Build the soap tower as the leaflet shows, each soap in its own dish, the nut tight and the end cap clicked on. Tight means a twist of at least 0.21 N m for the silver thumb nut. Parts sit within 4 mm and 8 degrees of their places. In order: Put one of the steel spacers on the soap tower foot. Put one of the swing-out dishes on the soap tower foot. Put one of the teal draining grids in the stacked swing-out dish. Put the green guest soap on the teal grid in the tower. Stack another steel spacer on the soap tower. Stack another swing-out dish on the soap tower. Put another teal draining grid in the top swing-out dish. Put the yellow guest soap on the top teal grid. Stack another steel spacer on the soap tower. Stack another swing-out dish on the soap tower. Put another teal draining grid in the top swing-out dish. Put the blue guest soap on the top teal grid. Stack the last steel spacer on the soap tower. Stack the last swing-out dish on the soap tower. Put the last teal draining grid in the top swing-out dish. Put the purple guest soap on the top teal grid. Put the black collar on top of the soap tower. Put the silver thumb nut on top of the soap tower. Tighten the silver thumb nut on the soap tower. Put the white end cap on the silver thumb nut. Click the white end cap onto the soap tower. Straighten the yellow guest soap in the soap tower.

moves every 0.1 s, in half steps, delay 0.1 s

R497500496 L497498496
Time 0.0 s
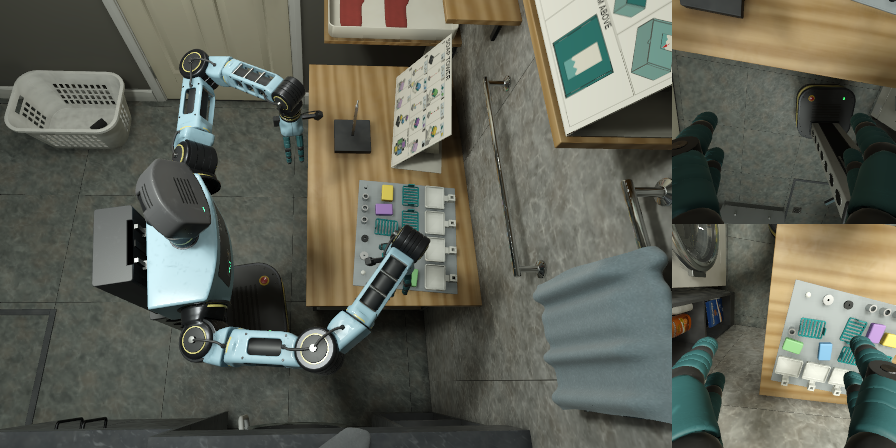C570 R555780315500600500484500599112t519434631i519566631m481566631r481434631e505736258 L484785417500600500516500401112t519566631i519434631m481434631r481566631e419752451

L498498495498500499500
L501500485491500500500
L503504468480498499500
L507504443464494500500
L511500416445488499500
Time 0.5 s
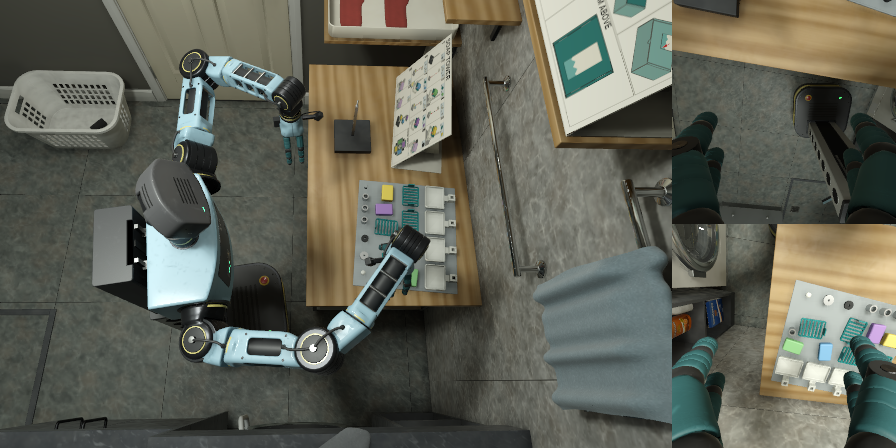C570 R555780315500600500484500599112t519434631i519566631m481566631r481434631e505736258 L485785414500600494516495401112t519566631i519434631m481434631r481566631e419752451

L518488390426482500500
L525468371407472502500
L537440362390460504500
L553406365374444510500
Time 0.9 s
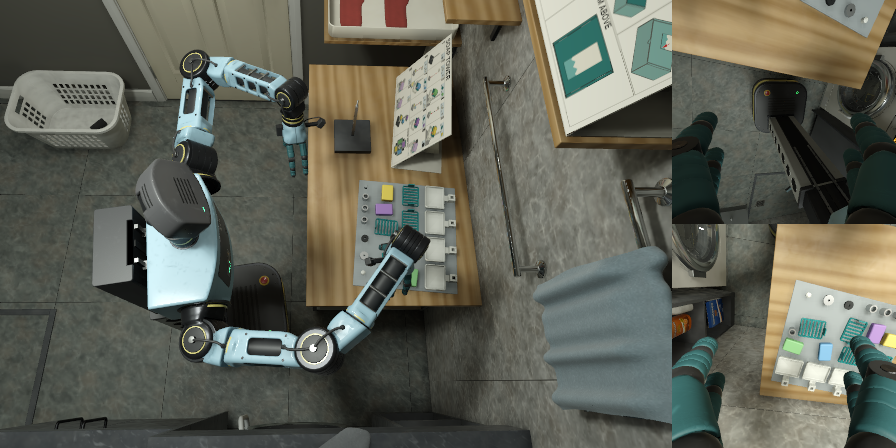C570 R555780315500600500484500599112t519434631i519566631m481566631r481434631e505736258 L487784400502593464523465409112t519566631i519434631m481434631r481566631e419752451

L575372388360428519500
L603342429350412529500
R498498499 L634326492341398543500
L664334566337384556500
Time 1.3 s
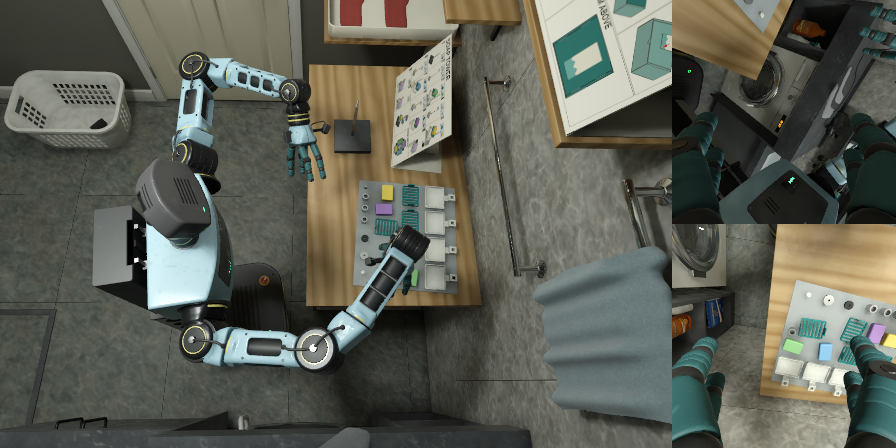C570 R555780315500600500484500599112t519434631i519566631m481566631r481434631e505736258 L498767380517552416549422461112t519566631i519434631m481434631r481566631e418755451

L683368647333374572500e473518500
L688428717334366588500e475514501
L677496756328368608500e487508500
L657544733315388625500e517498502
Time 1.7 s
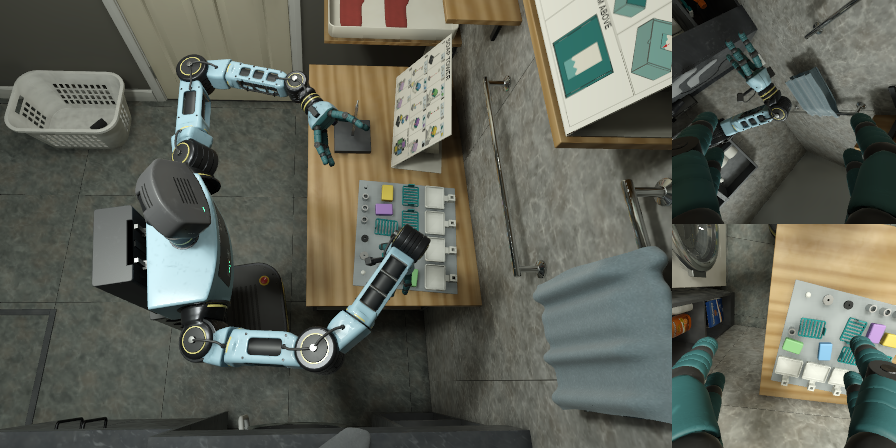C570 R555780315500600500484500599112t519434631i519566631m481566631r481434631e505736258 L525743395564492424565453560112t519566631i519434631m481434631r481566631e415757451

Re501504503 L639556650299420626500e560498501
Re500502504 L619546547289450615500e597508500
L606534469284468601500e621522492
L595536420274476600500e634544483
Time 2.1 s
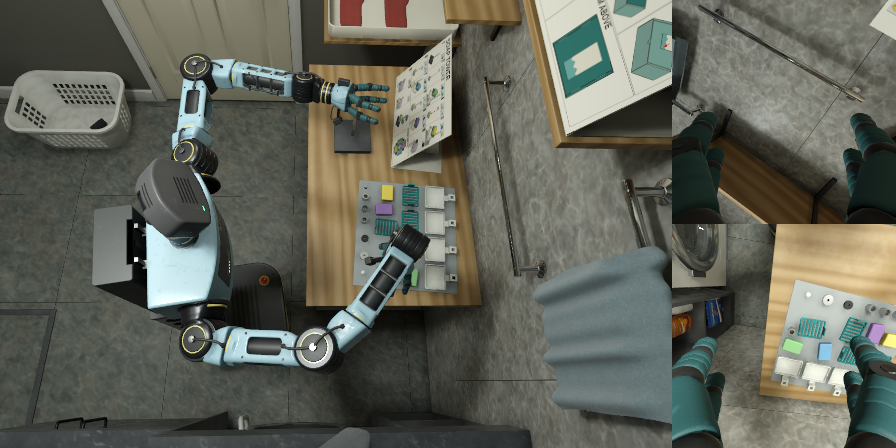C570 R555780316500600500484500599112t519434631i519566631m481566631r481434631e504736258 L548748424596494474525554580112t519566631i519434631m481434631r481566631e419756451

L576550395276478599500e629558476
L547564391301478596500e613564468
L521586396320476601500e595568463
L498620411344474607500e574576461
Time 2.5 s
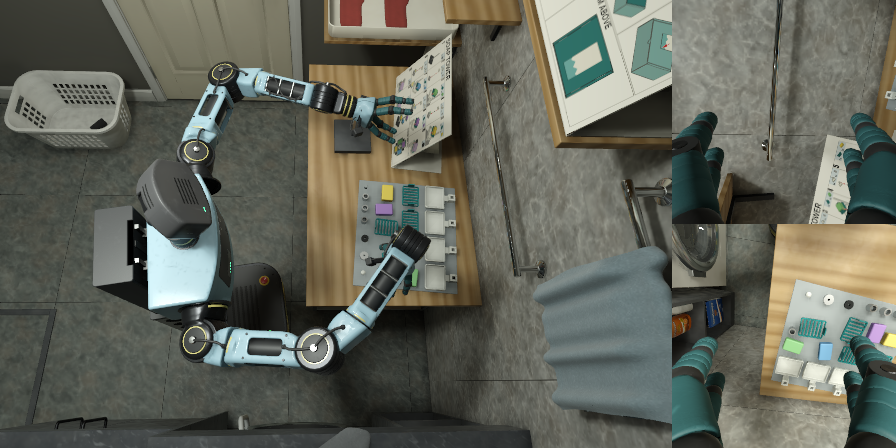C570 R555781315500600500484500599112t519434631i519566631m481566631r481434631e504736258 L562757410595522478471590468112t519566631i519434631m481434631r481566631e442765448

L477650439376474607500e549576465
L462662469412478599500e523574472
L453652492442484583500e506560480
L452628502462492566500e498546486
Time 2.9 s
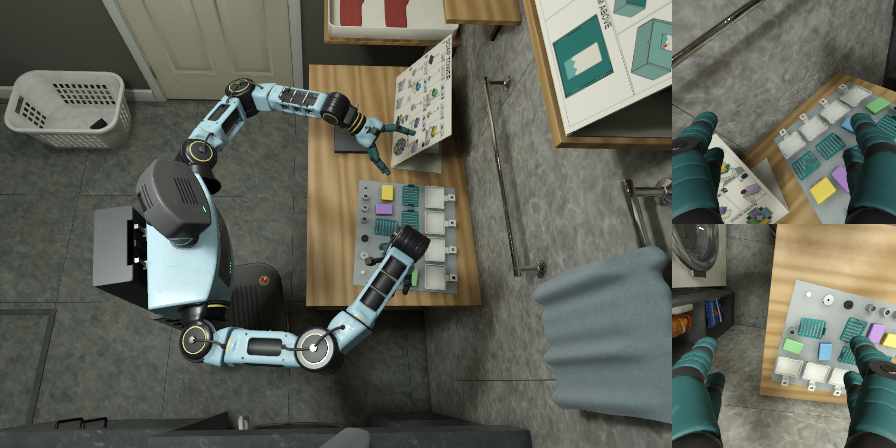C570 R555780315500600500484500599112t519434631i519566631m481566631r481434631e504736258 L560776401581548466447534422112t519566631i519434631m481434631r481566631e447774444

L457594505475496548500e496532491
L470560502486498531500e499522493
L482532500
hold
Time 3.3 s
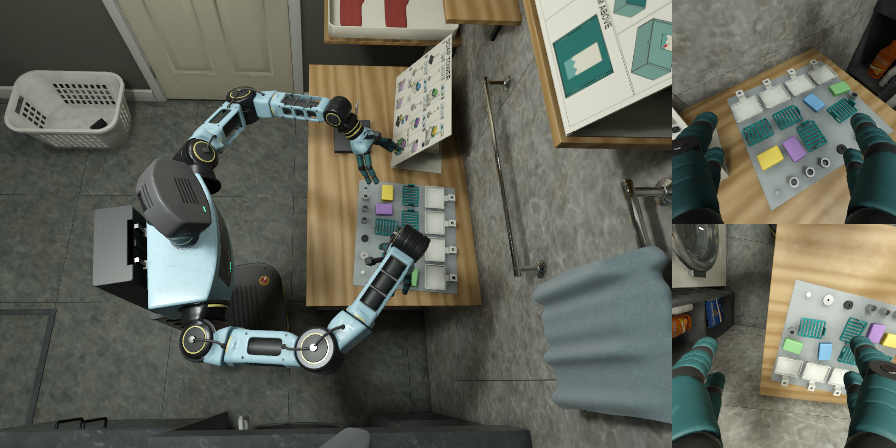C570 R555780315500600500484500599112t519434631i519566631m481566631r481434631e504736258 L553794402565563458445502417112t519566631i519434631m481434631r481566631e446780443

hold
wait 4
L497496496
L496496495
hold
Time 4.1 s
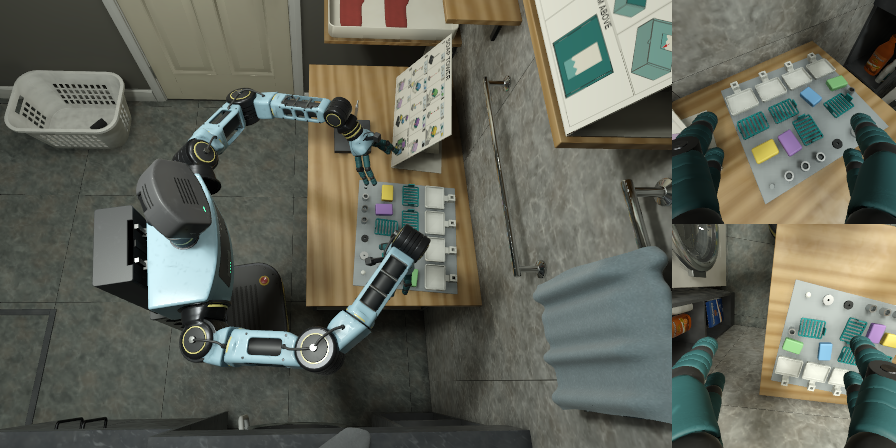C570 R555780315500600500484500599112t519434631i519566631m481566631r481434631e504736258 L553796401563565458445500417112t519566631i519434631m481434631r481566631e446780442

hold
hold
R494500495
R480502481
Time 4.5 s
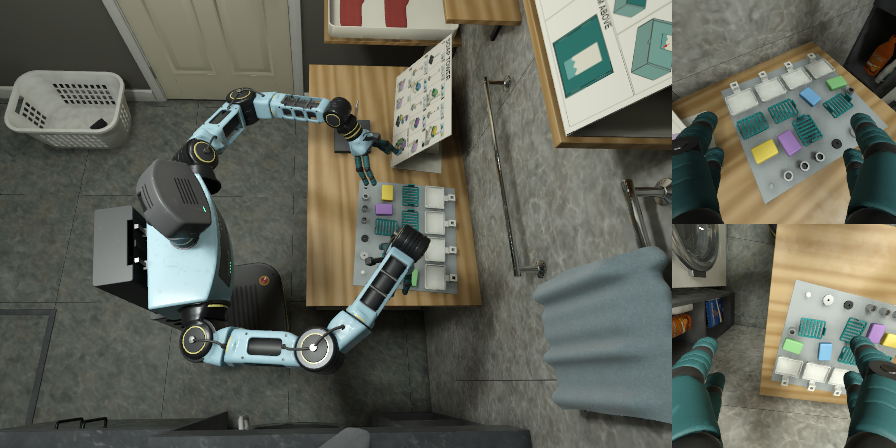C570 R555780315500600500484500599112t519434631i519566631m481566631r481434631e504736258 L552795401563565458445500417112t519566631i519434631m481434631r481566631e446780442

R462504465
R436506440
R416508419 L497496496
R401510404
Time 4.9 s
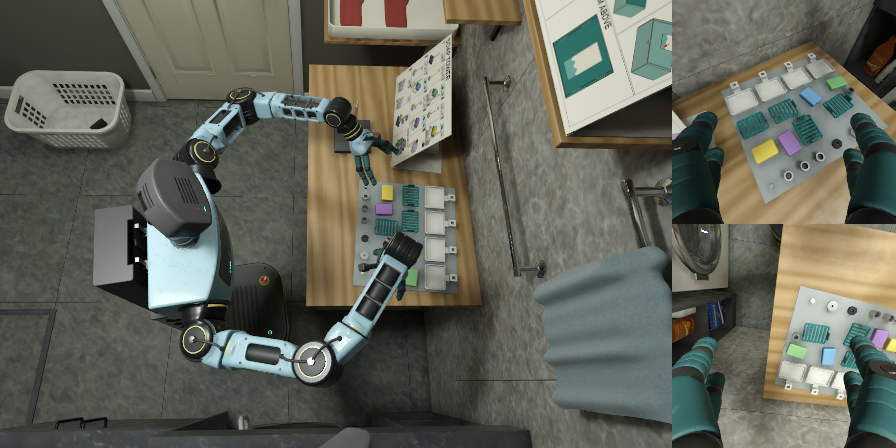C570 R550781310501600500484500599112t519434631i519566631m481566631r481434631e503736252 L552795401563565458445500417112t519566631i519434631m481434631r481566631e446780443

R393512398
R388512398
R386514397
R388514398
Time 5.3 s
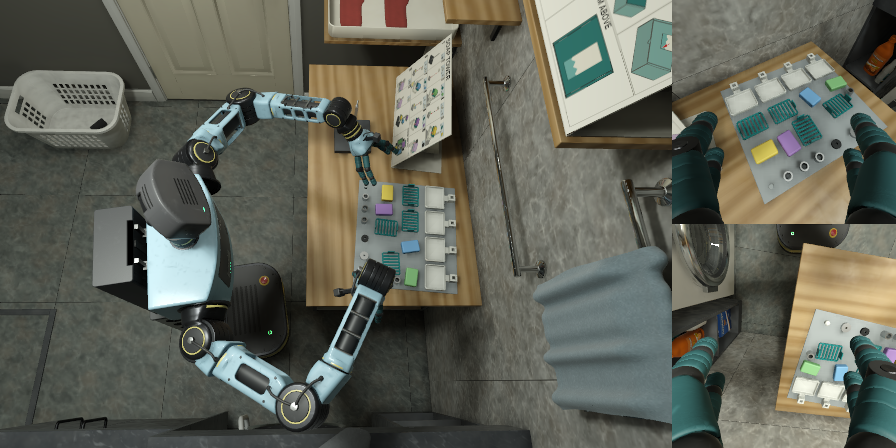C570 R534783295501600501484500599112t519434631i519566631m481566631r481434631e496738232 L552795401563565458445500417112t519566631i519434631m481434631r481566631e446780442

R388512398
R388512398
R390512399
R399512408
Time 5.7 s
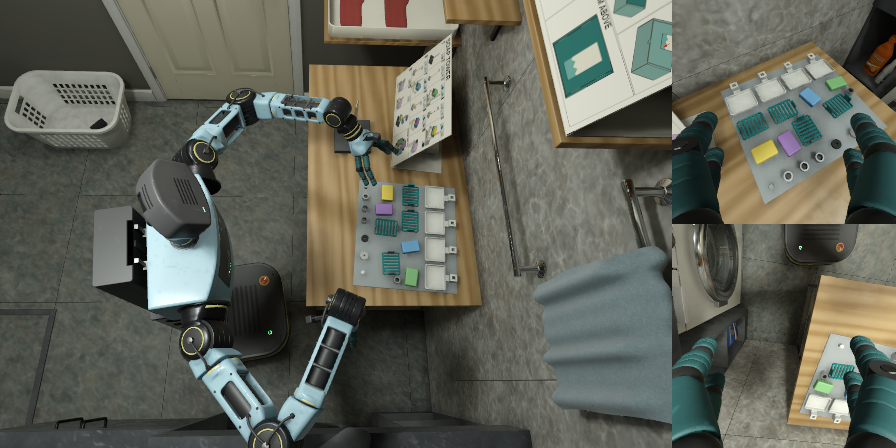C570 R516785277501600501484499599112t519434631i519566631m481566631r481434631e479744211 L552795401563565458445500417112t519566631i519434631m481434631r481566631e446780442

R409512420
R429508437
R447506455
R469504473
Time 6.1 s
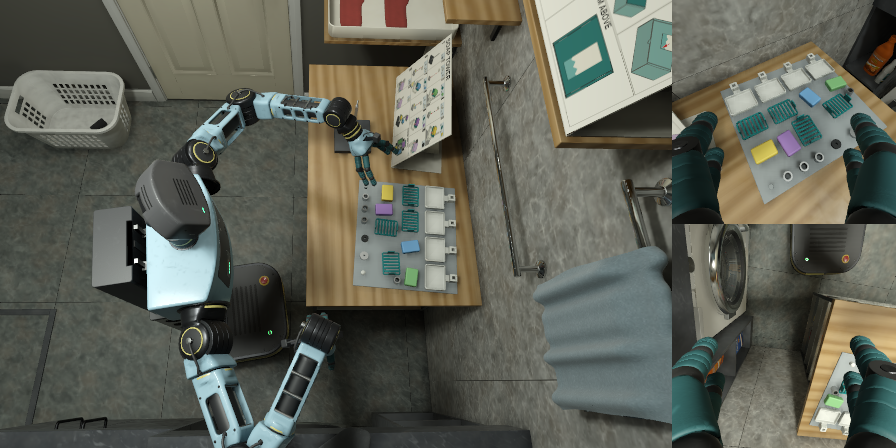C570 R505787267501600501484499599112t519434631i519566631m481566631r481434631e467750204 L552795401563565458445500417112t519566631i519434631m481434631r481566631e446780442

hold
hold
hold
hold
hold
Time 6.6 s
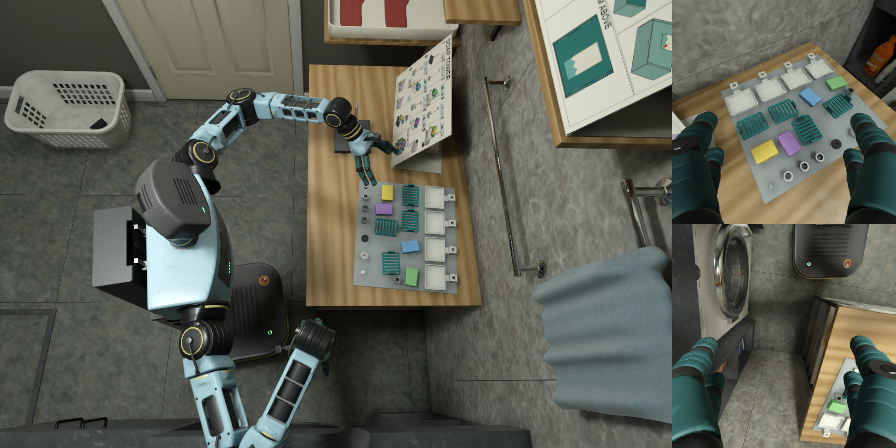C570 R502787265500600500484500599112t519434631i519566631m481566631r481434631e463752202 L552795401563565458445500417112t519566631i519434631m481434631r481566631e446780442

hold
R496498500
hold
R496498498
R496498498
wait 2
B499501501
B494507506
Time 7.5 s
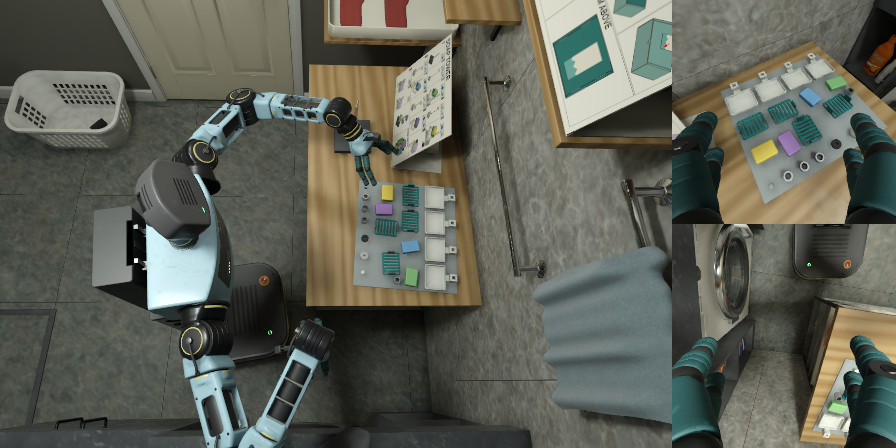C570 R502787264500600500484500599112t519434631i519566631m481566631r481434631e463752202 L552795401563565458445500417112t519566631i519434631m481434631r481566631e446780442

B483518515
B472530524
B466536530
B466536530
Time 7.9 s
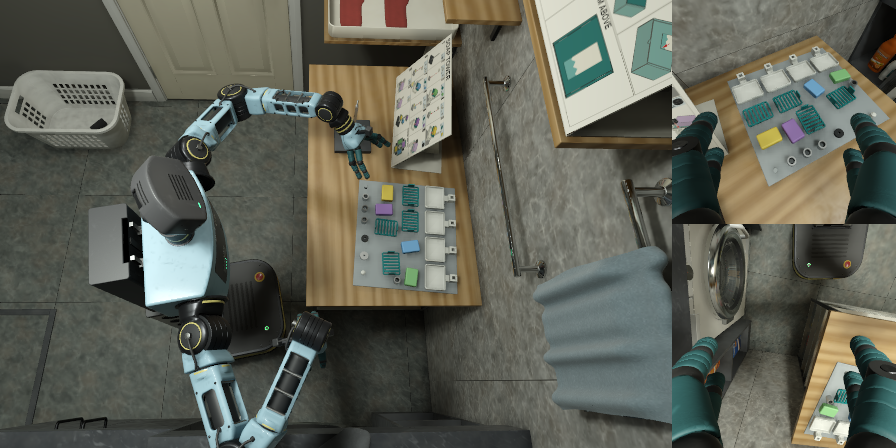C570 R498788272499600501480499598112t519434631i519566631m481566631r481434631e460752209 L544795410565566461448500415112t519566631i519434631m481434631r481566631e434780449

B472530525
B483519516
hold
hold
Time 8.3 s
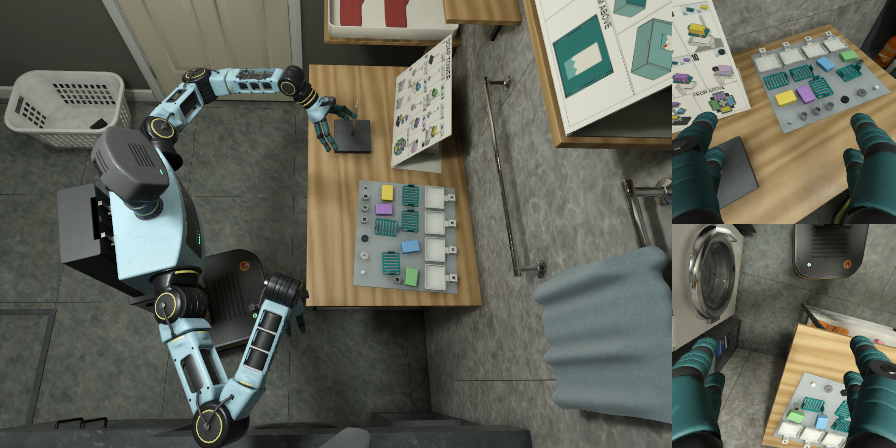C570 R485786291501600499473501596112t519434631i519566631m481566631r481434631e455752223 L520795432568564465454500411112t519566631i519434631m481434631r481566631e412780460

hold
hold
hold
hold
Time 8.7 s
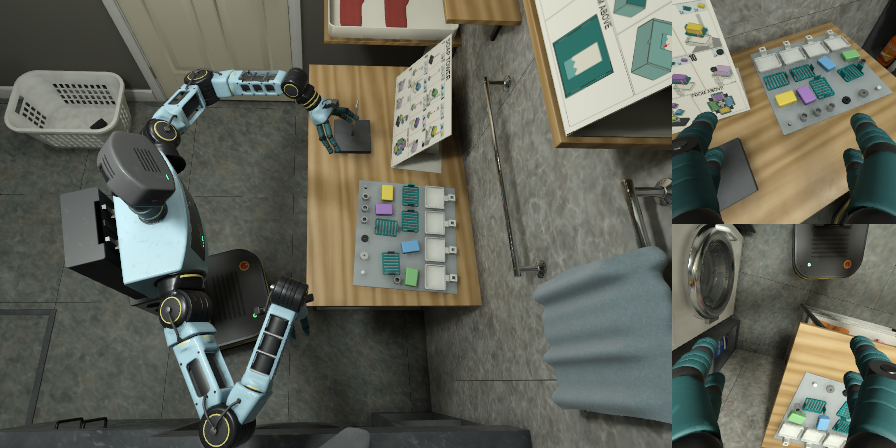C570 R488787289500600500473500596112t519434631i519566631m481566631r481434631e455752223 L523795430567565465454500411112t519566631i519434631m481434631r481566631e412780460

hold
hold
hold
hold
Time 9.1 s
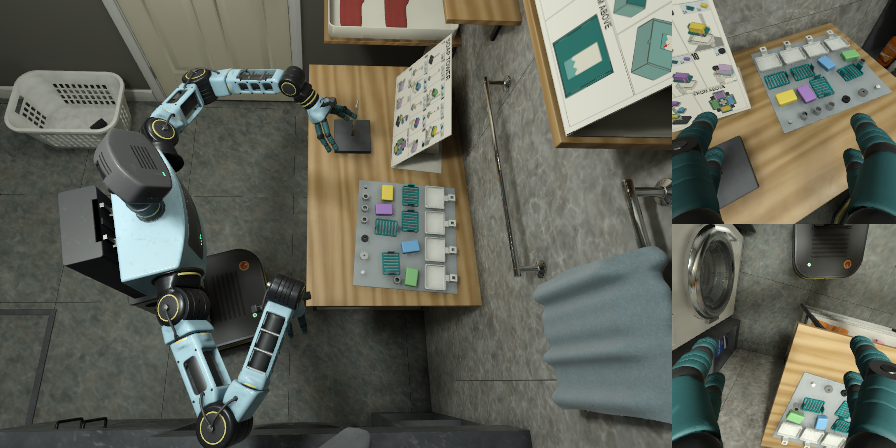C570 R487787290500600500473500596112t519434631i519566631m481566631r481434631e455752223 L522795431568565465454500411112t519566631i519434631m481434631r481566631e412780460

hold
L508516484499496497500t500495500i500505500m500505500r500495500
L525538468497494496500t500488500i500512500m500512500r500488500
L549570440496488494500t500488500i500512500m500512500r500488500
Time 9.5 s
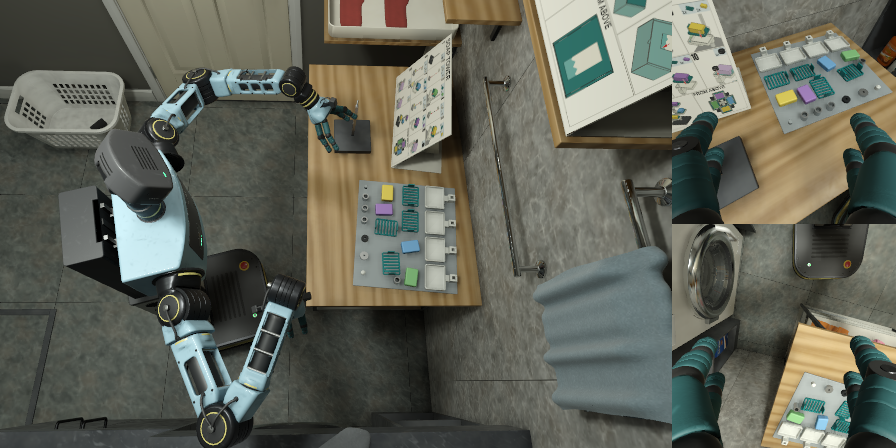C570 R487787290500600500473500596112t519434631i519566631m481566631r481434631e455752223 L523796430568565466455500411110t519563631i519437631m481437631r481563631e413781460

L566596419496484491500t500489500i500511500m500511500r500489500
L576614404496480487500t500489500i500511500m500511500r500489500
L580622395494478486500t500489500i500511500m500511500r500489500
L579622394495478484500t500489500i500511500m500511500r500489500
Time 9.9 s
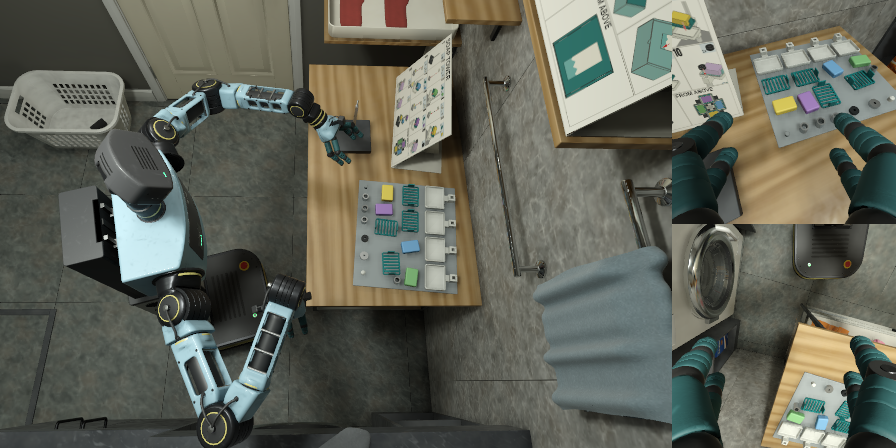C570 R487787290500600500473500596112t519434631i519566631m481566631r481434631e455752223 L532808421572562469461500408085t519549631i519449631m481449631r481551631e418788455

L575618397497480485500t500489500i500511500m500511500r500489500
L563610411497482487500t500489500i500511500m500511500r500489500
L550596429498486490500t500488500i500511500m500511500r500489500
L530582455499490493500t500488500i500512500m500512500r500489500
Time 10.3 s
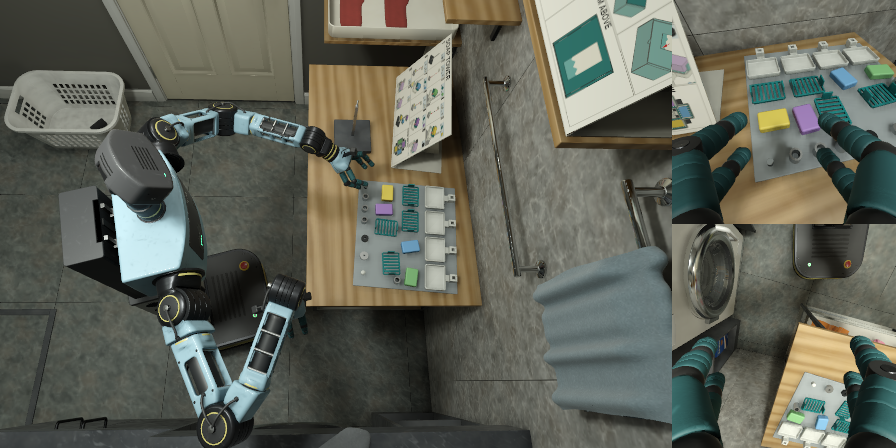C570 R487787290500600500473500596112t519434631i519566631m481566631r481434631e455752223 L545828405580555476472500404054t519534631i519463632m481463632r481536632e428801438

L515566476t500494500i500512500m500512500r500488500
L502544492t500495500i500506500m500506500r500494500
L498524499i500506499m500506499r500494499
Lt500494498i500507498m500507498r500493498
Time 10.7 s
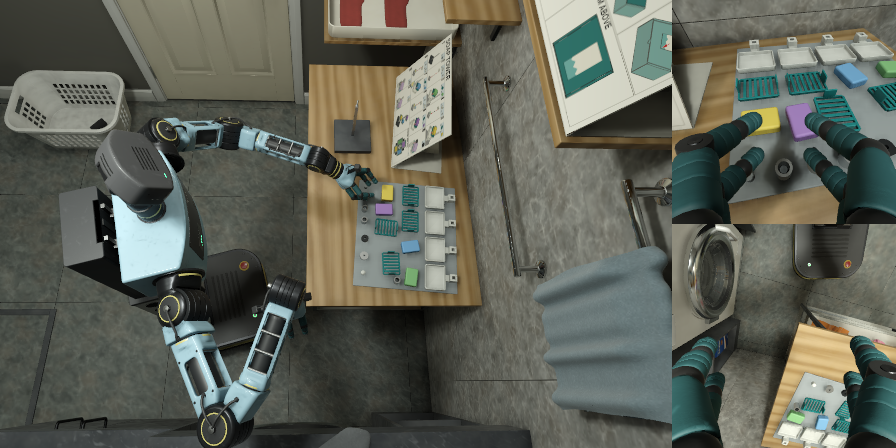C570 R487787289500600500473500596112t519434631i519566631m481566631r481434631e455752223 L548837401582553479475500403035t519525632i519474632m481474632r481526632e430804433

Lt500499499i500502499m500502499r500498499
Lr500499500
Li500499501m500499501
Lt500501501
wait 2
L496500503
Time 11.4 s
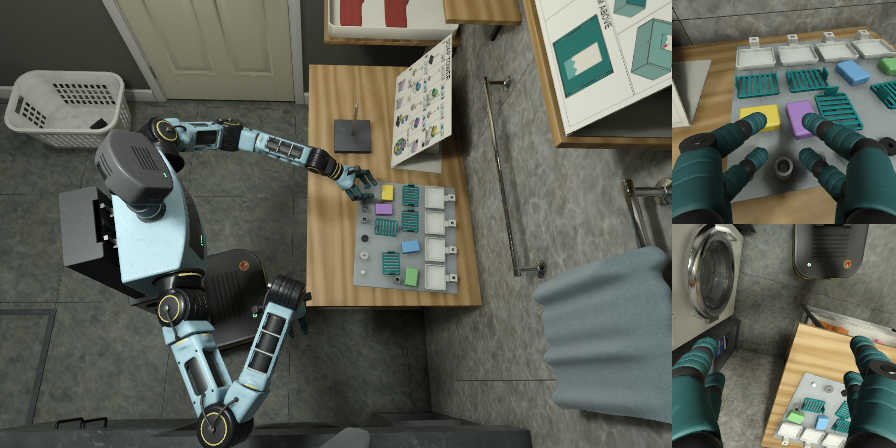C570 R487787289500600500473500596112t519434631i519566631m481566631r481434631e455752223 L549838400582553479475500403030t519523631i519477631m481477631r481522631e429805433

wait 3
L499498502
hold
hold
L497518501
L498536499
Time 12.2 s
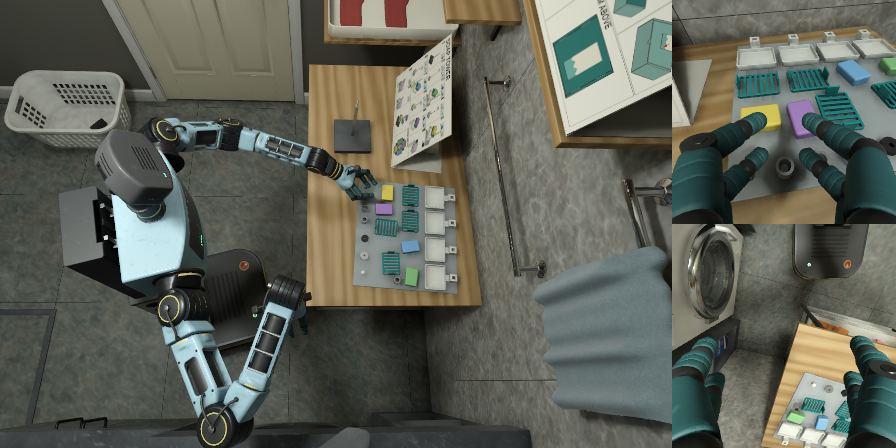C570 R487787289500600500473500596112t519434631i519566631m481566631r481434631e455752223 L549838401582553479475500403030t519523631i519477631m481477631r481522631e429805433

L496550498e503504490
L496552498
L497546501
L497536501
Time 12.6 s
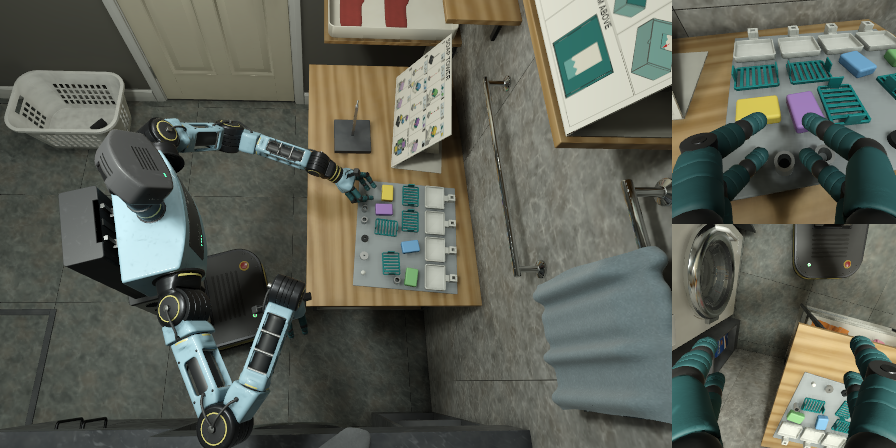C570 R487787289500600500473500596112t519434631i519566631m481566631r481434631e455752223 L549845401582553479475500403030t519523631i519477631m481477631r481522631e430805432

L497524501
hold
hold
hold
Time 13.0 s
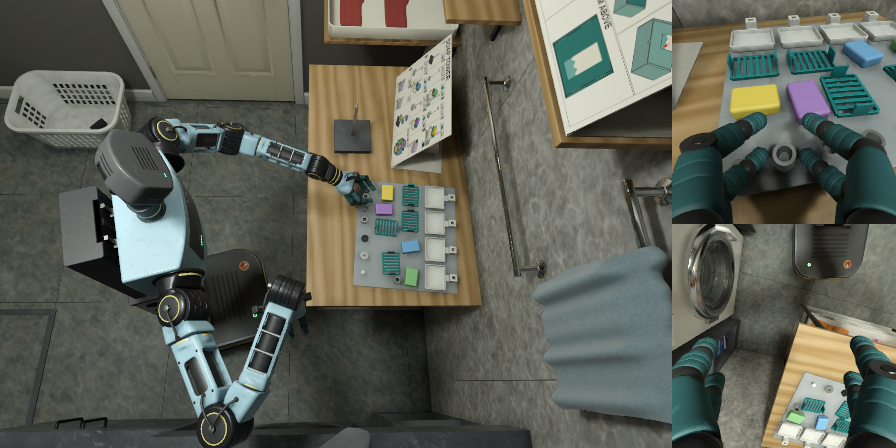C570 R487787289500600500473500596112t519434631i519566631m481566631r481434631e455752223 L549849401582553479475500403030t519523631i519477631m481477631r481522631e430806430

L497498501
hold
Lm500507500r500492500
Lm500515495r500485495
Lm500515495r500485495
Lm500515494r500485494
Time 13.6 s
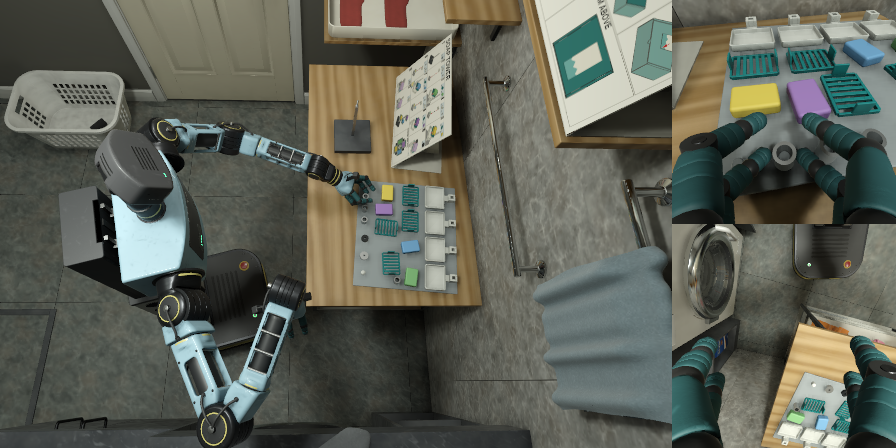C570 R487787289500600500473500596112t519434631i519566631m481566631r481434631e455752223 L549850401582553479475500403030t519523631i519477631m481482631r481517630e430806430

Lm500515494r500485494
hold
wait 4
L497476501
L497452501
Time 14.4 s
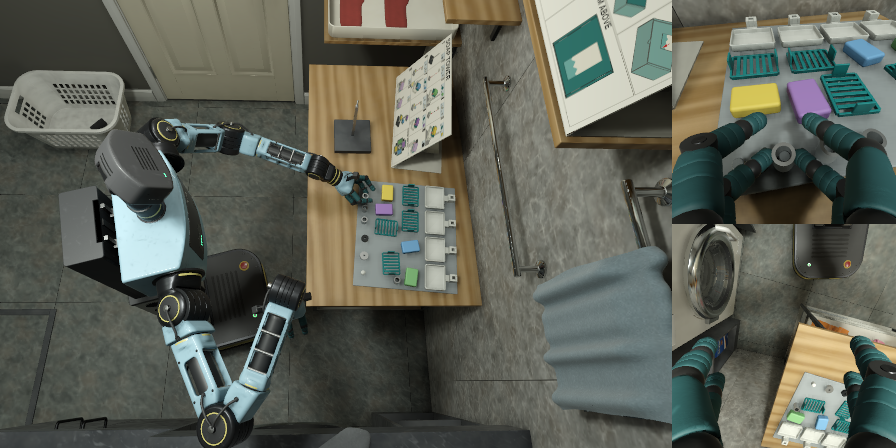C570 R487787289500600500473500596112t519434631i519566631m481566631r481434631e455752223 L549849401582553479475500403030t519523631i519477631m481484630r481516630e430806430

L496420503
L496394507500498500500
L494368524500492500500
L492348543500484500500e500468540
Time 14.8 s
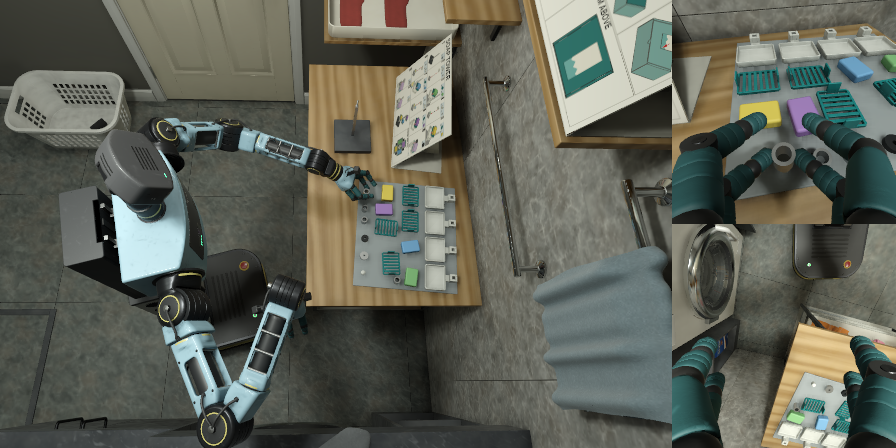C570 R487787289500600500473500596112t519434631i519566631m481566631r481434631e455752223 L548838401582553479476500403030t519523631i519477631m481484630r481516630e429805433

L490336560498476499500e501464541
L486334571498472499500e506458541
L485340587500470500500e505456539
L483350604500468500500e504452540
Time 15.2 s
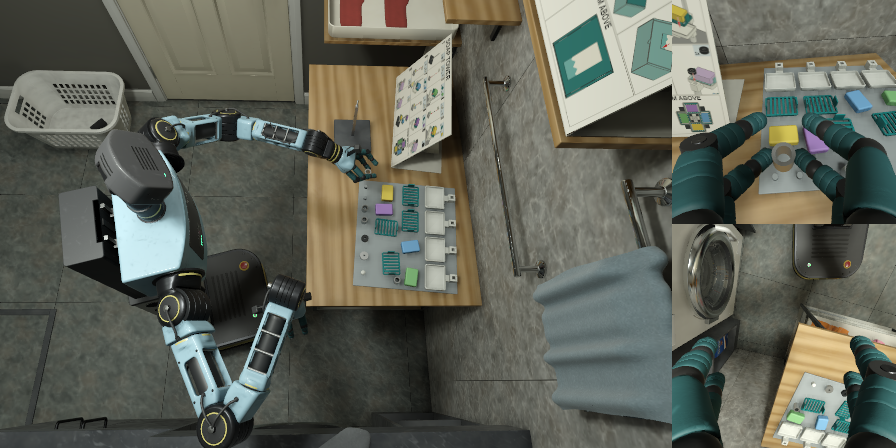C570 R487787290500600500473500596112t519434631i519566631m481566631r481434631e455752223 L547811412584553490489500401030t519523631i519477631m481484630r481516630e429798440

L480368622501468498500e498452544
L478386639501468498500
L475402654500468500500
L475414660500470500500
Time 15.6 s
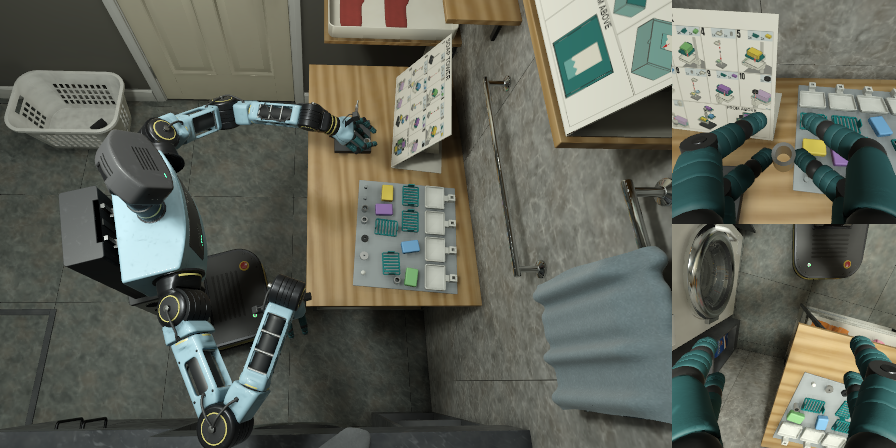C570 R487787289500600500473500596112t519434631i519566631m481566631r481434631e455752223 L544795429585553503503500400030t519523631i519477631m481484630r481516630e428793446

L474434662500470500500
L473456659500472500500e476466533
L476482640500474500500e475476528
L479504615500478500500
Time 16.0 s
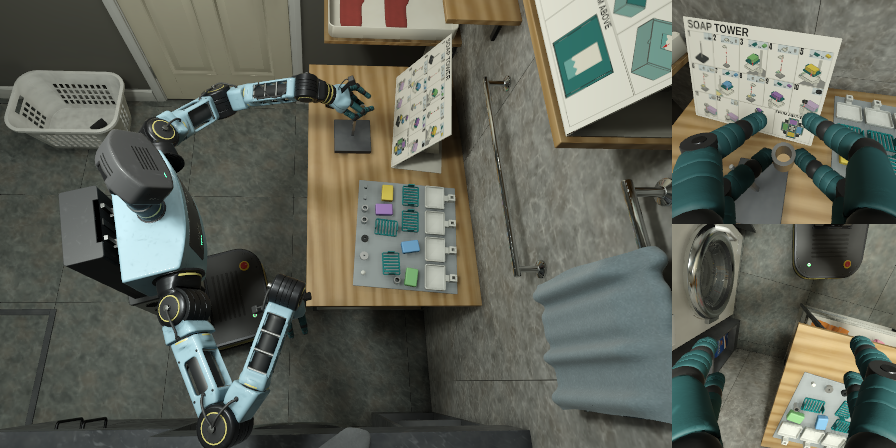C570 R487787290500600500473500596112t519434631i519566631m481566631r481434631e455752223 L540785453583553515518500402030t519523631i519477631m481484630r481516630e425787451

L485524578
L492532543
L495528518
hold
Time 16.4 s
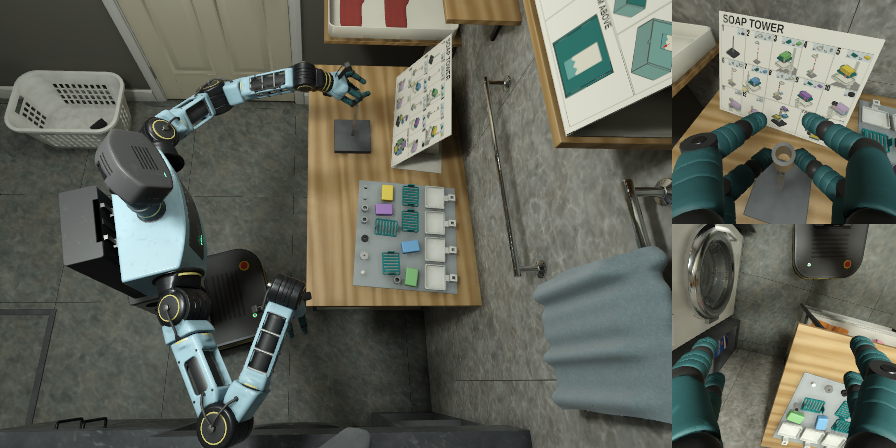C570 R487787290500600500473500596112t519434631i519566631m481566631r481434631e455752223 L538788466582553522526499403030t519523631i519477631m481484630r481516630e422786454

hold
hold
hold
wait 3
L497498496
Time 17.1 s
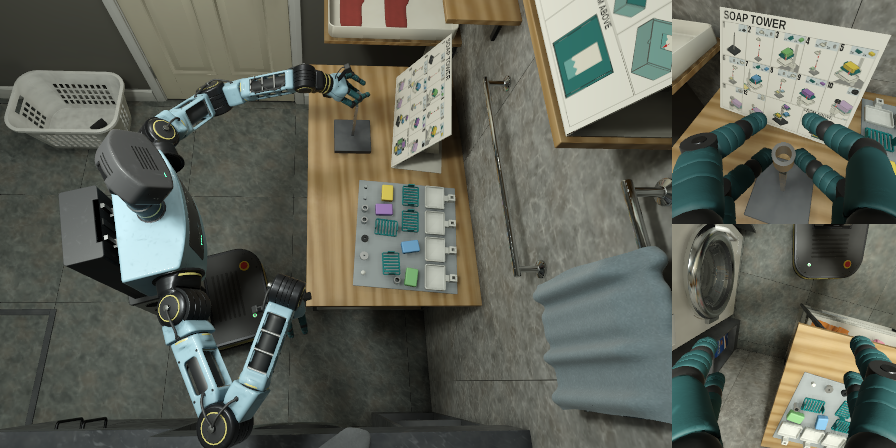C570 R487787290500600500473500596112t519434631i519566631m481566631r481434631e455752223 L538790466582553522526500403030t519523631i519477631m481484630r481516630e421787454

hold
hold
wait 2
L497514501
L499528502
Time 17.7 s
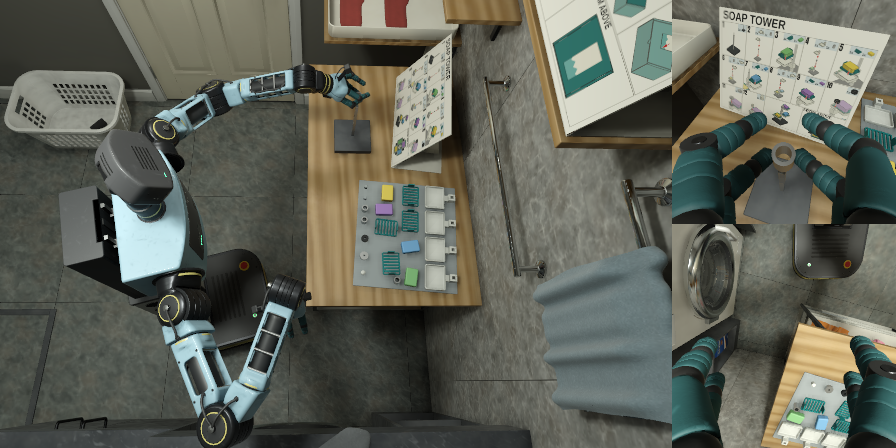C570 R487787290500600500473500596112t519434631i519566631m481566631r481434631e455752223 L538790466582553522526500403030t519523631i519477631m481484630r481516630e421787454

L499546502
L497552501
L497550501
L496546500
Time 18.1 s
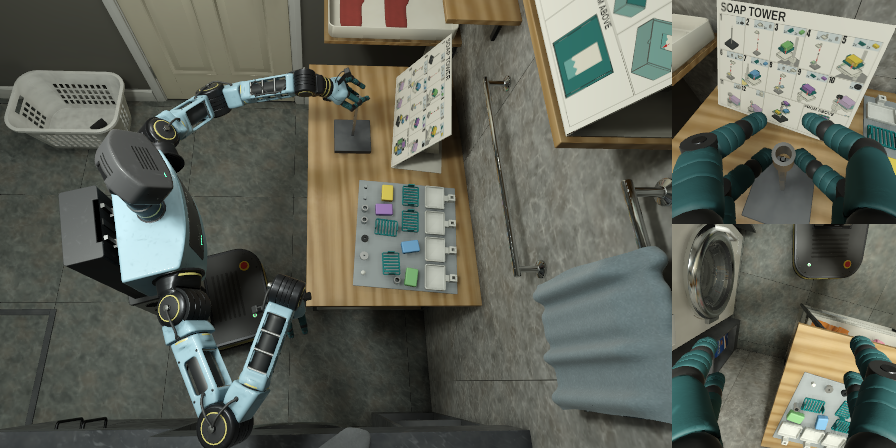C570 R487787290500600500473500596112t519434631i519566631m481566631r481434631e455752223 L538795466582553522526500403030t519523631i519477631m481484630r481516630e420789453

L498542499
L498546499
L498556499
L498570499e490518493
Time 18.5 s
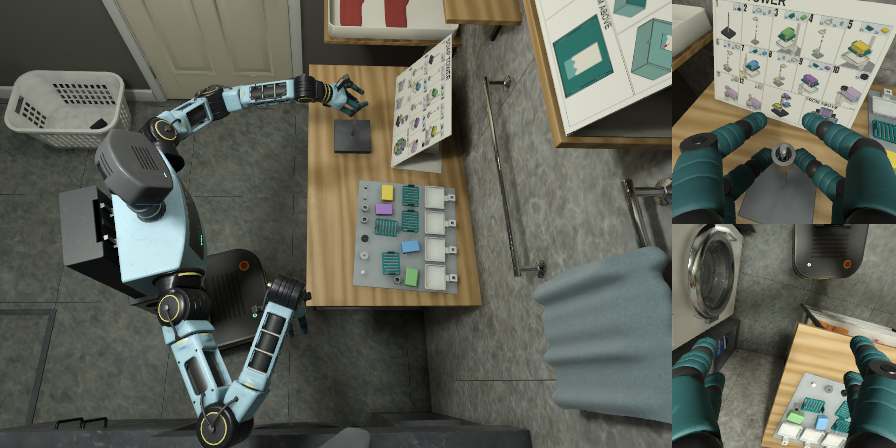C570 R487787290500600500473500596112t519434631i519566631m481566631r481434631e455752223 L538802466582553522526500403030t519523631i519477631m481484630r481516630e419791452

L496580500
L496586500
L496588498
L496588498
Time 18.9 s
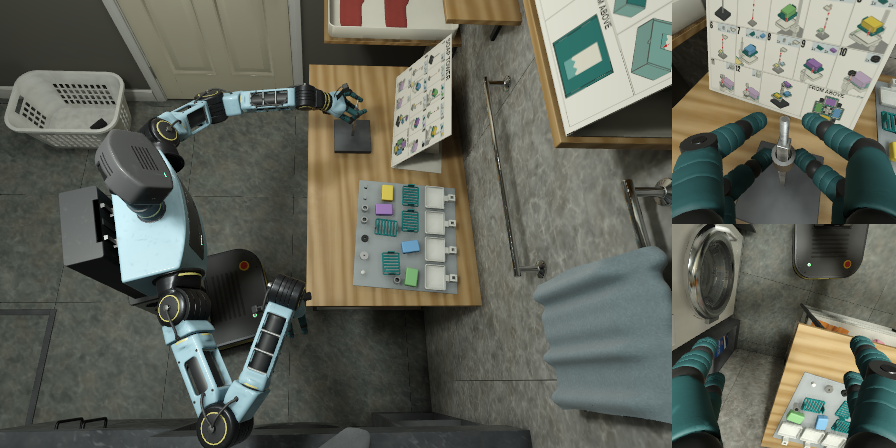C570 R487787290500600500473500596112t519434631i519566631m481566631r481434631e455752223 L538814466582553522526500403030t519523631i519477631m481484630r481516630e417794451

L498588499
L497588501
L497588501
L496586500
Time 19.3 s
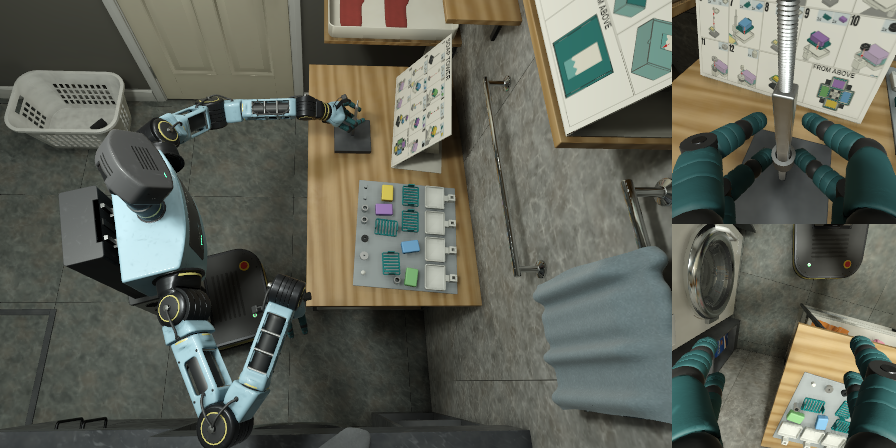C570 R487787290500600500473500596112t519434631i519566631m481566631r481434631e455752223 L539827466582553522526500403030t519523631i519477631m481484630r481516630e417799448

L496580498e508518479
L496572498e510514480
L496556498e508510484
L496540498e509508487
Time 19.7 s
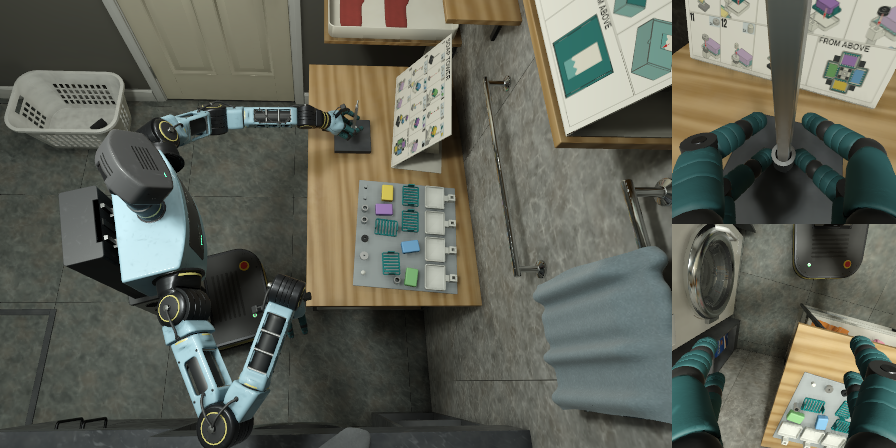C570 R487787290500600500473500596112t519434631i519566631m481566631r481434631e455752223 L538840466582553522526500403030t519523631i519477631m481484630r481516630e418802445

L497522501
L498510499
hold
hold
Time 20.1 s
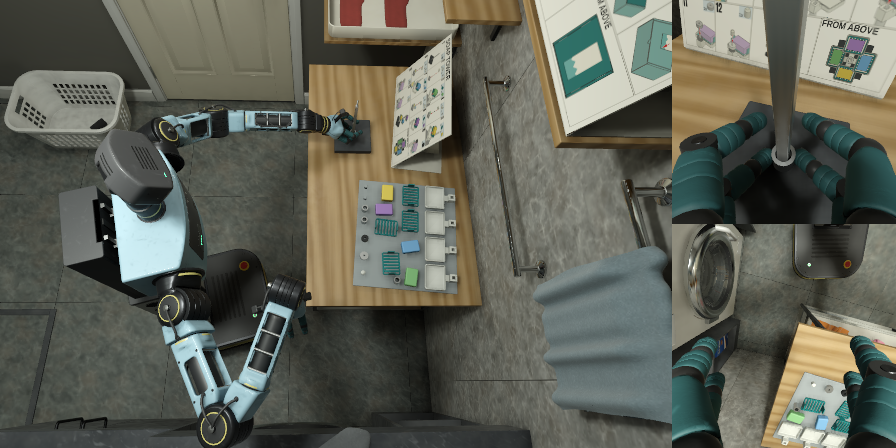C570 R487787290500600500473500596112t519434631i519566631m481566631r481434631e455752223 L538846466582553522526500403030t519523631i519477631m481484630r481516630e418803443

hold
Lm500495500r500505500
Lm500491499r500509499
Lm500492499r500508499
Lm500492500r500508500
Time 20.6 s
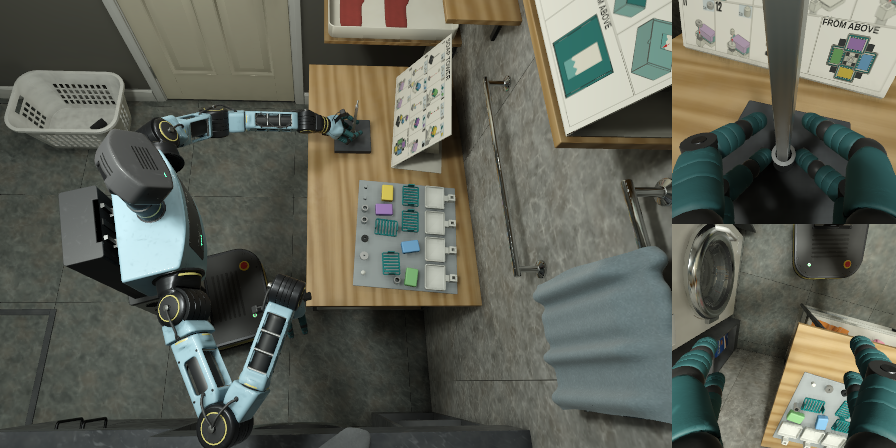C570 R487787290500600500473500596112t519434631i519566631m481566631r481434631e455752223 L538846466582553522526500403030t519523631i519477631m481479630r481521629e418803443

Lm500497501r500503501
Lm500500501r500500501
Lm500502501r500499501
Lr500499501
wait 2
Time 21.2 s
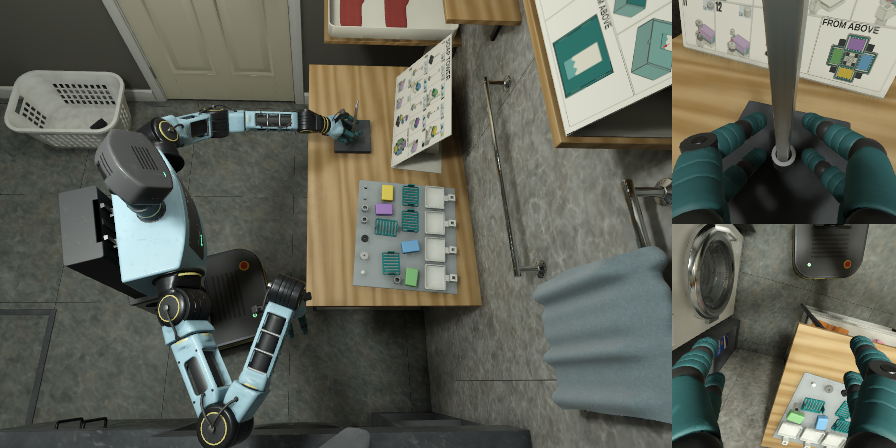C570 R487787290500600500473500596112t519434631i519566631m481566631r481434631e455752223 L538846466582553522526500403030t519523631i519477631m481476631r481525631e418803443

L482486495t500502500i500497500m500499501r500501501
L466474492
L446458486i500498500m500499500
L432450483
L410444483
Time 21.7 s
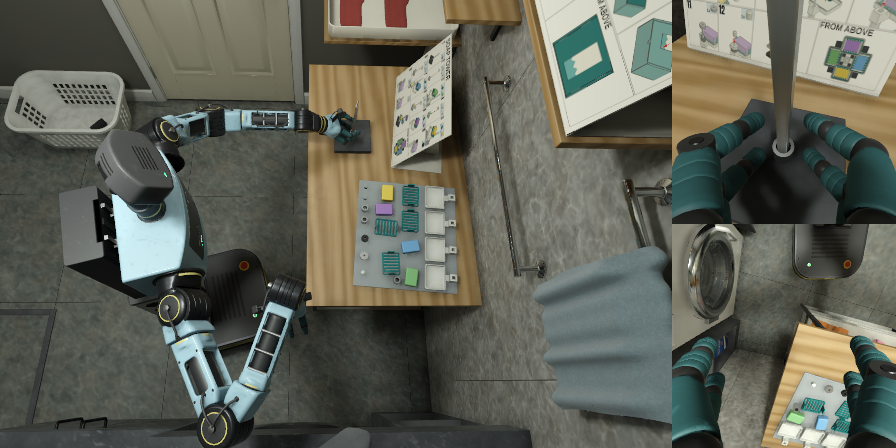C570 R487787290500600500473500596112t519434631i519566631m481566631r481434631e455752223 L535843465582553522526500404034t519525631i519475631m481475631r481525632e414803445

L388446486e389476546
L365452492e371458551
L352462494500500500500e362440551
L359470495e368430543
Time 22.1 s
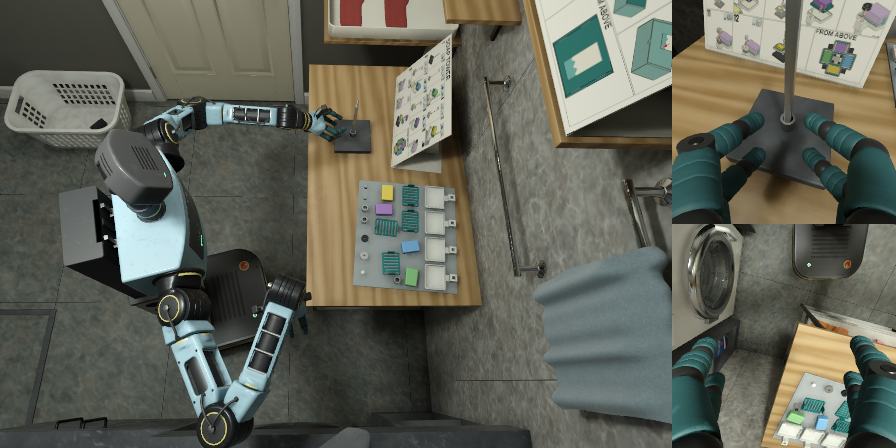C570 R487787290500600500473500596112t519434631i519566631m481566631r481434631e455752223 L517834463582553523527500404034t519525631i519475631m481475631r481526632e392799453

L375476494e387428532
L404482494e415436522
L431486494e440452512
L459492497e465470507
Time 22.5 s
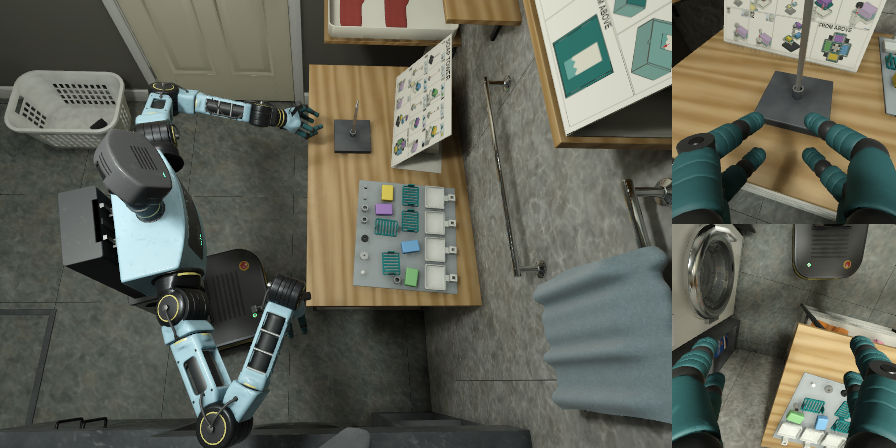C570 R487787290500600500473500596112t519434631i519566631m481566631r481434631e455752223 L499831462582553523527500404034t519525631i519475631m481475631r481526632e379791456

L479494498e483486503
Le495494502
hold
hold
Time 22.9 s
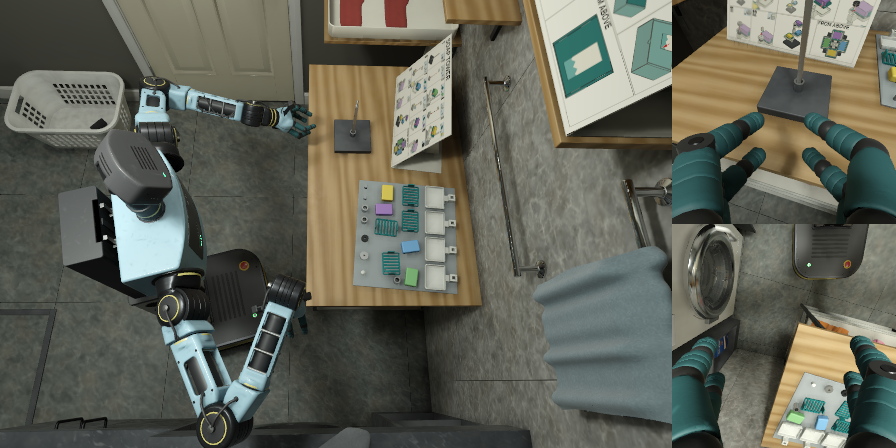C570 R487787290500600500473500596112t519434631i519566631m481566631r481434631e455752223 L495830462582553522526500404034t519525631i519475631m481475631r481526632e374787457

hold
B501501496
B503505485
L498500499 B506510469
B510515453
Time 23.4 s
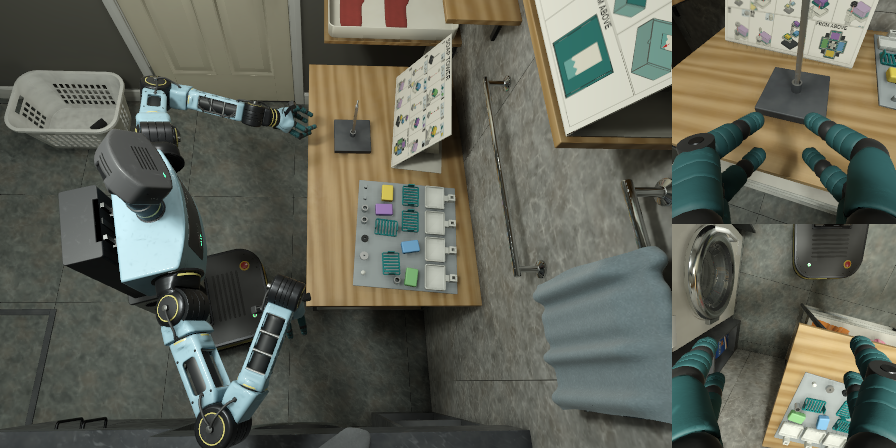C570 R486787289500600500475500597112t519434631i519566631m481566631r481434631e454752223 L496830461582553521525500403034t519525631i519475631m481475631r481526632e377787458

B513518441
B515521432
B516523427
B517523426
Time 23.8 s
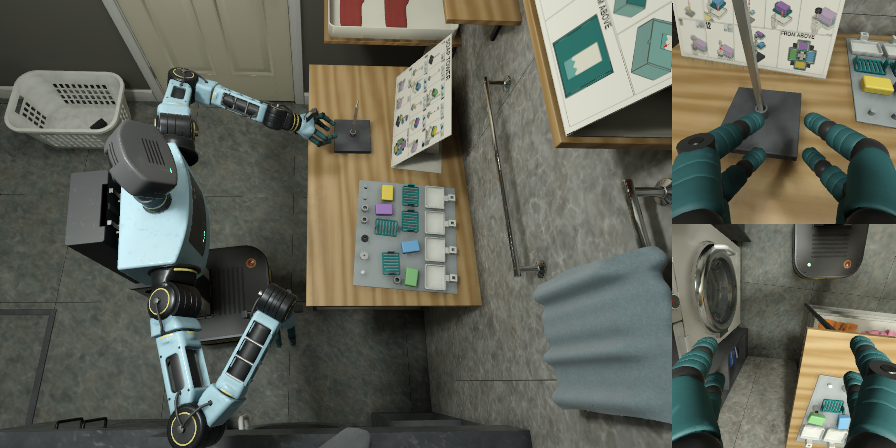C570 R481787283500600500490500600112t519434631i519566631m481566631r481434631e438752223 L518830451584553508510500400034t519525631i519475631m481475631r481526632e399787467

B516521430
B514519438
B510515450
L496496498501500498500 B507511465
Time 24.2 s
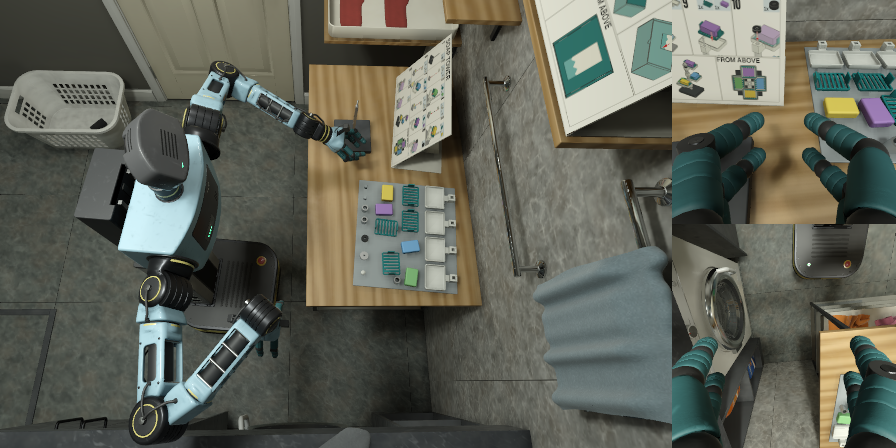C570 R473787277500600500510500599112t519434631i519566631m481566631r481434631e419752226 L542830434584553491490500401034t519525631i519475631m481475631r481526632e429787473

B504505482
B502504490
B501506483
B501512467
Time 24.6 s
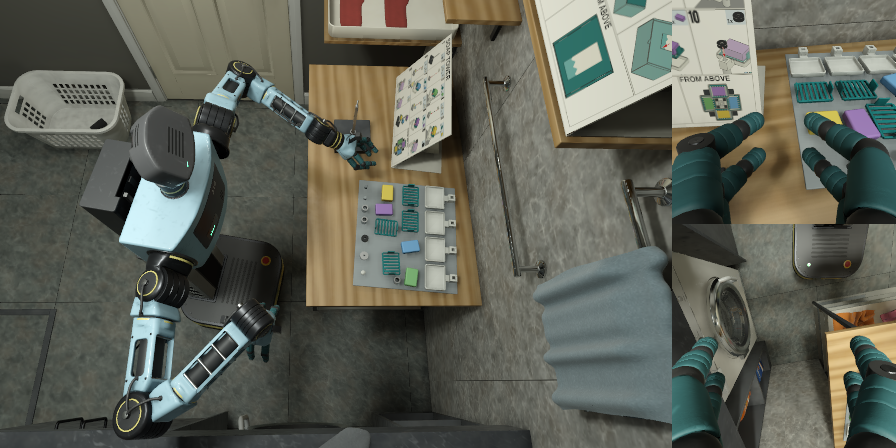C570 R469787274500600500517500598112t519434631i519566631m481566631r481434631e412752228 L550830427584553485483500402034t519525631i519475631m481475631r481526632e439788474

B502518451
B504523438
B505526430
B505528426
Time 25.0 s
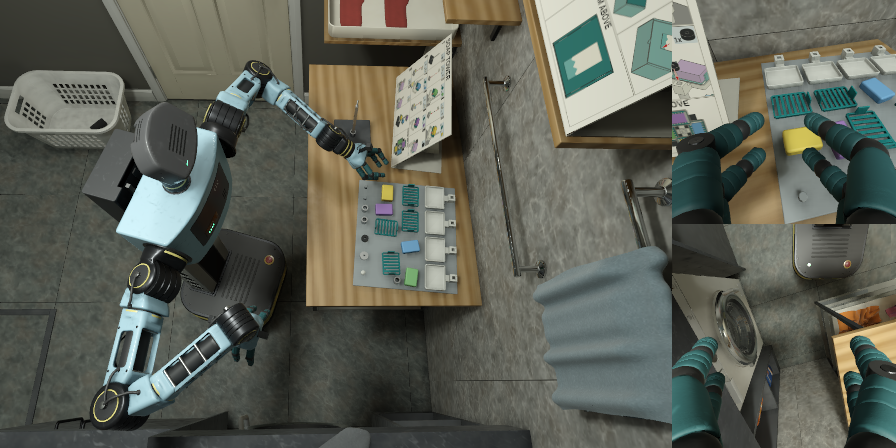C570 R460787273500600500530500596112t519434631i519566631m481566631r481434631e398752234 L559830414581553475470500404034t519525631i519475631m481475631r481526632e456788475

B505527427
B505525431
B504522439
B502518451
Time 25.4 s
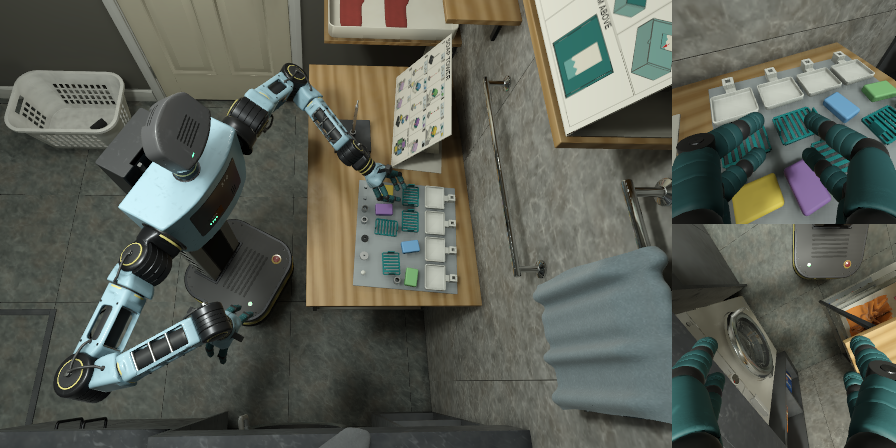C570 R446787274500600500549500587112t519434631i519566631m481566631r481434631e377752248 L572830391574553459451500413034t519525631i519475631m481475631r481526632e483788472

B501512467
B501506484
L496498500
hold
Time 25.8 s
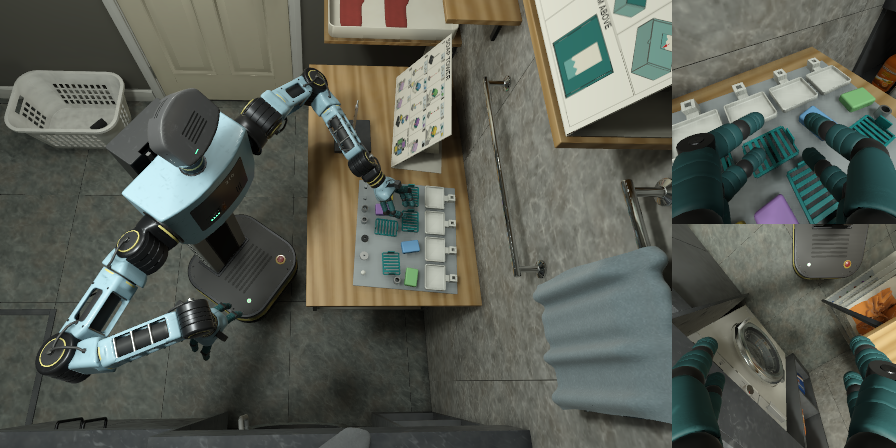C570 R439787275500600500558500582112t519434631i519566631m481566631r481434631e367752257 L577830379570553451442500418034t519525631i519475631m481475631r481526632e497788468

hold
hold
hold
L518500491500494500500
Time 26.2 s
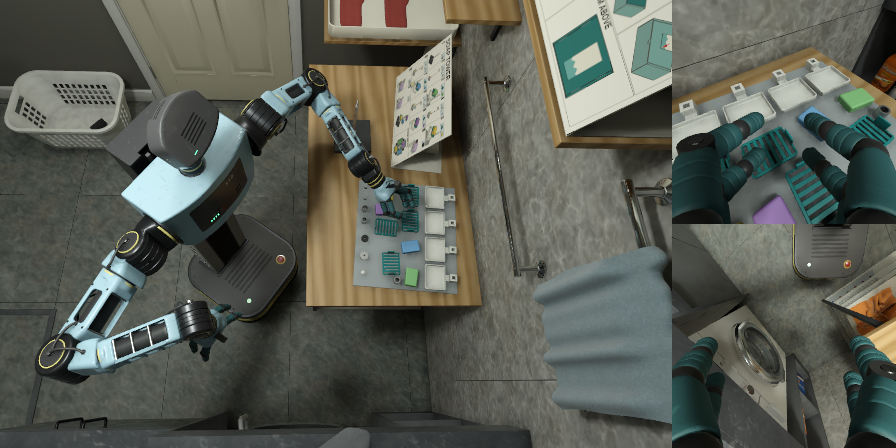C570 R439787275500600500557500582112t519434631i519566631m481566631r481434631e367752257 L577830379570553451443500418034t519525631i519475631m481475631r481526632e496788468

L539500477500486500500
L572502456499476497500
L597504437499468497500
L619504421499460497500e550594344
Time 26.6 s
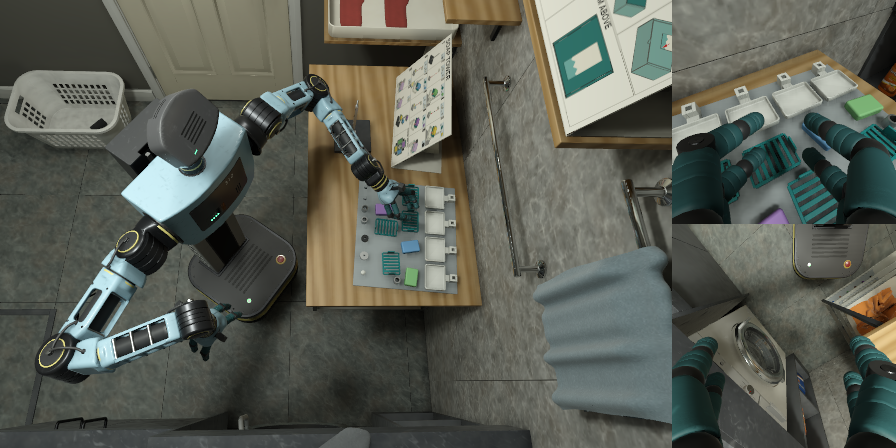C570 R439787275500600500557500582112t519434631i519566631m481566631r481434631e367752257 L582830377572553455447500415034t519525631i519475631m481475631r481526632e498793464

L629502411499456497500e558576316
L634500405499456497500e562548300
L630500404497456496500e558518294
L617500412499460497500e553488305
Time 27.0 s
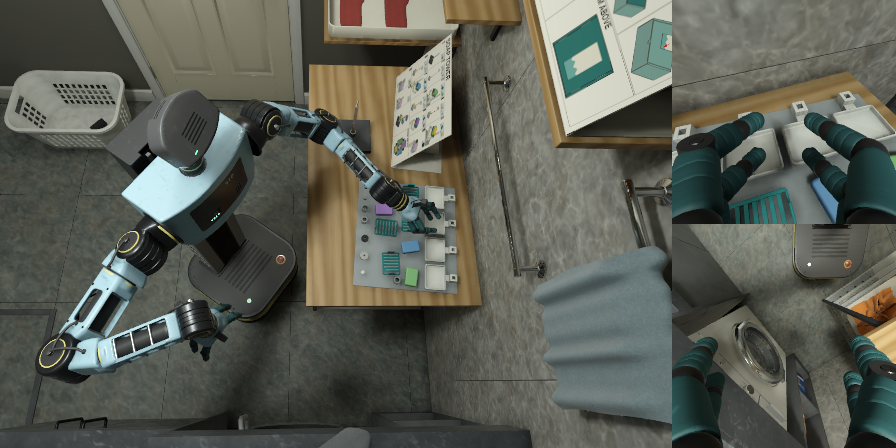C570 R439787275500600500557500582112t519434631i519566631m481566631r481434631e367752257 L602832366581552472467500406034t519525631i519475631m481475631r481526632e507806439

L600500423499464497500
L575508442499472497500
L552520459499480497500
L528530476
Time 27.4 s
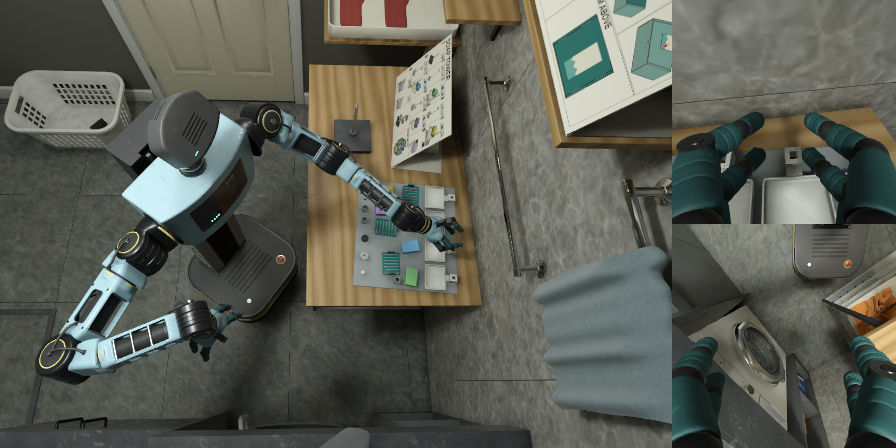C570 R439787274500600500557500582112t519434631i519566631m481566631r481434631e367752257 L621833353586551489488499401034t519525631i519475631m481475631r481526632e515801407

L513536488
L504528497
hold
hold
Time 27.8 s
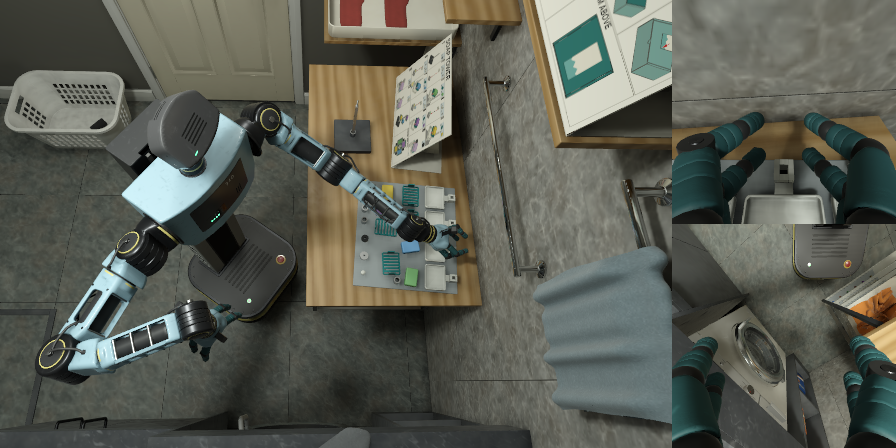C570 R439787275500600500557500582112t519434631i519566631m481566631r481434631e367752257 L623837351586550492491500400034t519525631i519475631m481475631r481526632e516800402

hold
hold
L496518503
L496538503502498501500
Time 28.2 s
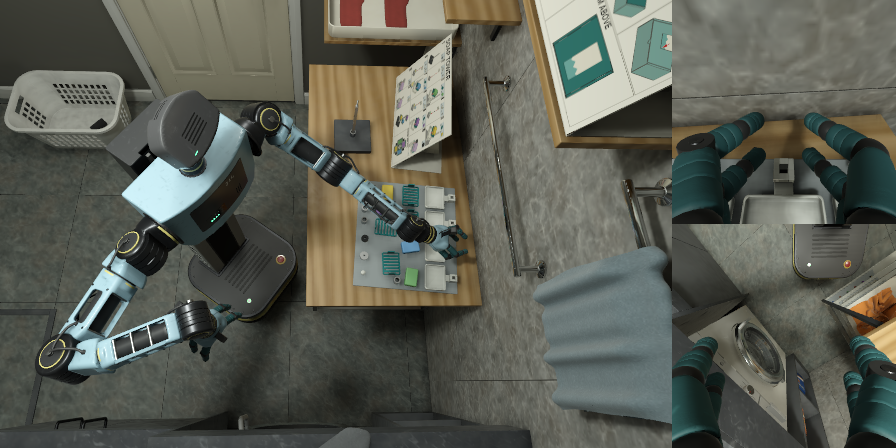C570 R439787275500600500557500582112t519434631i519566631m481566631r481434631e367752257 L624838351586550492491500400034t519525631i519475631m481475631r481526632e516799401

L496552503
L497554501
L497546501
L497534501
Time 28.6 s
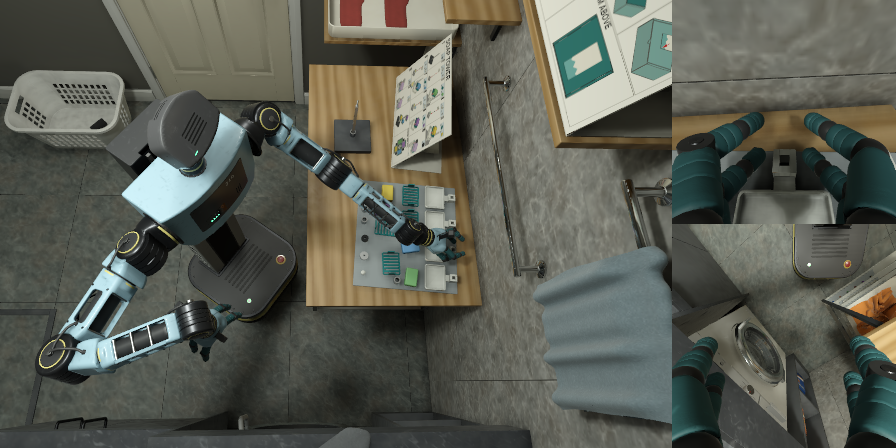C570 R439787275500600500557500582112t519434631i519566631m481566631r481434631e367752257 L623846351586550493492500400034t519525631i519475631m481475631r481526632e515799398

L496522503
hold
hold
hold
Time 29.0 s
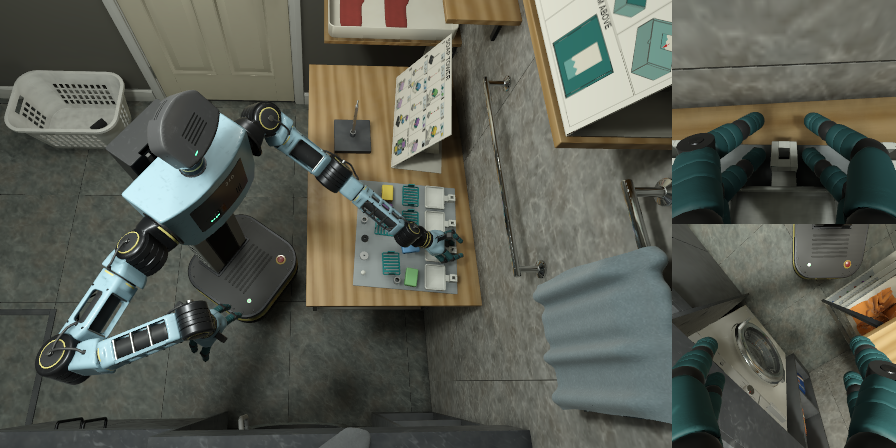C570 R439787275500600500557500582112t519434631i519566631m481566631r481434631e367752257 L623849351586550493492500400034t519525631i519475631m481475631r481526632e515797395

hold
Lm500508501r500493500
L496498503m500514497r500486497
Lm500516496r500484496
Lm500515495r500485495
Lm500515495r500485495
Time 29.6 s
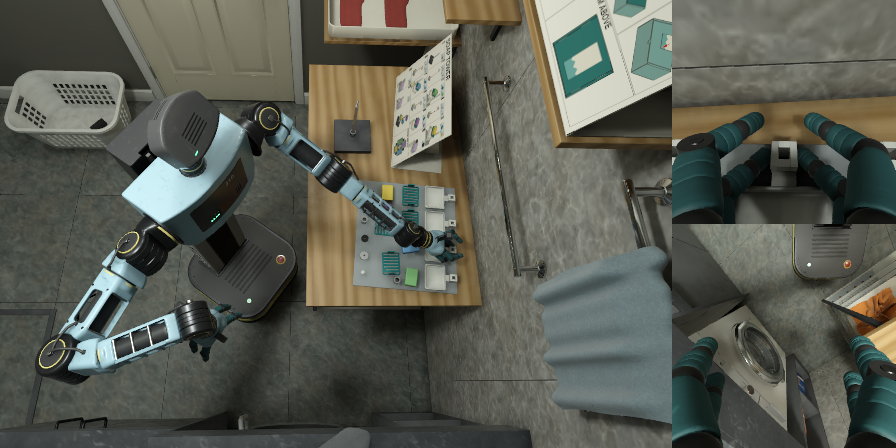C570 R439787275500600500557500582112t519434631i519566631m481566631r481434631e367752257 L623849350586550493492500400034t519525631i519475631m481482630r481518631e515797395

hold
hold
Lm500515494r500485494
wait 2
L499476502
L499454502
L495426502
L485410503e501520550
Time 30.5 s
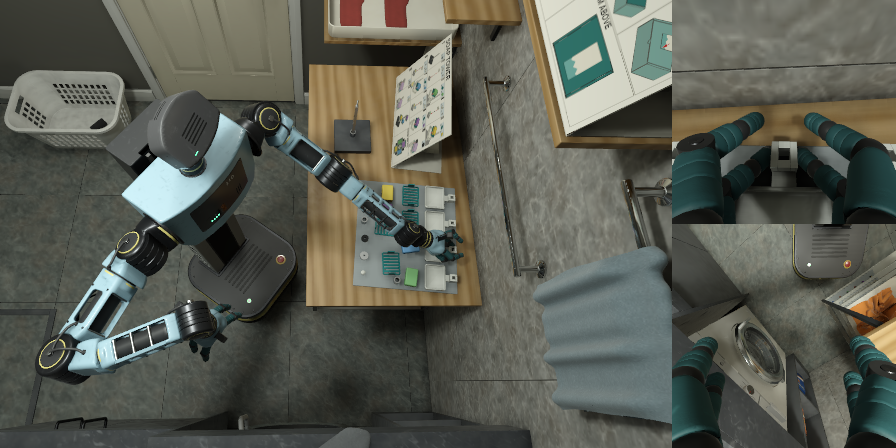C570 R439787275500600500557500582112t519434631i519566631m481566631r481434631e367752257 L623847350586550493492501400034t519525631i519475631m481483631r481518631e515798396

L453410503
L418418503
L380430502
L359436504
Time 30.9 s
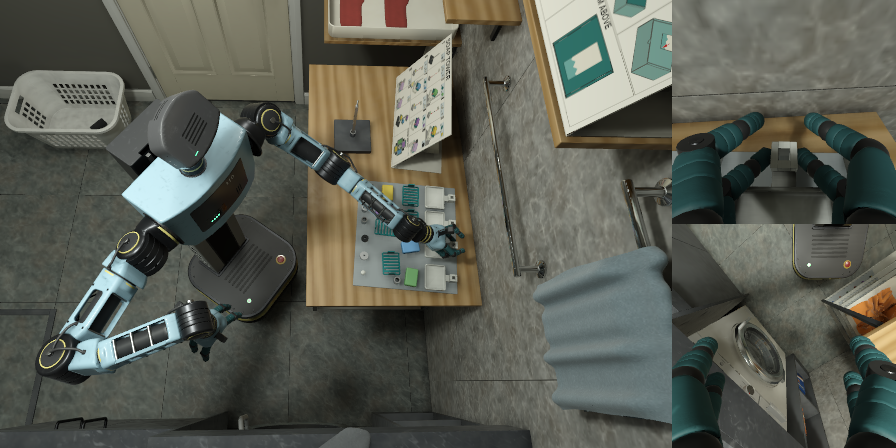C570 R439787275500600500557500582112t519434631i519566631m481566631r481434631e367752257 L618834350586550493492500400034t519525631i519475631m481483631r481518631e514803406

L359444504e455546562
L372452504500500500500e459534549
L400464503e470522532
L427474503e478516520
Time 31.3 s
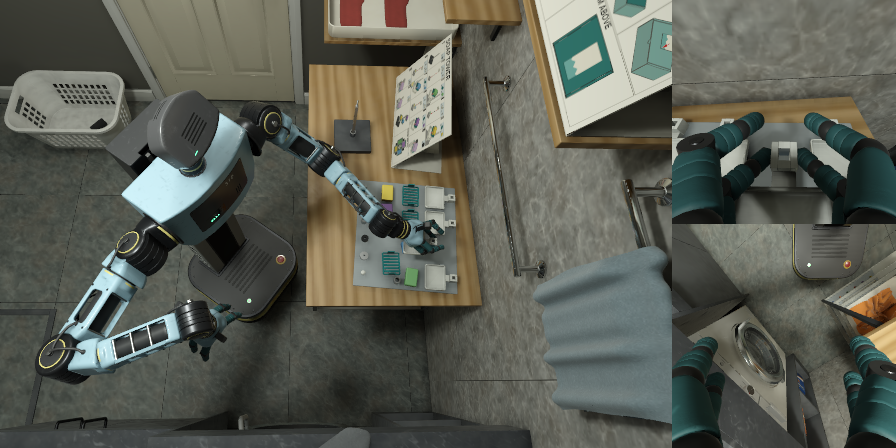C570 R439787275500600500557500582112t519434631i519566631m481566631r481434631e367752257 L598825350586550493491500400034t519525631i519475631m481483631r481518631e507811416

L454484501
hold
hold
hold
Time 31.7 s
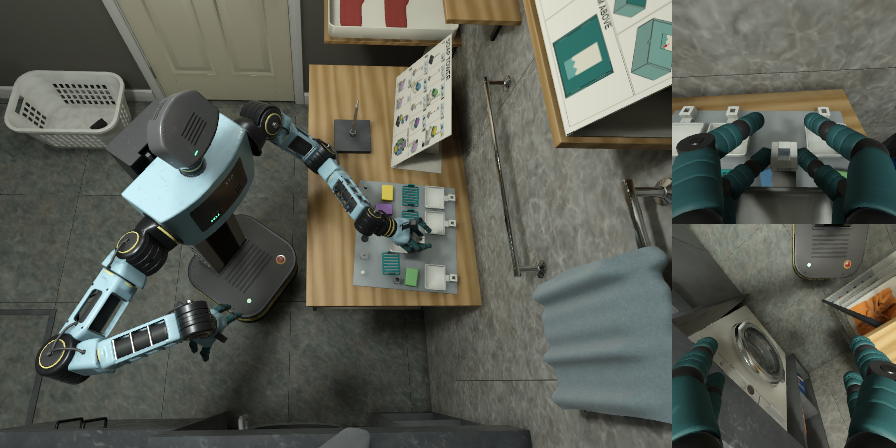C570 R439787275500600500557500582112t519434631i519566631m481566631r481434631e367752257 L588822350586550492491500400034t519525631i519475631m481483631r481518631e504813419

hold
hold
B494504500
B485510499
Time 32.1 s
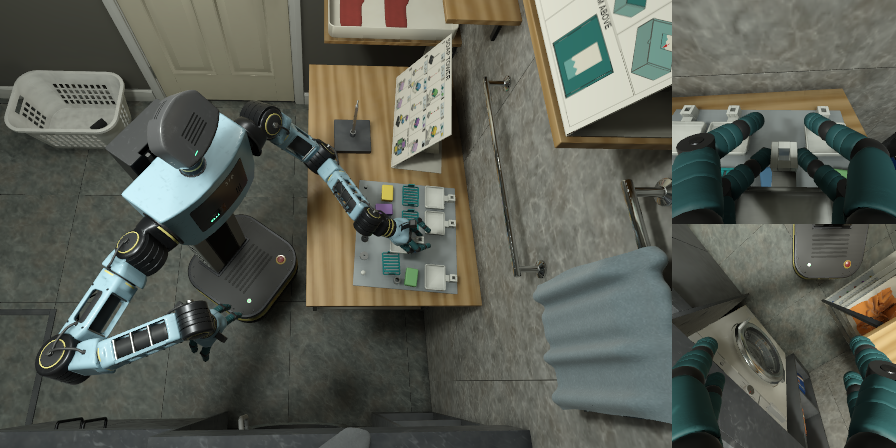C570 R439787275500600500557500582112t519434631i519566631m481566631r481434631e367752257 L588822350586550493492500400034t519525631i519475631m481483631r481518631e504813419

B473517499
B463523499
B454529499
B448533499
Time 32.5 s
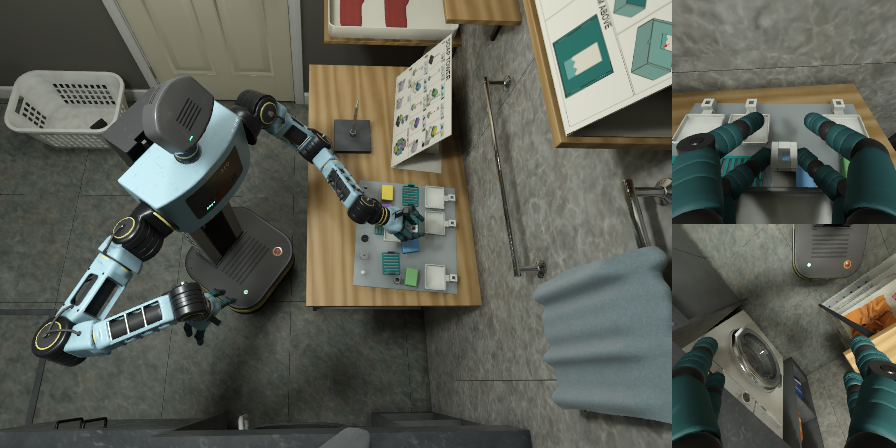C570 R433787287500600500558500582112t519434631i519566631m481566631r481434631e362752268 L583822363586550493491500400034t519525631i519475631m481483631r481518631e499813430

B444535499
B444536499
B445535499
B449532499
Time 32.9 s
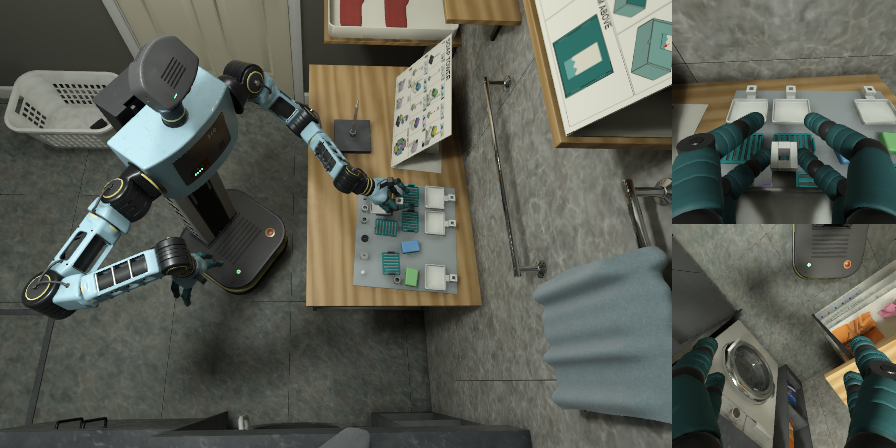C570 R421787316500600500558500582112t519434631i519566631m481566631r481434631e350752298 L571822390586550492491500400034t519525631i519475631m481483631r481518631e487813459

B456528499
B465522499
B474516499
L500502496500500500500 B485509500
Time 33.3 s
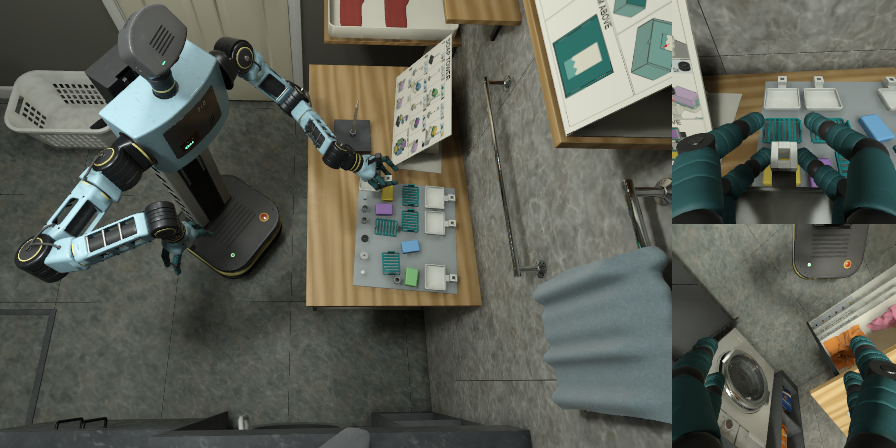C570 R414787333500600500558500581112t519434631i519566631m481566631r481434631e343752315 L564822407586550492491500400034t519525631i519475631m481483631r481518631e480813476

hold
hold
hold
hold
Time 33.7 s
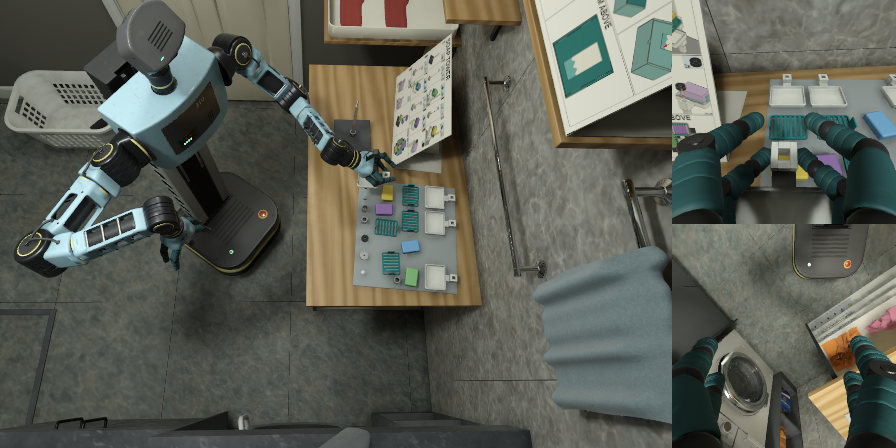C570 R414787333500600500558500581112t519434631i519566631m481566631r481434631e342752317 L564822408586550492491500400034t519525631i519475631m481483631r481518631e480813477

hold
hold
hold
hold
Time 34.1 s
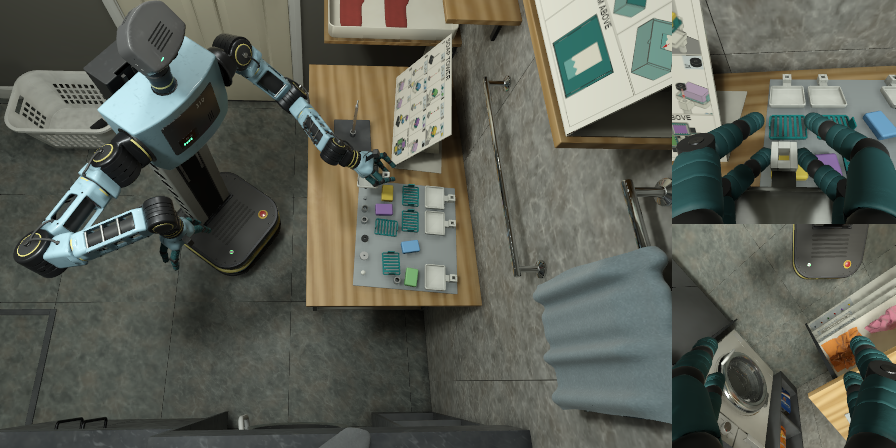C570 R414787334500600500558500581112t519434631i519566631m481566631r481434631e342752317 L563822408586550492491500400034t519525631i519475631m481483631r481518631e480813477

hold
L499498502
hold
hold
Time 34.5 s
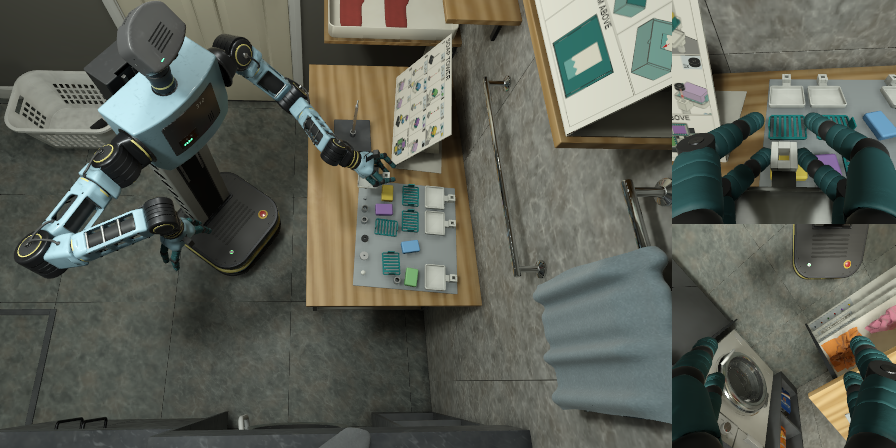C570 R414787333500600500558500581112t519434631i519566631m481566631r481434631e342752316 L563822408586550492491500400034t519525631i519475631m481483631r481518631e480813477

L498474504500510500500
L497444505499522502500
L497400510501540503500e531470549
L497364514501554503500e546452564
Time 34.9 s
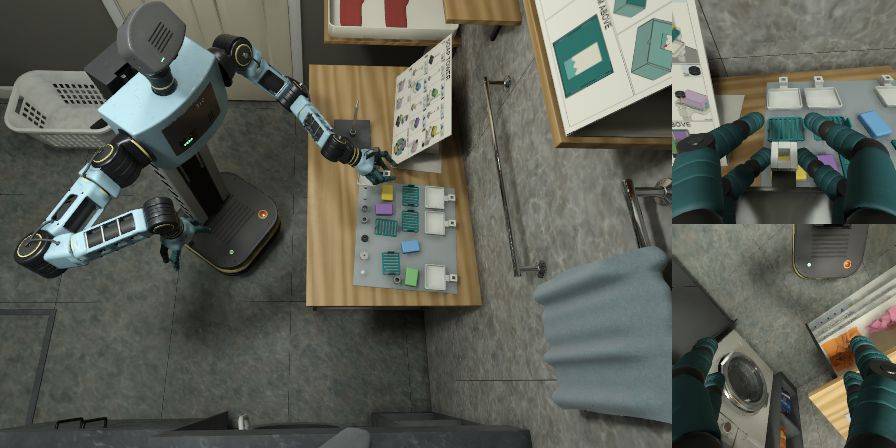C570 R414787333500600500558500581112t519434631i519566631m481566631r481434631e342752317 L563818408585551487485500401034t519525631i519475631m481483631r481518631e480813479

L496336521501568503500e557434574
L492326529502576505500e557422578
L481338551502582505500
L467364578503584504500
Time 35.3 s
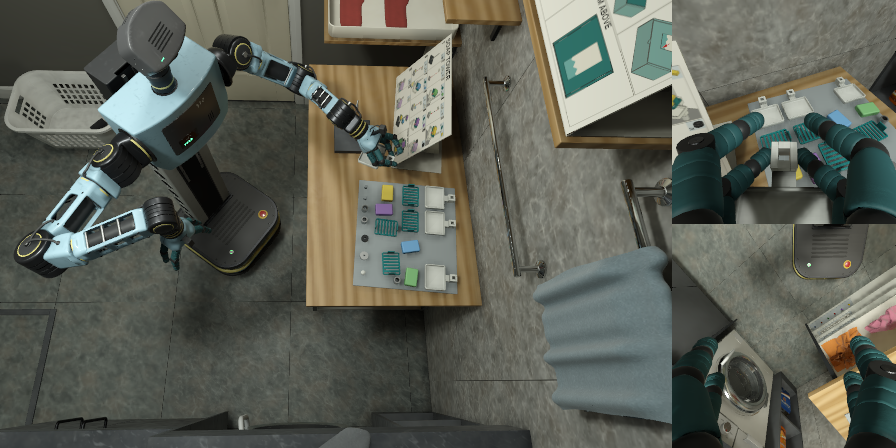C570 R414787334500600500558500581112t519434631i519566631m481566631r481434631e342752317 L563795411575553461453500412034t519525631i519475631m481483630r481518631e487805489

L451404614501584503500
L436438643501584503500e451470623
L427464660501582503500e434496599
L423480668502582501500
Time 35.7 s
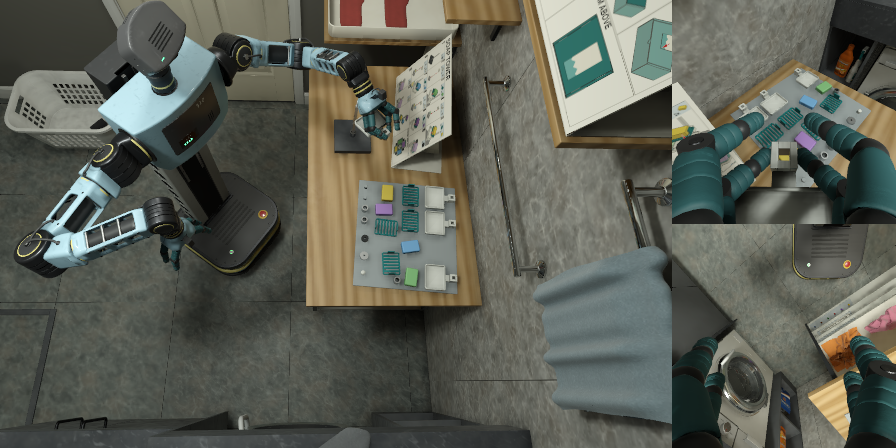C570 R414787334500600500558500581112t519434631i519566631m481566631r481434631e342752317 L555781427551555434421500439034t519525631i519475631m481483631r481518631e487795507

L425494668502580501500
L428508663502578501500
L436524643502572501500
L447538617504562502500e480492526
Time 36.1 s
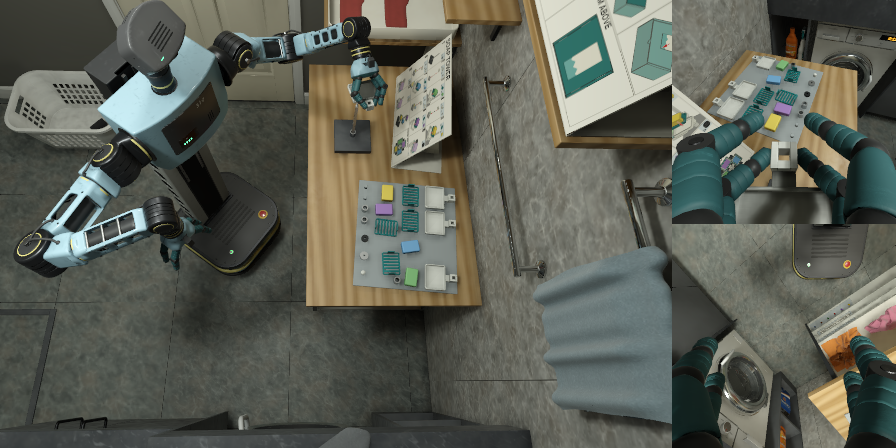C570 R414787334500600500558500581112t519434631i519566631m481566631r481434631e342752316 L543781452520556420403500476034t519525631i519475631m481483631r481518631e477798516

L463546578504544502500e481488528
L477546545e482492522
L487534520502512501500e486496513
hold
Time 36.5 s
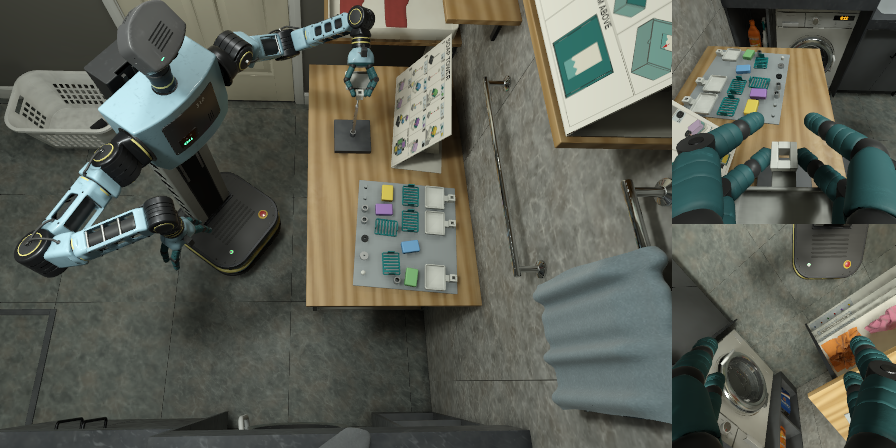C570 R414787334500600500558500581112t519434631i519566631m481566631r481434631e342752316 L537788464501557418400500499034t519525631i519475631m481483631r481518631e473797520

hold
hold
hold
hold
L498512499503500499500
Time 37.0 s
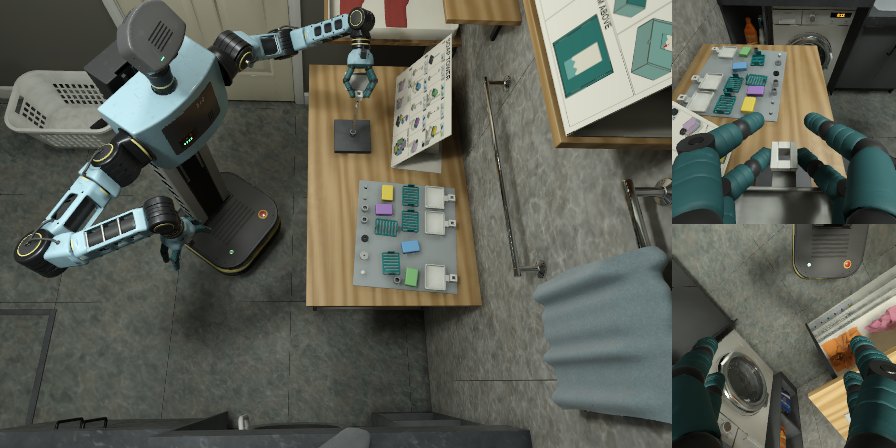C570 R414787334500600500558500581112t519434631i519566631m481566631r481434631e342752316 L537789464500557418400500499034t519525631i519475631m481483631r481518631e472797520

L498526499504502500500
L499542497
L498550499
L497550501
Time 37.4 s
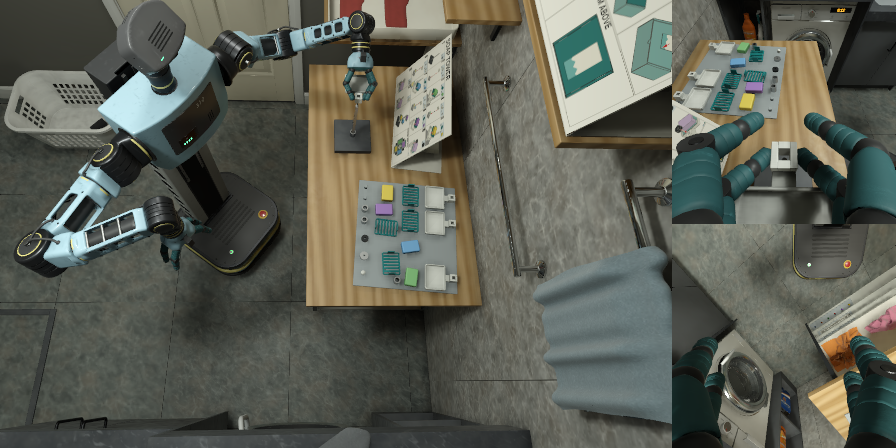C570 R414787334500600500558500581112t519434631i519566631m481566631r481434631e342752316 L537793464500558419400500500034t519525631i519475631m481483631r481518631e472798520

L497544501
L497540501
L497538501
L497548501
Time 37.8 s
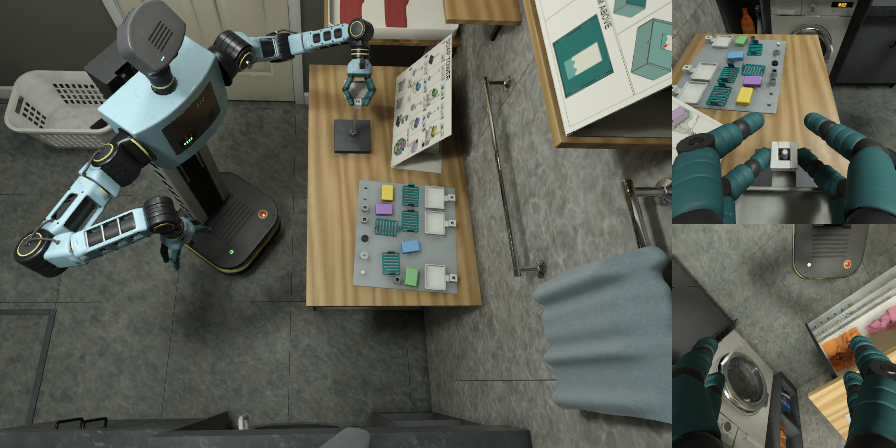C570 R414787334500600500558500581112t519434631i519566631m481566631r481434631e342752316 L537800464500559419400500500034t519525631i519475631m481483631r481518631e469800519

L497560501
L499572502
L499580502
L497584501
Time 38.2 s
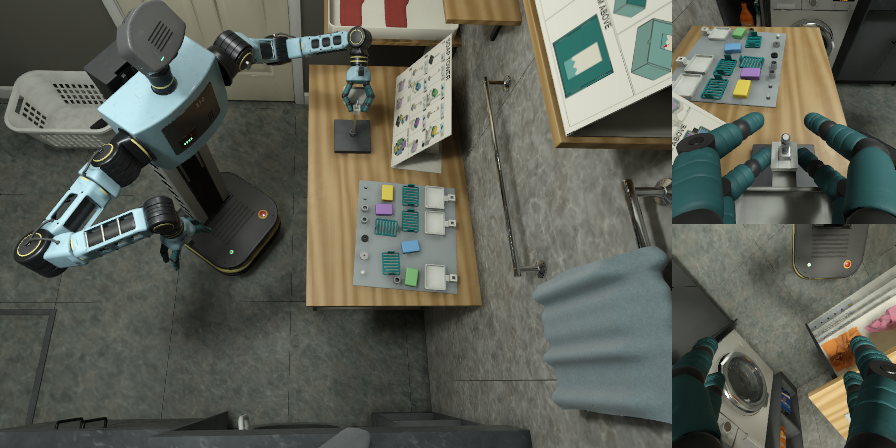C570 R414787334500600500558500581112t519434631i519566631m481566631r481434631e342752316 L537810464499559419400500500034t519525631i519475631m481483630r481518631e467803518

L498584499
L497584501
L497582501
L499584502
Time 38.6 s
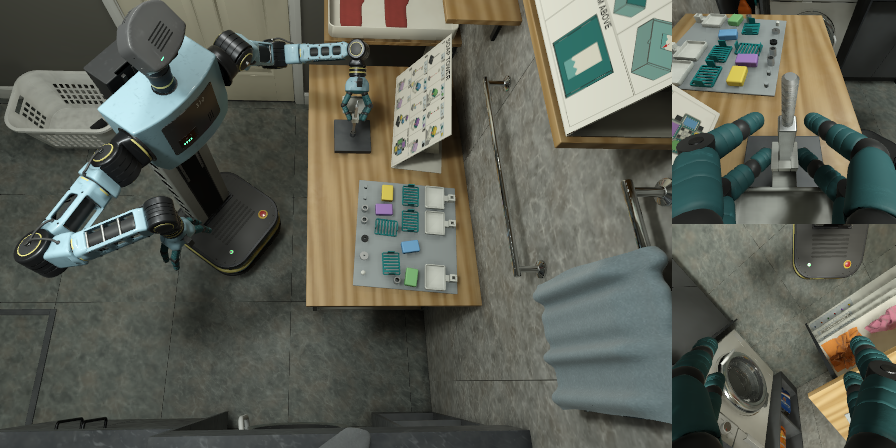C570 R414787334500600500558500581112t519434631i519566631m481566631r481434631e342752316 L537824464499558419400499500034t519525631i519475631m481483630r481518631e463807516

L497582501
L497572501
L497560501
L499544502
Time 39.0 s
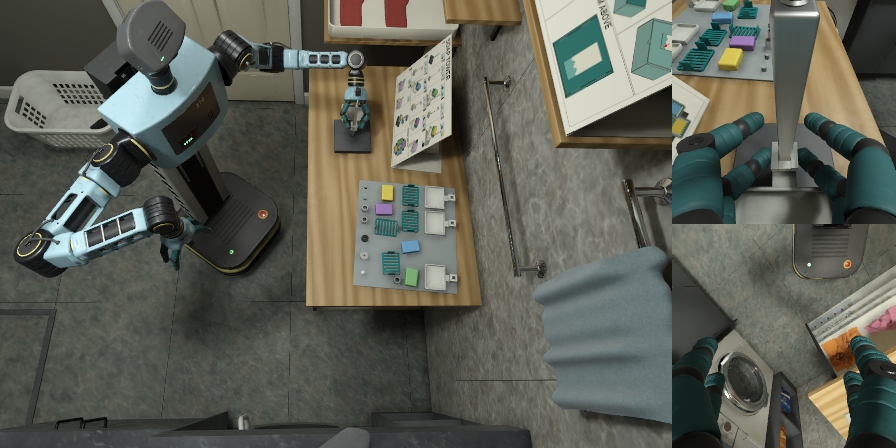C570 R414787334500600500558500581112t519434631i519566631m481566631r481434631e342752316 L537835464499558419400499500034t519525631i519475631m481483630r481518631e462809514

L497530501
hold
L498508499
hold
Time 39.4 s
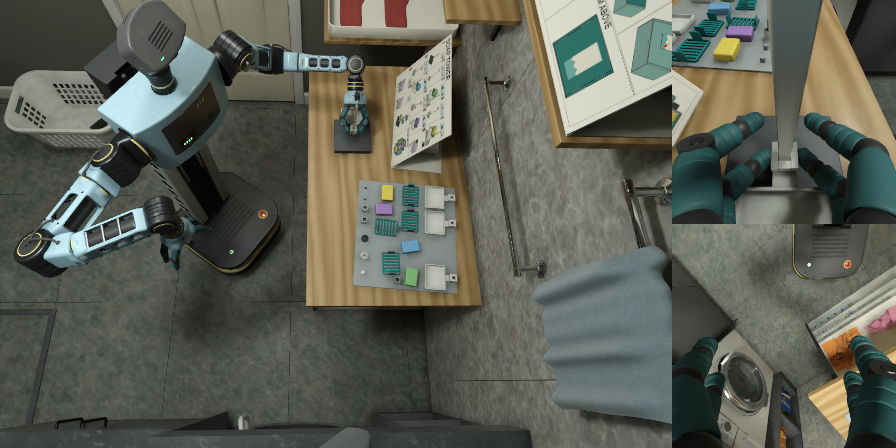C570 R414787334500600500558500581112t519434631i519566631m481566631r481434631e342752316 L537840464499559419400500500034t519525631i519475631m481483630r481518631e461810513

hold
hold
Lm500491500r500510500
L499500502m500492499r500509499
hold
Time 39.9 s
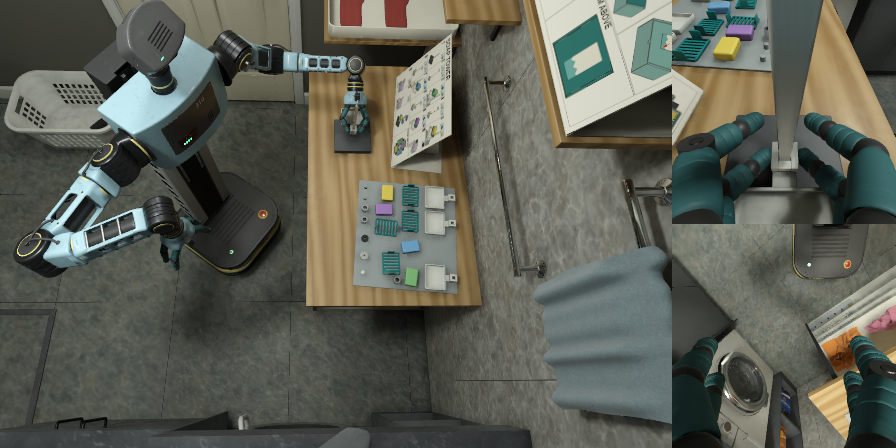C570 R414787334500600500558500581112t519434631i519566631m481566631r481434631e342752316 L537840464500559419400500500034t519525631i519475631m481481630r481521630e461810513

Lm500492500r500506500
Lm500497501r500501501
Lm500499501r500499501
Lm500501501
hold
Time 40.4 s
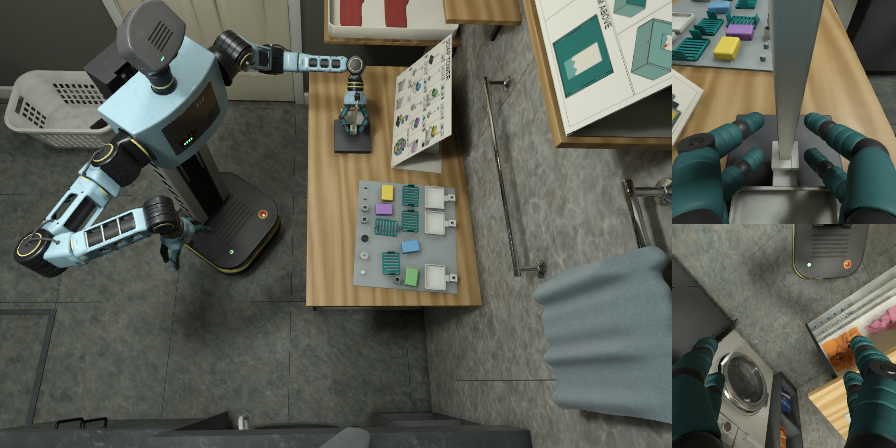C570 R414787334500600500558500581112t519434631i519566631m481566631r481434631e342752316 L537840464500559419400500500034t519525631i519475631m481474630r481527631e461810513

hold
L498484517t500512500i500488500m500489500r500511500
L498470535t500524500i500476500m500477500r500523500
L499454555t500524500i500476500m500476500r500524500
L498440566t500515499
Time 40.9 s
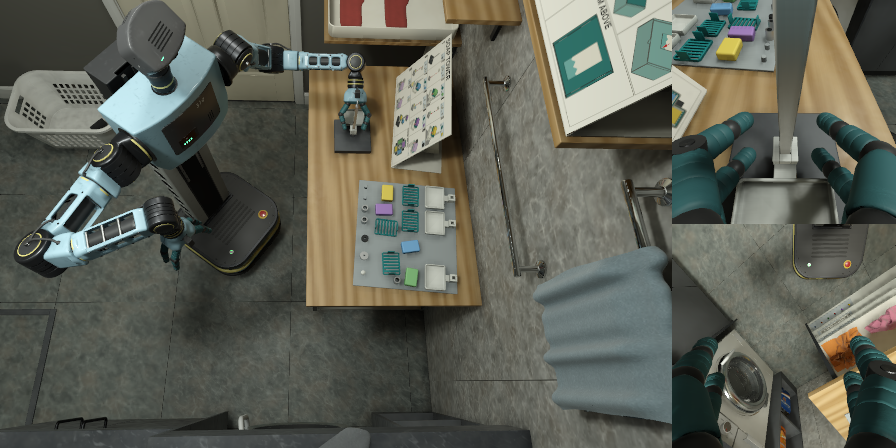C570 R414787334500600500558500581112t519434631i519566631m481566631r481434631e342752316 L537838467500559419400500500064t519541632i519461632m481461631r481539631e461809514

L499418567i500492499
L499392560500500500500
L499362542
L497340523
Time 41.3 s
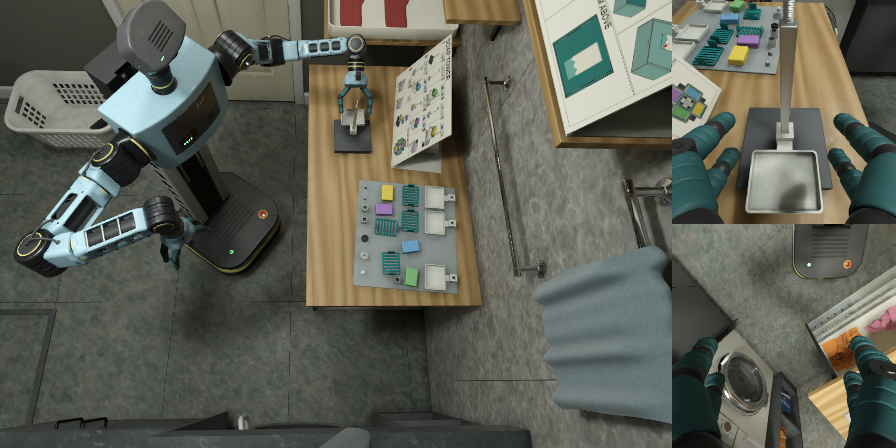C570 R414787334500600500558500581112t519434631i519566631m481566631r481434631e342752316 L537825477500559419400500500086t519551631i519449631m481449631r481551631e461806518

L497326510e532440539
L496322503e537428541
L496336500e538428535
L496356498
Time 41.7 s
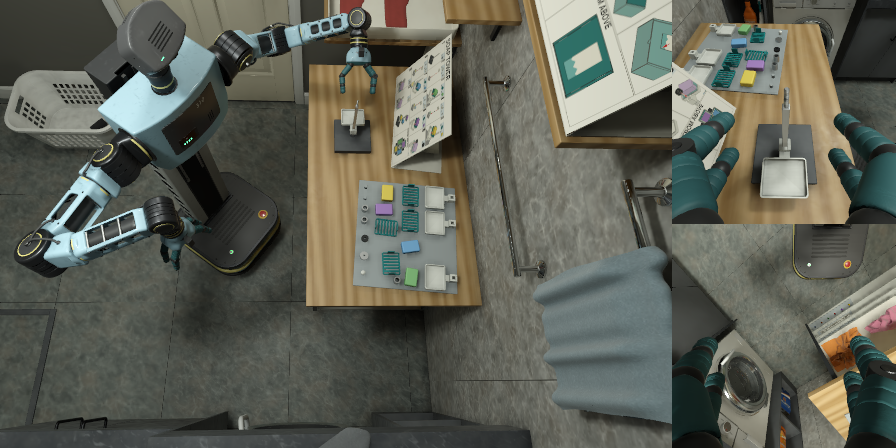C570 R414787334500600500558500581112t519434631i519566631m481566631r481434631e342752316 L537800479500559420400500499086t519551631i519449631m481449631r481551631e466798524

L496386498498500499500
L496412498
L496444498
hold
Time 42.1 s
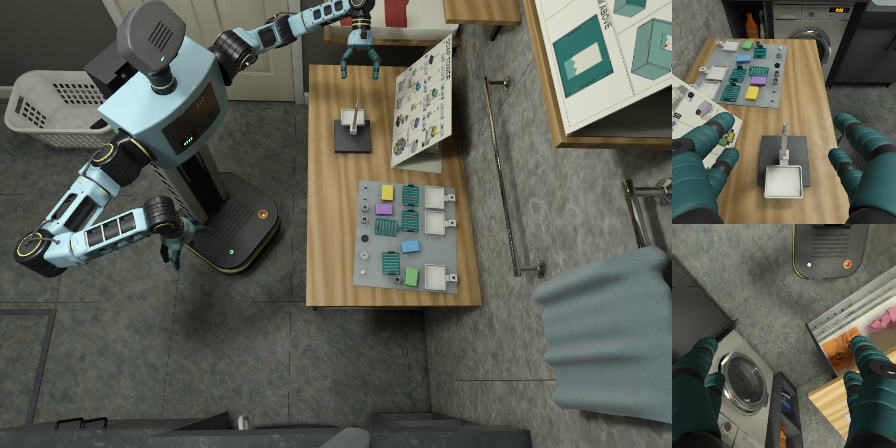C570 R414787334500600500558500581112t519434631i519566631m481566631r481434631e342752316 L537783479501559419400500499086t519551631i519449631m481449631r481551631e471790527

hold
hold
hold
hold
B503498500
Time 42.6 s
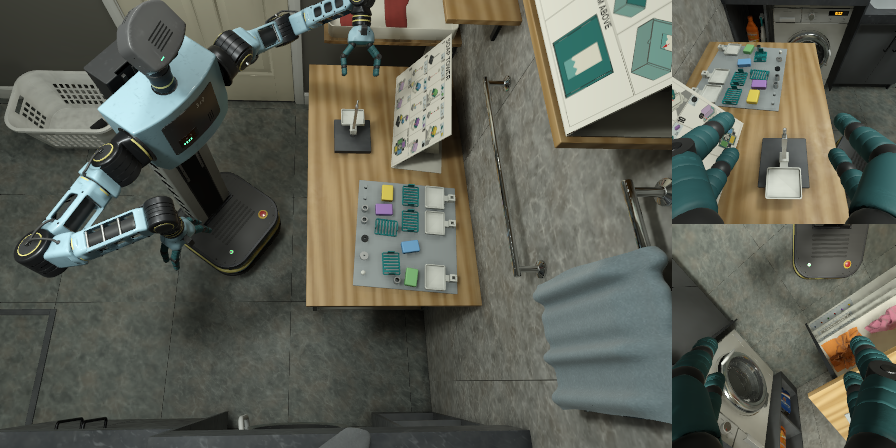C570 R414787334500600500558500581112t519434631i519566631m481566631r481434631e342752316 L537780478501559419400500499086t519551631i519449631m481449631r481551631e472788527

B510494500
B521487500
B532481500
B542475500
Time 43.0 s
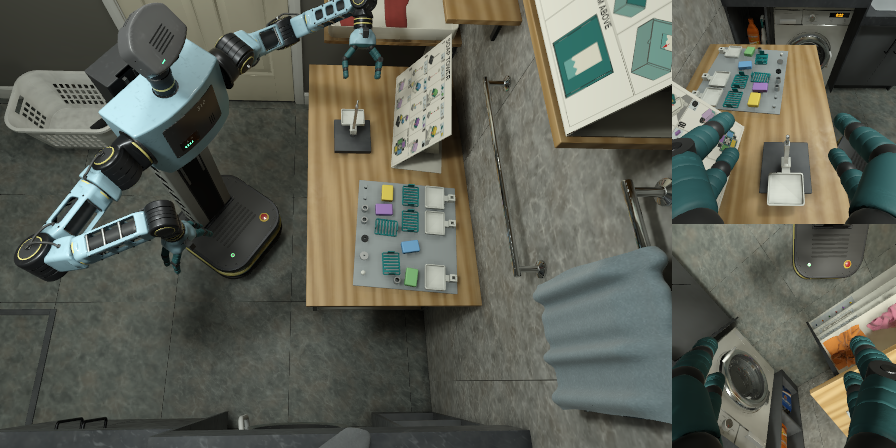C570 R416786329500600499558500581112t519434631i519566631m481566631r481434631e344752312 L539780474501558419400500499086t519551631i519449631m481449631r481551631e474788523

B549470500
B555467500
B557465501
B557465501
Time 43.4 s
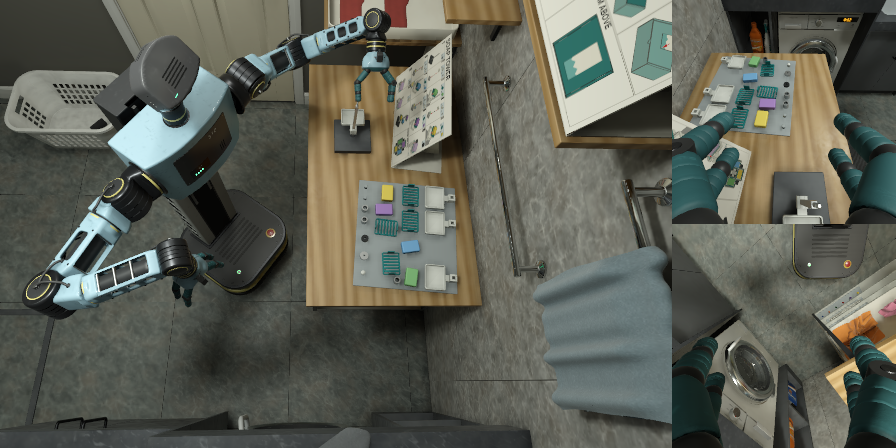C570 R426787306500600500558500581112t519434631i519566631m481566631r481434631e353752292 L549780450501559419400500499086t519551631i519449631m481449631r481551631e483788502

B555467500
B550470500
B543474500
B534479500
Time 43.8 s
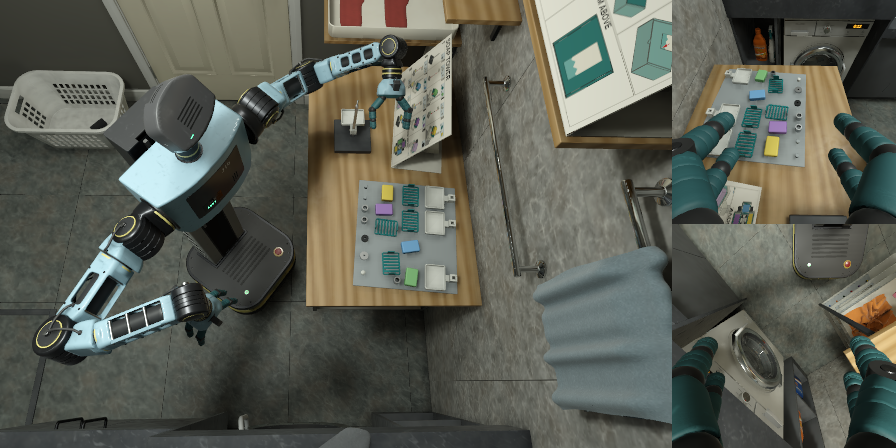C570 R437787282500600500558500582112t519434631i519566631m481566631r481434631e363752267 L560780427501559419400500499086t519551631i519449631m481449631r481551631e493788478

B524486500
B512493500
hold
hold
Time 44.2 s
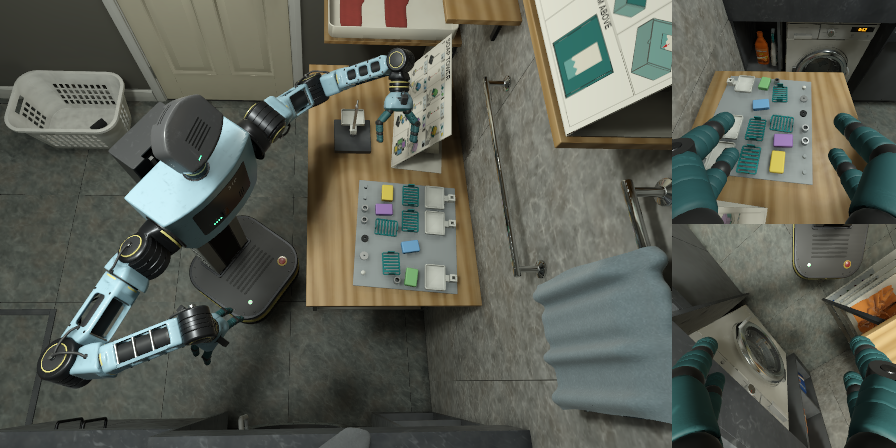C570 R440787273500600500558500581112t519434631i519566631m481566631r481434631e368752256 L563780418501559419400500499086t519551631i519449631m481449631r481551631e498788466

hold
hold
hold
hold
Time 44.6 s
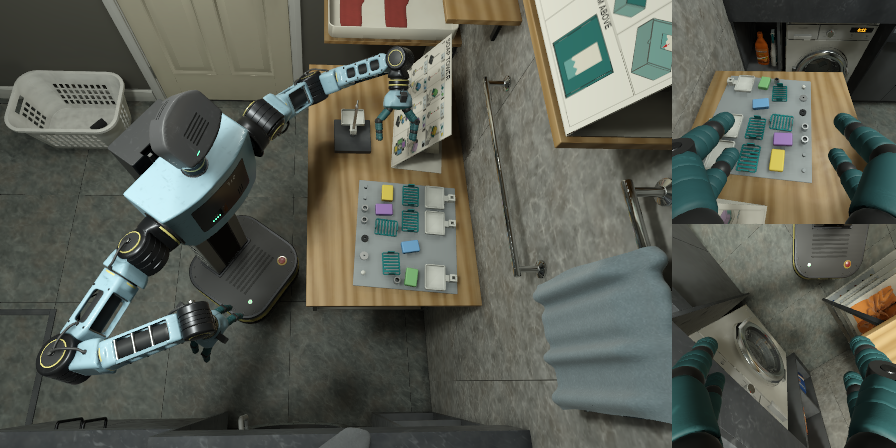C570 R440787274500600500558500582112t519434631i519566631m481566631r481434631e368752256 L563780419501559419400500499086t519551631i519449631m481449631r481551631e498788467

hold
hold
hold
hold
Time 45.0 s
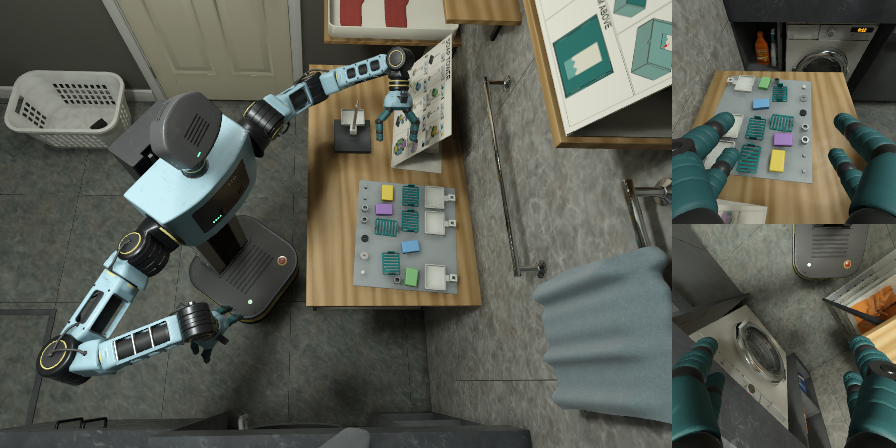C570 R440787274500600500558500581112t519434631i519566631m481566631r481434631e368752256 L563780418501559419400500499086t519551631i519449631m481449631r481551631e498788467

hold
L498518481504502500500
L498540461507504499500
L498572429513506500500
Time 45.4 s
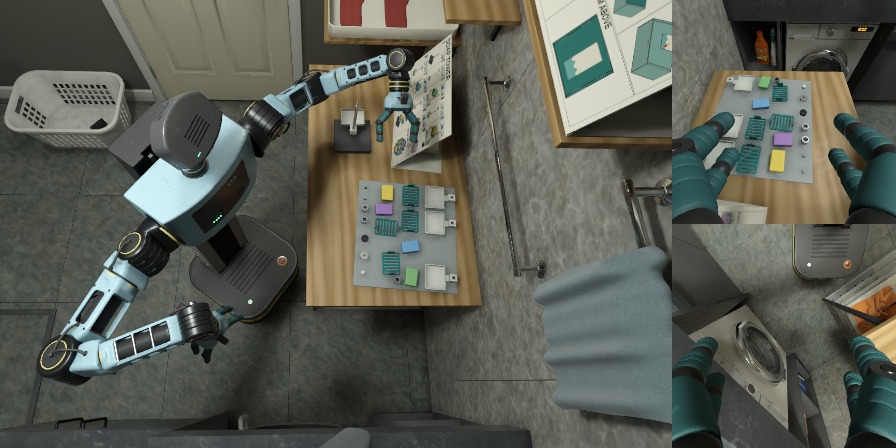C570 R440787273500600500558500582112t519434631i519566631m481566631r481434631e368752256 L563781417500560420400500500086t519551631i519449631m481449631r481551631e498788467

L500598403519506498500
L500616386521508497500
L501626375523510498500
L500630372524510497500
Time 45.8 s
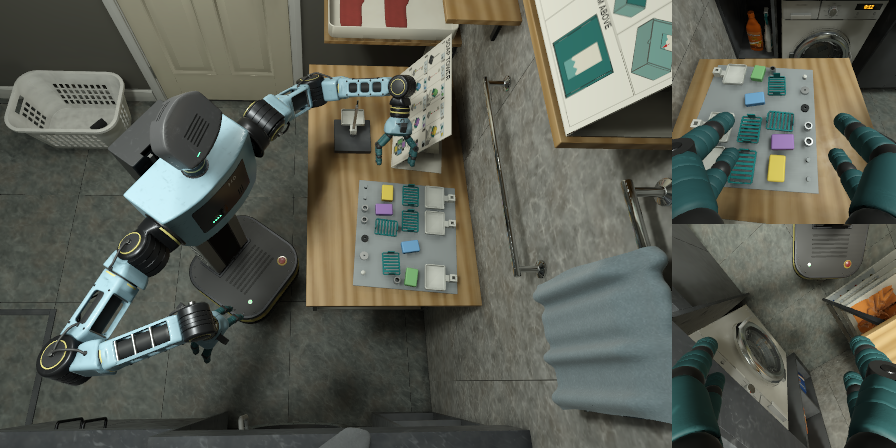C570 R440787273500600500558500581112t519434631i519566631m481566631r481434631e368752256 L564796403497567426400500503086t519551631i519449631m481449631r481551631e498789466

L498632371524510497500
L500634372524508497500
L500632377522508496500
L501622393521506495500
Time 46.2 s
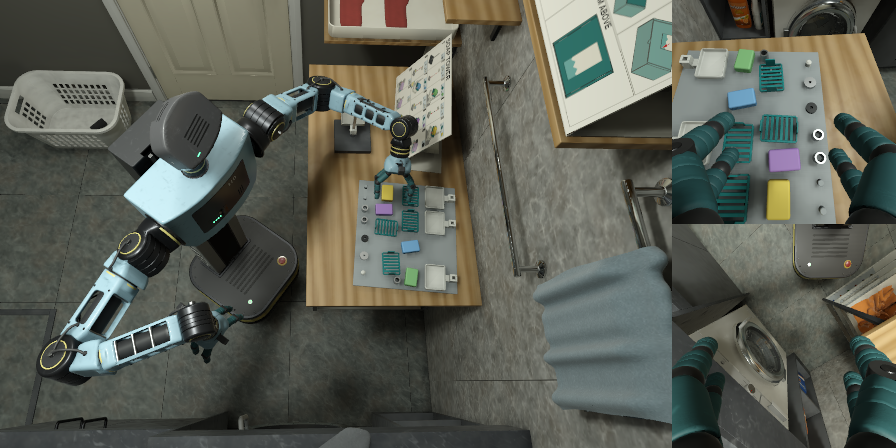C570 R440787273500600500558500581112t519434631i519566631m481566631r481434631e368752256 L564817383493576436400499509086t519551631i519449631m481449631r481551631e505788462

L498610411516506495500
L499590441
L497570467506502496500
L498544486
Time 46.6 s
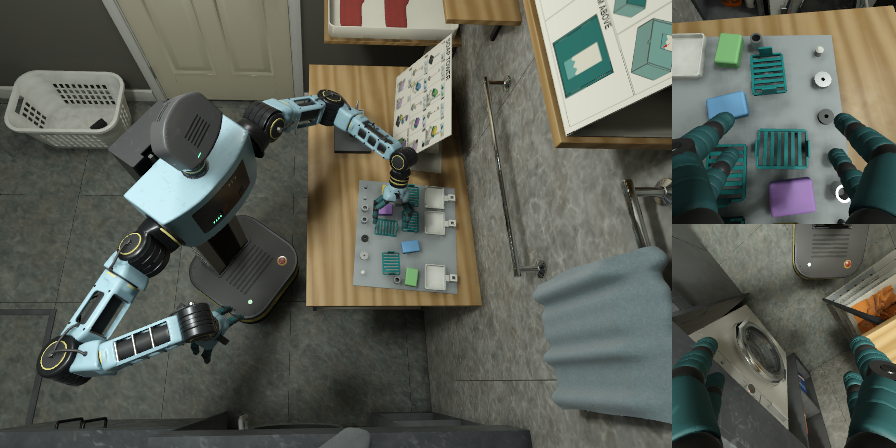C570 R440787273500600500558500582112t519434631i519566631m481566631r481434631e368752256 L565835370492582443401499513086t519551631i519449631m481449631r481551631e511794451

hold
hold
hold
hold
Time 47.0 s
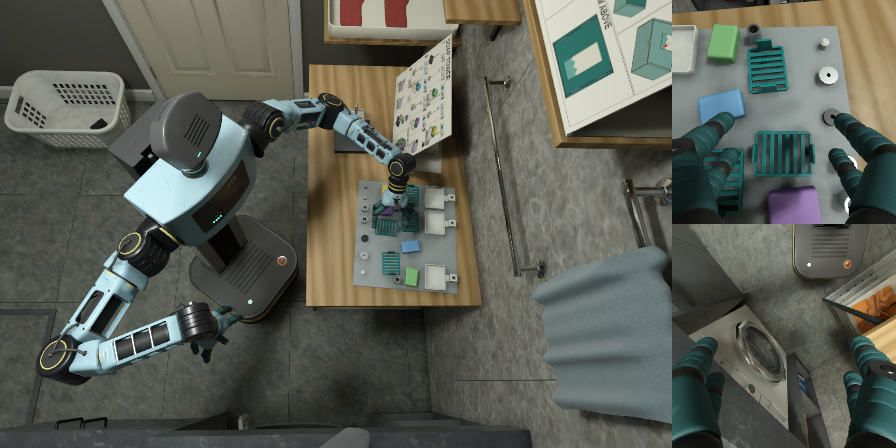C570 R440787273500600500558500581112t519434631i519566631m481566631r481434631e368752256 L565838369493582443401500513086t519551631i519449631m481449631r481551631e511795450

hold
L499518502
L498536504
L496550503
L497552501
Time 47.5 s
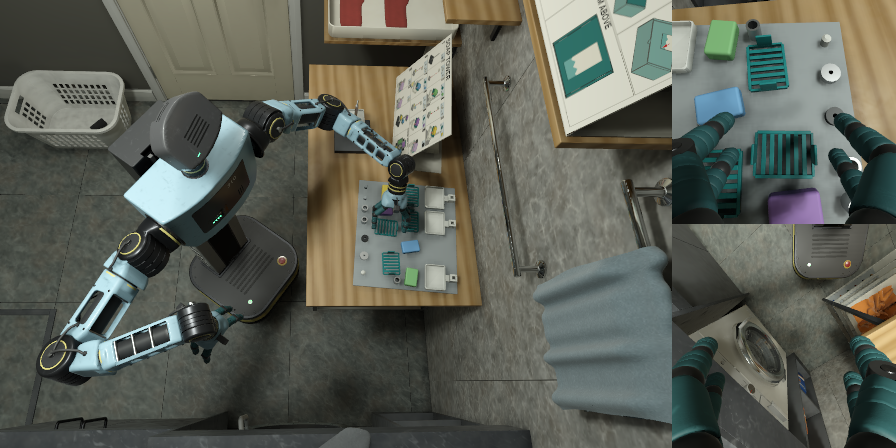C570 R440787273500600500558500581112t519434631i519566631m481566631r481434631e368752256 L565841369493582443401500513086t519551631i519449631m481449631r481551631e510795450

L497546501
L497538501
hold
hold
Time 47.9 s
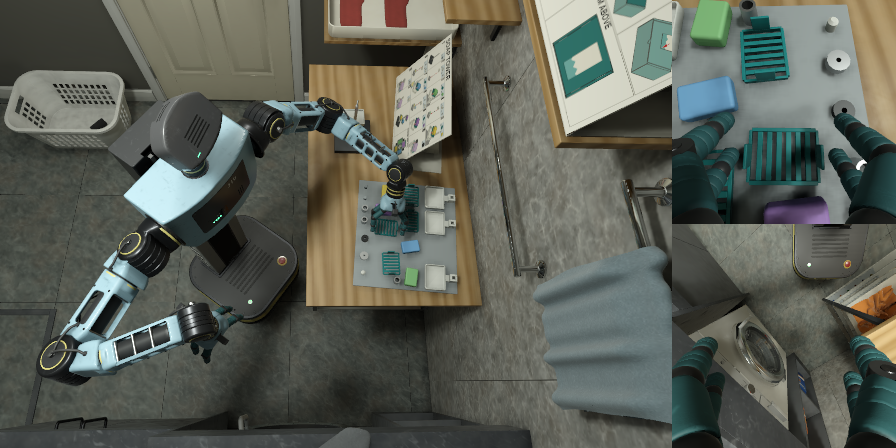C570 R440787273500600500558500582112t519434631i519566631m481566631r481434631e368752256 L565848369493582443401500513086t519551631i519449631m481449631r481551631e509798449

hold
hold
hold
Lm500515501r500485501
Lm500517501r500483501
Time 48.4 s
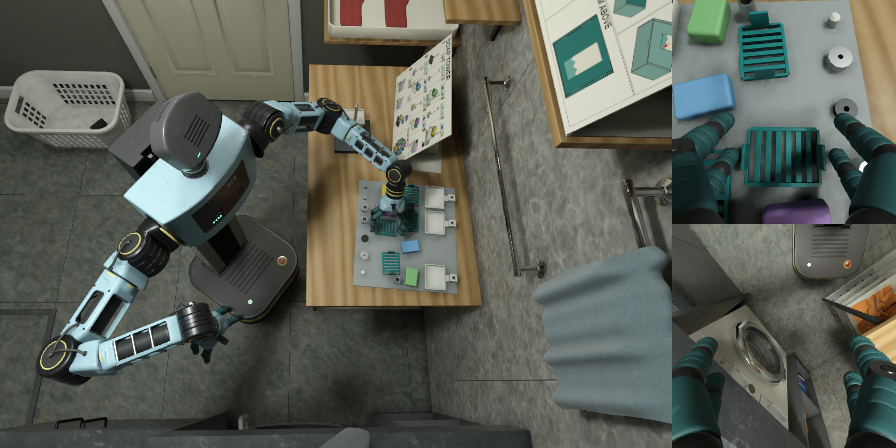C570 R440787273500600500558500581112t519434631i519566631m481566631r481434631e368752256 L565849369493582443401500513086t519551631i519449631m481449631r481551631e509798448

Lm500517500r500483500
Lm500517500r500483500
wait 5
L499478502
L499454502
L500422500
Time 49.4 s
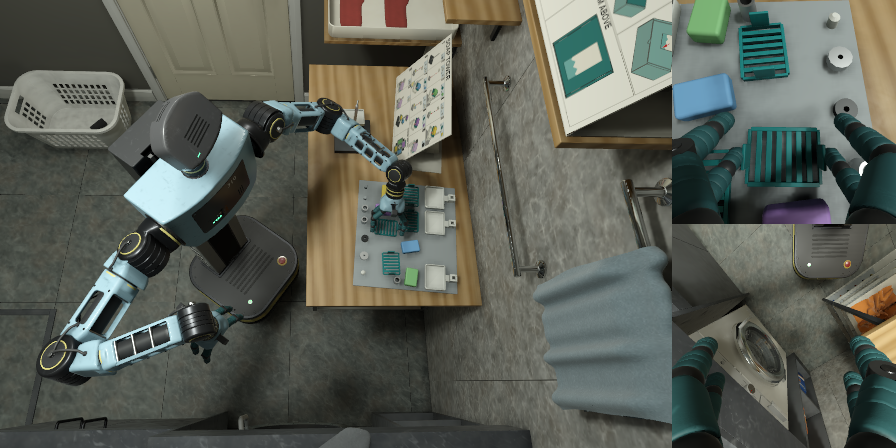C570 R440787273500600500558500582112t519434631i519566631m481566631r481434631e368752256 L565849369493582443401500513086t519551631i519449631m481455632r481545632e509798448

L498396499
L497368501
L497346501
L497330501
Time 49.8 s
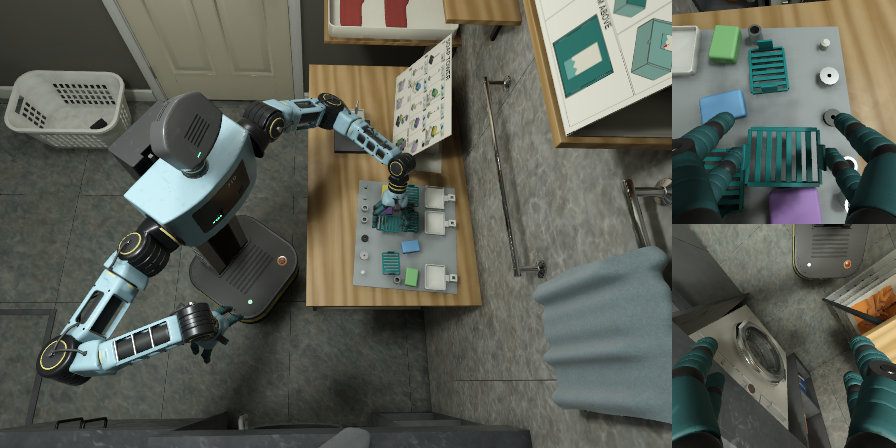C570 R440787273500600500558500581112t519434631i519566631m481566631r481434631e368752256 L565835369493582444401500512086t519551631i519449631m481455632r481545632e511794451

L497322501
L497320501
L497324501
L496340503
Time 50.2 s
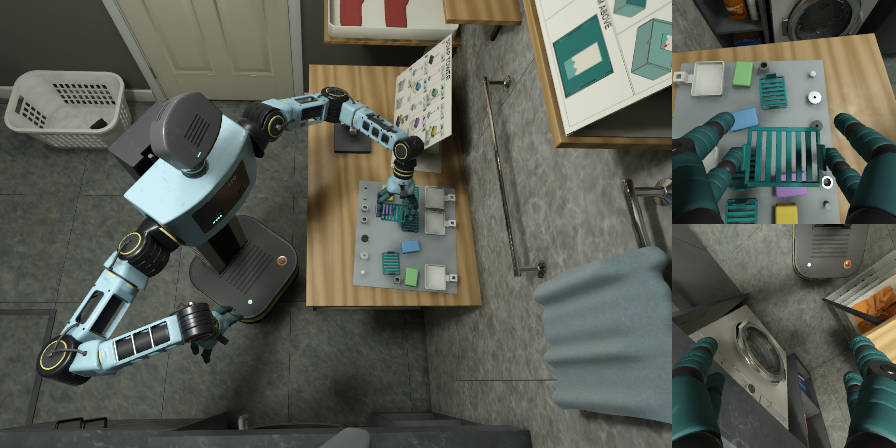C570 R440787273500600500558500581112t519434631i519566631m481566631r481434631e368752256 L565809369493582444401500512086t519551631i519449631m481455632r481545632e516786451

L496364503
L496392503
L497418501
L497446501
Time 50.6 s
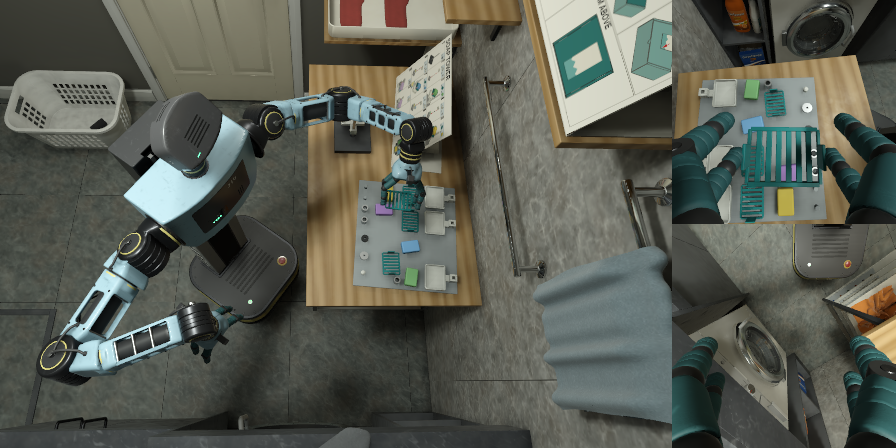C570 R440787273500600500558500582112t519434631i519566631m481566631r481434631e368752256 L565787369493582444401500512086t519551631i519449631m481455632r481545632e522780447

hold
hold
hold
hold
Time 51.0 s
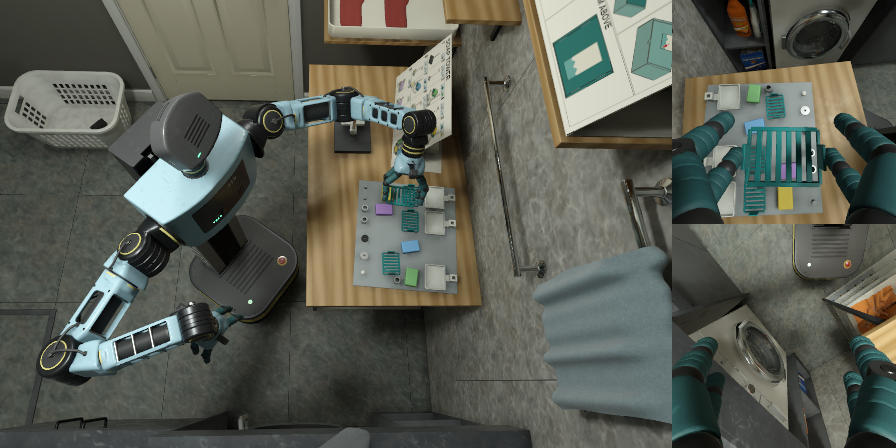C570 R440787273500600500558500582112t519434631i519566631m481566631r481434631e368752256 L565780369493582444401500513086t519551631i519449631m481455632r481545632e523778445

hold
B499502504
B496507517
B491514535
B487520552
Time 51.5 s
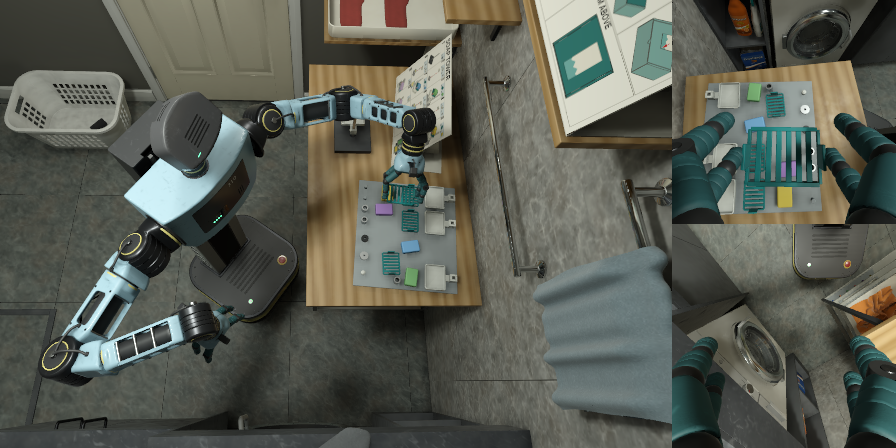C570 R442787274500600500557499582112t519434631i519566631m481566631r481434631e370752257 L565780372494582444401500511086t519551631i519449631m481455632r481545632e522778448

B484525562
B483526566
B483525563
B486521553
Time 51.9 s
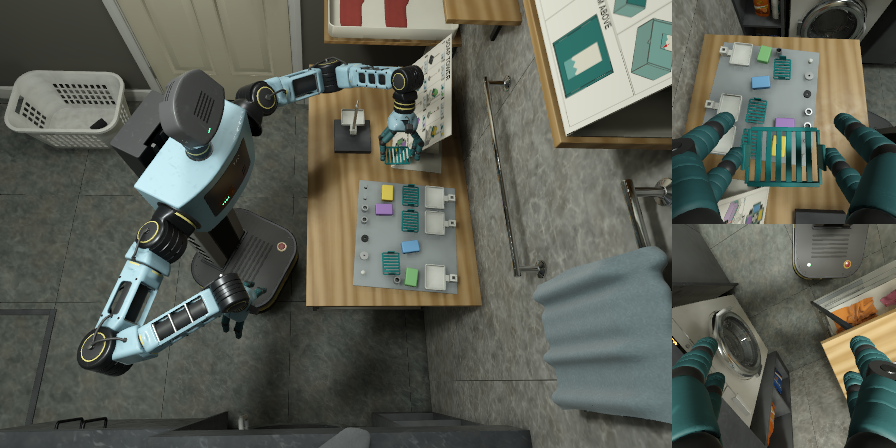C570 R459787292500600500542500591112t519434631i519566631m481566631r481434631e391752262 L564780409503582443400500494086t519551631i519449631m481455632r481545632e509778475

B490515538
B495508520
B498505513
B498510522
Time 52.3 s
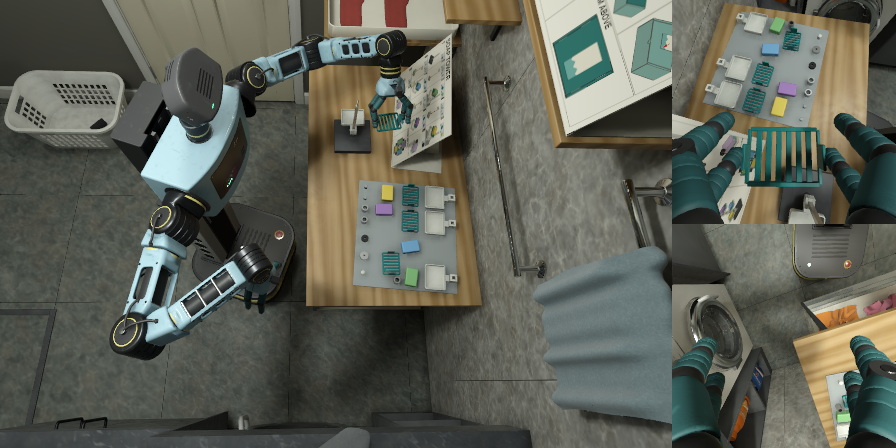C570 R468787306500600500531500595112t519434631i519566631m481566631r481434631e405752268 L559780434510582444402500483086t519551631i519449631m481455632r481545632e497778494

B495519540
B493527556
B492531565
B492531566
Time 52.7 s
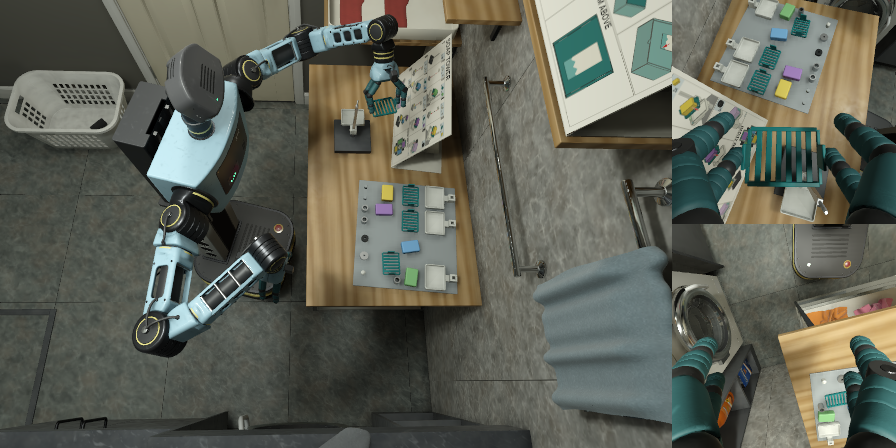C570 R480787320500600500519500598112t519434631i519566631m481566631r481434631e425752277 L554780459517582446404500471086t519551631i519449631m481455632r481545632e482778515

B492528560
B494523548
B496515532
hold
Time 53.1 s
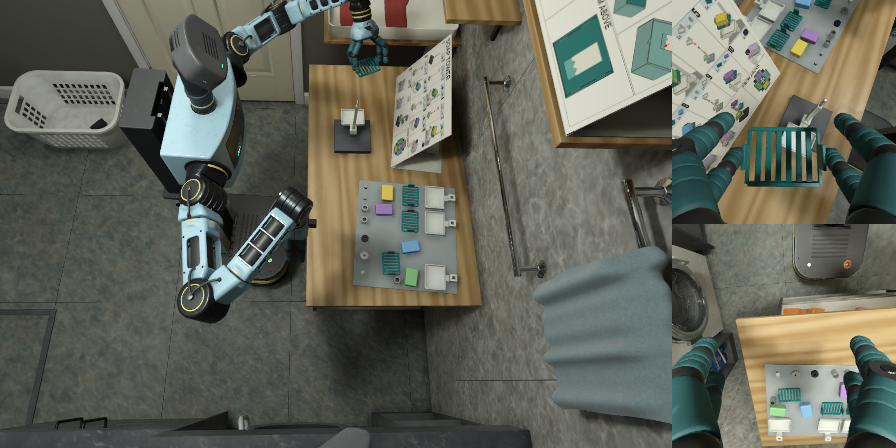C570 R490787342500600500505500600112t519434631i519566631m481566631r481434631e439752288 L544780490525582448410500457086t519551631i519449631m481455632r481545632e468778531

hold
hold
hold
hold
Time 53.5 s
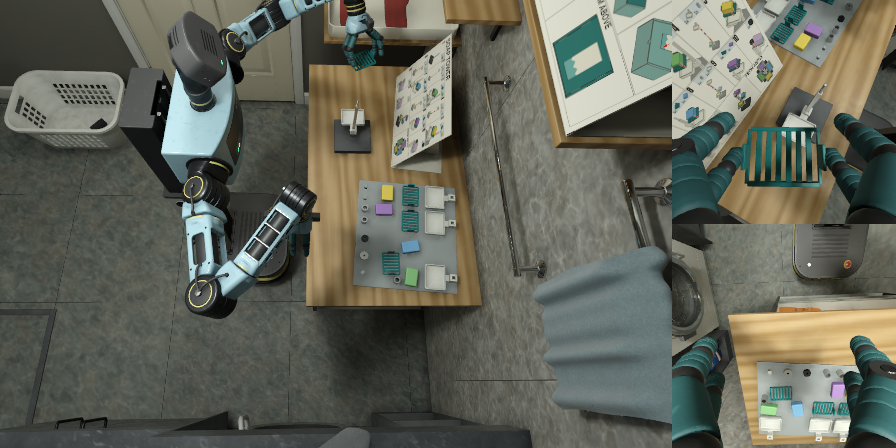C570 R492787344500600500503500600112t519434631i519566631m481566631r481434631e442752290 L542780493526582449411500455086t519551631i519449631m481455632r481545632e465778533

hold
hold
hold
hold
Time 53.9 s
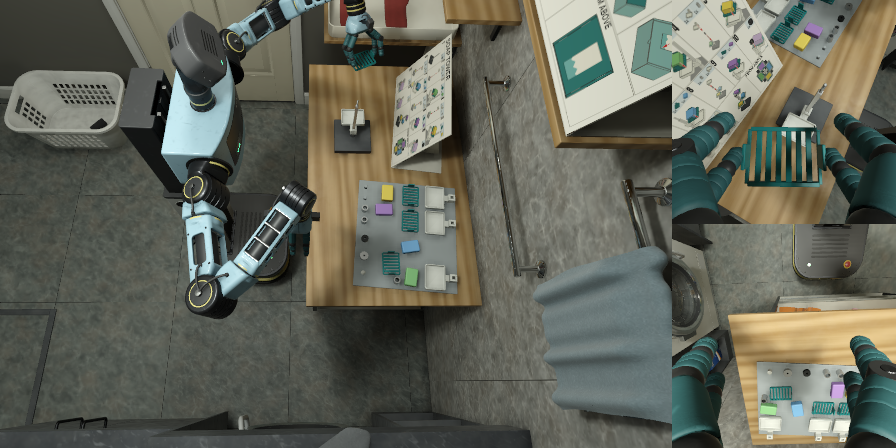C570 R492787345500600500502500600112t519434631i519566631m481566631r481434631e442752290 L541780494526582449411500455086t519551631i519449631m481455632r481545632e465778533

L495522493500508500500
L492552489500516500500
L489596478500528500500
L488630471500538500500
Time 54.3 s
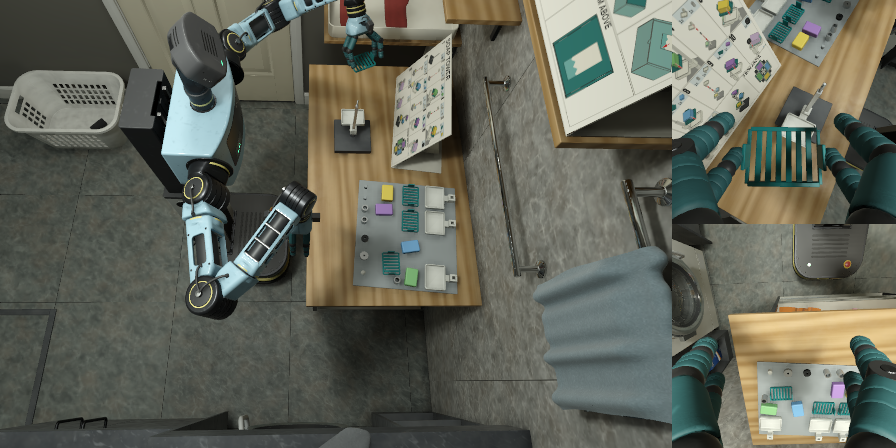C570 R492787345500600500503500600112t519434631i519566631m481566631r481434631e442752290 L541783493524582448409500458086t519551631i519449631m481455632r481545632e465779533

L484656465500544500500
L483666462500548500500
L482662464500546500500
L482646464500542500500
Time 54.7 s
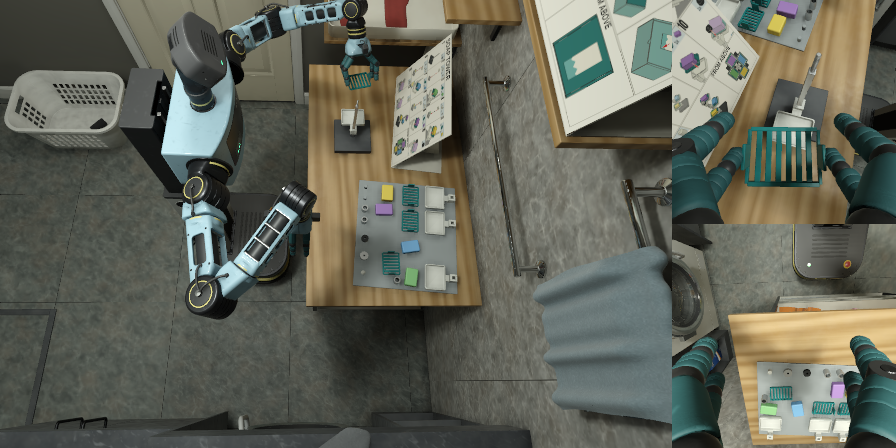C570 R492787345500600500503500600112t519434631i519566631m481566631r481434631e442752290 L540804488513582444403500478086t519551631i519449631m481455632r481545632e462786531

L486624461500532500500
L489604456500522500500
L491578455
L494556459501506498500
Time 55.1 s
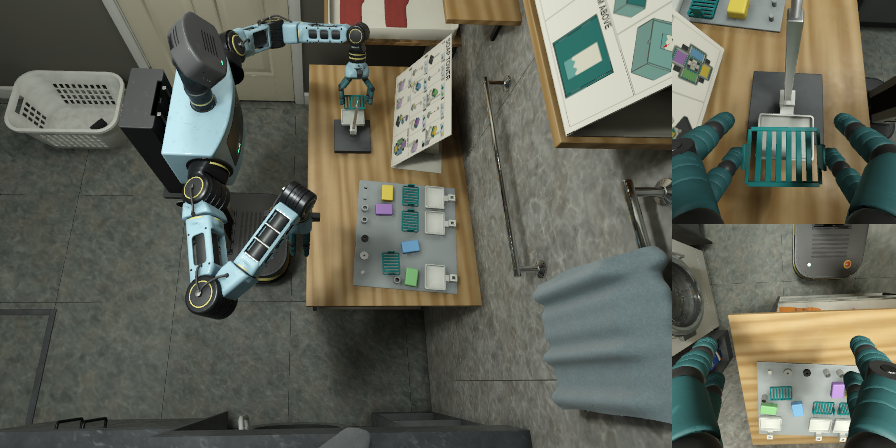C570 R492787345500600500502500600112t519434631i519566631m481566631r481434631e442752290 L537825482501582442400499497086t519551631i519449631m481455632r481545632e462793527

L497532471
hold
hold
hold
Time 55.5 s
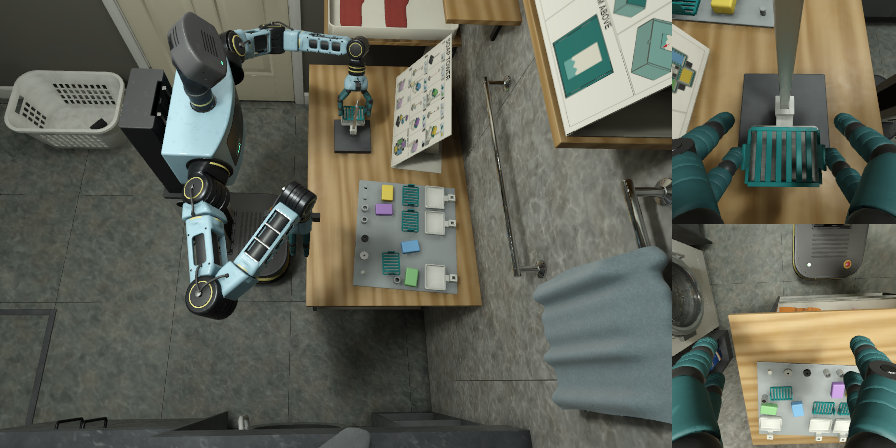C570 R492787345500600500503500600112t519434631i519566631m481566631r481434631e442752290 L537832477500582443400500500086t519551631i519449631m481455632r481545632e463796525

hold
L496510500
L496520500
L496528500
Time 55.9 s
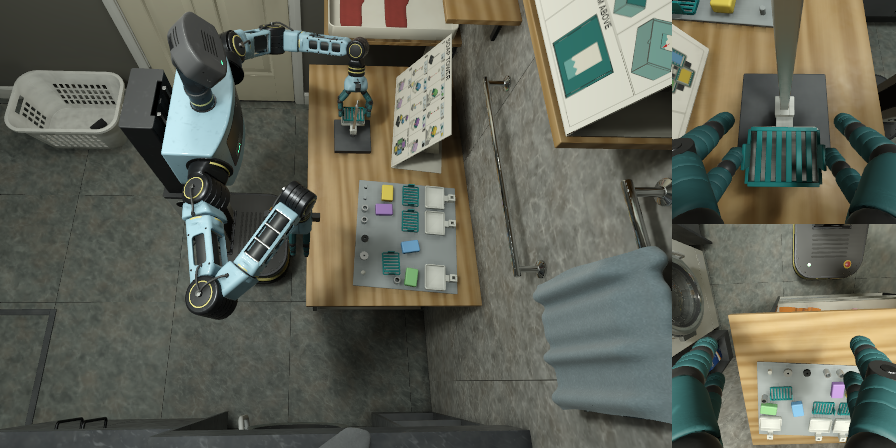C570 R492787345500600500503500600112t519434631i519566631m481566631r481434631e442752290 L537833477500582443400500500086t519551631i519449631m481455632r481545632e462796525

L497530501
L499526502
L499520502
L497514501
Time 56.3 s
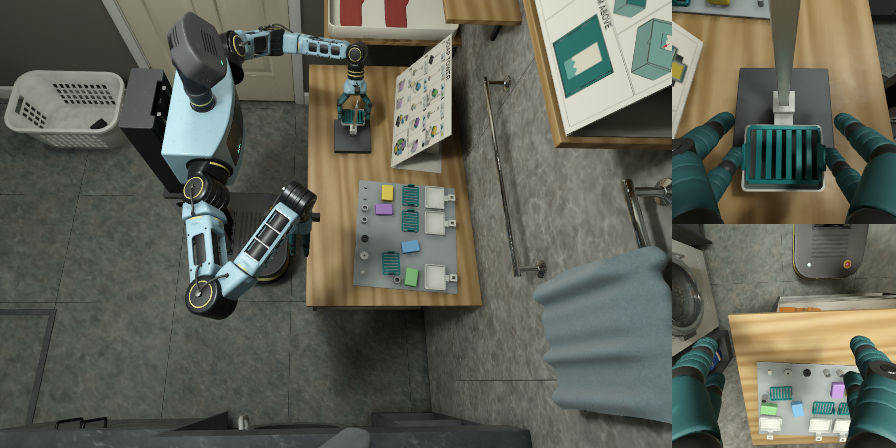C570 R492787345500600500503500600112t519434631i519566631m481566631r481434631e442752290 L537837477500582443400500500086t519551631i519449631m481455632r481545632e462798524

L498508499
hold
hold
hold
Lm500508500r500492500
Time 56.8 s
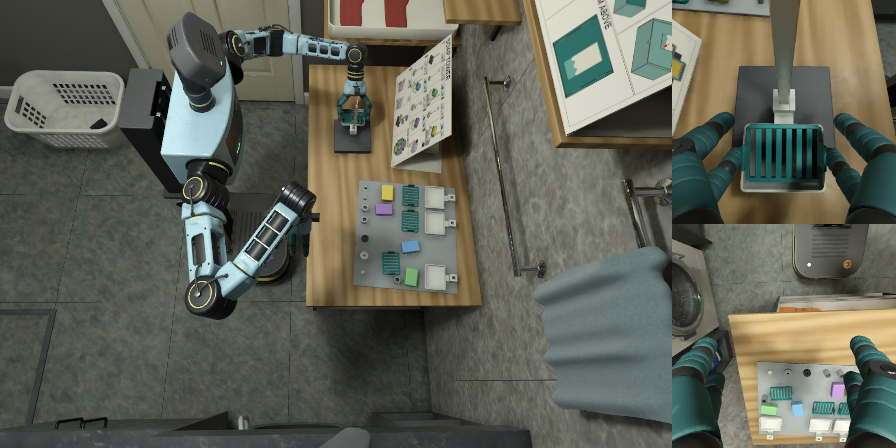C570 R492787345500600500502500600112t519434631i519566631m481566631r481434631e442752290 L537838477500582443400500500086t519551631i519449631m481455632r481545632e462798524

Lm500499500r500499500
Lt500502500i500498500m500498500r500502500
Lt500505500i500495500m500496500r500504500
Lt500505500i500495500m500491500r500509500
Li500496500r500509500
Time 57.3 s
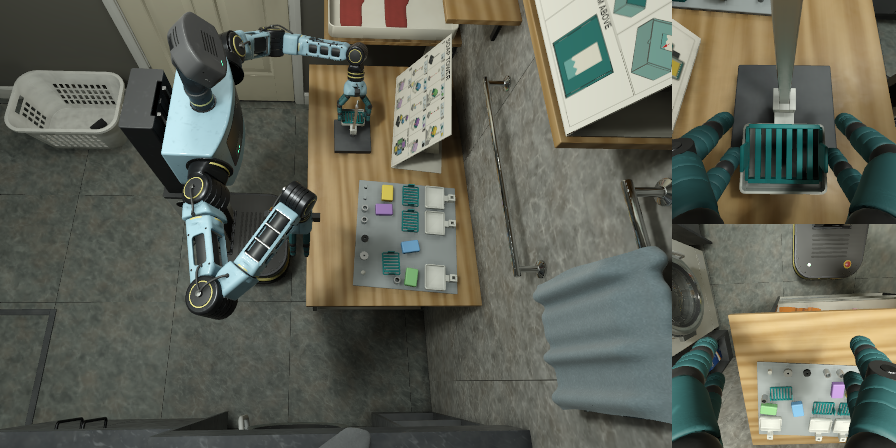C570 R492787345500600500502500600112t519434631i519566631m481566631r481434631e442752290 L537839477500582443400500500090t519553631i519447631m481452632r481548632e462798524

hold
Lm500497499r500503499
hold
hold
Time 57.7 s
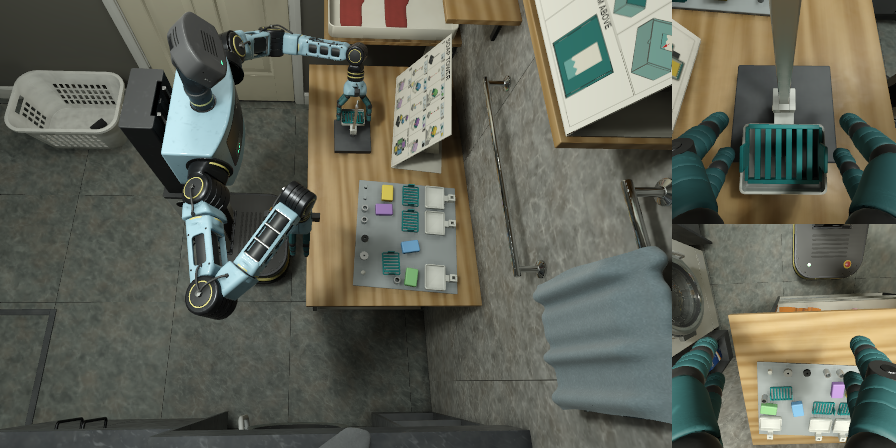C570 R492787345500600500503500600112t519434631i519566631m481566631r481434631e442752290 L537839477500582443400500500097t519556631i519444631m481444631r481556631e462798524

L497476505t500488500i500512500m500511500r500490500
L496454512m500512500r500488500
L489434526t500488500i500512500m500512500r500488500
L474432538t500488500i500511500m500511500r500489500
L434442536t500488500i500512500m500512500r500488500
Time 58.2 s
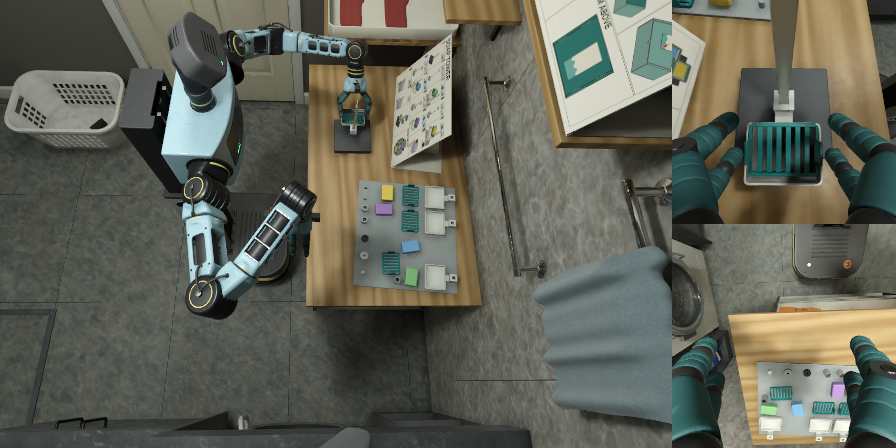C570 R492787345500600500502500600112t519434631i519566631m481566631r481434631e442752290 L536833479501582443400500500072t519543631i519455631m481455631r481545631e461795526

L393458529t500497500i500504500m500504500r500496500
L358470515t500488498i500519497m500519497r500481497
L339476503t500498500i500503500m500503500r500497500e363448558
L341478495t500487498i500518497m500518497r500482497e363474531
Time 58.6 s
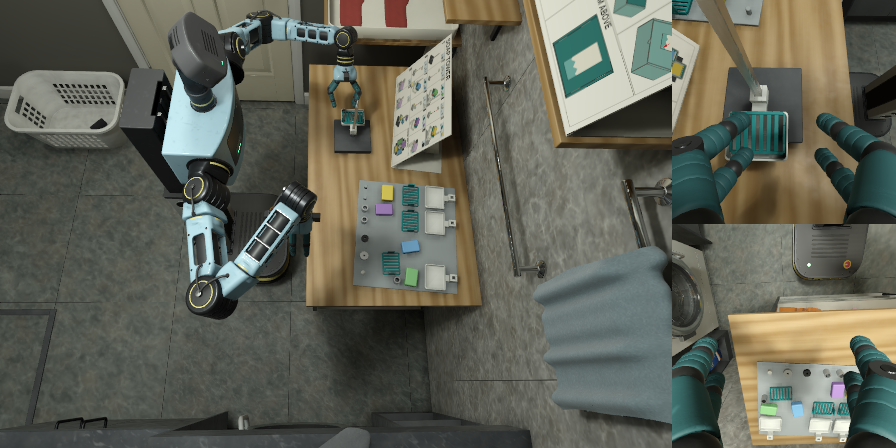C570 R492787345500600500502500600112t519434631i519566631m481566631r481434631e442752290 L524826484502582443400501499053t519534631i519465631m481465631r481535631e450790534

L352482494t500503501i500496501m500496501r500503501e371508502
L379486499
L407490502i500492501m500492501
L439494505
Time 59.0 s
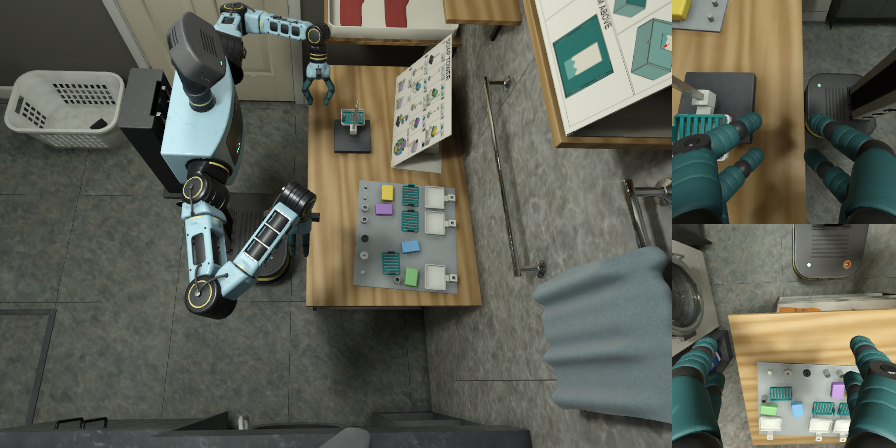C570 R492787345500600500503500600112t519434631i519566631m481566631r481434631e442752290 L502823483502582443400502499044t519531631i519471631m481471631r481529631e429789537

L465496502
hold
hold
hold
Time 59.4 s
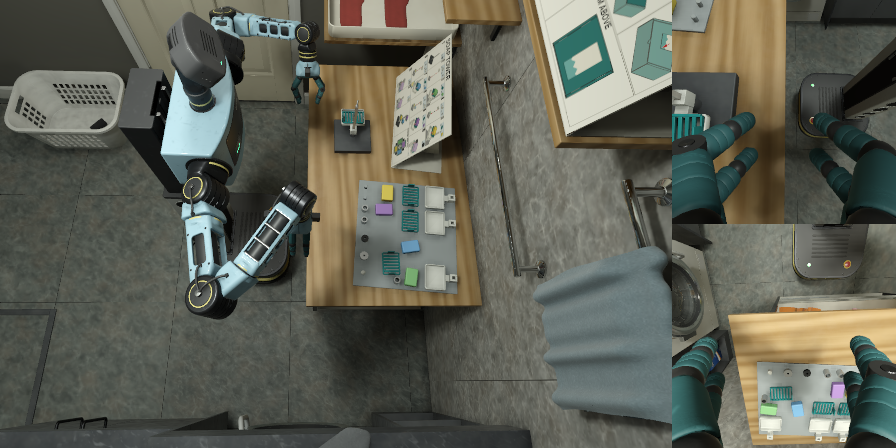C570 R492787345500600500502500600112t519434631i519566631m481566631r481434631e442752290 L495823483501582443400501500050t519533631i519467631m481467631r481532631e422791534

hold
B500499497
B501494487
B503486471
B505477454
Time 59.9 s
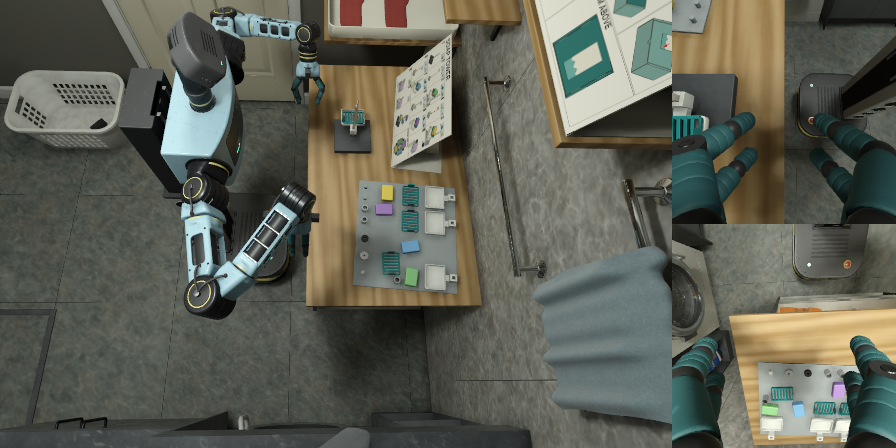C570 R490787342500600500505500600112t519434631i519566631m481566631r481434631e438752287 L496823481499582442400500502050t519533631i519467631m481467631r481533631e426791532

B505470441
B506466432
B506465429
B506466431
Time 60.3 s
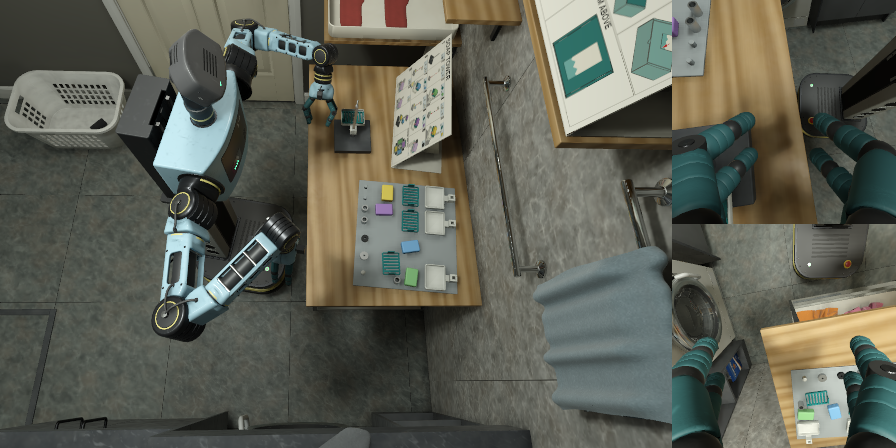C570 R480787320500600500519500598112t519434631i519566631m481566631r481434631e421752275 L506823456490582444401500517050t519533631i519467631m481467631r481533631e443791520

B505470438
B504476449
B503483465
B502491482
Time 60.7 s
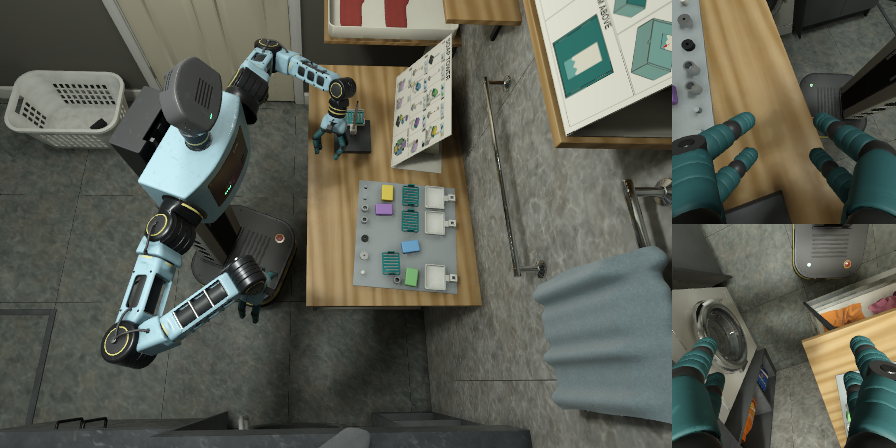C570 R463787297500600500536499593112t519434631i519566631m481566631r481434631e398752264 L513822427481582446406500534050t519533631i519467631m481467631r481533631e462791500

B502495489
B505492480
B510485463
B514479448
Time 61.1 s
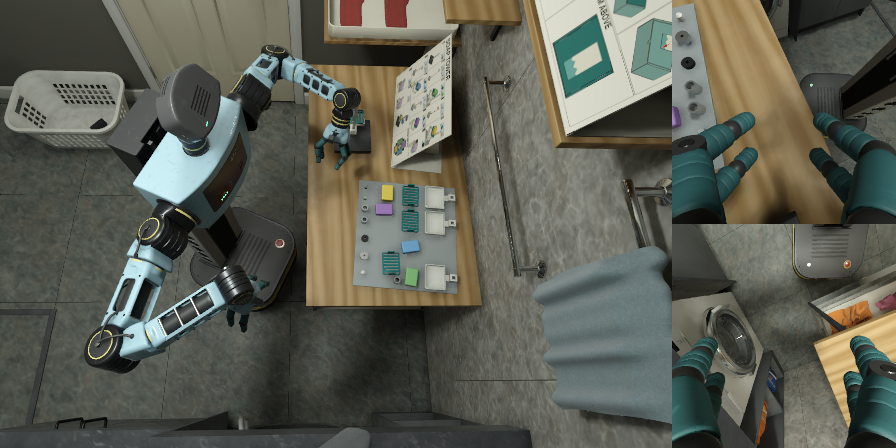C570 R457786292500600499543500590112t519434631i519566631m481566631r481434631e387752260 L515823417477582447408500540050t519533631i519467631m481467631r481533631e471791490

L497498487 B516474437
B518471430
B518470428
B517472433
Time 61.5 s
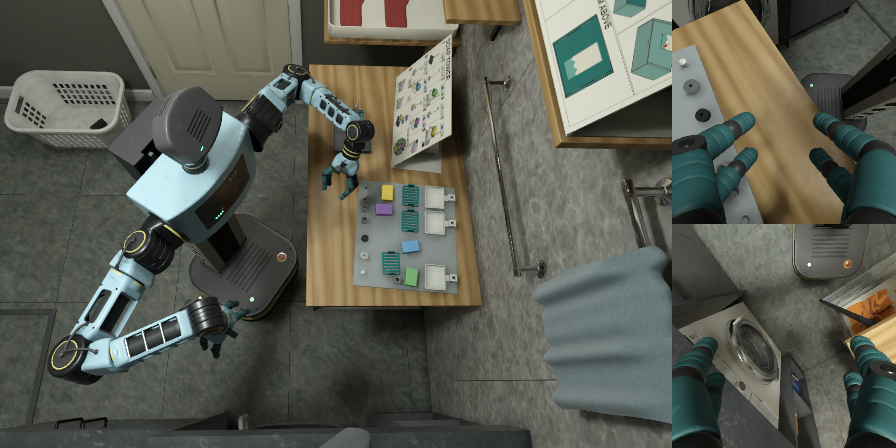C570 R442787274500600500556500583112t519434631i519566631m481566631r481434631e371752255 L519823389469582452416500554050t519533631i519467631m481467631r481533631e486791472

B515476442
B512482454
B508488470
B504494486
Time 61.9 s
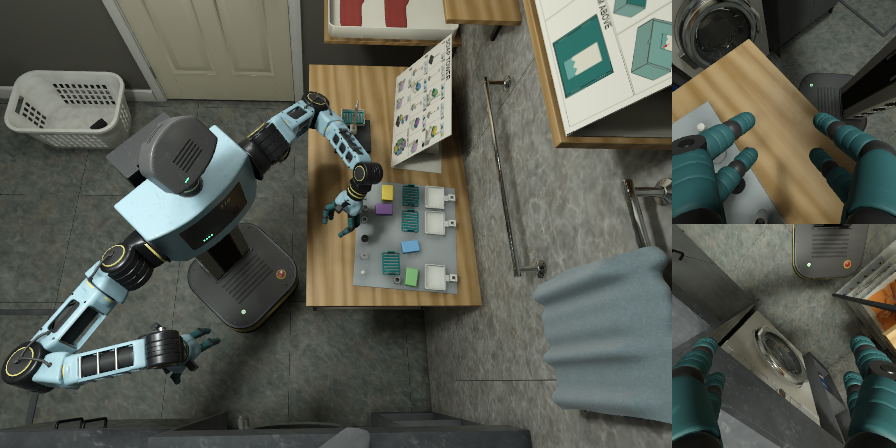C570 R423787259500600500569499572112t519434631i519566631m481566631r481434631e350752253 L519823359462582458426500567050t519533631i519467631m481467631r481533631e500791447

B505496488
B510494475
B517489458
B522484444
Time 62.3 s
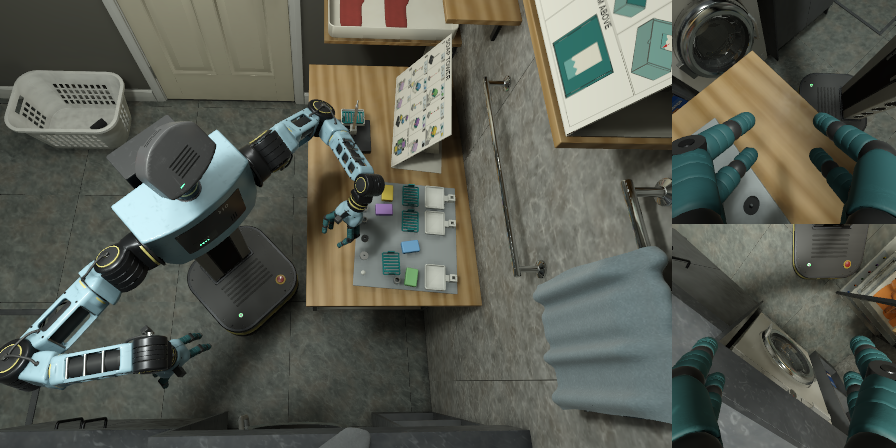C570 R418786257500600500573500568112t519434631i519566631m481566631r481434631e344752253 L519823352459582459430501571050t519533631i519467631m481467631r481533631e505791439

B526481434
B528479429
B528480430
B526482435
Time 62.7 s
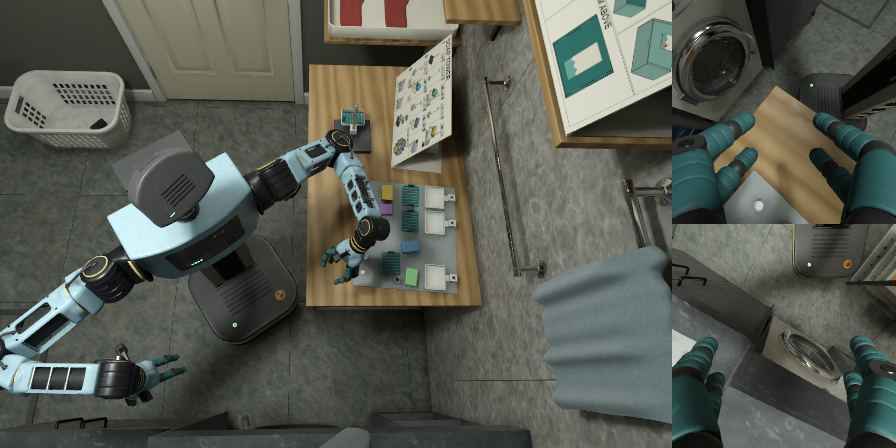C570 R400787244500600500584500554112t519434631i519566631m481566631r481434631e327752255 L516823320453582468444500583050t519533631i519467631m481467631r481533631e518791409

B522485445
B516489460
B509494478
hold
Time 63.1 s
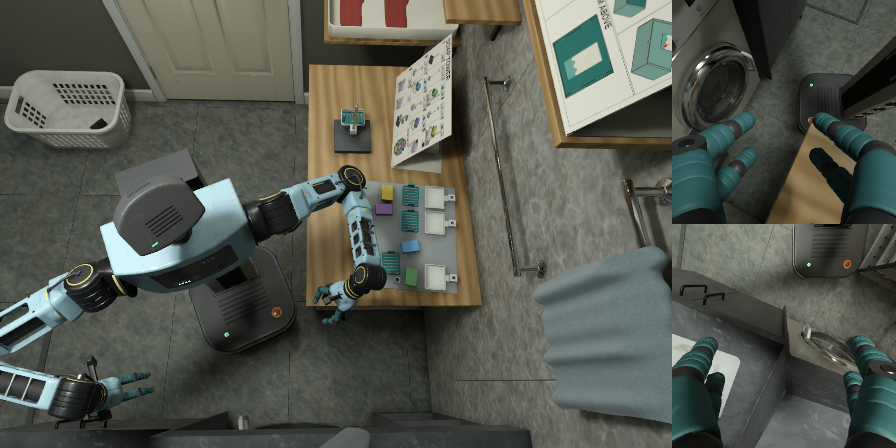C570 R383787237500600500592500540112t519434631i519566631m481566631r481434631e313752260 L510823293448582476457500591050t519533631i519467631m481467631r481533631e525791381

hold
hold
hold
hold
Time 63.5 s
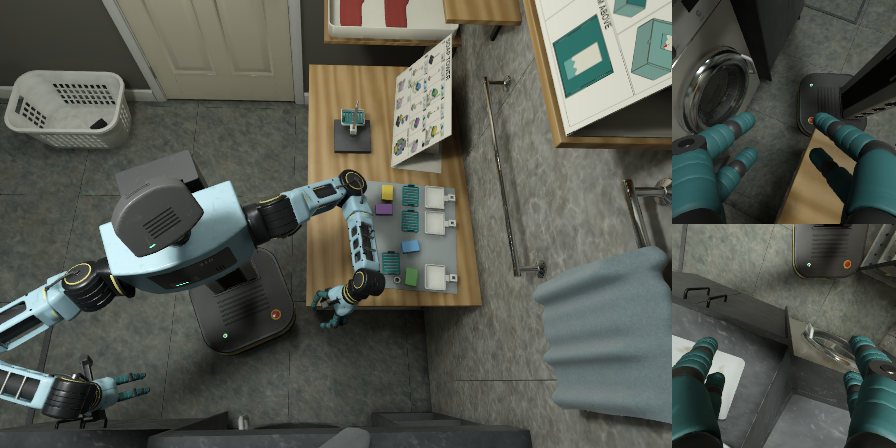C570 R382787238500600500592500539112t519434631i519566631m481566631r481434631e312752260 L509823292448582476459500591050t519533631i519467631m481467631r481533631e526791379

hold
hold
hold
hold
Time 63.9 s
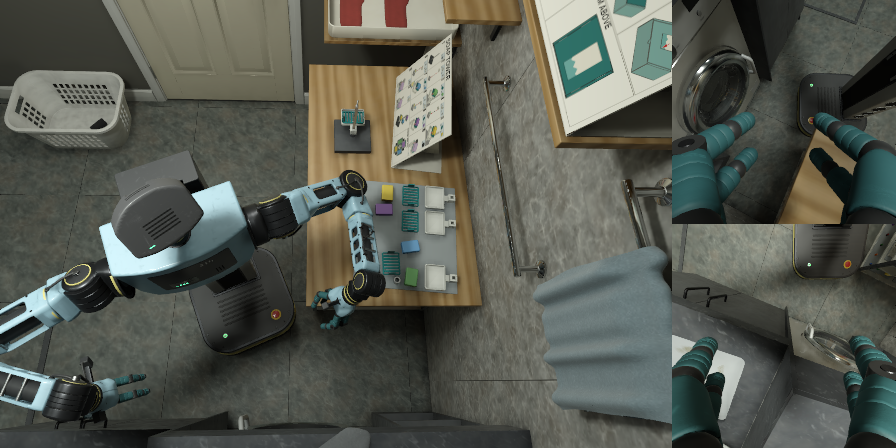C570 R382787237500600500592500539112t519434631i519566631m481566631r481434631e312752260 L509823291448582476459500591050t519533631i519467631m481467631r481533631e526791379

hold
hold
L521502511501492498500
L549506523502482496500
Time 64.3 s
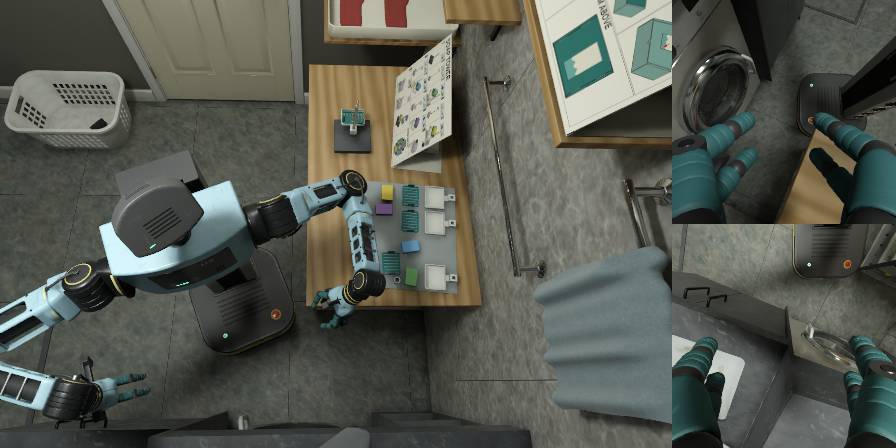C570 R382787237500600500592500539112t519434631i519566631m481566631r481434631e312752260 L509823292448582476459500591050t519533631i519467631m481467631r481533631e526791379

L589512541503466495500
L623518554505454491500
L648522567507444490500
L661524571510440489500
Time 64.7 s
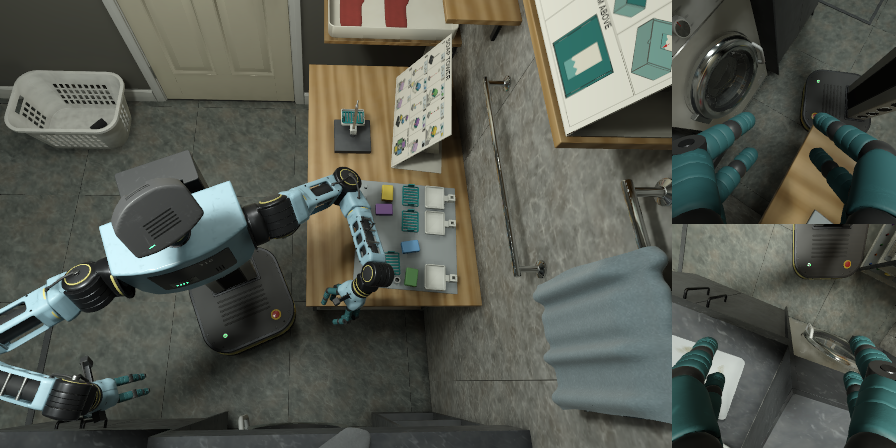C570 R382787237500600500592500539112t519434631i519566631m481566631r481434631e312752260 L520824296453583470447500585050t519533631i519467631m481467631r481533631e521793383

L667524574510438489500
L668524575510436489500e490494515
L668524575512436490500
L668524575512436490500
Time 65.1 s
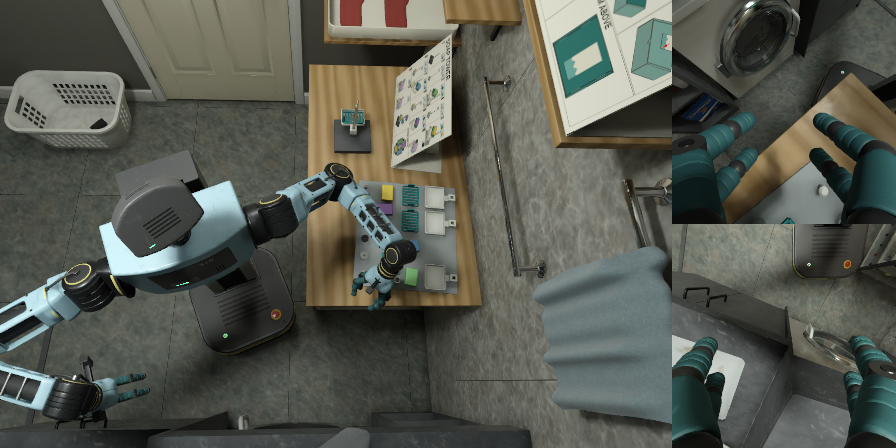C570 R382787237500600500592500539112t519434631i519566631m481566631r481434631e312752260 L545828306468586461423500564050t519533631i519467631m481467631r481533631e516794387

L664524570513438493500
L655524566513442493500
L629528555510450494500
L601532545510462494500
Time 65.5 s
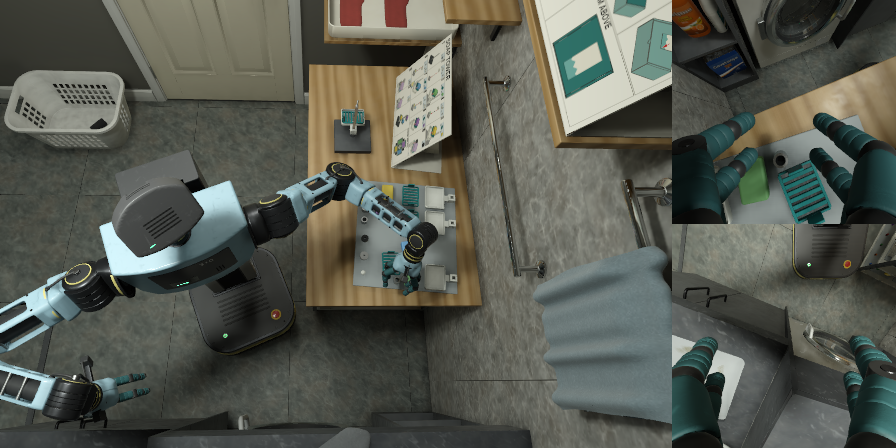C570 R382787237500600500592500539112t519434631i519566631m481566631r481434631e312752260 L570832317483589459407499536050t519533631i519467631m481467631r481533631e519792386

L564538528505476494500
L532542516505486496500
L514532507
hold
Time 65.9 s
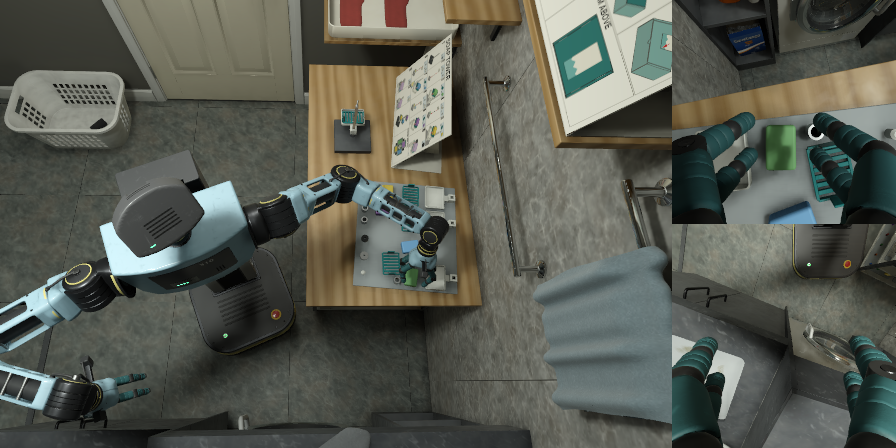C570 R382787237500600500592500539112t519434631i519566631m481566631r481434631e312752260 L583837323491591460402499521050t519533631i519467631m481467631r481533631e522792384

hold
hold
L497500501
hold
L497502501
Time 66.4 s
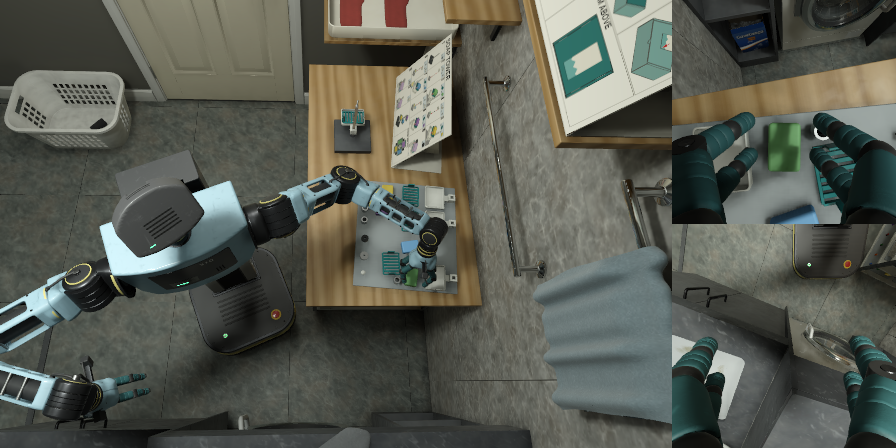C570 R382787237500600500592500539112t519434631i519566631m481566631r481434631e312752260 L584840323492591460402500519050t519533631i519467631m481467631r481533631e522792383

L499518502
L499536502e499502497
L499548502
L499552502
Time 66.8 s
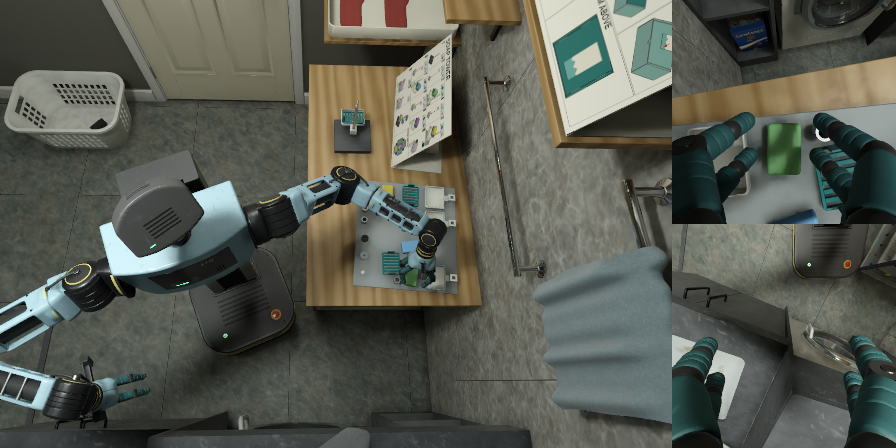C570 R382787237500600500592500539112t519434631i519566631m481566631r481434631e312752260 L584844323492591460402500519050t519533631i519467631m481467631r481533631e522793383

L499546502
L499536502
L499522502
hold
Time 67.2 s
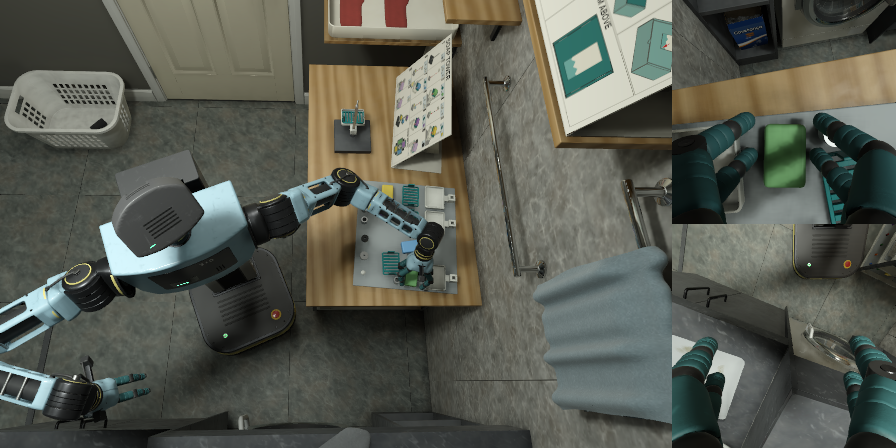C570 R382787237500600500592500539112t519434631i519566631m481566631r481434631e312752260 L584850323492591460402500519050t519533631i519467631m481467631r481533631e522794382

hold
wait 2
Lm500510501r500490501
Lm500512499r500487499
Lm500513499r500487499
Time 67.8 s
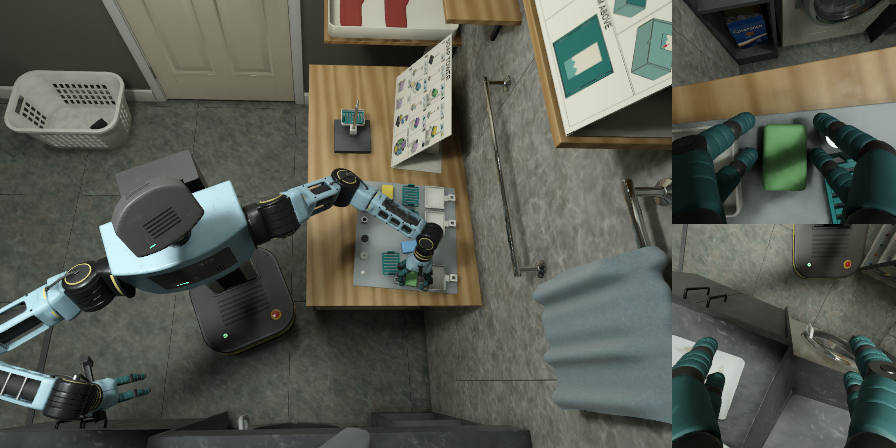C570 R382787237500600500592500539112t519434631i519566631m481566631r481434631e312752260 L584851323492591460402500519050t519533631i519467631m481469631r481531632e521794382

Lm500514498r500485497
Lm500515497r500484496
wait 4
L499478502
L499456502
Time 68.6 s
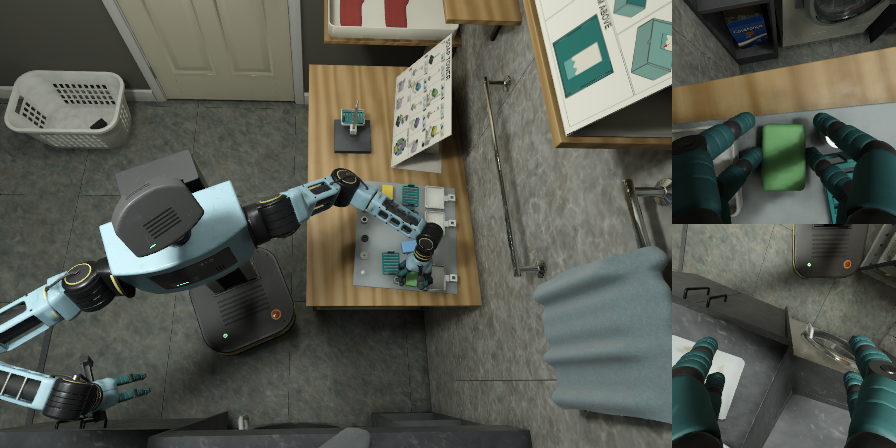C570 R382787237500600500592500539112t519434631i519566631m481566631r481434631e312752260 L584851323492591460402500519050t519533631i519467631m481473632r481526632e521794382

L499426502
L497404501
L497380501
L497366501
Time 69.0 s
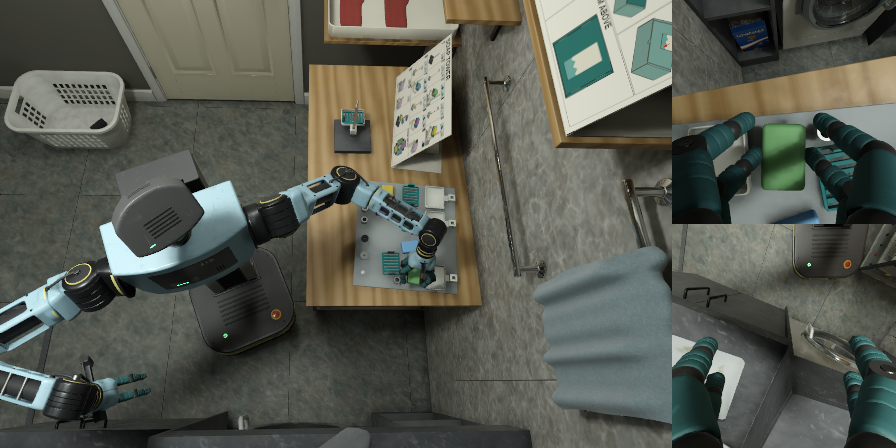C570 R382787237500600500592500539112t519434631i519566631m481566631r481434631e312752260 L584840323493591460402501519050t519533631i519467631m481473632r481526632e522792383

L497366501e521466504
L497378501e522466500
L497402501
L497428501
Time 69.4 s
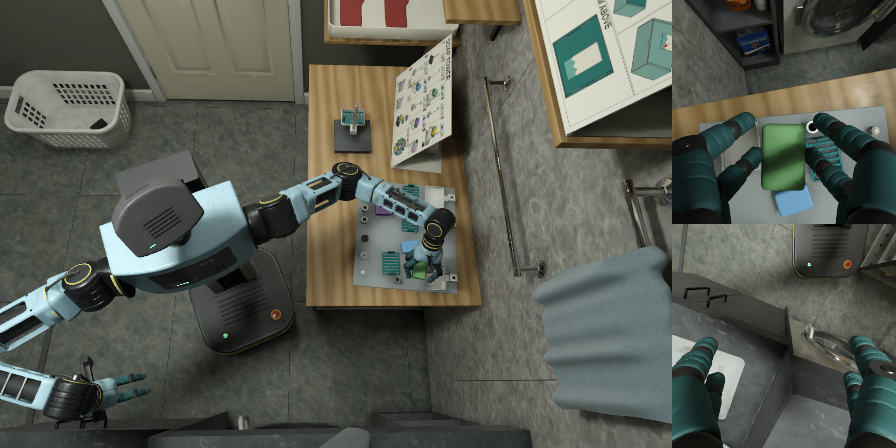C570 R382787237500600500592500539112t519434631i519566631m481566631r481434631e312752260 L584821323493591460402501519050t519533631i519467631m481473632r481526632e524788384

L497456501
L497476501
hold
hold
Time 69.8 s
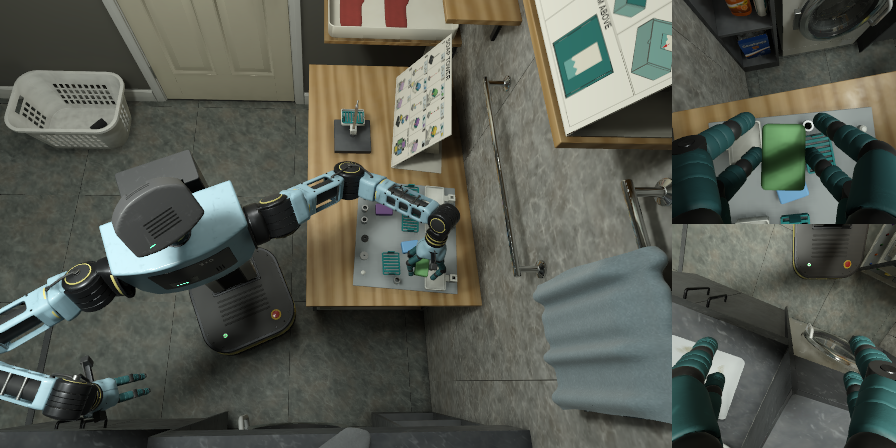C570 R382787237500600500592500539112t519434631i519566631m481566631r481434631e312752260 L584814323493591460402500519050t519533631i519467631m481473632r481526632e526786384

hold
hold
B500500503
B500500513
L499498502 B500500528
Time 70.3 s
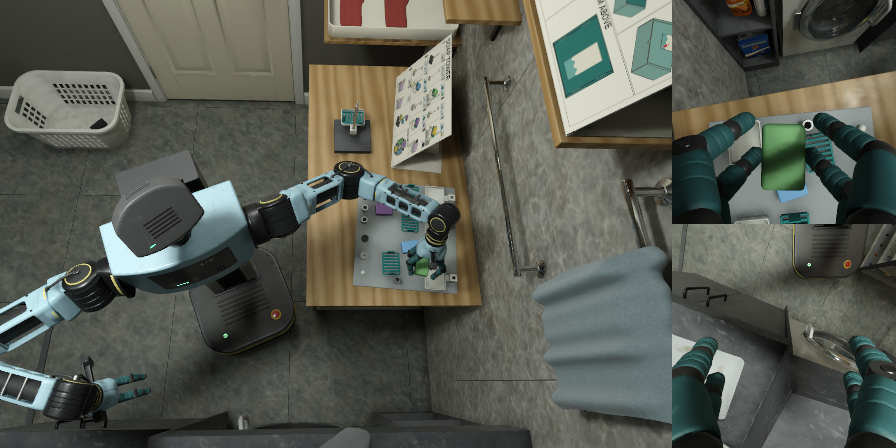C570 R383787237500600500592500539112t519434631i519566631m481566631r481434631e312752260 L584814324493591460402500519050t519533631i519467631m481473632r481526632e526785384

B500499542
B500499554
B500499565
B500499573
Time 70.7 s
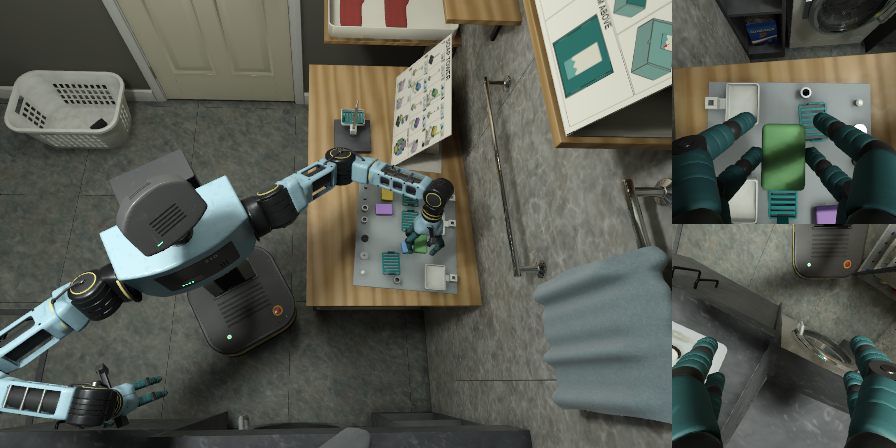C570 R395787233500600500586500551112t519434631i519566631m481566631r481434631e321752249 L584814345498591460400500506050t519533631i519467631m481473632r481526632e520785395

B500499577
B500499578
B500499576
B500499571
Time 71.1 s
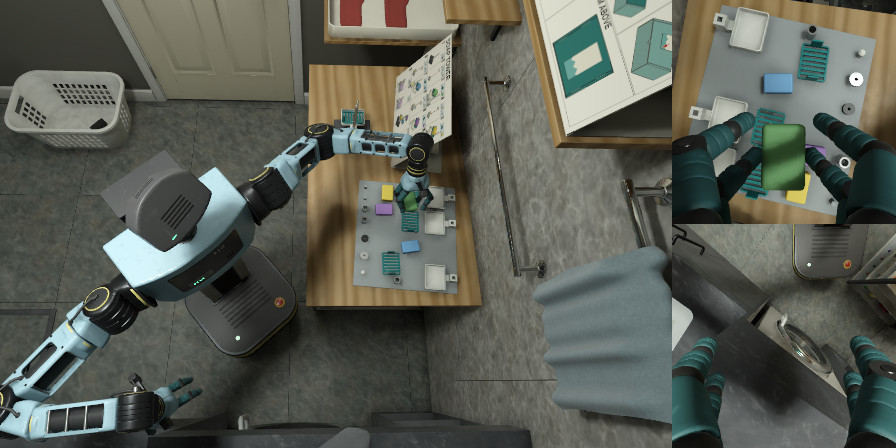C570 R418787231500600500573500568112t519434631i519566631m481566631r481434631e341752230 L578814382507591460401500484050t519533631i519467631m481473632r481526632e505785416

B500499563
B500499552
B500499539
B500500525
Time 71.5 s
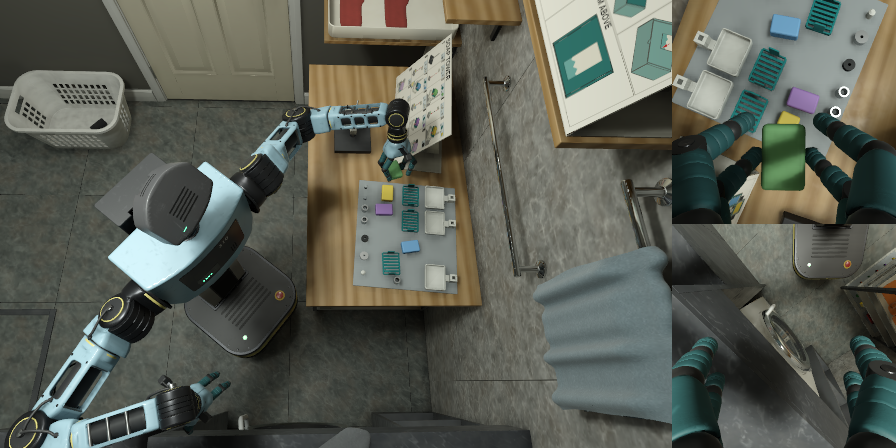C570 R436787233500600500560500580112t519434631i519566631m481566631r481434631e362752218 L568814408513591462405500468050t519533631i519467631m481473632r481526632e488785431

hold
hold
hold
hold
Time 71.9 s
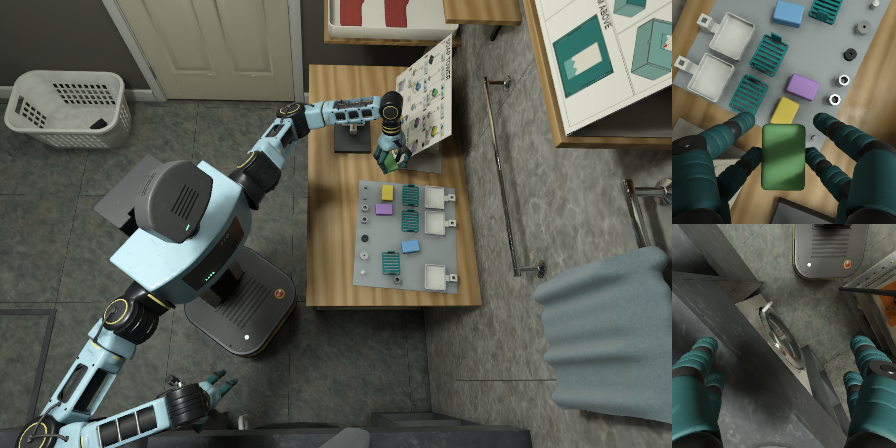C570 R439787233500600500558500582112t519434631i519566631m481566631r481434631e367752216 L565814413514591462406500465050t519533631i519467631m481473632r481526632e484785434

hold
hold
L506496523500492500500
L516494548500482500500
L529490589500468500500
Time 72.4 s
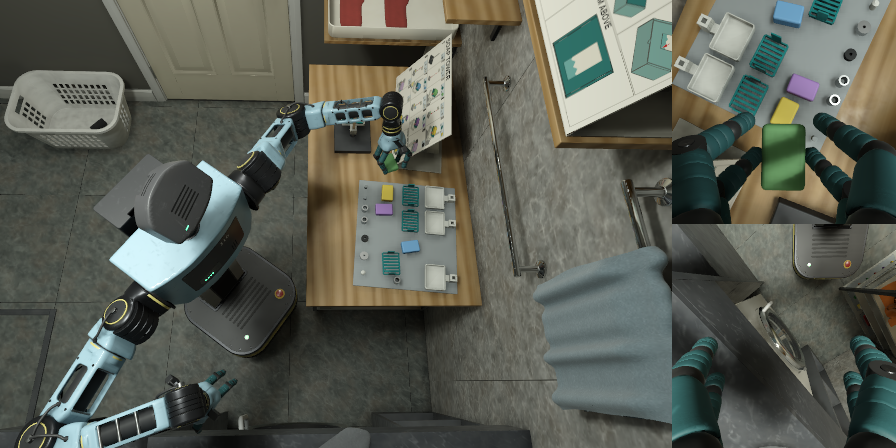C570 R439787233500600500558500581112t519434631i519566631m481566631r481434631e367752216 L566814413515591462407500464050t519533631i519467631m481473632r481526632e484785434

L539488621500456500500
L539486648501446498500
L530488666501440498500
L507494672503436499500e507474508
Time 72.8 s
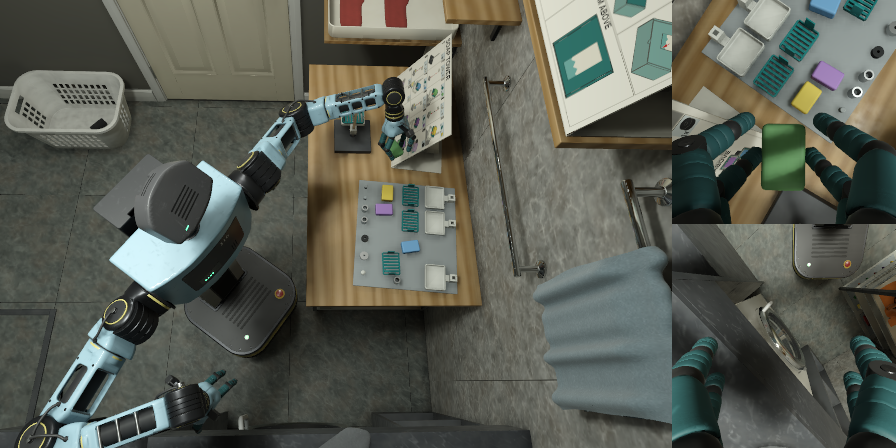C570 R439787233500600500558500581112t519434631i519566631m481566631r481434631e367752216 L571812429521591465415499447050t519533631i519467631m481473632r481526632e487783434

L482500675503436499500e495480511
L461506673503436499500e485484512
L446512672503436499500
L432520665503434499500
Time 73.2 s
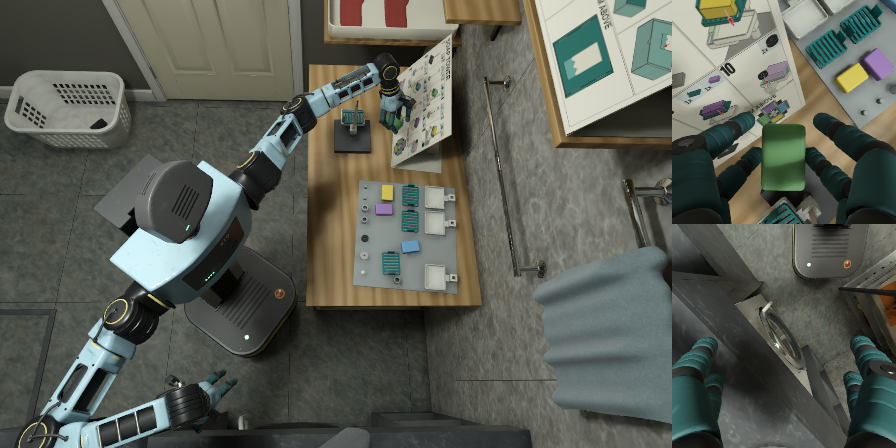C570 R439787233500600500558500581112t519434631i519566631m481566631r481434631e367752216 L571812455531591473437499423050t519533631i519467631m481473632r481526632e488779435

L420532657504434502500
L402550634504432502500
L389566607504434502500
L386574574503440499500
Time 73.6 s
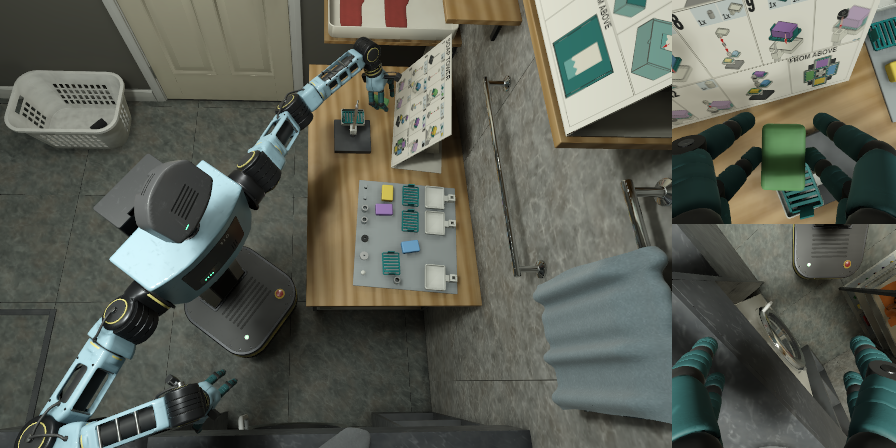C570 R439787234500600500558500581112t519434631i519566631m481566631r481434631e367751216 L558818482539591487470499404050t519533631i519467631m481473632r481526632e481781437

L395572543503448499500e400566489
L419562501502462501500
L445552467502476501500
L468538448
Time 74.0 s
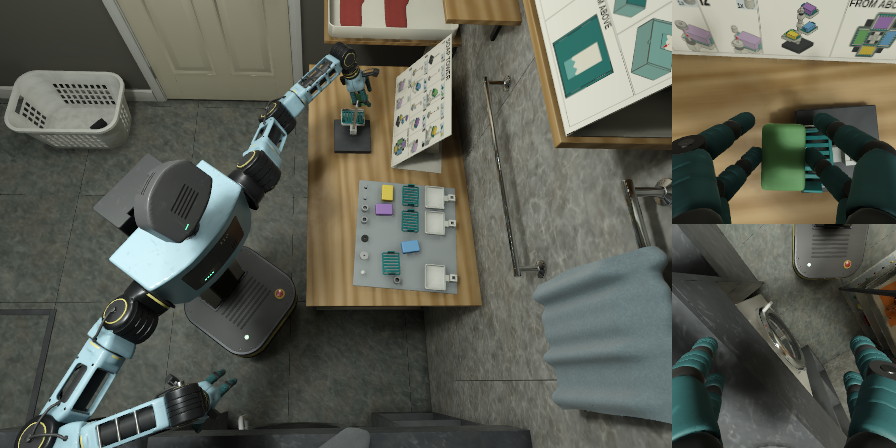C570 R439787234500600500558500581112t519434631i519566631m481566631r481434631e367752216 L543828488541591499497500400050t519533631i519467631m481473632r481526632e467791434

L484526447
L494514463
L497506479
hold
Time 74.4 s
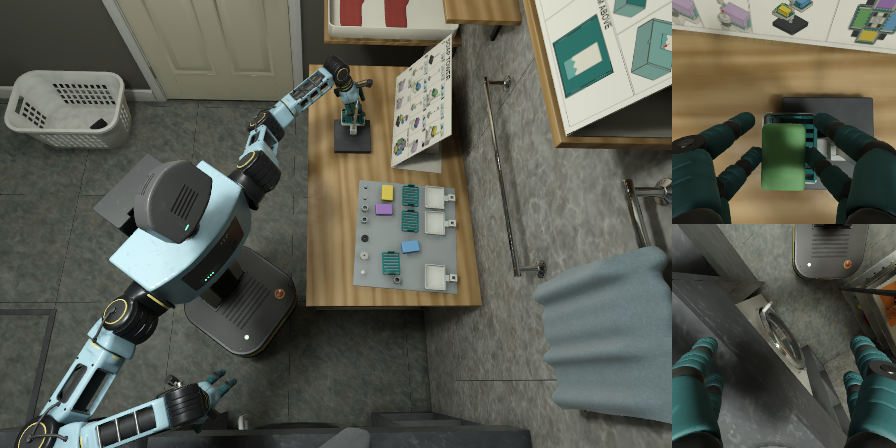C570 R439787233500600500558500581112t519434631i519566631m481566631r481434631e367752216 L541833482541591501500501400050t519533631i519467631m481473632r481526632e462796431

hold
hold
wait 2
L498508499
L499520497
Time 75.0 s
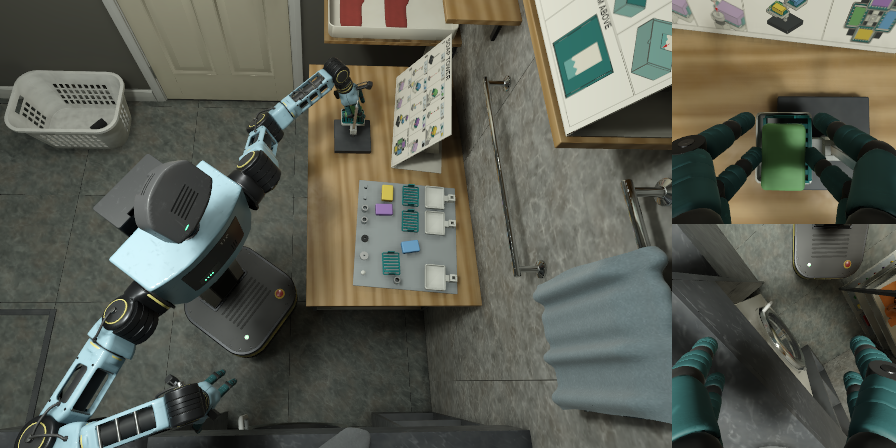C570 R439787233500600500558500581112t519434631i519566631m481566631r481434631e367752216 L541833481541591500500500400050t519533631i519467631m481473632r481526632e461796431

L499528497
L499530497
L498526499
L498520499
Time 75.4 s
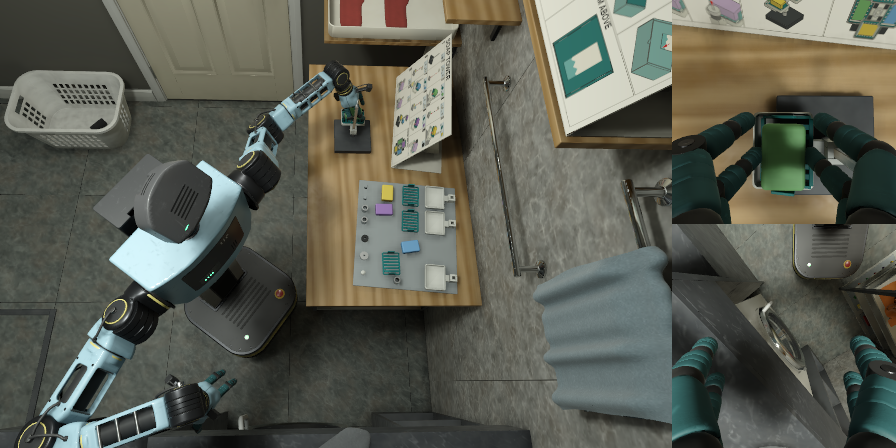C570 R439787234500600500558500581112t519434631i519566631m481566631r481434631e367752216 L541837480541591500500500400050t519533631i519467631m481473632r481526632e462797430

L498514499
hold
L499512502m500516496r500487497
Lm500517496
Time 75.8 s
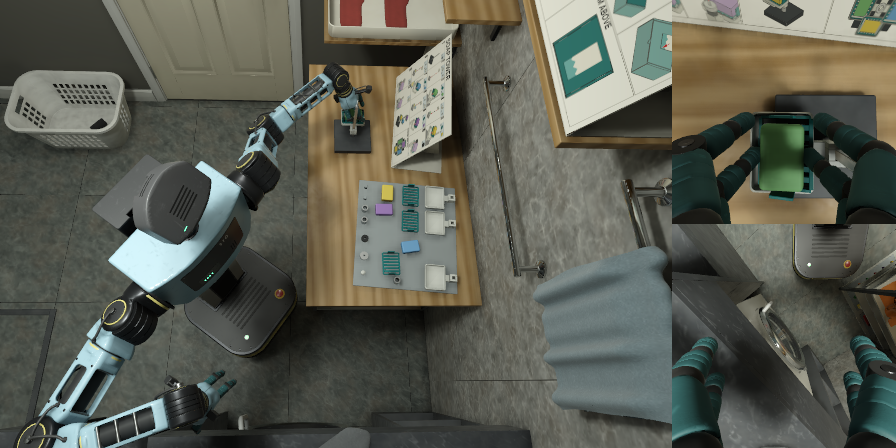C570 R438787233500600500558500581112t519434631i519566631m481566631r481434631e367752216 L541838480541591500500500400050t519533631i519467631m481472632r481524631e462798430

Lr500488498
hold
Lr500489498
hold
hold
L501502503500500500500
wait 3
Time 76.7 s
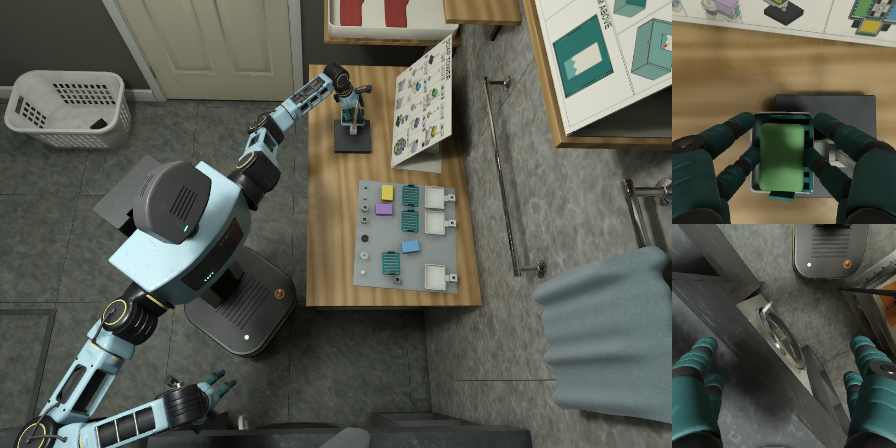C570 R438787233500600500558500581112t519434631i519566631m481566631r481434631e367752216 L541838480541591499500499400050t519533631i519467631m481472632r481525631e462797430

hold
hold
L500504504
L499504506
L501504507m500516496
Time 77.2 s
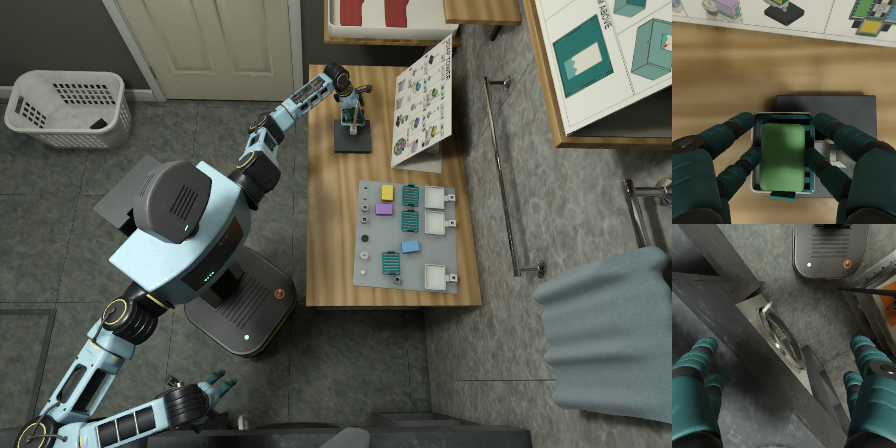C570 R439787233500600500558500581112t519434631i519566631m481566631r481434631e367752216 L541838481541591499500499400050t519533631i519467631m481472632r481525631e462797430

hold
hold
L499502502
hold
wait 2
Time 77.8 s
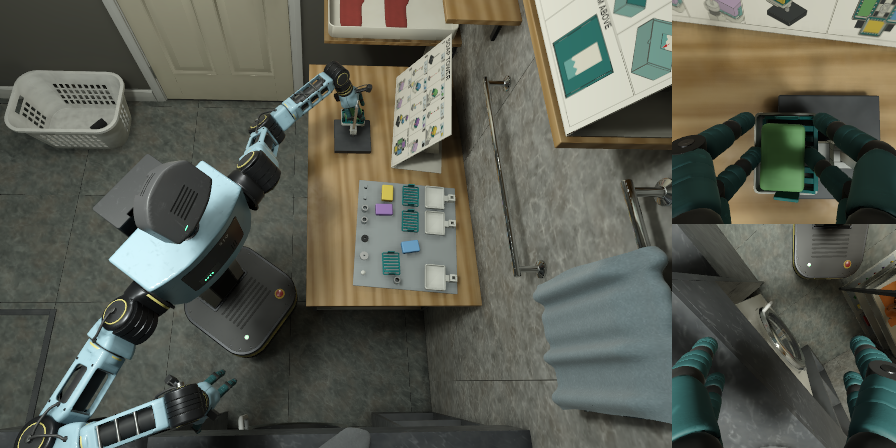C570 R439787233500600500558500581112t519434631i519566631m481566631r481434631e367752216 L541838481541591499500499400050t519533631i519467631m481472632r481525631e463797430

L499500497
L498498495
hold
L498498495
hold
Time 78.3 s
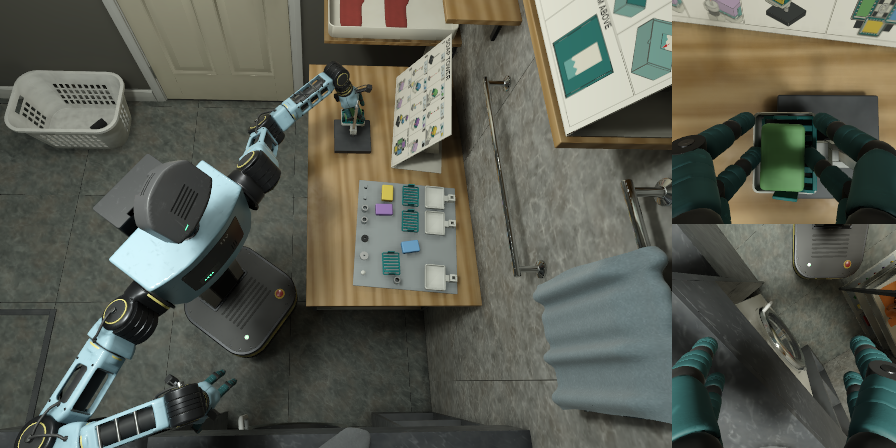C570 R439787234500600500558500581112t519434631i519566631m481566631r481434631e367752216 L541838481541591500500500400050t519533631i519467631m481472632r481526632e462797430

hold
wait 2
Lm500495500r500513500
Lm500492500
Lm500490500r500514500
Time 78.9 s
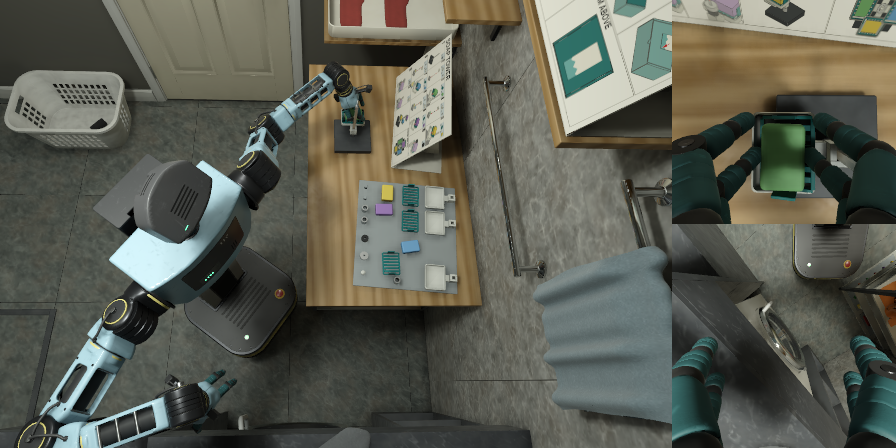C570 R439787233500600500558500581112t519434631i519566631m481566631r481434631e367752216 L541838481541591500500500400050t519533631i519467631m481472632r481527632e462797430

Lm500495500r500516500
Lm500501500r500504500
L500498500m500504499r500497500
Lr500492499
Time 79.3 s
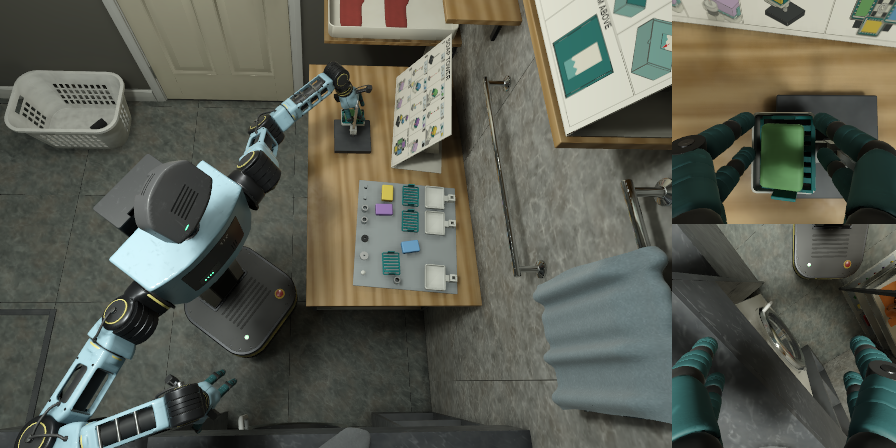C570 R439787234500600500558500581112t519434631i519566631m481566631r481434631e367752216 L541838481541591500500500400050t519533631i519467631m481465632r481540632e462798430

Lr500493499
Lr500497500
Lr500501500
hold
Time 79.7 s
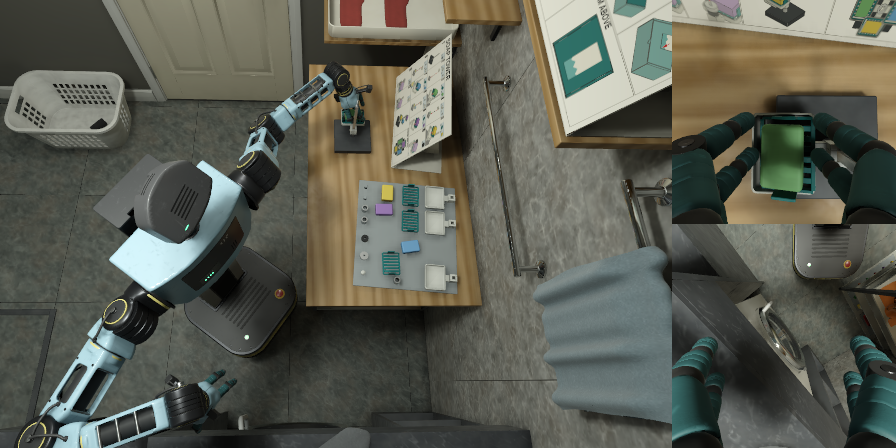C570 R439787233500600500558500581112t519434631i519566631m481566631r481434631e367752216 L541838481541591500500500400050t519533631i519467631m481468631r481535631e462797430

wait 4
L499500497
hold
hold
hold
L498500499
L498502499
L498504499
L498506499
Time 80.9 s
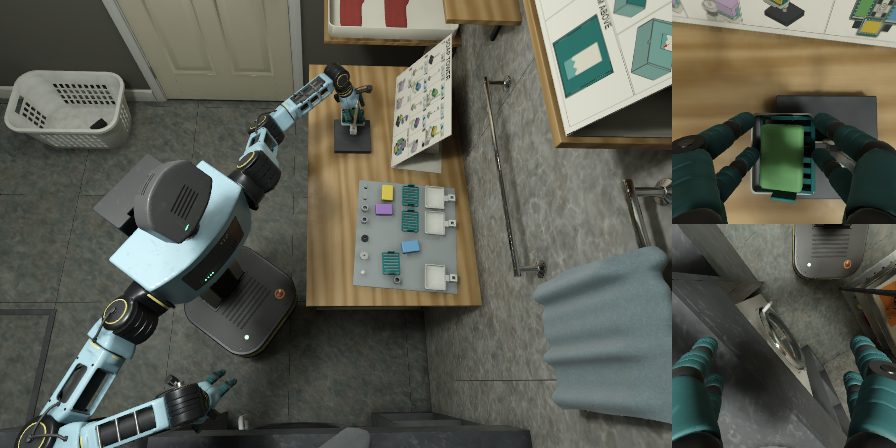C570 R439787233500600500558500581112t519434631i519566631m481566631r481434631e367752216 L541838480541591500500500400050t519533631i519467631m481468631r481535631e462798430

hold
hold
hold
L500500500r500494500
Lr500491500
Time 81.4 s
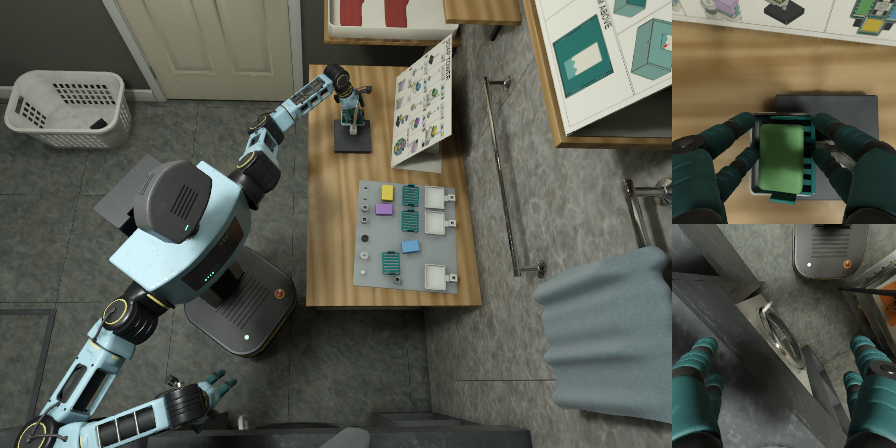C570 R439787233500600500558500581112t519434631i519566631m481566631r481434631e367752216 L541839480541591500500500400050t519533631i519467631m481468631r481535631e462798430

Lr500491500
Lm500501500
hold
hold
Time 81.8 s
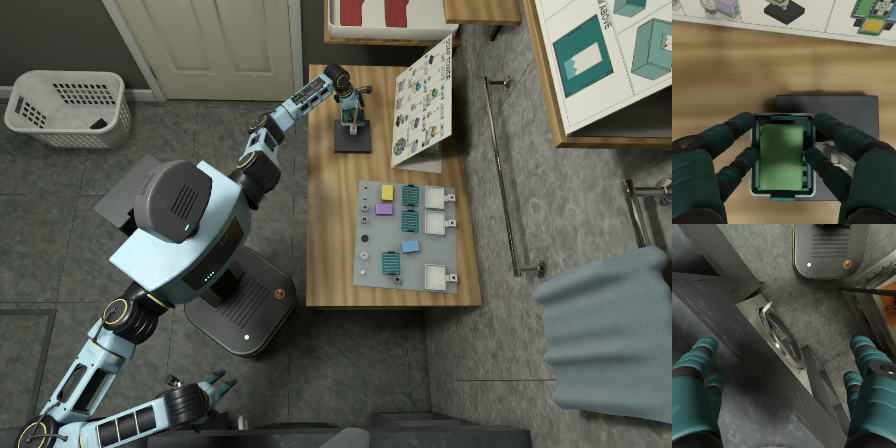C570 R439787233500600500558500581112t519434631i519566631m481566631r481434631e367752216 L541839480541591500500500400050t519533631i519467631m481468631r481527631e462798430

hold
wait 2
L499478506
L499458515
L498442539
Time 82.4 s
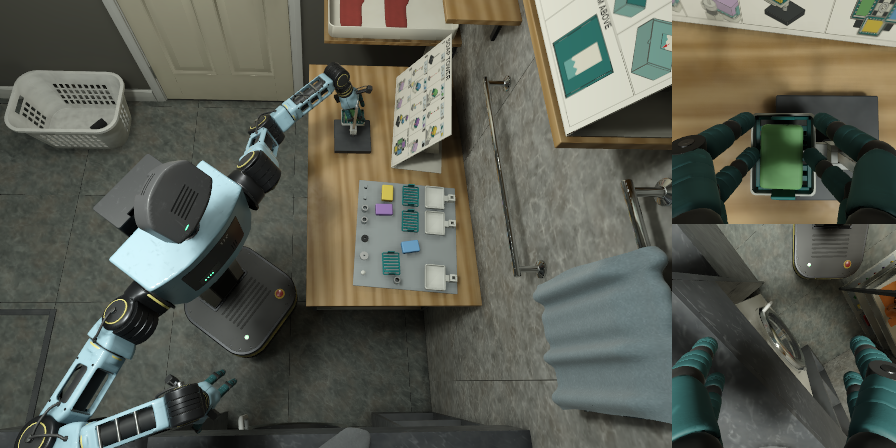C570 R439787233500600500558500581112t519434631i519566631m481566631r481434631e367752216 L541838481541591500500500400050t519533631i519467631m481469631r481527631e462798430

L493440557
L475448550499506497500
L451462526501512494500
L413474489499520488500
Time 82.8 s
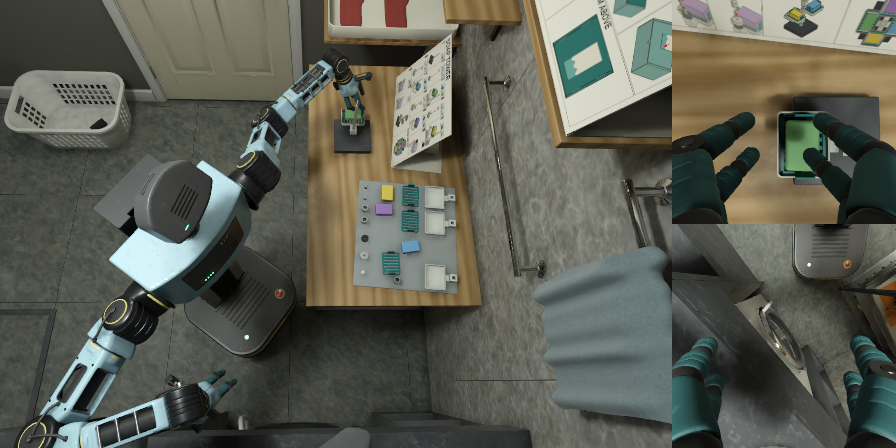C570 R439787234500600500558500581112t519434631i519566631m481566631r481434631e367752216 L539829488541591499499499400050t519533631i519467631m481469631r481526631e465792434

L380482457499526484500
L355486433498532481500
L345488416497538480500
L356490400494542477500
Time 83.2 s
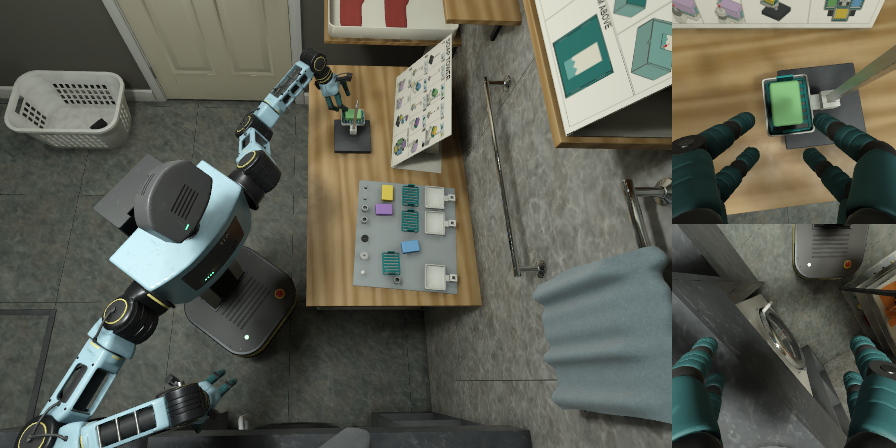C570 R439787234500600500558500581112t519434631i519566631m481566631r481434631e367752216 L519826480549587492483500401050t519533631i519467631m481469631r481526631e447799427

L378490382491544478500
L425492361489546477500
L472494344487546478500e447536424
L519496335487546478500e459524439
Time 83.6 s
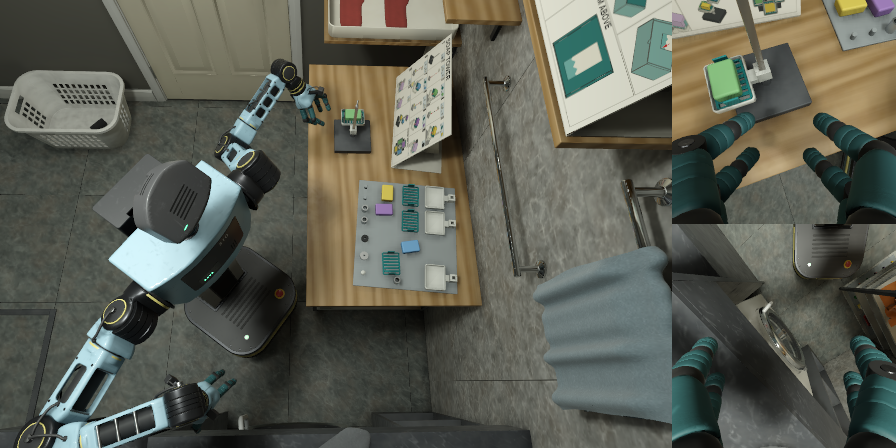C570 R438787233500600500558500581112t519434631i519566631m481566631r481434631e367752216 L505824464555581480464501407050t519533631i519467631m481469631r481526631e436804417

L551498330486544479500e477522452
L570498332485542481500
L579500332482542482500
L586502335482542482500
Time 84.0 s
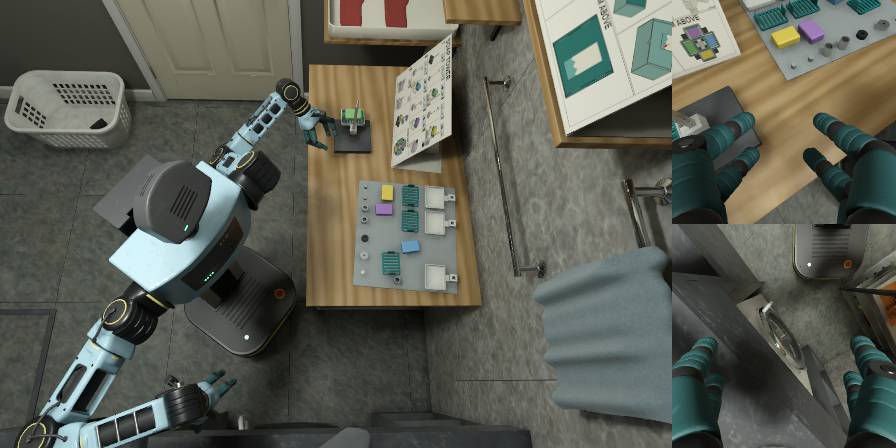C570 R438787233500600500558500581112t519434631i519566631m481566631r481434631e367752216 L512824438557573463445501417050t519533631i519467631m481469631r481526631e431808408

L592506338482540482500
L598514343482540482500
L602522348481540484500
L606530354481540484500
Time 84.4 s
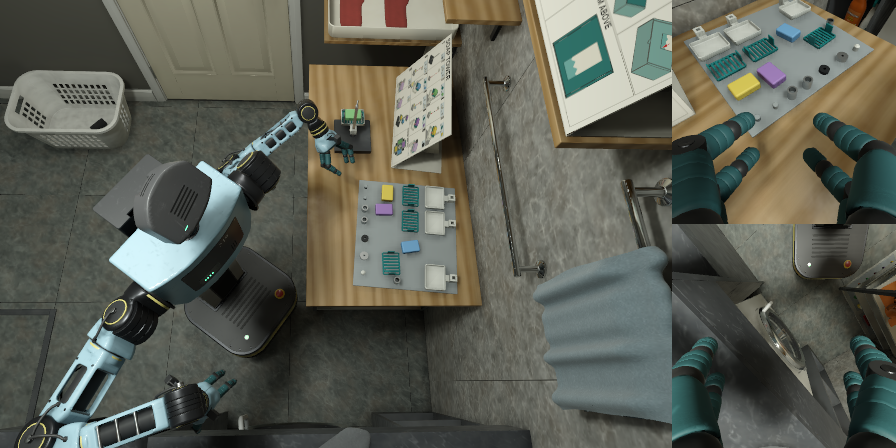C570 R439787233500600500558500581112t519434631i519566631m481566631r481434631e367752216 L526825414553565445428500430050t519533631i519467631m481469631r481526631e437814404

L607536366482536486500
L594542386485532490500
L578548409488524492500
L551550440492516494500
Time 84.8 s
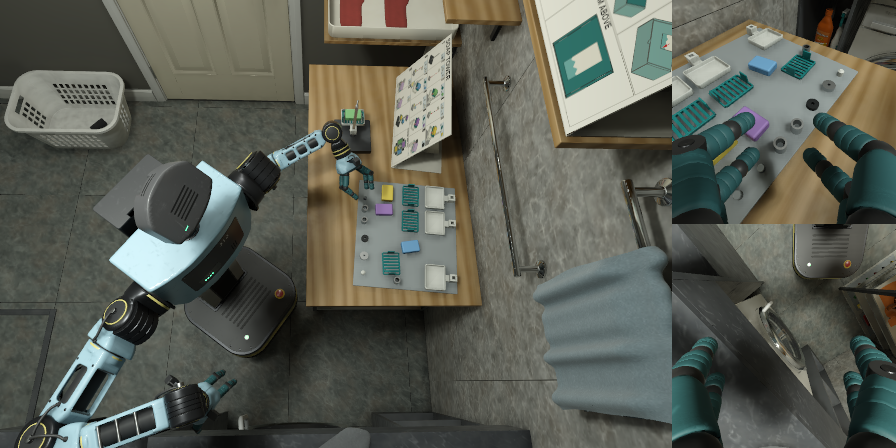C570 R439787233500600500558500581112t519434631i519566631m481566631r481434631e367752216 L543832393544555429416499446050t519533631i519467631m481469631r481526631e451819402

L525548468
L509534487
L502520496
hold
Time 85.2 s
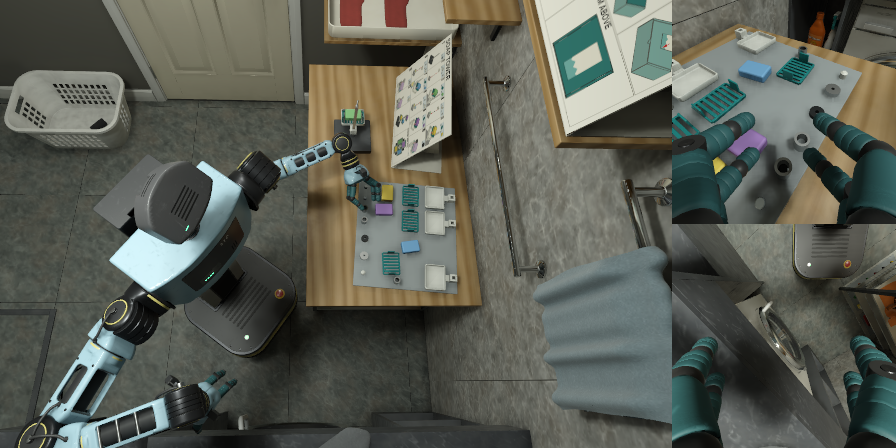C570 R439787233500600500558500581112t519434631i519566631m481566631r481434631e367752216 L547838389543553427414500450050t519533631i519467631m481469631r481526631e454820400

hold
hold
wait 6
L499508502t500495500i500505500m500505500r500497500
L499516502
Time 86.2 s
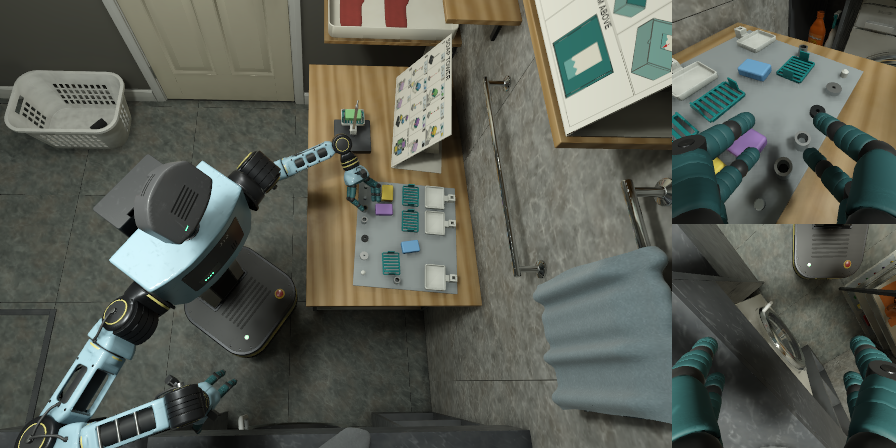C570 R439787233500600500558500581112t519434631i519566631m481566631r481434631e367752216 L547838389543553427414500449050t519533631i519467631m481469631r481526631e454820400

L499522502t500495500i500505500m500506500
L499526502t500495500i500505500m500505500
L499528502t500495500i500505500
L499528502t500497499i500504499m500505499r500496499
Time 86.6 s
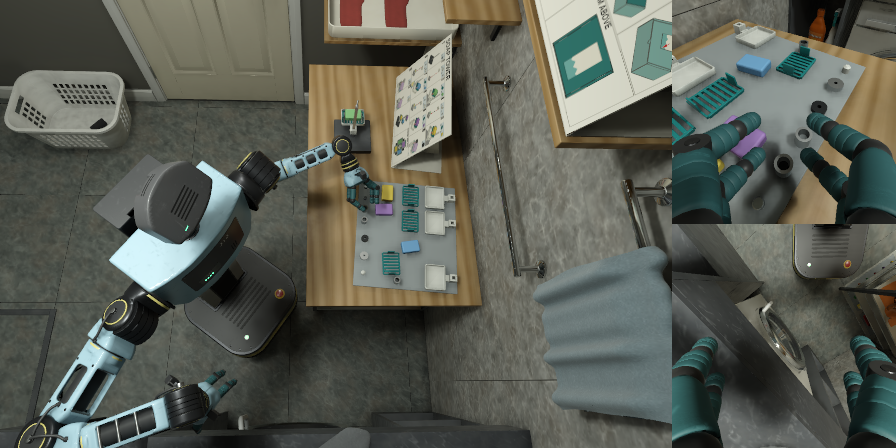C570 R439787233500600500558500581112t519434631i519566631m481566631r481434631e367752216 L547842389543553427414500449037t519526631i519473631m481475631r481523631e454821400

L497532501t500493498i500511497m500511497r500490497e502504487
L497534501t500499500i500502500m500500499r500501500
L498532499m500497501
L500526500m500495501
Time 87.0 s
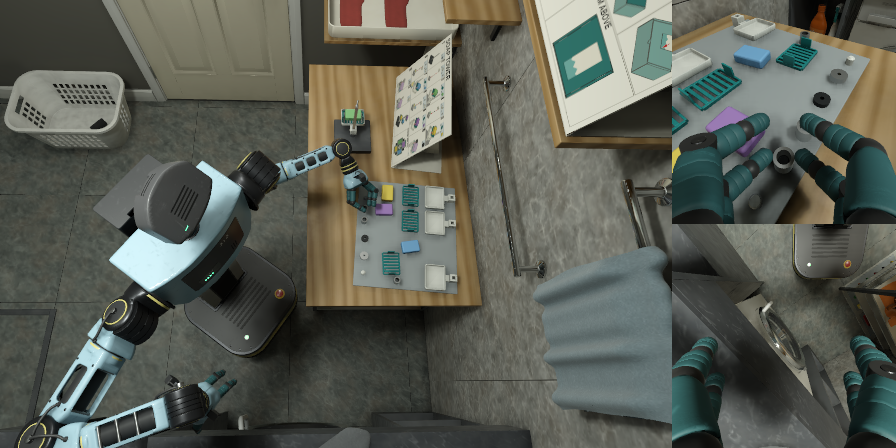C570 R439787233500600500558500581112t519434631i519566631m481566631r481434631e367752216 L547847389543553427414500449028t519522631i519479630m481479630r481521630e454821398

L500518500i500498501m500497501
hold
hold
hold
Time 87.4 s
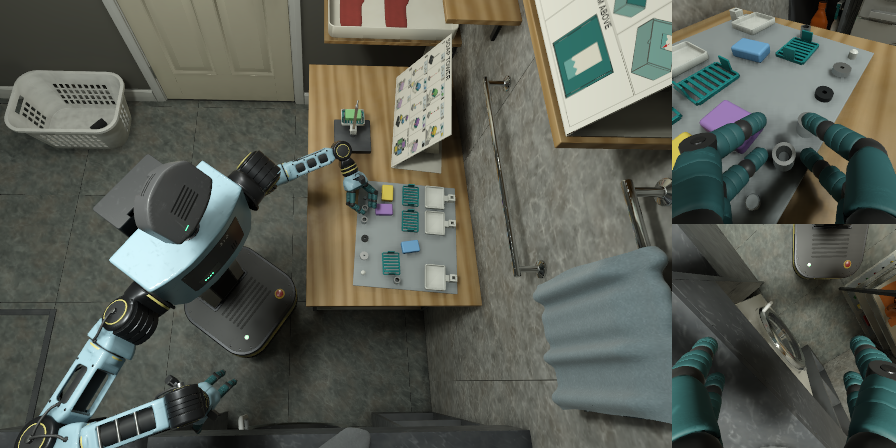C570 R439787233500600500558500581112t519434631i519566631m481566631r481434631e367752216 L547849389543553427414500449030t519523631i519477631m481477631r481523631e454821397

hold
Lm500508500r500492500
Lm500515495r500485496
Lm500515495r500485495
Lm500515494r500485494
Lm500515494r500485494
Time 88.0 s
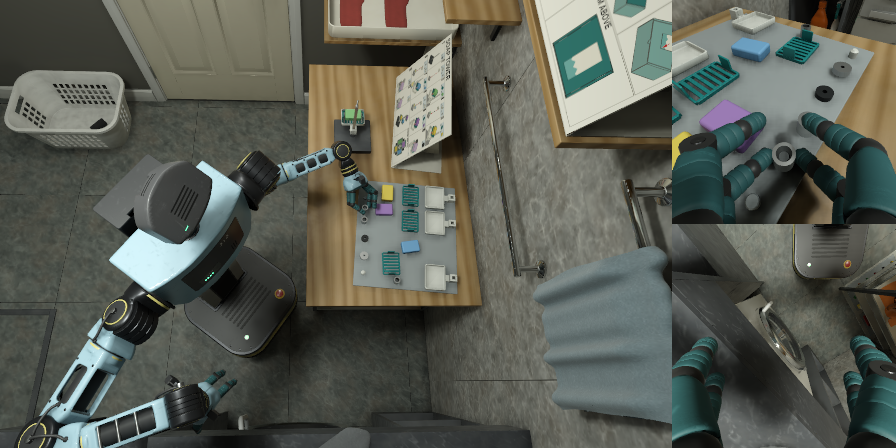C570 R439787233500600500558500581112t519434631i519566631m481566631r481434631e367752216 L547850389543553427414500449030t519523631i519477631m481483630r481517630e454821397

hold
hold
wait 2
L497476501
L499452502
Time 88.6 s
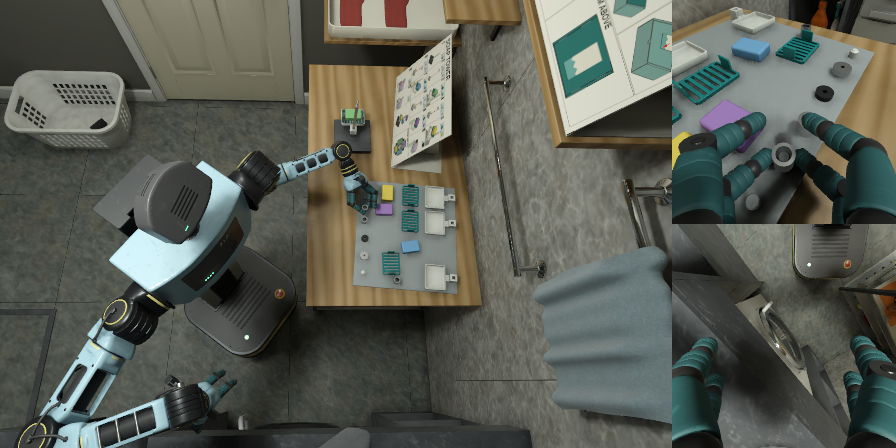C570 R439787233500600500558500581112t519434631i519566631m481566631r481434631e367752216 L547849389543553427414500449030t519523631i519477631m481484630r481516630e454821397

L502418505500496500500
L504394513500488500500
L518378536500464500500
L533374559498438499500
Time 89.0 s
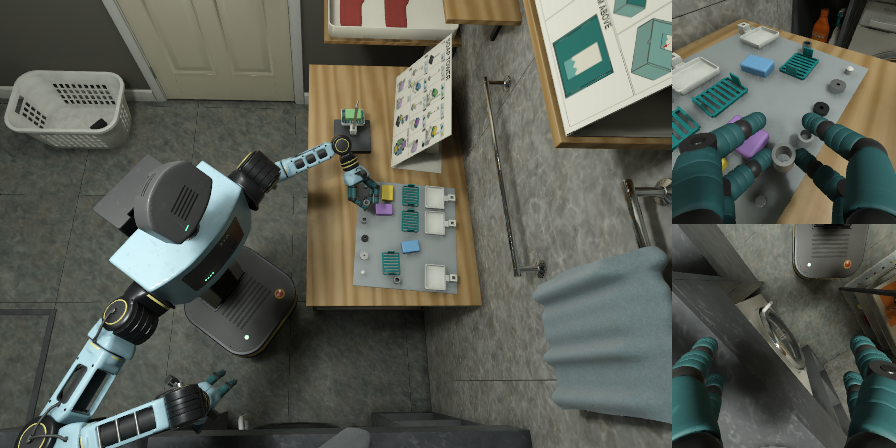C570 R439787233500600500558500581112t519434631i519566631m481566631r481434631e367752216 L548838390545554429416500446030t519523631i519477631m481484630r481516630e454821399

L545372579498416499500
L551372589498404499500e509508482
L549374597499398497500e523508485
L547378602499396497500e539508490
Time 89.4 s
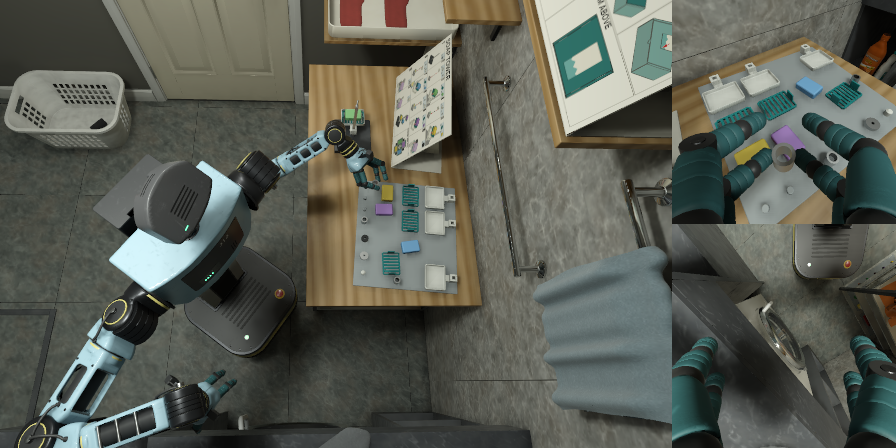C570 R439787233500600500558500581112t519434631i519566631m481566631r481434631e367752216 L555819402569554453444500417030t519523631i519477631m481484630r481516630e453821399

L536386610499396497500
L525392618500394496500
L508402630500394496500
L493412638502394496500
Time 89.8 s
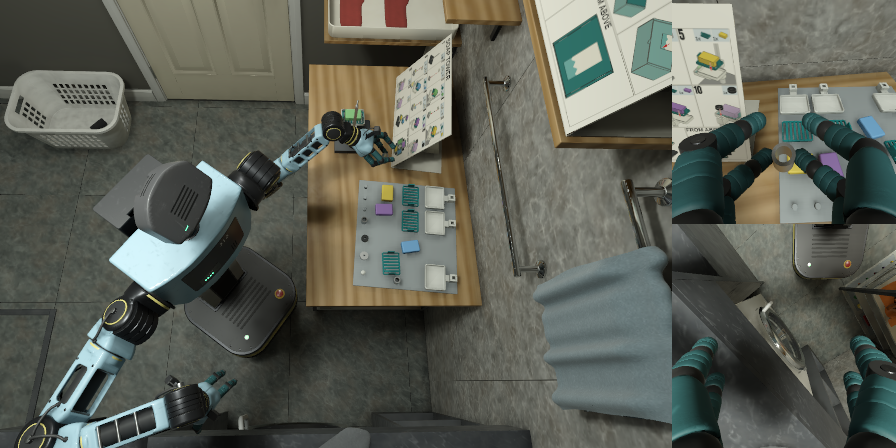C570 R439787233500600500558500581112t519434631i519566631m481566631r481434631e367752216 L561802419584554495494500400031t519523631i519477631m481484630r481516630e460822399

L482420646501394498500
L474428648501394498500
L464434645501392498500e570472538
L452444637501392498500e562468541
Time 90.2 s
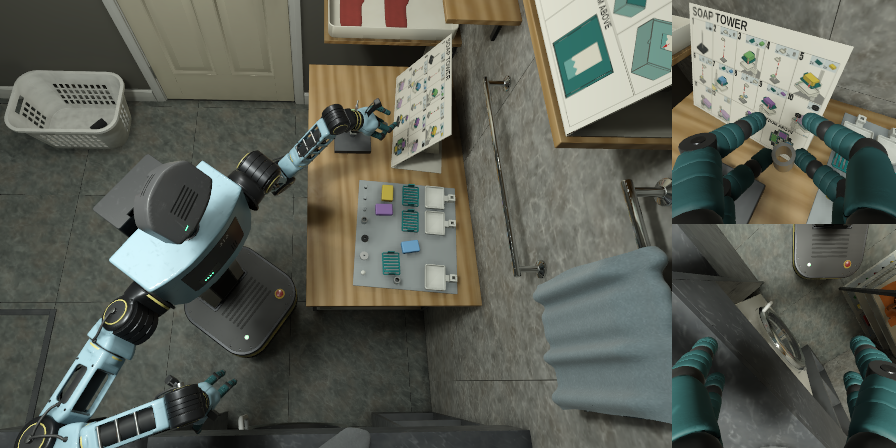C570 R439787233500600500558500581112t519434631i519566631m481566631r481434631e367752216 L558790442575554539546500411031t519523631i519477631m481484630r481516630e470820402

L433458623503394499500e547472535
L415474605503398499500e533478528
L409494582503408499500e515490514
L414510559503424499500e500498504
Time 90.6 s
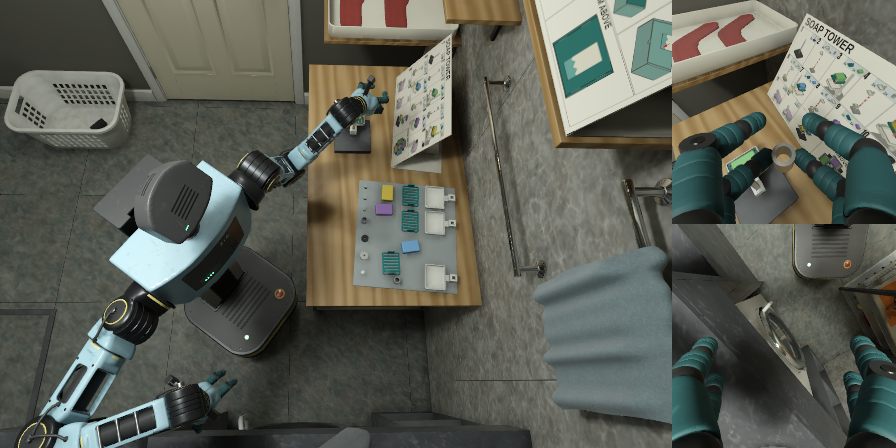C570 R439787233500600500558500581112t519434631i519566631m481566631r481434631e367751216 L548784461544554572585500448031t519523631i519477631m481484630r481516630e479816408

L436524537502448501500e487506495
L460534520502468501500e480510490
L480530508
hold
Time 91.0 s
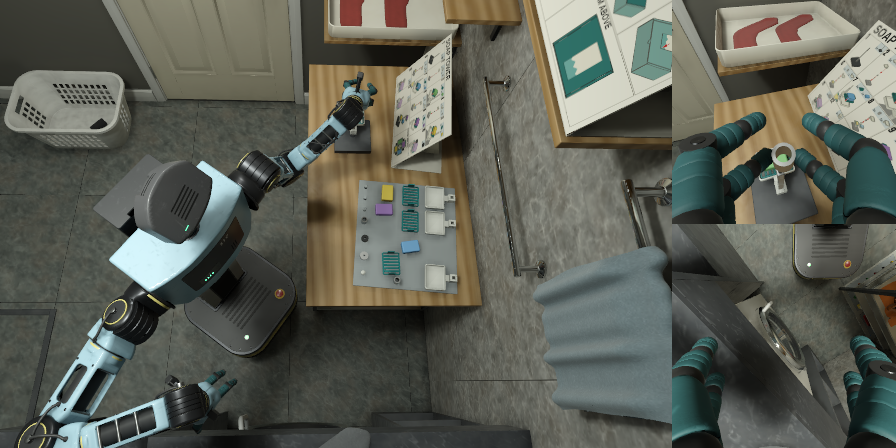C570 R439787233500600500558500581112t519434631i519566631m481566631r481434631e367751216 L538788467523553582596500473031t519523631i519477631m481484630r481516630e478816408

hold
hold
hold
hold
L498512504
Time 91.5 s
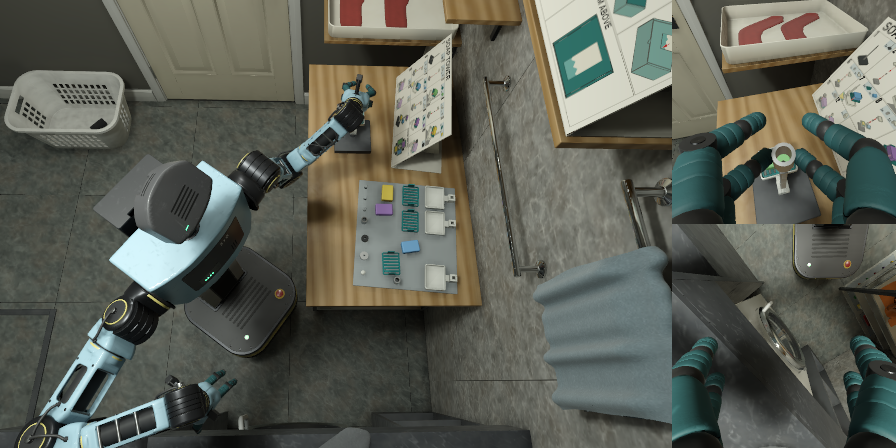C570 R439787233500600500558500581112t519434631i519566631m481566631r481434631e367752216 L537789467521553582597500475031t519523631i519477631m481484630r481516630e476817407

L498526504
L498542504
L498550504
L497550501
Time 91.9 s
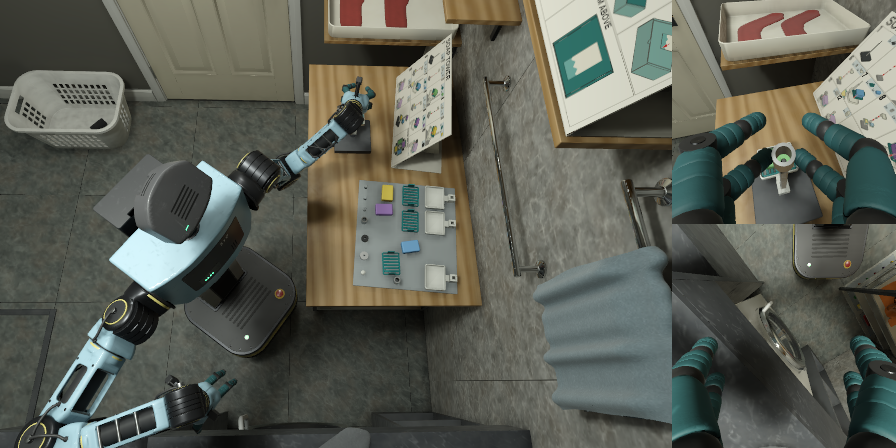C570 R439787233500600500558500581112t519434631i519566631m481566631r481434631e367752216 L537793467521553582597500475031t519523631i519477631m481484630r481516630e475818405

L497544501e472512484
L497538501e475508487
L497538501e477508488
L499548502e473510482
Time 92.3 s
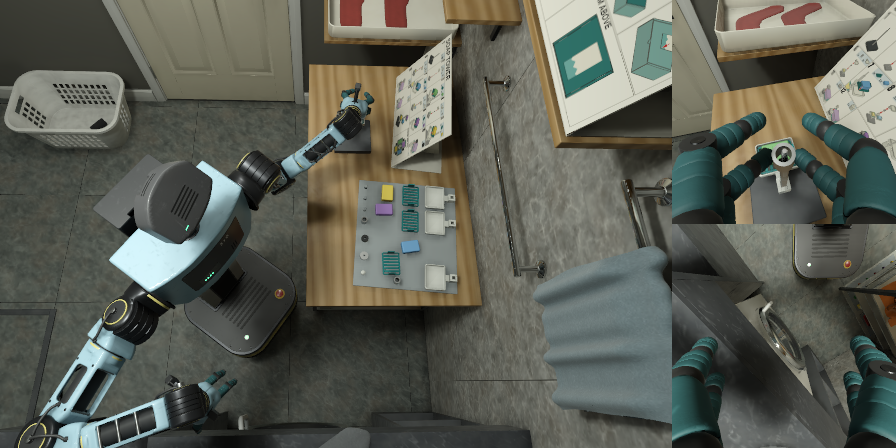C570 R439787233500600500558500581112t519434631i519566631m481566631r481434631e367752216 L537800467521553582597500475031t519523631i519477631m481484630r481516630e471820402

L497562501e469512477
L497572501e464512475
L497578501e463512472
L497582501e464510473
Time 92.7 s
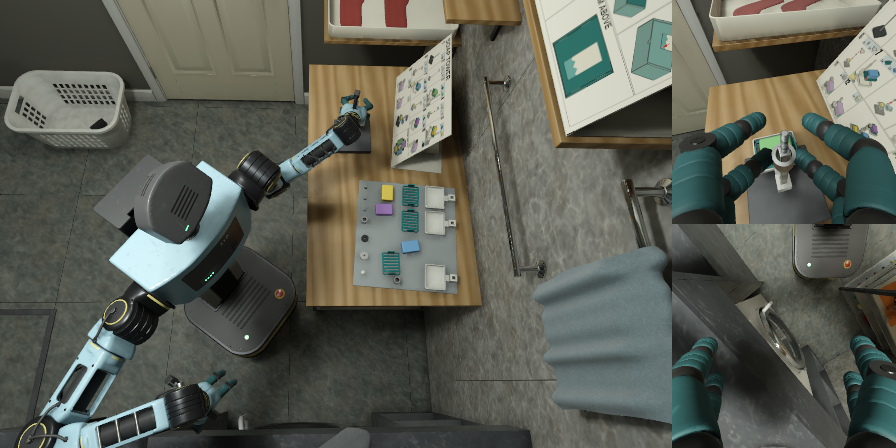C570 R439787233500600500558500581112t519434631i519566631m481566631r481434631e367752216 L537809467521553582597500475031t519523631i519477631m481484630r481516630e466821399

L497582501e469508473
L497584501e470508476
L497582501e473506477
L497576501
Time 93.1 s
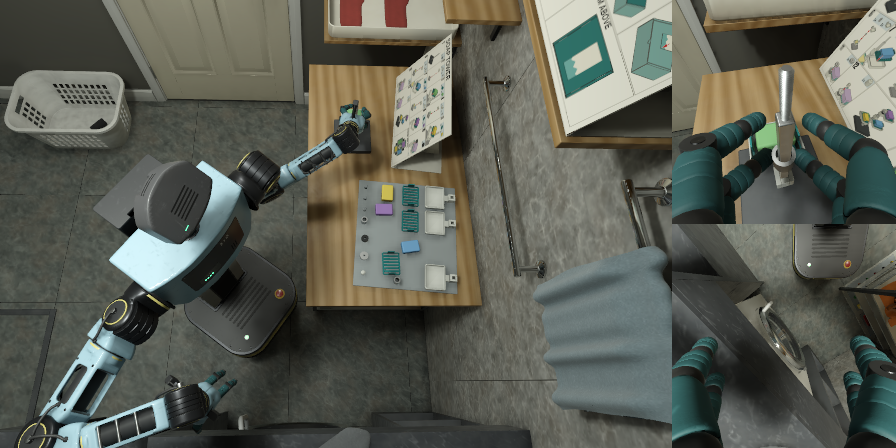C570 R439787233500600500558500581112t519434631i519566631m481566631r481434631e367752216 L537824467521553582597500475031t519523631i519477631m481484630r481516630e461823394

L498566499
L497550501
L497534501
L499520502
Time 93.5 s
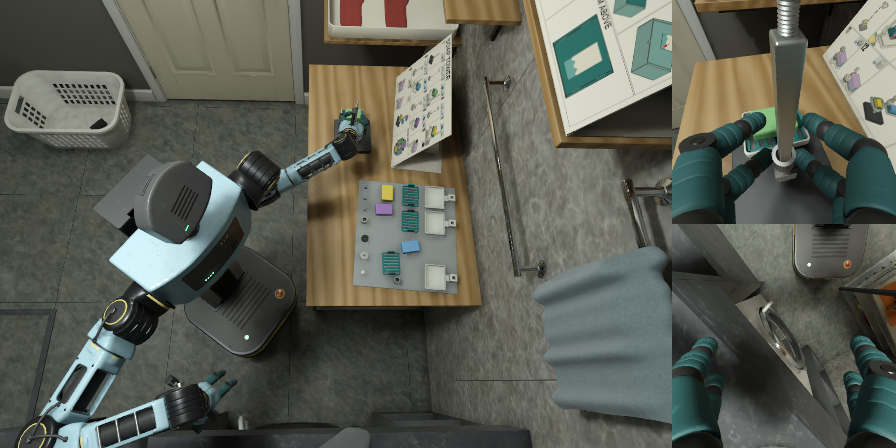C570 R439787233500600500558500581112t519434631i519566631m481566631r481434631e367752216 L537832467521553582597500475031t519523631i519477631m481484630r481516630e459824392

hold
hold
hold
hold
Lm500491500r500509500
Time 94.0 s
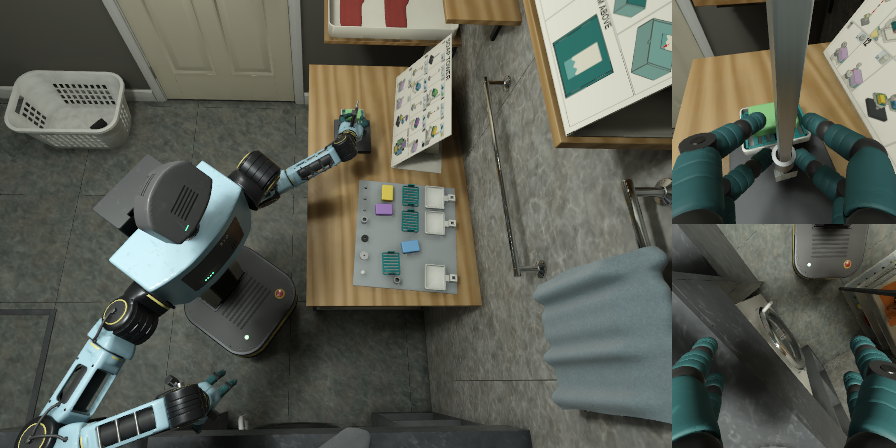C570 R439787233500600500558500581112t519434631i519566631m481566631r481434631e367752216 L537834467521553582597500475031t519523631i519477631m481484630r481516630e458824391

Lm500492499r500508499
hold
Lm500493500r500506500
Lm500498501r500502501
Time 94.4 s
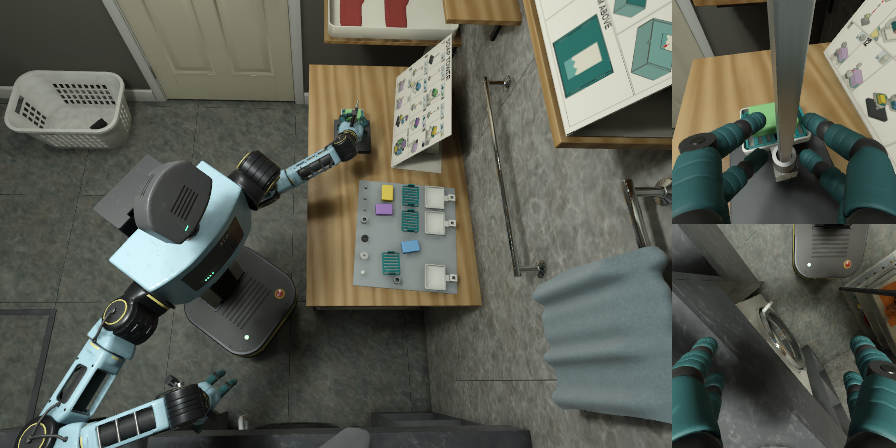C570 R439787233500600500558500581112t519434631i519566631m481566631r481434631e367752216 L537834467521553582597500475031t519523631i519477631m481477629r481523629e458824391

Lm500500502r500500502
hold
hold
hold
hold
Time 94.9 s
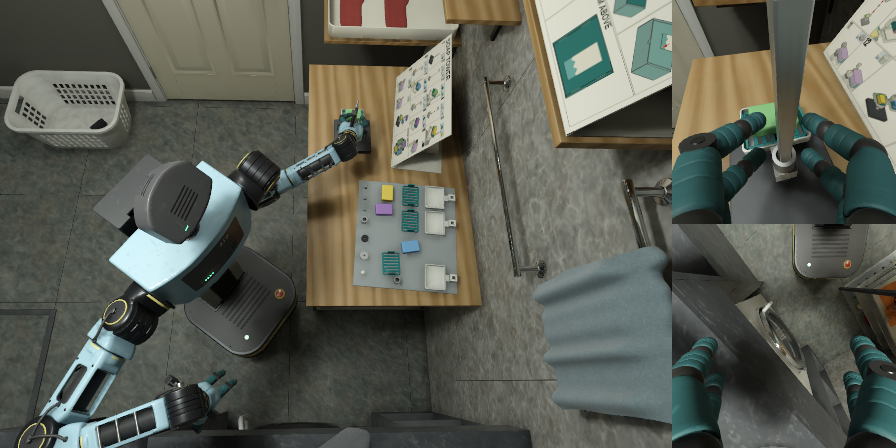C570 R439787233500600500558500581112t519434631i519566631m481566631r481434631e367752216 L537834467521553582597500475031t519523631i519477631m481476631r481524631e458824391

L495488484t500502500i500498500m500499500r500501500
L490474468
L483456446e485502481
L483448433500502500500e484504478
L497450422500508500500e488504480
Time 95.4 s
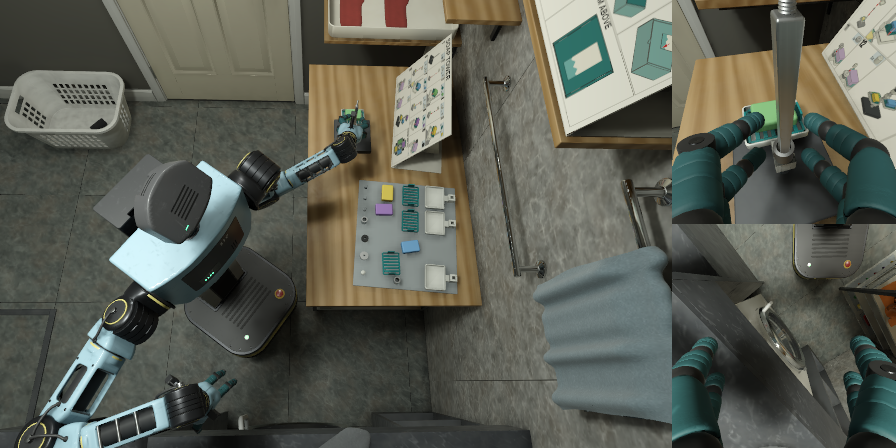C570 R439787233500600500558500581112t519434631i519566631m481566631r481434631e367752216 L536831463522553582597500475034t519525631i519475631m481475631r481525631e457824389

L521460414500516500500e496504482
L557478406500530500500e505502487
L590494398500544500500e513502493
L615506390500554500500e521502499
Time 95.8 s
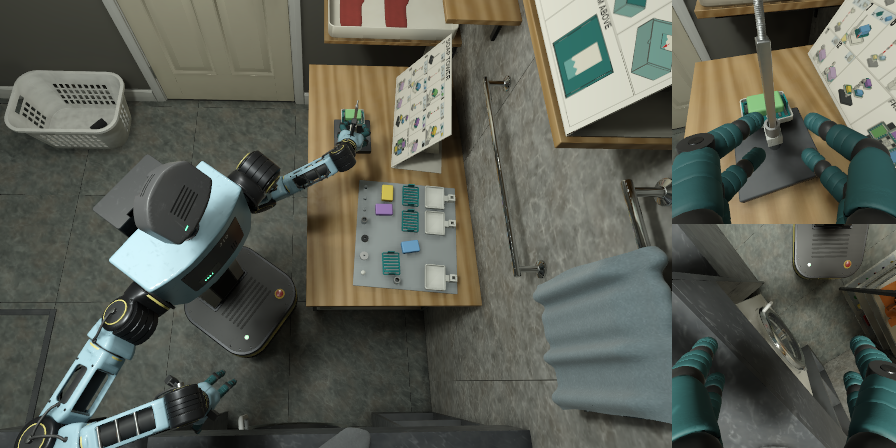C570 R439787233500600500558500581112t519434631i519566631m481566631r481434631e367752216 L538824451527552581595500468034t519525631i519475631m481475631r481525631e456825387

L625512387500558500500e529502506
L630512382501560498500e535500511
L632512383501562498500e542498515
L632512381499564497500e549496518
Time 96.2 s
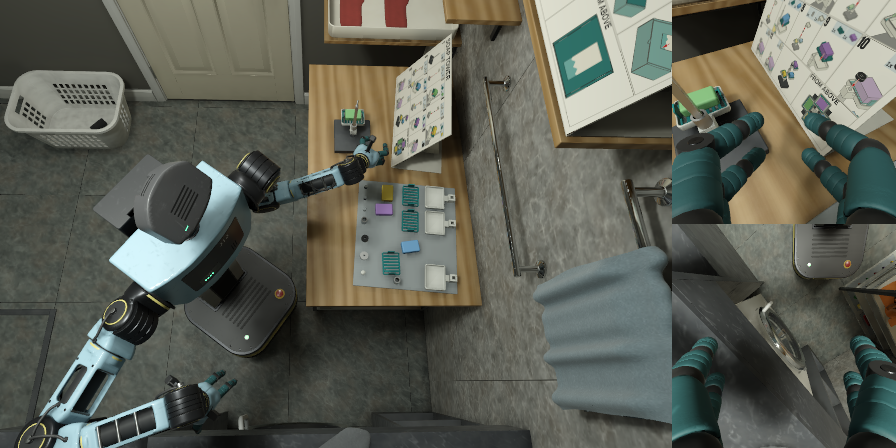C570 R439787233500600500558500581112t519434631i519566631m481566631r481434631e367752216 L557825434548552570582501443034t519525631i519475631m481475631r481525631e460825387

L633512384499564497500e557494520
L633512384499564497500e565492522
L633512384499564497500e571488523
L633512384499564497500e579482525
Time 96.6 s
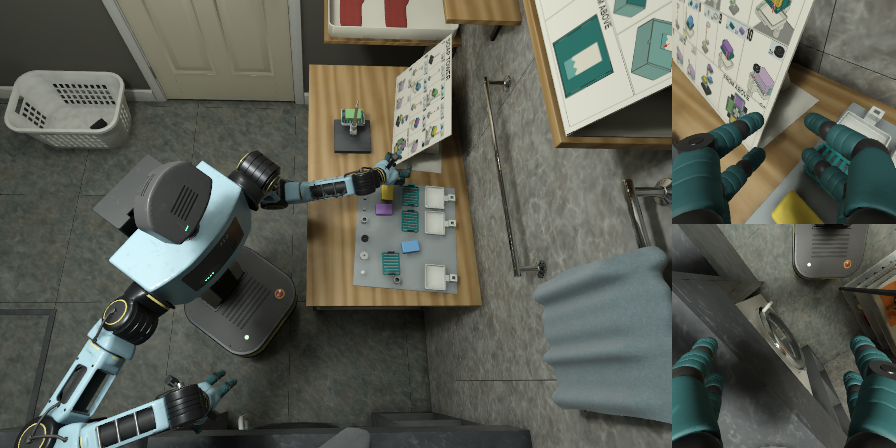C570 R439787233500600500558500581112t519434631i519566631m481566631r481434631e367752216 L578827416568552552560501420035t519525631i519475631m481475631r481525631e469824389

L633512384499564497500e587476524
L633512384499564497500e594468523
L632512386499564497500e600460520
L628510390499562497500e602454516
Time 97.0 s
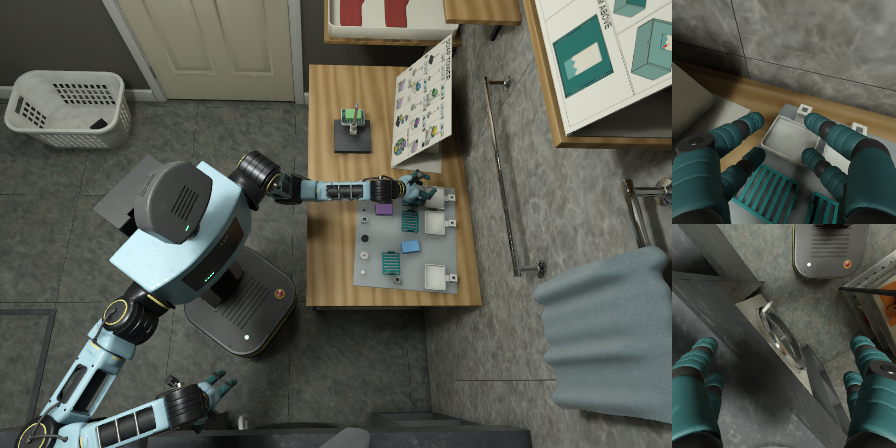C570 R439787233500600500558500581112t519434631i519566631m481566631r481434631e367752216 L600829398581551528532501405035t519525631i519475631m481475631r481525631e482821392

L619510399498558499500e602448512
L599516416498548499500e589450505
L577524436498538499500
L549532462
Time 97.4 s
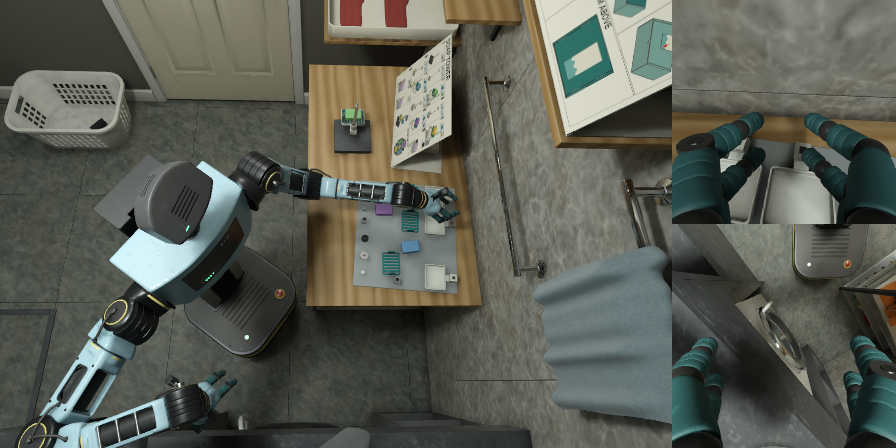C570 R439787233500600500558500581112t519434631i519566631m481566631r481434631e367752216 L619832380586551502502501400035t519525631i519475631m481475631r481525631e497814394

L524536483499514497500
L507530495
hold
hold
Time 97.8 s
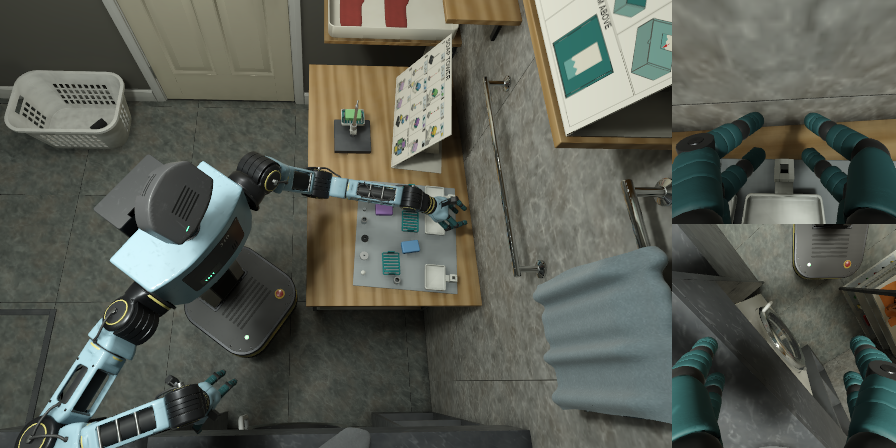C570 R439787233500600500558500581112t519434631i519566631m481566631r481434631e367752216 L625837376586550493492500400035t519525631i519475631m481475631r481525631e502811393

hold
hold
hold
L497518501
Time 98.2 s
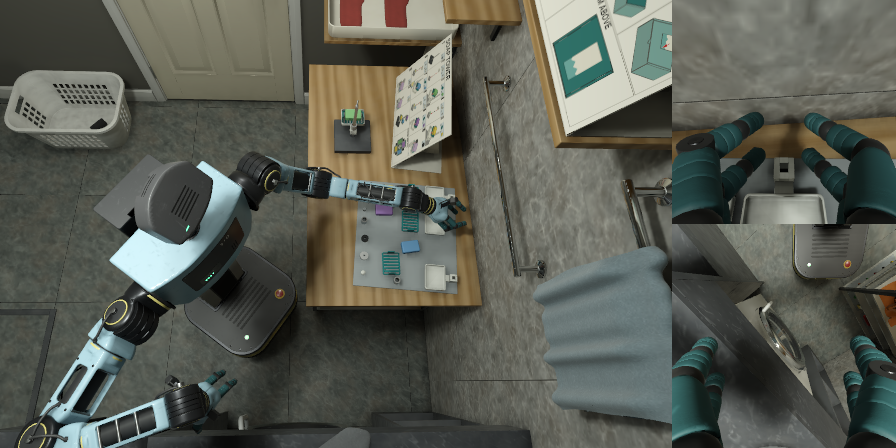C570 R439787233500600500558500581112t519434631i519566631m481566631r481434631e367752216 L625838375586550493491500400035t519525631i519475631m481475631r481525631e502811393

L498536499
L496550498
L496552498
L496546500
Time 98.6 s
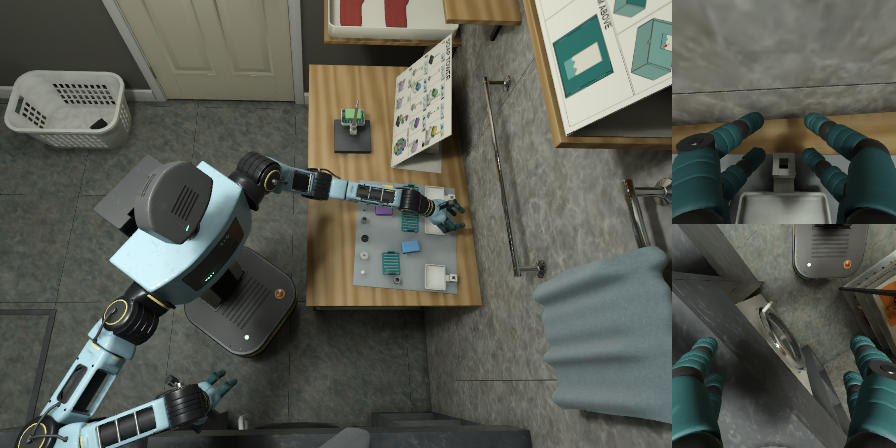C570 R439787233500600500558500581112t519434631i519566631m481566631r481434631e367752216 L625843375586550493491500400035t519525631i519475631m481475631r481525631e502812392

L497536501500498500500
L497522501
L497512501
hold
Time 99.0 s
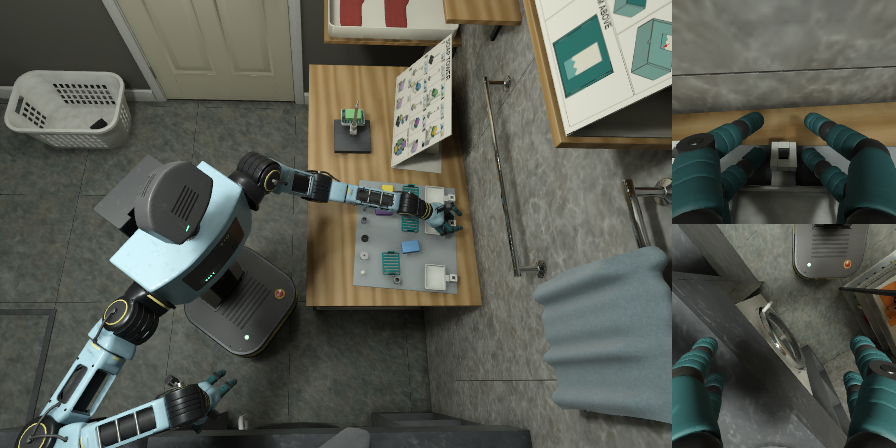C570 R439787233500600500558500581112t519434631i519566631m481566631r481434631e367752216 L625849375586550493492500400035t519525631i519475631m481475631r481525631e502812390

hold
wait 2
Lm500507502r500494502
Lm500516496r500485496
Lr500484496
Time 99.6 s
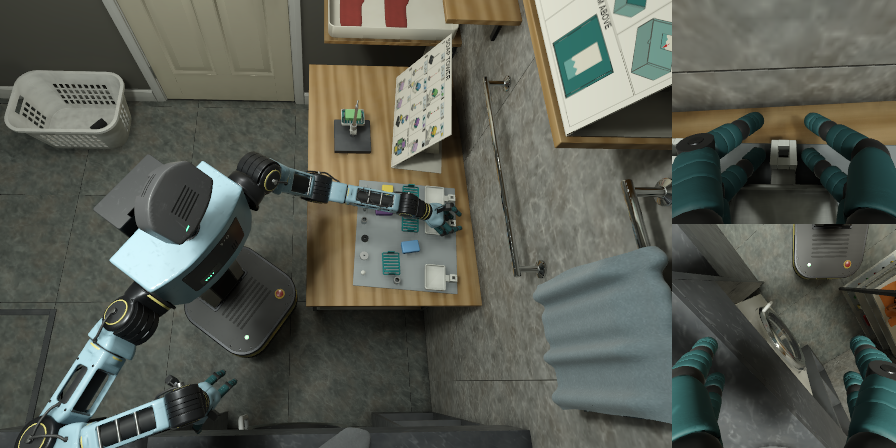C570 R439787233500600500558500581112t519434631i519566631m481566631r481434631e367752216 L625849375586550493492500400035t519525631i519475631m481476632r481524631e502812390

Lm500515495r500485495
Lm500515494r500485494
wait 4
L499474502
L497450501
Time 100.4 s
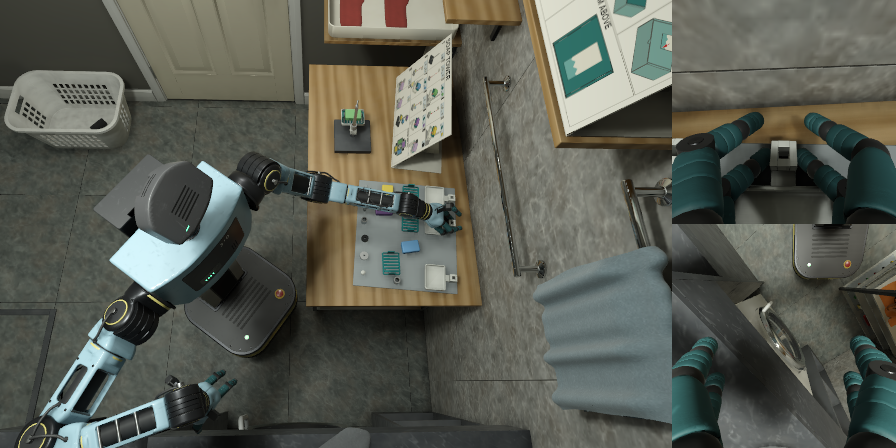C570 R439787233500600500558500581112t519434631i519566631m481566631r481434631e367752216 L625849375586550493492500400035t519525631i519475631m481482630r481517630e502812390

L495414506e497494528
L486388513
L467368535499500502500
L446356558499498502500
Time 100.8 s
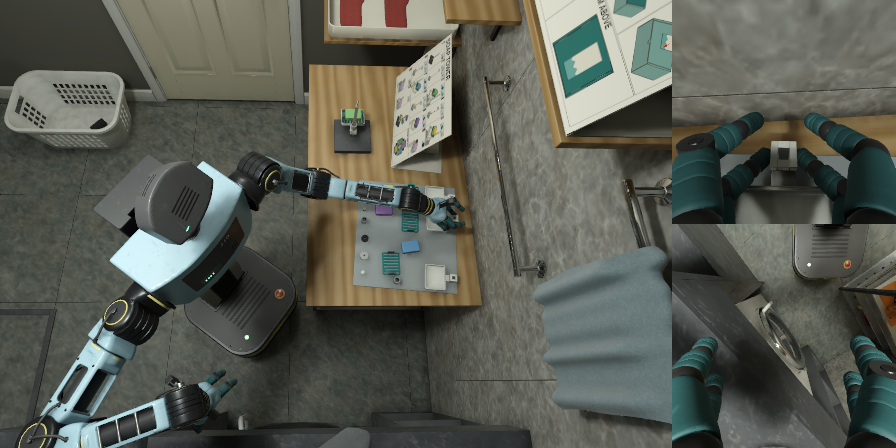C570 R439787233500600500558500581112t519434631i519566631m481566631r481434631e367752216 L624837376586550493492500400035t519525631i519475631m481482630r481517630e501812393

L427352577500498504500
L415354587e457482584
L406362596500498504500e454480582
L401372602e448480575
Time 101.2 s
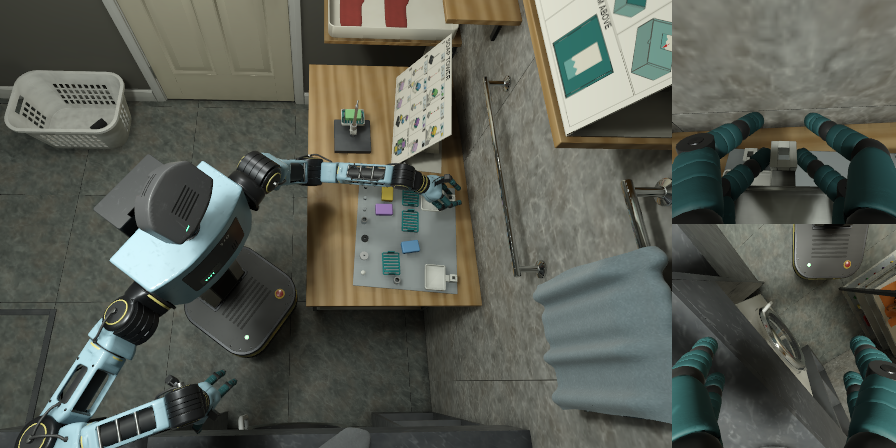C570 R439787233500600500558500581112t519434631i519566631m481566631r481434631e367752216 L614815388586551494494500400035t519525631i519475631m481482630r481517630e496811404

L394388612501496503500e440486564
L385404619501496503500
L379420627502496505500
L374432633
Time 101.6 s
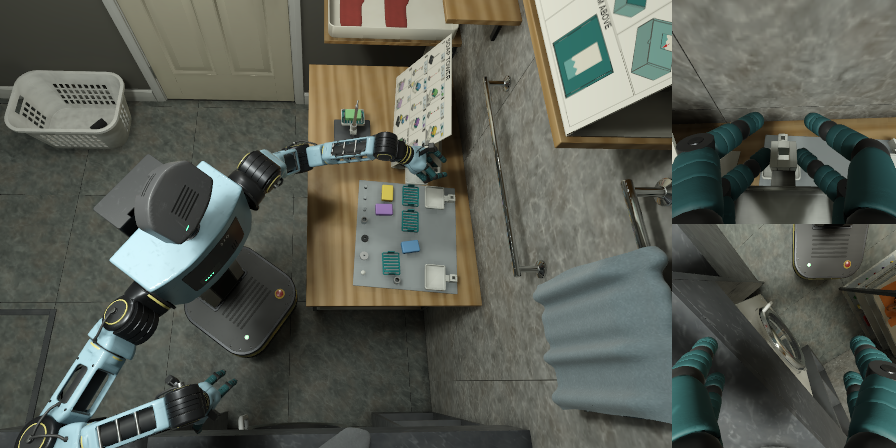C570 R439787233500600500558500581112t519434631i519566631m481566631r481434631e367752216 L597799404585552495495499400035t519525631i519475631m481482630r481517630e487809414

L373440635502496505500
L372446637e433500522
L372450637500496504500
L371454638500496504500
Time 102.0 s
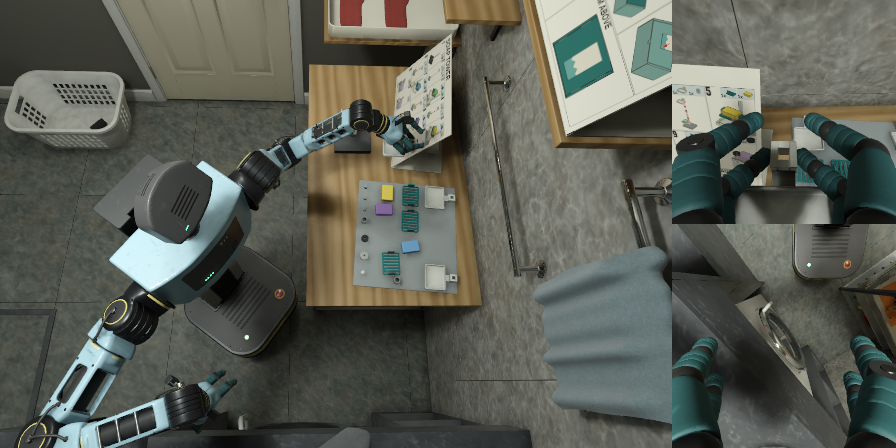C570 R439787233500600500558500581112t519434631i519566631m481566631r481434631e367752216 L578789424584554497497499400035t519525631i519475631m481482630r481517630e476809418

L368460639500496504500
L367470641500496504500
L368482639502496505500
L373494635e453486517
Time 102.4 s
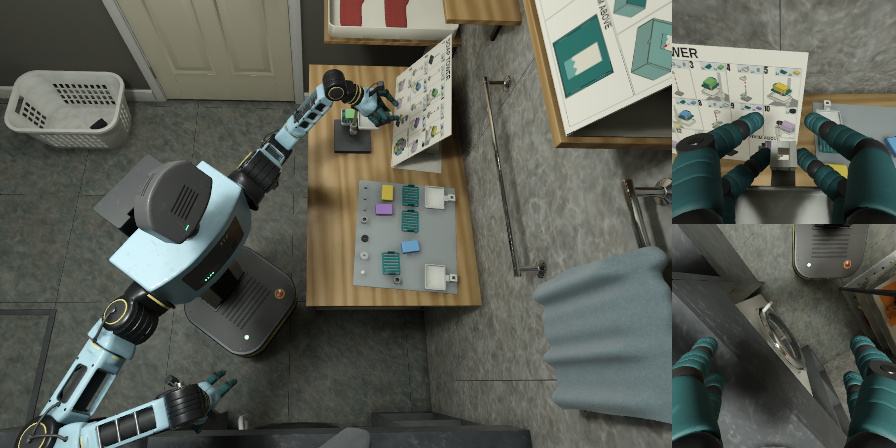C570 R439787233500600500558500581112t519434631i519566631m481566631r481434631e367752216 L556783448583556498498499400035t519525631i519475631m481482630r481517630e467808420

L386506617
L405516598501498503500
L435528566
L462536539
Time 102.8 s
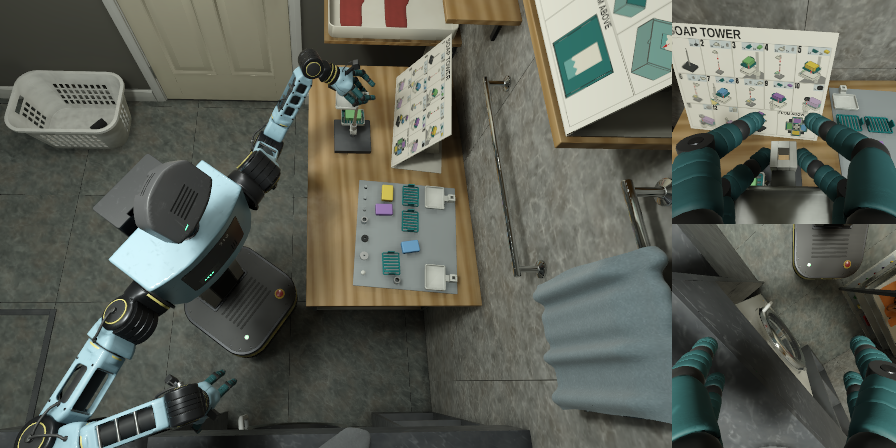C570 R439787233500600500558500581112t519434631i519566631m481566631r481434631e367752216 L542785462582557499499500400035t519525631i519475631m481482630r481517630e462807422

L483530516
L495518506
L496508503499498502500
hold
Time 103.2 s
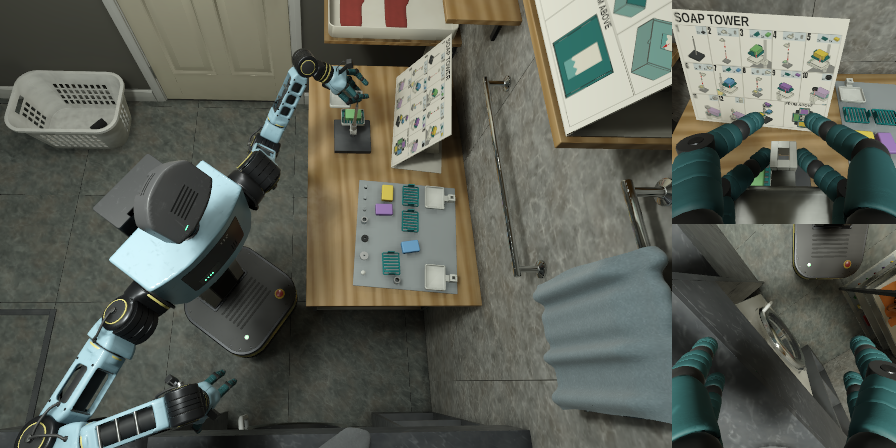C570 R439787233500600500558500581112t519434631i519566631m481566631r481434631e367752216 L539789466582557500500500400035t519525631i519475631m481482630r481517630e459808420

hold
hold
L501512498
L504526497501498503500
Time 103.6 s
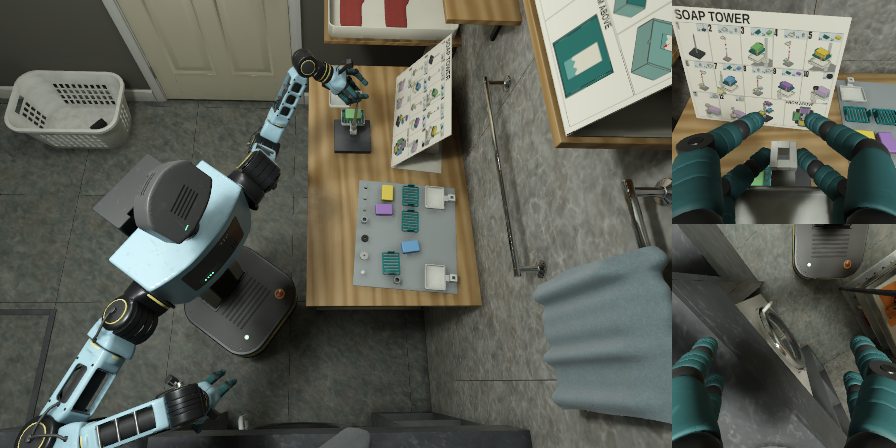C570 R439787233500600500558500581112t519434631i519566631m481566631r481434631e367752216 L538789466582558500500500400035t519525631i519475631m481482630r481517630e459808420

L504542497
L502550496
L498550499
L499546497
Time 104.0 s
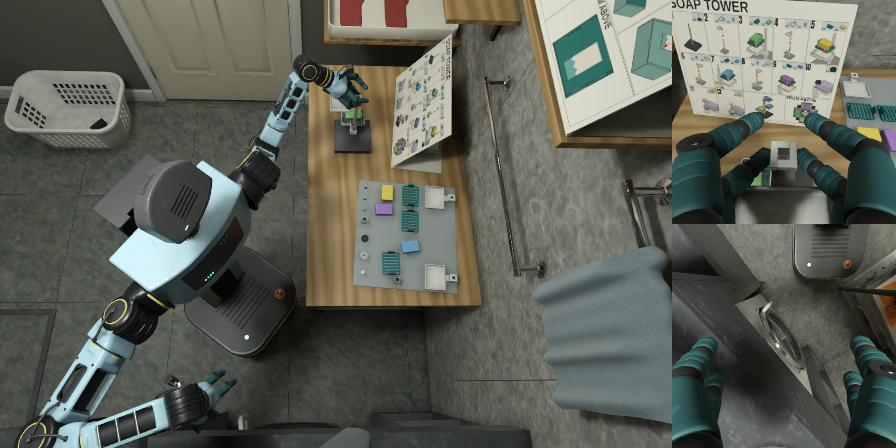C570 R439787233500600500558500581112t519434631i519566631m481566631r481434631e367752216 L539795465581559501501500400035t519525631i519475631m481482630r481517630e458810418

L498542499
L500542500
L497552501
L500566500
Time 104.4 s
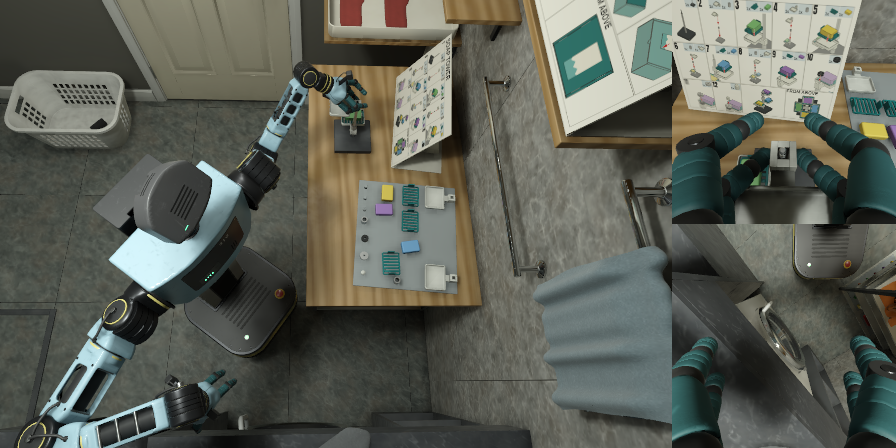C570 R439787233500600500558500581112t519434631i519566631m481566631r481434631e367752216 L539803465581559501501500400035t519525631i519475631m481482630r481517630e457813414

L498578499
L500584500
L499586497499498502500
L500584500
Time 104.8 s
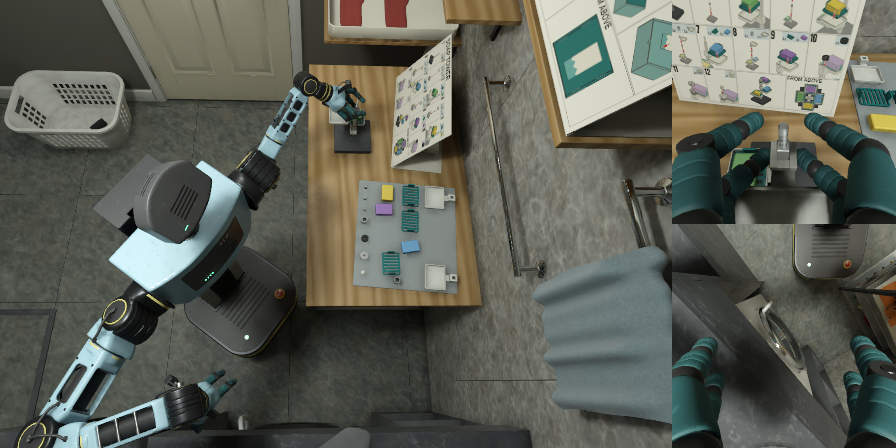C570 R439787233500600500558500581112t519434631i519566631m481566631r481434631e367752216 L539815466581559501501500400035t519525631i519475631m481482630r481517630e455816409

L500576500
L498564499
L499548497
L499534497
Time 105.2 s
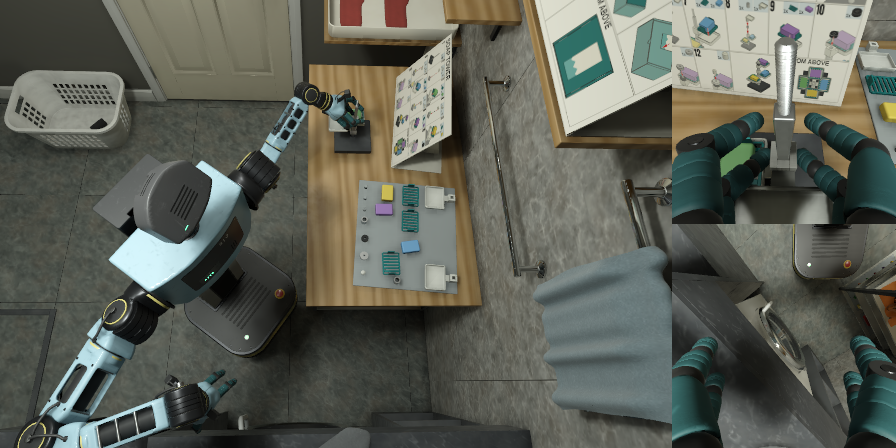C570 R439787233500600500558500581112t519434631i519566631m481566631r481434631e367752216 L539825466581559501502500400035t519525631i519475631m481482630r481517630e455818405

L500520500
hold
hold
hold
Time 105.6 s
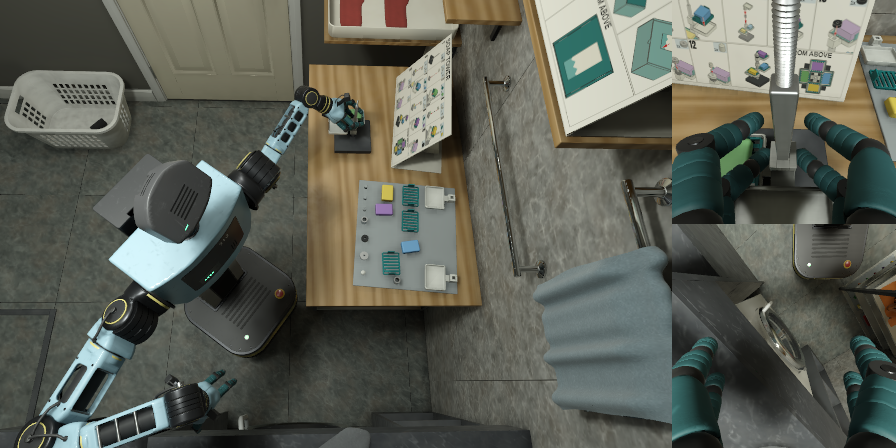C570 R439787233500600500558500581112t519434631i519566631m481566631r481434631e367752216 L539828465581559501502500400035t519525631i519475631m481482630r481517630e455819404

hold
Lm500490500r500509500
Lm500491499r500508499
hold
Lm500494500r500508500
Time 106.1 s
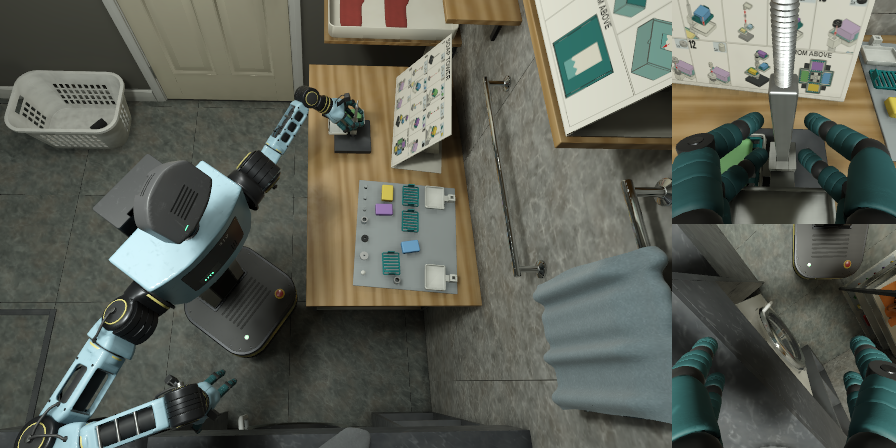C570 R439787233500600500558500581112t519434631i519566631m481566631r481434631e367752216 L539829465581559501502500400035t519525631i519475631m481475630r481523629e455819404

Lm500499501r500503501
hold
Lm500502501r500499501
hold
Lr500499501
hold
L498500499
hold
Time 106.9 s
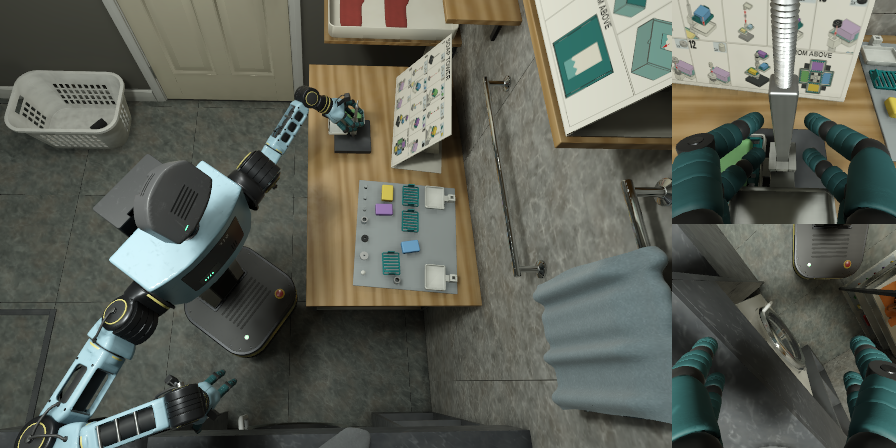C570 R439787233500600500558500581112t519434631i519566631m481566631r481434631e367752216 L539829465581559501502500400035t519525631i519475631m481474631r481526631e455819404

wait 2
L487488500t500512500i500488500m500488500r500511500
L470476501t500524500i500476500m500477500r500523500
L454462501t500522500i500477500m500477500r500523500
L444454500
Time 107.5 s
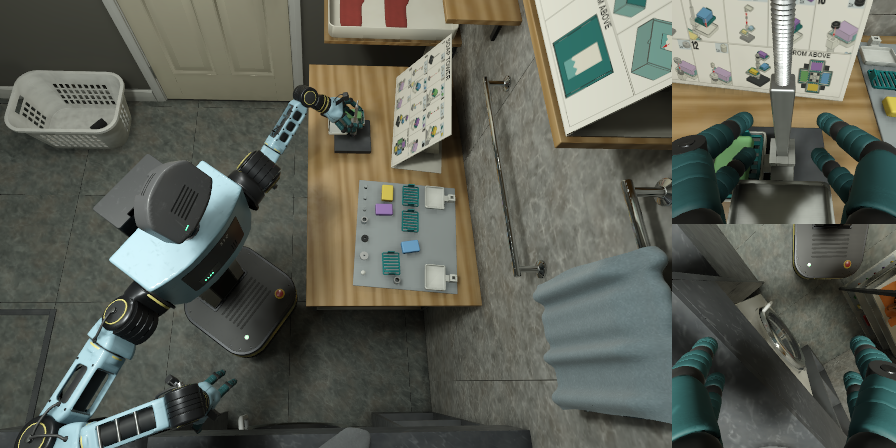C570 R439787233500600500558500581112t519434631i519566631m481566631r481434631e367752216 L537827465581559501502500400065t519541632i519461632m481461632r481539632e454819404

L436446501
L437444499
L450448501500500500500t500501500m500499500
L466456501
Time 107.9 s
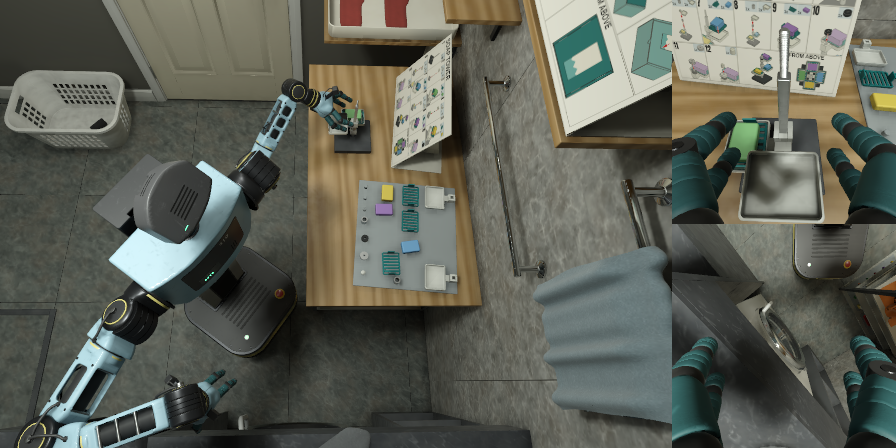C570 R439787233500600500558500581112t519434631i519566631m481566631r481434631e367752216 L527819465581559502502500400083t519549631i519450632m481450631r481550631e449818404

L482470500
hold
hold
L500496500
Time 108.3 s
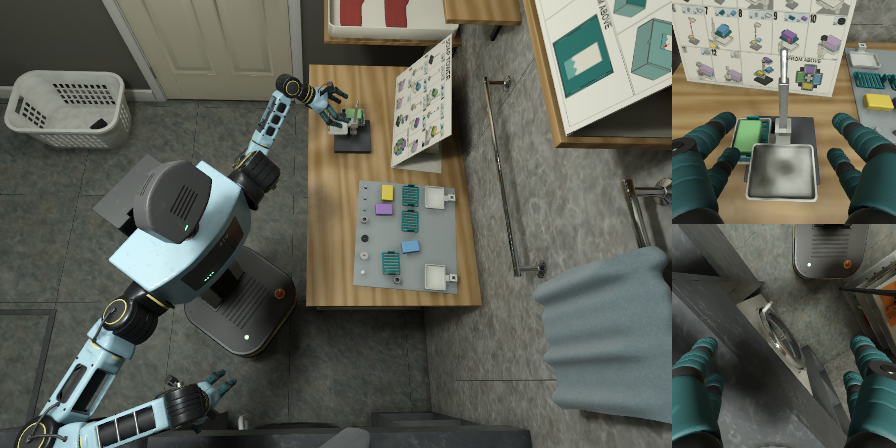C570 R439787233500600500558500581112t519434631i519566631m481566631r481434631e367752216 L524814465581559502502500400084t519550631i519450631m481450631r481550631e447817405

hold
hold
hold
R500492500e500492500 L500492500e501492498
R500478500e500478500 L500478500e501480498
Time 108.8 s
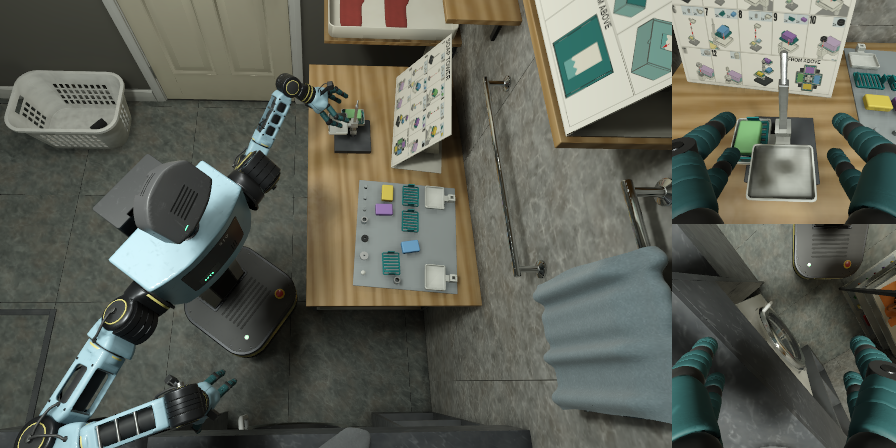C570 R439787233500600500558500581112t519434631i519566631m481566631r481434631e367752216 L524814465581559502502500400084t519550631i519450631m481450631r481550631e447816405

R500460500e500462500 L500460500e500462500
R500442500e500448500 L499444502e499450502
R500434500e503442499 L499434502e500442504
R497432501e503440499 L499432502e501440503
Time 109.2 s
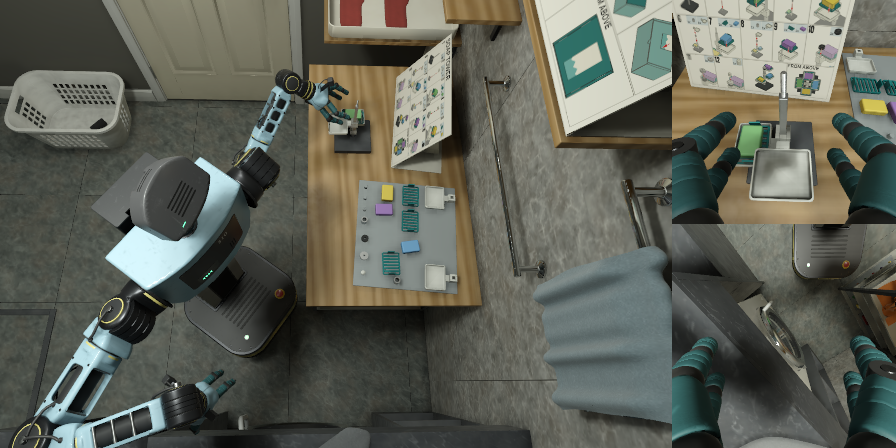C570 R439781233500600500558500581112t519434631i519566631m481566631r481434631e367747216 L524808465581559502502500400084t519550631i519450631m481450631r481550631e447812405

R497434501e500440500 L500434500e499440502
R497438501e500440500 L500438500e500440500
R500440500e500440500 L500440500e498440499
R500442500e500440500 L500442500e499440497
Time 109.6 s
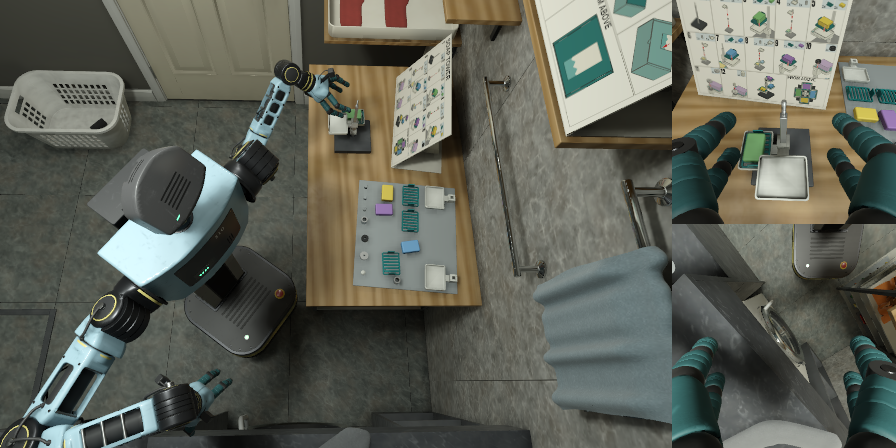C570 R438771233500600500558500581112t519434631i519566631m481566631r481434631e367738216 L524798465581559502502500400084t519550631i519450631m481450631r481550631e447803406

R500440500e500438500 L498440499e499440497
R500444500e500440500 L498442499e499440497
R500452500e497442501 L498452499e499444493
Re497460501 L500468500e499460493
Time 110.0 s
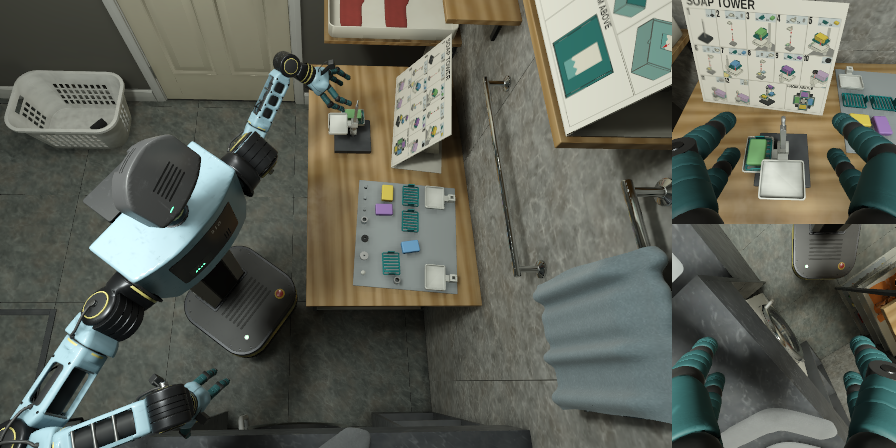C570 R439762233500600500558500581112t519434631i519566631m481566631r481434631e367729216 L524789465581559502502500400084t519550631i519450631m481450631r481550631e447793406

hold
hold
R500496500
hold
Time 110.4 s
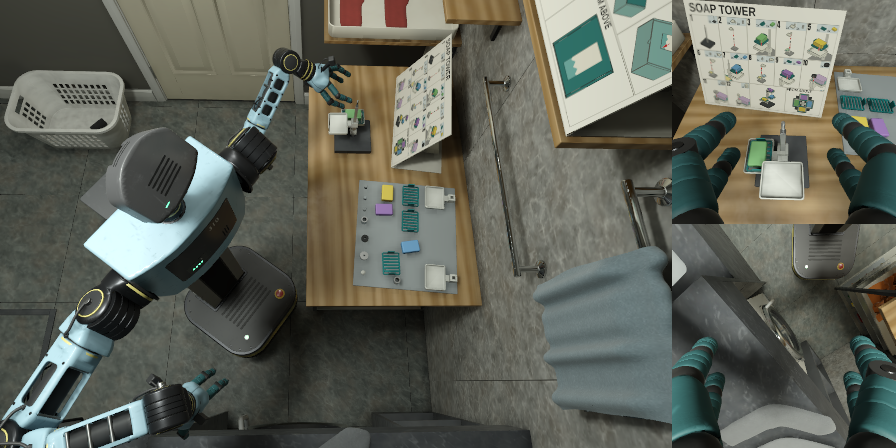C570 R439759233500600500558500581112t519434631i519566631m481566631r481434631e367724216 L524786465581559502502500400084t519550631i519450631m481450631r481550631e447788405

hold
hold
L514496480
L532494456500500504500
L559492420501502507500
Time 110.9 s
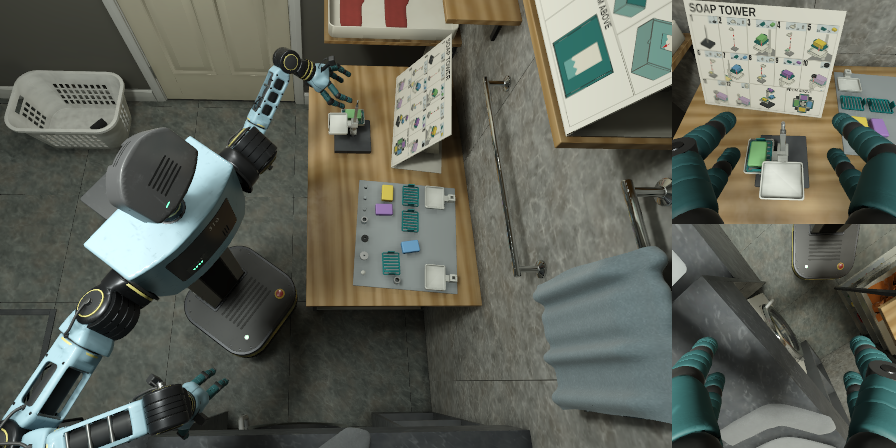C570 R439759233500600500558500581112t519434631i519566631m481566631r481434631e367724216 L525786465581559502502500400084t519550631i519450631m481450631r481550631e447788405

L581492391501504512500
L595498371501504512500
L603508360500506513500
L605520356499506511500
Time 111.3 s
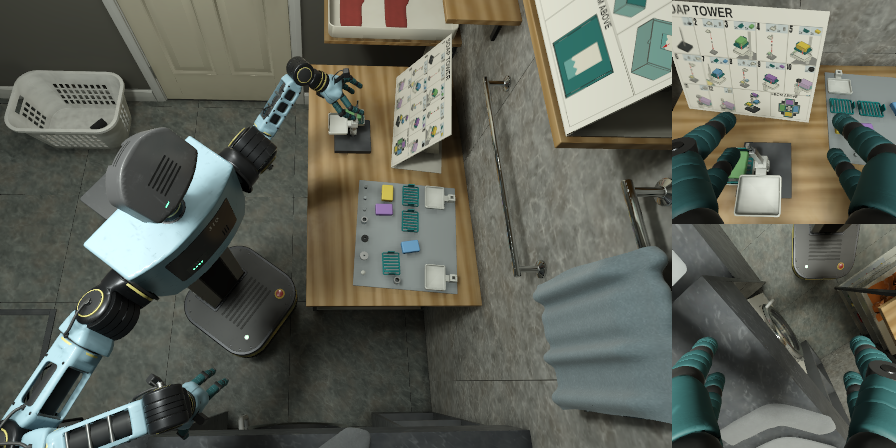C570 R439759233500600500558500581112t519434631i519566631m481566631r481434631e367724216 L535785451577563501501500400084t519550631i519450631m481450631r481550631e450791402

L605530356499506511500
L605538356498506513500
L605542356500504513500
L604548358500504513500
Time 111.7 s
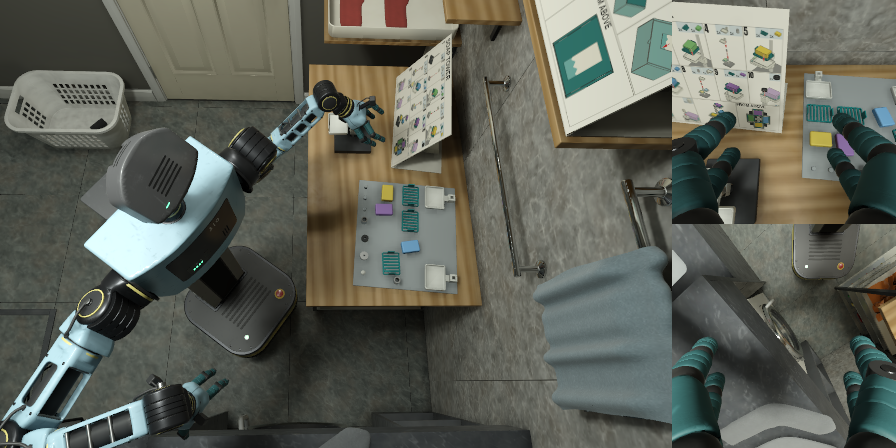C570 R439759233500600500558500581112t519434631i519566631m481566631r481434631e367724216 L552789429573568499499500400084t519550631i519450631m481450631r481550631e456793398

L603554360500506513500
L599564364500506513500
L596576369500506513500
L590596377503506513500
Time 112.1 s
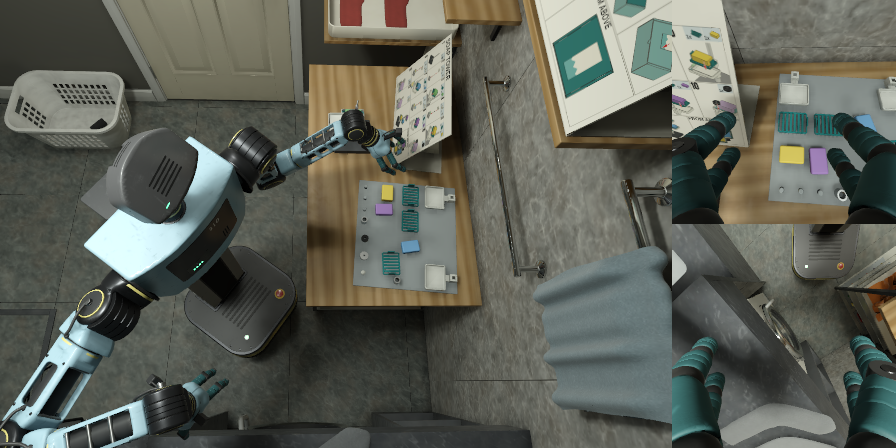C570 R439759233500600500558500581112t519434631i519566631m481566631r481434631e367724216 L568798408568574498497500400084t519550631i519450631m481450631r481550631e467795394

L582612387503506513500
L573626396503506513500
L566632406501504512500e548498459
L554628420501504512500
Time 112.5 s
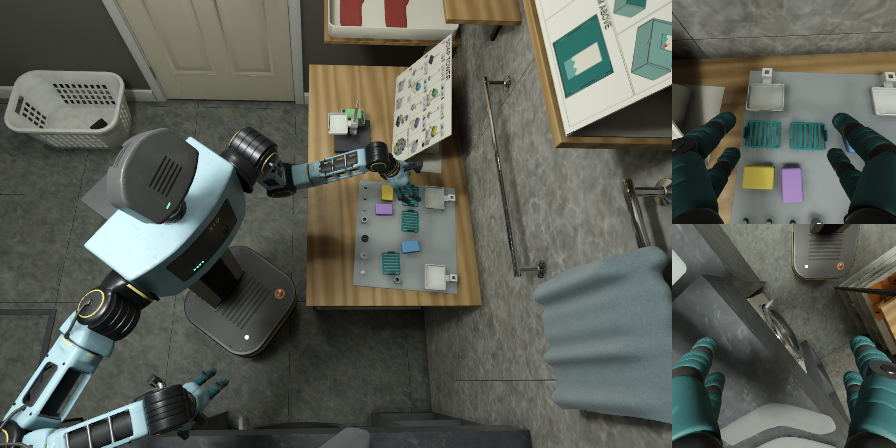C570 R439759233500600500558500581112t519434631i519566631m481566631r481434631e367724216 L582813390562578497494501400084t519550631i519450631m481450631r481550631e476796387

L543618439500504509500
L524596461
L511574479
L502546492
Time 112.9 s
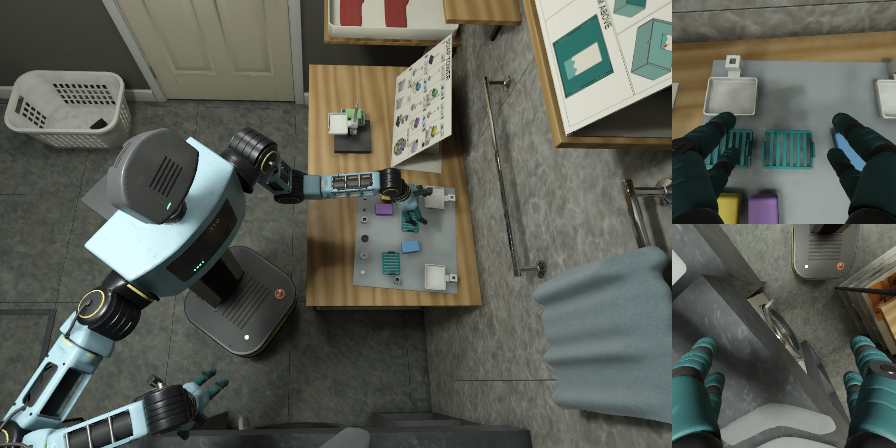C570 R439759233500600500558500581112t519434631i519566631m481566631r481434631e367724216 L590833379558582496492501400084t519550631i519450631m481450631r481550631e482795382

hold
hold
L499504502
hold
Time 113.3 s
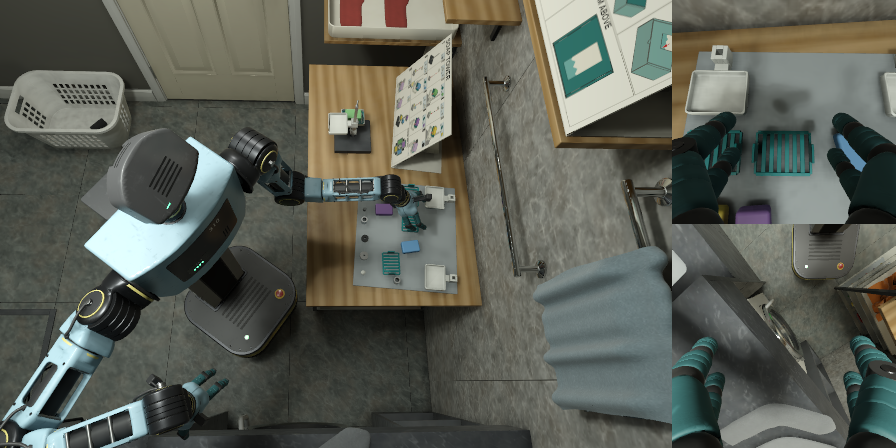C570 R439759233500600500558500581112t519434631i519566631m481566631r481434631e367724216 L590837378557582496492500400084t519550631i519450631m481450631r481550631e482795381

hold
L498518504
L498536504
L498552504
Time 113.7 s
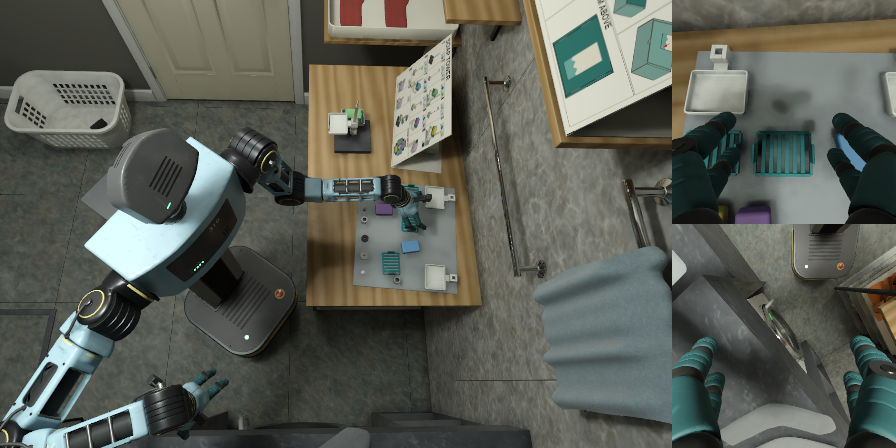C570 R439759233500600500558500581112t519434631i519566631m481566631r481434631e367724216 L590838378557582496492500400084t519550631i519450631m481450631r481550631e482795381

L499554502
L497546501
L497536501
L497522501
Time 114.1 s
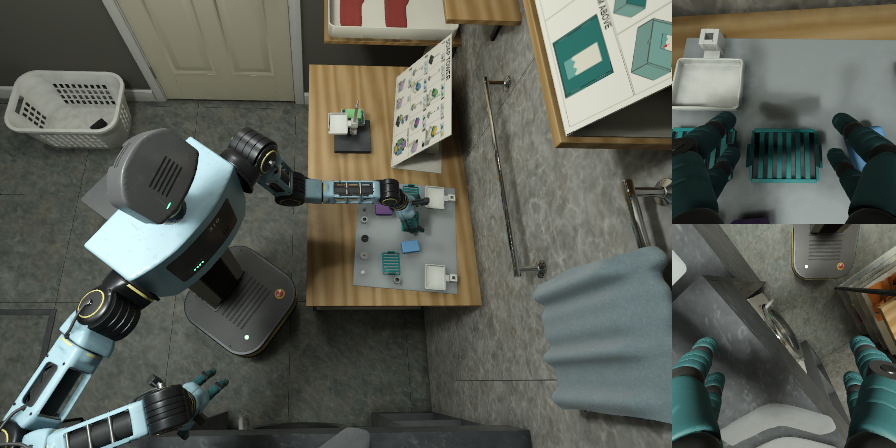C570 R439759233500600500558500581112t519434631i519566631m481566631r481434631e367724216 L590846378557582496492500400084t519550631i519450631m481450631r481550631e483795381

hold
hold
hold
hold
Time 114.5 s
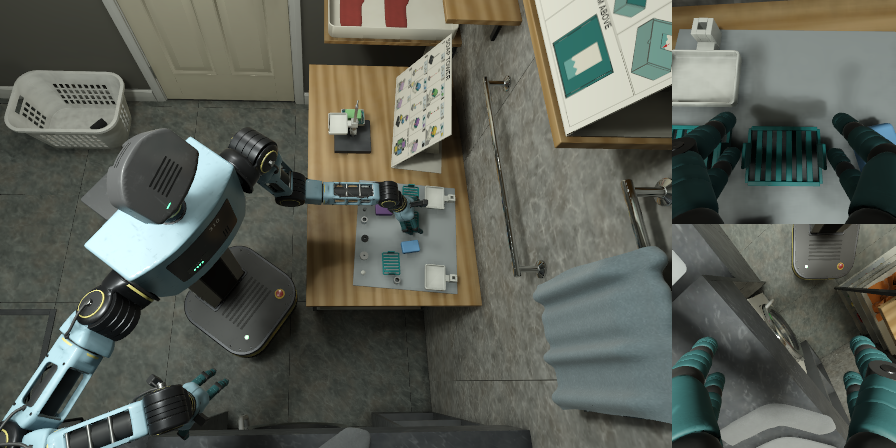C570 R439759233500600500558500581112t519434631i519566631m481566631r481434631e367724216 L590849378557582496492500400084t519550631i519450631m481450631r481550631e483795380

Lm500515501r500486501
Lm500517501r500483501
Lm500517500r500483500
Lm500517500r500483500
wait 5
L499478502
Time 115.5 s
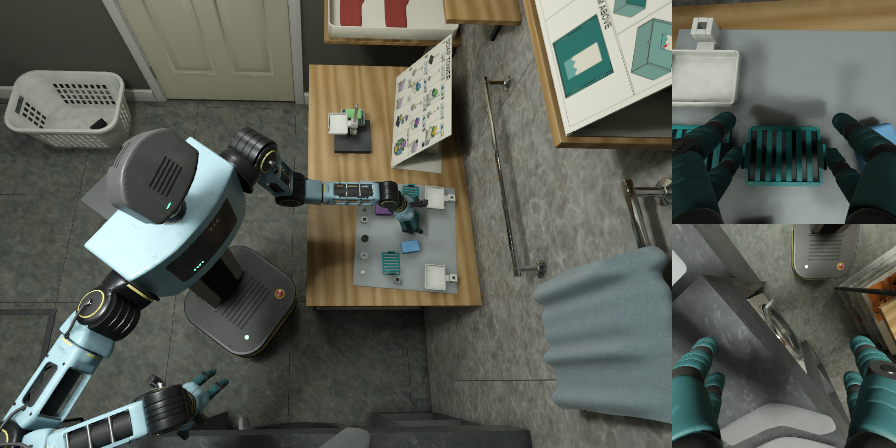C570 R439759233500600500558500581112t519434631i519566631m481566631r481434631e367724216 L590849378557582496492500400084t519550631i519450631m481455632r481546632e483795380

L499456502
L496426503
L486410506
L456406520e465506520
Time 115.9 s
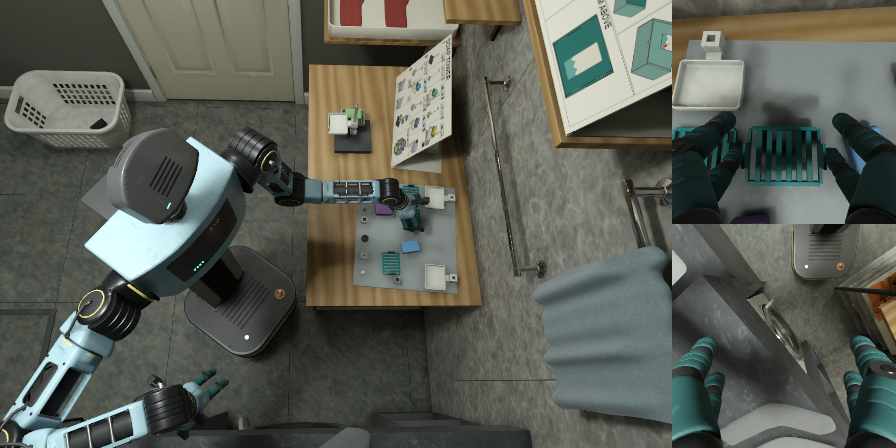C570 R439759233500600500558500581112t519434631i519566631m481566631r481434631e367724216 L590842379557582496492500400084t519550631i519450631m481455632r481546632e482795381

L423414537500498500500e435510530
L390424554
L365430566499496502500
L354432576
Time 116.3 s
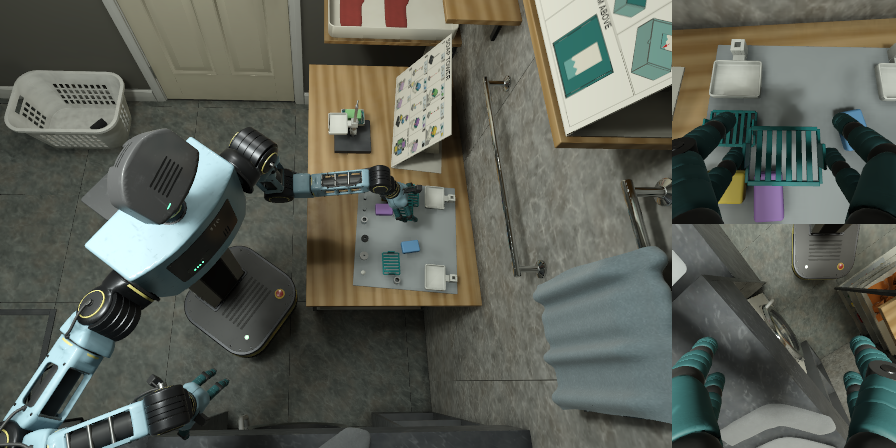C570 R439759233500600500558500581112t519434631i519566631m481566631r481434631e367724216 L579829384558581496493500400084t519550631i519450631m481455632r481546632e474797384

L350436583
L353442594502496501500
L358450603e374468535
L364460617500496500500
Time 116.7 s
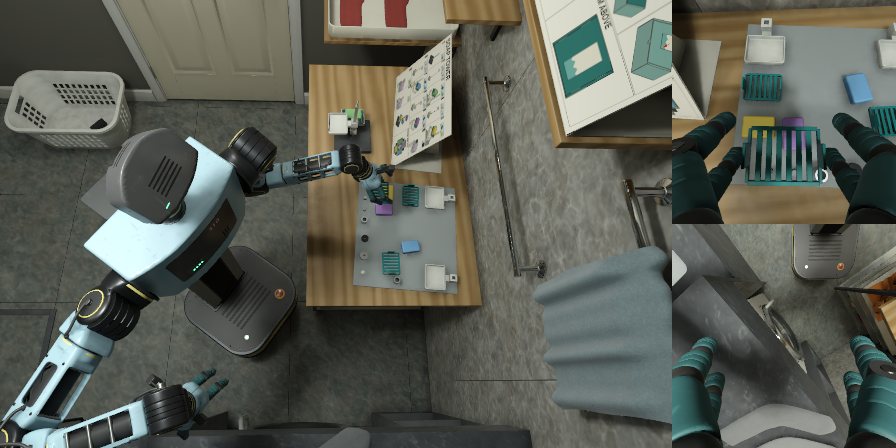C570 R439759233500600500558500581112t519434631i519566631m481566631r481434631e367724216 L557819396558582497495500400084t519550631i519450631m481455632r481546632e454796388

L370466627
L376474637499496502500
L384478643
L396484651501496503500
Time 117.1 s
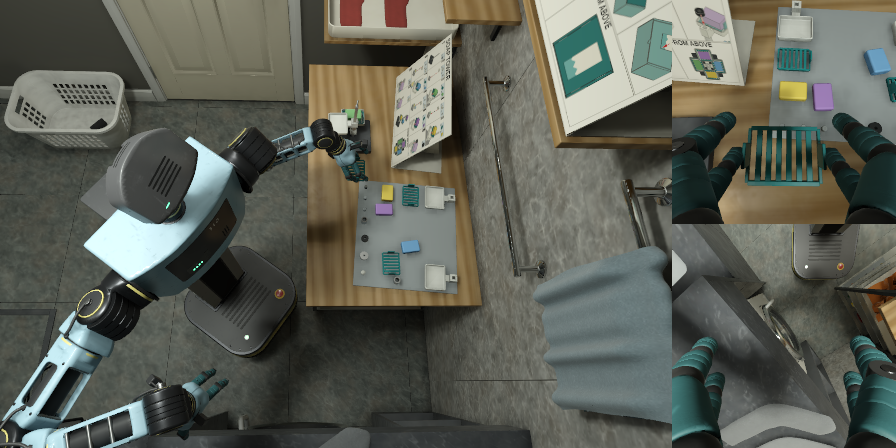C570 R439759233500600500558500581112t519434631i519566631m481566631r481434631e367724216 L537814414558582498496500400084t519550631i519450631m481455632r481546632e436790393

L409490660502496501500
L432496669
L449500674500496500500
L467506670500496500500
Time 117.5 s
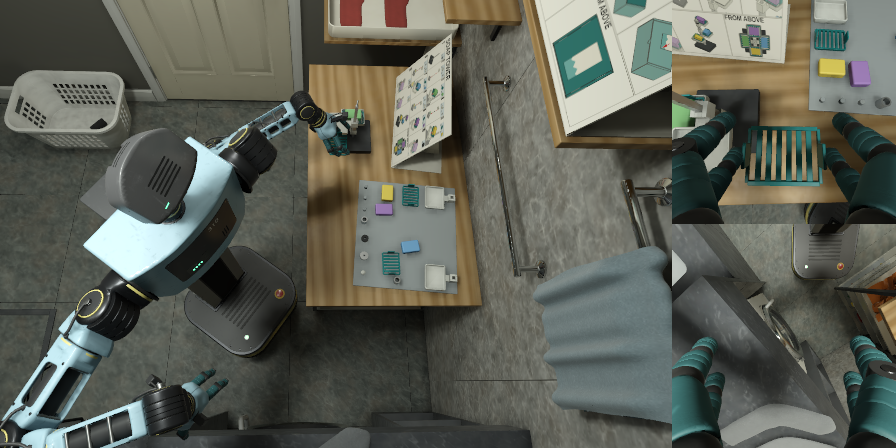C570 R438759233500600500558500581112t519434631i519566631m481566631r481434631e367724216 L523813438557582498498500400084t519550631i519450631m481455632r481546632e428783399

L481510656
L500522623503496499500
L518532588
L530538551
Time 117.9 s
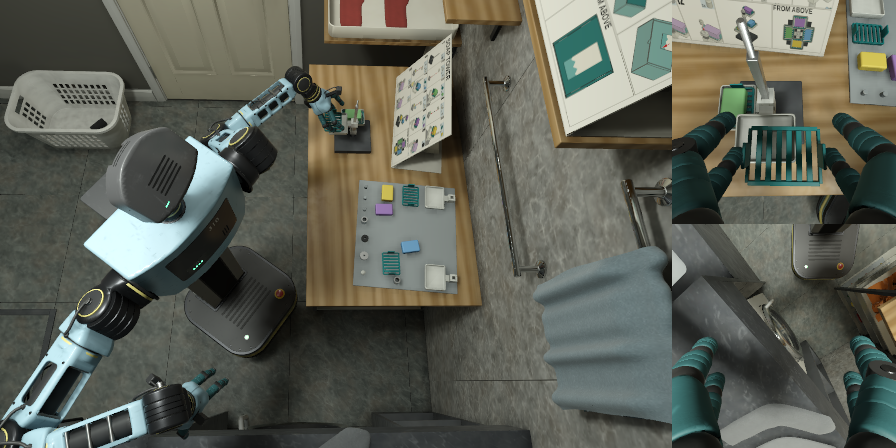C570 R439759234500600500558500581112t519434631i519566631m481566631r481434631e367724216 L520815461557582499499499400084t519550631i519450631m481455632r481546632e432779410

L533538524
L525528508502498501500
hold
hold
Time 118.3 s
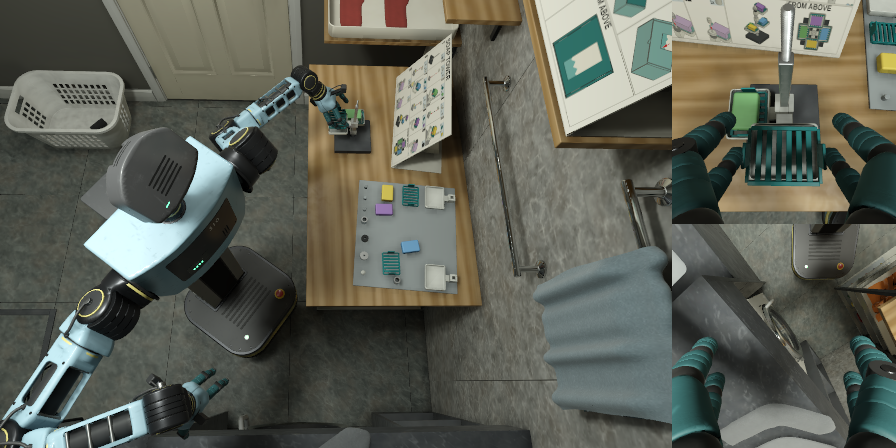C570 R439759233500600500558500581112t519434631i519566631m481566631r481434631e367724216 L525820466558582500500500400084t519550631i519450631m481455632r481546632e438780413

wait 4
L501500498
hold
hold
L500506500
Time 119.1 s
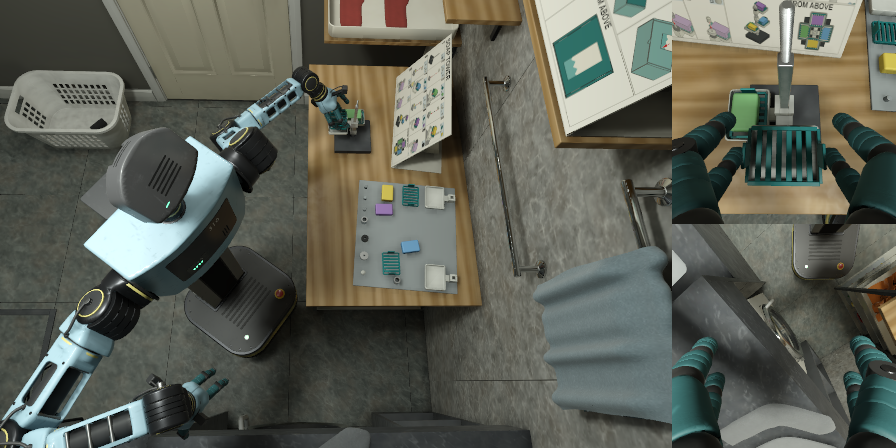C570 R439759233500600500558500581112t519434631i519566631m481566631r481434631e367724216 L525821466557582500500500400084t519550631i519450631m481455632r481546632e438780413

L500512500
L500518500
L500520500
L498520499
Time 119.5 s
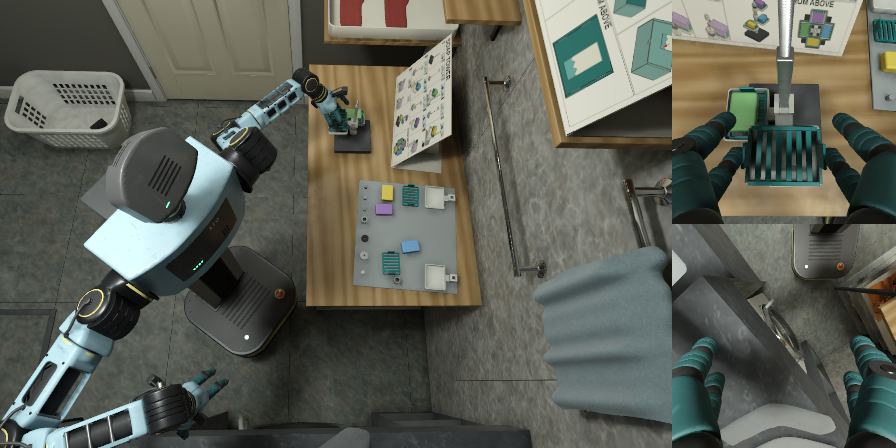C570 R439759233500600500558500581112t519434631i519566631m481566631r481434631e367724216 L525823466557582500500500400084t519550631i519450631m481455632r481546632e439780413

L498520499
L498520499
L500520500
L500514500
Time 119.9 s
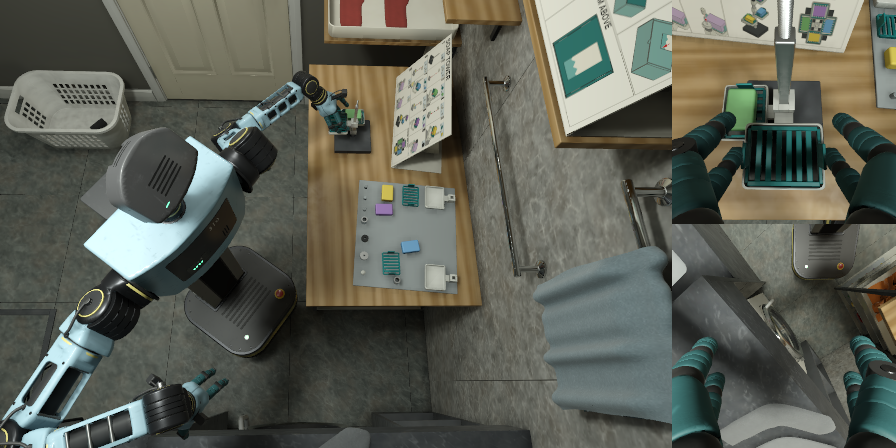C570 R439759233500600500558500581112t519434631i519566631m481566631r481434631e367724216 L525826466557582500500500400084t519550631i519450631m481455632r481546632e439781412

hold
hold
hold
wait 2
Lm500508500r500492500
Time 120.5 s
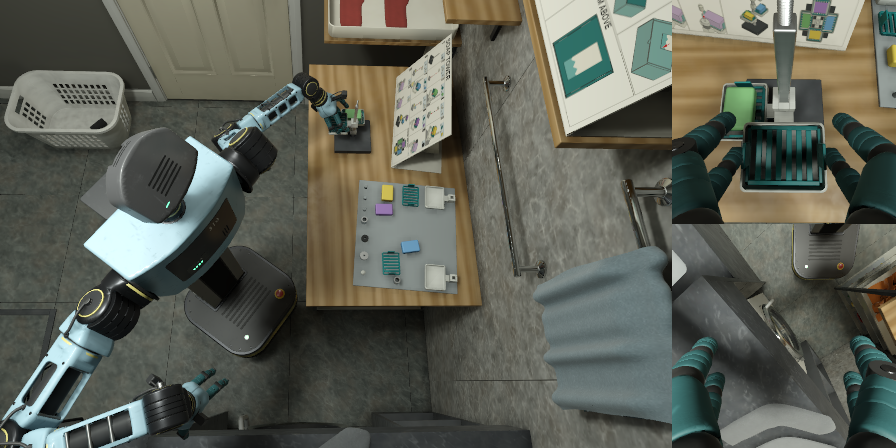C570 R439759233500600500558500581112t519434631i519566631m481566631r481434631e367724216 L525827466557582500500500400084t519550631i519450631m481453632r481546632e439782412

Lm500499500r500499500
Lt500502500i500498500m500498500r500502500
Lt500505500i500495500m500496500r500504500
Lt500506500i500495500m500493500r500508500
Li500495500m500492500r500508500
Lm500494499r500506499
Lm500496499
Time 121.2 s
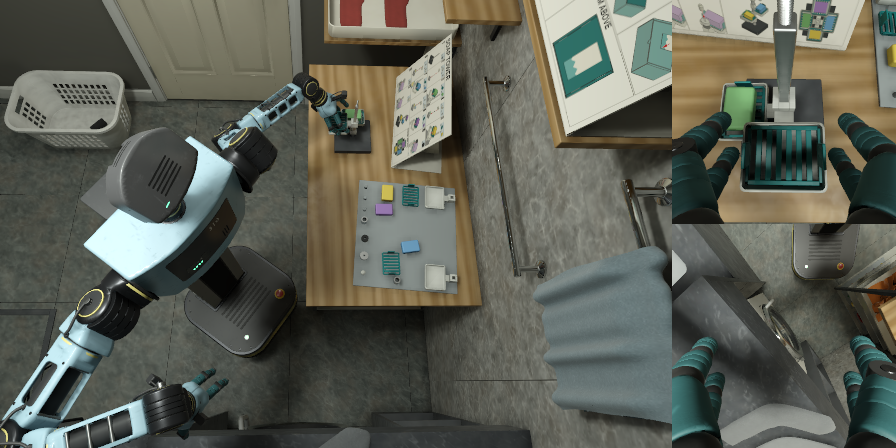C570 R439759233500600500558500581112t519434631i519566631m481566631r481434631e367724216 L525827466557582500500500400094t519556631i519445632m481447632r481553632e439782412

Lr500502499
hold
hold
L496480500t500489500i500510500m500511500r500488500
L489458499
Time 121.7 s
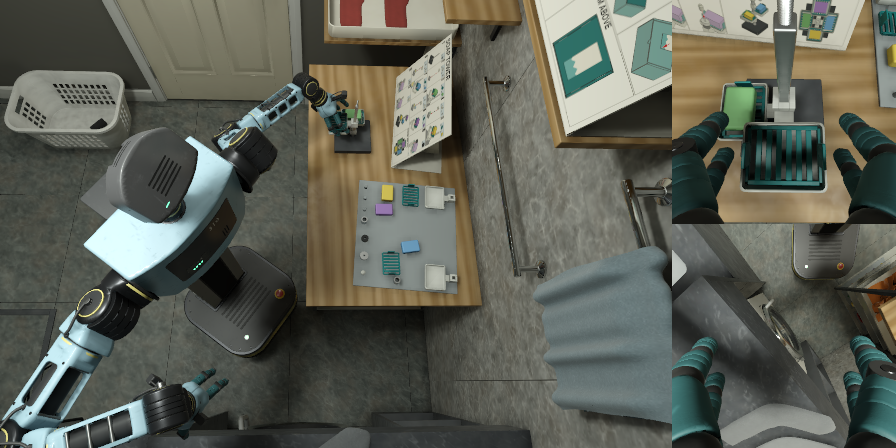C570 R439759233500600500558500581112t519434631i519566631m481566631r481434631e367724216 L525827466557582500500500400096t519556631i519444632m481444631r481556631e439782412

L474440494500502500500t500489500i500510500m500511500r500488500
L461434484500508500500t500489500i500510500m500511500r500488500
L459444457501522503500t500489500i500510500m500511500r500489500
L469460424500538504500t500496500i500510500m500510500r500495500
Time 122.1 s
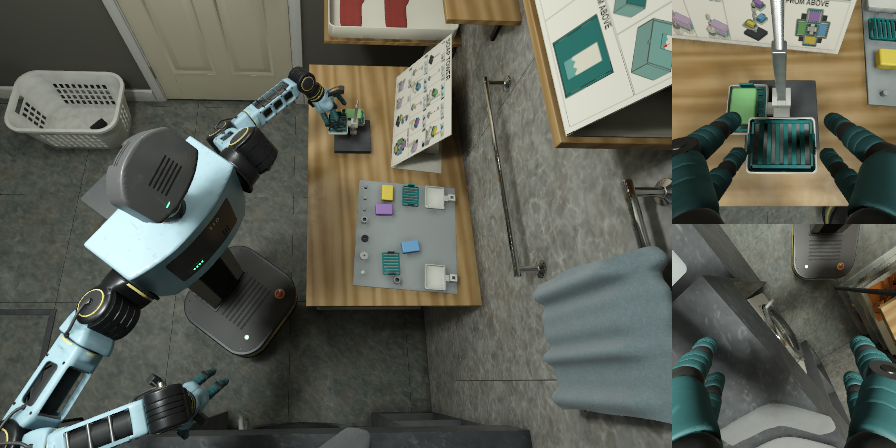C570 R439759233500600500558500581112t519434631i519566631m481566631r481434631e367724216 L521819464557582500499500400068t519540632i519456632m481458631r481541631e436780412

L484474386501558507500t500496500i500504500m500504500r500495500
L497482357500572509500i500504500m500503500
R500500500 L516490342502584510500t500497499i500503499m500504499r500496499
L534498336502588510500t500492498i500512498m500513498r500488498
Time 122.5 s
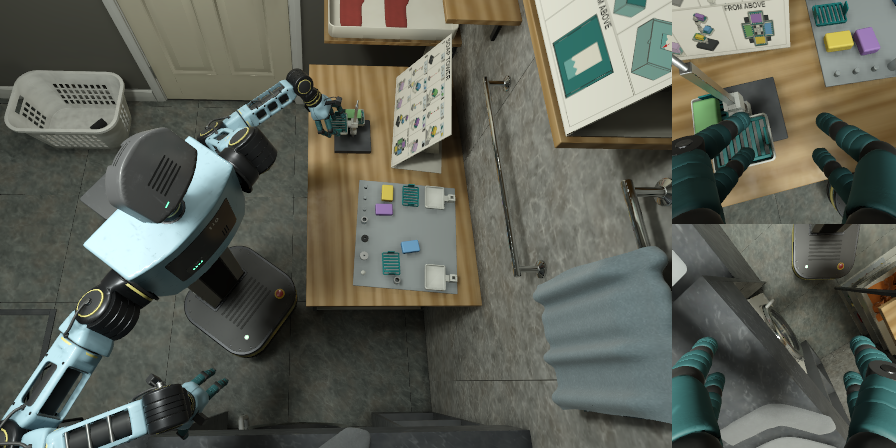C570 R439759233500600500558500581112t519434631i519566631m481566631r481434631e367724216 L519814447552584485471501404056t519535632i519463632m481465631r481535631e430777410

L560508342503592508500t500499500i500502500m500501500r500499500
L581516350504592509500r500502500
L601526363505592507500r500505501
L616536378505592507500t500502500i500498500m500497500
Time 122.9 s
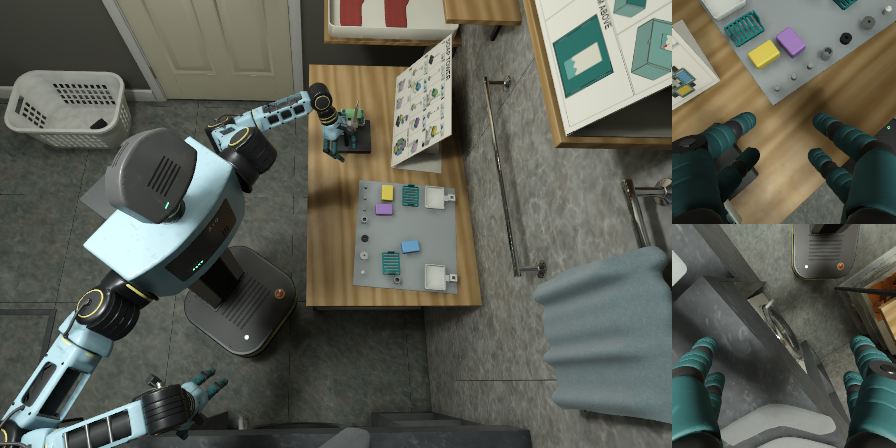C570 R438759233500600500558500581112t519434631i519566631m481566631r481434631e367724216 L528816423536587466431501428050t519533631i519467631m481468631r481532631e435777415

L631550396506590505500
L641560417509590505500
L645564437510586503500
L641566453511580501500
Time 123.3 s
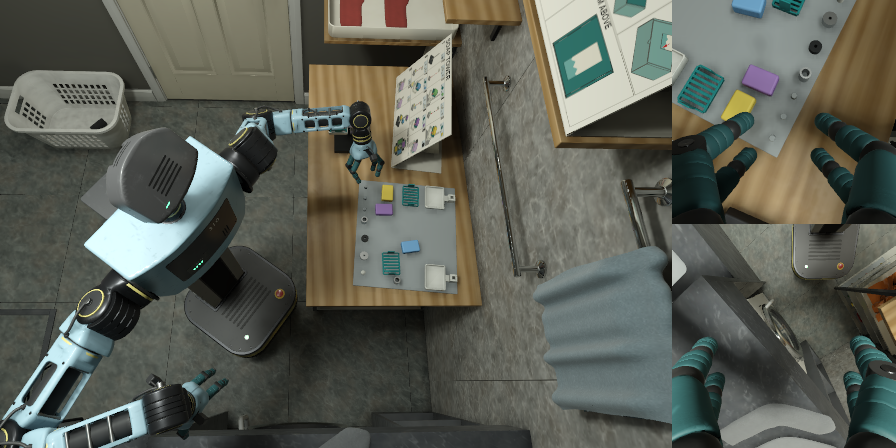C570 R439759233500600500558500581112t519434631i519566631m481566631r481434631e367724216 L547824407514589457405499468052t519534631i519466631m481466631r481534631e459777423

L621564470510566498500
L595562481509552496500
L559554494506532496500
L531546500505518496500
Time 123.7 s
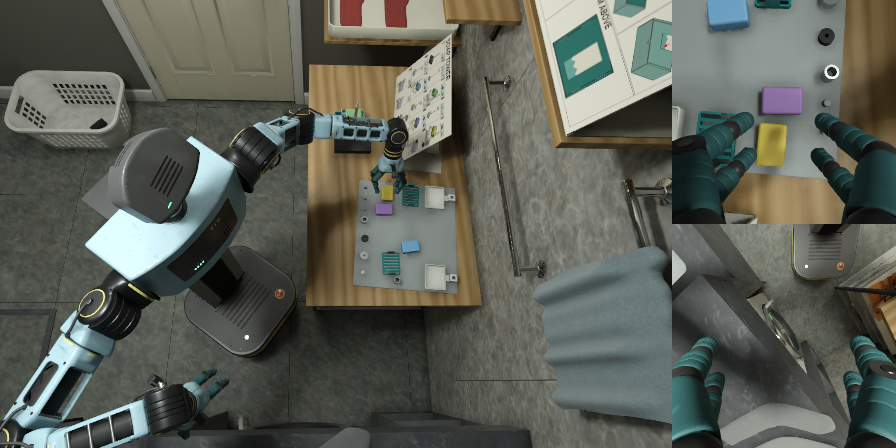C570 R439759233500600500558500581112t519434631i519566631m481566631r481434631e367724216 L565835401497591458400499503052t519534631i519466631m481466631r481534631e488773421

L513532502
hold
hold
hold
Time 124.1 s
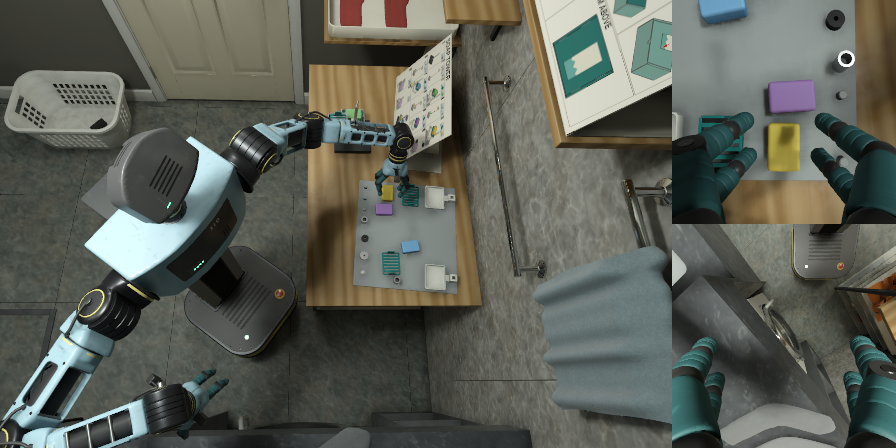C570 R439759233500600500558500581112t519434631i519566631m481566631r481434631e367724216 L568840402496591459400500508052t519534631i519466631m481466631r481534631e495773418

hold
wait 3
L495498502
hold
hold
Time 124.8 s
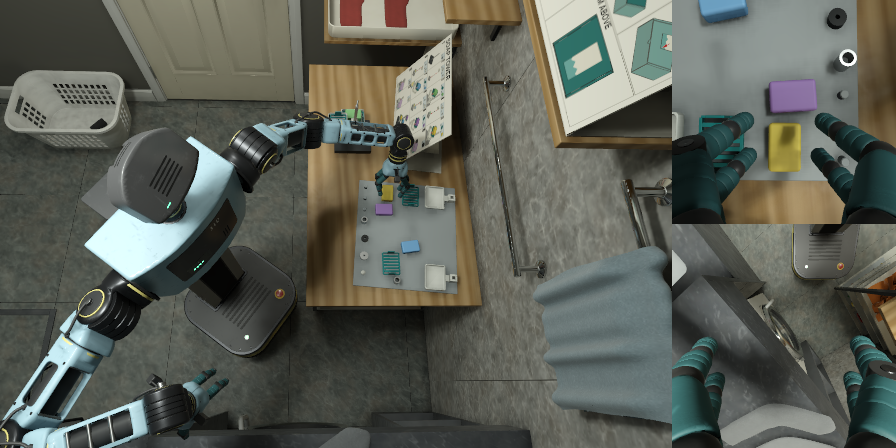C570 R439759233500600500558500581112t519434631i519566631m481566631r481434631e367724216 L568840402497591459400500508052t519534631i519466631m481466631r481534631e495773418

hold
L497498501
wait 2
L498516499
L498536499
L498550499
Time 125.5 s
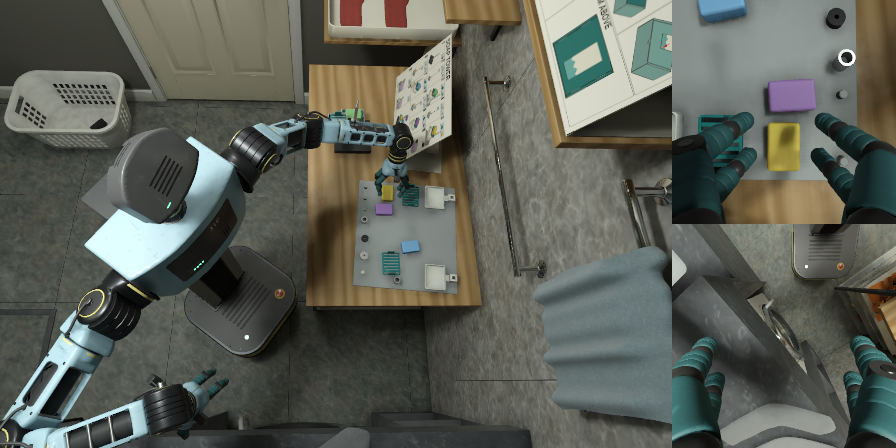C570 R439759233500600500558500581112t519434631i519566631m481566631r481434631e367724216 L567840402497591459400500508052t519534631i519466631m481466631r481534631e495773418

L498552499
L497544501
L497536501
L497522501
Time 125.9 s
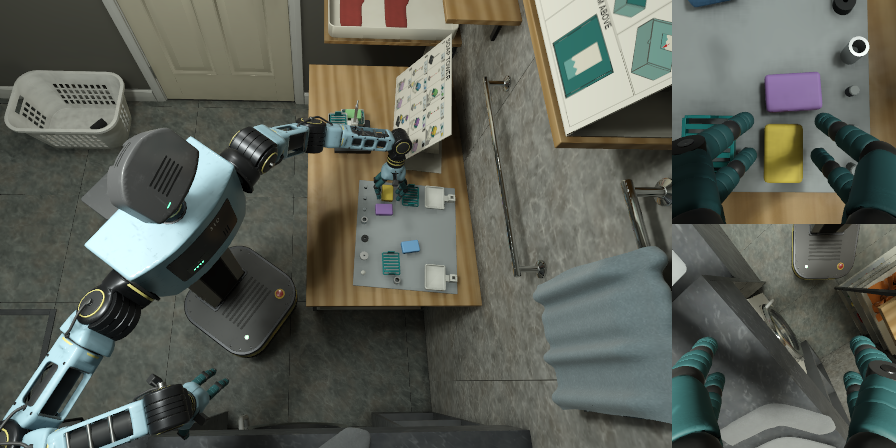C570 R439759233500600500558500581112t519434631i519566631m481566631r481434631e367724216 L567849402497591459400500508052t519534631i519466631m481466631r481534631e497775414

L497512501
hold
hold
hold
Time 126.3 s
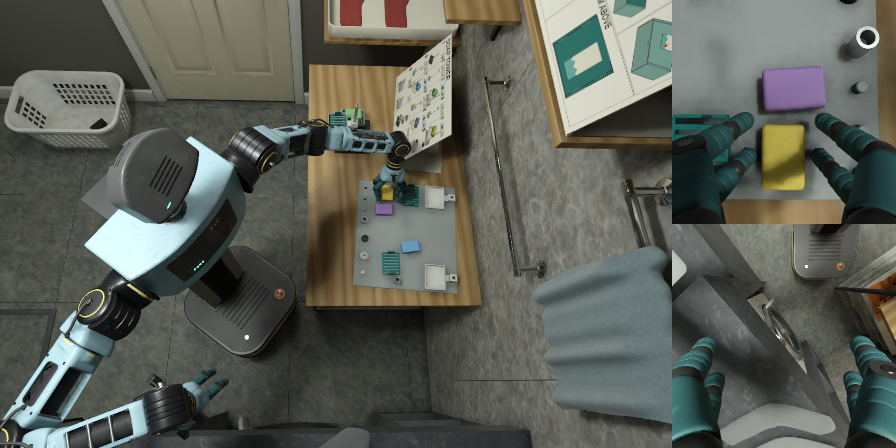C570 R439759233500600500558500581112t519434631i519566631m481566631r481434631e367724216 L567851402497591459400500508052t519534631i519466631m481466631r481534631e498775413

Lm500508500r500492500
Lm500507502r500493502
Lm500512499r500487499
Lm500513499r500487498
Lm500516497r500485497
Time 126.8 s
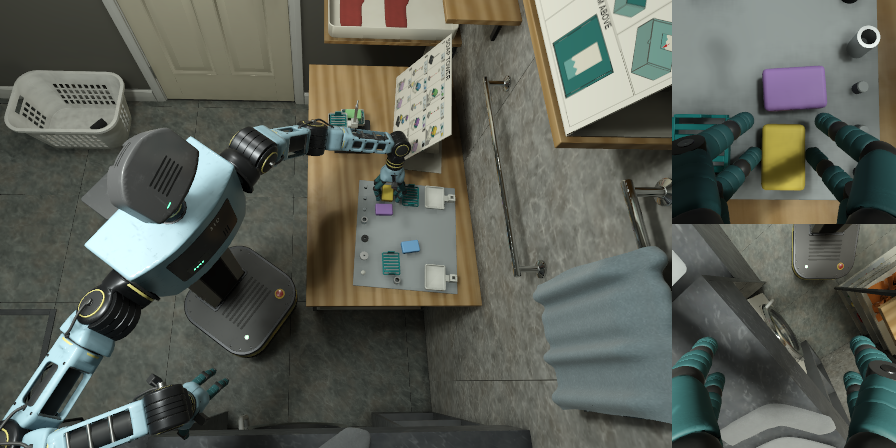C570 R439759233500600500558500581112t519434631i519566631m481566631r481434631e367724216 L567851402497591459400500508052t519534631i519466631m481473632r481527632e498775413

Lm500516496r500484496
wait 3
L498478499
L497456501
L495426502
L487410504
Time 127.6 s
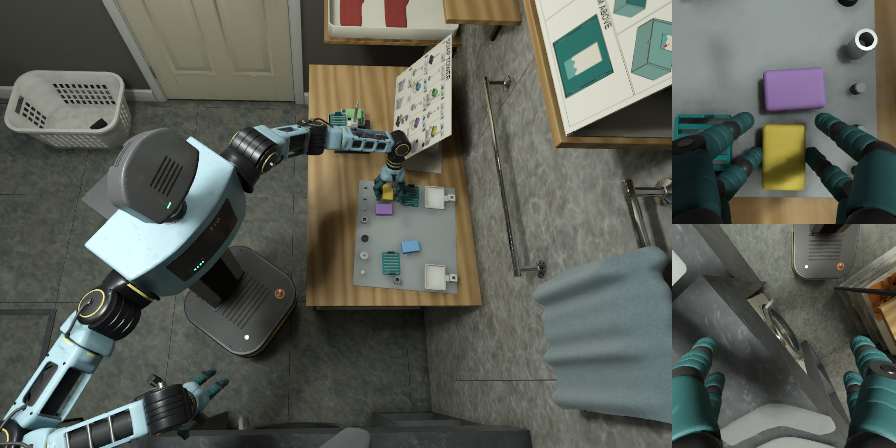C570 R439759233500600500558500581112t519434631i519566631m481566631r481434631e367724216 L568849402497591459400500508052t519534631i519466631m481473632r481526632e497775414

L461408514
L429414524499498502500
L392424539
L368428552499496502500
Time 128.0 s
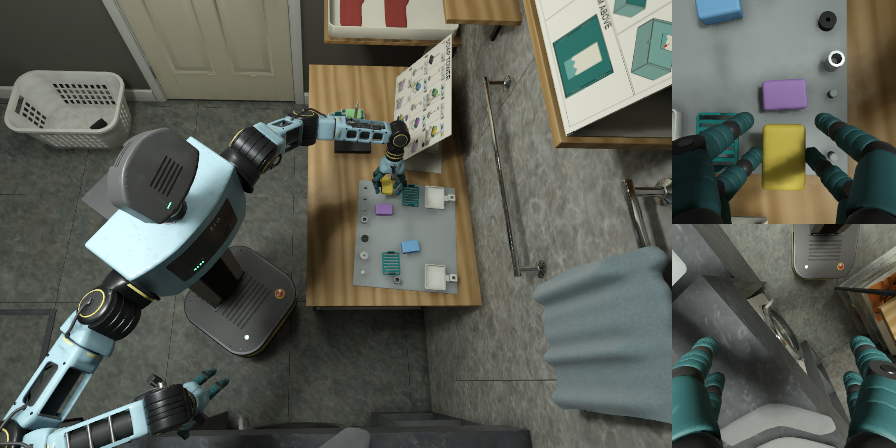C570 R439759233500600500558500581112t519434631i519566631m481566631r481434631e367724216 L562834404497591460400501507052t519534631i519466631m481473632r481526632e485772424

L352432561
L347434570499496502500
L348442582501496503500
L353452594501496503500
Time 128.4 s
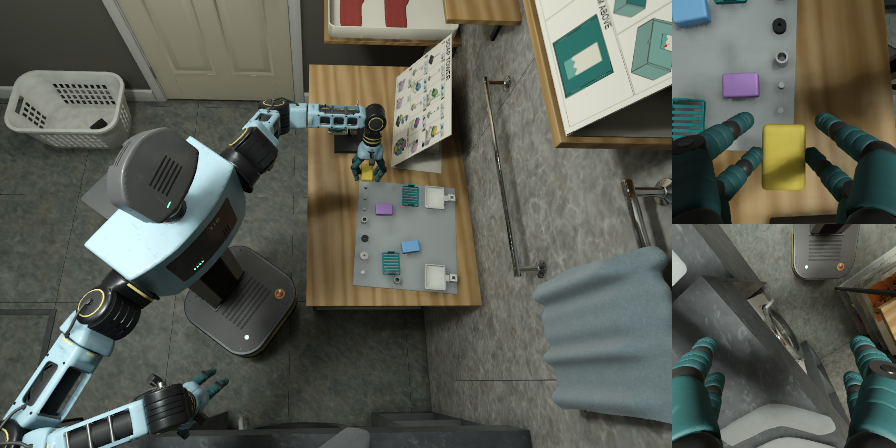C570 R439759233500600500558500581112t519434631i519566631m481566631r481434631e367724216 L543825411499591459400501506052t519534631i519466631m481473632r481526632e468772428

L359462605
L363472614499496502500
L369478624
L378482629499496502500
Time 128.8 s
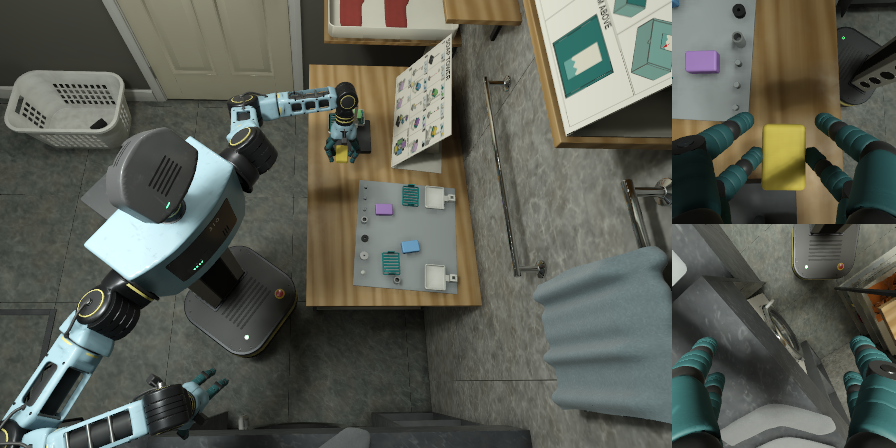C570 R439759233500600500558500581112t519434631i519566631m481566631r481434631e367724216 L522819426499591460400501504052t519534631i519466631m481473632r481526632e448768429

L404488631501496503500
L441494629501496503500
L494504627501496503500
L541514618
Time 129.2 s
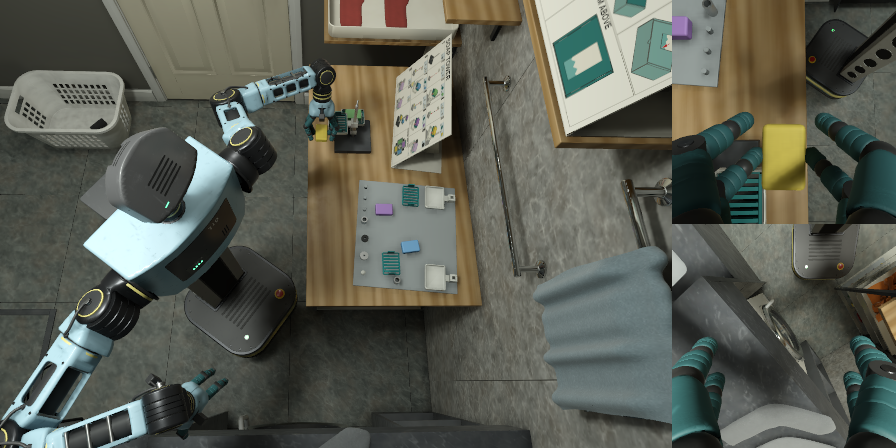C570 R438759233500600500558500581112t519434631i519566631m481566631r481434631e367724216 L506816445500591459400501501052t519534631i519466631m481473632r481526632e440763429

L575520590
L590524557502498501500
L582522528
L563518512
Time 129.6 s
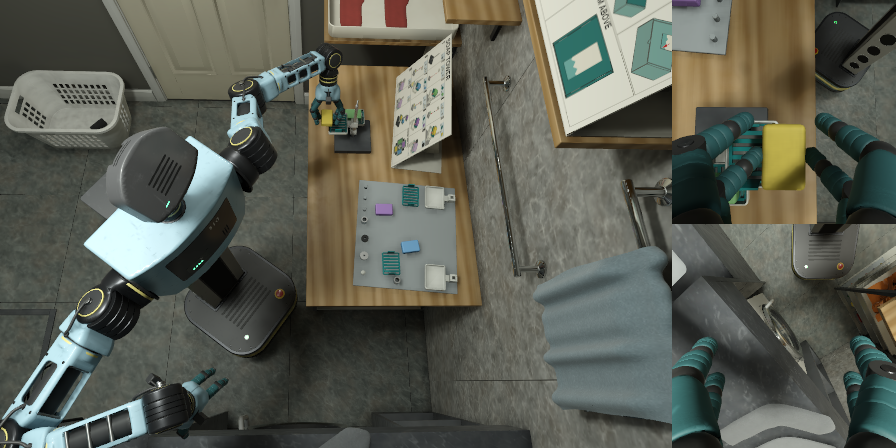C570 R439759234500600500558500581112t519434631i519566631m481566631r481434631e367724216 L513819460500591458400500500052t519534631i519466631m481473632r481526632e455760435

L538510504
L520504501
hold
hold
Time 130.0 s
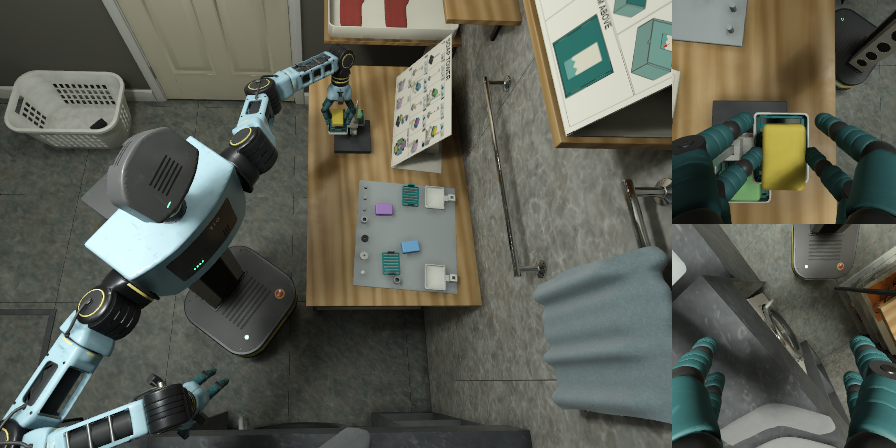C570 R439759233500600500558500581112t519434631i519566631m481566631r481434631e367724216 L522821462500591459400499500052t519534631i519466631m481473632r481526632e464760436

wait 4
L499500497
hold
hold
hold
L498508499
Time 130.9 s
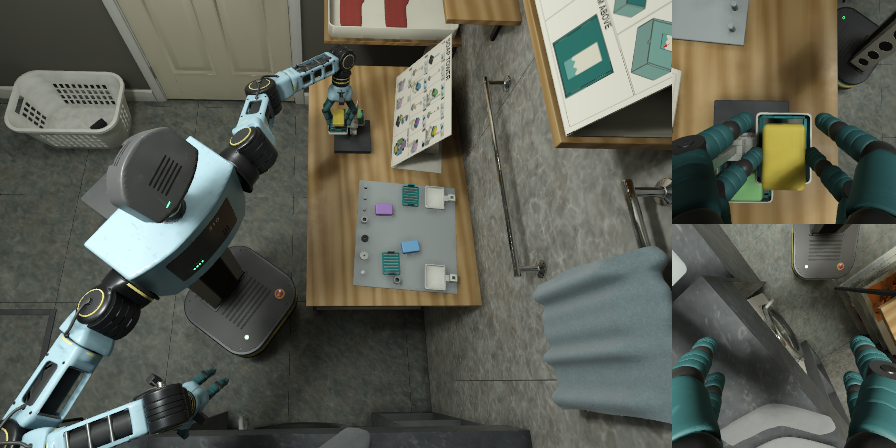C570 R439759234500600500558500581112t519434631i519566631m481566631r481434631e367724216 L522821462500591459400500500052t519534631i519466631m481473632r481526632e464760436

L498518499
L498528499
L498530499
L500526500
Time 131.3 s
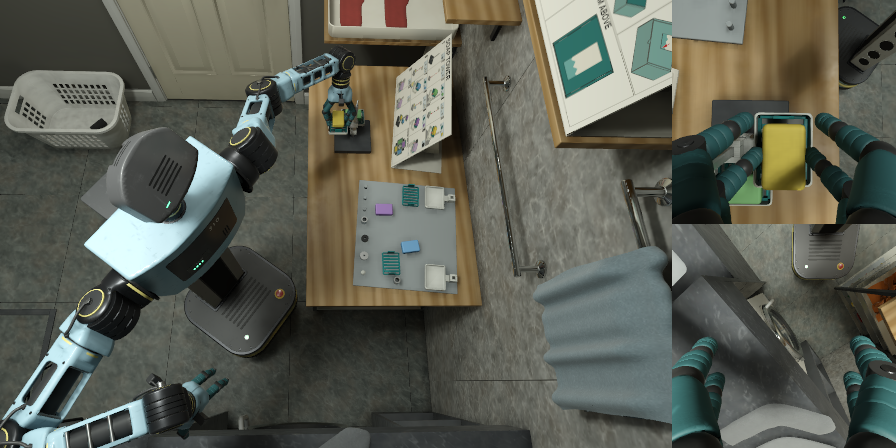C570 R439759234500600500558500581112t519434631i519566631m481566631r481434631e367724216 L522824462500591459400500500052t519534631i519466631m481473632r481526632e464761435

L498520499
L498512499
L498506499
hold
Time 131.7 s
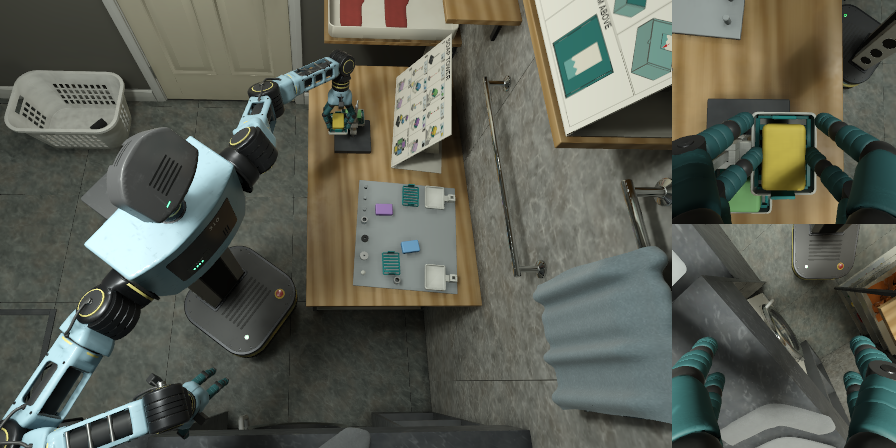C570 R439759234500600500558500581112t519434631i519566631m481566631r481434631e367724216 L522827462500591459400500500052t519534631i519466631m481473632r481526632e466762435

hold
hold
Lm500488500r500512500
L498500499500498500500m500487500r500513500
Lm500486500r500514500
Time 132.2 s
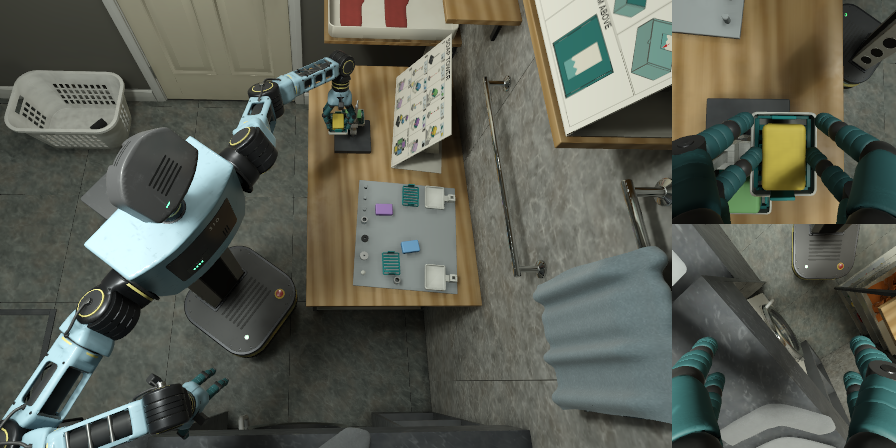C570 R439759233500600500558500581112t519434631i519566631m481566631r481434631e367724216 L522828462500591459400500500052t519534631i519466631m481471632r481530632e466762435

Lm500485500r500506500
Lm500484500r500499500
Lm500483500r500495500
hold
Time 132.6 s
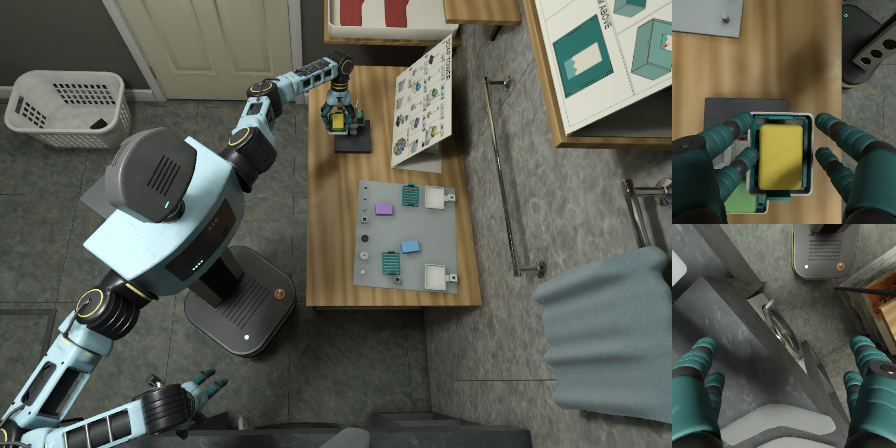C570 R438759233500600500558500582112t519434631i519566631m481566631r481434631e367724216 L521828462500591459400499498052t519534631i519466631m481468632r481538632e465762435

hold
hold
L498480499
L487460500e470484507
L460444500500500500500m500492500
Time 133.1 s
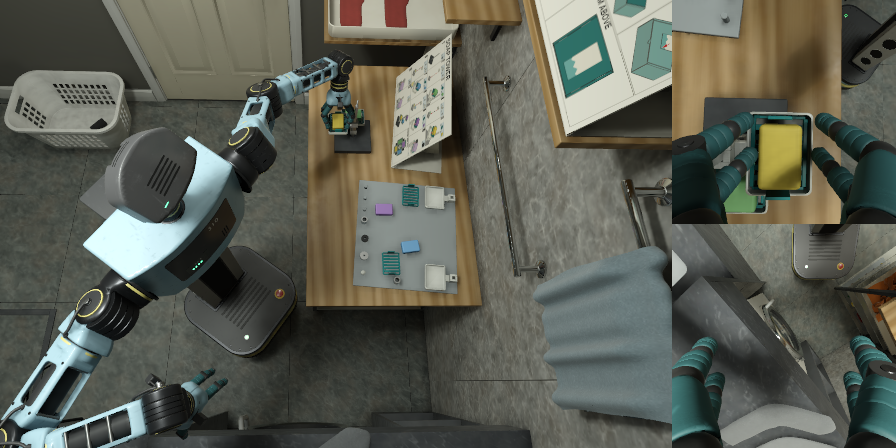C570 R438759233500600500558500581112t519434631i519566631m481566631r481434631e367724216 L521827462500591459400500498052t519534631i519466631m481463632r481534632e465762435

L436438494500498500500m500506500
L438446475498496499500m500511499r500500499
L461458449496494500500m500510499
L501470411491492500500
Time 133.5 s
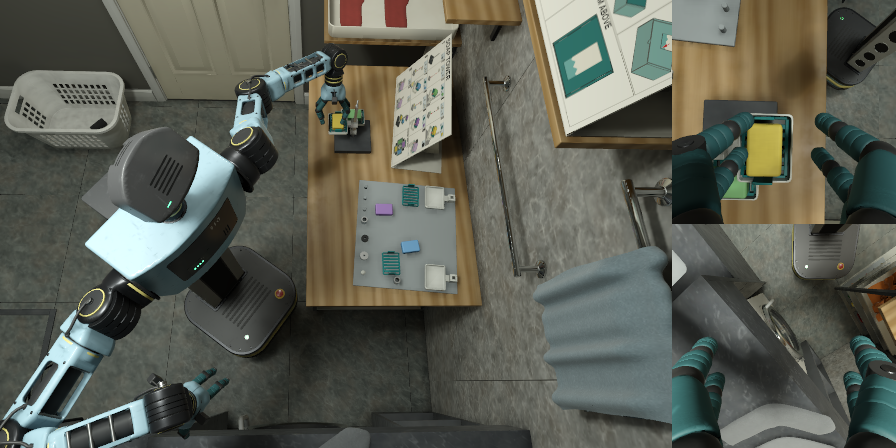C570 R439759234500600500558500581112t519434631i519566631m481566631r481434631e367724216 L515819461501592460400500498052t519534631i519466631m481459632r481534632e455760435

L536480377488488501500m500503500
L558486350487484500500
L568490337485484499500
L571492330485482499500
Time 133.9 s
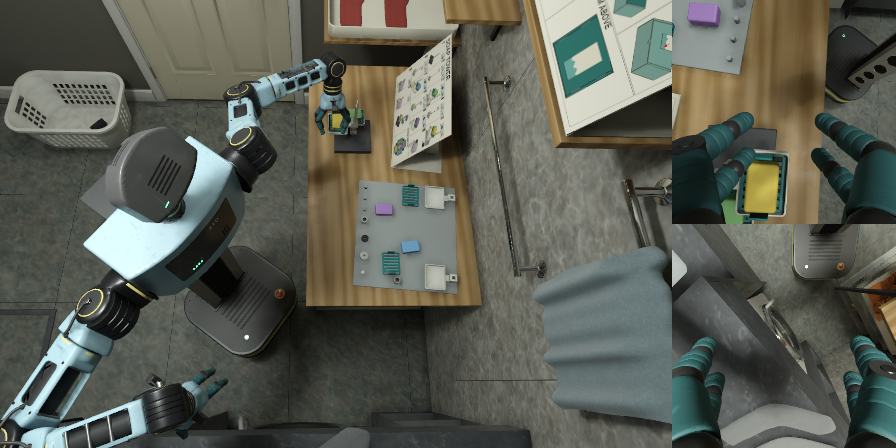C570 R439759234500600500558500581112t519434631i519566631m481566631r481434631e367724216 L519815442504590456400500491052t519534631i519466631m481465631r481534631e449765431

L572494328483482498500e514542473
L573498326484482496500
L573502326484482496500
L573504326484482496500
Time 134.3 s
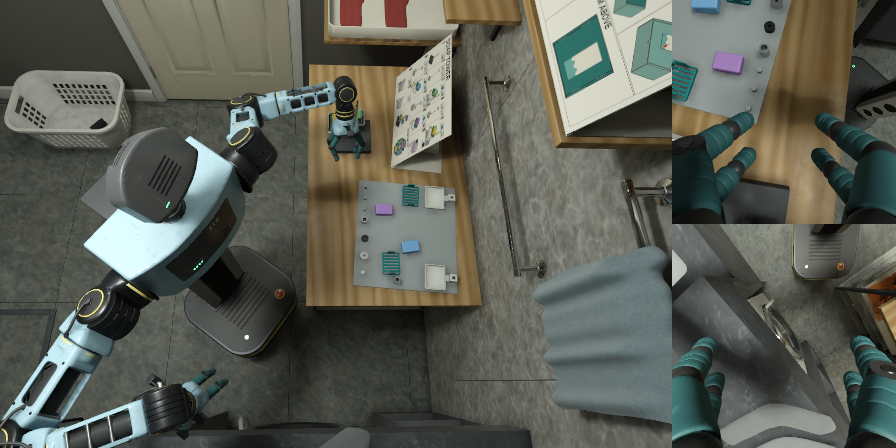C570 R439759233500600500558500581112t519434631i519566631m481566631r481434631e367723216 L529815420508587451401499483052t519534631i519466631m481466631r481534631e450770428

L573504326484482496500
L573506326485482495500
L573506326485482495500
L573508326486482493500
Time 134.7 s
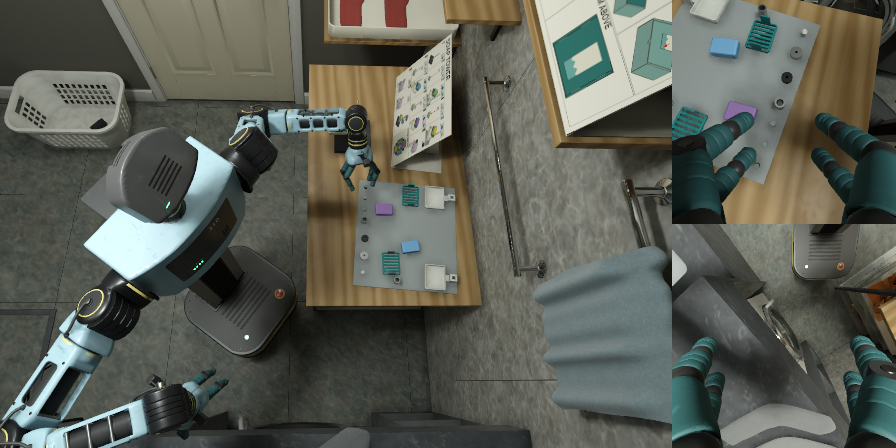C570 R439759233500600500558500581112t519434631i519566631m481566631r481434631e367723216 L542816390515583446404499473052t519534631i519466631m481466631r481534631e459779422

L572510328486482493500
L572514328486482493500
L571522330486482493500
L570532332486482493500
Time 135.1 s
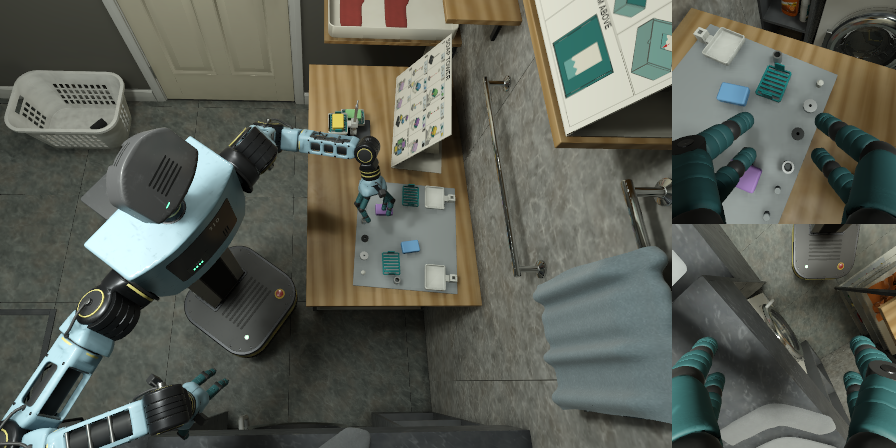C570 R439759233500600500558500581112t519434631i519566631m481566631r481434631e367723216 L552818368521579442406499465052t519534631i519466631m481466631r481534631e467783417

L569542333486482493500
L568552337486480493500
L564560344487482491500
L556564365488484492500
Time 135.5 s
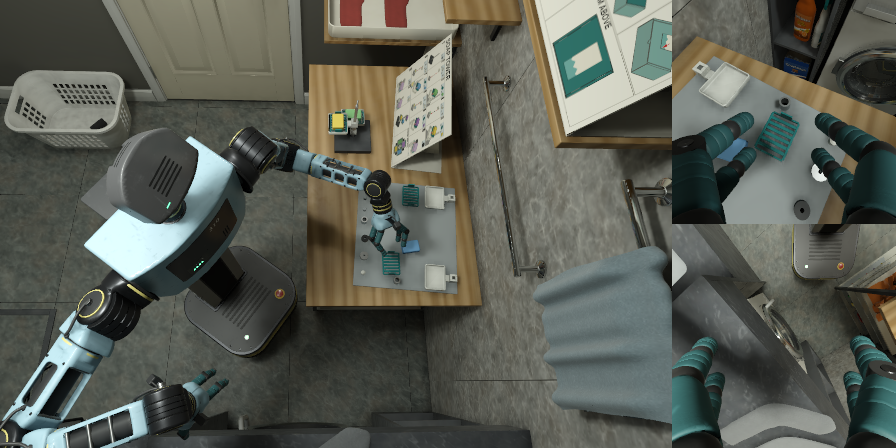C570 R439759233500600500558500581112t519434631i519566631m481566631r481434631e367723216 L564824342528574439410499457053t519534631i519466631m481466631r481534631e477790404

L543566389492488494500
L528562427496492495500
L514554460497494496500
L504538484
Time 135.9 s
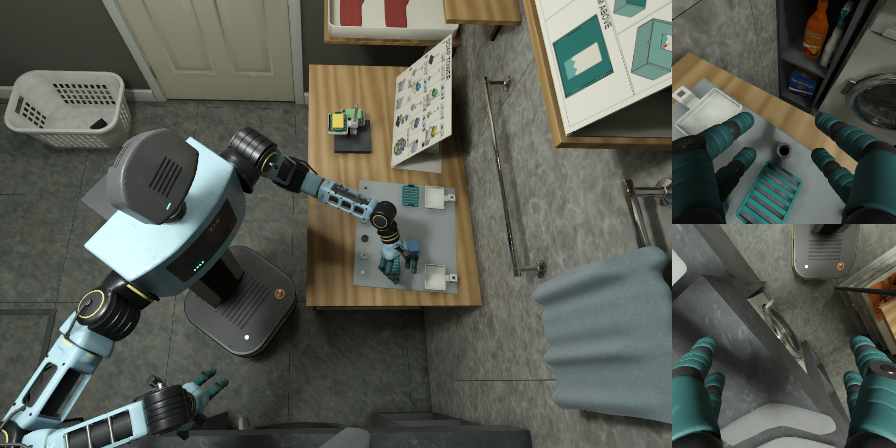C570 R439759233500600500558500581112t519434631i519566631m481566631r481434631e367724216 L572834324535570438413499450053t519534631i519466631m481466631r481534631e483793390

L500522496499498497500
hold
hold
L499500502
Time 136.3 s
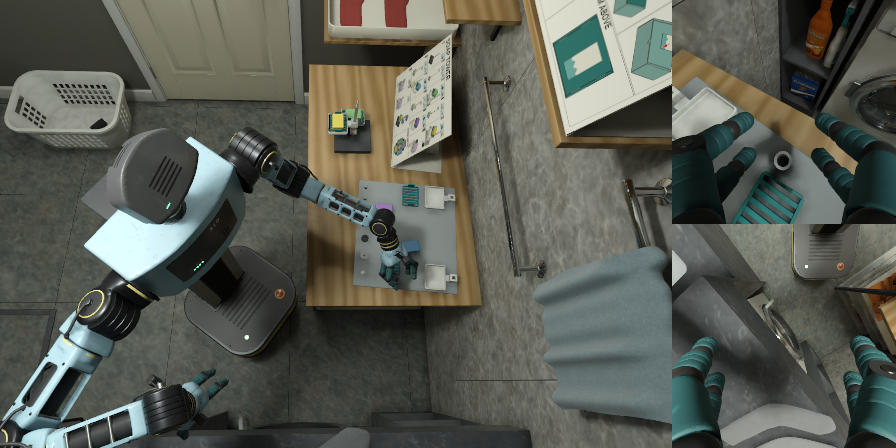C570 R439759233500600500558500581112t519434631i519566631m481566631r481434631e367724216 L573839322536570438414500449053t519534631i519466631m481466631r481534631e483794388

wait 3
L498498504
L500498504
hold
hold
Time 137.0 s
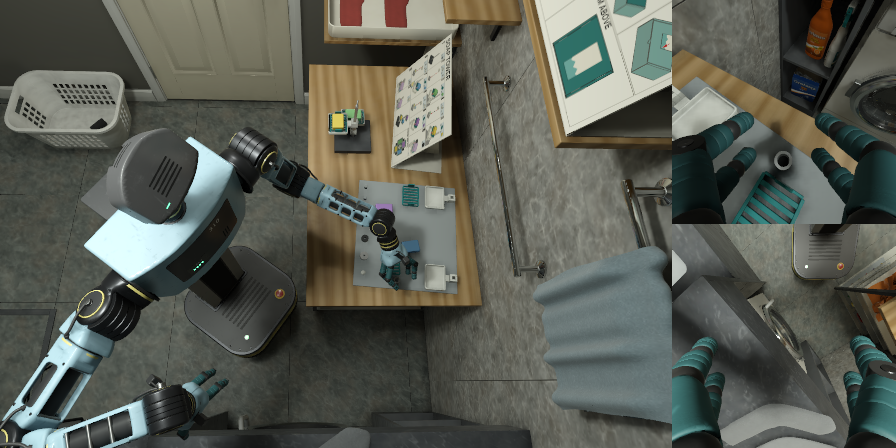C570 R439759233500600500558500581112t519434631i519566631m481566631r481434631e367724216 L573839322537570438414500449053t519534631i519466631m481466631r481534631e483794388

hold
L499506502t500494500i500506500m500506500r500494500
L497514501t500497500i500504500m500504500r500496500
L497522501t500488498i500519496m500519496r500481496
L496524503t500495500i500505500m500505500r500495500
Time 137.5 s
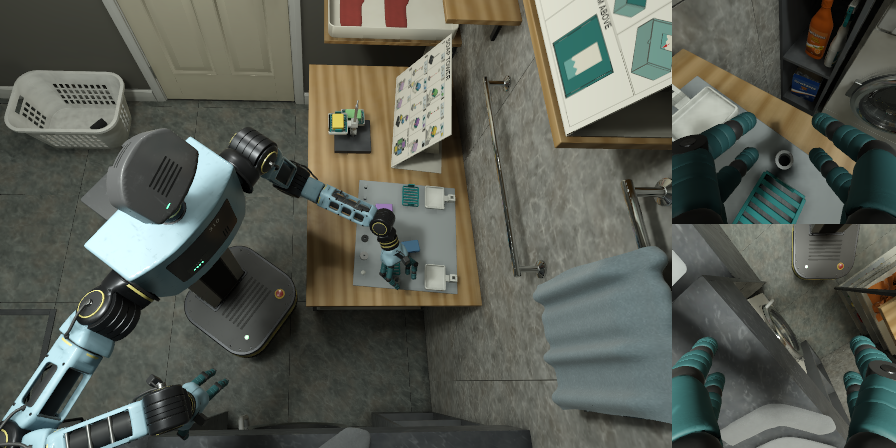C570 R439759233500600500558500581112t519434631i519566631m481566631r481434631e367724216 L573839322536570438414500449046t519531631i519469631m481469631r481531631e483794388

L498524504t500496500i500504500m500504500r500496500
L498526504t500496500i500507499m500507499r500493499
L499530502t500486496i500521493m500522493r500478493
L499534502t500497499i500504499m500505499r500496499
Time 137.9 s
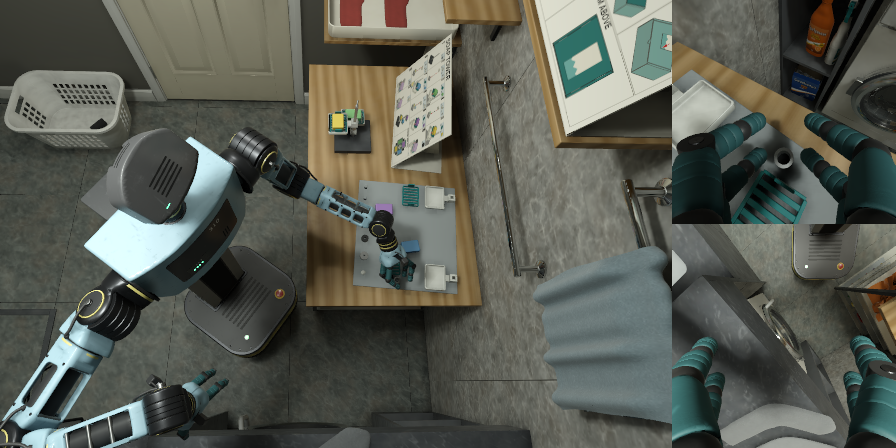C570 R439759233500600500558500581112t519434631i519566631m481566631r481434631e367724216 L573843322536570438414500449031t519524631i519478630m481477631r481523630e483794387

L499534502t500503501i500493502m500493502r500507502
L499530502
Lm500490503r500509503
L499510502i500496501m500495501r500504501
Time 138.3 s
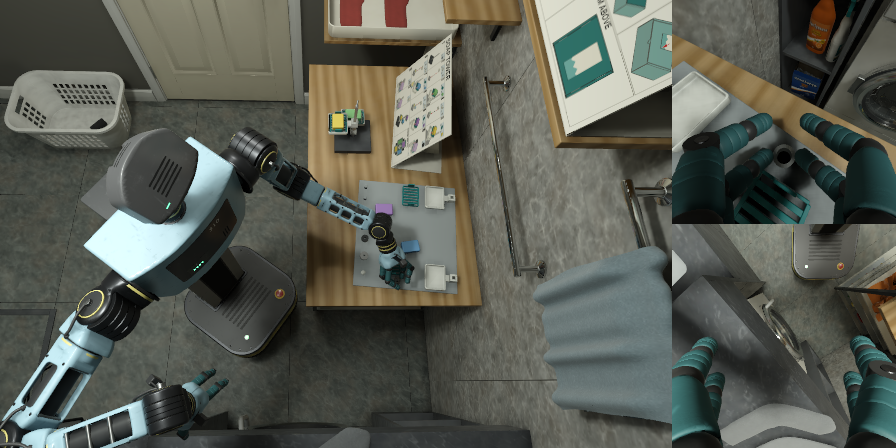C570 R439759233500600500558500581112t519434631i519566631m481566631r481434631e367724216 L573848322536569438414500449026t519522630i519480630m481480630r481520630e484794386

Lm500498500
hold
hold
Lm500509500r500492500
Lm500515495r500484495
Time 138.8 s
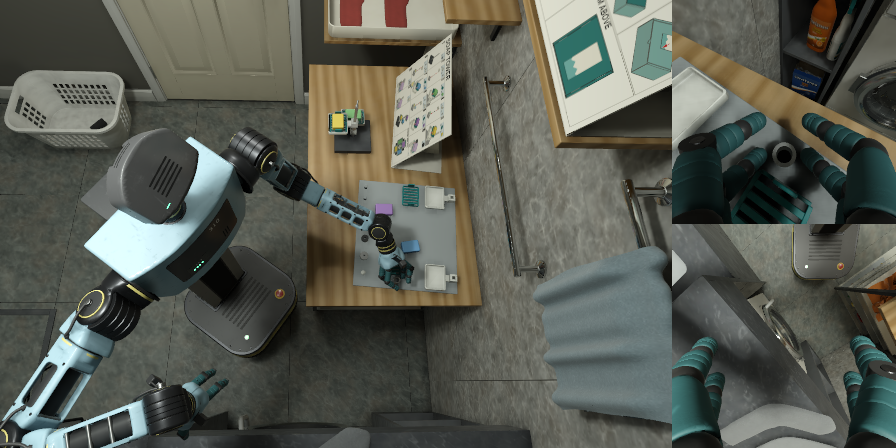C570 R439759233500600500558500581112t519434631i519566631m481566631r481434631e367724216 L573850322536570438414500449030t519523631i519477631m481476631r481524631e484794385

Lm500515495r500485495
Lm500515494r500485494
Lm500515494r500485494
hold
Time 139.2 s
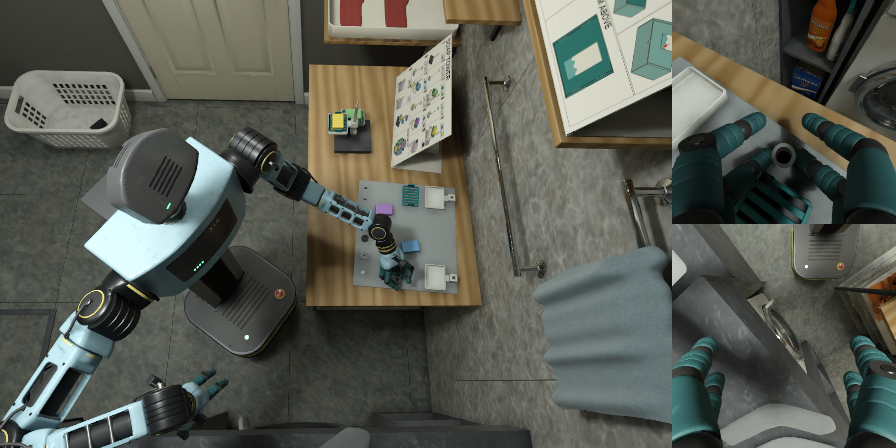C570 R439759233500600500558500581112t519434631i519566631m481566631r481434631e367724216 L573850322536570438414500449030t519523631i519477631m481484630r481516630e484794385

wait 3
L499478502
L499454502
L497422505
L495398515500498500500
L489380544500492500500
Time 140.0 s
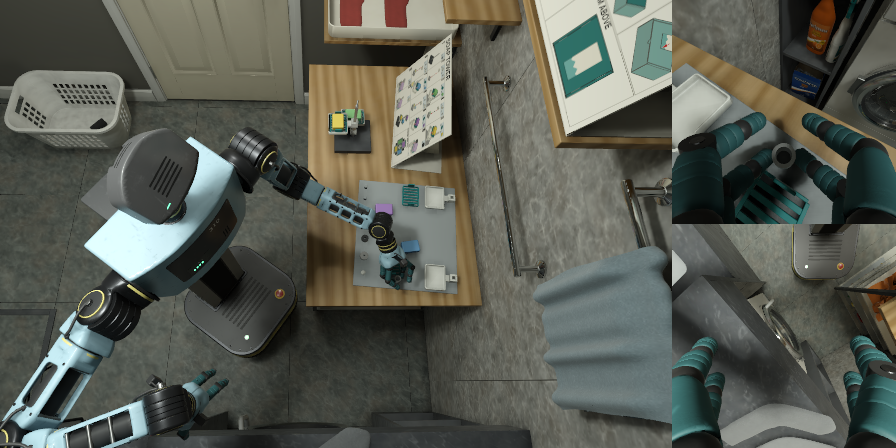C570 R439759233500600500558500581112t519434631i519566631m481566631r481434631e367724216 L573845322537570438414500449030t519523631i519477631m481484630r481516630e483794387

L482372574500486500500
L475368602500480500500
L471368618500476500500
L469374628500476500500
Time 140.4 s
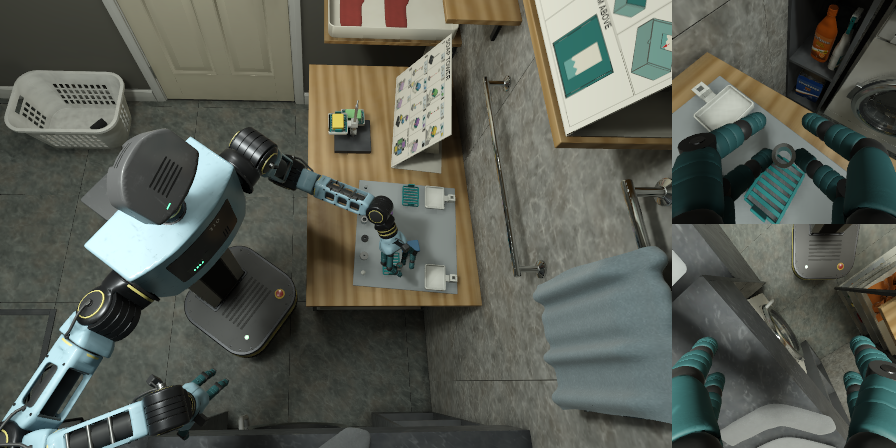C570 R439759233500600500558500581112t519434631i519566631m481566631r481434631e367724216 L571826331540570441417500444030t519523631i519477631m481484630r481516630e479793395

L468380637500474500500
L467392645500474500500
L465406653500474500500
L461420660500474500500
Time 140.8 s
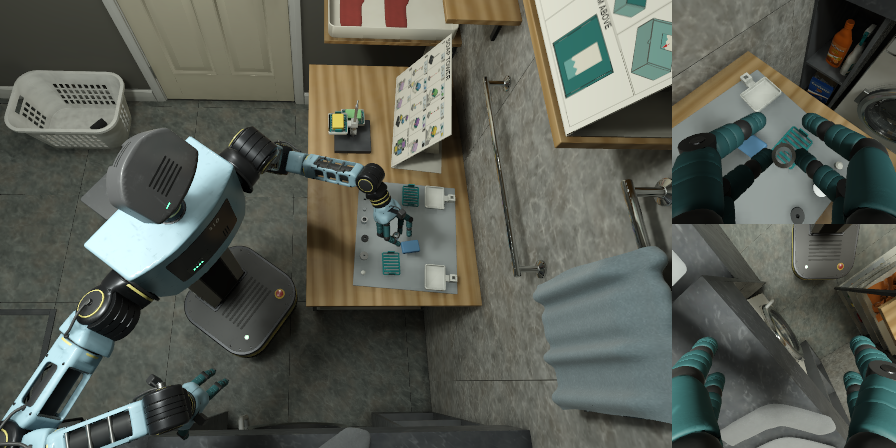C570 R439759233500600500558500581112t519434631i519566631m481566631r481434631e367724216 L566807351548570447426500433030t519523631i519477631m481484630r481516630e470790405

L460432666500474500500
L460442671500474500500
L458450674500474500500
L458454674500476500500
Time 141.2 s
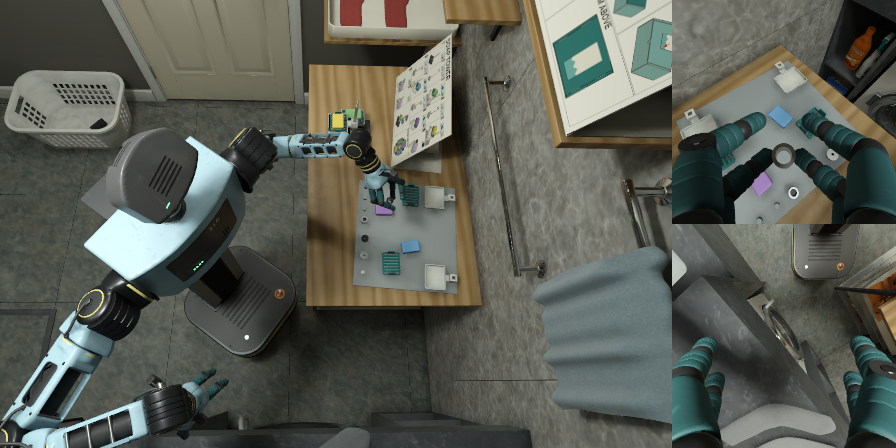C570 R439759233500600500558500581112t519434631i519566631m481566631r481434631e367724216 L560796376555569453435500424030t519523631i519477631m481484630r481516630e460787411

L457458676502476501500
L459458677502474501500
L458462679502474501500
L458464679500474500500
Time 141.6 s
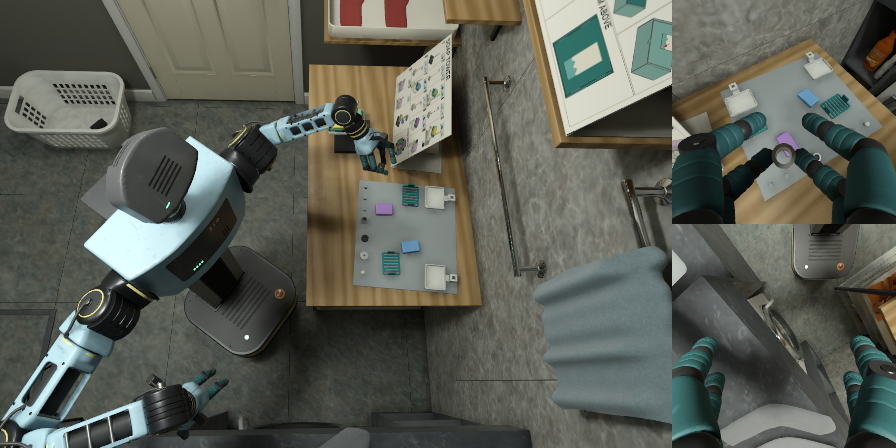C570 R439759233500600500558500581112t519434631i519566631m481566631r481434631e367724216 L553789405561570462447500415030t519523631i519477631m481484630r481516630e451783415

L457470680500474500500
L457478680501474498500
L457486680501472498500
L459494677501474498500
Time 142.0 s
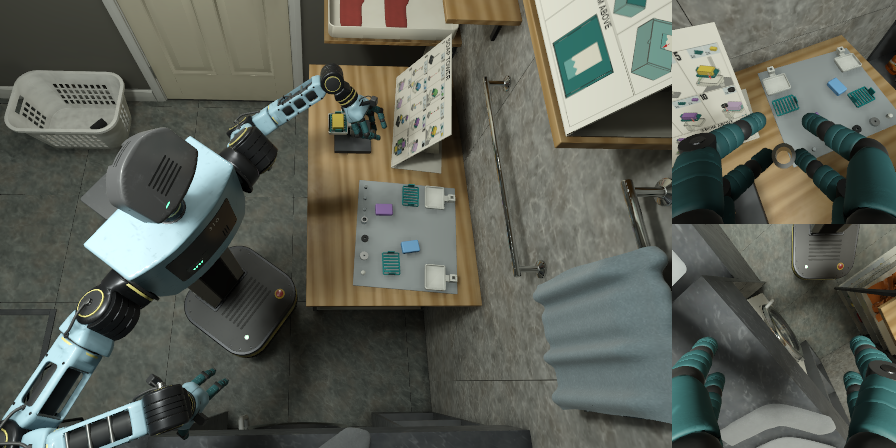C570 R439759233500600500558500581112t519434631i519566631m481566631r481434631e367724216 L547784433565569470459500409030t519523631i519477631m481484630r481516630e449779419

L461502669502474501500
L466510646502478501500
L471518618502480501500
L480528579
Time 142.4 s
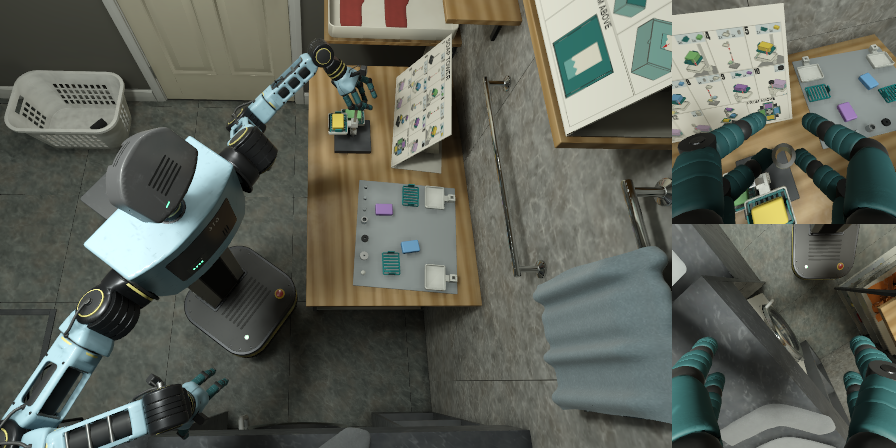C570 R439759233500600500558500581112t519434631i519566631m481566631r481434631e367724216 L542784455568569477469500405030t519523631i519477631m481484630r481516630e450776423

L488534546
L494528520
hold
hold
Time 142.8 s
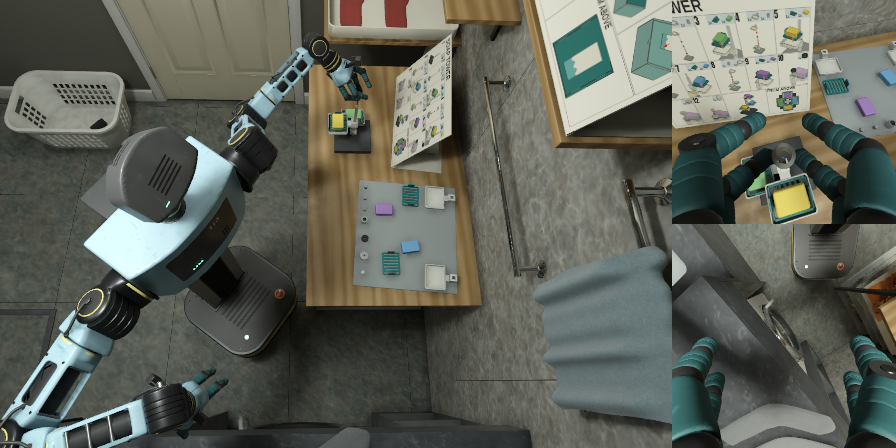C570 R439759234500600500558500581112t519434631i519566631m481566631r481434631e367724216 L539789465569569481474500403030t519523631i519477631m481484630r481516630e451775424

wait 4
L498500499
hold
L499500497
hold
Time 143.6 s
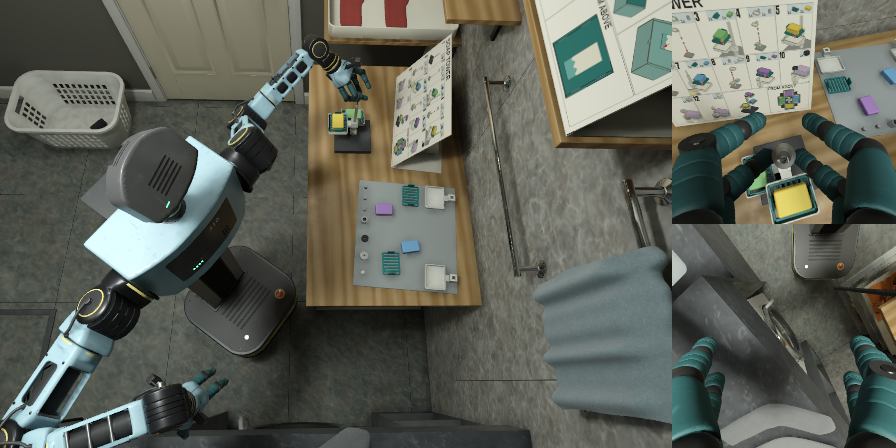C570 R439759233500600500558500581112t519434631i519566631m481566631r481434631e367723216 L539790465569570482474500403030t519523631i519477631m481484630r481516630e450776423

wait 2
L498514499
L498528499
L498544499
L500550500
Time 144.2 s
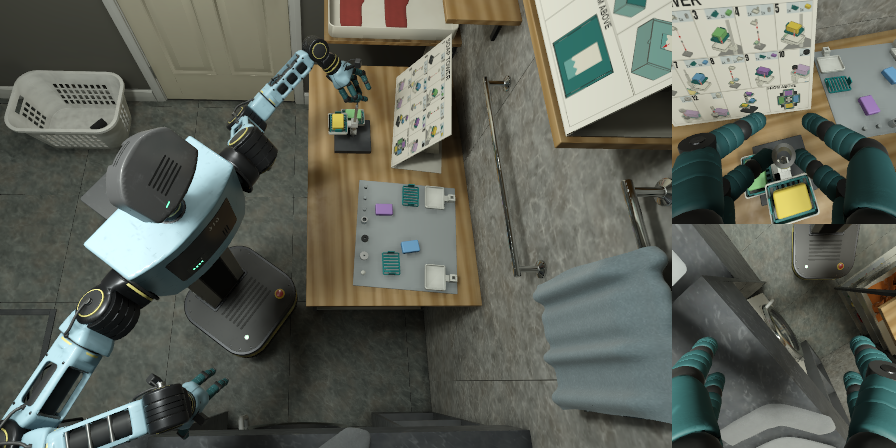C570 R439759233500600500558500581112t519434631i519566631m481566631r481434631e367723216 L539791465569570482474500403030t519523631i519477631m481484630r481516630e450776423

L500548500
L500544500
L498540499
L498540499
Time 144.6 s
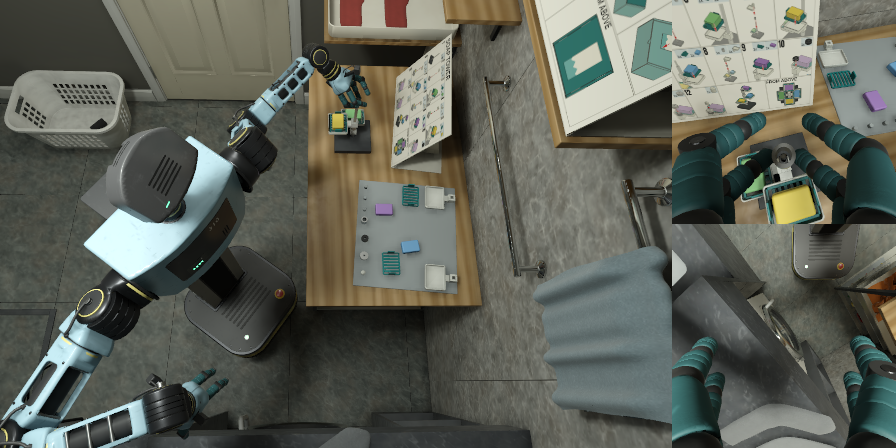C570 R439759233500600500558500581112t519434631i519566631m481566631r481434631e367724216 L539799465569570482474500403030t519523631i519477631m481484630r481516630e450778421

L498550499
L498564499
L498574499
L498580499
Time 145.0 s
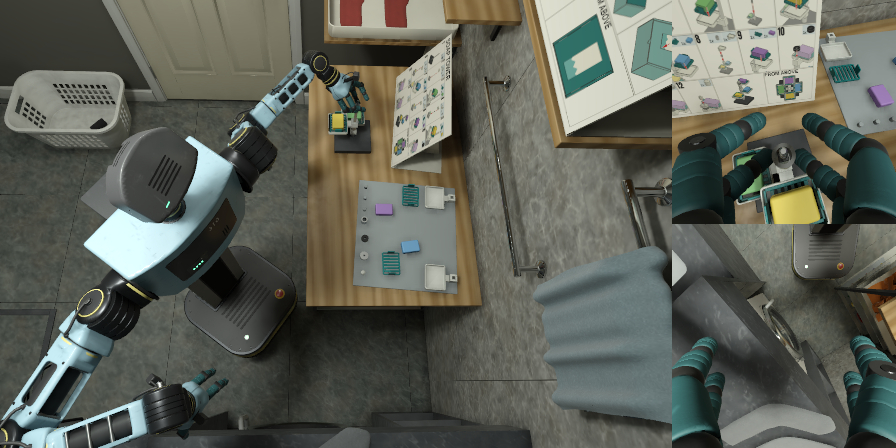C570 R439759233500600500558500581112t519434631i519566631m481566631r481434631e367724216 L539808465570570482474500403030t519523631i519477631m481484630r481516630e451781418

L498576499
L498566499
L498550499
L500534500
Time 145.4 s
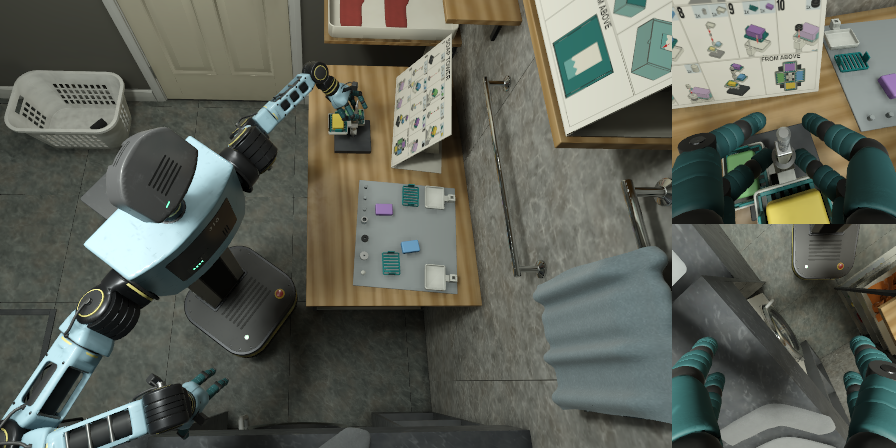C570 R439759233500600500558500581112t519434631i519566631m481566631r481434631e367724216 L539818465570569481474500403030t519523631i519477631m481484630r481516630e452782417

L500520500
hold
hold
hold
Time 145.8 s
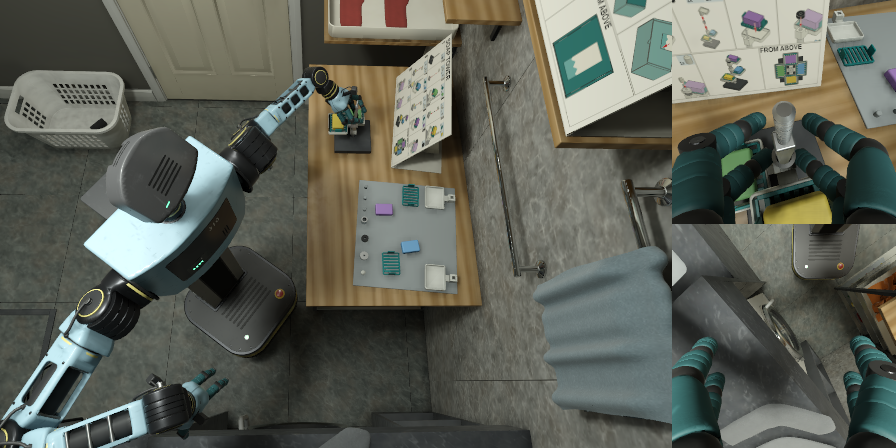C570 R439759233500600500558500581112t519434631i519566631m481566631r481434631e367724216 L539822465569570482474500403030t519523631i519477631m481484630r481516630e453783416

L498500499
hold
Lm500495500r500505500
Lm500491499r500509499
Lm500492499r500508499
Lm500491500r500509500
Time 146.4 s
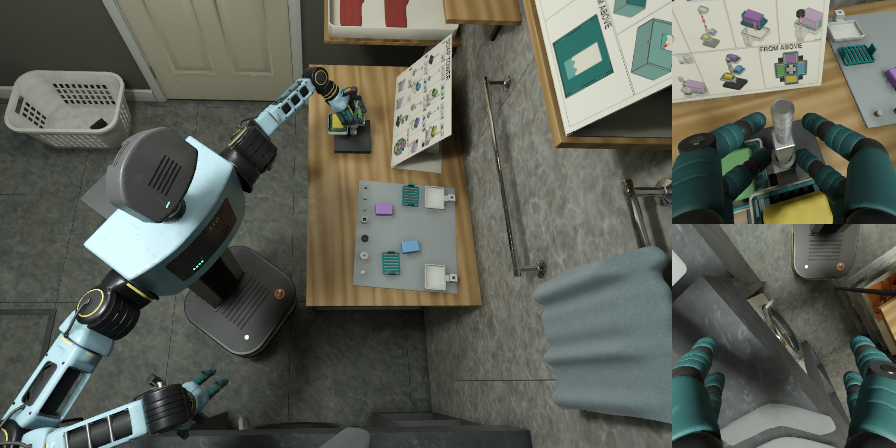C570 R439759233500600500558500581112t519434631i519566631m481566631r481434631e367723216 L539823465569570482474500403030t519523631i519477631m481480629r481519630e453783416

Lm500497501r500503501
Lm500500502r500500502
hold
Lm500502501
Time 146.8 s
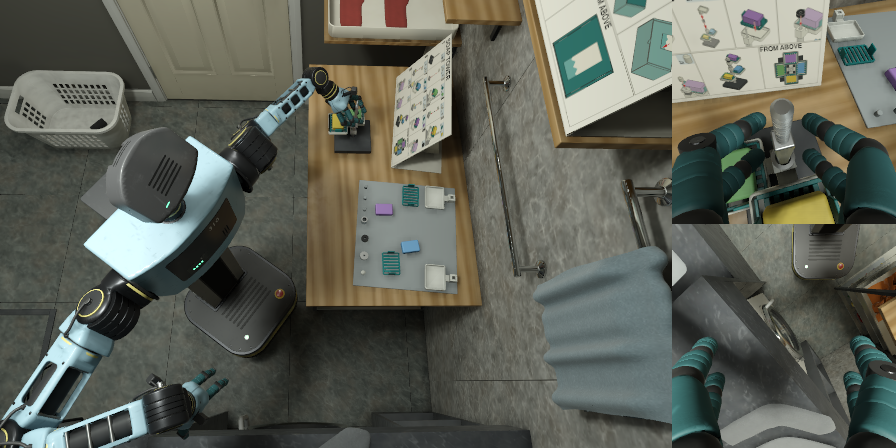C570 R439759233500600500558500581112t519434631i519566631m481566631r481434631e367723216 L539823465569570482474500403030t519523631i519477631m481474630r481525630e453783416

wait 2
L487484504t500502500i500498500m500499500r500501500
L471468508
L458452512
L448442514
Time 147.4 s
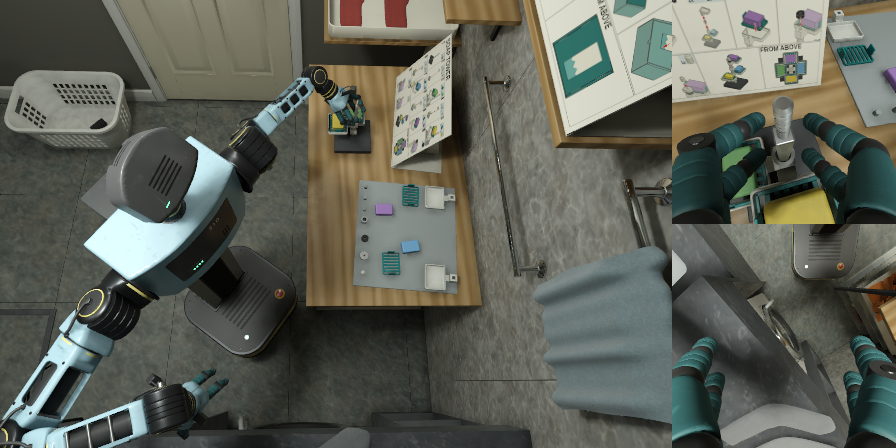C570 R439759233500600500558500581112t519434631i519566631m481566631r481434631e367723216 L538821465569570482474500403033t519524631i519476631m481475631r481525631e452783416

L436432515
L422422516
L398420515
L376424511
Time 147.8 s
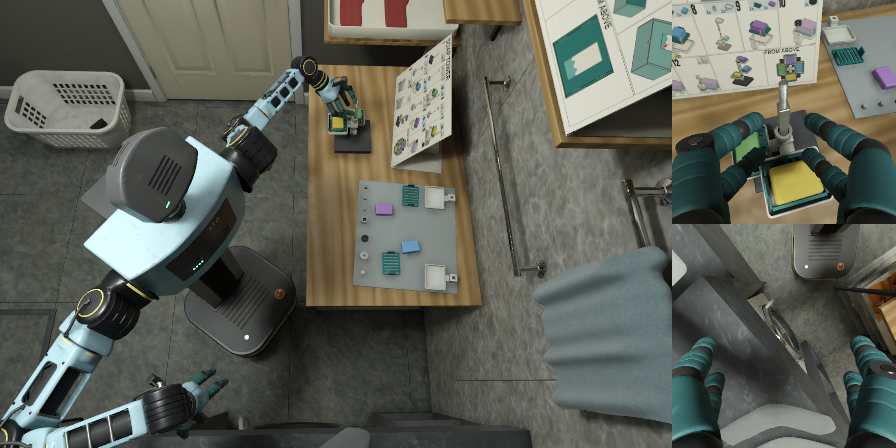C570 R439759233500600500558500581112t519434631i519566631m481566631r481434631e367723216 L529811467569570482475501403034t519525631i519475631m481475631r481525631e445780416

L355430507
L348436503
L356444501
L374454501
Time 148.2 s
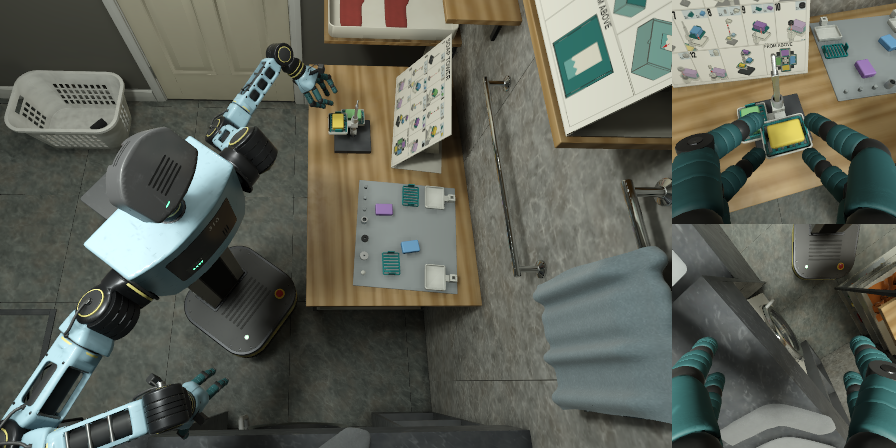C570 R439759233500600500558500581112t519434631i519566631m481566631r481434631e367723216 L509800469570570483475501403034t519525631i519475631m481475631r481525631e434777413

L402464499
L428476499
L457484501
hold
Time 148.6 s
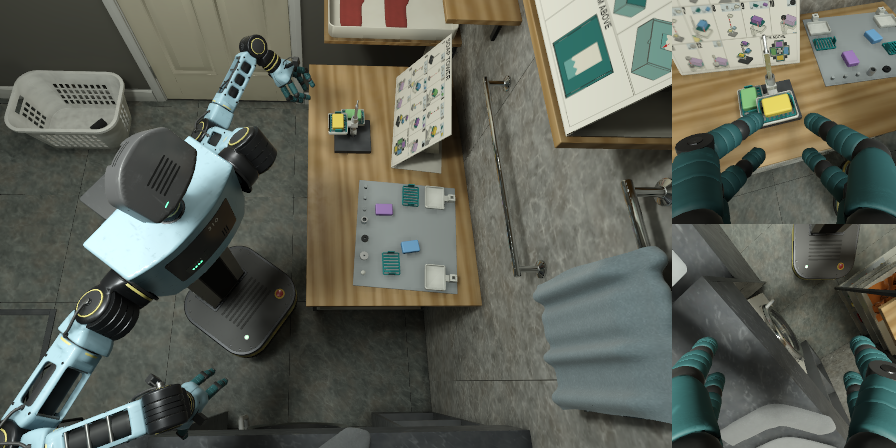C570 R438759233500600500558500581112t519434631i519566631m481566631r481434631e367723216 L492794468570570482475501403034t519525631i519475631m481475631r481525631e425774410

hold
hold
hold
hold
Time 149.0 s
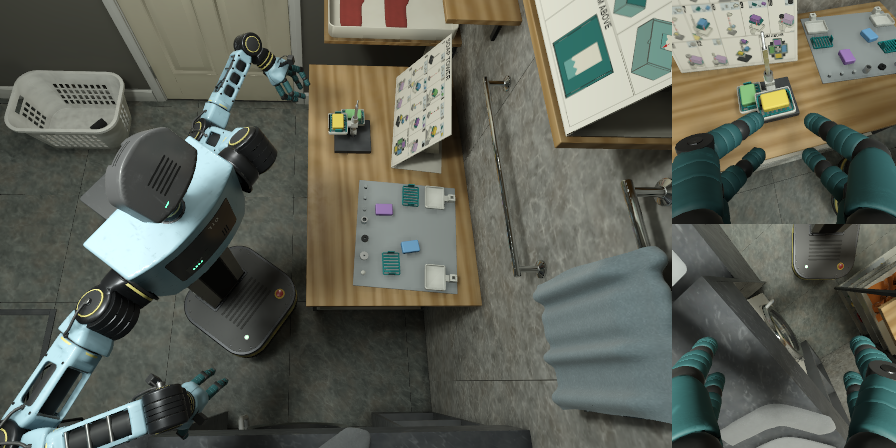C570 R438759233500600500558500581112t519434631i519566631m481566631r481434631e367723216 L489793469569570482474500403034t519525631i519475631m481475631r481525631e424773410

hold
hold
hold
L502502501
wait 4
R500504500 L501504498
R500514500e500514500 L501514498e502516501
R500530500e500530500 L501530498e502534501
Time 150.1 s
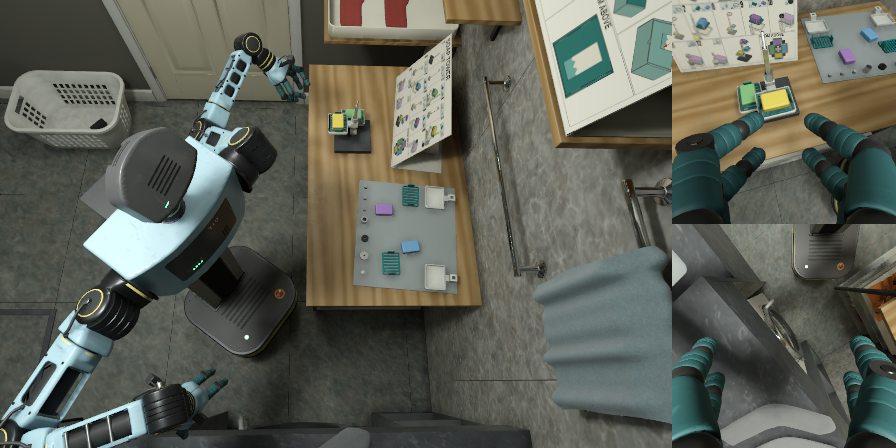C570 R438759233500600500558500581112t519434631i519566631m481566631r481434631e367724216 L489793469569570482474500403034t519525631i519475631m481475631r481525631e424773410

R500548500e500548500 L500548500e502550501
R502564501e500558500 L500564500e501560498
R502570501e500562500 L500568500e501562498
R500570500e500562500 L500570500e501562498
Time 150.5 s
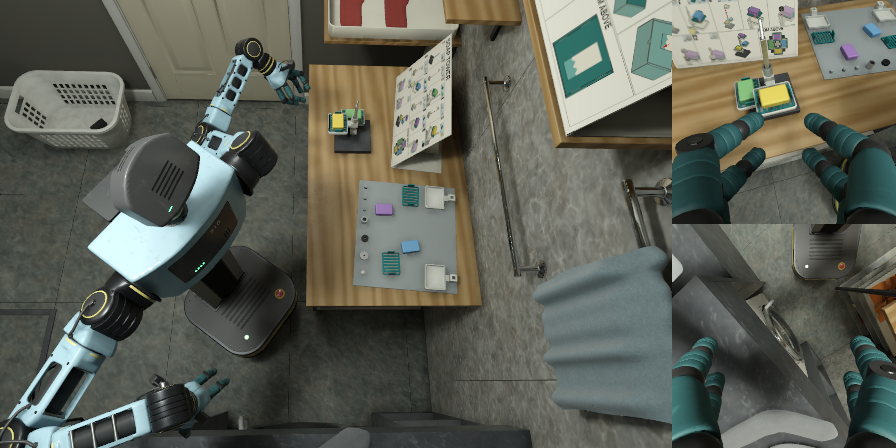C570 R438765233500600500558500581112t519434631i519566631m481566631r481434631e367729216 L489799469569570482474500403034t519525631i519475631m481475631r481525631e425779409

R501564498e500560500 L500564500e500560500
R501560498e500560500 L500562500e500560500
R500558500e500560500 L500558500e500560500
R500558500e500560500 L501558498e500560500
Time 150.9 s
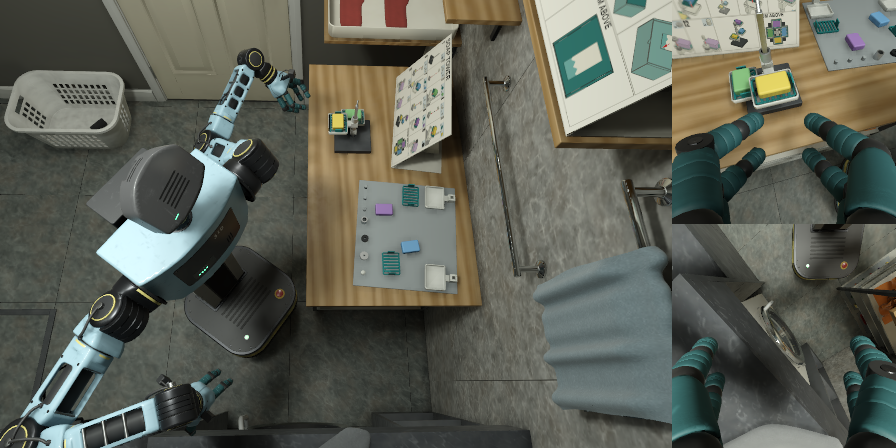C570 R438777233500600500558500581112t519434631i519566631m481566631r481434631e367741216 L489811469569570482474500403034t519525631i519475631m481475631r481525631e425791409

R500558500e500560500 L501558498e500560500
R500552500e503558499 L501552498e499558502
R500540500e503550499 L500540500e500550504
hold
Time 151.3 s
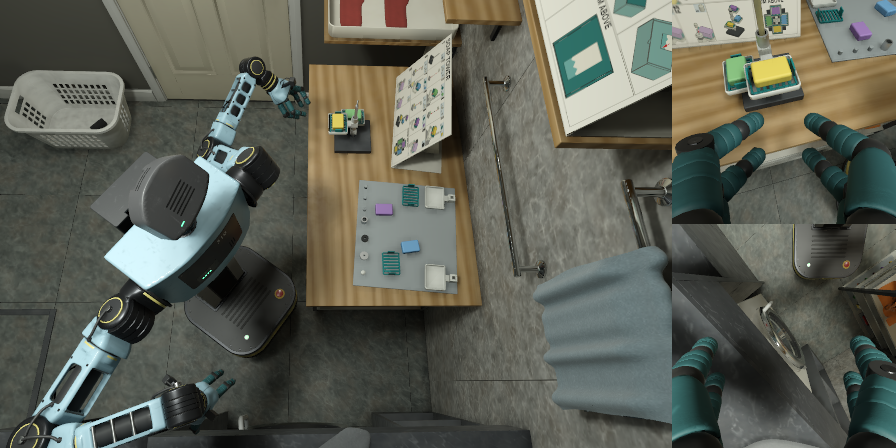C570 R438784233500600500558500581112t519434631i519566631m481566631r481434631e367748216 L489819468569570482474500403034t519525631i519475631m481475631r481525631e425798409

hold
hold
hold
L516498477
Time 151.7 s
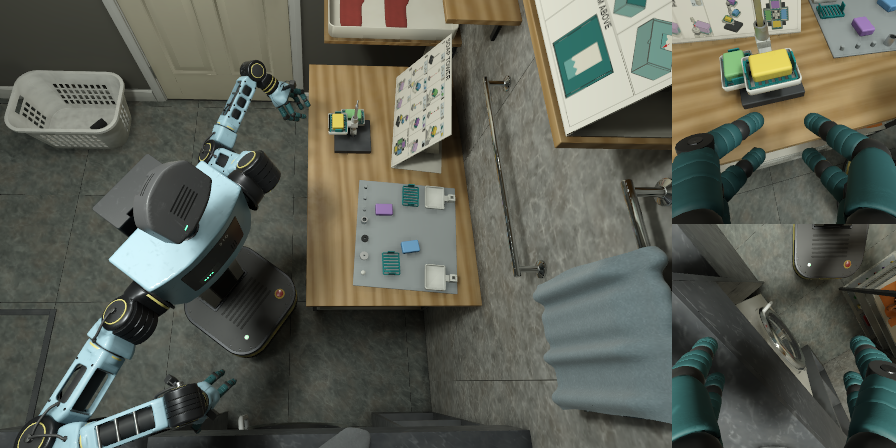C570 R438787233500600500558500581112t519434631i519566631m481566631r481434631e367752216 L489821469569570482474500403034t519525631i519475631m481475631r481525631e425802410

L535494453499498497500
L565490416498496495500
L592488390497496492500
L617488376497496492500
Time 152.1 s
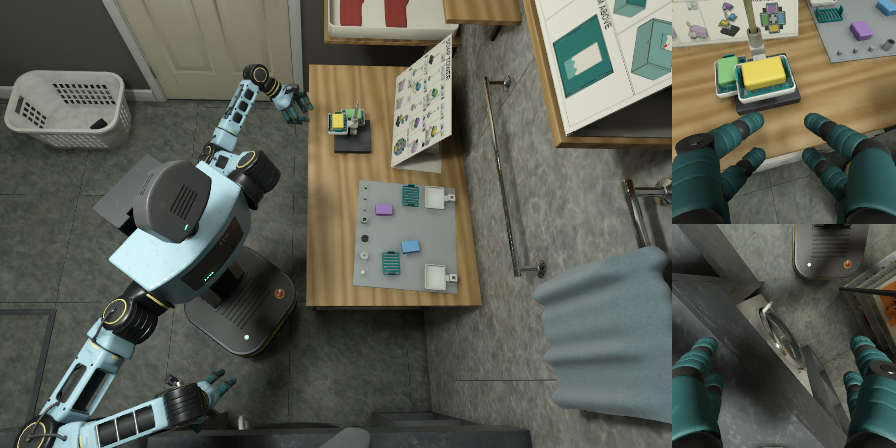C570 R438787234500600500558500581112t519434631i519566631m481566631r481434631e367752216 L495820461570569483476500403034t519525631i519475631m481475631r481525631e424805404

L633490372497496492500
L645494379496494491500
R502500501 L651498384497494489500
L657500389497494489500
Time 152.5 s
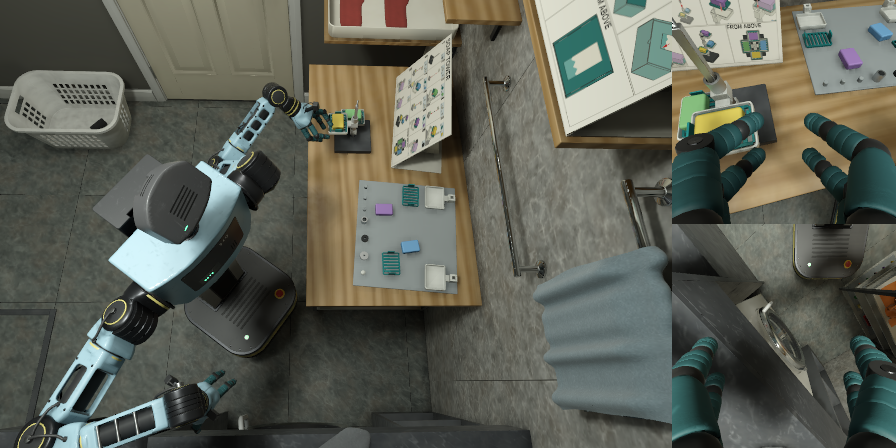C570 R438787233500600500558500581112t519434631i519566631m481566631r481434631e367752216 L512819445573567484478500402034t519525631i519475631m481475631r481525631e427810399

L660500393497494489500e579546486
L663502397498494490500
L665504400498494490500
L668508408499494488500
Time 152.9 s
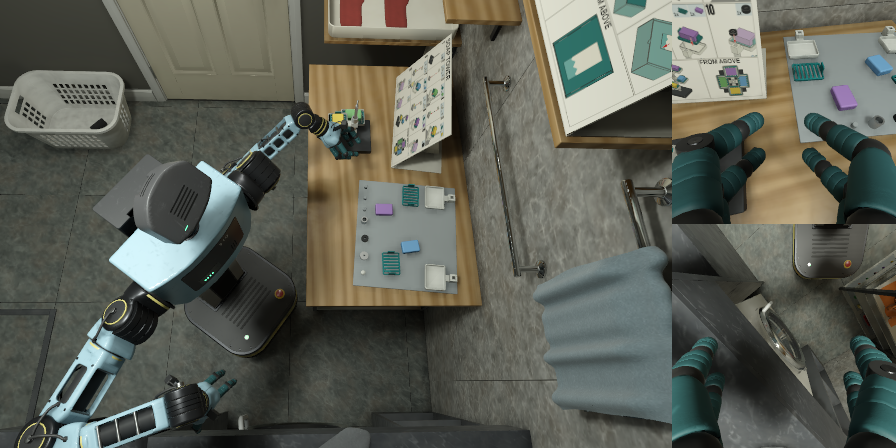C570 R439787233500600500558500581112t519434631i519566631m481566631r481434631e367752216 L537820429576563485481499402034t519525631i519475631m481475631r481525631e438817397

L671512416499494488500
L674516427498494490500
L679520436500494491500
L681524444500494491500
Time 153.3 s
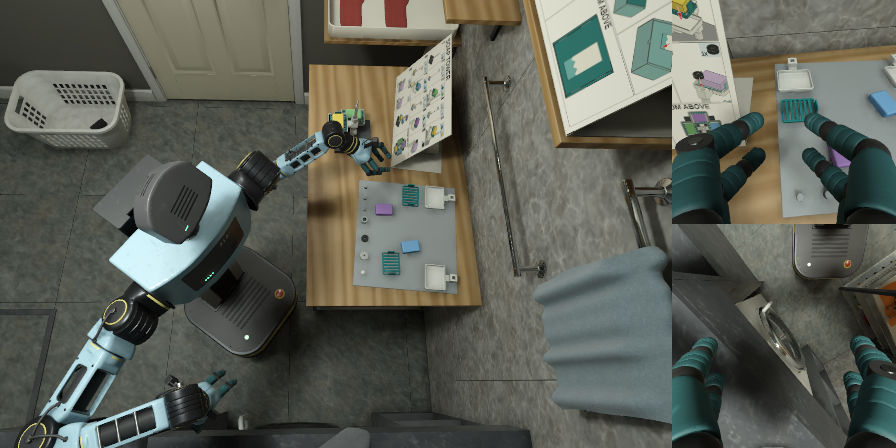C570 R439787233500600500558500581112t519434631i519566631m481566631r481434631e367752216 L563822416580559487484499401034t519525631i519475631m481475631r481526631e455822396

L682526451500494491500
L682528456501494489500
L681528458501492489500
L677530460501492489500
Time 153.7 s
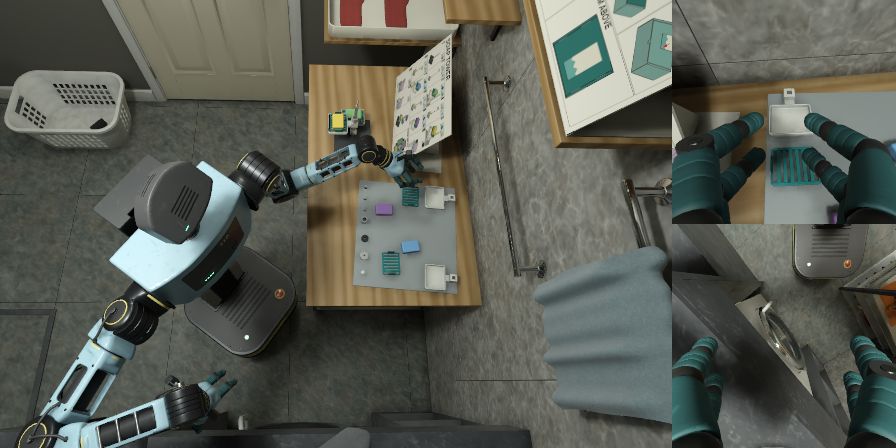C570 R439787233500600500558500581112t519434631i519566631m481566631r481434631e367752216 L591826408582555488487499401034t519525631i519475631m481475631r481526631e477822395

L670530461500492491500
L647532467
L616536474501496494500
L573542484
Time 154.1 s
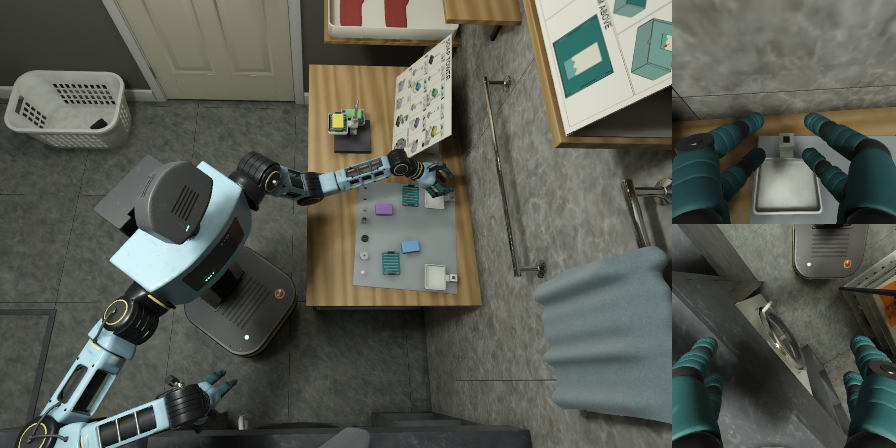C570 R439787233500600500558500581112t519434631i519566631m481566631r481434631e367752216 L618831402585552491490499400034t519525631i519475631m481475631r481526631e498815390

L538544492
L513534497
L502522501
hold
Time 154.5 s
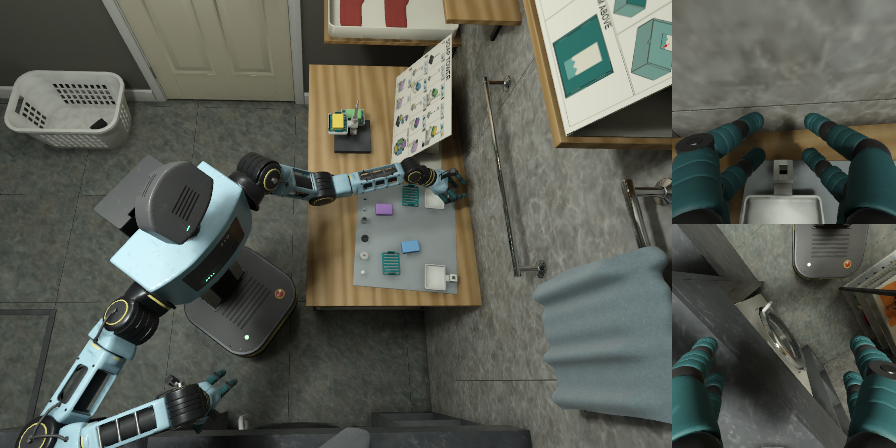C570 R439787233500600500558500581112t519434631i519566631m481566631r481434631e367752216 L628837400586550492491500400034t519525631i519475631m481475631r481526631e505811388

hold
hold
hold
hold
hold
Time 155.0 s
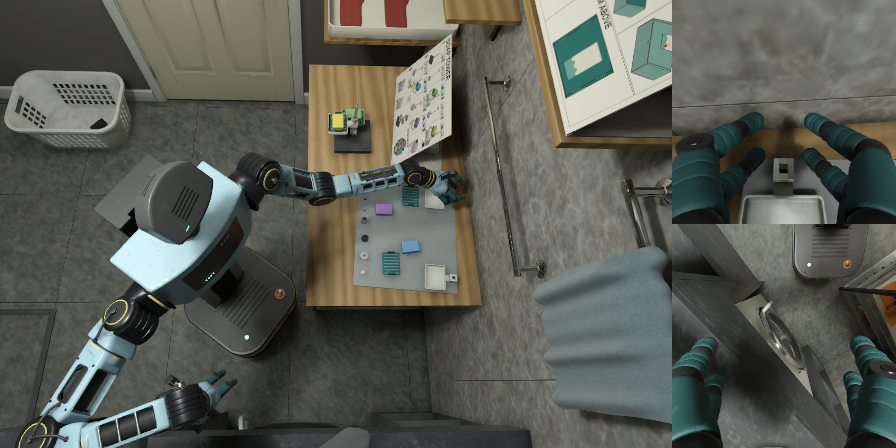C570 R439787233500600500558500581112t519434631i519566631m481566631r481434631e367752216 L628838400586550492491500400034t519525631i519475631m481475631r481526631e505810388

L497498501
L496496500
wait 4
L497518501
L497536501500498500500
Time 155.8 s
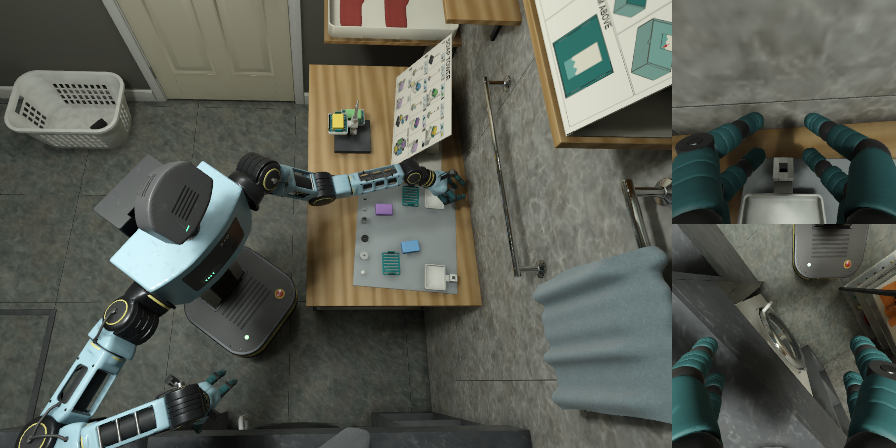C570 R439787233500600500558500581112t519434631i519566631m481566631r481434631e367752216 L627838400586550492491500400034t519525631i519475631m481475631r481526631e505811388

L497550501
L497552501
L497546501
L497536501
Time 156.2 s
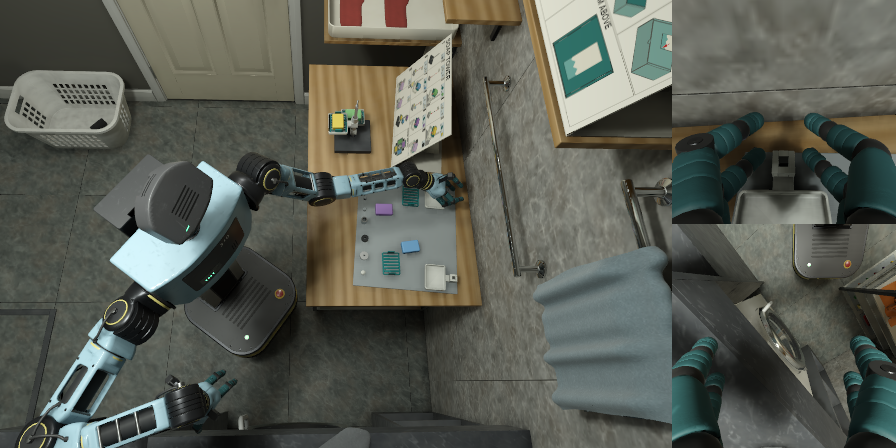C570 R439787233500600500558500581112t519434631i519566631m481566631r481434631e367752216 L627844400586550493492500400034t519525631i519475631m481475631r481526631e505811388

L497522501
hold
hold
hold
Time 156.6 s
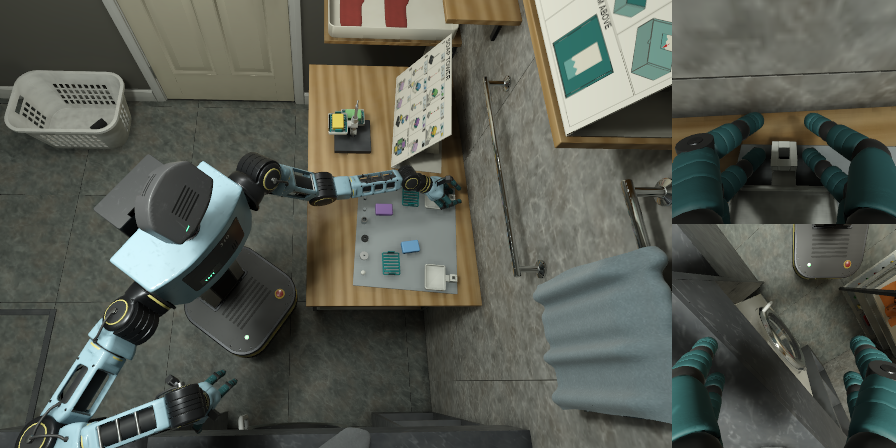C570 R439787233500600500558500581112t519434631i519566631m481566631r481434631e367752216 L627849400586550493492500400034t519525631i519475631m481475631r481526631e506810388

hold
Lm500509500r500493500
Lm500514497r500487498
Lm500515495r500484495
Lm500515495r500485495
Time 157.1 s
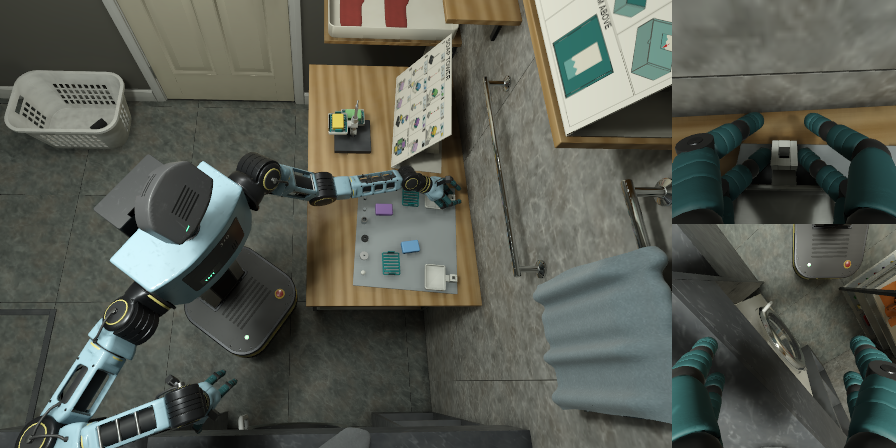C570 R439787233500600500558500581112t519434631i519566631m481566631r481434631e367752216 L627849400586550493492500400034t519525631i519475631m481482630r481519631e506810388

Lm500515494r500485494
Lr500485494
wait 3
L497476501
L497452501
L495420502500498500500
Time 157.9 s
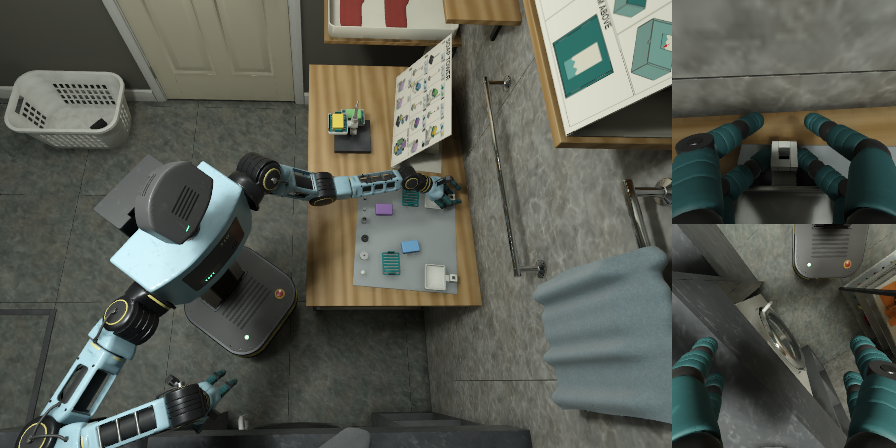C570 R439787233500600500558500581112t519434631i519566631m481566631r481434631e367752216 L627848400586550493492500400034t519525631i519475631m481483630r481518630e506810388

L485398503500494500500
L453386509500480500500
L418384519500464500500
L387384528501448503500
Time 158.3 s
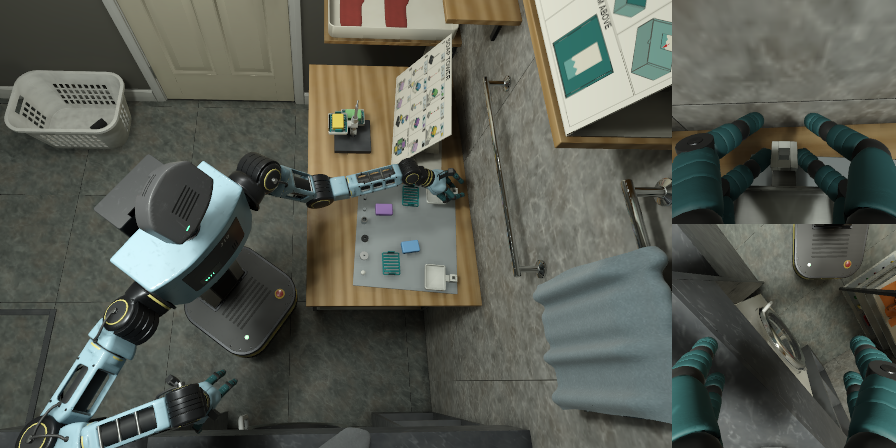C570 R439787233500600500558500581112t519434631i519566631m481566631r481434631e367752216 L624833401586550497497500400034t519525631i519475631m481483630r481518630e503812387

L368384538501438503500
L359384543498434504500e448532431
L356386545498432504500
L354390549498432504500
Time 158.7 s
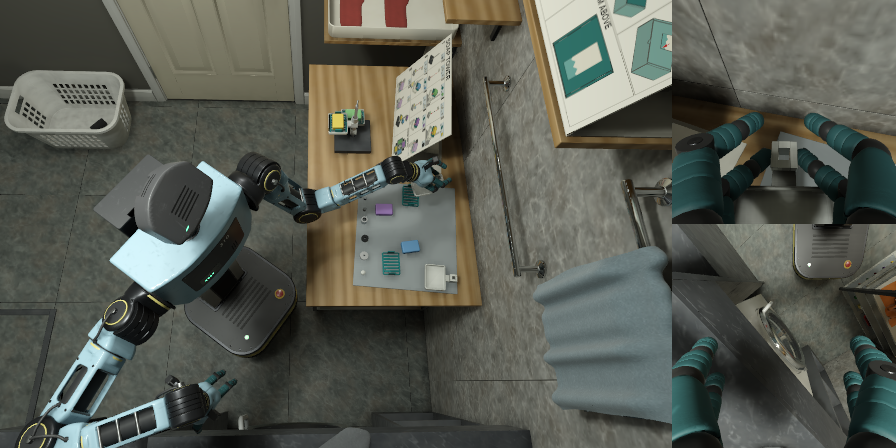C570 R439787233500600500558500581112t519434631i519566631m481566631r481434631e367752216 L605816406583552522526500403034t519525631i519475631m481483630r481518630e494819377

L353394555498432504500
L353404564498432504500e497498462
L353412573498430504500e506494476
L354420583498430504500e514492489
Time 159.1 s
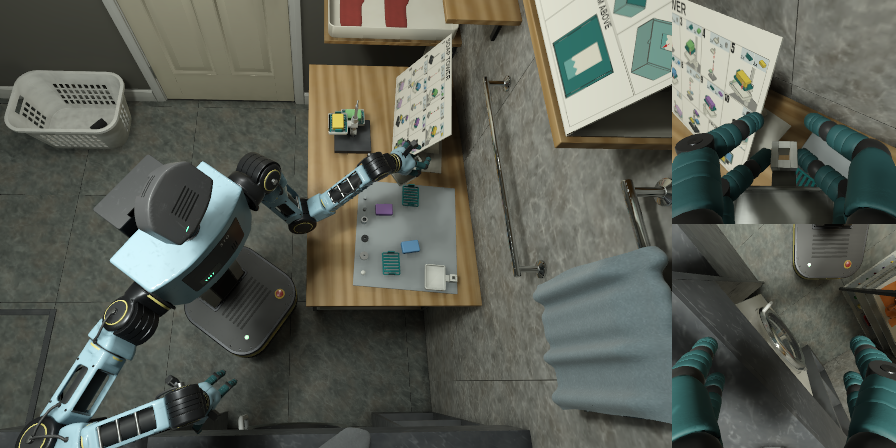C570 R439787233500600500558500581112t519434631i519566631m481566631r481434631e367752216 L580798416568553551560500420034t519525631i519475631m481483630r481518630e490821368

L355426590498430504500e524488501
L360432599498432504500e534486513
L364440608496430503500e543482526
L375450622496430503500e549478541
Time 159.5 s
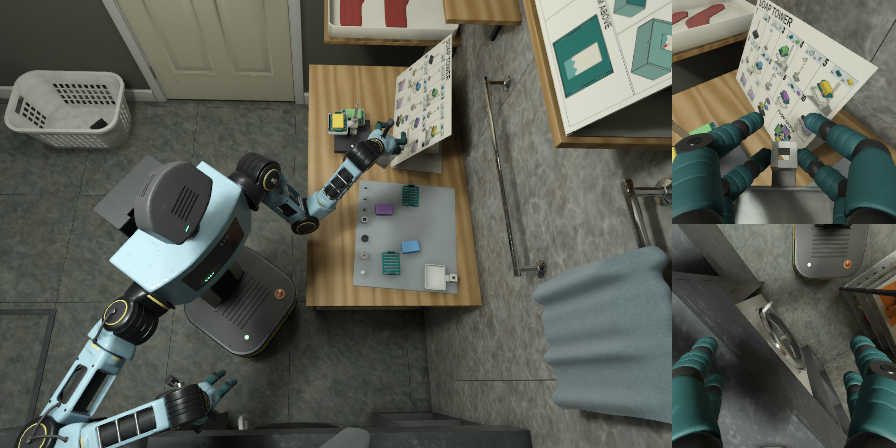C570 R439787233500600500558500581112t519434631i519566631m481566631r481434631e367752216 L560789428549554569582500442034t519525631i519475631m481483630r481518630e492820368

L390464637496428503500e551474553
L410478650496430503500e551470562
L431492653496434503500e549466567
L449506640496444503500e539470560
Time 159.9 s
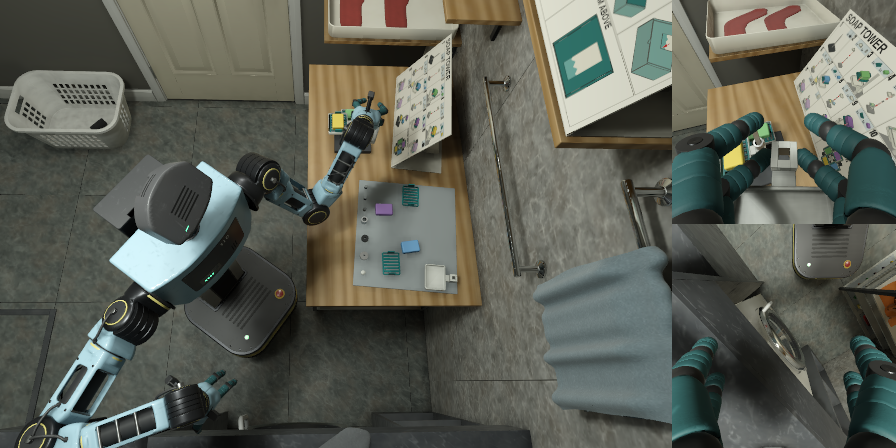C570 R439787233500600500558500581112t519434631i519566631m481566631r481434631e367752216 L543783449521556580597499475034t519525631i519475631m481483630r481518630e499816375

L465516617499456502500e526478549
L478528579500470500500e508492529
L486534545
L493528519
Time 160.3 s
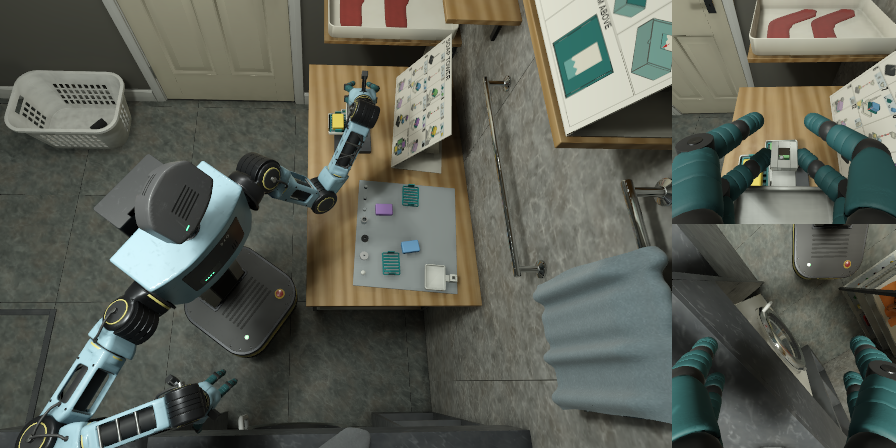C570 R439787233500600500558500581112t519434631i519566631m481566631r481434631e367752216 L537786466501558582600500498034t519525631i519475631m481483630r481518630e504812383

hold
hold
L499502502
hold
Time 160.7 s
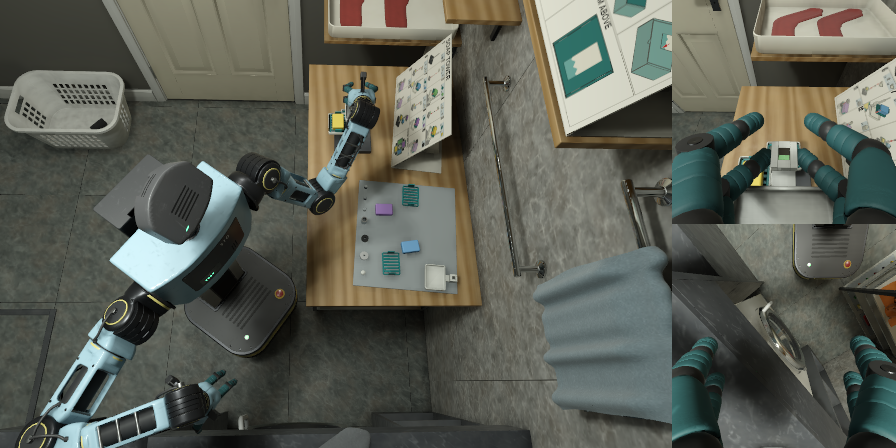C570 R439787233500600500558500581112t519434631i519566631m481566631r481434631e367752216 L537789467500557582600500500034t519525631i519475631m481483630r481518630e503814383

hold
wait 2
L497514501499498502500
L497528501497496501500
L497546501
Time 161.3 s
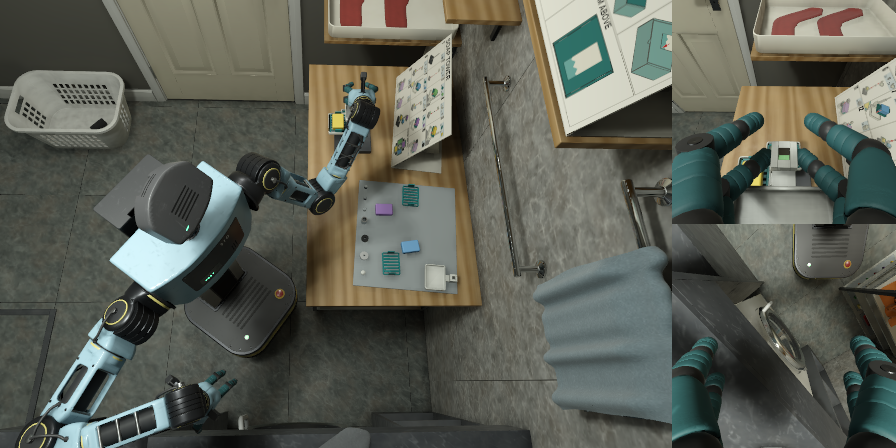C570 R439787233500600500558500581112t519434631i519566631m481566631r481434631e367752216 L537790467500557582600500500034t519525631i519475631m481483630r481518630e503814383

L497552501
L497550501
L497546501
L497544501
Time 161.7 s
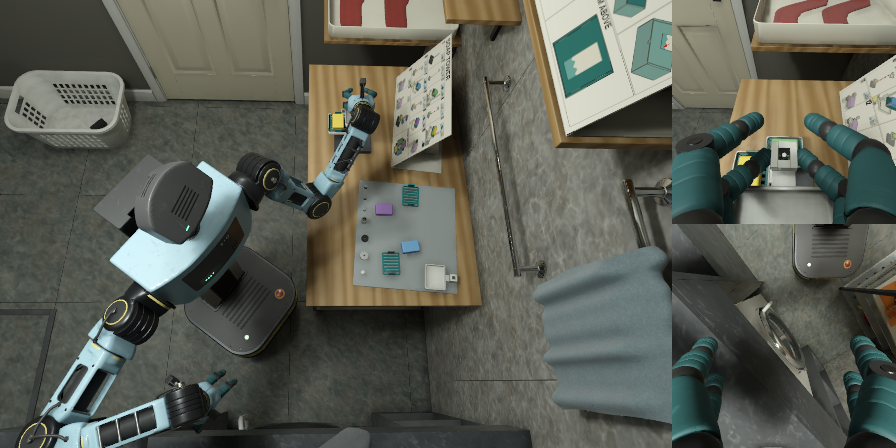C570 R439787233500600500558500581112t519434631i519566631m481566631r481434631e367752216 L537798467498558582600500502034t519525631i519475631m481483630r481518630e499816379

L499546502500498500500e476514490
L499558502e471516487
L497568501500496500500e469516486
L497572501500496500500e470516485
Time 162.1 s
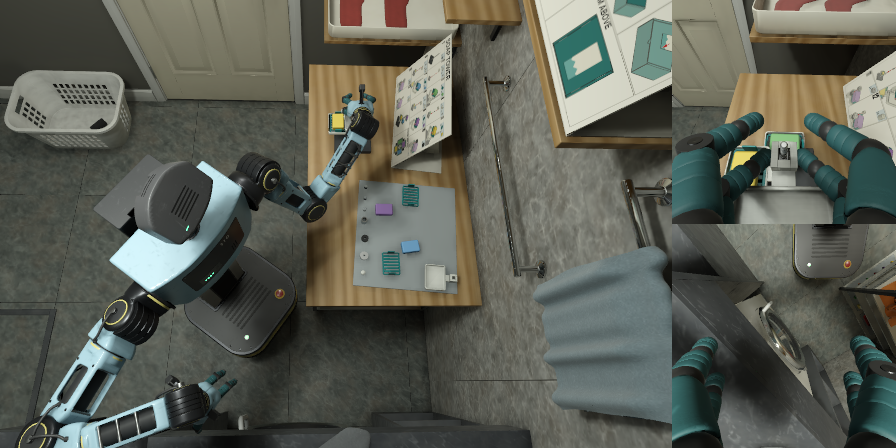C570 R439787233500600500558500581112t519434631i519566631m481566631r481434631e367752216 L537807467498558582600500503034t519525631i519475631m481483630r481518630e495819377

L497564501e474512485
L498550499e481508488
L497534501498498499500e488506494
L497522501
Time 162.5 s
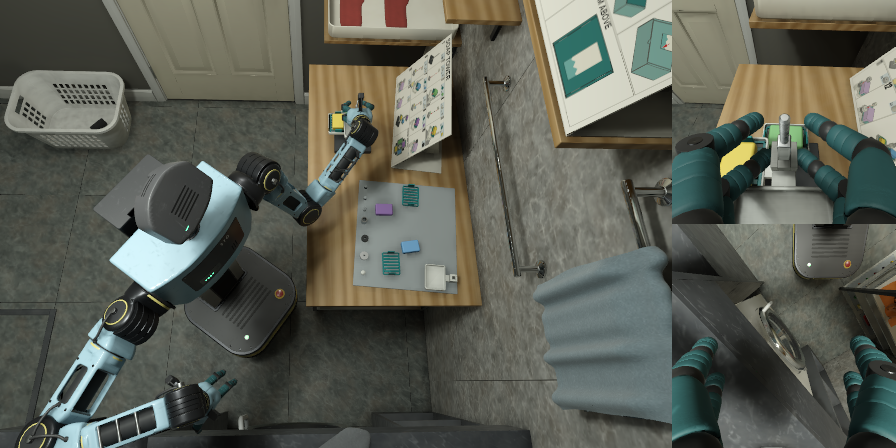C570 R439787233500600500558500581112t519434631i519566631m481566631r481434631e367752216 L537815467496558582600500504034t519525631i519475631m481483630r481518630e492820375

hold
hold
hold
Lm500495500r500506500
Lm500492499r500509499
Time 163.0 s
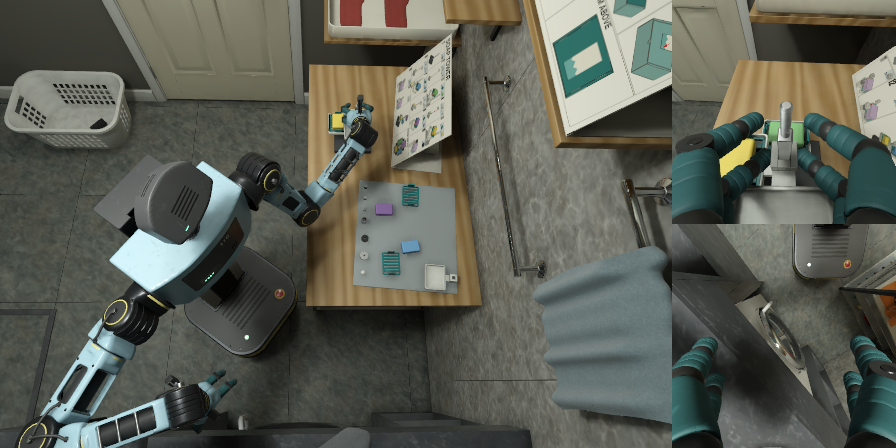C570 R439787233500600500558500581112t519434631i519566631m481566631r481434631e367752216 L537817467496558581600500505034t519525631i519475631m481483630r481518630e491821375

hold
Lm500490500r500508500
Lm500496501r500502501
Lm500499502
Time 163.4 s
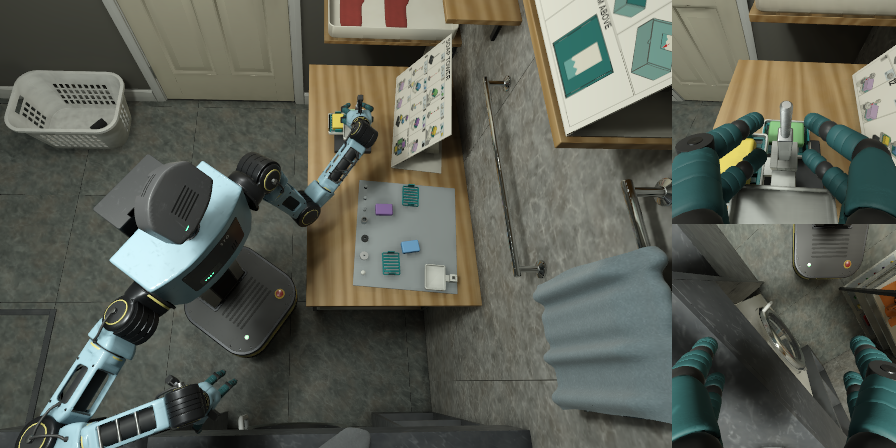C570 R439787233500600500558500581112t519434631i519566631m481566631r481434631e367752216 L537817467496558581600500505034t519525631i519475631m481475629r481526629e491821375

Lr500498501
hold
Lr500499501
Lm500501500
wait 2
L499486484t500513500i500487500m500488500r500512500
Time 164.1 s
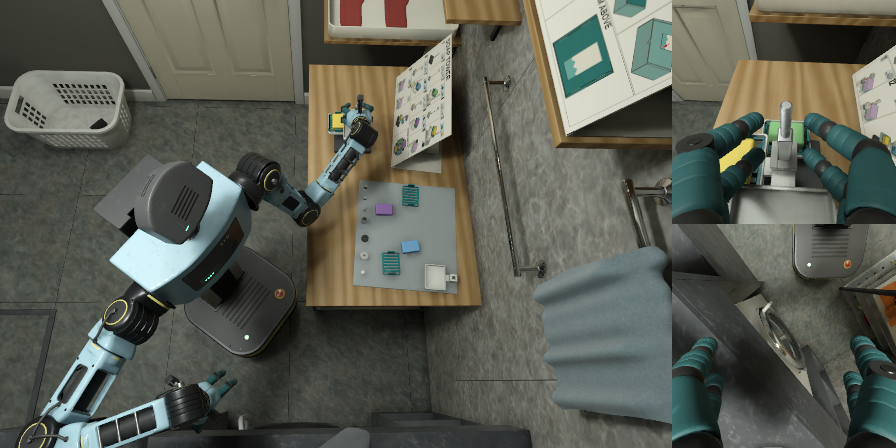C570 R439787233500600500558500581112t519434631i519566631m481566631r481434631e367752216 L537817467496558581600500505034t519525631i519475631m481474631r481526631e491821375

L498470465t500525500i500476500m500476500r500524500
L497452445t500524500i500476500m500476500r500524500
L500440430500502500500
L513432417499512502500
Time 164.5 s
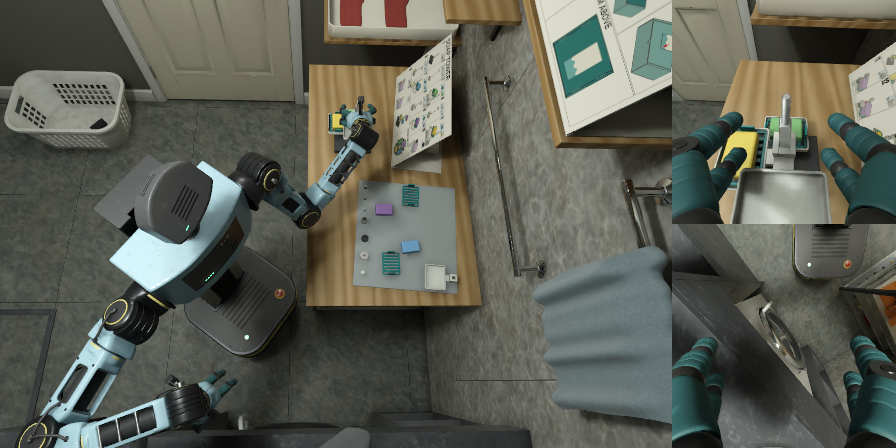C570 R439787233500600500558500581112t519434631i519566631m481566631r481434631e367752216 L537812462496558581600500505079t519549631i519454632m481453631r481547632e492820373

L534430407499528502500
L564440396497550501500e501496467
L590454389497570501500e495498470
L612470382496582500500e493498474
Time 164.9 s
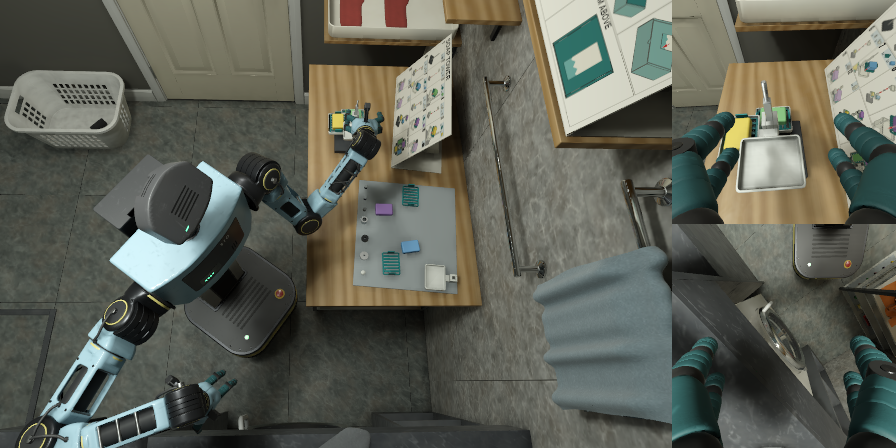C570 R439787233500600500558500581112t519434631i519566631m481566631r481434631e367752216 L543802448509559581599500489086t519551631i519449631m481449631r481551631e493819368

L625484378496588500500e494498477
L631492376495590502500e500496482
L632498374496592503500e506494488
L632504374496594503500e512494495
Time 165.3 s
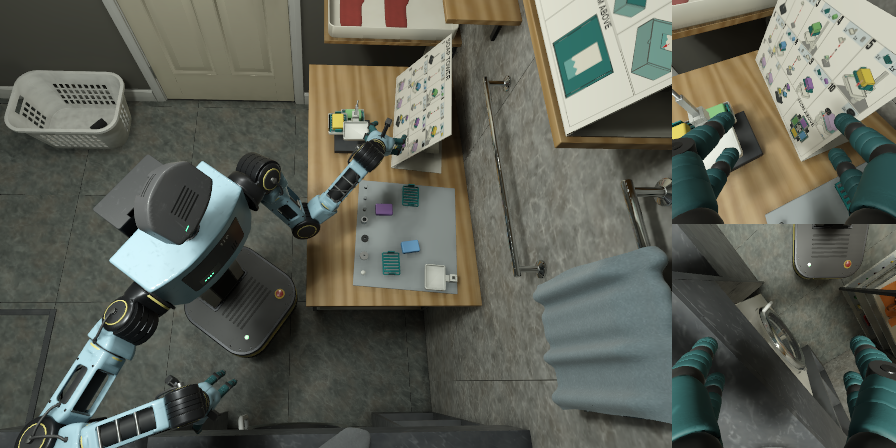C570 R439787233500600500558500581112t519434631i519566631m481566631r481434631e367752216 L563800429542561568585501447087t519552631i519449631m481449631r481551631e492819364

L629516379497596501500e512496504
L615544393495600502500e498504517
L596578414496600503500e482514531
L567618440496600503500e460524547
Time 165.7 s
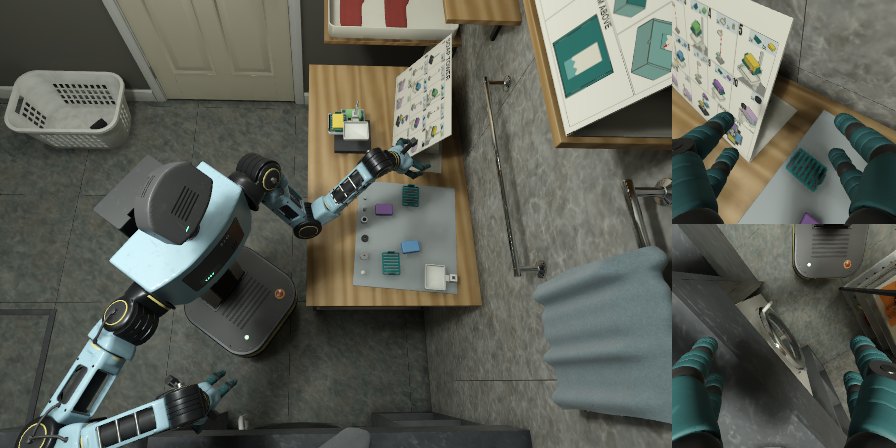C570 R439787233500600500558500581112t519434631i519566631m481566631r481434631e367752216 L583803411567563540550502413087t519552631i519449631m481449631r481551631e494818364

L541644463497594501500e448528559
L523648482496580500500
L510636494496562500500
L503610499496540498500
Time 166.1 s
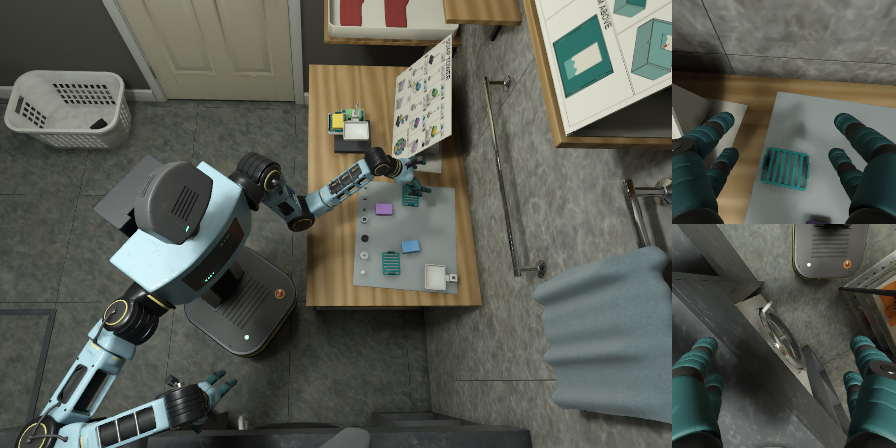C570 R439787233500600500558500581112t519434631i519566631m481566631r481434631e367752216 L591826404576564501501501400087t519552631i519449631m481449631r481551631e486823373

L500582500498522499500
L497550501
L497526501
hold
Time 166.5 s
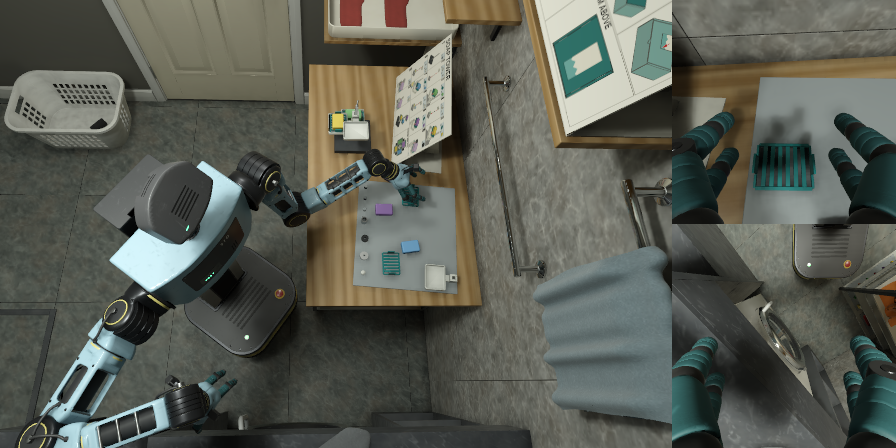C570 R439787233500600500558500581112t519434631i519566631m481566631r481434631e367752216 L591837403576564494491500400087t519552631i519449631m481449631r481551631e483823376

hold
hold
hold
L499518502
L499536502
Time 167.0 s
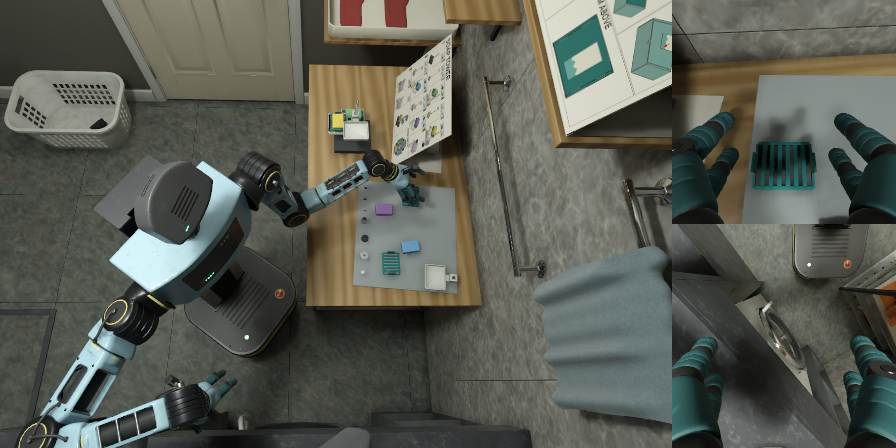C570 R439787233500600500558500581112t519434631i519566631m481566631r481434631e367752216 L591837403576564493491500400087t519552631i519449631m481449631r481551631e483824376

L497552501
L497554501
L497548501
L497538501
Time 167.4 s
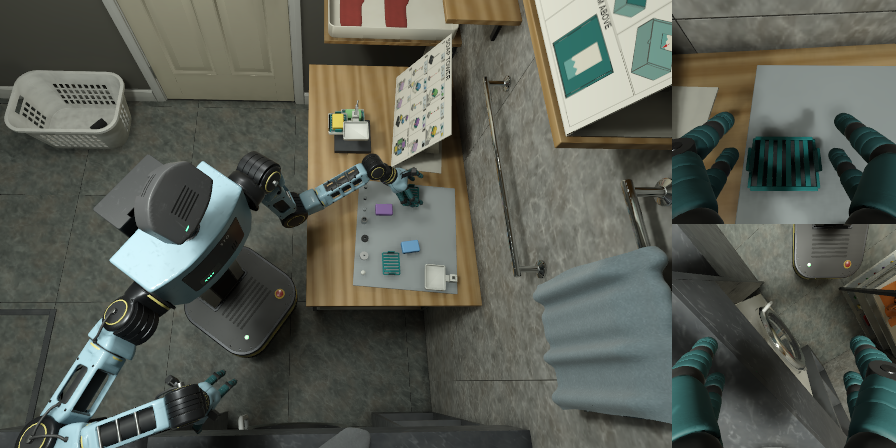C570 R439787233500600500558500581112t519434631i519566631m481566631r481434631e367752216 L591844403576564493491500400087t519552631i519449631m481449631r481551631e482824375

hold
hold
hold
hold
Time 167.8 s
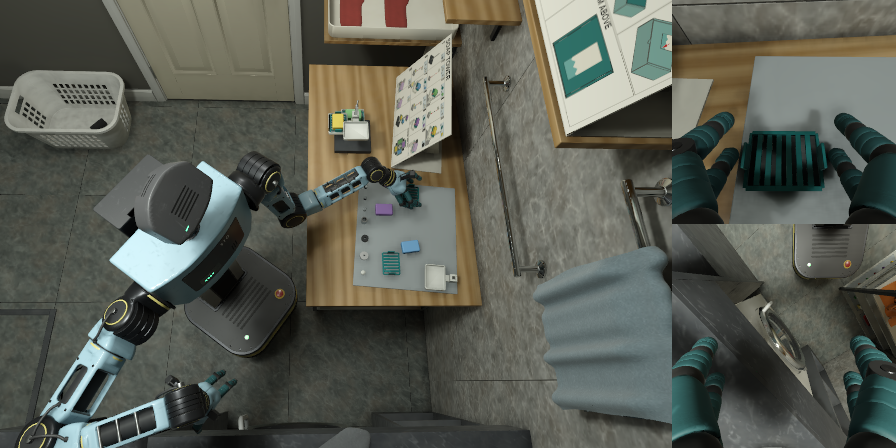C570 R439787233500600500558500581112t519434631i519566631m481566631r481434631e367752216 L591848403576564493491500400087t519552631i519449631m481449631r481551631e481824375

L500500500
hold
Lm500509500r500492500
Lm500517501r500483501
Lm500517501r500483501
Lm500517500r500483500
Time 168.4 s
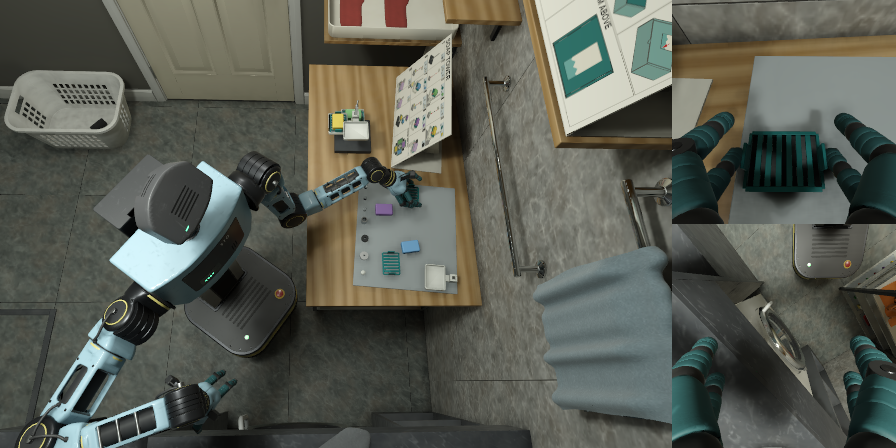C570 R439787233500600500558500581112t519434631i519566631m481566631r481434631e367752216 L591848403576564494491500400087t519552631i519449631m481455632r481546632e481824375

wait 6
L499478502
L499454502
L499420502500498500500
L497394501500492500500
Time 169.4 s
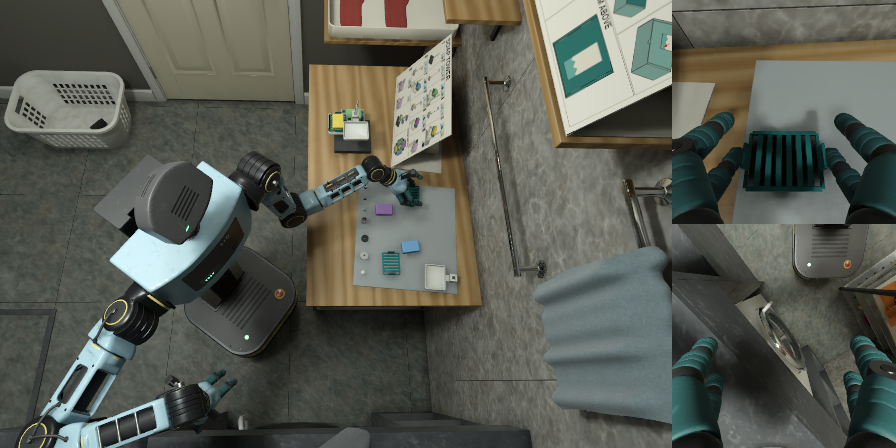C570 R439787233500600500558500581112t519434631i519566631m481566631r481434631e367752216 L591845403576564494491500400087t519552631i519449631m481455632r481546632e481824375

L495366502500474500500
L492344503500452500500
L486330506500434500500
L478326513500420500500e569466443
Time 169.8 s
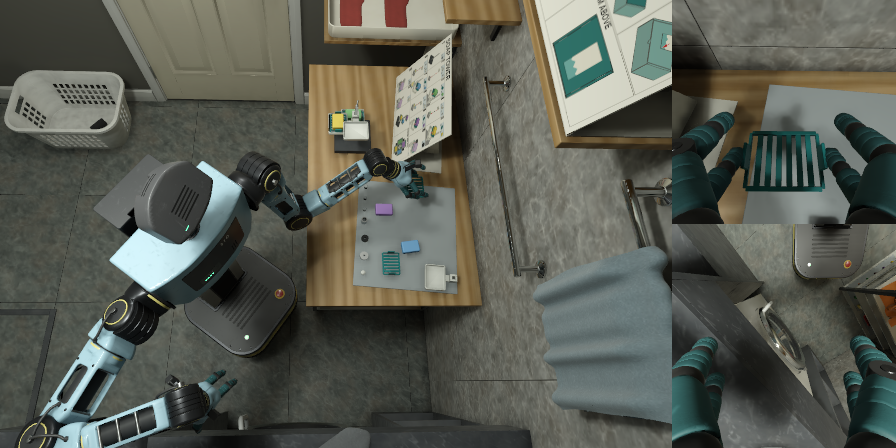C570 R439787233500600500558500581112t519434631i519566631m481566631r481434631e367752216 L591825404576564504505500400087t519552631i519449631m481455632r481546632e486823372

L459344528500414500500e566464450
L438370547499410497500e553468462
L410410571499408497500e529480474
L387446590501408498500e510492485
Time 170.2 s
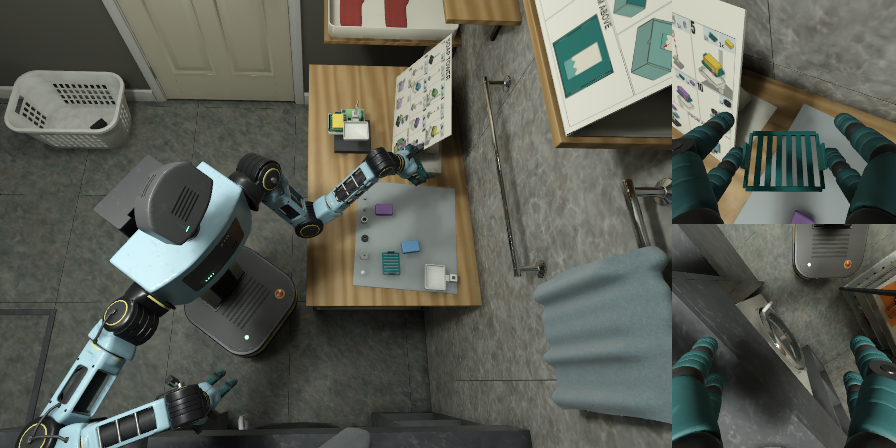C570 R439787233500600500558500581112t519434631i519566631m481566631r481434631e367752216 L585802408568564536547500412087t519552631i519449631m481455632r481546632e495818365

L370472604500410500500e496502495
L363488610500412500500e491506504
L361498613499414502500e492506512
L361504613501414503500e495504518
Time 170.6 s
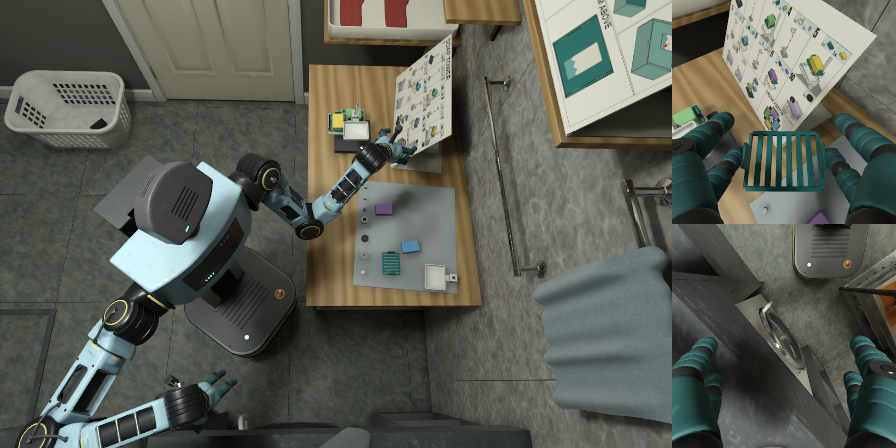C570 R439787233500600500558500581112t519434631i519566631m481566631r481434631e367752216 L565797424545564562581499442087t519552631i519449631m481455632r481546632e496817363

L365514611501414503500e496504521
L374526606501416503500e497506523
L399542597502430501500
L427552586502448501500
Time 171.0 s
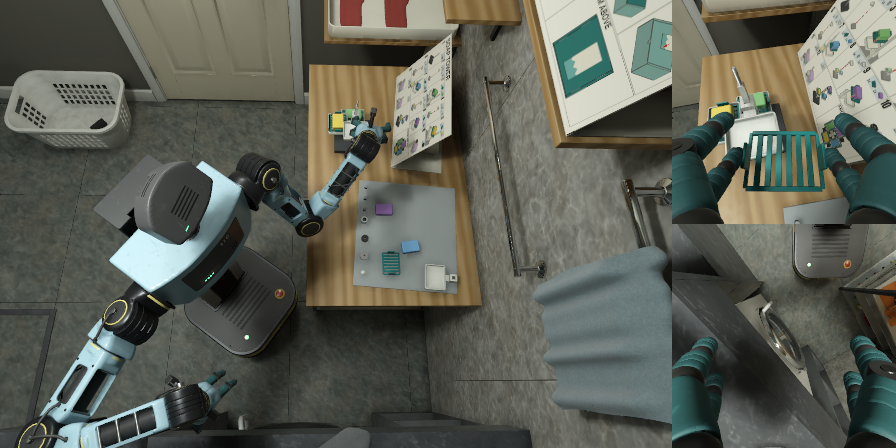C570 R439787233500600500558500581112t519434631i519566631m481566631r481434631e367752216 L545800441514565575598499482087t519552631i519449631m481455632r481546632e495818366

L457552570501468503500
L476544555
L489530535
hold
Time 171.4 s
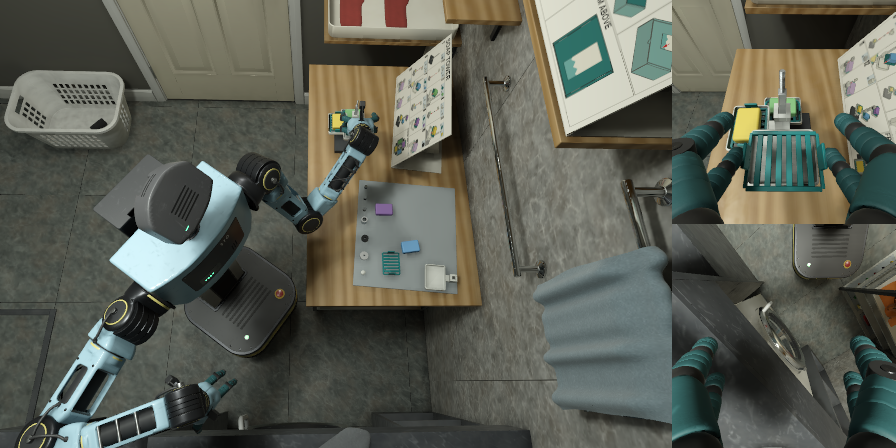C570 R439787233500600500558500581112t519434631i519566631m481566631r481434631e367752216 L537807451500565576600500500087t519552631i519449631m481455632r481546632e494819369

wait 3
L499500502
hold
L501500503
hold
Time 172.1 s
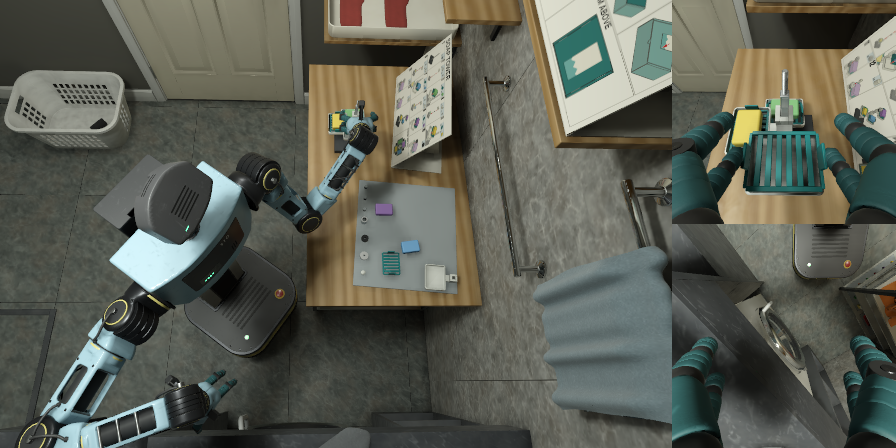C570 R439787233500600500558500581112t519434631i519566631m481566631r481434631e367752216 L537809453500564577600500500087t519552631i519449631m481455632r481546632e493820369

hold
L499500502
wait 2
L497506501
L497510501
L497514501
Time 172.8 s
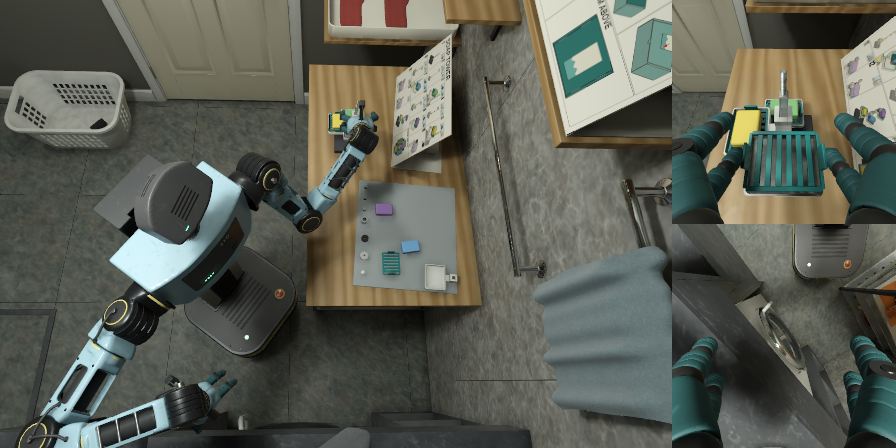C570 R439787233500600500558500581112t519434631i519566631m481566631r481434631e367752216 L537809453500564577600500500087t519552631i519449631m481455632r481546632e493820369

L497514501500502500500
hold
hold
L497502501
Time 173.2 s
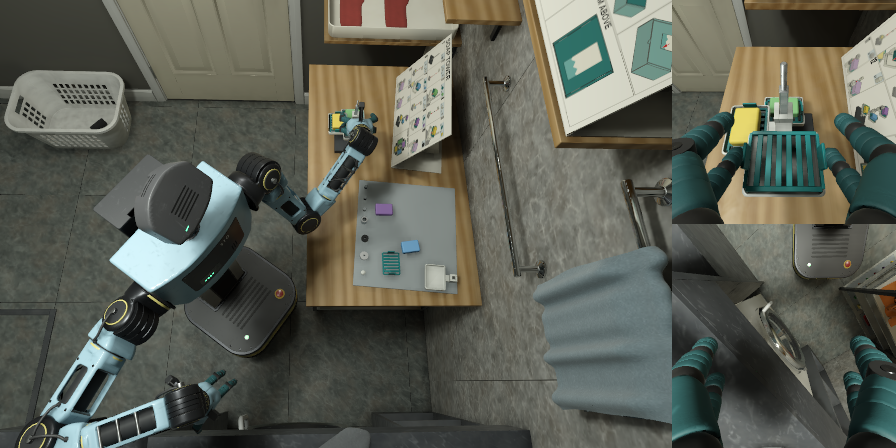C570 R439787233500600500558500581112t519434631i519566631m481566631r481434631e367752216 L537811453500564577600500500087t519552631i519449631m481455632r481546632e492820369

hold
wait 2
L498502499
L498504499500498500500
L498510499
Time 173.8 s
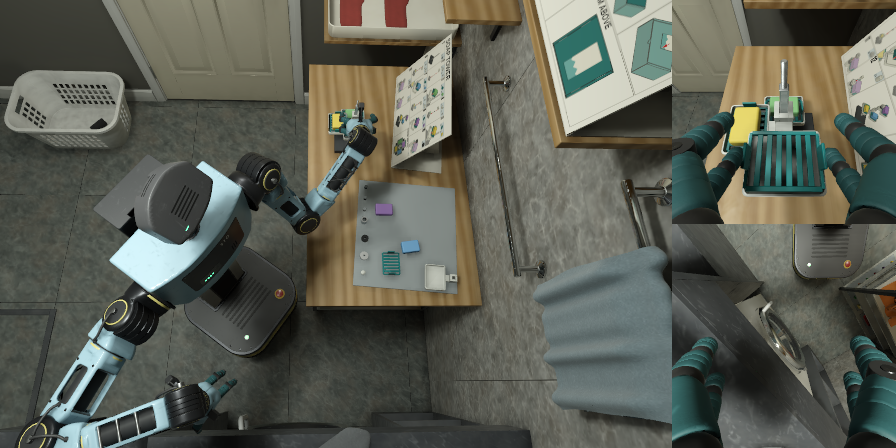C570 R439787233500600500558500581112t519434631i519566631m481566631r481434631e367752216 L537811453500564577600501499087t519552631i519449631m481455632r481546632e491820368

L499516502
L499520502
L499520502
hold
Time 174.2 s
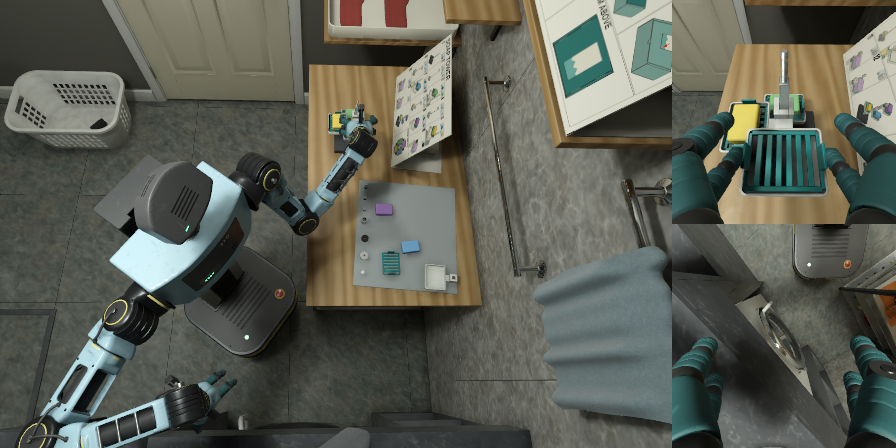C570 R439787233500600500558500581112t519434631i519566631m481566631r481434631e367752216 L537814452500564577600501500087t519552631i519449631m481455632r481546632e491821368

L497508501
hold
hold
hold
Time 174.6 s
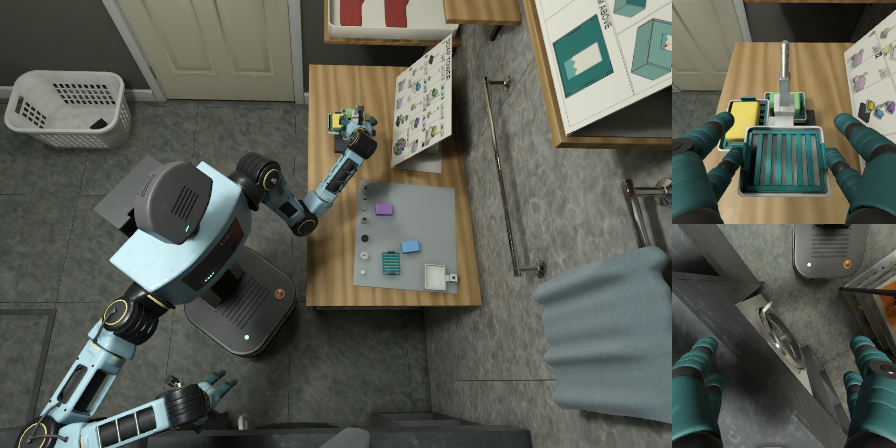C570 R439787233500600500558500581112t519434631i519566631m481566631r481434631e367752216 L537815452500564577600500500087t519552631i519449631m481455632r481546632e490821367

Lm500508500r500492500
Lm500499500r500499500
Lt500502500i500498500m500498500r500502500
Lt500505500i500495500m500496500r500504500
Lt500505500i500495500m500491500r500508500
Lm500491500r500508500
hold
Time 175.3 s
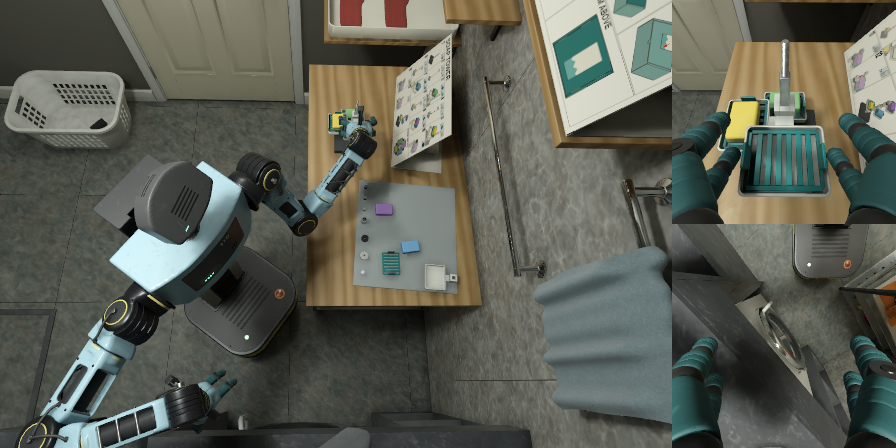C570 R439787233500600500558500581112t519434631i519566631m481566631r481434631e367752216 L537815452500564577600501500095t519556631i519445631m481448632r481552632e490821367

Lr500503499
hold
hold
L498480499t500488500i500511500m500510499r500490500e505498507
L499460493r500488500e515494510
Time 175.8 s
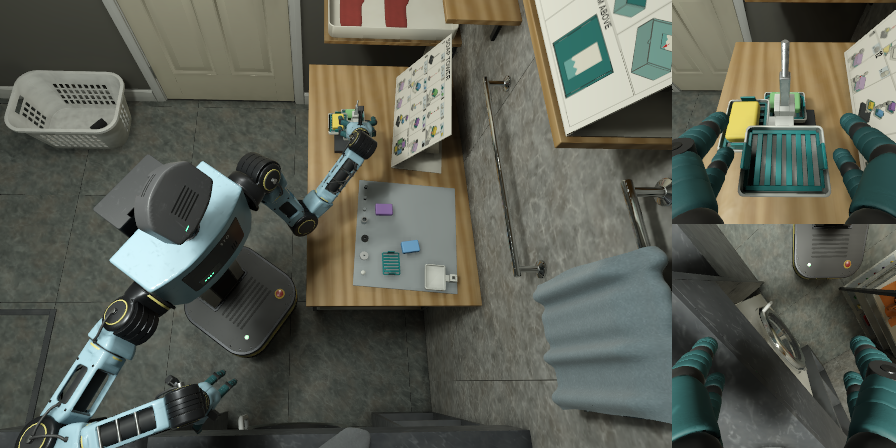C570 R439787233500600500558500581112t519434631i519566631m481566631r481434631e367752216 L537815452500564577600501500096t519556631i519444631m481444632r481556631e490821367

L498442477t500488500i500511500m500510500r500488500
L499434463t500488500i500511500m500511500r500489500
L499438463t500489500i500511500m500512500r500489500
L498448474501500498500t500495500i500510500m500511500r500495500
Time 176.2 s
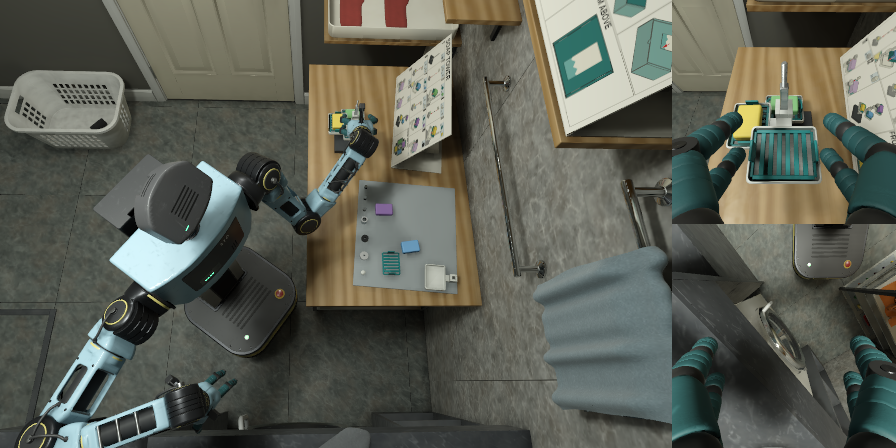C570 R439787233500600500558500581112t519434631i519566631m481566631r481434631e367752216 L537807449500564577600500500066t519540631i519458631m481457631r481541631e492820368

L497466487t500497500i500504500m500505500r500495500
Lt500498500i500502500
Lt500492499i500509499m500509499r500489499
Lt500498500i500504500m500504500r500497500
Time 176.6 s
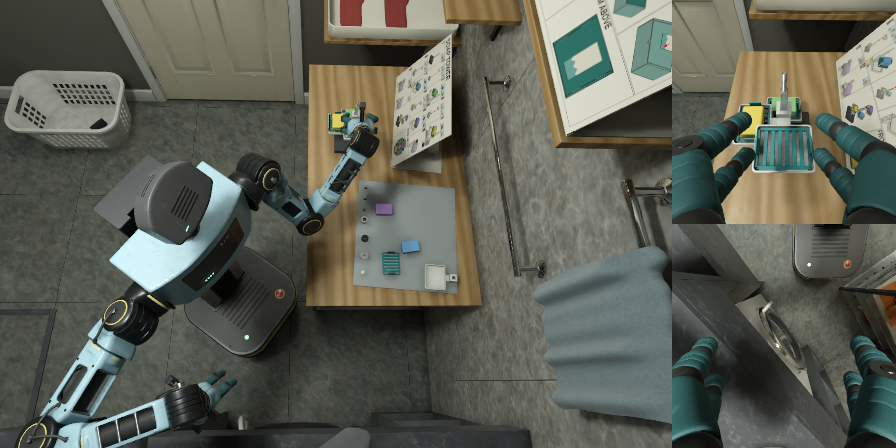C570 R439787233500600500558500581112t519434631i519566631m481566631r481434631e367752216 L537802446500564577600500500054t519535631i519464631m481464631r481535631e495818367

Lt500501500i500500499m500500499r500501500
Li500497500m500497500r500503500
B500500499
B496496490
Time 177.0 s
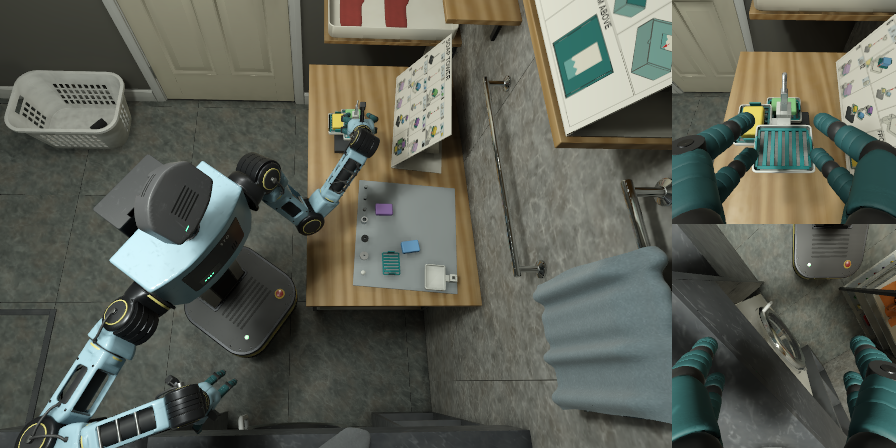C570 R439787233500600500558500581112t519434631i519566631m481566631r481434631e367752216 L537801446500564577600500500051t519534631i519467631m481467631r481534631e495818367

B489490473
B480484455
B474479441
B471477435
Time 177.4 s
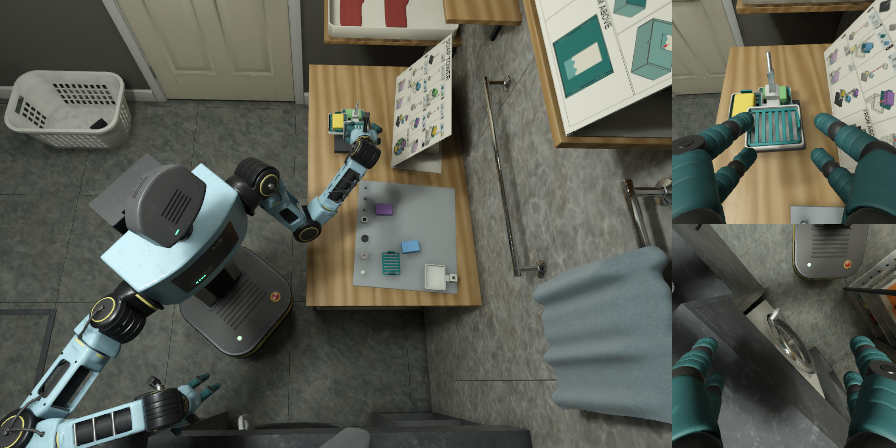C570 R423787231500600500565500576112t519434631i519566631m481566631r481434631e353752219 L540802435507564577600500491052t519534631i519466631m481466631r481534631e492818361

B472477436
B476480445
B483485459
B491493478
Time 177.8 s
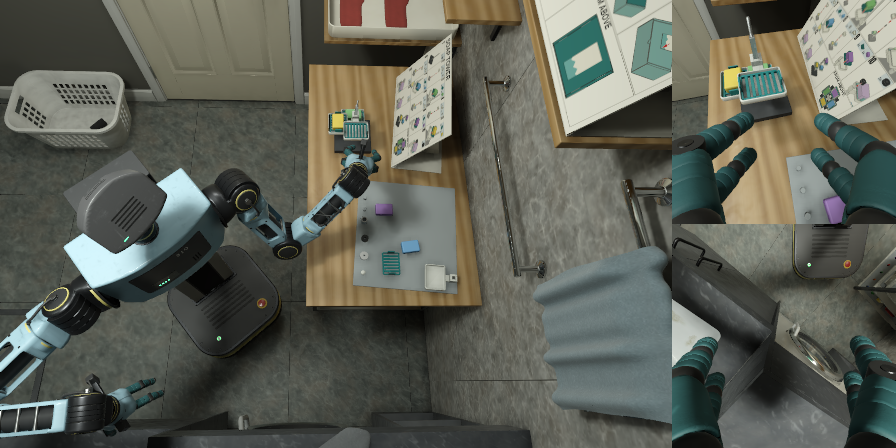C570 R389787231501600500577499564112t519434631i519566631m481566631r481434631e319752231 L539801411520564574597499474052t519534631i519466631m481466631r481534631e480818347

hold
hold
hold
hold
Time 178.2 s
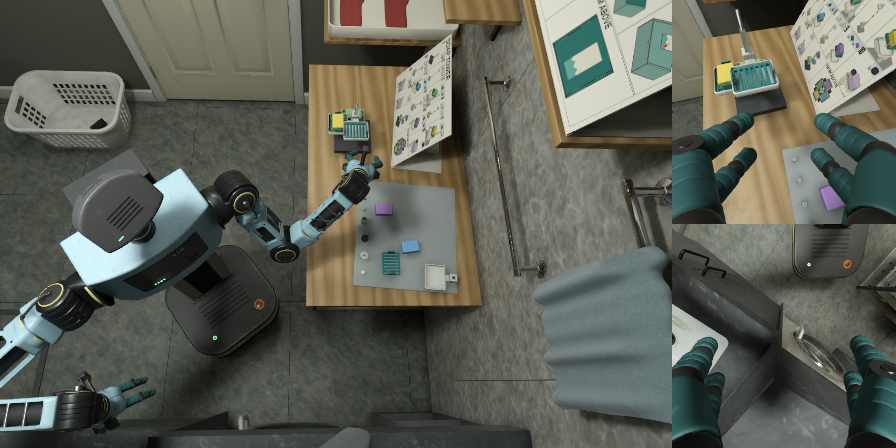C570 R387787231500600500578500562112t519434631i519566631m481566631r481434631e313752235 L541802408522564574596500472052t519534631i519466631m481466631r481534631e478818344

L493496501
hold
hold
hold
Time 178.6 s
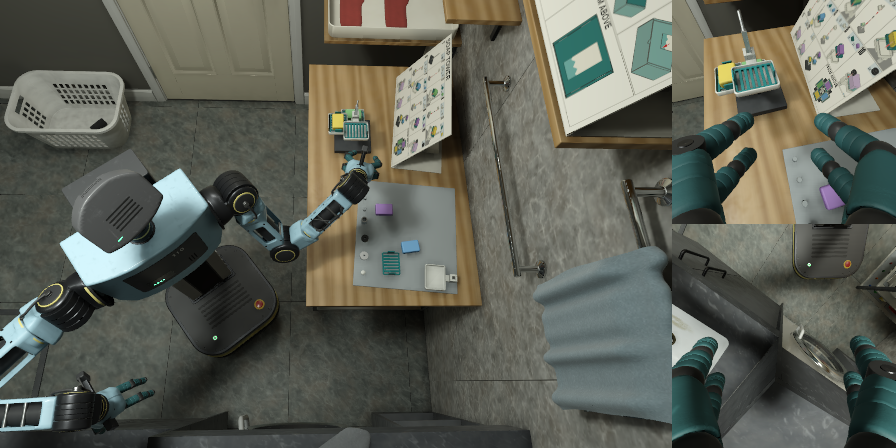C570 R386787231500600500578500562112t519434631i519566631m481566631r481434631e312752235 L540801408522564574596500472052t519534631i519466631m481466631r481534631e478818344

L514510487500510500500
L526520466503522499500
L550536438504540497500
L569550414506554496500e445518490
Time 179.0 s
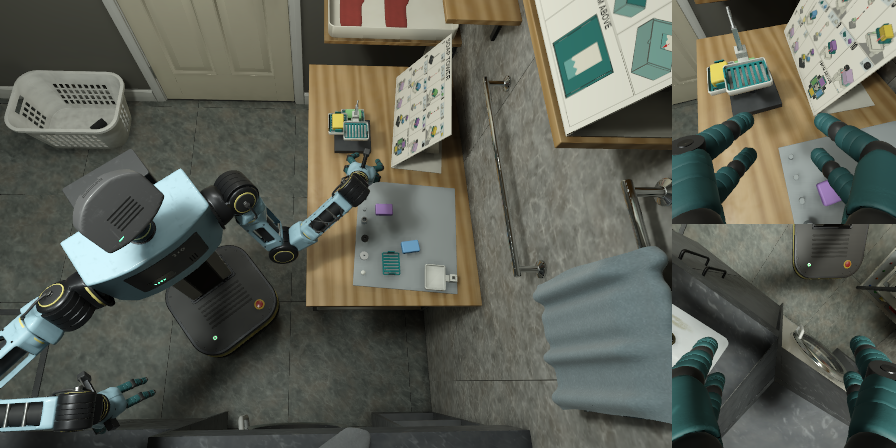C570 R386787231500600500578500562112t519434631i519566631m481566631r481434631e313752235 L543803406526563573594500466052t519534631i519466631m481466631r481534631e477819344

L585560395506564496500e439520496
L595568385507572495500e441518506
L599572380505576494500e449516512
L600574378504578493500e459514519
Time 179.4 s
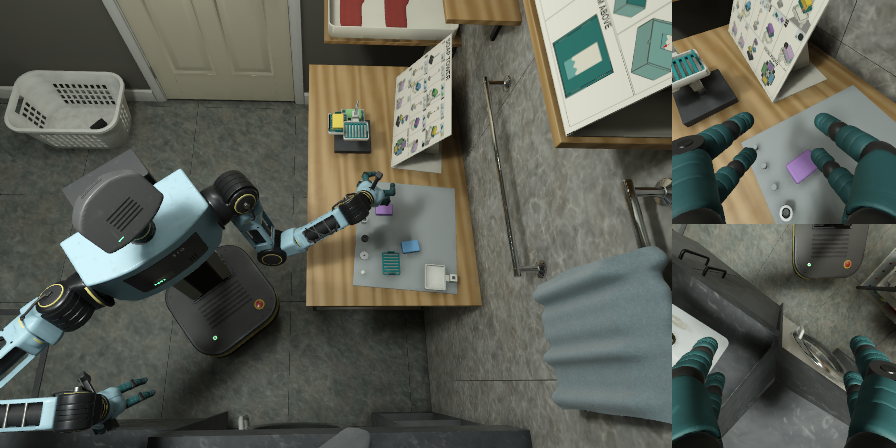C570 R386787231500600500578500562112t519434631i519566631m481566631r481434631e313752235 L556812390549560563579501438052t519534631i519466631m481466631r481534631e469821342

L601572377504580493500e472514528
L600572378503578490500e486512536
L598570382503576490500e499508542
L592568390500572491500e510506546
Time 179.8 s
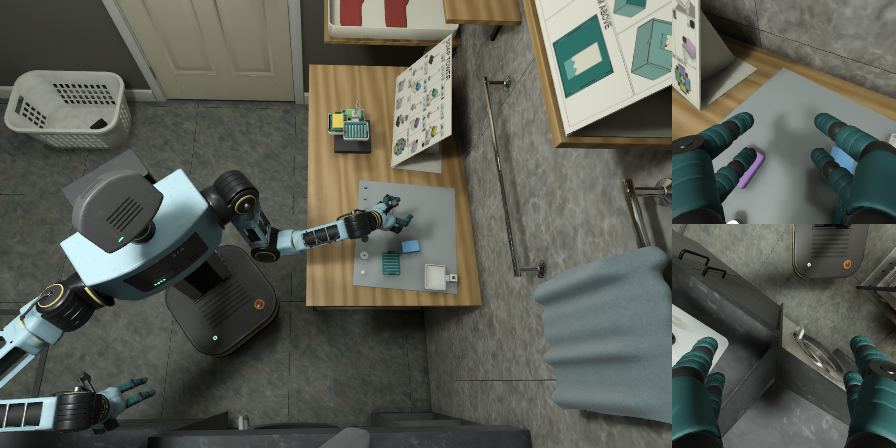C570 R386787231500600500578500562112t519434631i519566631m481566631r481434631e312752235 L573823371572557540548501412052t519534631i519466631m481466631r481534631e464823346

L577564407499562493500
L559564429499550493500
L536558456500532496500
L518552478
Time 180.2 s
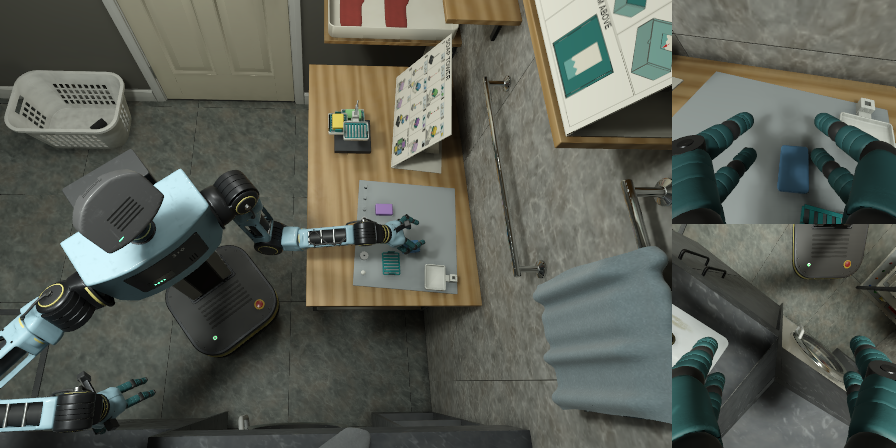C570 R386787231500600500578500562112t519434631i519566631m481566631r481434631e312752235 L585833356583554517519501402052t519534631i519466631m481466631r481534631e466824351

L506536492
hold
hold
hold
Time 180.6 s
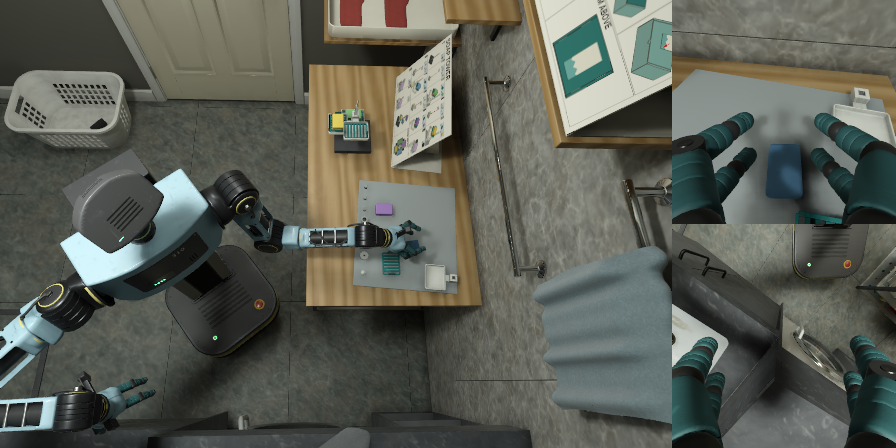C570 R386787231500600500578500562112t519434631i519566631m481566631r481434631e312752235 L587838354584553513514501401052t519534631i519466631m481466631r481534631e466824353

hold
hold
L500518500
L500536500
L499552502
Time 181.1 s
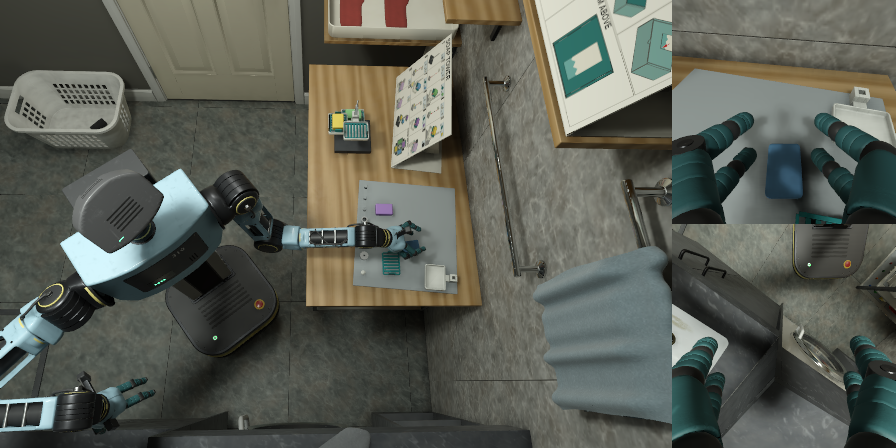C570 R386787231500600500578500562112t519434631i519566631m481566631r481434631e313752235 L587840354584553512514500401052t519534631i519466631m481466631r481534631e466824353

L499554502498502499500
L497546501
L497536501
L497522501
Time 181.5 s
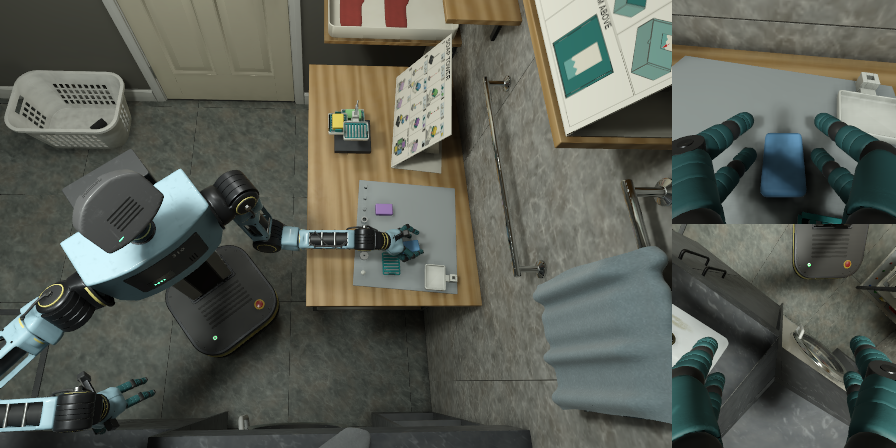C570 R386787231500600500578500562112t519434631i519566631m481566631r481434631e313752235 L587847354584553511513500401052t519534631i519466631m481466631r481534631e465824353

hold
hold
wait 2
Lm500510501r500490501
Lm500512500r500488500
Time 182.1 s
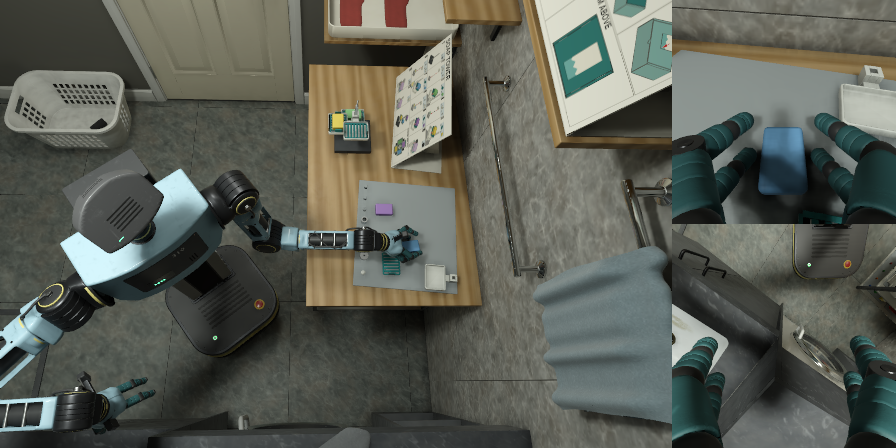C570 R386787231500600500578500562112t519434631i519566631m481566631r481434631e313752235 L587850354584553511513500401052t519534631i519466631m481466631r481534631e464824353

Lm500512499r500487499
Lm500514498r500487498
Lm500515497r500485497
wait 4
L499480502e504500506
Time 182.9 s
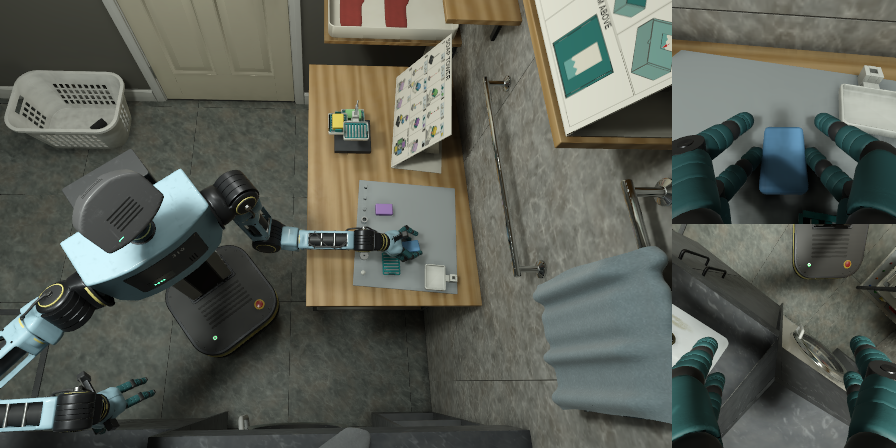C570 R386787231500600500578500562112t519434631i519566631m481566631r481434631e313752235 L587850354584553511513500401052t519534631i519466631m481473632r481527632e464824353

L499456502e506500505
L498424504e510498507
L495402511e512498508
L483386534500502500500
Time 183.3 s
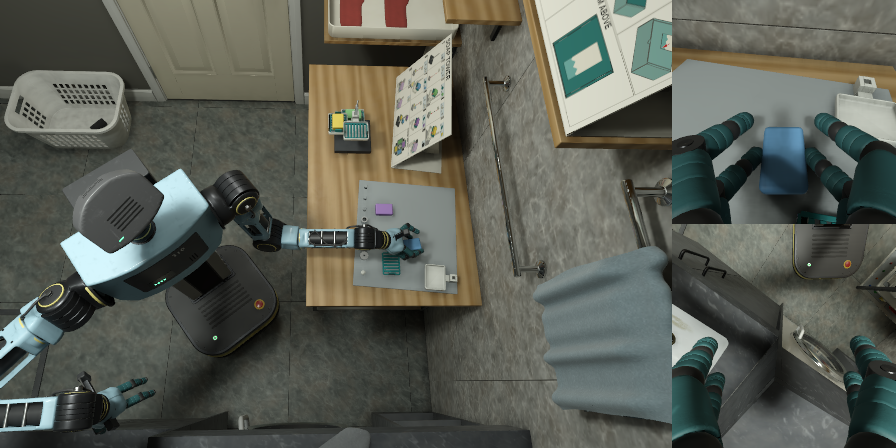C570 R386787231500600500578500562112t519434631i519566631m481566631r481434631e313752235 L587843354584553511513500401052t519534631i519466631m481473632r481527632e465824354

L466380561
L453380588500504500500
L443384608500506500500e491502570
L434394621500506500500e486500580
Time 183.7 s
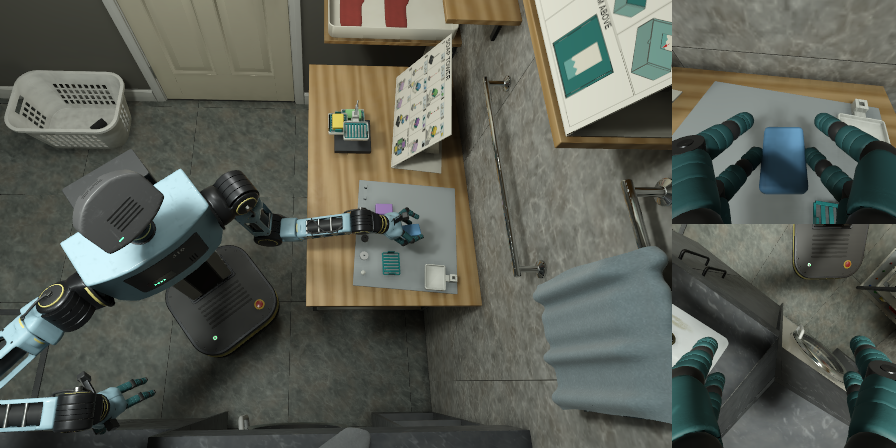C570 R386787231500600500578500562112t519434631i519566631m481566631r481434631e313752235 L582825363584553510512500401052t519534631i519466631m481473632r481526632e465825358

L427408634500508500500e479496586
L423426642e469494583
L420442648500506500500e461490581
L417454653502506501500
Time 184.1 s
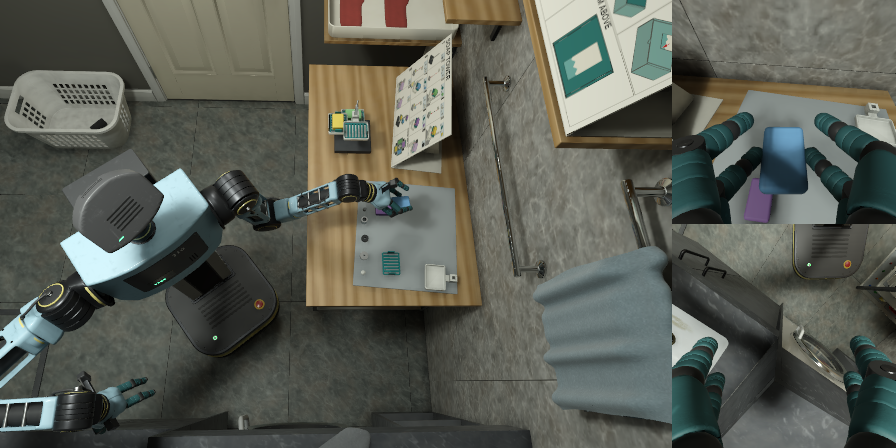C570 R386787231500600500578500562112t519434631i519566631m481566631r481434631e313752235 L571812383584553507509499400052t519534631i519466631m481473632r481526632e462824370

L416460655502506501500
L416466657503506499500
L415470659501506498500
L412480659500506500500
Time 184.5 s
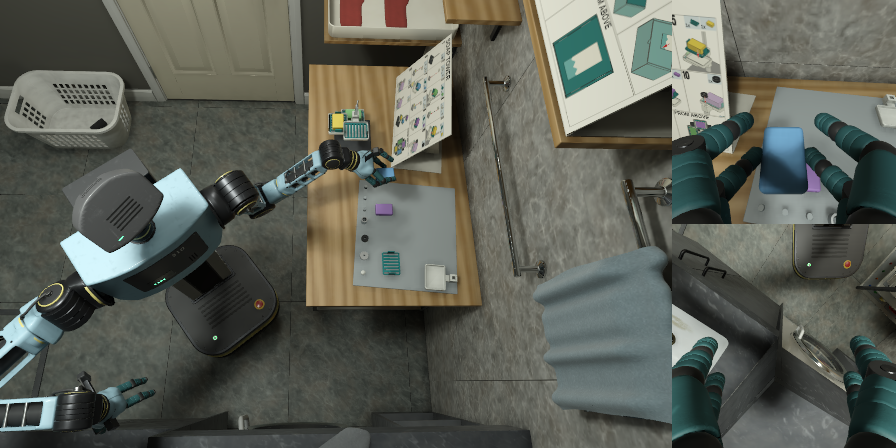C570 R386787231500600500578500562112t519434631i519566631m481566631r481434631e313752235 L558806406584553504505500400052t519534631i519466631m481473632r481526632e455823382

L412486659500506500500
L416498657
L423506651501504498500
L440514635
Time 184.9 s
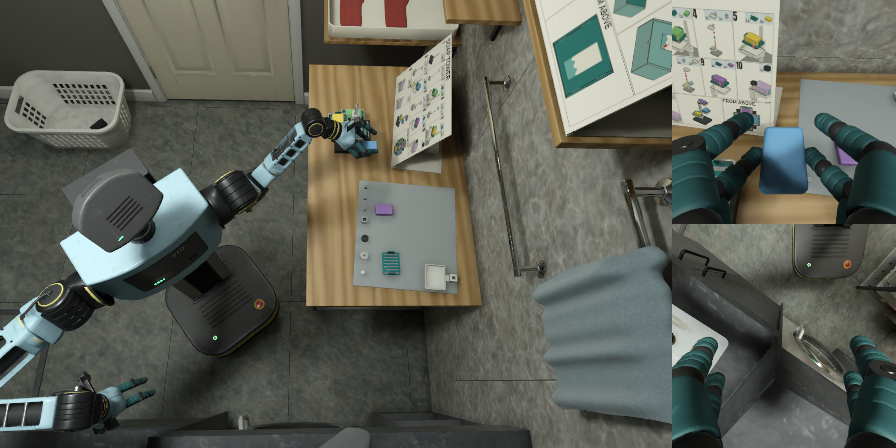C570 R386787232500600500578500562112t519434631i519566631m481566631r481434631e313752235 L545804429585553501501500400052t519534631i519466631m481473632r481526632e449819390

L460520619
L480520593
L491518570
L496510543
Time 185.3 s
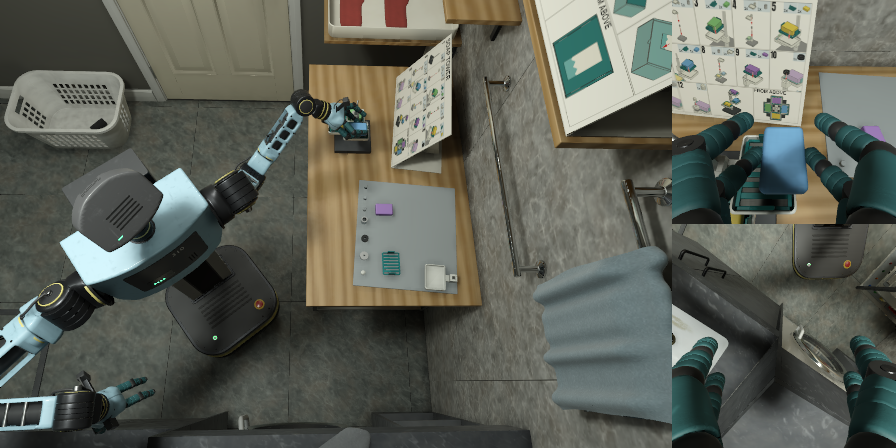C570 R386787232500600500578500562112t519434631i519566631m481566631r481434631e313752235 L539807447585553500500500400052t519534631i519466631m481473632r481526632e447815397

L498506521
hold
L499500502
hold
hold
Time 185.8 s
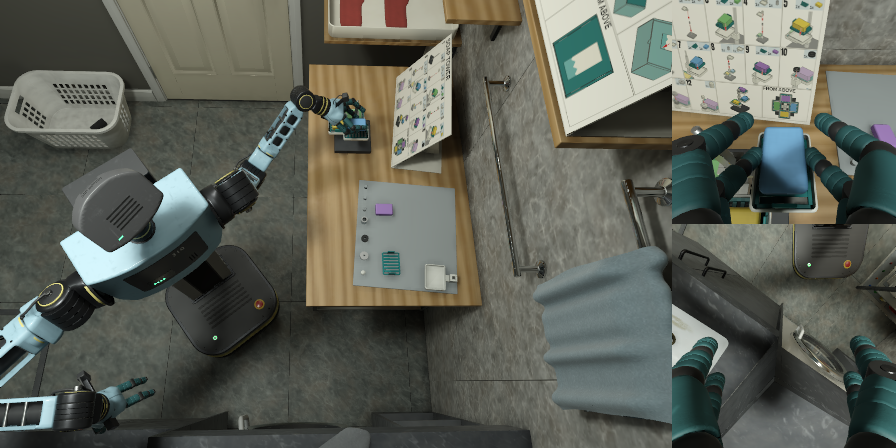C570 R386787232500600500578500562112t519434631i519566631m481566631r481434631e313752235 L538808451585553500501500400052t519534631i519466631m481473632r481526632e448814399

hold
hold
L499500497
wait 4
L500508500500502500500
L500518500
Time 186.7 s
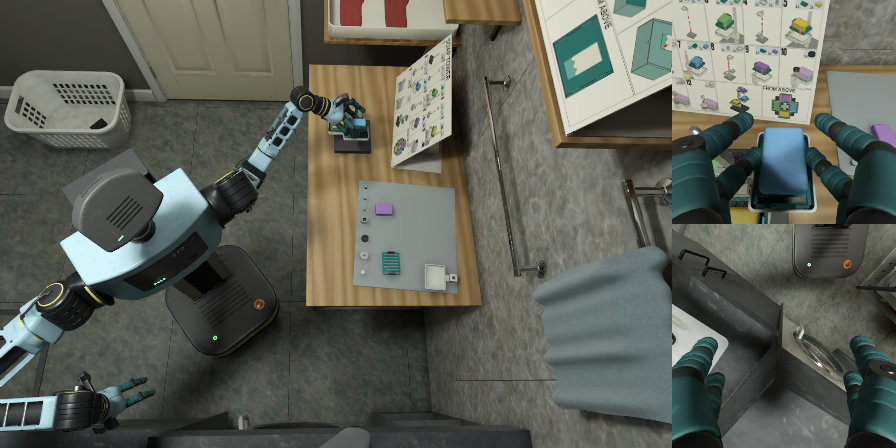C570 R386787232500600500578500562112t519434631i519566631m481566631r481434631e313752235 L538808451585553501501500400052t519534631i519466631m481473632r481526632e448814399

L500528500
L498530499500502500500
L497528501
L497522501
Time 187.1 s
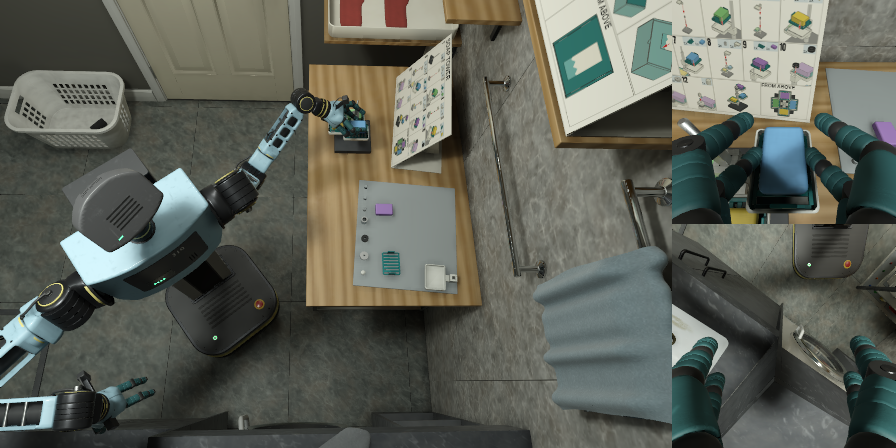C570 R386787232500600500578500562112t519434631i519566631m481566631r481434631e313752235 L538812451585553500500500400052t519534631i519466631m481473632r481526632e447815398

hold
L500506500
hold
hold
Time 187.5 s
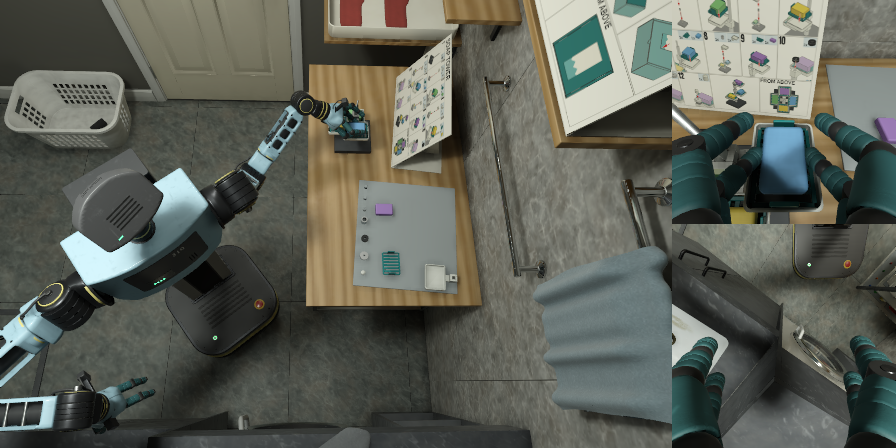C570 R386787232500600500578500562112t519434631i519566631m481566631r481434631e313752235 L538815451585553499499500400052t519534631i519466631m481473632r481526632e447815397

Lm500493500r500508500
Lm500488500r500513500
Lm500487500r500513500
Lm500492499r500509499
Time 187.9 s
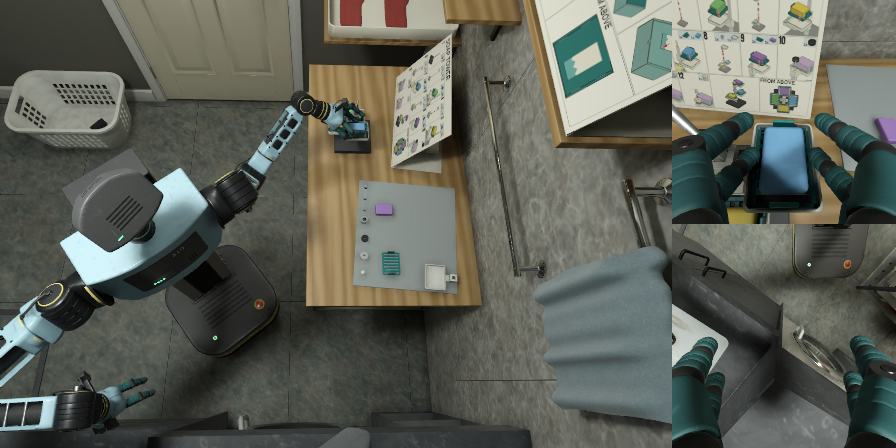C570 R386787232500600500578500562112t519434631i519566631m481566631r481434631e313752235 L538815451585553499499500400052t519534631i519466631m481467632r481534632e447815397

Lm500500499r500500499
Lm500504499r500496499
hold
hold
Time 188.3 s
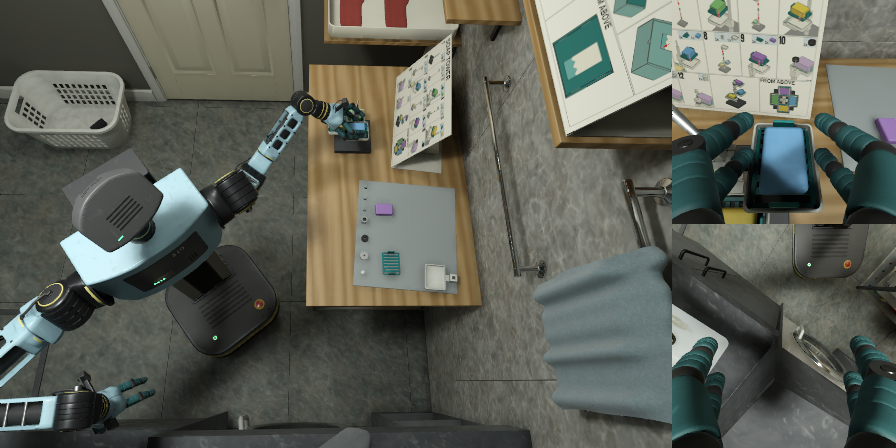C570 R386787232500600500578500562112t519434631i519566631m481566631r481434631e313752235 L538815451585553499499500400052t519534631i519466631m481464631r481536631e447815397

hold
L498480495
L499458484
L499440454
L500434421499504502500
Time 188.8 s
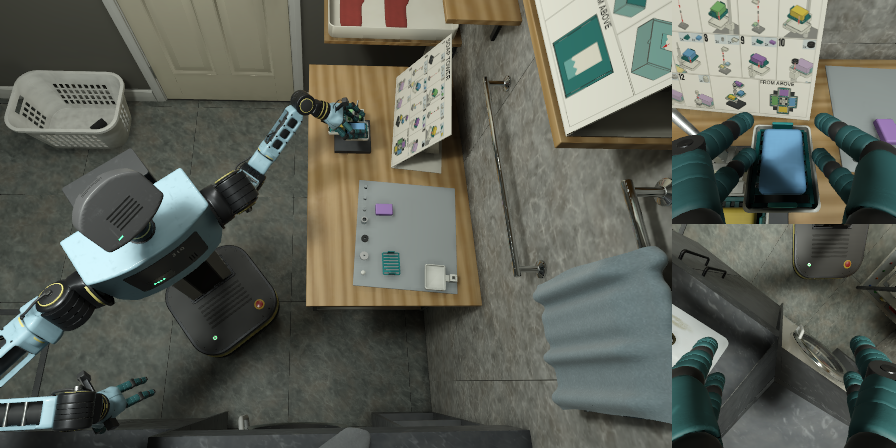C570 R386787232500600500578500562112t519434631i519566631m481566631r481434631e313752235 L538811449585553499499500400052t519534631i519466631m481466631r481535631e447815397

L505442384500516504500
L512456358501530507500
L517480338501542512500
L522502329500550513500
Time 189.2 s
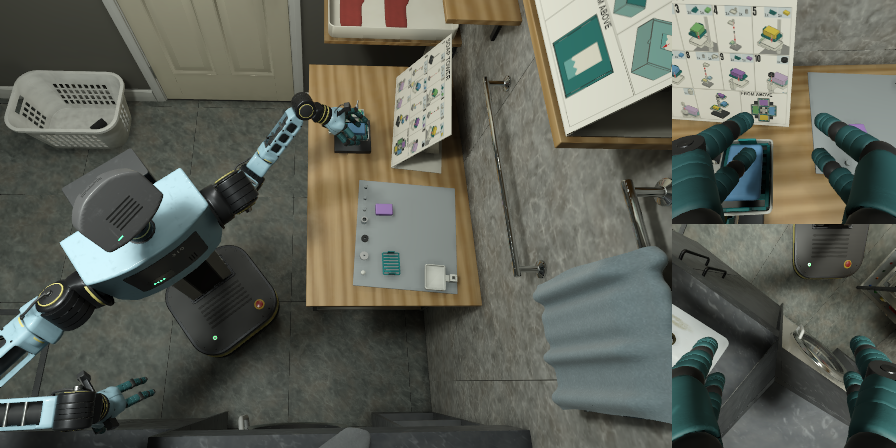C570 R386787232500600500578500562112t519434631i519566631m481566631r481434631e313752235 L539803436584554495494501400052t519534631i519466631m481466631r481535631e446816396

L524524326502554514500
L524540326502556514500
L521560331504556513500
L518578341504558513500
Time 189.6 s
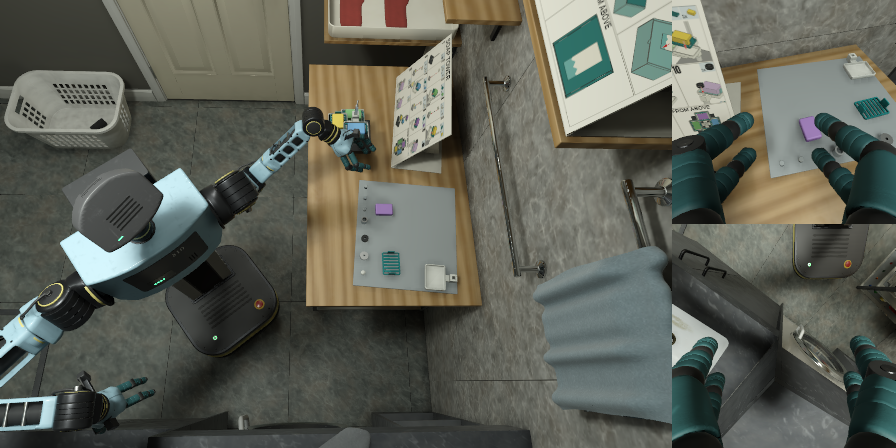C570 R386787232500600500578500562112t519434631i519566631m481566631r481434631e313752235 L543805409576560476469501405052t519534631i519466631m481466631r481535631e447817394

L518602359507558513500
L514622379507556513500
L512628405506548510500
L507620429504538509500
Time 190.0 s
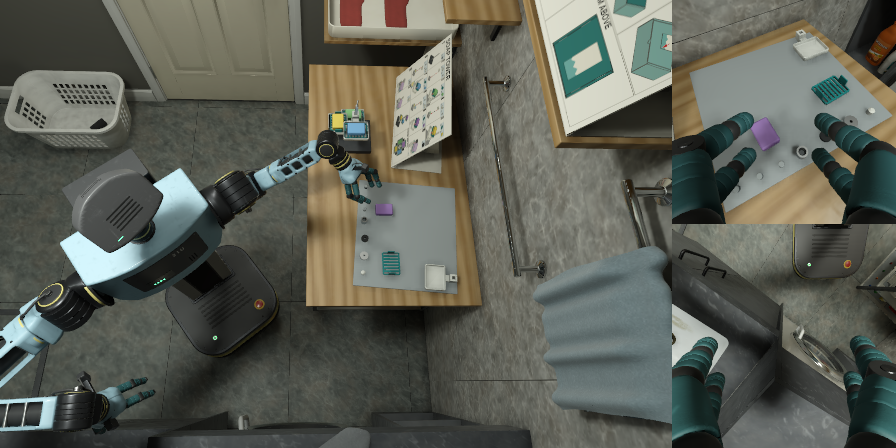C570 R386787231500600500578500562112t519434631i519566631m481566631r481434631e313752235 L546822384560567456440501420052t519534631i519466631m481466631r481535631e448819390

L504598457
L500574478
L498548490
L499524497500502500500
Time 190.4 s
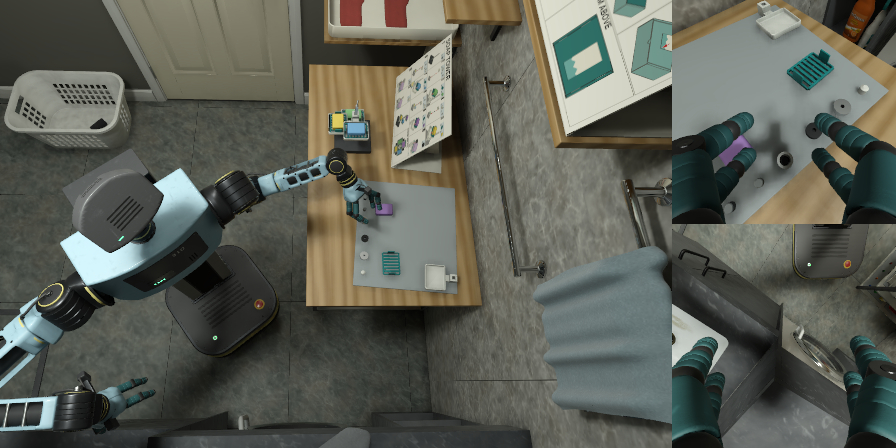C570 R386787231500600500578500562112t519434631i519566631m481566631r481434631e313752235 L547835377552569450430500428052t519534631i519466631m481466631r481535631e448820389

L498510499
hold
hold
L499508502t500494500i500506500m500506500r500494500
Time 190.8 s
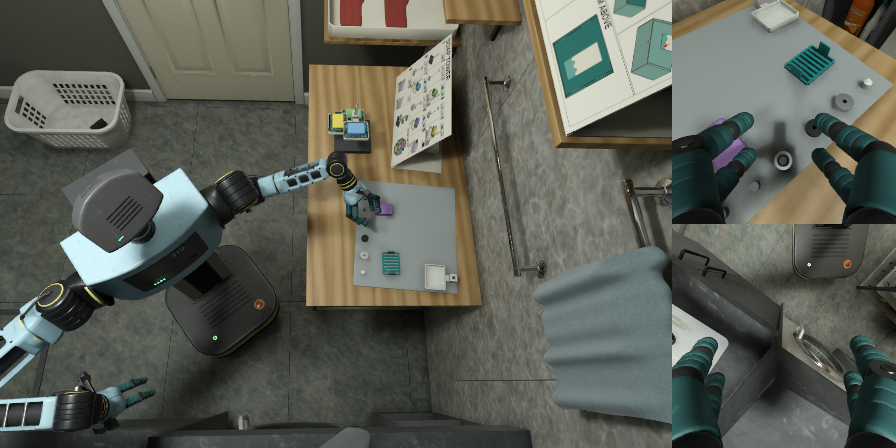C570 R386787231500600500578500562112t519434631i519566631m481566631r481434631e313752235 L547839377551569449430500429052t519534631i519466631m481466631r481535631e447820388

L499516502t500497500i500504500m500504500r500496500
L499522502t500488498i500518496m500518496r500482496
L499524502t500495500i500505500m500505500r500495500
L499526502t500496501i500504501m500504501r500496501
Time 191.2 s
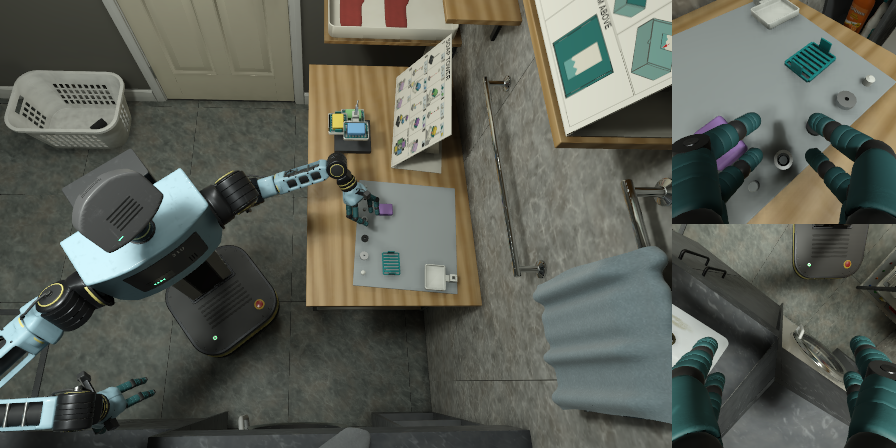C570 R386787231500600500578500562112t519434631i519566631m481566631r481434631e313752235 L547841377551569449430500429031t519525630i519477630m481477629r481523629e447820387

L499528502t500495499i500508499m500508499r500492499
L499530502t500484495i500523492m500523492r500477492
L499534502t500496499i500506499m500506499r500494499
L498534499t500505502i500492502m500492502r500507502
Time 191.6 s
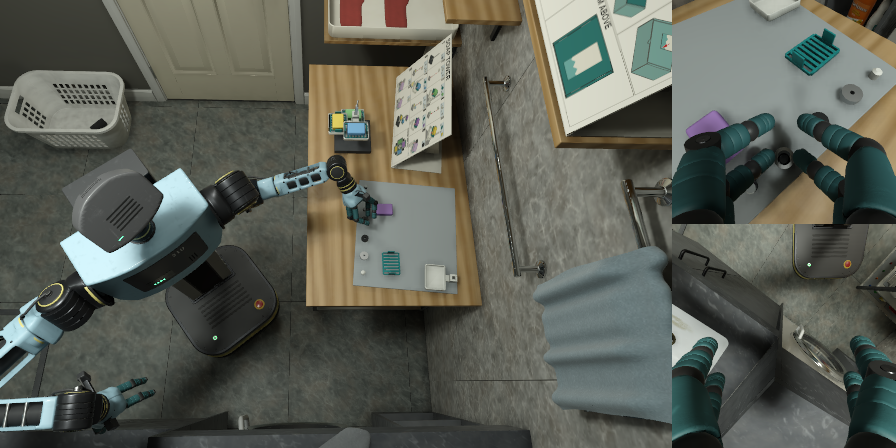C570 R386787231500600500578500562112t519434631i519566631m481566631r481434631e313752235 L547845377551569449430500429011t519515628i519489627m481489627r481512627e446821387

L498530499
Lr500515505
L502528501m500496501r500515505
Lr500506502
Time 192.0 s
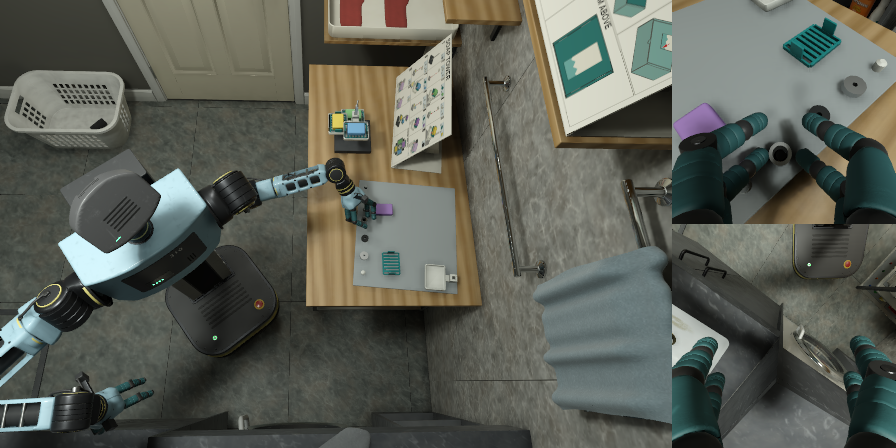C570 R386787231500600500578500562112t519434631i519566631m481566631r481434631e313752235 L547849377551569449430500429030t519523631i519478631m481477631r481522631e446821386

L501502503r500501500
Lr500498499
hold
hold
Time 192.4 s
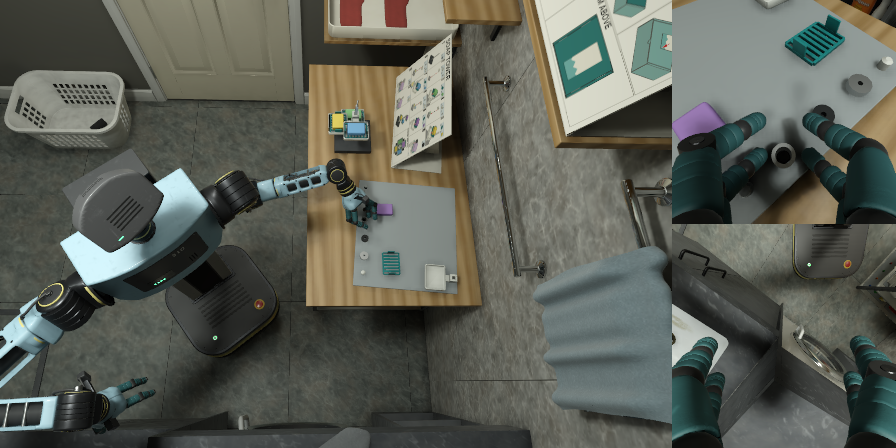C570 R386787231500600500578500562112t519434631i519566631m481566631r481434631e313752235 L547850377551569449430500429031t519524631i519477631m481477631r481525631e446821386

Lr500499500
hold
L499500502
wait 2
Lm500508501r500492501
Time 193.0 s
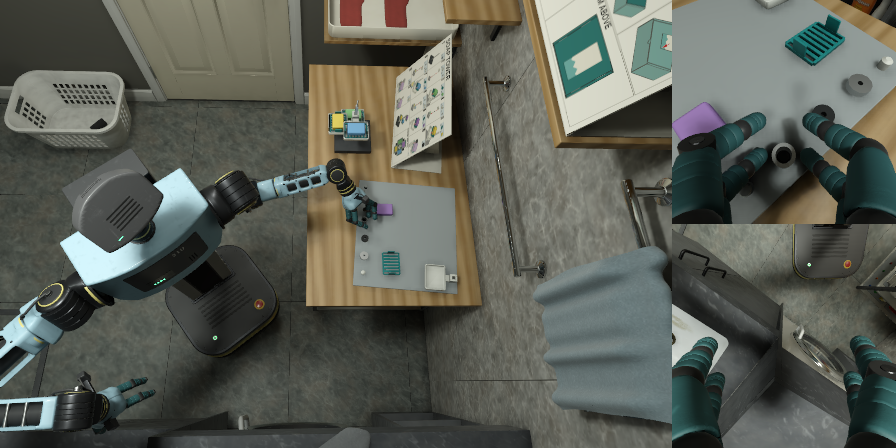C570 R386787231500600500578500562112t519434631i519566631m481566631r481434631e313752235 L547850377551569449430500429031t519524631i519477631m481477631r481523631e446821386

Lm500515495r500485495
Lm500515495r500485495
Lm500515494r500485494
Lm500515494r500485494
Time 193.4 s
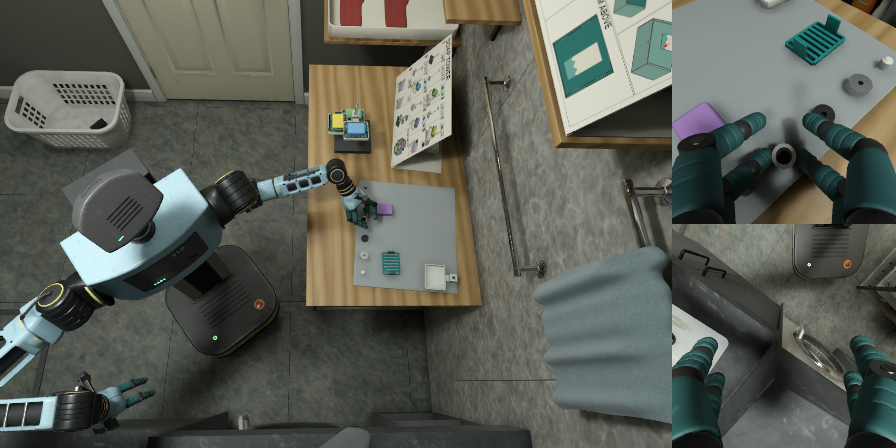C570 R386787231500600500578500562112t519434631i519566631m481566631r481434631e313752235 L547850377551569449430500429031t519524631i519477631m481484630r481517630e446821386

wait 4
L499476502
L501450503
L499416506500498500500
L500390513500496500500
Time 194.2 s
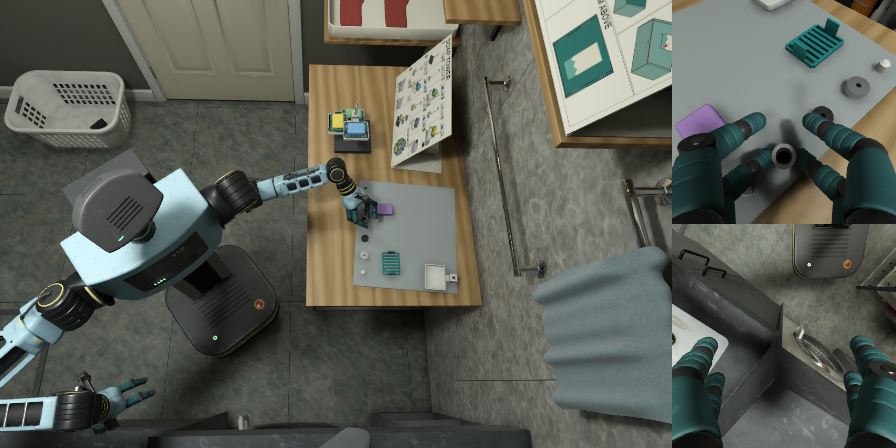C570 R386787231500600500578500562112t519434631i519566631m481566631r481434631e313752235 L547848377551569450430500429031t519524631i519477631m481484630r481516630e446821386

L495366536500486500500
L494350560500478500500
L490344580500468500500
L490342594500464500500
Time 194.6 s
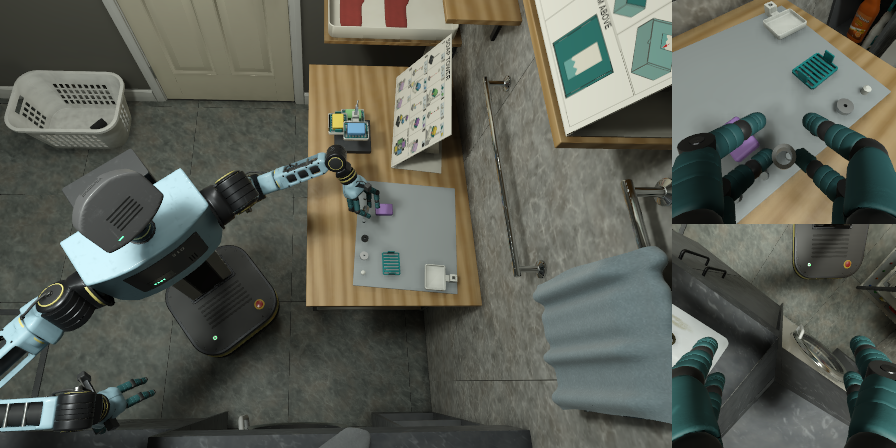C570 R386787231500600500578500562112t519434631i519566631m481566631r481434631e313752235 L547829381554570453434500425031t519524631i519477631m481484630r481516630e448819391

L489350609500462500500
L488362624500462500500
L488382642500460500500
L485400656500460500500
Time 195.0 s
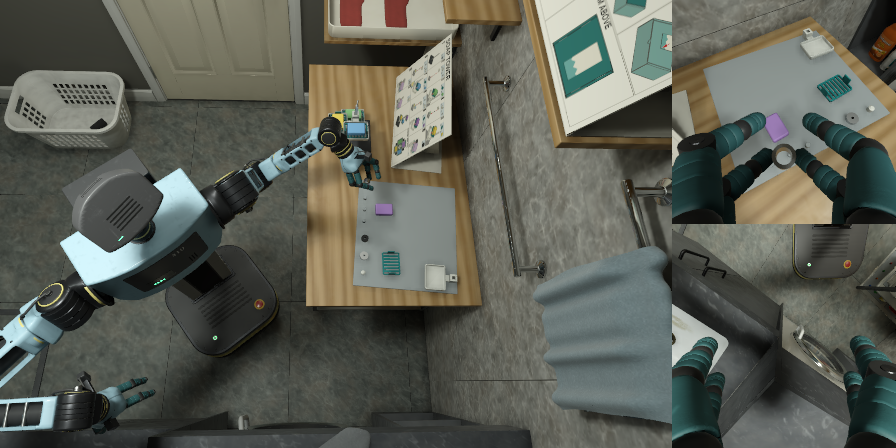C570 R386787232500600500578500562112t519434631i519566631m481566631r481434631e313752235 L545806397562570464449500414031t519524631i519477631m481484630r481516630e453814399

L485414665498460499500
L484424672501460498500
L484432676501460498500
L485442679501460498500
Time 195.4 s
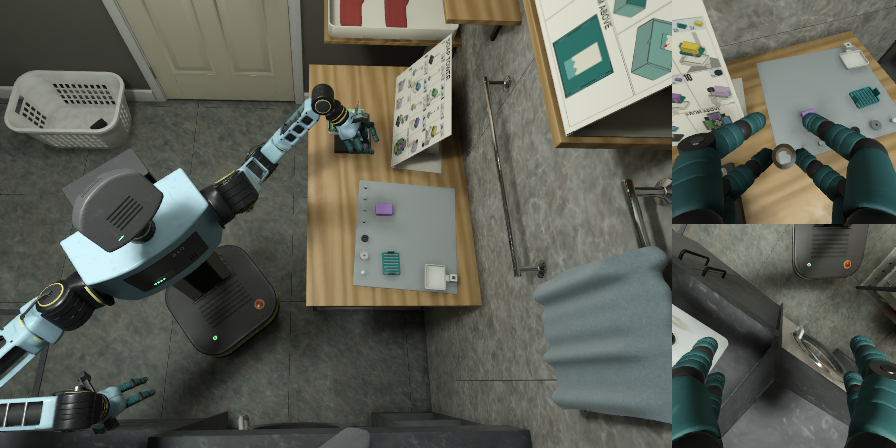C570 R386787232500600500578500562112t519434631i519566631m481566631r481434631e313752235 L543791425568570478470499405031t519524631i519477631m481484630r481516630e459804410

L485458679500460500500
L485476674500462500500
L486498655502466501500
L488514629503470499500
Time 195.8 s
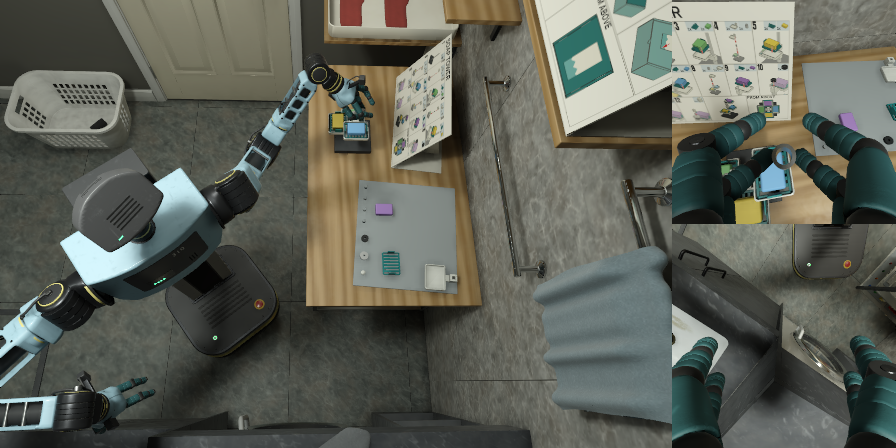C570 R386787232500600500578500562112t519434631i519566631m481566631r481434631e313752235 L541784449571570490487499401031t519524631i519477631m481484630r481516630e461797415

L492530586
L494536551
L495530522
hold
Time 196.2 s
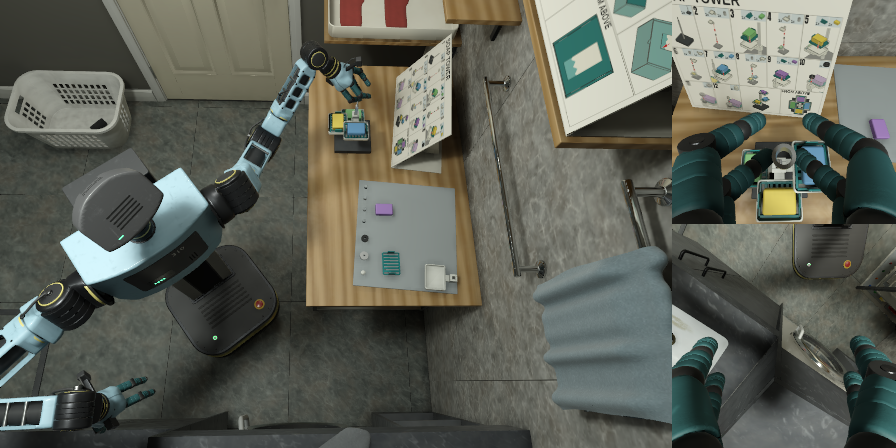C570 R386787232500600500578500562112t519434631i519566631m481566631r481434631e313752235 L540787465572569498499499400031t519524631i519477631m481484630r481516630e461793418

L497508501502498501500
hold
hold
L500500500
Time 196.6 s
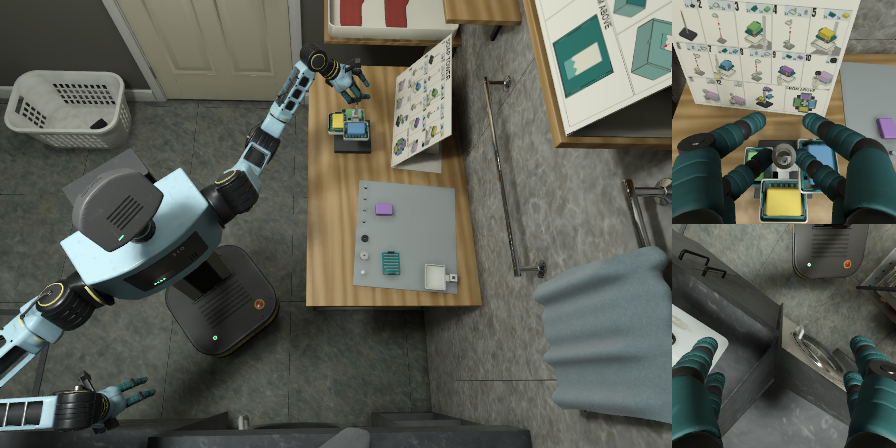C570 R386787232500600500578500562112t519434631i519566631m481566631r481434631e313752235 L539790466572570500500500400031t519524631i519477631m481484630r481516630e460794417

L500502500
L500514500
L500528500
L500544500
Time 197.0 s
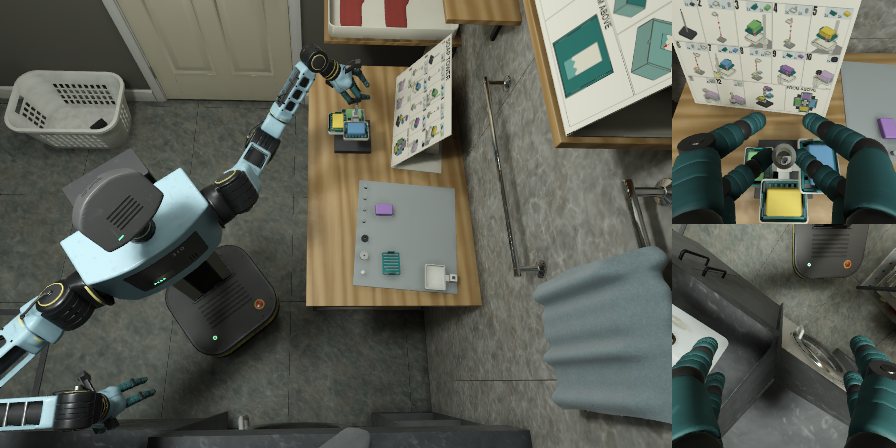C570 R386787232500600500578500562112t519434631i519566631m481566631r481434631e313752235 L539792466572570500500500400031t519524631i519477631m481484630r481516630e460795417

L500552500
L498552499
L498546499
L498542499
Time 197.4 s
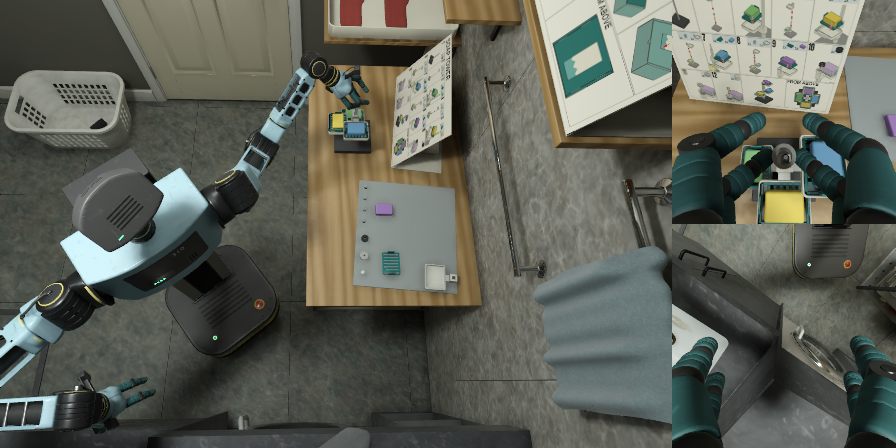C570 R386787232500600500578500562112t519434631i519566631m481566631r481434631e313752235 L540799466572570500500500400031t519524631i519477631m481484630r481516630e459799414

L498542499
L498548499
L498554499
L500548500
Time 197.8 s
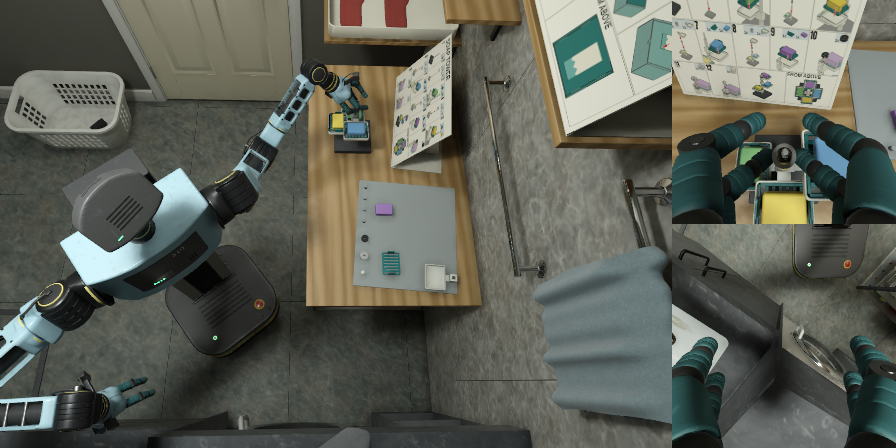C570 R386787232500600500578500562112t519434631i519566631m481566631r481434631e313752235 L539805466572570500500500400031t519524631i519477631m481484630r481516630e458801413

L500538500
hold
hold
hold
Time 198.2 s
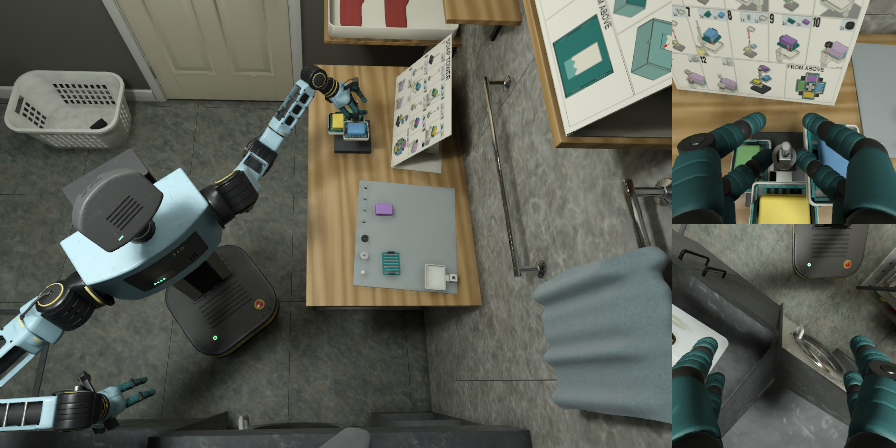C570 R386787232500600500578500562112t519434631i519566631m481566631r481434631e313752235 L540811466572570500500500400031t519524631i519477631m481484630r481516630e457803411

hold
hold
Lm500495500r500505500
Lm500492499r500509499
Lm500493498r500508499
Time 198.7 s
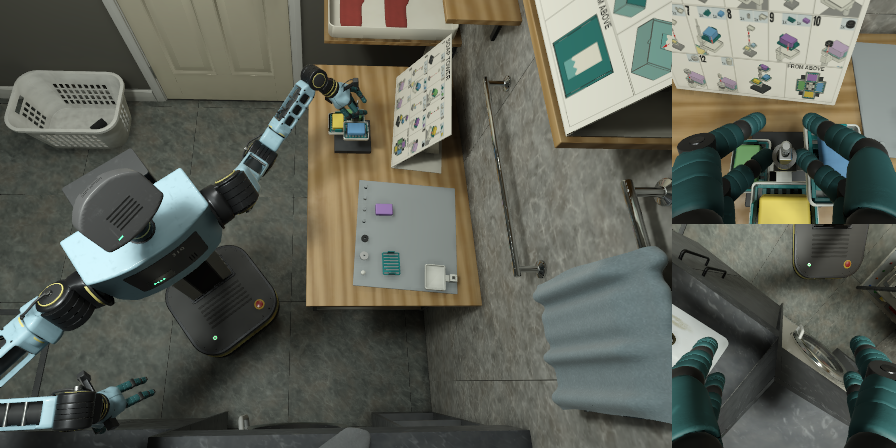C570 R386787232500600500578500562112t519434631i519566631m481566631r481434631e313752235 L540811466572570500500500400031t519524631i519477631m481483630r481518630e457803411

L498500499m500491499r500509499
Lm500496501r500503501
Lm500499502r500500502
Lm500501502r500498502
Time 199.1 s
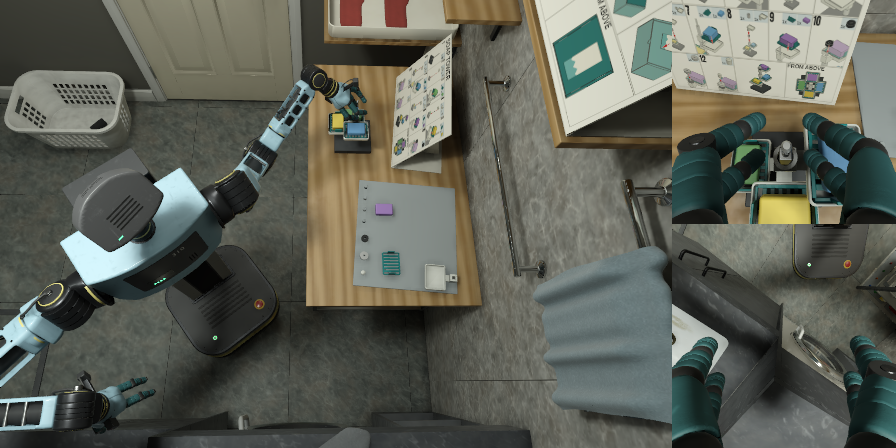C570 R386787232500600500578500562112t519434631i519566631m481566631r481434631e313752235 L540811466572570500500500400031t519524631i519477631m481474629r481527629e457803411

Lr500498501
Lm500501501
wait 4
L498498499
hold
hold
L485482499t500506500i500493500m500494500r500506500
L470466498t500518500i500482500m500482500r500517500
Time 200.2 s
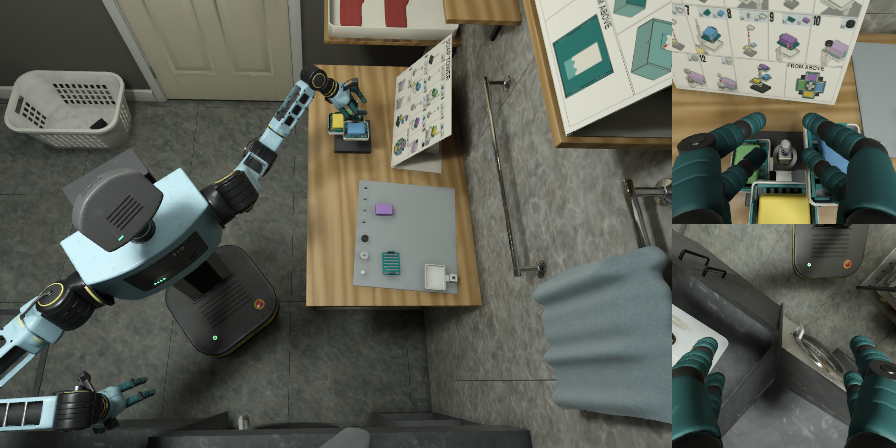C570 R386787232500600500578500562112t519434631i519566631m481566631r481434631e313752235 L539811466572570500500500400031t519524631i519476631m481476631r481524631e457803411

L453448499t500529500i500471500m500471500r500529500
L442436500t500526500i500473500m500473500r500527500
L433420499
L429406502
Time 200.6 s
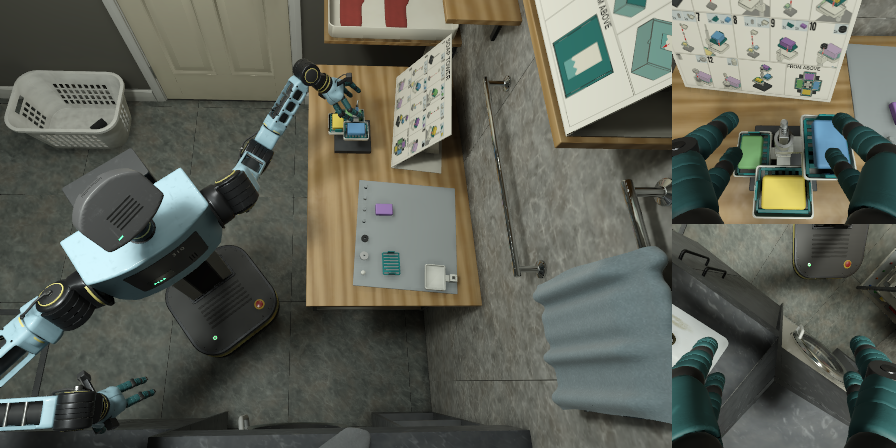C570 R386787232500600500578500562112t519434631i519566631m481566631r481434631e313752235 L533804466572570500500500400088t519553632i519449632m481449632r481551632e454803411

L442392500r500503500
L462386501r500501500
L480400499
L494420499
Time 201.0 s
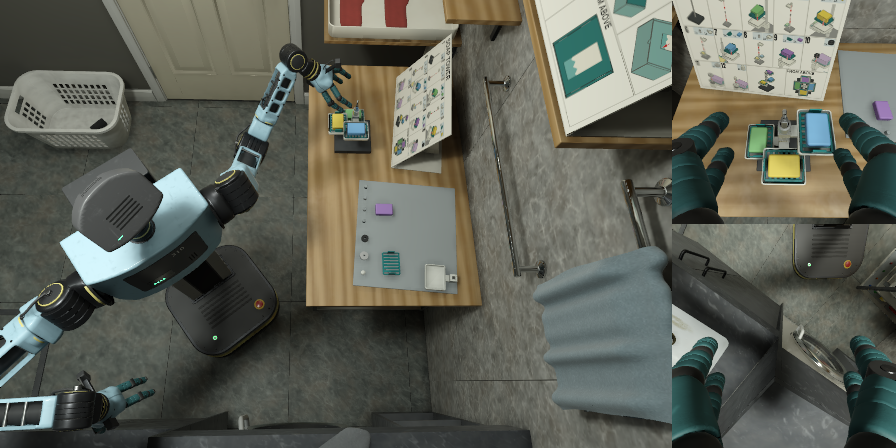C570 R386787232500600500578500562112t519434631i519566631m481566631r481434631e313752235 L524788466572570500500500400096t519556631i519444631m481444631r481556631e451798415

L498452499
hold
hold
hold
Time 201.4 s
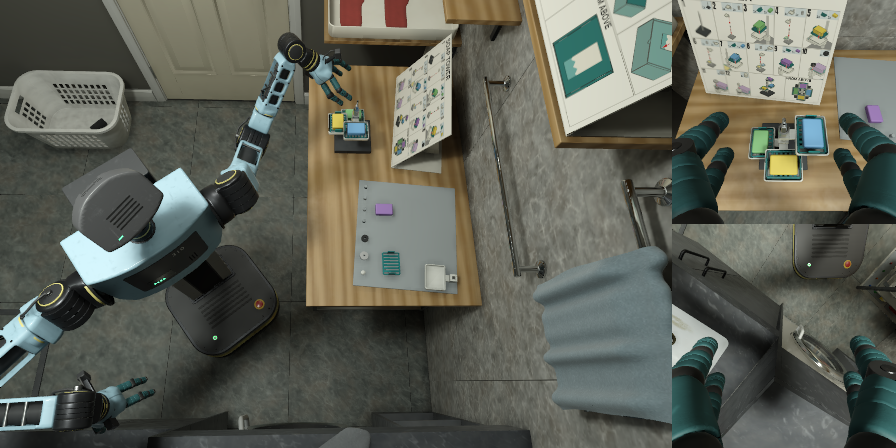C570 R386787232500600500578500562112t519434631i519566631m481566631r481434631e313752235 L524780466572570500500500400096t519556631i519444631m481444631r481556631e453793419

hold
hold
B501502495
B506509482
B512518464
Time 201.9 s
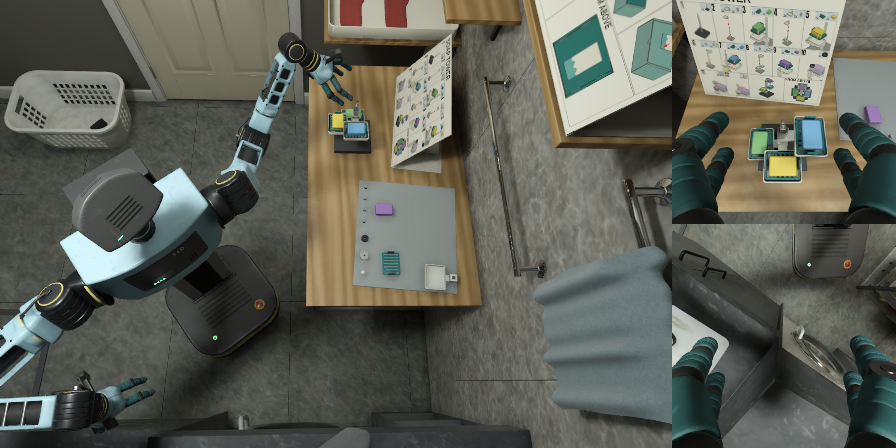C570 R386787232500600500579500561112t519434631i519566631m481566631r481434631e312752235 L525780465572570499499500400096t519556631i519444631m481444631r481556631e453793419

B517525447
B520529437
B522530435
L499498497 B520528442
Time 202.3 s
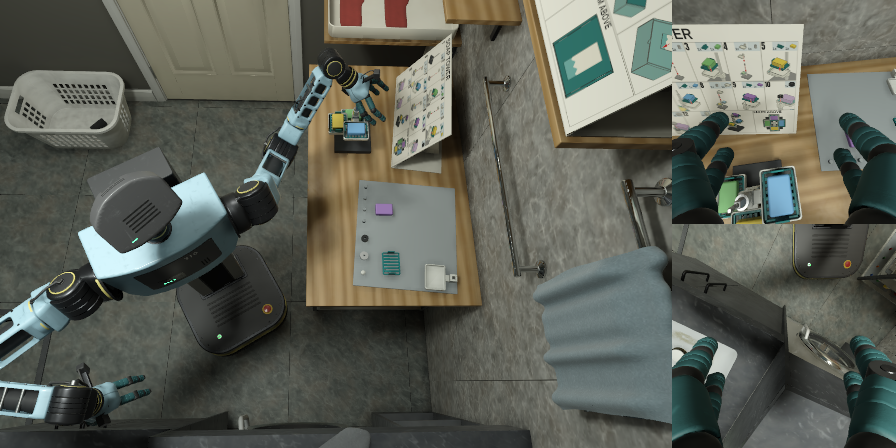C570 R383787235500600500587500549112t519434631i519566631m481566631r481434631e311752247 L556780444571570488484500401096t519556631i519444631m481444631r481556631e474793410

B515522454
B509513472
hold
hold
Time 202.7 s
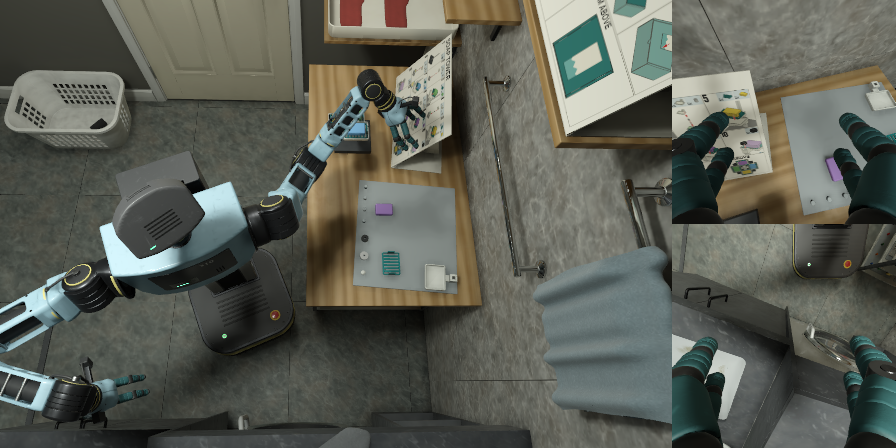C570 R381787236500600500592500538112t519434631i519566631m481566631r481434631e310752260 L577780424569570481473500404096t519556631i519444631m481444631r481556631e495793399

hold
hold
hold
hold
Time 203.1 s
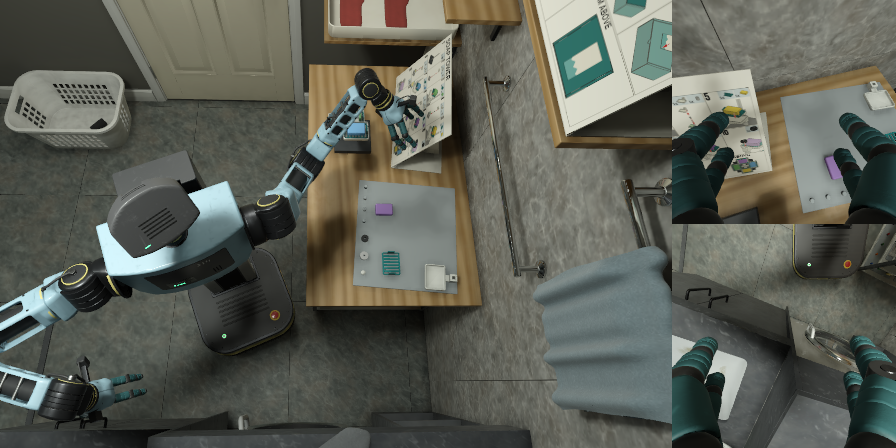C570 R380787237500600500592500538112t519434631i519566631m481566631r481434631e310752260 L576780425569570481473500404096t519556631i519444631m481444631r481556631e495793399

hold
hold
L505510478502498505500
L514526451503498511500
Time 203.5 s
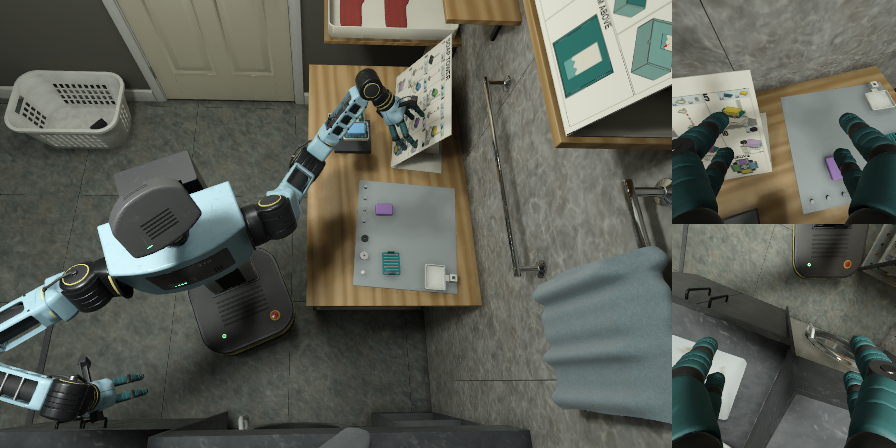C570 R380787237500600500592500539112t519434631i519566631m481566631r481434631e310752260 L576780425569570481473500404096t519556631i519444631m481444631r481556631e495793399

L528550411505496521500
L537566380507494526500
L542578355509492531500
L546584344508492533500
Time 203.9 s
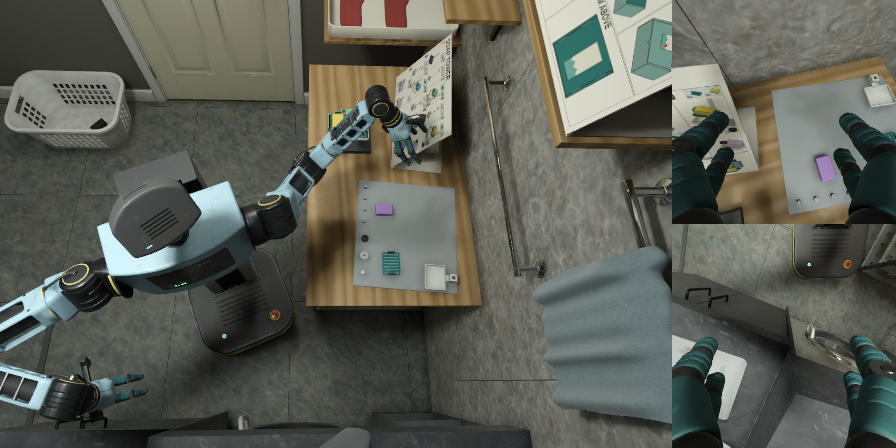C570 R381787237500600500592500538112t519434631i519566631m481566631r481434631e310752260 L580788412562577485476500403096t519556631i519444631m481444631r481556631e496796396

L547586338509492536500
L547588338506494537500
L548590336506494537500e559494472
L549590339506492537500
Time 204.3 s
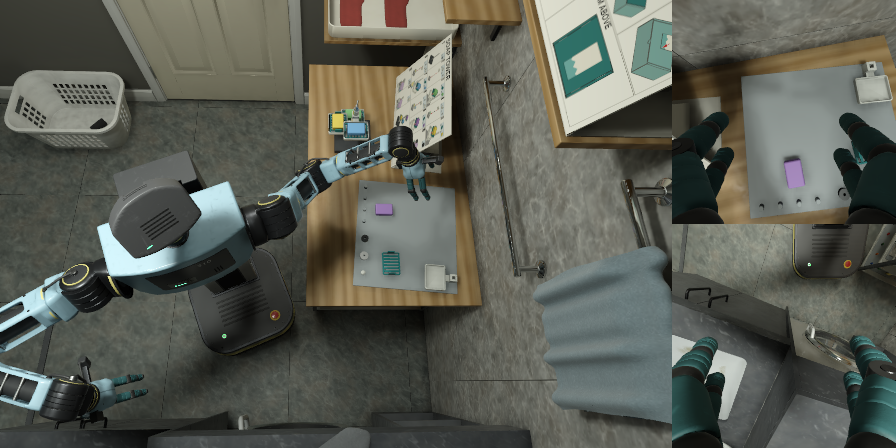C570 R381787237500600500592500539112t519434631i519566631m481566631r481434631e310752260 L588801388547588491480500402096t519556631i519444631m481444631r481556631e500799392

L549590339506492537500
L549588339506492537500
L547588338506492537500
L547588338506492537500e602458428
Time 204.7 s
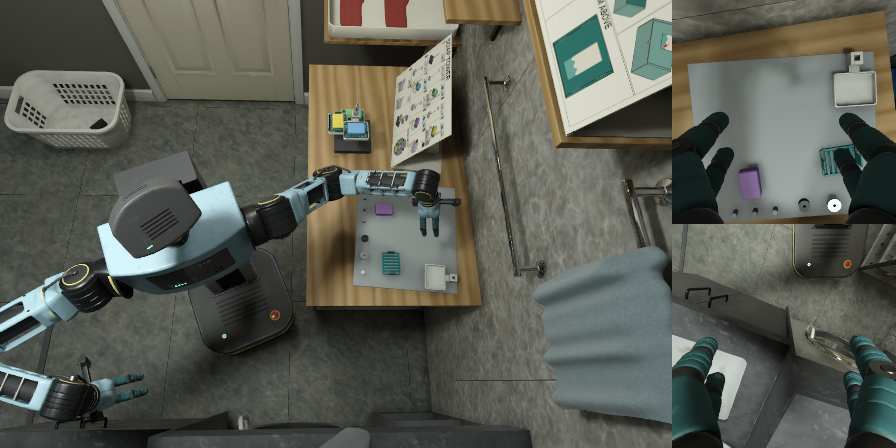C570 R381787237500600500592500539112t519434631i519566631m481566631r481434631e310752260 L596816363529596495484500401096t519556631i519444631m481444631r481556631e512797386

L546588339504492536500
L545588346505492534500
L541584366502492530500
L534576394503492524500
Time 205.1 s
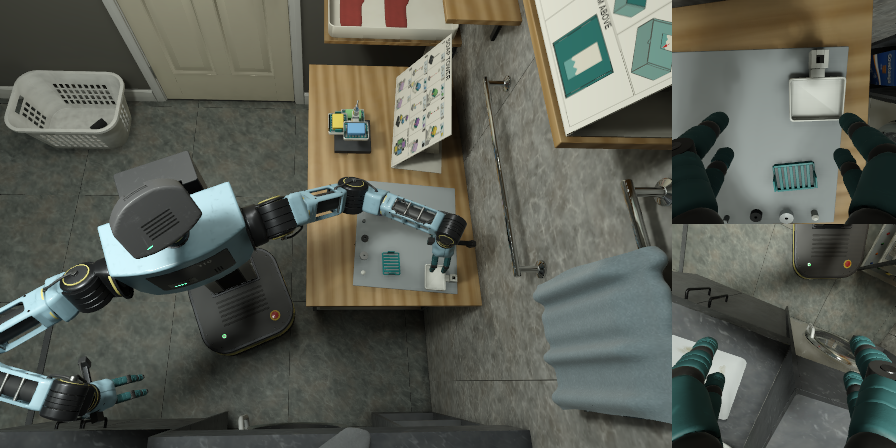C570 R381787236500600500592500538112t519434631i519566631m481566631r481434631e310752260 L602830338509600499488500401096t519556631i519444631m481444631r481556631e528790374

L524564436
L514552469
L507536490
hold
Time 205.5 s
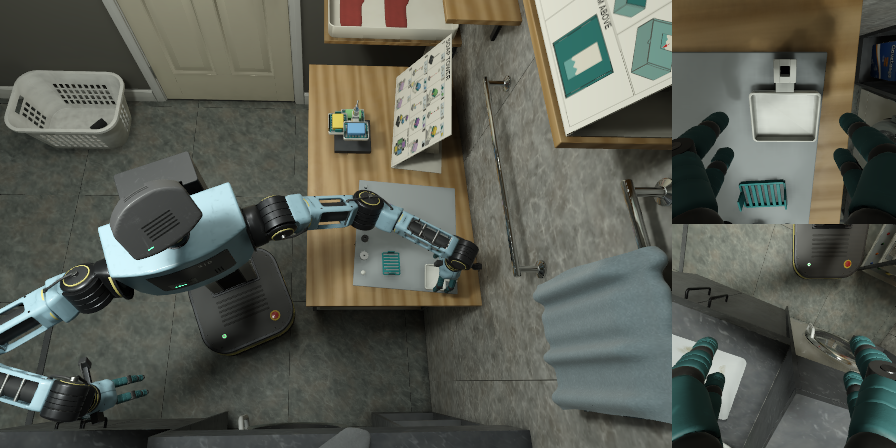C570 R381787236500600500592500539112t519434631i519566631m481566631r481434631e310752260 L606841327500600501491501400096t519556631i519444631m481444631r481556631e537785360

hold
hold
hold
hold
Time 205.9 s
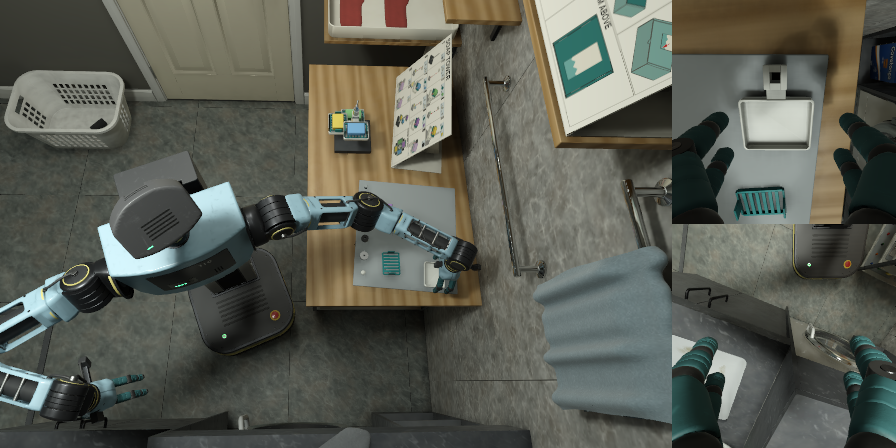C570 R381787236500600500592500539112t519434631i519566631m481566631r481434631e310752260 L607843327500600500491500400096t519556631i519444631m481444631r481556631e537785359

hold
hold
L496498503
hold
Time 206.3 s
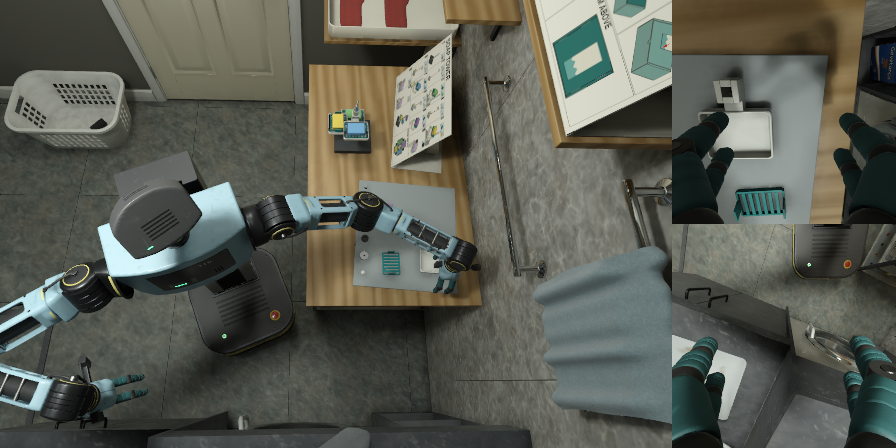C570 R381787236500600500592500539112t519434631i519566631m481566631r481434631e310752260 L607843327500600500491500400096t519556631i519444631m481444631r481556631e537785359

hold
hold
L497476501
L497458501
L497446501
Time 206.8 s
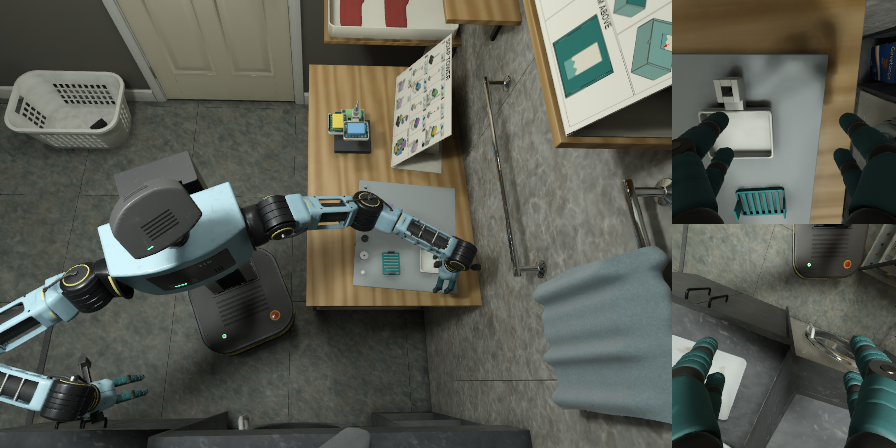C570 R381787236500600500592500539112t519434631i519566631m481566631r481434631e310752260 L606842327500600500491500400096t519556631i519444631m481444631r481556631e537785359

L496448503
hold
L496480503
hold
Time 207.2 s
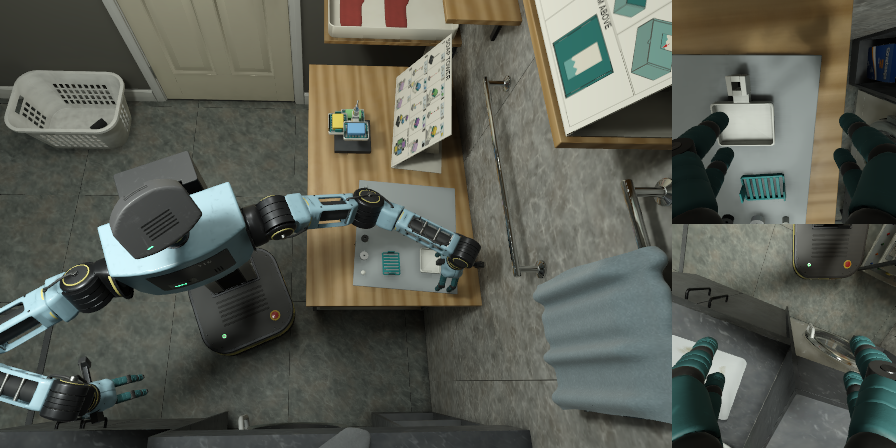C570 R381787236500600500592500539112t519434631i519566631m481566631r481434631e310752260 L606835327501600500491500400096t519556631i519444631m481444631r481556631e538783361

hold
hold
Le503492504
Le507472513
Le511450522
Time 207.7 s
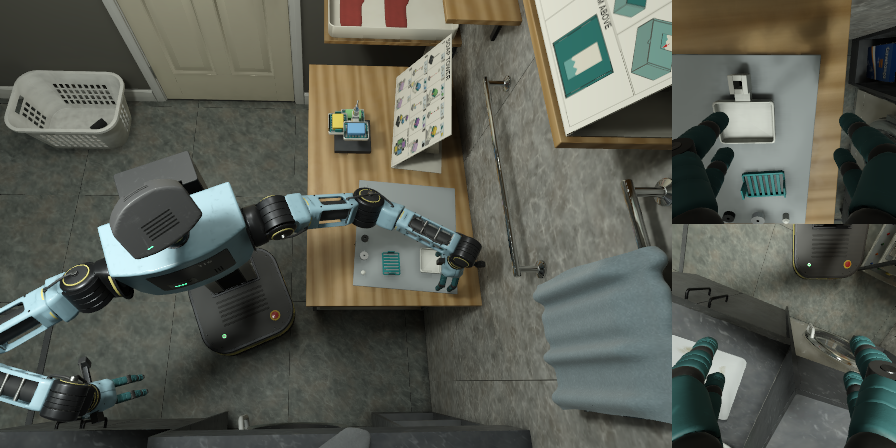C570 R381787236500600500592500539112t519434631i519566631m481566631r481434631e310752260 L606834327500600500491500400096t519556631i519444631m481444631r481556631e538782362

Le515432523
Le517420520
L497496501e517418511
Le514424503
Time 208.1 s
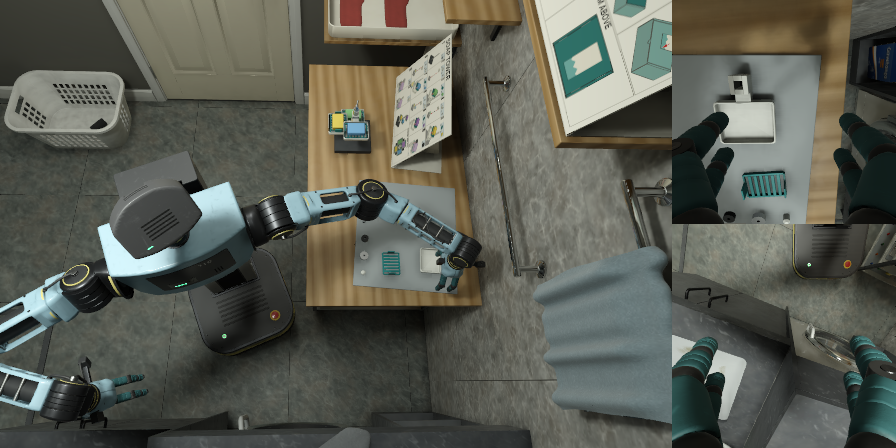C570 R381787236500600500592500539112t519434631i519566631m481566631r481434631e310752260 L606834327501600501491501400096t519556631i519444631m481444631r481556631e539774364

L497496501e513432497
Le509450496
hold
hold
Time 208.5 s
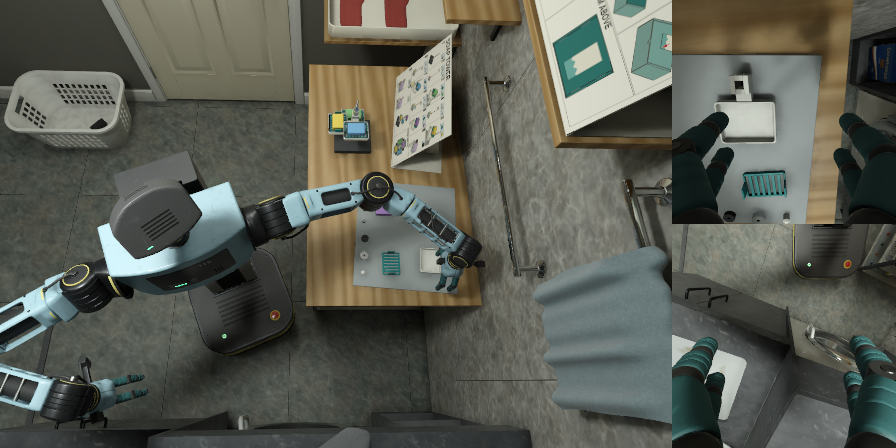C570 R381787236500600500592500539112t519434631i519566631m481566631r481434631e310752260 L606834327501600500491501400096t519556631i519444631m481444631r481556631e541763365

hold
hold
L497498501
hold
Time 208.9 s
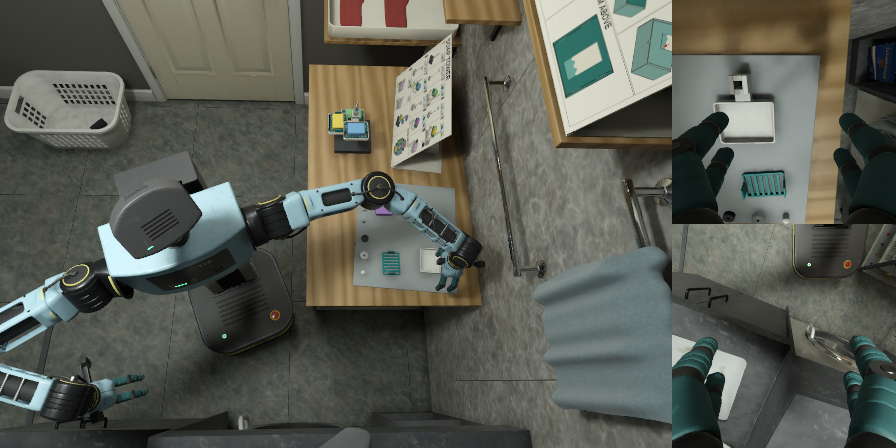C570 R381787236500600500592500538112t519434631i519566631m481566631r481434631e310752260 L606834327500600500491500400096t519556631i519444631m481444631r481556631e542762365

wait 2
L494500520
L490504542500498500500
L483510568
L482514583500496500500
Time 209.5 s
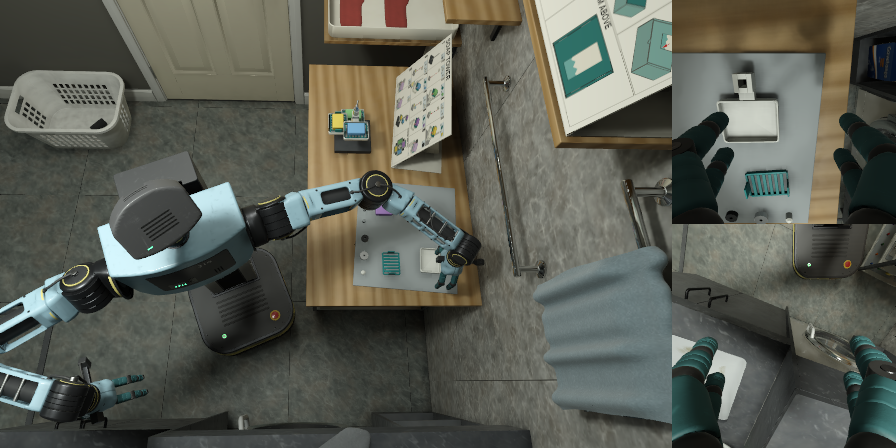C570 R381787236500600500592500539112t519434631i519566631m481566631r481434631e310752260 L606834330500600500491500400096t519556631i519444631m481444631r481556631e541765366

L485524578500496500500
L489532562
L493538537
L494538520
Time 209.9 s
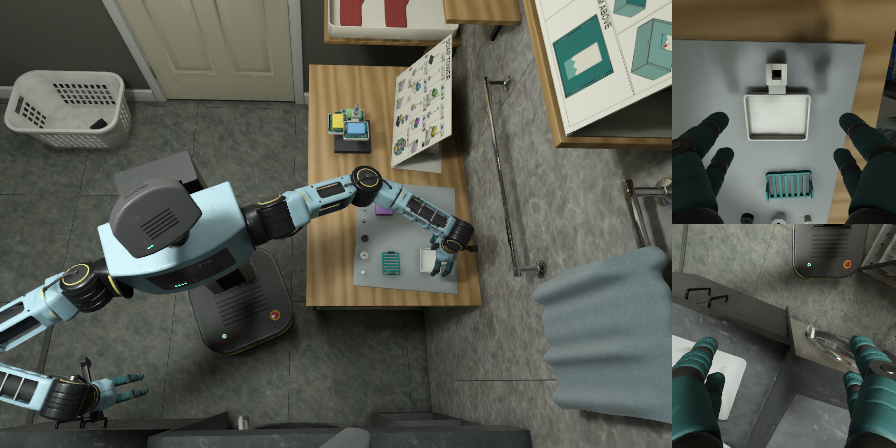C570 R381787237500600500592500538112t519434631i519566631m481566631r481434631e310752260 L604838340500600499493499400096t519556631i519444631m481444631r481556631e535775374

L496526507
hold
hold
hold
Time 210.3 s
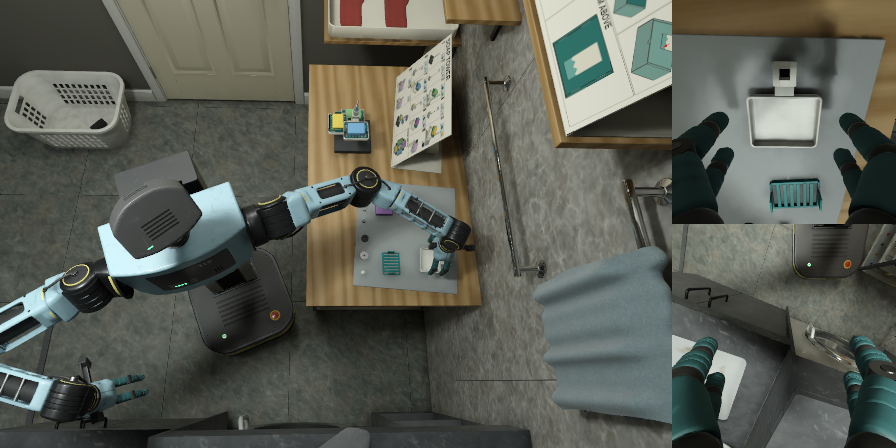C570 R381787236500600500592500539112t519434631i519566631m481566631r481434631e310752260 L603842342500600500493500400096t519556631i519444631m481444631r481556631e535776374

hold
L497518501
L498538499
L500552500e507500486
L499554502
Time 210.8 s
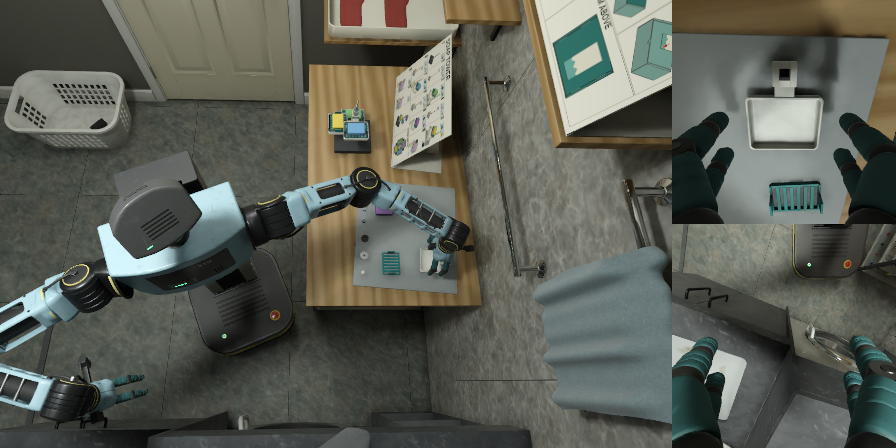C570 R381787236500600500592500539112t519434631i519566631m481566631r481434631e310752260 L603845342500600500493500400096t519556631i519444631m481444631r481556631e535777374

L499544502
L499534502
L497520501
hold
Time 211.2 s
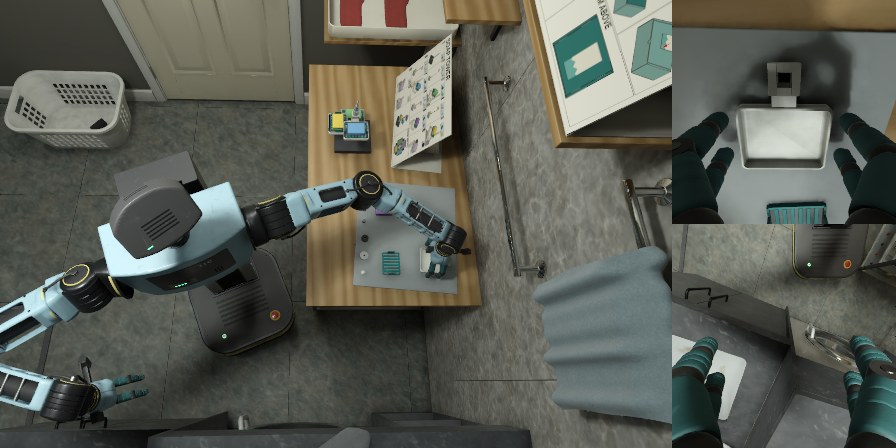C570 R381787236500600500592500539112t519434631i519566631m481566631r481434631e310752260 L604852342500600500493500400096t519556631i519444631m481444631r481556631e536777371

hold
hold
hold
Lt500496500i500505500m500505500r500495500
hold
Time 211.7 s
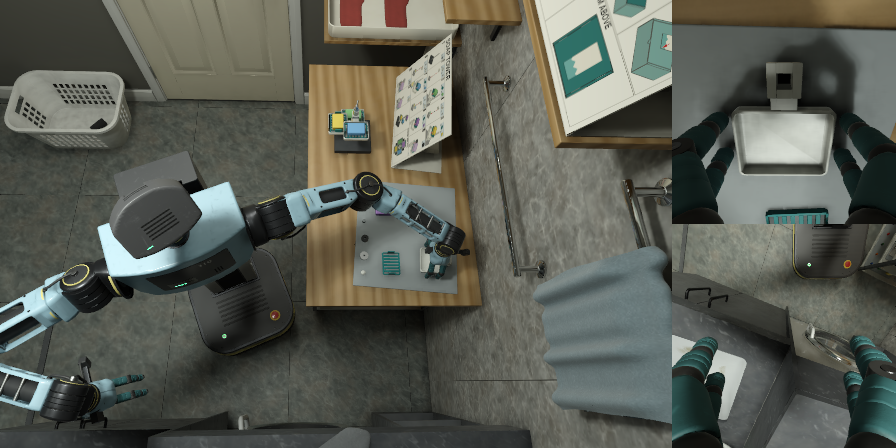C570 R381787236500600500592500539112t519434631i519566631m481566631r481434631e310752260 L604854342500600500493500400096t519556631i519444631m481444631r481556631e536778371

Lt500496500i500505500
Lt500496500i500505500m500505500r500495500
Lt500496500i500505500m500505500r500495500
Lt500496500i500501500m500505500r500495500
Li500507501m500506501r500494501
Lt500489501i500519501m500518501r500483501
Lt500482500i500530499m500529499r500472499
Lt500481500i500531498m500530498r500470498
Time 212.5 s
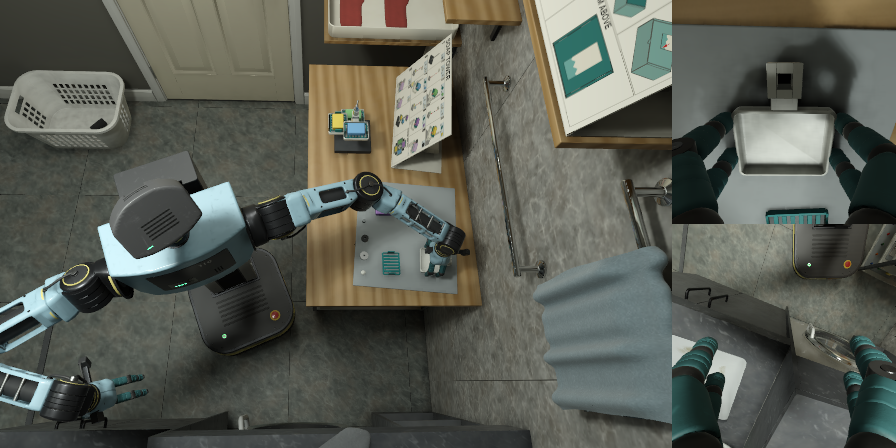C570 R381787236500600500592500539112t519434631i519566631m481566631r481434631e310752260 L603854342500600500493500400082t519549631i519451631m481451631r481549631e536778371

Li500530498
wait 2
L499480502
L499460502
L497438501
L496426500
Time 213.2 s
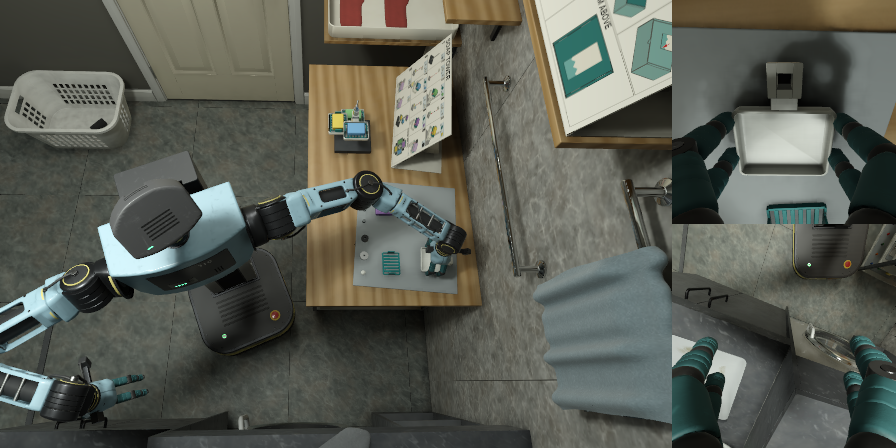C570 R381787236500600500592500538112t519434631i519566631m481566631r481434631e310752260 L604851342500600500493500400082t519549631i519451631m481451631r481549631e536777372

L489418490
L482412477
L467408454
L455406434
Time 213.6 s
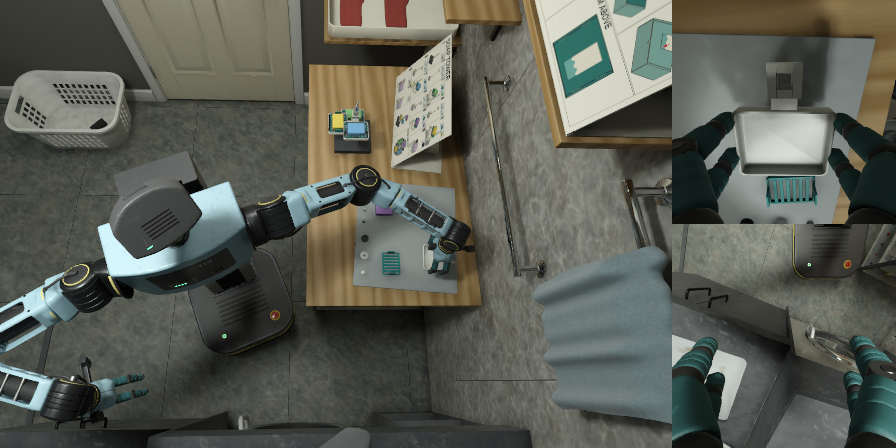C570 R381787236500600500592500539112t519434631i519566631m481566631r481434631e310752260 L602837339501600500493500400082t519549631i519451631m481451631r481549631e534775375

L447404419
L442402412
L440402411e514474487
L440402411e520464479
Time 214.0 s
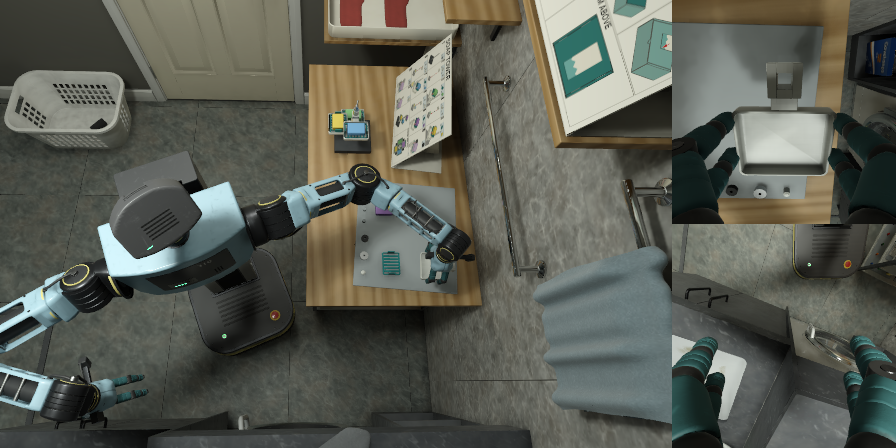C570 R381787236500600500592500539112t519434631i519566631m481566631r481434631e310752260 L594822326501600500493500400082t519549631i519451631m481451631r481549631e535774375

L440402411
L442406412
L445414418
L451424428
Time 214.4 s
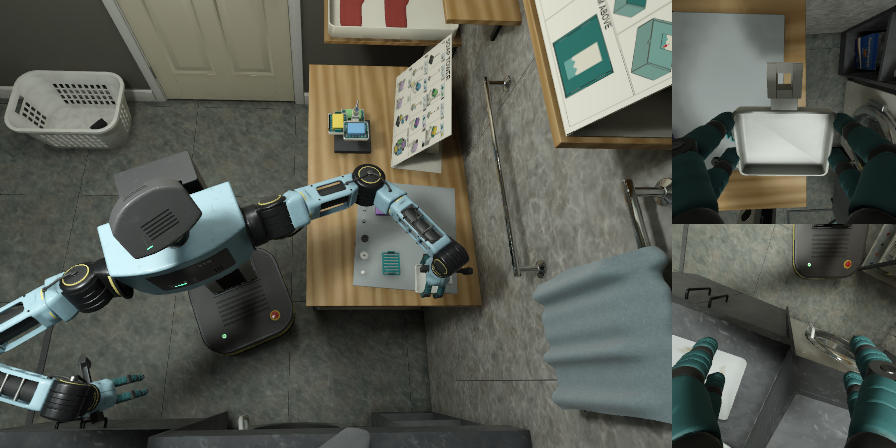C570 R381787236500600500592500538112t519434631i519566631m481566631r481434631e310751260 L586808312501600500493500400082t519549631i519451631m481451631r481549631e538767371

L460436442
L467448454
L477464470
hold
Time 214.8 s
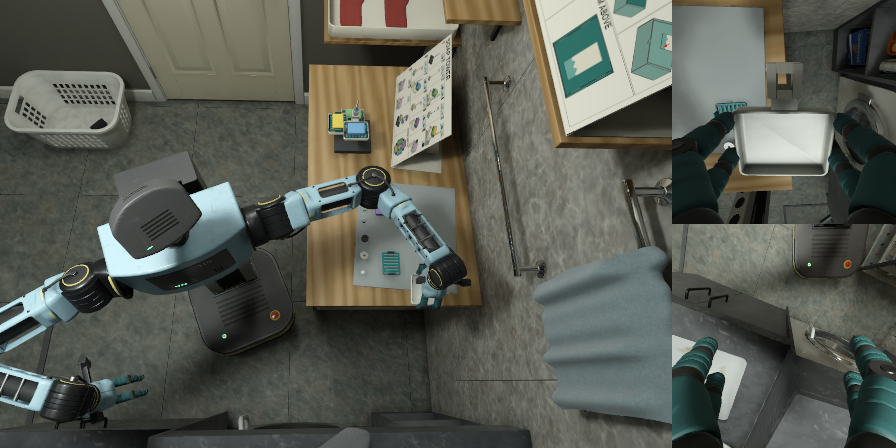C570 R381787236500600500592500538112t519434631i519566631m481566631r481434631e310751260 L581800304501600500493500400082t519549631i519451631m481451631r481549631e540763368

hold
hold
hold
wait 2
Le501488498
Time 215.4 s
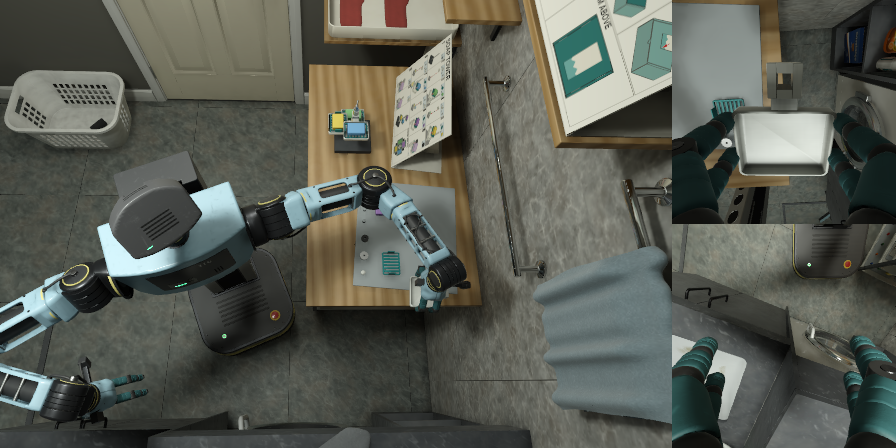C570 R381787236500600500592500538112t519434631i519566631m481566631r481434631e310751260 L580799303500600500493500400082t519549631i519451631m481451631r481549631e541761367

Re502500501 Le500486500
hold
hold
Le501488498
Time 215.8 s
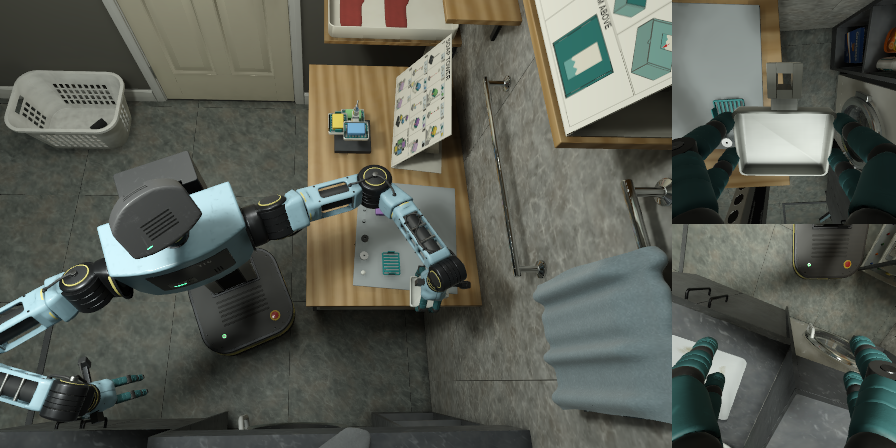C570 R381787236500600500592500539112t519434631i519566631m481566631r481434631e310751260 L580799303500600500493500400082t519549631i519451631m481451631r481549631e541760367

hold
hold
hold
hold
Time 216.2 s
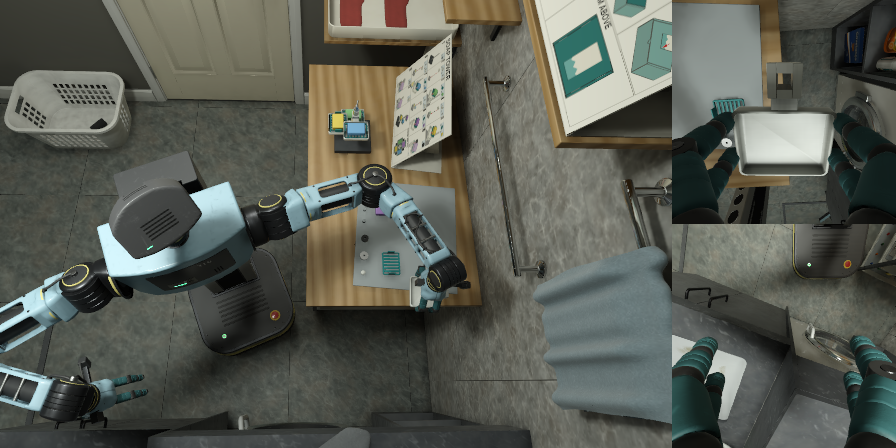C570 R381787236500600500592500538112t519434631i519566631m481566631r481434631e310751260 L580799303500600500493500400082t519549631i519451631m481451631r481549631e541759367

hold
hold
B493497509
B481493525
B467487544
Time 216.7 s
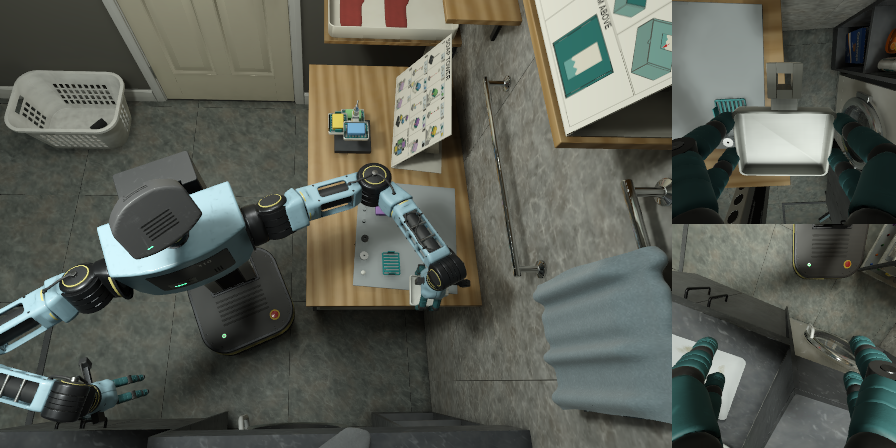C570 R382788236500600500592500540112t519434631i519566631m481566631r481434631e310751260 L580799306500600500495500400082t519549631i519451631m481451631r481549631e540759368

B457482557
B452480563
B453480562
B460483553
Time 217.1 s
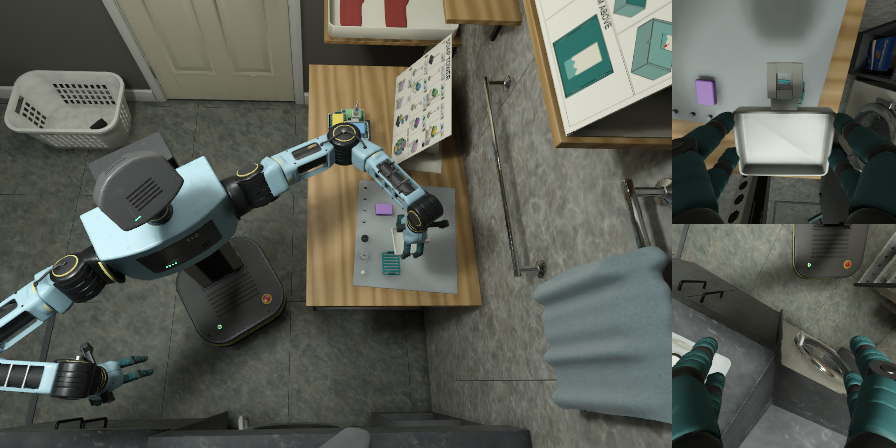C570 R383787247500600500584500554112t519434631i519566631m481566631r481434631e310752257 L568798348500600499511499401082t519549631i519451631m481451631r481549631e521760399

B471488539
B486495520
L505504494502500501500
L507504495
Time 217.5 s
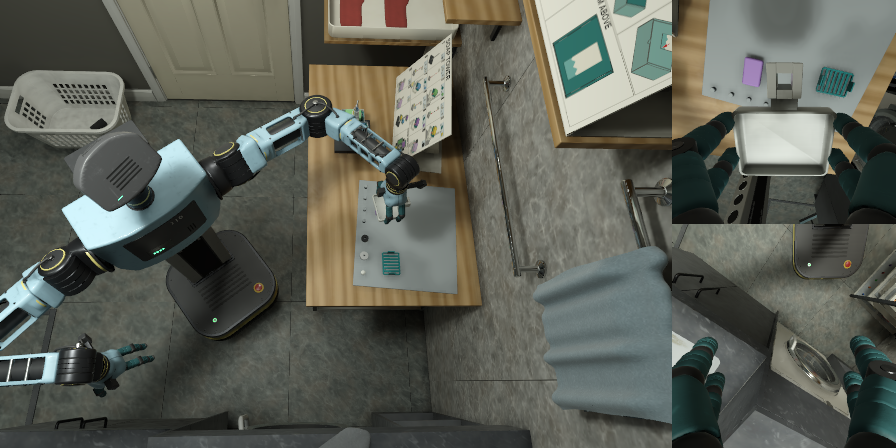C570 R383787252501600500579500562112t519434631i519566631m481566631r481434631e311751255 L558798369501600499520499402082t519549631i519451631m481451631r481549631e504759420

hold
hold
hold
hold
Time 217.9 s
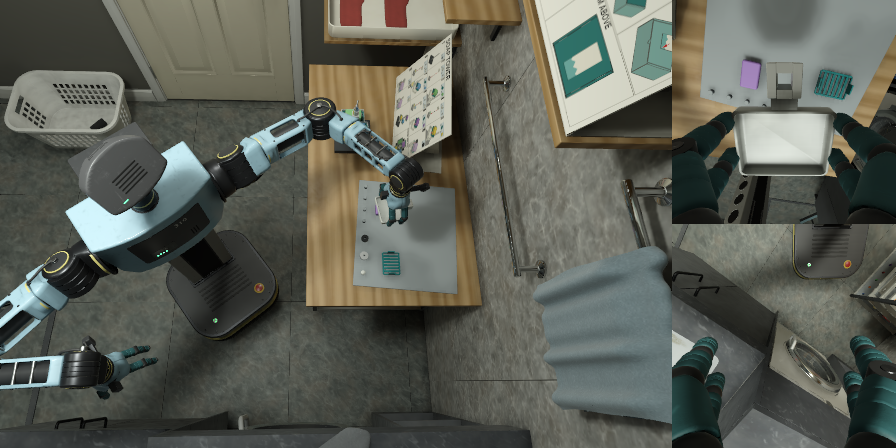C570 R385787251500600500579500562112t519434631i519566631m481566631r481434631e311751255 L559799368500600500520500402082t519549631i519451631m481451631r481549631e504759419

hold
hold
hold
hold
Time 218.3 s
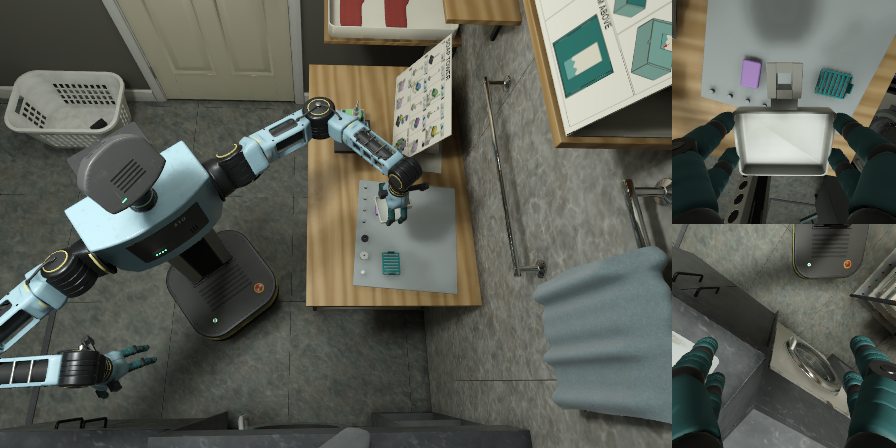C570 R385787251500600500579500562112t519434631i519566631m481566631r481434631e311751255 L559799368500600500520500402082t519549631i519451631m481451631r481549631e504759419

hold
hold
hold
hold
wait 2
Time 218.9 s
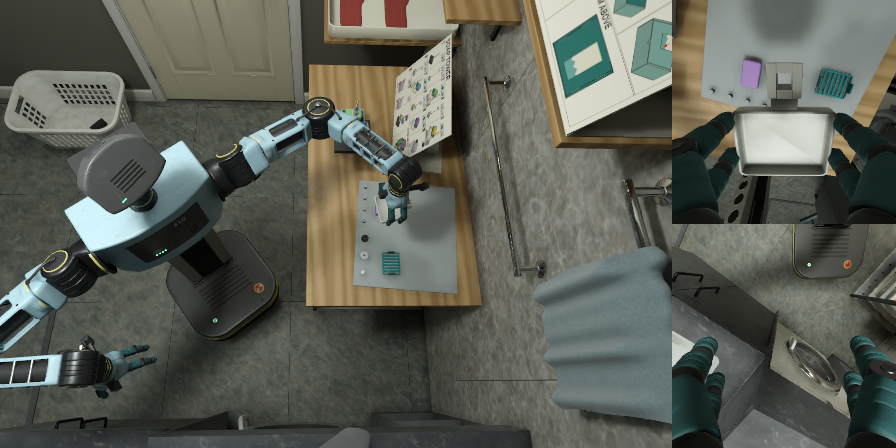C570 R385787251500600500579500562112t519434631i519566631m481566631r481434631e311751255 L559799368500600500520500402082t519549631i519451631m481451631r481549631e504759419

R497498501 L497496501
R497490501e501490498 L497488501e500486500
R497474501e501474498 L497472501e500470500
R497456501e500454500 L497454501e500452500
R497438501e500440500 L497438501e501438498
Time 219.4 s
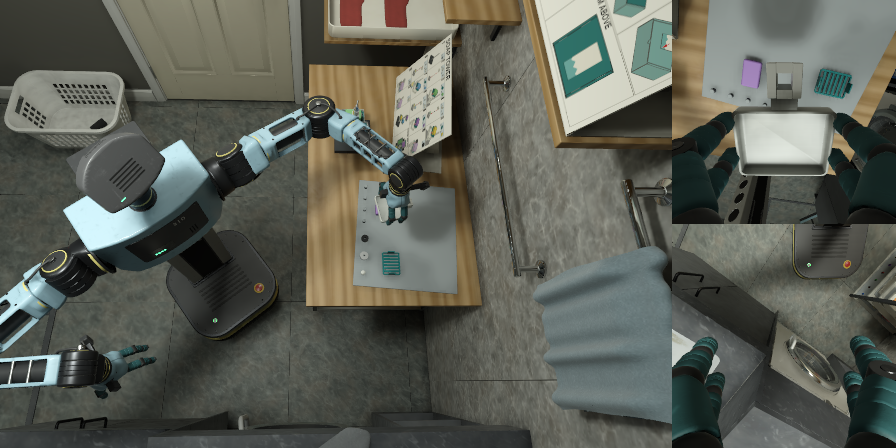C570 R385785251500600500579500562112t519434631i519566631m481566631r481434631e311750255 L559797368500600500520500402082t519549631i519451631m481451631r481549631e504758419

R497424501e503432499 L497424501e501432498
R497424501e504432497 L497422501e502432496
R497428501e504434497 L497426501e502434496
R497434501e501436498 L497432501e501436498
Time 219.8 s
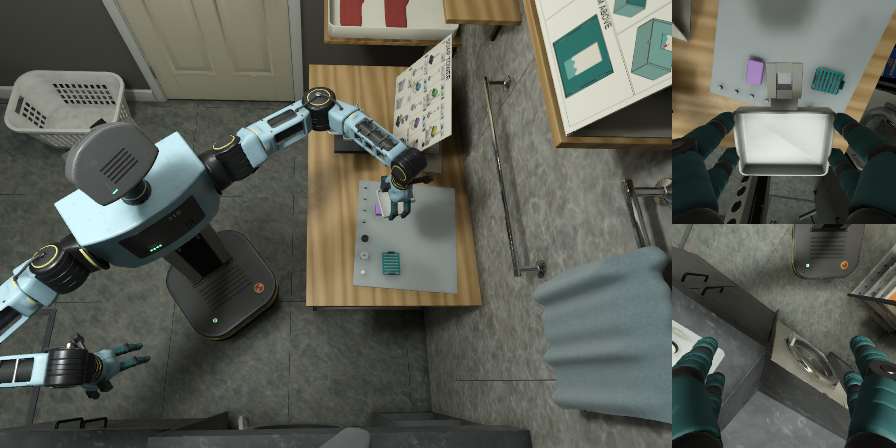C570 R385774251500600500579500562112t519434631i519566631m481566631r481434631e311741254 L559786368500600500520500402082t519549631i519451631m481451631r481549631e504748419

R497434501e501436498 L497434501e501434498
R497436501e500434500 L497436501e501434498
R497442501e499436502 L497440501e500434500
R497454501e497442501 L497452501e500442500
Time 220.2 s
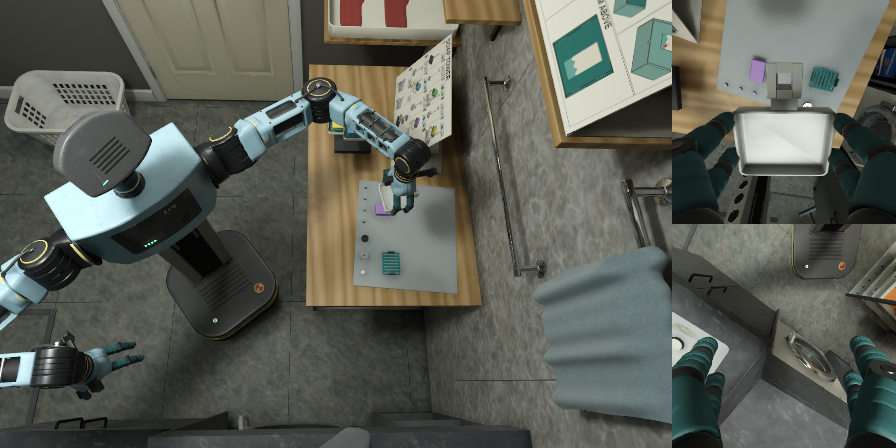C570 R385764251500600500579500562112t519434631i519566631m481566631r481434631e311731254 L559776368500600500520500402082t519549631i519451631m481451631r481549631e504738419

R497470501 L497468501e500460500
hold
R497494501
hold
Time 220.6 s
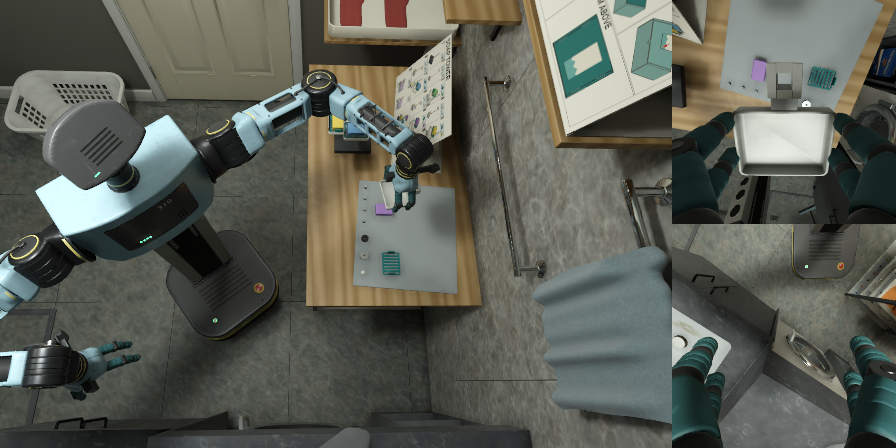C570 R385760251500600500579500562112t519434631i519566631m481566631r481434631e311724255 L559771368500600500520500402082t519549631i519451631m481451631r481549631e504731419

hold
L496494521500518500500
L494492542500538500500
L491490570500564500500
L490488589500582500500
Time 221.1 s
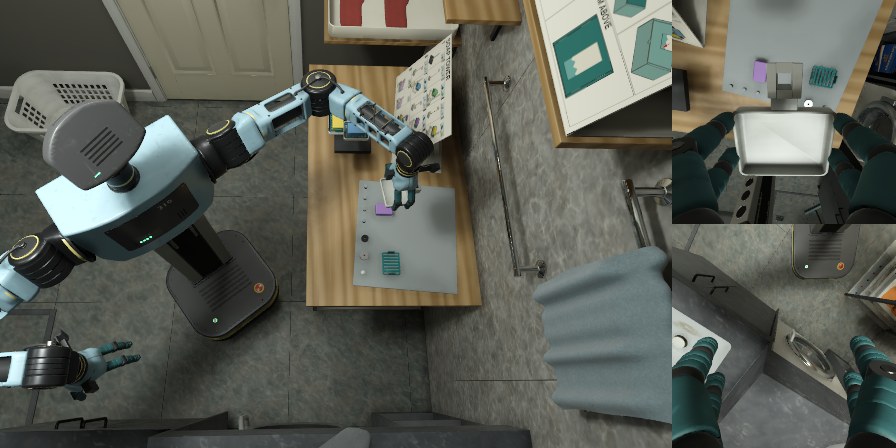C570 R385760251500600500579500562112t519434631i519566631m481566631r481434631e311724255 L559771370500600500513500401082t519549631i519451631m481451631r481549631e503732420

L488490602500592500500
L488490606500598500500
L487494608502600501500
L487496608502602501500
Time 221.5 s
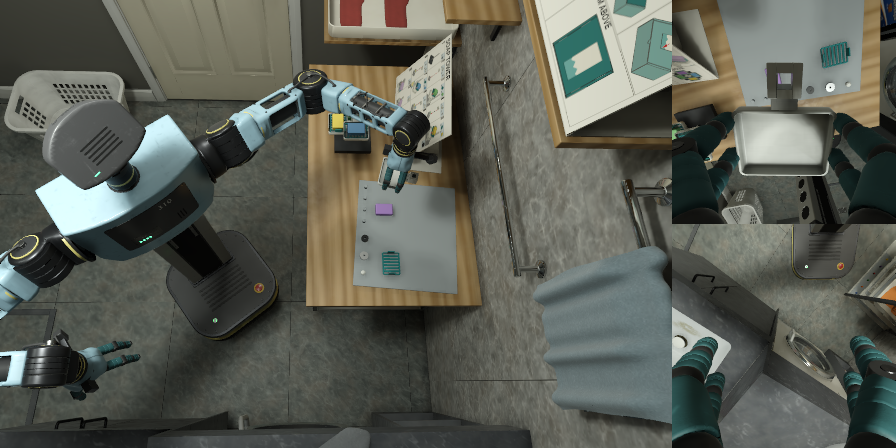C570 R385760251500600500579500562112t519434631i519566631m481566631r481434631e311724255 L558769384500600499469499405082t519549631i519451631m481451631r481549631e498738426

L489500609502602501500
L489502609502602501500e464522527
L489504609503602499500e464516527
L488506611503602499500e461512527
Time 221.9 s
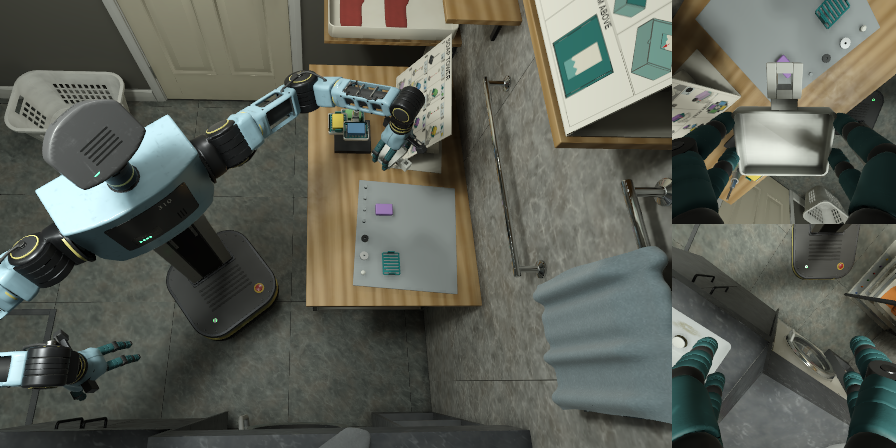C570 R385760251500600500579500562112t519434631i519566631m481566631r481434631e311724255 L556769401500600499424499435082t519549631i519451631m481451631r481549631e492744430

L488506611501600498500e462510526
L488508611502600501500e465502525
L488508611502600501500
L489508609502602501500
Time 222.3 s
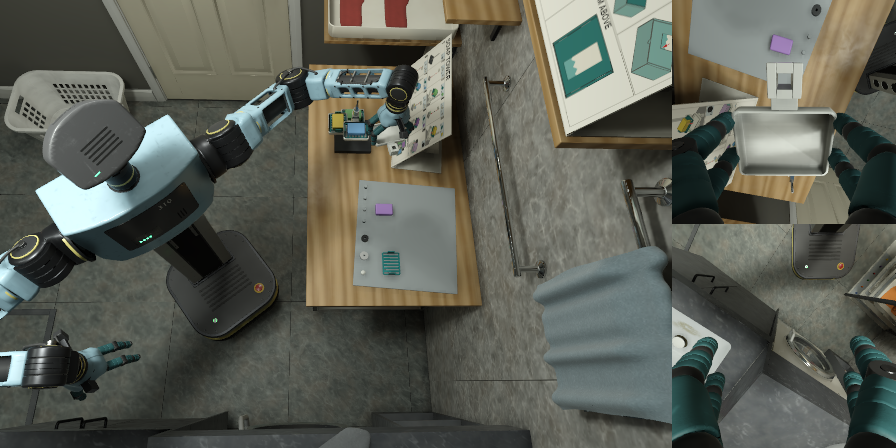C570 R385760251500600500579500562112t519434631i519566631m481566631r481434631e311724255 L555771417500600499402500482082t519549631i519451631m481451631r481549631e486746434

L489510609503602499500
L488514606501602498500e480502512
L489522605501602498500e481502511
L488528602501602498500e487506507
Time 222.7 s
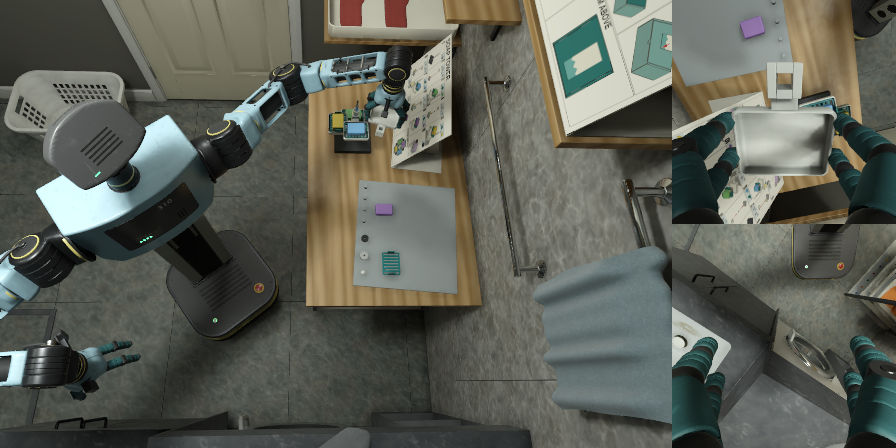C570 R385760251500600500579500562112t519434631i519566631m481566631r481434631e311724255 L553772434500600499406500535082t519549631i519451631m481451631r481549631e482745437

L490536598503602499500e488506505
L489542596503602499500e492508503
L490550594503602499500e496510500
L490556589503600499500e497512496
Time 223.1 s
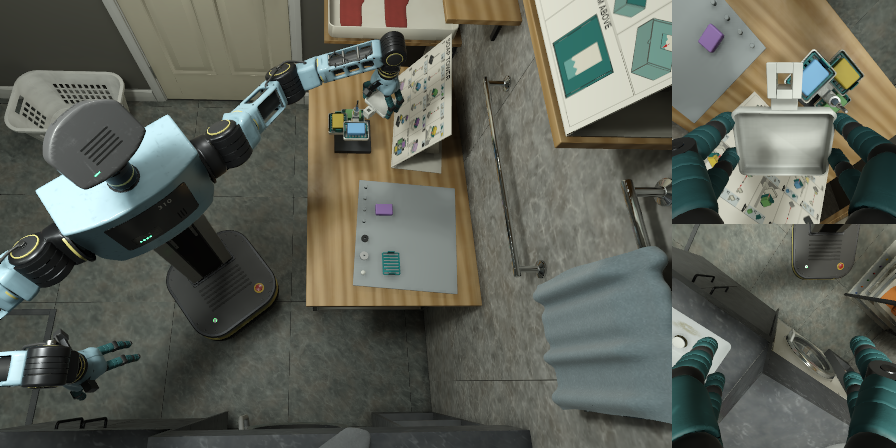C570 R385760251500600500579500562112t519434631i519566631m481566631r481434631e311724255 L552777449500600499438501578082t519549631i519451631m481451631r481549631e480746438

L491560583503594499500e503512495
L491562574503584499500
L493560553503560499500
L495552531503536499500
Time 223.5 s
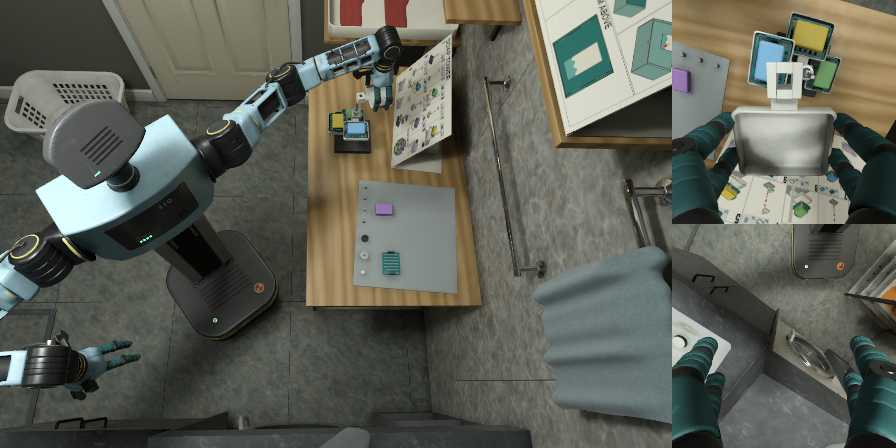C570 R385760251500600500579500562112t519434631i519566631m481566631r481434631e311724255 L551786462500600499484501599082t519549631i519451631m481451631r481549631e481748437

L498536513
hold
L497506501
hold
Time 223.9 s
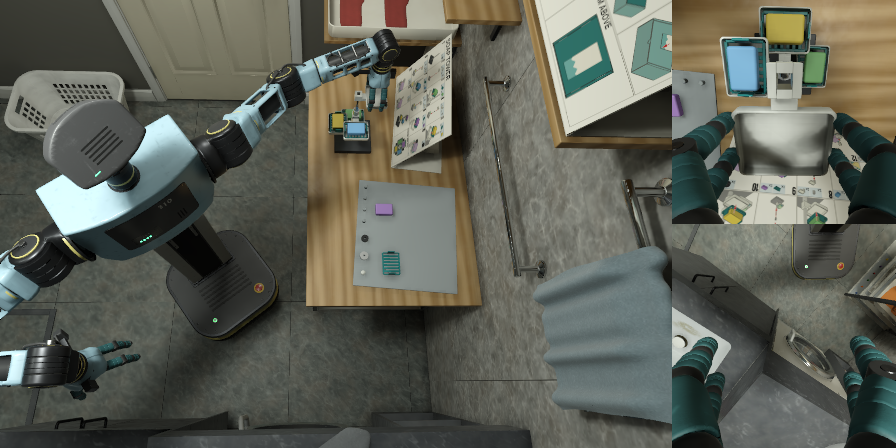C570 R385759251500600500579500562112t519434631i519566631m481566631r481434631e311724255 L550793466499600500499500600082t519549631i519451631m481451631r481549631e481749437

hold
L498510499
L500524500500502500500
L500538500
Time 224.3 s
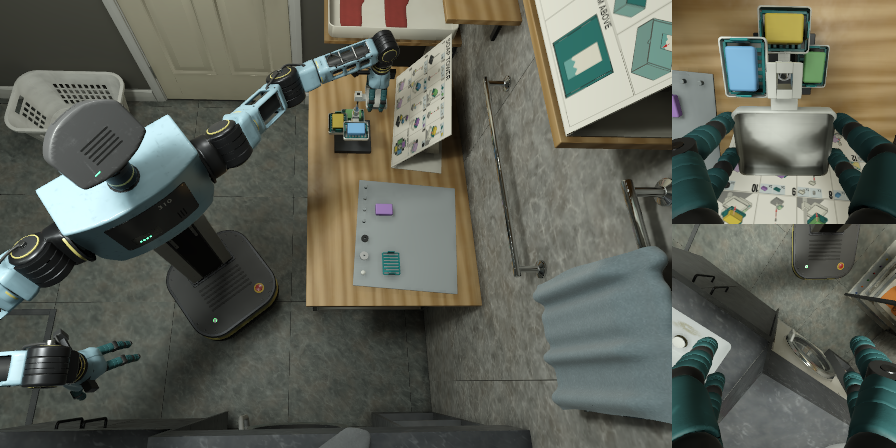C570 R385759251500600500579500562112t519434631i519566631m481566631r481434631e311724255 L550794466500600500499500600082t519549631i519451631m481451631r481549631e480749437

L498546499
L498546499
L497542501
L498536499
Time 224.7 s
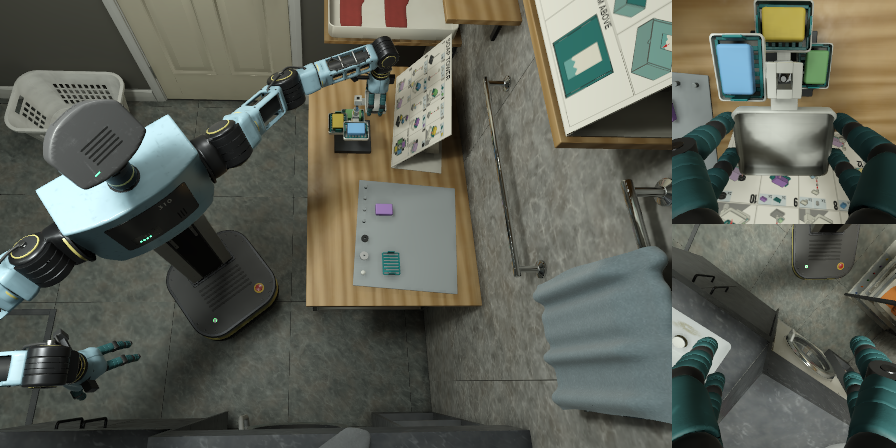C570 R385759251500600500579500562112t519434631i519566631m481566631r481434631e311724255 L551801466499600500500500600082t519549631i519451631m481451631r481549631e481751436

L497530501
L497528501500496500500
L496526503500494500500
L496524503
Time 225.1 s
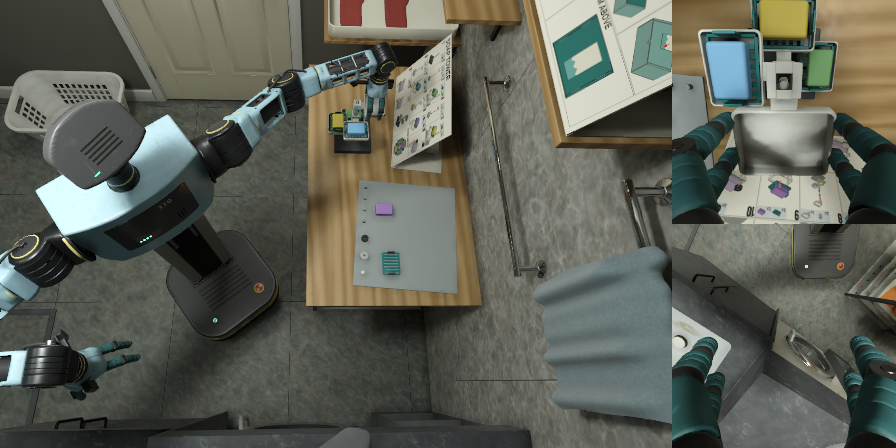C570 R385760251500600500579500562112t519434631i519566631m481566631r481434631e311724255 L551806466499600500500500600082t519549631i519451631m481451631r481549631e481752435

L498518504501496498500
L497512501
hold
hold
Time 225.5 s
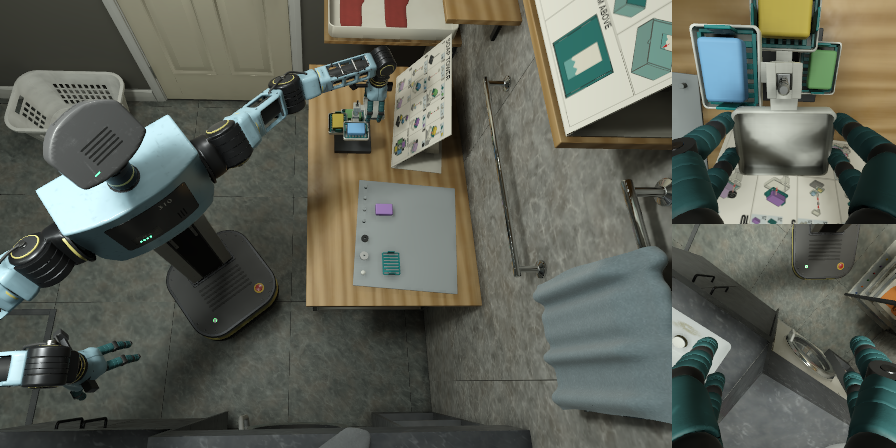C570 R385760251500600500579500562112t519434631i519566631m481566631r481434631e311724255 L551809466499600500497500600082t519549631i519451631m481451631r481549631e481754435

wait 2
Lt500491500i500515500m500515500r500485500
Lt500499500i500499500m500499500r500499500
Lt500502500i500498500m500498500r500502500
Lt500504500i500496500m500496500r500504500
Lt500506500i500495500m500495500r500506500
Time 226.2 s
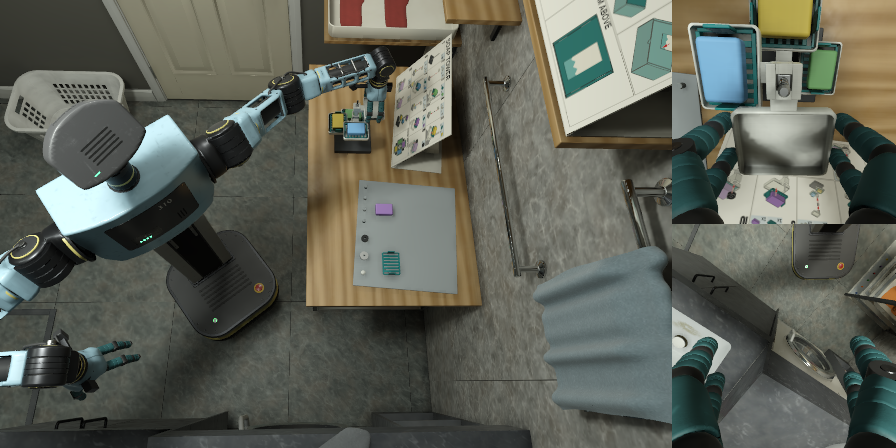C570 R385760251500600500579500562112t519434631i519566631m481566631r481434631e311724255 L551810466500600500497500600086t519550631i519449631m481449631r481550631e481754435

Lt500505500i500495500m500495500
Li500497500m500497500
Li500499500
hold
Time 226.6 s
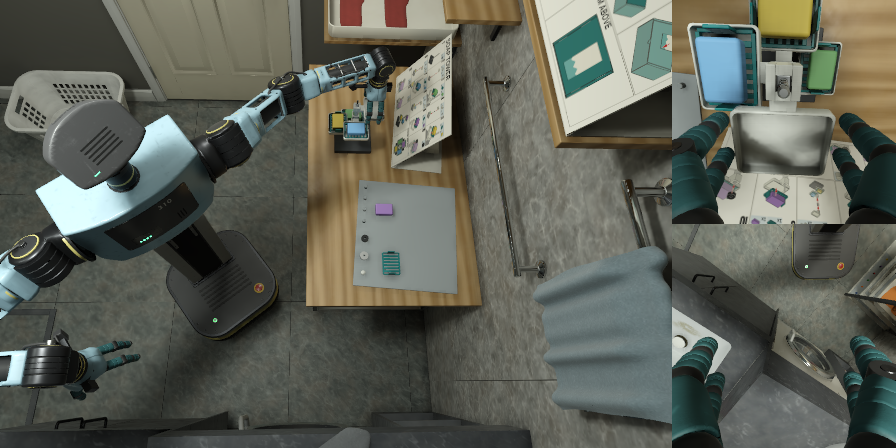C570 R385760251500600500579500562112t519434631i519566631m481566631r481434631e311724255 L550810466500600500497500600097t519556631i519444631m481444631r481556631e481754435

hold
L504476500t500495500i500505500m500505500r500495500
L513454500
L535434493500496500500r500496500
L555430481499488502500t500494501i500508501m500508501r500492501
L555436445498468504500t500499500i500501500m500501500r500499500
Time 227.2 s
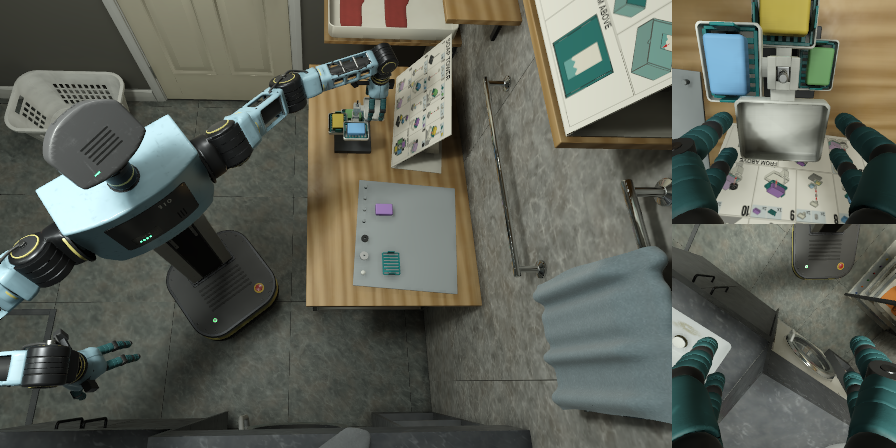C570 R385759251500600500579500562112t519434631i519566631m481566631r481434631e311724255 L552805466500600500497500600088t519552631i519448631m481448631r481552631e483751435

L543448407499446506500
L529458369499424506500
L518468345498410508500t500501500
L513476329495402509500r500501500e507526481
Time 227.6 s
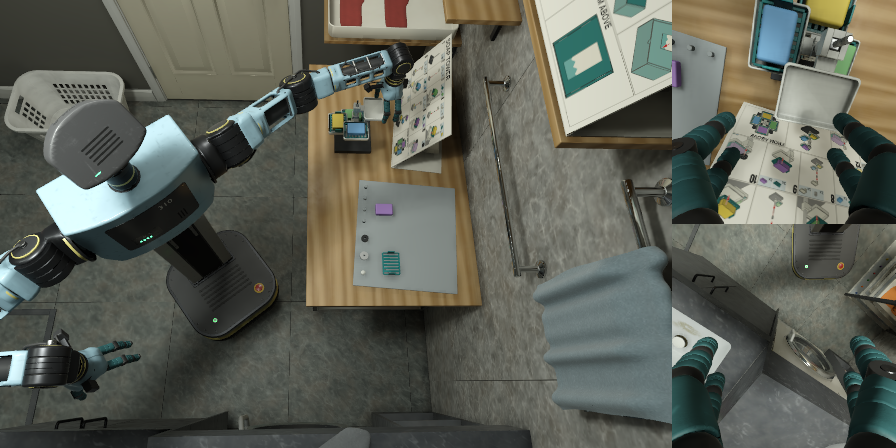C570 R385760251500600500579500562112t519434631i519566631m481566631r481434631e311724255 L560797455498600499474500597085t519551631i519450631m481450631r481550631e489748431

L511484319493400510500e515524476
L511492315489398508500e518524473
L512496313488398505500
L512498313488396505500
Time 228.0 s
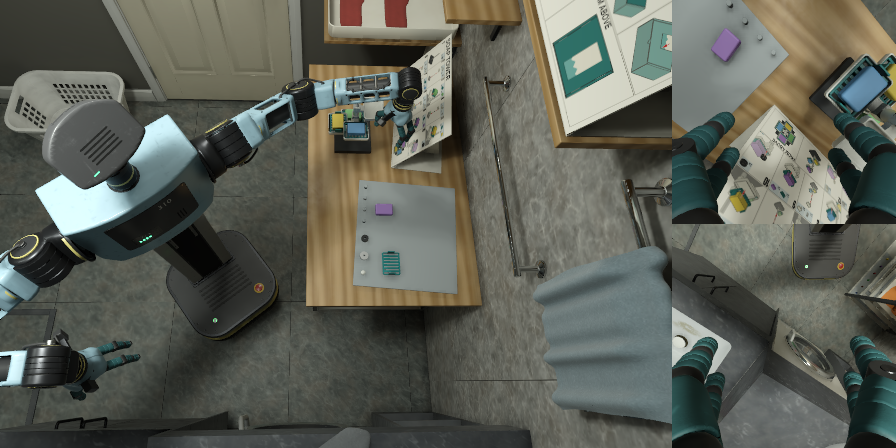C570 R385760251500600500579500562112t519434631i519566631m481566631r481434631e311724255 L564794425495600495425499566086t519551631i519449631m481449631r481551631e492753427

L513498311487396504500
L511496310486396502500
L511496310486396502500
L509498311485398499500
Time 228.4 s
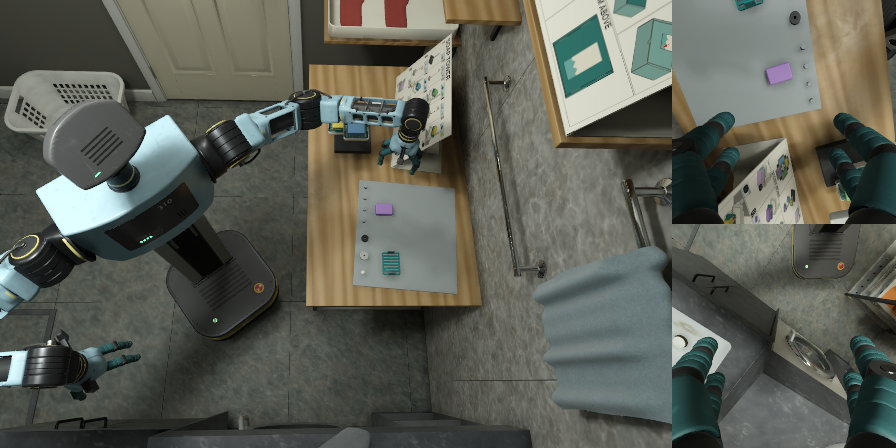C570 R385760251500600500579500562112t519434631i519566631m481566631r481434631e311724255 L566794401497599489403500524086t519551631i519449631m481449631r481551631e495756423

L510500312486398497500e531508453
L510508319485398495500
L510516326485396495500
L508534343486396493500
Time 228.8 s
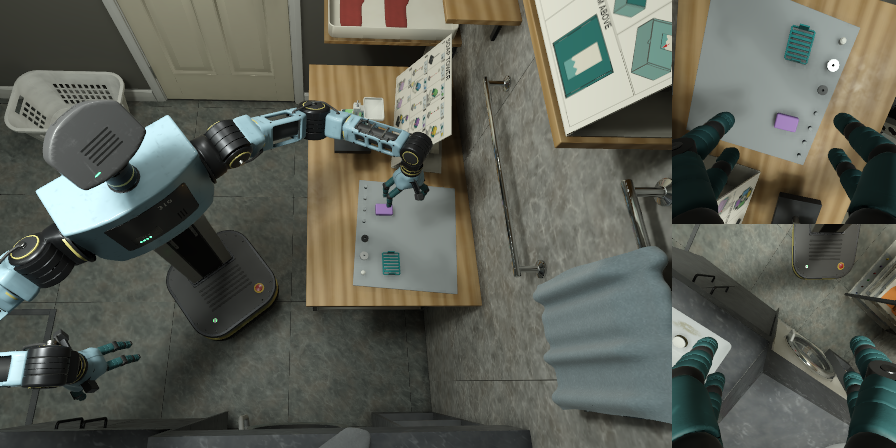C570 R385760251500600500579500562112t519434631i519566631m481566631r481434631e311724255 L569794369507599485407501464086t519551631i519449631m481449631r481551631e501757413

L507556360487398491500
L504586383488398489500
L502612404490398488500
L499636428491400487500
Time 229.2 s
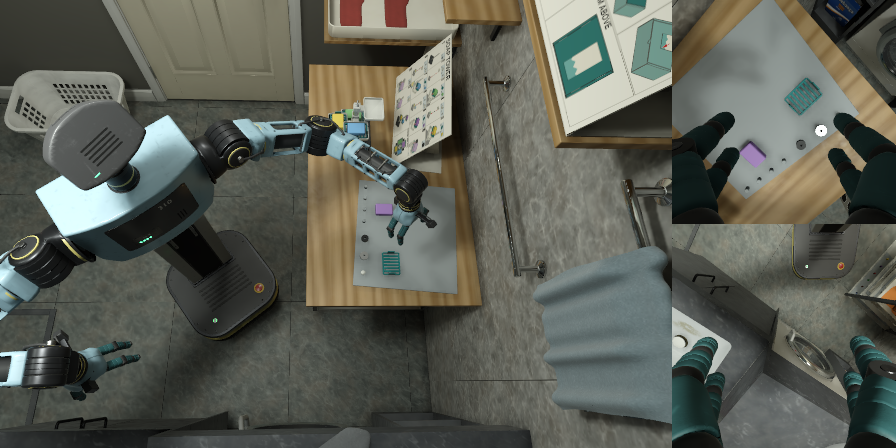C570 R385760251500600500579500562112t519434631i519566631m481566631r481434631e311724255 L572804349518597487439501420086t519551631i519449631m481449631r481551631e503765402

L499650445493402487500
L495648461495416488500
L494636472497432489500
L493608483499456493500
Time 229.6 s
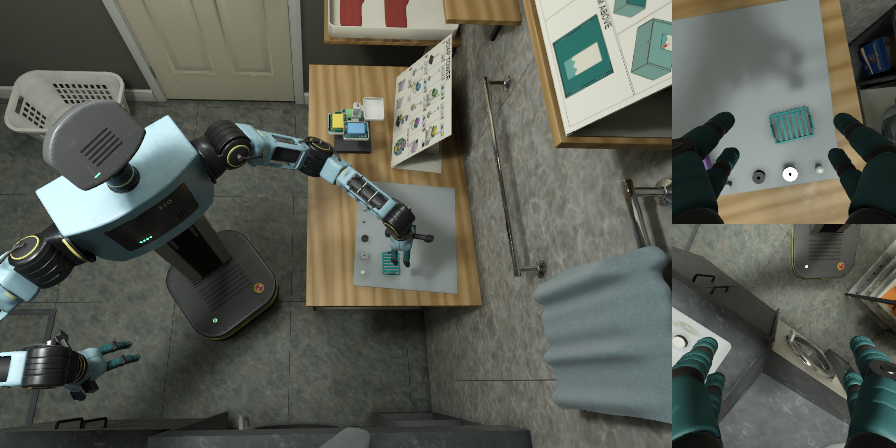C570 R385760251500600500579500562112t519434631i519566631m481566631r481434631e311724255 L572823341527596495480500402086t519551631i519449631m481449631r481551631e500773394

L494582490
L496550495
hold
L496510498499500497500
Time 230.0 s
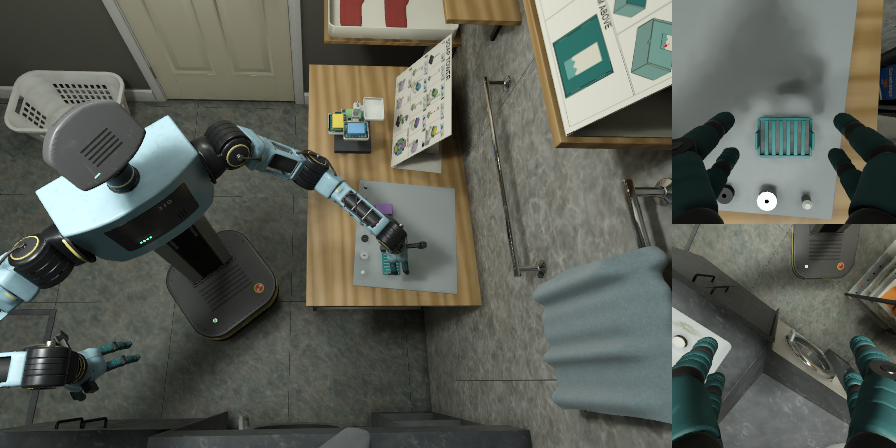C570 R385760251500600500579500562112t519434631i519566631m481566631r481434631e311724255 L572837339530595500499501400086t519551631i519449631m481449631r481551631e497778388

hold
hold
hold
L499518502
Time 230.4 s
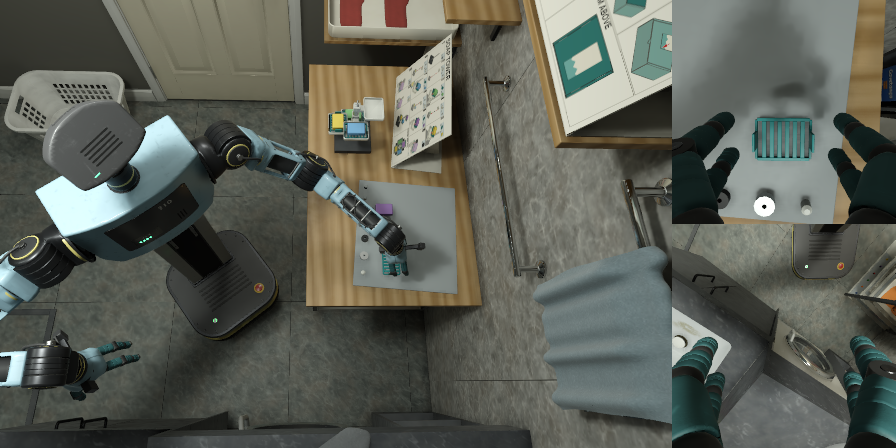C570 R385760251500600500579500562112t519434631i519566631m481566631r481434631e311724255 L572839339531595500499500400086t519551631i519449631m481449631r481551631e496778388

L499536502
L499550502
L499552502
L497546501
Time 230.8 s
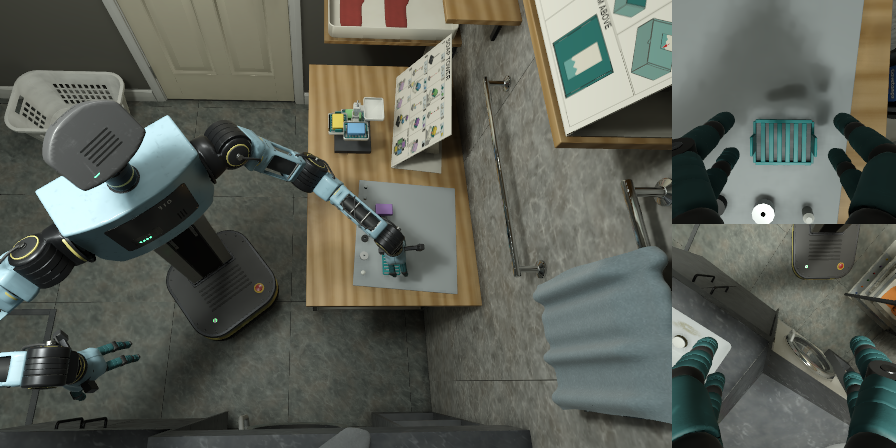C570 R385760251500600500579500562112t519434631i519566631m481566631r481434631e311724255 L572843339531595500500500400086t519551631i519449631m481449631r481551631e496779386

L498536504
L498522504
L497512501
L497504501
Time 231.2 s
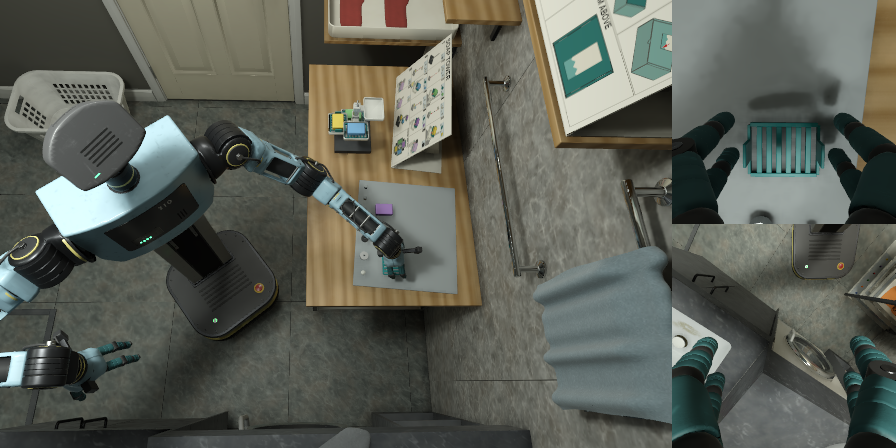C570 R385760251500600500579500562112t519434631i519566631m481566631r481434631e311724255 L572849339531595500499500400086t519551631i519449631m481449631r481551631e495780384

hold
hold
Lm500508500r500492500
Lm500517501r500483501
Lm500517501r500483501
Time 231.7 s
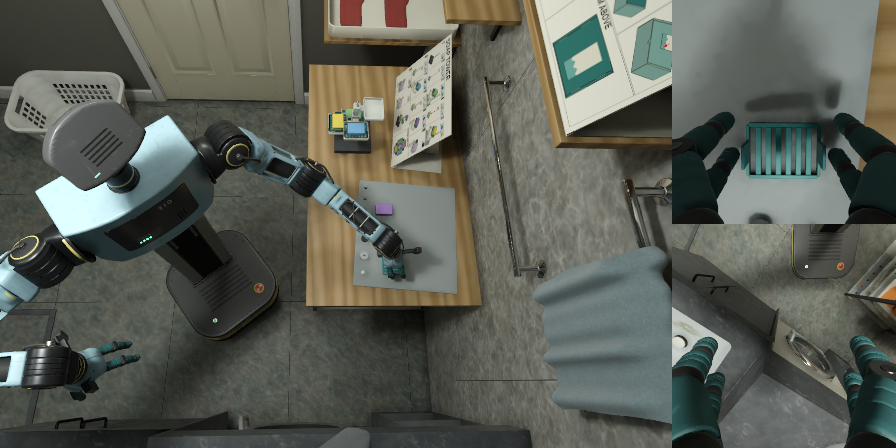C570 R385760251500600500579500562112t519434631i519566631m481566631r481434631e311724255 L572850339531595500499500400086t519551631i519449631m481452631r481548631e495780384

Lm500517500r500483500
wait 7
L501500503
hold
hold
hold
L499478502
L501454503e508490520
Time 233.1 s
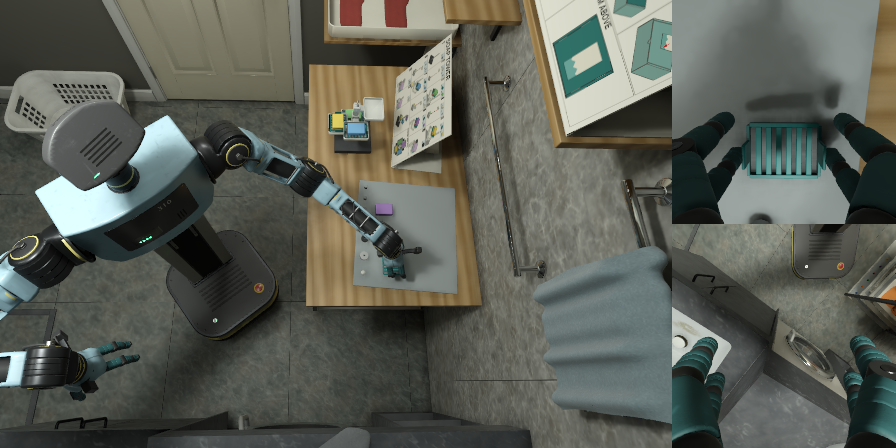C570 R385760251500600500579500562112t519434631i519566631m481566631r481434631e311724255 L572850339531595500499500400086t519551631i519449631m481455632r481546632e495780383

L502420505e513484531
L506398514e518476539
L521384542
L541378573
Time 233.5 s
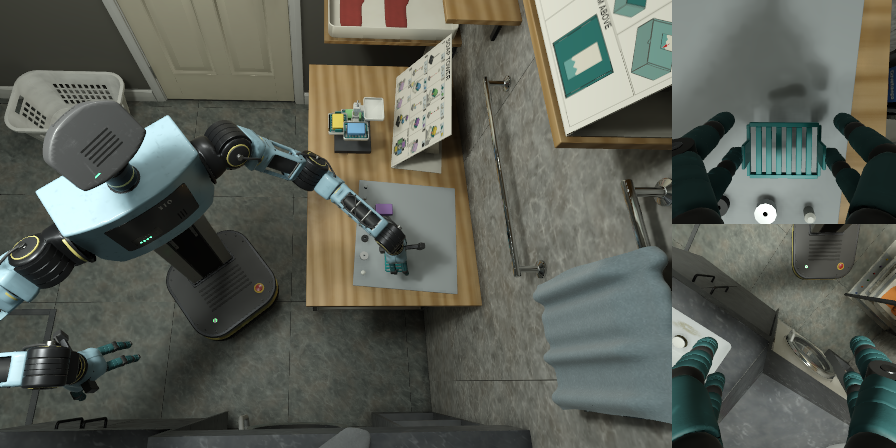C570 R385760251500600500579500562112t519434631i519566631m481566631r481434631e311724255 L573839340531595500500500400086t519551631i519449631m481455632r481546632e496778388

L556380602
L563380618
L561384632
L554388640
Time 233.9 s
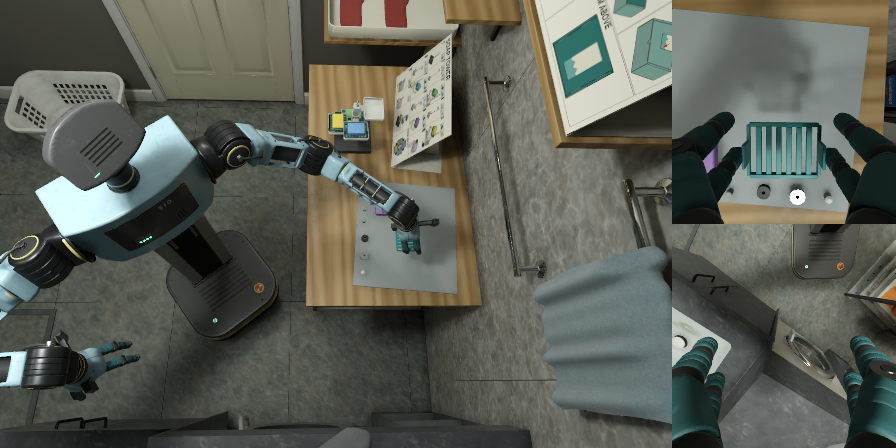C570 R385760251500600500579500562112t519434631i519566631m481566631r481434631e311724255 L581821355531595500499500400086t519551631i519449631m481455632r481546632e500772397

L542400652
L528412660
L513426668
L501438674
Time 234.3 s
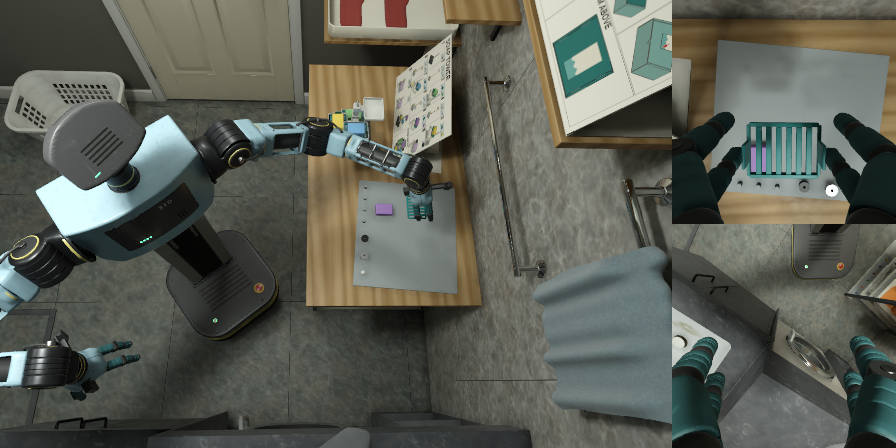C570 R385760251500600500579500562112t519434631i519566631m481566631r481434631e311724255 L587806378531595499499499400086t519551631i519449631m481455632r481546632e501764407

L494448679
L488454682502498501500
L482458684
L478462684
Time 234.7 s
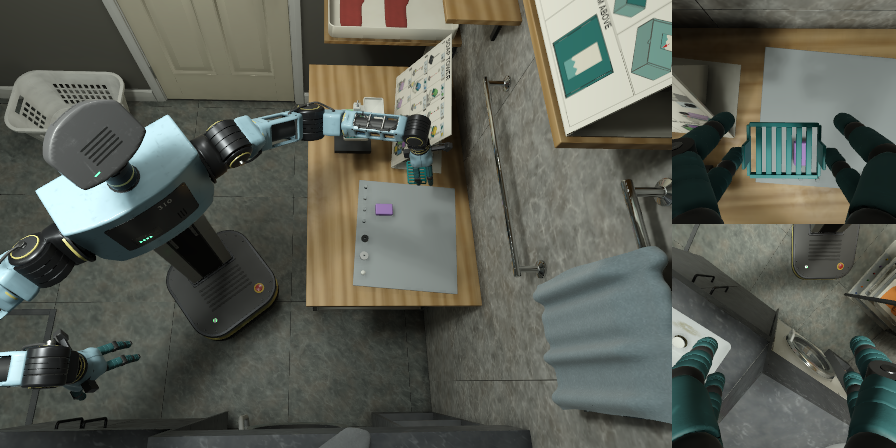C570 R385760251500600500579500562112t519434631i519566631m481566631r481434631e311724255 L587797408531595499499499400086t519551631i519449631m481455632r481546632e495760419

L469466684e473484540
L461470682e473482540
L445478678
L430486673503498499500
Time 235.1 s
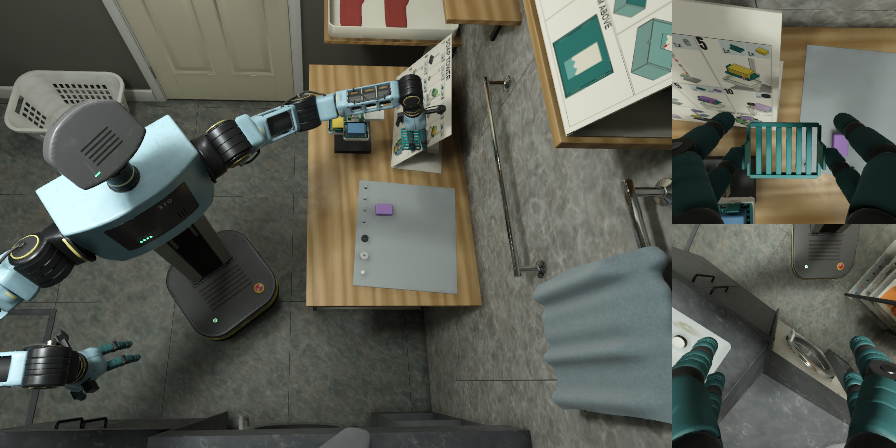C570 R385760251500600500579500562112t519434631i519566631m481566631r481434631e311724255 L583792432531595498499499400086t519551631i519449631m481455632r481546632e492759423

L412498664
L398508652
L396522624
L399534592
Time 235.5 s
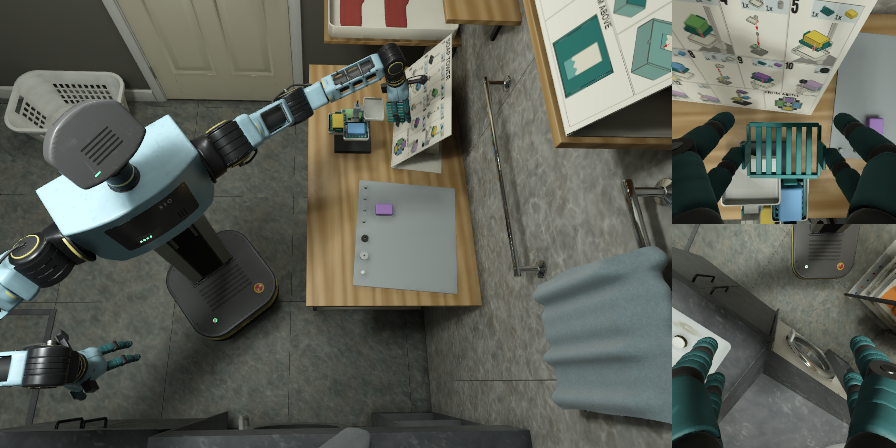C570 R385760251500600500579500562112t519434631i519566631m481566631r481434631e311724255 L570792457532595498499498400086t519551631i519449631m481455632r481546632e486759429

L417542557e437534517
L436542528
L461530511
hold
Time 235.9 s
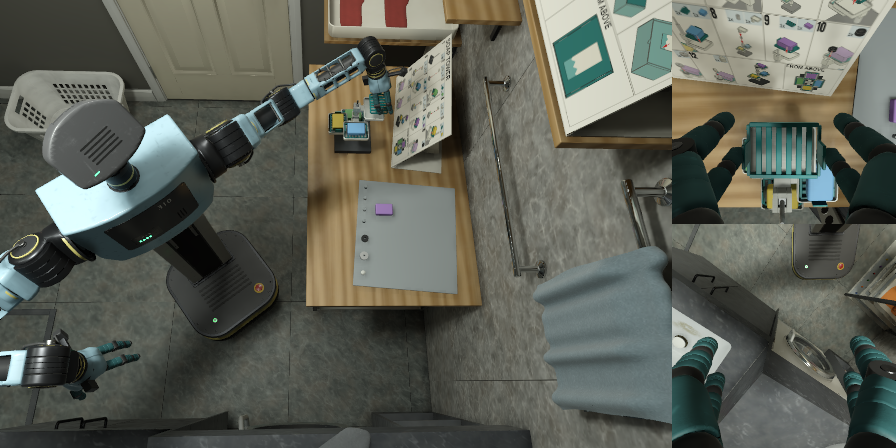C570 R385759251500600500579500562112t519434631i519566631m481566631r481434631e311724255 L558797466532595500500500400086t519551631i519449631m481455632r481546632e476765431

hold
hold
hold
hold
hold
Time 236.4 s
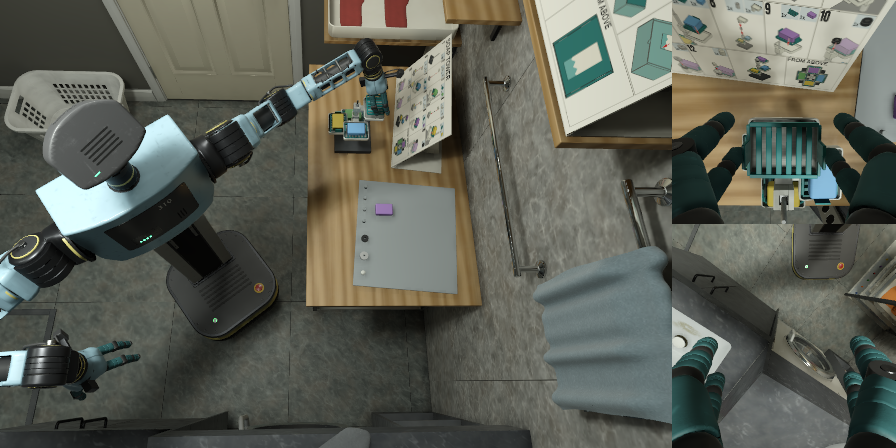C570 R385760251500600500579500562112t519434631i519566631m481566631r481434631e311724255 L556799466531595500500500400086t519551631i519449631m481455632r481546632e474766432

hold
hold
L496498498
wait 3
L498504499
L499512502
L499516502
L499518502
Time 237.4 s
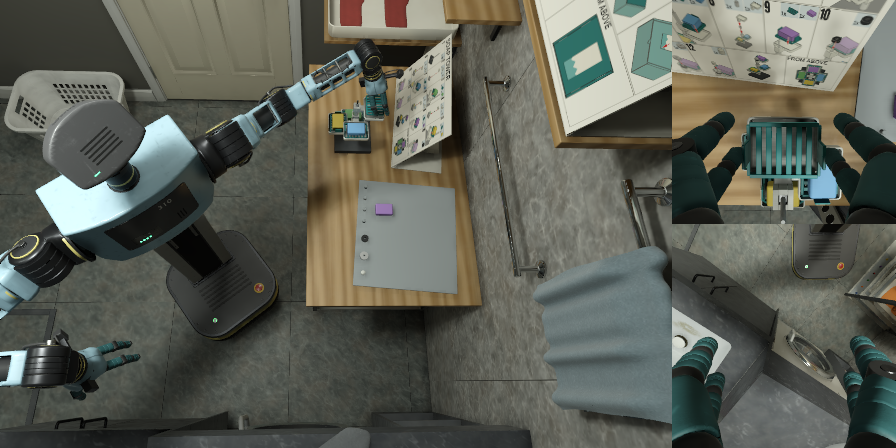C570 R385760251500600500579500562112t519434631i519566631m481566631r481434631e311724255 L556800466531595500500500400086t519551631i519449631m481455632r481546632e474767431

L498518499
L498518499
L498518499
L497518501
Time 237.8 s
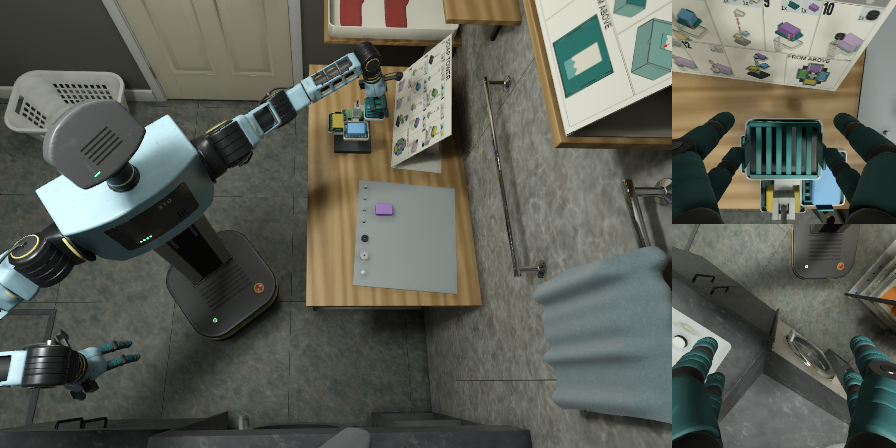C570 R385759251500600500579500562112t519434631i519566631m481566631r481434631e311724255 L556803466531595500500500400086t519551631i519449631m481455632r481546632e473767431

hold
hold
L498502499
hold
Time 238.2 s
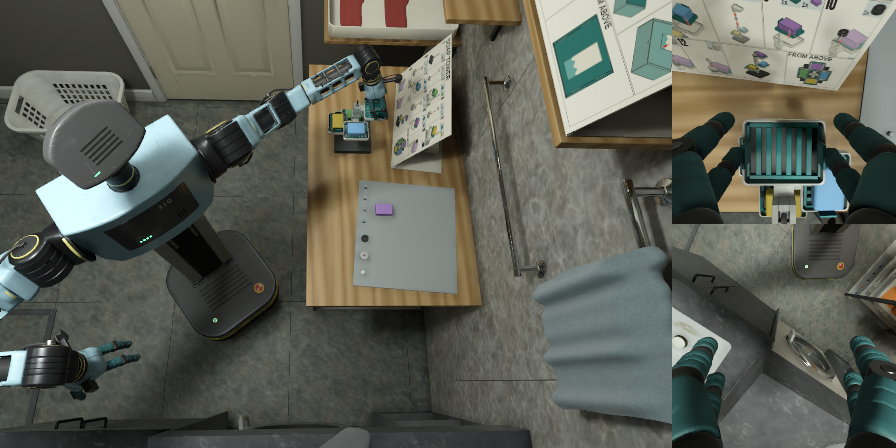C570 R385760251500600500579500562112t519434631i519566631m481566631r481434631e311724255 L556805466531595500500500400086t519551631i519449631m481455632r481546632e473768431

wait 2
Lm500508500r500492500
Lm500501500r500501500
Lt500502500i500498500m500498500r500502500
Lt500505500i500495500m500496500r500504500
Lm500491500r500508500
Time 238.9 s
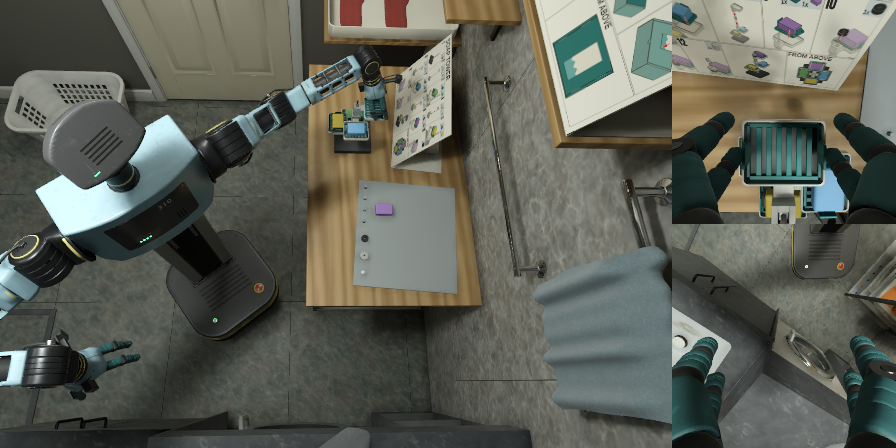C570 R385760251500600500579500562112t519434631i519566631m481566631r481434631e311724255 L556805466531595500500500400088t519552631i519448631m481453632r481548632e473768431

Lm500491500r500508500
Li500498500
Lt500501500m500497499r500503499
hold
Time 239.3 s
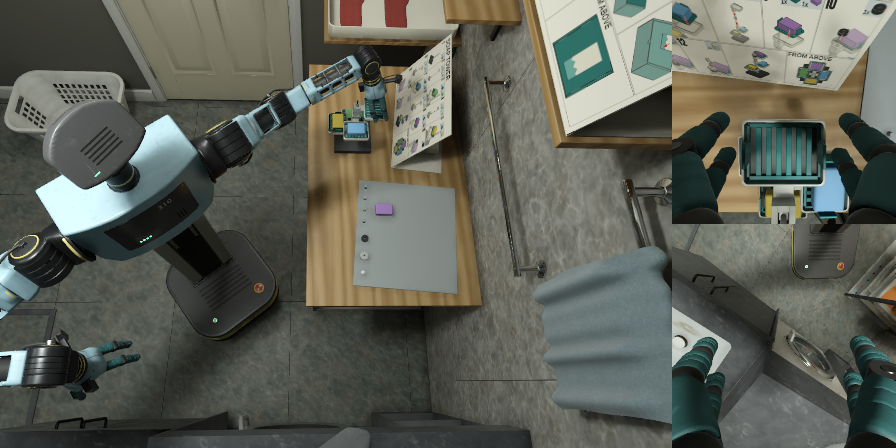C570 R385760251500600500579500562112t519434631i519566631m481566631r481434631e311724255 L556805466531595500500500400096t519556631i519444631m481444632r481556632e473768430

hold
L502478501t500489500i500511500m500510500r500490500
L509456500m500512500r500488500
L534436495t500489500i500511500m500512500r500488500
L562430484499500497500t500489500i500511500m500511500r500489500
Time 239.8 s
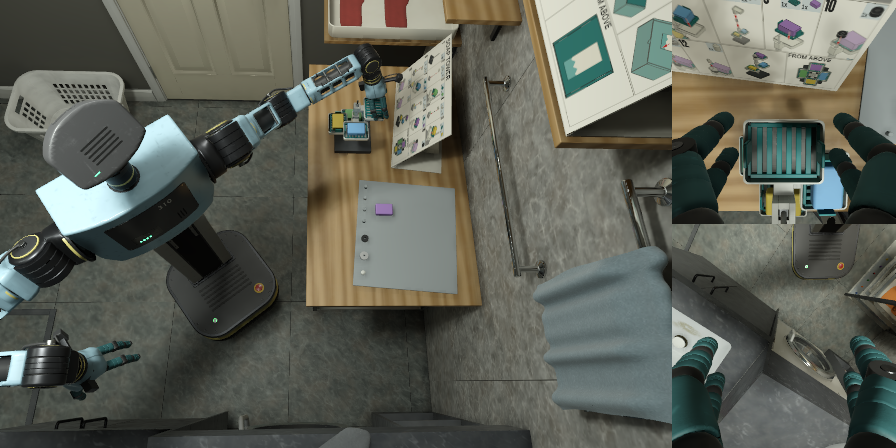C570 R385760251500600500579500562112t519434631i519566631m481566631r481434631e311724255 L557803466531595500500500400082t519548631i519451631m481451631r481549631e474767431

L592442461499500493500t500489500i500511500m500512500r500488500
L611460433500500487500t500500499i500501500m500501500r500498500
L609484401502500483500t500492499i500513499m500514499r500486499
L594504373501500480500t500496500i500504500m500504500r500496500e525516468
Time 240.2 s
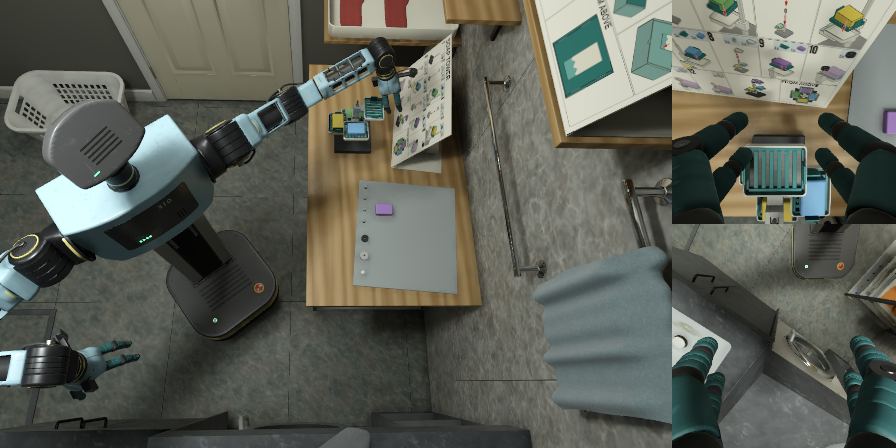C570 R385759251500600500579500562112t519434631i519566631m481566631r481434631e311724255 L568794462533594499500499400061t519538631i519461631m481462631r481538631e483760430

L567522352499500479500i500504500e499542470
L542536339497502479500r500502500e480558469
L520548333497502479500e469570468
L508558331497502479500e462572465
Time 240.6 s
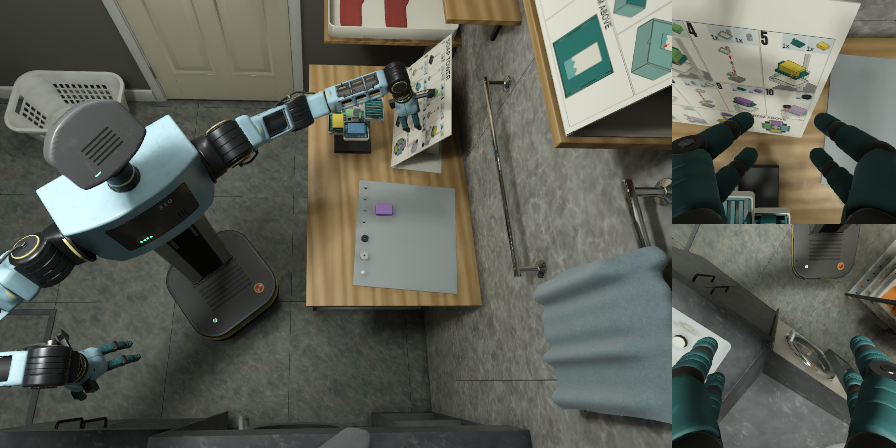C570 R385760251500600500579500562112t519434631i519566631m481566631r481434631e311724255 L582796442542591501501501400052t519534631i519466631m481467631r481533631e486764425

L491570334497502479500e453574465
L475582341497502480500
L455596356497504480500
L438604367495504479500
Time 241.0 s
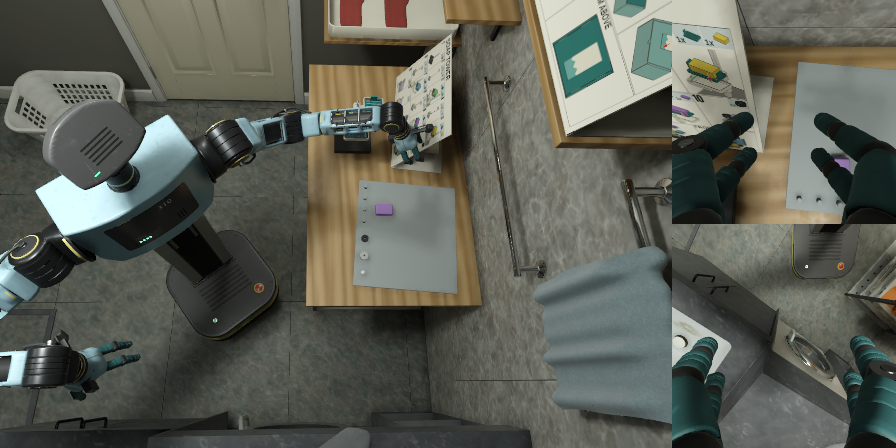C570 R385760251500600500579500562112t519434631i519566631m481566631r481434631e311724255 L583806418551586502501502400052t519534631i519466631m481466631r481534631e480775420

L425612379497502480500
L421612390497502480500
L430606408497502483500e414548461
L442598428497502487500
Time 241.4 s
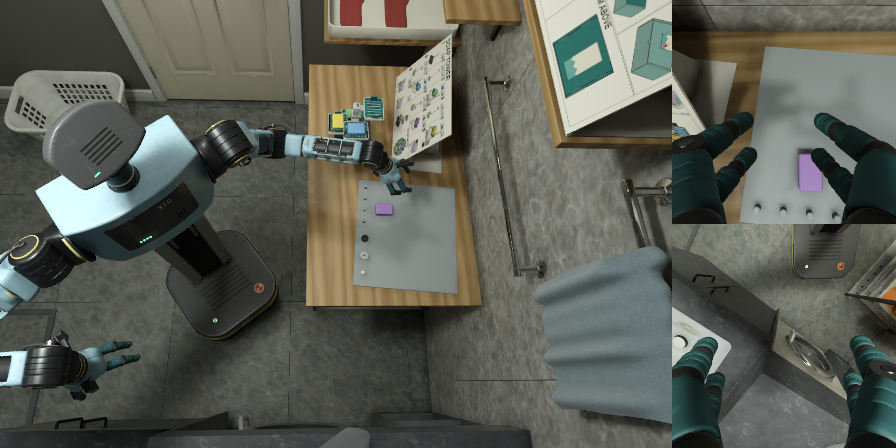C570 R385760251500600500579500562112t519434631i519566631m481566631r481434631e311724255 L574823398560580501500501400052t519534631i519466631m481466631r481534631e466786413

L462582456
L478564477
L490540493
hold
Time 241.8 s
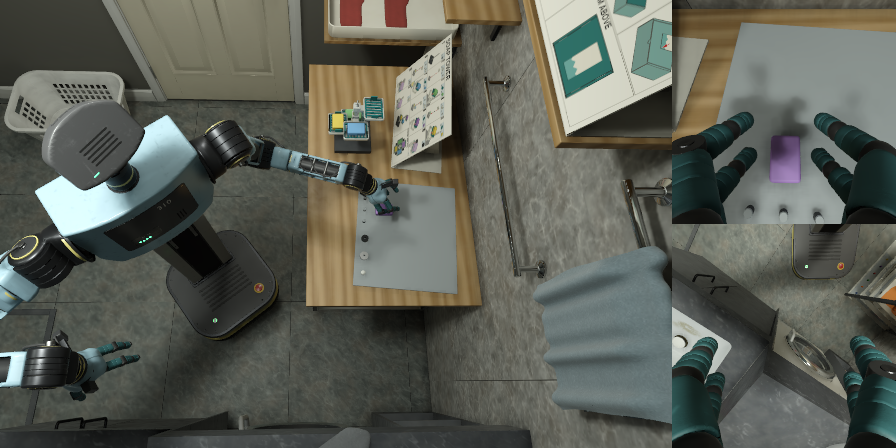C570 R385760251500600500579500562112t519434631i519566631m481566631r481434631e311724255 L567836389564577500499500400052t519534631i519466631m481466631r481534631e458791408

hold
hold
hold
hold
hold
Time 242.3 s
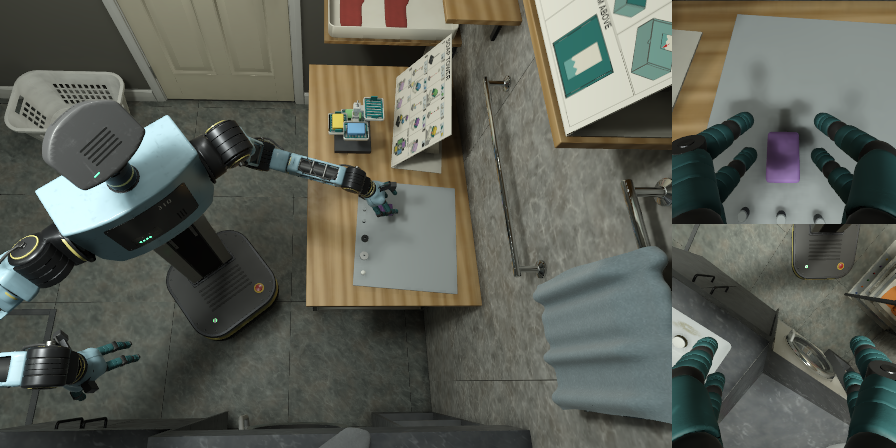C570 R385760251500600500579500562112t519434631i519566631m481566631r481434631e311724255 L567839389564577500499500400052t519534631i519466631m481466631r481534631e457791408

hold
L501500503
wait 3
L499518502
L497536501
L497550501
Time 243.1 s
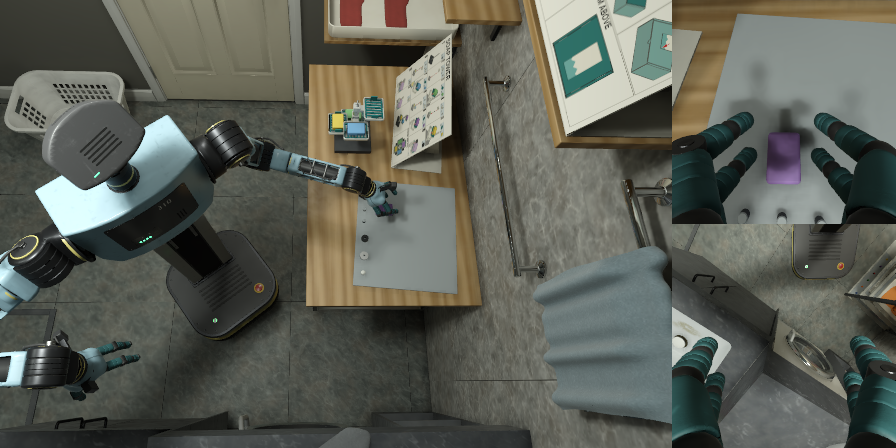C570 R385760251500600500579500562112t519434631i519566631m481566631r481434631e311724255 L567840389564577500499500400052t519534631i519466631m481466631r481534631e458791408

L496554503
L496546503
L497536501
L497522501
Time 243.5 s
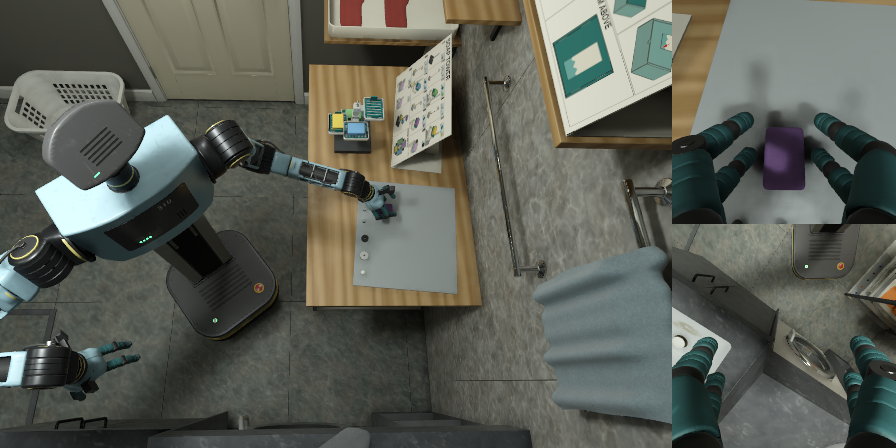C570 R385760251500600500579500562112t519434631i519566631m481566631r481434631e311724255 L567848389564577500499500400052t519534631i519466631m481466631r481534631e458792405

hold
hold
hold
L499500502
hold
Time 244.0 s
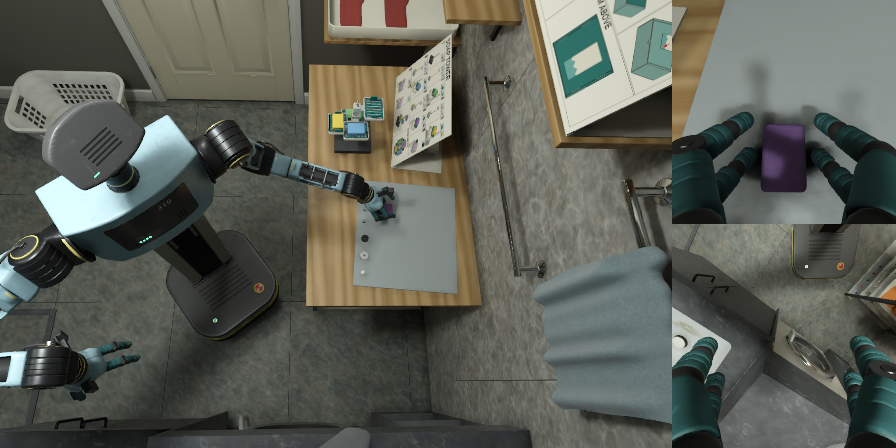C570 R385760251500600500579500562112t519434631i519566631m481566631r481434631e311724255 L566850389564577500499500400052t519534631i519466631m481466631r481534631e458793405

Lm500508500r500493500
Lm500508502r500492502
Lm500513499r500487499
Lm500513498r500487499
Lm500516496r500484496
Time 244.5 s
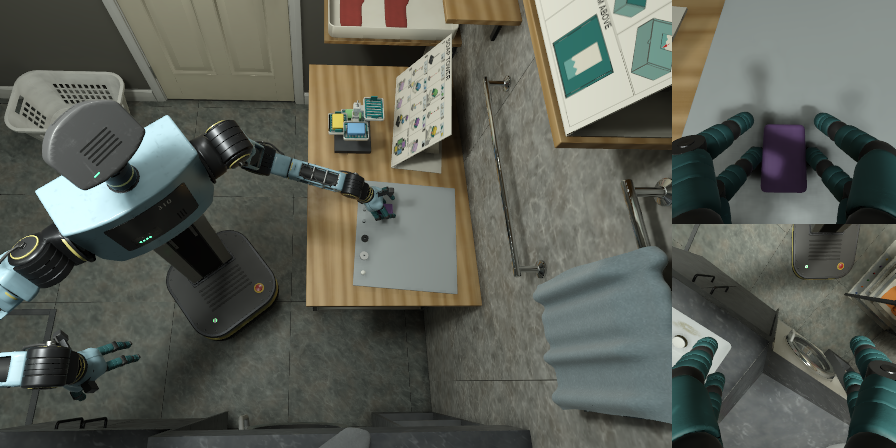C570 R385760251500600500579500562112t519434631i519566631m481566631r481434631e311724255 L567850389564577500499500400052t519534631i519466631m481473632r481527632e458793404

Lm500516496
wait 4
L499476502e498494513
L499450502
L504418506498498499500
L509394513498492499500
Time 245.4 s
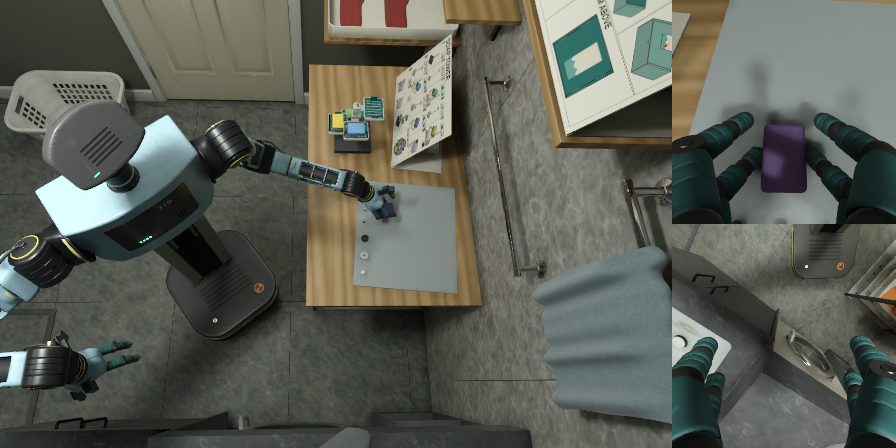C570 R385760251500600500579500562112t519434631i519566631m481566631r481434631e311724255 L567846389564577500499500400052t519534631i519466631m481474632r481527632e458792406

L529380540500474500500e526494506
L550372566500452500500e554494491
L569370589500436500500e581490478
L574370605500424500500e600482472
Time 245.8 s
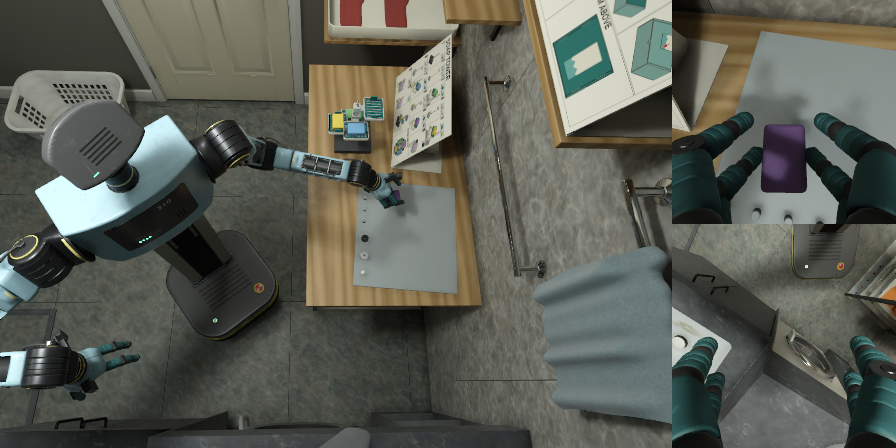C570 R384760251500600500579500562112t519434631i519566631m481566631r481434631e311724255 L571829395564577508513500401052t519534631i519466631m481474632r481527632e460791407

L571374620501420498500e608470472
L560380634501416498500e611458480
L540392651501414498500e601452491
L520404663500414500500e589446503
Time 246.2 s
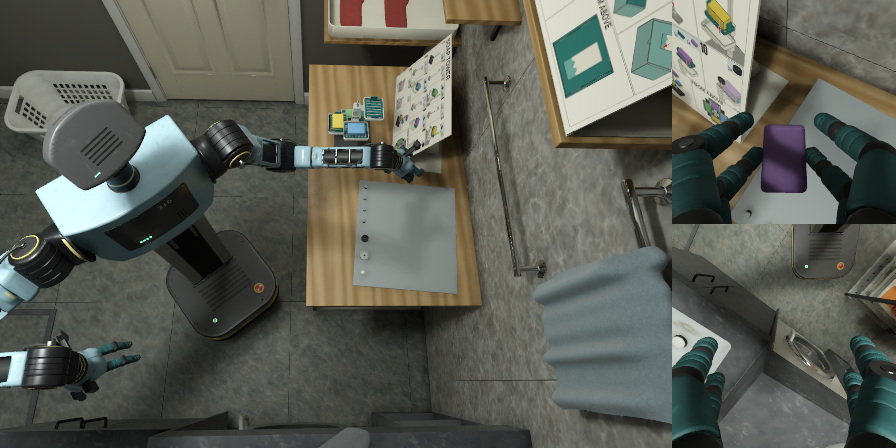C570 R385760251500600500579500562112t519434631i519566631m481566631r481434631e311724255 L582810414555577533551500414052t519534631i519466631m481474632r481527632e475787404

L502418672502416501500e578442510
L487428675502416501500e570438518
L466440676503414499500e558438523
L446452672503412499500e547442526
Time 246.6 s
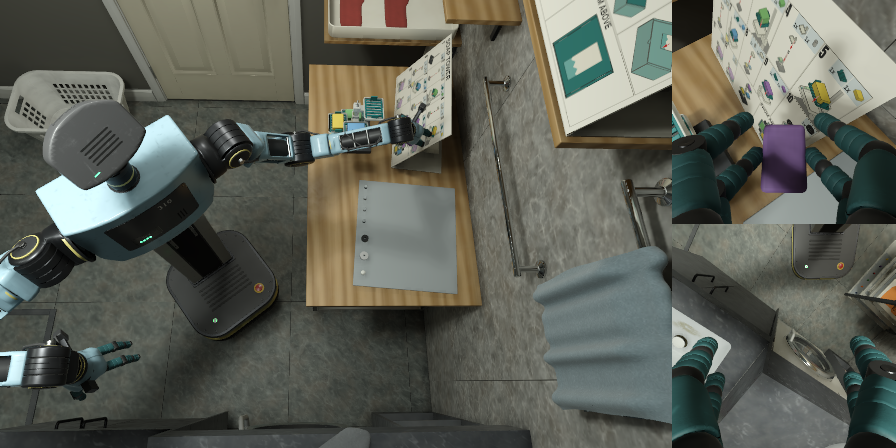C570 R385760251500600500579500562112t519434631i519566631m481566631r481434631e311724255 L582797443533577555586500449052t519534631i519466631m481474632r481527632e490777406

L415470654503414499500e524460528
L392488629502418501500e501482525
L379506591502436501500
L380516560502454501500
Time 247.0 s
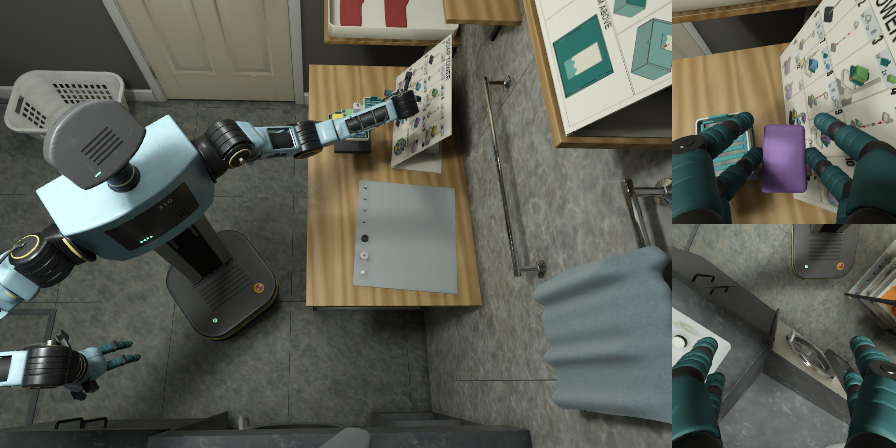C570 R385760251500600500579500562112t519434631i519566631m481566631r481434631e311724255 L570794463510577563599499485052t519534631i519466631m481474632r481527632e493772409

L396518532
L418516516502486501500
L447512507
L470508502
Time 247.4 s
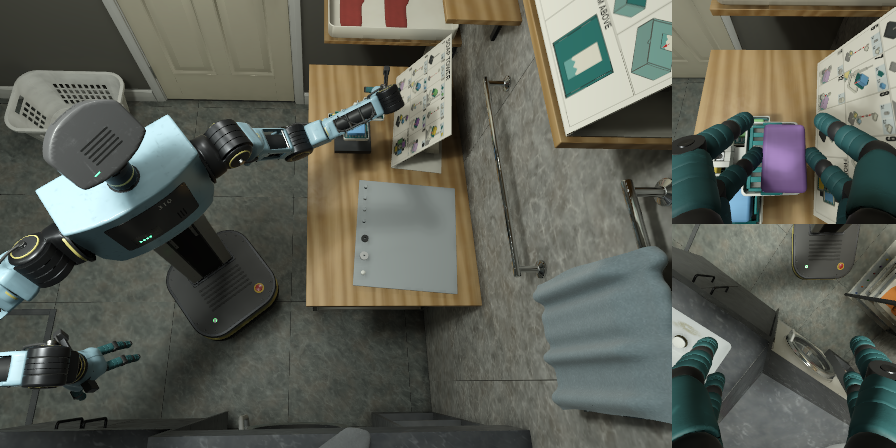C570 R385760251500600500579500562112t519434631i519566631m481566631r481434631e311724255 L554797468501577564600499499052t519534631i519466631m481474632r481527632e486778410

hold
hold
hold
L497498501
hold
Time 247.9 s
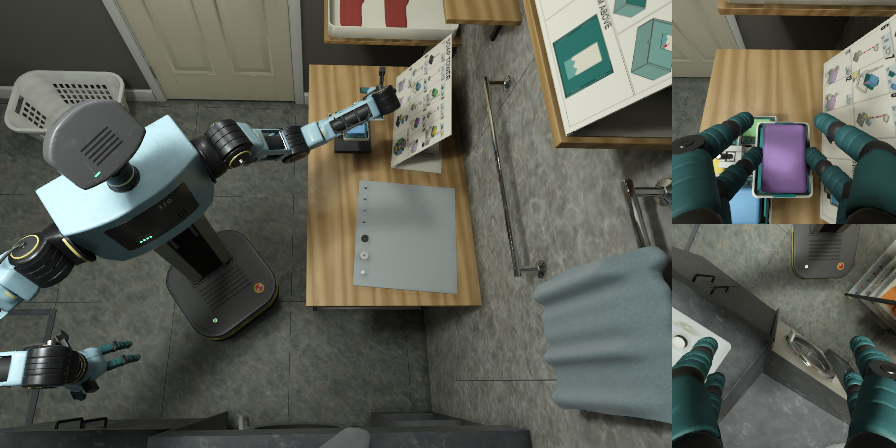C570 R385760251500600500579500562112t519434631i519566631m481566631r481434631e311724255 L552797469500576565600500500052t519534631i519466631m481474632r481527632e483780410

hold
hold
L498498499
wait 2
L496508500
L496518500
L496528500
L496530500
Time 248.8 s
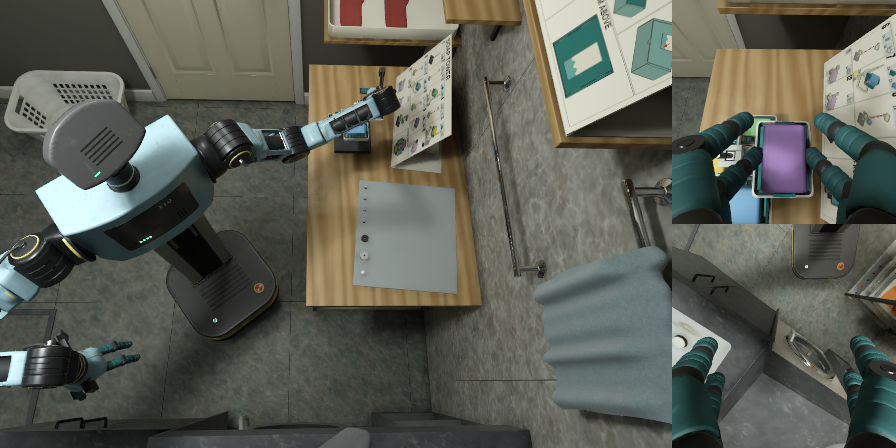C570 R385760251500600500579500562112t519434631i519566631m481566631r481434631e311724255 L552798468500576565600500500052t519534631i519466631m481474632r481527632e483780410

L496526500
L497520501
L497512501
hold
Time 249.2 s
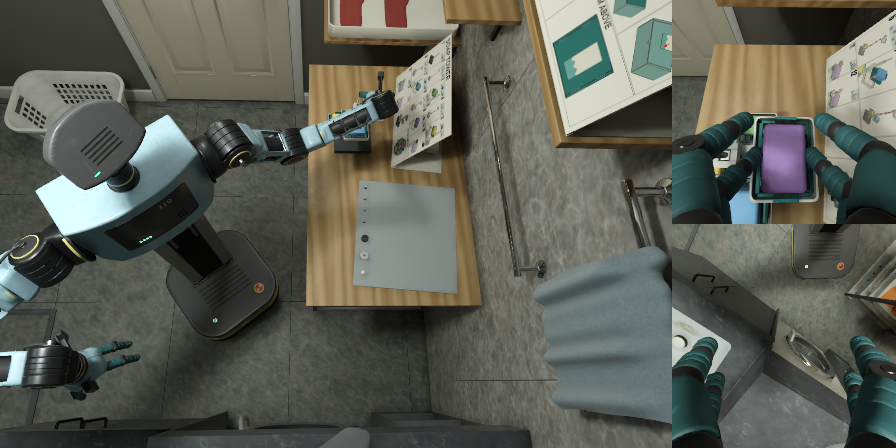C570 R385760251500600500579500562112t519434631i519566631m481566631r481434631e311724255 L552803468500576565600500500052t519534631i519466631m481474632r481527632e482781409

hold
hold
hold
Lm500489500r500510500
Lm500487500r500513500
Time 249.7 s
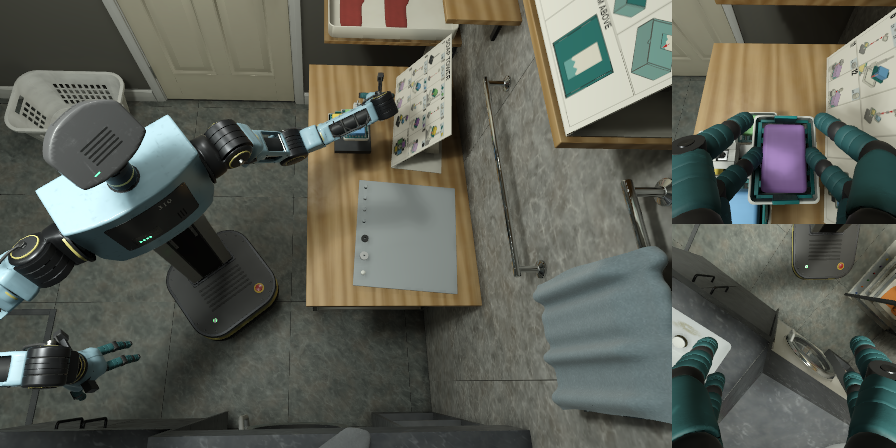C570 R385760251500600500579500562112t519434631i519566631m481566631r481434631e311724255 L552804468500576565600500500052t519534631i519466631m481473632r481528632e482782409

Lm500486500r500513500
Lm500485500r500506500
Lm500484500r500498500
Lm500483500r500495500
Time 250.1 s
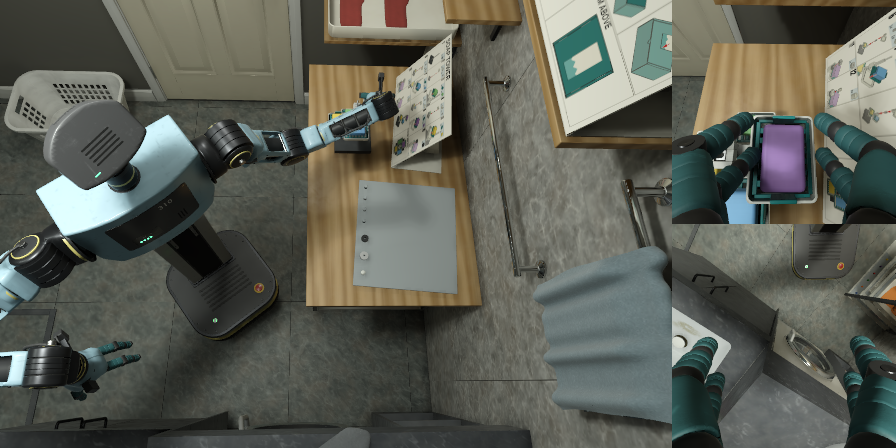C570 R385760251500600500579500562112t519434631i519566631m481566631r481434631e311724255 L552803468500576565600500500052t519534631i519466631m481469632r481539632e482782409

Lr500495500
Lm500497500
Lm500503500
hold
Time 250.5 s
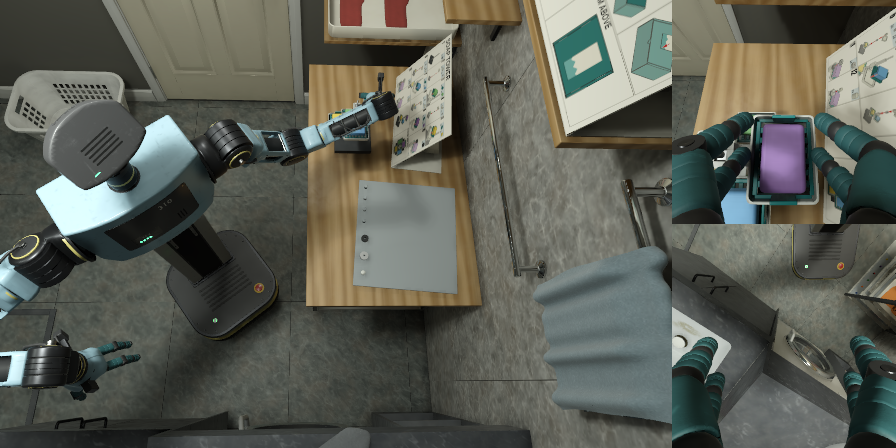C570 R385760251500600500579500562112t519434631i519566631m481566631r481434631e311724255 L552804468500576565600500500052t519534631i519466631m481460632r481534632e482782408

hold
hold
hold
hold
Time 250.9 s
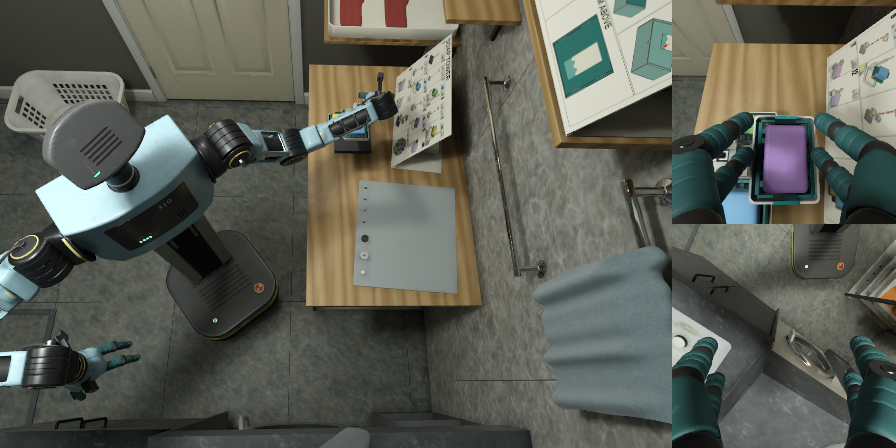C570 R385760251500600500579500562112t519434631i519566631m481566631r481434631e311724255 L552804468500576565600500500052t519534631i519466631m481463632r481534632e482782409

L502478501
L512458499r500500499e517482511
L537442499
L559438494500502500500
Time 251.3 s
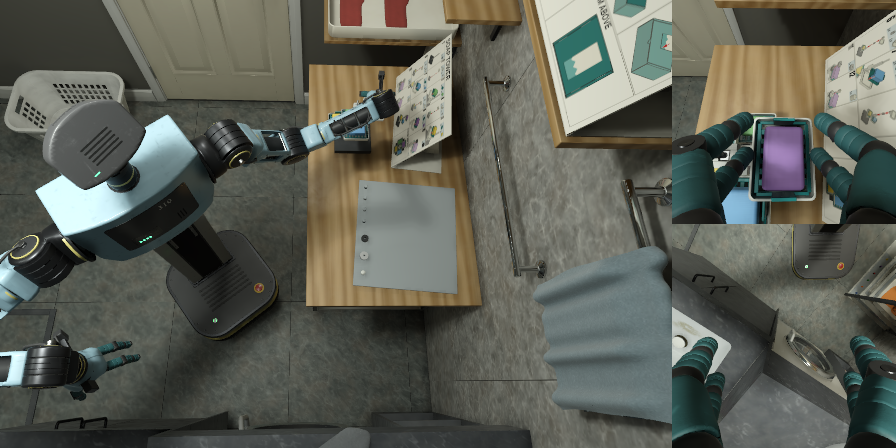C570 R385760251500600500579500562112t519434631i519566631m481566631r481434631e311724255 L553800468500576565600500500052t519534631i519466631m481463632r481533632e483781409

L557448473503512499500
L541458447505524498500r500501500
L512470405508542497500
L489482371508556497500e430560482
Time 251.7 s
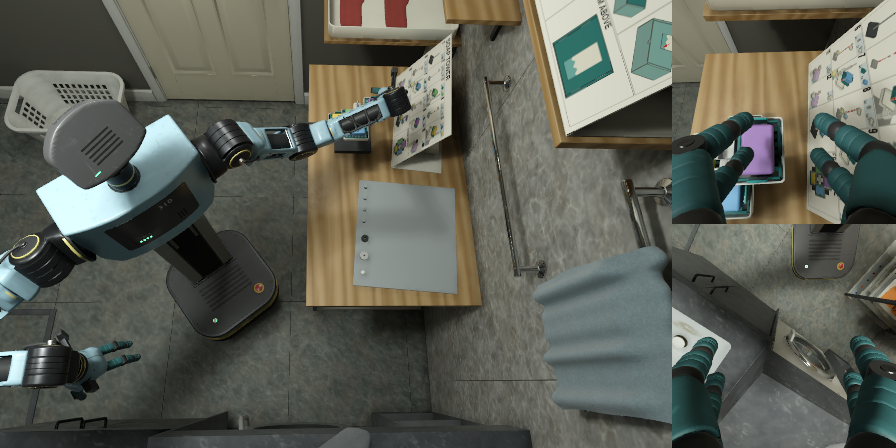C570 R385760251500600500579500562112t519434631i519566631m481566631r481434631e311724255 L561793464504575566600500493052t519534631i519466631m481463632r481534631e489776410

L474494345511568497500e404572480
L464506333511574497500e392568483
L462520328511576497500e385560484
L462532328509578496500e385548488
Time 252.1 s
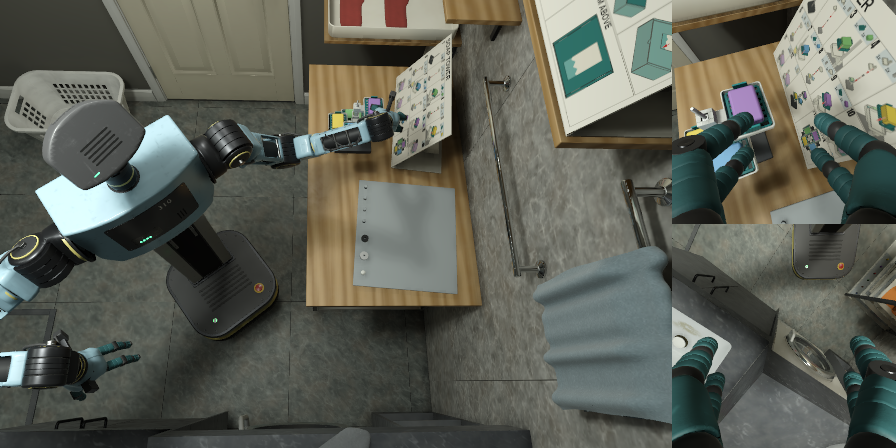C570 R385760251500600500579500562112t519434631i519566631m481566631r481434631e311724254 L559791441529571565592500460052t519534631i519466631m481463632r481534631e477785406

L464540329508578493500e384536495
L464544329506578492500e387524501
L463546331506578492500e393512508
L464552333505578489500e401502514
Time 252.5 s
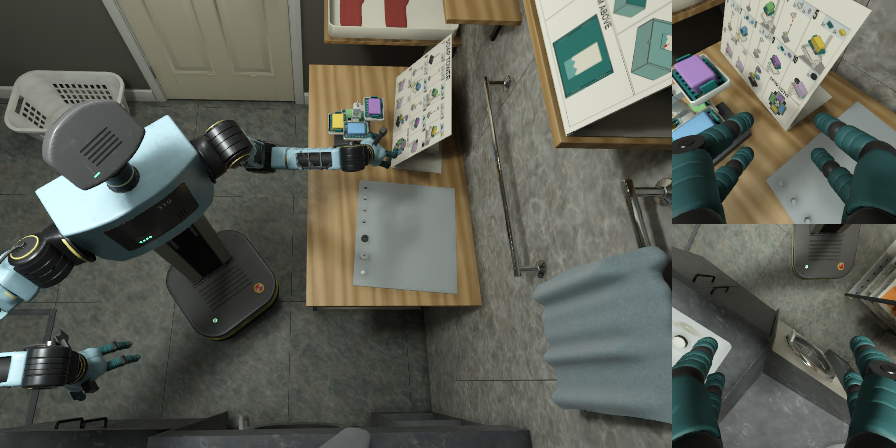C570 R385760251500600500579500562112t519434631i519566631m481566631r481434631e311724254 L555797414555566552568501427052t519534631i519466631m481463632r481534631e460792405

L466564339504580488500e405492523
L467576344502580487500e415484531
L468594356502582487500e425478538
L472608366499582488500e443474541
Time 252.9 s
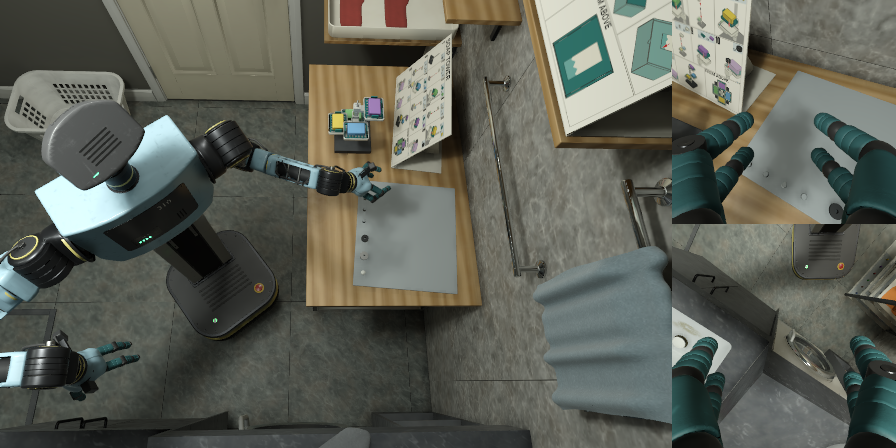C570 R385760251500600500579500562112t519434631i519566631m481566631r481434631e311724254 L552806389575560527533501406052t519534631i519466631m481463632r481534631e446792407

L472622378499580488500e463472542
L475626391497576489500e483476538
L478622410496564491500e499484529
L481612432495552493500e508492515
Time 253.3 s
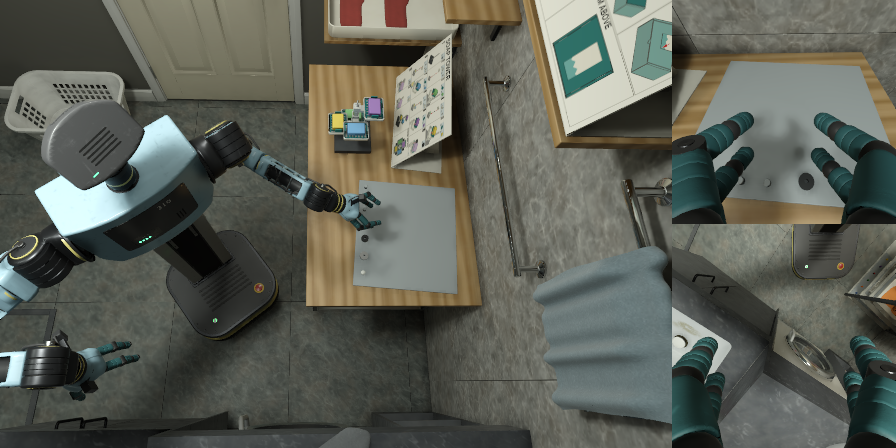C570 R384760251500600500579500562112t519434631i519566631m481566631r481434631e311724255 L549824369583555495494501400052t519534631i519466631m481463632r481534631e439789413

L486592457496534495500
L491570478
L495544493498510499500
hold
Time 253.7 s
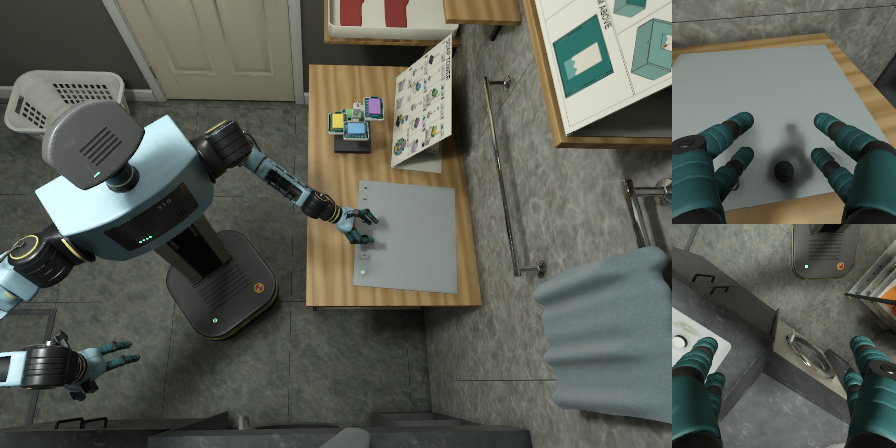C570 R385760251500600500579500562112t519434631i519566631m481566631r481434631e311724255 L547838362582553480476500403052t519534631i519466631m481463632r481534631e440788413

hold
hold
hold
hold
hold
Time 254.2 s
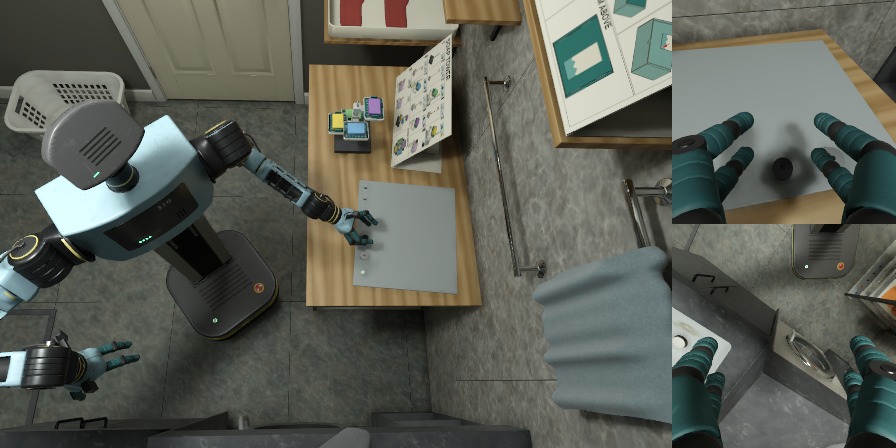C570 R385760251500600500579500562112t519434631i519566631m481566631r481434631e311724255 L547840362582553478474500403052t519534631i519466631m481463632r481534631e440789413

hold
L501502503
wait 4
L501510503t500495500i500505500m500511499r500495500
L501520503
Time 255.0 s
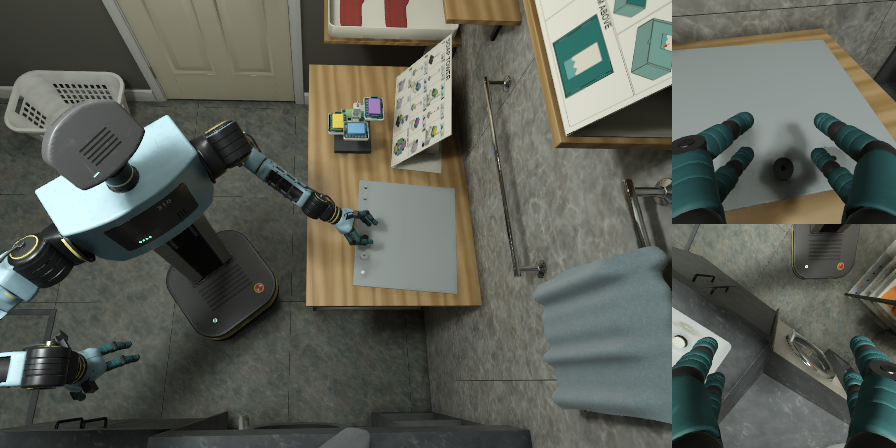C570 R385760251500600500579500562112t519434631i519566631m481566631r481434631e311724255 L547840362582553478474500403052t519534631i519466631m481463632r481534631e440789413

L499530502t500495500i500505500m500505499r500495500
L499534502t500495500i500506500m500505500r500495500
L500538500t500496499i500506499m500506499r500494499
L499540502t500491497i500515496m500516496r500485496
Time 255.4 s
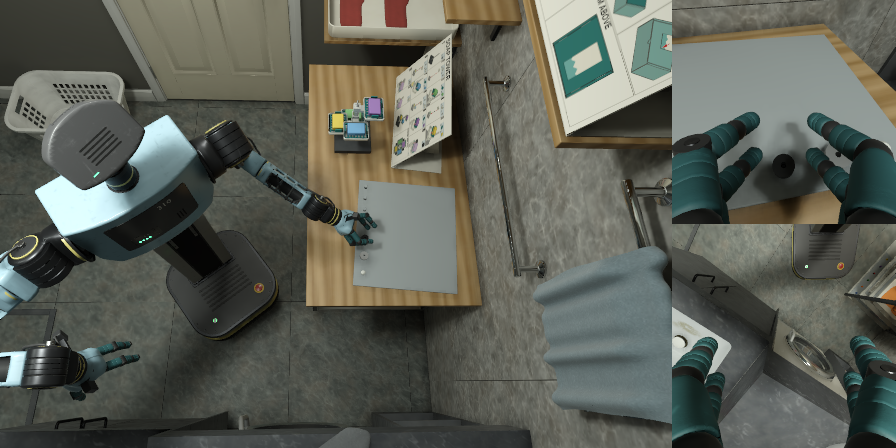C570 R385760251500600500579500562112t519434631i519566631m481566631r481434631e311724255 L547844362582553478475500403039t519527631i519472632m481473631r481528631e440790410

L499538502t500499500i500501500m500501500r500498500
L497532501
L497522501
hold
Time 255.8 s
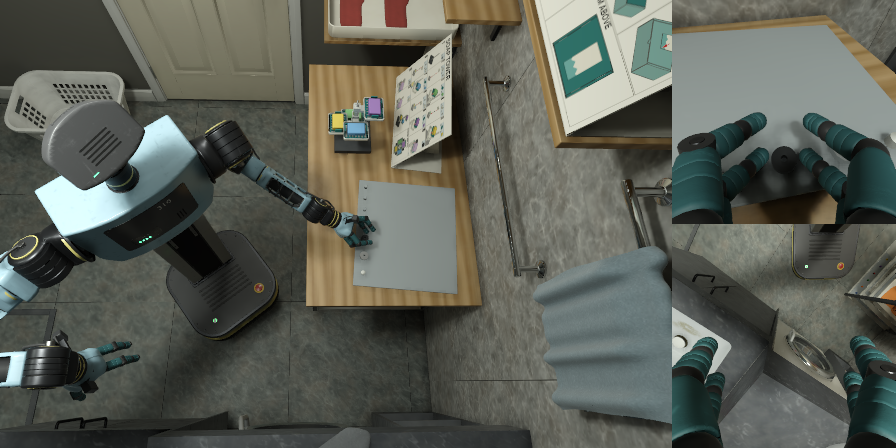C570 R385760251500600500579500562112t519434631i519566631m481566631r481434631e311724255 L547850362582553478474500403032t519524631i519476631m481477631r481523631e439791407

Lt500501500i500499500
Lm500499500
hold
Lm500499500
Lt500495500i500505500m500505500r500495500
hold
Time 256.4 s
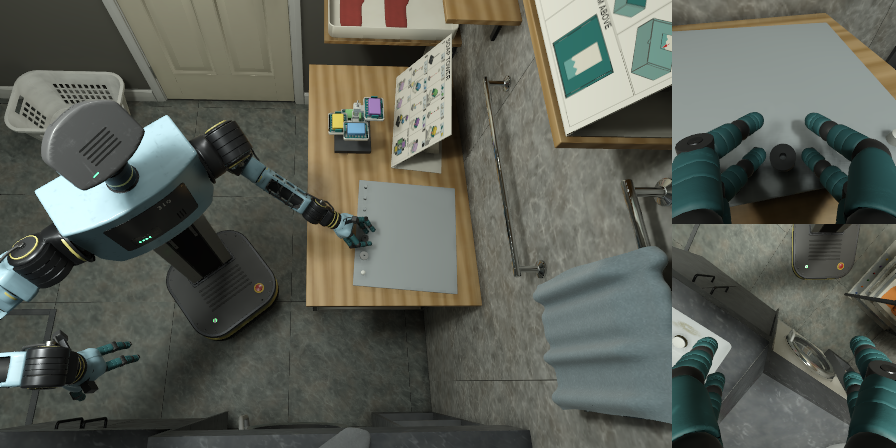C570 R384760251500600500579500562112t519434631i519566631m481566631r481434631e311724255 L547851362582553478474500403035t519526631i519475631m481475631r481525631e439792406

hold
Lt500495499i500508498m500510498r500491498
Lt500490497i500516495m500519494r500484495
Lt500500501i500499500m500503499r500501500
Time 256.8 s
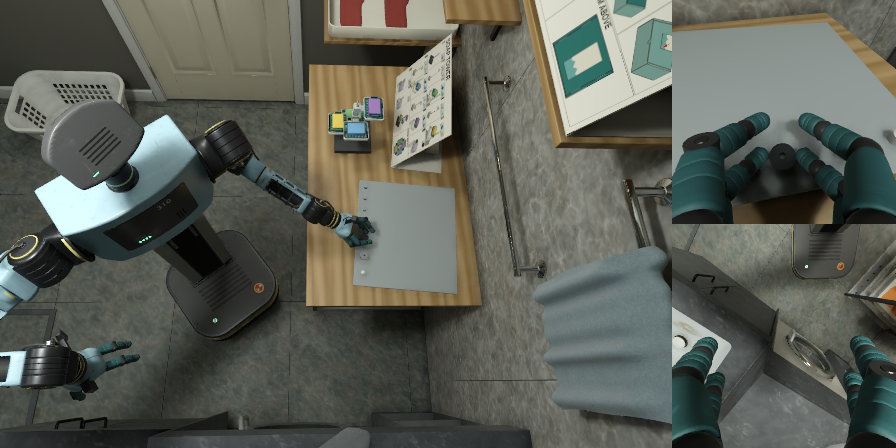C570 R384760251500600500579500562112t519434631i519566631m481566631r481434631e311724255 L547851362582553478474500403021t519519630i519482630m481479631r481518631e439792406

L500500500500500500500t500503501i500495501
Lr500504501
Li500496501m500501500
Lr500502501
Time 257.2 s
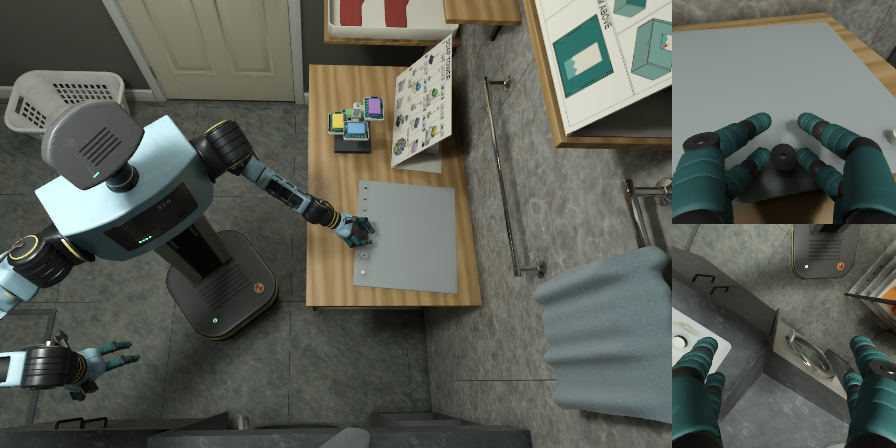C570 R384760251500600500579500562112t519434631i519566631m481566631r481434631e311724255 L547851362582553478474500403023t519520631i519480630m481479631r481520631e439792406

hold
Lm500508500r500493500
Lm500506501r500493501
Lm500507501r500494501
L501502503m500507501
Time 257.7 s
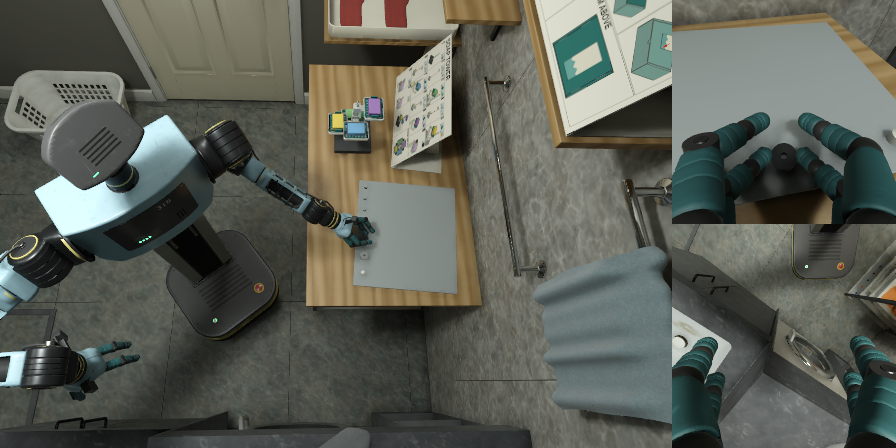C570 R384760251500600500579500562112t519434631i519566631m481566631r481434631e311724255 L547851362582553478474500403024t519520631i519480631m481481632r481519633e439792406

Lm500507501
Lm500509500
Lm500508499r500494499
Lr500493498
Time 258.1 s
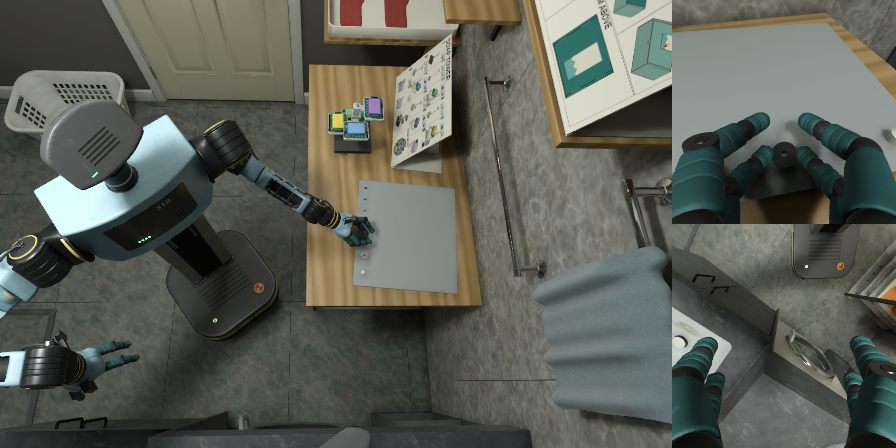C570 R384760251500600500579500562112t519434631i519566631m481566631r481434631e311724255 L546850362582553478474500403024t519520631i519480631m481482635r481520634e439792406

Lr500492498
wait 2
L504486502e505494516
L502468501e506488528
L502454501
L497454501r500493498
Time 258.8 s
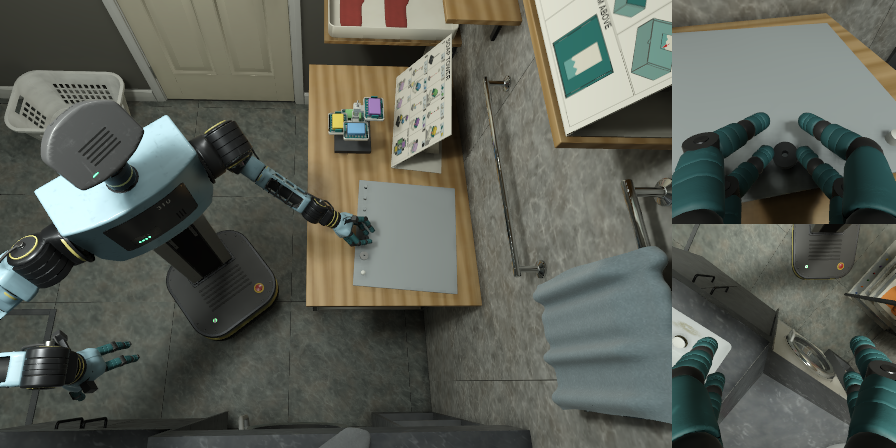C570 R384760251500600500579500562112t519434631i519566631m481566631r481434631e311724255 L547849362582553479475500403024t519520631i519480631m481483635r481520634e439791407

L496466503m500508499
hold
Lm500509499
hold
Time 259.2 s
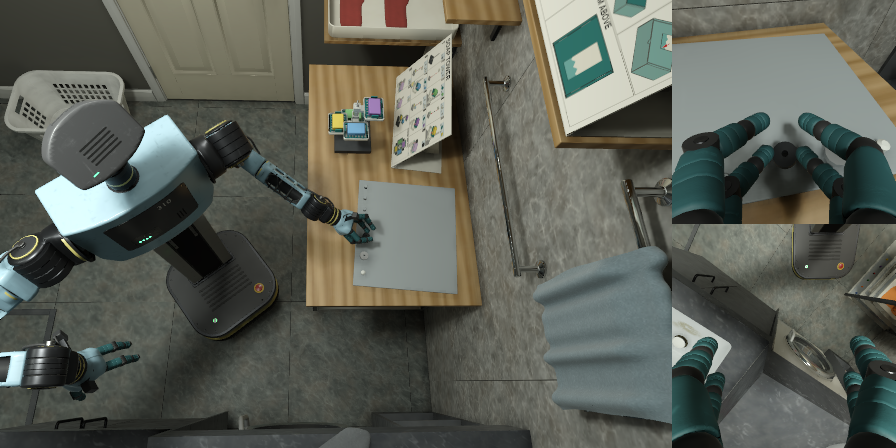C570 R384760251500600500579500562112t519434631i519566631m481566631r481434631e311724255 L546843362582553478474500403024t519520631i519480631m481483636r481520634e439789411

hold
L501474503
L504446509500496500500
L518412531500484500500
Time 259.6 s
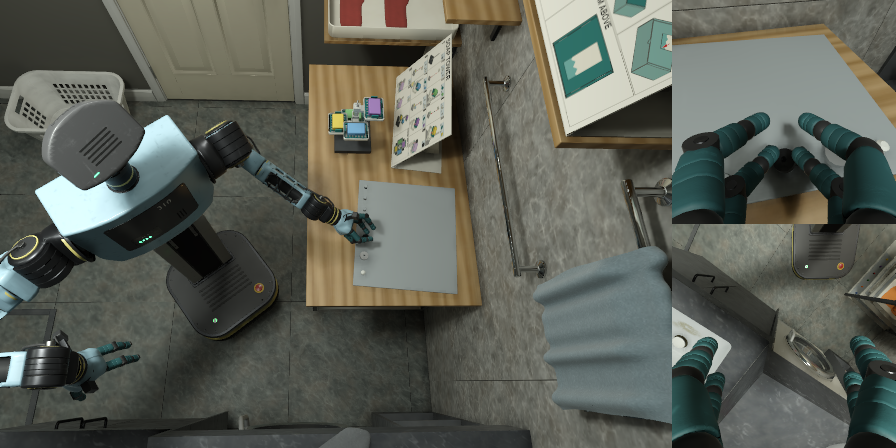C570 R385760251500600500579500562112t519434631i519566631m481566631r481434631e311724255 L547843362582553478474500403024t519520631i519480631m481489635r481515632e439789411

L526408545500476500500e504492518
L524432537500478500500e504496509
L515464523
L506486510
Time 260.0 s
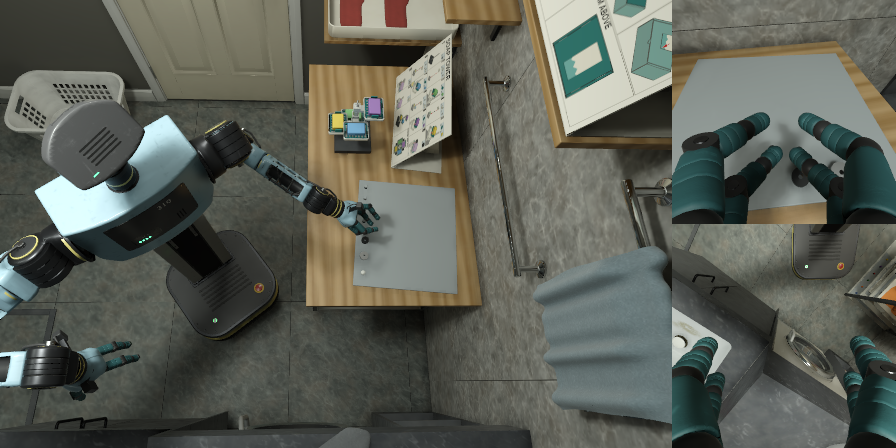C570 R384760251500600500579500562112t519434631i519566631m481566631r481434631e311724255 L549830367584553486483500401024t519520631i519480631m481491634r481513632e440787415

hold
hold
hold
L490512484500508500500t500504500i500496500m500486497r500511499
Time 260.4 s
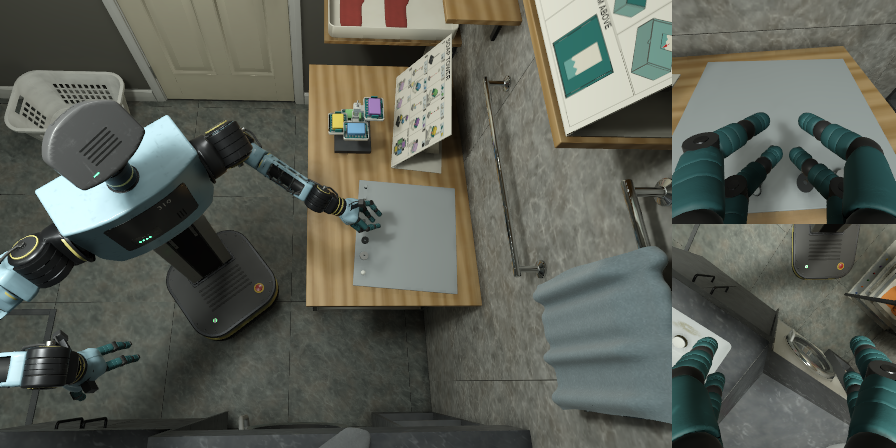C570 R385760251500600500579500562112t519434631i519566631m481566631r481434631e311724255 L550828368584553488486500401024t519520631i519480631m481491634r481513632e440787415

L483524467500516500500t500506500i500494500m500483497r500513499
L480538456500520500500t500505500i500495500r500511499
L482548457500518500500
L486552470
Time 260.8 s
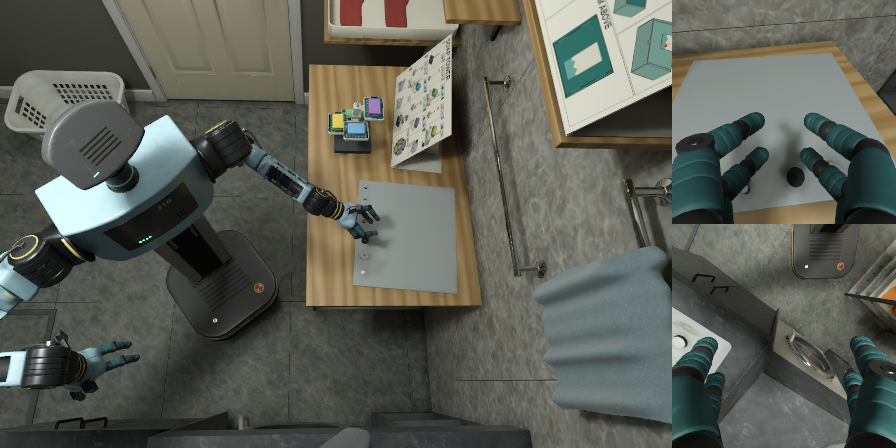C570 R385760251500600500579500562112t519434631i519566631m481566631r481434631e311724255 L548832363583553483479500402034t519525631i519475631m481476632r481524631e440788415

L492550485500508500500
L496536495
hold
hold
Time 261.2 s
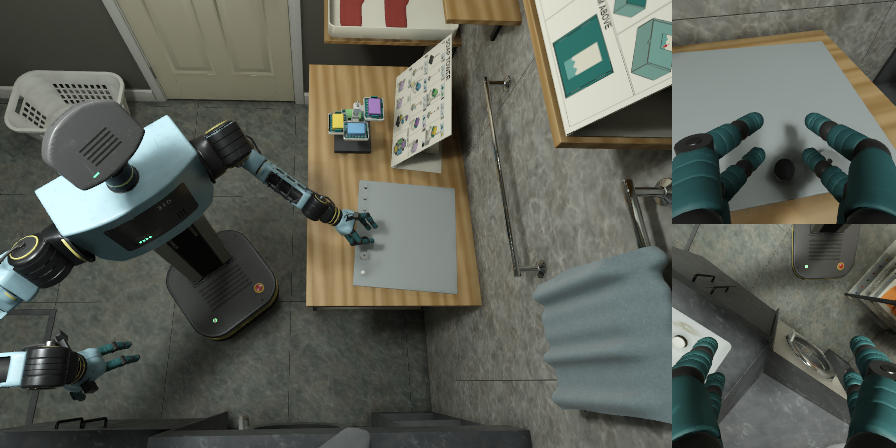C570 R385760251500600500579500562112t519434631i519566631m481566631r481434631e311724255 L547839360582553479475501403035t519526631i519474631m481474631r481525631e440789412

hold
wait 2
L500518500
L500538500e501508485
L500552500497500501500
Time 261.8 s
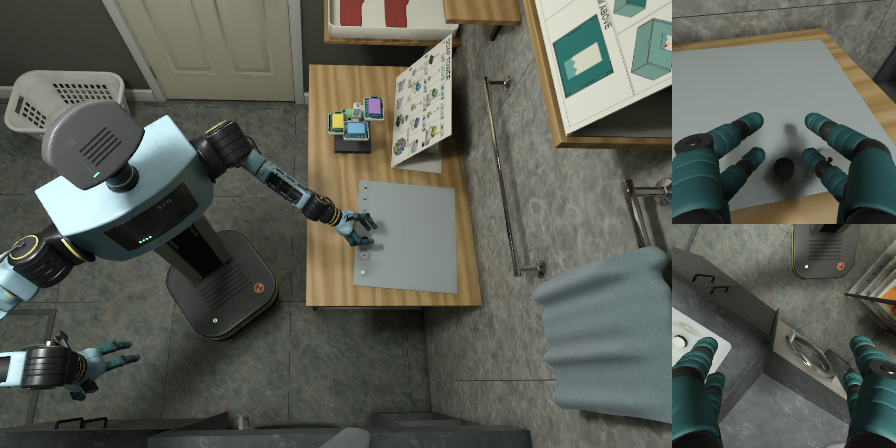C570 R385760251500600500579500562112t519434631i519566631m481566631r481434631e311724255 L547840360582553479475501403035t519526631i519474631m481474631r481526631e440789411

L499554502
L497546501
L497538501
L497524501
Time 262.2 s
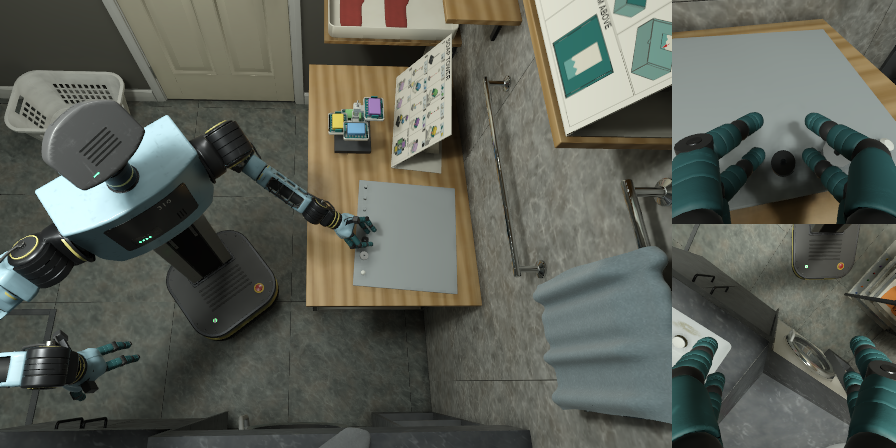C570 R385760251500600500579500562112t519434631i519566631m481566631r481434631e311724255 L547848360582553478475500403035t519526631i519474631m481474631r481526631e440791407

hold
hold
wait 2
Lt500495500i500505500m500505500r500495500
hold
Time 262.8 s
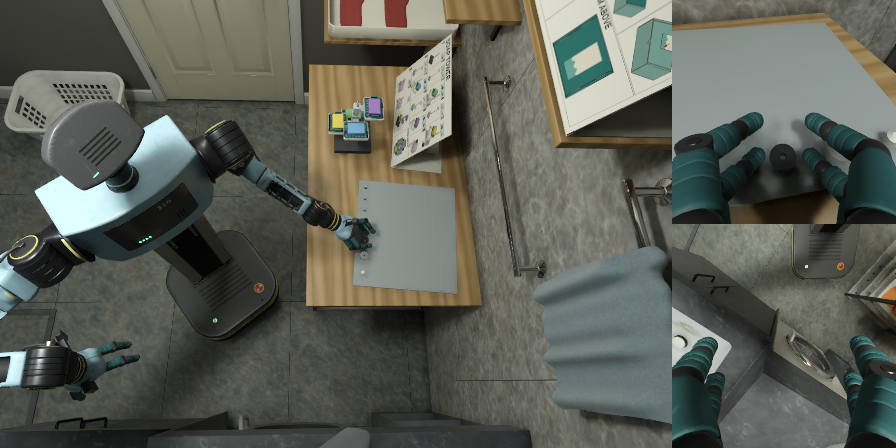C570 R384760251500600500579500562112t519434631i519566631m481566631r481434631e311724255 L547851360582553478474499403035t519526631i519474631m481474631r481526631e440792405

Lm500505500
Lt500497499i500504499m500507498r500496499
Lt500493498i500511497m500514496r500489497
Lt500489496i500517494m500520493r500483494
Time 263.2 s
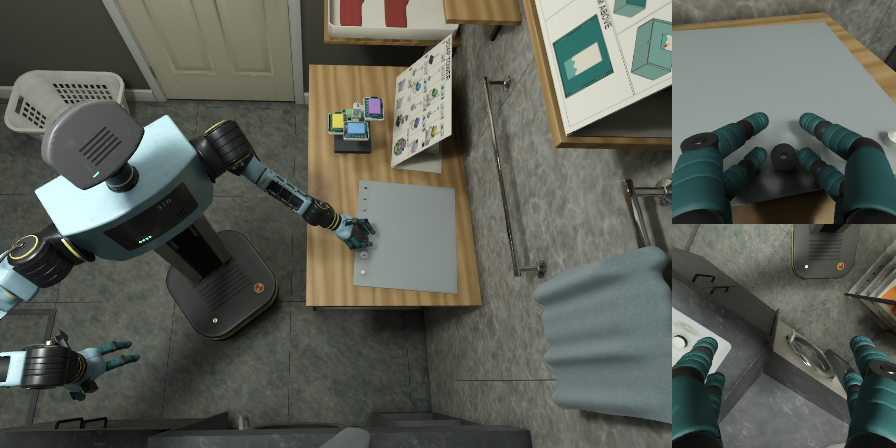C570 R384760251500600500579500562112t519434631i519566631m481566631r481434631e311724255 L547851360582553478475500403025t519521631i519479631m481477631r481521631e440792405

Lt500492497i500513495m500515495r500486495
Lt500505502i500493503m500499501r500503501
Lm500498501
Lr500504501
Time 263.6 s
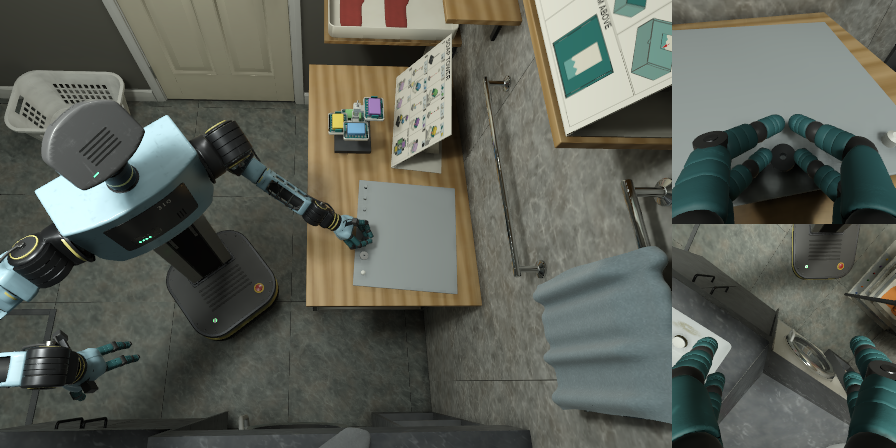C570 R384760251500600500579500562112t519434631i519566631m481566631r481434631e311724255 L547851360582553478475499403005t519513628i519492627m481481630r481518630e440792405

Lt500503501m500499501r500502501
hold
Lr500499500
Li500499500m500503500r500492501
Lm500507502
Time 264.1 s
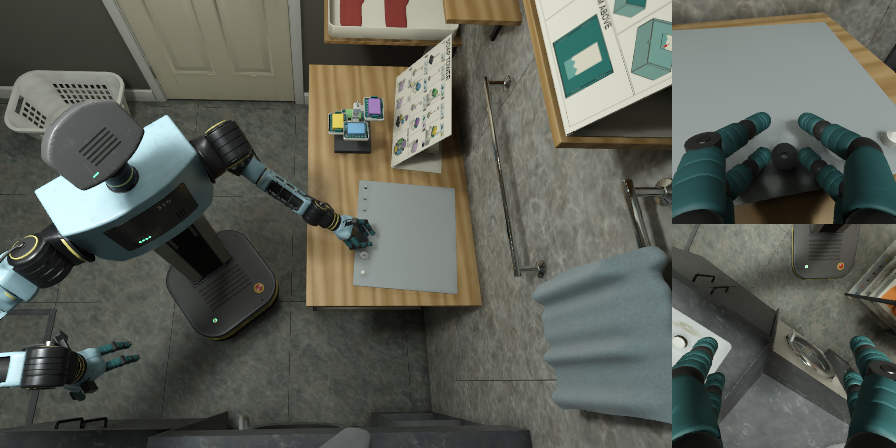C570 R384760251500600500579500562112t519434631i519566631m481566631r481434631e311724255 L547851360582553478475499403023t519520631i519481631m481480631r481521632e440792405

Lm500506501r500492501
Lr500491500
Lr500489498
Lm500506499
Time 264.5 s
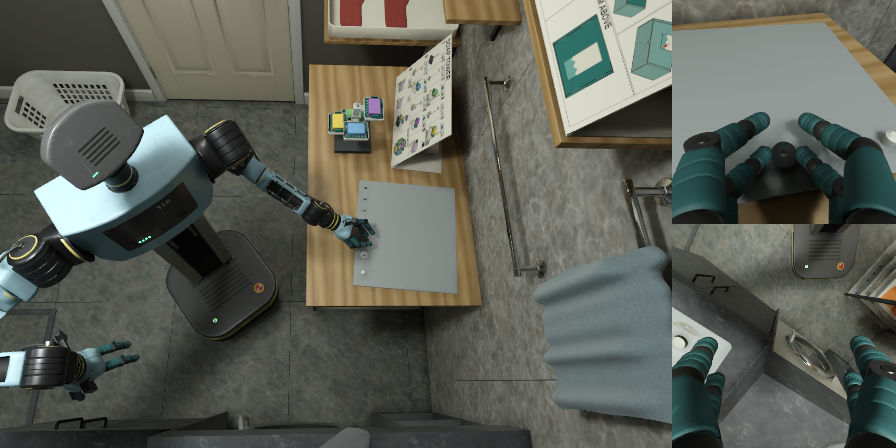C570 R384760251500600500579500562112t519434631i519566631m481566631r481434631e311724255 L547850360582553478475499403024t519520631i519480631m481481634r481518634e440792406

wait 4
L503486504
L503470504
L504458502501498498500
L500456500
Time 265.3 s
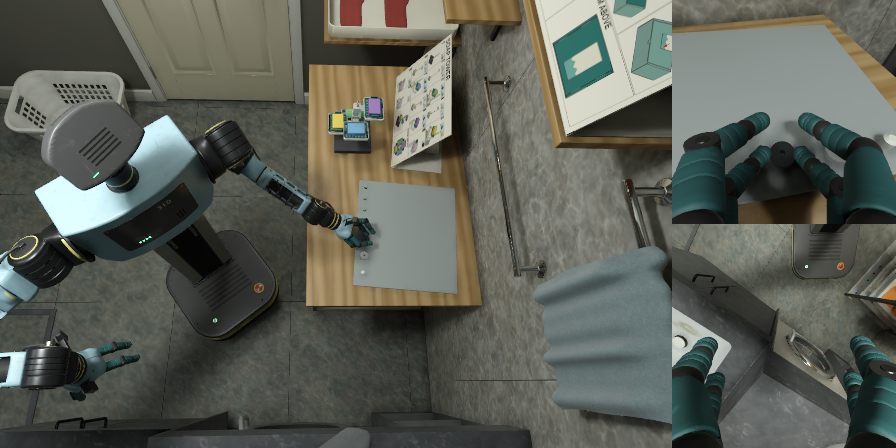C570 R385760251500600500579500562112t519434631i519566631m481566631r481434631e311724255 L547848360582553478475499403024t519520631i519480631m481480634r481517634e440792407

L500468500
hold
L499492502
hold
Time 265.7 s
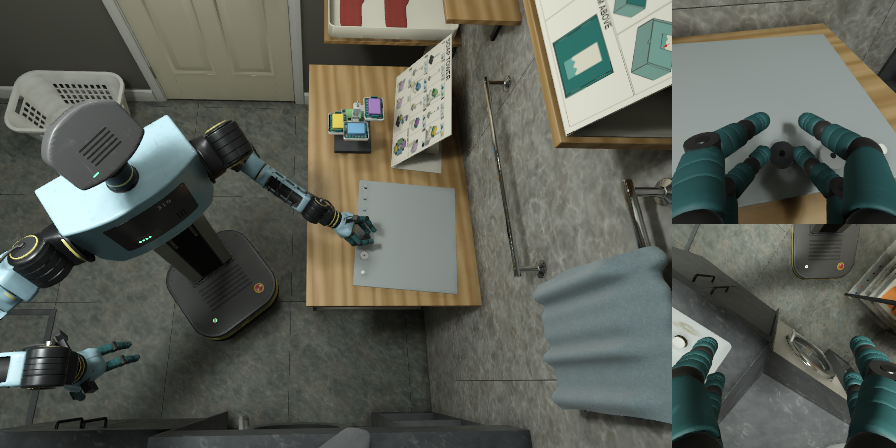C570 R384760251500600500579500562112t519434631i519566631m481566631r481434631e311724255 L547844360582553479475500403024t519520631i519480631m481480634r481516634e439791408

hold
hold
L503474504500498500500e507492517
L506444510500494500500
L523412534500482500500
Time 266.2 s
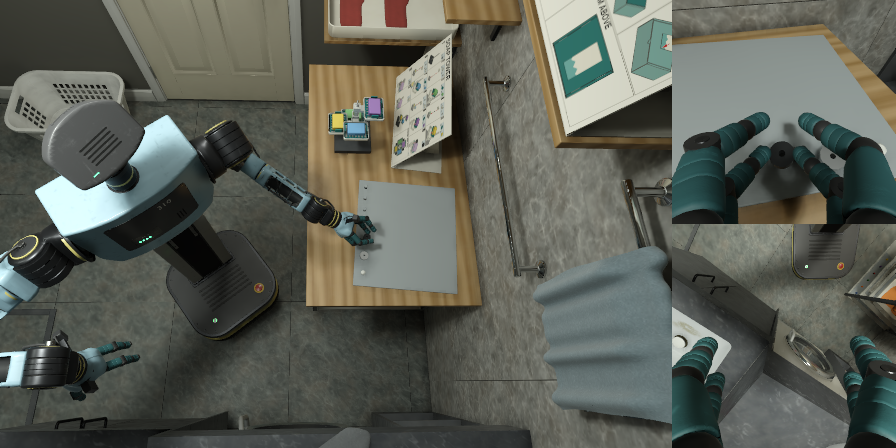C570 R385760251500600500579500562112t519434631i519566631m481566631r481434631e311724255 L547843360582553479476500403024t519520631i519480631m481480634r481516634e439791409

L539390560500468500500
L554376584500454500500e520502501
L562370599500444500500e531510489
L563370611500440500500e541514481
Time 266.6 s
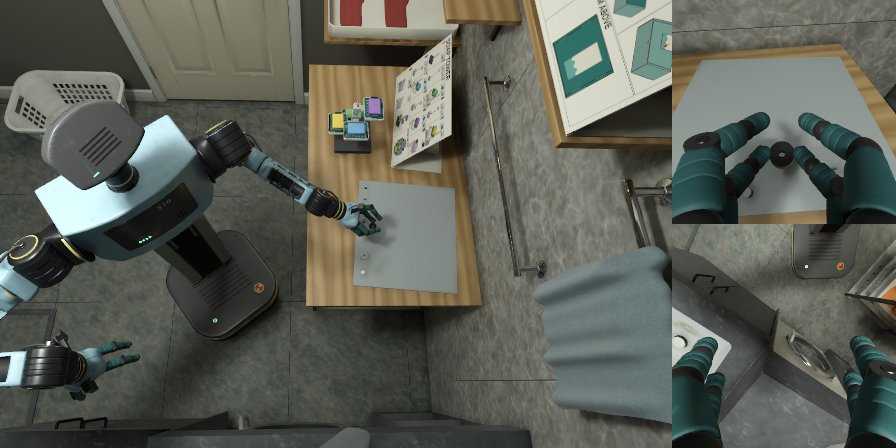C570 R384760251500600500579500562112t519434631i519566631m481566631r481434631e311724255 L552828367584553490488500401024t519520631i519480631m481480634r481516634e441789412

L558372619500436500500e551516474
L546382634501434498500e551514474
L532394644501434498500e549510478
L516408658501434498500e541506485
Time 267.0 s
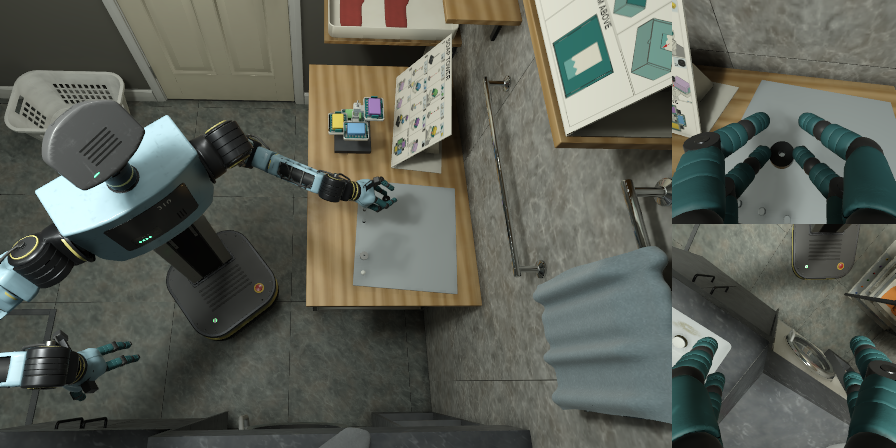C570 R385760251500600500579500562112t519434631i519566631m481566631r481434631e311724255 L561809385583553517520500402024t519520631i519480631m481480634r481516634e447791410

L500422666500434500500e536502491
L490432674500434500500e532498498
L483440678500436500500e535496502
L479444678502436501500e538492506
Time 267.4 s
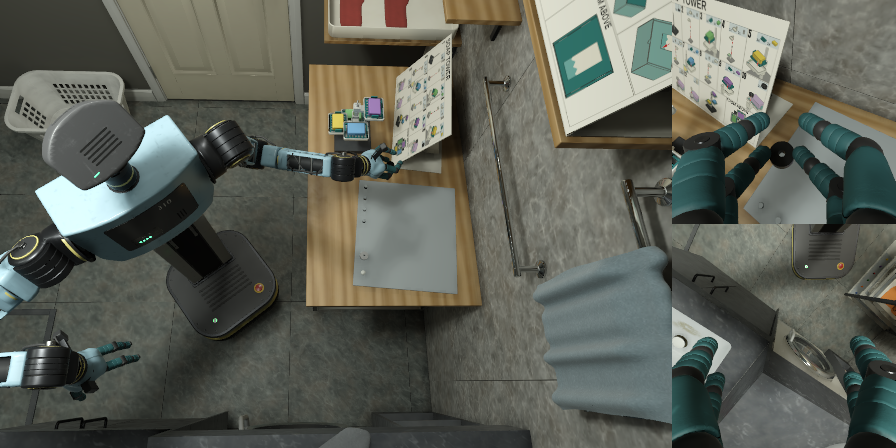C570 R385760251500600500579500562112t519434631i519566631m481566631r481434631e311724255 L562796410573553543551500414024t519520631i519480631m481480634r481516634e453791409

L472450679502434501500e540490509
L459454677502434501500e537488512
L444464671500432500500e529488513
L424476659500434500500e512492511
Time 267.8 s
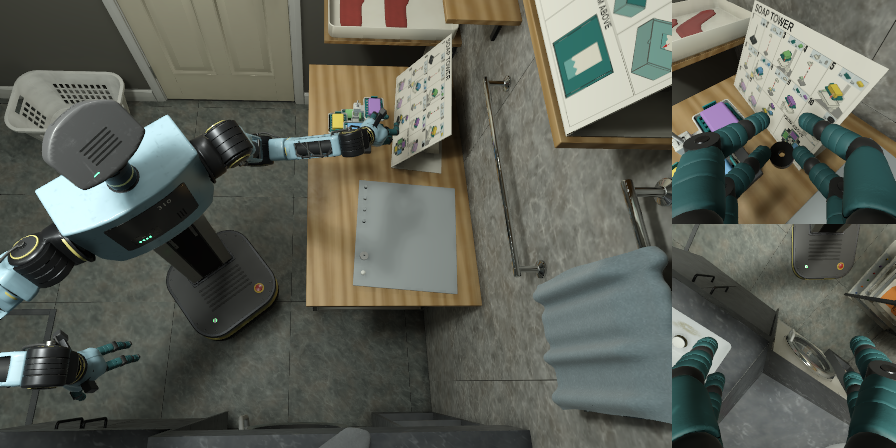C570 R385760251500600500579500562112t519434631i519566631m481566631r481434631e311724255 L558788437555553564576500435024t519520631i519480631m481480634r481516634e458790410

L409490642500436500500e498496508
L409506617503446499500e487500504
L417518592502456501500e479504501
L440530559502470501500e479506498
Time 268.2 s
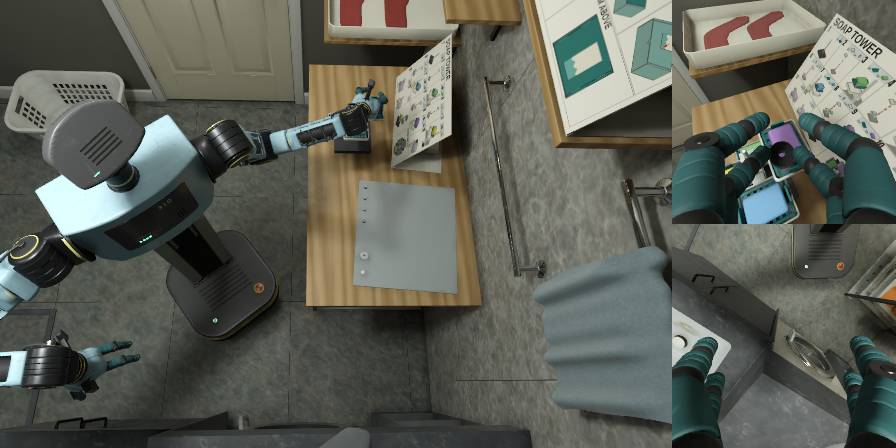C570 R385760251500600500579500562112t519434631i519566631m481566631r481434631e311724255 L546785460532554578593500462024t519520631i519480631m481480634r481516634e459789412

L462536535
L483530516
hold
L496510503
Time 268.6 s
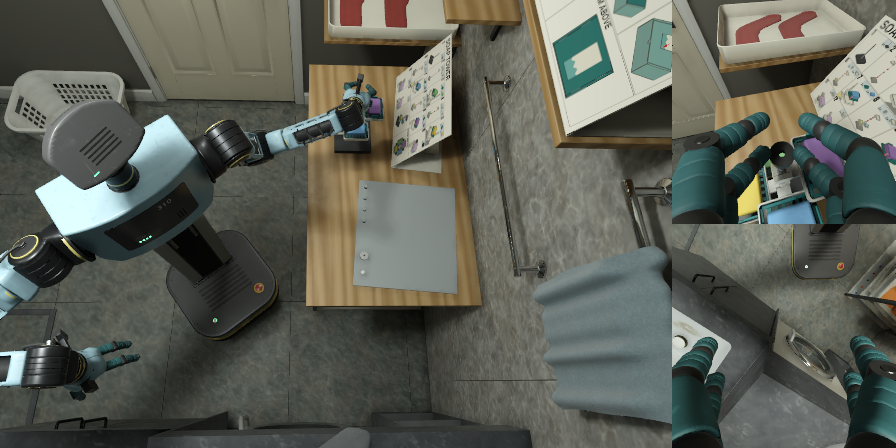C570 R385760251500600500579500562112t519434631i519566631m481566631r481434631e311724255 L538790467522553582597500474024t519520631i519480631m481480634r481516634e456790411

hold
hold
hold
L500504496
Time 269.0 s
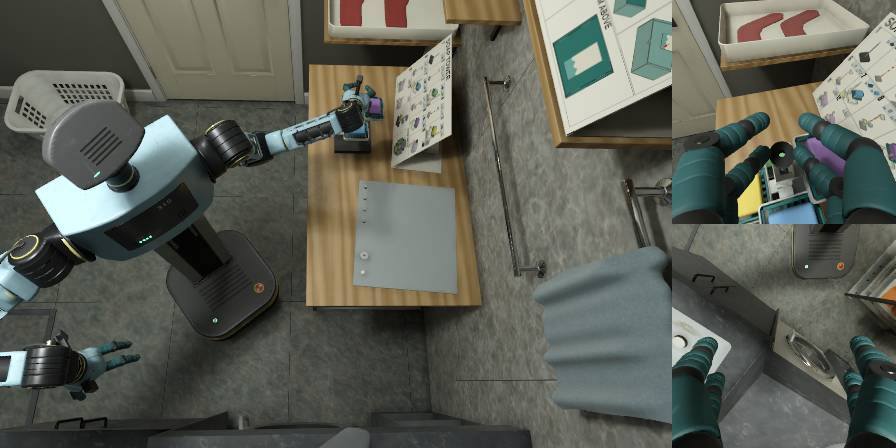C570 R385760251500600500579500562112t519434631i519566631m481566631r481434631e311724255 L538791467521553582597500475024t519520631i519480631m481480634r481516634e456790411

L499510493
L499516493
L500522496
L499532497
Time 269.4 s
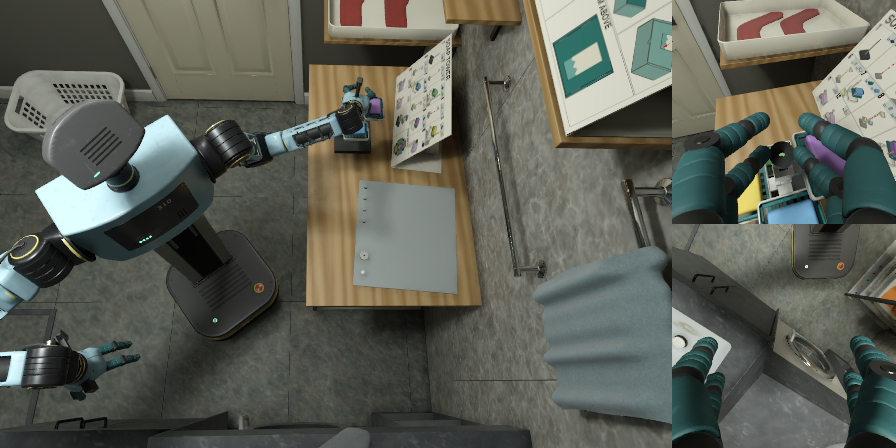C570 R385760251500600500579500562112t519434631i519566631m481566631r481434631e311724255 L538793466521553582597500475024t519520631i519480631m481480634r481516634e456790410

L498538499
L499540502
L499534502e492502498
L499522502
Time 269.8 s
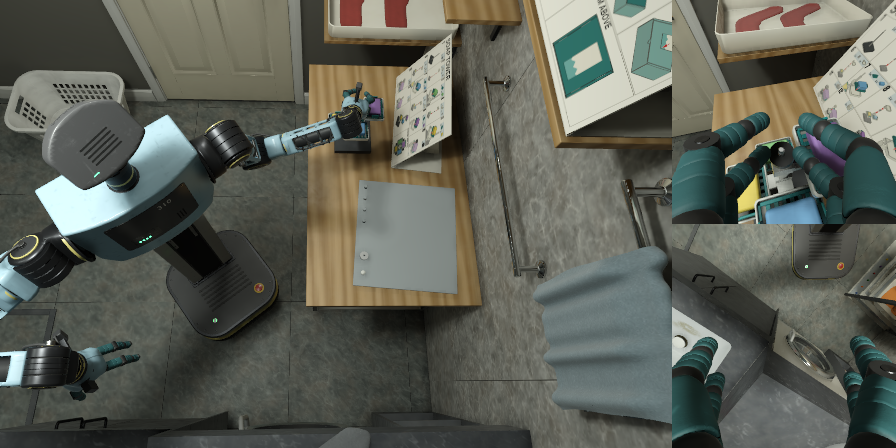C570 R385760251500600500579500562112t519434631i519566631m481566631r481434631e311724255 L538798466521553582597500475024t519520631i519480631m481480634r481516634e454791408

hold
hold
hold
hold
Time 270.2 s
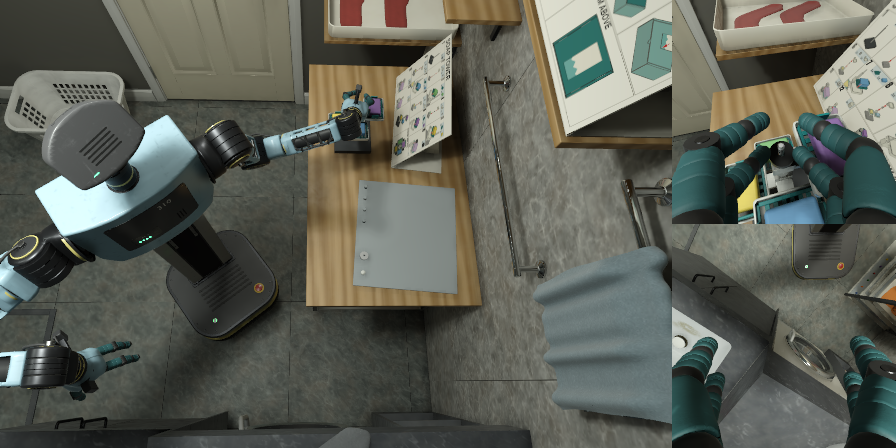C570 R385760251500600500579500562112t519434631i519566631m481566631r481434631e311724255 L538800466521553582597500475024t519520631i519480631m481479634r481516634e454791409

hold
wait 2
Lm500495500r500510500
Lm500492500r500509500
Lm500490500r500509499
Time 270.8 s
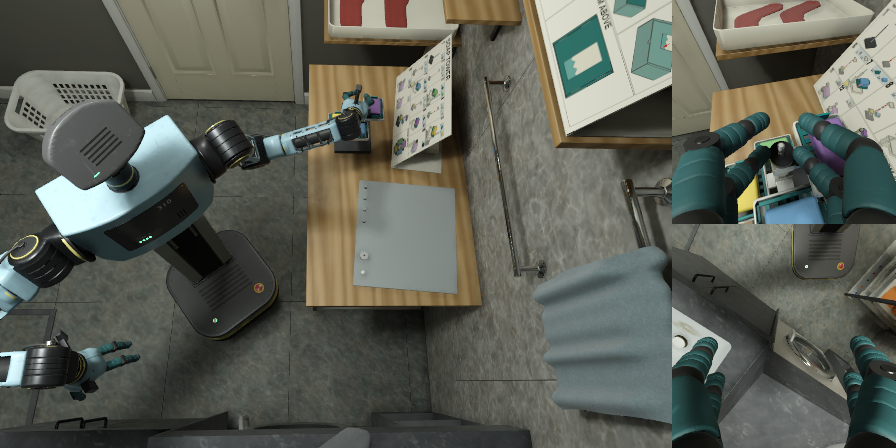C570 R385760251500600500579500562112t519434631i519566631m481566631r481434631e311724255 L538800466521553582597500475024t519520631i519480631m481479634r481518634e454791409

Lm500496499r500506499
Lm500501498r500502498
Lr500500498
Lm500502498
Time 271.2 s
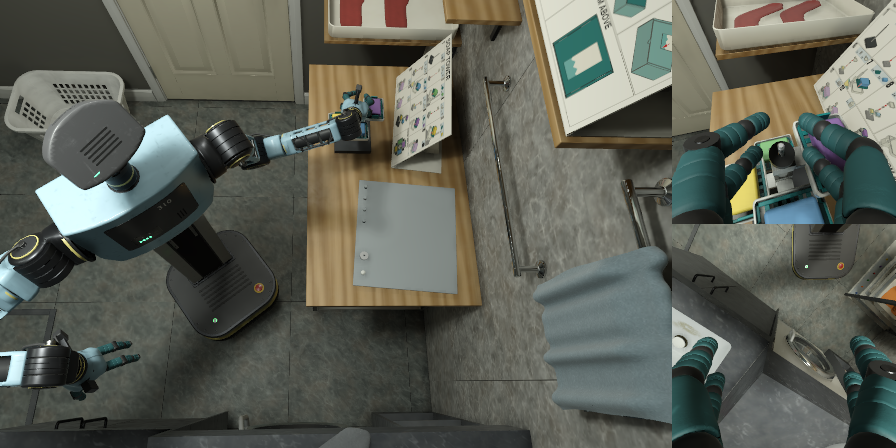C570 R385760251500600500579500562112t519434631i519566631m481566631r481434631e311724255 L538800466521553582597500475024t519520631i519480631m481474632r481526632e453791409

hold
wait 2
L494488486t500508500i500492500m500498500r500502500
L490474468
L484458447
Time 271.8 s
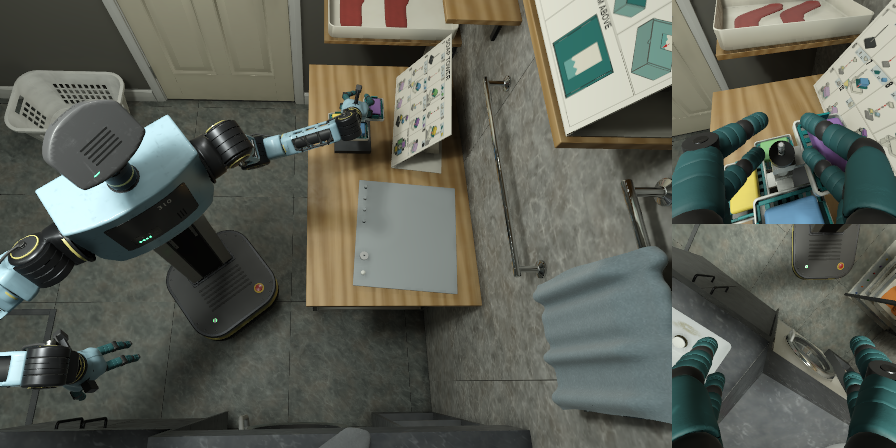C570 R385760251500600500579500562112t519434631i519566631m481566631r481434631e311724255 L538800465521553582597500475031t519524631i519477631m481474632r481526632e453791409

L483448433
L484456418495510502500e491506487
L489474402488522505500e480506486
L496504384479542510500e462506483
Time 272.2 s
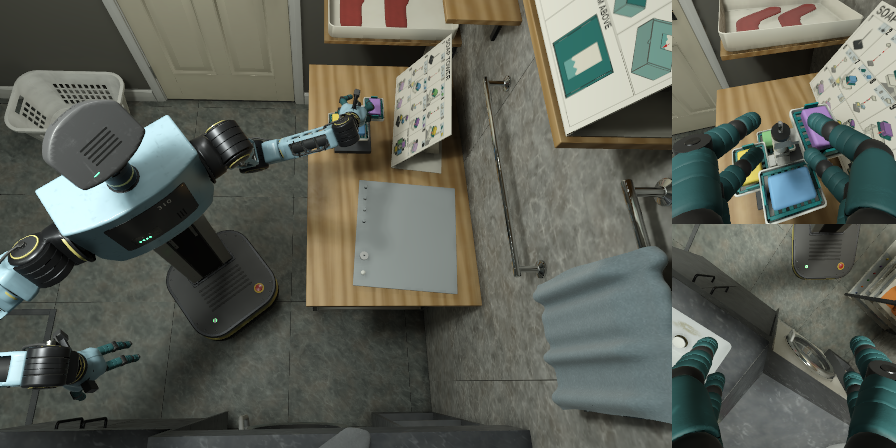C570 R385760251500600500579500562112t519434631i519566631m481566631r481434631e311724255 L535793455523554581596500472040t519528631i519472631m481473632r481527632e453793406

L503532367472562515500e451506482
L509552354467576521500e447506484
L511562346465582525500e454504490
L515566344465586529500e471500496
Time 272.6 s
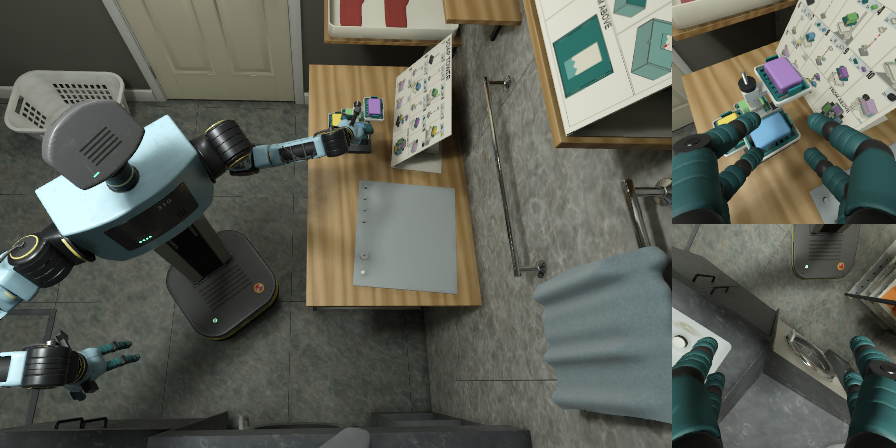C570 R385760251500600500579500562112t519434631i519566631m481566631r481434631e311724255 L537798434541566563583502445040t519528631i519472631m481473632r481527632e446793403

L517568340468586533500e487498503
L517568340473588536500e508498506
L518568341476588539500e529498508
L518568341481588542500e550500508
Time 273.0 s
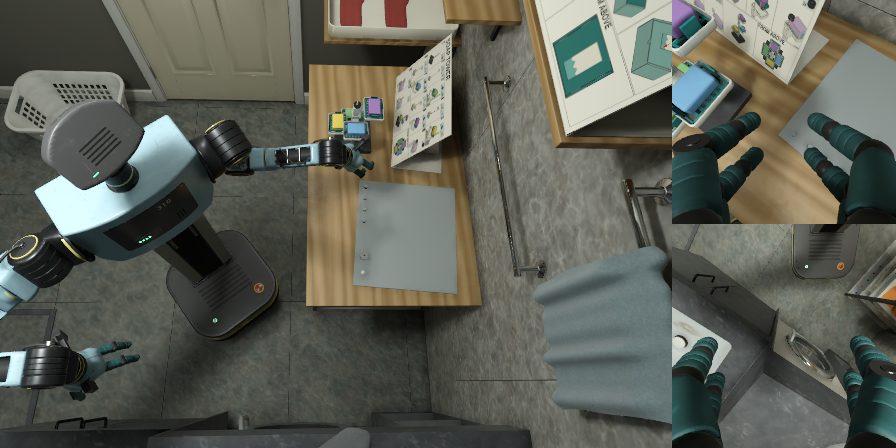C570 R384760251500600500579500562112t519434631i519566631m481566631r481434631e311724255 L540810406548583527546502411040t519528631i519472631m481473632r481527632e444793404

L519568339484588544500e571498502
L520568337489588544500e588496495
L520568337493588544500e601494487
L520568337500588545500
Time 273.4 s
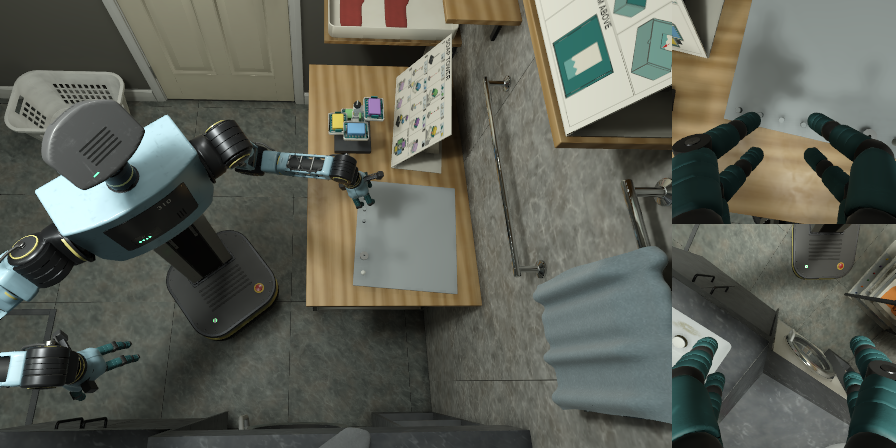C570 R385760251500600500579500562112t519434631i519566631m481566631r481434631e311724255 L543819384537593505507502400040t519528631i519472631m481473632r481527632e453793404

L520568337505588543500
L520564342510586541500
L519562353512582538500
L516560376514568530500
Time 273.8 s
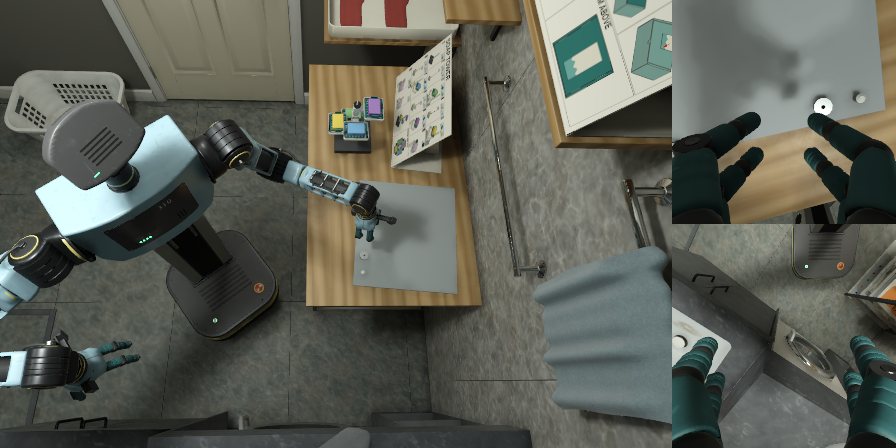C570 R385760251500600500579500562112t519434631i519566631m481566631r481434631e311724255 L546830359514599496462502407040t519528631i519472631m481473632r481527632e471792398

L512560403511554522500
L507556438507536513500
L503548468
L501534489
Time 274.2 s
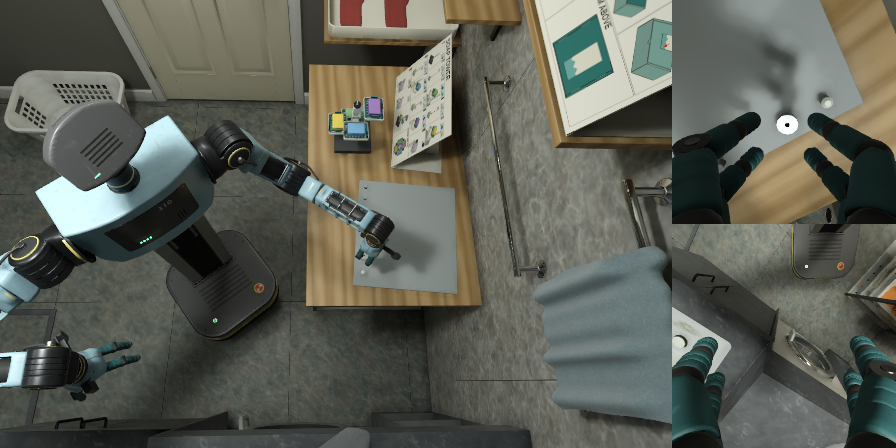C570 R385760251500600500579500562112t519434631i519566631m481566631r481434631e311724255 L548839344501600501438501422040t519528631i519472631m481473632r481527632e484788387

hold
L499508502
hold
hold
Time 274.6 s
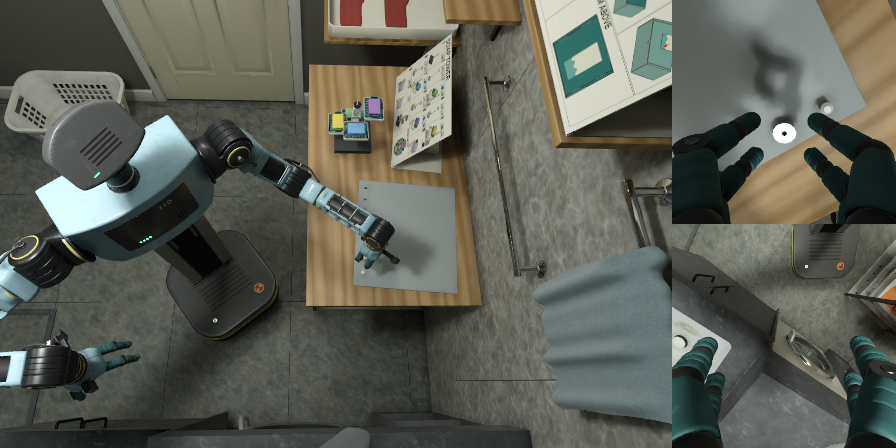C570 R385760251500600500579500562112t519434631i519566631m481566631r481434631e311724255 L548843343500600500436501423040t519528631i519472631m481473632r481527632e484788385

hold
L499518502
L499536502
L499550502
L499552502
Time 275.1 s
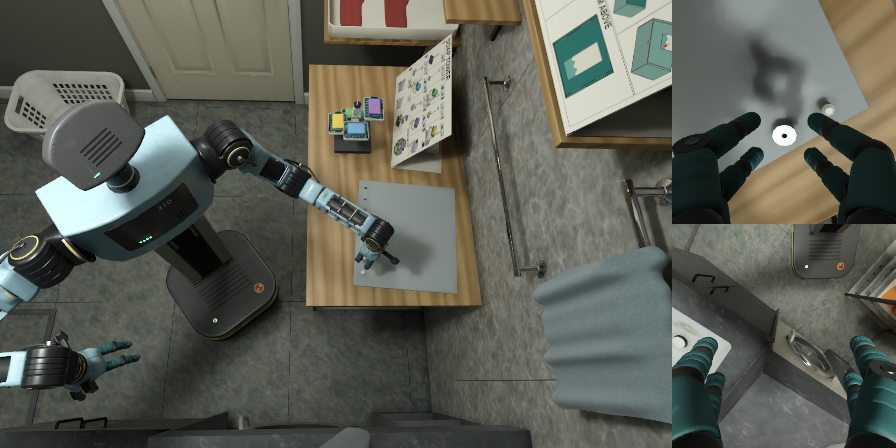C570 R385760251500600500579500562112t519434631i519566631m481566631r481434631e311724255 L548845343500600500436500423040t519528631i519472631m481473632r481527632e484788385

L499546502500500500500
L499536502
L499522502
hold
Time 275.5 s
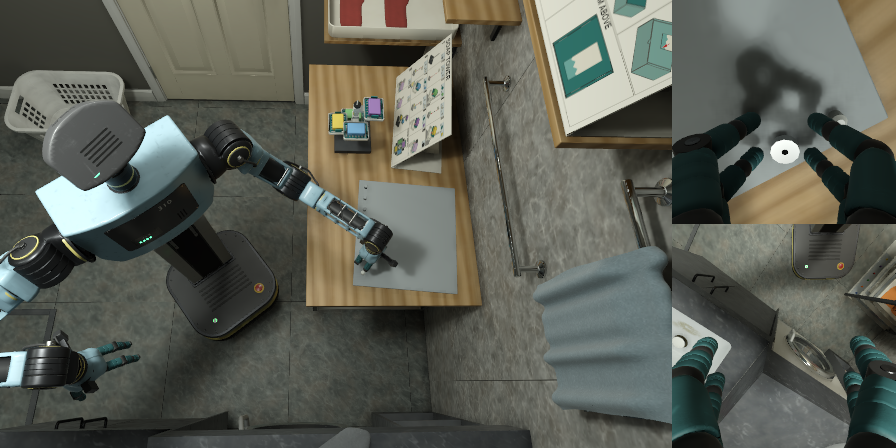C570 R385760251500600500579500562112t519434631i519566631m481566631r481434631e311724255 L548852343500600501436500423040t519528631i519472631m481473632r481527632e484788383

hold
hold
hold
Lm500508500r500492500
Lm500513498r500487498
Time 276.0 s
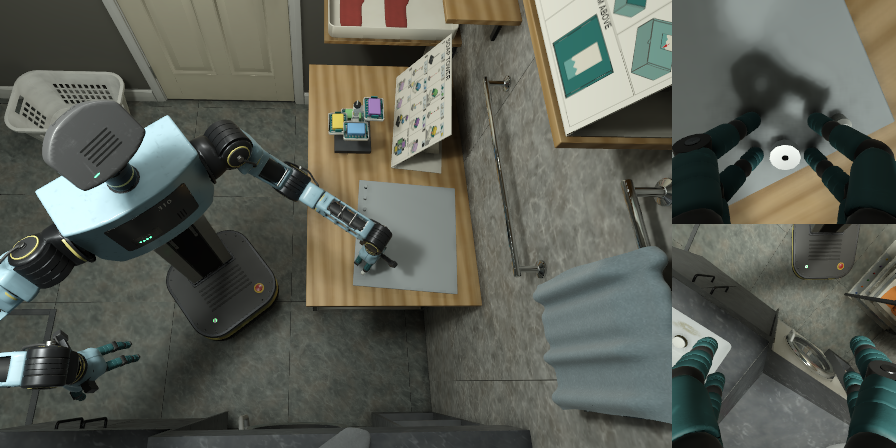C570 R385760251500600500579500562112t519434631i519566631m481566631r481434631e311724255 L548854343500600500436500423040t519528631i519472631m481473632r481527632e484788383

Lm500516496r500484496
Lm500515495r500485495
Lm500515495r500485495
Lm500515495r500485495
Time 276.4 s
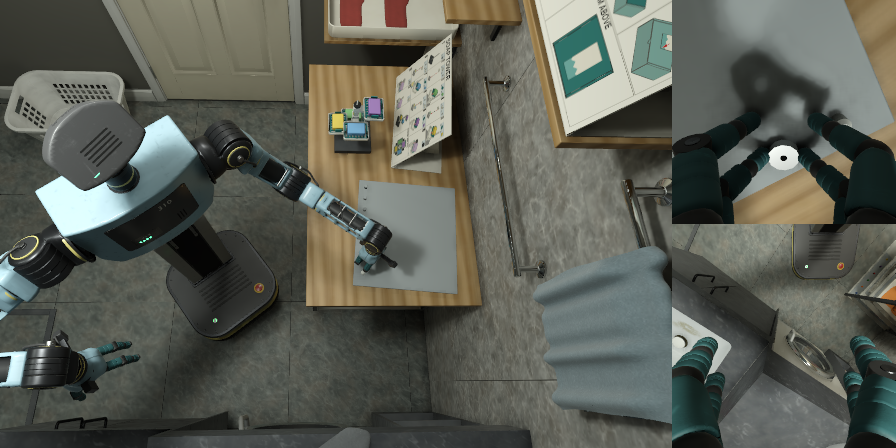C570 R385760251500600500579500562112t519434631i519566631m481566631r481434631e311724255 L548854343500600500436500423040t519528631i519472631m481480631r481520631e484788383

hold
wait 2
L499476502
L499450502
L499418502
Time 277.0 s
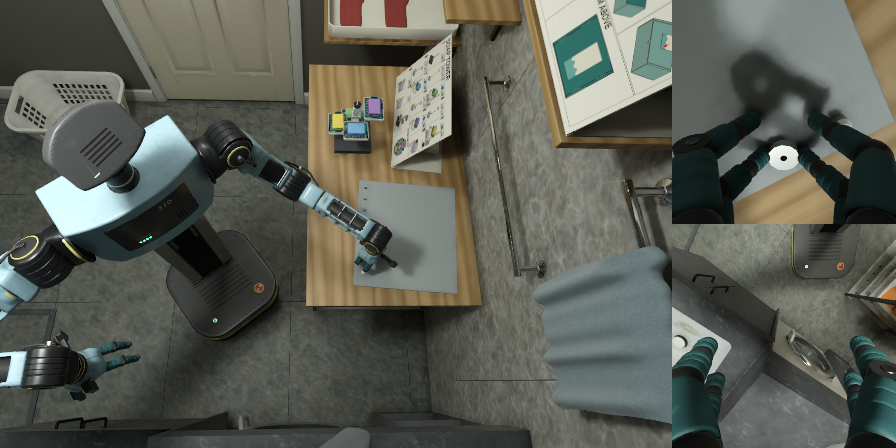C570 R385760251500600500579500562112t519434631i519566631m481566631r481434631e311724255 L548854343500600500436500423040t519528631i519472631m481480631r481520631e484788383

L499400502
L499402502
L499420502
L499448502
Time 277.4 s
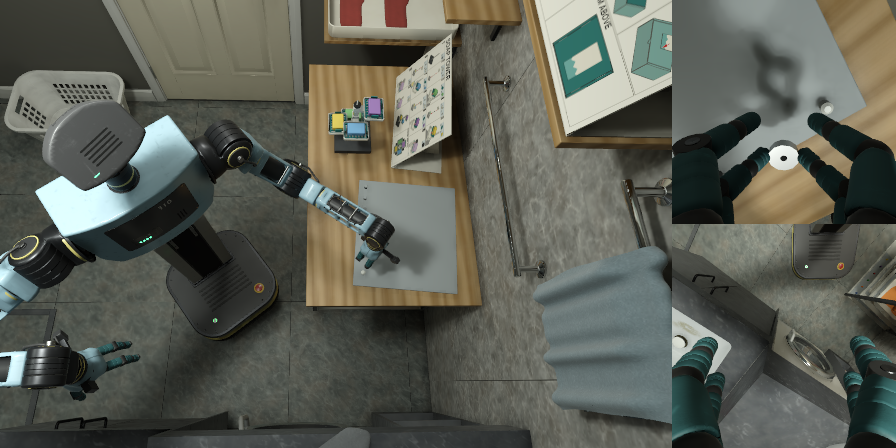C570 R385760251500600500579500562112t519434631i519566631m481566631r481434631e311724255 L548840343501600500436501423040t519528631i519472631m481480631r481520631e484788385

hold
hold
L499494502499500502500
hold
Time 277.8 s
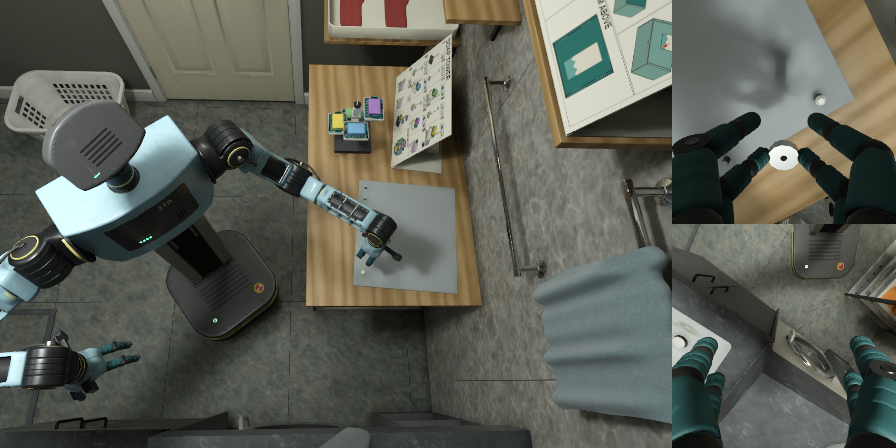C570 R385760251500600500579500562112t519434631i519566631m481566631r481434631e311724255 L548834343500600500436501423040t519528631i519472631m481480631r481520631e485787386

hold
Le507494508
Le524480532
Le542460555
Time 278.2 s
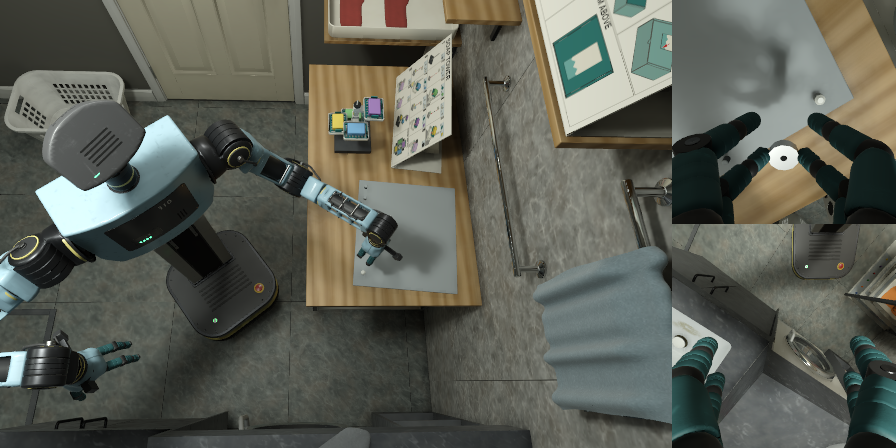C570 R385760251500600500579500562112t519434631i519566631m481566631r481434631e311724255 L548834343500600500436500423040t519528631i519472631m481480631r481520631e485787386

L499498502e557440569
Le565426571
L498500504e567414563
Le565408553
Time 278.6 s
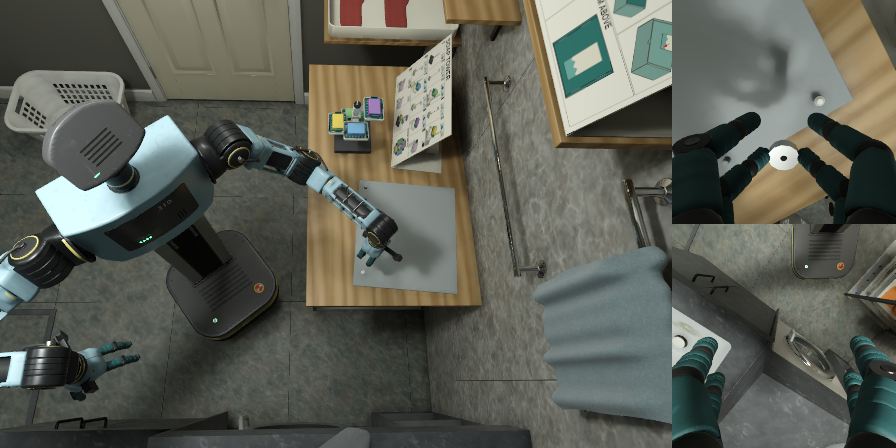C570 R385760251500600500579500562112t519434631i519566631m481566631r481434631e311724255 L549834343500600501436501423040t519528631i519472631m481480631r481520631e492780395

Le562404541
Le557404529
L497498505e552408517
Le545414509
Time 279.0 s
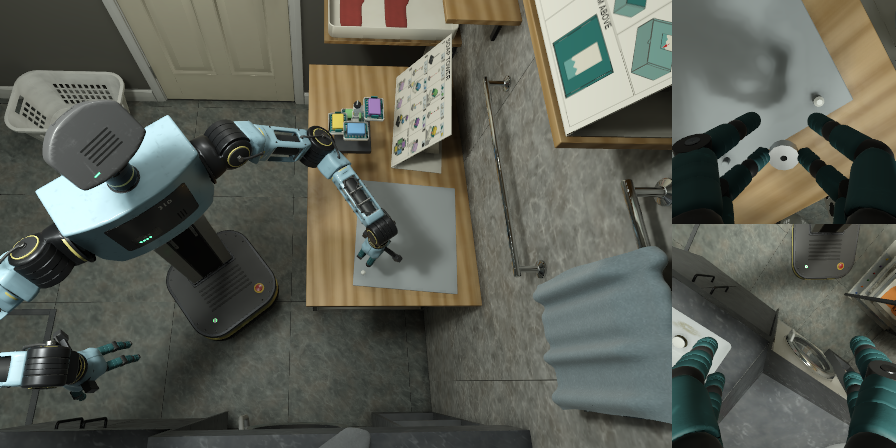C570 R385760251500600500579500562112t519434631i519566631m481566631r481434631e311724255 L548834342500600501436501423040t519528631i519472631m481480631r481520631e502766402

Le538422501
Le530432498
L499498506e526438493
Le523446489
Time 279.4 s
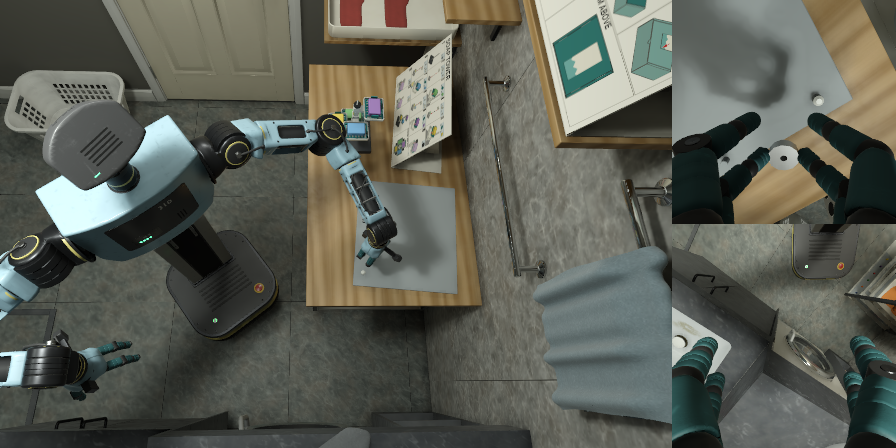C570 R385760251500600500579500562112t519434631i519566631m481566631r481434631e311724255 L548834342500600500436500423040t519528631i519472631m481480631r481520631e508754403

hold
hold
L498498504
hold
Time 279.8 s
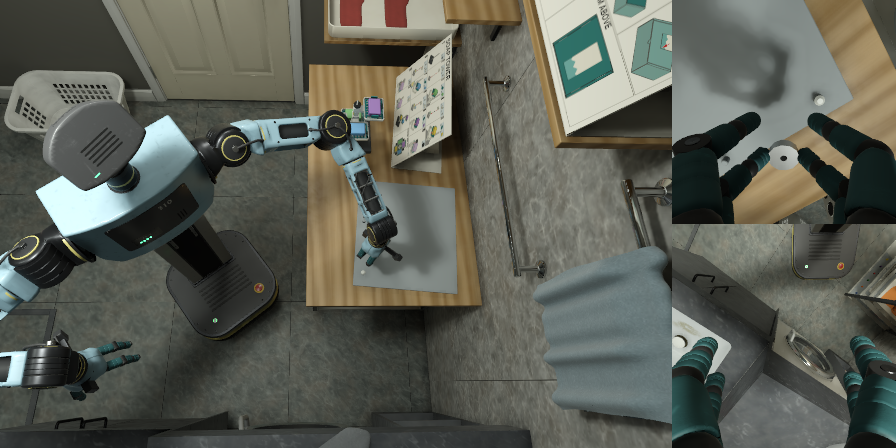C570 R385760251500600500579500562112t519434631i519566631m481566631r481434631e311724255 L548834343500600500436500423040t519528631i519472631m481480631r481520631e511747402

hold
hold
L497480519500494500500
L496458538500488500500
L497424568500478500500
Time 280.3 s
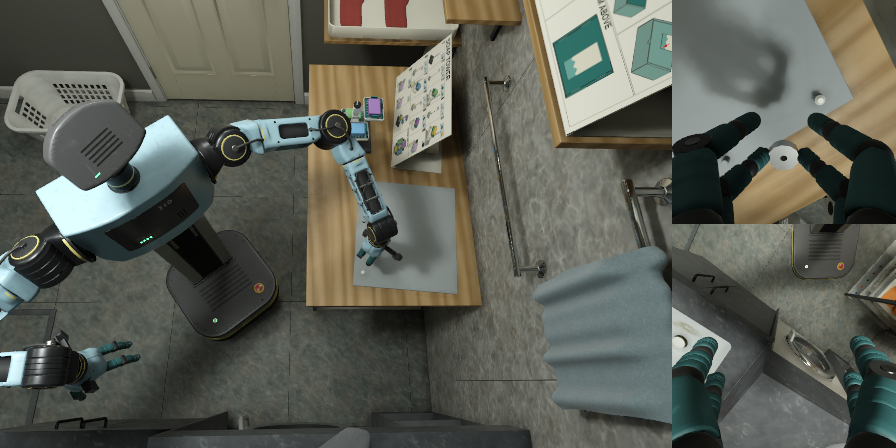C570 R385760251500600500579500562112t519434631i519566631m481566631r481434631e311724255 L548834343500600500437500423040t519528631i519472631m481480631r481520631e511746402

L494398591500472500500
L494382614500466500500
L492376626500462500500
L490382639501460503500
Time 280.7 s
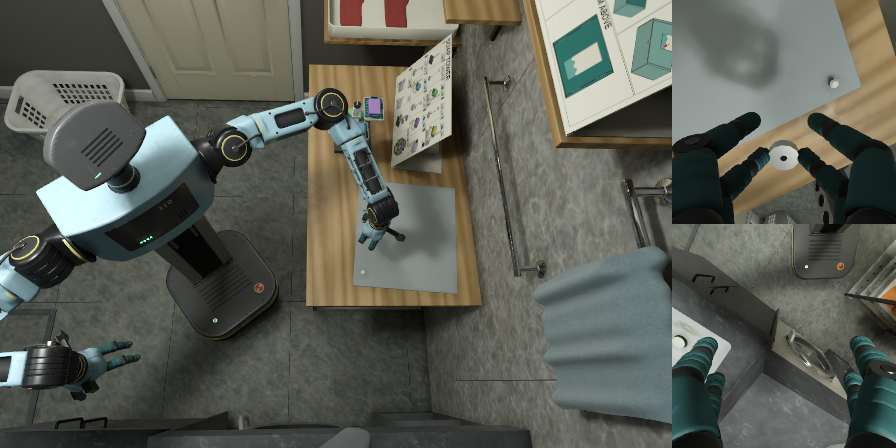C570 R385760251500600500579500562112t519434631i519566631m481566631r481434631e311724255 L548818357501600500449500414040t519528631i519472631m481480631r481520631e506731417

L489392649501458503500e424398583
L490408661501458503500e414408575
L488424669501458503500e409420568
L489438676501460503500
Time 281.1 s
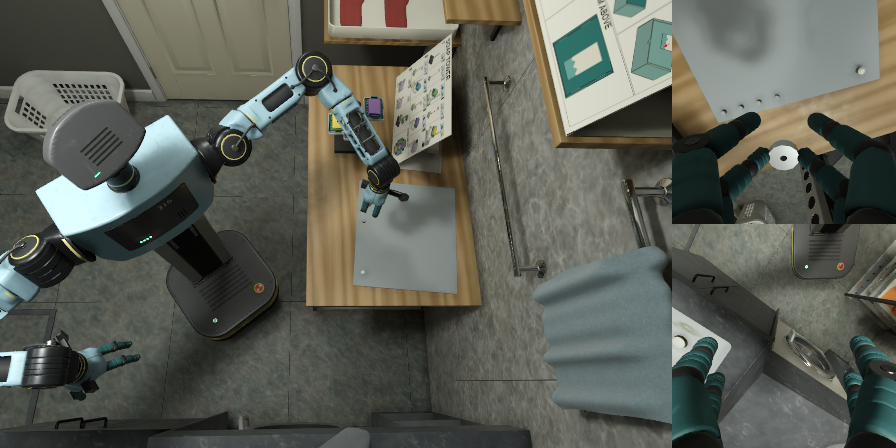C570 R385760251500600500579500562112t519434631i519566631m481566631r481434631e311724255 L547804377501600500466500406040t519528631i519472631m481480631r481520631e497718427

L490446679502460501500
L489450681502460501500
L489454681502460501500
L489456681500460500500
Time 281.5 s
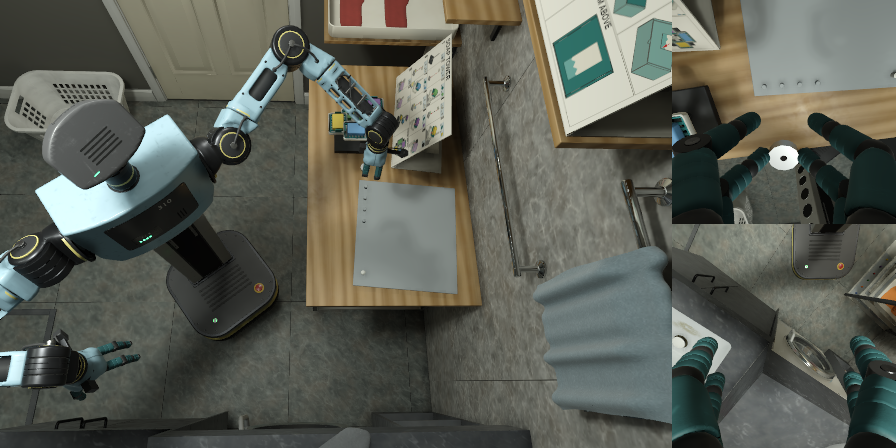C570 R385760251500600500579500562112t519434631i519566631m481566631r481434631e311724255 L545795403500600500487500401040t519528631i519472631m481480631r481520631e483708435

L488462682500460500500
L490468683500460500500
L490478683502460501500
L490488679502460501500
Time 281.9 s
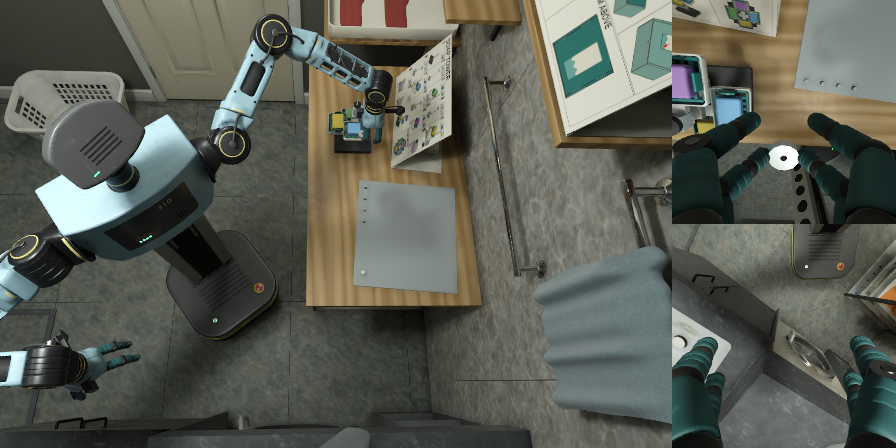C570 R385760251500600500579500562112t519434631i519566631m481566631r481434631e311724255 L544789431500600499508499400040t519528631i519472631m481480631r481520631e473705439

L489498672502462501500
L490508648503468499500
L492518622503474499500
L493528580
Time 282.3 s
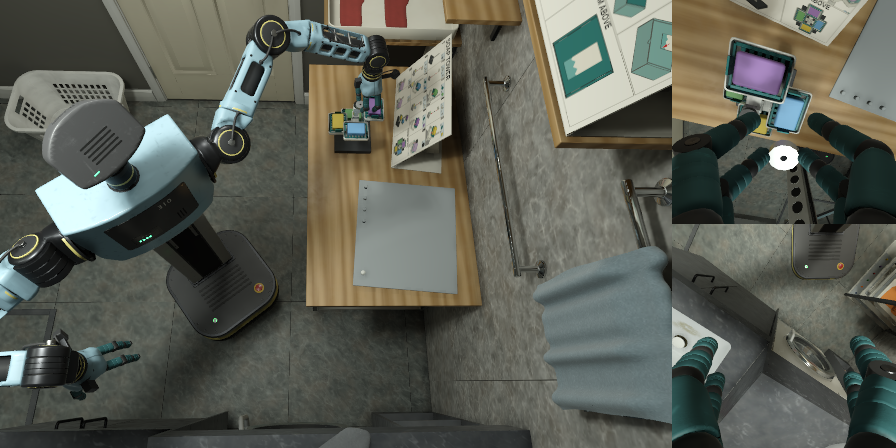C570 R385759251500600500579500562112t519434631i519566631m481566631r481434631e311724255 L542788457500600499528499404040t519528631i519472631m481480631r481520631e472708440

L496534543
L498528517
hold
hold
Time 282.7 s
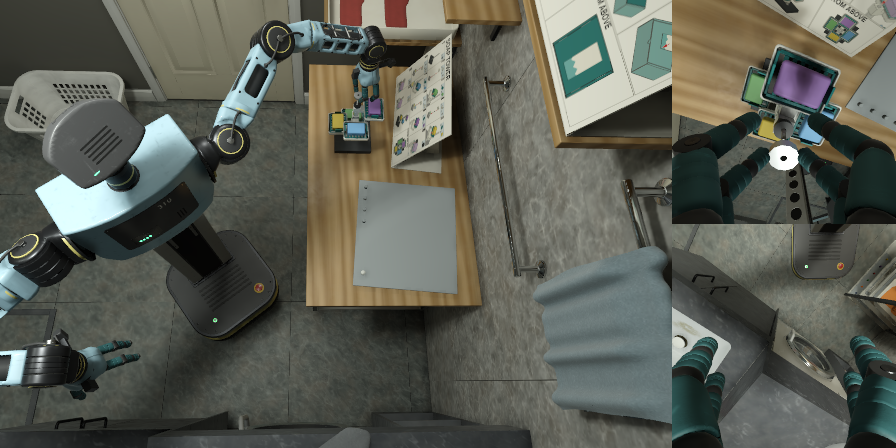C570 R385759251500600500579500562112t519434631i519566631m481566631r481434631e311724255 L541793467500600499535499406040t519528631i519472631m481480631r481520631e474713441

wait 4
L496498498
hold
L497498496
hold
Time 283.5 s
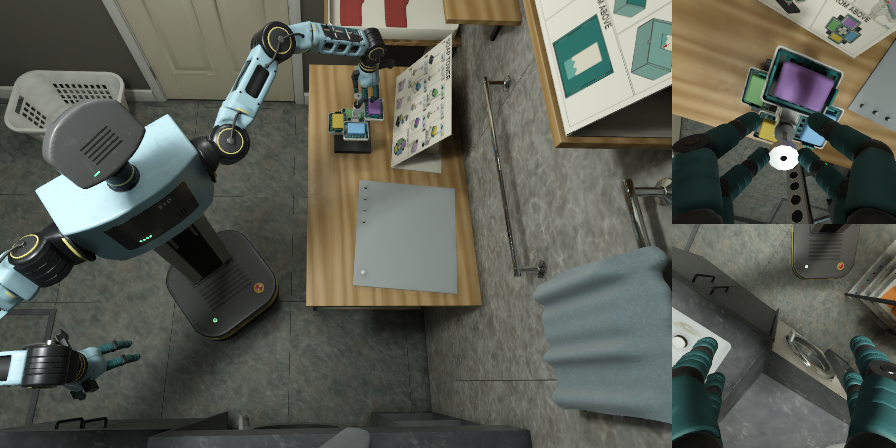C570 R385759251500600500579500562112t519434631i519566631m481566631r481434631e311724255 L541794468500600500534500406040t519528631i519472631m481480631r481520631e474713441

hold
hold
L498506499
L498514499
L498520499
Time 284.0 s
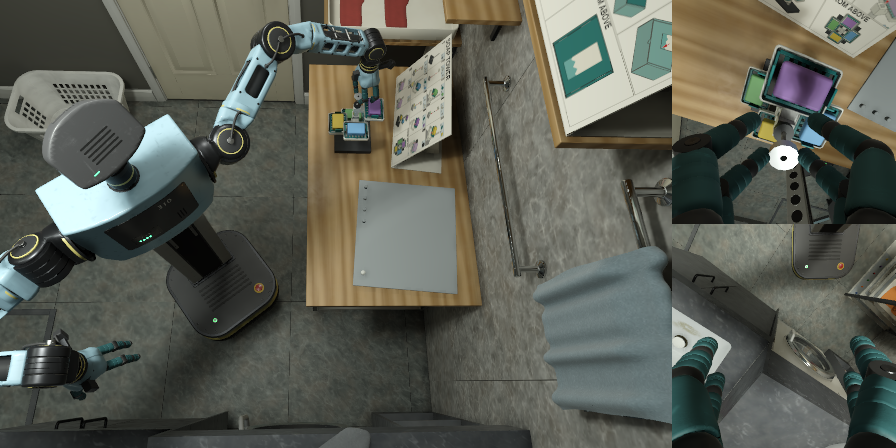C570 R385759251500600500579500562112t519434631i519566631m481566631r481434631e311724255 L541794467500600500534500406040t519528631i519472631m481480631r481520631e475713441

L498522499
L498524499
L498526499
L498524499
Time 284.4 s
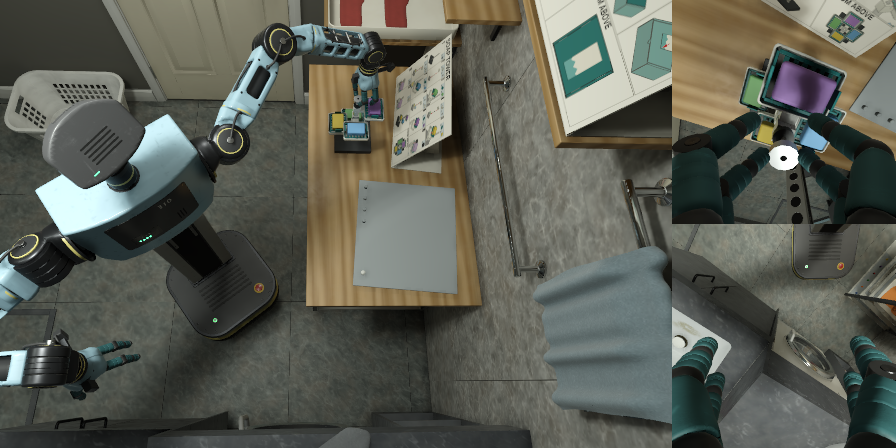C570 R385759251500600500579500562112t519434631i519566631m481566631r481434631e311724255 L541798467500600500534500406040t519528631i519472631m481480631r481520631e475715441

L497518501
L497512501
hold
hold
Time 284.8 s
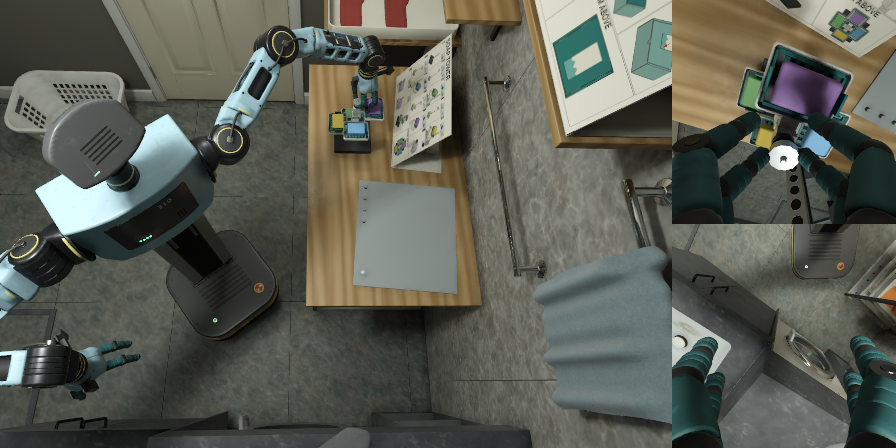C570 R385759251500600500579500562112t519434631i519566631m481566631r481434631e311724255 L541801467500600500534500406040t519528631i519472631m481480631r481520631e476716441

hold
L499500493500532500500
L499500488500568500500
L498500481500606500500
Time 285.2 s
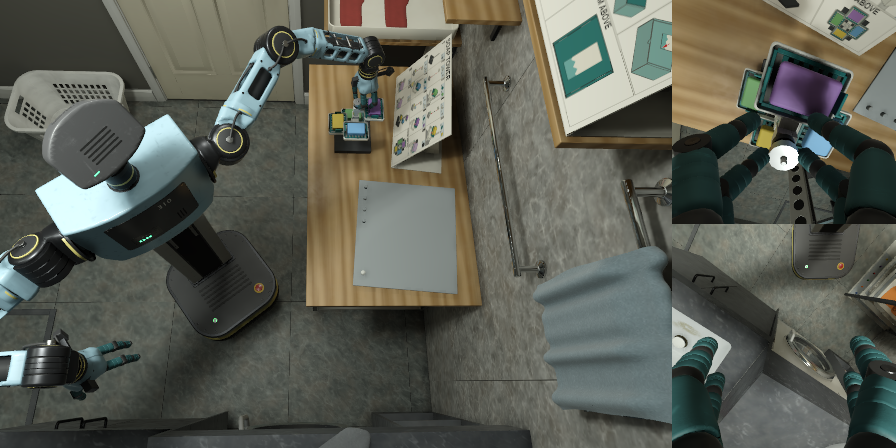C570 R385760251500600500579500562112t519434631i519566631m481566631r481434631e311724255 L542801467500600500528500404040t519528631i519472631m481480631r481520631e476716441

L496500478500630500500
L492500476500642500500
L489500477500648500500
L483500480500650500500
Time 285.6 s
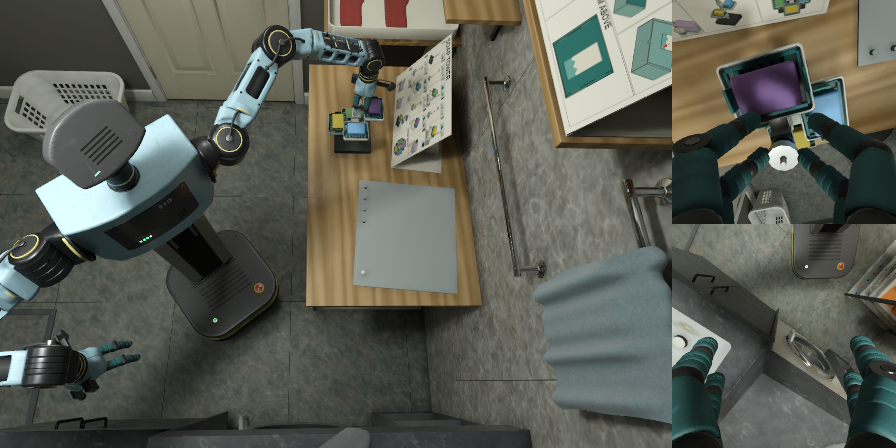C570 R385760251500600500579500562112t519434631i519566631m481566631r481434631e311724255 L541801464500600500463500407040t519528631i519472631m481480631r481520631e474717442

L480498483498652499500
L478498486498652499500
L475500492499652502500
L473500495499650502500
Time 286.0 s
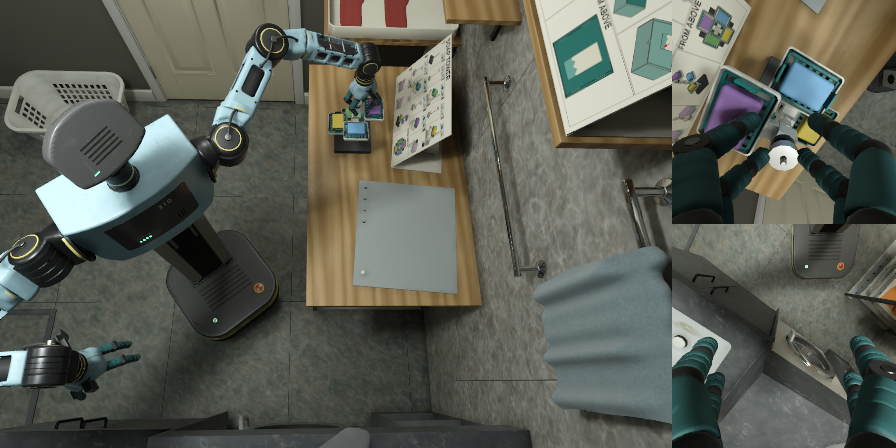C570 R385760251500600500579500562112t519434631i519566631m481566631r481434631e311724255 L539801461500600500408500462040t519528631i519472631m481480631r481520631e470718444

L473500500499650502500
L475500505499650502500
L475500510500652500500
L479500514500652500500
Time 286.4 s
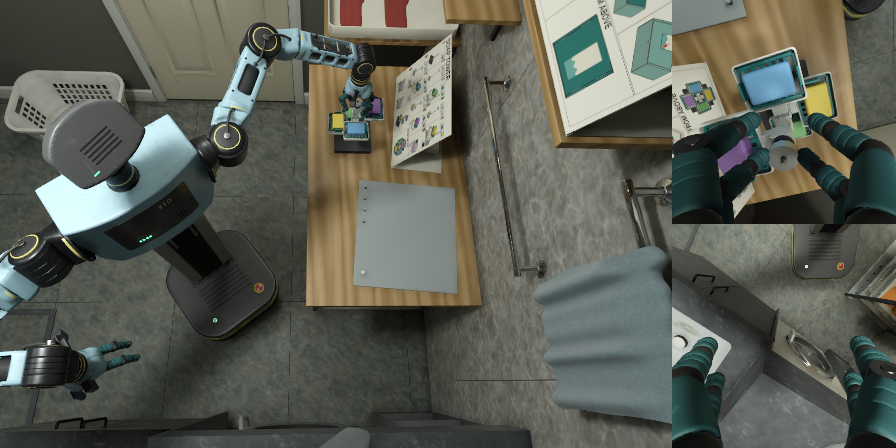C570 R385760251500600500579500562112t519434631i519566631m481566631r481434631e311724255 L535801461500600500408500539040t519528631i519472631m481480631r481520631e466720445

L482500518500652500500
L486500520500652500500
L491500522500652500500
L494500524500652500500
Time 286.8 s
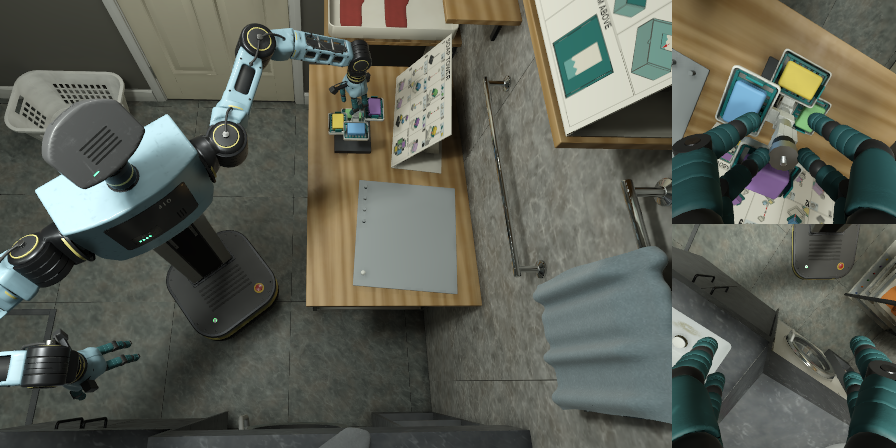C570 R385759251500600500579500562112t519434631i519566631m481566631r481434631e311724255 L532801464500600500464500593040t519528631i519472631m481480631r481520631e462722446

L499500524502652501500
L504500522502652501500
L510500521502650501500
L511500517500640500500
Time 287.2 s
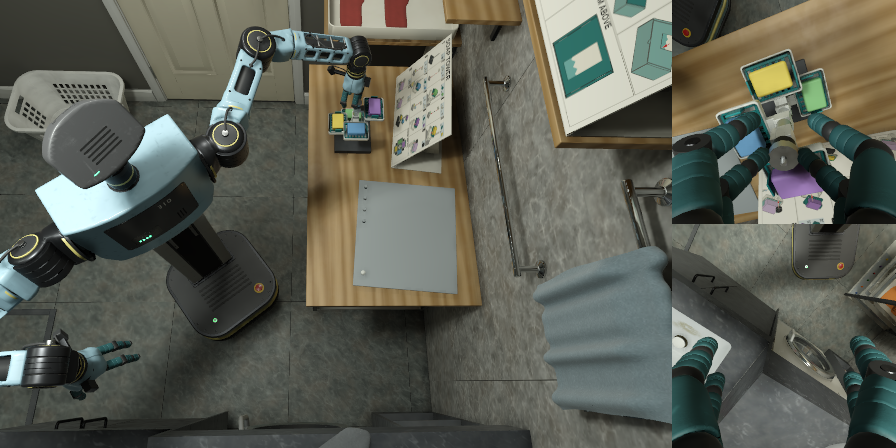C570 R385759251500600500579500562112t519434631i519566631m481566631r481434631e311724255 L533801468500600500542500591040t519528631i519472631m481480631r481520631e462725446

L512500513500624500500
L510500507501588498500
hold
hold
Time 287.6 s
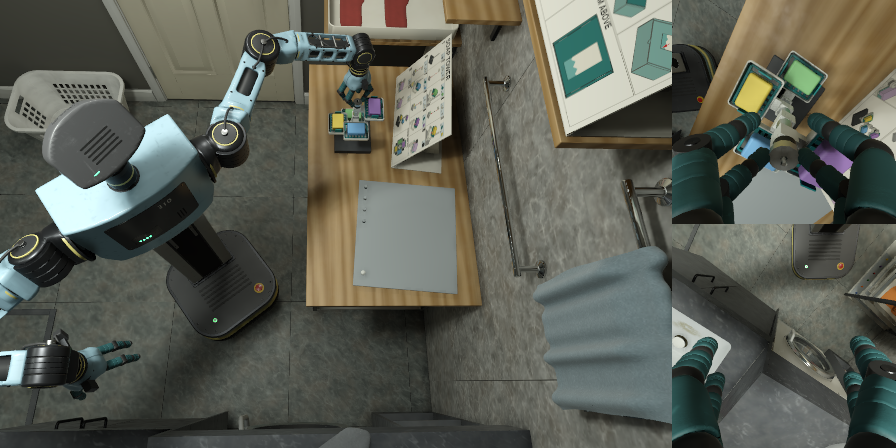C570 R385759251500600500579500562112t519434631i519566631m481566631r481434631e311724255 L535802470500600499587500549040t519528631i519472631m481480631r481520631e464727446

hold
hold
hold
Lm500494500r500506500
Lm500490500r500510500
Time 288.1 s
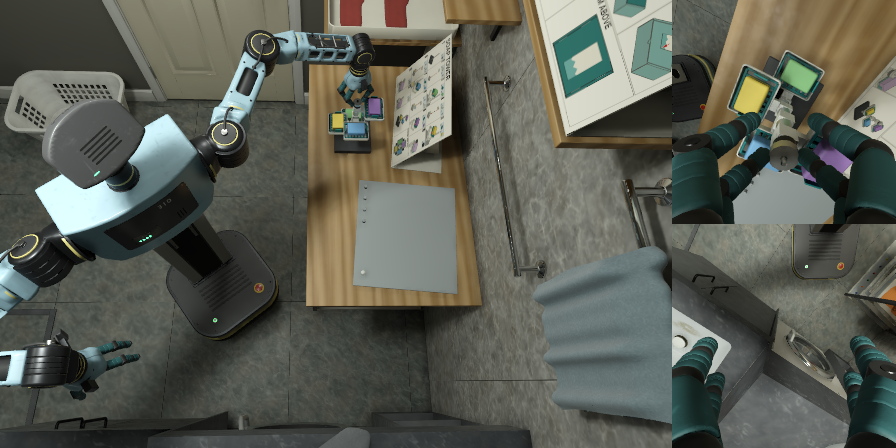C570 R385759251500600500579500562112t519434631i519566631m481566631r481434631e311724255 L535801470500600500589500545040t519528631i519472631m481480631r481520631e465727446

Lm500490500r500510500
Lm500491500r500509500
Lm500498500r500502500
Lm500501500r500499500
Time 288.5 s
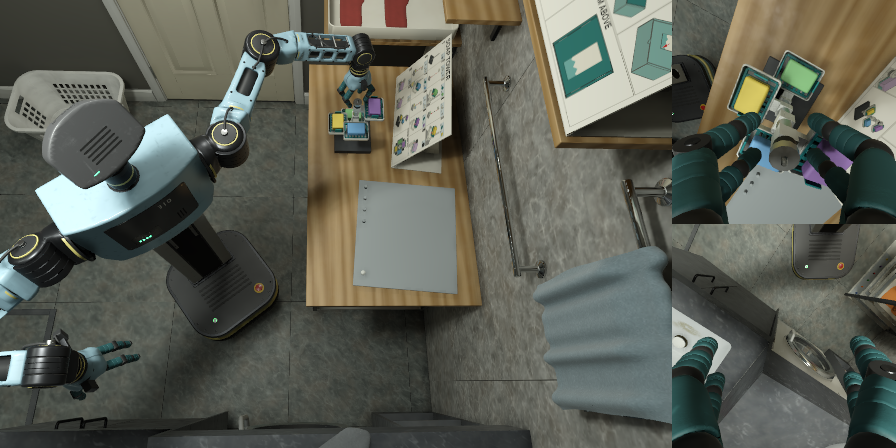C570 R385759251500600500579500562112t519434631i519566631m481566631r481434631e311724255 L535802470500600500590500545040t519528631i519472631m481470631r481531631e464728446

hold
Lr500498500
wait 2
L500498491500468500500t500489500i500511500m500512500r500489500
L503500481500432500500t500496499i500507498m500506499r500494499
L508500475500392500500t500487496i500521493m500520494r500480494
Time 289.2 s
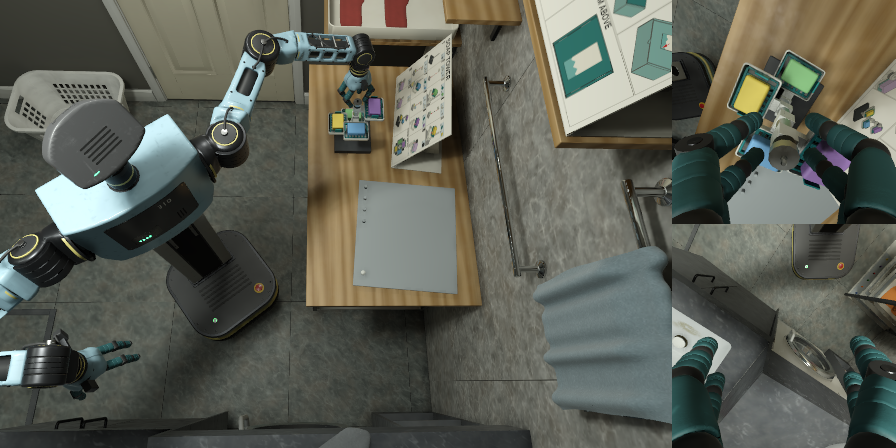C570 R385759251500600500579500562112t519434631i519566631m481566631r481434631e311724255 L535802469500600500584500555028t519522631i519478631m481477631r481523631e464727446

L513500475500370500500t500495500i500505500m500505500r500495500
L512500481500356500500t500498501m500498501r500501501
L507500490499350502500t500502501i500498502m500501500r500500501
L502500496499348502500t500490496i500516493m500518493r500483493
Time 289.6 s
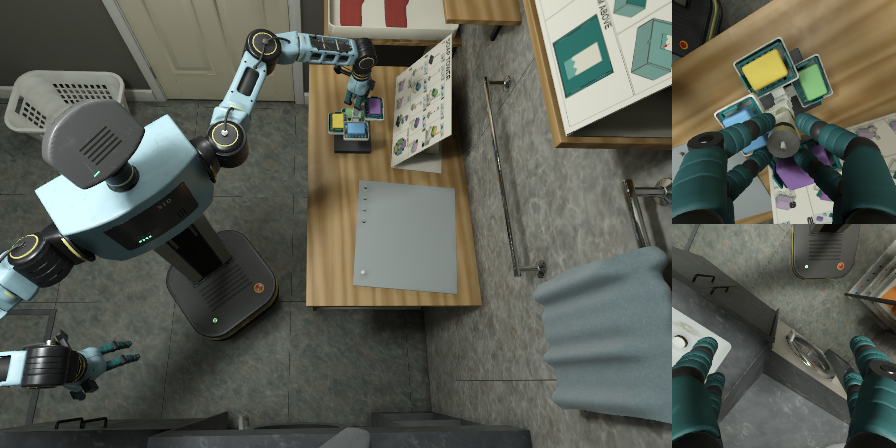C570 R385760251500600500579500562112t519434631i519566631m481566631r481434631e311724255 L537802466500600500537500593017t519517631i519484630m481480631r481518630e466726446

L498498499500348500500t500481492i500528486m500531486r500470486
L498498499500348500500t500500501i500501500m500500501r500500501
L498498499500346500500t500508504i500489504m500490504r500510504
L497496501500346500500t500511505i500486505m500487505r500513505
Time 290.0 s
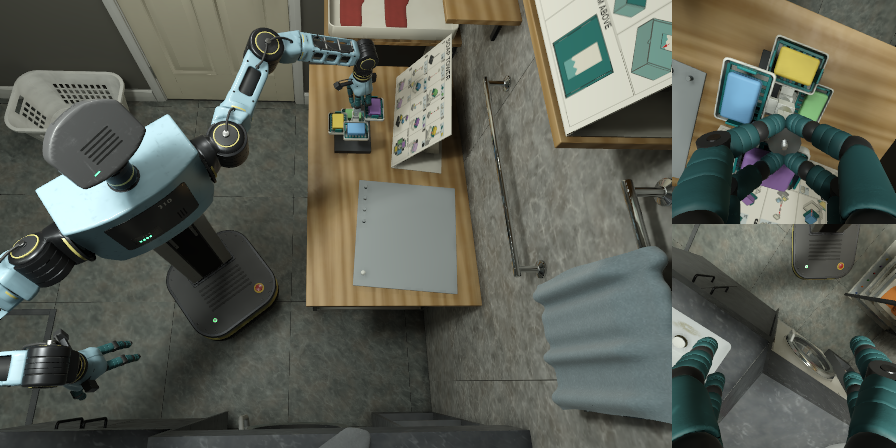C570 R385759251500600500579500562112t519434631i519566631m481566631r481434631e311724255 L537802466500600500459500591002t519511628i519492628m481492628r481509628e467724445

L497500501500346500500i500488504m500489504r500511504
L497498501500346500500t500501500i500495501m500497501r500505501
L498500499500348500500i500501500m500501500r500499500
L498498499500348500500t500498499i500503499
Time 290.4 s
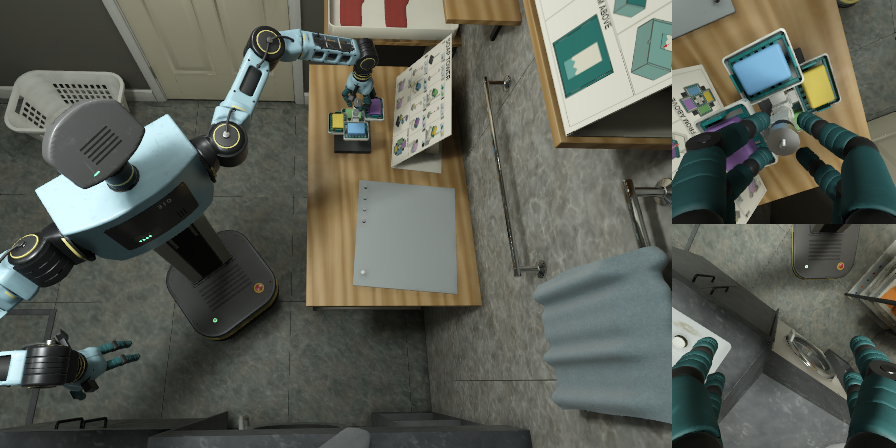C570 R385759251500600500579500562112t519434631i519566631m481566631r481434631e311724255 L537802466500600500405500532022t519518632i519480632m481481632r481520632e468722445

L499498497500348500500
L498498499501346498500
L498498499501346498500
L498498499501346498500
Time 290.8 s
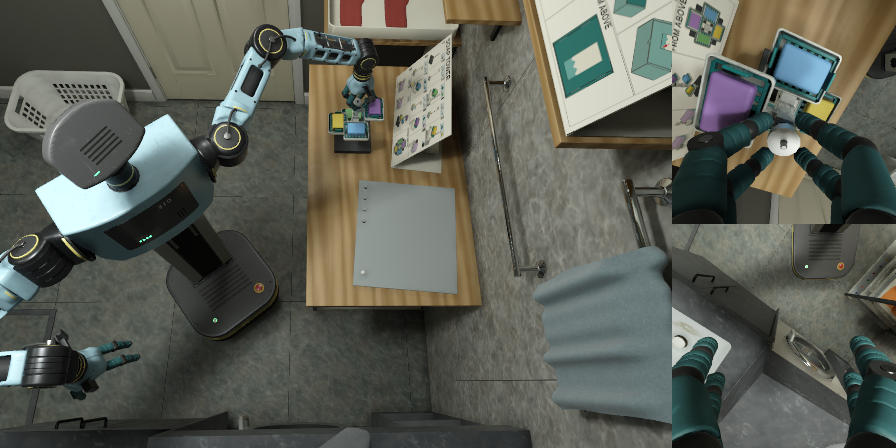C570 R385760251500600500579500562112t519434631i519566631m481566631r481434631e311724255 L537802466500600500416500445018t519517631i519483631m481483631r481517631e469719444

L498498499500348500500
L498498499500348500500
L497500501500348500500
L498500499501346498500
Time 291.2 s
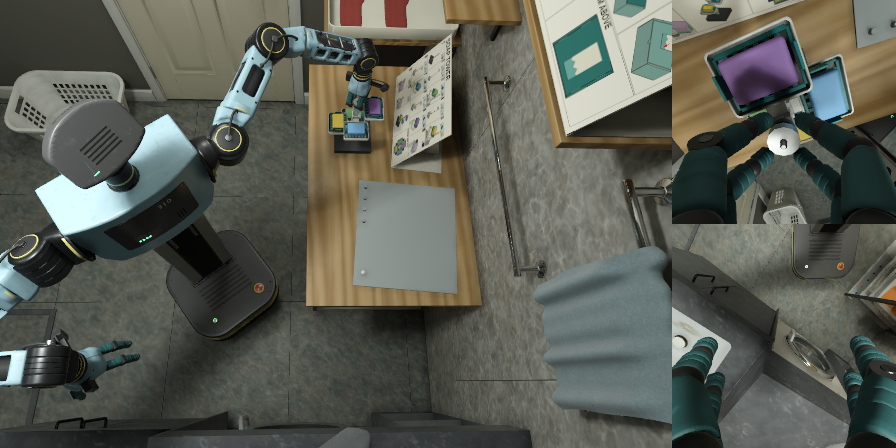C570 R385759251500600500579500562112t519434631i519566631m481566631r481434631e311724255 L537802466500600500472500404018t519517631i519483631m481483631r481517631e470717443

L498500499501346498500
L498498499500346500500
L498498499500348500500
L498498499500348500500
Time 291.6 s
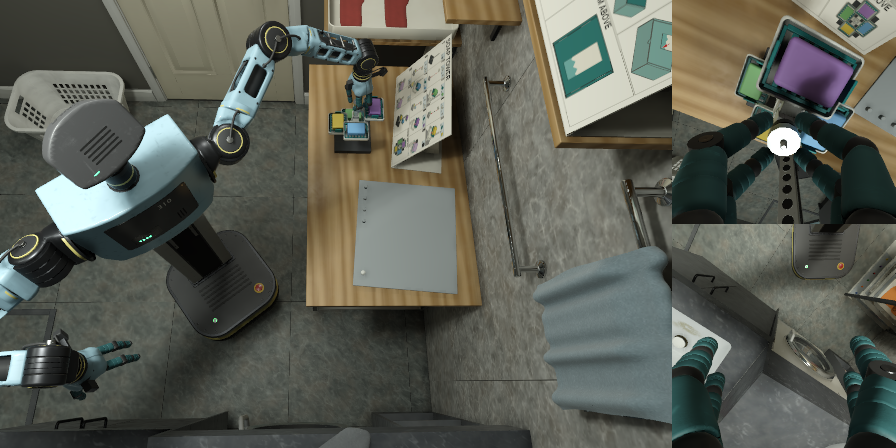C570 R385760251500600500579500562112t519434631i519566631m481566631r481434631e311724255 L537802466500600500559500419018t519517631i519483631m481483631r481517631e472713442

L498498499500350500500
L497498501500358500500
L497498501500374500500
L497498501500412500500
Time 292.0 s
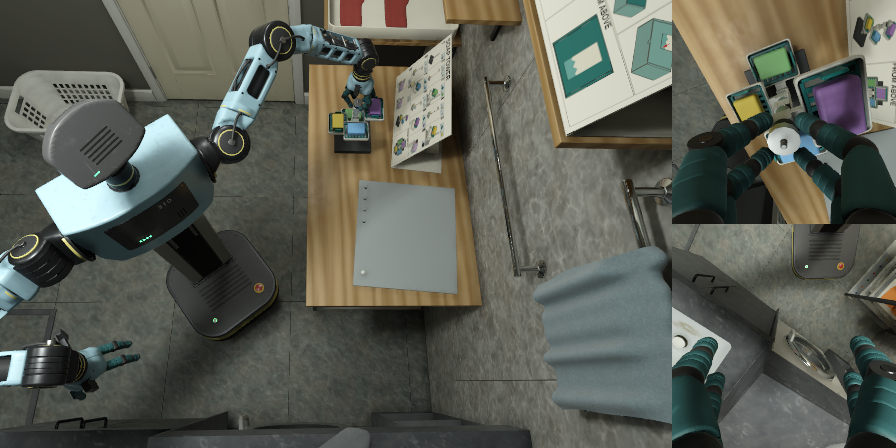C570 R385760251500600500579500562112t519434631i519566631m481566631r481434631e311724255 L537802466500600500597500474018t519517631i519483631m481483631r481517631e474711440

L498500499500450500500
hold
hold
hold
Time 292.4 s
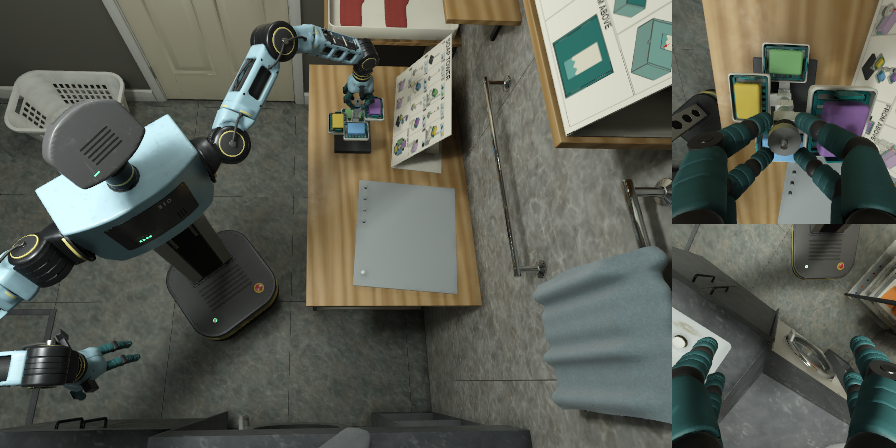C570 R385760251500600500579500562112t519434631i519566631m481566631r481434631e311724255 L537802466500600500600500503018t519517631i519483631m481483631r481517631e476709439

hold
Lt500495500i500505500m500506500r500494500
hold
Lt500495500i500505500m500506500r500494500
Lt500495500i500505500m500506500r500494500
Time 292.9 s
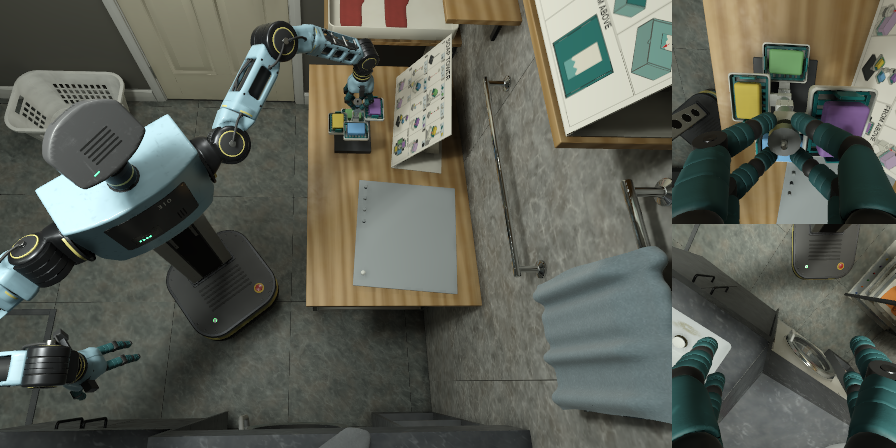C570 R385759251500600500579500562112t519434631i519566631m481566631r481434631e311724255 L537802466500600500600500504010t519513631i519487631m481487632r481513632e476709439

Lt500495500i500505500m500506500r500494500
Lt499500500i500500499m500501500r500493500
Lt500498499i500504498m500505498r500496498
Lt500494497i500509496m500510495r500492495
Lt500492497i500511496m500512495r500490495
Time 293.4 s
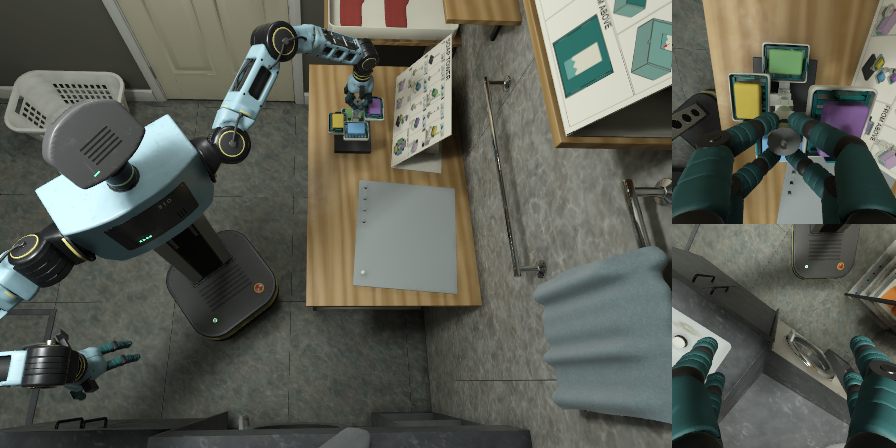C570 R385760251500600500579500562112t519434631i519566631m481566631r481434631e311724255 L537802466500600500600500503007t519511632i519488631m481490632r481509632e476709439

Lt500494498i500508497m500509496r500492496
L497496501500504500500m500509496
L497496501500532500500i500508497r500492496
L497496501500568500500
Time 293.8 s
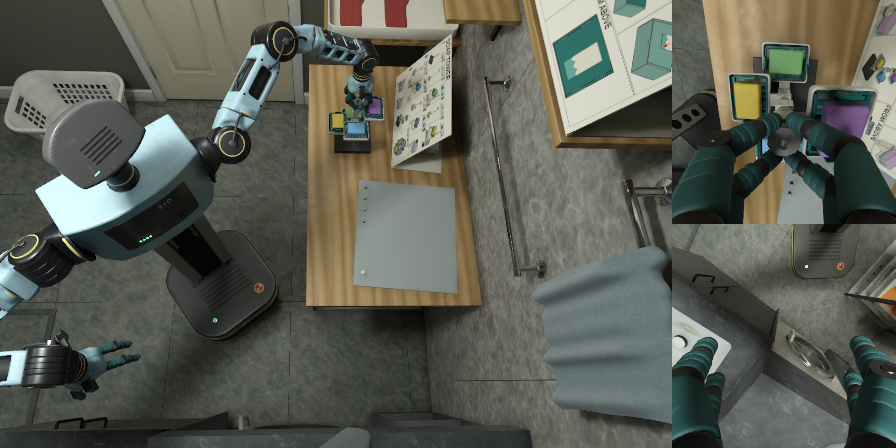C570 R385759251500600500579500562112t519434631i519566631m481566631r481434631e311724255 L537802466500600500600500503002t519509631i519491630m481492631r481507631e476710439

L497498501500604500500
L497498501501630498500m500509496r500491496
L497498501500644500500t499495498i500509496r500490496
L498498499500650500500
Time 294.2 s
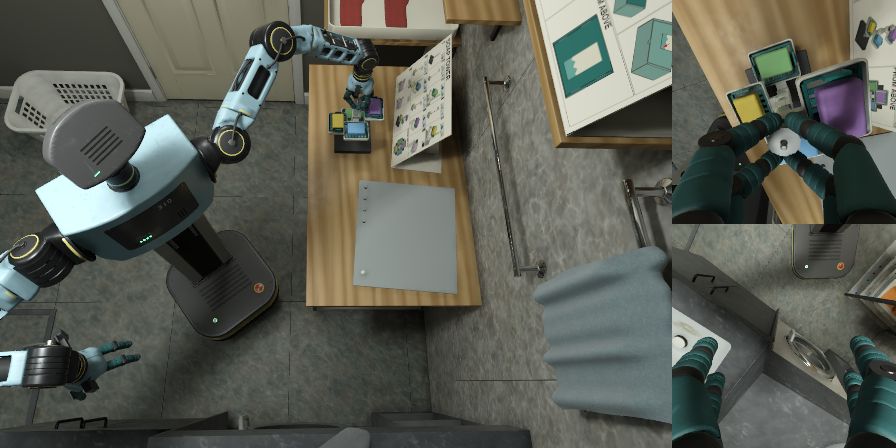C570 R385760251500600500579500562112t519434631i519566631m481566631r481434631e311724255 L537802466500600500588500452001t519508631i519491631m481492631r481508631e473712441

L498498499500652500500
L498498499500652500500
L498498499498652499500
L498498499498652499500
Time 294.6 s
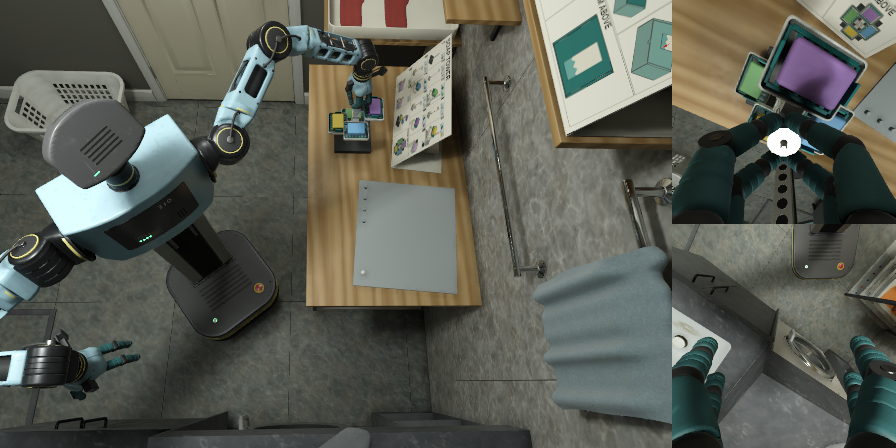C570 R385759251500600500579500562112t519434631i519566631m481566631r481434631e311724255 L537802466500600500536500407001t519508631i519491630m481493631r481507631e472715442

L498498499498654499500
L498498499500654500500
L498498499500654500500
L498498499500654500500
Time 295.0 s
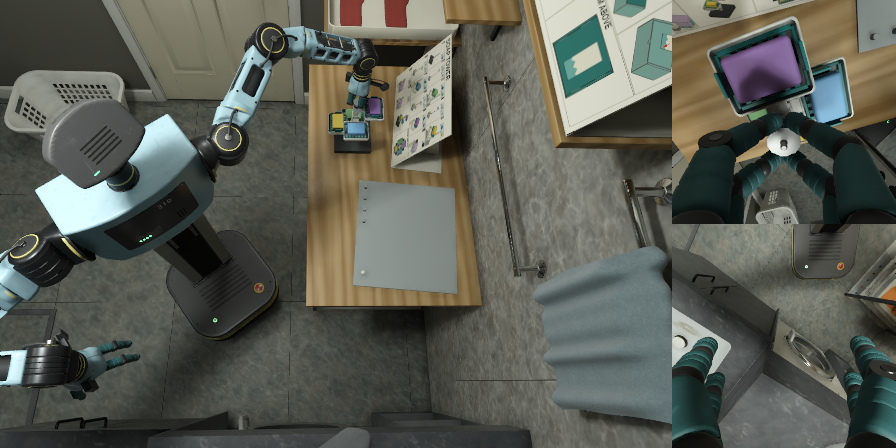C570 R385759251500600500579500562112t519434631i519566631m481566631r481434631e311724255 L537802466500600500458500409001t519508631i519491630m481492631r481507631e470718444

L498498499500652500500
L498498499500652500500
L498498499500652500500
L498498499500654500500
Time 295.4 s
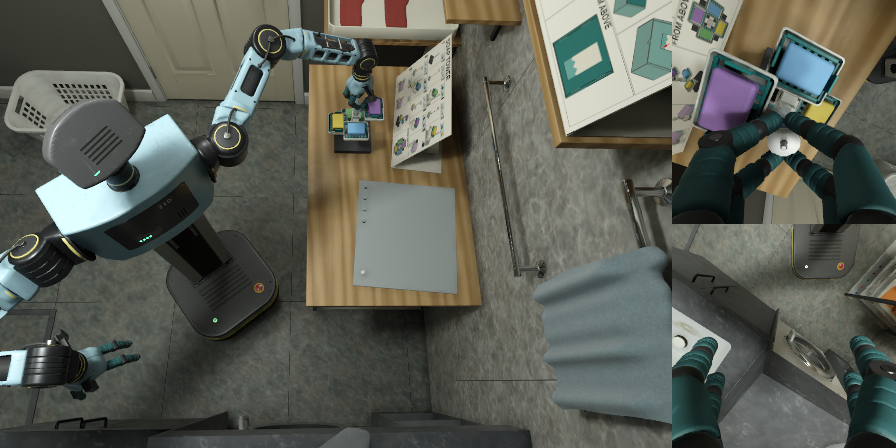C570 R385759251500600500579500562112t519434631i519566631m481566631r481434631e311724255 L537802466500600500405500468001t519508631i519491630m481492631r481507631e468721445

L498498499500654500500
L498498499500654500500
L498498499500654500500
L498498499500654500500
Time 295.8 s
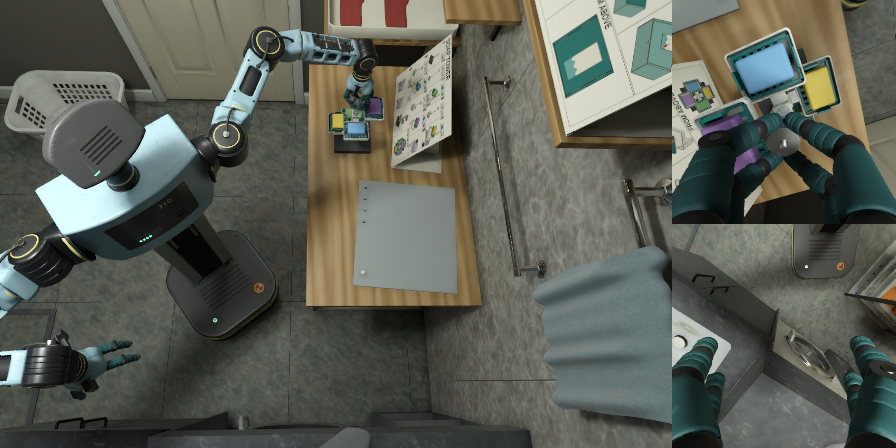C570 R385759251500600500579500562112t519434631i519566631m481566631r481434631e311724255 L537802466500600500412500547001t519508631i519491630m481493631r481507631e467723445

L498498499500652500500
L498498499500652500500
L498498499500652500500
L498498499500654500500
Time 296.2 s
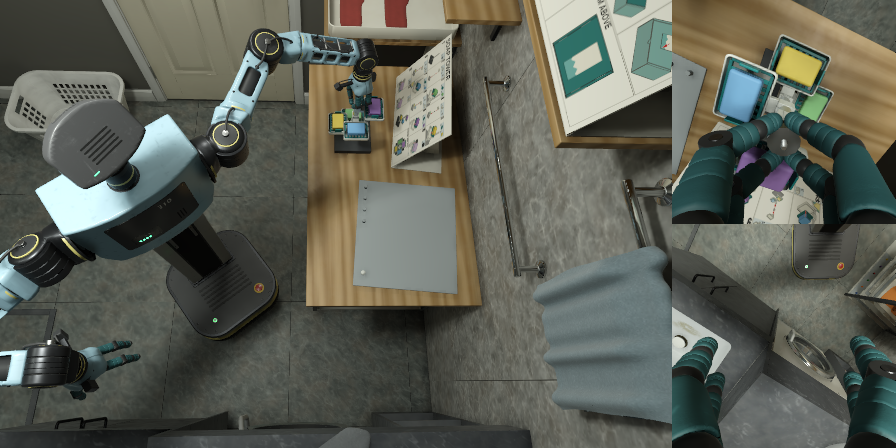C570 R385759251500600500579500562112t519434631i519566631m481566631r481434631e311724255 L537802466500600500472500596001t519508631i519491630m481493631r481507631e467725445

L496498498500654500500
L498498499500652500500
L498498499500642500500
L498498499501626498500
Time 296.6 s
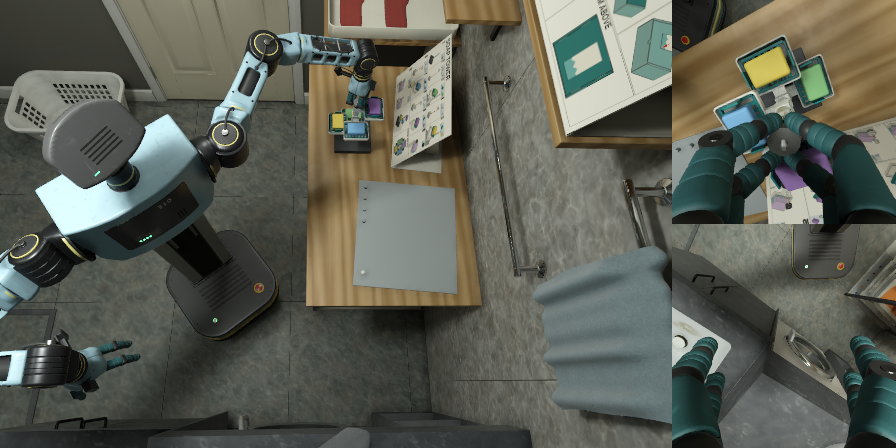C570 R385759251500600500579500562112t519434631i519566631m481566631r481434631e311724255 L537802466499600500551500586001t519508631i519491630m481493631r481507631e466727445

L497498501501588498500
hold
L497498501500522500500
hold
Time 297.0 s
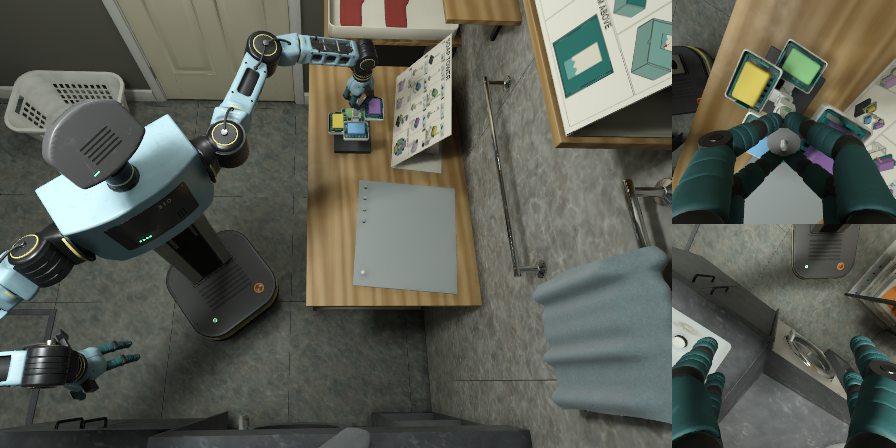C570 R385760251500600500579500562112t519434631i519566631m481566631r481434631e311724255 L537802466500600500588500547001t519508631i519491630m481492631r481507631e466728446

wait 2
Lt499497498i500507497m500506497r500493496
Lt500499499i500502499m500502499r500498499
Lt500501500i500499500m500499500r500501500
Lt500503500i500497500m500497500r500503500
Lt500505500i500495500m500495500r500505500
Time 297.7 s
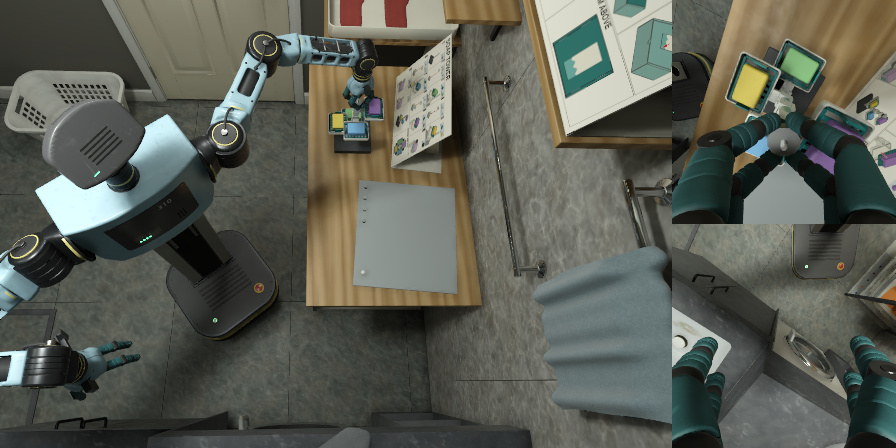C570 R385760251500600500579500562112t519434631i519566631m481566631r481434631e311724255 L537802466500600500590500544004t519509631i519489631m481491631r481509631e466728446

Lt499508500i500492500m500491500r500509500
Lt499507501i500491500m500491500r500509500
L498498499t499504501i500497501m500494500r500506500
L498498499500494500500t500501500m500499500r500502500
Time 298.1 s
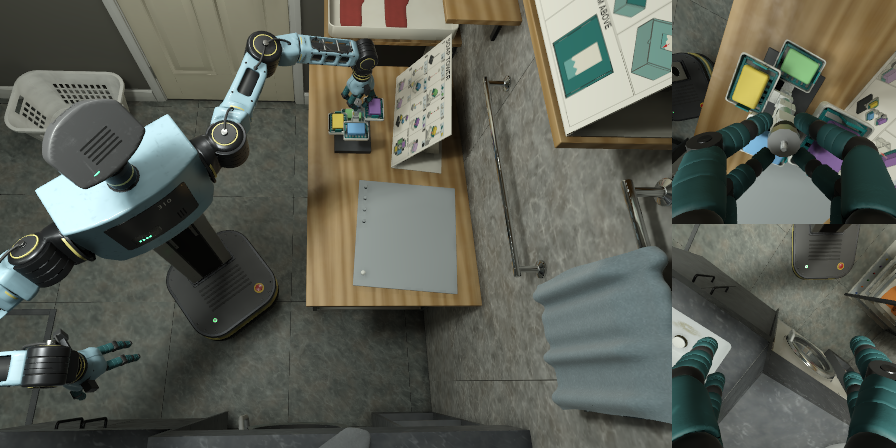C570 R385759251500600500579500562112t519434631i519566631m481566631r481434631e311724255 L537802466500600500590500544019t519517631i519482631m481483631r481517631e466728446

L498498499500466500500i500502500r500499500
L498498499500432500500
L498498499500396500500
L498498499500372500500
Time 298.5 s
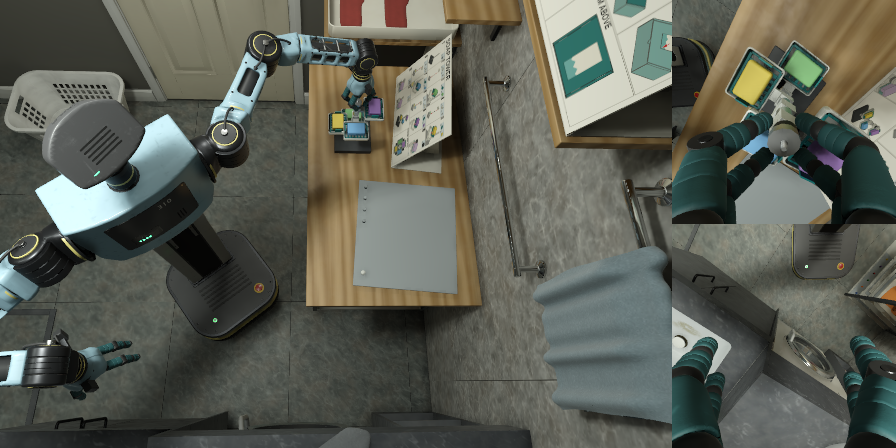C570 R385760251500600500579500562112t519434631i519566631m481566631r481434631e311724255 L537802466500600500579500561018t519517631i519483631m481483631r481517631e466728446

L498498499500356500500
L498498499500350500500
L498498499500348500500
L498498499500348500500
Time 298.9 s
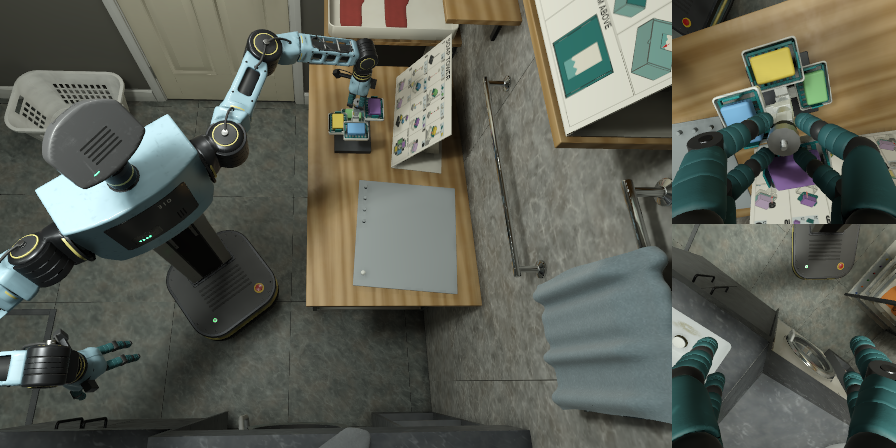C570 R385759251500600500579500562112t519434631i519566631m481566631r481434631e311724255 L537802466500600500517500598018t519517631i519483631m481483631r481517631e466726446

L498498499500348500500
L498498499500346500500
L497498501500346500500
L498500499500346500500
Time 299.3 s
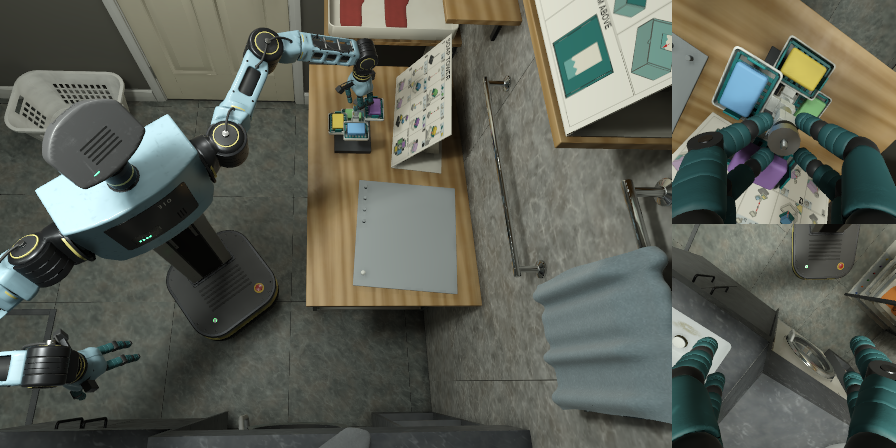C570 R385759251500600500579500562112t519434631i519566631m481566631r481434631e311724255 L537802466500600500441500581018t519517631i519483631m481483631r481517631e467724445

L498500499500346500500
L498500499500348500500
L498498499500348500500
L498498499500348500500
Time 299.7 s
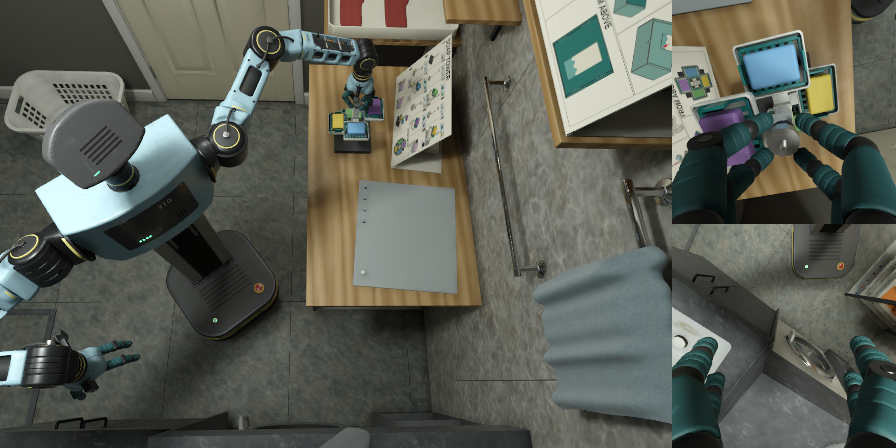C570 R385759251500600500579500562112t519434631i519566631m481566631r481434631e311724255 L537802466500600500401500513018t519517631i519483631m481483631r481517631e468722445

L498498499500346500500
L498498499500346500500
L498498499501346498500
L497498501501348498500
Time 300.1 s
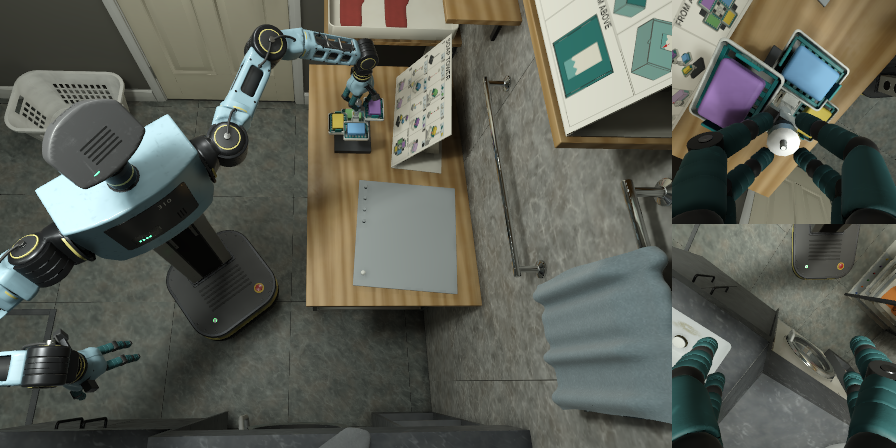C570 R385760251500600500579500562112t519434631i519566631m481566631r481434631e311724255 L537802466500600500422499437018t519517631i519483631m481483631r481517631e469720444

L497498501500348500500
L497498501500348500500
L498498499500348500500
L498500499500346500500
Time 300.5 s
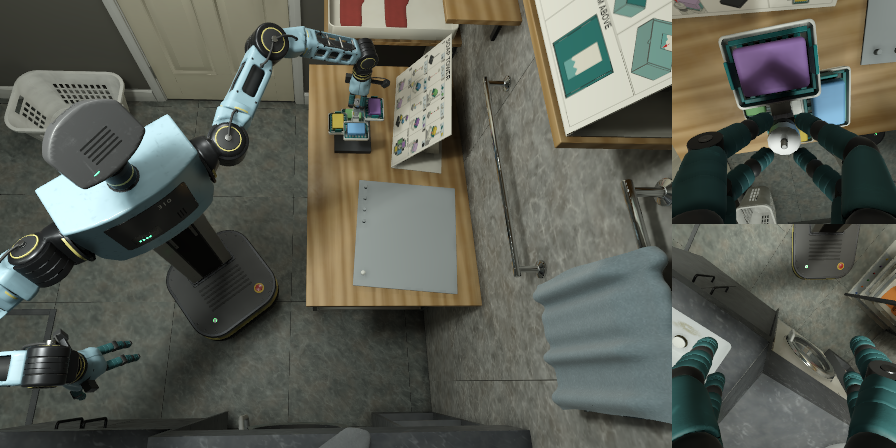C570 R385759251500600500579500562112t519434631i519566631m481566631r481434631e311724255 L537802466500600500492500400018t519517631i519483631m481483631r481517631e470717443

L498500499500346500500
L498500499500346500500
L498498499500348500500
L498498499500350500500
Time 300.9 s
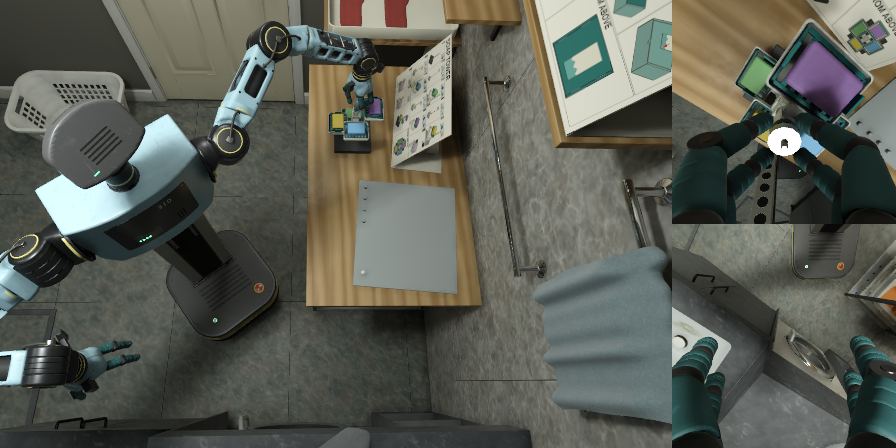C570 R385759251500600500579500562112t519434631i519566631m481566631r481434631e311724255 L537802466500600500574500432018t519517631i519483631m481483631r481517631e472714442

L498498499500358500500
L498498499502374501500
L498498499502412501500
L498498499500450500500
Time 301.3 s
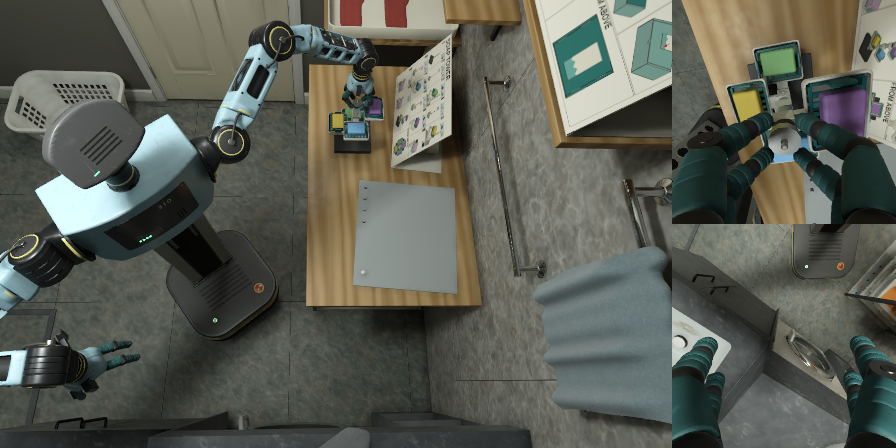C570 R385760251500600500579500562112t519434631i519566631m481566631r481434631e311724255 L537802466500600500599500489018t519517631i519483631m481483631r481517631e474711440

hold
hold
hold
hold
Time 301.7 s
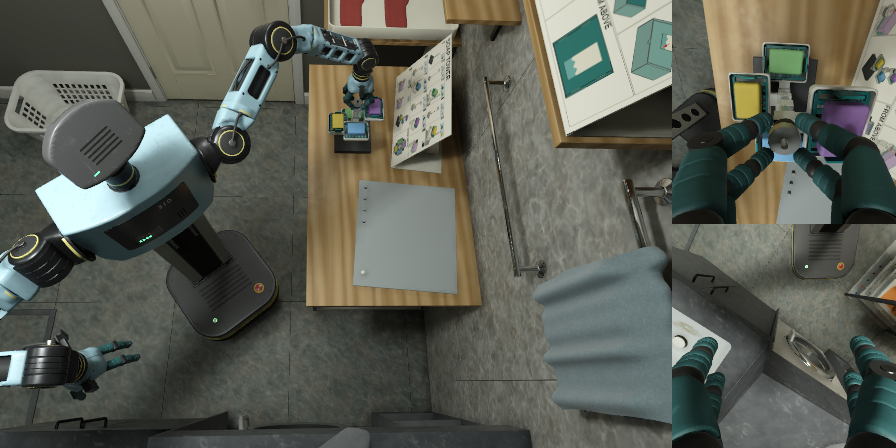C570 R385759251500600500579500562112t519434631i519566631m481566631r481434631e311724255 L537802466500600500600500504018t519517631i519483631m481483631r481517631e475710440

Lt500496500i500505500m500505500r500495500
hold
Lt500496500m500505500r500495500
Lt500496500i500505500m500505500r500495500
Lt500496500i500505500m500505500r500495500
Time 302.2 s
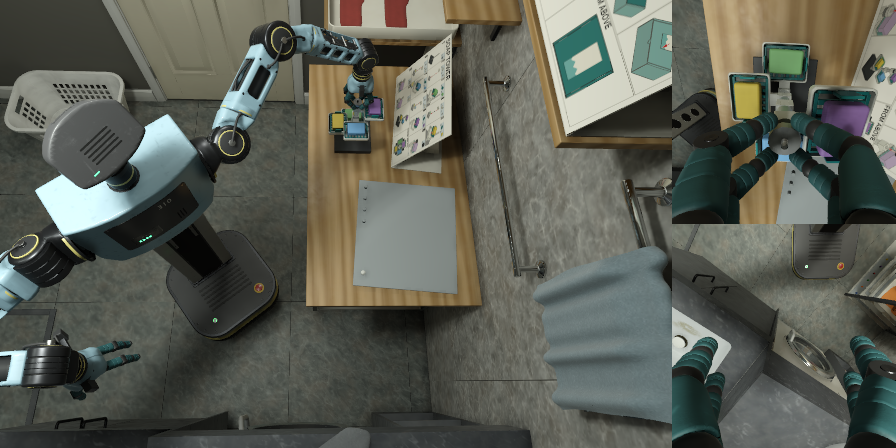C570 R385760251500600500579500562112t519434631i519566631m481566631r481434631e311724255 L537802466500600500600500504010t519513631i519487631m481488631r481512631e475710440

Lt500498500i500501500m500505500r500495500
Lt500501500i500499500m500501500r500494500
Lt500499500i500502499m500502499r500496499
Lt500496498i500508497m500506497r500495497
Lt500494498i500510497m500508497r500494497
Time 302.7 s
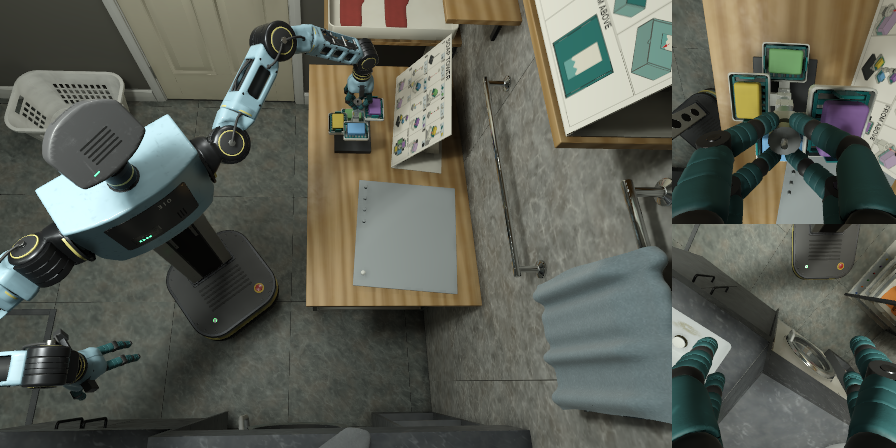C570 R385760251500600500579500562112t519434631i519566631m481566631r481434631e311724255 L537802466500600500600500504008t519512631i519488631m481490632r481509632e475710440

Li500508497m500508497r500494497
Lr500493497
L497498501500504500500
L497498501500532500500
L497498501500568500500
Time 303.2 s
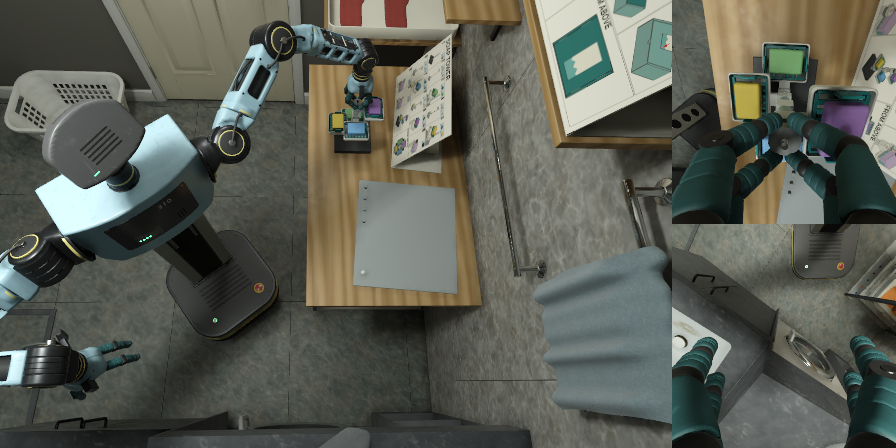C570 R385759251500600500579500562112t519434631i519566631m481566631r481434631e311724255 L537802466500600500600500503003t519510631i519491631m481492631r481508631e475710440

L498498499500606500500i500507497m500507497
L498498499500630500500r500492496
L498498499501644498500i500508497m500507497r500491496
L498498499501650498500t499495498i500509496m500508496r500490495
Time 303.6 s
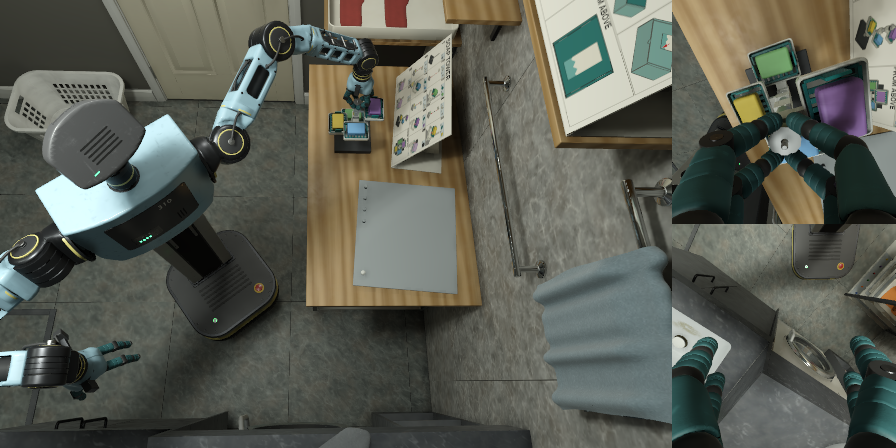C570 R385759251500600500579500562112t519434631i519566631m481566631r481434631e311724255 L537802466500600500592500460002t519509630i519491631m481493631r481508631e473712441

L498498499500652500500r500491496
L498498499500652500500
L498498499500652500500
L498498499500652500500
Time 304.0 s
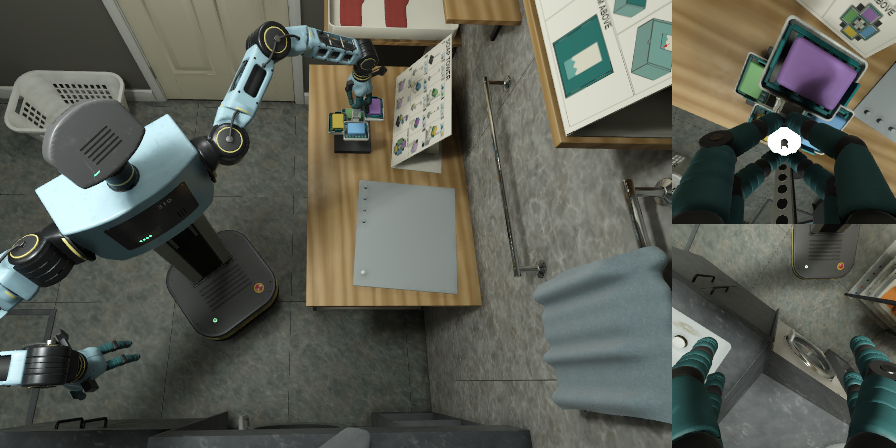C570 R385759251500600500579500562112t519434631i519566631m481566631r481434631e311724255 L537802466500600500536500407002t519509630i519491631m481493630r481508631e471715443

L498498499500654500500
L498498499500654500500
L498498499500654500500
L498498499500652500500
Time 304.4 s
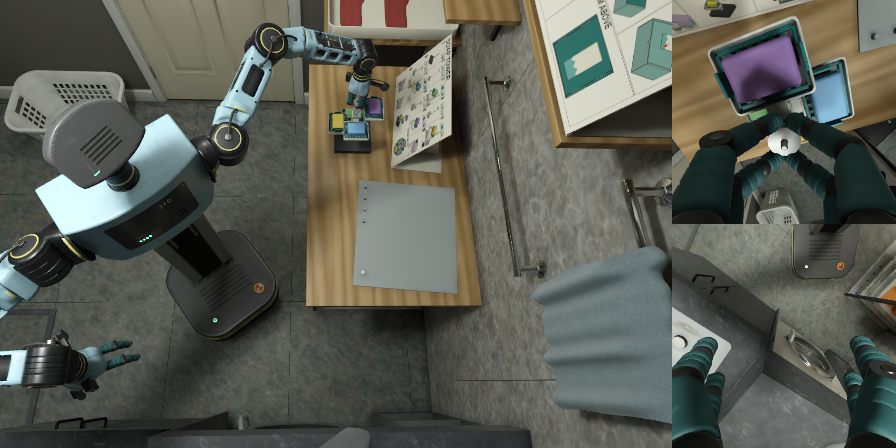C570 R385759251500600500579500562112t519434631i519566631m481566631r481434631e311724255 L537802466500600500457500410001t519509630i519491631m481493630r481508631e469718444

L498498499500652500500
L498498499500652500500
L498498499499654502500
L496498498500654500500
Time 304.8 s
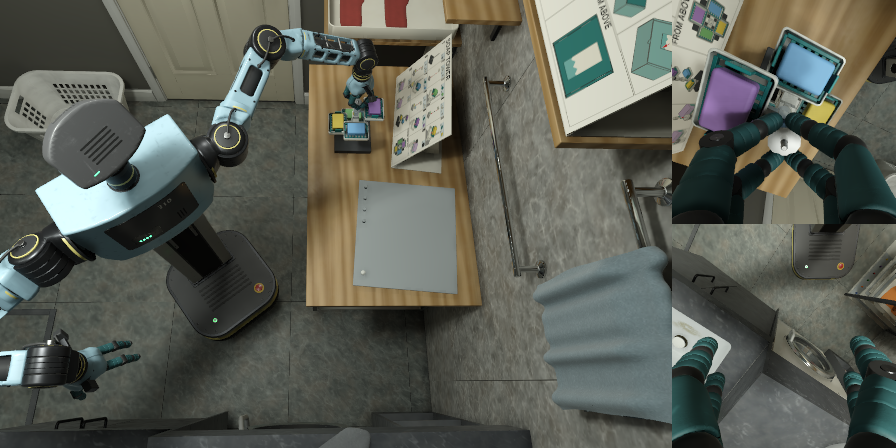C570 R385759251500600500579500562112t519434631i519566631m481566631r481434631e311724255 L537802466500600500405500468001t519508630i519491631m481493630r481508631e468721445

L496498498500654500500
L496498498500654500500
L496498498500654500500
L496498498500654500500
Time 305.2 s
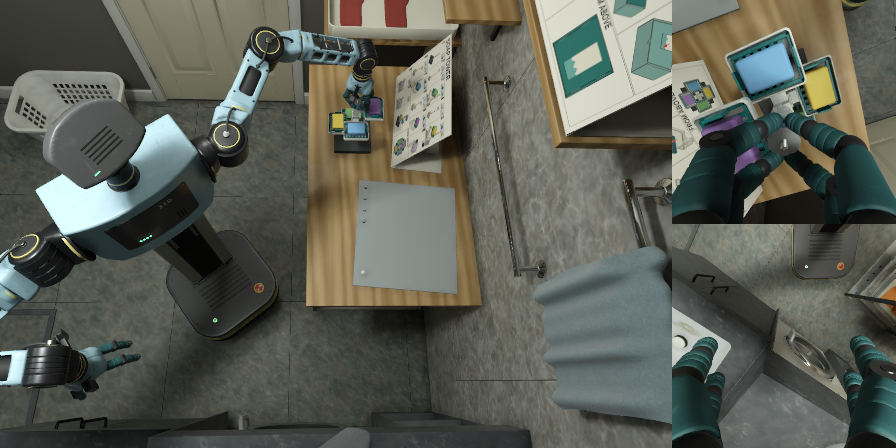C570 R385759251500600500579500562112t519434631i519566631m481566631r481434631e311724255 L537802466500600500412500547001t519508630i519491631m481493630r481508631e467724445

L496498498500652500500
L496498500500652500500
L496498500500652500500
L496498500500654500500
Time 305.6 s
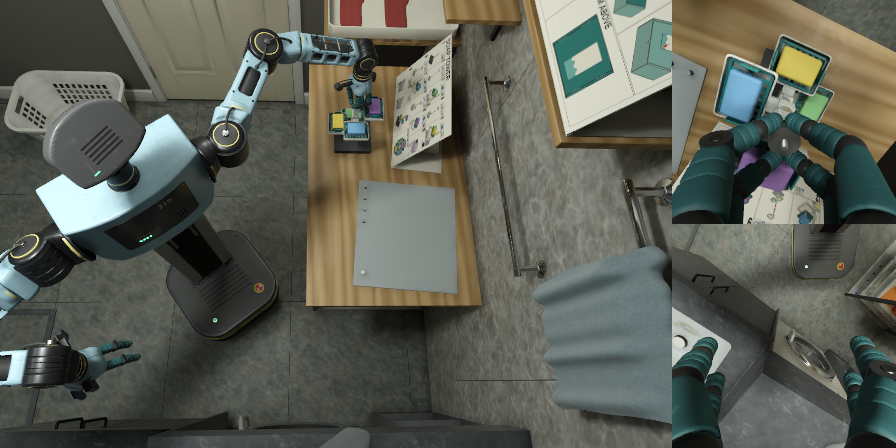C570 R385759251500600500579500562112t519434631i519566631m481566631r481434631e311724255 L537802466500600500473500596001t519508630i519491631m481493630r481508631e466726445

L496498500500654500500
L497498501501652498500
L497498501501642498500
L497498501501626498500
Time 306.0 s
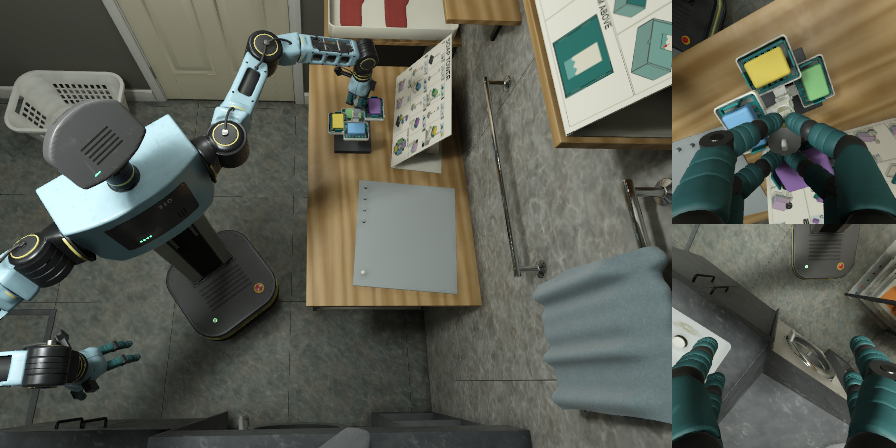C570 R385760251500600500579500562112t519434631i519566631m481566631r481434631e311724255 L537802466500600499551501586001t519508630i519491631m481493630r481508631e466727446

L497498501500588500500
L497498501500550500500
L497498501500522500500
hold
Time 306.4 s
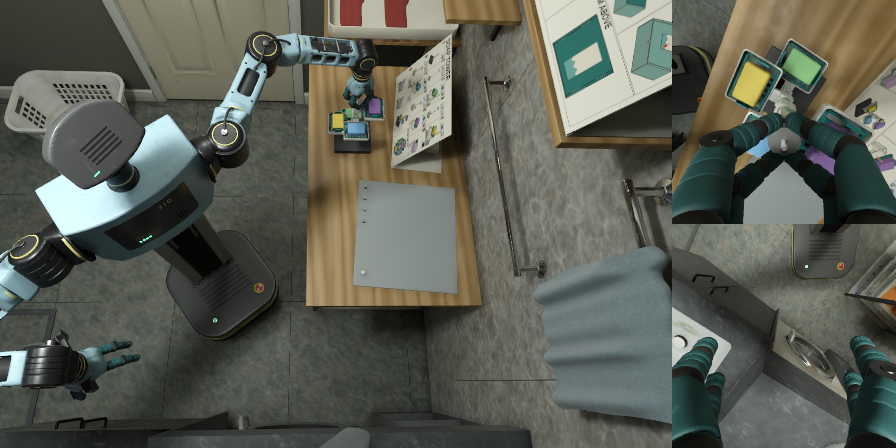C570 R385760251500600500579500562112t519434631i519566631m481566631r481434631e311724255 L537802466500600500588500547001t519508630i519491631m481493630r481508631e466728446

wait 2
Lt499497499i500507497m500505498r500493497
Lt500499499i500502499m500502499r500498499
Lt500501500i500499500m500499500r500501500
Lt500503500i500497500m500497500r500503500
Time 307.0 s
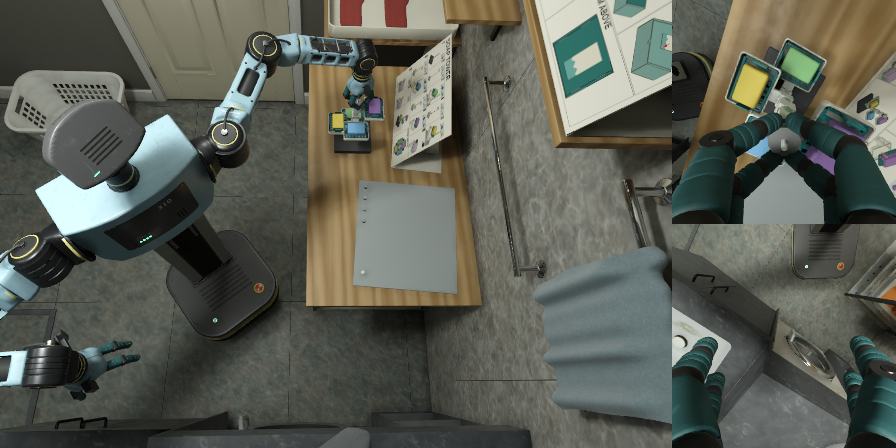C570 R385760251500600500579500562112t519434631i519566631m481566631r481434631e311724255 L537802466500600500590500544003t519509630i519490631m481492631r481509631e466728446

Lt500505500i500495500m500495500r500505500
Lt500508500i500493500m500492500r500508500
Lt499507501i500493500m500491500r500508500
Lt499503501i500497500m500494500r500506500
L498500499500494500500m500498500r500502500
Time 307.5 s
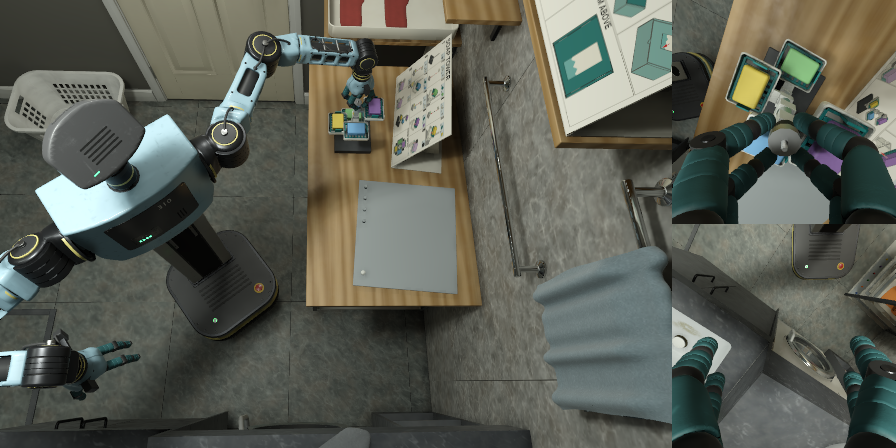C570 R385759251500600500579500562112t519434631i519566631m481566631r481434631e311724255 L537802466500600500590500544018t519517631i519483631m481483631r481517631e466728446

L499500497501466498500t500499500r500499500
L499500497503432499500
L498498499503396499500
L498498499500370500500
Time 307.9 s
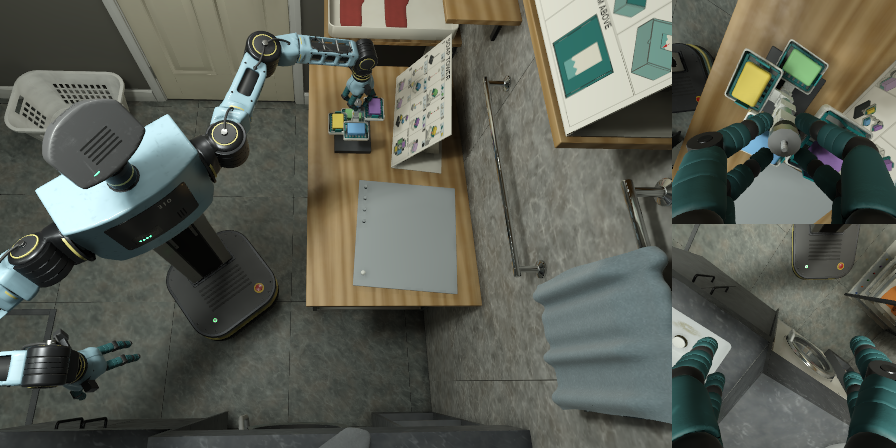C570 R385759251500600500579500562112t519434631i519566631m481566631r481434631e311724255 L537802466500600500583500556018t518517631i519483631m481482631r481517631e465728446

L498498499500356500500
L500498500500350500500
L500500500500348500500
L498500499500348500500
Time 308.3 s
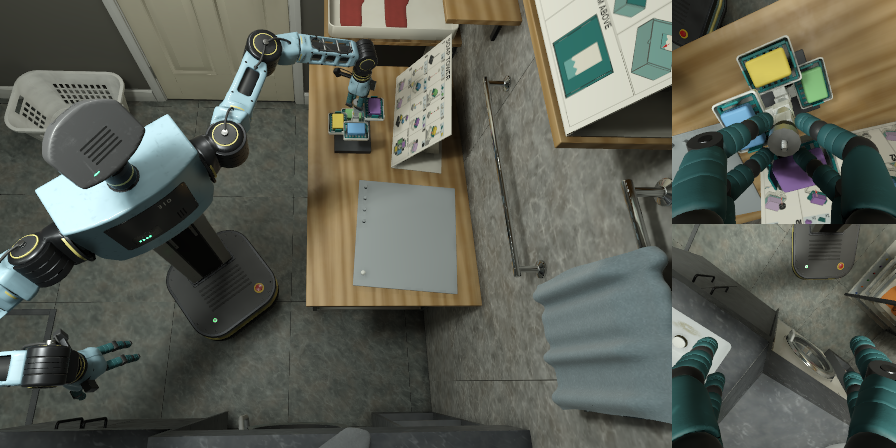C570 R385759251500600500579500562112t519434631i519566631m481566631r481434631e311724255 L537802466500600501527499596018t518517631i519483631m481483631r481517631e466726446

L497500501500348500500
L497498501500348500500
L497498501500346500500
L498498499500346500500
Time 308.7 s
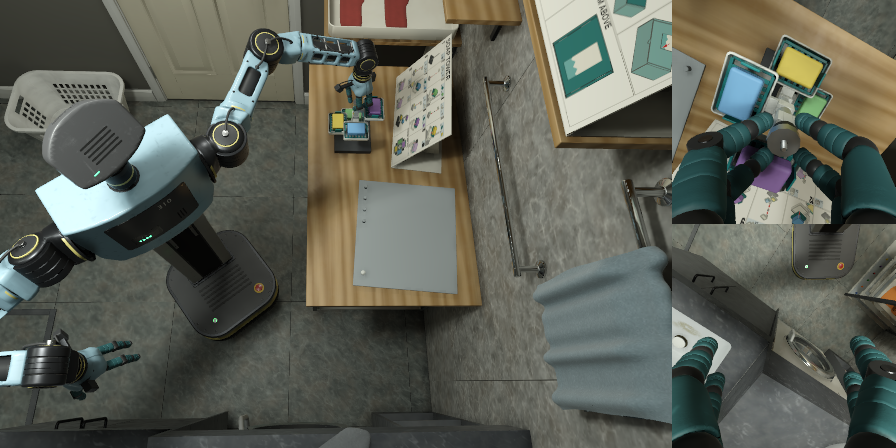C570 R385759251500600500579500562112t519434631i519566631m481566631r481434631e311724255 L537802466499600501449499586018t518517631i519483631m481483631r481517631e467725445

L498498499500346500500
L498498499500348500500
L498498499500348500500
L498498499501348498500
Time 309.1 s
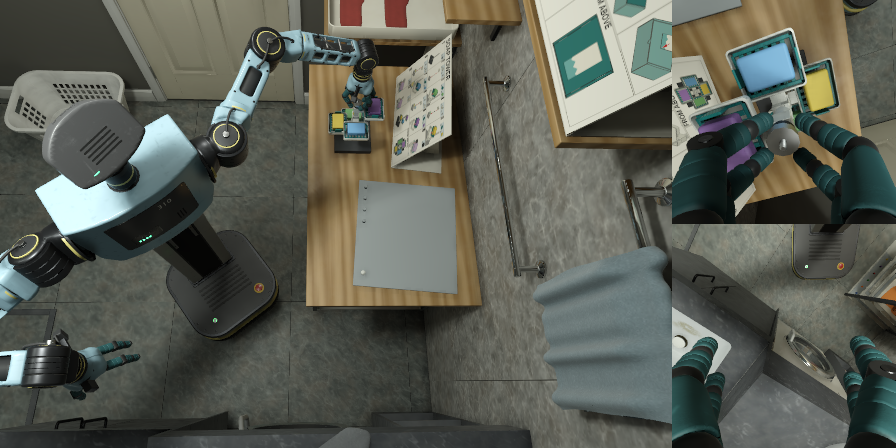C570 R385759251500600500579500562112t519434631i519566631m481566631r481434631e311724255 L537802466499600500403499523018t518517631i519483631m481483631r481517631e468723445

L498498499501346498500
L498498499501346498500
L498498499500346500500
L498500499500348500500
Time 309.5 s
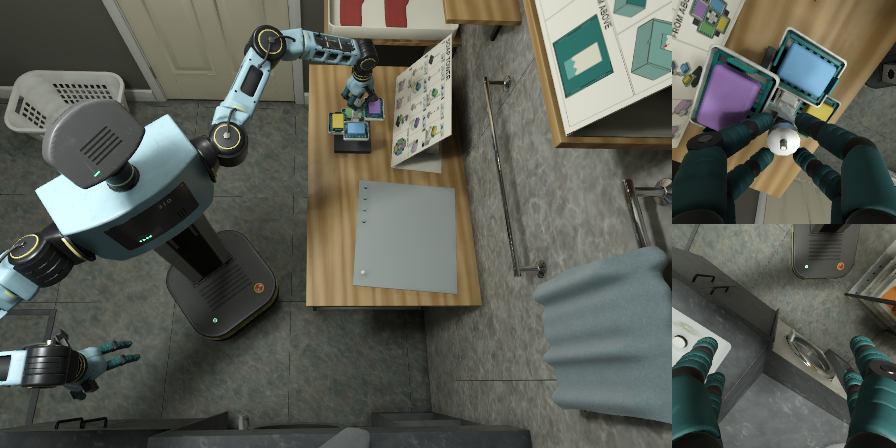C570 R385759251500600500579500562112t519434631i519566631m481566631r481434631e311724255 L537802466499600500416499445018t518517631i519483631m481483631r481517631e469721444

L497500501500348500500
L497500501501348498500
L497498501501346498500
L498498499500346500500
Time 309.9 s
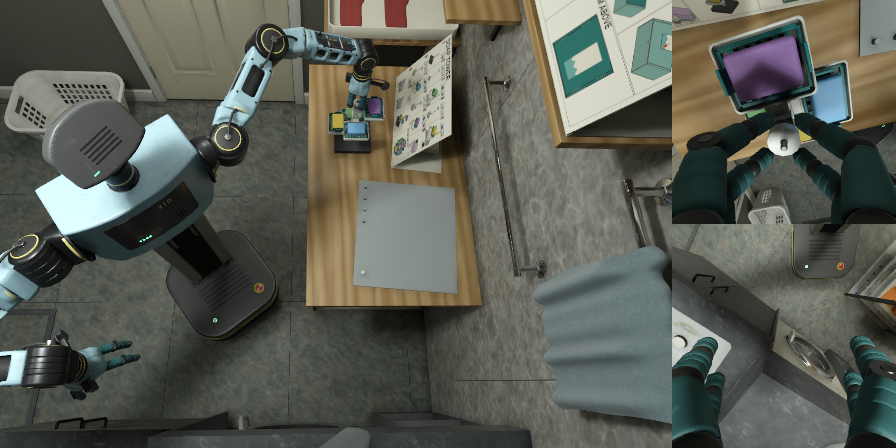C570 R385759251500600500579500562112t519434631i519566631m481566631r481434631e311724255 L537802466500600500482499402018t518517631i519483631m481483631r481517631e470718444

L498498499500346500500
L498498499500348500500
L498498499500348500500
L498498499500350500500
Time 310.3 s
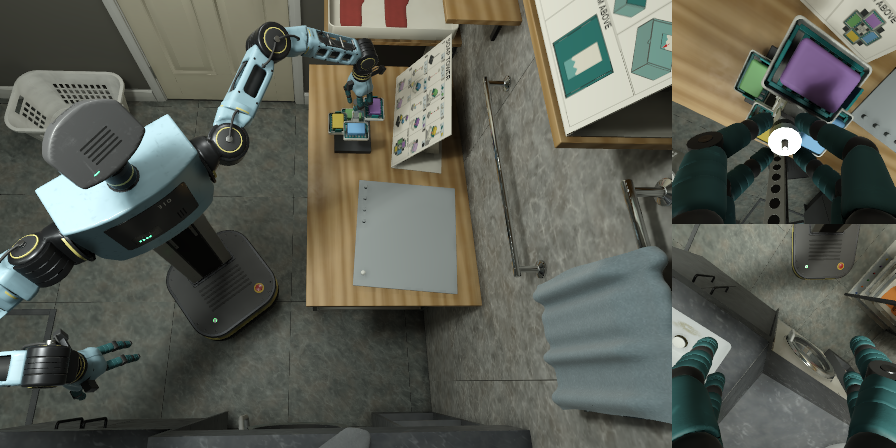C570 R385759251500600500579500562112t519434631i519566631m481566631r481434631e311724255 L537802466500600500559500419018t518517631i519483631m481483631r481517631e471715442

L498498499500358500500
L498500499500374500500
L498500499500412500500
L498500499500450500500
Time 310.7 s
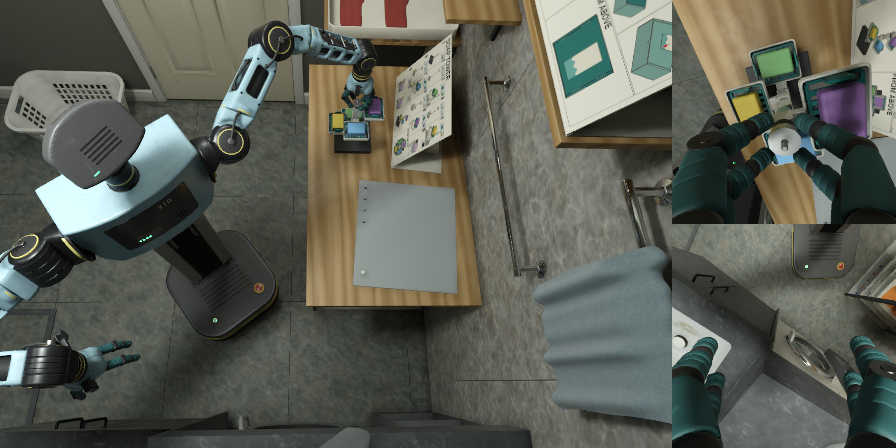C570 R385760251500600500579500562112t519434631i519566631m481566631r481434631e311724255 L537802466500600500599500489018t518517631i519483631m481483631r481517631e474711440

L498498499
hold
hold
hold
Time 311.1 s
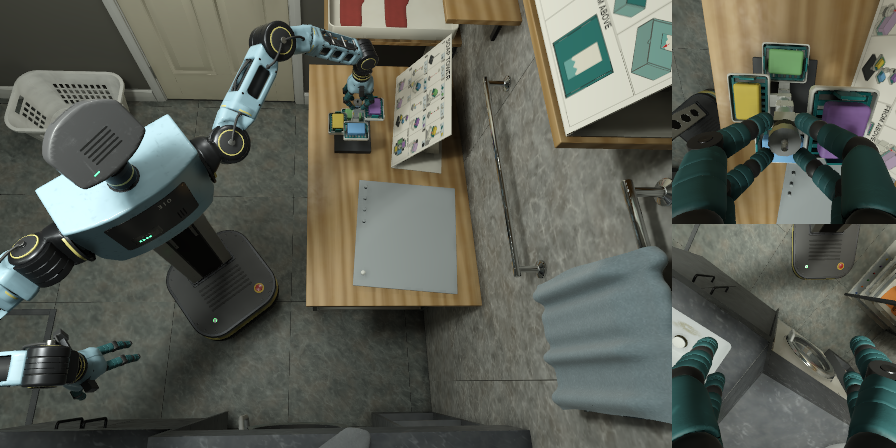C570 R385759251500600500579500562112t519434631i519566631m481566631r481434631e311724255 L537802466500600500600500504018t518517631i519483631m481483631r481517631e474711440

Lt500495500i500504500m500504500r500495500
hold
Lt500495500i500504500r500495500
Lt500495500i500504500m500504500r500495500
Lt500497500i500504500m500504500r500495500
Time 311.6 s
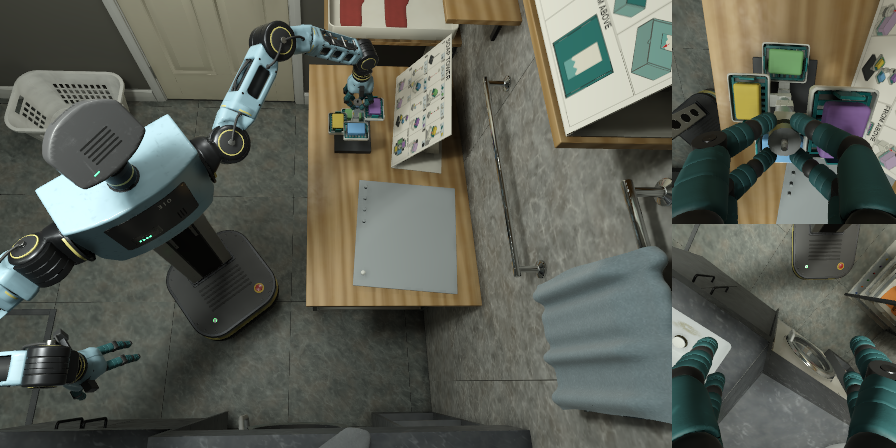C570 R385760251500600500579500562112t519434631i519566631m481566631r481434631e311724255 L537802466500600500600500504010t518512631i519486631m481486631r481513631e474711440

Lt500501500i500504500r500495500
Li500505500m500504501r500494500
Li500505500m500499501r500494500
Li500506500m500498500
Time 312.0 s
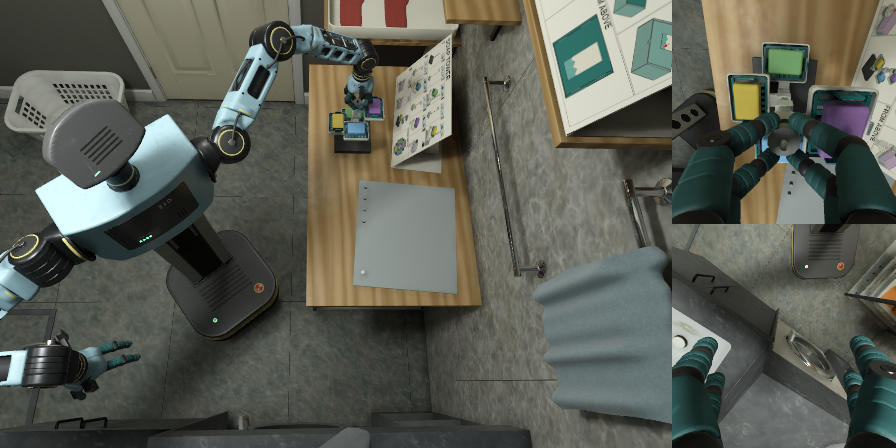C570 R385759251500600500579500562112t519434631i519566631m481566631r481434631e311724255 L537802466500600500600500504007t519512631i519489631m481489631r481510632e474711440

Lt500498500i500503499m500503499r500495498
Lt500495498i500508496m500509497r500490495
Lt500493497i500511494m500512495r500487493
Lm500510496
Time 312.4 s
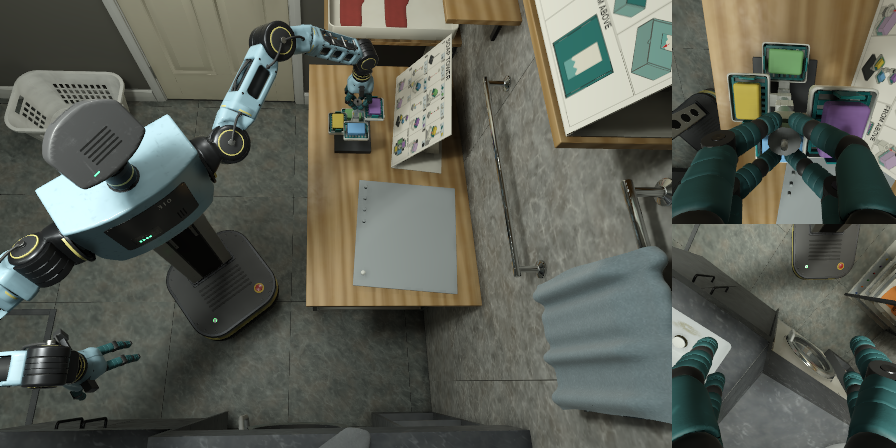C570 R385760251500600500579500562112t519434631i519566631m481566631r481434631e311724255 L537802466500600500600500504004t519511631i519491632m481491631r481508632e474711440

Lt500494498
L497498501500504500500i500510496r500489495
L497498501500534500500
L497498501500568500500
L497498501501604498500
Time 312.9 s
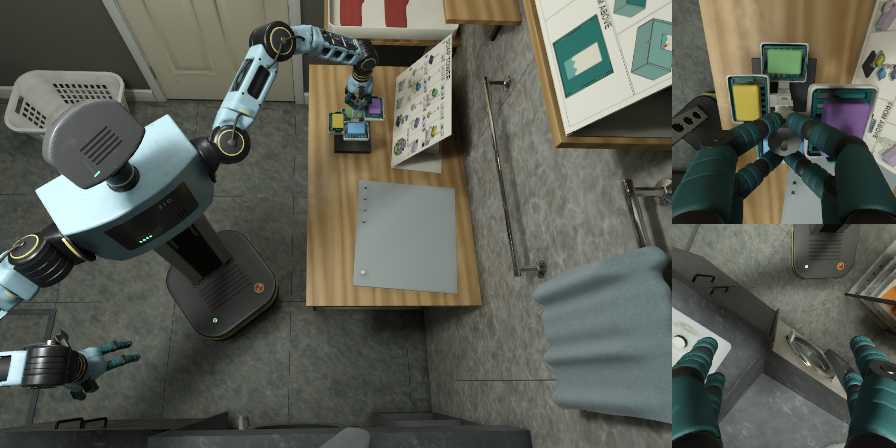C570 R385760251500600500579500562112t519434631i519566631m481566631r481434631e311724255 L537802466500600500600500496002t519509630i519491631m481492630r481507631e474711440

L497498501501628498500
L497498501501644498500
L497498501500650500500
L497498501500652500500
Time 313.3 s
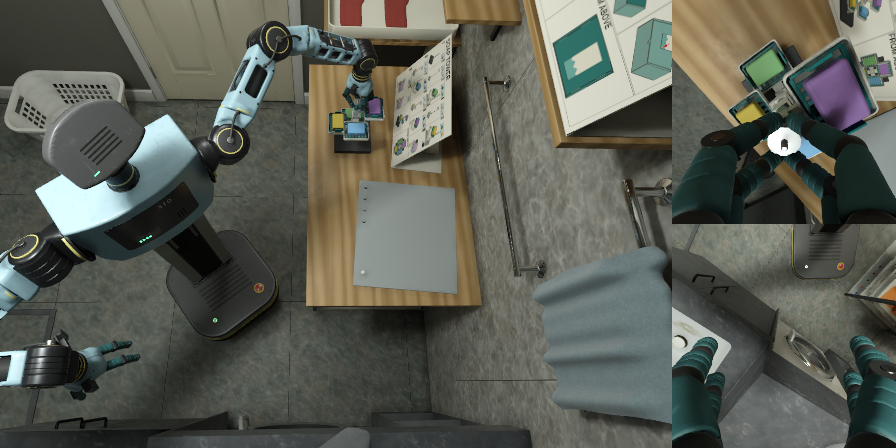C570 R385760251500600500579500562112t519434631i519566631m481566631r481434631e311724255 L537802466501600500577500436002t519509630i519491631m481492630r481507631e472714442

L500498500500652500500
L498498499500654500500
L498498499500654500500
L498498499500654500500
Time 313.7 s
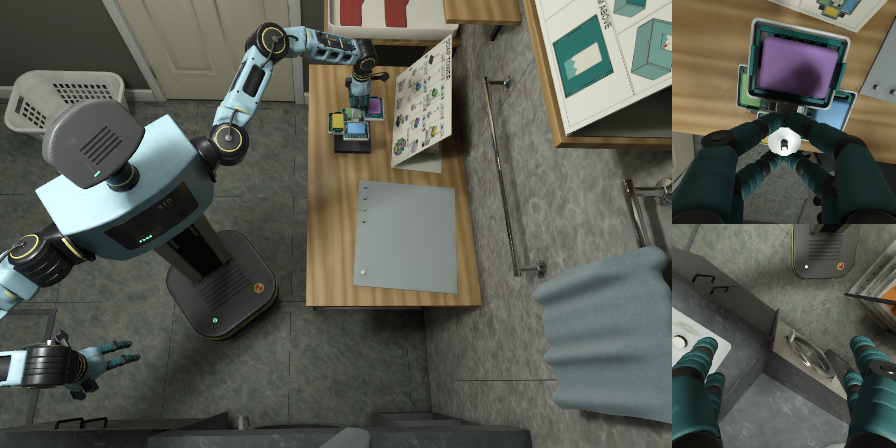C570 R385759251500600500579500562112t519434631i519566631m481566631r481434631e311724255 L537802466500600500507500400002t519509630i519491631m481492630r481507631e470717443

L498498499500652500500
L498498499500652500500
L498498499500654500500
L498498499500654500500
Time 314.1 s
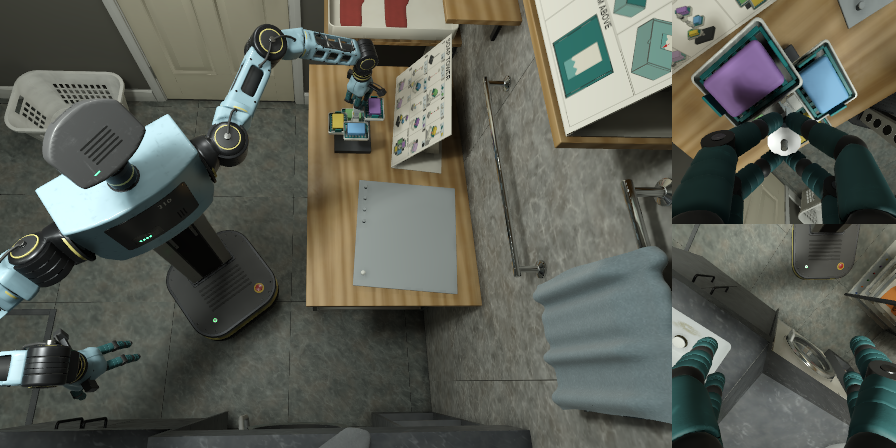C570 R385759251500600500579500562112t519434631i519566631m481566631r481434631e311724255 L537802466500600500433500426002t519509630i519491631m481492630r481507631e469720444

L498498499500654500500
L498498499500652500500
L498498499500654500500
L498498499499654502500
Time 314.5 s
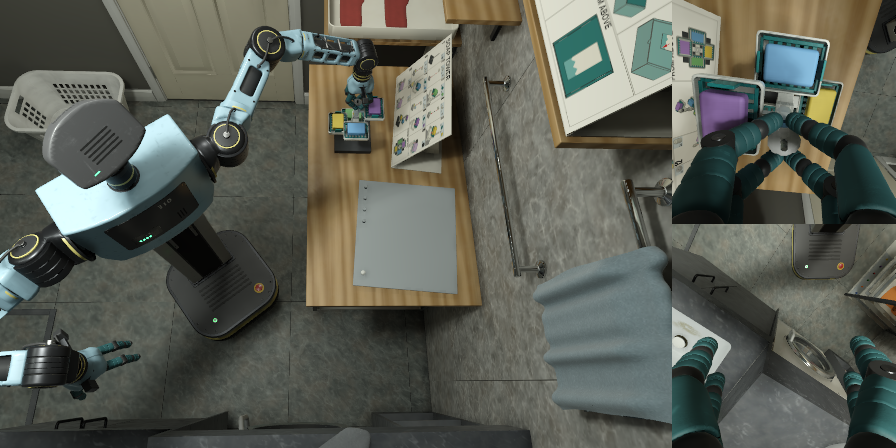C570 R385759251500600500579500562112t519434631i519566631m481566631r481434631e311724255 L537802466500600500400500498002t519509630i519491631m481492630r481507631e468722445

L498500499500654500500
L496500498500652500500
L496498498500652500500
L496498498500652500500
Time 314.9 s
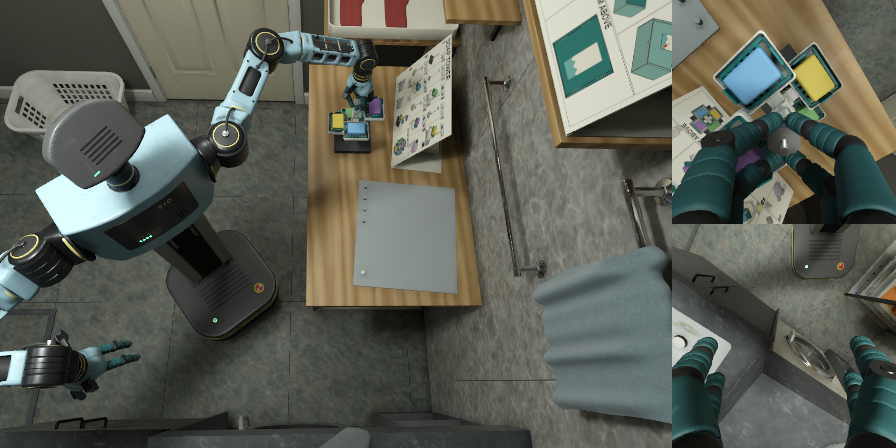C570 R385759251500600500579500562112t519434631i519566631m481566631r481434631e311724255 L537803466500600500429500571001t519509630i519491631m481492630r481507631e467725445

L496498500500654500500
L496498500500654500500
L496500500500654500500
L496500500502654501500
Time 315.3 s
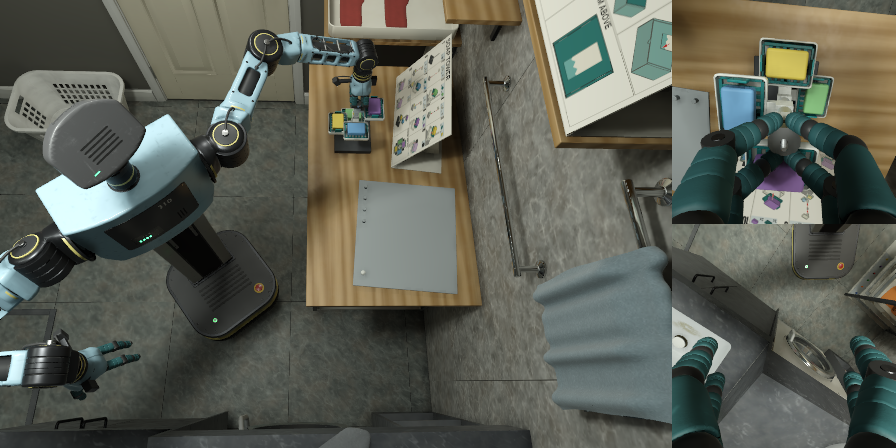C570 R385759251500600500579500562112t519434631i519566631m481566631r481434631e311724255 L537803466500600500513500599001t519509630i519491631m481492630r481507631e466727446

L496498500501652498500
L497498501501642498500
L497498501500626500500t499496498i501510495m501509496r501490495
L497498501500588500500
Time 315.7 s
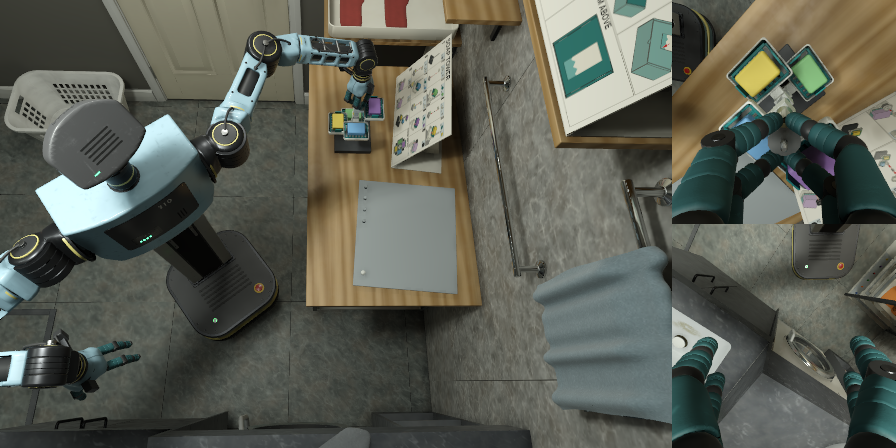C570 R385760251500600500579500562112t519434631i519566631m481566631r481434631e311724255 L537803466500600500572500569001t519509630i519491631m481492630r481507631e466728446

hold
L497498501500522500500
hold
hold
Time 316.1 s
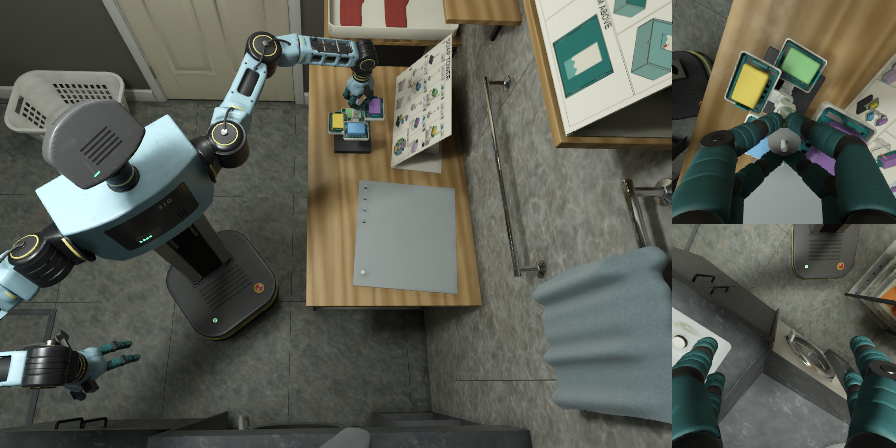C570 R385760251500600500579500562112t519434631i519566631m481566631r481434631e311724255 L537803466500600500589500545001t519509630i519491631m481493630r481507631e466728446

hold
Lt499497499i501508497m501506497r501492497
Lt500499500i500503499m500502499r500497499
Lt500501500i500499500m500499500r500501500
Lt500503500i500497500m500497500r500503500
Lt500505500i500495500m500495500r500505500
Lt500508500i500493499m500492500r500510499
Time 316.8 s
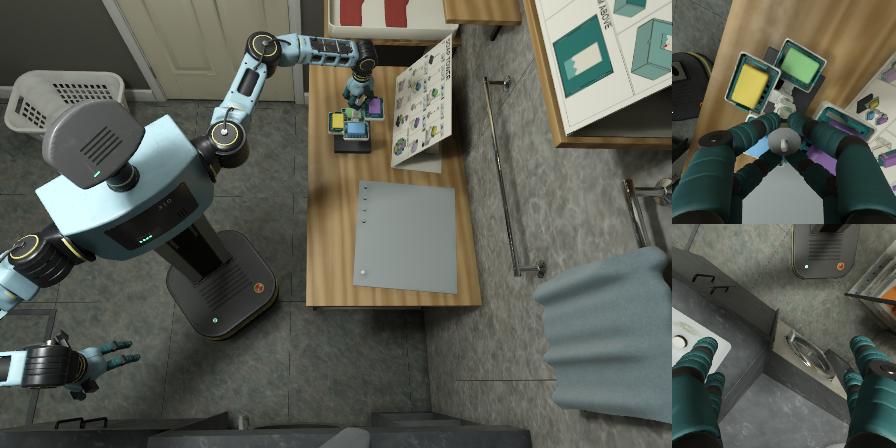C570 R385760251500600500579500562112t519434631i519566631m481566631r481434631e311724255 L537803466500600500590500544006t519511630i519489631m481490630r481510632e466728446

Lt500507500i500492499m500492500r500510499
Lt500503501i500496500r500507499
L498500499501494498500m500498501r500501500
L498500499501466498500i500501500
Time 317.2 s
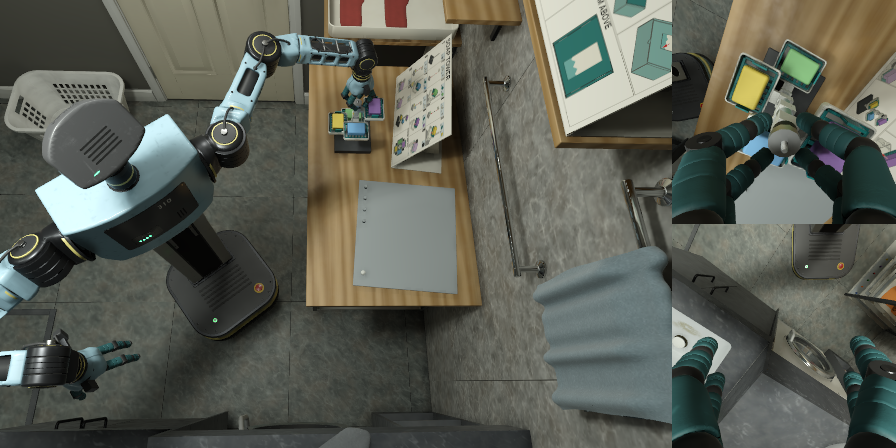C570 R385759251500600500579500562112t519434631i519566631m481566631r481434631e311724255 L537803466500600500590500544020t519518631i519482631m481482631r481519631e466728446

L498498499500432500500i500501500r500498500
L498498499500396500500m500501500
L498498499500370500500
L498498499500356500500
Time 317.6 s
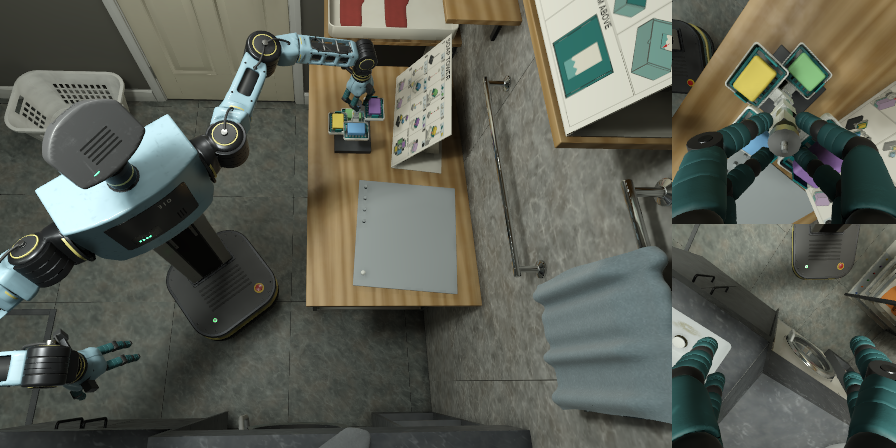C570 R385760251500600500579500562112t519434631i519566631m481566631r481434631e311724255 L537803466500600500569500573019t519517631i519483631m481483631r481518631e465728446

L498498499500350500500
L498498499500348500500
L498500499500348500500
L499500502500348500500
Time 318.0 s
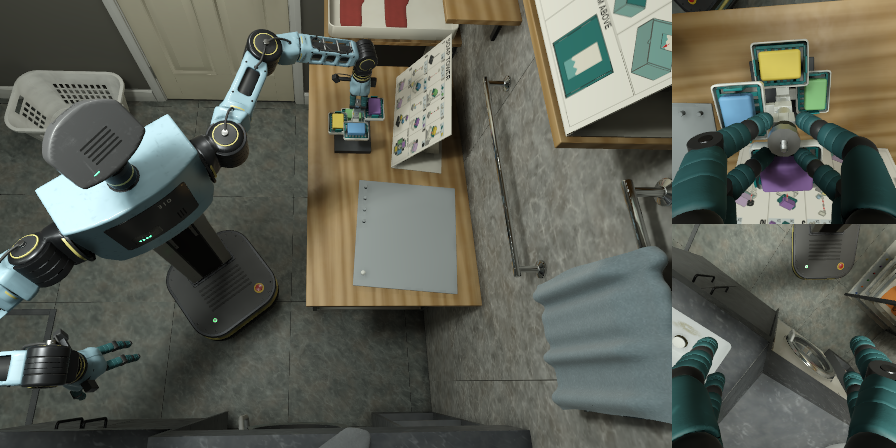C570 R385759251500600500579500562112t519434631i519566631m481566631r481434631e311724255 L537803466500600501487499599019t519517631i519483631m481483631r481517631e466726445

L499498502500348500500
L500498500500346500500
L498498499500346500500
L498498499500346500500
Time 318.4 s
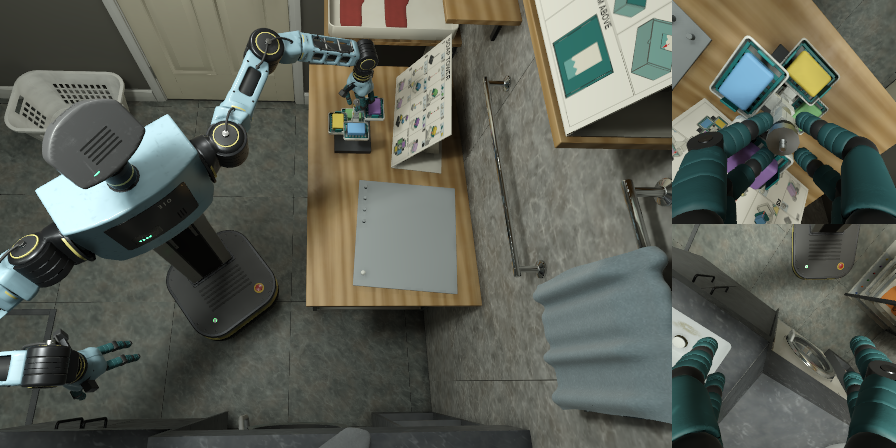C570 R385759251500600500579500562112t519434631i519566631m481566631r481434631e311724255 L537803466499600501426499567019t519517631i519483631m481483631r481517631e467725445

L498498499500348500500
L498498499500348500500
L498500499500348500500
L498500499501346498500
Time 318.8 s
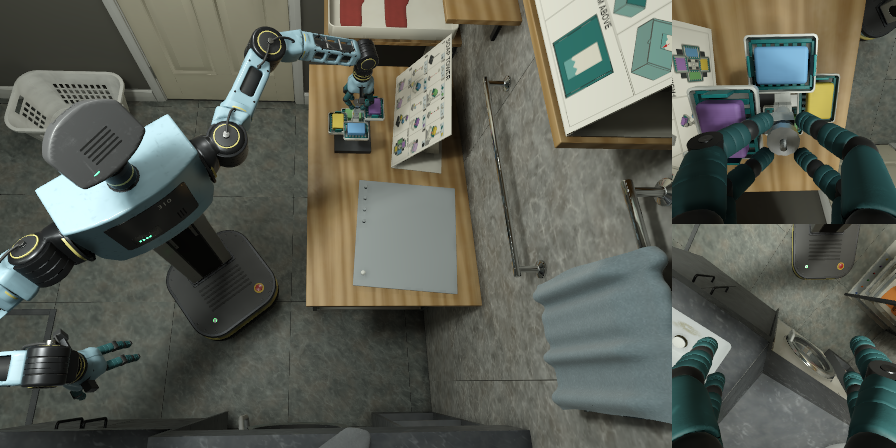C570 R385759251500600500579500562112t519434631i519566631m481566631r481434631e311724255 L537802466499600500400499493019t519517631i519483631m481483631r481517631e468723445

L498498499501346498500
L497498501501346498500
L498498499500348500500
L497498501500348500500
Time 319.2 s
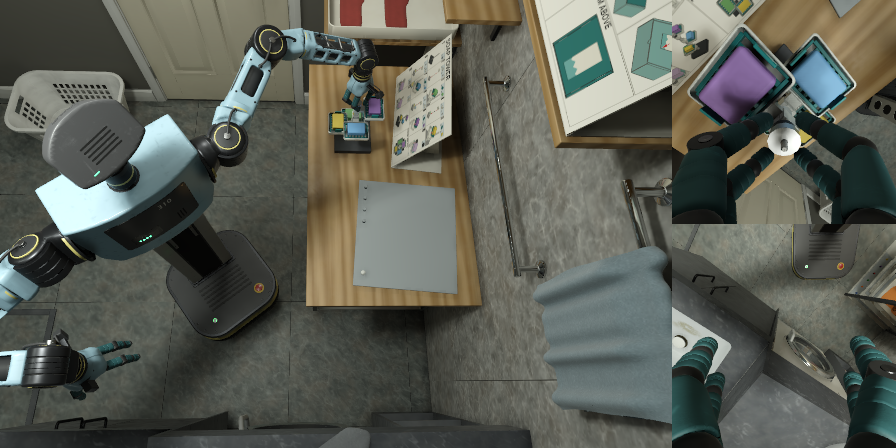C570 R385759251500600500579500562112t519434631i519566631m481566631r481434631e311724255 L537803466500600500437500423019t519517631i519483631m481483631r481517631e469720444

L498498499500348500500
L498498499501346498500
L498500499501346498500
L498500499500346500500
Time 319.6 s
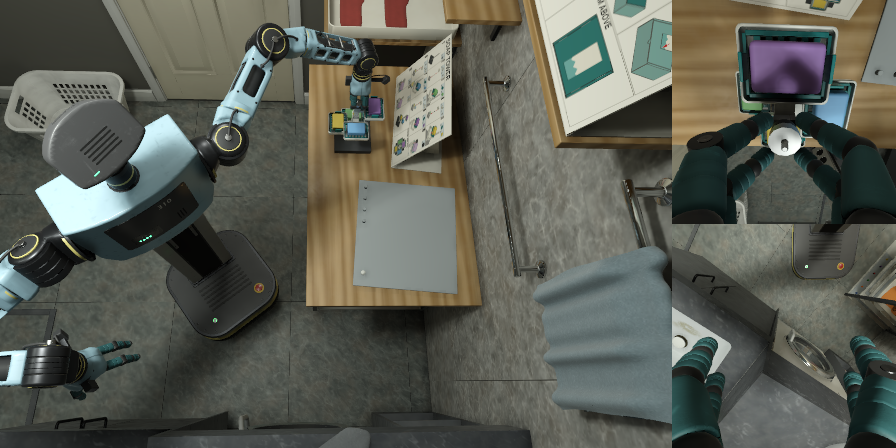C570 R385759251500600500579500562112t519434631i519566631m481566631r481434631e311724255 L537802466500600500512500401019t519517631i519483631m481483631r481517631e470718443

L498500499500348500500
L498498499500348500500
L498498499500350500500
L498498499500358500500
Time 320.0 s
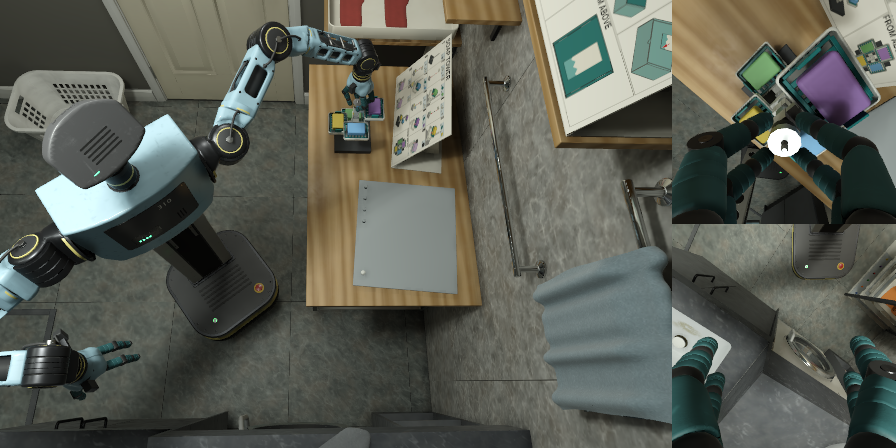C570 R385759251500600500579500562112t519434631i519566631m481566631r481434631e311724255 L537803466500600500580500440019t519517631i519483631m481483631r481517631e472715442

L498498499500374500500
L497498501500412500500
L498498499500450500500
hold
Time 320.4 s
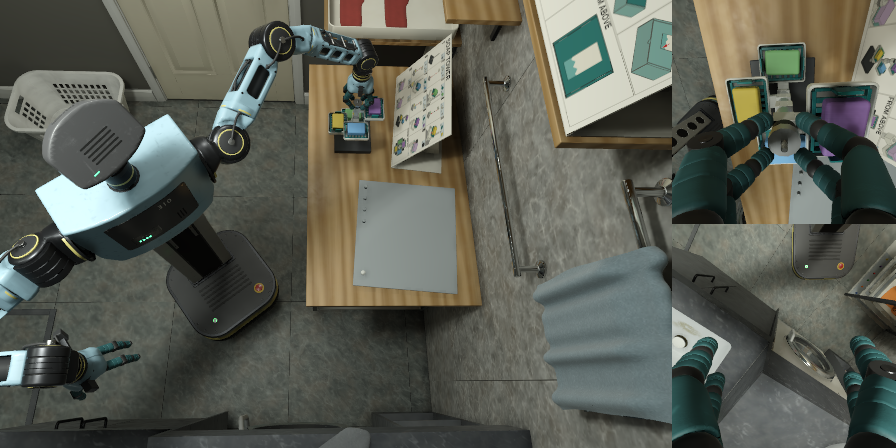C570 R385760251500600500579500562112t519434631i519566631m481566631r481434631e311724255 L537803466500600500600500501019t519517631i519483631m481483631r481517631e474711440

hold
hold
hold
Lt499494500i500505500m500505500r500495500
hold
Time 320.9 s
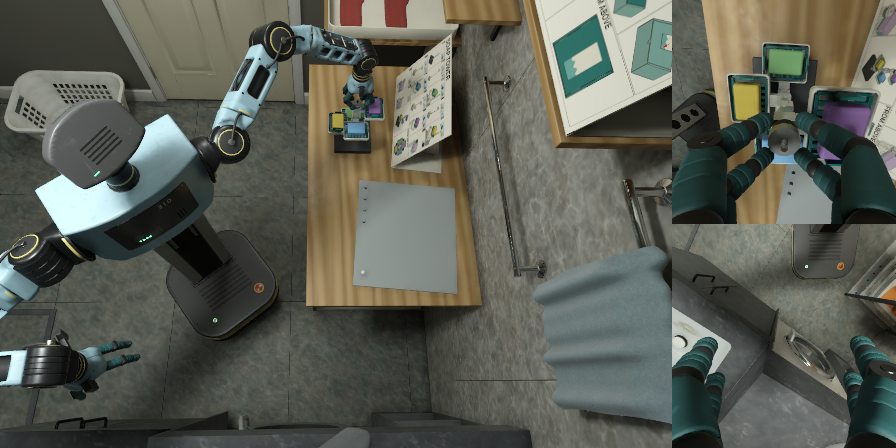C570 R385759251500600500579500562112t519434631i519566631m481566631r481434631e311724255 L537802466500600500600500504017t519516631i519484631m481484631r481517631e474711440

Lt500494500i500505500m500505500r500495500
Lt500494500i500505500m500505500r500495500
Lt500498500i500505500m500505500r500495500
Lt500500499i500505500m500501500r500495500
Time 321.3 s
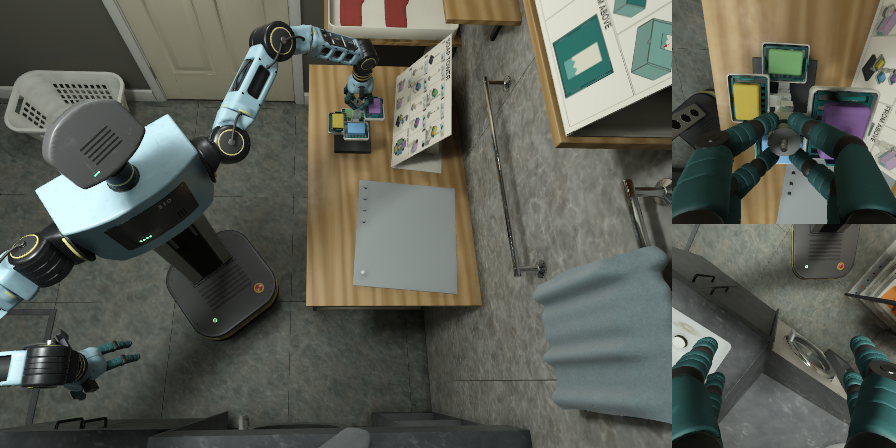C570 R385759251500600500579500562112t519434631i519566631m481566631r481434631e311724255 L537802466500600500600500504006t519510632i519489631m481489631r481512631e474711440

Li500506500r500494500
Li500506499r500494499
Lt500496499i500504498m500506498r500495498
Lt500493498i500508496m500511496r500491496
Lt500492497i500510494m500512495r500489494
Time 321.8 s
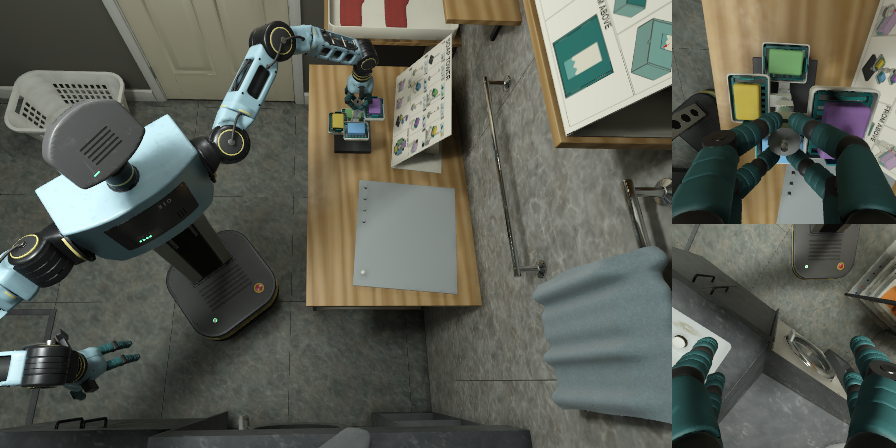C570 R385760251500600500579500562112t519434631i519566631m481566631r481434631e311724255 L537802466500600500600500504004t519511631i519491632m481489632r481510632e474711440

Li500511495
L497498501500504500500
L497498501500530500500
L497498501501562498500i500509496
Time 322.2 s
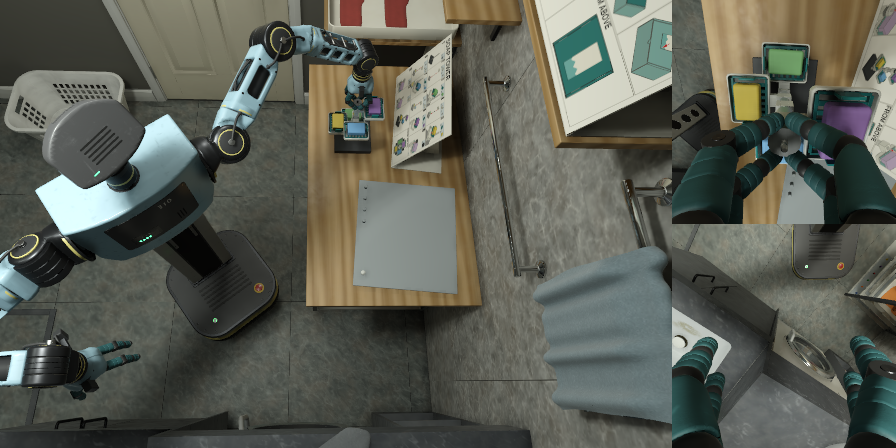C570 R385759251500600500579500562112t519434631i519566631m481566631r481434631e311724255 L537803466500600500600500503000t519508630i519493631m481491631r481508631e474711440

L497498501501598498500
L497498501501620498500
L497498501500634500500
L498498499500640500500
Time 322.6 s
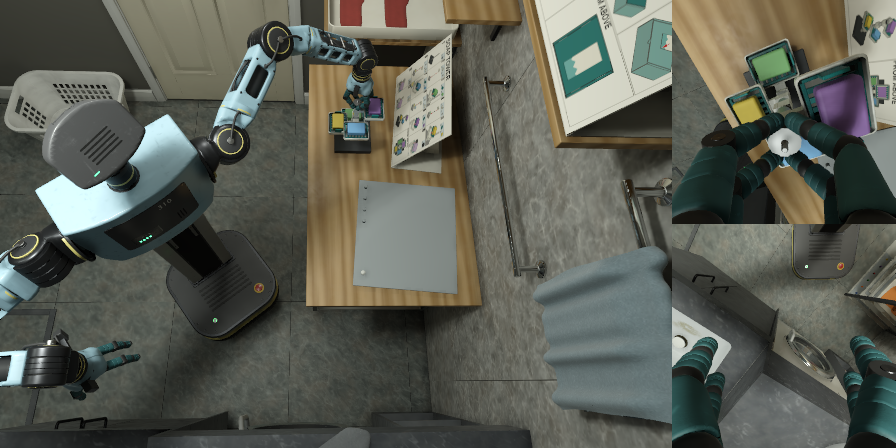C570 R385759251500600500579500562112t519434631i519566631m481566631r481434631e311724255 L537803466501600500589499455000t519508630i519493631m481492630r481509631e473713441

L498498499500642500500
L498498499500642500500
L498498499500642500500
L498498499500640500500
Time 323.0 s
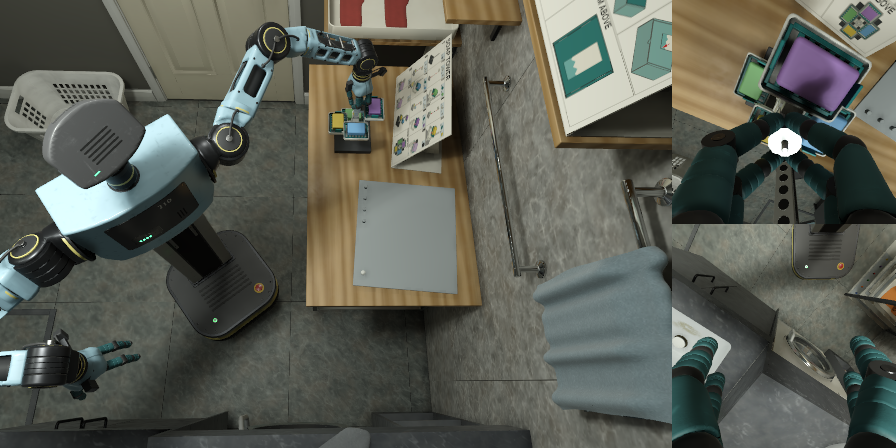C570 R385759251500600500579500562112t519434631i519566631m481566631r481434631e311724255 L537803466500600500535500407000t519508630i519492631m481493630r481509631e471716443

L498498499500632500500
L498498499500622500500
L498498499500610500500
L498498499500604500500
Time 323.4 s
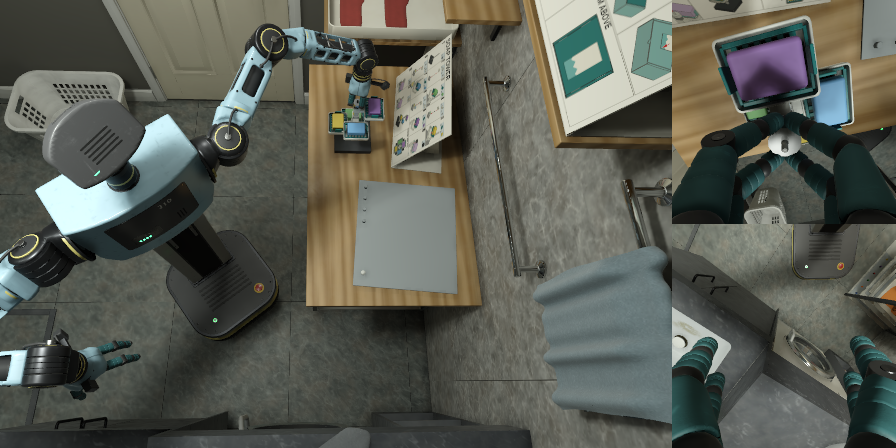C570 R385759251500600500579500562112t519434631i519566631m481566631r481434631e311724255 L537803466500600500468500405000t519508630i519492631m481493630r481509631e470719444

L498498499500606500500
L496498498500614500500
L496498498500620500500
L496498500500624500500
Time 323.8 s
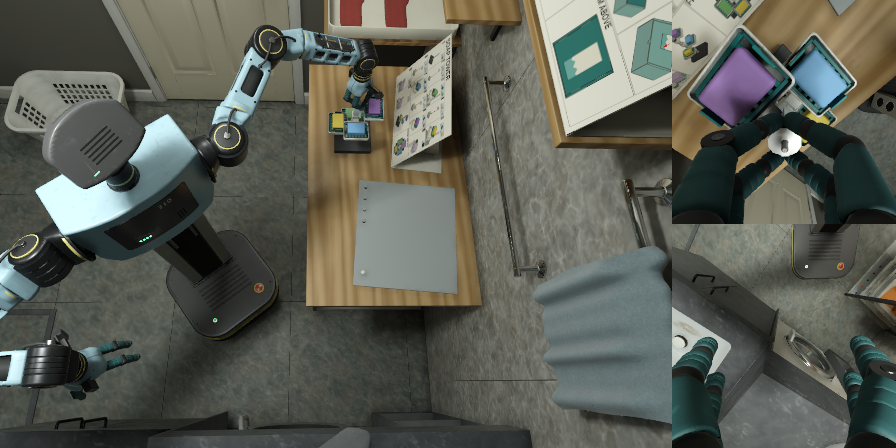C570 R385759251500600500579500562112t519434631i519566631m481566631r481434631e311724255 L537803466500600500422500438000t520507630i519492631m481493630r481509631e469721444

L496498500500624500500
L497498501500624500500
L496498498500624500500
L497498501500626500500
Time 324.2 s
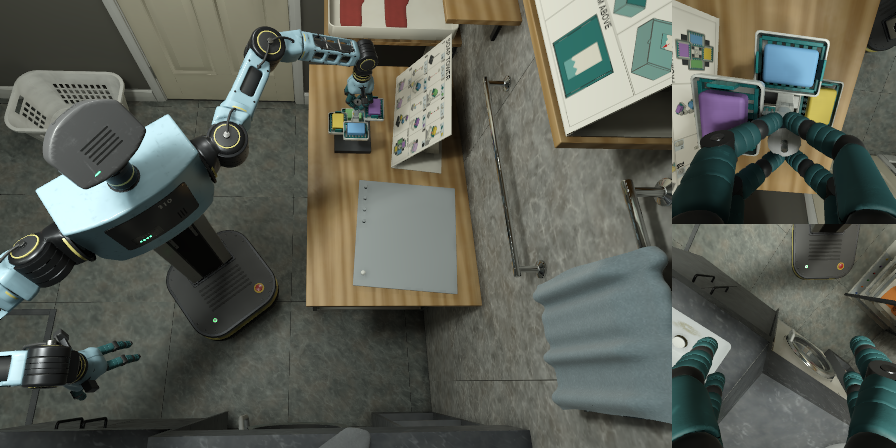C570 R385760251500600500579500562112t519434631i519566631m481566631r481434631e311724255 L537803466500600500400500498000t520506630i519491631m481494630r481509631e468723445

L496498500500626500500
L496498500500626500500
L496498500500626500500
L496498500500626500500
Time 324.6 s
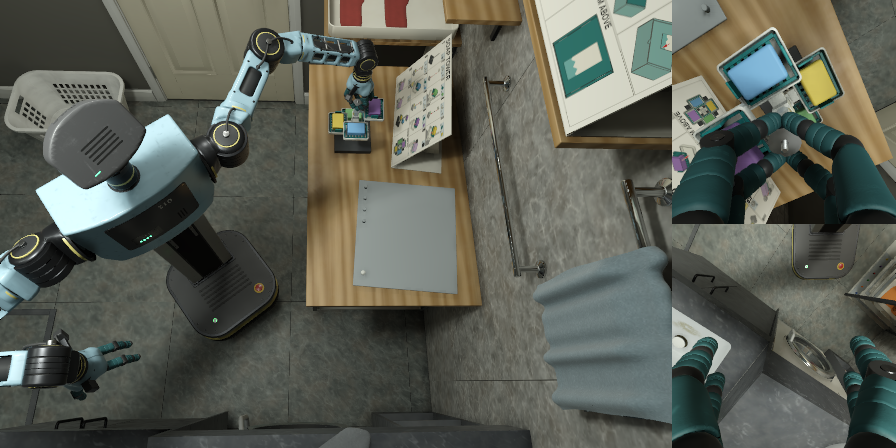C570 R385760251500600500579500562112t519434631i519566631m481566631r481434631e311724255 L537803466500600500420500560000t520505629i519491631m481495629r481508631e467724445

L496496500500626500500
L496496500502626501500
L496496500502624501500
L496496500500624500500
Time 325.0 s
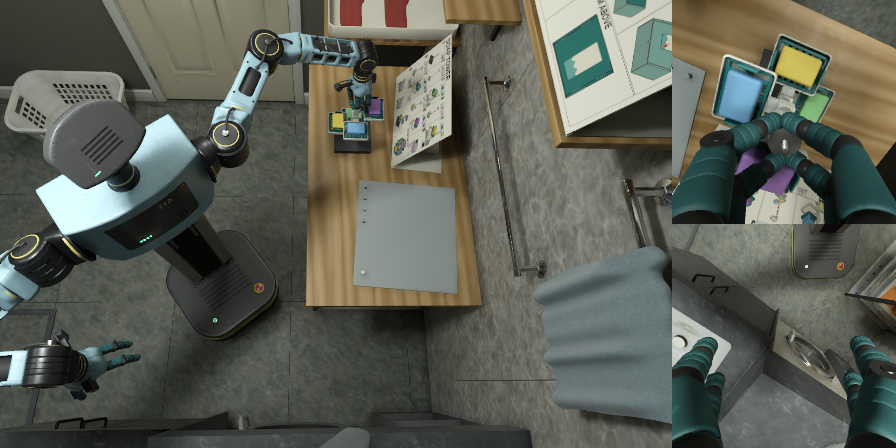C570 R385760251500600500579500562112t519434631i519566631m481566631r481434631e311724255 L537803466500600500482500598000t520504629i519491631m481497629r481507630e466726445

L495496502500626500500
L496496503500622500500
L496496503501602498500
L496496503501578498500
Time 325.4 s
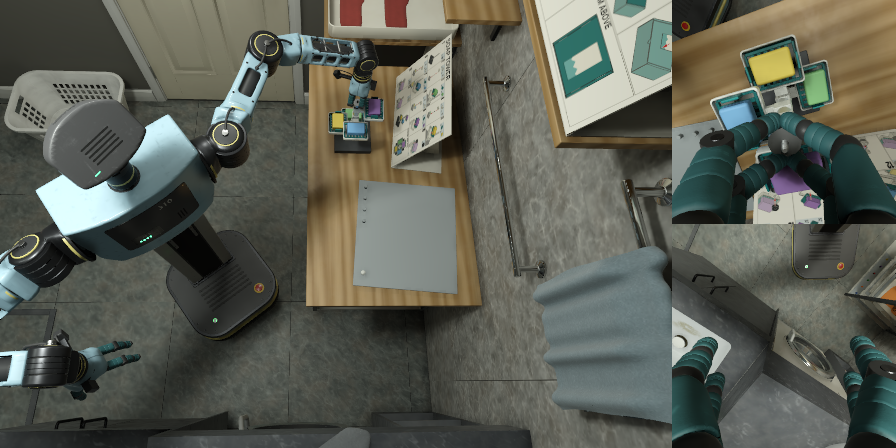C570 R385760251500600500579500562112t519434631i519566631m481566631r481434631e311724255 L537803465499600500537500593000t520504628i519491631m481498628r481507630e466727446

L496496503501558498500
L496496503500548500500
L497498501500488500500
hold
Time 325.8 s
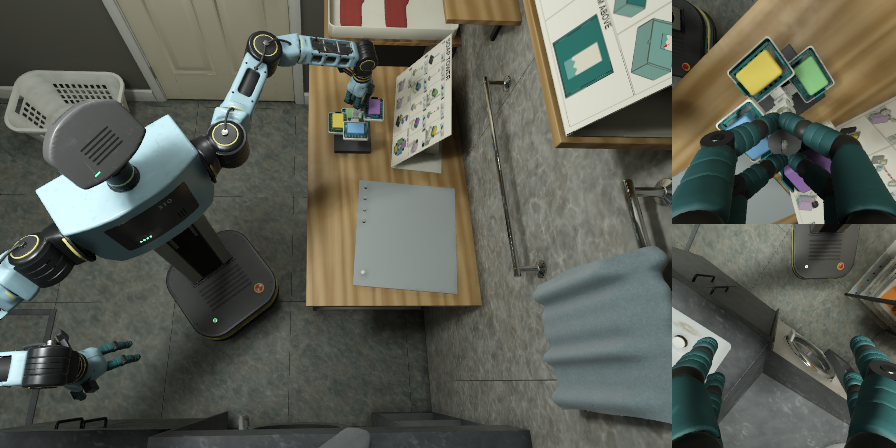C570 R385760251500600500579500562112t519434631i519566631m481566631r481434631e311724255 L537803465500600500564500576000t520503628i519491631m481498628r481507630e466728446

hold
hold
hold
Lt499500500i500508496m500503499r500493497
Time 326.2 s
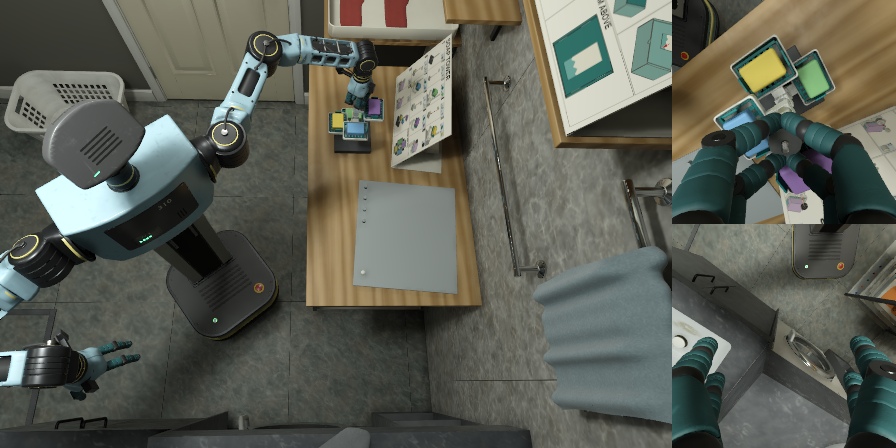C570 R385760251500600500579500562112t519434631i519566631m481566631r481434631e311724255 L537803465500600500554500584000t520504629i519493631m481497629r481506630e466728446

Lt499507502i500500499m500495501r500502500
Lt499516502i500488500m500483502r500513501
Lt499520502i500483500m500479502r500518501
L497498501500500500500t499518501i500482500m500478502r500518501
Lt499508500m500486501r500511500
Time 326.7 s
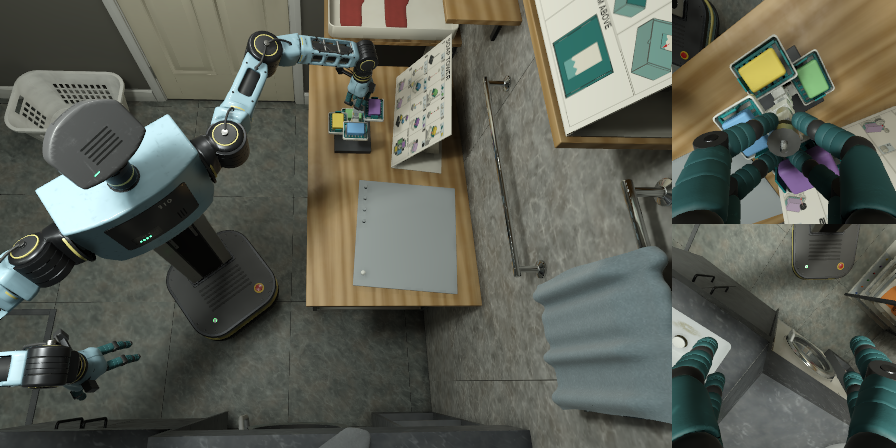C570 R385759251500600500579500562112t519434631i519566631m481566631r481434631e311724255 L537803466500600500554500584018t519518631i519484631m481486630r481516631e466728446

Li500496500m500495500r500504500
Lt500499500
Lm500501500
hold
hold
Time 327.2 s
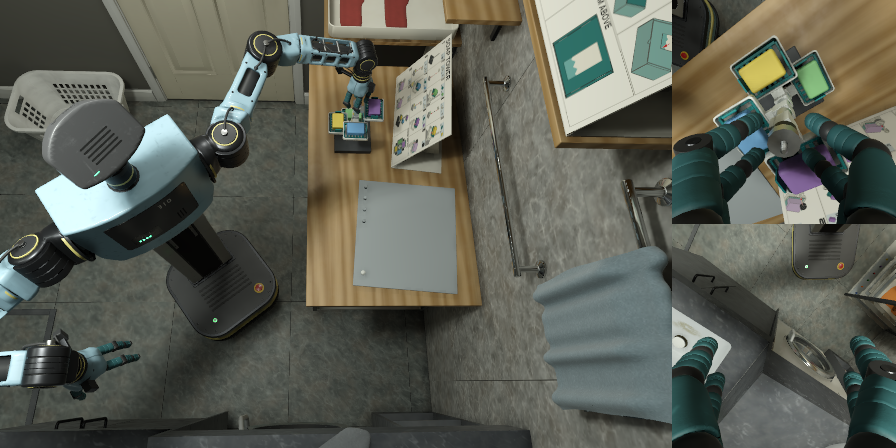C570 R385760251500600500579500562112t519434631i519566631m481566631r481434631e311724255 L537803466500600500554500584035t519525631i519474631m481474631r481526631e466728446

L498480499t500496500i500504500m500505500r500495500
L499460497500494500500
L505452491500474500500t500496500i500504500r500495500
L512456481500452500500t500496500i500504500m500504500r500495500
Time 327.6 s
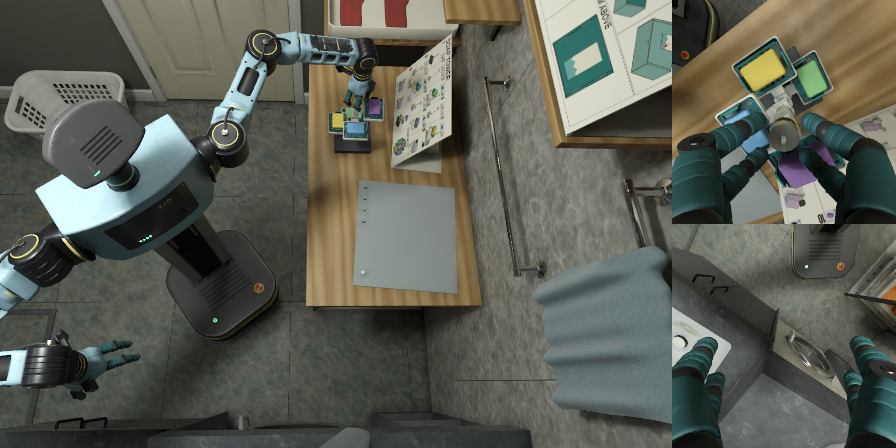C570 R385759251500600500579500562112t519434631i519566631m481566631r481434631e311724255 L537800466500600500553500585028t519522631i519477631m481478631r481522631e466727446

L520472474500428500500t500496500i500504500m500504500
L524484470500414500500t499500500i500501500m500501500r500499500
L526494466498406499500t500495499i500508498m500508498r500492498
L525498468500404500500t500499500i500502500m500501500r500499500
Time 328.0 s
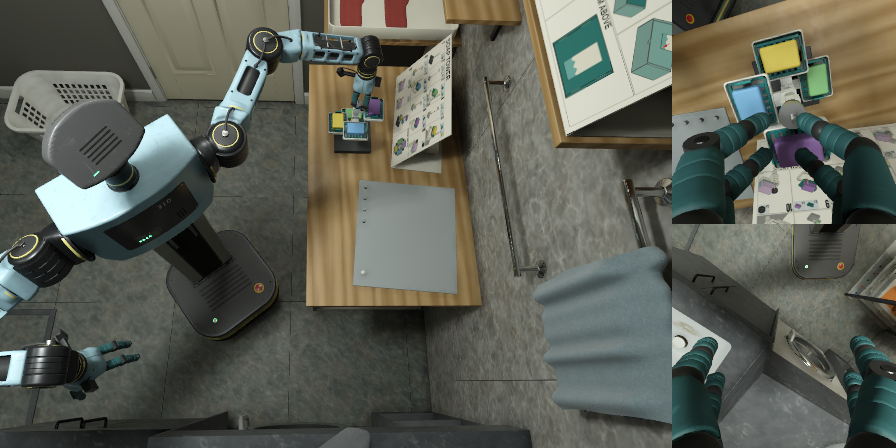C570 R385760251500600500579500562112t519434631i519566631m481566631r481434631e311724255 L540796462500600501519500598022t518519631i519481631m481481631r481518631e467724445

L526498466500402500500t500496499i500506498m500506498r500494498
L526498466500402500500t500501501i500499501m500498501r500502501
L526498466501400498500
L526498466499400497500r500503501
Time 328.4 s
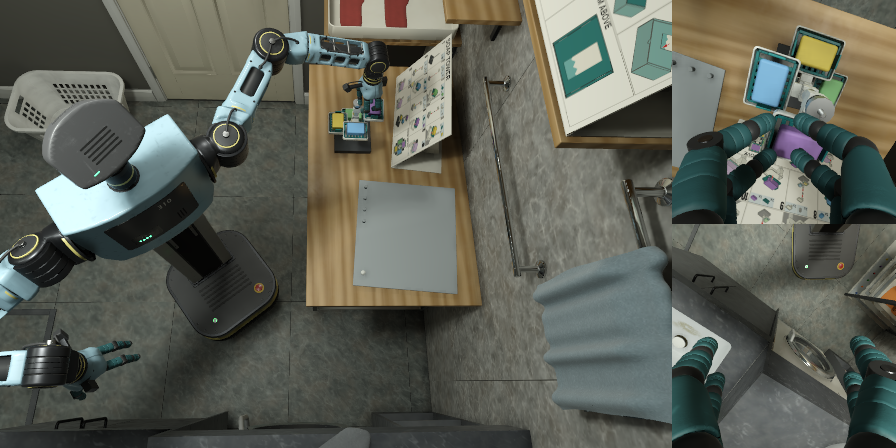C570 R385759251500600500579500562112t519434631i519566631m481566631r481434631e311724255 L544796457499600500468499595016t519516631i519485630m481485630r481515630e471723444

L526498466499400497500
L526498466498402499500
L526500466500402500500
L526500466500402500500
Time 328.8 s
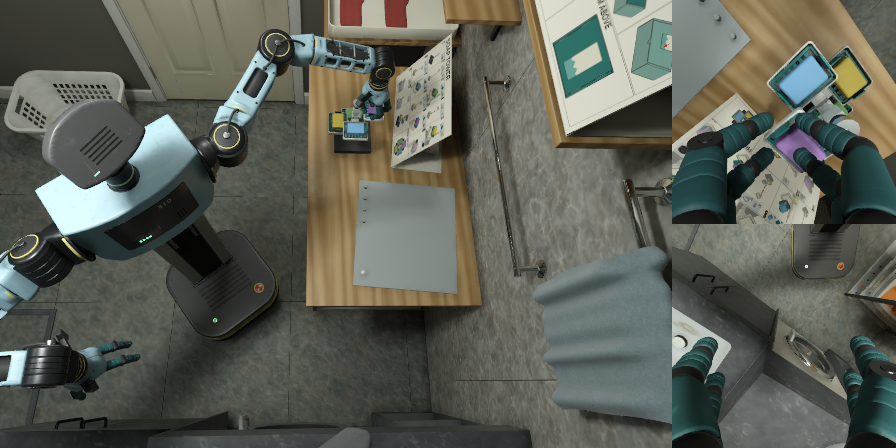C570 R385760251500600500579500562112t519434631i519566631m481566631r481434631e311724255 L549795451500600500421500561018t519517631i519483631m481483631r481517631e476722442

L526500466500400500500
L525500468500402500500
L523514472500412500500
L519532476501426498500
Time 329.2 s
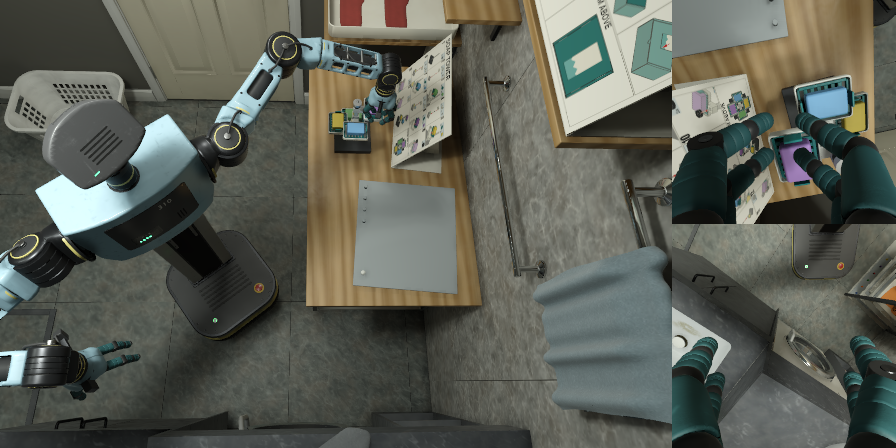C570 R385760251500600500579500562112t519434631i519566631m481566631r481434631e311724255 L553796447499600500402499520018t519517631i519483631m481483631r481517631e479722440

L513554484501450498500
L506568492
L501566503
L496554512500496500500
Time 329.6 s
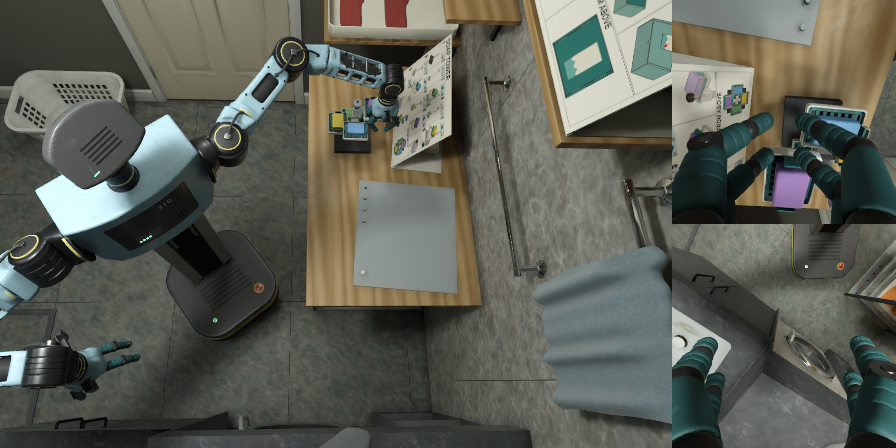C570 R385760251500600500579500562112t519434631i519566631m481566631r481434631e311724255 L556804444500600500400500493018t519517631i519483631m481483631r481517631e483723438

L496536516
L495520518
L495508518
L495502518
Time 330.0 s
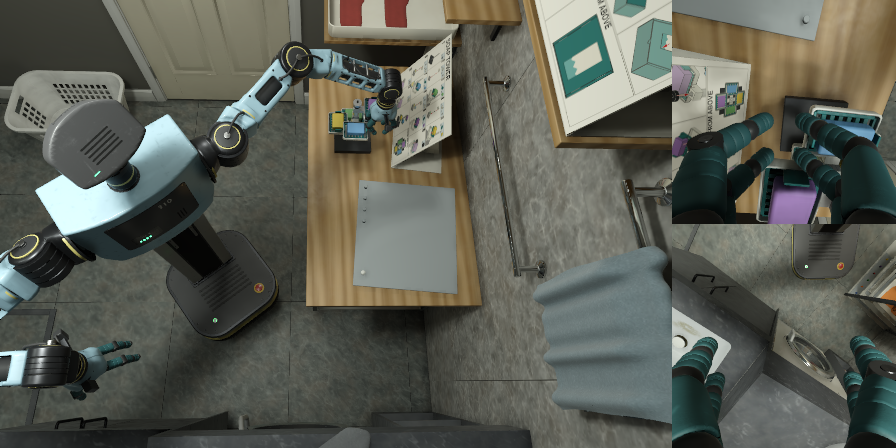C570 R385760251500600500579500562112t519434631i519566631m481566631r481434631e311724255 L555810447499600500400499492018t519517631i519483631m481483631r481517631e486726437

L495498518
L497498519
hold
hold
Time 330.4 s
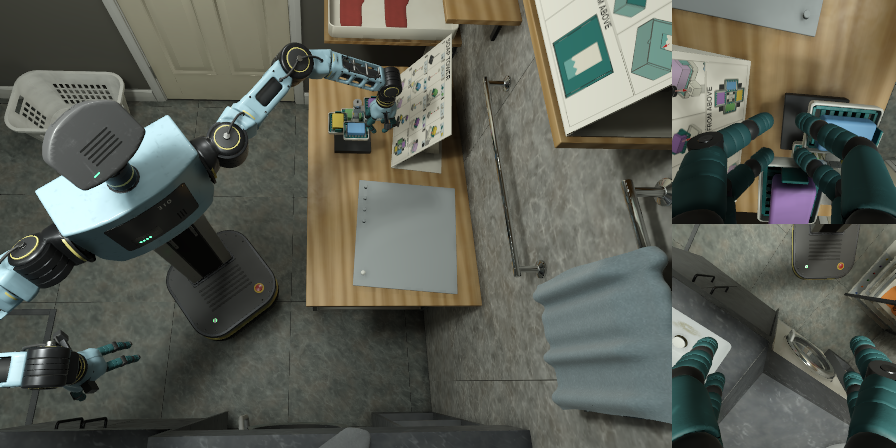C570 R385760250500600500579500562112t519434631i519566631m481566631r481434631e311724255 L555810449499600500400499492018t519517631i519483631m481482631r481517631e486726437

hold
hold
hold
L496498503
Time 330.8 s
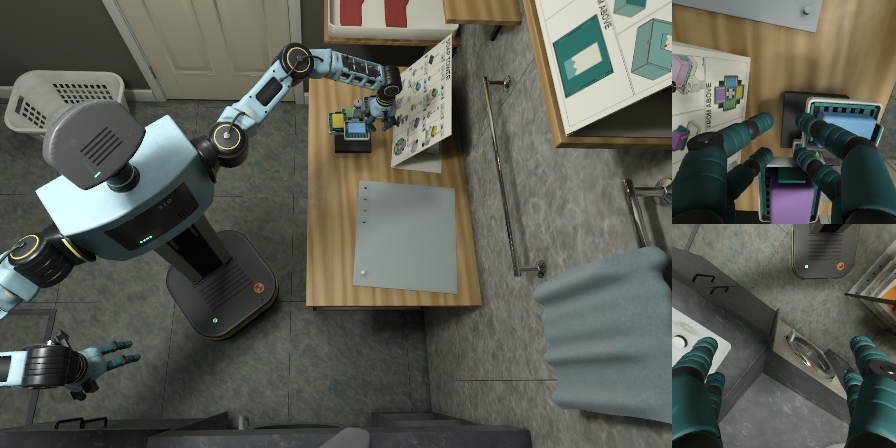C570 R385760251500600500579500562112t519434631i519566631m481566631r481434631e311724255 L555810450499600500400499492018t519517631i519483631m481482631r481517631e486726437

L496496500t500506500i500494500m500496500r500507500
L497488489t500512500i500487500m500487500r500515500
L497474479m500486499r500517500
L499452475m500487499r500510500
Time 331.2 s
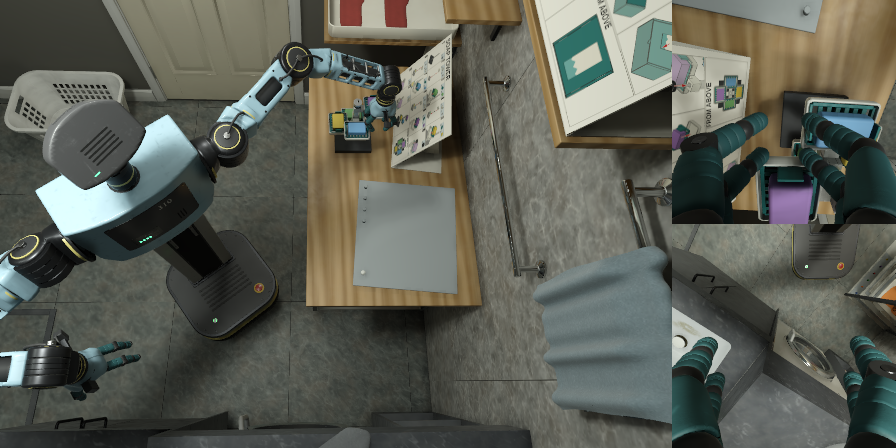C570 R385760251500600500579500562112t519434631i519566631m481566631r481434631e311724255 L555809449499600500400499492034t519525631i519476631m481475631r481525631e485726437

L498434477i500497500m500496500r500502500
L491426491m500501500r500498500
L479430510503500499500
L462448539504500500500e453482521
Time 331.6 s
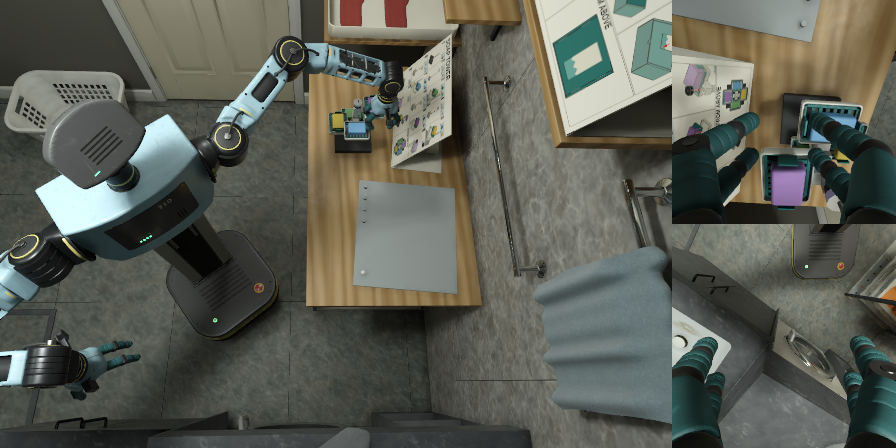C570 R385760251500600500579500562112t519434631i519566631m481566631r481434631e311724255 L555800446500600501400500492042t519529631i519471631m481469631r481531631e483723438

L445468568509500500500e447486525
L432484589511498501500m500501500
L426492597513500502500
L427498595513500502500
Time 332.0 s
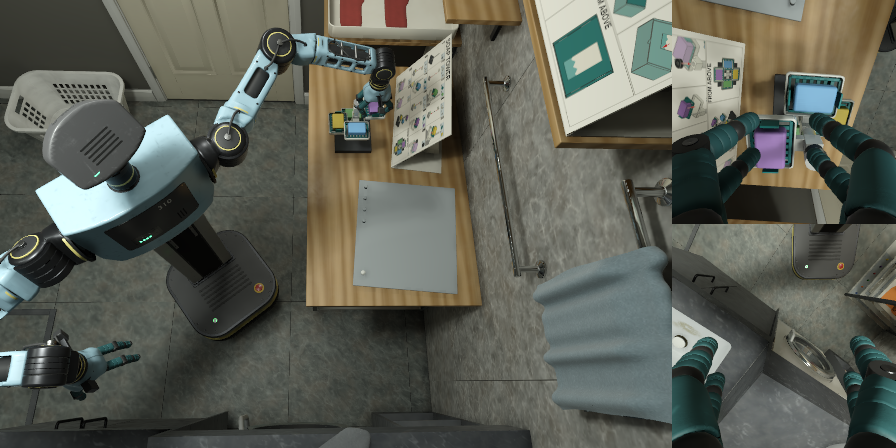C570 R385760251500600500579500562112t519434631i519566631m481566631r481434631e311724255 L547795456500600505400500491042t519529631i519471631m481470631r481530631e475720442

L434506585513500502500
L449516564
L468528540506500501500
L484534519504500500500
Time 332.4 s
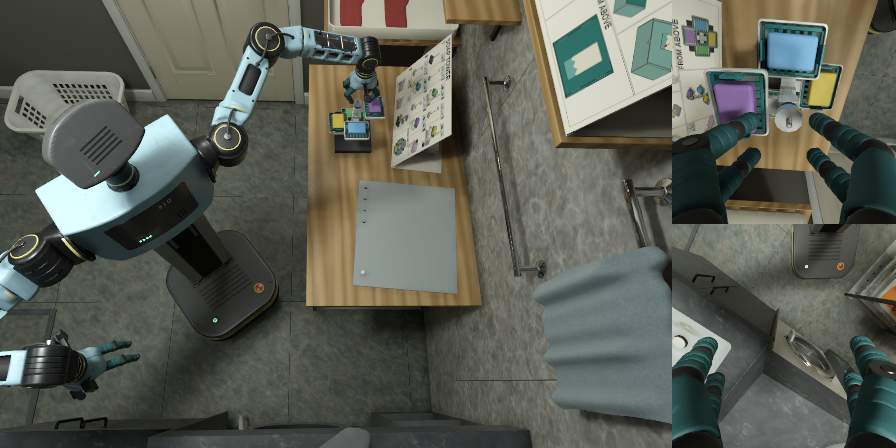C570 R385759251500600500579500562112t519434631i519566631m481566631r481434631e311724255 L538796468499599511400500492042t519529631i519471631m481470631r481530631e468719444

L494534508
L496524503
hold
hold
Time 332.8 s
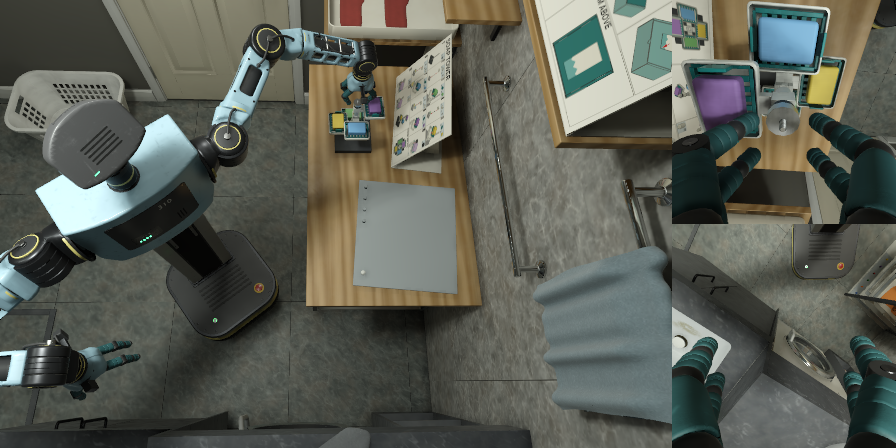C570 R385759251500600500579500562112t519434631i519566631m481566631r481434631e311724255 L537801470499599512400500491042t519529631i519471631m481470631r481530631e468720445

hold
hold
hold
L500498500t500488500i500512500m500512500r500488500
L502498501
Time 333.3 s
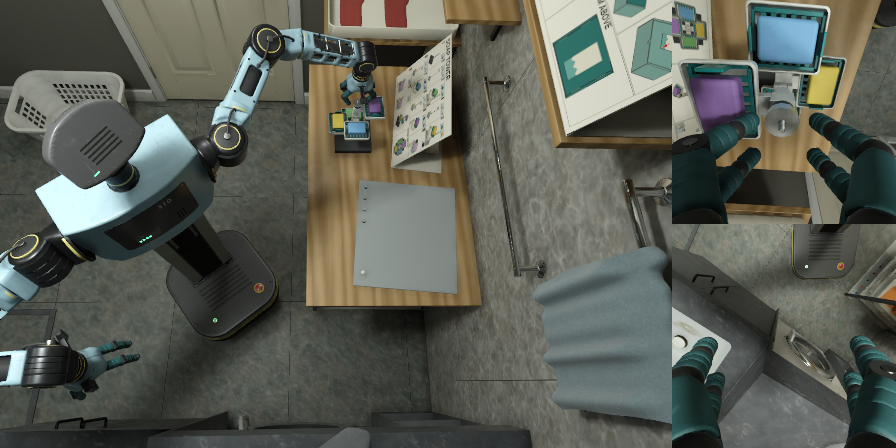C570 R385759251500600500579500562112t519434631i519566631m481566631r481434631e311724255 L536802470499599512400500491042t519529631i519471631m481470631r481530631e468720445

Lt500487500i500512500m500512500r500488500
Lt500499500i500499500m500505500r500495500
L500500500m500505500r500495500
Lt500491496i500512496m500507497r500492497
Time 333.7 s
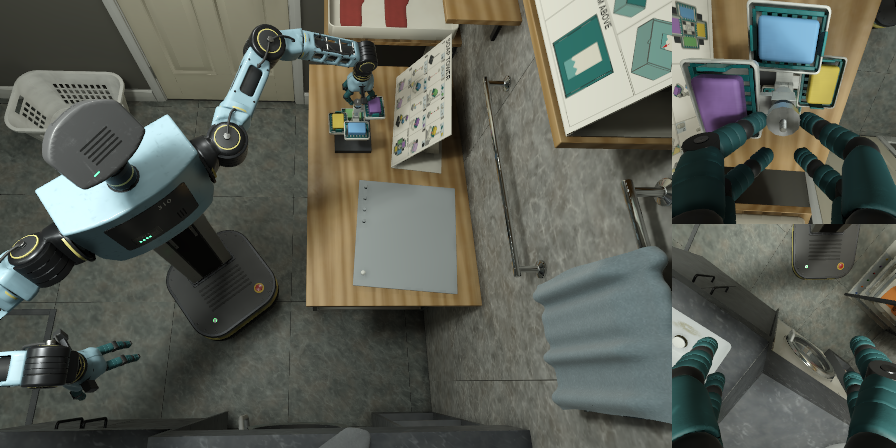C570 R385760251500600500579500562112t519434631i519566631m481566631r481434631e311724255 L537801470499599512400500491028t519521632i519477632m481483631r481517631e468720444

Lt500481492i500527489m500521490r500479490
L500500500500504500500t500473487i500538480m500531481r500469481
L503498499500526500500t500473487i500538479r500474483
L508498497500556500500m500521487r500479487
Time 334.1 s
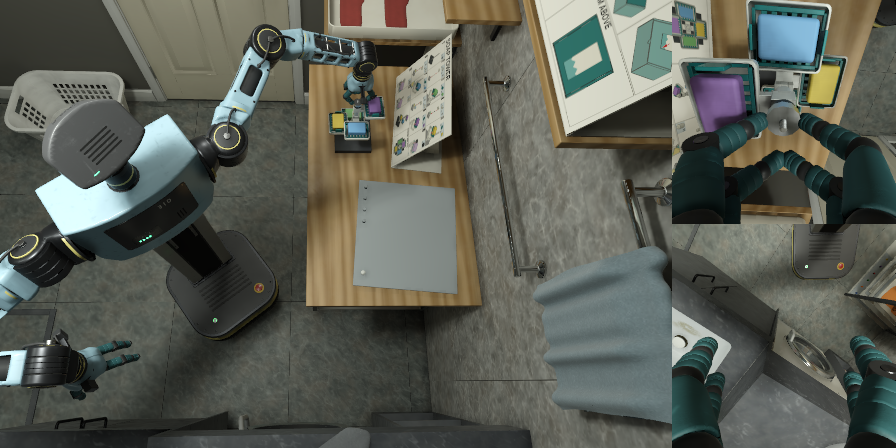C570 R385759251500600500579500562112t519434631i519566631m481566631r481434631e311724255 L537802471499599512400500492023t518519631i519479631m481495626r481505626e468720444

L513498496500586500500i500537480m500520488
L516498495500606500500t500475489r500480488
L516498495500616500500
L515498492500622500500
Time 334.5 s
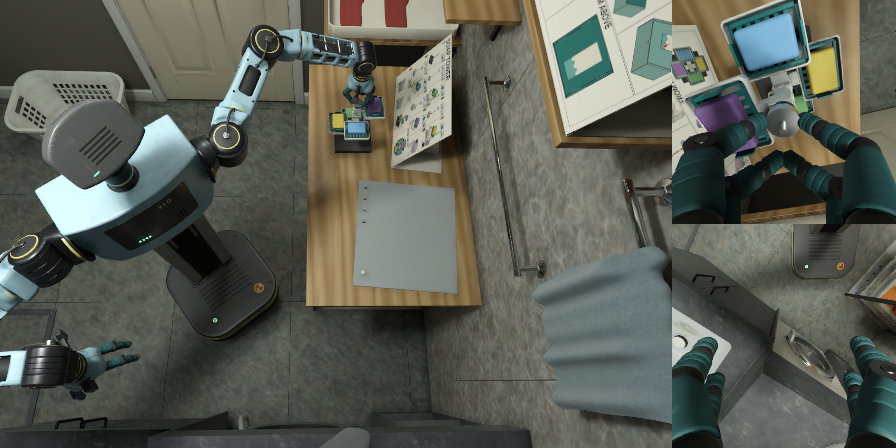C570 R384760251500600500579500562112t519434631i519566631m481566631r481434631e311724255 L539802470504599512406500535022t519518631i519480631m481495626r481505626e467721445

L514498489500624500500i500535481m500519488r500481488
L512498486500624500500
L508498484500616500500t499476490i500534482m500518489r500482489
L505498485500604500500
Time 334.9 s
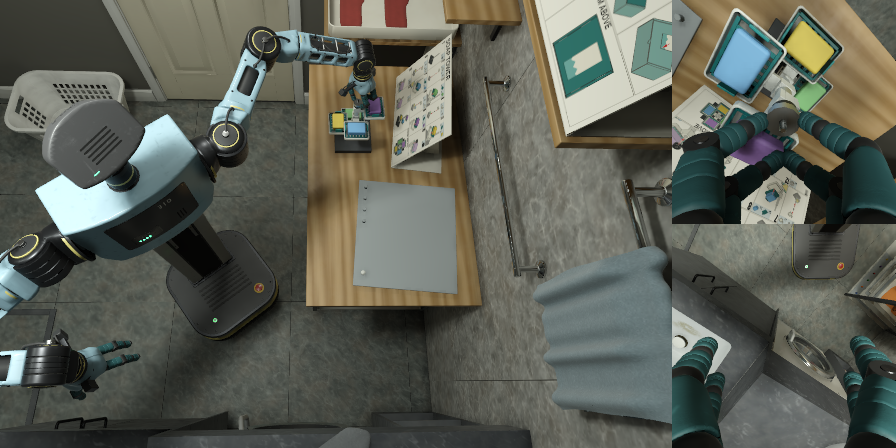C570 R385759251500600500579500562112t519434631i519566631m481566631r481434631e311724255 L541802469510599507446500584023t520518631i519479631m481495626r481505626e465724446

L505500491500574500500t498477490
Lt499479491i501533483m500517490r500483490
Lt499489495i500523488m500516491r500483491
Lt499495498i500514494m500511495r500488494
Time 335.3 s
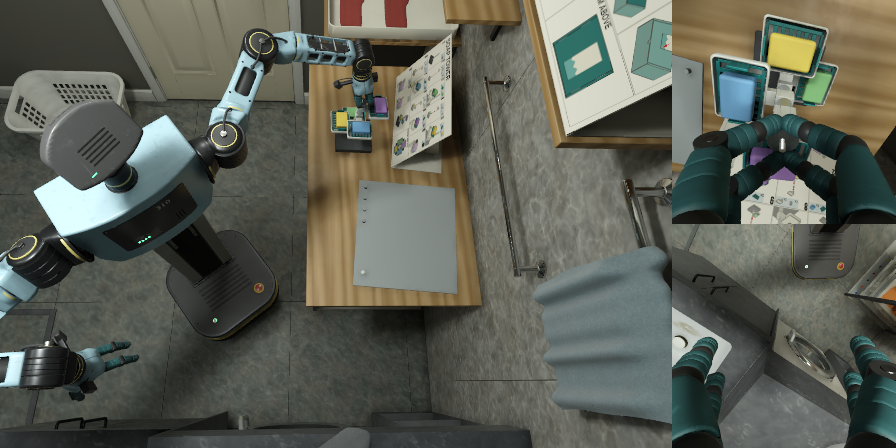C570 R384760251500600500579500562112t519434631i519566631m481566631r481434631e311724255 L541801466512599502481500598000t519505626i519492627m481495626r481506627e464726446

Lt499498500i500510497m500507498r500492497
L504504502500500500500t499501501i500506499m500503500r500495499
Lt500502502i500503500m500500501r500498500
L505506503t500503502i500501500m500498502r500500501
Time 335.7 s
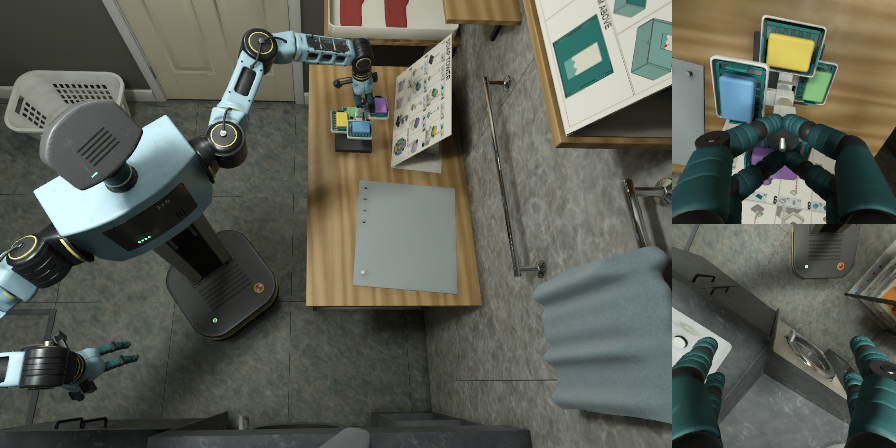C570 R384760251500600500579500562112t519434631i519566631m481566631r481434631e311724255 L541801466512599502483500599000t519506628i519492628m481495627r481507628e464726446

L504504502t500504502i500500501m500497502r500501501
hold
Li500501500
L505504503
hold
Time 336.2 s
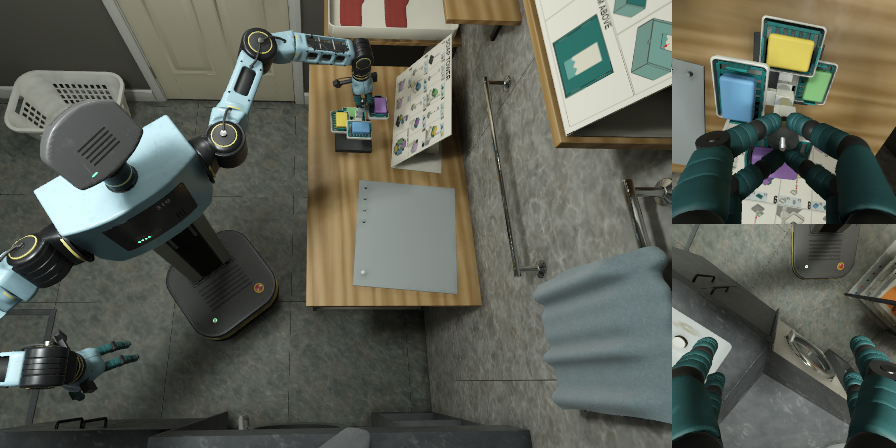C570 R384760251500600500579500562112t519434631i519566631m481566631r481434631e311724255 L541801466512599502483500599003t519510630i519490629m481494628r481508629e463726446

L505504503500500500500t500504500i500498500m500495502r500504501
Lt500512501i500489501m500486503r500513502
Lt500517501i500482501m500479503r500519502
Lt500515501i500483501m500481502r500518501
Lt500509500i500487500
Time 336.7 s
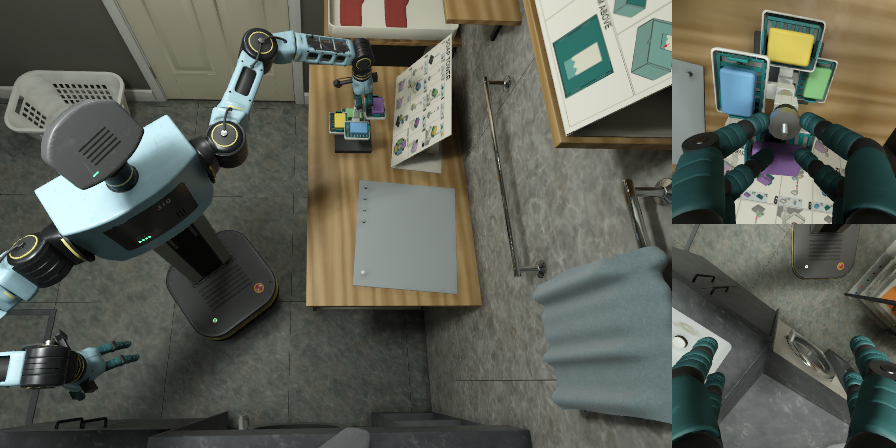C570 R385760251500600500579500562112t519434631i519566631m481566631r481434631e311724255 L542801467512599502484500599035t519526631i519475631m481477631r481524631e464726446

Li500494500
Li500498500m500497500r500502500
Li500501500
hold
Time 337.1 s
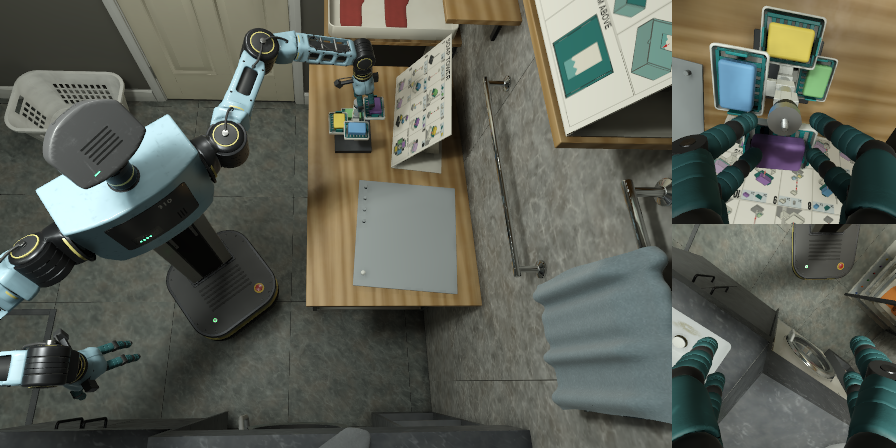C570 R385759251500600500579500562112t519434631i519566631m481566631r481434631e311724255 L542801467512599502483500599044t519530631i519469631m481471631r481529631e464726446

hold
L498502504500476500500
L498506508499452502500
L497506510499428502500
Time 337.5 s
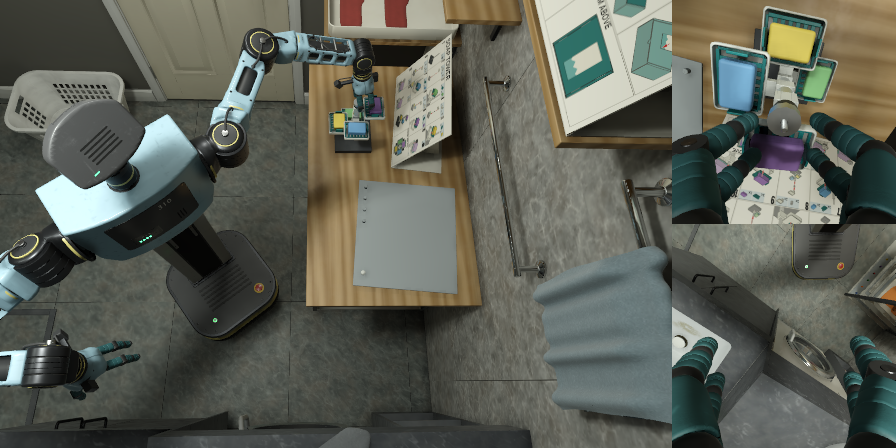C570 R385759251500600500579500562112t519434631i519566631m481566631r481434631e311724255 L542802467512599503475500597044t519530631i519470631m481471631r481529631e464726446

L495504511500414500500
L492500512500406500500
L490500511500402500500
L488498510500400500500
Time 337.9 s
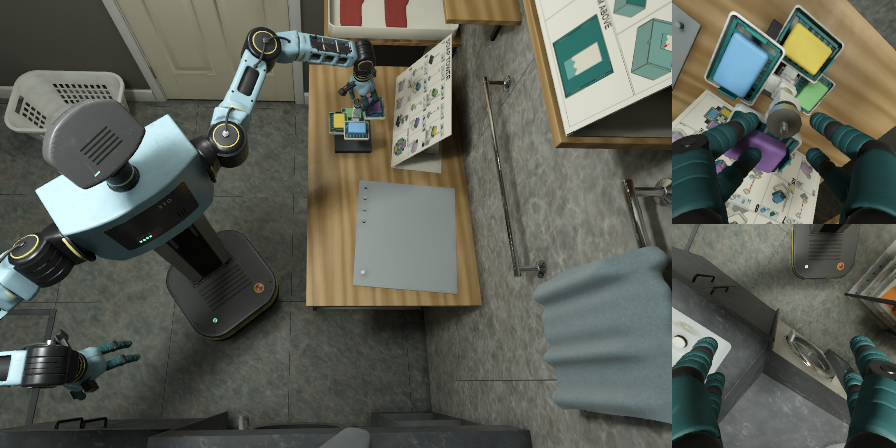C570 R385759251500600500579500562112t519434631i519566631m481566631r481434631e311724255 L541802469509599507439500579044t519530631i519470631m481471631r481529631e465724446

L487498507500400500500
L486498506500400500500
L487500504500402500500
L487500504500414500500
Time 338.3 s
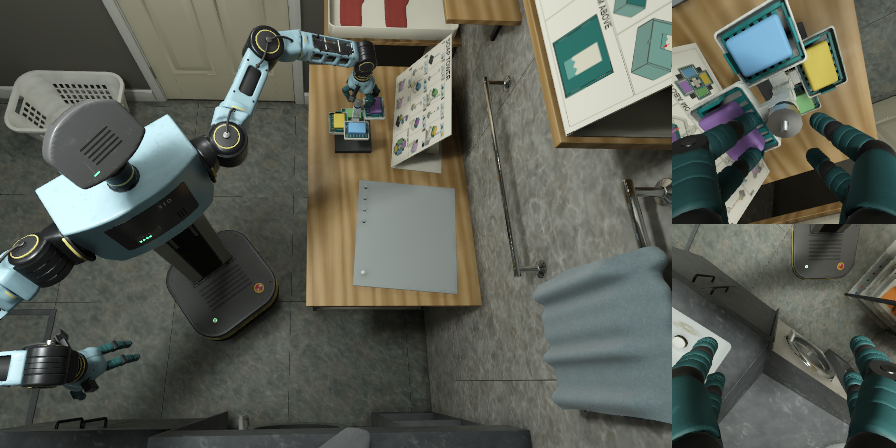C570 R385759251500600500579500562112t519434631i519566631m481566631r481434631e311724255 L539802470504599511407500537044t519530631i519470631m481471631r481529631e467722445

L489498503500432500500
L493498501500456500500
L496498500
hold
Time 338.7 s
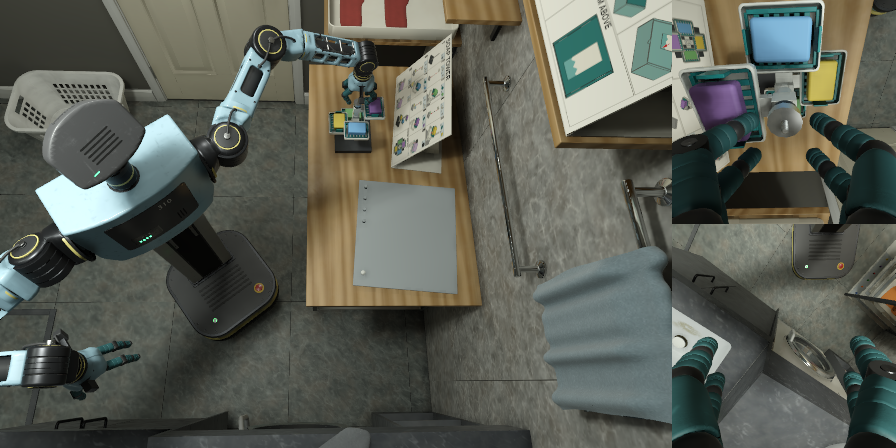C570 R385759251500600500579500562112t519434631i519566631m481566631r481434631e311724255 L538802471500599511400500501044t519530631i519470631m481471631r481529631e469721444

hold
hold
hold
Lt500489500i500511500m500512500r500489500
hold
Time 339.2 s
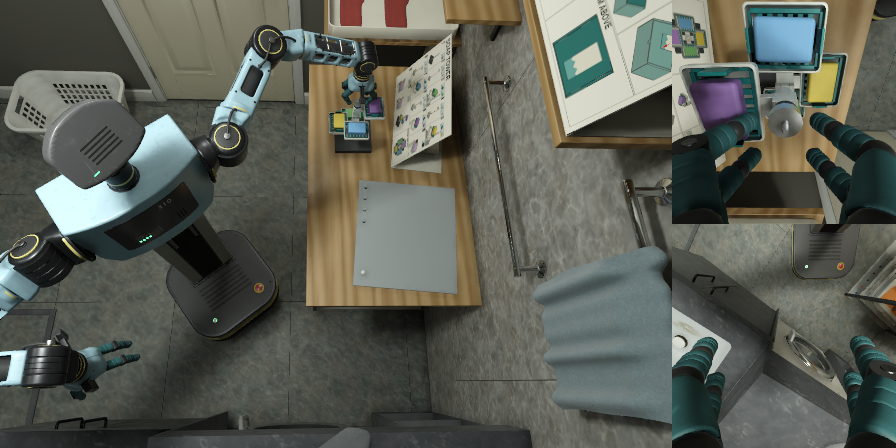C570 R385759251500600500579500562112t519434631i519566631m481566631r481434631e311724255 L538802471500599511400500500043t519530631i519471631m481471631r481529631e469721444

L496498500t500488500i500512500m500512500r500488500
Lt500499499i500502499m500503499r500497499
Lt500491496i500515494m500513494r500487494
L498500499t500482492i500529486m500525487r500475487
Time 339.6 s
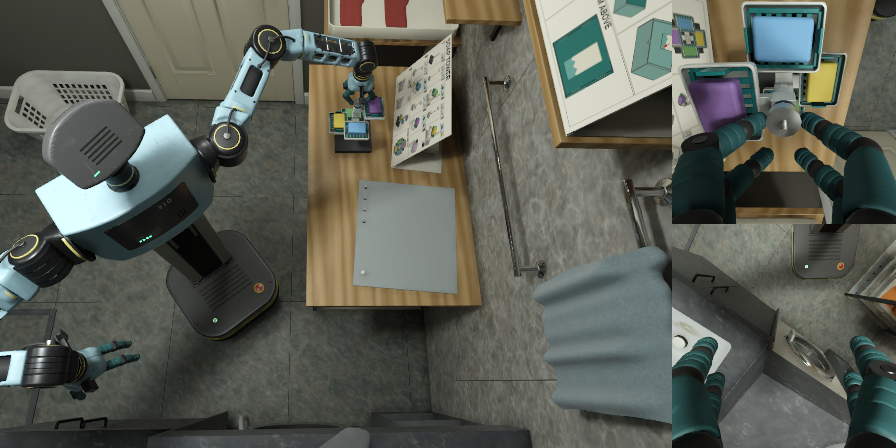C570 R385760251500600500579500562112t519434631i519566631m481566631r481434631e311724255 L537802471500599511400500500026t519521630i519479631m481484630r481516630e468721444

Lt500478490i500535481m500530482r500470483
Lt500478490i500535481m500521487r500479488
Lt500477489i500537479m500520487r500480488
Li500537478r500480487
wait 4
L499498497500512500500
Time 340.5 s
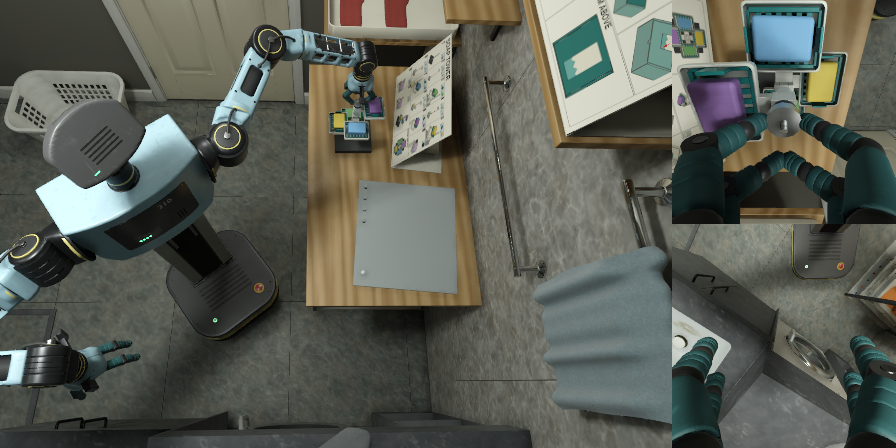C570 R385759251500600500579500562112t519434631i519566631m481566631r481434631e311724255 L537802471500599512400500500023t519519629i519480630m481495625r481505625e468721444

L504498497500532500500
L506498496500556500500
L509498496500578500500
L510496494501586498500
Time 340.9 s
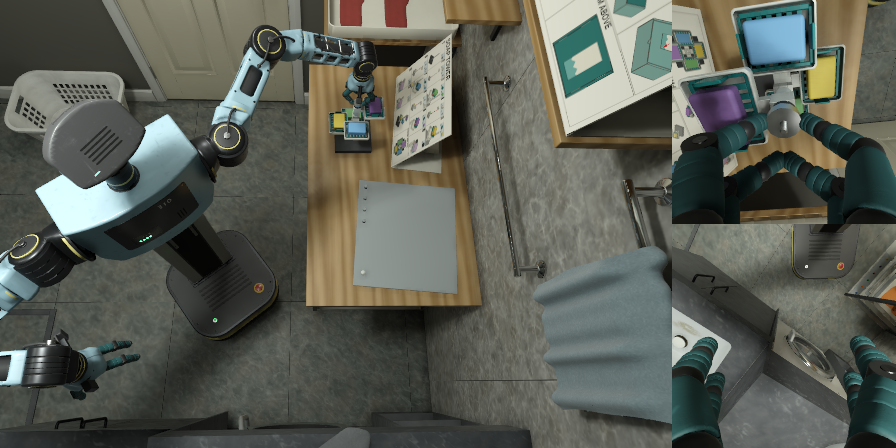C570 R385759251500600500579500562112t519434631i519566631m481566631r481434631e311724255 L538802471502599511402500517022t519519629i519480630m481495625r481505625e468721445

L510496494501586498500t499480492i500533482m500517490r500484490
L507498495501570498500t498478490i500537478m500520487r500481487
L504498500500546500500
Li500535479
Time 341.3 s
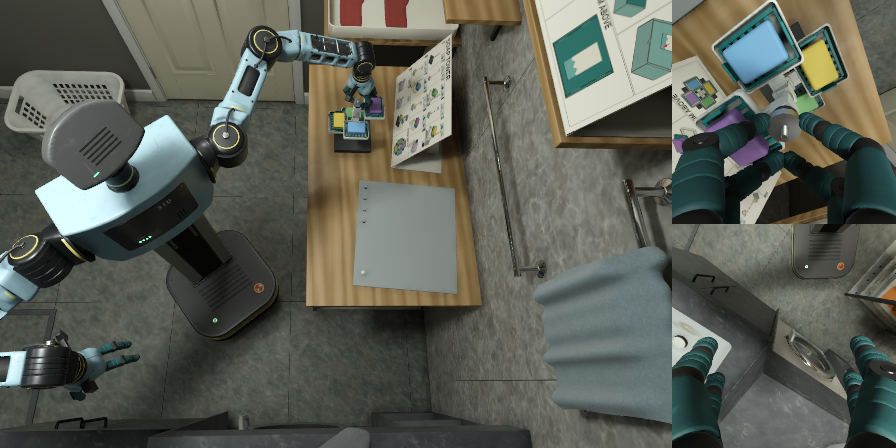C570 R384760251500600500579500562112t519434631i519566631m481566631r481434631e311724255 L539802469507599510417500556021t519519629i519482630m481495625r481505625e466722445

L504500505t499477489
hold
hold
hold
L500500500
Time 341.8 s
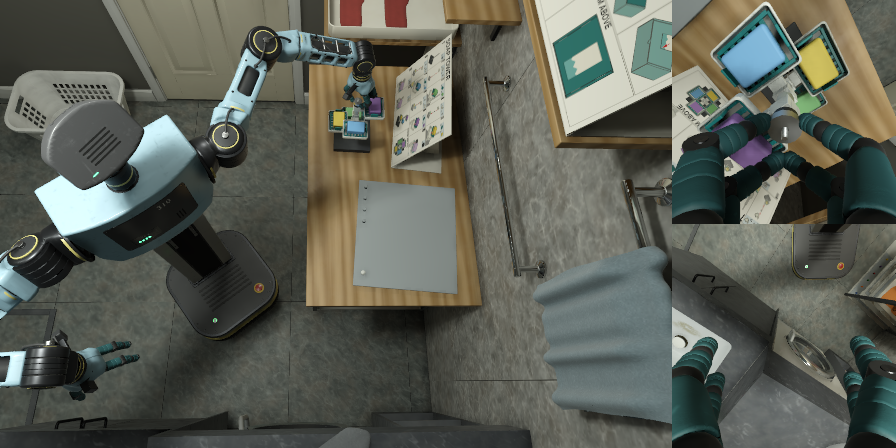C570 R384760251500600500579500562112t519434631i519566631m481566631r481434631e311724255 L539802469507599509421500562021t519519629i519482630m481495625r481505625e466723445

hold
hold
hold
L504500502
Lt500484493i500526487m500515491r500486491
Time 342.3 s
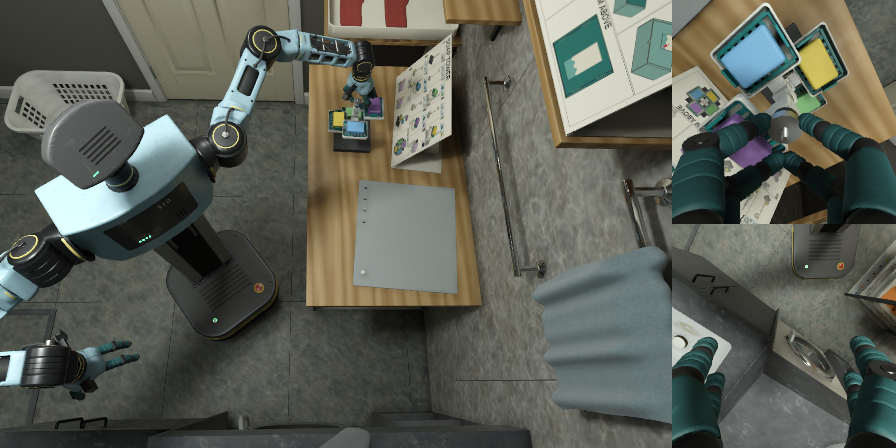C570 R384760251500600500579500562112t519434631i519566631m481566631r481434631e311724255 L539802469507599509421500562021t519519629i519482630m481495625r481505625e466723445

Lt500495499i500508498m500504498r500496498
Lt500501500i500499500m500498500r500502500
Lt499503500i500496500m500495500r500505500
Lt499504500i500494500m500492501r500508501
Lt499508501i500490501m500483504r500517504
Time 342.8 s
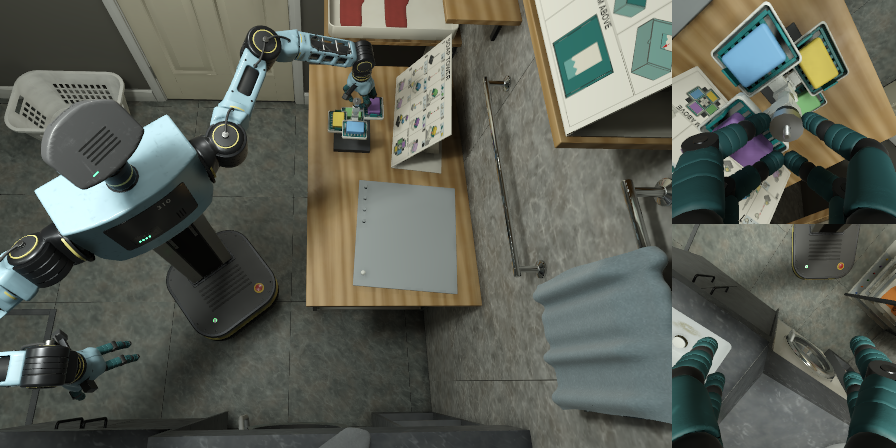C570 R384760251500600500579500562112t519434631i519566631m481566631r481434631e311724255 L539802469507599509421500562026t519523630i519480630m481492626r481508625e466723445

Lt499509501i500492501m500483505r500517505
Lm500485504r500514504
Lt500500501r500509502
Lt500497500m500495501
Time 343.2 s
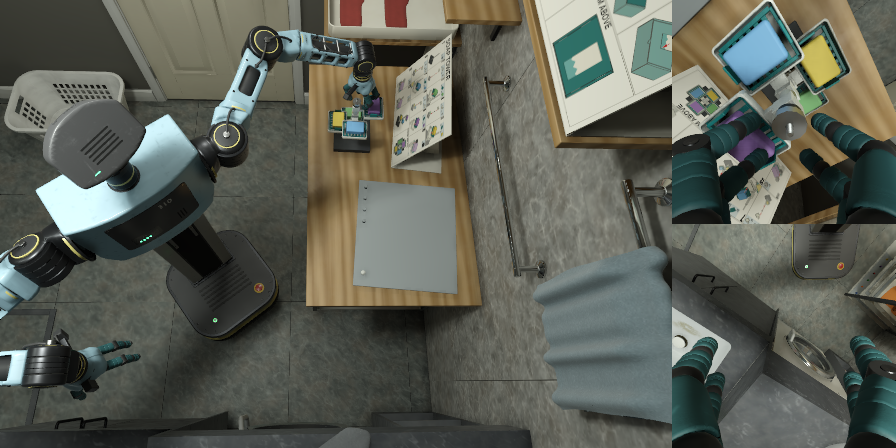C570 R385759251500600500579500562112t519434631i519566631m481566631r481434631e311724255 L540802469507599509421500562044t518532631i519472631m481476630r481524630e466723445

hold
hold
L499496506
L499494511503500499500
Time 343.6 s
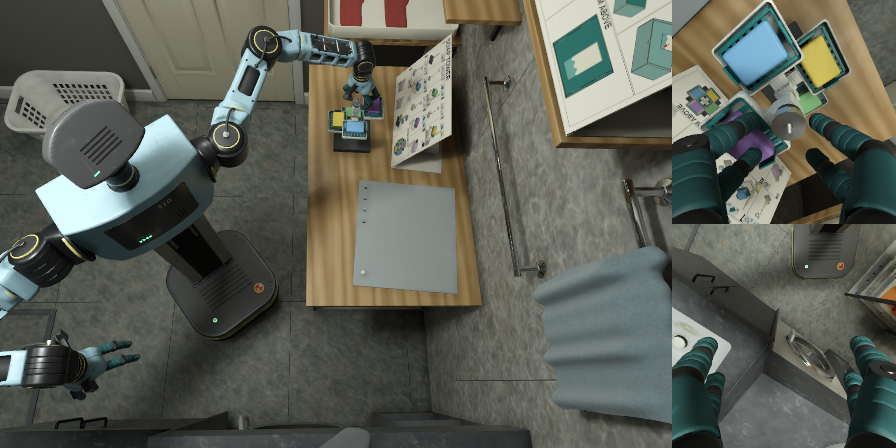C570 R385759251500600500579500562112t519434631i519566631m481566631r481434631e311724255 L540802469507599509421500562042t518529631i519471631m481471631r481529631e466723445

L497492510
hold
hold
hold
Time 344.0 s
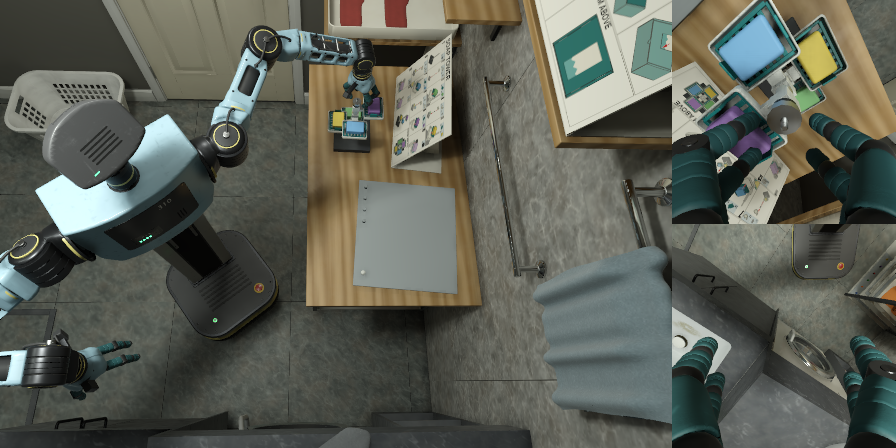C570 R385759251500600500579500562112t519434631i519566631m481566631r481434631e311724255 L540802471507599510421500562042t518529631i519471631m481471631r481529631e466723445

hold
L500500500t500488500i500511500m500512500r500489500
hold
Lt500488500i500511500m500512500r500489500
Lt500498499i500504499m500504499r500497499
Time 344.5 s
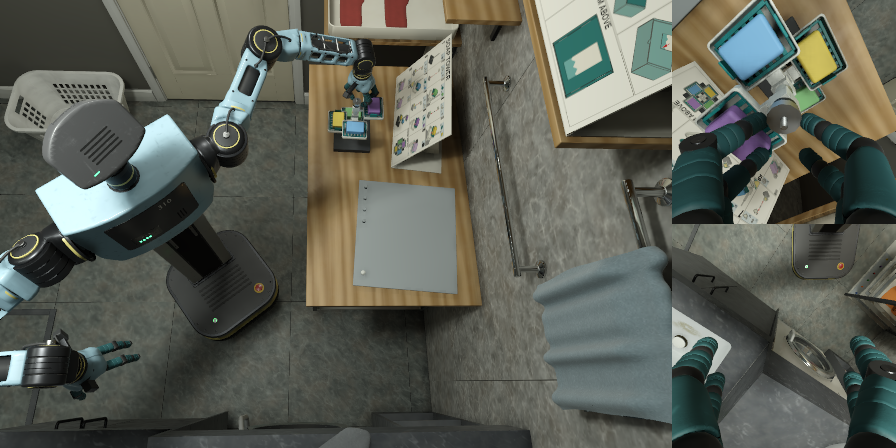C570 R385759251500600500579500562112t519434631i519566631m481566631r481434631e311724255 L540802471507599510421500562026t518520631i519478631m481480631r481521631e466723445

Lt500488495i500519493m500516493r500484494
Lt500478489i500533482m500529483r500471484
Lt500474486i500539477m500532479r500468480
Lm500521485r500478485
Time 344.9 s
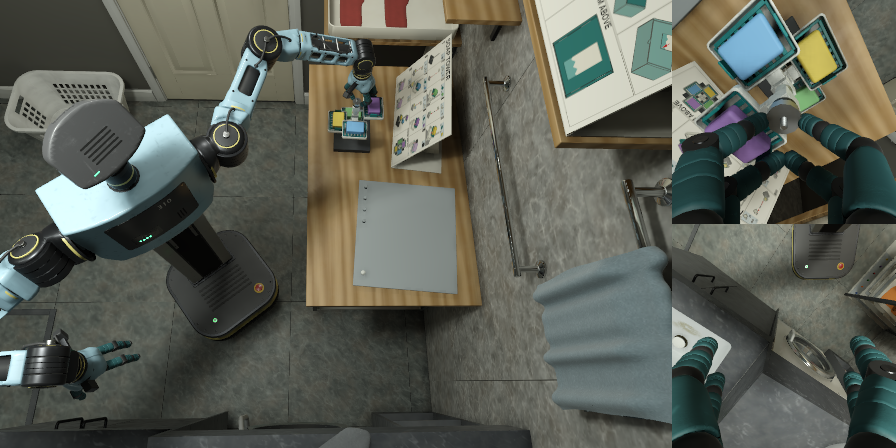C570 R385759251500600500579500562112t519434631i519566631m481566631r481434631e311724255 L540802471507599510421500562023t518519630i519480631m481495625r481506625e466723445

Lt500472486i500540476m500523485r500477485
Lt500473487
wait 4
L500496496500518500500
L503496490500550500500
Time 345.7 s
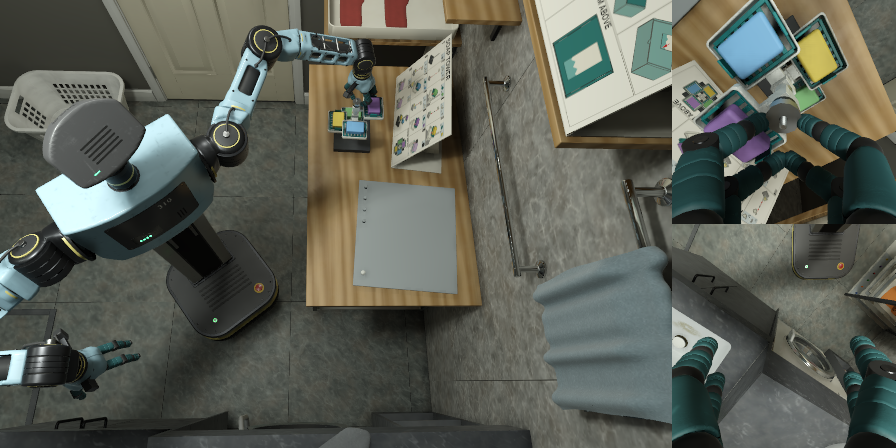C570 R385759251500600500579500562112t519434631i519566631m481566631r481434631e311724255 L540802471508599510421500562022t518518630i519480631m481496625r481506626e466723445

L504496488500562500500
L505498491500550500500
L503498495
L500498496500512500500
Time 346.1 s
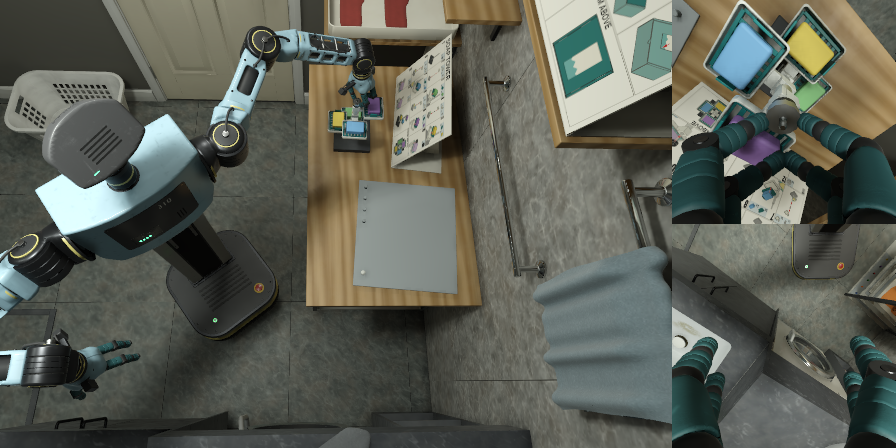C570 R385759251500600500579500562112t519434631i519566631m481566631r481434631e311724255 L541802470510599508440500580021t518518630i519480630m481496625r481506626e465724446

hold
hold
hold
L496496498
hold
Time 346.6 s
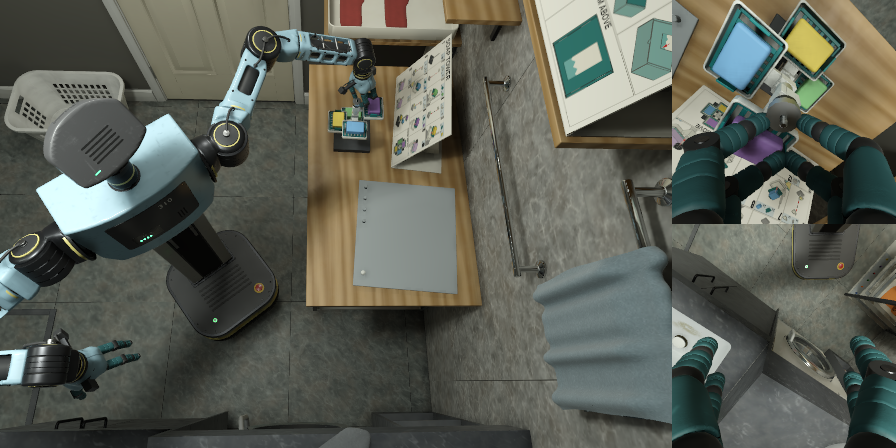C570 R385759251500600500579500562112t519434631i519566631m481566631r481434631e311724255 L541802470511599507442500582021t518518630i519481630m481496625r481506626e465724446

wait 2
L496498498
hold
L496498498500500500500m500522485
Lm500521485r500478485
Lt501481492i500530485m500515490r500485490
Lt500494498i500509497m500503497r500497497
Lt500501500i500499500m500496500r500504500
Lt500503500i500497500m500493501r500506501
Lt500505500i500495500m500490502r500509502
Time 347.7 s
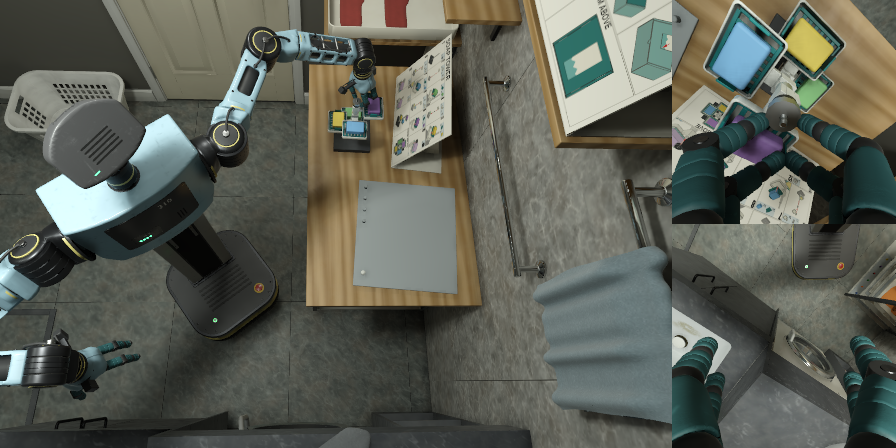C570 R385759251500600500579500562112t519434631i519566631m481566631r481434631e311724255 L541802470511599507443500582023t518519630i519480631m481494625r481508625e465724446

Lt500511501i500490500m500481504r500517504
L498498499t500511501i500492500m500482504r500517504
Lt501505500i500496500m500486503r500514503
Lt501501500m500492502r500508502
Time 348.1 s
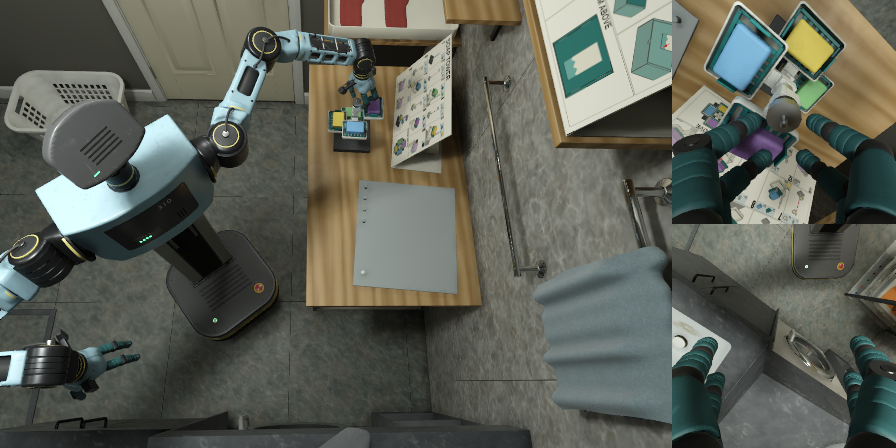C570 R385760251500600500579500562112t519434631i519566631m481566631r481434631e311724255 L541802470511599507442500582041t518529631i519472631m481478629r481522629e465724446

hold
hold
hold
L494498495t500493500i500507500m500506500r500494500
L490498493t500488500i500512500m500511500r500488500
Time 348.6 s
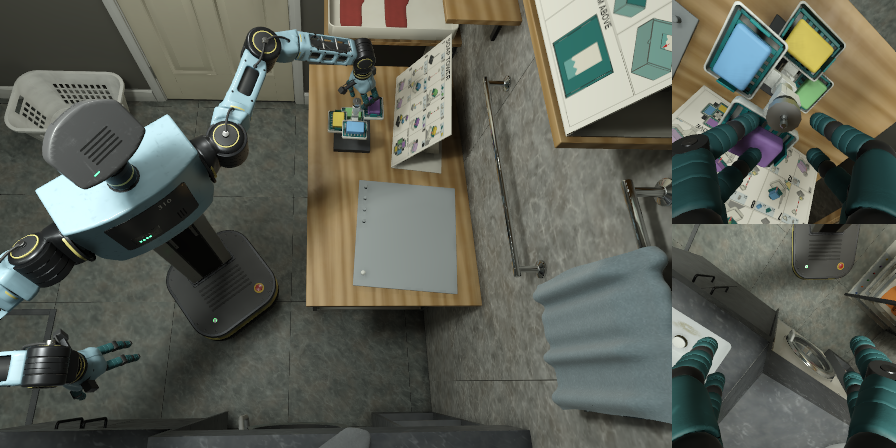C570 R385759251500600500579500562112t519434631i519566631m481566631r481434631e311724255 L541802470510599507442500582043t519530631i519471631m481471631r481530631e465724446

L488498492t500488500i500512500m500511500r500488500
Lm500508500
Lt500494498i500510497m500509497r500491497
Lt500484492i500526487m500522489r500478489
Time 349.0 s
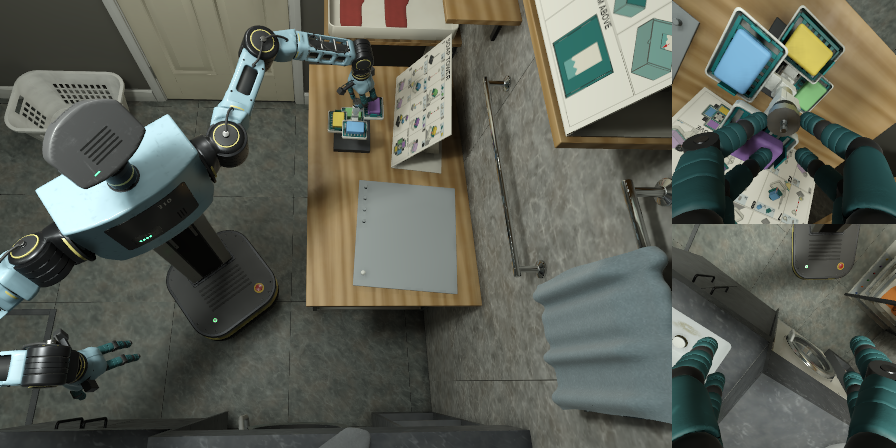C570 R385759251500600500579500562112t519434631i519566631m481566631r481434631e311724255 L540802469511599507442500582026t519521632i519478632m481482631r481518631e464724446

Lt500475486i500539476m500533479r500467479
Lm500527483r500473483
Lt500472487i500540476m500523486r500477486
hold
Lm500522486
hold
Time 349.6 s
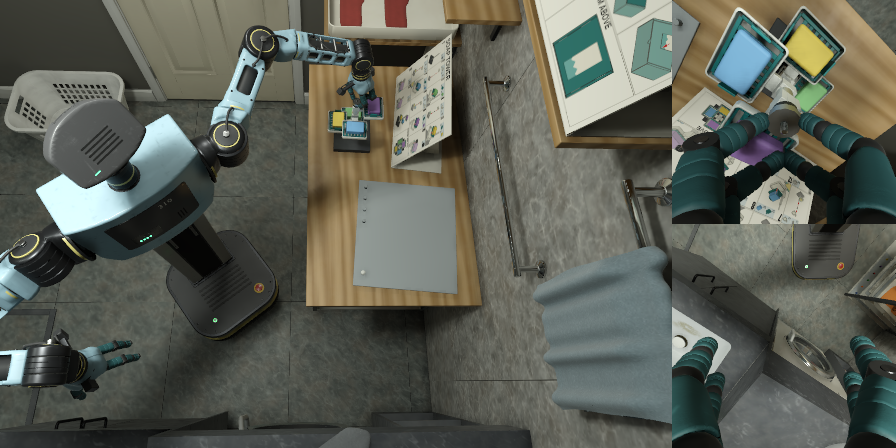C570 R385759251500600500579500562112t519434631i519566631m481566631r481434631e311724255 L540802469511599507442500582023t519519630i519481631m481495626r481505626e464724446

hold
L499496497500514500500
L500496496500528500500
L501496494500540500500
L501498494500542500500
L502498496500532500500t499476490i500537479m500519488r500480487
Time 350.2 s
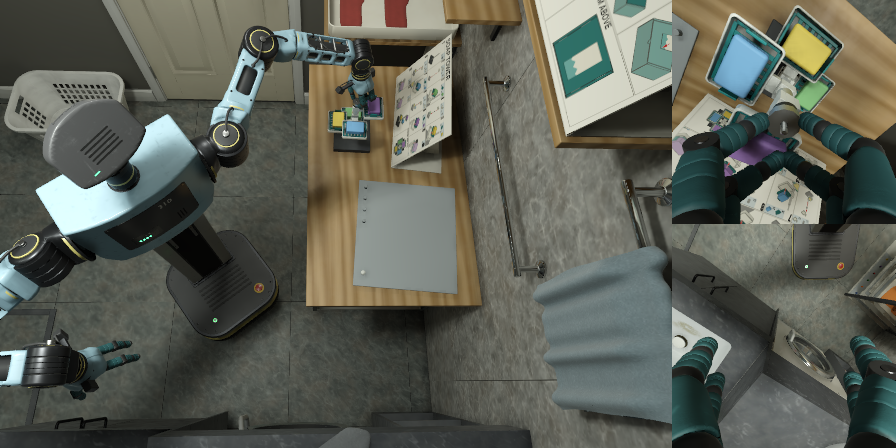C570 R385759251500600500579500562112t519434631i519566631m481566631r481434631e311724255 L540802469511599506451500587022t519519630i519481631m481495626r481505626e463724446

Lt499474488i500540475m500523485r500477484
hold
hold
hold
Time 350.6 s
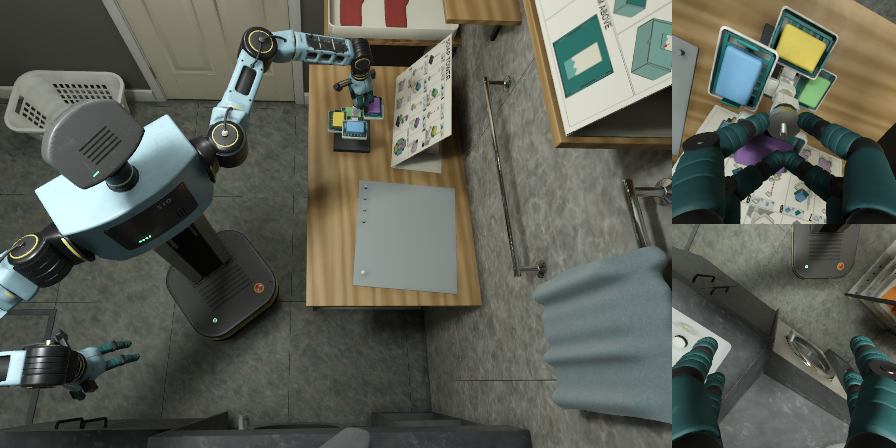C570 R384759251500600500579500562112t519434631i519566631m481566631r481434631e311724255 L540802468512599504463500593022t520518630i519481631m481495626r481505626e463725446

hold
L503498499502512501500
L501498498502520501500
L501498498500520500500
hold
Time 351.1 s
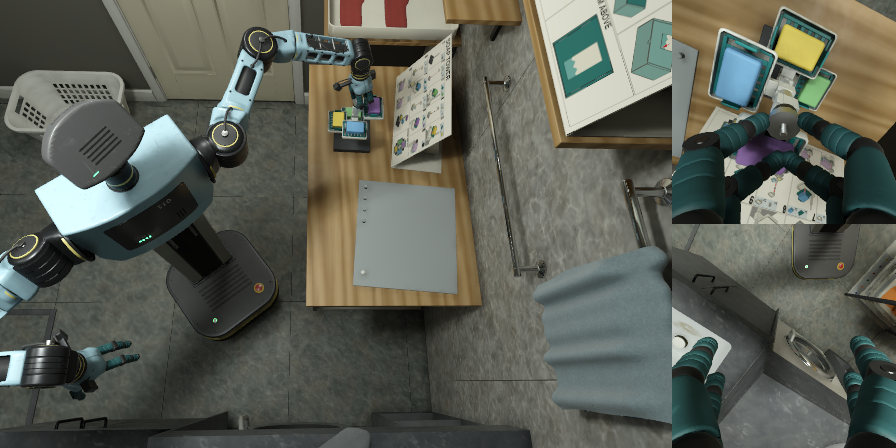C570 R384760251500600500579500562112t519434631i519566631m481566631r481434631e311724255 L540802468512599504468500595022t520519630i519481631m481495626r481505626e463725446

hold
hold
hold
hold
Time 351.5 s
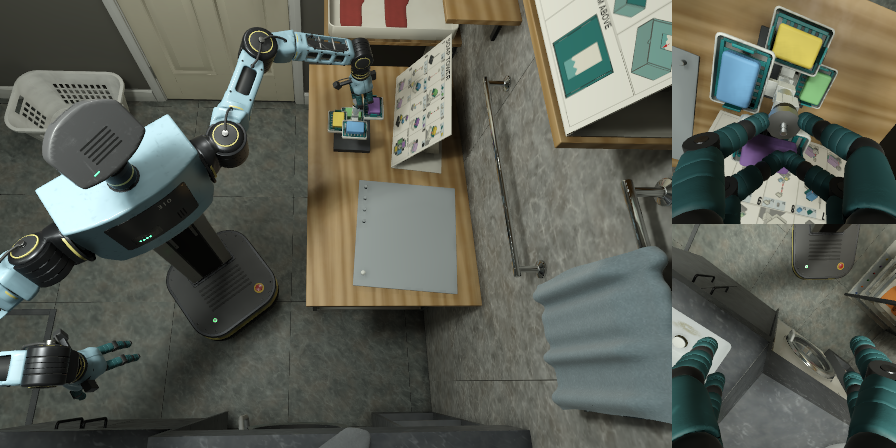C570 R385760251500600500579500562112t519434631i519566631m481566631r481434631e311724255 L540802468512599503472501596022t519519630i519480631m481495626r481505626e463725446

Lt499486495i501523490m500512493r500488493
Lt501500500i500501500m500501500r500501500
Lt500502500i500498500m500498500r500502500
Lt500504500i500496500m500496500r500504500
Lt499510500i500491500m500485502r500514502
Lt499511501i500490500m500483504r500517504
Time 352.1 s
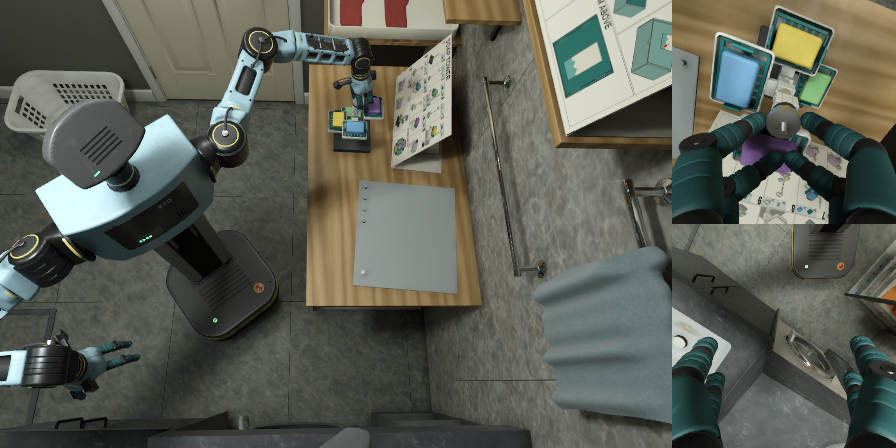C570 R385759251500600500579500562112t519434631i519566631m481566631r481434631e311724255 L540802468512599503472500596030t520522630i519477631m481492626r481509627e463725446

Lt499505501i500495500m500484504r500516504
Lm500489503r500511503
Lm500493501r500507501
hold
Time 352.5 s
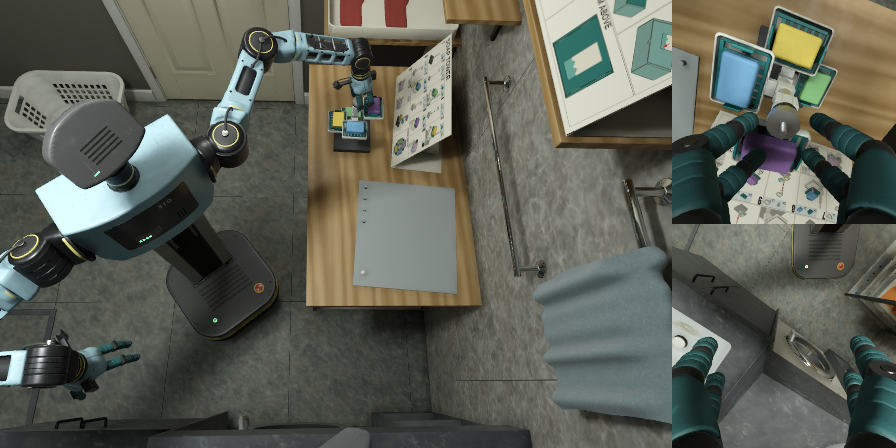C570 R385760251500600500579500562112t519434631i519566631m481566631r481434631e311724255 L540802468512599503472500596044t518530631i519470631m481474631r481526631e463725446

Lm500497500
hold
Lr500501500
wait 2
L498476499
L501454498
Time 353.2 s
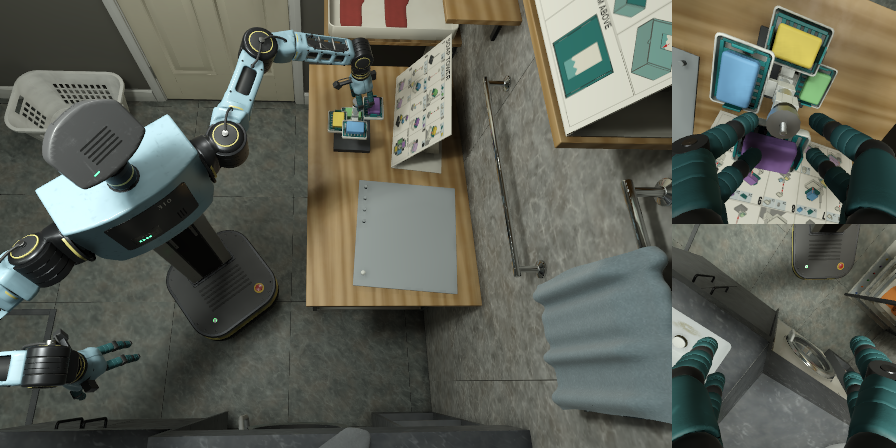C570 R385759251500600500579500562112t519434631i519566631m481566631r481434631e311724255 L540802468512599503472500596043t518529631i519470631m481471631r481529631e463725446

L505438489500498500500
L513436475500496500500
L534450441500488500500
L556464407501480503500
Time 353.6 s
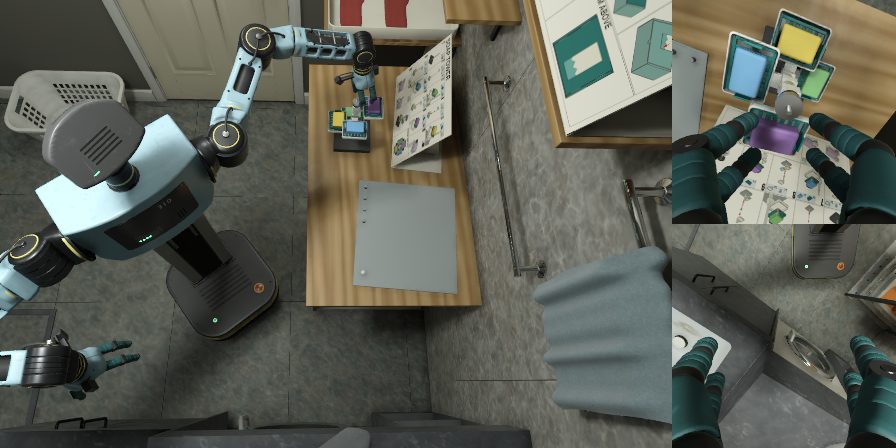C570 R385759251500600500579500562112t519434631i519566631m481566631r481434631e311724255 L541793466512599503471500596043t518529631i519470631m481471631r481529631e462722446

L572480373498472504500
L575492349498466504500
L566502336498464504500
L552510327498464504500
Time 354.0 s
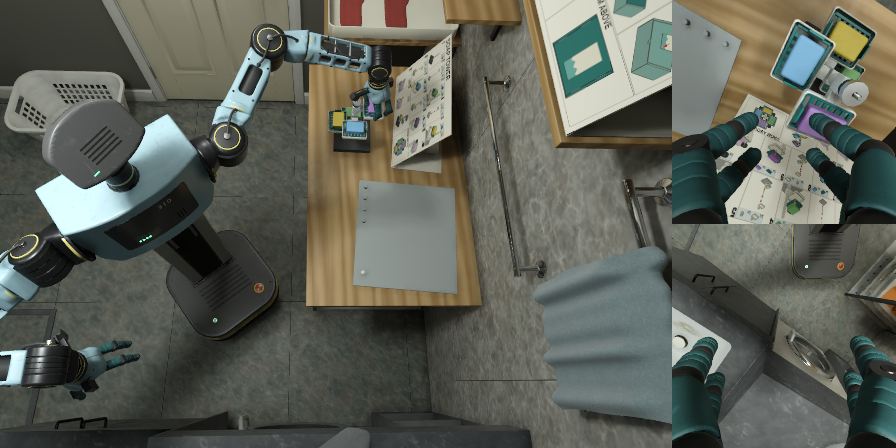C570 R385760251500600500579500562112t519434631i519566631m481566631r481434631e311724255 L552790448510599505457500590043t518529631i519470631m481471631r481529631e471719444

L536516323498464504500
L524524321496464503500
L513528320496464503500
L509532320496464503500
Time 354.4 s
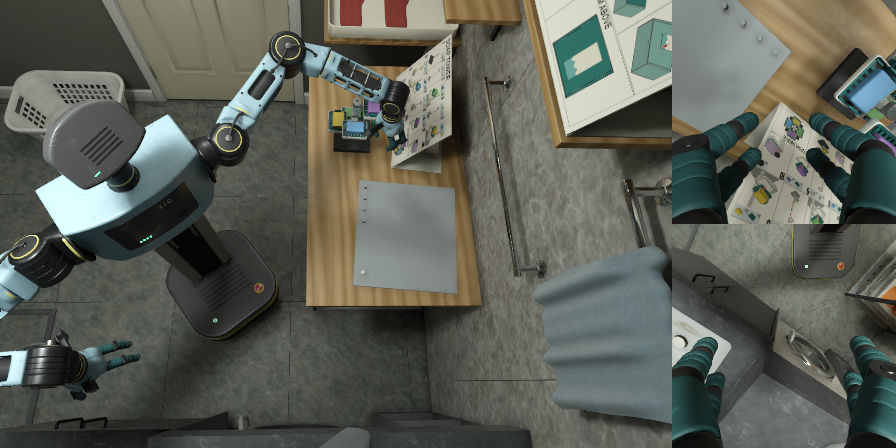C570 R385760251500600500579500562112t519434631i519566631m481566631r481434631e311724255 L559793421507600506441499581043t518529631i519470631m481471631r481529631e482719438

L504534320496464503500
L501534321495464502500
L500536320495464502500
L496540323495464502500
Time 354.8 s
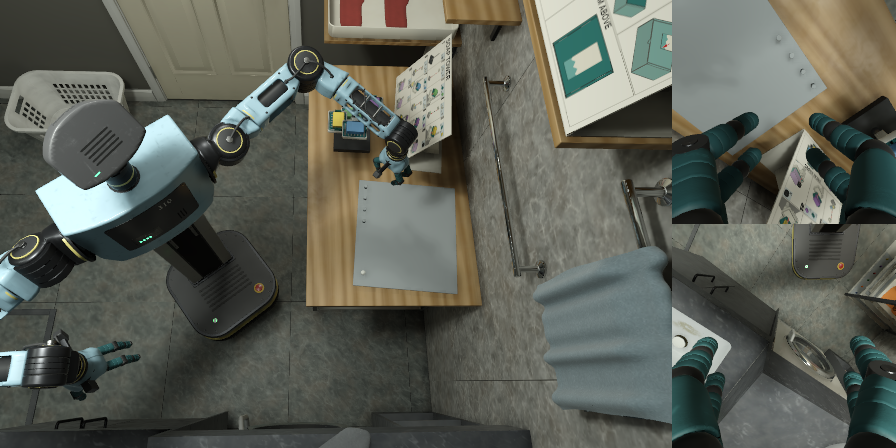C570 R385760251500600500579500562112t519434631i519566631m481566631r481434631e311724255 L560798394504600506427499568043t518529631i519470631m481471631r481529631e494723431

L491546325495464502500
L484554330496462500500
L472566335496462500500
L461578343496462500500
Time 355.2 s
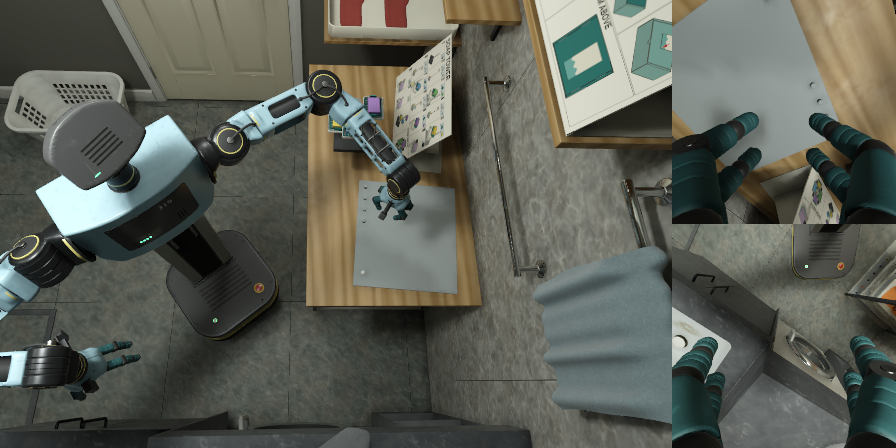C570 R385760251500600500579500562112t519434631i519566631m481566631r481434631e311724255 L559807364502600504413499550043t518529631i519470631m481471631r481529631e507732415

L449592353496464500500
L439600364495464502500e530552410
L432608373495464502500e524550409
L430608381496466500500
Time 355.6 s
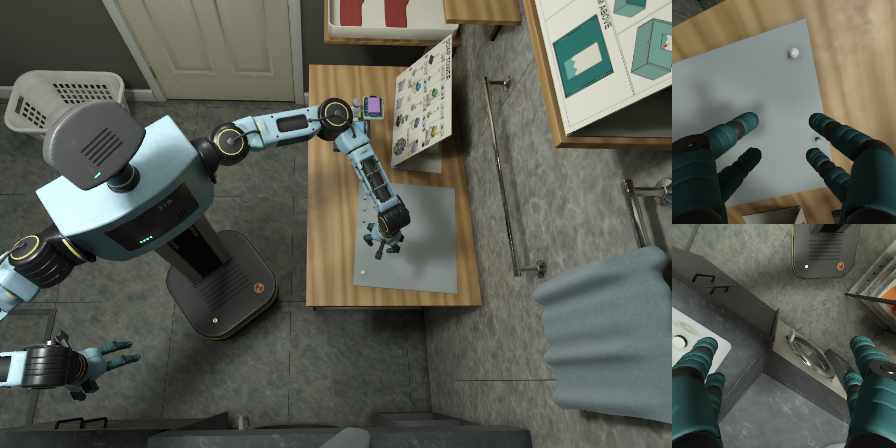C570 R385760251500600500579500562112t519434631i519566631m481566631r481434631e311724255 L552822341500600503405499532043t518529631i519470631m481471631r481529631e513740401

L436604400496470500500
L446598421496476500500
L465582451496484498500
L480566474
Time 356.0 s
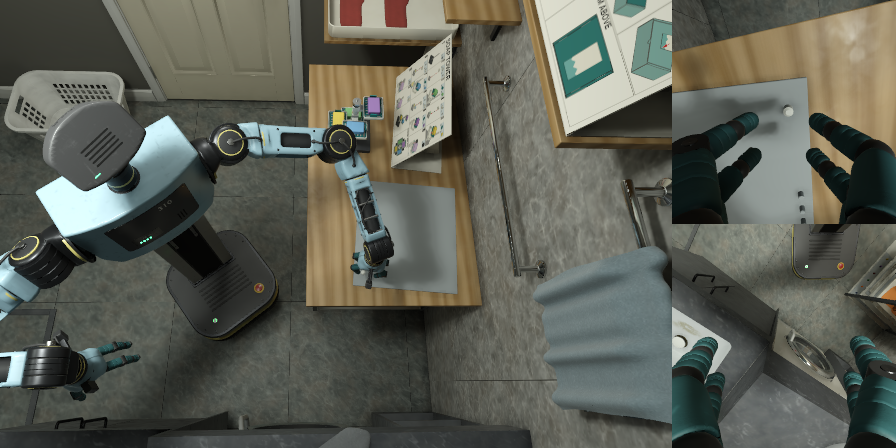C570 R385760251500600500579500562112t519434631i519566631m481566631r481434631e311724255 L543837327499600501402499518043t518529631i519470631m481471631r481529631e514748389

L493542492
hold
hold
hold
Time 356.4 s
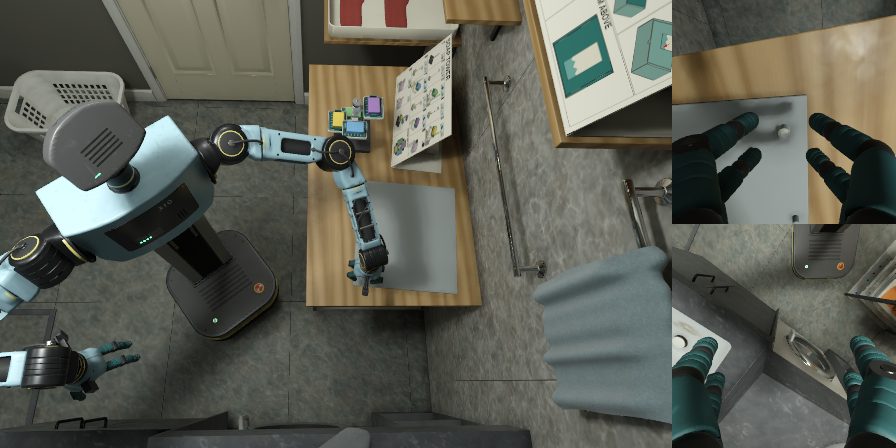C570 R385760251500600500579500562112t519434631i519566631m481566631r481434631e311724255 L543842326500600501401500517043t518529631i519470631m481471631r481529631e514750386

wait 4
L498498504
hold
hold
hold
L499508502t500495500i500505500m500504500r500495500
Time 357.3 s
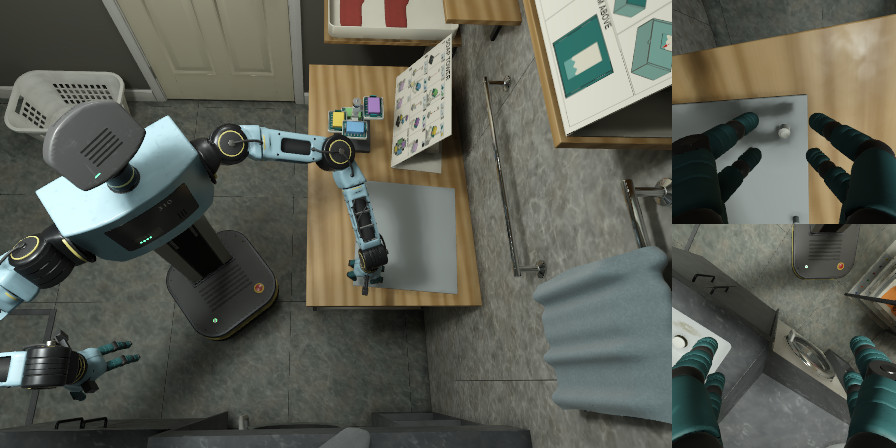C570 R385760251500600500579500562112t519434631i519566631m481566631r481434631e311724255 L543843326500600501401500517043t518529631i519470631m481471631r481529631e514750387

L499516502
L499522502t500495500i500505500m500504500
L497526501t500495500i500505500m500504500r500495500
L499528502i500505500m500504500r500495500
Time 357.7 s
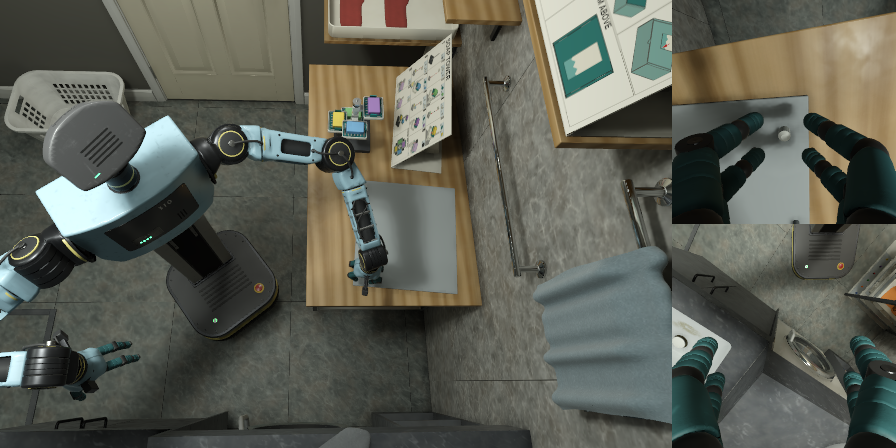C570 R385760251500600500579500562112t519434631i519566631m481566631r481434631e311724255 L543845326500600501401500517032t518523631i519476631m481475631r481524631e513752385

L499528502m500504500
L498532504t500497499i500504499r500497499
L496534503t500494498i500508498m500508498r500492498
L497532501t500501500i500501500m500501500r500500501
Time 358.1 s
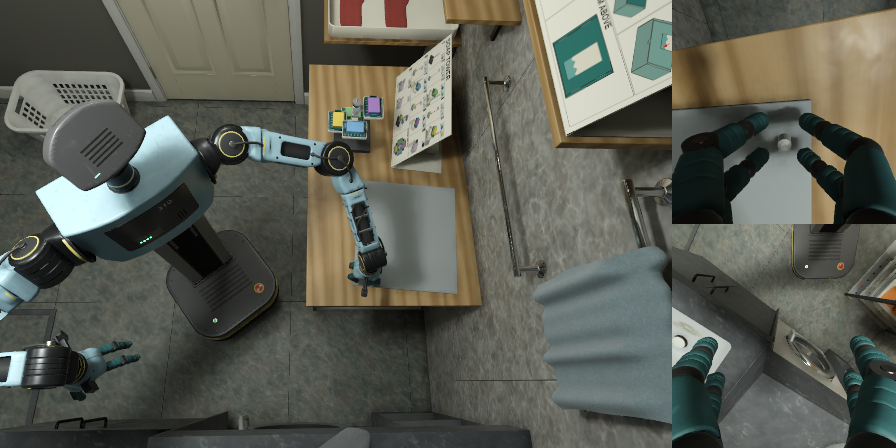C570 R385760251500600500579500562112t519434631i519566631m481566631r481434631e311724255 L543850326500600501401500517024t518520631i519480631m481479631r481520630e513753384

L497524501t500502501i500498501r500502501
L499516502m500498501
L499508502
Li500499500
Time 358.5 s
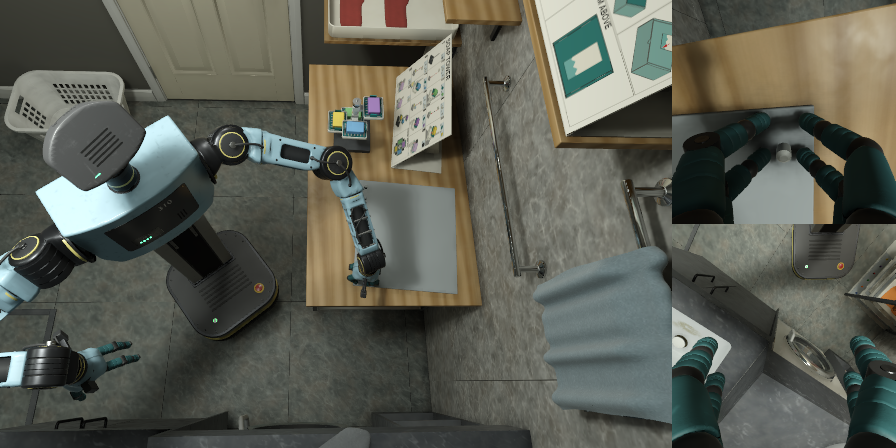C570 R385760251500600500579500562112t519434631i519566631m481566631r481434631e311724255 L542854326500600501401500517025t518520631i519480631m481480631r481520631e512756382

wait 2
Lt500495500i500505500m500504500r500495500
hold
Lt500495500i500505500m500504500r500495500
Lt500494498i500508498m500508498r500492498
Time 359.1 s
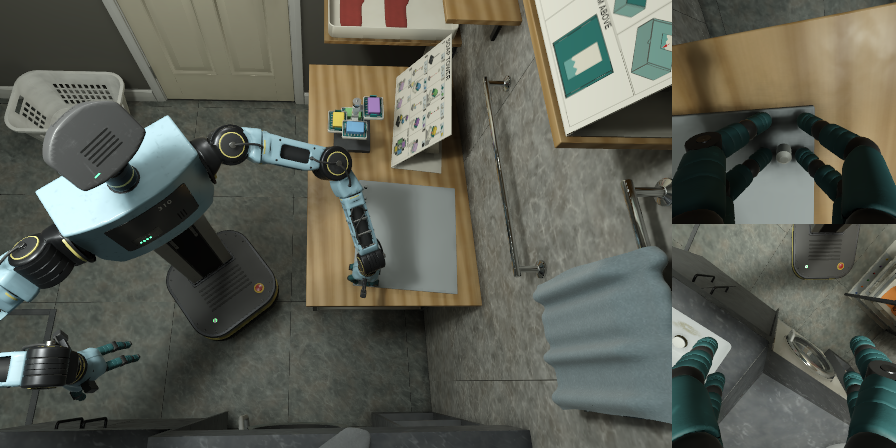C570 R385760251500600500579500562112t519434631i519566631m481566631r481434631e311724255 L542854326500600501401500517019t518517631i519482631m481482631r481518631e512756382

Lt500485494i500521491m500521491r500479491
Lt501500500i500500501m500501500r500500501
Lt500504502i500494502m500498501r500502501
Lr500502501
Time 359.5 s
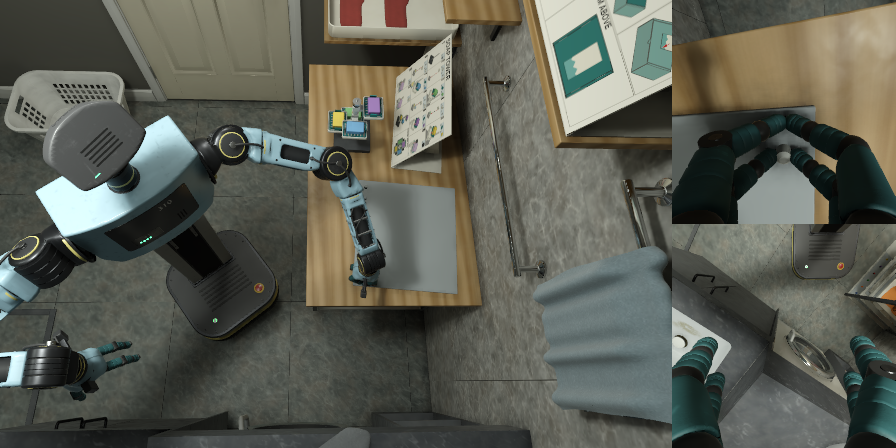C570 R385760251500600500579500562112t519434631i519566631m481566631r481434631e311724255 L543854326500600501401500517000t519508628i519494628m481487630r481513630e512756382

Lm500499501
Lt500501500
hold
Lm500501500
hold
Lm500502500r500486495
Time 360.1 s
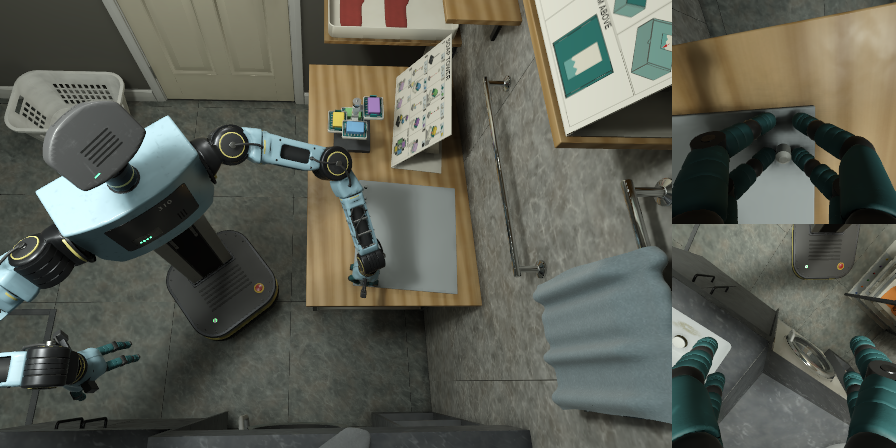C570 R385760251500600500579500562112t519434631i519566631m481566631r481434631e311724255 L543854326500600501401500517014t519515631i519485631m481484631r481515631e512756382

Lm500514495
Lr500486494
Lr500485493
hold
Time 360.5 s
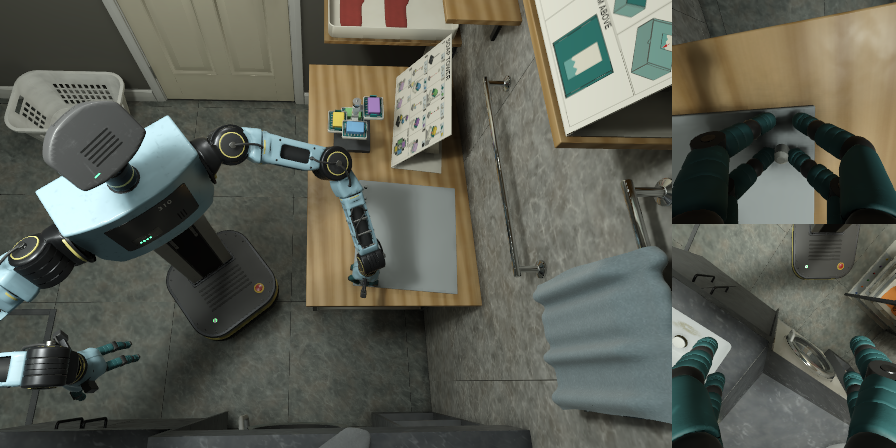C570 R385760251500600500579500562112t519434631i519566631m481566631r481434631e311724255 L543854326500600501401500517014t519515631i519485631m481485631r481511630e512756382

hold
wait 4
L499476502
L498450504
L499416506500498500500e513454536
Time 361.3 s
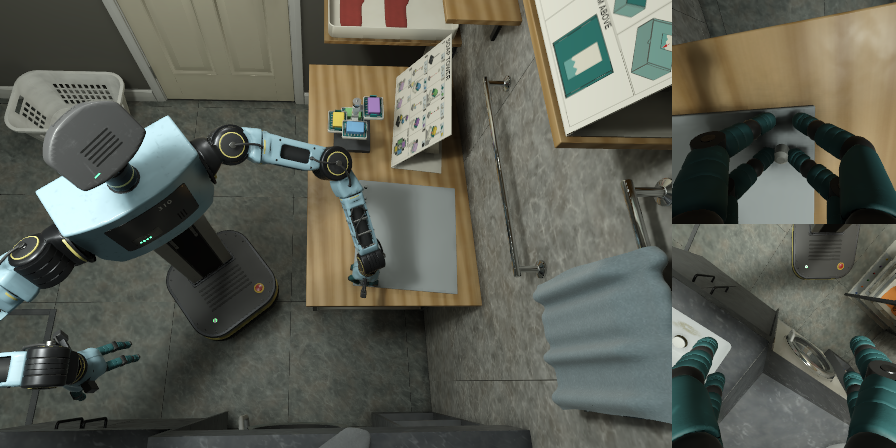C570 R385760251500600500579500562112t519434631i519566631m481566631r481434631e311724255 L542854326500600501401500517014t519515631i519485631m481485632r481510630e512756382

L497392519500494500500e514442552
L500374549499482502500
L498364582499470502500
L499362612499458502500
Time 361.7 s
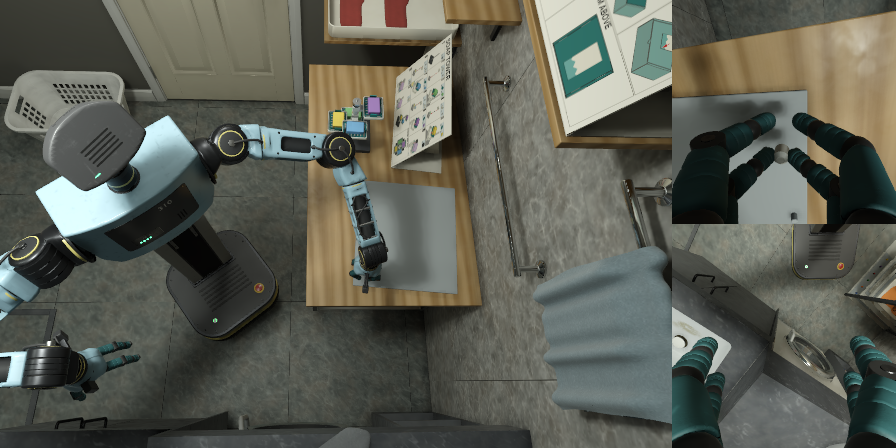C570 R385760251500600500579500562112t519434631i519566631m481566631r481434631e311724255 L543839328501600500401501514014t519515631i519485631m481485632r481510630e514748390

L498362627501454503500
L498370640502450501500
L496378648501450503500
L498392658501448503500
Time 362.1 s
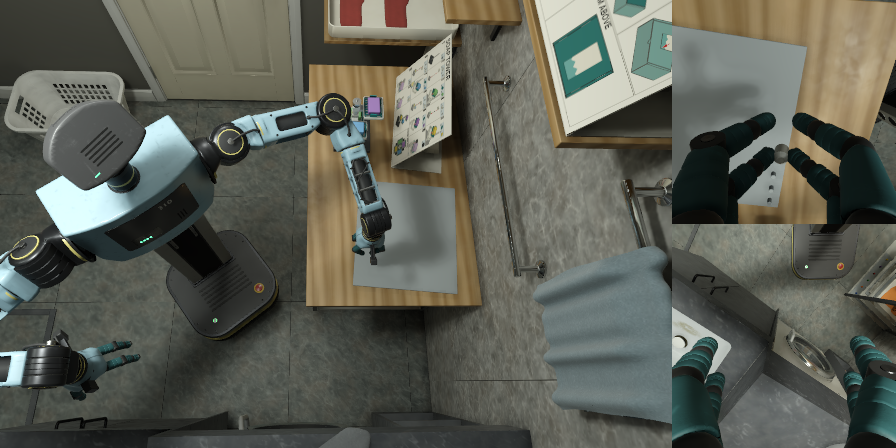C570 R385760251500600500579500562112t519434631i519566631m481566631r481434631e311724255 L543819346501600499400501492014t519515631i519485631m481485632r481510630e510736410

L498406667501448503500
L497422673501448503500e404440599
L498434681502448501500e399448588
L496442684501450503500e396456577
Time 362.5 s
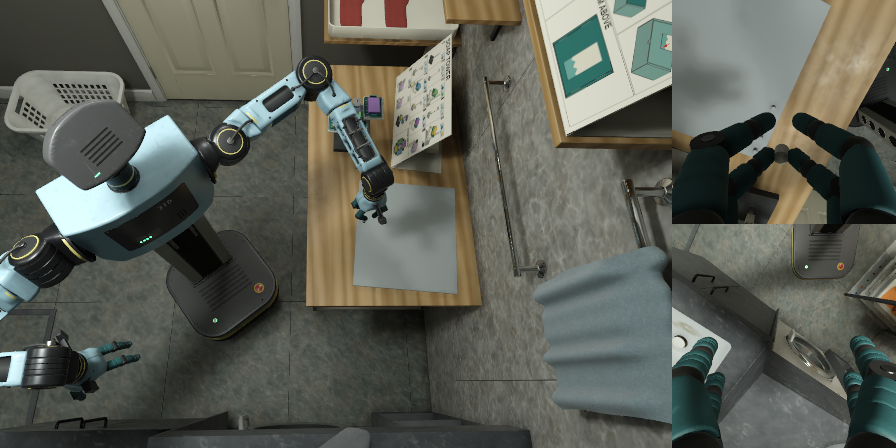C570 R385760251500600500579500562112t519434631i519566631m481566631r481434631e311724255 L542803370501600499406500466014t519515631i519485631m481485632r481510630e497724428

L497448687501450503500e397462564
L496452689502450501500
L496456689502450501500
L498458690502450501500
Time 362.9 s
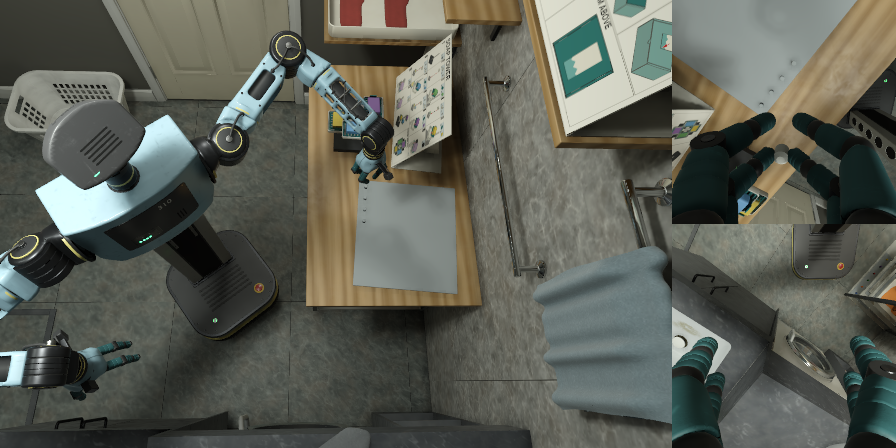C570 R385760251500600500579500562112t519434631i519566631m481566631r481434631e311724255 L542795398500600499418499442014t519515631i519485631m481485632r481510630e481718439

L498462690502450501500
L497470691502450501500
L497478691500450500500
L498488688501452498500e479512510
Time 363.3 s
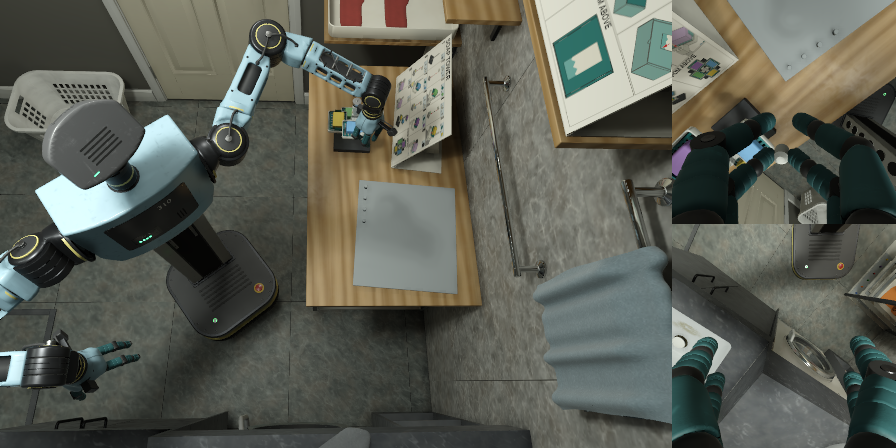C570 R385760251500600500579500562112t519434631i519566631m481566631r481434631e311724255 L542789427500600499436499423014t519515631i519485631m481485632r481510630e470714443

L498498681503454499500
L496510657503458499500
L496518631503466499500
L498528587503476499500
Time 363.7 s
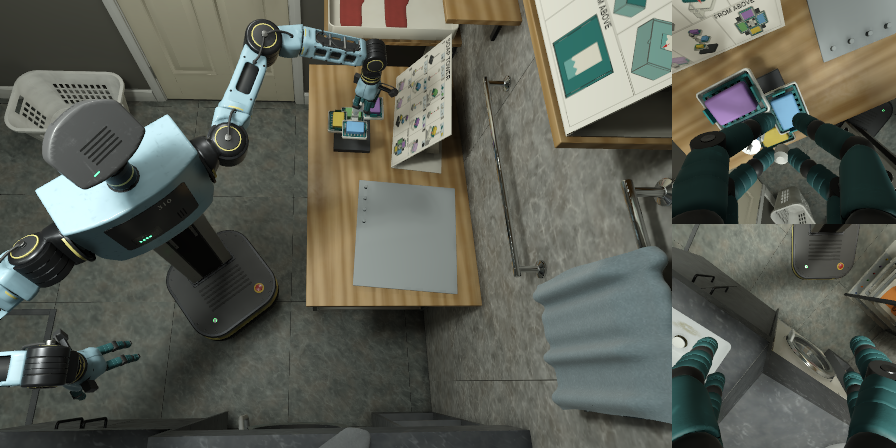C570 R385759251500600500579500562112t519434631i519566631m481566631r481434631e311724255 L541788454500600499457499410014t519515631i519485631m481485632r481510630e468717444

L499534551
L499528520
L499518506
hold
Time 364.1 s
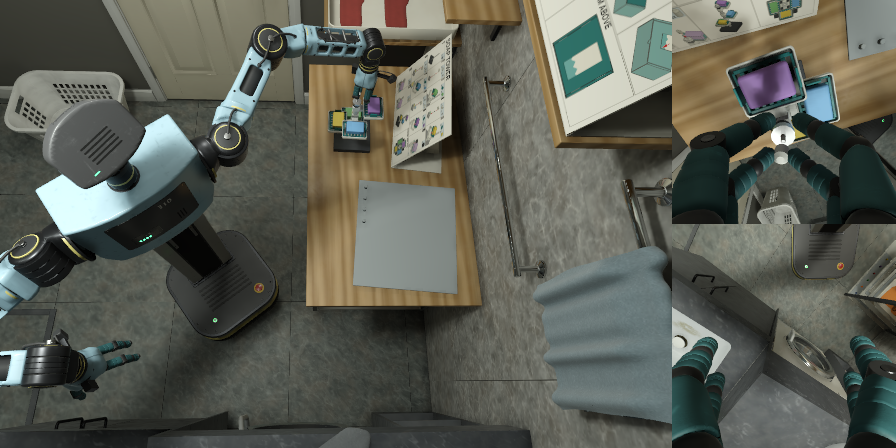C570 R385759251500600500579500562112t519434631i519566631m481566631r481434631e311724255 L541793465500600499466499406014t519515631i519485631m481485632r481510630e470720444

hold
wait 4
L499498497
hold
hold
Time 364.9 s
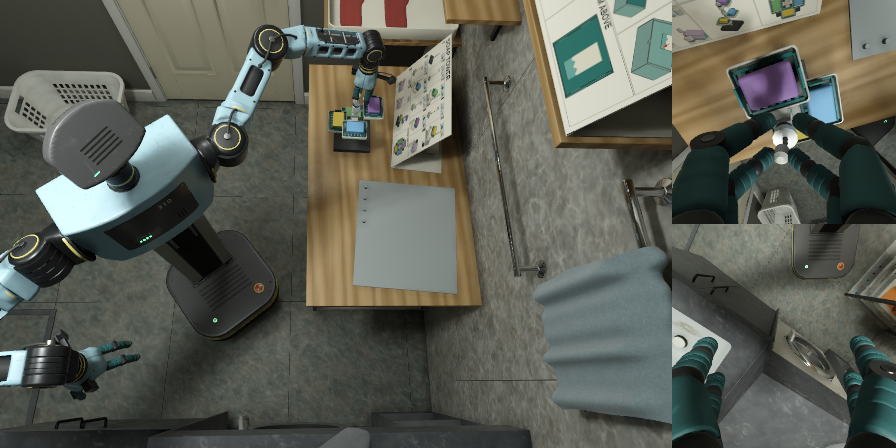C570 R385759251500600500579500562112t519434631i519566631m481566631r481434631e311724255 L541794466500600500467500406014t519515631i519485631m481485632r481510630e470720444

hold
hold
L496500495507500499500
L495504493514500498500
L495508493
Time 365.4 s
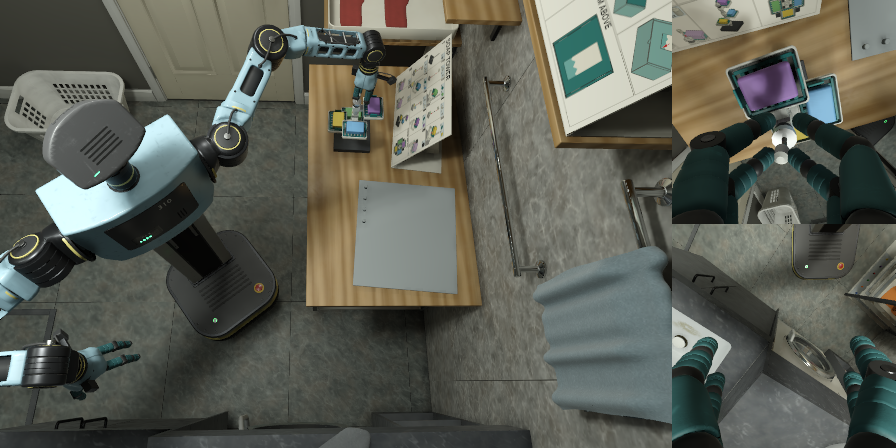C570 R385759251500600500579500562112t519434631i519566631m481566631r481434631e311724255 L541794465500600500466500406014t519515631i519485631m481485632r481510630e470720444

L494514495510500498500
L496518498
L498518499
L500514500
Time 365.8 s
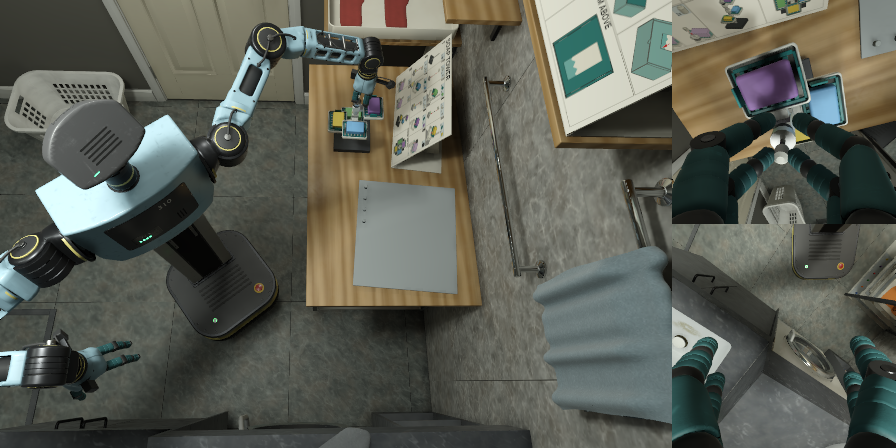C570 R385760251500600500579500562112t519434631i519566631m481566631r481434631e311724255 L541796465501600507467506406014t519515631i519485631m481485632r481510630e469718444

hold
hold
hold
hold
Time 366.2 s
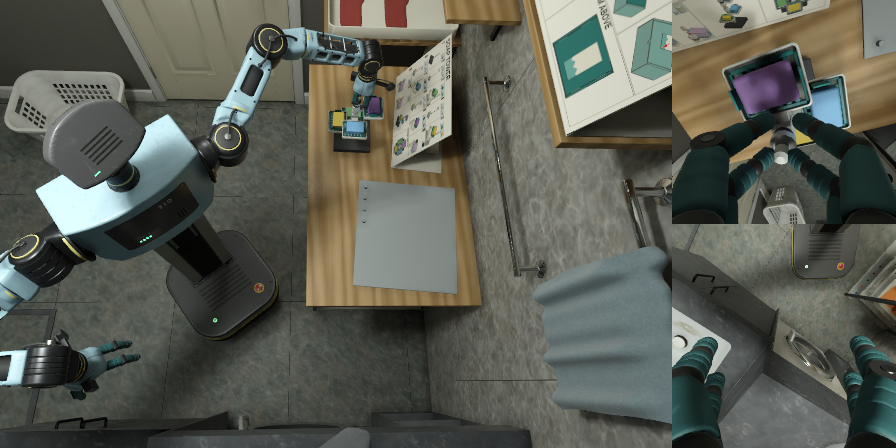C570 R385759251500600500579500562112t519434631i519566631m481566631r481434631e311724255 L541798465501600507466507406014t519515631i519485631m481485632r481510630e470719444

L498500499
L498504499
L498508499
L498510499
L498512499
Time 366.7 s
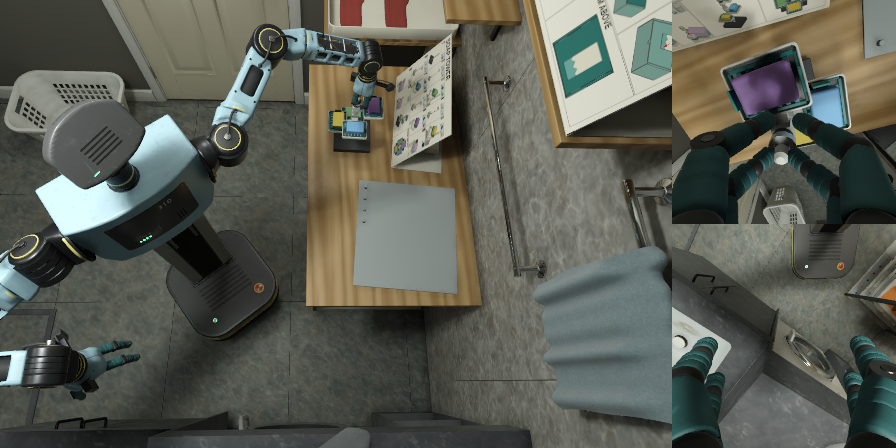C570 R385759251500600500579500562112t519434631i519566631m481566631r481434631e311724255 L541799465501600507466507406014t519515631i519485631m481485632r481510630e470719444

L498514499
L500516500
L500518500
L500518500
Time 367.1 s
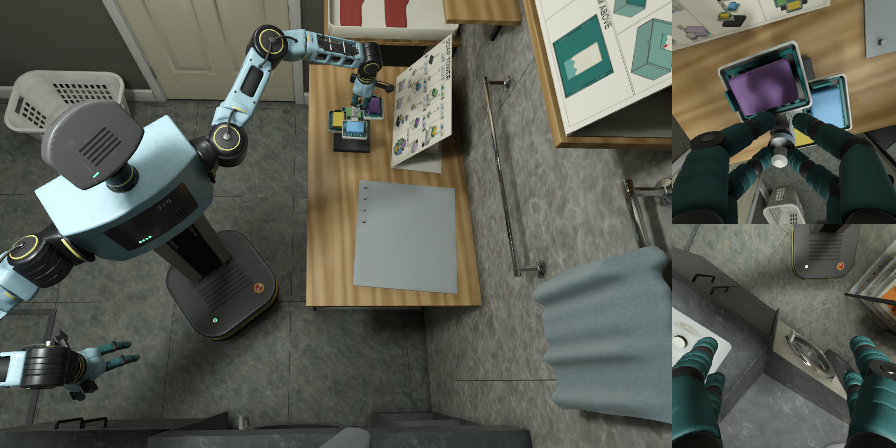C570 R384760251500600500579500562112t519434631i519566631m481566631r481434631e311724255 L540800464501600507467507406014t519515631i519485631m481484631r481509629e470720444

L501502503
L501500503
hold
hold
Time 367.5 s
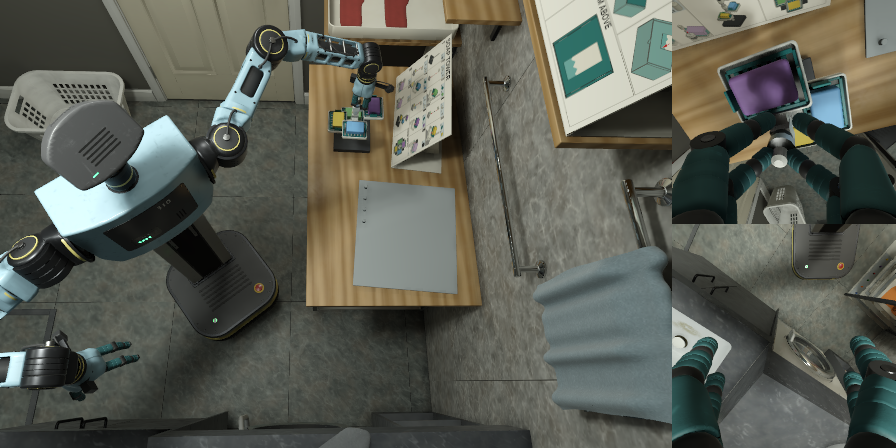C570 R384760251500600500579500562112t519434631i519566631m481566631r481434631e311724255 L541800464501600507466507406014t519515631i519485631m481484631r481509629e470720444

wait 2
L498500499
L498498499
hold
L500496500
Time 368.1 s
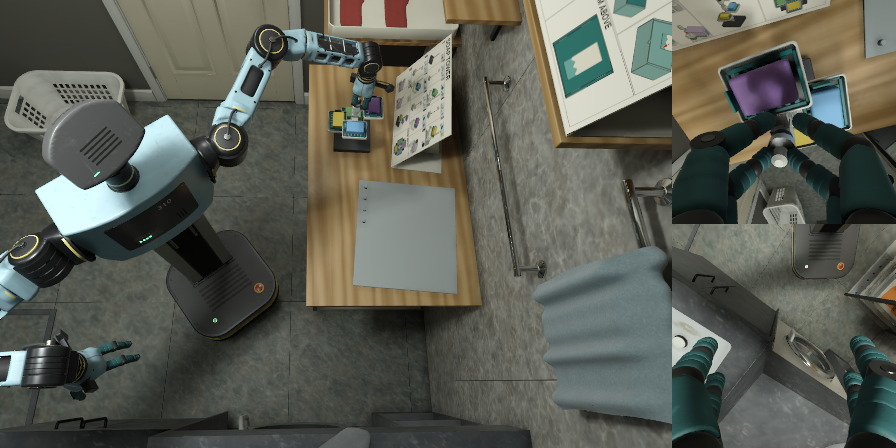C570 R385760251500600500579500562112t519434631i519566631m481566631r481434631e311724255 L541799465501600507466507406014t519515631i519485631m481484632r481509629e470720444

L500494500
hold
hold
hold
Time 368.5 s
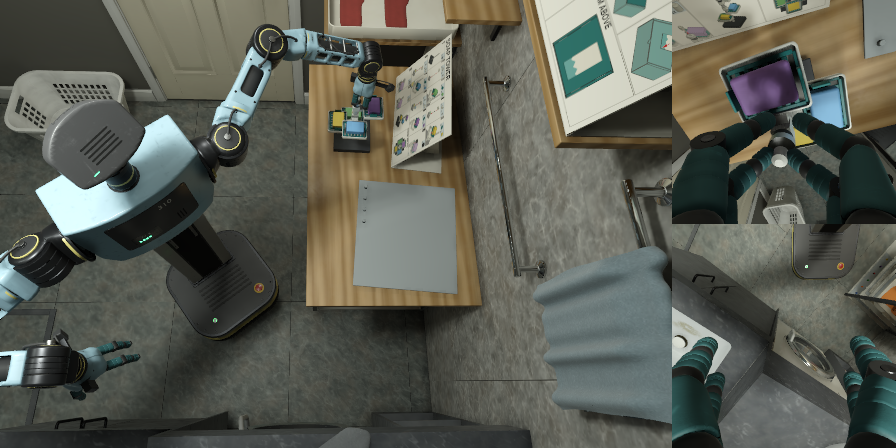C570 R385759251500600500579500562112t519434631i519566631m481566631r481434631e311724255 L541799465501600507467507406014t519515631i519485631m481484632r481509629e470719444

hold
Lm500494500r500504500
Lm500491500r500506499
Lm500491499r500506498
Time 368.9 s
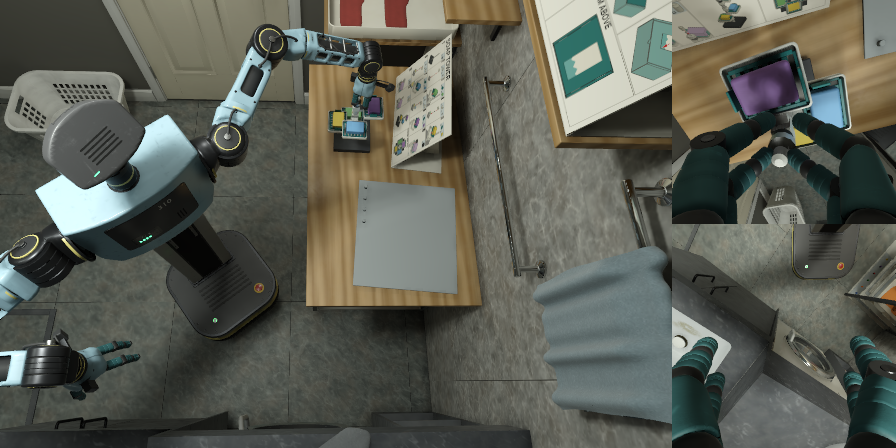C570 R385759251500600500579500562112t519434631i519566631m481566631r481434631e311724255 L541799465501600507467507406014t519515631i519485631m481480632r481512629e470719444

Lm500495500r500506498
Lm500501500r500509501
Lm500503500r500506502
Lr500504503
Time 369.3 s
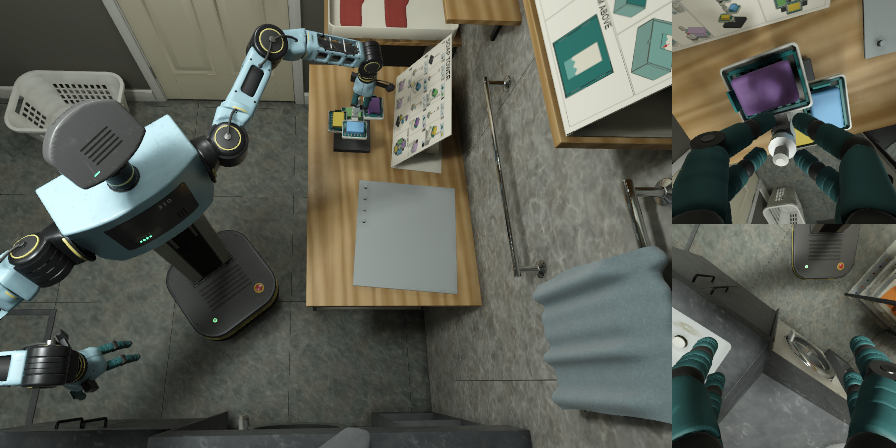C570 R385759251500600500579500562112t519434631i519566631m481566631r481434631e311724255 L541799465501600507466507406014t519515631i519485631m481477631r481520629e470719444

hold
hold
L497486501497500501500
L498476504495500502500
L497468505490500502500
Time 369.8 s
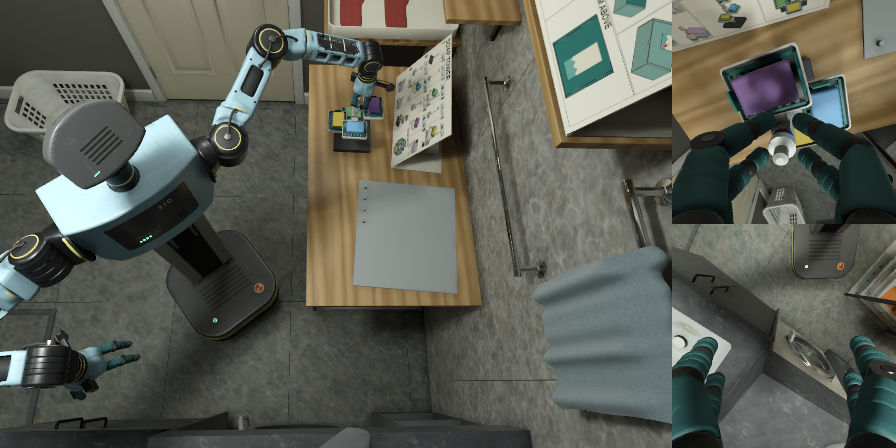C570 R385759251500600500579500562112t519434631i519566631m481566631r481434631e311724255 L541798465501600506466506406014t519515631i519485631m481478631r481522631e470719444

L497468505489500503500
L500476504489500503500
hold
L500494500497500501500
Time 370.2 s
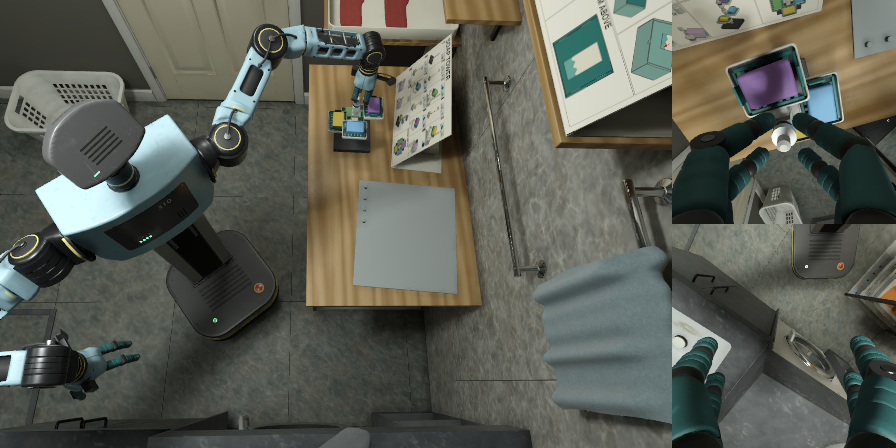C570 R385759251500600500579500562112t519434631i519566631m481566631r481434631e311724255 L541794465499600501466501406014t519515631i519485631m481478631r481522631e470719444

hold
hold
hold
Lt500495500i500505500m500505500r500495500
hold
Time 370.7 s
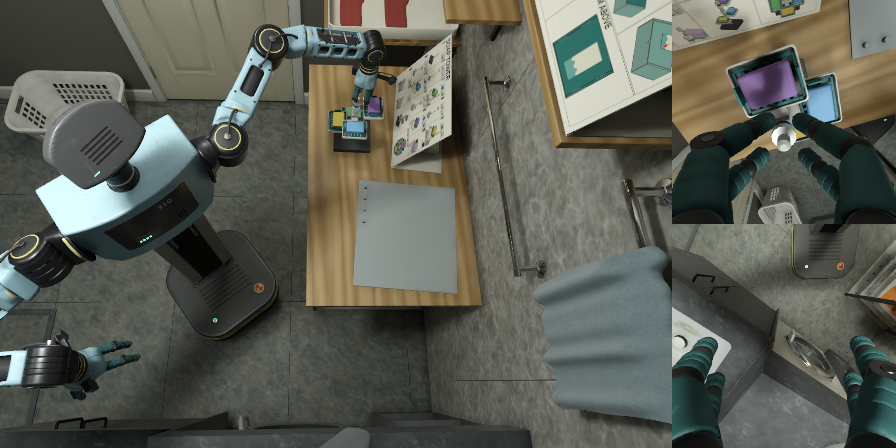C570 R385759251500600500579500562112t519434631i519566631m481566631r481434631e311724255 L541793465499600500466500406014t519515631i519485631m481478631r481522631e470720444

Lt500495500m500505500
Lt500495500i500505500m500505500r500495500
Lt500495500i500505500m500505500r500495500
Lt500495500i500505500m500505500
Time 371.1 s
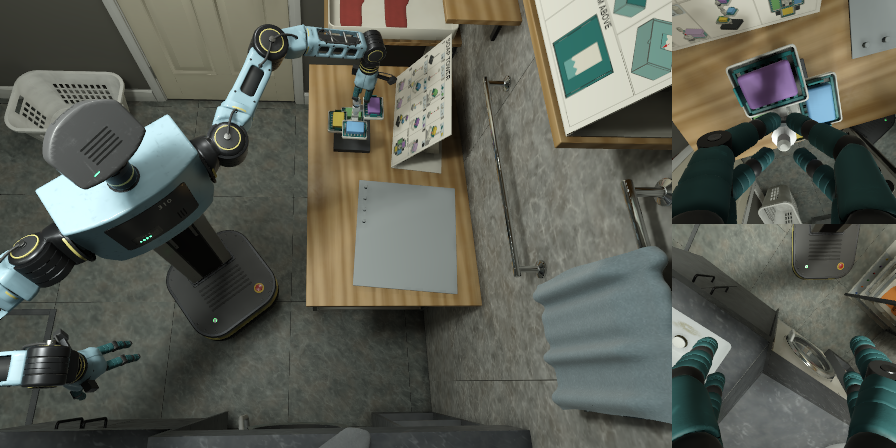C570 R385759251500600500579500562112t519434631i519566631m481566631r481434631e311724255 L541793465499600500466500406003t519509631i519490631m481484631r481516631e470720444

Lt500497500i500504500m500505500r500495500
Lm500505500r500495500
Lm500505500r500495500
Lm500505500r500495500
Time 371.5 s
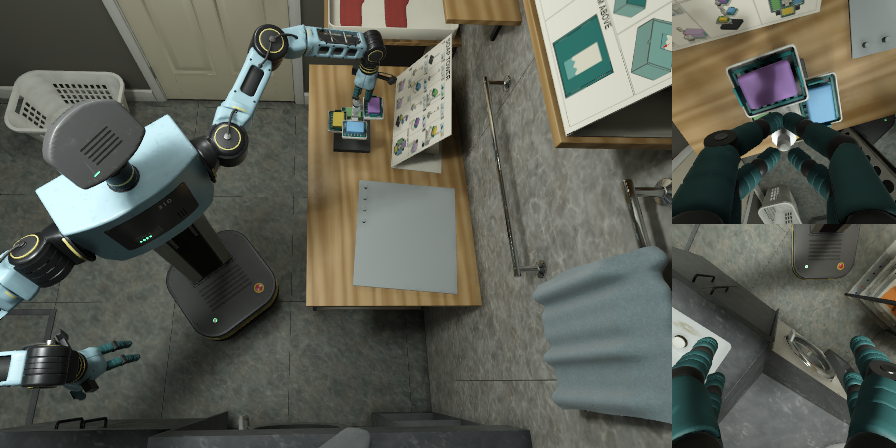C570 R385759251500600500579500562112t519434631i519566631m481566631r481434631e311724255 L541793465499600500466500406000t519506632i519492632m481490631r481511631e470720444

Lm500505500r500495500
Lt500496499i500505498m500503499r500498499
Lt500495498i500508497m500505498r500496498
hold
Lm500504498
hold
Lt500496498m500504498r500496498
L498502499i500507497
L498504499
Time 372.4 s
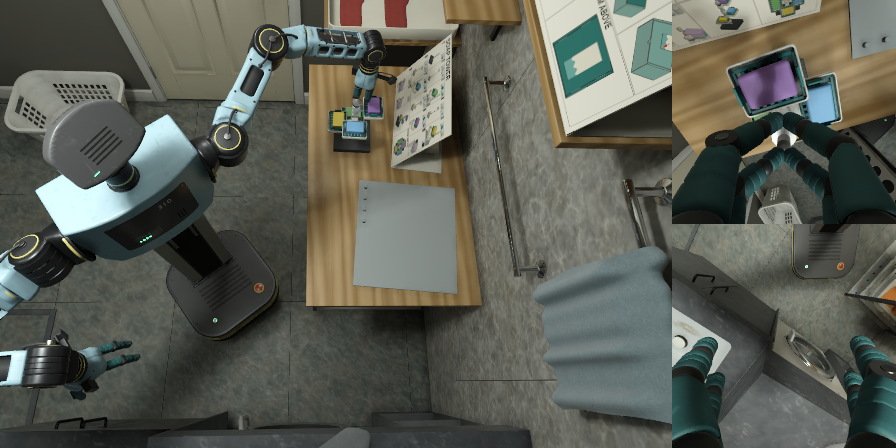C570 R385759251500600500579500562112t519434631i519566631m481566631r481434631e311724255 L541793465499600500466500406000t519505632i519493632m481494631r481507631e470720444

L498508499t500497498
L498508499
L498508499i500506497
L498508499
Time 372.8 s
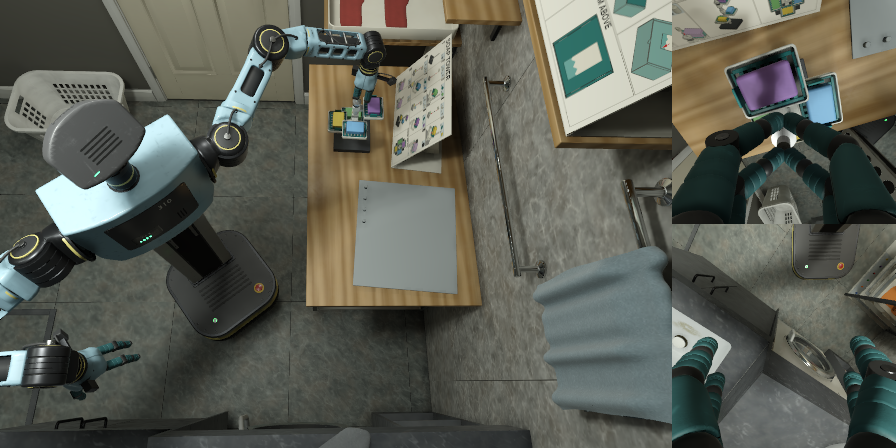C570 R385759251500600500579500562112t519434631i519566631m481566631r481434631e311724255 L541795465499600500466500406000t519506631i519493632m481494631r481507631e471720444

L497508501
L498510499m500504498
L498512499
L498514499
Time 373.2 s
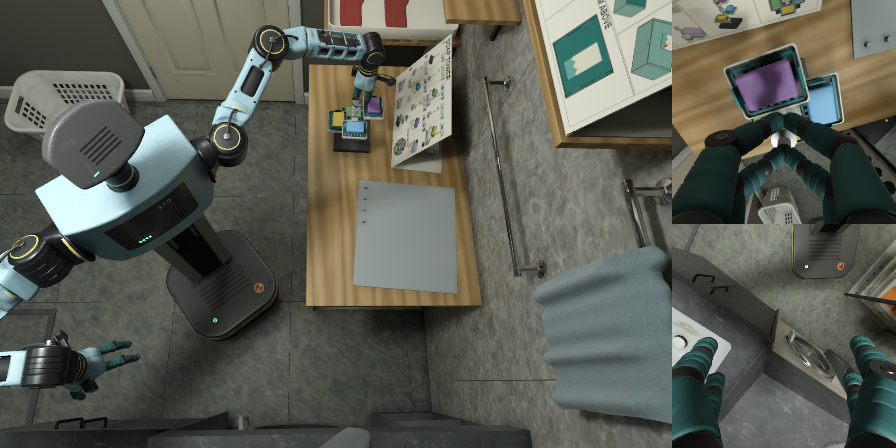C570 R384760251500600500579500562112t519434631i519566631m481566631r481434631e311724255 L541795465499600501466500406000t519506631i519494631m481494630r481507630e471720444

Li500505498
Lm500504499
L500500500r500497499
Lt500497498
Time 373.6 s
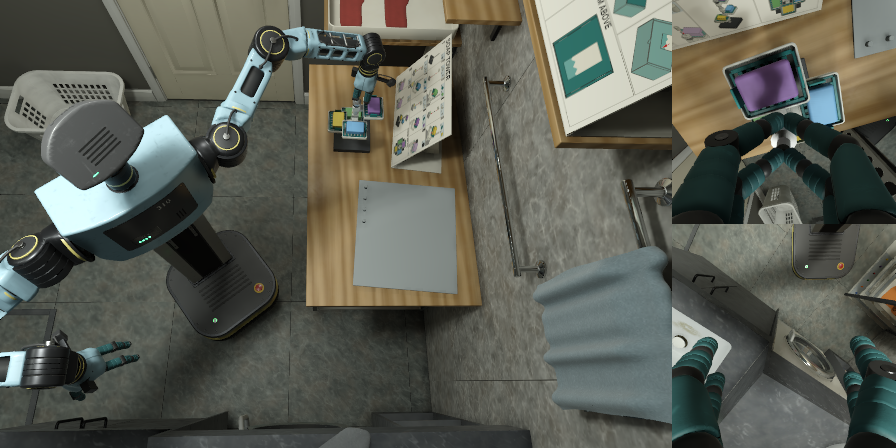C570 R384760251500600500579500562112t519434631i519566631m481566631r481434631e311724255 L541796465499600501466501406000t519506631i519494631m481494630r481506630e471720443

Li500504497
hold
Lt500497499
Lt500498499i500504498
Lt500500499i500502499m500502499r500498499
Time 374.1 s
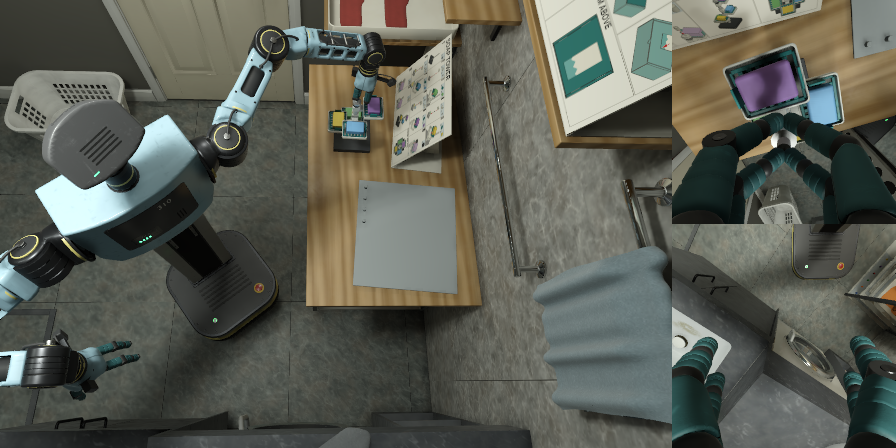C570 R385760251500600500579500562112t519434631i519566631m481566631r481434631e311724255 L541795465499600501466500406000t519506631i519493631m481494630r481507630e471720443

L498500499t500507500i500494500m500494500r500505500
Lt500515501i500485501m500487501r500512501
L498498499t500516501i500484501m500485501r500514501
hold
Lt500504500i500495500
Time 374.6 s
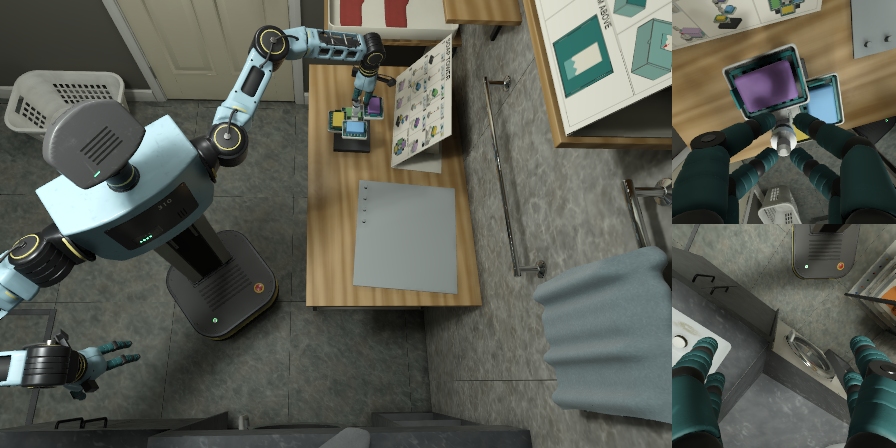C570 R385759251500600500579500562112t519434631i519566631m481566631r481434631e311724255 L541796465499600500466500406025t519521631i519480631m481482631r481518631e471720444

hold
L498502499t500499500
L498506499i500501500
L498512499
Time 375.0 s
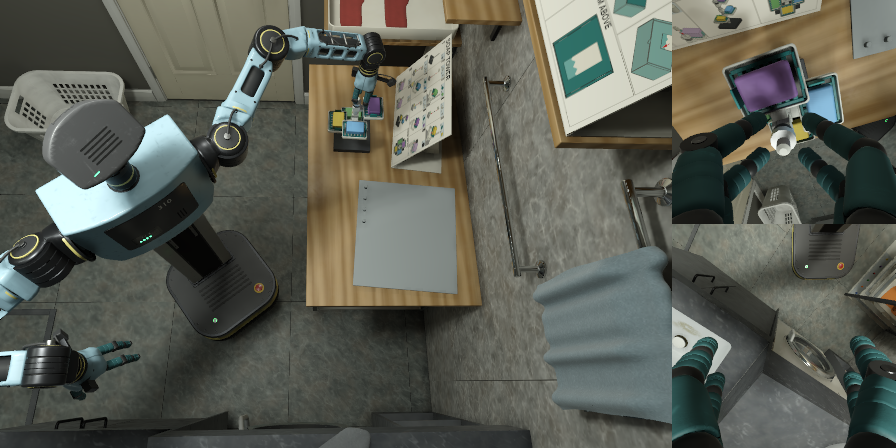C570 R385759251500600500579500562112t519434631i519566631m481566631r481434631e311724255 L541795465499600500466500406030t519523631i519477631m481479631r481522632e471720444

L497514501r500499500
L497516501t500499500i500501500
L497514501
L498508499
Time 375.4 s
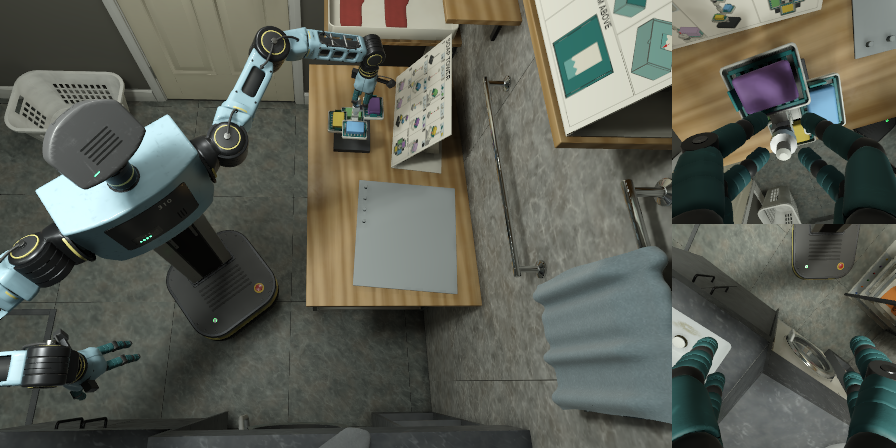C570 R385759251500600500579500562112t519434631i519566631m481566631r481434631e311724255 L541798465499600500466500406028t519522631i519478631m481479631r481521631e471721444

hold
hold
hold
Lm500510500r500488498
Lm500512498r500487497
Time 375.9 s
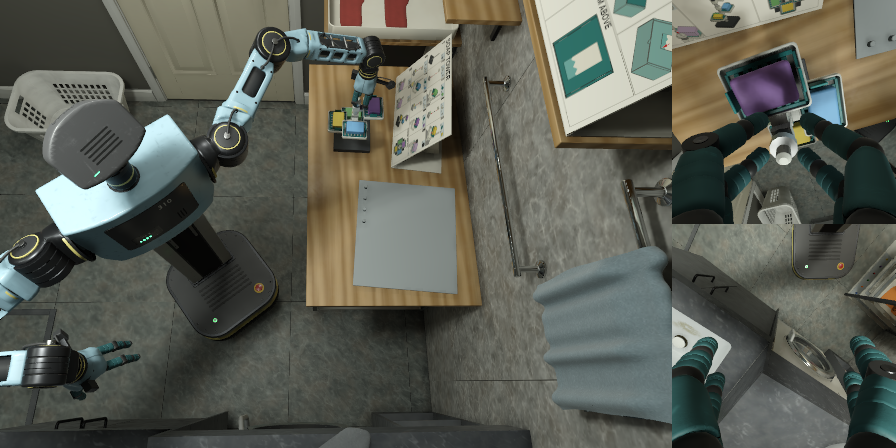C570 R385759251500600500579500562112t519434631i519566631m481566631r481434631e311724255 L541799465499600500466500406027t519521631i519479631m481479631r481521631e471722444

Lm500513497r500487497
Lm500513496r500487496
Lm500515494r500486495
Lr500486494
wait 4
L498496499
hold
L498494499
hold
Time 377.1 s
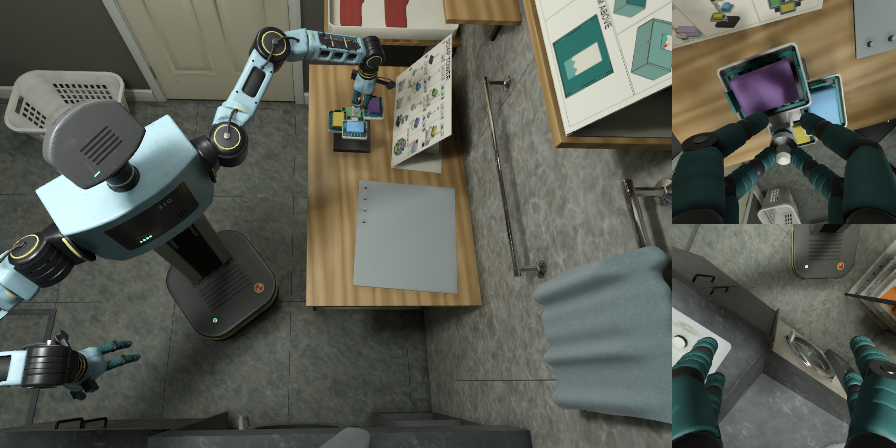C570 R385759251500600500579500562112t519434631i519566631m481566631r481434631e311724255 L541799465499600500466500406027t519521631i519479631m481487631r481513631e471721444

L498494499
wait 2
L498494499m500491500r500509500
Lm500493499r500507499
Lm500494498r500506498
Lm500494500r500506500
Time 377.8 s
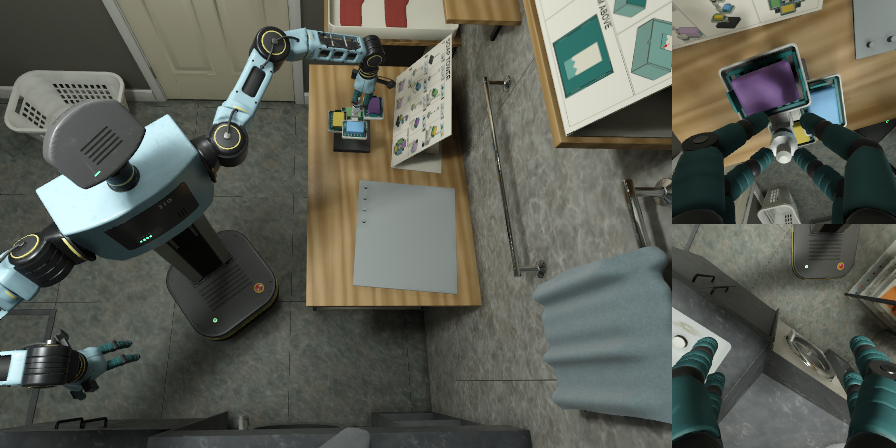C570 R385759251500600500579500562112t519434631i519566631m481566631r481434631e311724255 L541798465499600500466500406027t519521631i519479631m481481630r481519630e471721444

Lm500497501r500503501
Lm500499501
Lr500500501
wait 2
L497474501
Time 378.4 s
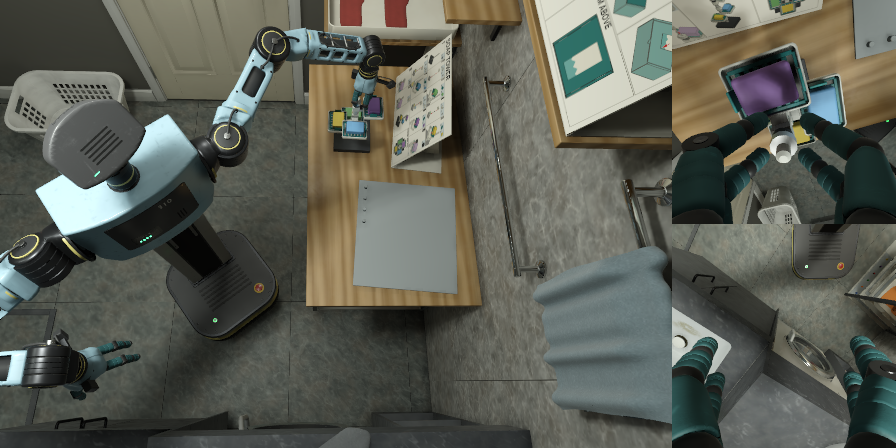C570 R385759251500600500579500562112t519434631i519566631m481566631r481434631e311724255 L541798465499600500466500406027t519521631i519479631m481479631r481521631e471721444

L497450501
L497420501
L498408499
L498414499
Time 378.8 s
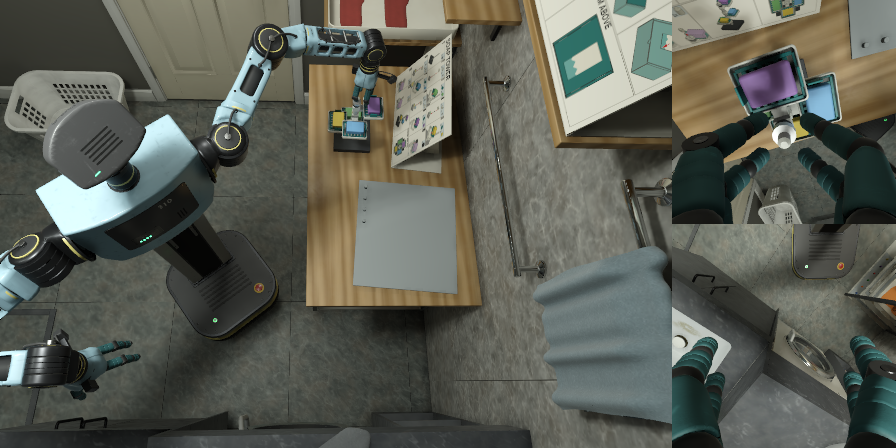C570 R385759251500600500579500562112t519434631i519566631m481566631r481434631e311724255 L541789465499600500466500406027t519521631i519479631m481479631r481521631e470718444

L496430498
L498456499
hold
hold
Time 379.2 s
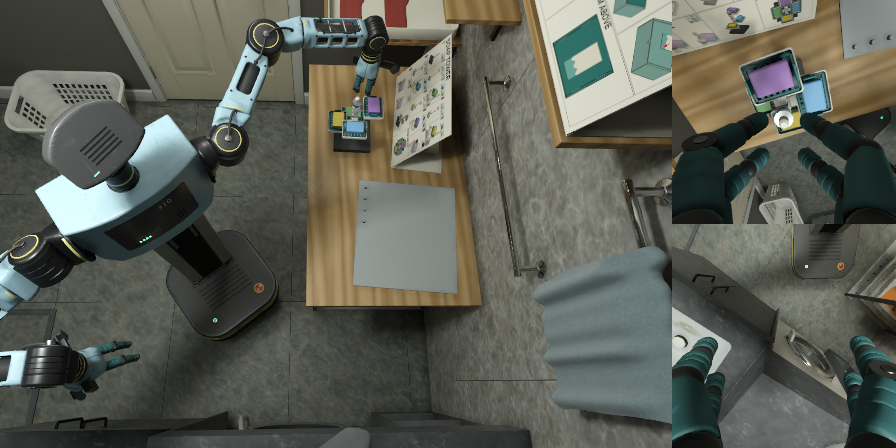C570 R385760251500600500579500562112t519434631i519566631m481566631r481434631e311724255 L541780465499600500466500406027t519521631i519479631m481479631r481521631e469715443

L498496499
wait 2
B500500501
B504497510
B510491527
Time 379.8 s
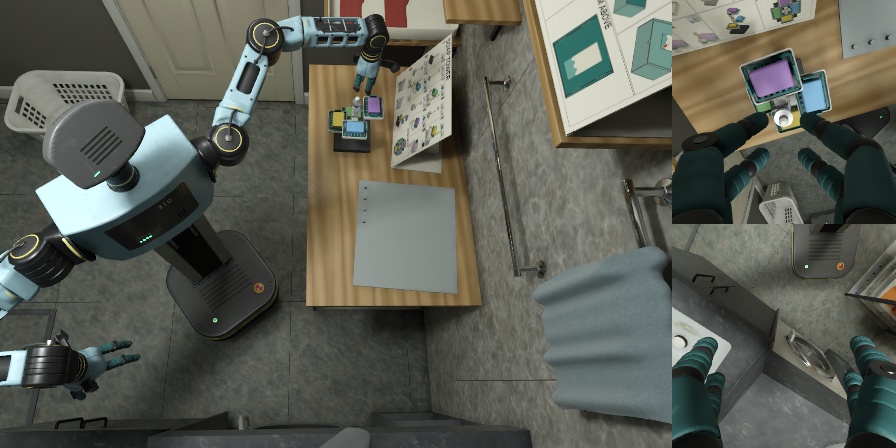C570 R385760251500600500579500562112t519434631i519566631m481566631r481434631e311724254 L541780465499600500466500406027t519521631i519479631m481479631r481521631e469715443

B517484545
B522480558
B525478564
B525479563
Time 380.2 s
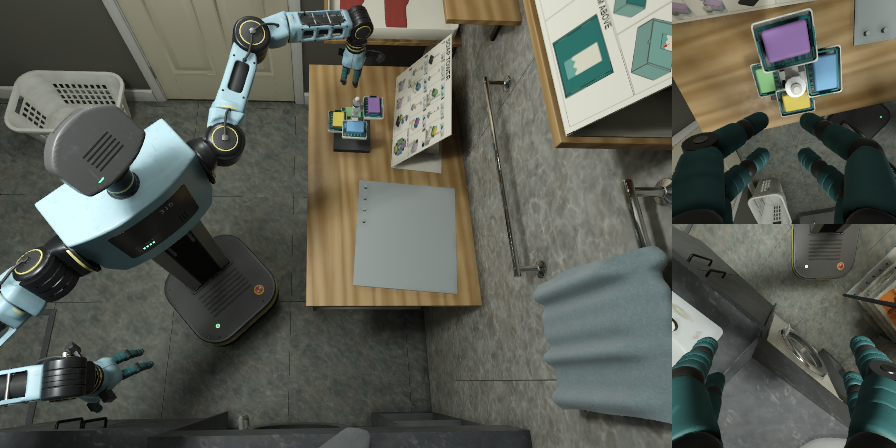C570 R396759244500600500571500570112t519434631i519566631m481566631r481434631e322724238 L527780474499600500477500403027t519521631i519479631m481479631r481521631e458715443

B522481556
B516486542
B508492524
hold
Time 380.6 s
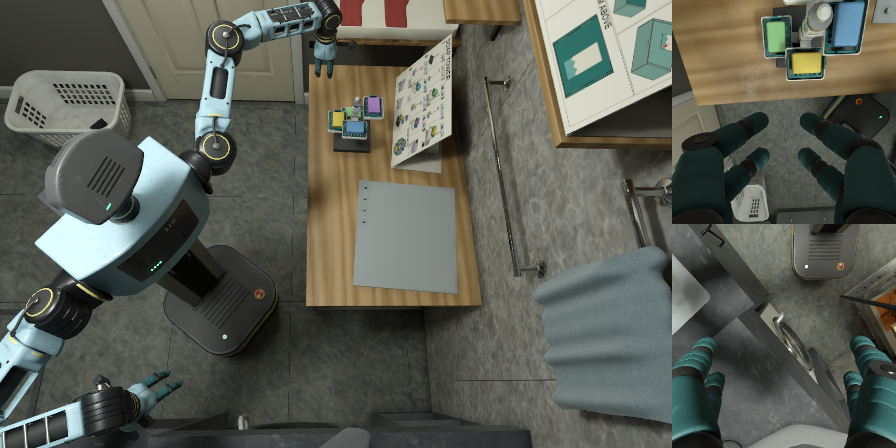C570 R414760232500600500559500581112t519434631i519566631m481566631r481434631e342724217 L507779480499600500493500400027t519521631i519479631m481479631r481521631e443715441

hold
hold
hold
hold
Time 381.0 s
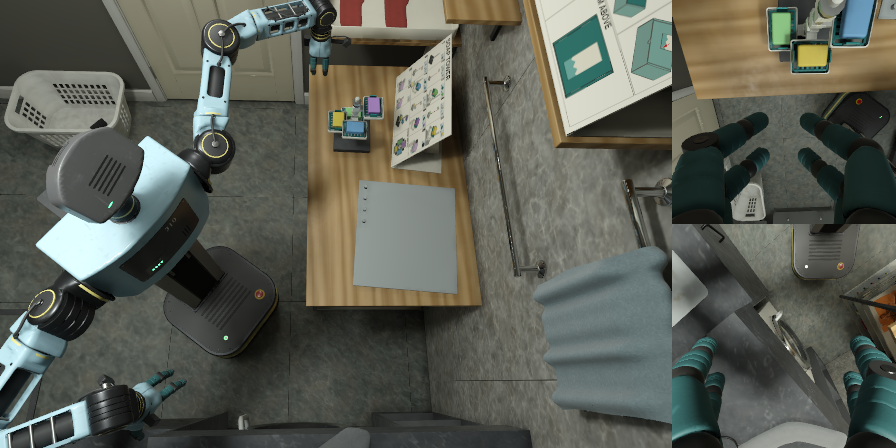C570 R415759233500600500558500581112t519434631i519566631m481566631r481434631e343724215 L505780483499600500494500400027t519521631i519479631m481479631r481521631e442715441

hold
hold
hold
L500498500t500499500i500502500r500499500
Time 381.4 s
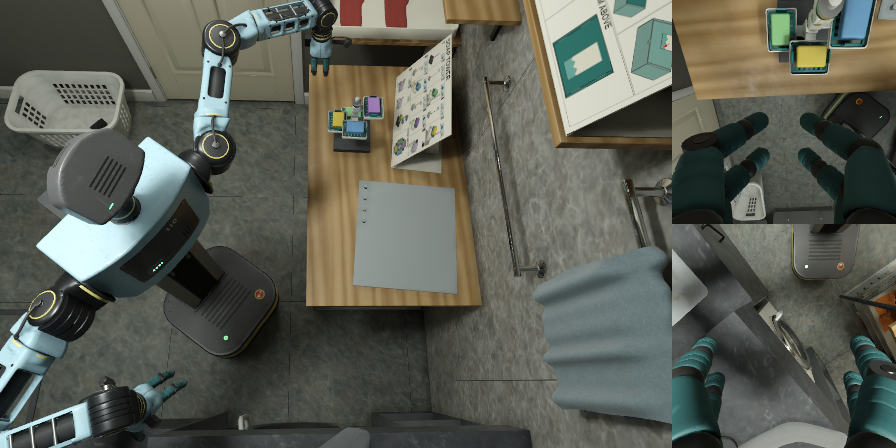C570 R415760233500600500558500581112t519434631i519566631m481566631r481434631e343724215 L505780482499600500494500400027t519521631i519479631m481479631r481521631e442715441

L513496488499492493500t500495500i500506500m500504501r500495500
L531496475500484487500t500495500
L551516457501470476500t500495500i500505500m500504500r500495500
L567542444503460468500t500499500i500502500m500501500r500499500
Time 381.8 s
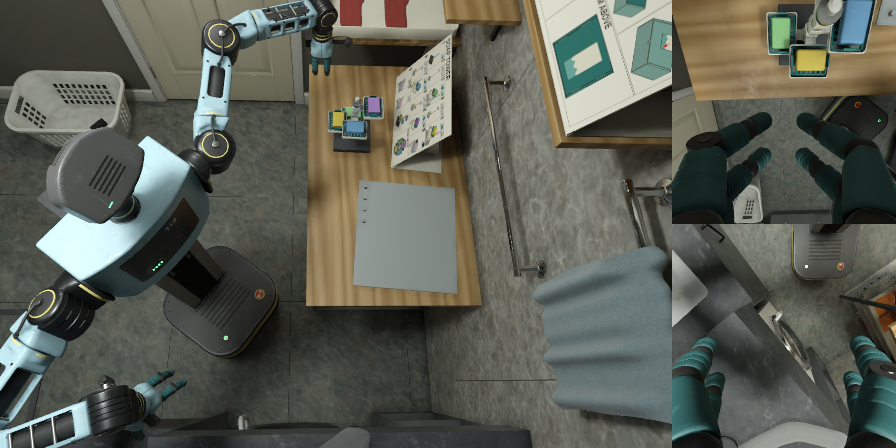C570 R415759233500600500558500581112t519434631i519566631m481566631r481434631e343724215 L507780481502600500497500400019t519518631i519483631m481481631r481518631e442715441

L569580443505452460500t500495498i500508497m500508497r500493497
L565612448507446456500t500499500i500501500m500503500r500498500
L549632457509446455500t500496499i500506498m500506498r500494498
L536640465511448456500t500493498i500510496m500510497r500490497
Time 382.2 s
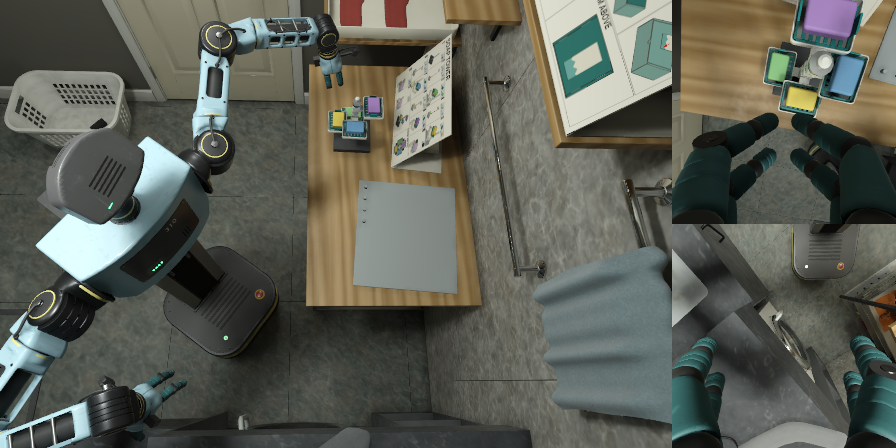C570 R415760233500600500558500581112t519434631i519566631m481566631r481434631e343724215 L517789474518598506520502402009t519513630i519488630m481486630r481513630e439717441

L522630471509458464500t500501501i500498501m500499501r500501501
L514614478507470472500t500503501r500504502
L505588485505482482500
L502566492
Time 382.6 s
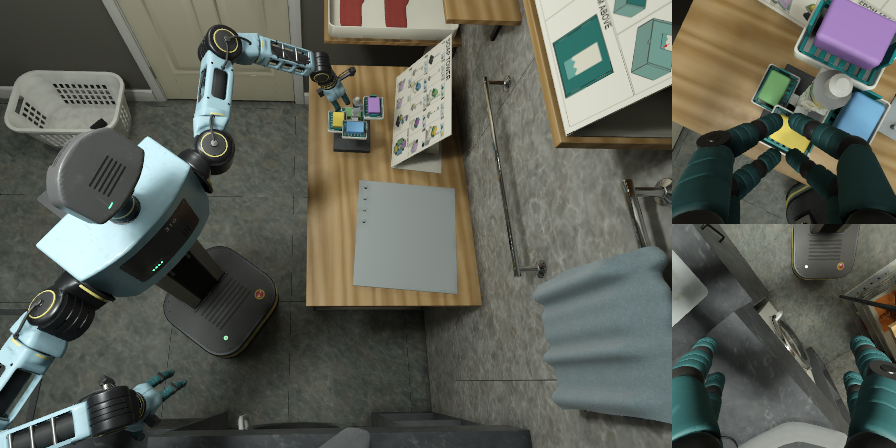C570 R415759233500600500558500581112t519434631i519566631m481566631r481434631e343724215 L523811470535592518545501411009t519513631i519488630m481487631r481512630e442720442

L499540497
hold
hold
hold
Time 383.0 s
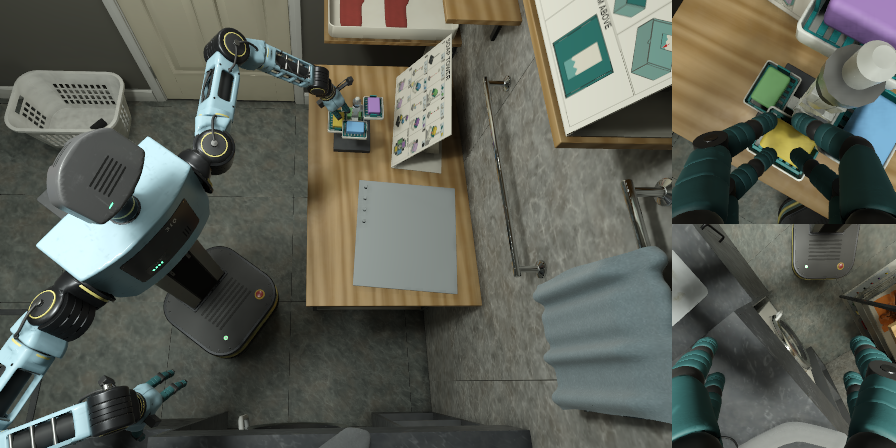C570 R415760233500600500558500581112t519434631i519566631m481566631r481434631e343724215 L524818469537591520547500412012t519514631i519486631m481486631r481514631e444722442

hold
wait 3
L499510497
L497520496
L497526496
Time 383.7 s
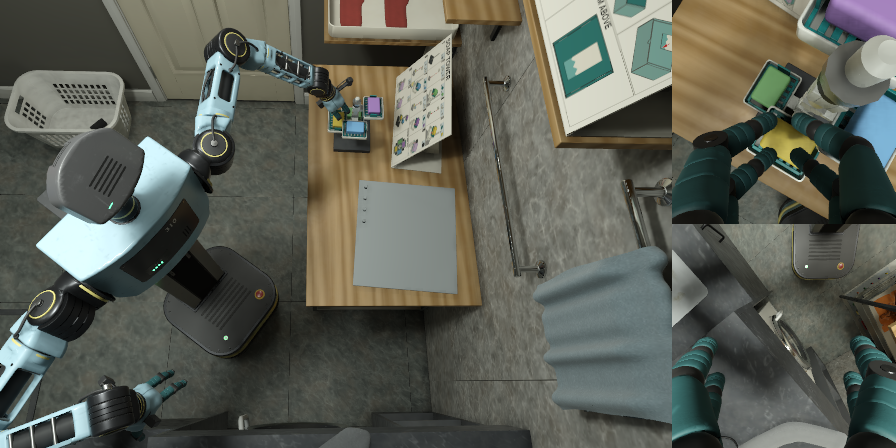C570 R415760233500600500558500581112t519434631i519566631m481566631r481434631e343724215 L524818469537591520547500412012t519514631i519486631m481486631r481514631e445722442

L497526496
L498522499
L498518499
L498514499
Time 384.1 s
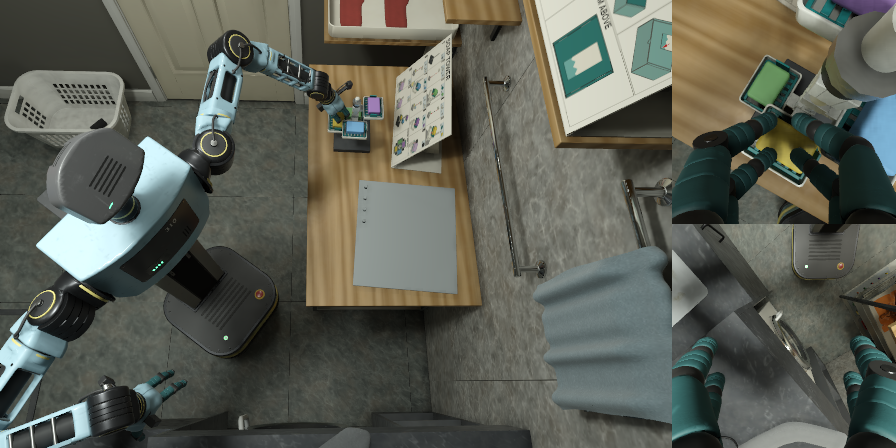C570 R415760233500600500558500581112t519434631i519566631m481566631r481434631e343724215 L524822469537591520547500412012t519514631i519486631m481486631r481514631e447723442

L498510499e497512501
L496508500e497508501
L494510504
L493510505
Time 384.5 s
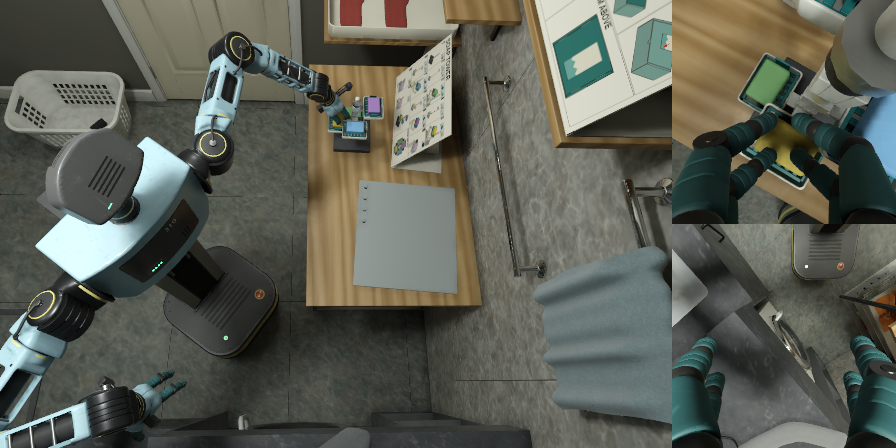C570 R415760233500600500558500581112t519434631i519566631m481566631r481434631e343724215 L523824469537591520547500412012t519514631i519486631m481486631r481513631e447724442

L492508507r500501501
L494502508
L495496506r500501501
L497490505
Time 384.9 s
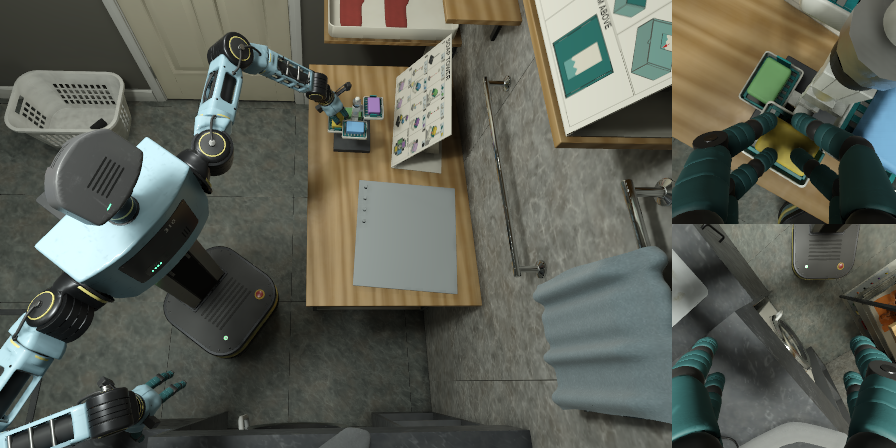C570 R415760232500600500558500581112t519434631i519566631m481566631r481434631e343724215 L523824469537591520547500412012t519514631i519486631m481486631r481514631e446724442

L498484504
hold
hold
Lr500499500
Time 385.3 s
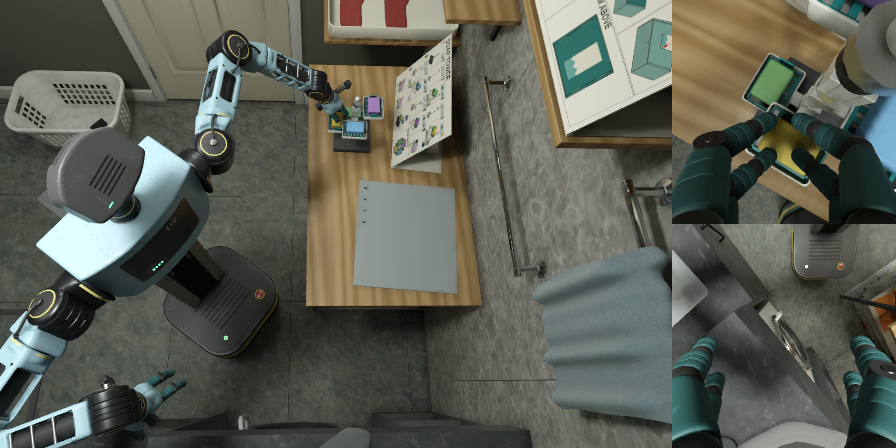C570 R415759233500600500558500581112t519434631i519566631m481566631r481434631e343724215 L522822470537591520547500412012t519514631i519486631m481486631r481515632e445724442

L498496499
hold
hold
L499504497
L500510496
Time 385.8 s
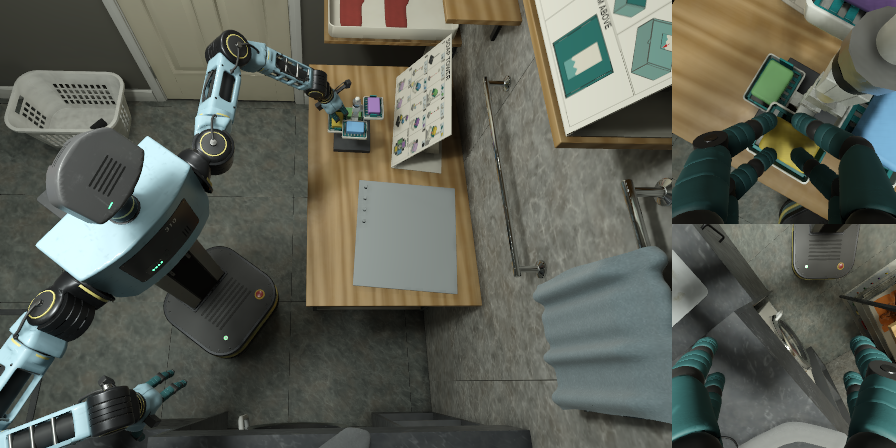C570 R415759233500600500558500581112t519434631i519566631m481566631r481434631e343724215 L522822470537591520547500412012t519514631i519486631m481486631r481514631e445723442

L501512494
L500512496
L499512497
L498510499
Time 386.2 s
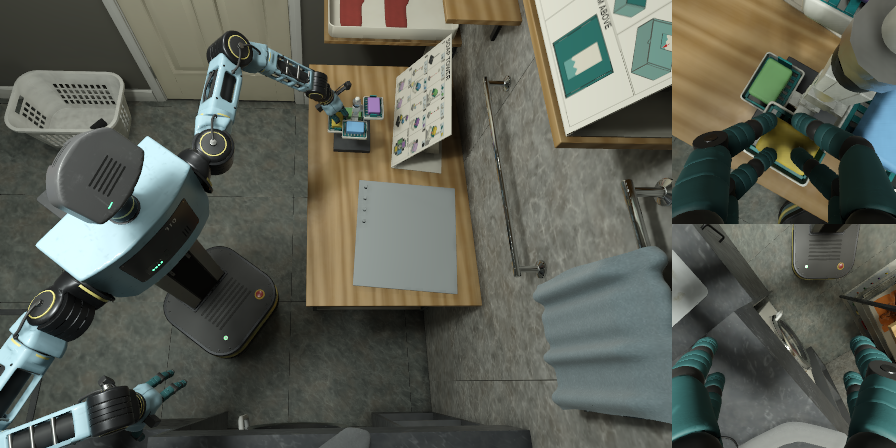C570 R415760233500600500558500581112t519434631i519566631m481566631r481434631e343724215 L523823469537591520547500412012t519514631i519486631m481486631r481514631e446724442

L498510504r500501500
L499508506
L499502506
L499496506
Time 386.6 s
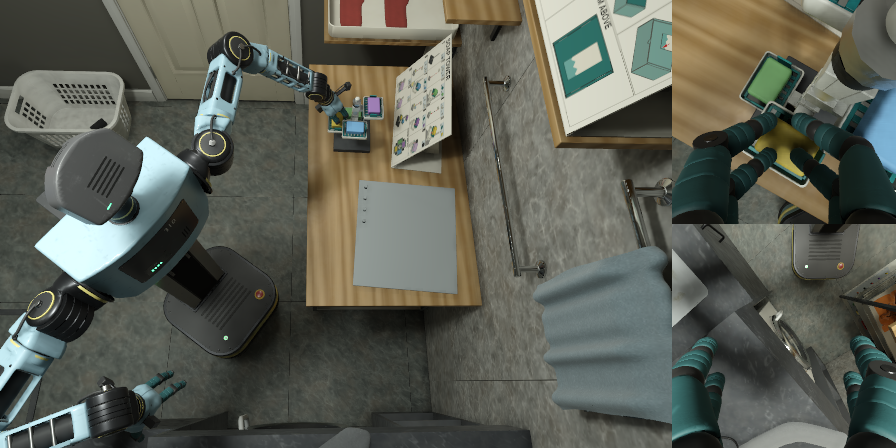C570 R415760232500600500558500581112t519434631i519566631m481566631r481434631e343724215 L523824469537591520547500412012t519514631i519486631m481486631r481514631e447724442

L500490504
L500484504
L500484500
hold
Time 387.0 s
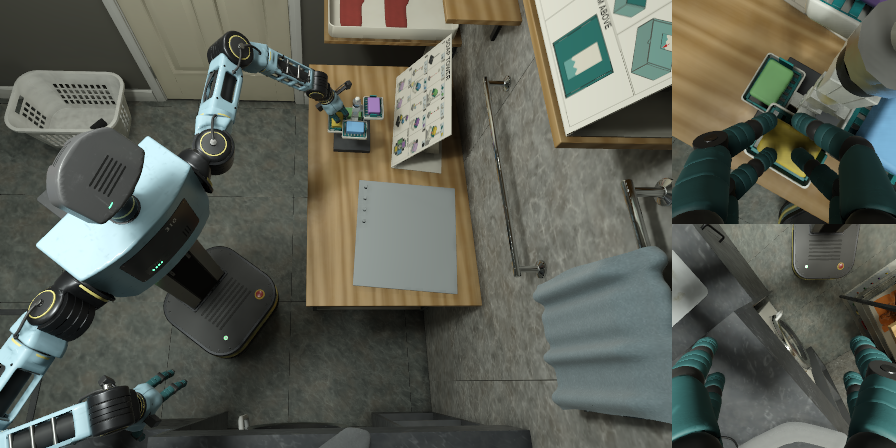C570 R415759233500600500558500581112t519434631i519566631m481566631r481434631e343724215 L523823470537591520547500412012t519514631i519486631m481486631r481515631e446724442

hold
hold
hold
hold
L497480501t500512500i500487500m500488500r500511500
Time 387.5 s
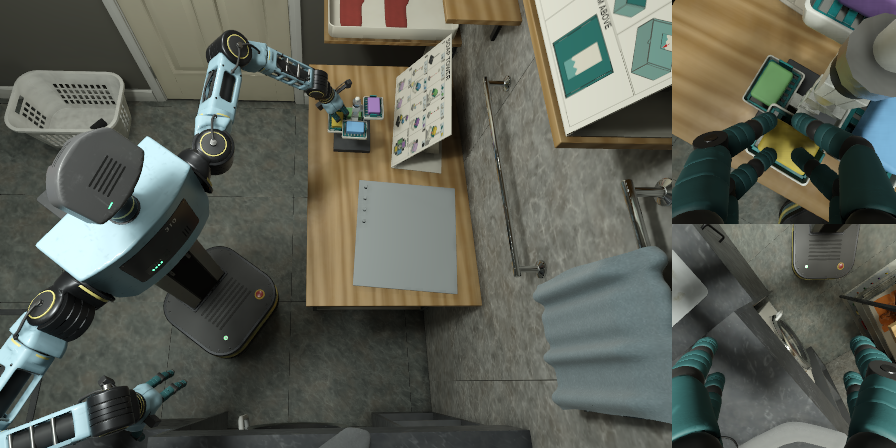C570 R415759233500600500558500581112t519434631i519566631m481566631r481434631e343724215 L523822470537591520547500412012t519514631i519486631m481486631r481515631e445723442

L497460501t500524500i500476500m500476500r500523500
L498440499t500525500i500475500m500475500r500525500
L498430499t500516500
L498422499
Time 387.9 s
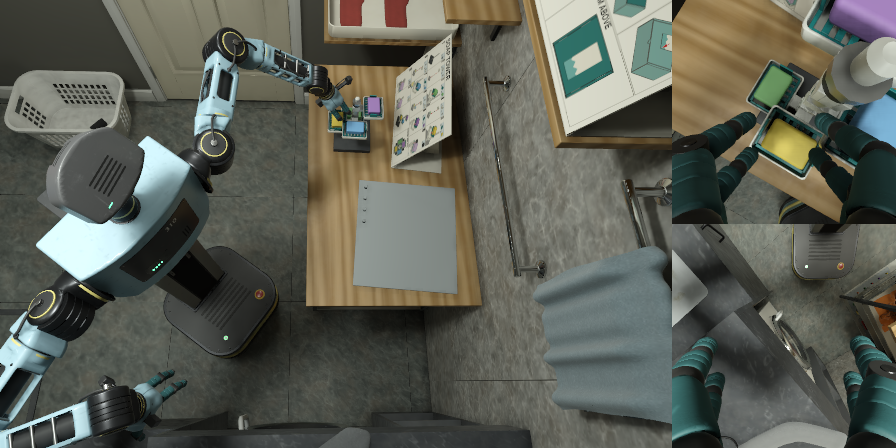C570 R415759233500600500558500581112t519434631i519566631m481566631r481434631e343724215 L523816470537591520547500412056t519537631i519465632m481465632r481535632e443721442

L498420499
L498420499
L498420499498500499500
L500420496
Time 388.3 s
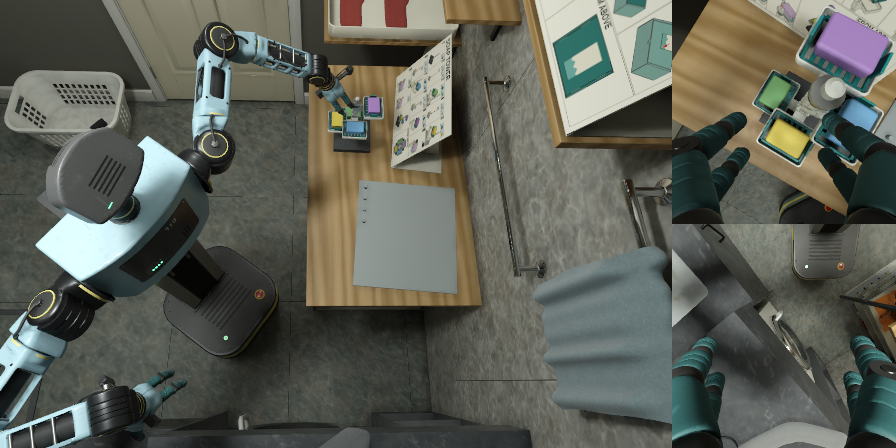C570 R415760233500600500558500581112t519434631i519566631m481566631r481434631e343724215 L523804470537591520547500412065t519541631i519460631m481459631r481541631e439717441

L504422484e474480494
L513432457
L525446425
L535460397
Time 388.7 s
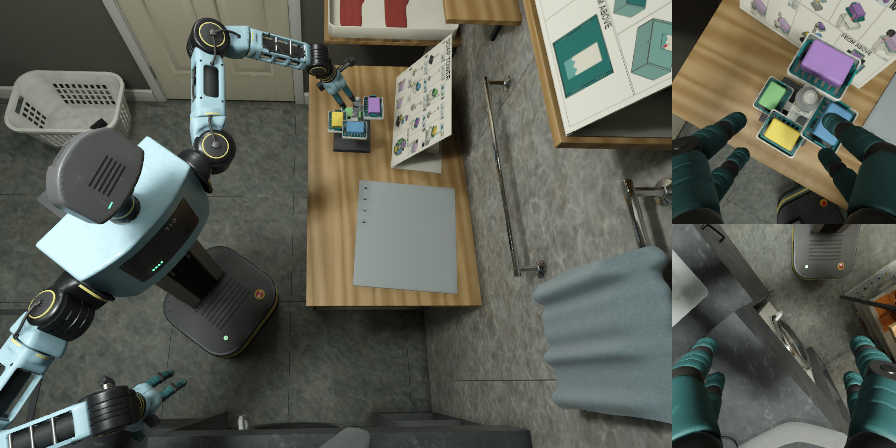C570 R415760233500600500558500581112t519434631i519566631m481566631r481434631e343724215 L524792467537591520547500412065t519541631i519459631m481459631r481541631e435713440

L540468377
L543474367
L544474365
L540478372e547500499
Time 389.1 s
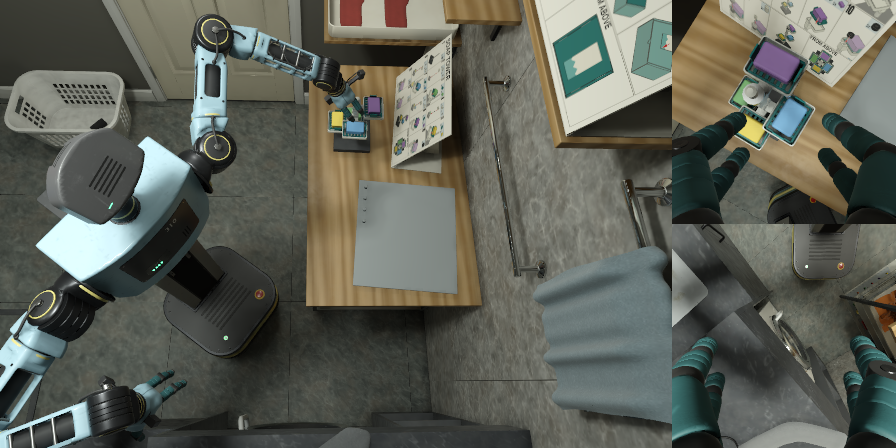C570 R415760233500600500558500581112t519434631i519566631m481566631r481434631e343724215 L530787448537591520548500412065t519541631i519459631m481459631r481541631e438709439

L536480386
L529484407
L523486429
L512492454
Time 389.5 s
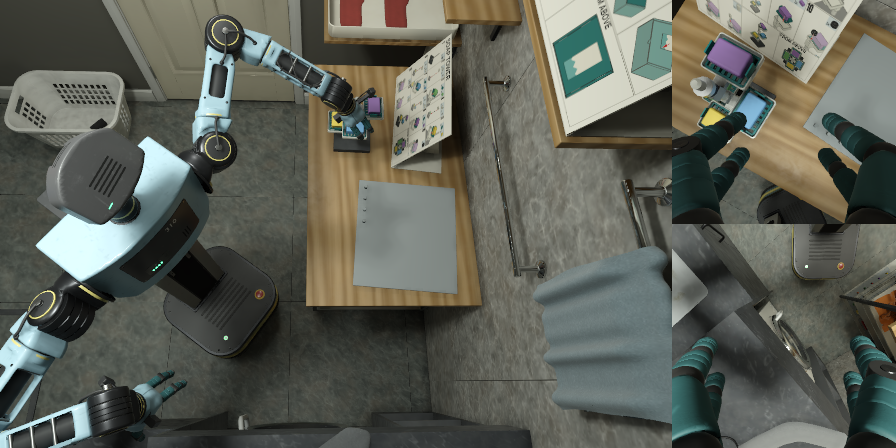C570 R415760233500600500558500581112t519434631i519566631m481566631r481434631e343724215 L537784430537591520547500412065t519541631i519459631m481459631r481541631e447709439

hold
L500498491
hold
hold
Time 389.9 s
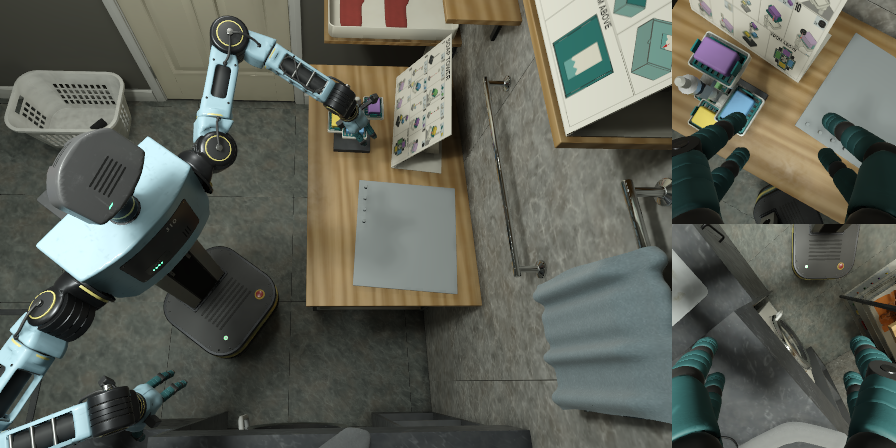C570 R415760233500600500558500581112t519434631i519566631m481566631r481434631e343724215 L538784427537591520547500412065t519541631i519459631m481459631r481541631e448709439

hold
hold
hold
hold
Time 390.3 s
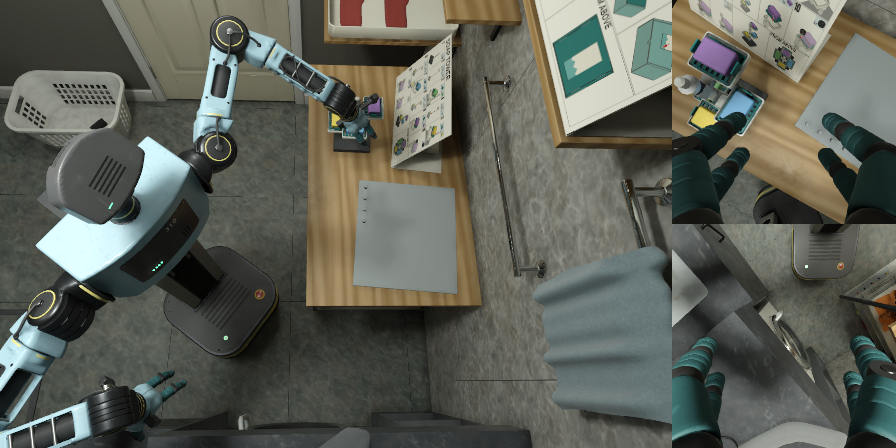C570 R415760233500600500558500581112t519434631i519566631m481566631r481434631e343724215 L538784427537591520547499412065t519541631i519459631m481459631r481541631e448709439

hold
hold
hold
hold
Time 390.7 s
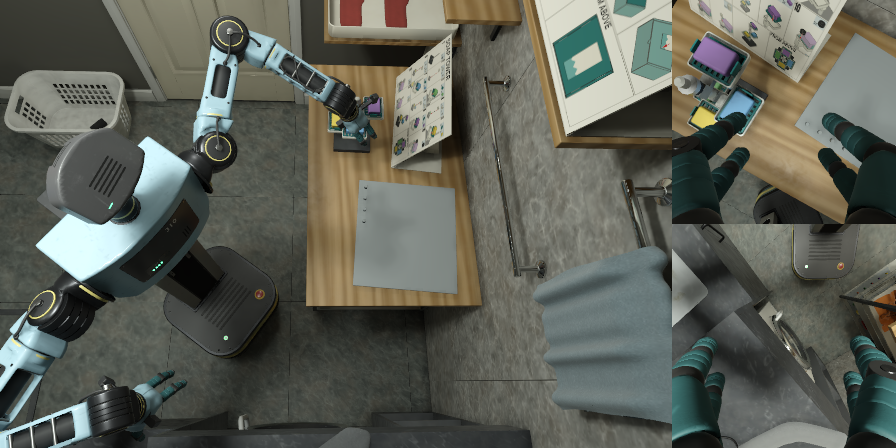C570 R415760233500600500558500581112t519434631i519566631m481566631r481434631e343724215 L538784427537591520547499412065t519541631i519459631m481459631r481541631e448709439

done
